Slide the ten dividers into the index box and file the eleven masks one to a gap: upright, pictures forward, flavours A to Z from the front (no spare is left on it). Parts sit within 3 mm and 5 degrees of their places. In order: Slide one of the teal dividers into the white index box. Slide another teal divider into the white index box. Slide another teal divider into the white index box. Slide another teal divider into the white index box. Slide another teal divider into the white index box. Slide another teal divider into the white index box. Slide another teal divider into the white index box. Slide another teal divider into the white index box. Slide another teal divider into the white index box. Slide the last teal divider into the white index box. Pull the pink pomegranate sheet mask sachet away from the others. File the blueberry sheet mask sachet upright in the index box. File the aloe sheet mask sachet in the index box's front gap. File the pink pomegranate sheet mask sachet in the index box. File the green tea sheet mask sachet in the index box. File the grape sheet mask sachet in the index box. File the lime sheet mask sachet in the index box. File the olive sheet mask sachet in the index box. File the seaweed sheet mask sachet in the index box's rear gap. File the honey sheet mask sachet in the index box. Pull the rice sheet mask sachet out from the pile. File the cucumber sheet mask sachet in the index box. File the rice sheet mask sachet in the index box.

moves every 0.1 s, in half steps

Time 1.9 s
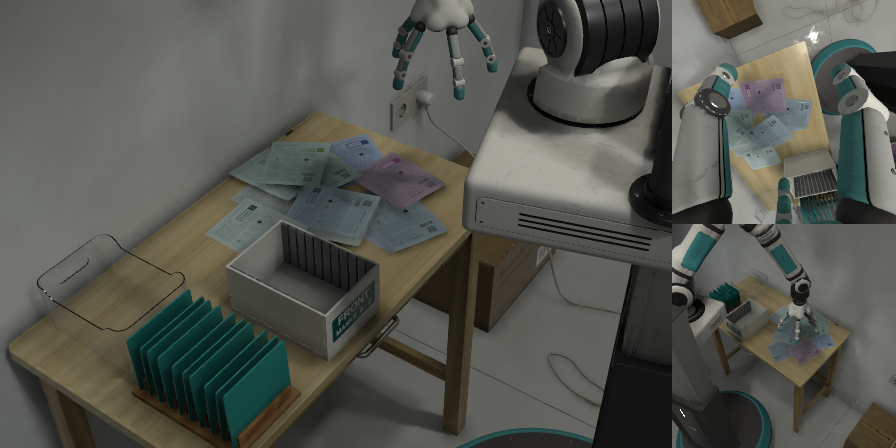C540 R539718619500600500466500406158t500410647i585472647m553573647r447573647l415472647e557571564

R501498497
hold
R500498496 B500499500
R496498493 B499497500
R496500491 B499495500
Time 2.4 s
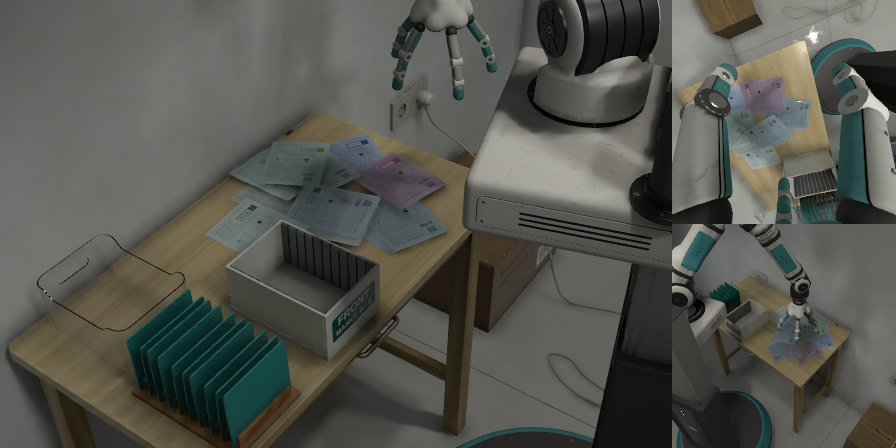C540 R539718619500600500466500406158t500410647i585472647m553573647r447573647l415472647e557571565

R496500491 B498494500
R495498489 B498493500
R492498484 B498492500
R489498483 B498491500
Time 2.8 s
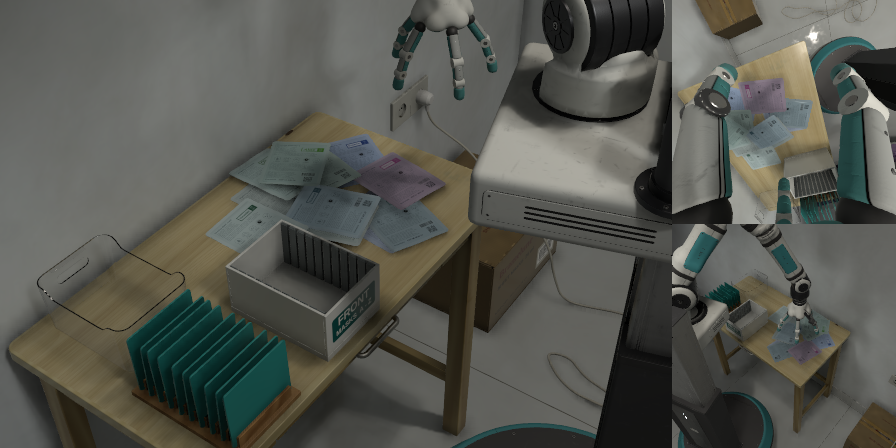C540 R539718619500600500466500406158t500410647i585472647m553573647r447573647l415472647e558571566

R488498481 B497490500
R488498481 B497489500
R487498479 B497488500
R486500476 B497487500
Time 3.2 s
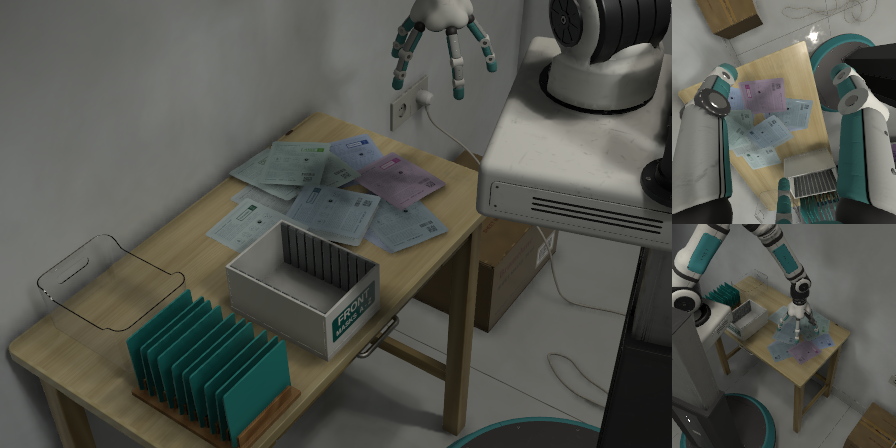C540 R539718619500600500466500406158t500410647i585472647m553573647r447573647l415472647e559570568

R485500474 B496486500
R483498475 B496486500
R485498474 B496485500
R484498472 B496484500
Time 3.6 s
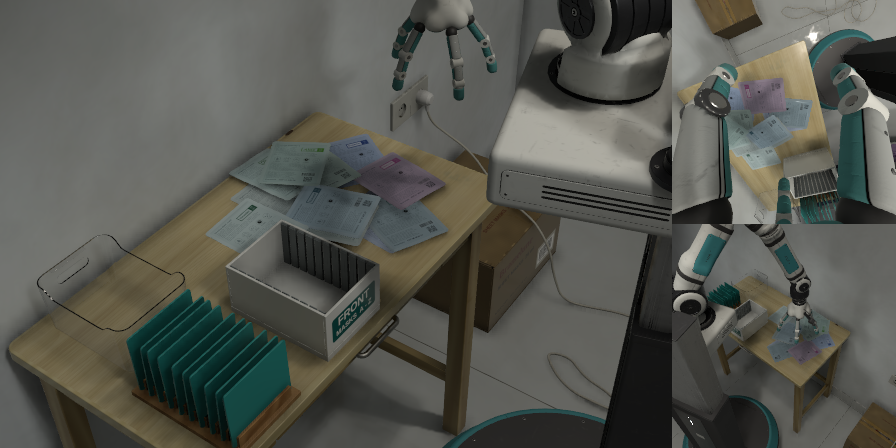C540 R539718619500600500466500406158t500410647i585472647m553573647r447573647l415472647e561568571

R482498473 B496484500
R482500473 B496485500
R482500473 B496484500
R484498472 B496484500
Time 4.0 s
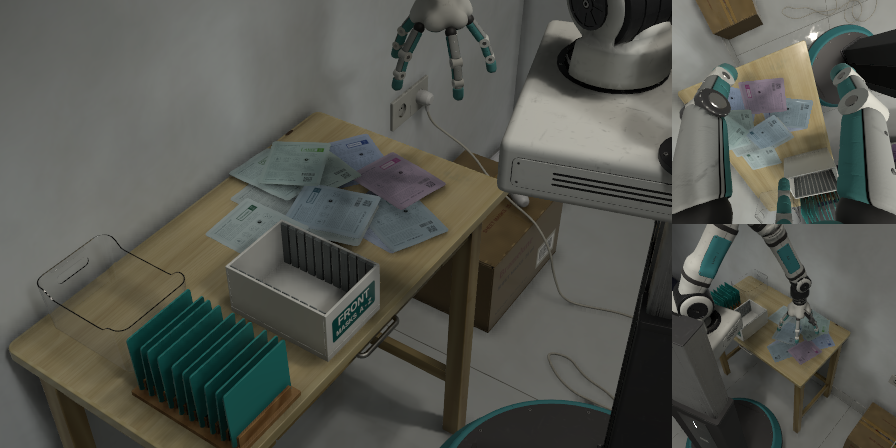C540 R538718619500600500466500406158t500410647i585472647m553573647r447573647l415472647e563567574

R484498472 B496485500
R484498472 B496485500
R483498475 B496485500
R486498476 B496485500
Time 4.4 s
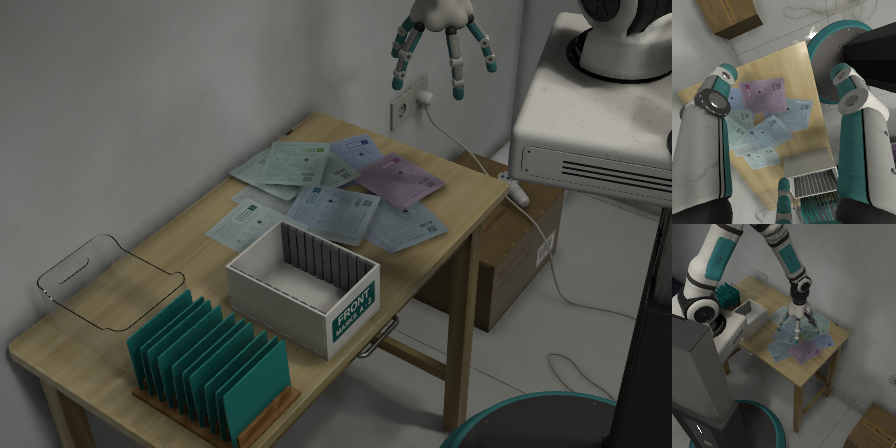C540 R539718619500600500466500406158t500410647i585472647m553573647r447573647l415472647e565567577

R486500476 B496486500
R487500478 B497487500
R487498478 B497488500
R487498479 B497489500
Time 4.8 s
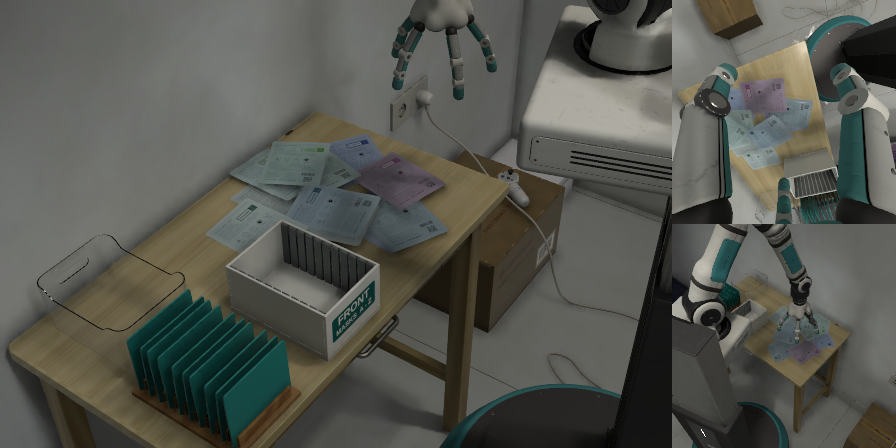C540 R539718619500600500466500406158t500410647i585472647m553573647r447573647l415472647e567566580

R489498483 B497490500
R492498484 B498491500
R493498486 B498492500
R493498490 B498494500
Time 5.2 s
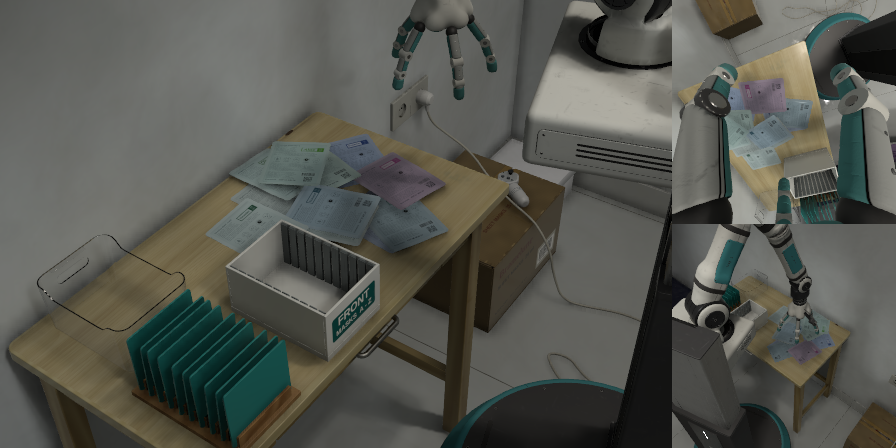C540 R539718619500600500466500406158t500410647i585472647m553573647r447573647l415472647e568565582

R496498491 B498495500
R498500492 B499496500
R499500494 B500497500
hold
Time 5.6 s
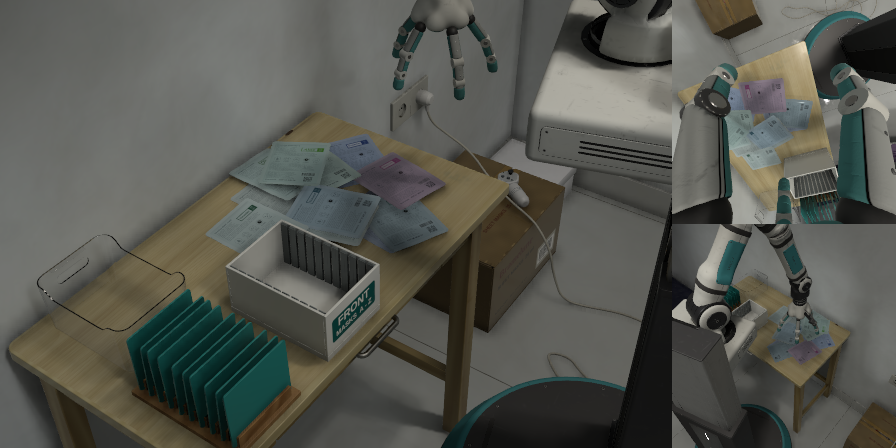C540 R539718619500600500466500406158t500410647i585472647m553573647r447573647l415472647e569565583

hold
hold
R502498499
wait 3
R502498499
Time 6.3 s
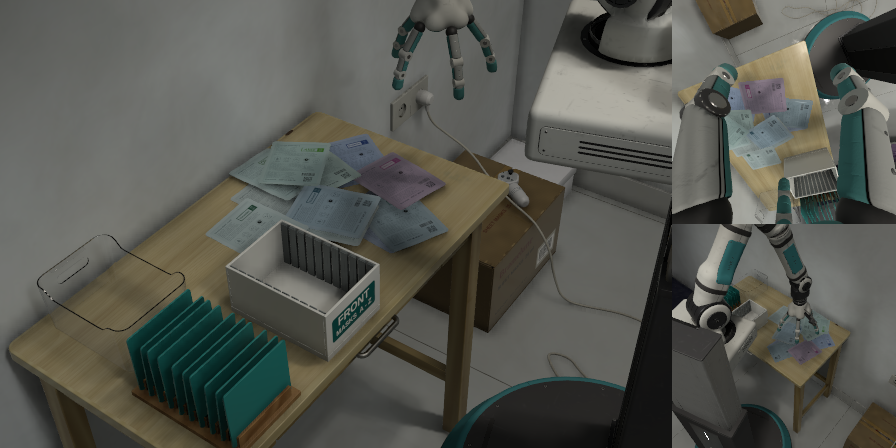C540 R539718619500600500466500406158t500410647i585472647m553573647r447573647l415472647e569565583

Re505504493
Re510508488
Re513510485
R502496499e513510482
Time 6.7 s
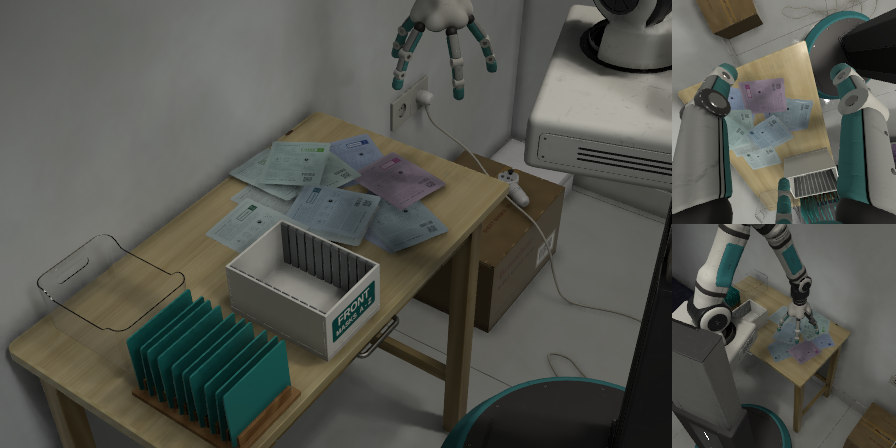C540 R539718619500600500466500406158t500410647i585472647m553573647r447573647l415472647e570567580

Re517514480
Re518518478
Re521520474
Re522522473
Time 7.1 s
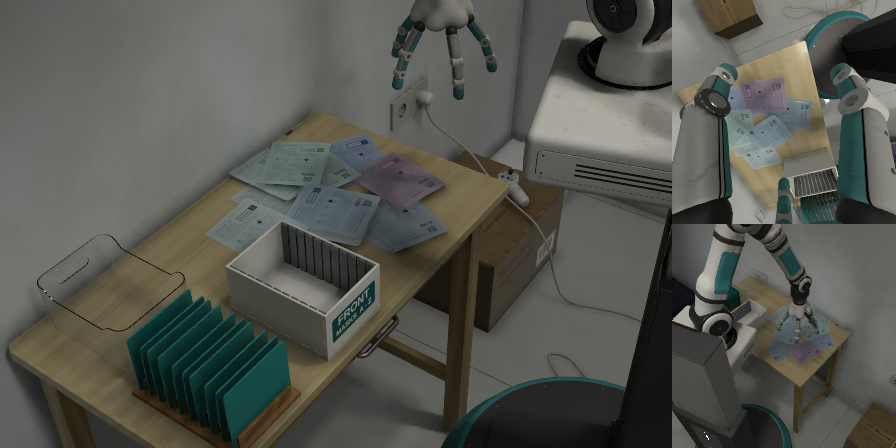C540 R539718619500600500466500406158t500410647i585472647m553573647r447573647l415472647e574571575

Re522524473
Re522526473
Re522528473
Re522528473
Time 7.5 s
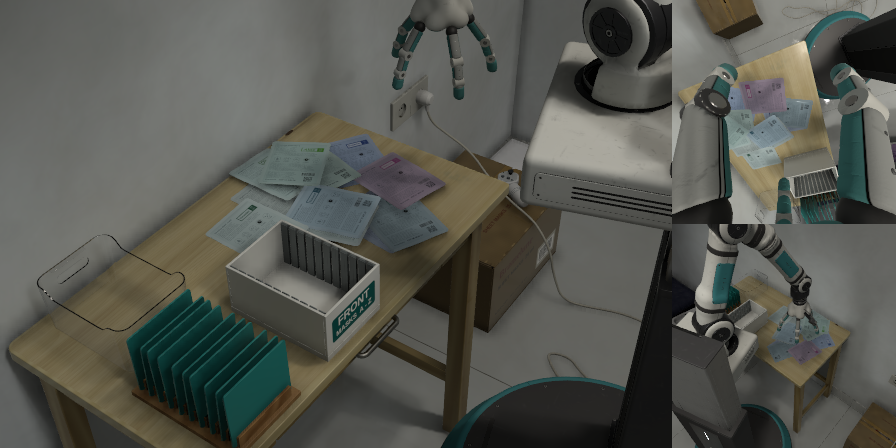C540 R539718619500600500466500406158t500410647i585472647m553573647r447573647l415472647e580576569

Re521530474
Re521530474
Re521532474
Re519534475
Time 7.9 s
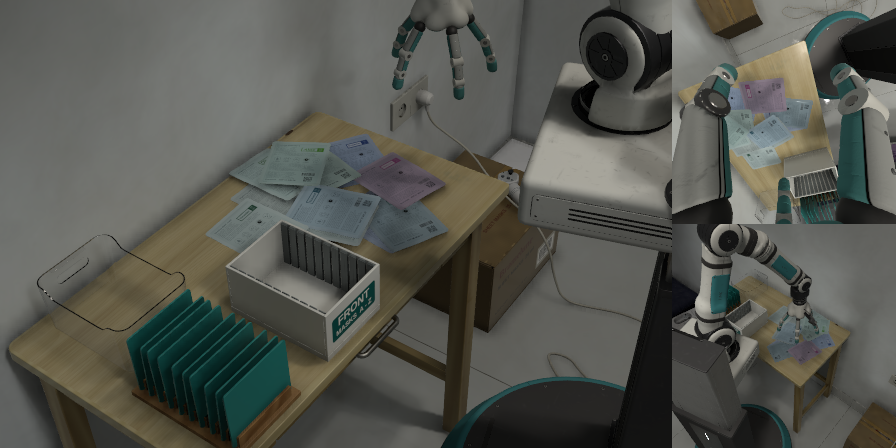C540 R539718619500600500466500406158t500410647i585472647m553573647r447573647l415472647e584583563

Re518532478
Re513526482
R503500501e511522486
R503502501e508520489
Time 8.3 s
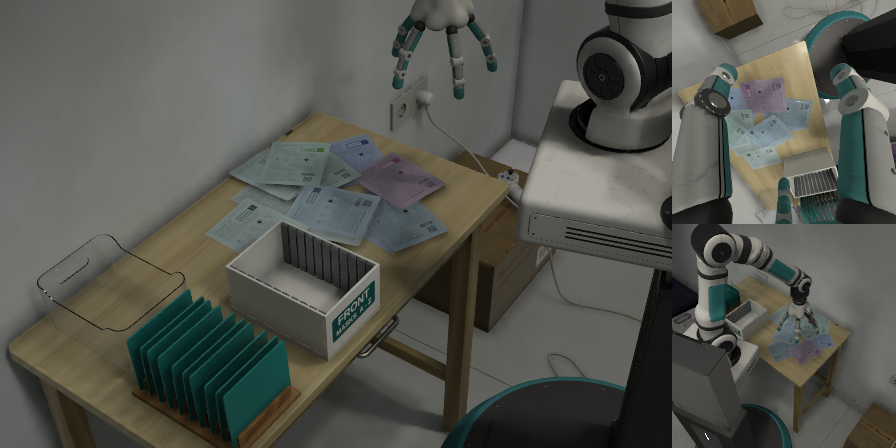C540 R539718619500600500466500406158t500410647i585472647m553573647r447573647l415472647e588589559

Re505516493
hold
hold
hold
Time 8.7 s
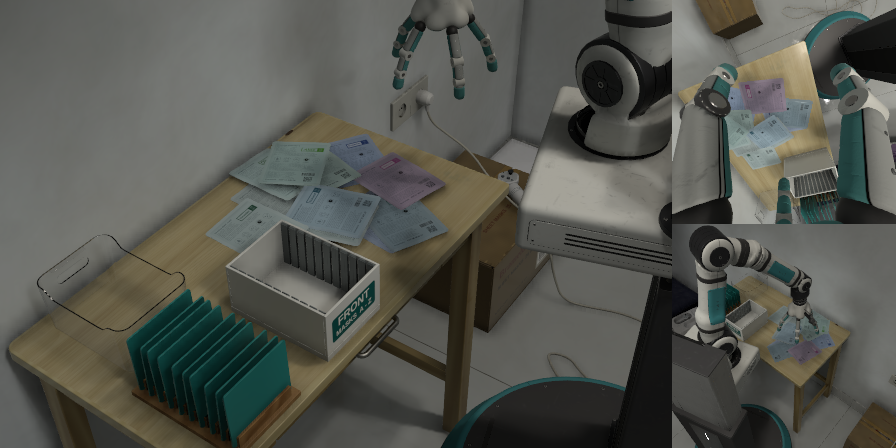C540 R539718619500600500466500406158t500410647i585472647m553573647r447573647l415472647e589591558

hold
Ri501500499l499500499
Ri508498496l492498496
Ri516495491l484495491
Ri520493489l480493489
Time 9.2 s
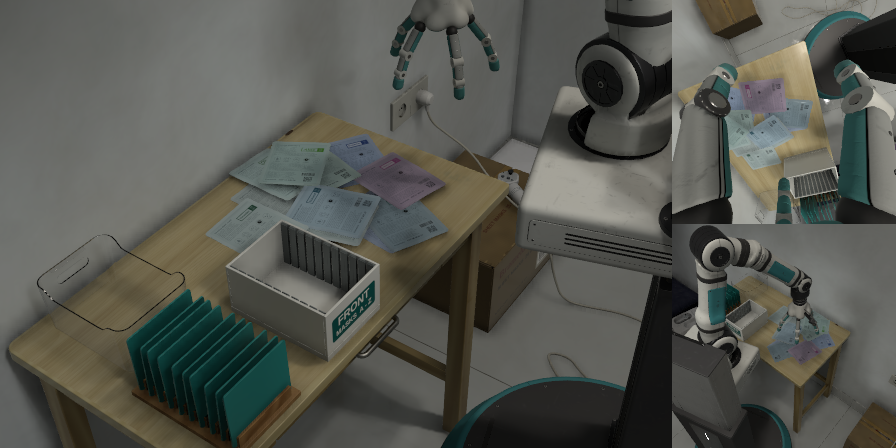C540 R539718619500600500466500406158t500410647i589471645m553573647r447573647l411471645e589591558

Ri518494488l482494488
Ri514495489l486495489
Ri506498494l494498494
Ri504499497l496499497
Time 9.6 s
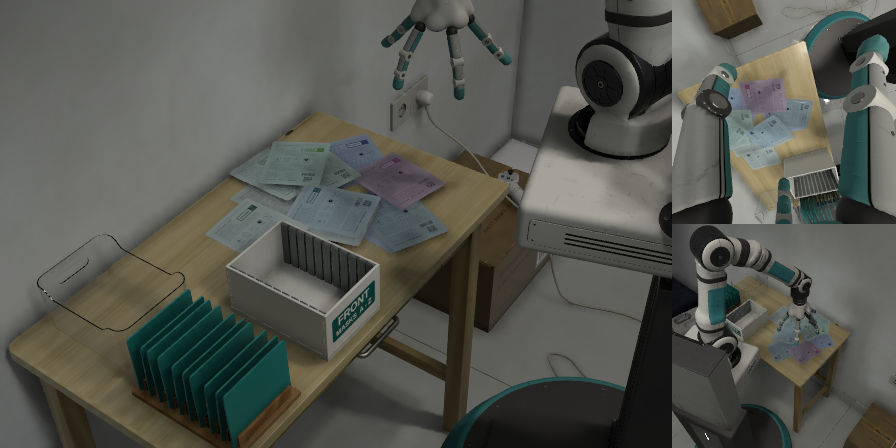C540 R539718619500600500466500406158t500410647i608465633m553573647r447573647l392465633e589591558

Ri504499496l496499496
R496500496500502500500t500503500i504499496m498498500r502498500l496499496
R486502485500508500500t500507500i503499497m496495500r504495500l497499497
R467506470500518500500t500509500m494492500r505492500
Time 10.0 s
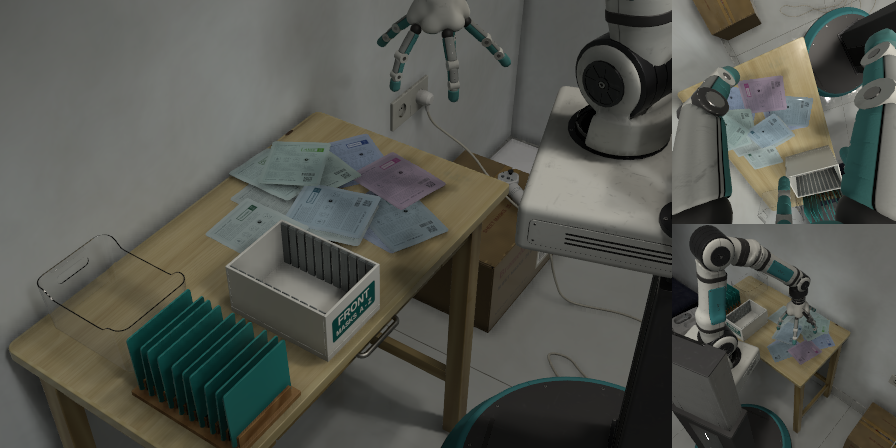C540 R536718617500600500461500408154t500415647i612464630m550569647r450569647l388464630e588591558

R445512449500530500500t500510500m494491500r506491500
R429514435500538500500t500509500m494491500r506491500
R420516426500542500500t500507500m494491500r507491500
R417518423499544503500t500505500m494491500r506491500
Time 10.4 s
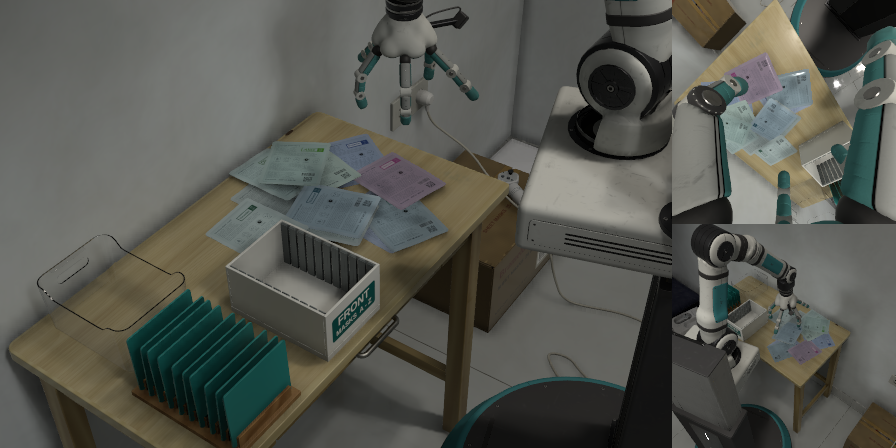C540 R520722602501600501436501423129t500426647i613463629m542558647r458558647l387463629e583592558

R414516422499546503500t500505500m494491500r507491500
R414516422498546501500t500506500m493491500r506491500
R414516422498546501500t500508500m493491500r507491500
R415516424499546503500t500508500m493491500r507491500
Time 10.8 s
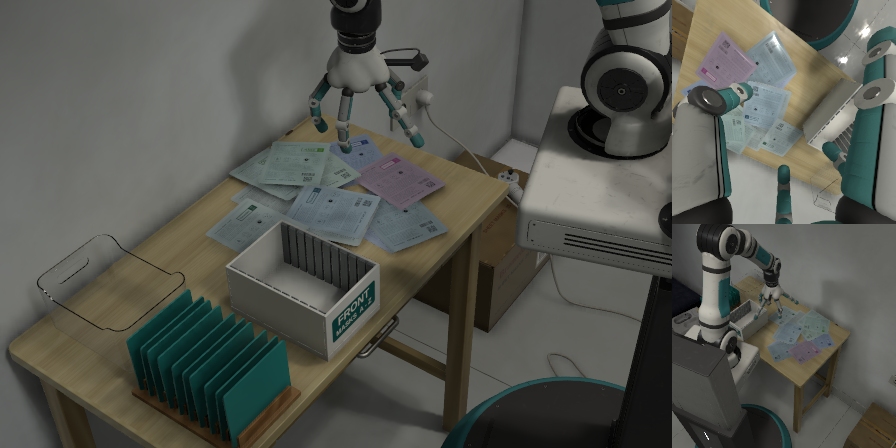C540 R501726584501600501413501450107t500433647i613463629m535548647r465548647l387463629e572594557

R417516423499546503500t500509500m493491500r507491500
R417516423499546503500t500508500m493491500r507491500
R415516424499546503500t500508500m493490500r507490500
R414516422498546501500t500508500m493490500r507490500
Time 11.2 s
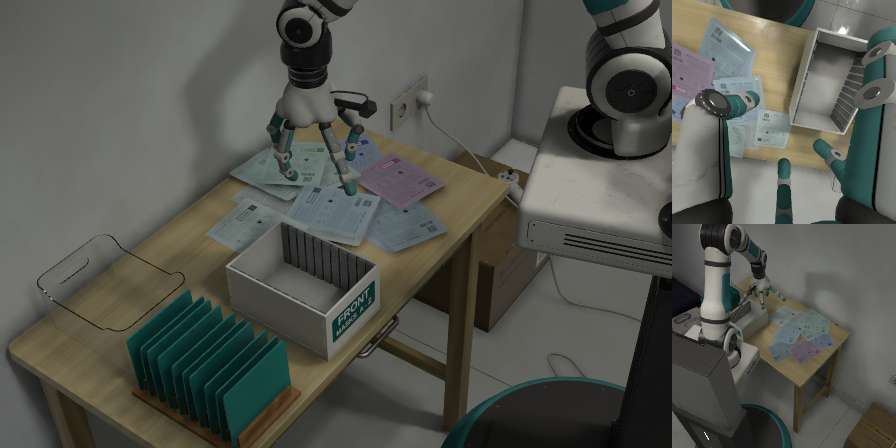C540 R482730567501600501401501484083t500443647i613463629m527537647r473537647l387463629e559599554

R414516422498546501500t500509500m493490500r507490500
R415516424499544503500t500510500m493490500r507490500
R418516425499544503500t500511500m493490500r507490500
R415516424499546503500t500512499m493490499r507490499
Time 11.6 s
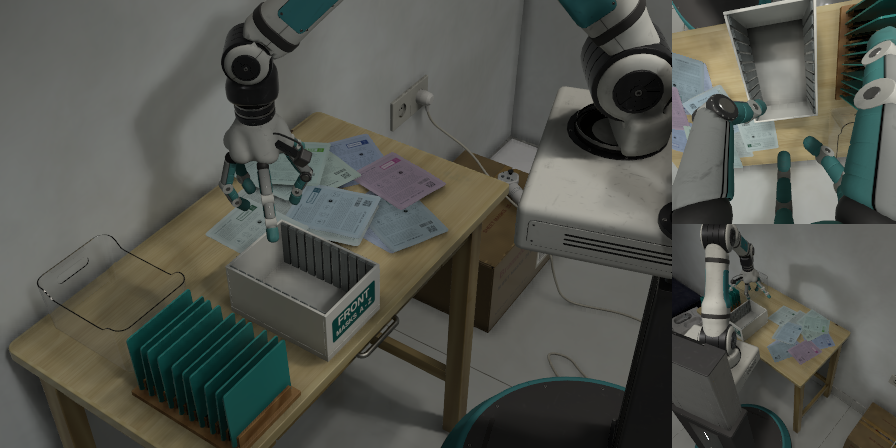C540 R463734549501600501402501519056t500456647i613463629m519526647r481526647l387463629e545608549

R415516424499546503500t500512499m493490499r507490499
R416516426499544503500t500512500m493490500r507490500
R419518427499540503500t500511500m493490500r507490500
R426518432499534503500t500511500m497496500r503496500
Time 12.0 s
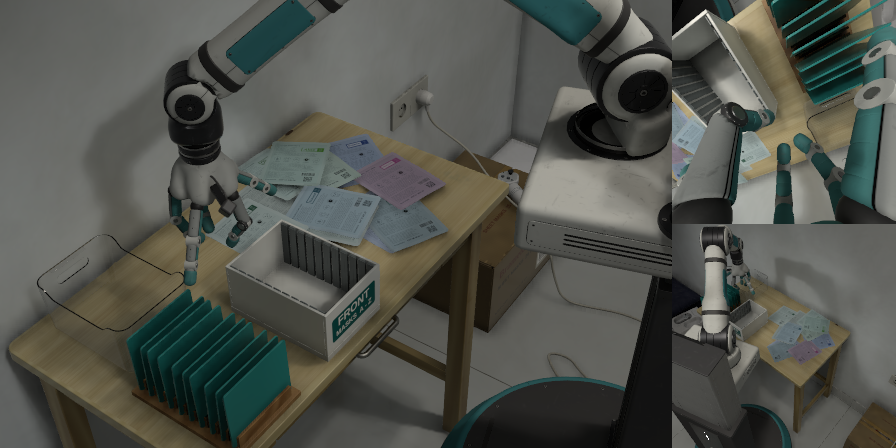C540 R446738534501600501412500547032t500468647i613463629m512516647r488516647l387463629e532620541

R437518442498524501500t500511500m497496499r503496499
R447520453498514501500t500512500m498497500r502497500
R452522457499508503500t500507500m499499500r501499500
R452524457499506503500t500505497i498501502m495494497r505494497l502501502
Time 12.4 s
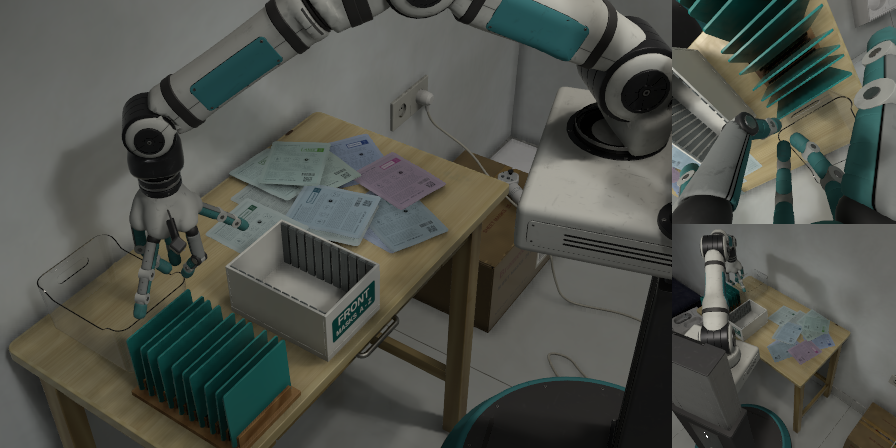C540 R432743521501600501419500559017t500482647i613463629m509512647r491512647l387463629e523633536

R454524456t500501500i500500501m499499500r501499500l500500501
R459524462t500503500
R471518472t500507497i498500501m497496497r503496497l502500501
R482510482t500500501i500500499m501501500r499501500l500500499
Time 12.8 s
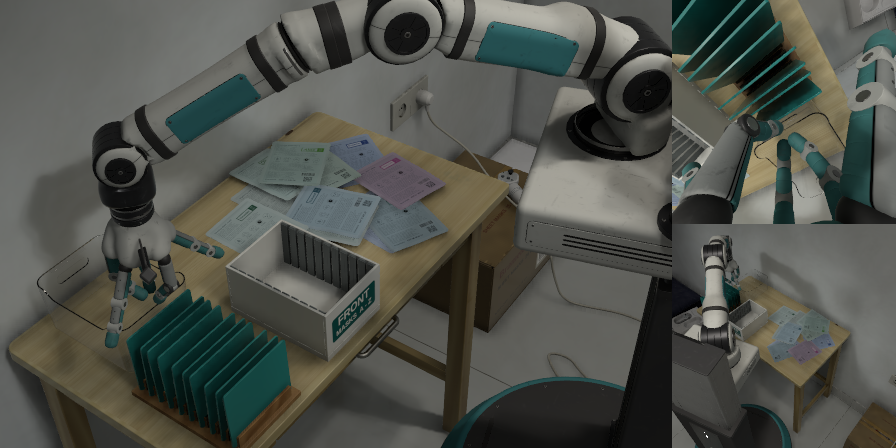C540 R423749513501600500419500559008t500487644i610464631m507509645r493509645l390464631e516647531

R494502492t500500501i501500499l499500499
Rt500503498i502499498m497497498r503497498l498499498
Rt500500501i504499496m500501501r500502501l496499496
Rt500500501
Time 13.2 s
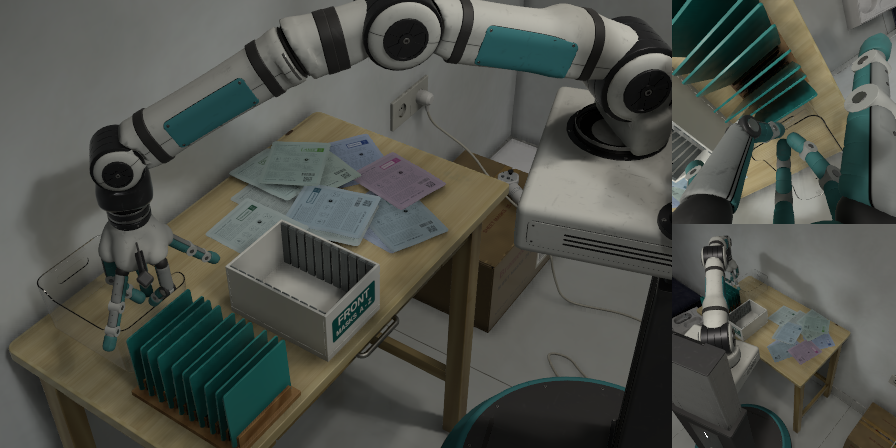C540 R422749512500600500419500559008t500487645i609464632m507509646r493510645l391464632e516649531

hold
Ri502499498r499501501l498499498
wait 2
Ri504499496l496499496
hold
R504496503
R504494503i502499498l498499498
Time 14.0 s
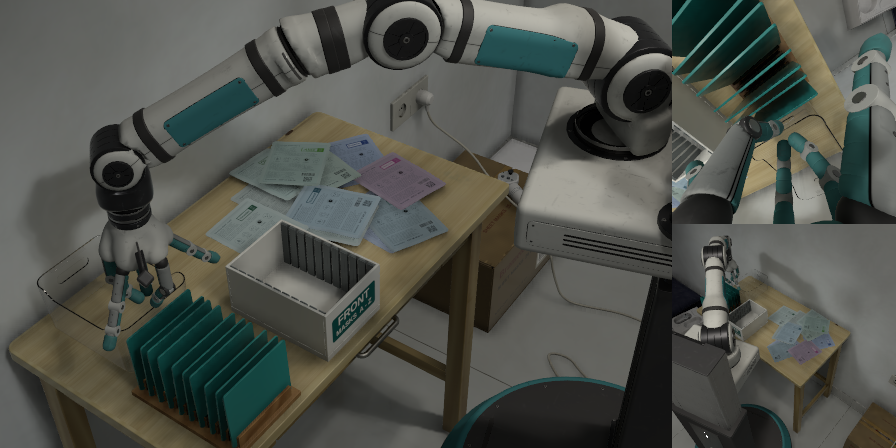C540 R422749512500600500419500559012t500486647i609465632m508511646r491512647l391465632e516648531

hold
hold
Ri504499496l496499496
R505500502
R510510502
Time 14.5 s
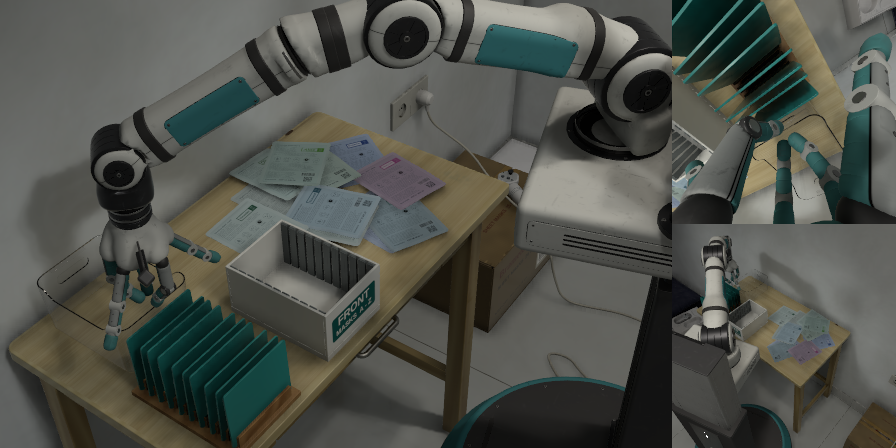C540 R423749513500600500419500559012t500486647i609465632m508511646r491512647l391465632e516648531

R516522501498502501500
R514530502
R508528503
R505526502
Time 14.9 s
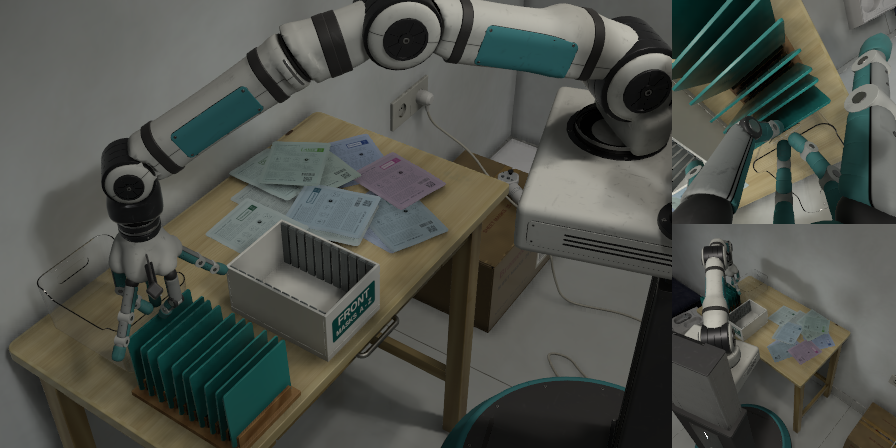C540 R425756513500600499420500560012t500486647i609465632m508511646r491512647l391465632e516649531

R504522500
R503512501
R503502501
hold
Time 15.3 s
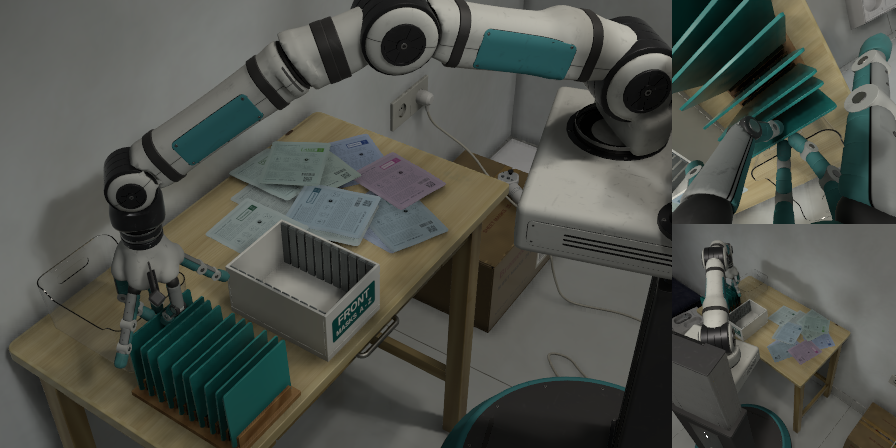C540 R425759513500600500420500560012t500486647i609465632m508511646r491512647l391465632e515650531

hold
Rt500502500m499499500r501499500
R506496499t500505500m497496500r503496500
R507498496t500506500
R505498497t500506500m497496500r504495500
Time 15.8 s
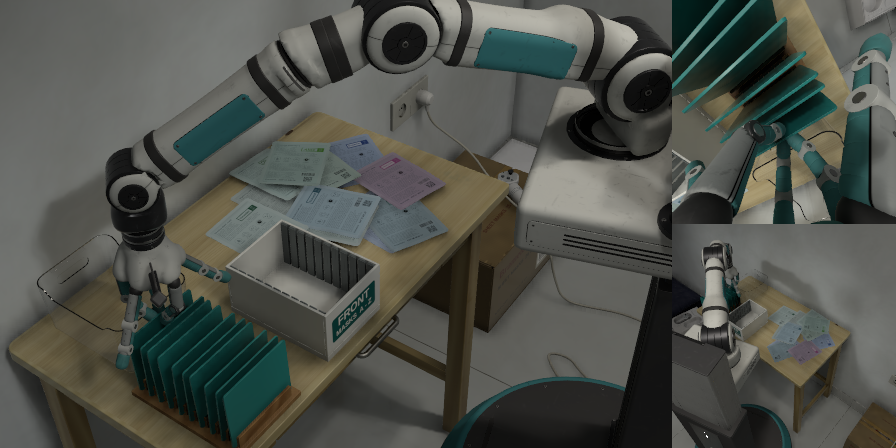C540 R426759512500600499420500560005t500490647i609465632m507508647r493509648l391465632e516650531

R504498500t500506500m496495502r505494501
Rt500501499m497497501r505494501
Rt500505496i503499498m496496495r504495495l497499497
R503496501t500510493i499500500m493492491r507492491l501500500
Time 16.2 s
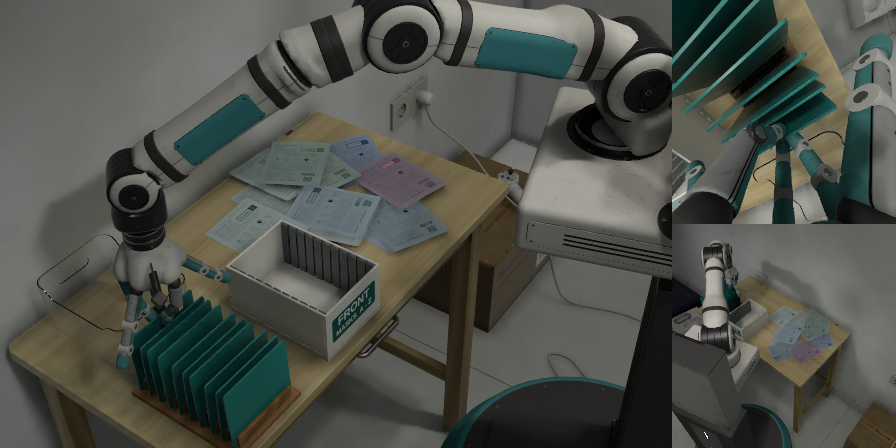C540 R426759512500600500420500560002t500491647i610464632m506507648r494506649l391465632e516650530

R504482500t500515490i496501503m491490489r509490488l504501503
R504464500t500513492i494502505l505502504
R508446503i494502505l504501503
R510430506i494502505r509489492l502501501
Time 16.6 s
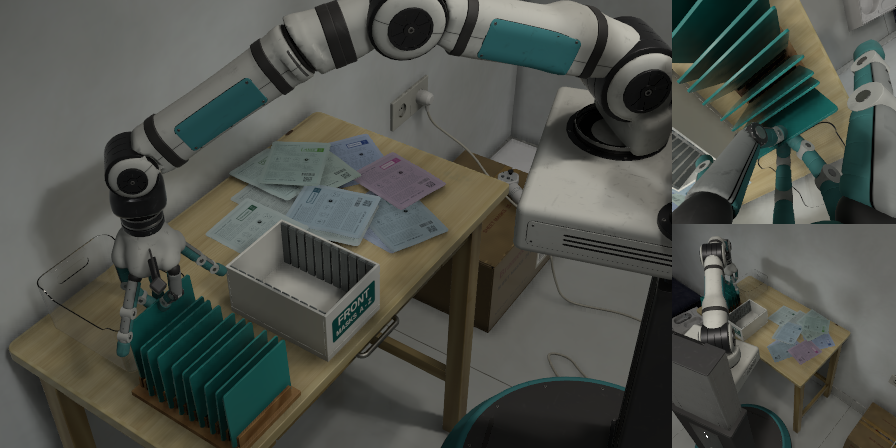C540 R427750512500600499420500560001t500493646i604466636m506507647r494507647l400467640e517645531

R516414519i494502504l501500500
R529404530i494502504
R554410536502500499500i494502504m491489492
R582428535504500498500i493502504l497499498
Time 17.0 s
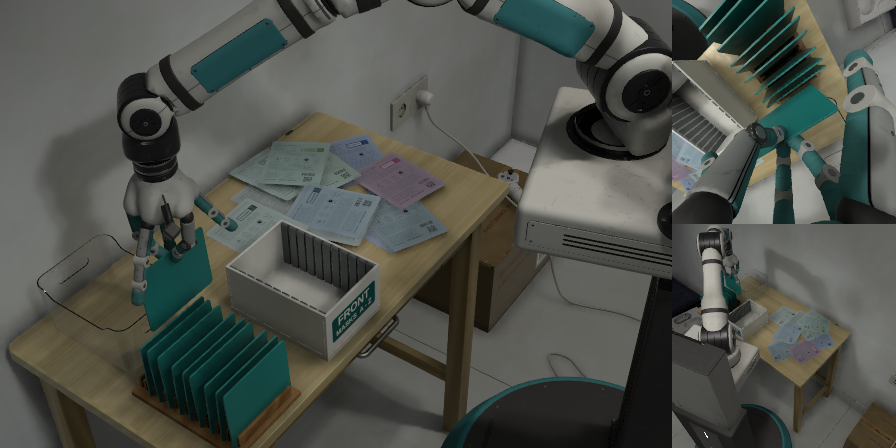C540 R435731519499600500420499560001t500493646i598468641m506507647r494507647l404469643e526628534

R607456527505500497500
R622482520507500496500
R626494515507500496500i497501502r508489492
R626496515507500496500
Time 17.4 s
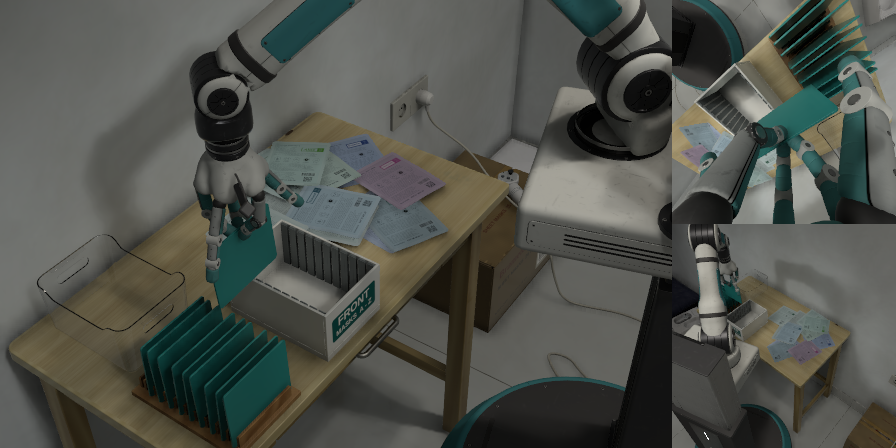C540 R461727523501600505420498560001t500493646i593470644m506507647r494507647l403468642e543610536

R626496515507500496500
R624496516507500496500
R614498517i500500499r508490492
R599502515504500496500
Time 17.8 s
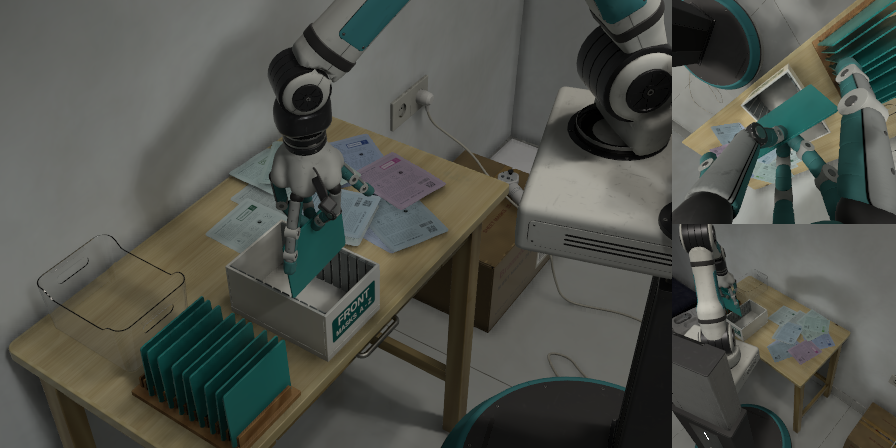C540 R487727527502600509420496560001t500493646i591470645m506507647r494507647l403468642e560599538

R566510516
R532516515i498501501m491488491r508490493
R512512510
R504502504
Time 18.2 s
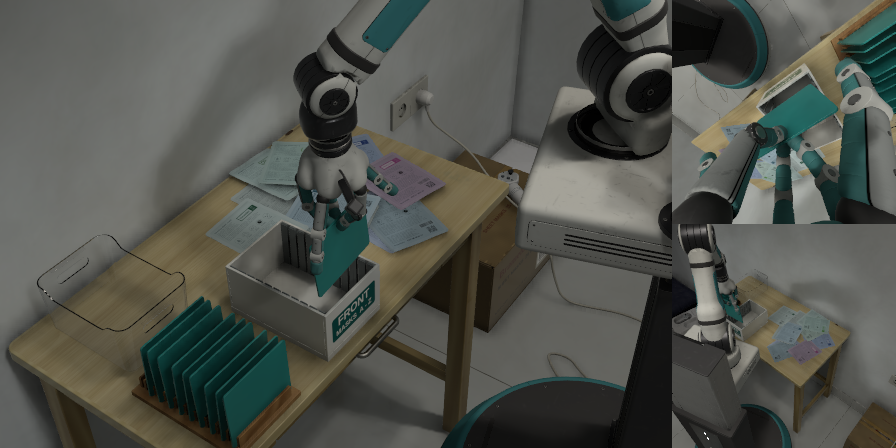C540 R494730529503599510420496560001t500493646i590471645m506507647r494507648l403468642e564597539

hold
R503498501
hold
hold
hold
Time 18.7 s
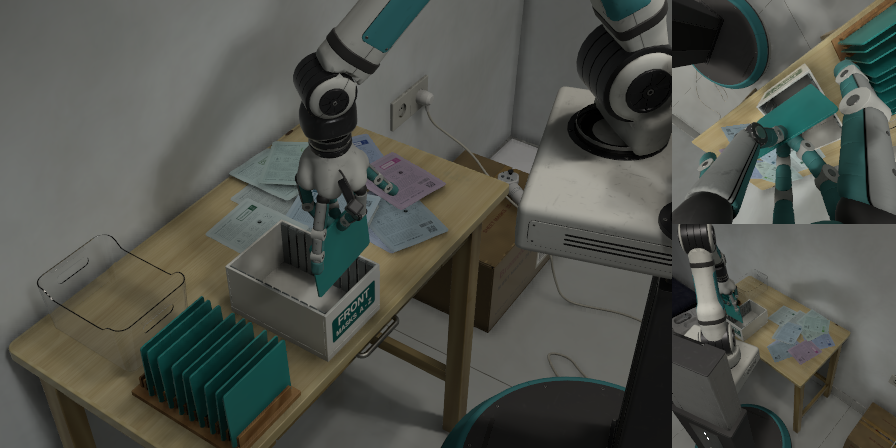C540 R494730529503599510420497560001t500493646i589471645m506507647r494507648l403468642e564597539

R499504498
R496510497
R497514499m490488490r508491493
R500516500
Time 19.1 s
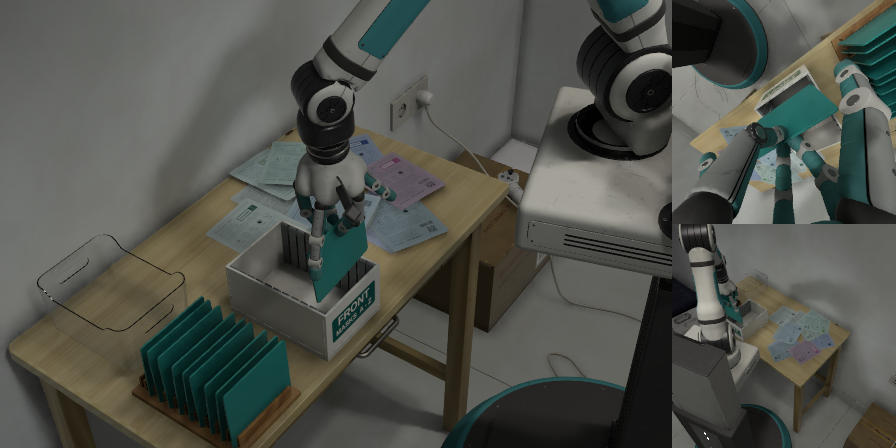C540 R493732529504599510420497560001t500493646i589471645m506507647r494507648l403468642e562598539

R503514501
R503514501
R502516499
R499520498
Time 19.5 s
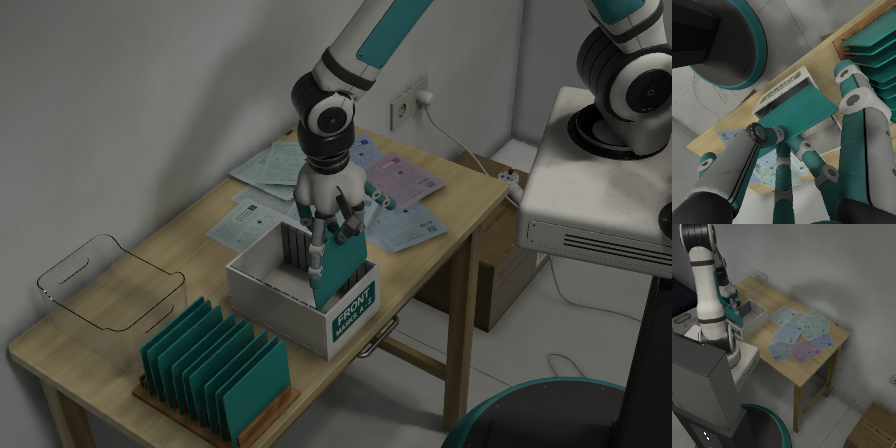C540 R493737528503599510420497560001t500493646i589471645m506507647r494507648l403468642e559599538

R502518499
R504512503499500503500
R505506506496500504500
R509502509494500505500
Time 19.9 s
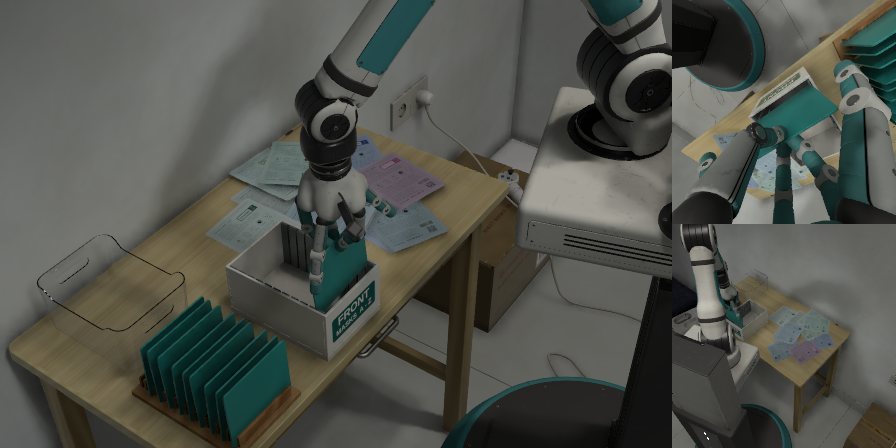C540 R493740529502600508420496560001t500493646i589471645m506507647r494507648l403468642e557600538

R507500505496500504500
R504498503
hold
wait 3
R503500501t499512493m489488490r508492494
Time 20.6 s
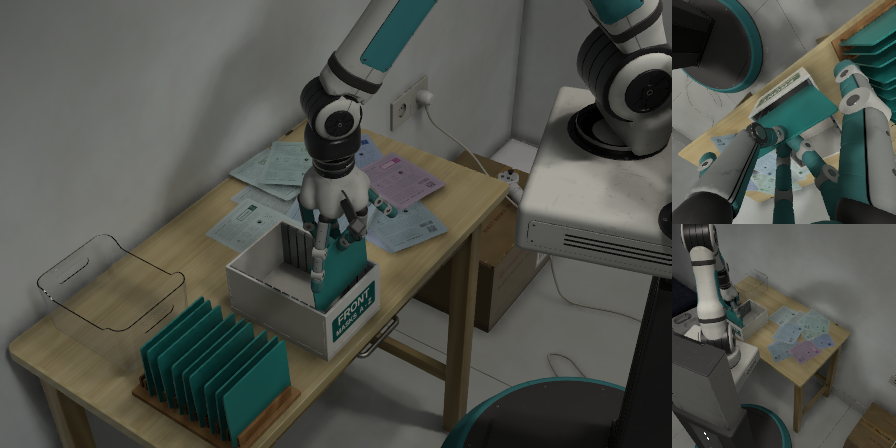C540 R493740529500600507420496560001t500493646i589471645m506507647r494507648l403468642e558600539

hold
hold
hold
R511514504496500504500
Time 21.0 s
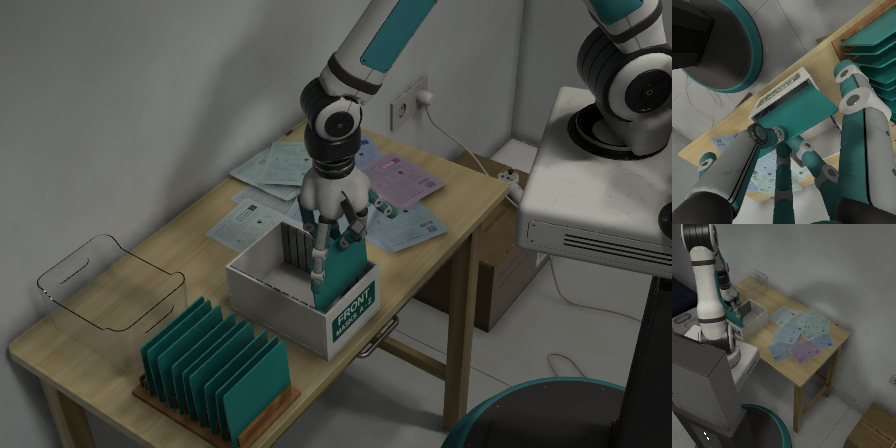C540 R493740529500600507420496560001t500494646i589471645m505507647r494508648l403468642e558600539

R514532506491500509500
R511542508491500509500
R507548505
R504554503
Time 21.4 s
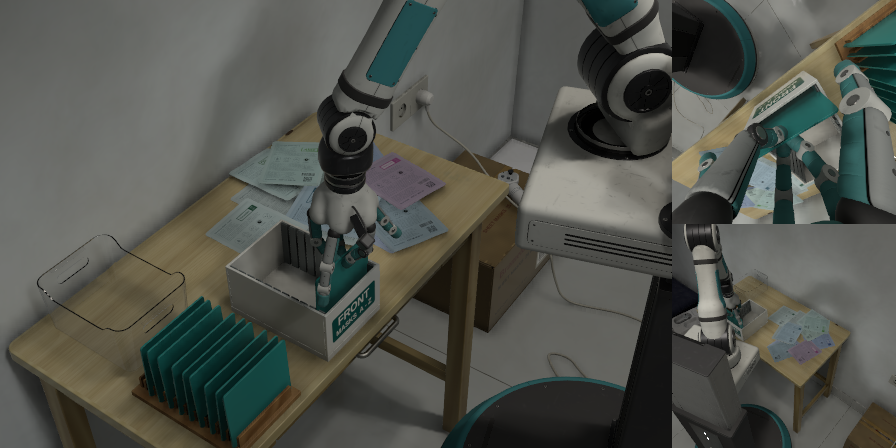C540 R495751530496600502420495560001t500494646i589471645m505507647r494508648l403468642e554602539

R503554501499500503500
R503536501
R503516501t499512493
R503504501t499512493m489487489
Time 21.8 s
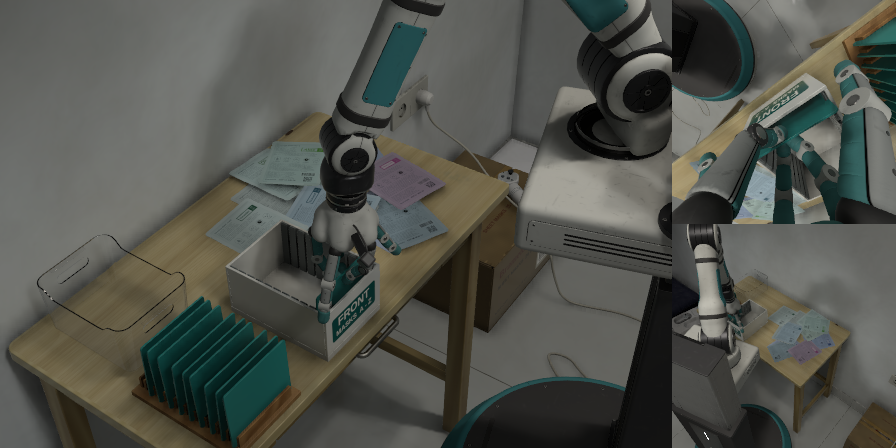C540 R495758530495600502420495560001t500494646i589471645m505508647r494508648l403468642e547606538

R503500501t499512493
Rt499511493
Rt499511493
Rt499509495m491490493r506494496
Rt500503499m497497498r502498499l499500500
Rt500499500m501500500r500501500
hold
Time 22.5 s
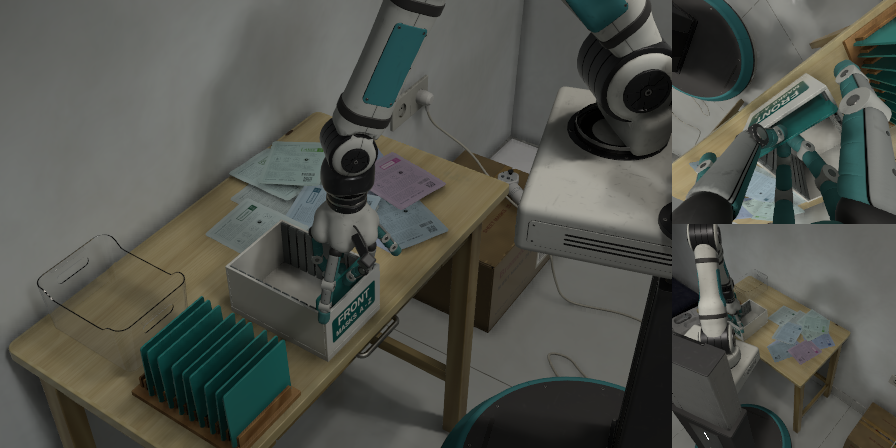C540 R495758530494600502420495560003t500493647i589471645m506509648r493509649l403468642e547606538

Rt500499499m500500499r500500499
Rm500500499r499500499l501500501
Rt500497499i502499499m501502499r498502499l500500501
Rt500494500i509497495m502503499r498503499l495498496
Ri513496492r499502499l492497494
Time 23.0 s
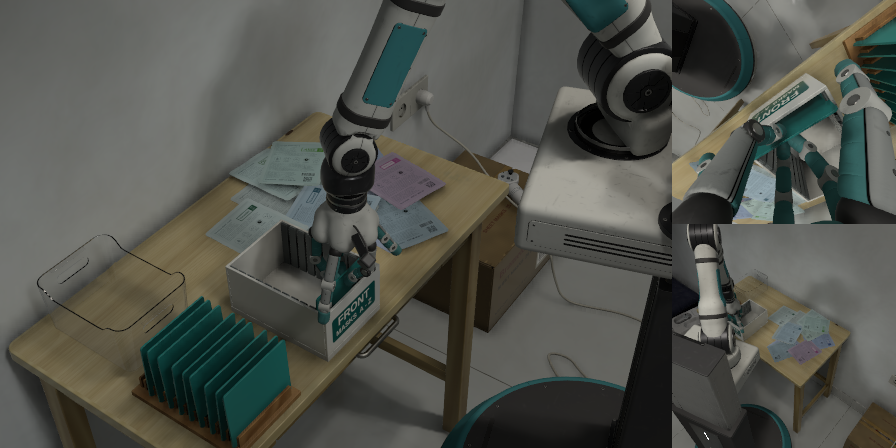C540 R495758530494600502420495560009t500490645i591470644m508511647r491511647l402468641e547606538

Rt500496501i515495490m501501500l488496490
Ri513496491
R501498502i509497493r501500500l493498494
R499498503i507498495
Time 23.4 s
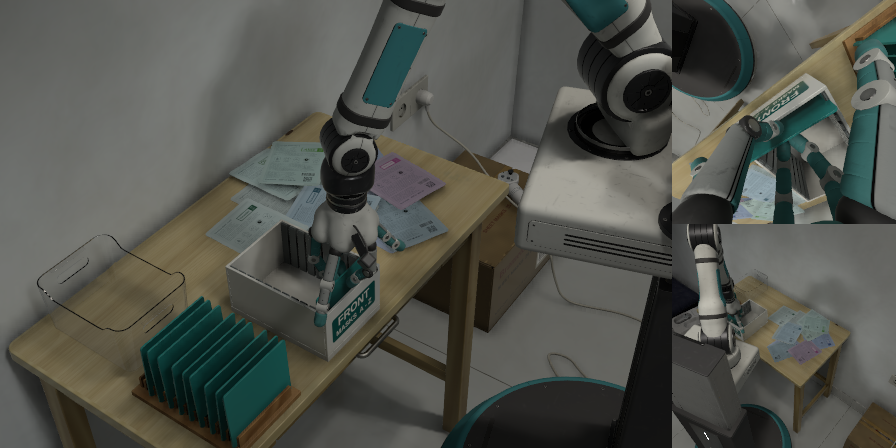C540 R495758530494600502420495560013t500486646i607465634m509512647r491512647l395466636e547606538

R499496503i505498496l496499497
R499490503i504499497l497499497
R501478502i502499498l496499497
R497466499l496499497
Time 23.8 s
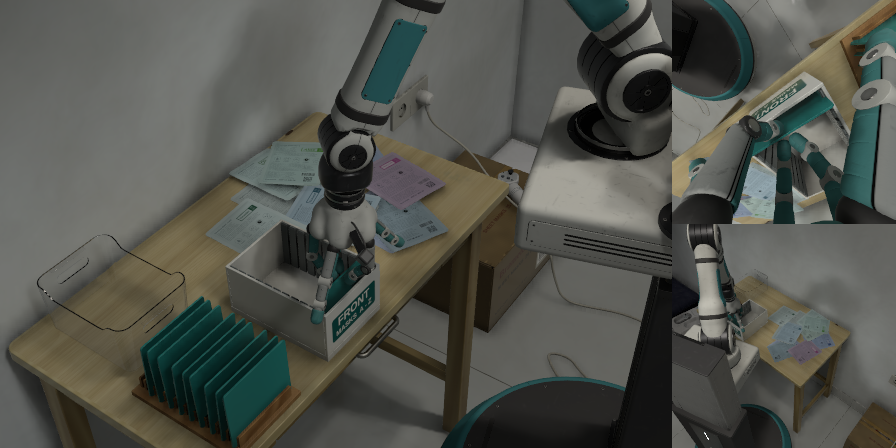C540 R494756531494600502420495560013t500486646i612464630m508512647r492512647l394465635e549605539

R470462490499500498500
R437464480
R407478470499500498500l496499496
R387490462499500498500l497499497
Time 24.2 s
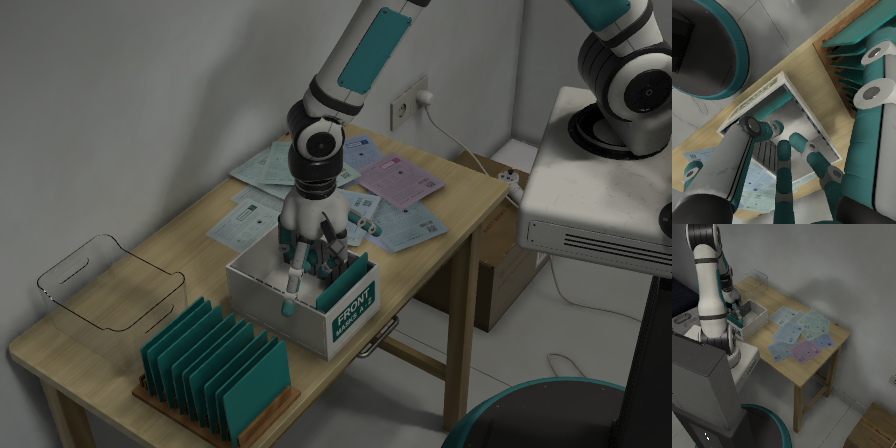C540 R481749526495600501420496560013t500486646i613463629m508512647r492512647l390464631e547607537

R380496461498500496500
R378496462
R380496461499500498500
R382494461
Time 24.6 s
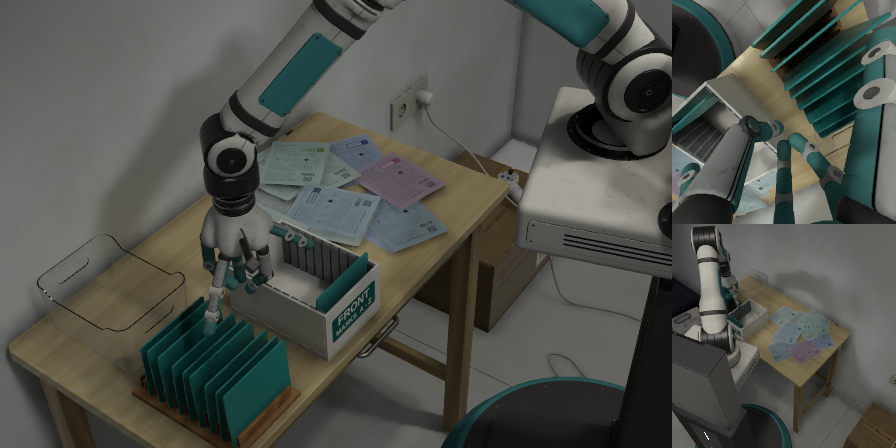C540 R454749517499600501420499560013t500486646i613463629m508512647r492512647l387464629e532621533

R388494464498500501500
R402496469498500501500
R428496478
R457496486498500501500
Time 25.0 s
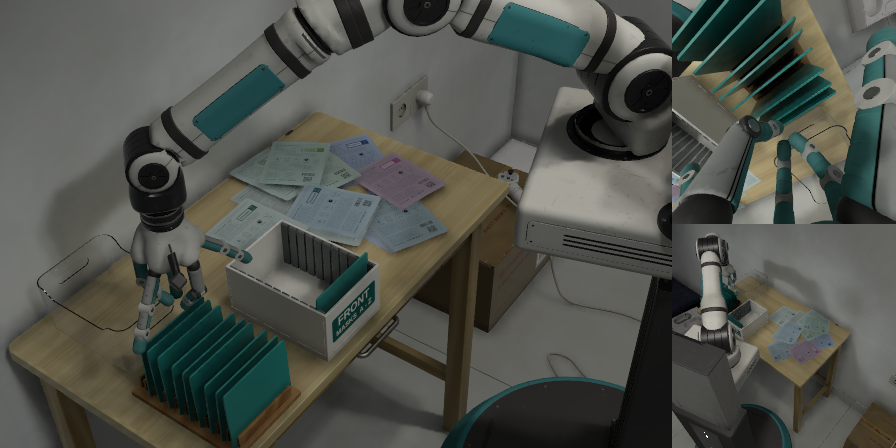C540 R433749510500600500420500560013t500486646i613463629m508512647r492512647l387464629e521638530

R481494494
hold
hold
hold
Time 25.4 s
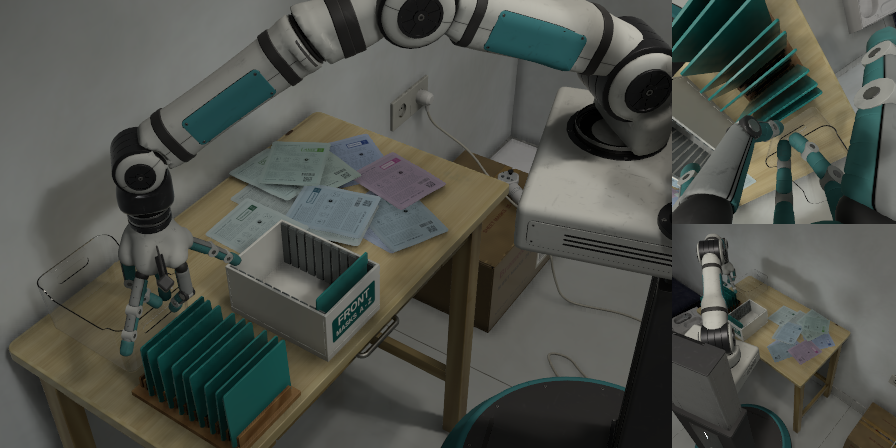C540 R430748509500600500420500560013t500486646i613463629m508512647r492512647l387464629e520640530

hold
hold
hold
R501496502
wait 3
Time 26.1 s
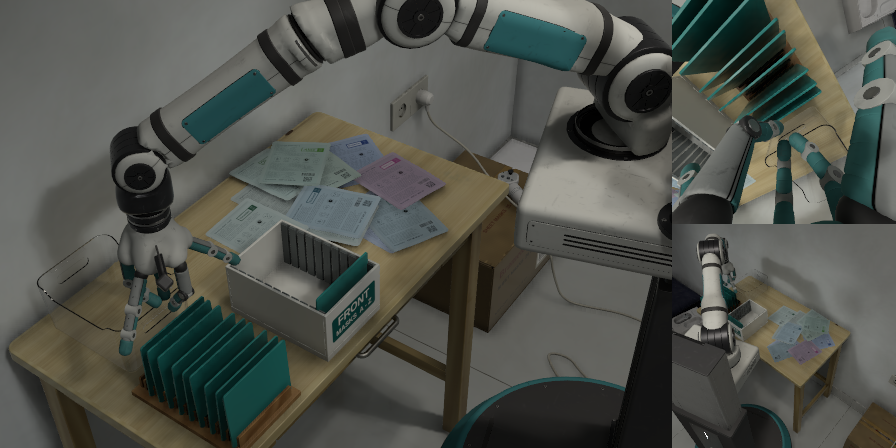C540 R430748509500600500420500560013t500486646i613463629m508512647r492512647l387464629e520640530

R503514501
R501530502502500499500
R501534502
R502530499
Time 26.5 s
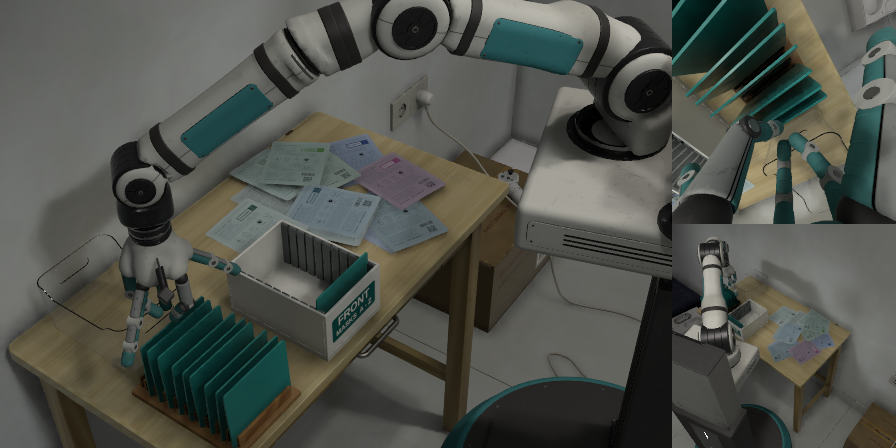C540 R429754509500600500420500560013t500486646i613463629m508512647r492512647l387464629e518644529

R503526501
R503520501
R503512501
hold
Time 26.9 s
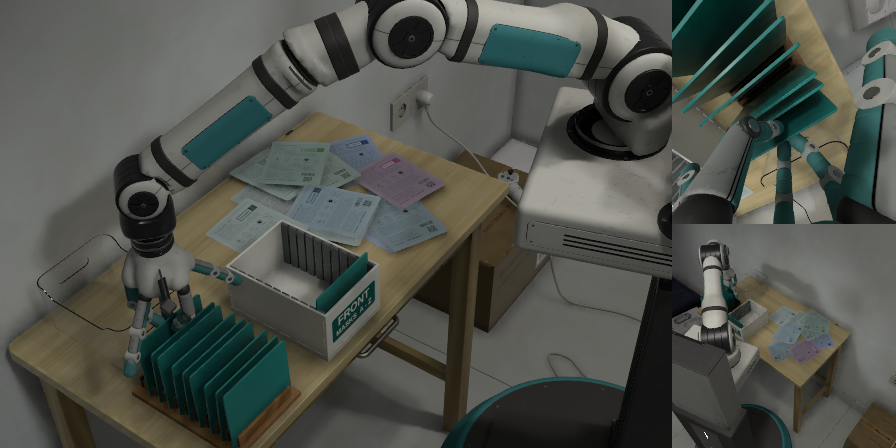C540 R429759509500600500420500560013t500486646i613463629m508512647r492512647l387464629e517647529

hold
hold
R504496500t500503500m498497500r502496500
R506496499t500505500m497496500r503495500
R506498499m497496500
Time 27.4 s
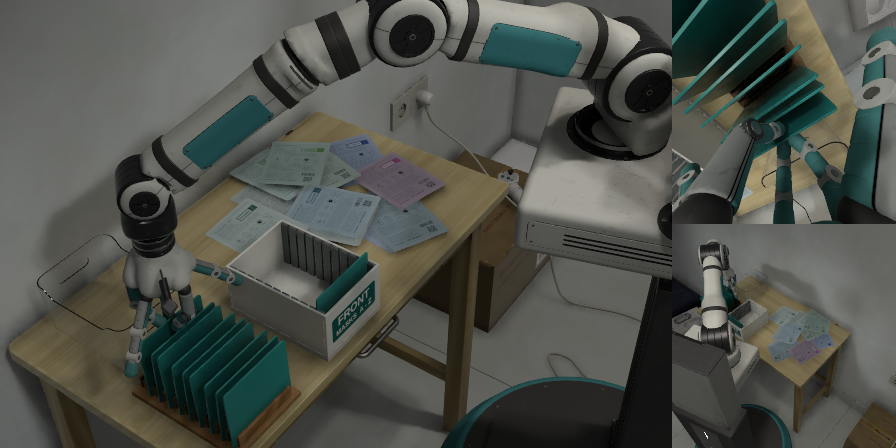C540 R430759509500600500420500560007t500489647i613463629m507509647r493509648l387464629e517646529

R506498499t500505500m496495499r504494500
Rt500505500m495494501r505494501
Rt500501500r505495501
Rt500505497i499501501m496496496r505495495l501500501
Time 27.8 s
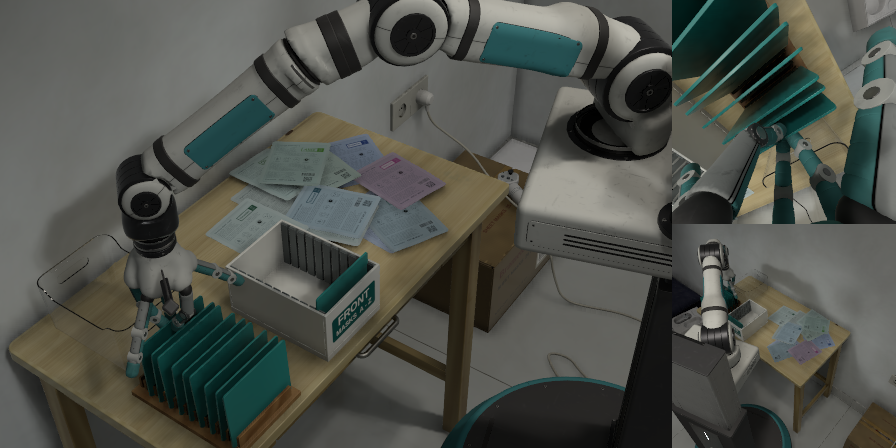C540 R430758508500600500420500560003t500490648i613463629m506507650r494507651l387464629e517646528

R503496501t500510493i494502505m493492491r508491490l506502505
R503482501t500514490m491491489r509490488
R503462501t500512492i494502505l506502505
R506440504t500512493i494502505m491489492r510488491l506502505
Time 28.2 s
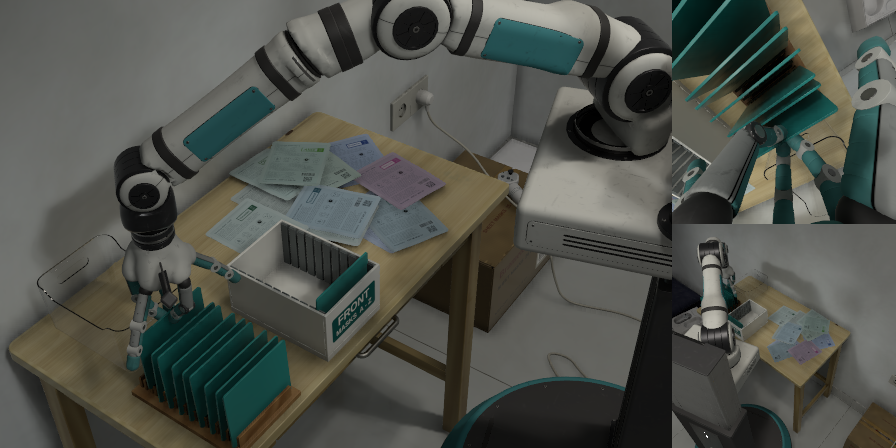C540 R430753508500600500420500560001t500493645i607465634m506507647r494507647l393466634e518644529

R509422509i494502505l506502505
R521404523i494502504l506502504
R538396537i494502504m490488491l506502504
R570412541502500499500i494502504l507502504
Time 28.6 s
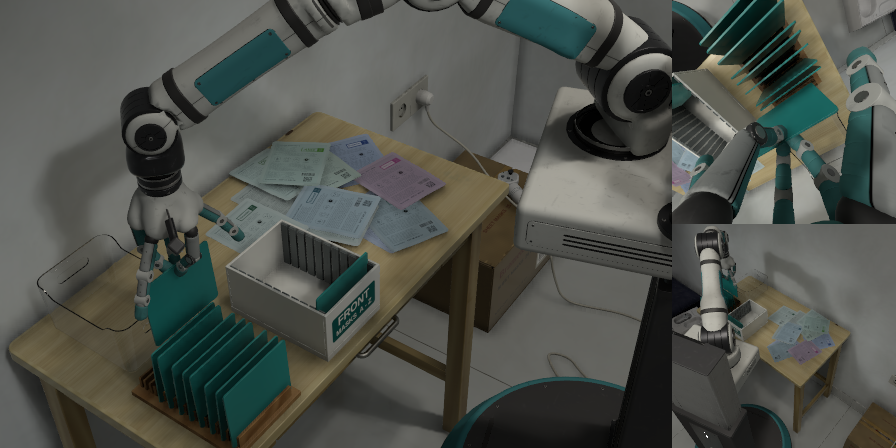C540 R437733514499600500420499560001t500493646i600468639m506507647r494507648l401468640e526629532

R601440541505498497500i493502504l507502504
R620468539507498496500i493502504l507502504
R628486537507500496500i494502503l506502503
R631494535509500496500i495502503l505502503
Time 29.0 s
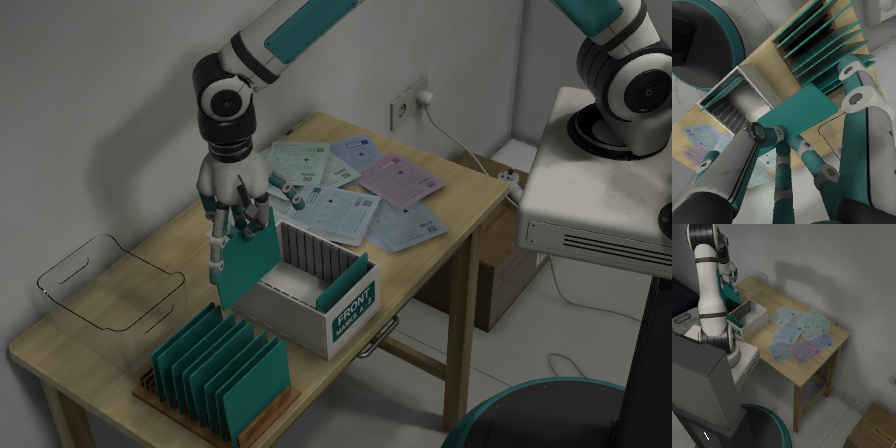C540 R463727523501600505420498559001t500493646i592470644m506507647r494507648l408470644e543609536

R631494535509500496500
R623496532507500496500
R609500531507500496500
R573510526
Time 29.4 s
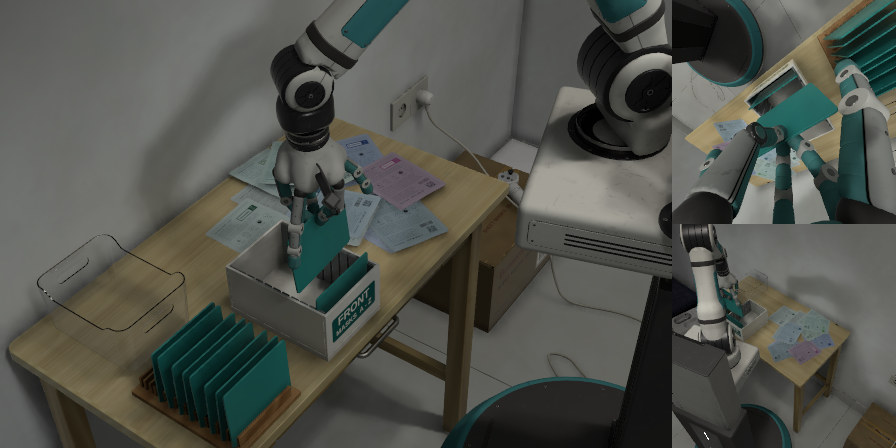C540 R488727530502599511419496559001t500493646i590471645m506507647r494507648l410471645e561598539

R538518519
R515514513r509489492
hold
hold
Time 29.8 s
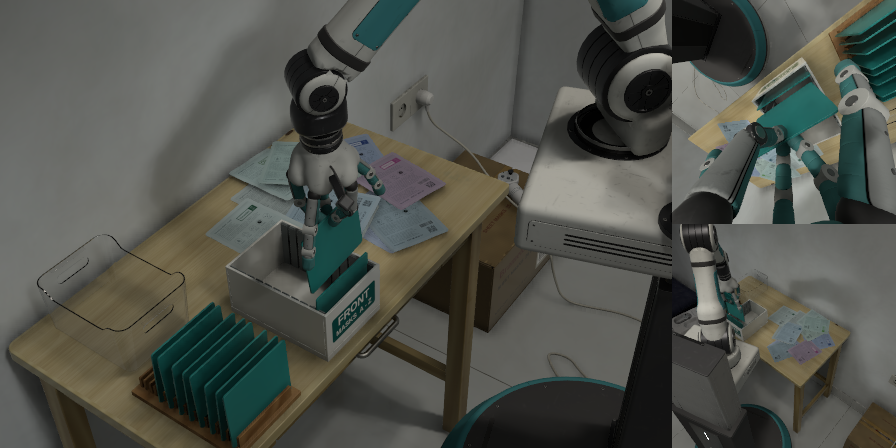C540 R491730532503599511420496559001t500493646i590471645m506507647r494507648l411471645e562598540

hold
hold
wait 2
R496504502m489488490
R491512504500498500500
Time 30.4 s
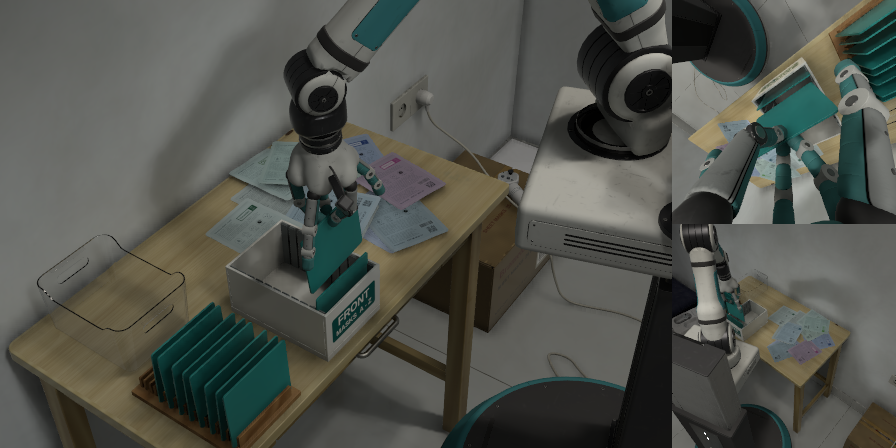C540 R490730532503599511420496559001t500493646i590471645m506507647r494507648l411471645e561598540

R493516504
R501516502
R504512500
R504512500
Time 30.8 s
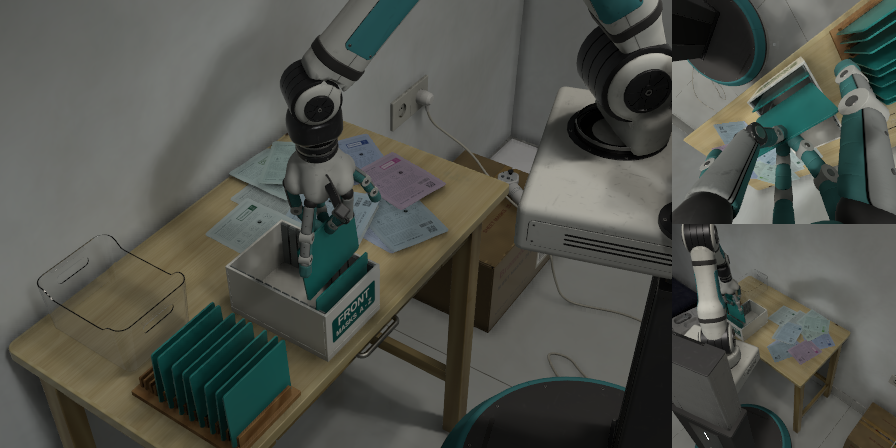C540 R489734532503599511419496559001t500493646i590471645m506507647r494507648l411471645e558600539

R502514499
R501518497
R501516497
R503512501
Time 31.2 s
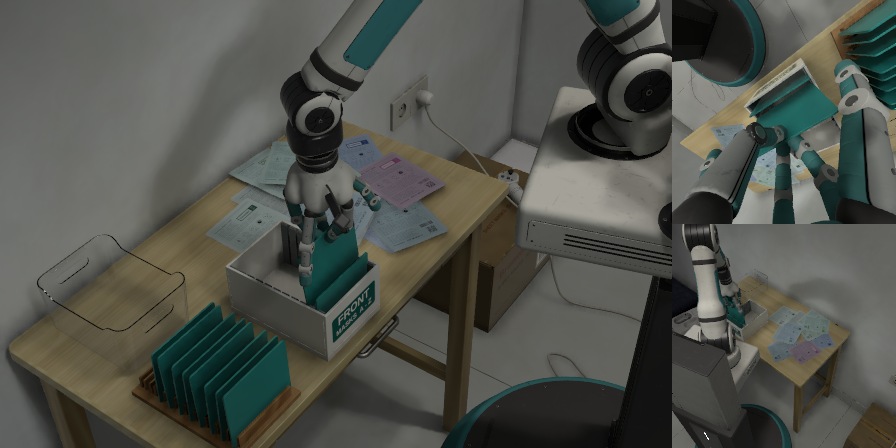C540 R489738532503599511419496559001t500493646i590471645m506507647r494507648l411471645e555601539

R504508504496500504500
R506504508494500505500t499512493m488488490r509490493
R506500508496502504500
hold
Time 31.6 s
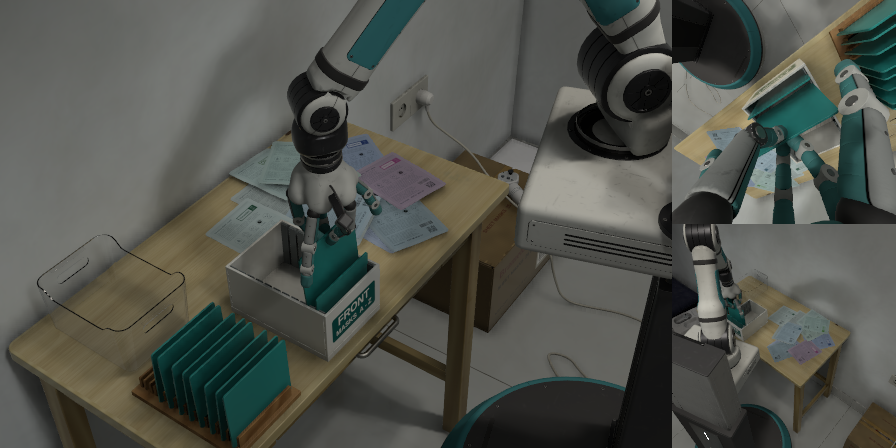C540 R489739533501600508419496559001t500493646i590471645m505507648r494507649l411471645e556601540

hold
hold
hold
R512514501496498504500
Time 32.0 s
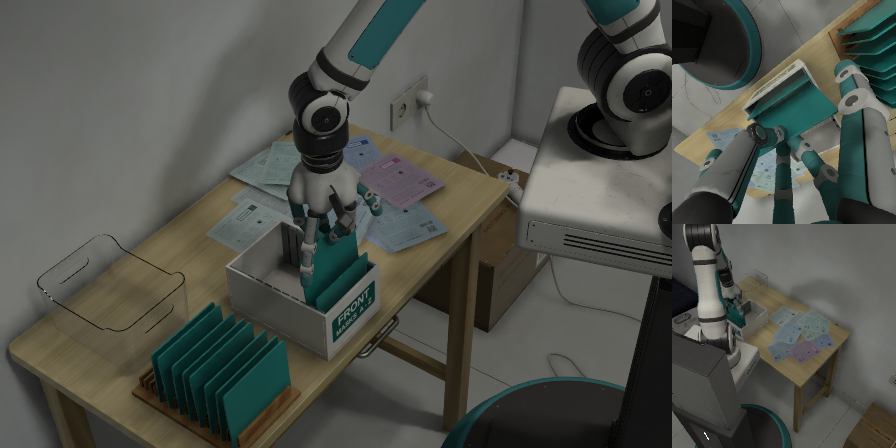C540 R489739533501600508420496559001t500493646i590471645m505507648r494507649l411471645e556601540

R517532503493498508500
R513544504494500505500
R507548505
R504546503499500503500
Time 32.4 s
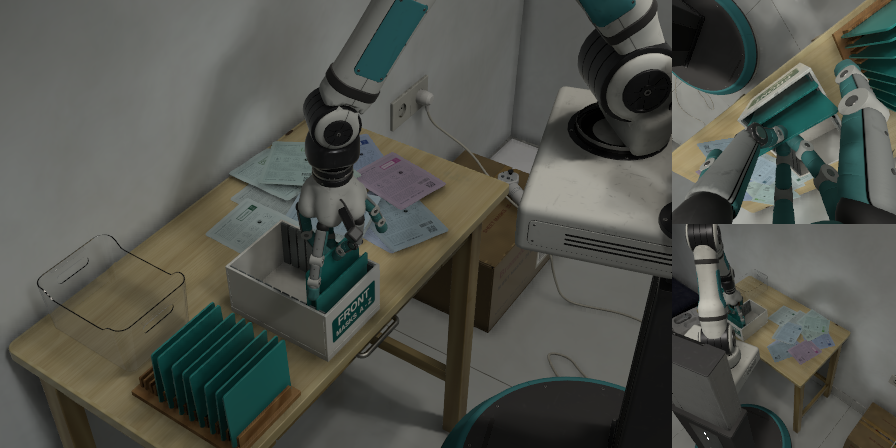C540 R492747533497600504419495559001t500493646i590471645m505507648r494507649l411471645e552603540

R503540501499500503500
R504528500
R503514501
R503504501
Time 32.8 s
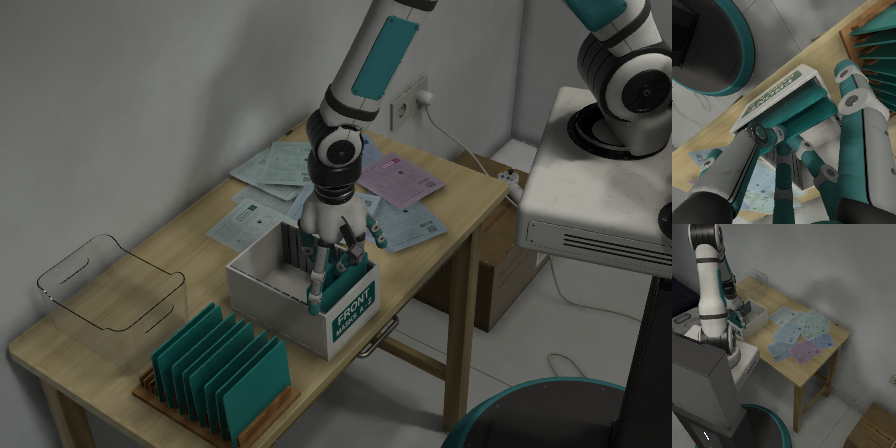C540 R492756533496600504419495559001t500494646i590471645m505507648r494507649l411471645e547606539

R503500501t499512493m488487489
hold
Rt499512492r509490492
Rt499509495m491490492r507493495
Rt500503498m497496497r502497498
Rt500499500m500501500r500500499
Rr500501500
Rt500499500m500500499r499501500
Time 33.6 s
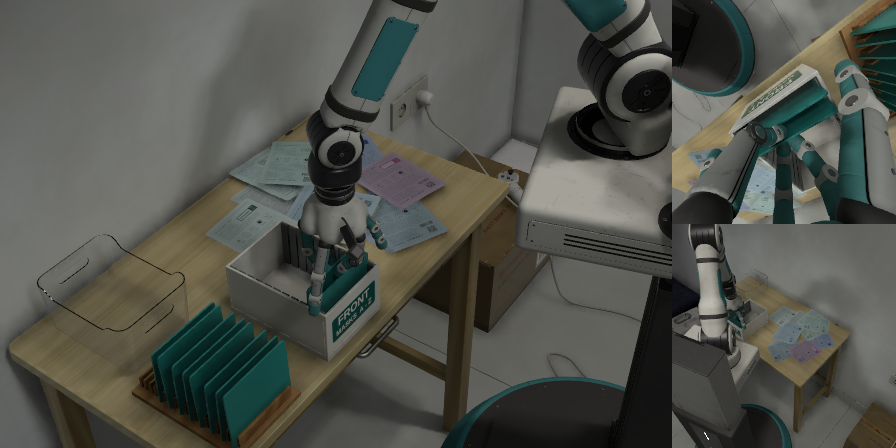C540 R492756533496600503419495559004t500492646i590471645m507509648r493509649l411471645e547606539

Rt500499500m500500499r499500499
Rt500496500m501502499r498502499
Rt500492500i508497496m503503499r497504498l492497496
Rt500491500i513496492m502503499r498503498l487496492
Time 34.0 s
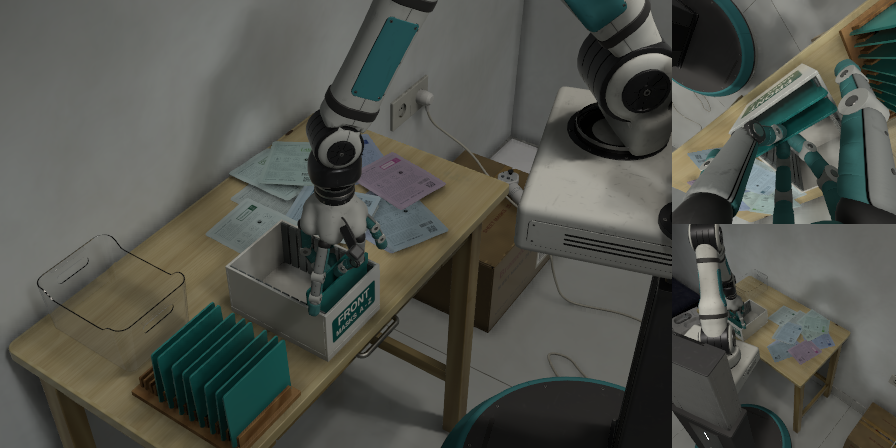C540 R491756533496600503419495559007t500491645i591471645m507511647r491511648l409471645e547606539

Rt500490502i516495489m501502500r500502499l484494489
Rt500490503i514495490r501500500l486495490
R504500503t500490504i511496491m500499500l488496491
R504500503t500490505i507497494m500499500l492498494
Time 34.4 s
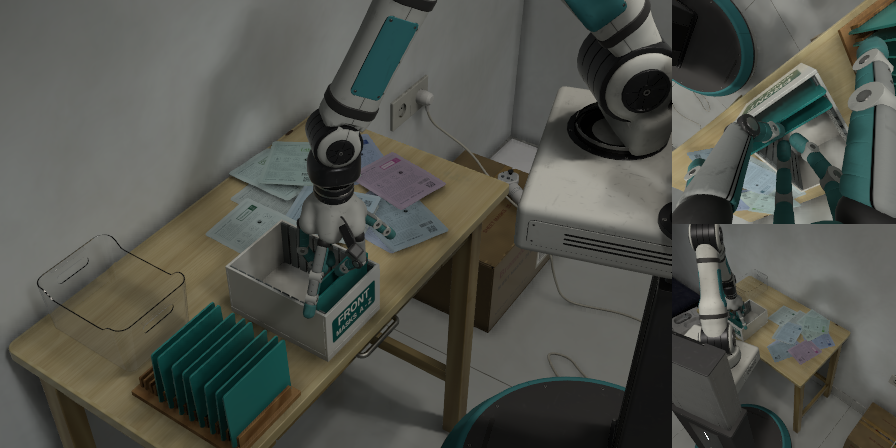C540 R491756533496600503420495559012t500487643i609464633m509512647r491512647l391465633e547606539

R504498503t500490505i503499497
R504494503t500490506l498499498
R504482500
R501470497i504499496
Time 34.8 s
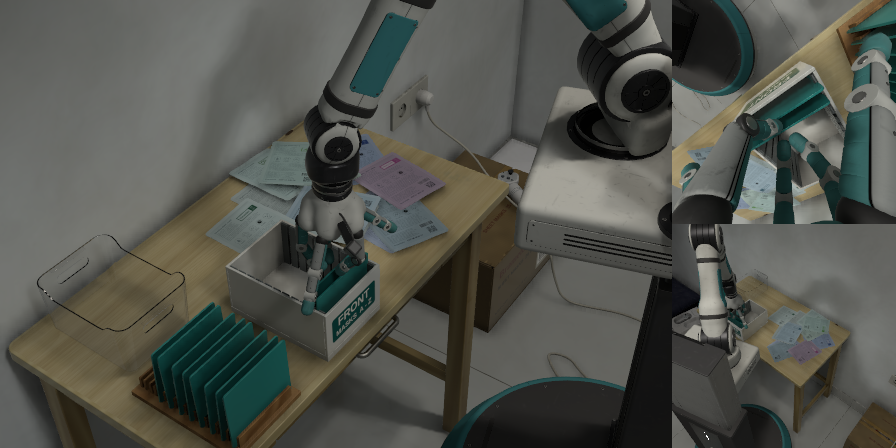C540 R491754534496600503420495559015t500482647i609464632m509512647r491512647l387463629e548605540

R476464487
R445464476499500498500t500505499
R415478464t500508498
R395494456497500499500t500508498
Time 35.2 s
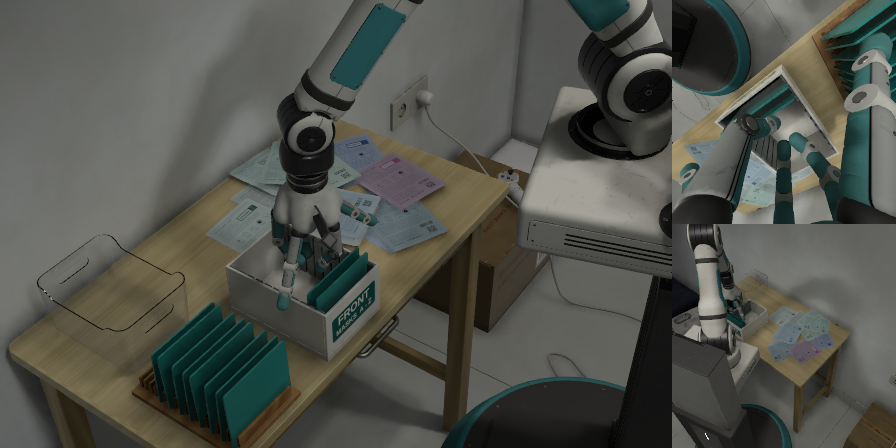C540 R479747528497600503419496559015t500481649i610464632m509512647r491512647l387463629e546607538

R389500452497500499500t500504498
R389500452497500499500
R389500452497500499500
R391500452497502499500
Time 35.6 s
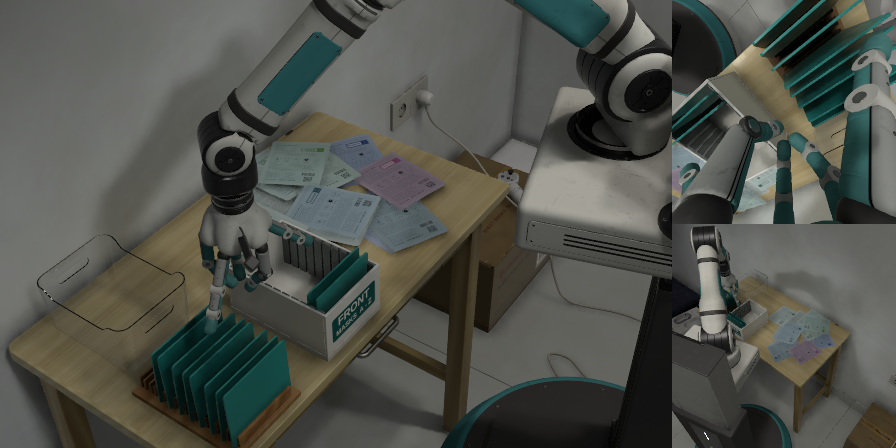C540 R454748517499600502420498559013t500486647i610464632m509512647r491512647l387463629e532621533

R399498454
R411498460498500501500
R435498472
R462498486498500501500
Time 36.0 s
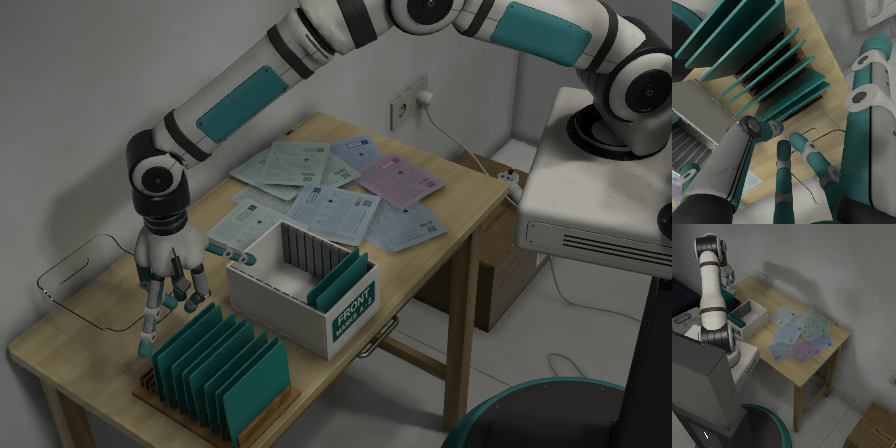C540 R436748509500600501420500560013t500486647i610464632m509512647r491512647l387463629e522637529

R486496494
hold
hold
hold
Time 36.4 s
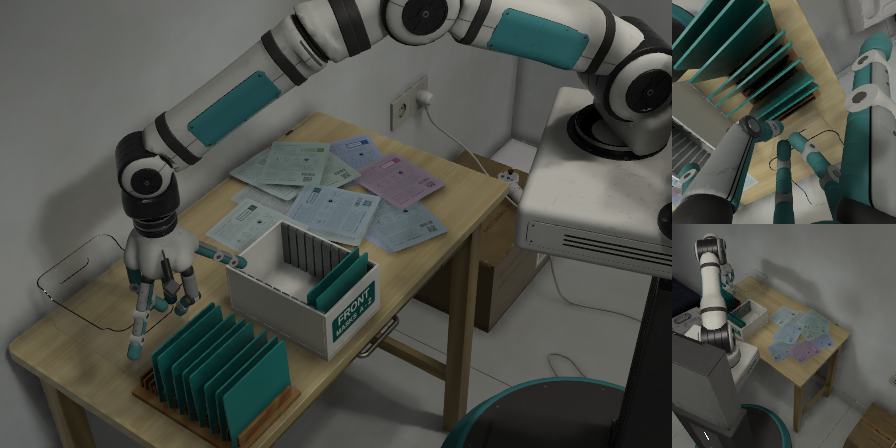C540 R432748507500600500420500560013t500486647i610464632m509512647r491512647l387463629e521639528

R501498502
hold
hold
hold
R506506499
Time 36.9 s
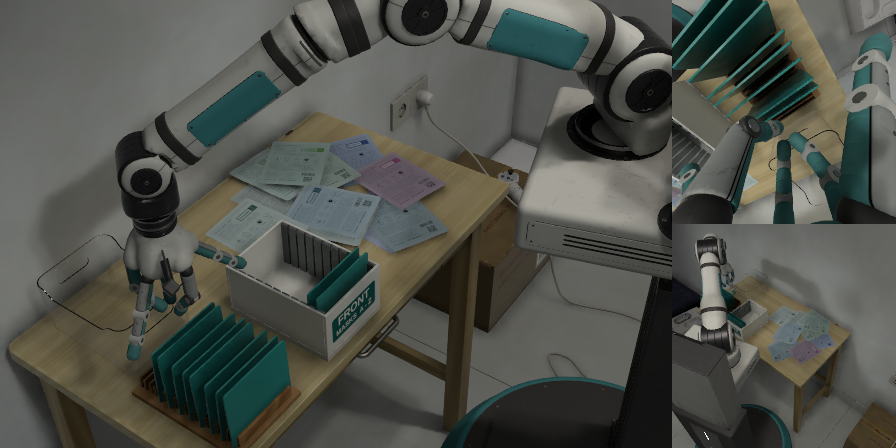C540 R432748507500600500420500560013t500486647i610464632m509512647r491512647l387463629e521639528

R509516496
R511522495
R511524495500498500500
R508524498
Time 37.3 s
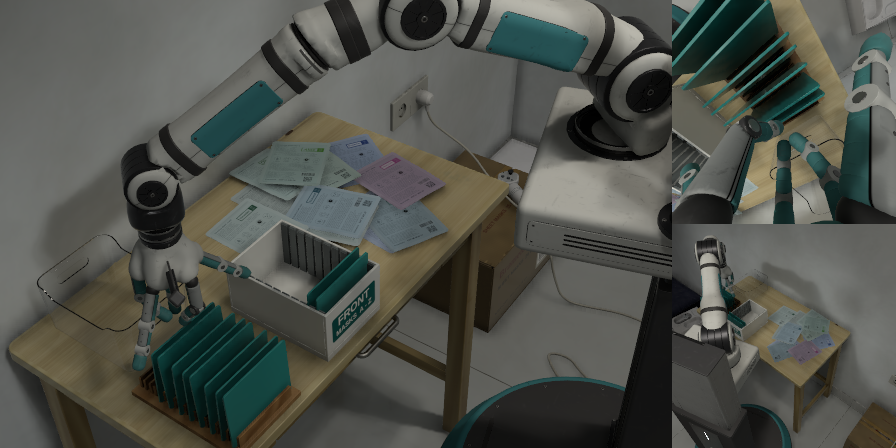C540 R434753506500600500420500560013t500486647i610464632m509512647r491512647l387463629e520640528

R504522500
R503518501
R503514501
R503506501
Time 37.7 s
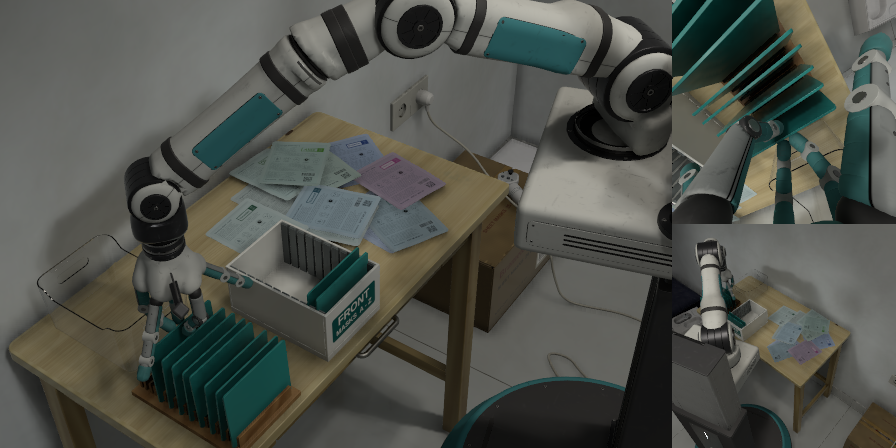C540 R434758506500600500419500559013t500486647i610464632m509512647r491512647l387463629e519643527

hold
R503498501
hold
Rt500502500i503499497m498498500r502498500
R504498500t500505500m496495500r504495500
R506498499
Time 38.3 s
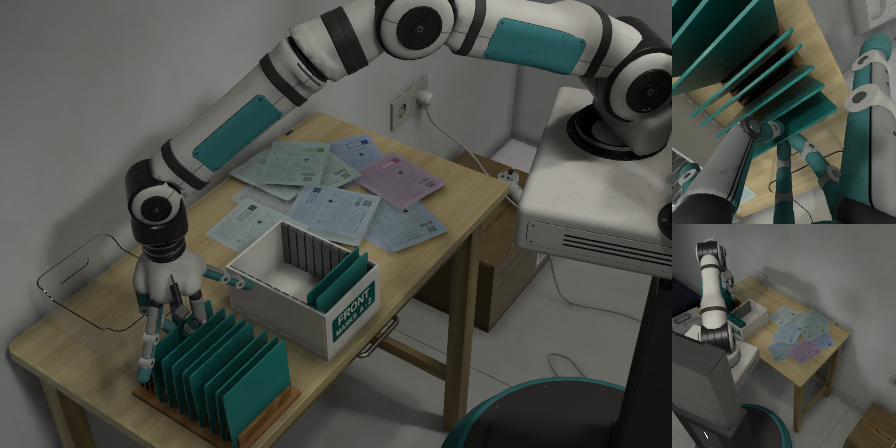C540 R434758506500600500419500559009t500487647i610464632m508510647r492510647l387463629e519643527

R508496498t500505500m496495499r504495499
R506496499t500505500m495494501r505494501
Rt500501499
R503498501t500505496i502499498m495495495r505495495l501501501
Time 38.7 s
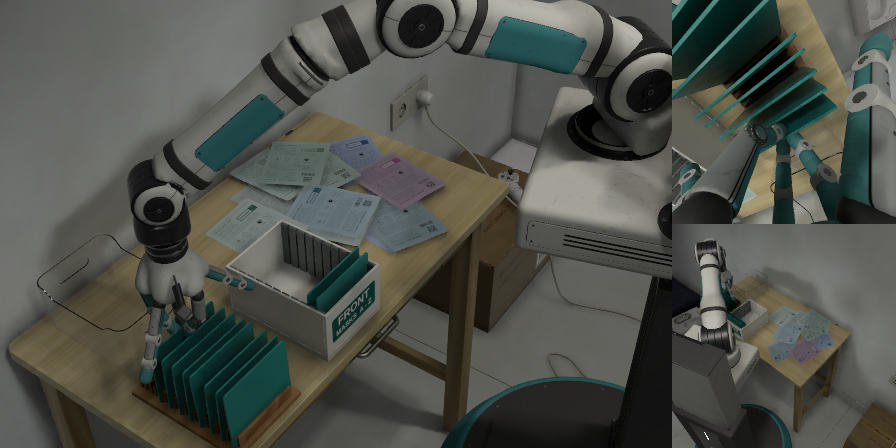C540 R435758505500600500419500559003t500491648i610464632m507507651r493507651l387463629e519642527

Rt500510493i499500501m492491490r508491490l504502504
R503496501t500514491i496501503m491490488r509490488l507502506
R503480501i494502505
R503464501t500511493i494502505m491489491r509489491l506502505
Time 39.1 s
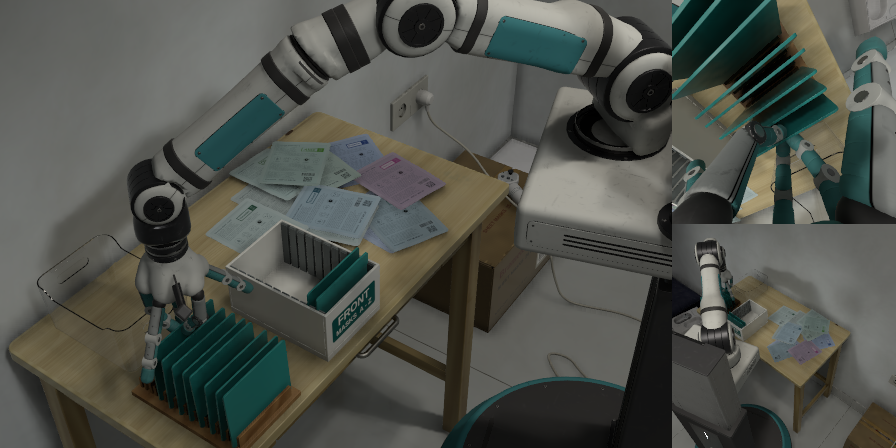C540 R435758505500600500419500559001t500492645i607465634m506506647r494506647l392465633e520641527

R504444503t500511494i494502505l506502505
R508428507l506502505
R517410521l506502504
R532402533l503501502
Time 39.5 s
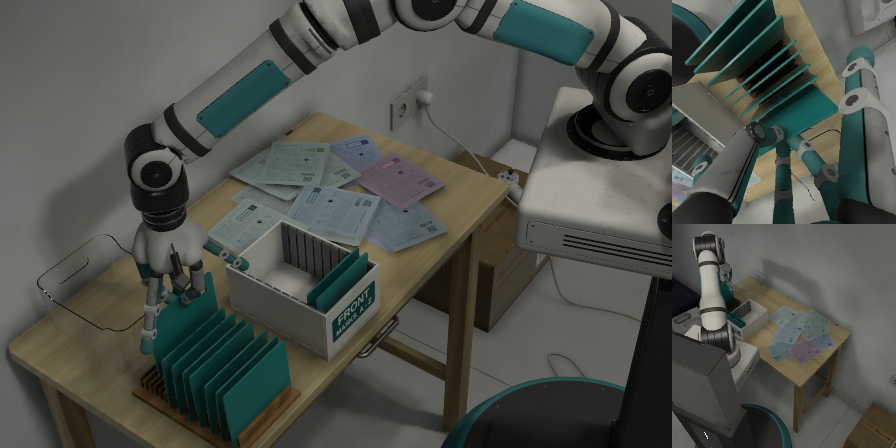C540 R436742507500600500419500559001t500493645i601467639m506507647r494507647l399467639e525632529

R558412545502500499500
R582432553504500498500r510488491l503501502
R601460555505500497500
R614482553509500496500
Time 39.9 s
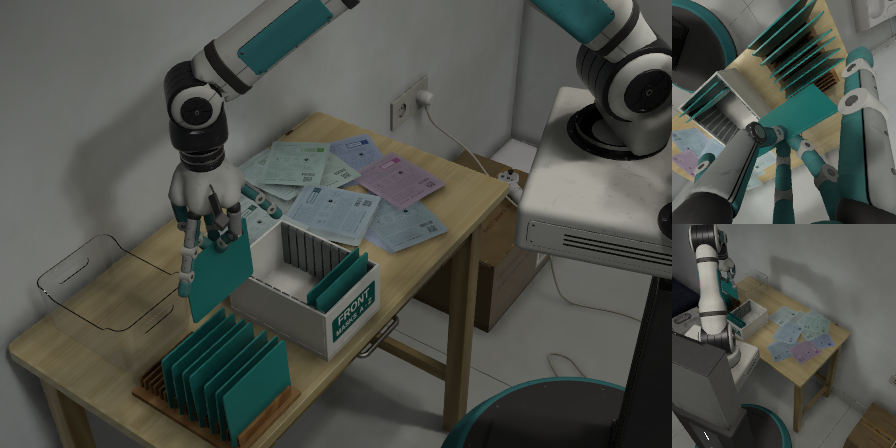C540 R453727518500600502419499559001t500493645i600467640m506507647r494507647l402468641e539613535

R619492550509500496500
R617494551510500497500
R610498550508500498500
R594502545507500496500
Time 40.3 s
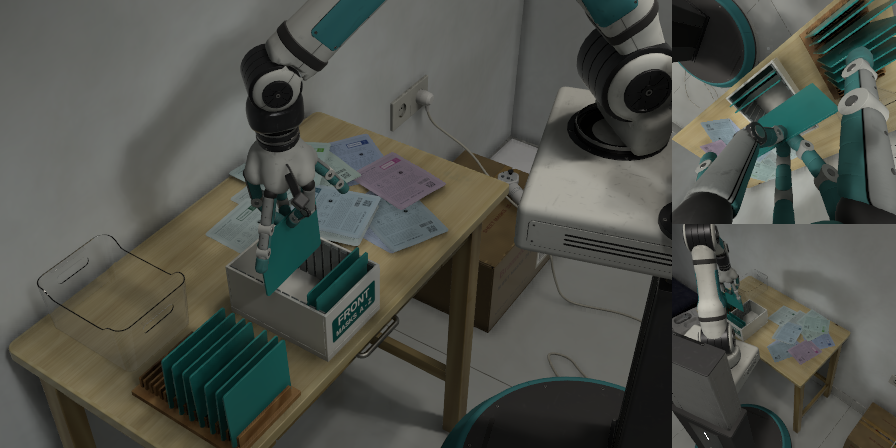C540 R478726529501600509419496559001t500493645i600467640m506507647r494507647l404469642e556601539

R563510533
R533516521
R513512512
hold
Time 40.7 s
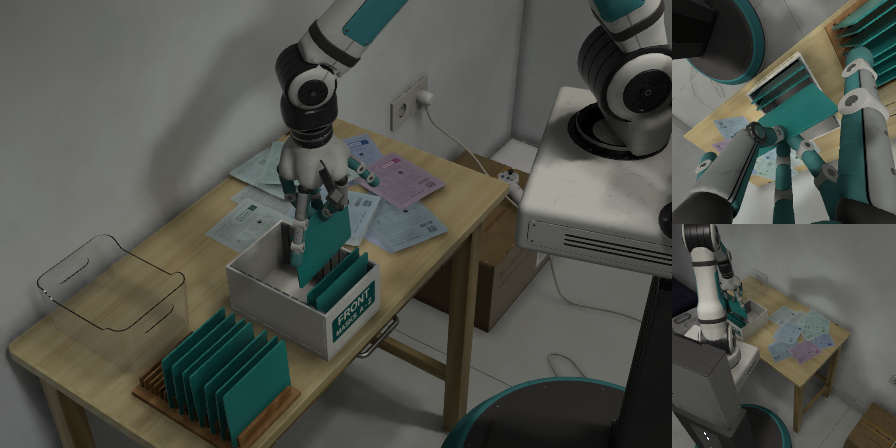C540 R487729535503599510419496559001t500493645i600467640m506507647r494507647l404469642e560599541

hold
hold
hold
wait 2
R499506503500502500500
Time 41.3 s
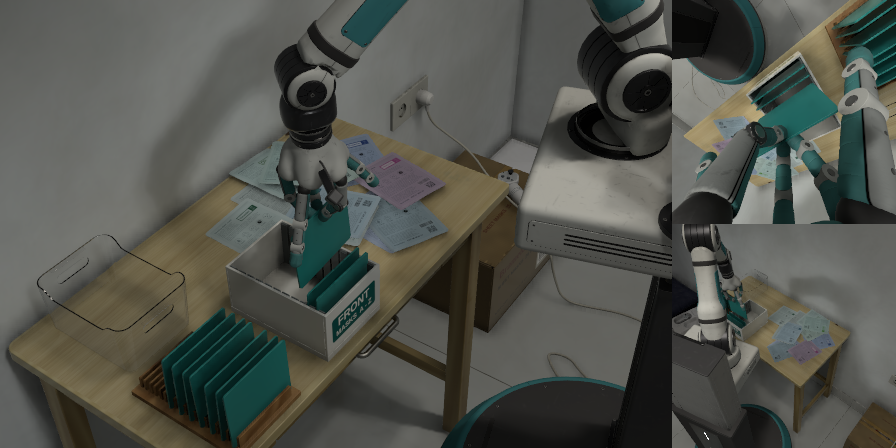C540 R487729535503599511419496559001t500493645i600467640m506507647r494507647l404469642e560599541

R497514504
R499516503
R504516503
R505514502t500510494m490489492r511488491
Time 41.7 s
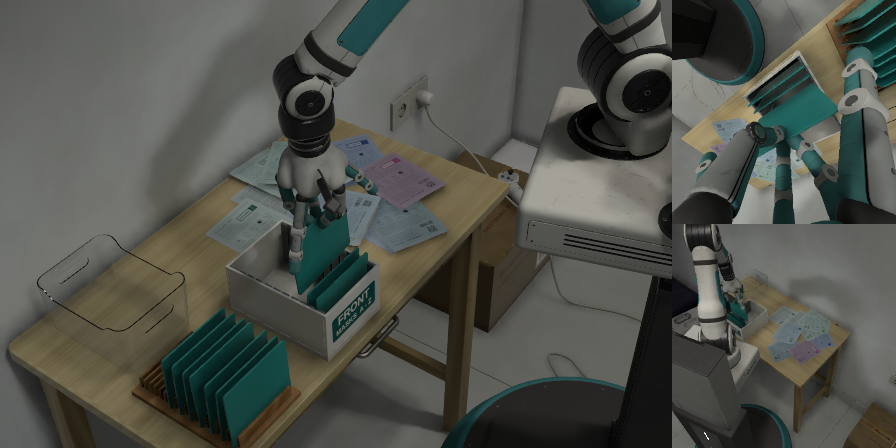C540 R486733535503599511420496560001t500493645i600467640m506507647r494507647l404469642e557600540

R503512501
R501512497
R500514496
R501514497
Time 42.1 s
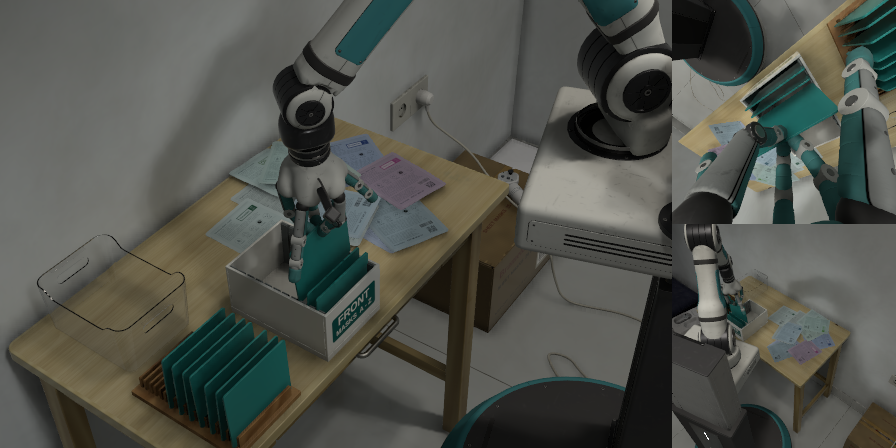C540 R486737534503599511420496560001t500493645i600467640m506507648r494507648l404469642e555601540

R503510501
R505508506497500504500
R506506508494500505500
R505500506
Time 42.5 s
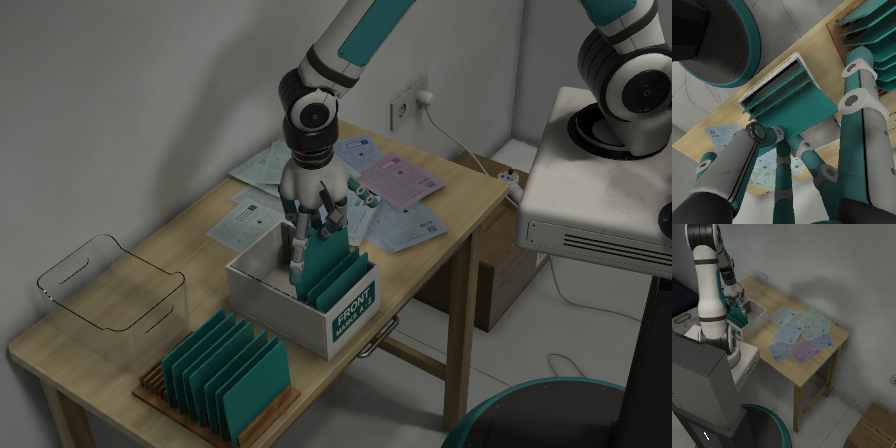C540 R487739535501600508420496560001t500493645i600467640m506507648r494507648l404469642e554602540

hold
hold
hold
R503498501
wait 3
R508516503496500504500
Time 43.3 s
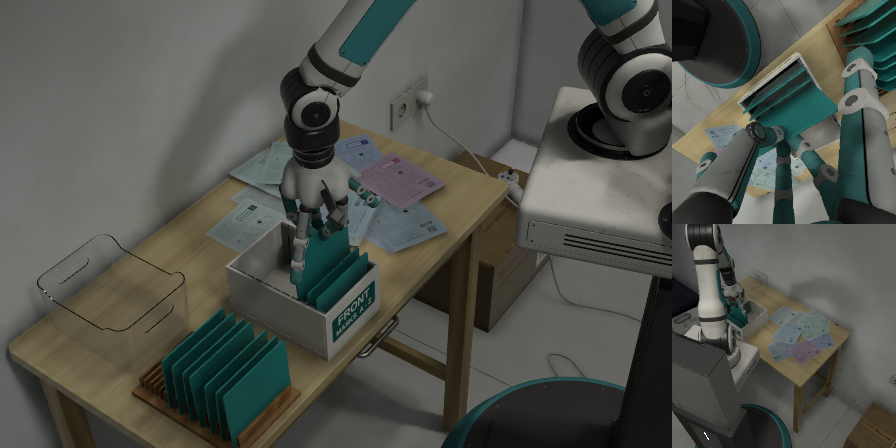C540 R487739535501600508420496560001t500493645i600467640m506507648r494507648l404469642e554601541

R512536505495500507500
R510546506495500507500m489489491r511488490
R506548504
R504546503
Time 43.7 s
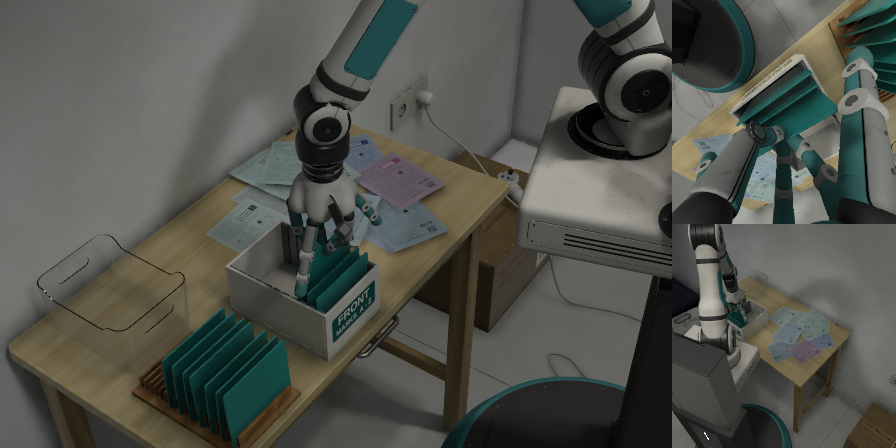C540 R488749536497600504420495560001t500493645i600467640m506507648r494507648l404469642e550604541

R503540501
R503528501
R503516501
hold
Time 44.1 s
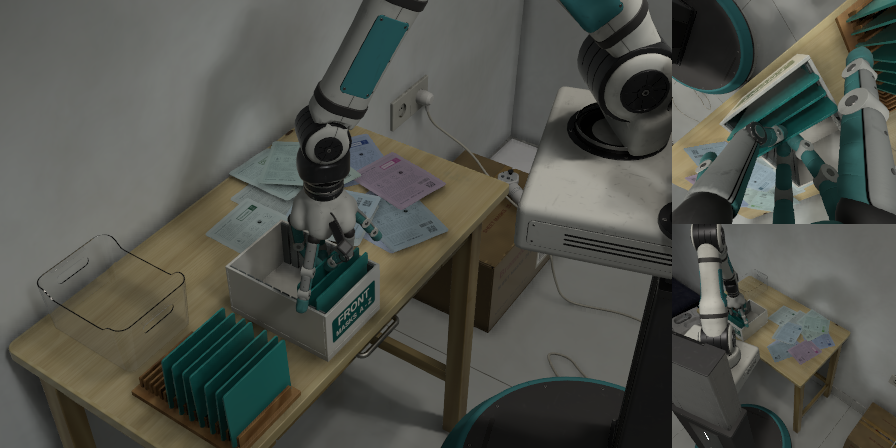C540 R488756536497600504420495560001t500493645i600467640m506507648r494507648l404469642e545608540

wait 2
R503498501t500505497m494494495r506494495
Rt500499500m500499500r500499500
Rm500501500r500501500
Rt500499500m500501500
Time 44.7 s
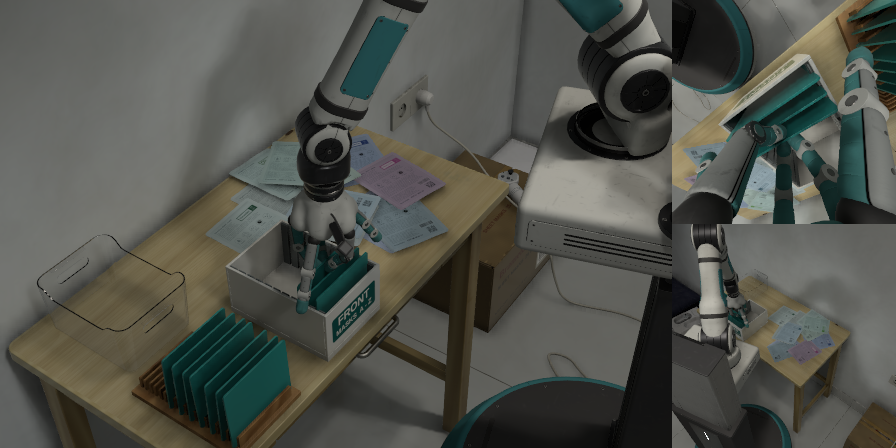C540 R488756536497600504420495560004t500492645i600467640m507509649r493509649l404469642e545608540

Rt500499500m500500499r500500499
R503498501t500498500m501500499r499500499
Rt500494500i501500499m502503499r497503499l499500499
Rt500491501i506498495l492497494
Rt500490502i510497492m501503499r498503499l488496491
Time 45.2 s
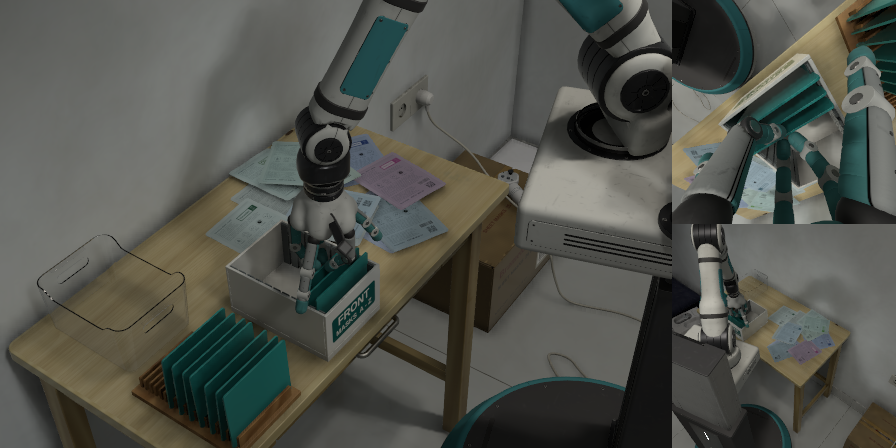C540 R488756536497600504420495560009t500490643i602467638m509511647r491511647l400468640e545608540

Rt500489503r500501499l487496490
Rt500489504i508498494l490497492
R503500501t500489505i504499496
R503498501t500489506i503499497l496499497
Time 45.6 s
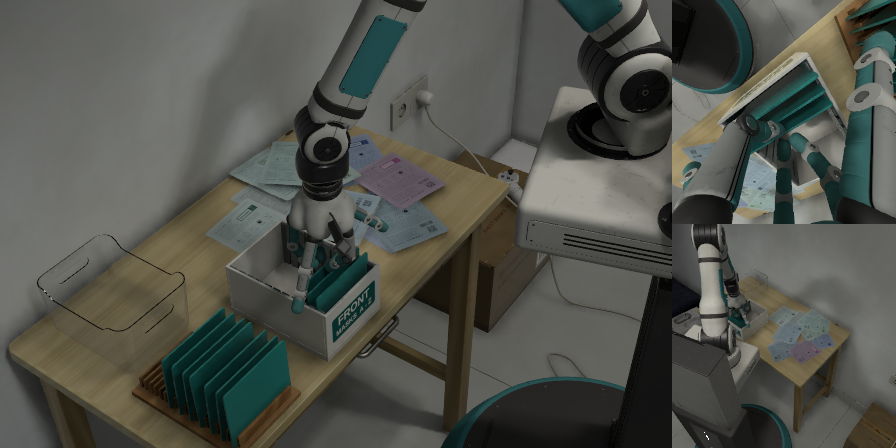C540 R487756536497600504420495560012t500487644i610464632m509512647r491512647l388464630e545608540

R503496501t500489506i503499497
R504488500t500489506i502499498m500499500
R504476500t500489505i504499496
R494468492i503499497l498499498
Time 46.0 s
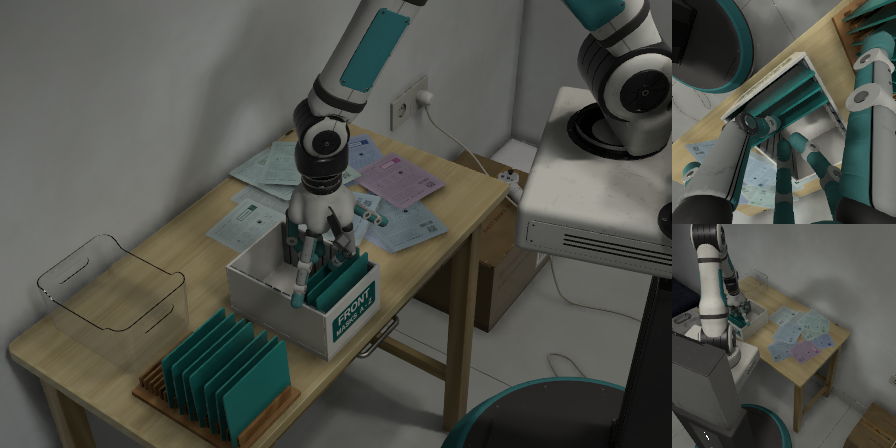C540 R487753536497600504420495560017t500479648i610464631m509512647r491512647l389464631e547606541

R471462481t500498501
R442468464497500499500t500507498
R419486449t500510497l500500499
R405498440497500499500
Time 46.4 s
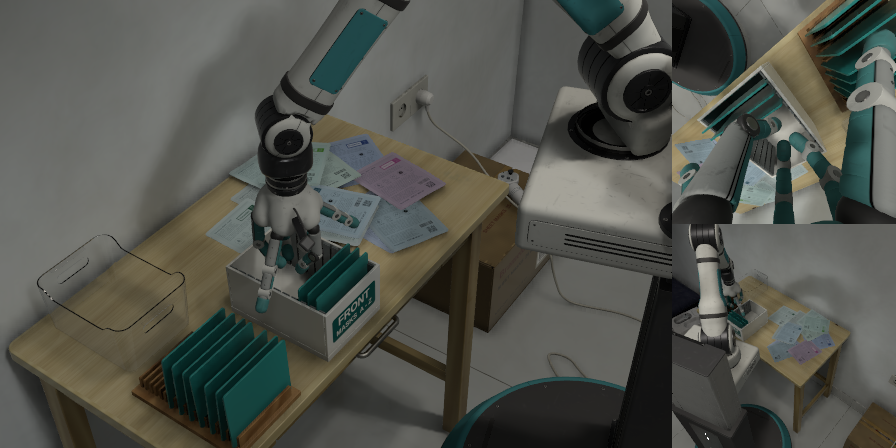C540 R472748527498600503420496560014t500483648i611464631m509511647r491512647l388463630e544609538

R403498439496500497500
R403498439
R403498439497500499500l499500500
R408498441l500500501
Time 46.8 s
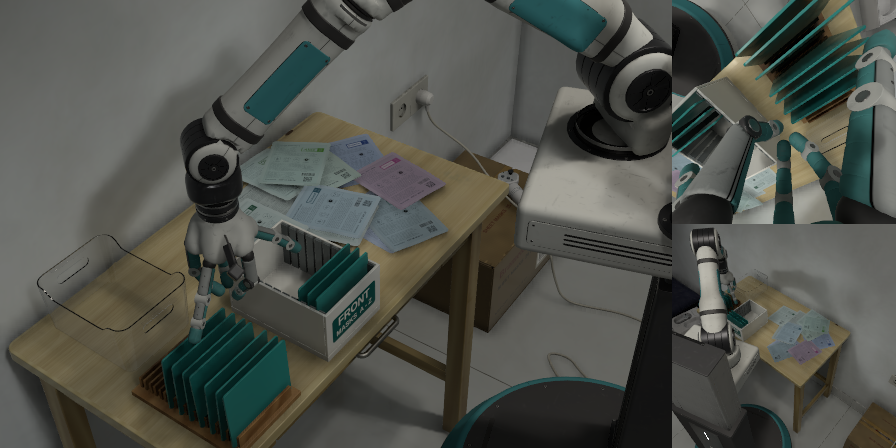C540 R450748512500600502420499560013t500485647i612464630m509511647r491512647l387463628e531622532

R416498448496498502500l500500501
R435498459496498502500
R458498474498500501500
R478498487
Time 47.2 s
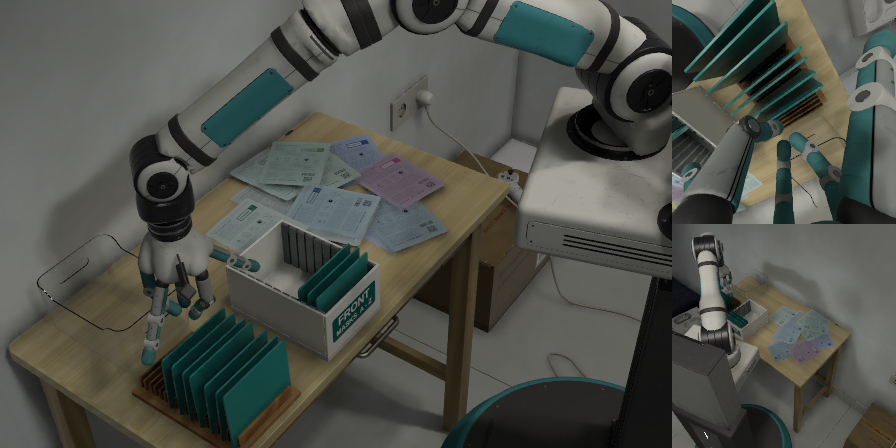C540 R437748504500600501420500559013t500485647i612464630m509511647r491512647l388464630e524634527

Rl499500499
hold
hold
Rl498499498
hold
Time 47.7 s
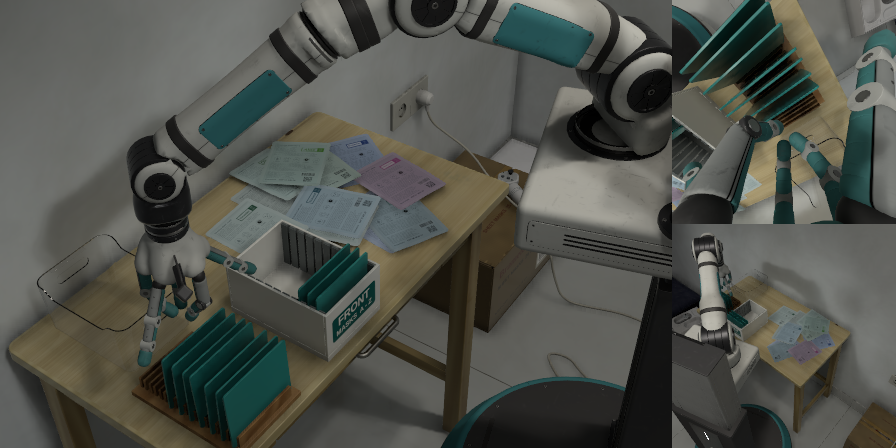C540 R437748504500600500420500559013t500485647i612464630m509511647r491512647l389464631e523635527

hold
R508506498l499500499
R513516494
R513522491
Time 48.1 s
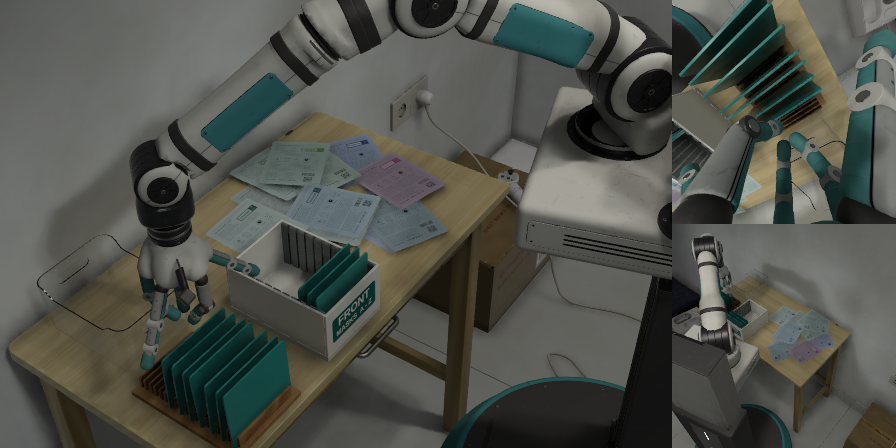C540 R438750503500600500420500560013t500485647i612464630m509511647r491512647l387463629e523635527

R513526494
R510526497
R506522499
R503518501
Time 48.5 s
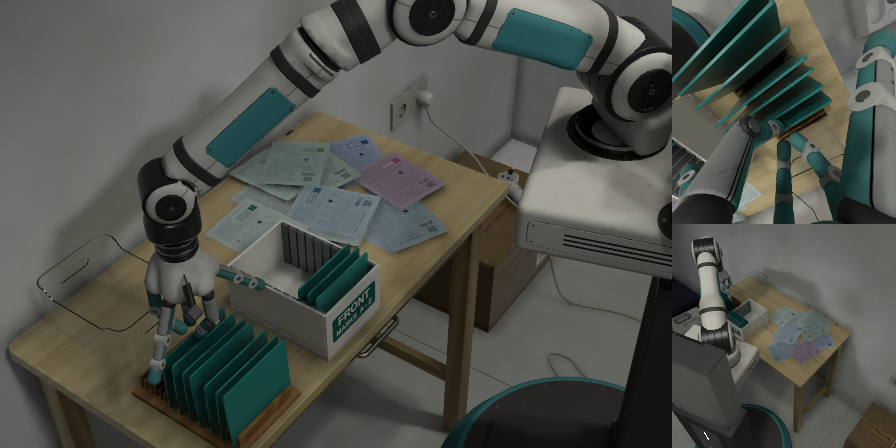C540 R439756502500600500420500560013t500485647i612464630m509511647r491512647l387464629e522638526

R503516501
R503508501
hold
hold
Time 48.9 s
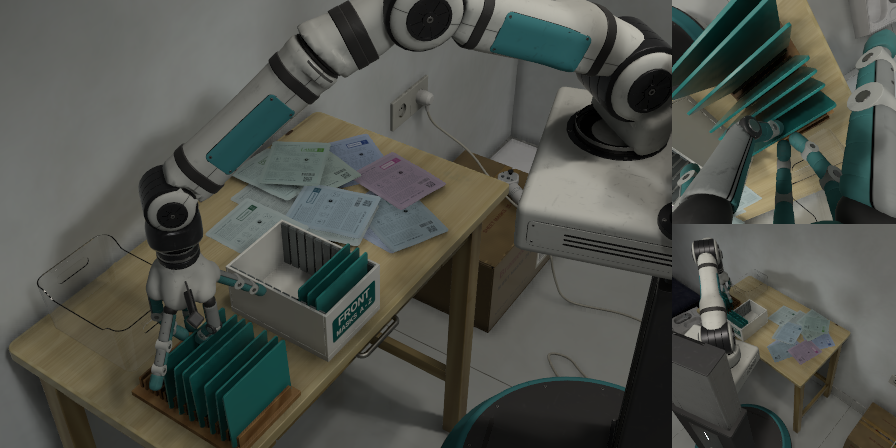C540 R439758502500600500420500560013t500486647i612464630m509511647r491512647l387464629e521639525

R504498498t500504500i501499499m497497500r502497500
R505498497t500505500m496496500r503496500
R508498498t500505500m496495500
R506496499t500505500i501500499m496495500r504496500
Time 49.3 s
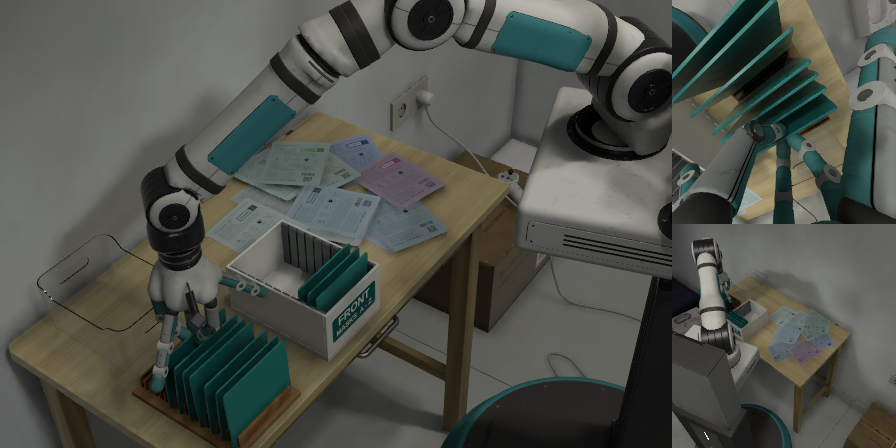C540 R440758502500600500420500559005t500490647i612463630m507508648r493509647l387464629e522639525

Rt500505500m495494501r504495501
Rt500500499m496496501r505494502
Rt500504497m496495495r504495497l501500501
R503498501t500509494i499500501m493491491r506493492l504501504
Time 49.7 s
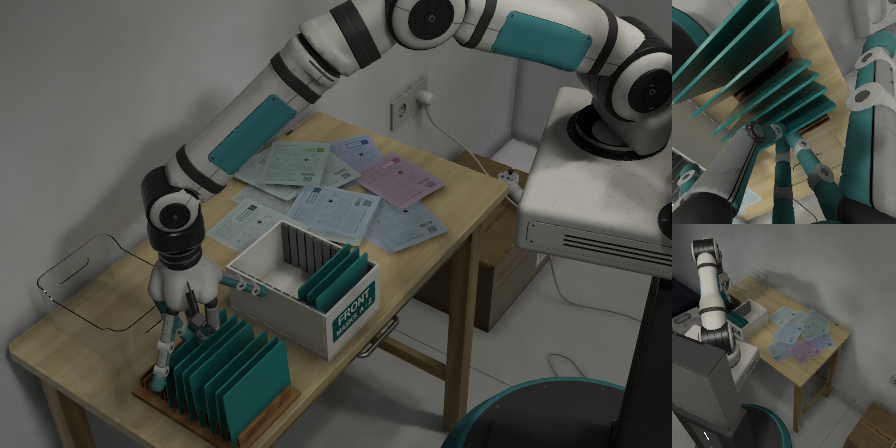C540 R440758501500600500420500559002t500490647i611464631m506506649r494506650l387463629e522638525

R503484501t500515491i496501504m490489488r509491488l506502505
R503466501i493502506r509491490l506502506
R504446503i493503506m490488491r509490491l506502505
R508430507t500512493i494502505l506502505
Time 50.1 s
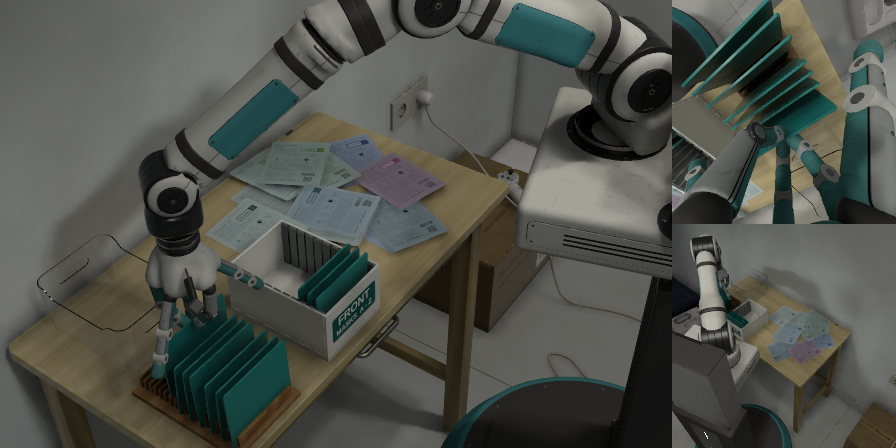C540 R440750502500600500420500559001t500493646i605466636m506507648r494507647l394466635e524635526

R516416519i495502504l506502505
R527408531l506502504
R546410547
R565424559504500498500
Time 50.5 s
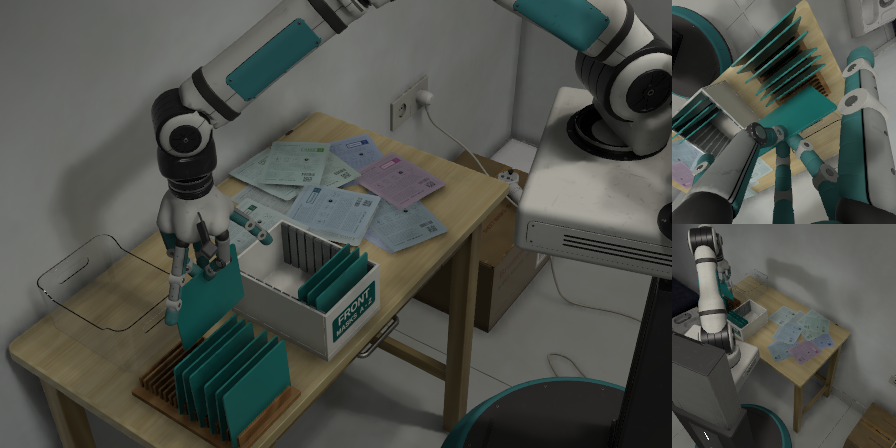C540 R446733508499600500420499559001t500493646i601467639m505507648r493507647l401468640e533620530

R585454567507500496500i499500501m490487490l504501502
R596480571509500496500r509490492l506502503
R601492573509500496500
R600494571509500496500l505502503
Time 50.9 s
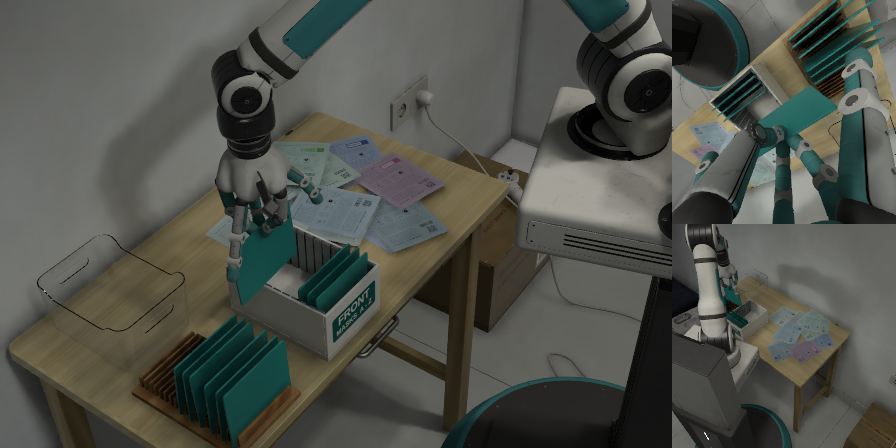C540 R469727526502600506419498559001t500493646i600468640m505507648r493507647l406470643e548606537

R591498566507500496500l505502503
R578502557507500496500
R552510541
R528516524
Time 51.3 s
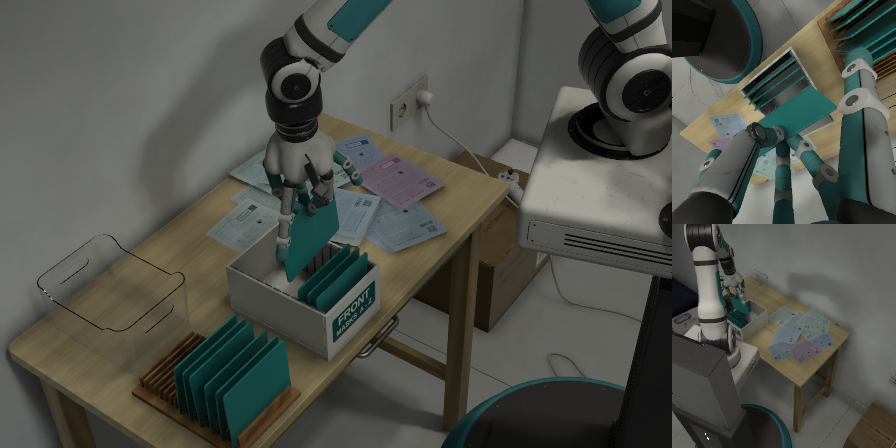C540 R483728537503599510419497559001t500493646i600468640m505507648r493507647l410471645e558600541

R513510512
hold
hold
R503498501
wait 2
Rm489487490r509491493
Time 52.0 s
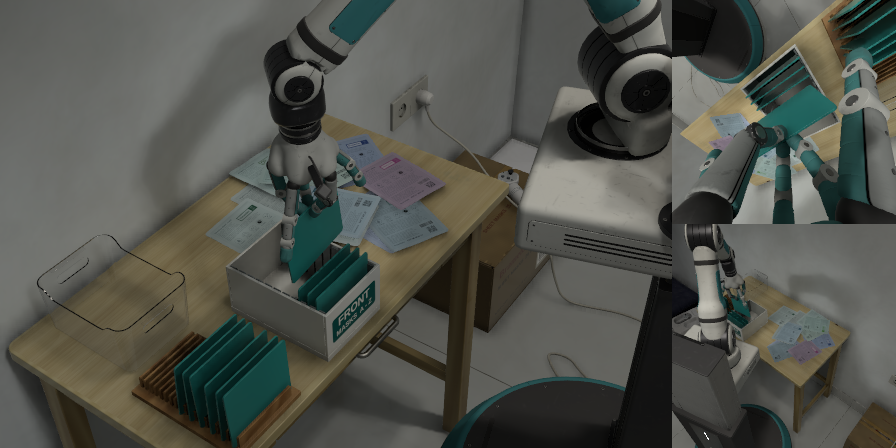C540 R483729537503599510419497559001t500493646i600468640m505507648r493507647l411471645e557600541

hold
hold
R498502496501502502500
R495508494
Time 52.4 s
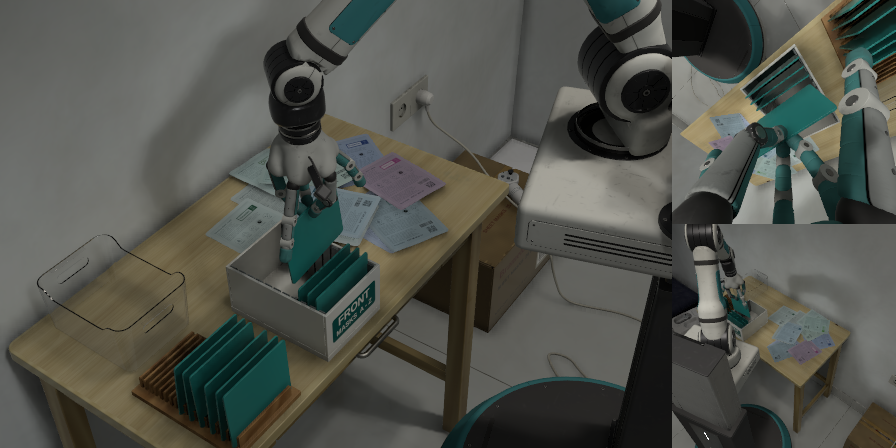C540 R483730537503599510420496560001t500493646i600468640m505507648r493507647l411471645e557600541

R497512495
R500514500
R503514501
R503514501t499511493m489486489
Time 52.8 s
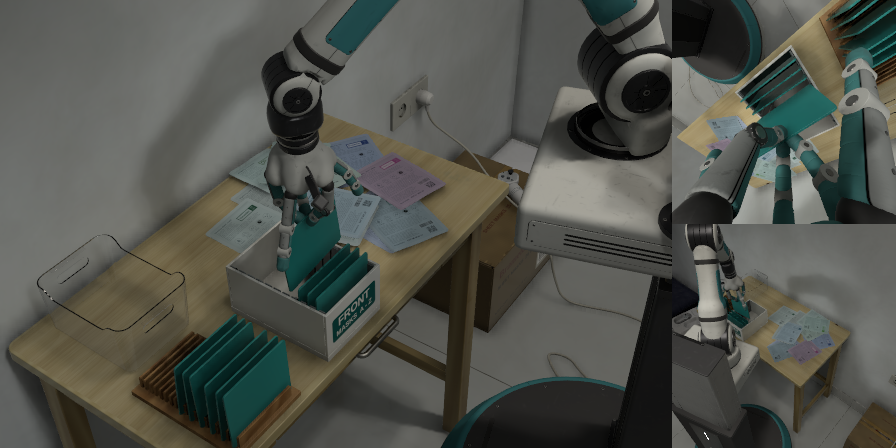C540 R482733536503599511420496560001t500493646i600468640m505507648r493507647l411471645e555601541

R502518499
R502524499
R502522499
R503514501
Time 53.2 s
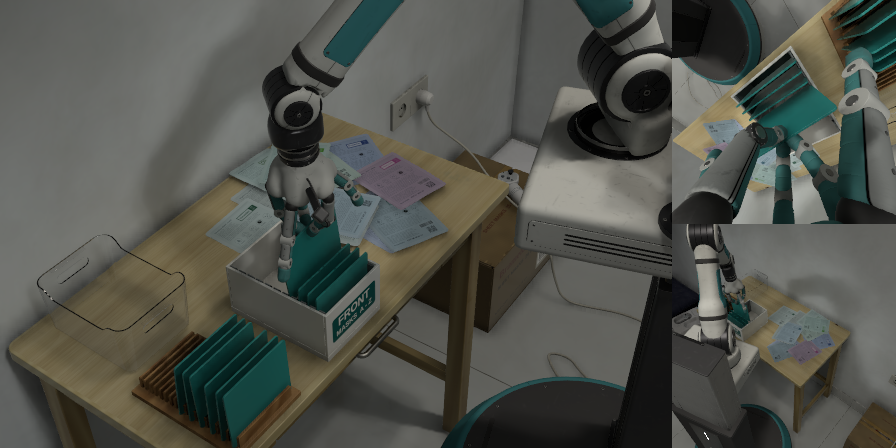C540 R482738536503599511420496560001t500493646i600467640m505507648r493507647l411471645e551603540

R505506506495500503500
R510502511490500507500
hold
hold
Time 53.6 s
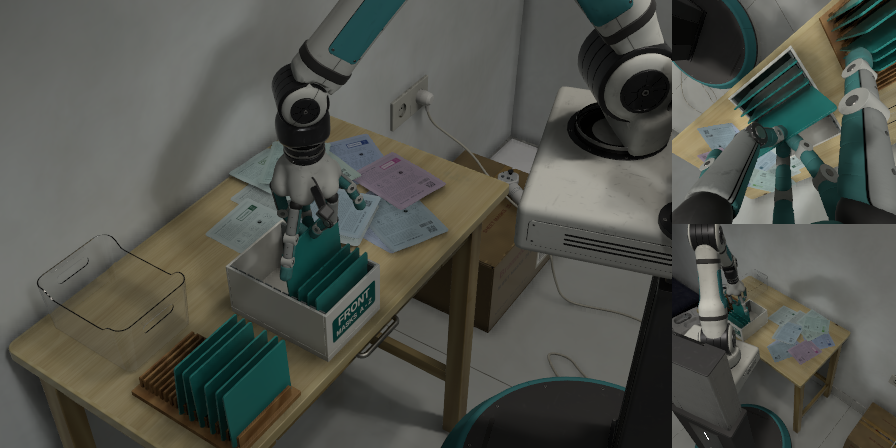C540 R483739537500600506420496560001t500493646i600467640m505507648r493507647l411471645e552603542

hold
hold
hold
R508514507494500505500t499511493m488486488r509492493
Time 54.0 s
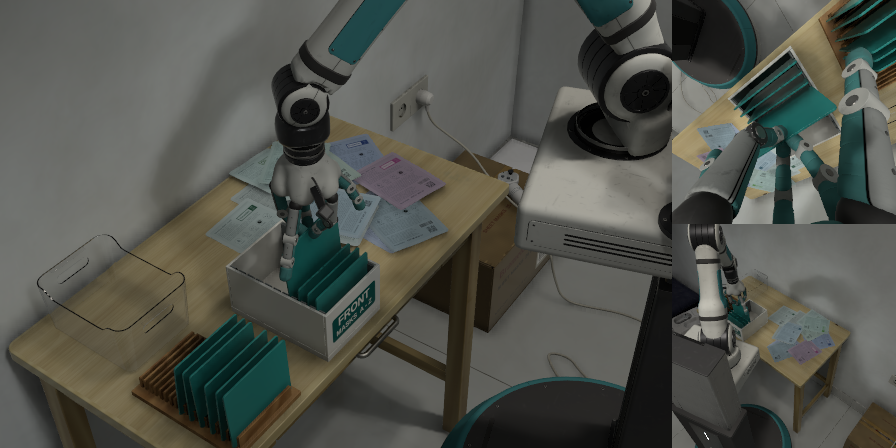C540 R483739537500600506420496560001t500493646i600467640m505507648r493507647l411471645e552603541

R513530512489500510500
R513542512490500507500
R508548507494500505500t499511493m489486489r509489492
R504548503
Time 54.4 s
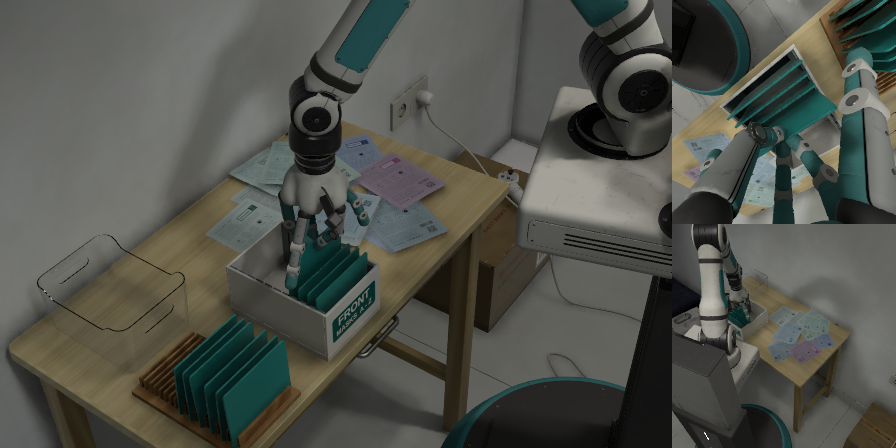C540 R484749539495600500420496560001t500493646i600467640m505507648r493507647l411471645e549605543

R504542503498500501500
R503528501
R503514501t499512493r510489491
R503504501
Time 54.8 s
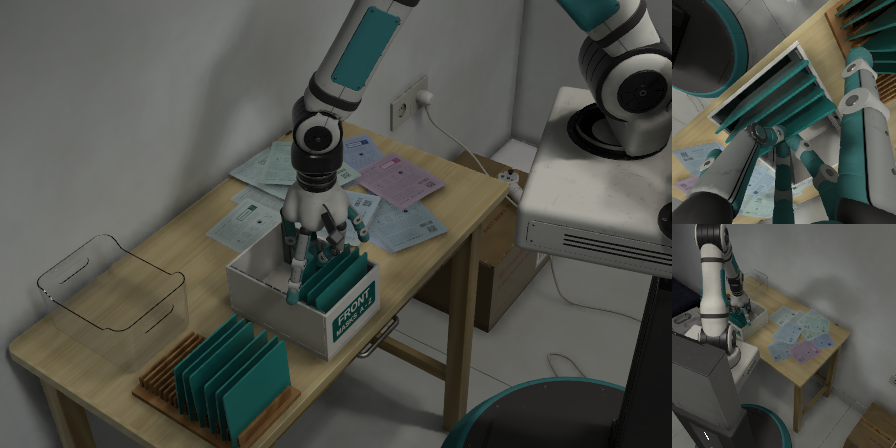C540 R484756539495600499420496560001t500493646i600467640m505507648r493507647l411471645e544608543

Rt499511493
Rt499512493
Rt499512493
Rt499509495m492489492r508492494
Rt500503498m497496497r503497498
Rt500499500m500501500r500501500
hold
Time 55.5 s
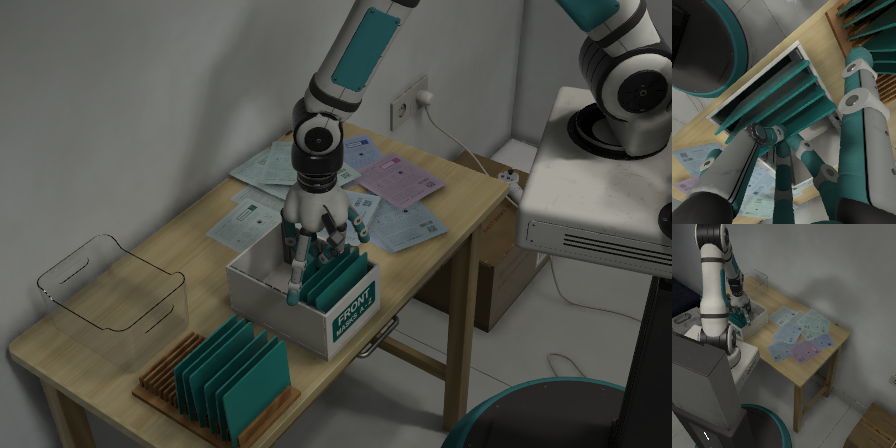C540 R484756539495600499420496560003t500492646i600467640m506508648r493508648l411471645e544608543

Rt500499500m500500499r499500500
Rt500499500m500500499r499500499
Rt500496500m501502499r498502499
Rt500493500i504499497m503504499r498503499l492497496
Rt500492500i507498495m503504499r499503499l487495492
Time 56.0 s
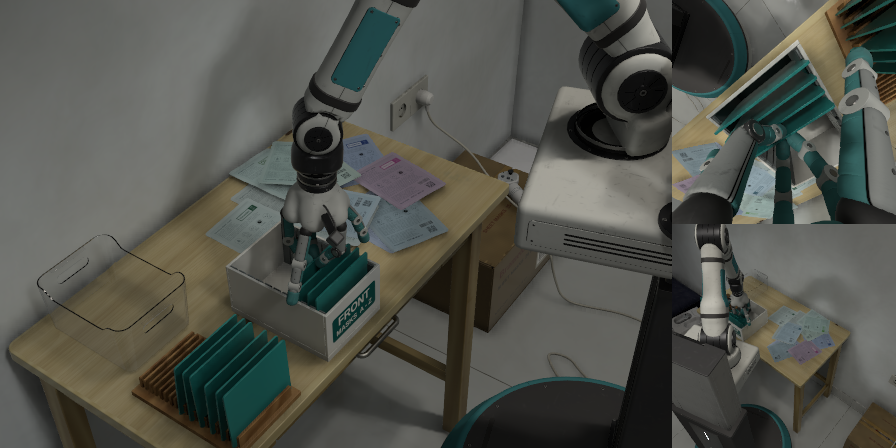C540 R484756539495600499420496560006t500491645i600467640m507510648r491510647l411471645e544608543

Rt500491501m502502499l484494489
Rt500491503i507498494r501501500l486495490
R503500501t500491504i506498495r501500500l489497491
Rt500491504i506498494m499500500l492498494
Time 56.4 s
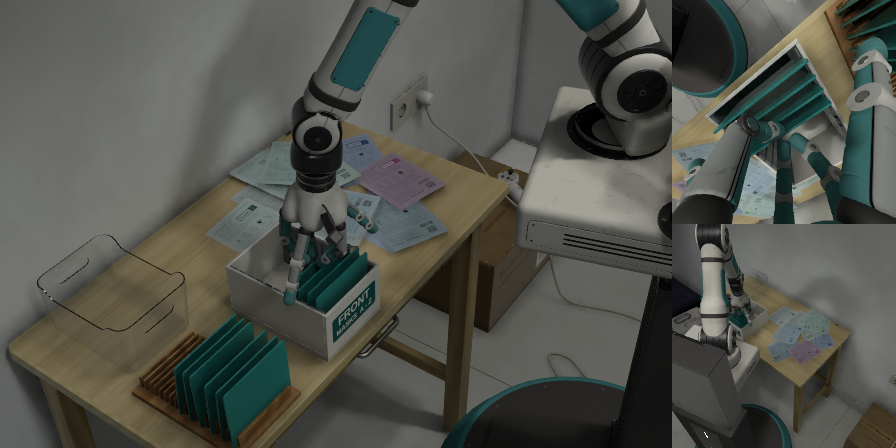C540 R484756539494600499420496560012t500487644i608465634m509512646r491512647l391464633e544608543

R504498503t500491505
R504492503t500491505i502499498l496499496
R504478500t500491505
R502466495i503499498
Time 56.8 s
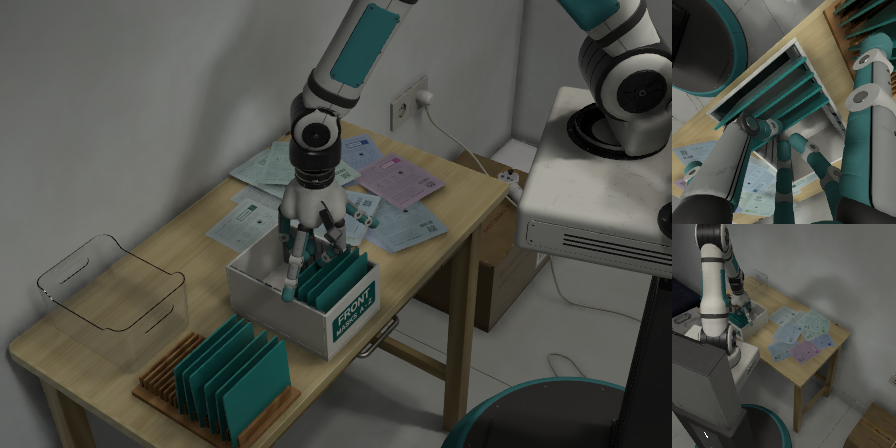C540 R484754539495600499420496560016t500482647i610464631m508512647r491512647l390464632e545607544

R476462474i502499498l498499498
R444468450501500497500t500505499
R419482427t500507498
R408494414500500496500t500507498l496499496
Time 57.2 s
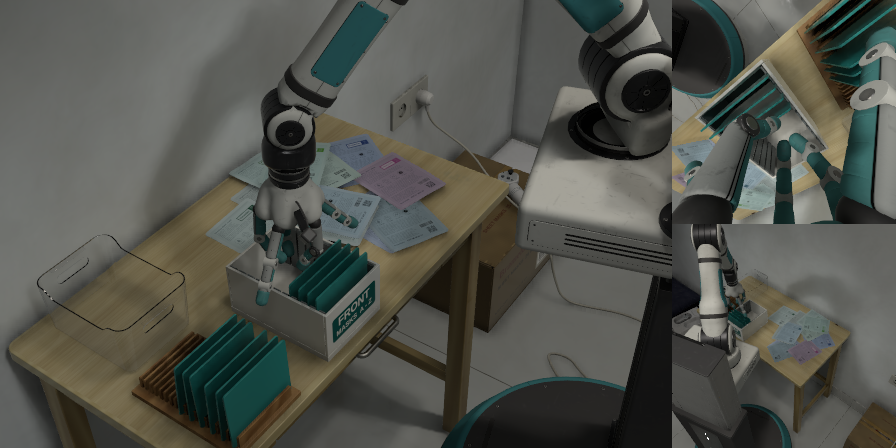C540 R473748529496600500420497560015t500482648i613463629m508512647r492512647l390464632e543609539

R406498410t500504498
R406498410499498498500
R413498416499498498500
R422500425499500498500
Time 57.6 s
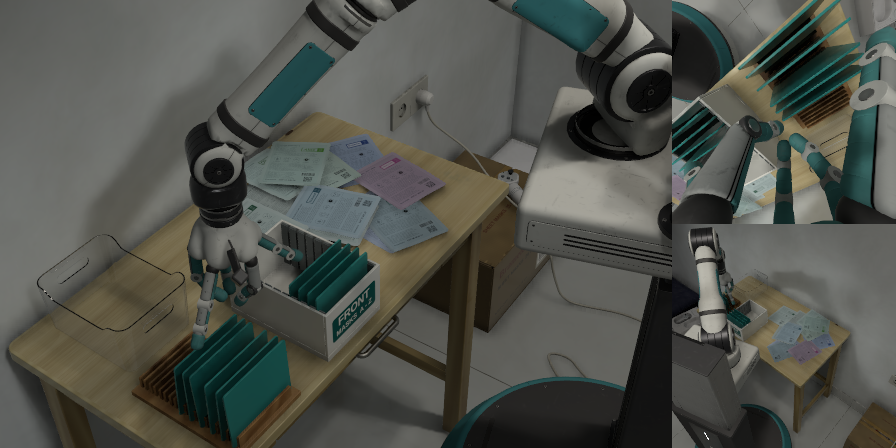C540 R452748509499600500420499560013t500486646i613463629m508512647r492512647l389464631e531623529

R443498444
R465498466
R485496487498500501500
hold
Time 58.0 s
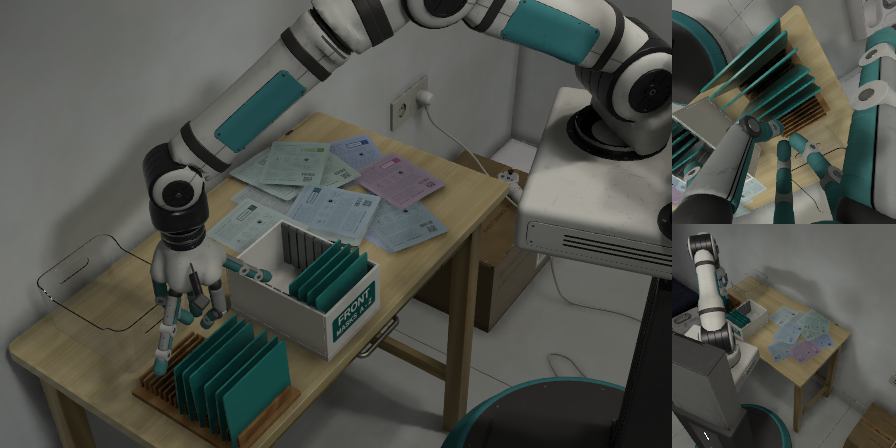C540 R443748500500600500420500560013t500486646i613463629m508512647r492512647l389464631e526631525

hold
R503498501
hold
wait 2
R504508500
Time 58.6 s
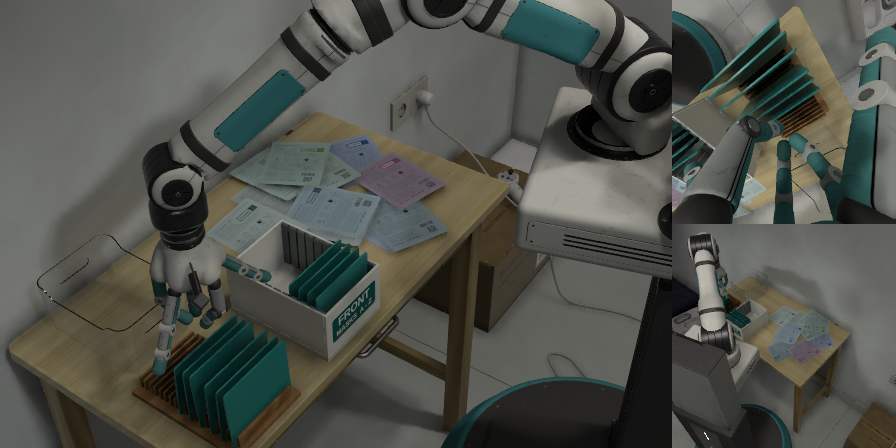C540 R443748500500600500420500560013t500486646i613463629m508512647r492512647l389464631e526631525

R508518498
R509526496
R507526496
R506524499
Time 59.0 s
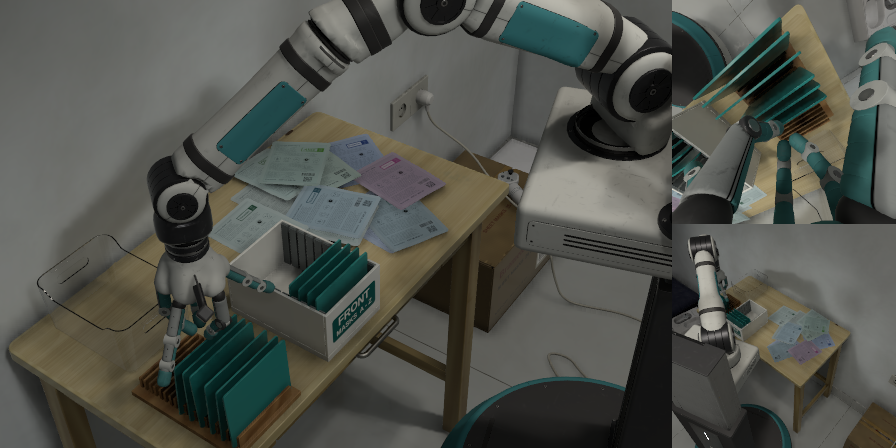C540 R444753499500600500420500560013t500486646i613463629m508512647r492512647l389464631e525634524

R504522500
R503520501
R503514501
R503508501
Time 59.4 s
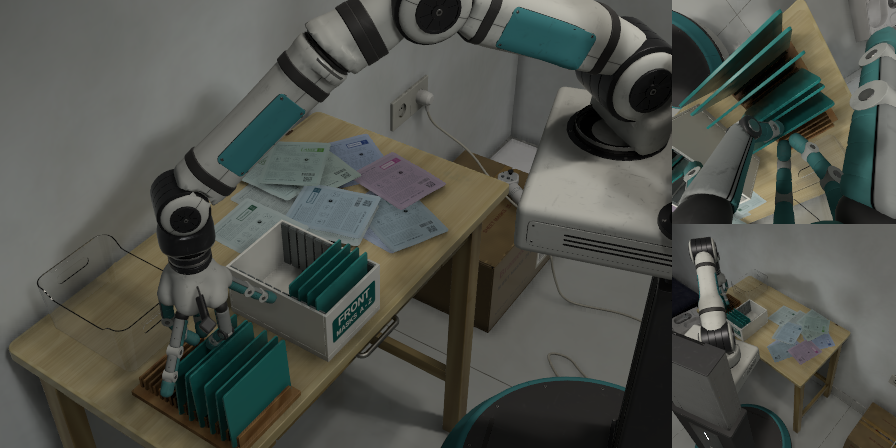C540 R444758499500600500420500560013t500486646i613463629m508512647r492512647l389464631e524636524

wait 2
Rt500498501
Rt500499501m499498500r501498500l498499498
R504498500t500503501m498496500r503496500
R506498499r503496500
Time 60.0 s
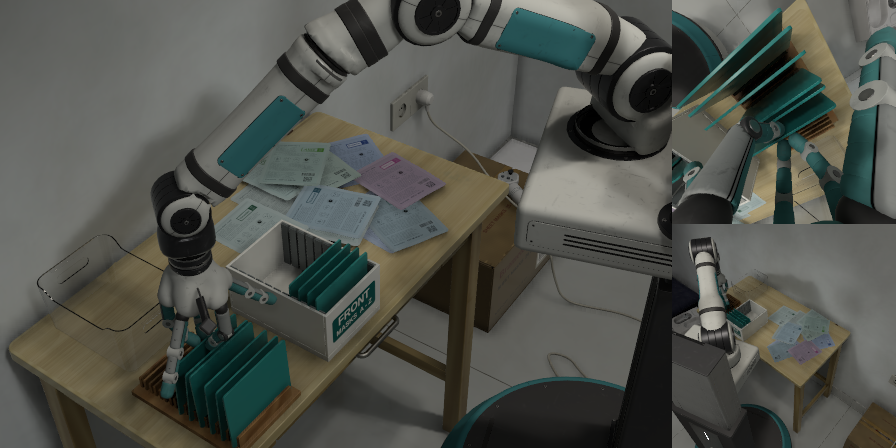C540 R444758499500600500420500560010t500488646i613463629m508511647r492511647l389464631e523636524

R507498496t500504501m497496500r503496500
R507498496t500504501m496496500r504495501
Rt500501501m496495501r504495502
Rt500502498m497497498r503497497
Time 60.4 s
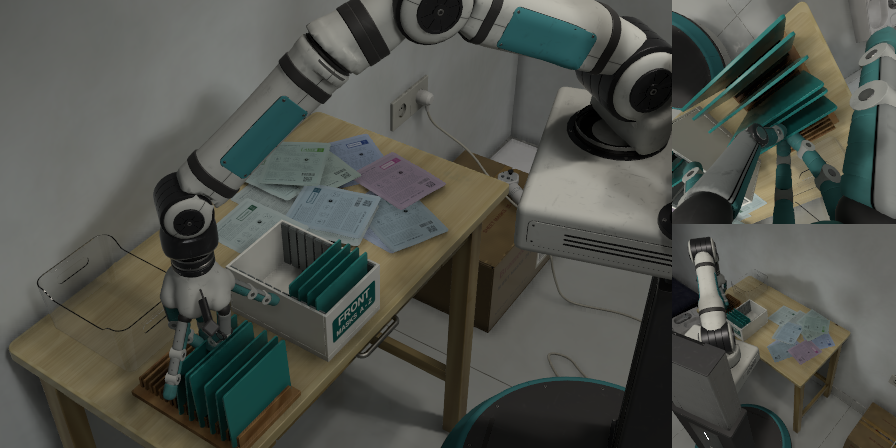C540 R445758498500600500420500560003t500492648i613463629m507508649r493508650l389464631e524636523

Rt500507495i498501502m495494494r506493492l501500500
R503496501t500512492i495502505m492491491r508490489l504501503
R503484501t500512492i493503506m492490491r509489490l506502505
R503468501t500512493i493502506l506502504
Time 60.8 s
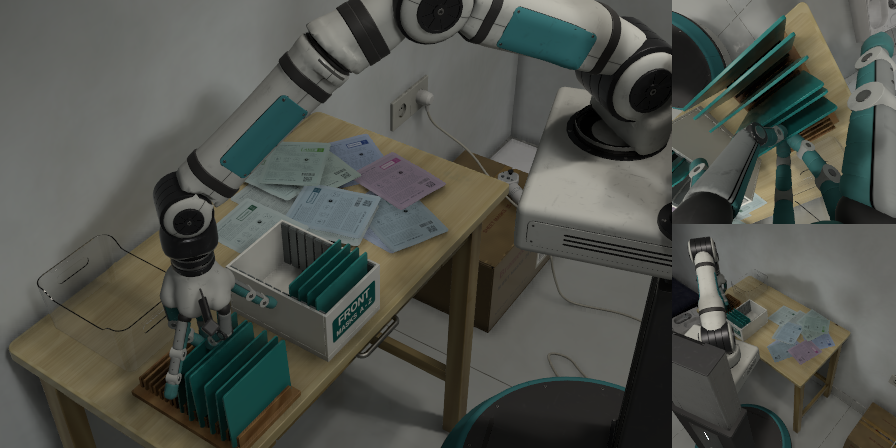C540 R445758498500600500420500560001t500493646i609465633m506507647r494507647l395466636e524635524

R504448503i494502505m492490493l504501503
R505432506i494502505
R513416518
R524408530
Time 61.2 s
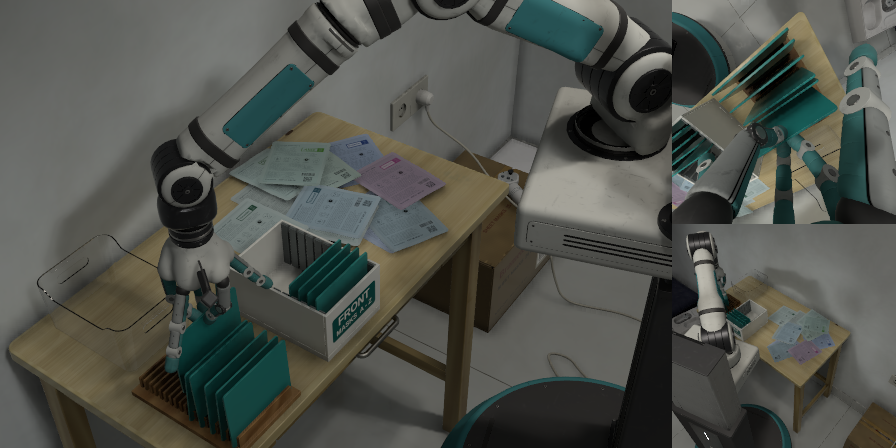C540 R446744500500600500420500560001t500494646i602467639m506507647r494508647l401468641e529626526

R540410549502500499500l499500499
R555424564505500497500
R568450578507500496500
R577478587507500496500
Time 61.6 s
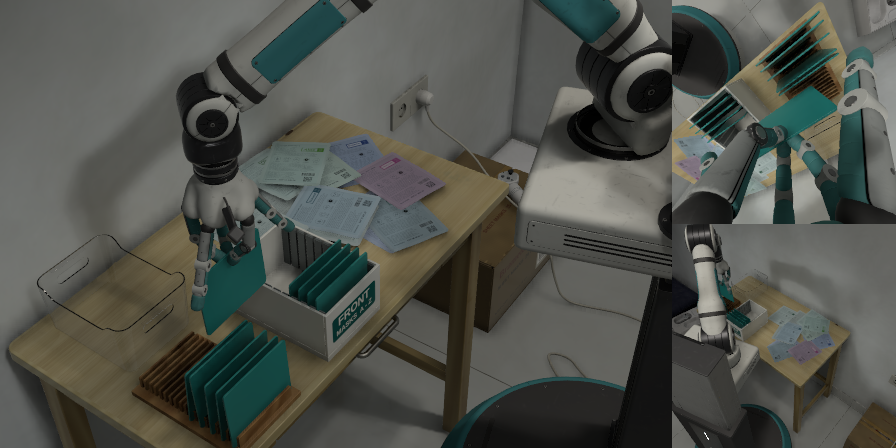C540 R455728511500600502420499560001t500494646i600467640m506507647r494508647l404469642e541612533

R581490591510500497500
R579494590510500497500
R572498582507500496500
R563502572507500496500
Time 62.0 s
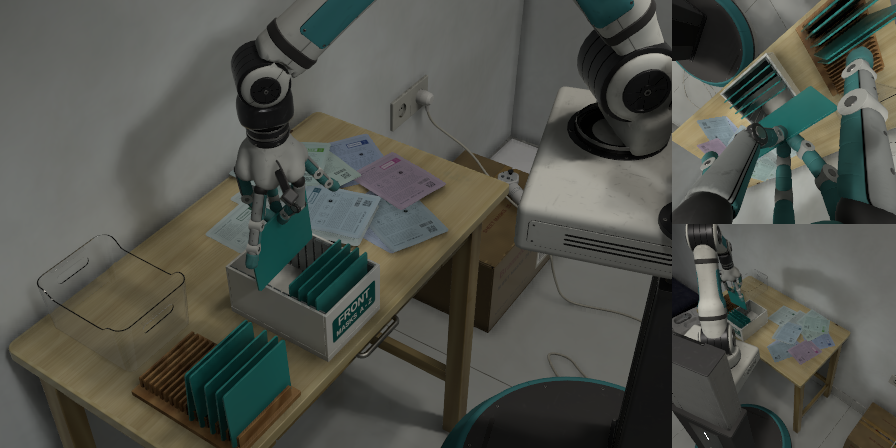C540 R474727533502600508420497559001t500494646i600467640m506507647r494508647l405469643e553602540

R542510548
R524516526504500498500
R513510512
R504502504
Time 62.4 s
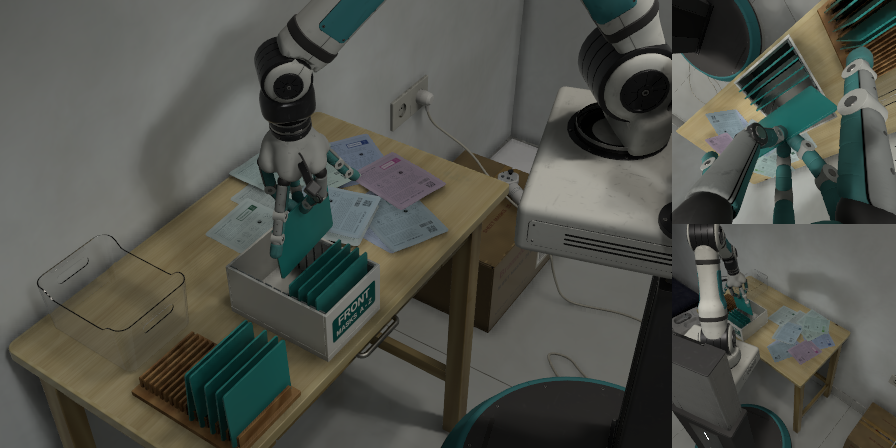C540 R480729540503599511420496559001t500494646i600467640m506507647r494508647l405469643e555601542

hold
hold
hold
hold
hold
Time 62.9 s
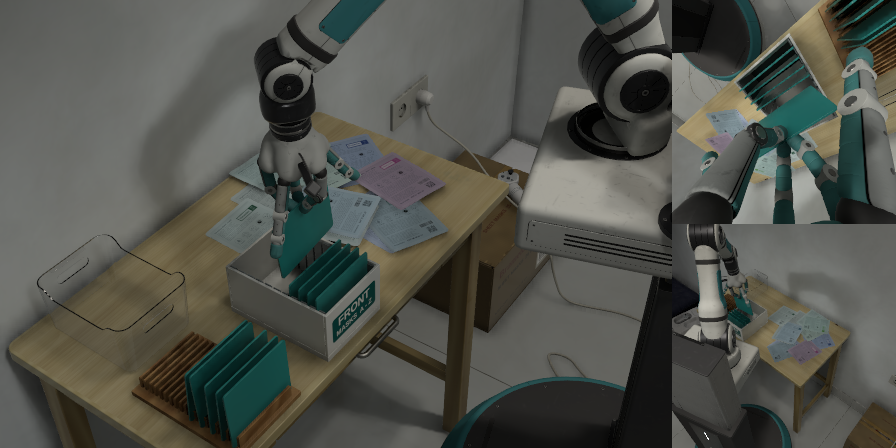C540 R480730540503599511420496559001t500494646i600467640m506507647r494508647l405469643e555601542

R502500495
R499504489
R498510492t500511493i499500500m493491493r510489491
R502514499
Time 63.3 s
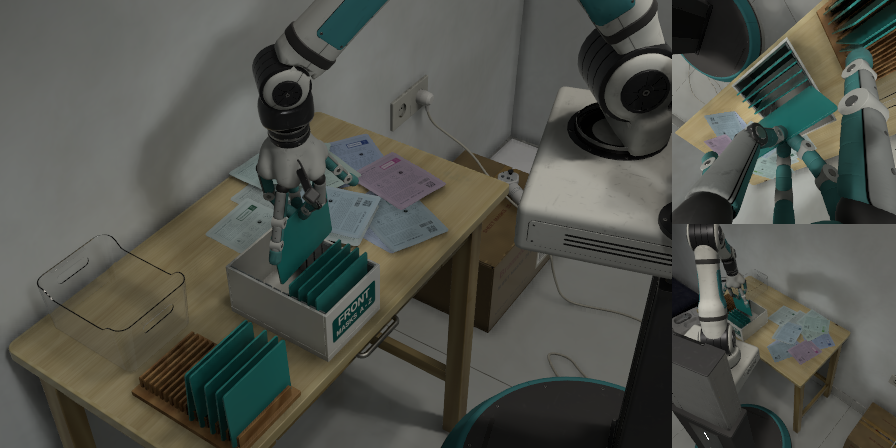C540 R479732538503599511420496559001t500494646i599468640m506508647r494508647l405469643e554602541

R503514501
R503514501i496501502
R500520500i494502503
R500524500
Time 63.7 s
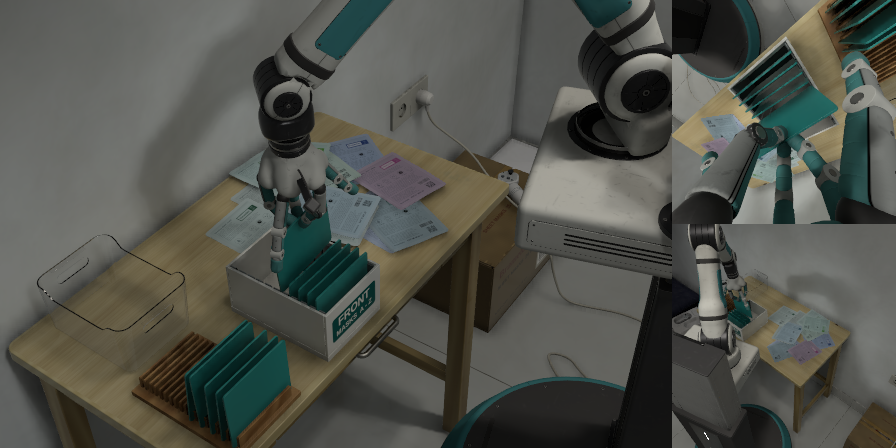C540 R479736538503599511420496559001t500494645i595469642m506508647r494508647l405469643e551603541

R502520499i495502503
R503514501498500501500i495502503r510488491
R507508505494500505500
R510502511490500507500
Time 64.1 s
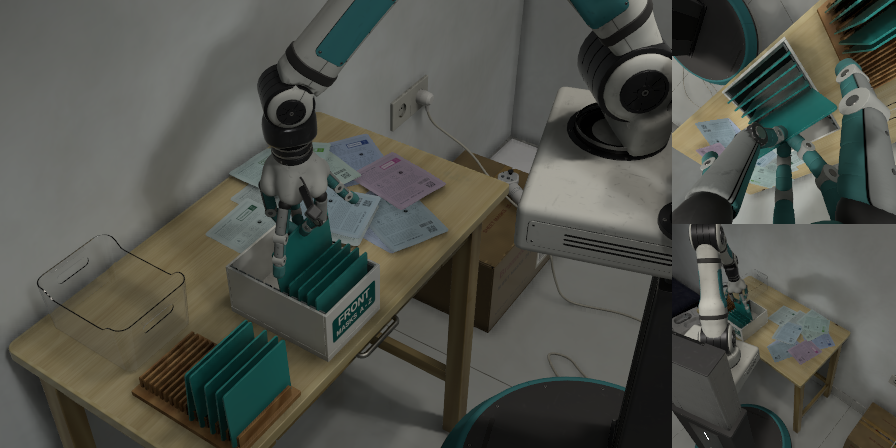C540 R480740539501600508420496559001t500494645i590471645m506508647r494508647l405469643e550604541

R509498509494500505500
hold
hold
hold
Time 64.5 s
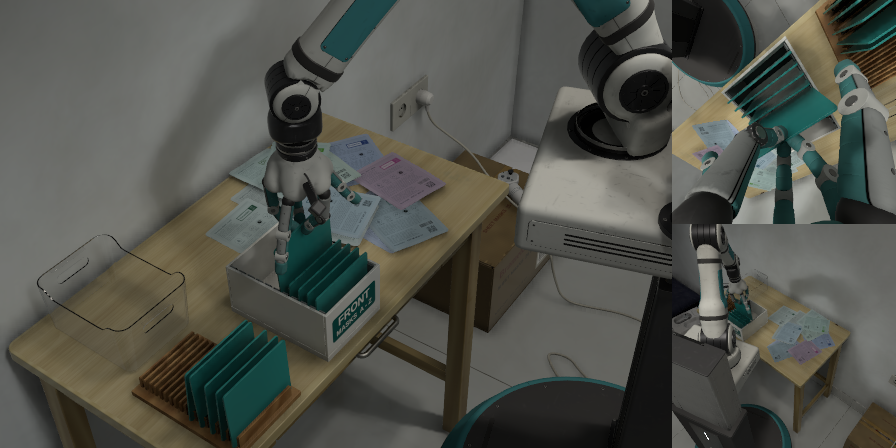C540 R480739539500600506420496560001t500494645i589471645m506508647r494508647l405469643e551604542

hold
R506512508493500504500
R509530513488502508500
R509542513490500507500
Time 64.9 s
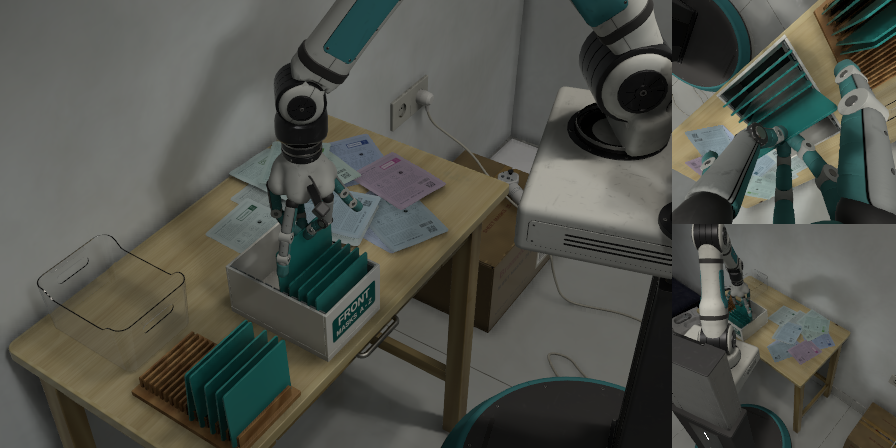C540 R480743540497600502420497560001t500494645i589471645m506508647r494508647l405469643e550604544

R506548508493500504500
R504546503
R503542501
R503528501
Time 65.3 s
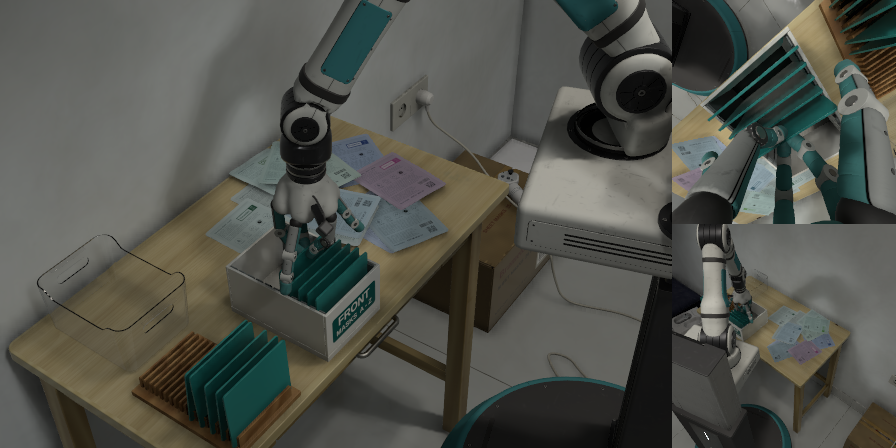C540 R481755541496600499420497560001t500494645i589471645m506508647r494508647l405469643e544608545

R503516501m493491494r510488490
hold
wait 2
R503498501t500506496m497495497r505494495l498499499
Rt500499500m500499500r500499500l499500500
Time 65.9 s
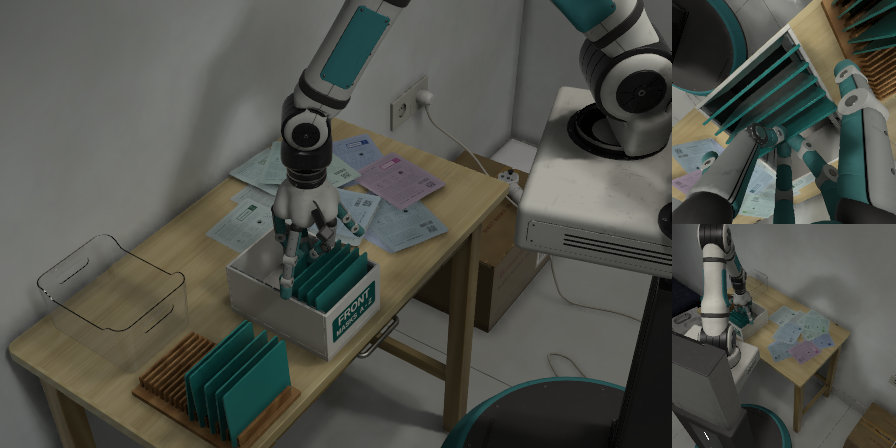C540 R481756541496600499420497560001t500494645i589471645m507508647r494508647l405469643e542610545

Rm500501500r500501500
Rt500499500m500501500
Rt500499500m501501499r500500499
Rt500498500i502499499r499501499l498499499
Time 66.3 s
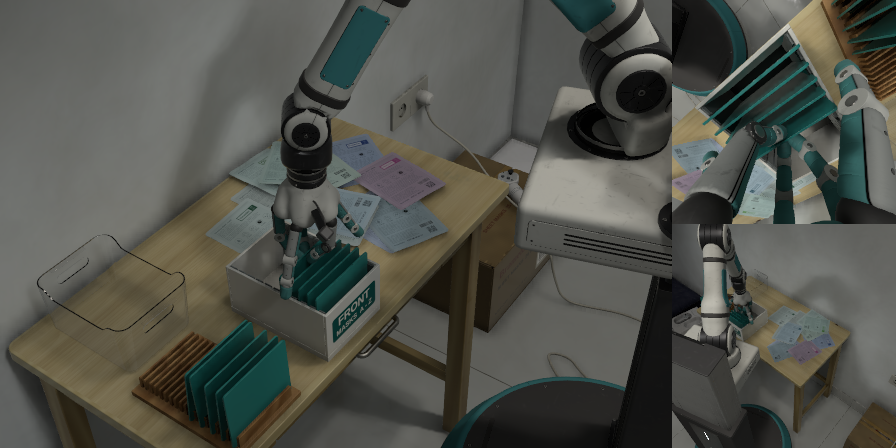C540 R481756541496600499420497560005t500493645i589471645m508510648r493510648l406470644e542610545

Rt500494500i504499498m502503499r498503499l496498497
Rt500493501m502502500
Rt500493501r498502500l497499498
Rt500493502l499500500
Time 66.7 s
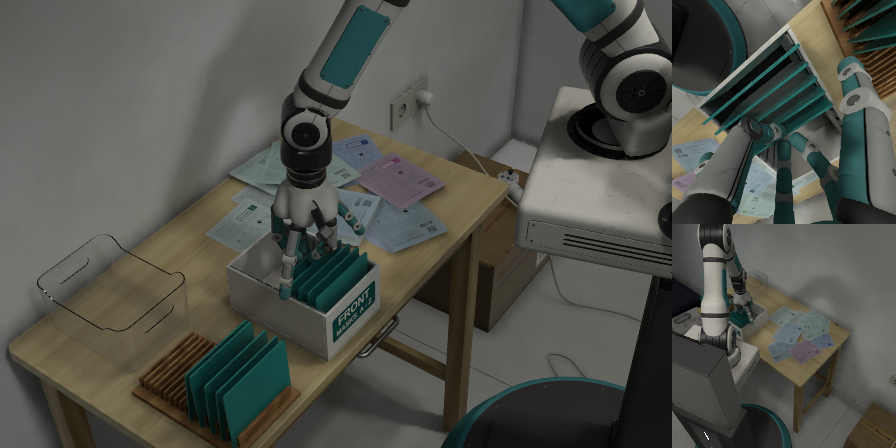C540 R481756541496600499420497560010t500490644i592470644m509512647r492512647l403468642e542610545

R503498501
R501498502t500493503l500501500
Rt500493504l499500500
R504494503
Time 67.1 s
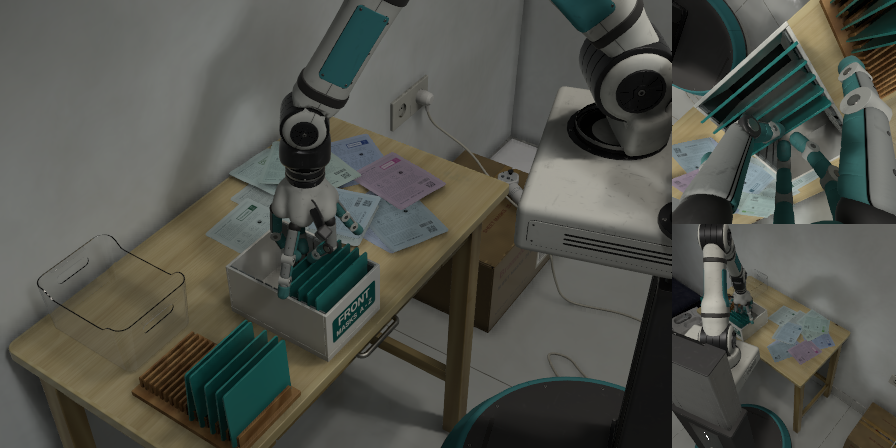C540 R480756542495600499420497560012t500488644i593470644m510512647r491512647l404469642e542610545

R504484503
R503472501t500495503
R489464483t500499501i502499499
R469464455t500503500i511496493m499500500l492497495
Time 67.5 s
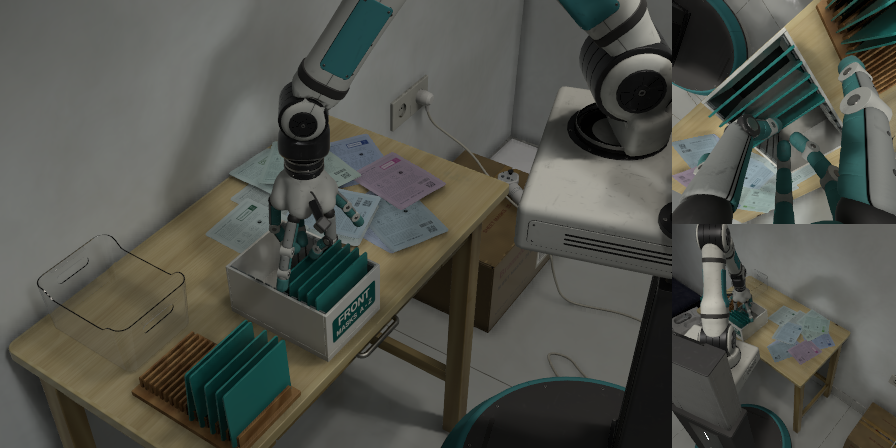C540 R480751540496600499420497560016t500482648i593470644m510512647r491512647l401468641e545607544

R446474428501500497500t500503499i513496492r501500500l490496492
R429488408i515495489l491497493
R422498398501498497500t500501499r501499499
R423500395i506498494l496499497
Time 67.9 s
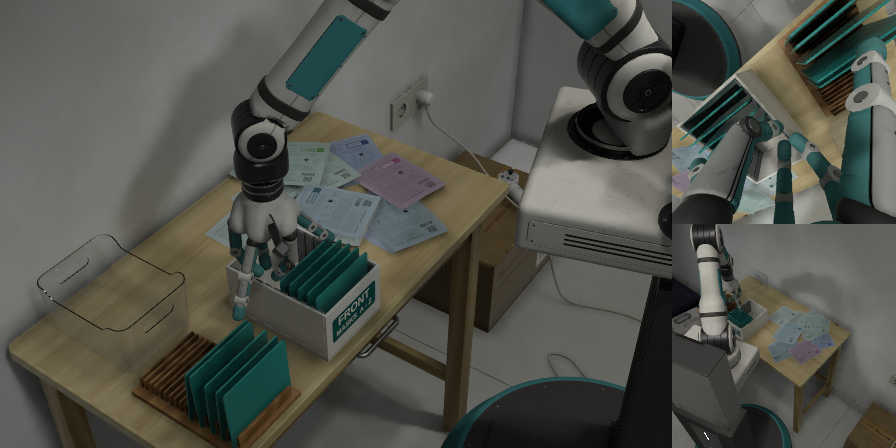C540 R465748521498600500420498560013t500485647i608465633m509512647r492512647l393465635e538614535

R428500400499500498500i504499496l496499497
R431500407499500498500i503499497l496499496
R444498423499500498500l496499496
R463498449
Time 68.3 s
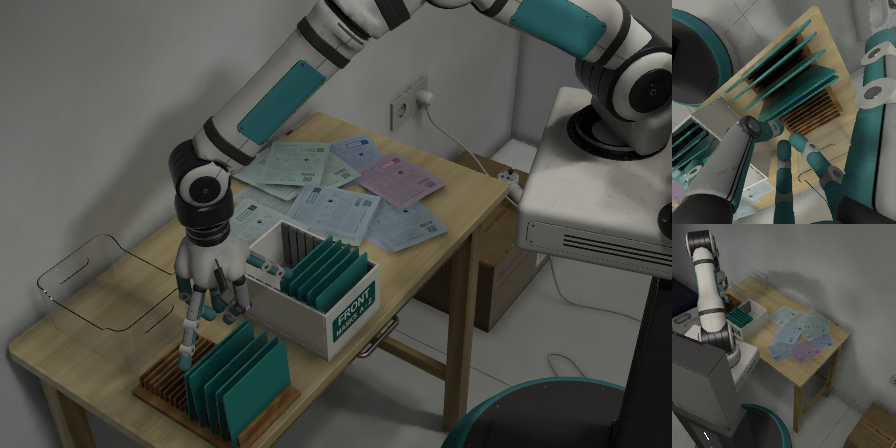C540 R450748500500600501420500560012t500486646i612464630m509512647r492511646l391465633e529626525

R482498473
hold
hold
hold
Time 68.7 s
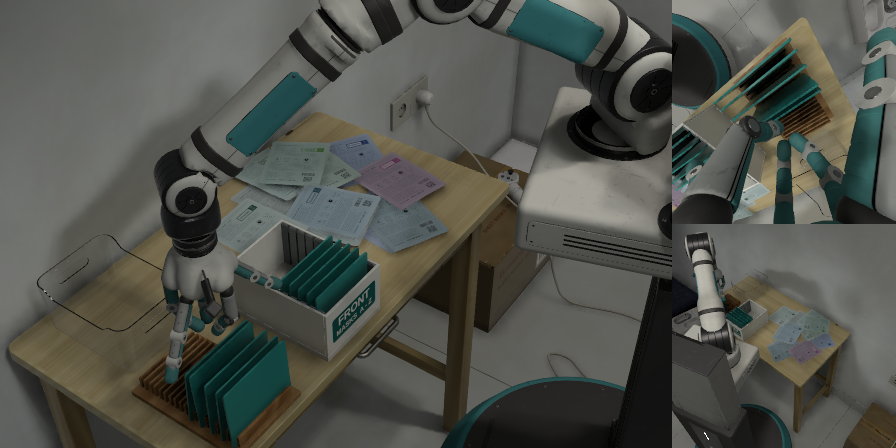C540 R447748496500600500420500560012t500486646i613464629m509512647r492511646l391465633e528629524

R501498502
hold
hold
R503508501
R504518500
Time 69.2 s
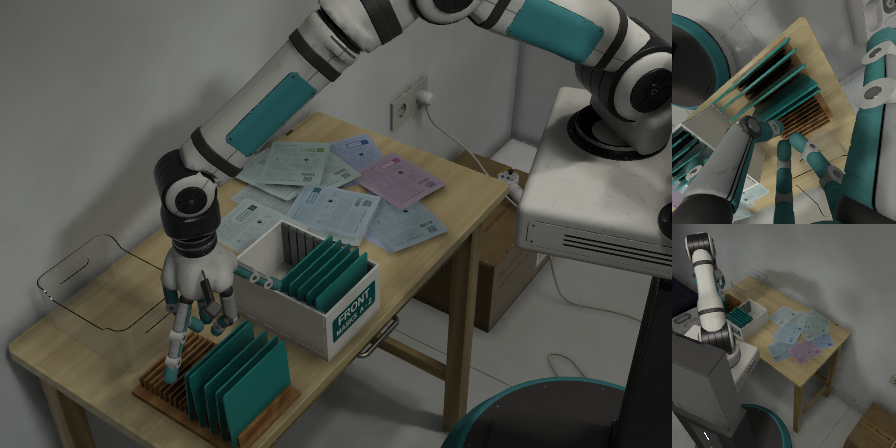C540 R447749496500600500420500560012t500486646i613464629m509512647r492511646l391465633e528629524

R504524500
R503526501
R503526501
R503524501
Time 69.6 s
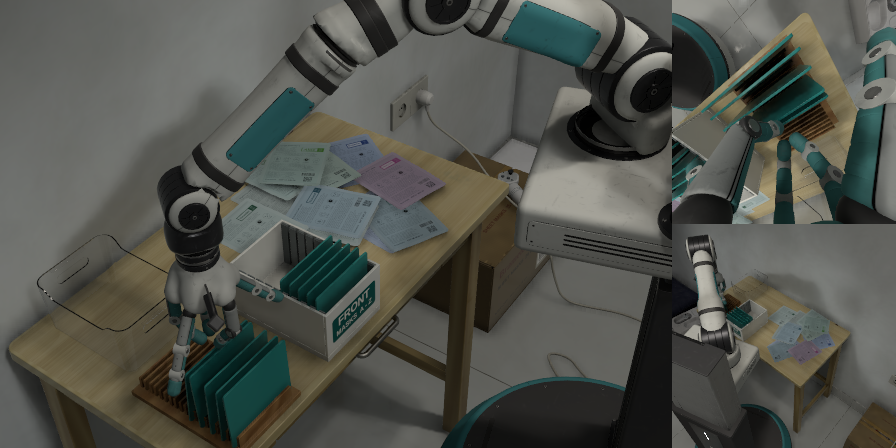C540 R447755496500600500420500560012t500486646i613464629m509512647r492511646l391465633e526633523

R503518501
R503516501
hold
R503500501
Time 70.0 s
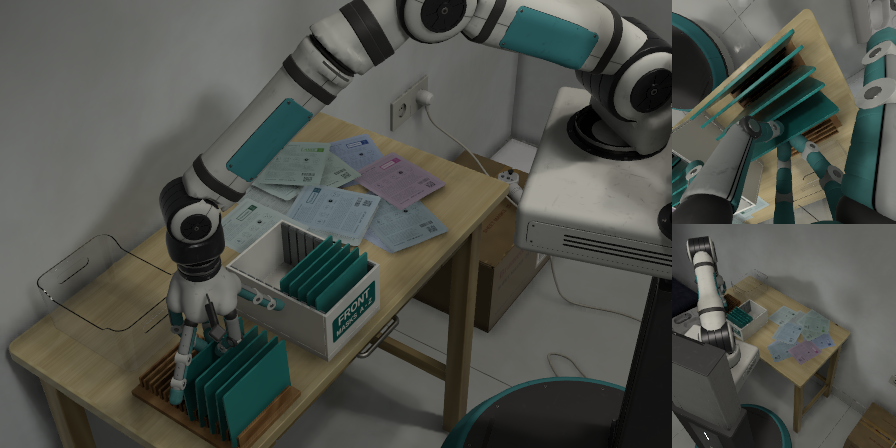C540 R447759496500600500420500560012t500486646i613464629m509512647r492511646l391465633e525635522

hold
hold
R504496500t500501500m498498499r500499500
R505496497t500504500m496495499r502496500
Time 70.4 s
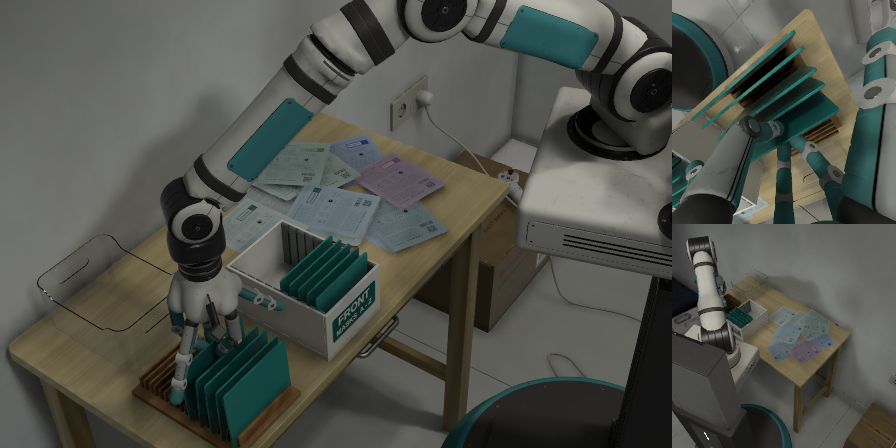C540 R447759496500600500420500560011t500487646i613464629m508511647r492511646l391465633e525634522

R505498497
R506498499t500504500m497496500r503496500
Rt500504500m496495501r504496500
Rt500504500m495495502r504496501
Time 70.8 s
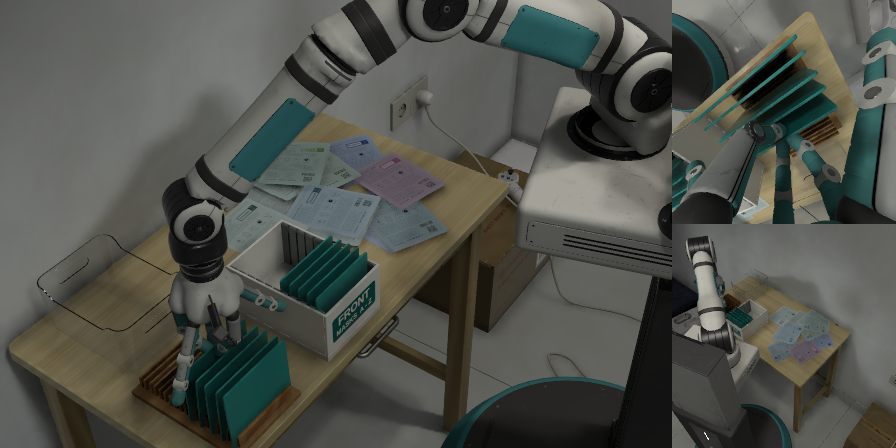C540 R448759496500600500420500560003t500491647i613464629m506507649r493508648l391465633e525634522

Rt500499500m496496501r505495501
R503496501t500505497i499500501m495495494r504496496l497499497
R503486501t500510494i495502505m492491490r507492492l500499500
R503470501t500515491i494502505m490489488r509491489l503501503
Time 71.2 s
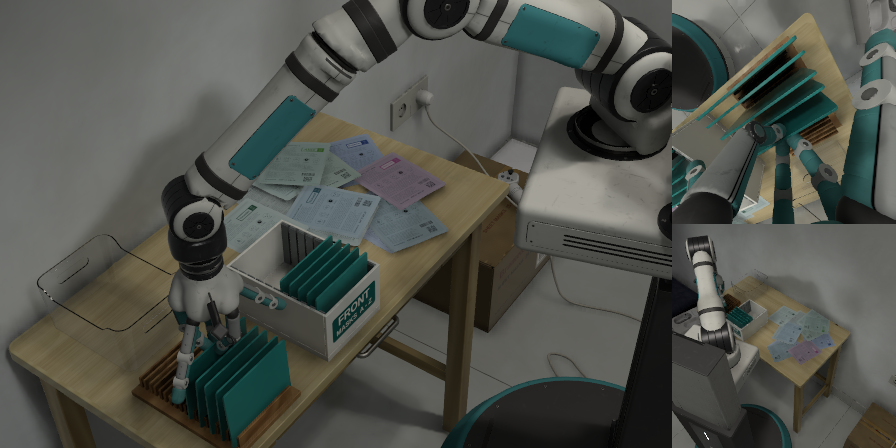C540 R448757496500600500420500560001t500492646i611464631m506506648r494506648l392465633e526633522

R504448503t500513492i494502505l505502504
R507432505i494502505m490488491r509489492l506502505
R515416517i494502505l506502504
R524408530i494502505l506502504
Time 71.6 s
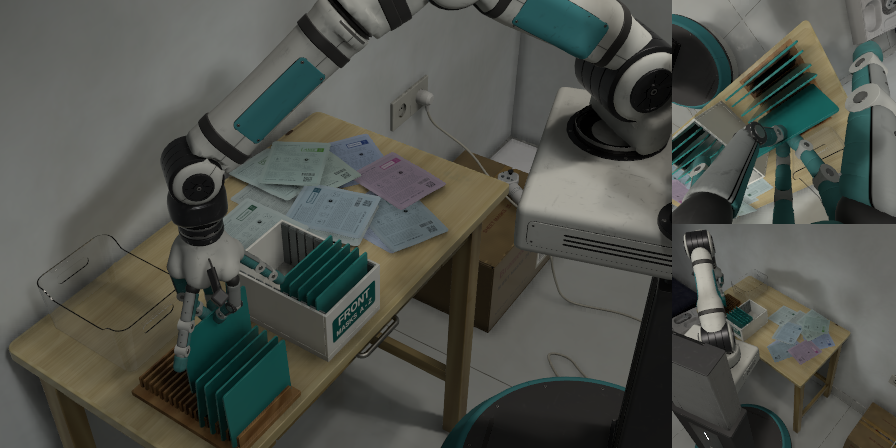C540 R450741498500600500420500560001t500493646i604467637m506506648r494507647l398467639e531625525

R535410552502500499500i494502504l504501503
R546424571504500498500m490488490l506502503
R555450589507500496500
R559476600509500496500i496501502l502501501
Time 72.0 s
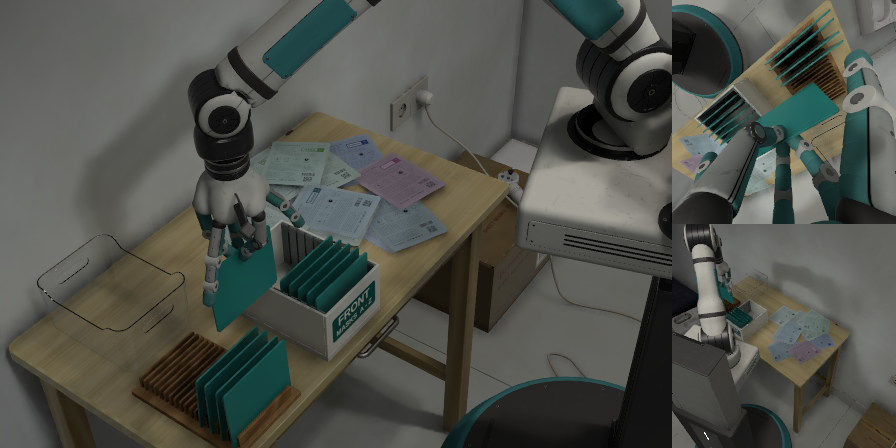C540 R460728515501600503420499560000t500493646i598468641m506506648r494506647l405469642e542611533

R561490604510500497500i495501503l504501502
R561494604510500497500i495502503l505502503
R556496595507500496500i495501502r510489491l505501502
R549500581507500496500
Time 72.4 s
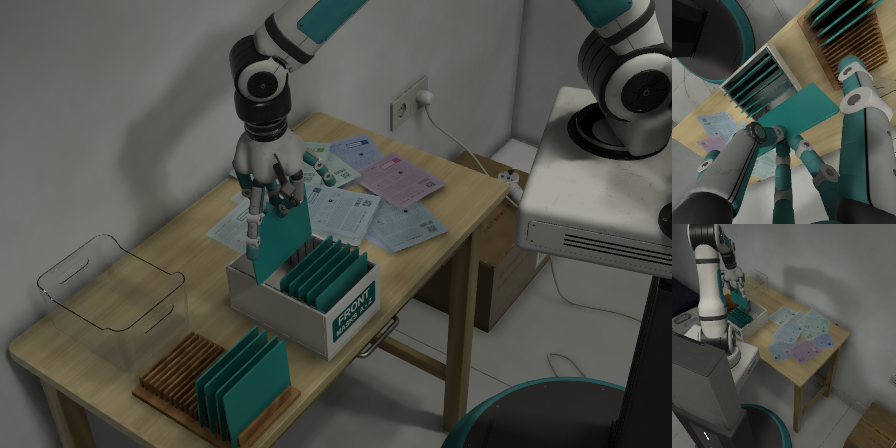C540 R472727537502600509420497560000t500493646i592470644m506506648r494506647l409471644e551603541

R534510555i497501501l502501501
R520516530i497501501
R511510513
R506502504
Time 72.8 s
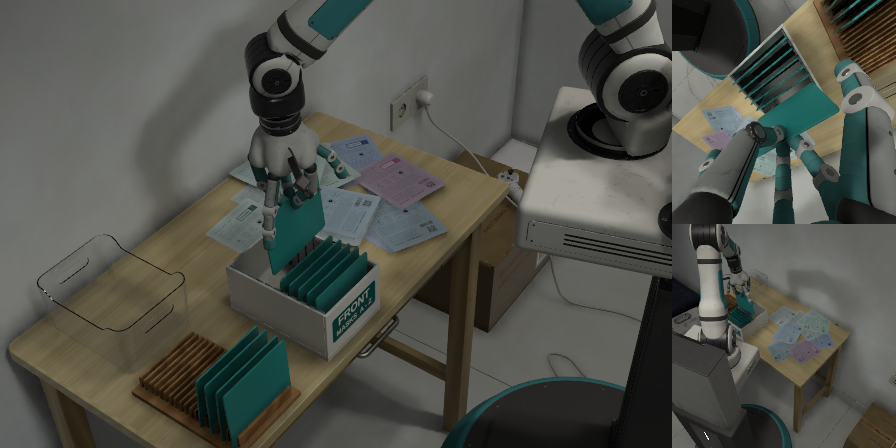C540 R476729543503599510420496559000t500493646i589471645m506506648r494506647l410471645e553602543

hold
hold
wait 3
R497508504
R496516506500498500500
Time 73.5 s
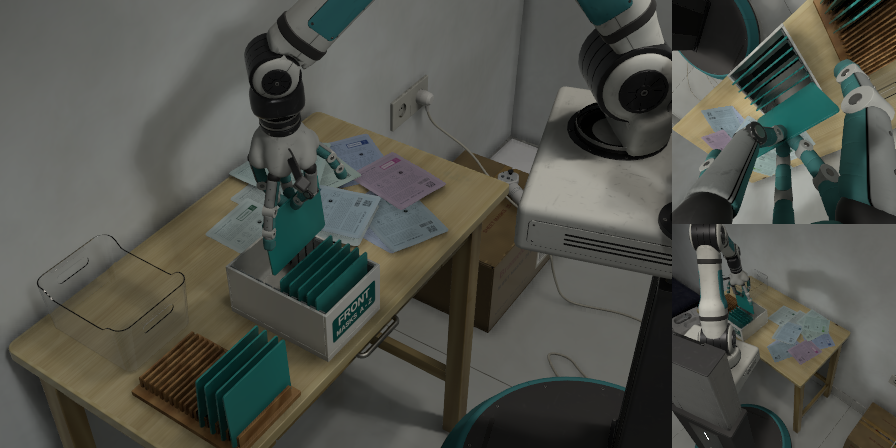C540 R476730543503599510420496559000t500493646i589471645m506506648r494506647l410471645e552603543

R498518505
R501516502
R503514501
R503512501
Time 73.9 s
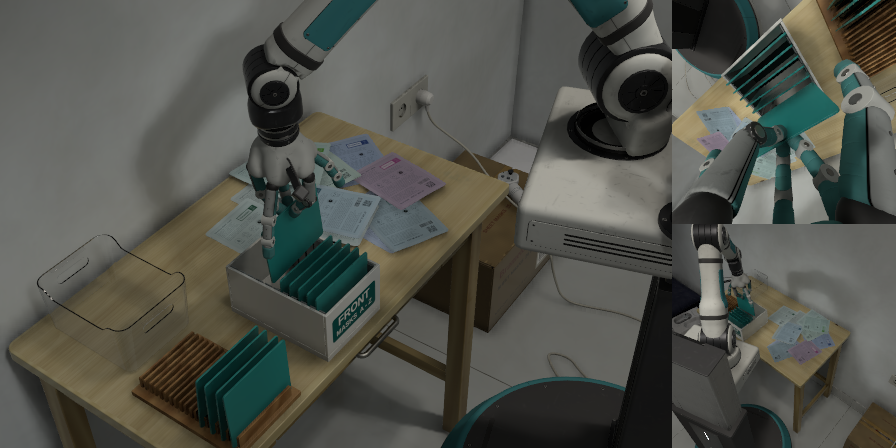C540 R475734543503599510419497559000t500493646i589471645m506506648r494506647l410471645e549604543

R502512499
R501512497
R501510497
R503510501
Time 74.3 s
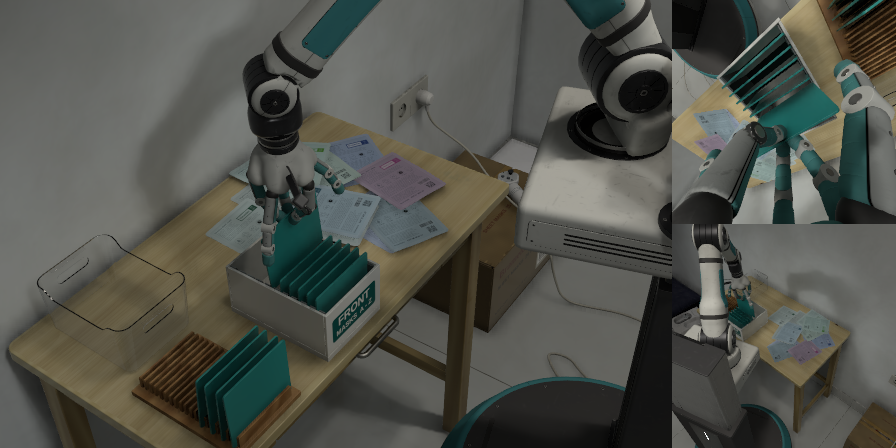C540 R475737543503599511419497559000t500493646i589471645m506506648r494506647l410471645e547606543

R506508504497500504500
R508506507496500504500
R505502506497500504500
hold
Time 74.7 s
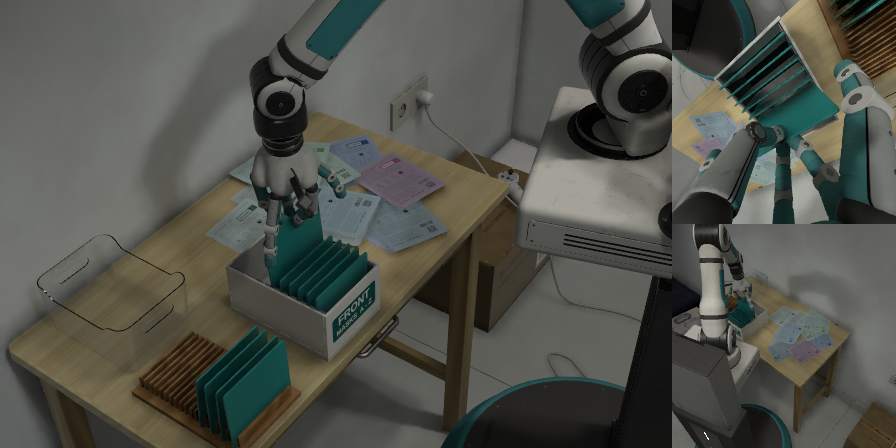C540 R475739543501600509419496559000t500493646i589471645m506506648r494506647l410471645e548606543

hold
hold
hold
R510514502496502504500
R515534504492502506500
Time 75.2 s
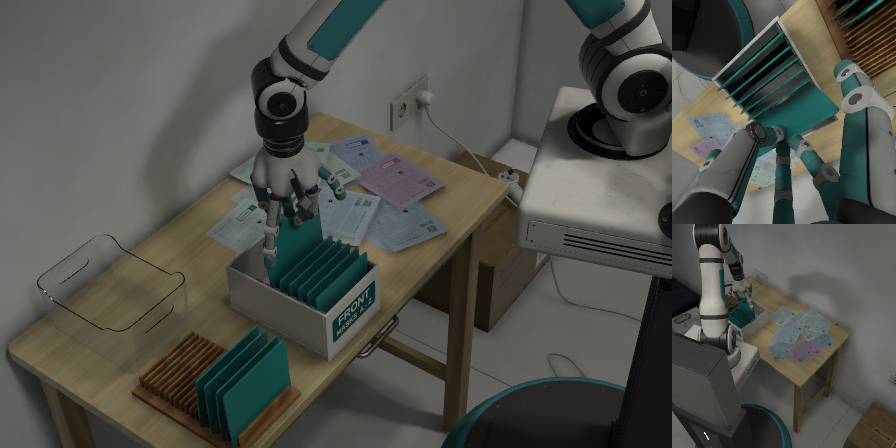C540 R476741543500600507420496559000t500493646i589471645m506506648r494506647l410471645e548606544

R512544505494500505500
R506548504497500504500
R504546503
R503540501
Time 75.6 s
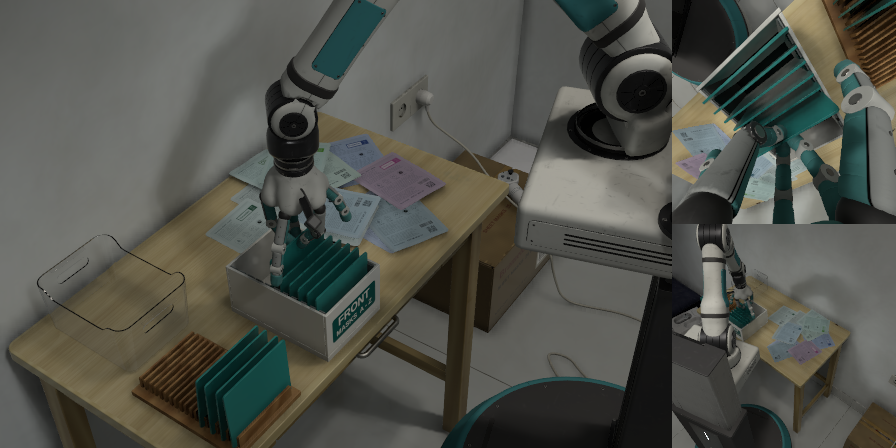C540 R477752544497600505420495560000t500493646i589471645m506506648r494506647l410471645e543609544

R503526501t500511494m489489491r511489491
R503514501
hold
R503500501
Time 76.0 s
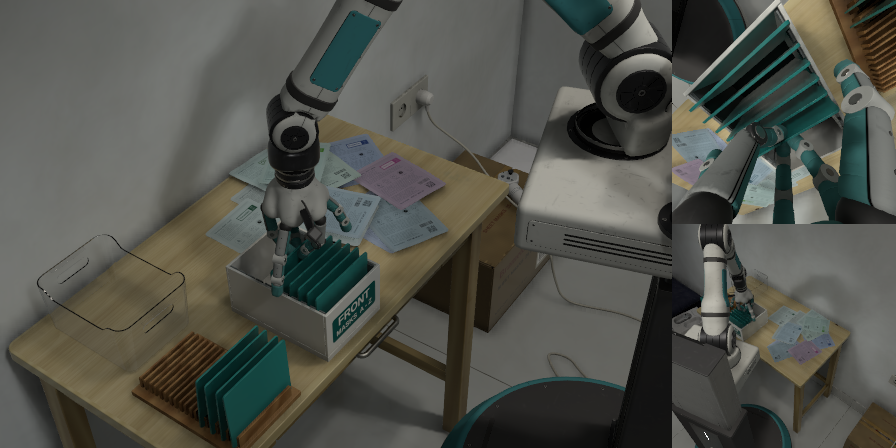C540 R477756544497600505420495560001t500493646i589471645m506507648r494507647l410471645e540611544

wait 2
Rt500508495m491491493r508491493
Rt500503499m497497498r503497498
Rt500499500m500501500r500501500
hold
Rm500500499r500500499
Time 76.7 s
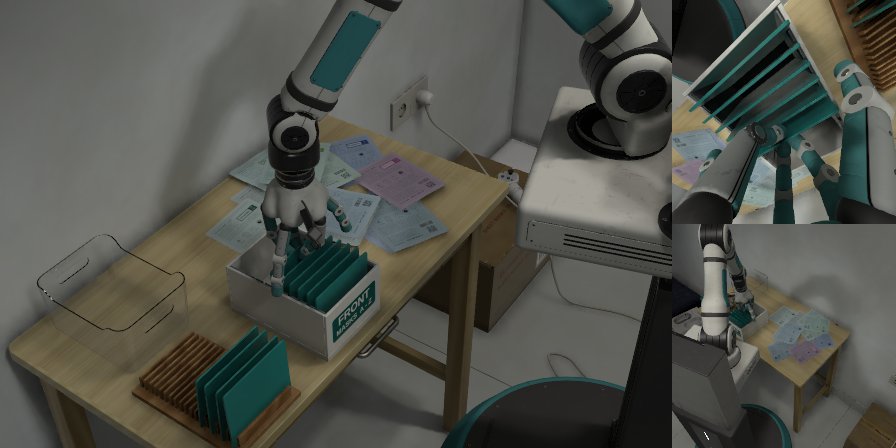C540 R477756544497600505420495560004t500492646i589471645m507509649r493509648l410471645e540612544

Rt500498500m500500499r500500499
Rt500496500i502500499m501502499r498502499l498499499
Rt500492500i509497495m503504499r498503499l491497495
Rt500491501i513496493m502503499l487495492
Rt500490502i517494490m501502499l484495490
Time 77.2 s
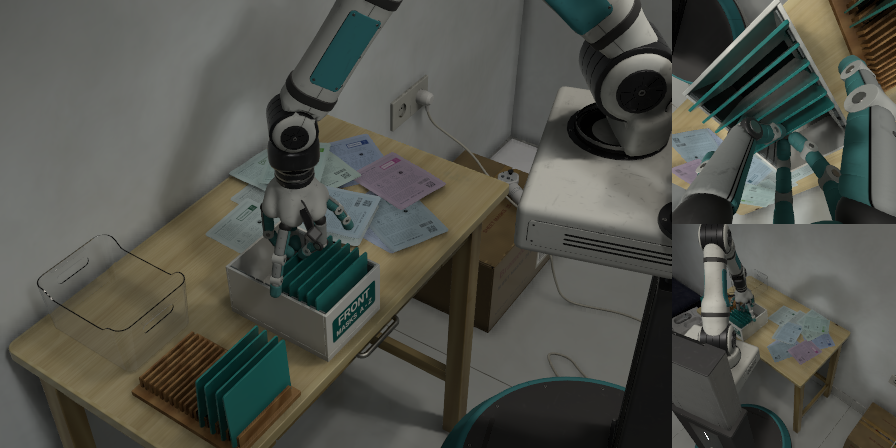C540 R477756544497600505420495560010t500489644i596469641m509511647r492511647l404469642e540611544

Rt500490503i512496492l488496491
R503500501t500490504i511497492l489497492
R503498501t500490505l495498495
R503496501i506498495l494498495
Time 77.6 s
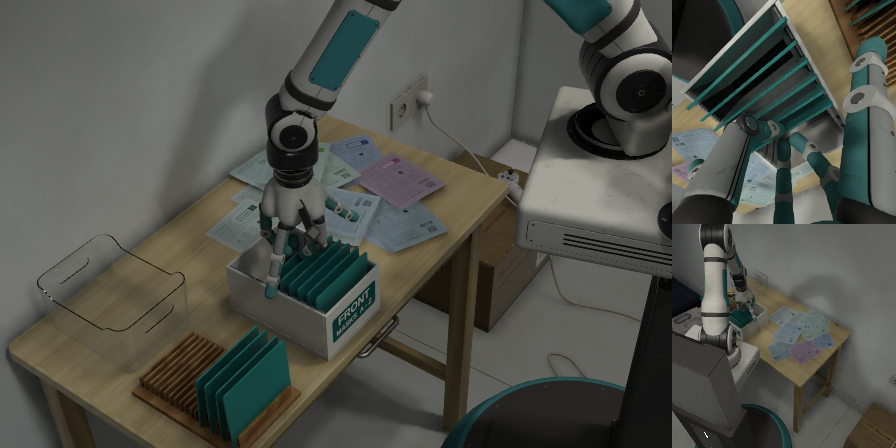C540 R476756544497600505420495560013t500486644i608465633m509512647r491512647l392465634e540612544

R504492500t500491505l496498496
R504478500t500491505l497499498
R502466495l496499496
R484464468t500496502l497499497
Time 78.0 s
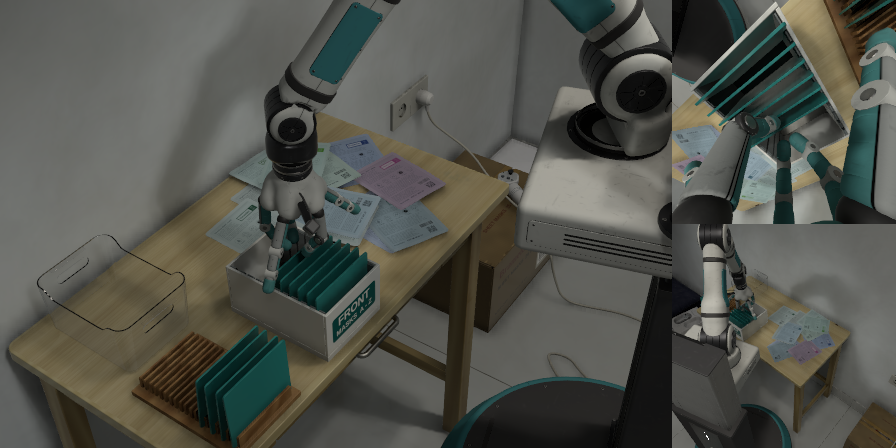C540 R476752544497600505420495560019t500478649i612463630m509512647r491512647l390464632e542609544

R465468435497500499500t500506499
R449482407t500508498
R440494394496500497500t500507497
R437500386t500504498
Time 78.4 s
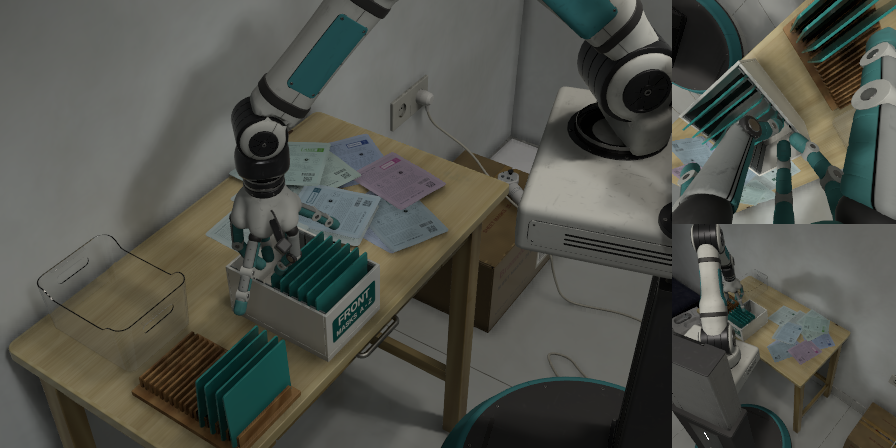C540 R466748525499600503420497560014t500484648i612463629m509512647r491512647l387463629e539614536

R439500387496500500500
R442498393496500500500
R447498403
R462498429497498499500
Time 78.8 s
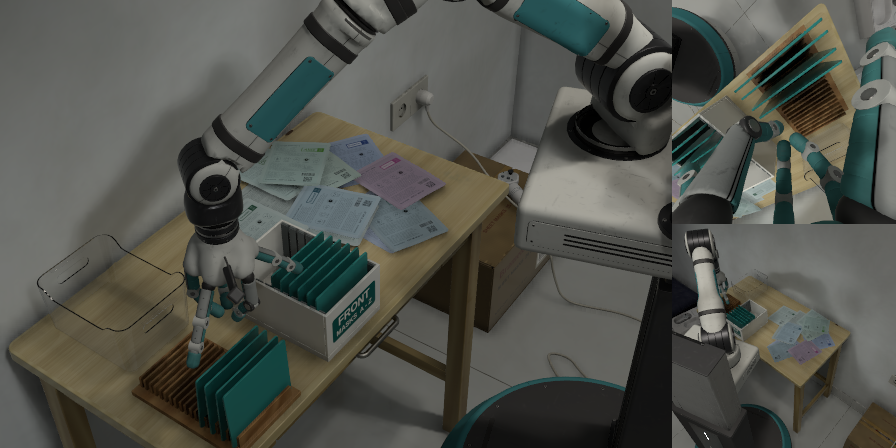C540 R452748500500600502420499560013t500486647i613463629m509512647r491512647l387463629e531625525

R479498459
R492498484496500502500
hold
hold
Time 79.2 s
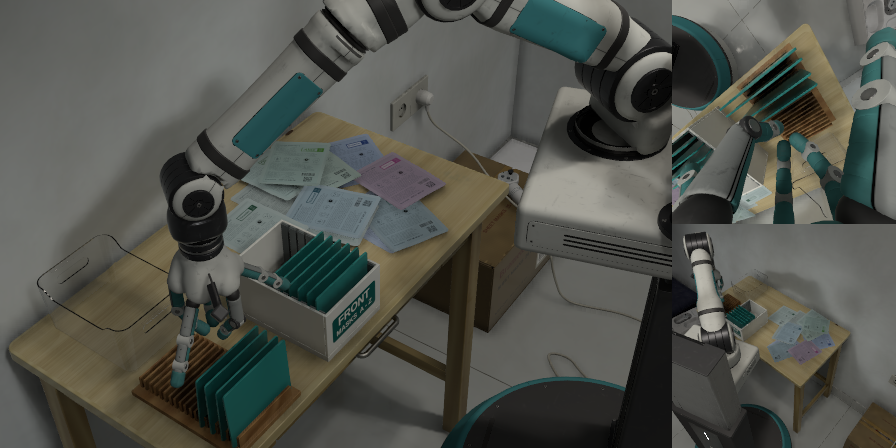C540 R449748495500600500420500560013t500486647i613463629m509512647r491512647l387463629e529628523

hold
hold
R507506496
R513516494
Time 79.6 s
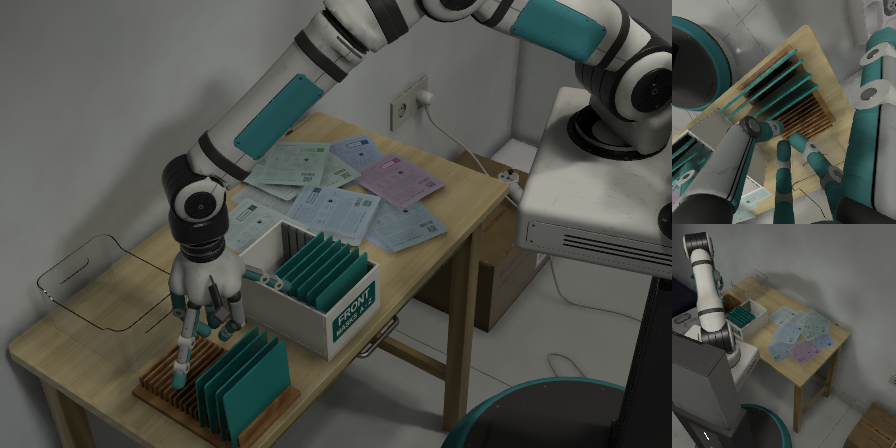C540 R450749494500600500420500560013t500486647i613463629m509512647r491512647l387463629e529628523

R516524492
R513528491
R511528495
R506524499500502500500
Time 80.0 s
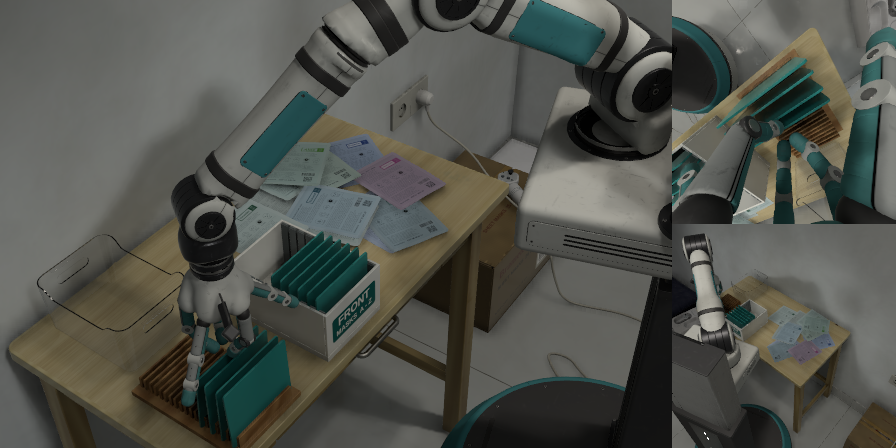C540 R452756492500600500420500560013t500486647i613463629m509512647r491512647l387463629e528630521

R503518501
R501516502500500500500
hold
hold
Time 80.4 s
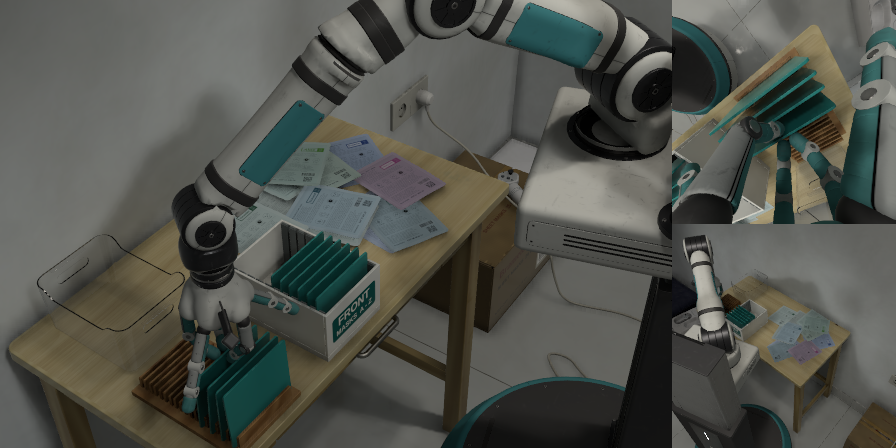C540 R452759492500600500420500560012t500487646i613463629m509512647r491512647l387463629e527632521

R504498500t500498501
hold
Rt500500501m498498500r502498500
R504498500t500503501m497496500r503496500
R506498499t500504501m497496500r503496500
R506498499t500504500m496495499r504495499
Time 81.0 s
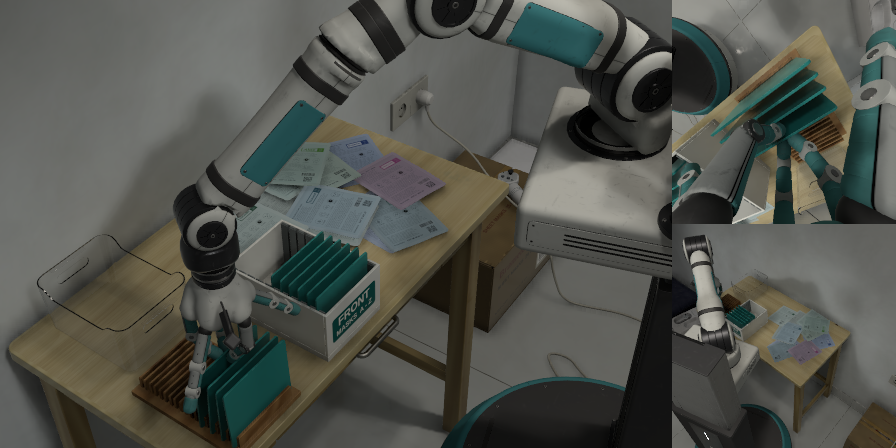C540 R453759492500600500420500560006t500490647i613463629m507509647r493509647l387463629e527632520

R505498497t500505500m496495501r504494501
Rt500500499m495494502r505495502
Rt500504497i499500501m496496496r504496496l501500501
Rt500509494i496501503m494492492r507492491l505502505
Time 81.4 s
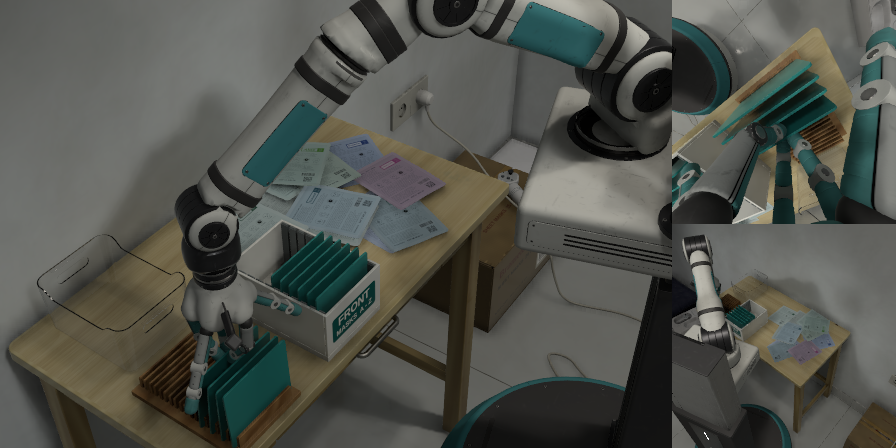C540 R453759492500600500420500560003t500491647i613463629m506507651r494507651l387463629e527632520

R504496500t500514492i494502505m491490488r509490488l506502505
R504484500t500512492i494502505r508490490l506502505
R503466501t500512493i494502505m491488491r508488491l506502505
R504446504t500511494i494502505l506502505
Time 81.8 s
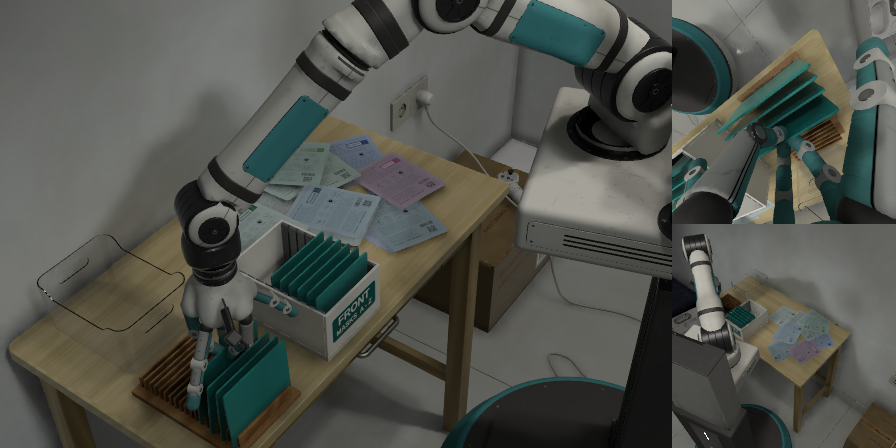C540 R453756492500600500420500560001t500494645i606465635m506508647r494508647l394466635e529630521

R506430508i494502505l506502505
R513414518i494502504l506502504
R523406533i494502504r509488492l503501502
R533410557502500499500
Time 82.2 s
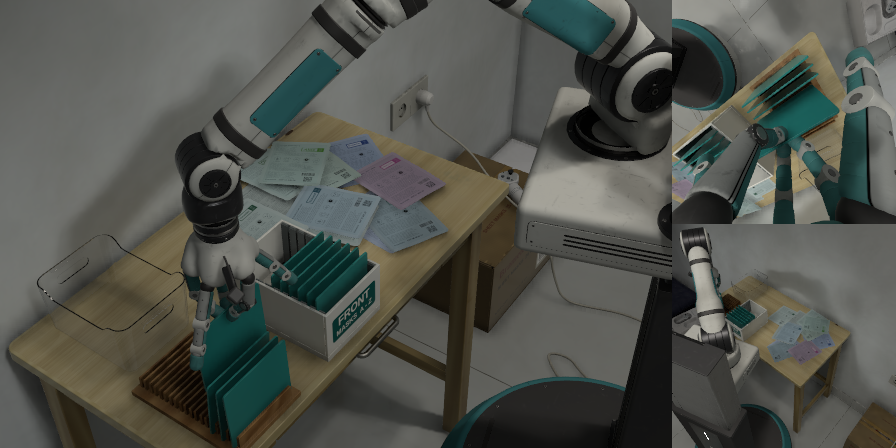C540 R456738496500600500420500560001t500495645i599468640m506508648r494508648l401468640e536619525

R538426581505500497500i496502502l503501502
R537454602507500496500
R537480614507500496500i497501502
R535492619510500497500i496501502
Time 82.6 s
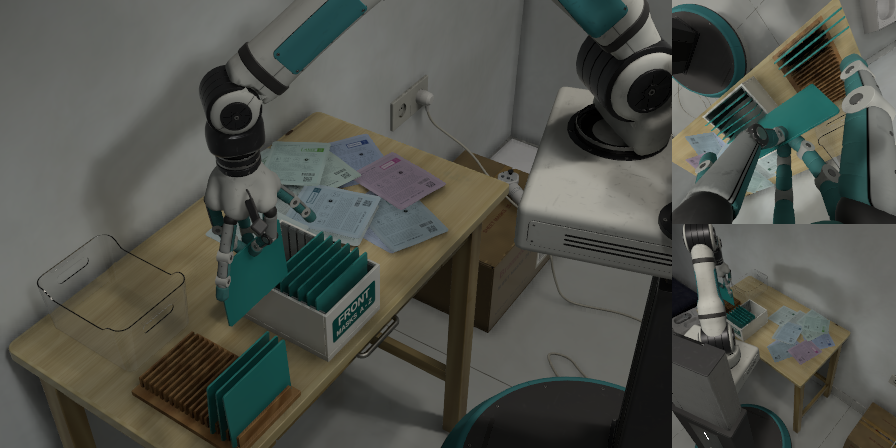C540 R464727517501600504420499560001t500495645i595470643m506508648r494508648l403469642e546608535

R537492618510498497500
R536494607507498496500
R530500592507500496500
R522510563t500511493i498501501m490488490
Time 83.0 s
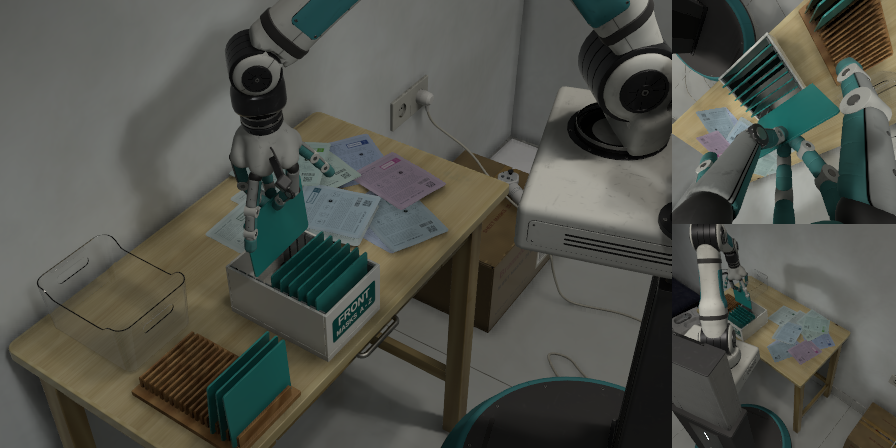C540 R471727541503600509419497559001t500495645i591470644m506508648r494508648l404469642e551604543

R517516534
R511512513
R504502504503500501500
hold
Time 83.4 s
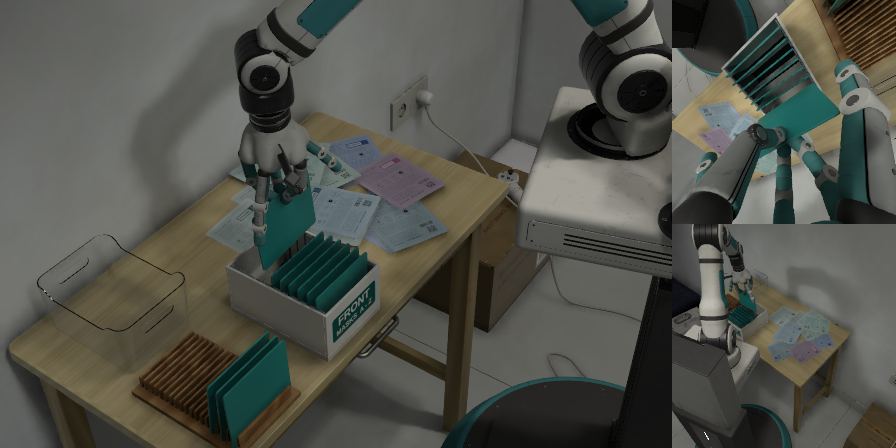C540 R472729545504599510420497559001t500495645i590471645m506508648r494508648l404469642e550604544

hold
hold
hold
hold
R499508503500498500500
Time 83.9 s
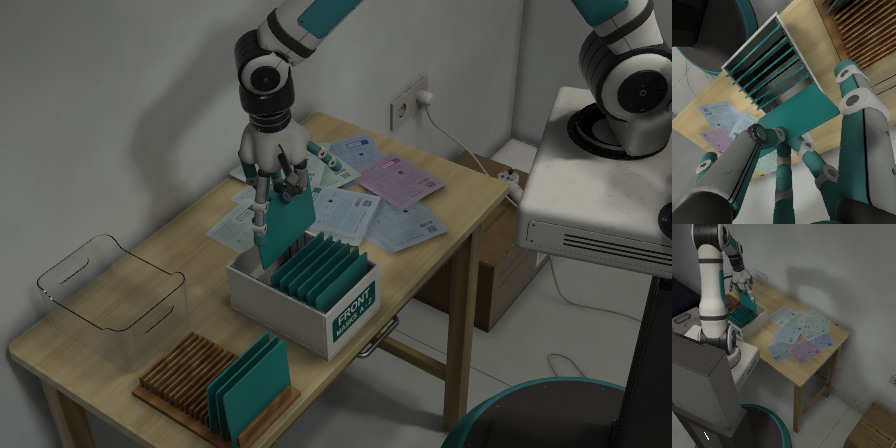C540 R472729545503599511420496559001t500495645i590471645m506508648r494508648l404469642e551604544

R497518504m490488491r509489492
R499520503
R501516502
R503514501
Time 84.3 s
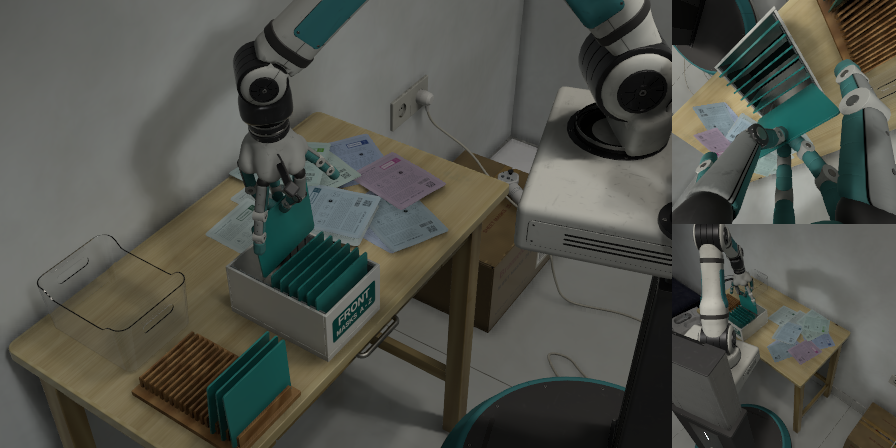C540 R472734546503599511419496559001t500495645i590471645m506509648r494509648l404469642e548606544

R504512500
R502512499
R501512497
R501512497
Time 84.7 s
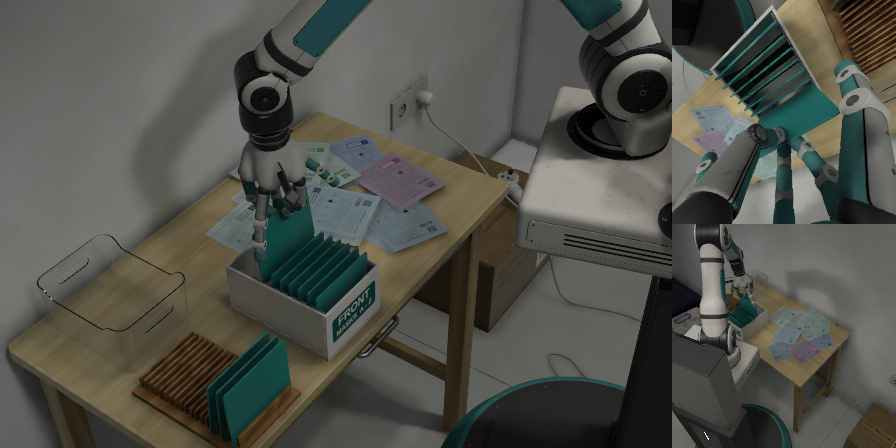C540 R472737545503599511419496558001t500495645i590471645m506509648r494509648l404469642e546607543

R503512501498500501500
R504510504496500504500
R508506507494500505500
R507500505
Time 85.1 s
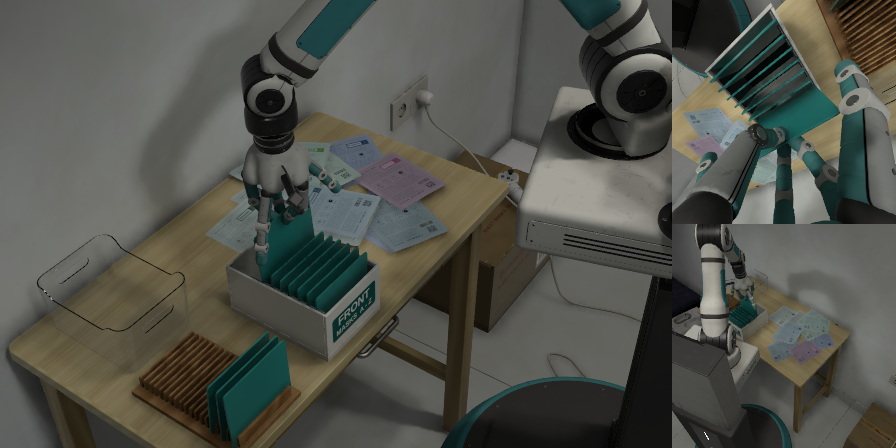C540 R472740546501600508419496559001t500495645i590471645m506509648r494509648l404469642e546607544

R504498503
hold
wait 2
R508514503497500504500
R513534504495500507500t500511493m489488491r509490492
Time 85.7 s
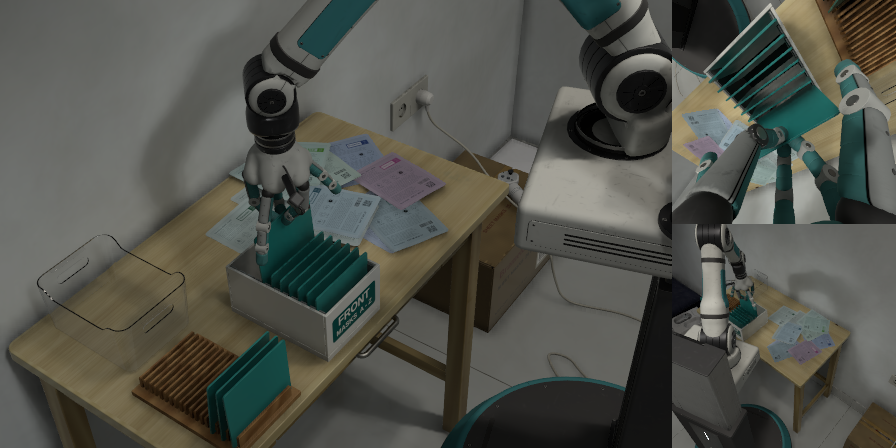C540 R473741546500600507419496559001t500495645i590471645m506509648r494509648l404469642e545607545

R512546505495500507500
R506548504
R505544502498500501500
R503538501
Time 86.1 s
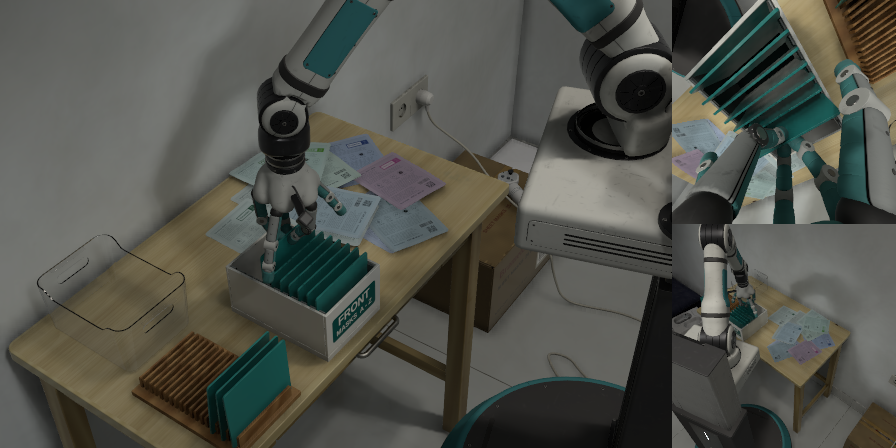C540 R474752546497600505419495559001t500495645i590471645m506509648r494509648l404469642e541611545

R503526501
R503514501
hold
hold
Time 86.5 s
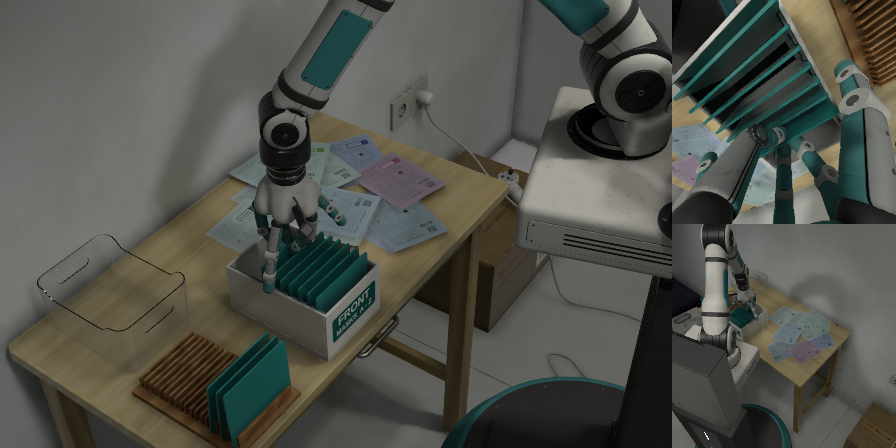C540 R474756546497600505419495559001t500495645i590471645m506509648r494509648l404469642e538613545

R503498501
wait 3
Rt500506497m494494496r505495497
Rt500499500m500499500r500499500
Rm500501500r500501500
Rm500500499r500500499
Rt500499500m500500499r500500499
Rm501500499r499501499
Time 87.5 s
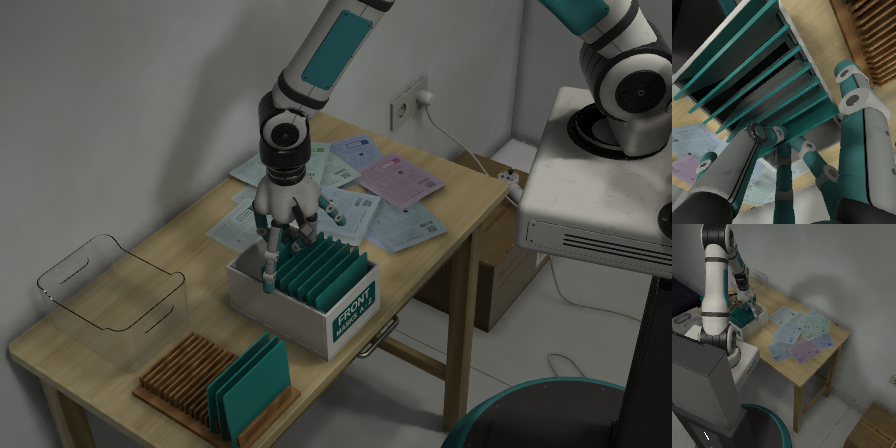C540 R474756546497600504419495559005t500494645i590471645m507511648r493511649l404469642e538613545

Rt500494500i502499499m502503499r497503499l499500499
Rt500491501i512496493m502502499r498502499l491497494
Rt500490501i513496492m501501499r499501499l490497493
Rt500489502i513496492l490497493
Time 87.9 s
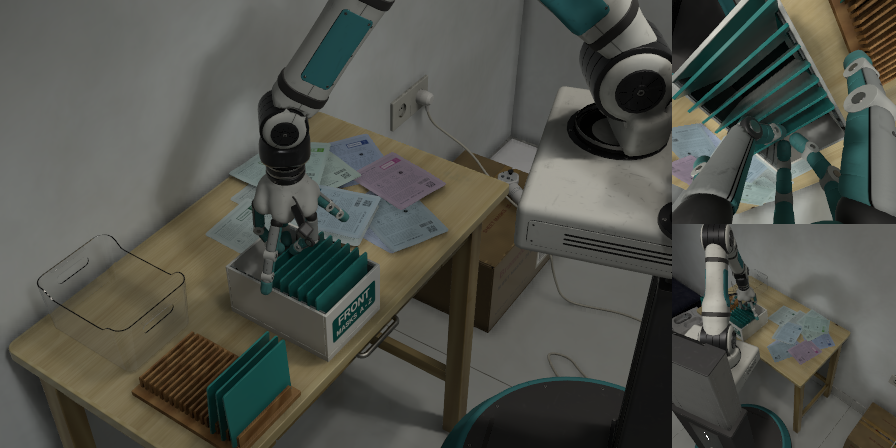C540 R473756546497600504419495559011t500490643i600468640m509512647r491512647l396466637e538613545

R504500503t500489504i512496491l495498496
Rt500489505i510496492r500499500l496499497
R504498500i508497493l496499496
R504496500t500490506l496499496
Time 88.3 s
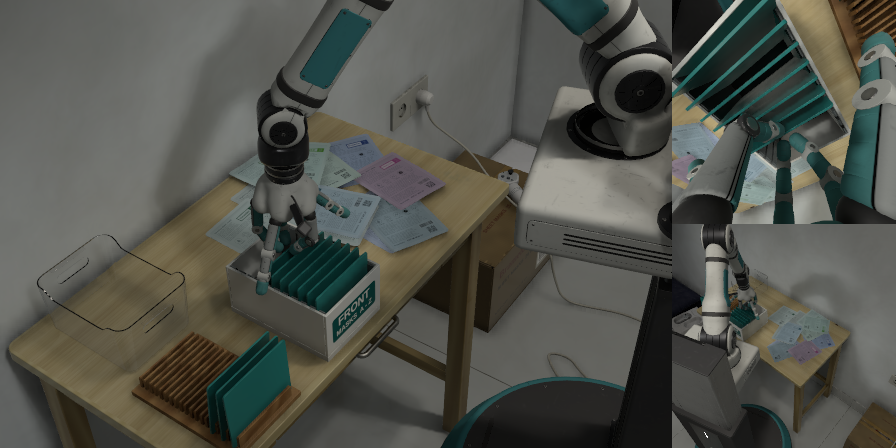C540 R473756547497600505419495559012t500487644i610464632m509512647r491512647l392465634e538613546

R505488502t500490506
R504476500t500490506l493497493
R500468487i501500499
R492462466t500498501
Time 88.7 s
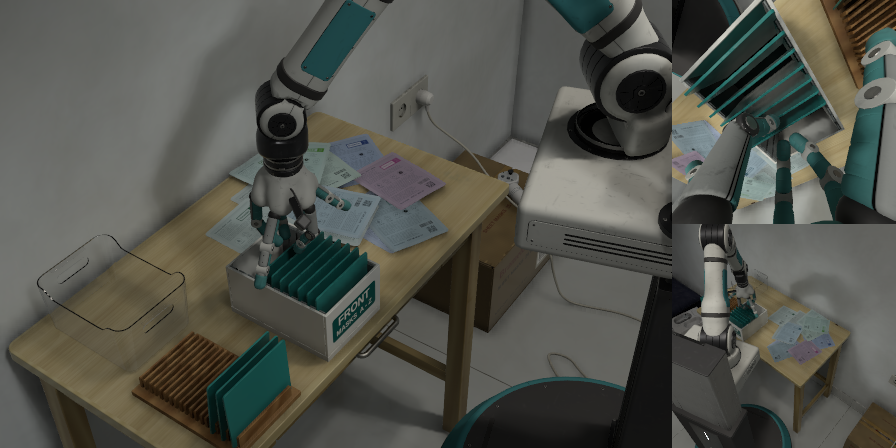C540 R473750544497600504419495559019t500477650i612463629m509512647r491512647l390464632e541611545

R480468438497500499500t500506498l496499496
R471484410t500508497l496499496
R465496394497502499500
R465500390496502497500
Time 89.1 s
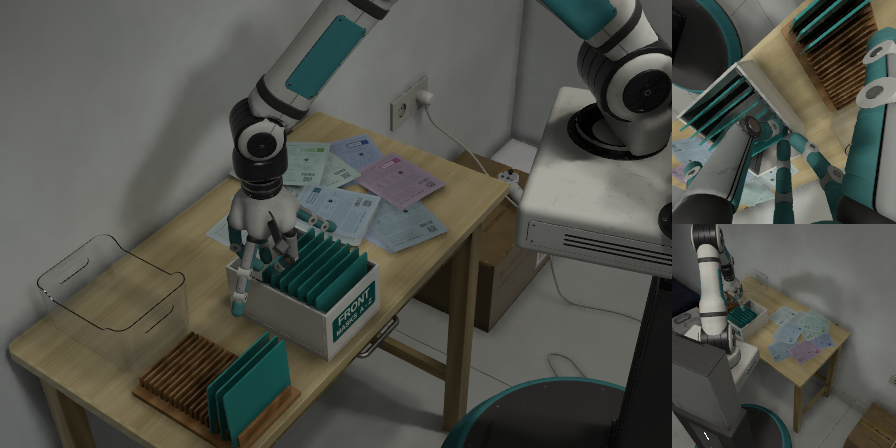C540 R466748524498600503420497560014t500485647i613464629m509512647r491512647l389464631e539613537

R465500390
R466498392497500499500
R469498397496500500500l497499497
R471498405496500500500
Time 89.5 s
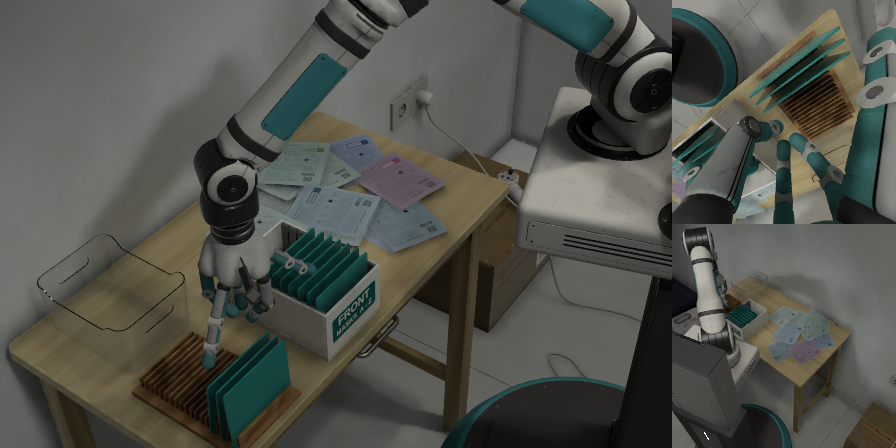C540 R458748500500600501420499560013t500485647i613463629m509512647r491512647l389464631e534620526

R479498426
R488498453497500499500
R493498477
R498498492
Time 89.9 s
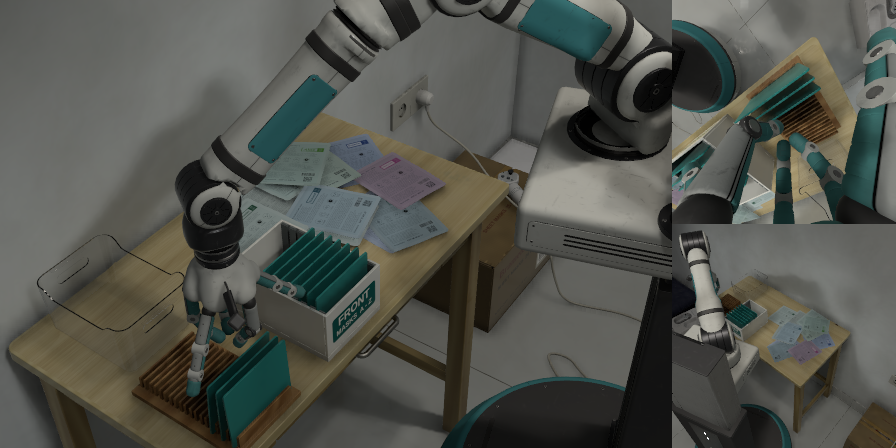C540 R455748490501600500420500560013t500485647i613463629m509512647r491512647l388464630e532625521

hold
hold
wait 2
R506508499
R508518498
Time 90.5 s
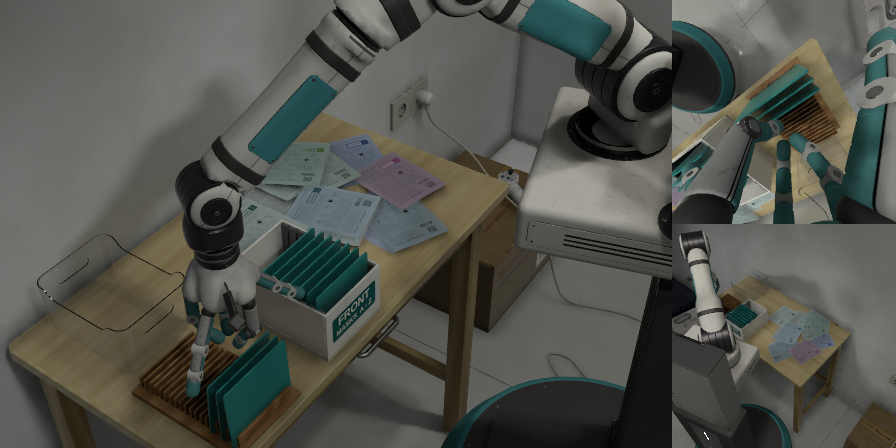C540 R455749490500600500420500560013t500485647i613463629m509512647r491512647l388464630e532625521

R510526497
R510528497
R506528499
R503522501
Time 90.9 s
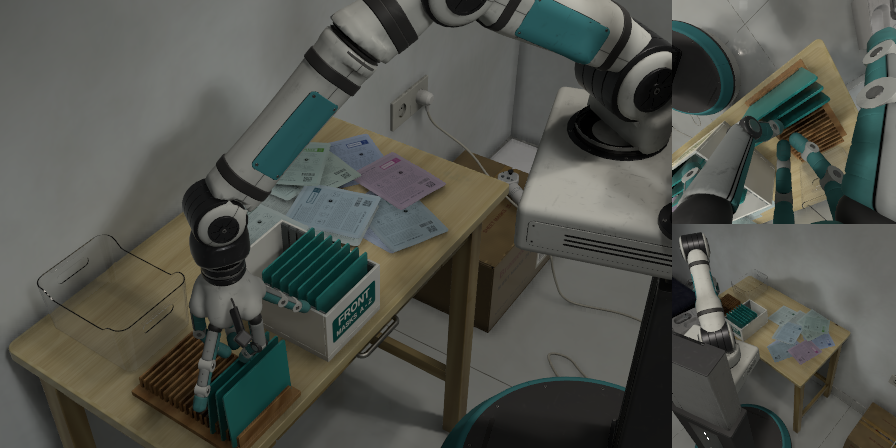C540 R457755489501600500420500560013t500485647i613463629m509512647r491512647l388464630e530628519

R503518501
R503516501
R503508501
hold
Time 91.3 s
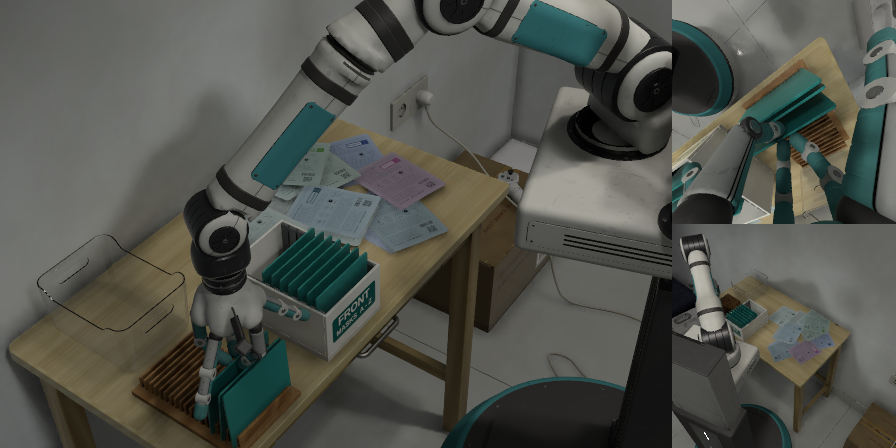C540 R456759489500600500420500560012t500487646i613463629m509512647r491512647l388464630e529630519

hold
R504500500t500502501m498496500r503497500l499500499
R506500499t500504501m497495500r504495500
R508498498
R507498496t500504500m496495499r505494500
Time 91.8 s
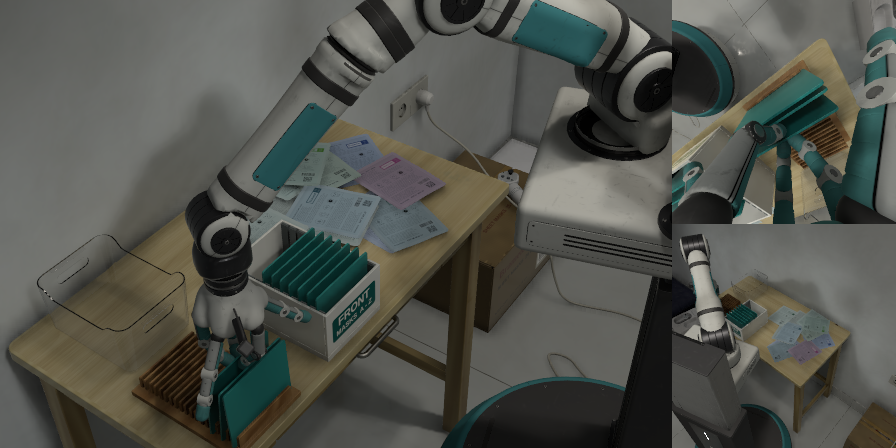C540 R457759489501600500420500560005t500491647i613463629m507509648r493509648l389464631e529630519

Rt500499500m495494501r504495501
Rt500504498i499500501m495495497r505495496l499499498
R503498501t500509494i496501504m493492492r507491491l501500501
R504496500t500513492i494502505m491489489r509489489l504501504
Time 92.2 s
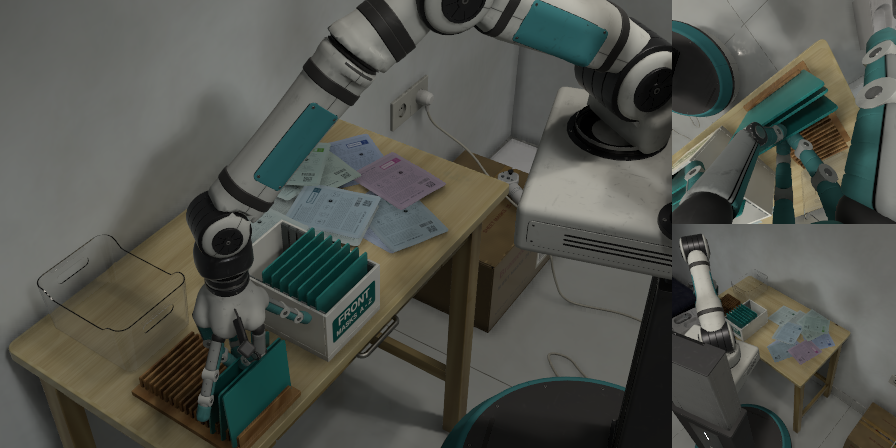C540 R457759489500600500420500560002t500492647i612464629m506507650r494507650l390464632e529630519

R503482501i494502505l506502505
R503464501t500512493i494502505r509488492l507502505
R504444503i494502505l506502505
R506428508i494502504l506502504
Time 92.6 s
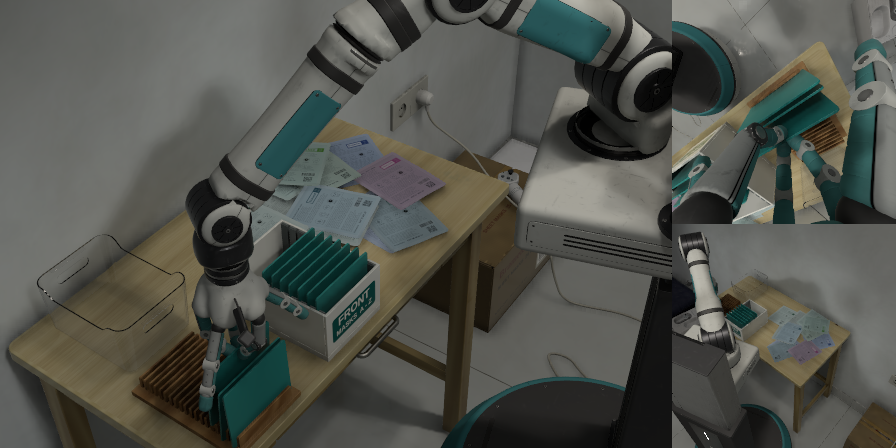C540 R458752489500600500420500560001t500494646i605466636m506508648r494507648l398467638e532626520

R516410523i494502504r509488491l506502504
R526400538i494502504l504501502
R529410568502500499500i493502504l504501502
R527432594504500500500i493502504l504501502
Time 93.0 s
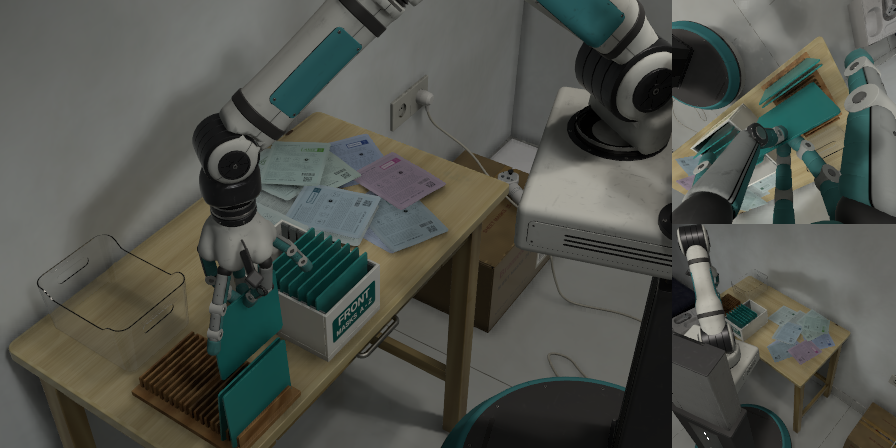C540 R462732498500600500420500560001t500494646i598468641m506508648r494507648l403468641e542613527

R521462615508500498500i494502504l505502503
R515484624509500496500i494502503
R514492627509500496500
R514492627508500498500t500512493i498501501l502501501
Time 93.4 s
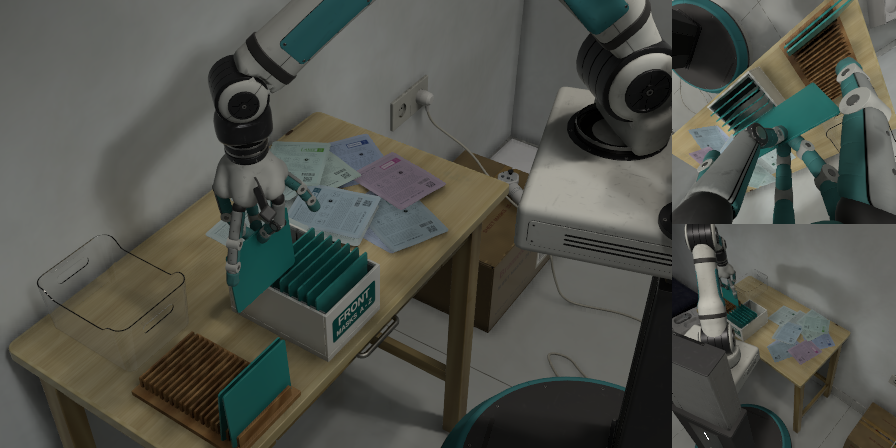C540 R465727524502600506420498560001t500494646i590471645m506508648r494507648l408470644e547606537

R516496617508500498500
R516500604508500498500i499500500m491490492
R515510571
R512516537
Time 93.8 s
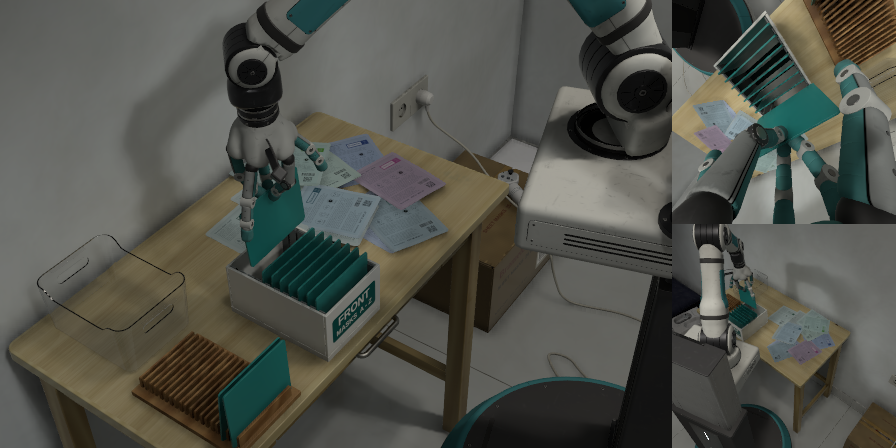C540 R468727545503600510420496560001t500494646i589471645m506508648r494508648l409471645e549605544

R509512513502500499500
hold
hold
hold
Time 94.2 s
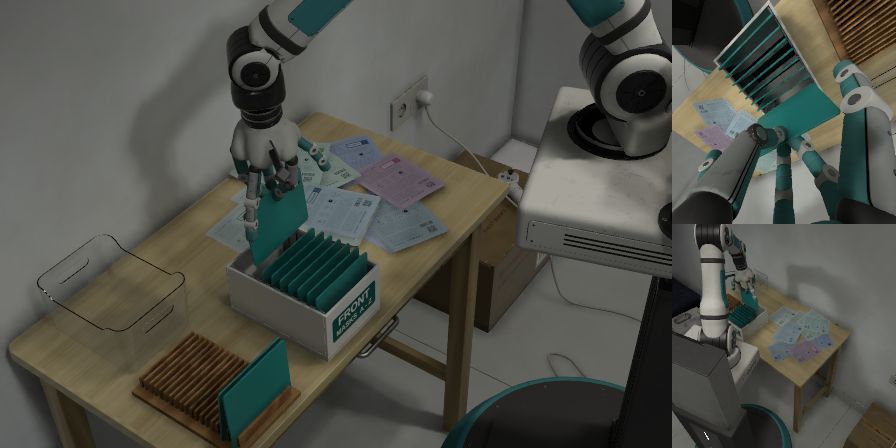C540 R469729548503599510420496560001t500494646i588471645m506508648r494508648l409471645e548605545

hold
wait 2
R500506504500498500500i501500500r510488491l501500500
R496516506500496500500
R496518506500496500500
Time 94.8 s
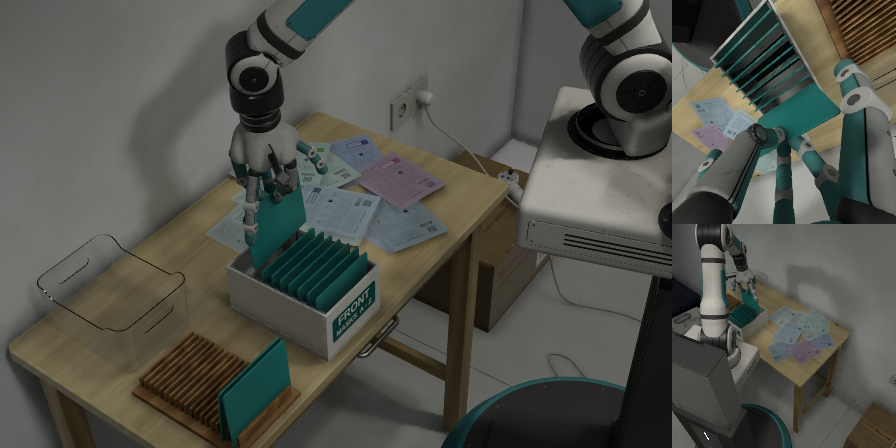C540 R468732549503599511419496558001t500494646i589471645m506508648r494508648l410471645e547606545

R502516504
R504514500
R504512500
R502512499
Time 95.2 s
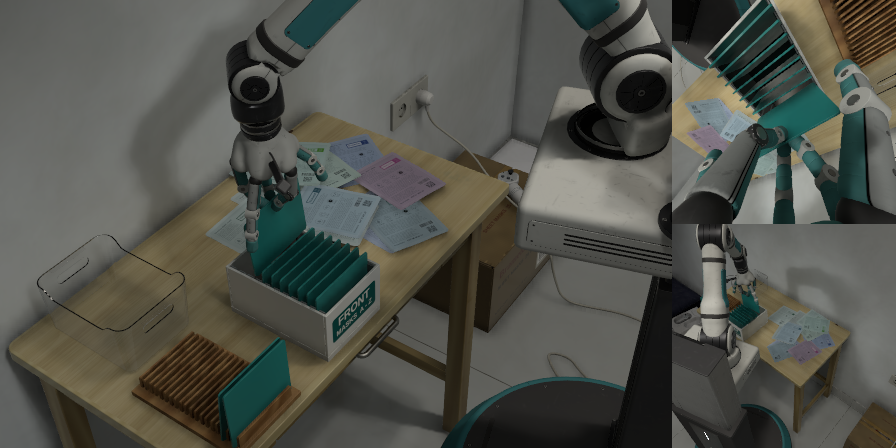C540 R468736549503599511418496558001t500494646i589471645m506508648r494508648l410471645e545607545

R499512498
R499510498
R502510499
R506510504497500504500
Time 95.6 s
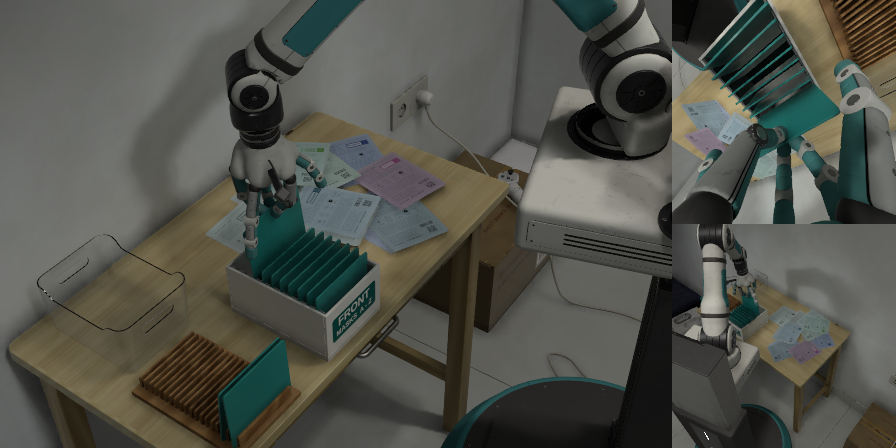C540 R468739548503599510418496558001t500494646i589471645m506508648r494508648l410471645e543609545

R508506507496500504500
hold
R504498503498500501500t500512492m491490493r511489491l501500500
hold
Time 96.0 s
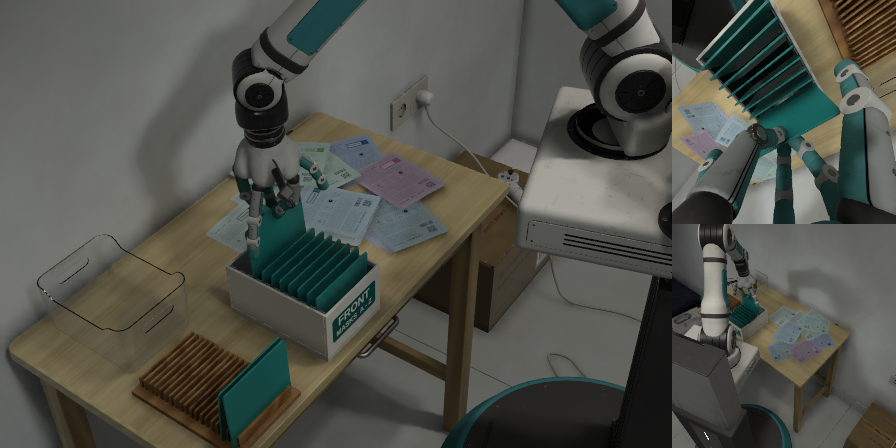C540 R469739549501600508418496558001t500495645i589471645m506508648r495508648l411471645e544608546

hold
hold
R509516500496502504500
R513536500495502507500
R513546503496500506500
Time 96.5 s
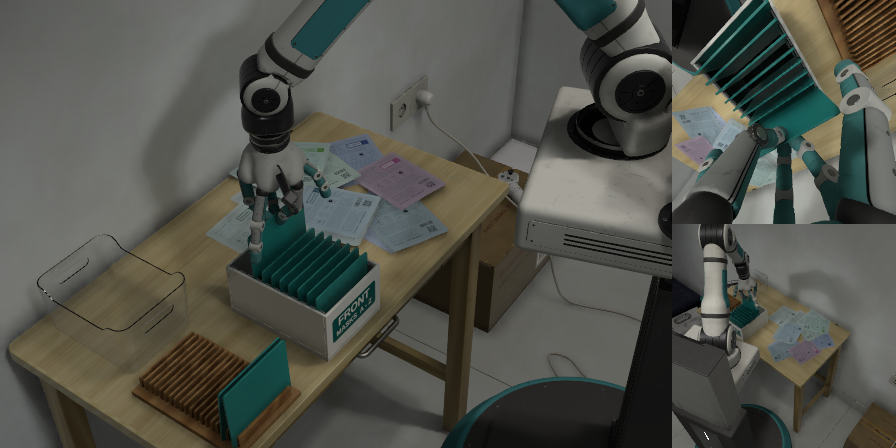C540 R470743549499600506419495559001t500495645i589471645m506508648r495508648l411471645e543609546

R508548503497500504500
R504544503
R503540501498500501500
R503526501
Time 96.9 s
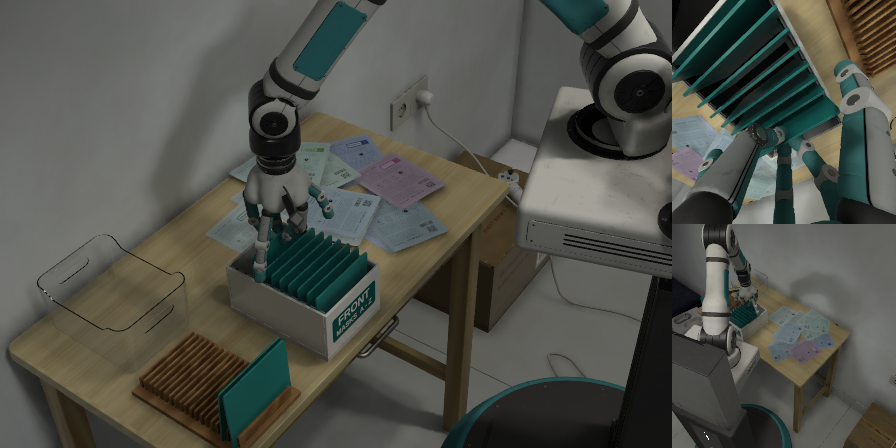C540 R470753549497600505419495559001t500495645i589471645m506509648r495508648l411471645e538613547

R503514501
R503504501
R503500501
hold
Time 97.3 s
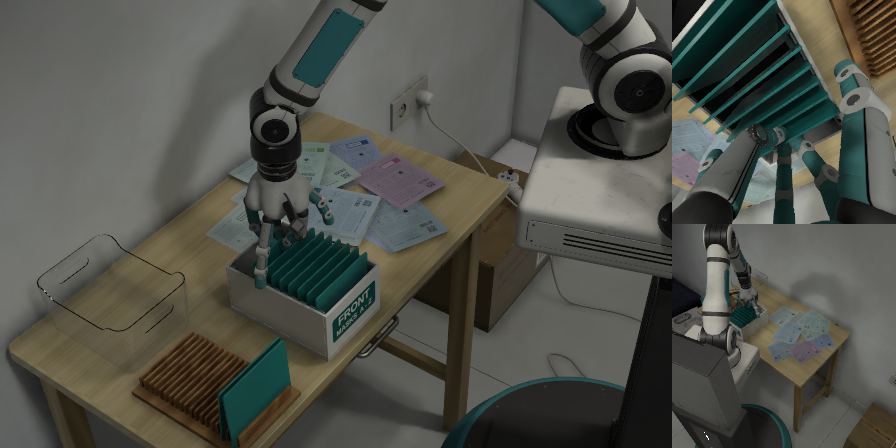C540 R470756549497600505419495559001t500495645i589471645m506509648r495508648l411471645e537614547

hold
Rt500506496m495495496r505494495
Rt500501500m500499500r500499500
Rt500499500m500501500r500501500
R501498502m501500500
Rt500499499m501500499r500500499
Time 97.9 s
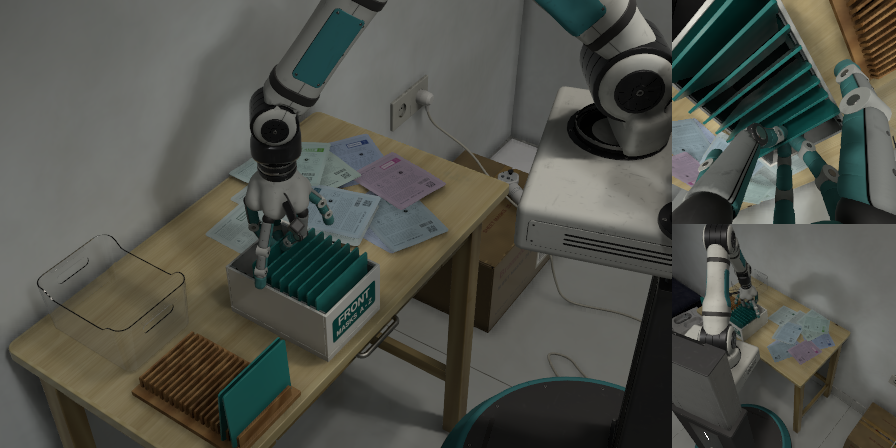C540 R470756549497600505419495559005t500493646i589471645m507510649r493510649l411471645e537614547

R503498501t500498500i502500499m501500499r500500499l498500499
Rt500494500i503499499m502503499r497503499l497499499
Rt500491501i512496493l487496493
Rt500490502i513496492m501501499r498502499l484495491
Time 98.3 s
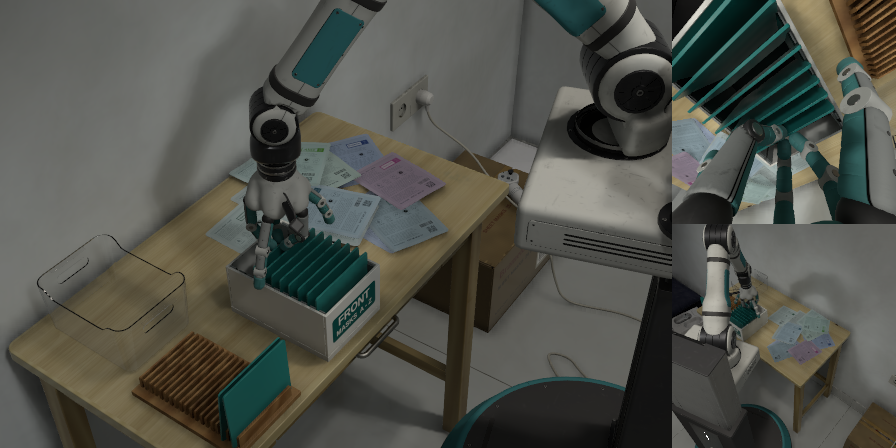C540 R470756549497600505419495559009t500491644i593470643m509512648r492512648l407470643e537614547

Rt500489503i513496492m500500499r500500499l485495490
Rt500489504i512496491l488496491
R503500501i510497492l492497493
R503498501t500489505i505498495l494498495
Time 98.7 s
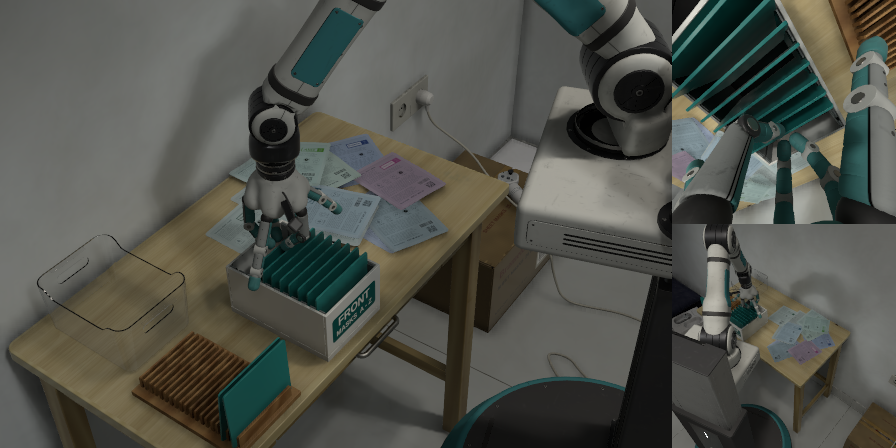C540 R469756549497600505419495559012t500488644i608465634m509512647r492512647l391464632e537614547

R504496500t500489506
R504488500i504499496
R506476499i502499498
R504468485t500492504
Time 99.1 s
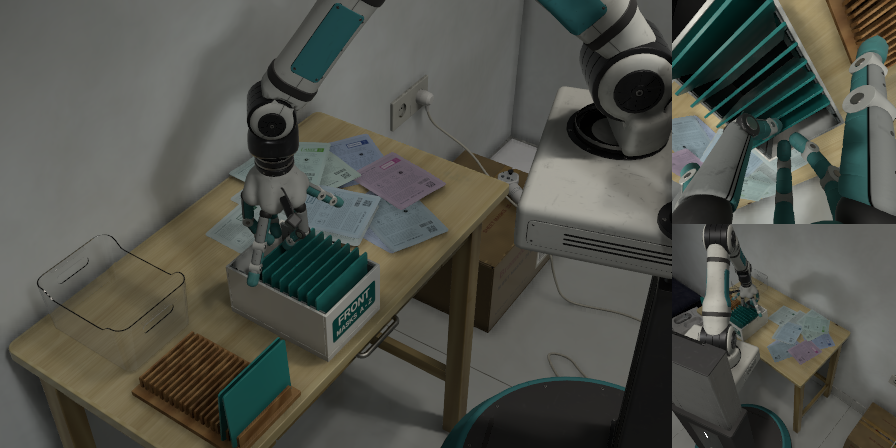C540 R470753549497600505419495559017t500480648i608465634m509512647r492512647l387463629e538613547

R495462458t500499501
R488468428t500506498
R484484401497502499500t500508497
R483496385496502497500
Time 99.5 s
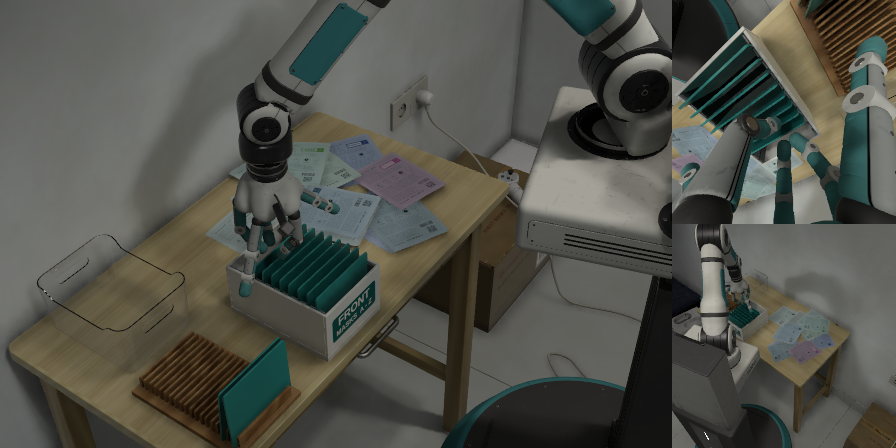C540 R467747534497600504420495559015t500482648i607465634m509512647r492512647l387463629e540612540

R481500382496500497500t500503499
R481500382495500498500
R483500381i504499497
R484498387496500500500
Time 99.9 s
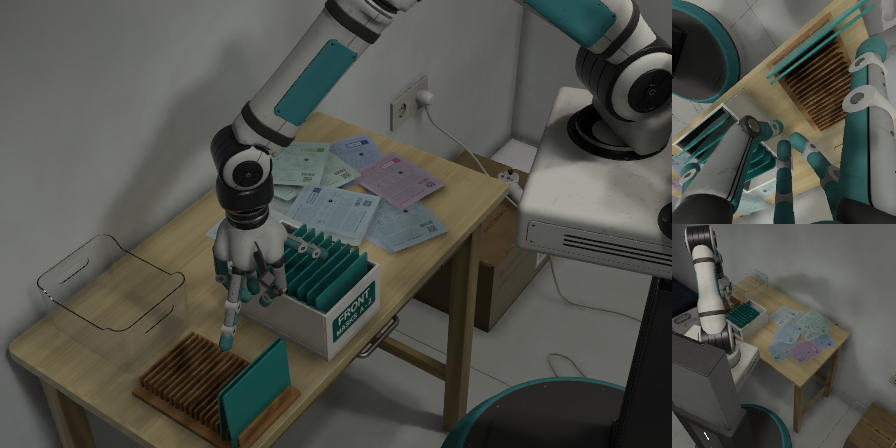C540 R463748507499600502420498560013t500485647i608465634m509512647r492512647l387463629e536617528

R484498396
R488498419497500499500i503499497
R494498447
R497498472
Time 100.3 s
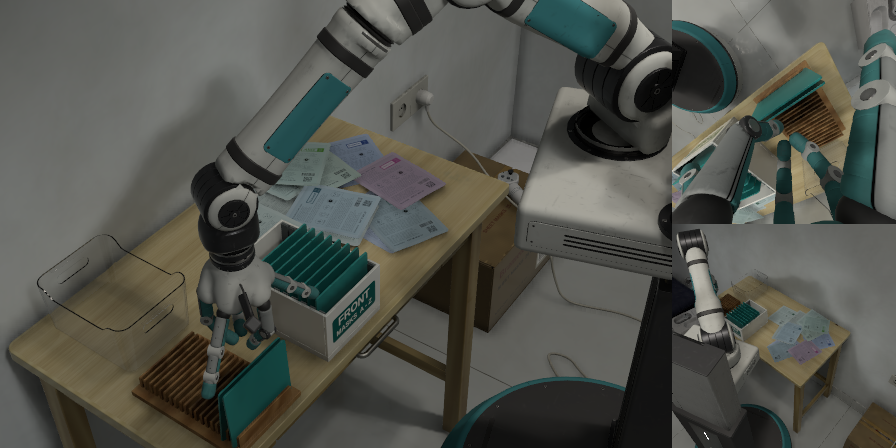C540 R460748489500600501420499560013t500485647i612464630m509512647r492512647l387463629e534623520

hold
hold
R501496502498502501500
hold
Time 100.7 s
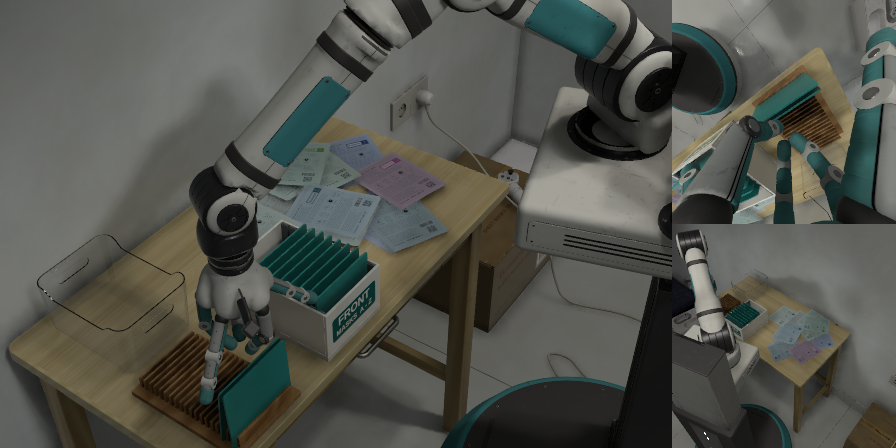C540 R460748487500600500420500560013t500485647i612463629m509512647r492512647l387463629e534623519

hold
R503508501
R504520500
R504526500
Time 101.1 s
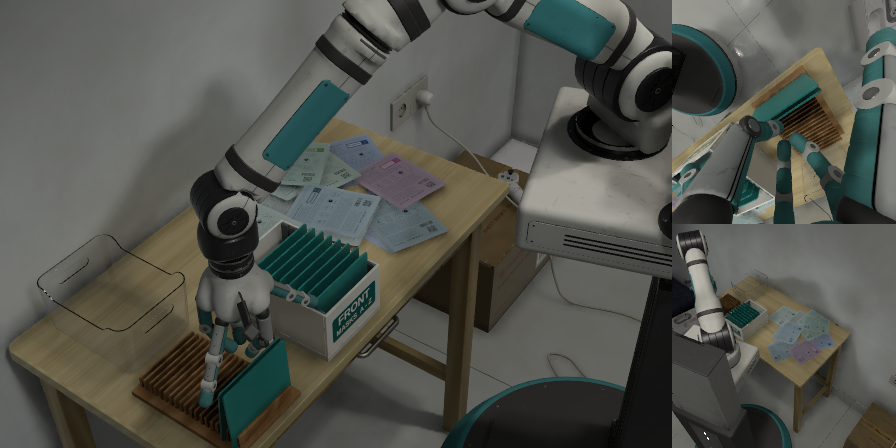C540 R460750487500600500420500560013t500485647i612463629m509512647r492512647l387463629e534624519

R503528501
R503526501
R503522501
R503520501
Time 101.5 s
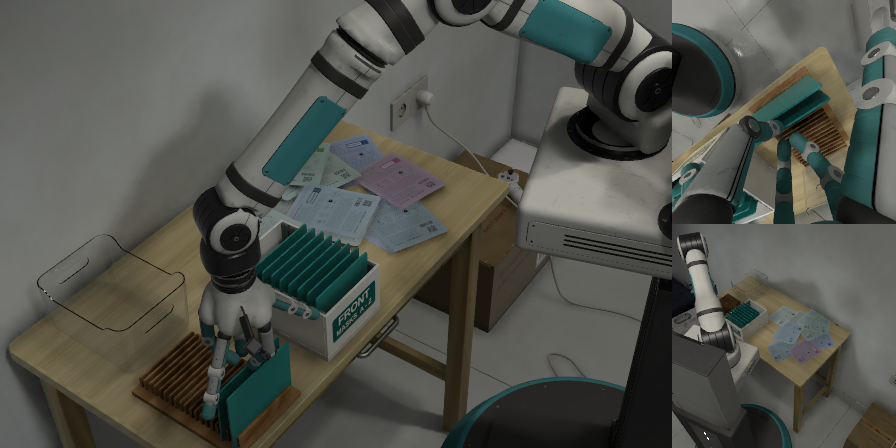C540 R460756487500600500420500560013t500485647i612463629m509512647r492512647l387463629e531627518

R503516501
R503506501
R503500501499500498500
hold
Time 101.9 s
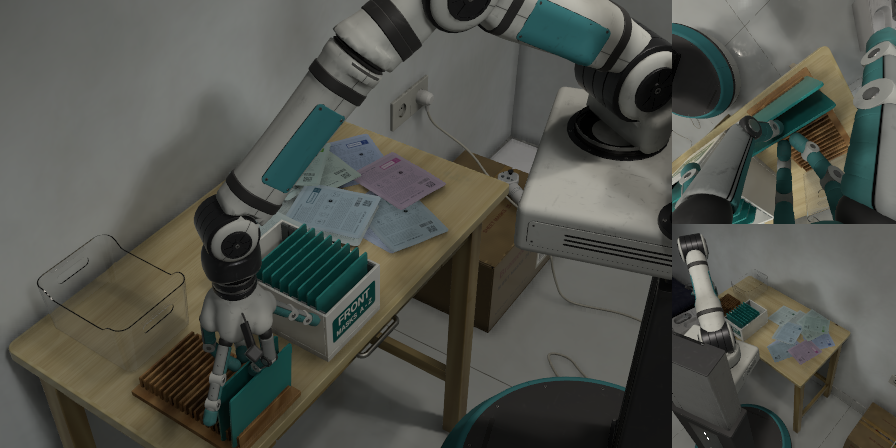C540 R460759487500600500420500560013t500485647i612463629m509512647r492512647l387463629e530629518

hold
R504498500t500502500m499499500r501498500
R506498499t500505500m497496500r503495500
R505498497t500506500
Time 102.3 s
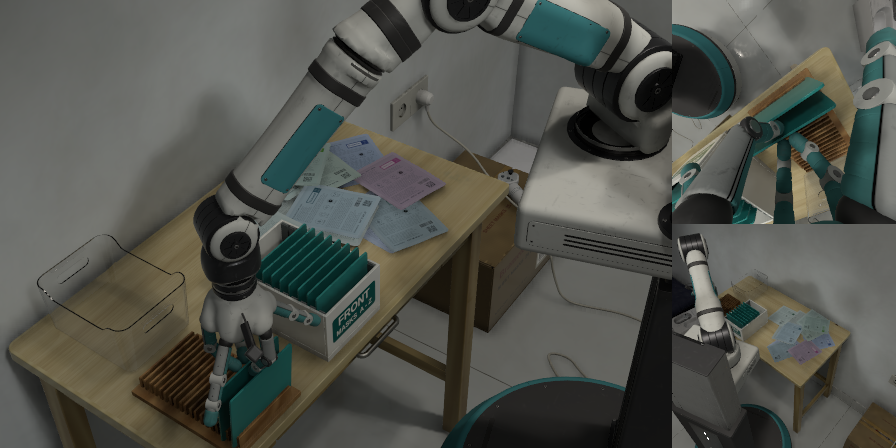C540 R460759487501600500420501560010t500487647i612463629m508511647r492511647l387463629e530629518

R505498497t500506500m496496500r504495500
Rt500506500m496495500r505494502
Rt500501500m495494502
Rt500504498m495494500r504496496
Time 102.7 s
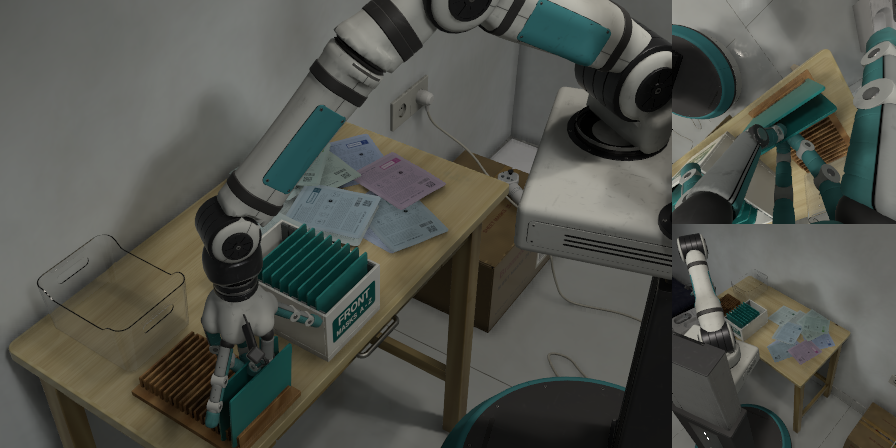C540 R461759486501600500420501560003t500492648i612463629m507508650r493508652l387463629e531629517

R503496501t500508494i497501503m494493493r507492491l502501502
R503482501t500514491i494502505m491490488r509489488l505502505
R504462503t500515490m491490487r509489489l507503506
R504440504t500513492i494502505l507502506
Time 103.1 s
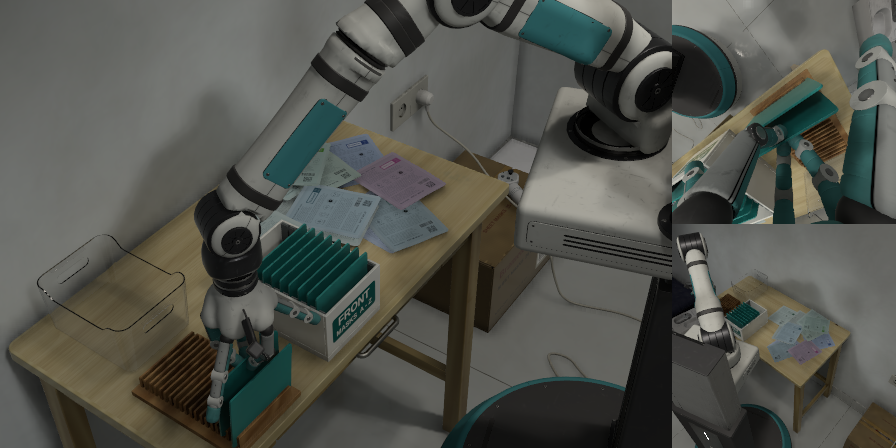C540 R461757486501600500420501560001t500493646i609465633m506507649r494507648l390464632e532626518

R509422509i494502505m491490491l506502505
R519404524i494502505l506502505
R525396546i494502504m492489492r509487491
R521414579504500498500i494502504
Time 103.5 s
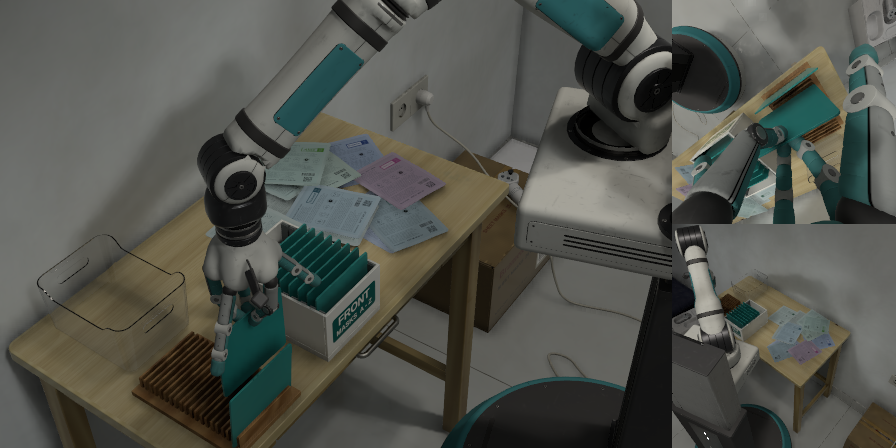C540 R464736492500600499420500560001t500494646i601467639m507508648r495508648l398467639e541614524

R513440607506500499500
R504468625507498496500i494502503m492490492l501500501
R499486632507498496500
R497494633508500498500
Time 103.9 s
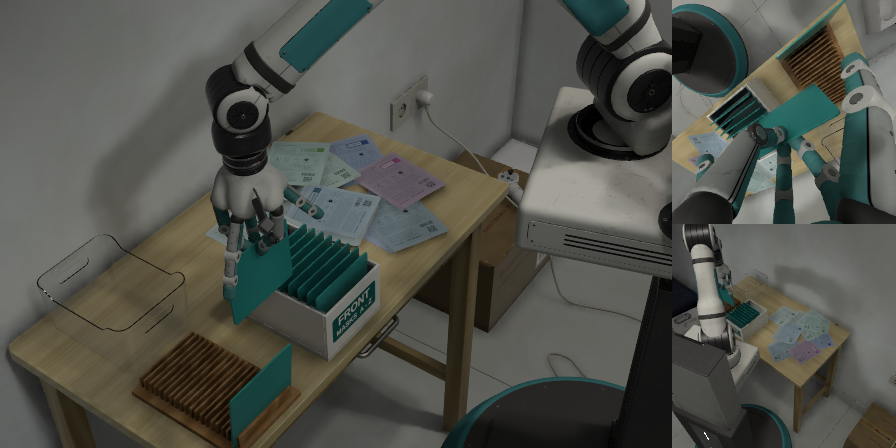C540 R465727518502600504420499560001t500494646i594469643m507508648r495508648l401468640e546607535

R499494632510500497500i495502502m492490493r509487490
R500494625510498497500
R499498610508498498500
R504510576
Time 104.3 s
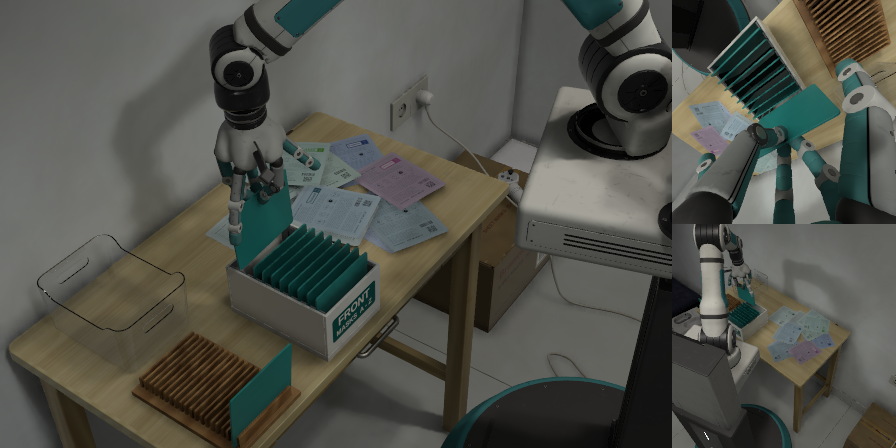C540 R464727545503600509419497559001t500494646i590471644m507508648r495508648l402468641e546607544

R510518542
R511512517
hold
hold
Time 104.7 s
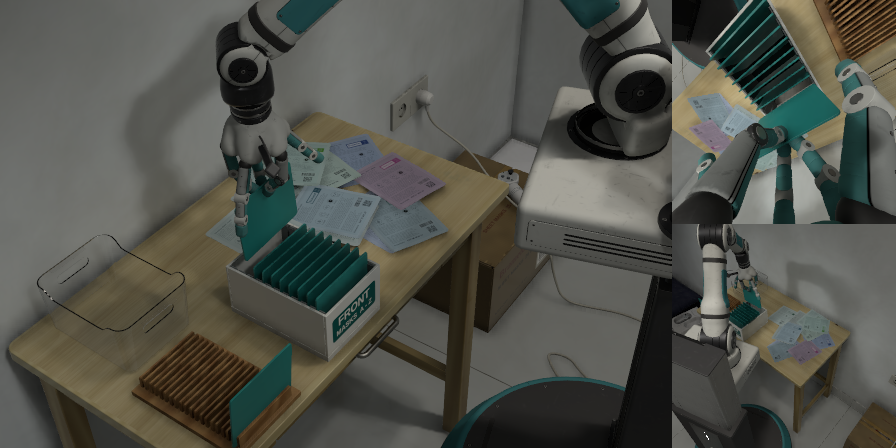C540 R465729551503599510419497559001t500494646i590471644m507508648r495508648l402468641e546607546

Ri499500501m492491493r510486489
hold
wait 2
R501510502m493492494
R502520504
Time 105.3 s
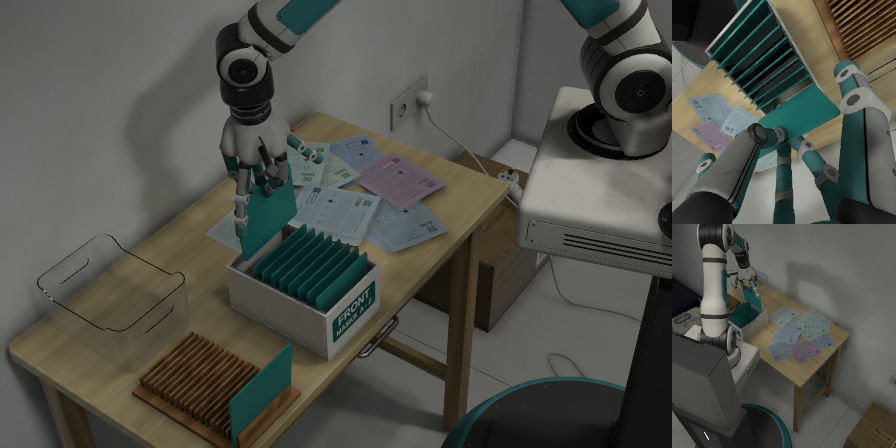C540 R465730551503599510419496559001t500494646i589471645m507508648r495508647l402468641e545607546

R502522504
R502516504
R503514501
R503512501
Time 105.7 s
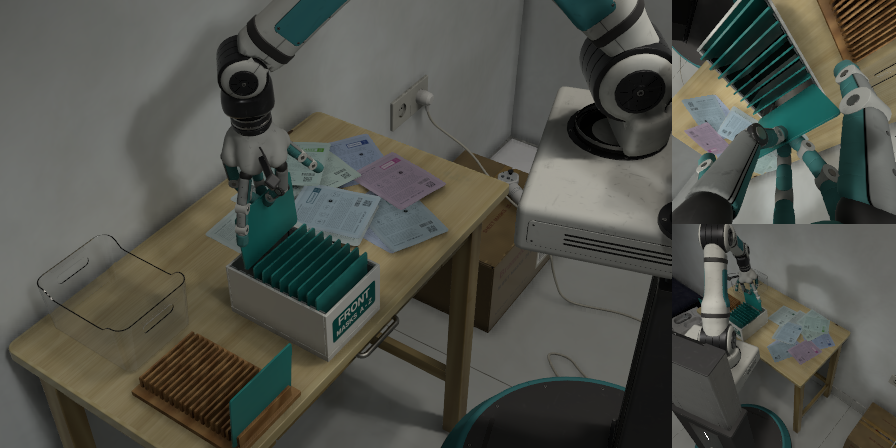C540 R465735551503599510419497559001t500494646i589471645m507508648r495508647l402468641e543609546

R502510499
R500508496
R501508497
R503510501
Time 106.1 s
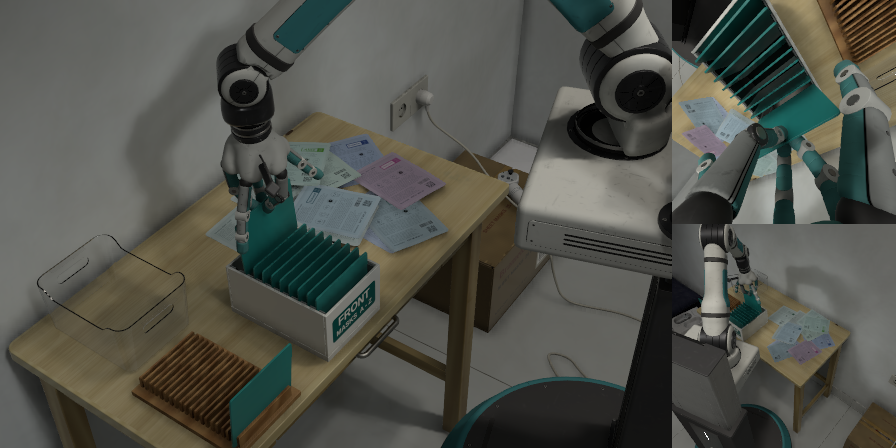C540 R465738550503599510419497559001t500494646i589471645m507508648r495508647l402468641e541610546

R504510504496500502500t501512493m493493495r511485489
R505508506496500504500
hold
R505498502
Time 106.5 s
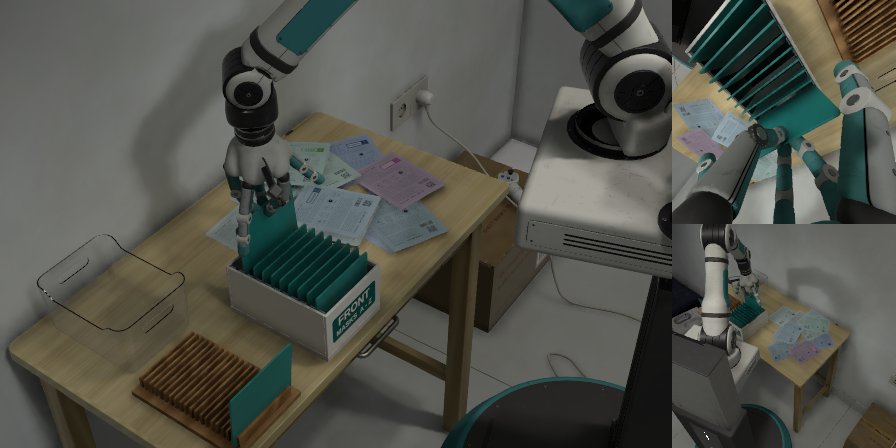C540 R465740551501600509419496559001t500495646i589471645m507509648r495508648l402468641e541610546

hold
Rt501511493m491488491r510485489
hold
hold
R506516504497500504500
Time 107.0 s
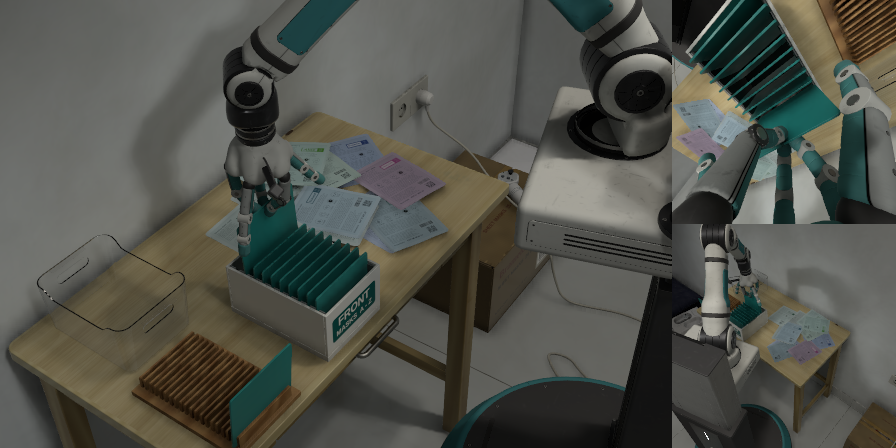C540 R465740551501600508419496559001t500494646i589471645m507508648r495508648l402468641e541610546

R512536505496500506500
R510546506496500504500t501511492m490489491r510485488
R506548504t501511492
R503544501499500503500t501511493r510485489
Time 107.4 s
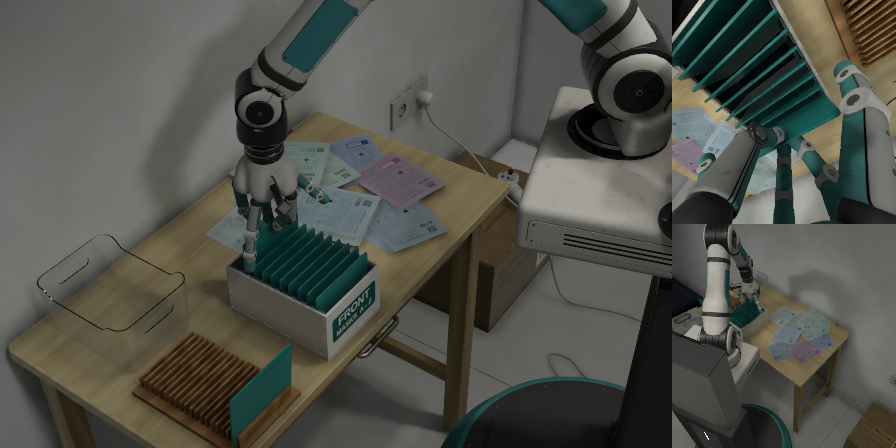C540 R466751552499600506419495559001t500494645i589471645m506508648r495507647l402468641e538613548

R502536499
R503524501
R503512501
R503504501
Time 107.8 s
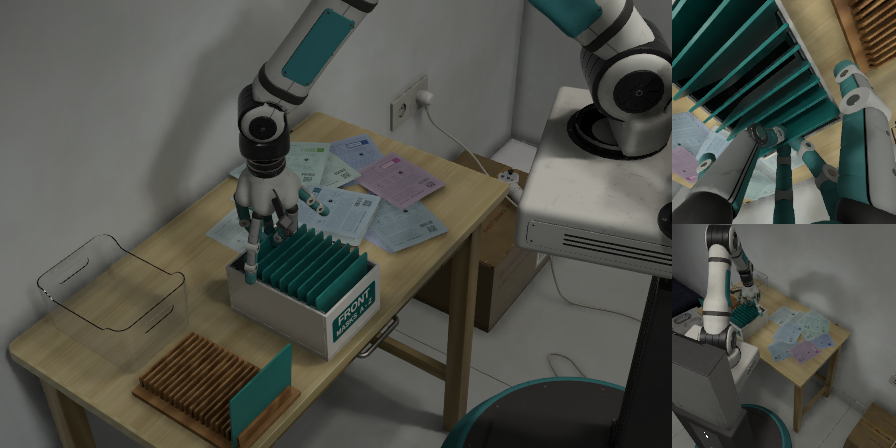C540 R466756552498600506419495559001t500494646i589471645m506508648r495507648l402468641e535616548

hold
R503498501
hold
Rt501509495m492492494r507488492
Rt500503498m497497498r503496497l499500500
Rt500499500m500501500r500501500
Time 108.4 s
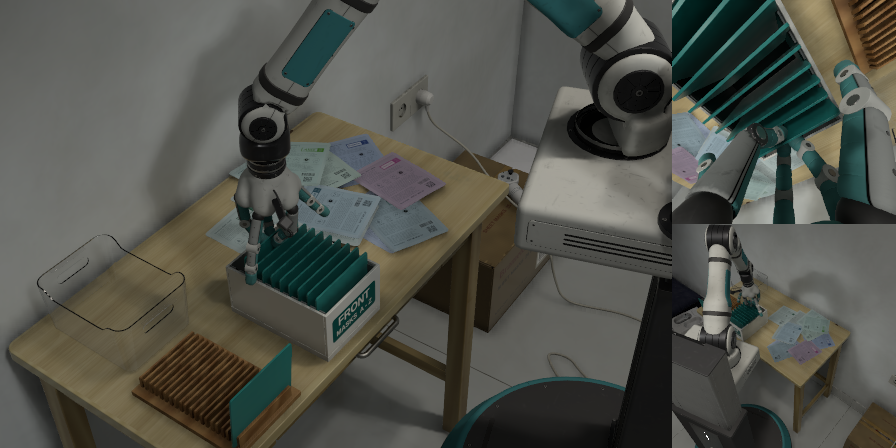C540 R466756552498600506419495559001t500494646i589471645m506508648r494508648l402468641e535616548

hold
Rt500499500m500500499r500500499
Rt500498500m500500499r500500499l501500501
R503498501t500496500m501502499r498501499l500500501
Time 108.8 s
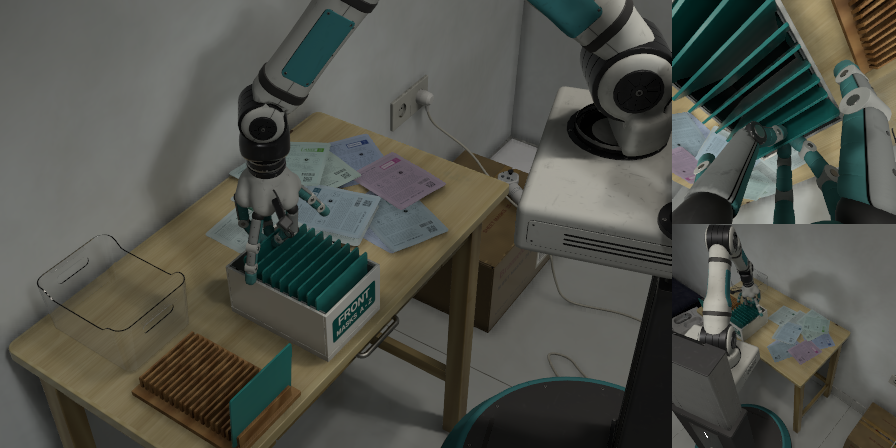C540 R466756552498600506419495559005t500493645i589471645m508510648r493510648l401468641e535616548

Rt500493500i508497496m502503499r497503499l496498497
Rt500491501i515495491m501502499r498502499l493498494
Rt500490502i518494488l491497493
Rt500490504i513496491l493498494
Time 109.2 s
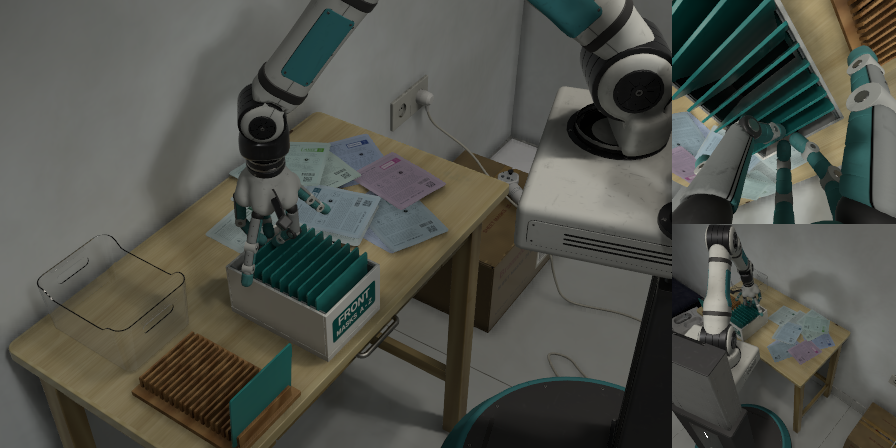C540 R466756552498600506419495559011t500489643i603466637m509512647r491512647l397467638e535616548

R503500501t500490505i510497492l488496490
R503500501t500490505i507498494l491497492
R503498501t500490505
R503494501t500490505
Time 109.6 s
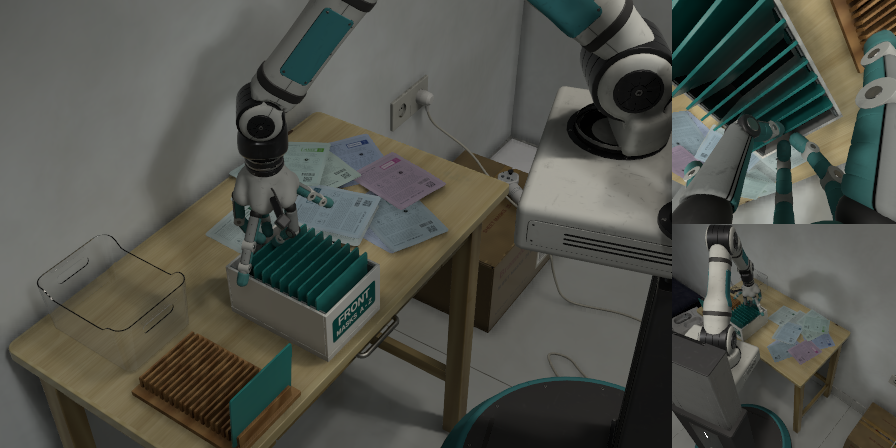C540 R465756552498600506419495559013t500486645i611464630m509512647r491512647l390464632e535616548

R504480500l497499497
R506468495t500491505i501500499
R502464468t500495503
R496464435497500499500t500504499
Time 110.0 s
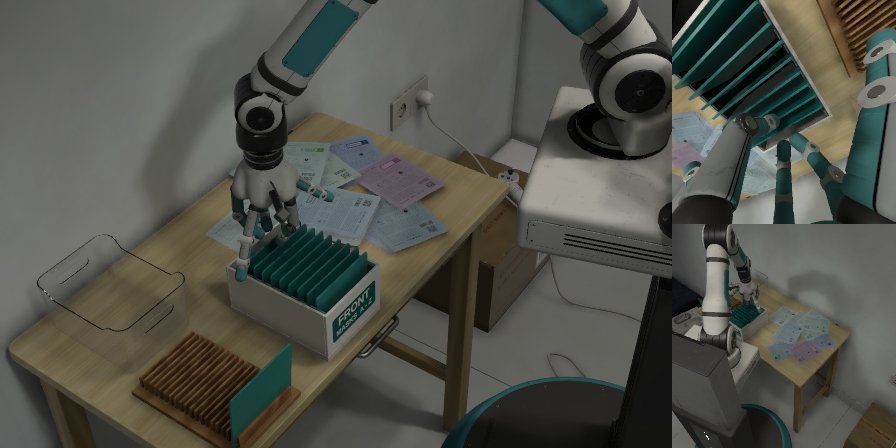C540 R466749547498600506419495559019t500477650i612464629m509512647r491512647l389464631e538613546

R494478403t500508497
R493492383497502499500
R494500376496502497500t500504498
R494500376495500498500
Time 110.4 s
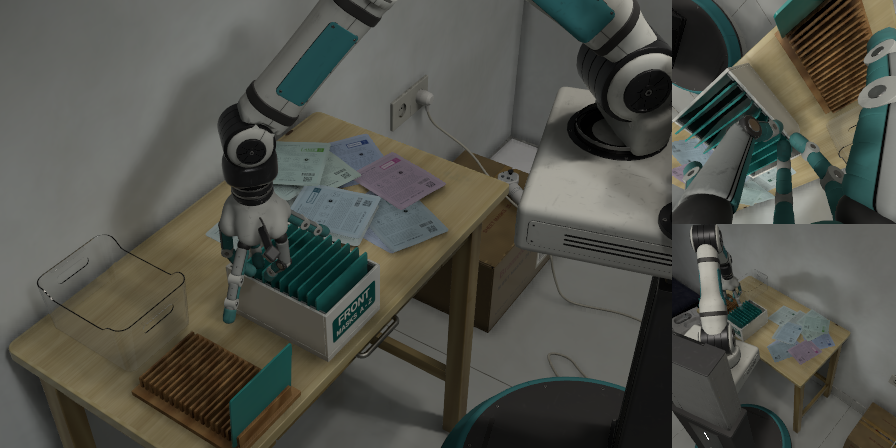C540 R464748521499600504420497560014t500485647i613464629m509512647r491512647l389464631e537615536

R495500377
R495498377496500500500
R496498384495500498500
R496498397
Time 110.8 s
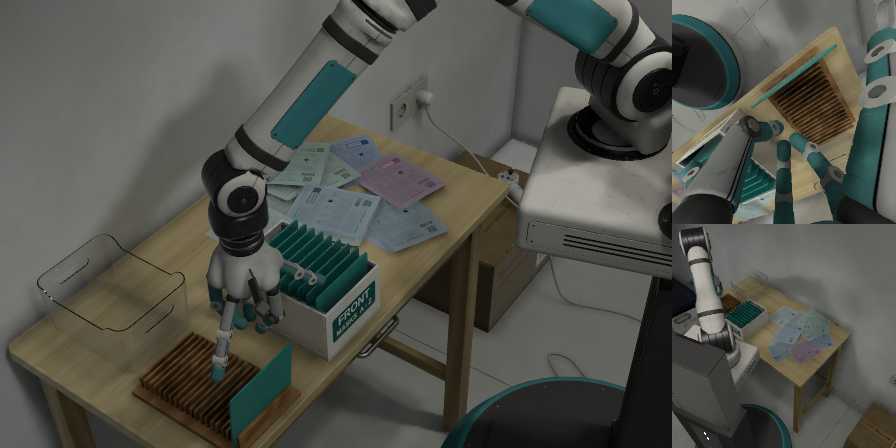C540 R463748497500600502420499560013t500485647i613464629m509512647r491512647l389464631e536620524

R497498428496500500500
R499498458
R500498482
R502498495
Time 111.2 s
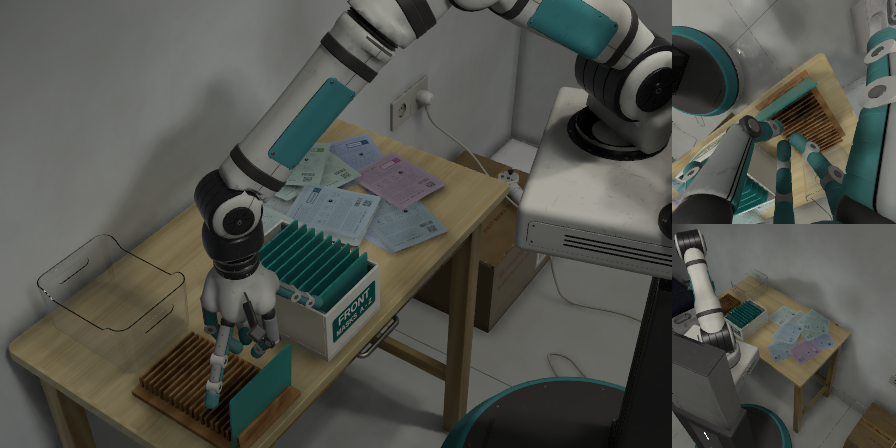C540 R462748485500600500420500560013t500485647i613464629m509512647r491512647l389464631e535622519

hold
hold
hold
R508506498
R513516496
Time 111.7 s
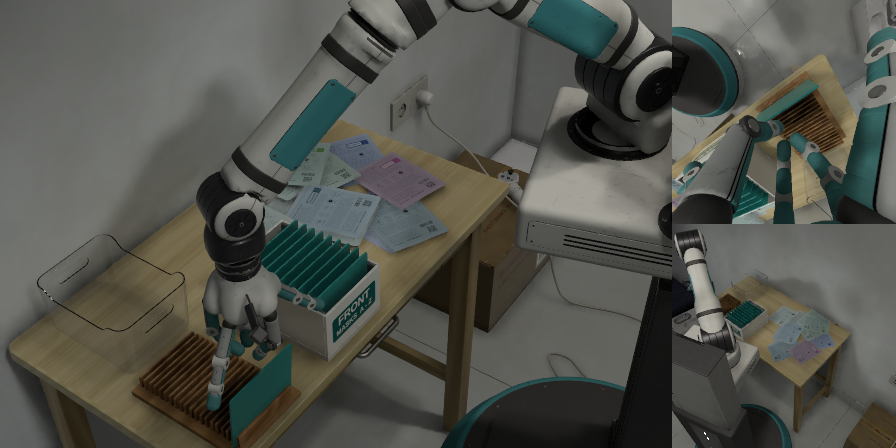C540 R462749485500600500420500560013t500485647i613464629m509512647r491512647l389464631e535623518

R516524492
R515528490
R513528494501500502500
R506524499
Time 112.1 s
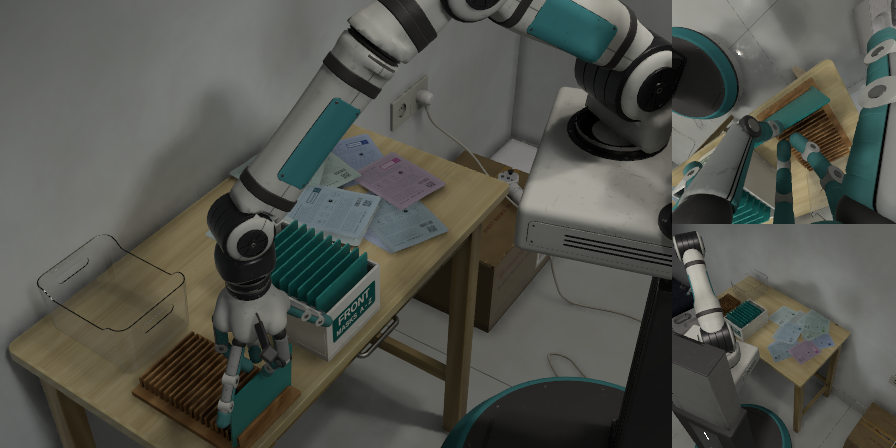C540 R465756483500600500420500560013t500485647i613464629m509512647r491512647l389464631e534625516

R504520503
R501516502
R501508502
hold
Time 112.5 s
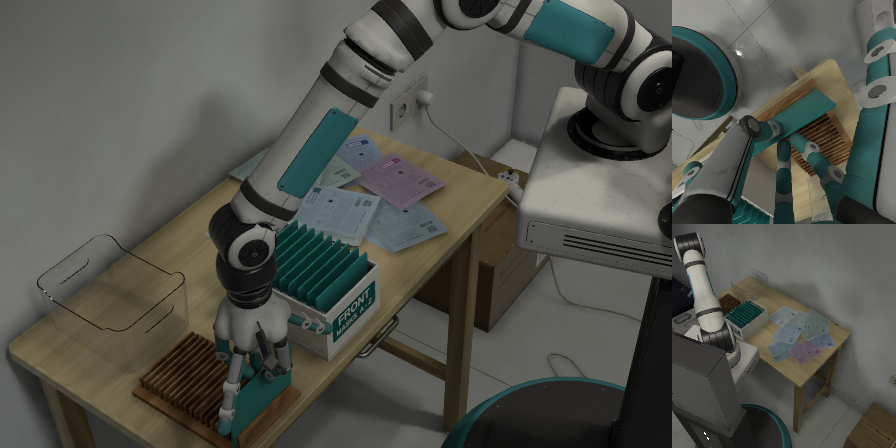C540 R465759483500600500420500560013t500485647i613464629m509512647r491512647l389464631e533627516

hold
R504498500t500502500m499498500r501499500
R506498499t500505500m497496500r503496500
R507498496
R507496496t500505500m496495500r503496500
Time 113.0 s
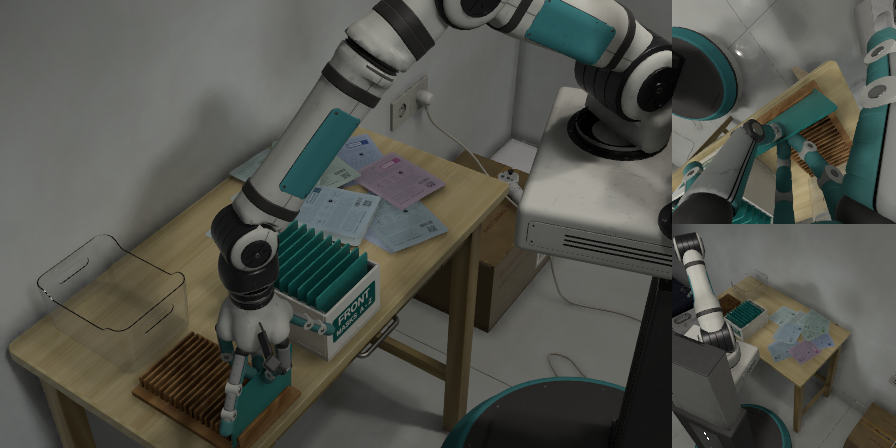C540 R466759483500600500420500560007t500489647i613464629m507510647r493510647l389464631e533627515

Rt500505500m496495500r504495500
Rt500505500m495494502r505494502
Rt500502499m497496498r504496499
R503498501t500507495i499500502m494493493r505494493l501500500
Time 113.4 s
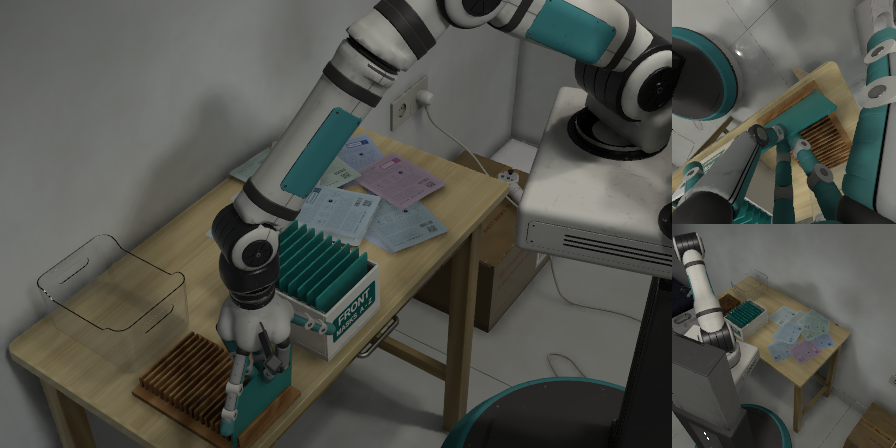C540 R466759482500600500420500560003t500491648i613464629m507507651r494508651l389464631e533626515

R503484501t500512491i496501504m491489488r508490488l503501503
R503466501t500513491i494502505m491489489r508490489l506502505
R504444504t500513492i494502505m491488491r509489491l506502505
R506428508t500512493i494502505l506502504
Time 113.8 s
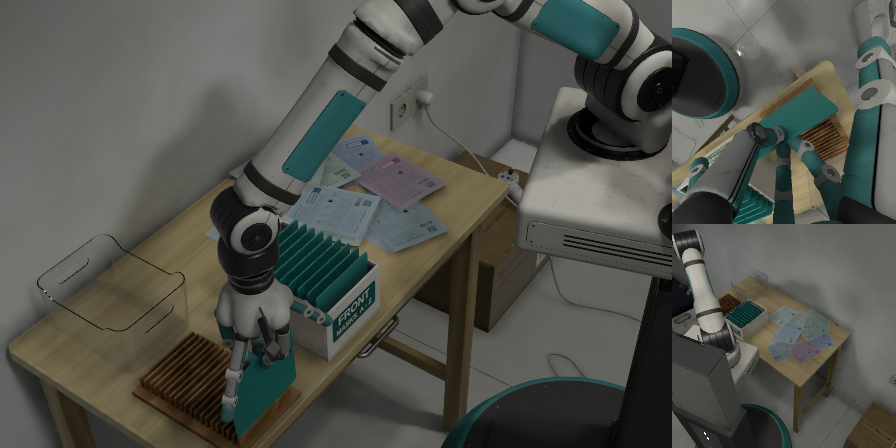C540 R466750483499600500420499560001t500494645i607465634m506508648r494508647l396466637e536622517

R516412519i494502505l505502504
R522404536i494502504r509488492l504501503
R519412564i494502504l505502503
R510430591504500498500i494502504l502501501
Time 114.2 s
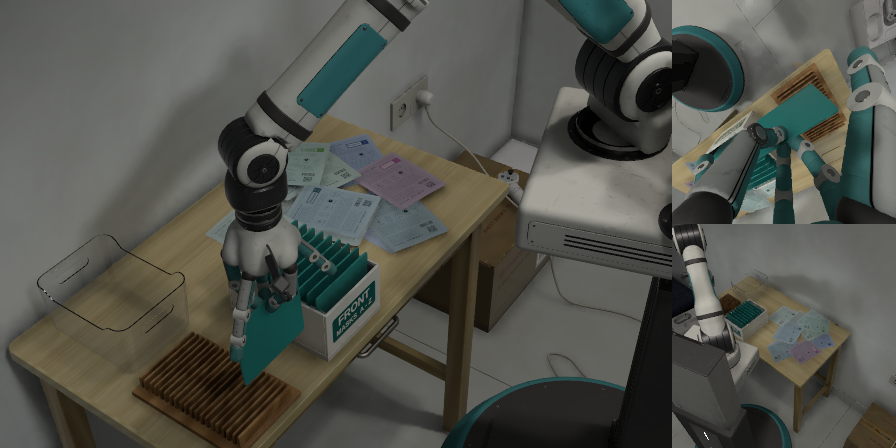C540 R469733491499600500420499560001t500494645i601467639m506508648r494508648l400467640e546610524

R495458612505500497500i493502504
R485482622507500496500i493502504l503501501
R479494624507500496500i493502504l505501503
R481494623508500498500i494502503l505502503
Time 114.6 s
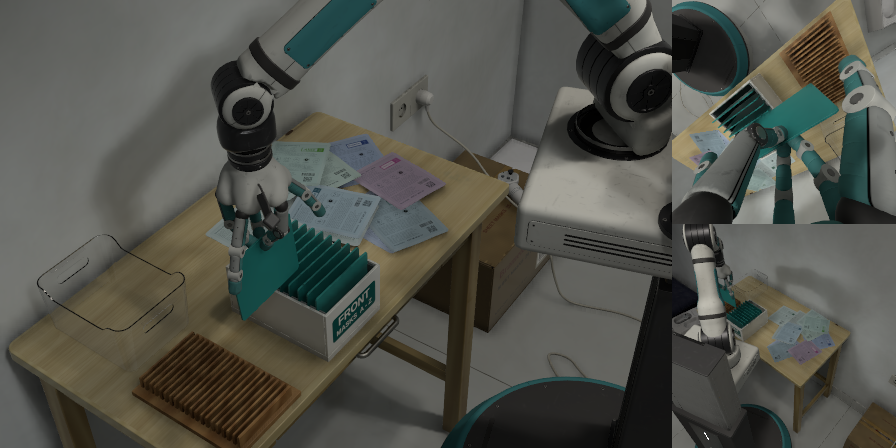C540 R466727517501600504420499560001t500494646i593470643m506508648r494508648l404469642e547607535

R482494625508500498500l505502503
R483494623508500498500l503501501
R483496614506500499500
R488500597506500499500m490488491l502500500
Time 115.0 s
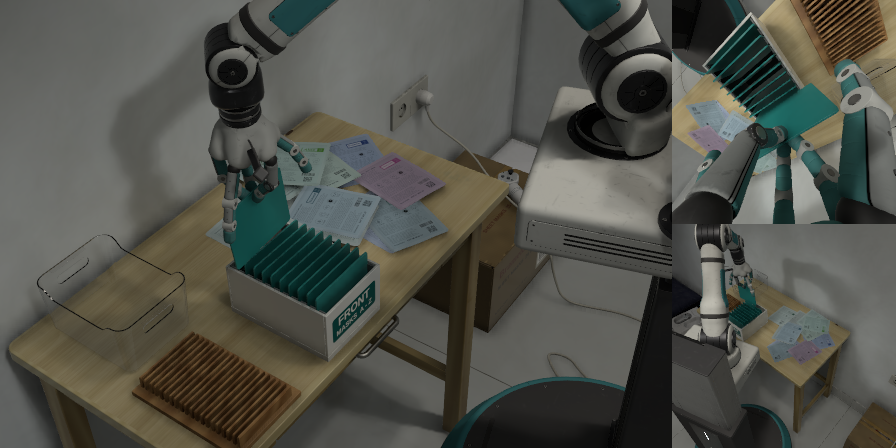C540 R461727546503600509420497560001t500494646i589471645m506508648r494508648l409471644e545607544

R500510567r510489491l502501501
R507516537
R507510514
hold
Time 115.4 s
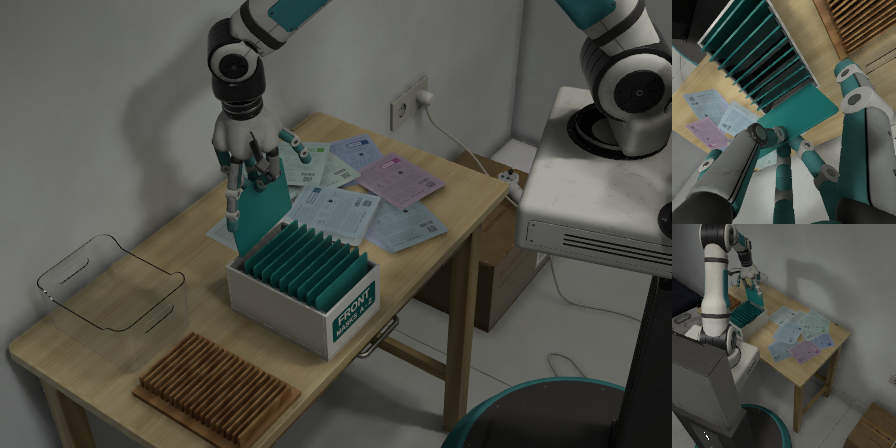C540 R462729553503599510420496559001t500494645i589471645m506508648r494508648l411471645e544608547

hold
hold
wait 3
R496506502
R492514502
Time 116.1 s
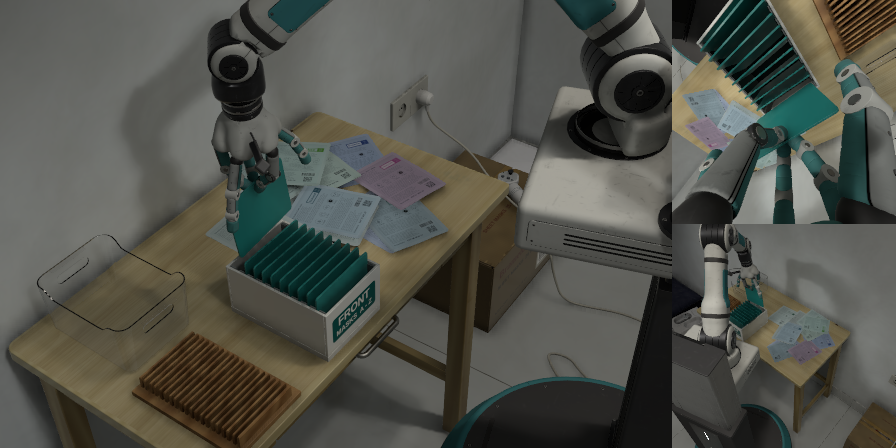C540 R461730553503599511420496559001t500494645i589471645m506508648r494508648l411471645e543609547

R496518500
R500516500
R503512501
R503512501
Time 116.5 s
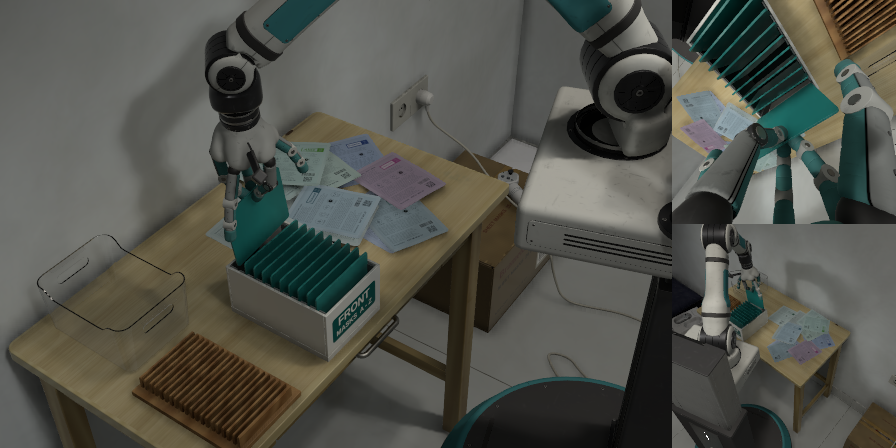C540 R460734553503599511420496559001t500494645i589471645m506508648r494508648l411471645e541611547

R502516499
R501518497
R501514497
R503512501
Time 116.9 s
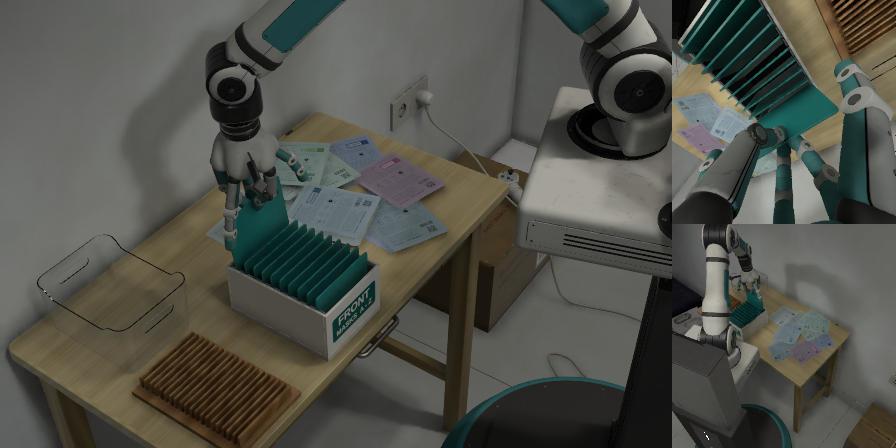C540 R460738553503599511420496559001t500494645i589471645m506508648r494508648l411471645e539612547

R507508505497500504500
R509504509494500505500
R506498508494500505500
R504498503
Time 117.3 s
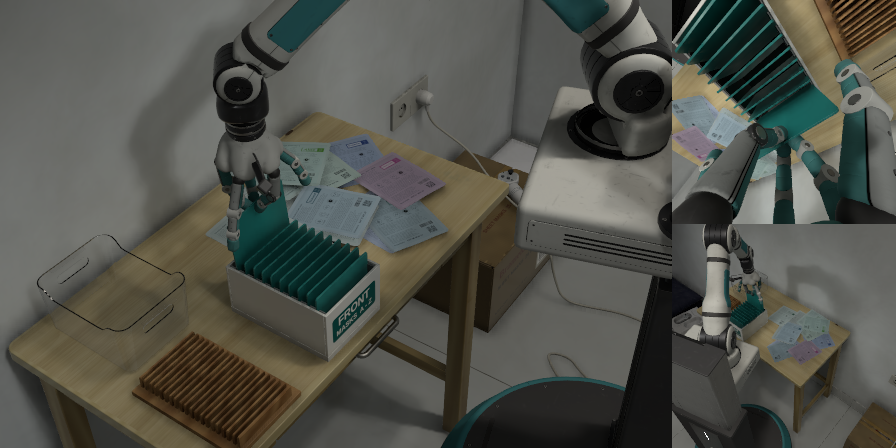C540 R461740554501600508420496560001t500494645i589471645m506508648r494508648l411471645e540612548

hold
hold
hold
R511514504497500504500
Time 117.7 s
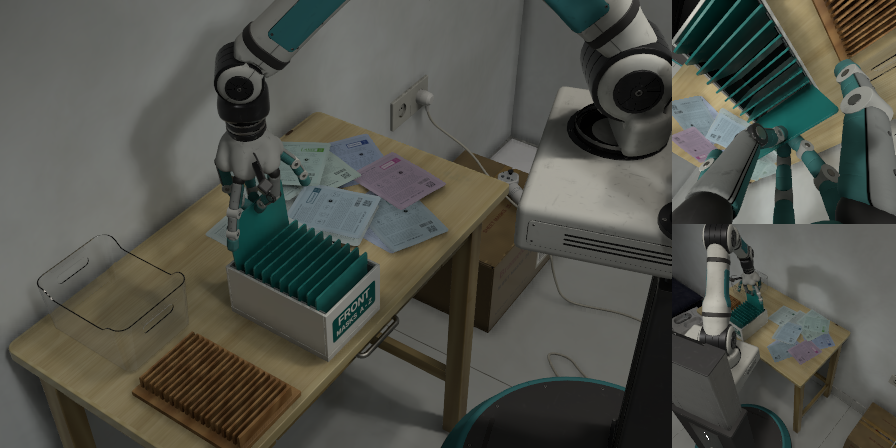C540 R461740554500600507420496560001t500494645i589471645m506508648r494508648l411471645e540612548

R516532505492502506500
R512544505492502506500
R507548505496500504500t500512493m490489492
R505546502
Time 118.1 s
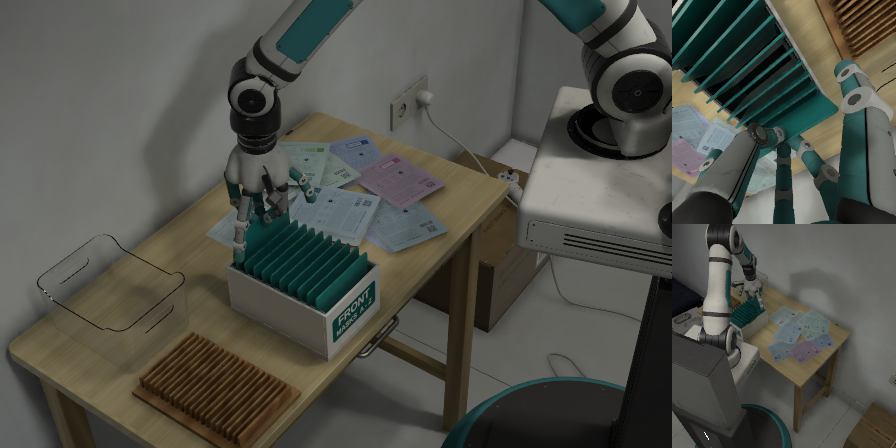C540 R463749554496600503420495560001t500494646i589471645m506508648r494508648l411471645e537614550

R503538501
R503526501
R503516501
hold
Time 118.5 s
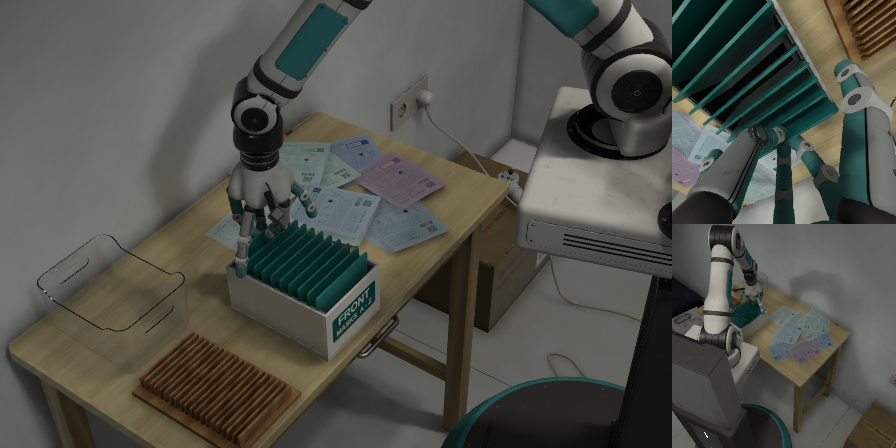C540 R463756554496600503420495560001t500494646i589471645m506508648r494508648l411471645e534617550

hold
hold
R503498501t500506497m495494496r505494496
Rt500500499m500499500r500499500
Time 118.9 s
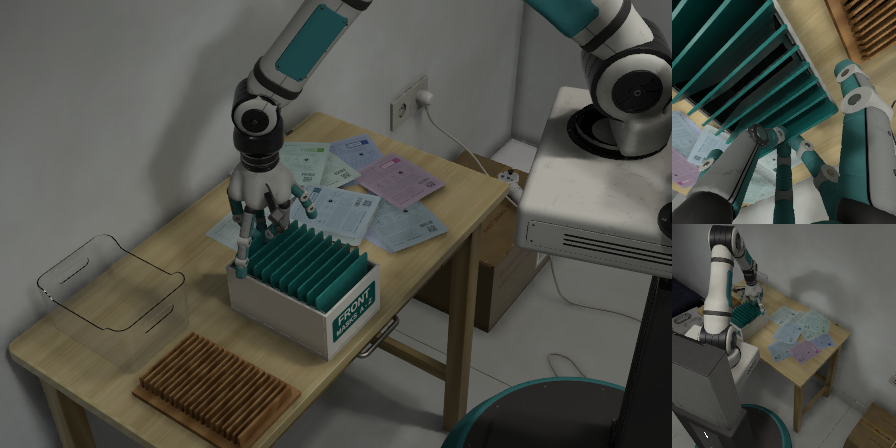C540 R463756554496600503420495560001t500494646i589471645m506508648r494508648l411471645e534617550

Rt500499500m500501500r500501500
Rm500501500
Rt500499500m500501499r500500499
Rt500498500m501500499r499500499
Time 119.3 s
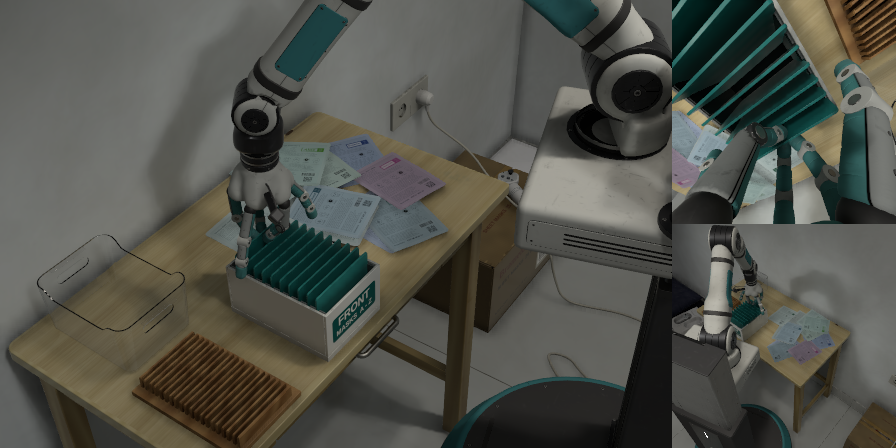C540 R463756554496600503420495560005t500493646i589471645m507510649r493510648l411471645e534617550

Rt500494500i502500499m503503499r498503499l498499499
Rt500491501i512496494m502503499r498502499l488496493
Rt500490502i513496492m501502499r499502499l487495492
Rt500489503i515495490r500500499l485495490
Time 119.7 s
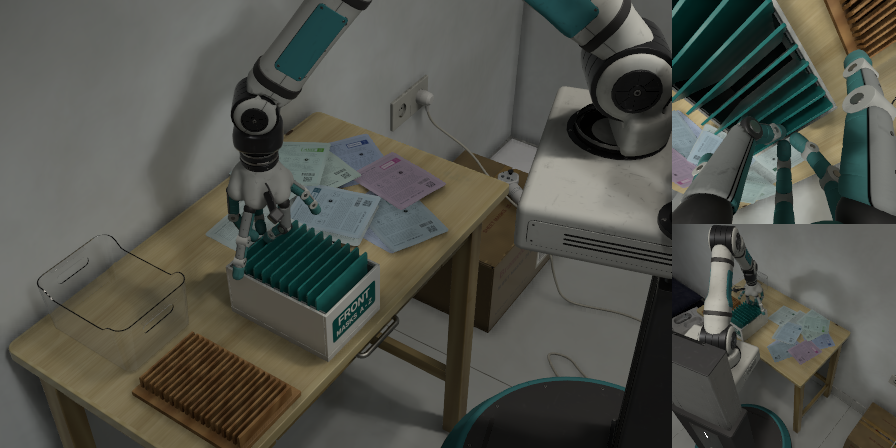C540 R463756555496600503420495560011t500490644i600468640m509512647r491512647l401468639e534617550

R503500501t500489503i511496492m500499499l488496491
R503500501t500489504i510497492l491497493
R503498501t500490505i507498494l493498495
R504496500t500490506l495498496
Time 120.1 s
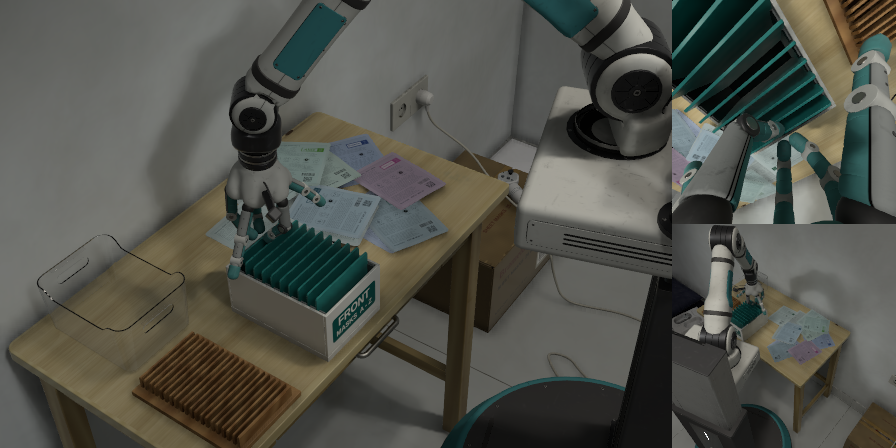C540 R462756555496600503420495560012t500486644i609465633m509511647r492512647l389464631e534618550

R504486500i502499498
R506474499t500491505
R516458510499492498500l499500499
R532444529498476496500t500501500i504499496
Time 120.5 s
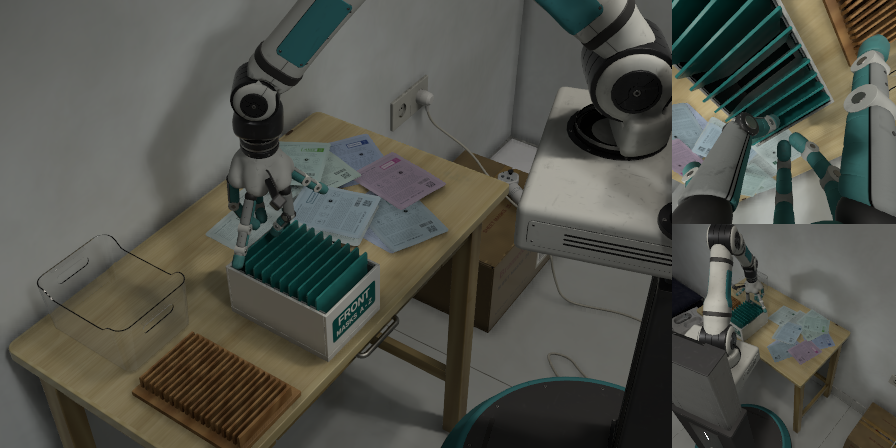C540 R464749556497600502417496556018t500478650i609465633m509511647r492512647l389464631e537614550

R550448551497456495500t500506498
R570472573497436495500t500507497
R580494583498426496500t500505498i502499498
R579508581501424497500
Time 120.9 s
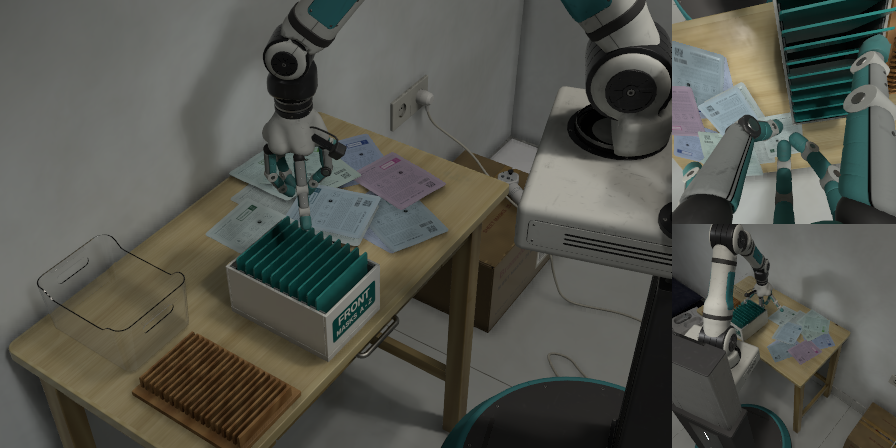C540 R479744572499600499401499510013t500485647i609465633m509511647r492512647l389464631e547607557

R576514581502424499500
R575518583502424499500i504499496
R577522587502424499500
R576528590502426499500
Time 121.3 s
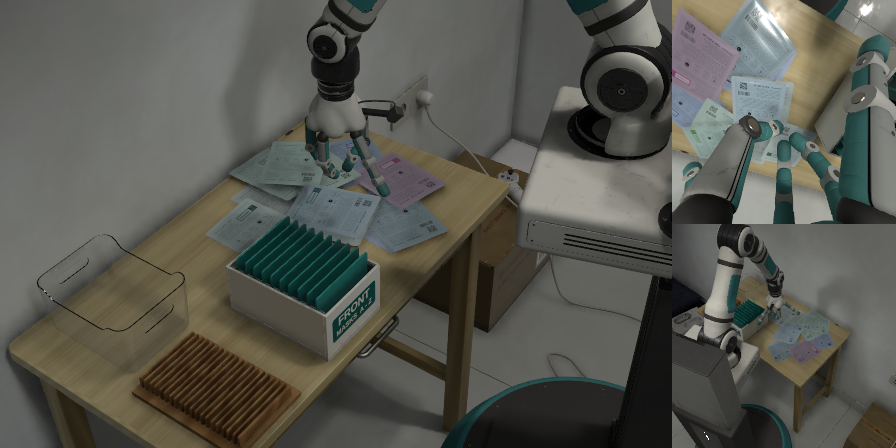C540 R494748588499600500408499460013t500485647i609465633m509511647r492512647l389464631e552605565

R572534591502430499500
R571544592502434499500
R570550595502436499500
R570552595502436499500
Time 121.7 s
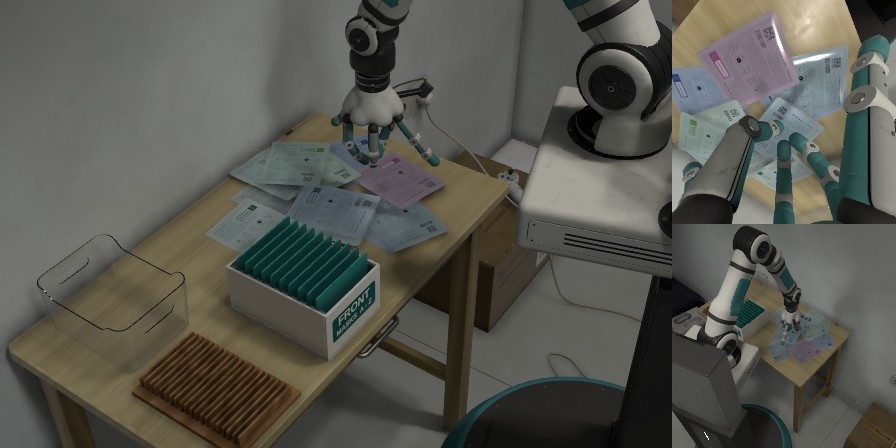C540 R511759612500600499445499416013t500485647i609465633m509511647r492512647l389464631e554608578

R567552594502436499500
R563550589503440501500
R558546581503448501500
R543532559502462499500
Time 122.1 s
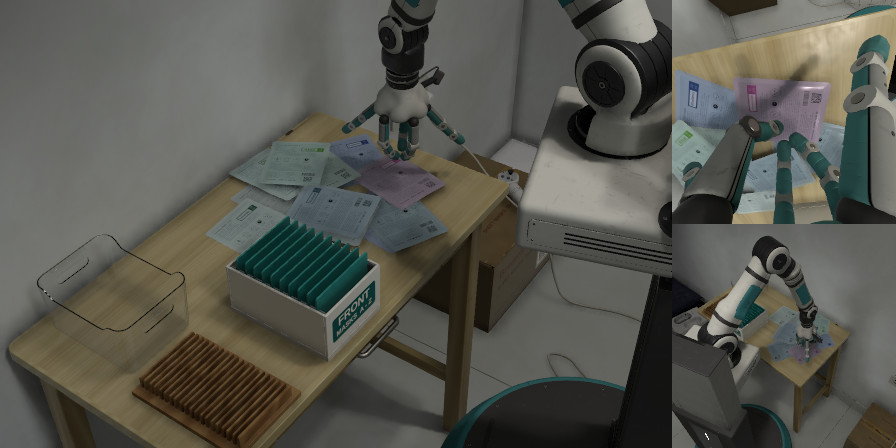C540 R524770630500600499484499401013t500485647i609465633m509511647r492512647l389464631e556616594

R527520536502474499500
R511508517
R504502504
hold
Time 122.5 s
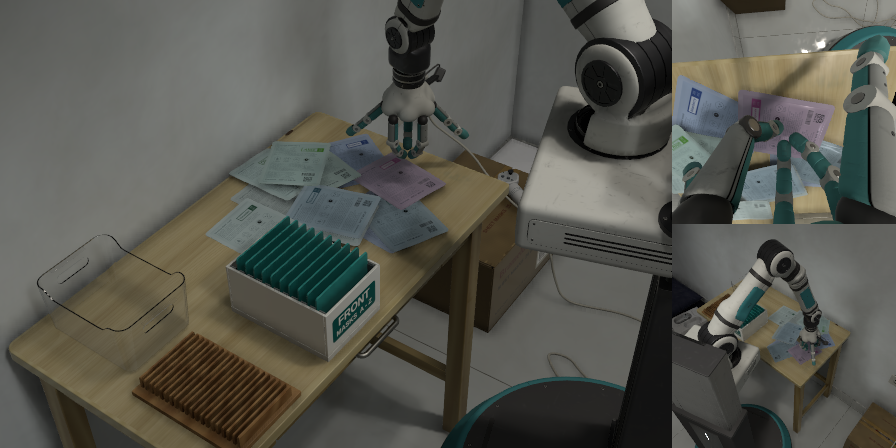C540 R526772634500600500493500400013t500485647i609465633m509511647r492512647l389464631e556619597

R502498499500500500500
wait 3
R499498498
R499500498
R501500497
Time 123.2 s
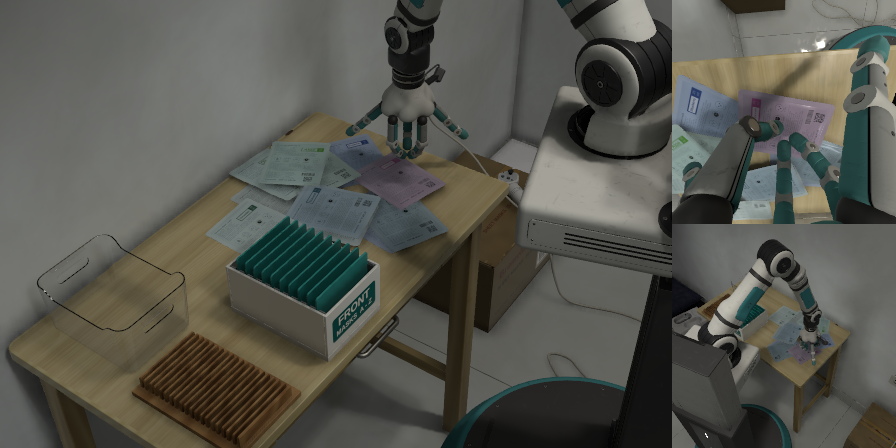C540 R526772634500600500493500400013t500485647i609465633m509511647r492512647l389464631e556619597

hold
hold
R500508500t500499500m501502500r499501500
R498520501t500495500m503504500r497504500
R496534502500498500500t500492500m505507500r495507500
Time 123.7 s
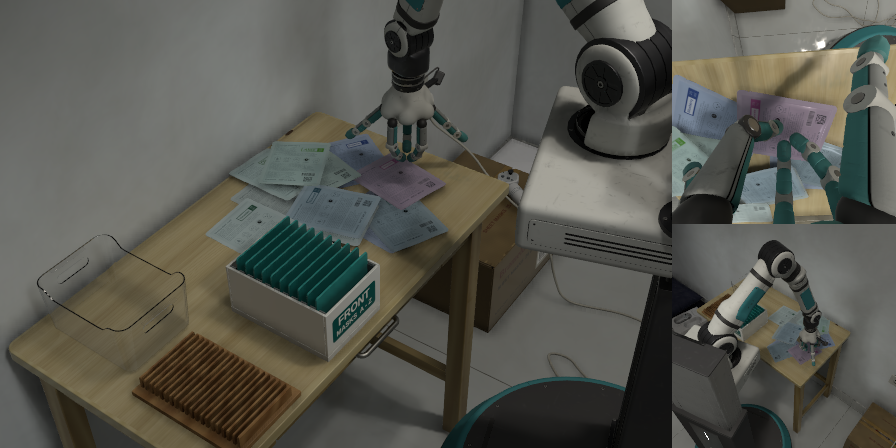C540 R526774634500600500493500400015t500484647i609465633m510513646r491513646l389464631e555620599

R496542502t500492500m505507500r495507500
R498536501m503505500
R500524500
R501518497
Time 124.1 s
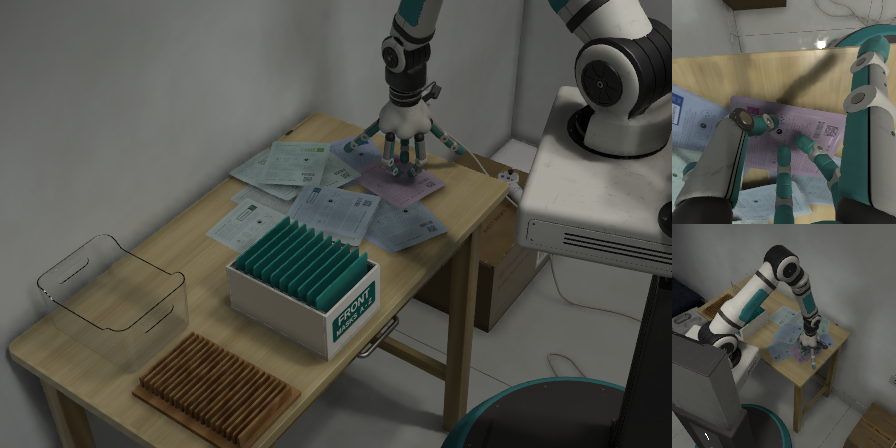C540 R525782634500600500493500400031t500476647i609465633m514519646r486519646l389464631e552626602

R501514497
R502508499
hold
hold
hold
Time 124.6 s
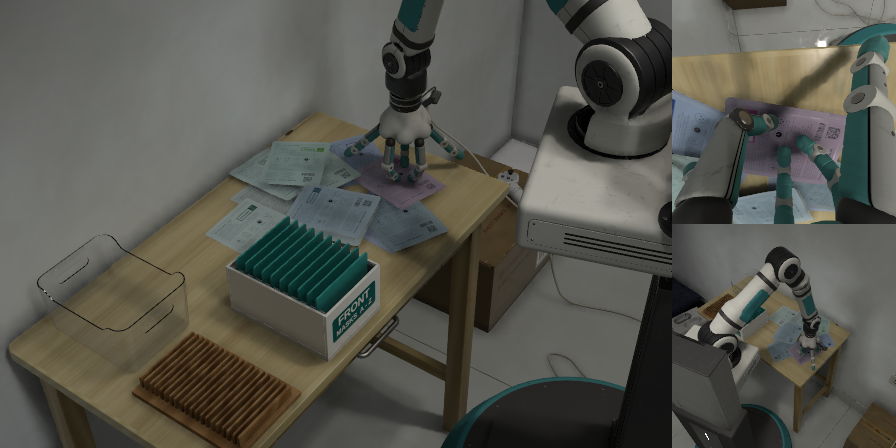C540 R525784634500600500493500400031t500476647i609465633m514519646r486520646l389464631e551628603

hold
R500500500
hold
R502500499
hold
hold
R502500499
hold
R502500499
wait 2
R502502499
Rt500499500
R502502499r499500501
Rm501500501
hold
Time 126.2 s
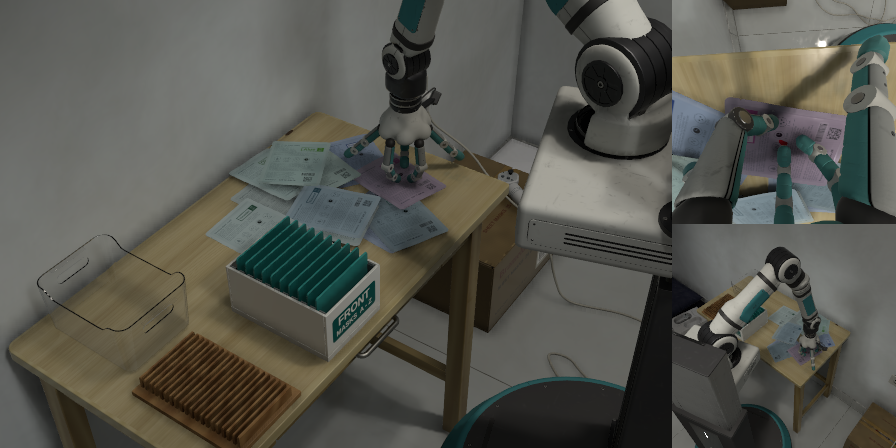C540 R525785634500600500493500400031t500476646i609465633m514519646r486519646l389464631e551628603

Rm501501501r499500501
hold
hold
R502504499
hold
Rt500500501
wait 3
Rt500498501r498501501
hold
hold
R502502499r498501500
hold
Rt500497500m501501500
R504502498
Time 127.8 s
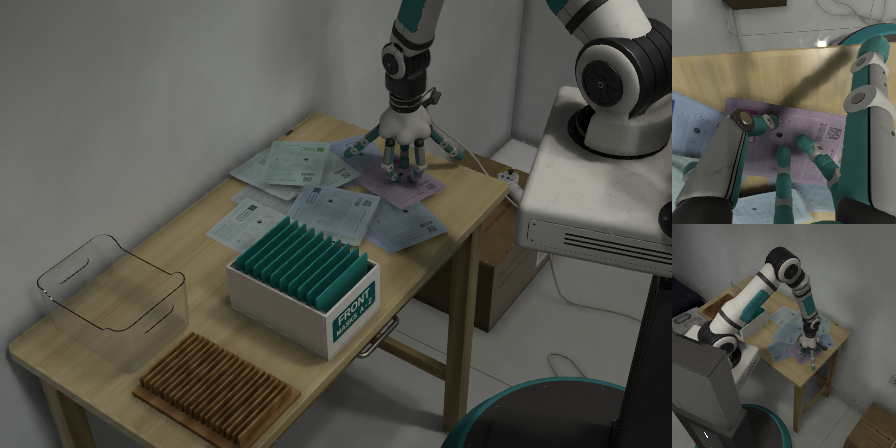C540 R525785634500600500493500400031t500477647i609465633m514519647r485519646l389464631e551628603

R510502497500508500500t500497501
R519500497500518500500
R535500494500534500500t500499500i504498496
R549500491500550500500t500504499i503499497m498497499r503498499l500500499
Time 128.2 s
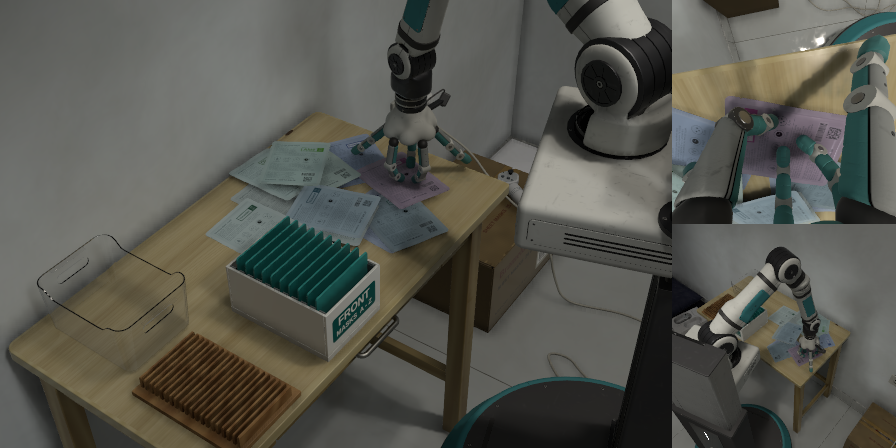C540 R529785633500600500479500402033t500475647i609465633m514520646r485519646l389464631e553627604

R557500489500558500500t500507497i500499500m496494498r505495498l503501502
R561500488500562500500t500508497i496501503m496494497r505495497l506502505
R560500486500566500500t500504498i494502505m497496498r503496498l506502505
R558500487500568500500m499499500r500499500
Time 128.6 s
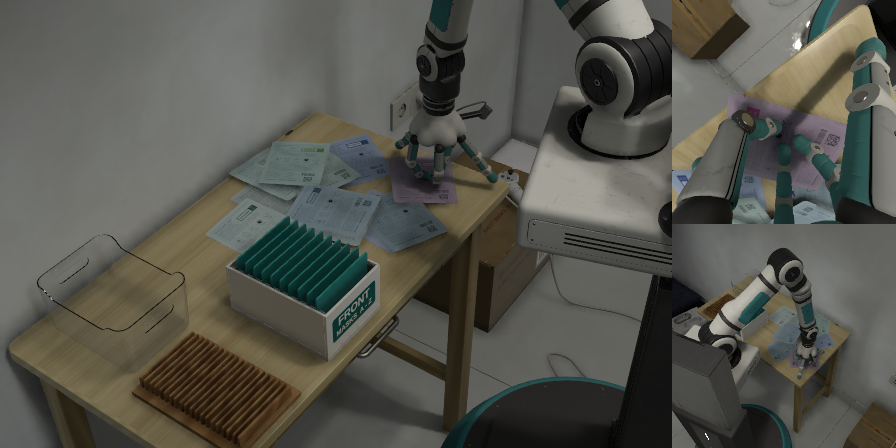C540 R542785631500600500436500423020t500482644i606465636m511515644r489515644l397467638e559625606

R557498485500568500500t500498501i496502503m500501501r499501501
R554498482499566498500t500497502i500500499m501502501r498502502l497499498
R548498476499554498500i503499497l495498496
R544500471500540500500t500498501i502499498m501501501r499502501l494498495
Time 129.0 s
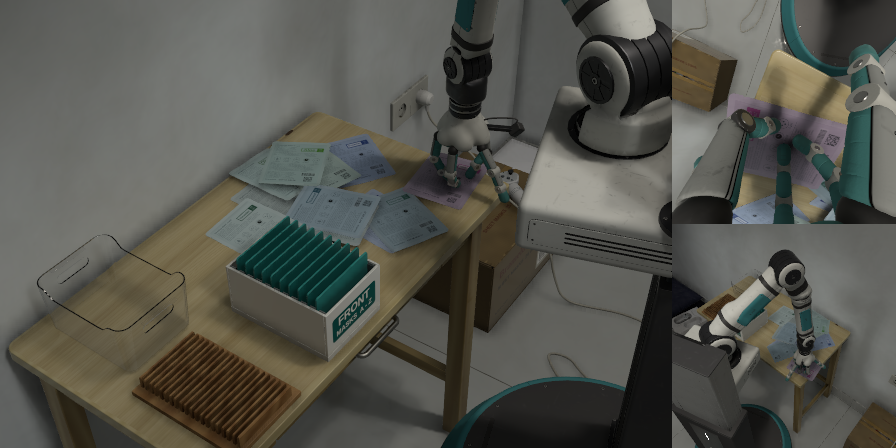C540 R553785627500600500408500461023t500480645i603467637m511516645r488516645l396467637e564623607

R546500475502534499500i502499498l495498496
R547498479500534500500i502499498l496499497
R537500484500526500500t500499501i504499497
R524500490500516500500t500499501l498499498
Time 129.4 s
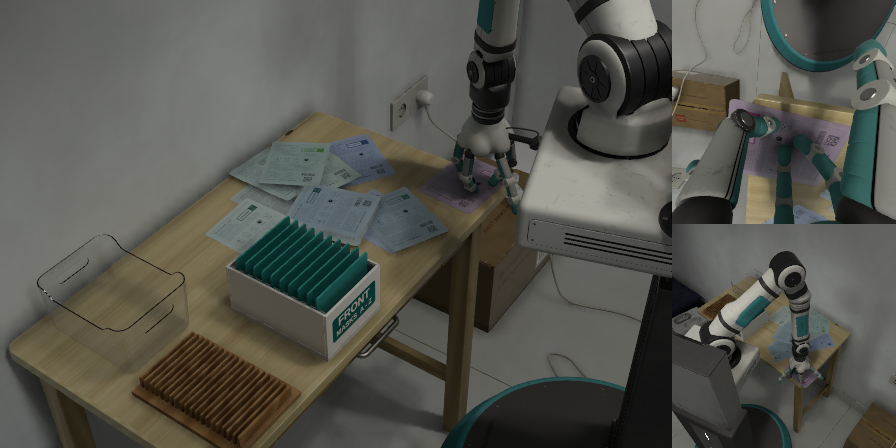C540 R562785623500600500401500485026t500479645i606465635m512517646r488517646l391465633e569622609

Ri503499498l498499498
R504500498i502499498
R502500499500500500500i502499498l497499497
R502498499
hold
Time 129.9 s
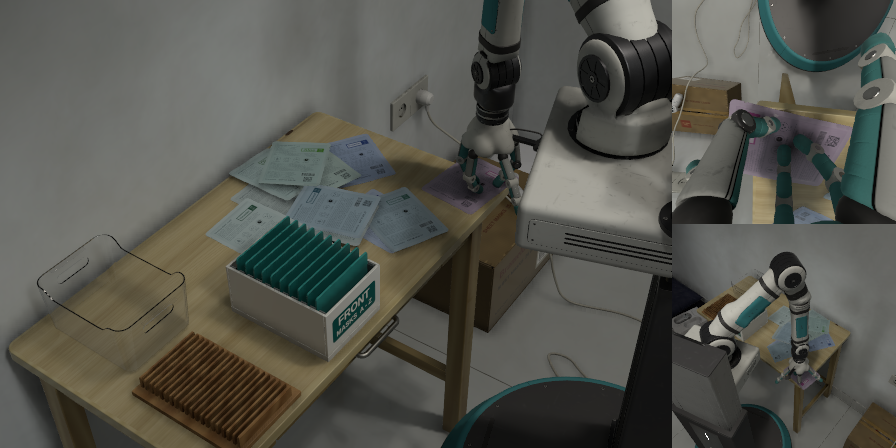C540 R564785622500600500401500488026t500479646i610464631m512517646r488517646l391465633e570621609

R500498500
R500496500
Ri501500499
hold
hold
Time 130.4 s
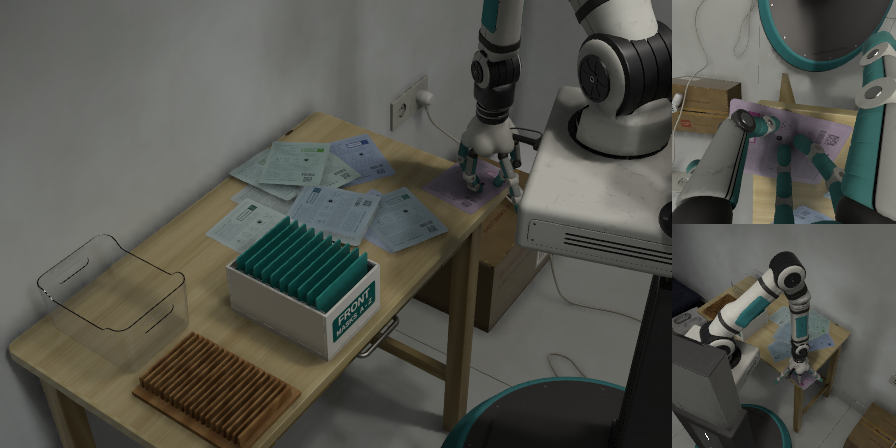C540 R564784622500600500401500488026t500479646i610464631m512517646r488517646l391465633e570621608

R502482499
R500464500
R488452504500494500500t500497501i502499499m502503501r498502501l496499496
R472450512500484500500
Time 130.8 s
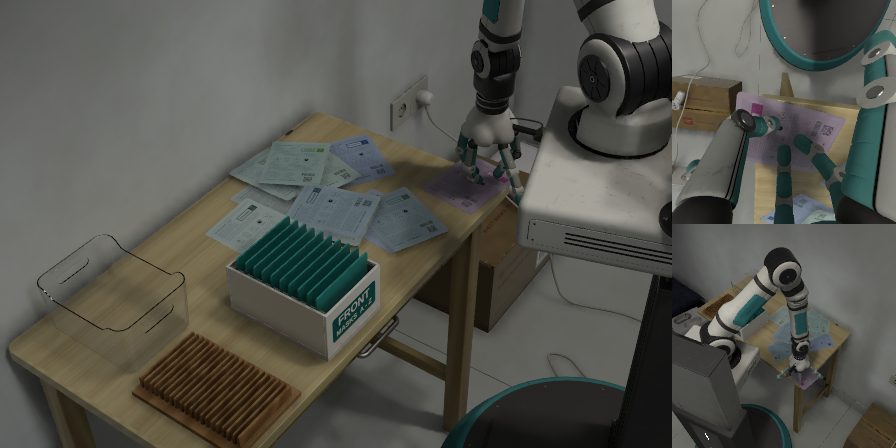C540 R563778623500600500401500486027t500478646i611464630m512517646r487518646l391465633e572615603

R438464529500466500500t500498500l497499498
R408484544499450498500m501501500
R390494553499440498500l496499496
R386496554498438501500
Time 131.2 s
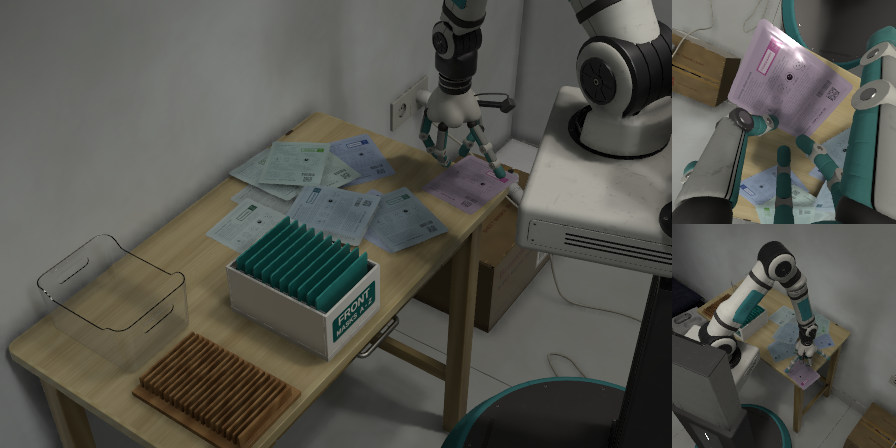C540 R544773631501600500412501453031t500476647i613463629m514519647r486519647l389464631e564616599

R386494554499438503500
R388494554501438502500
R394494551501442502500
R406494545501448502500
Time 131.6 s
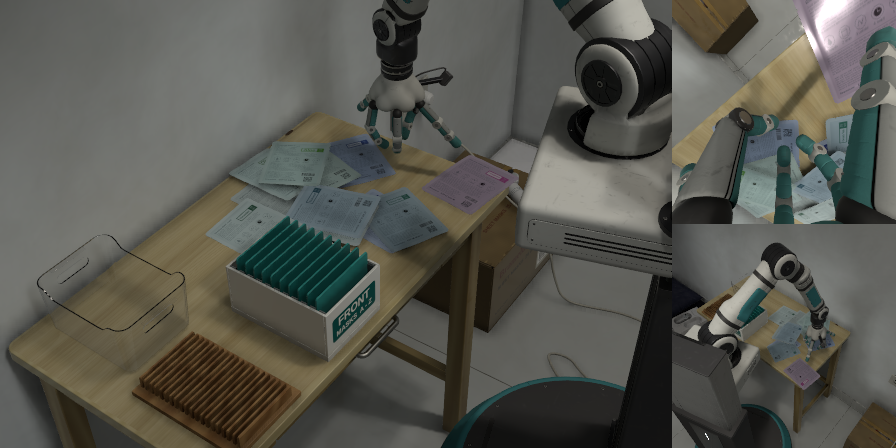C540 R519772643501600500443500418031t500476646i613463629m514519647r486519647l387464629e554624601

R434496533501462502500
R461498520501478502500
R482498509501490502500
hold
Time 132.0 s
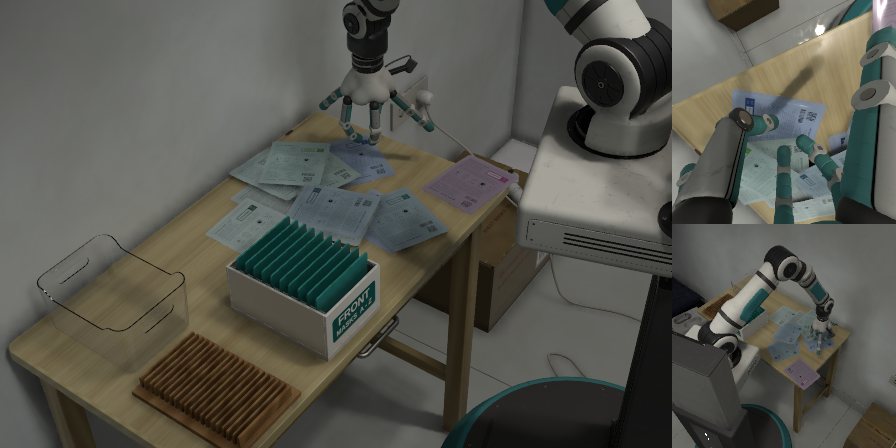C540 R508772649500600500461500408031t500476646i613463629m514519647r486519647l387464629e549628602

hold
hold
hold
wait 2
R502510499
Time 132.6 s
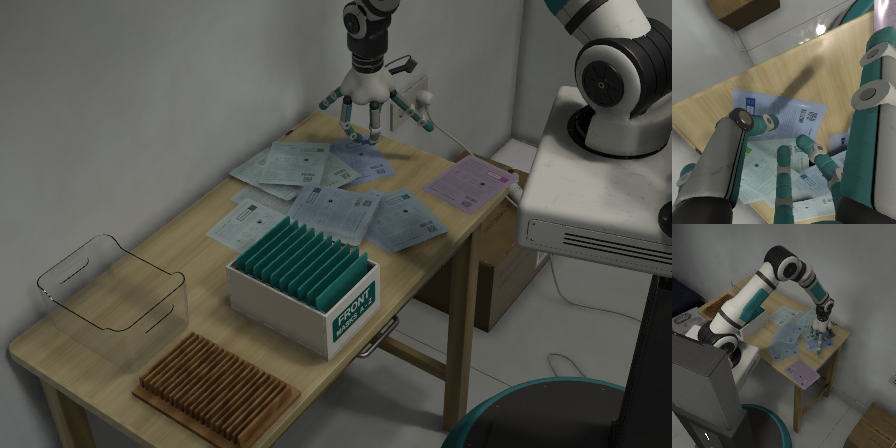C540 R508772649500600500461500408031t500476646i613463629m514519647r486519647l387464629e550628602

R502522499
R500536500
R498544501
R500540500
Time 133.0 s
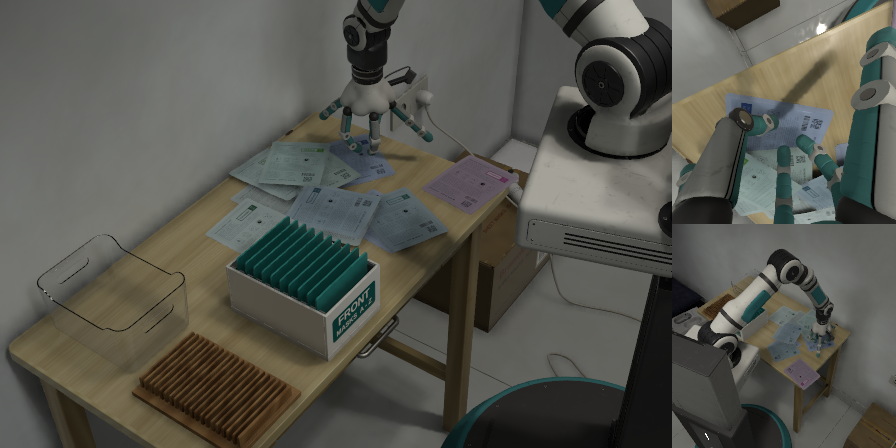C540 R508779649500600500461500408031t500476646i613463629m514519647r486519647l387464629e547634604

R502528499
R502518499
R502514499
R502508499
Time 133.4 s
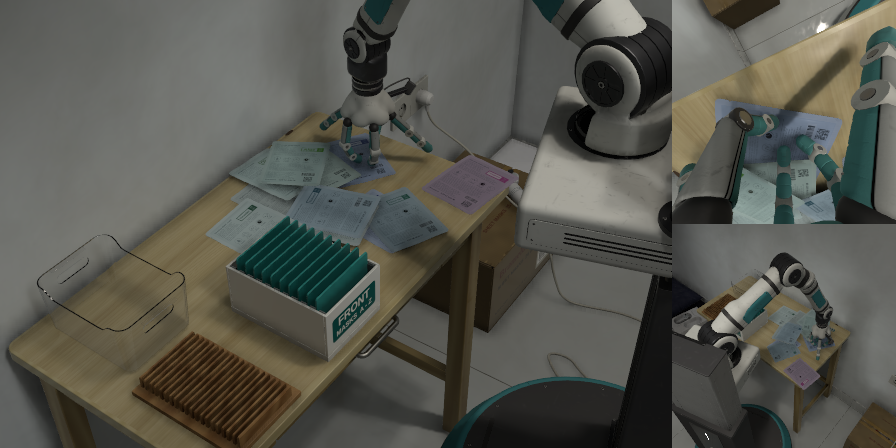C540 R508785649500600500461500408031t500476646i613463629m514519647r486519647l387464629e546637606

R502502499500502500500
R505500497500510500500
R512500496500522500500
R522500496500538500500
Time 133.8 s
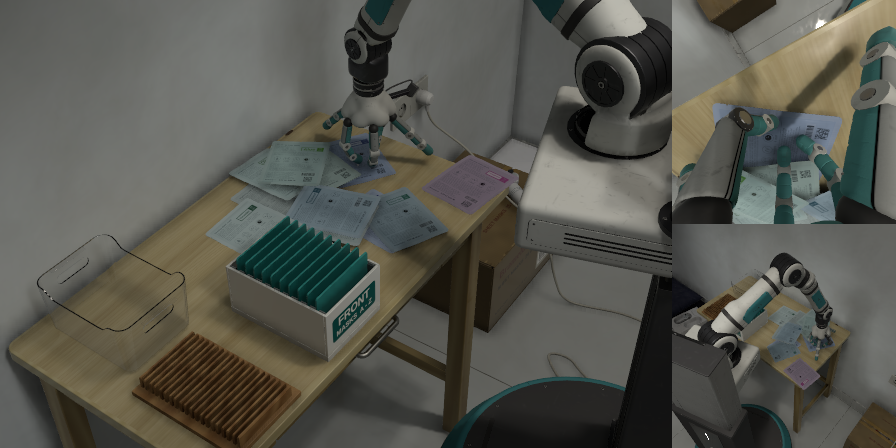C540 R509785649500600500453500412032t500476646i613463629m514519646r486520647l387464629e546637606

R530502496500554500500
R532502497500562500500m501501500
R533500495499566498500t500499500
R533500495499566498500
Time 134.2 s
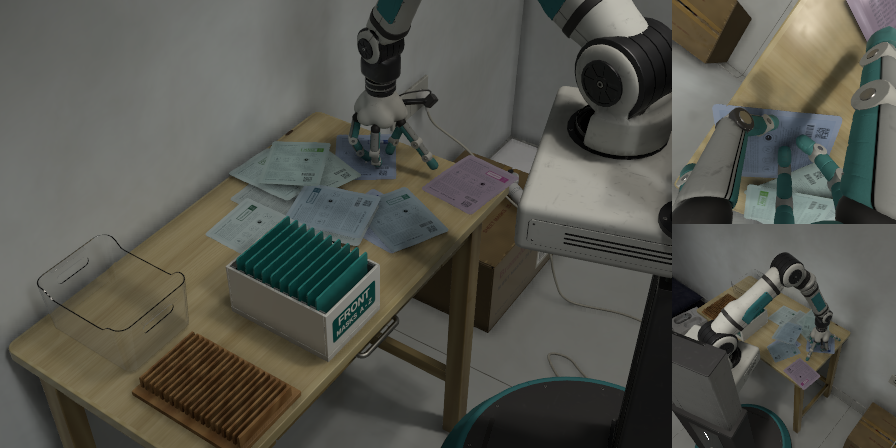C540 R515785648500600500419500441032t500476646i613463629m514520646r486520647l387464629e549635607

R531500496500566500500
R530500496500564500500r499498499
R529500495499560498500t500500501
R521500496499546498500m500499500r499498500
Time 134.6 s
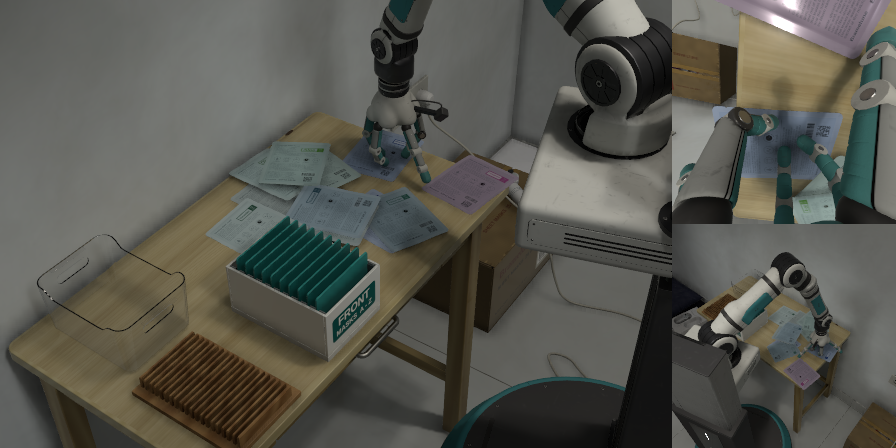C540 R521785647500600500401500485032t500476646i613463629m515520646r486520646l387464629e552633608

R513500498500528500500
R508500498500512500500m499499500
Rt500498501
Rt500498501
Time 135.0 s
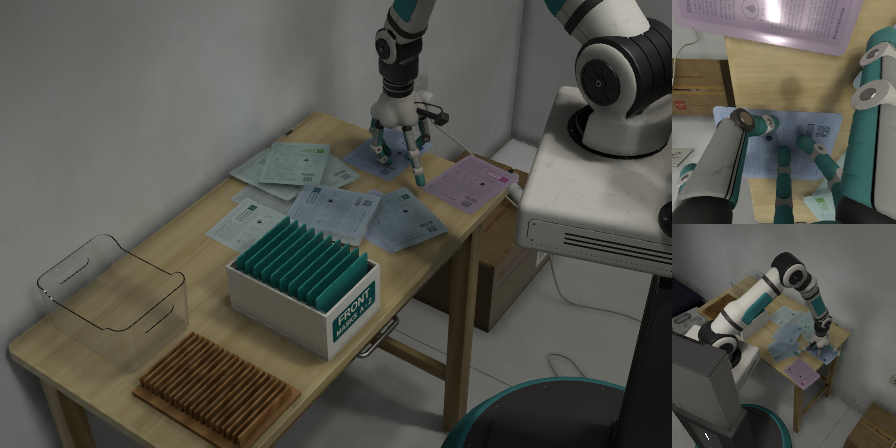C540 R522785647500600500400500498031t500477647i613463629m514519646r486519647l387464629e552633608

R502498499500500500500
Rt500497501
hold
R502496499t500498500
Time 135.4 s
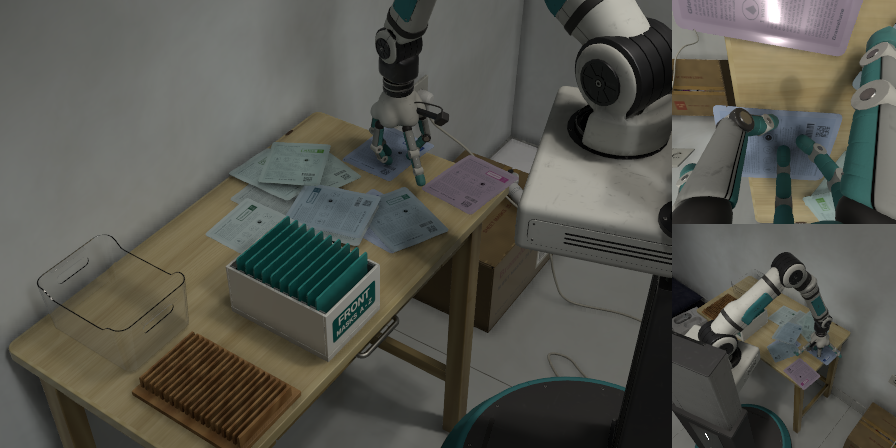C540 R522784647500600500400500498032t500475647i613463629m514519646r486519647l387464629e552633608

Rt500498500r500500499
Rt500500499m500501500r500501500
Rt500501499
hold
Rt500501500
R500494500
R500482500
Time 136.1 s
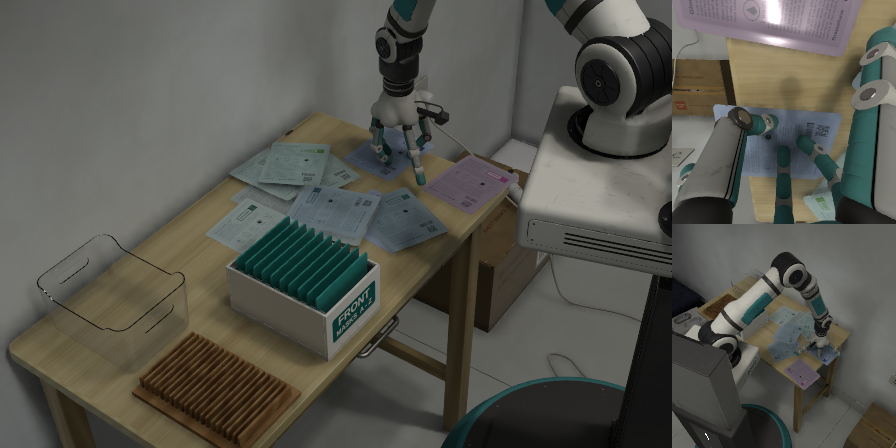C540 R522784647500600500400500498032t500476646i613463629m514520646r486519647l387464629e552632608

R503468501499498503500
R510458511495488512500
R516456523490478521500
R521470532487474524500
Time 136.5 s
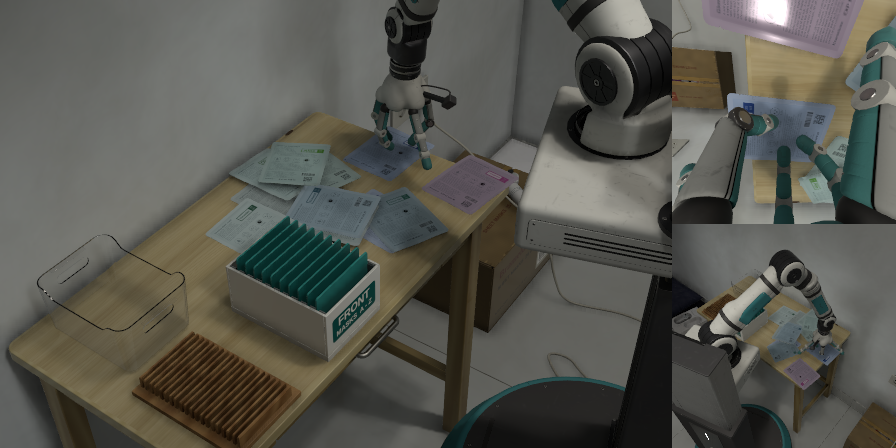C540 R524776650492600495401492490032t500476646i613463629m514520646r486519647l387464629e559627608

R521486537487470527500
R521496537487468531500
R523496542484464535500
R527496545483460538500
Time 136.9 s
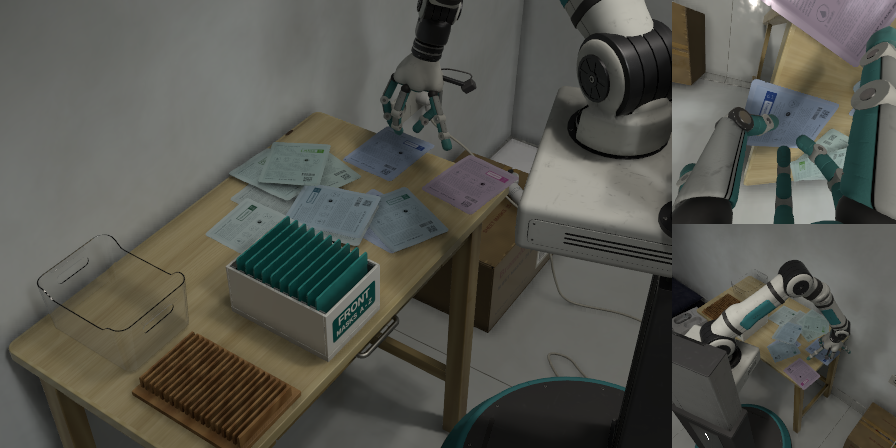C540 R528774658473594480411467469032t500476646i613463629m514520646r486519647l387464629e568632616

R528496547484458539500
R526498547484458539500
R526502547481460538500
R523514542484464535500
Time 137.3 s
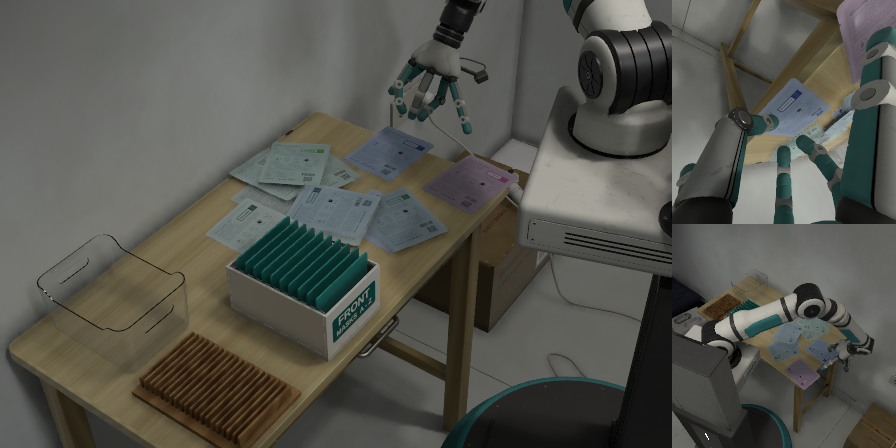C540 R533773669457579456438439451032t500476646i613463629m514520646r486519647l387464629e577650628

R517534530489472528500
R509548513493482517500
R500554500496492509500
R491546487499498503500
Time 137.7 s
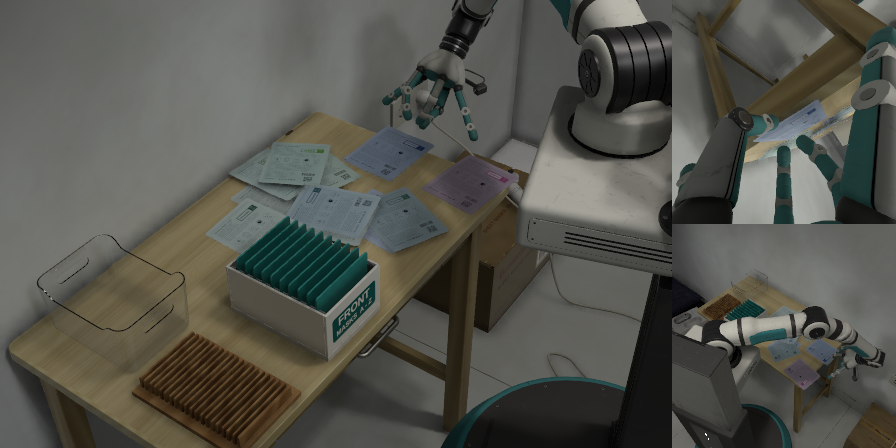C540 R535783673454569444456428447032t500476646i613463629m514520646r486519647l387464629e580671633

R482524473
R475506468
R477498471
R485496479
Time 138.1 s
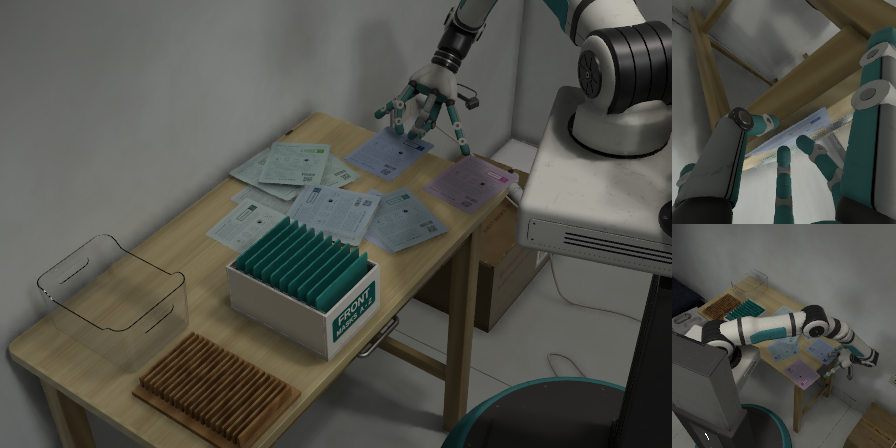C540 R530786667454569444456428447032t500476646i613463629m514520646r486519647l387464629e576670633

R492496488
hold
hold
Rt500505500m498497500r502497500
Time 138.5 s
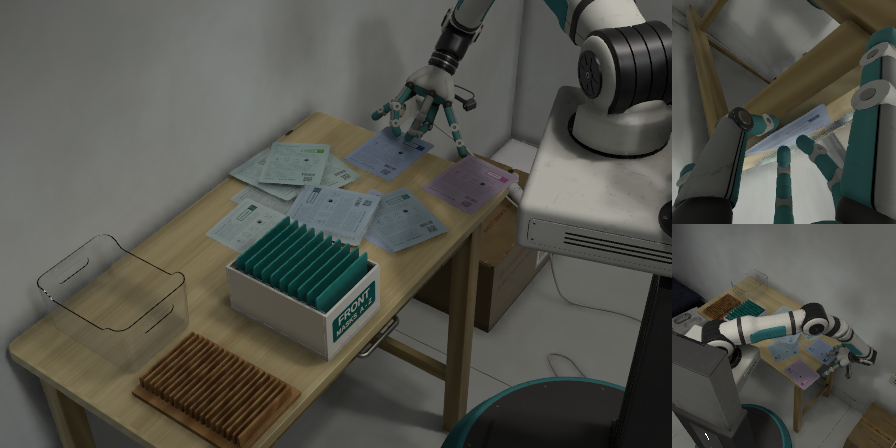C540 R529786666454569445455428447032t500476646i613463629m514520646r486519647l387464629e576669632

hold
Rt500505500
Rt500505500m498497500r502497500
Rt500506500m498497500r502497500
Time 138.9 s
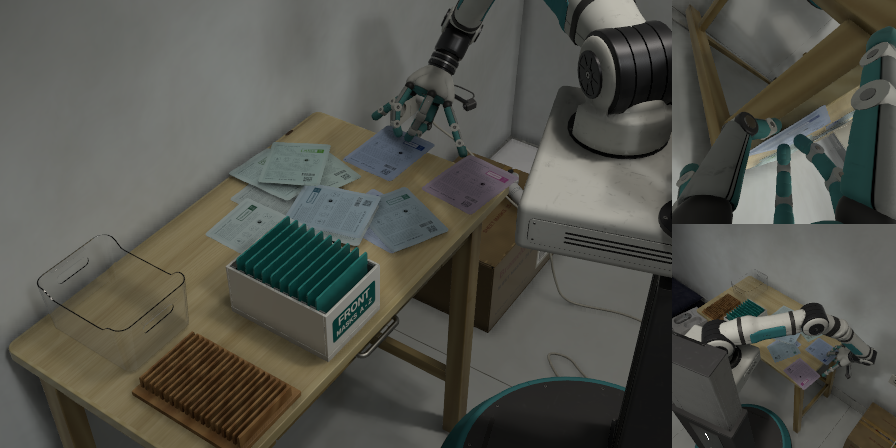C540 R529786666454569445455428447024t500482647i613463629m512517647r488517647l387464629e576669632

Rt500506500m498497500r502497500
Rt500506500m498497500r502497500
Rt500506499m498497500r502497500
Rt500506499m498497500r502497500
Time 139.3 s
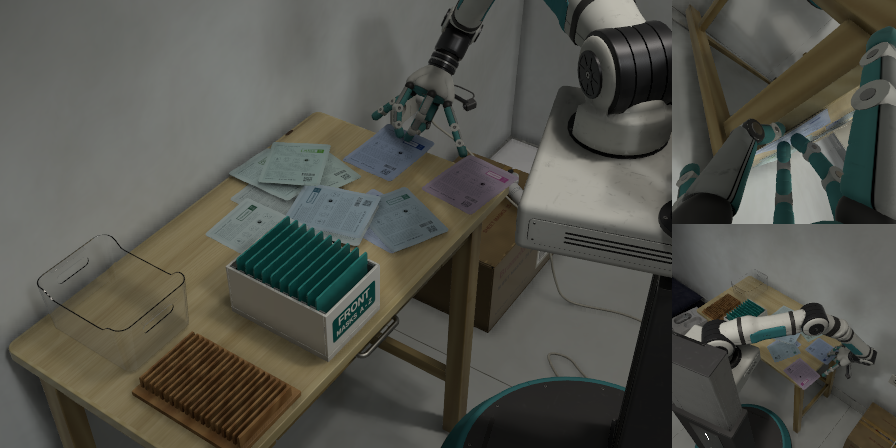C540 R529786666454569445455428447012t500490646i613463629m509513647r490513647l387464629e576669632

Rt500507498m498497500r502497500
Rm498497500r502497500
hold
hold
R501494497
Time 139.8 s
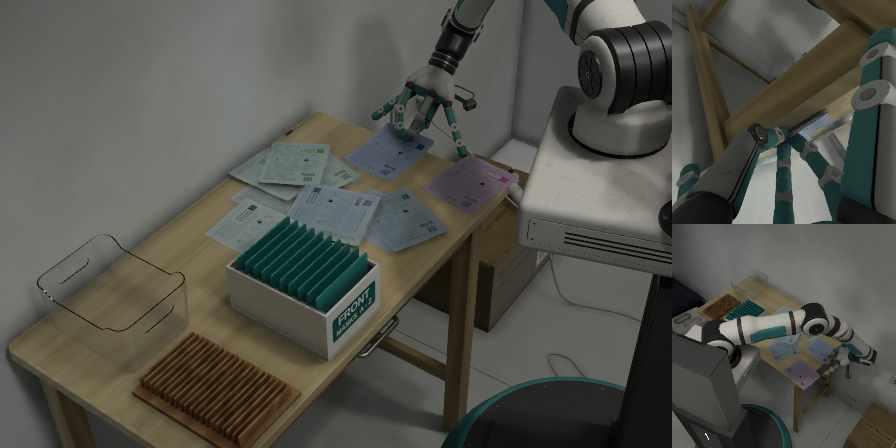C540 R529786666454569445455428447005t500495645i613463629m508511647r492511647l387464629e576669632

R500484496502500499500r501499499
R497468495504500496500
R496452491506500495500
R492436488506500495500
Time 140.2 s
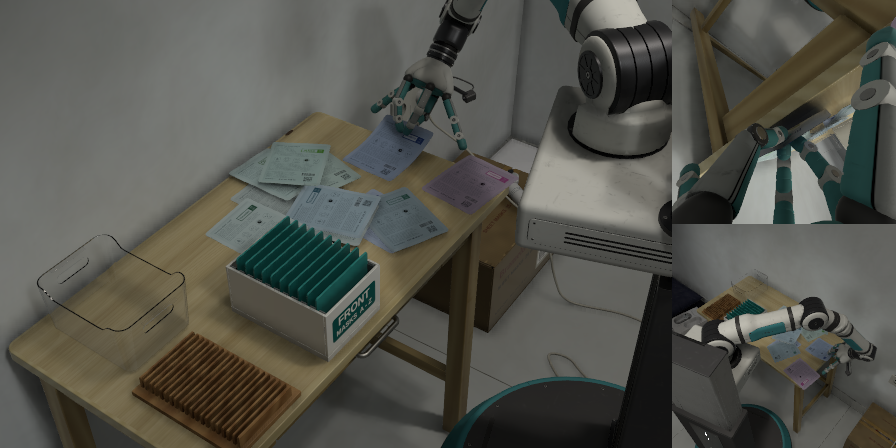C540 R528780665455572447454430445005t500495645i613463629m508511647r492510647l387464629e575661631

R490428485508500494500
R486422480509500491500
R480416474511500490500
R476412470513498489500
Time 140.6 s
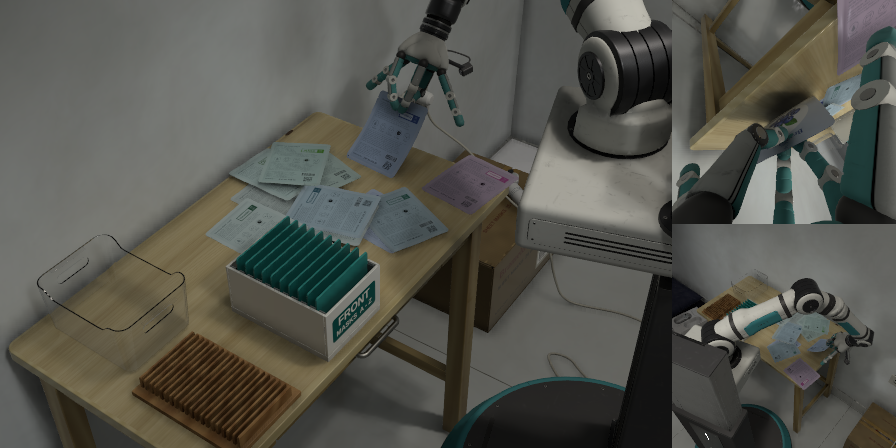C540 R526766662459577451450436441004t500495645i613463629m507511647r492510647l387464629e573641623

R473410464513498489500
R469406460513500489500
R466402454513502489500
R471410436510510488500
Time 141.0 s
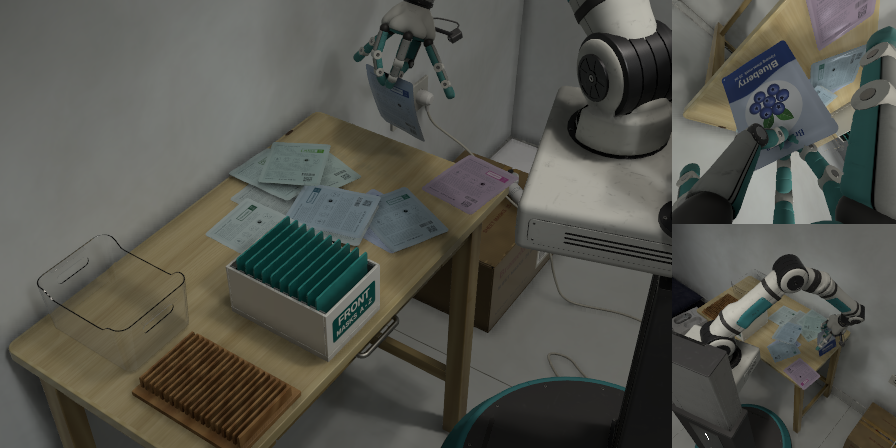C540 R518743653466586461444449435004t500495645i613463629m507510647r492510647l387464629e570621608

R480426410507522487500
R489444389506534486500
R496458375504544487500
R499466369502548490500
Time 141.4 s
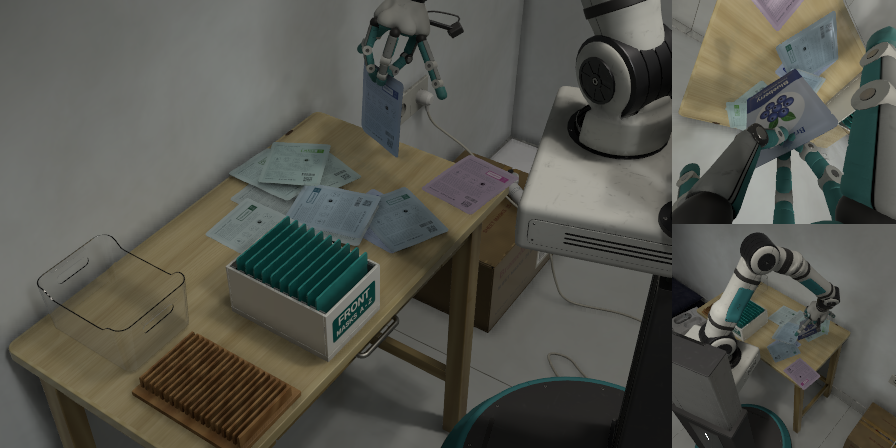C540 R515730630467591474424459449004t500495645i613463629m508510647r492510647l387464629e574602585

R501468368502548490500
R500470375501546488500
R500474384502542490500
R500476393502540490500
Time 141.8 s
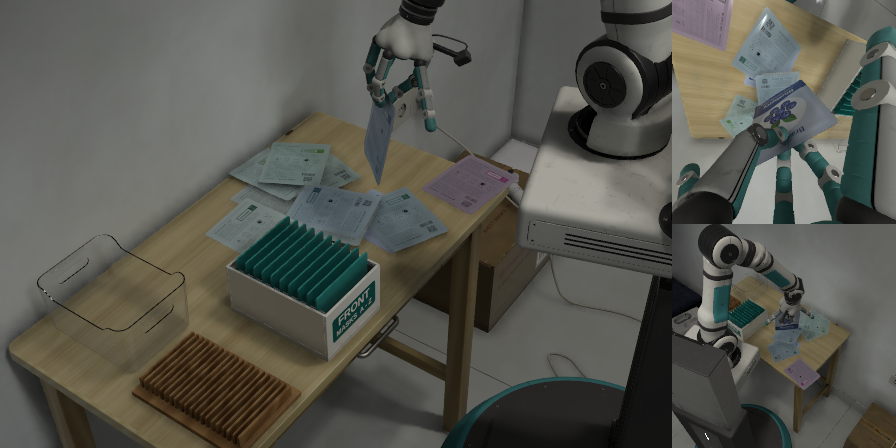C540 R515724603468594489408466478004t500495645i613463629m508510647r492510647l387464629e585592560

R500478406500536491500
R499480418499530494500
R499480422499530494500
R496482424500530491500
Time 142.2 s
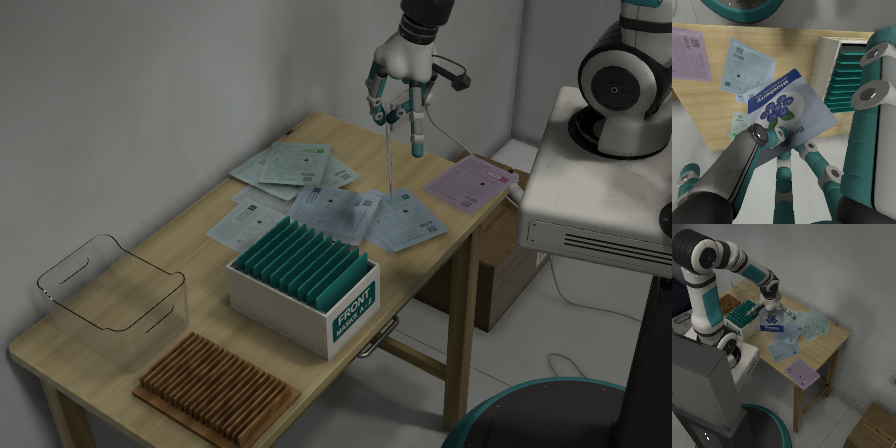C540 R515720583472596498404472502004t500495645i613463629m508510647r492510647l387464629e597590548

R491486424498528492500
R488486426498528492500
R481486422497530490500
R472488418496532488500
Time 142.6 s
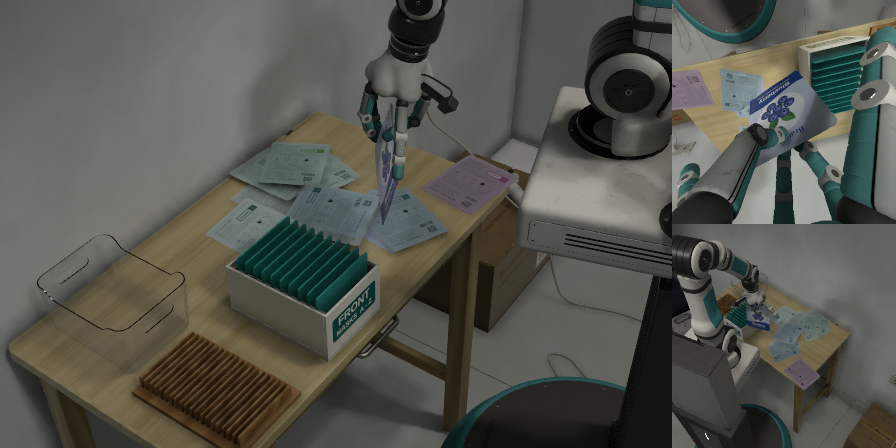C540 R512717566479598504405478523004t500495645i613463629m508510647r492510647l387464629e601590546

R464494415494532487500
R455496415493530486500
R449498420493528486500
R446502424491526487500
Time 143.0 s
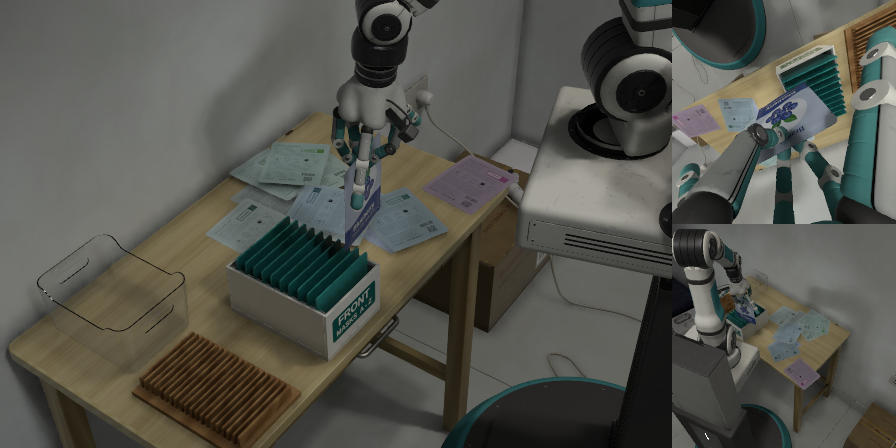C540 R503716547490599505411489545004t500495645i613463629m508510647r492510647l387464629e589590547

R451502433489524487500
R458502447490520489500
R471500463494514492500
R482500478496508496500
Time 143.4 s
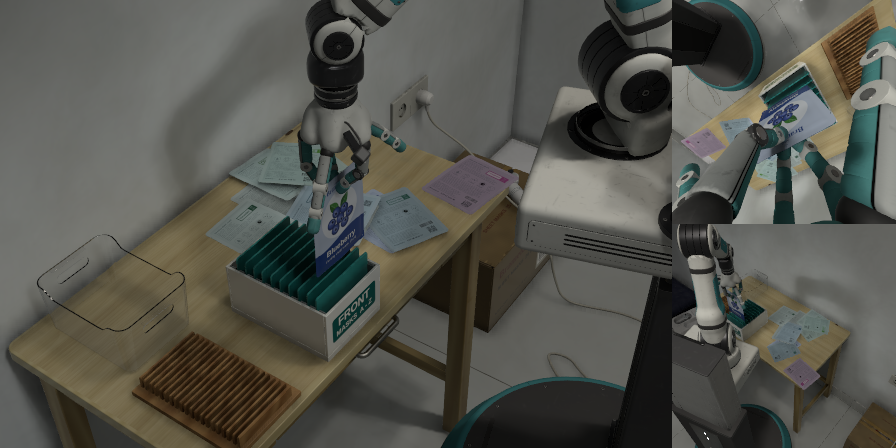C540 R494717534499600501418499558004t500495645i613463629m508510647r492510647l387464629e575593544

R492500488497504499500
hold
hold
hold
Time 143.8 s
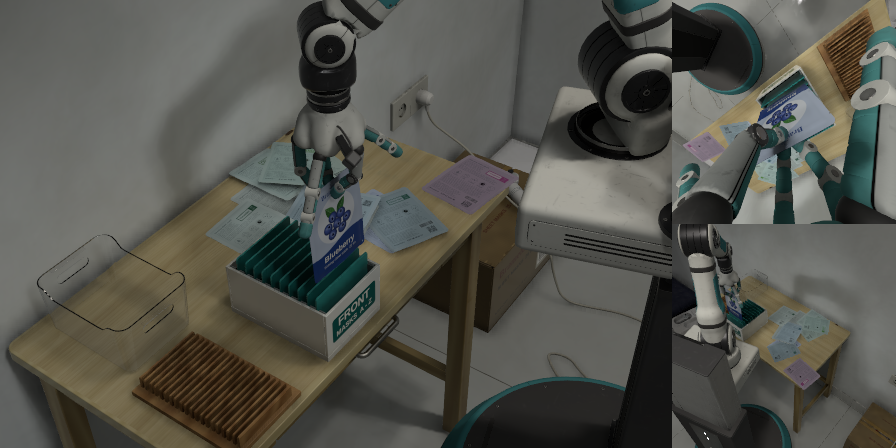C540 R492717532500600500419500559004t500495645i613463629m508510647r492510647l387464629e574593544

hold
hold
hold
hold
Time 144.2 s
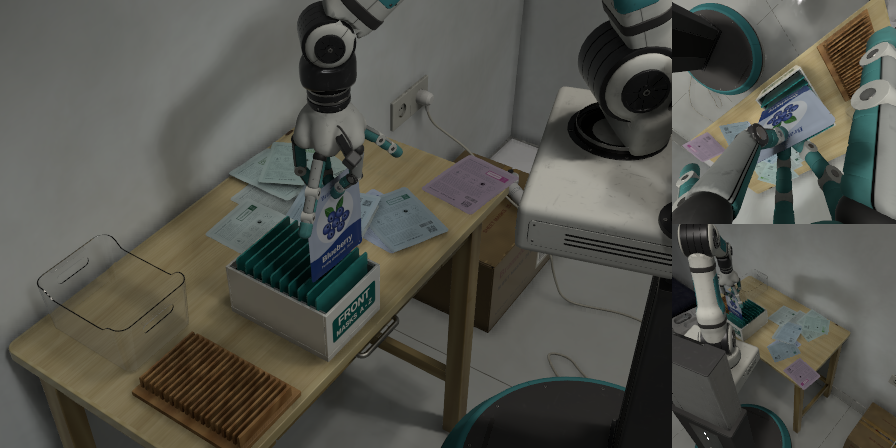C540 R492717532500600500419500559004t500495645i613463629m508510647r492510647l387464629e574593544

hold
R504498503
R504498504
hold
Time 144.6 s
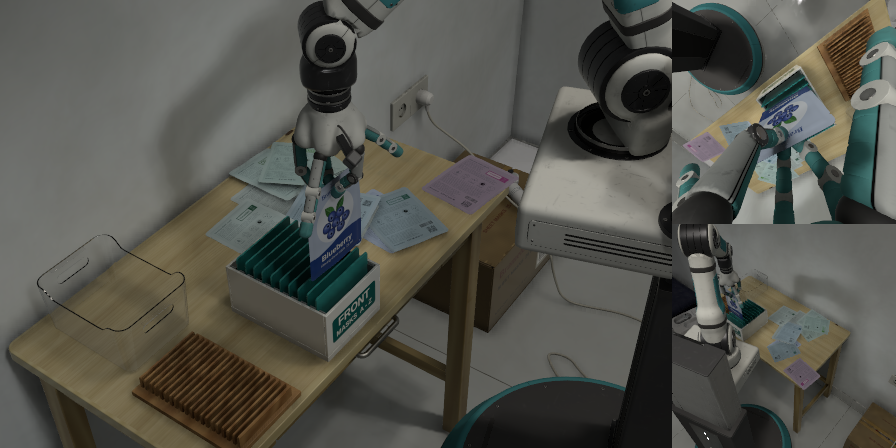C540 R493717533500600500419500559004t500495645i613463629m508510647r492510647l387464629e574593544

hold
hold
hold
hold
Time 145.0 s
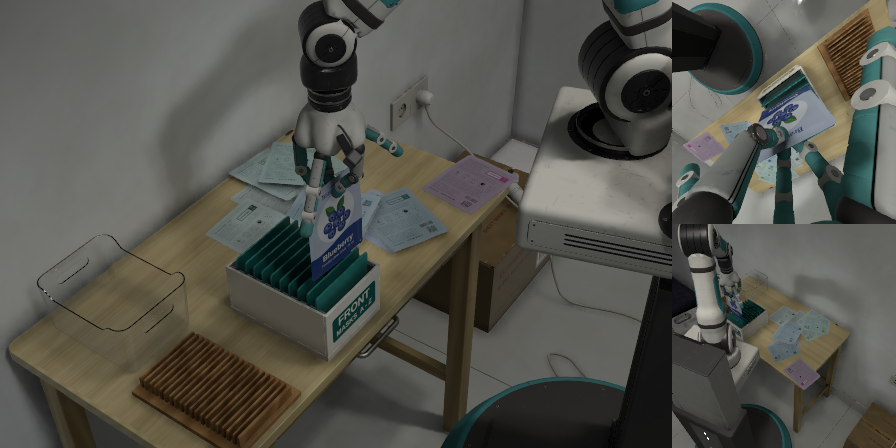C540 R493717533500600500419500559004t500495645i613463629m508510647r492510647l387464629e574593544

hold
hold
hold
hold
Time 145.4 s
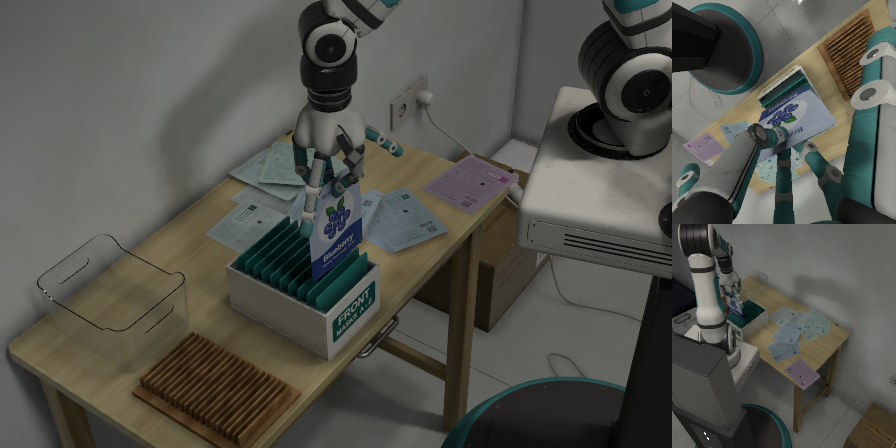C540 R493717533500600500419500559004t500495645i613463629m508510647r492510647l387464629e574593544

hold
hold
hold
hold
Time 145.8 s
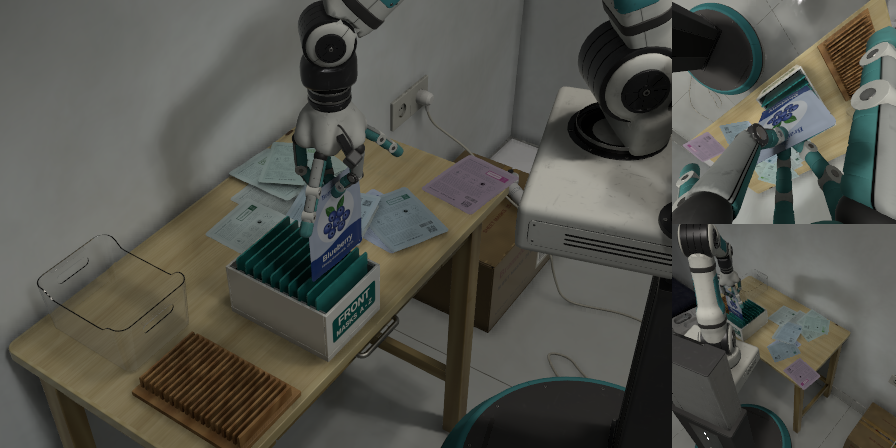C540 R493717533500600500419500559004t500495645i613463629m508510647r492510647l387464629e574593544

hold
hold
hold
hold
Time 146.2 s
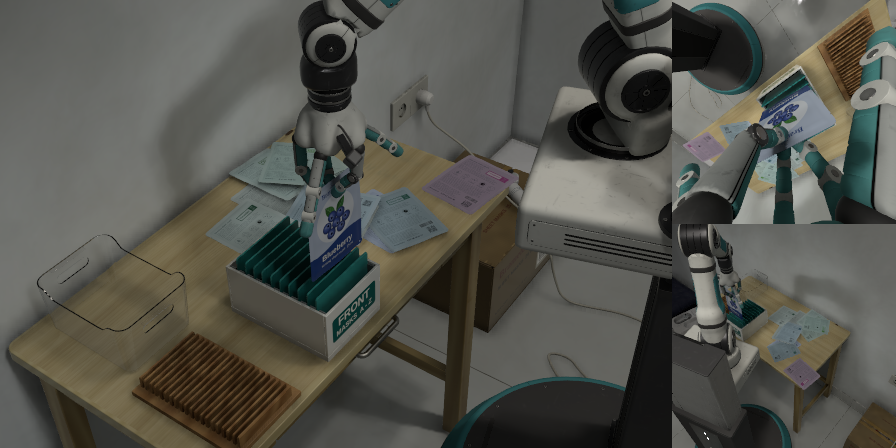C540 R493717533500600500419500559004t500495645i613463629m508510647r492510647l387464629e574593544

hold
hold
hold
hold
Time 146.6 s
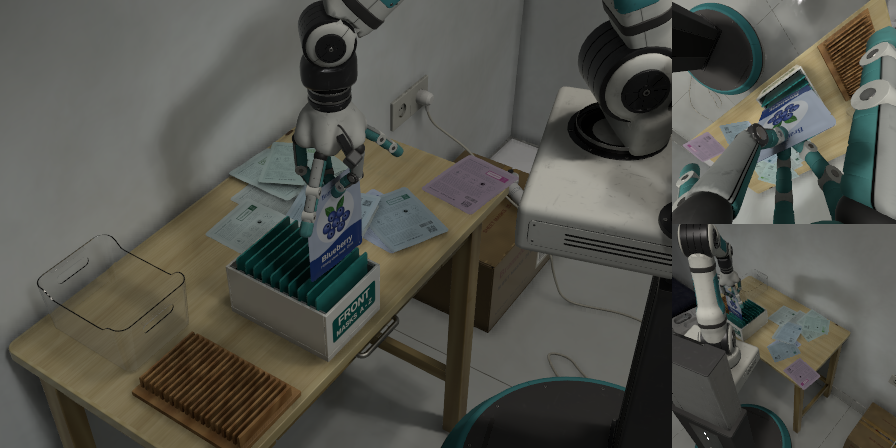C540 R493717533500600500419500559004t500495645i613463629m508510647r492510647l387464629e574593544

hold
hold
hold
R503502501500498500500
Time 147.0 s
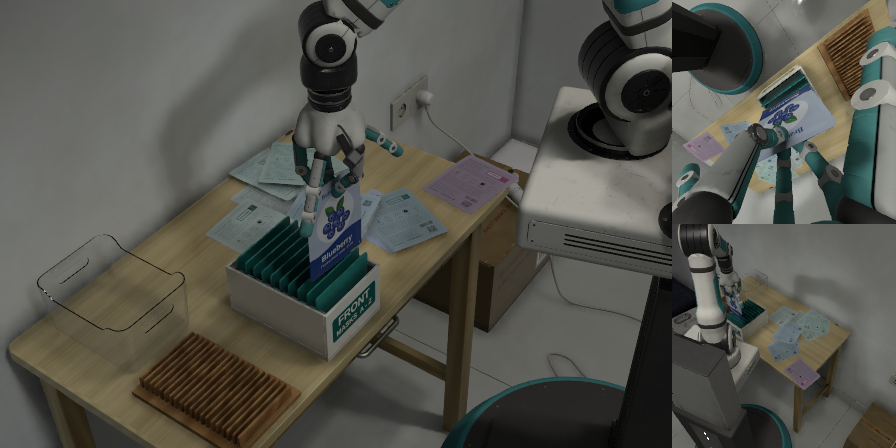C540 R493717533500600500419500559004t500495645i613463629m508510647r492510647l387464629e574593544

R503506501500496500500
R503506501500494500500
R503506501500494500500
R503508501500494500500
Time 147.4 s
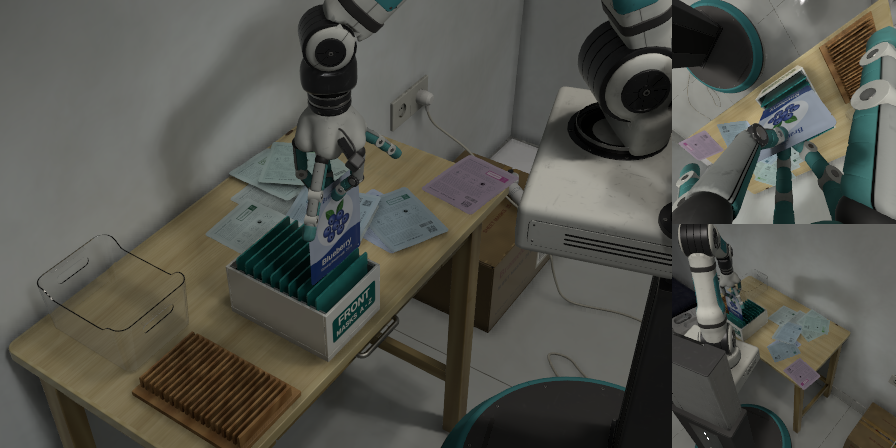C540 R493719533500600500417500556004t500495645i613463629m508510647r492510647l387464629e573594544

R504510500
R503512501500498500500
R503516501
R501518502
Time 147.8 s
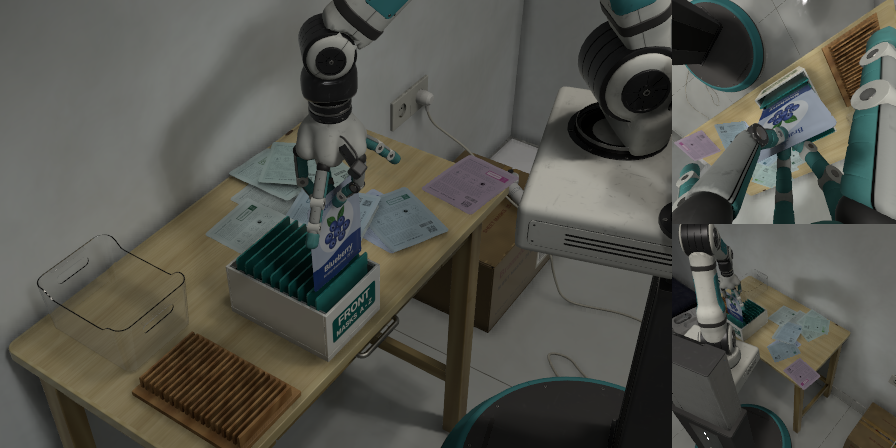C540 R493722533500600500416500554004t500495645i613463629m508510647r492510647l387464629e571594543

R503518501
R503510501
hold
hold
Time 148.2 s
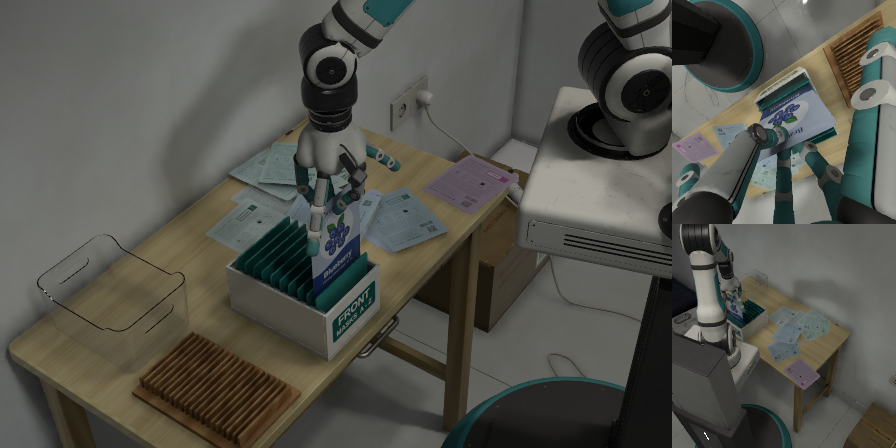C540 R493725532500600500416500554004t500495645i613463629m507511647r492510647l387464629e569595543

hold
hold
hold
hold
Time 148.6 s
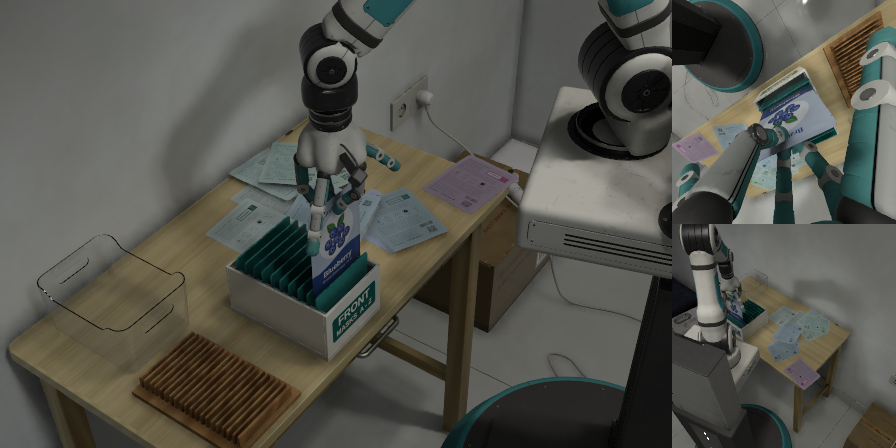C540 R493725532500600500416500554004t500495645i613463629m507511647r492510647l387464629e569595543

hold
hold
hold
hold
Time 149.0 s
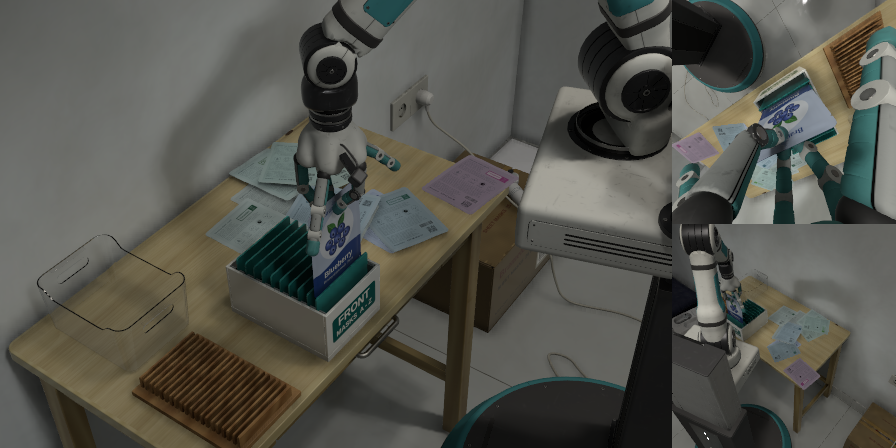C540 R493725532500600500416500554004t500495645i613463629m507511647r492510647l387464629e569595543

hold
hold
hold
hold
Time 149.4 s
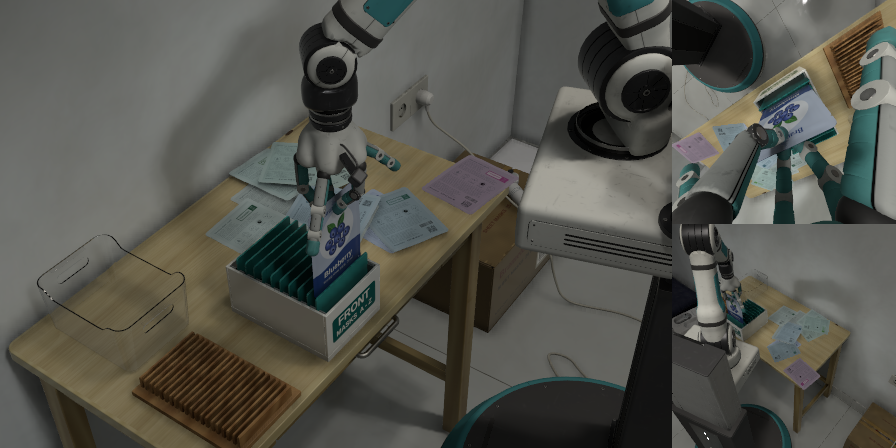C540 R493725532500600500416500554004t500495645i613463629m507510647r492510647l387464629e569595543

R503510501
R503522501
R503528501
R503524501
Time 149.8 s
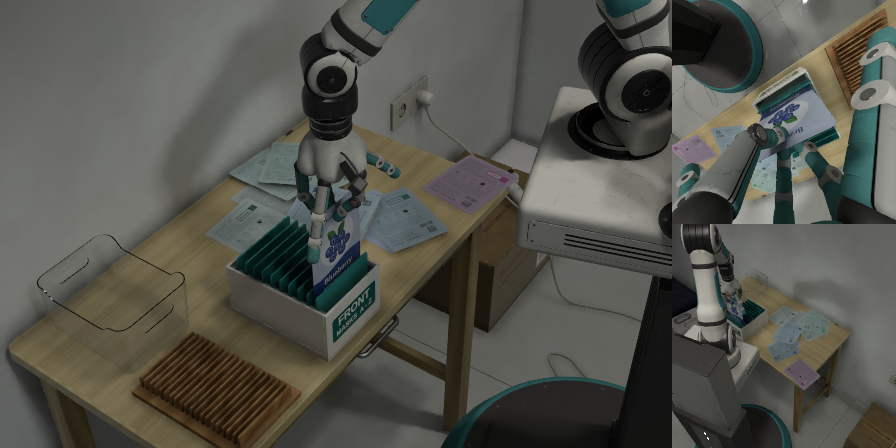C540 R493729532500600500416500554004t500495645i613463629m507511647r492510647l387464629e566596543

R503514501
hold
hold
hold
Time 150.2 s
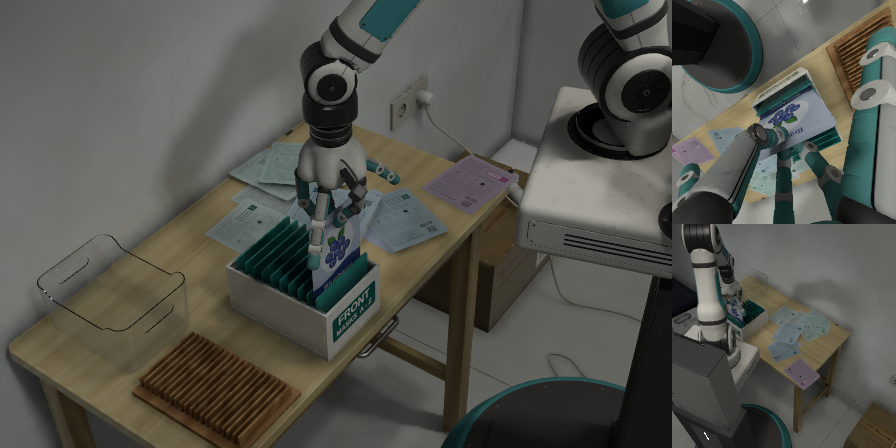C540 R493731532500600500416500554004t500495645i613463629m507511647r492510647l387464629e565597542

hold
hold
hold
hold
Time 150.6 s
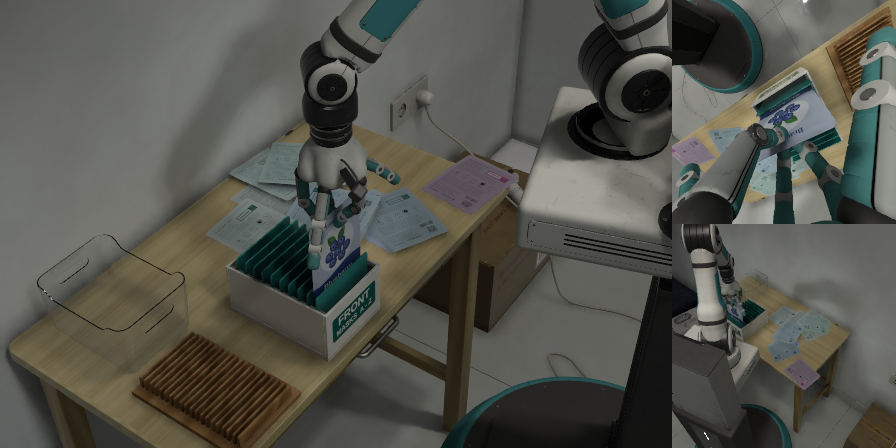C540 R493731532500600500416500554004t500495645i613463629m507511647r492510647l387464629e565597542

hold
hold
hold
R502512499
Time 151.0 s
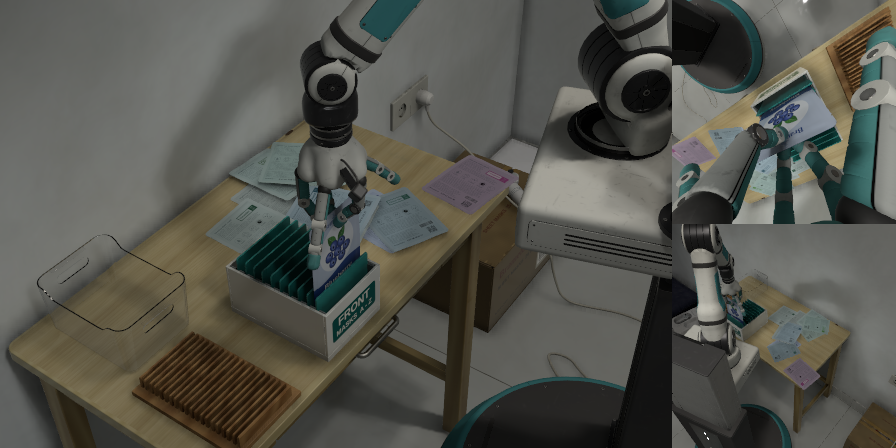C540 R493731532500600500416500554004t500495645i613463629m507511647r492510647l387464629e565596542

R502526499503500501500
R498536501510500506500
R495540503516500514500
R494532505521500523500
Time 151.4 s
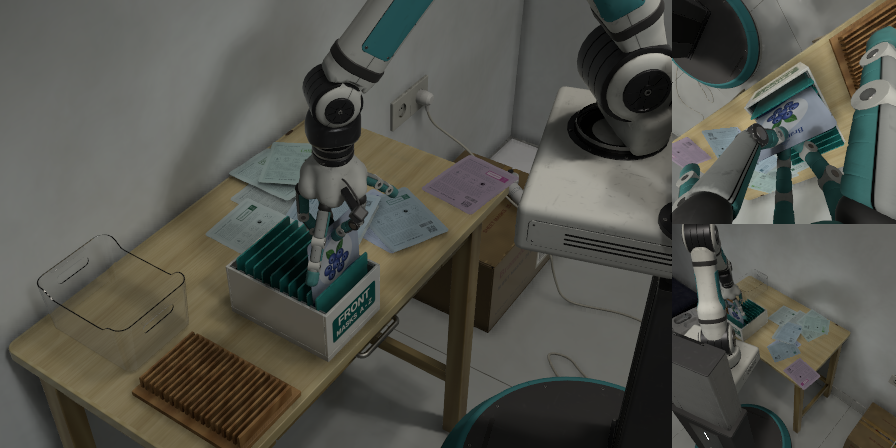C540 R492739533495600507416492554004t500495645i613463629m507510647r492510647l387464629e560599540

R493520508521500528500
R494514505520500526500
R496512504516500523500
R496506502510498515500
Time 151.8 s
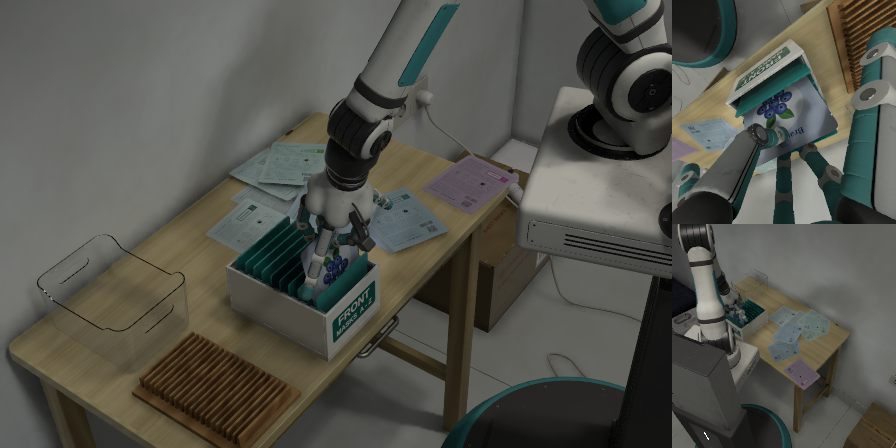C540 R489743534477595521420469551004t500495645i613463629m507510647r492510647l387464629e559599536

hold
hold
hold
R501498502t500490502m501501500r500501500
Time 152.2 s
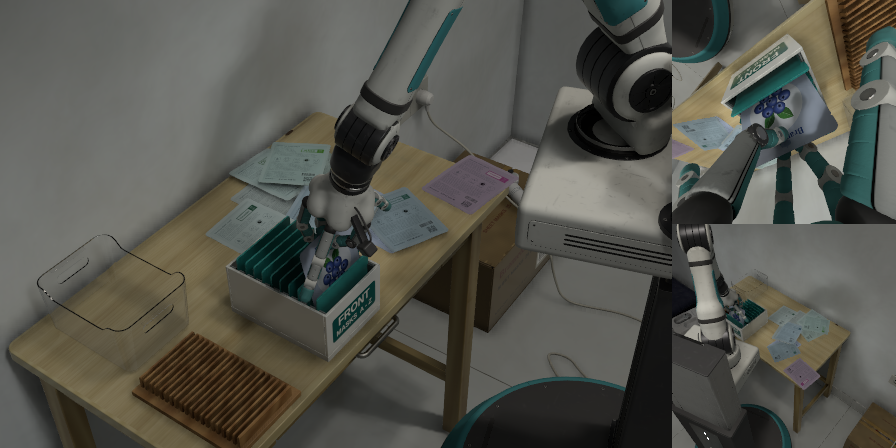C540 R489743534474594523420466550004t500495645i613463629m508510647r492510647l387464629e559599536

R499498503t500484502m503503500r498504500
R500498504t500481501m505506500r495506500
R500498504t500491500r496506500
R499498503r497504500
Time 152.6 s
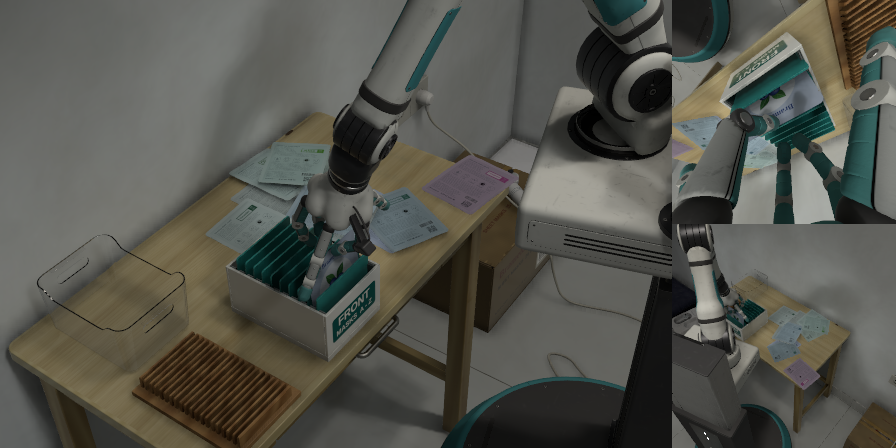C540 R488743535474594523420466550024t500477647i613463629m512515647r489515646l387464629e559600536

R499498503t500502500m501502500
hold
R501498502
hold
R503498501
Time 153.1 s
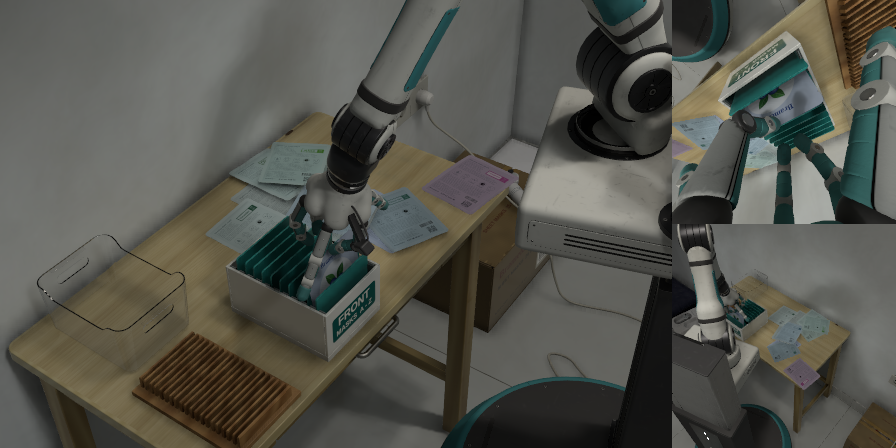C540 R488743535474594523420466550025t500479647i613463629m512516647r488517646l387464629e559600536

R506498499
R507498496
R507498496
R508498498
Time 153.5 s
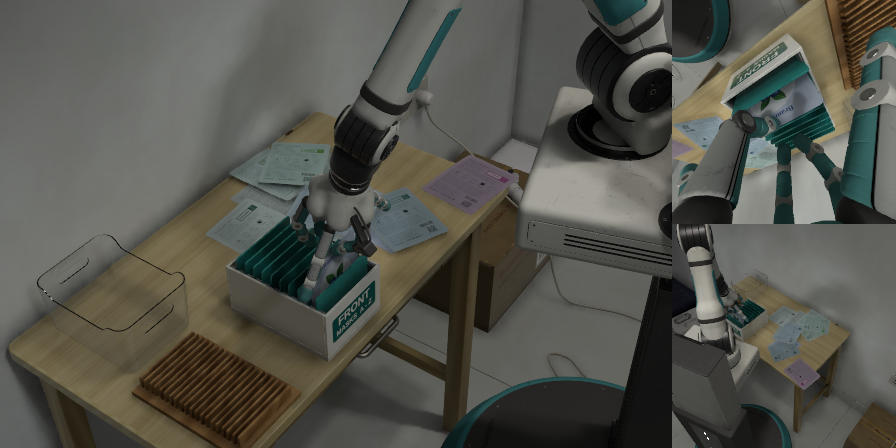C540 R489743534474594523420466550025t500479646i613463629m512516647r488517646l387464629e559599536

R508498498
R507498496
hold
R504498500
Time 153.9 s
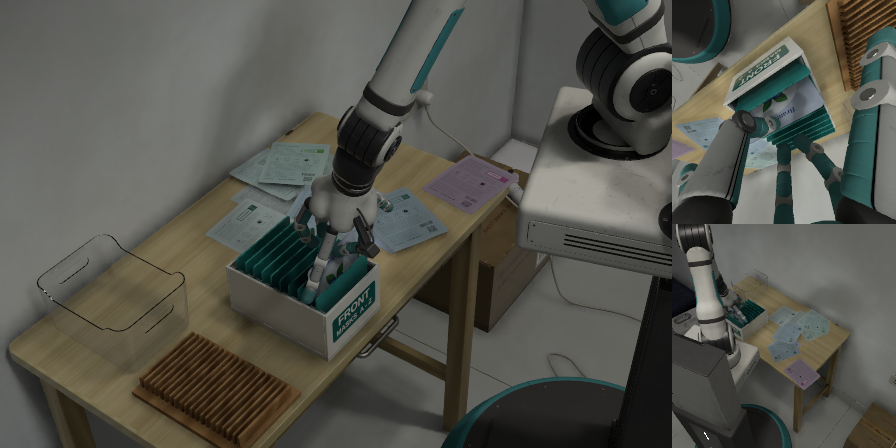C540 R490743533474594523420466550025t500479646i613463629m512516647r488517646l387464629e560599536

R504498500
R504496500
R503492501
R503486501
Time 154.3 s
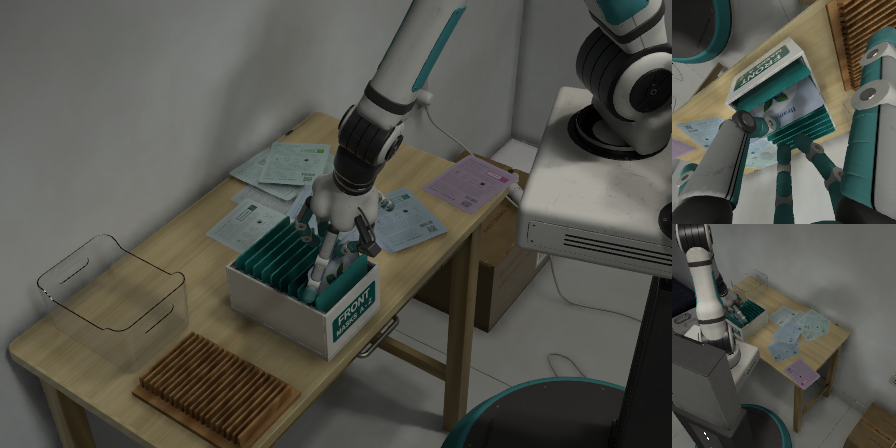C540 R490742533474594523420466550025t500479646i613463629m512516647r488517646l387464629e561599536

R503478501
R502472504499502498500
R501472506491504491500
R501474506480506483500
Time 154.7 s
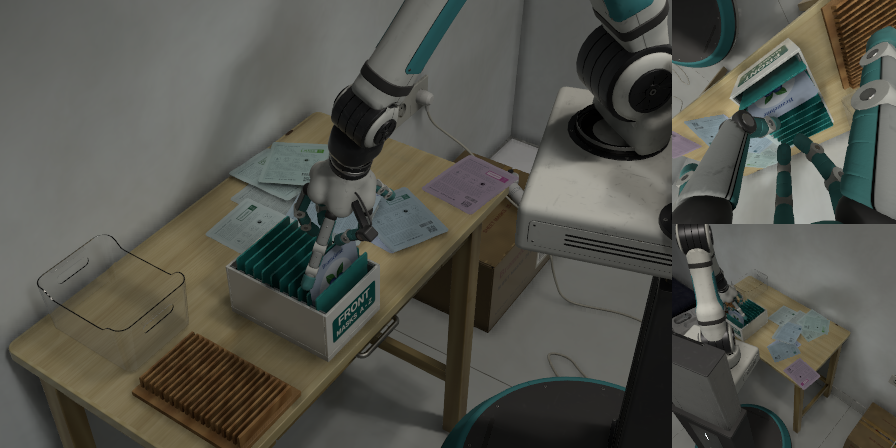C540 R490737534479596518420473553025t500479646i613463629m512517647r488517646l387464629e564597538

R498478514479502479500
R497480535479490481500
R497484553478482482500
R497492571481474485500
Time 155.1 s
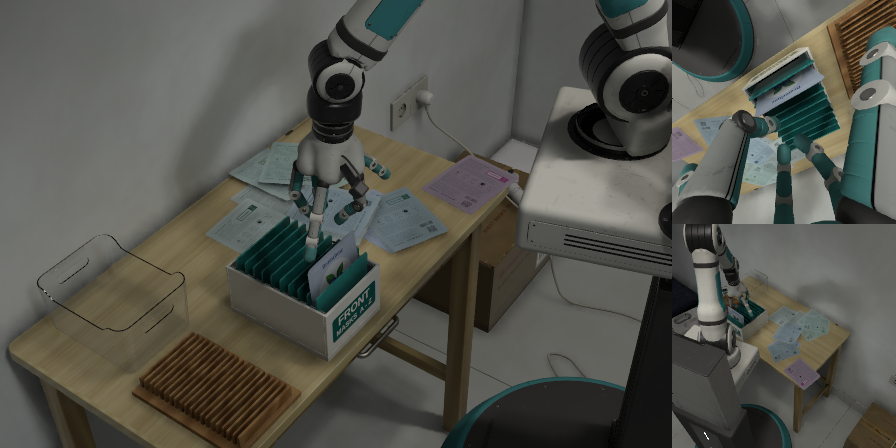C540 R490733542493600501413493549025t500479646i613463629m512517647r488517646l387464629e565596544

R496500587486466489500
R496506596487460493500
R497518606487454496500
R497530615487450497500
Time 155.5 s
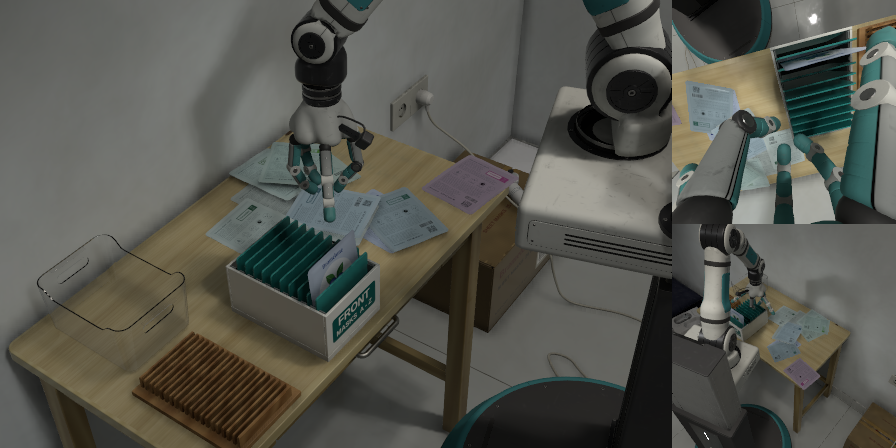C540 R488736564500599489402502519025t500479646i613463629m512517647r488517646l387464629e559599554

R496542618488450499500
R495550619490450503500
R496554618490450503500
R496554618492450502500
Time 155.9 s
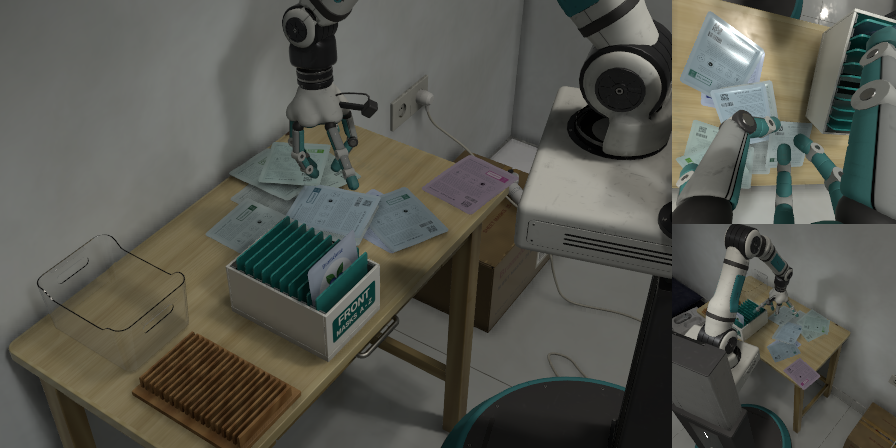C540 R487748590505598481402501481025t500479646i613463629m512517647r488517646l387464629e547609570

R496554618493450504500
R496554618491450504500
R496554618490450503500
R495554616490452503500
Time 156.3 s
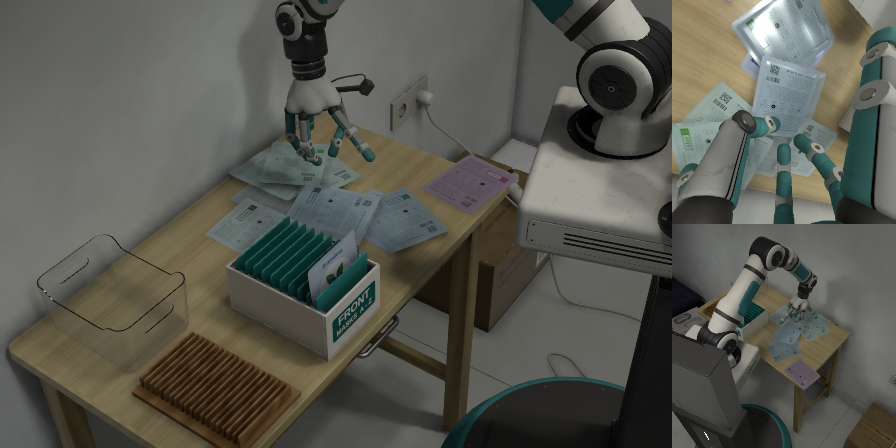C540 R486760616511596475416496446025t500479646i613463629m512517647r488517646l387464629e539626587

R496550609493454504500
R495544598493458504500
R495532572495468503500
R499520543498480501500
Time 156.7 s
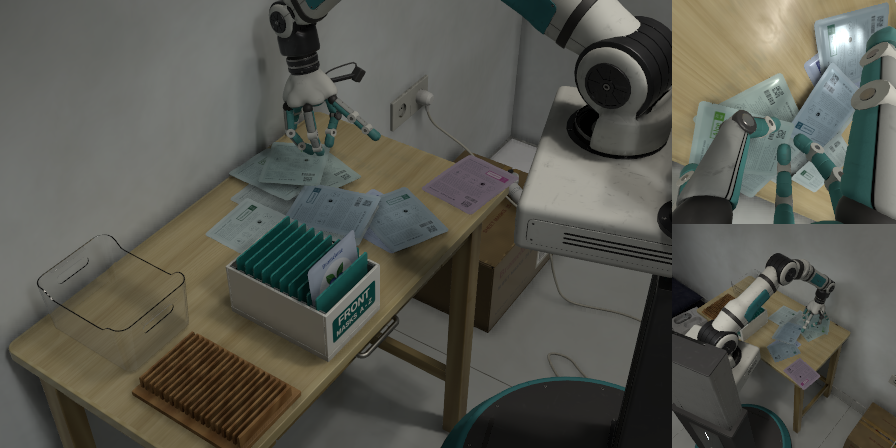C540 R485769635517595473434490425025t500479646i613463629m512517647r488517646l387464629e535645600

R501508520
R500502504501498502500
hold
hold
hold
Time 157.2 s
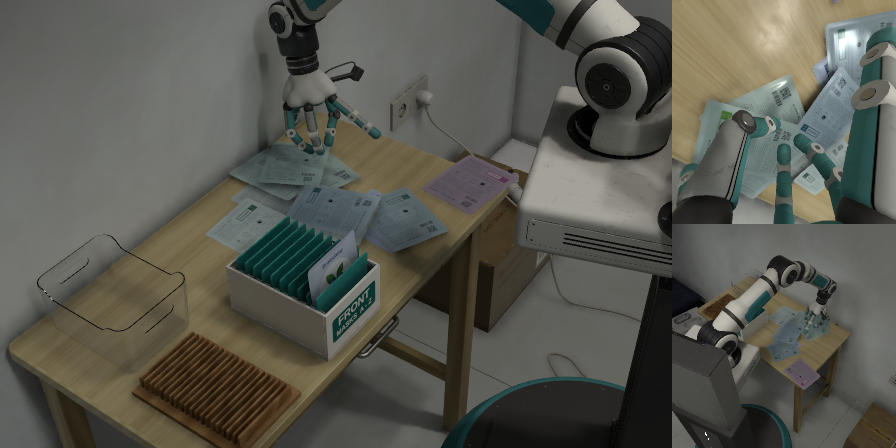C540 R485770637517595474436490424025t500479646i613463629m512517647r488517646l387464629e535647601

hold
hold
R501498497
hold
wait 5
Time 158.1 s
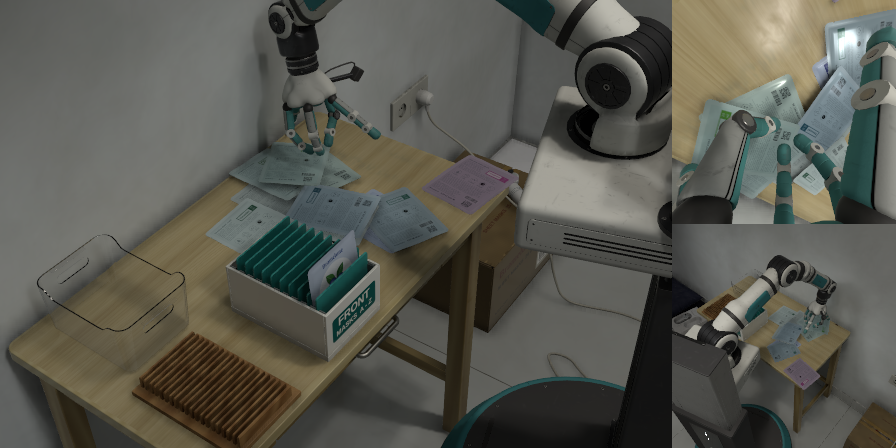C540 R484770637517595474436490424025t500479646i613463629m512517647r488517646l387464629e535647601

R498514501
R496530502502500499500
R498538501
R498536501
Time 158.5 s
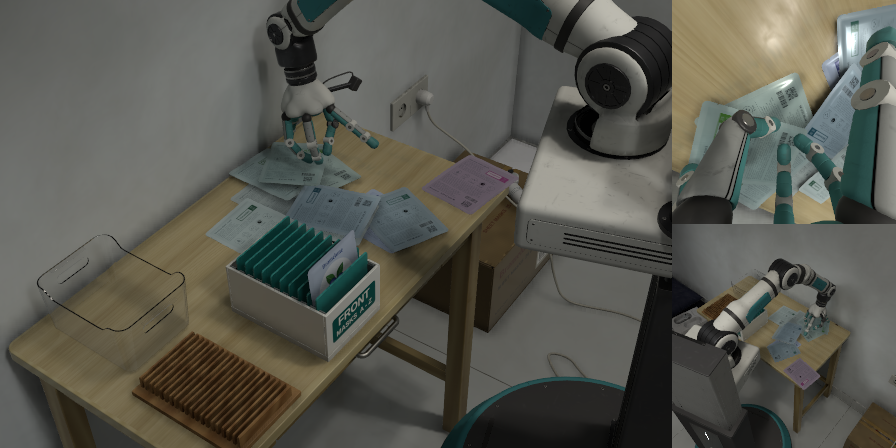C540 R484776637517595474436491424025t500479646i613463629m512517647r488517646l387464629e533652602

R500530500
R502520499
R504510498
Rl501500501
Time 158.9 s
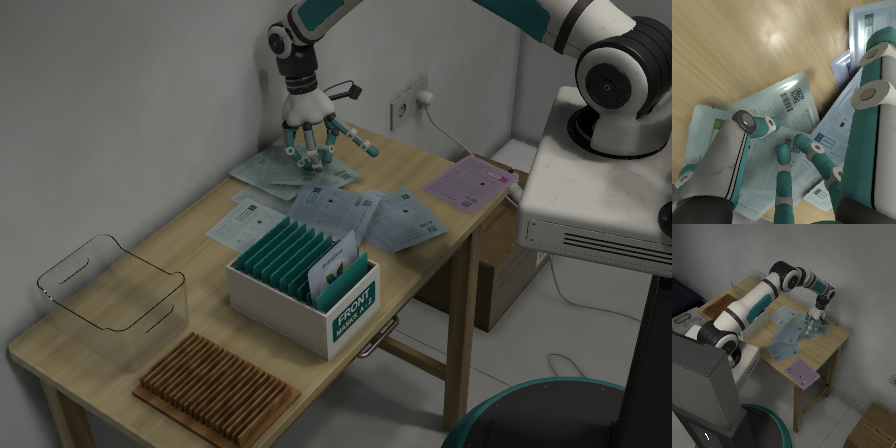C540 R484780637517595475436491423025t500479646i613463629m512517647r488517646l386463628e533655602

R507502505
R513502516l502500502
R523500529
R536500540
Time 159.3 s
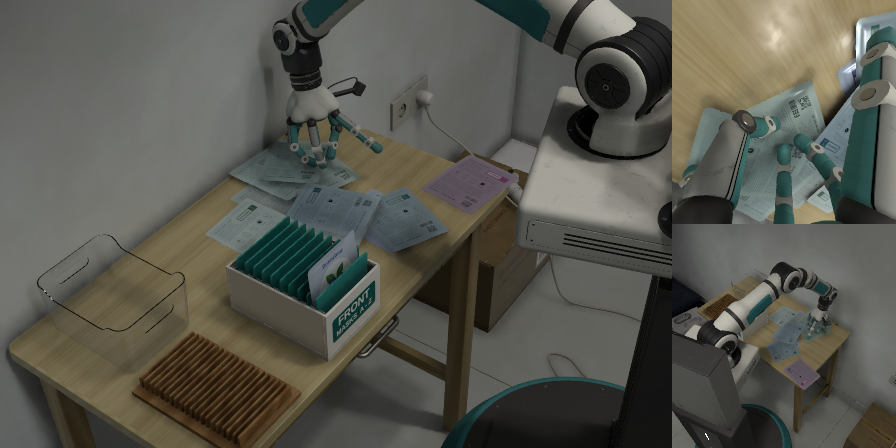C540 R486780641516596476437491423025t500479647i613463629m512517647r488517646l387468630e534655604

R543502546l502496501
R547502546l502492500
R553502543l502491499
R555500538
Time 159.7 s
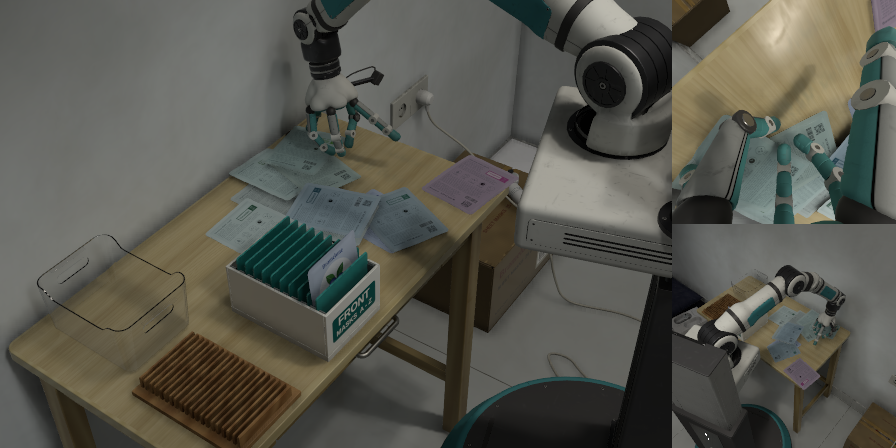C540 R494781650516596475437491423025t500479647i613463629m512517647r488517646l386464628e539655609

R555500529l503495501
R554500522
R543500514l501497500
R530500507l499498498
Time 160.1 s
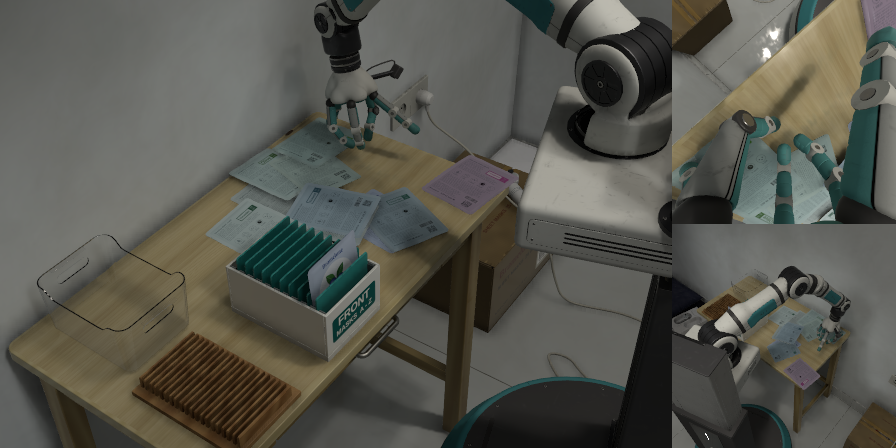C540 R505780656516596475437491423025t500479647i613463629m512517647r488517646l388461629e543653612

R517500503
R507498501l499499498
Rl498499497
R504498498l497500497
R504496498l497500496
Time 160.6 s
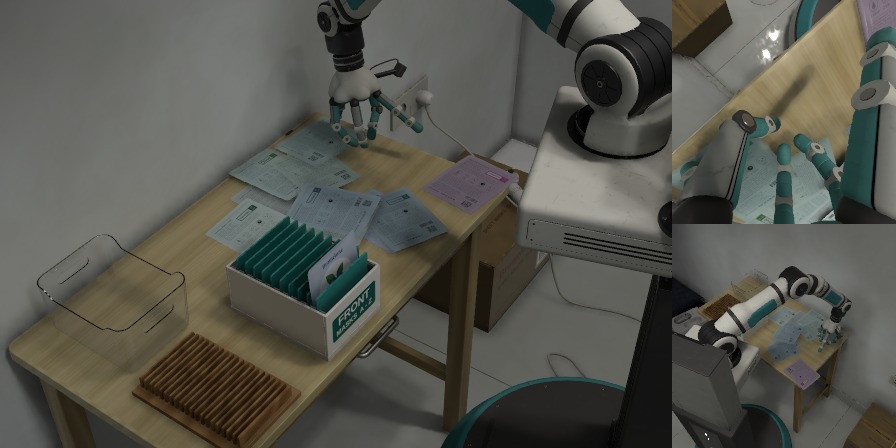C540 R506780656517595475437491423025t500479647i613463629m512517647r488517646l389462630e544653613

Rl496500496
hold
Rl497500497
Rl496500497
hold
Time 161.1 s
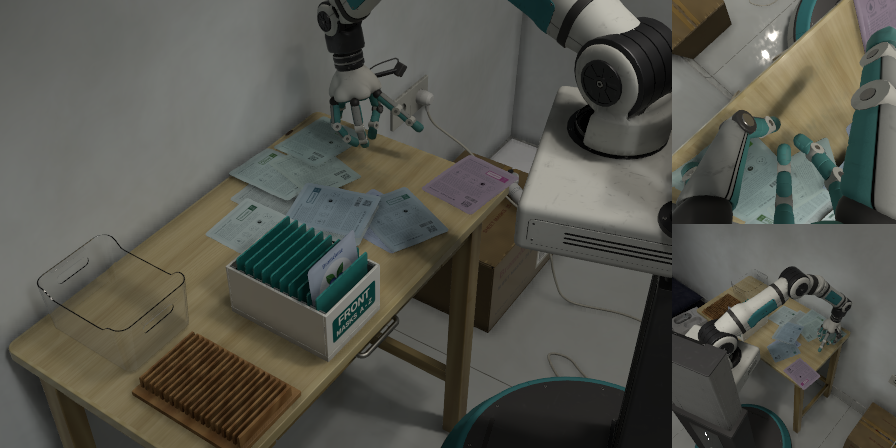C540 R506780656517595475436491424025t500479647i613463629m512517647r488517646l388463630e544653613

R499498498500502500500t500498500m501502500r499501500l497500497
R493496504504518498500t500497500m502503500r498503500l500501500
R484494508508536498500t500497500l501501501
R473492513513556498500
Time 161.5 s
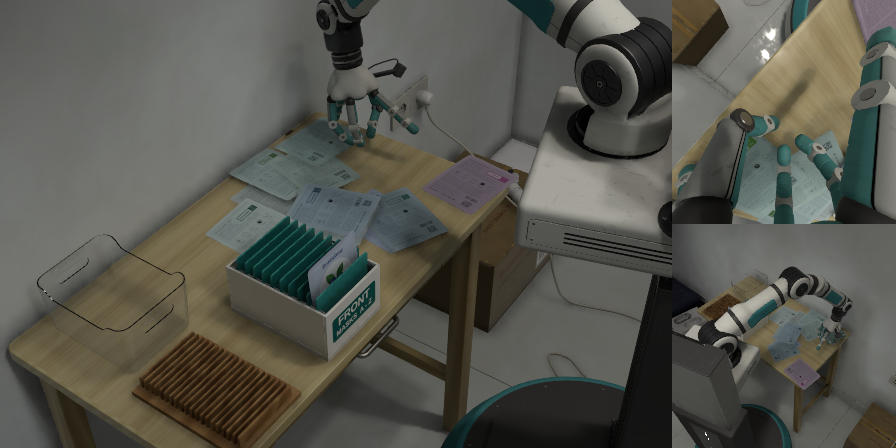C540 R504780657515596475426494433030t500477647i613463629m513519647r487518646l386463628e544653613

R467490519516570496500l501500501
R463490521519576497500
R461490520519576497500
R462490519517576498500
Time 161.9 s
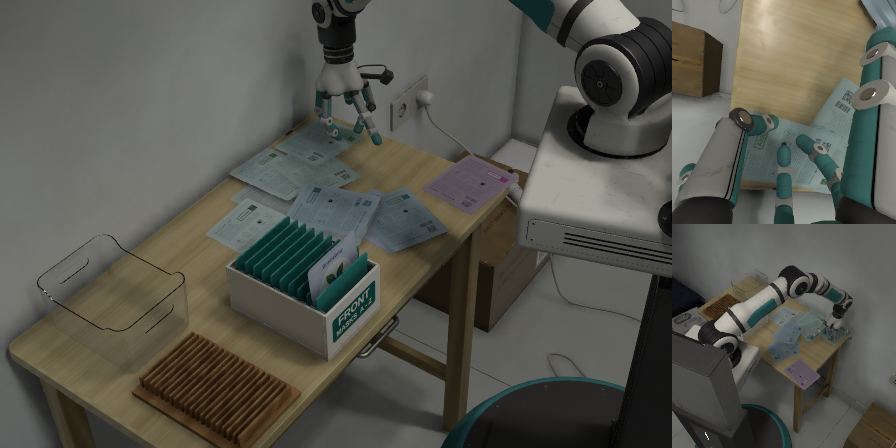C540 R495778662505598483401502483032t500476647i613463629m514519647r486519646l387463629e543652612

R462490519517578498500
R463490521519578497500
R462494519519574497500
R469508513514562497500
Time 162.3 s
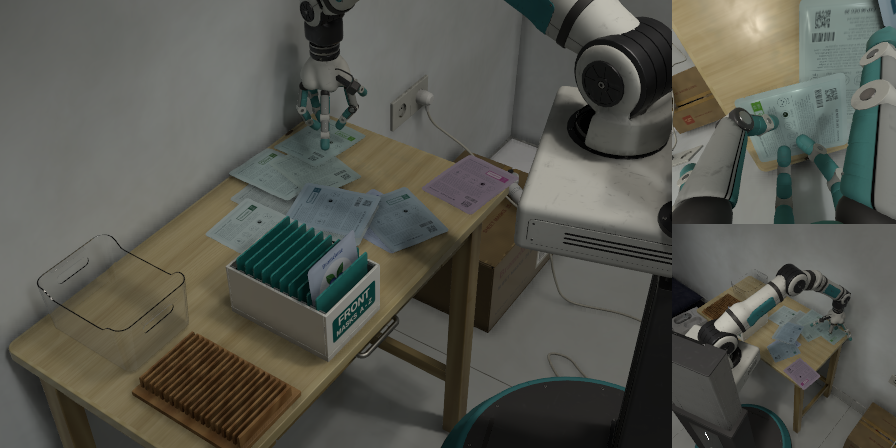C540 R487777667500600495409502541032t500476647i613463629m514519647r486519646l387463629e541652610

R479522511511546499500
R489526505506524499500
R498526501
R502522499501500502500
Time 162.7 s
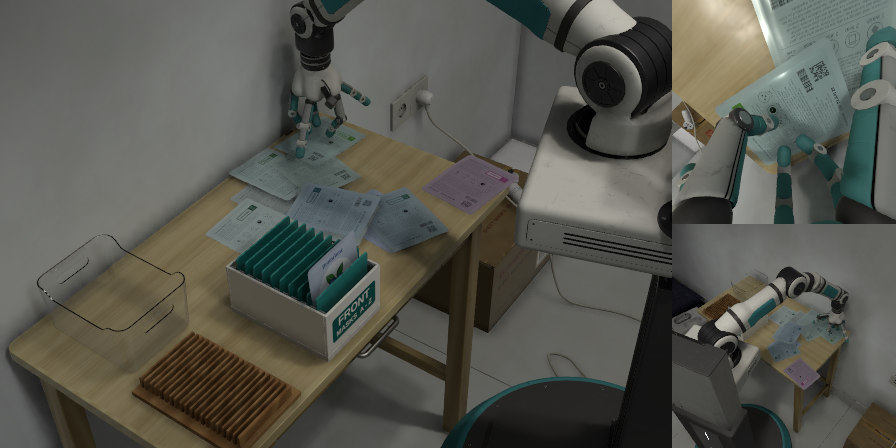C540 R483782669501600500420501560032t500476647i613463629m514519647r486519646l387463629e539658610

R504518498
R502508499
R502502499
R510502502500498500500
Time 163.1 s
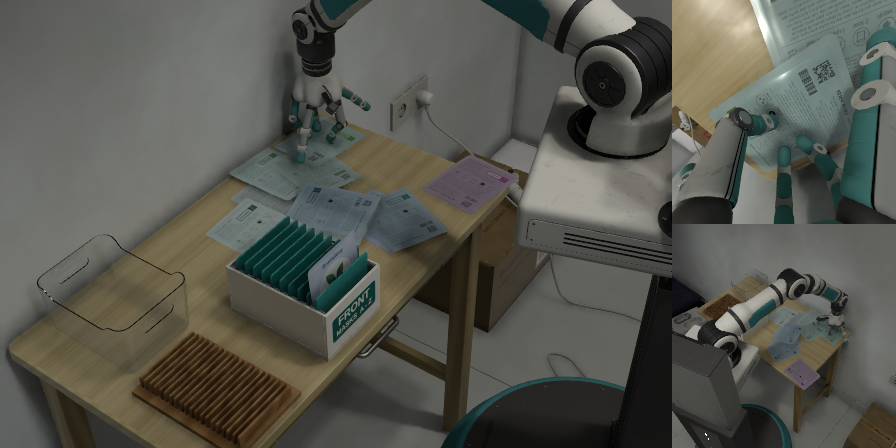C540 R483785669500600500420500560031t500476646i613463629m514519647r486519646l387463629e539659610

R518502504500496500500
R532502511500494500500
R546502511499492498500
R556502501499494498500
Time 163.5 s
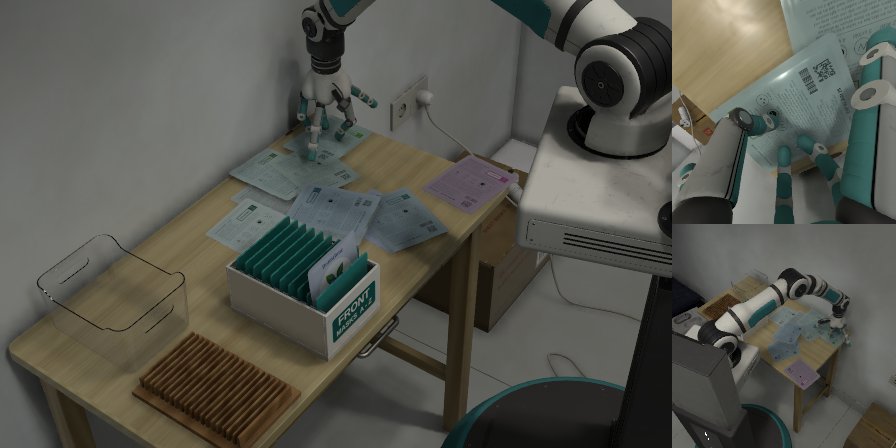C540 R489785671500600500417500556032t500476646i613463629m515519647r486519646l387463629e541657612

R561502488499496498500r499500501
R559502475t500499501m499500500
R555502466
R553502458499502498500
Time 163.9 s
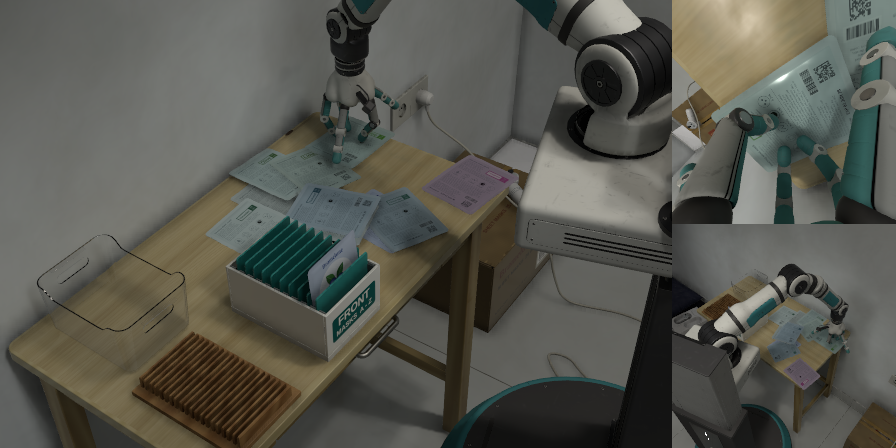C540 R501785667500600500416500555033t500476647i613463629m514521647r486520647l387463629e545648612

R552502456499504498500t500499500m500498500r500499500
R554502460
R555502466499502498500m500498499r500499499
R555502472
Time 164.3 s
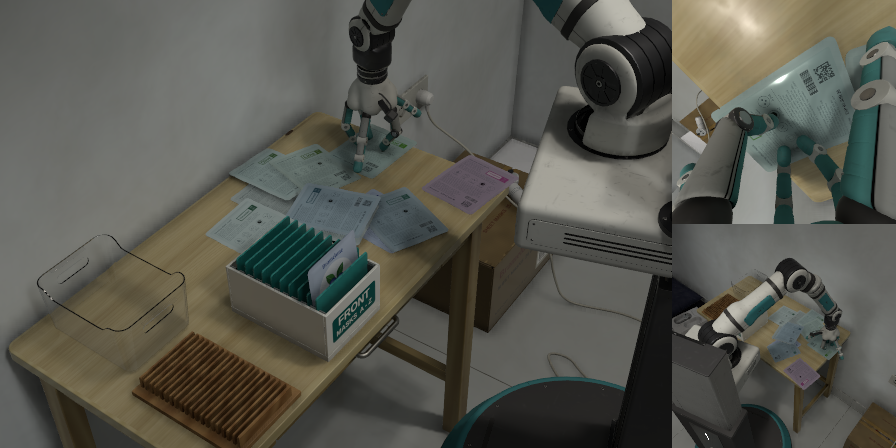C540 R512785659500600501418500557033t500475647i613463629m514521647r486520647l387463629e549640610

R552502479m500498499
R540500487
R527500491m500498500
Rm500497500
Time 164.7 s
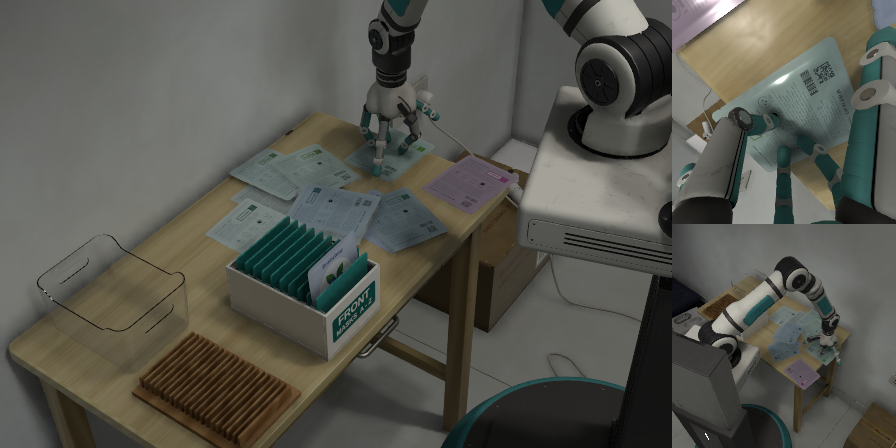C540 R520785656500600500418500557033t500476647i613463629m514520646r486519646l387463629e552637611

R505500497
hold
R504498498t500500499m499498499
hold
Rt500501500
R501496497
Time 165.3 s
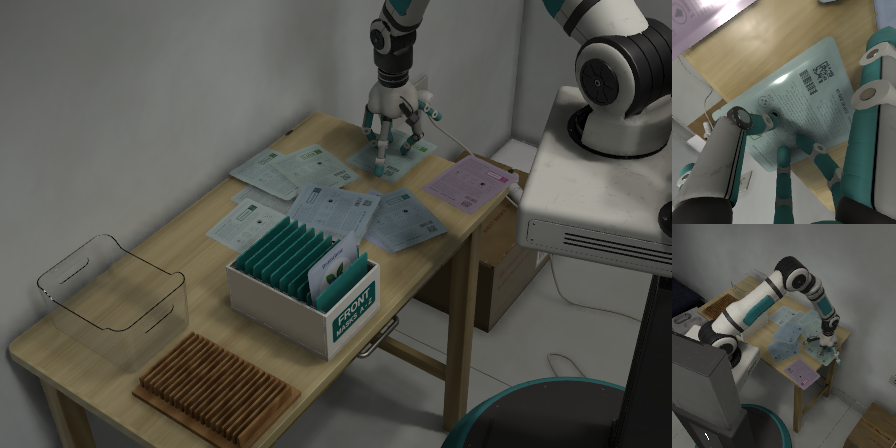C540 R521785656501600500418501557032t500475646i613463629m514519646r486519646l387463629e553637611

Rt500502499m498498499r501499499l501500501
Rt500505497i498501502m496496498r504496498l505501504
Rt500506497i494502505m496495498r504495498l506502505
R500498500t500498501i500500499m501503501r499501501l499500499
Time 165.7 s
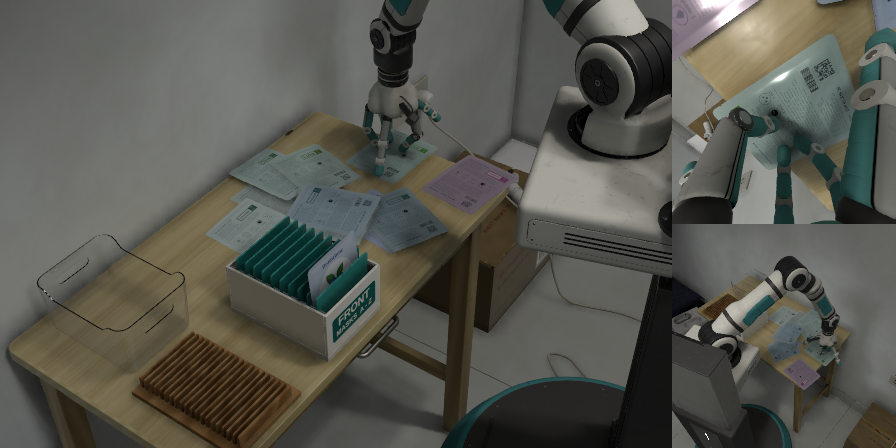C540 R521784656501600500418501557024t500480644i611464631m511515645r488517645l391464632e553636610

Ri502500498m503504502
R502498499
R502500499r499502501
R502504499
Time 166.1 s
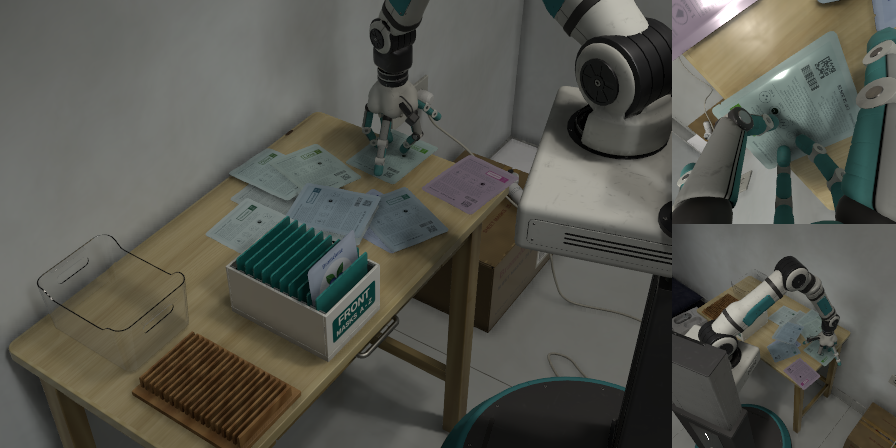C540 R521784656501600500418501557031t500476646i613464629m514519646r486519646l388464629e553636611

hold
hold
R497500508
R495500516
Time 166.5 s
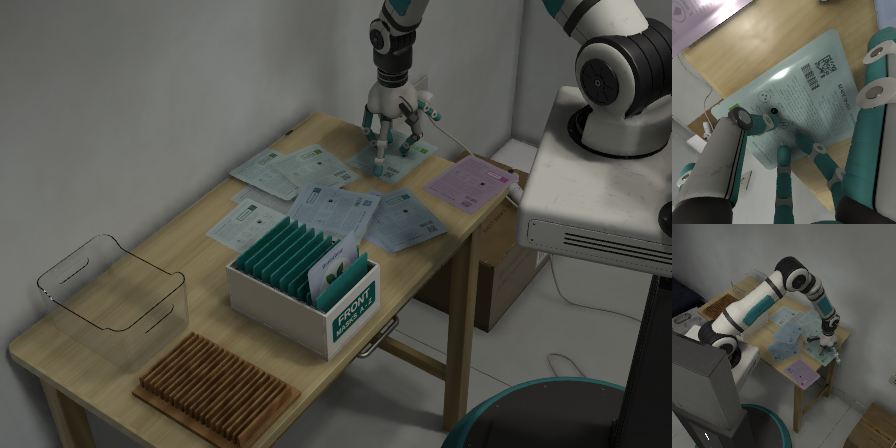C540 R520785657501600500418501557031t500476646i613464629m514518646r486519646l387464629e553637611

Rm500502500
R499500503m500501500
Rt500501500
hold
R502498499t500502500
R502496499
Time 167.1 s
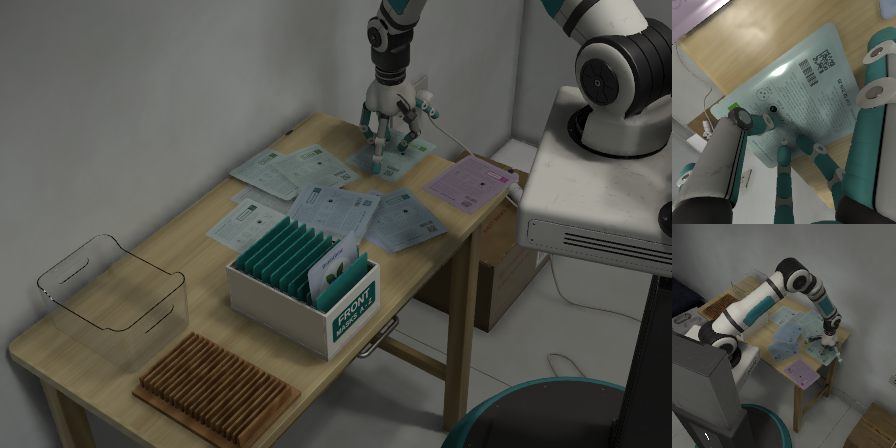C540 R520785659501600500418501557032t500476647i613464629m514519646r486519646l387464629e552638611

Rr499501500
R500494500t500501500
R500480500
R502466499499498503500
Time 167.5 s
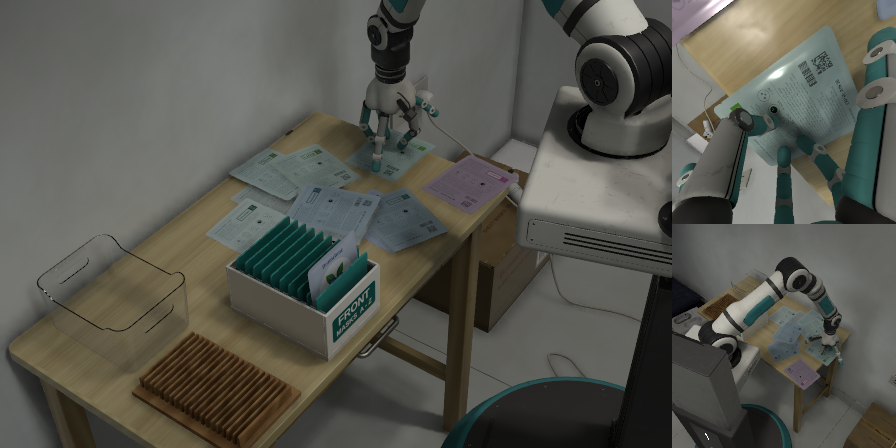C540 R520783659501600500418501557032t500476647i613464629m514520647r486520646l387464629e553637611

R508458503498486510500
R515456508498472519500t500499500r500499500
R520468513498464523500
R521486514496462524500
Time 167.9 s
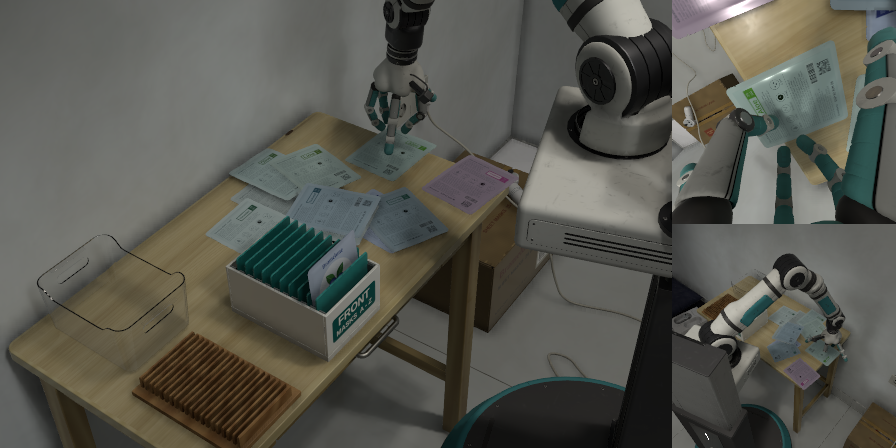C540 R521775660491600498411493544032t500476647i613464629m514520647r485520646l387464629e560630610

R521496514495460525500
R521498516496456527500
R521496516496454529500
R521496516497454530500
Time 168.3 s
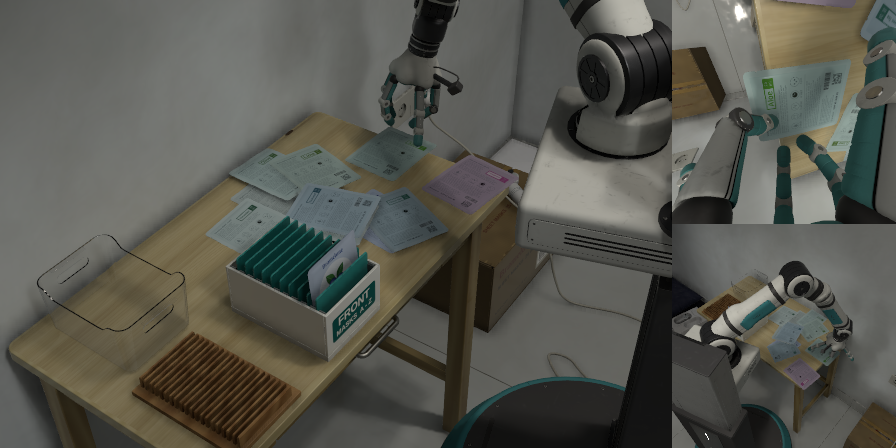C540 R526774664472595487404473511032t500476647i613464629m514520647r486519646l387464629e568632616

R522498518497452530500
R525498519496450531500
R525496519496448533500
R522496518496450533500
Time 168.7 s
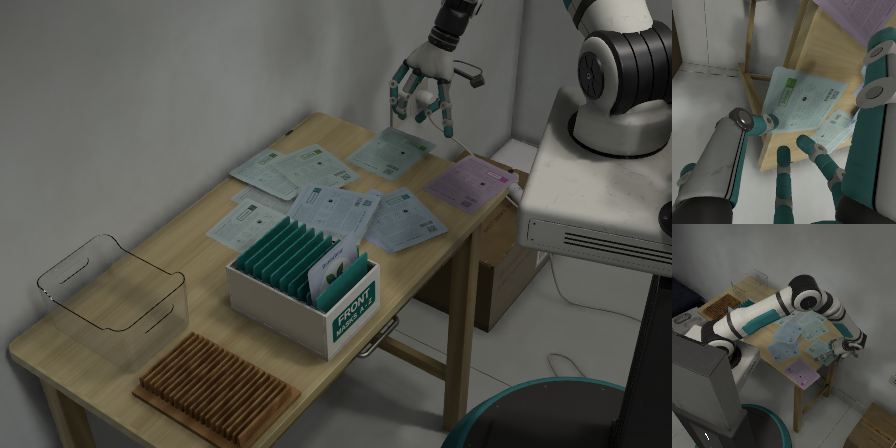C540 R530773668457586471416451477032t500476647i613464629m514520647r486519646l387464629e575641624

R522498518496450531500
R522502518496450531500
R521510514496454529500
R516530510496462524500
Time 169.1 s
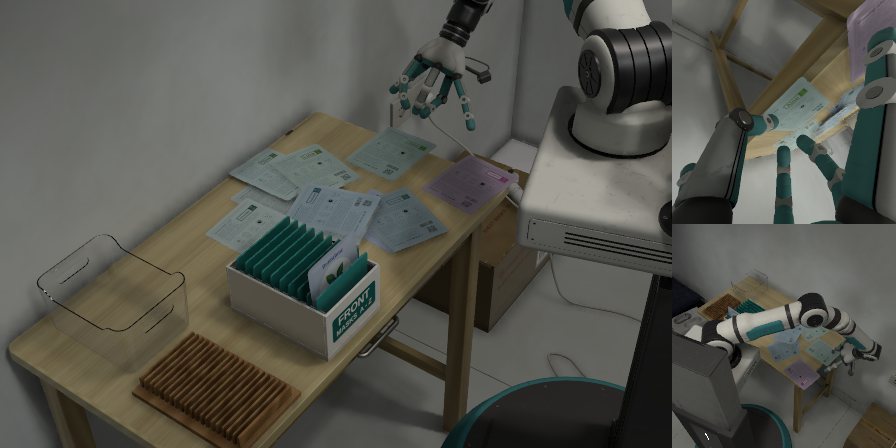C540 R534774671453575453440434454032t500476647i613464629m514520647r486519646l387464629e579657631

R510546506497474517500
R501554497500488509500
R492546488
R481526476
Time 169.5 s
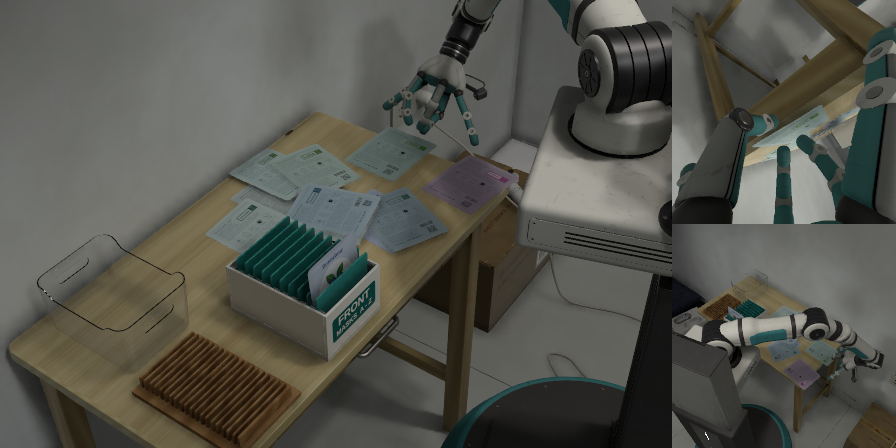C540 R535785672454569444456428447032t500476647i613464629m514520647r486519646l387464629e579672633

R477508467
R476498470
R482498478
R491498487
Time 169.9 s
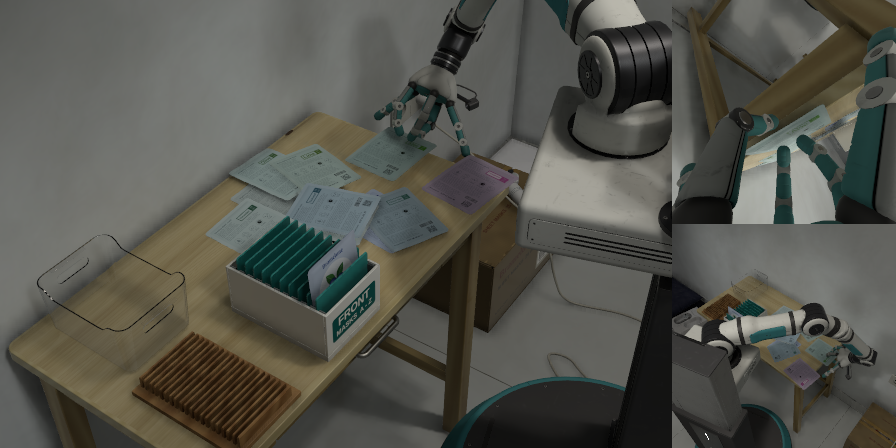C540 R530786666454570445455428447032t500476647i613464629m514520647r486519646l387464629e576669632

hold
hold
Rt500504500m498497500r502497500
Rt500505500
Rt500505500
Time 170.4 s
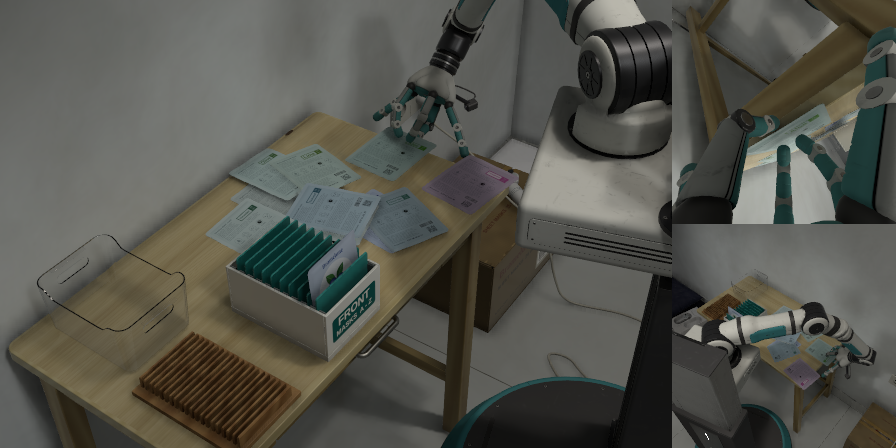C540 R530786665454570445455428447028t500479647i613464629m513518647r487518647l387464629e576668632

Rt500506500m498497500r502497500
Rt500506500m498497500r502497500
Rt500506500m498497500r502497500
Rt500506499m498497500r502497500
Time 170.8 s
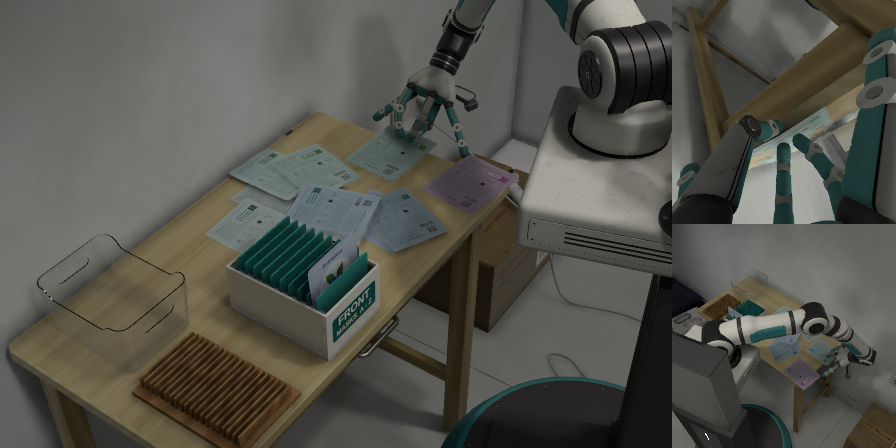C540 R530786665454570445455428447018t500485647i613464629m511515647r489515647l387464629e576668632

Rt500506499m498497500r502497500
Rt500506499m498497500r502497500
Rt500507498m498497500r502497500
Rm498497500r502497500
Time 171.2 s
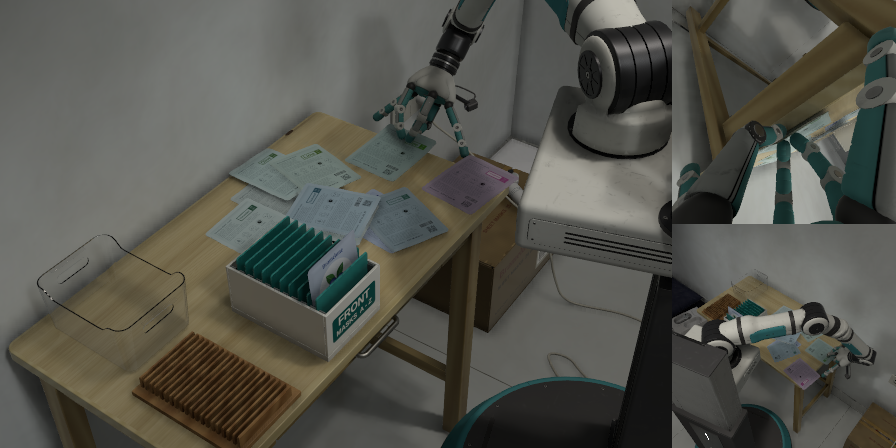C540 R530786665454570445455428447009t500492646i613464629m509512647r491512647l387464629e576668632

Rr502498500
hold
R501492497
R500484496502500499500
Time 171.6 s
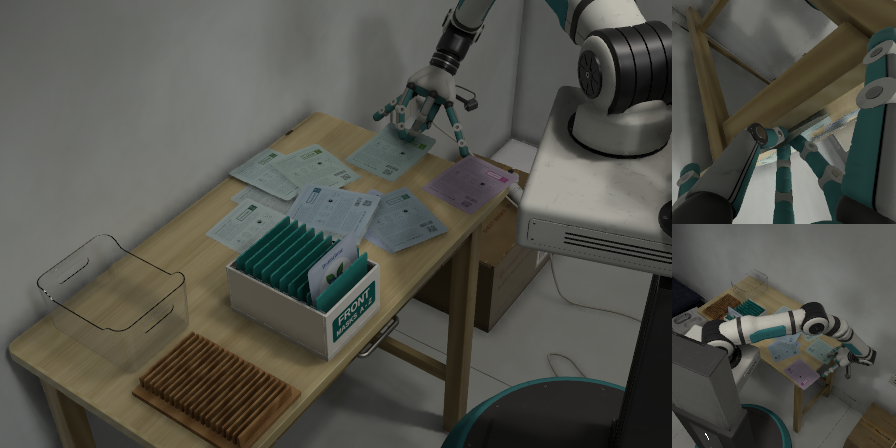C540 R530786665454570445455428447005t500495645i613464629m508511647r492511647l387464629e576668632

R497470495503500496500
R496454491504500496500
R493440490506500495500
R491432487508500494500
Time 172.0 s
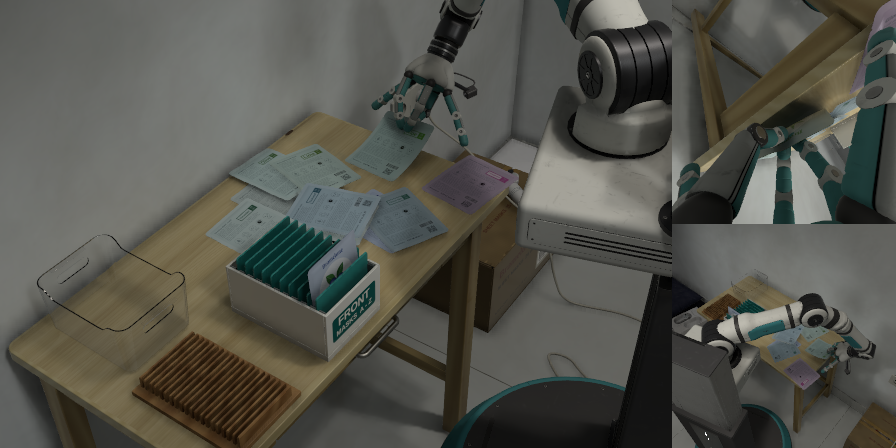C540 R528777664456573447453431445005t500495645i613464629m508511647r492510647l387464629e575657630

R487424482510498493500
R482420478511498490500
R479416470511500490500
R474414466511500490500
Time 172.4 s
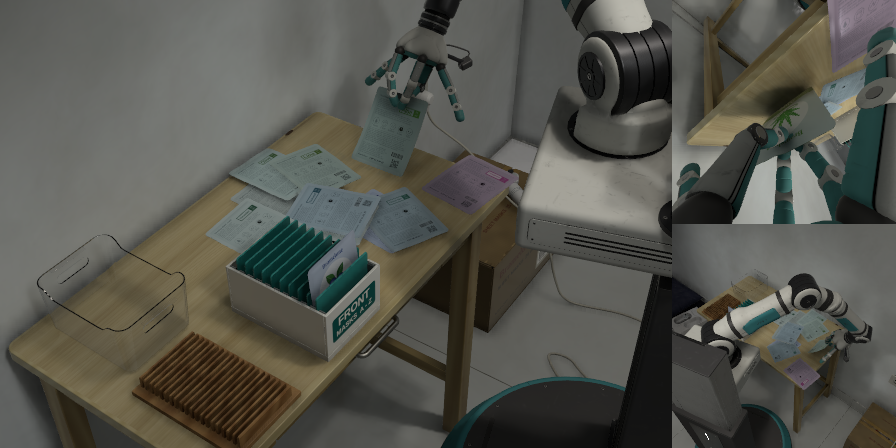C540 R525760659461580454449440439004t500495645i613464629m508510647r492510647l387464629e572637621

R472410462513500489500
R469408460513500489500
R471410447510504488500
R476416429510512488500
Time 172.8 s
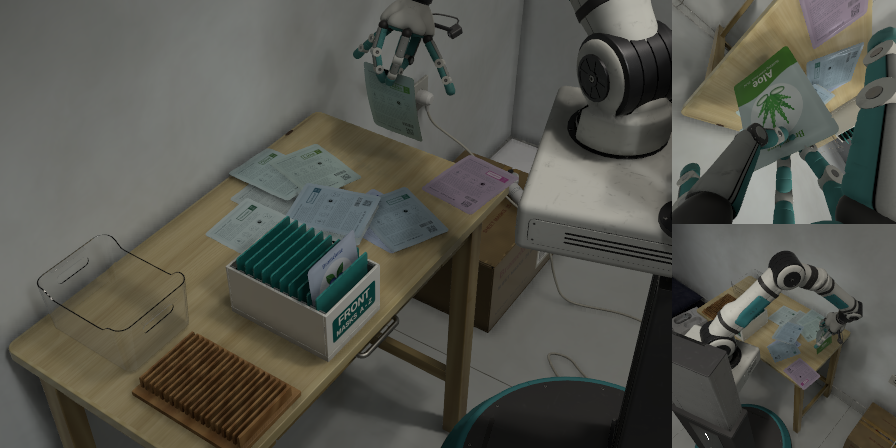C540 R518741650468587462443450435004t500495645i613464629m508510647r492510647l387464629e571618605

R485428407508524489500
R496444388504536489500
R502454378502544490500
R503456376502546490500
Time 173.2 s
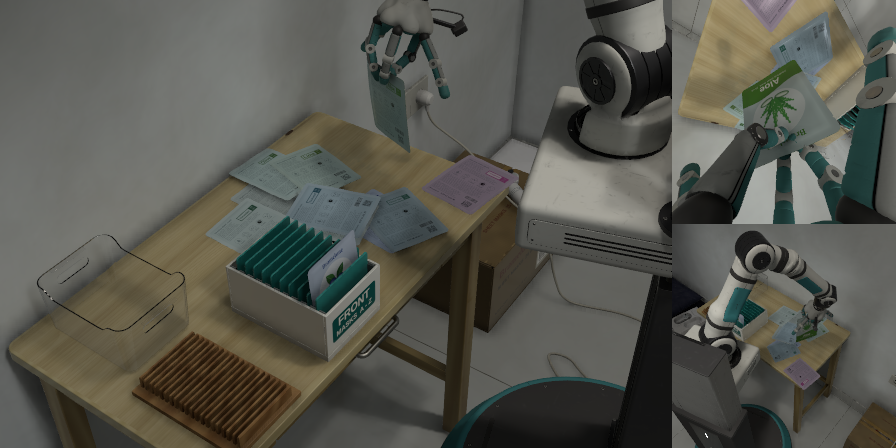C540 R516728627467591475424459450004t500495645i613464629m508510647r492510647l387464629e576600581

R503456376501544488500
R504458377501544488500
R504460386502542490500
R505464397501536493500
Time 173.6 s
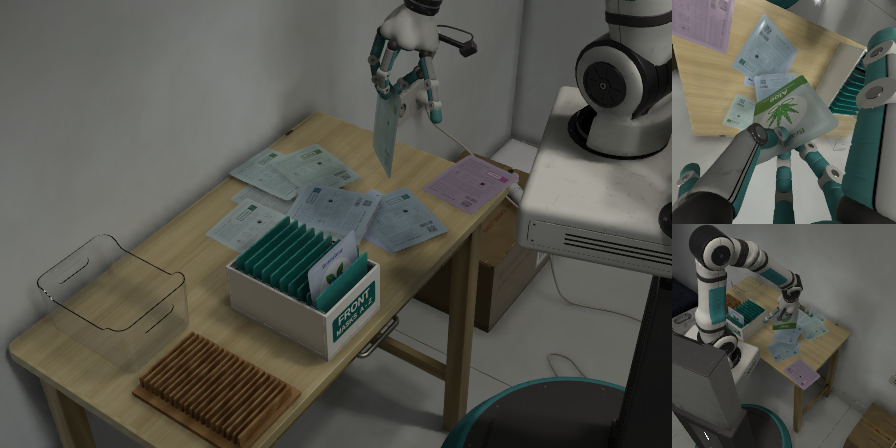C540 R517719601468594489408466478004t500495645i613464629m508510647r492510647l387464629e590591555

R502468405501534493500
R501470412500532491500
R499470418500532491500
R498472420499530494500
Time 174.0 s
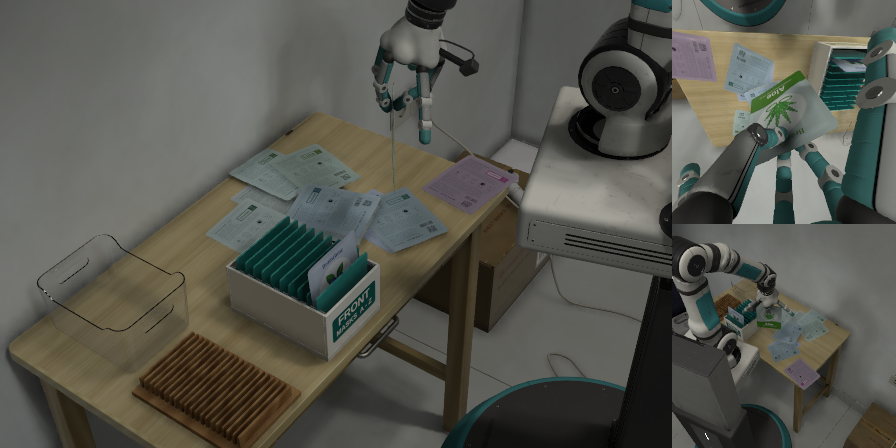C540 R517712581472596499404472502004t500495645i613464629m508510647r493510647l387464629e606590543

R494476420498530492500
R488478421497530490500
R480482420497530490500
R472484418496530488500
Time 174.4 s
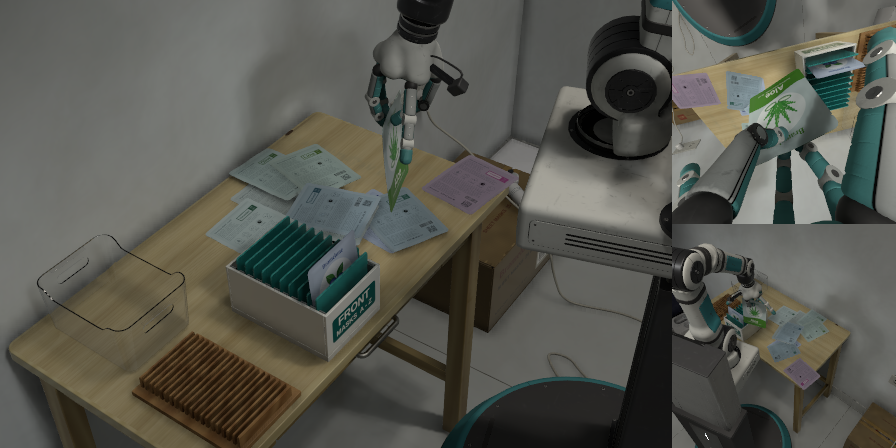C540 R516708565478597504405477521004t500495645i613464629m508510647r493510647l387464629e612591544

R465488417494530487500
R457492419493530486500
R452498421492528484500
R446502428490524485500
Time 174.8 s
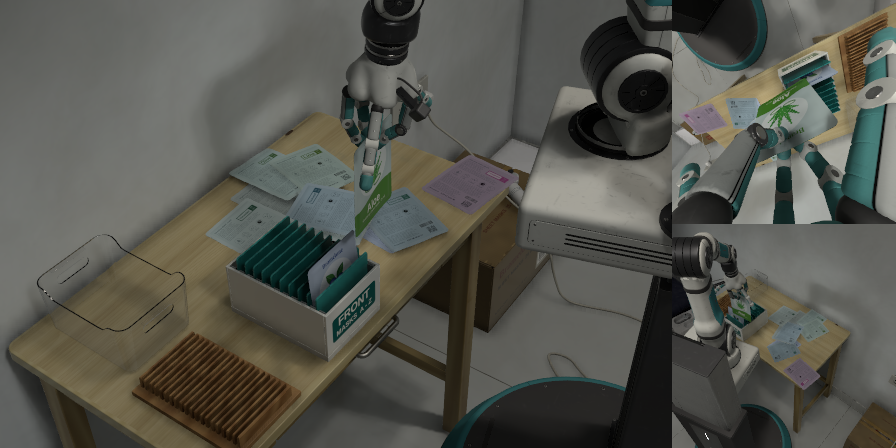C540 R508706546488599505410487543004t500495645i613464629m508510647r493510647l387464629e599590547

R448502436491522487500
R457502445493520490500
R469502460494514492500
R481500476496508496500
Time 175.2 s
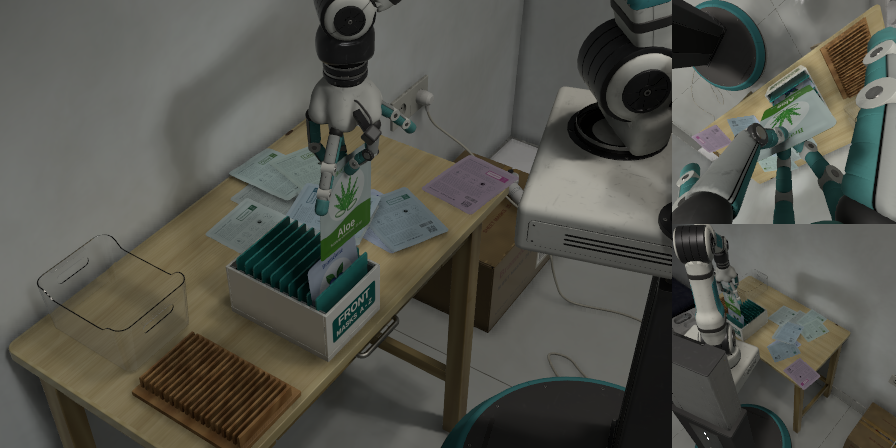C540 R497706531499600501418499558004t500495645i613464629m508510647r493510647l387464629e584591545

R489498487496506497500
hold
hold
hold
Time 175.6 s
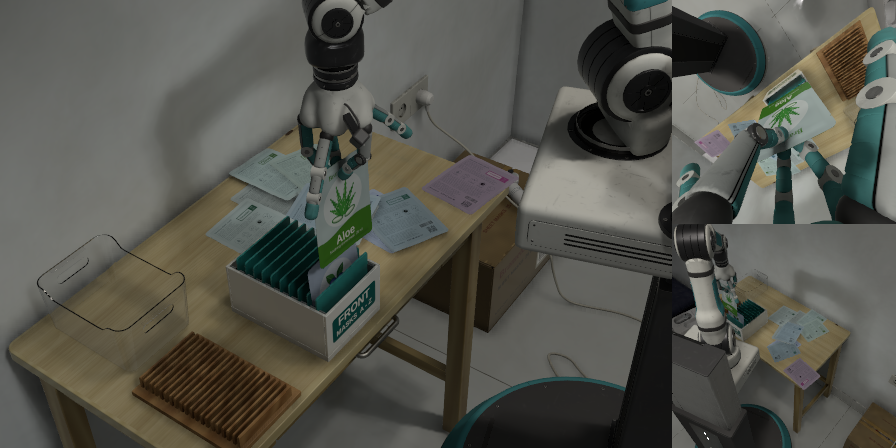C540 R496706529501600500420501560004t500495645i613464629m508510647r493510647l387464629e581591544

hold
hold
hold
hold
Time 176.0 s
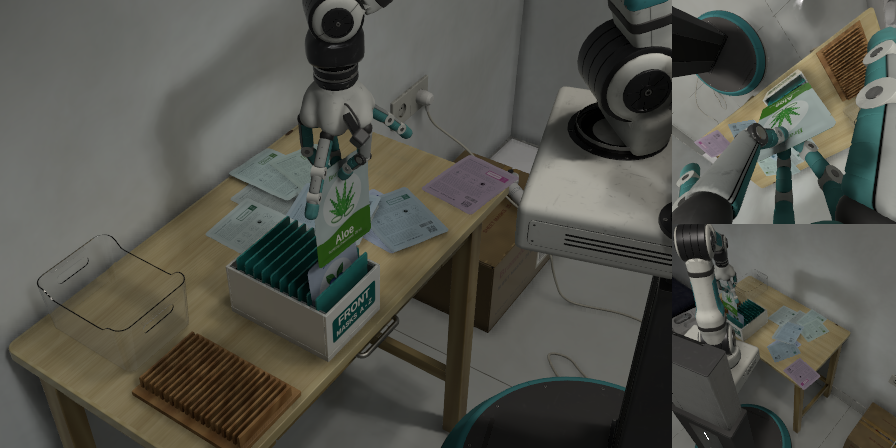C540 R495706529501600500420501560004t500495645i613464629m508510647r493510647l387464629e581591544

hold
hold
R504498503
hold
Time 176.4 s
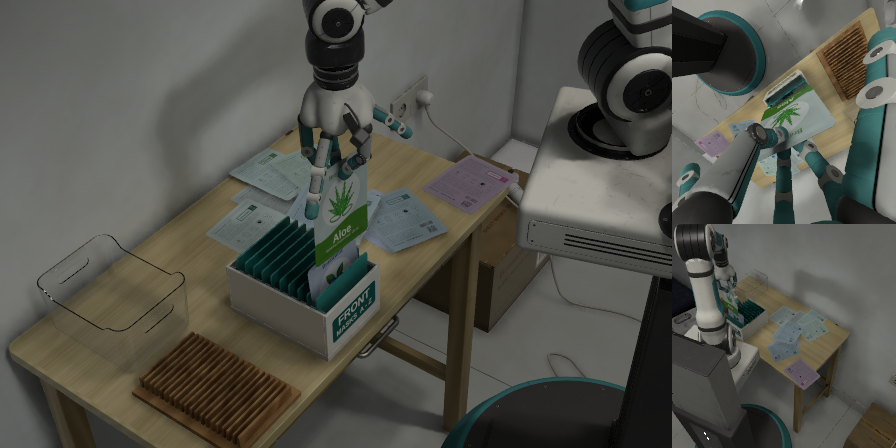C540 R496706530501600500420501560004t500495645i613464629m508510647r493510647l387464629e582591544

hold
hold
hold
hold
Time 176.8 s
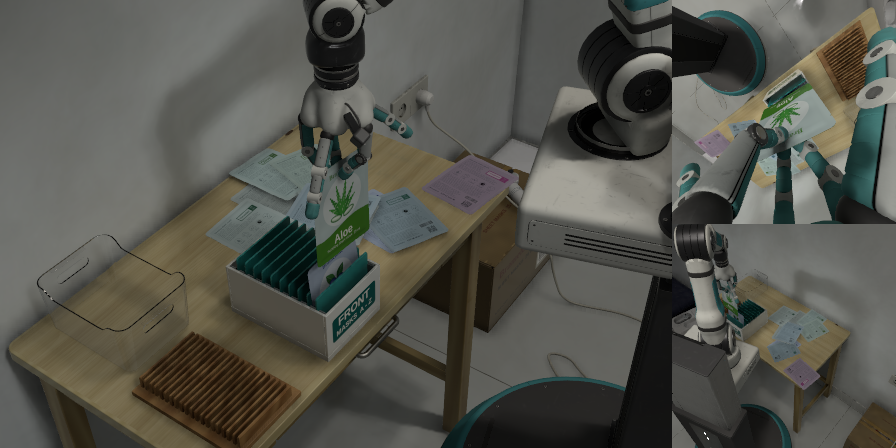C540 R496706530501600500420501560004t500495645i613464629m508510647r493510647l387464629e582591544

hold
R504516503500496500500
R504534504500494500500
R504542504500494500500
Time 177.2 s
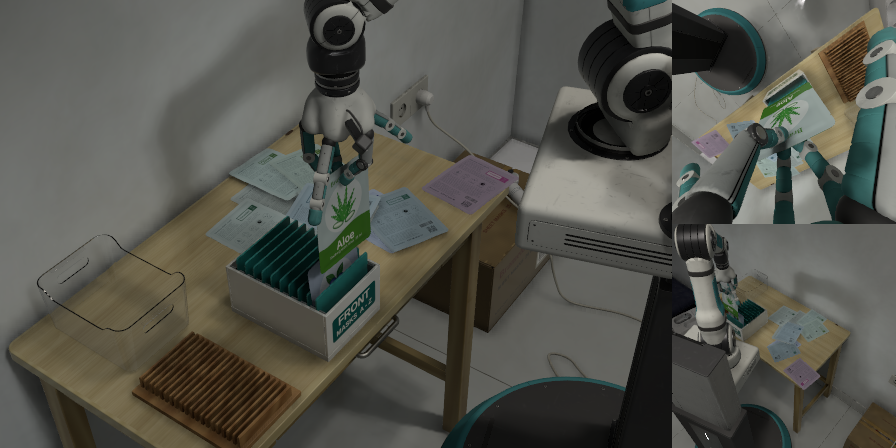C540 R496710530501600500419501558004t500495645i613464629m508510647r493510647l387464629e580592544

R506540504501494502500
R506540504501494502500
R506538504498494501500
R504532503
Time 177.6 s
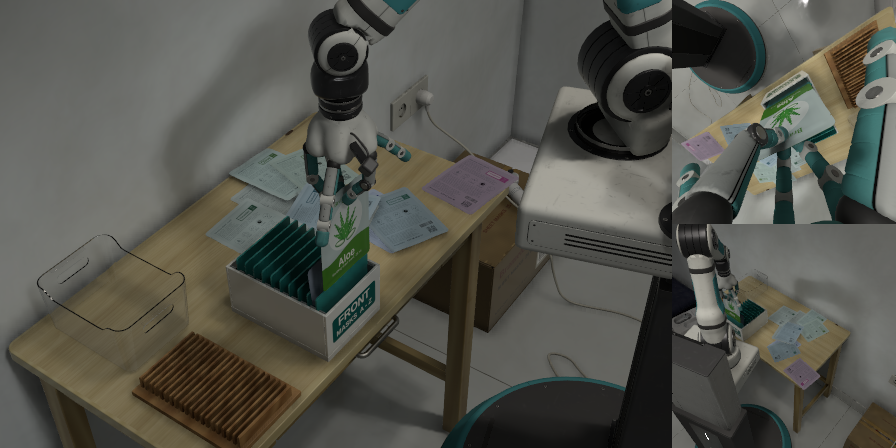C540 R497720530501600500416501554004t500495645i613464629m508510647r493510647l387464629e575593543

R501522502
R503518501
R504516503
R503510501
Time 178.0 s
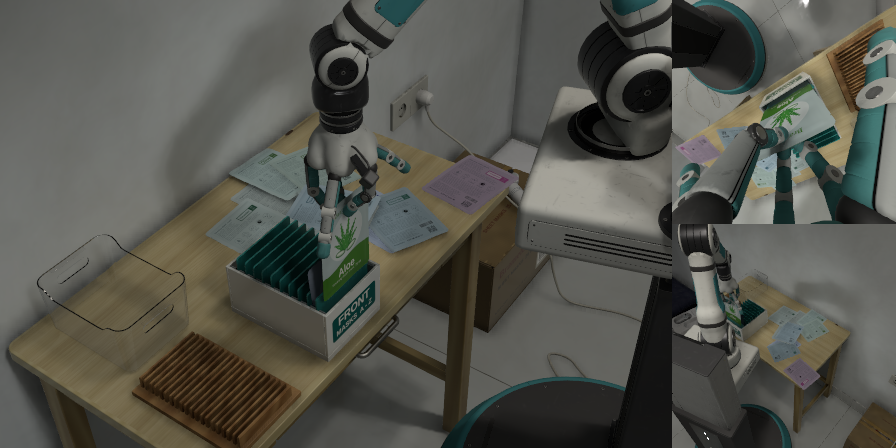C540 R497725531500600500416501554004t500495645i613464629m508510647r493510647l387464629e572594543

R503502501
hold
hold
hold
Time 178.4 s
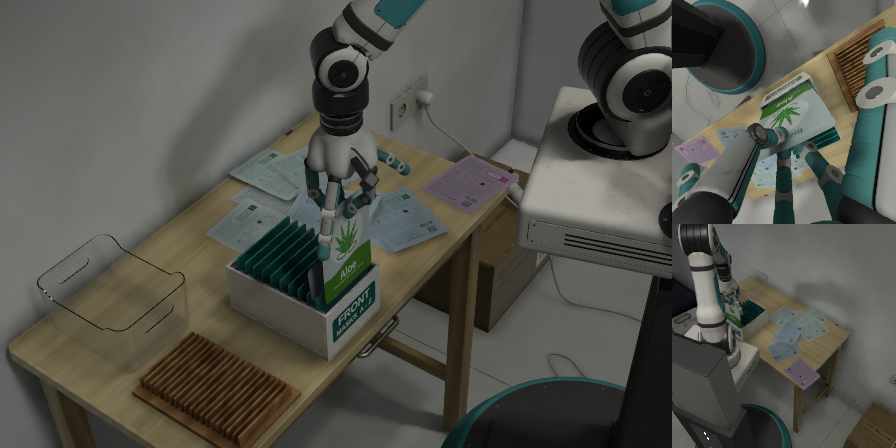C540 R497725531500600500416501554004t500495645i613464629m508510647r493510647l387464629e571594543

hold
hold
hold
hold
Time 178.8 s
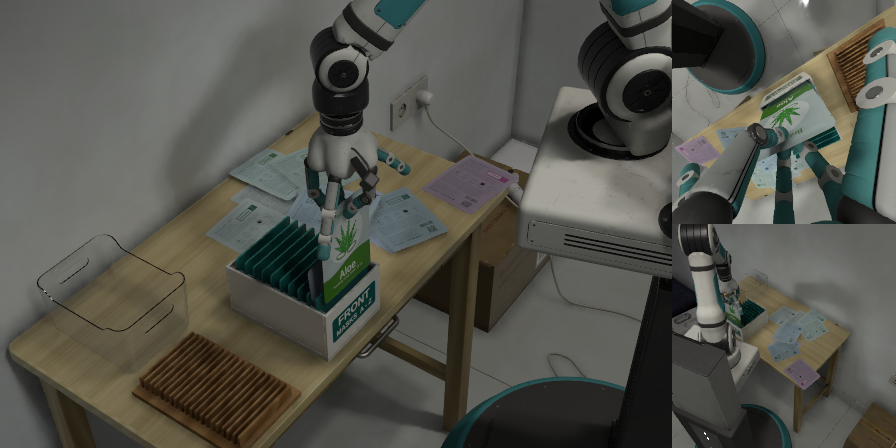C540 R497725531500600500416501554004t500495645i613464629m508510647r493510647l387464629e571594543

hold
hold
hold
hold
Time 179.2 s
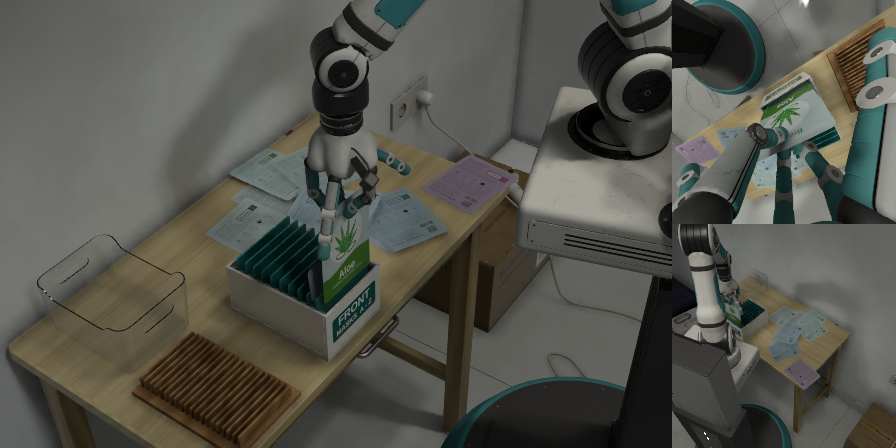C540 R497725531500600500416501554004t500495645i613464629m508510647r493510647l387464629e571594543

hold
hold
hold
hold
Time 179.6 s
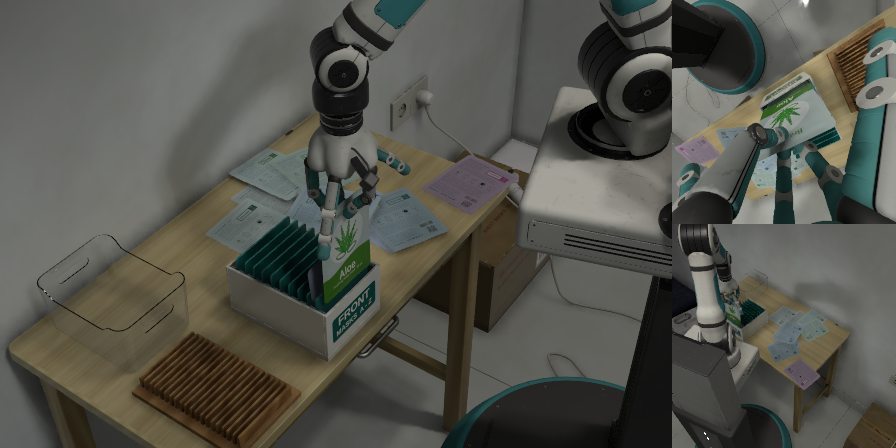C540 R497725531500600500416501554004t500495645i613464629m508510647r493510647l387464629e571594543

hold
hold
hold
hold
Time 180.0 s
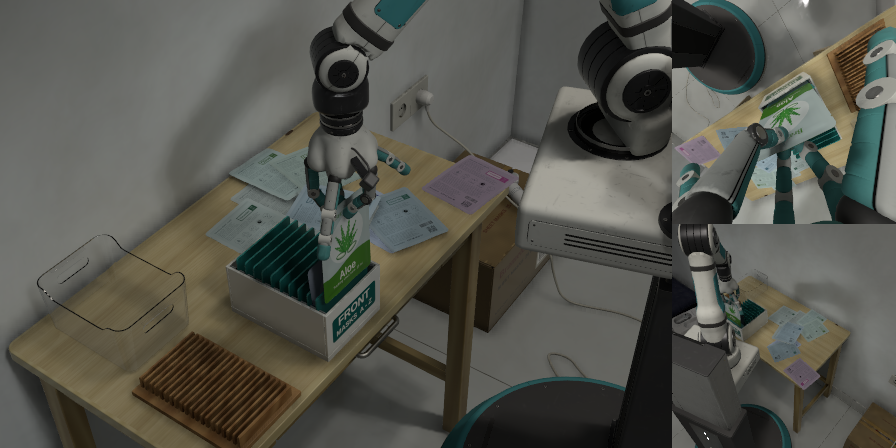C540 R497725531500600500416501554004t500495645i613464629m508510647r493510647l387464629e571594543

hold
R502498504
R500498504
hold
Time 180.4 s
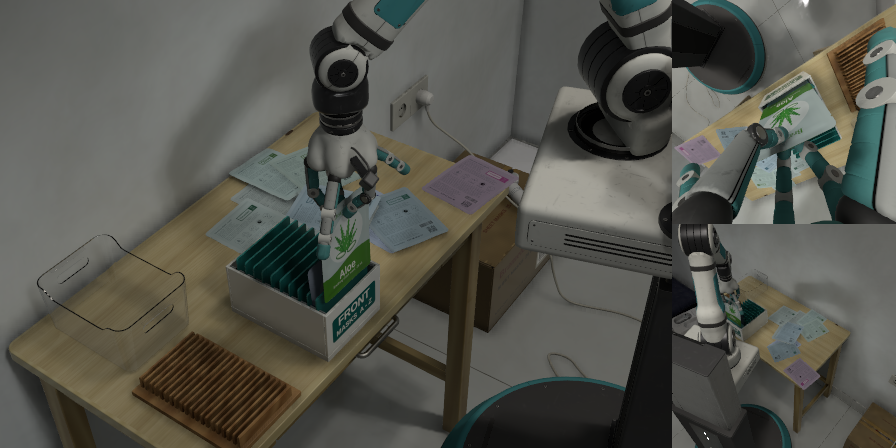C540 R496725531500600500416501554004t500495645i613464629m508510647r493510647l387464629e571594543

R499498503
R498498505500502500500
R498502505
R501512502
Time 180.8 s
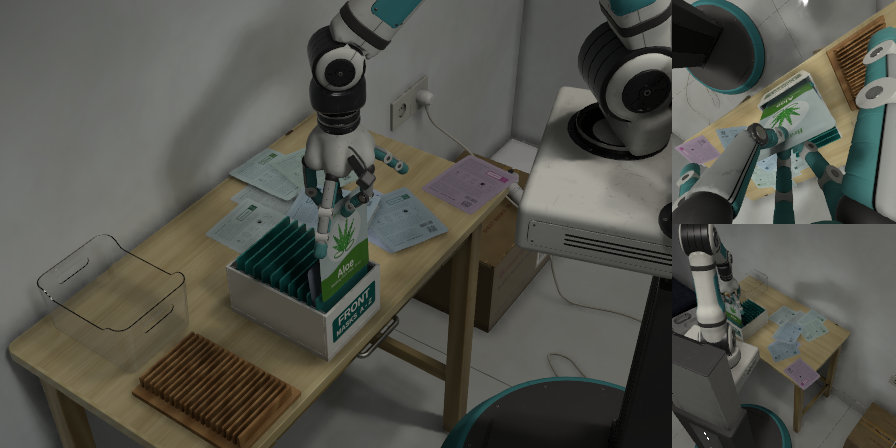C540 R496725532501600500416501555004t500495645i613464629m508510647r493510647l387464629e570594543

R502520499
R502524499502500499500
R501524502
R501514502
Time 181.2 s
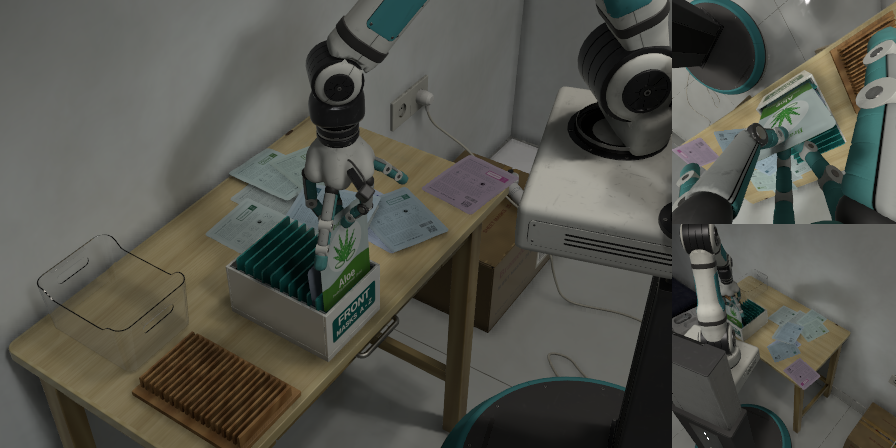C540 R496731531501600501416501555004t500495645i613464629m508510647r493510647l387464629e566596542

hold
hold
hold
hold
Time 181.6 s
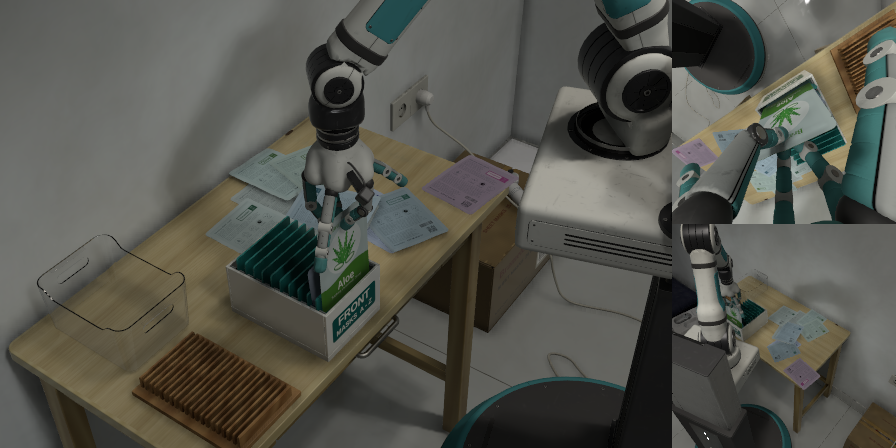C540 R495731531501600500416501555004t500495645i613464629m508510647r493510647l387464629e566596542

hold
hold
hold
R503512496502500499500
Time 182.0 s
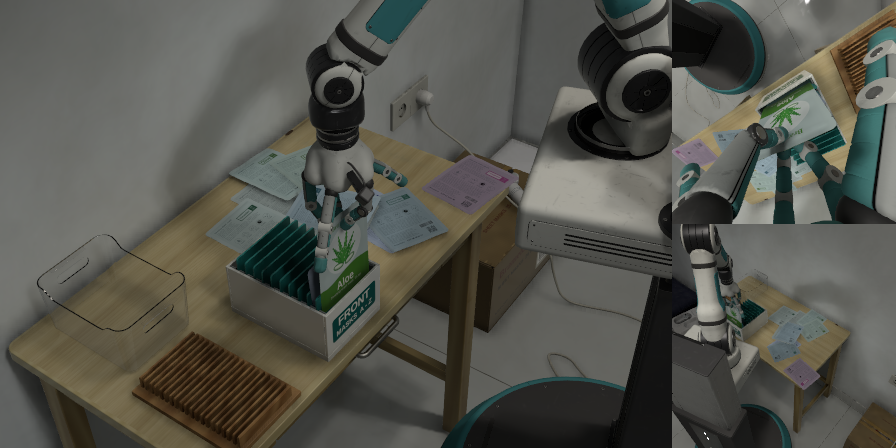C540 R495732531501600501416501555004t500495645i613464629m508510647r493510647l387464629e566596542

R504526494504500500500
R499536494512500505500
R498538496518500513500
R496530500521500523500
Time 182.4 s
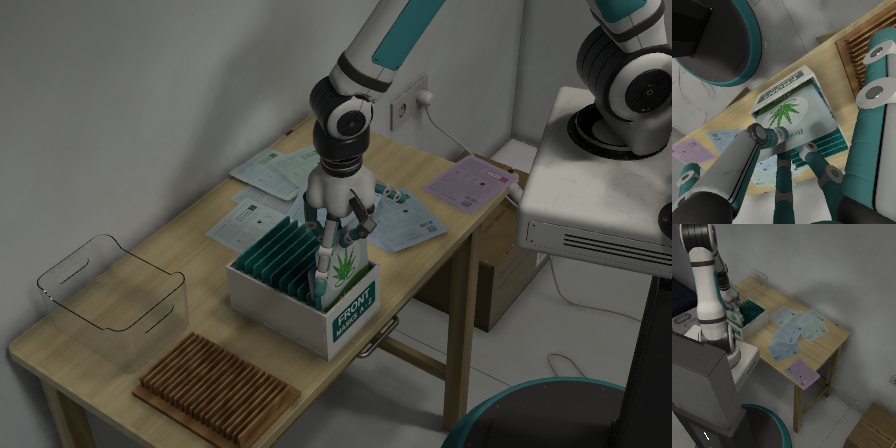C540 R495740530495599511417490554004t500495645i613464629m508510647r493510647l387464629e561598539

R496520504522500527500
R496514504521500525500
R495512503518500522500
R496506502510500515500
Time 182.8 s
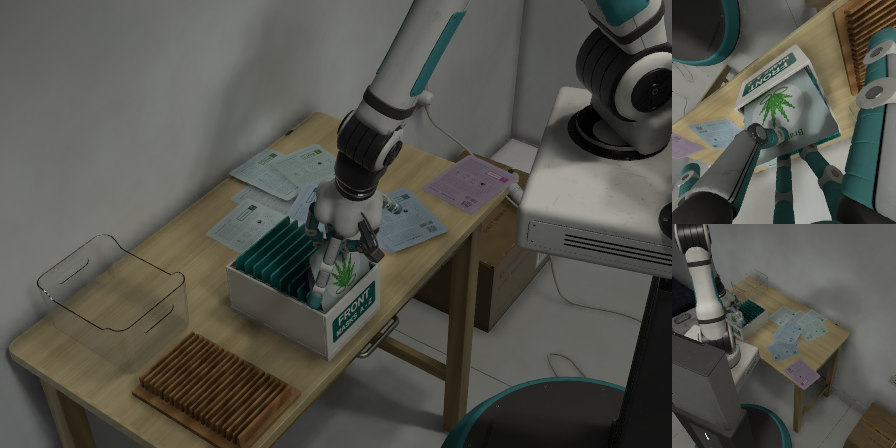C540 R493743531478594525420468551004t500495645i613464629m508510647r493510647l387464629e560599534

hold
hold
hold
R502498504t500490502m500501499r500501499
R500498504t500484502m502503499r497504499
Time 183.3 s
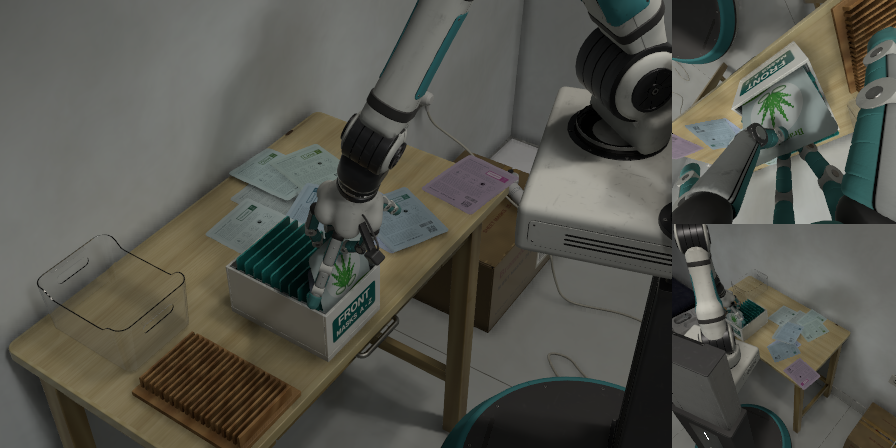C540 R492743531477594525421466551005t500494645i613464629m508510647r493510647l387464629e560599534

R499498503t500481502m504506500r495506500
R499498503t500491500m504506500r496506500
R500498504t500498500
R500498504
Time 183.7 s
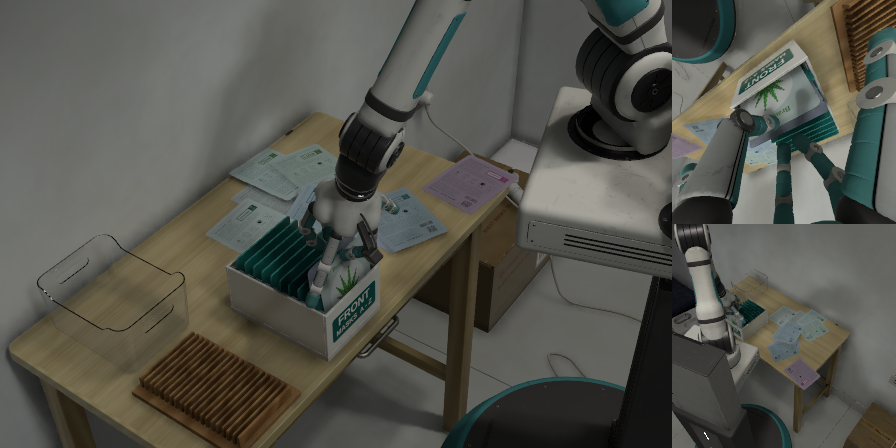C540 R492743532477594525421466551025t500478647i613464629m511516646r489516646l387464629e560600534

Rr499501500
R501498502
hold
R503498501
R505498497
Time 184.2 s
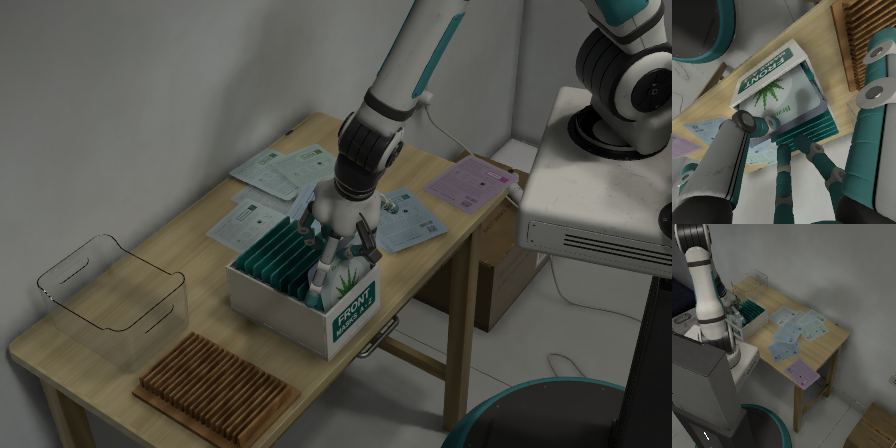C540 R491743532477594525421466551025t500479647i613464629m512517646r488517646l387464629e560600534

R507498496
R508498498
R508498498
R507498496
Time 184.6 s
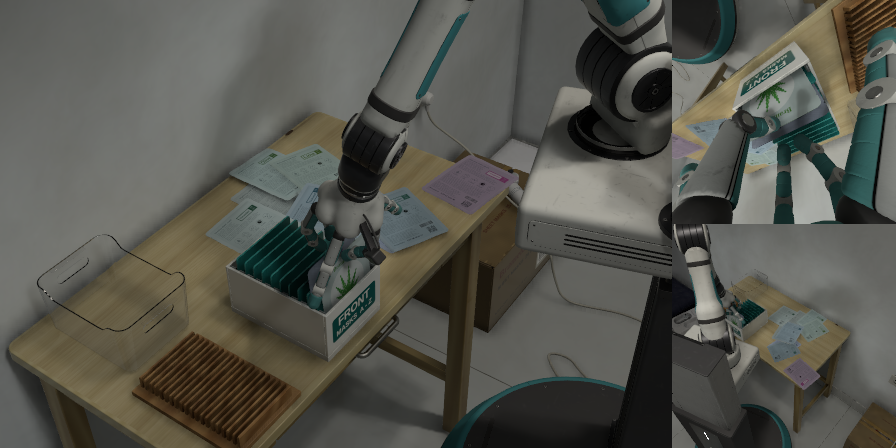C540 R493743531477594525421466551025t500479647i613464629m512517646r488517646l387464629e560599534

R507498496
hold
R504498500
R504498500
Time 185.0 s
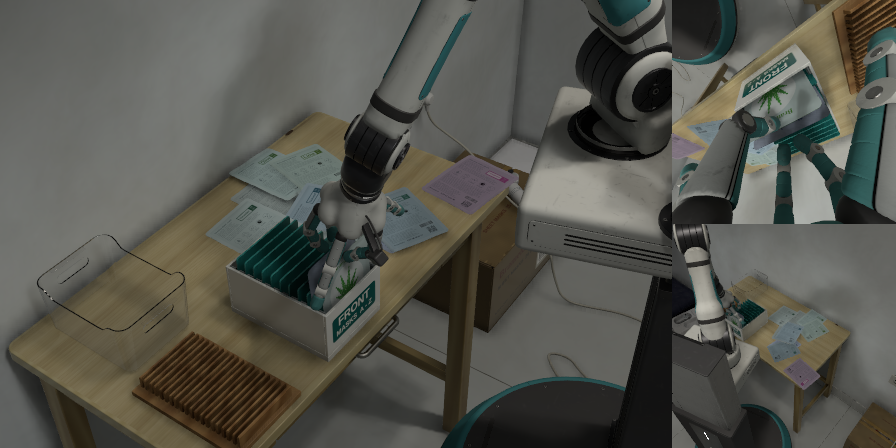C540 R494743531477594525421466551025t500479647i613464629m512517646r488517646l387464629e561599534

R504496500
R503492501
R501486502
R501478502
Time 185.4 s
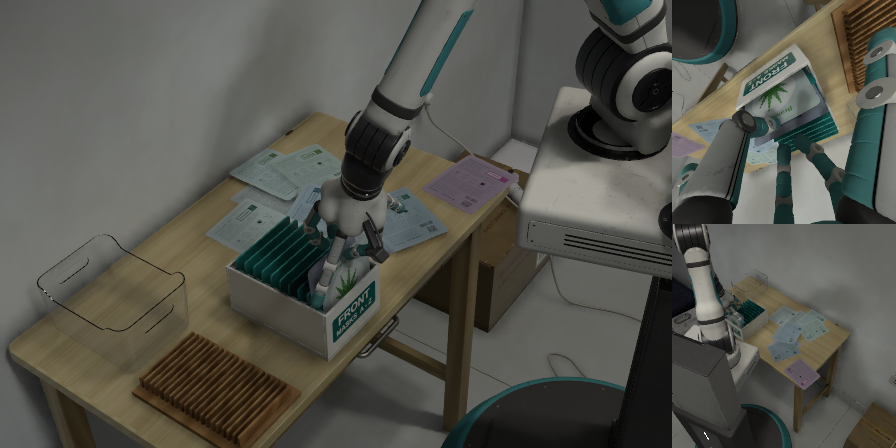C540 R494741531477594525421466551025t500479647i613464629m512517646r488517646l387464629e562598534

R501472502497500499500
R501474502488502490500
R500478504479504479500
R503480510473504473500
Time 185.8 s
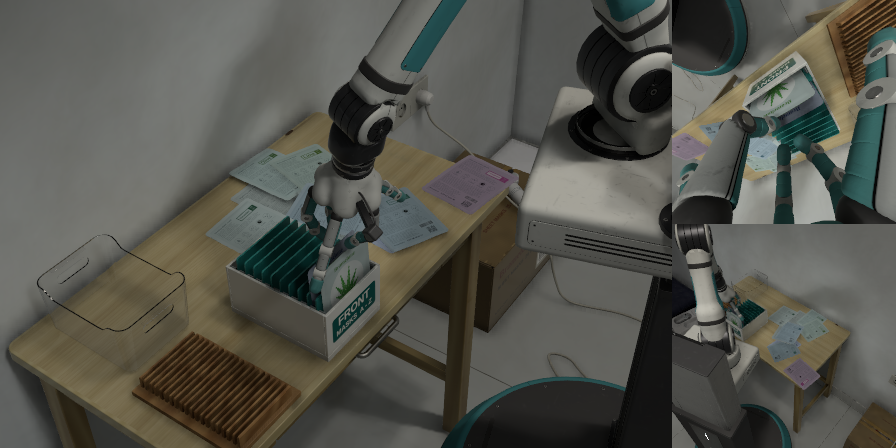C540 R494736531487598515419481555025t500479647i613464629m512517646r488517646l387464629e565597538

R505480515469502473500
R513480522469496473500
R534486550475482481500
R555496580483468493500
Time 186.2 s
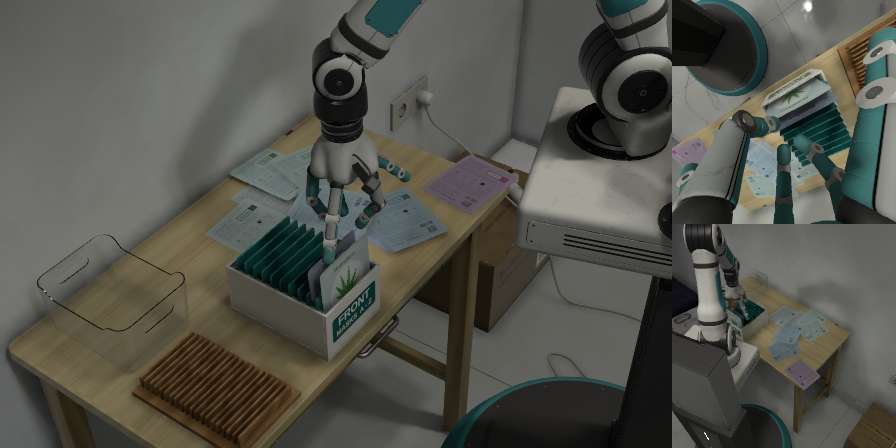C540 R498733536503600496415504552025t500479647i613464629m512517646r488517646l387464629e566596544

R570502599489460501500
R575506606493456504500
R578516607496454504500
R578528607496454506500
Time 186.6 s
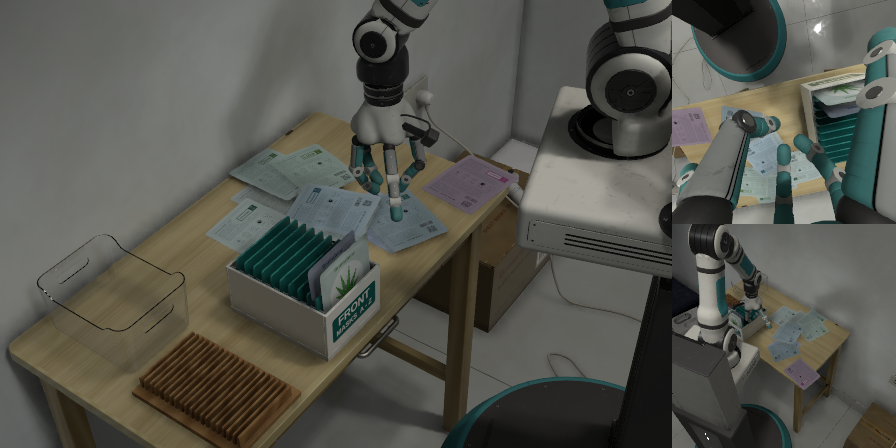C540 R515736562502599489402504518025t500479647i613464629m512517646r488517646l387464629e574593552

R574536604498456510500
R573540602501458511500
R571542598503460510500
R568542596504460512500
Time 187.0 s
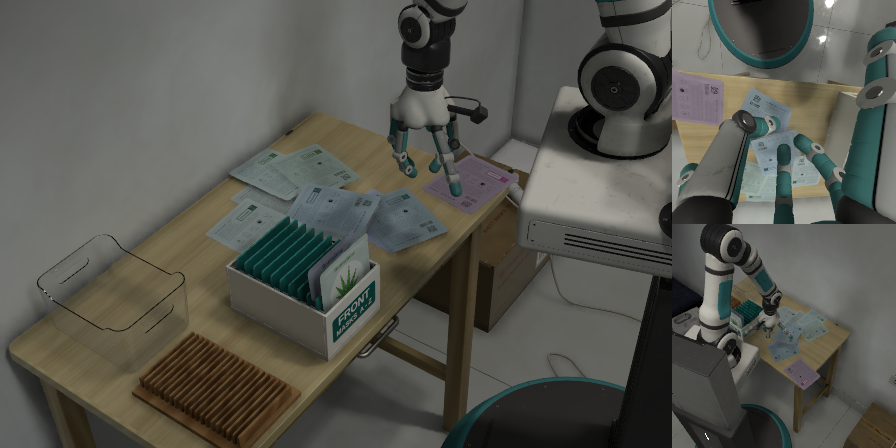C540 R530745584497599488401496487025t500479647i613464629m512517646r488517646l387464629e575594561

R567542594502460513500
R568542596501460511500
R569542598503460510500
R571544597504460512500
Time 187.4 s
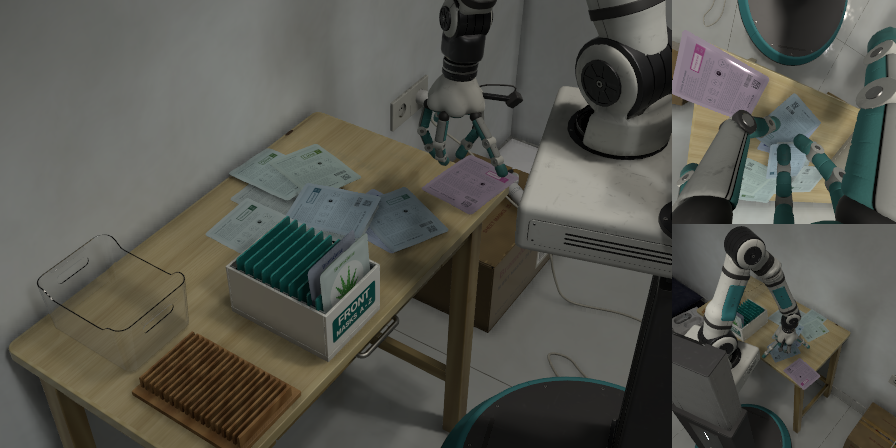C540 R545754605491599485410486458025t500479647i613464629m512517646r488517646l387464629e574599577

R571544598504458512500
R573546602501456511500
R572546600501458511500
R567542594503460510500
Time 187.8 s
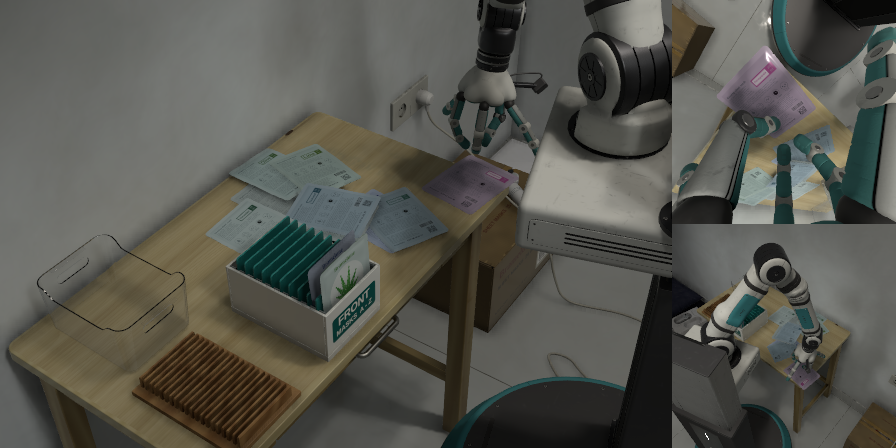C540 R560764627487597482430478432025t500479647i613464629m512517646r488517646l387464629e580608598

R556534577502466508500
R538524553501476506500
R521514530502486504500
hold
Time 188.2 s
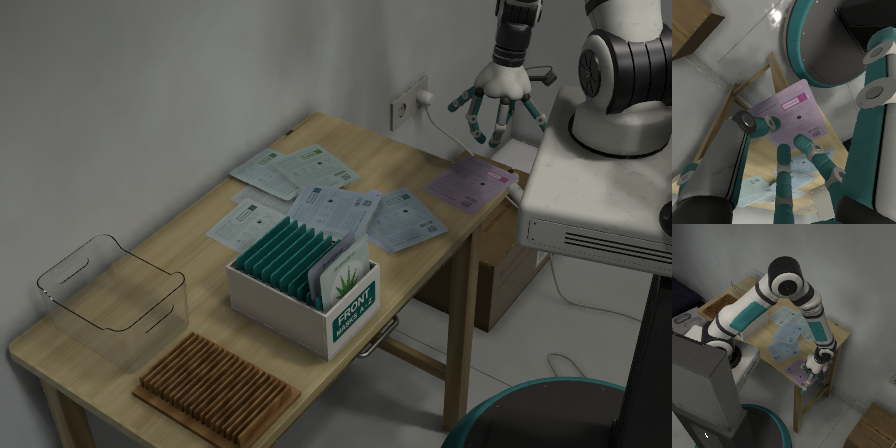C540 R568769638485597480442475422025t500479647i613464629m512517646r488517646l387464629e585615608

R503500501
hold
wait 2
R499498498
R498498496
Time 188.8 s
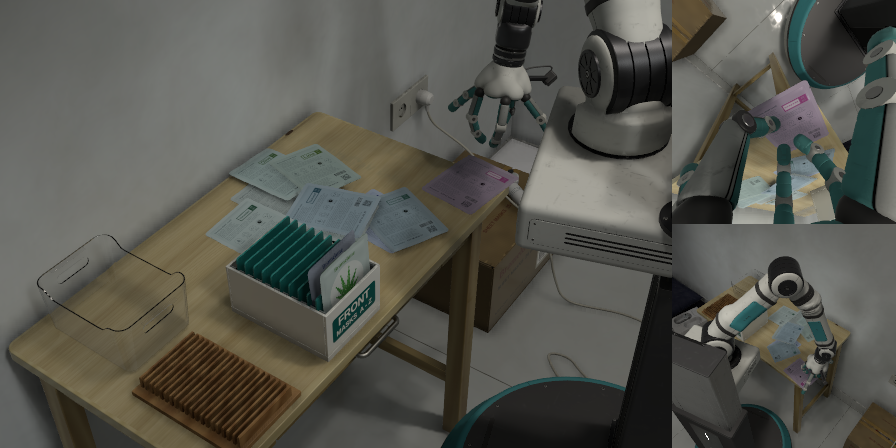C540 R568769638486597480442476422025t500479647i613464629m512517646r488517646l387464629e585616608

hold
R500500496
hold
hold
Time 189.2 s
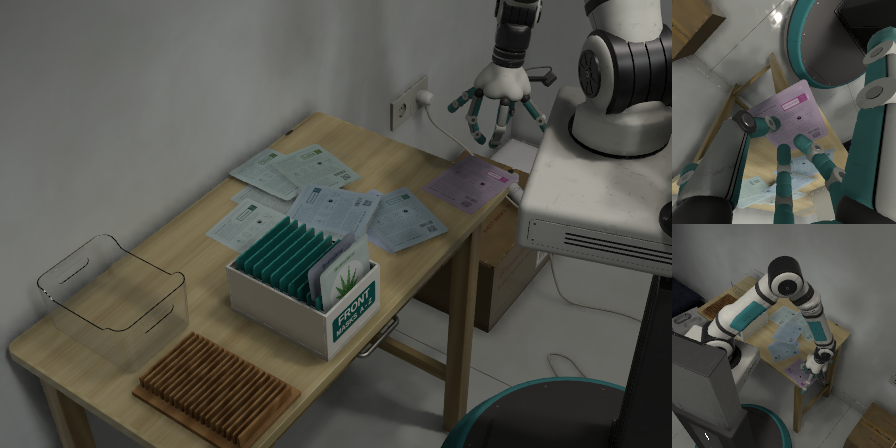C540 R567769637486597480442476422025t500479647i613464629m512517646r488517646l387464629e585615608

R500498500
hold
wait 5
R508502507489504510500t500497500m502503500r498503500
R517506516477508521500
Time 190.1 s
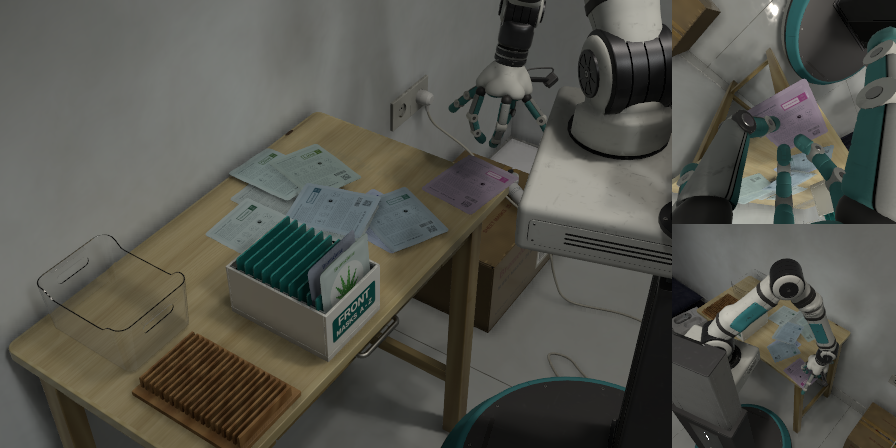C540 R568769638481595475442468425028t500478647i613464629m513518646r487518646l387464629e586617610

R525512523467510528500
R528516524461510533500
R529522526460510536500
R527530522463510534500
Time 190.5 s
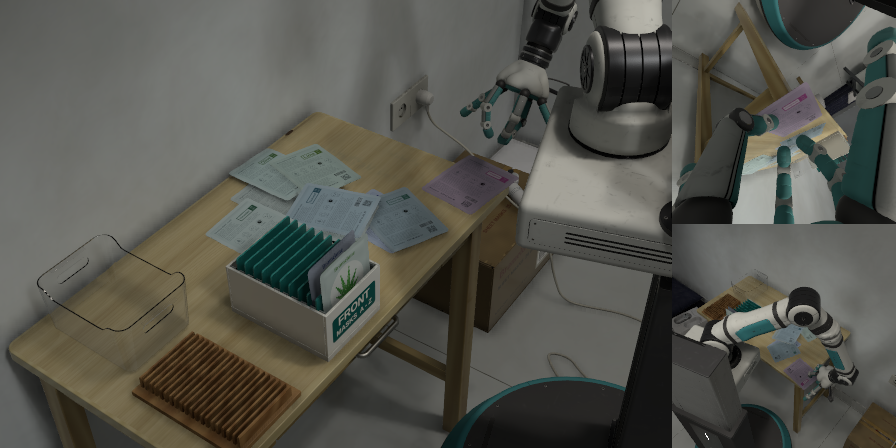C540 R573773644456576452449435444032t500476647i613464629m514520646r486520646l387464629e598633623

R518544513476508523500
R507552505486506512500
R496550496
R489544487
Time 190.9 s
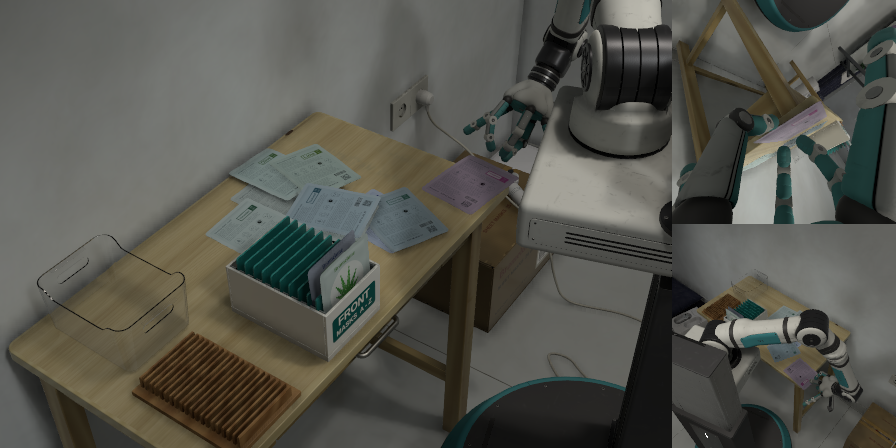C540 R574784644449567446453425453032t500476647i613464629m514520646r486520646l387464629e603651631

R480526479
R475508472
R476498474
R480496479
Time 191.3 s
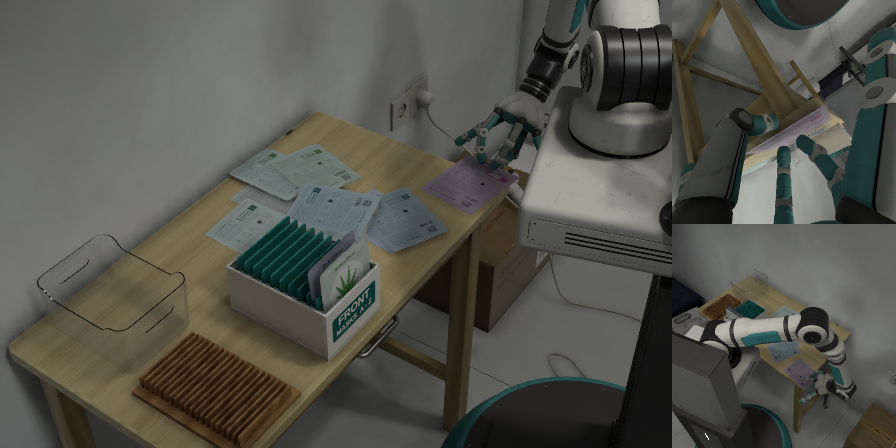C540 R569786639449567446453426452032t500476647i613464629m514520646r486520646l387464629e600651631

R488498486
hold
hold
hold
Rt500505500m498497500r502497500
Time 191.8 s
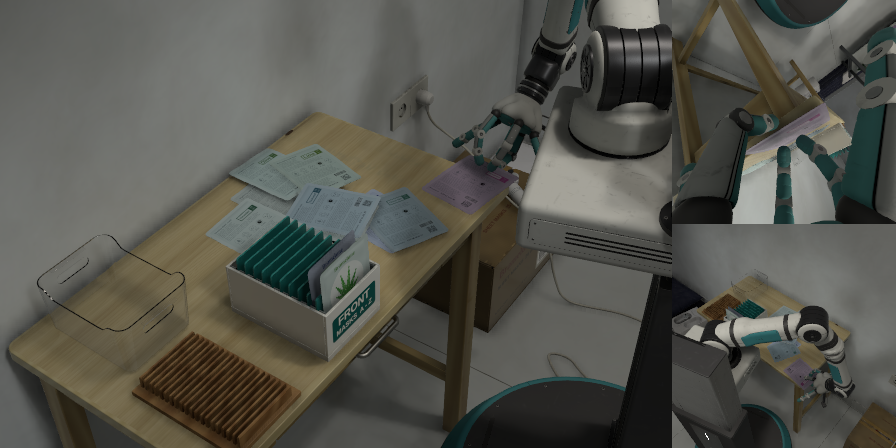C540 R568786638449567446453426452032t500476647i613464629m514520646r486520646l387464629e599650631

hold
Rt500505500
Rt500506500m498497500r502497500
Rt500506500m498497500r502497500
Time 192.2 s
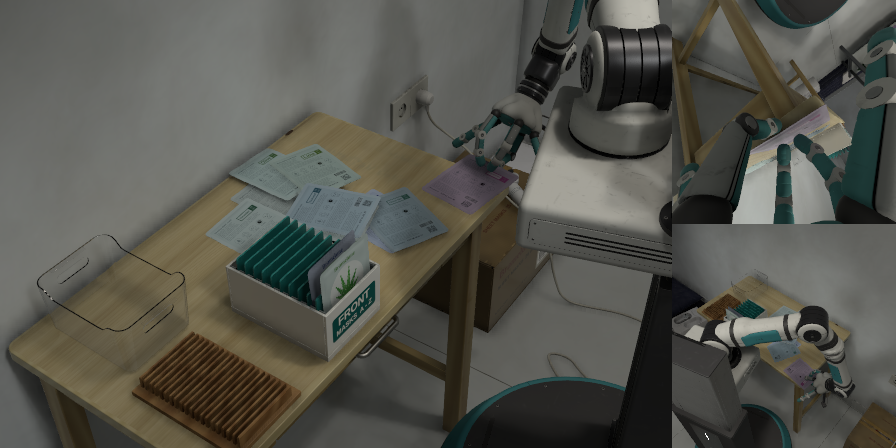C540 R568786638449567446453426452022t500483647i613464629m512516647r488516647l387464629e599650631

Rt500506500m498497500r502497500
Rt500506499m498497500r502497500
Rt500506499m498497500r502497500
Rt500507498m498497500r502497500
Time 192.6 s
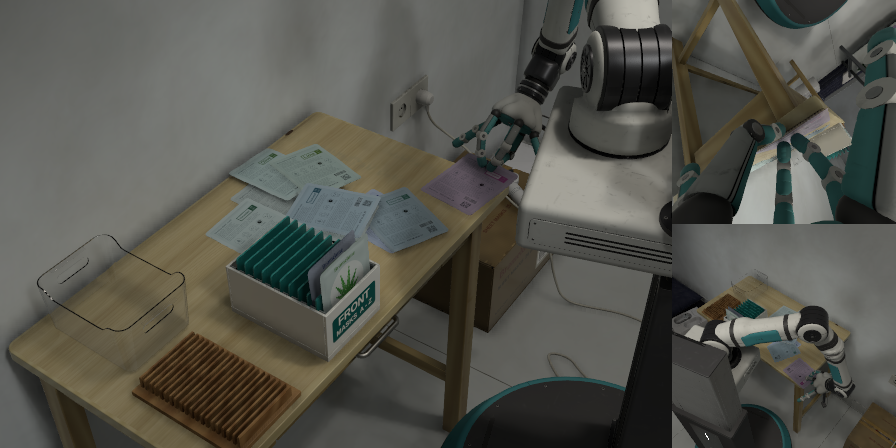C540 R568786638449567446453426452012t500490646i613464629m509513647r490513647l387464629e599650631

Rt500506498m498497500r502497500
Rm498497500r502497500
hold
hold
R499496498
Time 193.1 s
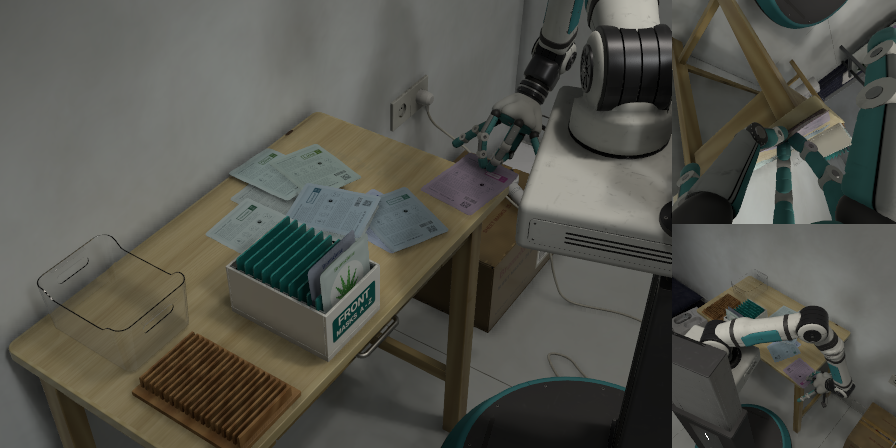C540 R568786638449567446453426452006t500494645i613464629m508511647r492511647l387464629e599650631

R499492498
R498482496502500499500
R497474495505500497500
R496464493506500495500
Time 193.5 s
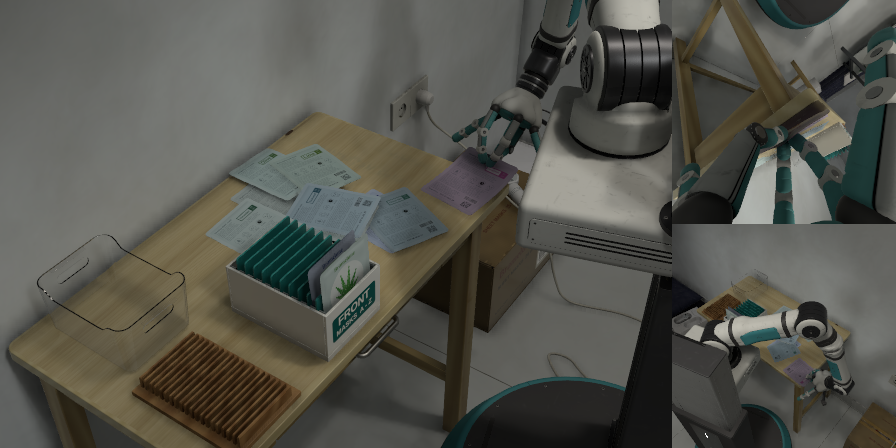C540 R568782637450569448452428450005t500494645i613464629m508510647r492511647l387464629e599646630

R493452490505500493500
R489440487507500492500
R485430483509498491500
R481424480511498490500
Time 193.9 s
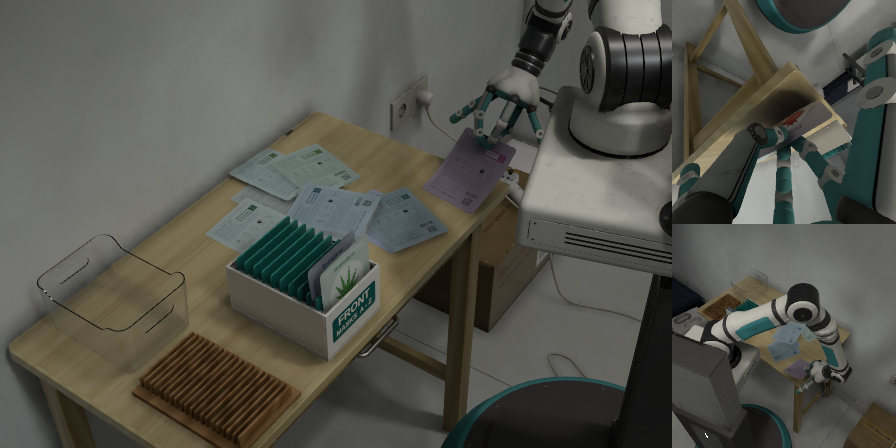C540 R565768635455576453447435446005t500494645i613464629m508510647r492510647l387464629e596631622

R477420476511500490500
R472414471513500489500
R469412469512500487500
R463412462510504488500
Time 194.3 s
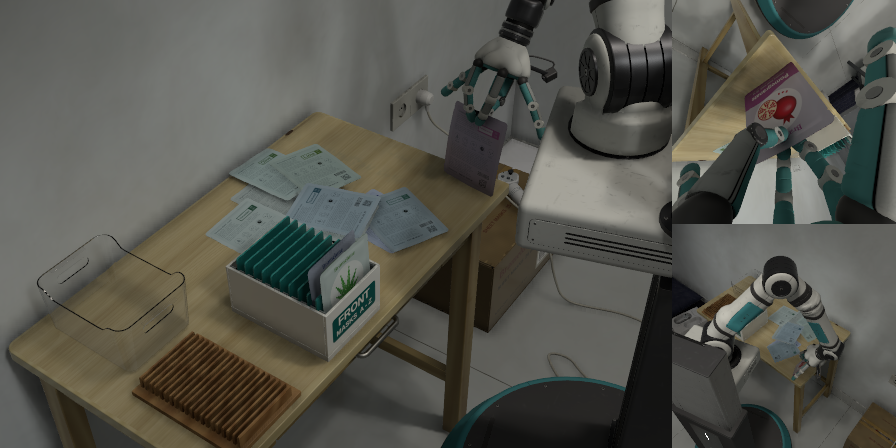C540 R560752630461583460442444441005t500495645i613464629m508510647r492510647l387464629e591612605

R454414456510508488500
R442418451507514487500
R433424446505522488500
R421432441505532488500
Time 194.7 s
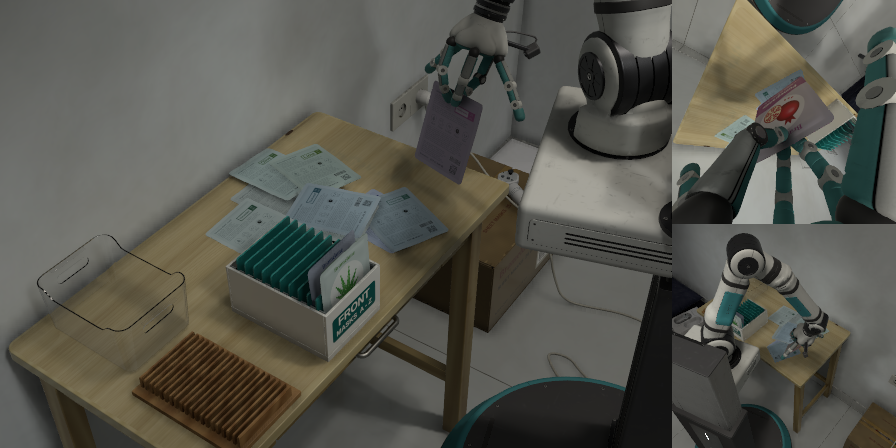C540 R545733618466590472428456447004t500495645i613464629m508510647r492510647l387464629e587597580

R413440438504538489500
R412448439502540490500
R411454442502542490500
R417460445502542490500
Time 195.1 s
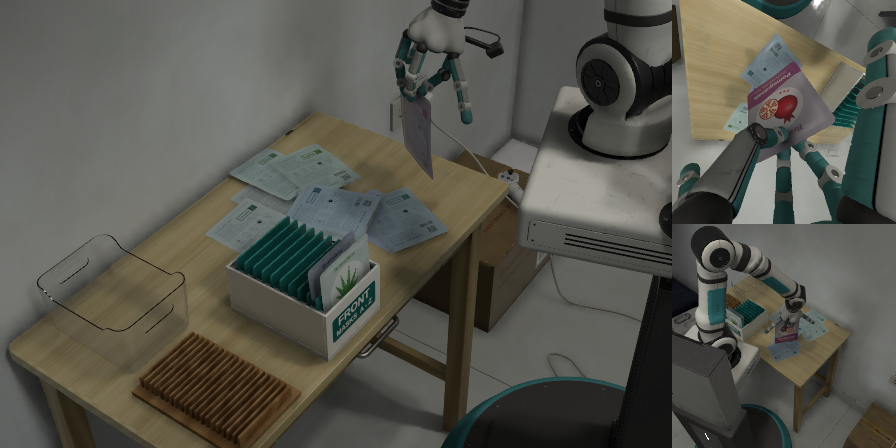C540 R525722605467593485411464471004t500495645i613464629m508510647r492510647l387464629e589591559

R424464451501538493500
R428466453501536493500
R428466453501534493500
R429468453501534493500
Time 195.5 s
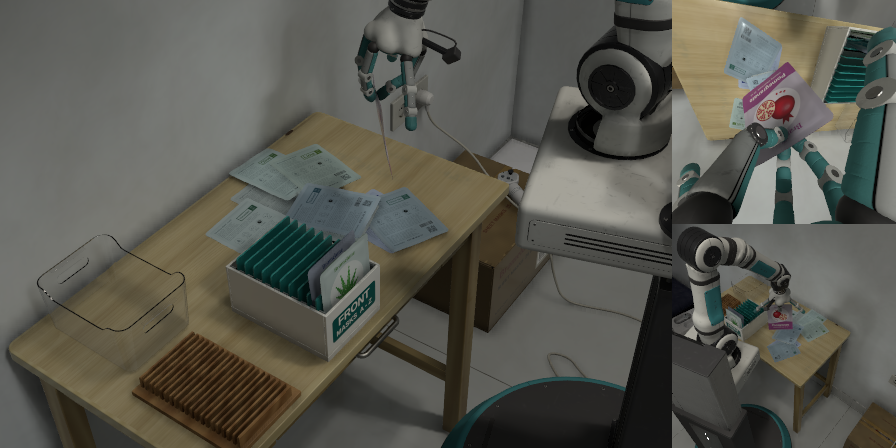C540 R509714594471596496404471496004t500495645i613464629m508510647r492510647l387464629e592590551

R431470452500534491500
R429472448500534491500
R428474446498534492500
R428476440497534490500
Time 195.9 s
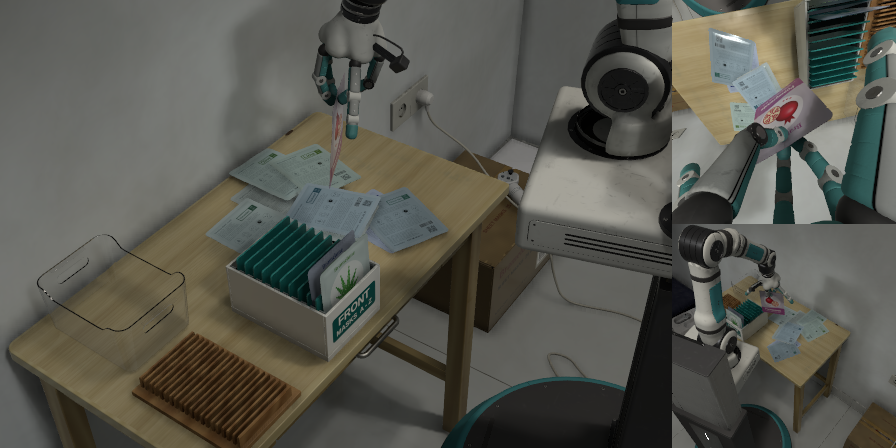C540 R493709582478598503405478521004t500495645i613464629m508510647r492510647l387464629e588591551

R428480436496534488500
R432486431496534487500
R437492431494530487500
R443494435494526487500
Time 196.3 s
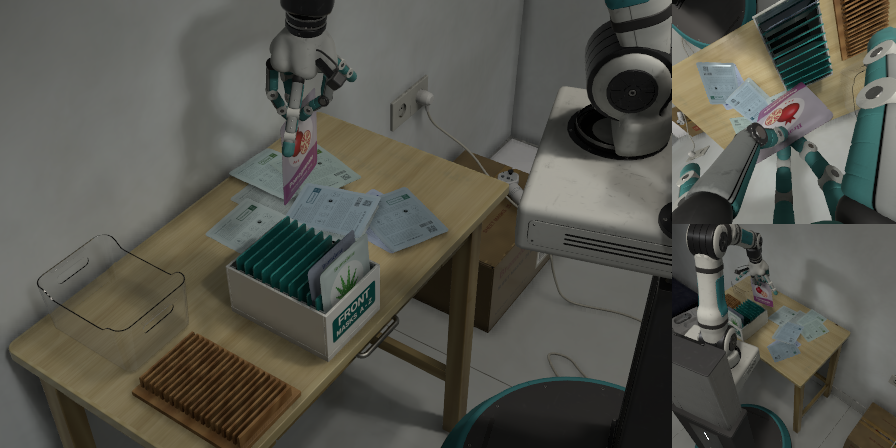C540 R478706566490599504411489544004t500495645i613464629m508510647r492510647l387464629e574593551

R449496438494524487500
R457500445493520490500
R465500453494516492500
R476498465495512494500
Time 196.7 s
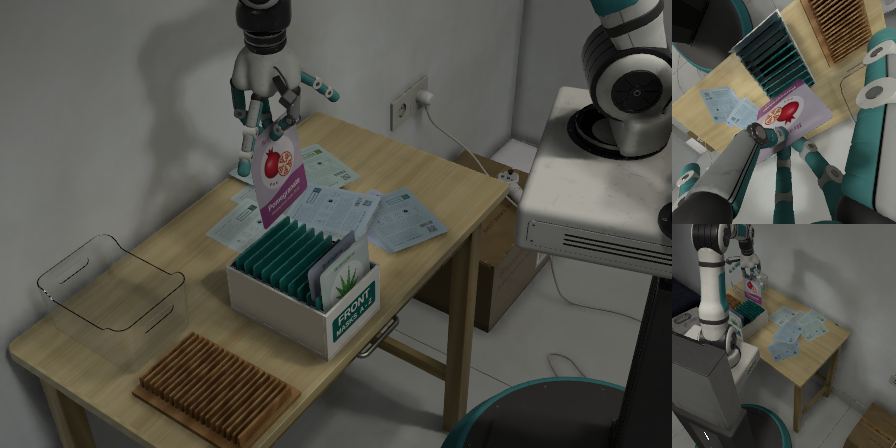C540 R470706555498600502417497556004t500495645i613464629m508510647r492510647l387464629e562597549

R483500475496508496500
R491500487497506499500
R495498494
R499496498500500500500
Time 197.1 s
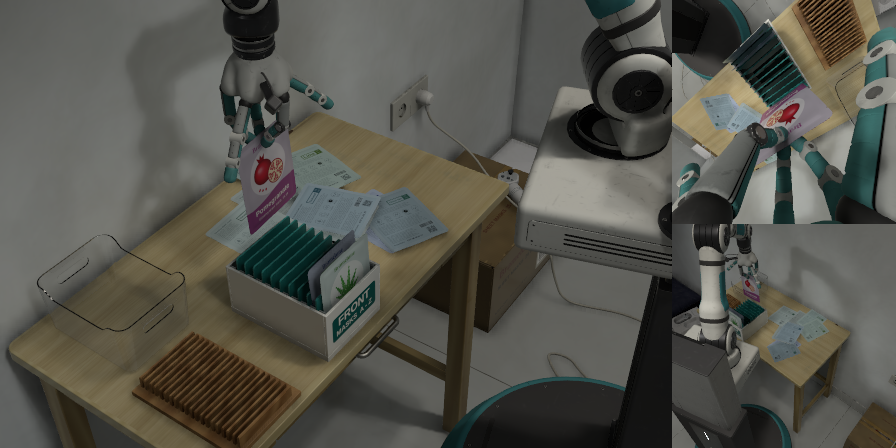C540 R467707551500600500420500560004t500495645i613464629m508510647r492510647l387464629e559599548

hold
R503498501
hold
hold
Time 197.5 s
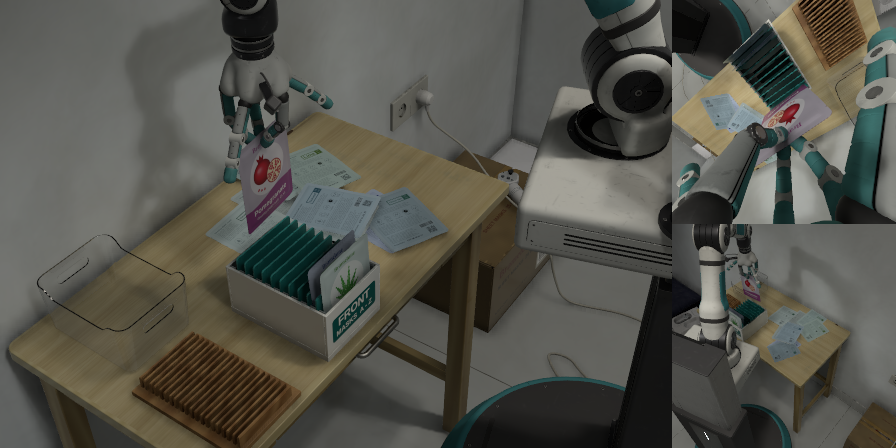C540 R466707551500600500420500559004t500495645i613464629m508510647r492510647l387464629e558599548

hold
hold
hold
hold
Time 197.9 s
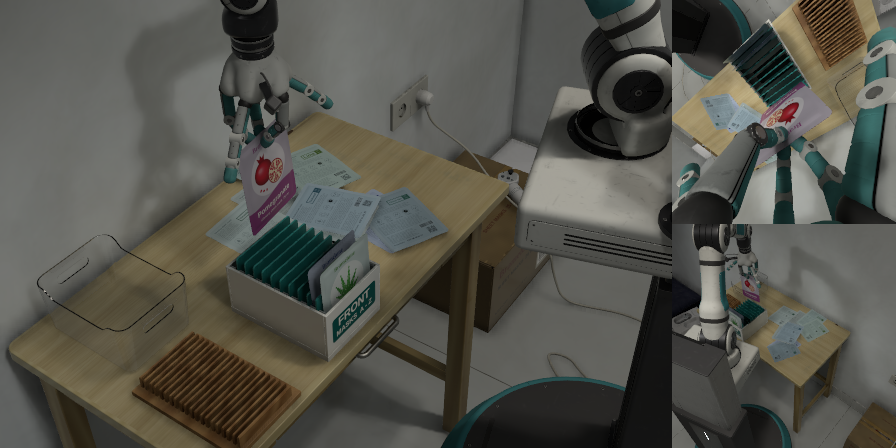C540 R466707551500600500420500559004t500495645i613464629m508510647r492510647l387464629e558599548

R505498502
R506498504
hold
hold
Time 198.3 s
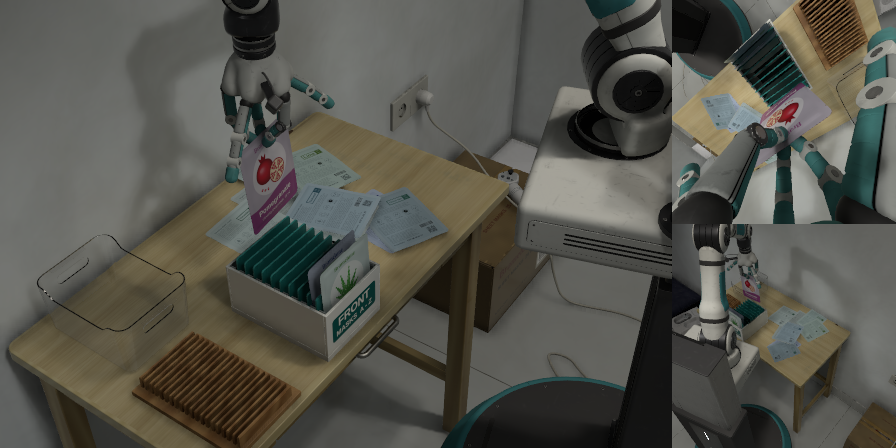C540 R467707551500600500420500559004t500495645i613464629m508510647r492510647l387464629e559599548

hold
hold
hold
hold
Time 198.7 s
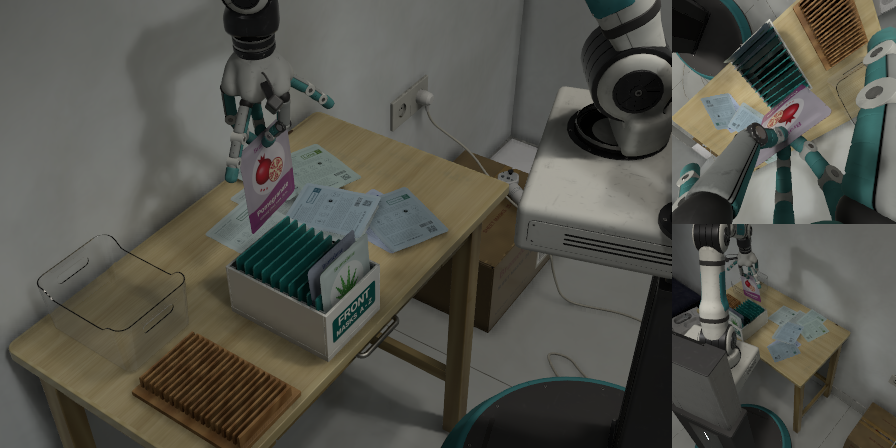C540 R467707551500600500420500559004t500495645i613464629m508510647r492510647l387464629e559599548

hold
hold
hold
hold
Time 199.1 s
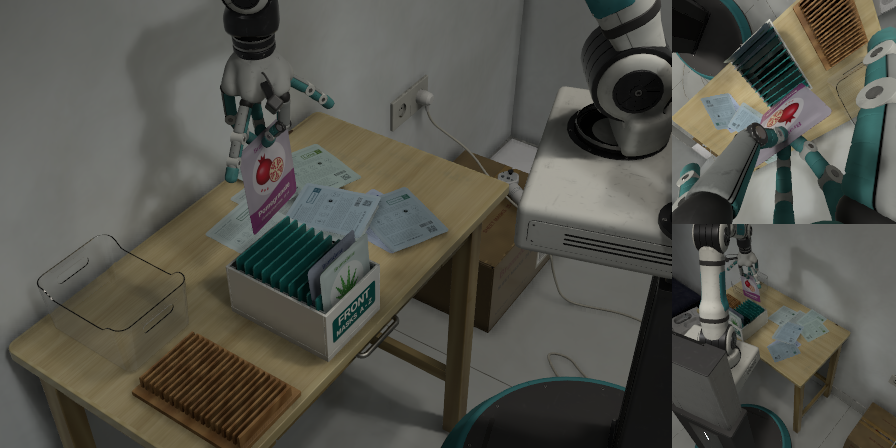C540 R467707551500600500420500559004t500495645i613464629m508510647r492510647l387464629e559599548

hold
hold
hold
hold
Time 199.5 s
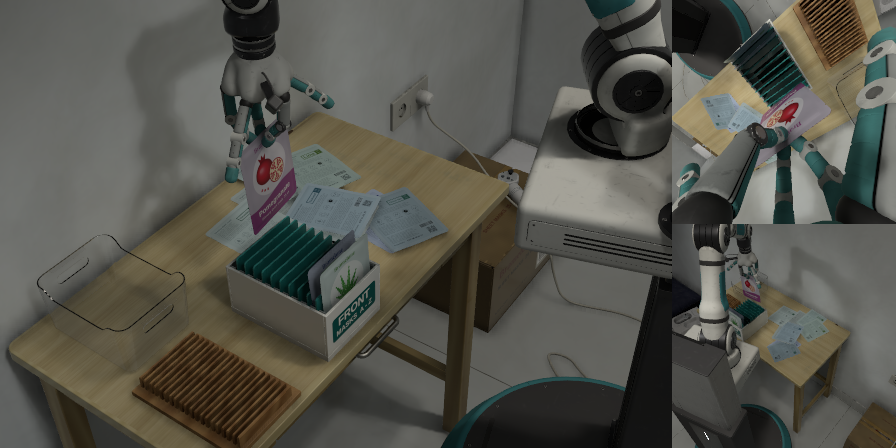C540 R467707551500600500420500559004t500495645i613464629m508510647r492510647l387464629e559599548

hold
hold
hold
hold
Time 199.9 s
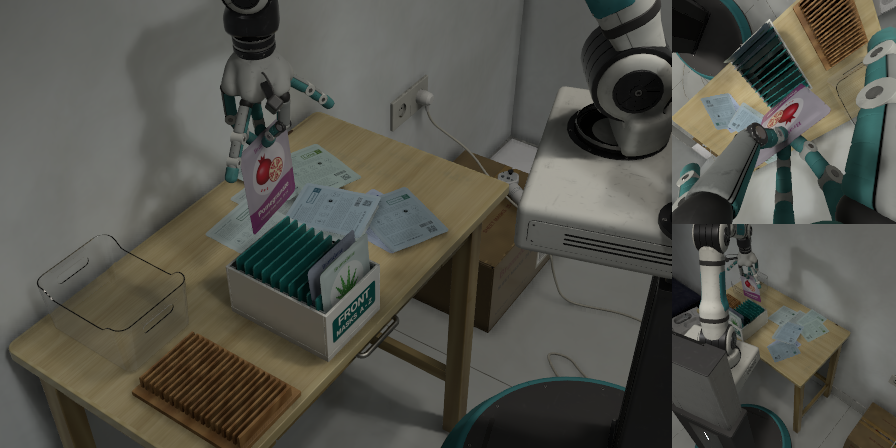C540 R467707551500600500420500559004t500495645i613464629m508510647r492510647l387464629e559599548

hold
hold
hold
hold
hold
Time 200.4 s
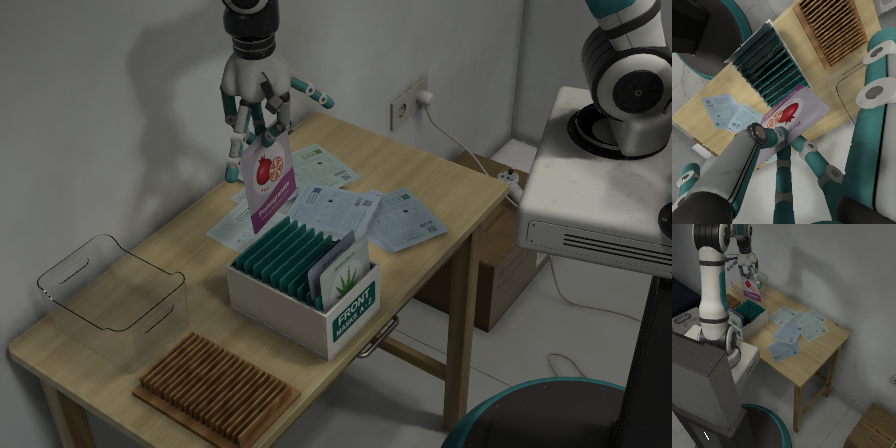C540 R467707551500600500420500559004t500495645i613464629m508510647r492510647l387464629e559599548

hold
hold
hold
hold
hold
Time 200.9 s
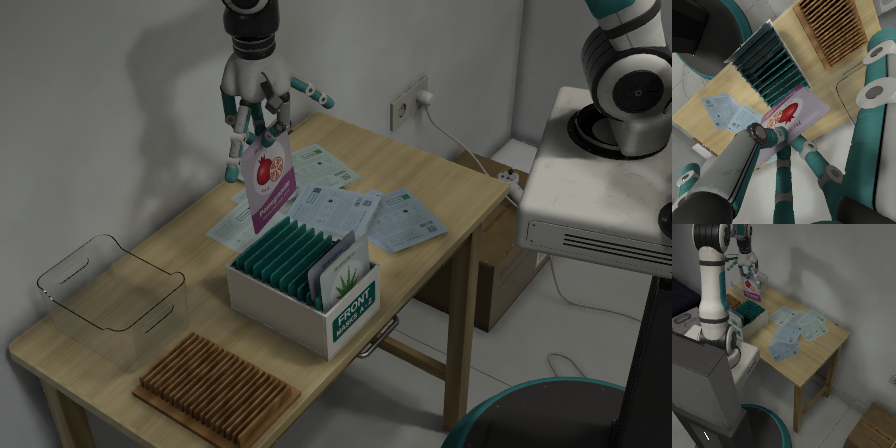C540 R467707551500600500420500559004t500495645i613464629m508510647r492510647l387464629e559599548

hold
hold
hold
hold
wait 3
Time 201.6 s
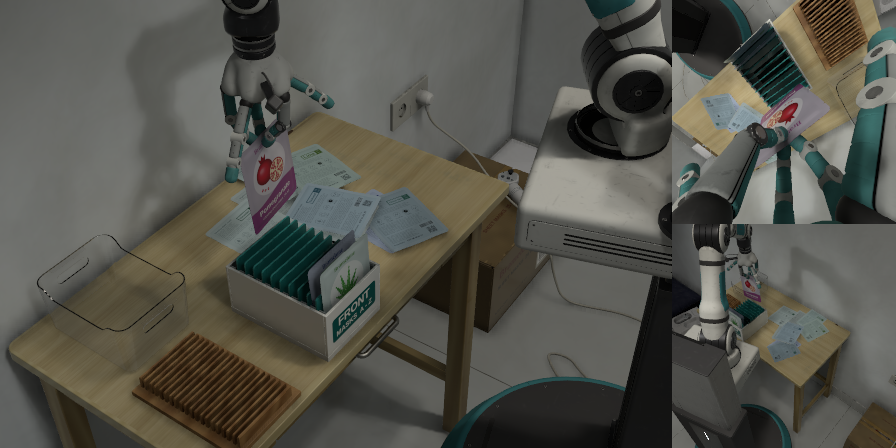C540 R467707551500600500420500559005t500495645i613464629m508510647r492510647l387464629e559599548

hold
hold
hold
hold
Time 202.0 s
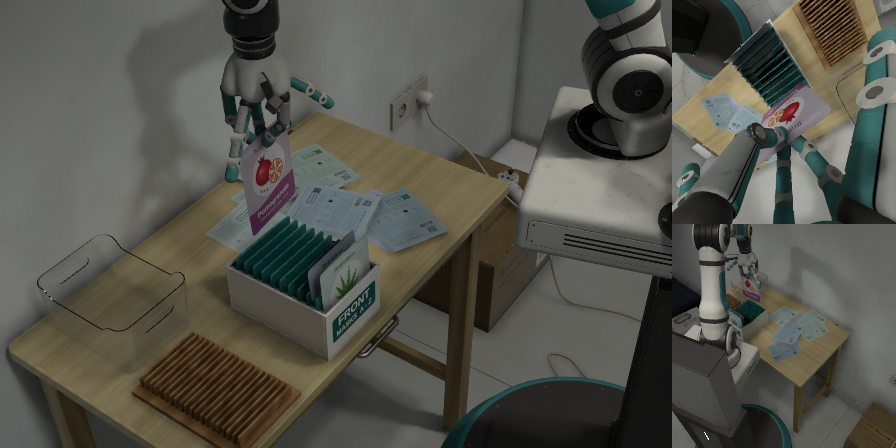C540 R467707551500600500420500559005t500495645i613464629m508510647r492510647l387464629e559599548

hold
hold
hold
hold
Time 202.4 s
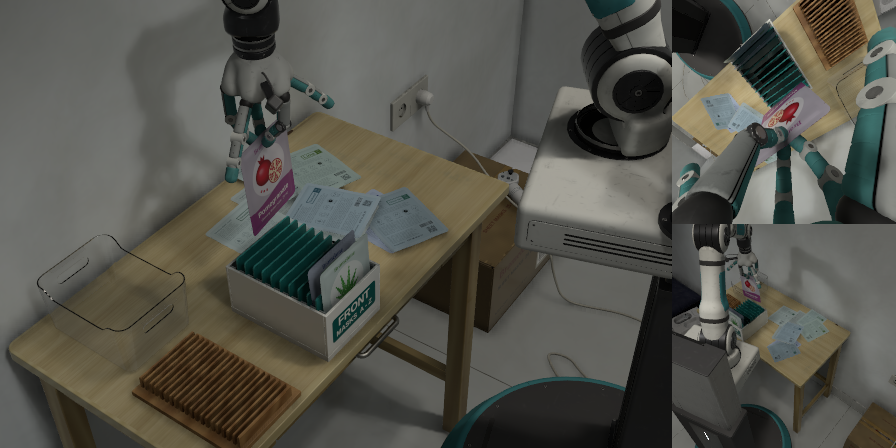C540 R467707551500600500420500559005t500495645i613464629m507510647r492510647l387464629e559599548

hold
hold
hold
hold
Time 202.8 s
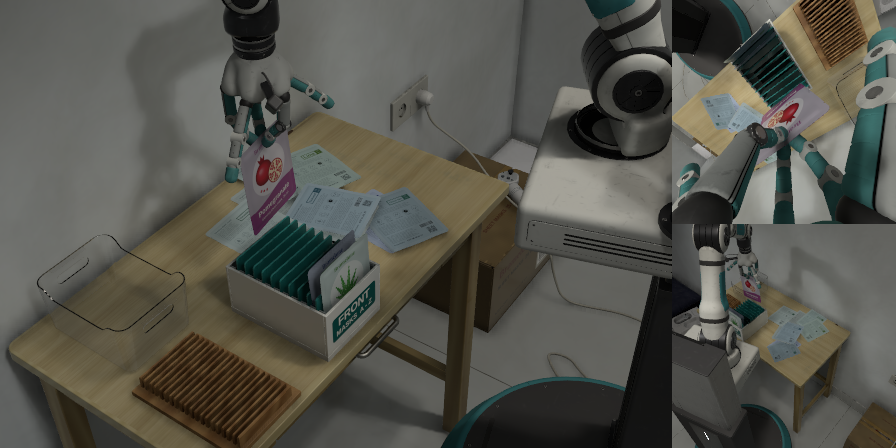C540 R467707551500600500420500559005t500495645i613464629m507510647r492510647l387464629e559599548

hold
hold
hold
hold
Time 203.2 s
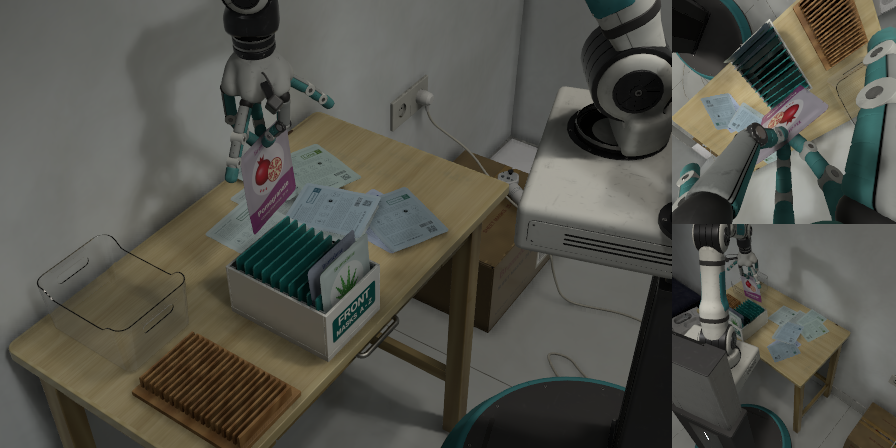C540 R467707551500600500420500559005t500495645i613464629m507510647r492510647l387464629e559599548

hold
hold
hold
hold
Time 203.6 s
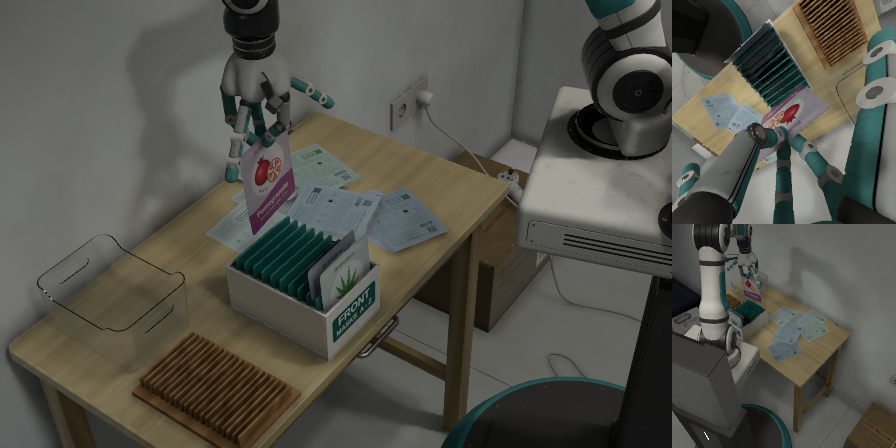C540 R467707551500600500420500559005t500495645i613464629m507510647r492510647l387464629e559599548

hold
R501512497500504500500
R499526494500508500500
R499532494500508500500
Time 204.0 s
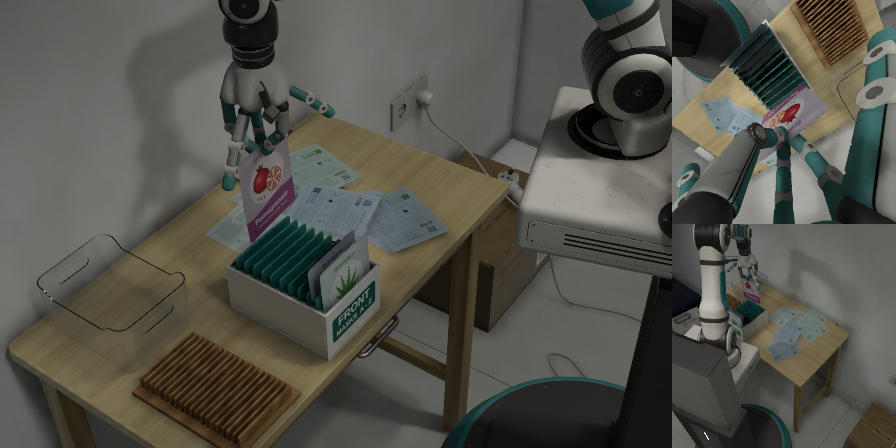C540 R466711550501600500422500562005t500495645i613464629m507510647r492510647l387464629e557600548

R501530493498508501500
R501530493498508501500
R502530495500506500500
R501526497500504500500
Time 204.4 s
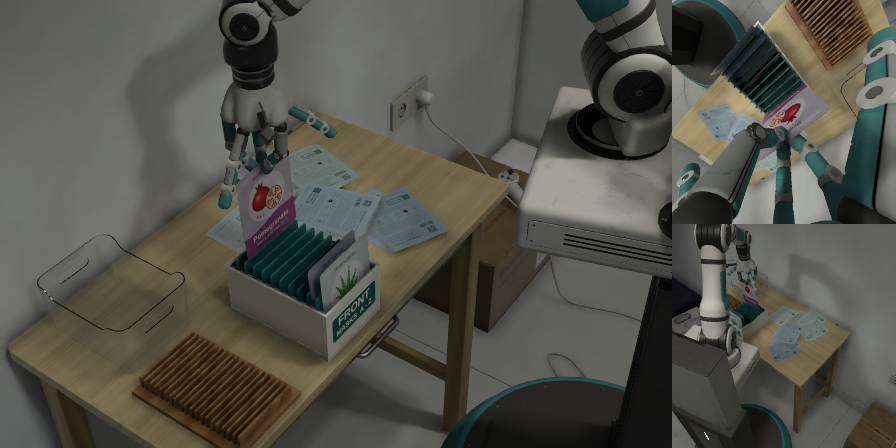C540 R466718549501600500425501566005t500495645i613464629m507510647r492510647l387464629e553602548

R502522499
R504520500
R503516501
R503508501
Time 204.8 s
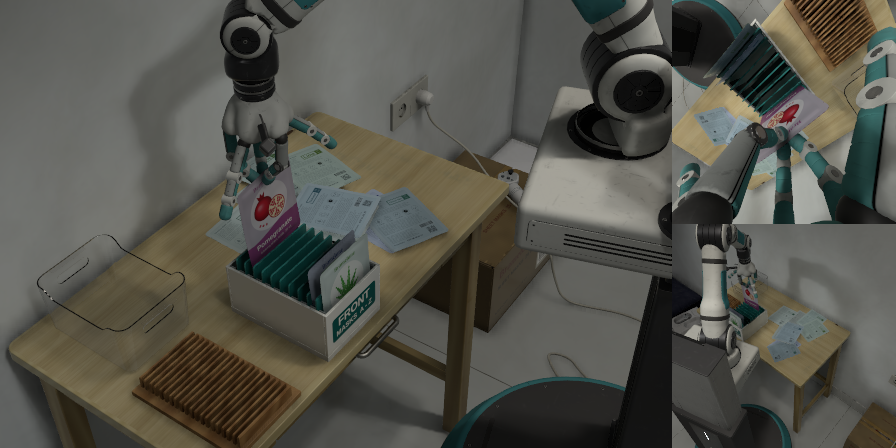C540 R466722548501600500425501567005t500495645i613464629m507510647r492510647l387464629e551603548

hold
hold
hold
hold
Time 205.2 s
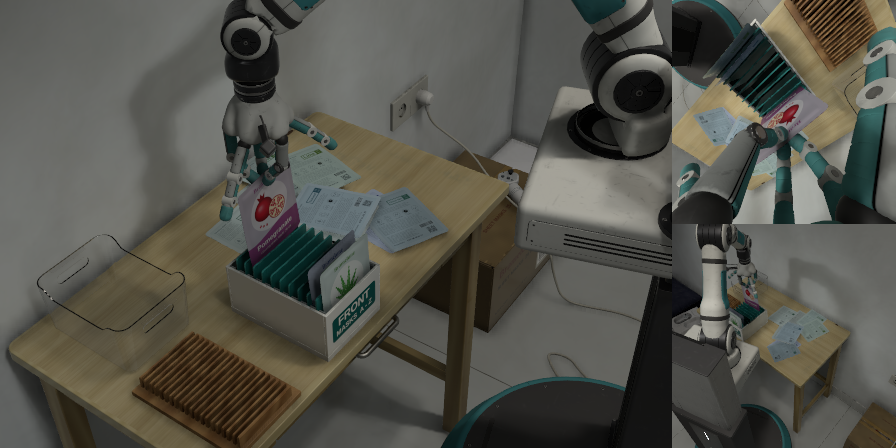C540 R466722548501600500425501567005t500495645i613464629m507510647r492510647l387464629e551603548

hold
hold
hold
hold
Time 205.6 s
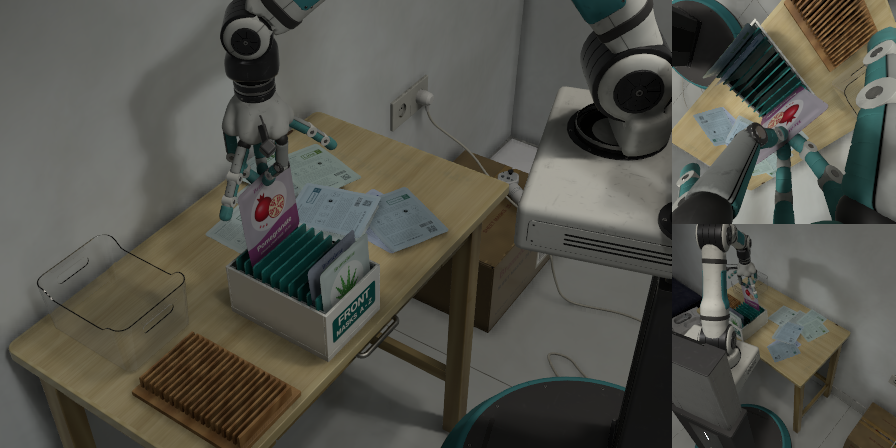C540 R466722548501600500425501567005t500495645i613464629m507510647r492510647l387464629e551603548

hold
hold
hold
hold
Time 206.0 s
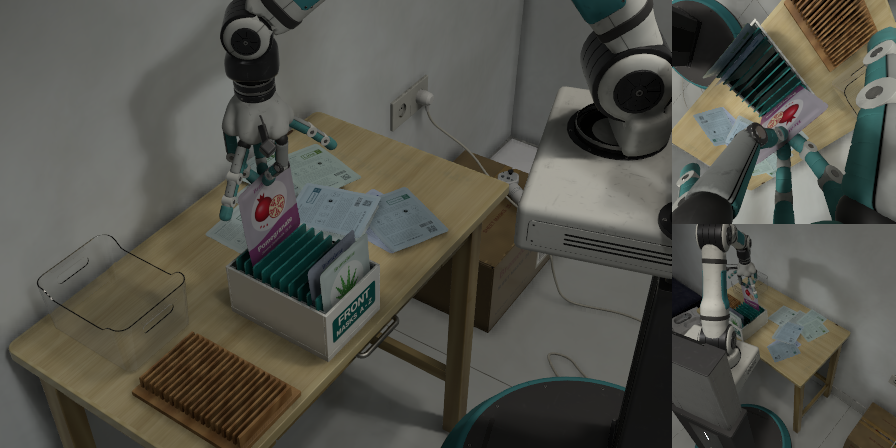C540 R466722548501600500425501567005t500495645i613464629m507510647r492510647l387464629e551603548

hold
hold
R504510503
R504522503
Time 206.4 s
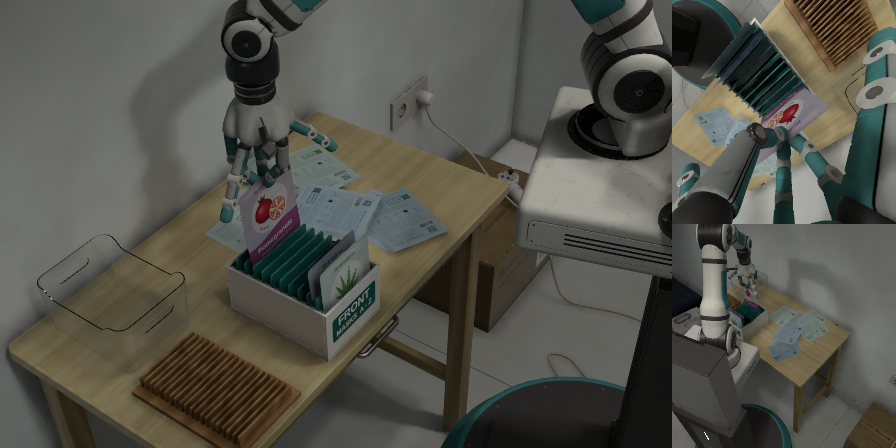C540 R466724549501600500425501567005t500495645i613464629m507510647r492510647l387464629e551604548

R504526503499500503500
R504524503
R504512503
R505502502
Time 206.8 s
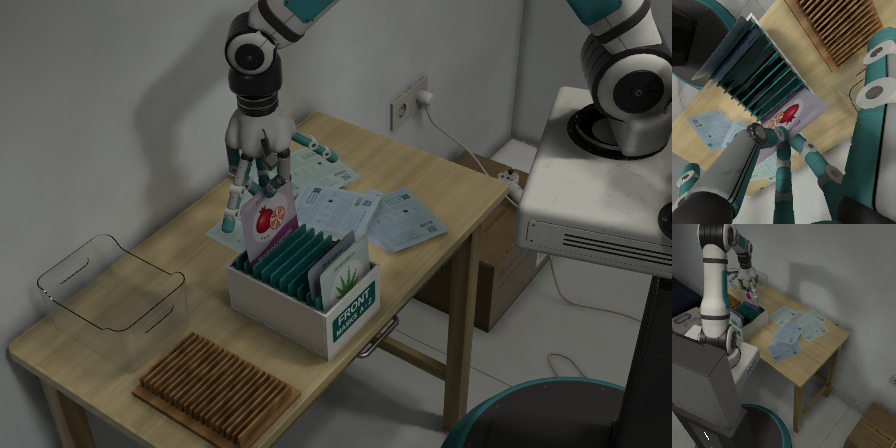C540 R466728549500600499425500567005t500495645i613464629m507510647r492510647l387464629e549605548

hold
R503498501
hold
hold
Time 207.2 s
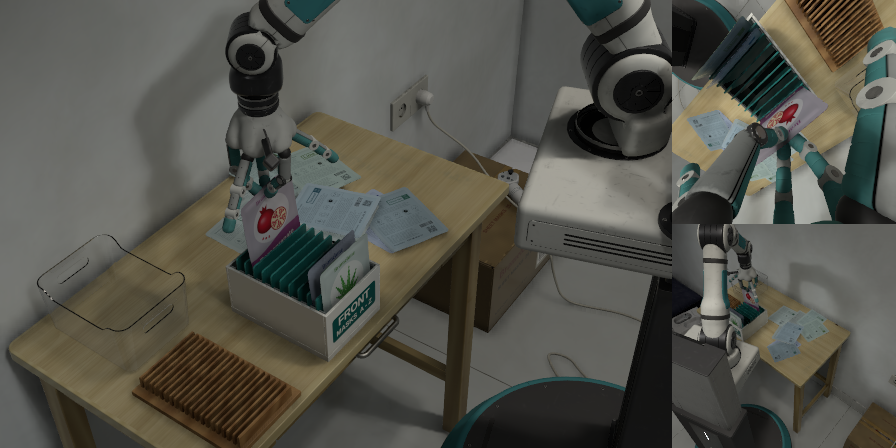C540 R466729549500600499425500567005t500495645i613464629m507510647r492510647l387464629e549605548

hold
hold
hold
R504512504496500502500
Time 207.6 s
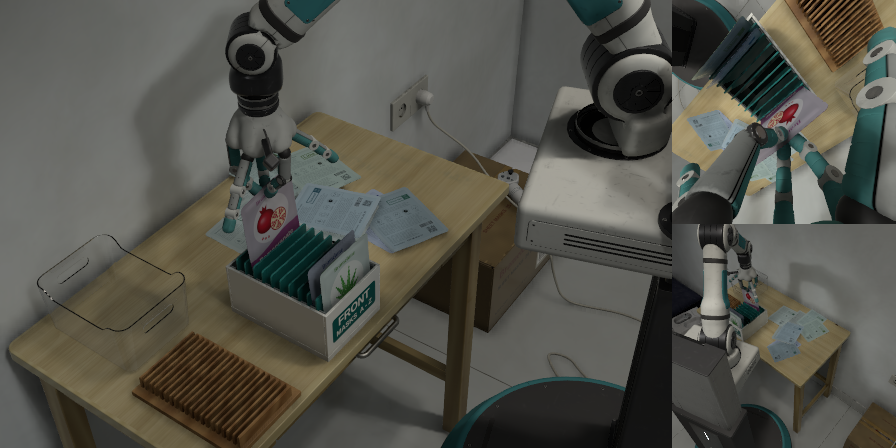C540 R466729549499600499425500567005t500495645i613464629m507510647r492510647l387464629e549605548

R506528508496500504500
R506538513502500513500
R502542513508500521500
R497538513513500527500
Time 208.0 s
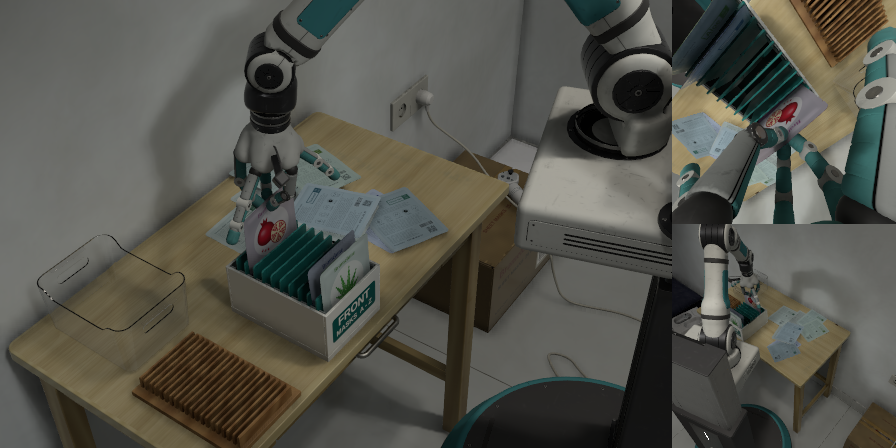C540 R466737551491600500426493567005t500495645i613464629m507510647r492510647l387464629e548605549

R494530514520500530500
R495522512519500529500
R495518507514500524500
R497510504510500515500
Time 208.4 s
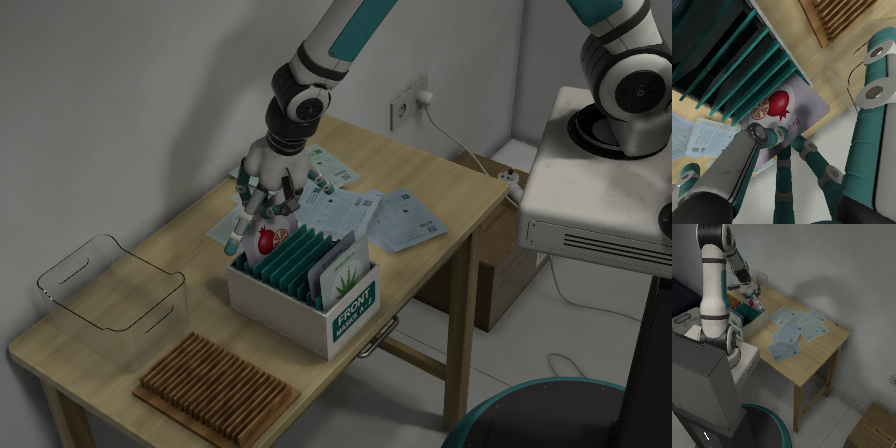C540 R464743554470594513430468564005t500494645i613464629m508511647r492510647l387464629e548605546

hold
hold
hold
Rt500493502
R499498503t500488502m502502499r499502499
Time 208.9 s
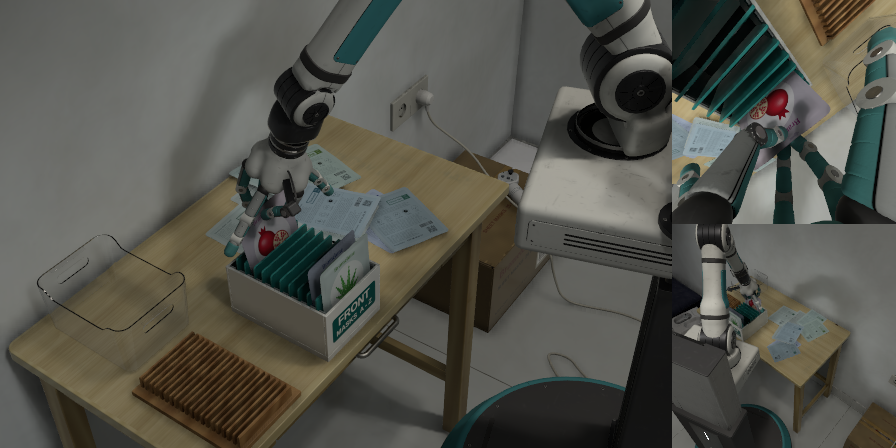C540 R464743554469594514430467564005t500494645i613464629m507511647r492510647l387464629e548605546

Rt500483501m504505499r497505499
R500498504t500489500m505507500r496507500
R500496504t500495500
hold
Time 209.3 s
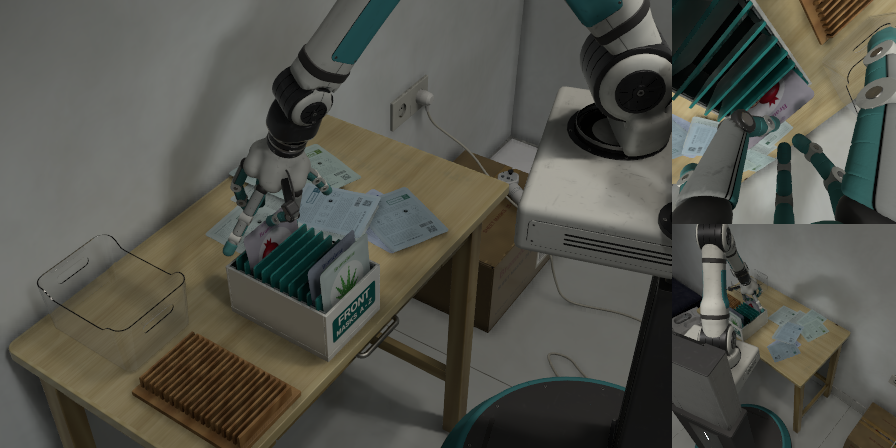C540 R463743554469594515430467564024t500478646i613464629m512516646r489516646l387464629e548605546

R501498502t500501500m501501500r499501500
R501498502
hold
hold
R506498499
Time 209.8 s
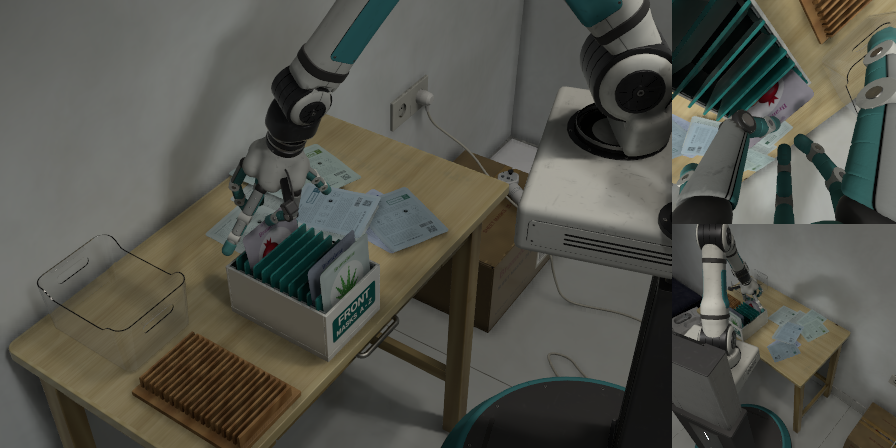C540 R463743554469594515430467564025t500479646i613464629m512517646r488517646l387464629e548606546

R508498498
R507498496
R507498496
R507498496
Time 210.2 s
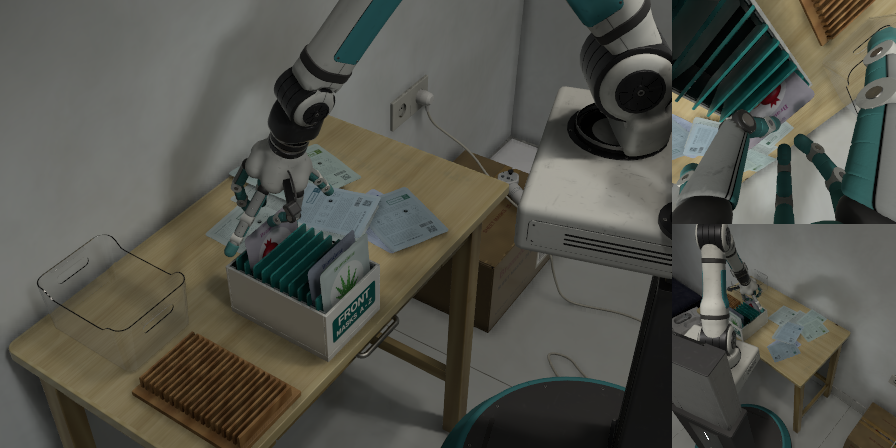C540 R464743554469594515430467564025t500479646i613464629m512517646r488517646l387464629e548605546

R508498498
R508498498
hold
R504498498
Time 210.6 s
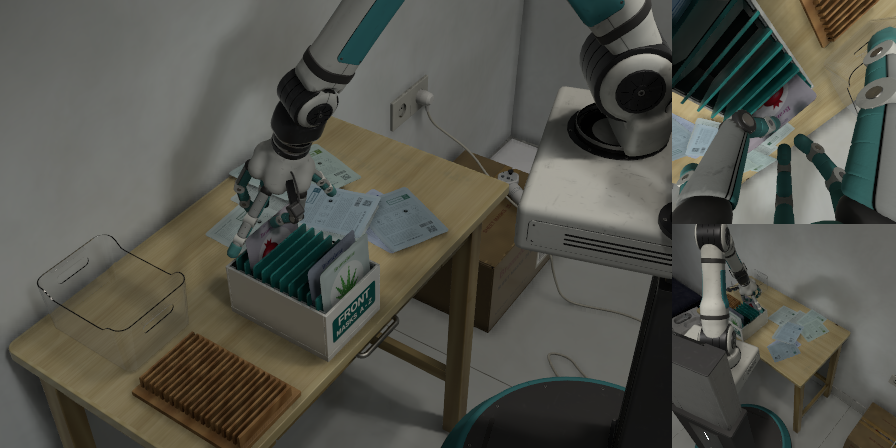C540 R465743553469594515430467564025t500479646i613464629m512517646r488517646l387464629e549605546

R504496500
R503490501
R501484502
R503478501
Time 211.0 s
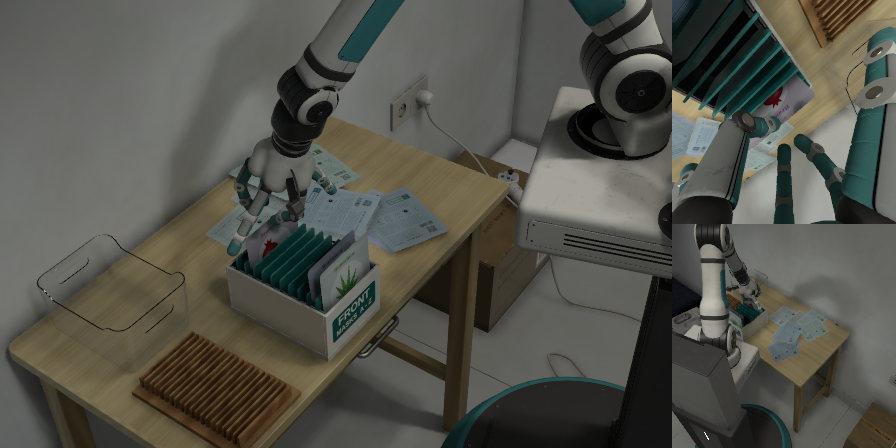C540 R465742553469594515430467564025t500479646i613464629m512517646r488517646l387464629e550604546

R504472503499498498500
R502472504496494487500
R500472504494492474500
R514476511488482468500
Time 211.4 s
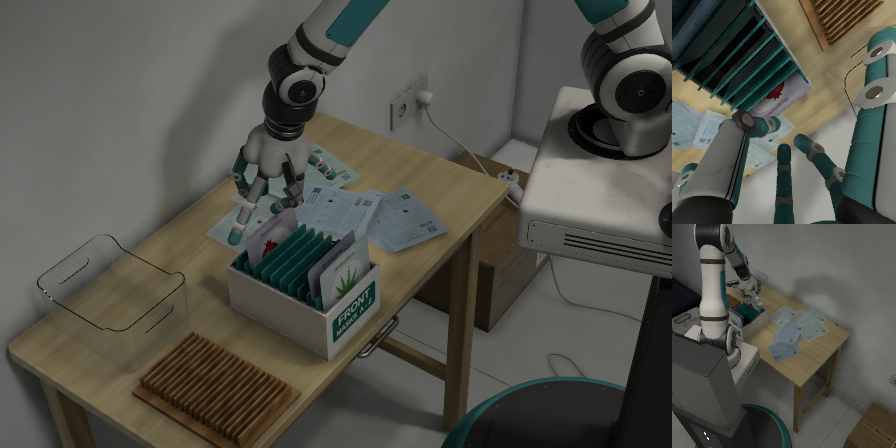C540 R465736553478597511425476562025t500479646i613464629m512517646r488517646l387464629e551603547

R536478522486470467500
R558486536484460472500
R579496546483452484500
R591510553482446491500
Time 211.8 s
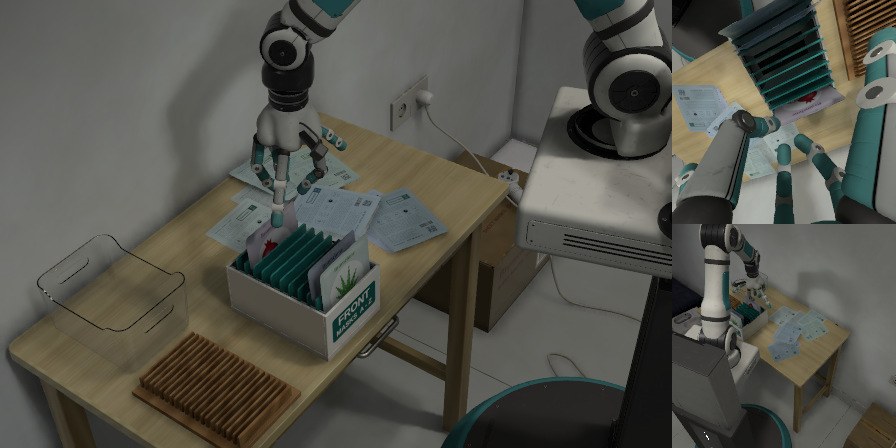C540 R477733560496600496408498538025t500479646i613464629m512517646r488517646l387464629e554601553

R597530556484444495500
R597546556486442498500
R597556556487442500500
R598560558489442501500
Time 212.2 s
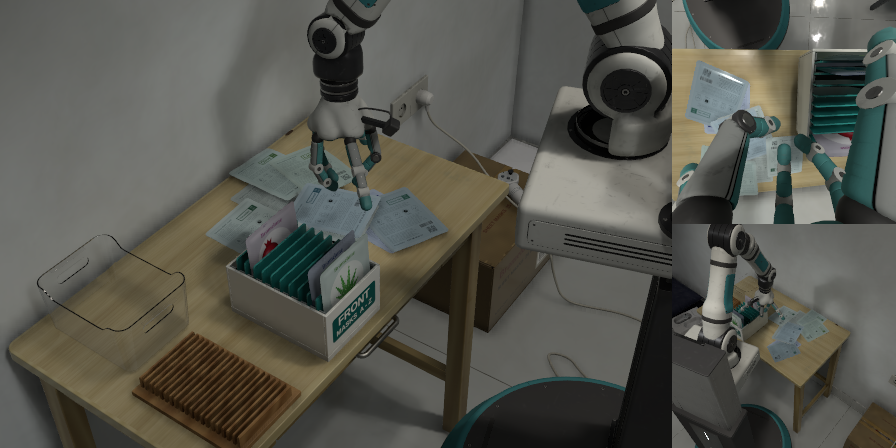C540 R496741570502599485400502501025t500479646i613464629m512517646r488517646l387464629e557601561

R600562557489442501500
R599562556487442502500
R599562556488442504500
R598562554488444504500
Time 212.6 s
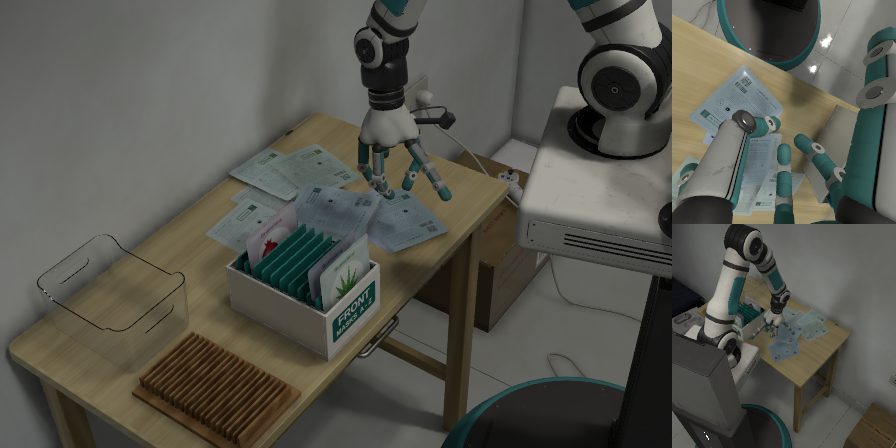C540 R521757584509597477412497453025t500479646i613464629m512517646r488517646l387464629e555606574

R591558553489446501500
R580550545491452500500
R558536531496466500500
R535522521498478501500
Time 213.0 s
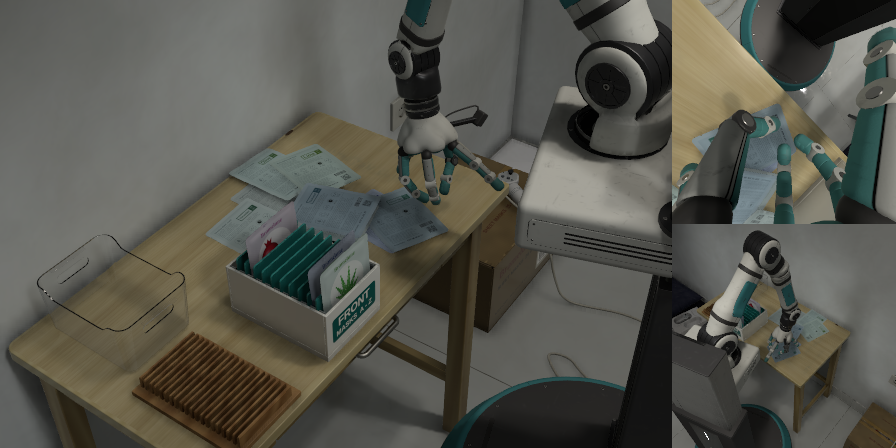C540 R538768594516595473432491427025t500479646i613464629m512517646r488517646l387464629e554613587

R516508510
hold
hold
hold
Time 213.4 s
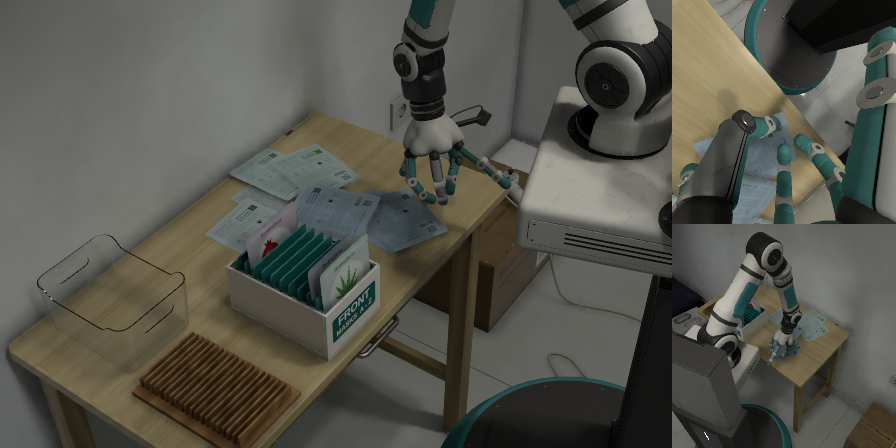C540 R540769595517595474436491424025t500479646i613464629m512517646r488517646l387464629e554614588

hold
hold
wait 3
R499500498
hold
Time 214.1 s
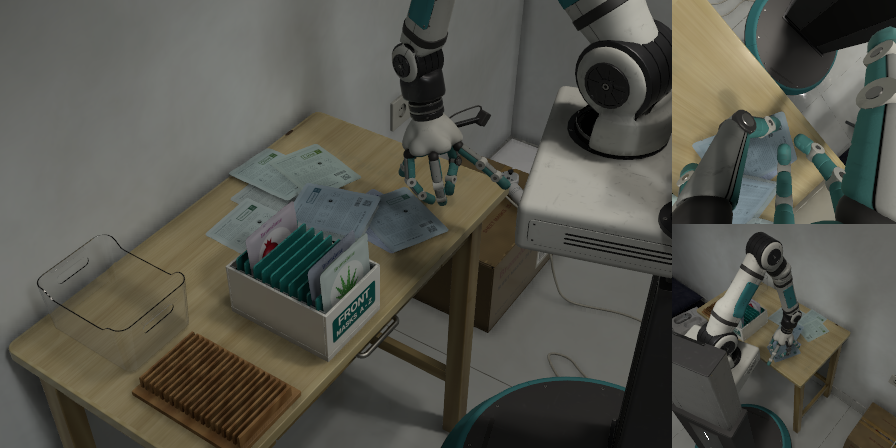C540 R539769595517595474436491424025t500479646i613464629m512517646r488517646l387464629e553614588

hold
R503502501
R503516501500498500500
R503530501
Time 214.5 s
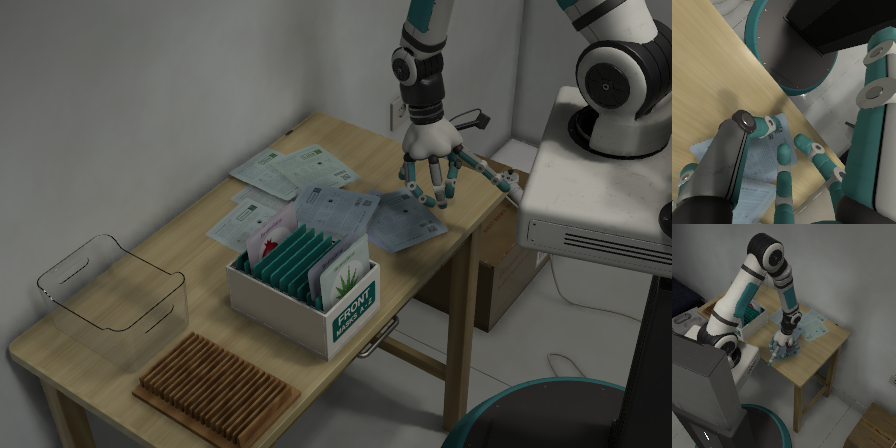C540 R539772595518595474436491423025t500479646i613464629m512517646r488517646l387464629e552615589

R503538501
R503538501501500502500
R502532499
R502522499
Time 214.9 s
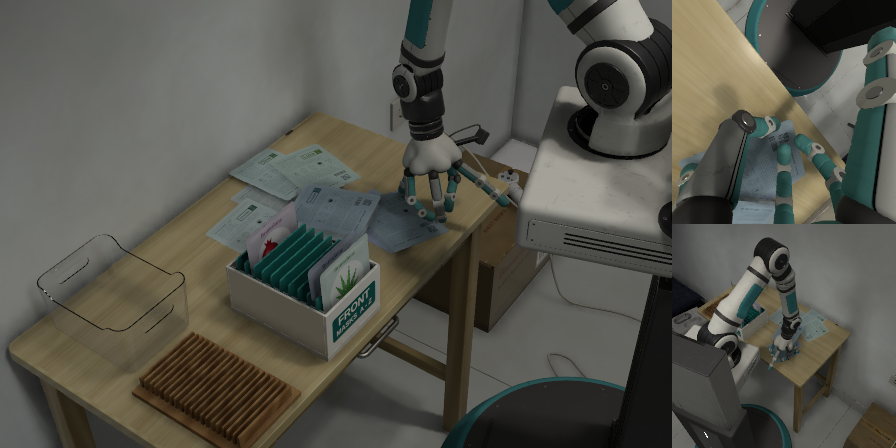C540 R540780595517595474437491423025t500479646i613464629m512517646r488517646l387464629e548622593

R500510500
R503506501
R506504508
R513502516
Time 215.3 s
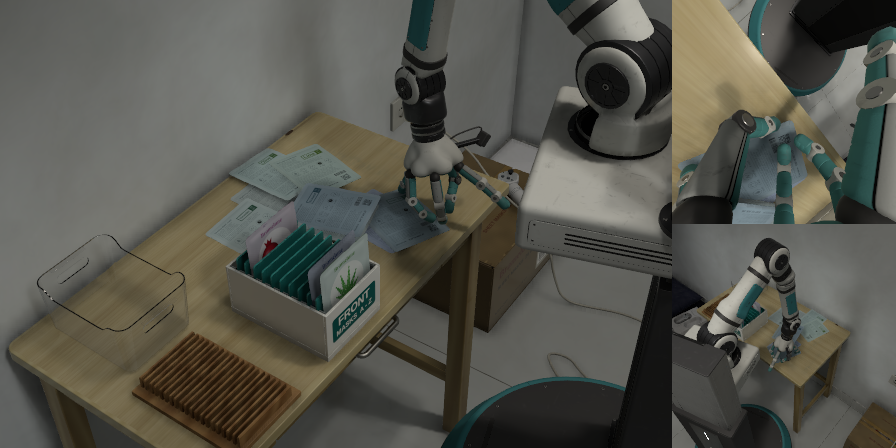C540 R540781596516596476437491423025t500479646i613464629m512517646r488517646l386464629e548622594

R523502529
R533500539l501498501
R538500546l502497501
R543500546
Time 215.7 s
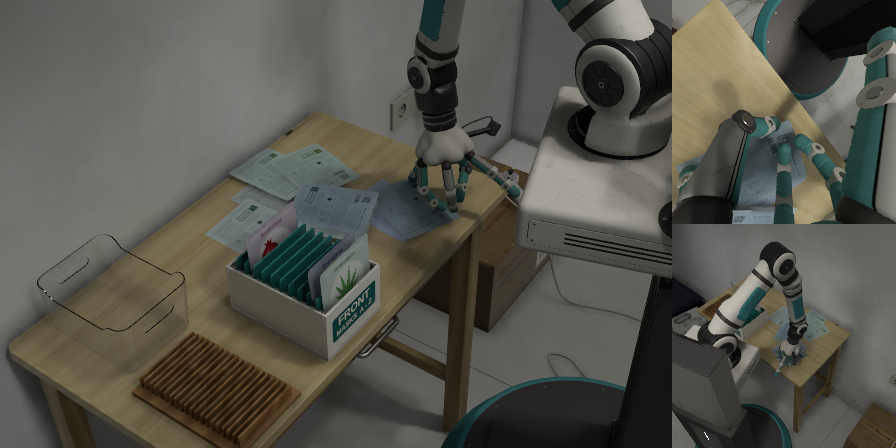C540 R547781605516596475437491423025t500479646i613464629m512517646r488517646l385464628e553623599

R548500539l503497502
R551502535l504498503
R553500530
R552500523l505499504
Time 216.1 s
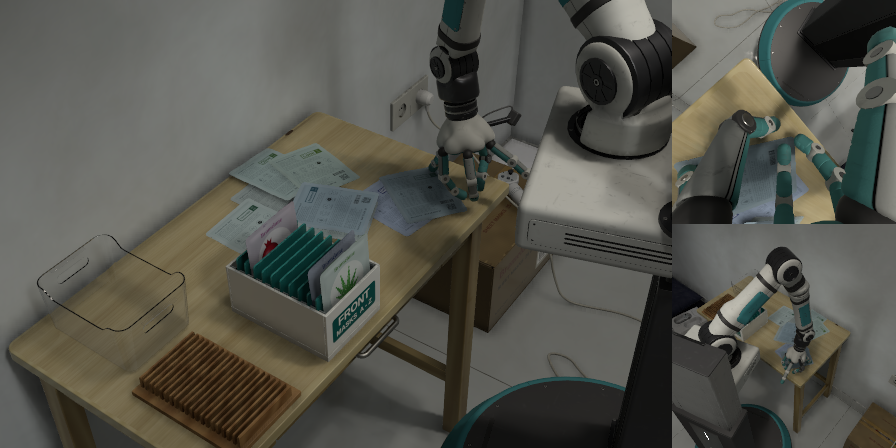C540 R557781613516596475437491423025t500479646i613464629m512517646r488517646l385463627e561623605

R541500515l505499504
R529500508
R514500502l505499504
R506498499l505500504
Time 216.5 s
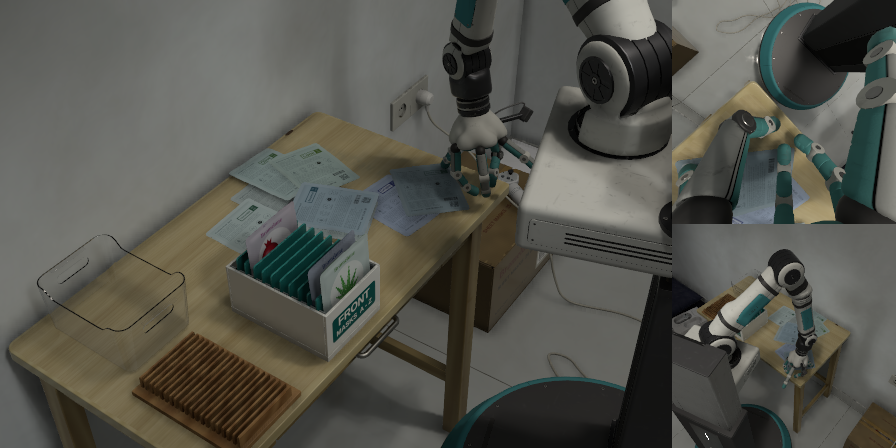C540 R562781615516596476437491423025t500479646i613464629m512517646r488517646l387462628e565622607

Rl505500504
hold
R503498496
hold
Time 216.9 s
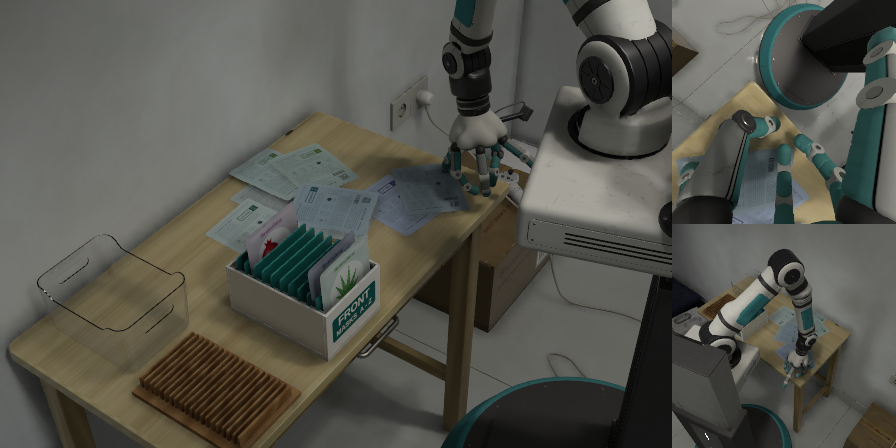C540 R562780615516596475437491423025t500479646i613464629m512517646r488517646l388463630e565622607

R504498498l503501503
hold
Rl502501502
hold
Rl501500501
R499500498t500498500m501502500r498502500
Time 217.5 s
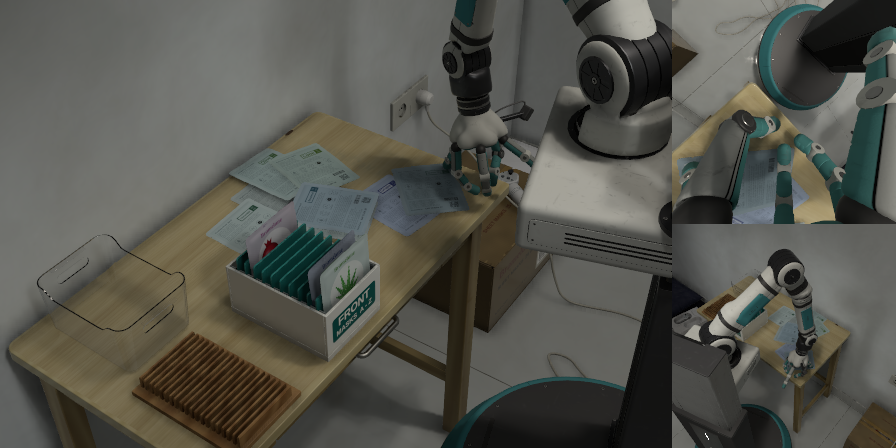C540 R562780614517595475437491423025t500479646i613464629m512517646r488517646l389463630e565622607

R487496506504502503500t500497500m502503500r498503500l501500501
R472494516510502506500l500501500
R452488529519504511500l499500499
R436484538526506516500l498500498
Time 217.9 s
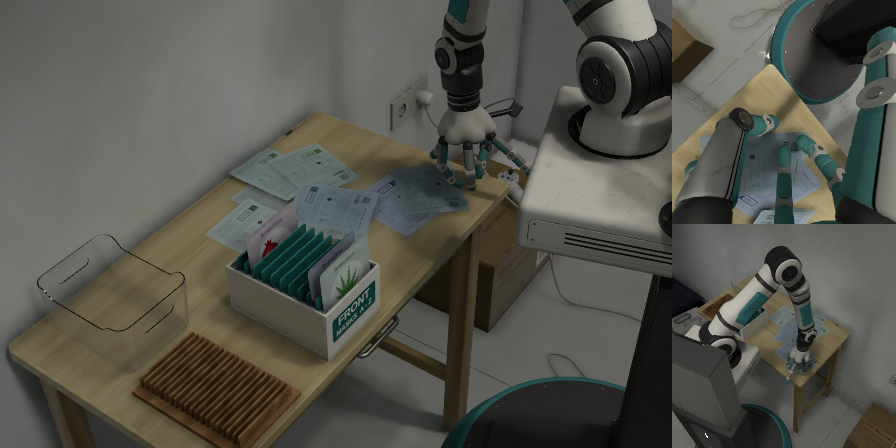C540 R554778620510598485435495424032t500476646i613464629m514520646r486519646l390464632e563620604

R434492538527506518500l496499496
R445506532523504515500
R470520520516502510500
R491530504
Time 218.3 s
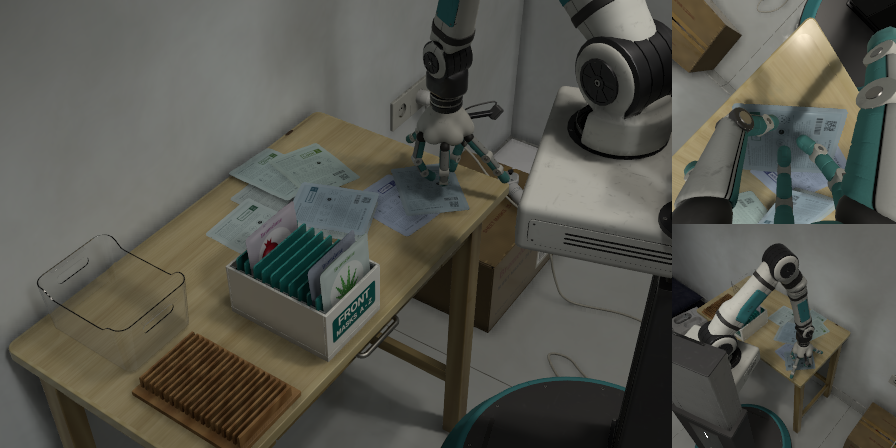C540 R543781626501600499434500425032t500476646i613464629m514520646r486520646l390464632e560620602

R500530500
R502522499
hold
R504504498500502500500
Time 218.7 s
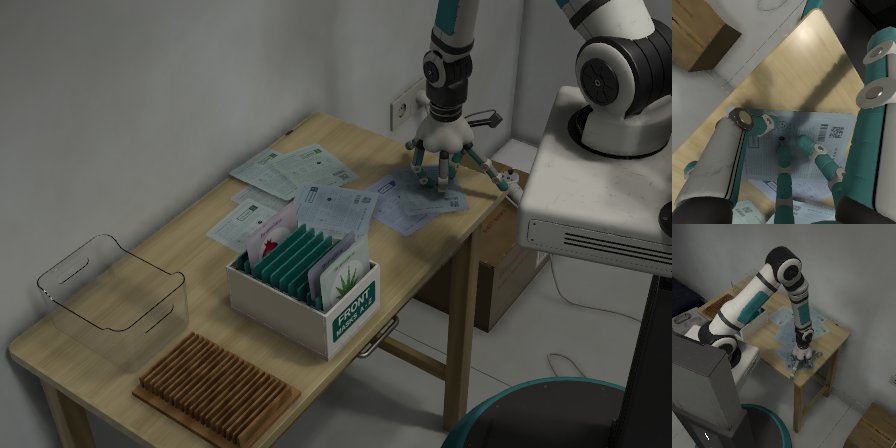C540 R543785626500600499433500425031t500477646i613464629m514520646r487520646l390464632e558624604

R505504502500508500500
R507504505500518500500t500499501r499500501
R513504512500534500500
R516504519500550500500t500498501m499498500r498499501
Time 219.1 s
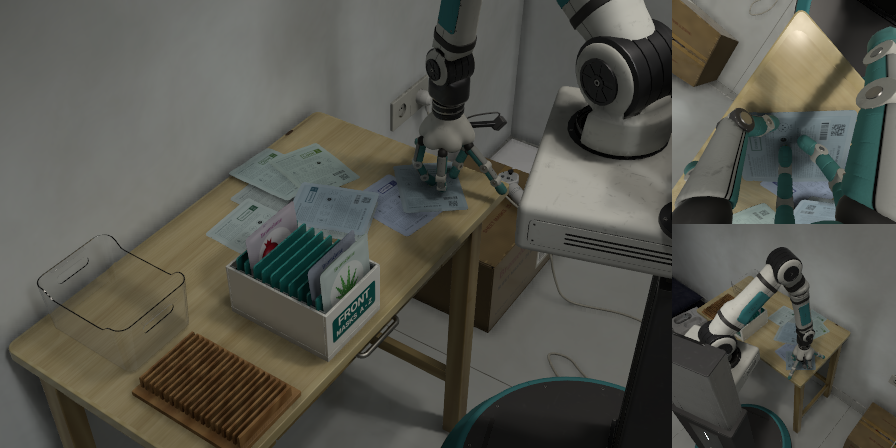C540 R545785627500600499420500440032t500477646i613464629m515521647r487520646l390464632e559624605

R520504521499558498500
R520504521499562498500
R520504521502560499500r497499501
R517504521502556499500t500497501m498498500r496499501
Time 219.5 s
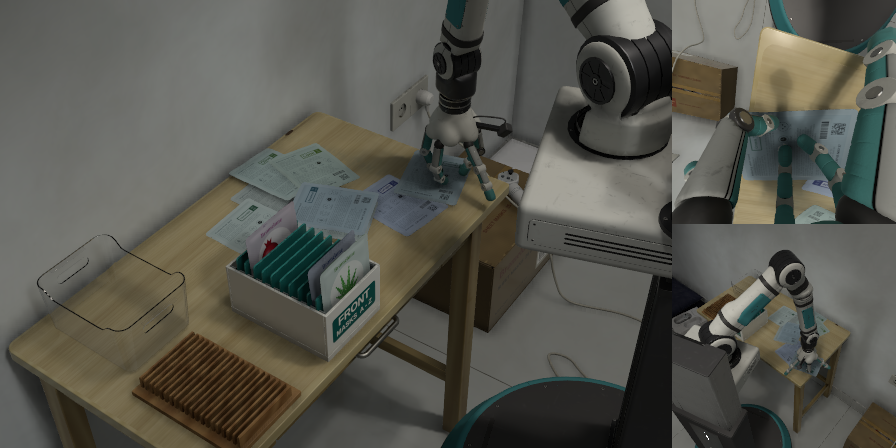C540 R548785632500600499402500481031t500477646i613464629m515520647r488519646l390464632e562624608

R513504516499542498500
R509504509499526498500m497499500r496500501
R506504504502512499500
R505504502502504499500m496500500
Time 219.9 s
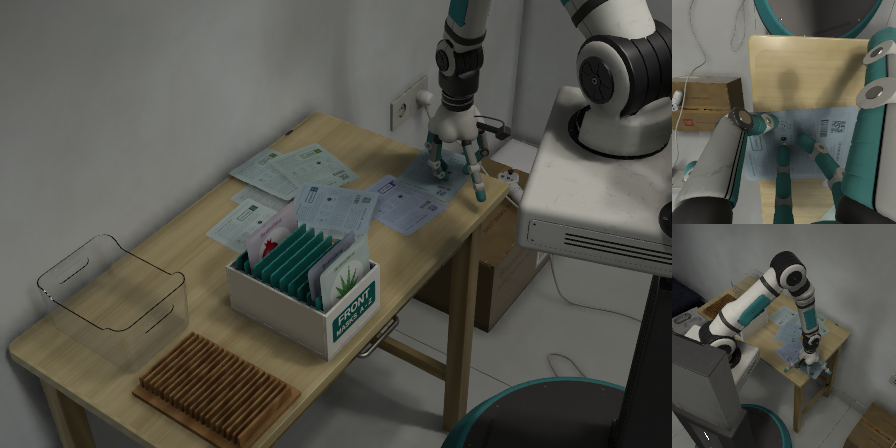C540 R549785634500600499400500497032t500476647i613464629m516519647r485518646l390464632e564625609

Rr497501501
R503502501m495500499
Rr498502501
hold
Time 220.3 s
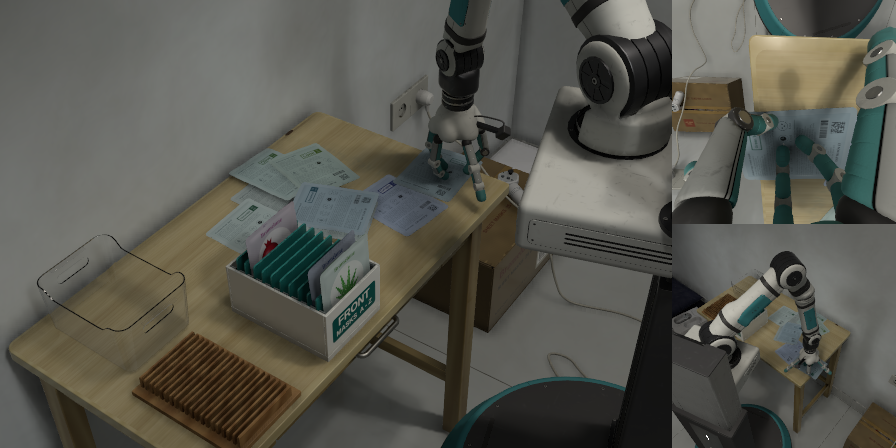C540 R549785634500600499400500498031t500475647i613464629m513519647r485518646l390464631e564625609

R502500499
R502498499t500499500r499503501
hold
Rt500501500m499500500r500503501
Rm500500499
hold
R502500499m501499500r501502501
Rm501499500
hold
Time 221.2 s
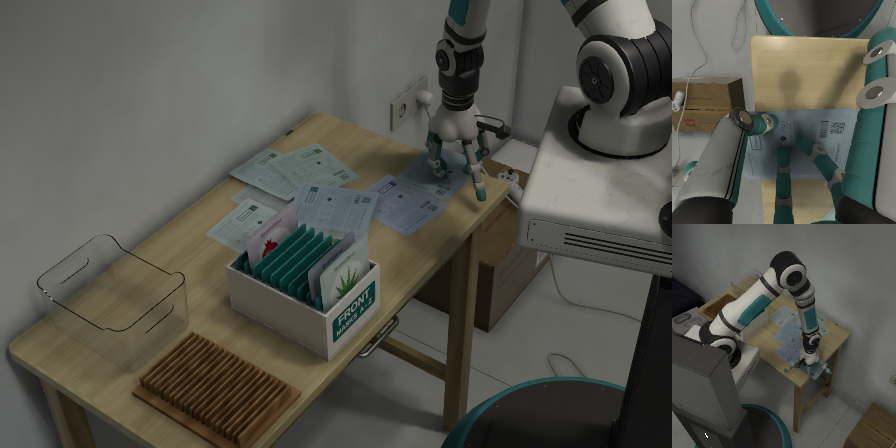C540 R550784634501600499400501498032t500476647i613464629m513520647r485520647l390464631e564624608

hold
R502488499r501502500
R502472499
R504466504496494506500m501499500r500500499
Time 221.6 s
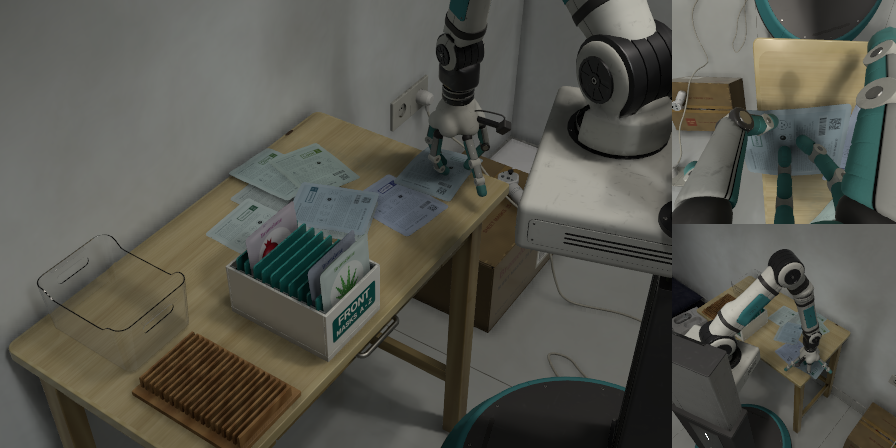C540 R550781634500600499400500497033t500475647i613464629m514520647r486521647l390464631e565622607

R506468513493486513500r500499500
R506470517492482515500
R506476521491478518500t500501499r500499500
R510486524487474522500
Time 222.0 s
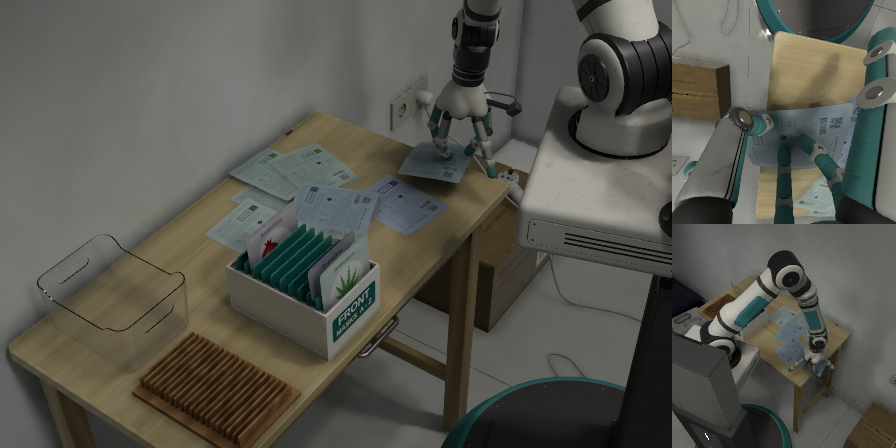C540 R551775638488599491402487482033t500476647i613464629m515519647r486520647l390464631e572619607

R511492526486472525500
R512496532486466530500
R513496536481460534500m499500500
R515498539480458537500t500501500
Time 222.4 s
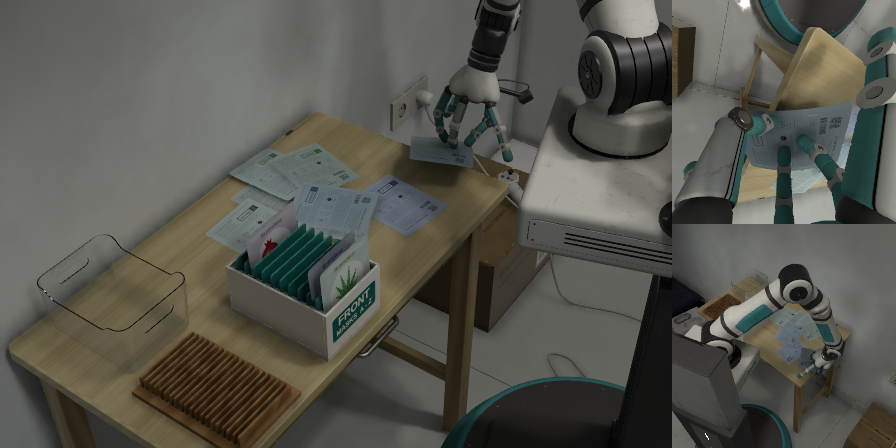C540 R553774645471591472416461461032t500476646i613464629m514519647r486520647l389464631e580625615

R514498542481456538500
R513498540479456538500
R513502540479456538500m500499499
R511514535481460534500
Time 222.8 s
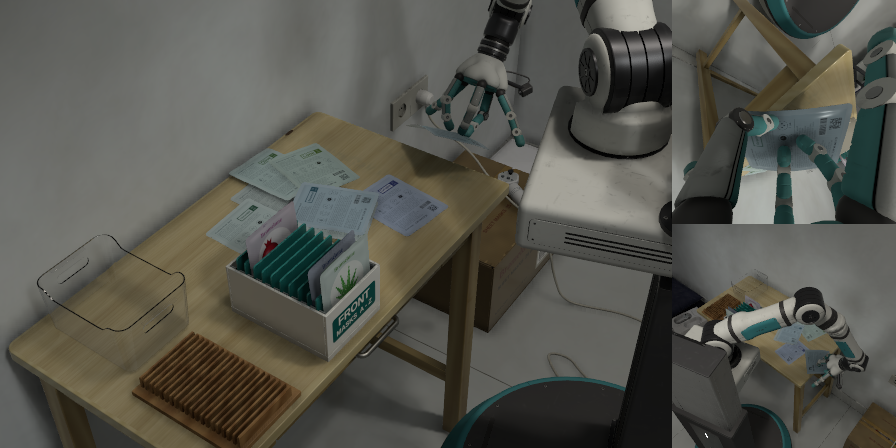C540 R555774653461577450444437447032t500476647i613464629m514520647r486520647l389464631e587642627

R509532527485468528500
R504548513490478521500
R498556501
R490544485
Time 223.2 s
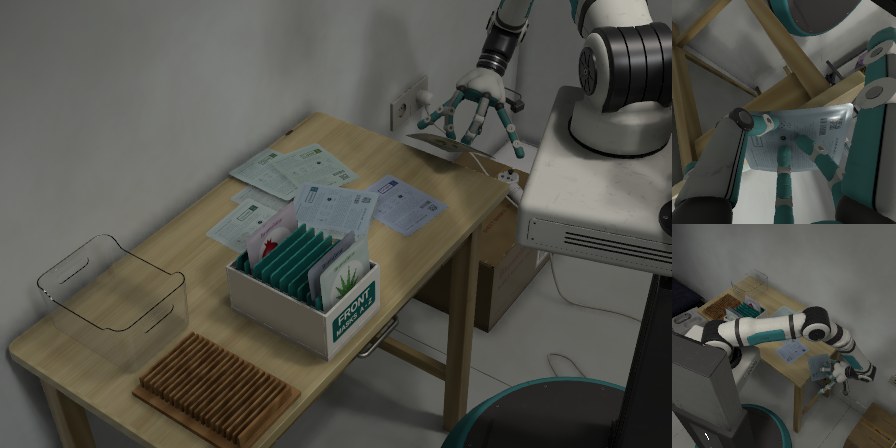C540 R555785656460566437464425444032t500476647i613464629m514519646r486520647l389464631e588662634

R482522469
R479506463
R481498467
R487498478m499500500
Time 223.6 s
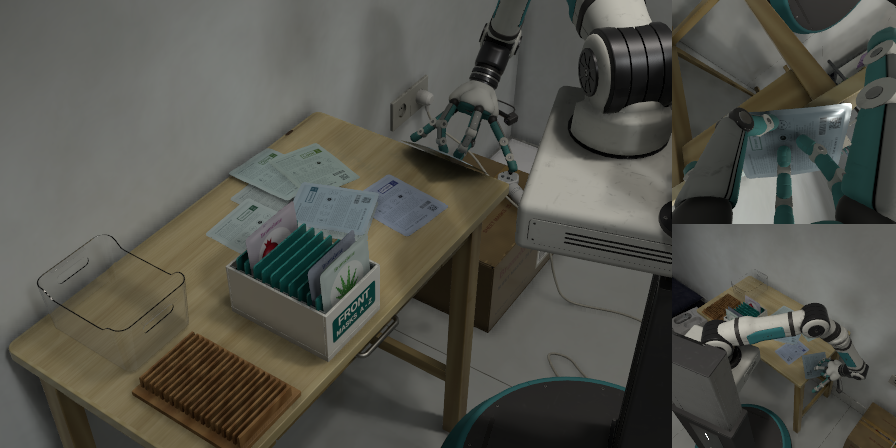C540 R551787649460567437463425444032t500476647i613464629m514519646r486520647l389464631e585661633

R495498489
hold
Rm500500501
hold
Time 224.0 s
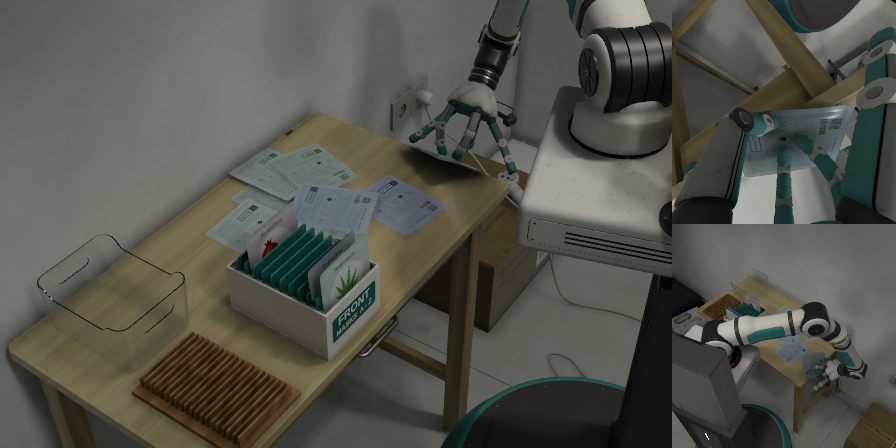C540 R551787649460567437463426444032t500476647i613464629m514519647r486520647l389464631e584660633

Rt500499500
hold
Rm500500499
hold
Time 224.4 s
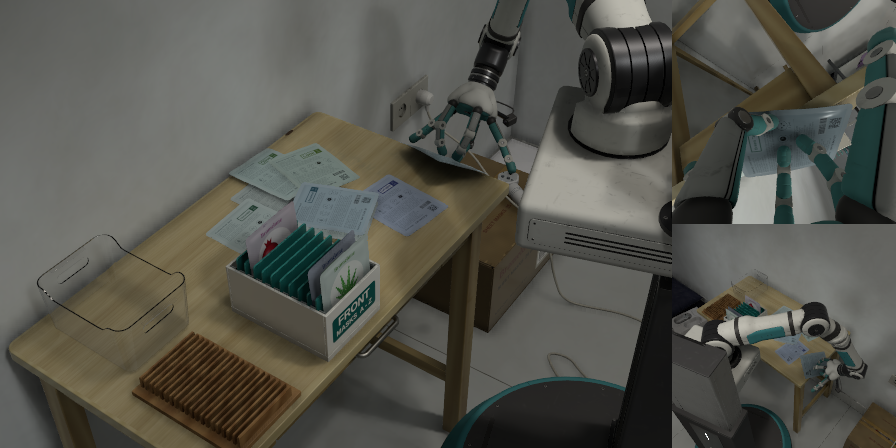C540 R551787649460567437463426444032t500475647i613464629m514519647r486520647l389464631e584660633

R498498496
Rt500501500
hold
hold
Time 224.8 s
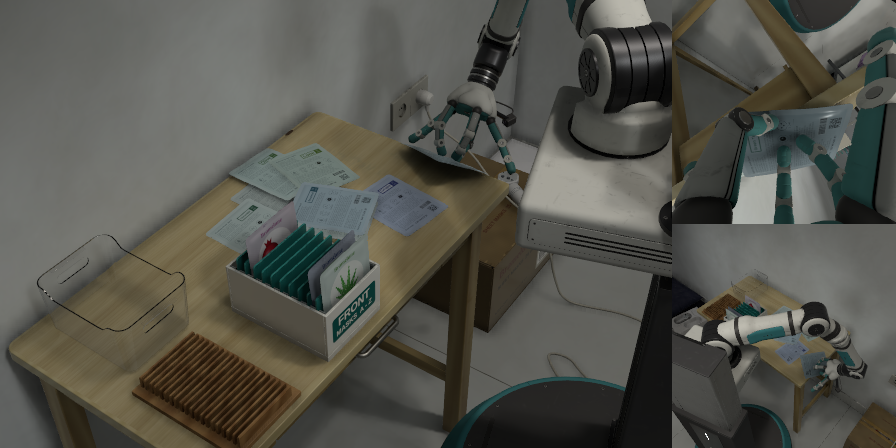C540 R550787649460567437463426444032t500476647i613464629m514519646r486520647l389464631e584660633

hold
hold
hold
hold
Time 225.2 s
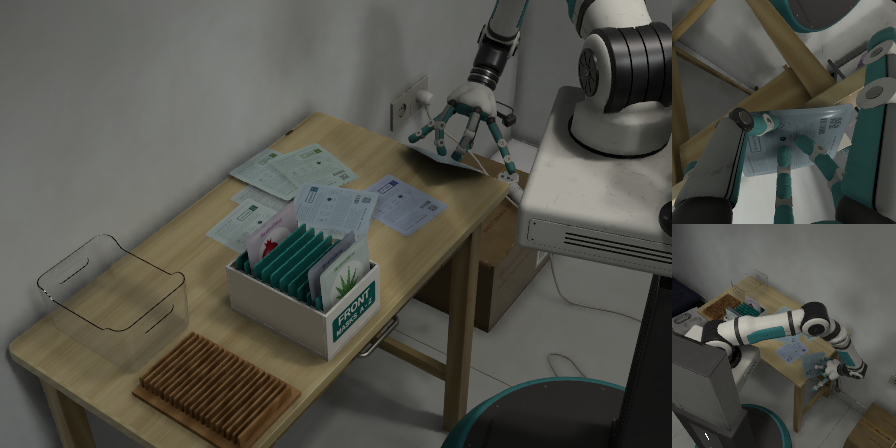C540 R550787649460567437463426444032t500476647i613464629m514519646r486520647l389464631e584660633

R501496497505500497500
R501494497510500493500
R500494496515500490500
R500494496521500487500
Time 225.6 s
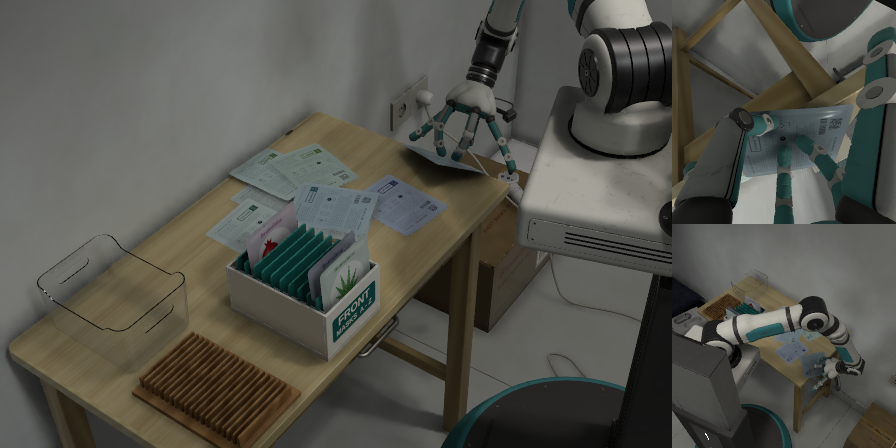C540 R551787649464574444459433438032t500476647i613464629m514519646r486520647l389464631e583655631

R498492496523500484500
R497490495527500482500
R499492494529500481500
R496492493529500481500
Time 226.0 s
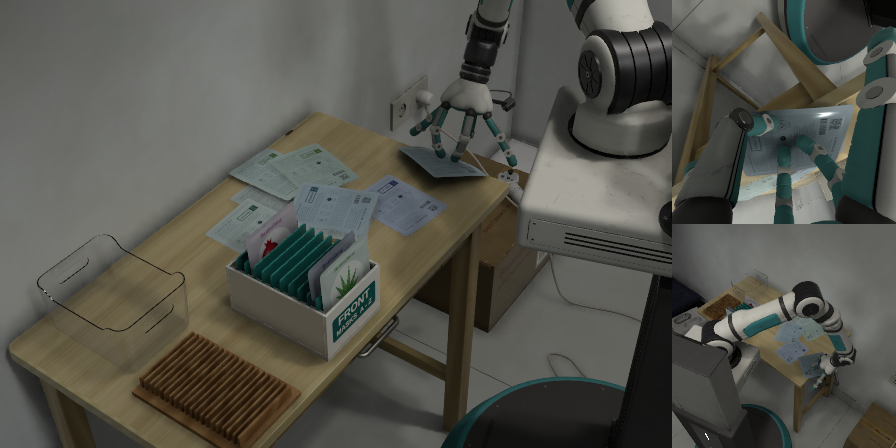C540 R550786648475588460451453426032t500476647i613464629m514519646r486520647l389464631e579643626

R496494493529500481500
R497494495529500481500
R498492492529500481500
R498494492529500481500
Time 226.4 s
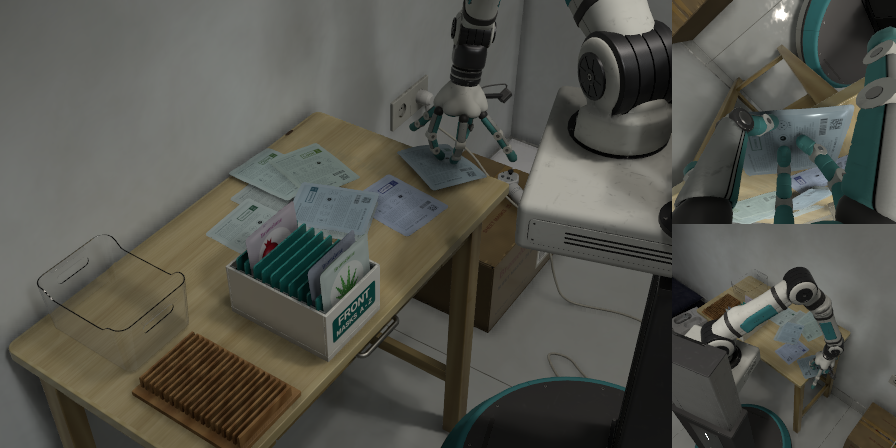C540 R550785648488597481446478419032t500476647i613464629m514519646r486520647l389464631e573633619

R498494492525500483500
R497494495522500487500
R499496494519500488500
R499498494515500490500
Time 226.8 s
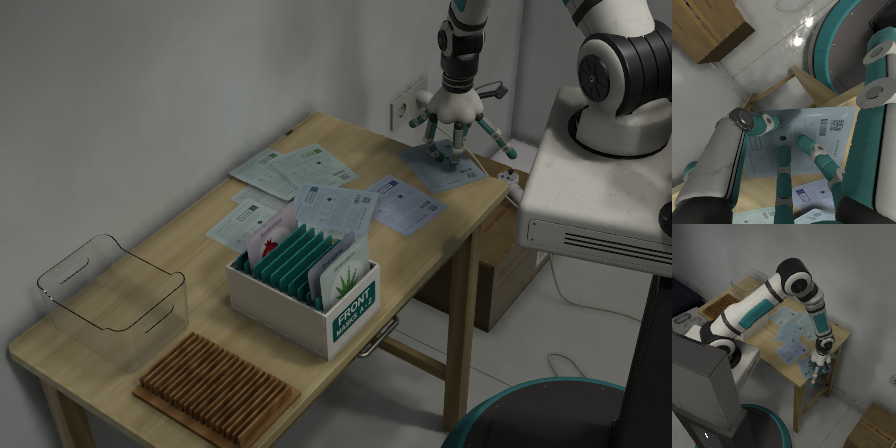C540 R550784647498600497445496417032t500476647i613464629m514519646r486520647l389464631e568628613

R499498498508500494500
R499498498504500498500
hold
R502498499
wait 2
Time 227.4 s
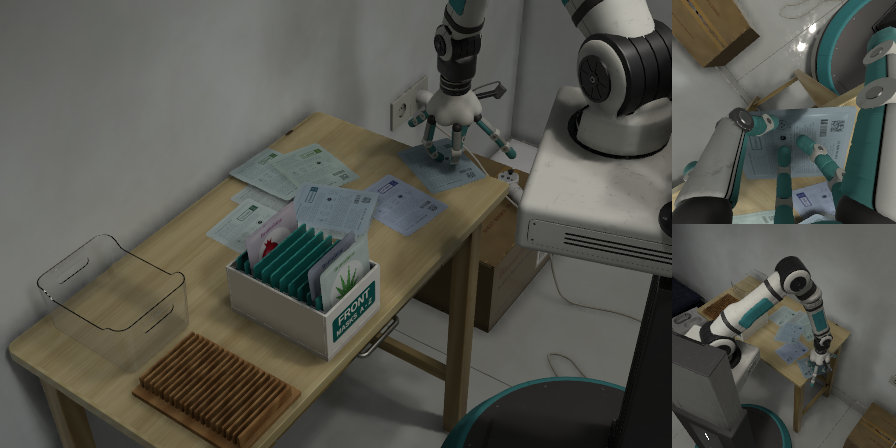C540 R549784647500600500445500417032t500476647i613464629m514519646r486520647l389464631e566627612

hold
R502500499
hold
R502500499r500499500
R506500495500508500500
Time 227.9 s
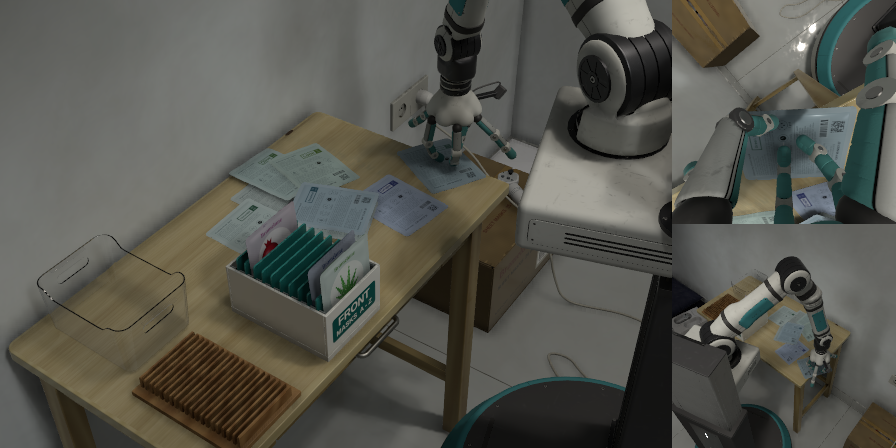C540 R550785647500600500444500417032t500476647i613464629m514519646r486520647l389464631e566628612

R513500489500520500500
R518500482500534500500
R526500476500544500500
R527500473500548500500
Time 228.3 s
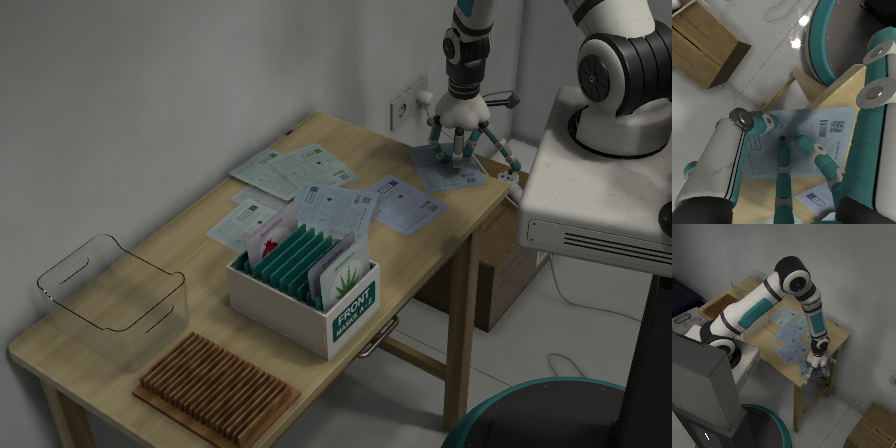C540 R554785643499600500423500436032t500476647i613464629m514519646r485519647l389464631e568626612

R526500471499550498500
R524500468499550498500
R523500466500550500500r501500500
R520500463500550500500r502500500
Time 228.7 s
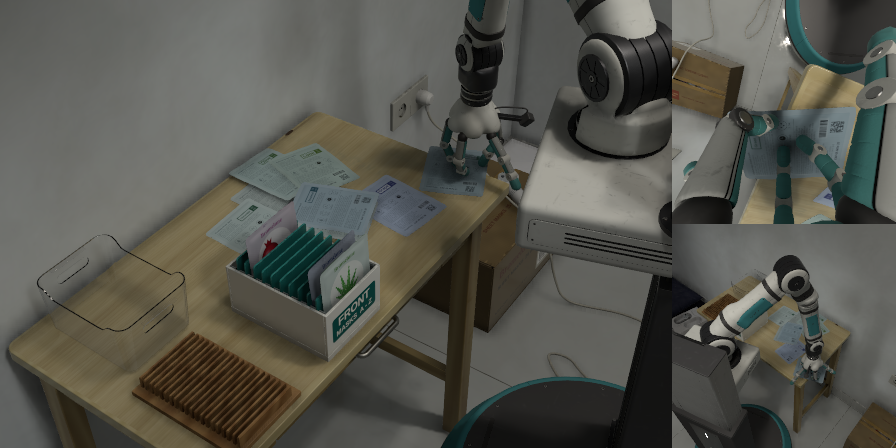C540 R559785637499600500405500470032t500476647i613464629m514519646r485519647l389464631e570624611

R517500462499548498500r502500499
R514500462499548498500
R510500462500546500500
R505498470500534500500
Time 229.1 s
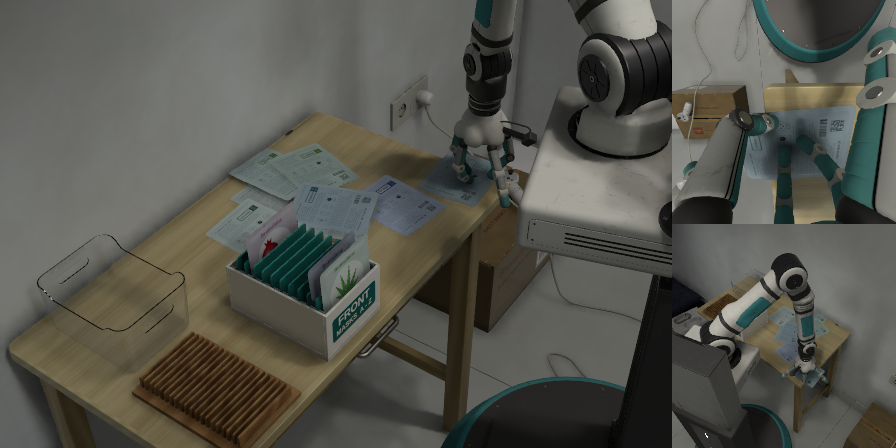C540 R561785629500600500400500505032t500476647i613464629m514519646r486520646l389464631e570623610

R505500479498522501500m500501501
hold
R503500496500502500500
Rt500499500r501498500
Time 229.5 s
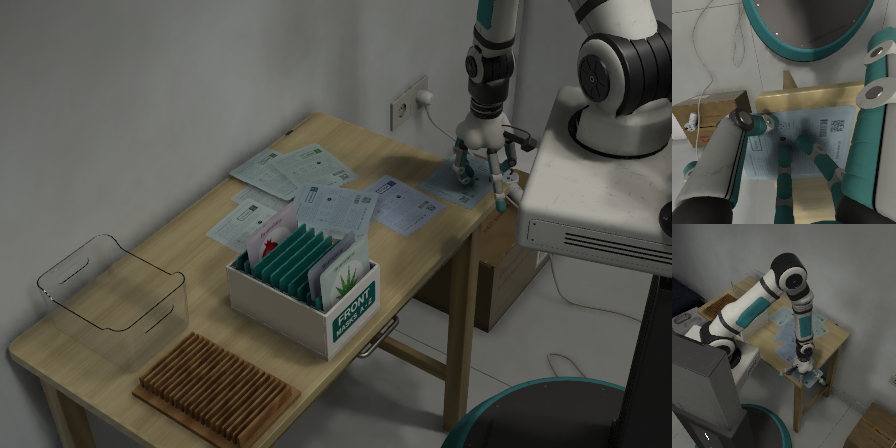C540 R562785627500600500401500512031t500477646i613464629m514519647r486520646l389464631e570622609

hold
Rt500498500m501501500r500499500
R500498500t500497500m502503500r498501499
Rm503504500
Rr498502499
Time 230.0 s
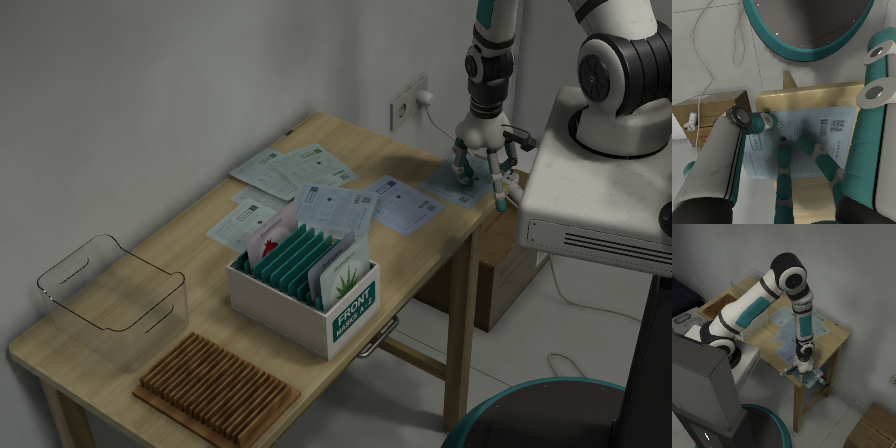C540 R562785627500600500401500512036t500474646i613464629m515521646r485521646l389464631e570622609

Rm502504500r498502500
R502498499m502503501r498501501
hold
R502496499t500502499m501500500l498499498
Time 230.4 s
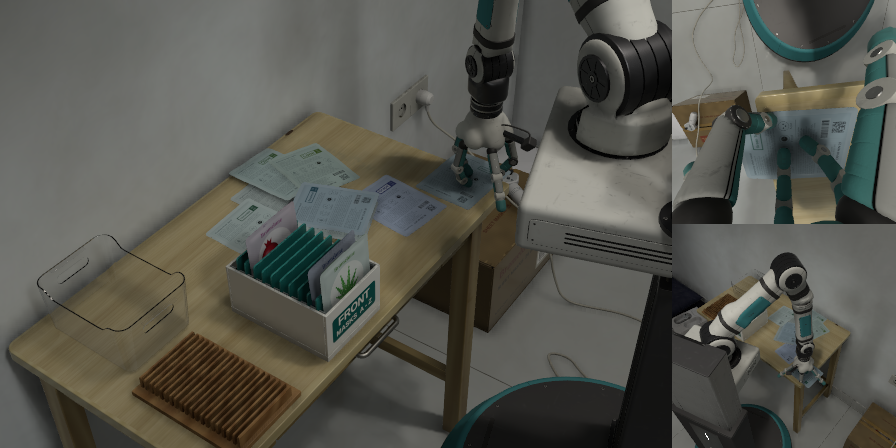C540 R562784627500600500401500512039t500473646i613464629m517523647r484522647l389464631e570622609

Rt500505498i497501503m497496498r502497498l500500499
R499494498t500499500i500499500m499499500r501500500l497499497
R499492498t500498501r501500500
R502488499i501499499l497499498
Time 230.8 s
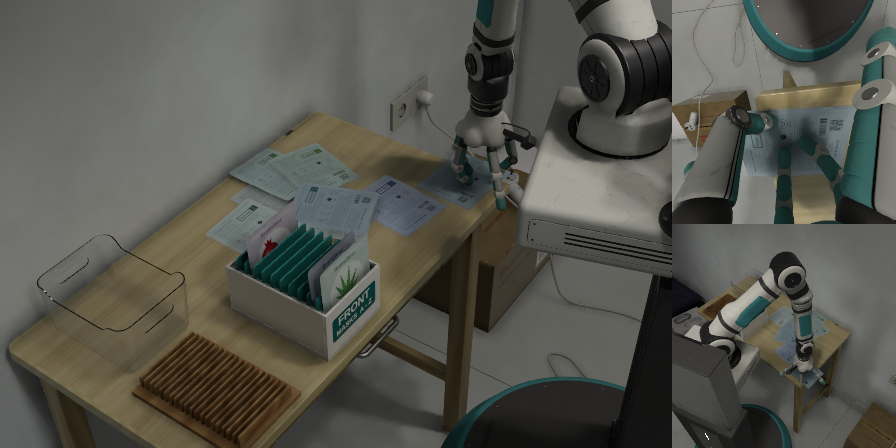C540 R562783627500600500401500512037t500474646i613463629m516522646r484522646l389464631e570621609

R502486499l497499497
R502488499
Rl499500499
hold
hold
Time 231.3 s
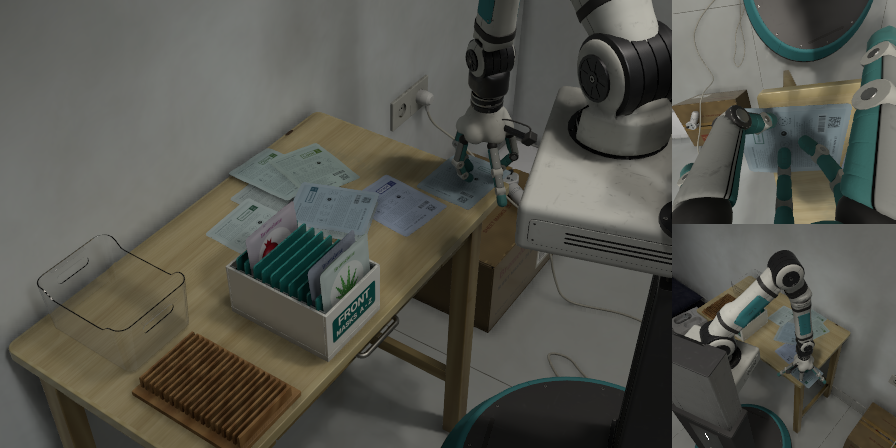C540 R562781627500600500401500512038t500473646i613463629m516522647r484522646l387463629e571619607

R501484502t500503500m499498500r501498500
R502470504499496503500t500502499m499498499
R505474506497490508500t500506498i498501502m497495498r503495498l503501503
R509484509495488512500t500501500i500501500m499498500r501498500l499500500
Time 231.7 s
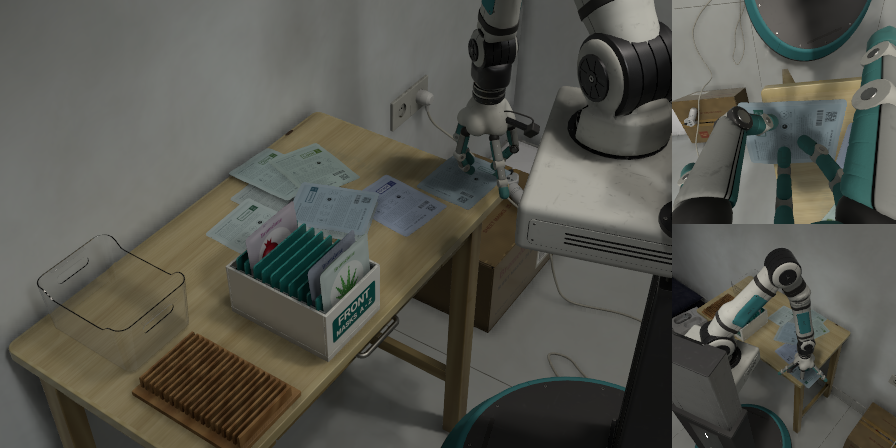C540 R562777628497600499400497508033t500476646i613463629m515520646r486520646l388464630e574616605

R508488512494486514500t500503499i499501501m498498499r501498499l501500500
R506488513494484514500t500498501i501500499m501501501r499501501l499500499
R507488514496484513500t500501500i500499500m499499500r501499500
R510490520494478519500t500498501i501499499m501502501r499501501l497499497
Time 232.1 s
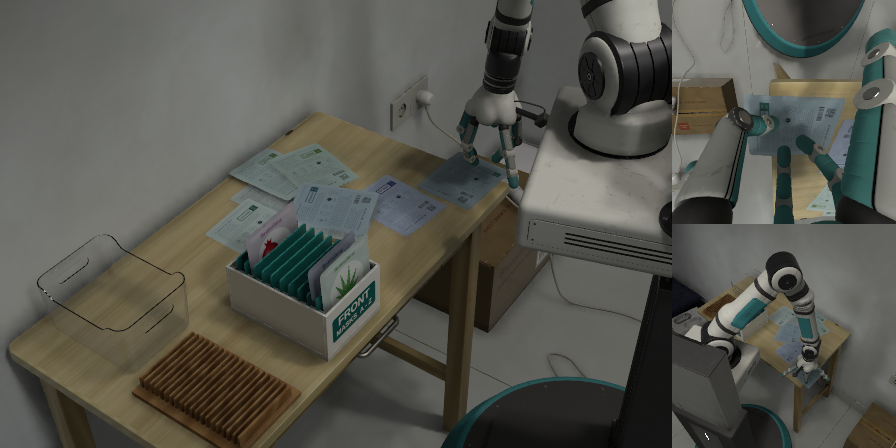C540 R563775631487599493401487497031t500477646i613464629m514519646r486519646l390465632e580615606

R512494525491470527500m501501501
R517498530487464533500t500499501m500501501l496499496
R518498536487458536500
R519498538486456538500
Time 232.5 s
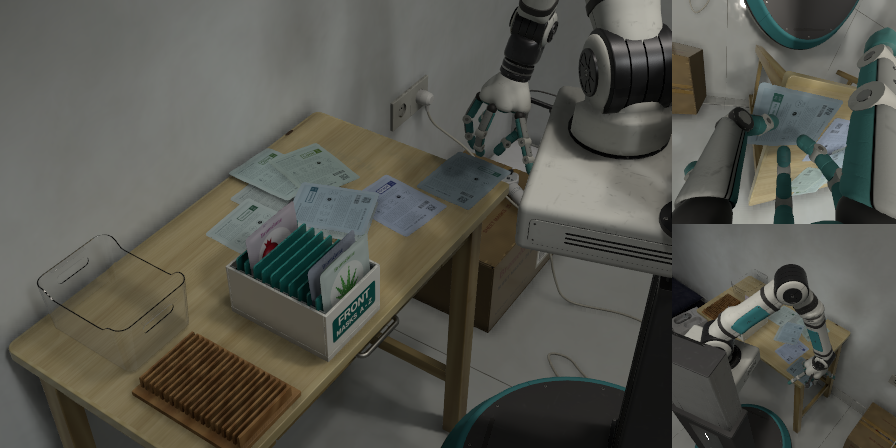C540 R566774637468592478411463474032t500476647i612463630m514520647r486519646l390465632e590621614

R518498536486456538500i501500499
R518498536486458538500l497498497
R516502537485458537500
R514512533486460534500
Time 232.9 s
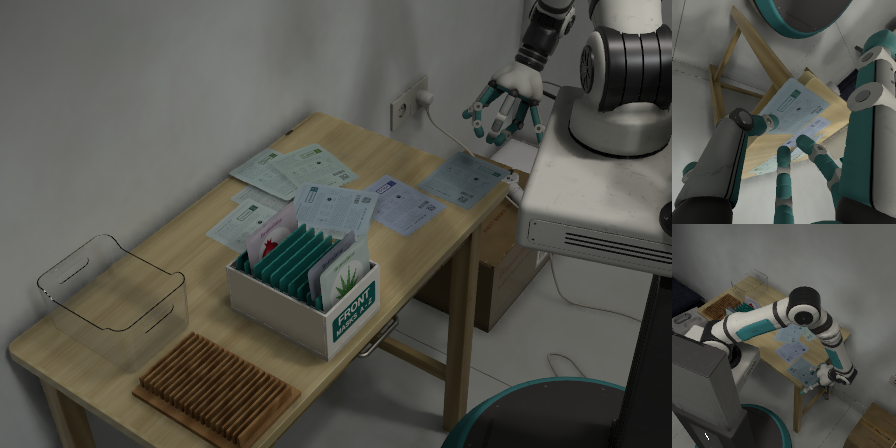C540 R569773645454577455438436454032t500476647i611464631m514520647r486519647l388463630e598636625

R510532524489468528500l499500499
R504548513494478519500
R498554501498490510500
R491546487
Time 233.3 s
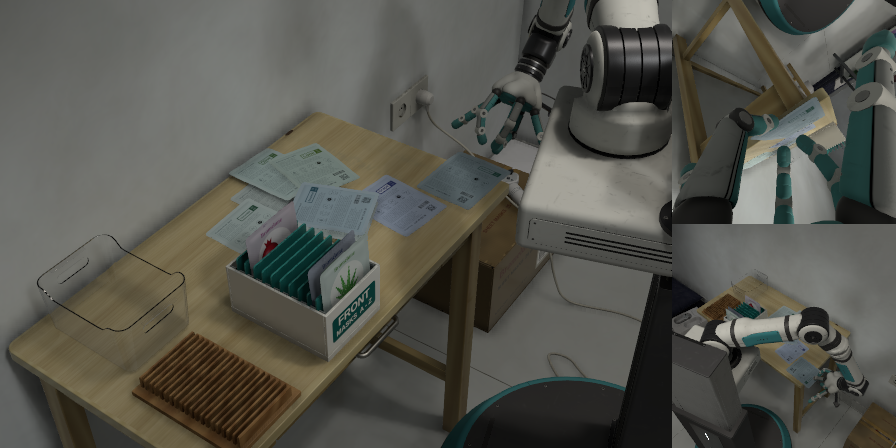C540 R570783649453567442458425449032t500476647i611464631m514520647r486519647l387463629e599654632

R480524474
R475508468
R477500471
R482498478
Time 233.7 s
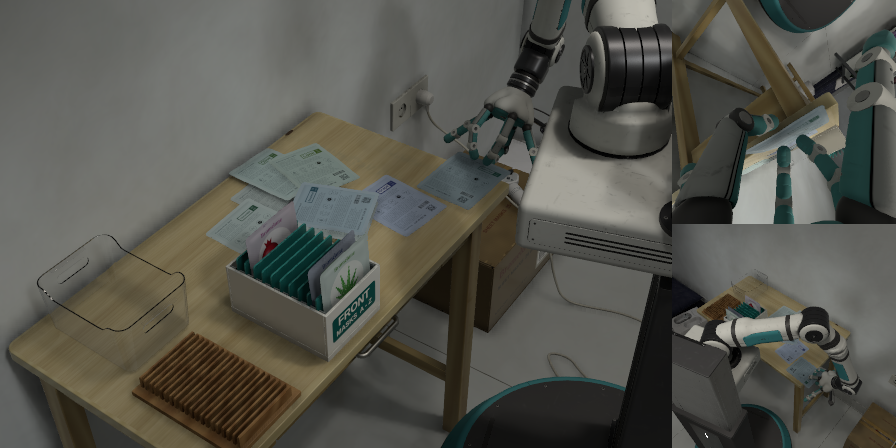C540 R566786643452567443457426448032t500476647i611464631m514520647r486519647l387463629e596654632

hold
hold
R501496497
hold
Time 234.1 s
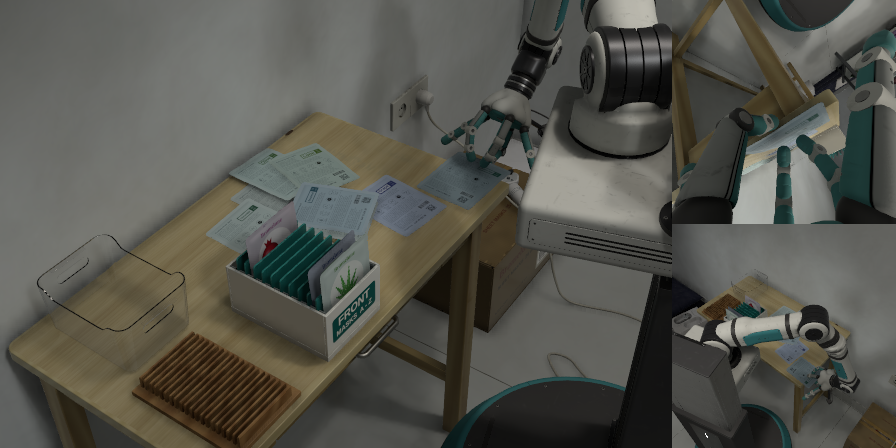C540 R564786642452567443457426448032t500476647i611464631m514520647r486519647l387463629e596653632

hold
Rt500506500m498497500r502497500
Rt500505500
Rt500505500
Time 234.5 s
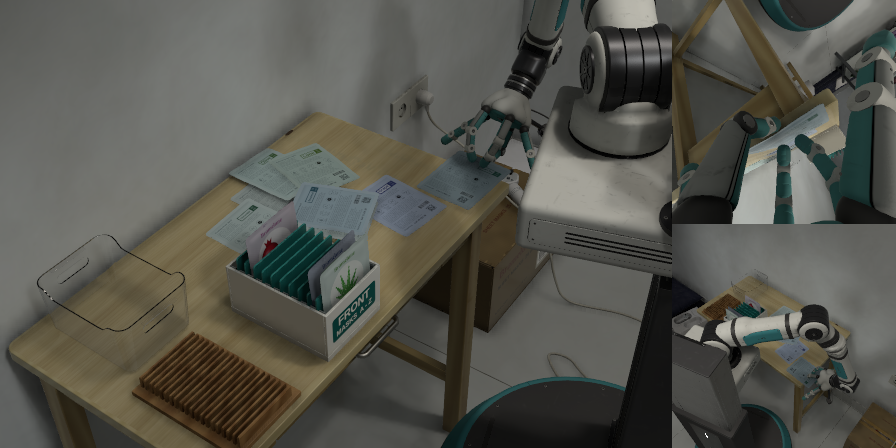C540 R564786642452567443457426448027t500480647i611464631m513518647r487518647l387463629e596653632

Rt500506500m498497500r502497500
Rt500506500m498497500r502497500
Rt500506500m498497500r502497500
Rt500506499m498497500r502497500
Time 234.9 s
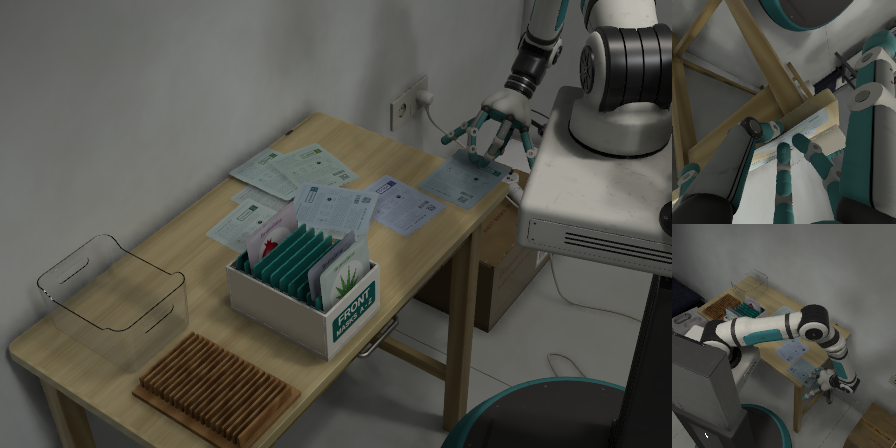C540 R564786642452567443457426448017t500487647i611464631m510515647r489515647l387463629e596653632

Rt500506499m498497500r502497500
Rt500507498m498497500r502497500
Rt500506498m498497500r502497500
Rm498497499r502497500
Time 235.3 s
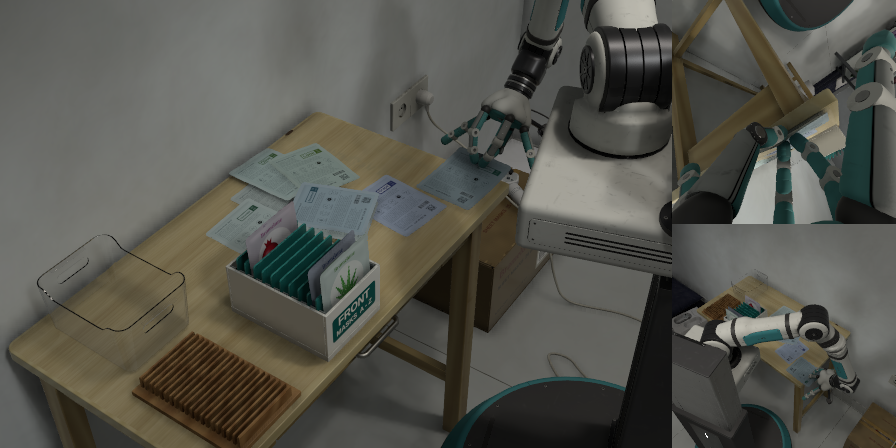C540 R564786642452567443457426448007t500494645i611464631m508512647r491512647l387463629e596653632

Rr502498500
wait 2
R499494498
R498486496502500499500
R497478495503500496500
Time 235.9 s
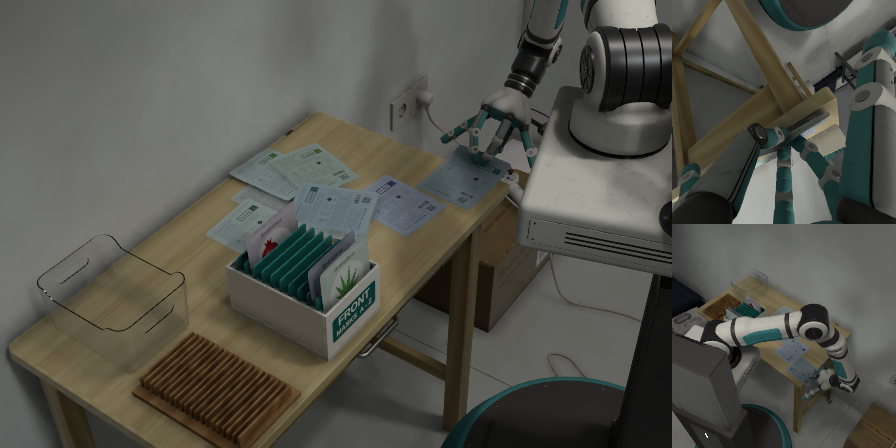C540 R564785641453567443457426448005t500495645i611464631m508511647r492511647l387463629e595651631

R496468493504500496500
R496456491506500495500
R492444488508500494500
R488434486510500493500
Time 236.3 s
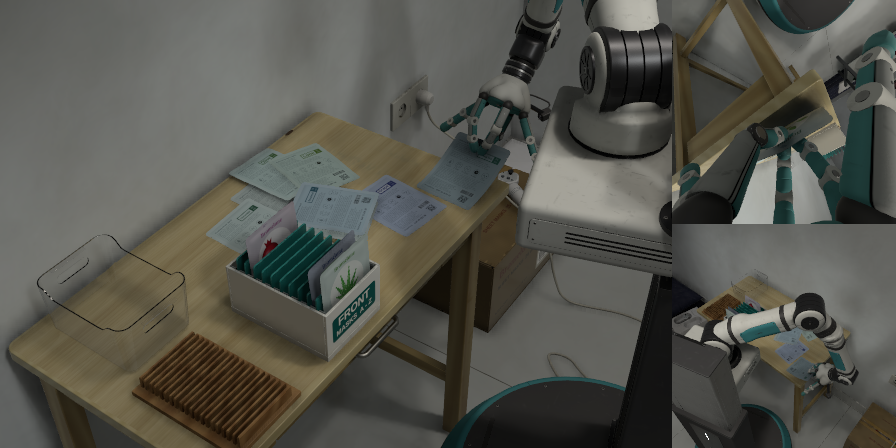C540 R563776640455572447454430445005t500495645i611464631m508511647r492511647l387463629e594640627

R486426480511500490500
R482422478511500490500
R477418471511500490500
R474414466513500489500
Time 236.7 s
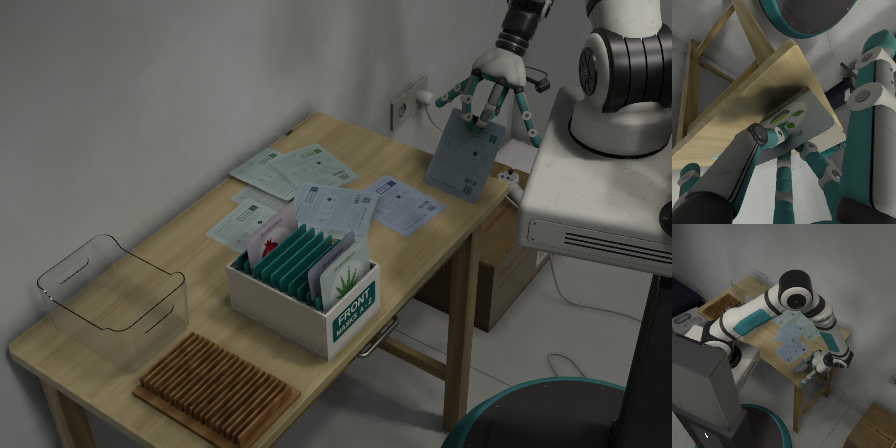C540 R559759635461579454449439439005t500495645i611464631m508511647r492511647l387463629e590621614

R470412462513502489500
R464412455510504488500
R458416447510512488500
R449422438508520489500
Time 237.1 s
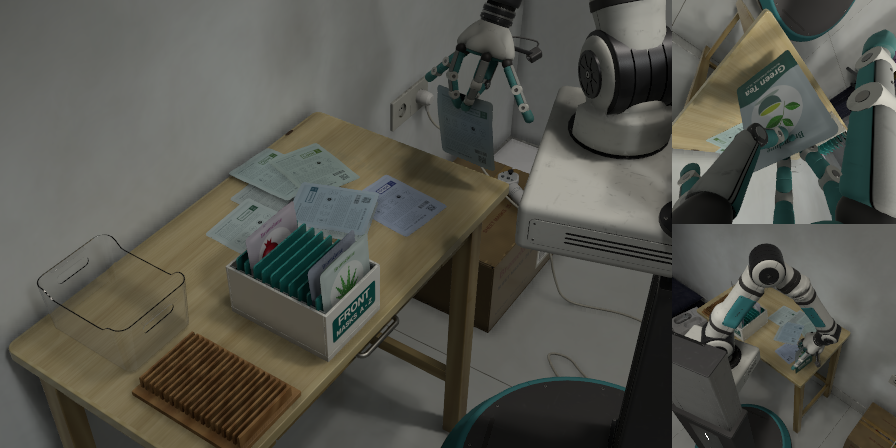C540 R551740626467587464440451437005t500495645i611464631m508511647r492511647l387463629e587603591

R442428428505530488500
R436434420504540487500
R433444419504544489500
R433452419502546490500
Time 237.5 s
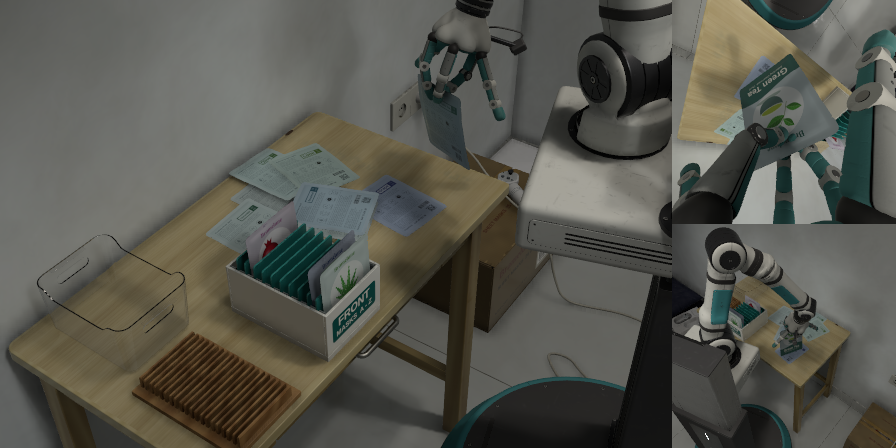C540 R537726609467592477420460454005t500495645i611464631m508511647r492510647l387463629e589592564

R437456424502544490500
R442462433501540493500
R447466439501538493500
R449468443501536493500
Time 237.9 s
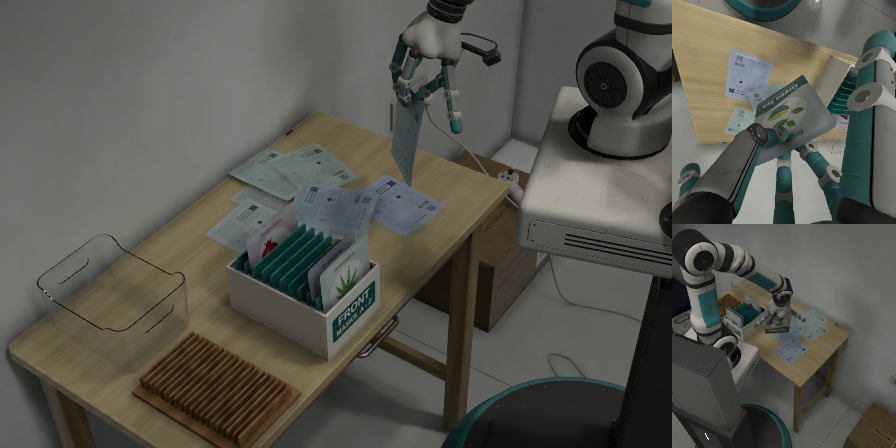C540 R524718594469594490407467482005t500495645i611464631m508511647r492510647l387463629e597590547

R450468445501534493500
R452470444499532494500
R450474445499532494500
R449476443500534491500
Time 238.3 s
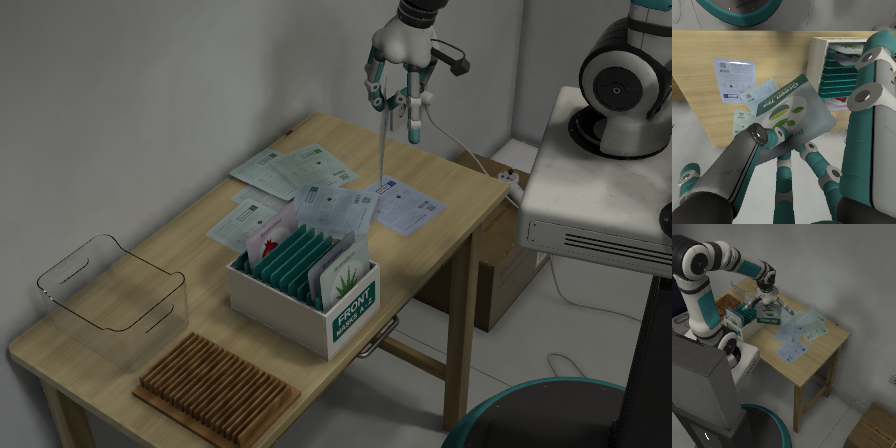C540 R513711581473596499404473505005t500495645i611464631m508511647r492510647l387463629e602590545

R450476440497534490500
R445478436497532490500
R441482431496534488500
R441486427496534487500
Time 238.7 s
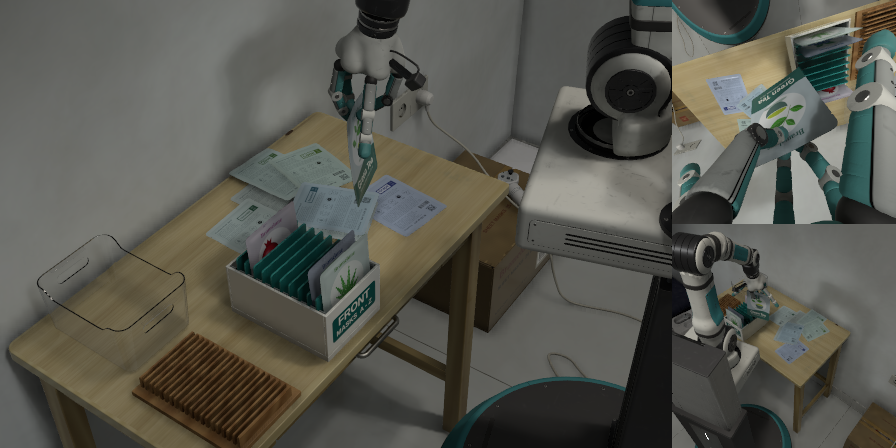C540 R501707566482598504406482530004t500495645i611464631m508511647r492510647l387463629e596590547

R441490427494530487500
R446496431492526488500
R451498437492524488500
R457500445493520490500
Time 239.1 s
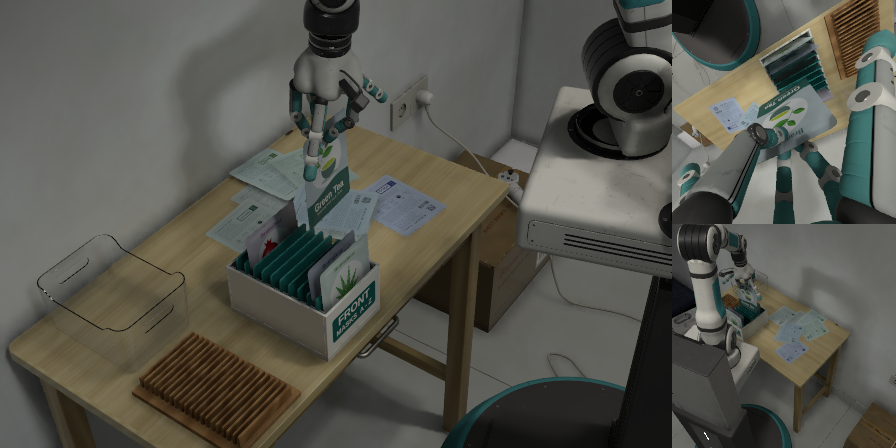C540 R489706550493600503413492550005t500495645i611464631m508511647r492510647l387463629e581592547

R465500453494516492500
R474500466495514494500
R483500475496510496500
R491498487
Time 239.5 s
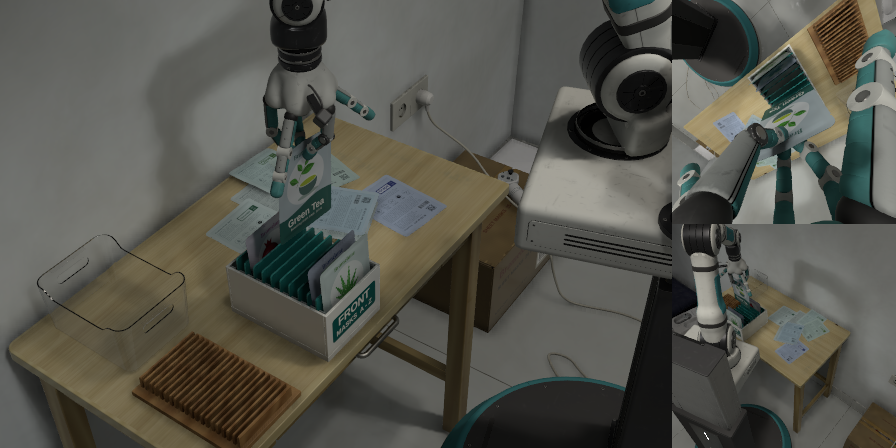C540 R482706541499600501419499559005t500495645i611464631m508511647r492511647l387463629e572594546

R496498493499502498500
R501498497
hold
hold
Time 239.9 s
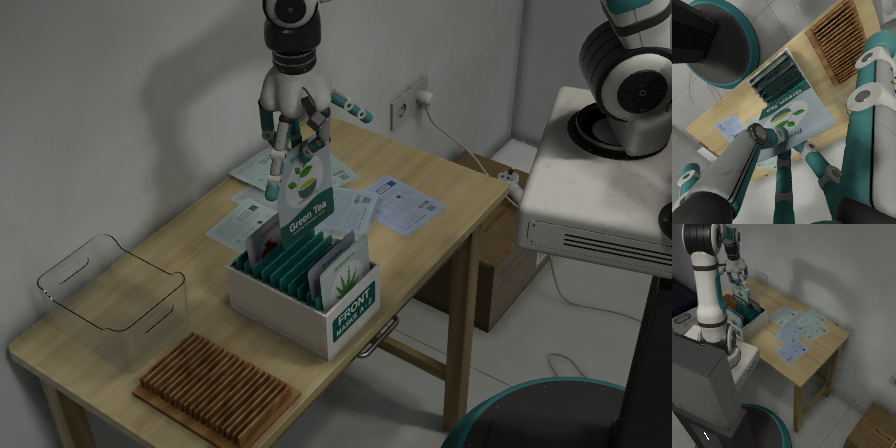C540 R481706540500600500420500560005t500495645i611464631m508511647r492510647l387463629e570594545

R503498501
hold
hold
hold
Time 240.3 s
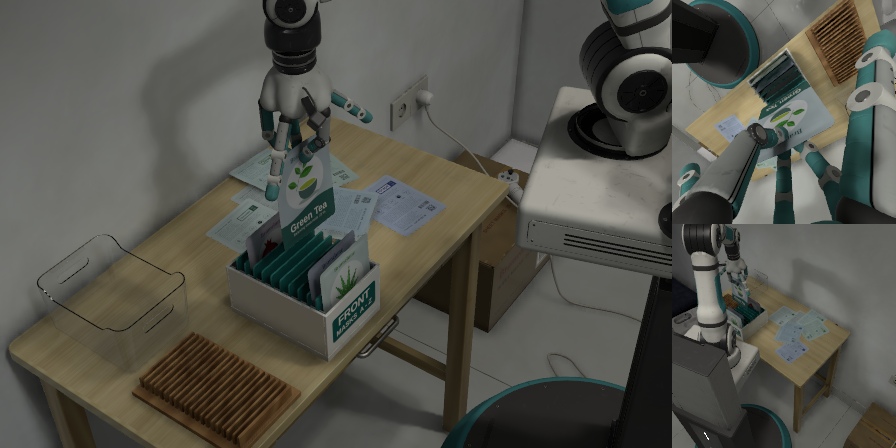C540 R481706540500600500420500559005t500495645i611464631m508511647r492510647l387463629e570594545

hold
hold
R504498503
R504498504
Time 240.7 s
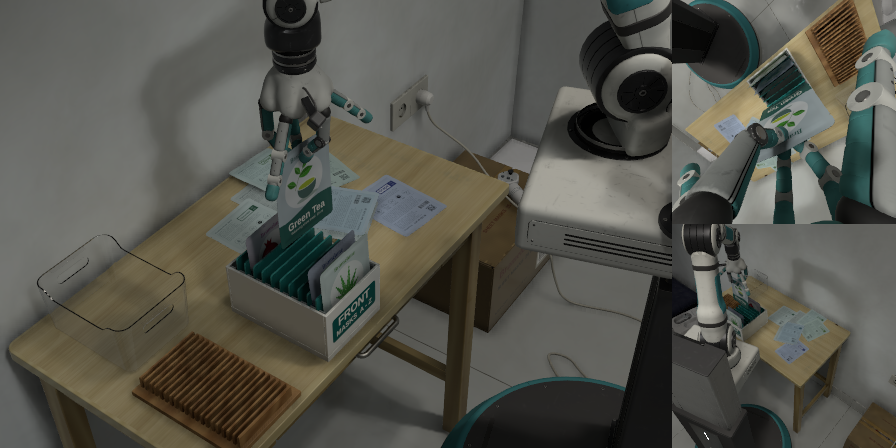C540 R481706540500600500420500559005t500495645i611464631m508511647r492510647l387463629e570594545

hold
hold
hold
hold
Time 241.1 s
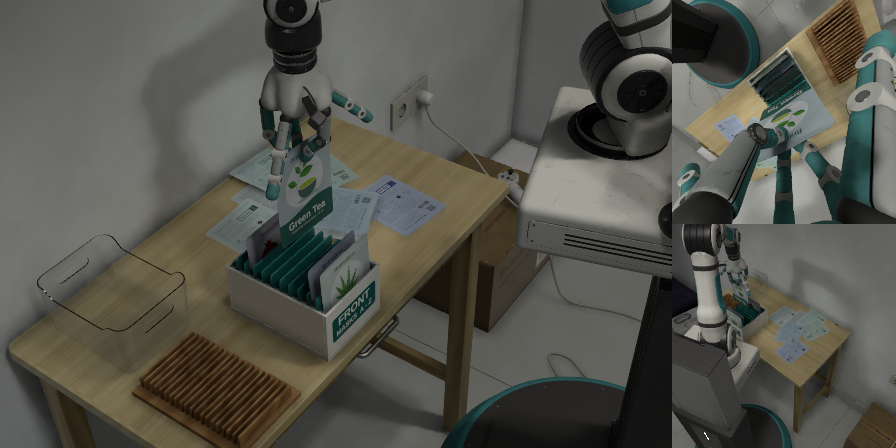C540 R481706541500600500420500559005t500495645i611464631m508511647r492511647l387463629e571594546

hold
hold
hold
R503500501
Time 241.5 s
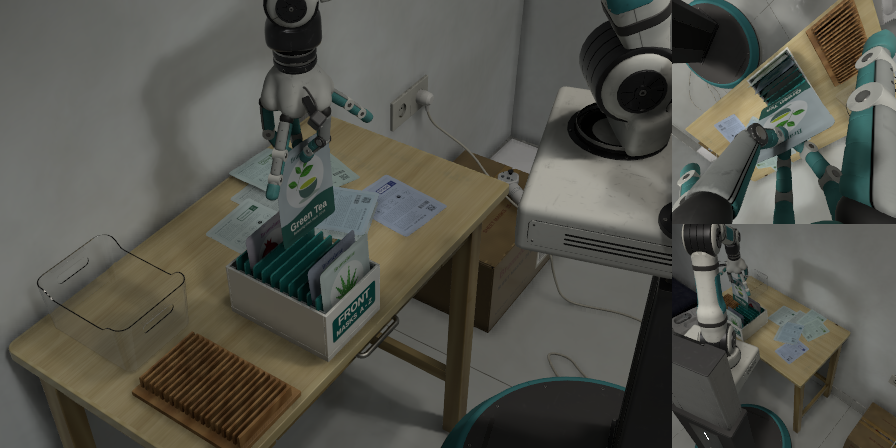C540 R481706541500600500420500559005t500495645i611464631m508511647r492510647l387463629e571594546

R502514504
R500530504498498501500
R498538505498496501500
R498538505500496500500
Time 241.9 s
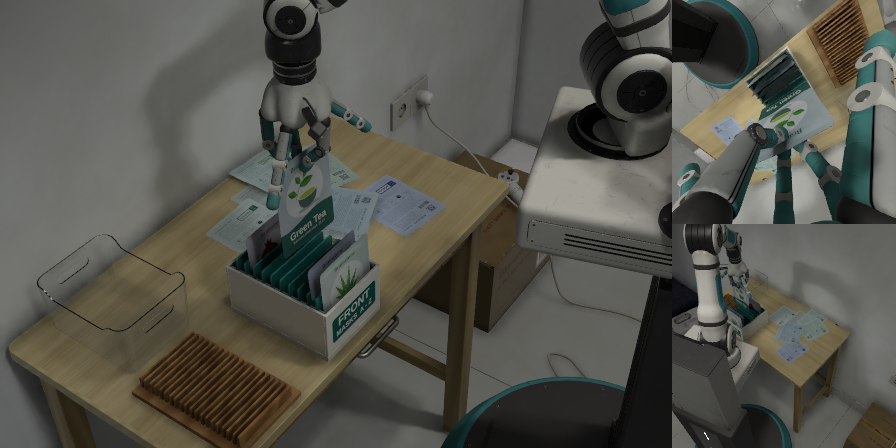C540 R481712541500600499419500558005t500495645i611464631m508511647r492510647l387463629e567595546

R498538505501496502500
R498536505501496502500
R502520504
R502504504
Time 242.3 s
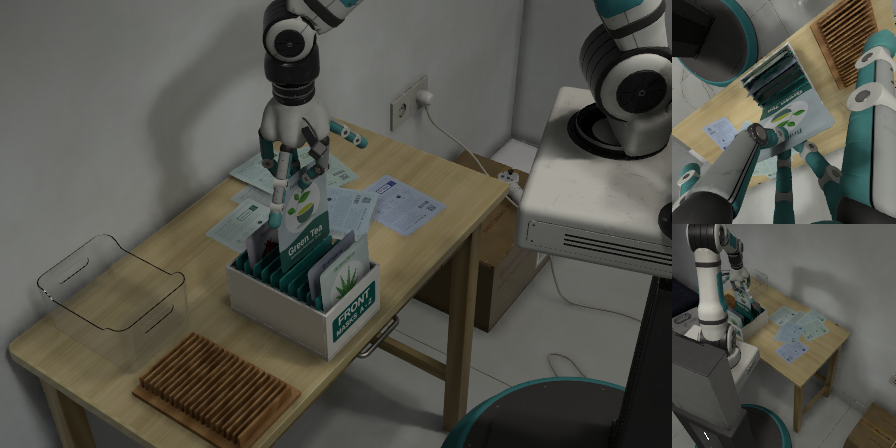C540 R480720542500600500417500556005t500495645i611464631m508511647r492511647l387463629e563597546

hold
hold
hold
hold
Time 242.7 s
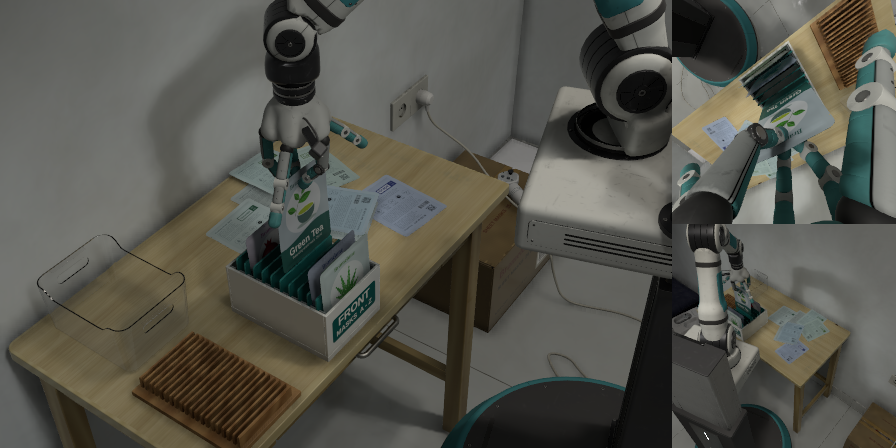C540 R480720542500600500417500556005t500495645i611464631m508511647r492511647l387463629e563597546

hold
hold
hold
hold
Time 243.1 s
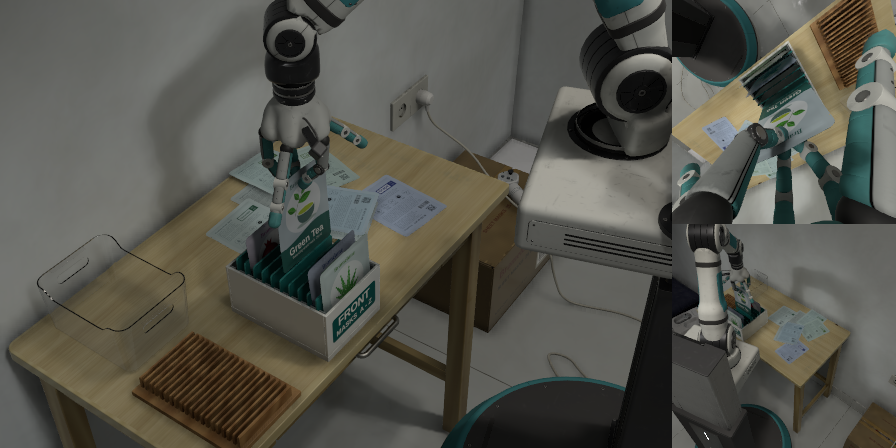C540 R480720542500600500417500556005t500495645i611464631m508511647r492511647l387463629e563597546

hold
hold
hold
R504502500500498500500
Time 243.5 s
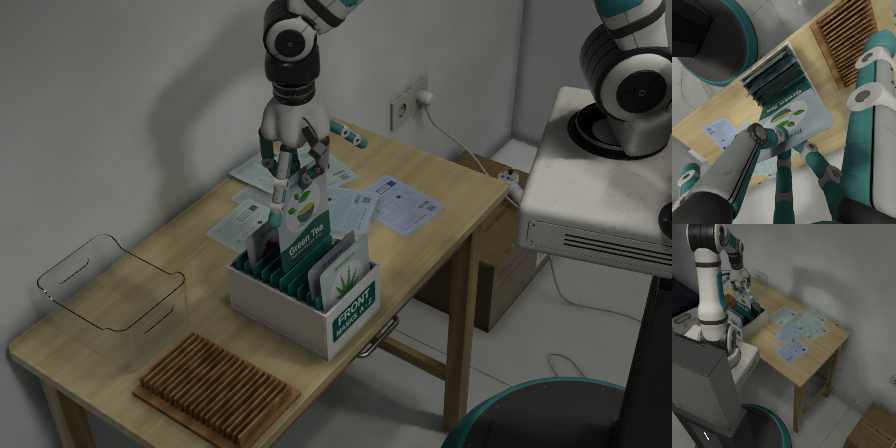C540 R480720542500600500417500556005t500495645i611464631m508511647r492510647l387463629e563597546

R506506499
R506506499
R504506500
R503508501
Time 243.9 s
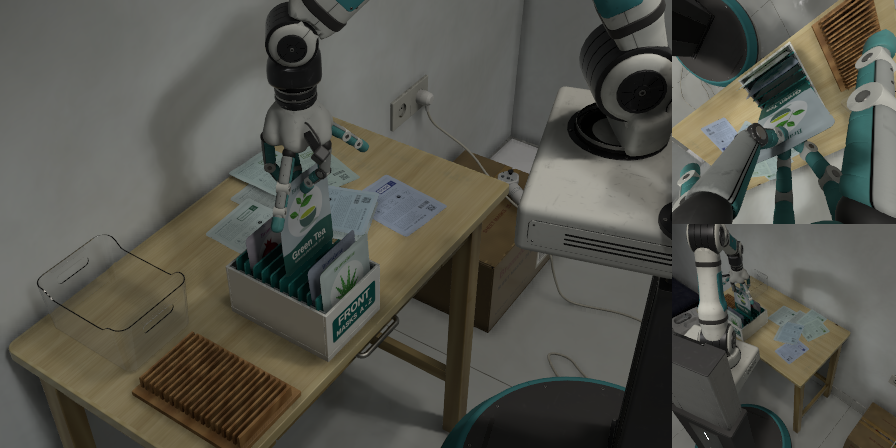C540 R481722542500600500417500555005t500495645i611464631m508511647r492510647l387463629e562597545

R503512501
R503514501
R503514501
R503508501
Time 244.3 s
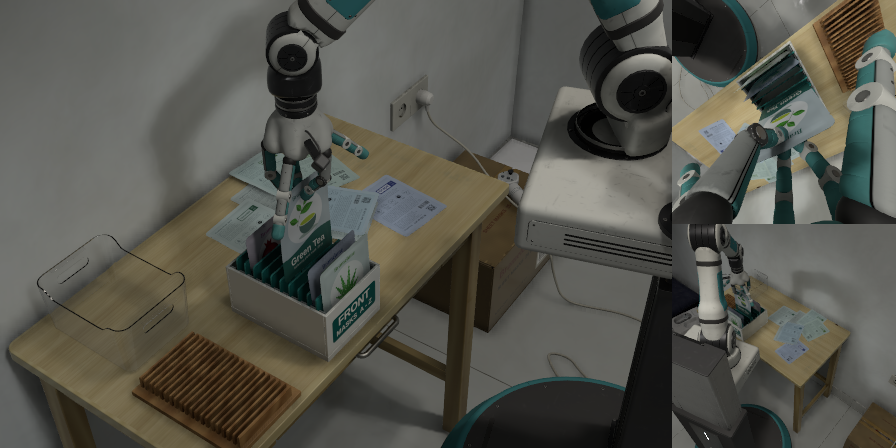C540 R481725542500600500417500555005t500495645i611464631m508511647r492511647l387463629e560598545

hold
hold
R503510501500498500500
R504522500
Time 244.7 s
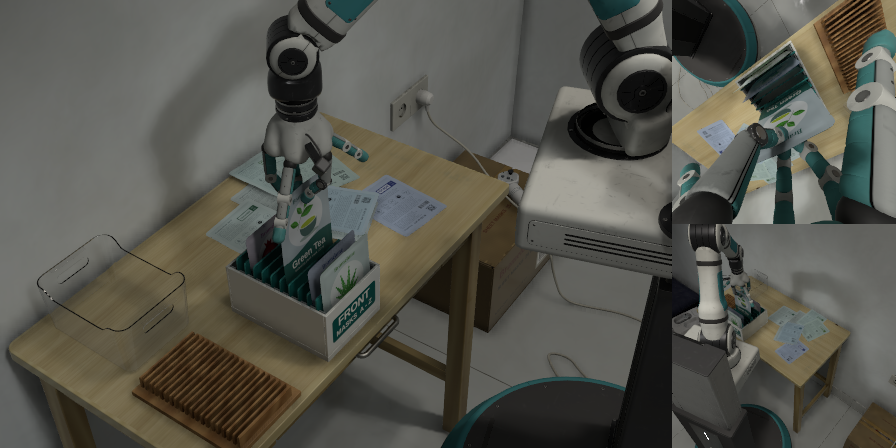C540 R481727542500600500416500555005t500495645i611464631m508511647r492511647l387463629e559599545

R504528498
R502524499
R503514501
hold
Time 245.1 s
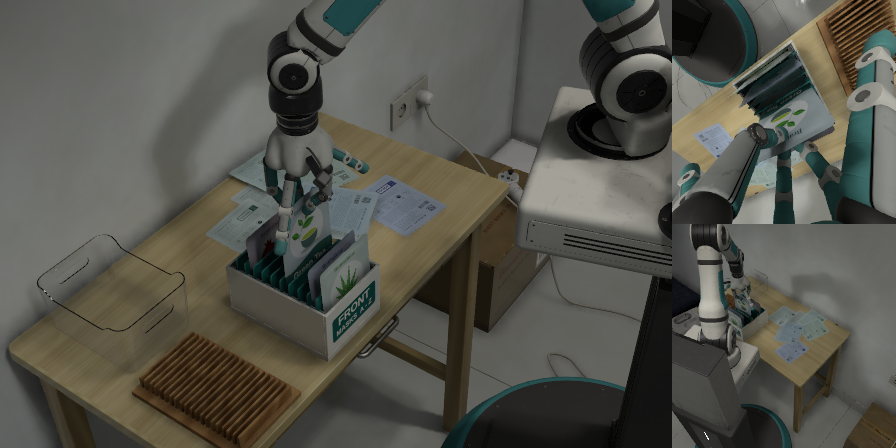C540 R481732541500600500416500555005t500495645i611464631m508511647r492511647l387463629e556600545

hold
hold
hold
hold
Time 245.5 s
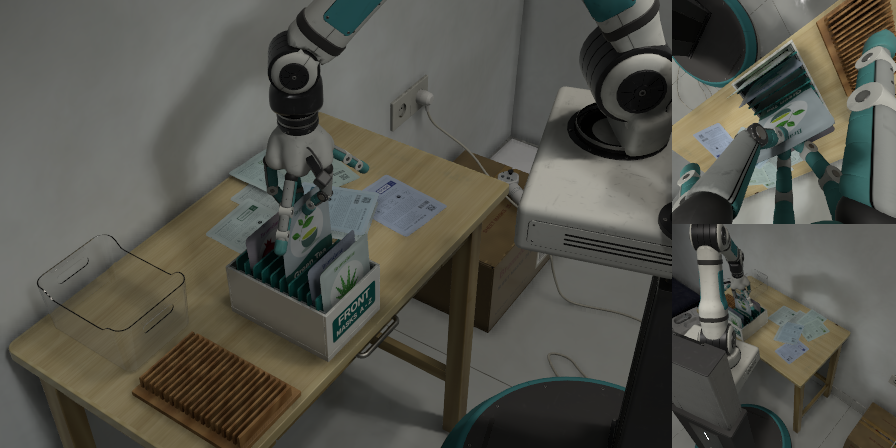C540 R481732541500600500416500555005t500495645i611464631m508511647r492511647l387463629e556600545

hold
hold
hold
hold
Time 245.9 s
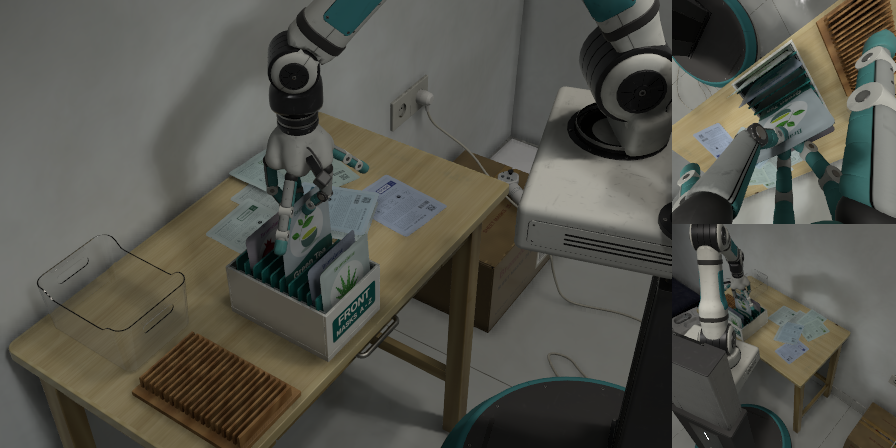C540 R481732541500600500416500555005t500495645i611464631m508511647r492511647l387463629e556600545

hold
hold
hold
R502512499502500499500
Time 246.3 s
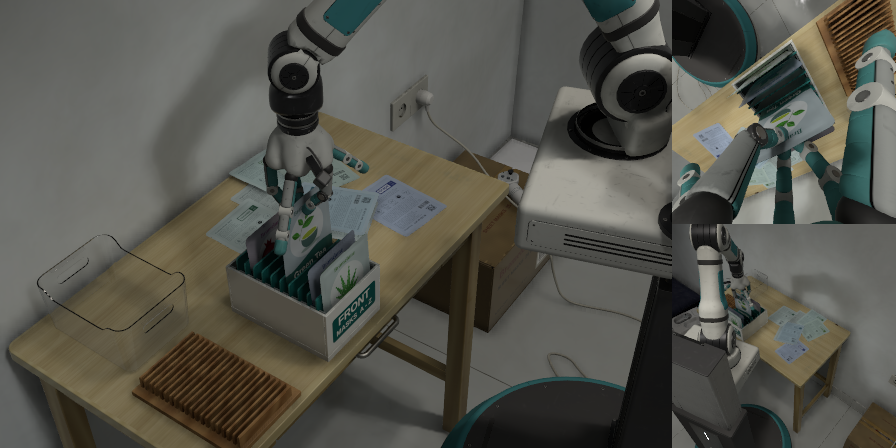C540 R481732541500600500416500555005t500495645i611464631m508511647r492511647l387463629e556600545

R503526496504500500500
R498536496510500506500
R497536499516500514500
R497528504520500521500
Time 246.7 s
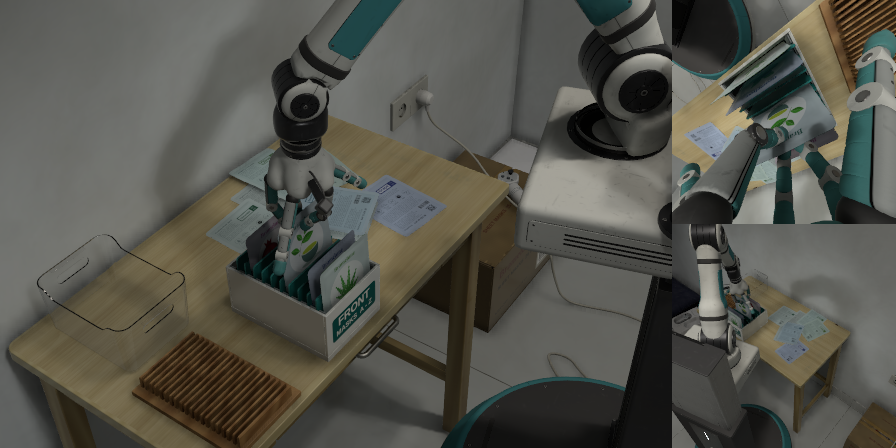C540 R480740541493599510417489554005t500495645i611464631m508511647r492510647l387463629e553602543

R497520504522500527500
R496514504521500528500
R496512502516500523500
R498506501509500513500
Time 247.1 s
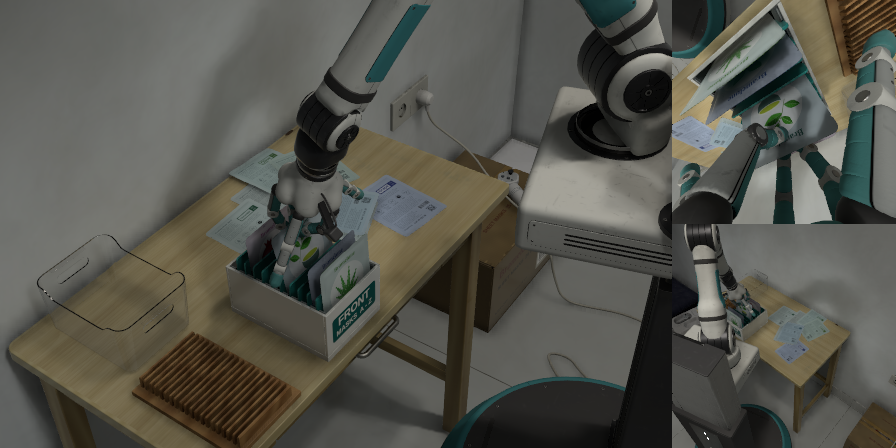C540 R478743542476594523421467551004t500495645i611464631m508511647r492510647l387463629e553602539

hold
hold
hold
R501498502t500490502m500501500r499501499
Rt500484502m503503500r497504499
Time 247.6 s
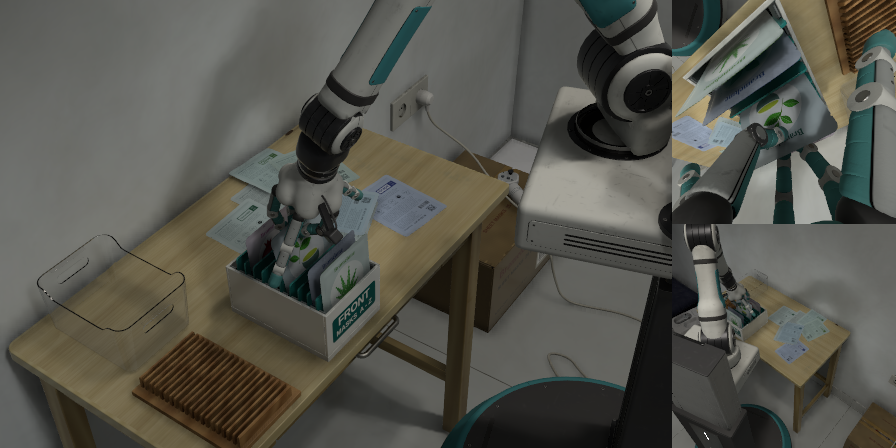C540 R477743542475594523421466551005t500493645i611464631m508511647r492510647l387463629e553603539

R500498504t500481501m505506500r495506499
Rt500491500r496506500
R499498503t500498500
R499498503m501502500
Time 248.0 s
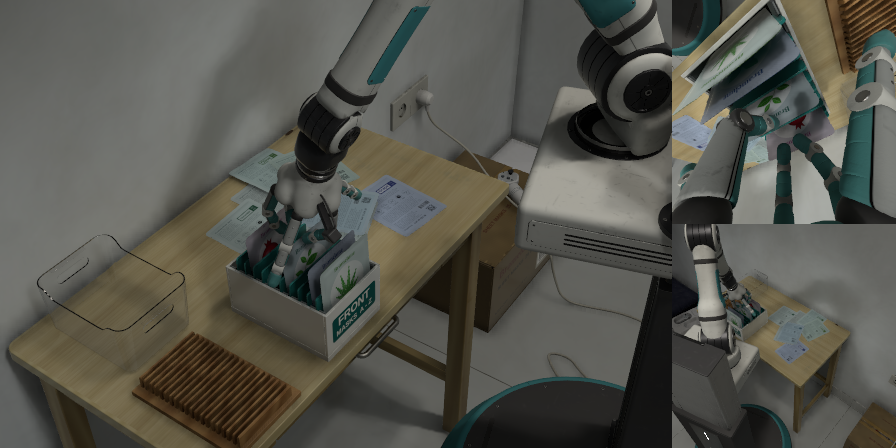C540 R477743542475594523421466551025t500478646i611464631m512516647r488516646l387463629e553603539

hold
R501496502
hold
R504498500
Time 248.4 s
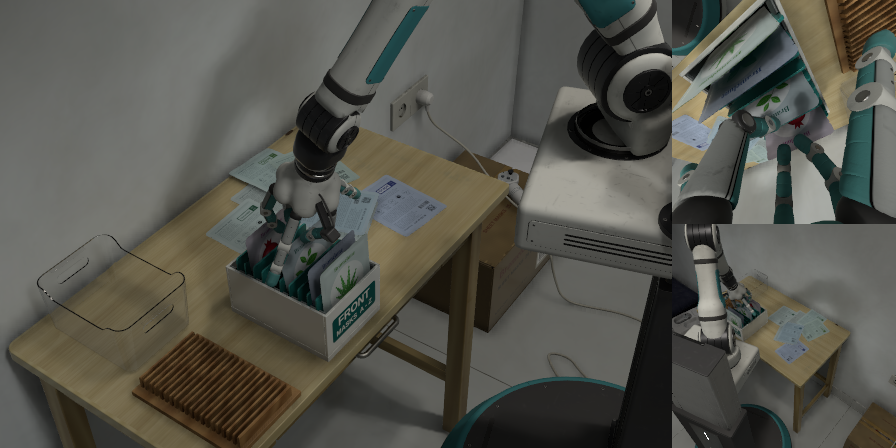C540 R477743543475594523421466551025t500479647i611464631m512517646r488517646l387463629e553603539

R506498499
R508498498
R508498498
R507498496
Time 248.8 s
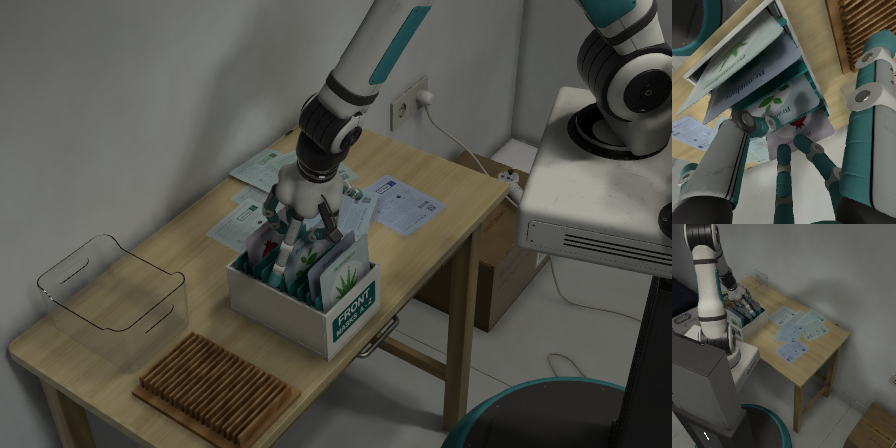C540 R478743542475594523421466551025t500479647i611464631m512517646r488517646l387463629e553602539

R507498496
R508498498
R506498499
R504498500
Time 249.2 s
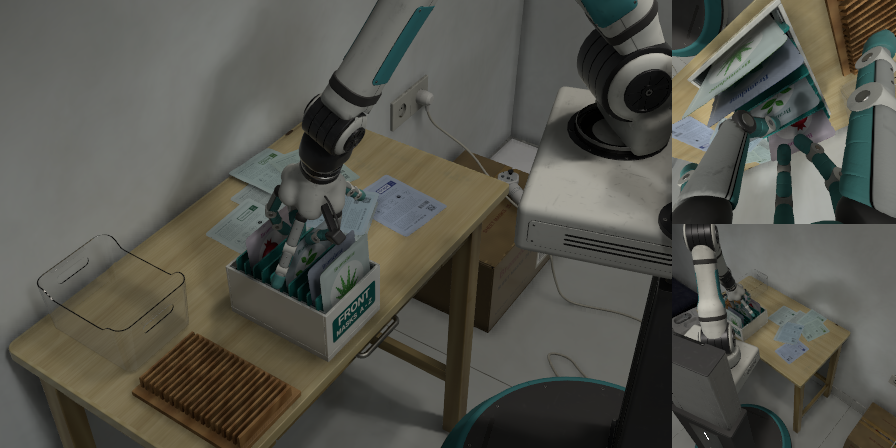C540 R479743541475594523421466551025t500479647i611464631m512517646r488517646l387463629e554602538

R504498500
R504496500
R503492501
R503486501
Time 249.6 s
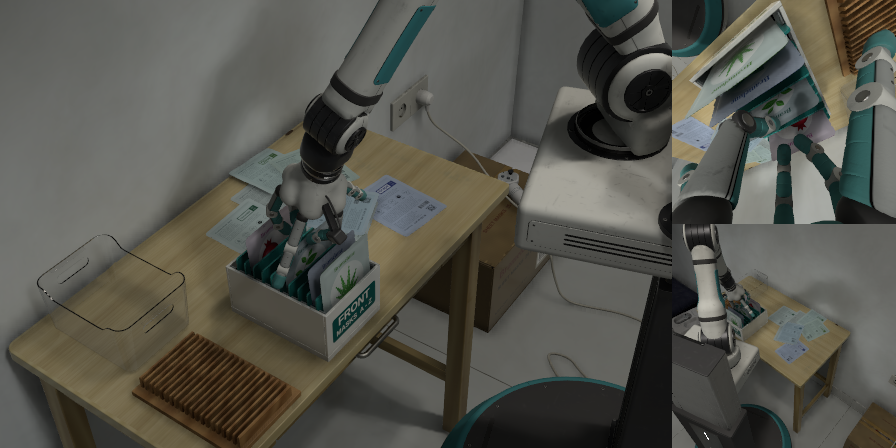C540 R479743541475594523421466551025t500479647i611464631m512517646r488517646l387463629e554602538

R503478501
R503470501
R502470504491502491500
R501474506480504483500
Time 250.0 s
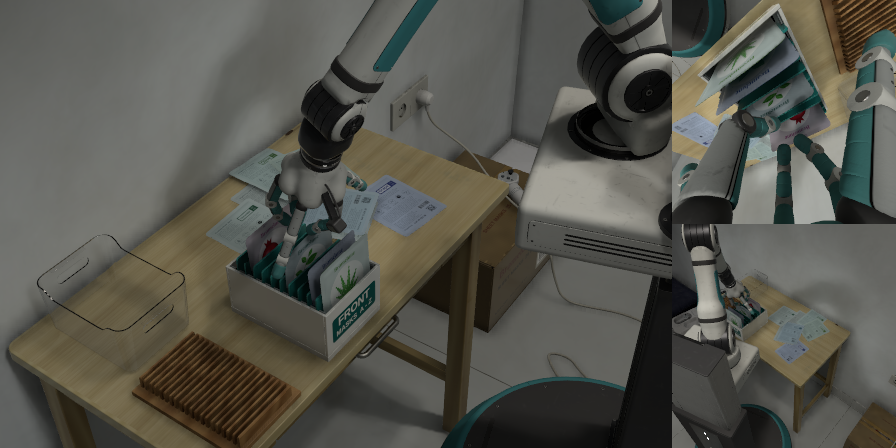C540 R479737541478595521420470553025t500479647i611464631m512517646r488517646l387463629e558600540

R507478514479496479500
R520482530480480479500
R529484544483468479500
R538492557489456483500
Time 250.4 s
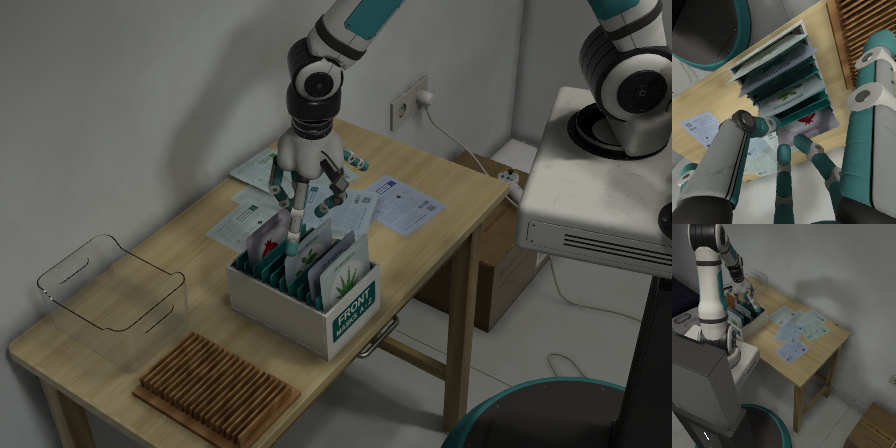C540 R483734547492600505411491545025t500479647i611464631m512517646r488517646l387463629e560599546

R546502571494442487500
R554512578497434490500
R559528582499430494500
R561544586500426496500
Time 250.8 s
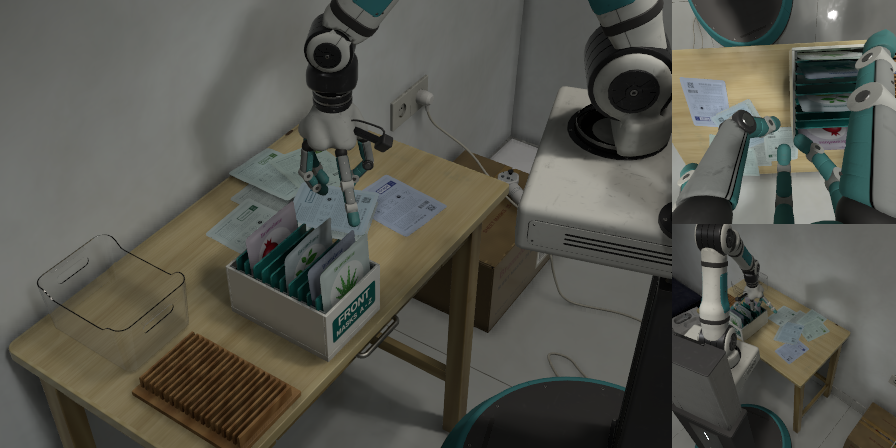C540 R494737563499600500400499498025t500479647i611464631m512517646r488517646l387463629e562598553

R560552589501424497500
R559556587502426499500
R560558584503428501500
R560558584503426501500
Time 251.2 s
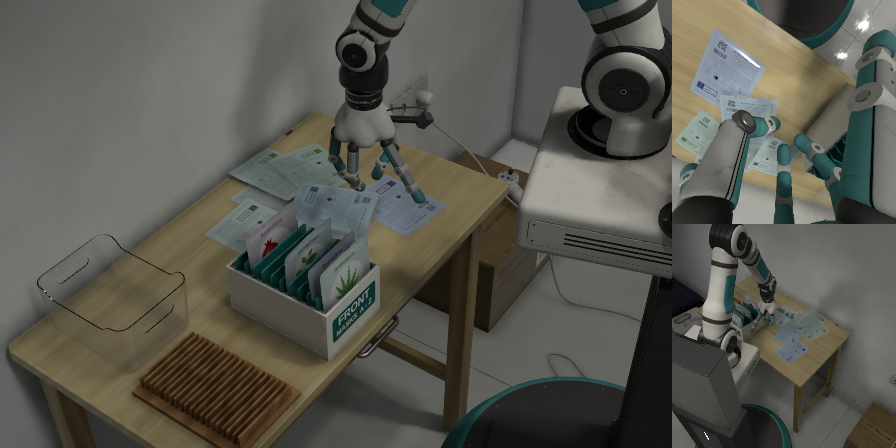C540 R507749582500600499416499445025t500479647i611464631m512517646r488517646l387463629e558601563

R561558586503426501500
R561558586503428501500
R560558584502428499500
R556556581502430499500
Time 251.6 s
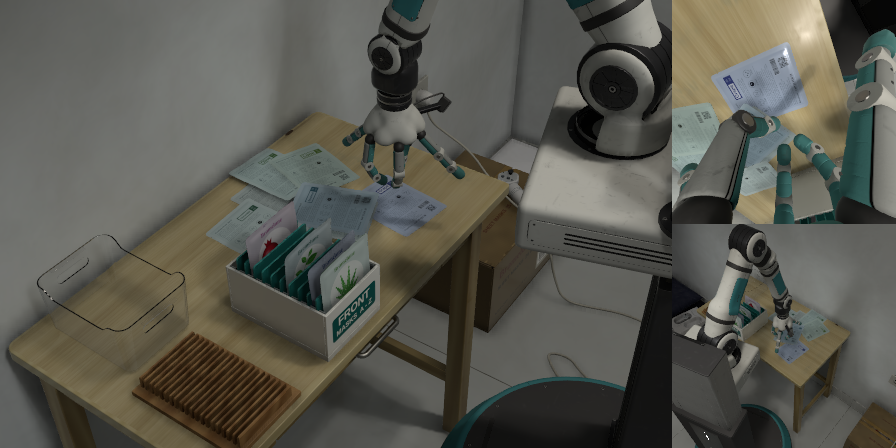C540 R520763601500600499458499409025t500479647i611464631m512517646r488517646l387463629e555607577

R552550572503436501500
R538534553503454501500
R521520530503472501500
R511508513
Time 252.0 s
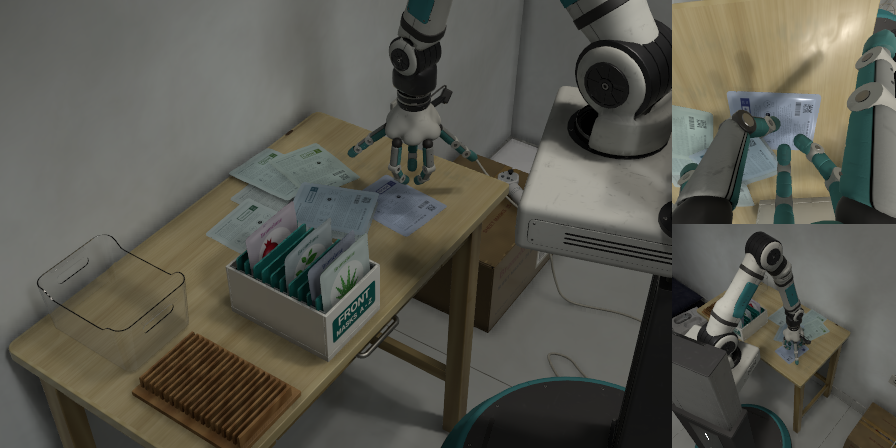C540 R528771613499600499493499400025t500479647i611464631m512517646r488517646l387463629e555613588

hold
R500498500
hold
hold
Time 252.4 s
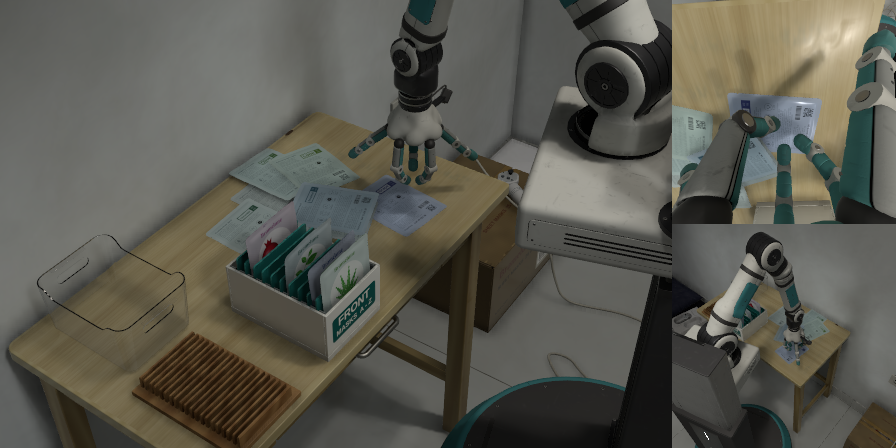C540 R528771614499600500494500400025t500479647i611464631m512517646r488517646l387463629e555613589

hold
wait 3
R501500497
hold
hold
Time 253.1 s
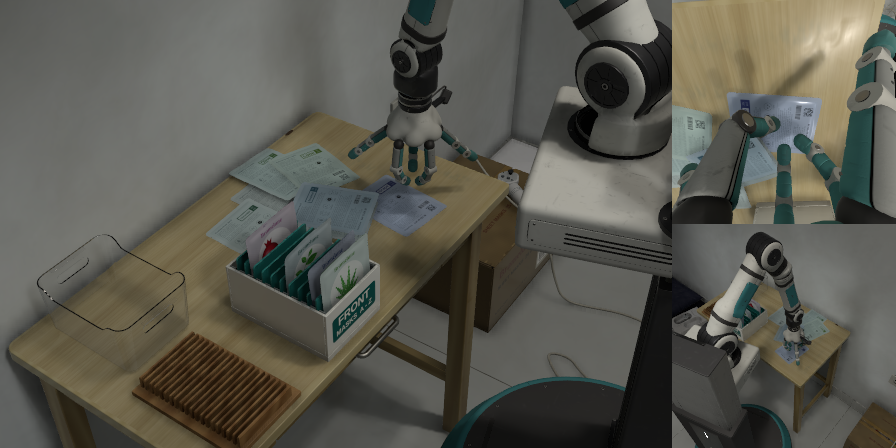C540 R528771614500600500494500400025t500479647i611464631m512517646r488517646l387463629e554613589

R500510500t500499500m501501500r499501500
R497524499t500497500m502503500r498503500
R496538500
R494544501
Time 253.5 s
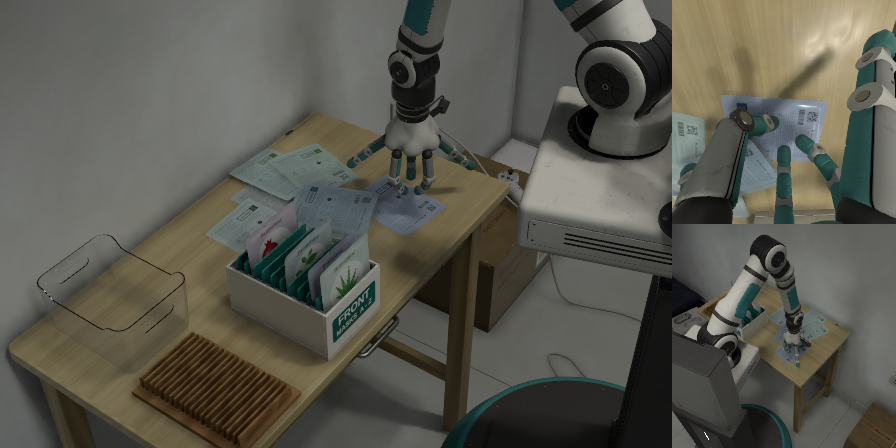C540 R527776614500600500494500400030t500477647i611464631m513518646r486519646l387463629e551617591

R496538500500500500500
R500528500
R503520501
R502516499
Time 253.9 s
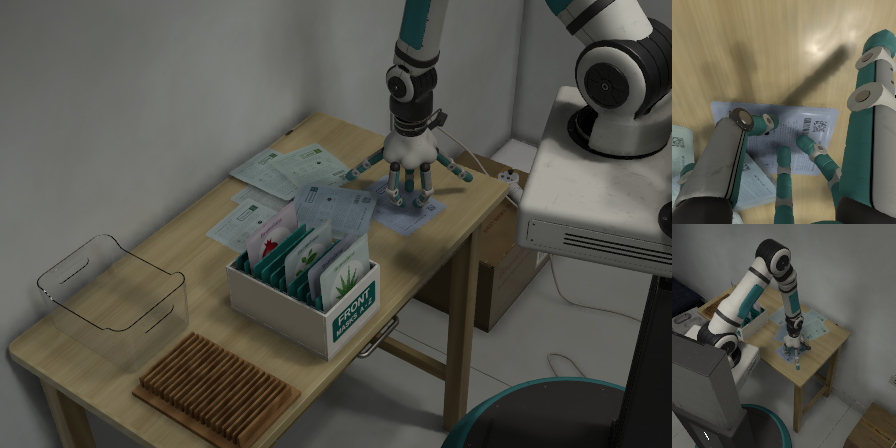C540 R526784614500600500494500400032t500476647i611464631m514519646r486520646l387463629e547623594

hold
R503502501500502500500
R508502503500510500500
R513500509500524500500
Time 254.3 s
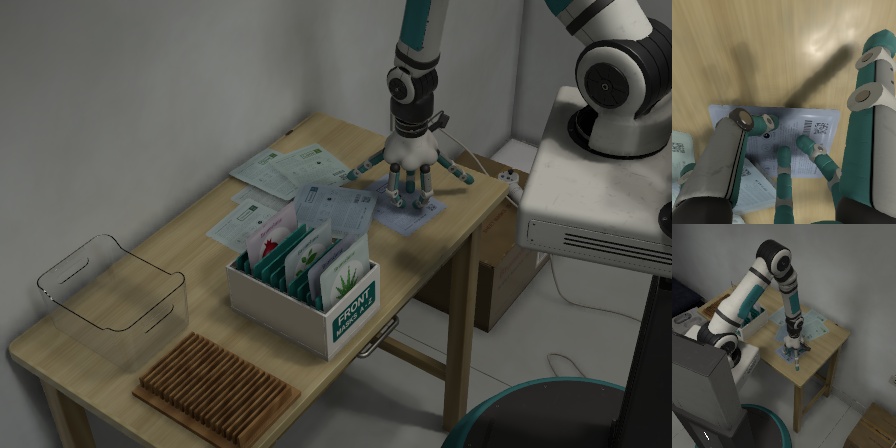C540 R527785614500600500488500401032t500477646i611464631m514520646r486520646l387463629e547624595

R524500517500542500500r500499500
R534500523500558500500
R537500529500568500500t500498501
R537500529500570500500
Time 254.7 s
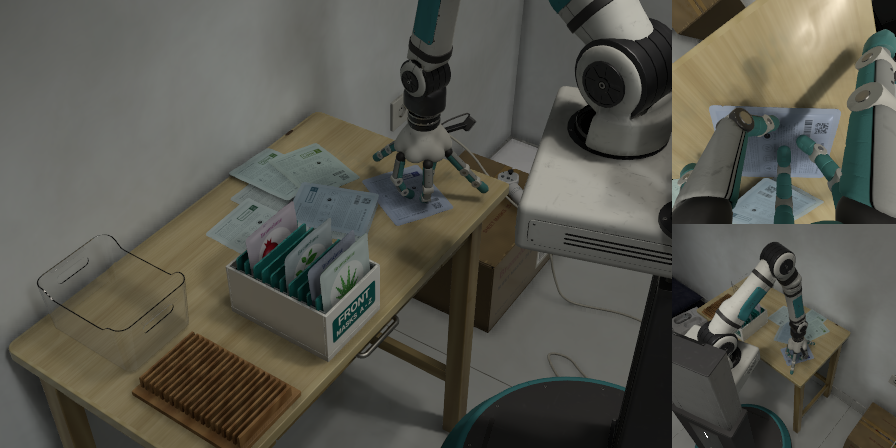C540 R533785620500600500446500416031t500477646i611464631m514520646r486519646l387463629e551624599

R534500528502570499500
R532500529501570497500r500500501
R529500530500570500500
R527500531500570500500r499500501
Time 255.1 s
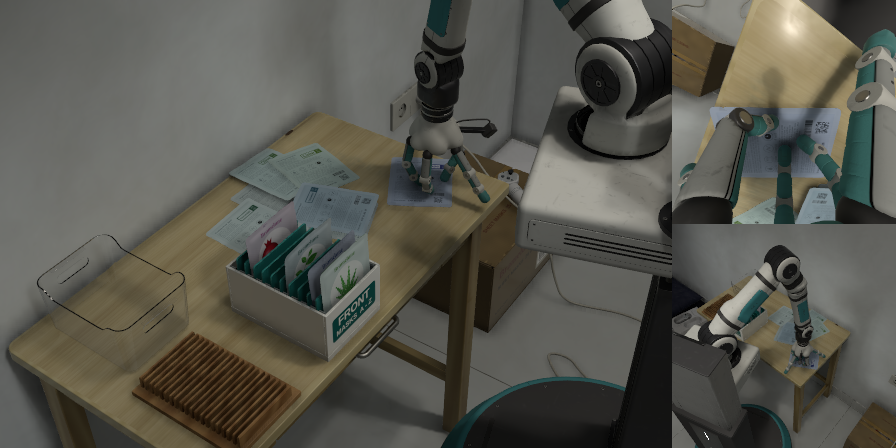C540 R540785626500600500411500455032t500476647i611464631m515520647r487519647l387463629e556624603

R525500532500568500500t500498501
R522500531500564500500m500499500
R519502524502550499500
R512502514502532499500r498500500
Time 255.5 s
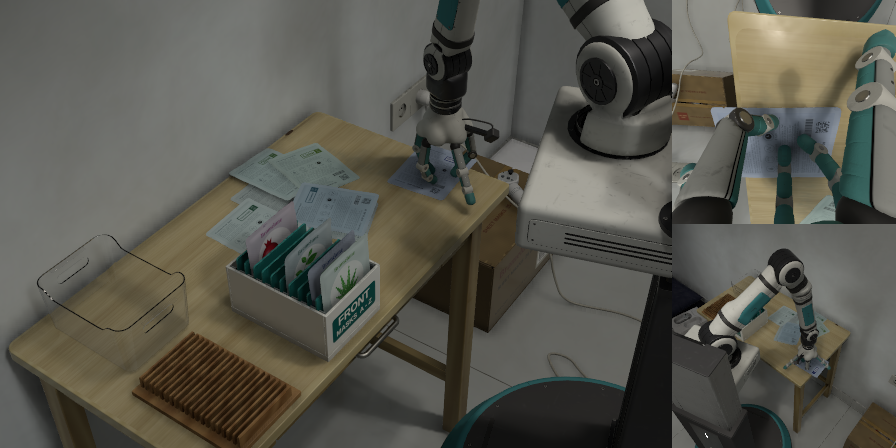C540 R544785632500600500400500496032t500476647i611464631m516519647r487519647l387463629e560625606

R506500508500514500500m498499500
hold
Rt500498500
Rr499501500
Rm498500500
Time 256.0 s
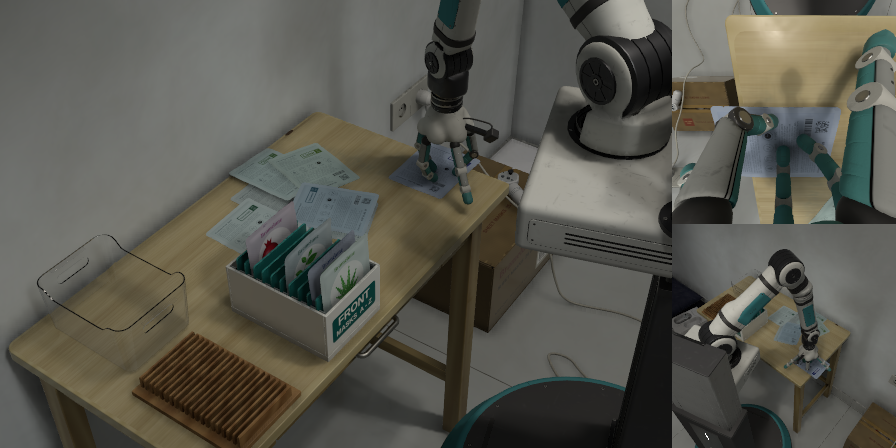C540 R544785633500600500400500500033t500475647i611464631m515519647r485519646l387463629e561625607

Rt500497500m500503500r498504500
Rt500498500r499503500
Rt500498500m500504500
Rm500503500
Rm500503500
R502498499
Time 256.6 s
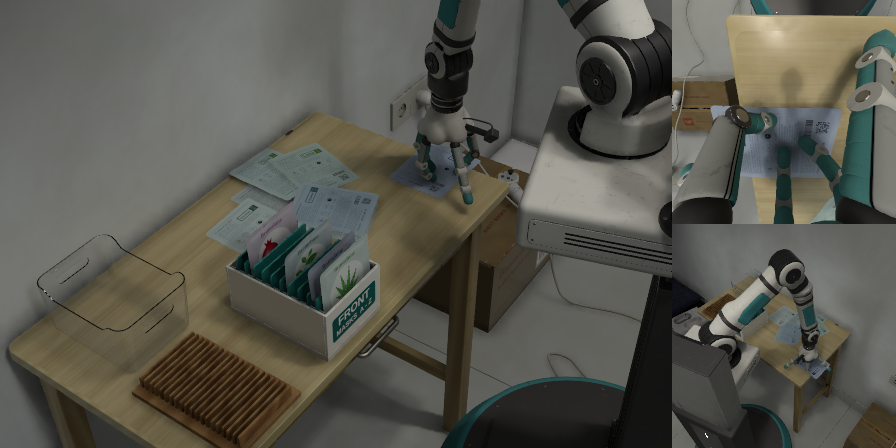C540 R544785633500600500400500500037t500473646i611464631m515522646r484521646l387463629e560625607

R502496499
hold
R501494497m501499500
R501492497t500501500
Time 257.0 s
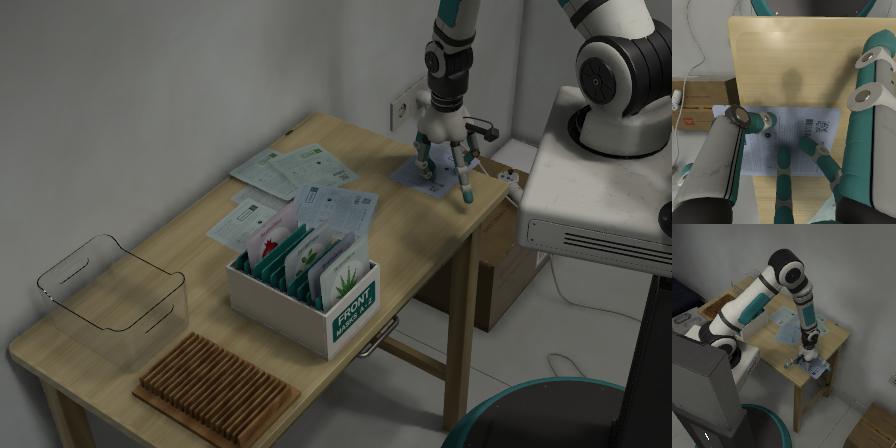C540 R544784633500600500400500500038t500472647i611464631m516523646r484522646l387463629e561624607

R502488499
R502486499
R502488499
hold
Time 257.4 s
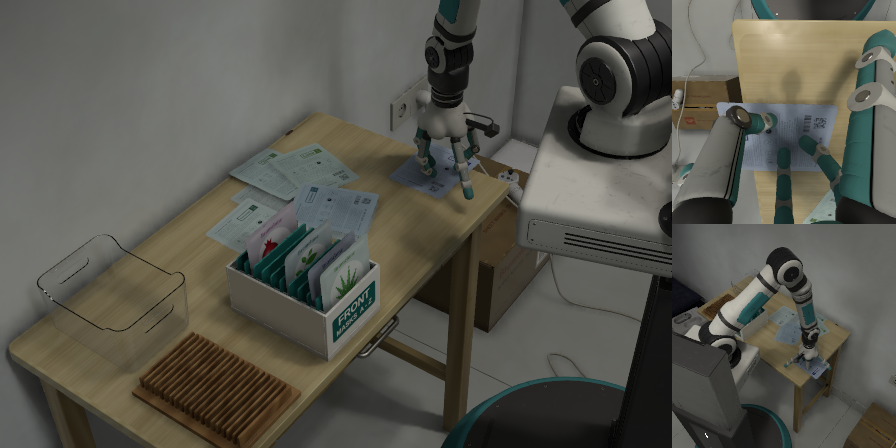C540 R544782633500600500400500500038t500473647i611464631m516522646r484522646l387463629e561623605

hold
R502484499
R504470503499498503500
R507472510496490509500t500504499i501500499m498497499r502498499l501500501
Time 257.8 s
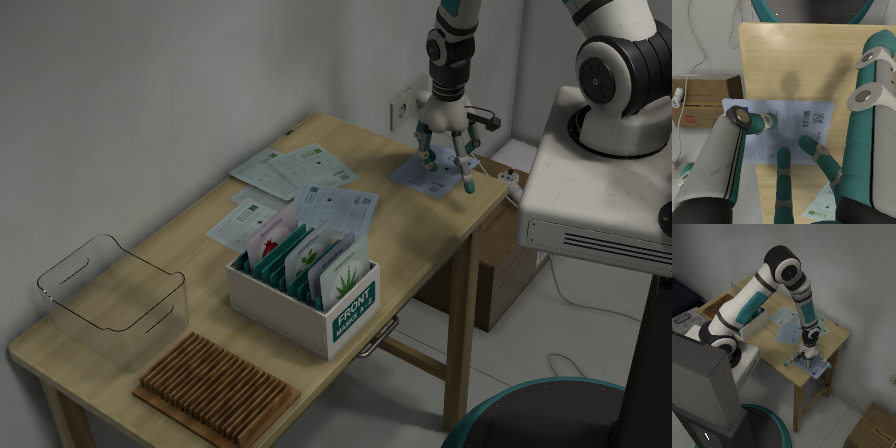C540 R544779633499600500400499499038t500473647i611464631m516522646r484522646l387463629e563620604

R511480517492484515500t500501500m499499500r501499500l500499500
R513484521491482518500t500501500l501500500
R513484522491480518500t500505498i501500499m497496498r503496498l501501501
R513490527488474521500t500501500i502499497m499499500r500499500l499500500
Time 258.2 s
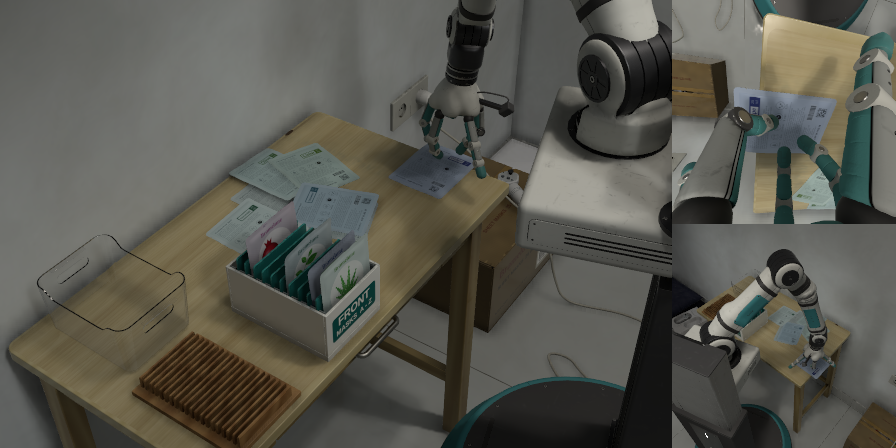C540 R547774638486599491403484484031t500477645i610465632m514520646r486519645l388464630e571619606

R516494532488470526500t500502500m499499500r501499500l499500499
R520496535487468531500t500498501m501501501r499502501
R522496540484464535500t500501500m500499500r501500500
R522498545483460538500t500499501i502499498m500500501r500500501l497499497
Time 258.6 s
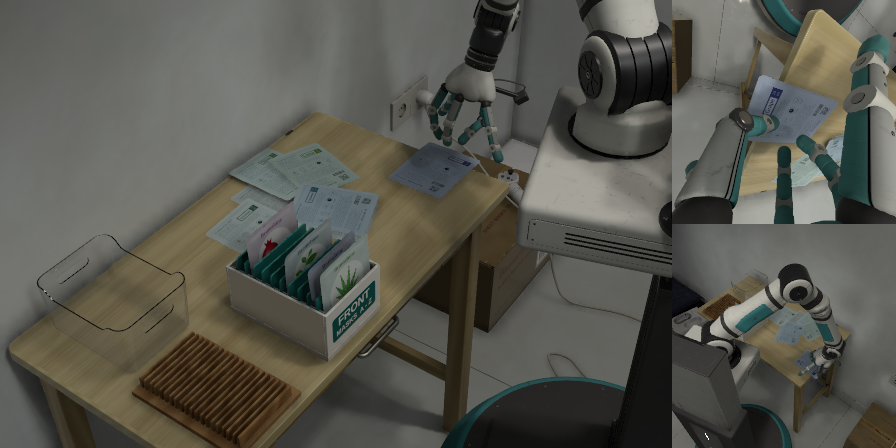C540 R550774646467591473417459463031t500477646i609465633m514519646r486520646l391465633e580625615

R522498545483458538500l496499496
R524500544483458538500l496499496
R522502545480460537500t500499500l496499496
R519516538483464533500i504499496
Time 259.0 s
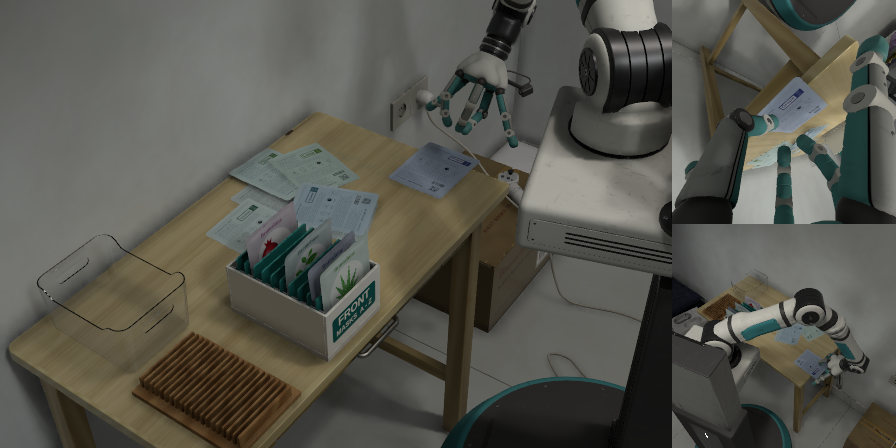C540 R554773655457576452442435450032t500476647i608465634m514520647r486520647l390465632e588642627

R512536525488472526500
R505550511492484515500i503499498
R499552498496494506500
R490542485i504499496
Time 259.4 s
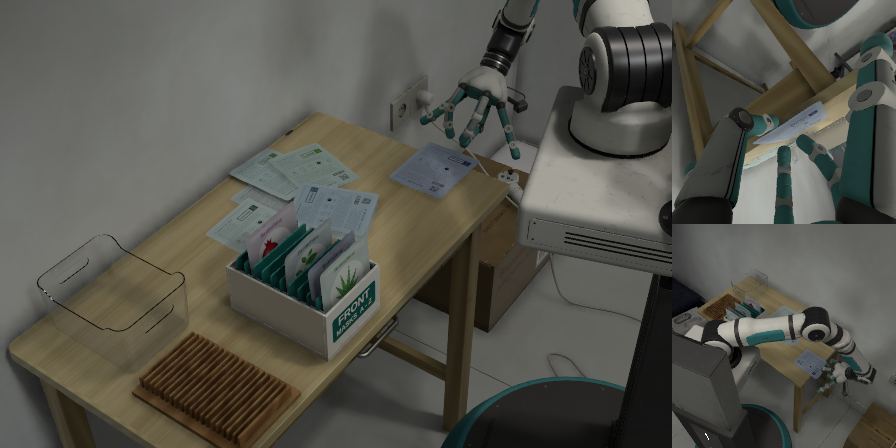C540 R555784658455566440459425448032t500476647i610464632m514520647r486520647l389464631e590661633

R480522474
R477506467
R479498470
R485496479
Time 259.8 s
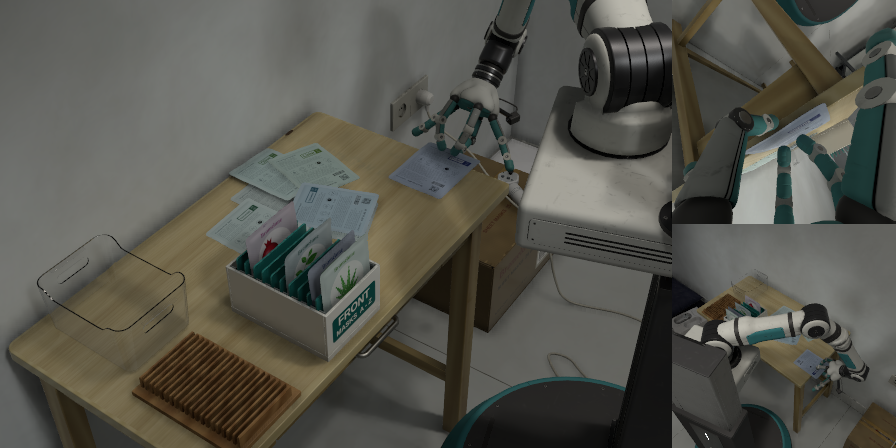C540 R550786652455567441459426447032t500476647i612464629m514520647r486520647l389464631e587660633

R495498489
R500498496
hold
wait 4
R498498496
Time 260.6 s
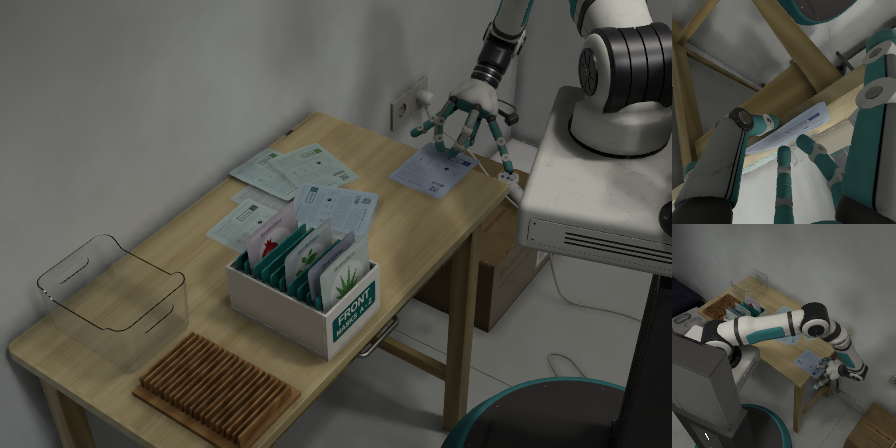C540 R550786651455567441459426447032t500476647i612464629m514520647r486520647l389464631e586659633

hold
R501498497
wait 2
Rt500505500m498497500r502497500l498499498
hold
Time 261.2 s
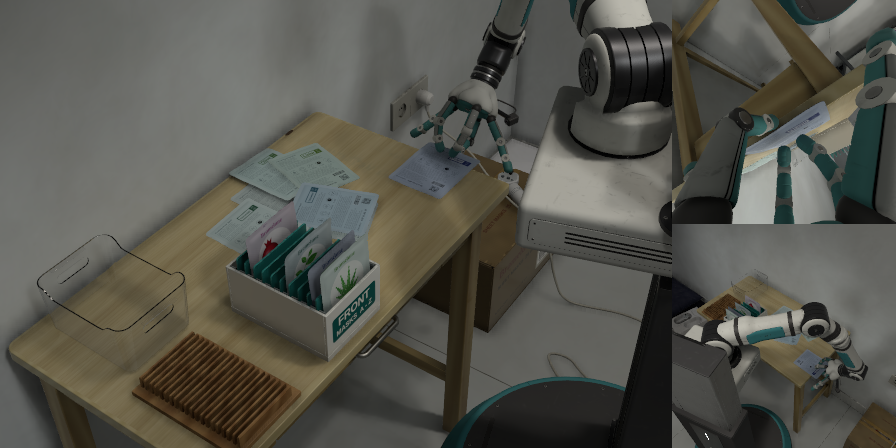C540 R550786651455567441459426447031t500477647i612464629m514519647r486519647l389464631e586659633

Rt500505500
Rt500506500m498497500r502497500
Rt500506500m498497500r502497500
Rt500506500m498497500r502497500
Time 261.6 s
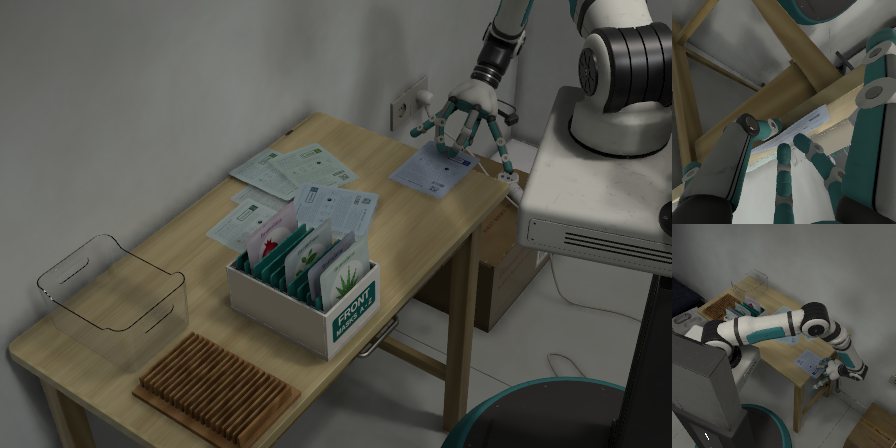C540 R550786651455567441459426447021t500484647i612464629m512516647r489516647l389464631e586659633

Rt500506499m498497500r502497500
Rt500506499m498497500r502497500
Rt500506499m498497500r502497500
Rt500507498m498497500r502497500
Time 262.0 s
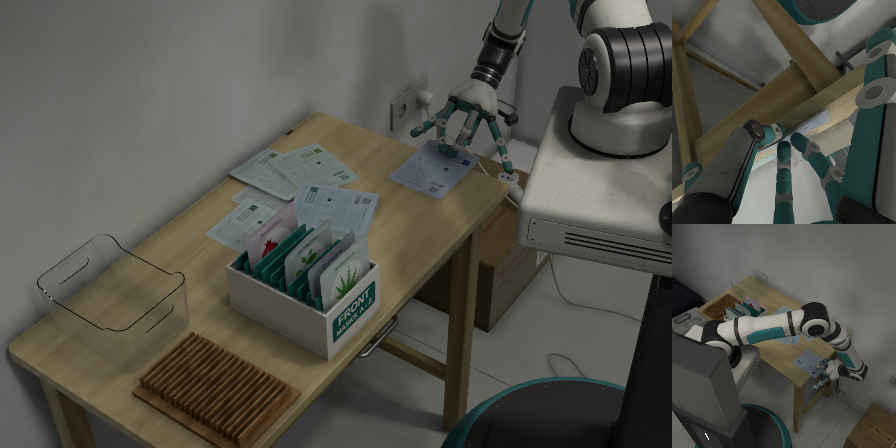C540 R550786651455567441459426447011t500491646i612464629m509513647r491513647l389464631e586659633

Rm498497499r502497499
hold
hold
R501496497
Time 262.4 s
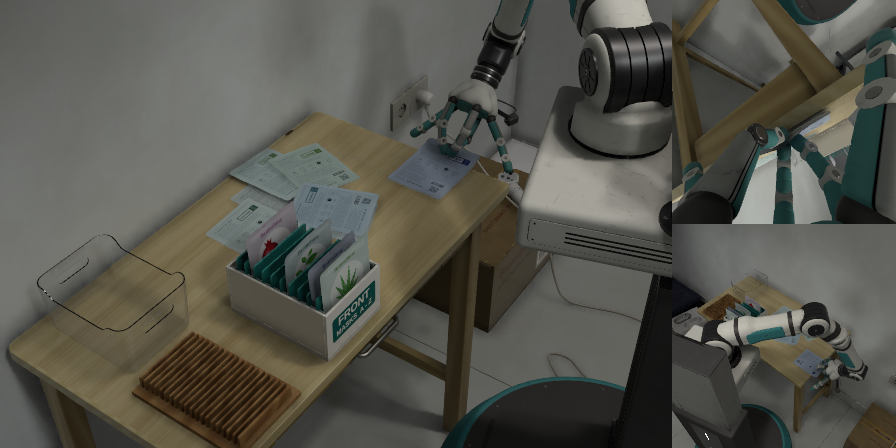C540 R550786651455567441459426447005t500495645i612464629m508511647r492511647l389464631e586659633

R501494497502500499500
R499486498
R498478496504500498500
R496468493507500496500
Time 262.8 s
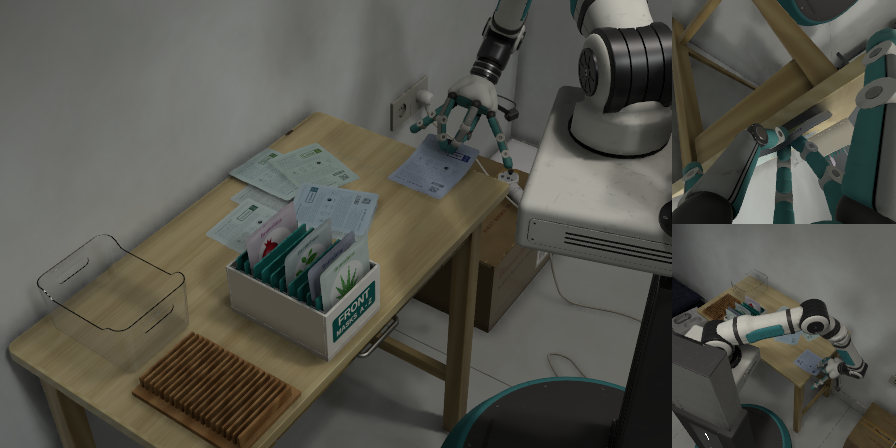C540 R549783650456569442458427446005t500495645i612464629m508511647r492511647l389464631e586656632

R495458489506500495500
R492444488508500494500r501499500
R490434485510498493500
R486426480511498490500
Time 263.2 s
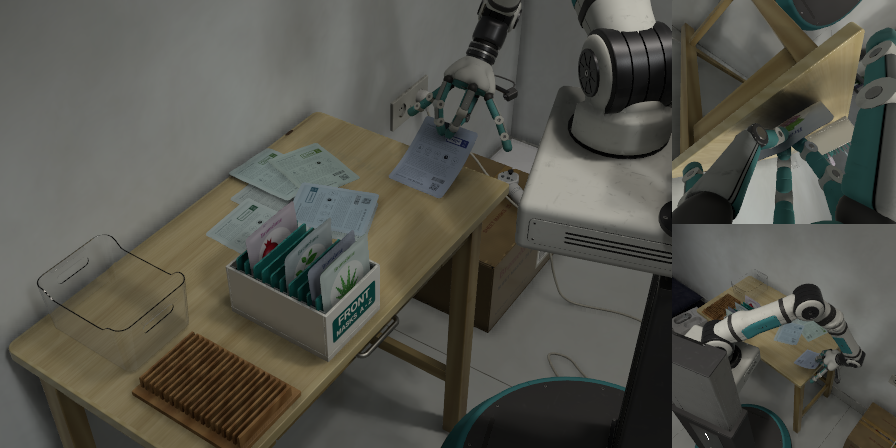C540 R547770648460575447454434441004t500495645i612464629m508511647r492511647l389464631e584641626

R483422475511500490500
R481418471513500491500
R477414467513500491500
R471412461511502490500
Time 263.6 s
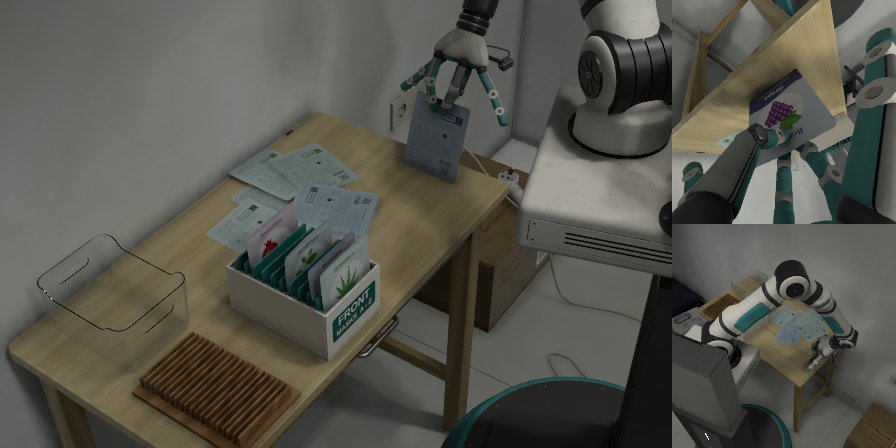C540 R543752642465583456449444435004t500495645i612464629m508510647r493510647l389464631e581621613

R470412453510504488500
R466416441510512488500
R461420430510520488500
R459428418507530487500
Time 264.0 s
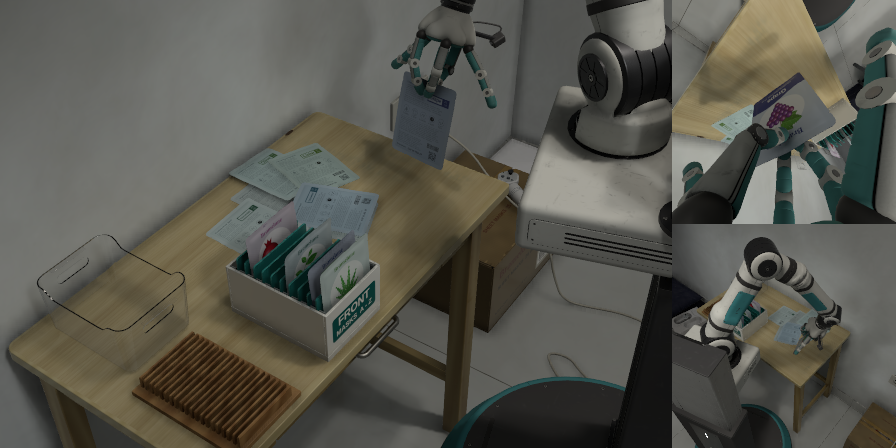C540 R534735628469589467436454438004t500495645i612464629m508510647r493510647l389464631e580604591

R456434408505538488500
R455442402505546488500
R455448397504550489500
R458454402502548490500
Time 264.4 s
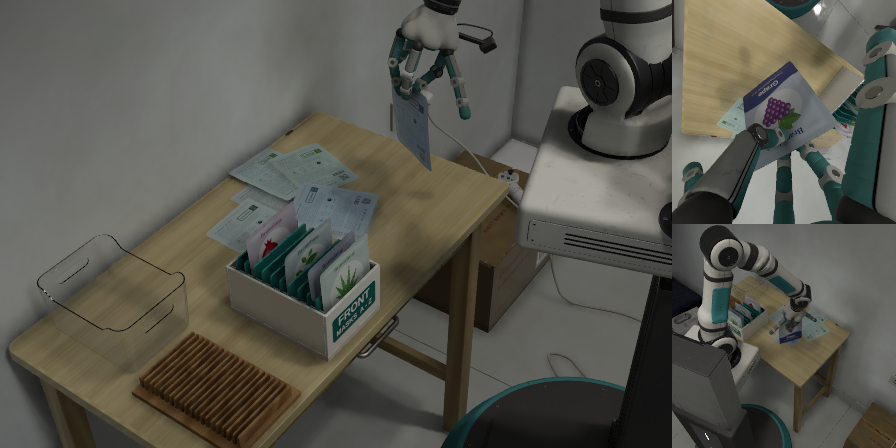C540 R524723606468593482415463463004t500495645i612464629m508510647r493510647l389464631e586592564

R463460413500544491500
R466464423501540493500
R467468429501538493500
R469470433500534491500
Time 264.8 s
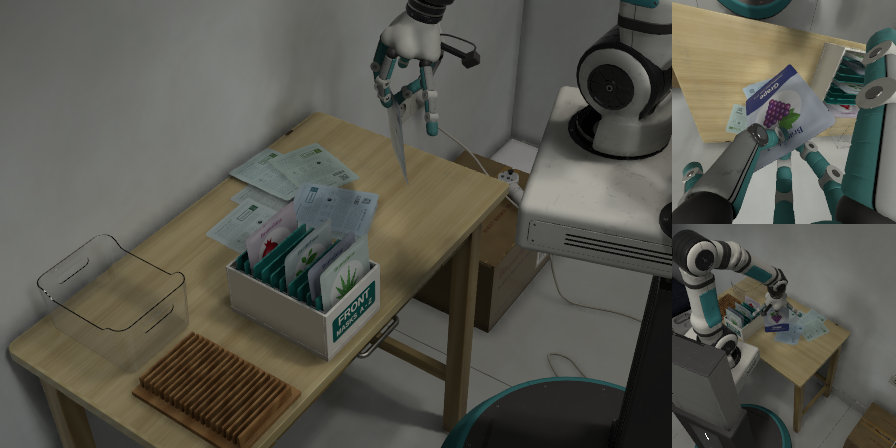C540 R517715589471595494405470490004t500495645i612464629m508510647r493510647l389464631e597590548

R468472436500532491500
R466474436501534493500
R464476433498534492500
R463476431498532492500
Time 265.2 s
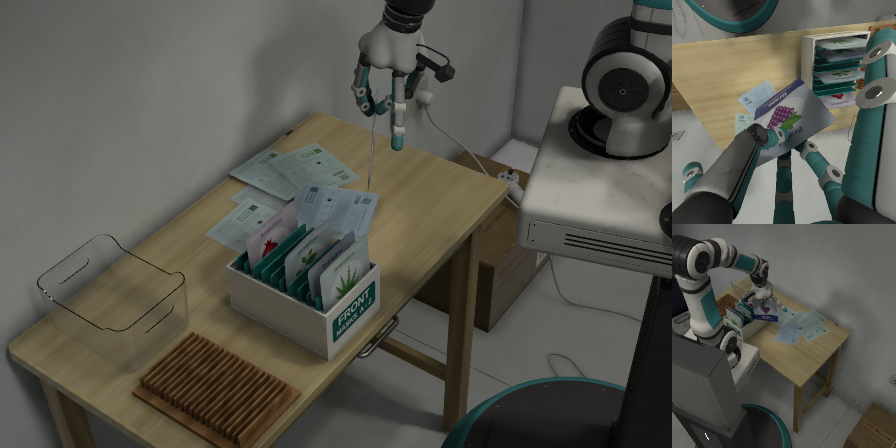C540 R509710574477597501404477514004t500495645i612464629m508510647r493510647l389464631e602590545

R459478427497534490500
R452482421496536488500
R449488420496534487500
R448492423493530486500
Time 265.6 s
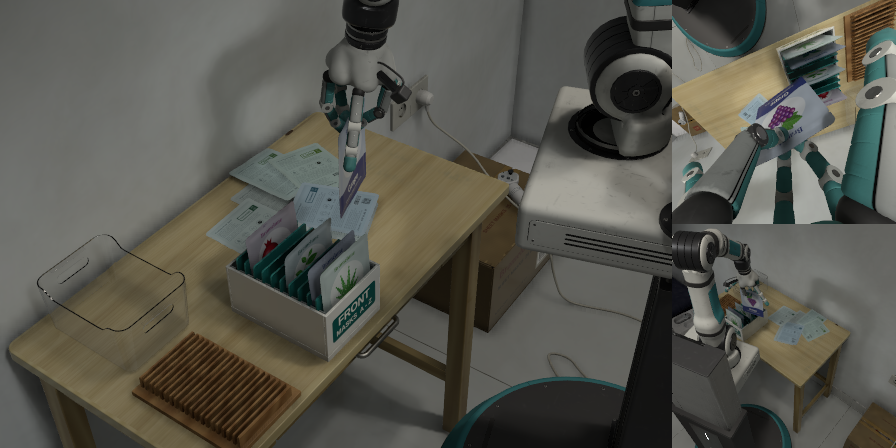C540 R499706557487599505409486538004t500495645i612464629m508510647r493510647l389464631e595590547

R450496431491526487500
R453498436492524488500
R459500445493520490500
R466500454494516492500
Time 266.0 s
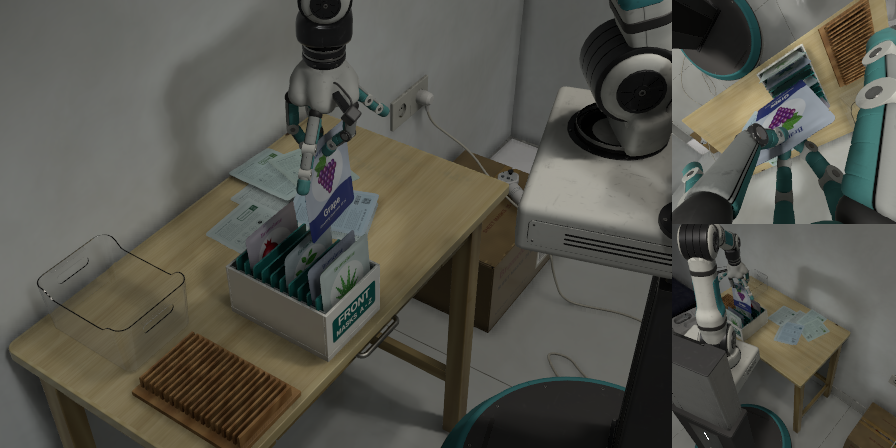C540 R489706543497600502416496554004t500495645i612464629m508510647r493510647l389464631e580592546

R474500466495512494500
R484500477497510495500
R491500487
R495498494498502501500
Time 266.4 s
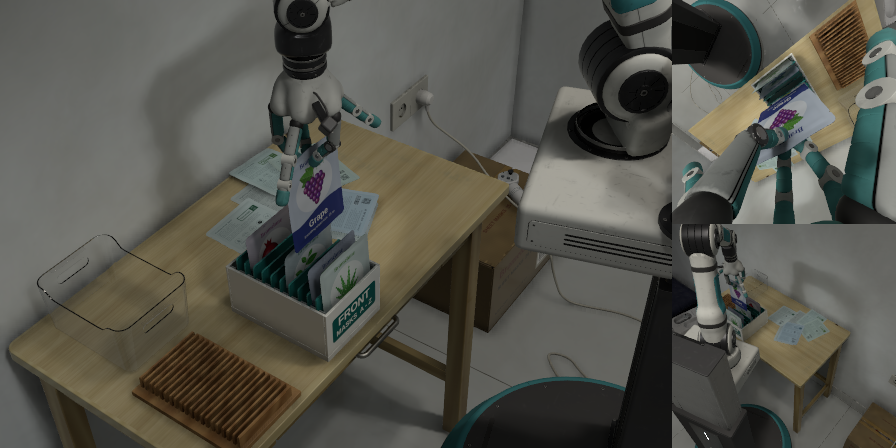C540 R485707538500600501419500559004t500495645i612464629m508510647r493510647l389464631e573593545

R501498497
hold
hold
hold
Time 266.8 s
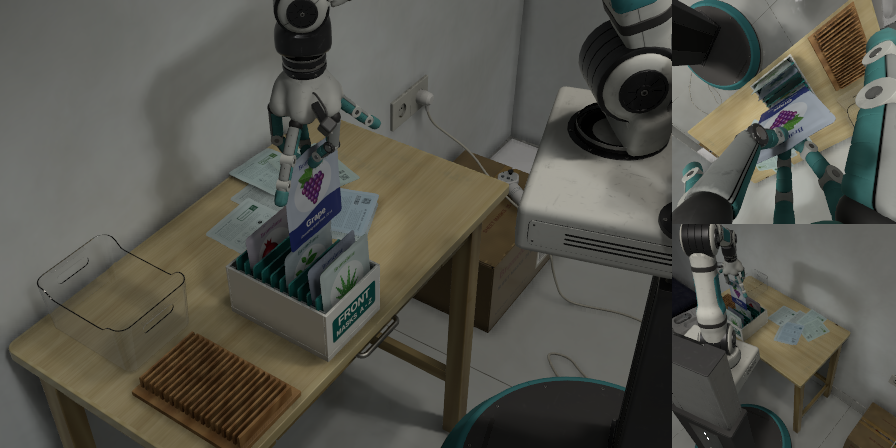C540 R485707537500600500419500559004t500495645i612464629m508510647r493510647l389464631e573593545

hold
hold
hold
hold
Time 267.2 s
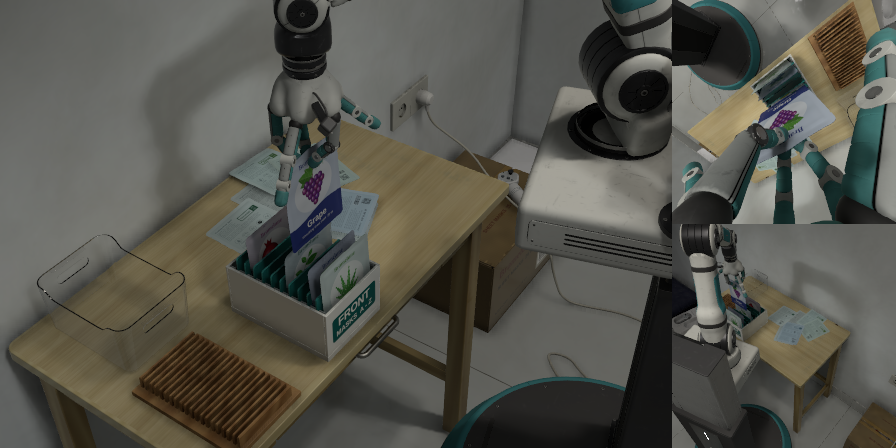C540 R485707537500600500419500559004t500495645i612464629m508510647r493510647l389464631e573593545

hold
R504498503
R504498504
hold
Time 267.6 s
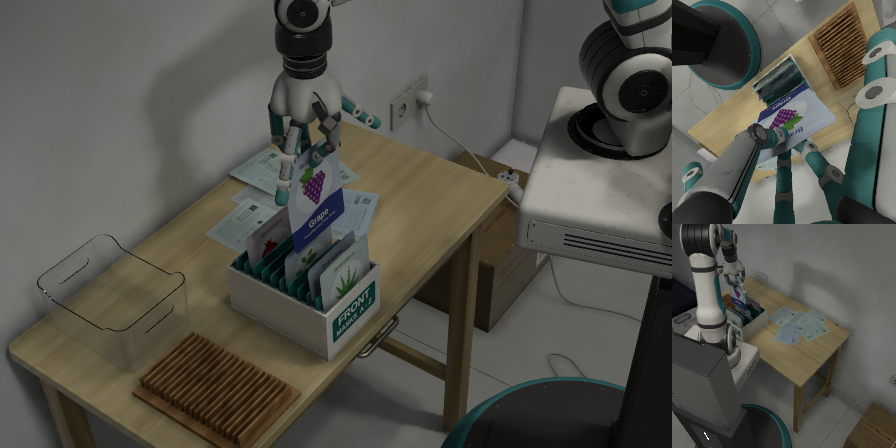C540 R485707538500600500419500559004t500495645i612464629m508510647r493510647l389464631e573593545

hold
hold
hold
hold
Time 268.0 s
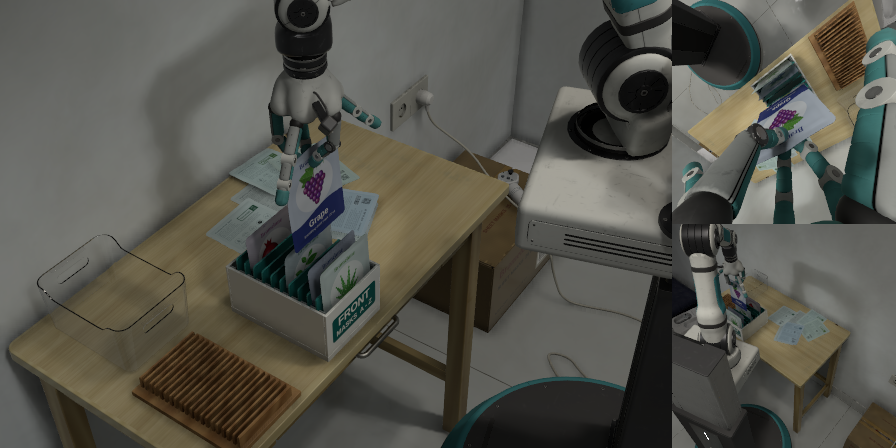C540 R485707538500600500419500559004t500495645i612464629m508510647r493510647l389464631e573593545

hold
hold
hold
hold
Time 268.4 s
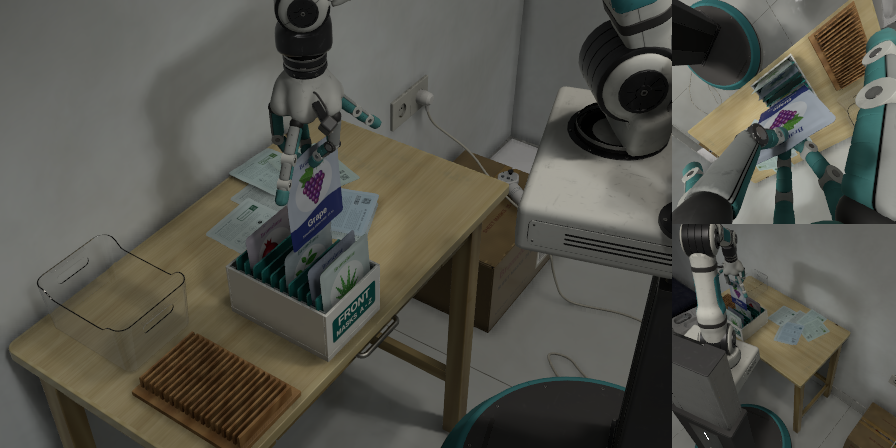C540 R485707538500600500419500559004t500495645i612464629m508510647r493510647l389464631e573593545

hold
hold
hold
hold
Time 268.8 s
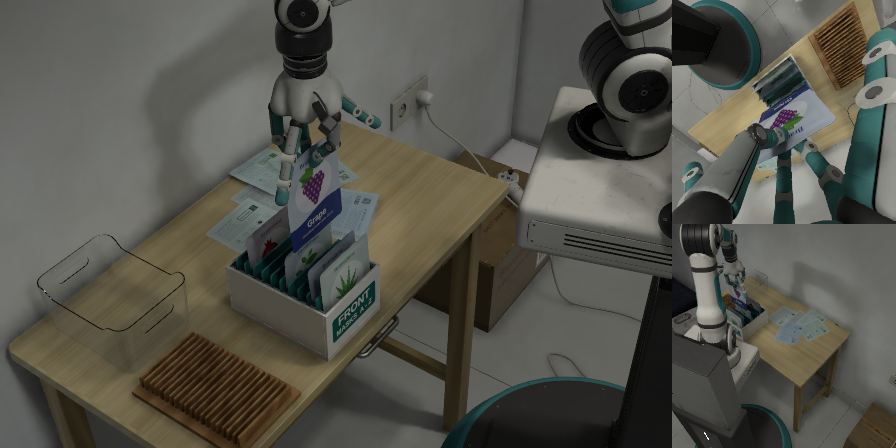C540 R485707538500600500419500559004t500495645i612464629m508510647r493510647l389464631e573593545

hold
hold
hold
hold
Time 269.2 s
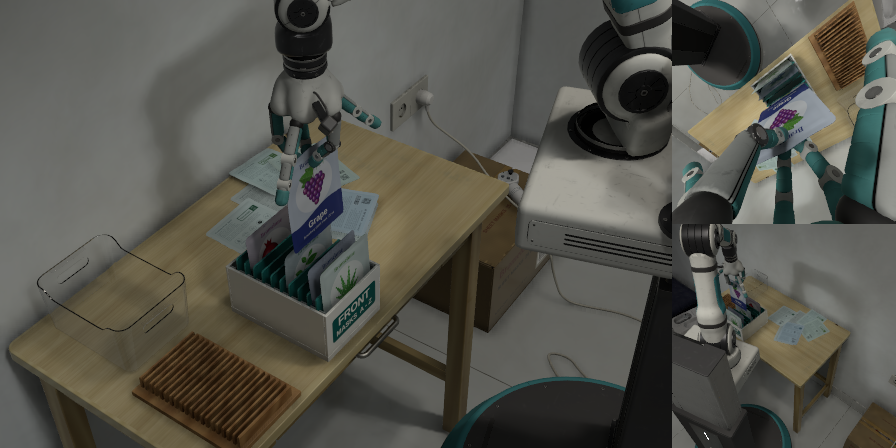C540 R485707538500600500419500559004t500495645i612464629m508510647r493510647l389464631e573593545

hold
hold
hold
hold
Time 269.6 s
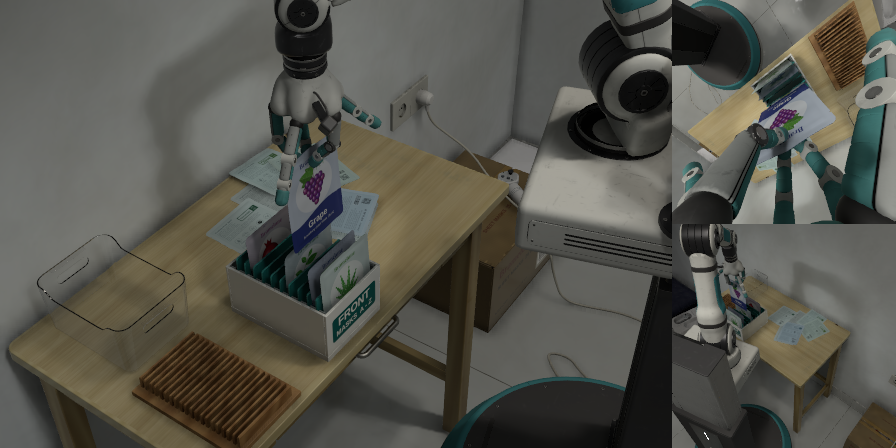C540 R485707538500600500419500559004t500495645i612464629m508510647r493510647l389464631e573593545

hold
hold
hold
hold
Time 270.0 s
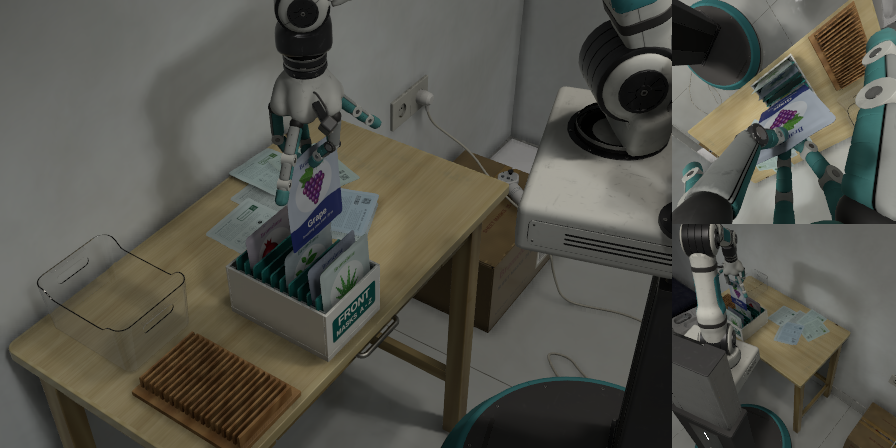C540 R485707538500600500419500559004t500495645i612464629m508510647r493510647l389464631e573593545

hold
hold
hold
R501516502
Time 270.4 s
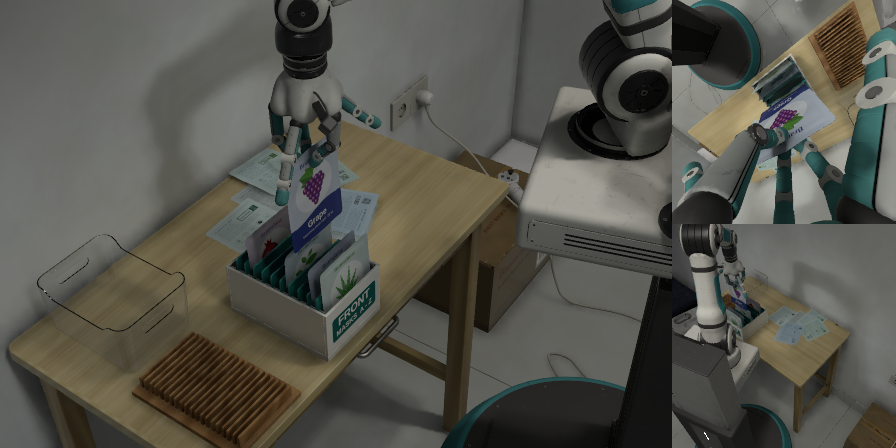C540 R485707538500600500419500559004t500495645i612464629m508510647r493510647l389464631e573593545

R501532502
R500538500
R498538501500498500500
R498538501
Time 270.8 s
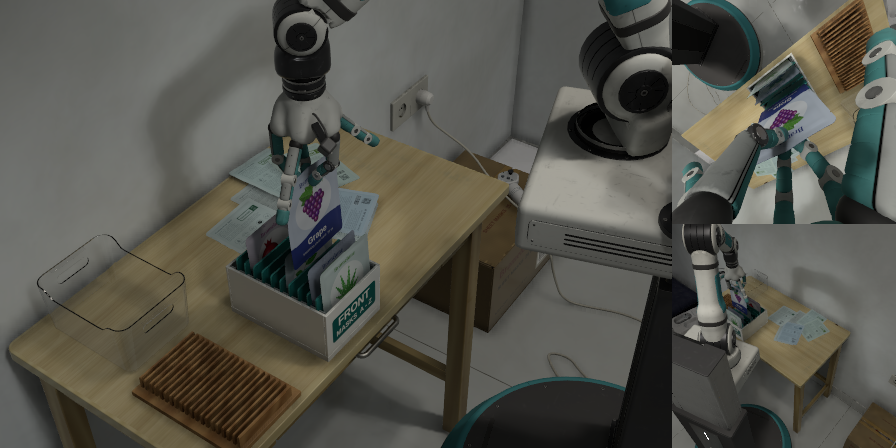C540 R484715538500600500419500559004t500495645i612464629m508510647r493510647l389464631e568595545

R498534501
R501520502
hold
hold
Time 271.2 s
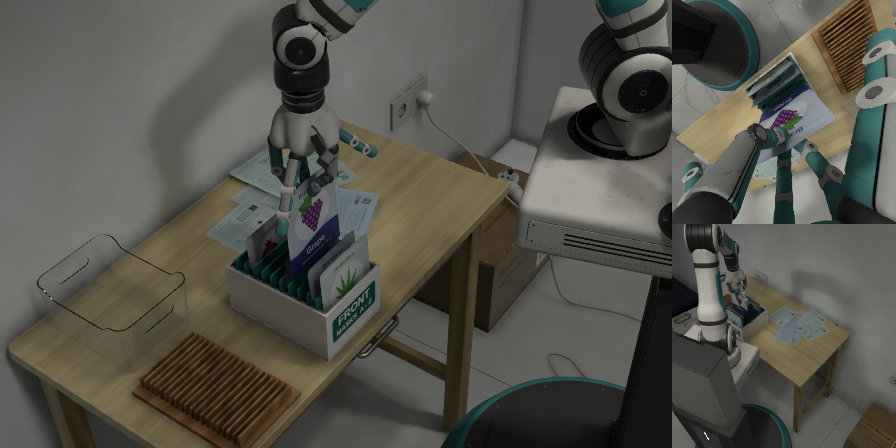C540 R484720538500600500419500558004t500495645i612464629m508510647r493510647l389464631e565596544

hold
hold
hold
hold
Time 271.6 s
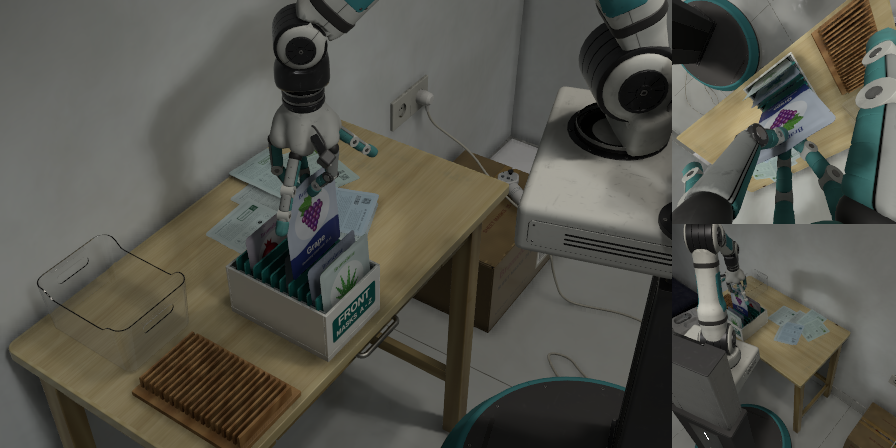C540 R484720538500600500419500558004t500495645i612464629m508510647r493510647l389464631e565596544

hold
hold
hold
hold
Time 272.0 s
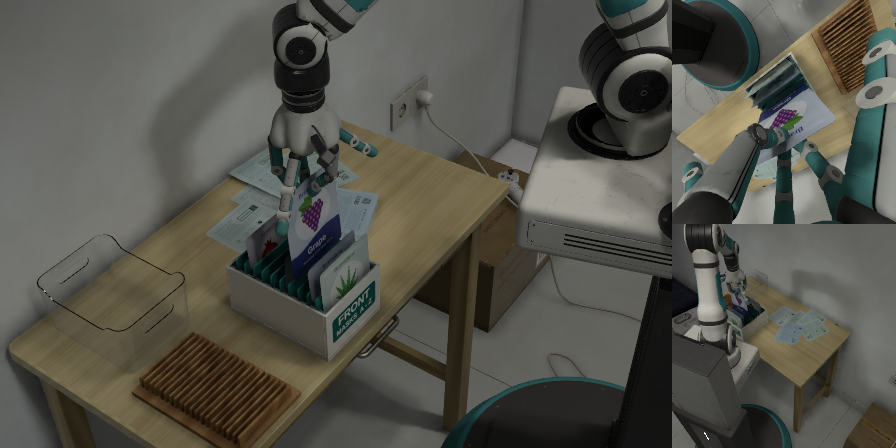C540 R484720538500600500419500558004t500495645i612464629m508510647r493510647l389464631e565596544

hold
hold
hold
hold
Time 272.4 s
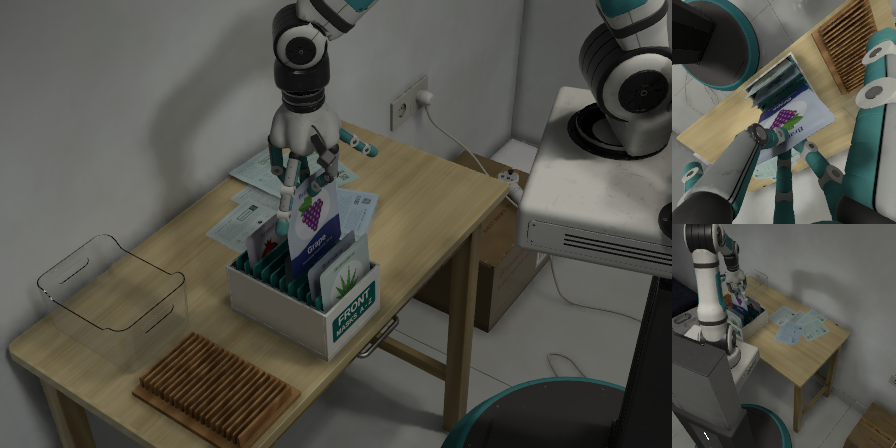C540 R484720538500600500419500558004t500495645i612464629m508510647r493510647l389464631e565596544

hold
hold
hold
hold
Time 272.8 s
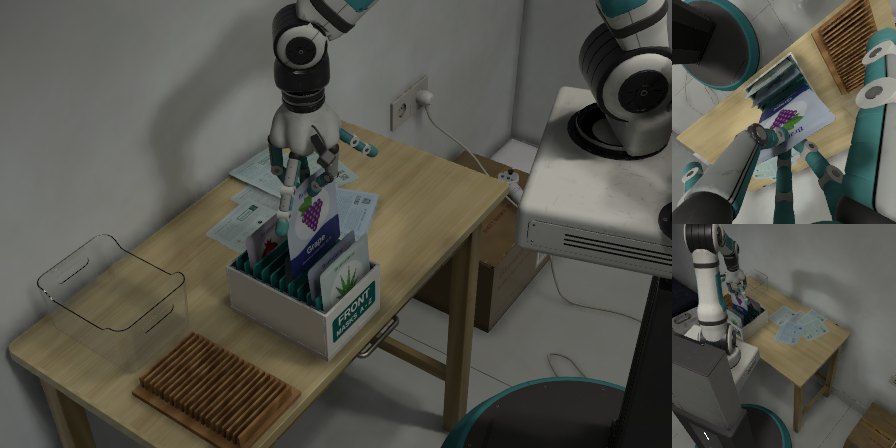C540 R484720538500600500419500558004t500495645i612464629m508510647r493510647l389464631e565596544

hold
hold
hold
R504500500
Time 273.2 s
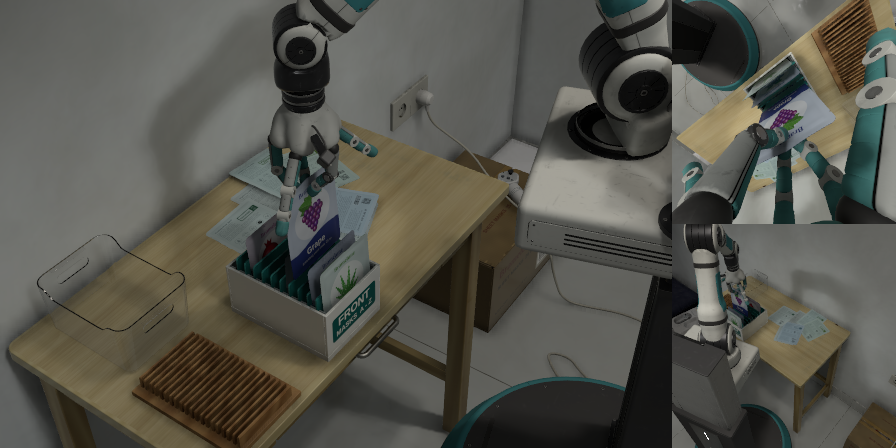C540 R484720538500600500419500558004t500495645i612464629m508510647r493510647l389464631e565596544

R504502498
R504502498
R504504500
R504506500
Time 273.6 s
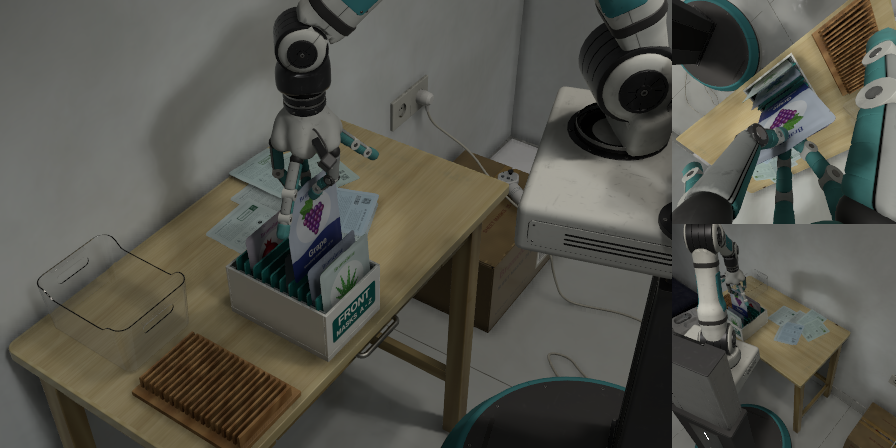C540 R484721537500600500419500558004t500495645i612464629m508510647r493510647l389464631e565596544

R503510501
R503514501
R503516501
hold
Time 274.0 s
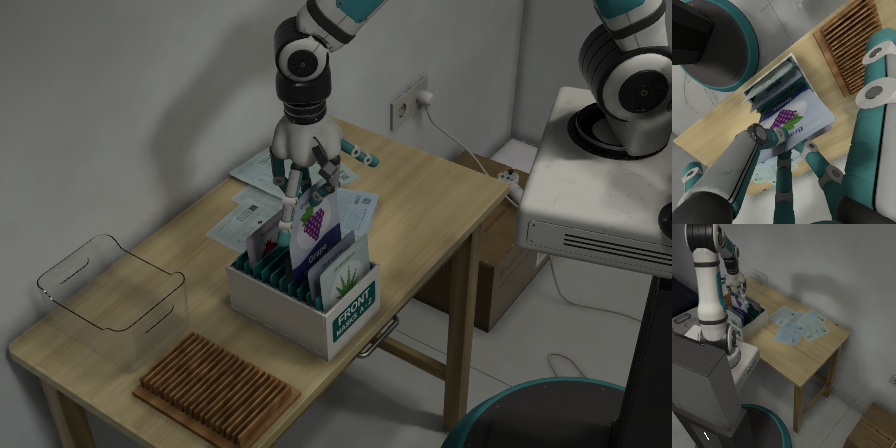C540 R484725537500600500419500558004t500495645i612464629m508510647r493510647l389464631e563597544

R503502501
hold
hold
hold
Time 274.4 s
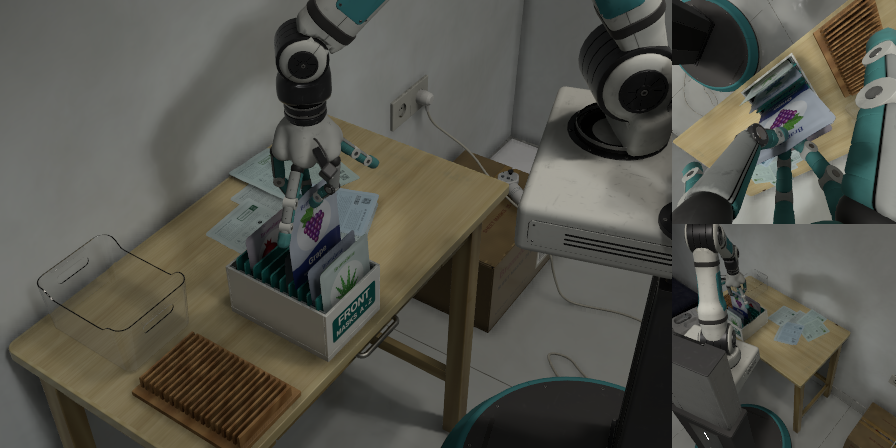C540 R484725537500600500419500558004t500495645i612464629m508510647r493510647l389464631e562597544

R504508503
R505522502
R505526502
R503522501498500501500
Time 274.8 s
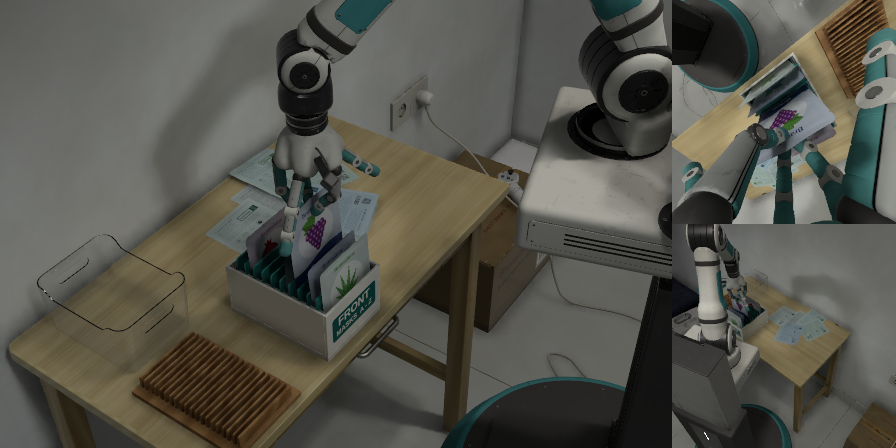C540 R484730537500600500419500558004t500495645i612464629m508510647r493510647l389464631e560598544

R503514501
hold
hold
hold
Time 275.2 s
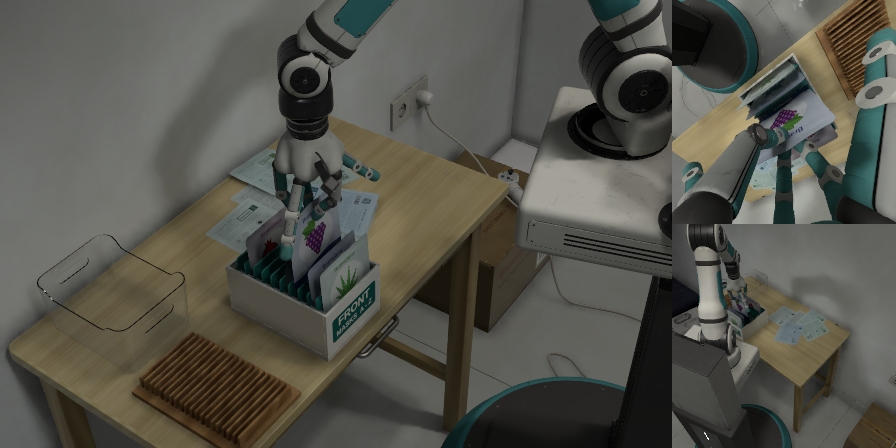C540 R484731537500600500419500558004t500495645i612464629m508510647r493510647l389464631e559599544

R505512502
R505526502501500502500
R502536504505500511500
R501538506512500519500
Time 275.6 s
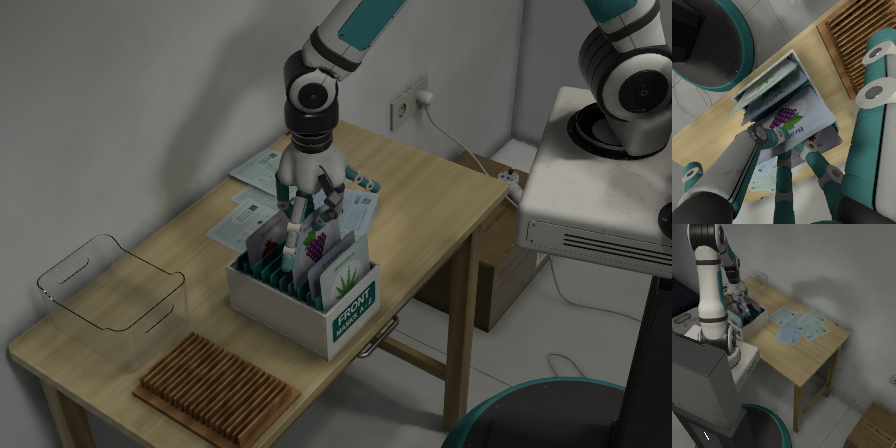C540 R484738538495600503419494558004t500495645i612464629m508510647r493510647l389464631e557600543

R499530507517500525500
R495520507521500528500
R496512504518500527500
R497510504516500523500
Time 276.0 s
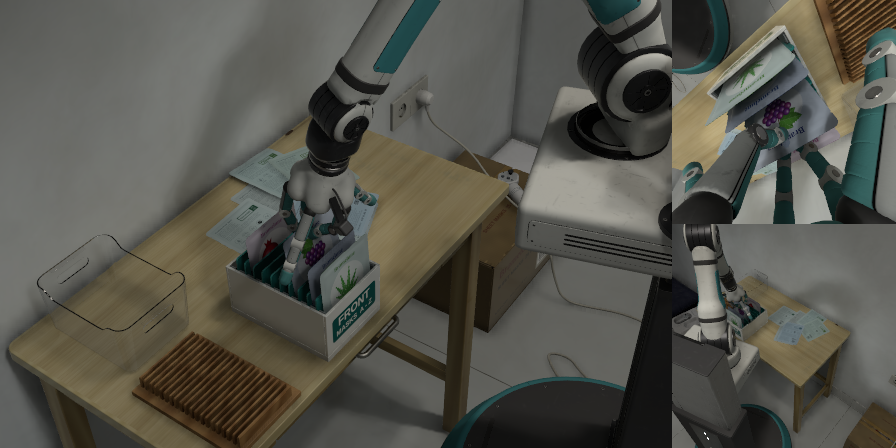C540 R483742539476596516422471556004t500495645i612464629m508510647r493510647l389464631e557600540

R499506503510500515500
hold
hold
R499496503t500494502m498498500r501499500l498499498
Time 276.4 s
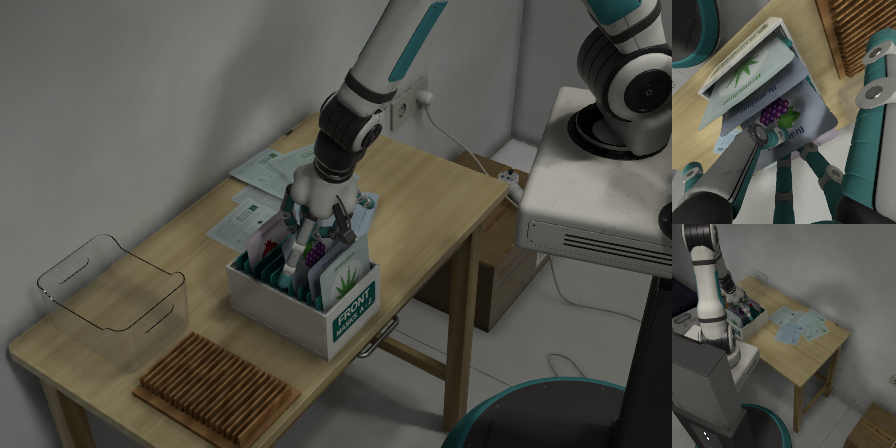C540 R482743540472594519424466555004t500495645i612464629m508510647r493510647l389464631e557600539

Rt500488502m501501500r499501499
R499498503t500484502m503504500r497504500
R500498504m505507500r495507500
R500498504t500494500m504506500
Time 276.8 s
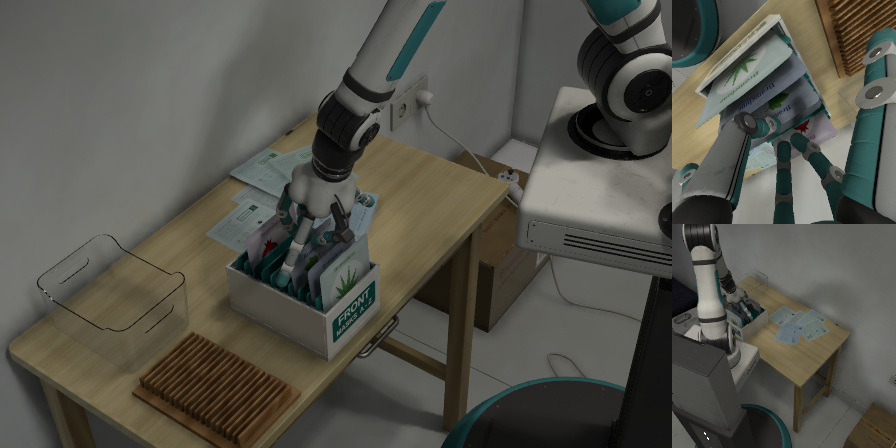C540 R481743540472594519424466555021t500480647i612464629m511514647r490514647l387463629e557600539

Rr497504500
R501498502
R501498502
hold
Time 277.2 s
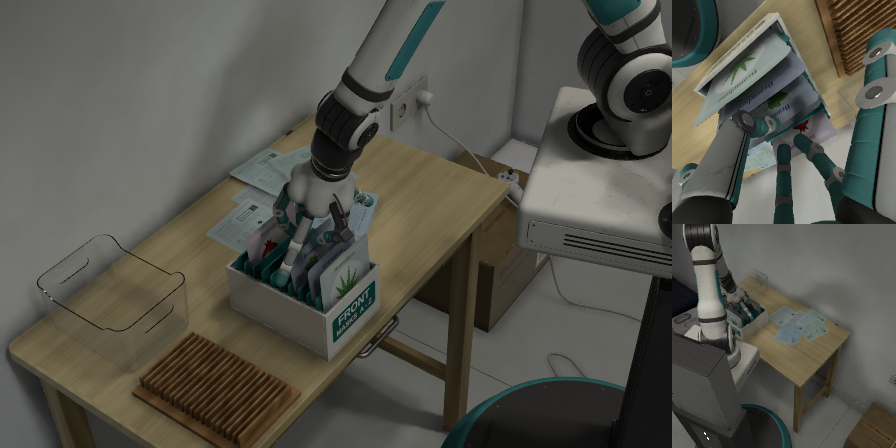C540 R481743540472594519424466555025t500479647i612464629m512516647r488517647l387463629e556601539

R504498500
R506498499
R507498496
R507498496
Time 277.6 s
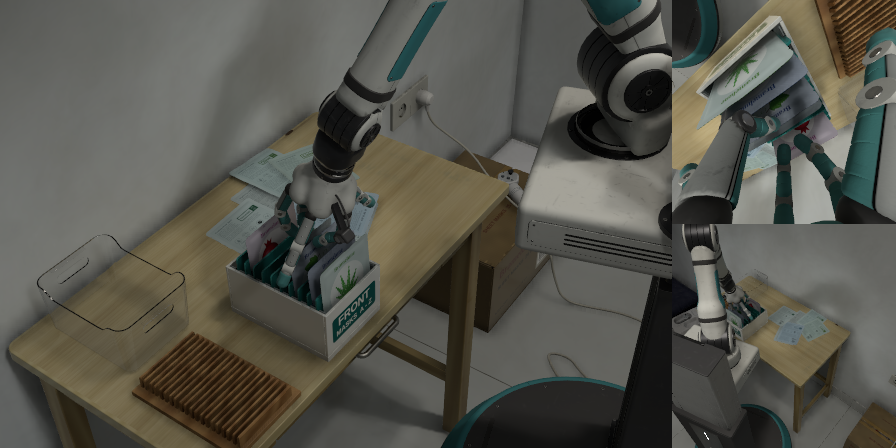C540 R482743540472594519424466555025t500479647i612464629m512517647r488517647l387463629e557600539

R508498498
R508498498
R505498497
R505498497
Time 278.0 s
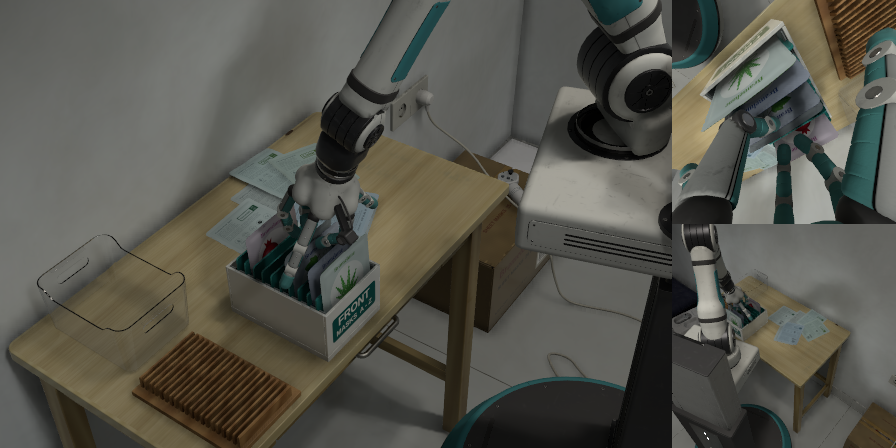C540 R483743539472594519424466555025t500479647i612464629m512517647r488517647l387463629e557600539

R506498499
hold
R503496501
R503490501
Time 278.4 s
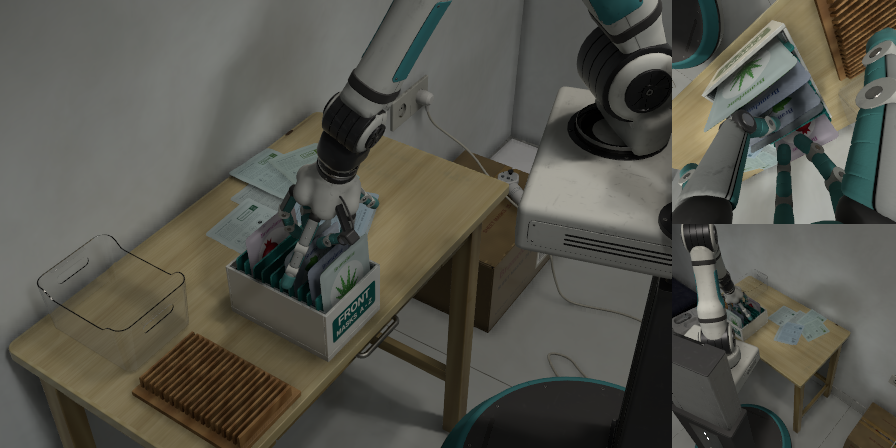C540 R483743539472594519424466555025t500479647i612464629m512517647r488517647l387463629e558600539

R503484501
R503478501
R504474503
R503474505496500491500
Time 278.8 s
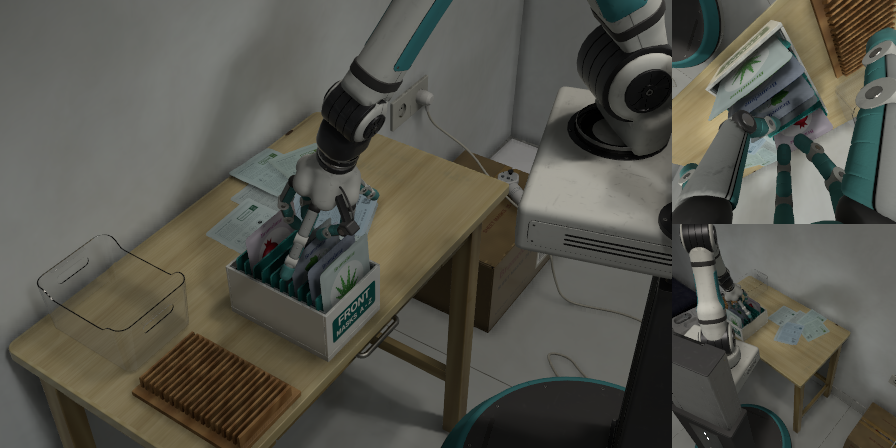C540 R484738539473594518423467555025t500479647i612464629m512517647r488517647l387463629e561598539

R501476506488500481500
R498478510486496476500
R501480529486484476500
R504482547488472475500
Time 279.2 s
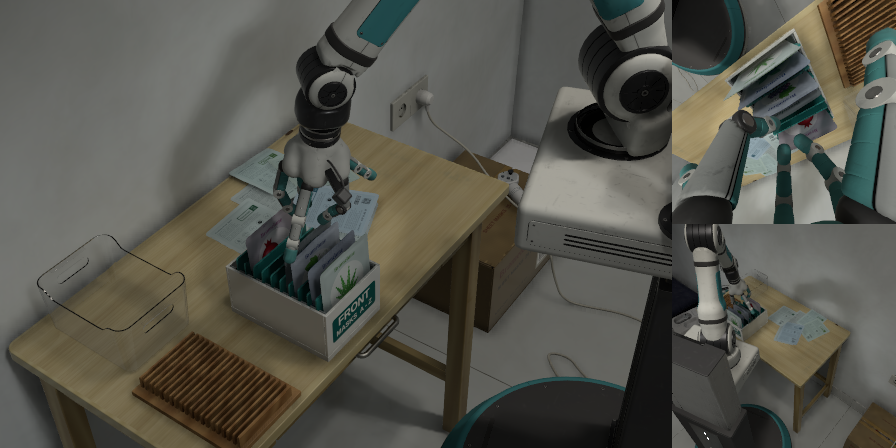C540 R484734543489599507415487551025t500479647i612464629m512517647r488517647l387463629e561598543

R508490565490458480500
R510498582493446486500
R511506593497438490500
R510518600499434494500
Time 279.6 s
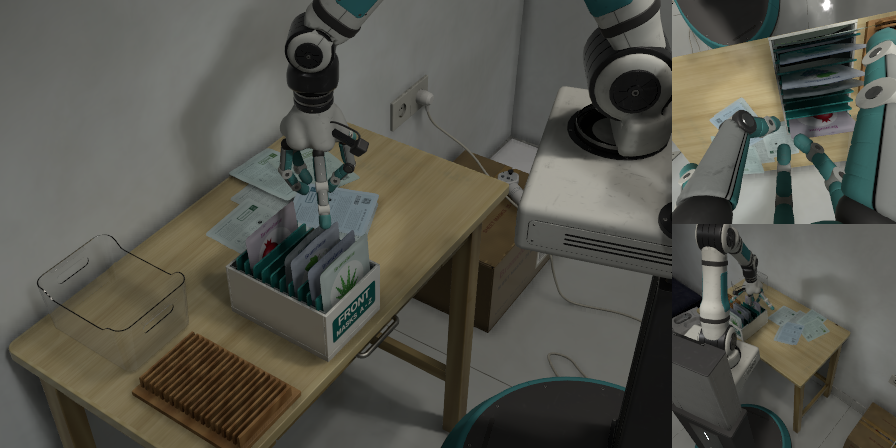C540 R485734561498600500401498512025t500479647i612464629m512517647r488517647l387463629e559599551

R511530606500430496500
R512542608501428497500
R514552609502428499500
R513556612502426499500
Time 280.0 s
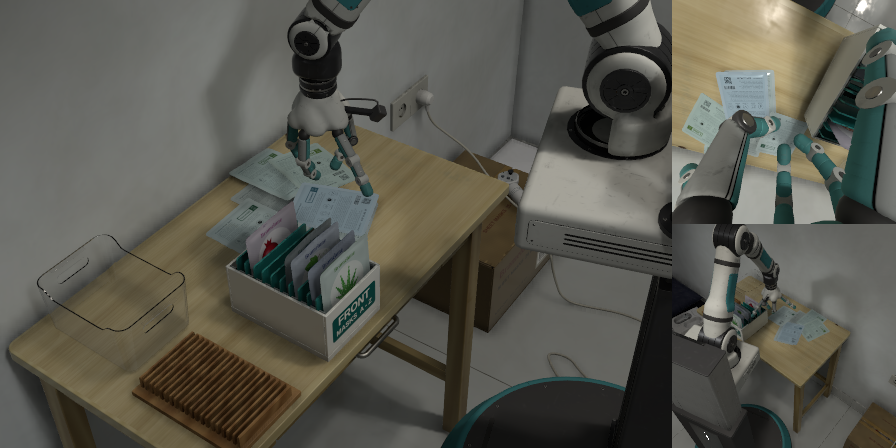C540 R488745585500600499409500458025t500479647i612464629m512517647r488517647l387463629e552604562

R513558612502426499500
R512558610501426502500
R512556610501426502500
R512556610503426501500
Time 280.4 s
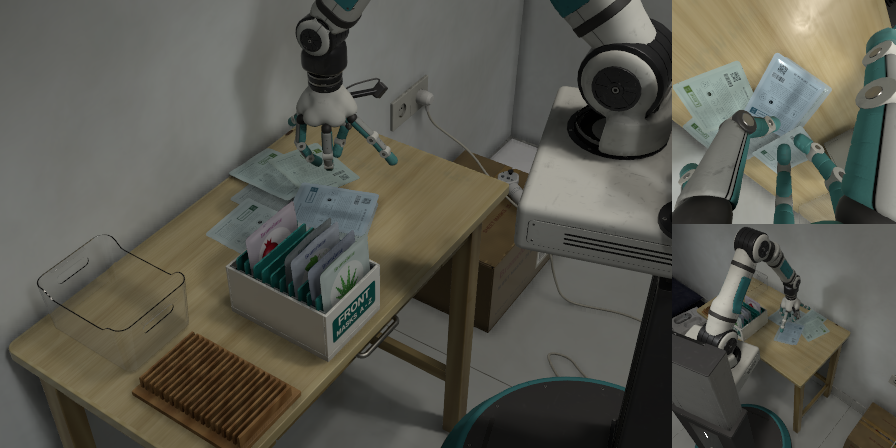C540 R490758610501600499446499416025t500479647i612464629m512517647r488517647l387463629e545614577

R512558610503428501500
R512554604503432501500
R511548593503436501500
R508536570503452501500
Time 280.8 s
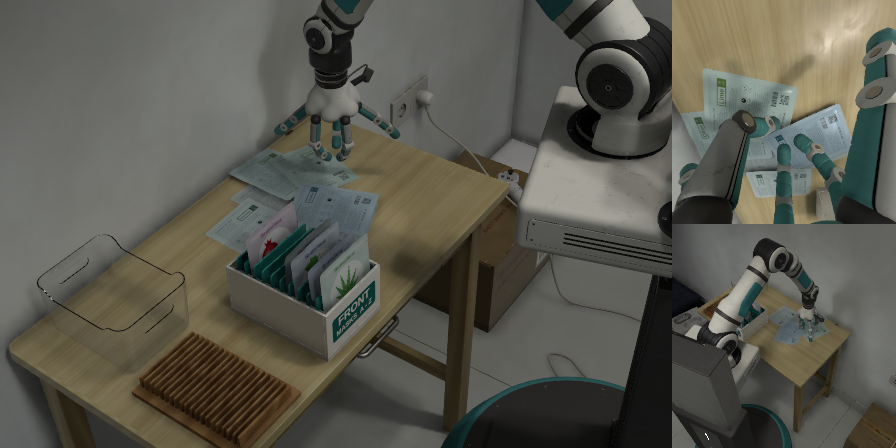C540 R492769632501600499492499400025t500479647i612464629m512517647r488517647l387463629e542626591

R506522544501470502500
R504508521501484502500
hold
hold
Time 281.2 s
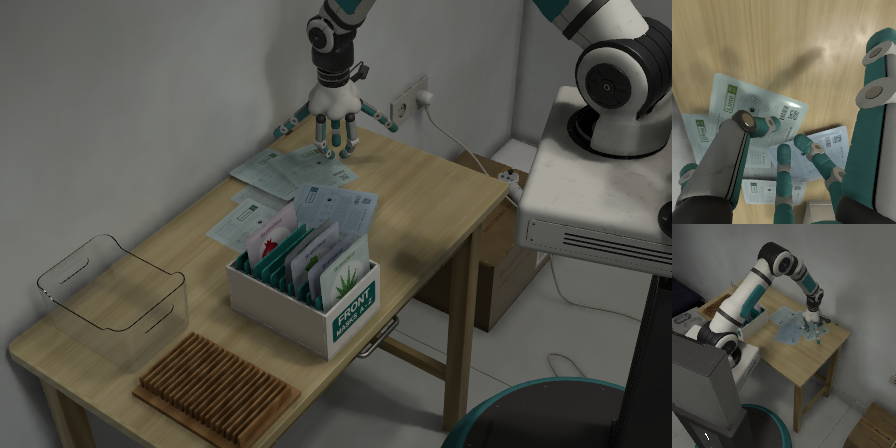C540 R492771636500600499503499400025t500479647i612464629m512517647r488517647l387463629e541630595

hold
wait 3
R499498498
hold
hold
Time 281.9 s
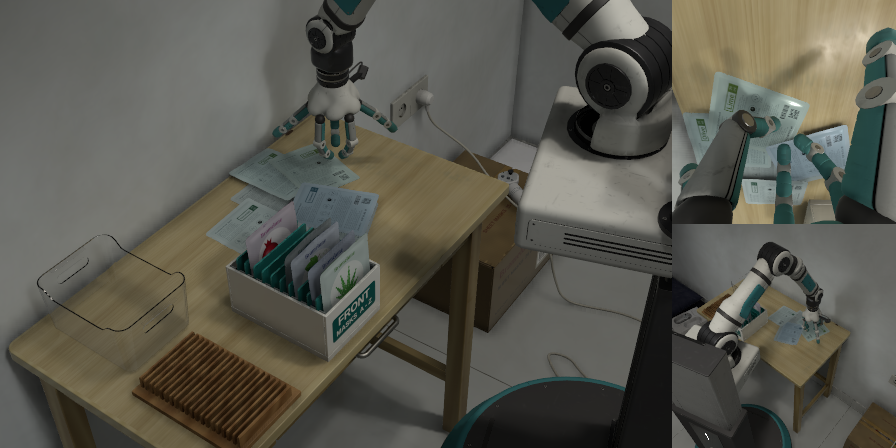C540 R492771636500600500503500400025t500479647i612464629m512517647r488517647l387463629e541630595

hold
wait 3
R501510497500498500500t500497500m502503500r498503500
R501524497502496499500
R499538498502492499500
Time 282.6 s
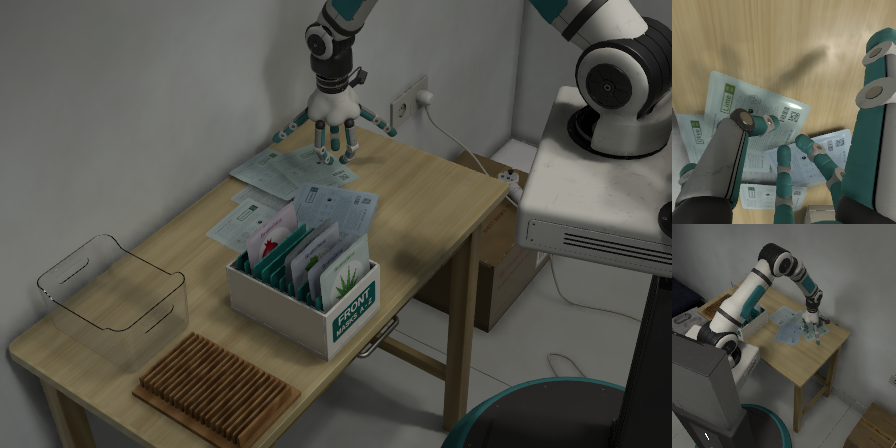C540 R492775636501600500505500400030t500477647i612464629m514519647r486519647l387463629e540631595

R499546498501490502500
R499540498501492502500
R500526500
R502518499500498500500
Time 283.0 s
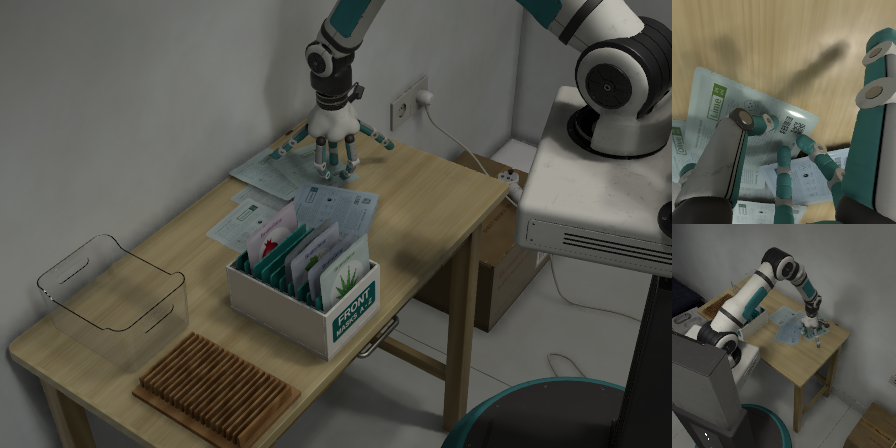C540 R491783635500600500510500400032t500476647i612464629m514519647r486520647l387463629e537637597

R502516499
hold
R504502498500502500500
R509502500500510500500
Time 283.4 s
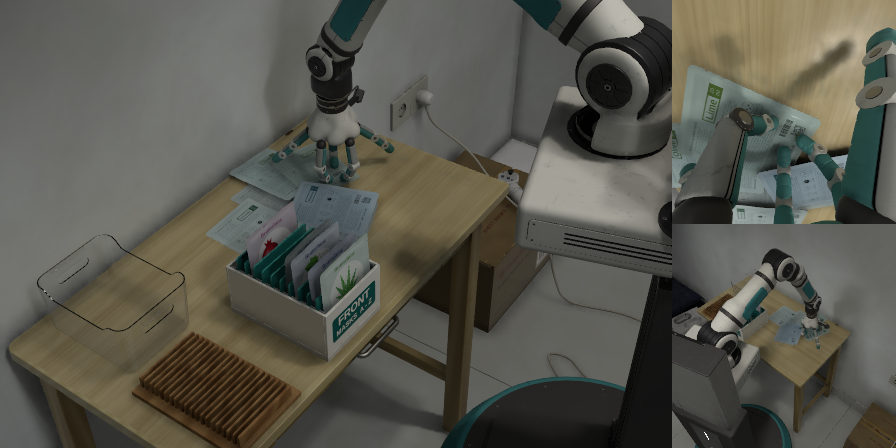C540 R491785635500600500509500400032t500476647i612464629m514519646r485520646l387463629e537639598

R519502502500522500500
R532502502500540500500r501500500
R546502502500554500500
R552502505500564500500t500499500
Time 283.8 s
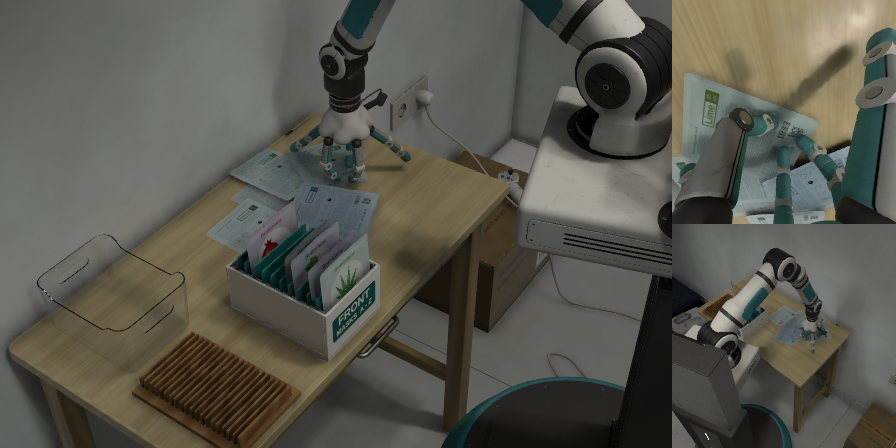C540 R498785636500600500476500403032t500477646i612464629m514519647r485520646l387463629e539637599

R553502507500568500500r502500500
R551502508500568500500
R548500512500568500500
R546500513499568498500
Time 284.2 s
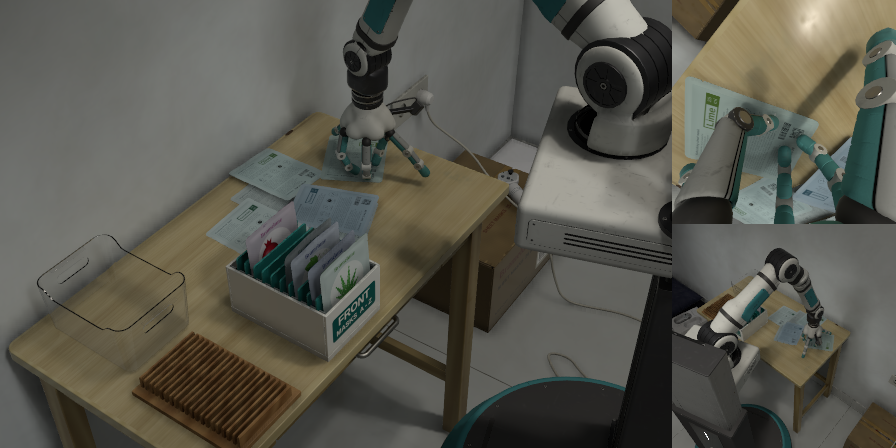C540 R508785639499600500431500428032t500476646i612464629m514520647r487520646l387463629e544634602

R547500514501568497500t500499501
R547500510502564499500
R545500505500556500500r499500500
R535500503500540500500t500498501
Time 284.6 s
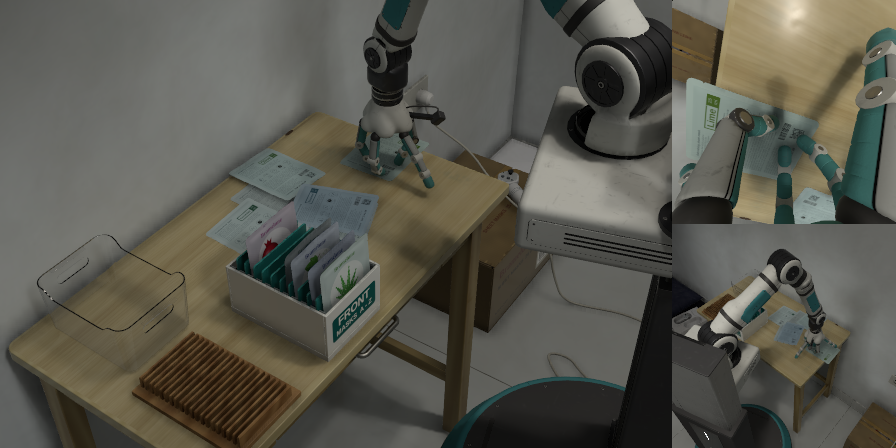C540 R518785641500600500406500466031t500477646i612464629m515520647r487520646l387463629e548632604

R521500503500524500500
R511500499500512500500t500497501m499499499
hold
hold
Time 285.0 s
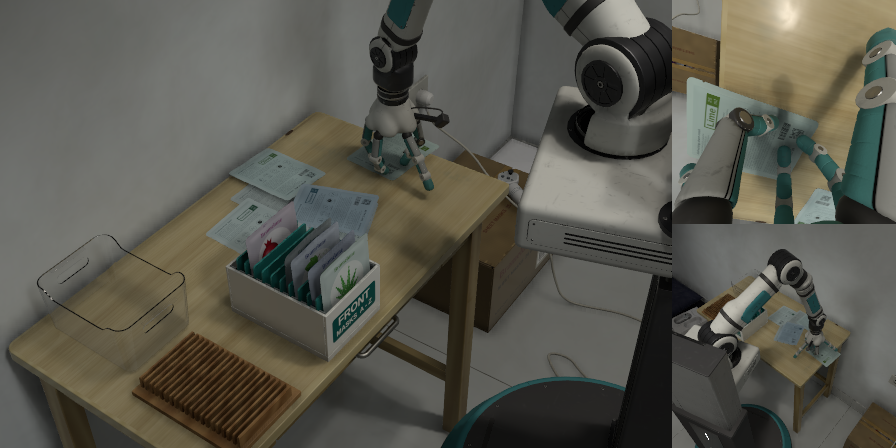C540 R519785641500600501404500473032t500476646i612464629m514520646r486519646l387463629e550631605

hold
Rt500494501m501501500r498503500
R502500499t500493501m502502500
hold
Rt500494502
Rr499501501
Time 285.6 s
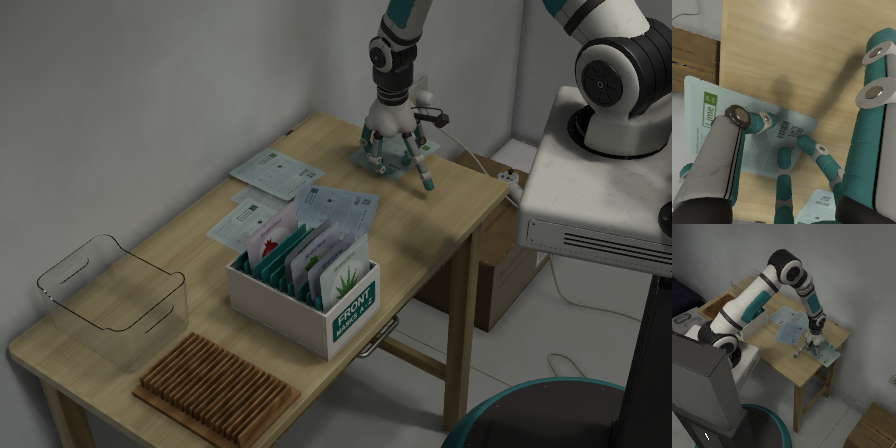C540 R519785641500600501404500473038t500472647i612464629m515521646r484522646l387463629e550632605

R502498499m501502501
hold
R502496499t500497501
R502494499
R502494499t500499501
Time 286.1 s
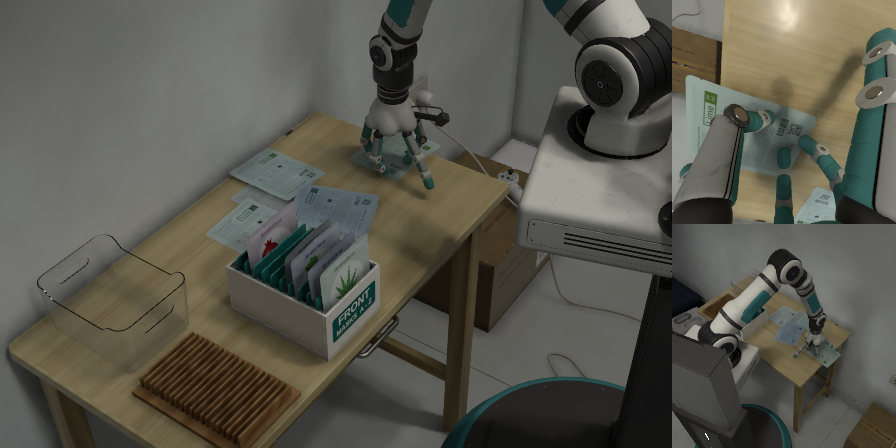C540 R520784641500600501404500473040t500469648i612464629m516522647r484522647l387463629e550631604

R502490499t500503499
R502486499
R502486499t500503499m500499500
R500492500
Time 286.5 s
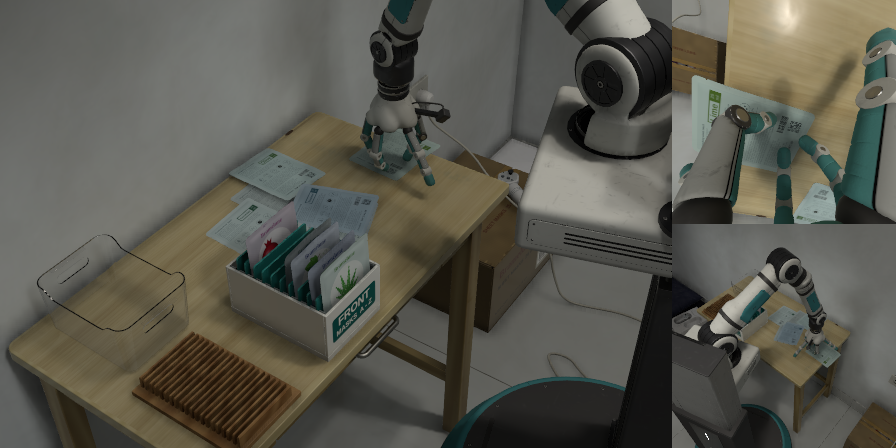C540 R520782641500600501404500473039t500472647i612464629m516522647r484522647l387463629e551629604

hold
hold
hold
R503482501t500501500m499500500r501499500
R504468504497498504500t500505498i499500501m497497498r503496498l501501501
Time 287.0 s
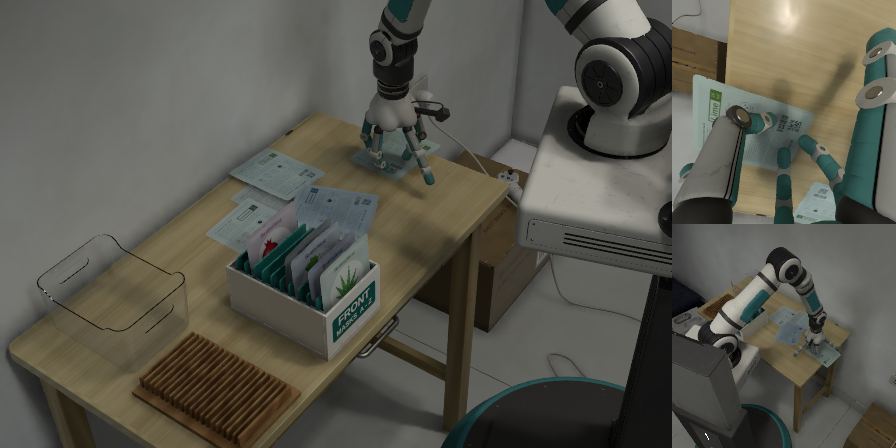C540 R520780641500600501404500473038t500473647i612464629m516521647r484522647l387463629e551628603

R513470518492490511500t500502500i501500500m499499500r501498500
R522476531487484518500t500503499m498498499r502498499
R527480540485480523500t500506497i496501503m497495498r503495498l503501502
R529486548482476527500t500501500i499500500m500500501r501500500l499499499
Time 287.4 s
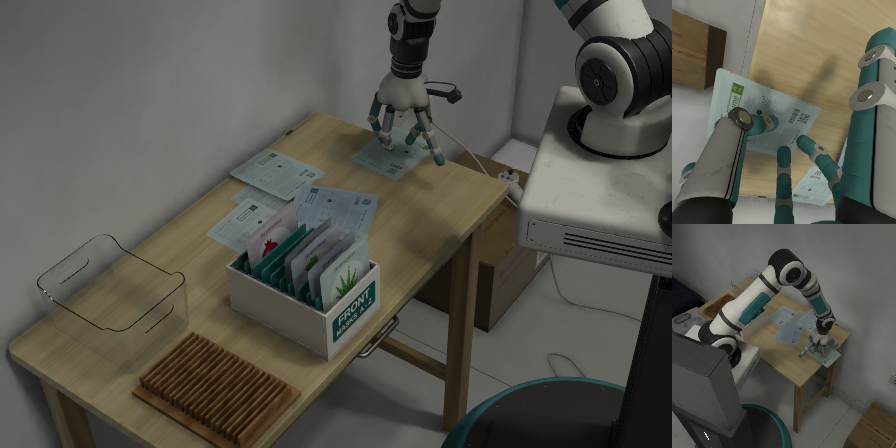C540 R523775647488599491408486464030t500477646i612464630m514519646r486519646l389464630e559626607

R533494553481474529500t500503499i500499500m498498499r502497499l501500501
R536496558479472535500t500496502i504498496m501502501r499502501l498499498
R539496565477468538500t500498501i503499498
R538498568475466539500i504499496
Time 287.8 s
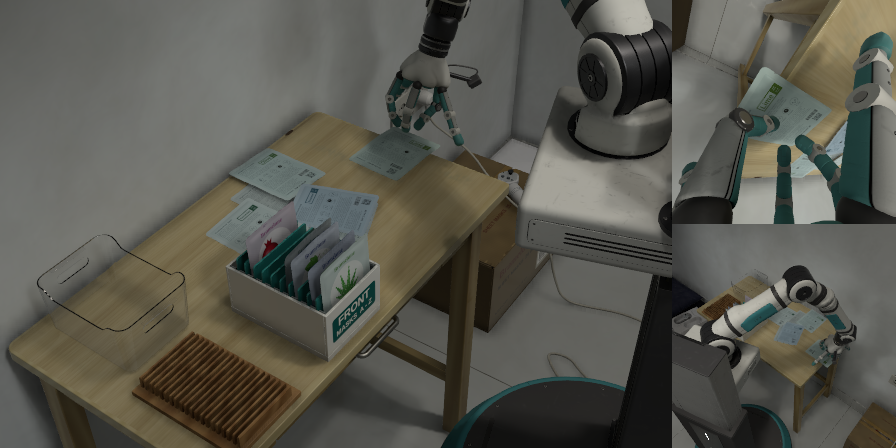C540 R530774660468590471425457450030t500477646i610464632m513519646r487518646l388464630e571636620

R537500564477468538500m501501501r499501501
R535504556479472535500i502499498
R528522542484478526500i501500499
R517544525488486517500
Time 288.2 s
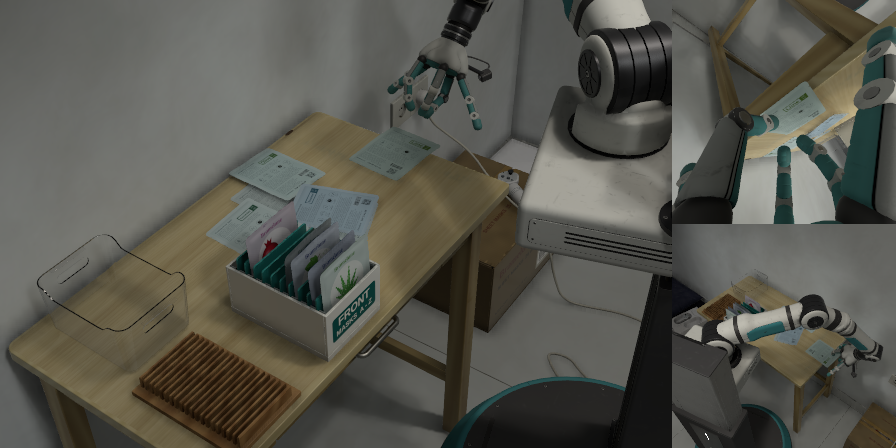C540 R537775672456574449450433445032t500476646i613463629m514520647r486519647l387463629e580659632

R504556507496492509500
R496552493
R484532477
R477512467500502500500
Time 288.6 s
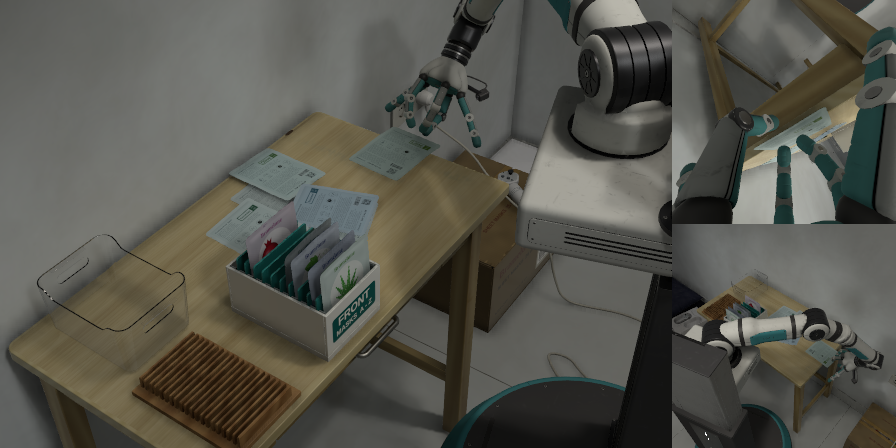C540 R536786672455571445455429445032t500476646i613463629m514520647r486519647l387463629e579671633

R476500470
R480498474
R489496483
hold
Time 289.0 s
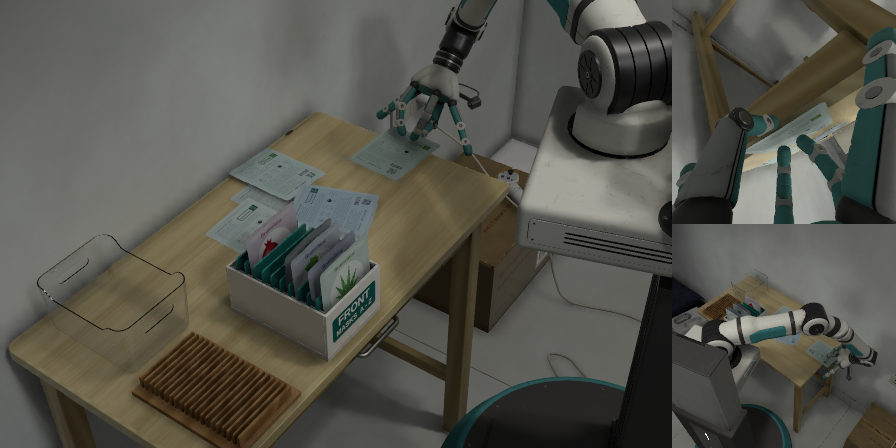C540 R532786666455571446455429446032t500476646i613463629m514520647r486519647l387463629e577668632

hold
hold
Rt500505500m498497500r502497500
hold
Rt500505500
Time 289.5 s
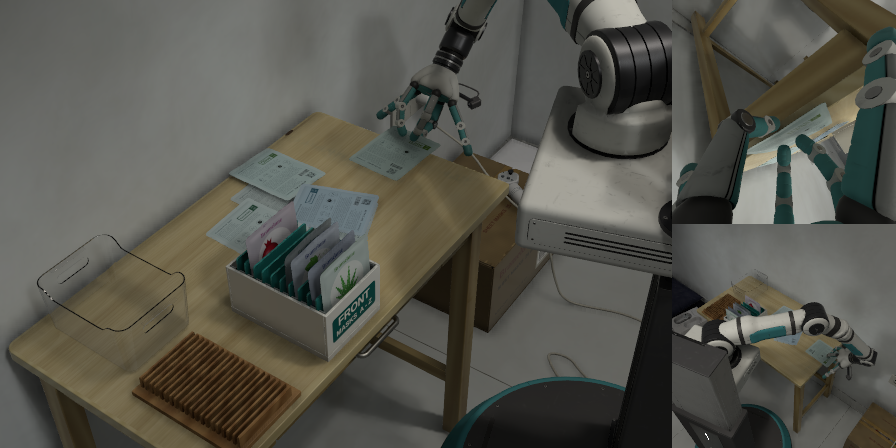C540 R532786666455571446455429446027t500480646i613463629m513518647r487518647l387463629e577668632

Rt500505500m498497500r502497500
Rt500506500m498497500r502497500
Rt500506500m498497500r502497500
Rt500506500m498497500r502497500
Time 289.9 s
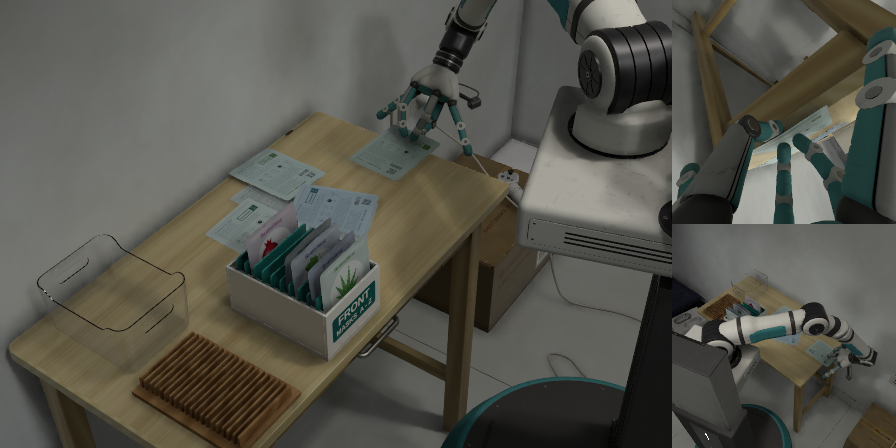C540 R532786666455571446455429446018t500486646i613463629m511515647r489515647l387463629e577668632

Rt500506499m498497500r502497500
Rt500506499m498497500r502497500
Rt500506498m498497500r502497500
Rm498497500r502497500
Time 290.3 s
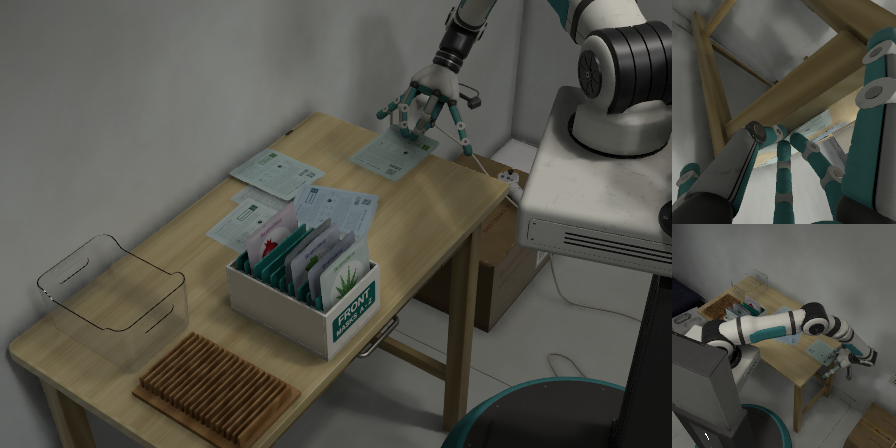C540 R532786666455571446455429446009t500493646i613463629m509512647r491512647l387463629e577668632

Rt500503499
Rr501498499
hold
R499494498m499499499r501499499
R498486496502500499500
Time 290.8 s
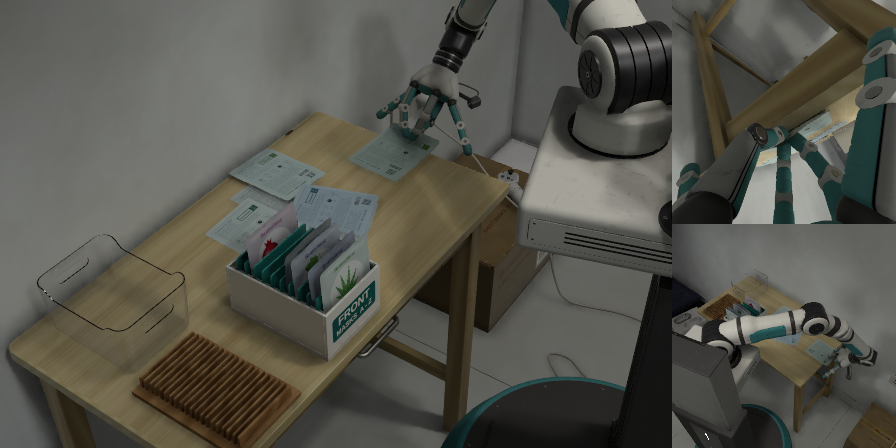C540 R531786666455571446455429445005t500495645i613463629m508511647r492511647l387463629e577667632

R498478496504500498500
R497466495504500498500
R496456491503500496500
R494444487504500496500
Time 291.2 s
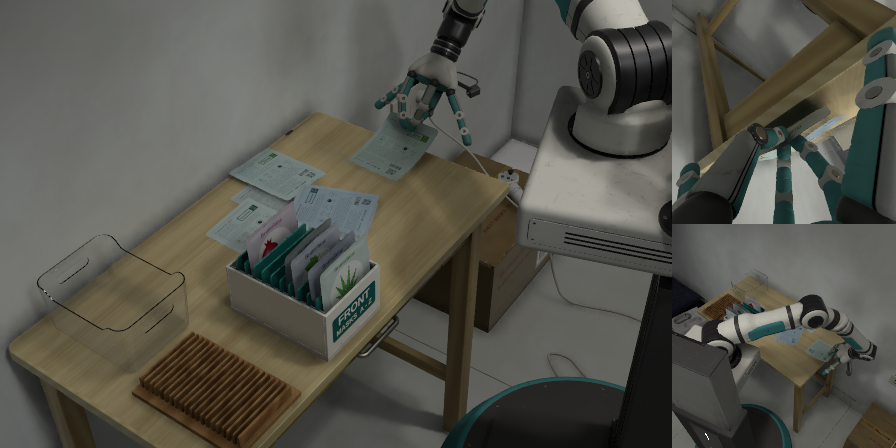C540 R530778665456573448453432444005t500495645i613463629m508511647r492511647l387463629e576659631

R489434483508500494500
R485424479510500493500
R481418476509500491500
R479416470509500491500
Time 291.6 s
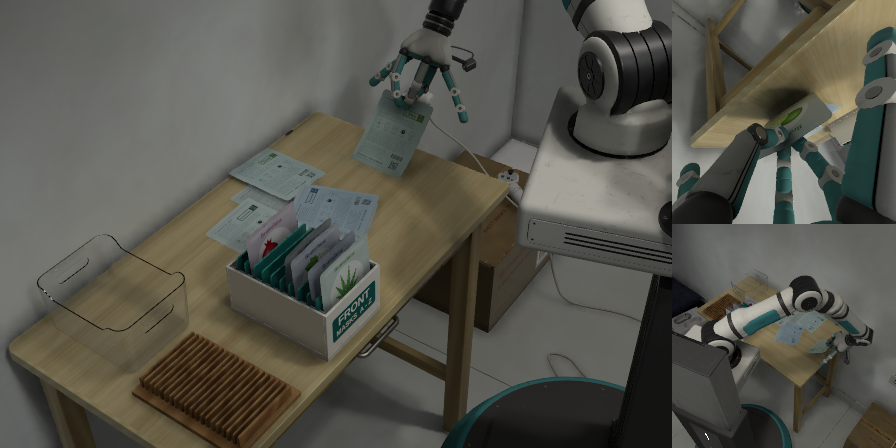C540 R527761661461579454449439439005t500495645i613463629m508510647r492510647l387463629e574641624

R474412466511498490500
R471410459513502489500
R468412449512506487500
R468416436510512488500
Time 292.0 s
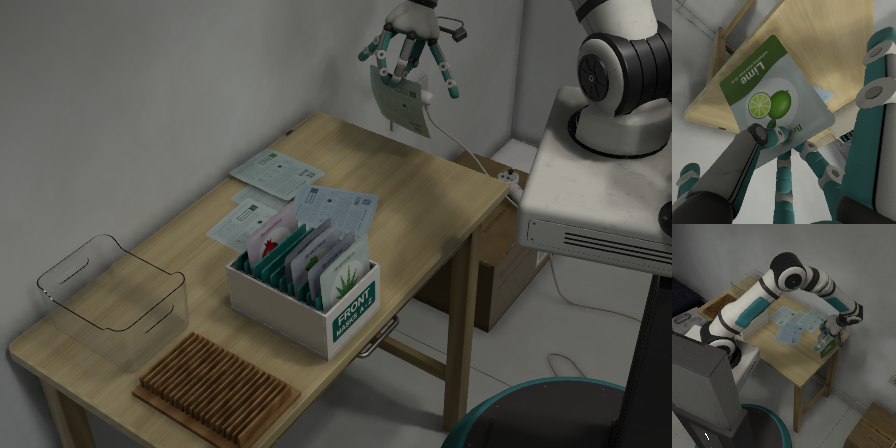C540 R521745653466586461443449436004t500495645i613463629m508510647r492510647l387463629e571621609

R467420425508520489500
R467428411505530488500
R465436399504538487500
R465444390504544487500
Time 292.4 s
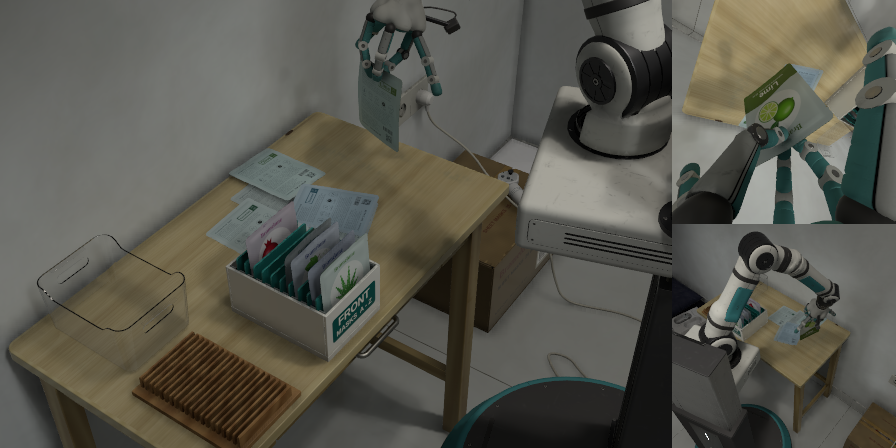C540 R512728631467591476423460451004t500495645i613463629m508510647r492510647l387463629e573603587

R466448383504550489500
R469454388502550490500
R471458398502546490500
R473462406500542491500
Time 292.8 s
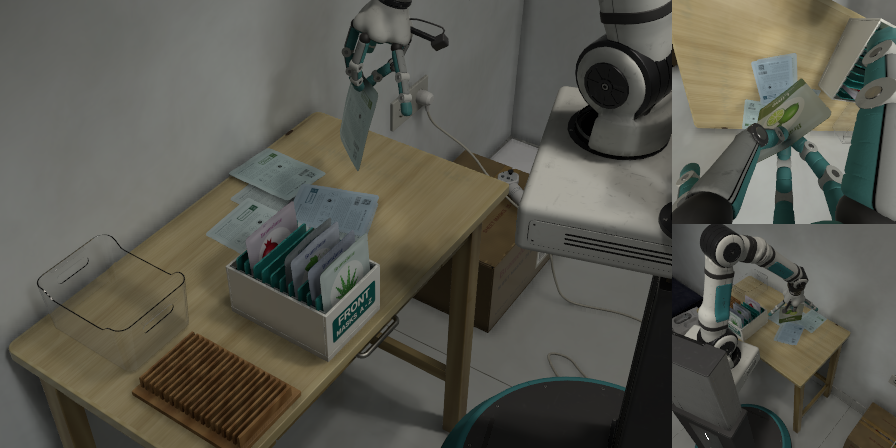C540 R505718607469595491407467481004t500495645i613463629m508510647r492510647l387463629e581593563

R474466412500538491500
R472468418500536491500
R471470420500536491500
R471472420500536491500
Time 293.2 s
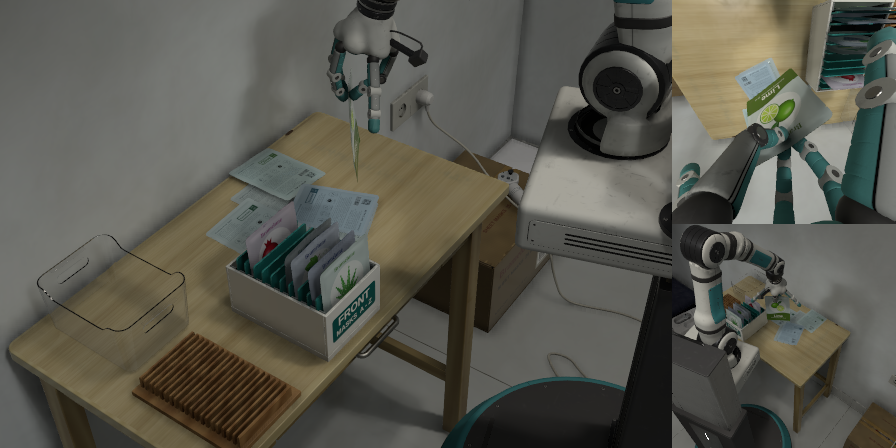C540 R499712589474597500404474508004t500495645i613463629m508510647r492510647l387463629e588591552

R468474418497534490500
R463478416496534488500
R455482415496536488500
R452488417496534487500
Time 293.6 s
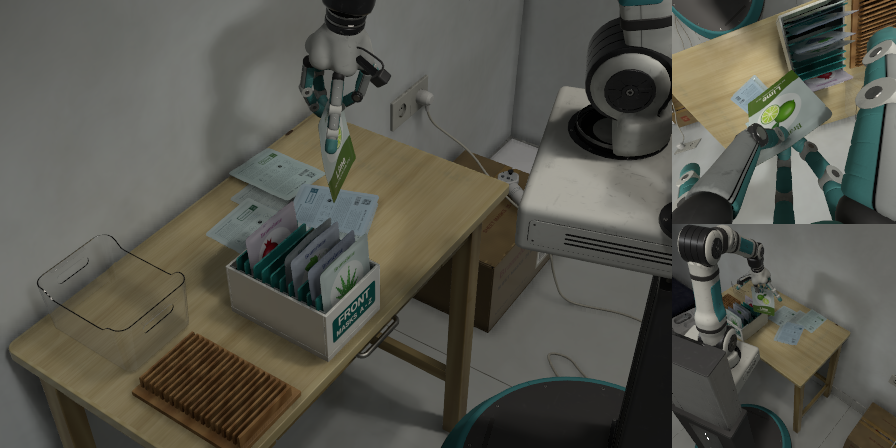C540 R490707569484599505407483533004t500495645i613463629m508510647r493510647l387463629e586591550

R449492420494530487500
R451496428494528487500
R454498436494524487500
R461500444493520490500
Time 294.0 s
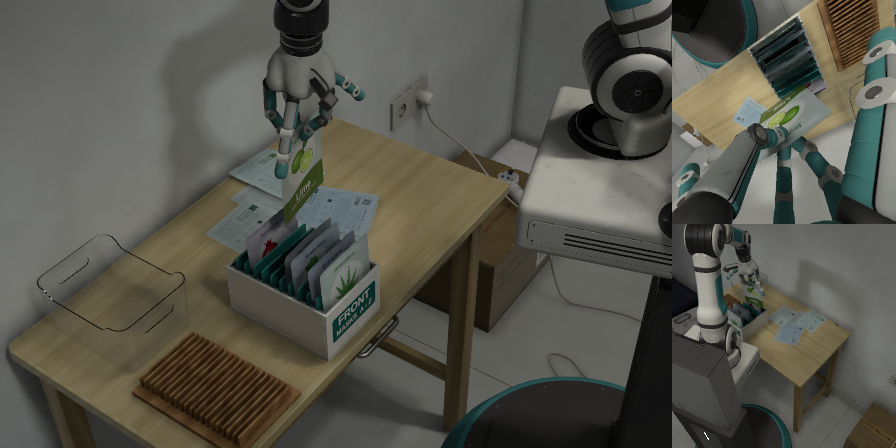C540 R479707553495600504415494552004t500495645i613463629m508510647r493511647l387463629e573593548

R465500453494516492500
R476500465495512494500
R484500477496508496500
R491498487496506497500
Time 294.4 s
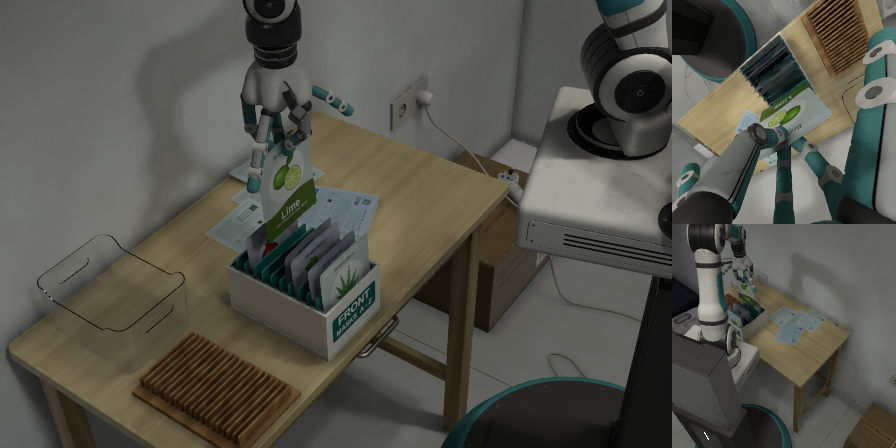C540 R474707546500600501419500559004t500495645i613463629m508510647r493511647l387463629e565596547

R497498495
R499498498
hold
hold
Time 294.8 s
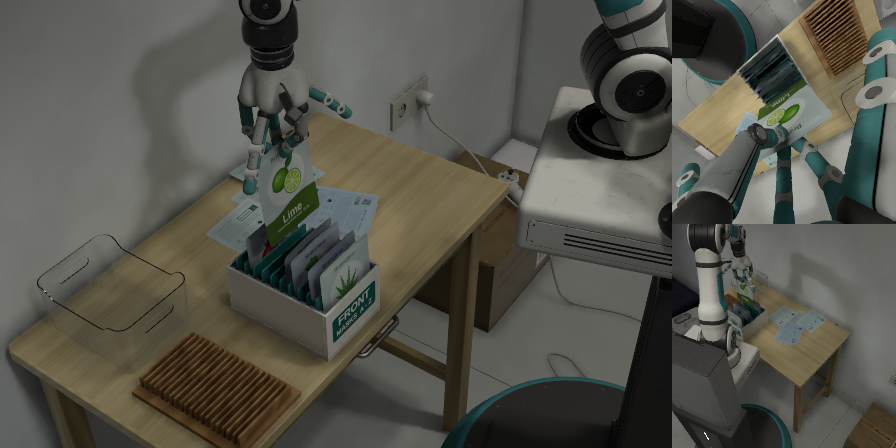C540 R474707545500600500420500560004t500495645i613463629m508510647r492510647l387463629e564597546

hold
hold
hold
hold
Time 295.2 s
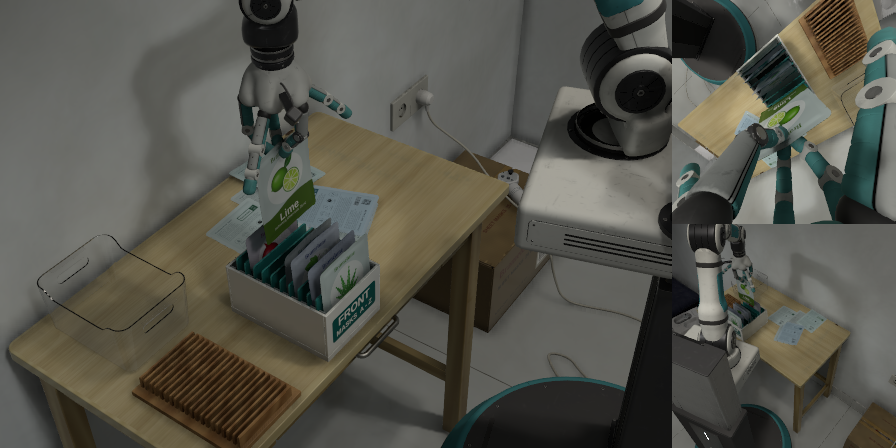C540 R474707545500600500420500560004t500495645i613463629m508510647r492510647l387463629e564597546

hold
hold
R504496503
R504496504
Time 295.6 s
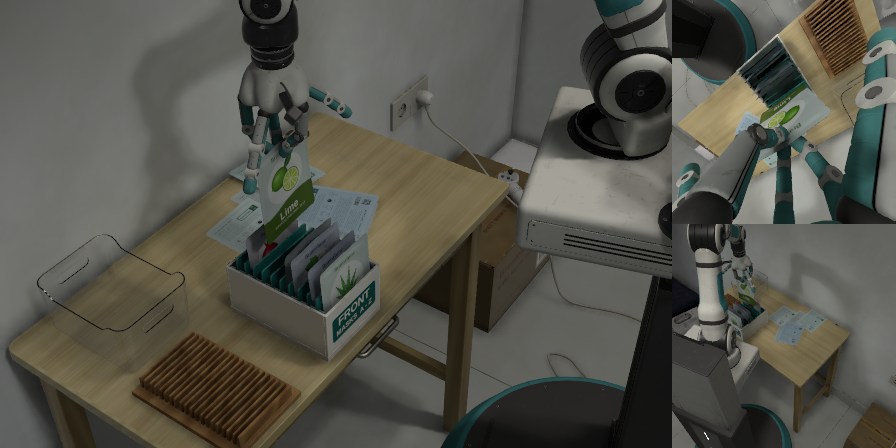C540 R474707545500600500420500560004t500495645i613463629m508510647r492510647l387463629e564597547

hold
hold
R503498501
hold
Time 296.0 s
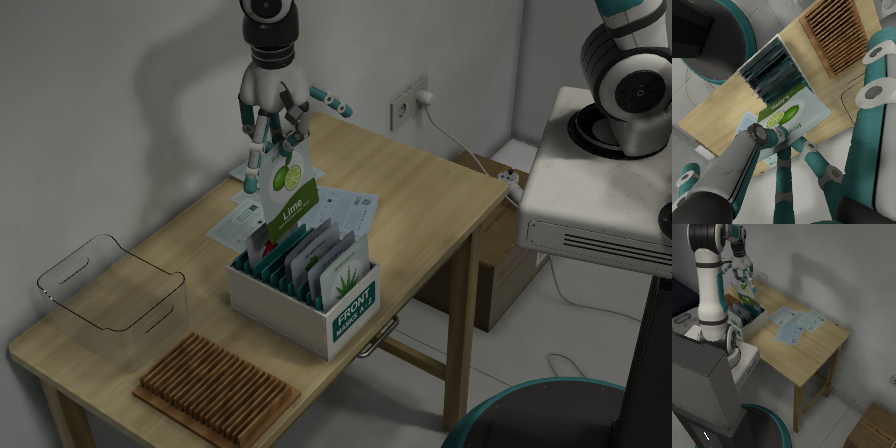C540 R474707546500600500420500560004t500495645i613463629m508510647r492510647l387463629e564597547

hold
R500510500
R496524500500502500500
R494530501
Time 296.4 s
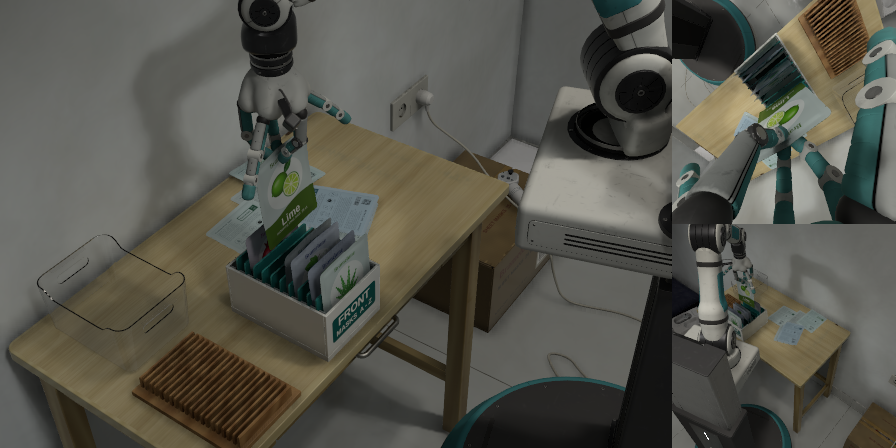C540 R473711545501600500420500560004t500495645i613463629m508510647r492510647l387463629e562598547

R496532500
R496532500501502502500
R496530500
R498518501
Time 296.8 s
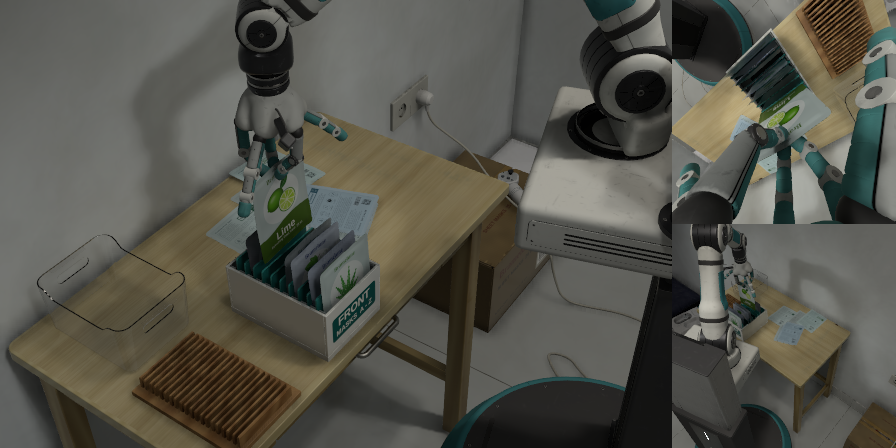C540 R471718545500600501421500561004t500495645i613463629m508510647r492510647l387463629e557600546

hold
hold
hold
hold
R503500501
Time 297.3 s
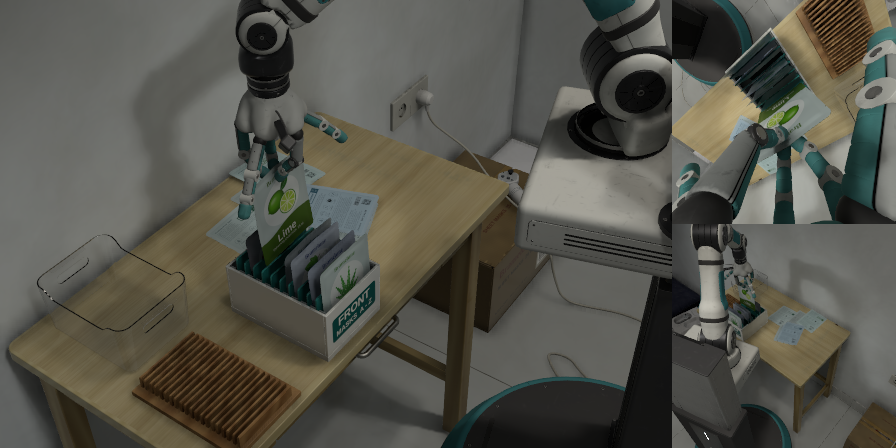C540 R471718545500600501421499561004t500495645i613463629m508510647r492511647l387463629e557600546

R504504500
R504504498
R504504498
R504506500
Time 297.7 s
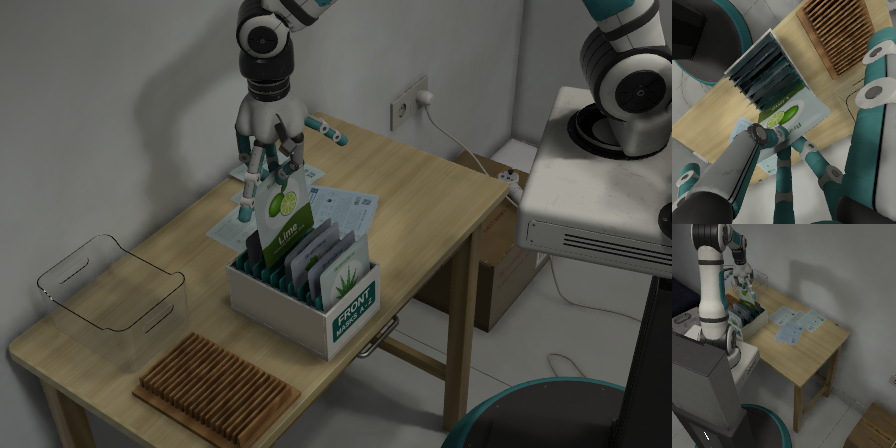C540 R471719545500600501421499561004t500495645i613463629m508510647r492511647l387463629e556600546

R505510502
R503514501
R503516501
hold
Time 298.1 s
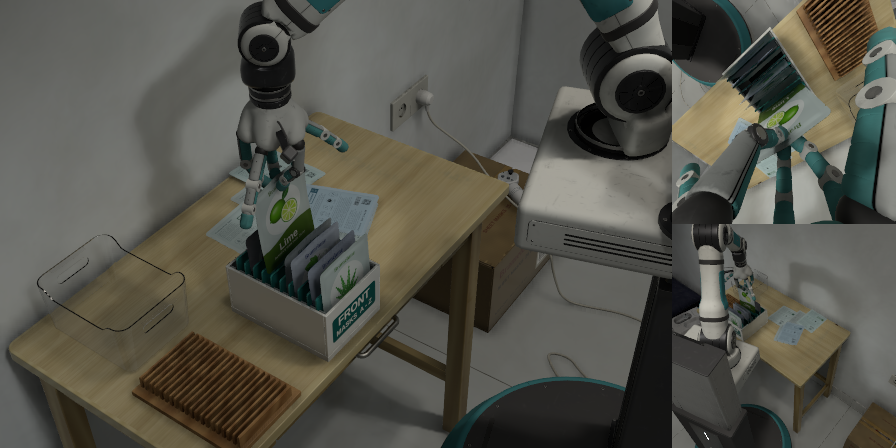C540 R472723545500600501421499561004t500495645i613463629m508510647r492511647l387463629e555601546

hold
R503498501
hold
hold
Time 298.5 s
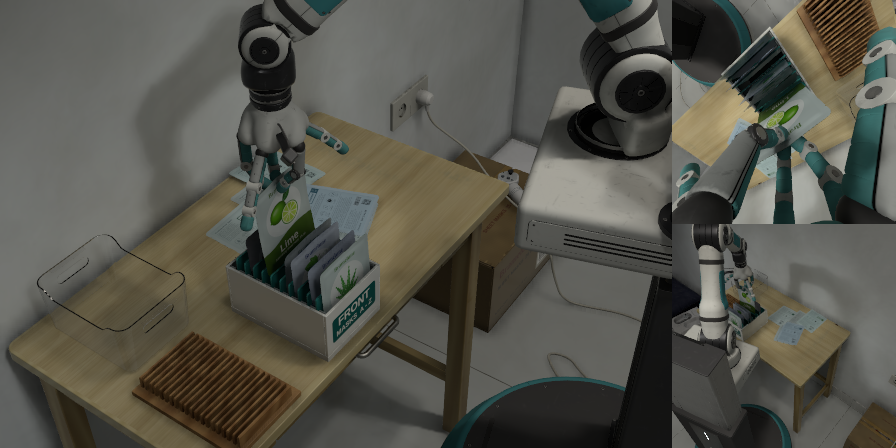C540 R472723545500600501421499561004t500495645i613463629m508510647r492511647l387463629e555601546

hold
R503510501498500501500
R504522500
R504526500
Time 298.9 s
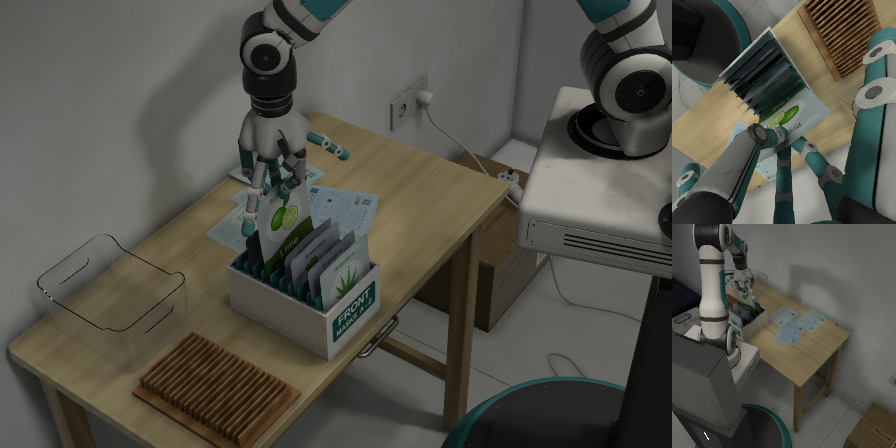C540 R472727545500600500421500561004t500495645i613463629m508510647r492511647l387463629e553602546

R503522501
R504514503
hold
hold
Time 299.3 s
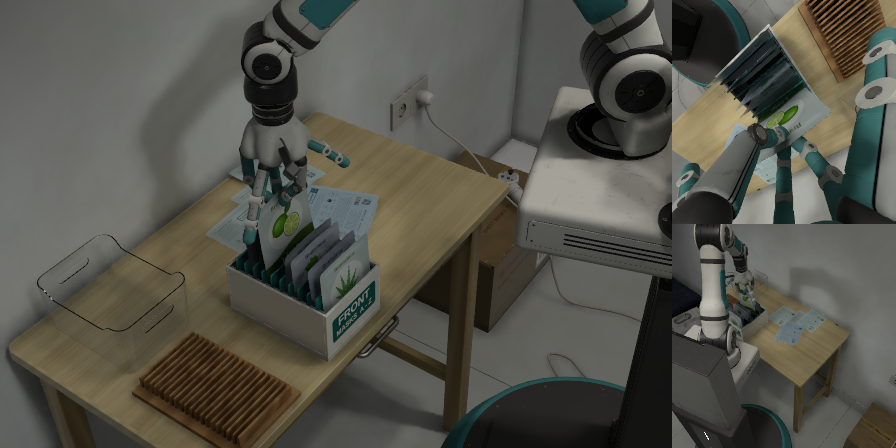C540 R472730545500600500421500561004t500495645i613463629m508510647r492511647l387463629e552603546

hold
hold
hold
hold
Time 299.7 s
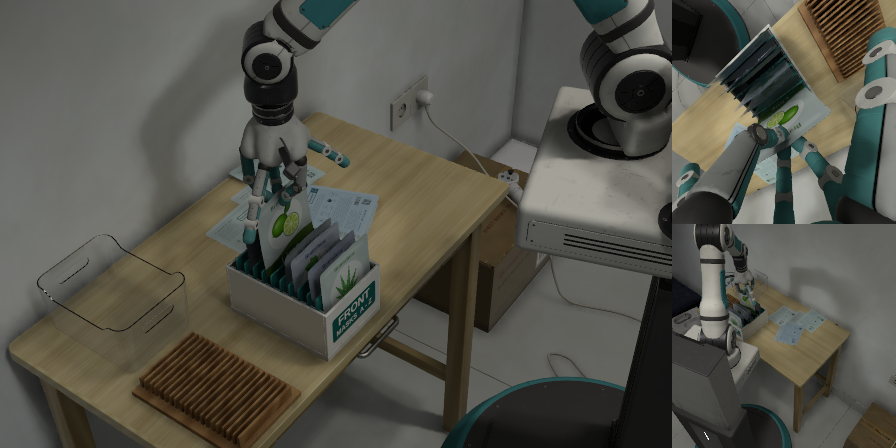C540 R472730545500600500421500561004t500495645i613463629m508510647r492511647l387463629e552603546

R505512502498502501500
R508526503497502504500
R507538505504500512500
R504542509510500520500
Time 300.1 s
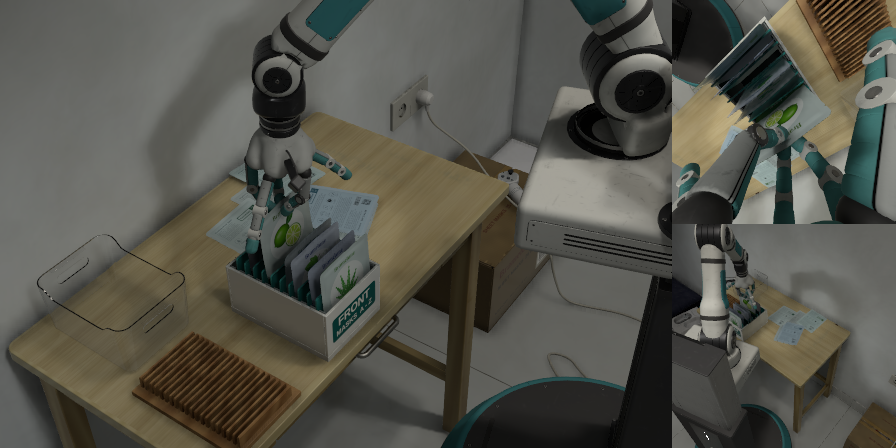C540 R472736546494600502422494562004t500495645i613463629m508510647r492510647l387463629e551604546

R503536510515500526500
R500526509519500529500
R499518507518500527500
R498514505516500523500
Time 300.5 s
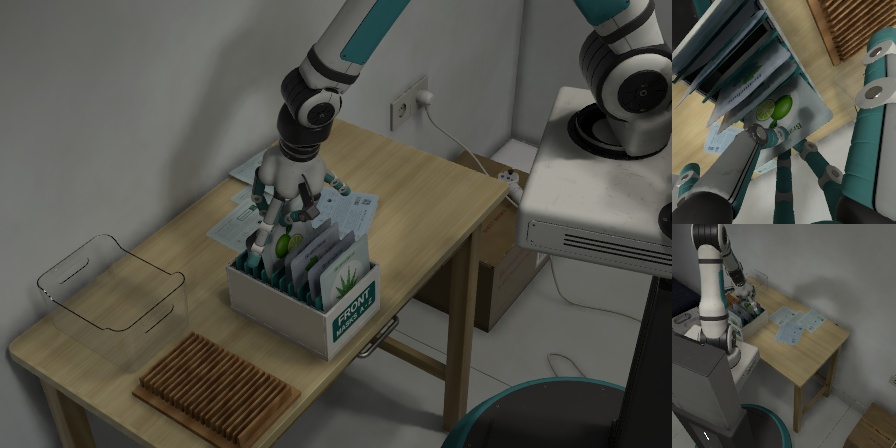C540 R471742548474596514425471559004t500495645i613463629m508510647r492510647l387463629e551603544

R499508503510498515500
hold
R501498502501500502500
hold
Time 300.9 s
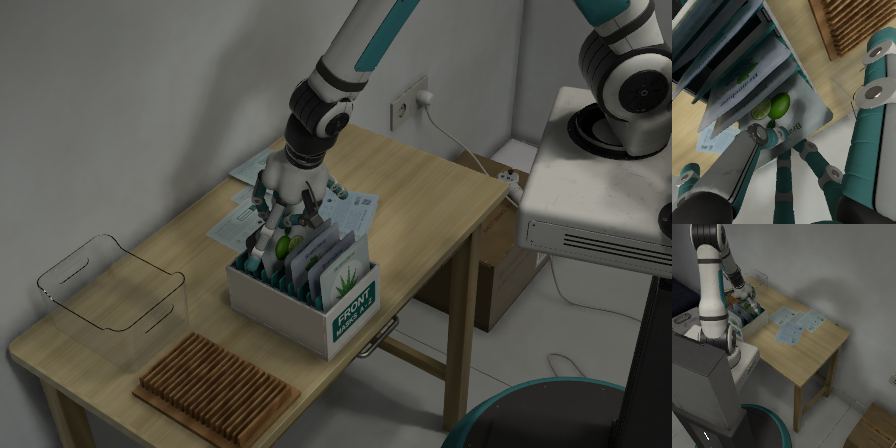C540 R471743548470594517426466558004t500495645i613463629m508510647r492510647l387463629e551603543

R503498501
hold
Rt500498501m499498500r501498500
Rt500489502m501501500r499501500
R501498502t500484502m503504500r497504500
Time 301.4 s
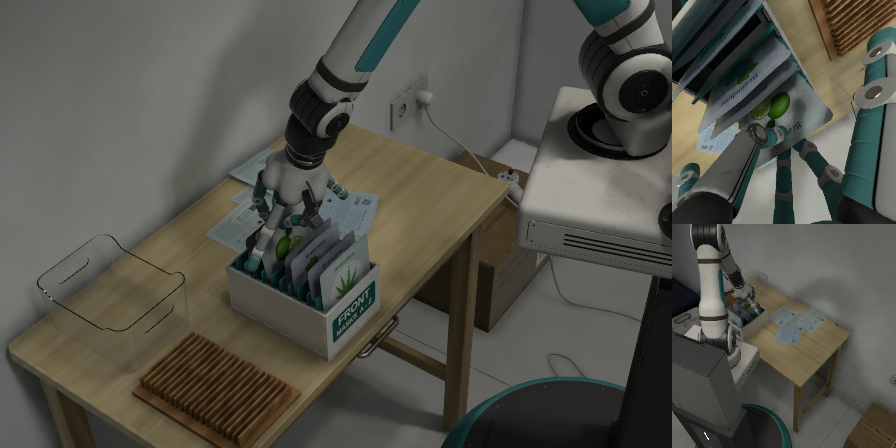C540 R471743548470594517426466558006t500492646i613463629m508510647r492510647l387463629e551603543

R500498504t500483500m505507499r495507499
R500498504t500492500m504506500r496506500
R499498503t500498500
R499498503
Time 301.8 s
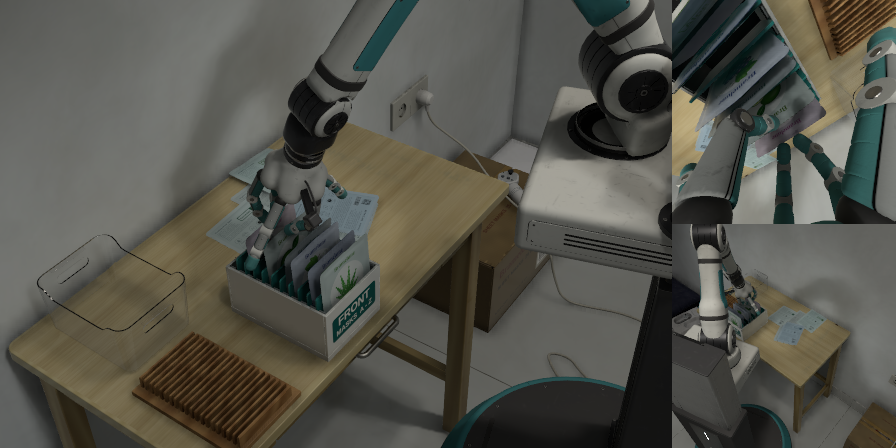C540 R470743548470594517426466558025t500478647i613463629m512516646r488516647l387463629e551603543

hold
R501498502t500501500
hold
R503498501
R504498500
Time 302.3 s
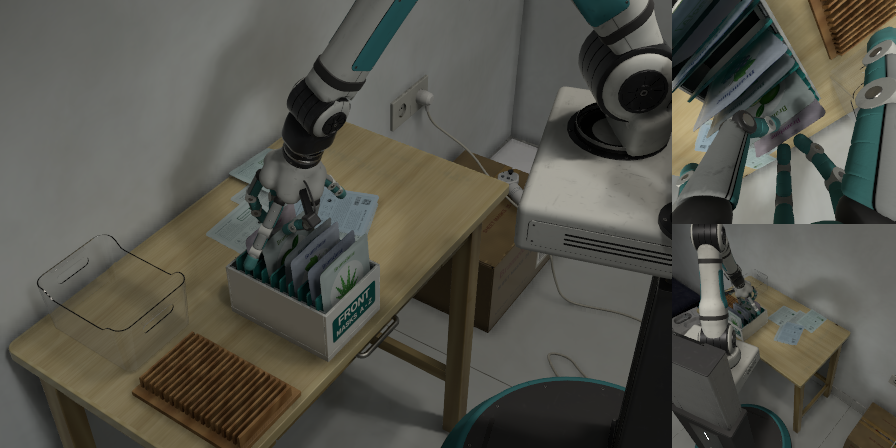C540 R470743548470594517426466558025t500479647i613463629m512516647r488516647l387463629e551604543

R508498498
R507498496
R507498496
R508498498
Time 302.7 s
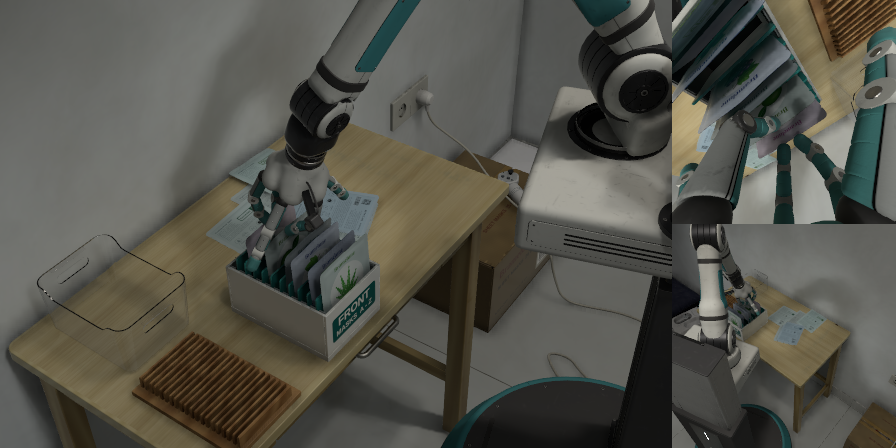C540 R471743548470594517426466558025t500479647i613463629m512516647r488516647l387463629e551603543

R508498498
R505498497
R505498497
hold
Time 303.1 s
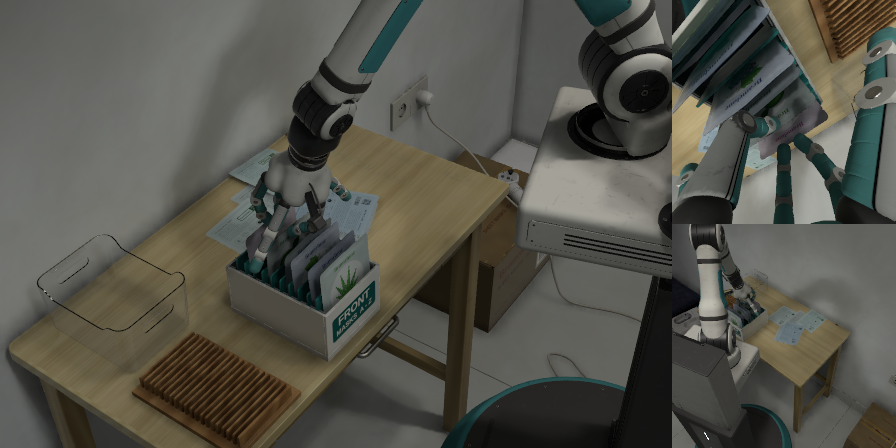C540 R472743547470594517426466558025t500479647i613463629m512516647r488516647l387463629e552603542

R504496500
R503492501
R503486501
R503480501
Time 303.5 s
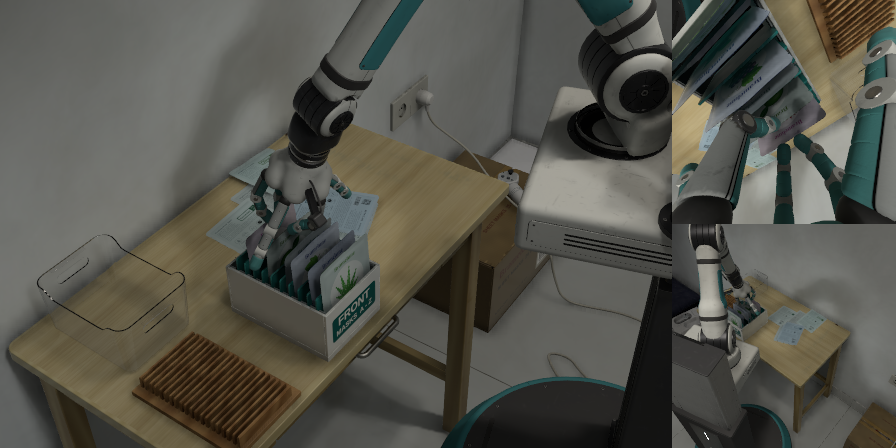C540 R472741547470594517426466558025t500479647i613463629m512516647r488516647l387463629e553602543

R503474501
R502472504496500493500
R501474506492498484500
R499478507490496476500
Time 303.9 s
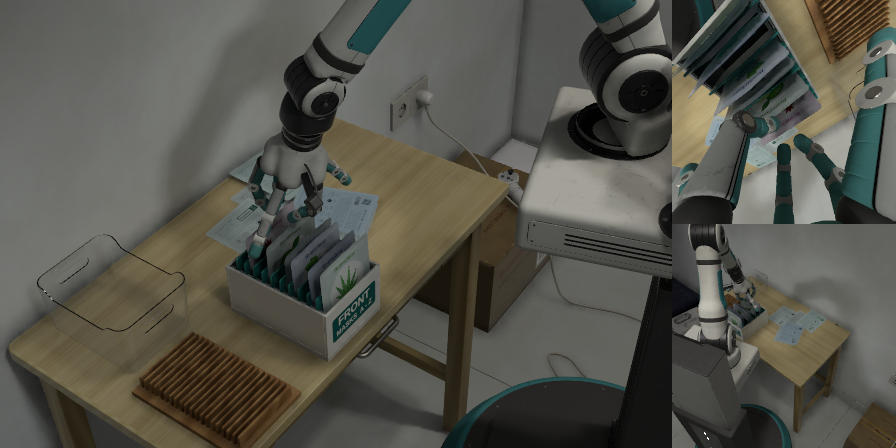C540 R472736547478597513423474558025t500479647i613463629m512517647r488516647l387463629e556601544

R499480521489482474500
R502482539489466474500
R504486556493456477500
R504494570496442482500
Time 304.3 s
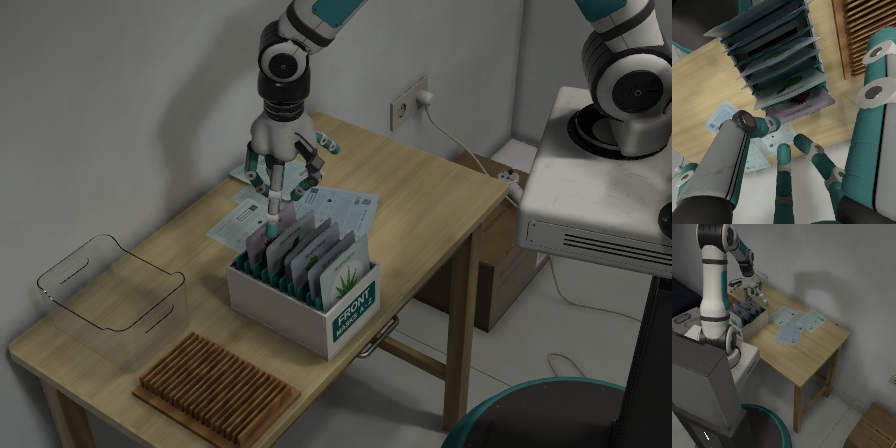C540 R472733555492600504409491541025t500479647i613463629m512517647r488516647l387463629e553602549

R504502581496432488500
R505510587498428492500
R507520590501426493500
R506530593500422496500
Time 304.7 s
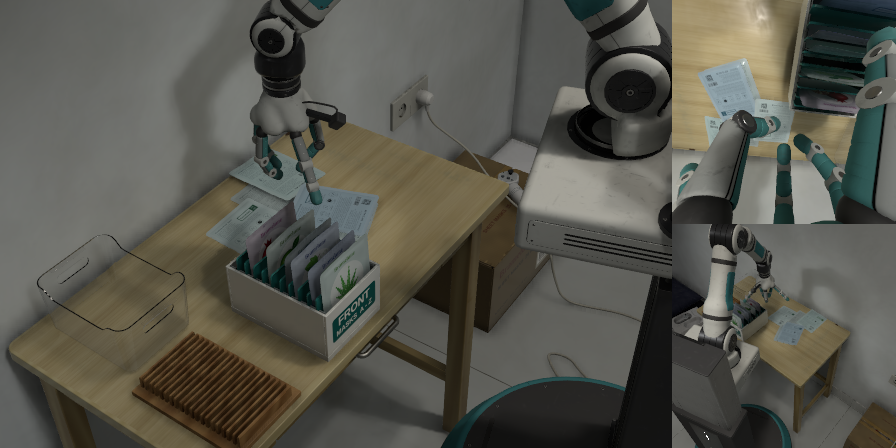C540 R473737576500600500402500480025t500479647i613463629m512517647r488516647l387463629e548606557

R504540594501420497500
R507546595502420499500
R507550595501420502500
R505550596501420502500
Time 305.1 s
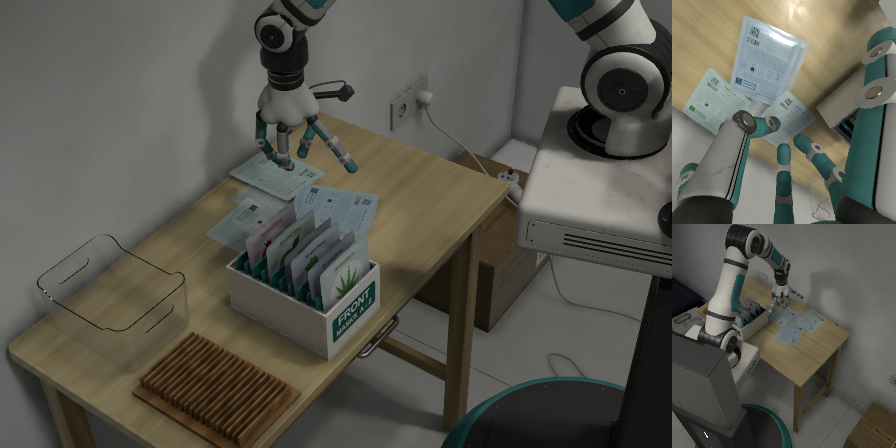C540 R474748597500600499431500427025t500479647i613463629m512517647r488516647l387463629e542613568

R506550597503418501500
R507552599503418501500
R507552599500416500500
R507552599500416500500
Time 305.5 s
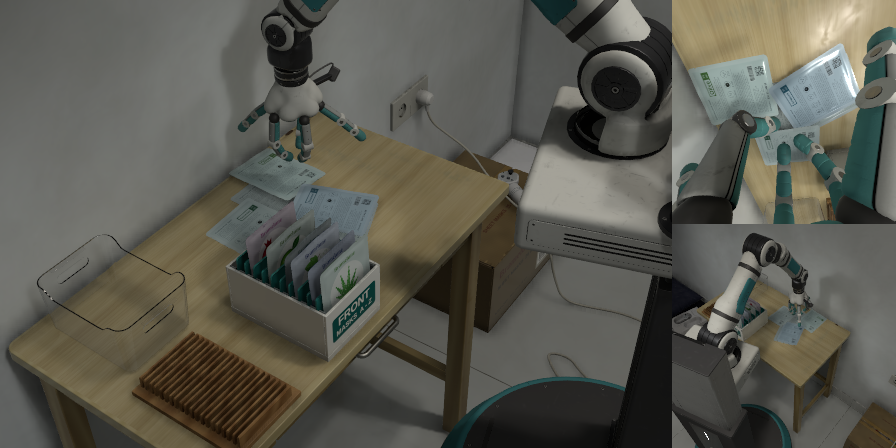C540 R475760619501600499489499401025t500479647i613463629m512517647r488516647l387463629e537623581

R506552597501418502500
R505550596503420501500
R505542582503430501500
R505528555501452502500
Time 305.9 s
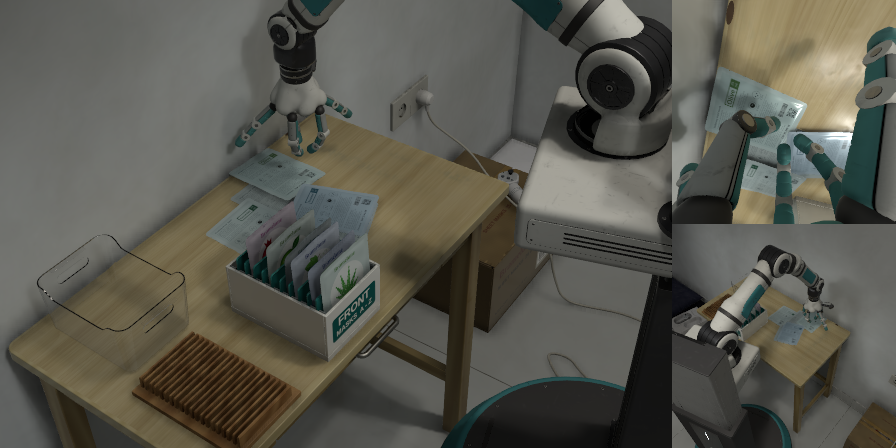C540 R475769637501600500539499408025t500479647i613463629m512517647r488516647l387463629e535636593

R504514530501472502500
R501504511
R501500502
hold
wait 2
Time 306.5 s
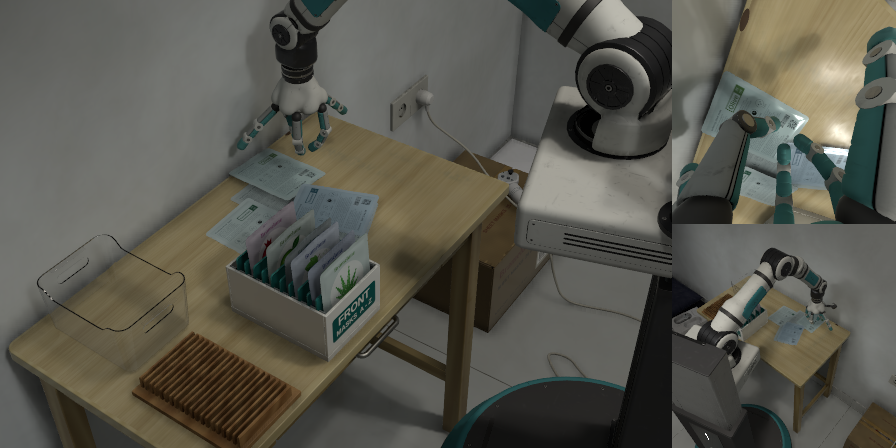C540 R475772641500600500550500413025t500479647i613463629m512517647r488516647l387463629e535639596

hold
hold
R501498497
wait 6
R504510498t500497500m502503500r498503500
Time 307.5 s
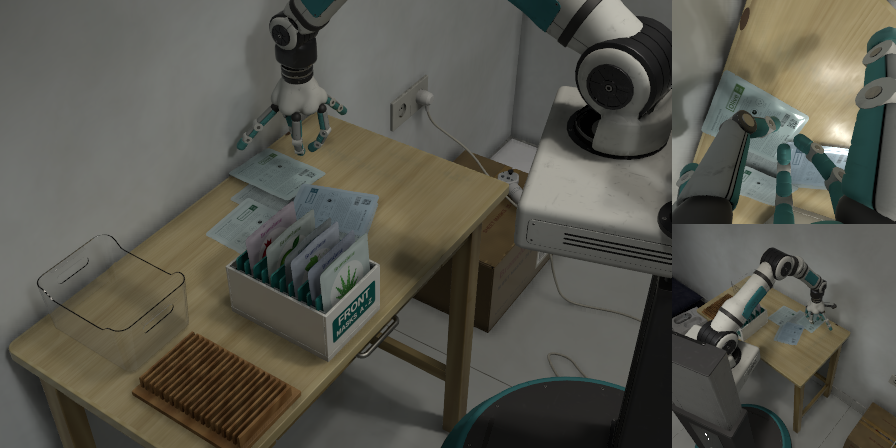C540 R475772641500600500550500413025t500479647i613463629m512517647r488516647l387463629e535639595

R505522497500498500500
R507536496
R507544496
R505540497
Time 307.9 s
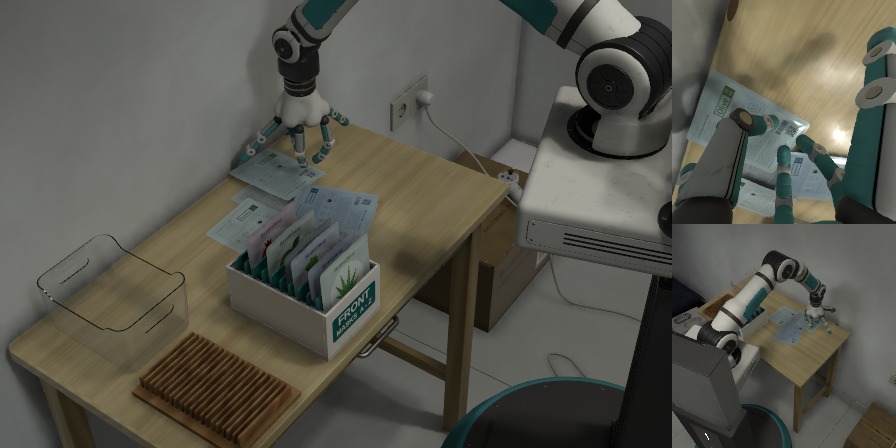C540 R476779640500600500551500414031t500476647i613463629m514519647r486519647l387463629e533644597

R504528498
R504518498
R504514498
R502508499
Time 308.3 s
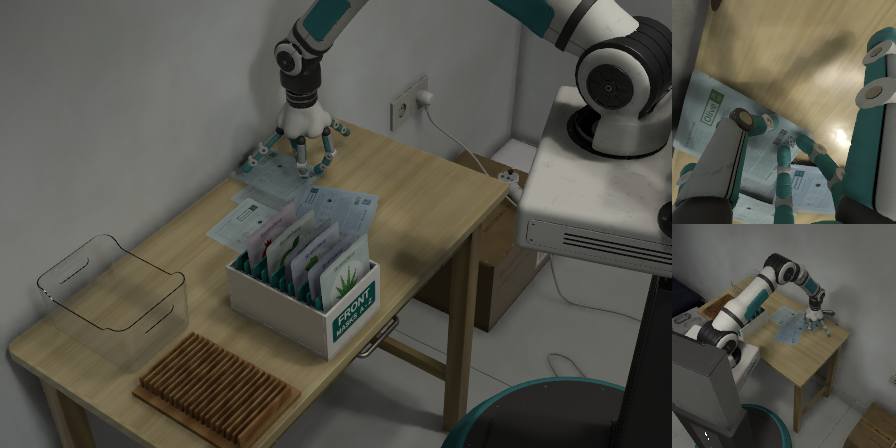C540 R477785640500600500551500414031t500476647i613463629m514519647r486519647l387463629e532647598

R503502501
R510500502500506500500t500499500
R518500504500514500500
R534500510500526500500
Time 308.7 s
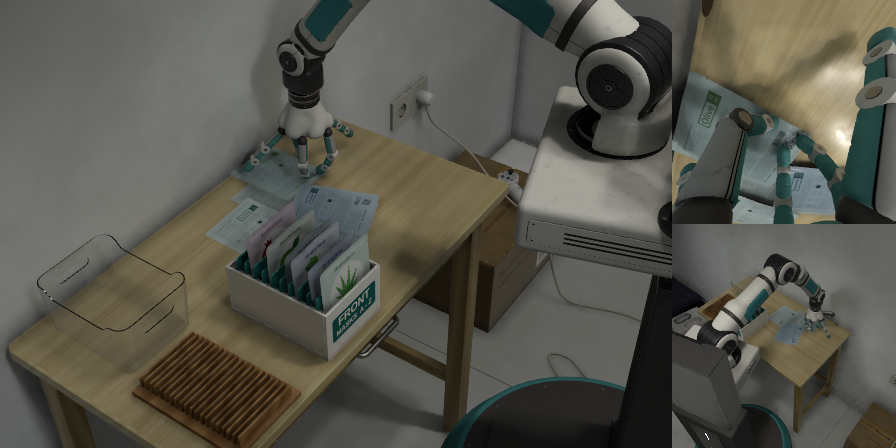C540 R478785641500600500546500411031t500476646i613463629m514519646r485519646l387463629e533647598

R547500514500538500500
R556500514500548500500
R561500514500554500500m501500500
R562500512500556500500r501501500
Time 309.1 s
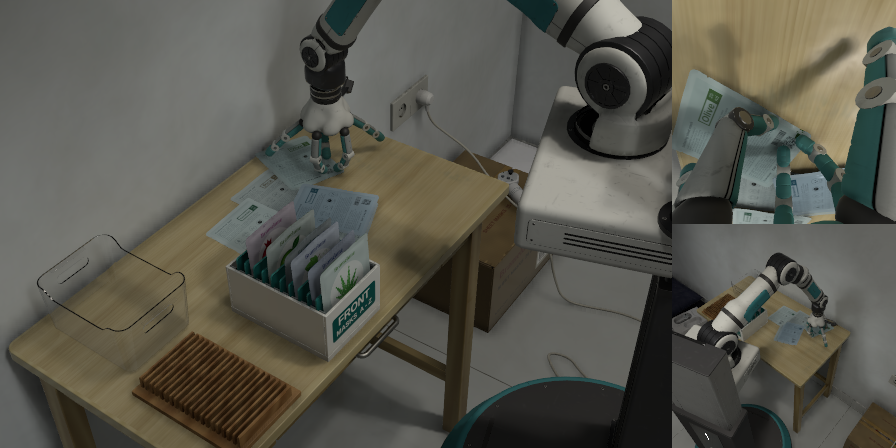C540 R490785644500600500513500401031t500476646i613463629m514519646r485519646l387463629e538643601

R563500509500560500500
R563500506502564499500
R562500503502564499500m501501501
R561500496500566500500t500499501r500501501
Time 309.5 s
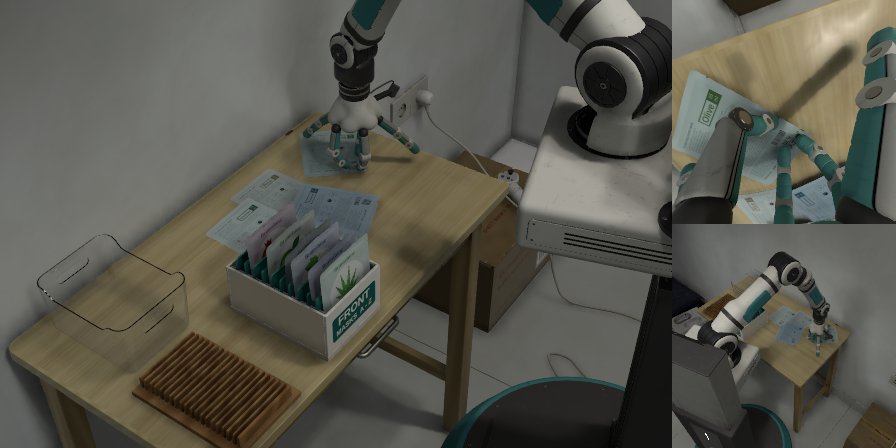C540 R503785646499600501466501406031t500476646i613463629m514519646r486519646l387463629e543638604

R560500490499568498500
R557500485499568498500
R556502479500566500500
R553502471500560500500
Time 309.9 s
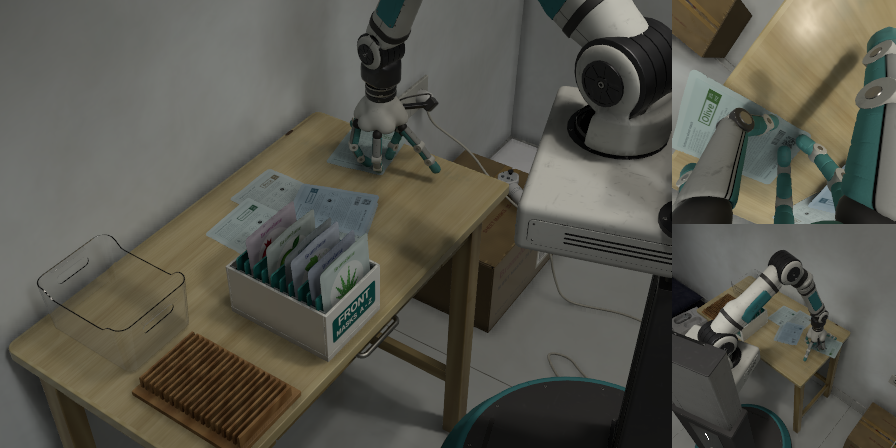C540 R515785643499600501423500436032t500476647i613463629m514519647r486520647l387463629e548633605

R545502469499552498500
R534502479499536498500
R523502488499522498500r501500500
R513502494
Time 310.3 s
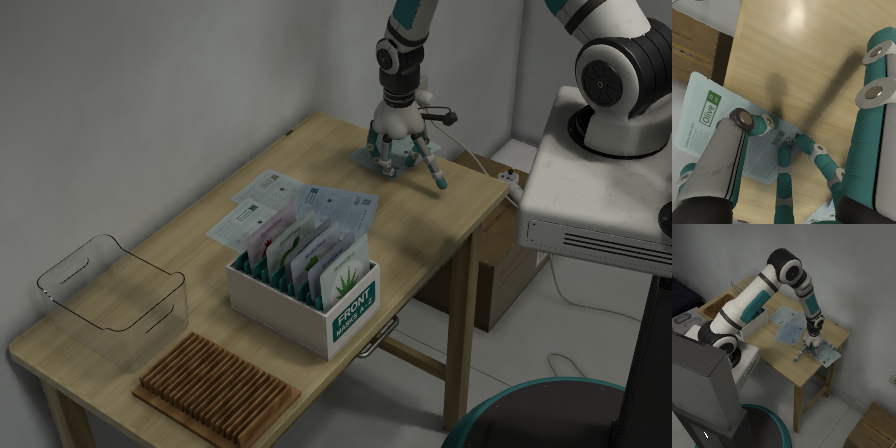C540 R523785639500600501408500461032t500476647i613463629m514520647r486521647l387463629e551630604

Rr500499499
hold
Rt500498500
R502498499500500500500
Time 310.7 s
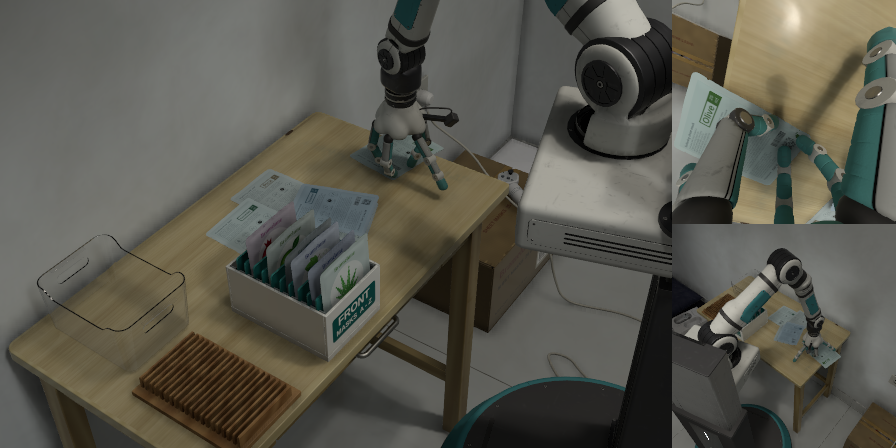C540 R523785639500600500408500462032t500476647i613463629m513520647r486520646l387463629e551630604

Rm502500500
Rt500499500
hold
Rt500499500m502501500r499501501
Rt500497500m501502500r498502501
R502500499
Rt500497500
hold
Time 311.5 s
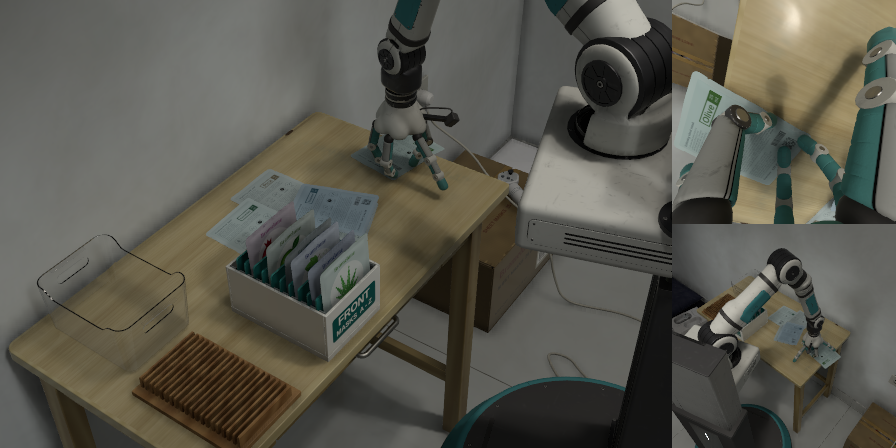C540 R523785639500600500408500462036t500473646i613463629m515520646r485521647l387463629e551630604

R502498499m501502501r499502500
R502496499
R501494497r499501500
R501494497
R502490499t500501500
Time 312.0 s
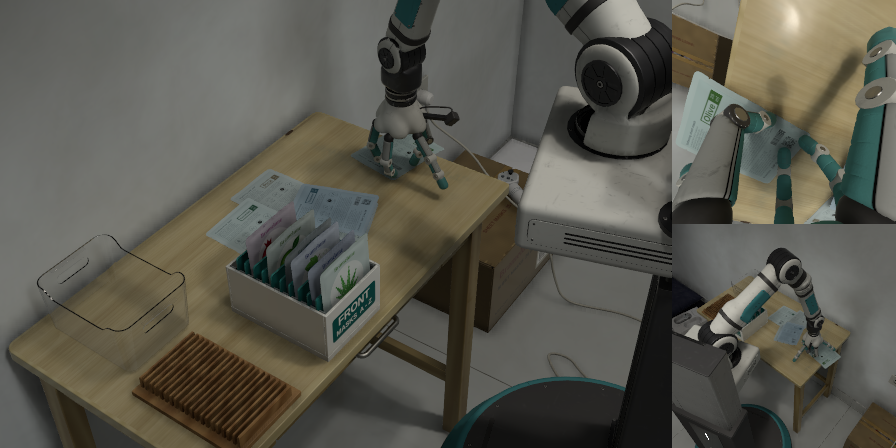C540 R523784638500600500408500462039t500471646i613463629m516522647r484522647l387463629e551629604

R502486499
R502488499
R500494500t500501500
hold
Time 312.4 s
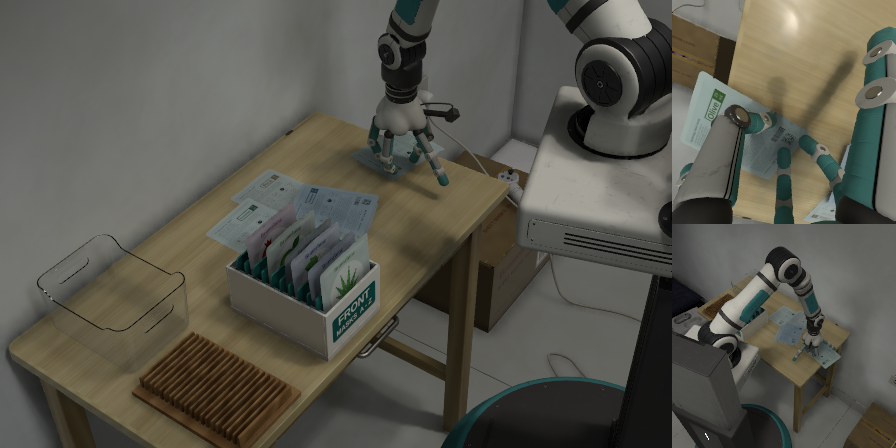C540 R523782638500600500408500462039t500472646i613463629m516522647r484522647l387463629e552628603

hold
R502496499m499499499
R503482501t500503500m498497499r502498500
R504470504497498504500t500503499i499500501m497497499r502497499l501500501
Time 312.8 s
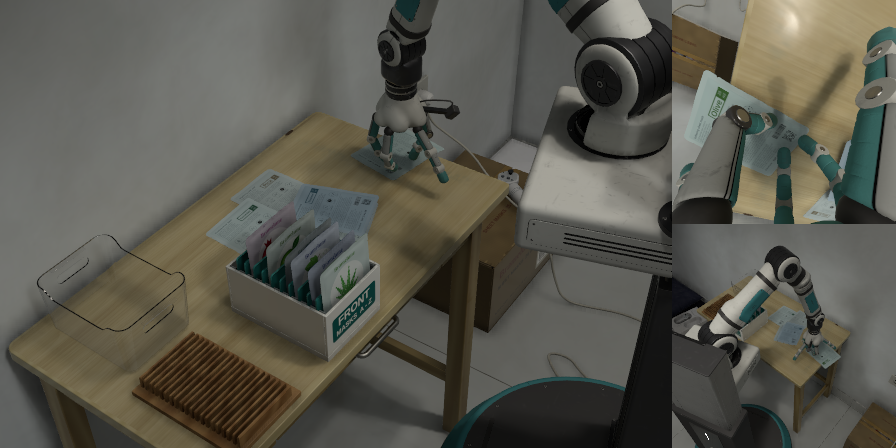C540 R523779639499600500408500462036t500474646i613463629m515521646r485521647l387463629e552627603

R513472518492494511500t500501500i500499500m499499500r501499500l499500500
R522478531487490518500t500501500i500500501m499499500r501499500
R525480541485488523500t500499501
R529486548483486529500t500502499m499498499r501498499l501500501
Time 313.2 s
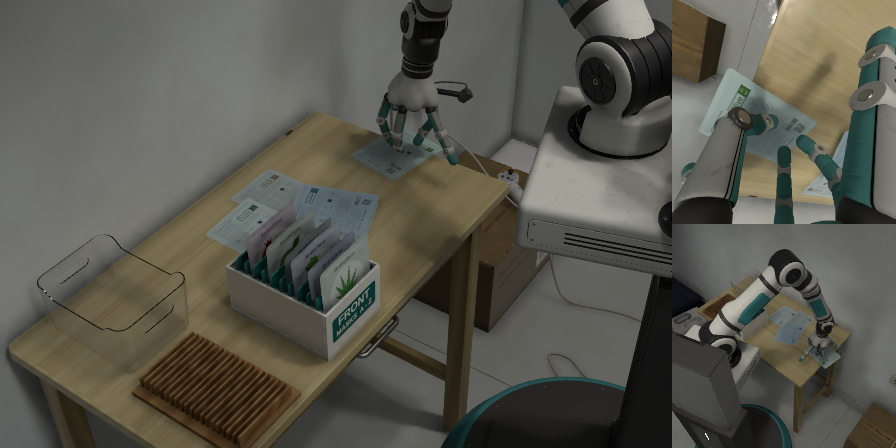C540 R527775646486598490412482456033t500475646i612463630m514519646r486520647l388464630e561625607

R532492555479484533500t500507497i498501502m496495497r504494497l502501502
R536494563476482537500t500501500i501500499m500500501r500499500l499500499
R540496572474478542500r499501501
R541498573473478545500m502503502
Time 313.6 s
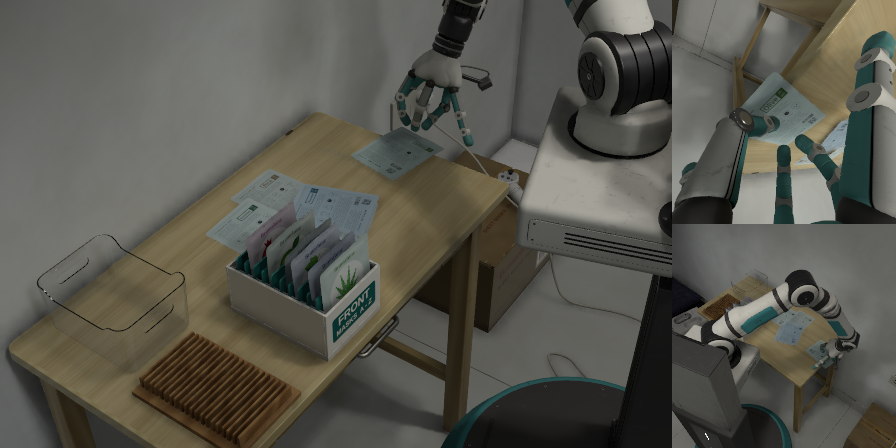C540 R534774660461586467429450450029t500477646i611464631m513519647r486518646l388464630e574635620

R538502568476480541500t500498501i503499497
R537506560478482536500
R528524542482488527500
R515544521488492517500
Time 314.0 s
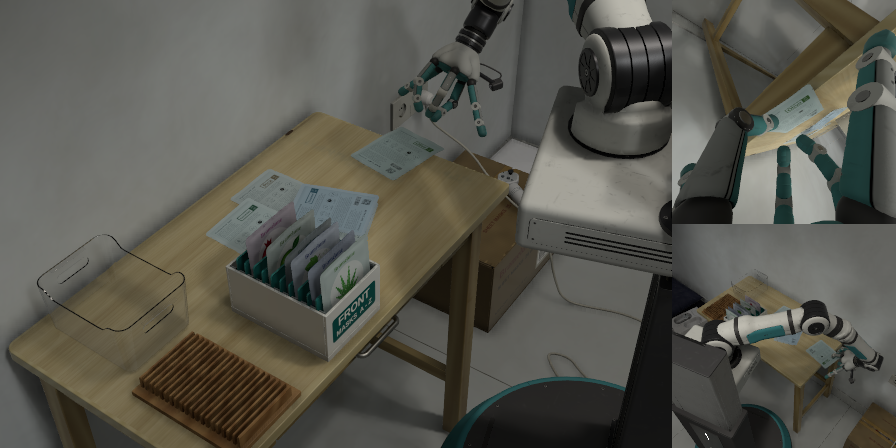C540 R541777672447569450450427453032t500476647i612464630m514520647r486519647l387464629e584658632

R502554504496496509500
R492552493
R482532482
R475510472
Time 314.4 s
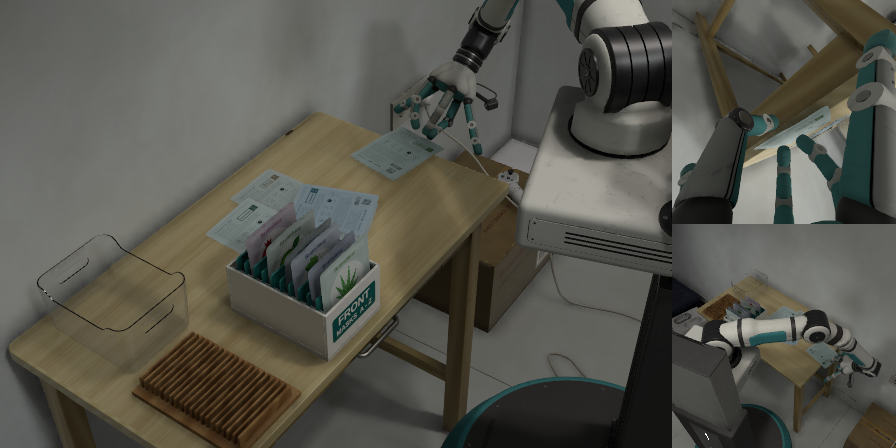C540 R538786670446567448452425453032t500476647i612464630m514520647r486519647l387464629e584670634

R474500470
R477498476
R486498485
hold
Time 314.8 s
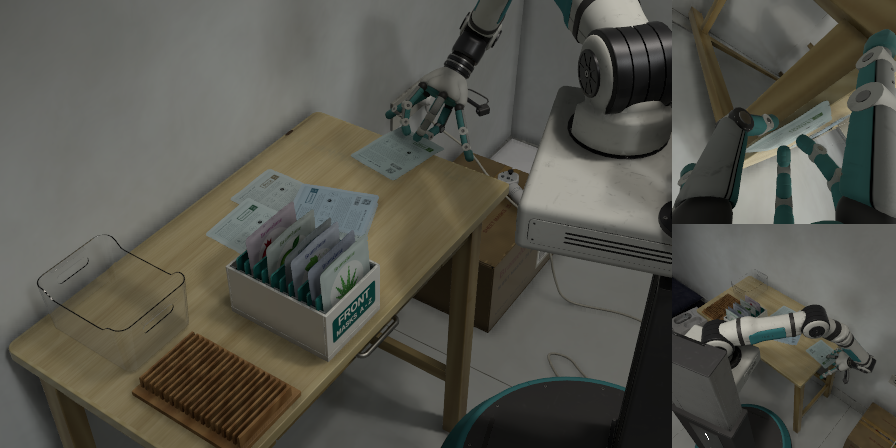C540 R534786666446567449452426453032t500476647i612464630m514520647r486519647l387464629e581667633

hold
hold
Rt500505500m498497500r502497500
hold
Rt500505500
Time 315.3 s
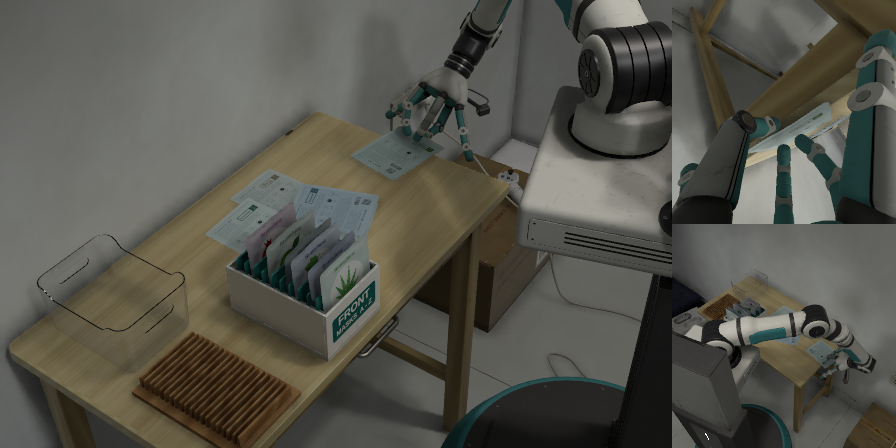C540 R534786666446567449452426453027t500479647i612464630m513518647r487518647l387464629e581667633

Rt500506500m498497500r502497500
Rt500506500m498497500r502497500
Rt500506500m498497500r502497500
Rt500506499m498497500r502497500
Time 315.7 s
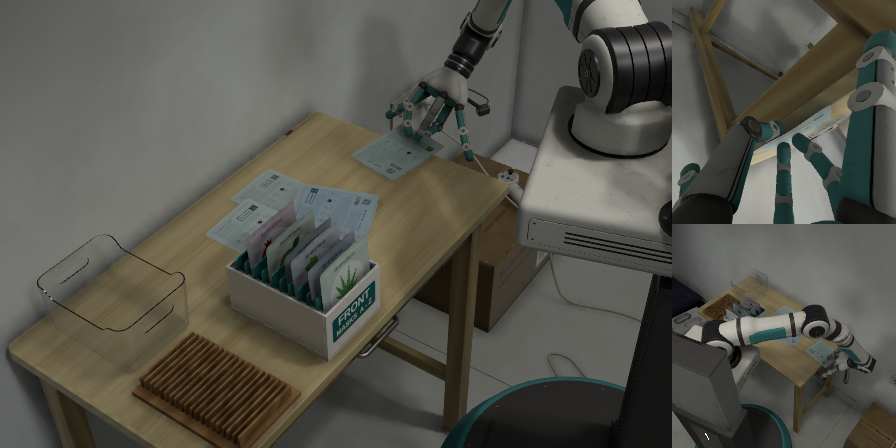C540 R534786666446567449452426453018t500486647i612464630m511515647r489515647l387464629e581667633

Rt500506499m498497500r502497500
Rt500506499m498497500r502497500
Rt500506498m498497500r502497500
Rm498497500r502497500
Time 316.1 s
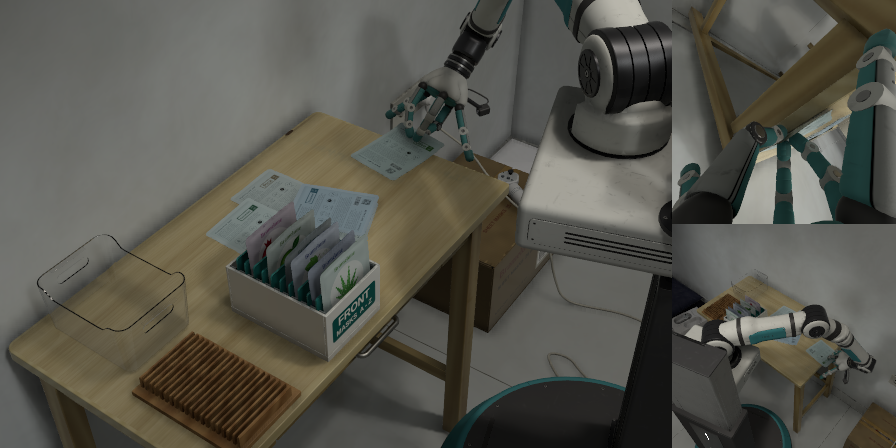C540 R534786666446567449452426453007t500493645i612464630m508512647r491511647l387464629e581667633

hold
hold
R501496497m499499499
R501492497
R499484498502500499500
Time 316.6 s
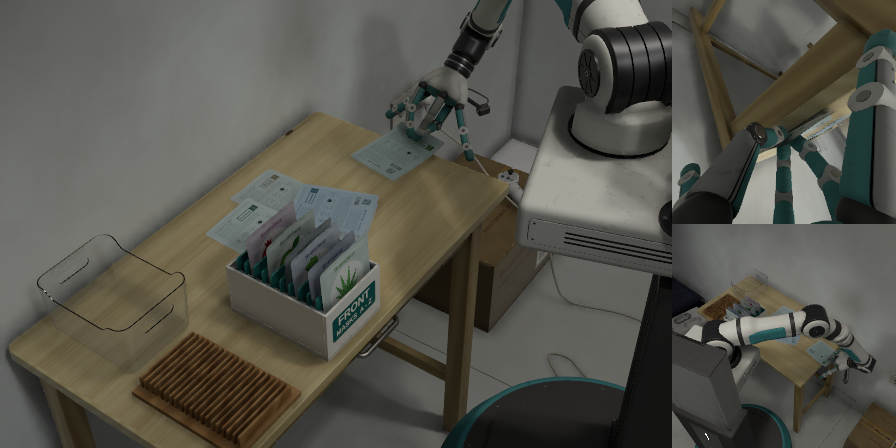C540 R534786666446567449452426453005t500494645i612464630m507510647r492510647l387464629e581666633

R498478496503500496500
R496466493506500495500
R495454489508500494500
R492442488507500492500
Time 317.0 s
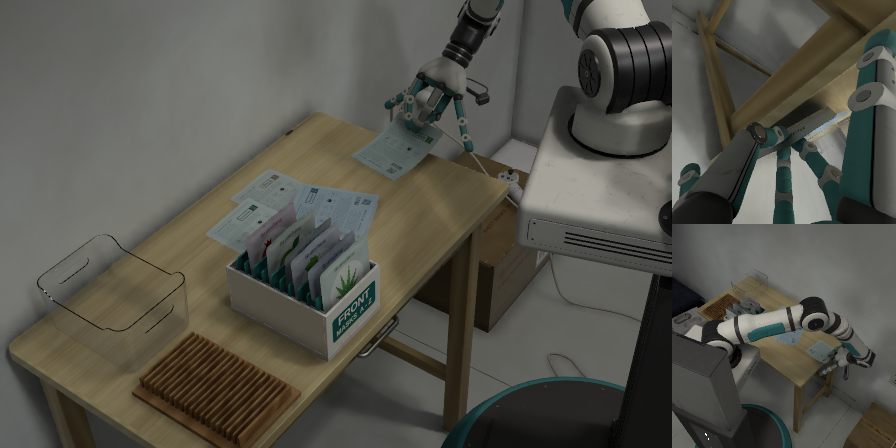C540 R533779665449571452449429450005t500494645i612464630m507510647r492510647l387464629e579657631

R487434484508500489500
R482426482510500488500
R478418478510498488500
R475414472510498488500
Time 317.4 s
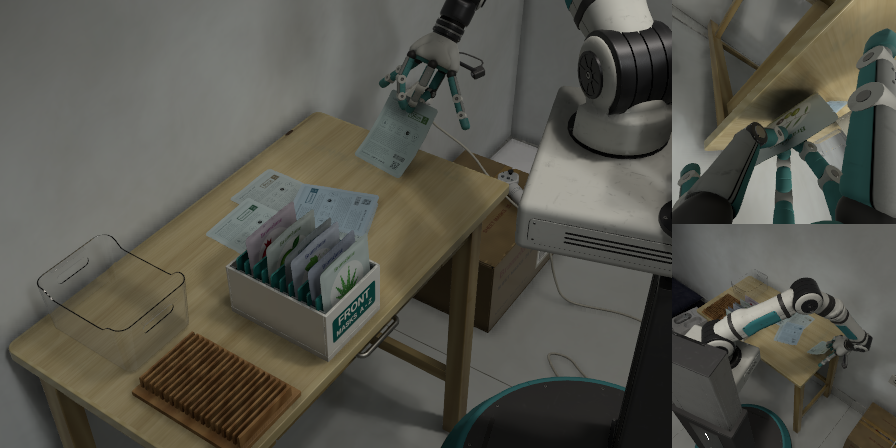C540 R529763661455578457444438446004t500494645i612464630m507510647r492510647l387464629e576638623

R472412467510500488500
R468412462512502487500
R463412453512506487500
R461414439507512487500
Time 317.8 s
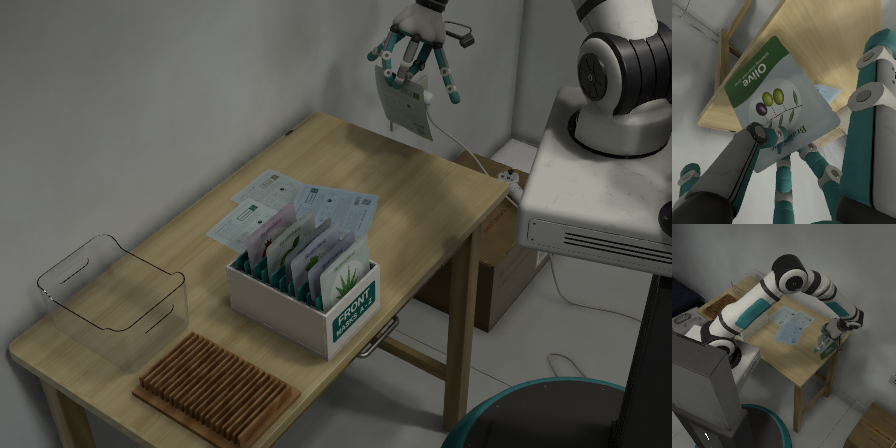C540 R522745653462586466437449442004t500494645i612464630m507510647r492510647l387464629e573619608

R459420427507518487500
R457430414505528488500
R458436402503536487500
R458444394503540487500
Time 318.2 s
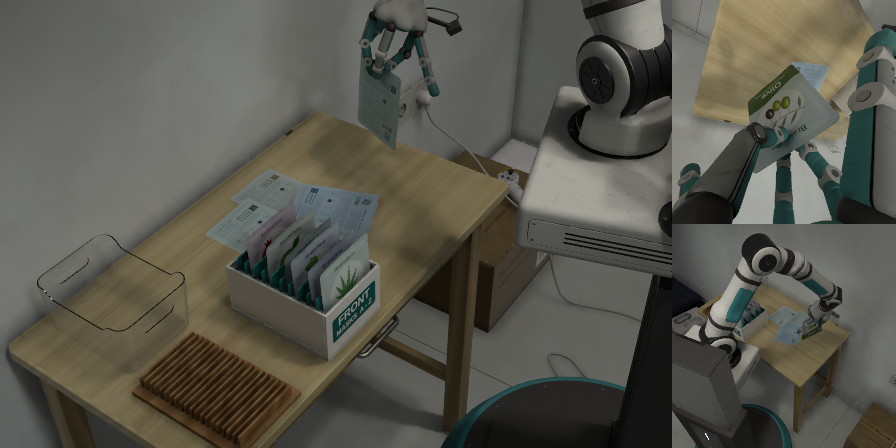C540 R513729635465591477421458455004t500495645i612464630m507510647r492510647l387464629e574603586

R457448387503544487500
R460454393502544490500
R463458402502542490500
R466460410500538491500
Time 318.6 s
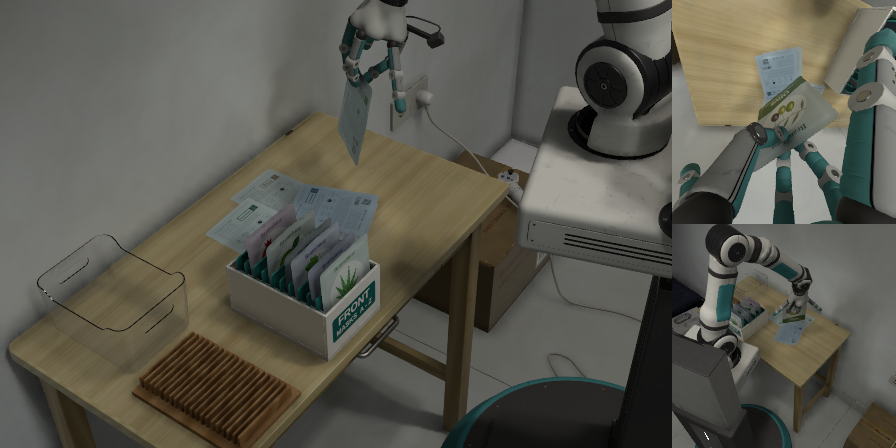C540 R503719612468594492407467483004t500494645i612464630m507510647r492510647l387464629e580594564

R467464416500536491500
R466468419500534491500
R464470419500534491500t500501500
R462472419497534490500
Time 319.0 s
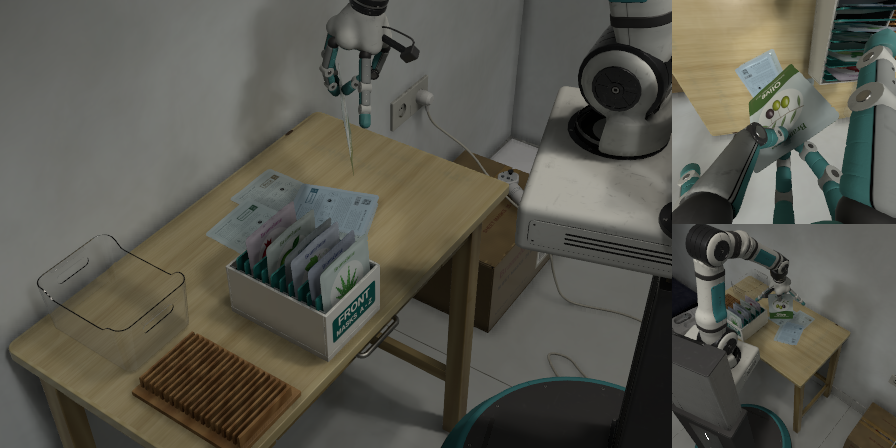C540 R496712593473596501404473508004t500495645i612464630m507510647r492510647l387464629e585591554

R459474418497534490500
R456478417496534488500
R452482417496532487500
R451488419494530487500
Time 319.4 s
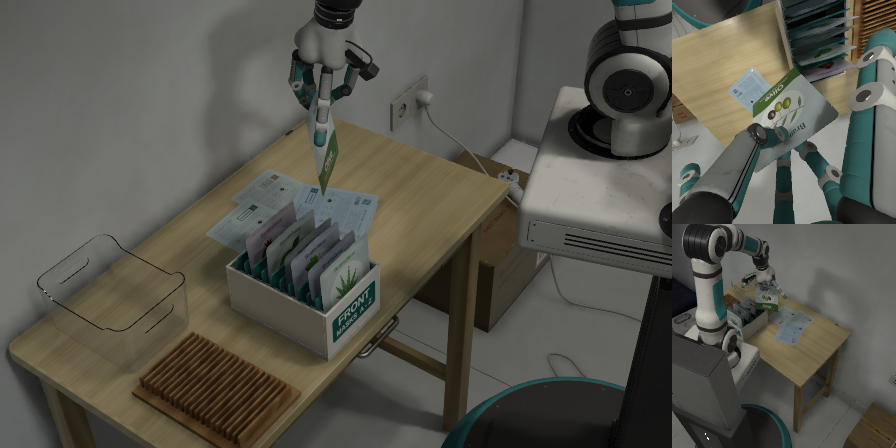C540 R486707574483598505407482532004t500495645i612464630m507510647r492510647l387464629e581592551

R451494424494528487500
R452498430494526487500
R454500436492522488500
R462500445493518490500
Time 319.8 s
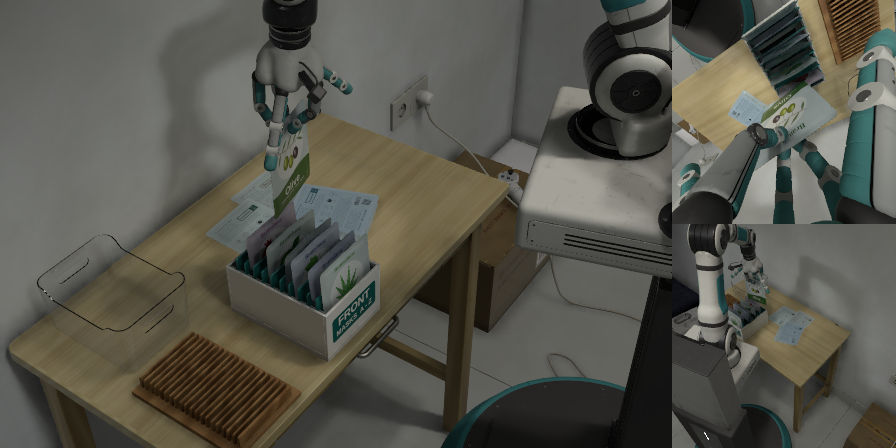C540 R476707560493600504413492549004t500495645i612464630m507510647r492510647l387464629e568595549

R470500457494516492500
R479498470496512496500
R486498480496506497500
R493498490497504499500
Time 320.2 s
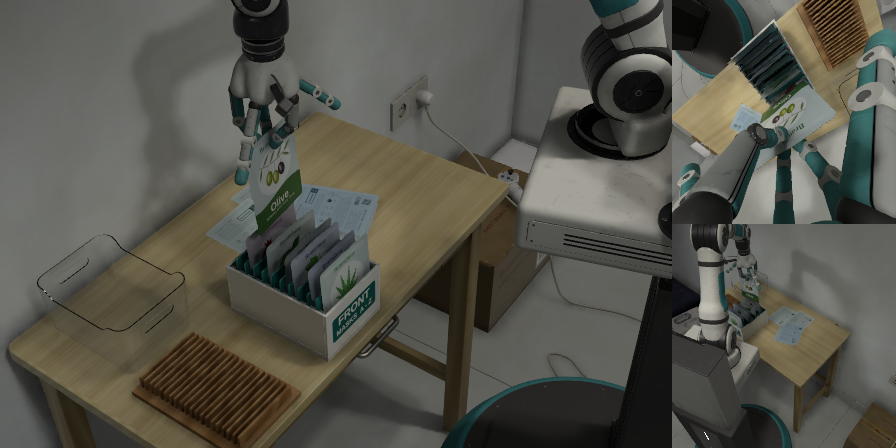C540 R469707550499600501419499558004t500495645i612464630m507510647r492510647l387464629e561598548

R498498496
hold
R503498501500500500500
hold
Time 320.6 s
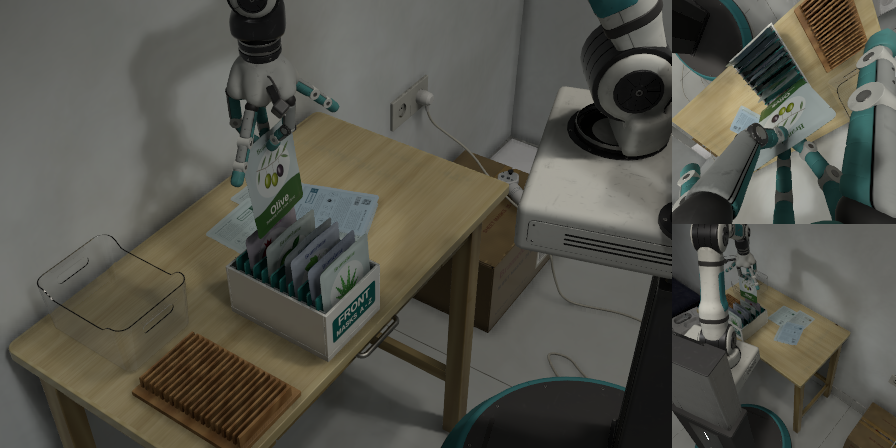C540 R469707550500600501419499559004t500495645i612464630m507510647r492510647l387464629e560598548

hold
R503498501
hold
hold
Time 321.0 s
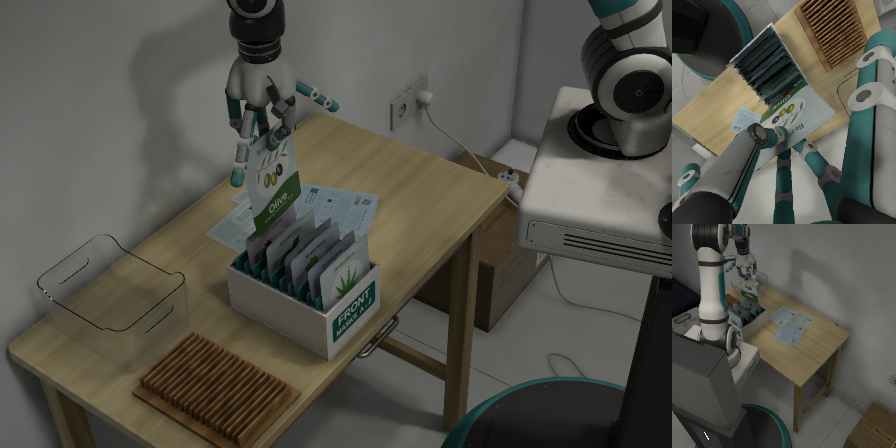C540 R469707550500600501419499559004t500495645i612464630m507510647r492510647l387464629e560598548

hold
hold
R504498503
hold
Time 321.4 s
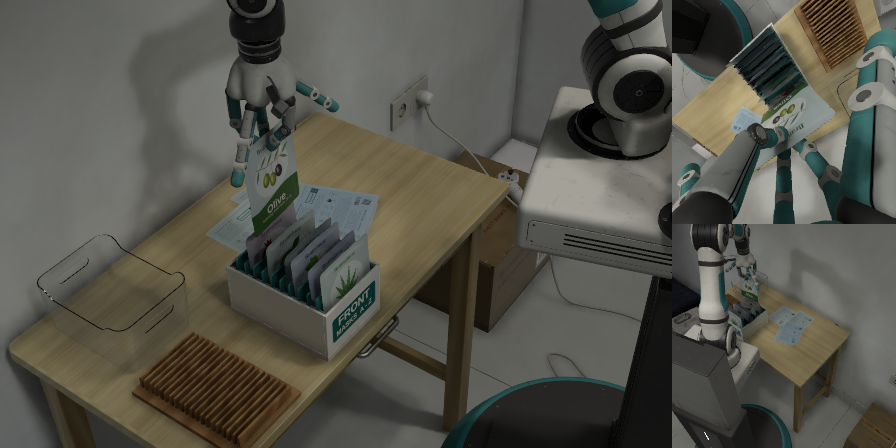C540 R469707550500600501419499559004t500495645i612464630m507510647r492510647l387464629e560598548

hold
hold
hold
hold
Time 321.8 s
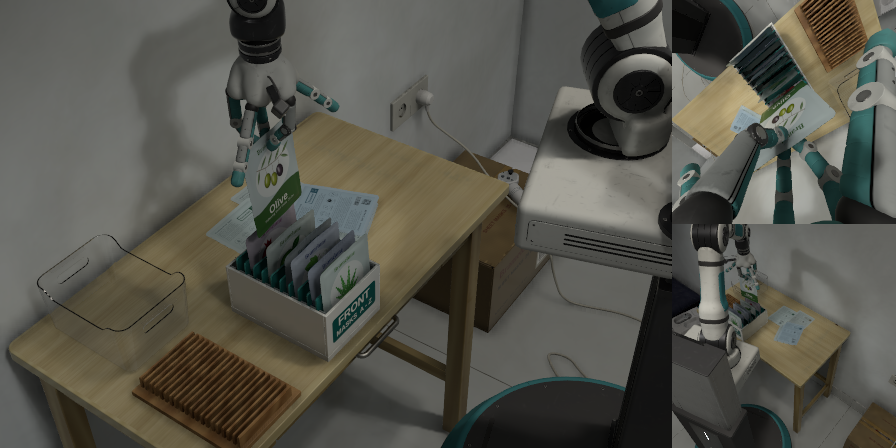C540 R469707550500600501419499559004t500495645i612464630m507510647r492510647l387464629e560598548

hold
hold
hold
hold
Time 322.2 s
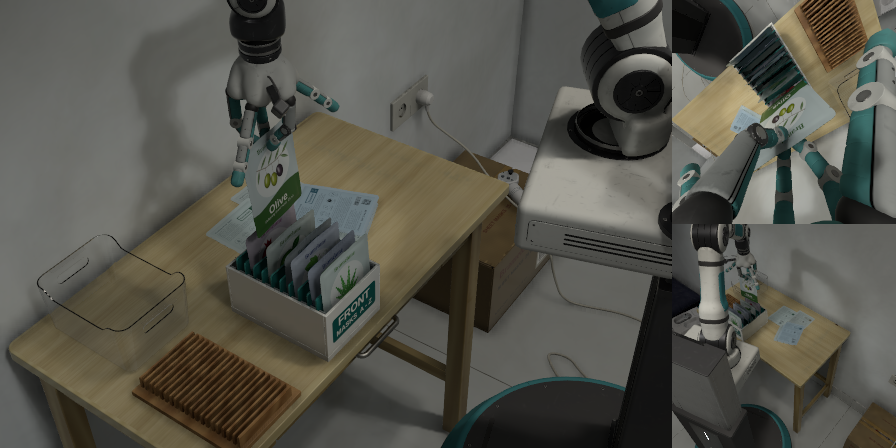C540 R469707550500600501419499559004t500495645i612464630m507510647r492510647l387464629e560598548

hold
R501500502500502500500
R499502503500506500500
R499502503500506500500
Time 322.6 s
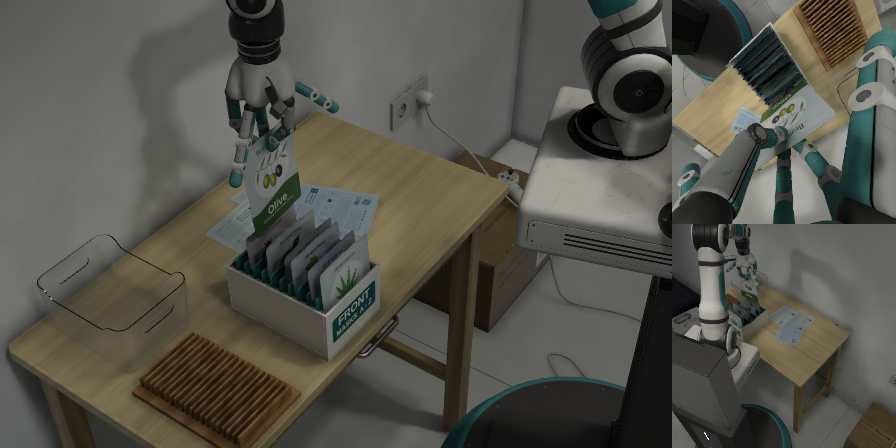C540 R468708550500600501421499561004t500495645i612464630m507510647r492510647l387464629e560599548

R499502503500506500500
R499502503500506500500
R499504503500504500500
R503514501
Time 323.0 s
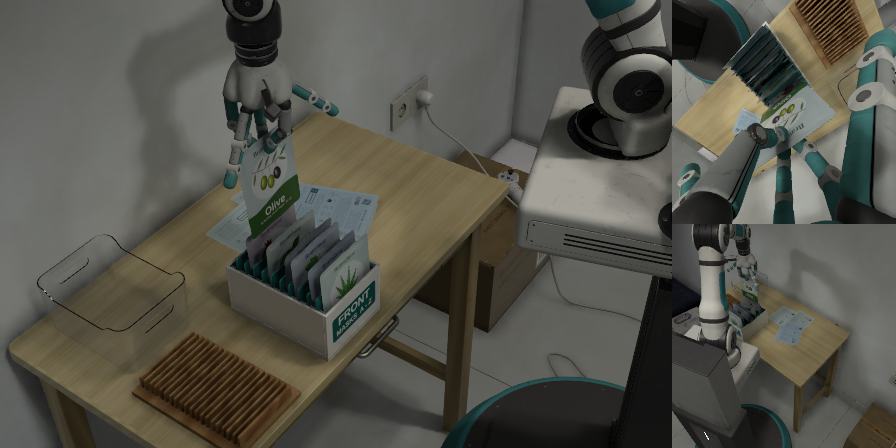C540 R468709550500600501423500564004t500495645i612464630m507510647r492510647l387464629e558599548

R506526499
R508530498
R507530496
R505530497
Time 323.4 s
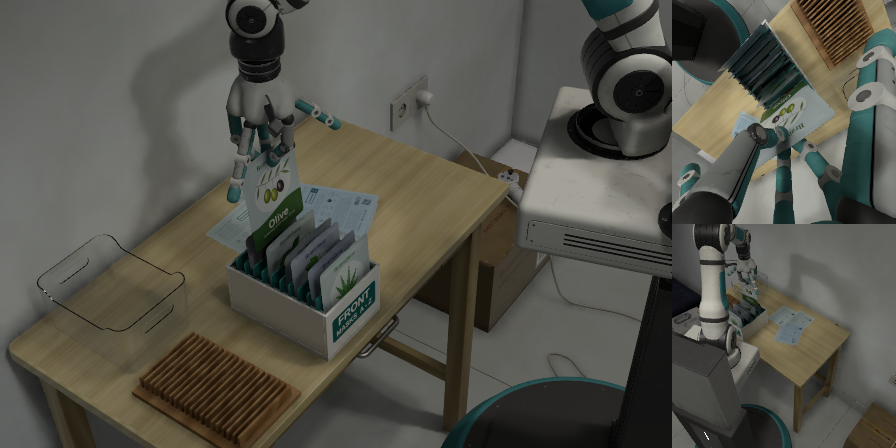C540 R468715549500600501423500564004t500495645i612464630m507510647r492510647l387464629e556600548

R506528499
R506516499
R504504500
hold
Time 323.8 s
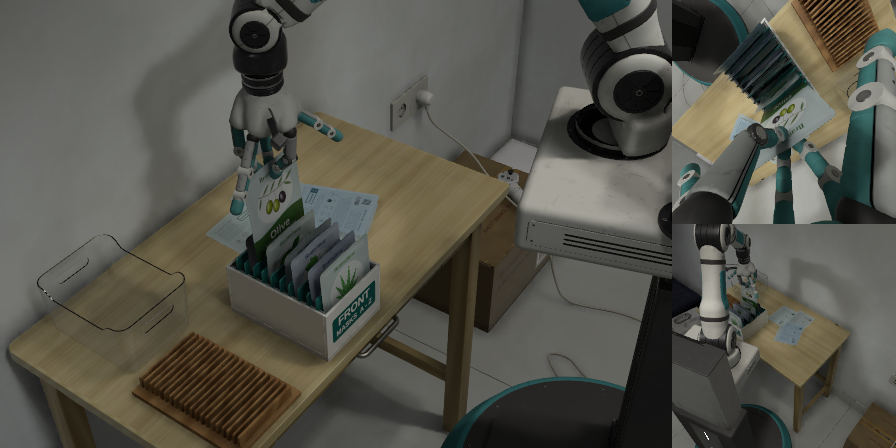C540 R469720549500600501423500564004t500495645i612464630m507510647r492510647l387464629e555601548

hold
hold
hold
hold
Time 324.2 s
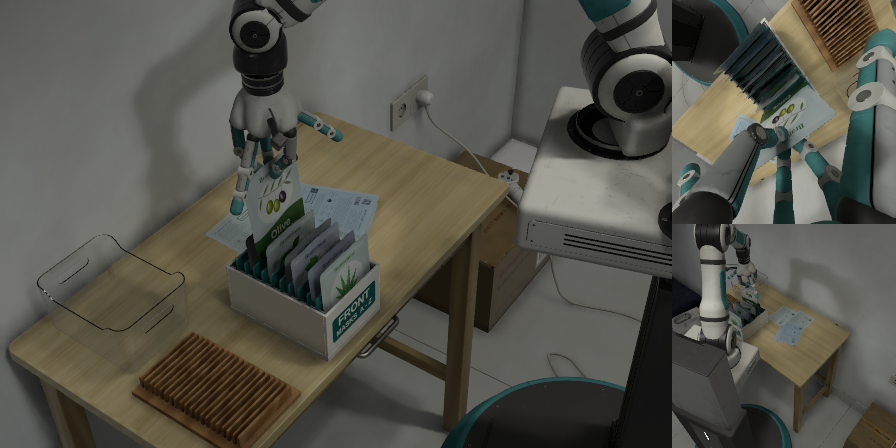C540 R469720549500600501423500564004t500495645i612464630m507510647r492510647l387464629e554601548

hold
hold
R501498502
R499498503498502501500
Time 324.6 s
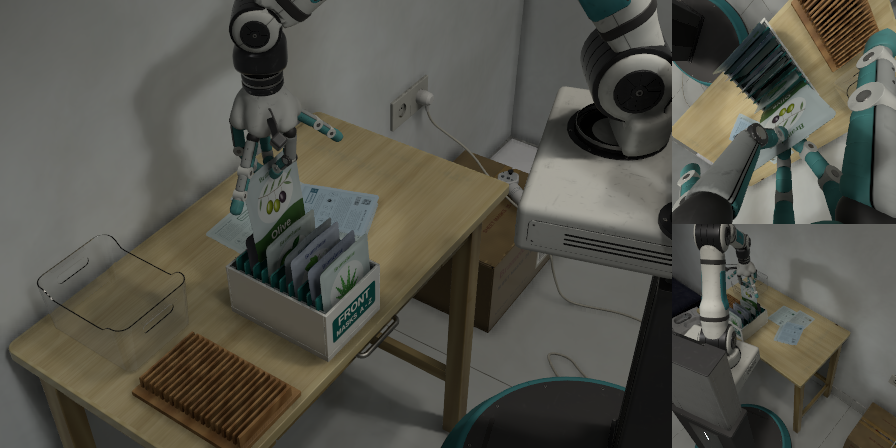C540 R469720549500600501423500564004t500495645i612464630m507510647r492510647l387464629e554601548

R500498504
R500498504
R497496504
hold
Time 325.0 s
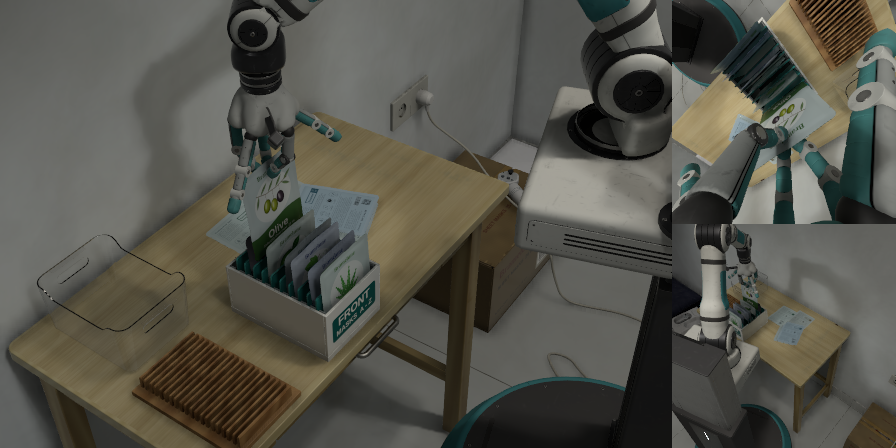C540 R468720550500600500424500565004t500495645i612464630m507510647r492510647l387464629e554602548

R504500500
R508502498
R509502496
R509502496
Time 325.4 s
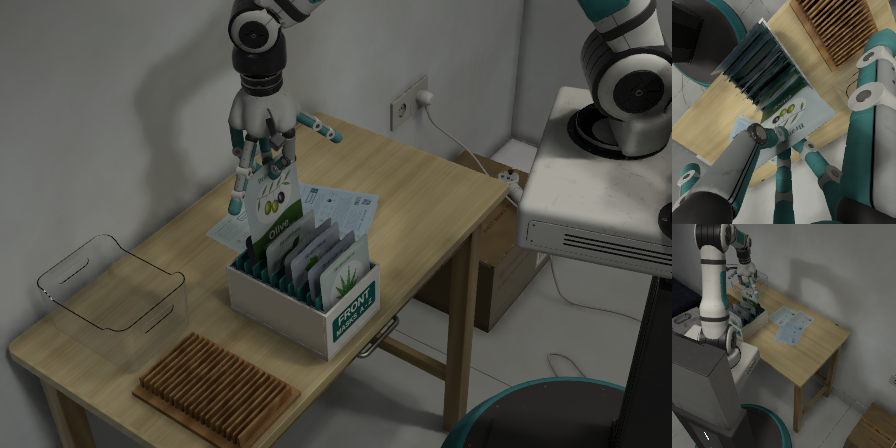C540 R469720549500600500424500565004t500495645i612464630m507510647r492510647l387464629e554601548

R506506499
R503510501
R503514501
R503516501
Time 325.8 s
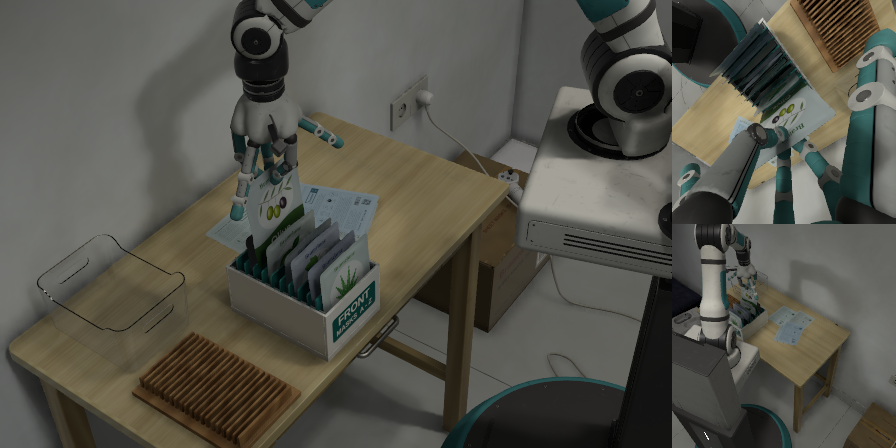C540 R469723549500600500424500565004t500495645i612464630m507510647r492510647l387464629e553602548

R503510501
hold
hold
hold
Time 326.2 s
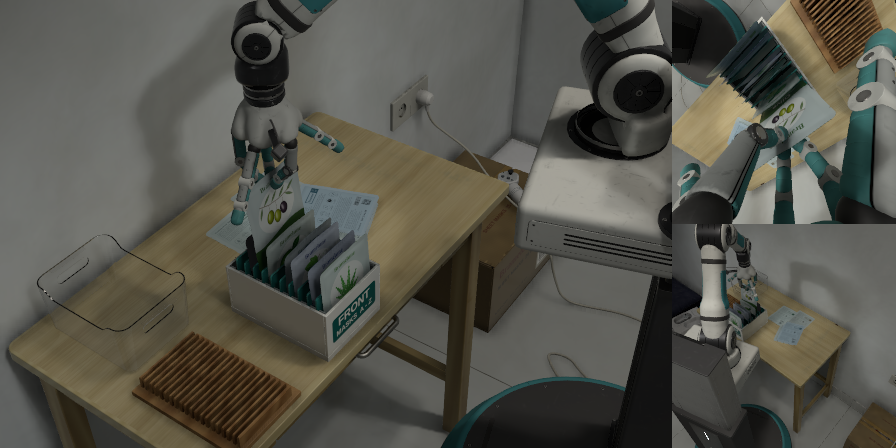C540 R469724549500600500424500565004t500495645i612464630m507510647r492510647l387464629e552602548

hold
hold
hold
hold
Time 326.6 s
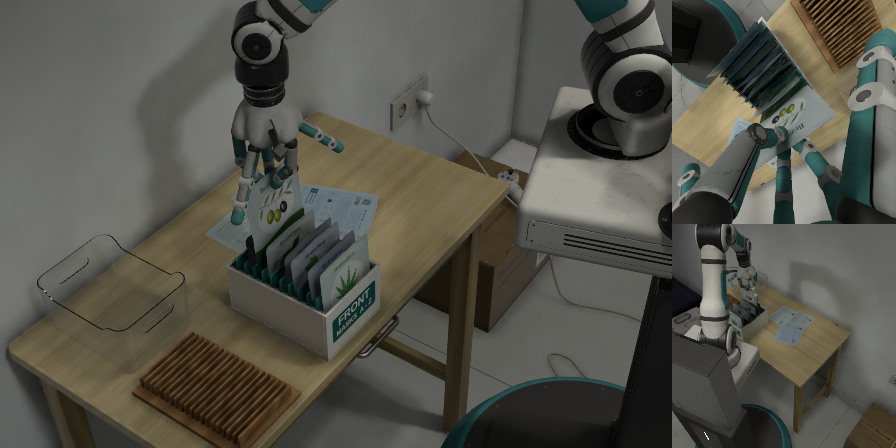C540 R469724549500600500424500565004t500495645i612464630m507510647r492510647l387464629e552602548

hold
R505510502
R506522504
R505526502
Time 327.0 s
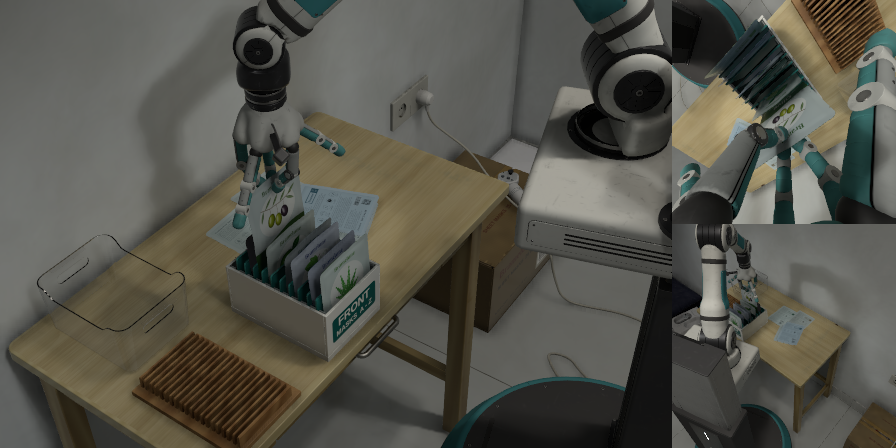C540 R470727549500600500424500565004t500495645i612464630m507510647r492510647l387464629e551603548

R503524501
R503514501
hold
hold
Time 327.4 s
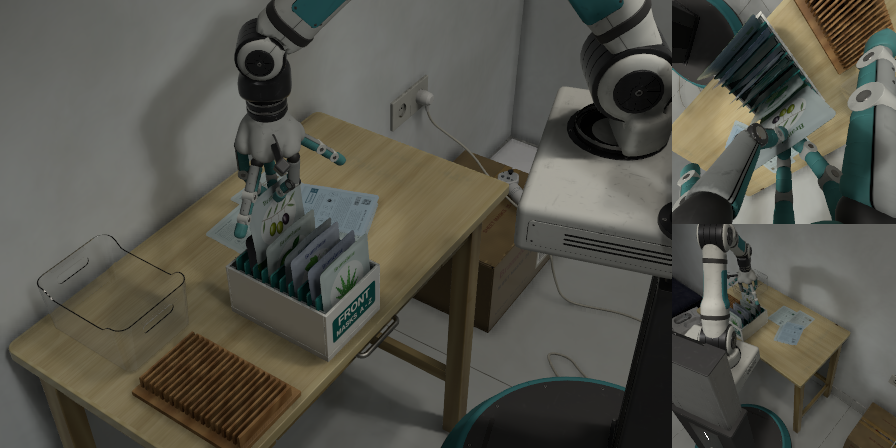C540 R470731549500600500424500565004t500495645i612464630m507510647r492510647l387464629e549604548

hold
hold
R503498501
R503500501
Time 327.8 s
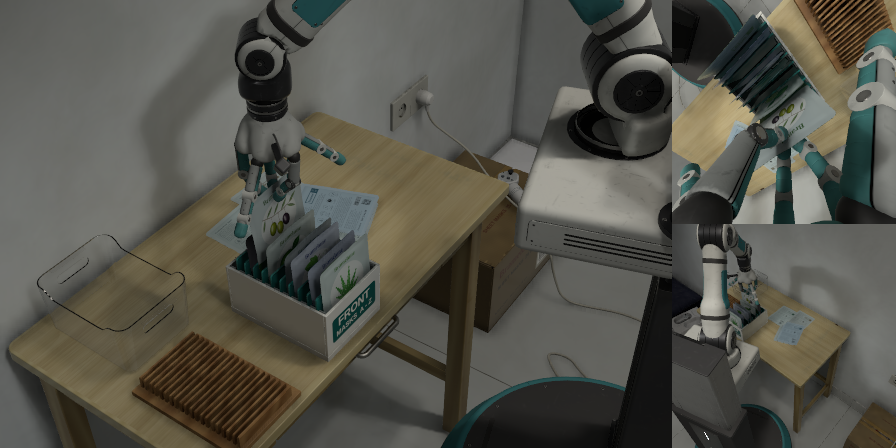C540 R470731549500600500424500565004t500495645i612464630m507510647r492510647l387464629e550604548

R505512502
R505524502499500503500
R504534503505502511500
R503540505512502519500
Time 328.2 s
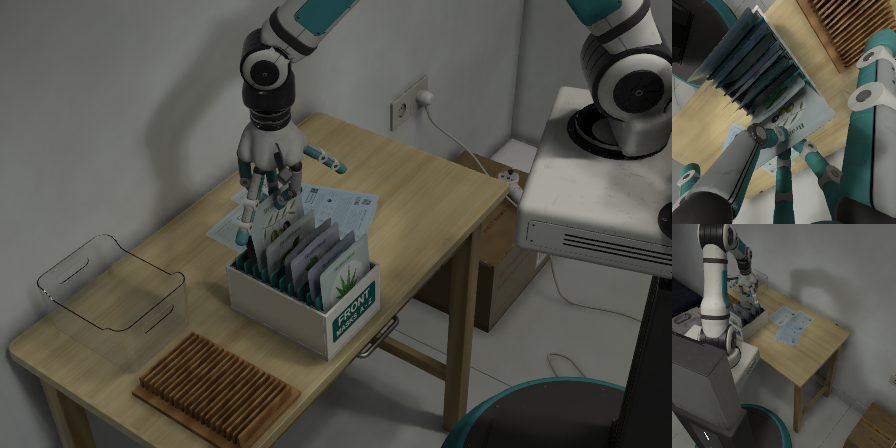C540 R470736549496600502424496565004t500495645i612464630m507510647r492510647l387464629e548605547

R499534507517500525500
R497524508521500528500
R496516506521500528500
R496512504516498523500
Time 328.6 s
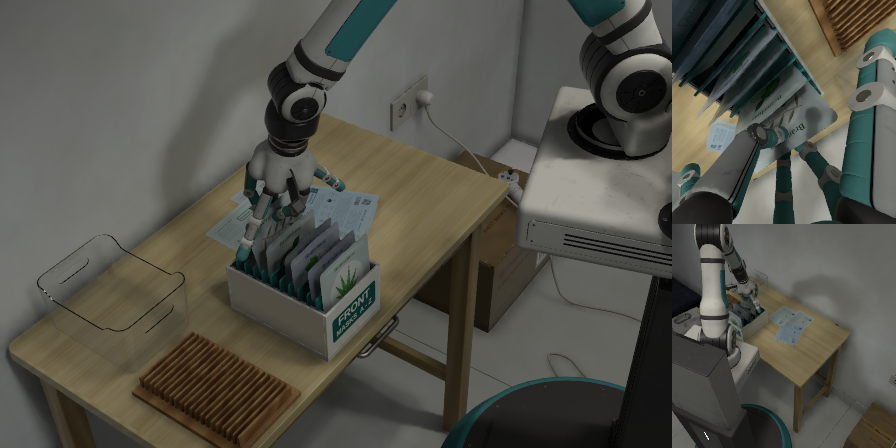C540 R468742551477596515427473563004t500495645i612464630m507510647r492510647l387464629e549605545

R498506501510498515500
hold
hold
hold
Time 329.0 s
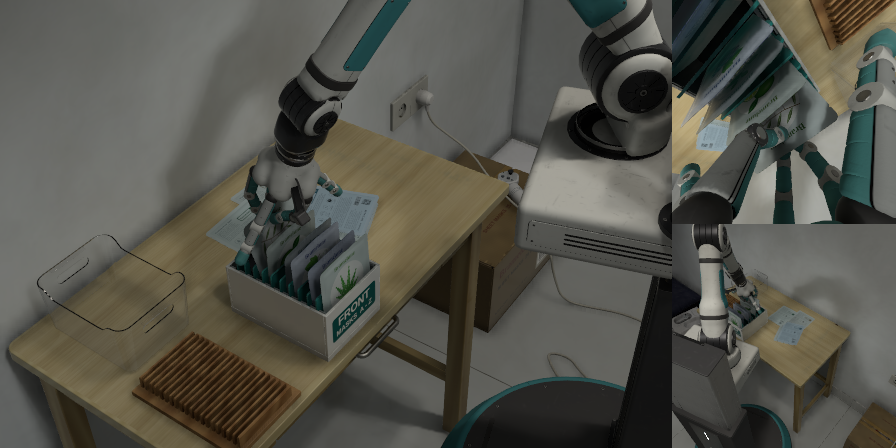C540 R468743551471594519429465561004t500495645i612464630m507510647r492510647l387464629e549605544

R500498504t500493502m499499500r501499499
Rt500488502m501502500r499502499
R499498503t500484501m504505499r497505499
R499496503m505507500r495507500
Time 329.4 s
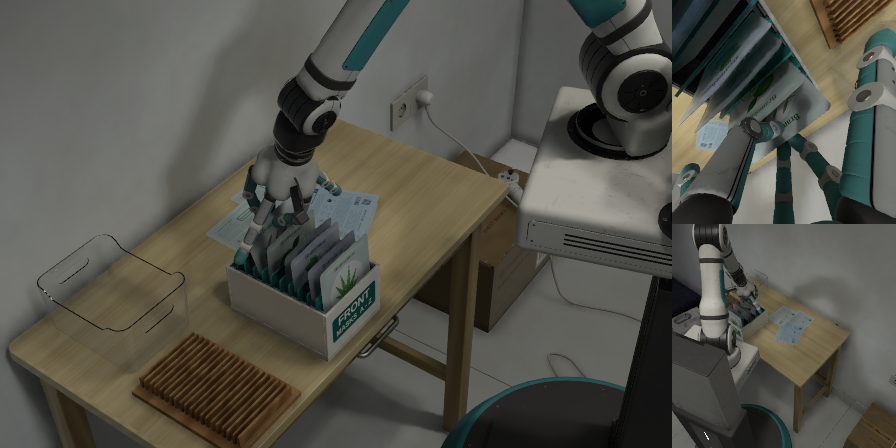C540 R467743551471594519429465561013t500484647i612464630m508511646r492511646l387464629e549605544

Rt500494500
R500498504t500499500
hold
hold
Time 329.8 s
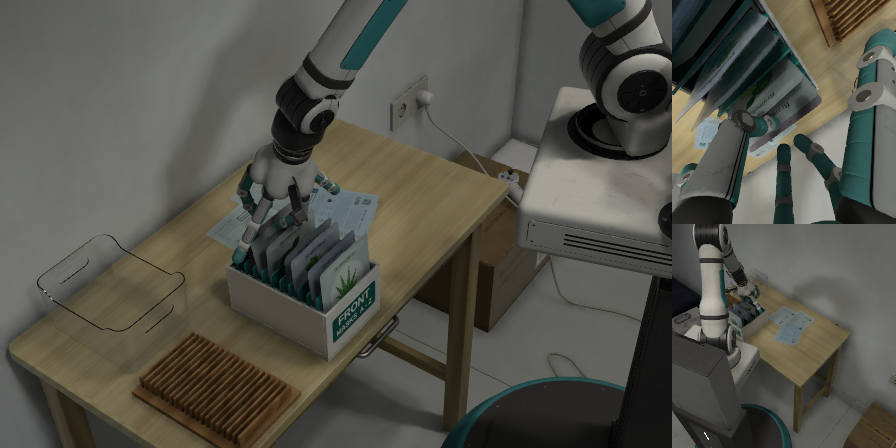C540 R466743552471594519429465561026t500479647i612464630m512517647r488517647l387464629e549605544

hold
R504498498
R505498497
R508498498
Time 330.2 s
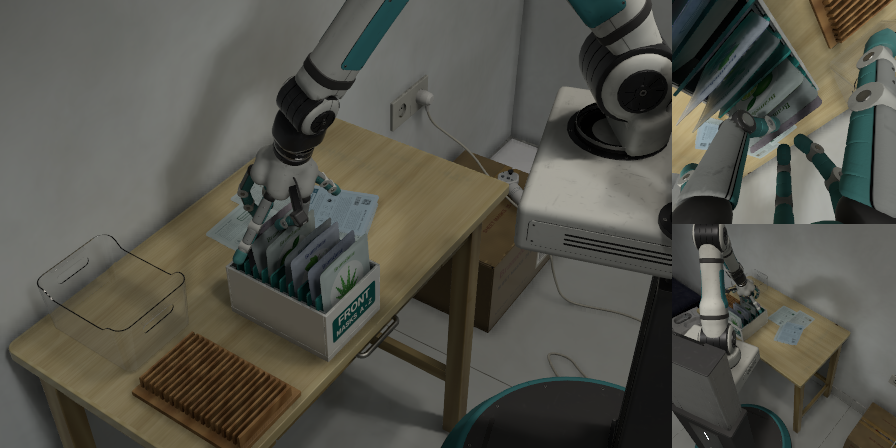C540 R467743551471594519429465561026t500479647i612464630m512517647r488517647l387464629e549605544

R508498498
R507498496
R507498496
R506498499
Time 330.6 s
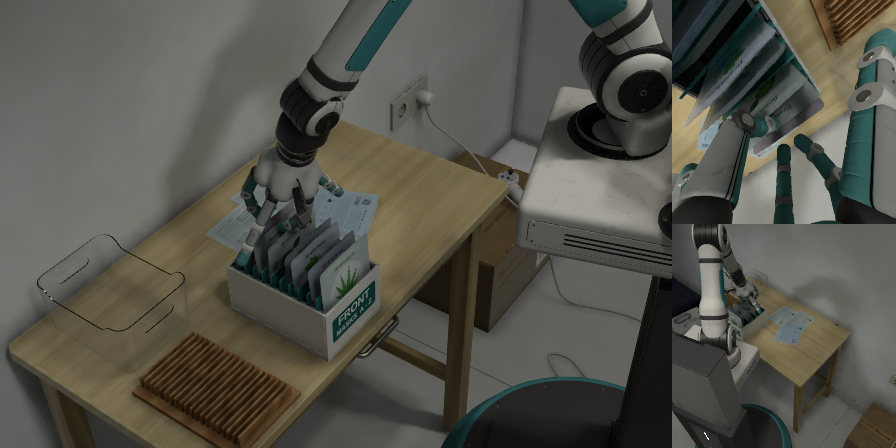C540 R468743551471594519429465561026t500479647i612464630m512517647r488517647l387464629e549604543

R506498499
R506498499
R504496500
R504494500
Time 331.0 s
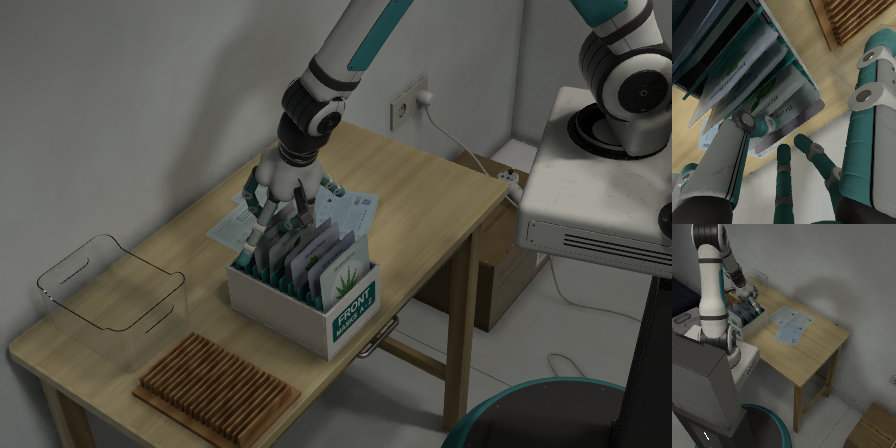C540 R469743550471594519429465561026t500479647i612464630m512517647r487517647l387464629e550604543

R503492501
R503486501
R503478501
R503472501499500498500
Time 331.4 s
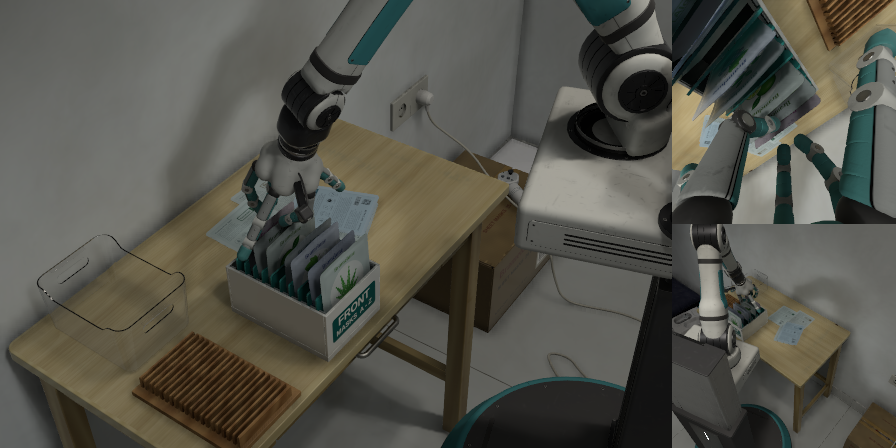C540 R469740550471594519429465561026t500479647i612464630m512517647r487517647l387464629e552603543

R502472504495498489500
R503476505487494479500
R505480511486486476500
R514482520483476475500
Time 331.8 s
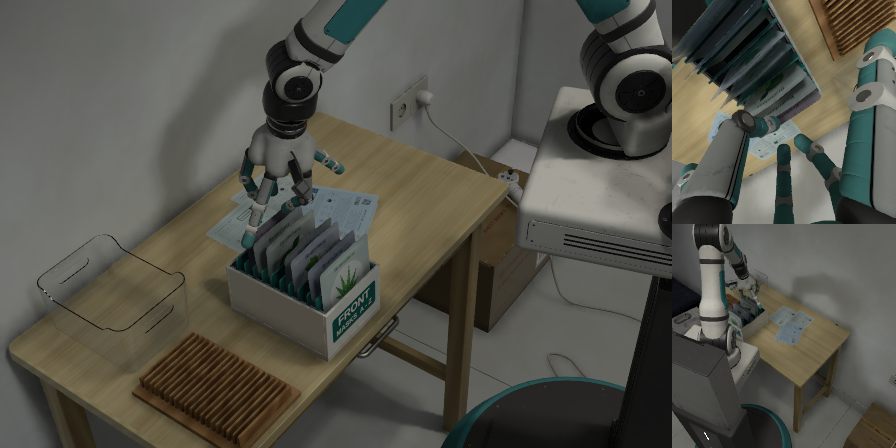C540 R470735552485598510420482557026t500479647i612464630m512517647r487517647l387464629e553602546

R523482529481468476500
R533492539483460479500
R544506552485450487500
R550516560483446493500
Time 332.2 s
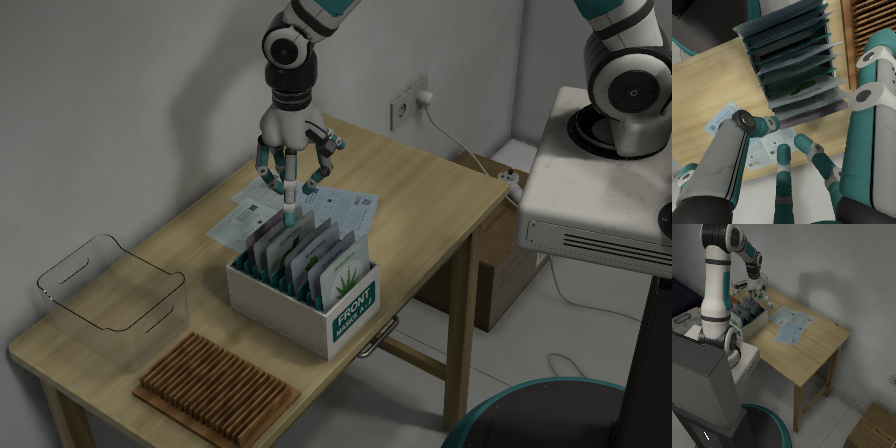C540 R476734559496600496406498534026t500479647i612464630m512517647r487517647l387464629e553602553

R555532564484442495500
R558554567486438498500
R559566569487438502500
R560570571487436502500
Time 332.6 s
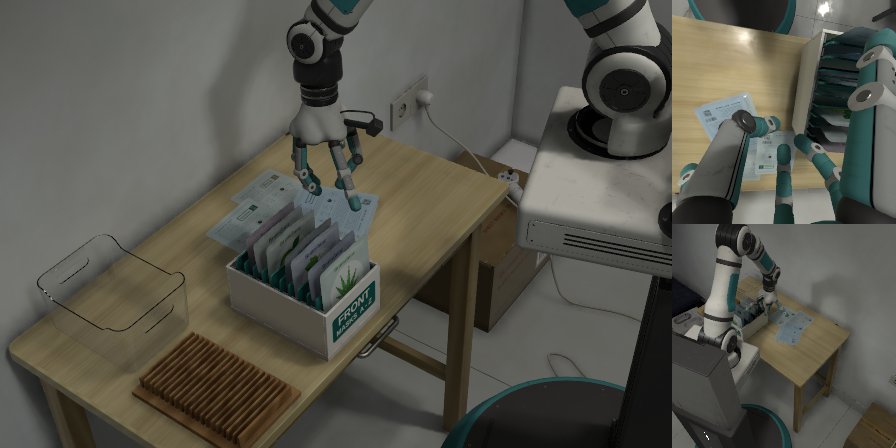C540 R490747575504598483401501483026t500479647i612464630m512517647r487517647l387464629e550606563

R561570573486434503500
R563572573486434503500
R560570571488436504500
R556566564488440504500
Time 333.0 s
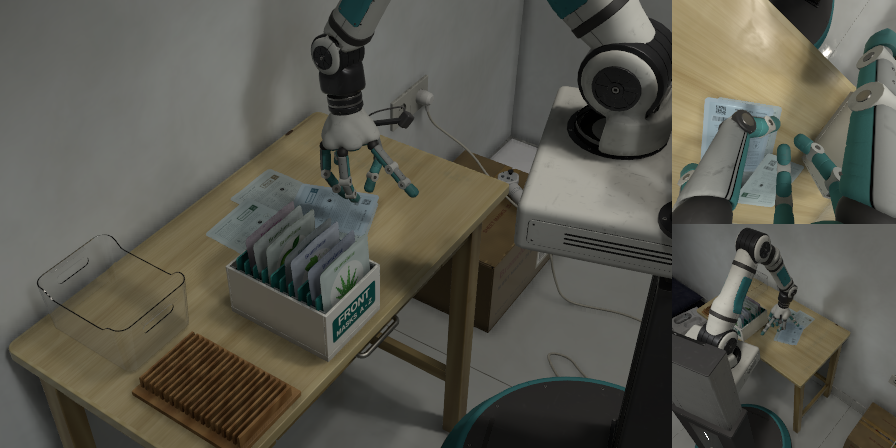C540 R503763591512596475421494438026t500479647i612464630m512517647r487517647l387464629e543615577

R546552551490452503500
R529534532494468501500
R515516517498482501500
hold
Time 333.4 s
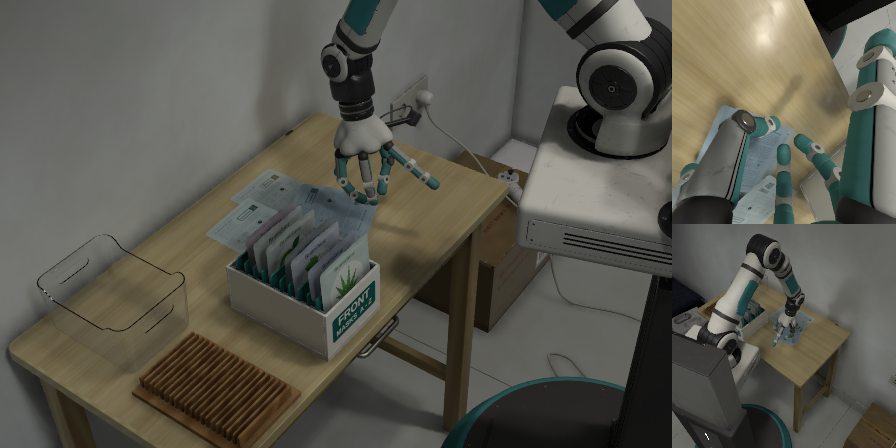C540 R509770598517595474437490423026t500479647i612464630m512517647r487517647l387464629e541622585

R503500501
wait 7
R502498499
hold
hold
R501514497
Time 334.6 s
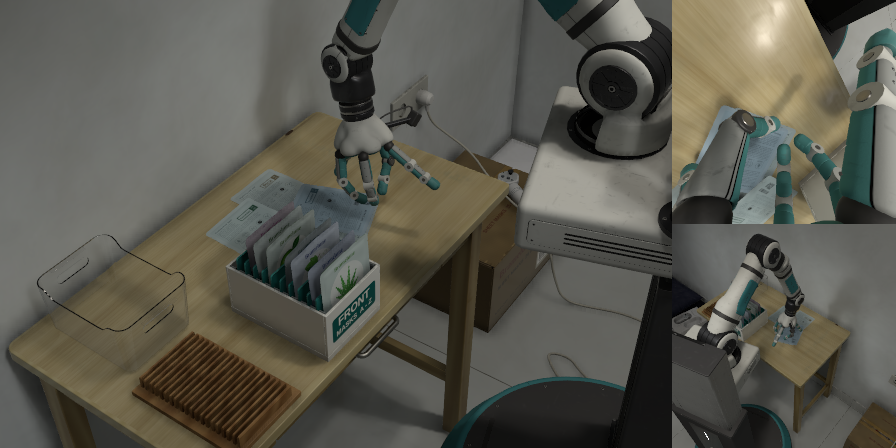C540 R509770597517595474436491423026t500479647i612464630m512517647r487517647l387464629e541622585

R501530497
R501538497
R501536497
R502528499
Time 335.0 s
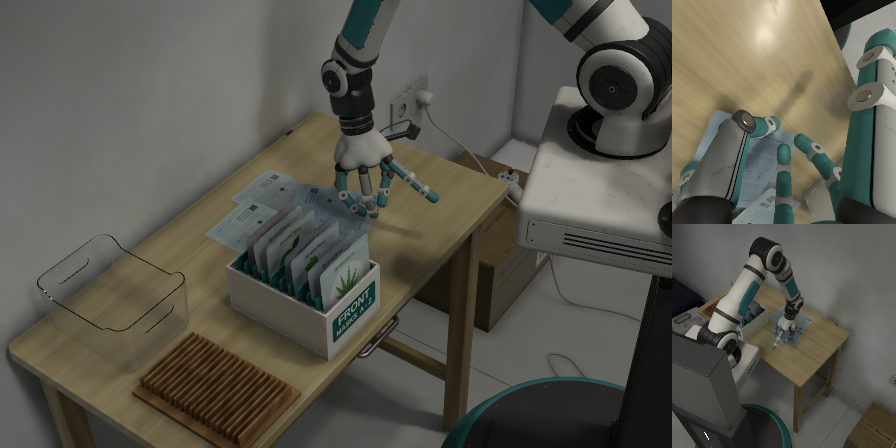C540 R509778597517595474436491423026t500479647i612464630m512517647r487517647l387464629e537628587

R503520501500500500500
R503510501
R503504501
R507502505
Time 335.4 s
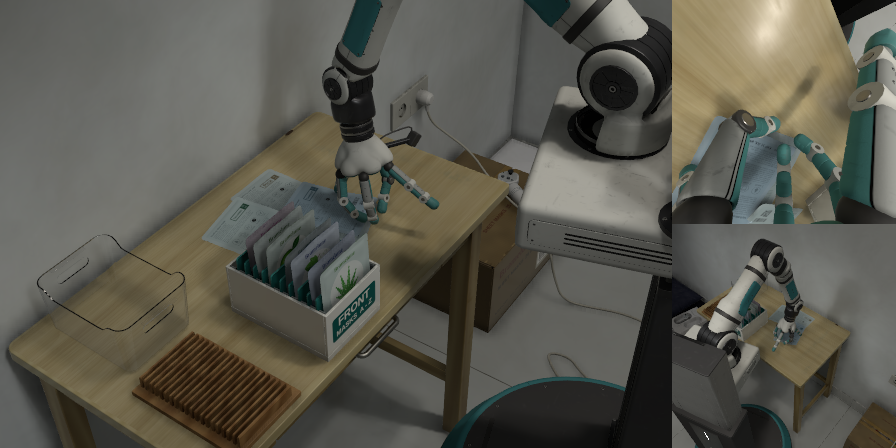C540 R509781597516595475437491423026t500479647i612464630m512517647r487517647l386464628e536629588

R514502515l502500501
R524502530l502499502
R534500541
R540500545l503499503
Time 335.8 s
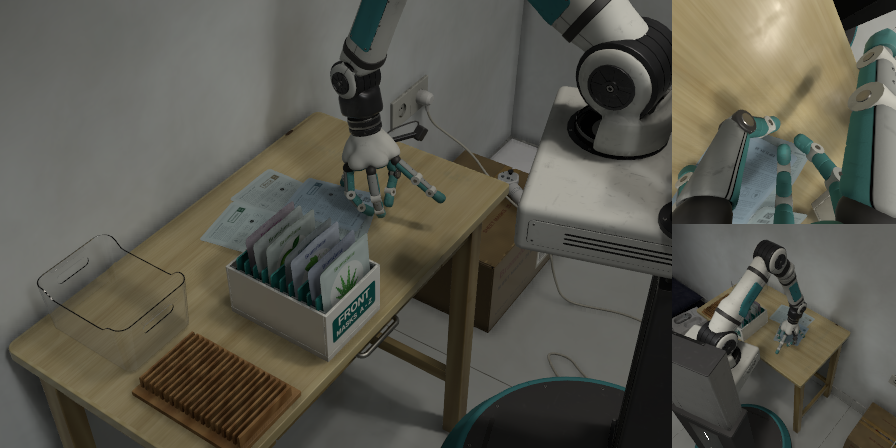C540 R513781603516596475437491423026t500479647i612464630m512517647r487517647l385464628e539629591

R544500543498502496500l504498503
R549502540
R555502538l504493501
R553498530l500498499
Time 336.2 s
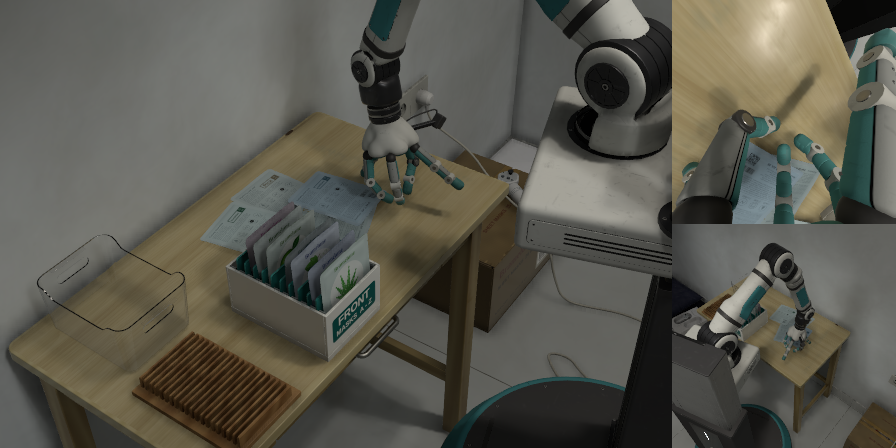C540 R523781612517595475437491423026t500479647i612464630m512517647r487517647l389463631e544629598

R552498523
R541500515
R527500509l497499497
R514498502
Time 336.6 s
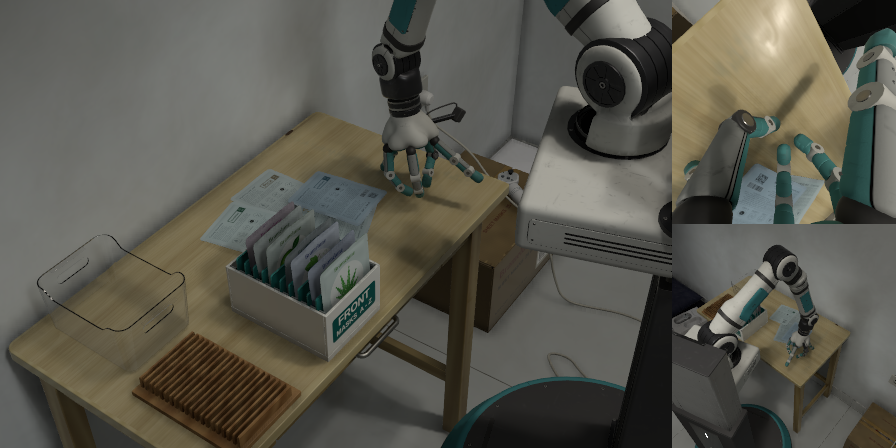C540 R531781616517595475436491423026t500479647i612464630m512517647r487517647l390464632e549628601

Rl497499496
R502498499l497499496
R500496500l497499496
Rl497499496
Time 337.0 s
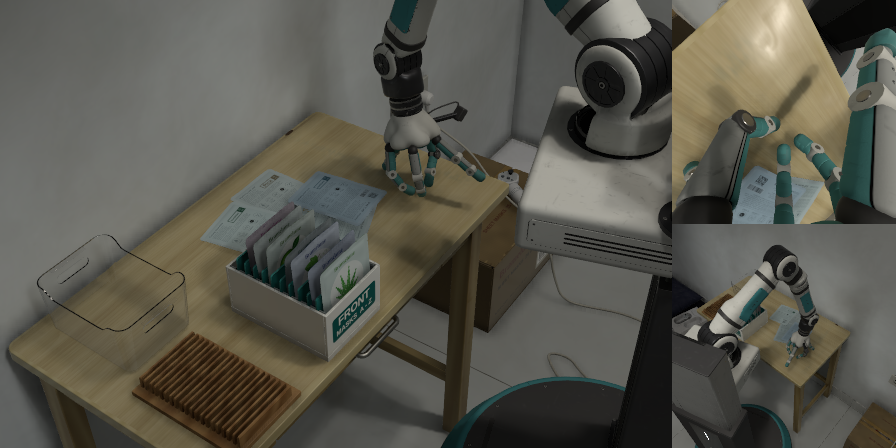C540 R532780616517595475436491424026t500479647i612464630m512517647r487517647l389464631e549628601

R502496499l496499495
Rl496499495
Rl497499496
Rl498500498
hold
R500496500t500499500m501501500r499501500
R496484502501494502500t500497500m502502500r498503500l500500501
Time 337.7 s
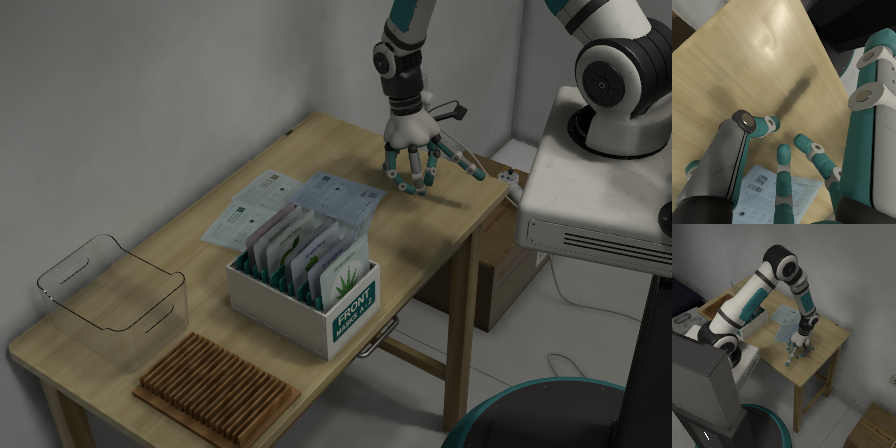C540 R532780616518595474436491424026t500479647i612464630m512517647r487517647l391465633e549627601

R484472504500484504500l498499498
R454472512504454512500m501502500r499502500l496499496
R425480520507422519500
R411484524507408523500
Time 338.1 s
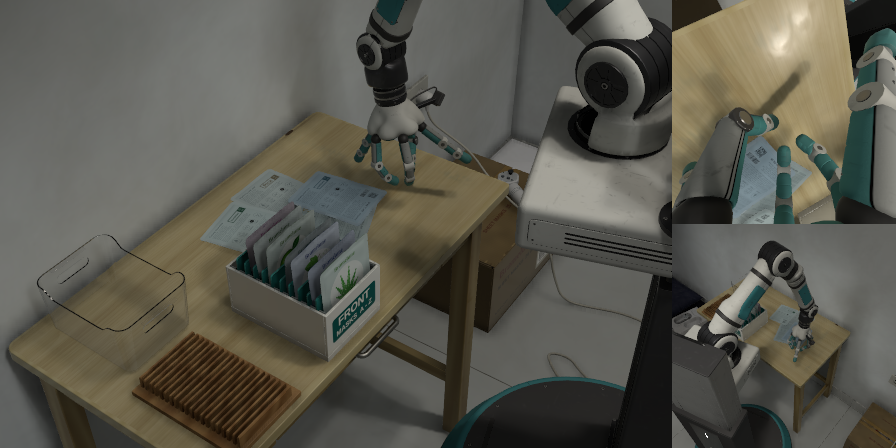C540 R522775619517597483467489406032t500476647i612464630m514519647r486519647l388464630e547625596

R410486525508406525500
R411486527508406525500
R416488524507410523500
R436490519507432519500
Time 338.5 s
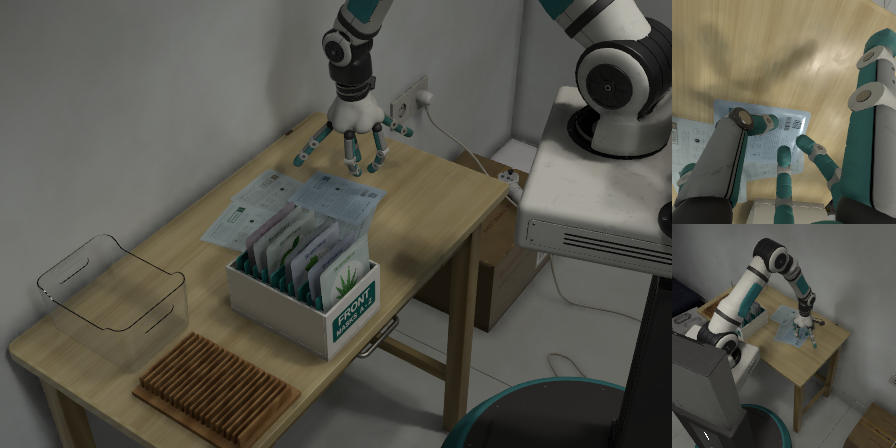C540 R501772625506600497539495408032t500476647i612464630m514520647r486520647l387464629e543625591

R458492514504456513500
R481494507502476508500
R496498502
R502498499
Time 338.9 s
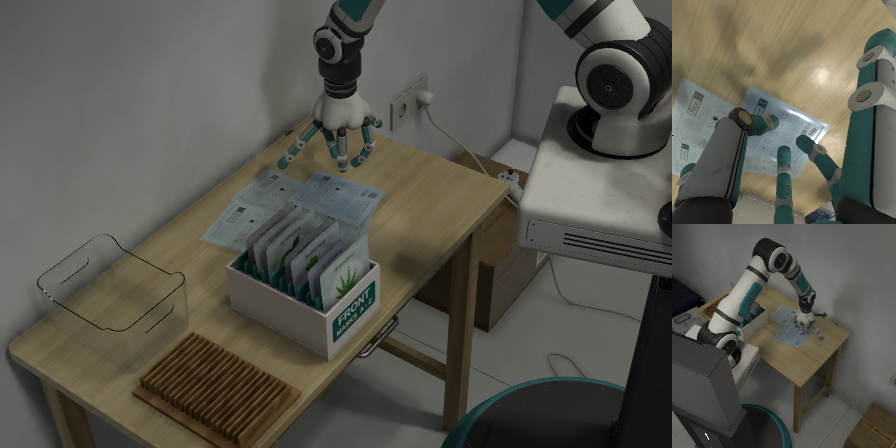C540 R495771627500600499558500419032t500476647i612464630m514520647r486520647l387464629e542626591

hold
R502500499
R500510500500504500500
R500522500502508499500
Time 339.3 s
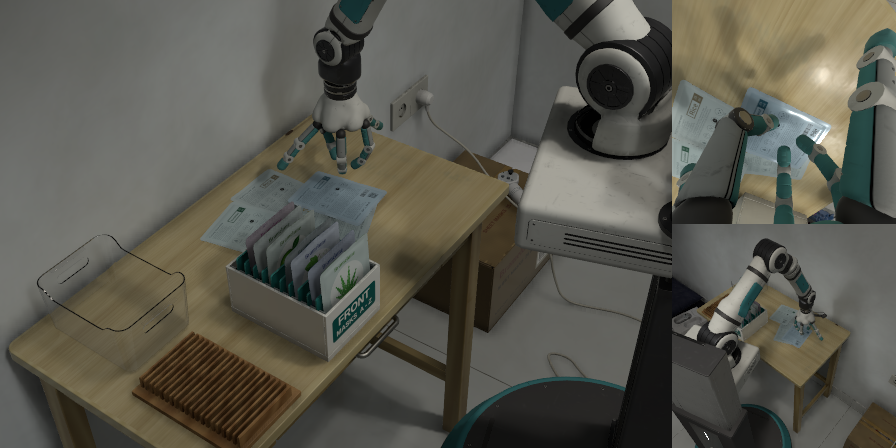C540 R495773627500600500556500417032t500476647i612464630m514520647r486520647l387464629e541626591

R498538501502510499500
R498546501501512502500
R500540500501508502500
R500526500500504500500
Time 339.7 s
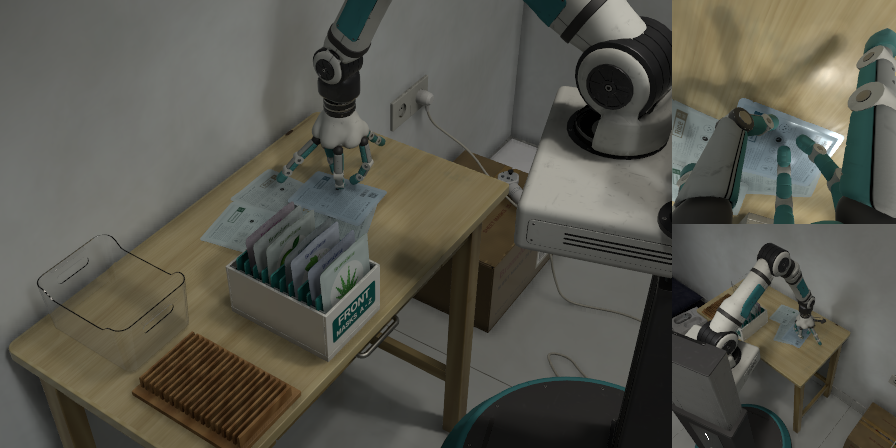C540 R494782627500600500550500414032t500476647i612464630m514520647r486520647l387464629e538633593

R500518500500502500500
R502516499
hold
R503500501500502500500
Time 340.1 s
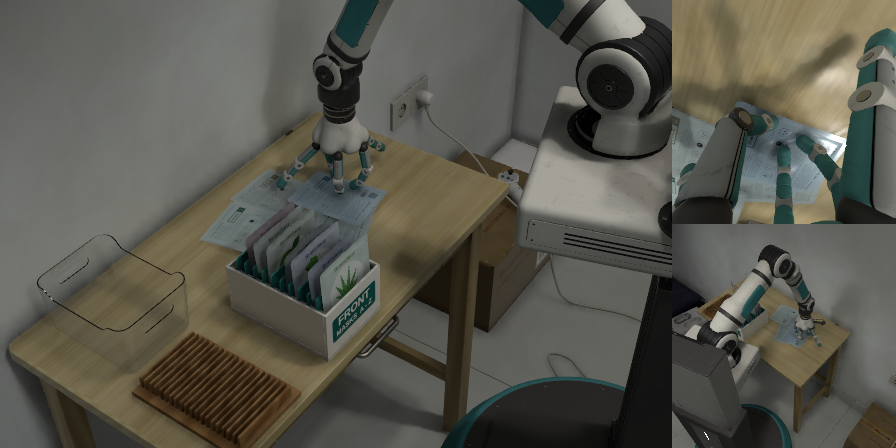C540 R494785627500600500550500413032t500476647i612464630m514519647r486519647l387464629e537635594

R509502504500512500500
R518500509500526500500
R529500517500548500500m501500500
R537500524501566502500
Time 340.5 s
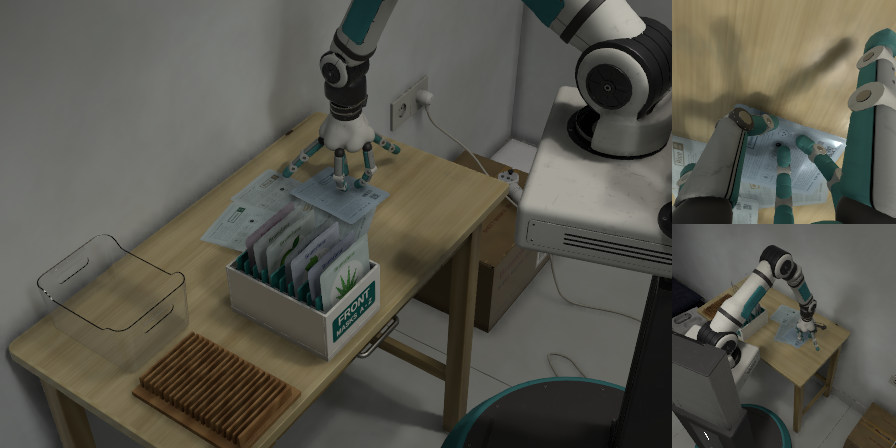C540 R498785630500600500524500403032t500476646i612464630m514519647r485520647l387464629e538635596

R542500526501574502500
R546500524500576500500
R549500527500576500500
R552500528500576500500
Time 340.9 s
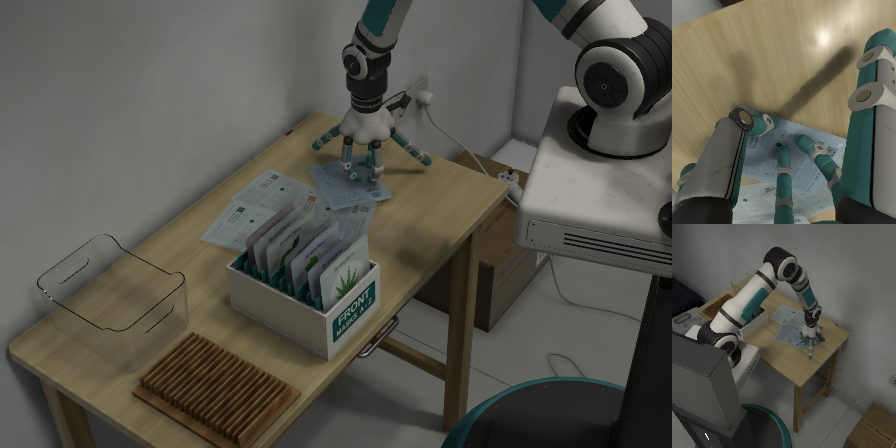C540 R508785636499600500467500406032t500476646i612464630m514519647r486520647l387464629e543633600

R555500526499576498500
R556500528499576498500
R559500529502574499500t500499501
R560500530502574499500r500499500
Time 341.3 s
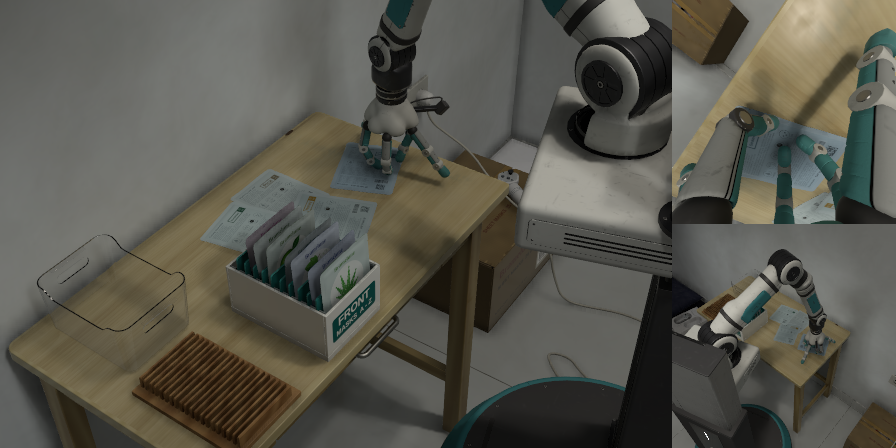C540 R520785642499600501420500439032t500477646i612464630m514519647r486520647l387464629e550632605

R559500529500570500500
R554500527500562500500t500498501
R541500520500544500500
R527500513500528500500t500497501
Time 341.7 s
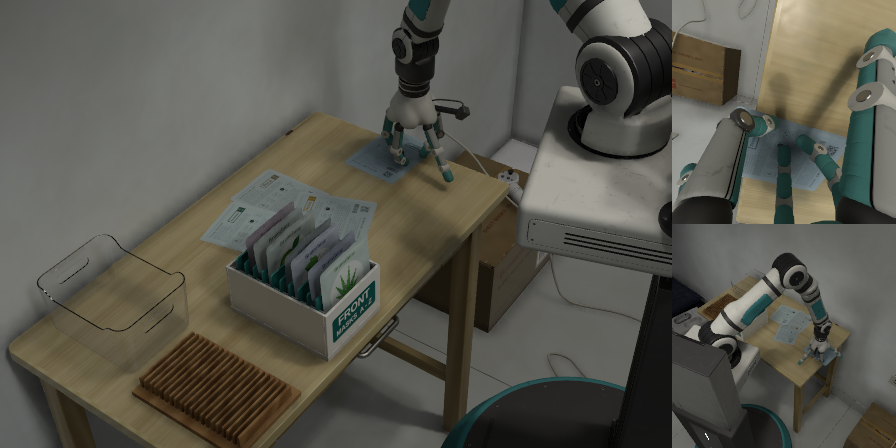C540 R530785648499600500403499477031t500477646i612464630m514519647r486519646l387464629e556631609

hold
R503500501499502498500r499500500
R502500499t500496501
hold
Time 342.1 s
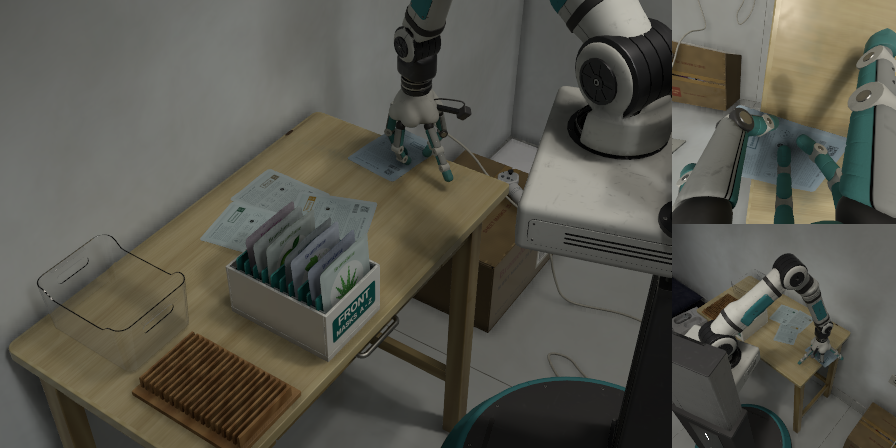C540 R531785648500600500402500480031t500476646i612464630m515519647r486519646l387464629e557631610

Rt500496501m500501500
Rt500494501m501502500r497503500
Rt500494501
Rt500494501m501502500r496504501
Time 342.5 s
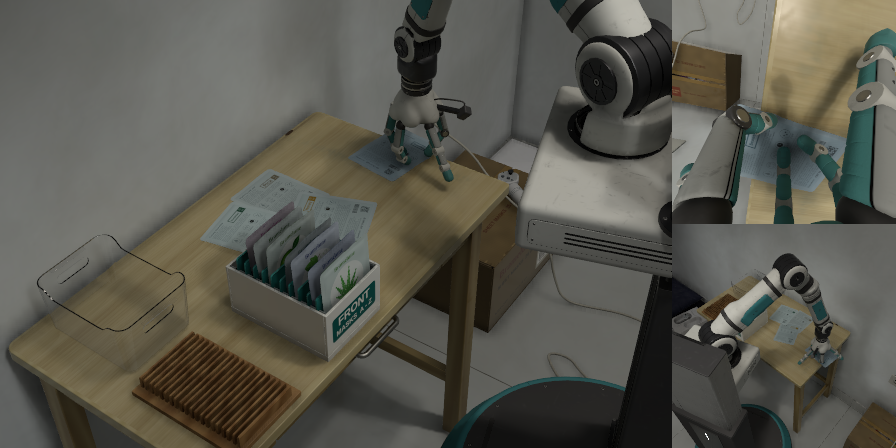C540 R531785648500600500402500480035t500473646i612464630m515520646r485520646l387464629e557631610

Rr498503501
Rr500501500
R502498499
R502496499m501502500
Rt500497501i501500499m501502501
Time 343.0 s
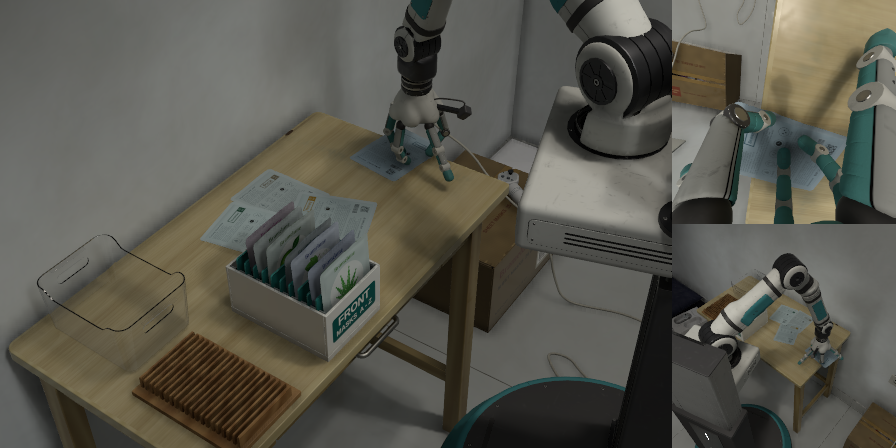C540 R531784648500600500402500480039t500470647i612464630m515521646r484522646l387464629e557631610

R500494500t500504498m499498499r501498499l501500501
R500492500t500509497i498500502m496495498r504495498l504501504
R501488497t500513495i495501504m494491496r506492497l506502505
R501484497t500510495i493502506m494492496r505493496l506502505
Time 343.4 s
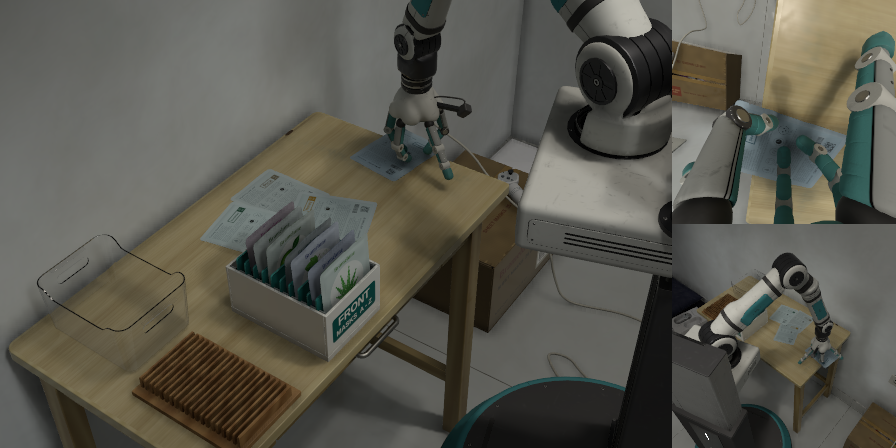C540 R531783648500600500402500480028t500478644i610464632m513518645r487518645l390464632e557630609

Rt500495502i503499497m503504502r497504502l497499497
R502494499
Ri505499496
Ri504499496l498499498
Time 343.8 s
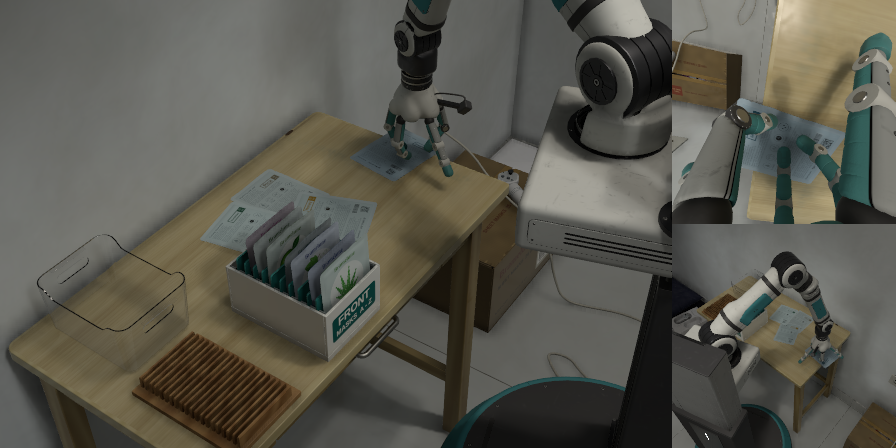C540 R531782648500600500402500480036t500474646i610464632m515520646r485521646l388464630e558629608

Ri503499497m500500501r500500501
R502488499501500502500t500501500m500501500
R503474501499498503500t500504499i499500500m498497499r502497499l501500501
R507470510496492509500t500501500i500500499m499498499r502498499l499500500
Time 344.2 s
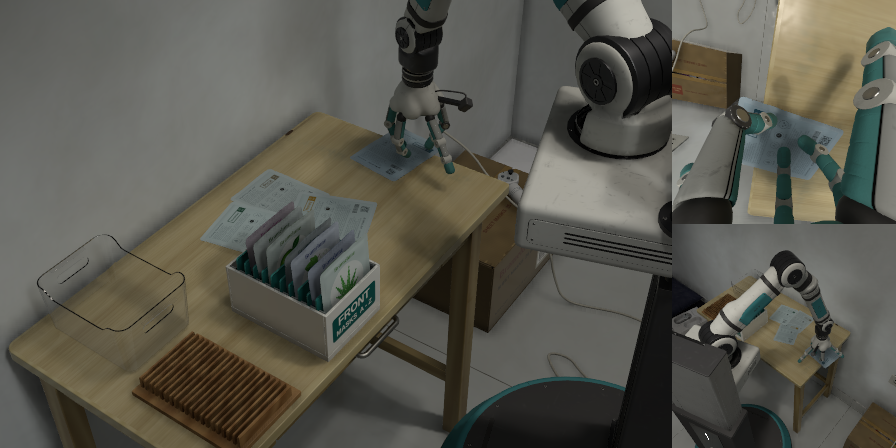C540 R531779648499600500402499479036t500474646i612464630m515521647r485521647l387463629e559627607

R513474521489486519500t500501500i501500500r502497499l500500501
R516478528486484525500t500505498i499500501m497495498r504495498l503501503
R517484534486480530500t500499500i501500500m500501500r499500500l501500500
R519492538483474533500t500504499i498501502m497497499r502497499l501500501
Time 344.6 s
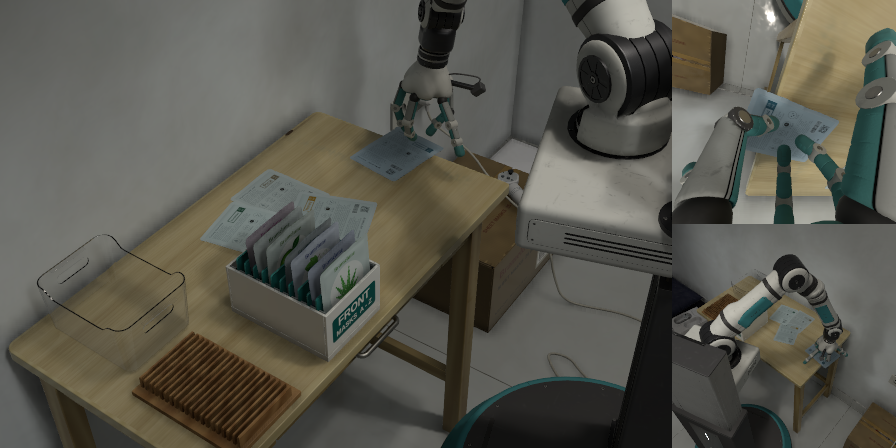C540 R534774654483598489407480468028t500478645i612464630m513518645r488517645l388464630e567627612

R521496541481472538500t500498501i501500499m501502501r498502501l499500499
R522496545478470542500t500502499i499500501m499498499r502498499l498500498
R524496548477468543500t500498501i502499499m502502501r499502501l497499497
R524500548478468545500t500499501r499502501l497499497
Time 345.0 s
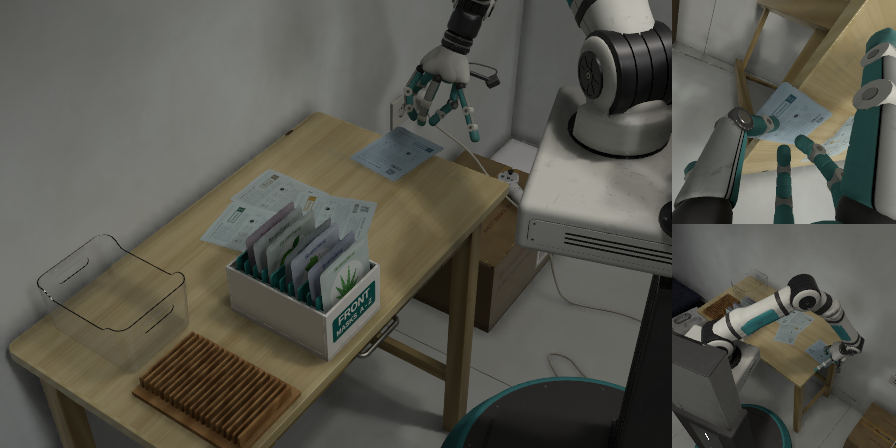C540 R538773664460585467427448455028t500477645i613463629m513518645r487517645l390464632e578639624

R521510543478472542500m501502501
R516530532483478533500
R509548518488484521500
R501554502
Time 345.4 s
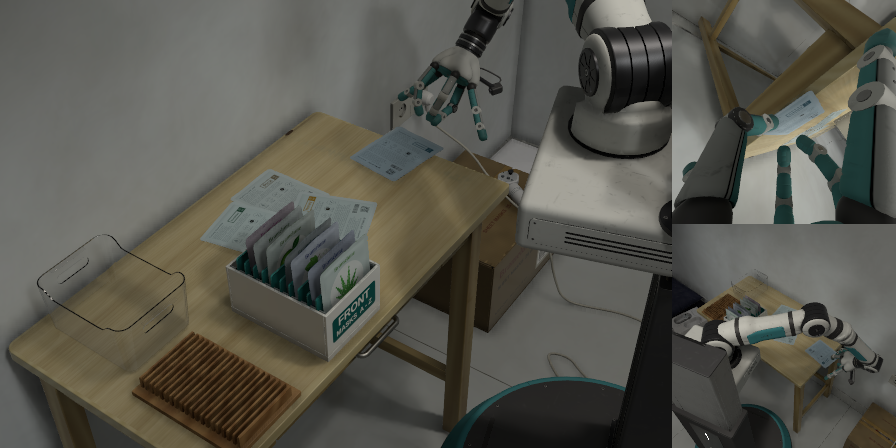C540 R541779671448568448452426453032t500476646i612464630m514519646r486519646l389464631e584664633

R492548488
R479526477
R472508471
R473498473501500502500
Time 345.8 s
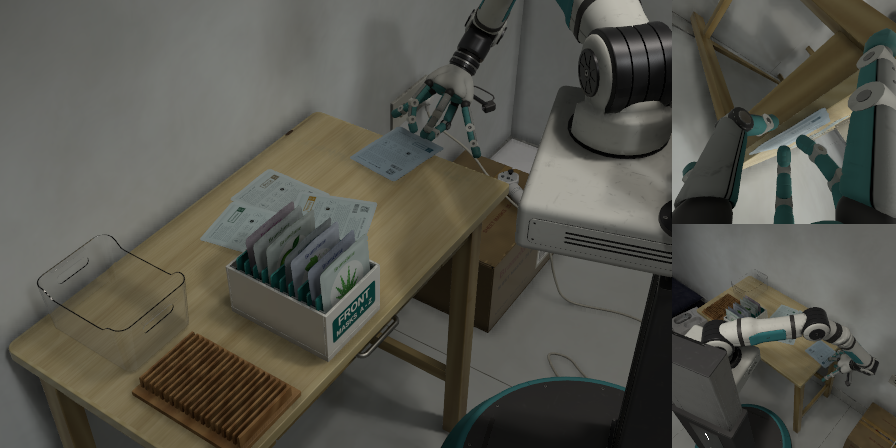C540 R537786667448567448452426453032t500476646i612464630m514519646r486519647l389464631e582668634

R479498477
hold
hold
hold
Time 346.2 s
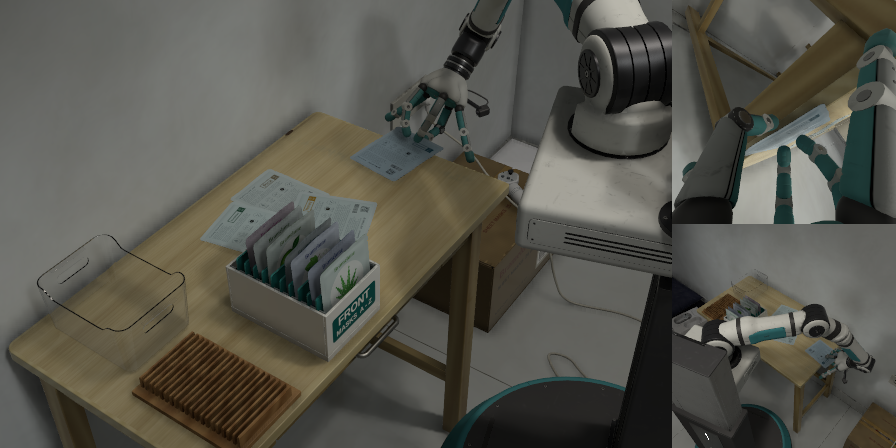C540 R534786664447567448453425453032t500476646i612464630m514519646r486519647l389464631e580666633

R501498497
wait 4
R501496497
hold
hold
Rt500504500m498497500r502497500
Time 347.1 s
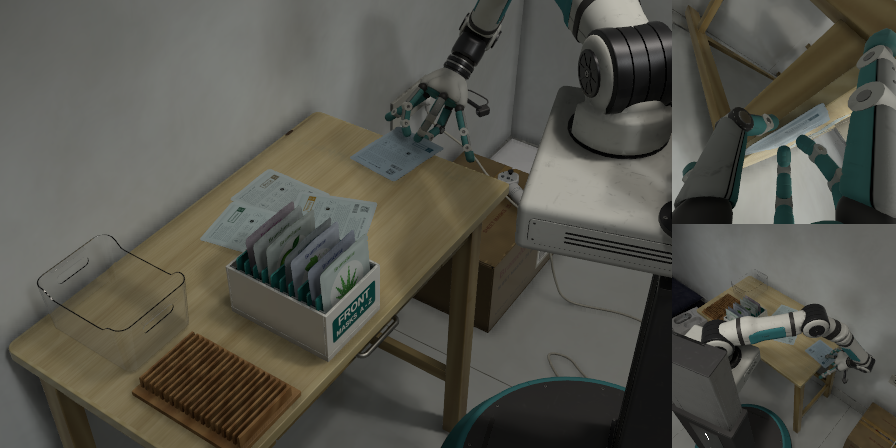C540 R534786664447567448453425453032t500476646i612464630m514519646r486519647l389464631e580666633

Rt500505500
Rt500505500
Rt500505500m498497500r502497500
Rt500506500m498497500r502497500
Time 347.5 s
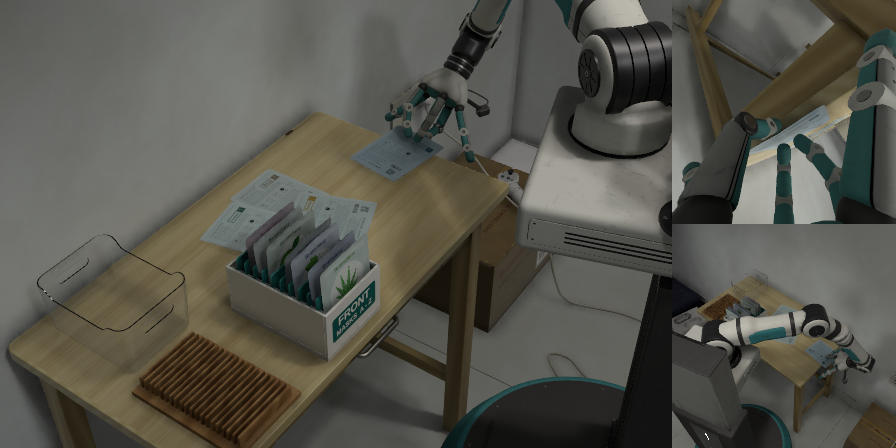C540 R534786664447567448453425453022t500482647i612464630m512516646r488516647l389464631e580666633

Rt500506500m498497500r502497500
Rt500506500m498497500r502497500
Rt500506499m498497500r502497500
Rt500506499m498497500r502497500
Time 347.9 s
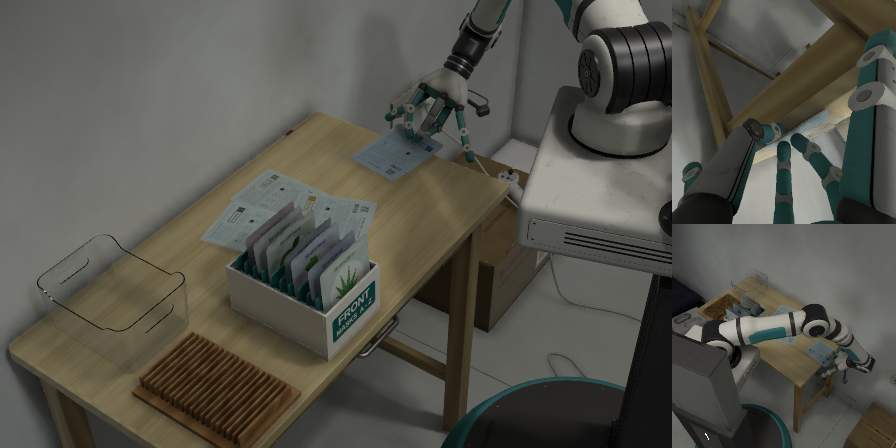C540 R534786664447567448453425453013t500489647i612464630m510513646r490513647l389464630e580666633

Rt500507498m498497500r502497500
Rm498497500r502497500
hold
hold
R501496497502500499500
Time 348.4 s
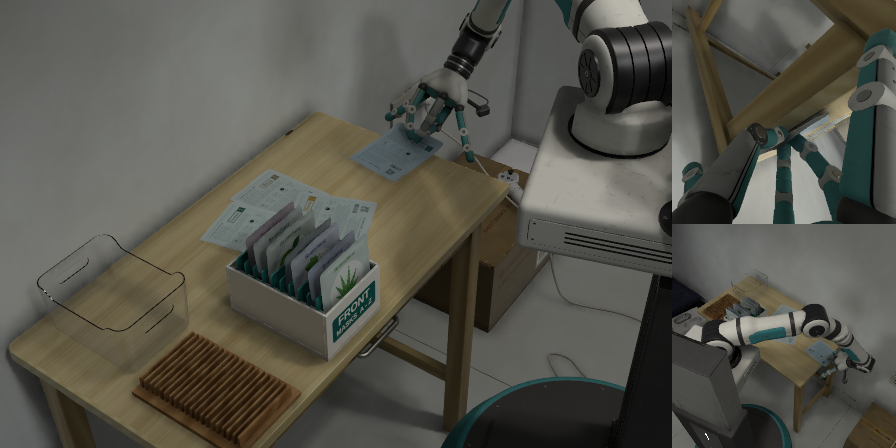C540 R534786664447567448453425453005t500494645i612464630m508511647r492510647l388464630e580666633

R500494496
R498488496502500499500
R498480496503500496500
R496466493504500496500
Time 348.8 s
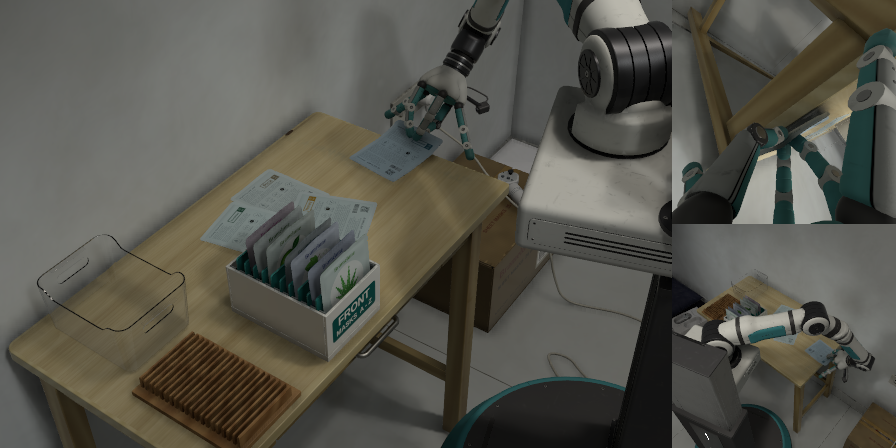C540 R534785664448568448452427452005t500494645i612464630m508510647r492510647l388464630e580663632

R496456491506500495500
R492444488507500492500
R488434486509500491500
R485426483511500490500
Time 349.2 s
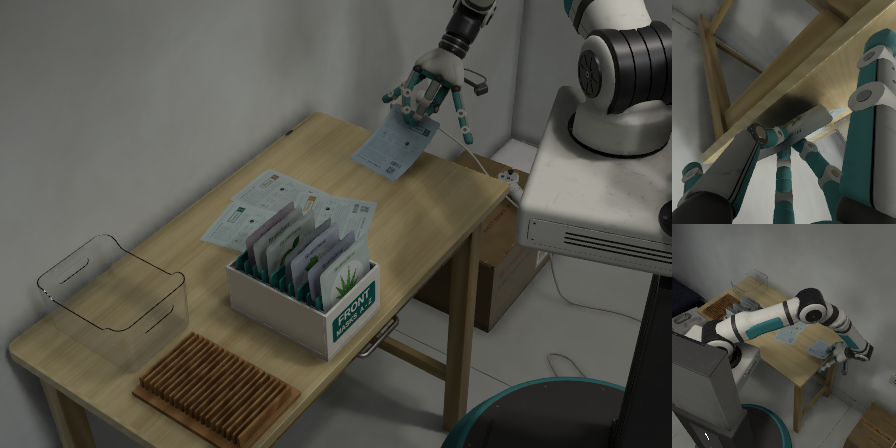C540 R532772662452574453448433448004t500495645i612464630m508510647r492510647l388464630e578648628

R480422479510500488500
R475418472510498488500
R471414468510498488500
R469410464512502487500
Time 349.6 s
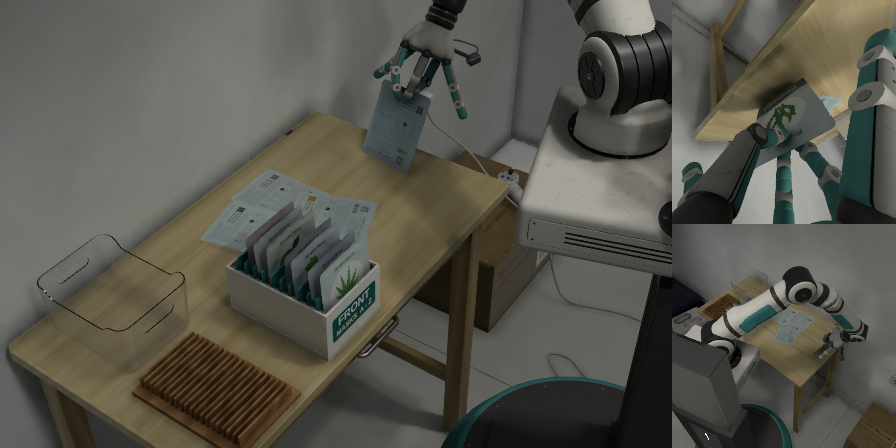C540 R526755657459582459442442442004t500495645i612464630m507510647r492510647l388464630e574629616

R465410457512504487500
R459414445510510488500
R454422434507518487500
R451428424504528487500
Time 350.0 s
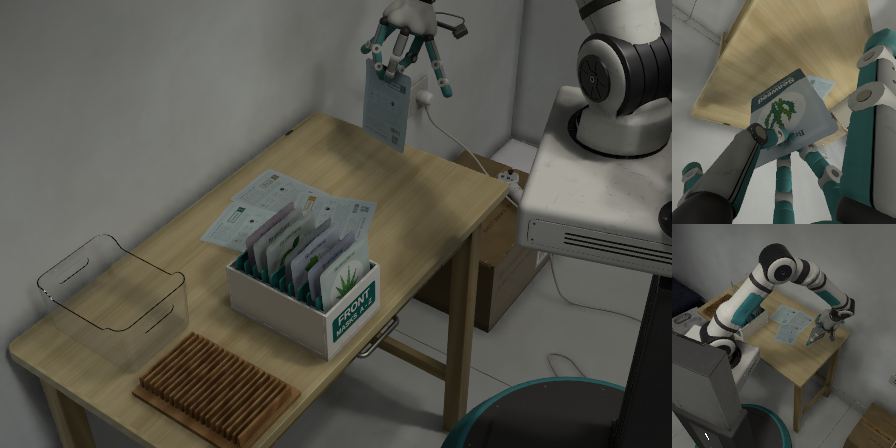C540 R517737645464588470432453444004t500495645i612464630m508510647r492510647l388464630e572611598

R446434413503536487500
R443440403503542487500
R441446400503546487500
R445452402504546489500
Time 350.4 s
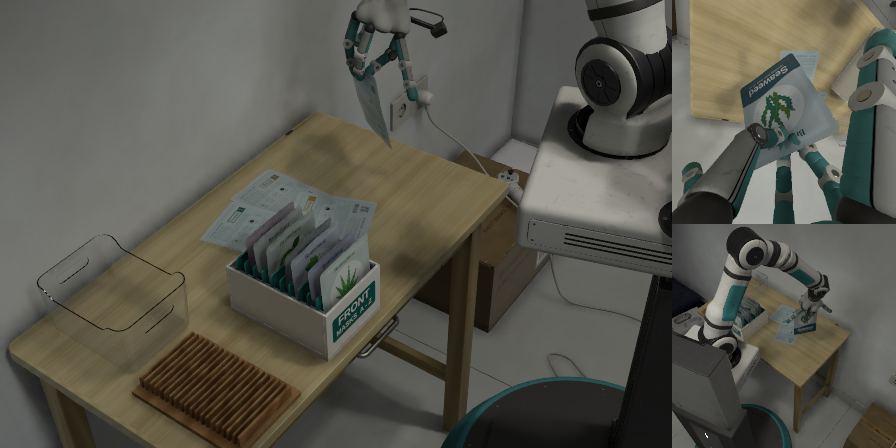C540 R504724625466593484413463467004t500495645i612464630m508510647r492510647l388464630e574598576

R450456409502544490500
R452458417500542491500
R453462423500538491500
R455466424500536491500
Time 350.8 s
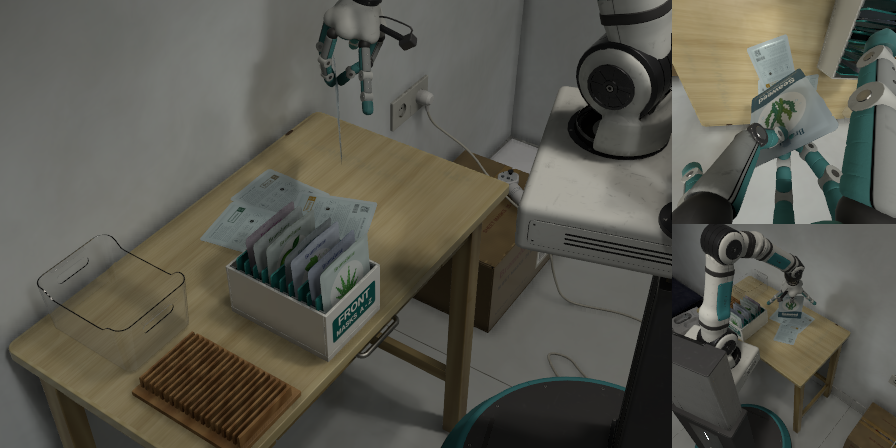C540 R493715606470595496405470496004t500495645i612464630m508510647r492510647l388464630e578593561

R453470423500536491500
R450472422499536489500
R450474422496536488500
R447478421496536488500
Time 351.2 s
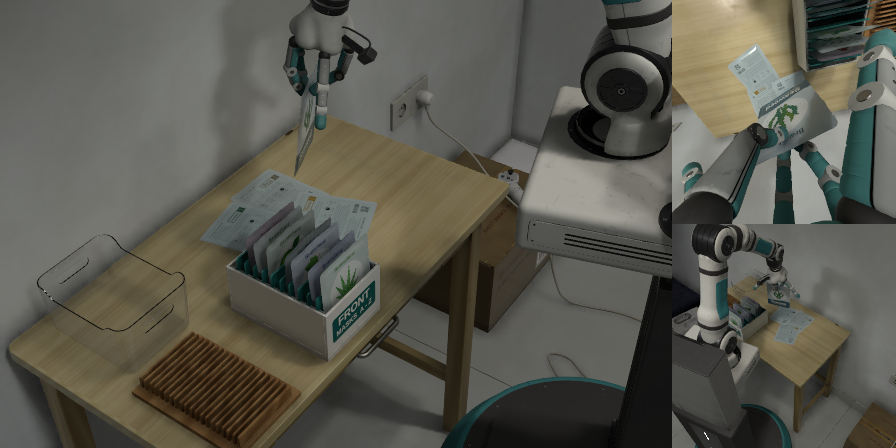C540 R482709589478598504405478522004t500495645i612464630m508510647r492510647l388464630e576593555

R445482420496534488500
R446488422496530487500
R448494428494528487500
R452498435492526488500
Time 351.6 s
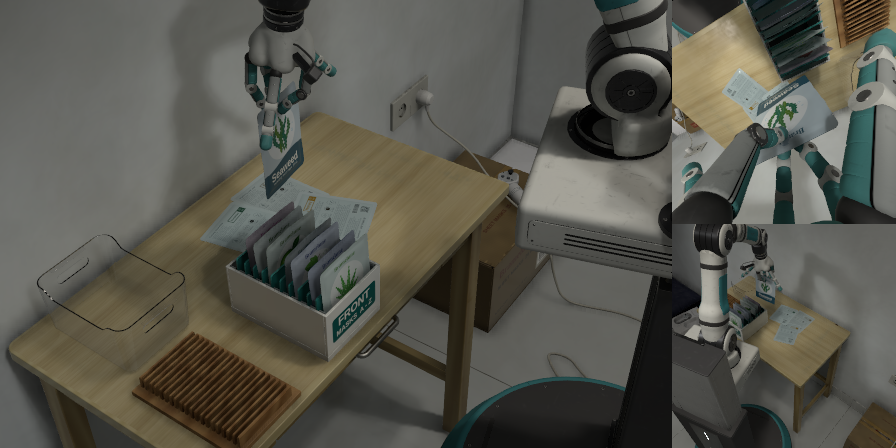C540 R470706571490599505411488545004t500495645i612464630m508510647r492510647l388464630e565596553

R455498442493522490500
R463498449494518492500
R471500459494514492500
R479500470495510494500
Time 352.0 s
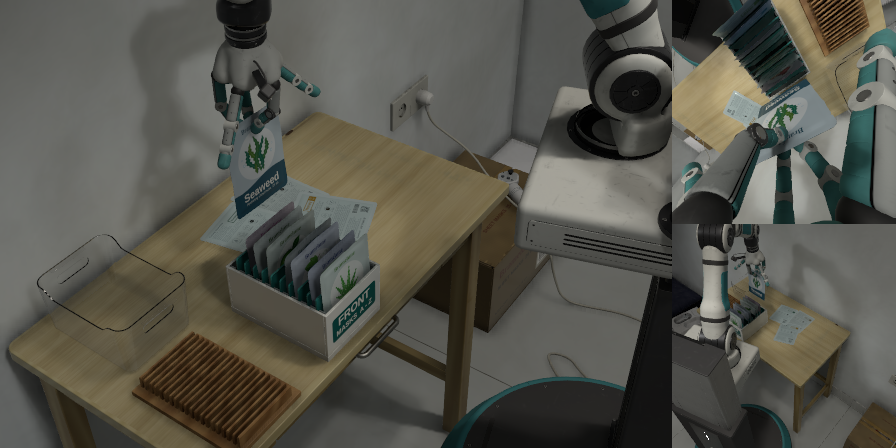C540 R461707559498600502418497558004t500495645i612464630m508510647r492510647l388464630e555601551

R487500482496506497500
R495498489
R500498496500502500500
R500498500
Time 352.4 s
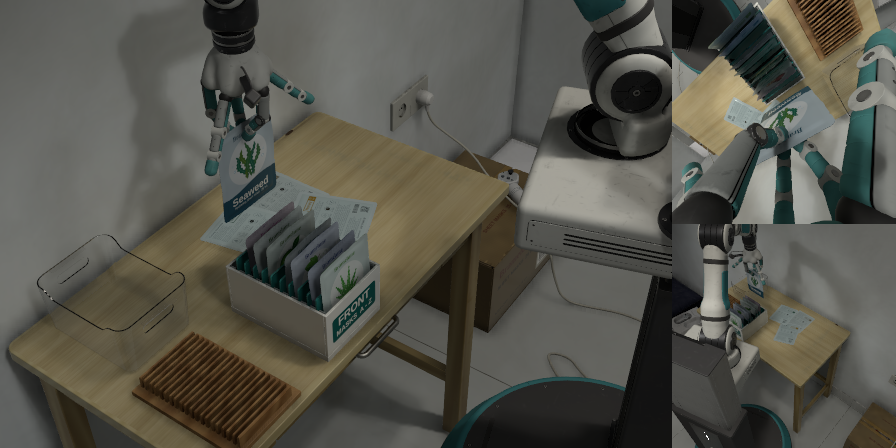C540 R459707556500600501420499560004t500495645i612464630m508510647r492510647l388464630e552602550

hold
hold
hold
hold
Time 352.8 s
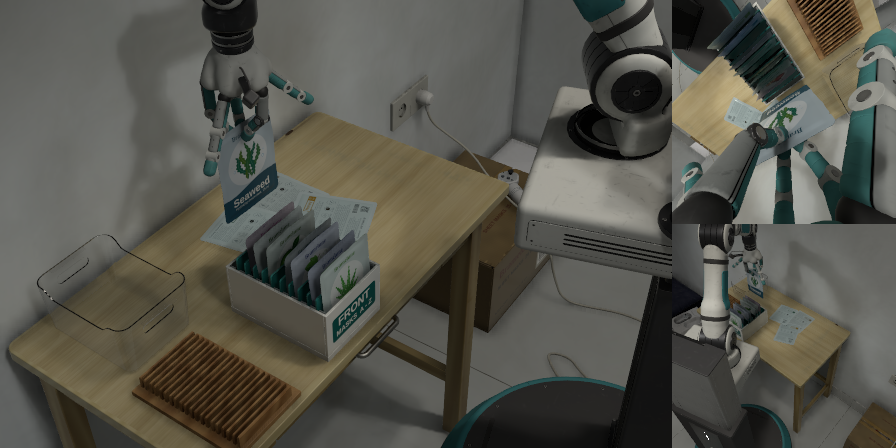C540 R459707556500600501420499560004t500495645i612464630m508510647r492510647l388464630e552603550

hold
hold
hold
hold
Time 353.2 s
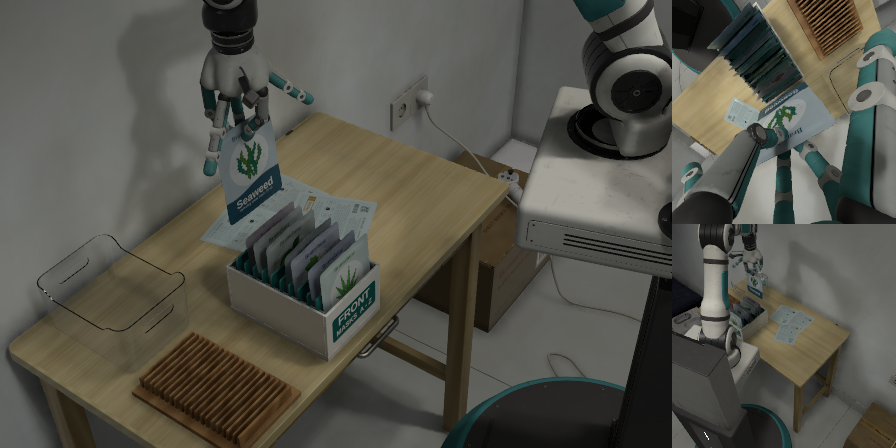C540 R459707556500600501420499560004t500495645i612464630m508510647r492510647l388464630e552603550

R504498503
R506498504
hold
R503496501
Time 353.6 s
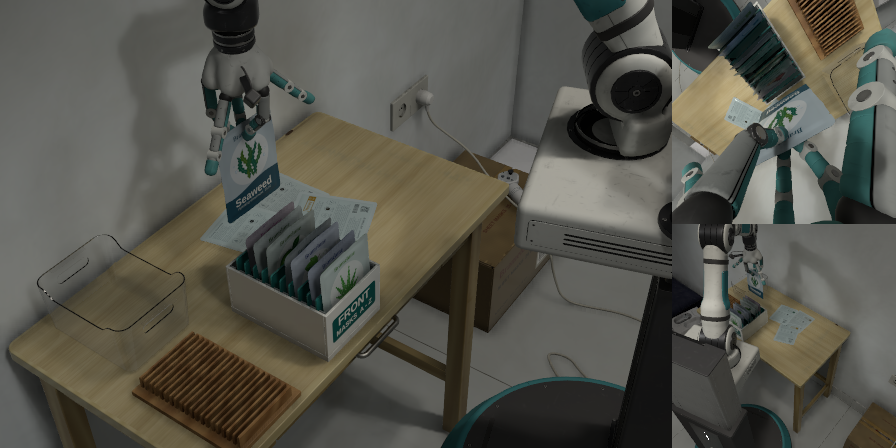C540 R459707557500600501420499560004t500495645i612464630m508510647r492510647l388464630e553602550

hold
hold
hold
hold
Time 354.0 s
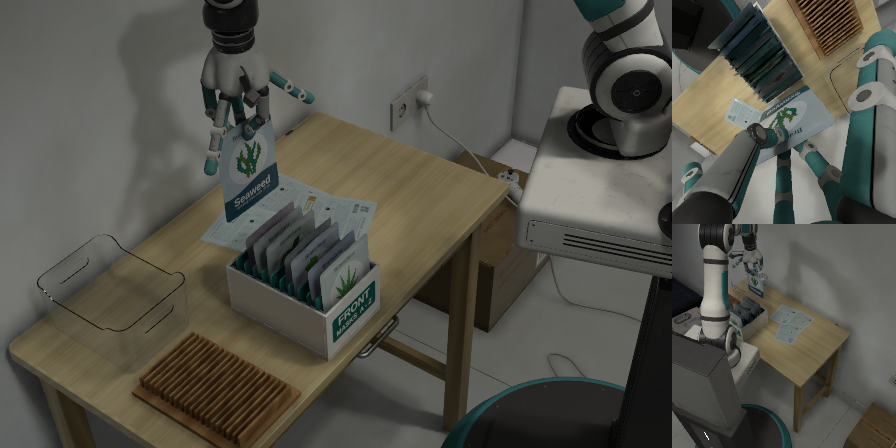C540 R459707557500600501420499560004t500495645i612464630m508510647r492510647l388464630e552602550

R504516500500498500500
R508532498
R508538498500498500500
R508538498
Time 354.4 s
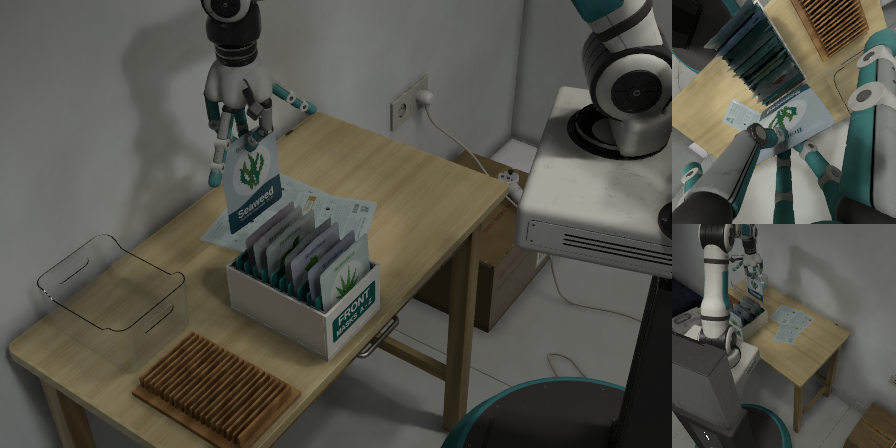C540 R460713556500600501420500559004t500495645i612464630m508510647r492510647l388464630e551604550

R508538498498498501500
R508534498498496501500
R506520499500498500500
hold
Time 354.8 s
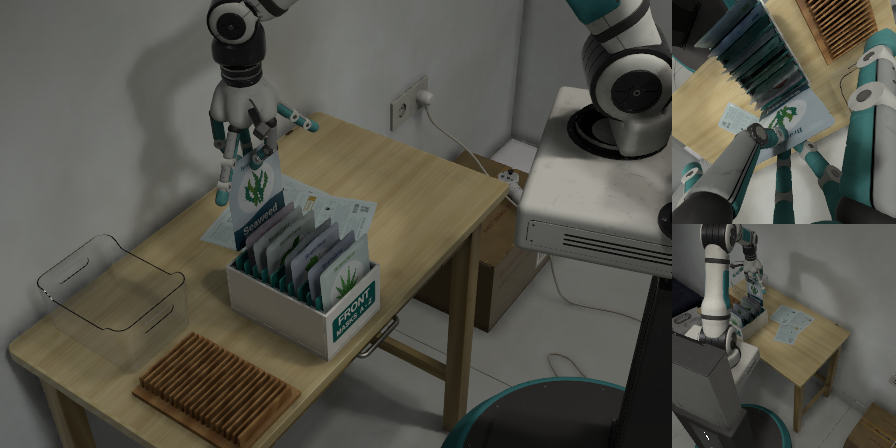C540 R461720555500600500419500558004t500495645i612464630m508510647r492510647l388464630e548605550

hold
hold
hold
hold
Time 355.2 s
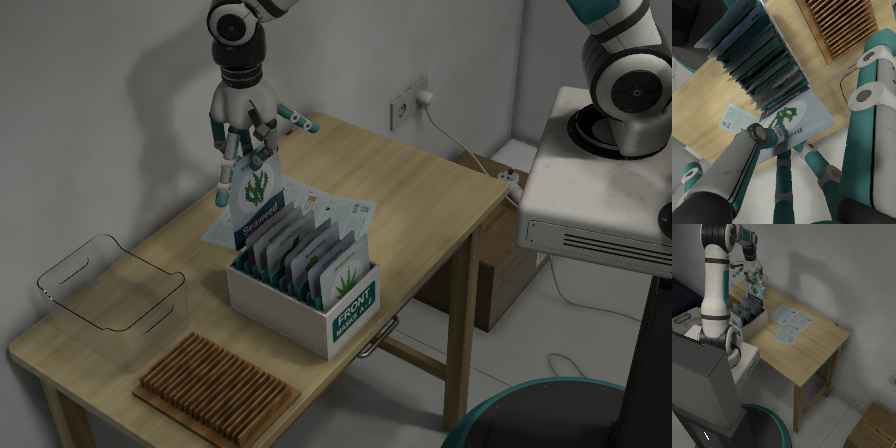C540 R461720555500600500419500558004t500495645i612464630m508510647r492510647l388464630e548605550

hold
hold
hold
hold
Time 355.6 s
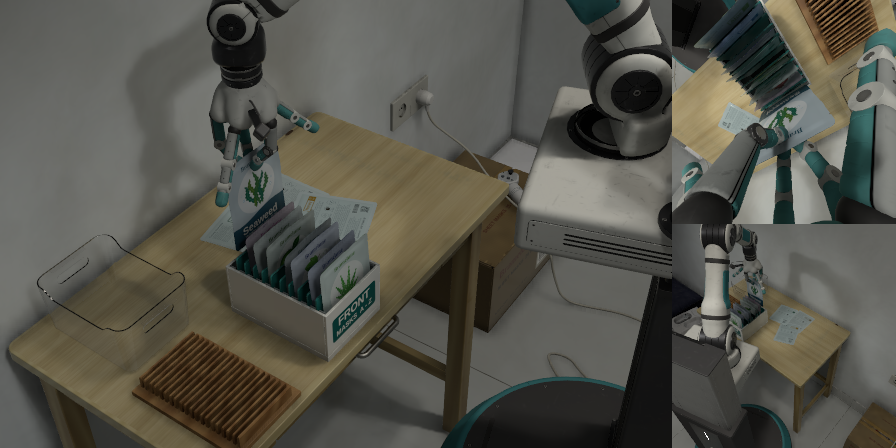C540 R461720555500600500419500558004t500495645i612464630m508510647r492510647l388464630e548605550

hold
hold
hold
hold
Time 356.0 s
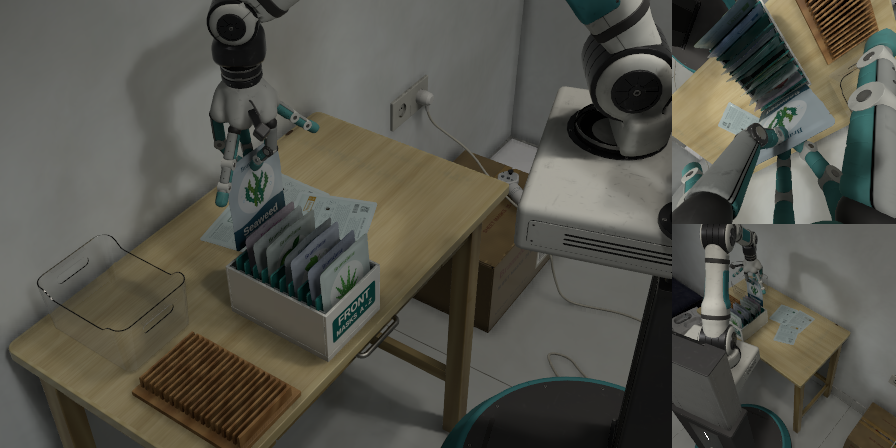C540 R461720555500600500419500558004t500495645i612464630m508510647r492510647l388464630e548605550

hold
hold
hold
hold
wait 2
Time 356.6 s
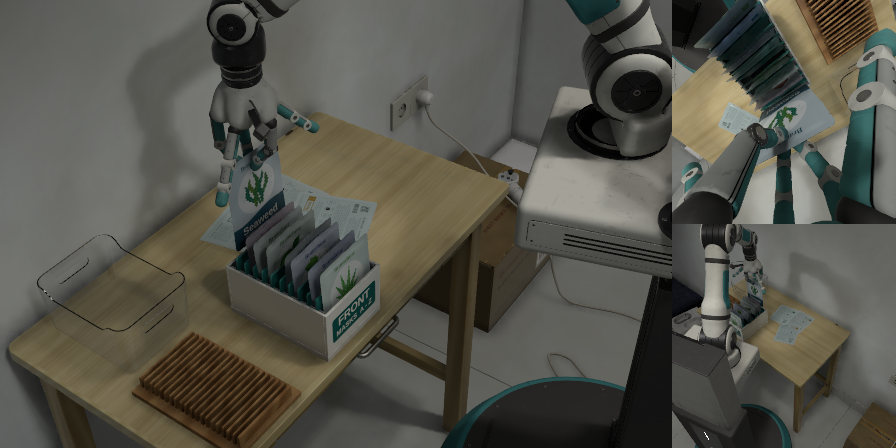C540 R461720555500600500419500558004t500495645i612464630m508510647r492510647l388464630e548605550

hold
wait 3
R501498502
R497500504500498500500
R497500504
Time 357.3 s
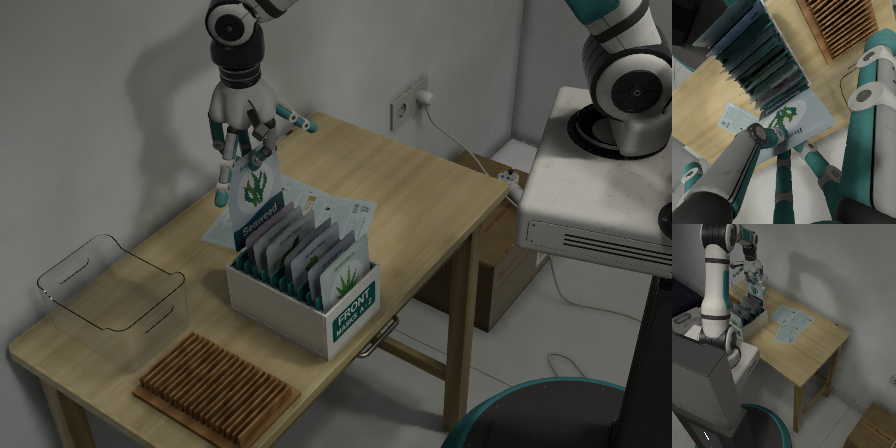C540 R460720556500600500418500558004t500495645i612464630m508510647r492510647l388464630e548605550

R497500504500498500500
R497500504
R500502504
R502504504501498502500
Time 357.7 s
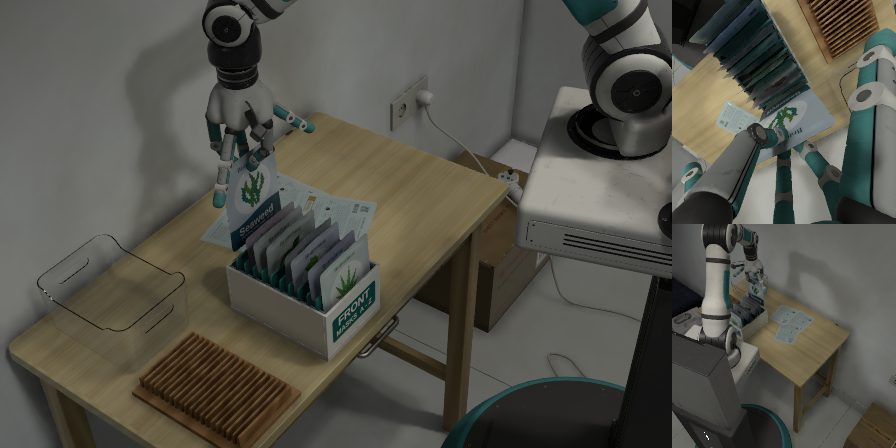C540 R459721556500600501418500557004t500495645i612464630m508510647r492510647l388464630e547606550

R501510502
R503514501
R503516501
hold
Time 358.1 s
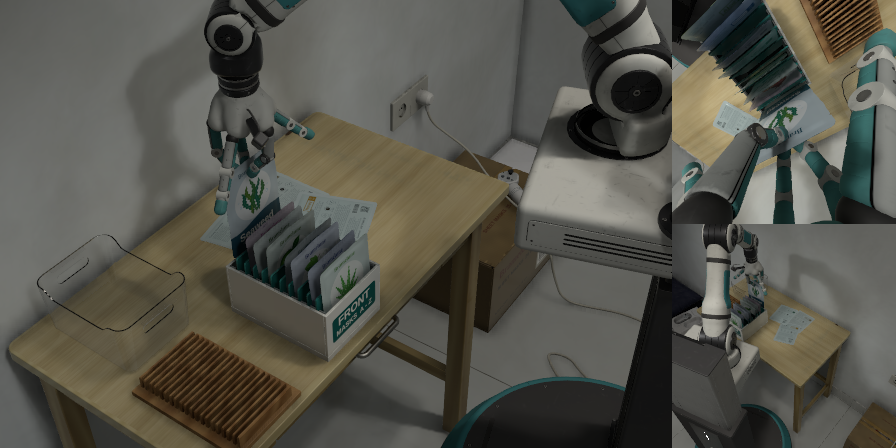C540 R459725556500600501417499556004t500495645i612464630m508510647r492510647l388464630e546607550

hold
R503498501
hold
hold
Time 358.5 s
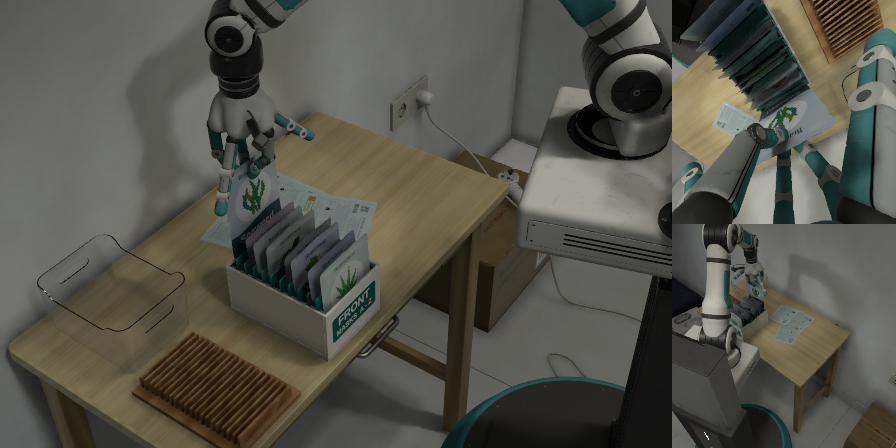C540 R459725556500600501417499556004t500495645i612464630m508510647r492510647l388464630e545607550

hold
hold
R503508501
R503522501
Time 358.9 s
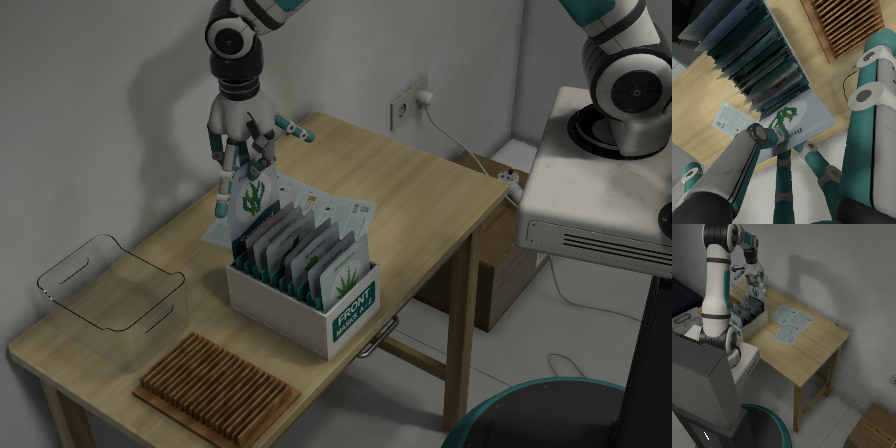C540 R459727556500600501417499556004t500495645i612464630m508510647r492510647l388464630e545607550

R503528501
R503524501
R504512500
hold
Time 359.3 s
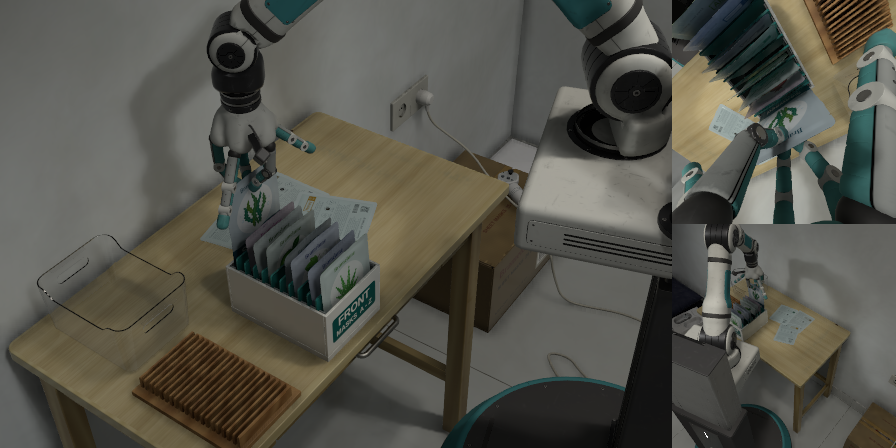C540 R459731556500600501417499556004t500495645i612464630m508510647r492510647l388464630e543609550

hold
R503498501
hold
hold
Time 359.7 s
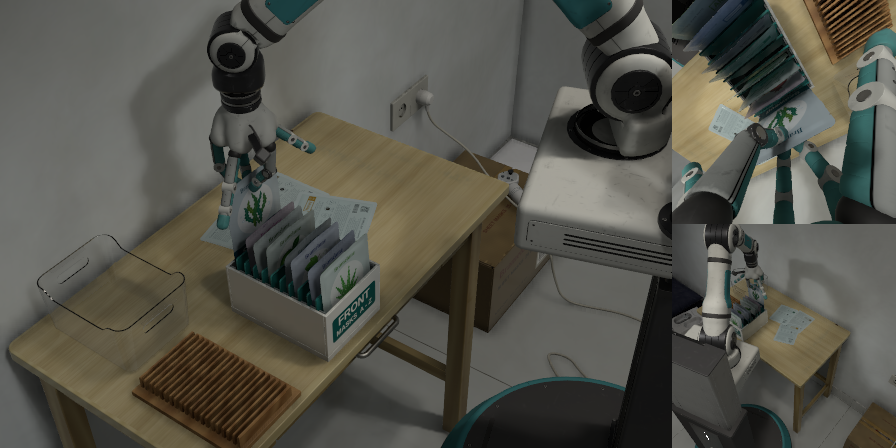C540 R459731556500600501417499556004t500495645i612464630m508510647r492510647l388464630e543609550

hold
hold
hold
R503510501
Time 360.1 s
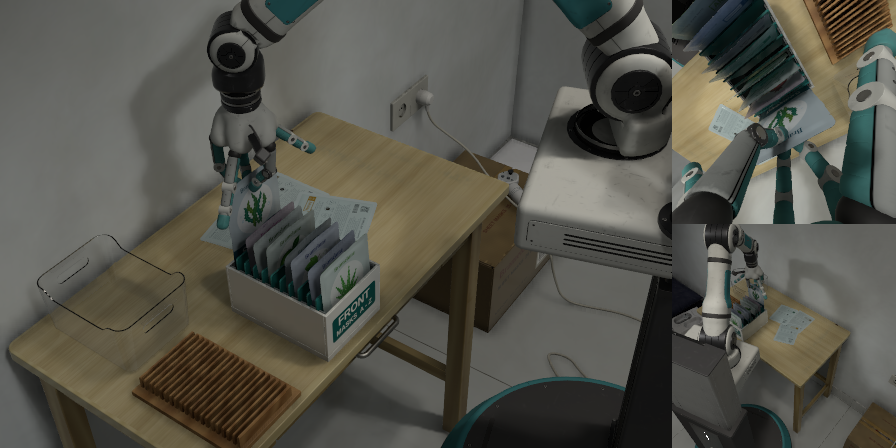C540 R459731556500600501417499556004t500495645i612464630m508510647r492510647l388464630e543609550

R503526501
R503538501499500498500
R501546502498500496500
R499546503498500496500
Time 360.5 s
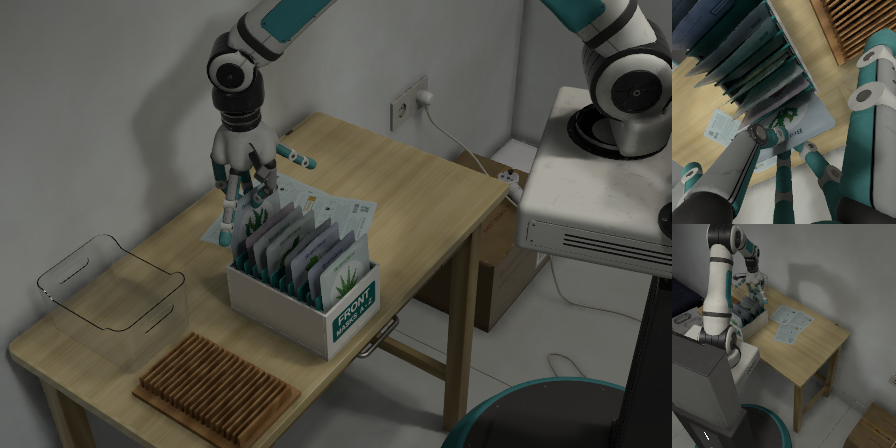C540 R459741556502600500417501556004t500495645i612464630m508510647r492510647l388464630e538613551

R497544504496500497500
R498536505496500497500
R500526504496500497500
R501512502
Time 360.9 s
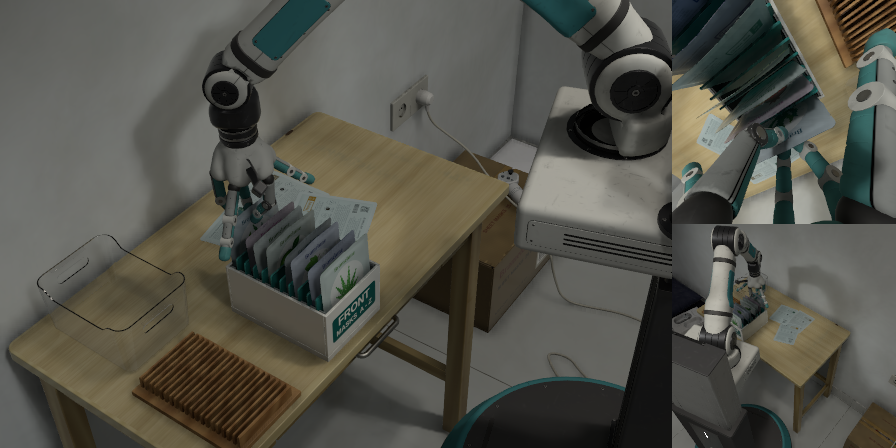C540 R459748557504600498417505556004t500495645i612464630m508510647r492510647l388464630e533618552

hold
R503498501500500500500
hold
R501498502
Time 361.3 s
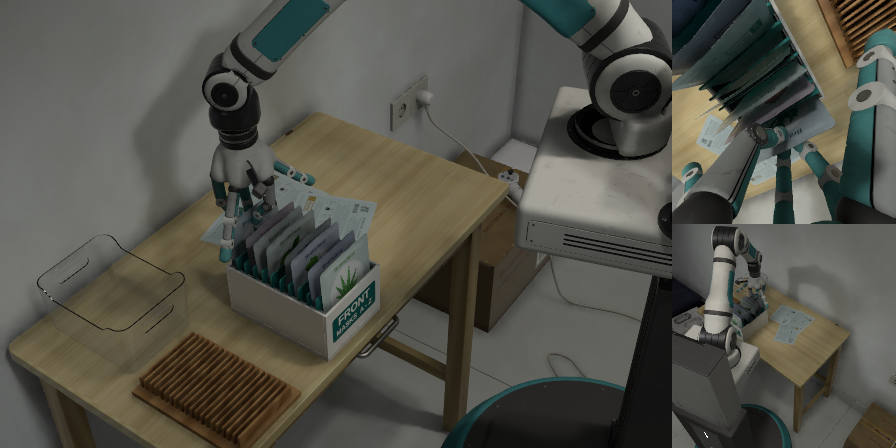C540 R459749557505600498417505556004t500495645i612464630m508510647r492510647l388464630e533619552

hold
hold
Rt500498501m501502500r499502500
Rt500495502m502503500r498503500
hold
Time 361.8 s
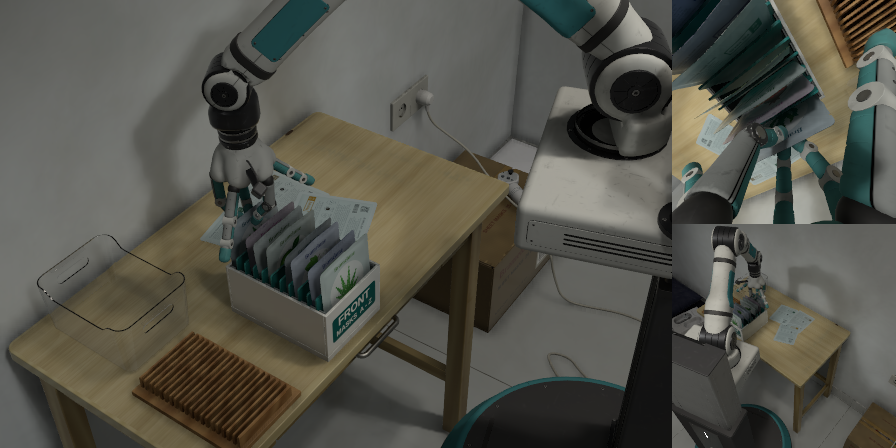C540 R458749557505600498417505556007t500493646i612464630m508511647r492511647l388464630e532619552

hold
hold
hold
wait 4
R503486501
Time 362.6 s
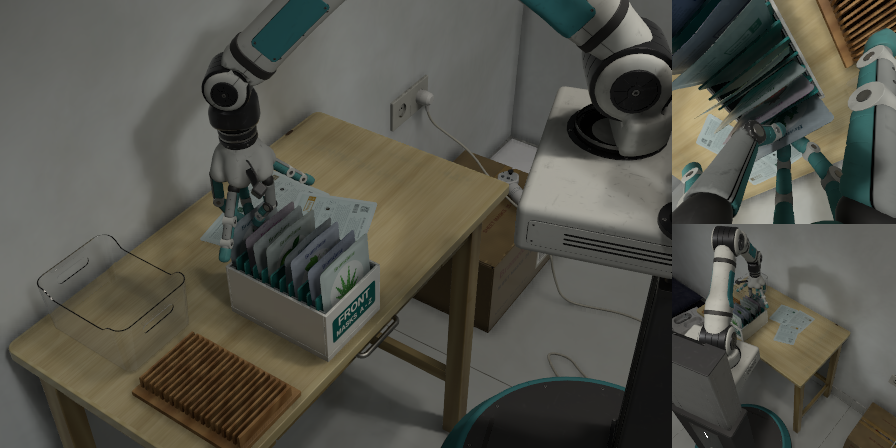C540 R458748557505600498417505556012t500490647i612464630m510513647r491513647l388464630e532619552

R503472501501500502500
R504462500507502510500
R512462505510500515500
R529466528509468513500
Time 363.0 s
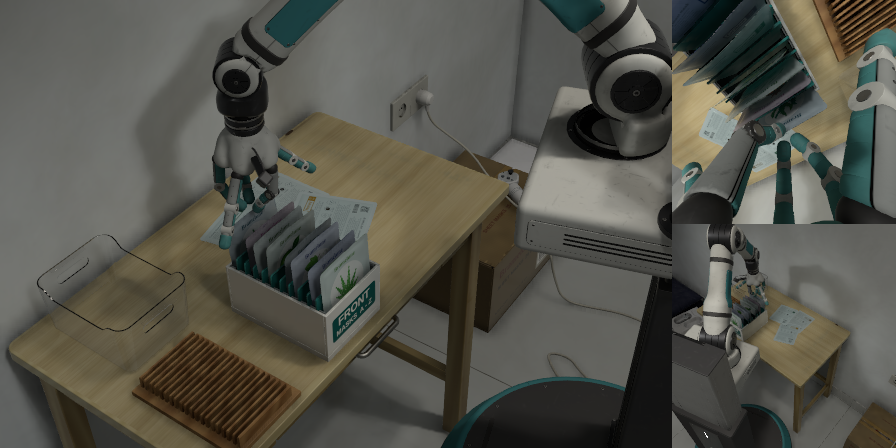C540 R460741558497600503415496553012t500490647i612464630m510513647r491513647l388464630e538613551

R548474552505434506500
R555486562502422499500
R555498560499422494500
R553510556498420492500
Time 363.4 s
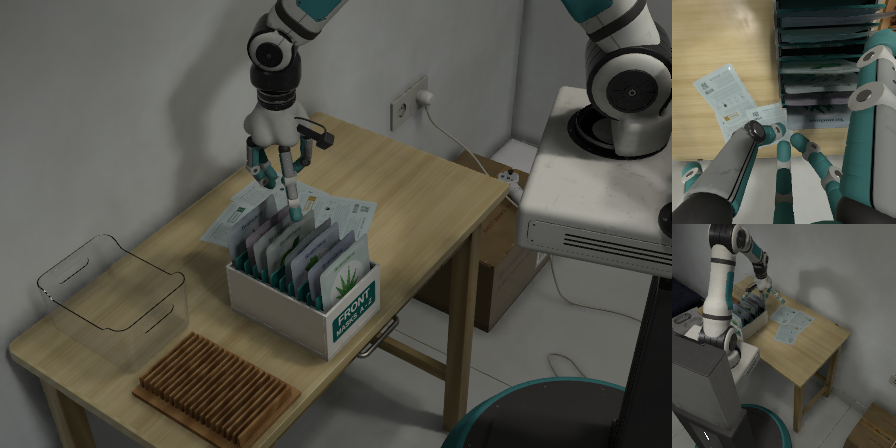C540 R471739571496600501400496497012t500490647i612464630m510513647r491513647l388464630e546607556

R554520558501418493500
R555532562502416495500
R558548563500416496500
R557560561501416497500
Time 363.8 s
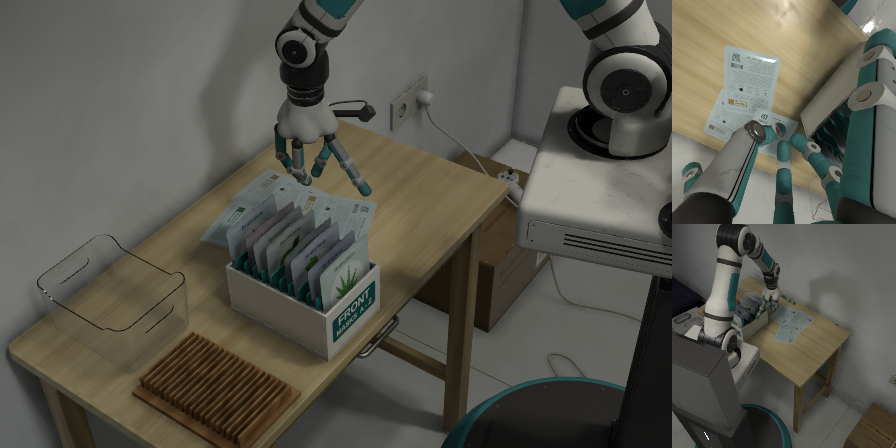C540 R482746583500600500417500444012t500490647i612464630m510513647r491513647l388464630e547608563

R555564560502416499500
R556564559502416499500
R556564559500416500500
R556566559500416500500
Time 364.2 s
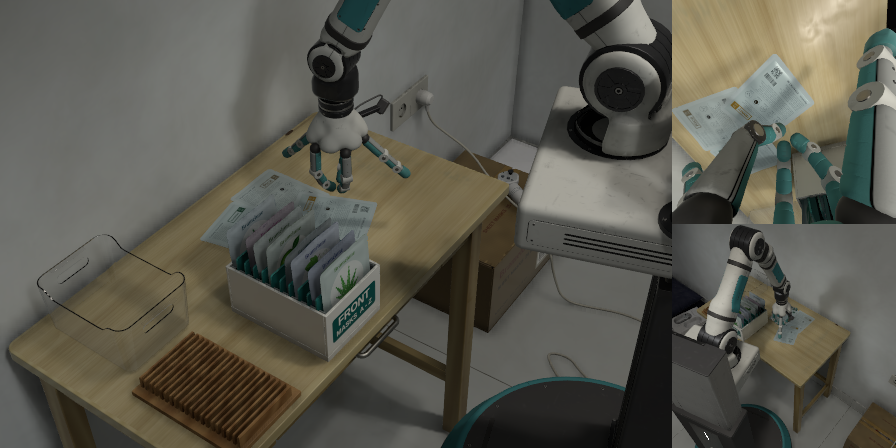C540 R495763598500600500475500403012t500490647i612464630m510513647r491513647l388464630e544613573

R549558554503426501500
R537540538503448501500
R521522521502470499500
R511508508500488500500
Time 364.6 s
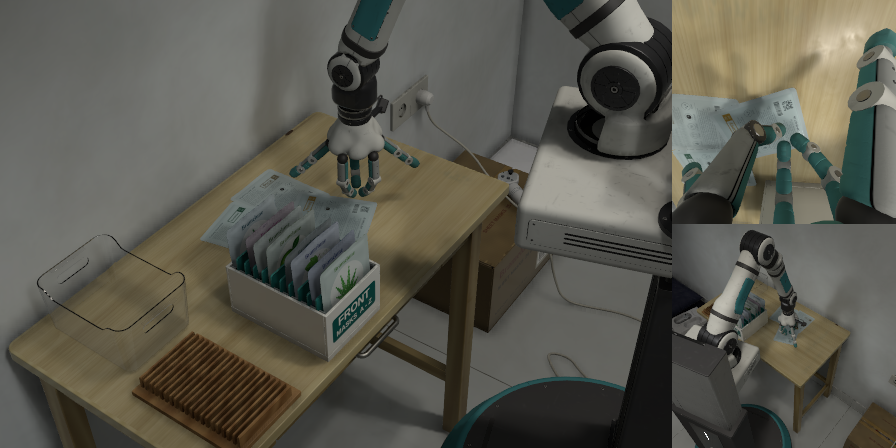C540 R502771605500600500510500400012t500490647i612464630m510513647r491513647l388464630e542618580

hold
hold
hold
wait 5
R500500500
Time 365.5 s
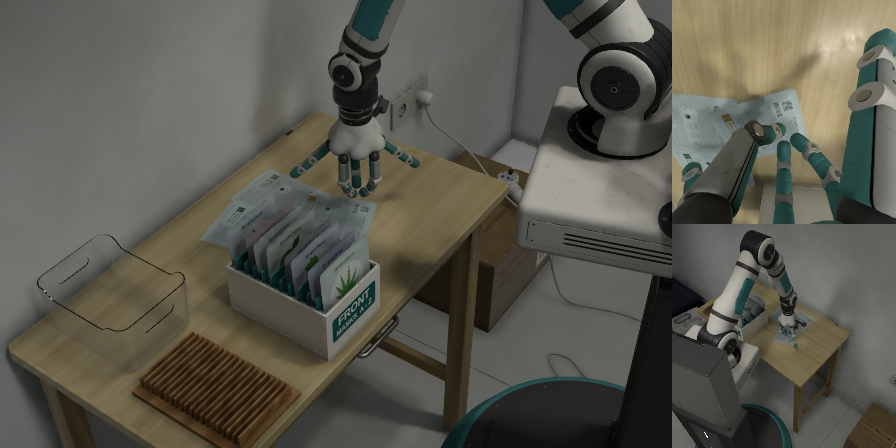C540 R502771605500600500510500400012t500490647i612464630m510513647r491513647l388464630e542618581

hold
hold
hold
R500510504500488500500t500495500
R498522510500474500500t500491500m502502500r498503500
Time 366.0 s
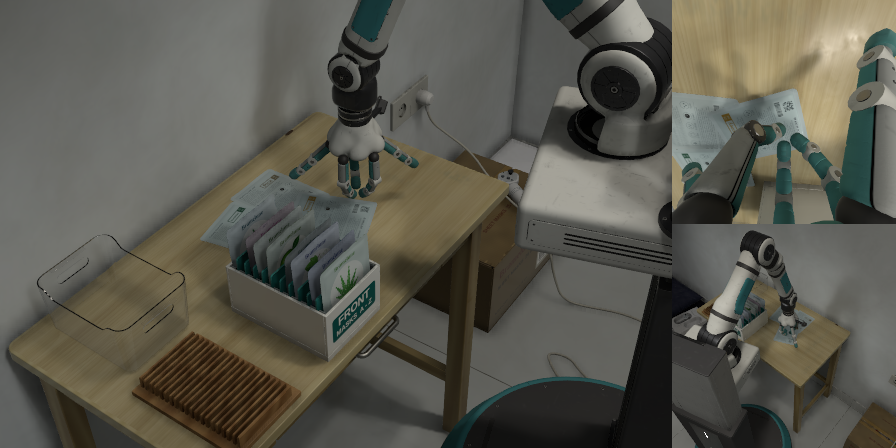C540 R501772605500600500513500401012t500489647i612464630m510513647r491513647l388464630e541619581

R496534515500462500500t500488500m504505500r496505500
R497540517500458500500t500490500m504506500r496506500
R498536514500468500500
R500528509501480502500m502503500
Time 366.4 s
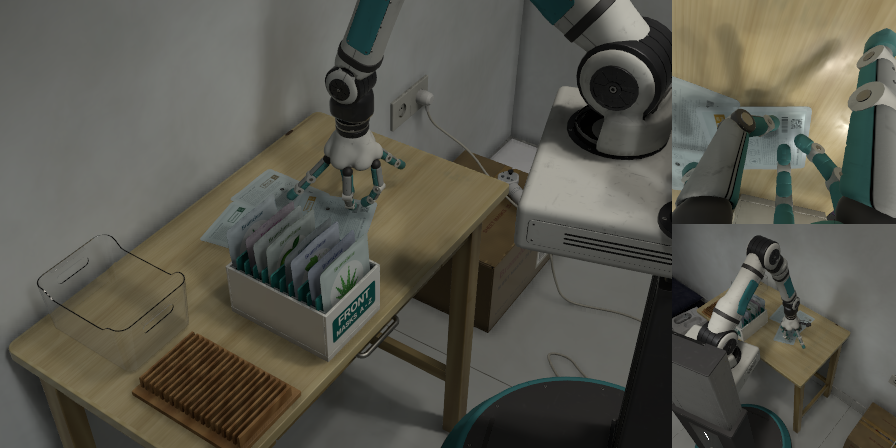C540 R500781608501600500540500408029t500477647i612464630m513518647r487518647l388464630e537626585

R500522504501490502500
R502518499
R502508499
R503502501
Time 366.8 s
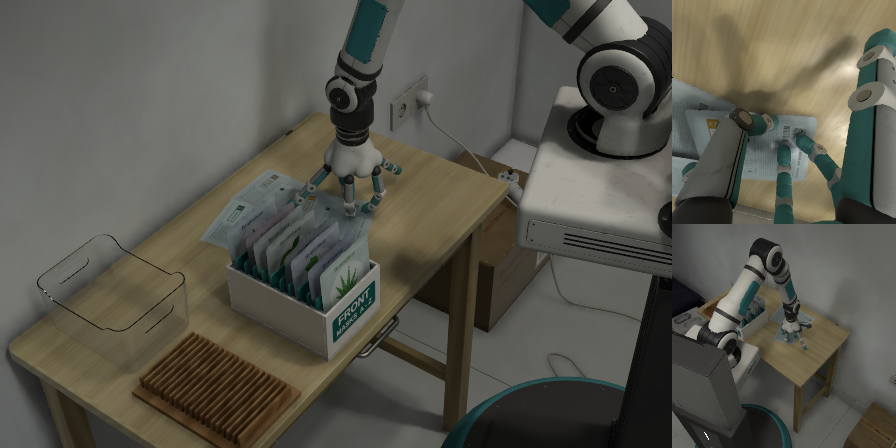C540 R500785609500600500544500410031t500476647i612464630m514519647r487519647l388464630e536629586

R509500504500510500500r499501500
R516500510500524500500
R528500520500542500500
R538500526500560500500r500501500
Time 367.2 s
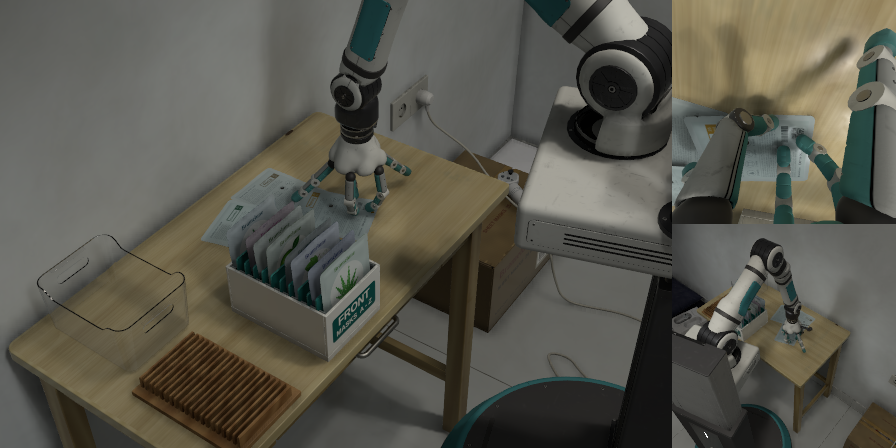C540 R503785611500600500527500404032t500476647i612464630m514519647r485519647l388464630e537629588

R543500528500568500500
R544500530502570499500t500499500
R541500529502572499500r501499499
R538500528500572500500
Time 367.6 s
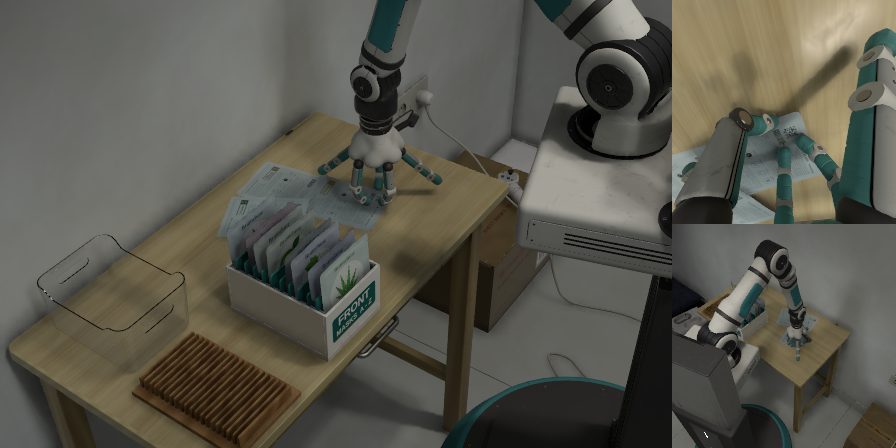C540 R512785617500600500475500403033t500476647i612464630m514519646r485521647l388464630e542628593

R538500528500572500500r501498499
R538500528500570500500
R538500528502570499500r501497499
R538500528502570499500r501496499
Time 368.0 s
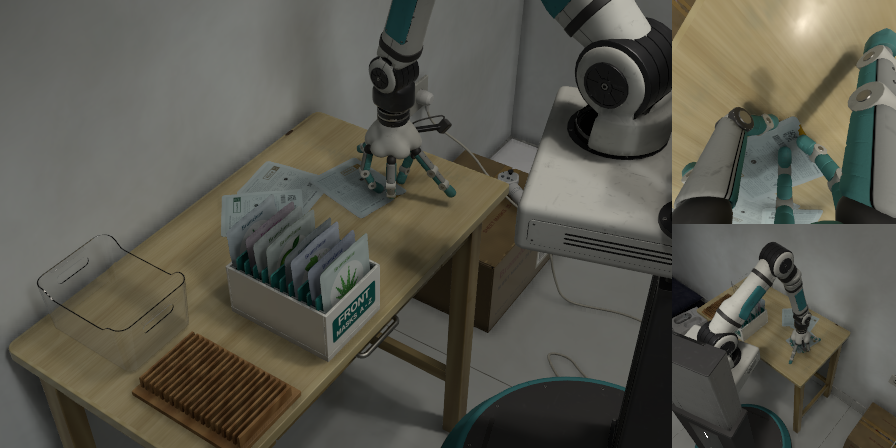C540 R520785624500600500428500431033t500476647i612464630m514520647r486521646l388464630e546627598

R538500528500570500500
R538500530500570500500
R538500530502568499500r500498500
R536500527502564499500
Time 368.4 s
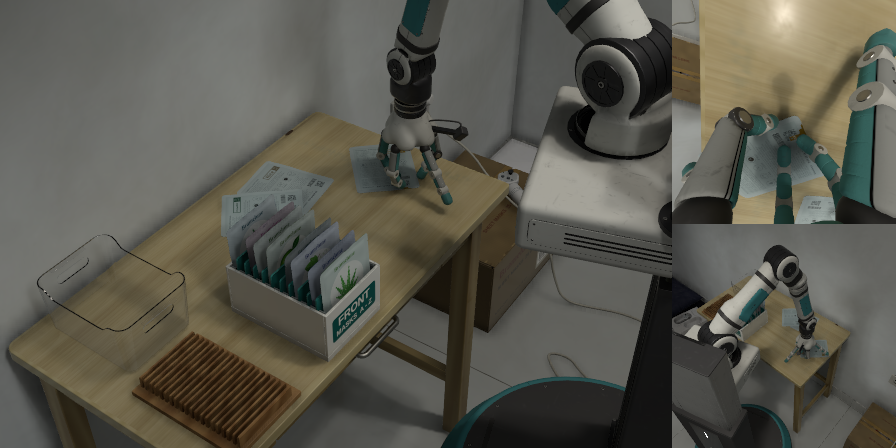C540 R528785630500600500402500478032t500476647i612464630m515520647r486519646l388464630e551627602

R528500520500548500500
R517500512500530500500
R509500504500516500500
Rm499500500
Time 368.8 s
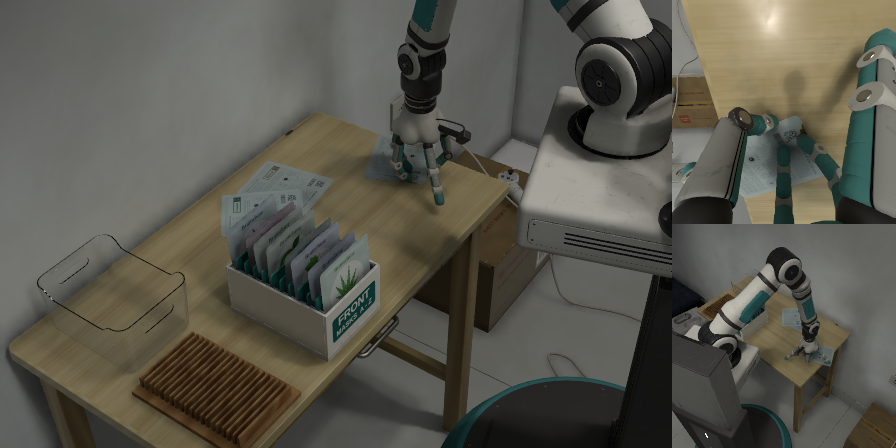C540 R532785633500600500400500505032t500476647i612464630m515519647r486518646l388464630e554627604

hold
Rr499500500
Rr499501500
R502498499t500497500m501503500r497503500
Rm502503500r497504500
Rt500498500m502503500
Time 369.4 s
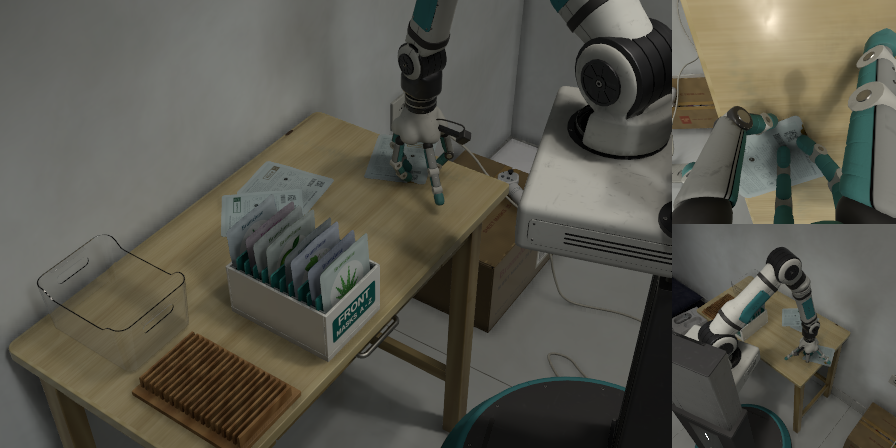C540 R532785633500600500400500504034t500474647i612464630m514520646r485520646l388464630e554627604

Rr499502500
hold
R500496500r501500501
hold
R502496499
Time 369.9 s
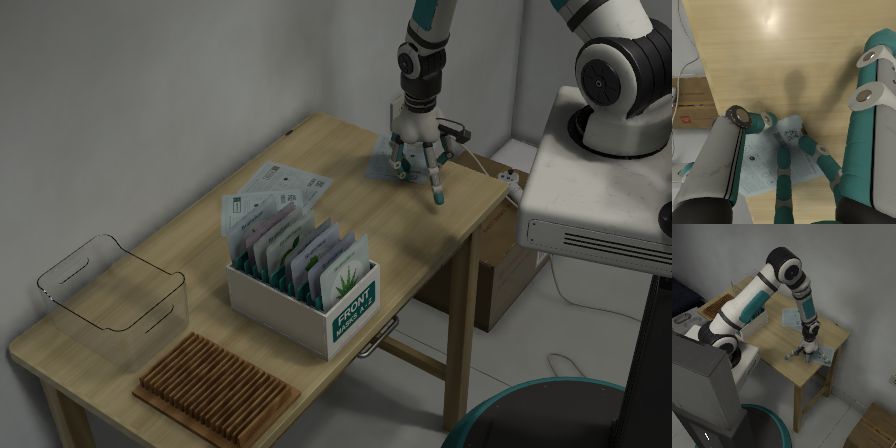C540 R532784633500600500400500504038t500473647i612464630m516522646r484522647l388464630e554627604

R502494499
R502492499
R502490499
R502486499
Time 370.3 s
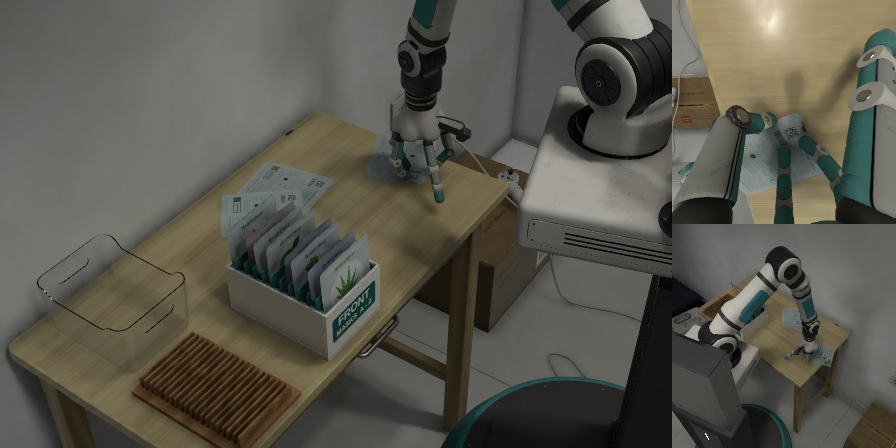C540 R532783633500600500400500504038t500473647i612464630m516522646r484522647l388464630e555626604

R501488497
R501494497
R502498499
hold
Rt500501500r501498499l499500499
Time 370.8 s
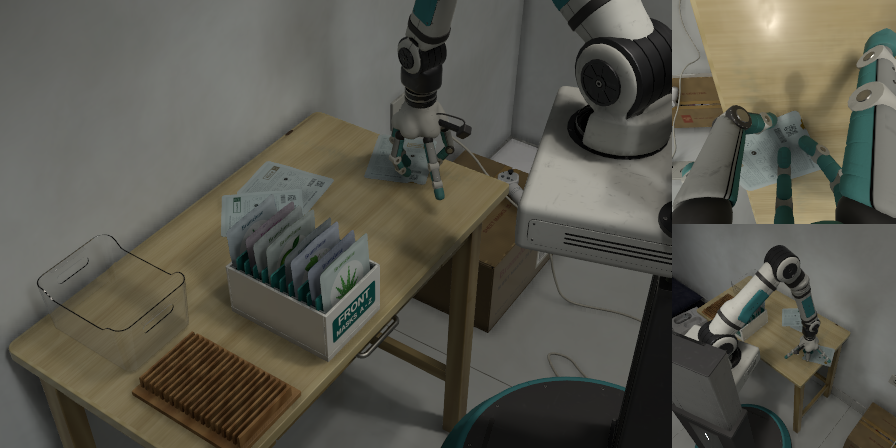C540 R532782633500600500400500504038t500473647i612464630m516522646r484522647l388464630e555624603

R499490503500490500500t500503500m498497500
R496478509500476500500t500504498m499498499r502497498l500500499
R490480521500450500500t500501500m501500500r500499500l498499498
R487490531500420500500t500501500m499499500r500499500
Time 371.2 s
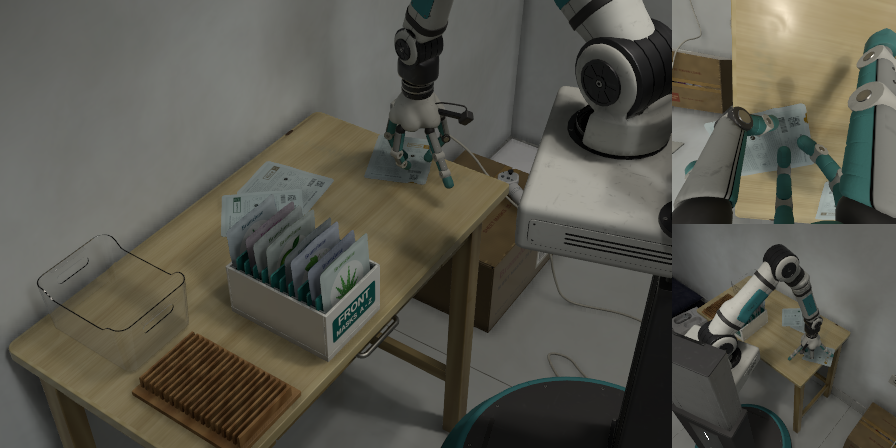C540 R530778637500600500403500475033t500476646i612464630m515521646r486520646l390464632e556623602

R483496538500406500500t500503499i500500499m498497499r501498499l498499498
R482498540500402500500t500509496i497501502m495493497r504494497l502501502
R484500539502404499500t500500501i501500499m500500501r500500501l499500499
R485500537502408499500t500500501m500500501r501500500
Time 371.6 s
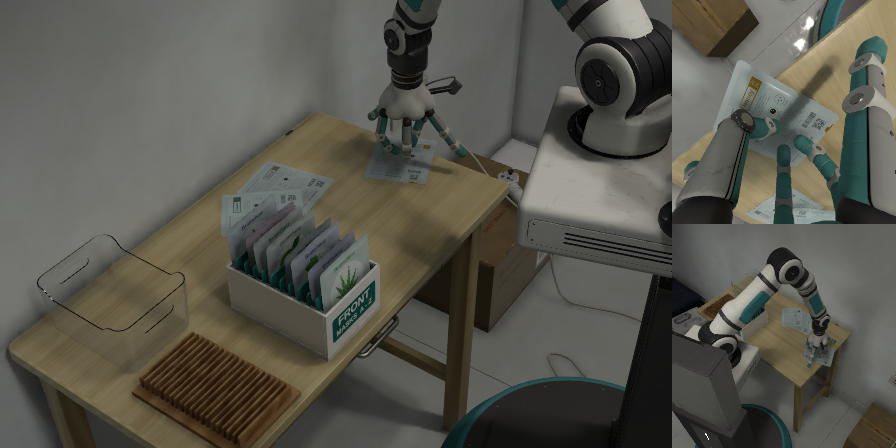C540 R526778646500600500445500416026t500480645i608465634m513517645r487517645l390464632e555626605

R489510523500434500500t500495503m502503502r498503502
R496526511500468500500t500497501l497499497
R499528503i504499496
R500522500
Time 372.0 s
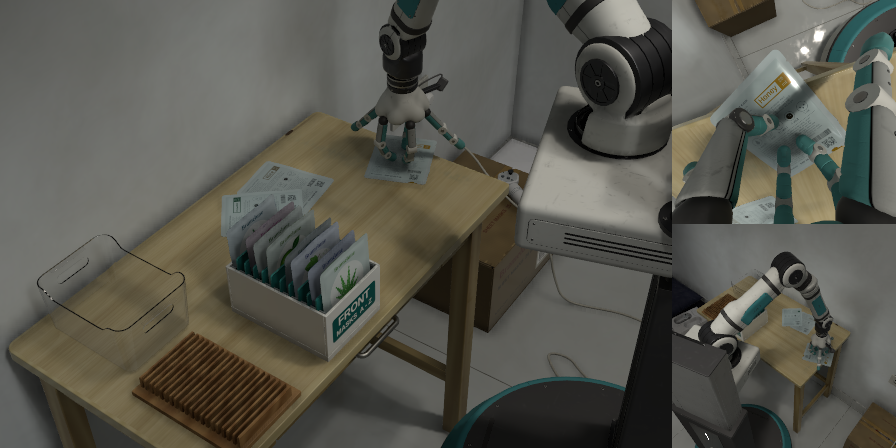C540 R525784648501600500466500406031t500476647i610464632m514519646r486519646l389464631e554631608

R501514497501500502500
Ri504498496
R504500498500508500500
R506500499500522500500i503499497
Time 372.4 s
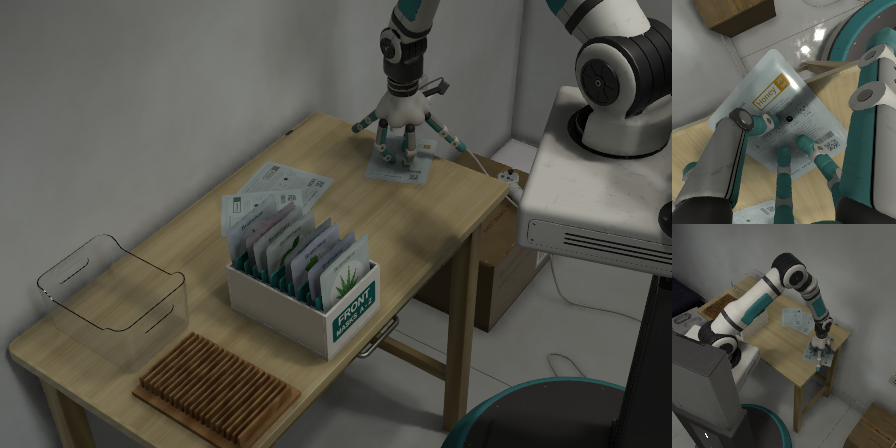C540 R525785648500600500462500408031t500476647i613463629m514519646r486519646l389464631e553633608

R510500502500540500500i501500499
R515500504500556500500
R514500502500554500500
R510500502500540500500t500499500
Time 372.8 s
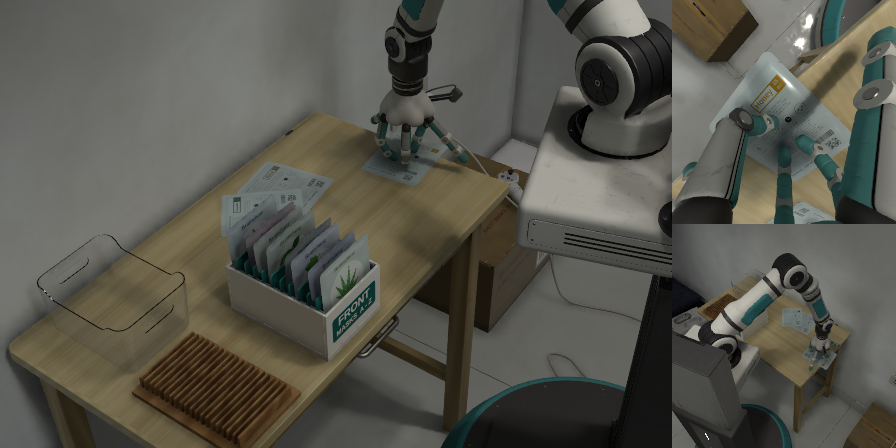C540 R527785649500600500434500425032t500476646i613463629m514519646r486520646l389464631e555632609

R505500502500522500500
hold
Rm501501501
hold
Rt500498501m502502501r498500501
Rt500496501m503503501r496501501
Rt500495501m503504501r496502501
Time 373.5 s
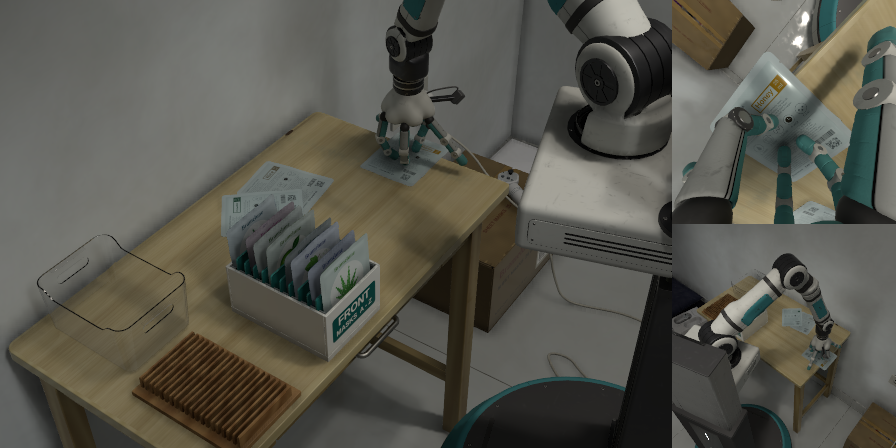C540 R527785649500600500427500431033t500475647i613463629m514520647r486520647l389464631e555632609

R504500498m503504500
R504500498500502500500t500496500r497503500
Rm503503500
R502498499t500498500m502502501
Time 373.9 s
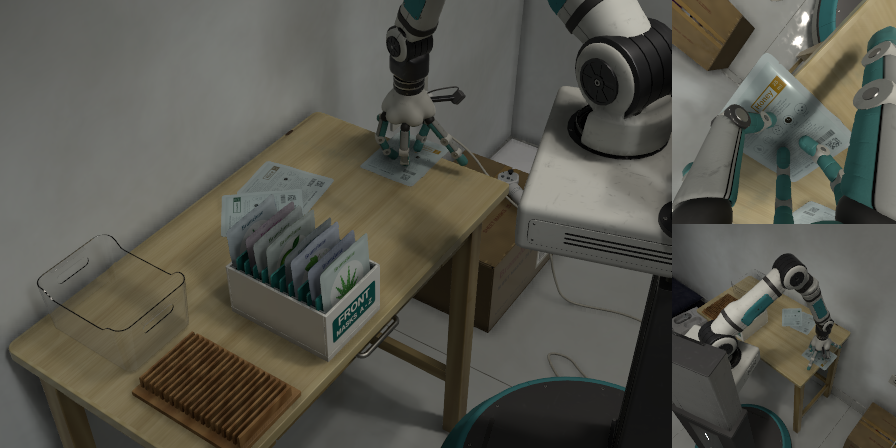C540 R528785649500600500427500432039t500472646i613463629m516522646r483521646l388464630e555632609

R502496499t500498500m502503501l499499499
R502496499t500505498i498500502m498497499r503497499l500500499
R502494499t500510496i495502505m494493497r506493497l503501502
R502492499t500514494i494502505m492490495r508490495l506502505
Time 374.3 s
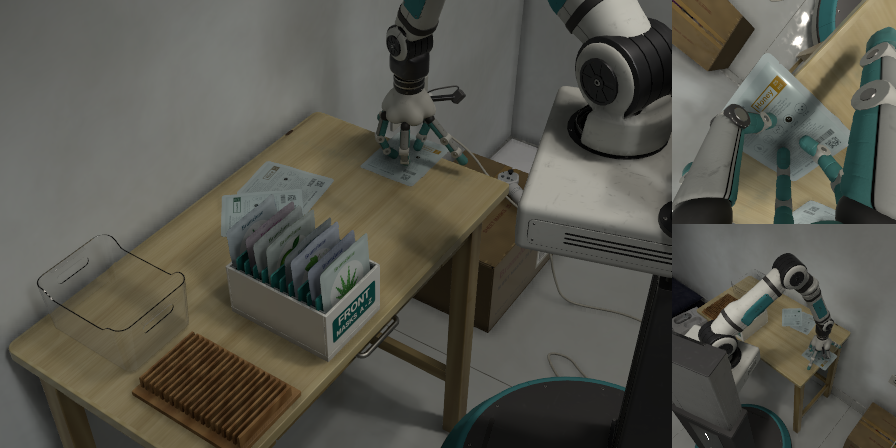C540 R528784649500600500427500432035t500475645i612464630m516521646r485520646l390464631e555632609

R501488497t500510496i493502506m494492496l506502505
R501484497t500494503i503499497m503504502r497505502l496499497
R500488500t500490505
R500494500
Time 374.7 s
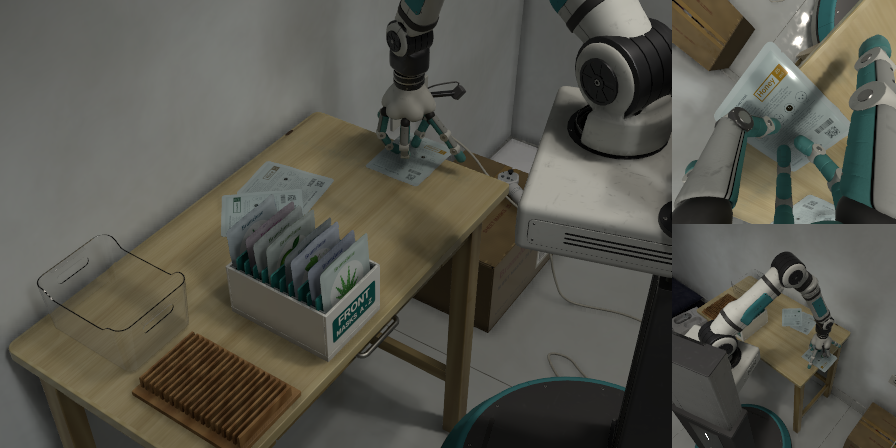C540 R528782649500600500427500432030t500477645i610464632m514519645r486518645l389464631e556630608

hold
hold
hold
R503482501t500501500m500499500
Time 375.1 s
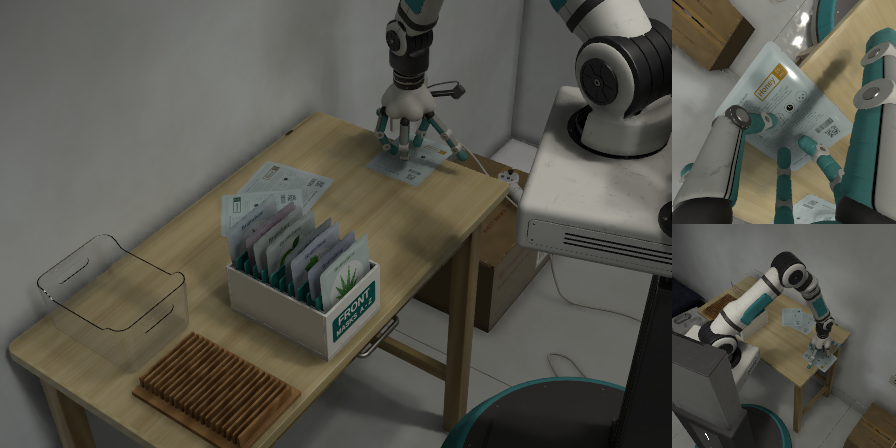C540 R528782649500600500427500432037t500473646i612464630m516522646r484522646l387464629e556630608

R506468504497498504500t500501500m501500500
R517468516486496512500t500504499i499500501m498497499r502498499l501500501
R528476529477494521500t500501500i501500500m500500501r500500501l500500499
R532480538470492526500m500501500r499500500
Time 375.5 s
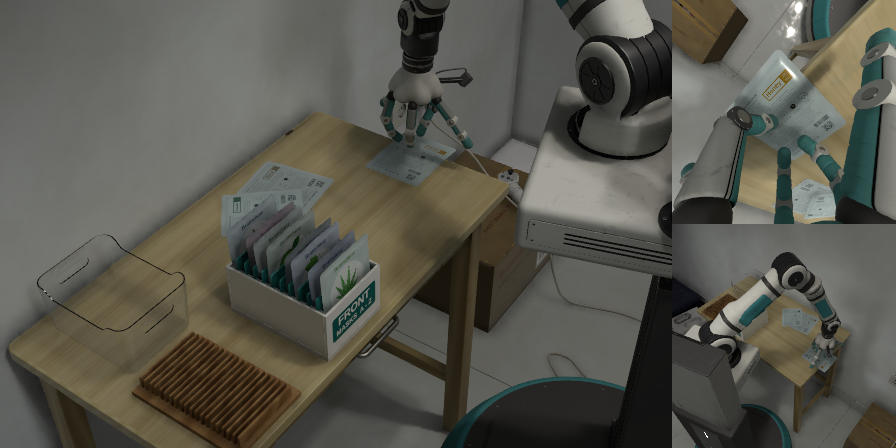C540 R531776653492599490429488431034t500476646i612464630m515520646r485521646l388464630e563628610

R538488546462488532500t500504499i499500501m498497499r502497499l501500501
R542494553459486538500t500500501i500499500m499499500r501499500l498499498
R546498555458486541500t500501499i500500499m499498499r501499499
R544502552459488538500t500498501i501500499m500501501r500501501
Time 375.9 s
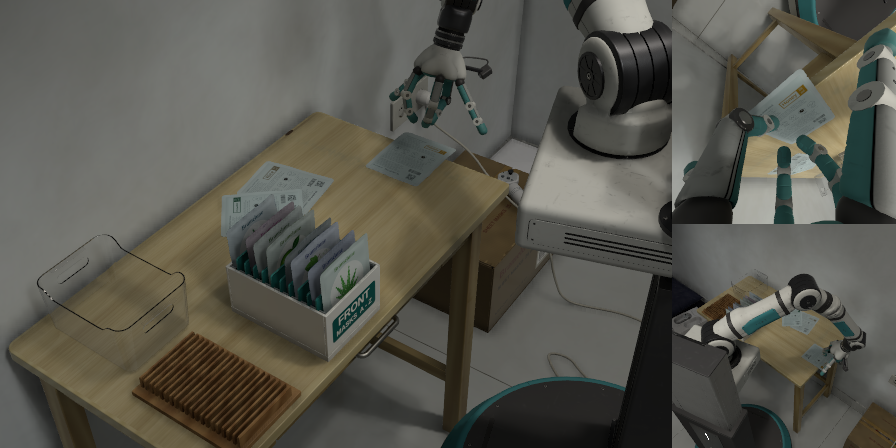C540 R538773663469586460445450434032t500477646i612463630m514520646r486520646l389464631e576642625

R537520542464490531500m500500501r500499501
R527542527474492524500i504499496m500500501
R511556508487496513500i503499497
R498556492i503499497
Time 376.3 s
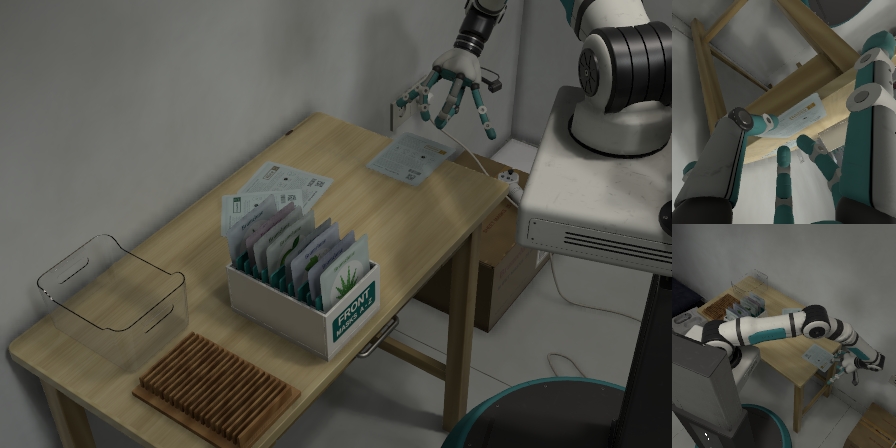C540 R544781670458569442460428444033t500476647i611464631m514520647r485519647l389464631e583667634

R487536478
R479514466
R476500465
R481498471
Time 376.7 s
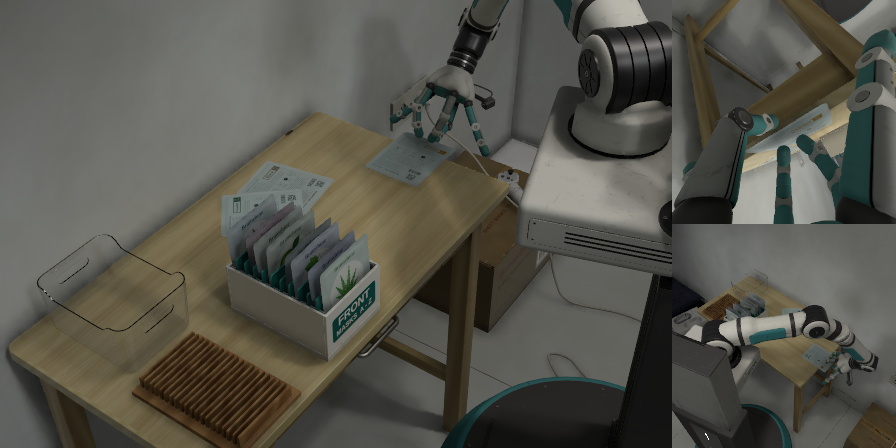C540 R540786664458569442459428444032t500475647i611464631m514520647r486519647l389464631e580667633

R492498484
hold
hold
hold
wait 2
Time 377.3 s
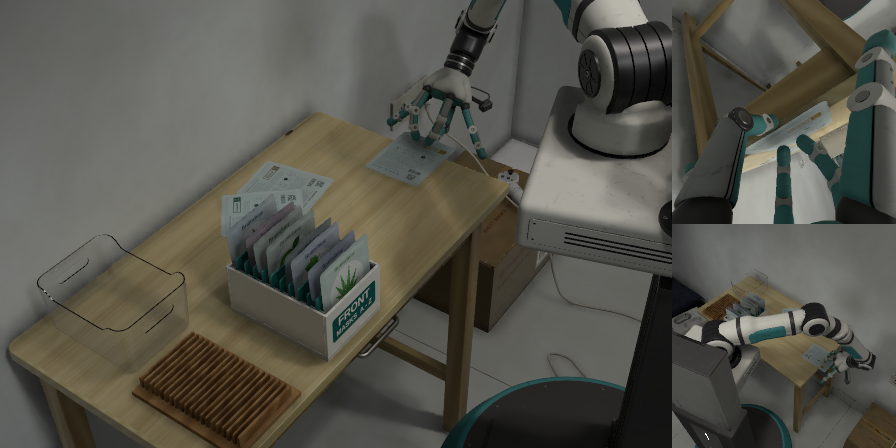C540 R538786662458570442459428443032t500475647i611464631m514520647r486519647l389464631e579666633

R498498496
hold
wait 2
Rt500505500m498497500r502497500
R501498497
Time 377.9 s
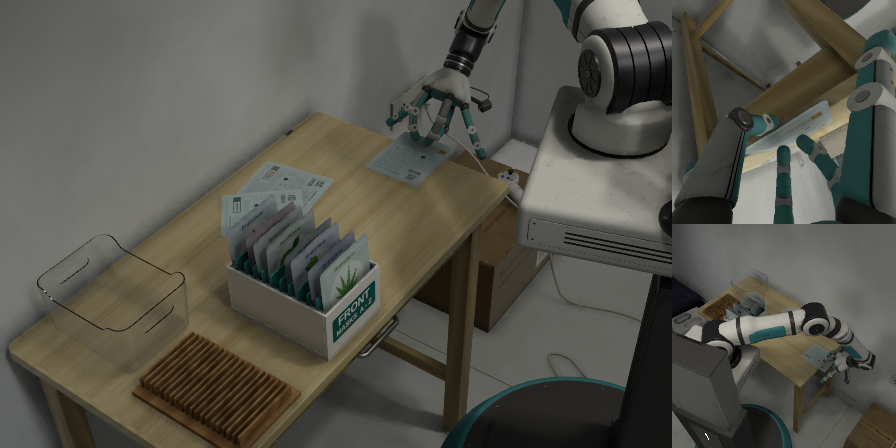C540 R538786662458570442459428443031t500476647i611464631m514519647r486519647l389464631e579665633

Rt500505500
Rt500506500m498497500r502497500
Rt500506500m498497500r502497500
Rt500506500m498497500r502497500
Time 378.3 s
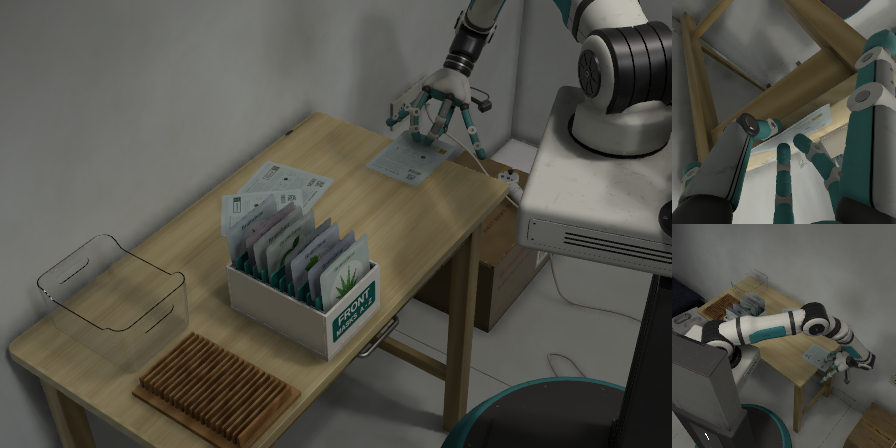C540 R538786662458570442459428443021t500484647i611464631m512516647r488515647l389464631e579665633

Rt500506500m498497500r502497500
Rt500506499m498497500r502497500
Rt500507499m498497500r502497500
Rt500507498m498497500r502497500
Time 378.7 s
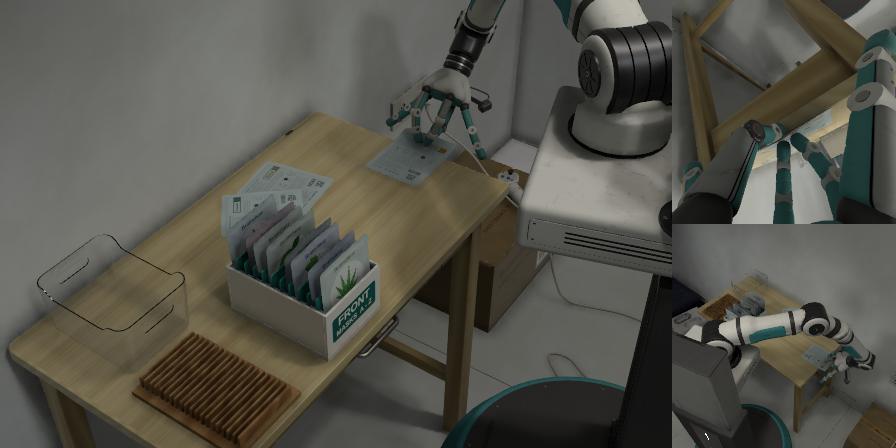C540 R538786662458570442459428443011t500491646i612464630m509513647r490512647l389464631e579665633

Rt500505498m498497499r502497499
Rr502498499
hold
R501496497
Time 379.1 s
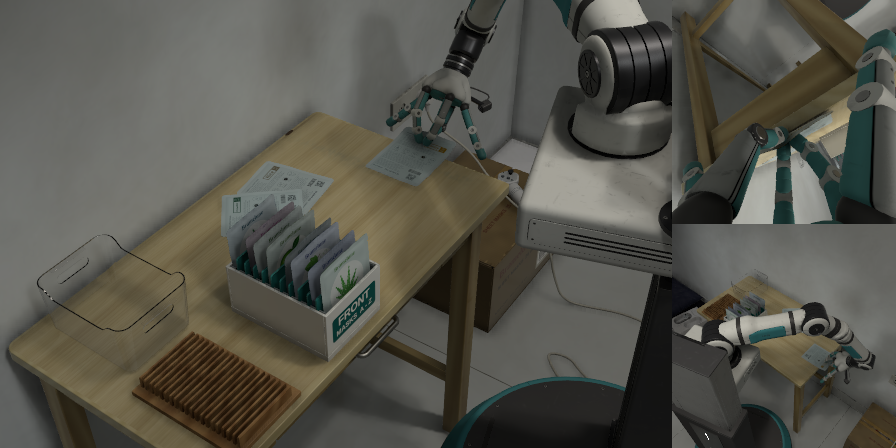C540 R538786662458570442459428443005t500495645i612464630m508511647r492511647l389464631e579665633

R501492497m499499500
R500486496502500499500
R499480494
R496468493503500496500
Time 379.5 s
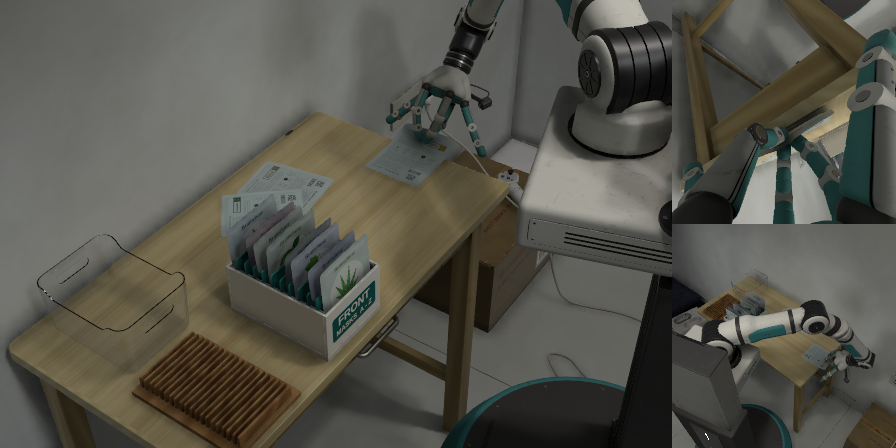C540 R538784661458570442459429443005t500495645i612464630m508511647r492511647l389464631e579662632

R496456493506500495500
R494444487506500495500
R492434484508500494500
R487426479510500493500
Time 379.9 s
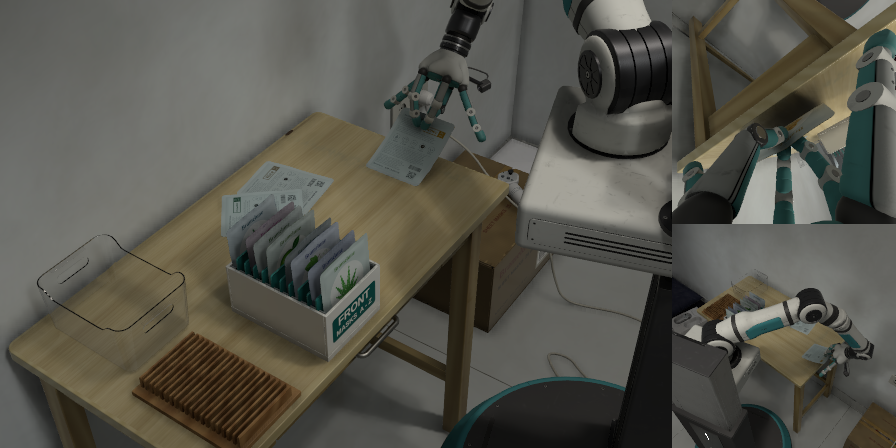C540 R536772659461575446456434440005t500495645i612464630m508511647r492510647l389464631e577648628

R483420475512498492500
R480416470512498492500
R475412463512500492500
R472410458511502490500
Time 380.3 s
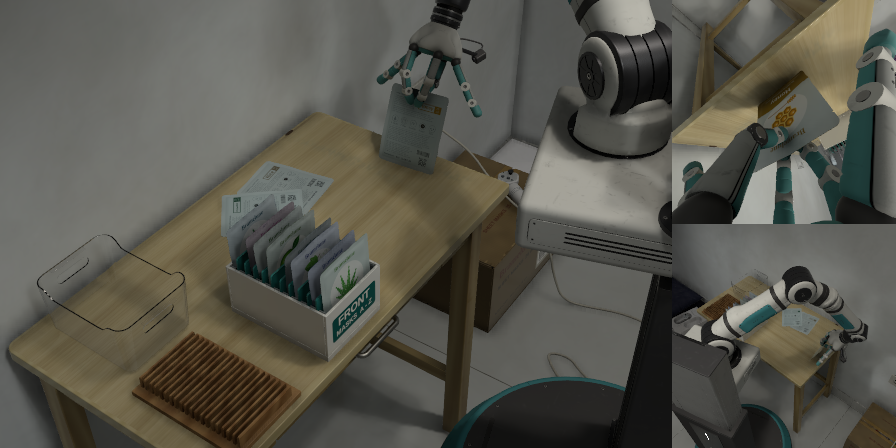C540 R532754653466582454452443434005t500495645i612464630m508511647r492511647l389464631e575628616

R471410450513506489500
R467416438510514488500
R465420426508522489500
R462428414507530487500
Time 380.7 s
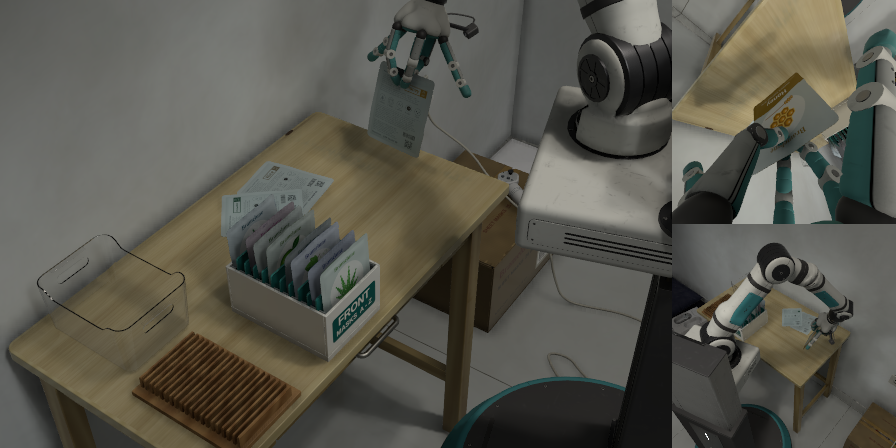C540 R524736640469588465440453435005t500495645i612464630m508511647r492511647l389464631e575609597

R460436402507540487500
R458442394505548488500
R458446389504552489500
R461454394502552490500
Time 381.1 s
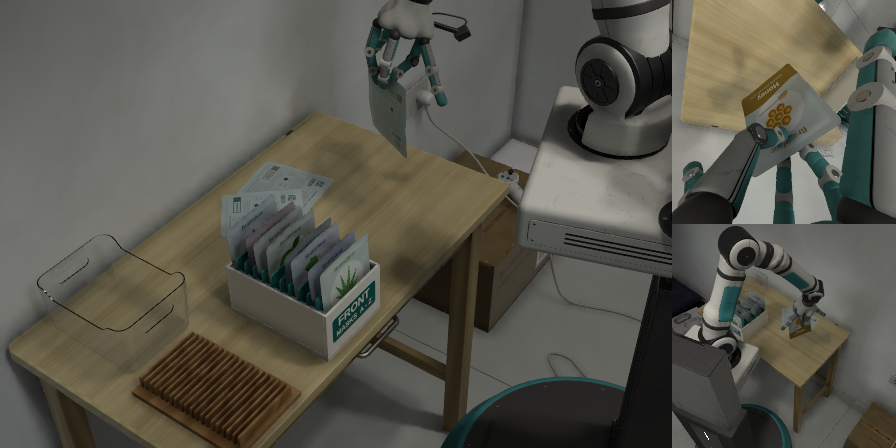C540 R515723617468593481417463459004t500495645i612464630m508511647r492510647l389464631e580595571

R464460406502546490500
R467464416500542491500
R468466422500540491500
R470470426501536493500
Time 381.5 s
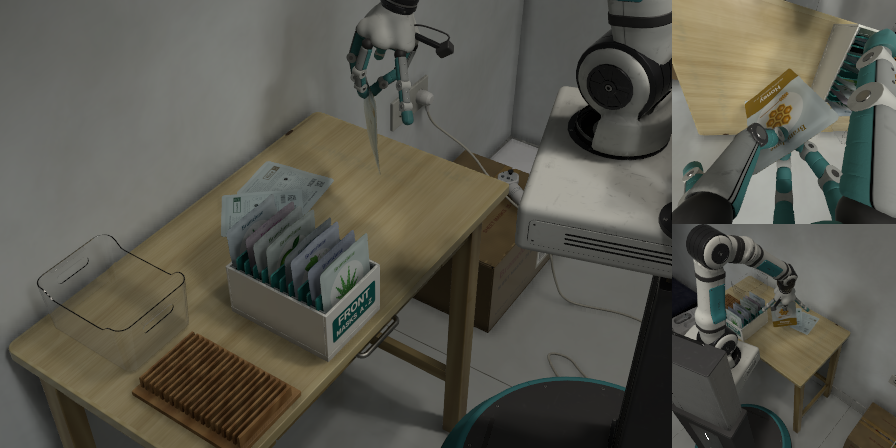C540 R507716598471595493405470488004t500495645i612464630m508510647r492510647l389464631e588591555

R471472428501536493500
R469474428500536491500
R463474427498534492500
R460476424497536490500
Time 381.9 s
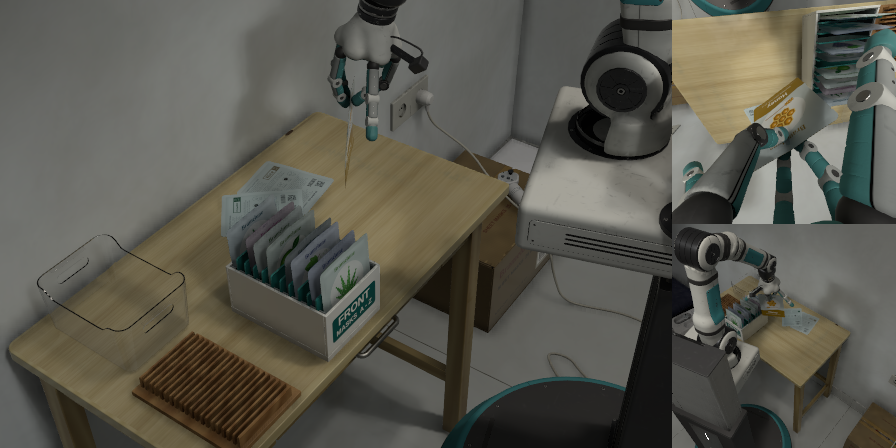C540 R500710581476597502404476514004t500495645i612464630m508510647r492510647l389464631e592590549

R455480419496536488500
R450486418496534487500
R449490420496532487500
R450494427494530487500
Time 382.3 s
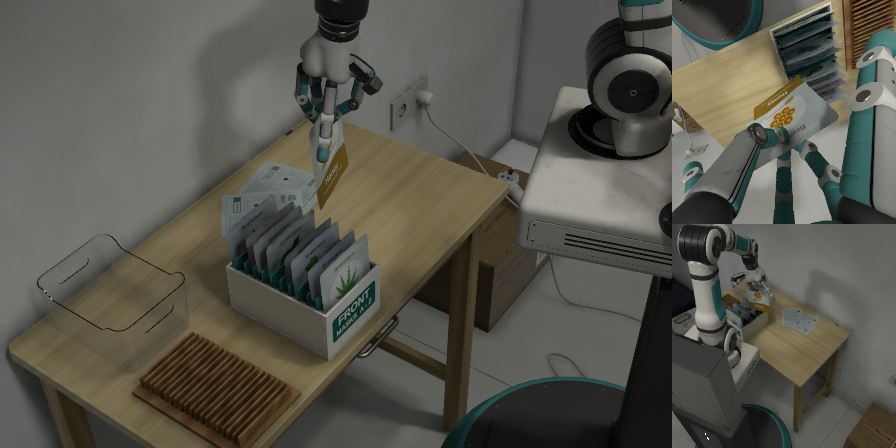C540 R489707563487599505409486539004t500495645i612464630m508510647r492510647l389464631e583591549

R453498432492526488500
R456500439492522488500
R463500449493518490500
R471500461495514494500
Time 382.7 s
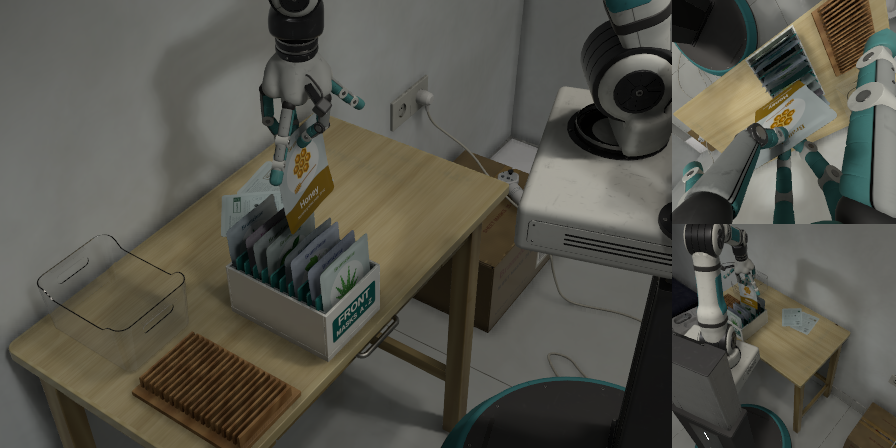C540 R479707549497600502416496555004t500495645i612464630m508510647r492510647l389464631e570594547

R479500472496510496500
R487498482496506497500
R494498492499504498500
R498498496
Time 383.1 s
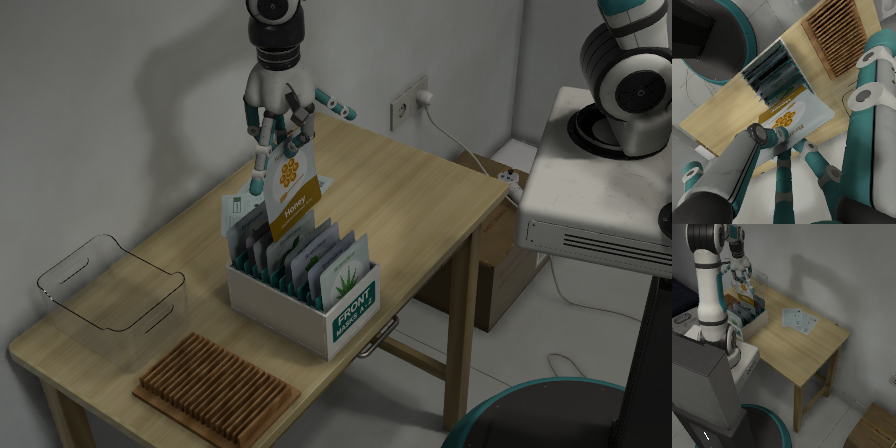C540 R476707544500600501420500560004t500495645i612464630m508510647r492510647l389464631e565596546

hold
hold
hold
hold
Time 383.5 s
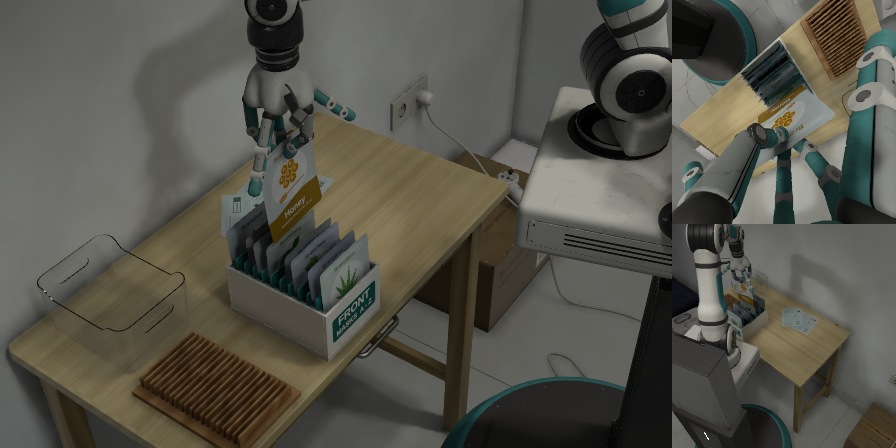C540 R475707544500600501420500560004t500495645i612464630m508510647r492510647l389464631e565596546

hold
hold
hold
hold
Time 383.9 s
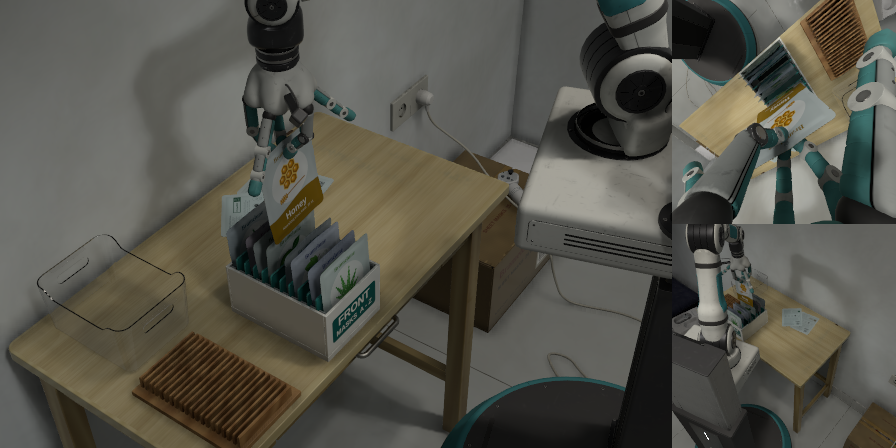C540 R475707544500600501420500560004t500495645i612464630m508510647r492510647l389464631e565596546

hold
R504498503
R504498504
hold
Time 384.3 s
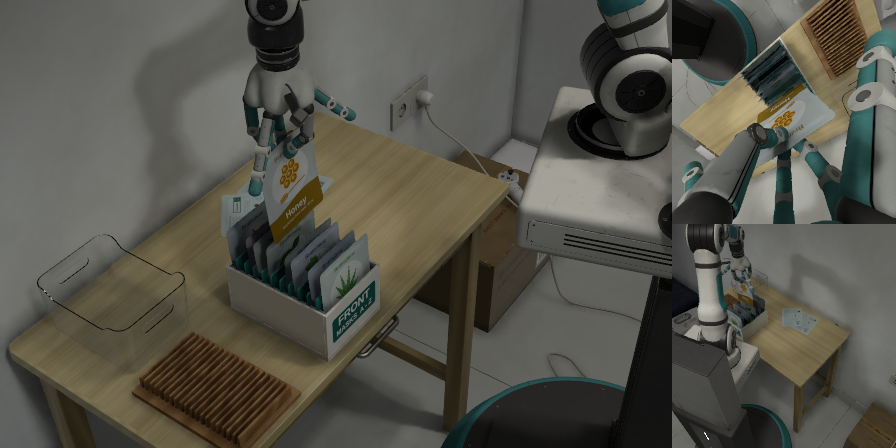C540 R475707544500600501420500560004t500495645i612464630m508510647r492510647l389464631e565596546

hold
hold
hold
hold
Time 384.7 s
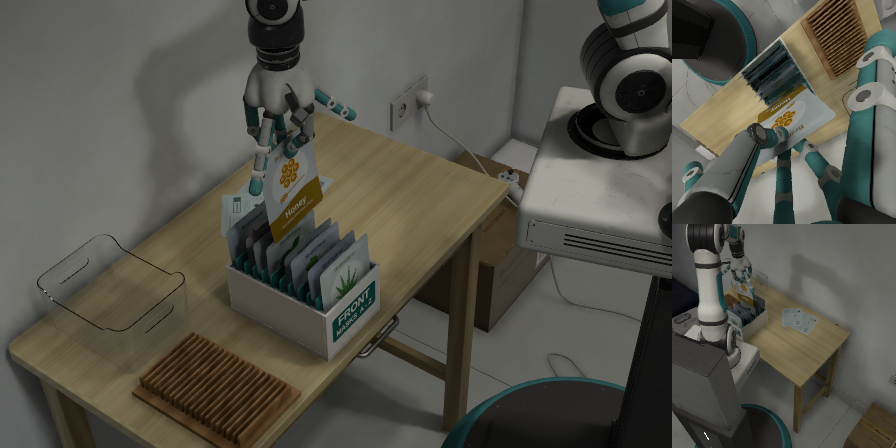C540 R476707544500600501420500560004t500495645i612464630m508510647r492510647l389464631e565596546

R503512496
R504528494500498500500
R504534491
R503534492498498501500
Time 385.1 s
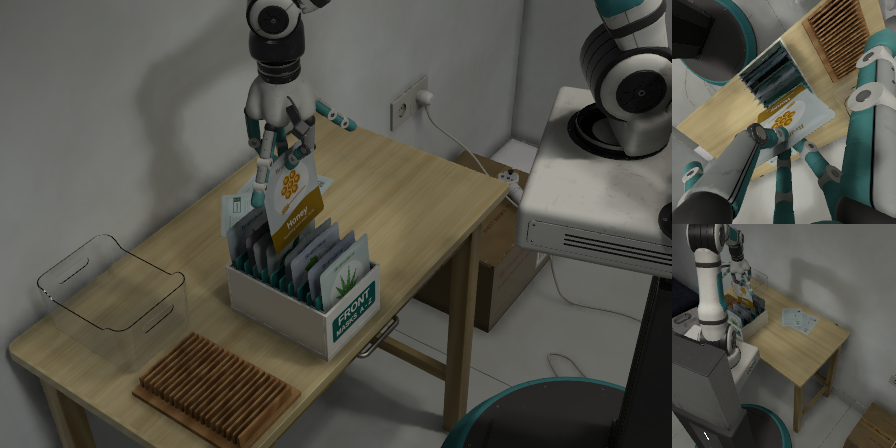C540 R476712543500600501419500559004t500495645i612464630m508510647r492510647l389464631e563597546

R505534493498496501500
R505530493
R503516496
R502504499
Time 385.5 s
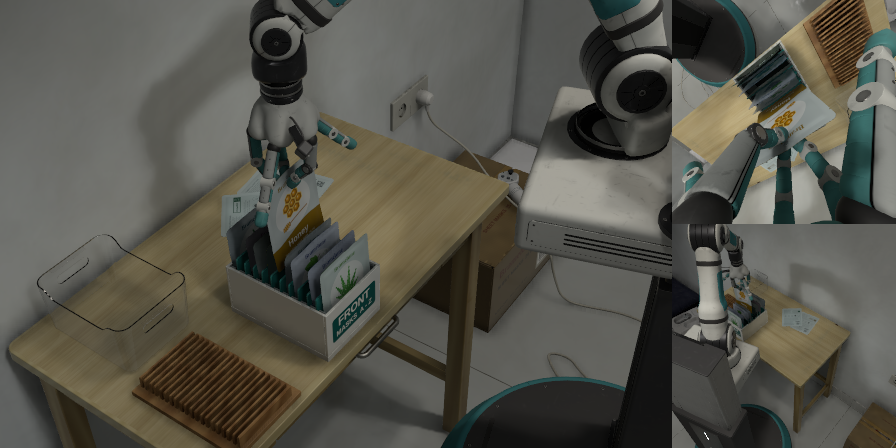C540 R476719541500600500418500557004t500495645i612464630m508510647r492510647l389464631e560598545

hold
hold
hold
hold
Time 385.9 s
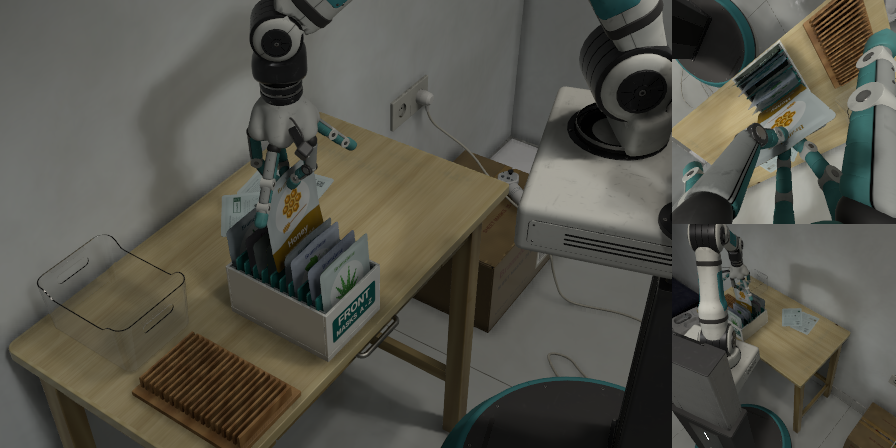C540 R476719541500600500418500558004t500495645i612464630m508510647r492510647l389464631e560598545

hold
hold
R502498504500502500500
R498498505
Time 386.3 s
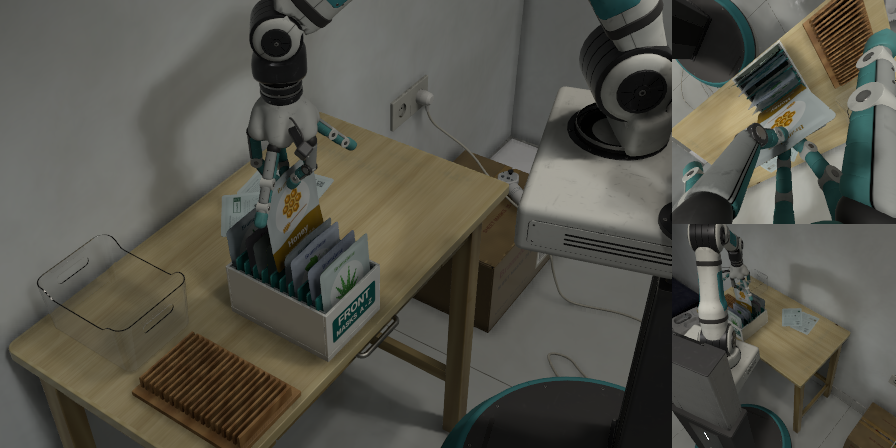C540 R476719541500600500419500558004t500495645i612464630m508510647r492510647l389464631e560598545

R496498506500504500500
R499498507500504500500
R499498507500504500500
R500498504500504500500
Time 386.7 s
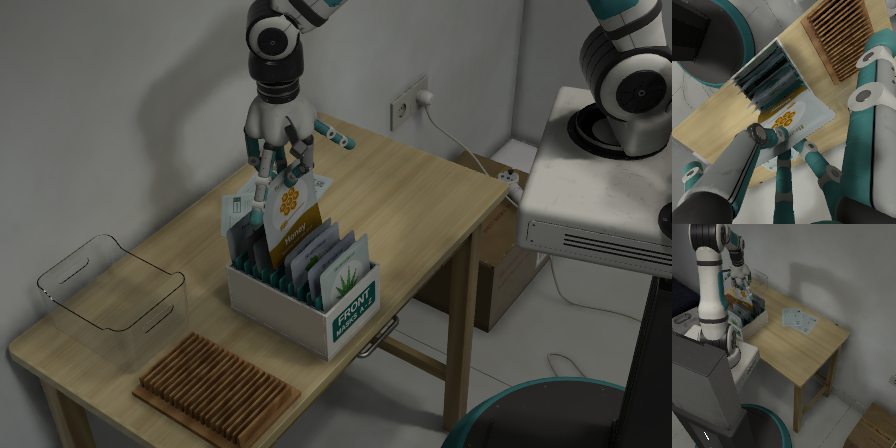C540 R475719543500600500420500560004t500495645i612464630m508510647r492510647l389464631e559599546

R503500501
R508502498
R510504497
R509504496
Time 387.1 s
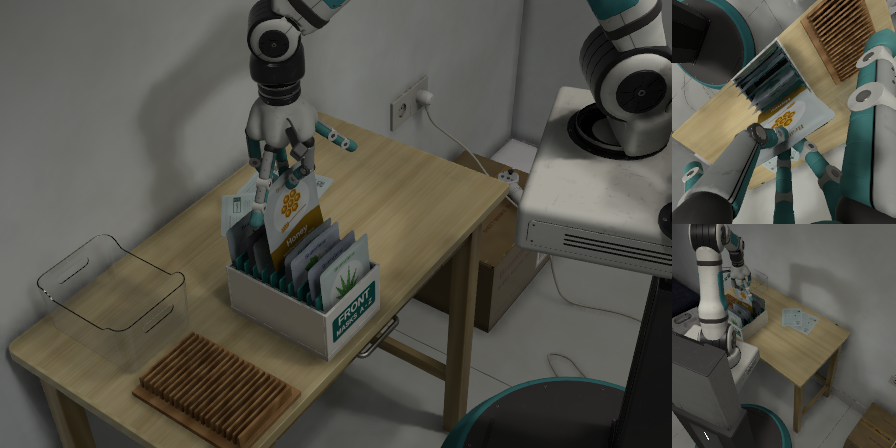C540 R476720542500600500421500561004t500495645i612464630m508510647r492510647l389464631e559599545

R505508497
R503510501
R503514501
R503516501
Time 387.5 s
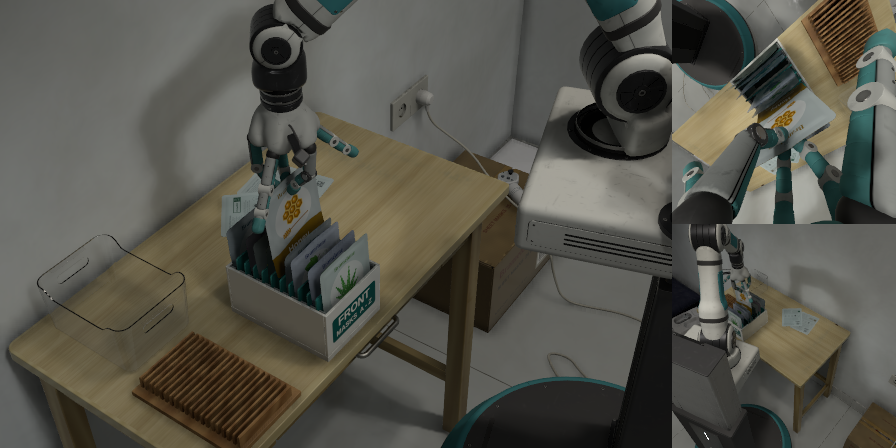C540 R476723542500600500421500561004t500495645i612464630m508510647r492510647l389464631e558599545

hold
R504502503
hold
hold
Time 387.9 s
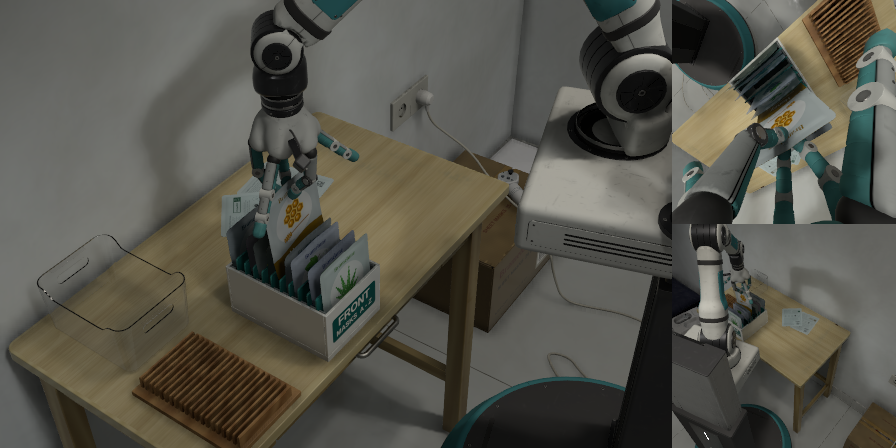C540 R476724542500600500421500561004t500495645i612464630m508511647r492510647l389464631e557600545

hold
hold
hold
R503510501
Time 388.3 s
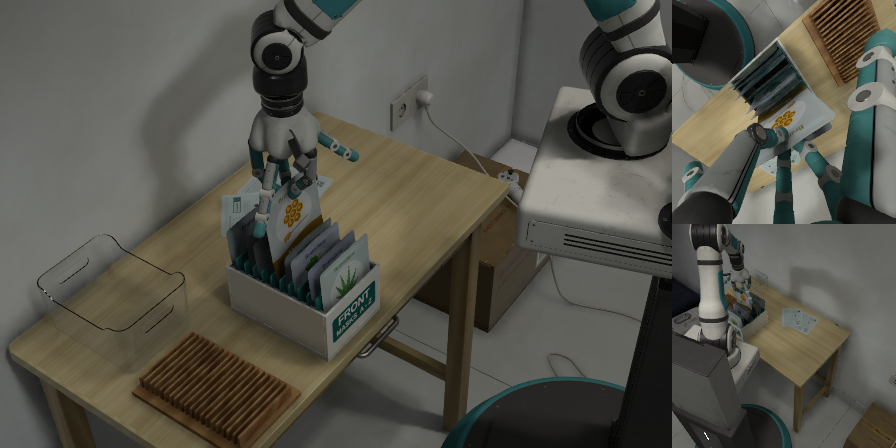C540 R476724542500600500421500561004t500495645i612464630m508511647r492510647l389464631e557600545

R504522500
R505526502498500501500
R505522502
R505514502
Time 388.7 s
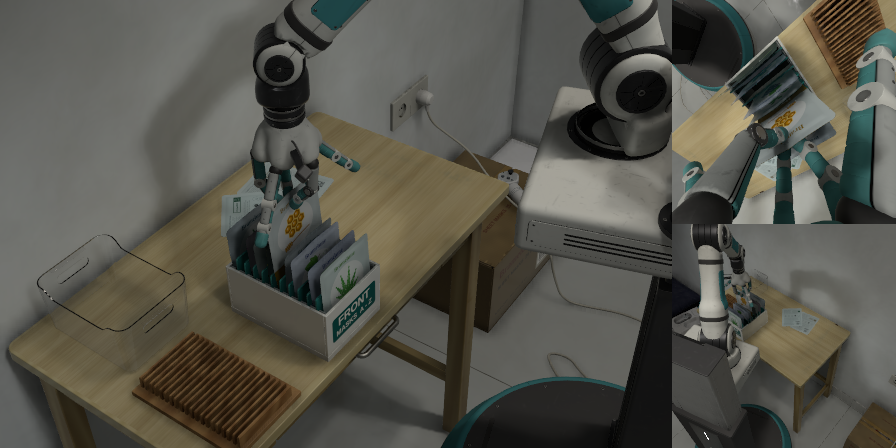C540 R476730542500600499421501561004t500495645i612464630m508511647r492510647l389464631e554601545

hold
hold
hold
R504510503499502503500
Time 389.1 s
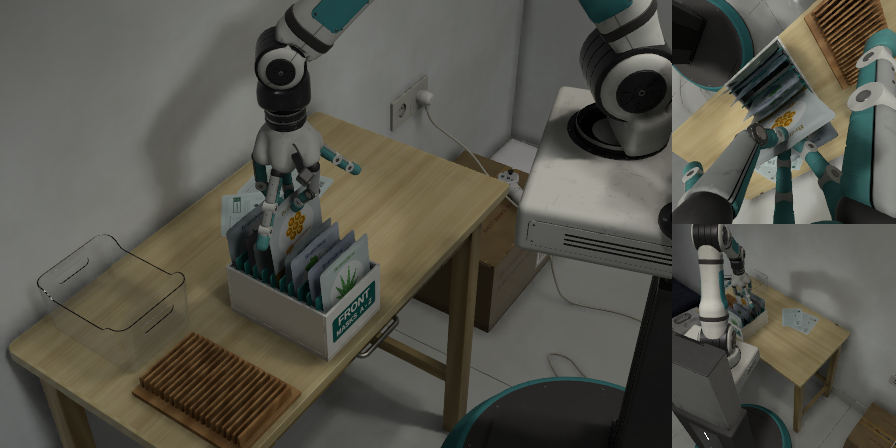C540 R477731542500600499421500561004t500495645i612464630m508511647r492510647l389464631e554601545

R507526505498502505500
R506536508502500513500
R504540512508500521500
R501534511515500526500
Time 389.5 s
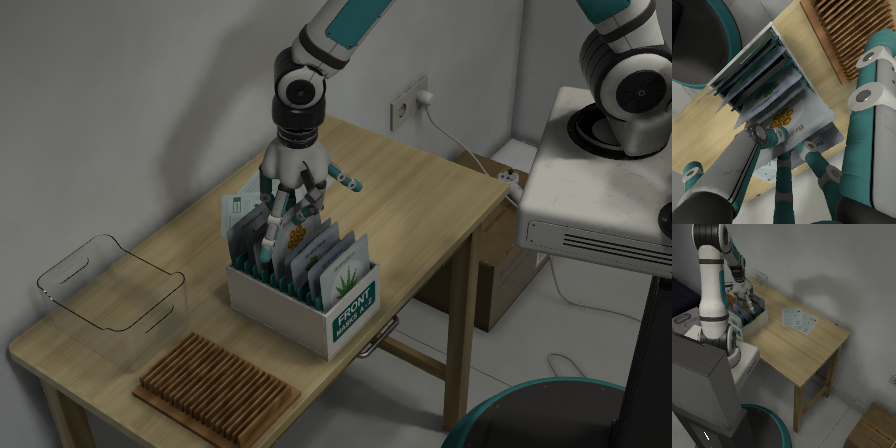C540 R477739544489599503422489561004t500495645i612464630m508510647r492510647l389464631e553602545

R498524510519500529500
R496514506517500525500
R498510505513500522500
R498508505511498517500
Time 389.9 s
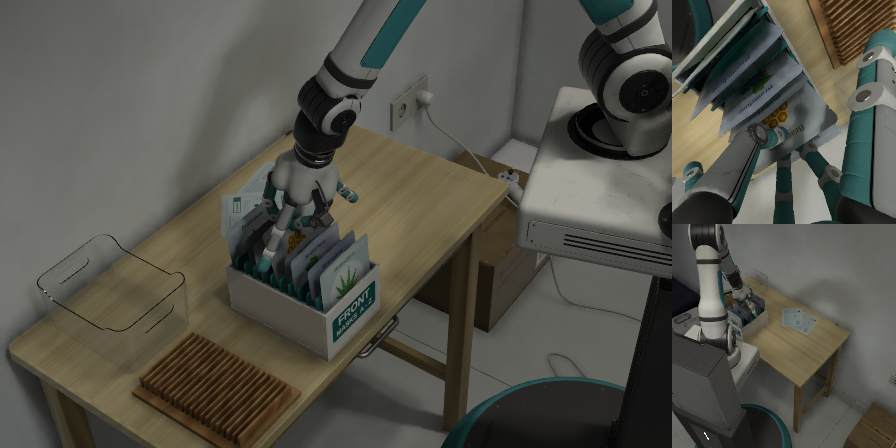C540 R475743546471595515426468559004t500495645i612464630m508510647r492510647l389464631e554602543

R501502502
hold
hold
R501498502t500493502
R499498503t500487502m501502499r499502500
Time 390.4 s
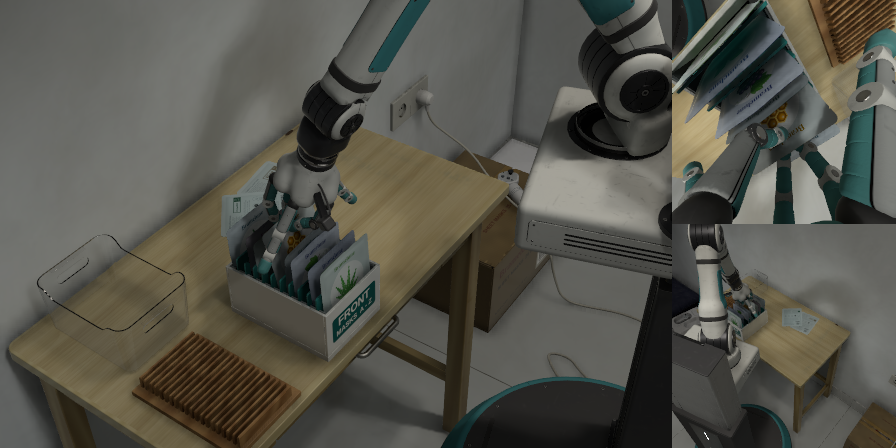C540 R475743546469594516426466558005t500494645i612464630m508510647r492510647l389464631e554602542

Rt500483502m503505500r497505500
R500498504t500489501m505506500r495507500
R500498504t500495500m504505500
R499498503
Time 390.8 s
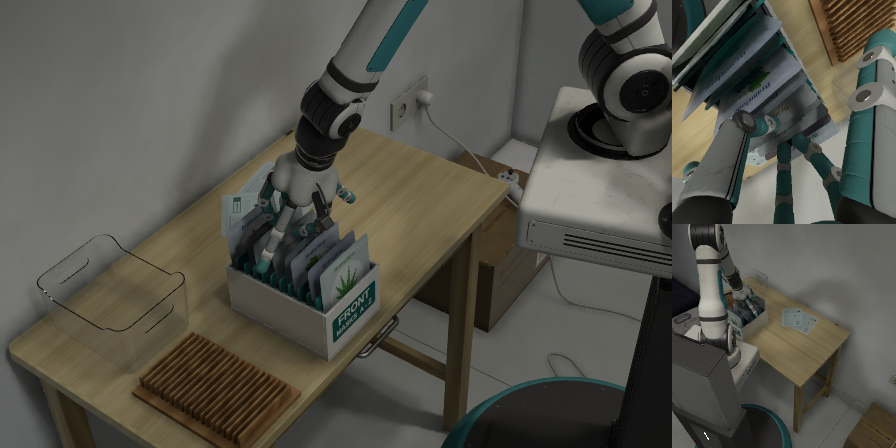C540 R474743546469594516426466558022t500479647i612464630m511515647r490515646l389464631e553602542

Rr499501500
R501498502
hold
R504498500
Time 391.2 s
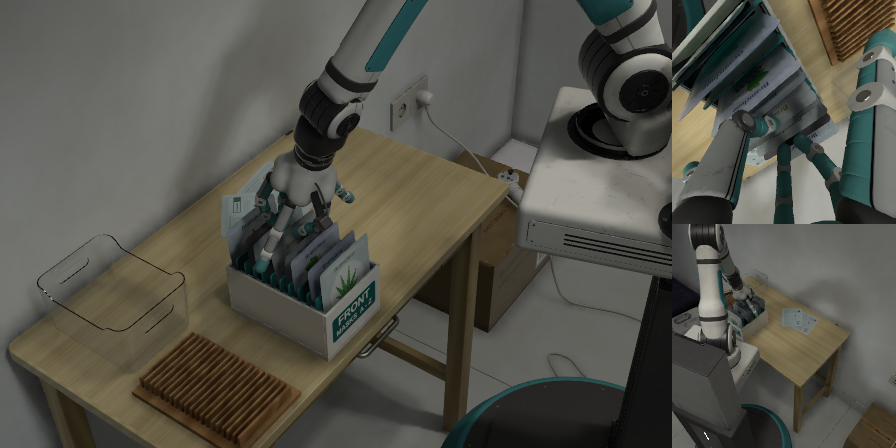C540 R474743546469594516426466558025t500479647i612464630m512517646r488517647l389464631e553602543

R506498499
R508498498
R507498496
R507498496
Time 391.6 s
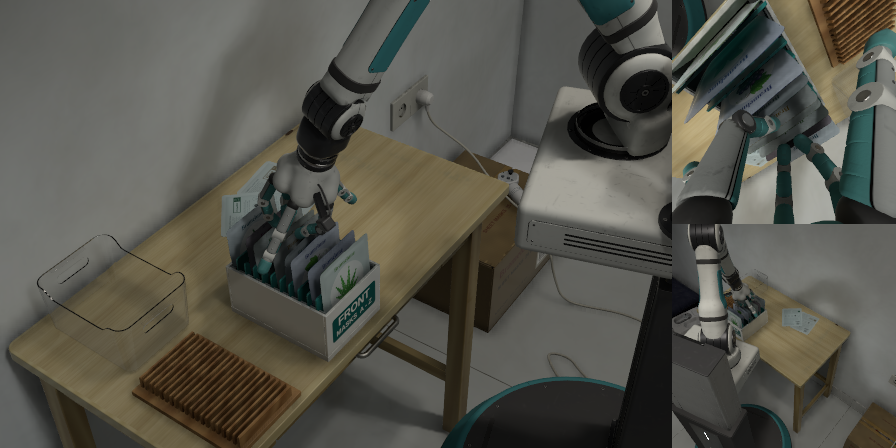C540 R475743545469594516426466558025t500479647i612464630m512517646r488517647l389464631e554602542

R508498498
R508498498
R505498497
R505498497
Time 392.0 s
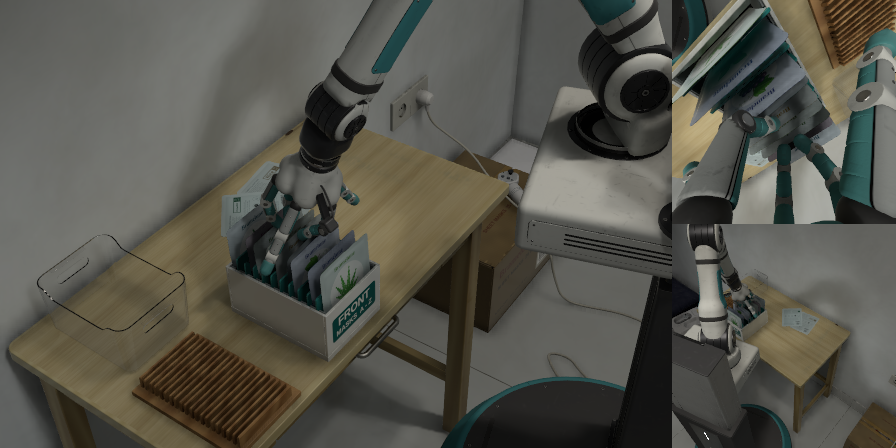C540 R476743545469594516426466558025t500479647i612464630m512517646r488517647l389464631e554602542

R504496500
R503494501
R503490501
R503486501
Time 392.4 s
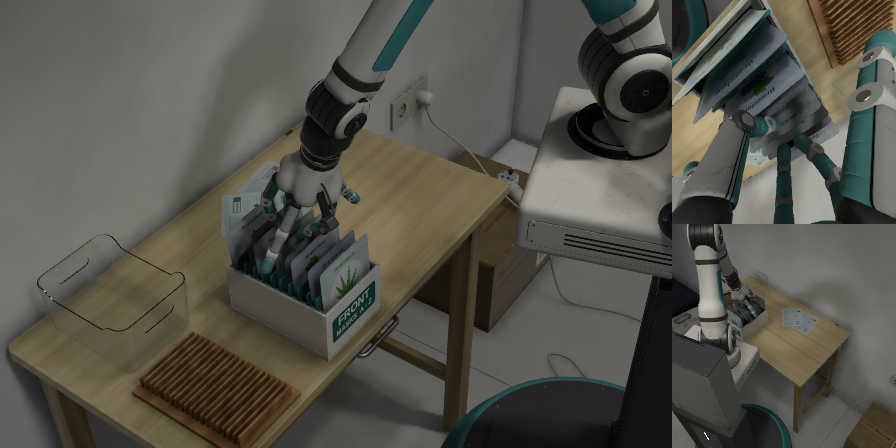C540 R476742545469594516426466558025t500479647i612464630m512517646r488517647l389464631e555601542

R503478501
R503474501
R502474504496500491500
R500476504492498479500
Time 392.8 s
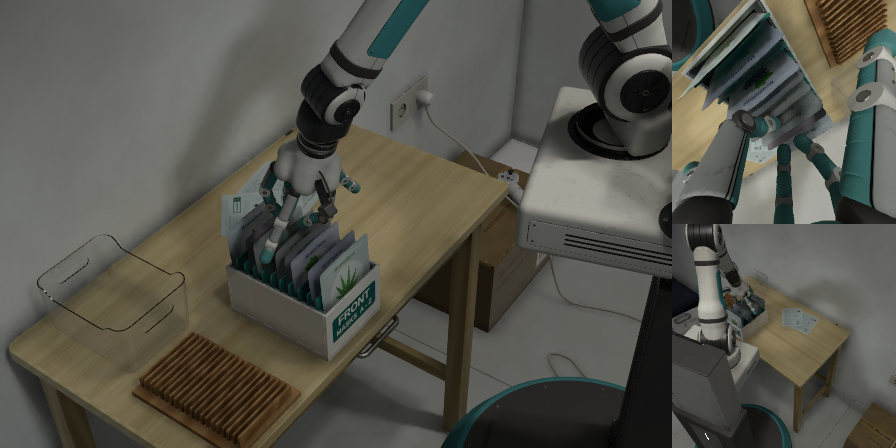C540 R476737545472595515425469558025t500479647i612464630m512517646r488517647l389464631e558599543

R499480507490494476500
R502482521492480475500
R503482537492466475500
R503486550493454477500
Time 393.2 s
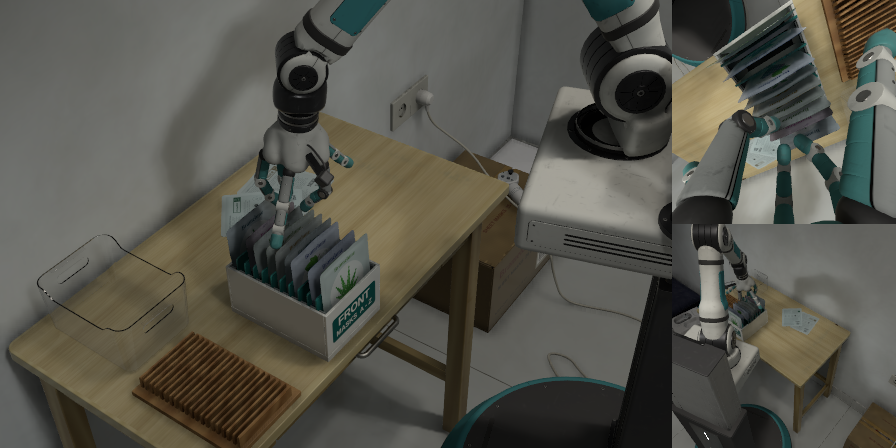C540 R476734549489599506413488548026t500479647i612464630m512517646r488517647l389464631e556600546

R505494564496442482500
R505502573498434487500
R506512580498428492500
R506520584499422494500
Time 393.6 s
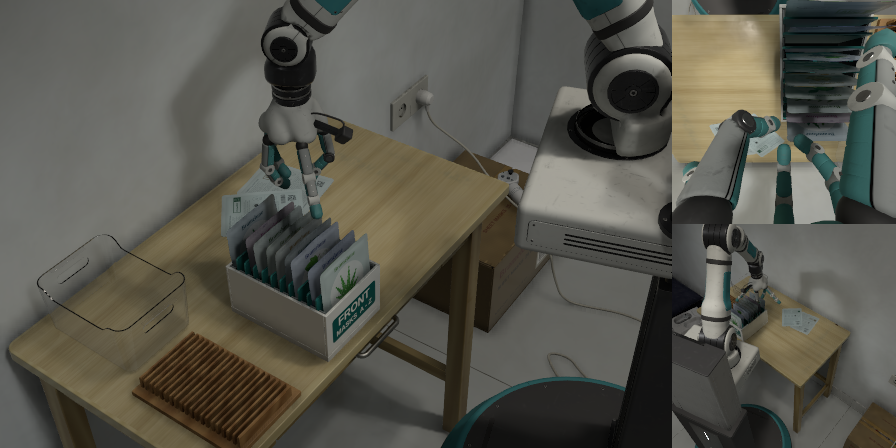C540 R477734564498600500400498501026t500479647i612464630m512517646r488517647l389464631e553603554

R510532587500420496500
R508540588502420499500
R508546588500418500500
R508550588500418500500
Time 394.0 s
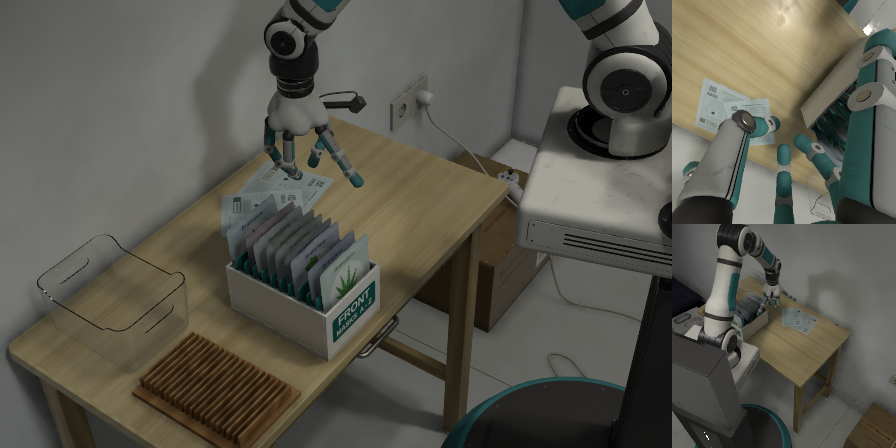C540 R478745586501600499423500436026t500479647i612464630m512517646r488517647l389464631e547608563

R509552589501416502500
R507552590501416502500
R507552590503416501500
R507552590503416501500
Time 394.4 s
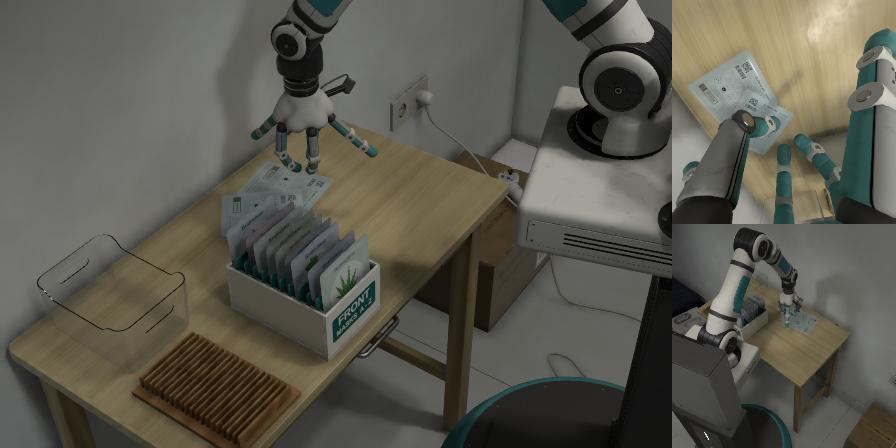C540 R480757606501600500477500403026t500479647i612464630m512517646r488517647l389464631e541617574

R509550589501416502500
R509550589501416502500
R508550588503418501500
R507542572503432501500
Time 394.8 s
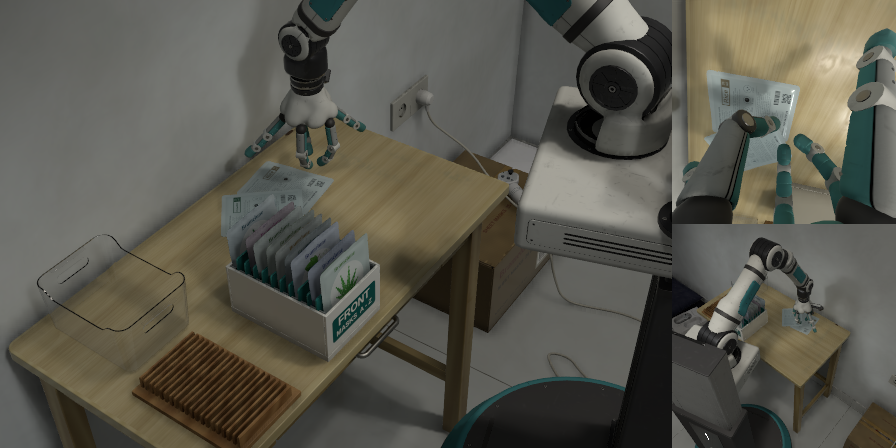C540 R481768626500600500538500408026t500479647i612464630m512517646r488517647l389464631e537628587

R504528549500454500500
R504514525500474500500
R502504508
R501498502503498501500
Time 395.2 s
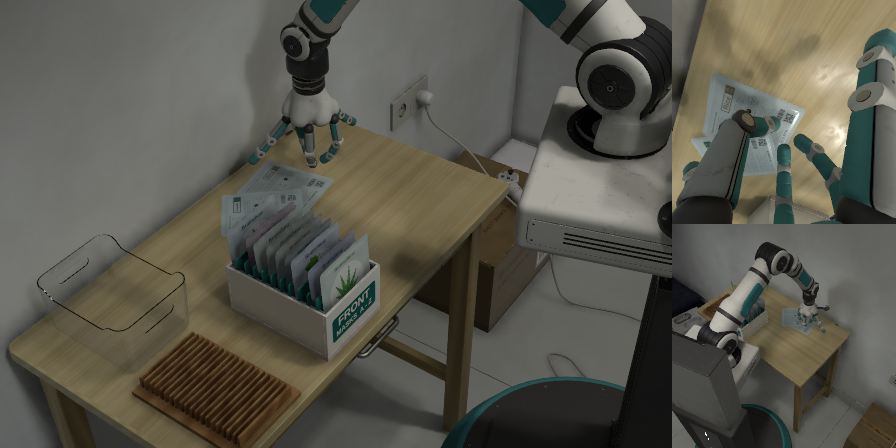C540 R481772631501600500553499415026t500479647i612464630m512517646r488517647l389464631e536633591

hold
hold
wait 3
R501498497
hold
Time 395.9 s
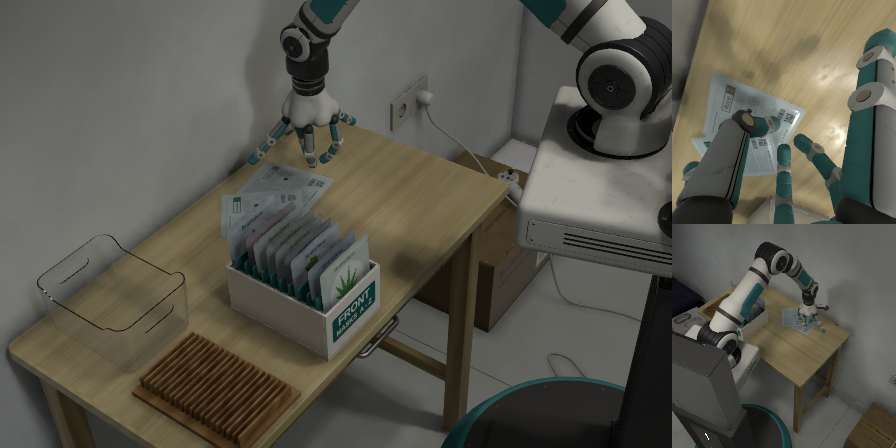C540 R481772631501600500554500416026t500479647i612464630m512517646r488517647l389464631e536633591

hold
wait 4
R500508500t500497500m502503500r498503500
R499522498
R499538498498500501500
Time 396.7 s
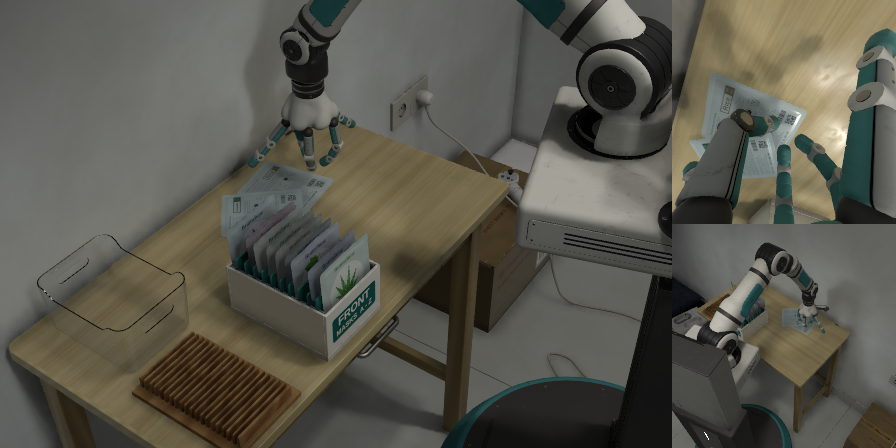C540 R481774630501600500554500416029t500477647i612464630m513518646r487518646l389464631e535634591

R499546498r499501500
R499538498
R499526498501498502500
R502518499
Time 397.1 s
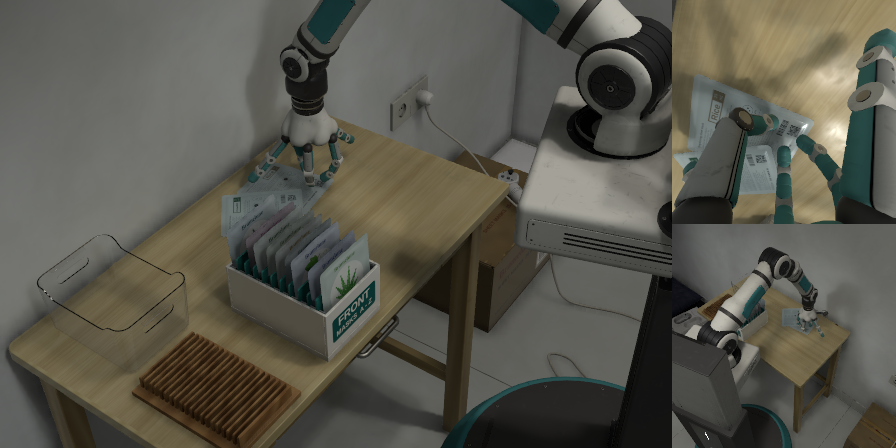C540 R480783630500600500554500416032t500476647i612464630m514519646r486519646l389464631e532640593

R502516499
hold
R502500499500502500500
R511500499500512500500
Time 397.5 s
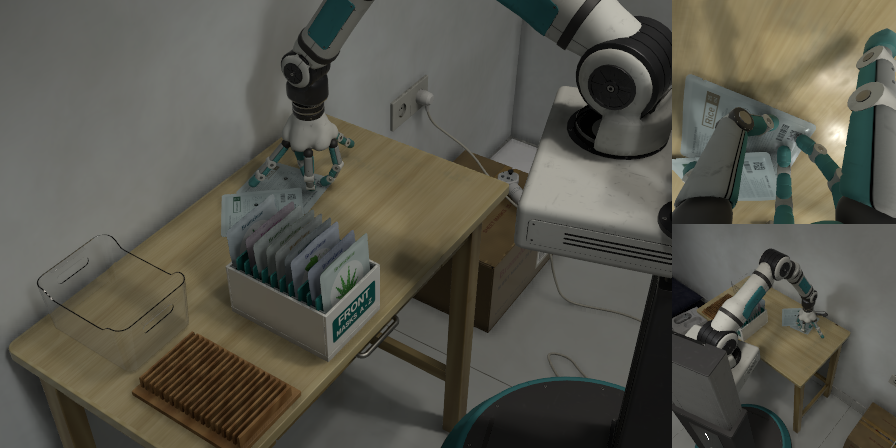C540 R480785630500600500554500416032t500476646i612464630m514519646r486519646l389464631e532642594

R523500502500526500500
R539500507500546500500
R550500511498562501500
R555500513498570501500
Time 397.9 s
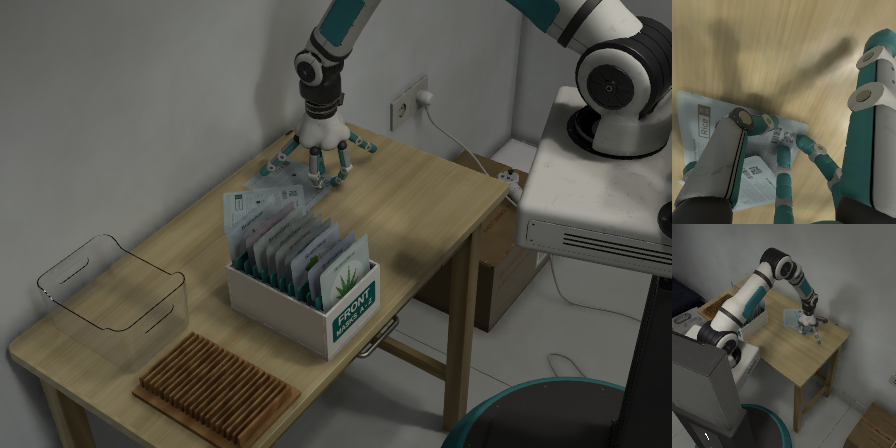C540 R487785632499600500524500403031t500476646i612464630m514519646r486519646l389464631e535639595

R558500513499574498500
R557500512499574498500
R557500512500574500500
R557500512500574500500t500498501
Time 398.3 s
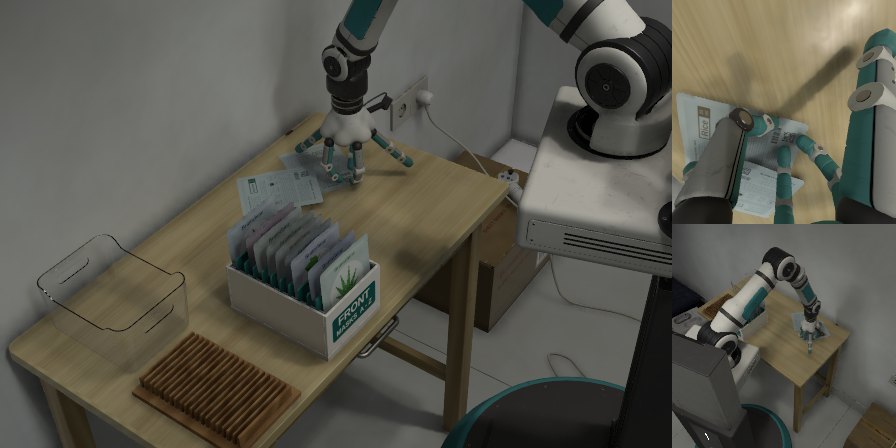C540 R499785635499600500467500406031t500477646i612464630m514519646r486519646l389464631e540635599

R558500509499574498500
R558500509499574498500
R556500510500574500500
R556500510500572500500t500497501
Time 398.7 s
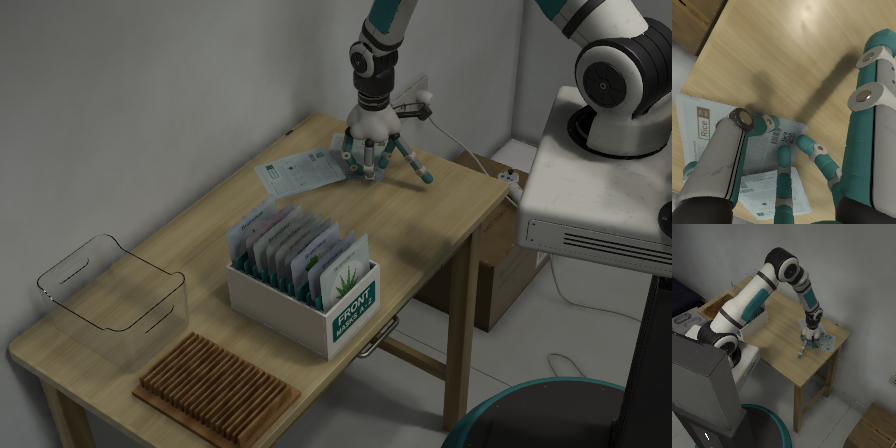C540 R512785637499600500421499439031t500477646i612464630m514519646r486519646l389464631e546632602

R553502512499568498500r500500501
R540502509499552498500
R530500505500532500500t500496502r499500501
R516502501500516500500
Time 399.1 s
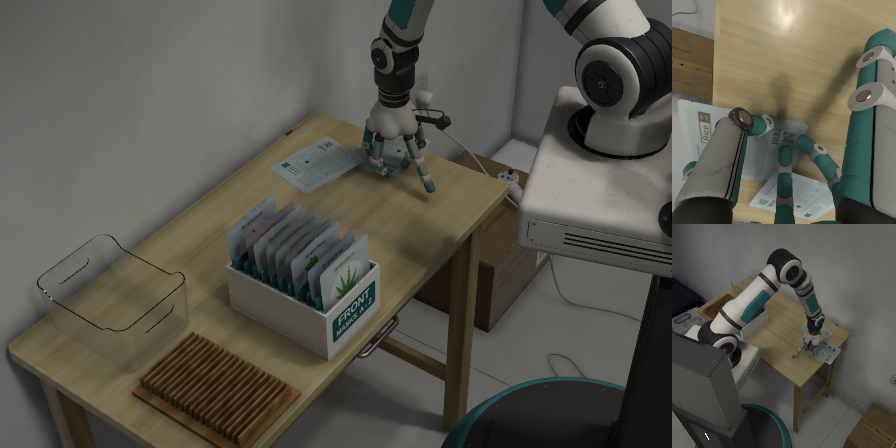C540 R520785639499600500403499474031t500476646i612464630m514519646r487520647l389464631e550631604

hold
R502502499r498500500
Rt500496502r497499500
R502498499500500500500
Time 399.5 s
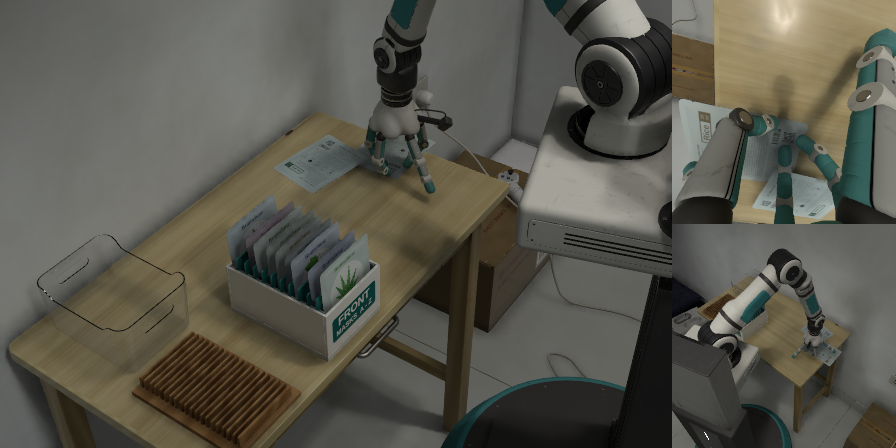C540 R521785639499600500403499477031t500477646i612464630m514519646r487520647l389464631e550631604

hold
hold
Rr500501500
Rr501501500
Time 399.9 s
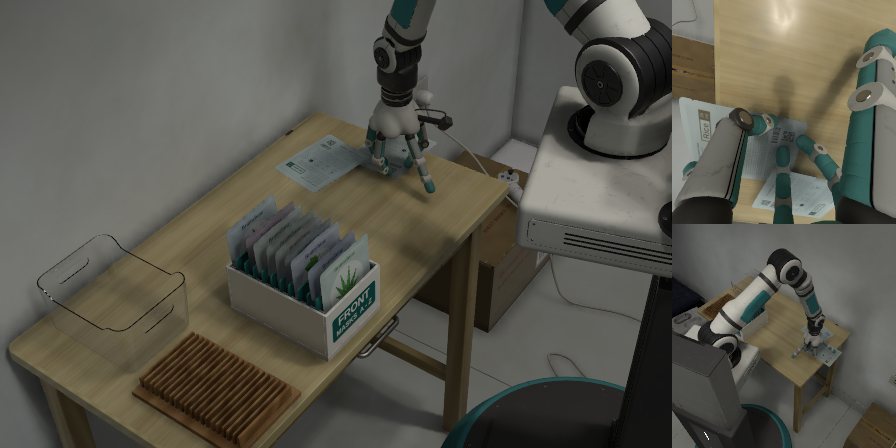C540 R521784639499600500403499478032t500476647i612464630m514519646r485519647l389464631e550630604

R502498499500500500500
hold
Rt500498500
hold
R500500500t500497499m502502500r499502500
R500502500500498500500
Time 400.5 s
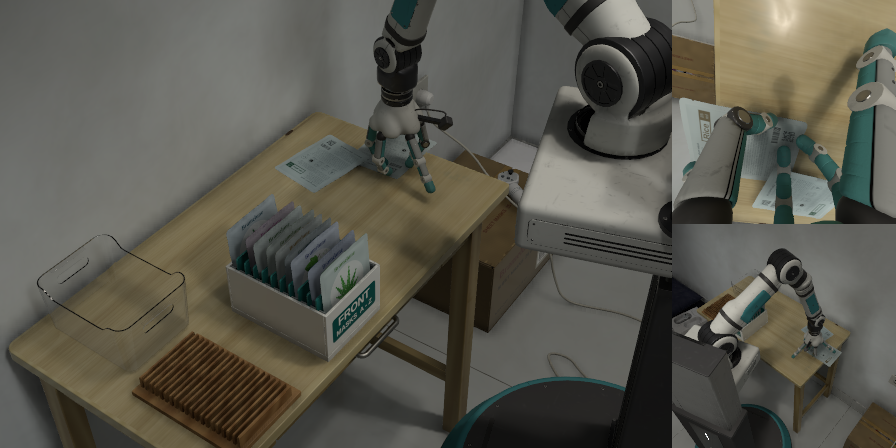C540 R521784639500600500403500478034t500473647i612464630m514520646r486520647l389464631e550630604

R500502500500496500500
Rr499502500
hold
Rr499502501
R502498499r499502501
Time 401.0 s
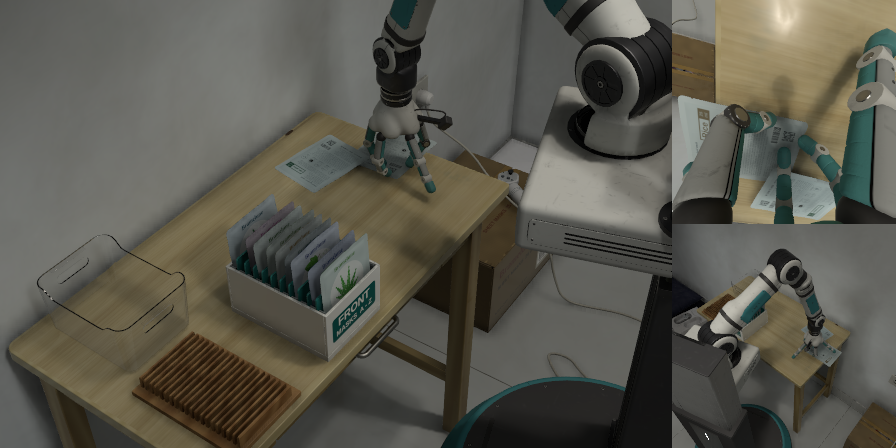C540 R521785639500600500403500476037t500472646i612464630m516521646r485521646l389464631e550631604

R502496499i501500499
R502494499t500503499m498498499r501498499l499500499
R501494497t500507497i498501502m497496498r503495497l502501501
R501492497t500508497i494502505m496495498r504494497l505502504
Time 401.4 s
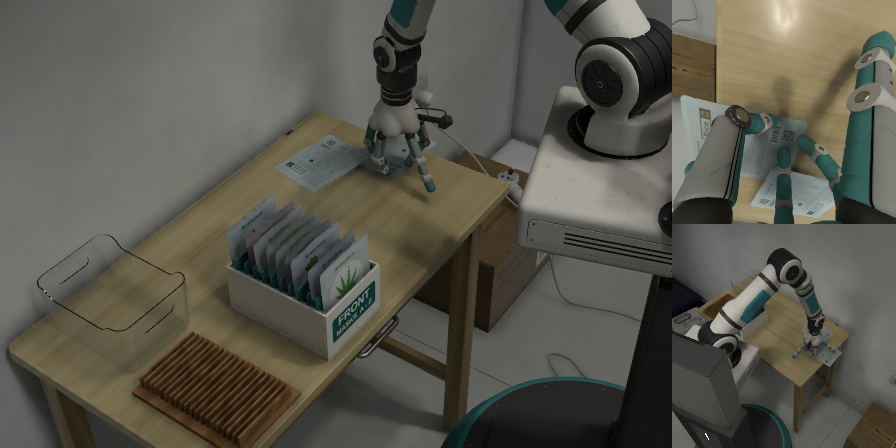C540 R521784639500600500403500476032t500476645i610465632m514519645r486519645l392465633e550630604

R500486500t500499501i503499497m501502501r499501501l496499496
R500484500i504498496l497499497
Ri507497493r497504502
R502498499i504499496
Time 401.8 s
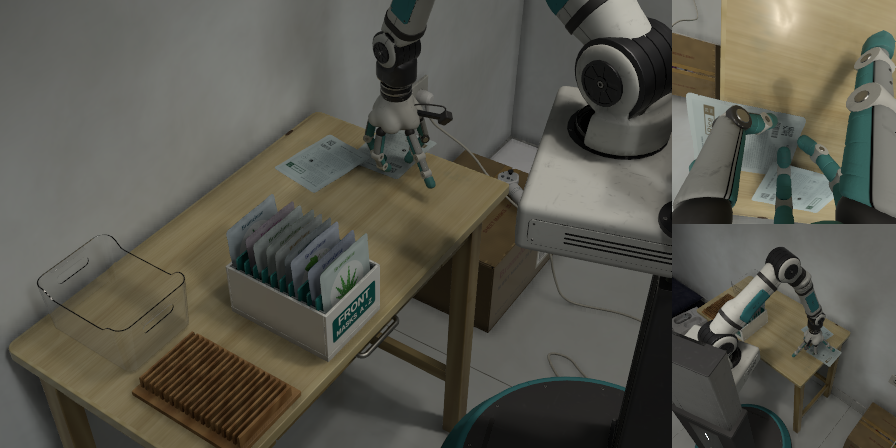C540 R521782639500600500403500476036t500473646i611464631m515521646r485521646l394466635e551628603

Ri503499497
hold
R502494499t500503500i502499498m499498500r502498500l493498494
R502482499t500503499m499498499r502498499
R496468500500492500500t500501500m500500501r500499500
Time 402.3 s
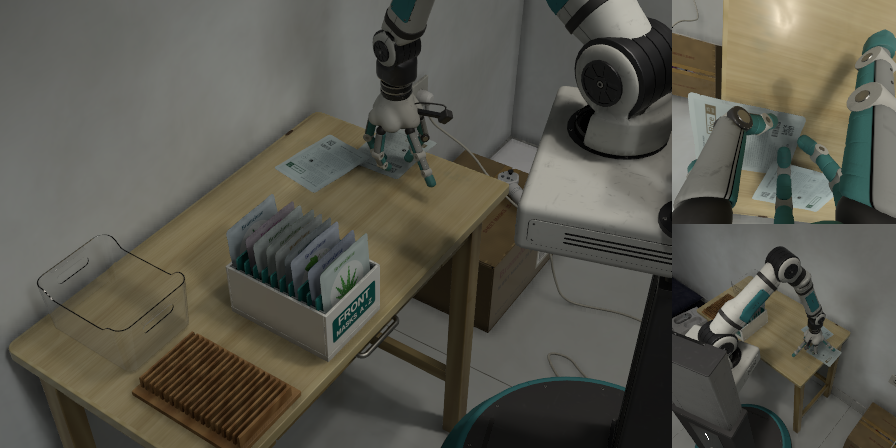C540 R521781639500600500403500476035t500474647i611464631m515521646r485521647l392465634e552627603

R479458504500472500500t500501500m499500500r500499500
R463460507500450500500t500505498i500500499m497496498r503496498l500499500
R449476510500430500500t500499500i502500498m500499500r500501500l499500499
R441490512500418500500t500504499i501500499m498496499r502497499l501500500
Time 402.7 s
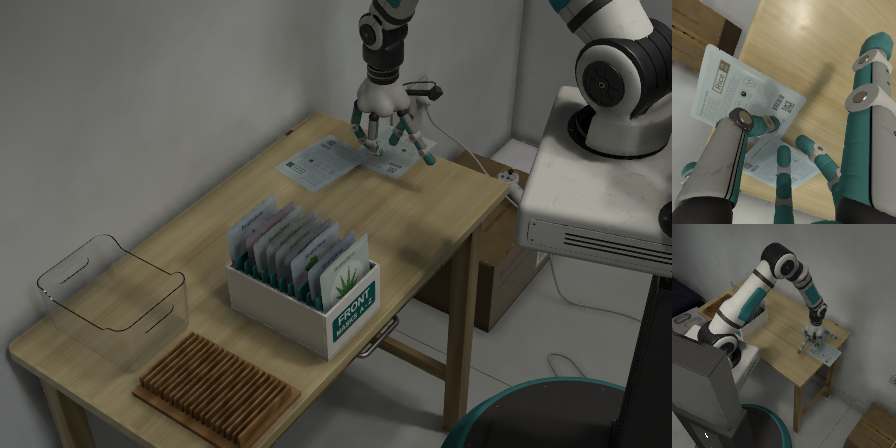C540 R513773641500600500418500443029t500478645i609464632m513518645r487518645l388464630e551625599

R437494513500416500500t500498501i504499496m501501501r499501501l499500499
R436494512500416500500t500499501
R438496511501414502500i503499498
R439496512501414502500
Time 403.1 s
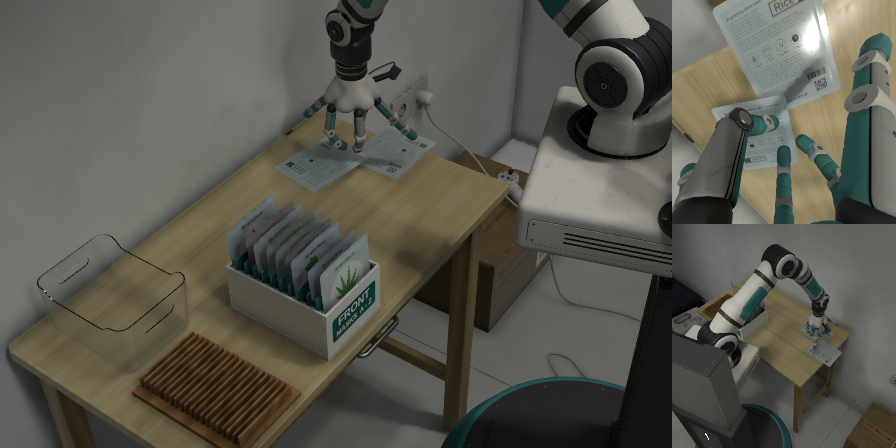C540 R499772643500600500470500405031t500476646i610465632m514519646r486519646l387463629e545630599

R439494512501416502500i503499497
R445494510500422500500
R457496508500440500500
R474498506501462502500
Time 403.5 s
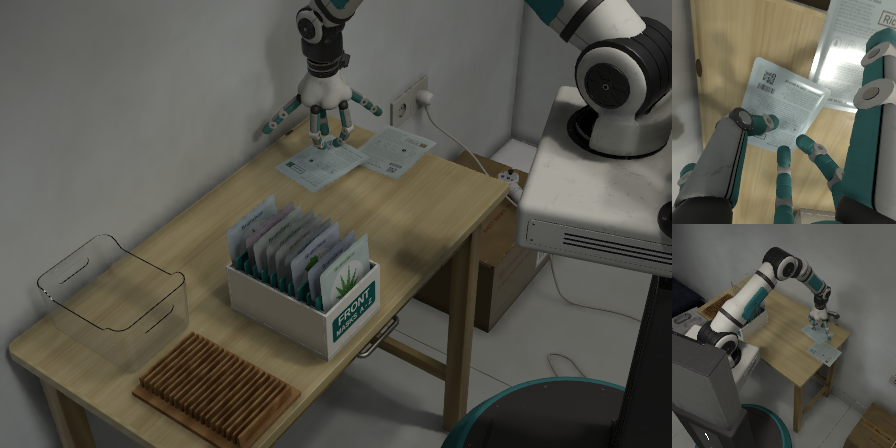C540 R487772646501600500527500404031t500476647i612464629m514519646r486519646l387463629e540636599

R490496503501484502500
hold
R502498499
R502500499500500500500
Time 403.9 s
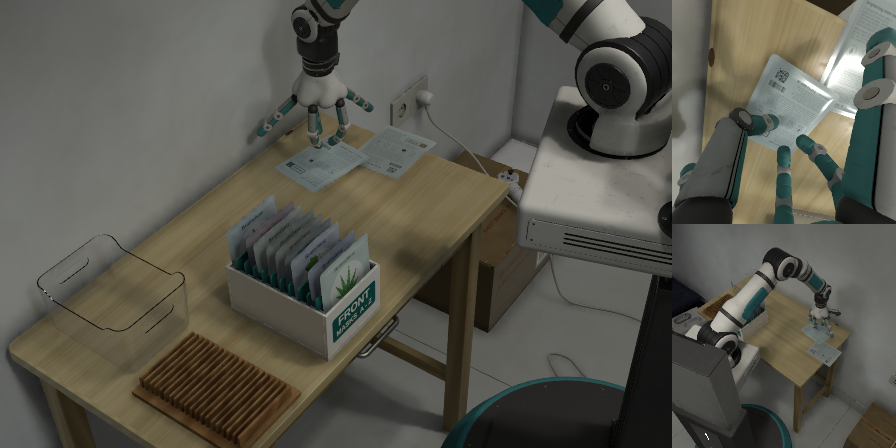C540 R485771646500600500534500406031t500476647i613464629m514519646r486519646l387463629e539636599

hold
hold
hold
R501508497500496500500
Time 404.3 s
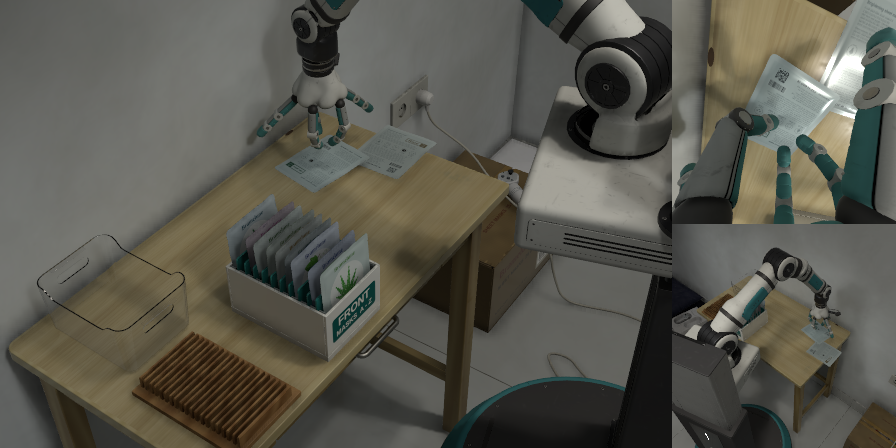C540 R485772646500600500534500406031t500476647i613464629m514519646r486519646l387463629e539637599

R499522498500492500500
R497538499499486503500
R496546497499484503500
R499538498500488500500
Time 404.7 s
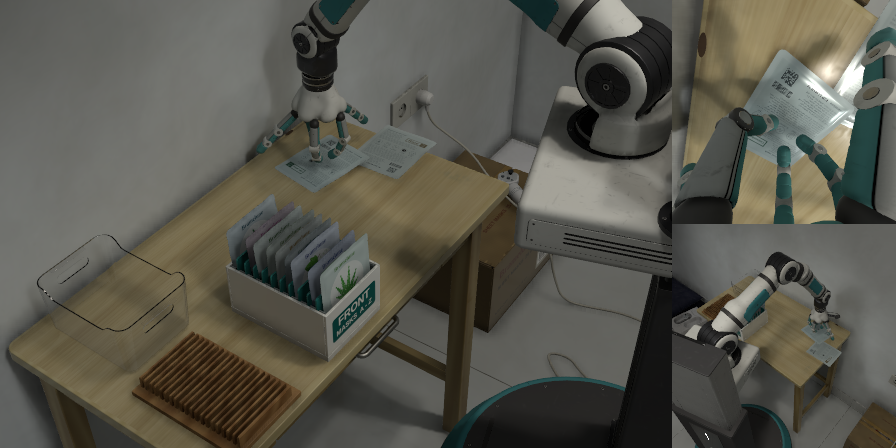C540 R484781646500600499543500410031t500476647i613464629m514519646r486519646l387463629e537642600

R501526497500494500500
R502518499
R502514499
R500508500
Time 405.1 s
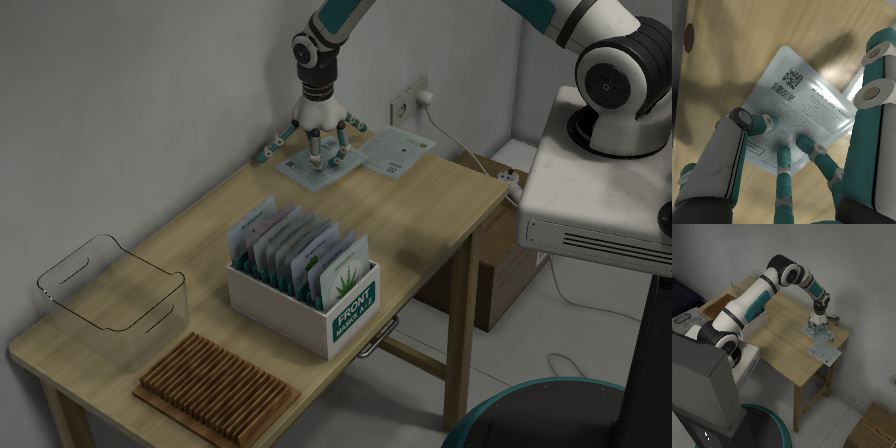C540 R484785646500600499545500411031t500476646i613464629m514519646r486519646l387463629e536646601

R502502499
R504500491500504500500
R508500480500510500500
R513500462500520500500
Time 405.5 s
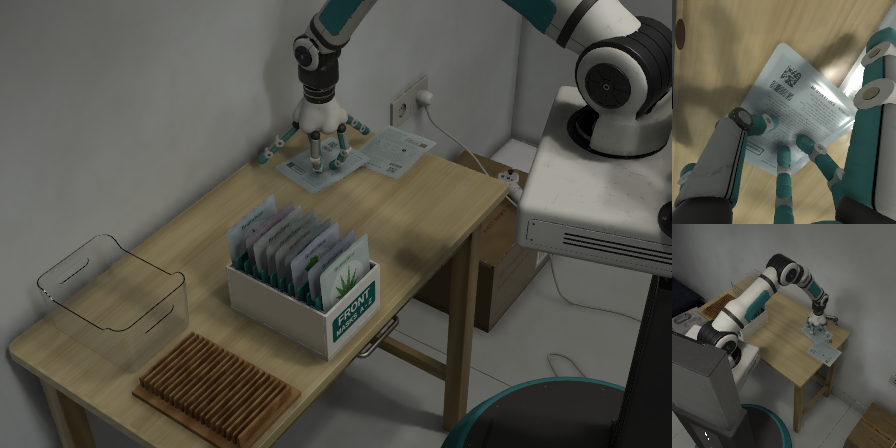C540 R485785643499600500540500408032t500476647i613464629m514519646r486519646l387463629e536645601

R518500446500530500500
R521500438500534500500
R524500437499536498500m500501501
R527500437499540498500
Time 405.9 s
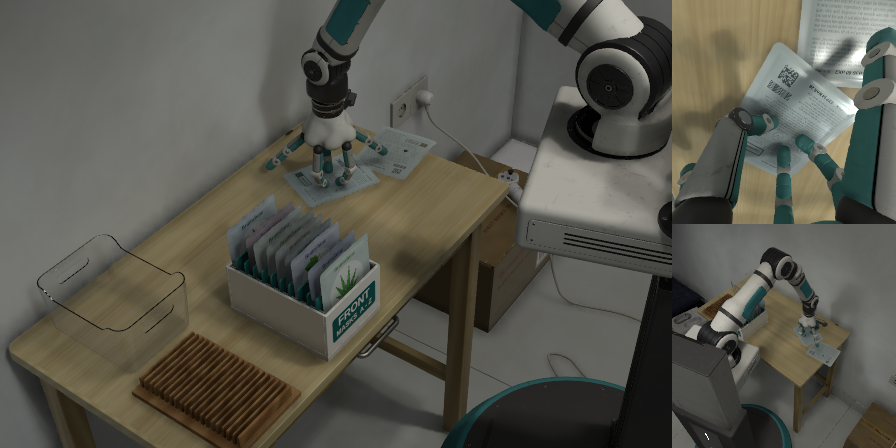C540 R489785630500600500514500401031t500476647i613464629m514518646r486519646l387463629e535639596

R528500439500542500500m500502501r500501501
R531500442498544501500
R534500443498546501500m501504502
R540500446499548498500
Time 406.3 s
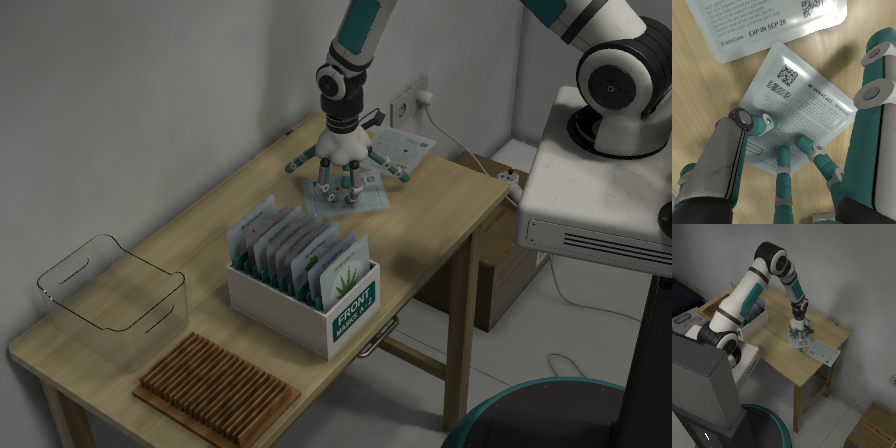C540 R496785617499600500479500402031t500476647i613464629m513519646r486519647l387463629e536633591

R544500449499550498500
R548500454500554500500r500502500
R553500458500558500500m502502501
R556502465497562499500m503502501
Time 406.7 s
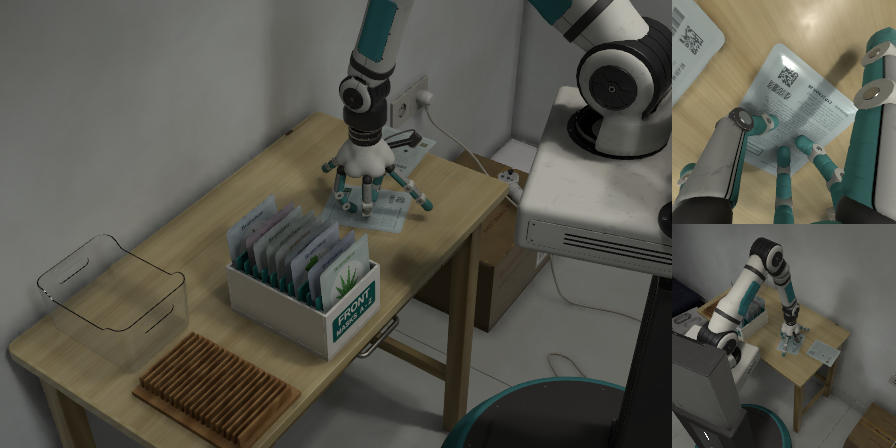C540 R507785608499600500440500420032t500476647i613464629m513520647r485520647l387463629e538627587

R560500472497564499500r501501500
R565502483499566498500
R567502491500568500500m502501500r501499500
R568502497500568500500m502500500
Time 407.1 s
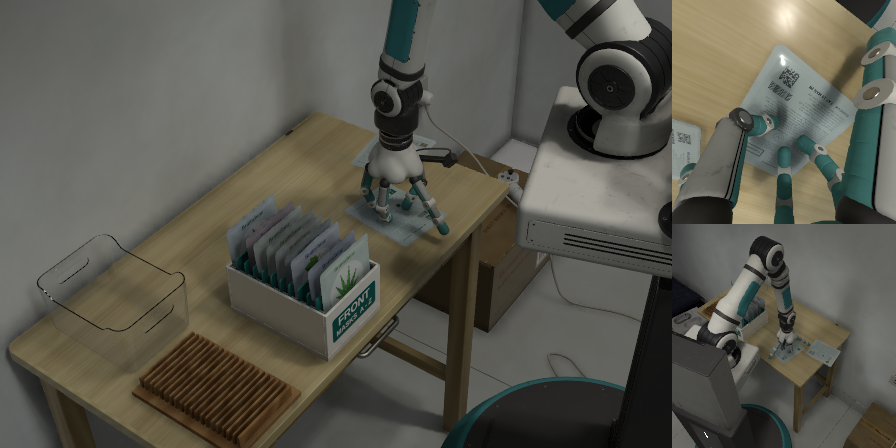C540 R521785604499600500408499460033t500476646i613464629m514521647r485521647l387463629e542624588

R566502507499566498500
R567502513499566498500m500499500
R565502519499566498500r500498500
R563502527499564498500
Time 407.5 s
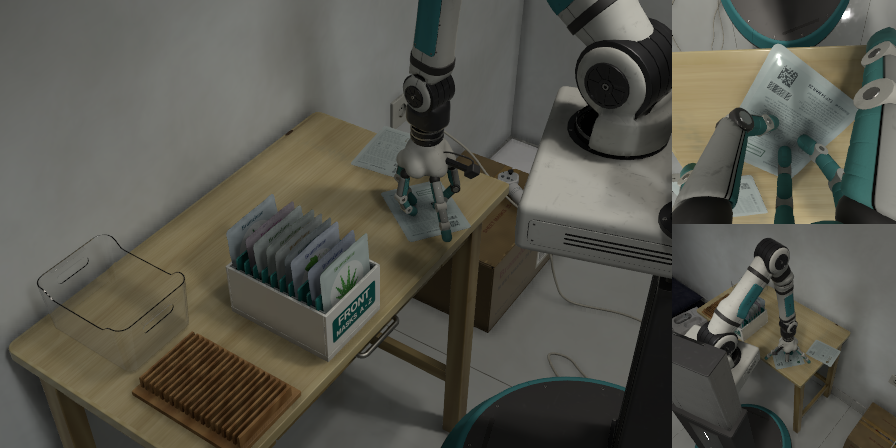C540 R535785608499600500401499510033t500477646i613464629m515520647r486520647l387463629e548622594

R561502532500562500500m499499500
R556502537500560500500r499498500
R555502539499560498500m498499500
R553502543499560498500t500499501
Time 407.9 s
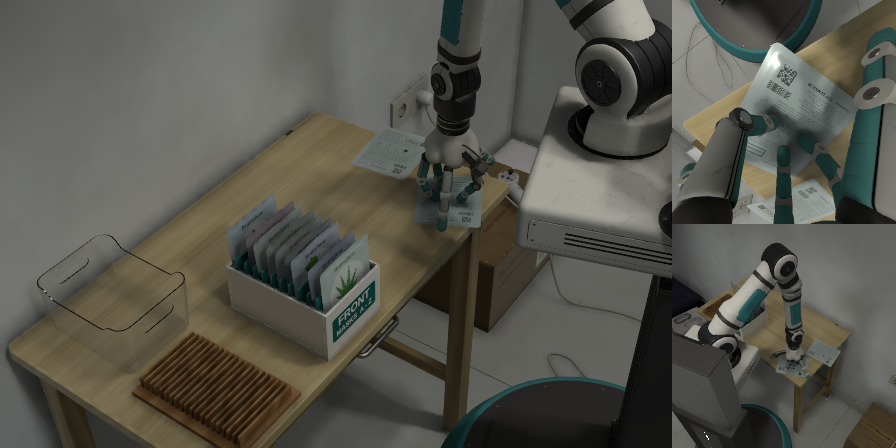C540 R547785616500600499416500554032t500476646i613464629m516519647r486518646l387463629e556622601

R551502544500558500500t500499500
R546502544500556500500m497500500r500500501
R543502541500552500500r500501501
R532502533502538499500m497501500
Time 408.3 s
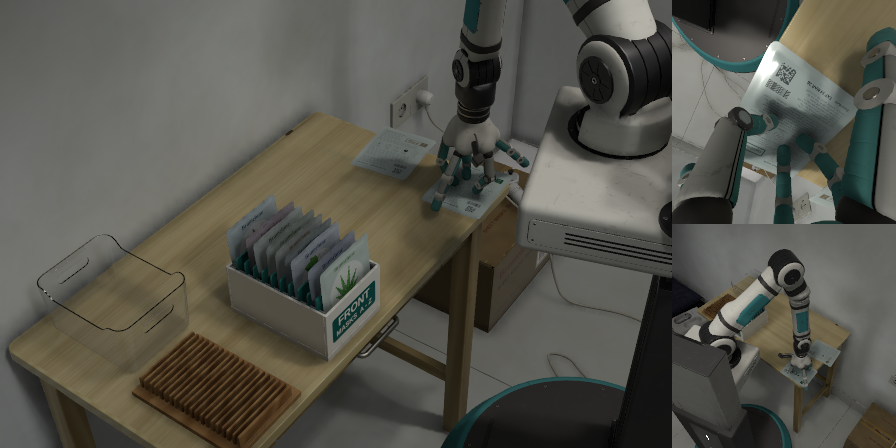C540 R556785625499600499445500583031t500475646i613464629m515518647r487518646l387463629e565622607

R521502523501522497500r499502501
R510502511499510498500
R504502504500504500500m497502500r498503501
Rt500501500m497502500
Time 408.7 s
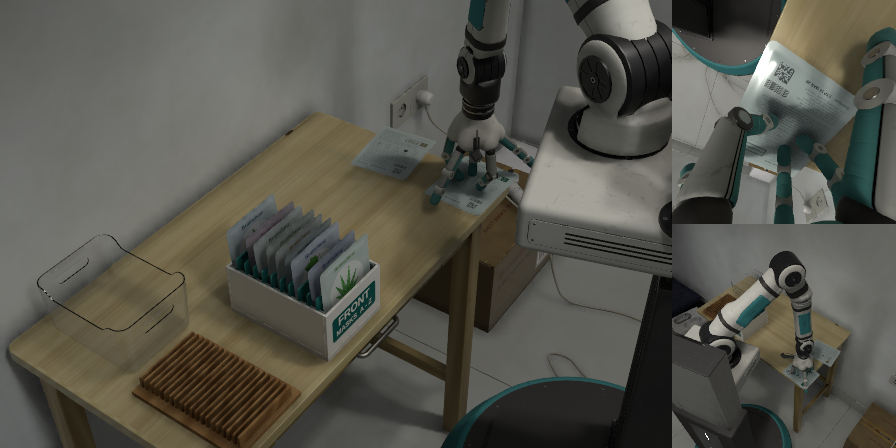C540 R558785626499600500452500587031t500475646i613464629m514519647r487518646l387463629e567622608

hold
R502498499500500500500m497501500r498503501
Rr498503501
hold
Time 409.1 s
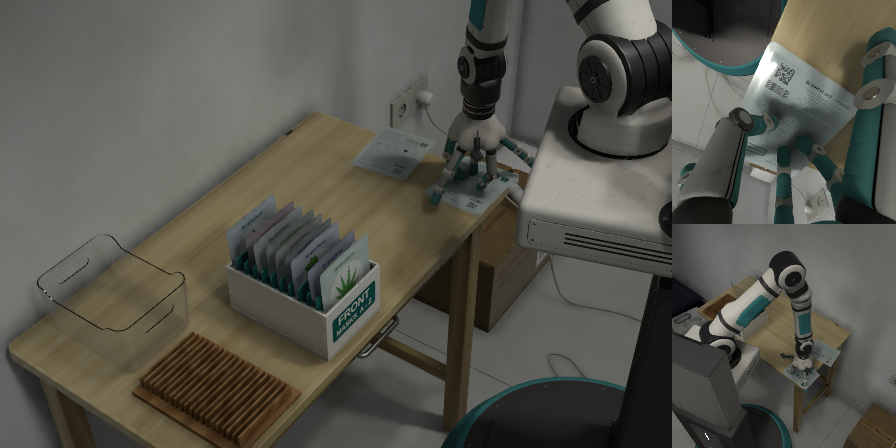C540 R558785626499600500452500588032t500476646i613464629m512520647r486520647l387463629e568622608

Rm501499500r499501500
R500500500m502499500
Rt500497500m504502500r498503500
R499502503500498500500
Rt500497500r498503500
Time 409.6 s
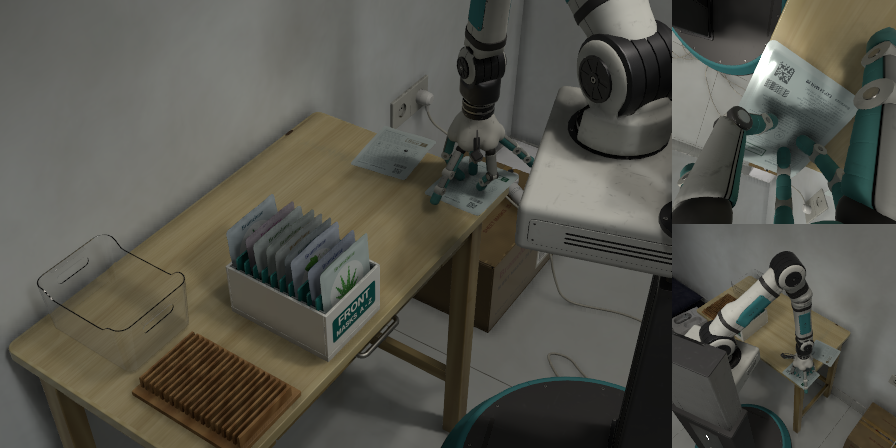C540 R558785627500600499451500587034t500474646i613464629m514519646r484521646l387463629e567622608

Rm503503501
Rr498503501
Rt500498501r499503501
R502498499m502502501
R502496499m502503501
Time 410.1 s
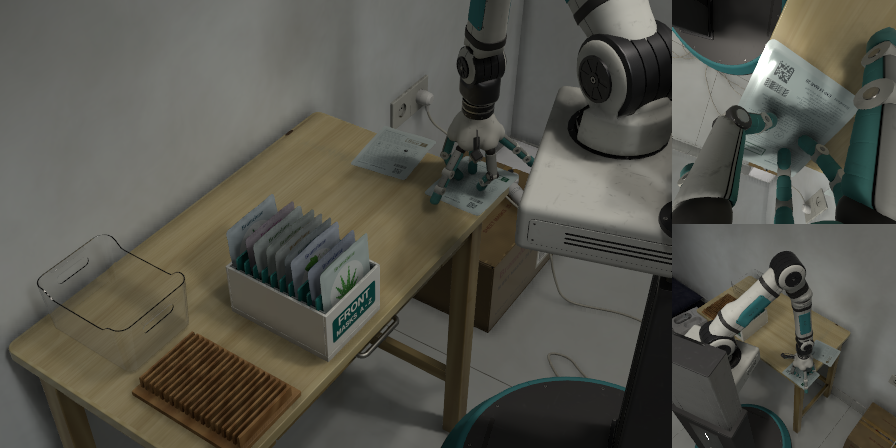C540 R558785627499600500451500587038t500473647i613464629m516522647r484523646l387463629e567622608

R500494500r499502501
R502494499m500501500r500500501
R501490497m499499500r501498500
R501486497t500501500
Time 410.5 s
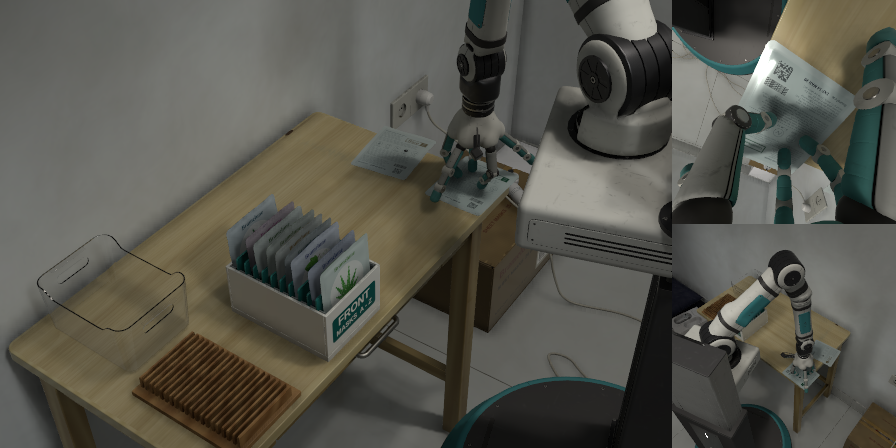C540 R558783627499600499451500587041t500472647i613464629m517523647r483524647l387463629e568621608

R502488499
hold
R500498500
R500498500
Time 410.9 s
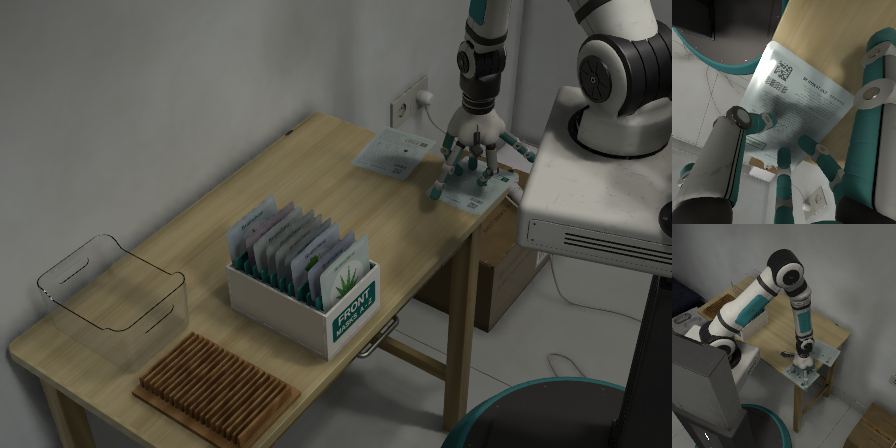C540 R558782627499600499451500587038t500473647i613464629m516522647r484522647l387463629e568620607

hold
R502490499501498502500t500501500m500499500r501499500
R503474501501496502500t500505498i499500501m498496498r503496498l501500501
R505470502500492504500t500502500i500499500m499499500r501499500l500499500
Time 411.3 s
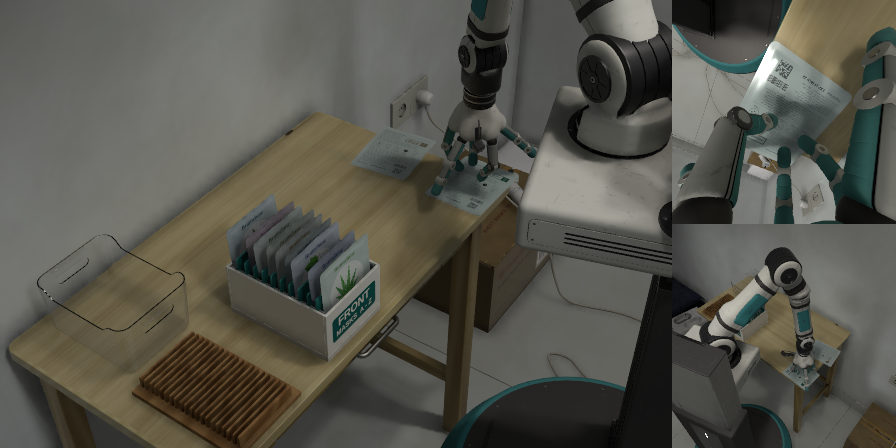C540 R558778627498600500449499586033t500476646i613464629m515520646r485520646l387463629e569618605

R506478504502484508500t500503499i499500500m498498499r501498499l501500500
R509486504501480511500t500506497i497501502m496496498r503495498l502501502
R510490506501480511500t500501500i501500500m500500501r500500501l499500500
R508490507501480511500t500503499i500500501m498498499r502498499l501501501
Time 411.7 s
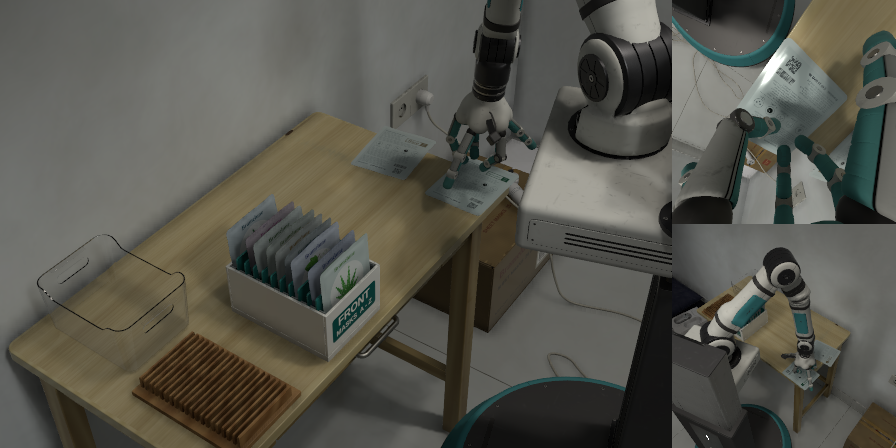C540 R559776628491600500437494578028t500479645i611464630m513518646r487518646l387463629e574615604

R508490507501478511500t500496502i502499498m501502501r499502501l499500499
R511494508502474513500i501500499
R511498508501472515500m501501501l496499496
R512498510501472515500r499501501
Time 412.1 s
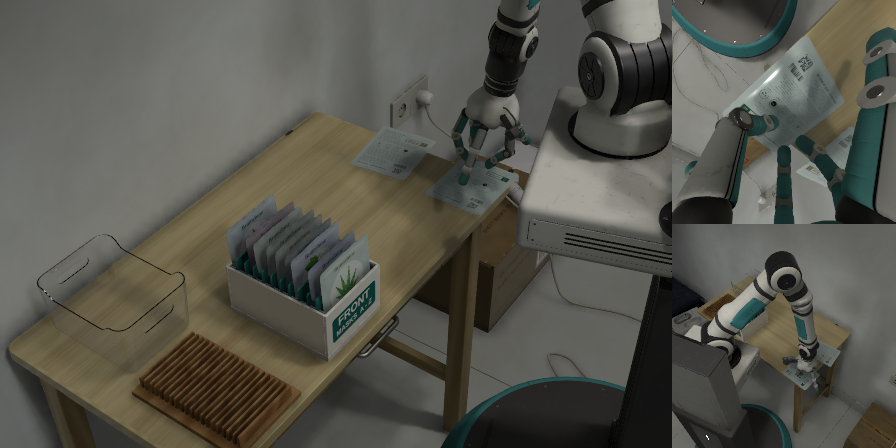C540 R561775630482598498426488566031t500476646i612463629m513519646r486519646l390464632e580615606

R513498512503466519500
R516498514504456525500
R520498517503448528500
R521498519503444528500
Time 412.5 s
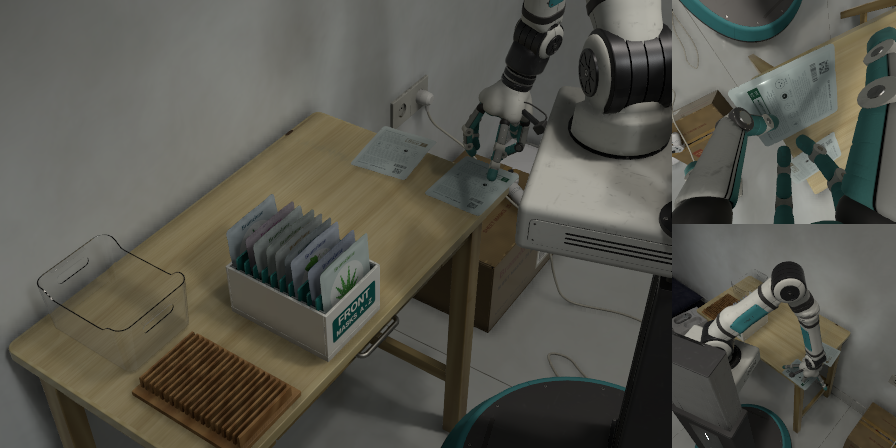C540 R564774633467594491412473540032t500476646i613463629m514519647r486520647l390465632e588618611

R519498520502444530500
R519498520502446530500
R519498520503446528500
R518498518503446528500
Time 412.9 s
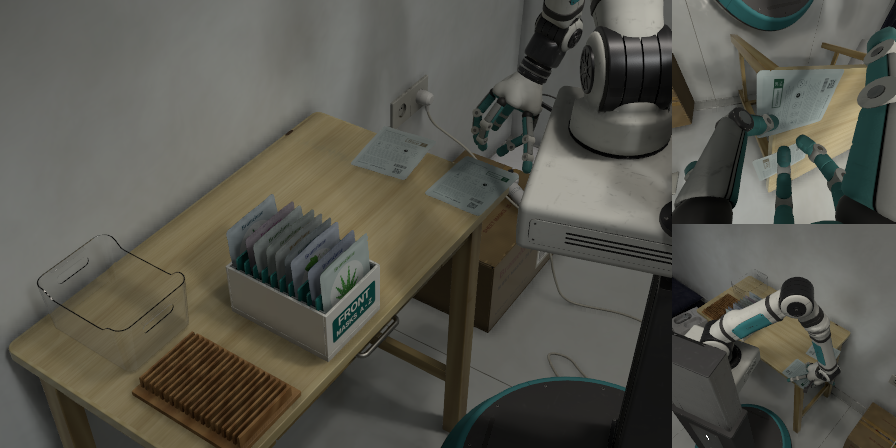C540 R568774638453584473414450496032t500476646i613463629m514519647r486520647l390465632e597625618

R518498518504448530500
R517498521502448530500
R516500519501446529500
R516502519503446528500
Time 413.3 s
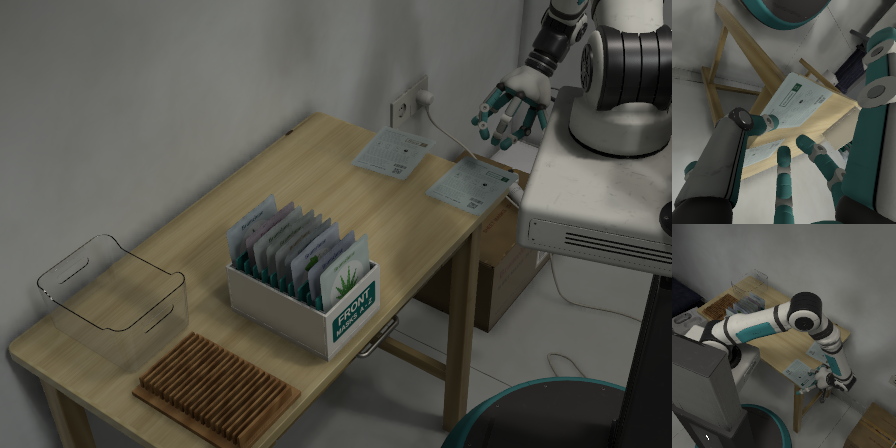C540 R571773642450574456432434467032t500476646i613463629m514519647r486520647l390465632e601635624

R513512518503450528500
R511532513503458523500
R505548506501472515500
R499556498501488506500
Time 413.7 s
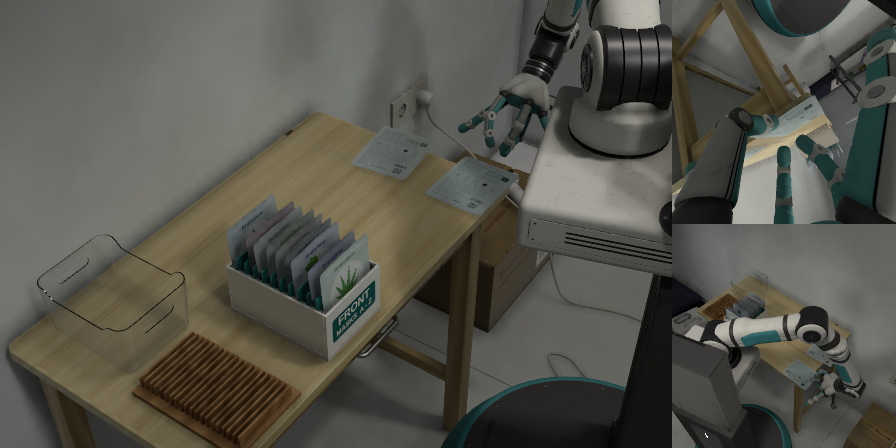C540 R574781645454566441459425448032t500476646i613463629m514519647r486520647l390465632e601650631

R490546485
R479524472
R474508466
R478500469
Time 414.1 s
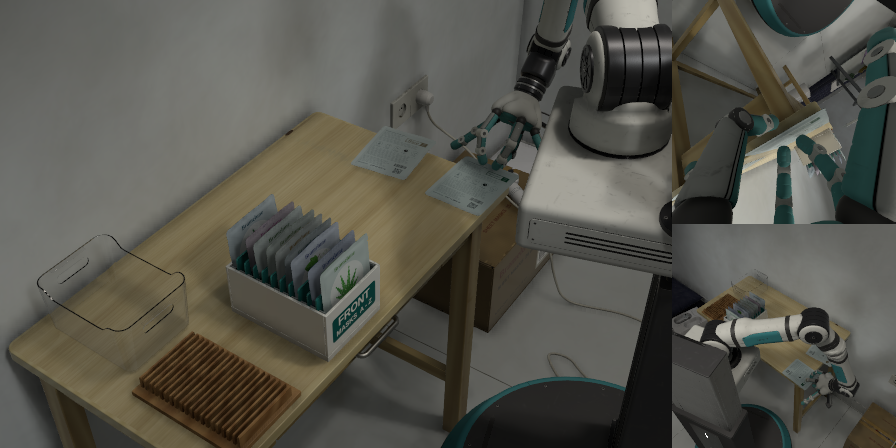C540 R569787639454566441459425448032t500476646i613463629m514519647r486520647l390465632e598653632

R485498479
R493496490
hold
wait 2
Rt500505500m498497500r502497500
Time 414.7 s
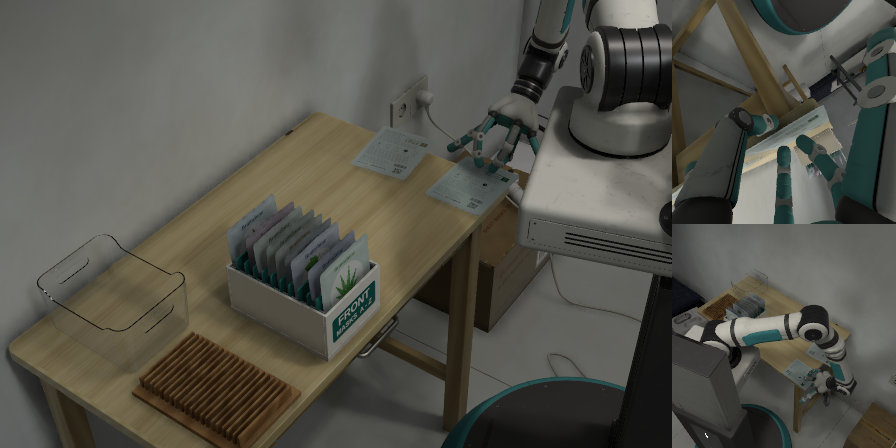C540 R568786637454567441459425448032t500476646i613463629m514519647r486520647l390465632e597652632

hold
Rt500505500
Rt500505500m498497500r502497500
Rt500506500m498497500r502497500
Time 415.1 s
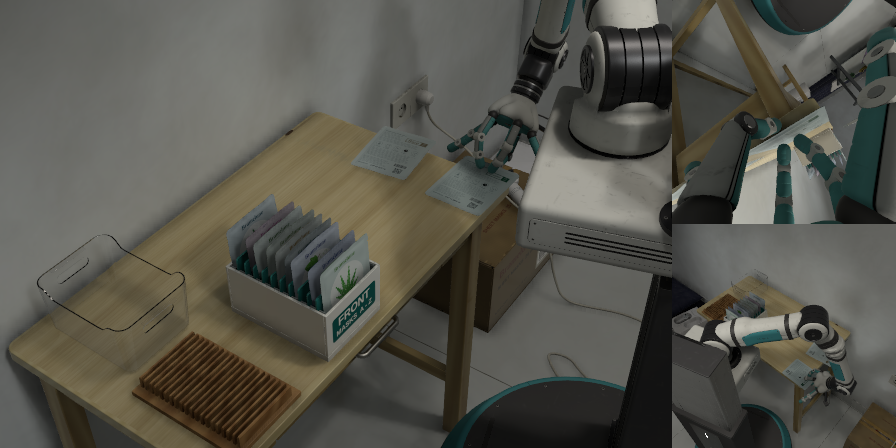C540 R568786637454567441459425448024t500482647i613463629m512517647r488517647l390465632e597652632

Rt500506500m498497500r502497500
Rt500506500m498497500r502497500
Rt500506499m498497500r502497500
Rt500506499m498497500r502497500
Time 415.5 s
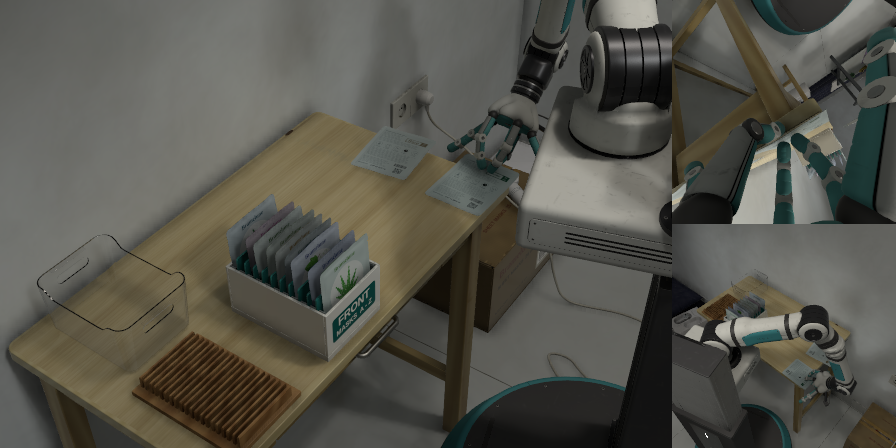C540 R568786637454567441459425448013t500489647i613463629m510513647r490514647l390465632e597652632

Rt500507498m498497500r502497500
Rm498497500r502497500
hold
hold
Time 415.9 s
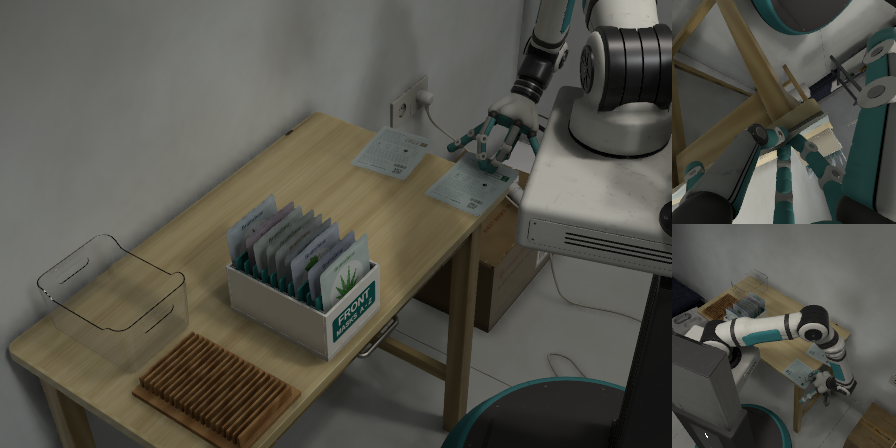C540 R568786637454566441459425448005t500495645i613463629m508511647r492511648l390465632e597652632

Rr501499499
R499500498t500501499
hold
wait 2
R500496496
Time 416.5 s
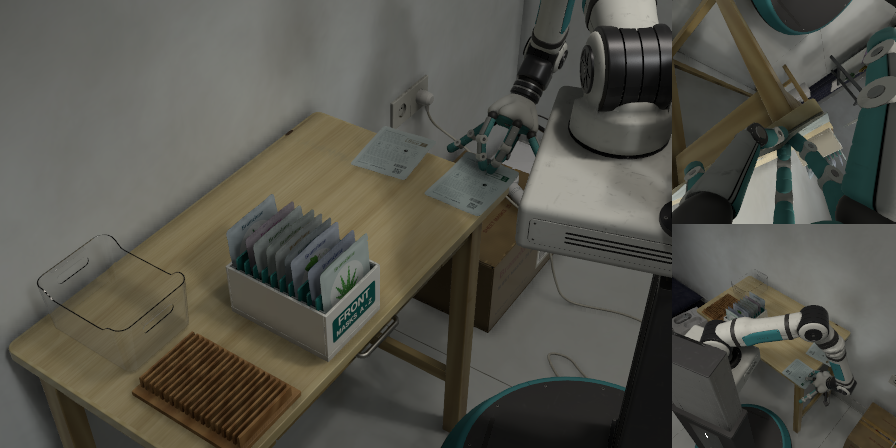C540 R568786637454566441459425448005t500495645i613463629m508510647r492511647l390465632e597652632

R500492496502500499500
R498484496504500498500
R497476495504500498500
R496464493504500496500
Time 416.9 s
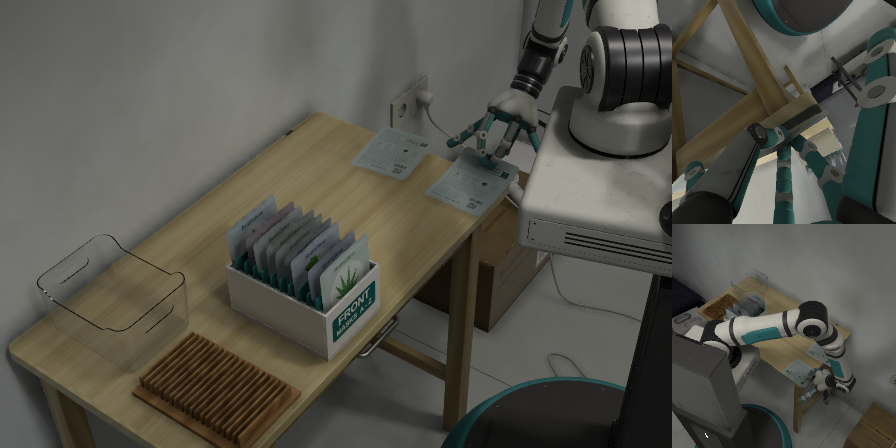C540 R567784636455568443458427446005t500495645i613463629m508510647r492511647l390465632e596648630

R495452489506500495500
R491442487510500493500
R487432484511500490500
R485426479511498490500
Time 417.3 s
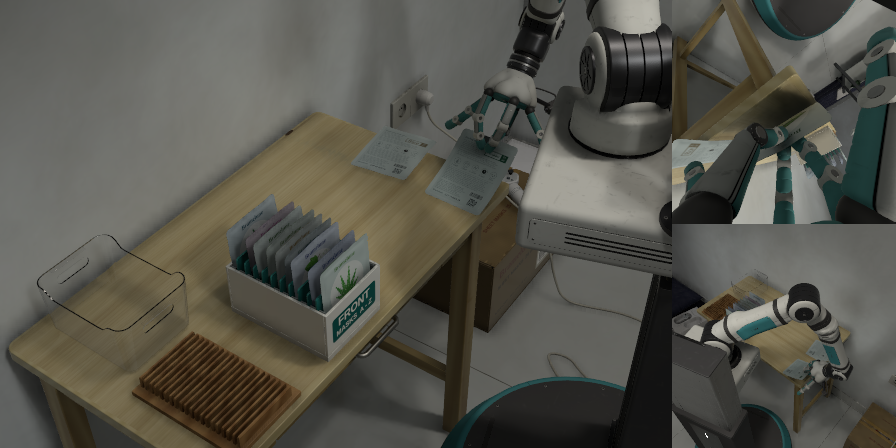C540 R565769634459576448454434440005t500495645i613463629m508510647r492511647l390464632e594633623

R483422475512498492500
R479416470512500492500
R474412466511500490500
R469412460511502490500
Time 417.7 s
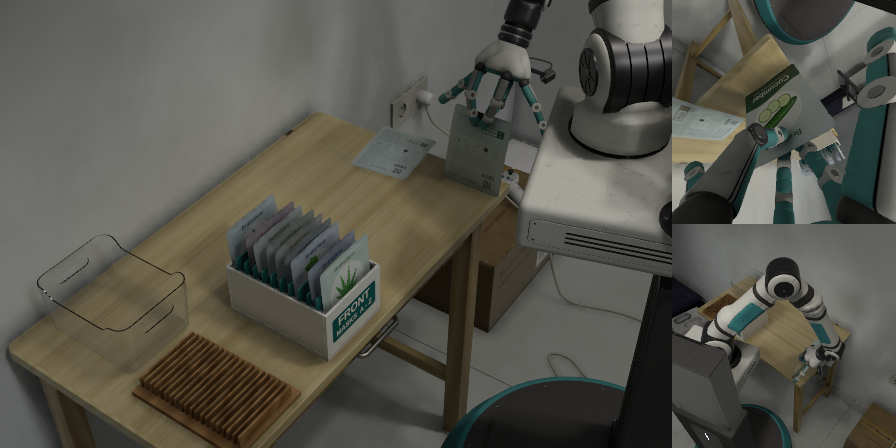C540 R560751627465583456449444435004t500495645i613463629m508510647r492511647l390464631e590613607

R463414453511508490500
R456418444510516488500
R450424436507524487500
R444430428505534488500
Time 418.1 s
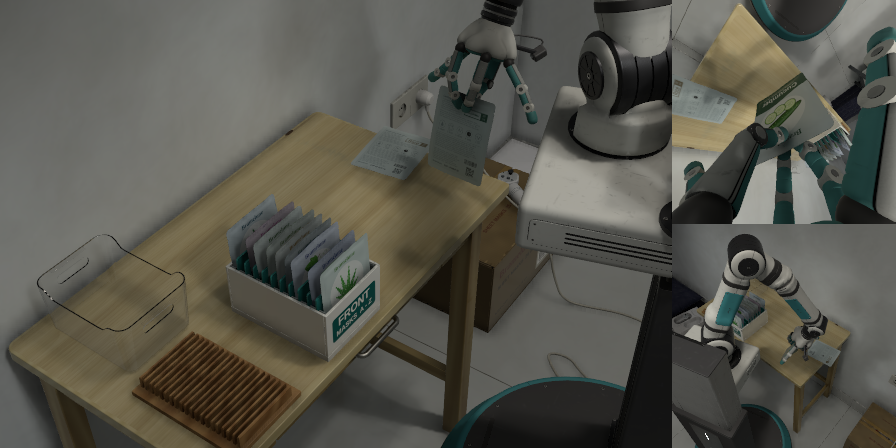C540 R550734614468589468434454440004t500495645i613463629m508510647r492511647l389464631e588597581

R437436422505540488500
R436446420504544489500
R437452422502546490500
R440458429502546490500
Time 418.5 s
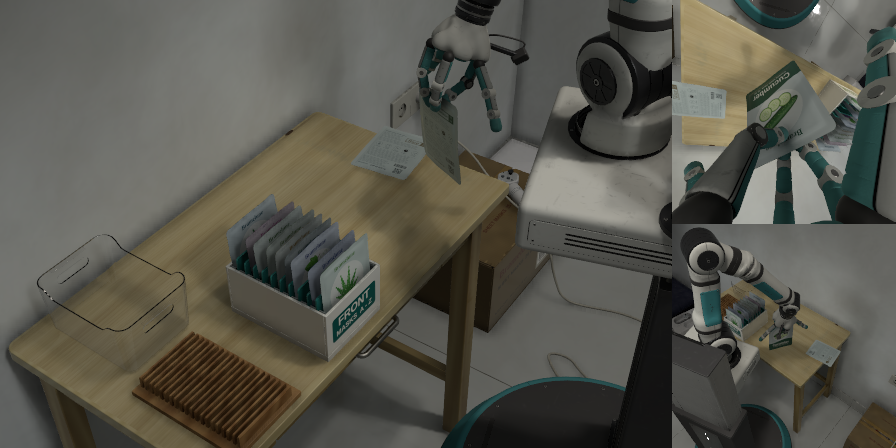C540 R536722597468593483414464465004t500495645i613463629m508510647r492511647l389464631e594590553

R454468449501534493500
R479484479
hold
R500500504498500501500
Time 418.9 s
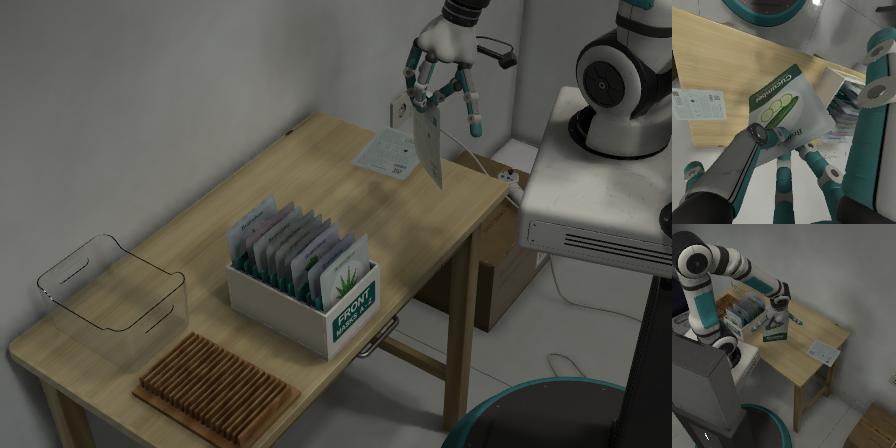C540 R531719593468594486410466474004t500495645i613463629m508510647r492511647l389464631e599590546

hold
hold
hold
hold
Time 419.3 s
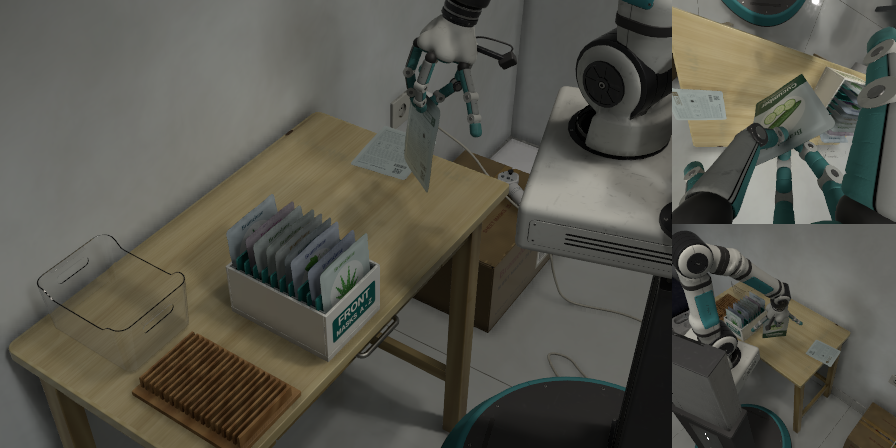C540 R531719592468594486410465474004t500495645i613463629m508510647r492511647l389464631e599590546

R500500504
hold
hold
hold
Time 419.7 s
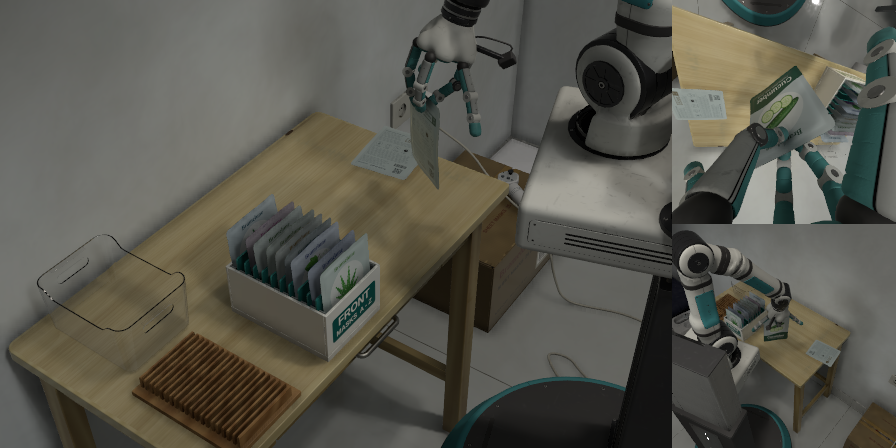C540 R531720593468594486410465474004t500495645i613463629m508510647r492511647l389464631e598590546

hold
hold
hold
hold
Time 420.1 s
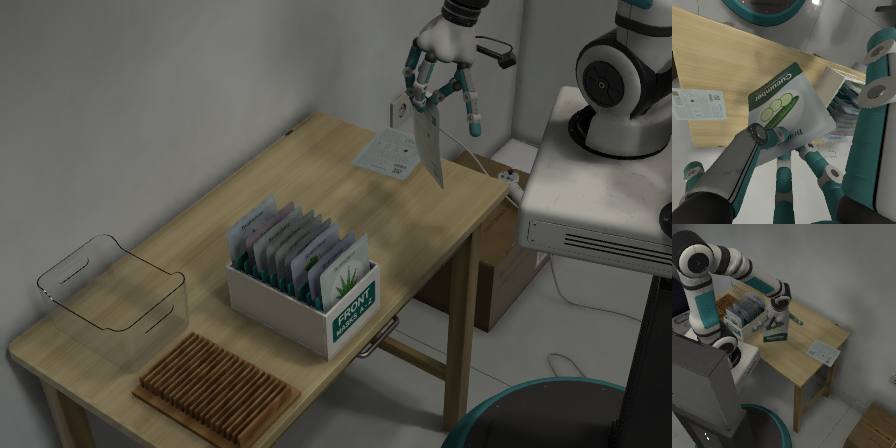C540 R531720593468594486410465474004t500495645i613463629m508510647r492511647l389464631e598590546

hold
hold
hold
hold
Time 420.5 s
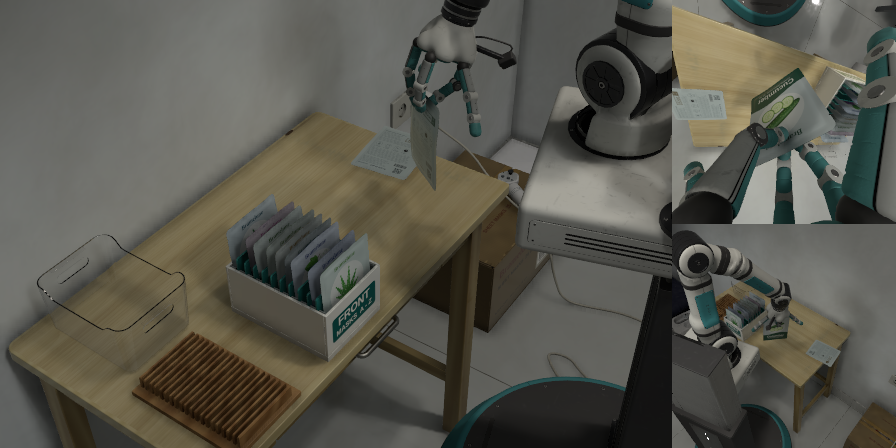C540 R531720593468594486410465474004t500495645i613463629m508510647r492511647l389464631e598590546

hold
hold
hold
hold
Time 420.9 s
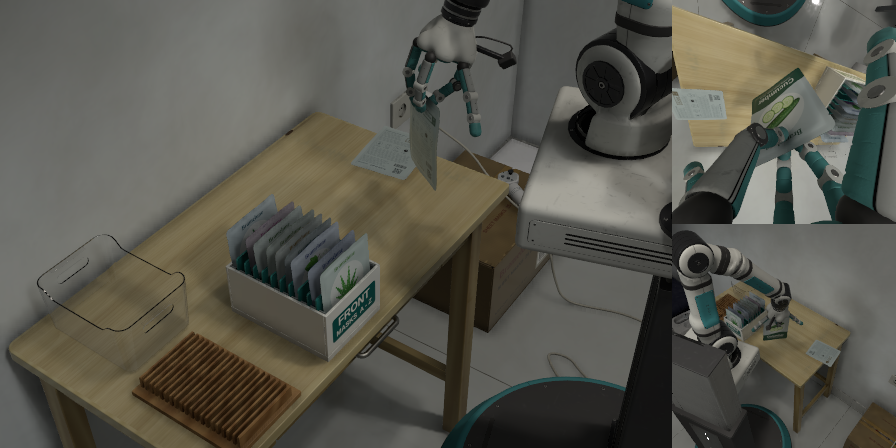C540 R531720593468594486410465474004t500495645i613463629m508510647r492511647l389464631e598590546

hold
hold
hold
hold
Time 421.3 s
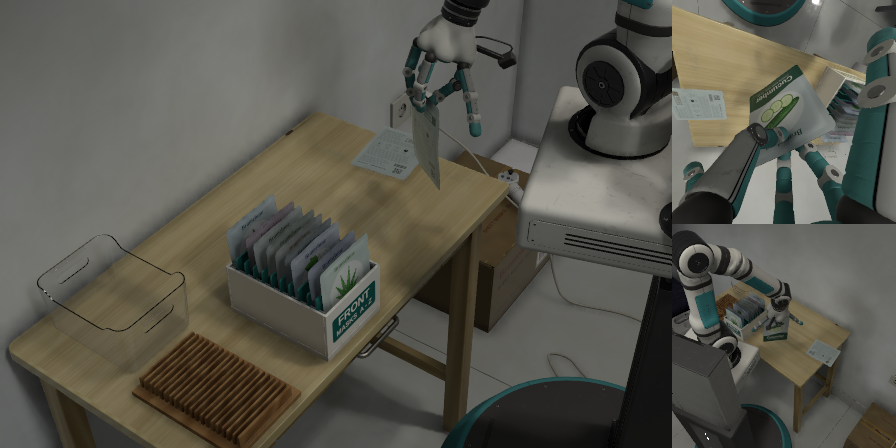C540 R531720593468594486410465474004t500495645i613463629m508510647r492511647l389464631e598590546

hold
hold
hold
hold
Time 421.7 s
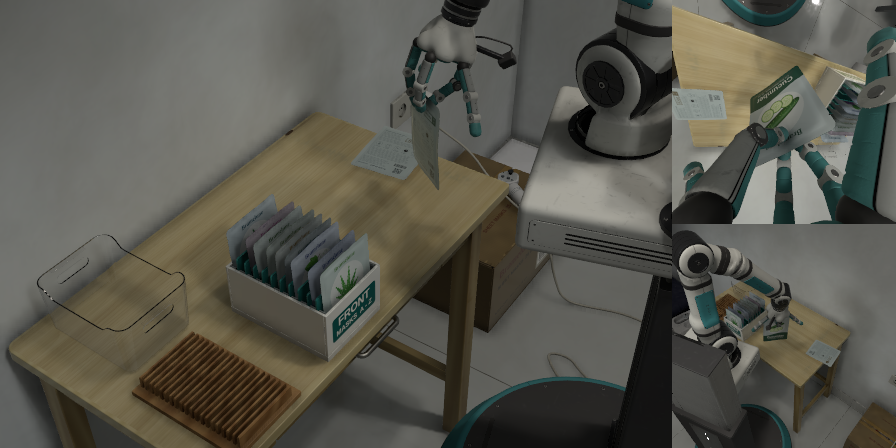C540 R531720593468594486410465474004t500495645i613463629m508510647r492511647l389464631e598590546

hold
hold
hold
hold
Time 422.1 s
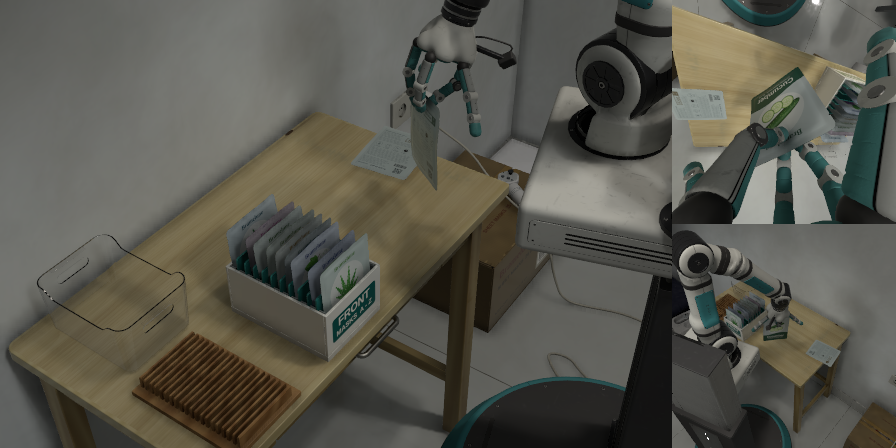C540 R531720593468594486410465474004t500495645i613463629m508510647r492511647l389464631e598590546

R500498500500502500500
R497496499
R491490496500506500500
R483486493501510497500l497499497
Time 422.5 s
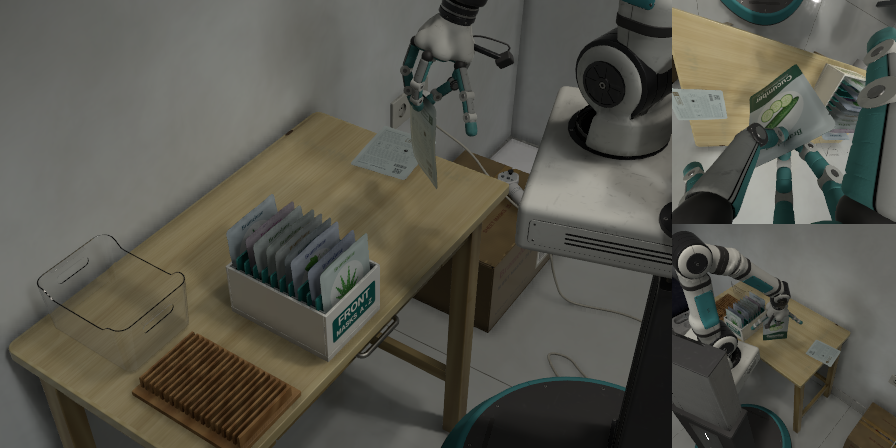C540 R529718592468594487409466477004t500495645i613463629m508510647r492511647l389464631e599590545

R471480487501514497500
R460474482503520496500
R451468473504526494500
R443462466501530493500
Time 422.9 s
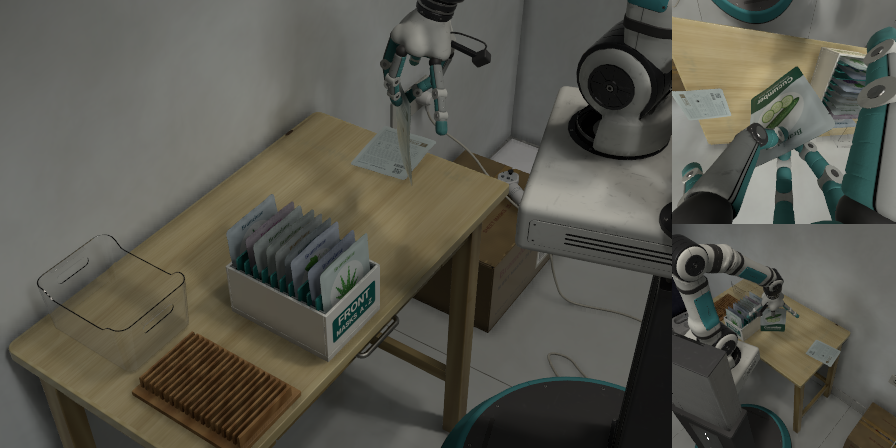C540 R520712587471595495405470492004t500495645i613463629m508510647r492511647l388464630e603590543

R441464458501532493500
R440468452500534491500
R442474442499534489500
R445480434496534488500
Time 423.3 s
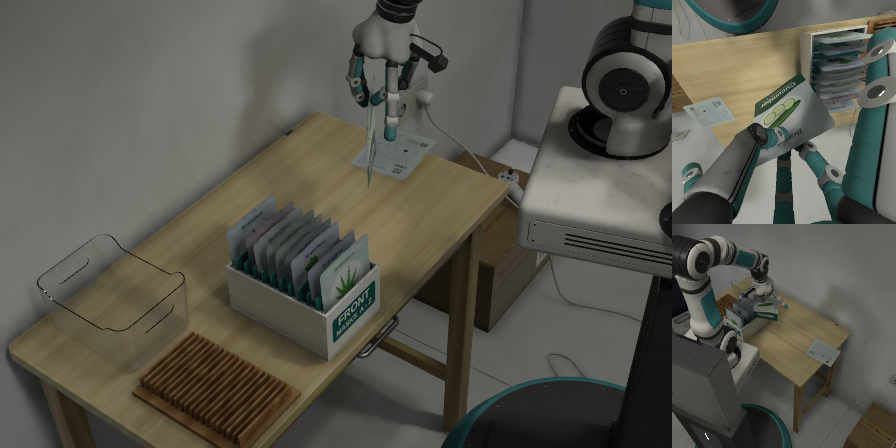C540 R507706575478598502404478517004t500495645i613463629m508510647r492511647l388464630e602590545

R448488428496532488500
R453492423495530489500
R458496420495528489500
R460498419494528487500
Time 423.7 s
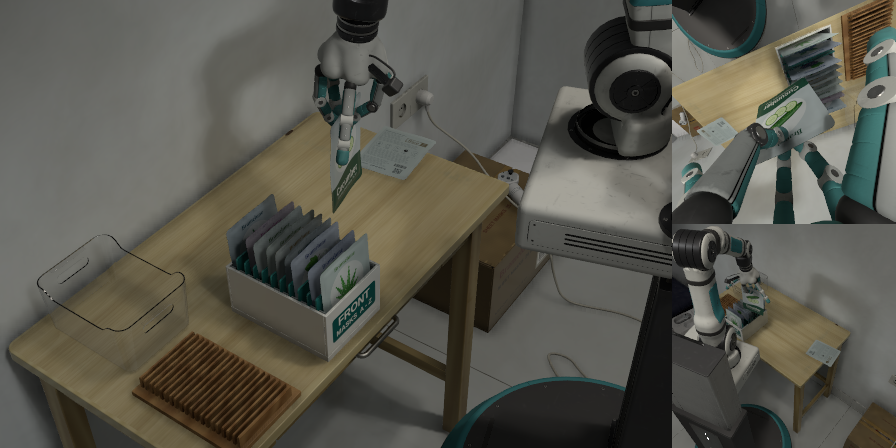C540 R497705558488599504409488539004t500495645i613463629m508510647r492511647l388464630e593590548

R462500423492526488500
R465500430493524490500
R472500440494522492500
R477500449495518494500
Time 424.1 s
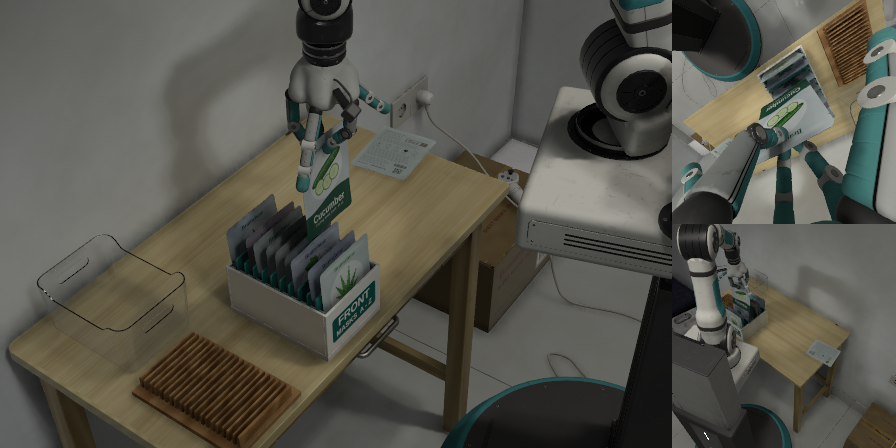C540 R489705542497600502416496555004t500495645i613463629m508510647r492511647l388464630e581592546

R484500463496512496500
R490498476496508496500
R496498487
R498498492500502500500
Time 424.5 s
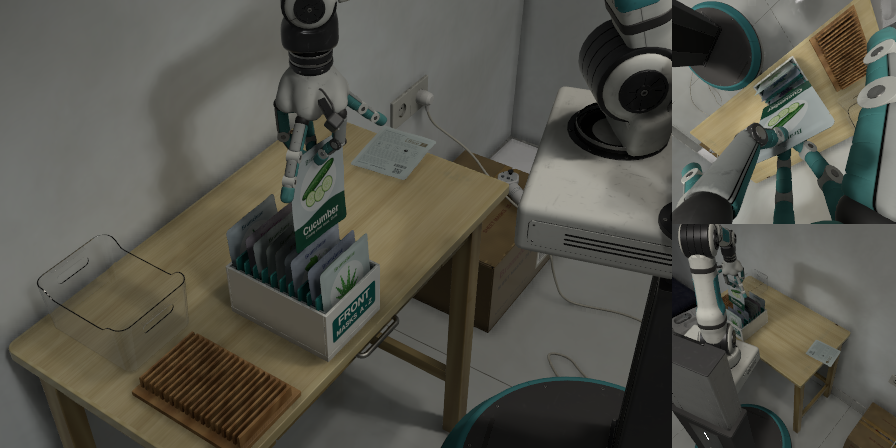C540 R487705537500600500419500559004t500495645i613463629m508510647r492511647l388464630e576593545

R500498496500502500500
hold
hold
hold
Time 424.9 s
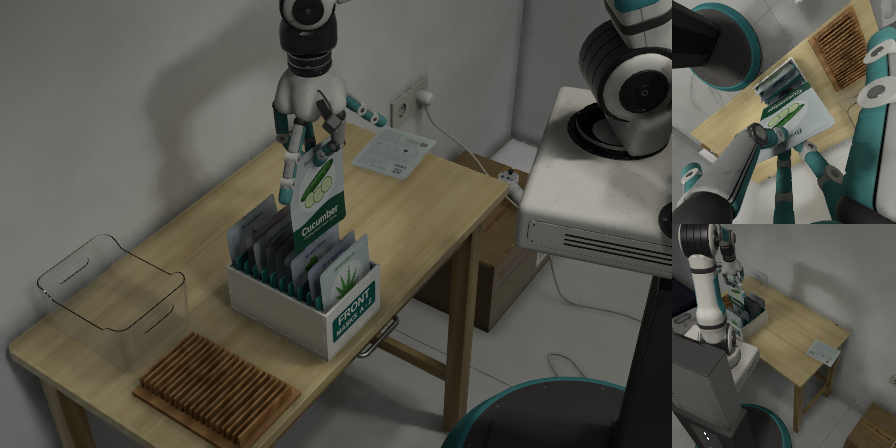C540 R486705536500600500420500560004t500495645i613463629m508510647r492511647l388464630e575593545

hold
hold
hold
hold
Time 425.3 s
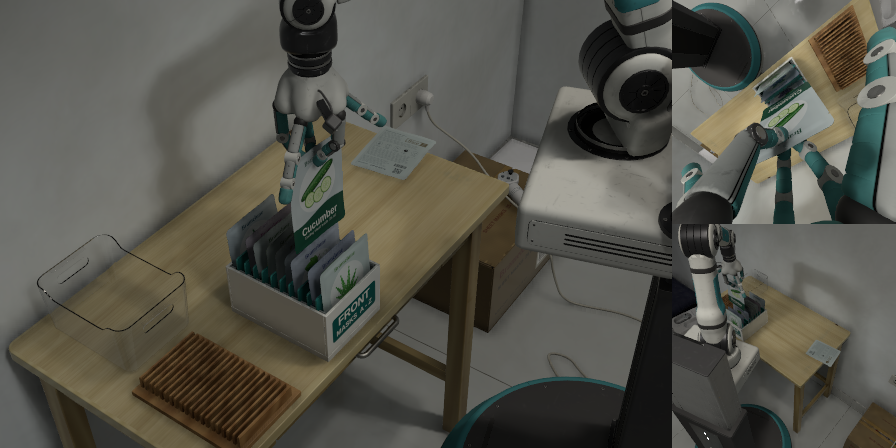C540 R486705536500600500420500560004t500495645i613463629m508510647r492511647l388464630e575593545

hold
R504498503
hold
hold
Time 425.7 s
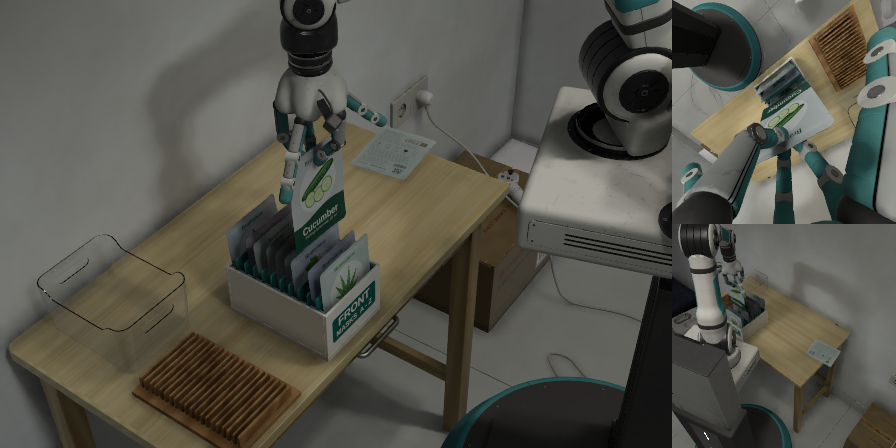C540 R487705537500600500420500560004t500495645i613463629m508510647r492511647l388464630e576593545

R503496501
hold
hold
hold
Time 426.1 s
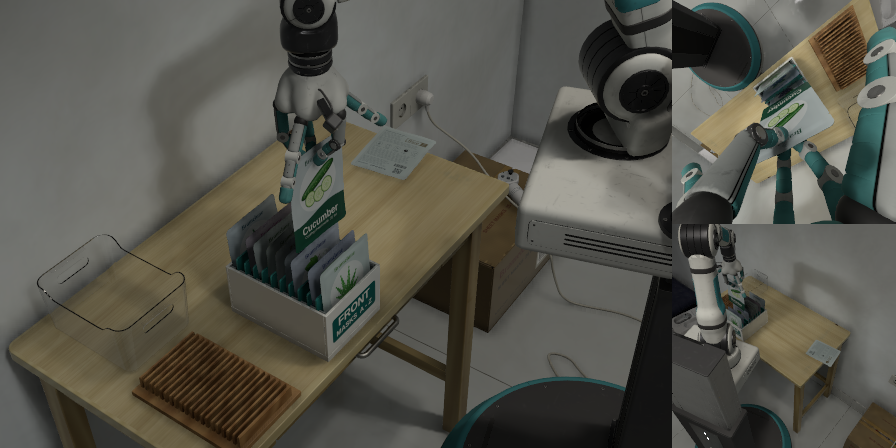C540 R487705537500600500420500560004t500495645i613463629m508510647r492511647l388464630e576593545

R505518502
R507538501
R509544500500498500500
R509542500
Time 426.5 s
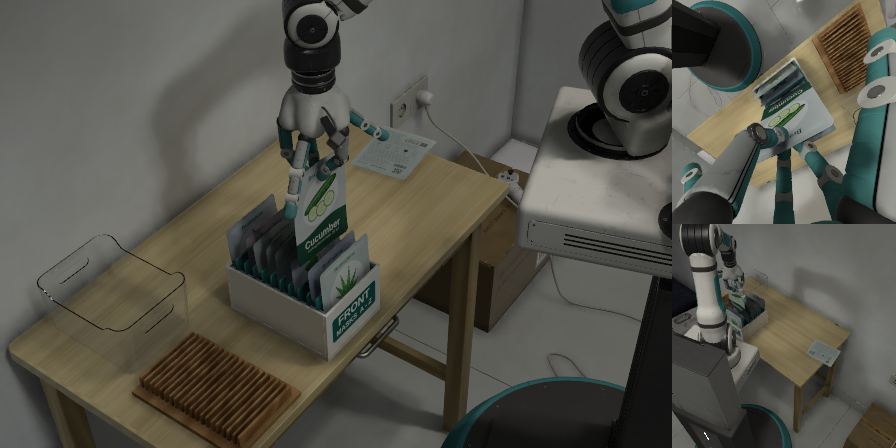C540 R488712536500600500419500559004t500495645i613463629m508510647r492511647l388464630e573594545

R508542503
R508538503
R507522501
R504506500
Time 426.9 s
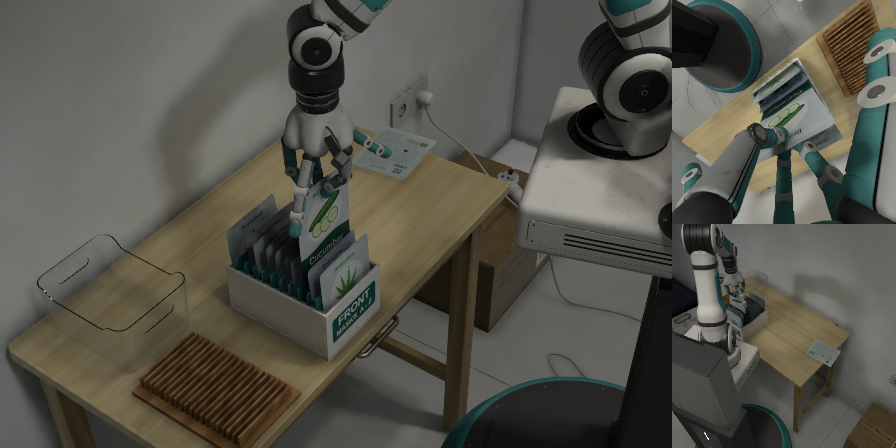C540 R489720536500600500419500559004t500495645i613463629m508510647r492511647l388464630e569595544

hold
hold
hold
hold
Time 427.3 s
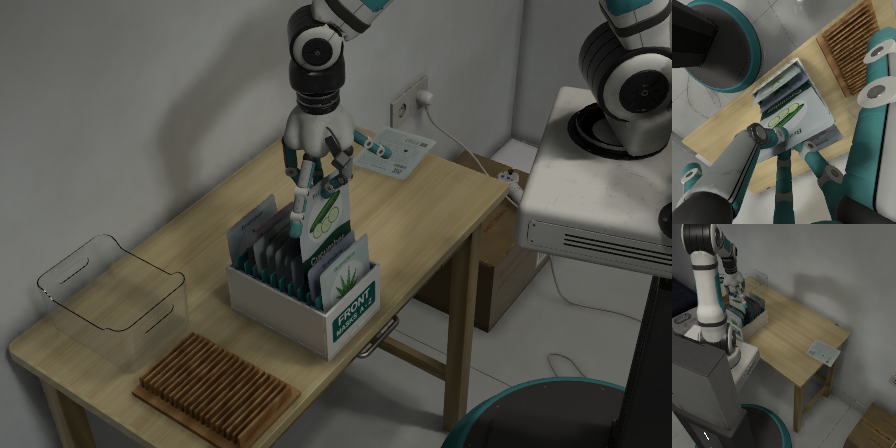C540 R489720536500600500419500559004t500495645i613463629m508510647r492511647l388464630e569595544

R499498503
R496498506
R496498506500498500500
R496498504
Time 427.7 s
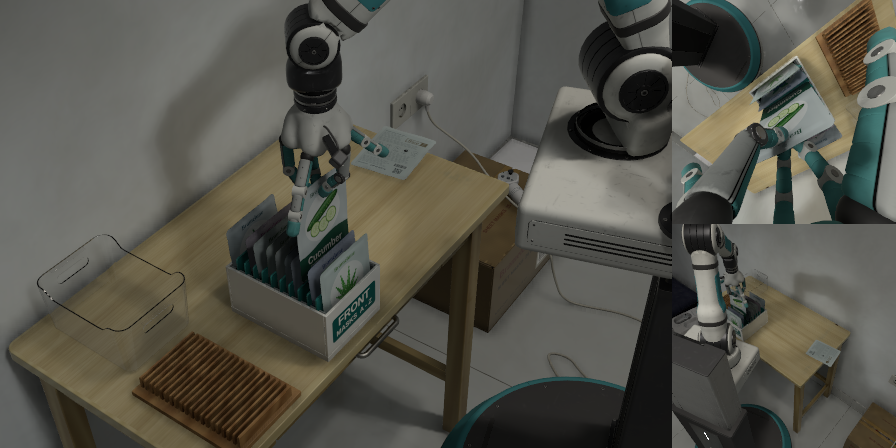C540 R488720537500600500419500558004t500495645i613463629m508510647r492511647l388464630e568595544

R496498504
R498498505
R504498503
R508500498
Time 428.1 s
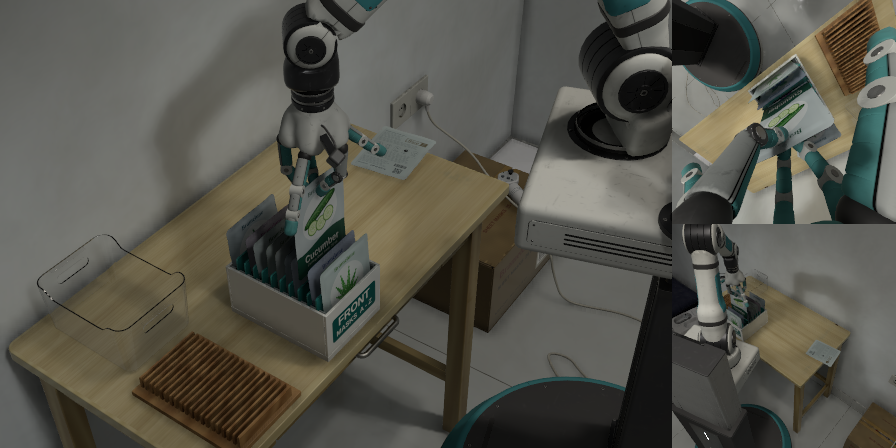C540 R487720538500600500419500558004t500495645i613463629m508510647r492511647l388464630e568595545

R509502496
R509504496
R505506497
R504510500
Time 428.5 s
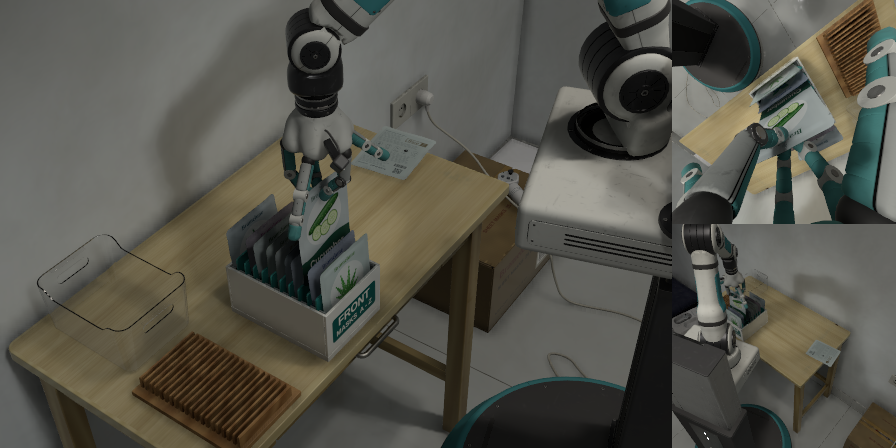C540 R488722537500600500419500558004t500495645i613463629m508510647r492511647l388464630e568595544

R503514501
R503514501
R503508501
hold
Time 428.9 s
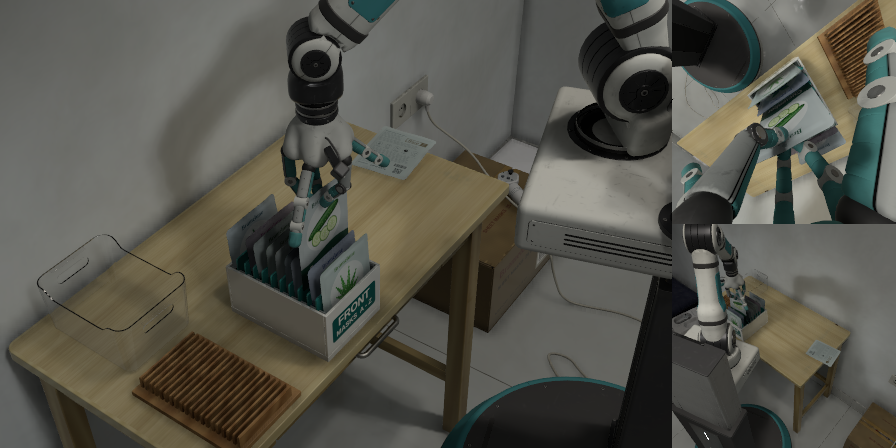C540 R488725537500600500419500558004t500495645i613463629m508510647r492511647l388464630e566596544

hold
hold
hold
hold
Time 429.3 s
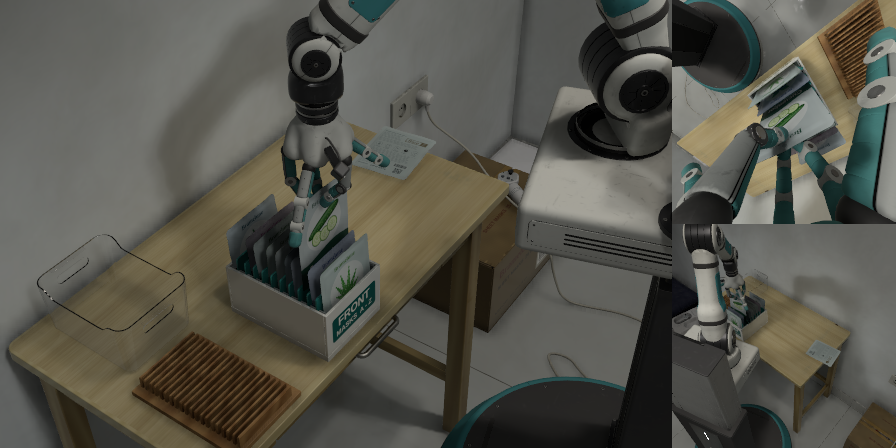C540 R488724537500600500419500558004t500495645i613463629m508510647r492511647l388464630e566596544

hold
R503510501
R503524501
R503528501
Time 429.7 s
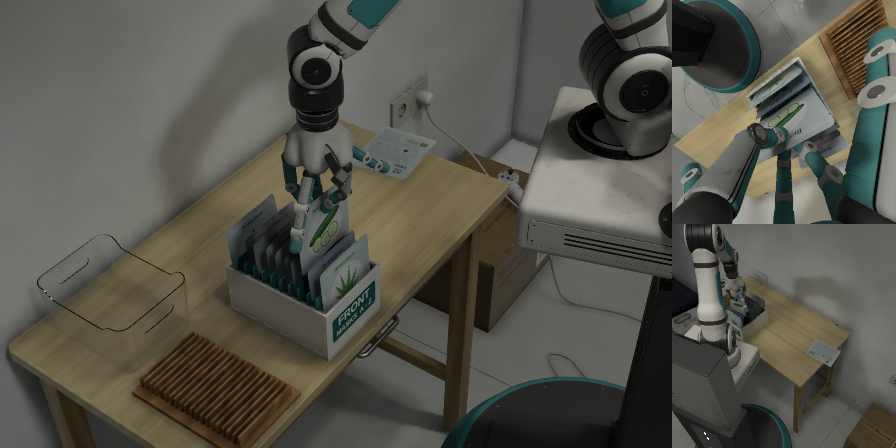C540 R488728537500600500419500558004t500495645i613463629m508510647r492511647l388464630e564597544

R504524498
R504514498
hold
hold
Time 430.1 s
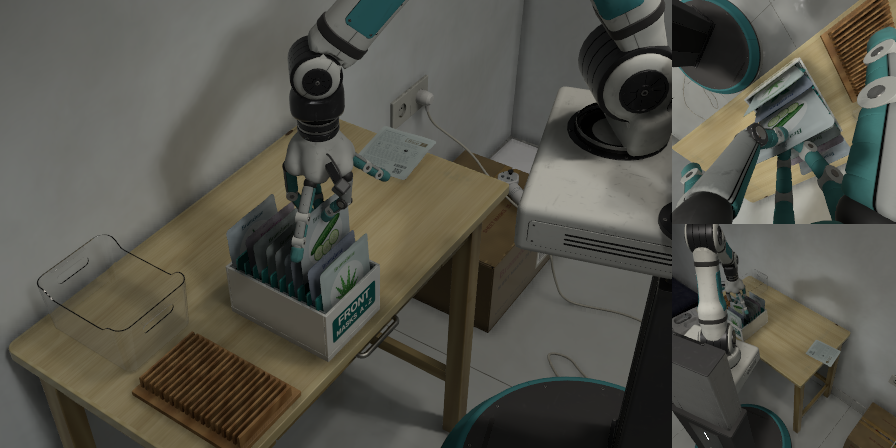C540 R488731536500600500419500558004t500495645i613463629m508510647r492511647l388464630e562598543

hold
hold
hold
hold
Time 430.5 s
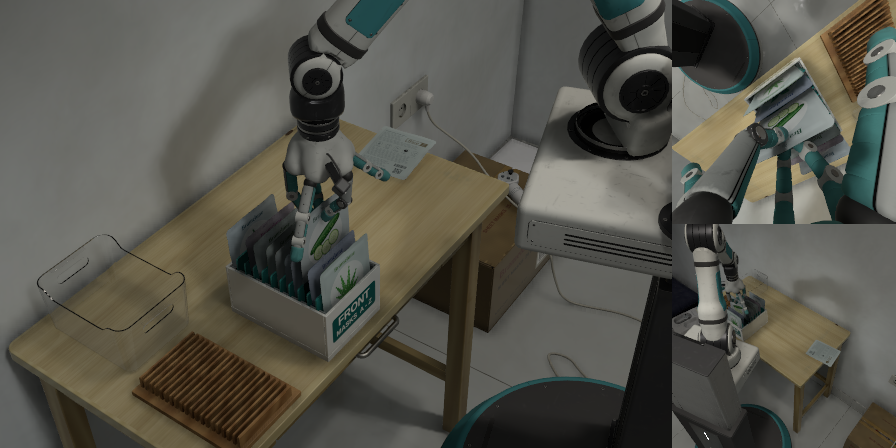C540 R488731536500600500419500558004t500495645i613463629m508510647r492511647l388464630e562598544

hold
R502510499502500499500
R501526497506500499500
R498536496512500505500
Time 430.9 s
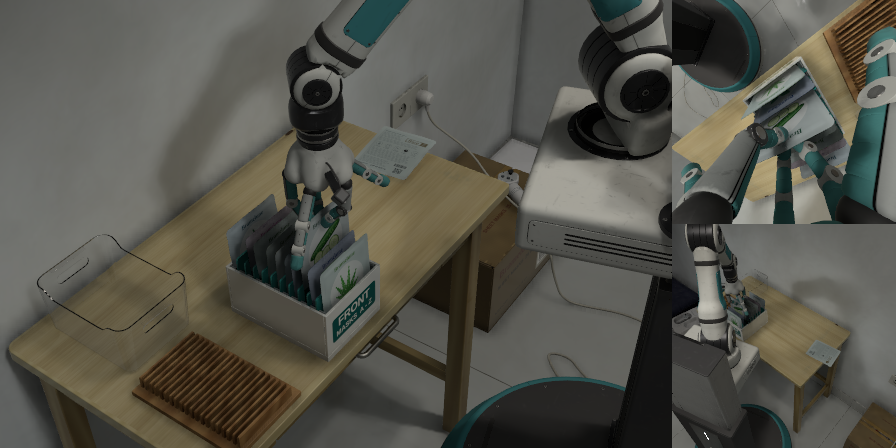C540 R488734536501600502419499558004t500495645i613463629m508510647r492511647l388464630e559599543

R496540497516500514500
R496532500521500523500
R495522503522500527500
R495514503520500526500
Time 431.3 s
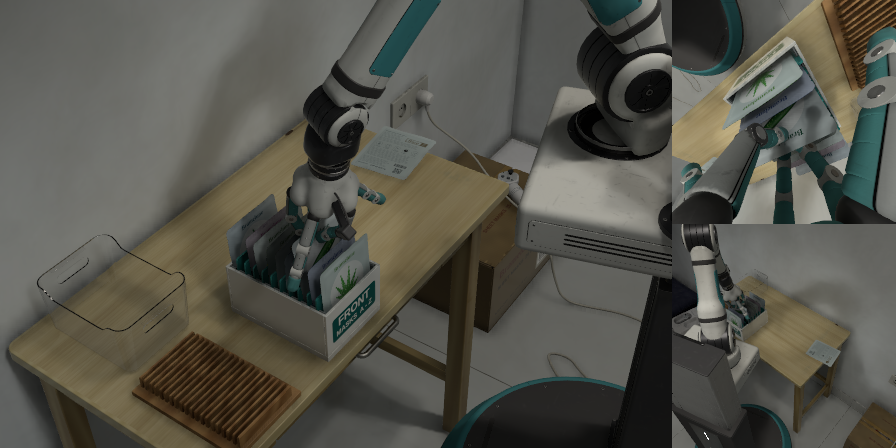C540 R486742536484597519421476557004t500495645i613463629m507510647r492511647l388464630e557600539

R495512503518500522500
R499506503512500514500
R501500502
hold
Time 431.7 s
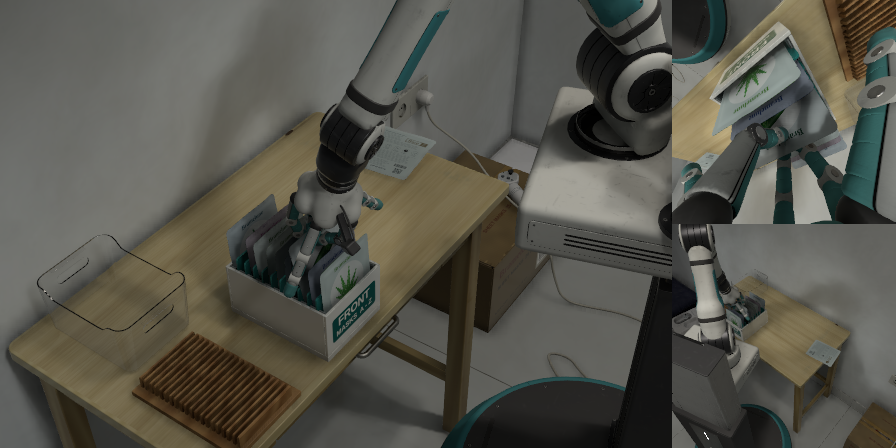C540 R485743537476594525424466554004t500495645i613463629m508510647r492511647l388464630e557601536

hold
R501498502t500492502l499499499
R499498503t500487503m502503500r498502500
Rt500483502m504505499r496505500
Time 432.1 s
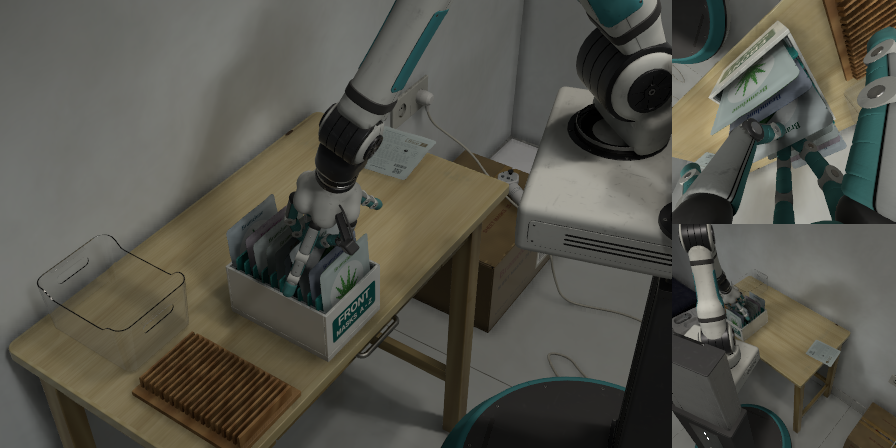C540 R484743537476594525424466555011t500486647i613463629m508511647r492511647l387463629e556601536

R500498504t500489501m505507500r496506500
R500498504t500495500
R499498503m502503500r498503500
hold
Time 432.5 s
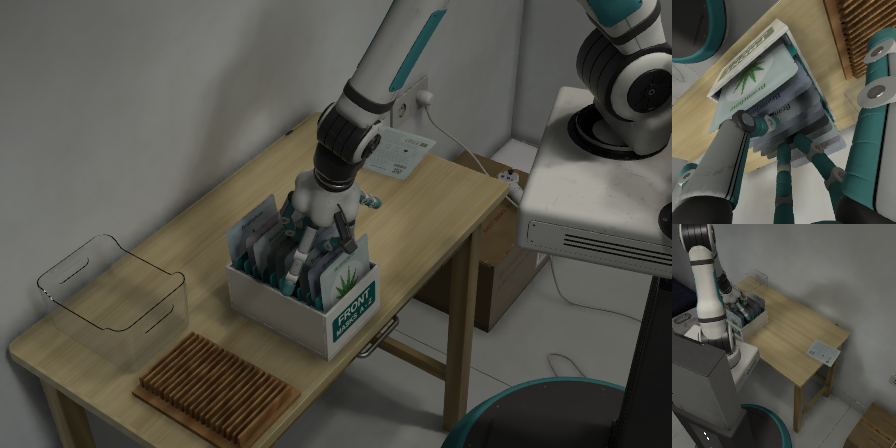C540 R484743537476594525424466555025t500478647i613463629m512516646r488516646l387463629e556601536

R501498502
R503498501
hold
R506498499
R507498496
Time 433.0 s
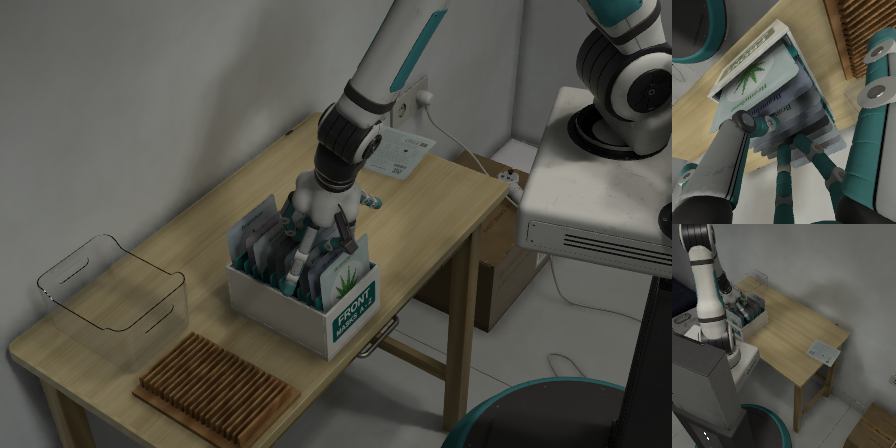C540 R484743537476594525424466554026t500478647i613463629m512516646r488517647l387463629e556601536

R507498496
R508498498
R508498498
R508498498
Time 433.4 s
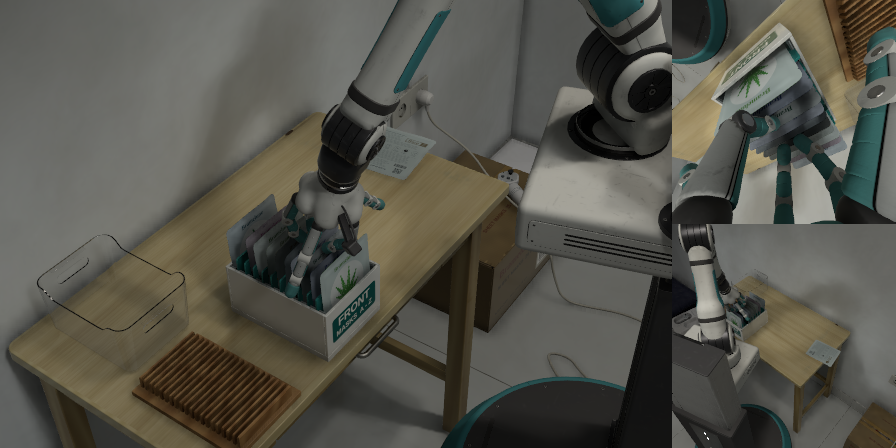C540 R485743536476594525424466554026t500479647i613463629m512516646r488517647l387463629e557601536

R505498497
R504498498
R504498500
R504496500
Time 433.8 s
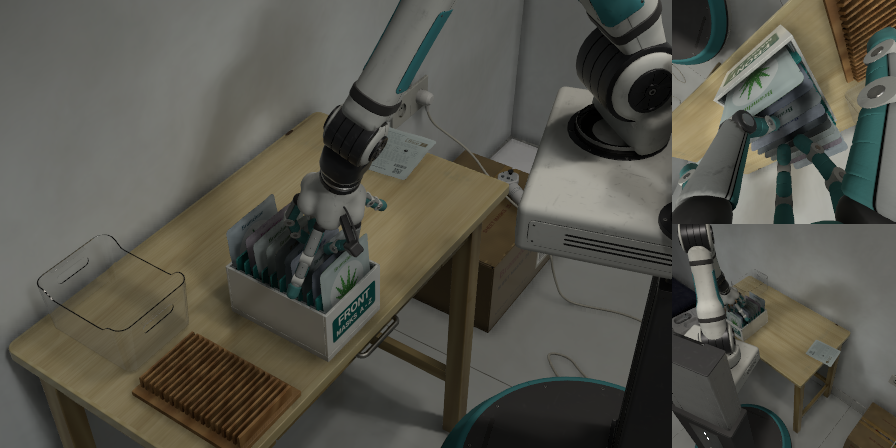C540 R486743536476594525424466555026t500479647i613463629m512516646r488517647l387463629e557601536

R503490501
R503484501
R503478501
R503474501497500499500
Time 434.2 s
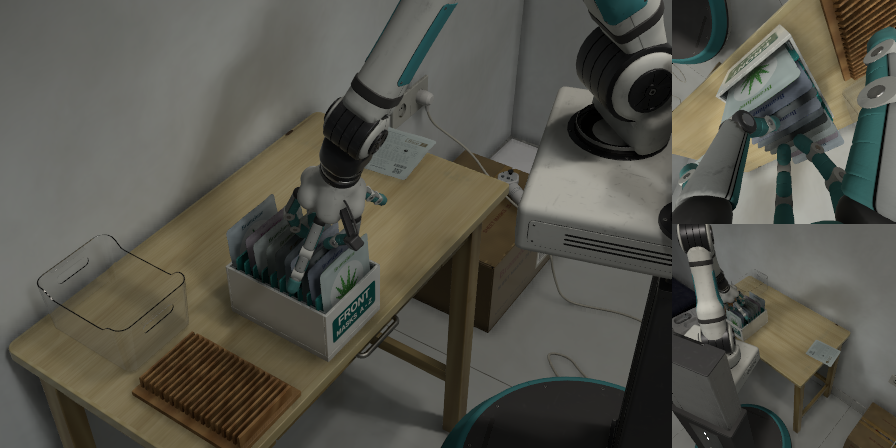C540 R486740536476594525424466555026t500479647i613463629m512516646r488517647l387463629e560599536

R503472505488500490500
R502472508479500481500
R504476521477494480500
R513480545478486482500
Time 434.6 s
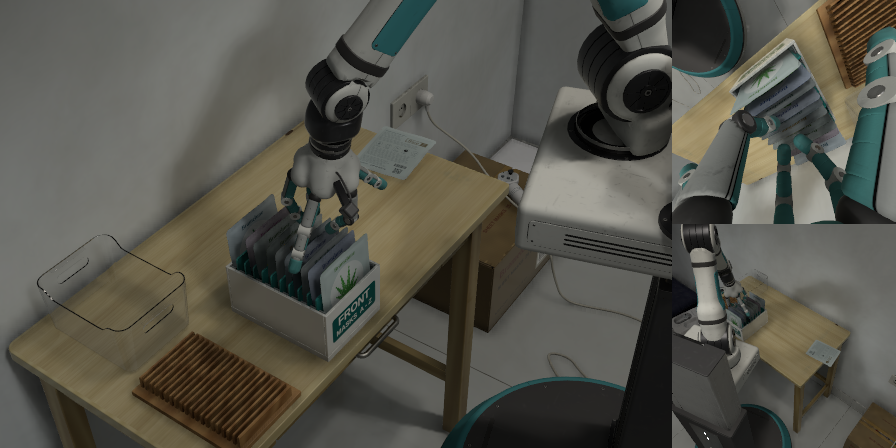C540 R487734539487599510419484556026t500479647i613464629m512517646r488517647l387463629e563597541

R525484572481476485500
R535492601489466492500
R542500620494460496500
R545510625495456498500
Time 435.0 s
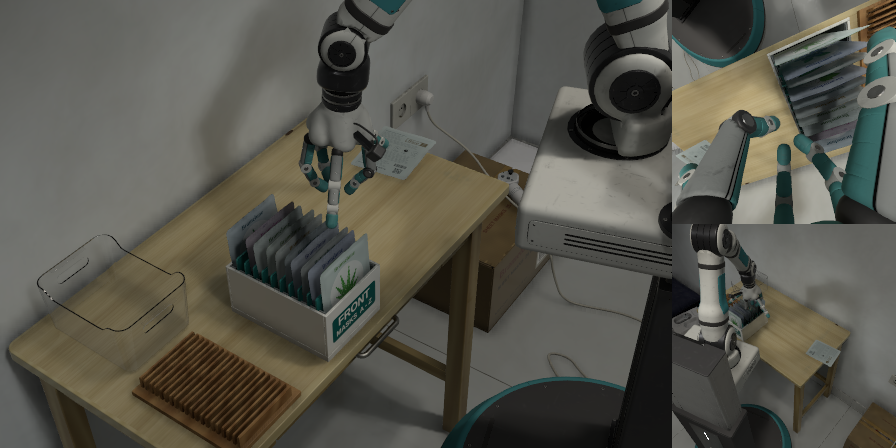C540 R494734561492600499406493533026t500479647i613463629m512517646r488517647l387463629e567596550

R542518624498456501500
R543528622500458504500
R543534622500458504500
R543540622501458506500
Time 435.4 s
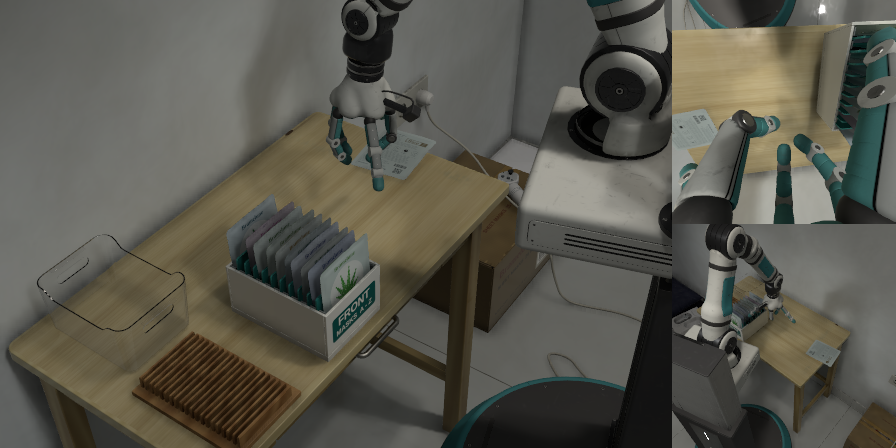C540 R503740588490599494401490502026t500479647i613463629m512517646r488517647l387463629e566597562

R543542622501458506500
R543544622503458505500
R542544620504458507500
R542544620502460508500
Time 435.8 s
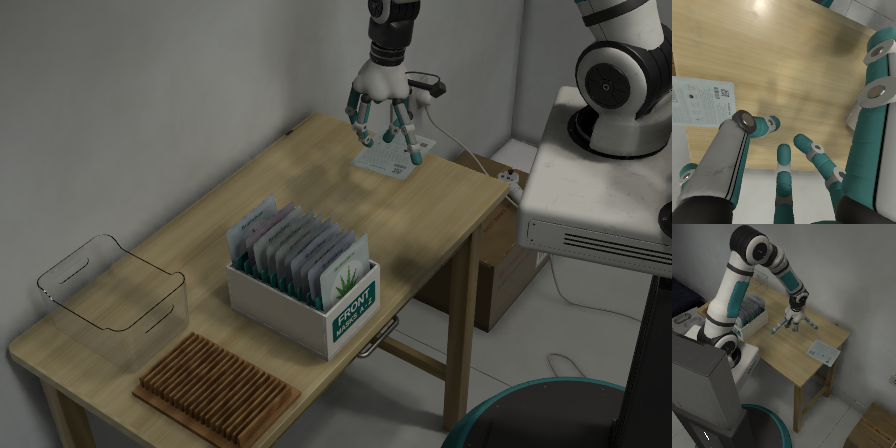C540 R512750615487599490406484471026t500479647i613463629m512517646r488517647l387463629e563604579

R544542619501460506500
R543542617501458506500
R541544618502458508500
R541544618502460508500
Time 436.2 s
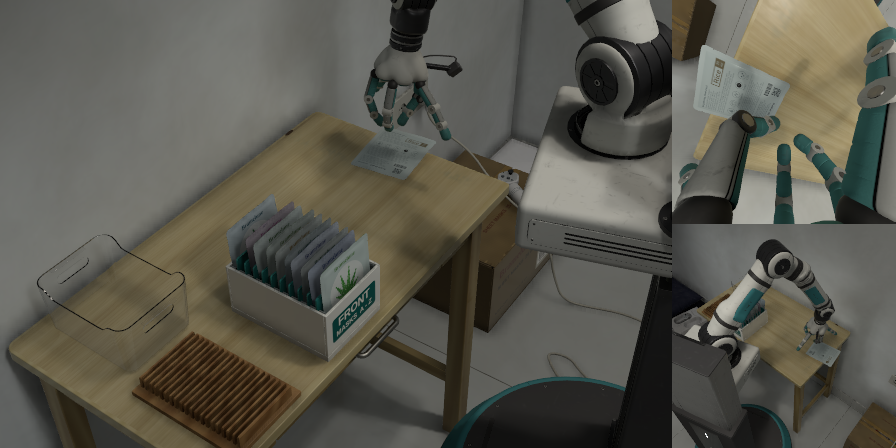C540 R521760642485598484420478444026t500479647i613463629m512517646r488517647l387463629e563615598

R540542616503460505500
R537538609503462505500
R531534594501468506500
R523522564502478504500
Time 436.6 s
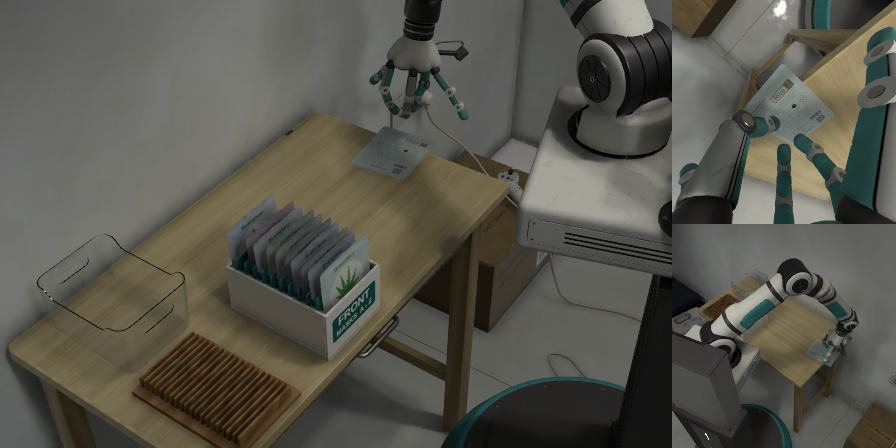C540 R528768664485597480439475425026t500479647i613463629m512517646r488517647l387463629e566630614

R514512538503486501500
R506504513
R503500501
hold
hold
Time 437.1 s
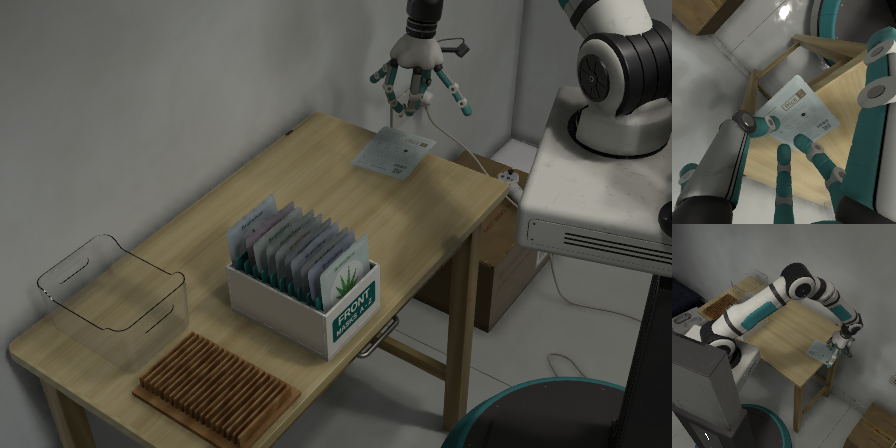C540 R529769668486597480442476422026t500479647i613463629m512517646r488517647l387463629e567634617

hold
hold
R498498496
R497498495
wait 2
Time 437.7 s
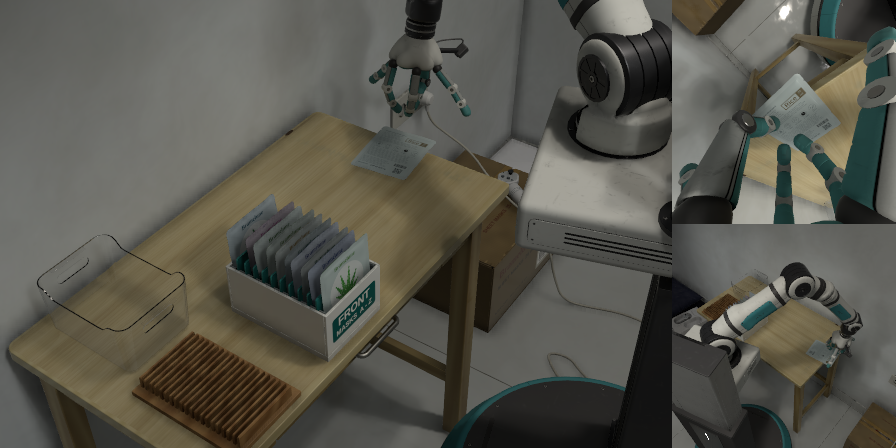C540 R529769667486597480442476422026t500479647i613463629m512517646r488517647l387463629e566633616

hold
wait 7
R510502511487496511500t500497499m502503500r498503500
R516508523472494521500
R521516534465494524500t500498500
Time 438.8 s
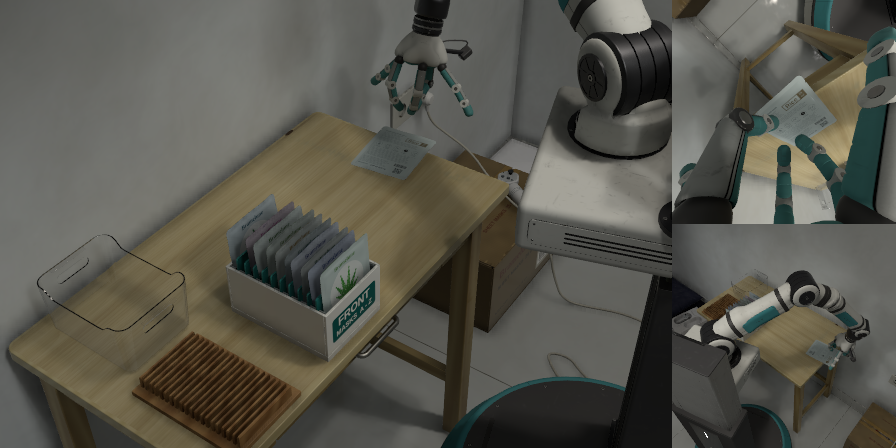C540 R531770670477592467447460425031t500476646i613463629m514519646r486519646l387463629e569639621

R521522537462492526500
R519534529465494524500
R514548520476496519500
R506554508486498512500
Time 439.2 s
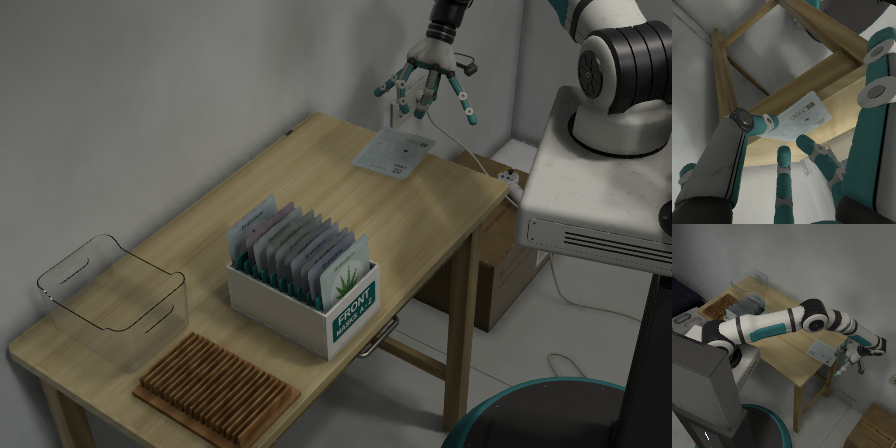C540 R534779676466577446459437435032t500476647i613463629m514519646r486520647l387463629e575665632

R500554496
R491540482
R482518469
R479504463
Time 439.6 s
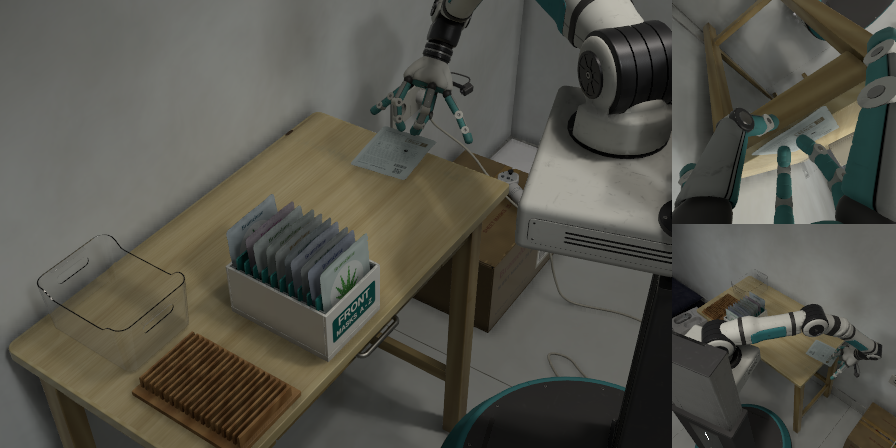C540 R531787671466576445459435436032t500476647i613463629m514519646r486520647l387463629e574672632

R481498467
R487496479
hold
hold
Rt500502500m499499500r501498500
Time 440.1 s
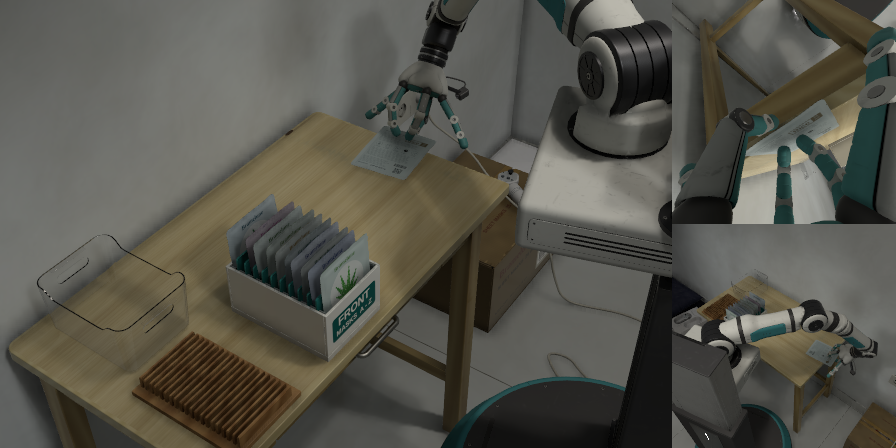C540 R529786668466576445459435436032t500476647i613463629m514519646r486520647l387463629e572669631

R501498497t500505500m498497500r502497500
Rt500505500
Rt500505500m498497500r502497500
Rt500506500m498497500r502497500
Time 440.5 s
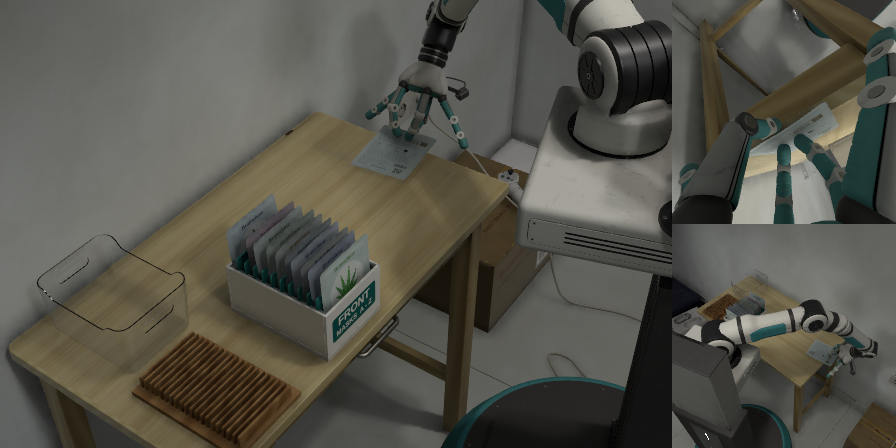C540 R528787668466576445459435436023t500482647i613463629m512517646r488517647l387463629e572669631

Rt500506500m498497500r502497500
Rt500506500m498497500r502497500
Rt500506499m498497500r502497500
Rt500507499m498497500r502497500
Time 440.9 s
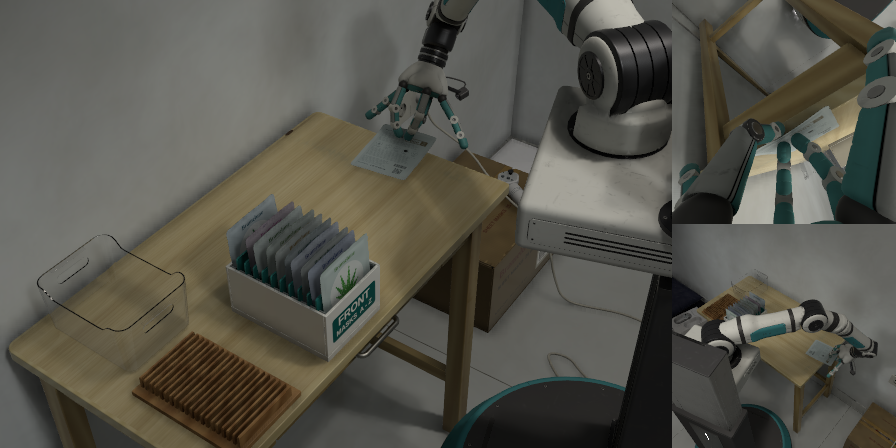C540 R529786668466576445459435436013t500489647i613463629m510513647r490514647l387463629e572669631

Rt500508498m498497500r502497500
Rm498497500r502497500
Rt500503498m498497500r502497500
hold
hold
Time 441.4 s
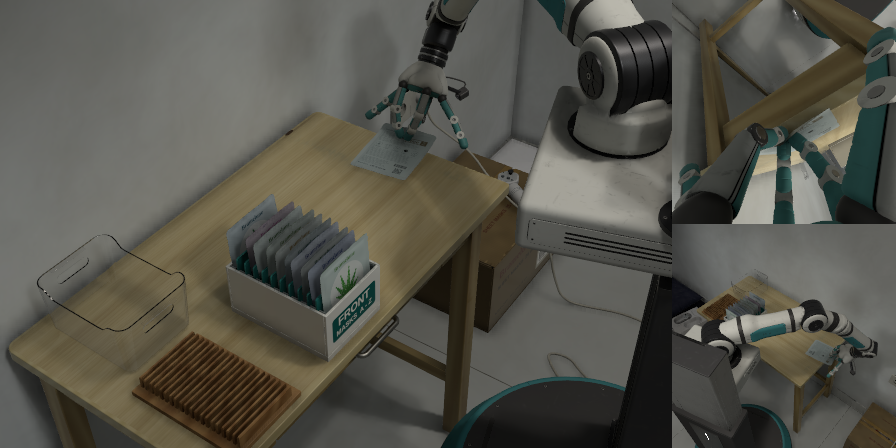C540 R528786668466576445459435436005t500494645i613463629m508511647r492511647l387463629e572669631

R501496497r501499499
R501492497
R500486496
R500478496
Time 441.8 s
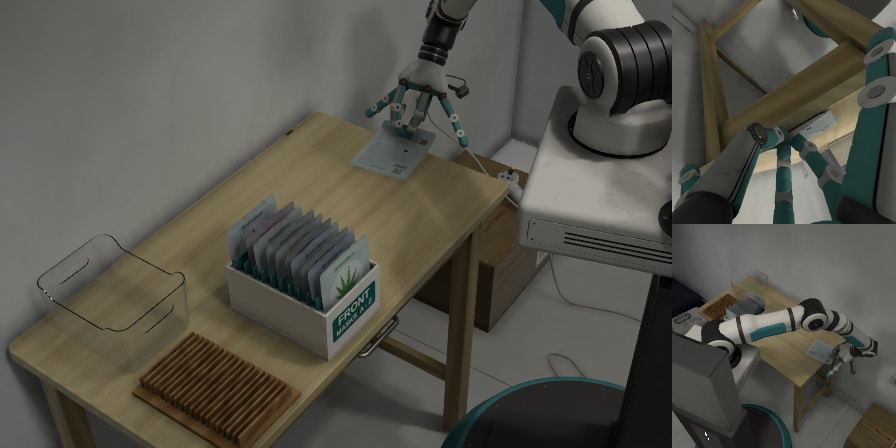C540 R528785668466576445459435436005t500494645i613463629m508510647r492510647l387463629e572667631

R497466495
R496456491498498501500
R494444487500498500500
R492434484502500499500
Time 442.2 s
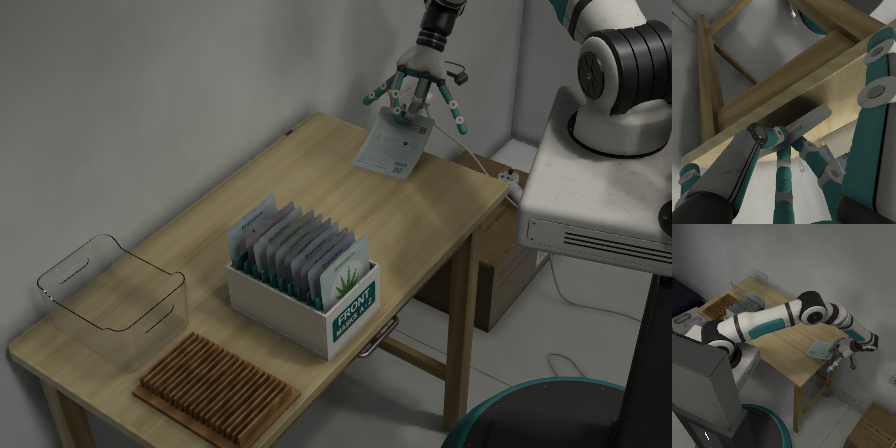C540 R527776666466576445459435435004t500495645i613463629m508510647r492510647l387463629e572659629

R489426479504500498500
R487422473507500496500
R482416469508500494500
R479412463510500493500
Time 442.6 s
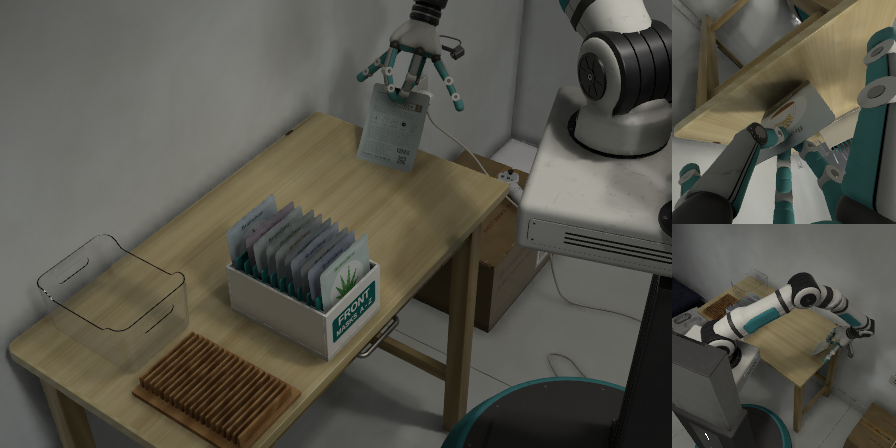C540 R524757660468581450457441432004t500495645i613463629m508510647r492510647l387463629e570640622

R476410456512502492500
R472410449513506489500
R468416440512514487500
R462422429510522488500
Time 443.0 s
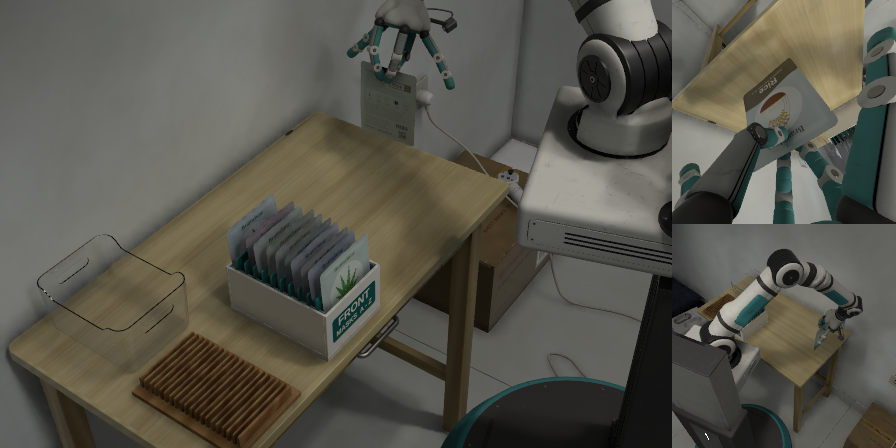C540 R517738648472588461446452431004t500495645i613463629m508510647r492510647l387463629e569619606

R456428417508534489500
R452434408505544488500
R450440400505550488500
R447444394503556487500
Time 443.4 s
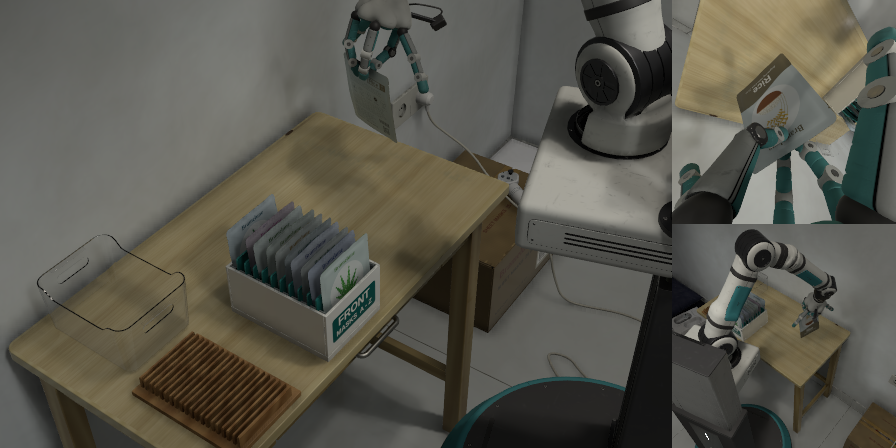C540 R506725628469592476421461452004t500495645i613463629m508510647r492510647l387463629e571602584

R449450398503556487500
R454456409504552489500
R458460416503548492500
R461464421501544493500
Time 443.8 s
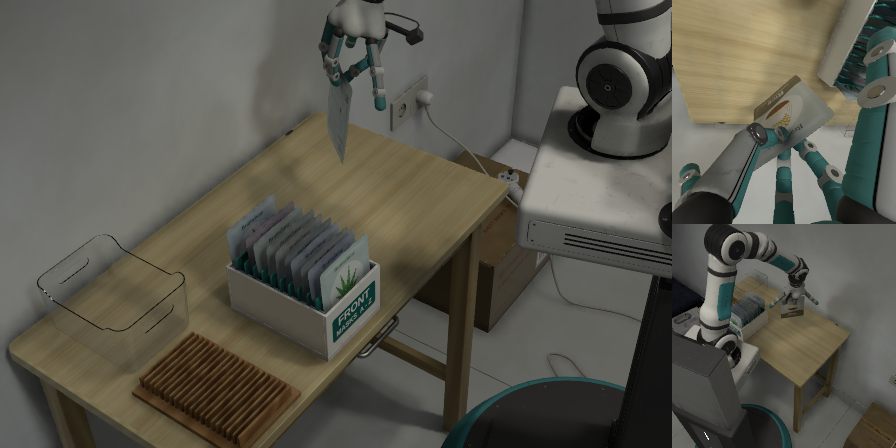C540 R495716608470595492406469485004t500495645i613463629m508510647r492510647l387463629e577594565

R461468426500540491500
R459470427500540491500
R458470425499540489500
R457472423499540489500
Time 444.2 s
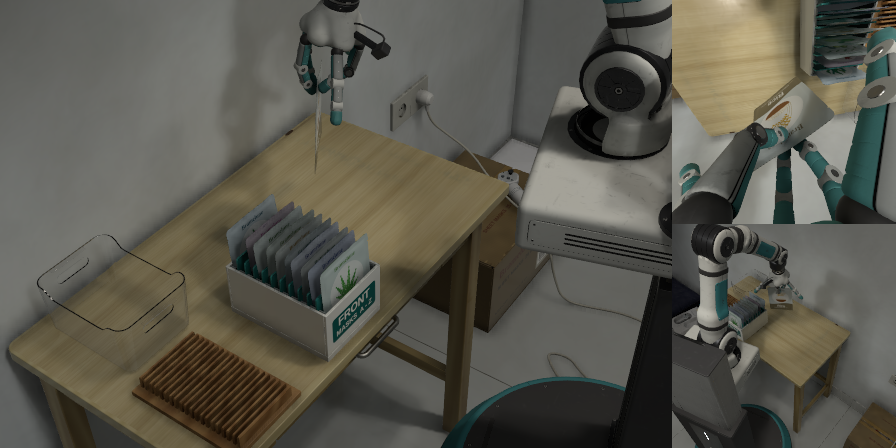C540 R487710593475597500404476511004t500495645i613463629m508510647r492510647l387463629e579593556

R450478422498538487500
R448482419496536487500
R447488421496534487500
R447492426496530487500
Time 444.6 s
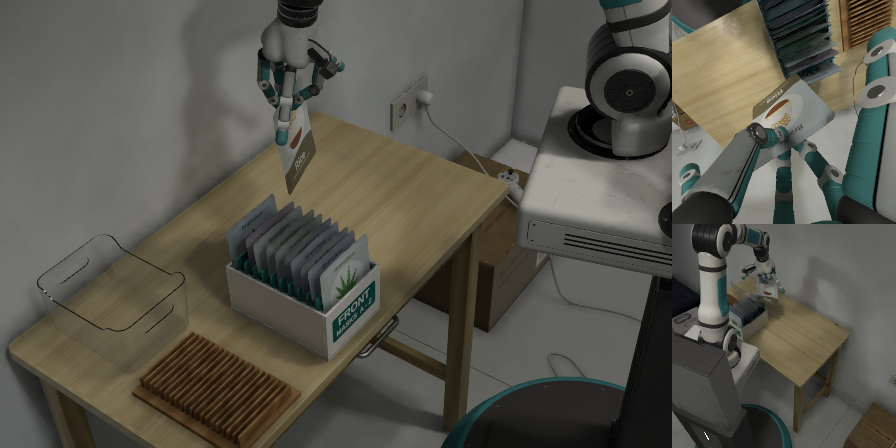C540 R474706573488599504409487540004t500495645i613463629m508510647r493510647l387463629e571594553

R450496431494526487500
R455498437493524490500
R462498447493520490500
R470498457494516492500
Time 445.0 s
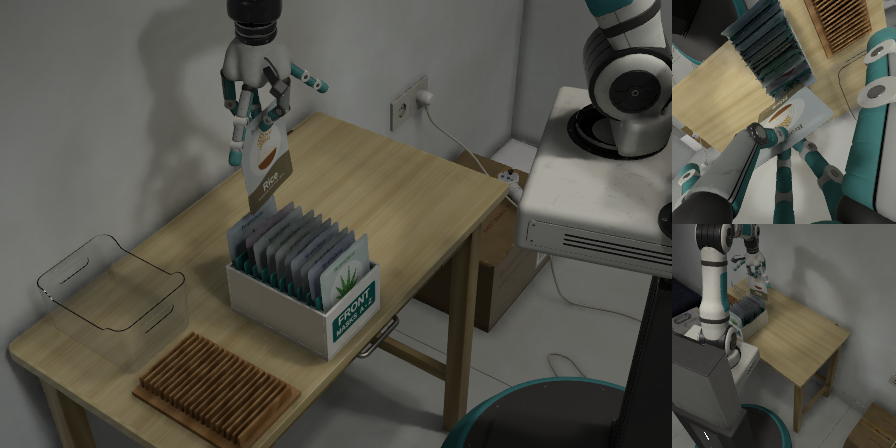C540 R465706560497600502417497555004t500495645i613463629m508510647r493510647l387463629e559599551

R478500469496510496500
R485500479496506497500
R492498488497504499500
R497498495499502498500
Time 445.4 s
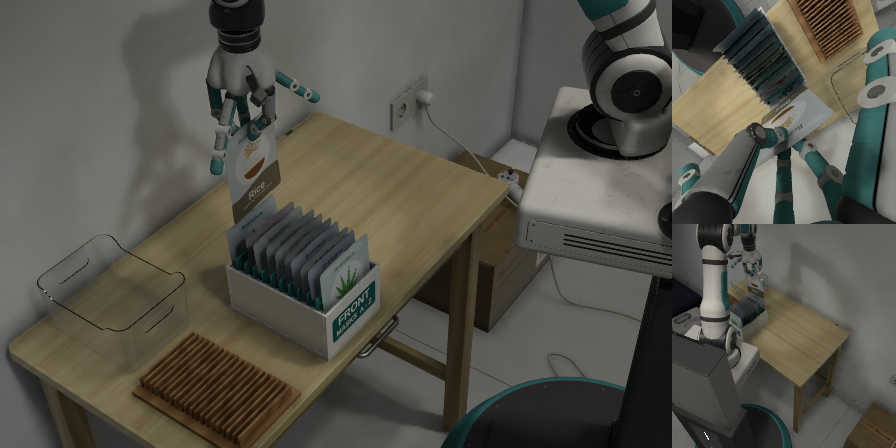C540 R461706555500600500420500559004t500495645i613463629m508510647r493510647l387463629e555601550

hold
hold
hold
hold
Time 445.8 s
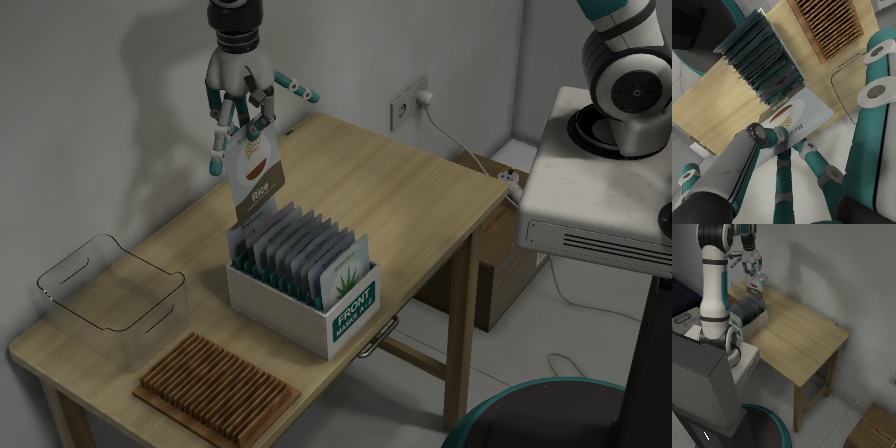C540 R461706555500600500420500559004t500495645i613463629m508510647r493510647l387463629e554602550

hold
hold
hold
hold
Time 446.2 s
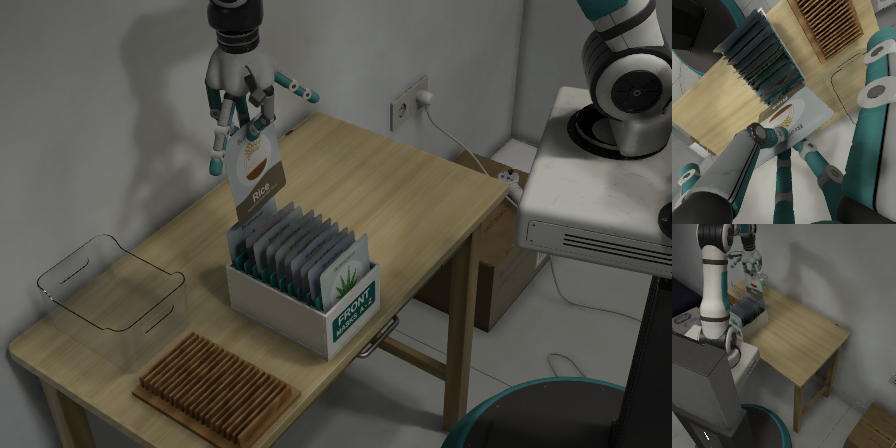C540 R461706555500600500420500559004t500495645i613463629m508510647r493510647l387463629e554602550

hold
R506498504
hold
hold
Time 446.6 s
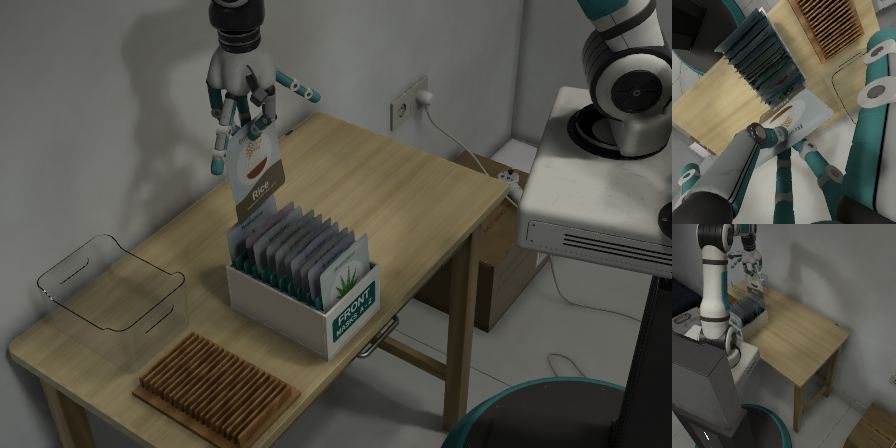C540 R461706555500600500419500559004t500495645i613463629m508510647r493510647l387463629e554601550

hold
hold
hold
hold
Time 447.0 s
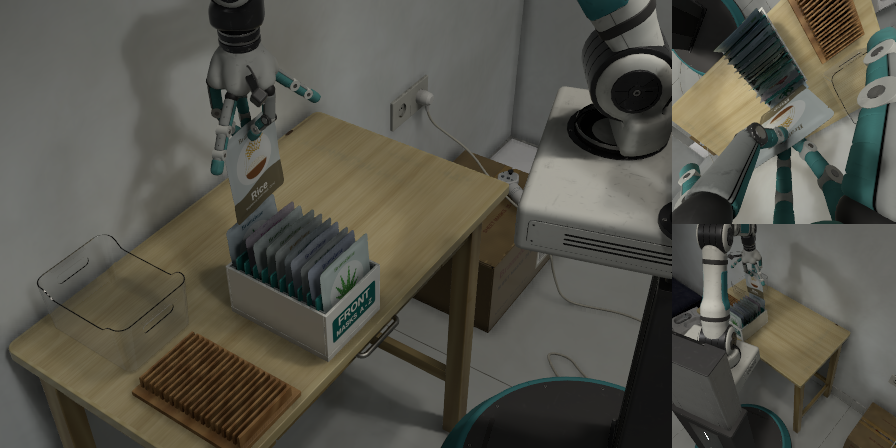C540 R461706555500600500419500559004t500495645i613463629m508510647r493510647l387463629e554601550

hold
hold
hold
hold
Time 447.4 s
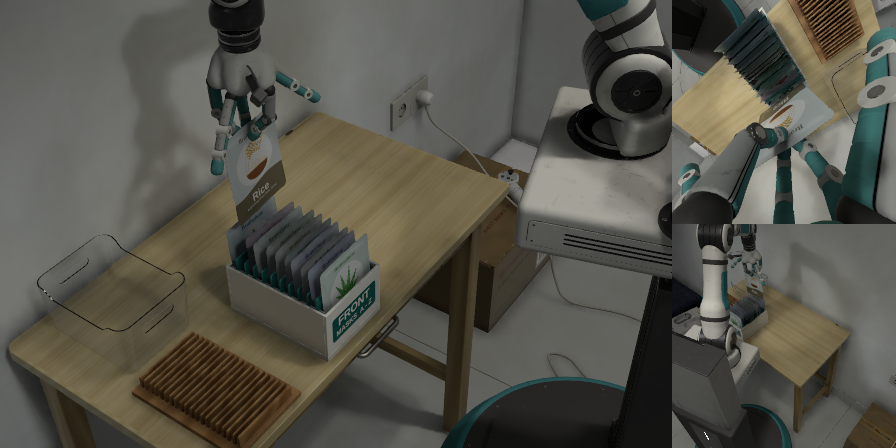C540 R461706555500600500419500559004t500495645i613463629m508510647r493510647l387463629e554601550

hold
hold
hold
hold
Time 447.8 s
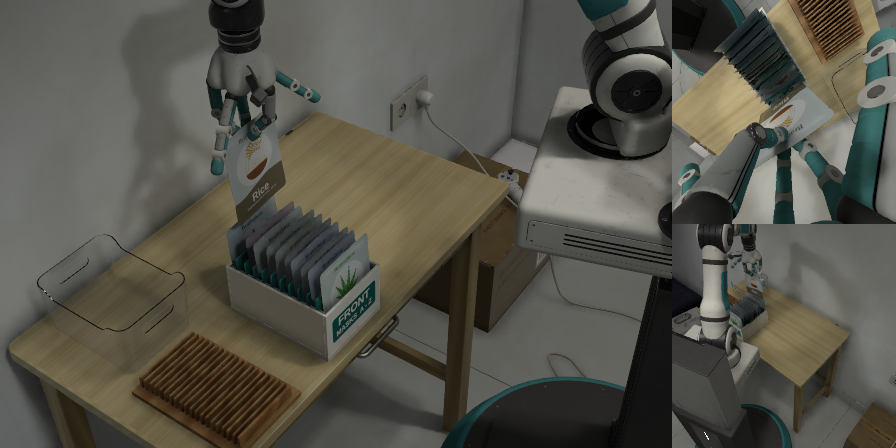C540 R461706555500600500419500559004t500495645i613463629m508510647r493510647l387463629e554601550

hold
R504514498500504500500
R505532493
R507540492500504500500
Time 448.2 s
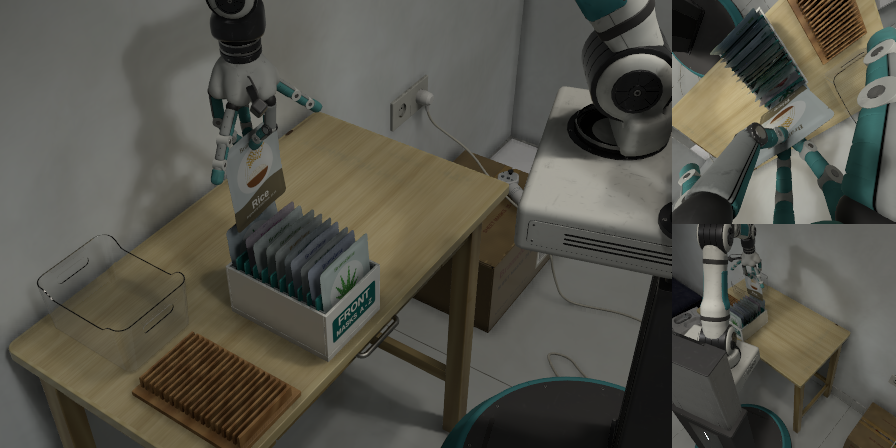C540 R462710555500600500421500561004t500495645i613463629m508510647r493510647l387463629e553602550

R507538492500506500500
R505538493498506501500
R505534493499504503500
R505520497
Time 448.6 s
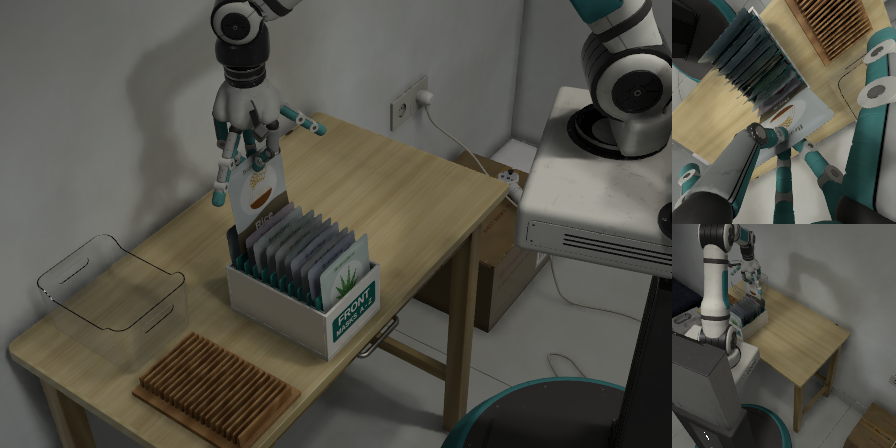C540 R462719552500600500423500564004t500495645i613463629m508510647r493510647l387463629e550604549

R504504500500502500500
R503498501
hold
hold
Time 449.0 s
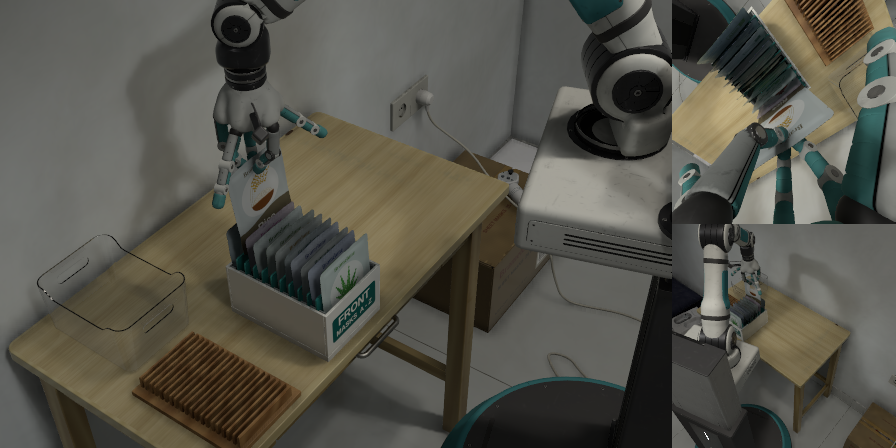C540 R462720552500600500424500565004t500495645i613463629m508510647r493510647l387463629e550604549

hold
hold
hold
hold
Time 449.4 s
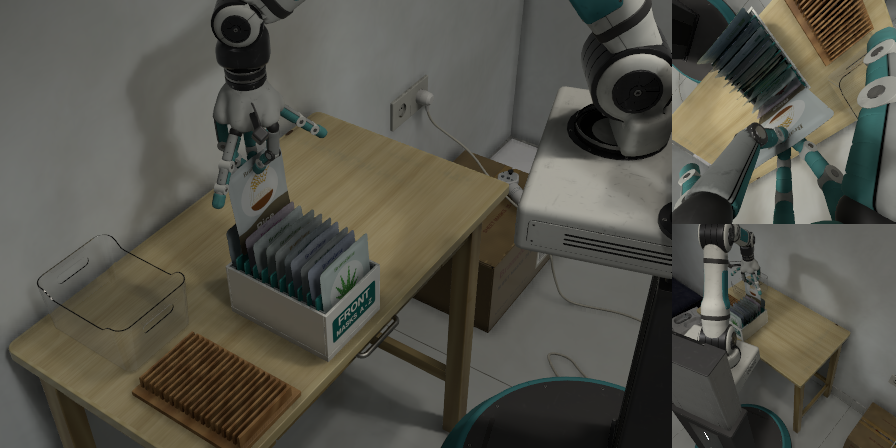C540 R462720552500600500424500564004t500495645i613463629m508510647r493510647l387463629e550604549

hold
hold
hold
hold
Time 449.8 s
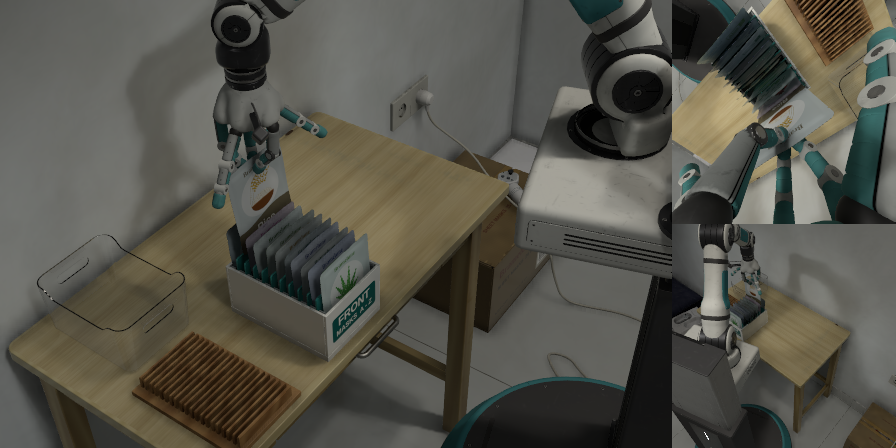C540 R462720552500600500424500564004t500495645i613463629m508510647r493510647l387463629e550604549

hold
hold
hold
R501498502
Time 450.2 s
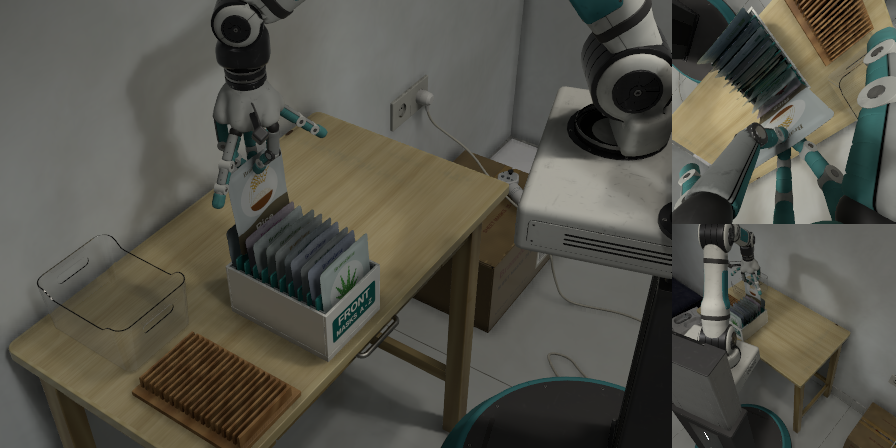C540 R462720552500600500424500564004t500495645i613463629m508510647r493510647l387463629e550604549

R497498504
R497498504
R497498504
R498496505500498500500
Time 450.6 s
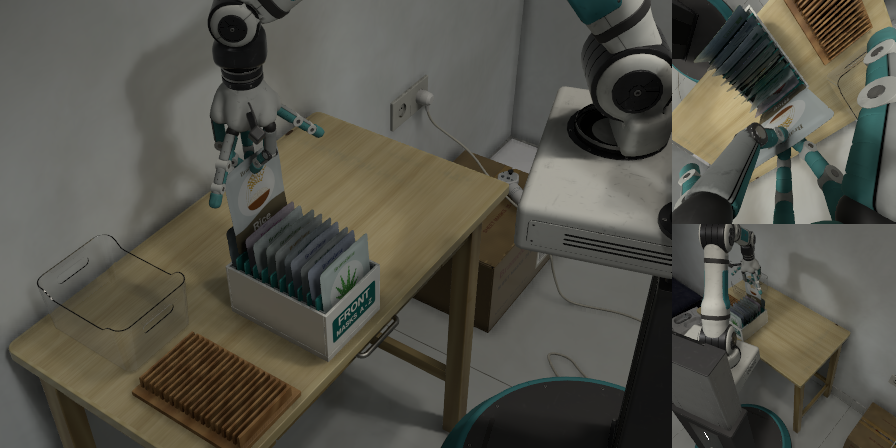C540 R461720553500600500423500564004t500495645i613463629m508510647r493510647l387463629e549605549

R500498504
R503500501
R507502496
R509504496
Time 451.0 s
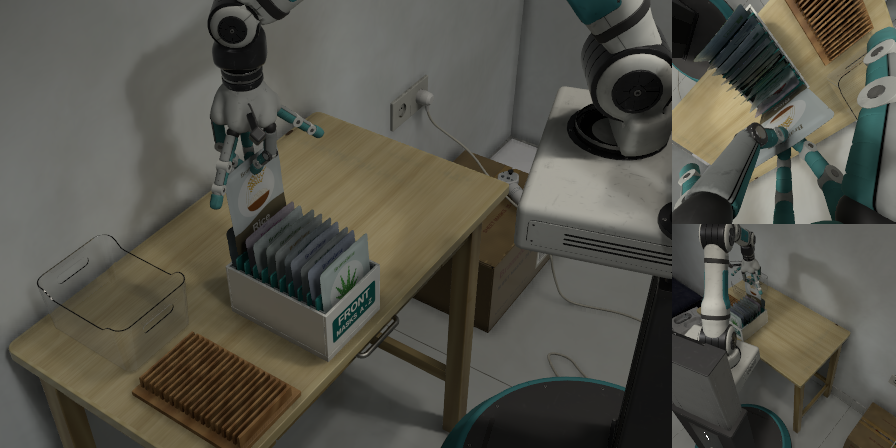C540 R462720553500600500423500564004t500495645i613463629m508510647r493510647l387463629e549605549

R509504496
R506506499
R504510500
R503514501
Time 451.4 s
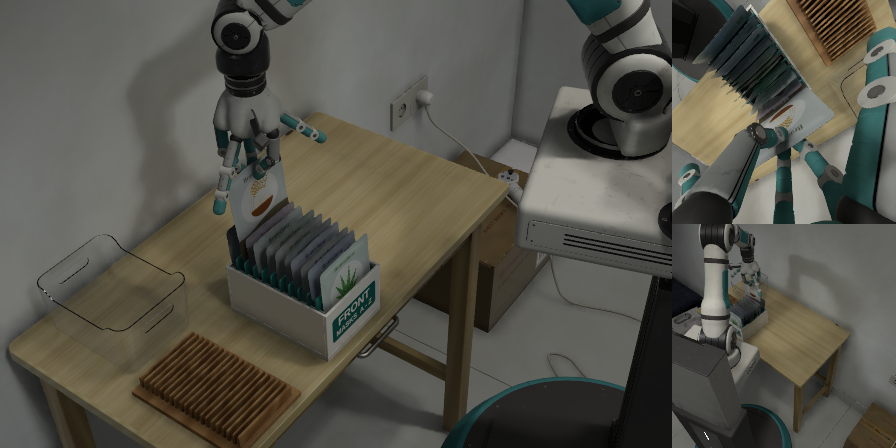C540 R462723552500600500423500564004t500495645i613463629m508510647r493510647l387463629e549605549

R503516501
R503510501
hold
hold
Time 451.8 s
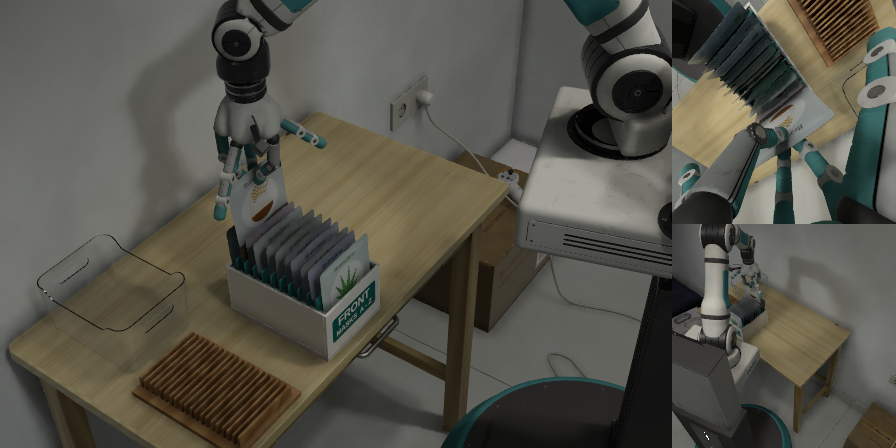C540 R462725552500600500423500564004t500495645i613463629m508510647r493510647l387463629e547606549

hold
hold
hold
hold
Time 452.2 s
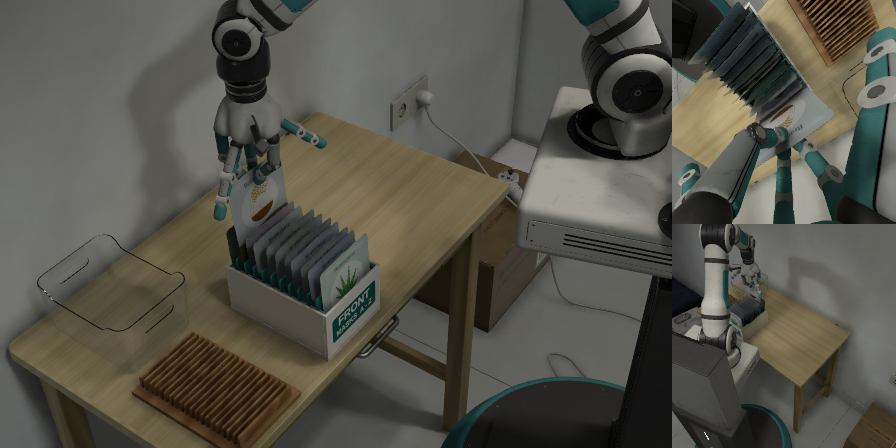C540 R462725552500600500423500564004t500495645i613463629m508510647r493510647l387463629e547606549

hold
R504510504
R507522505
R507526505498500501500
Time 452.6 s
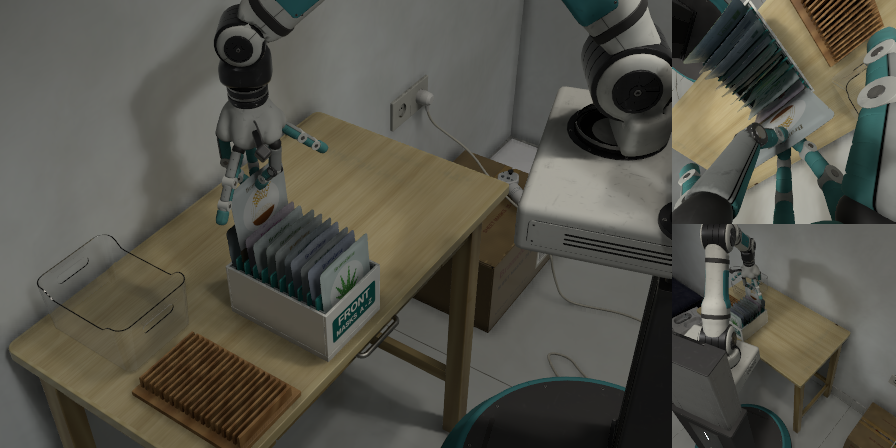C540 R463728553500600499423500564004t500495645i613463629m508510647r493510647l387463629e546606549

R506524504
R504514503
hold
hold
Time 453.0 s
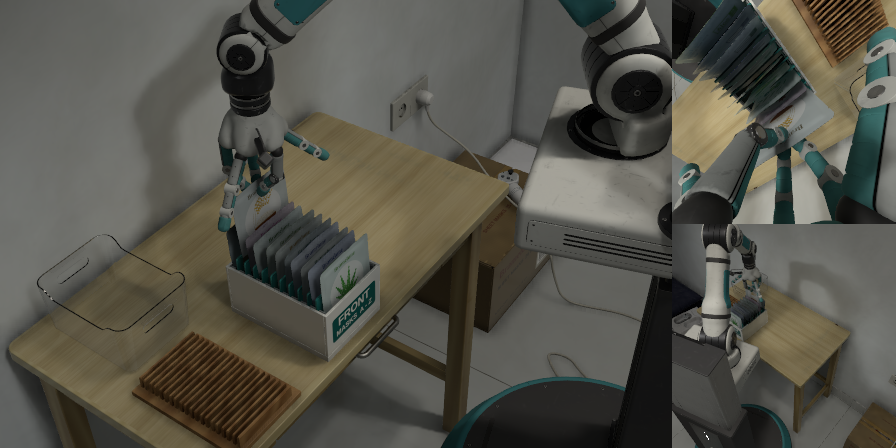C540 R463731553500600499423501564004t500495645i613463629m508510647r493510647l387463629e545607550

hold
hold
hold
hold
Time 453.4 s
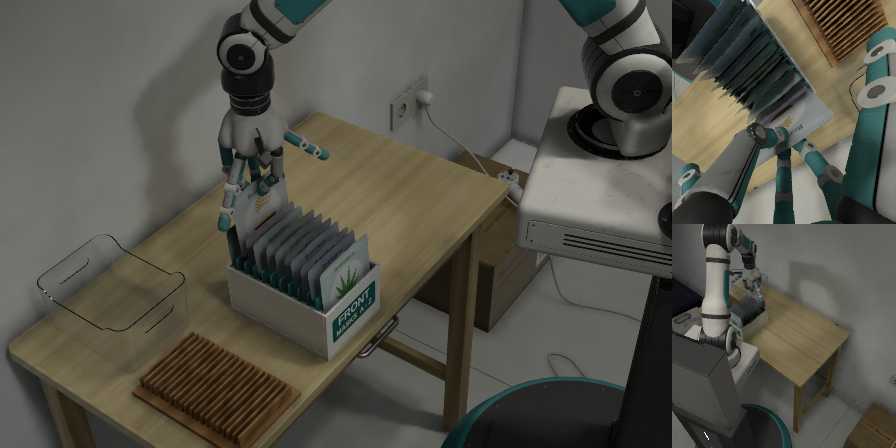C540 R463731553500600499423500564004t500495645i613463629m508510647r493510647l387463629e545607550

R505512502499500503500
R506526504498500505500
R505536506504500512500
R500538509510500520500
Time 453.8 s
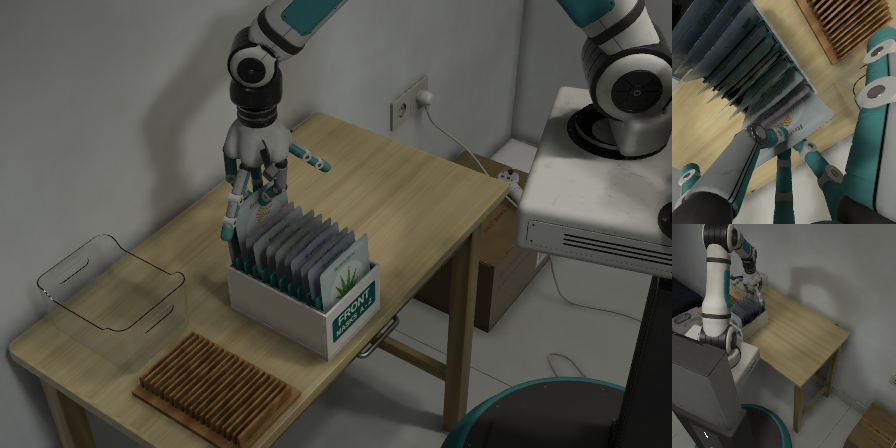C540 R463736554495600500423496564004t500495645i613463629m508510647r493510647l387463629e544608550

R497530508515500526500
R496520509519500529500
R495512507518500527500
R494508505517500525500
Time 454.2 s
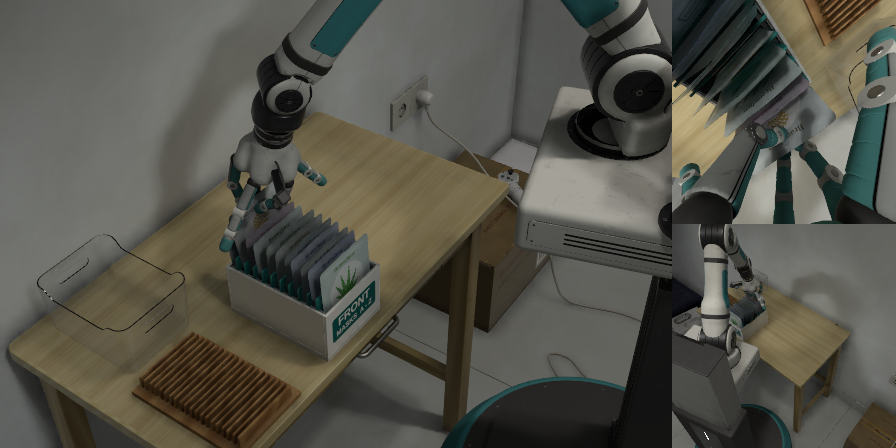C540 R461742556473595514427471562004t500495645i613463629m508510647r493510647l387463629e546607548

R496506502512500519500
hold
hold
hold
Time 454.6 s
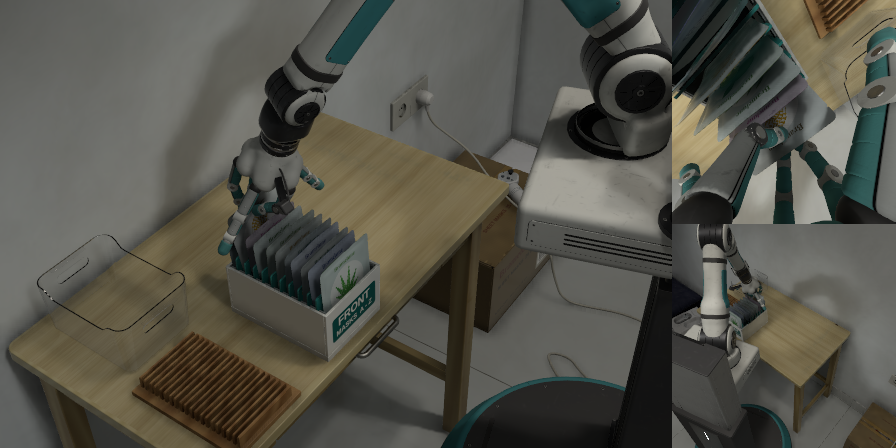C540 R460743556468593517428465560004t500495645i613463629m508510647r493510647l387463629e546606546

Rt500498501m499499500r501499500
R501498502t500489502m501502499r499501500
R499498503t500484502m503504499r497504500
R499498503t500485501m505507499r495507499
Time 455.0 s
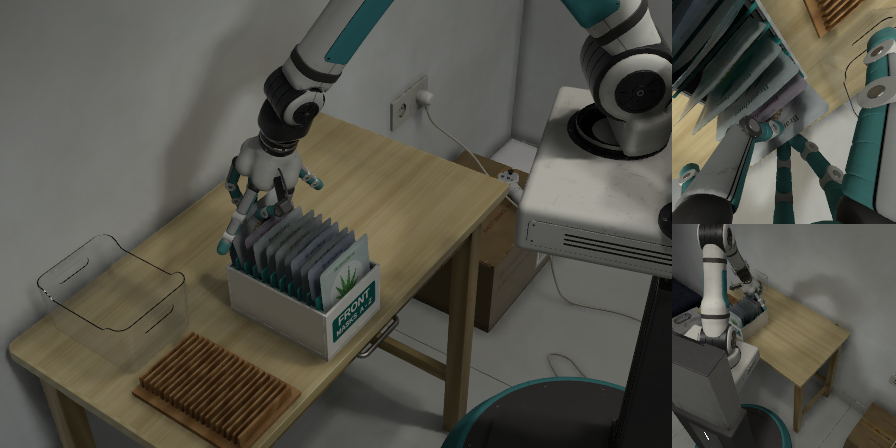C540 R460743556468593517429465560014t500483646i613463629m509512646r491512647l387463629e546607546

R500498504t500492500r496506500
R500498504t500498500
hold
R501498502
hold
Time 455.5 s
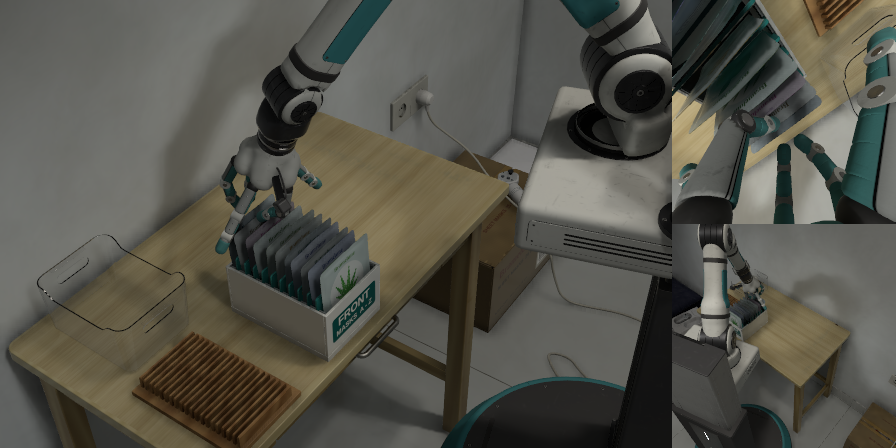C540 R459743557468593517429465560025t500479647i613463629m513517646r488516646l387463629e546607547

hold
R504498500
R506498499
R507498496
R507498496
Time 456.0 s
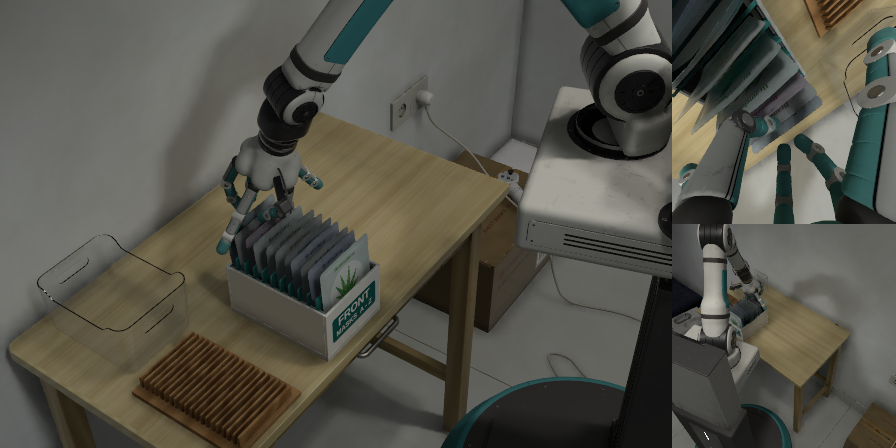C540 R460743556468593517428465560025t500479647i613463629m513517646r488516646l387463629e546607546

R507498496
R508496498
R506496499
R505498497
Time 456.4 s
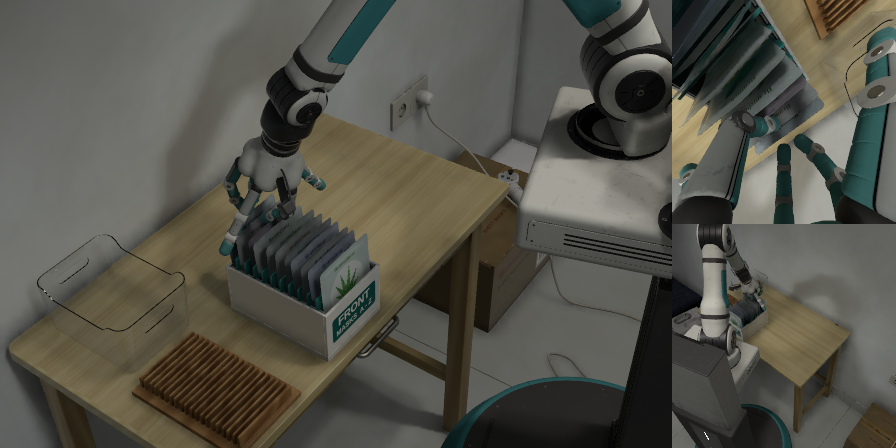C540 R461743555468593517429465560025t500479647i613463629m513517646r488516646l387463629e547606546

R505498497
hold
R504496500
R503490501
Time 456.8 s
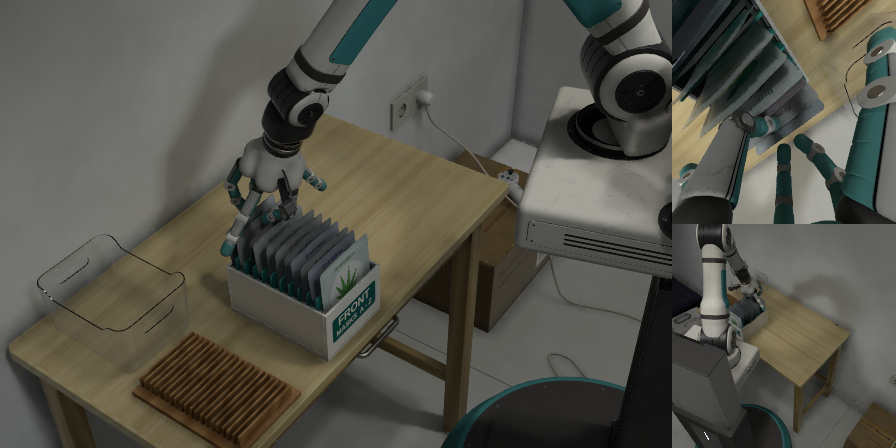C540 R461743555468593517429465560025t500479647i613463629m513517646r488516646l387463629e547606546

R503484501
R503478501
R504474503499500498500
R503472505496498487500
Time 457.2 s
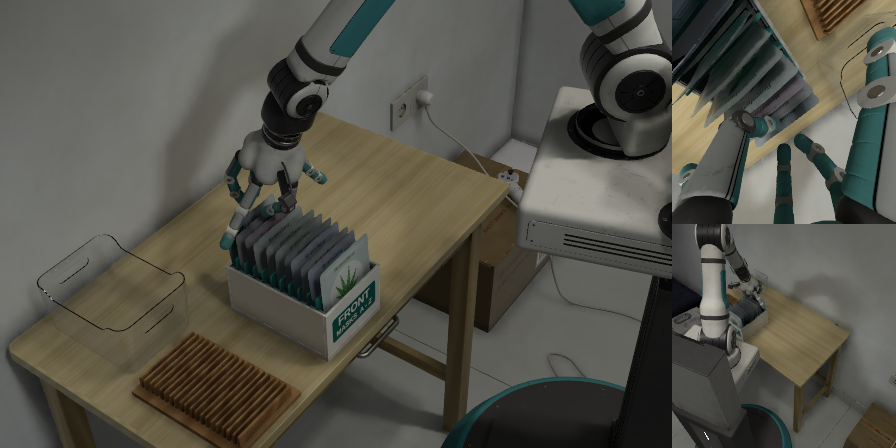C540 R461738555468593517428465560025t500479647i613463629m513517646r488516646l387463629e550604546

R500474504490496476500
R510478511485496470500
R528478524482496464500
R547476541482496469500
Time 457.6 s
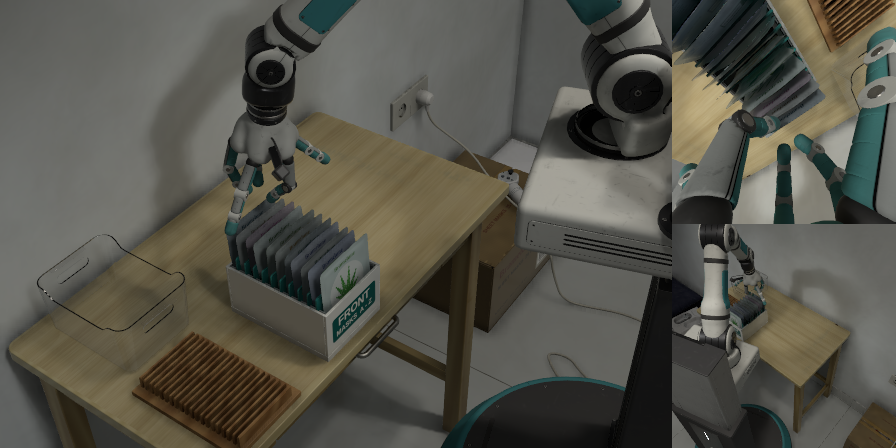C540 R465734557490599506421488560025t500479647i613464629m513517646r488516647l387463629e549605550

R568472556486496480500
R583466564493498490500
R586460564
R583458564
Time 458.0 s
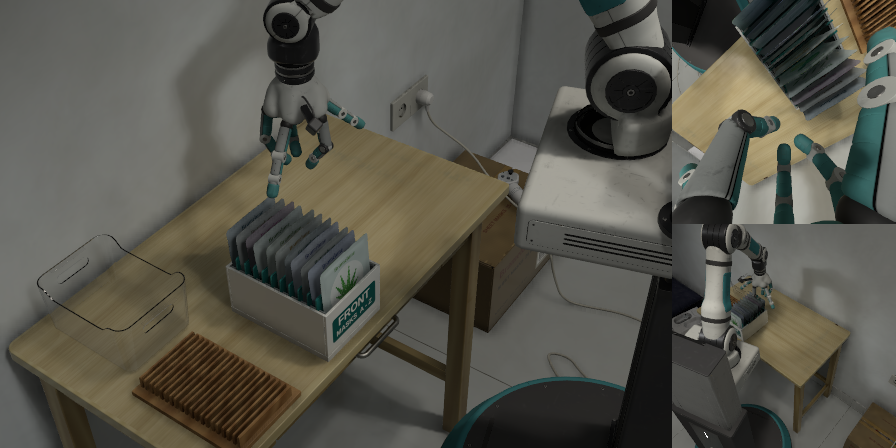C540 R481727570499600499420500559025t500479647i613463629m513517646r488516647l387463629e559599555

R578460562
R567466554
R548474539
R529484521
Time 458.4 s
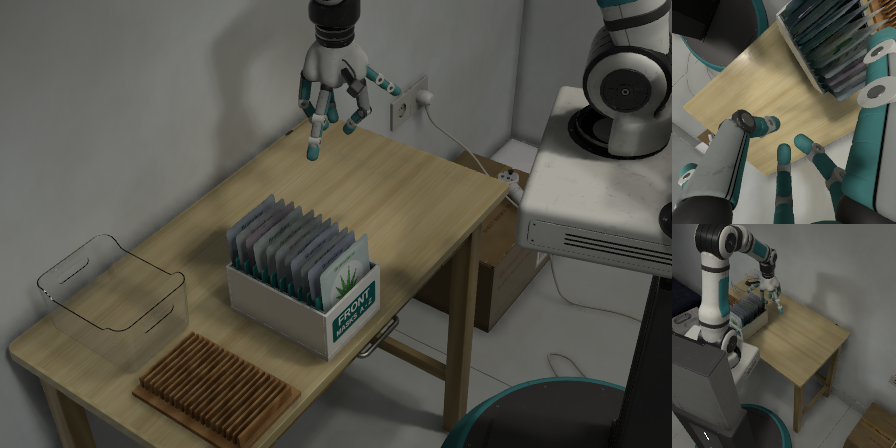C540 R495719581499600499420500559025t500479647i613463629m513517646r488516647l387463629e572594556

R512494510
hold
hold
R503498501
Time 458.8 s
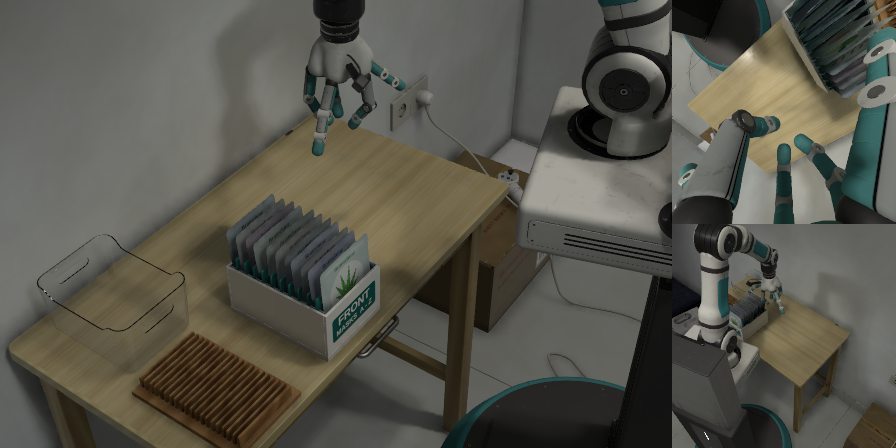C540 R496719583499600500420500559025t500479647i613463629m513517646r488516647l387463629e573594556

hold
hold
hold
R510490511t500497500m502503500r498503500
R517482521t500493500m504506500r496506500
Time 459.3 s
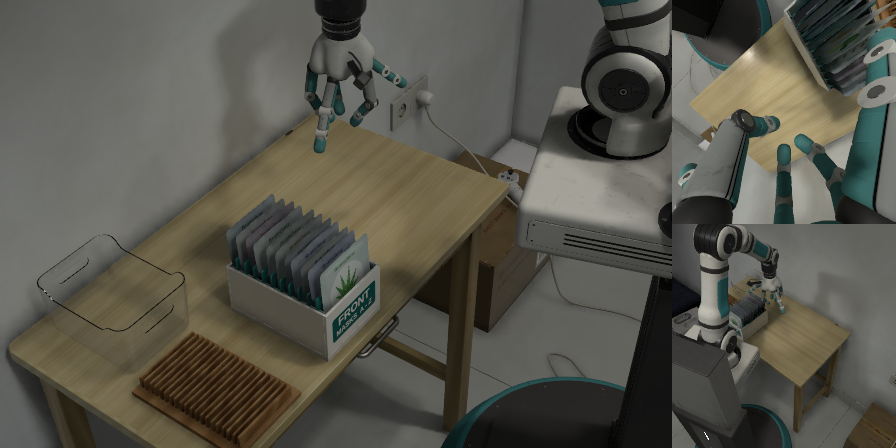C540 R497717584500600500420500559028t500478647i613463629m513518646r487518646l387463629e574594556

R523476529t500490500m506508500r494509500
R528472533t500489500m506509500r493510500
R526474530t500489500m507510500r492510500
R521480523t500489500m507510500r492510500
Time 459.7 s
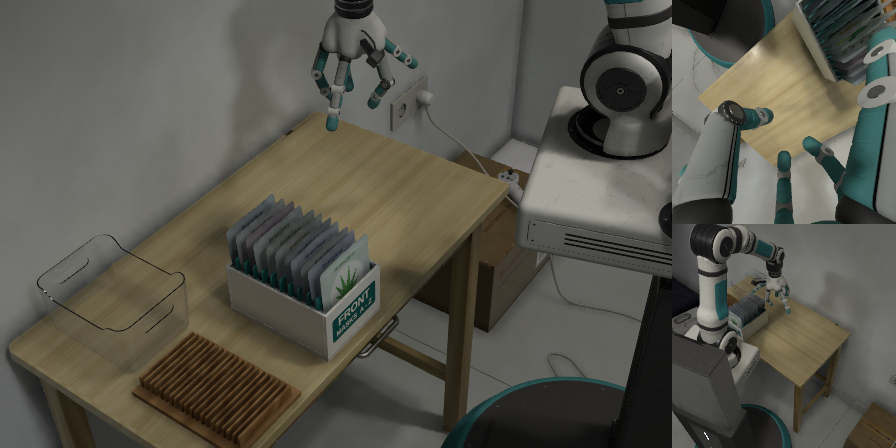C540 R502712590499600500420500559054t500464647i613463629m520528646r480528646l387463629e579592556

R511490513t500489500m507510500r493510500
R504496504t500488500m507510500r493510500
Rt500488500m507510500r493510500
Rt500488500m507510500r493510500
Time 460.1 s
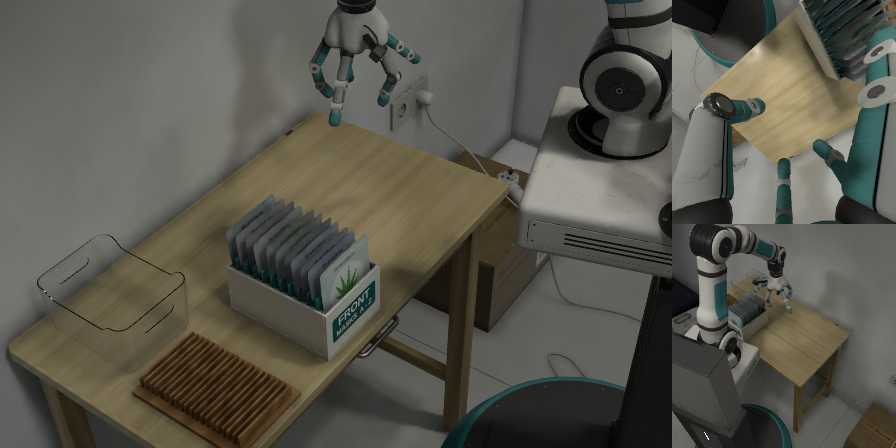C540 R503711591499600500420500559082t500450647i613463629m529539646r471540646l387463629e580592555

Rt500489500m507510500r493510500
Rt500489500m507510500r493510500
Rt500489500m507510500r493510500
Rt500488500m507510500r493510500
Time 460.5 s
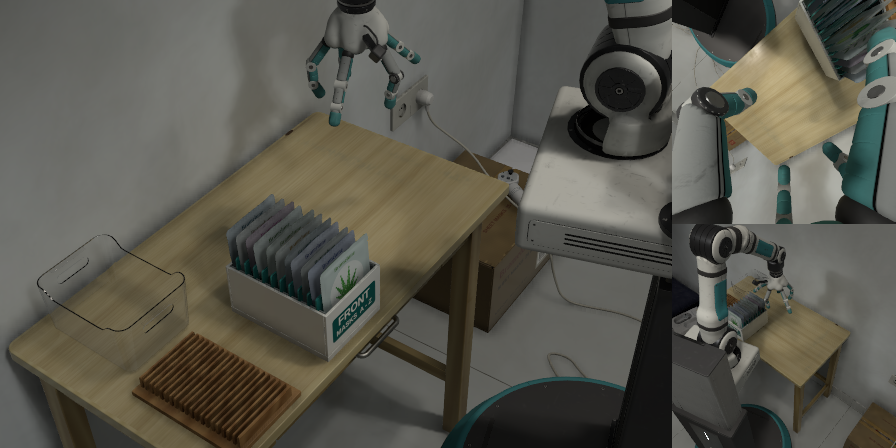C540 R503711591499600500420500559110t500437647i613463629m537551646r463551647l387463629e580592555

Rt500488500m507510500r493510500
Rt500488500m507510500r493510500
Rt500488500m507510500r493510500
Rt500489500m507510500r493509500
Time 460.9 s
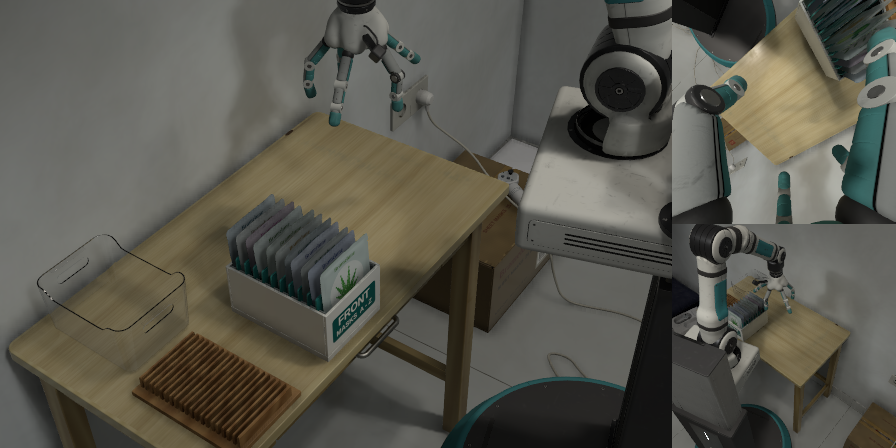C540 R503711591499600500420500559139t500421647i613463629m545563647r455563647l387463629e580592555

Rt500489500m507510500r493509500
Rt500491500m506508500r493509500
Rm504505500
Rt500497500
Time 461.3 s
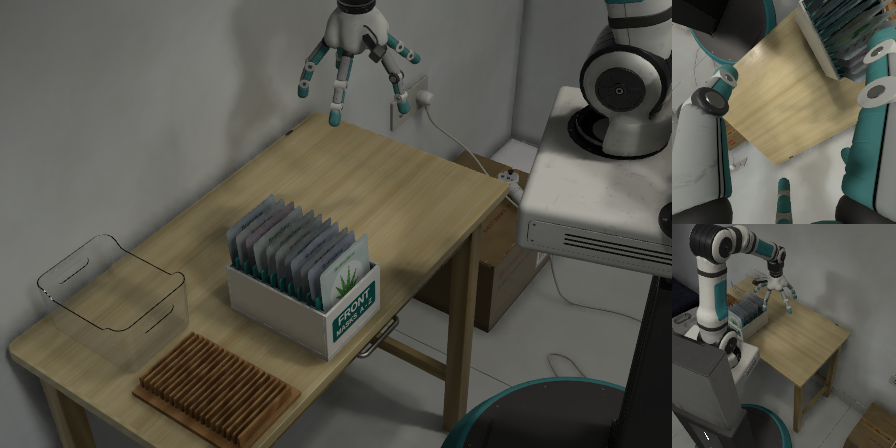C540 R503711591499600500420500559158t500411647i613463629m552572646r447573647l387463629e580592555

hold
hold
hold
hold
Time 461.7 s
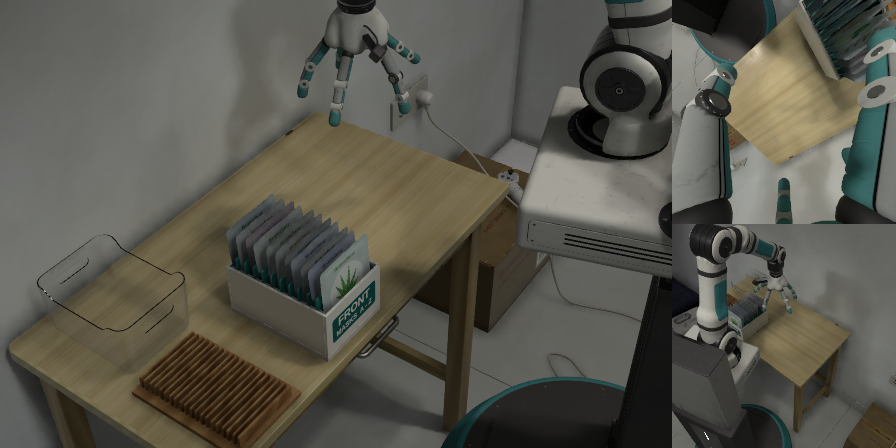C540 R503711591499600500420500559158t500410647i613463629m553573647r447573647l387463629e580592555

hold
hold
hold
hold
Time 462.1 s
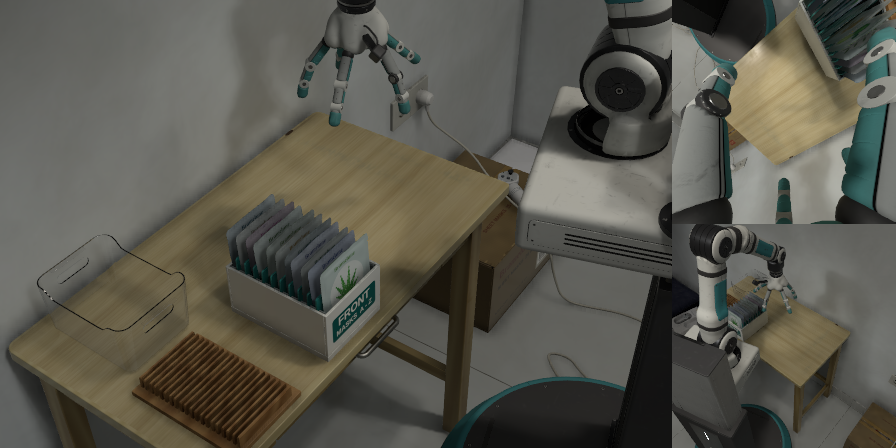C540 R503711591499600500420500559158t500410647i613463629m553573647r447573647l387463629e580592555

done
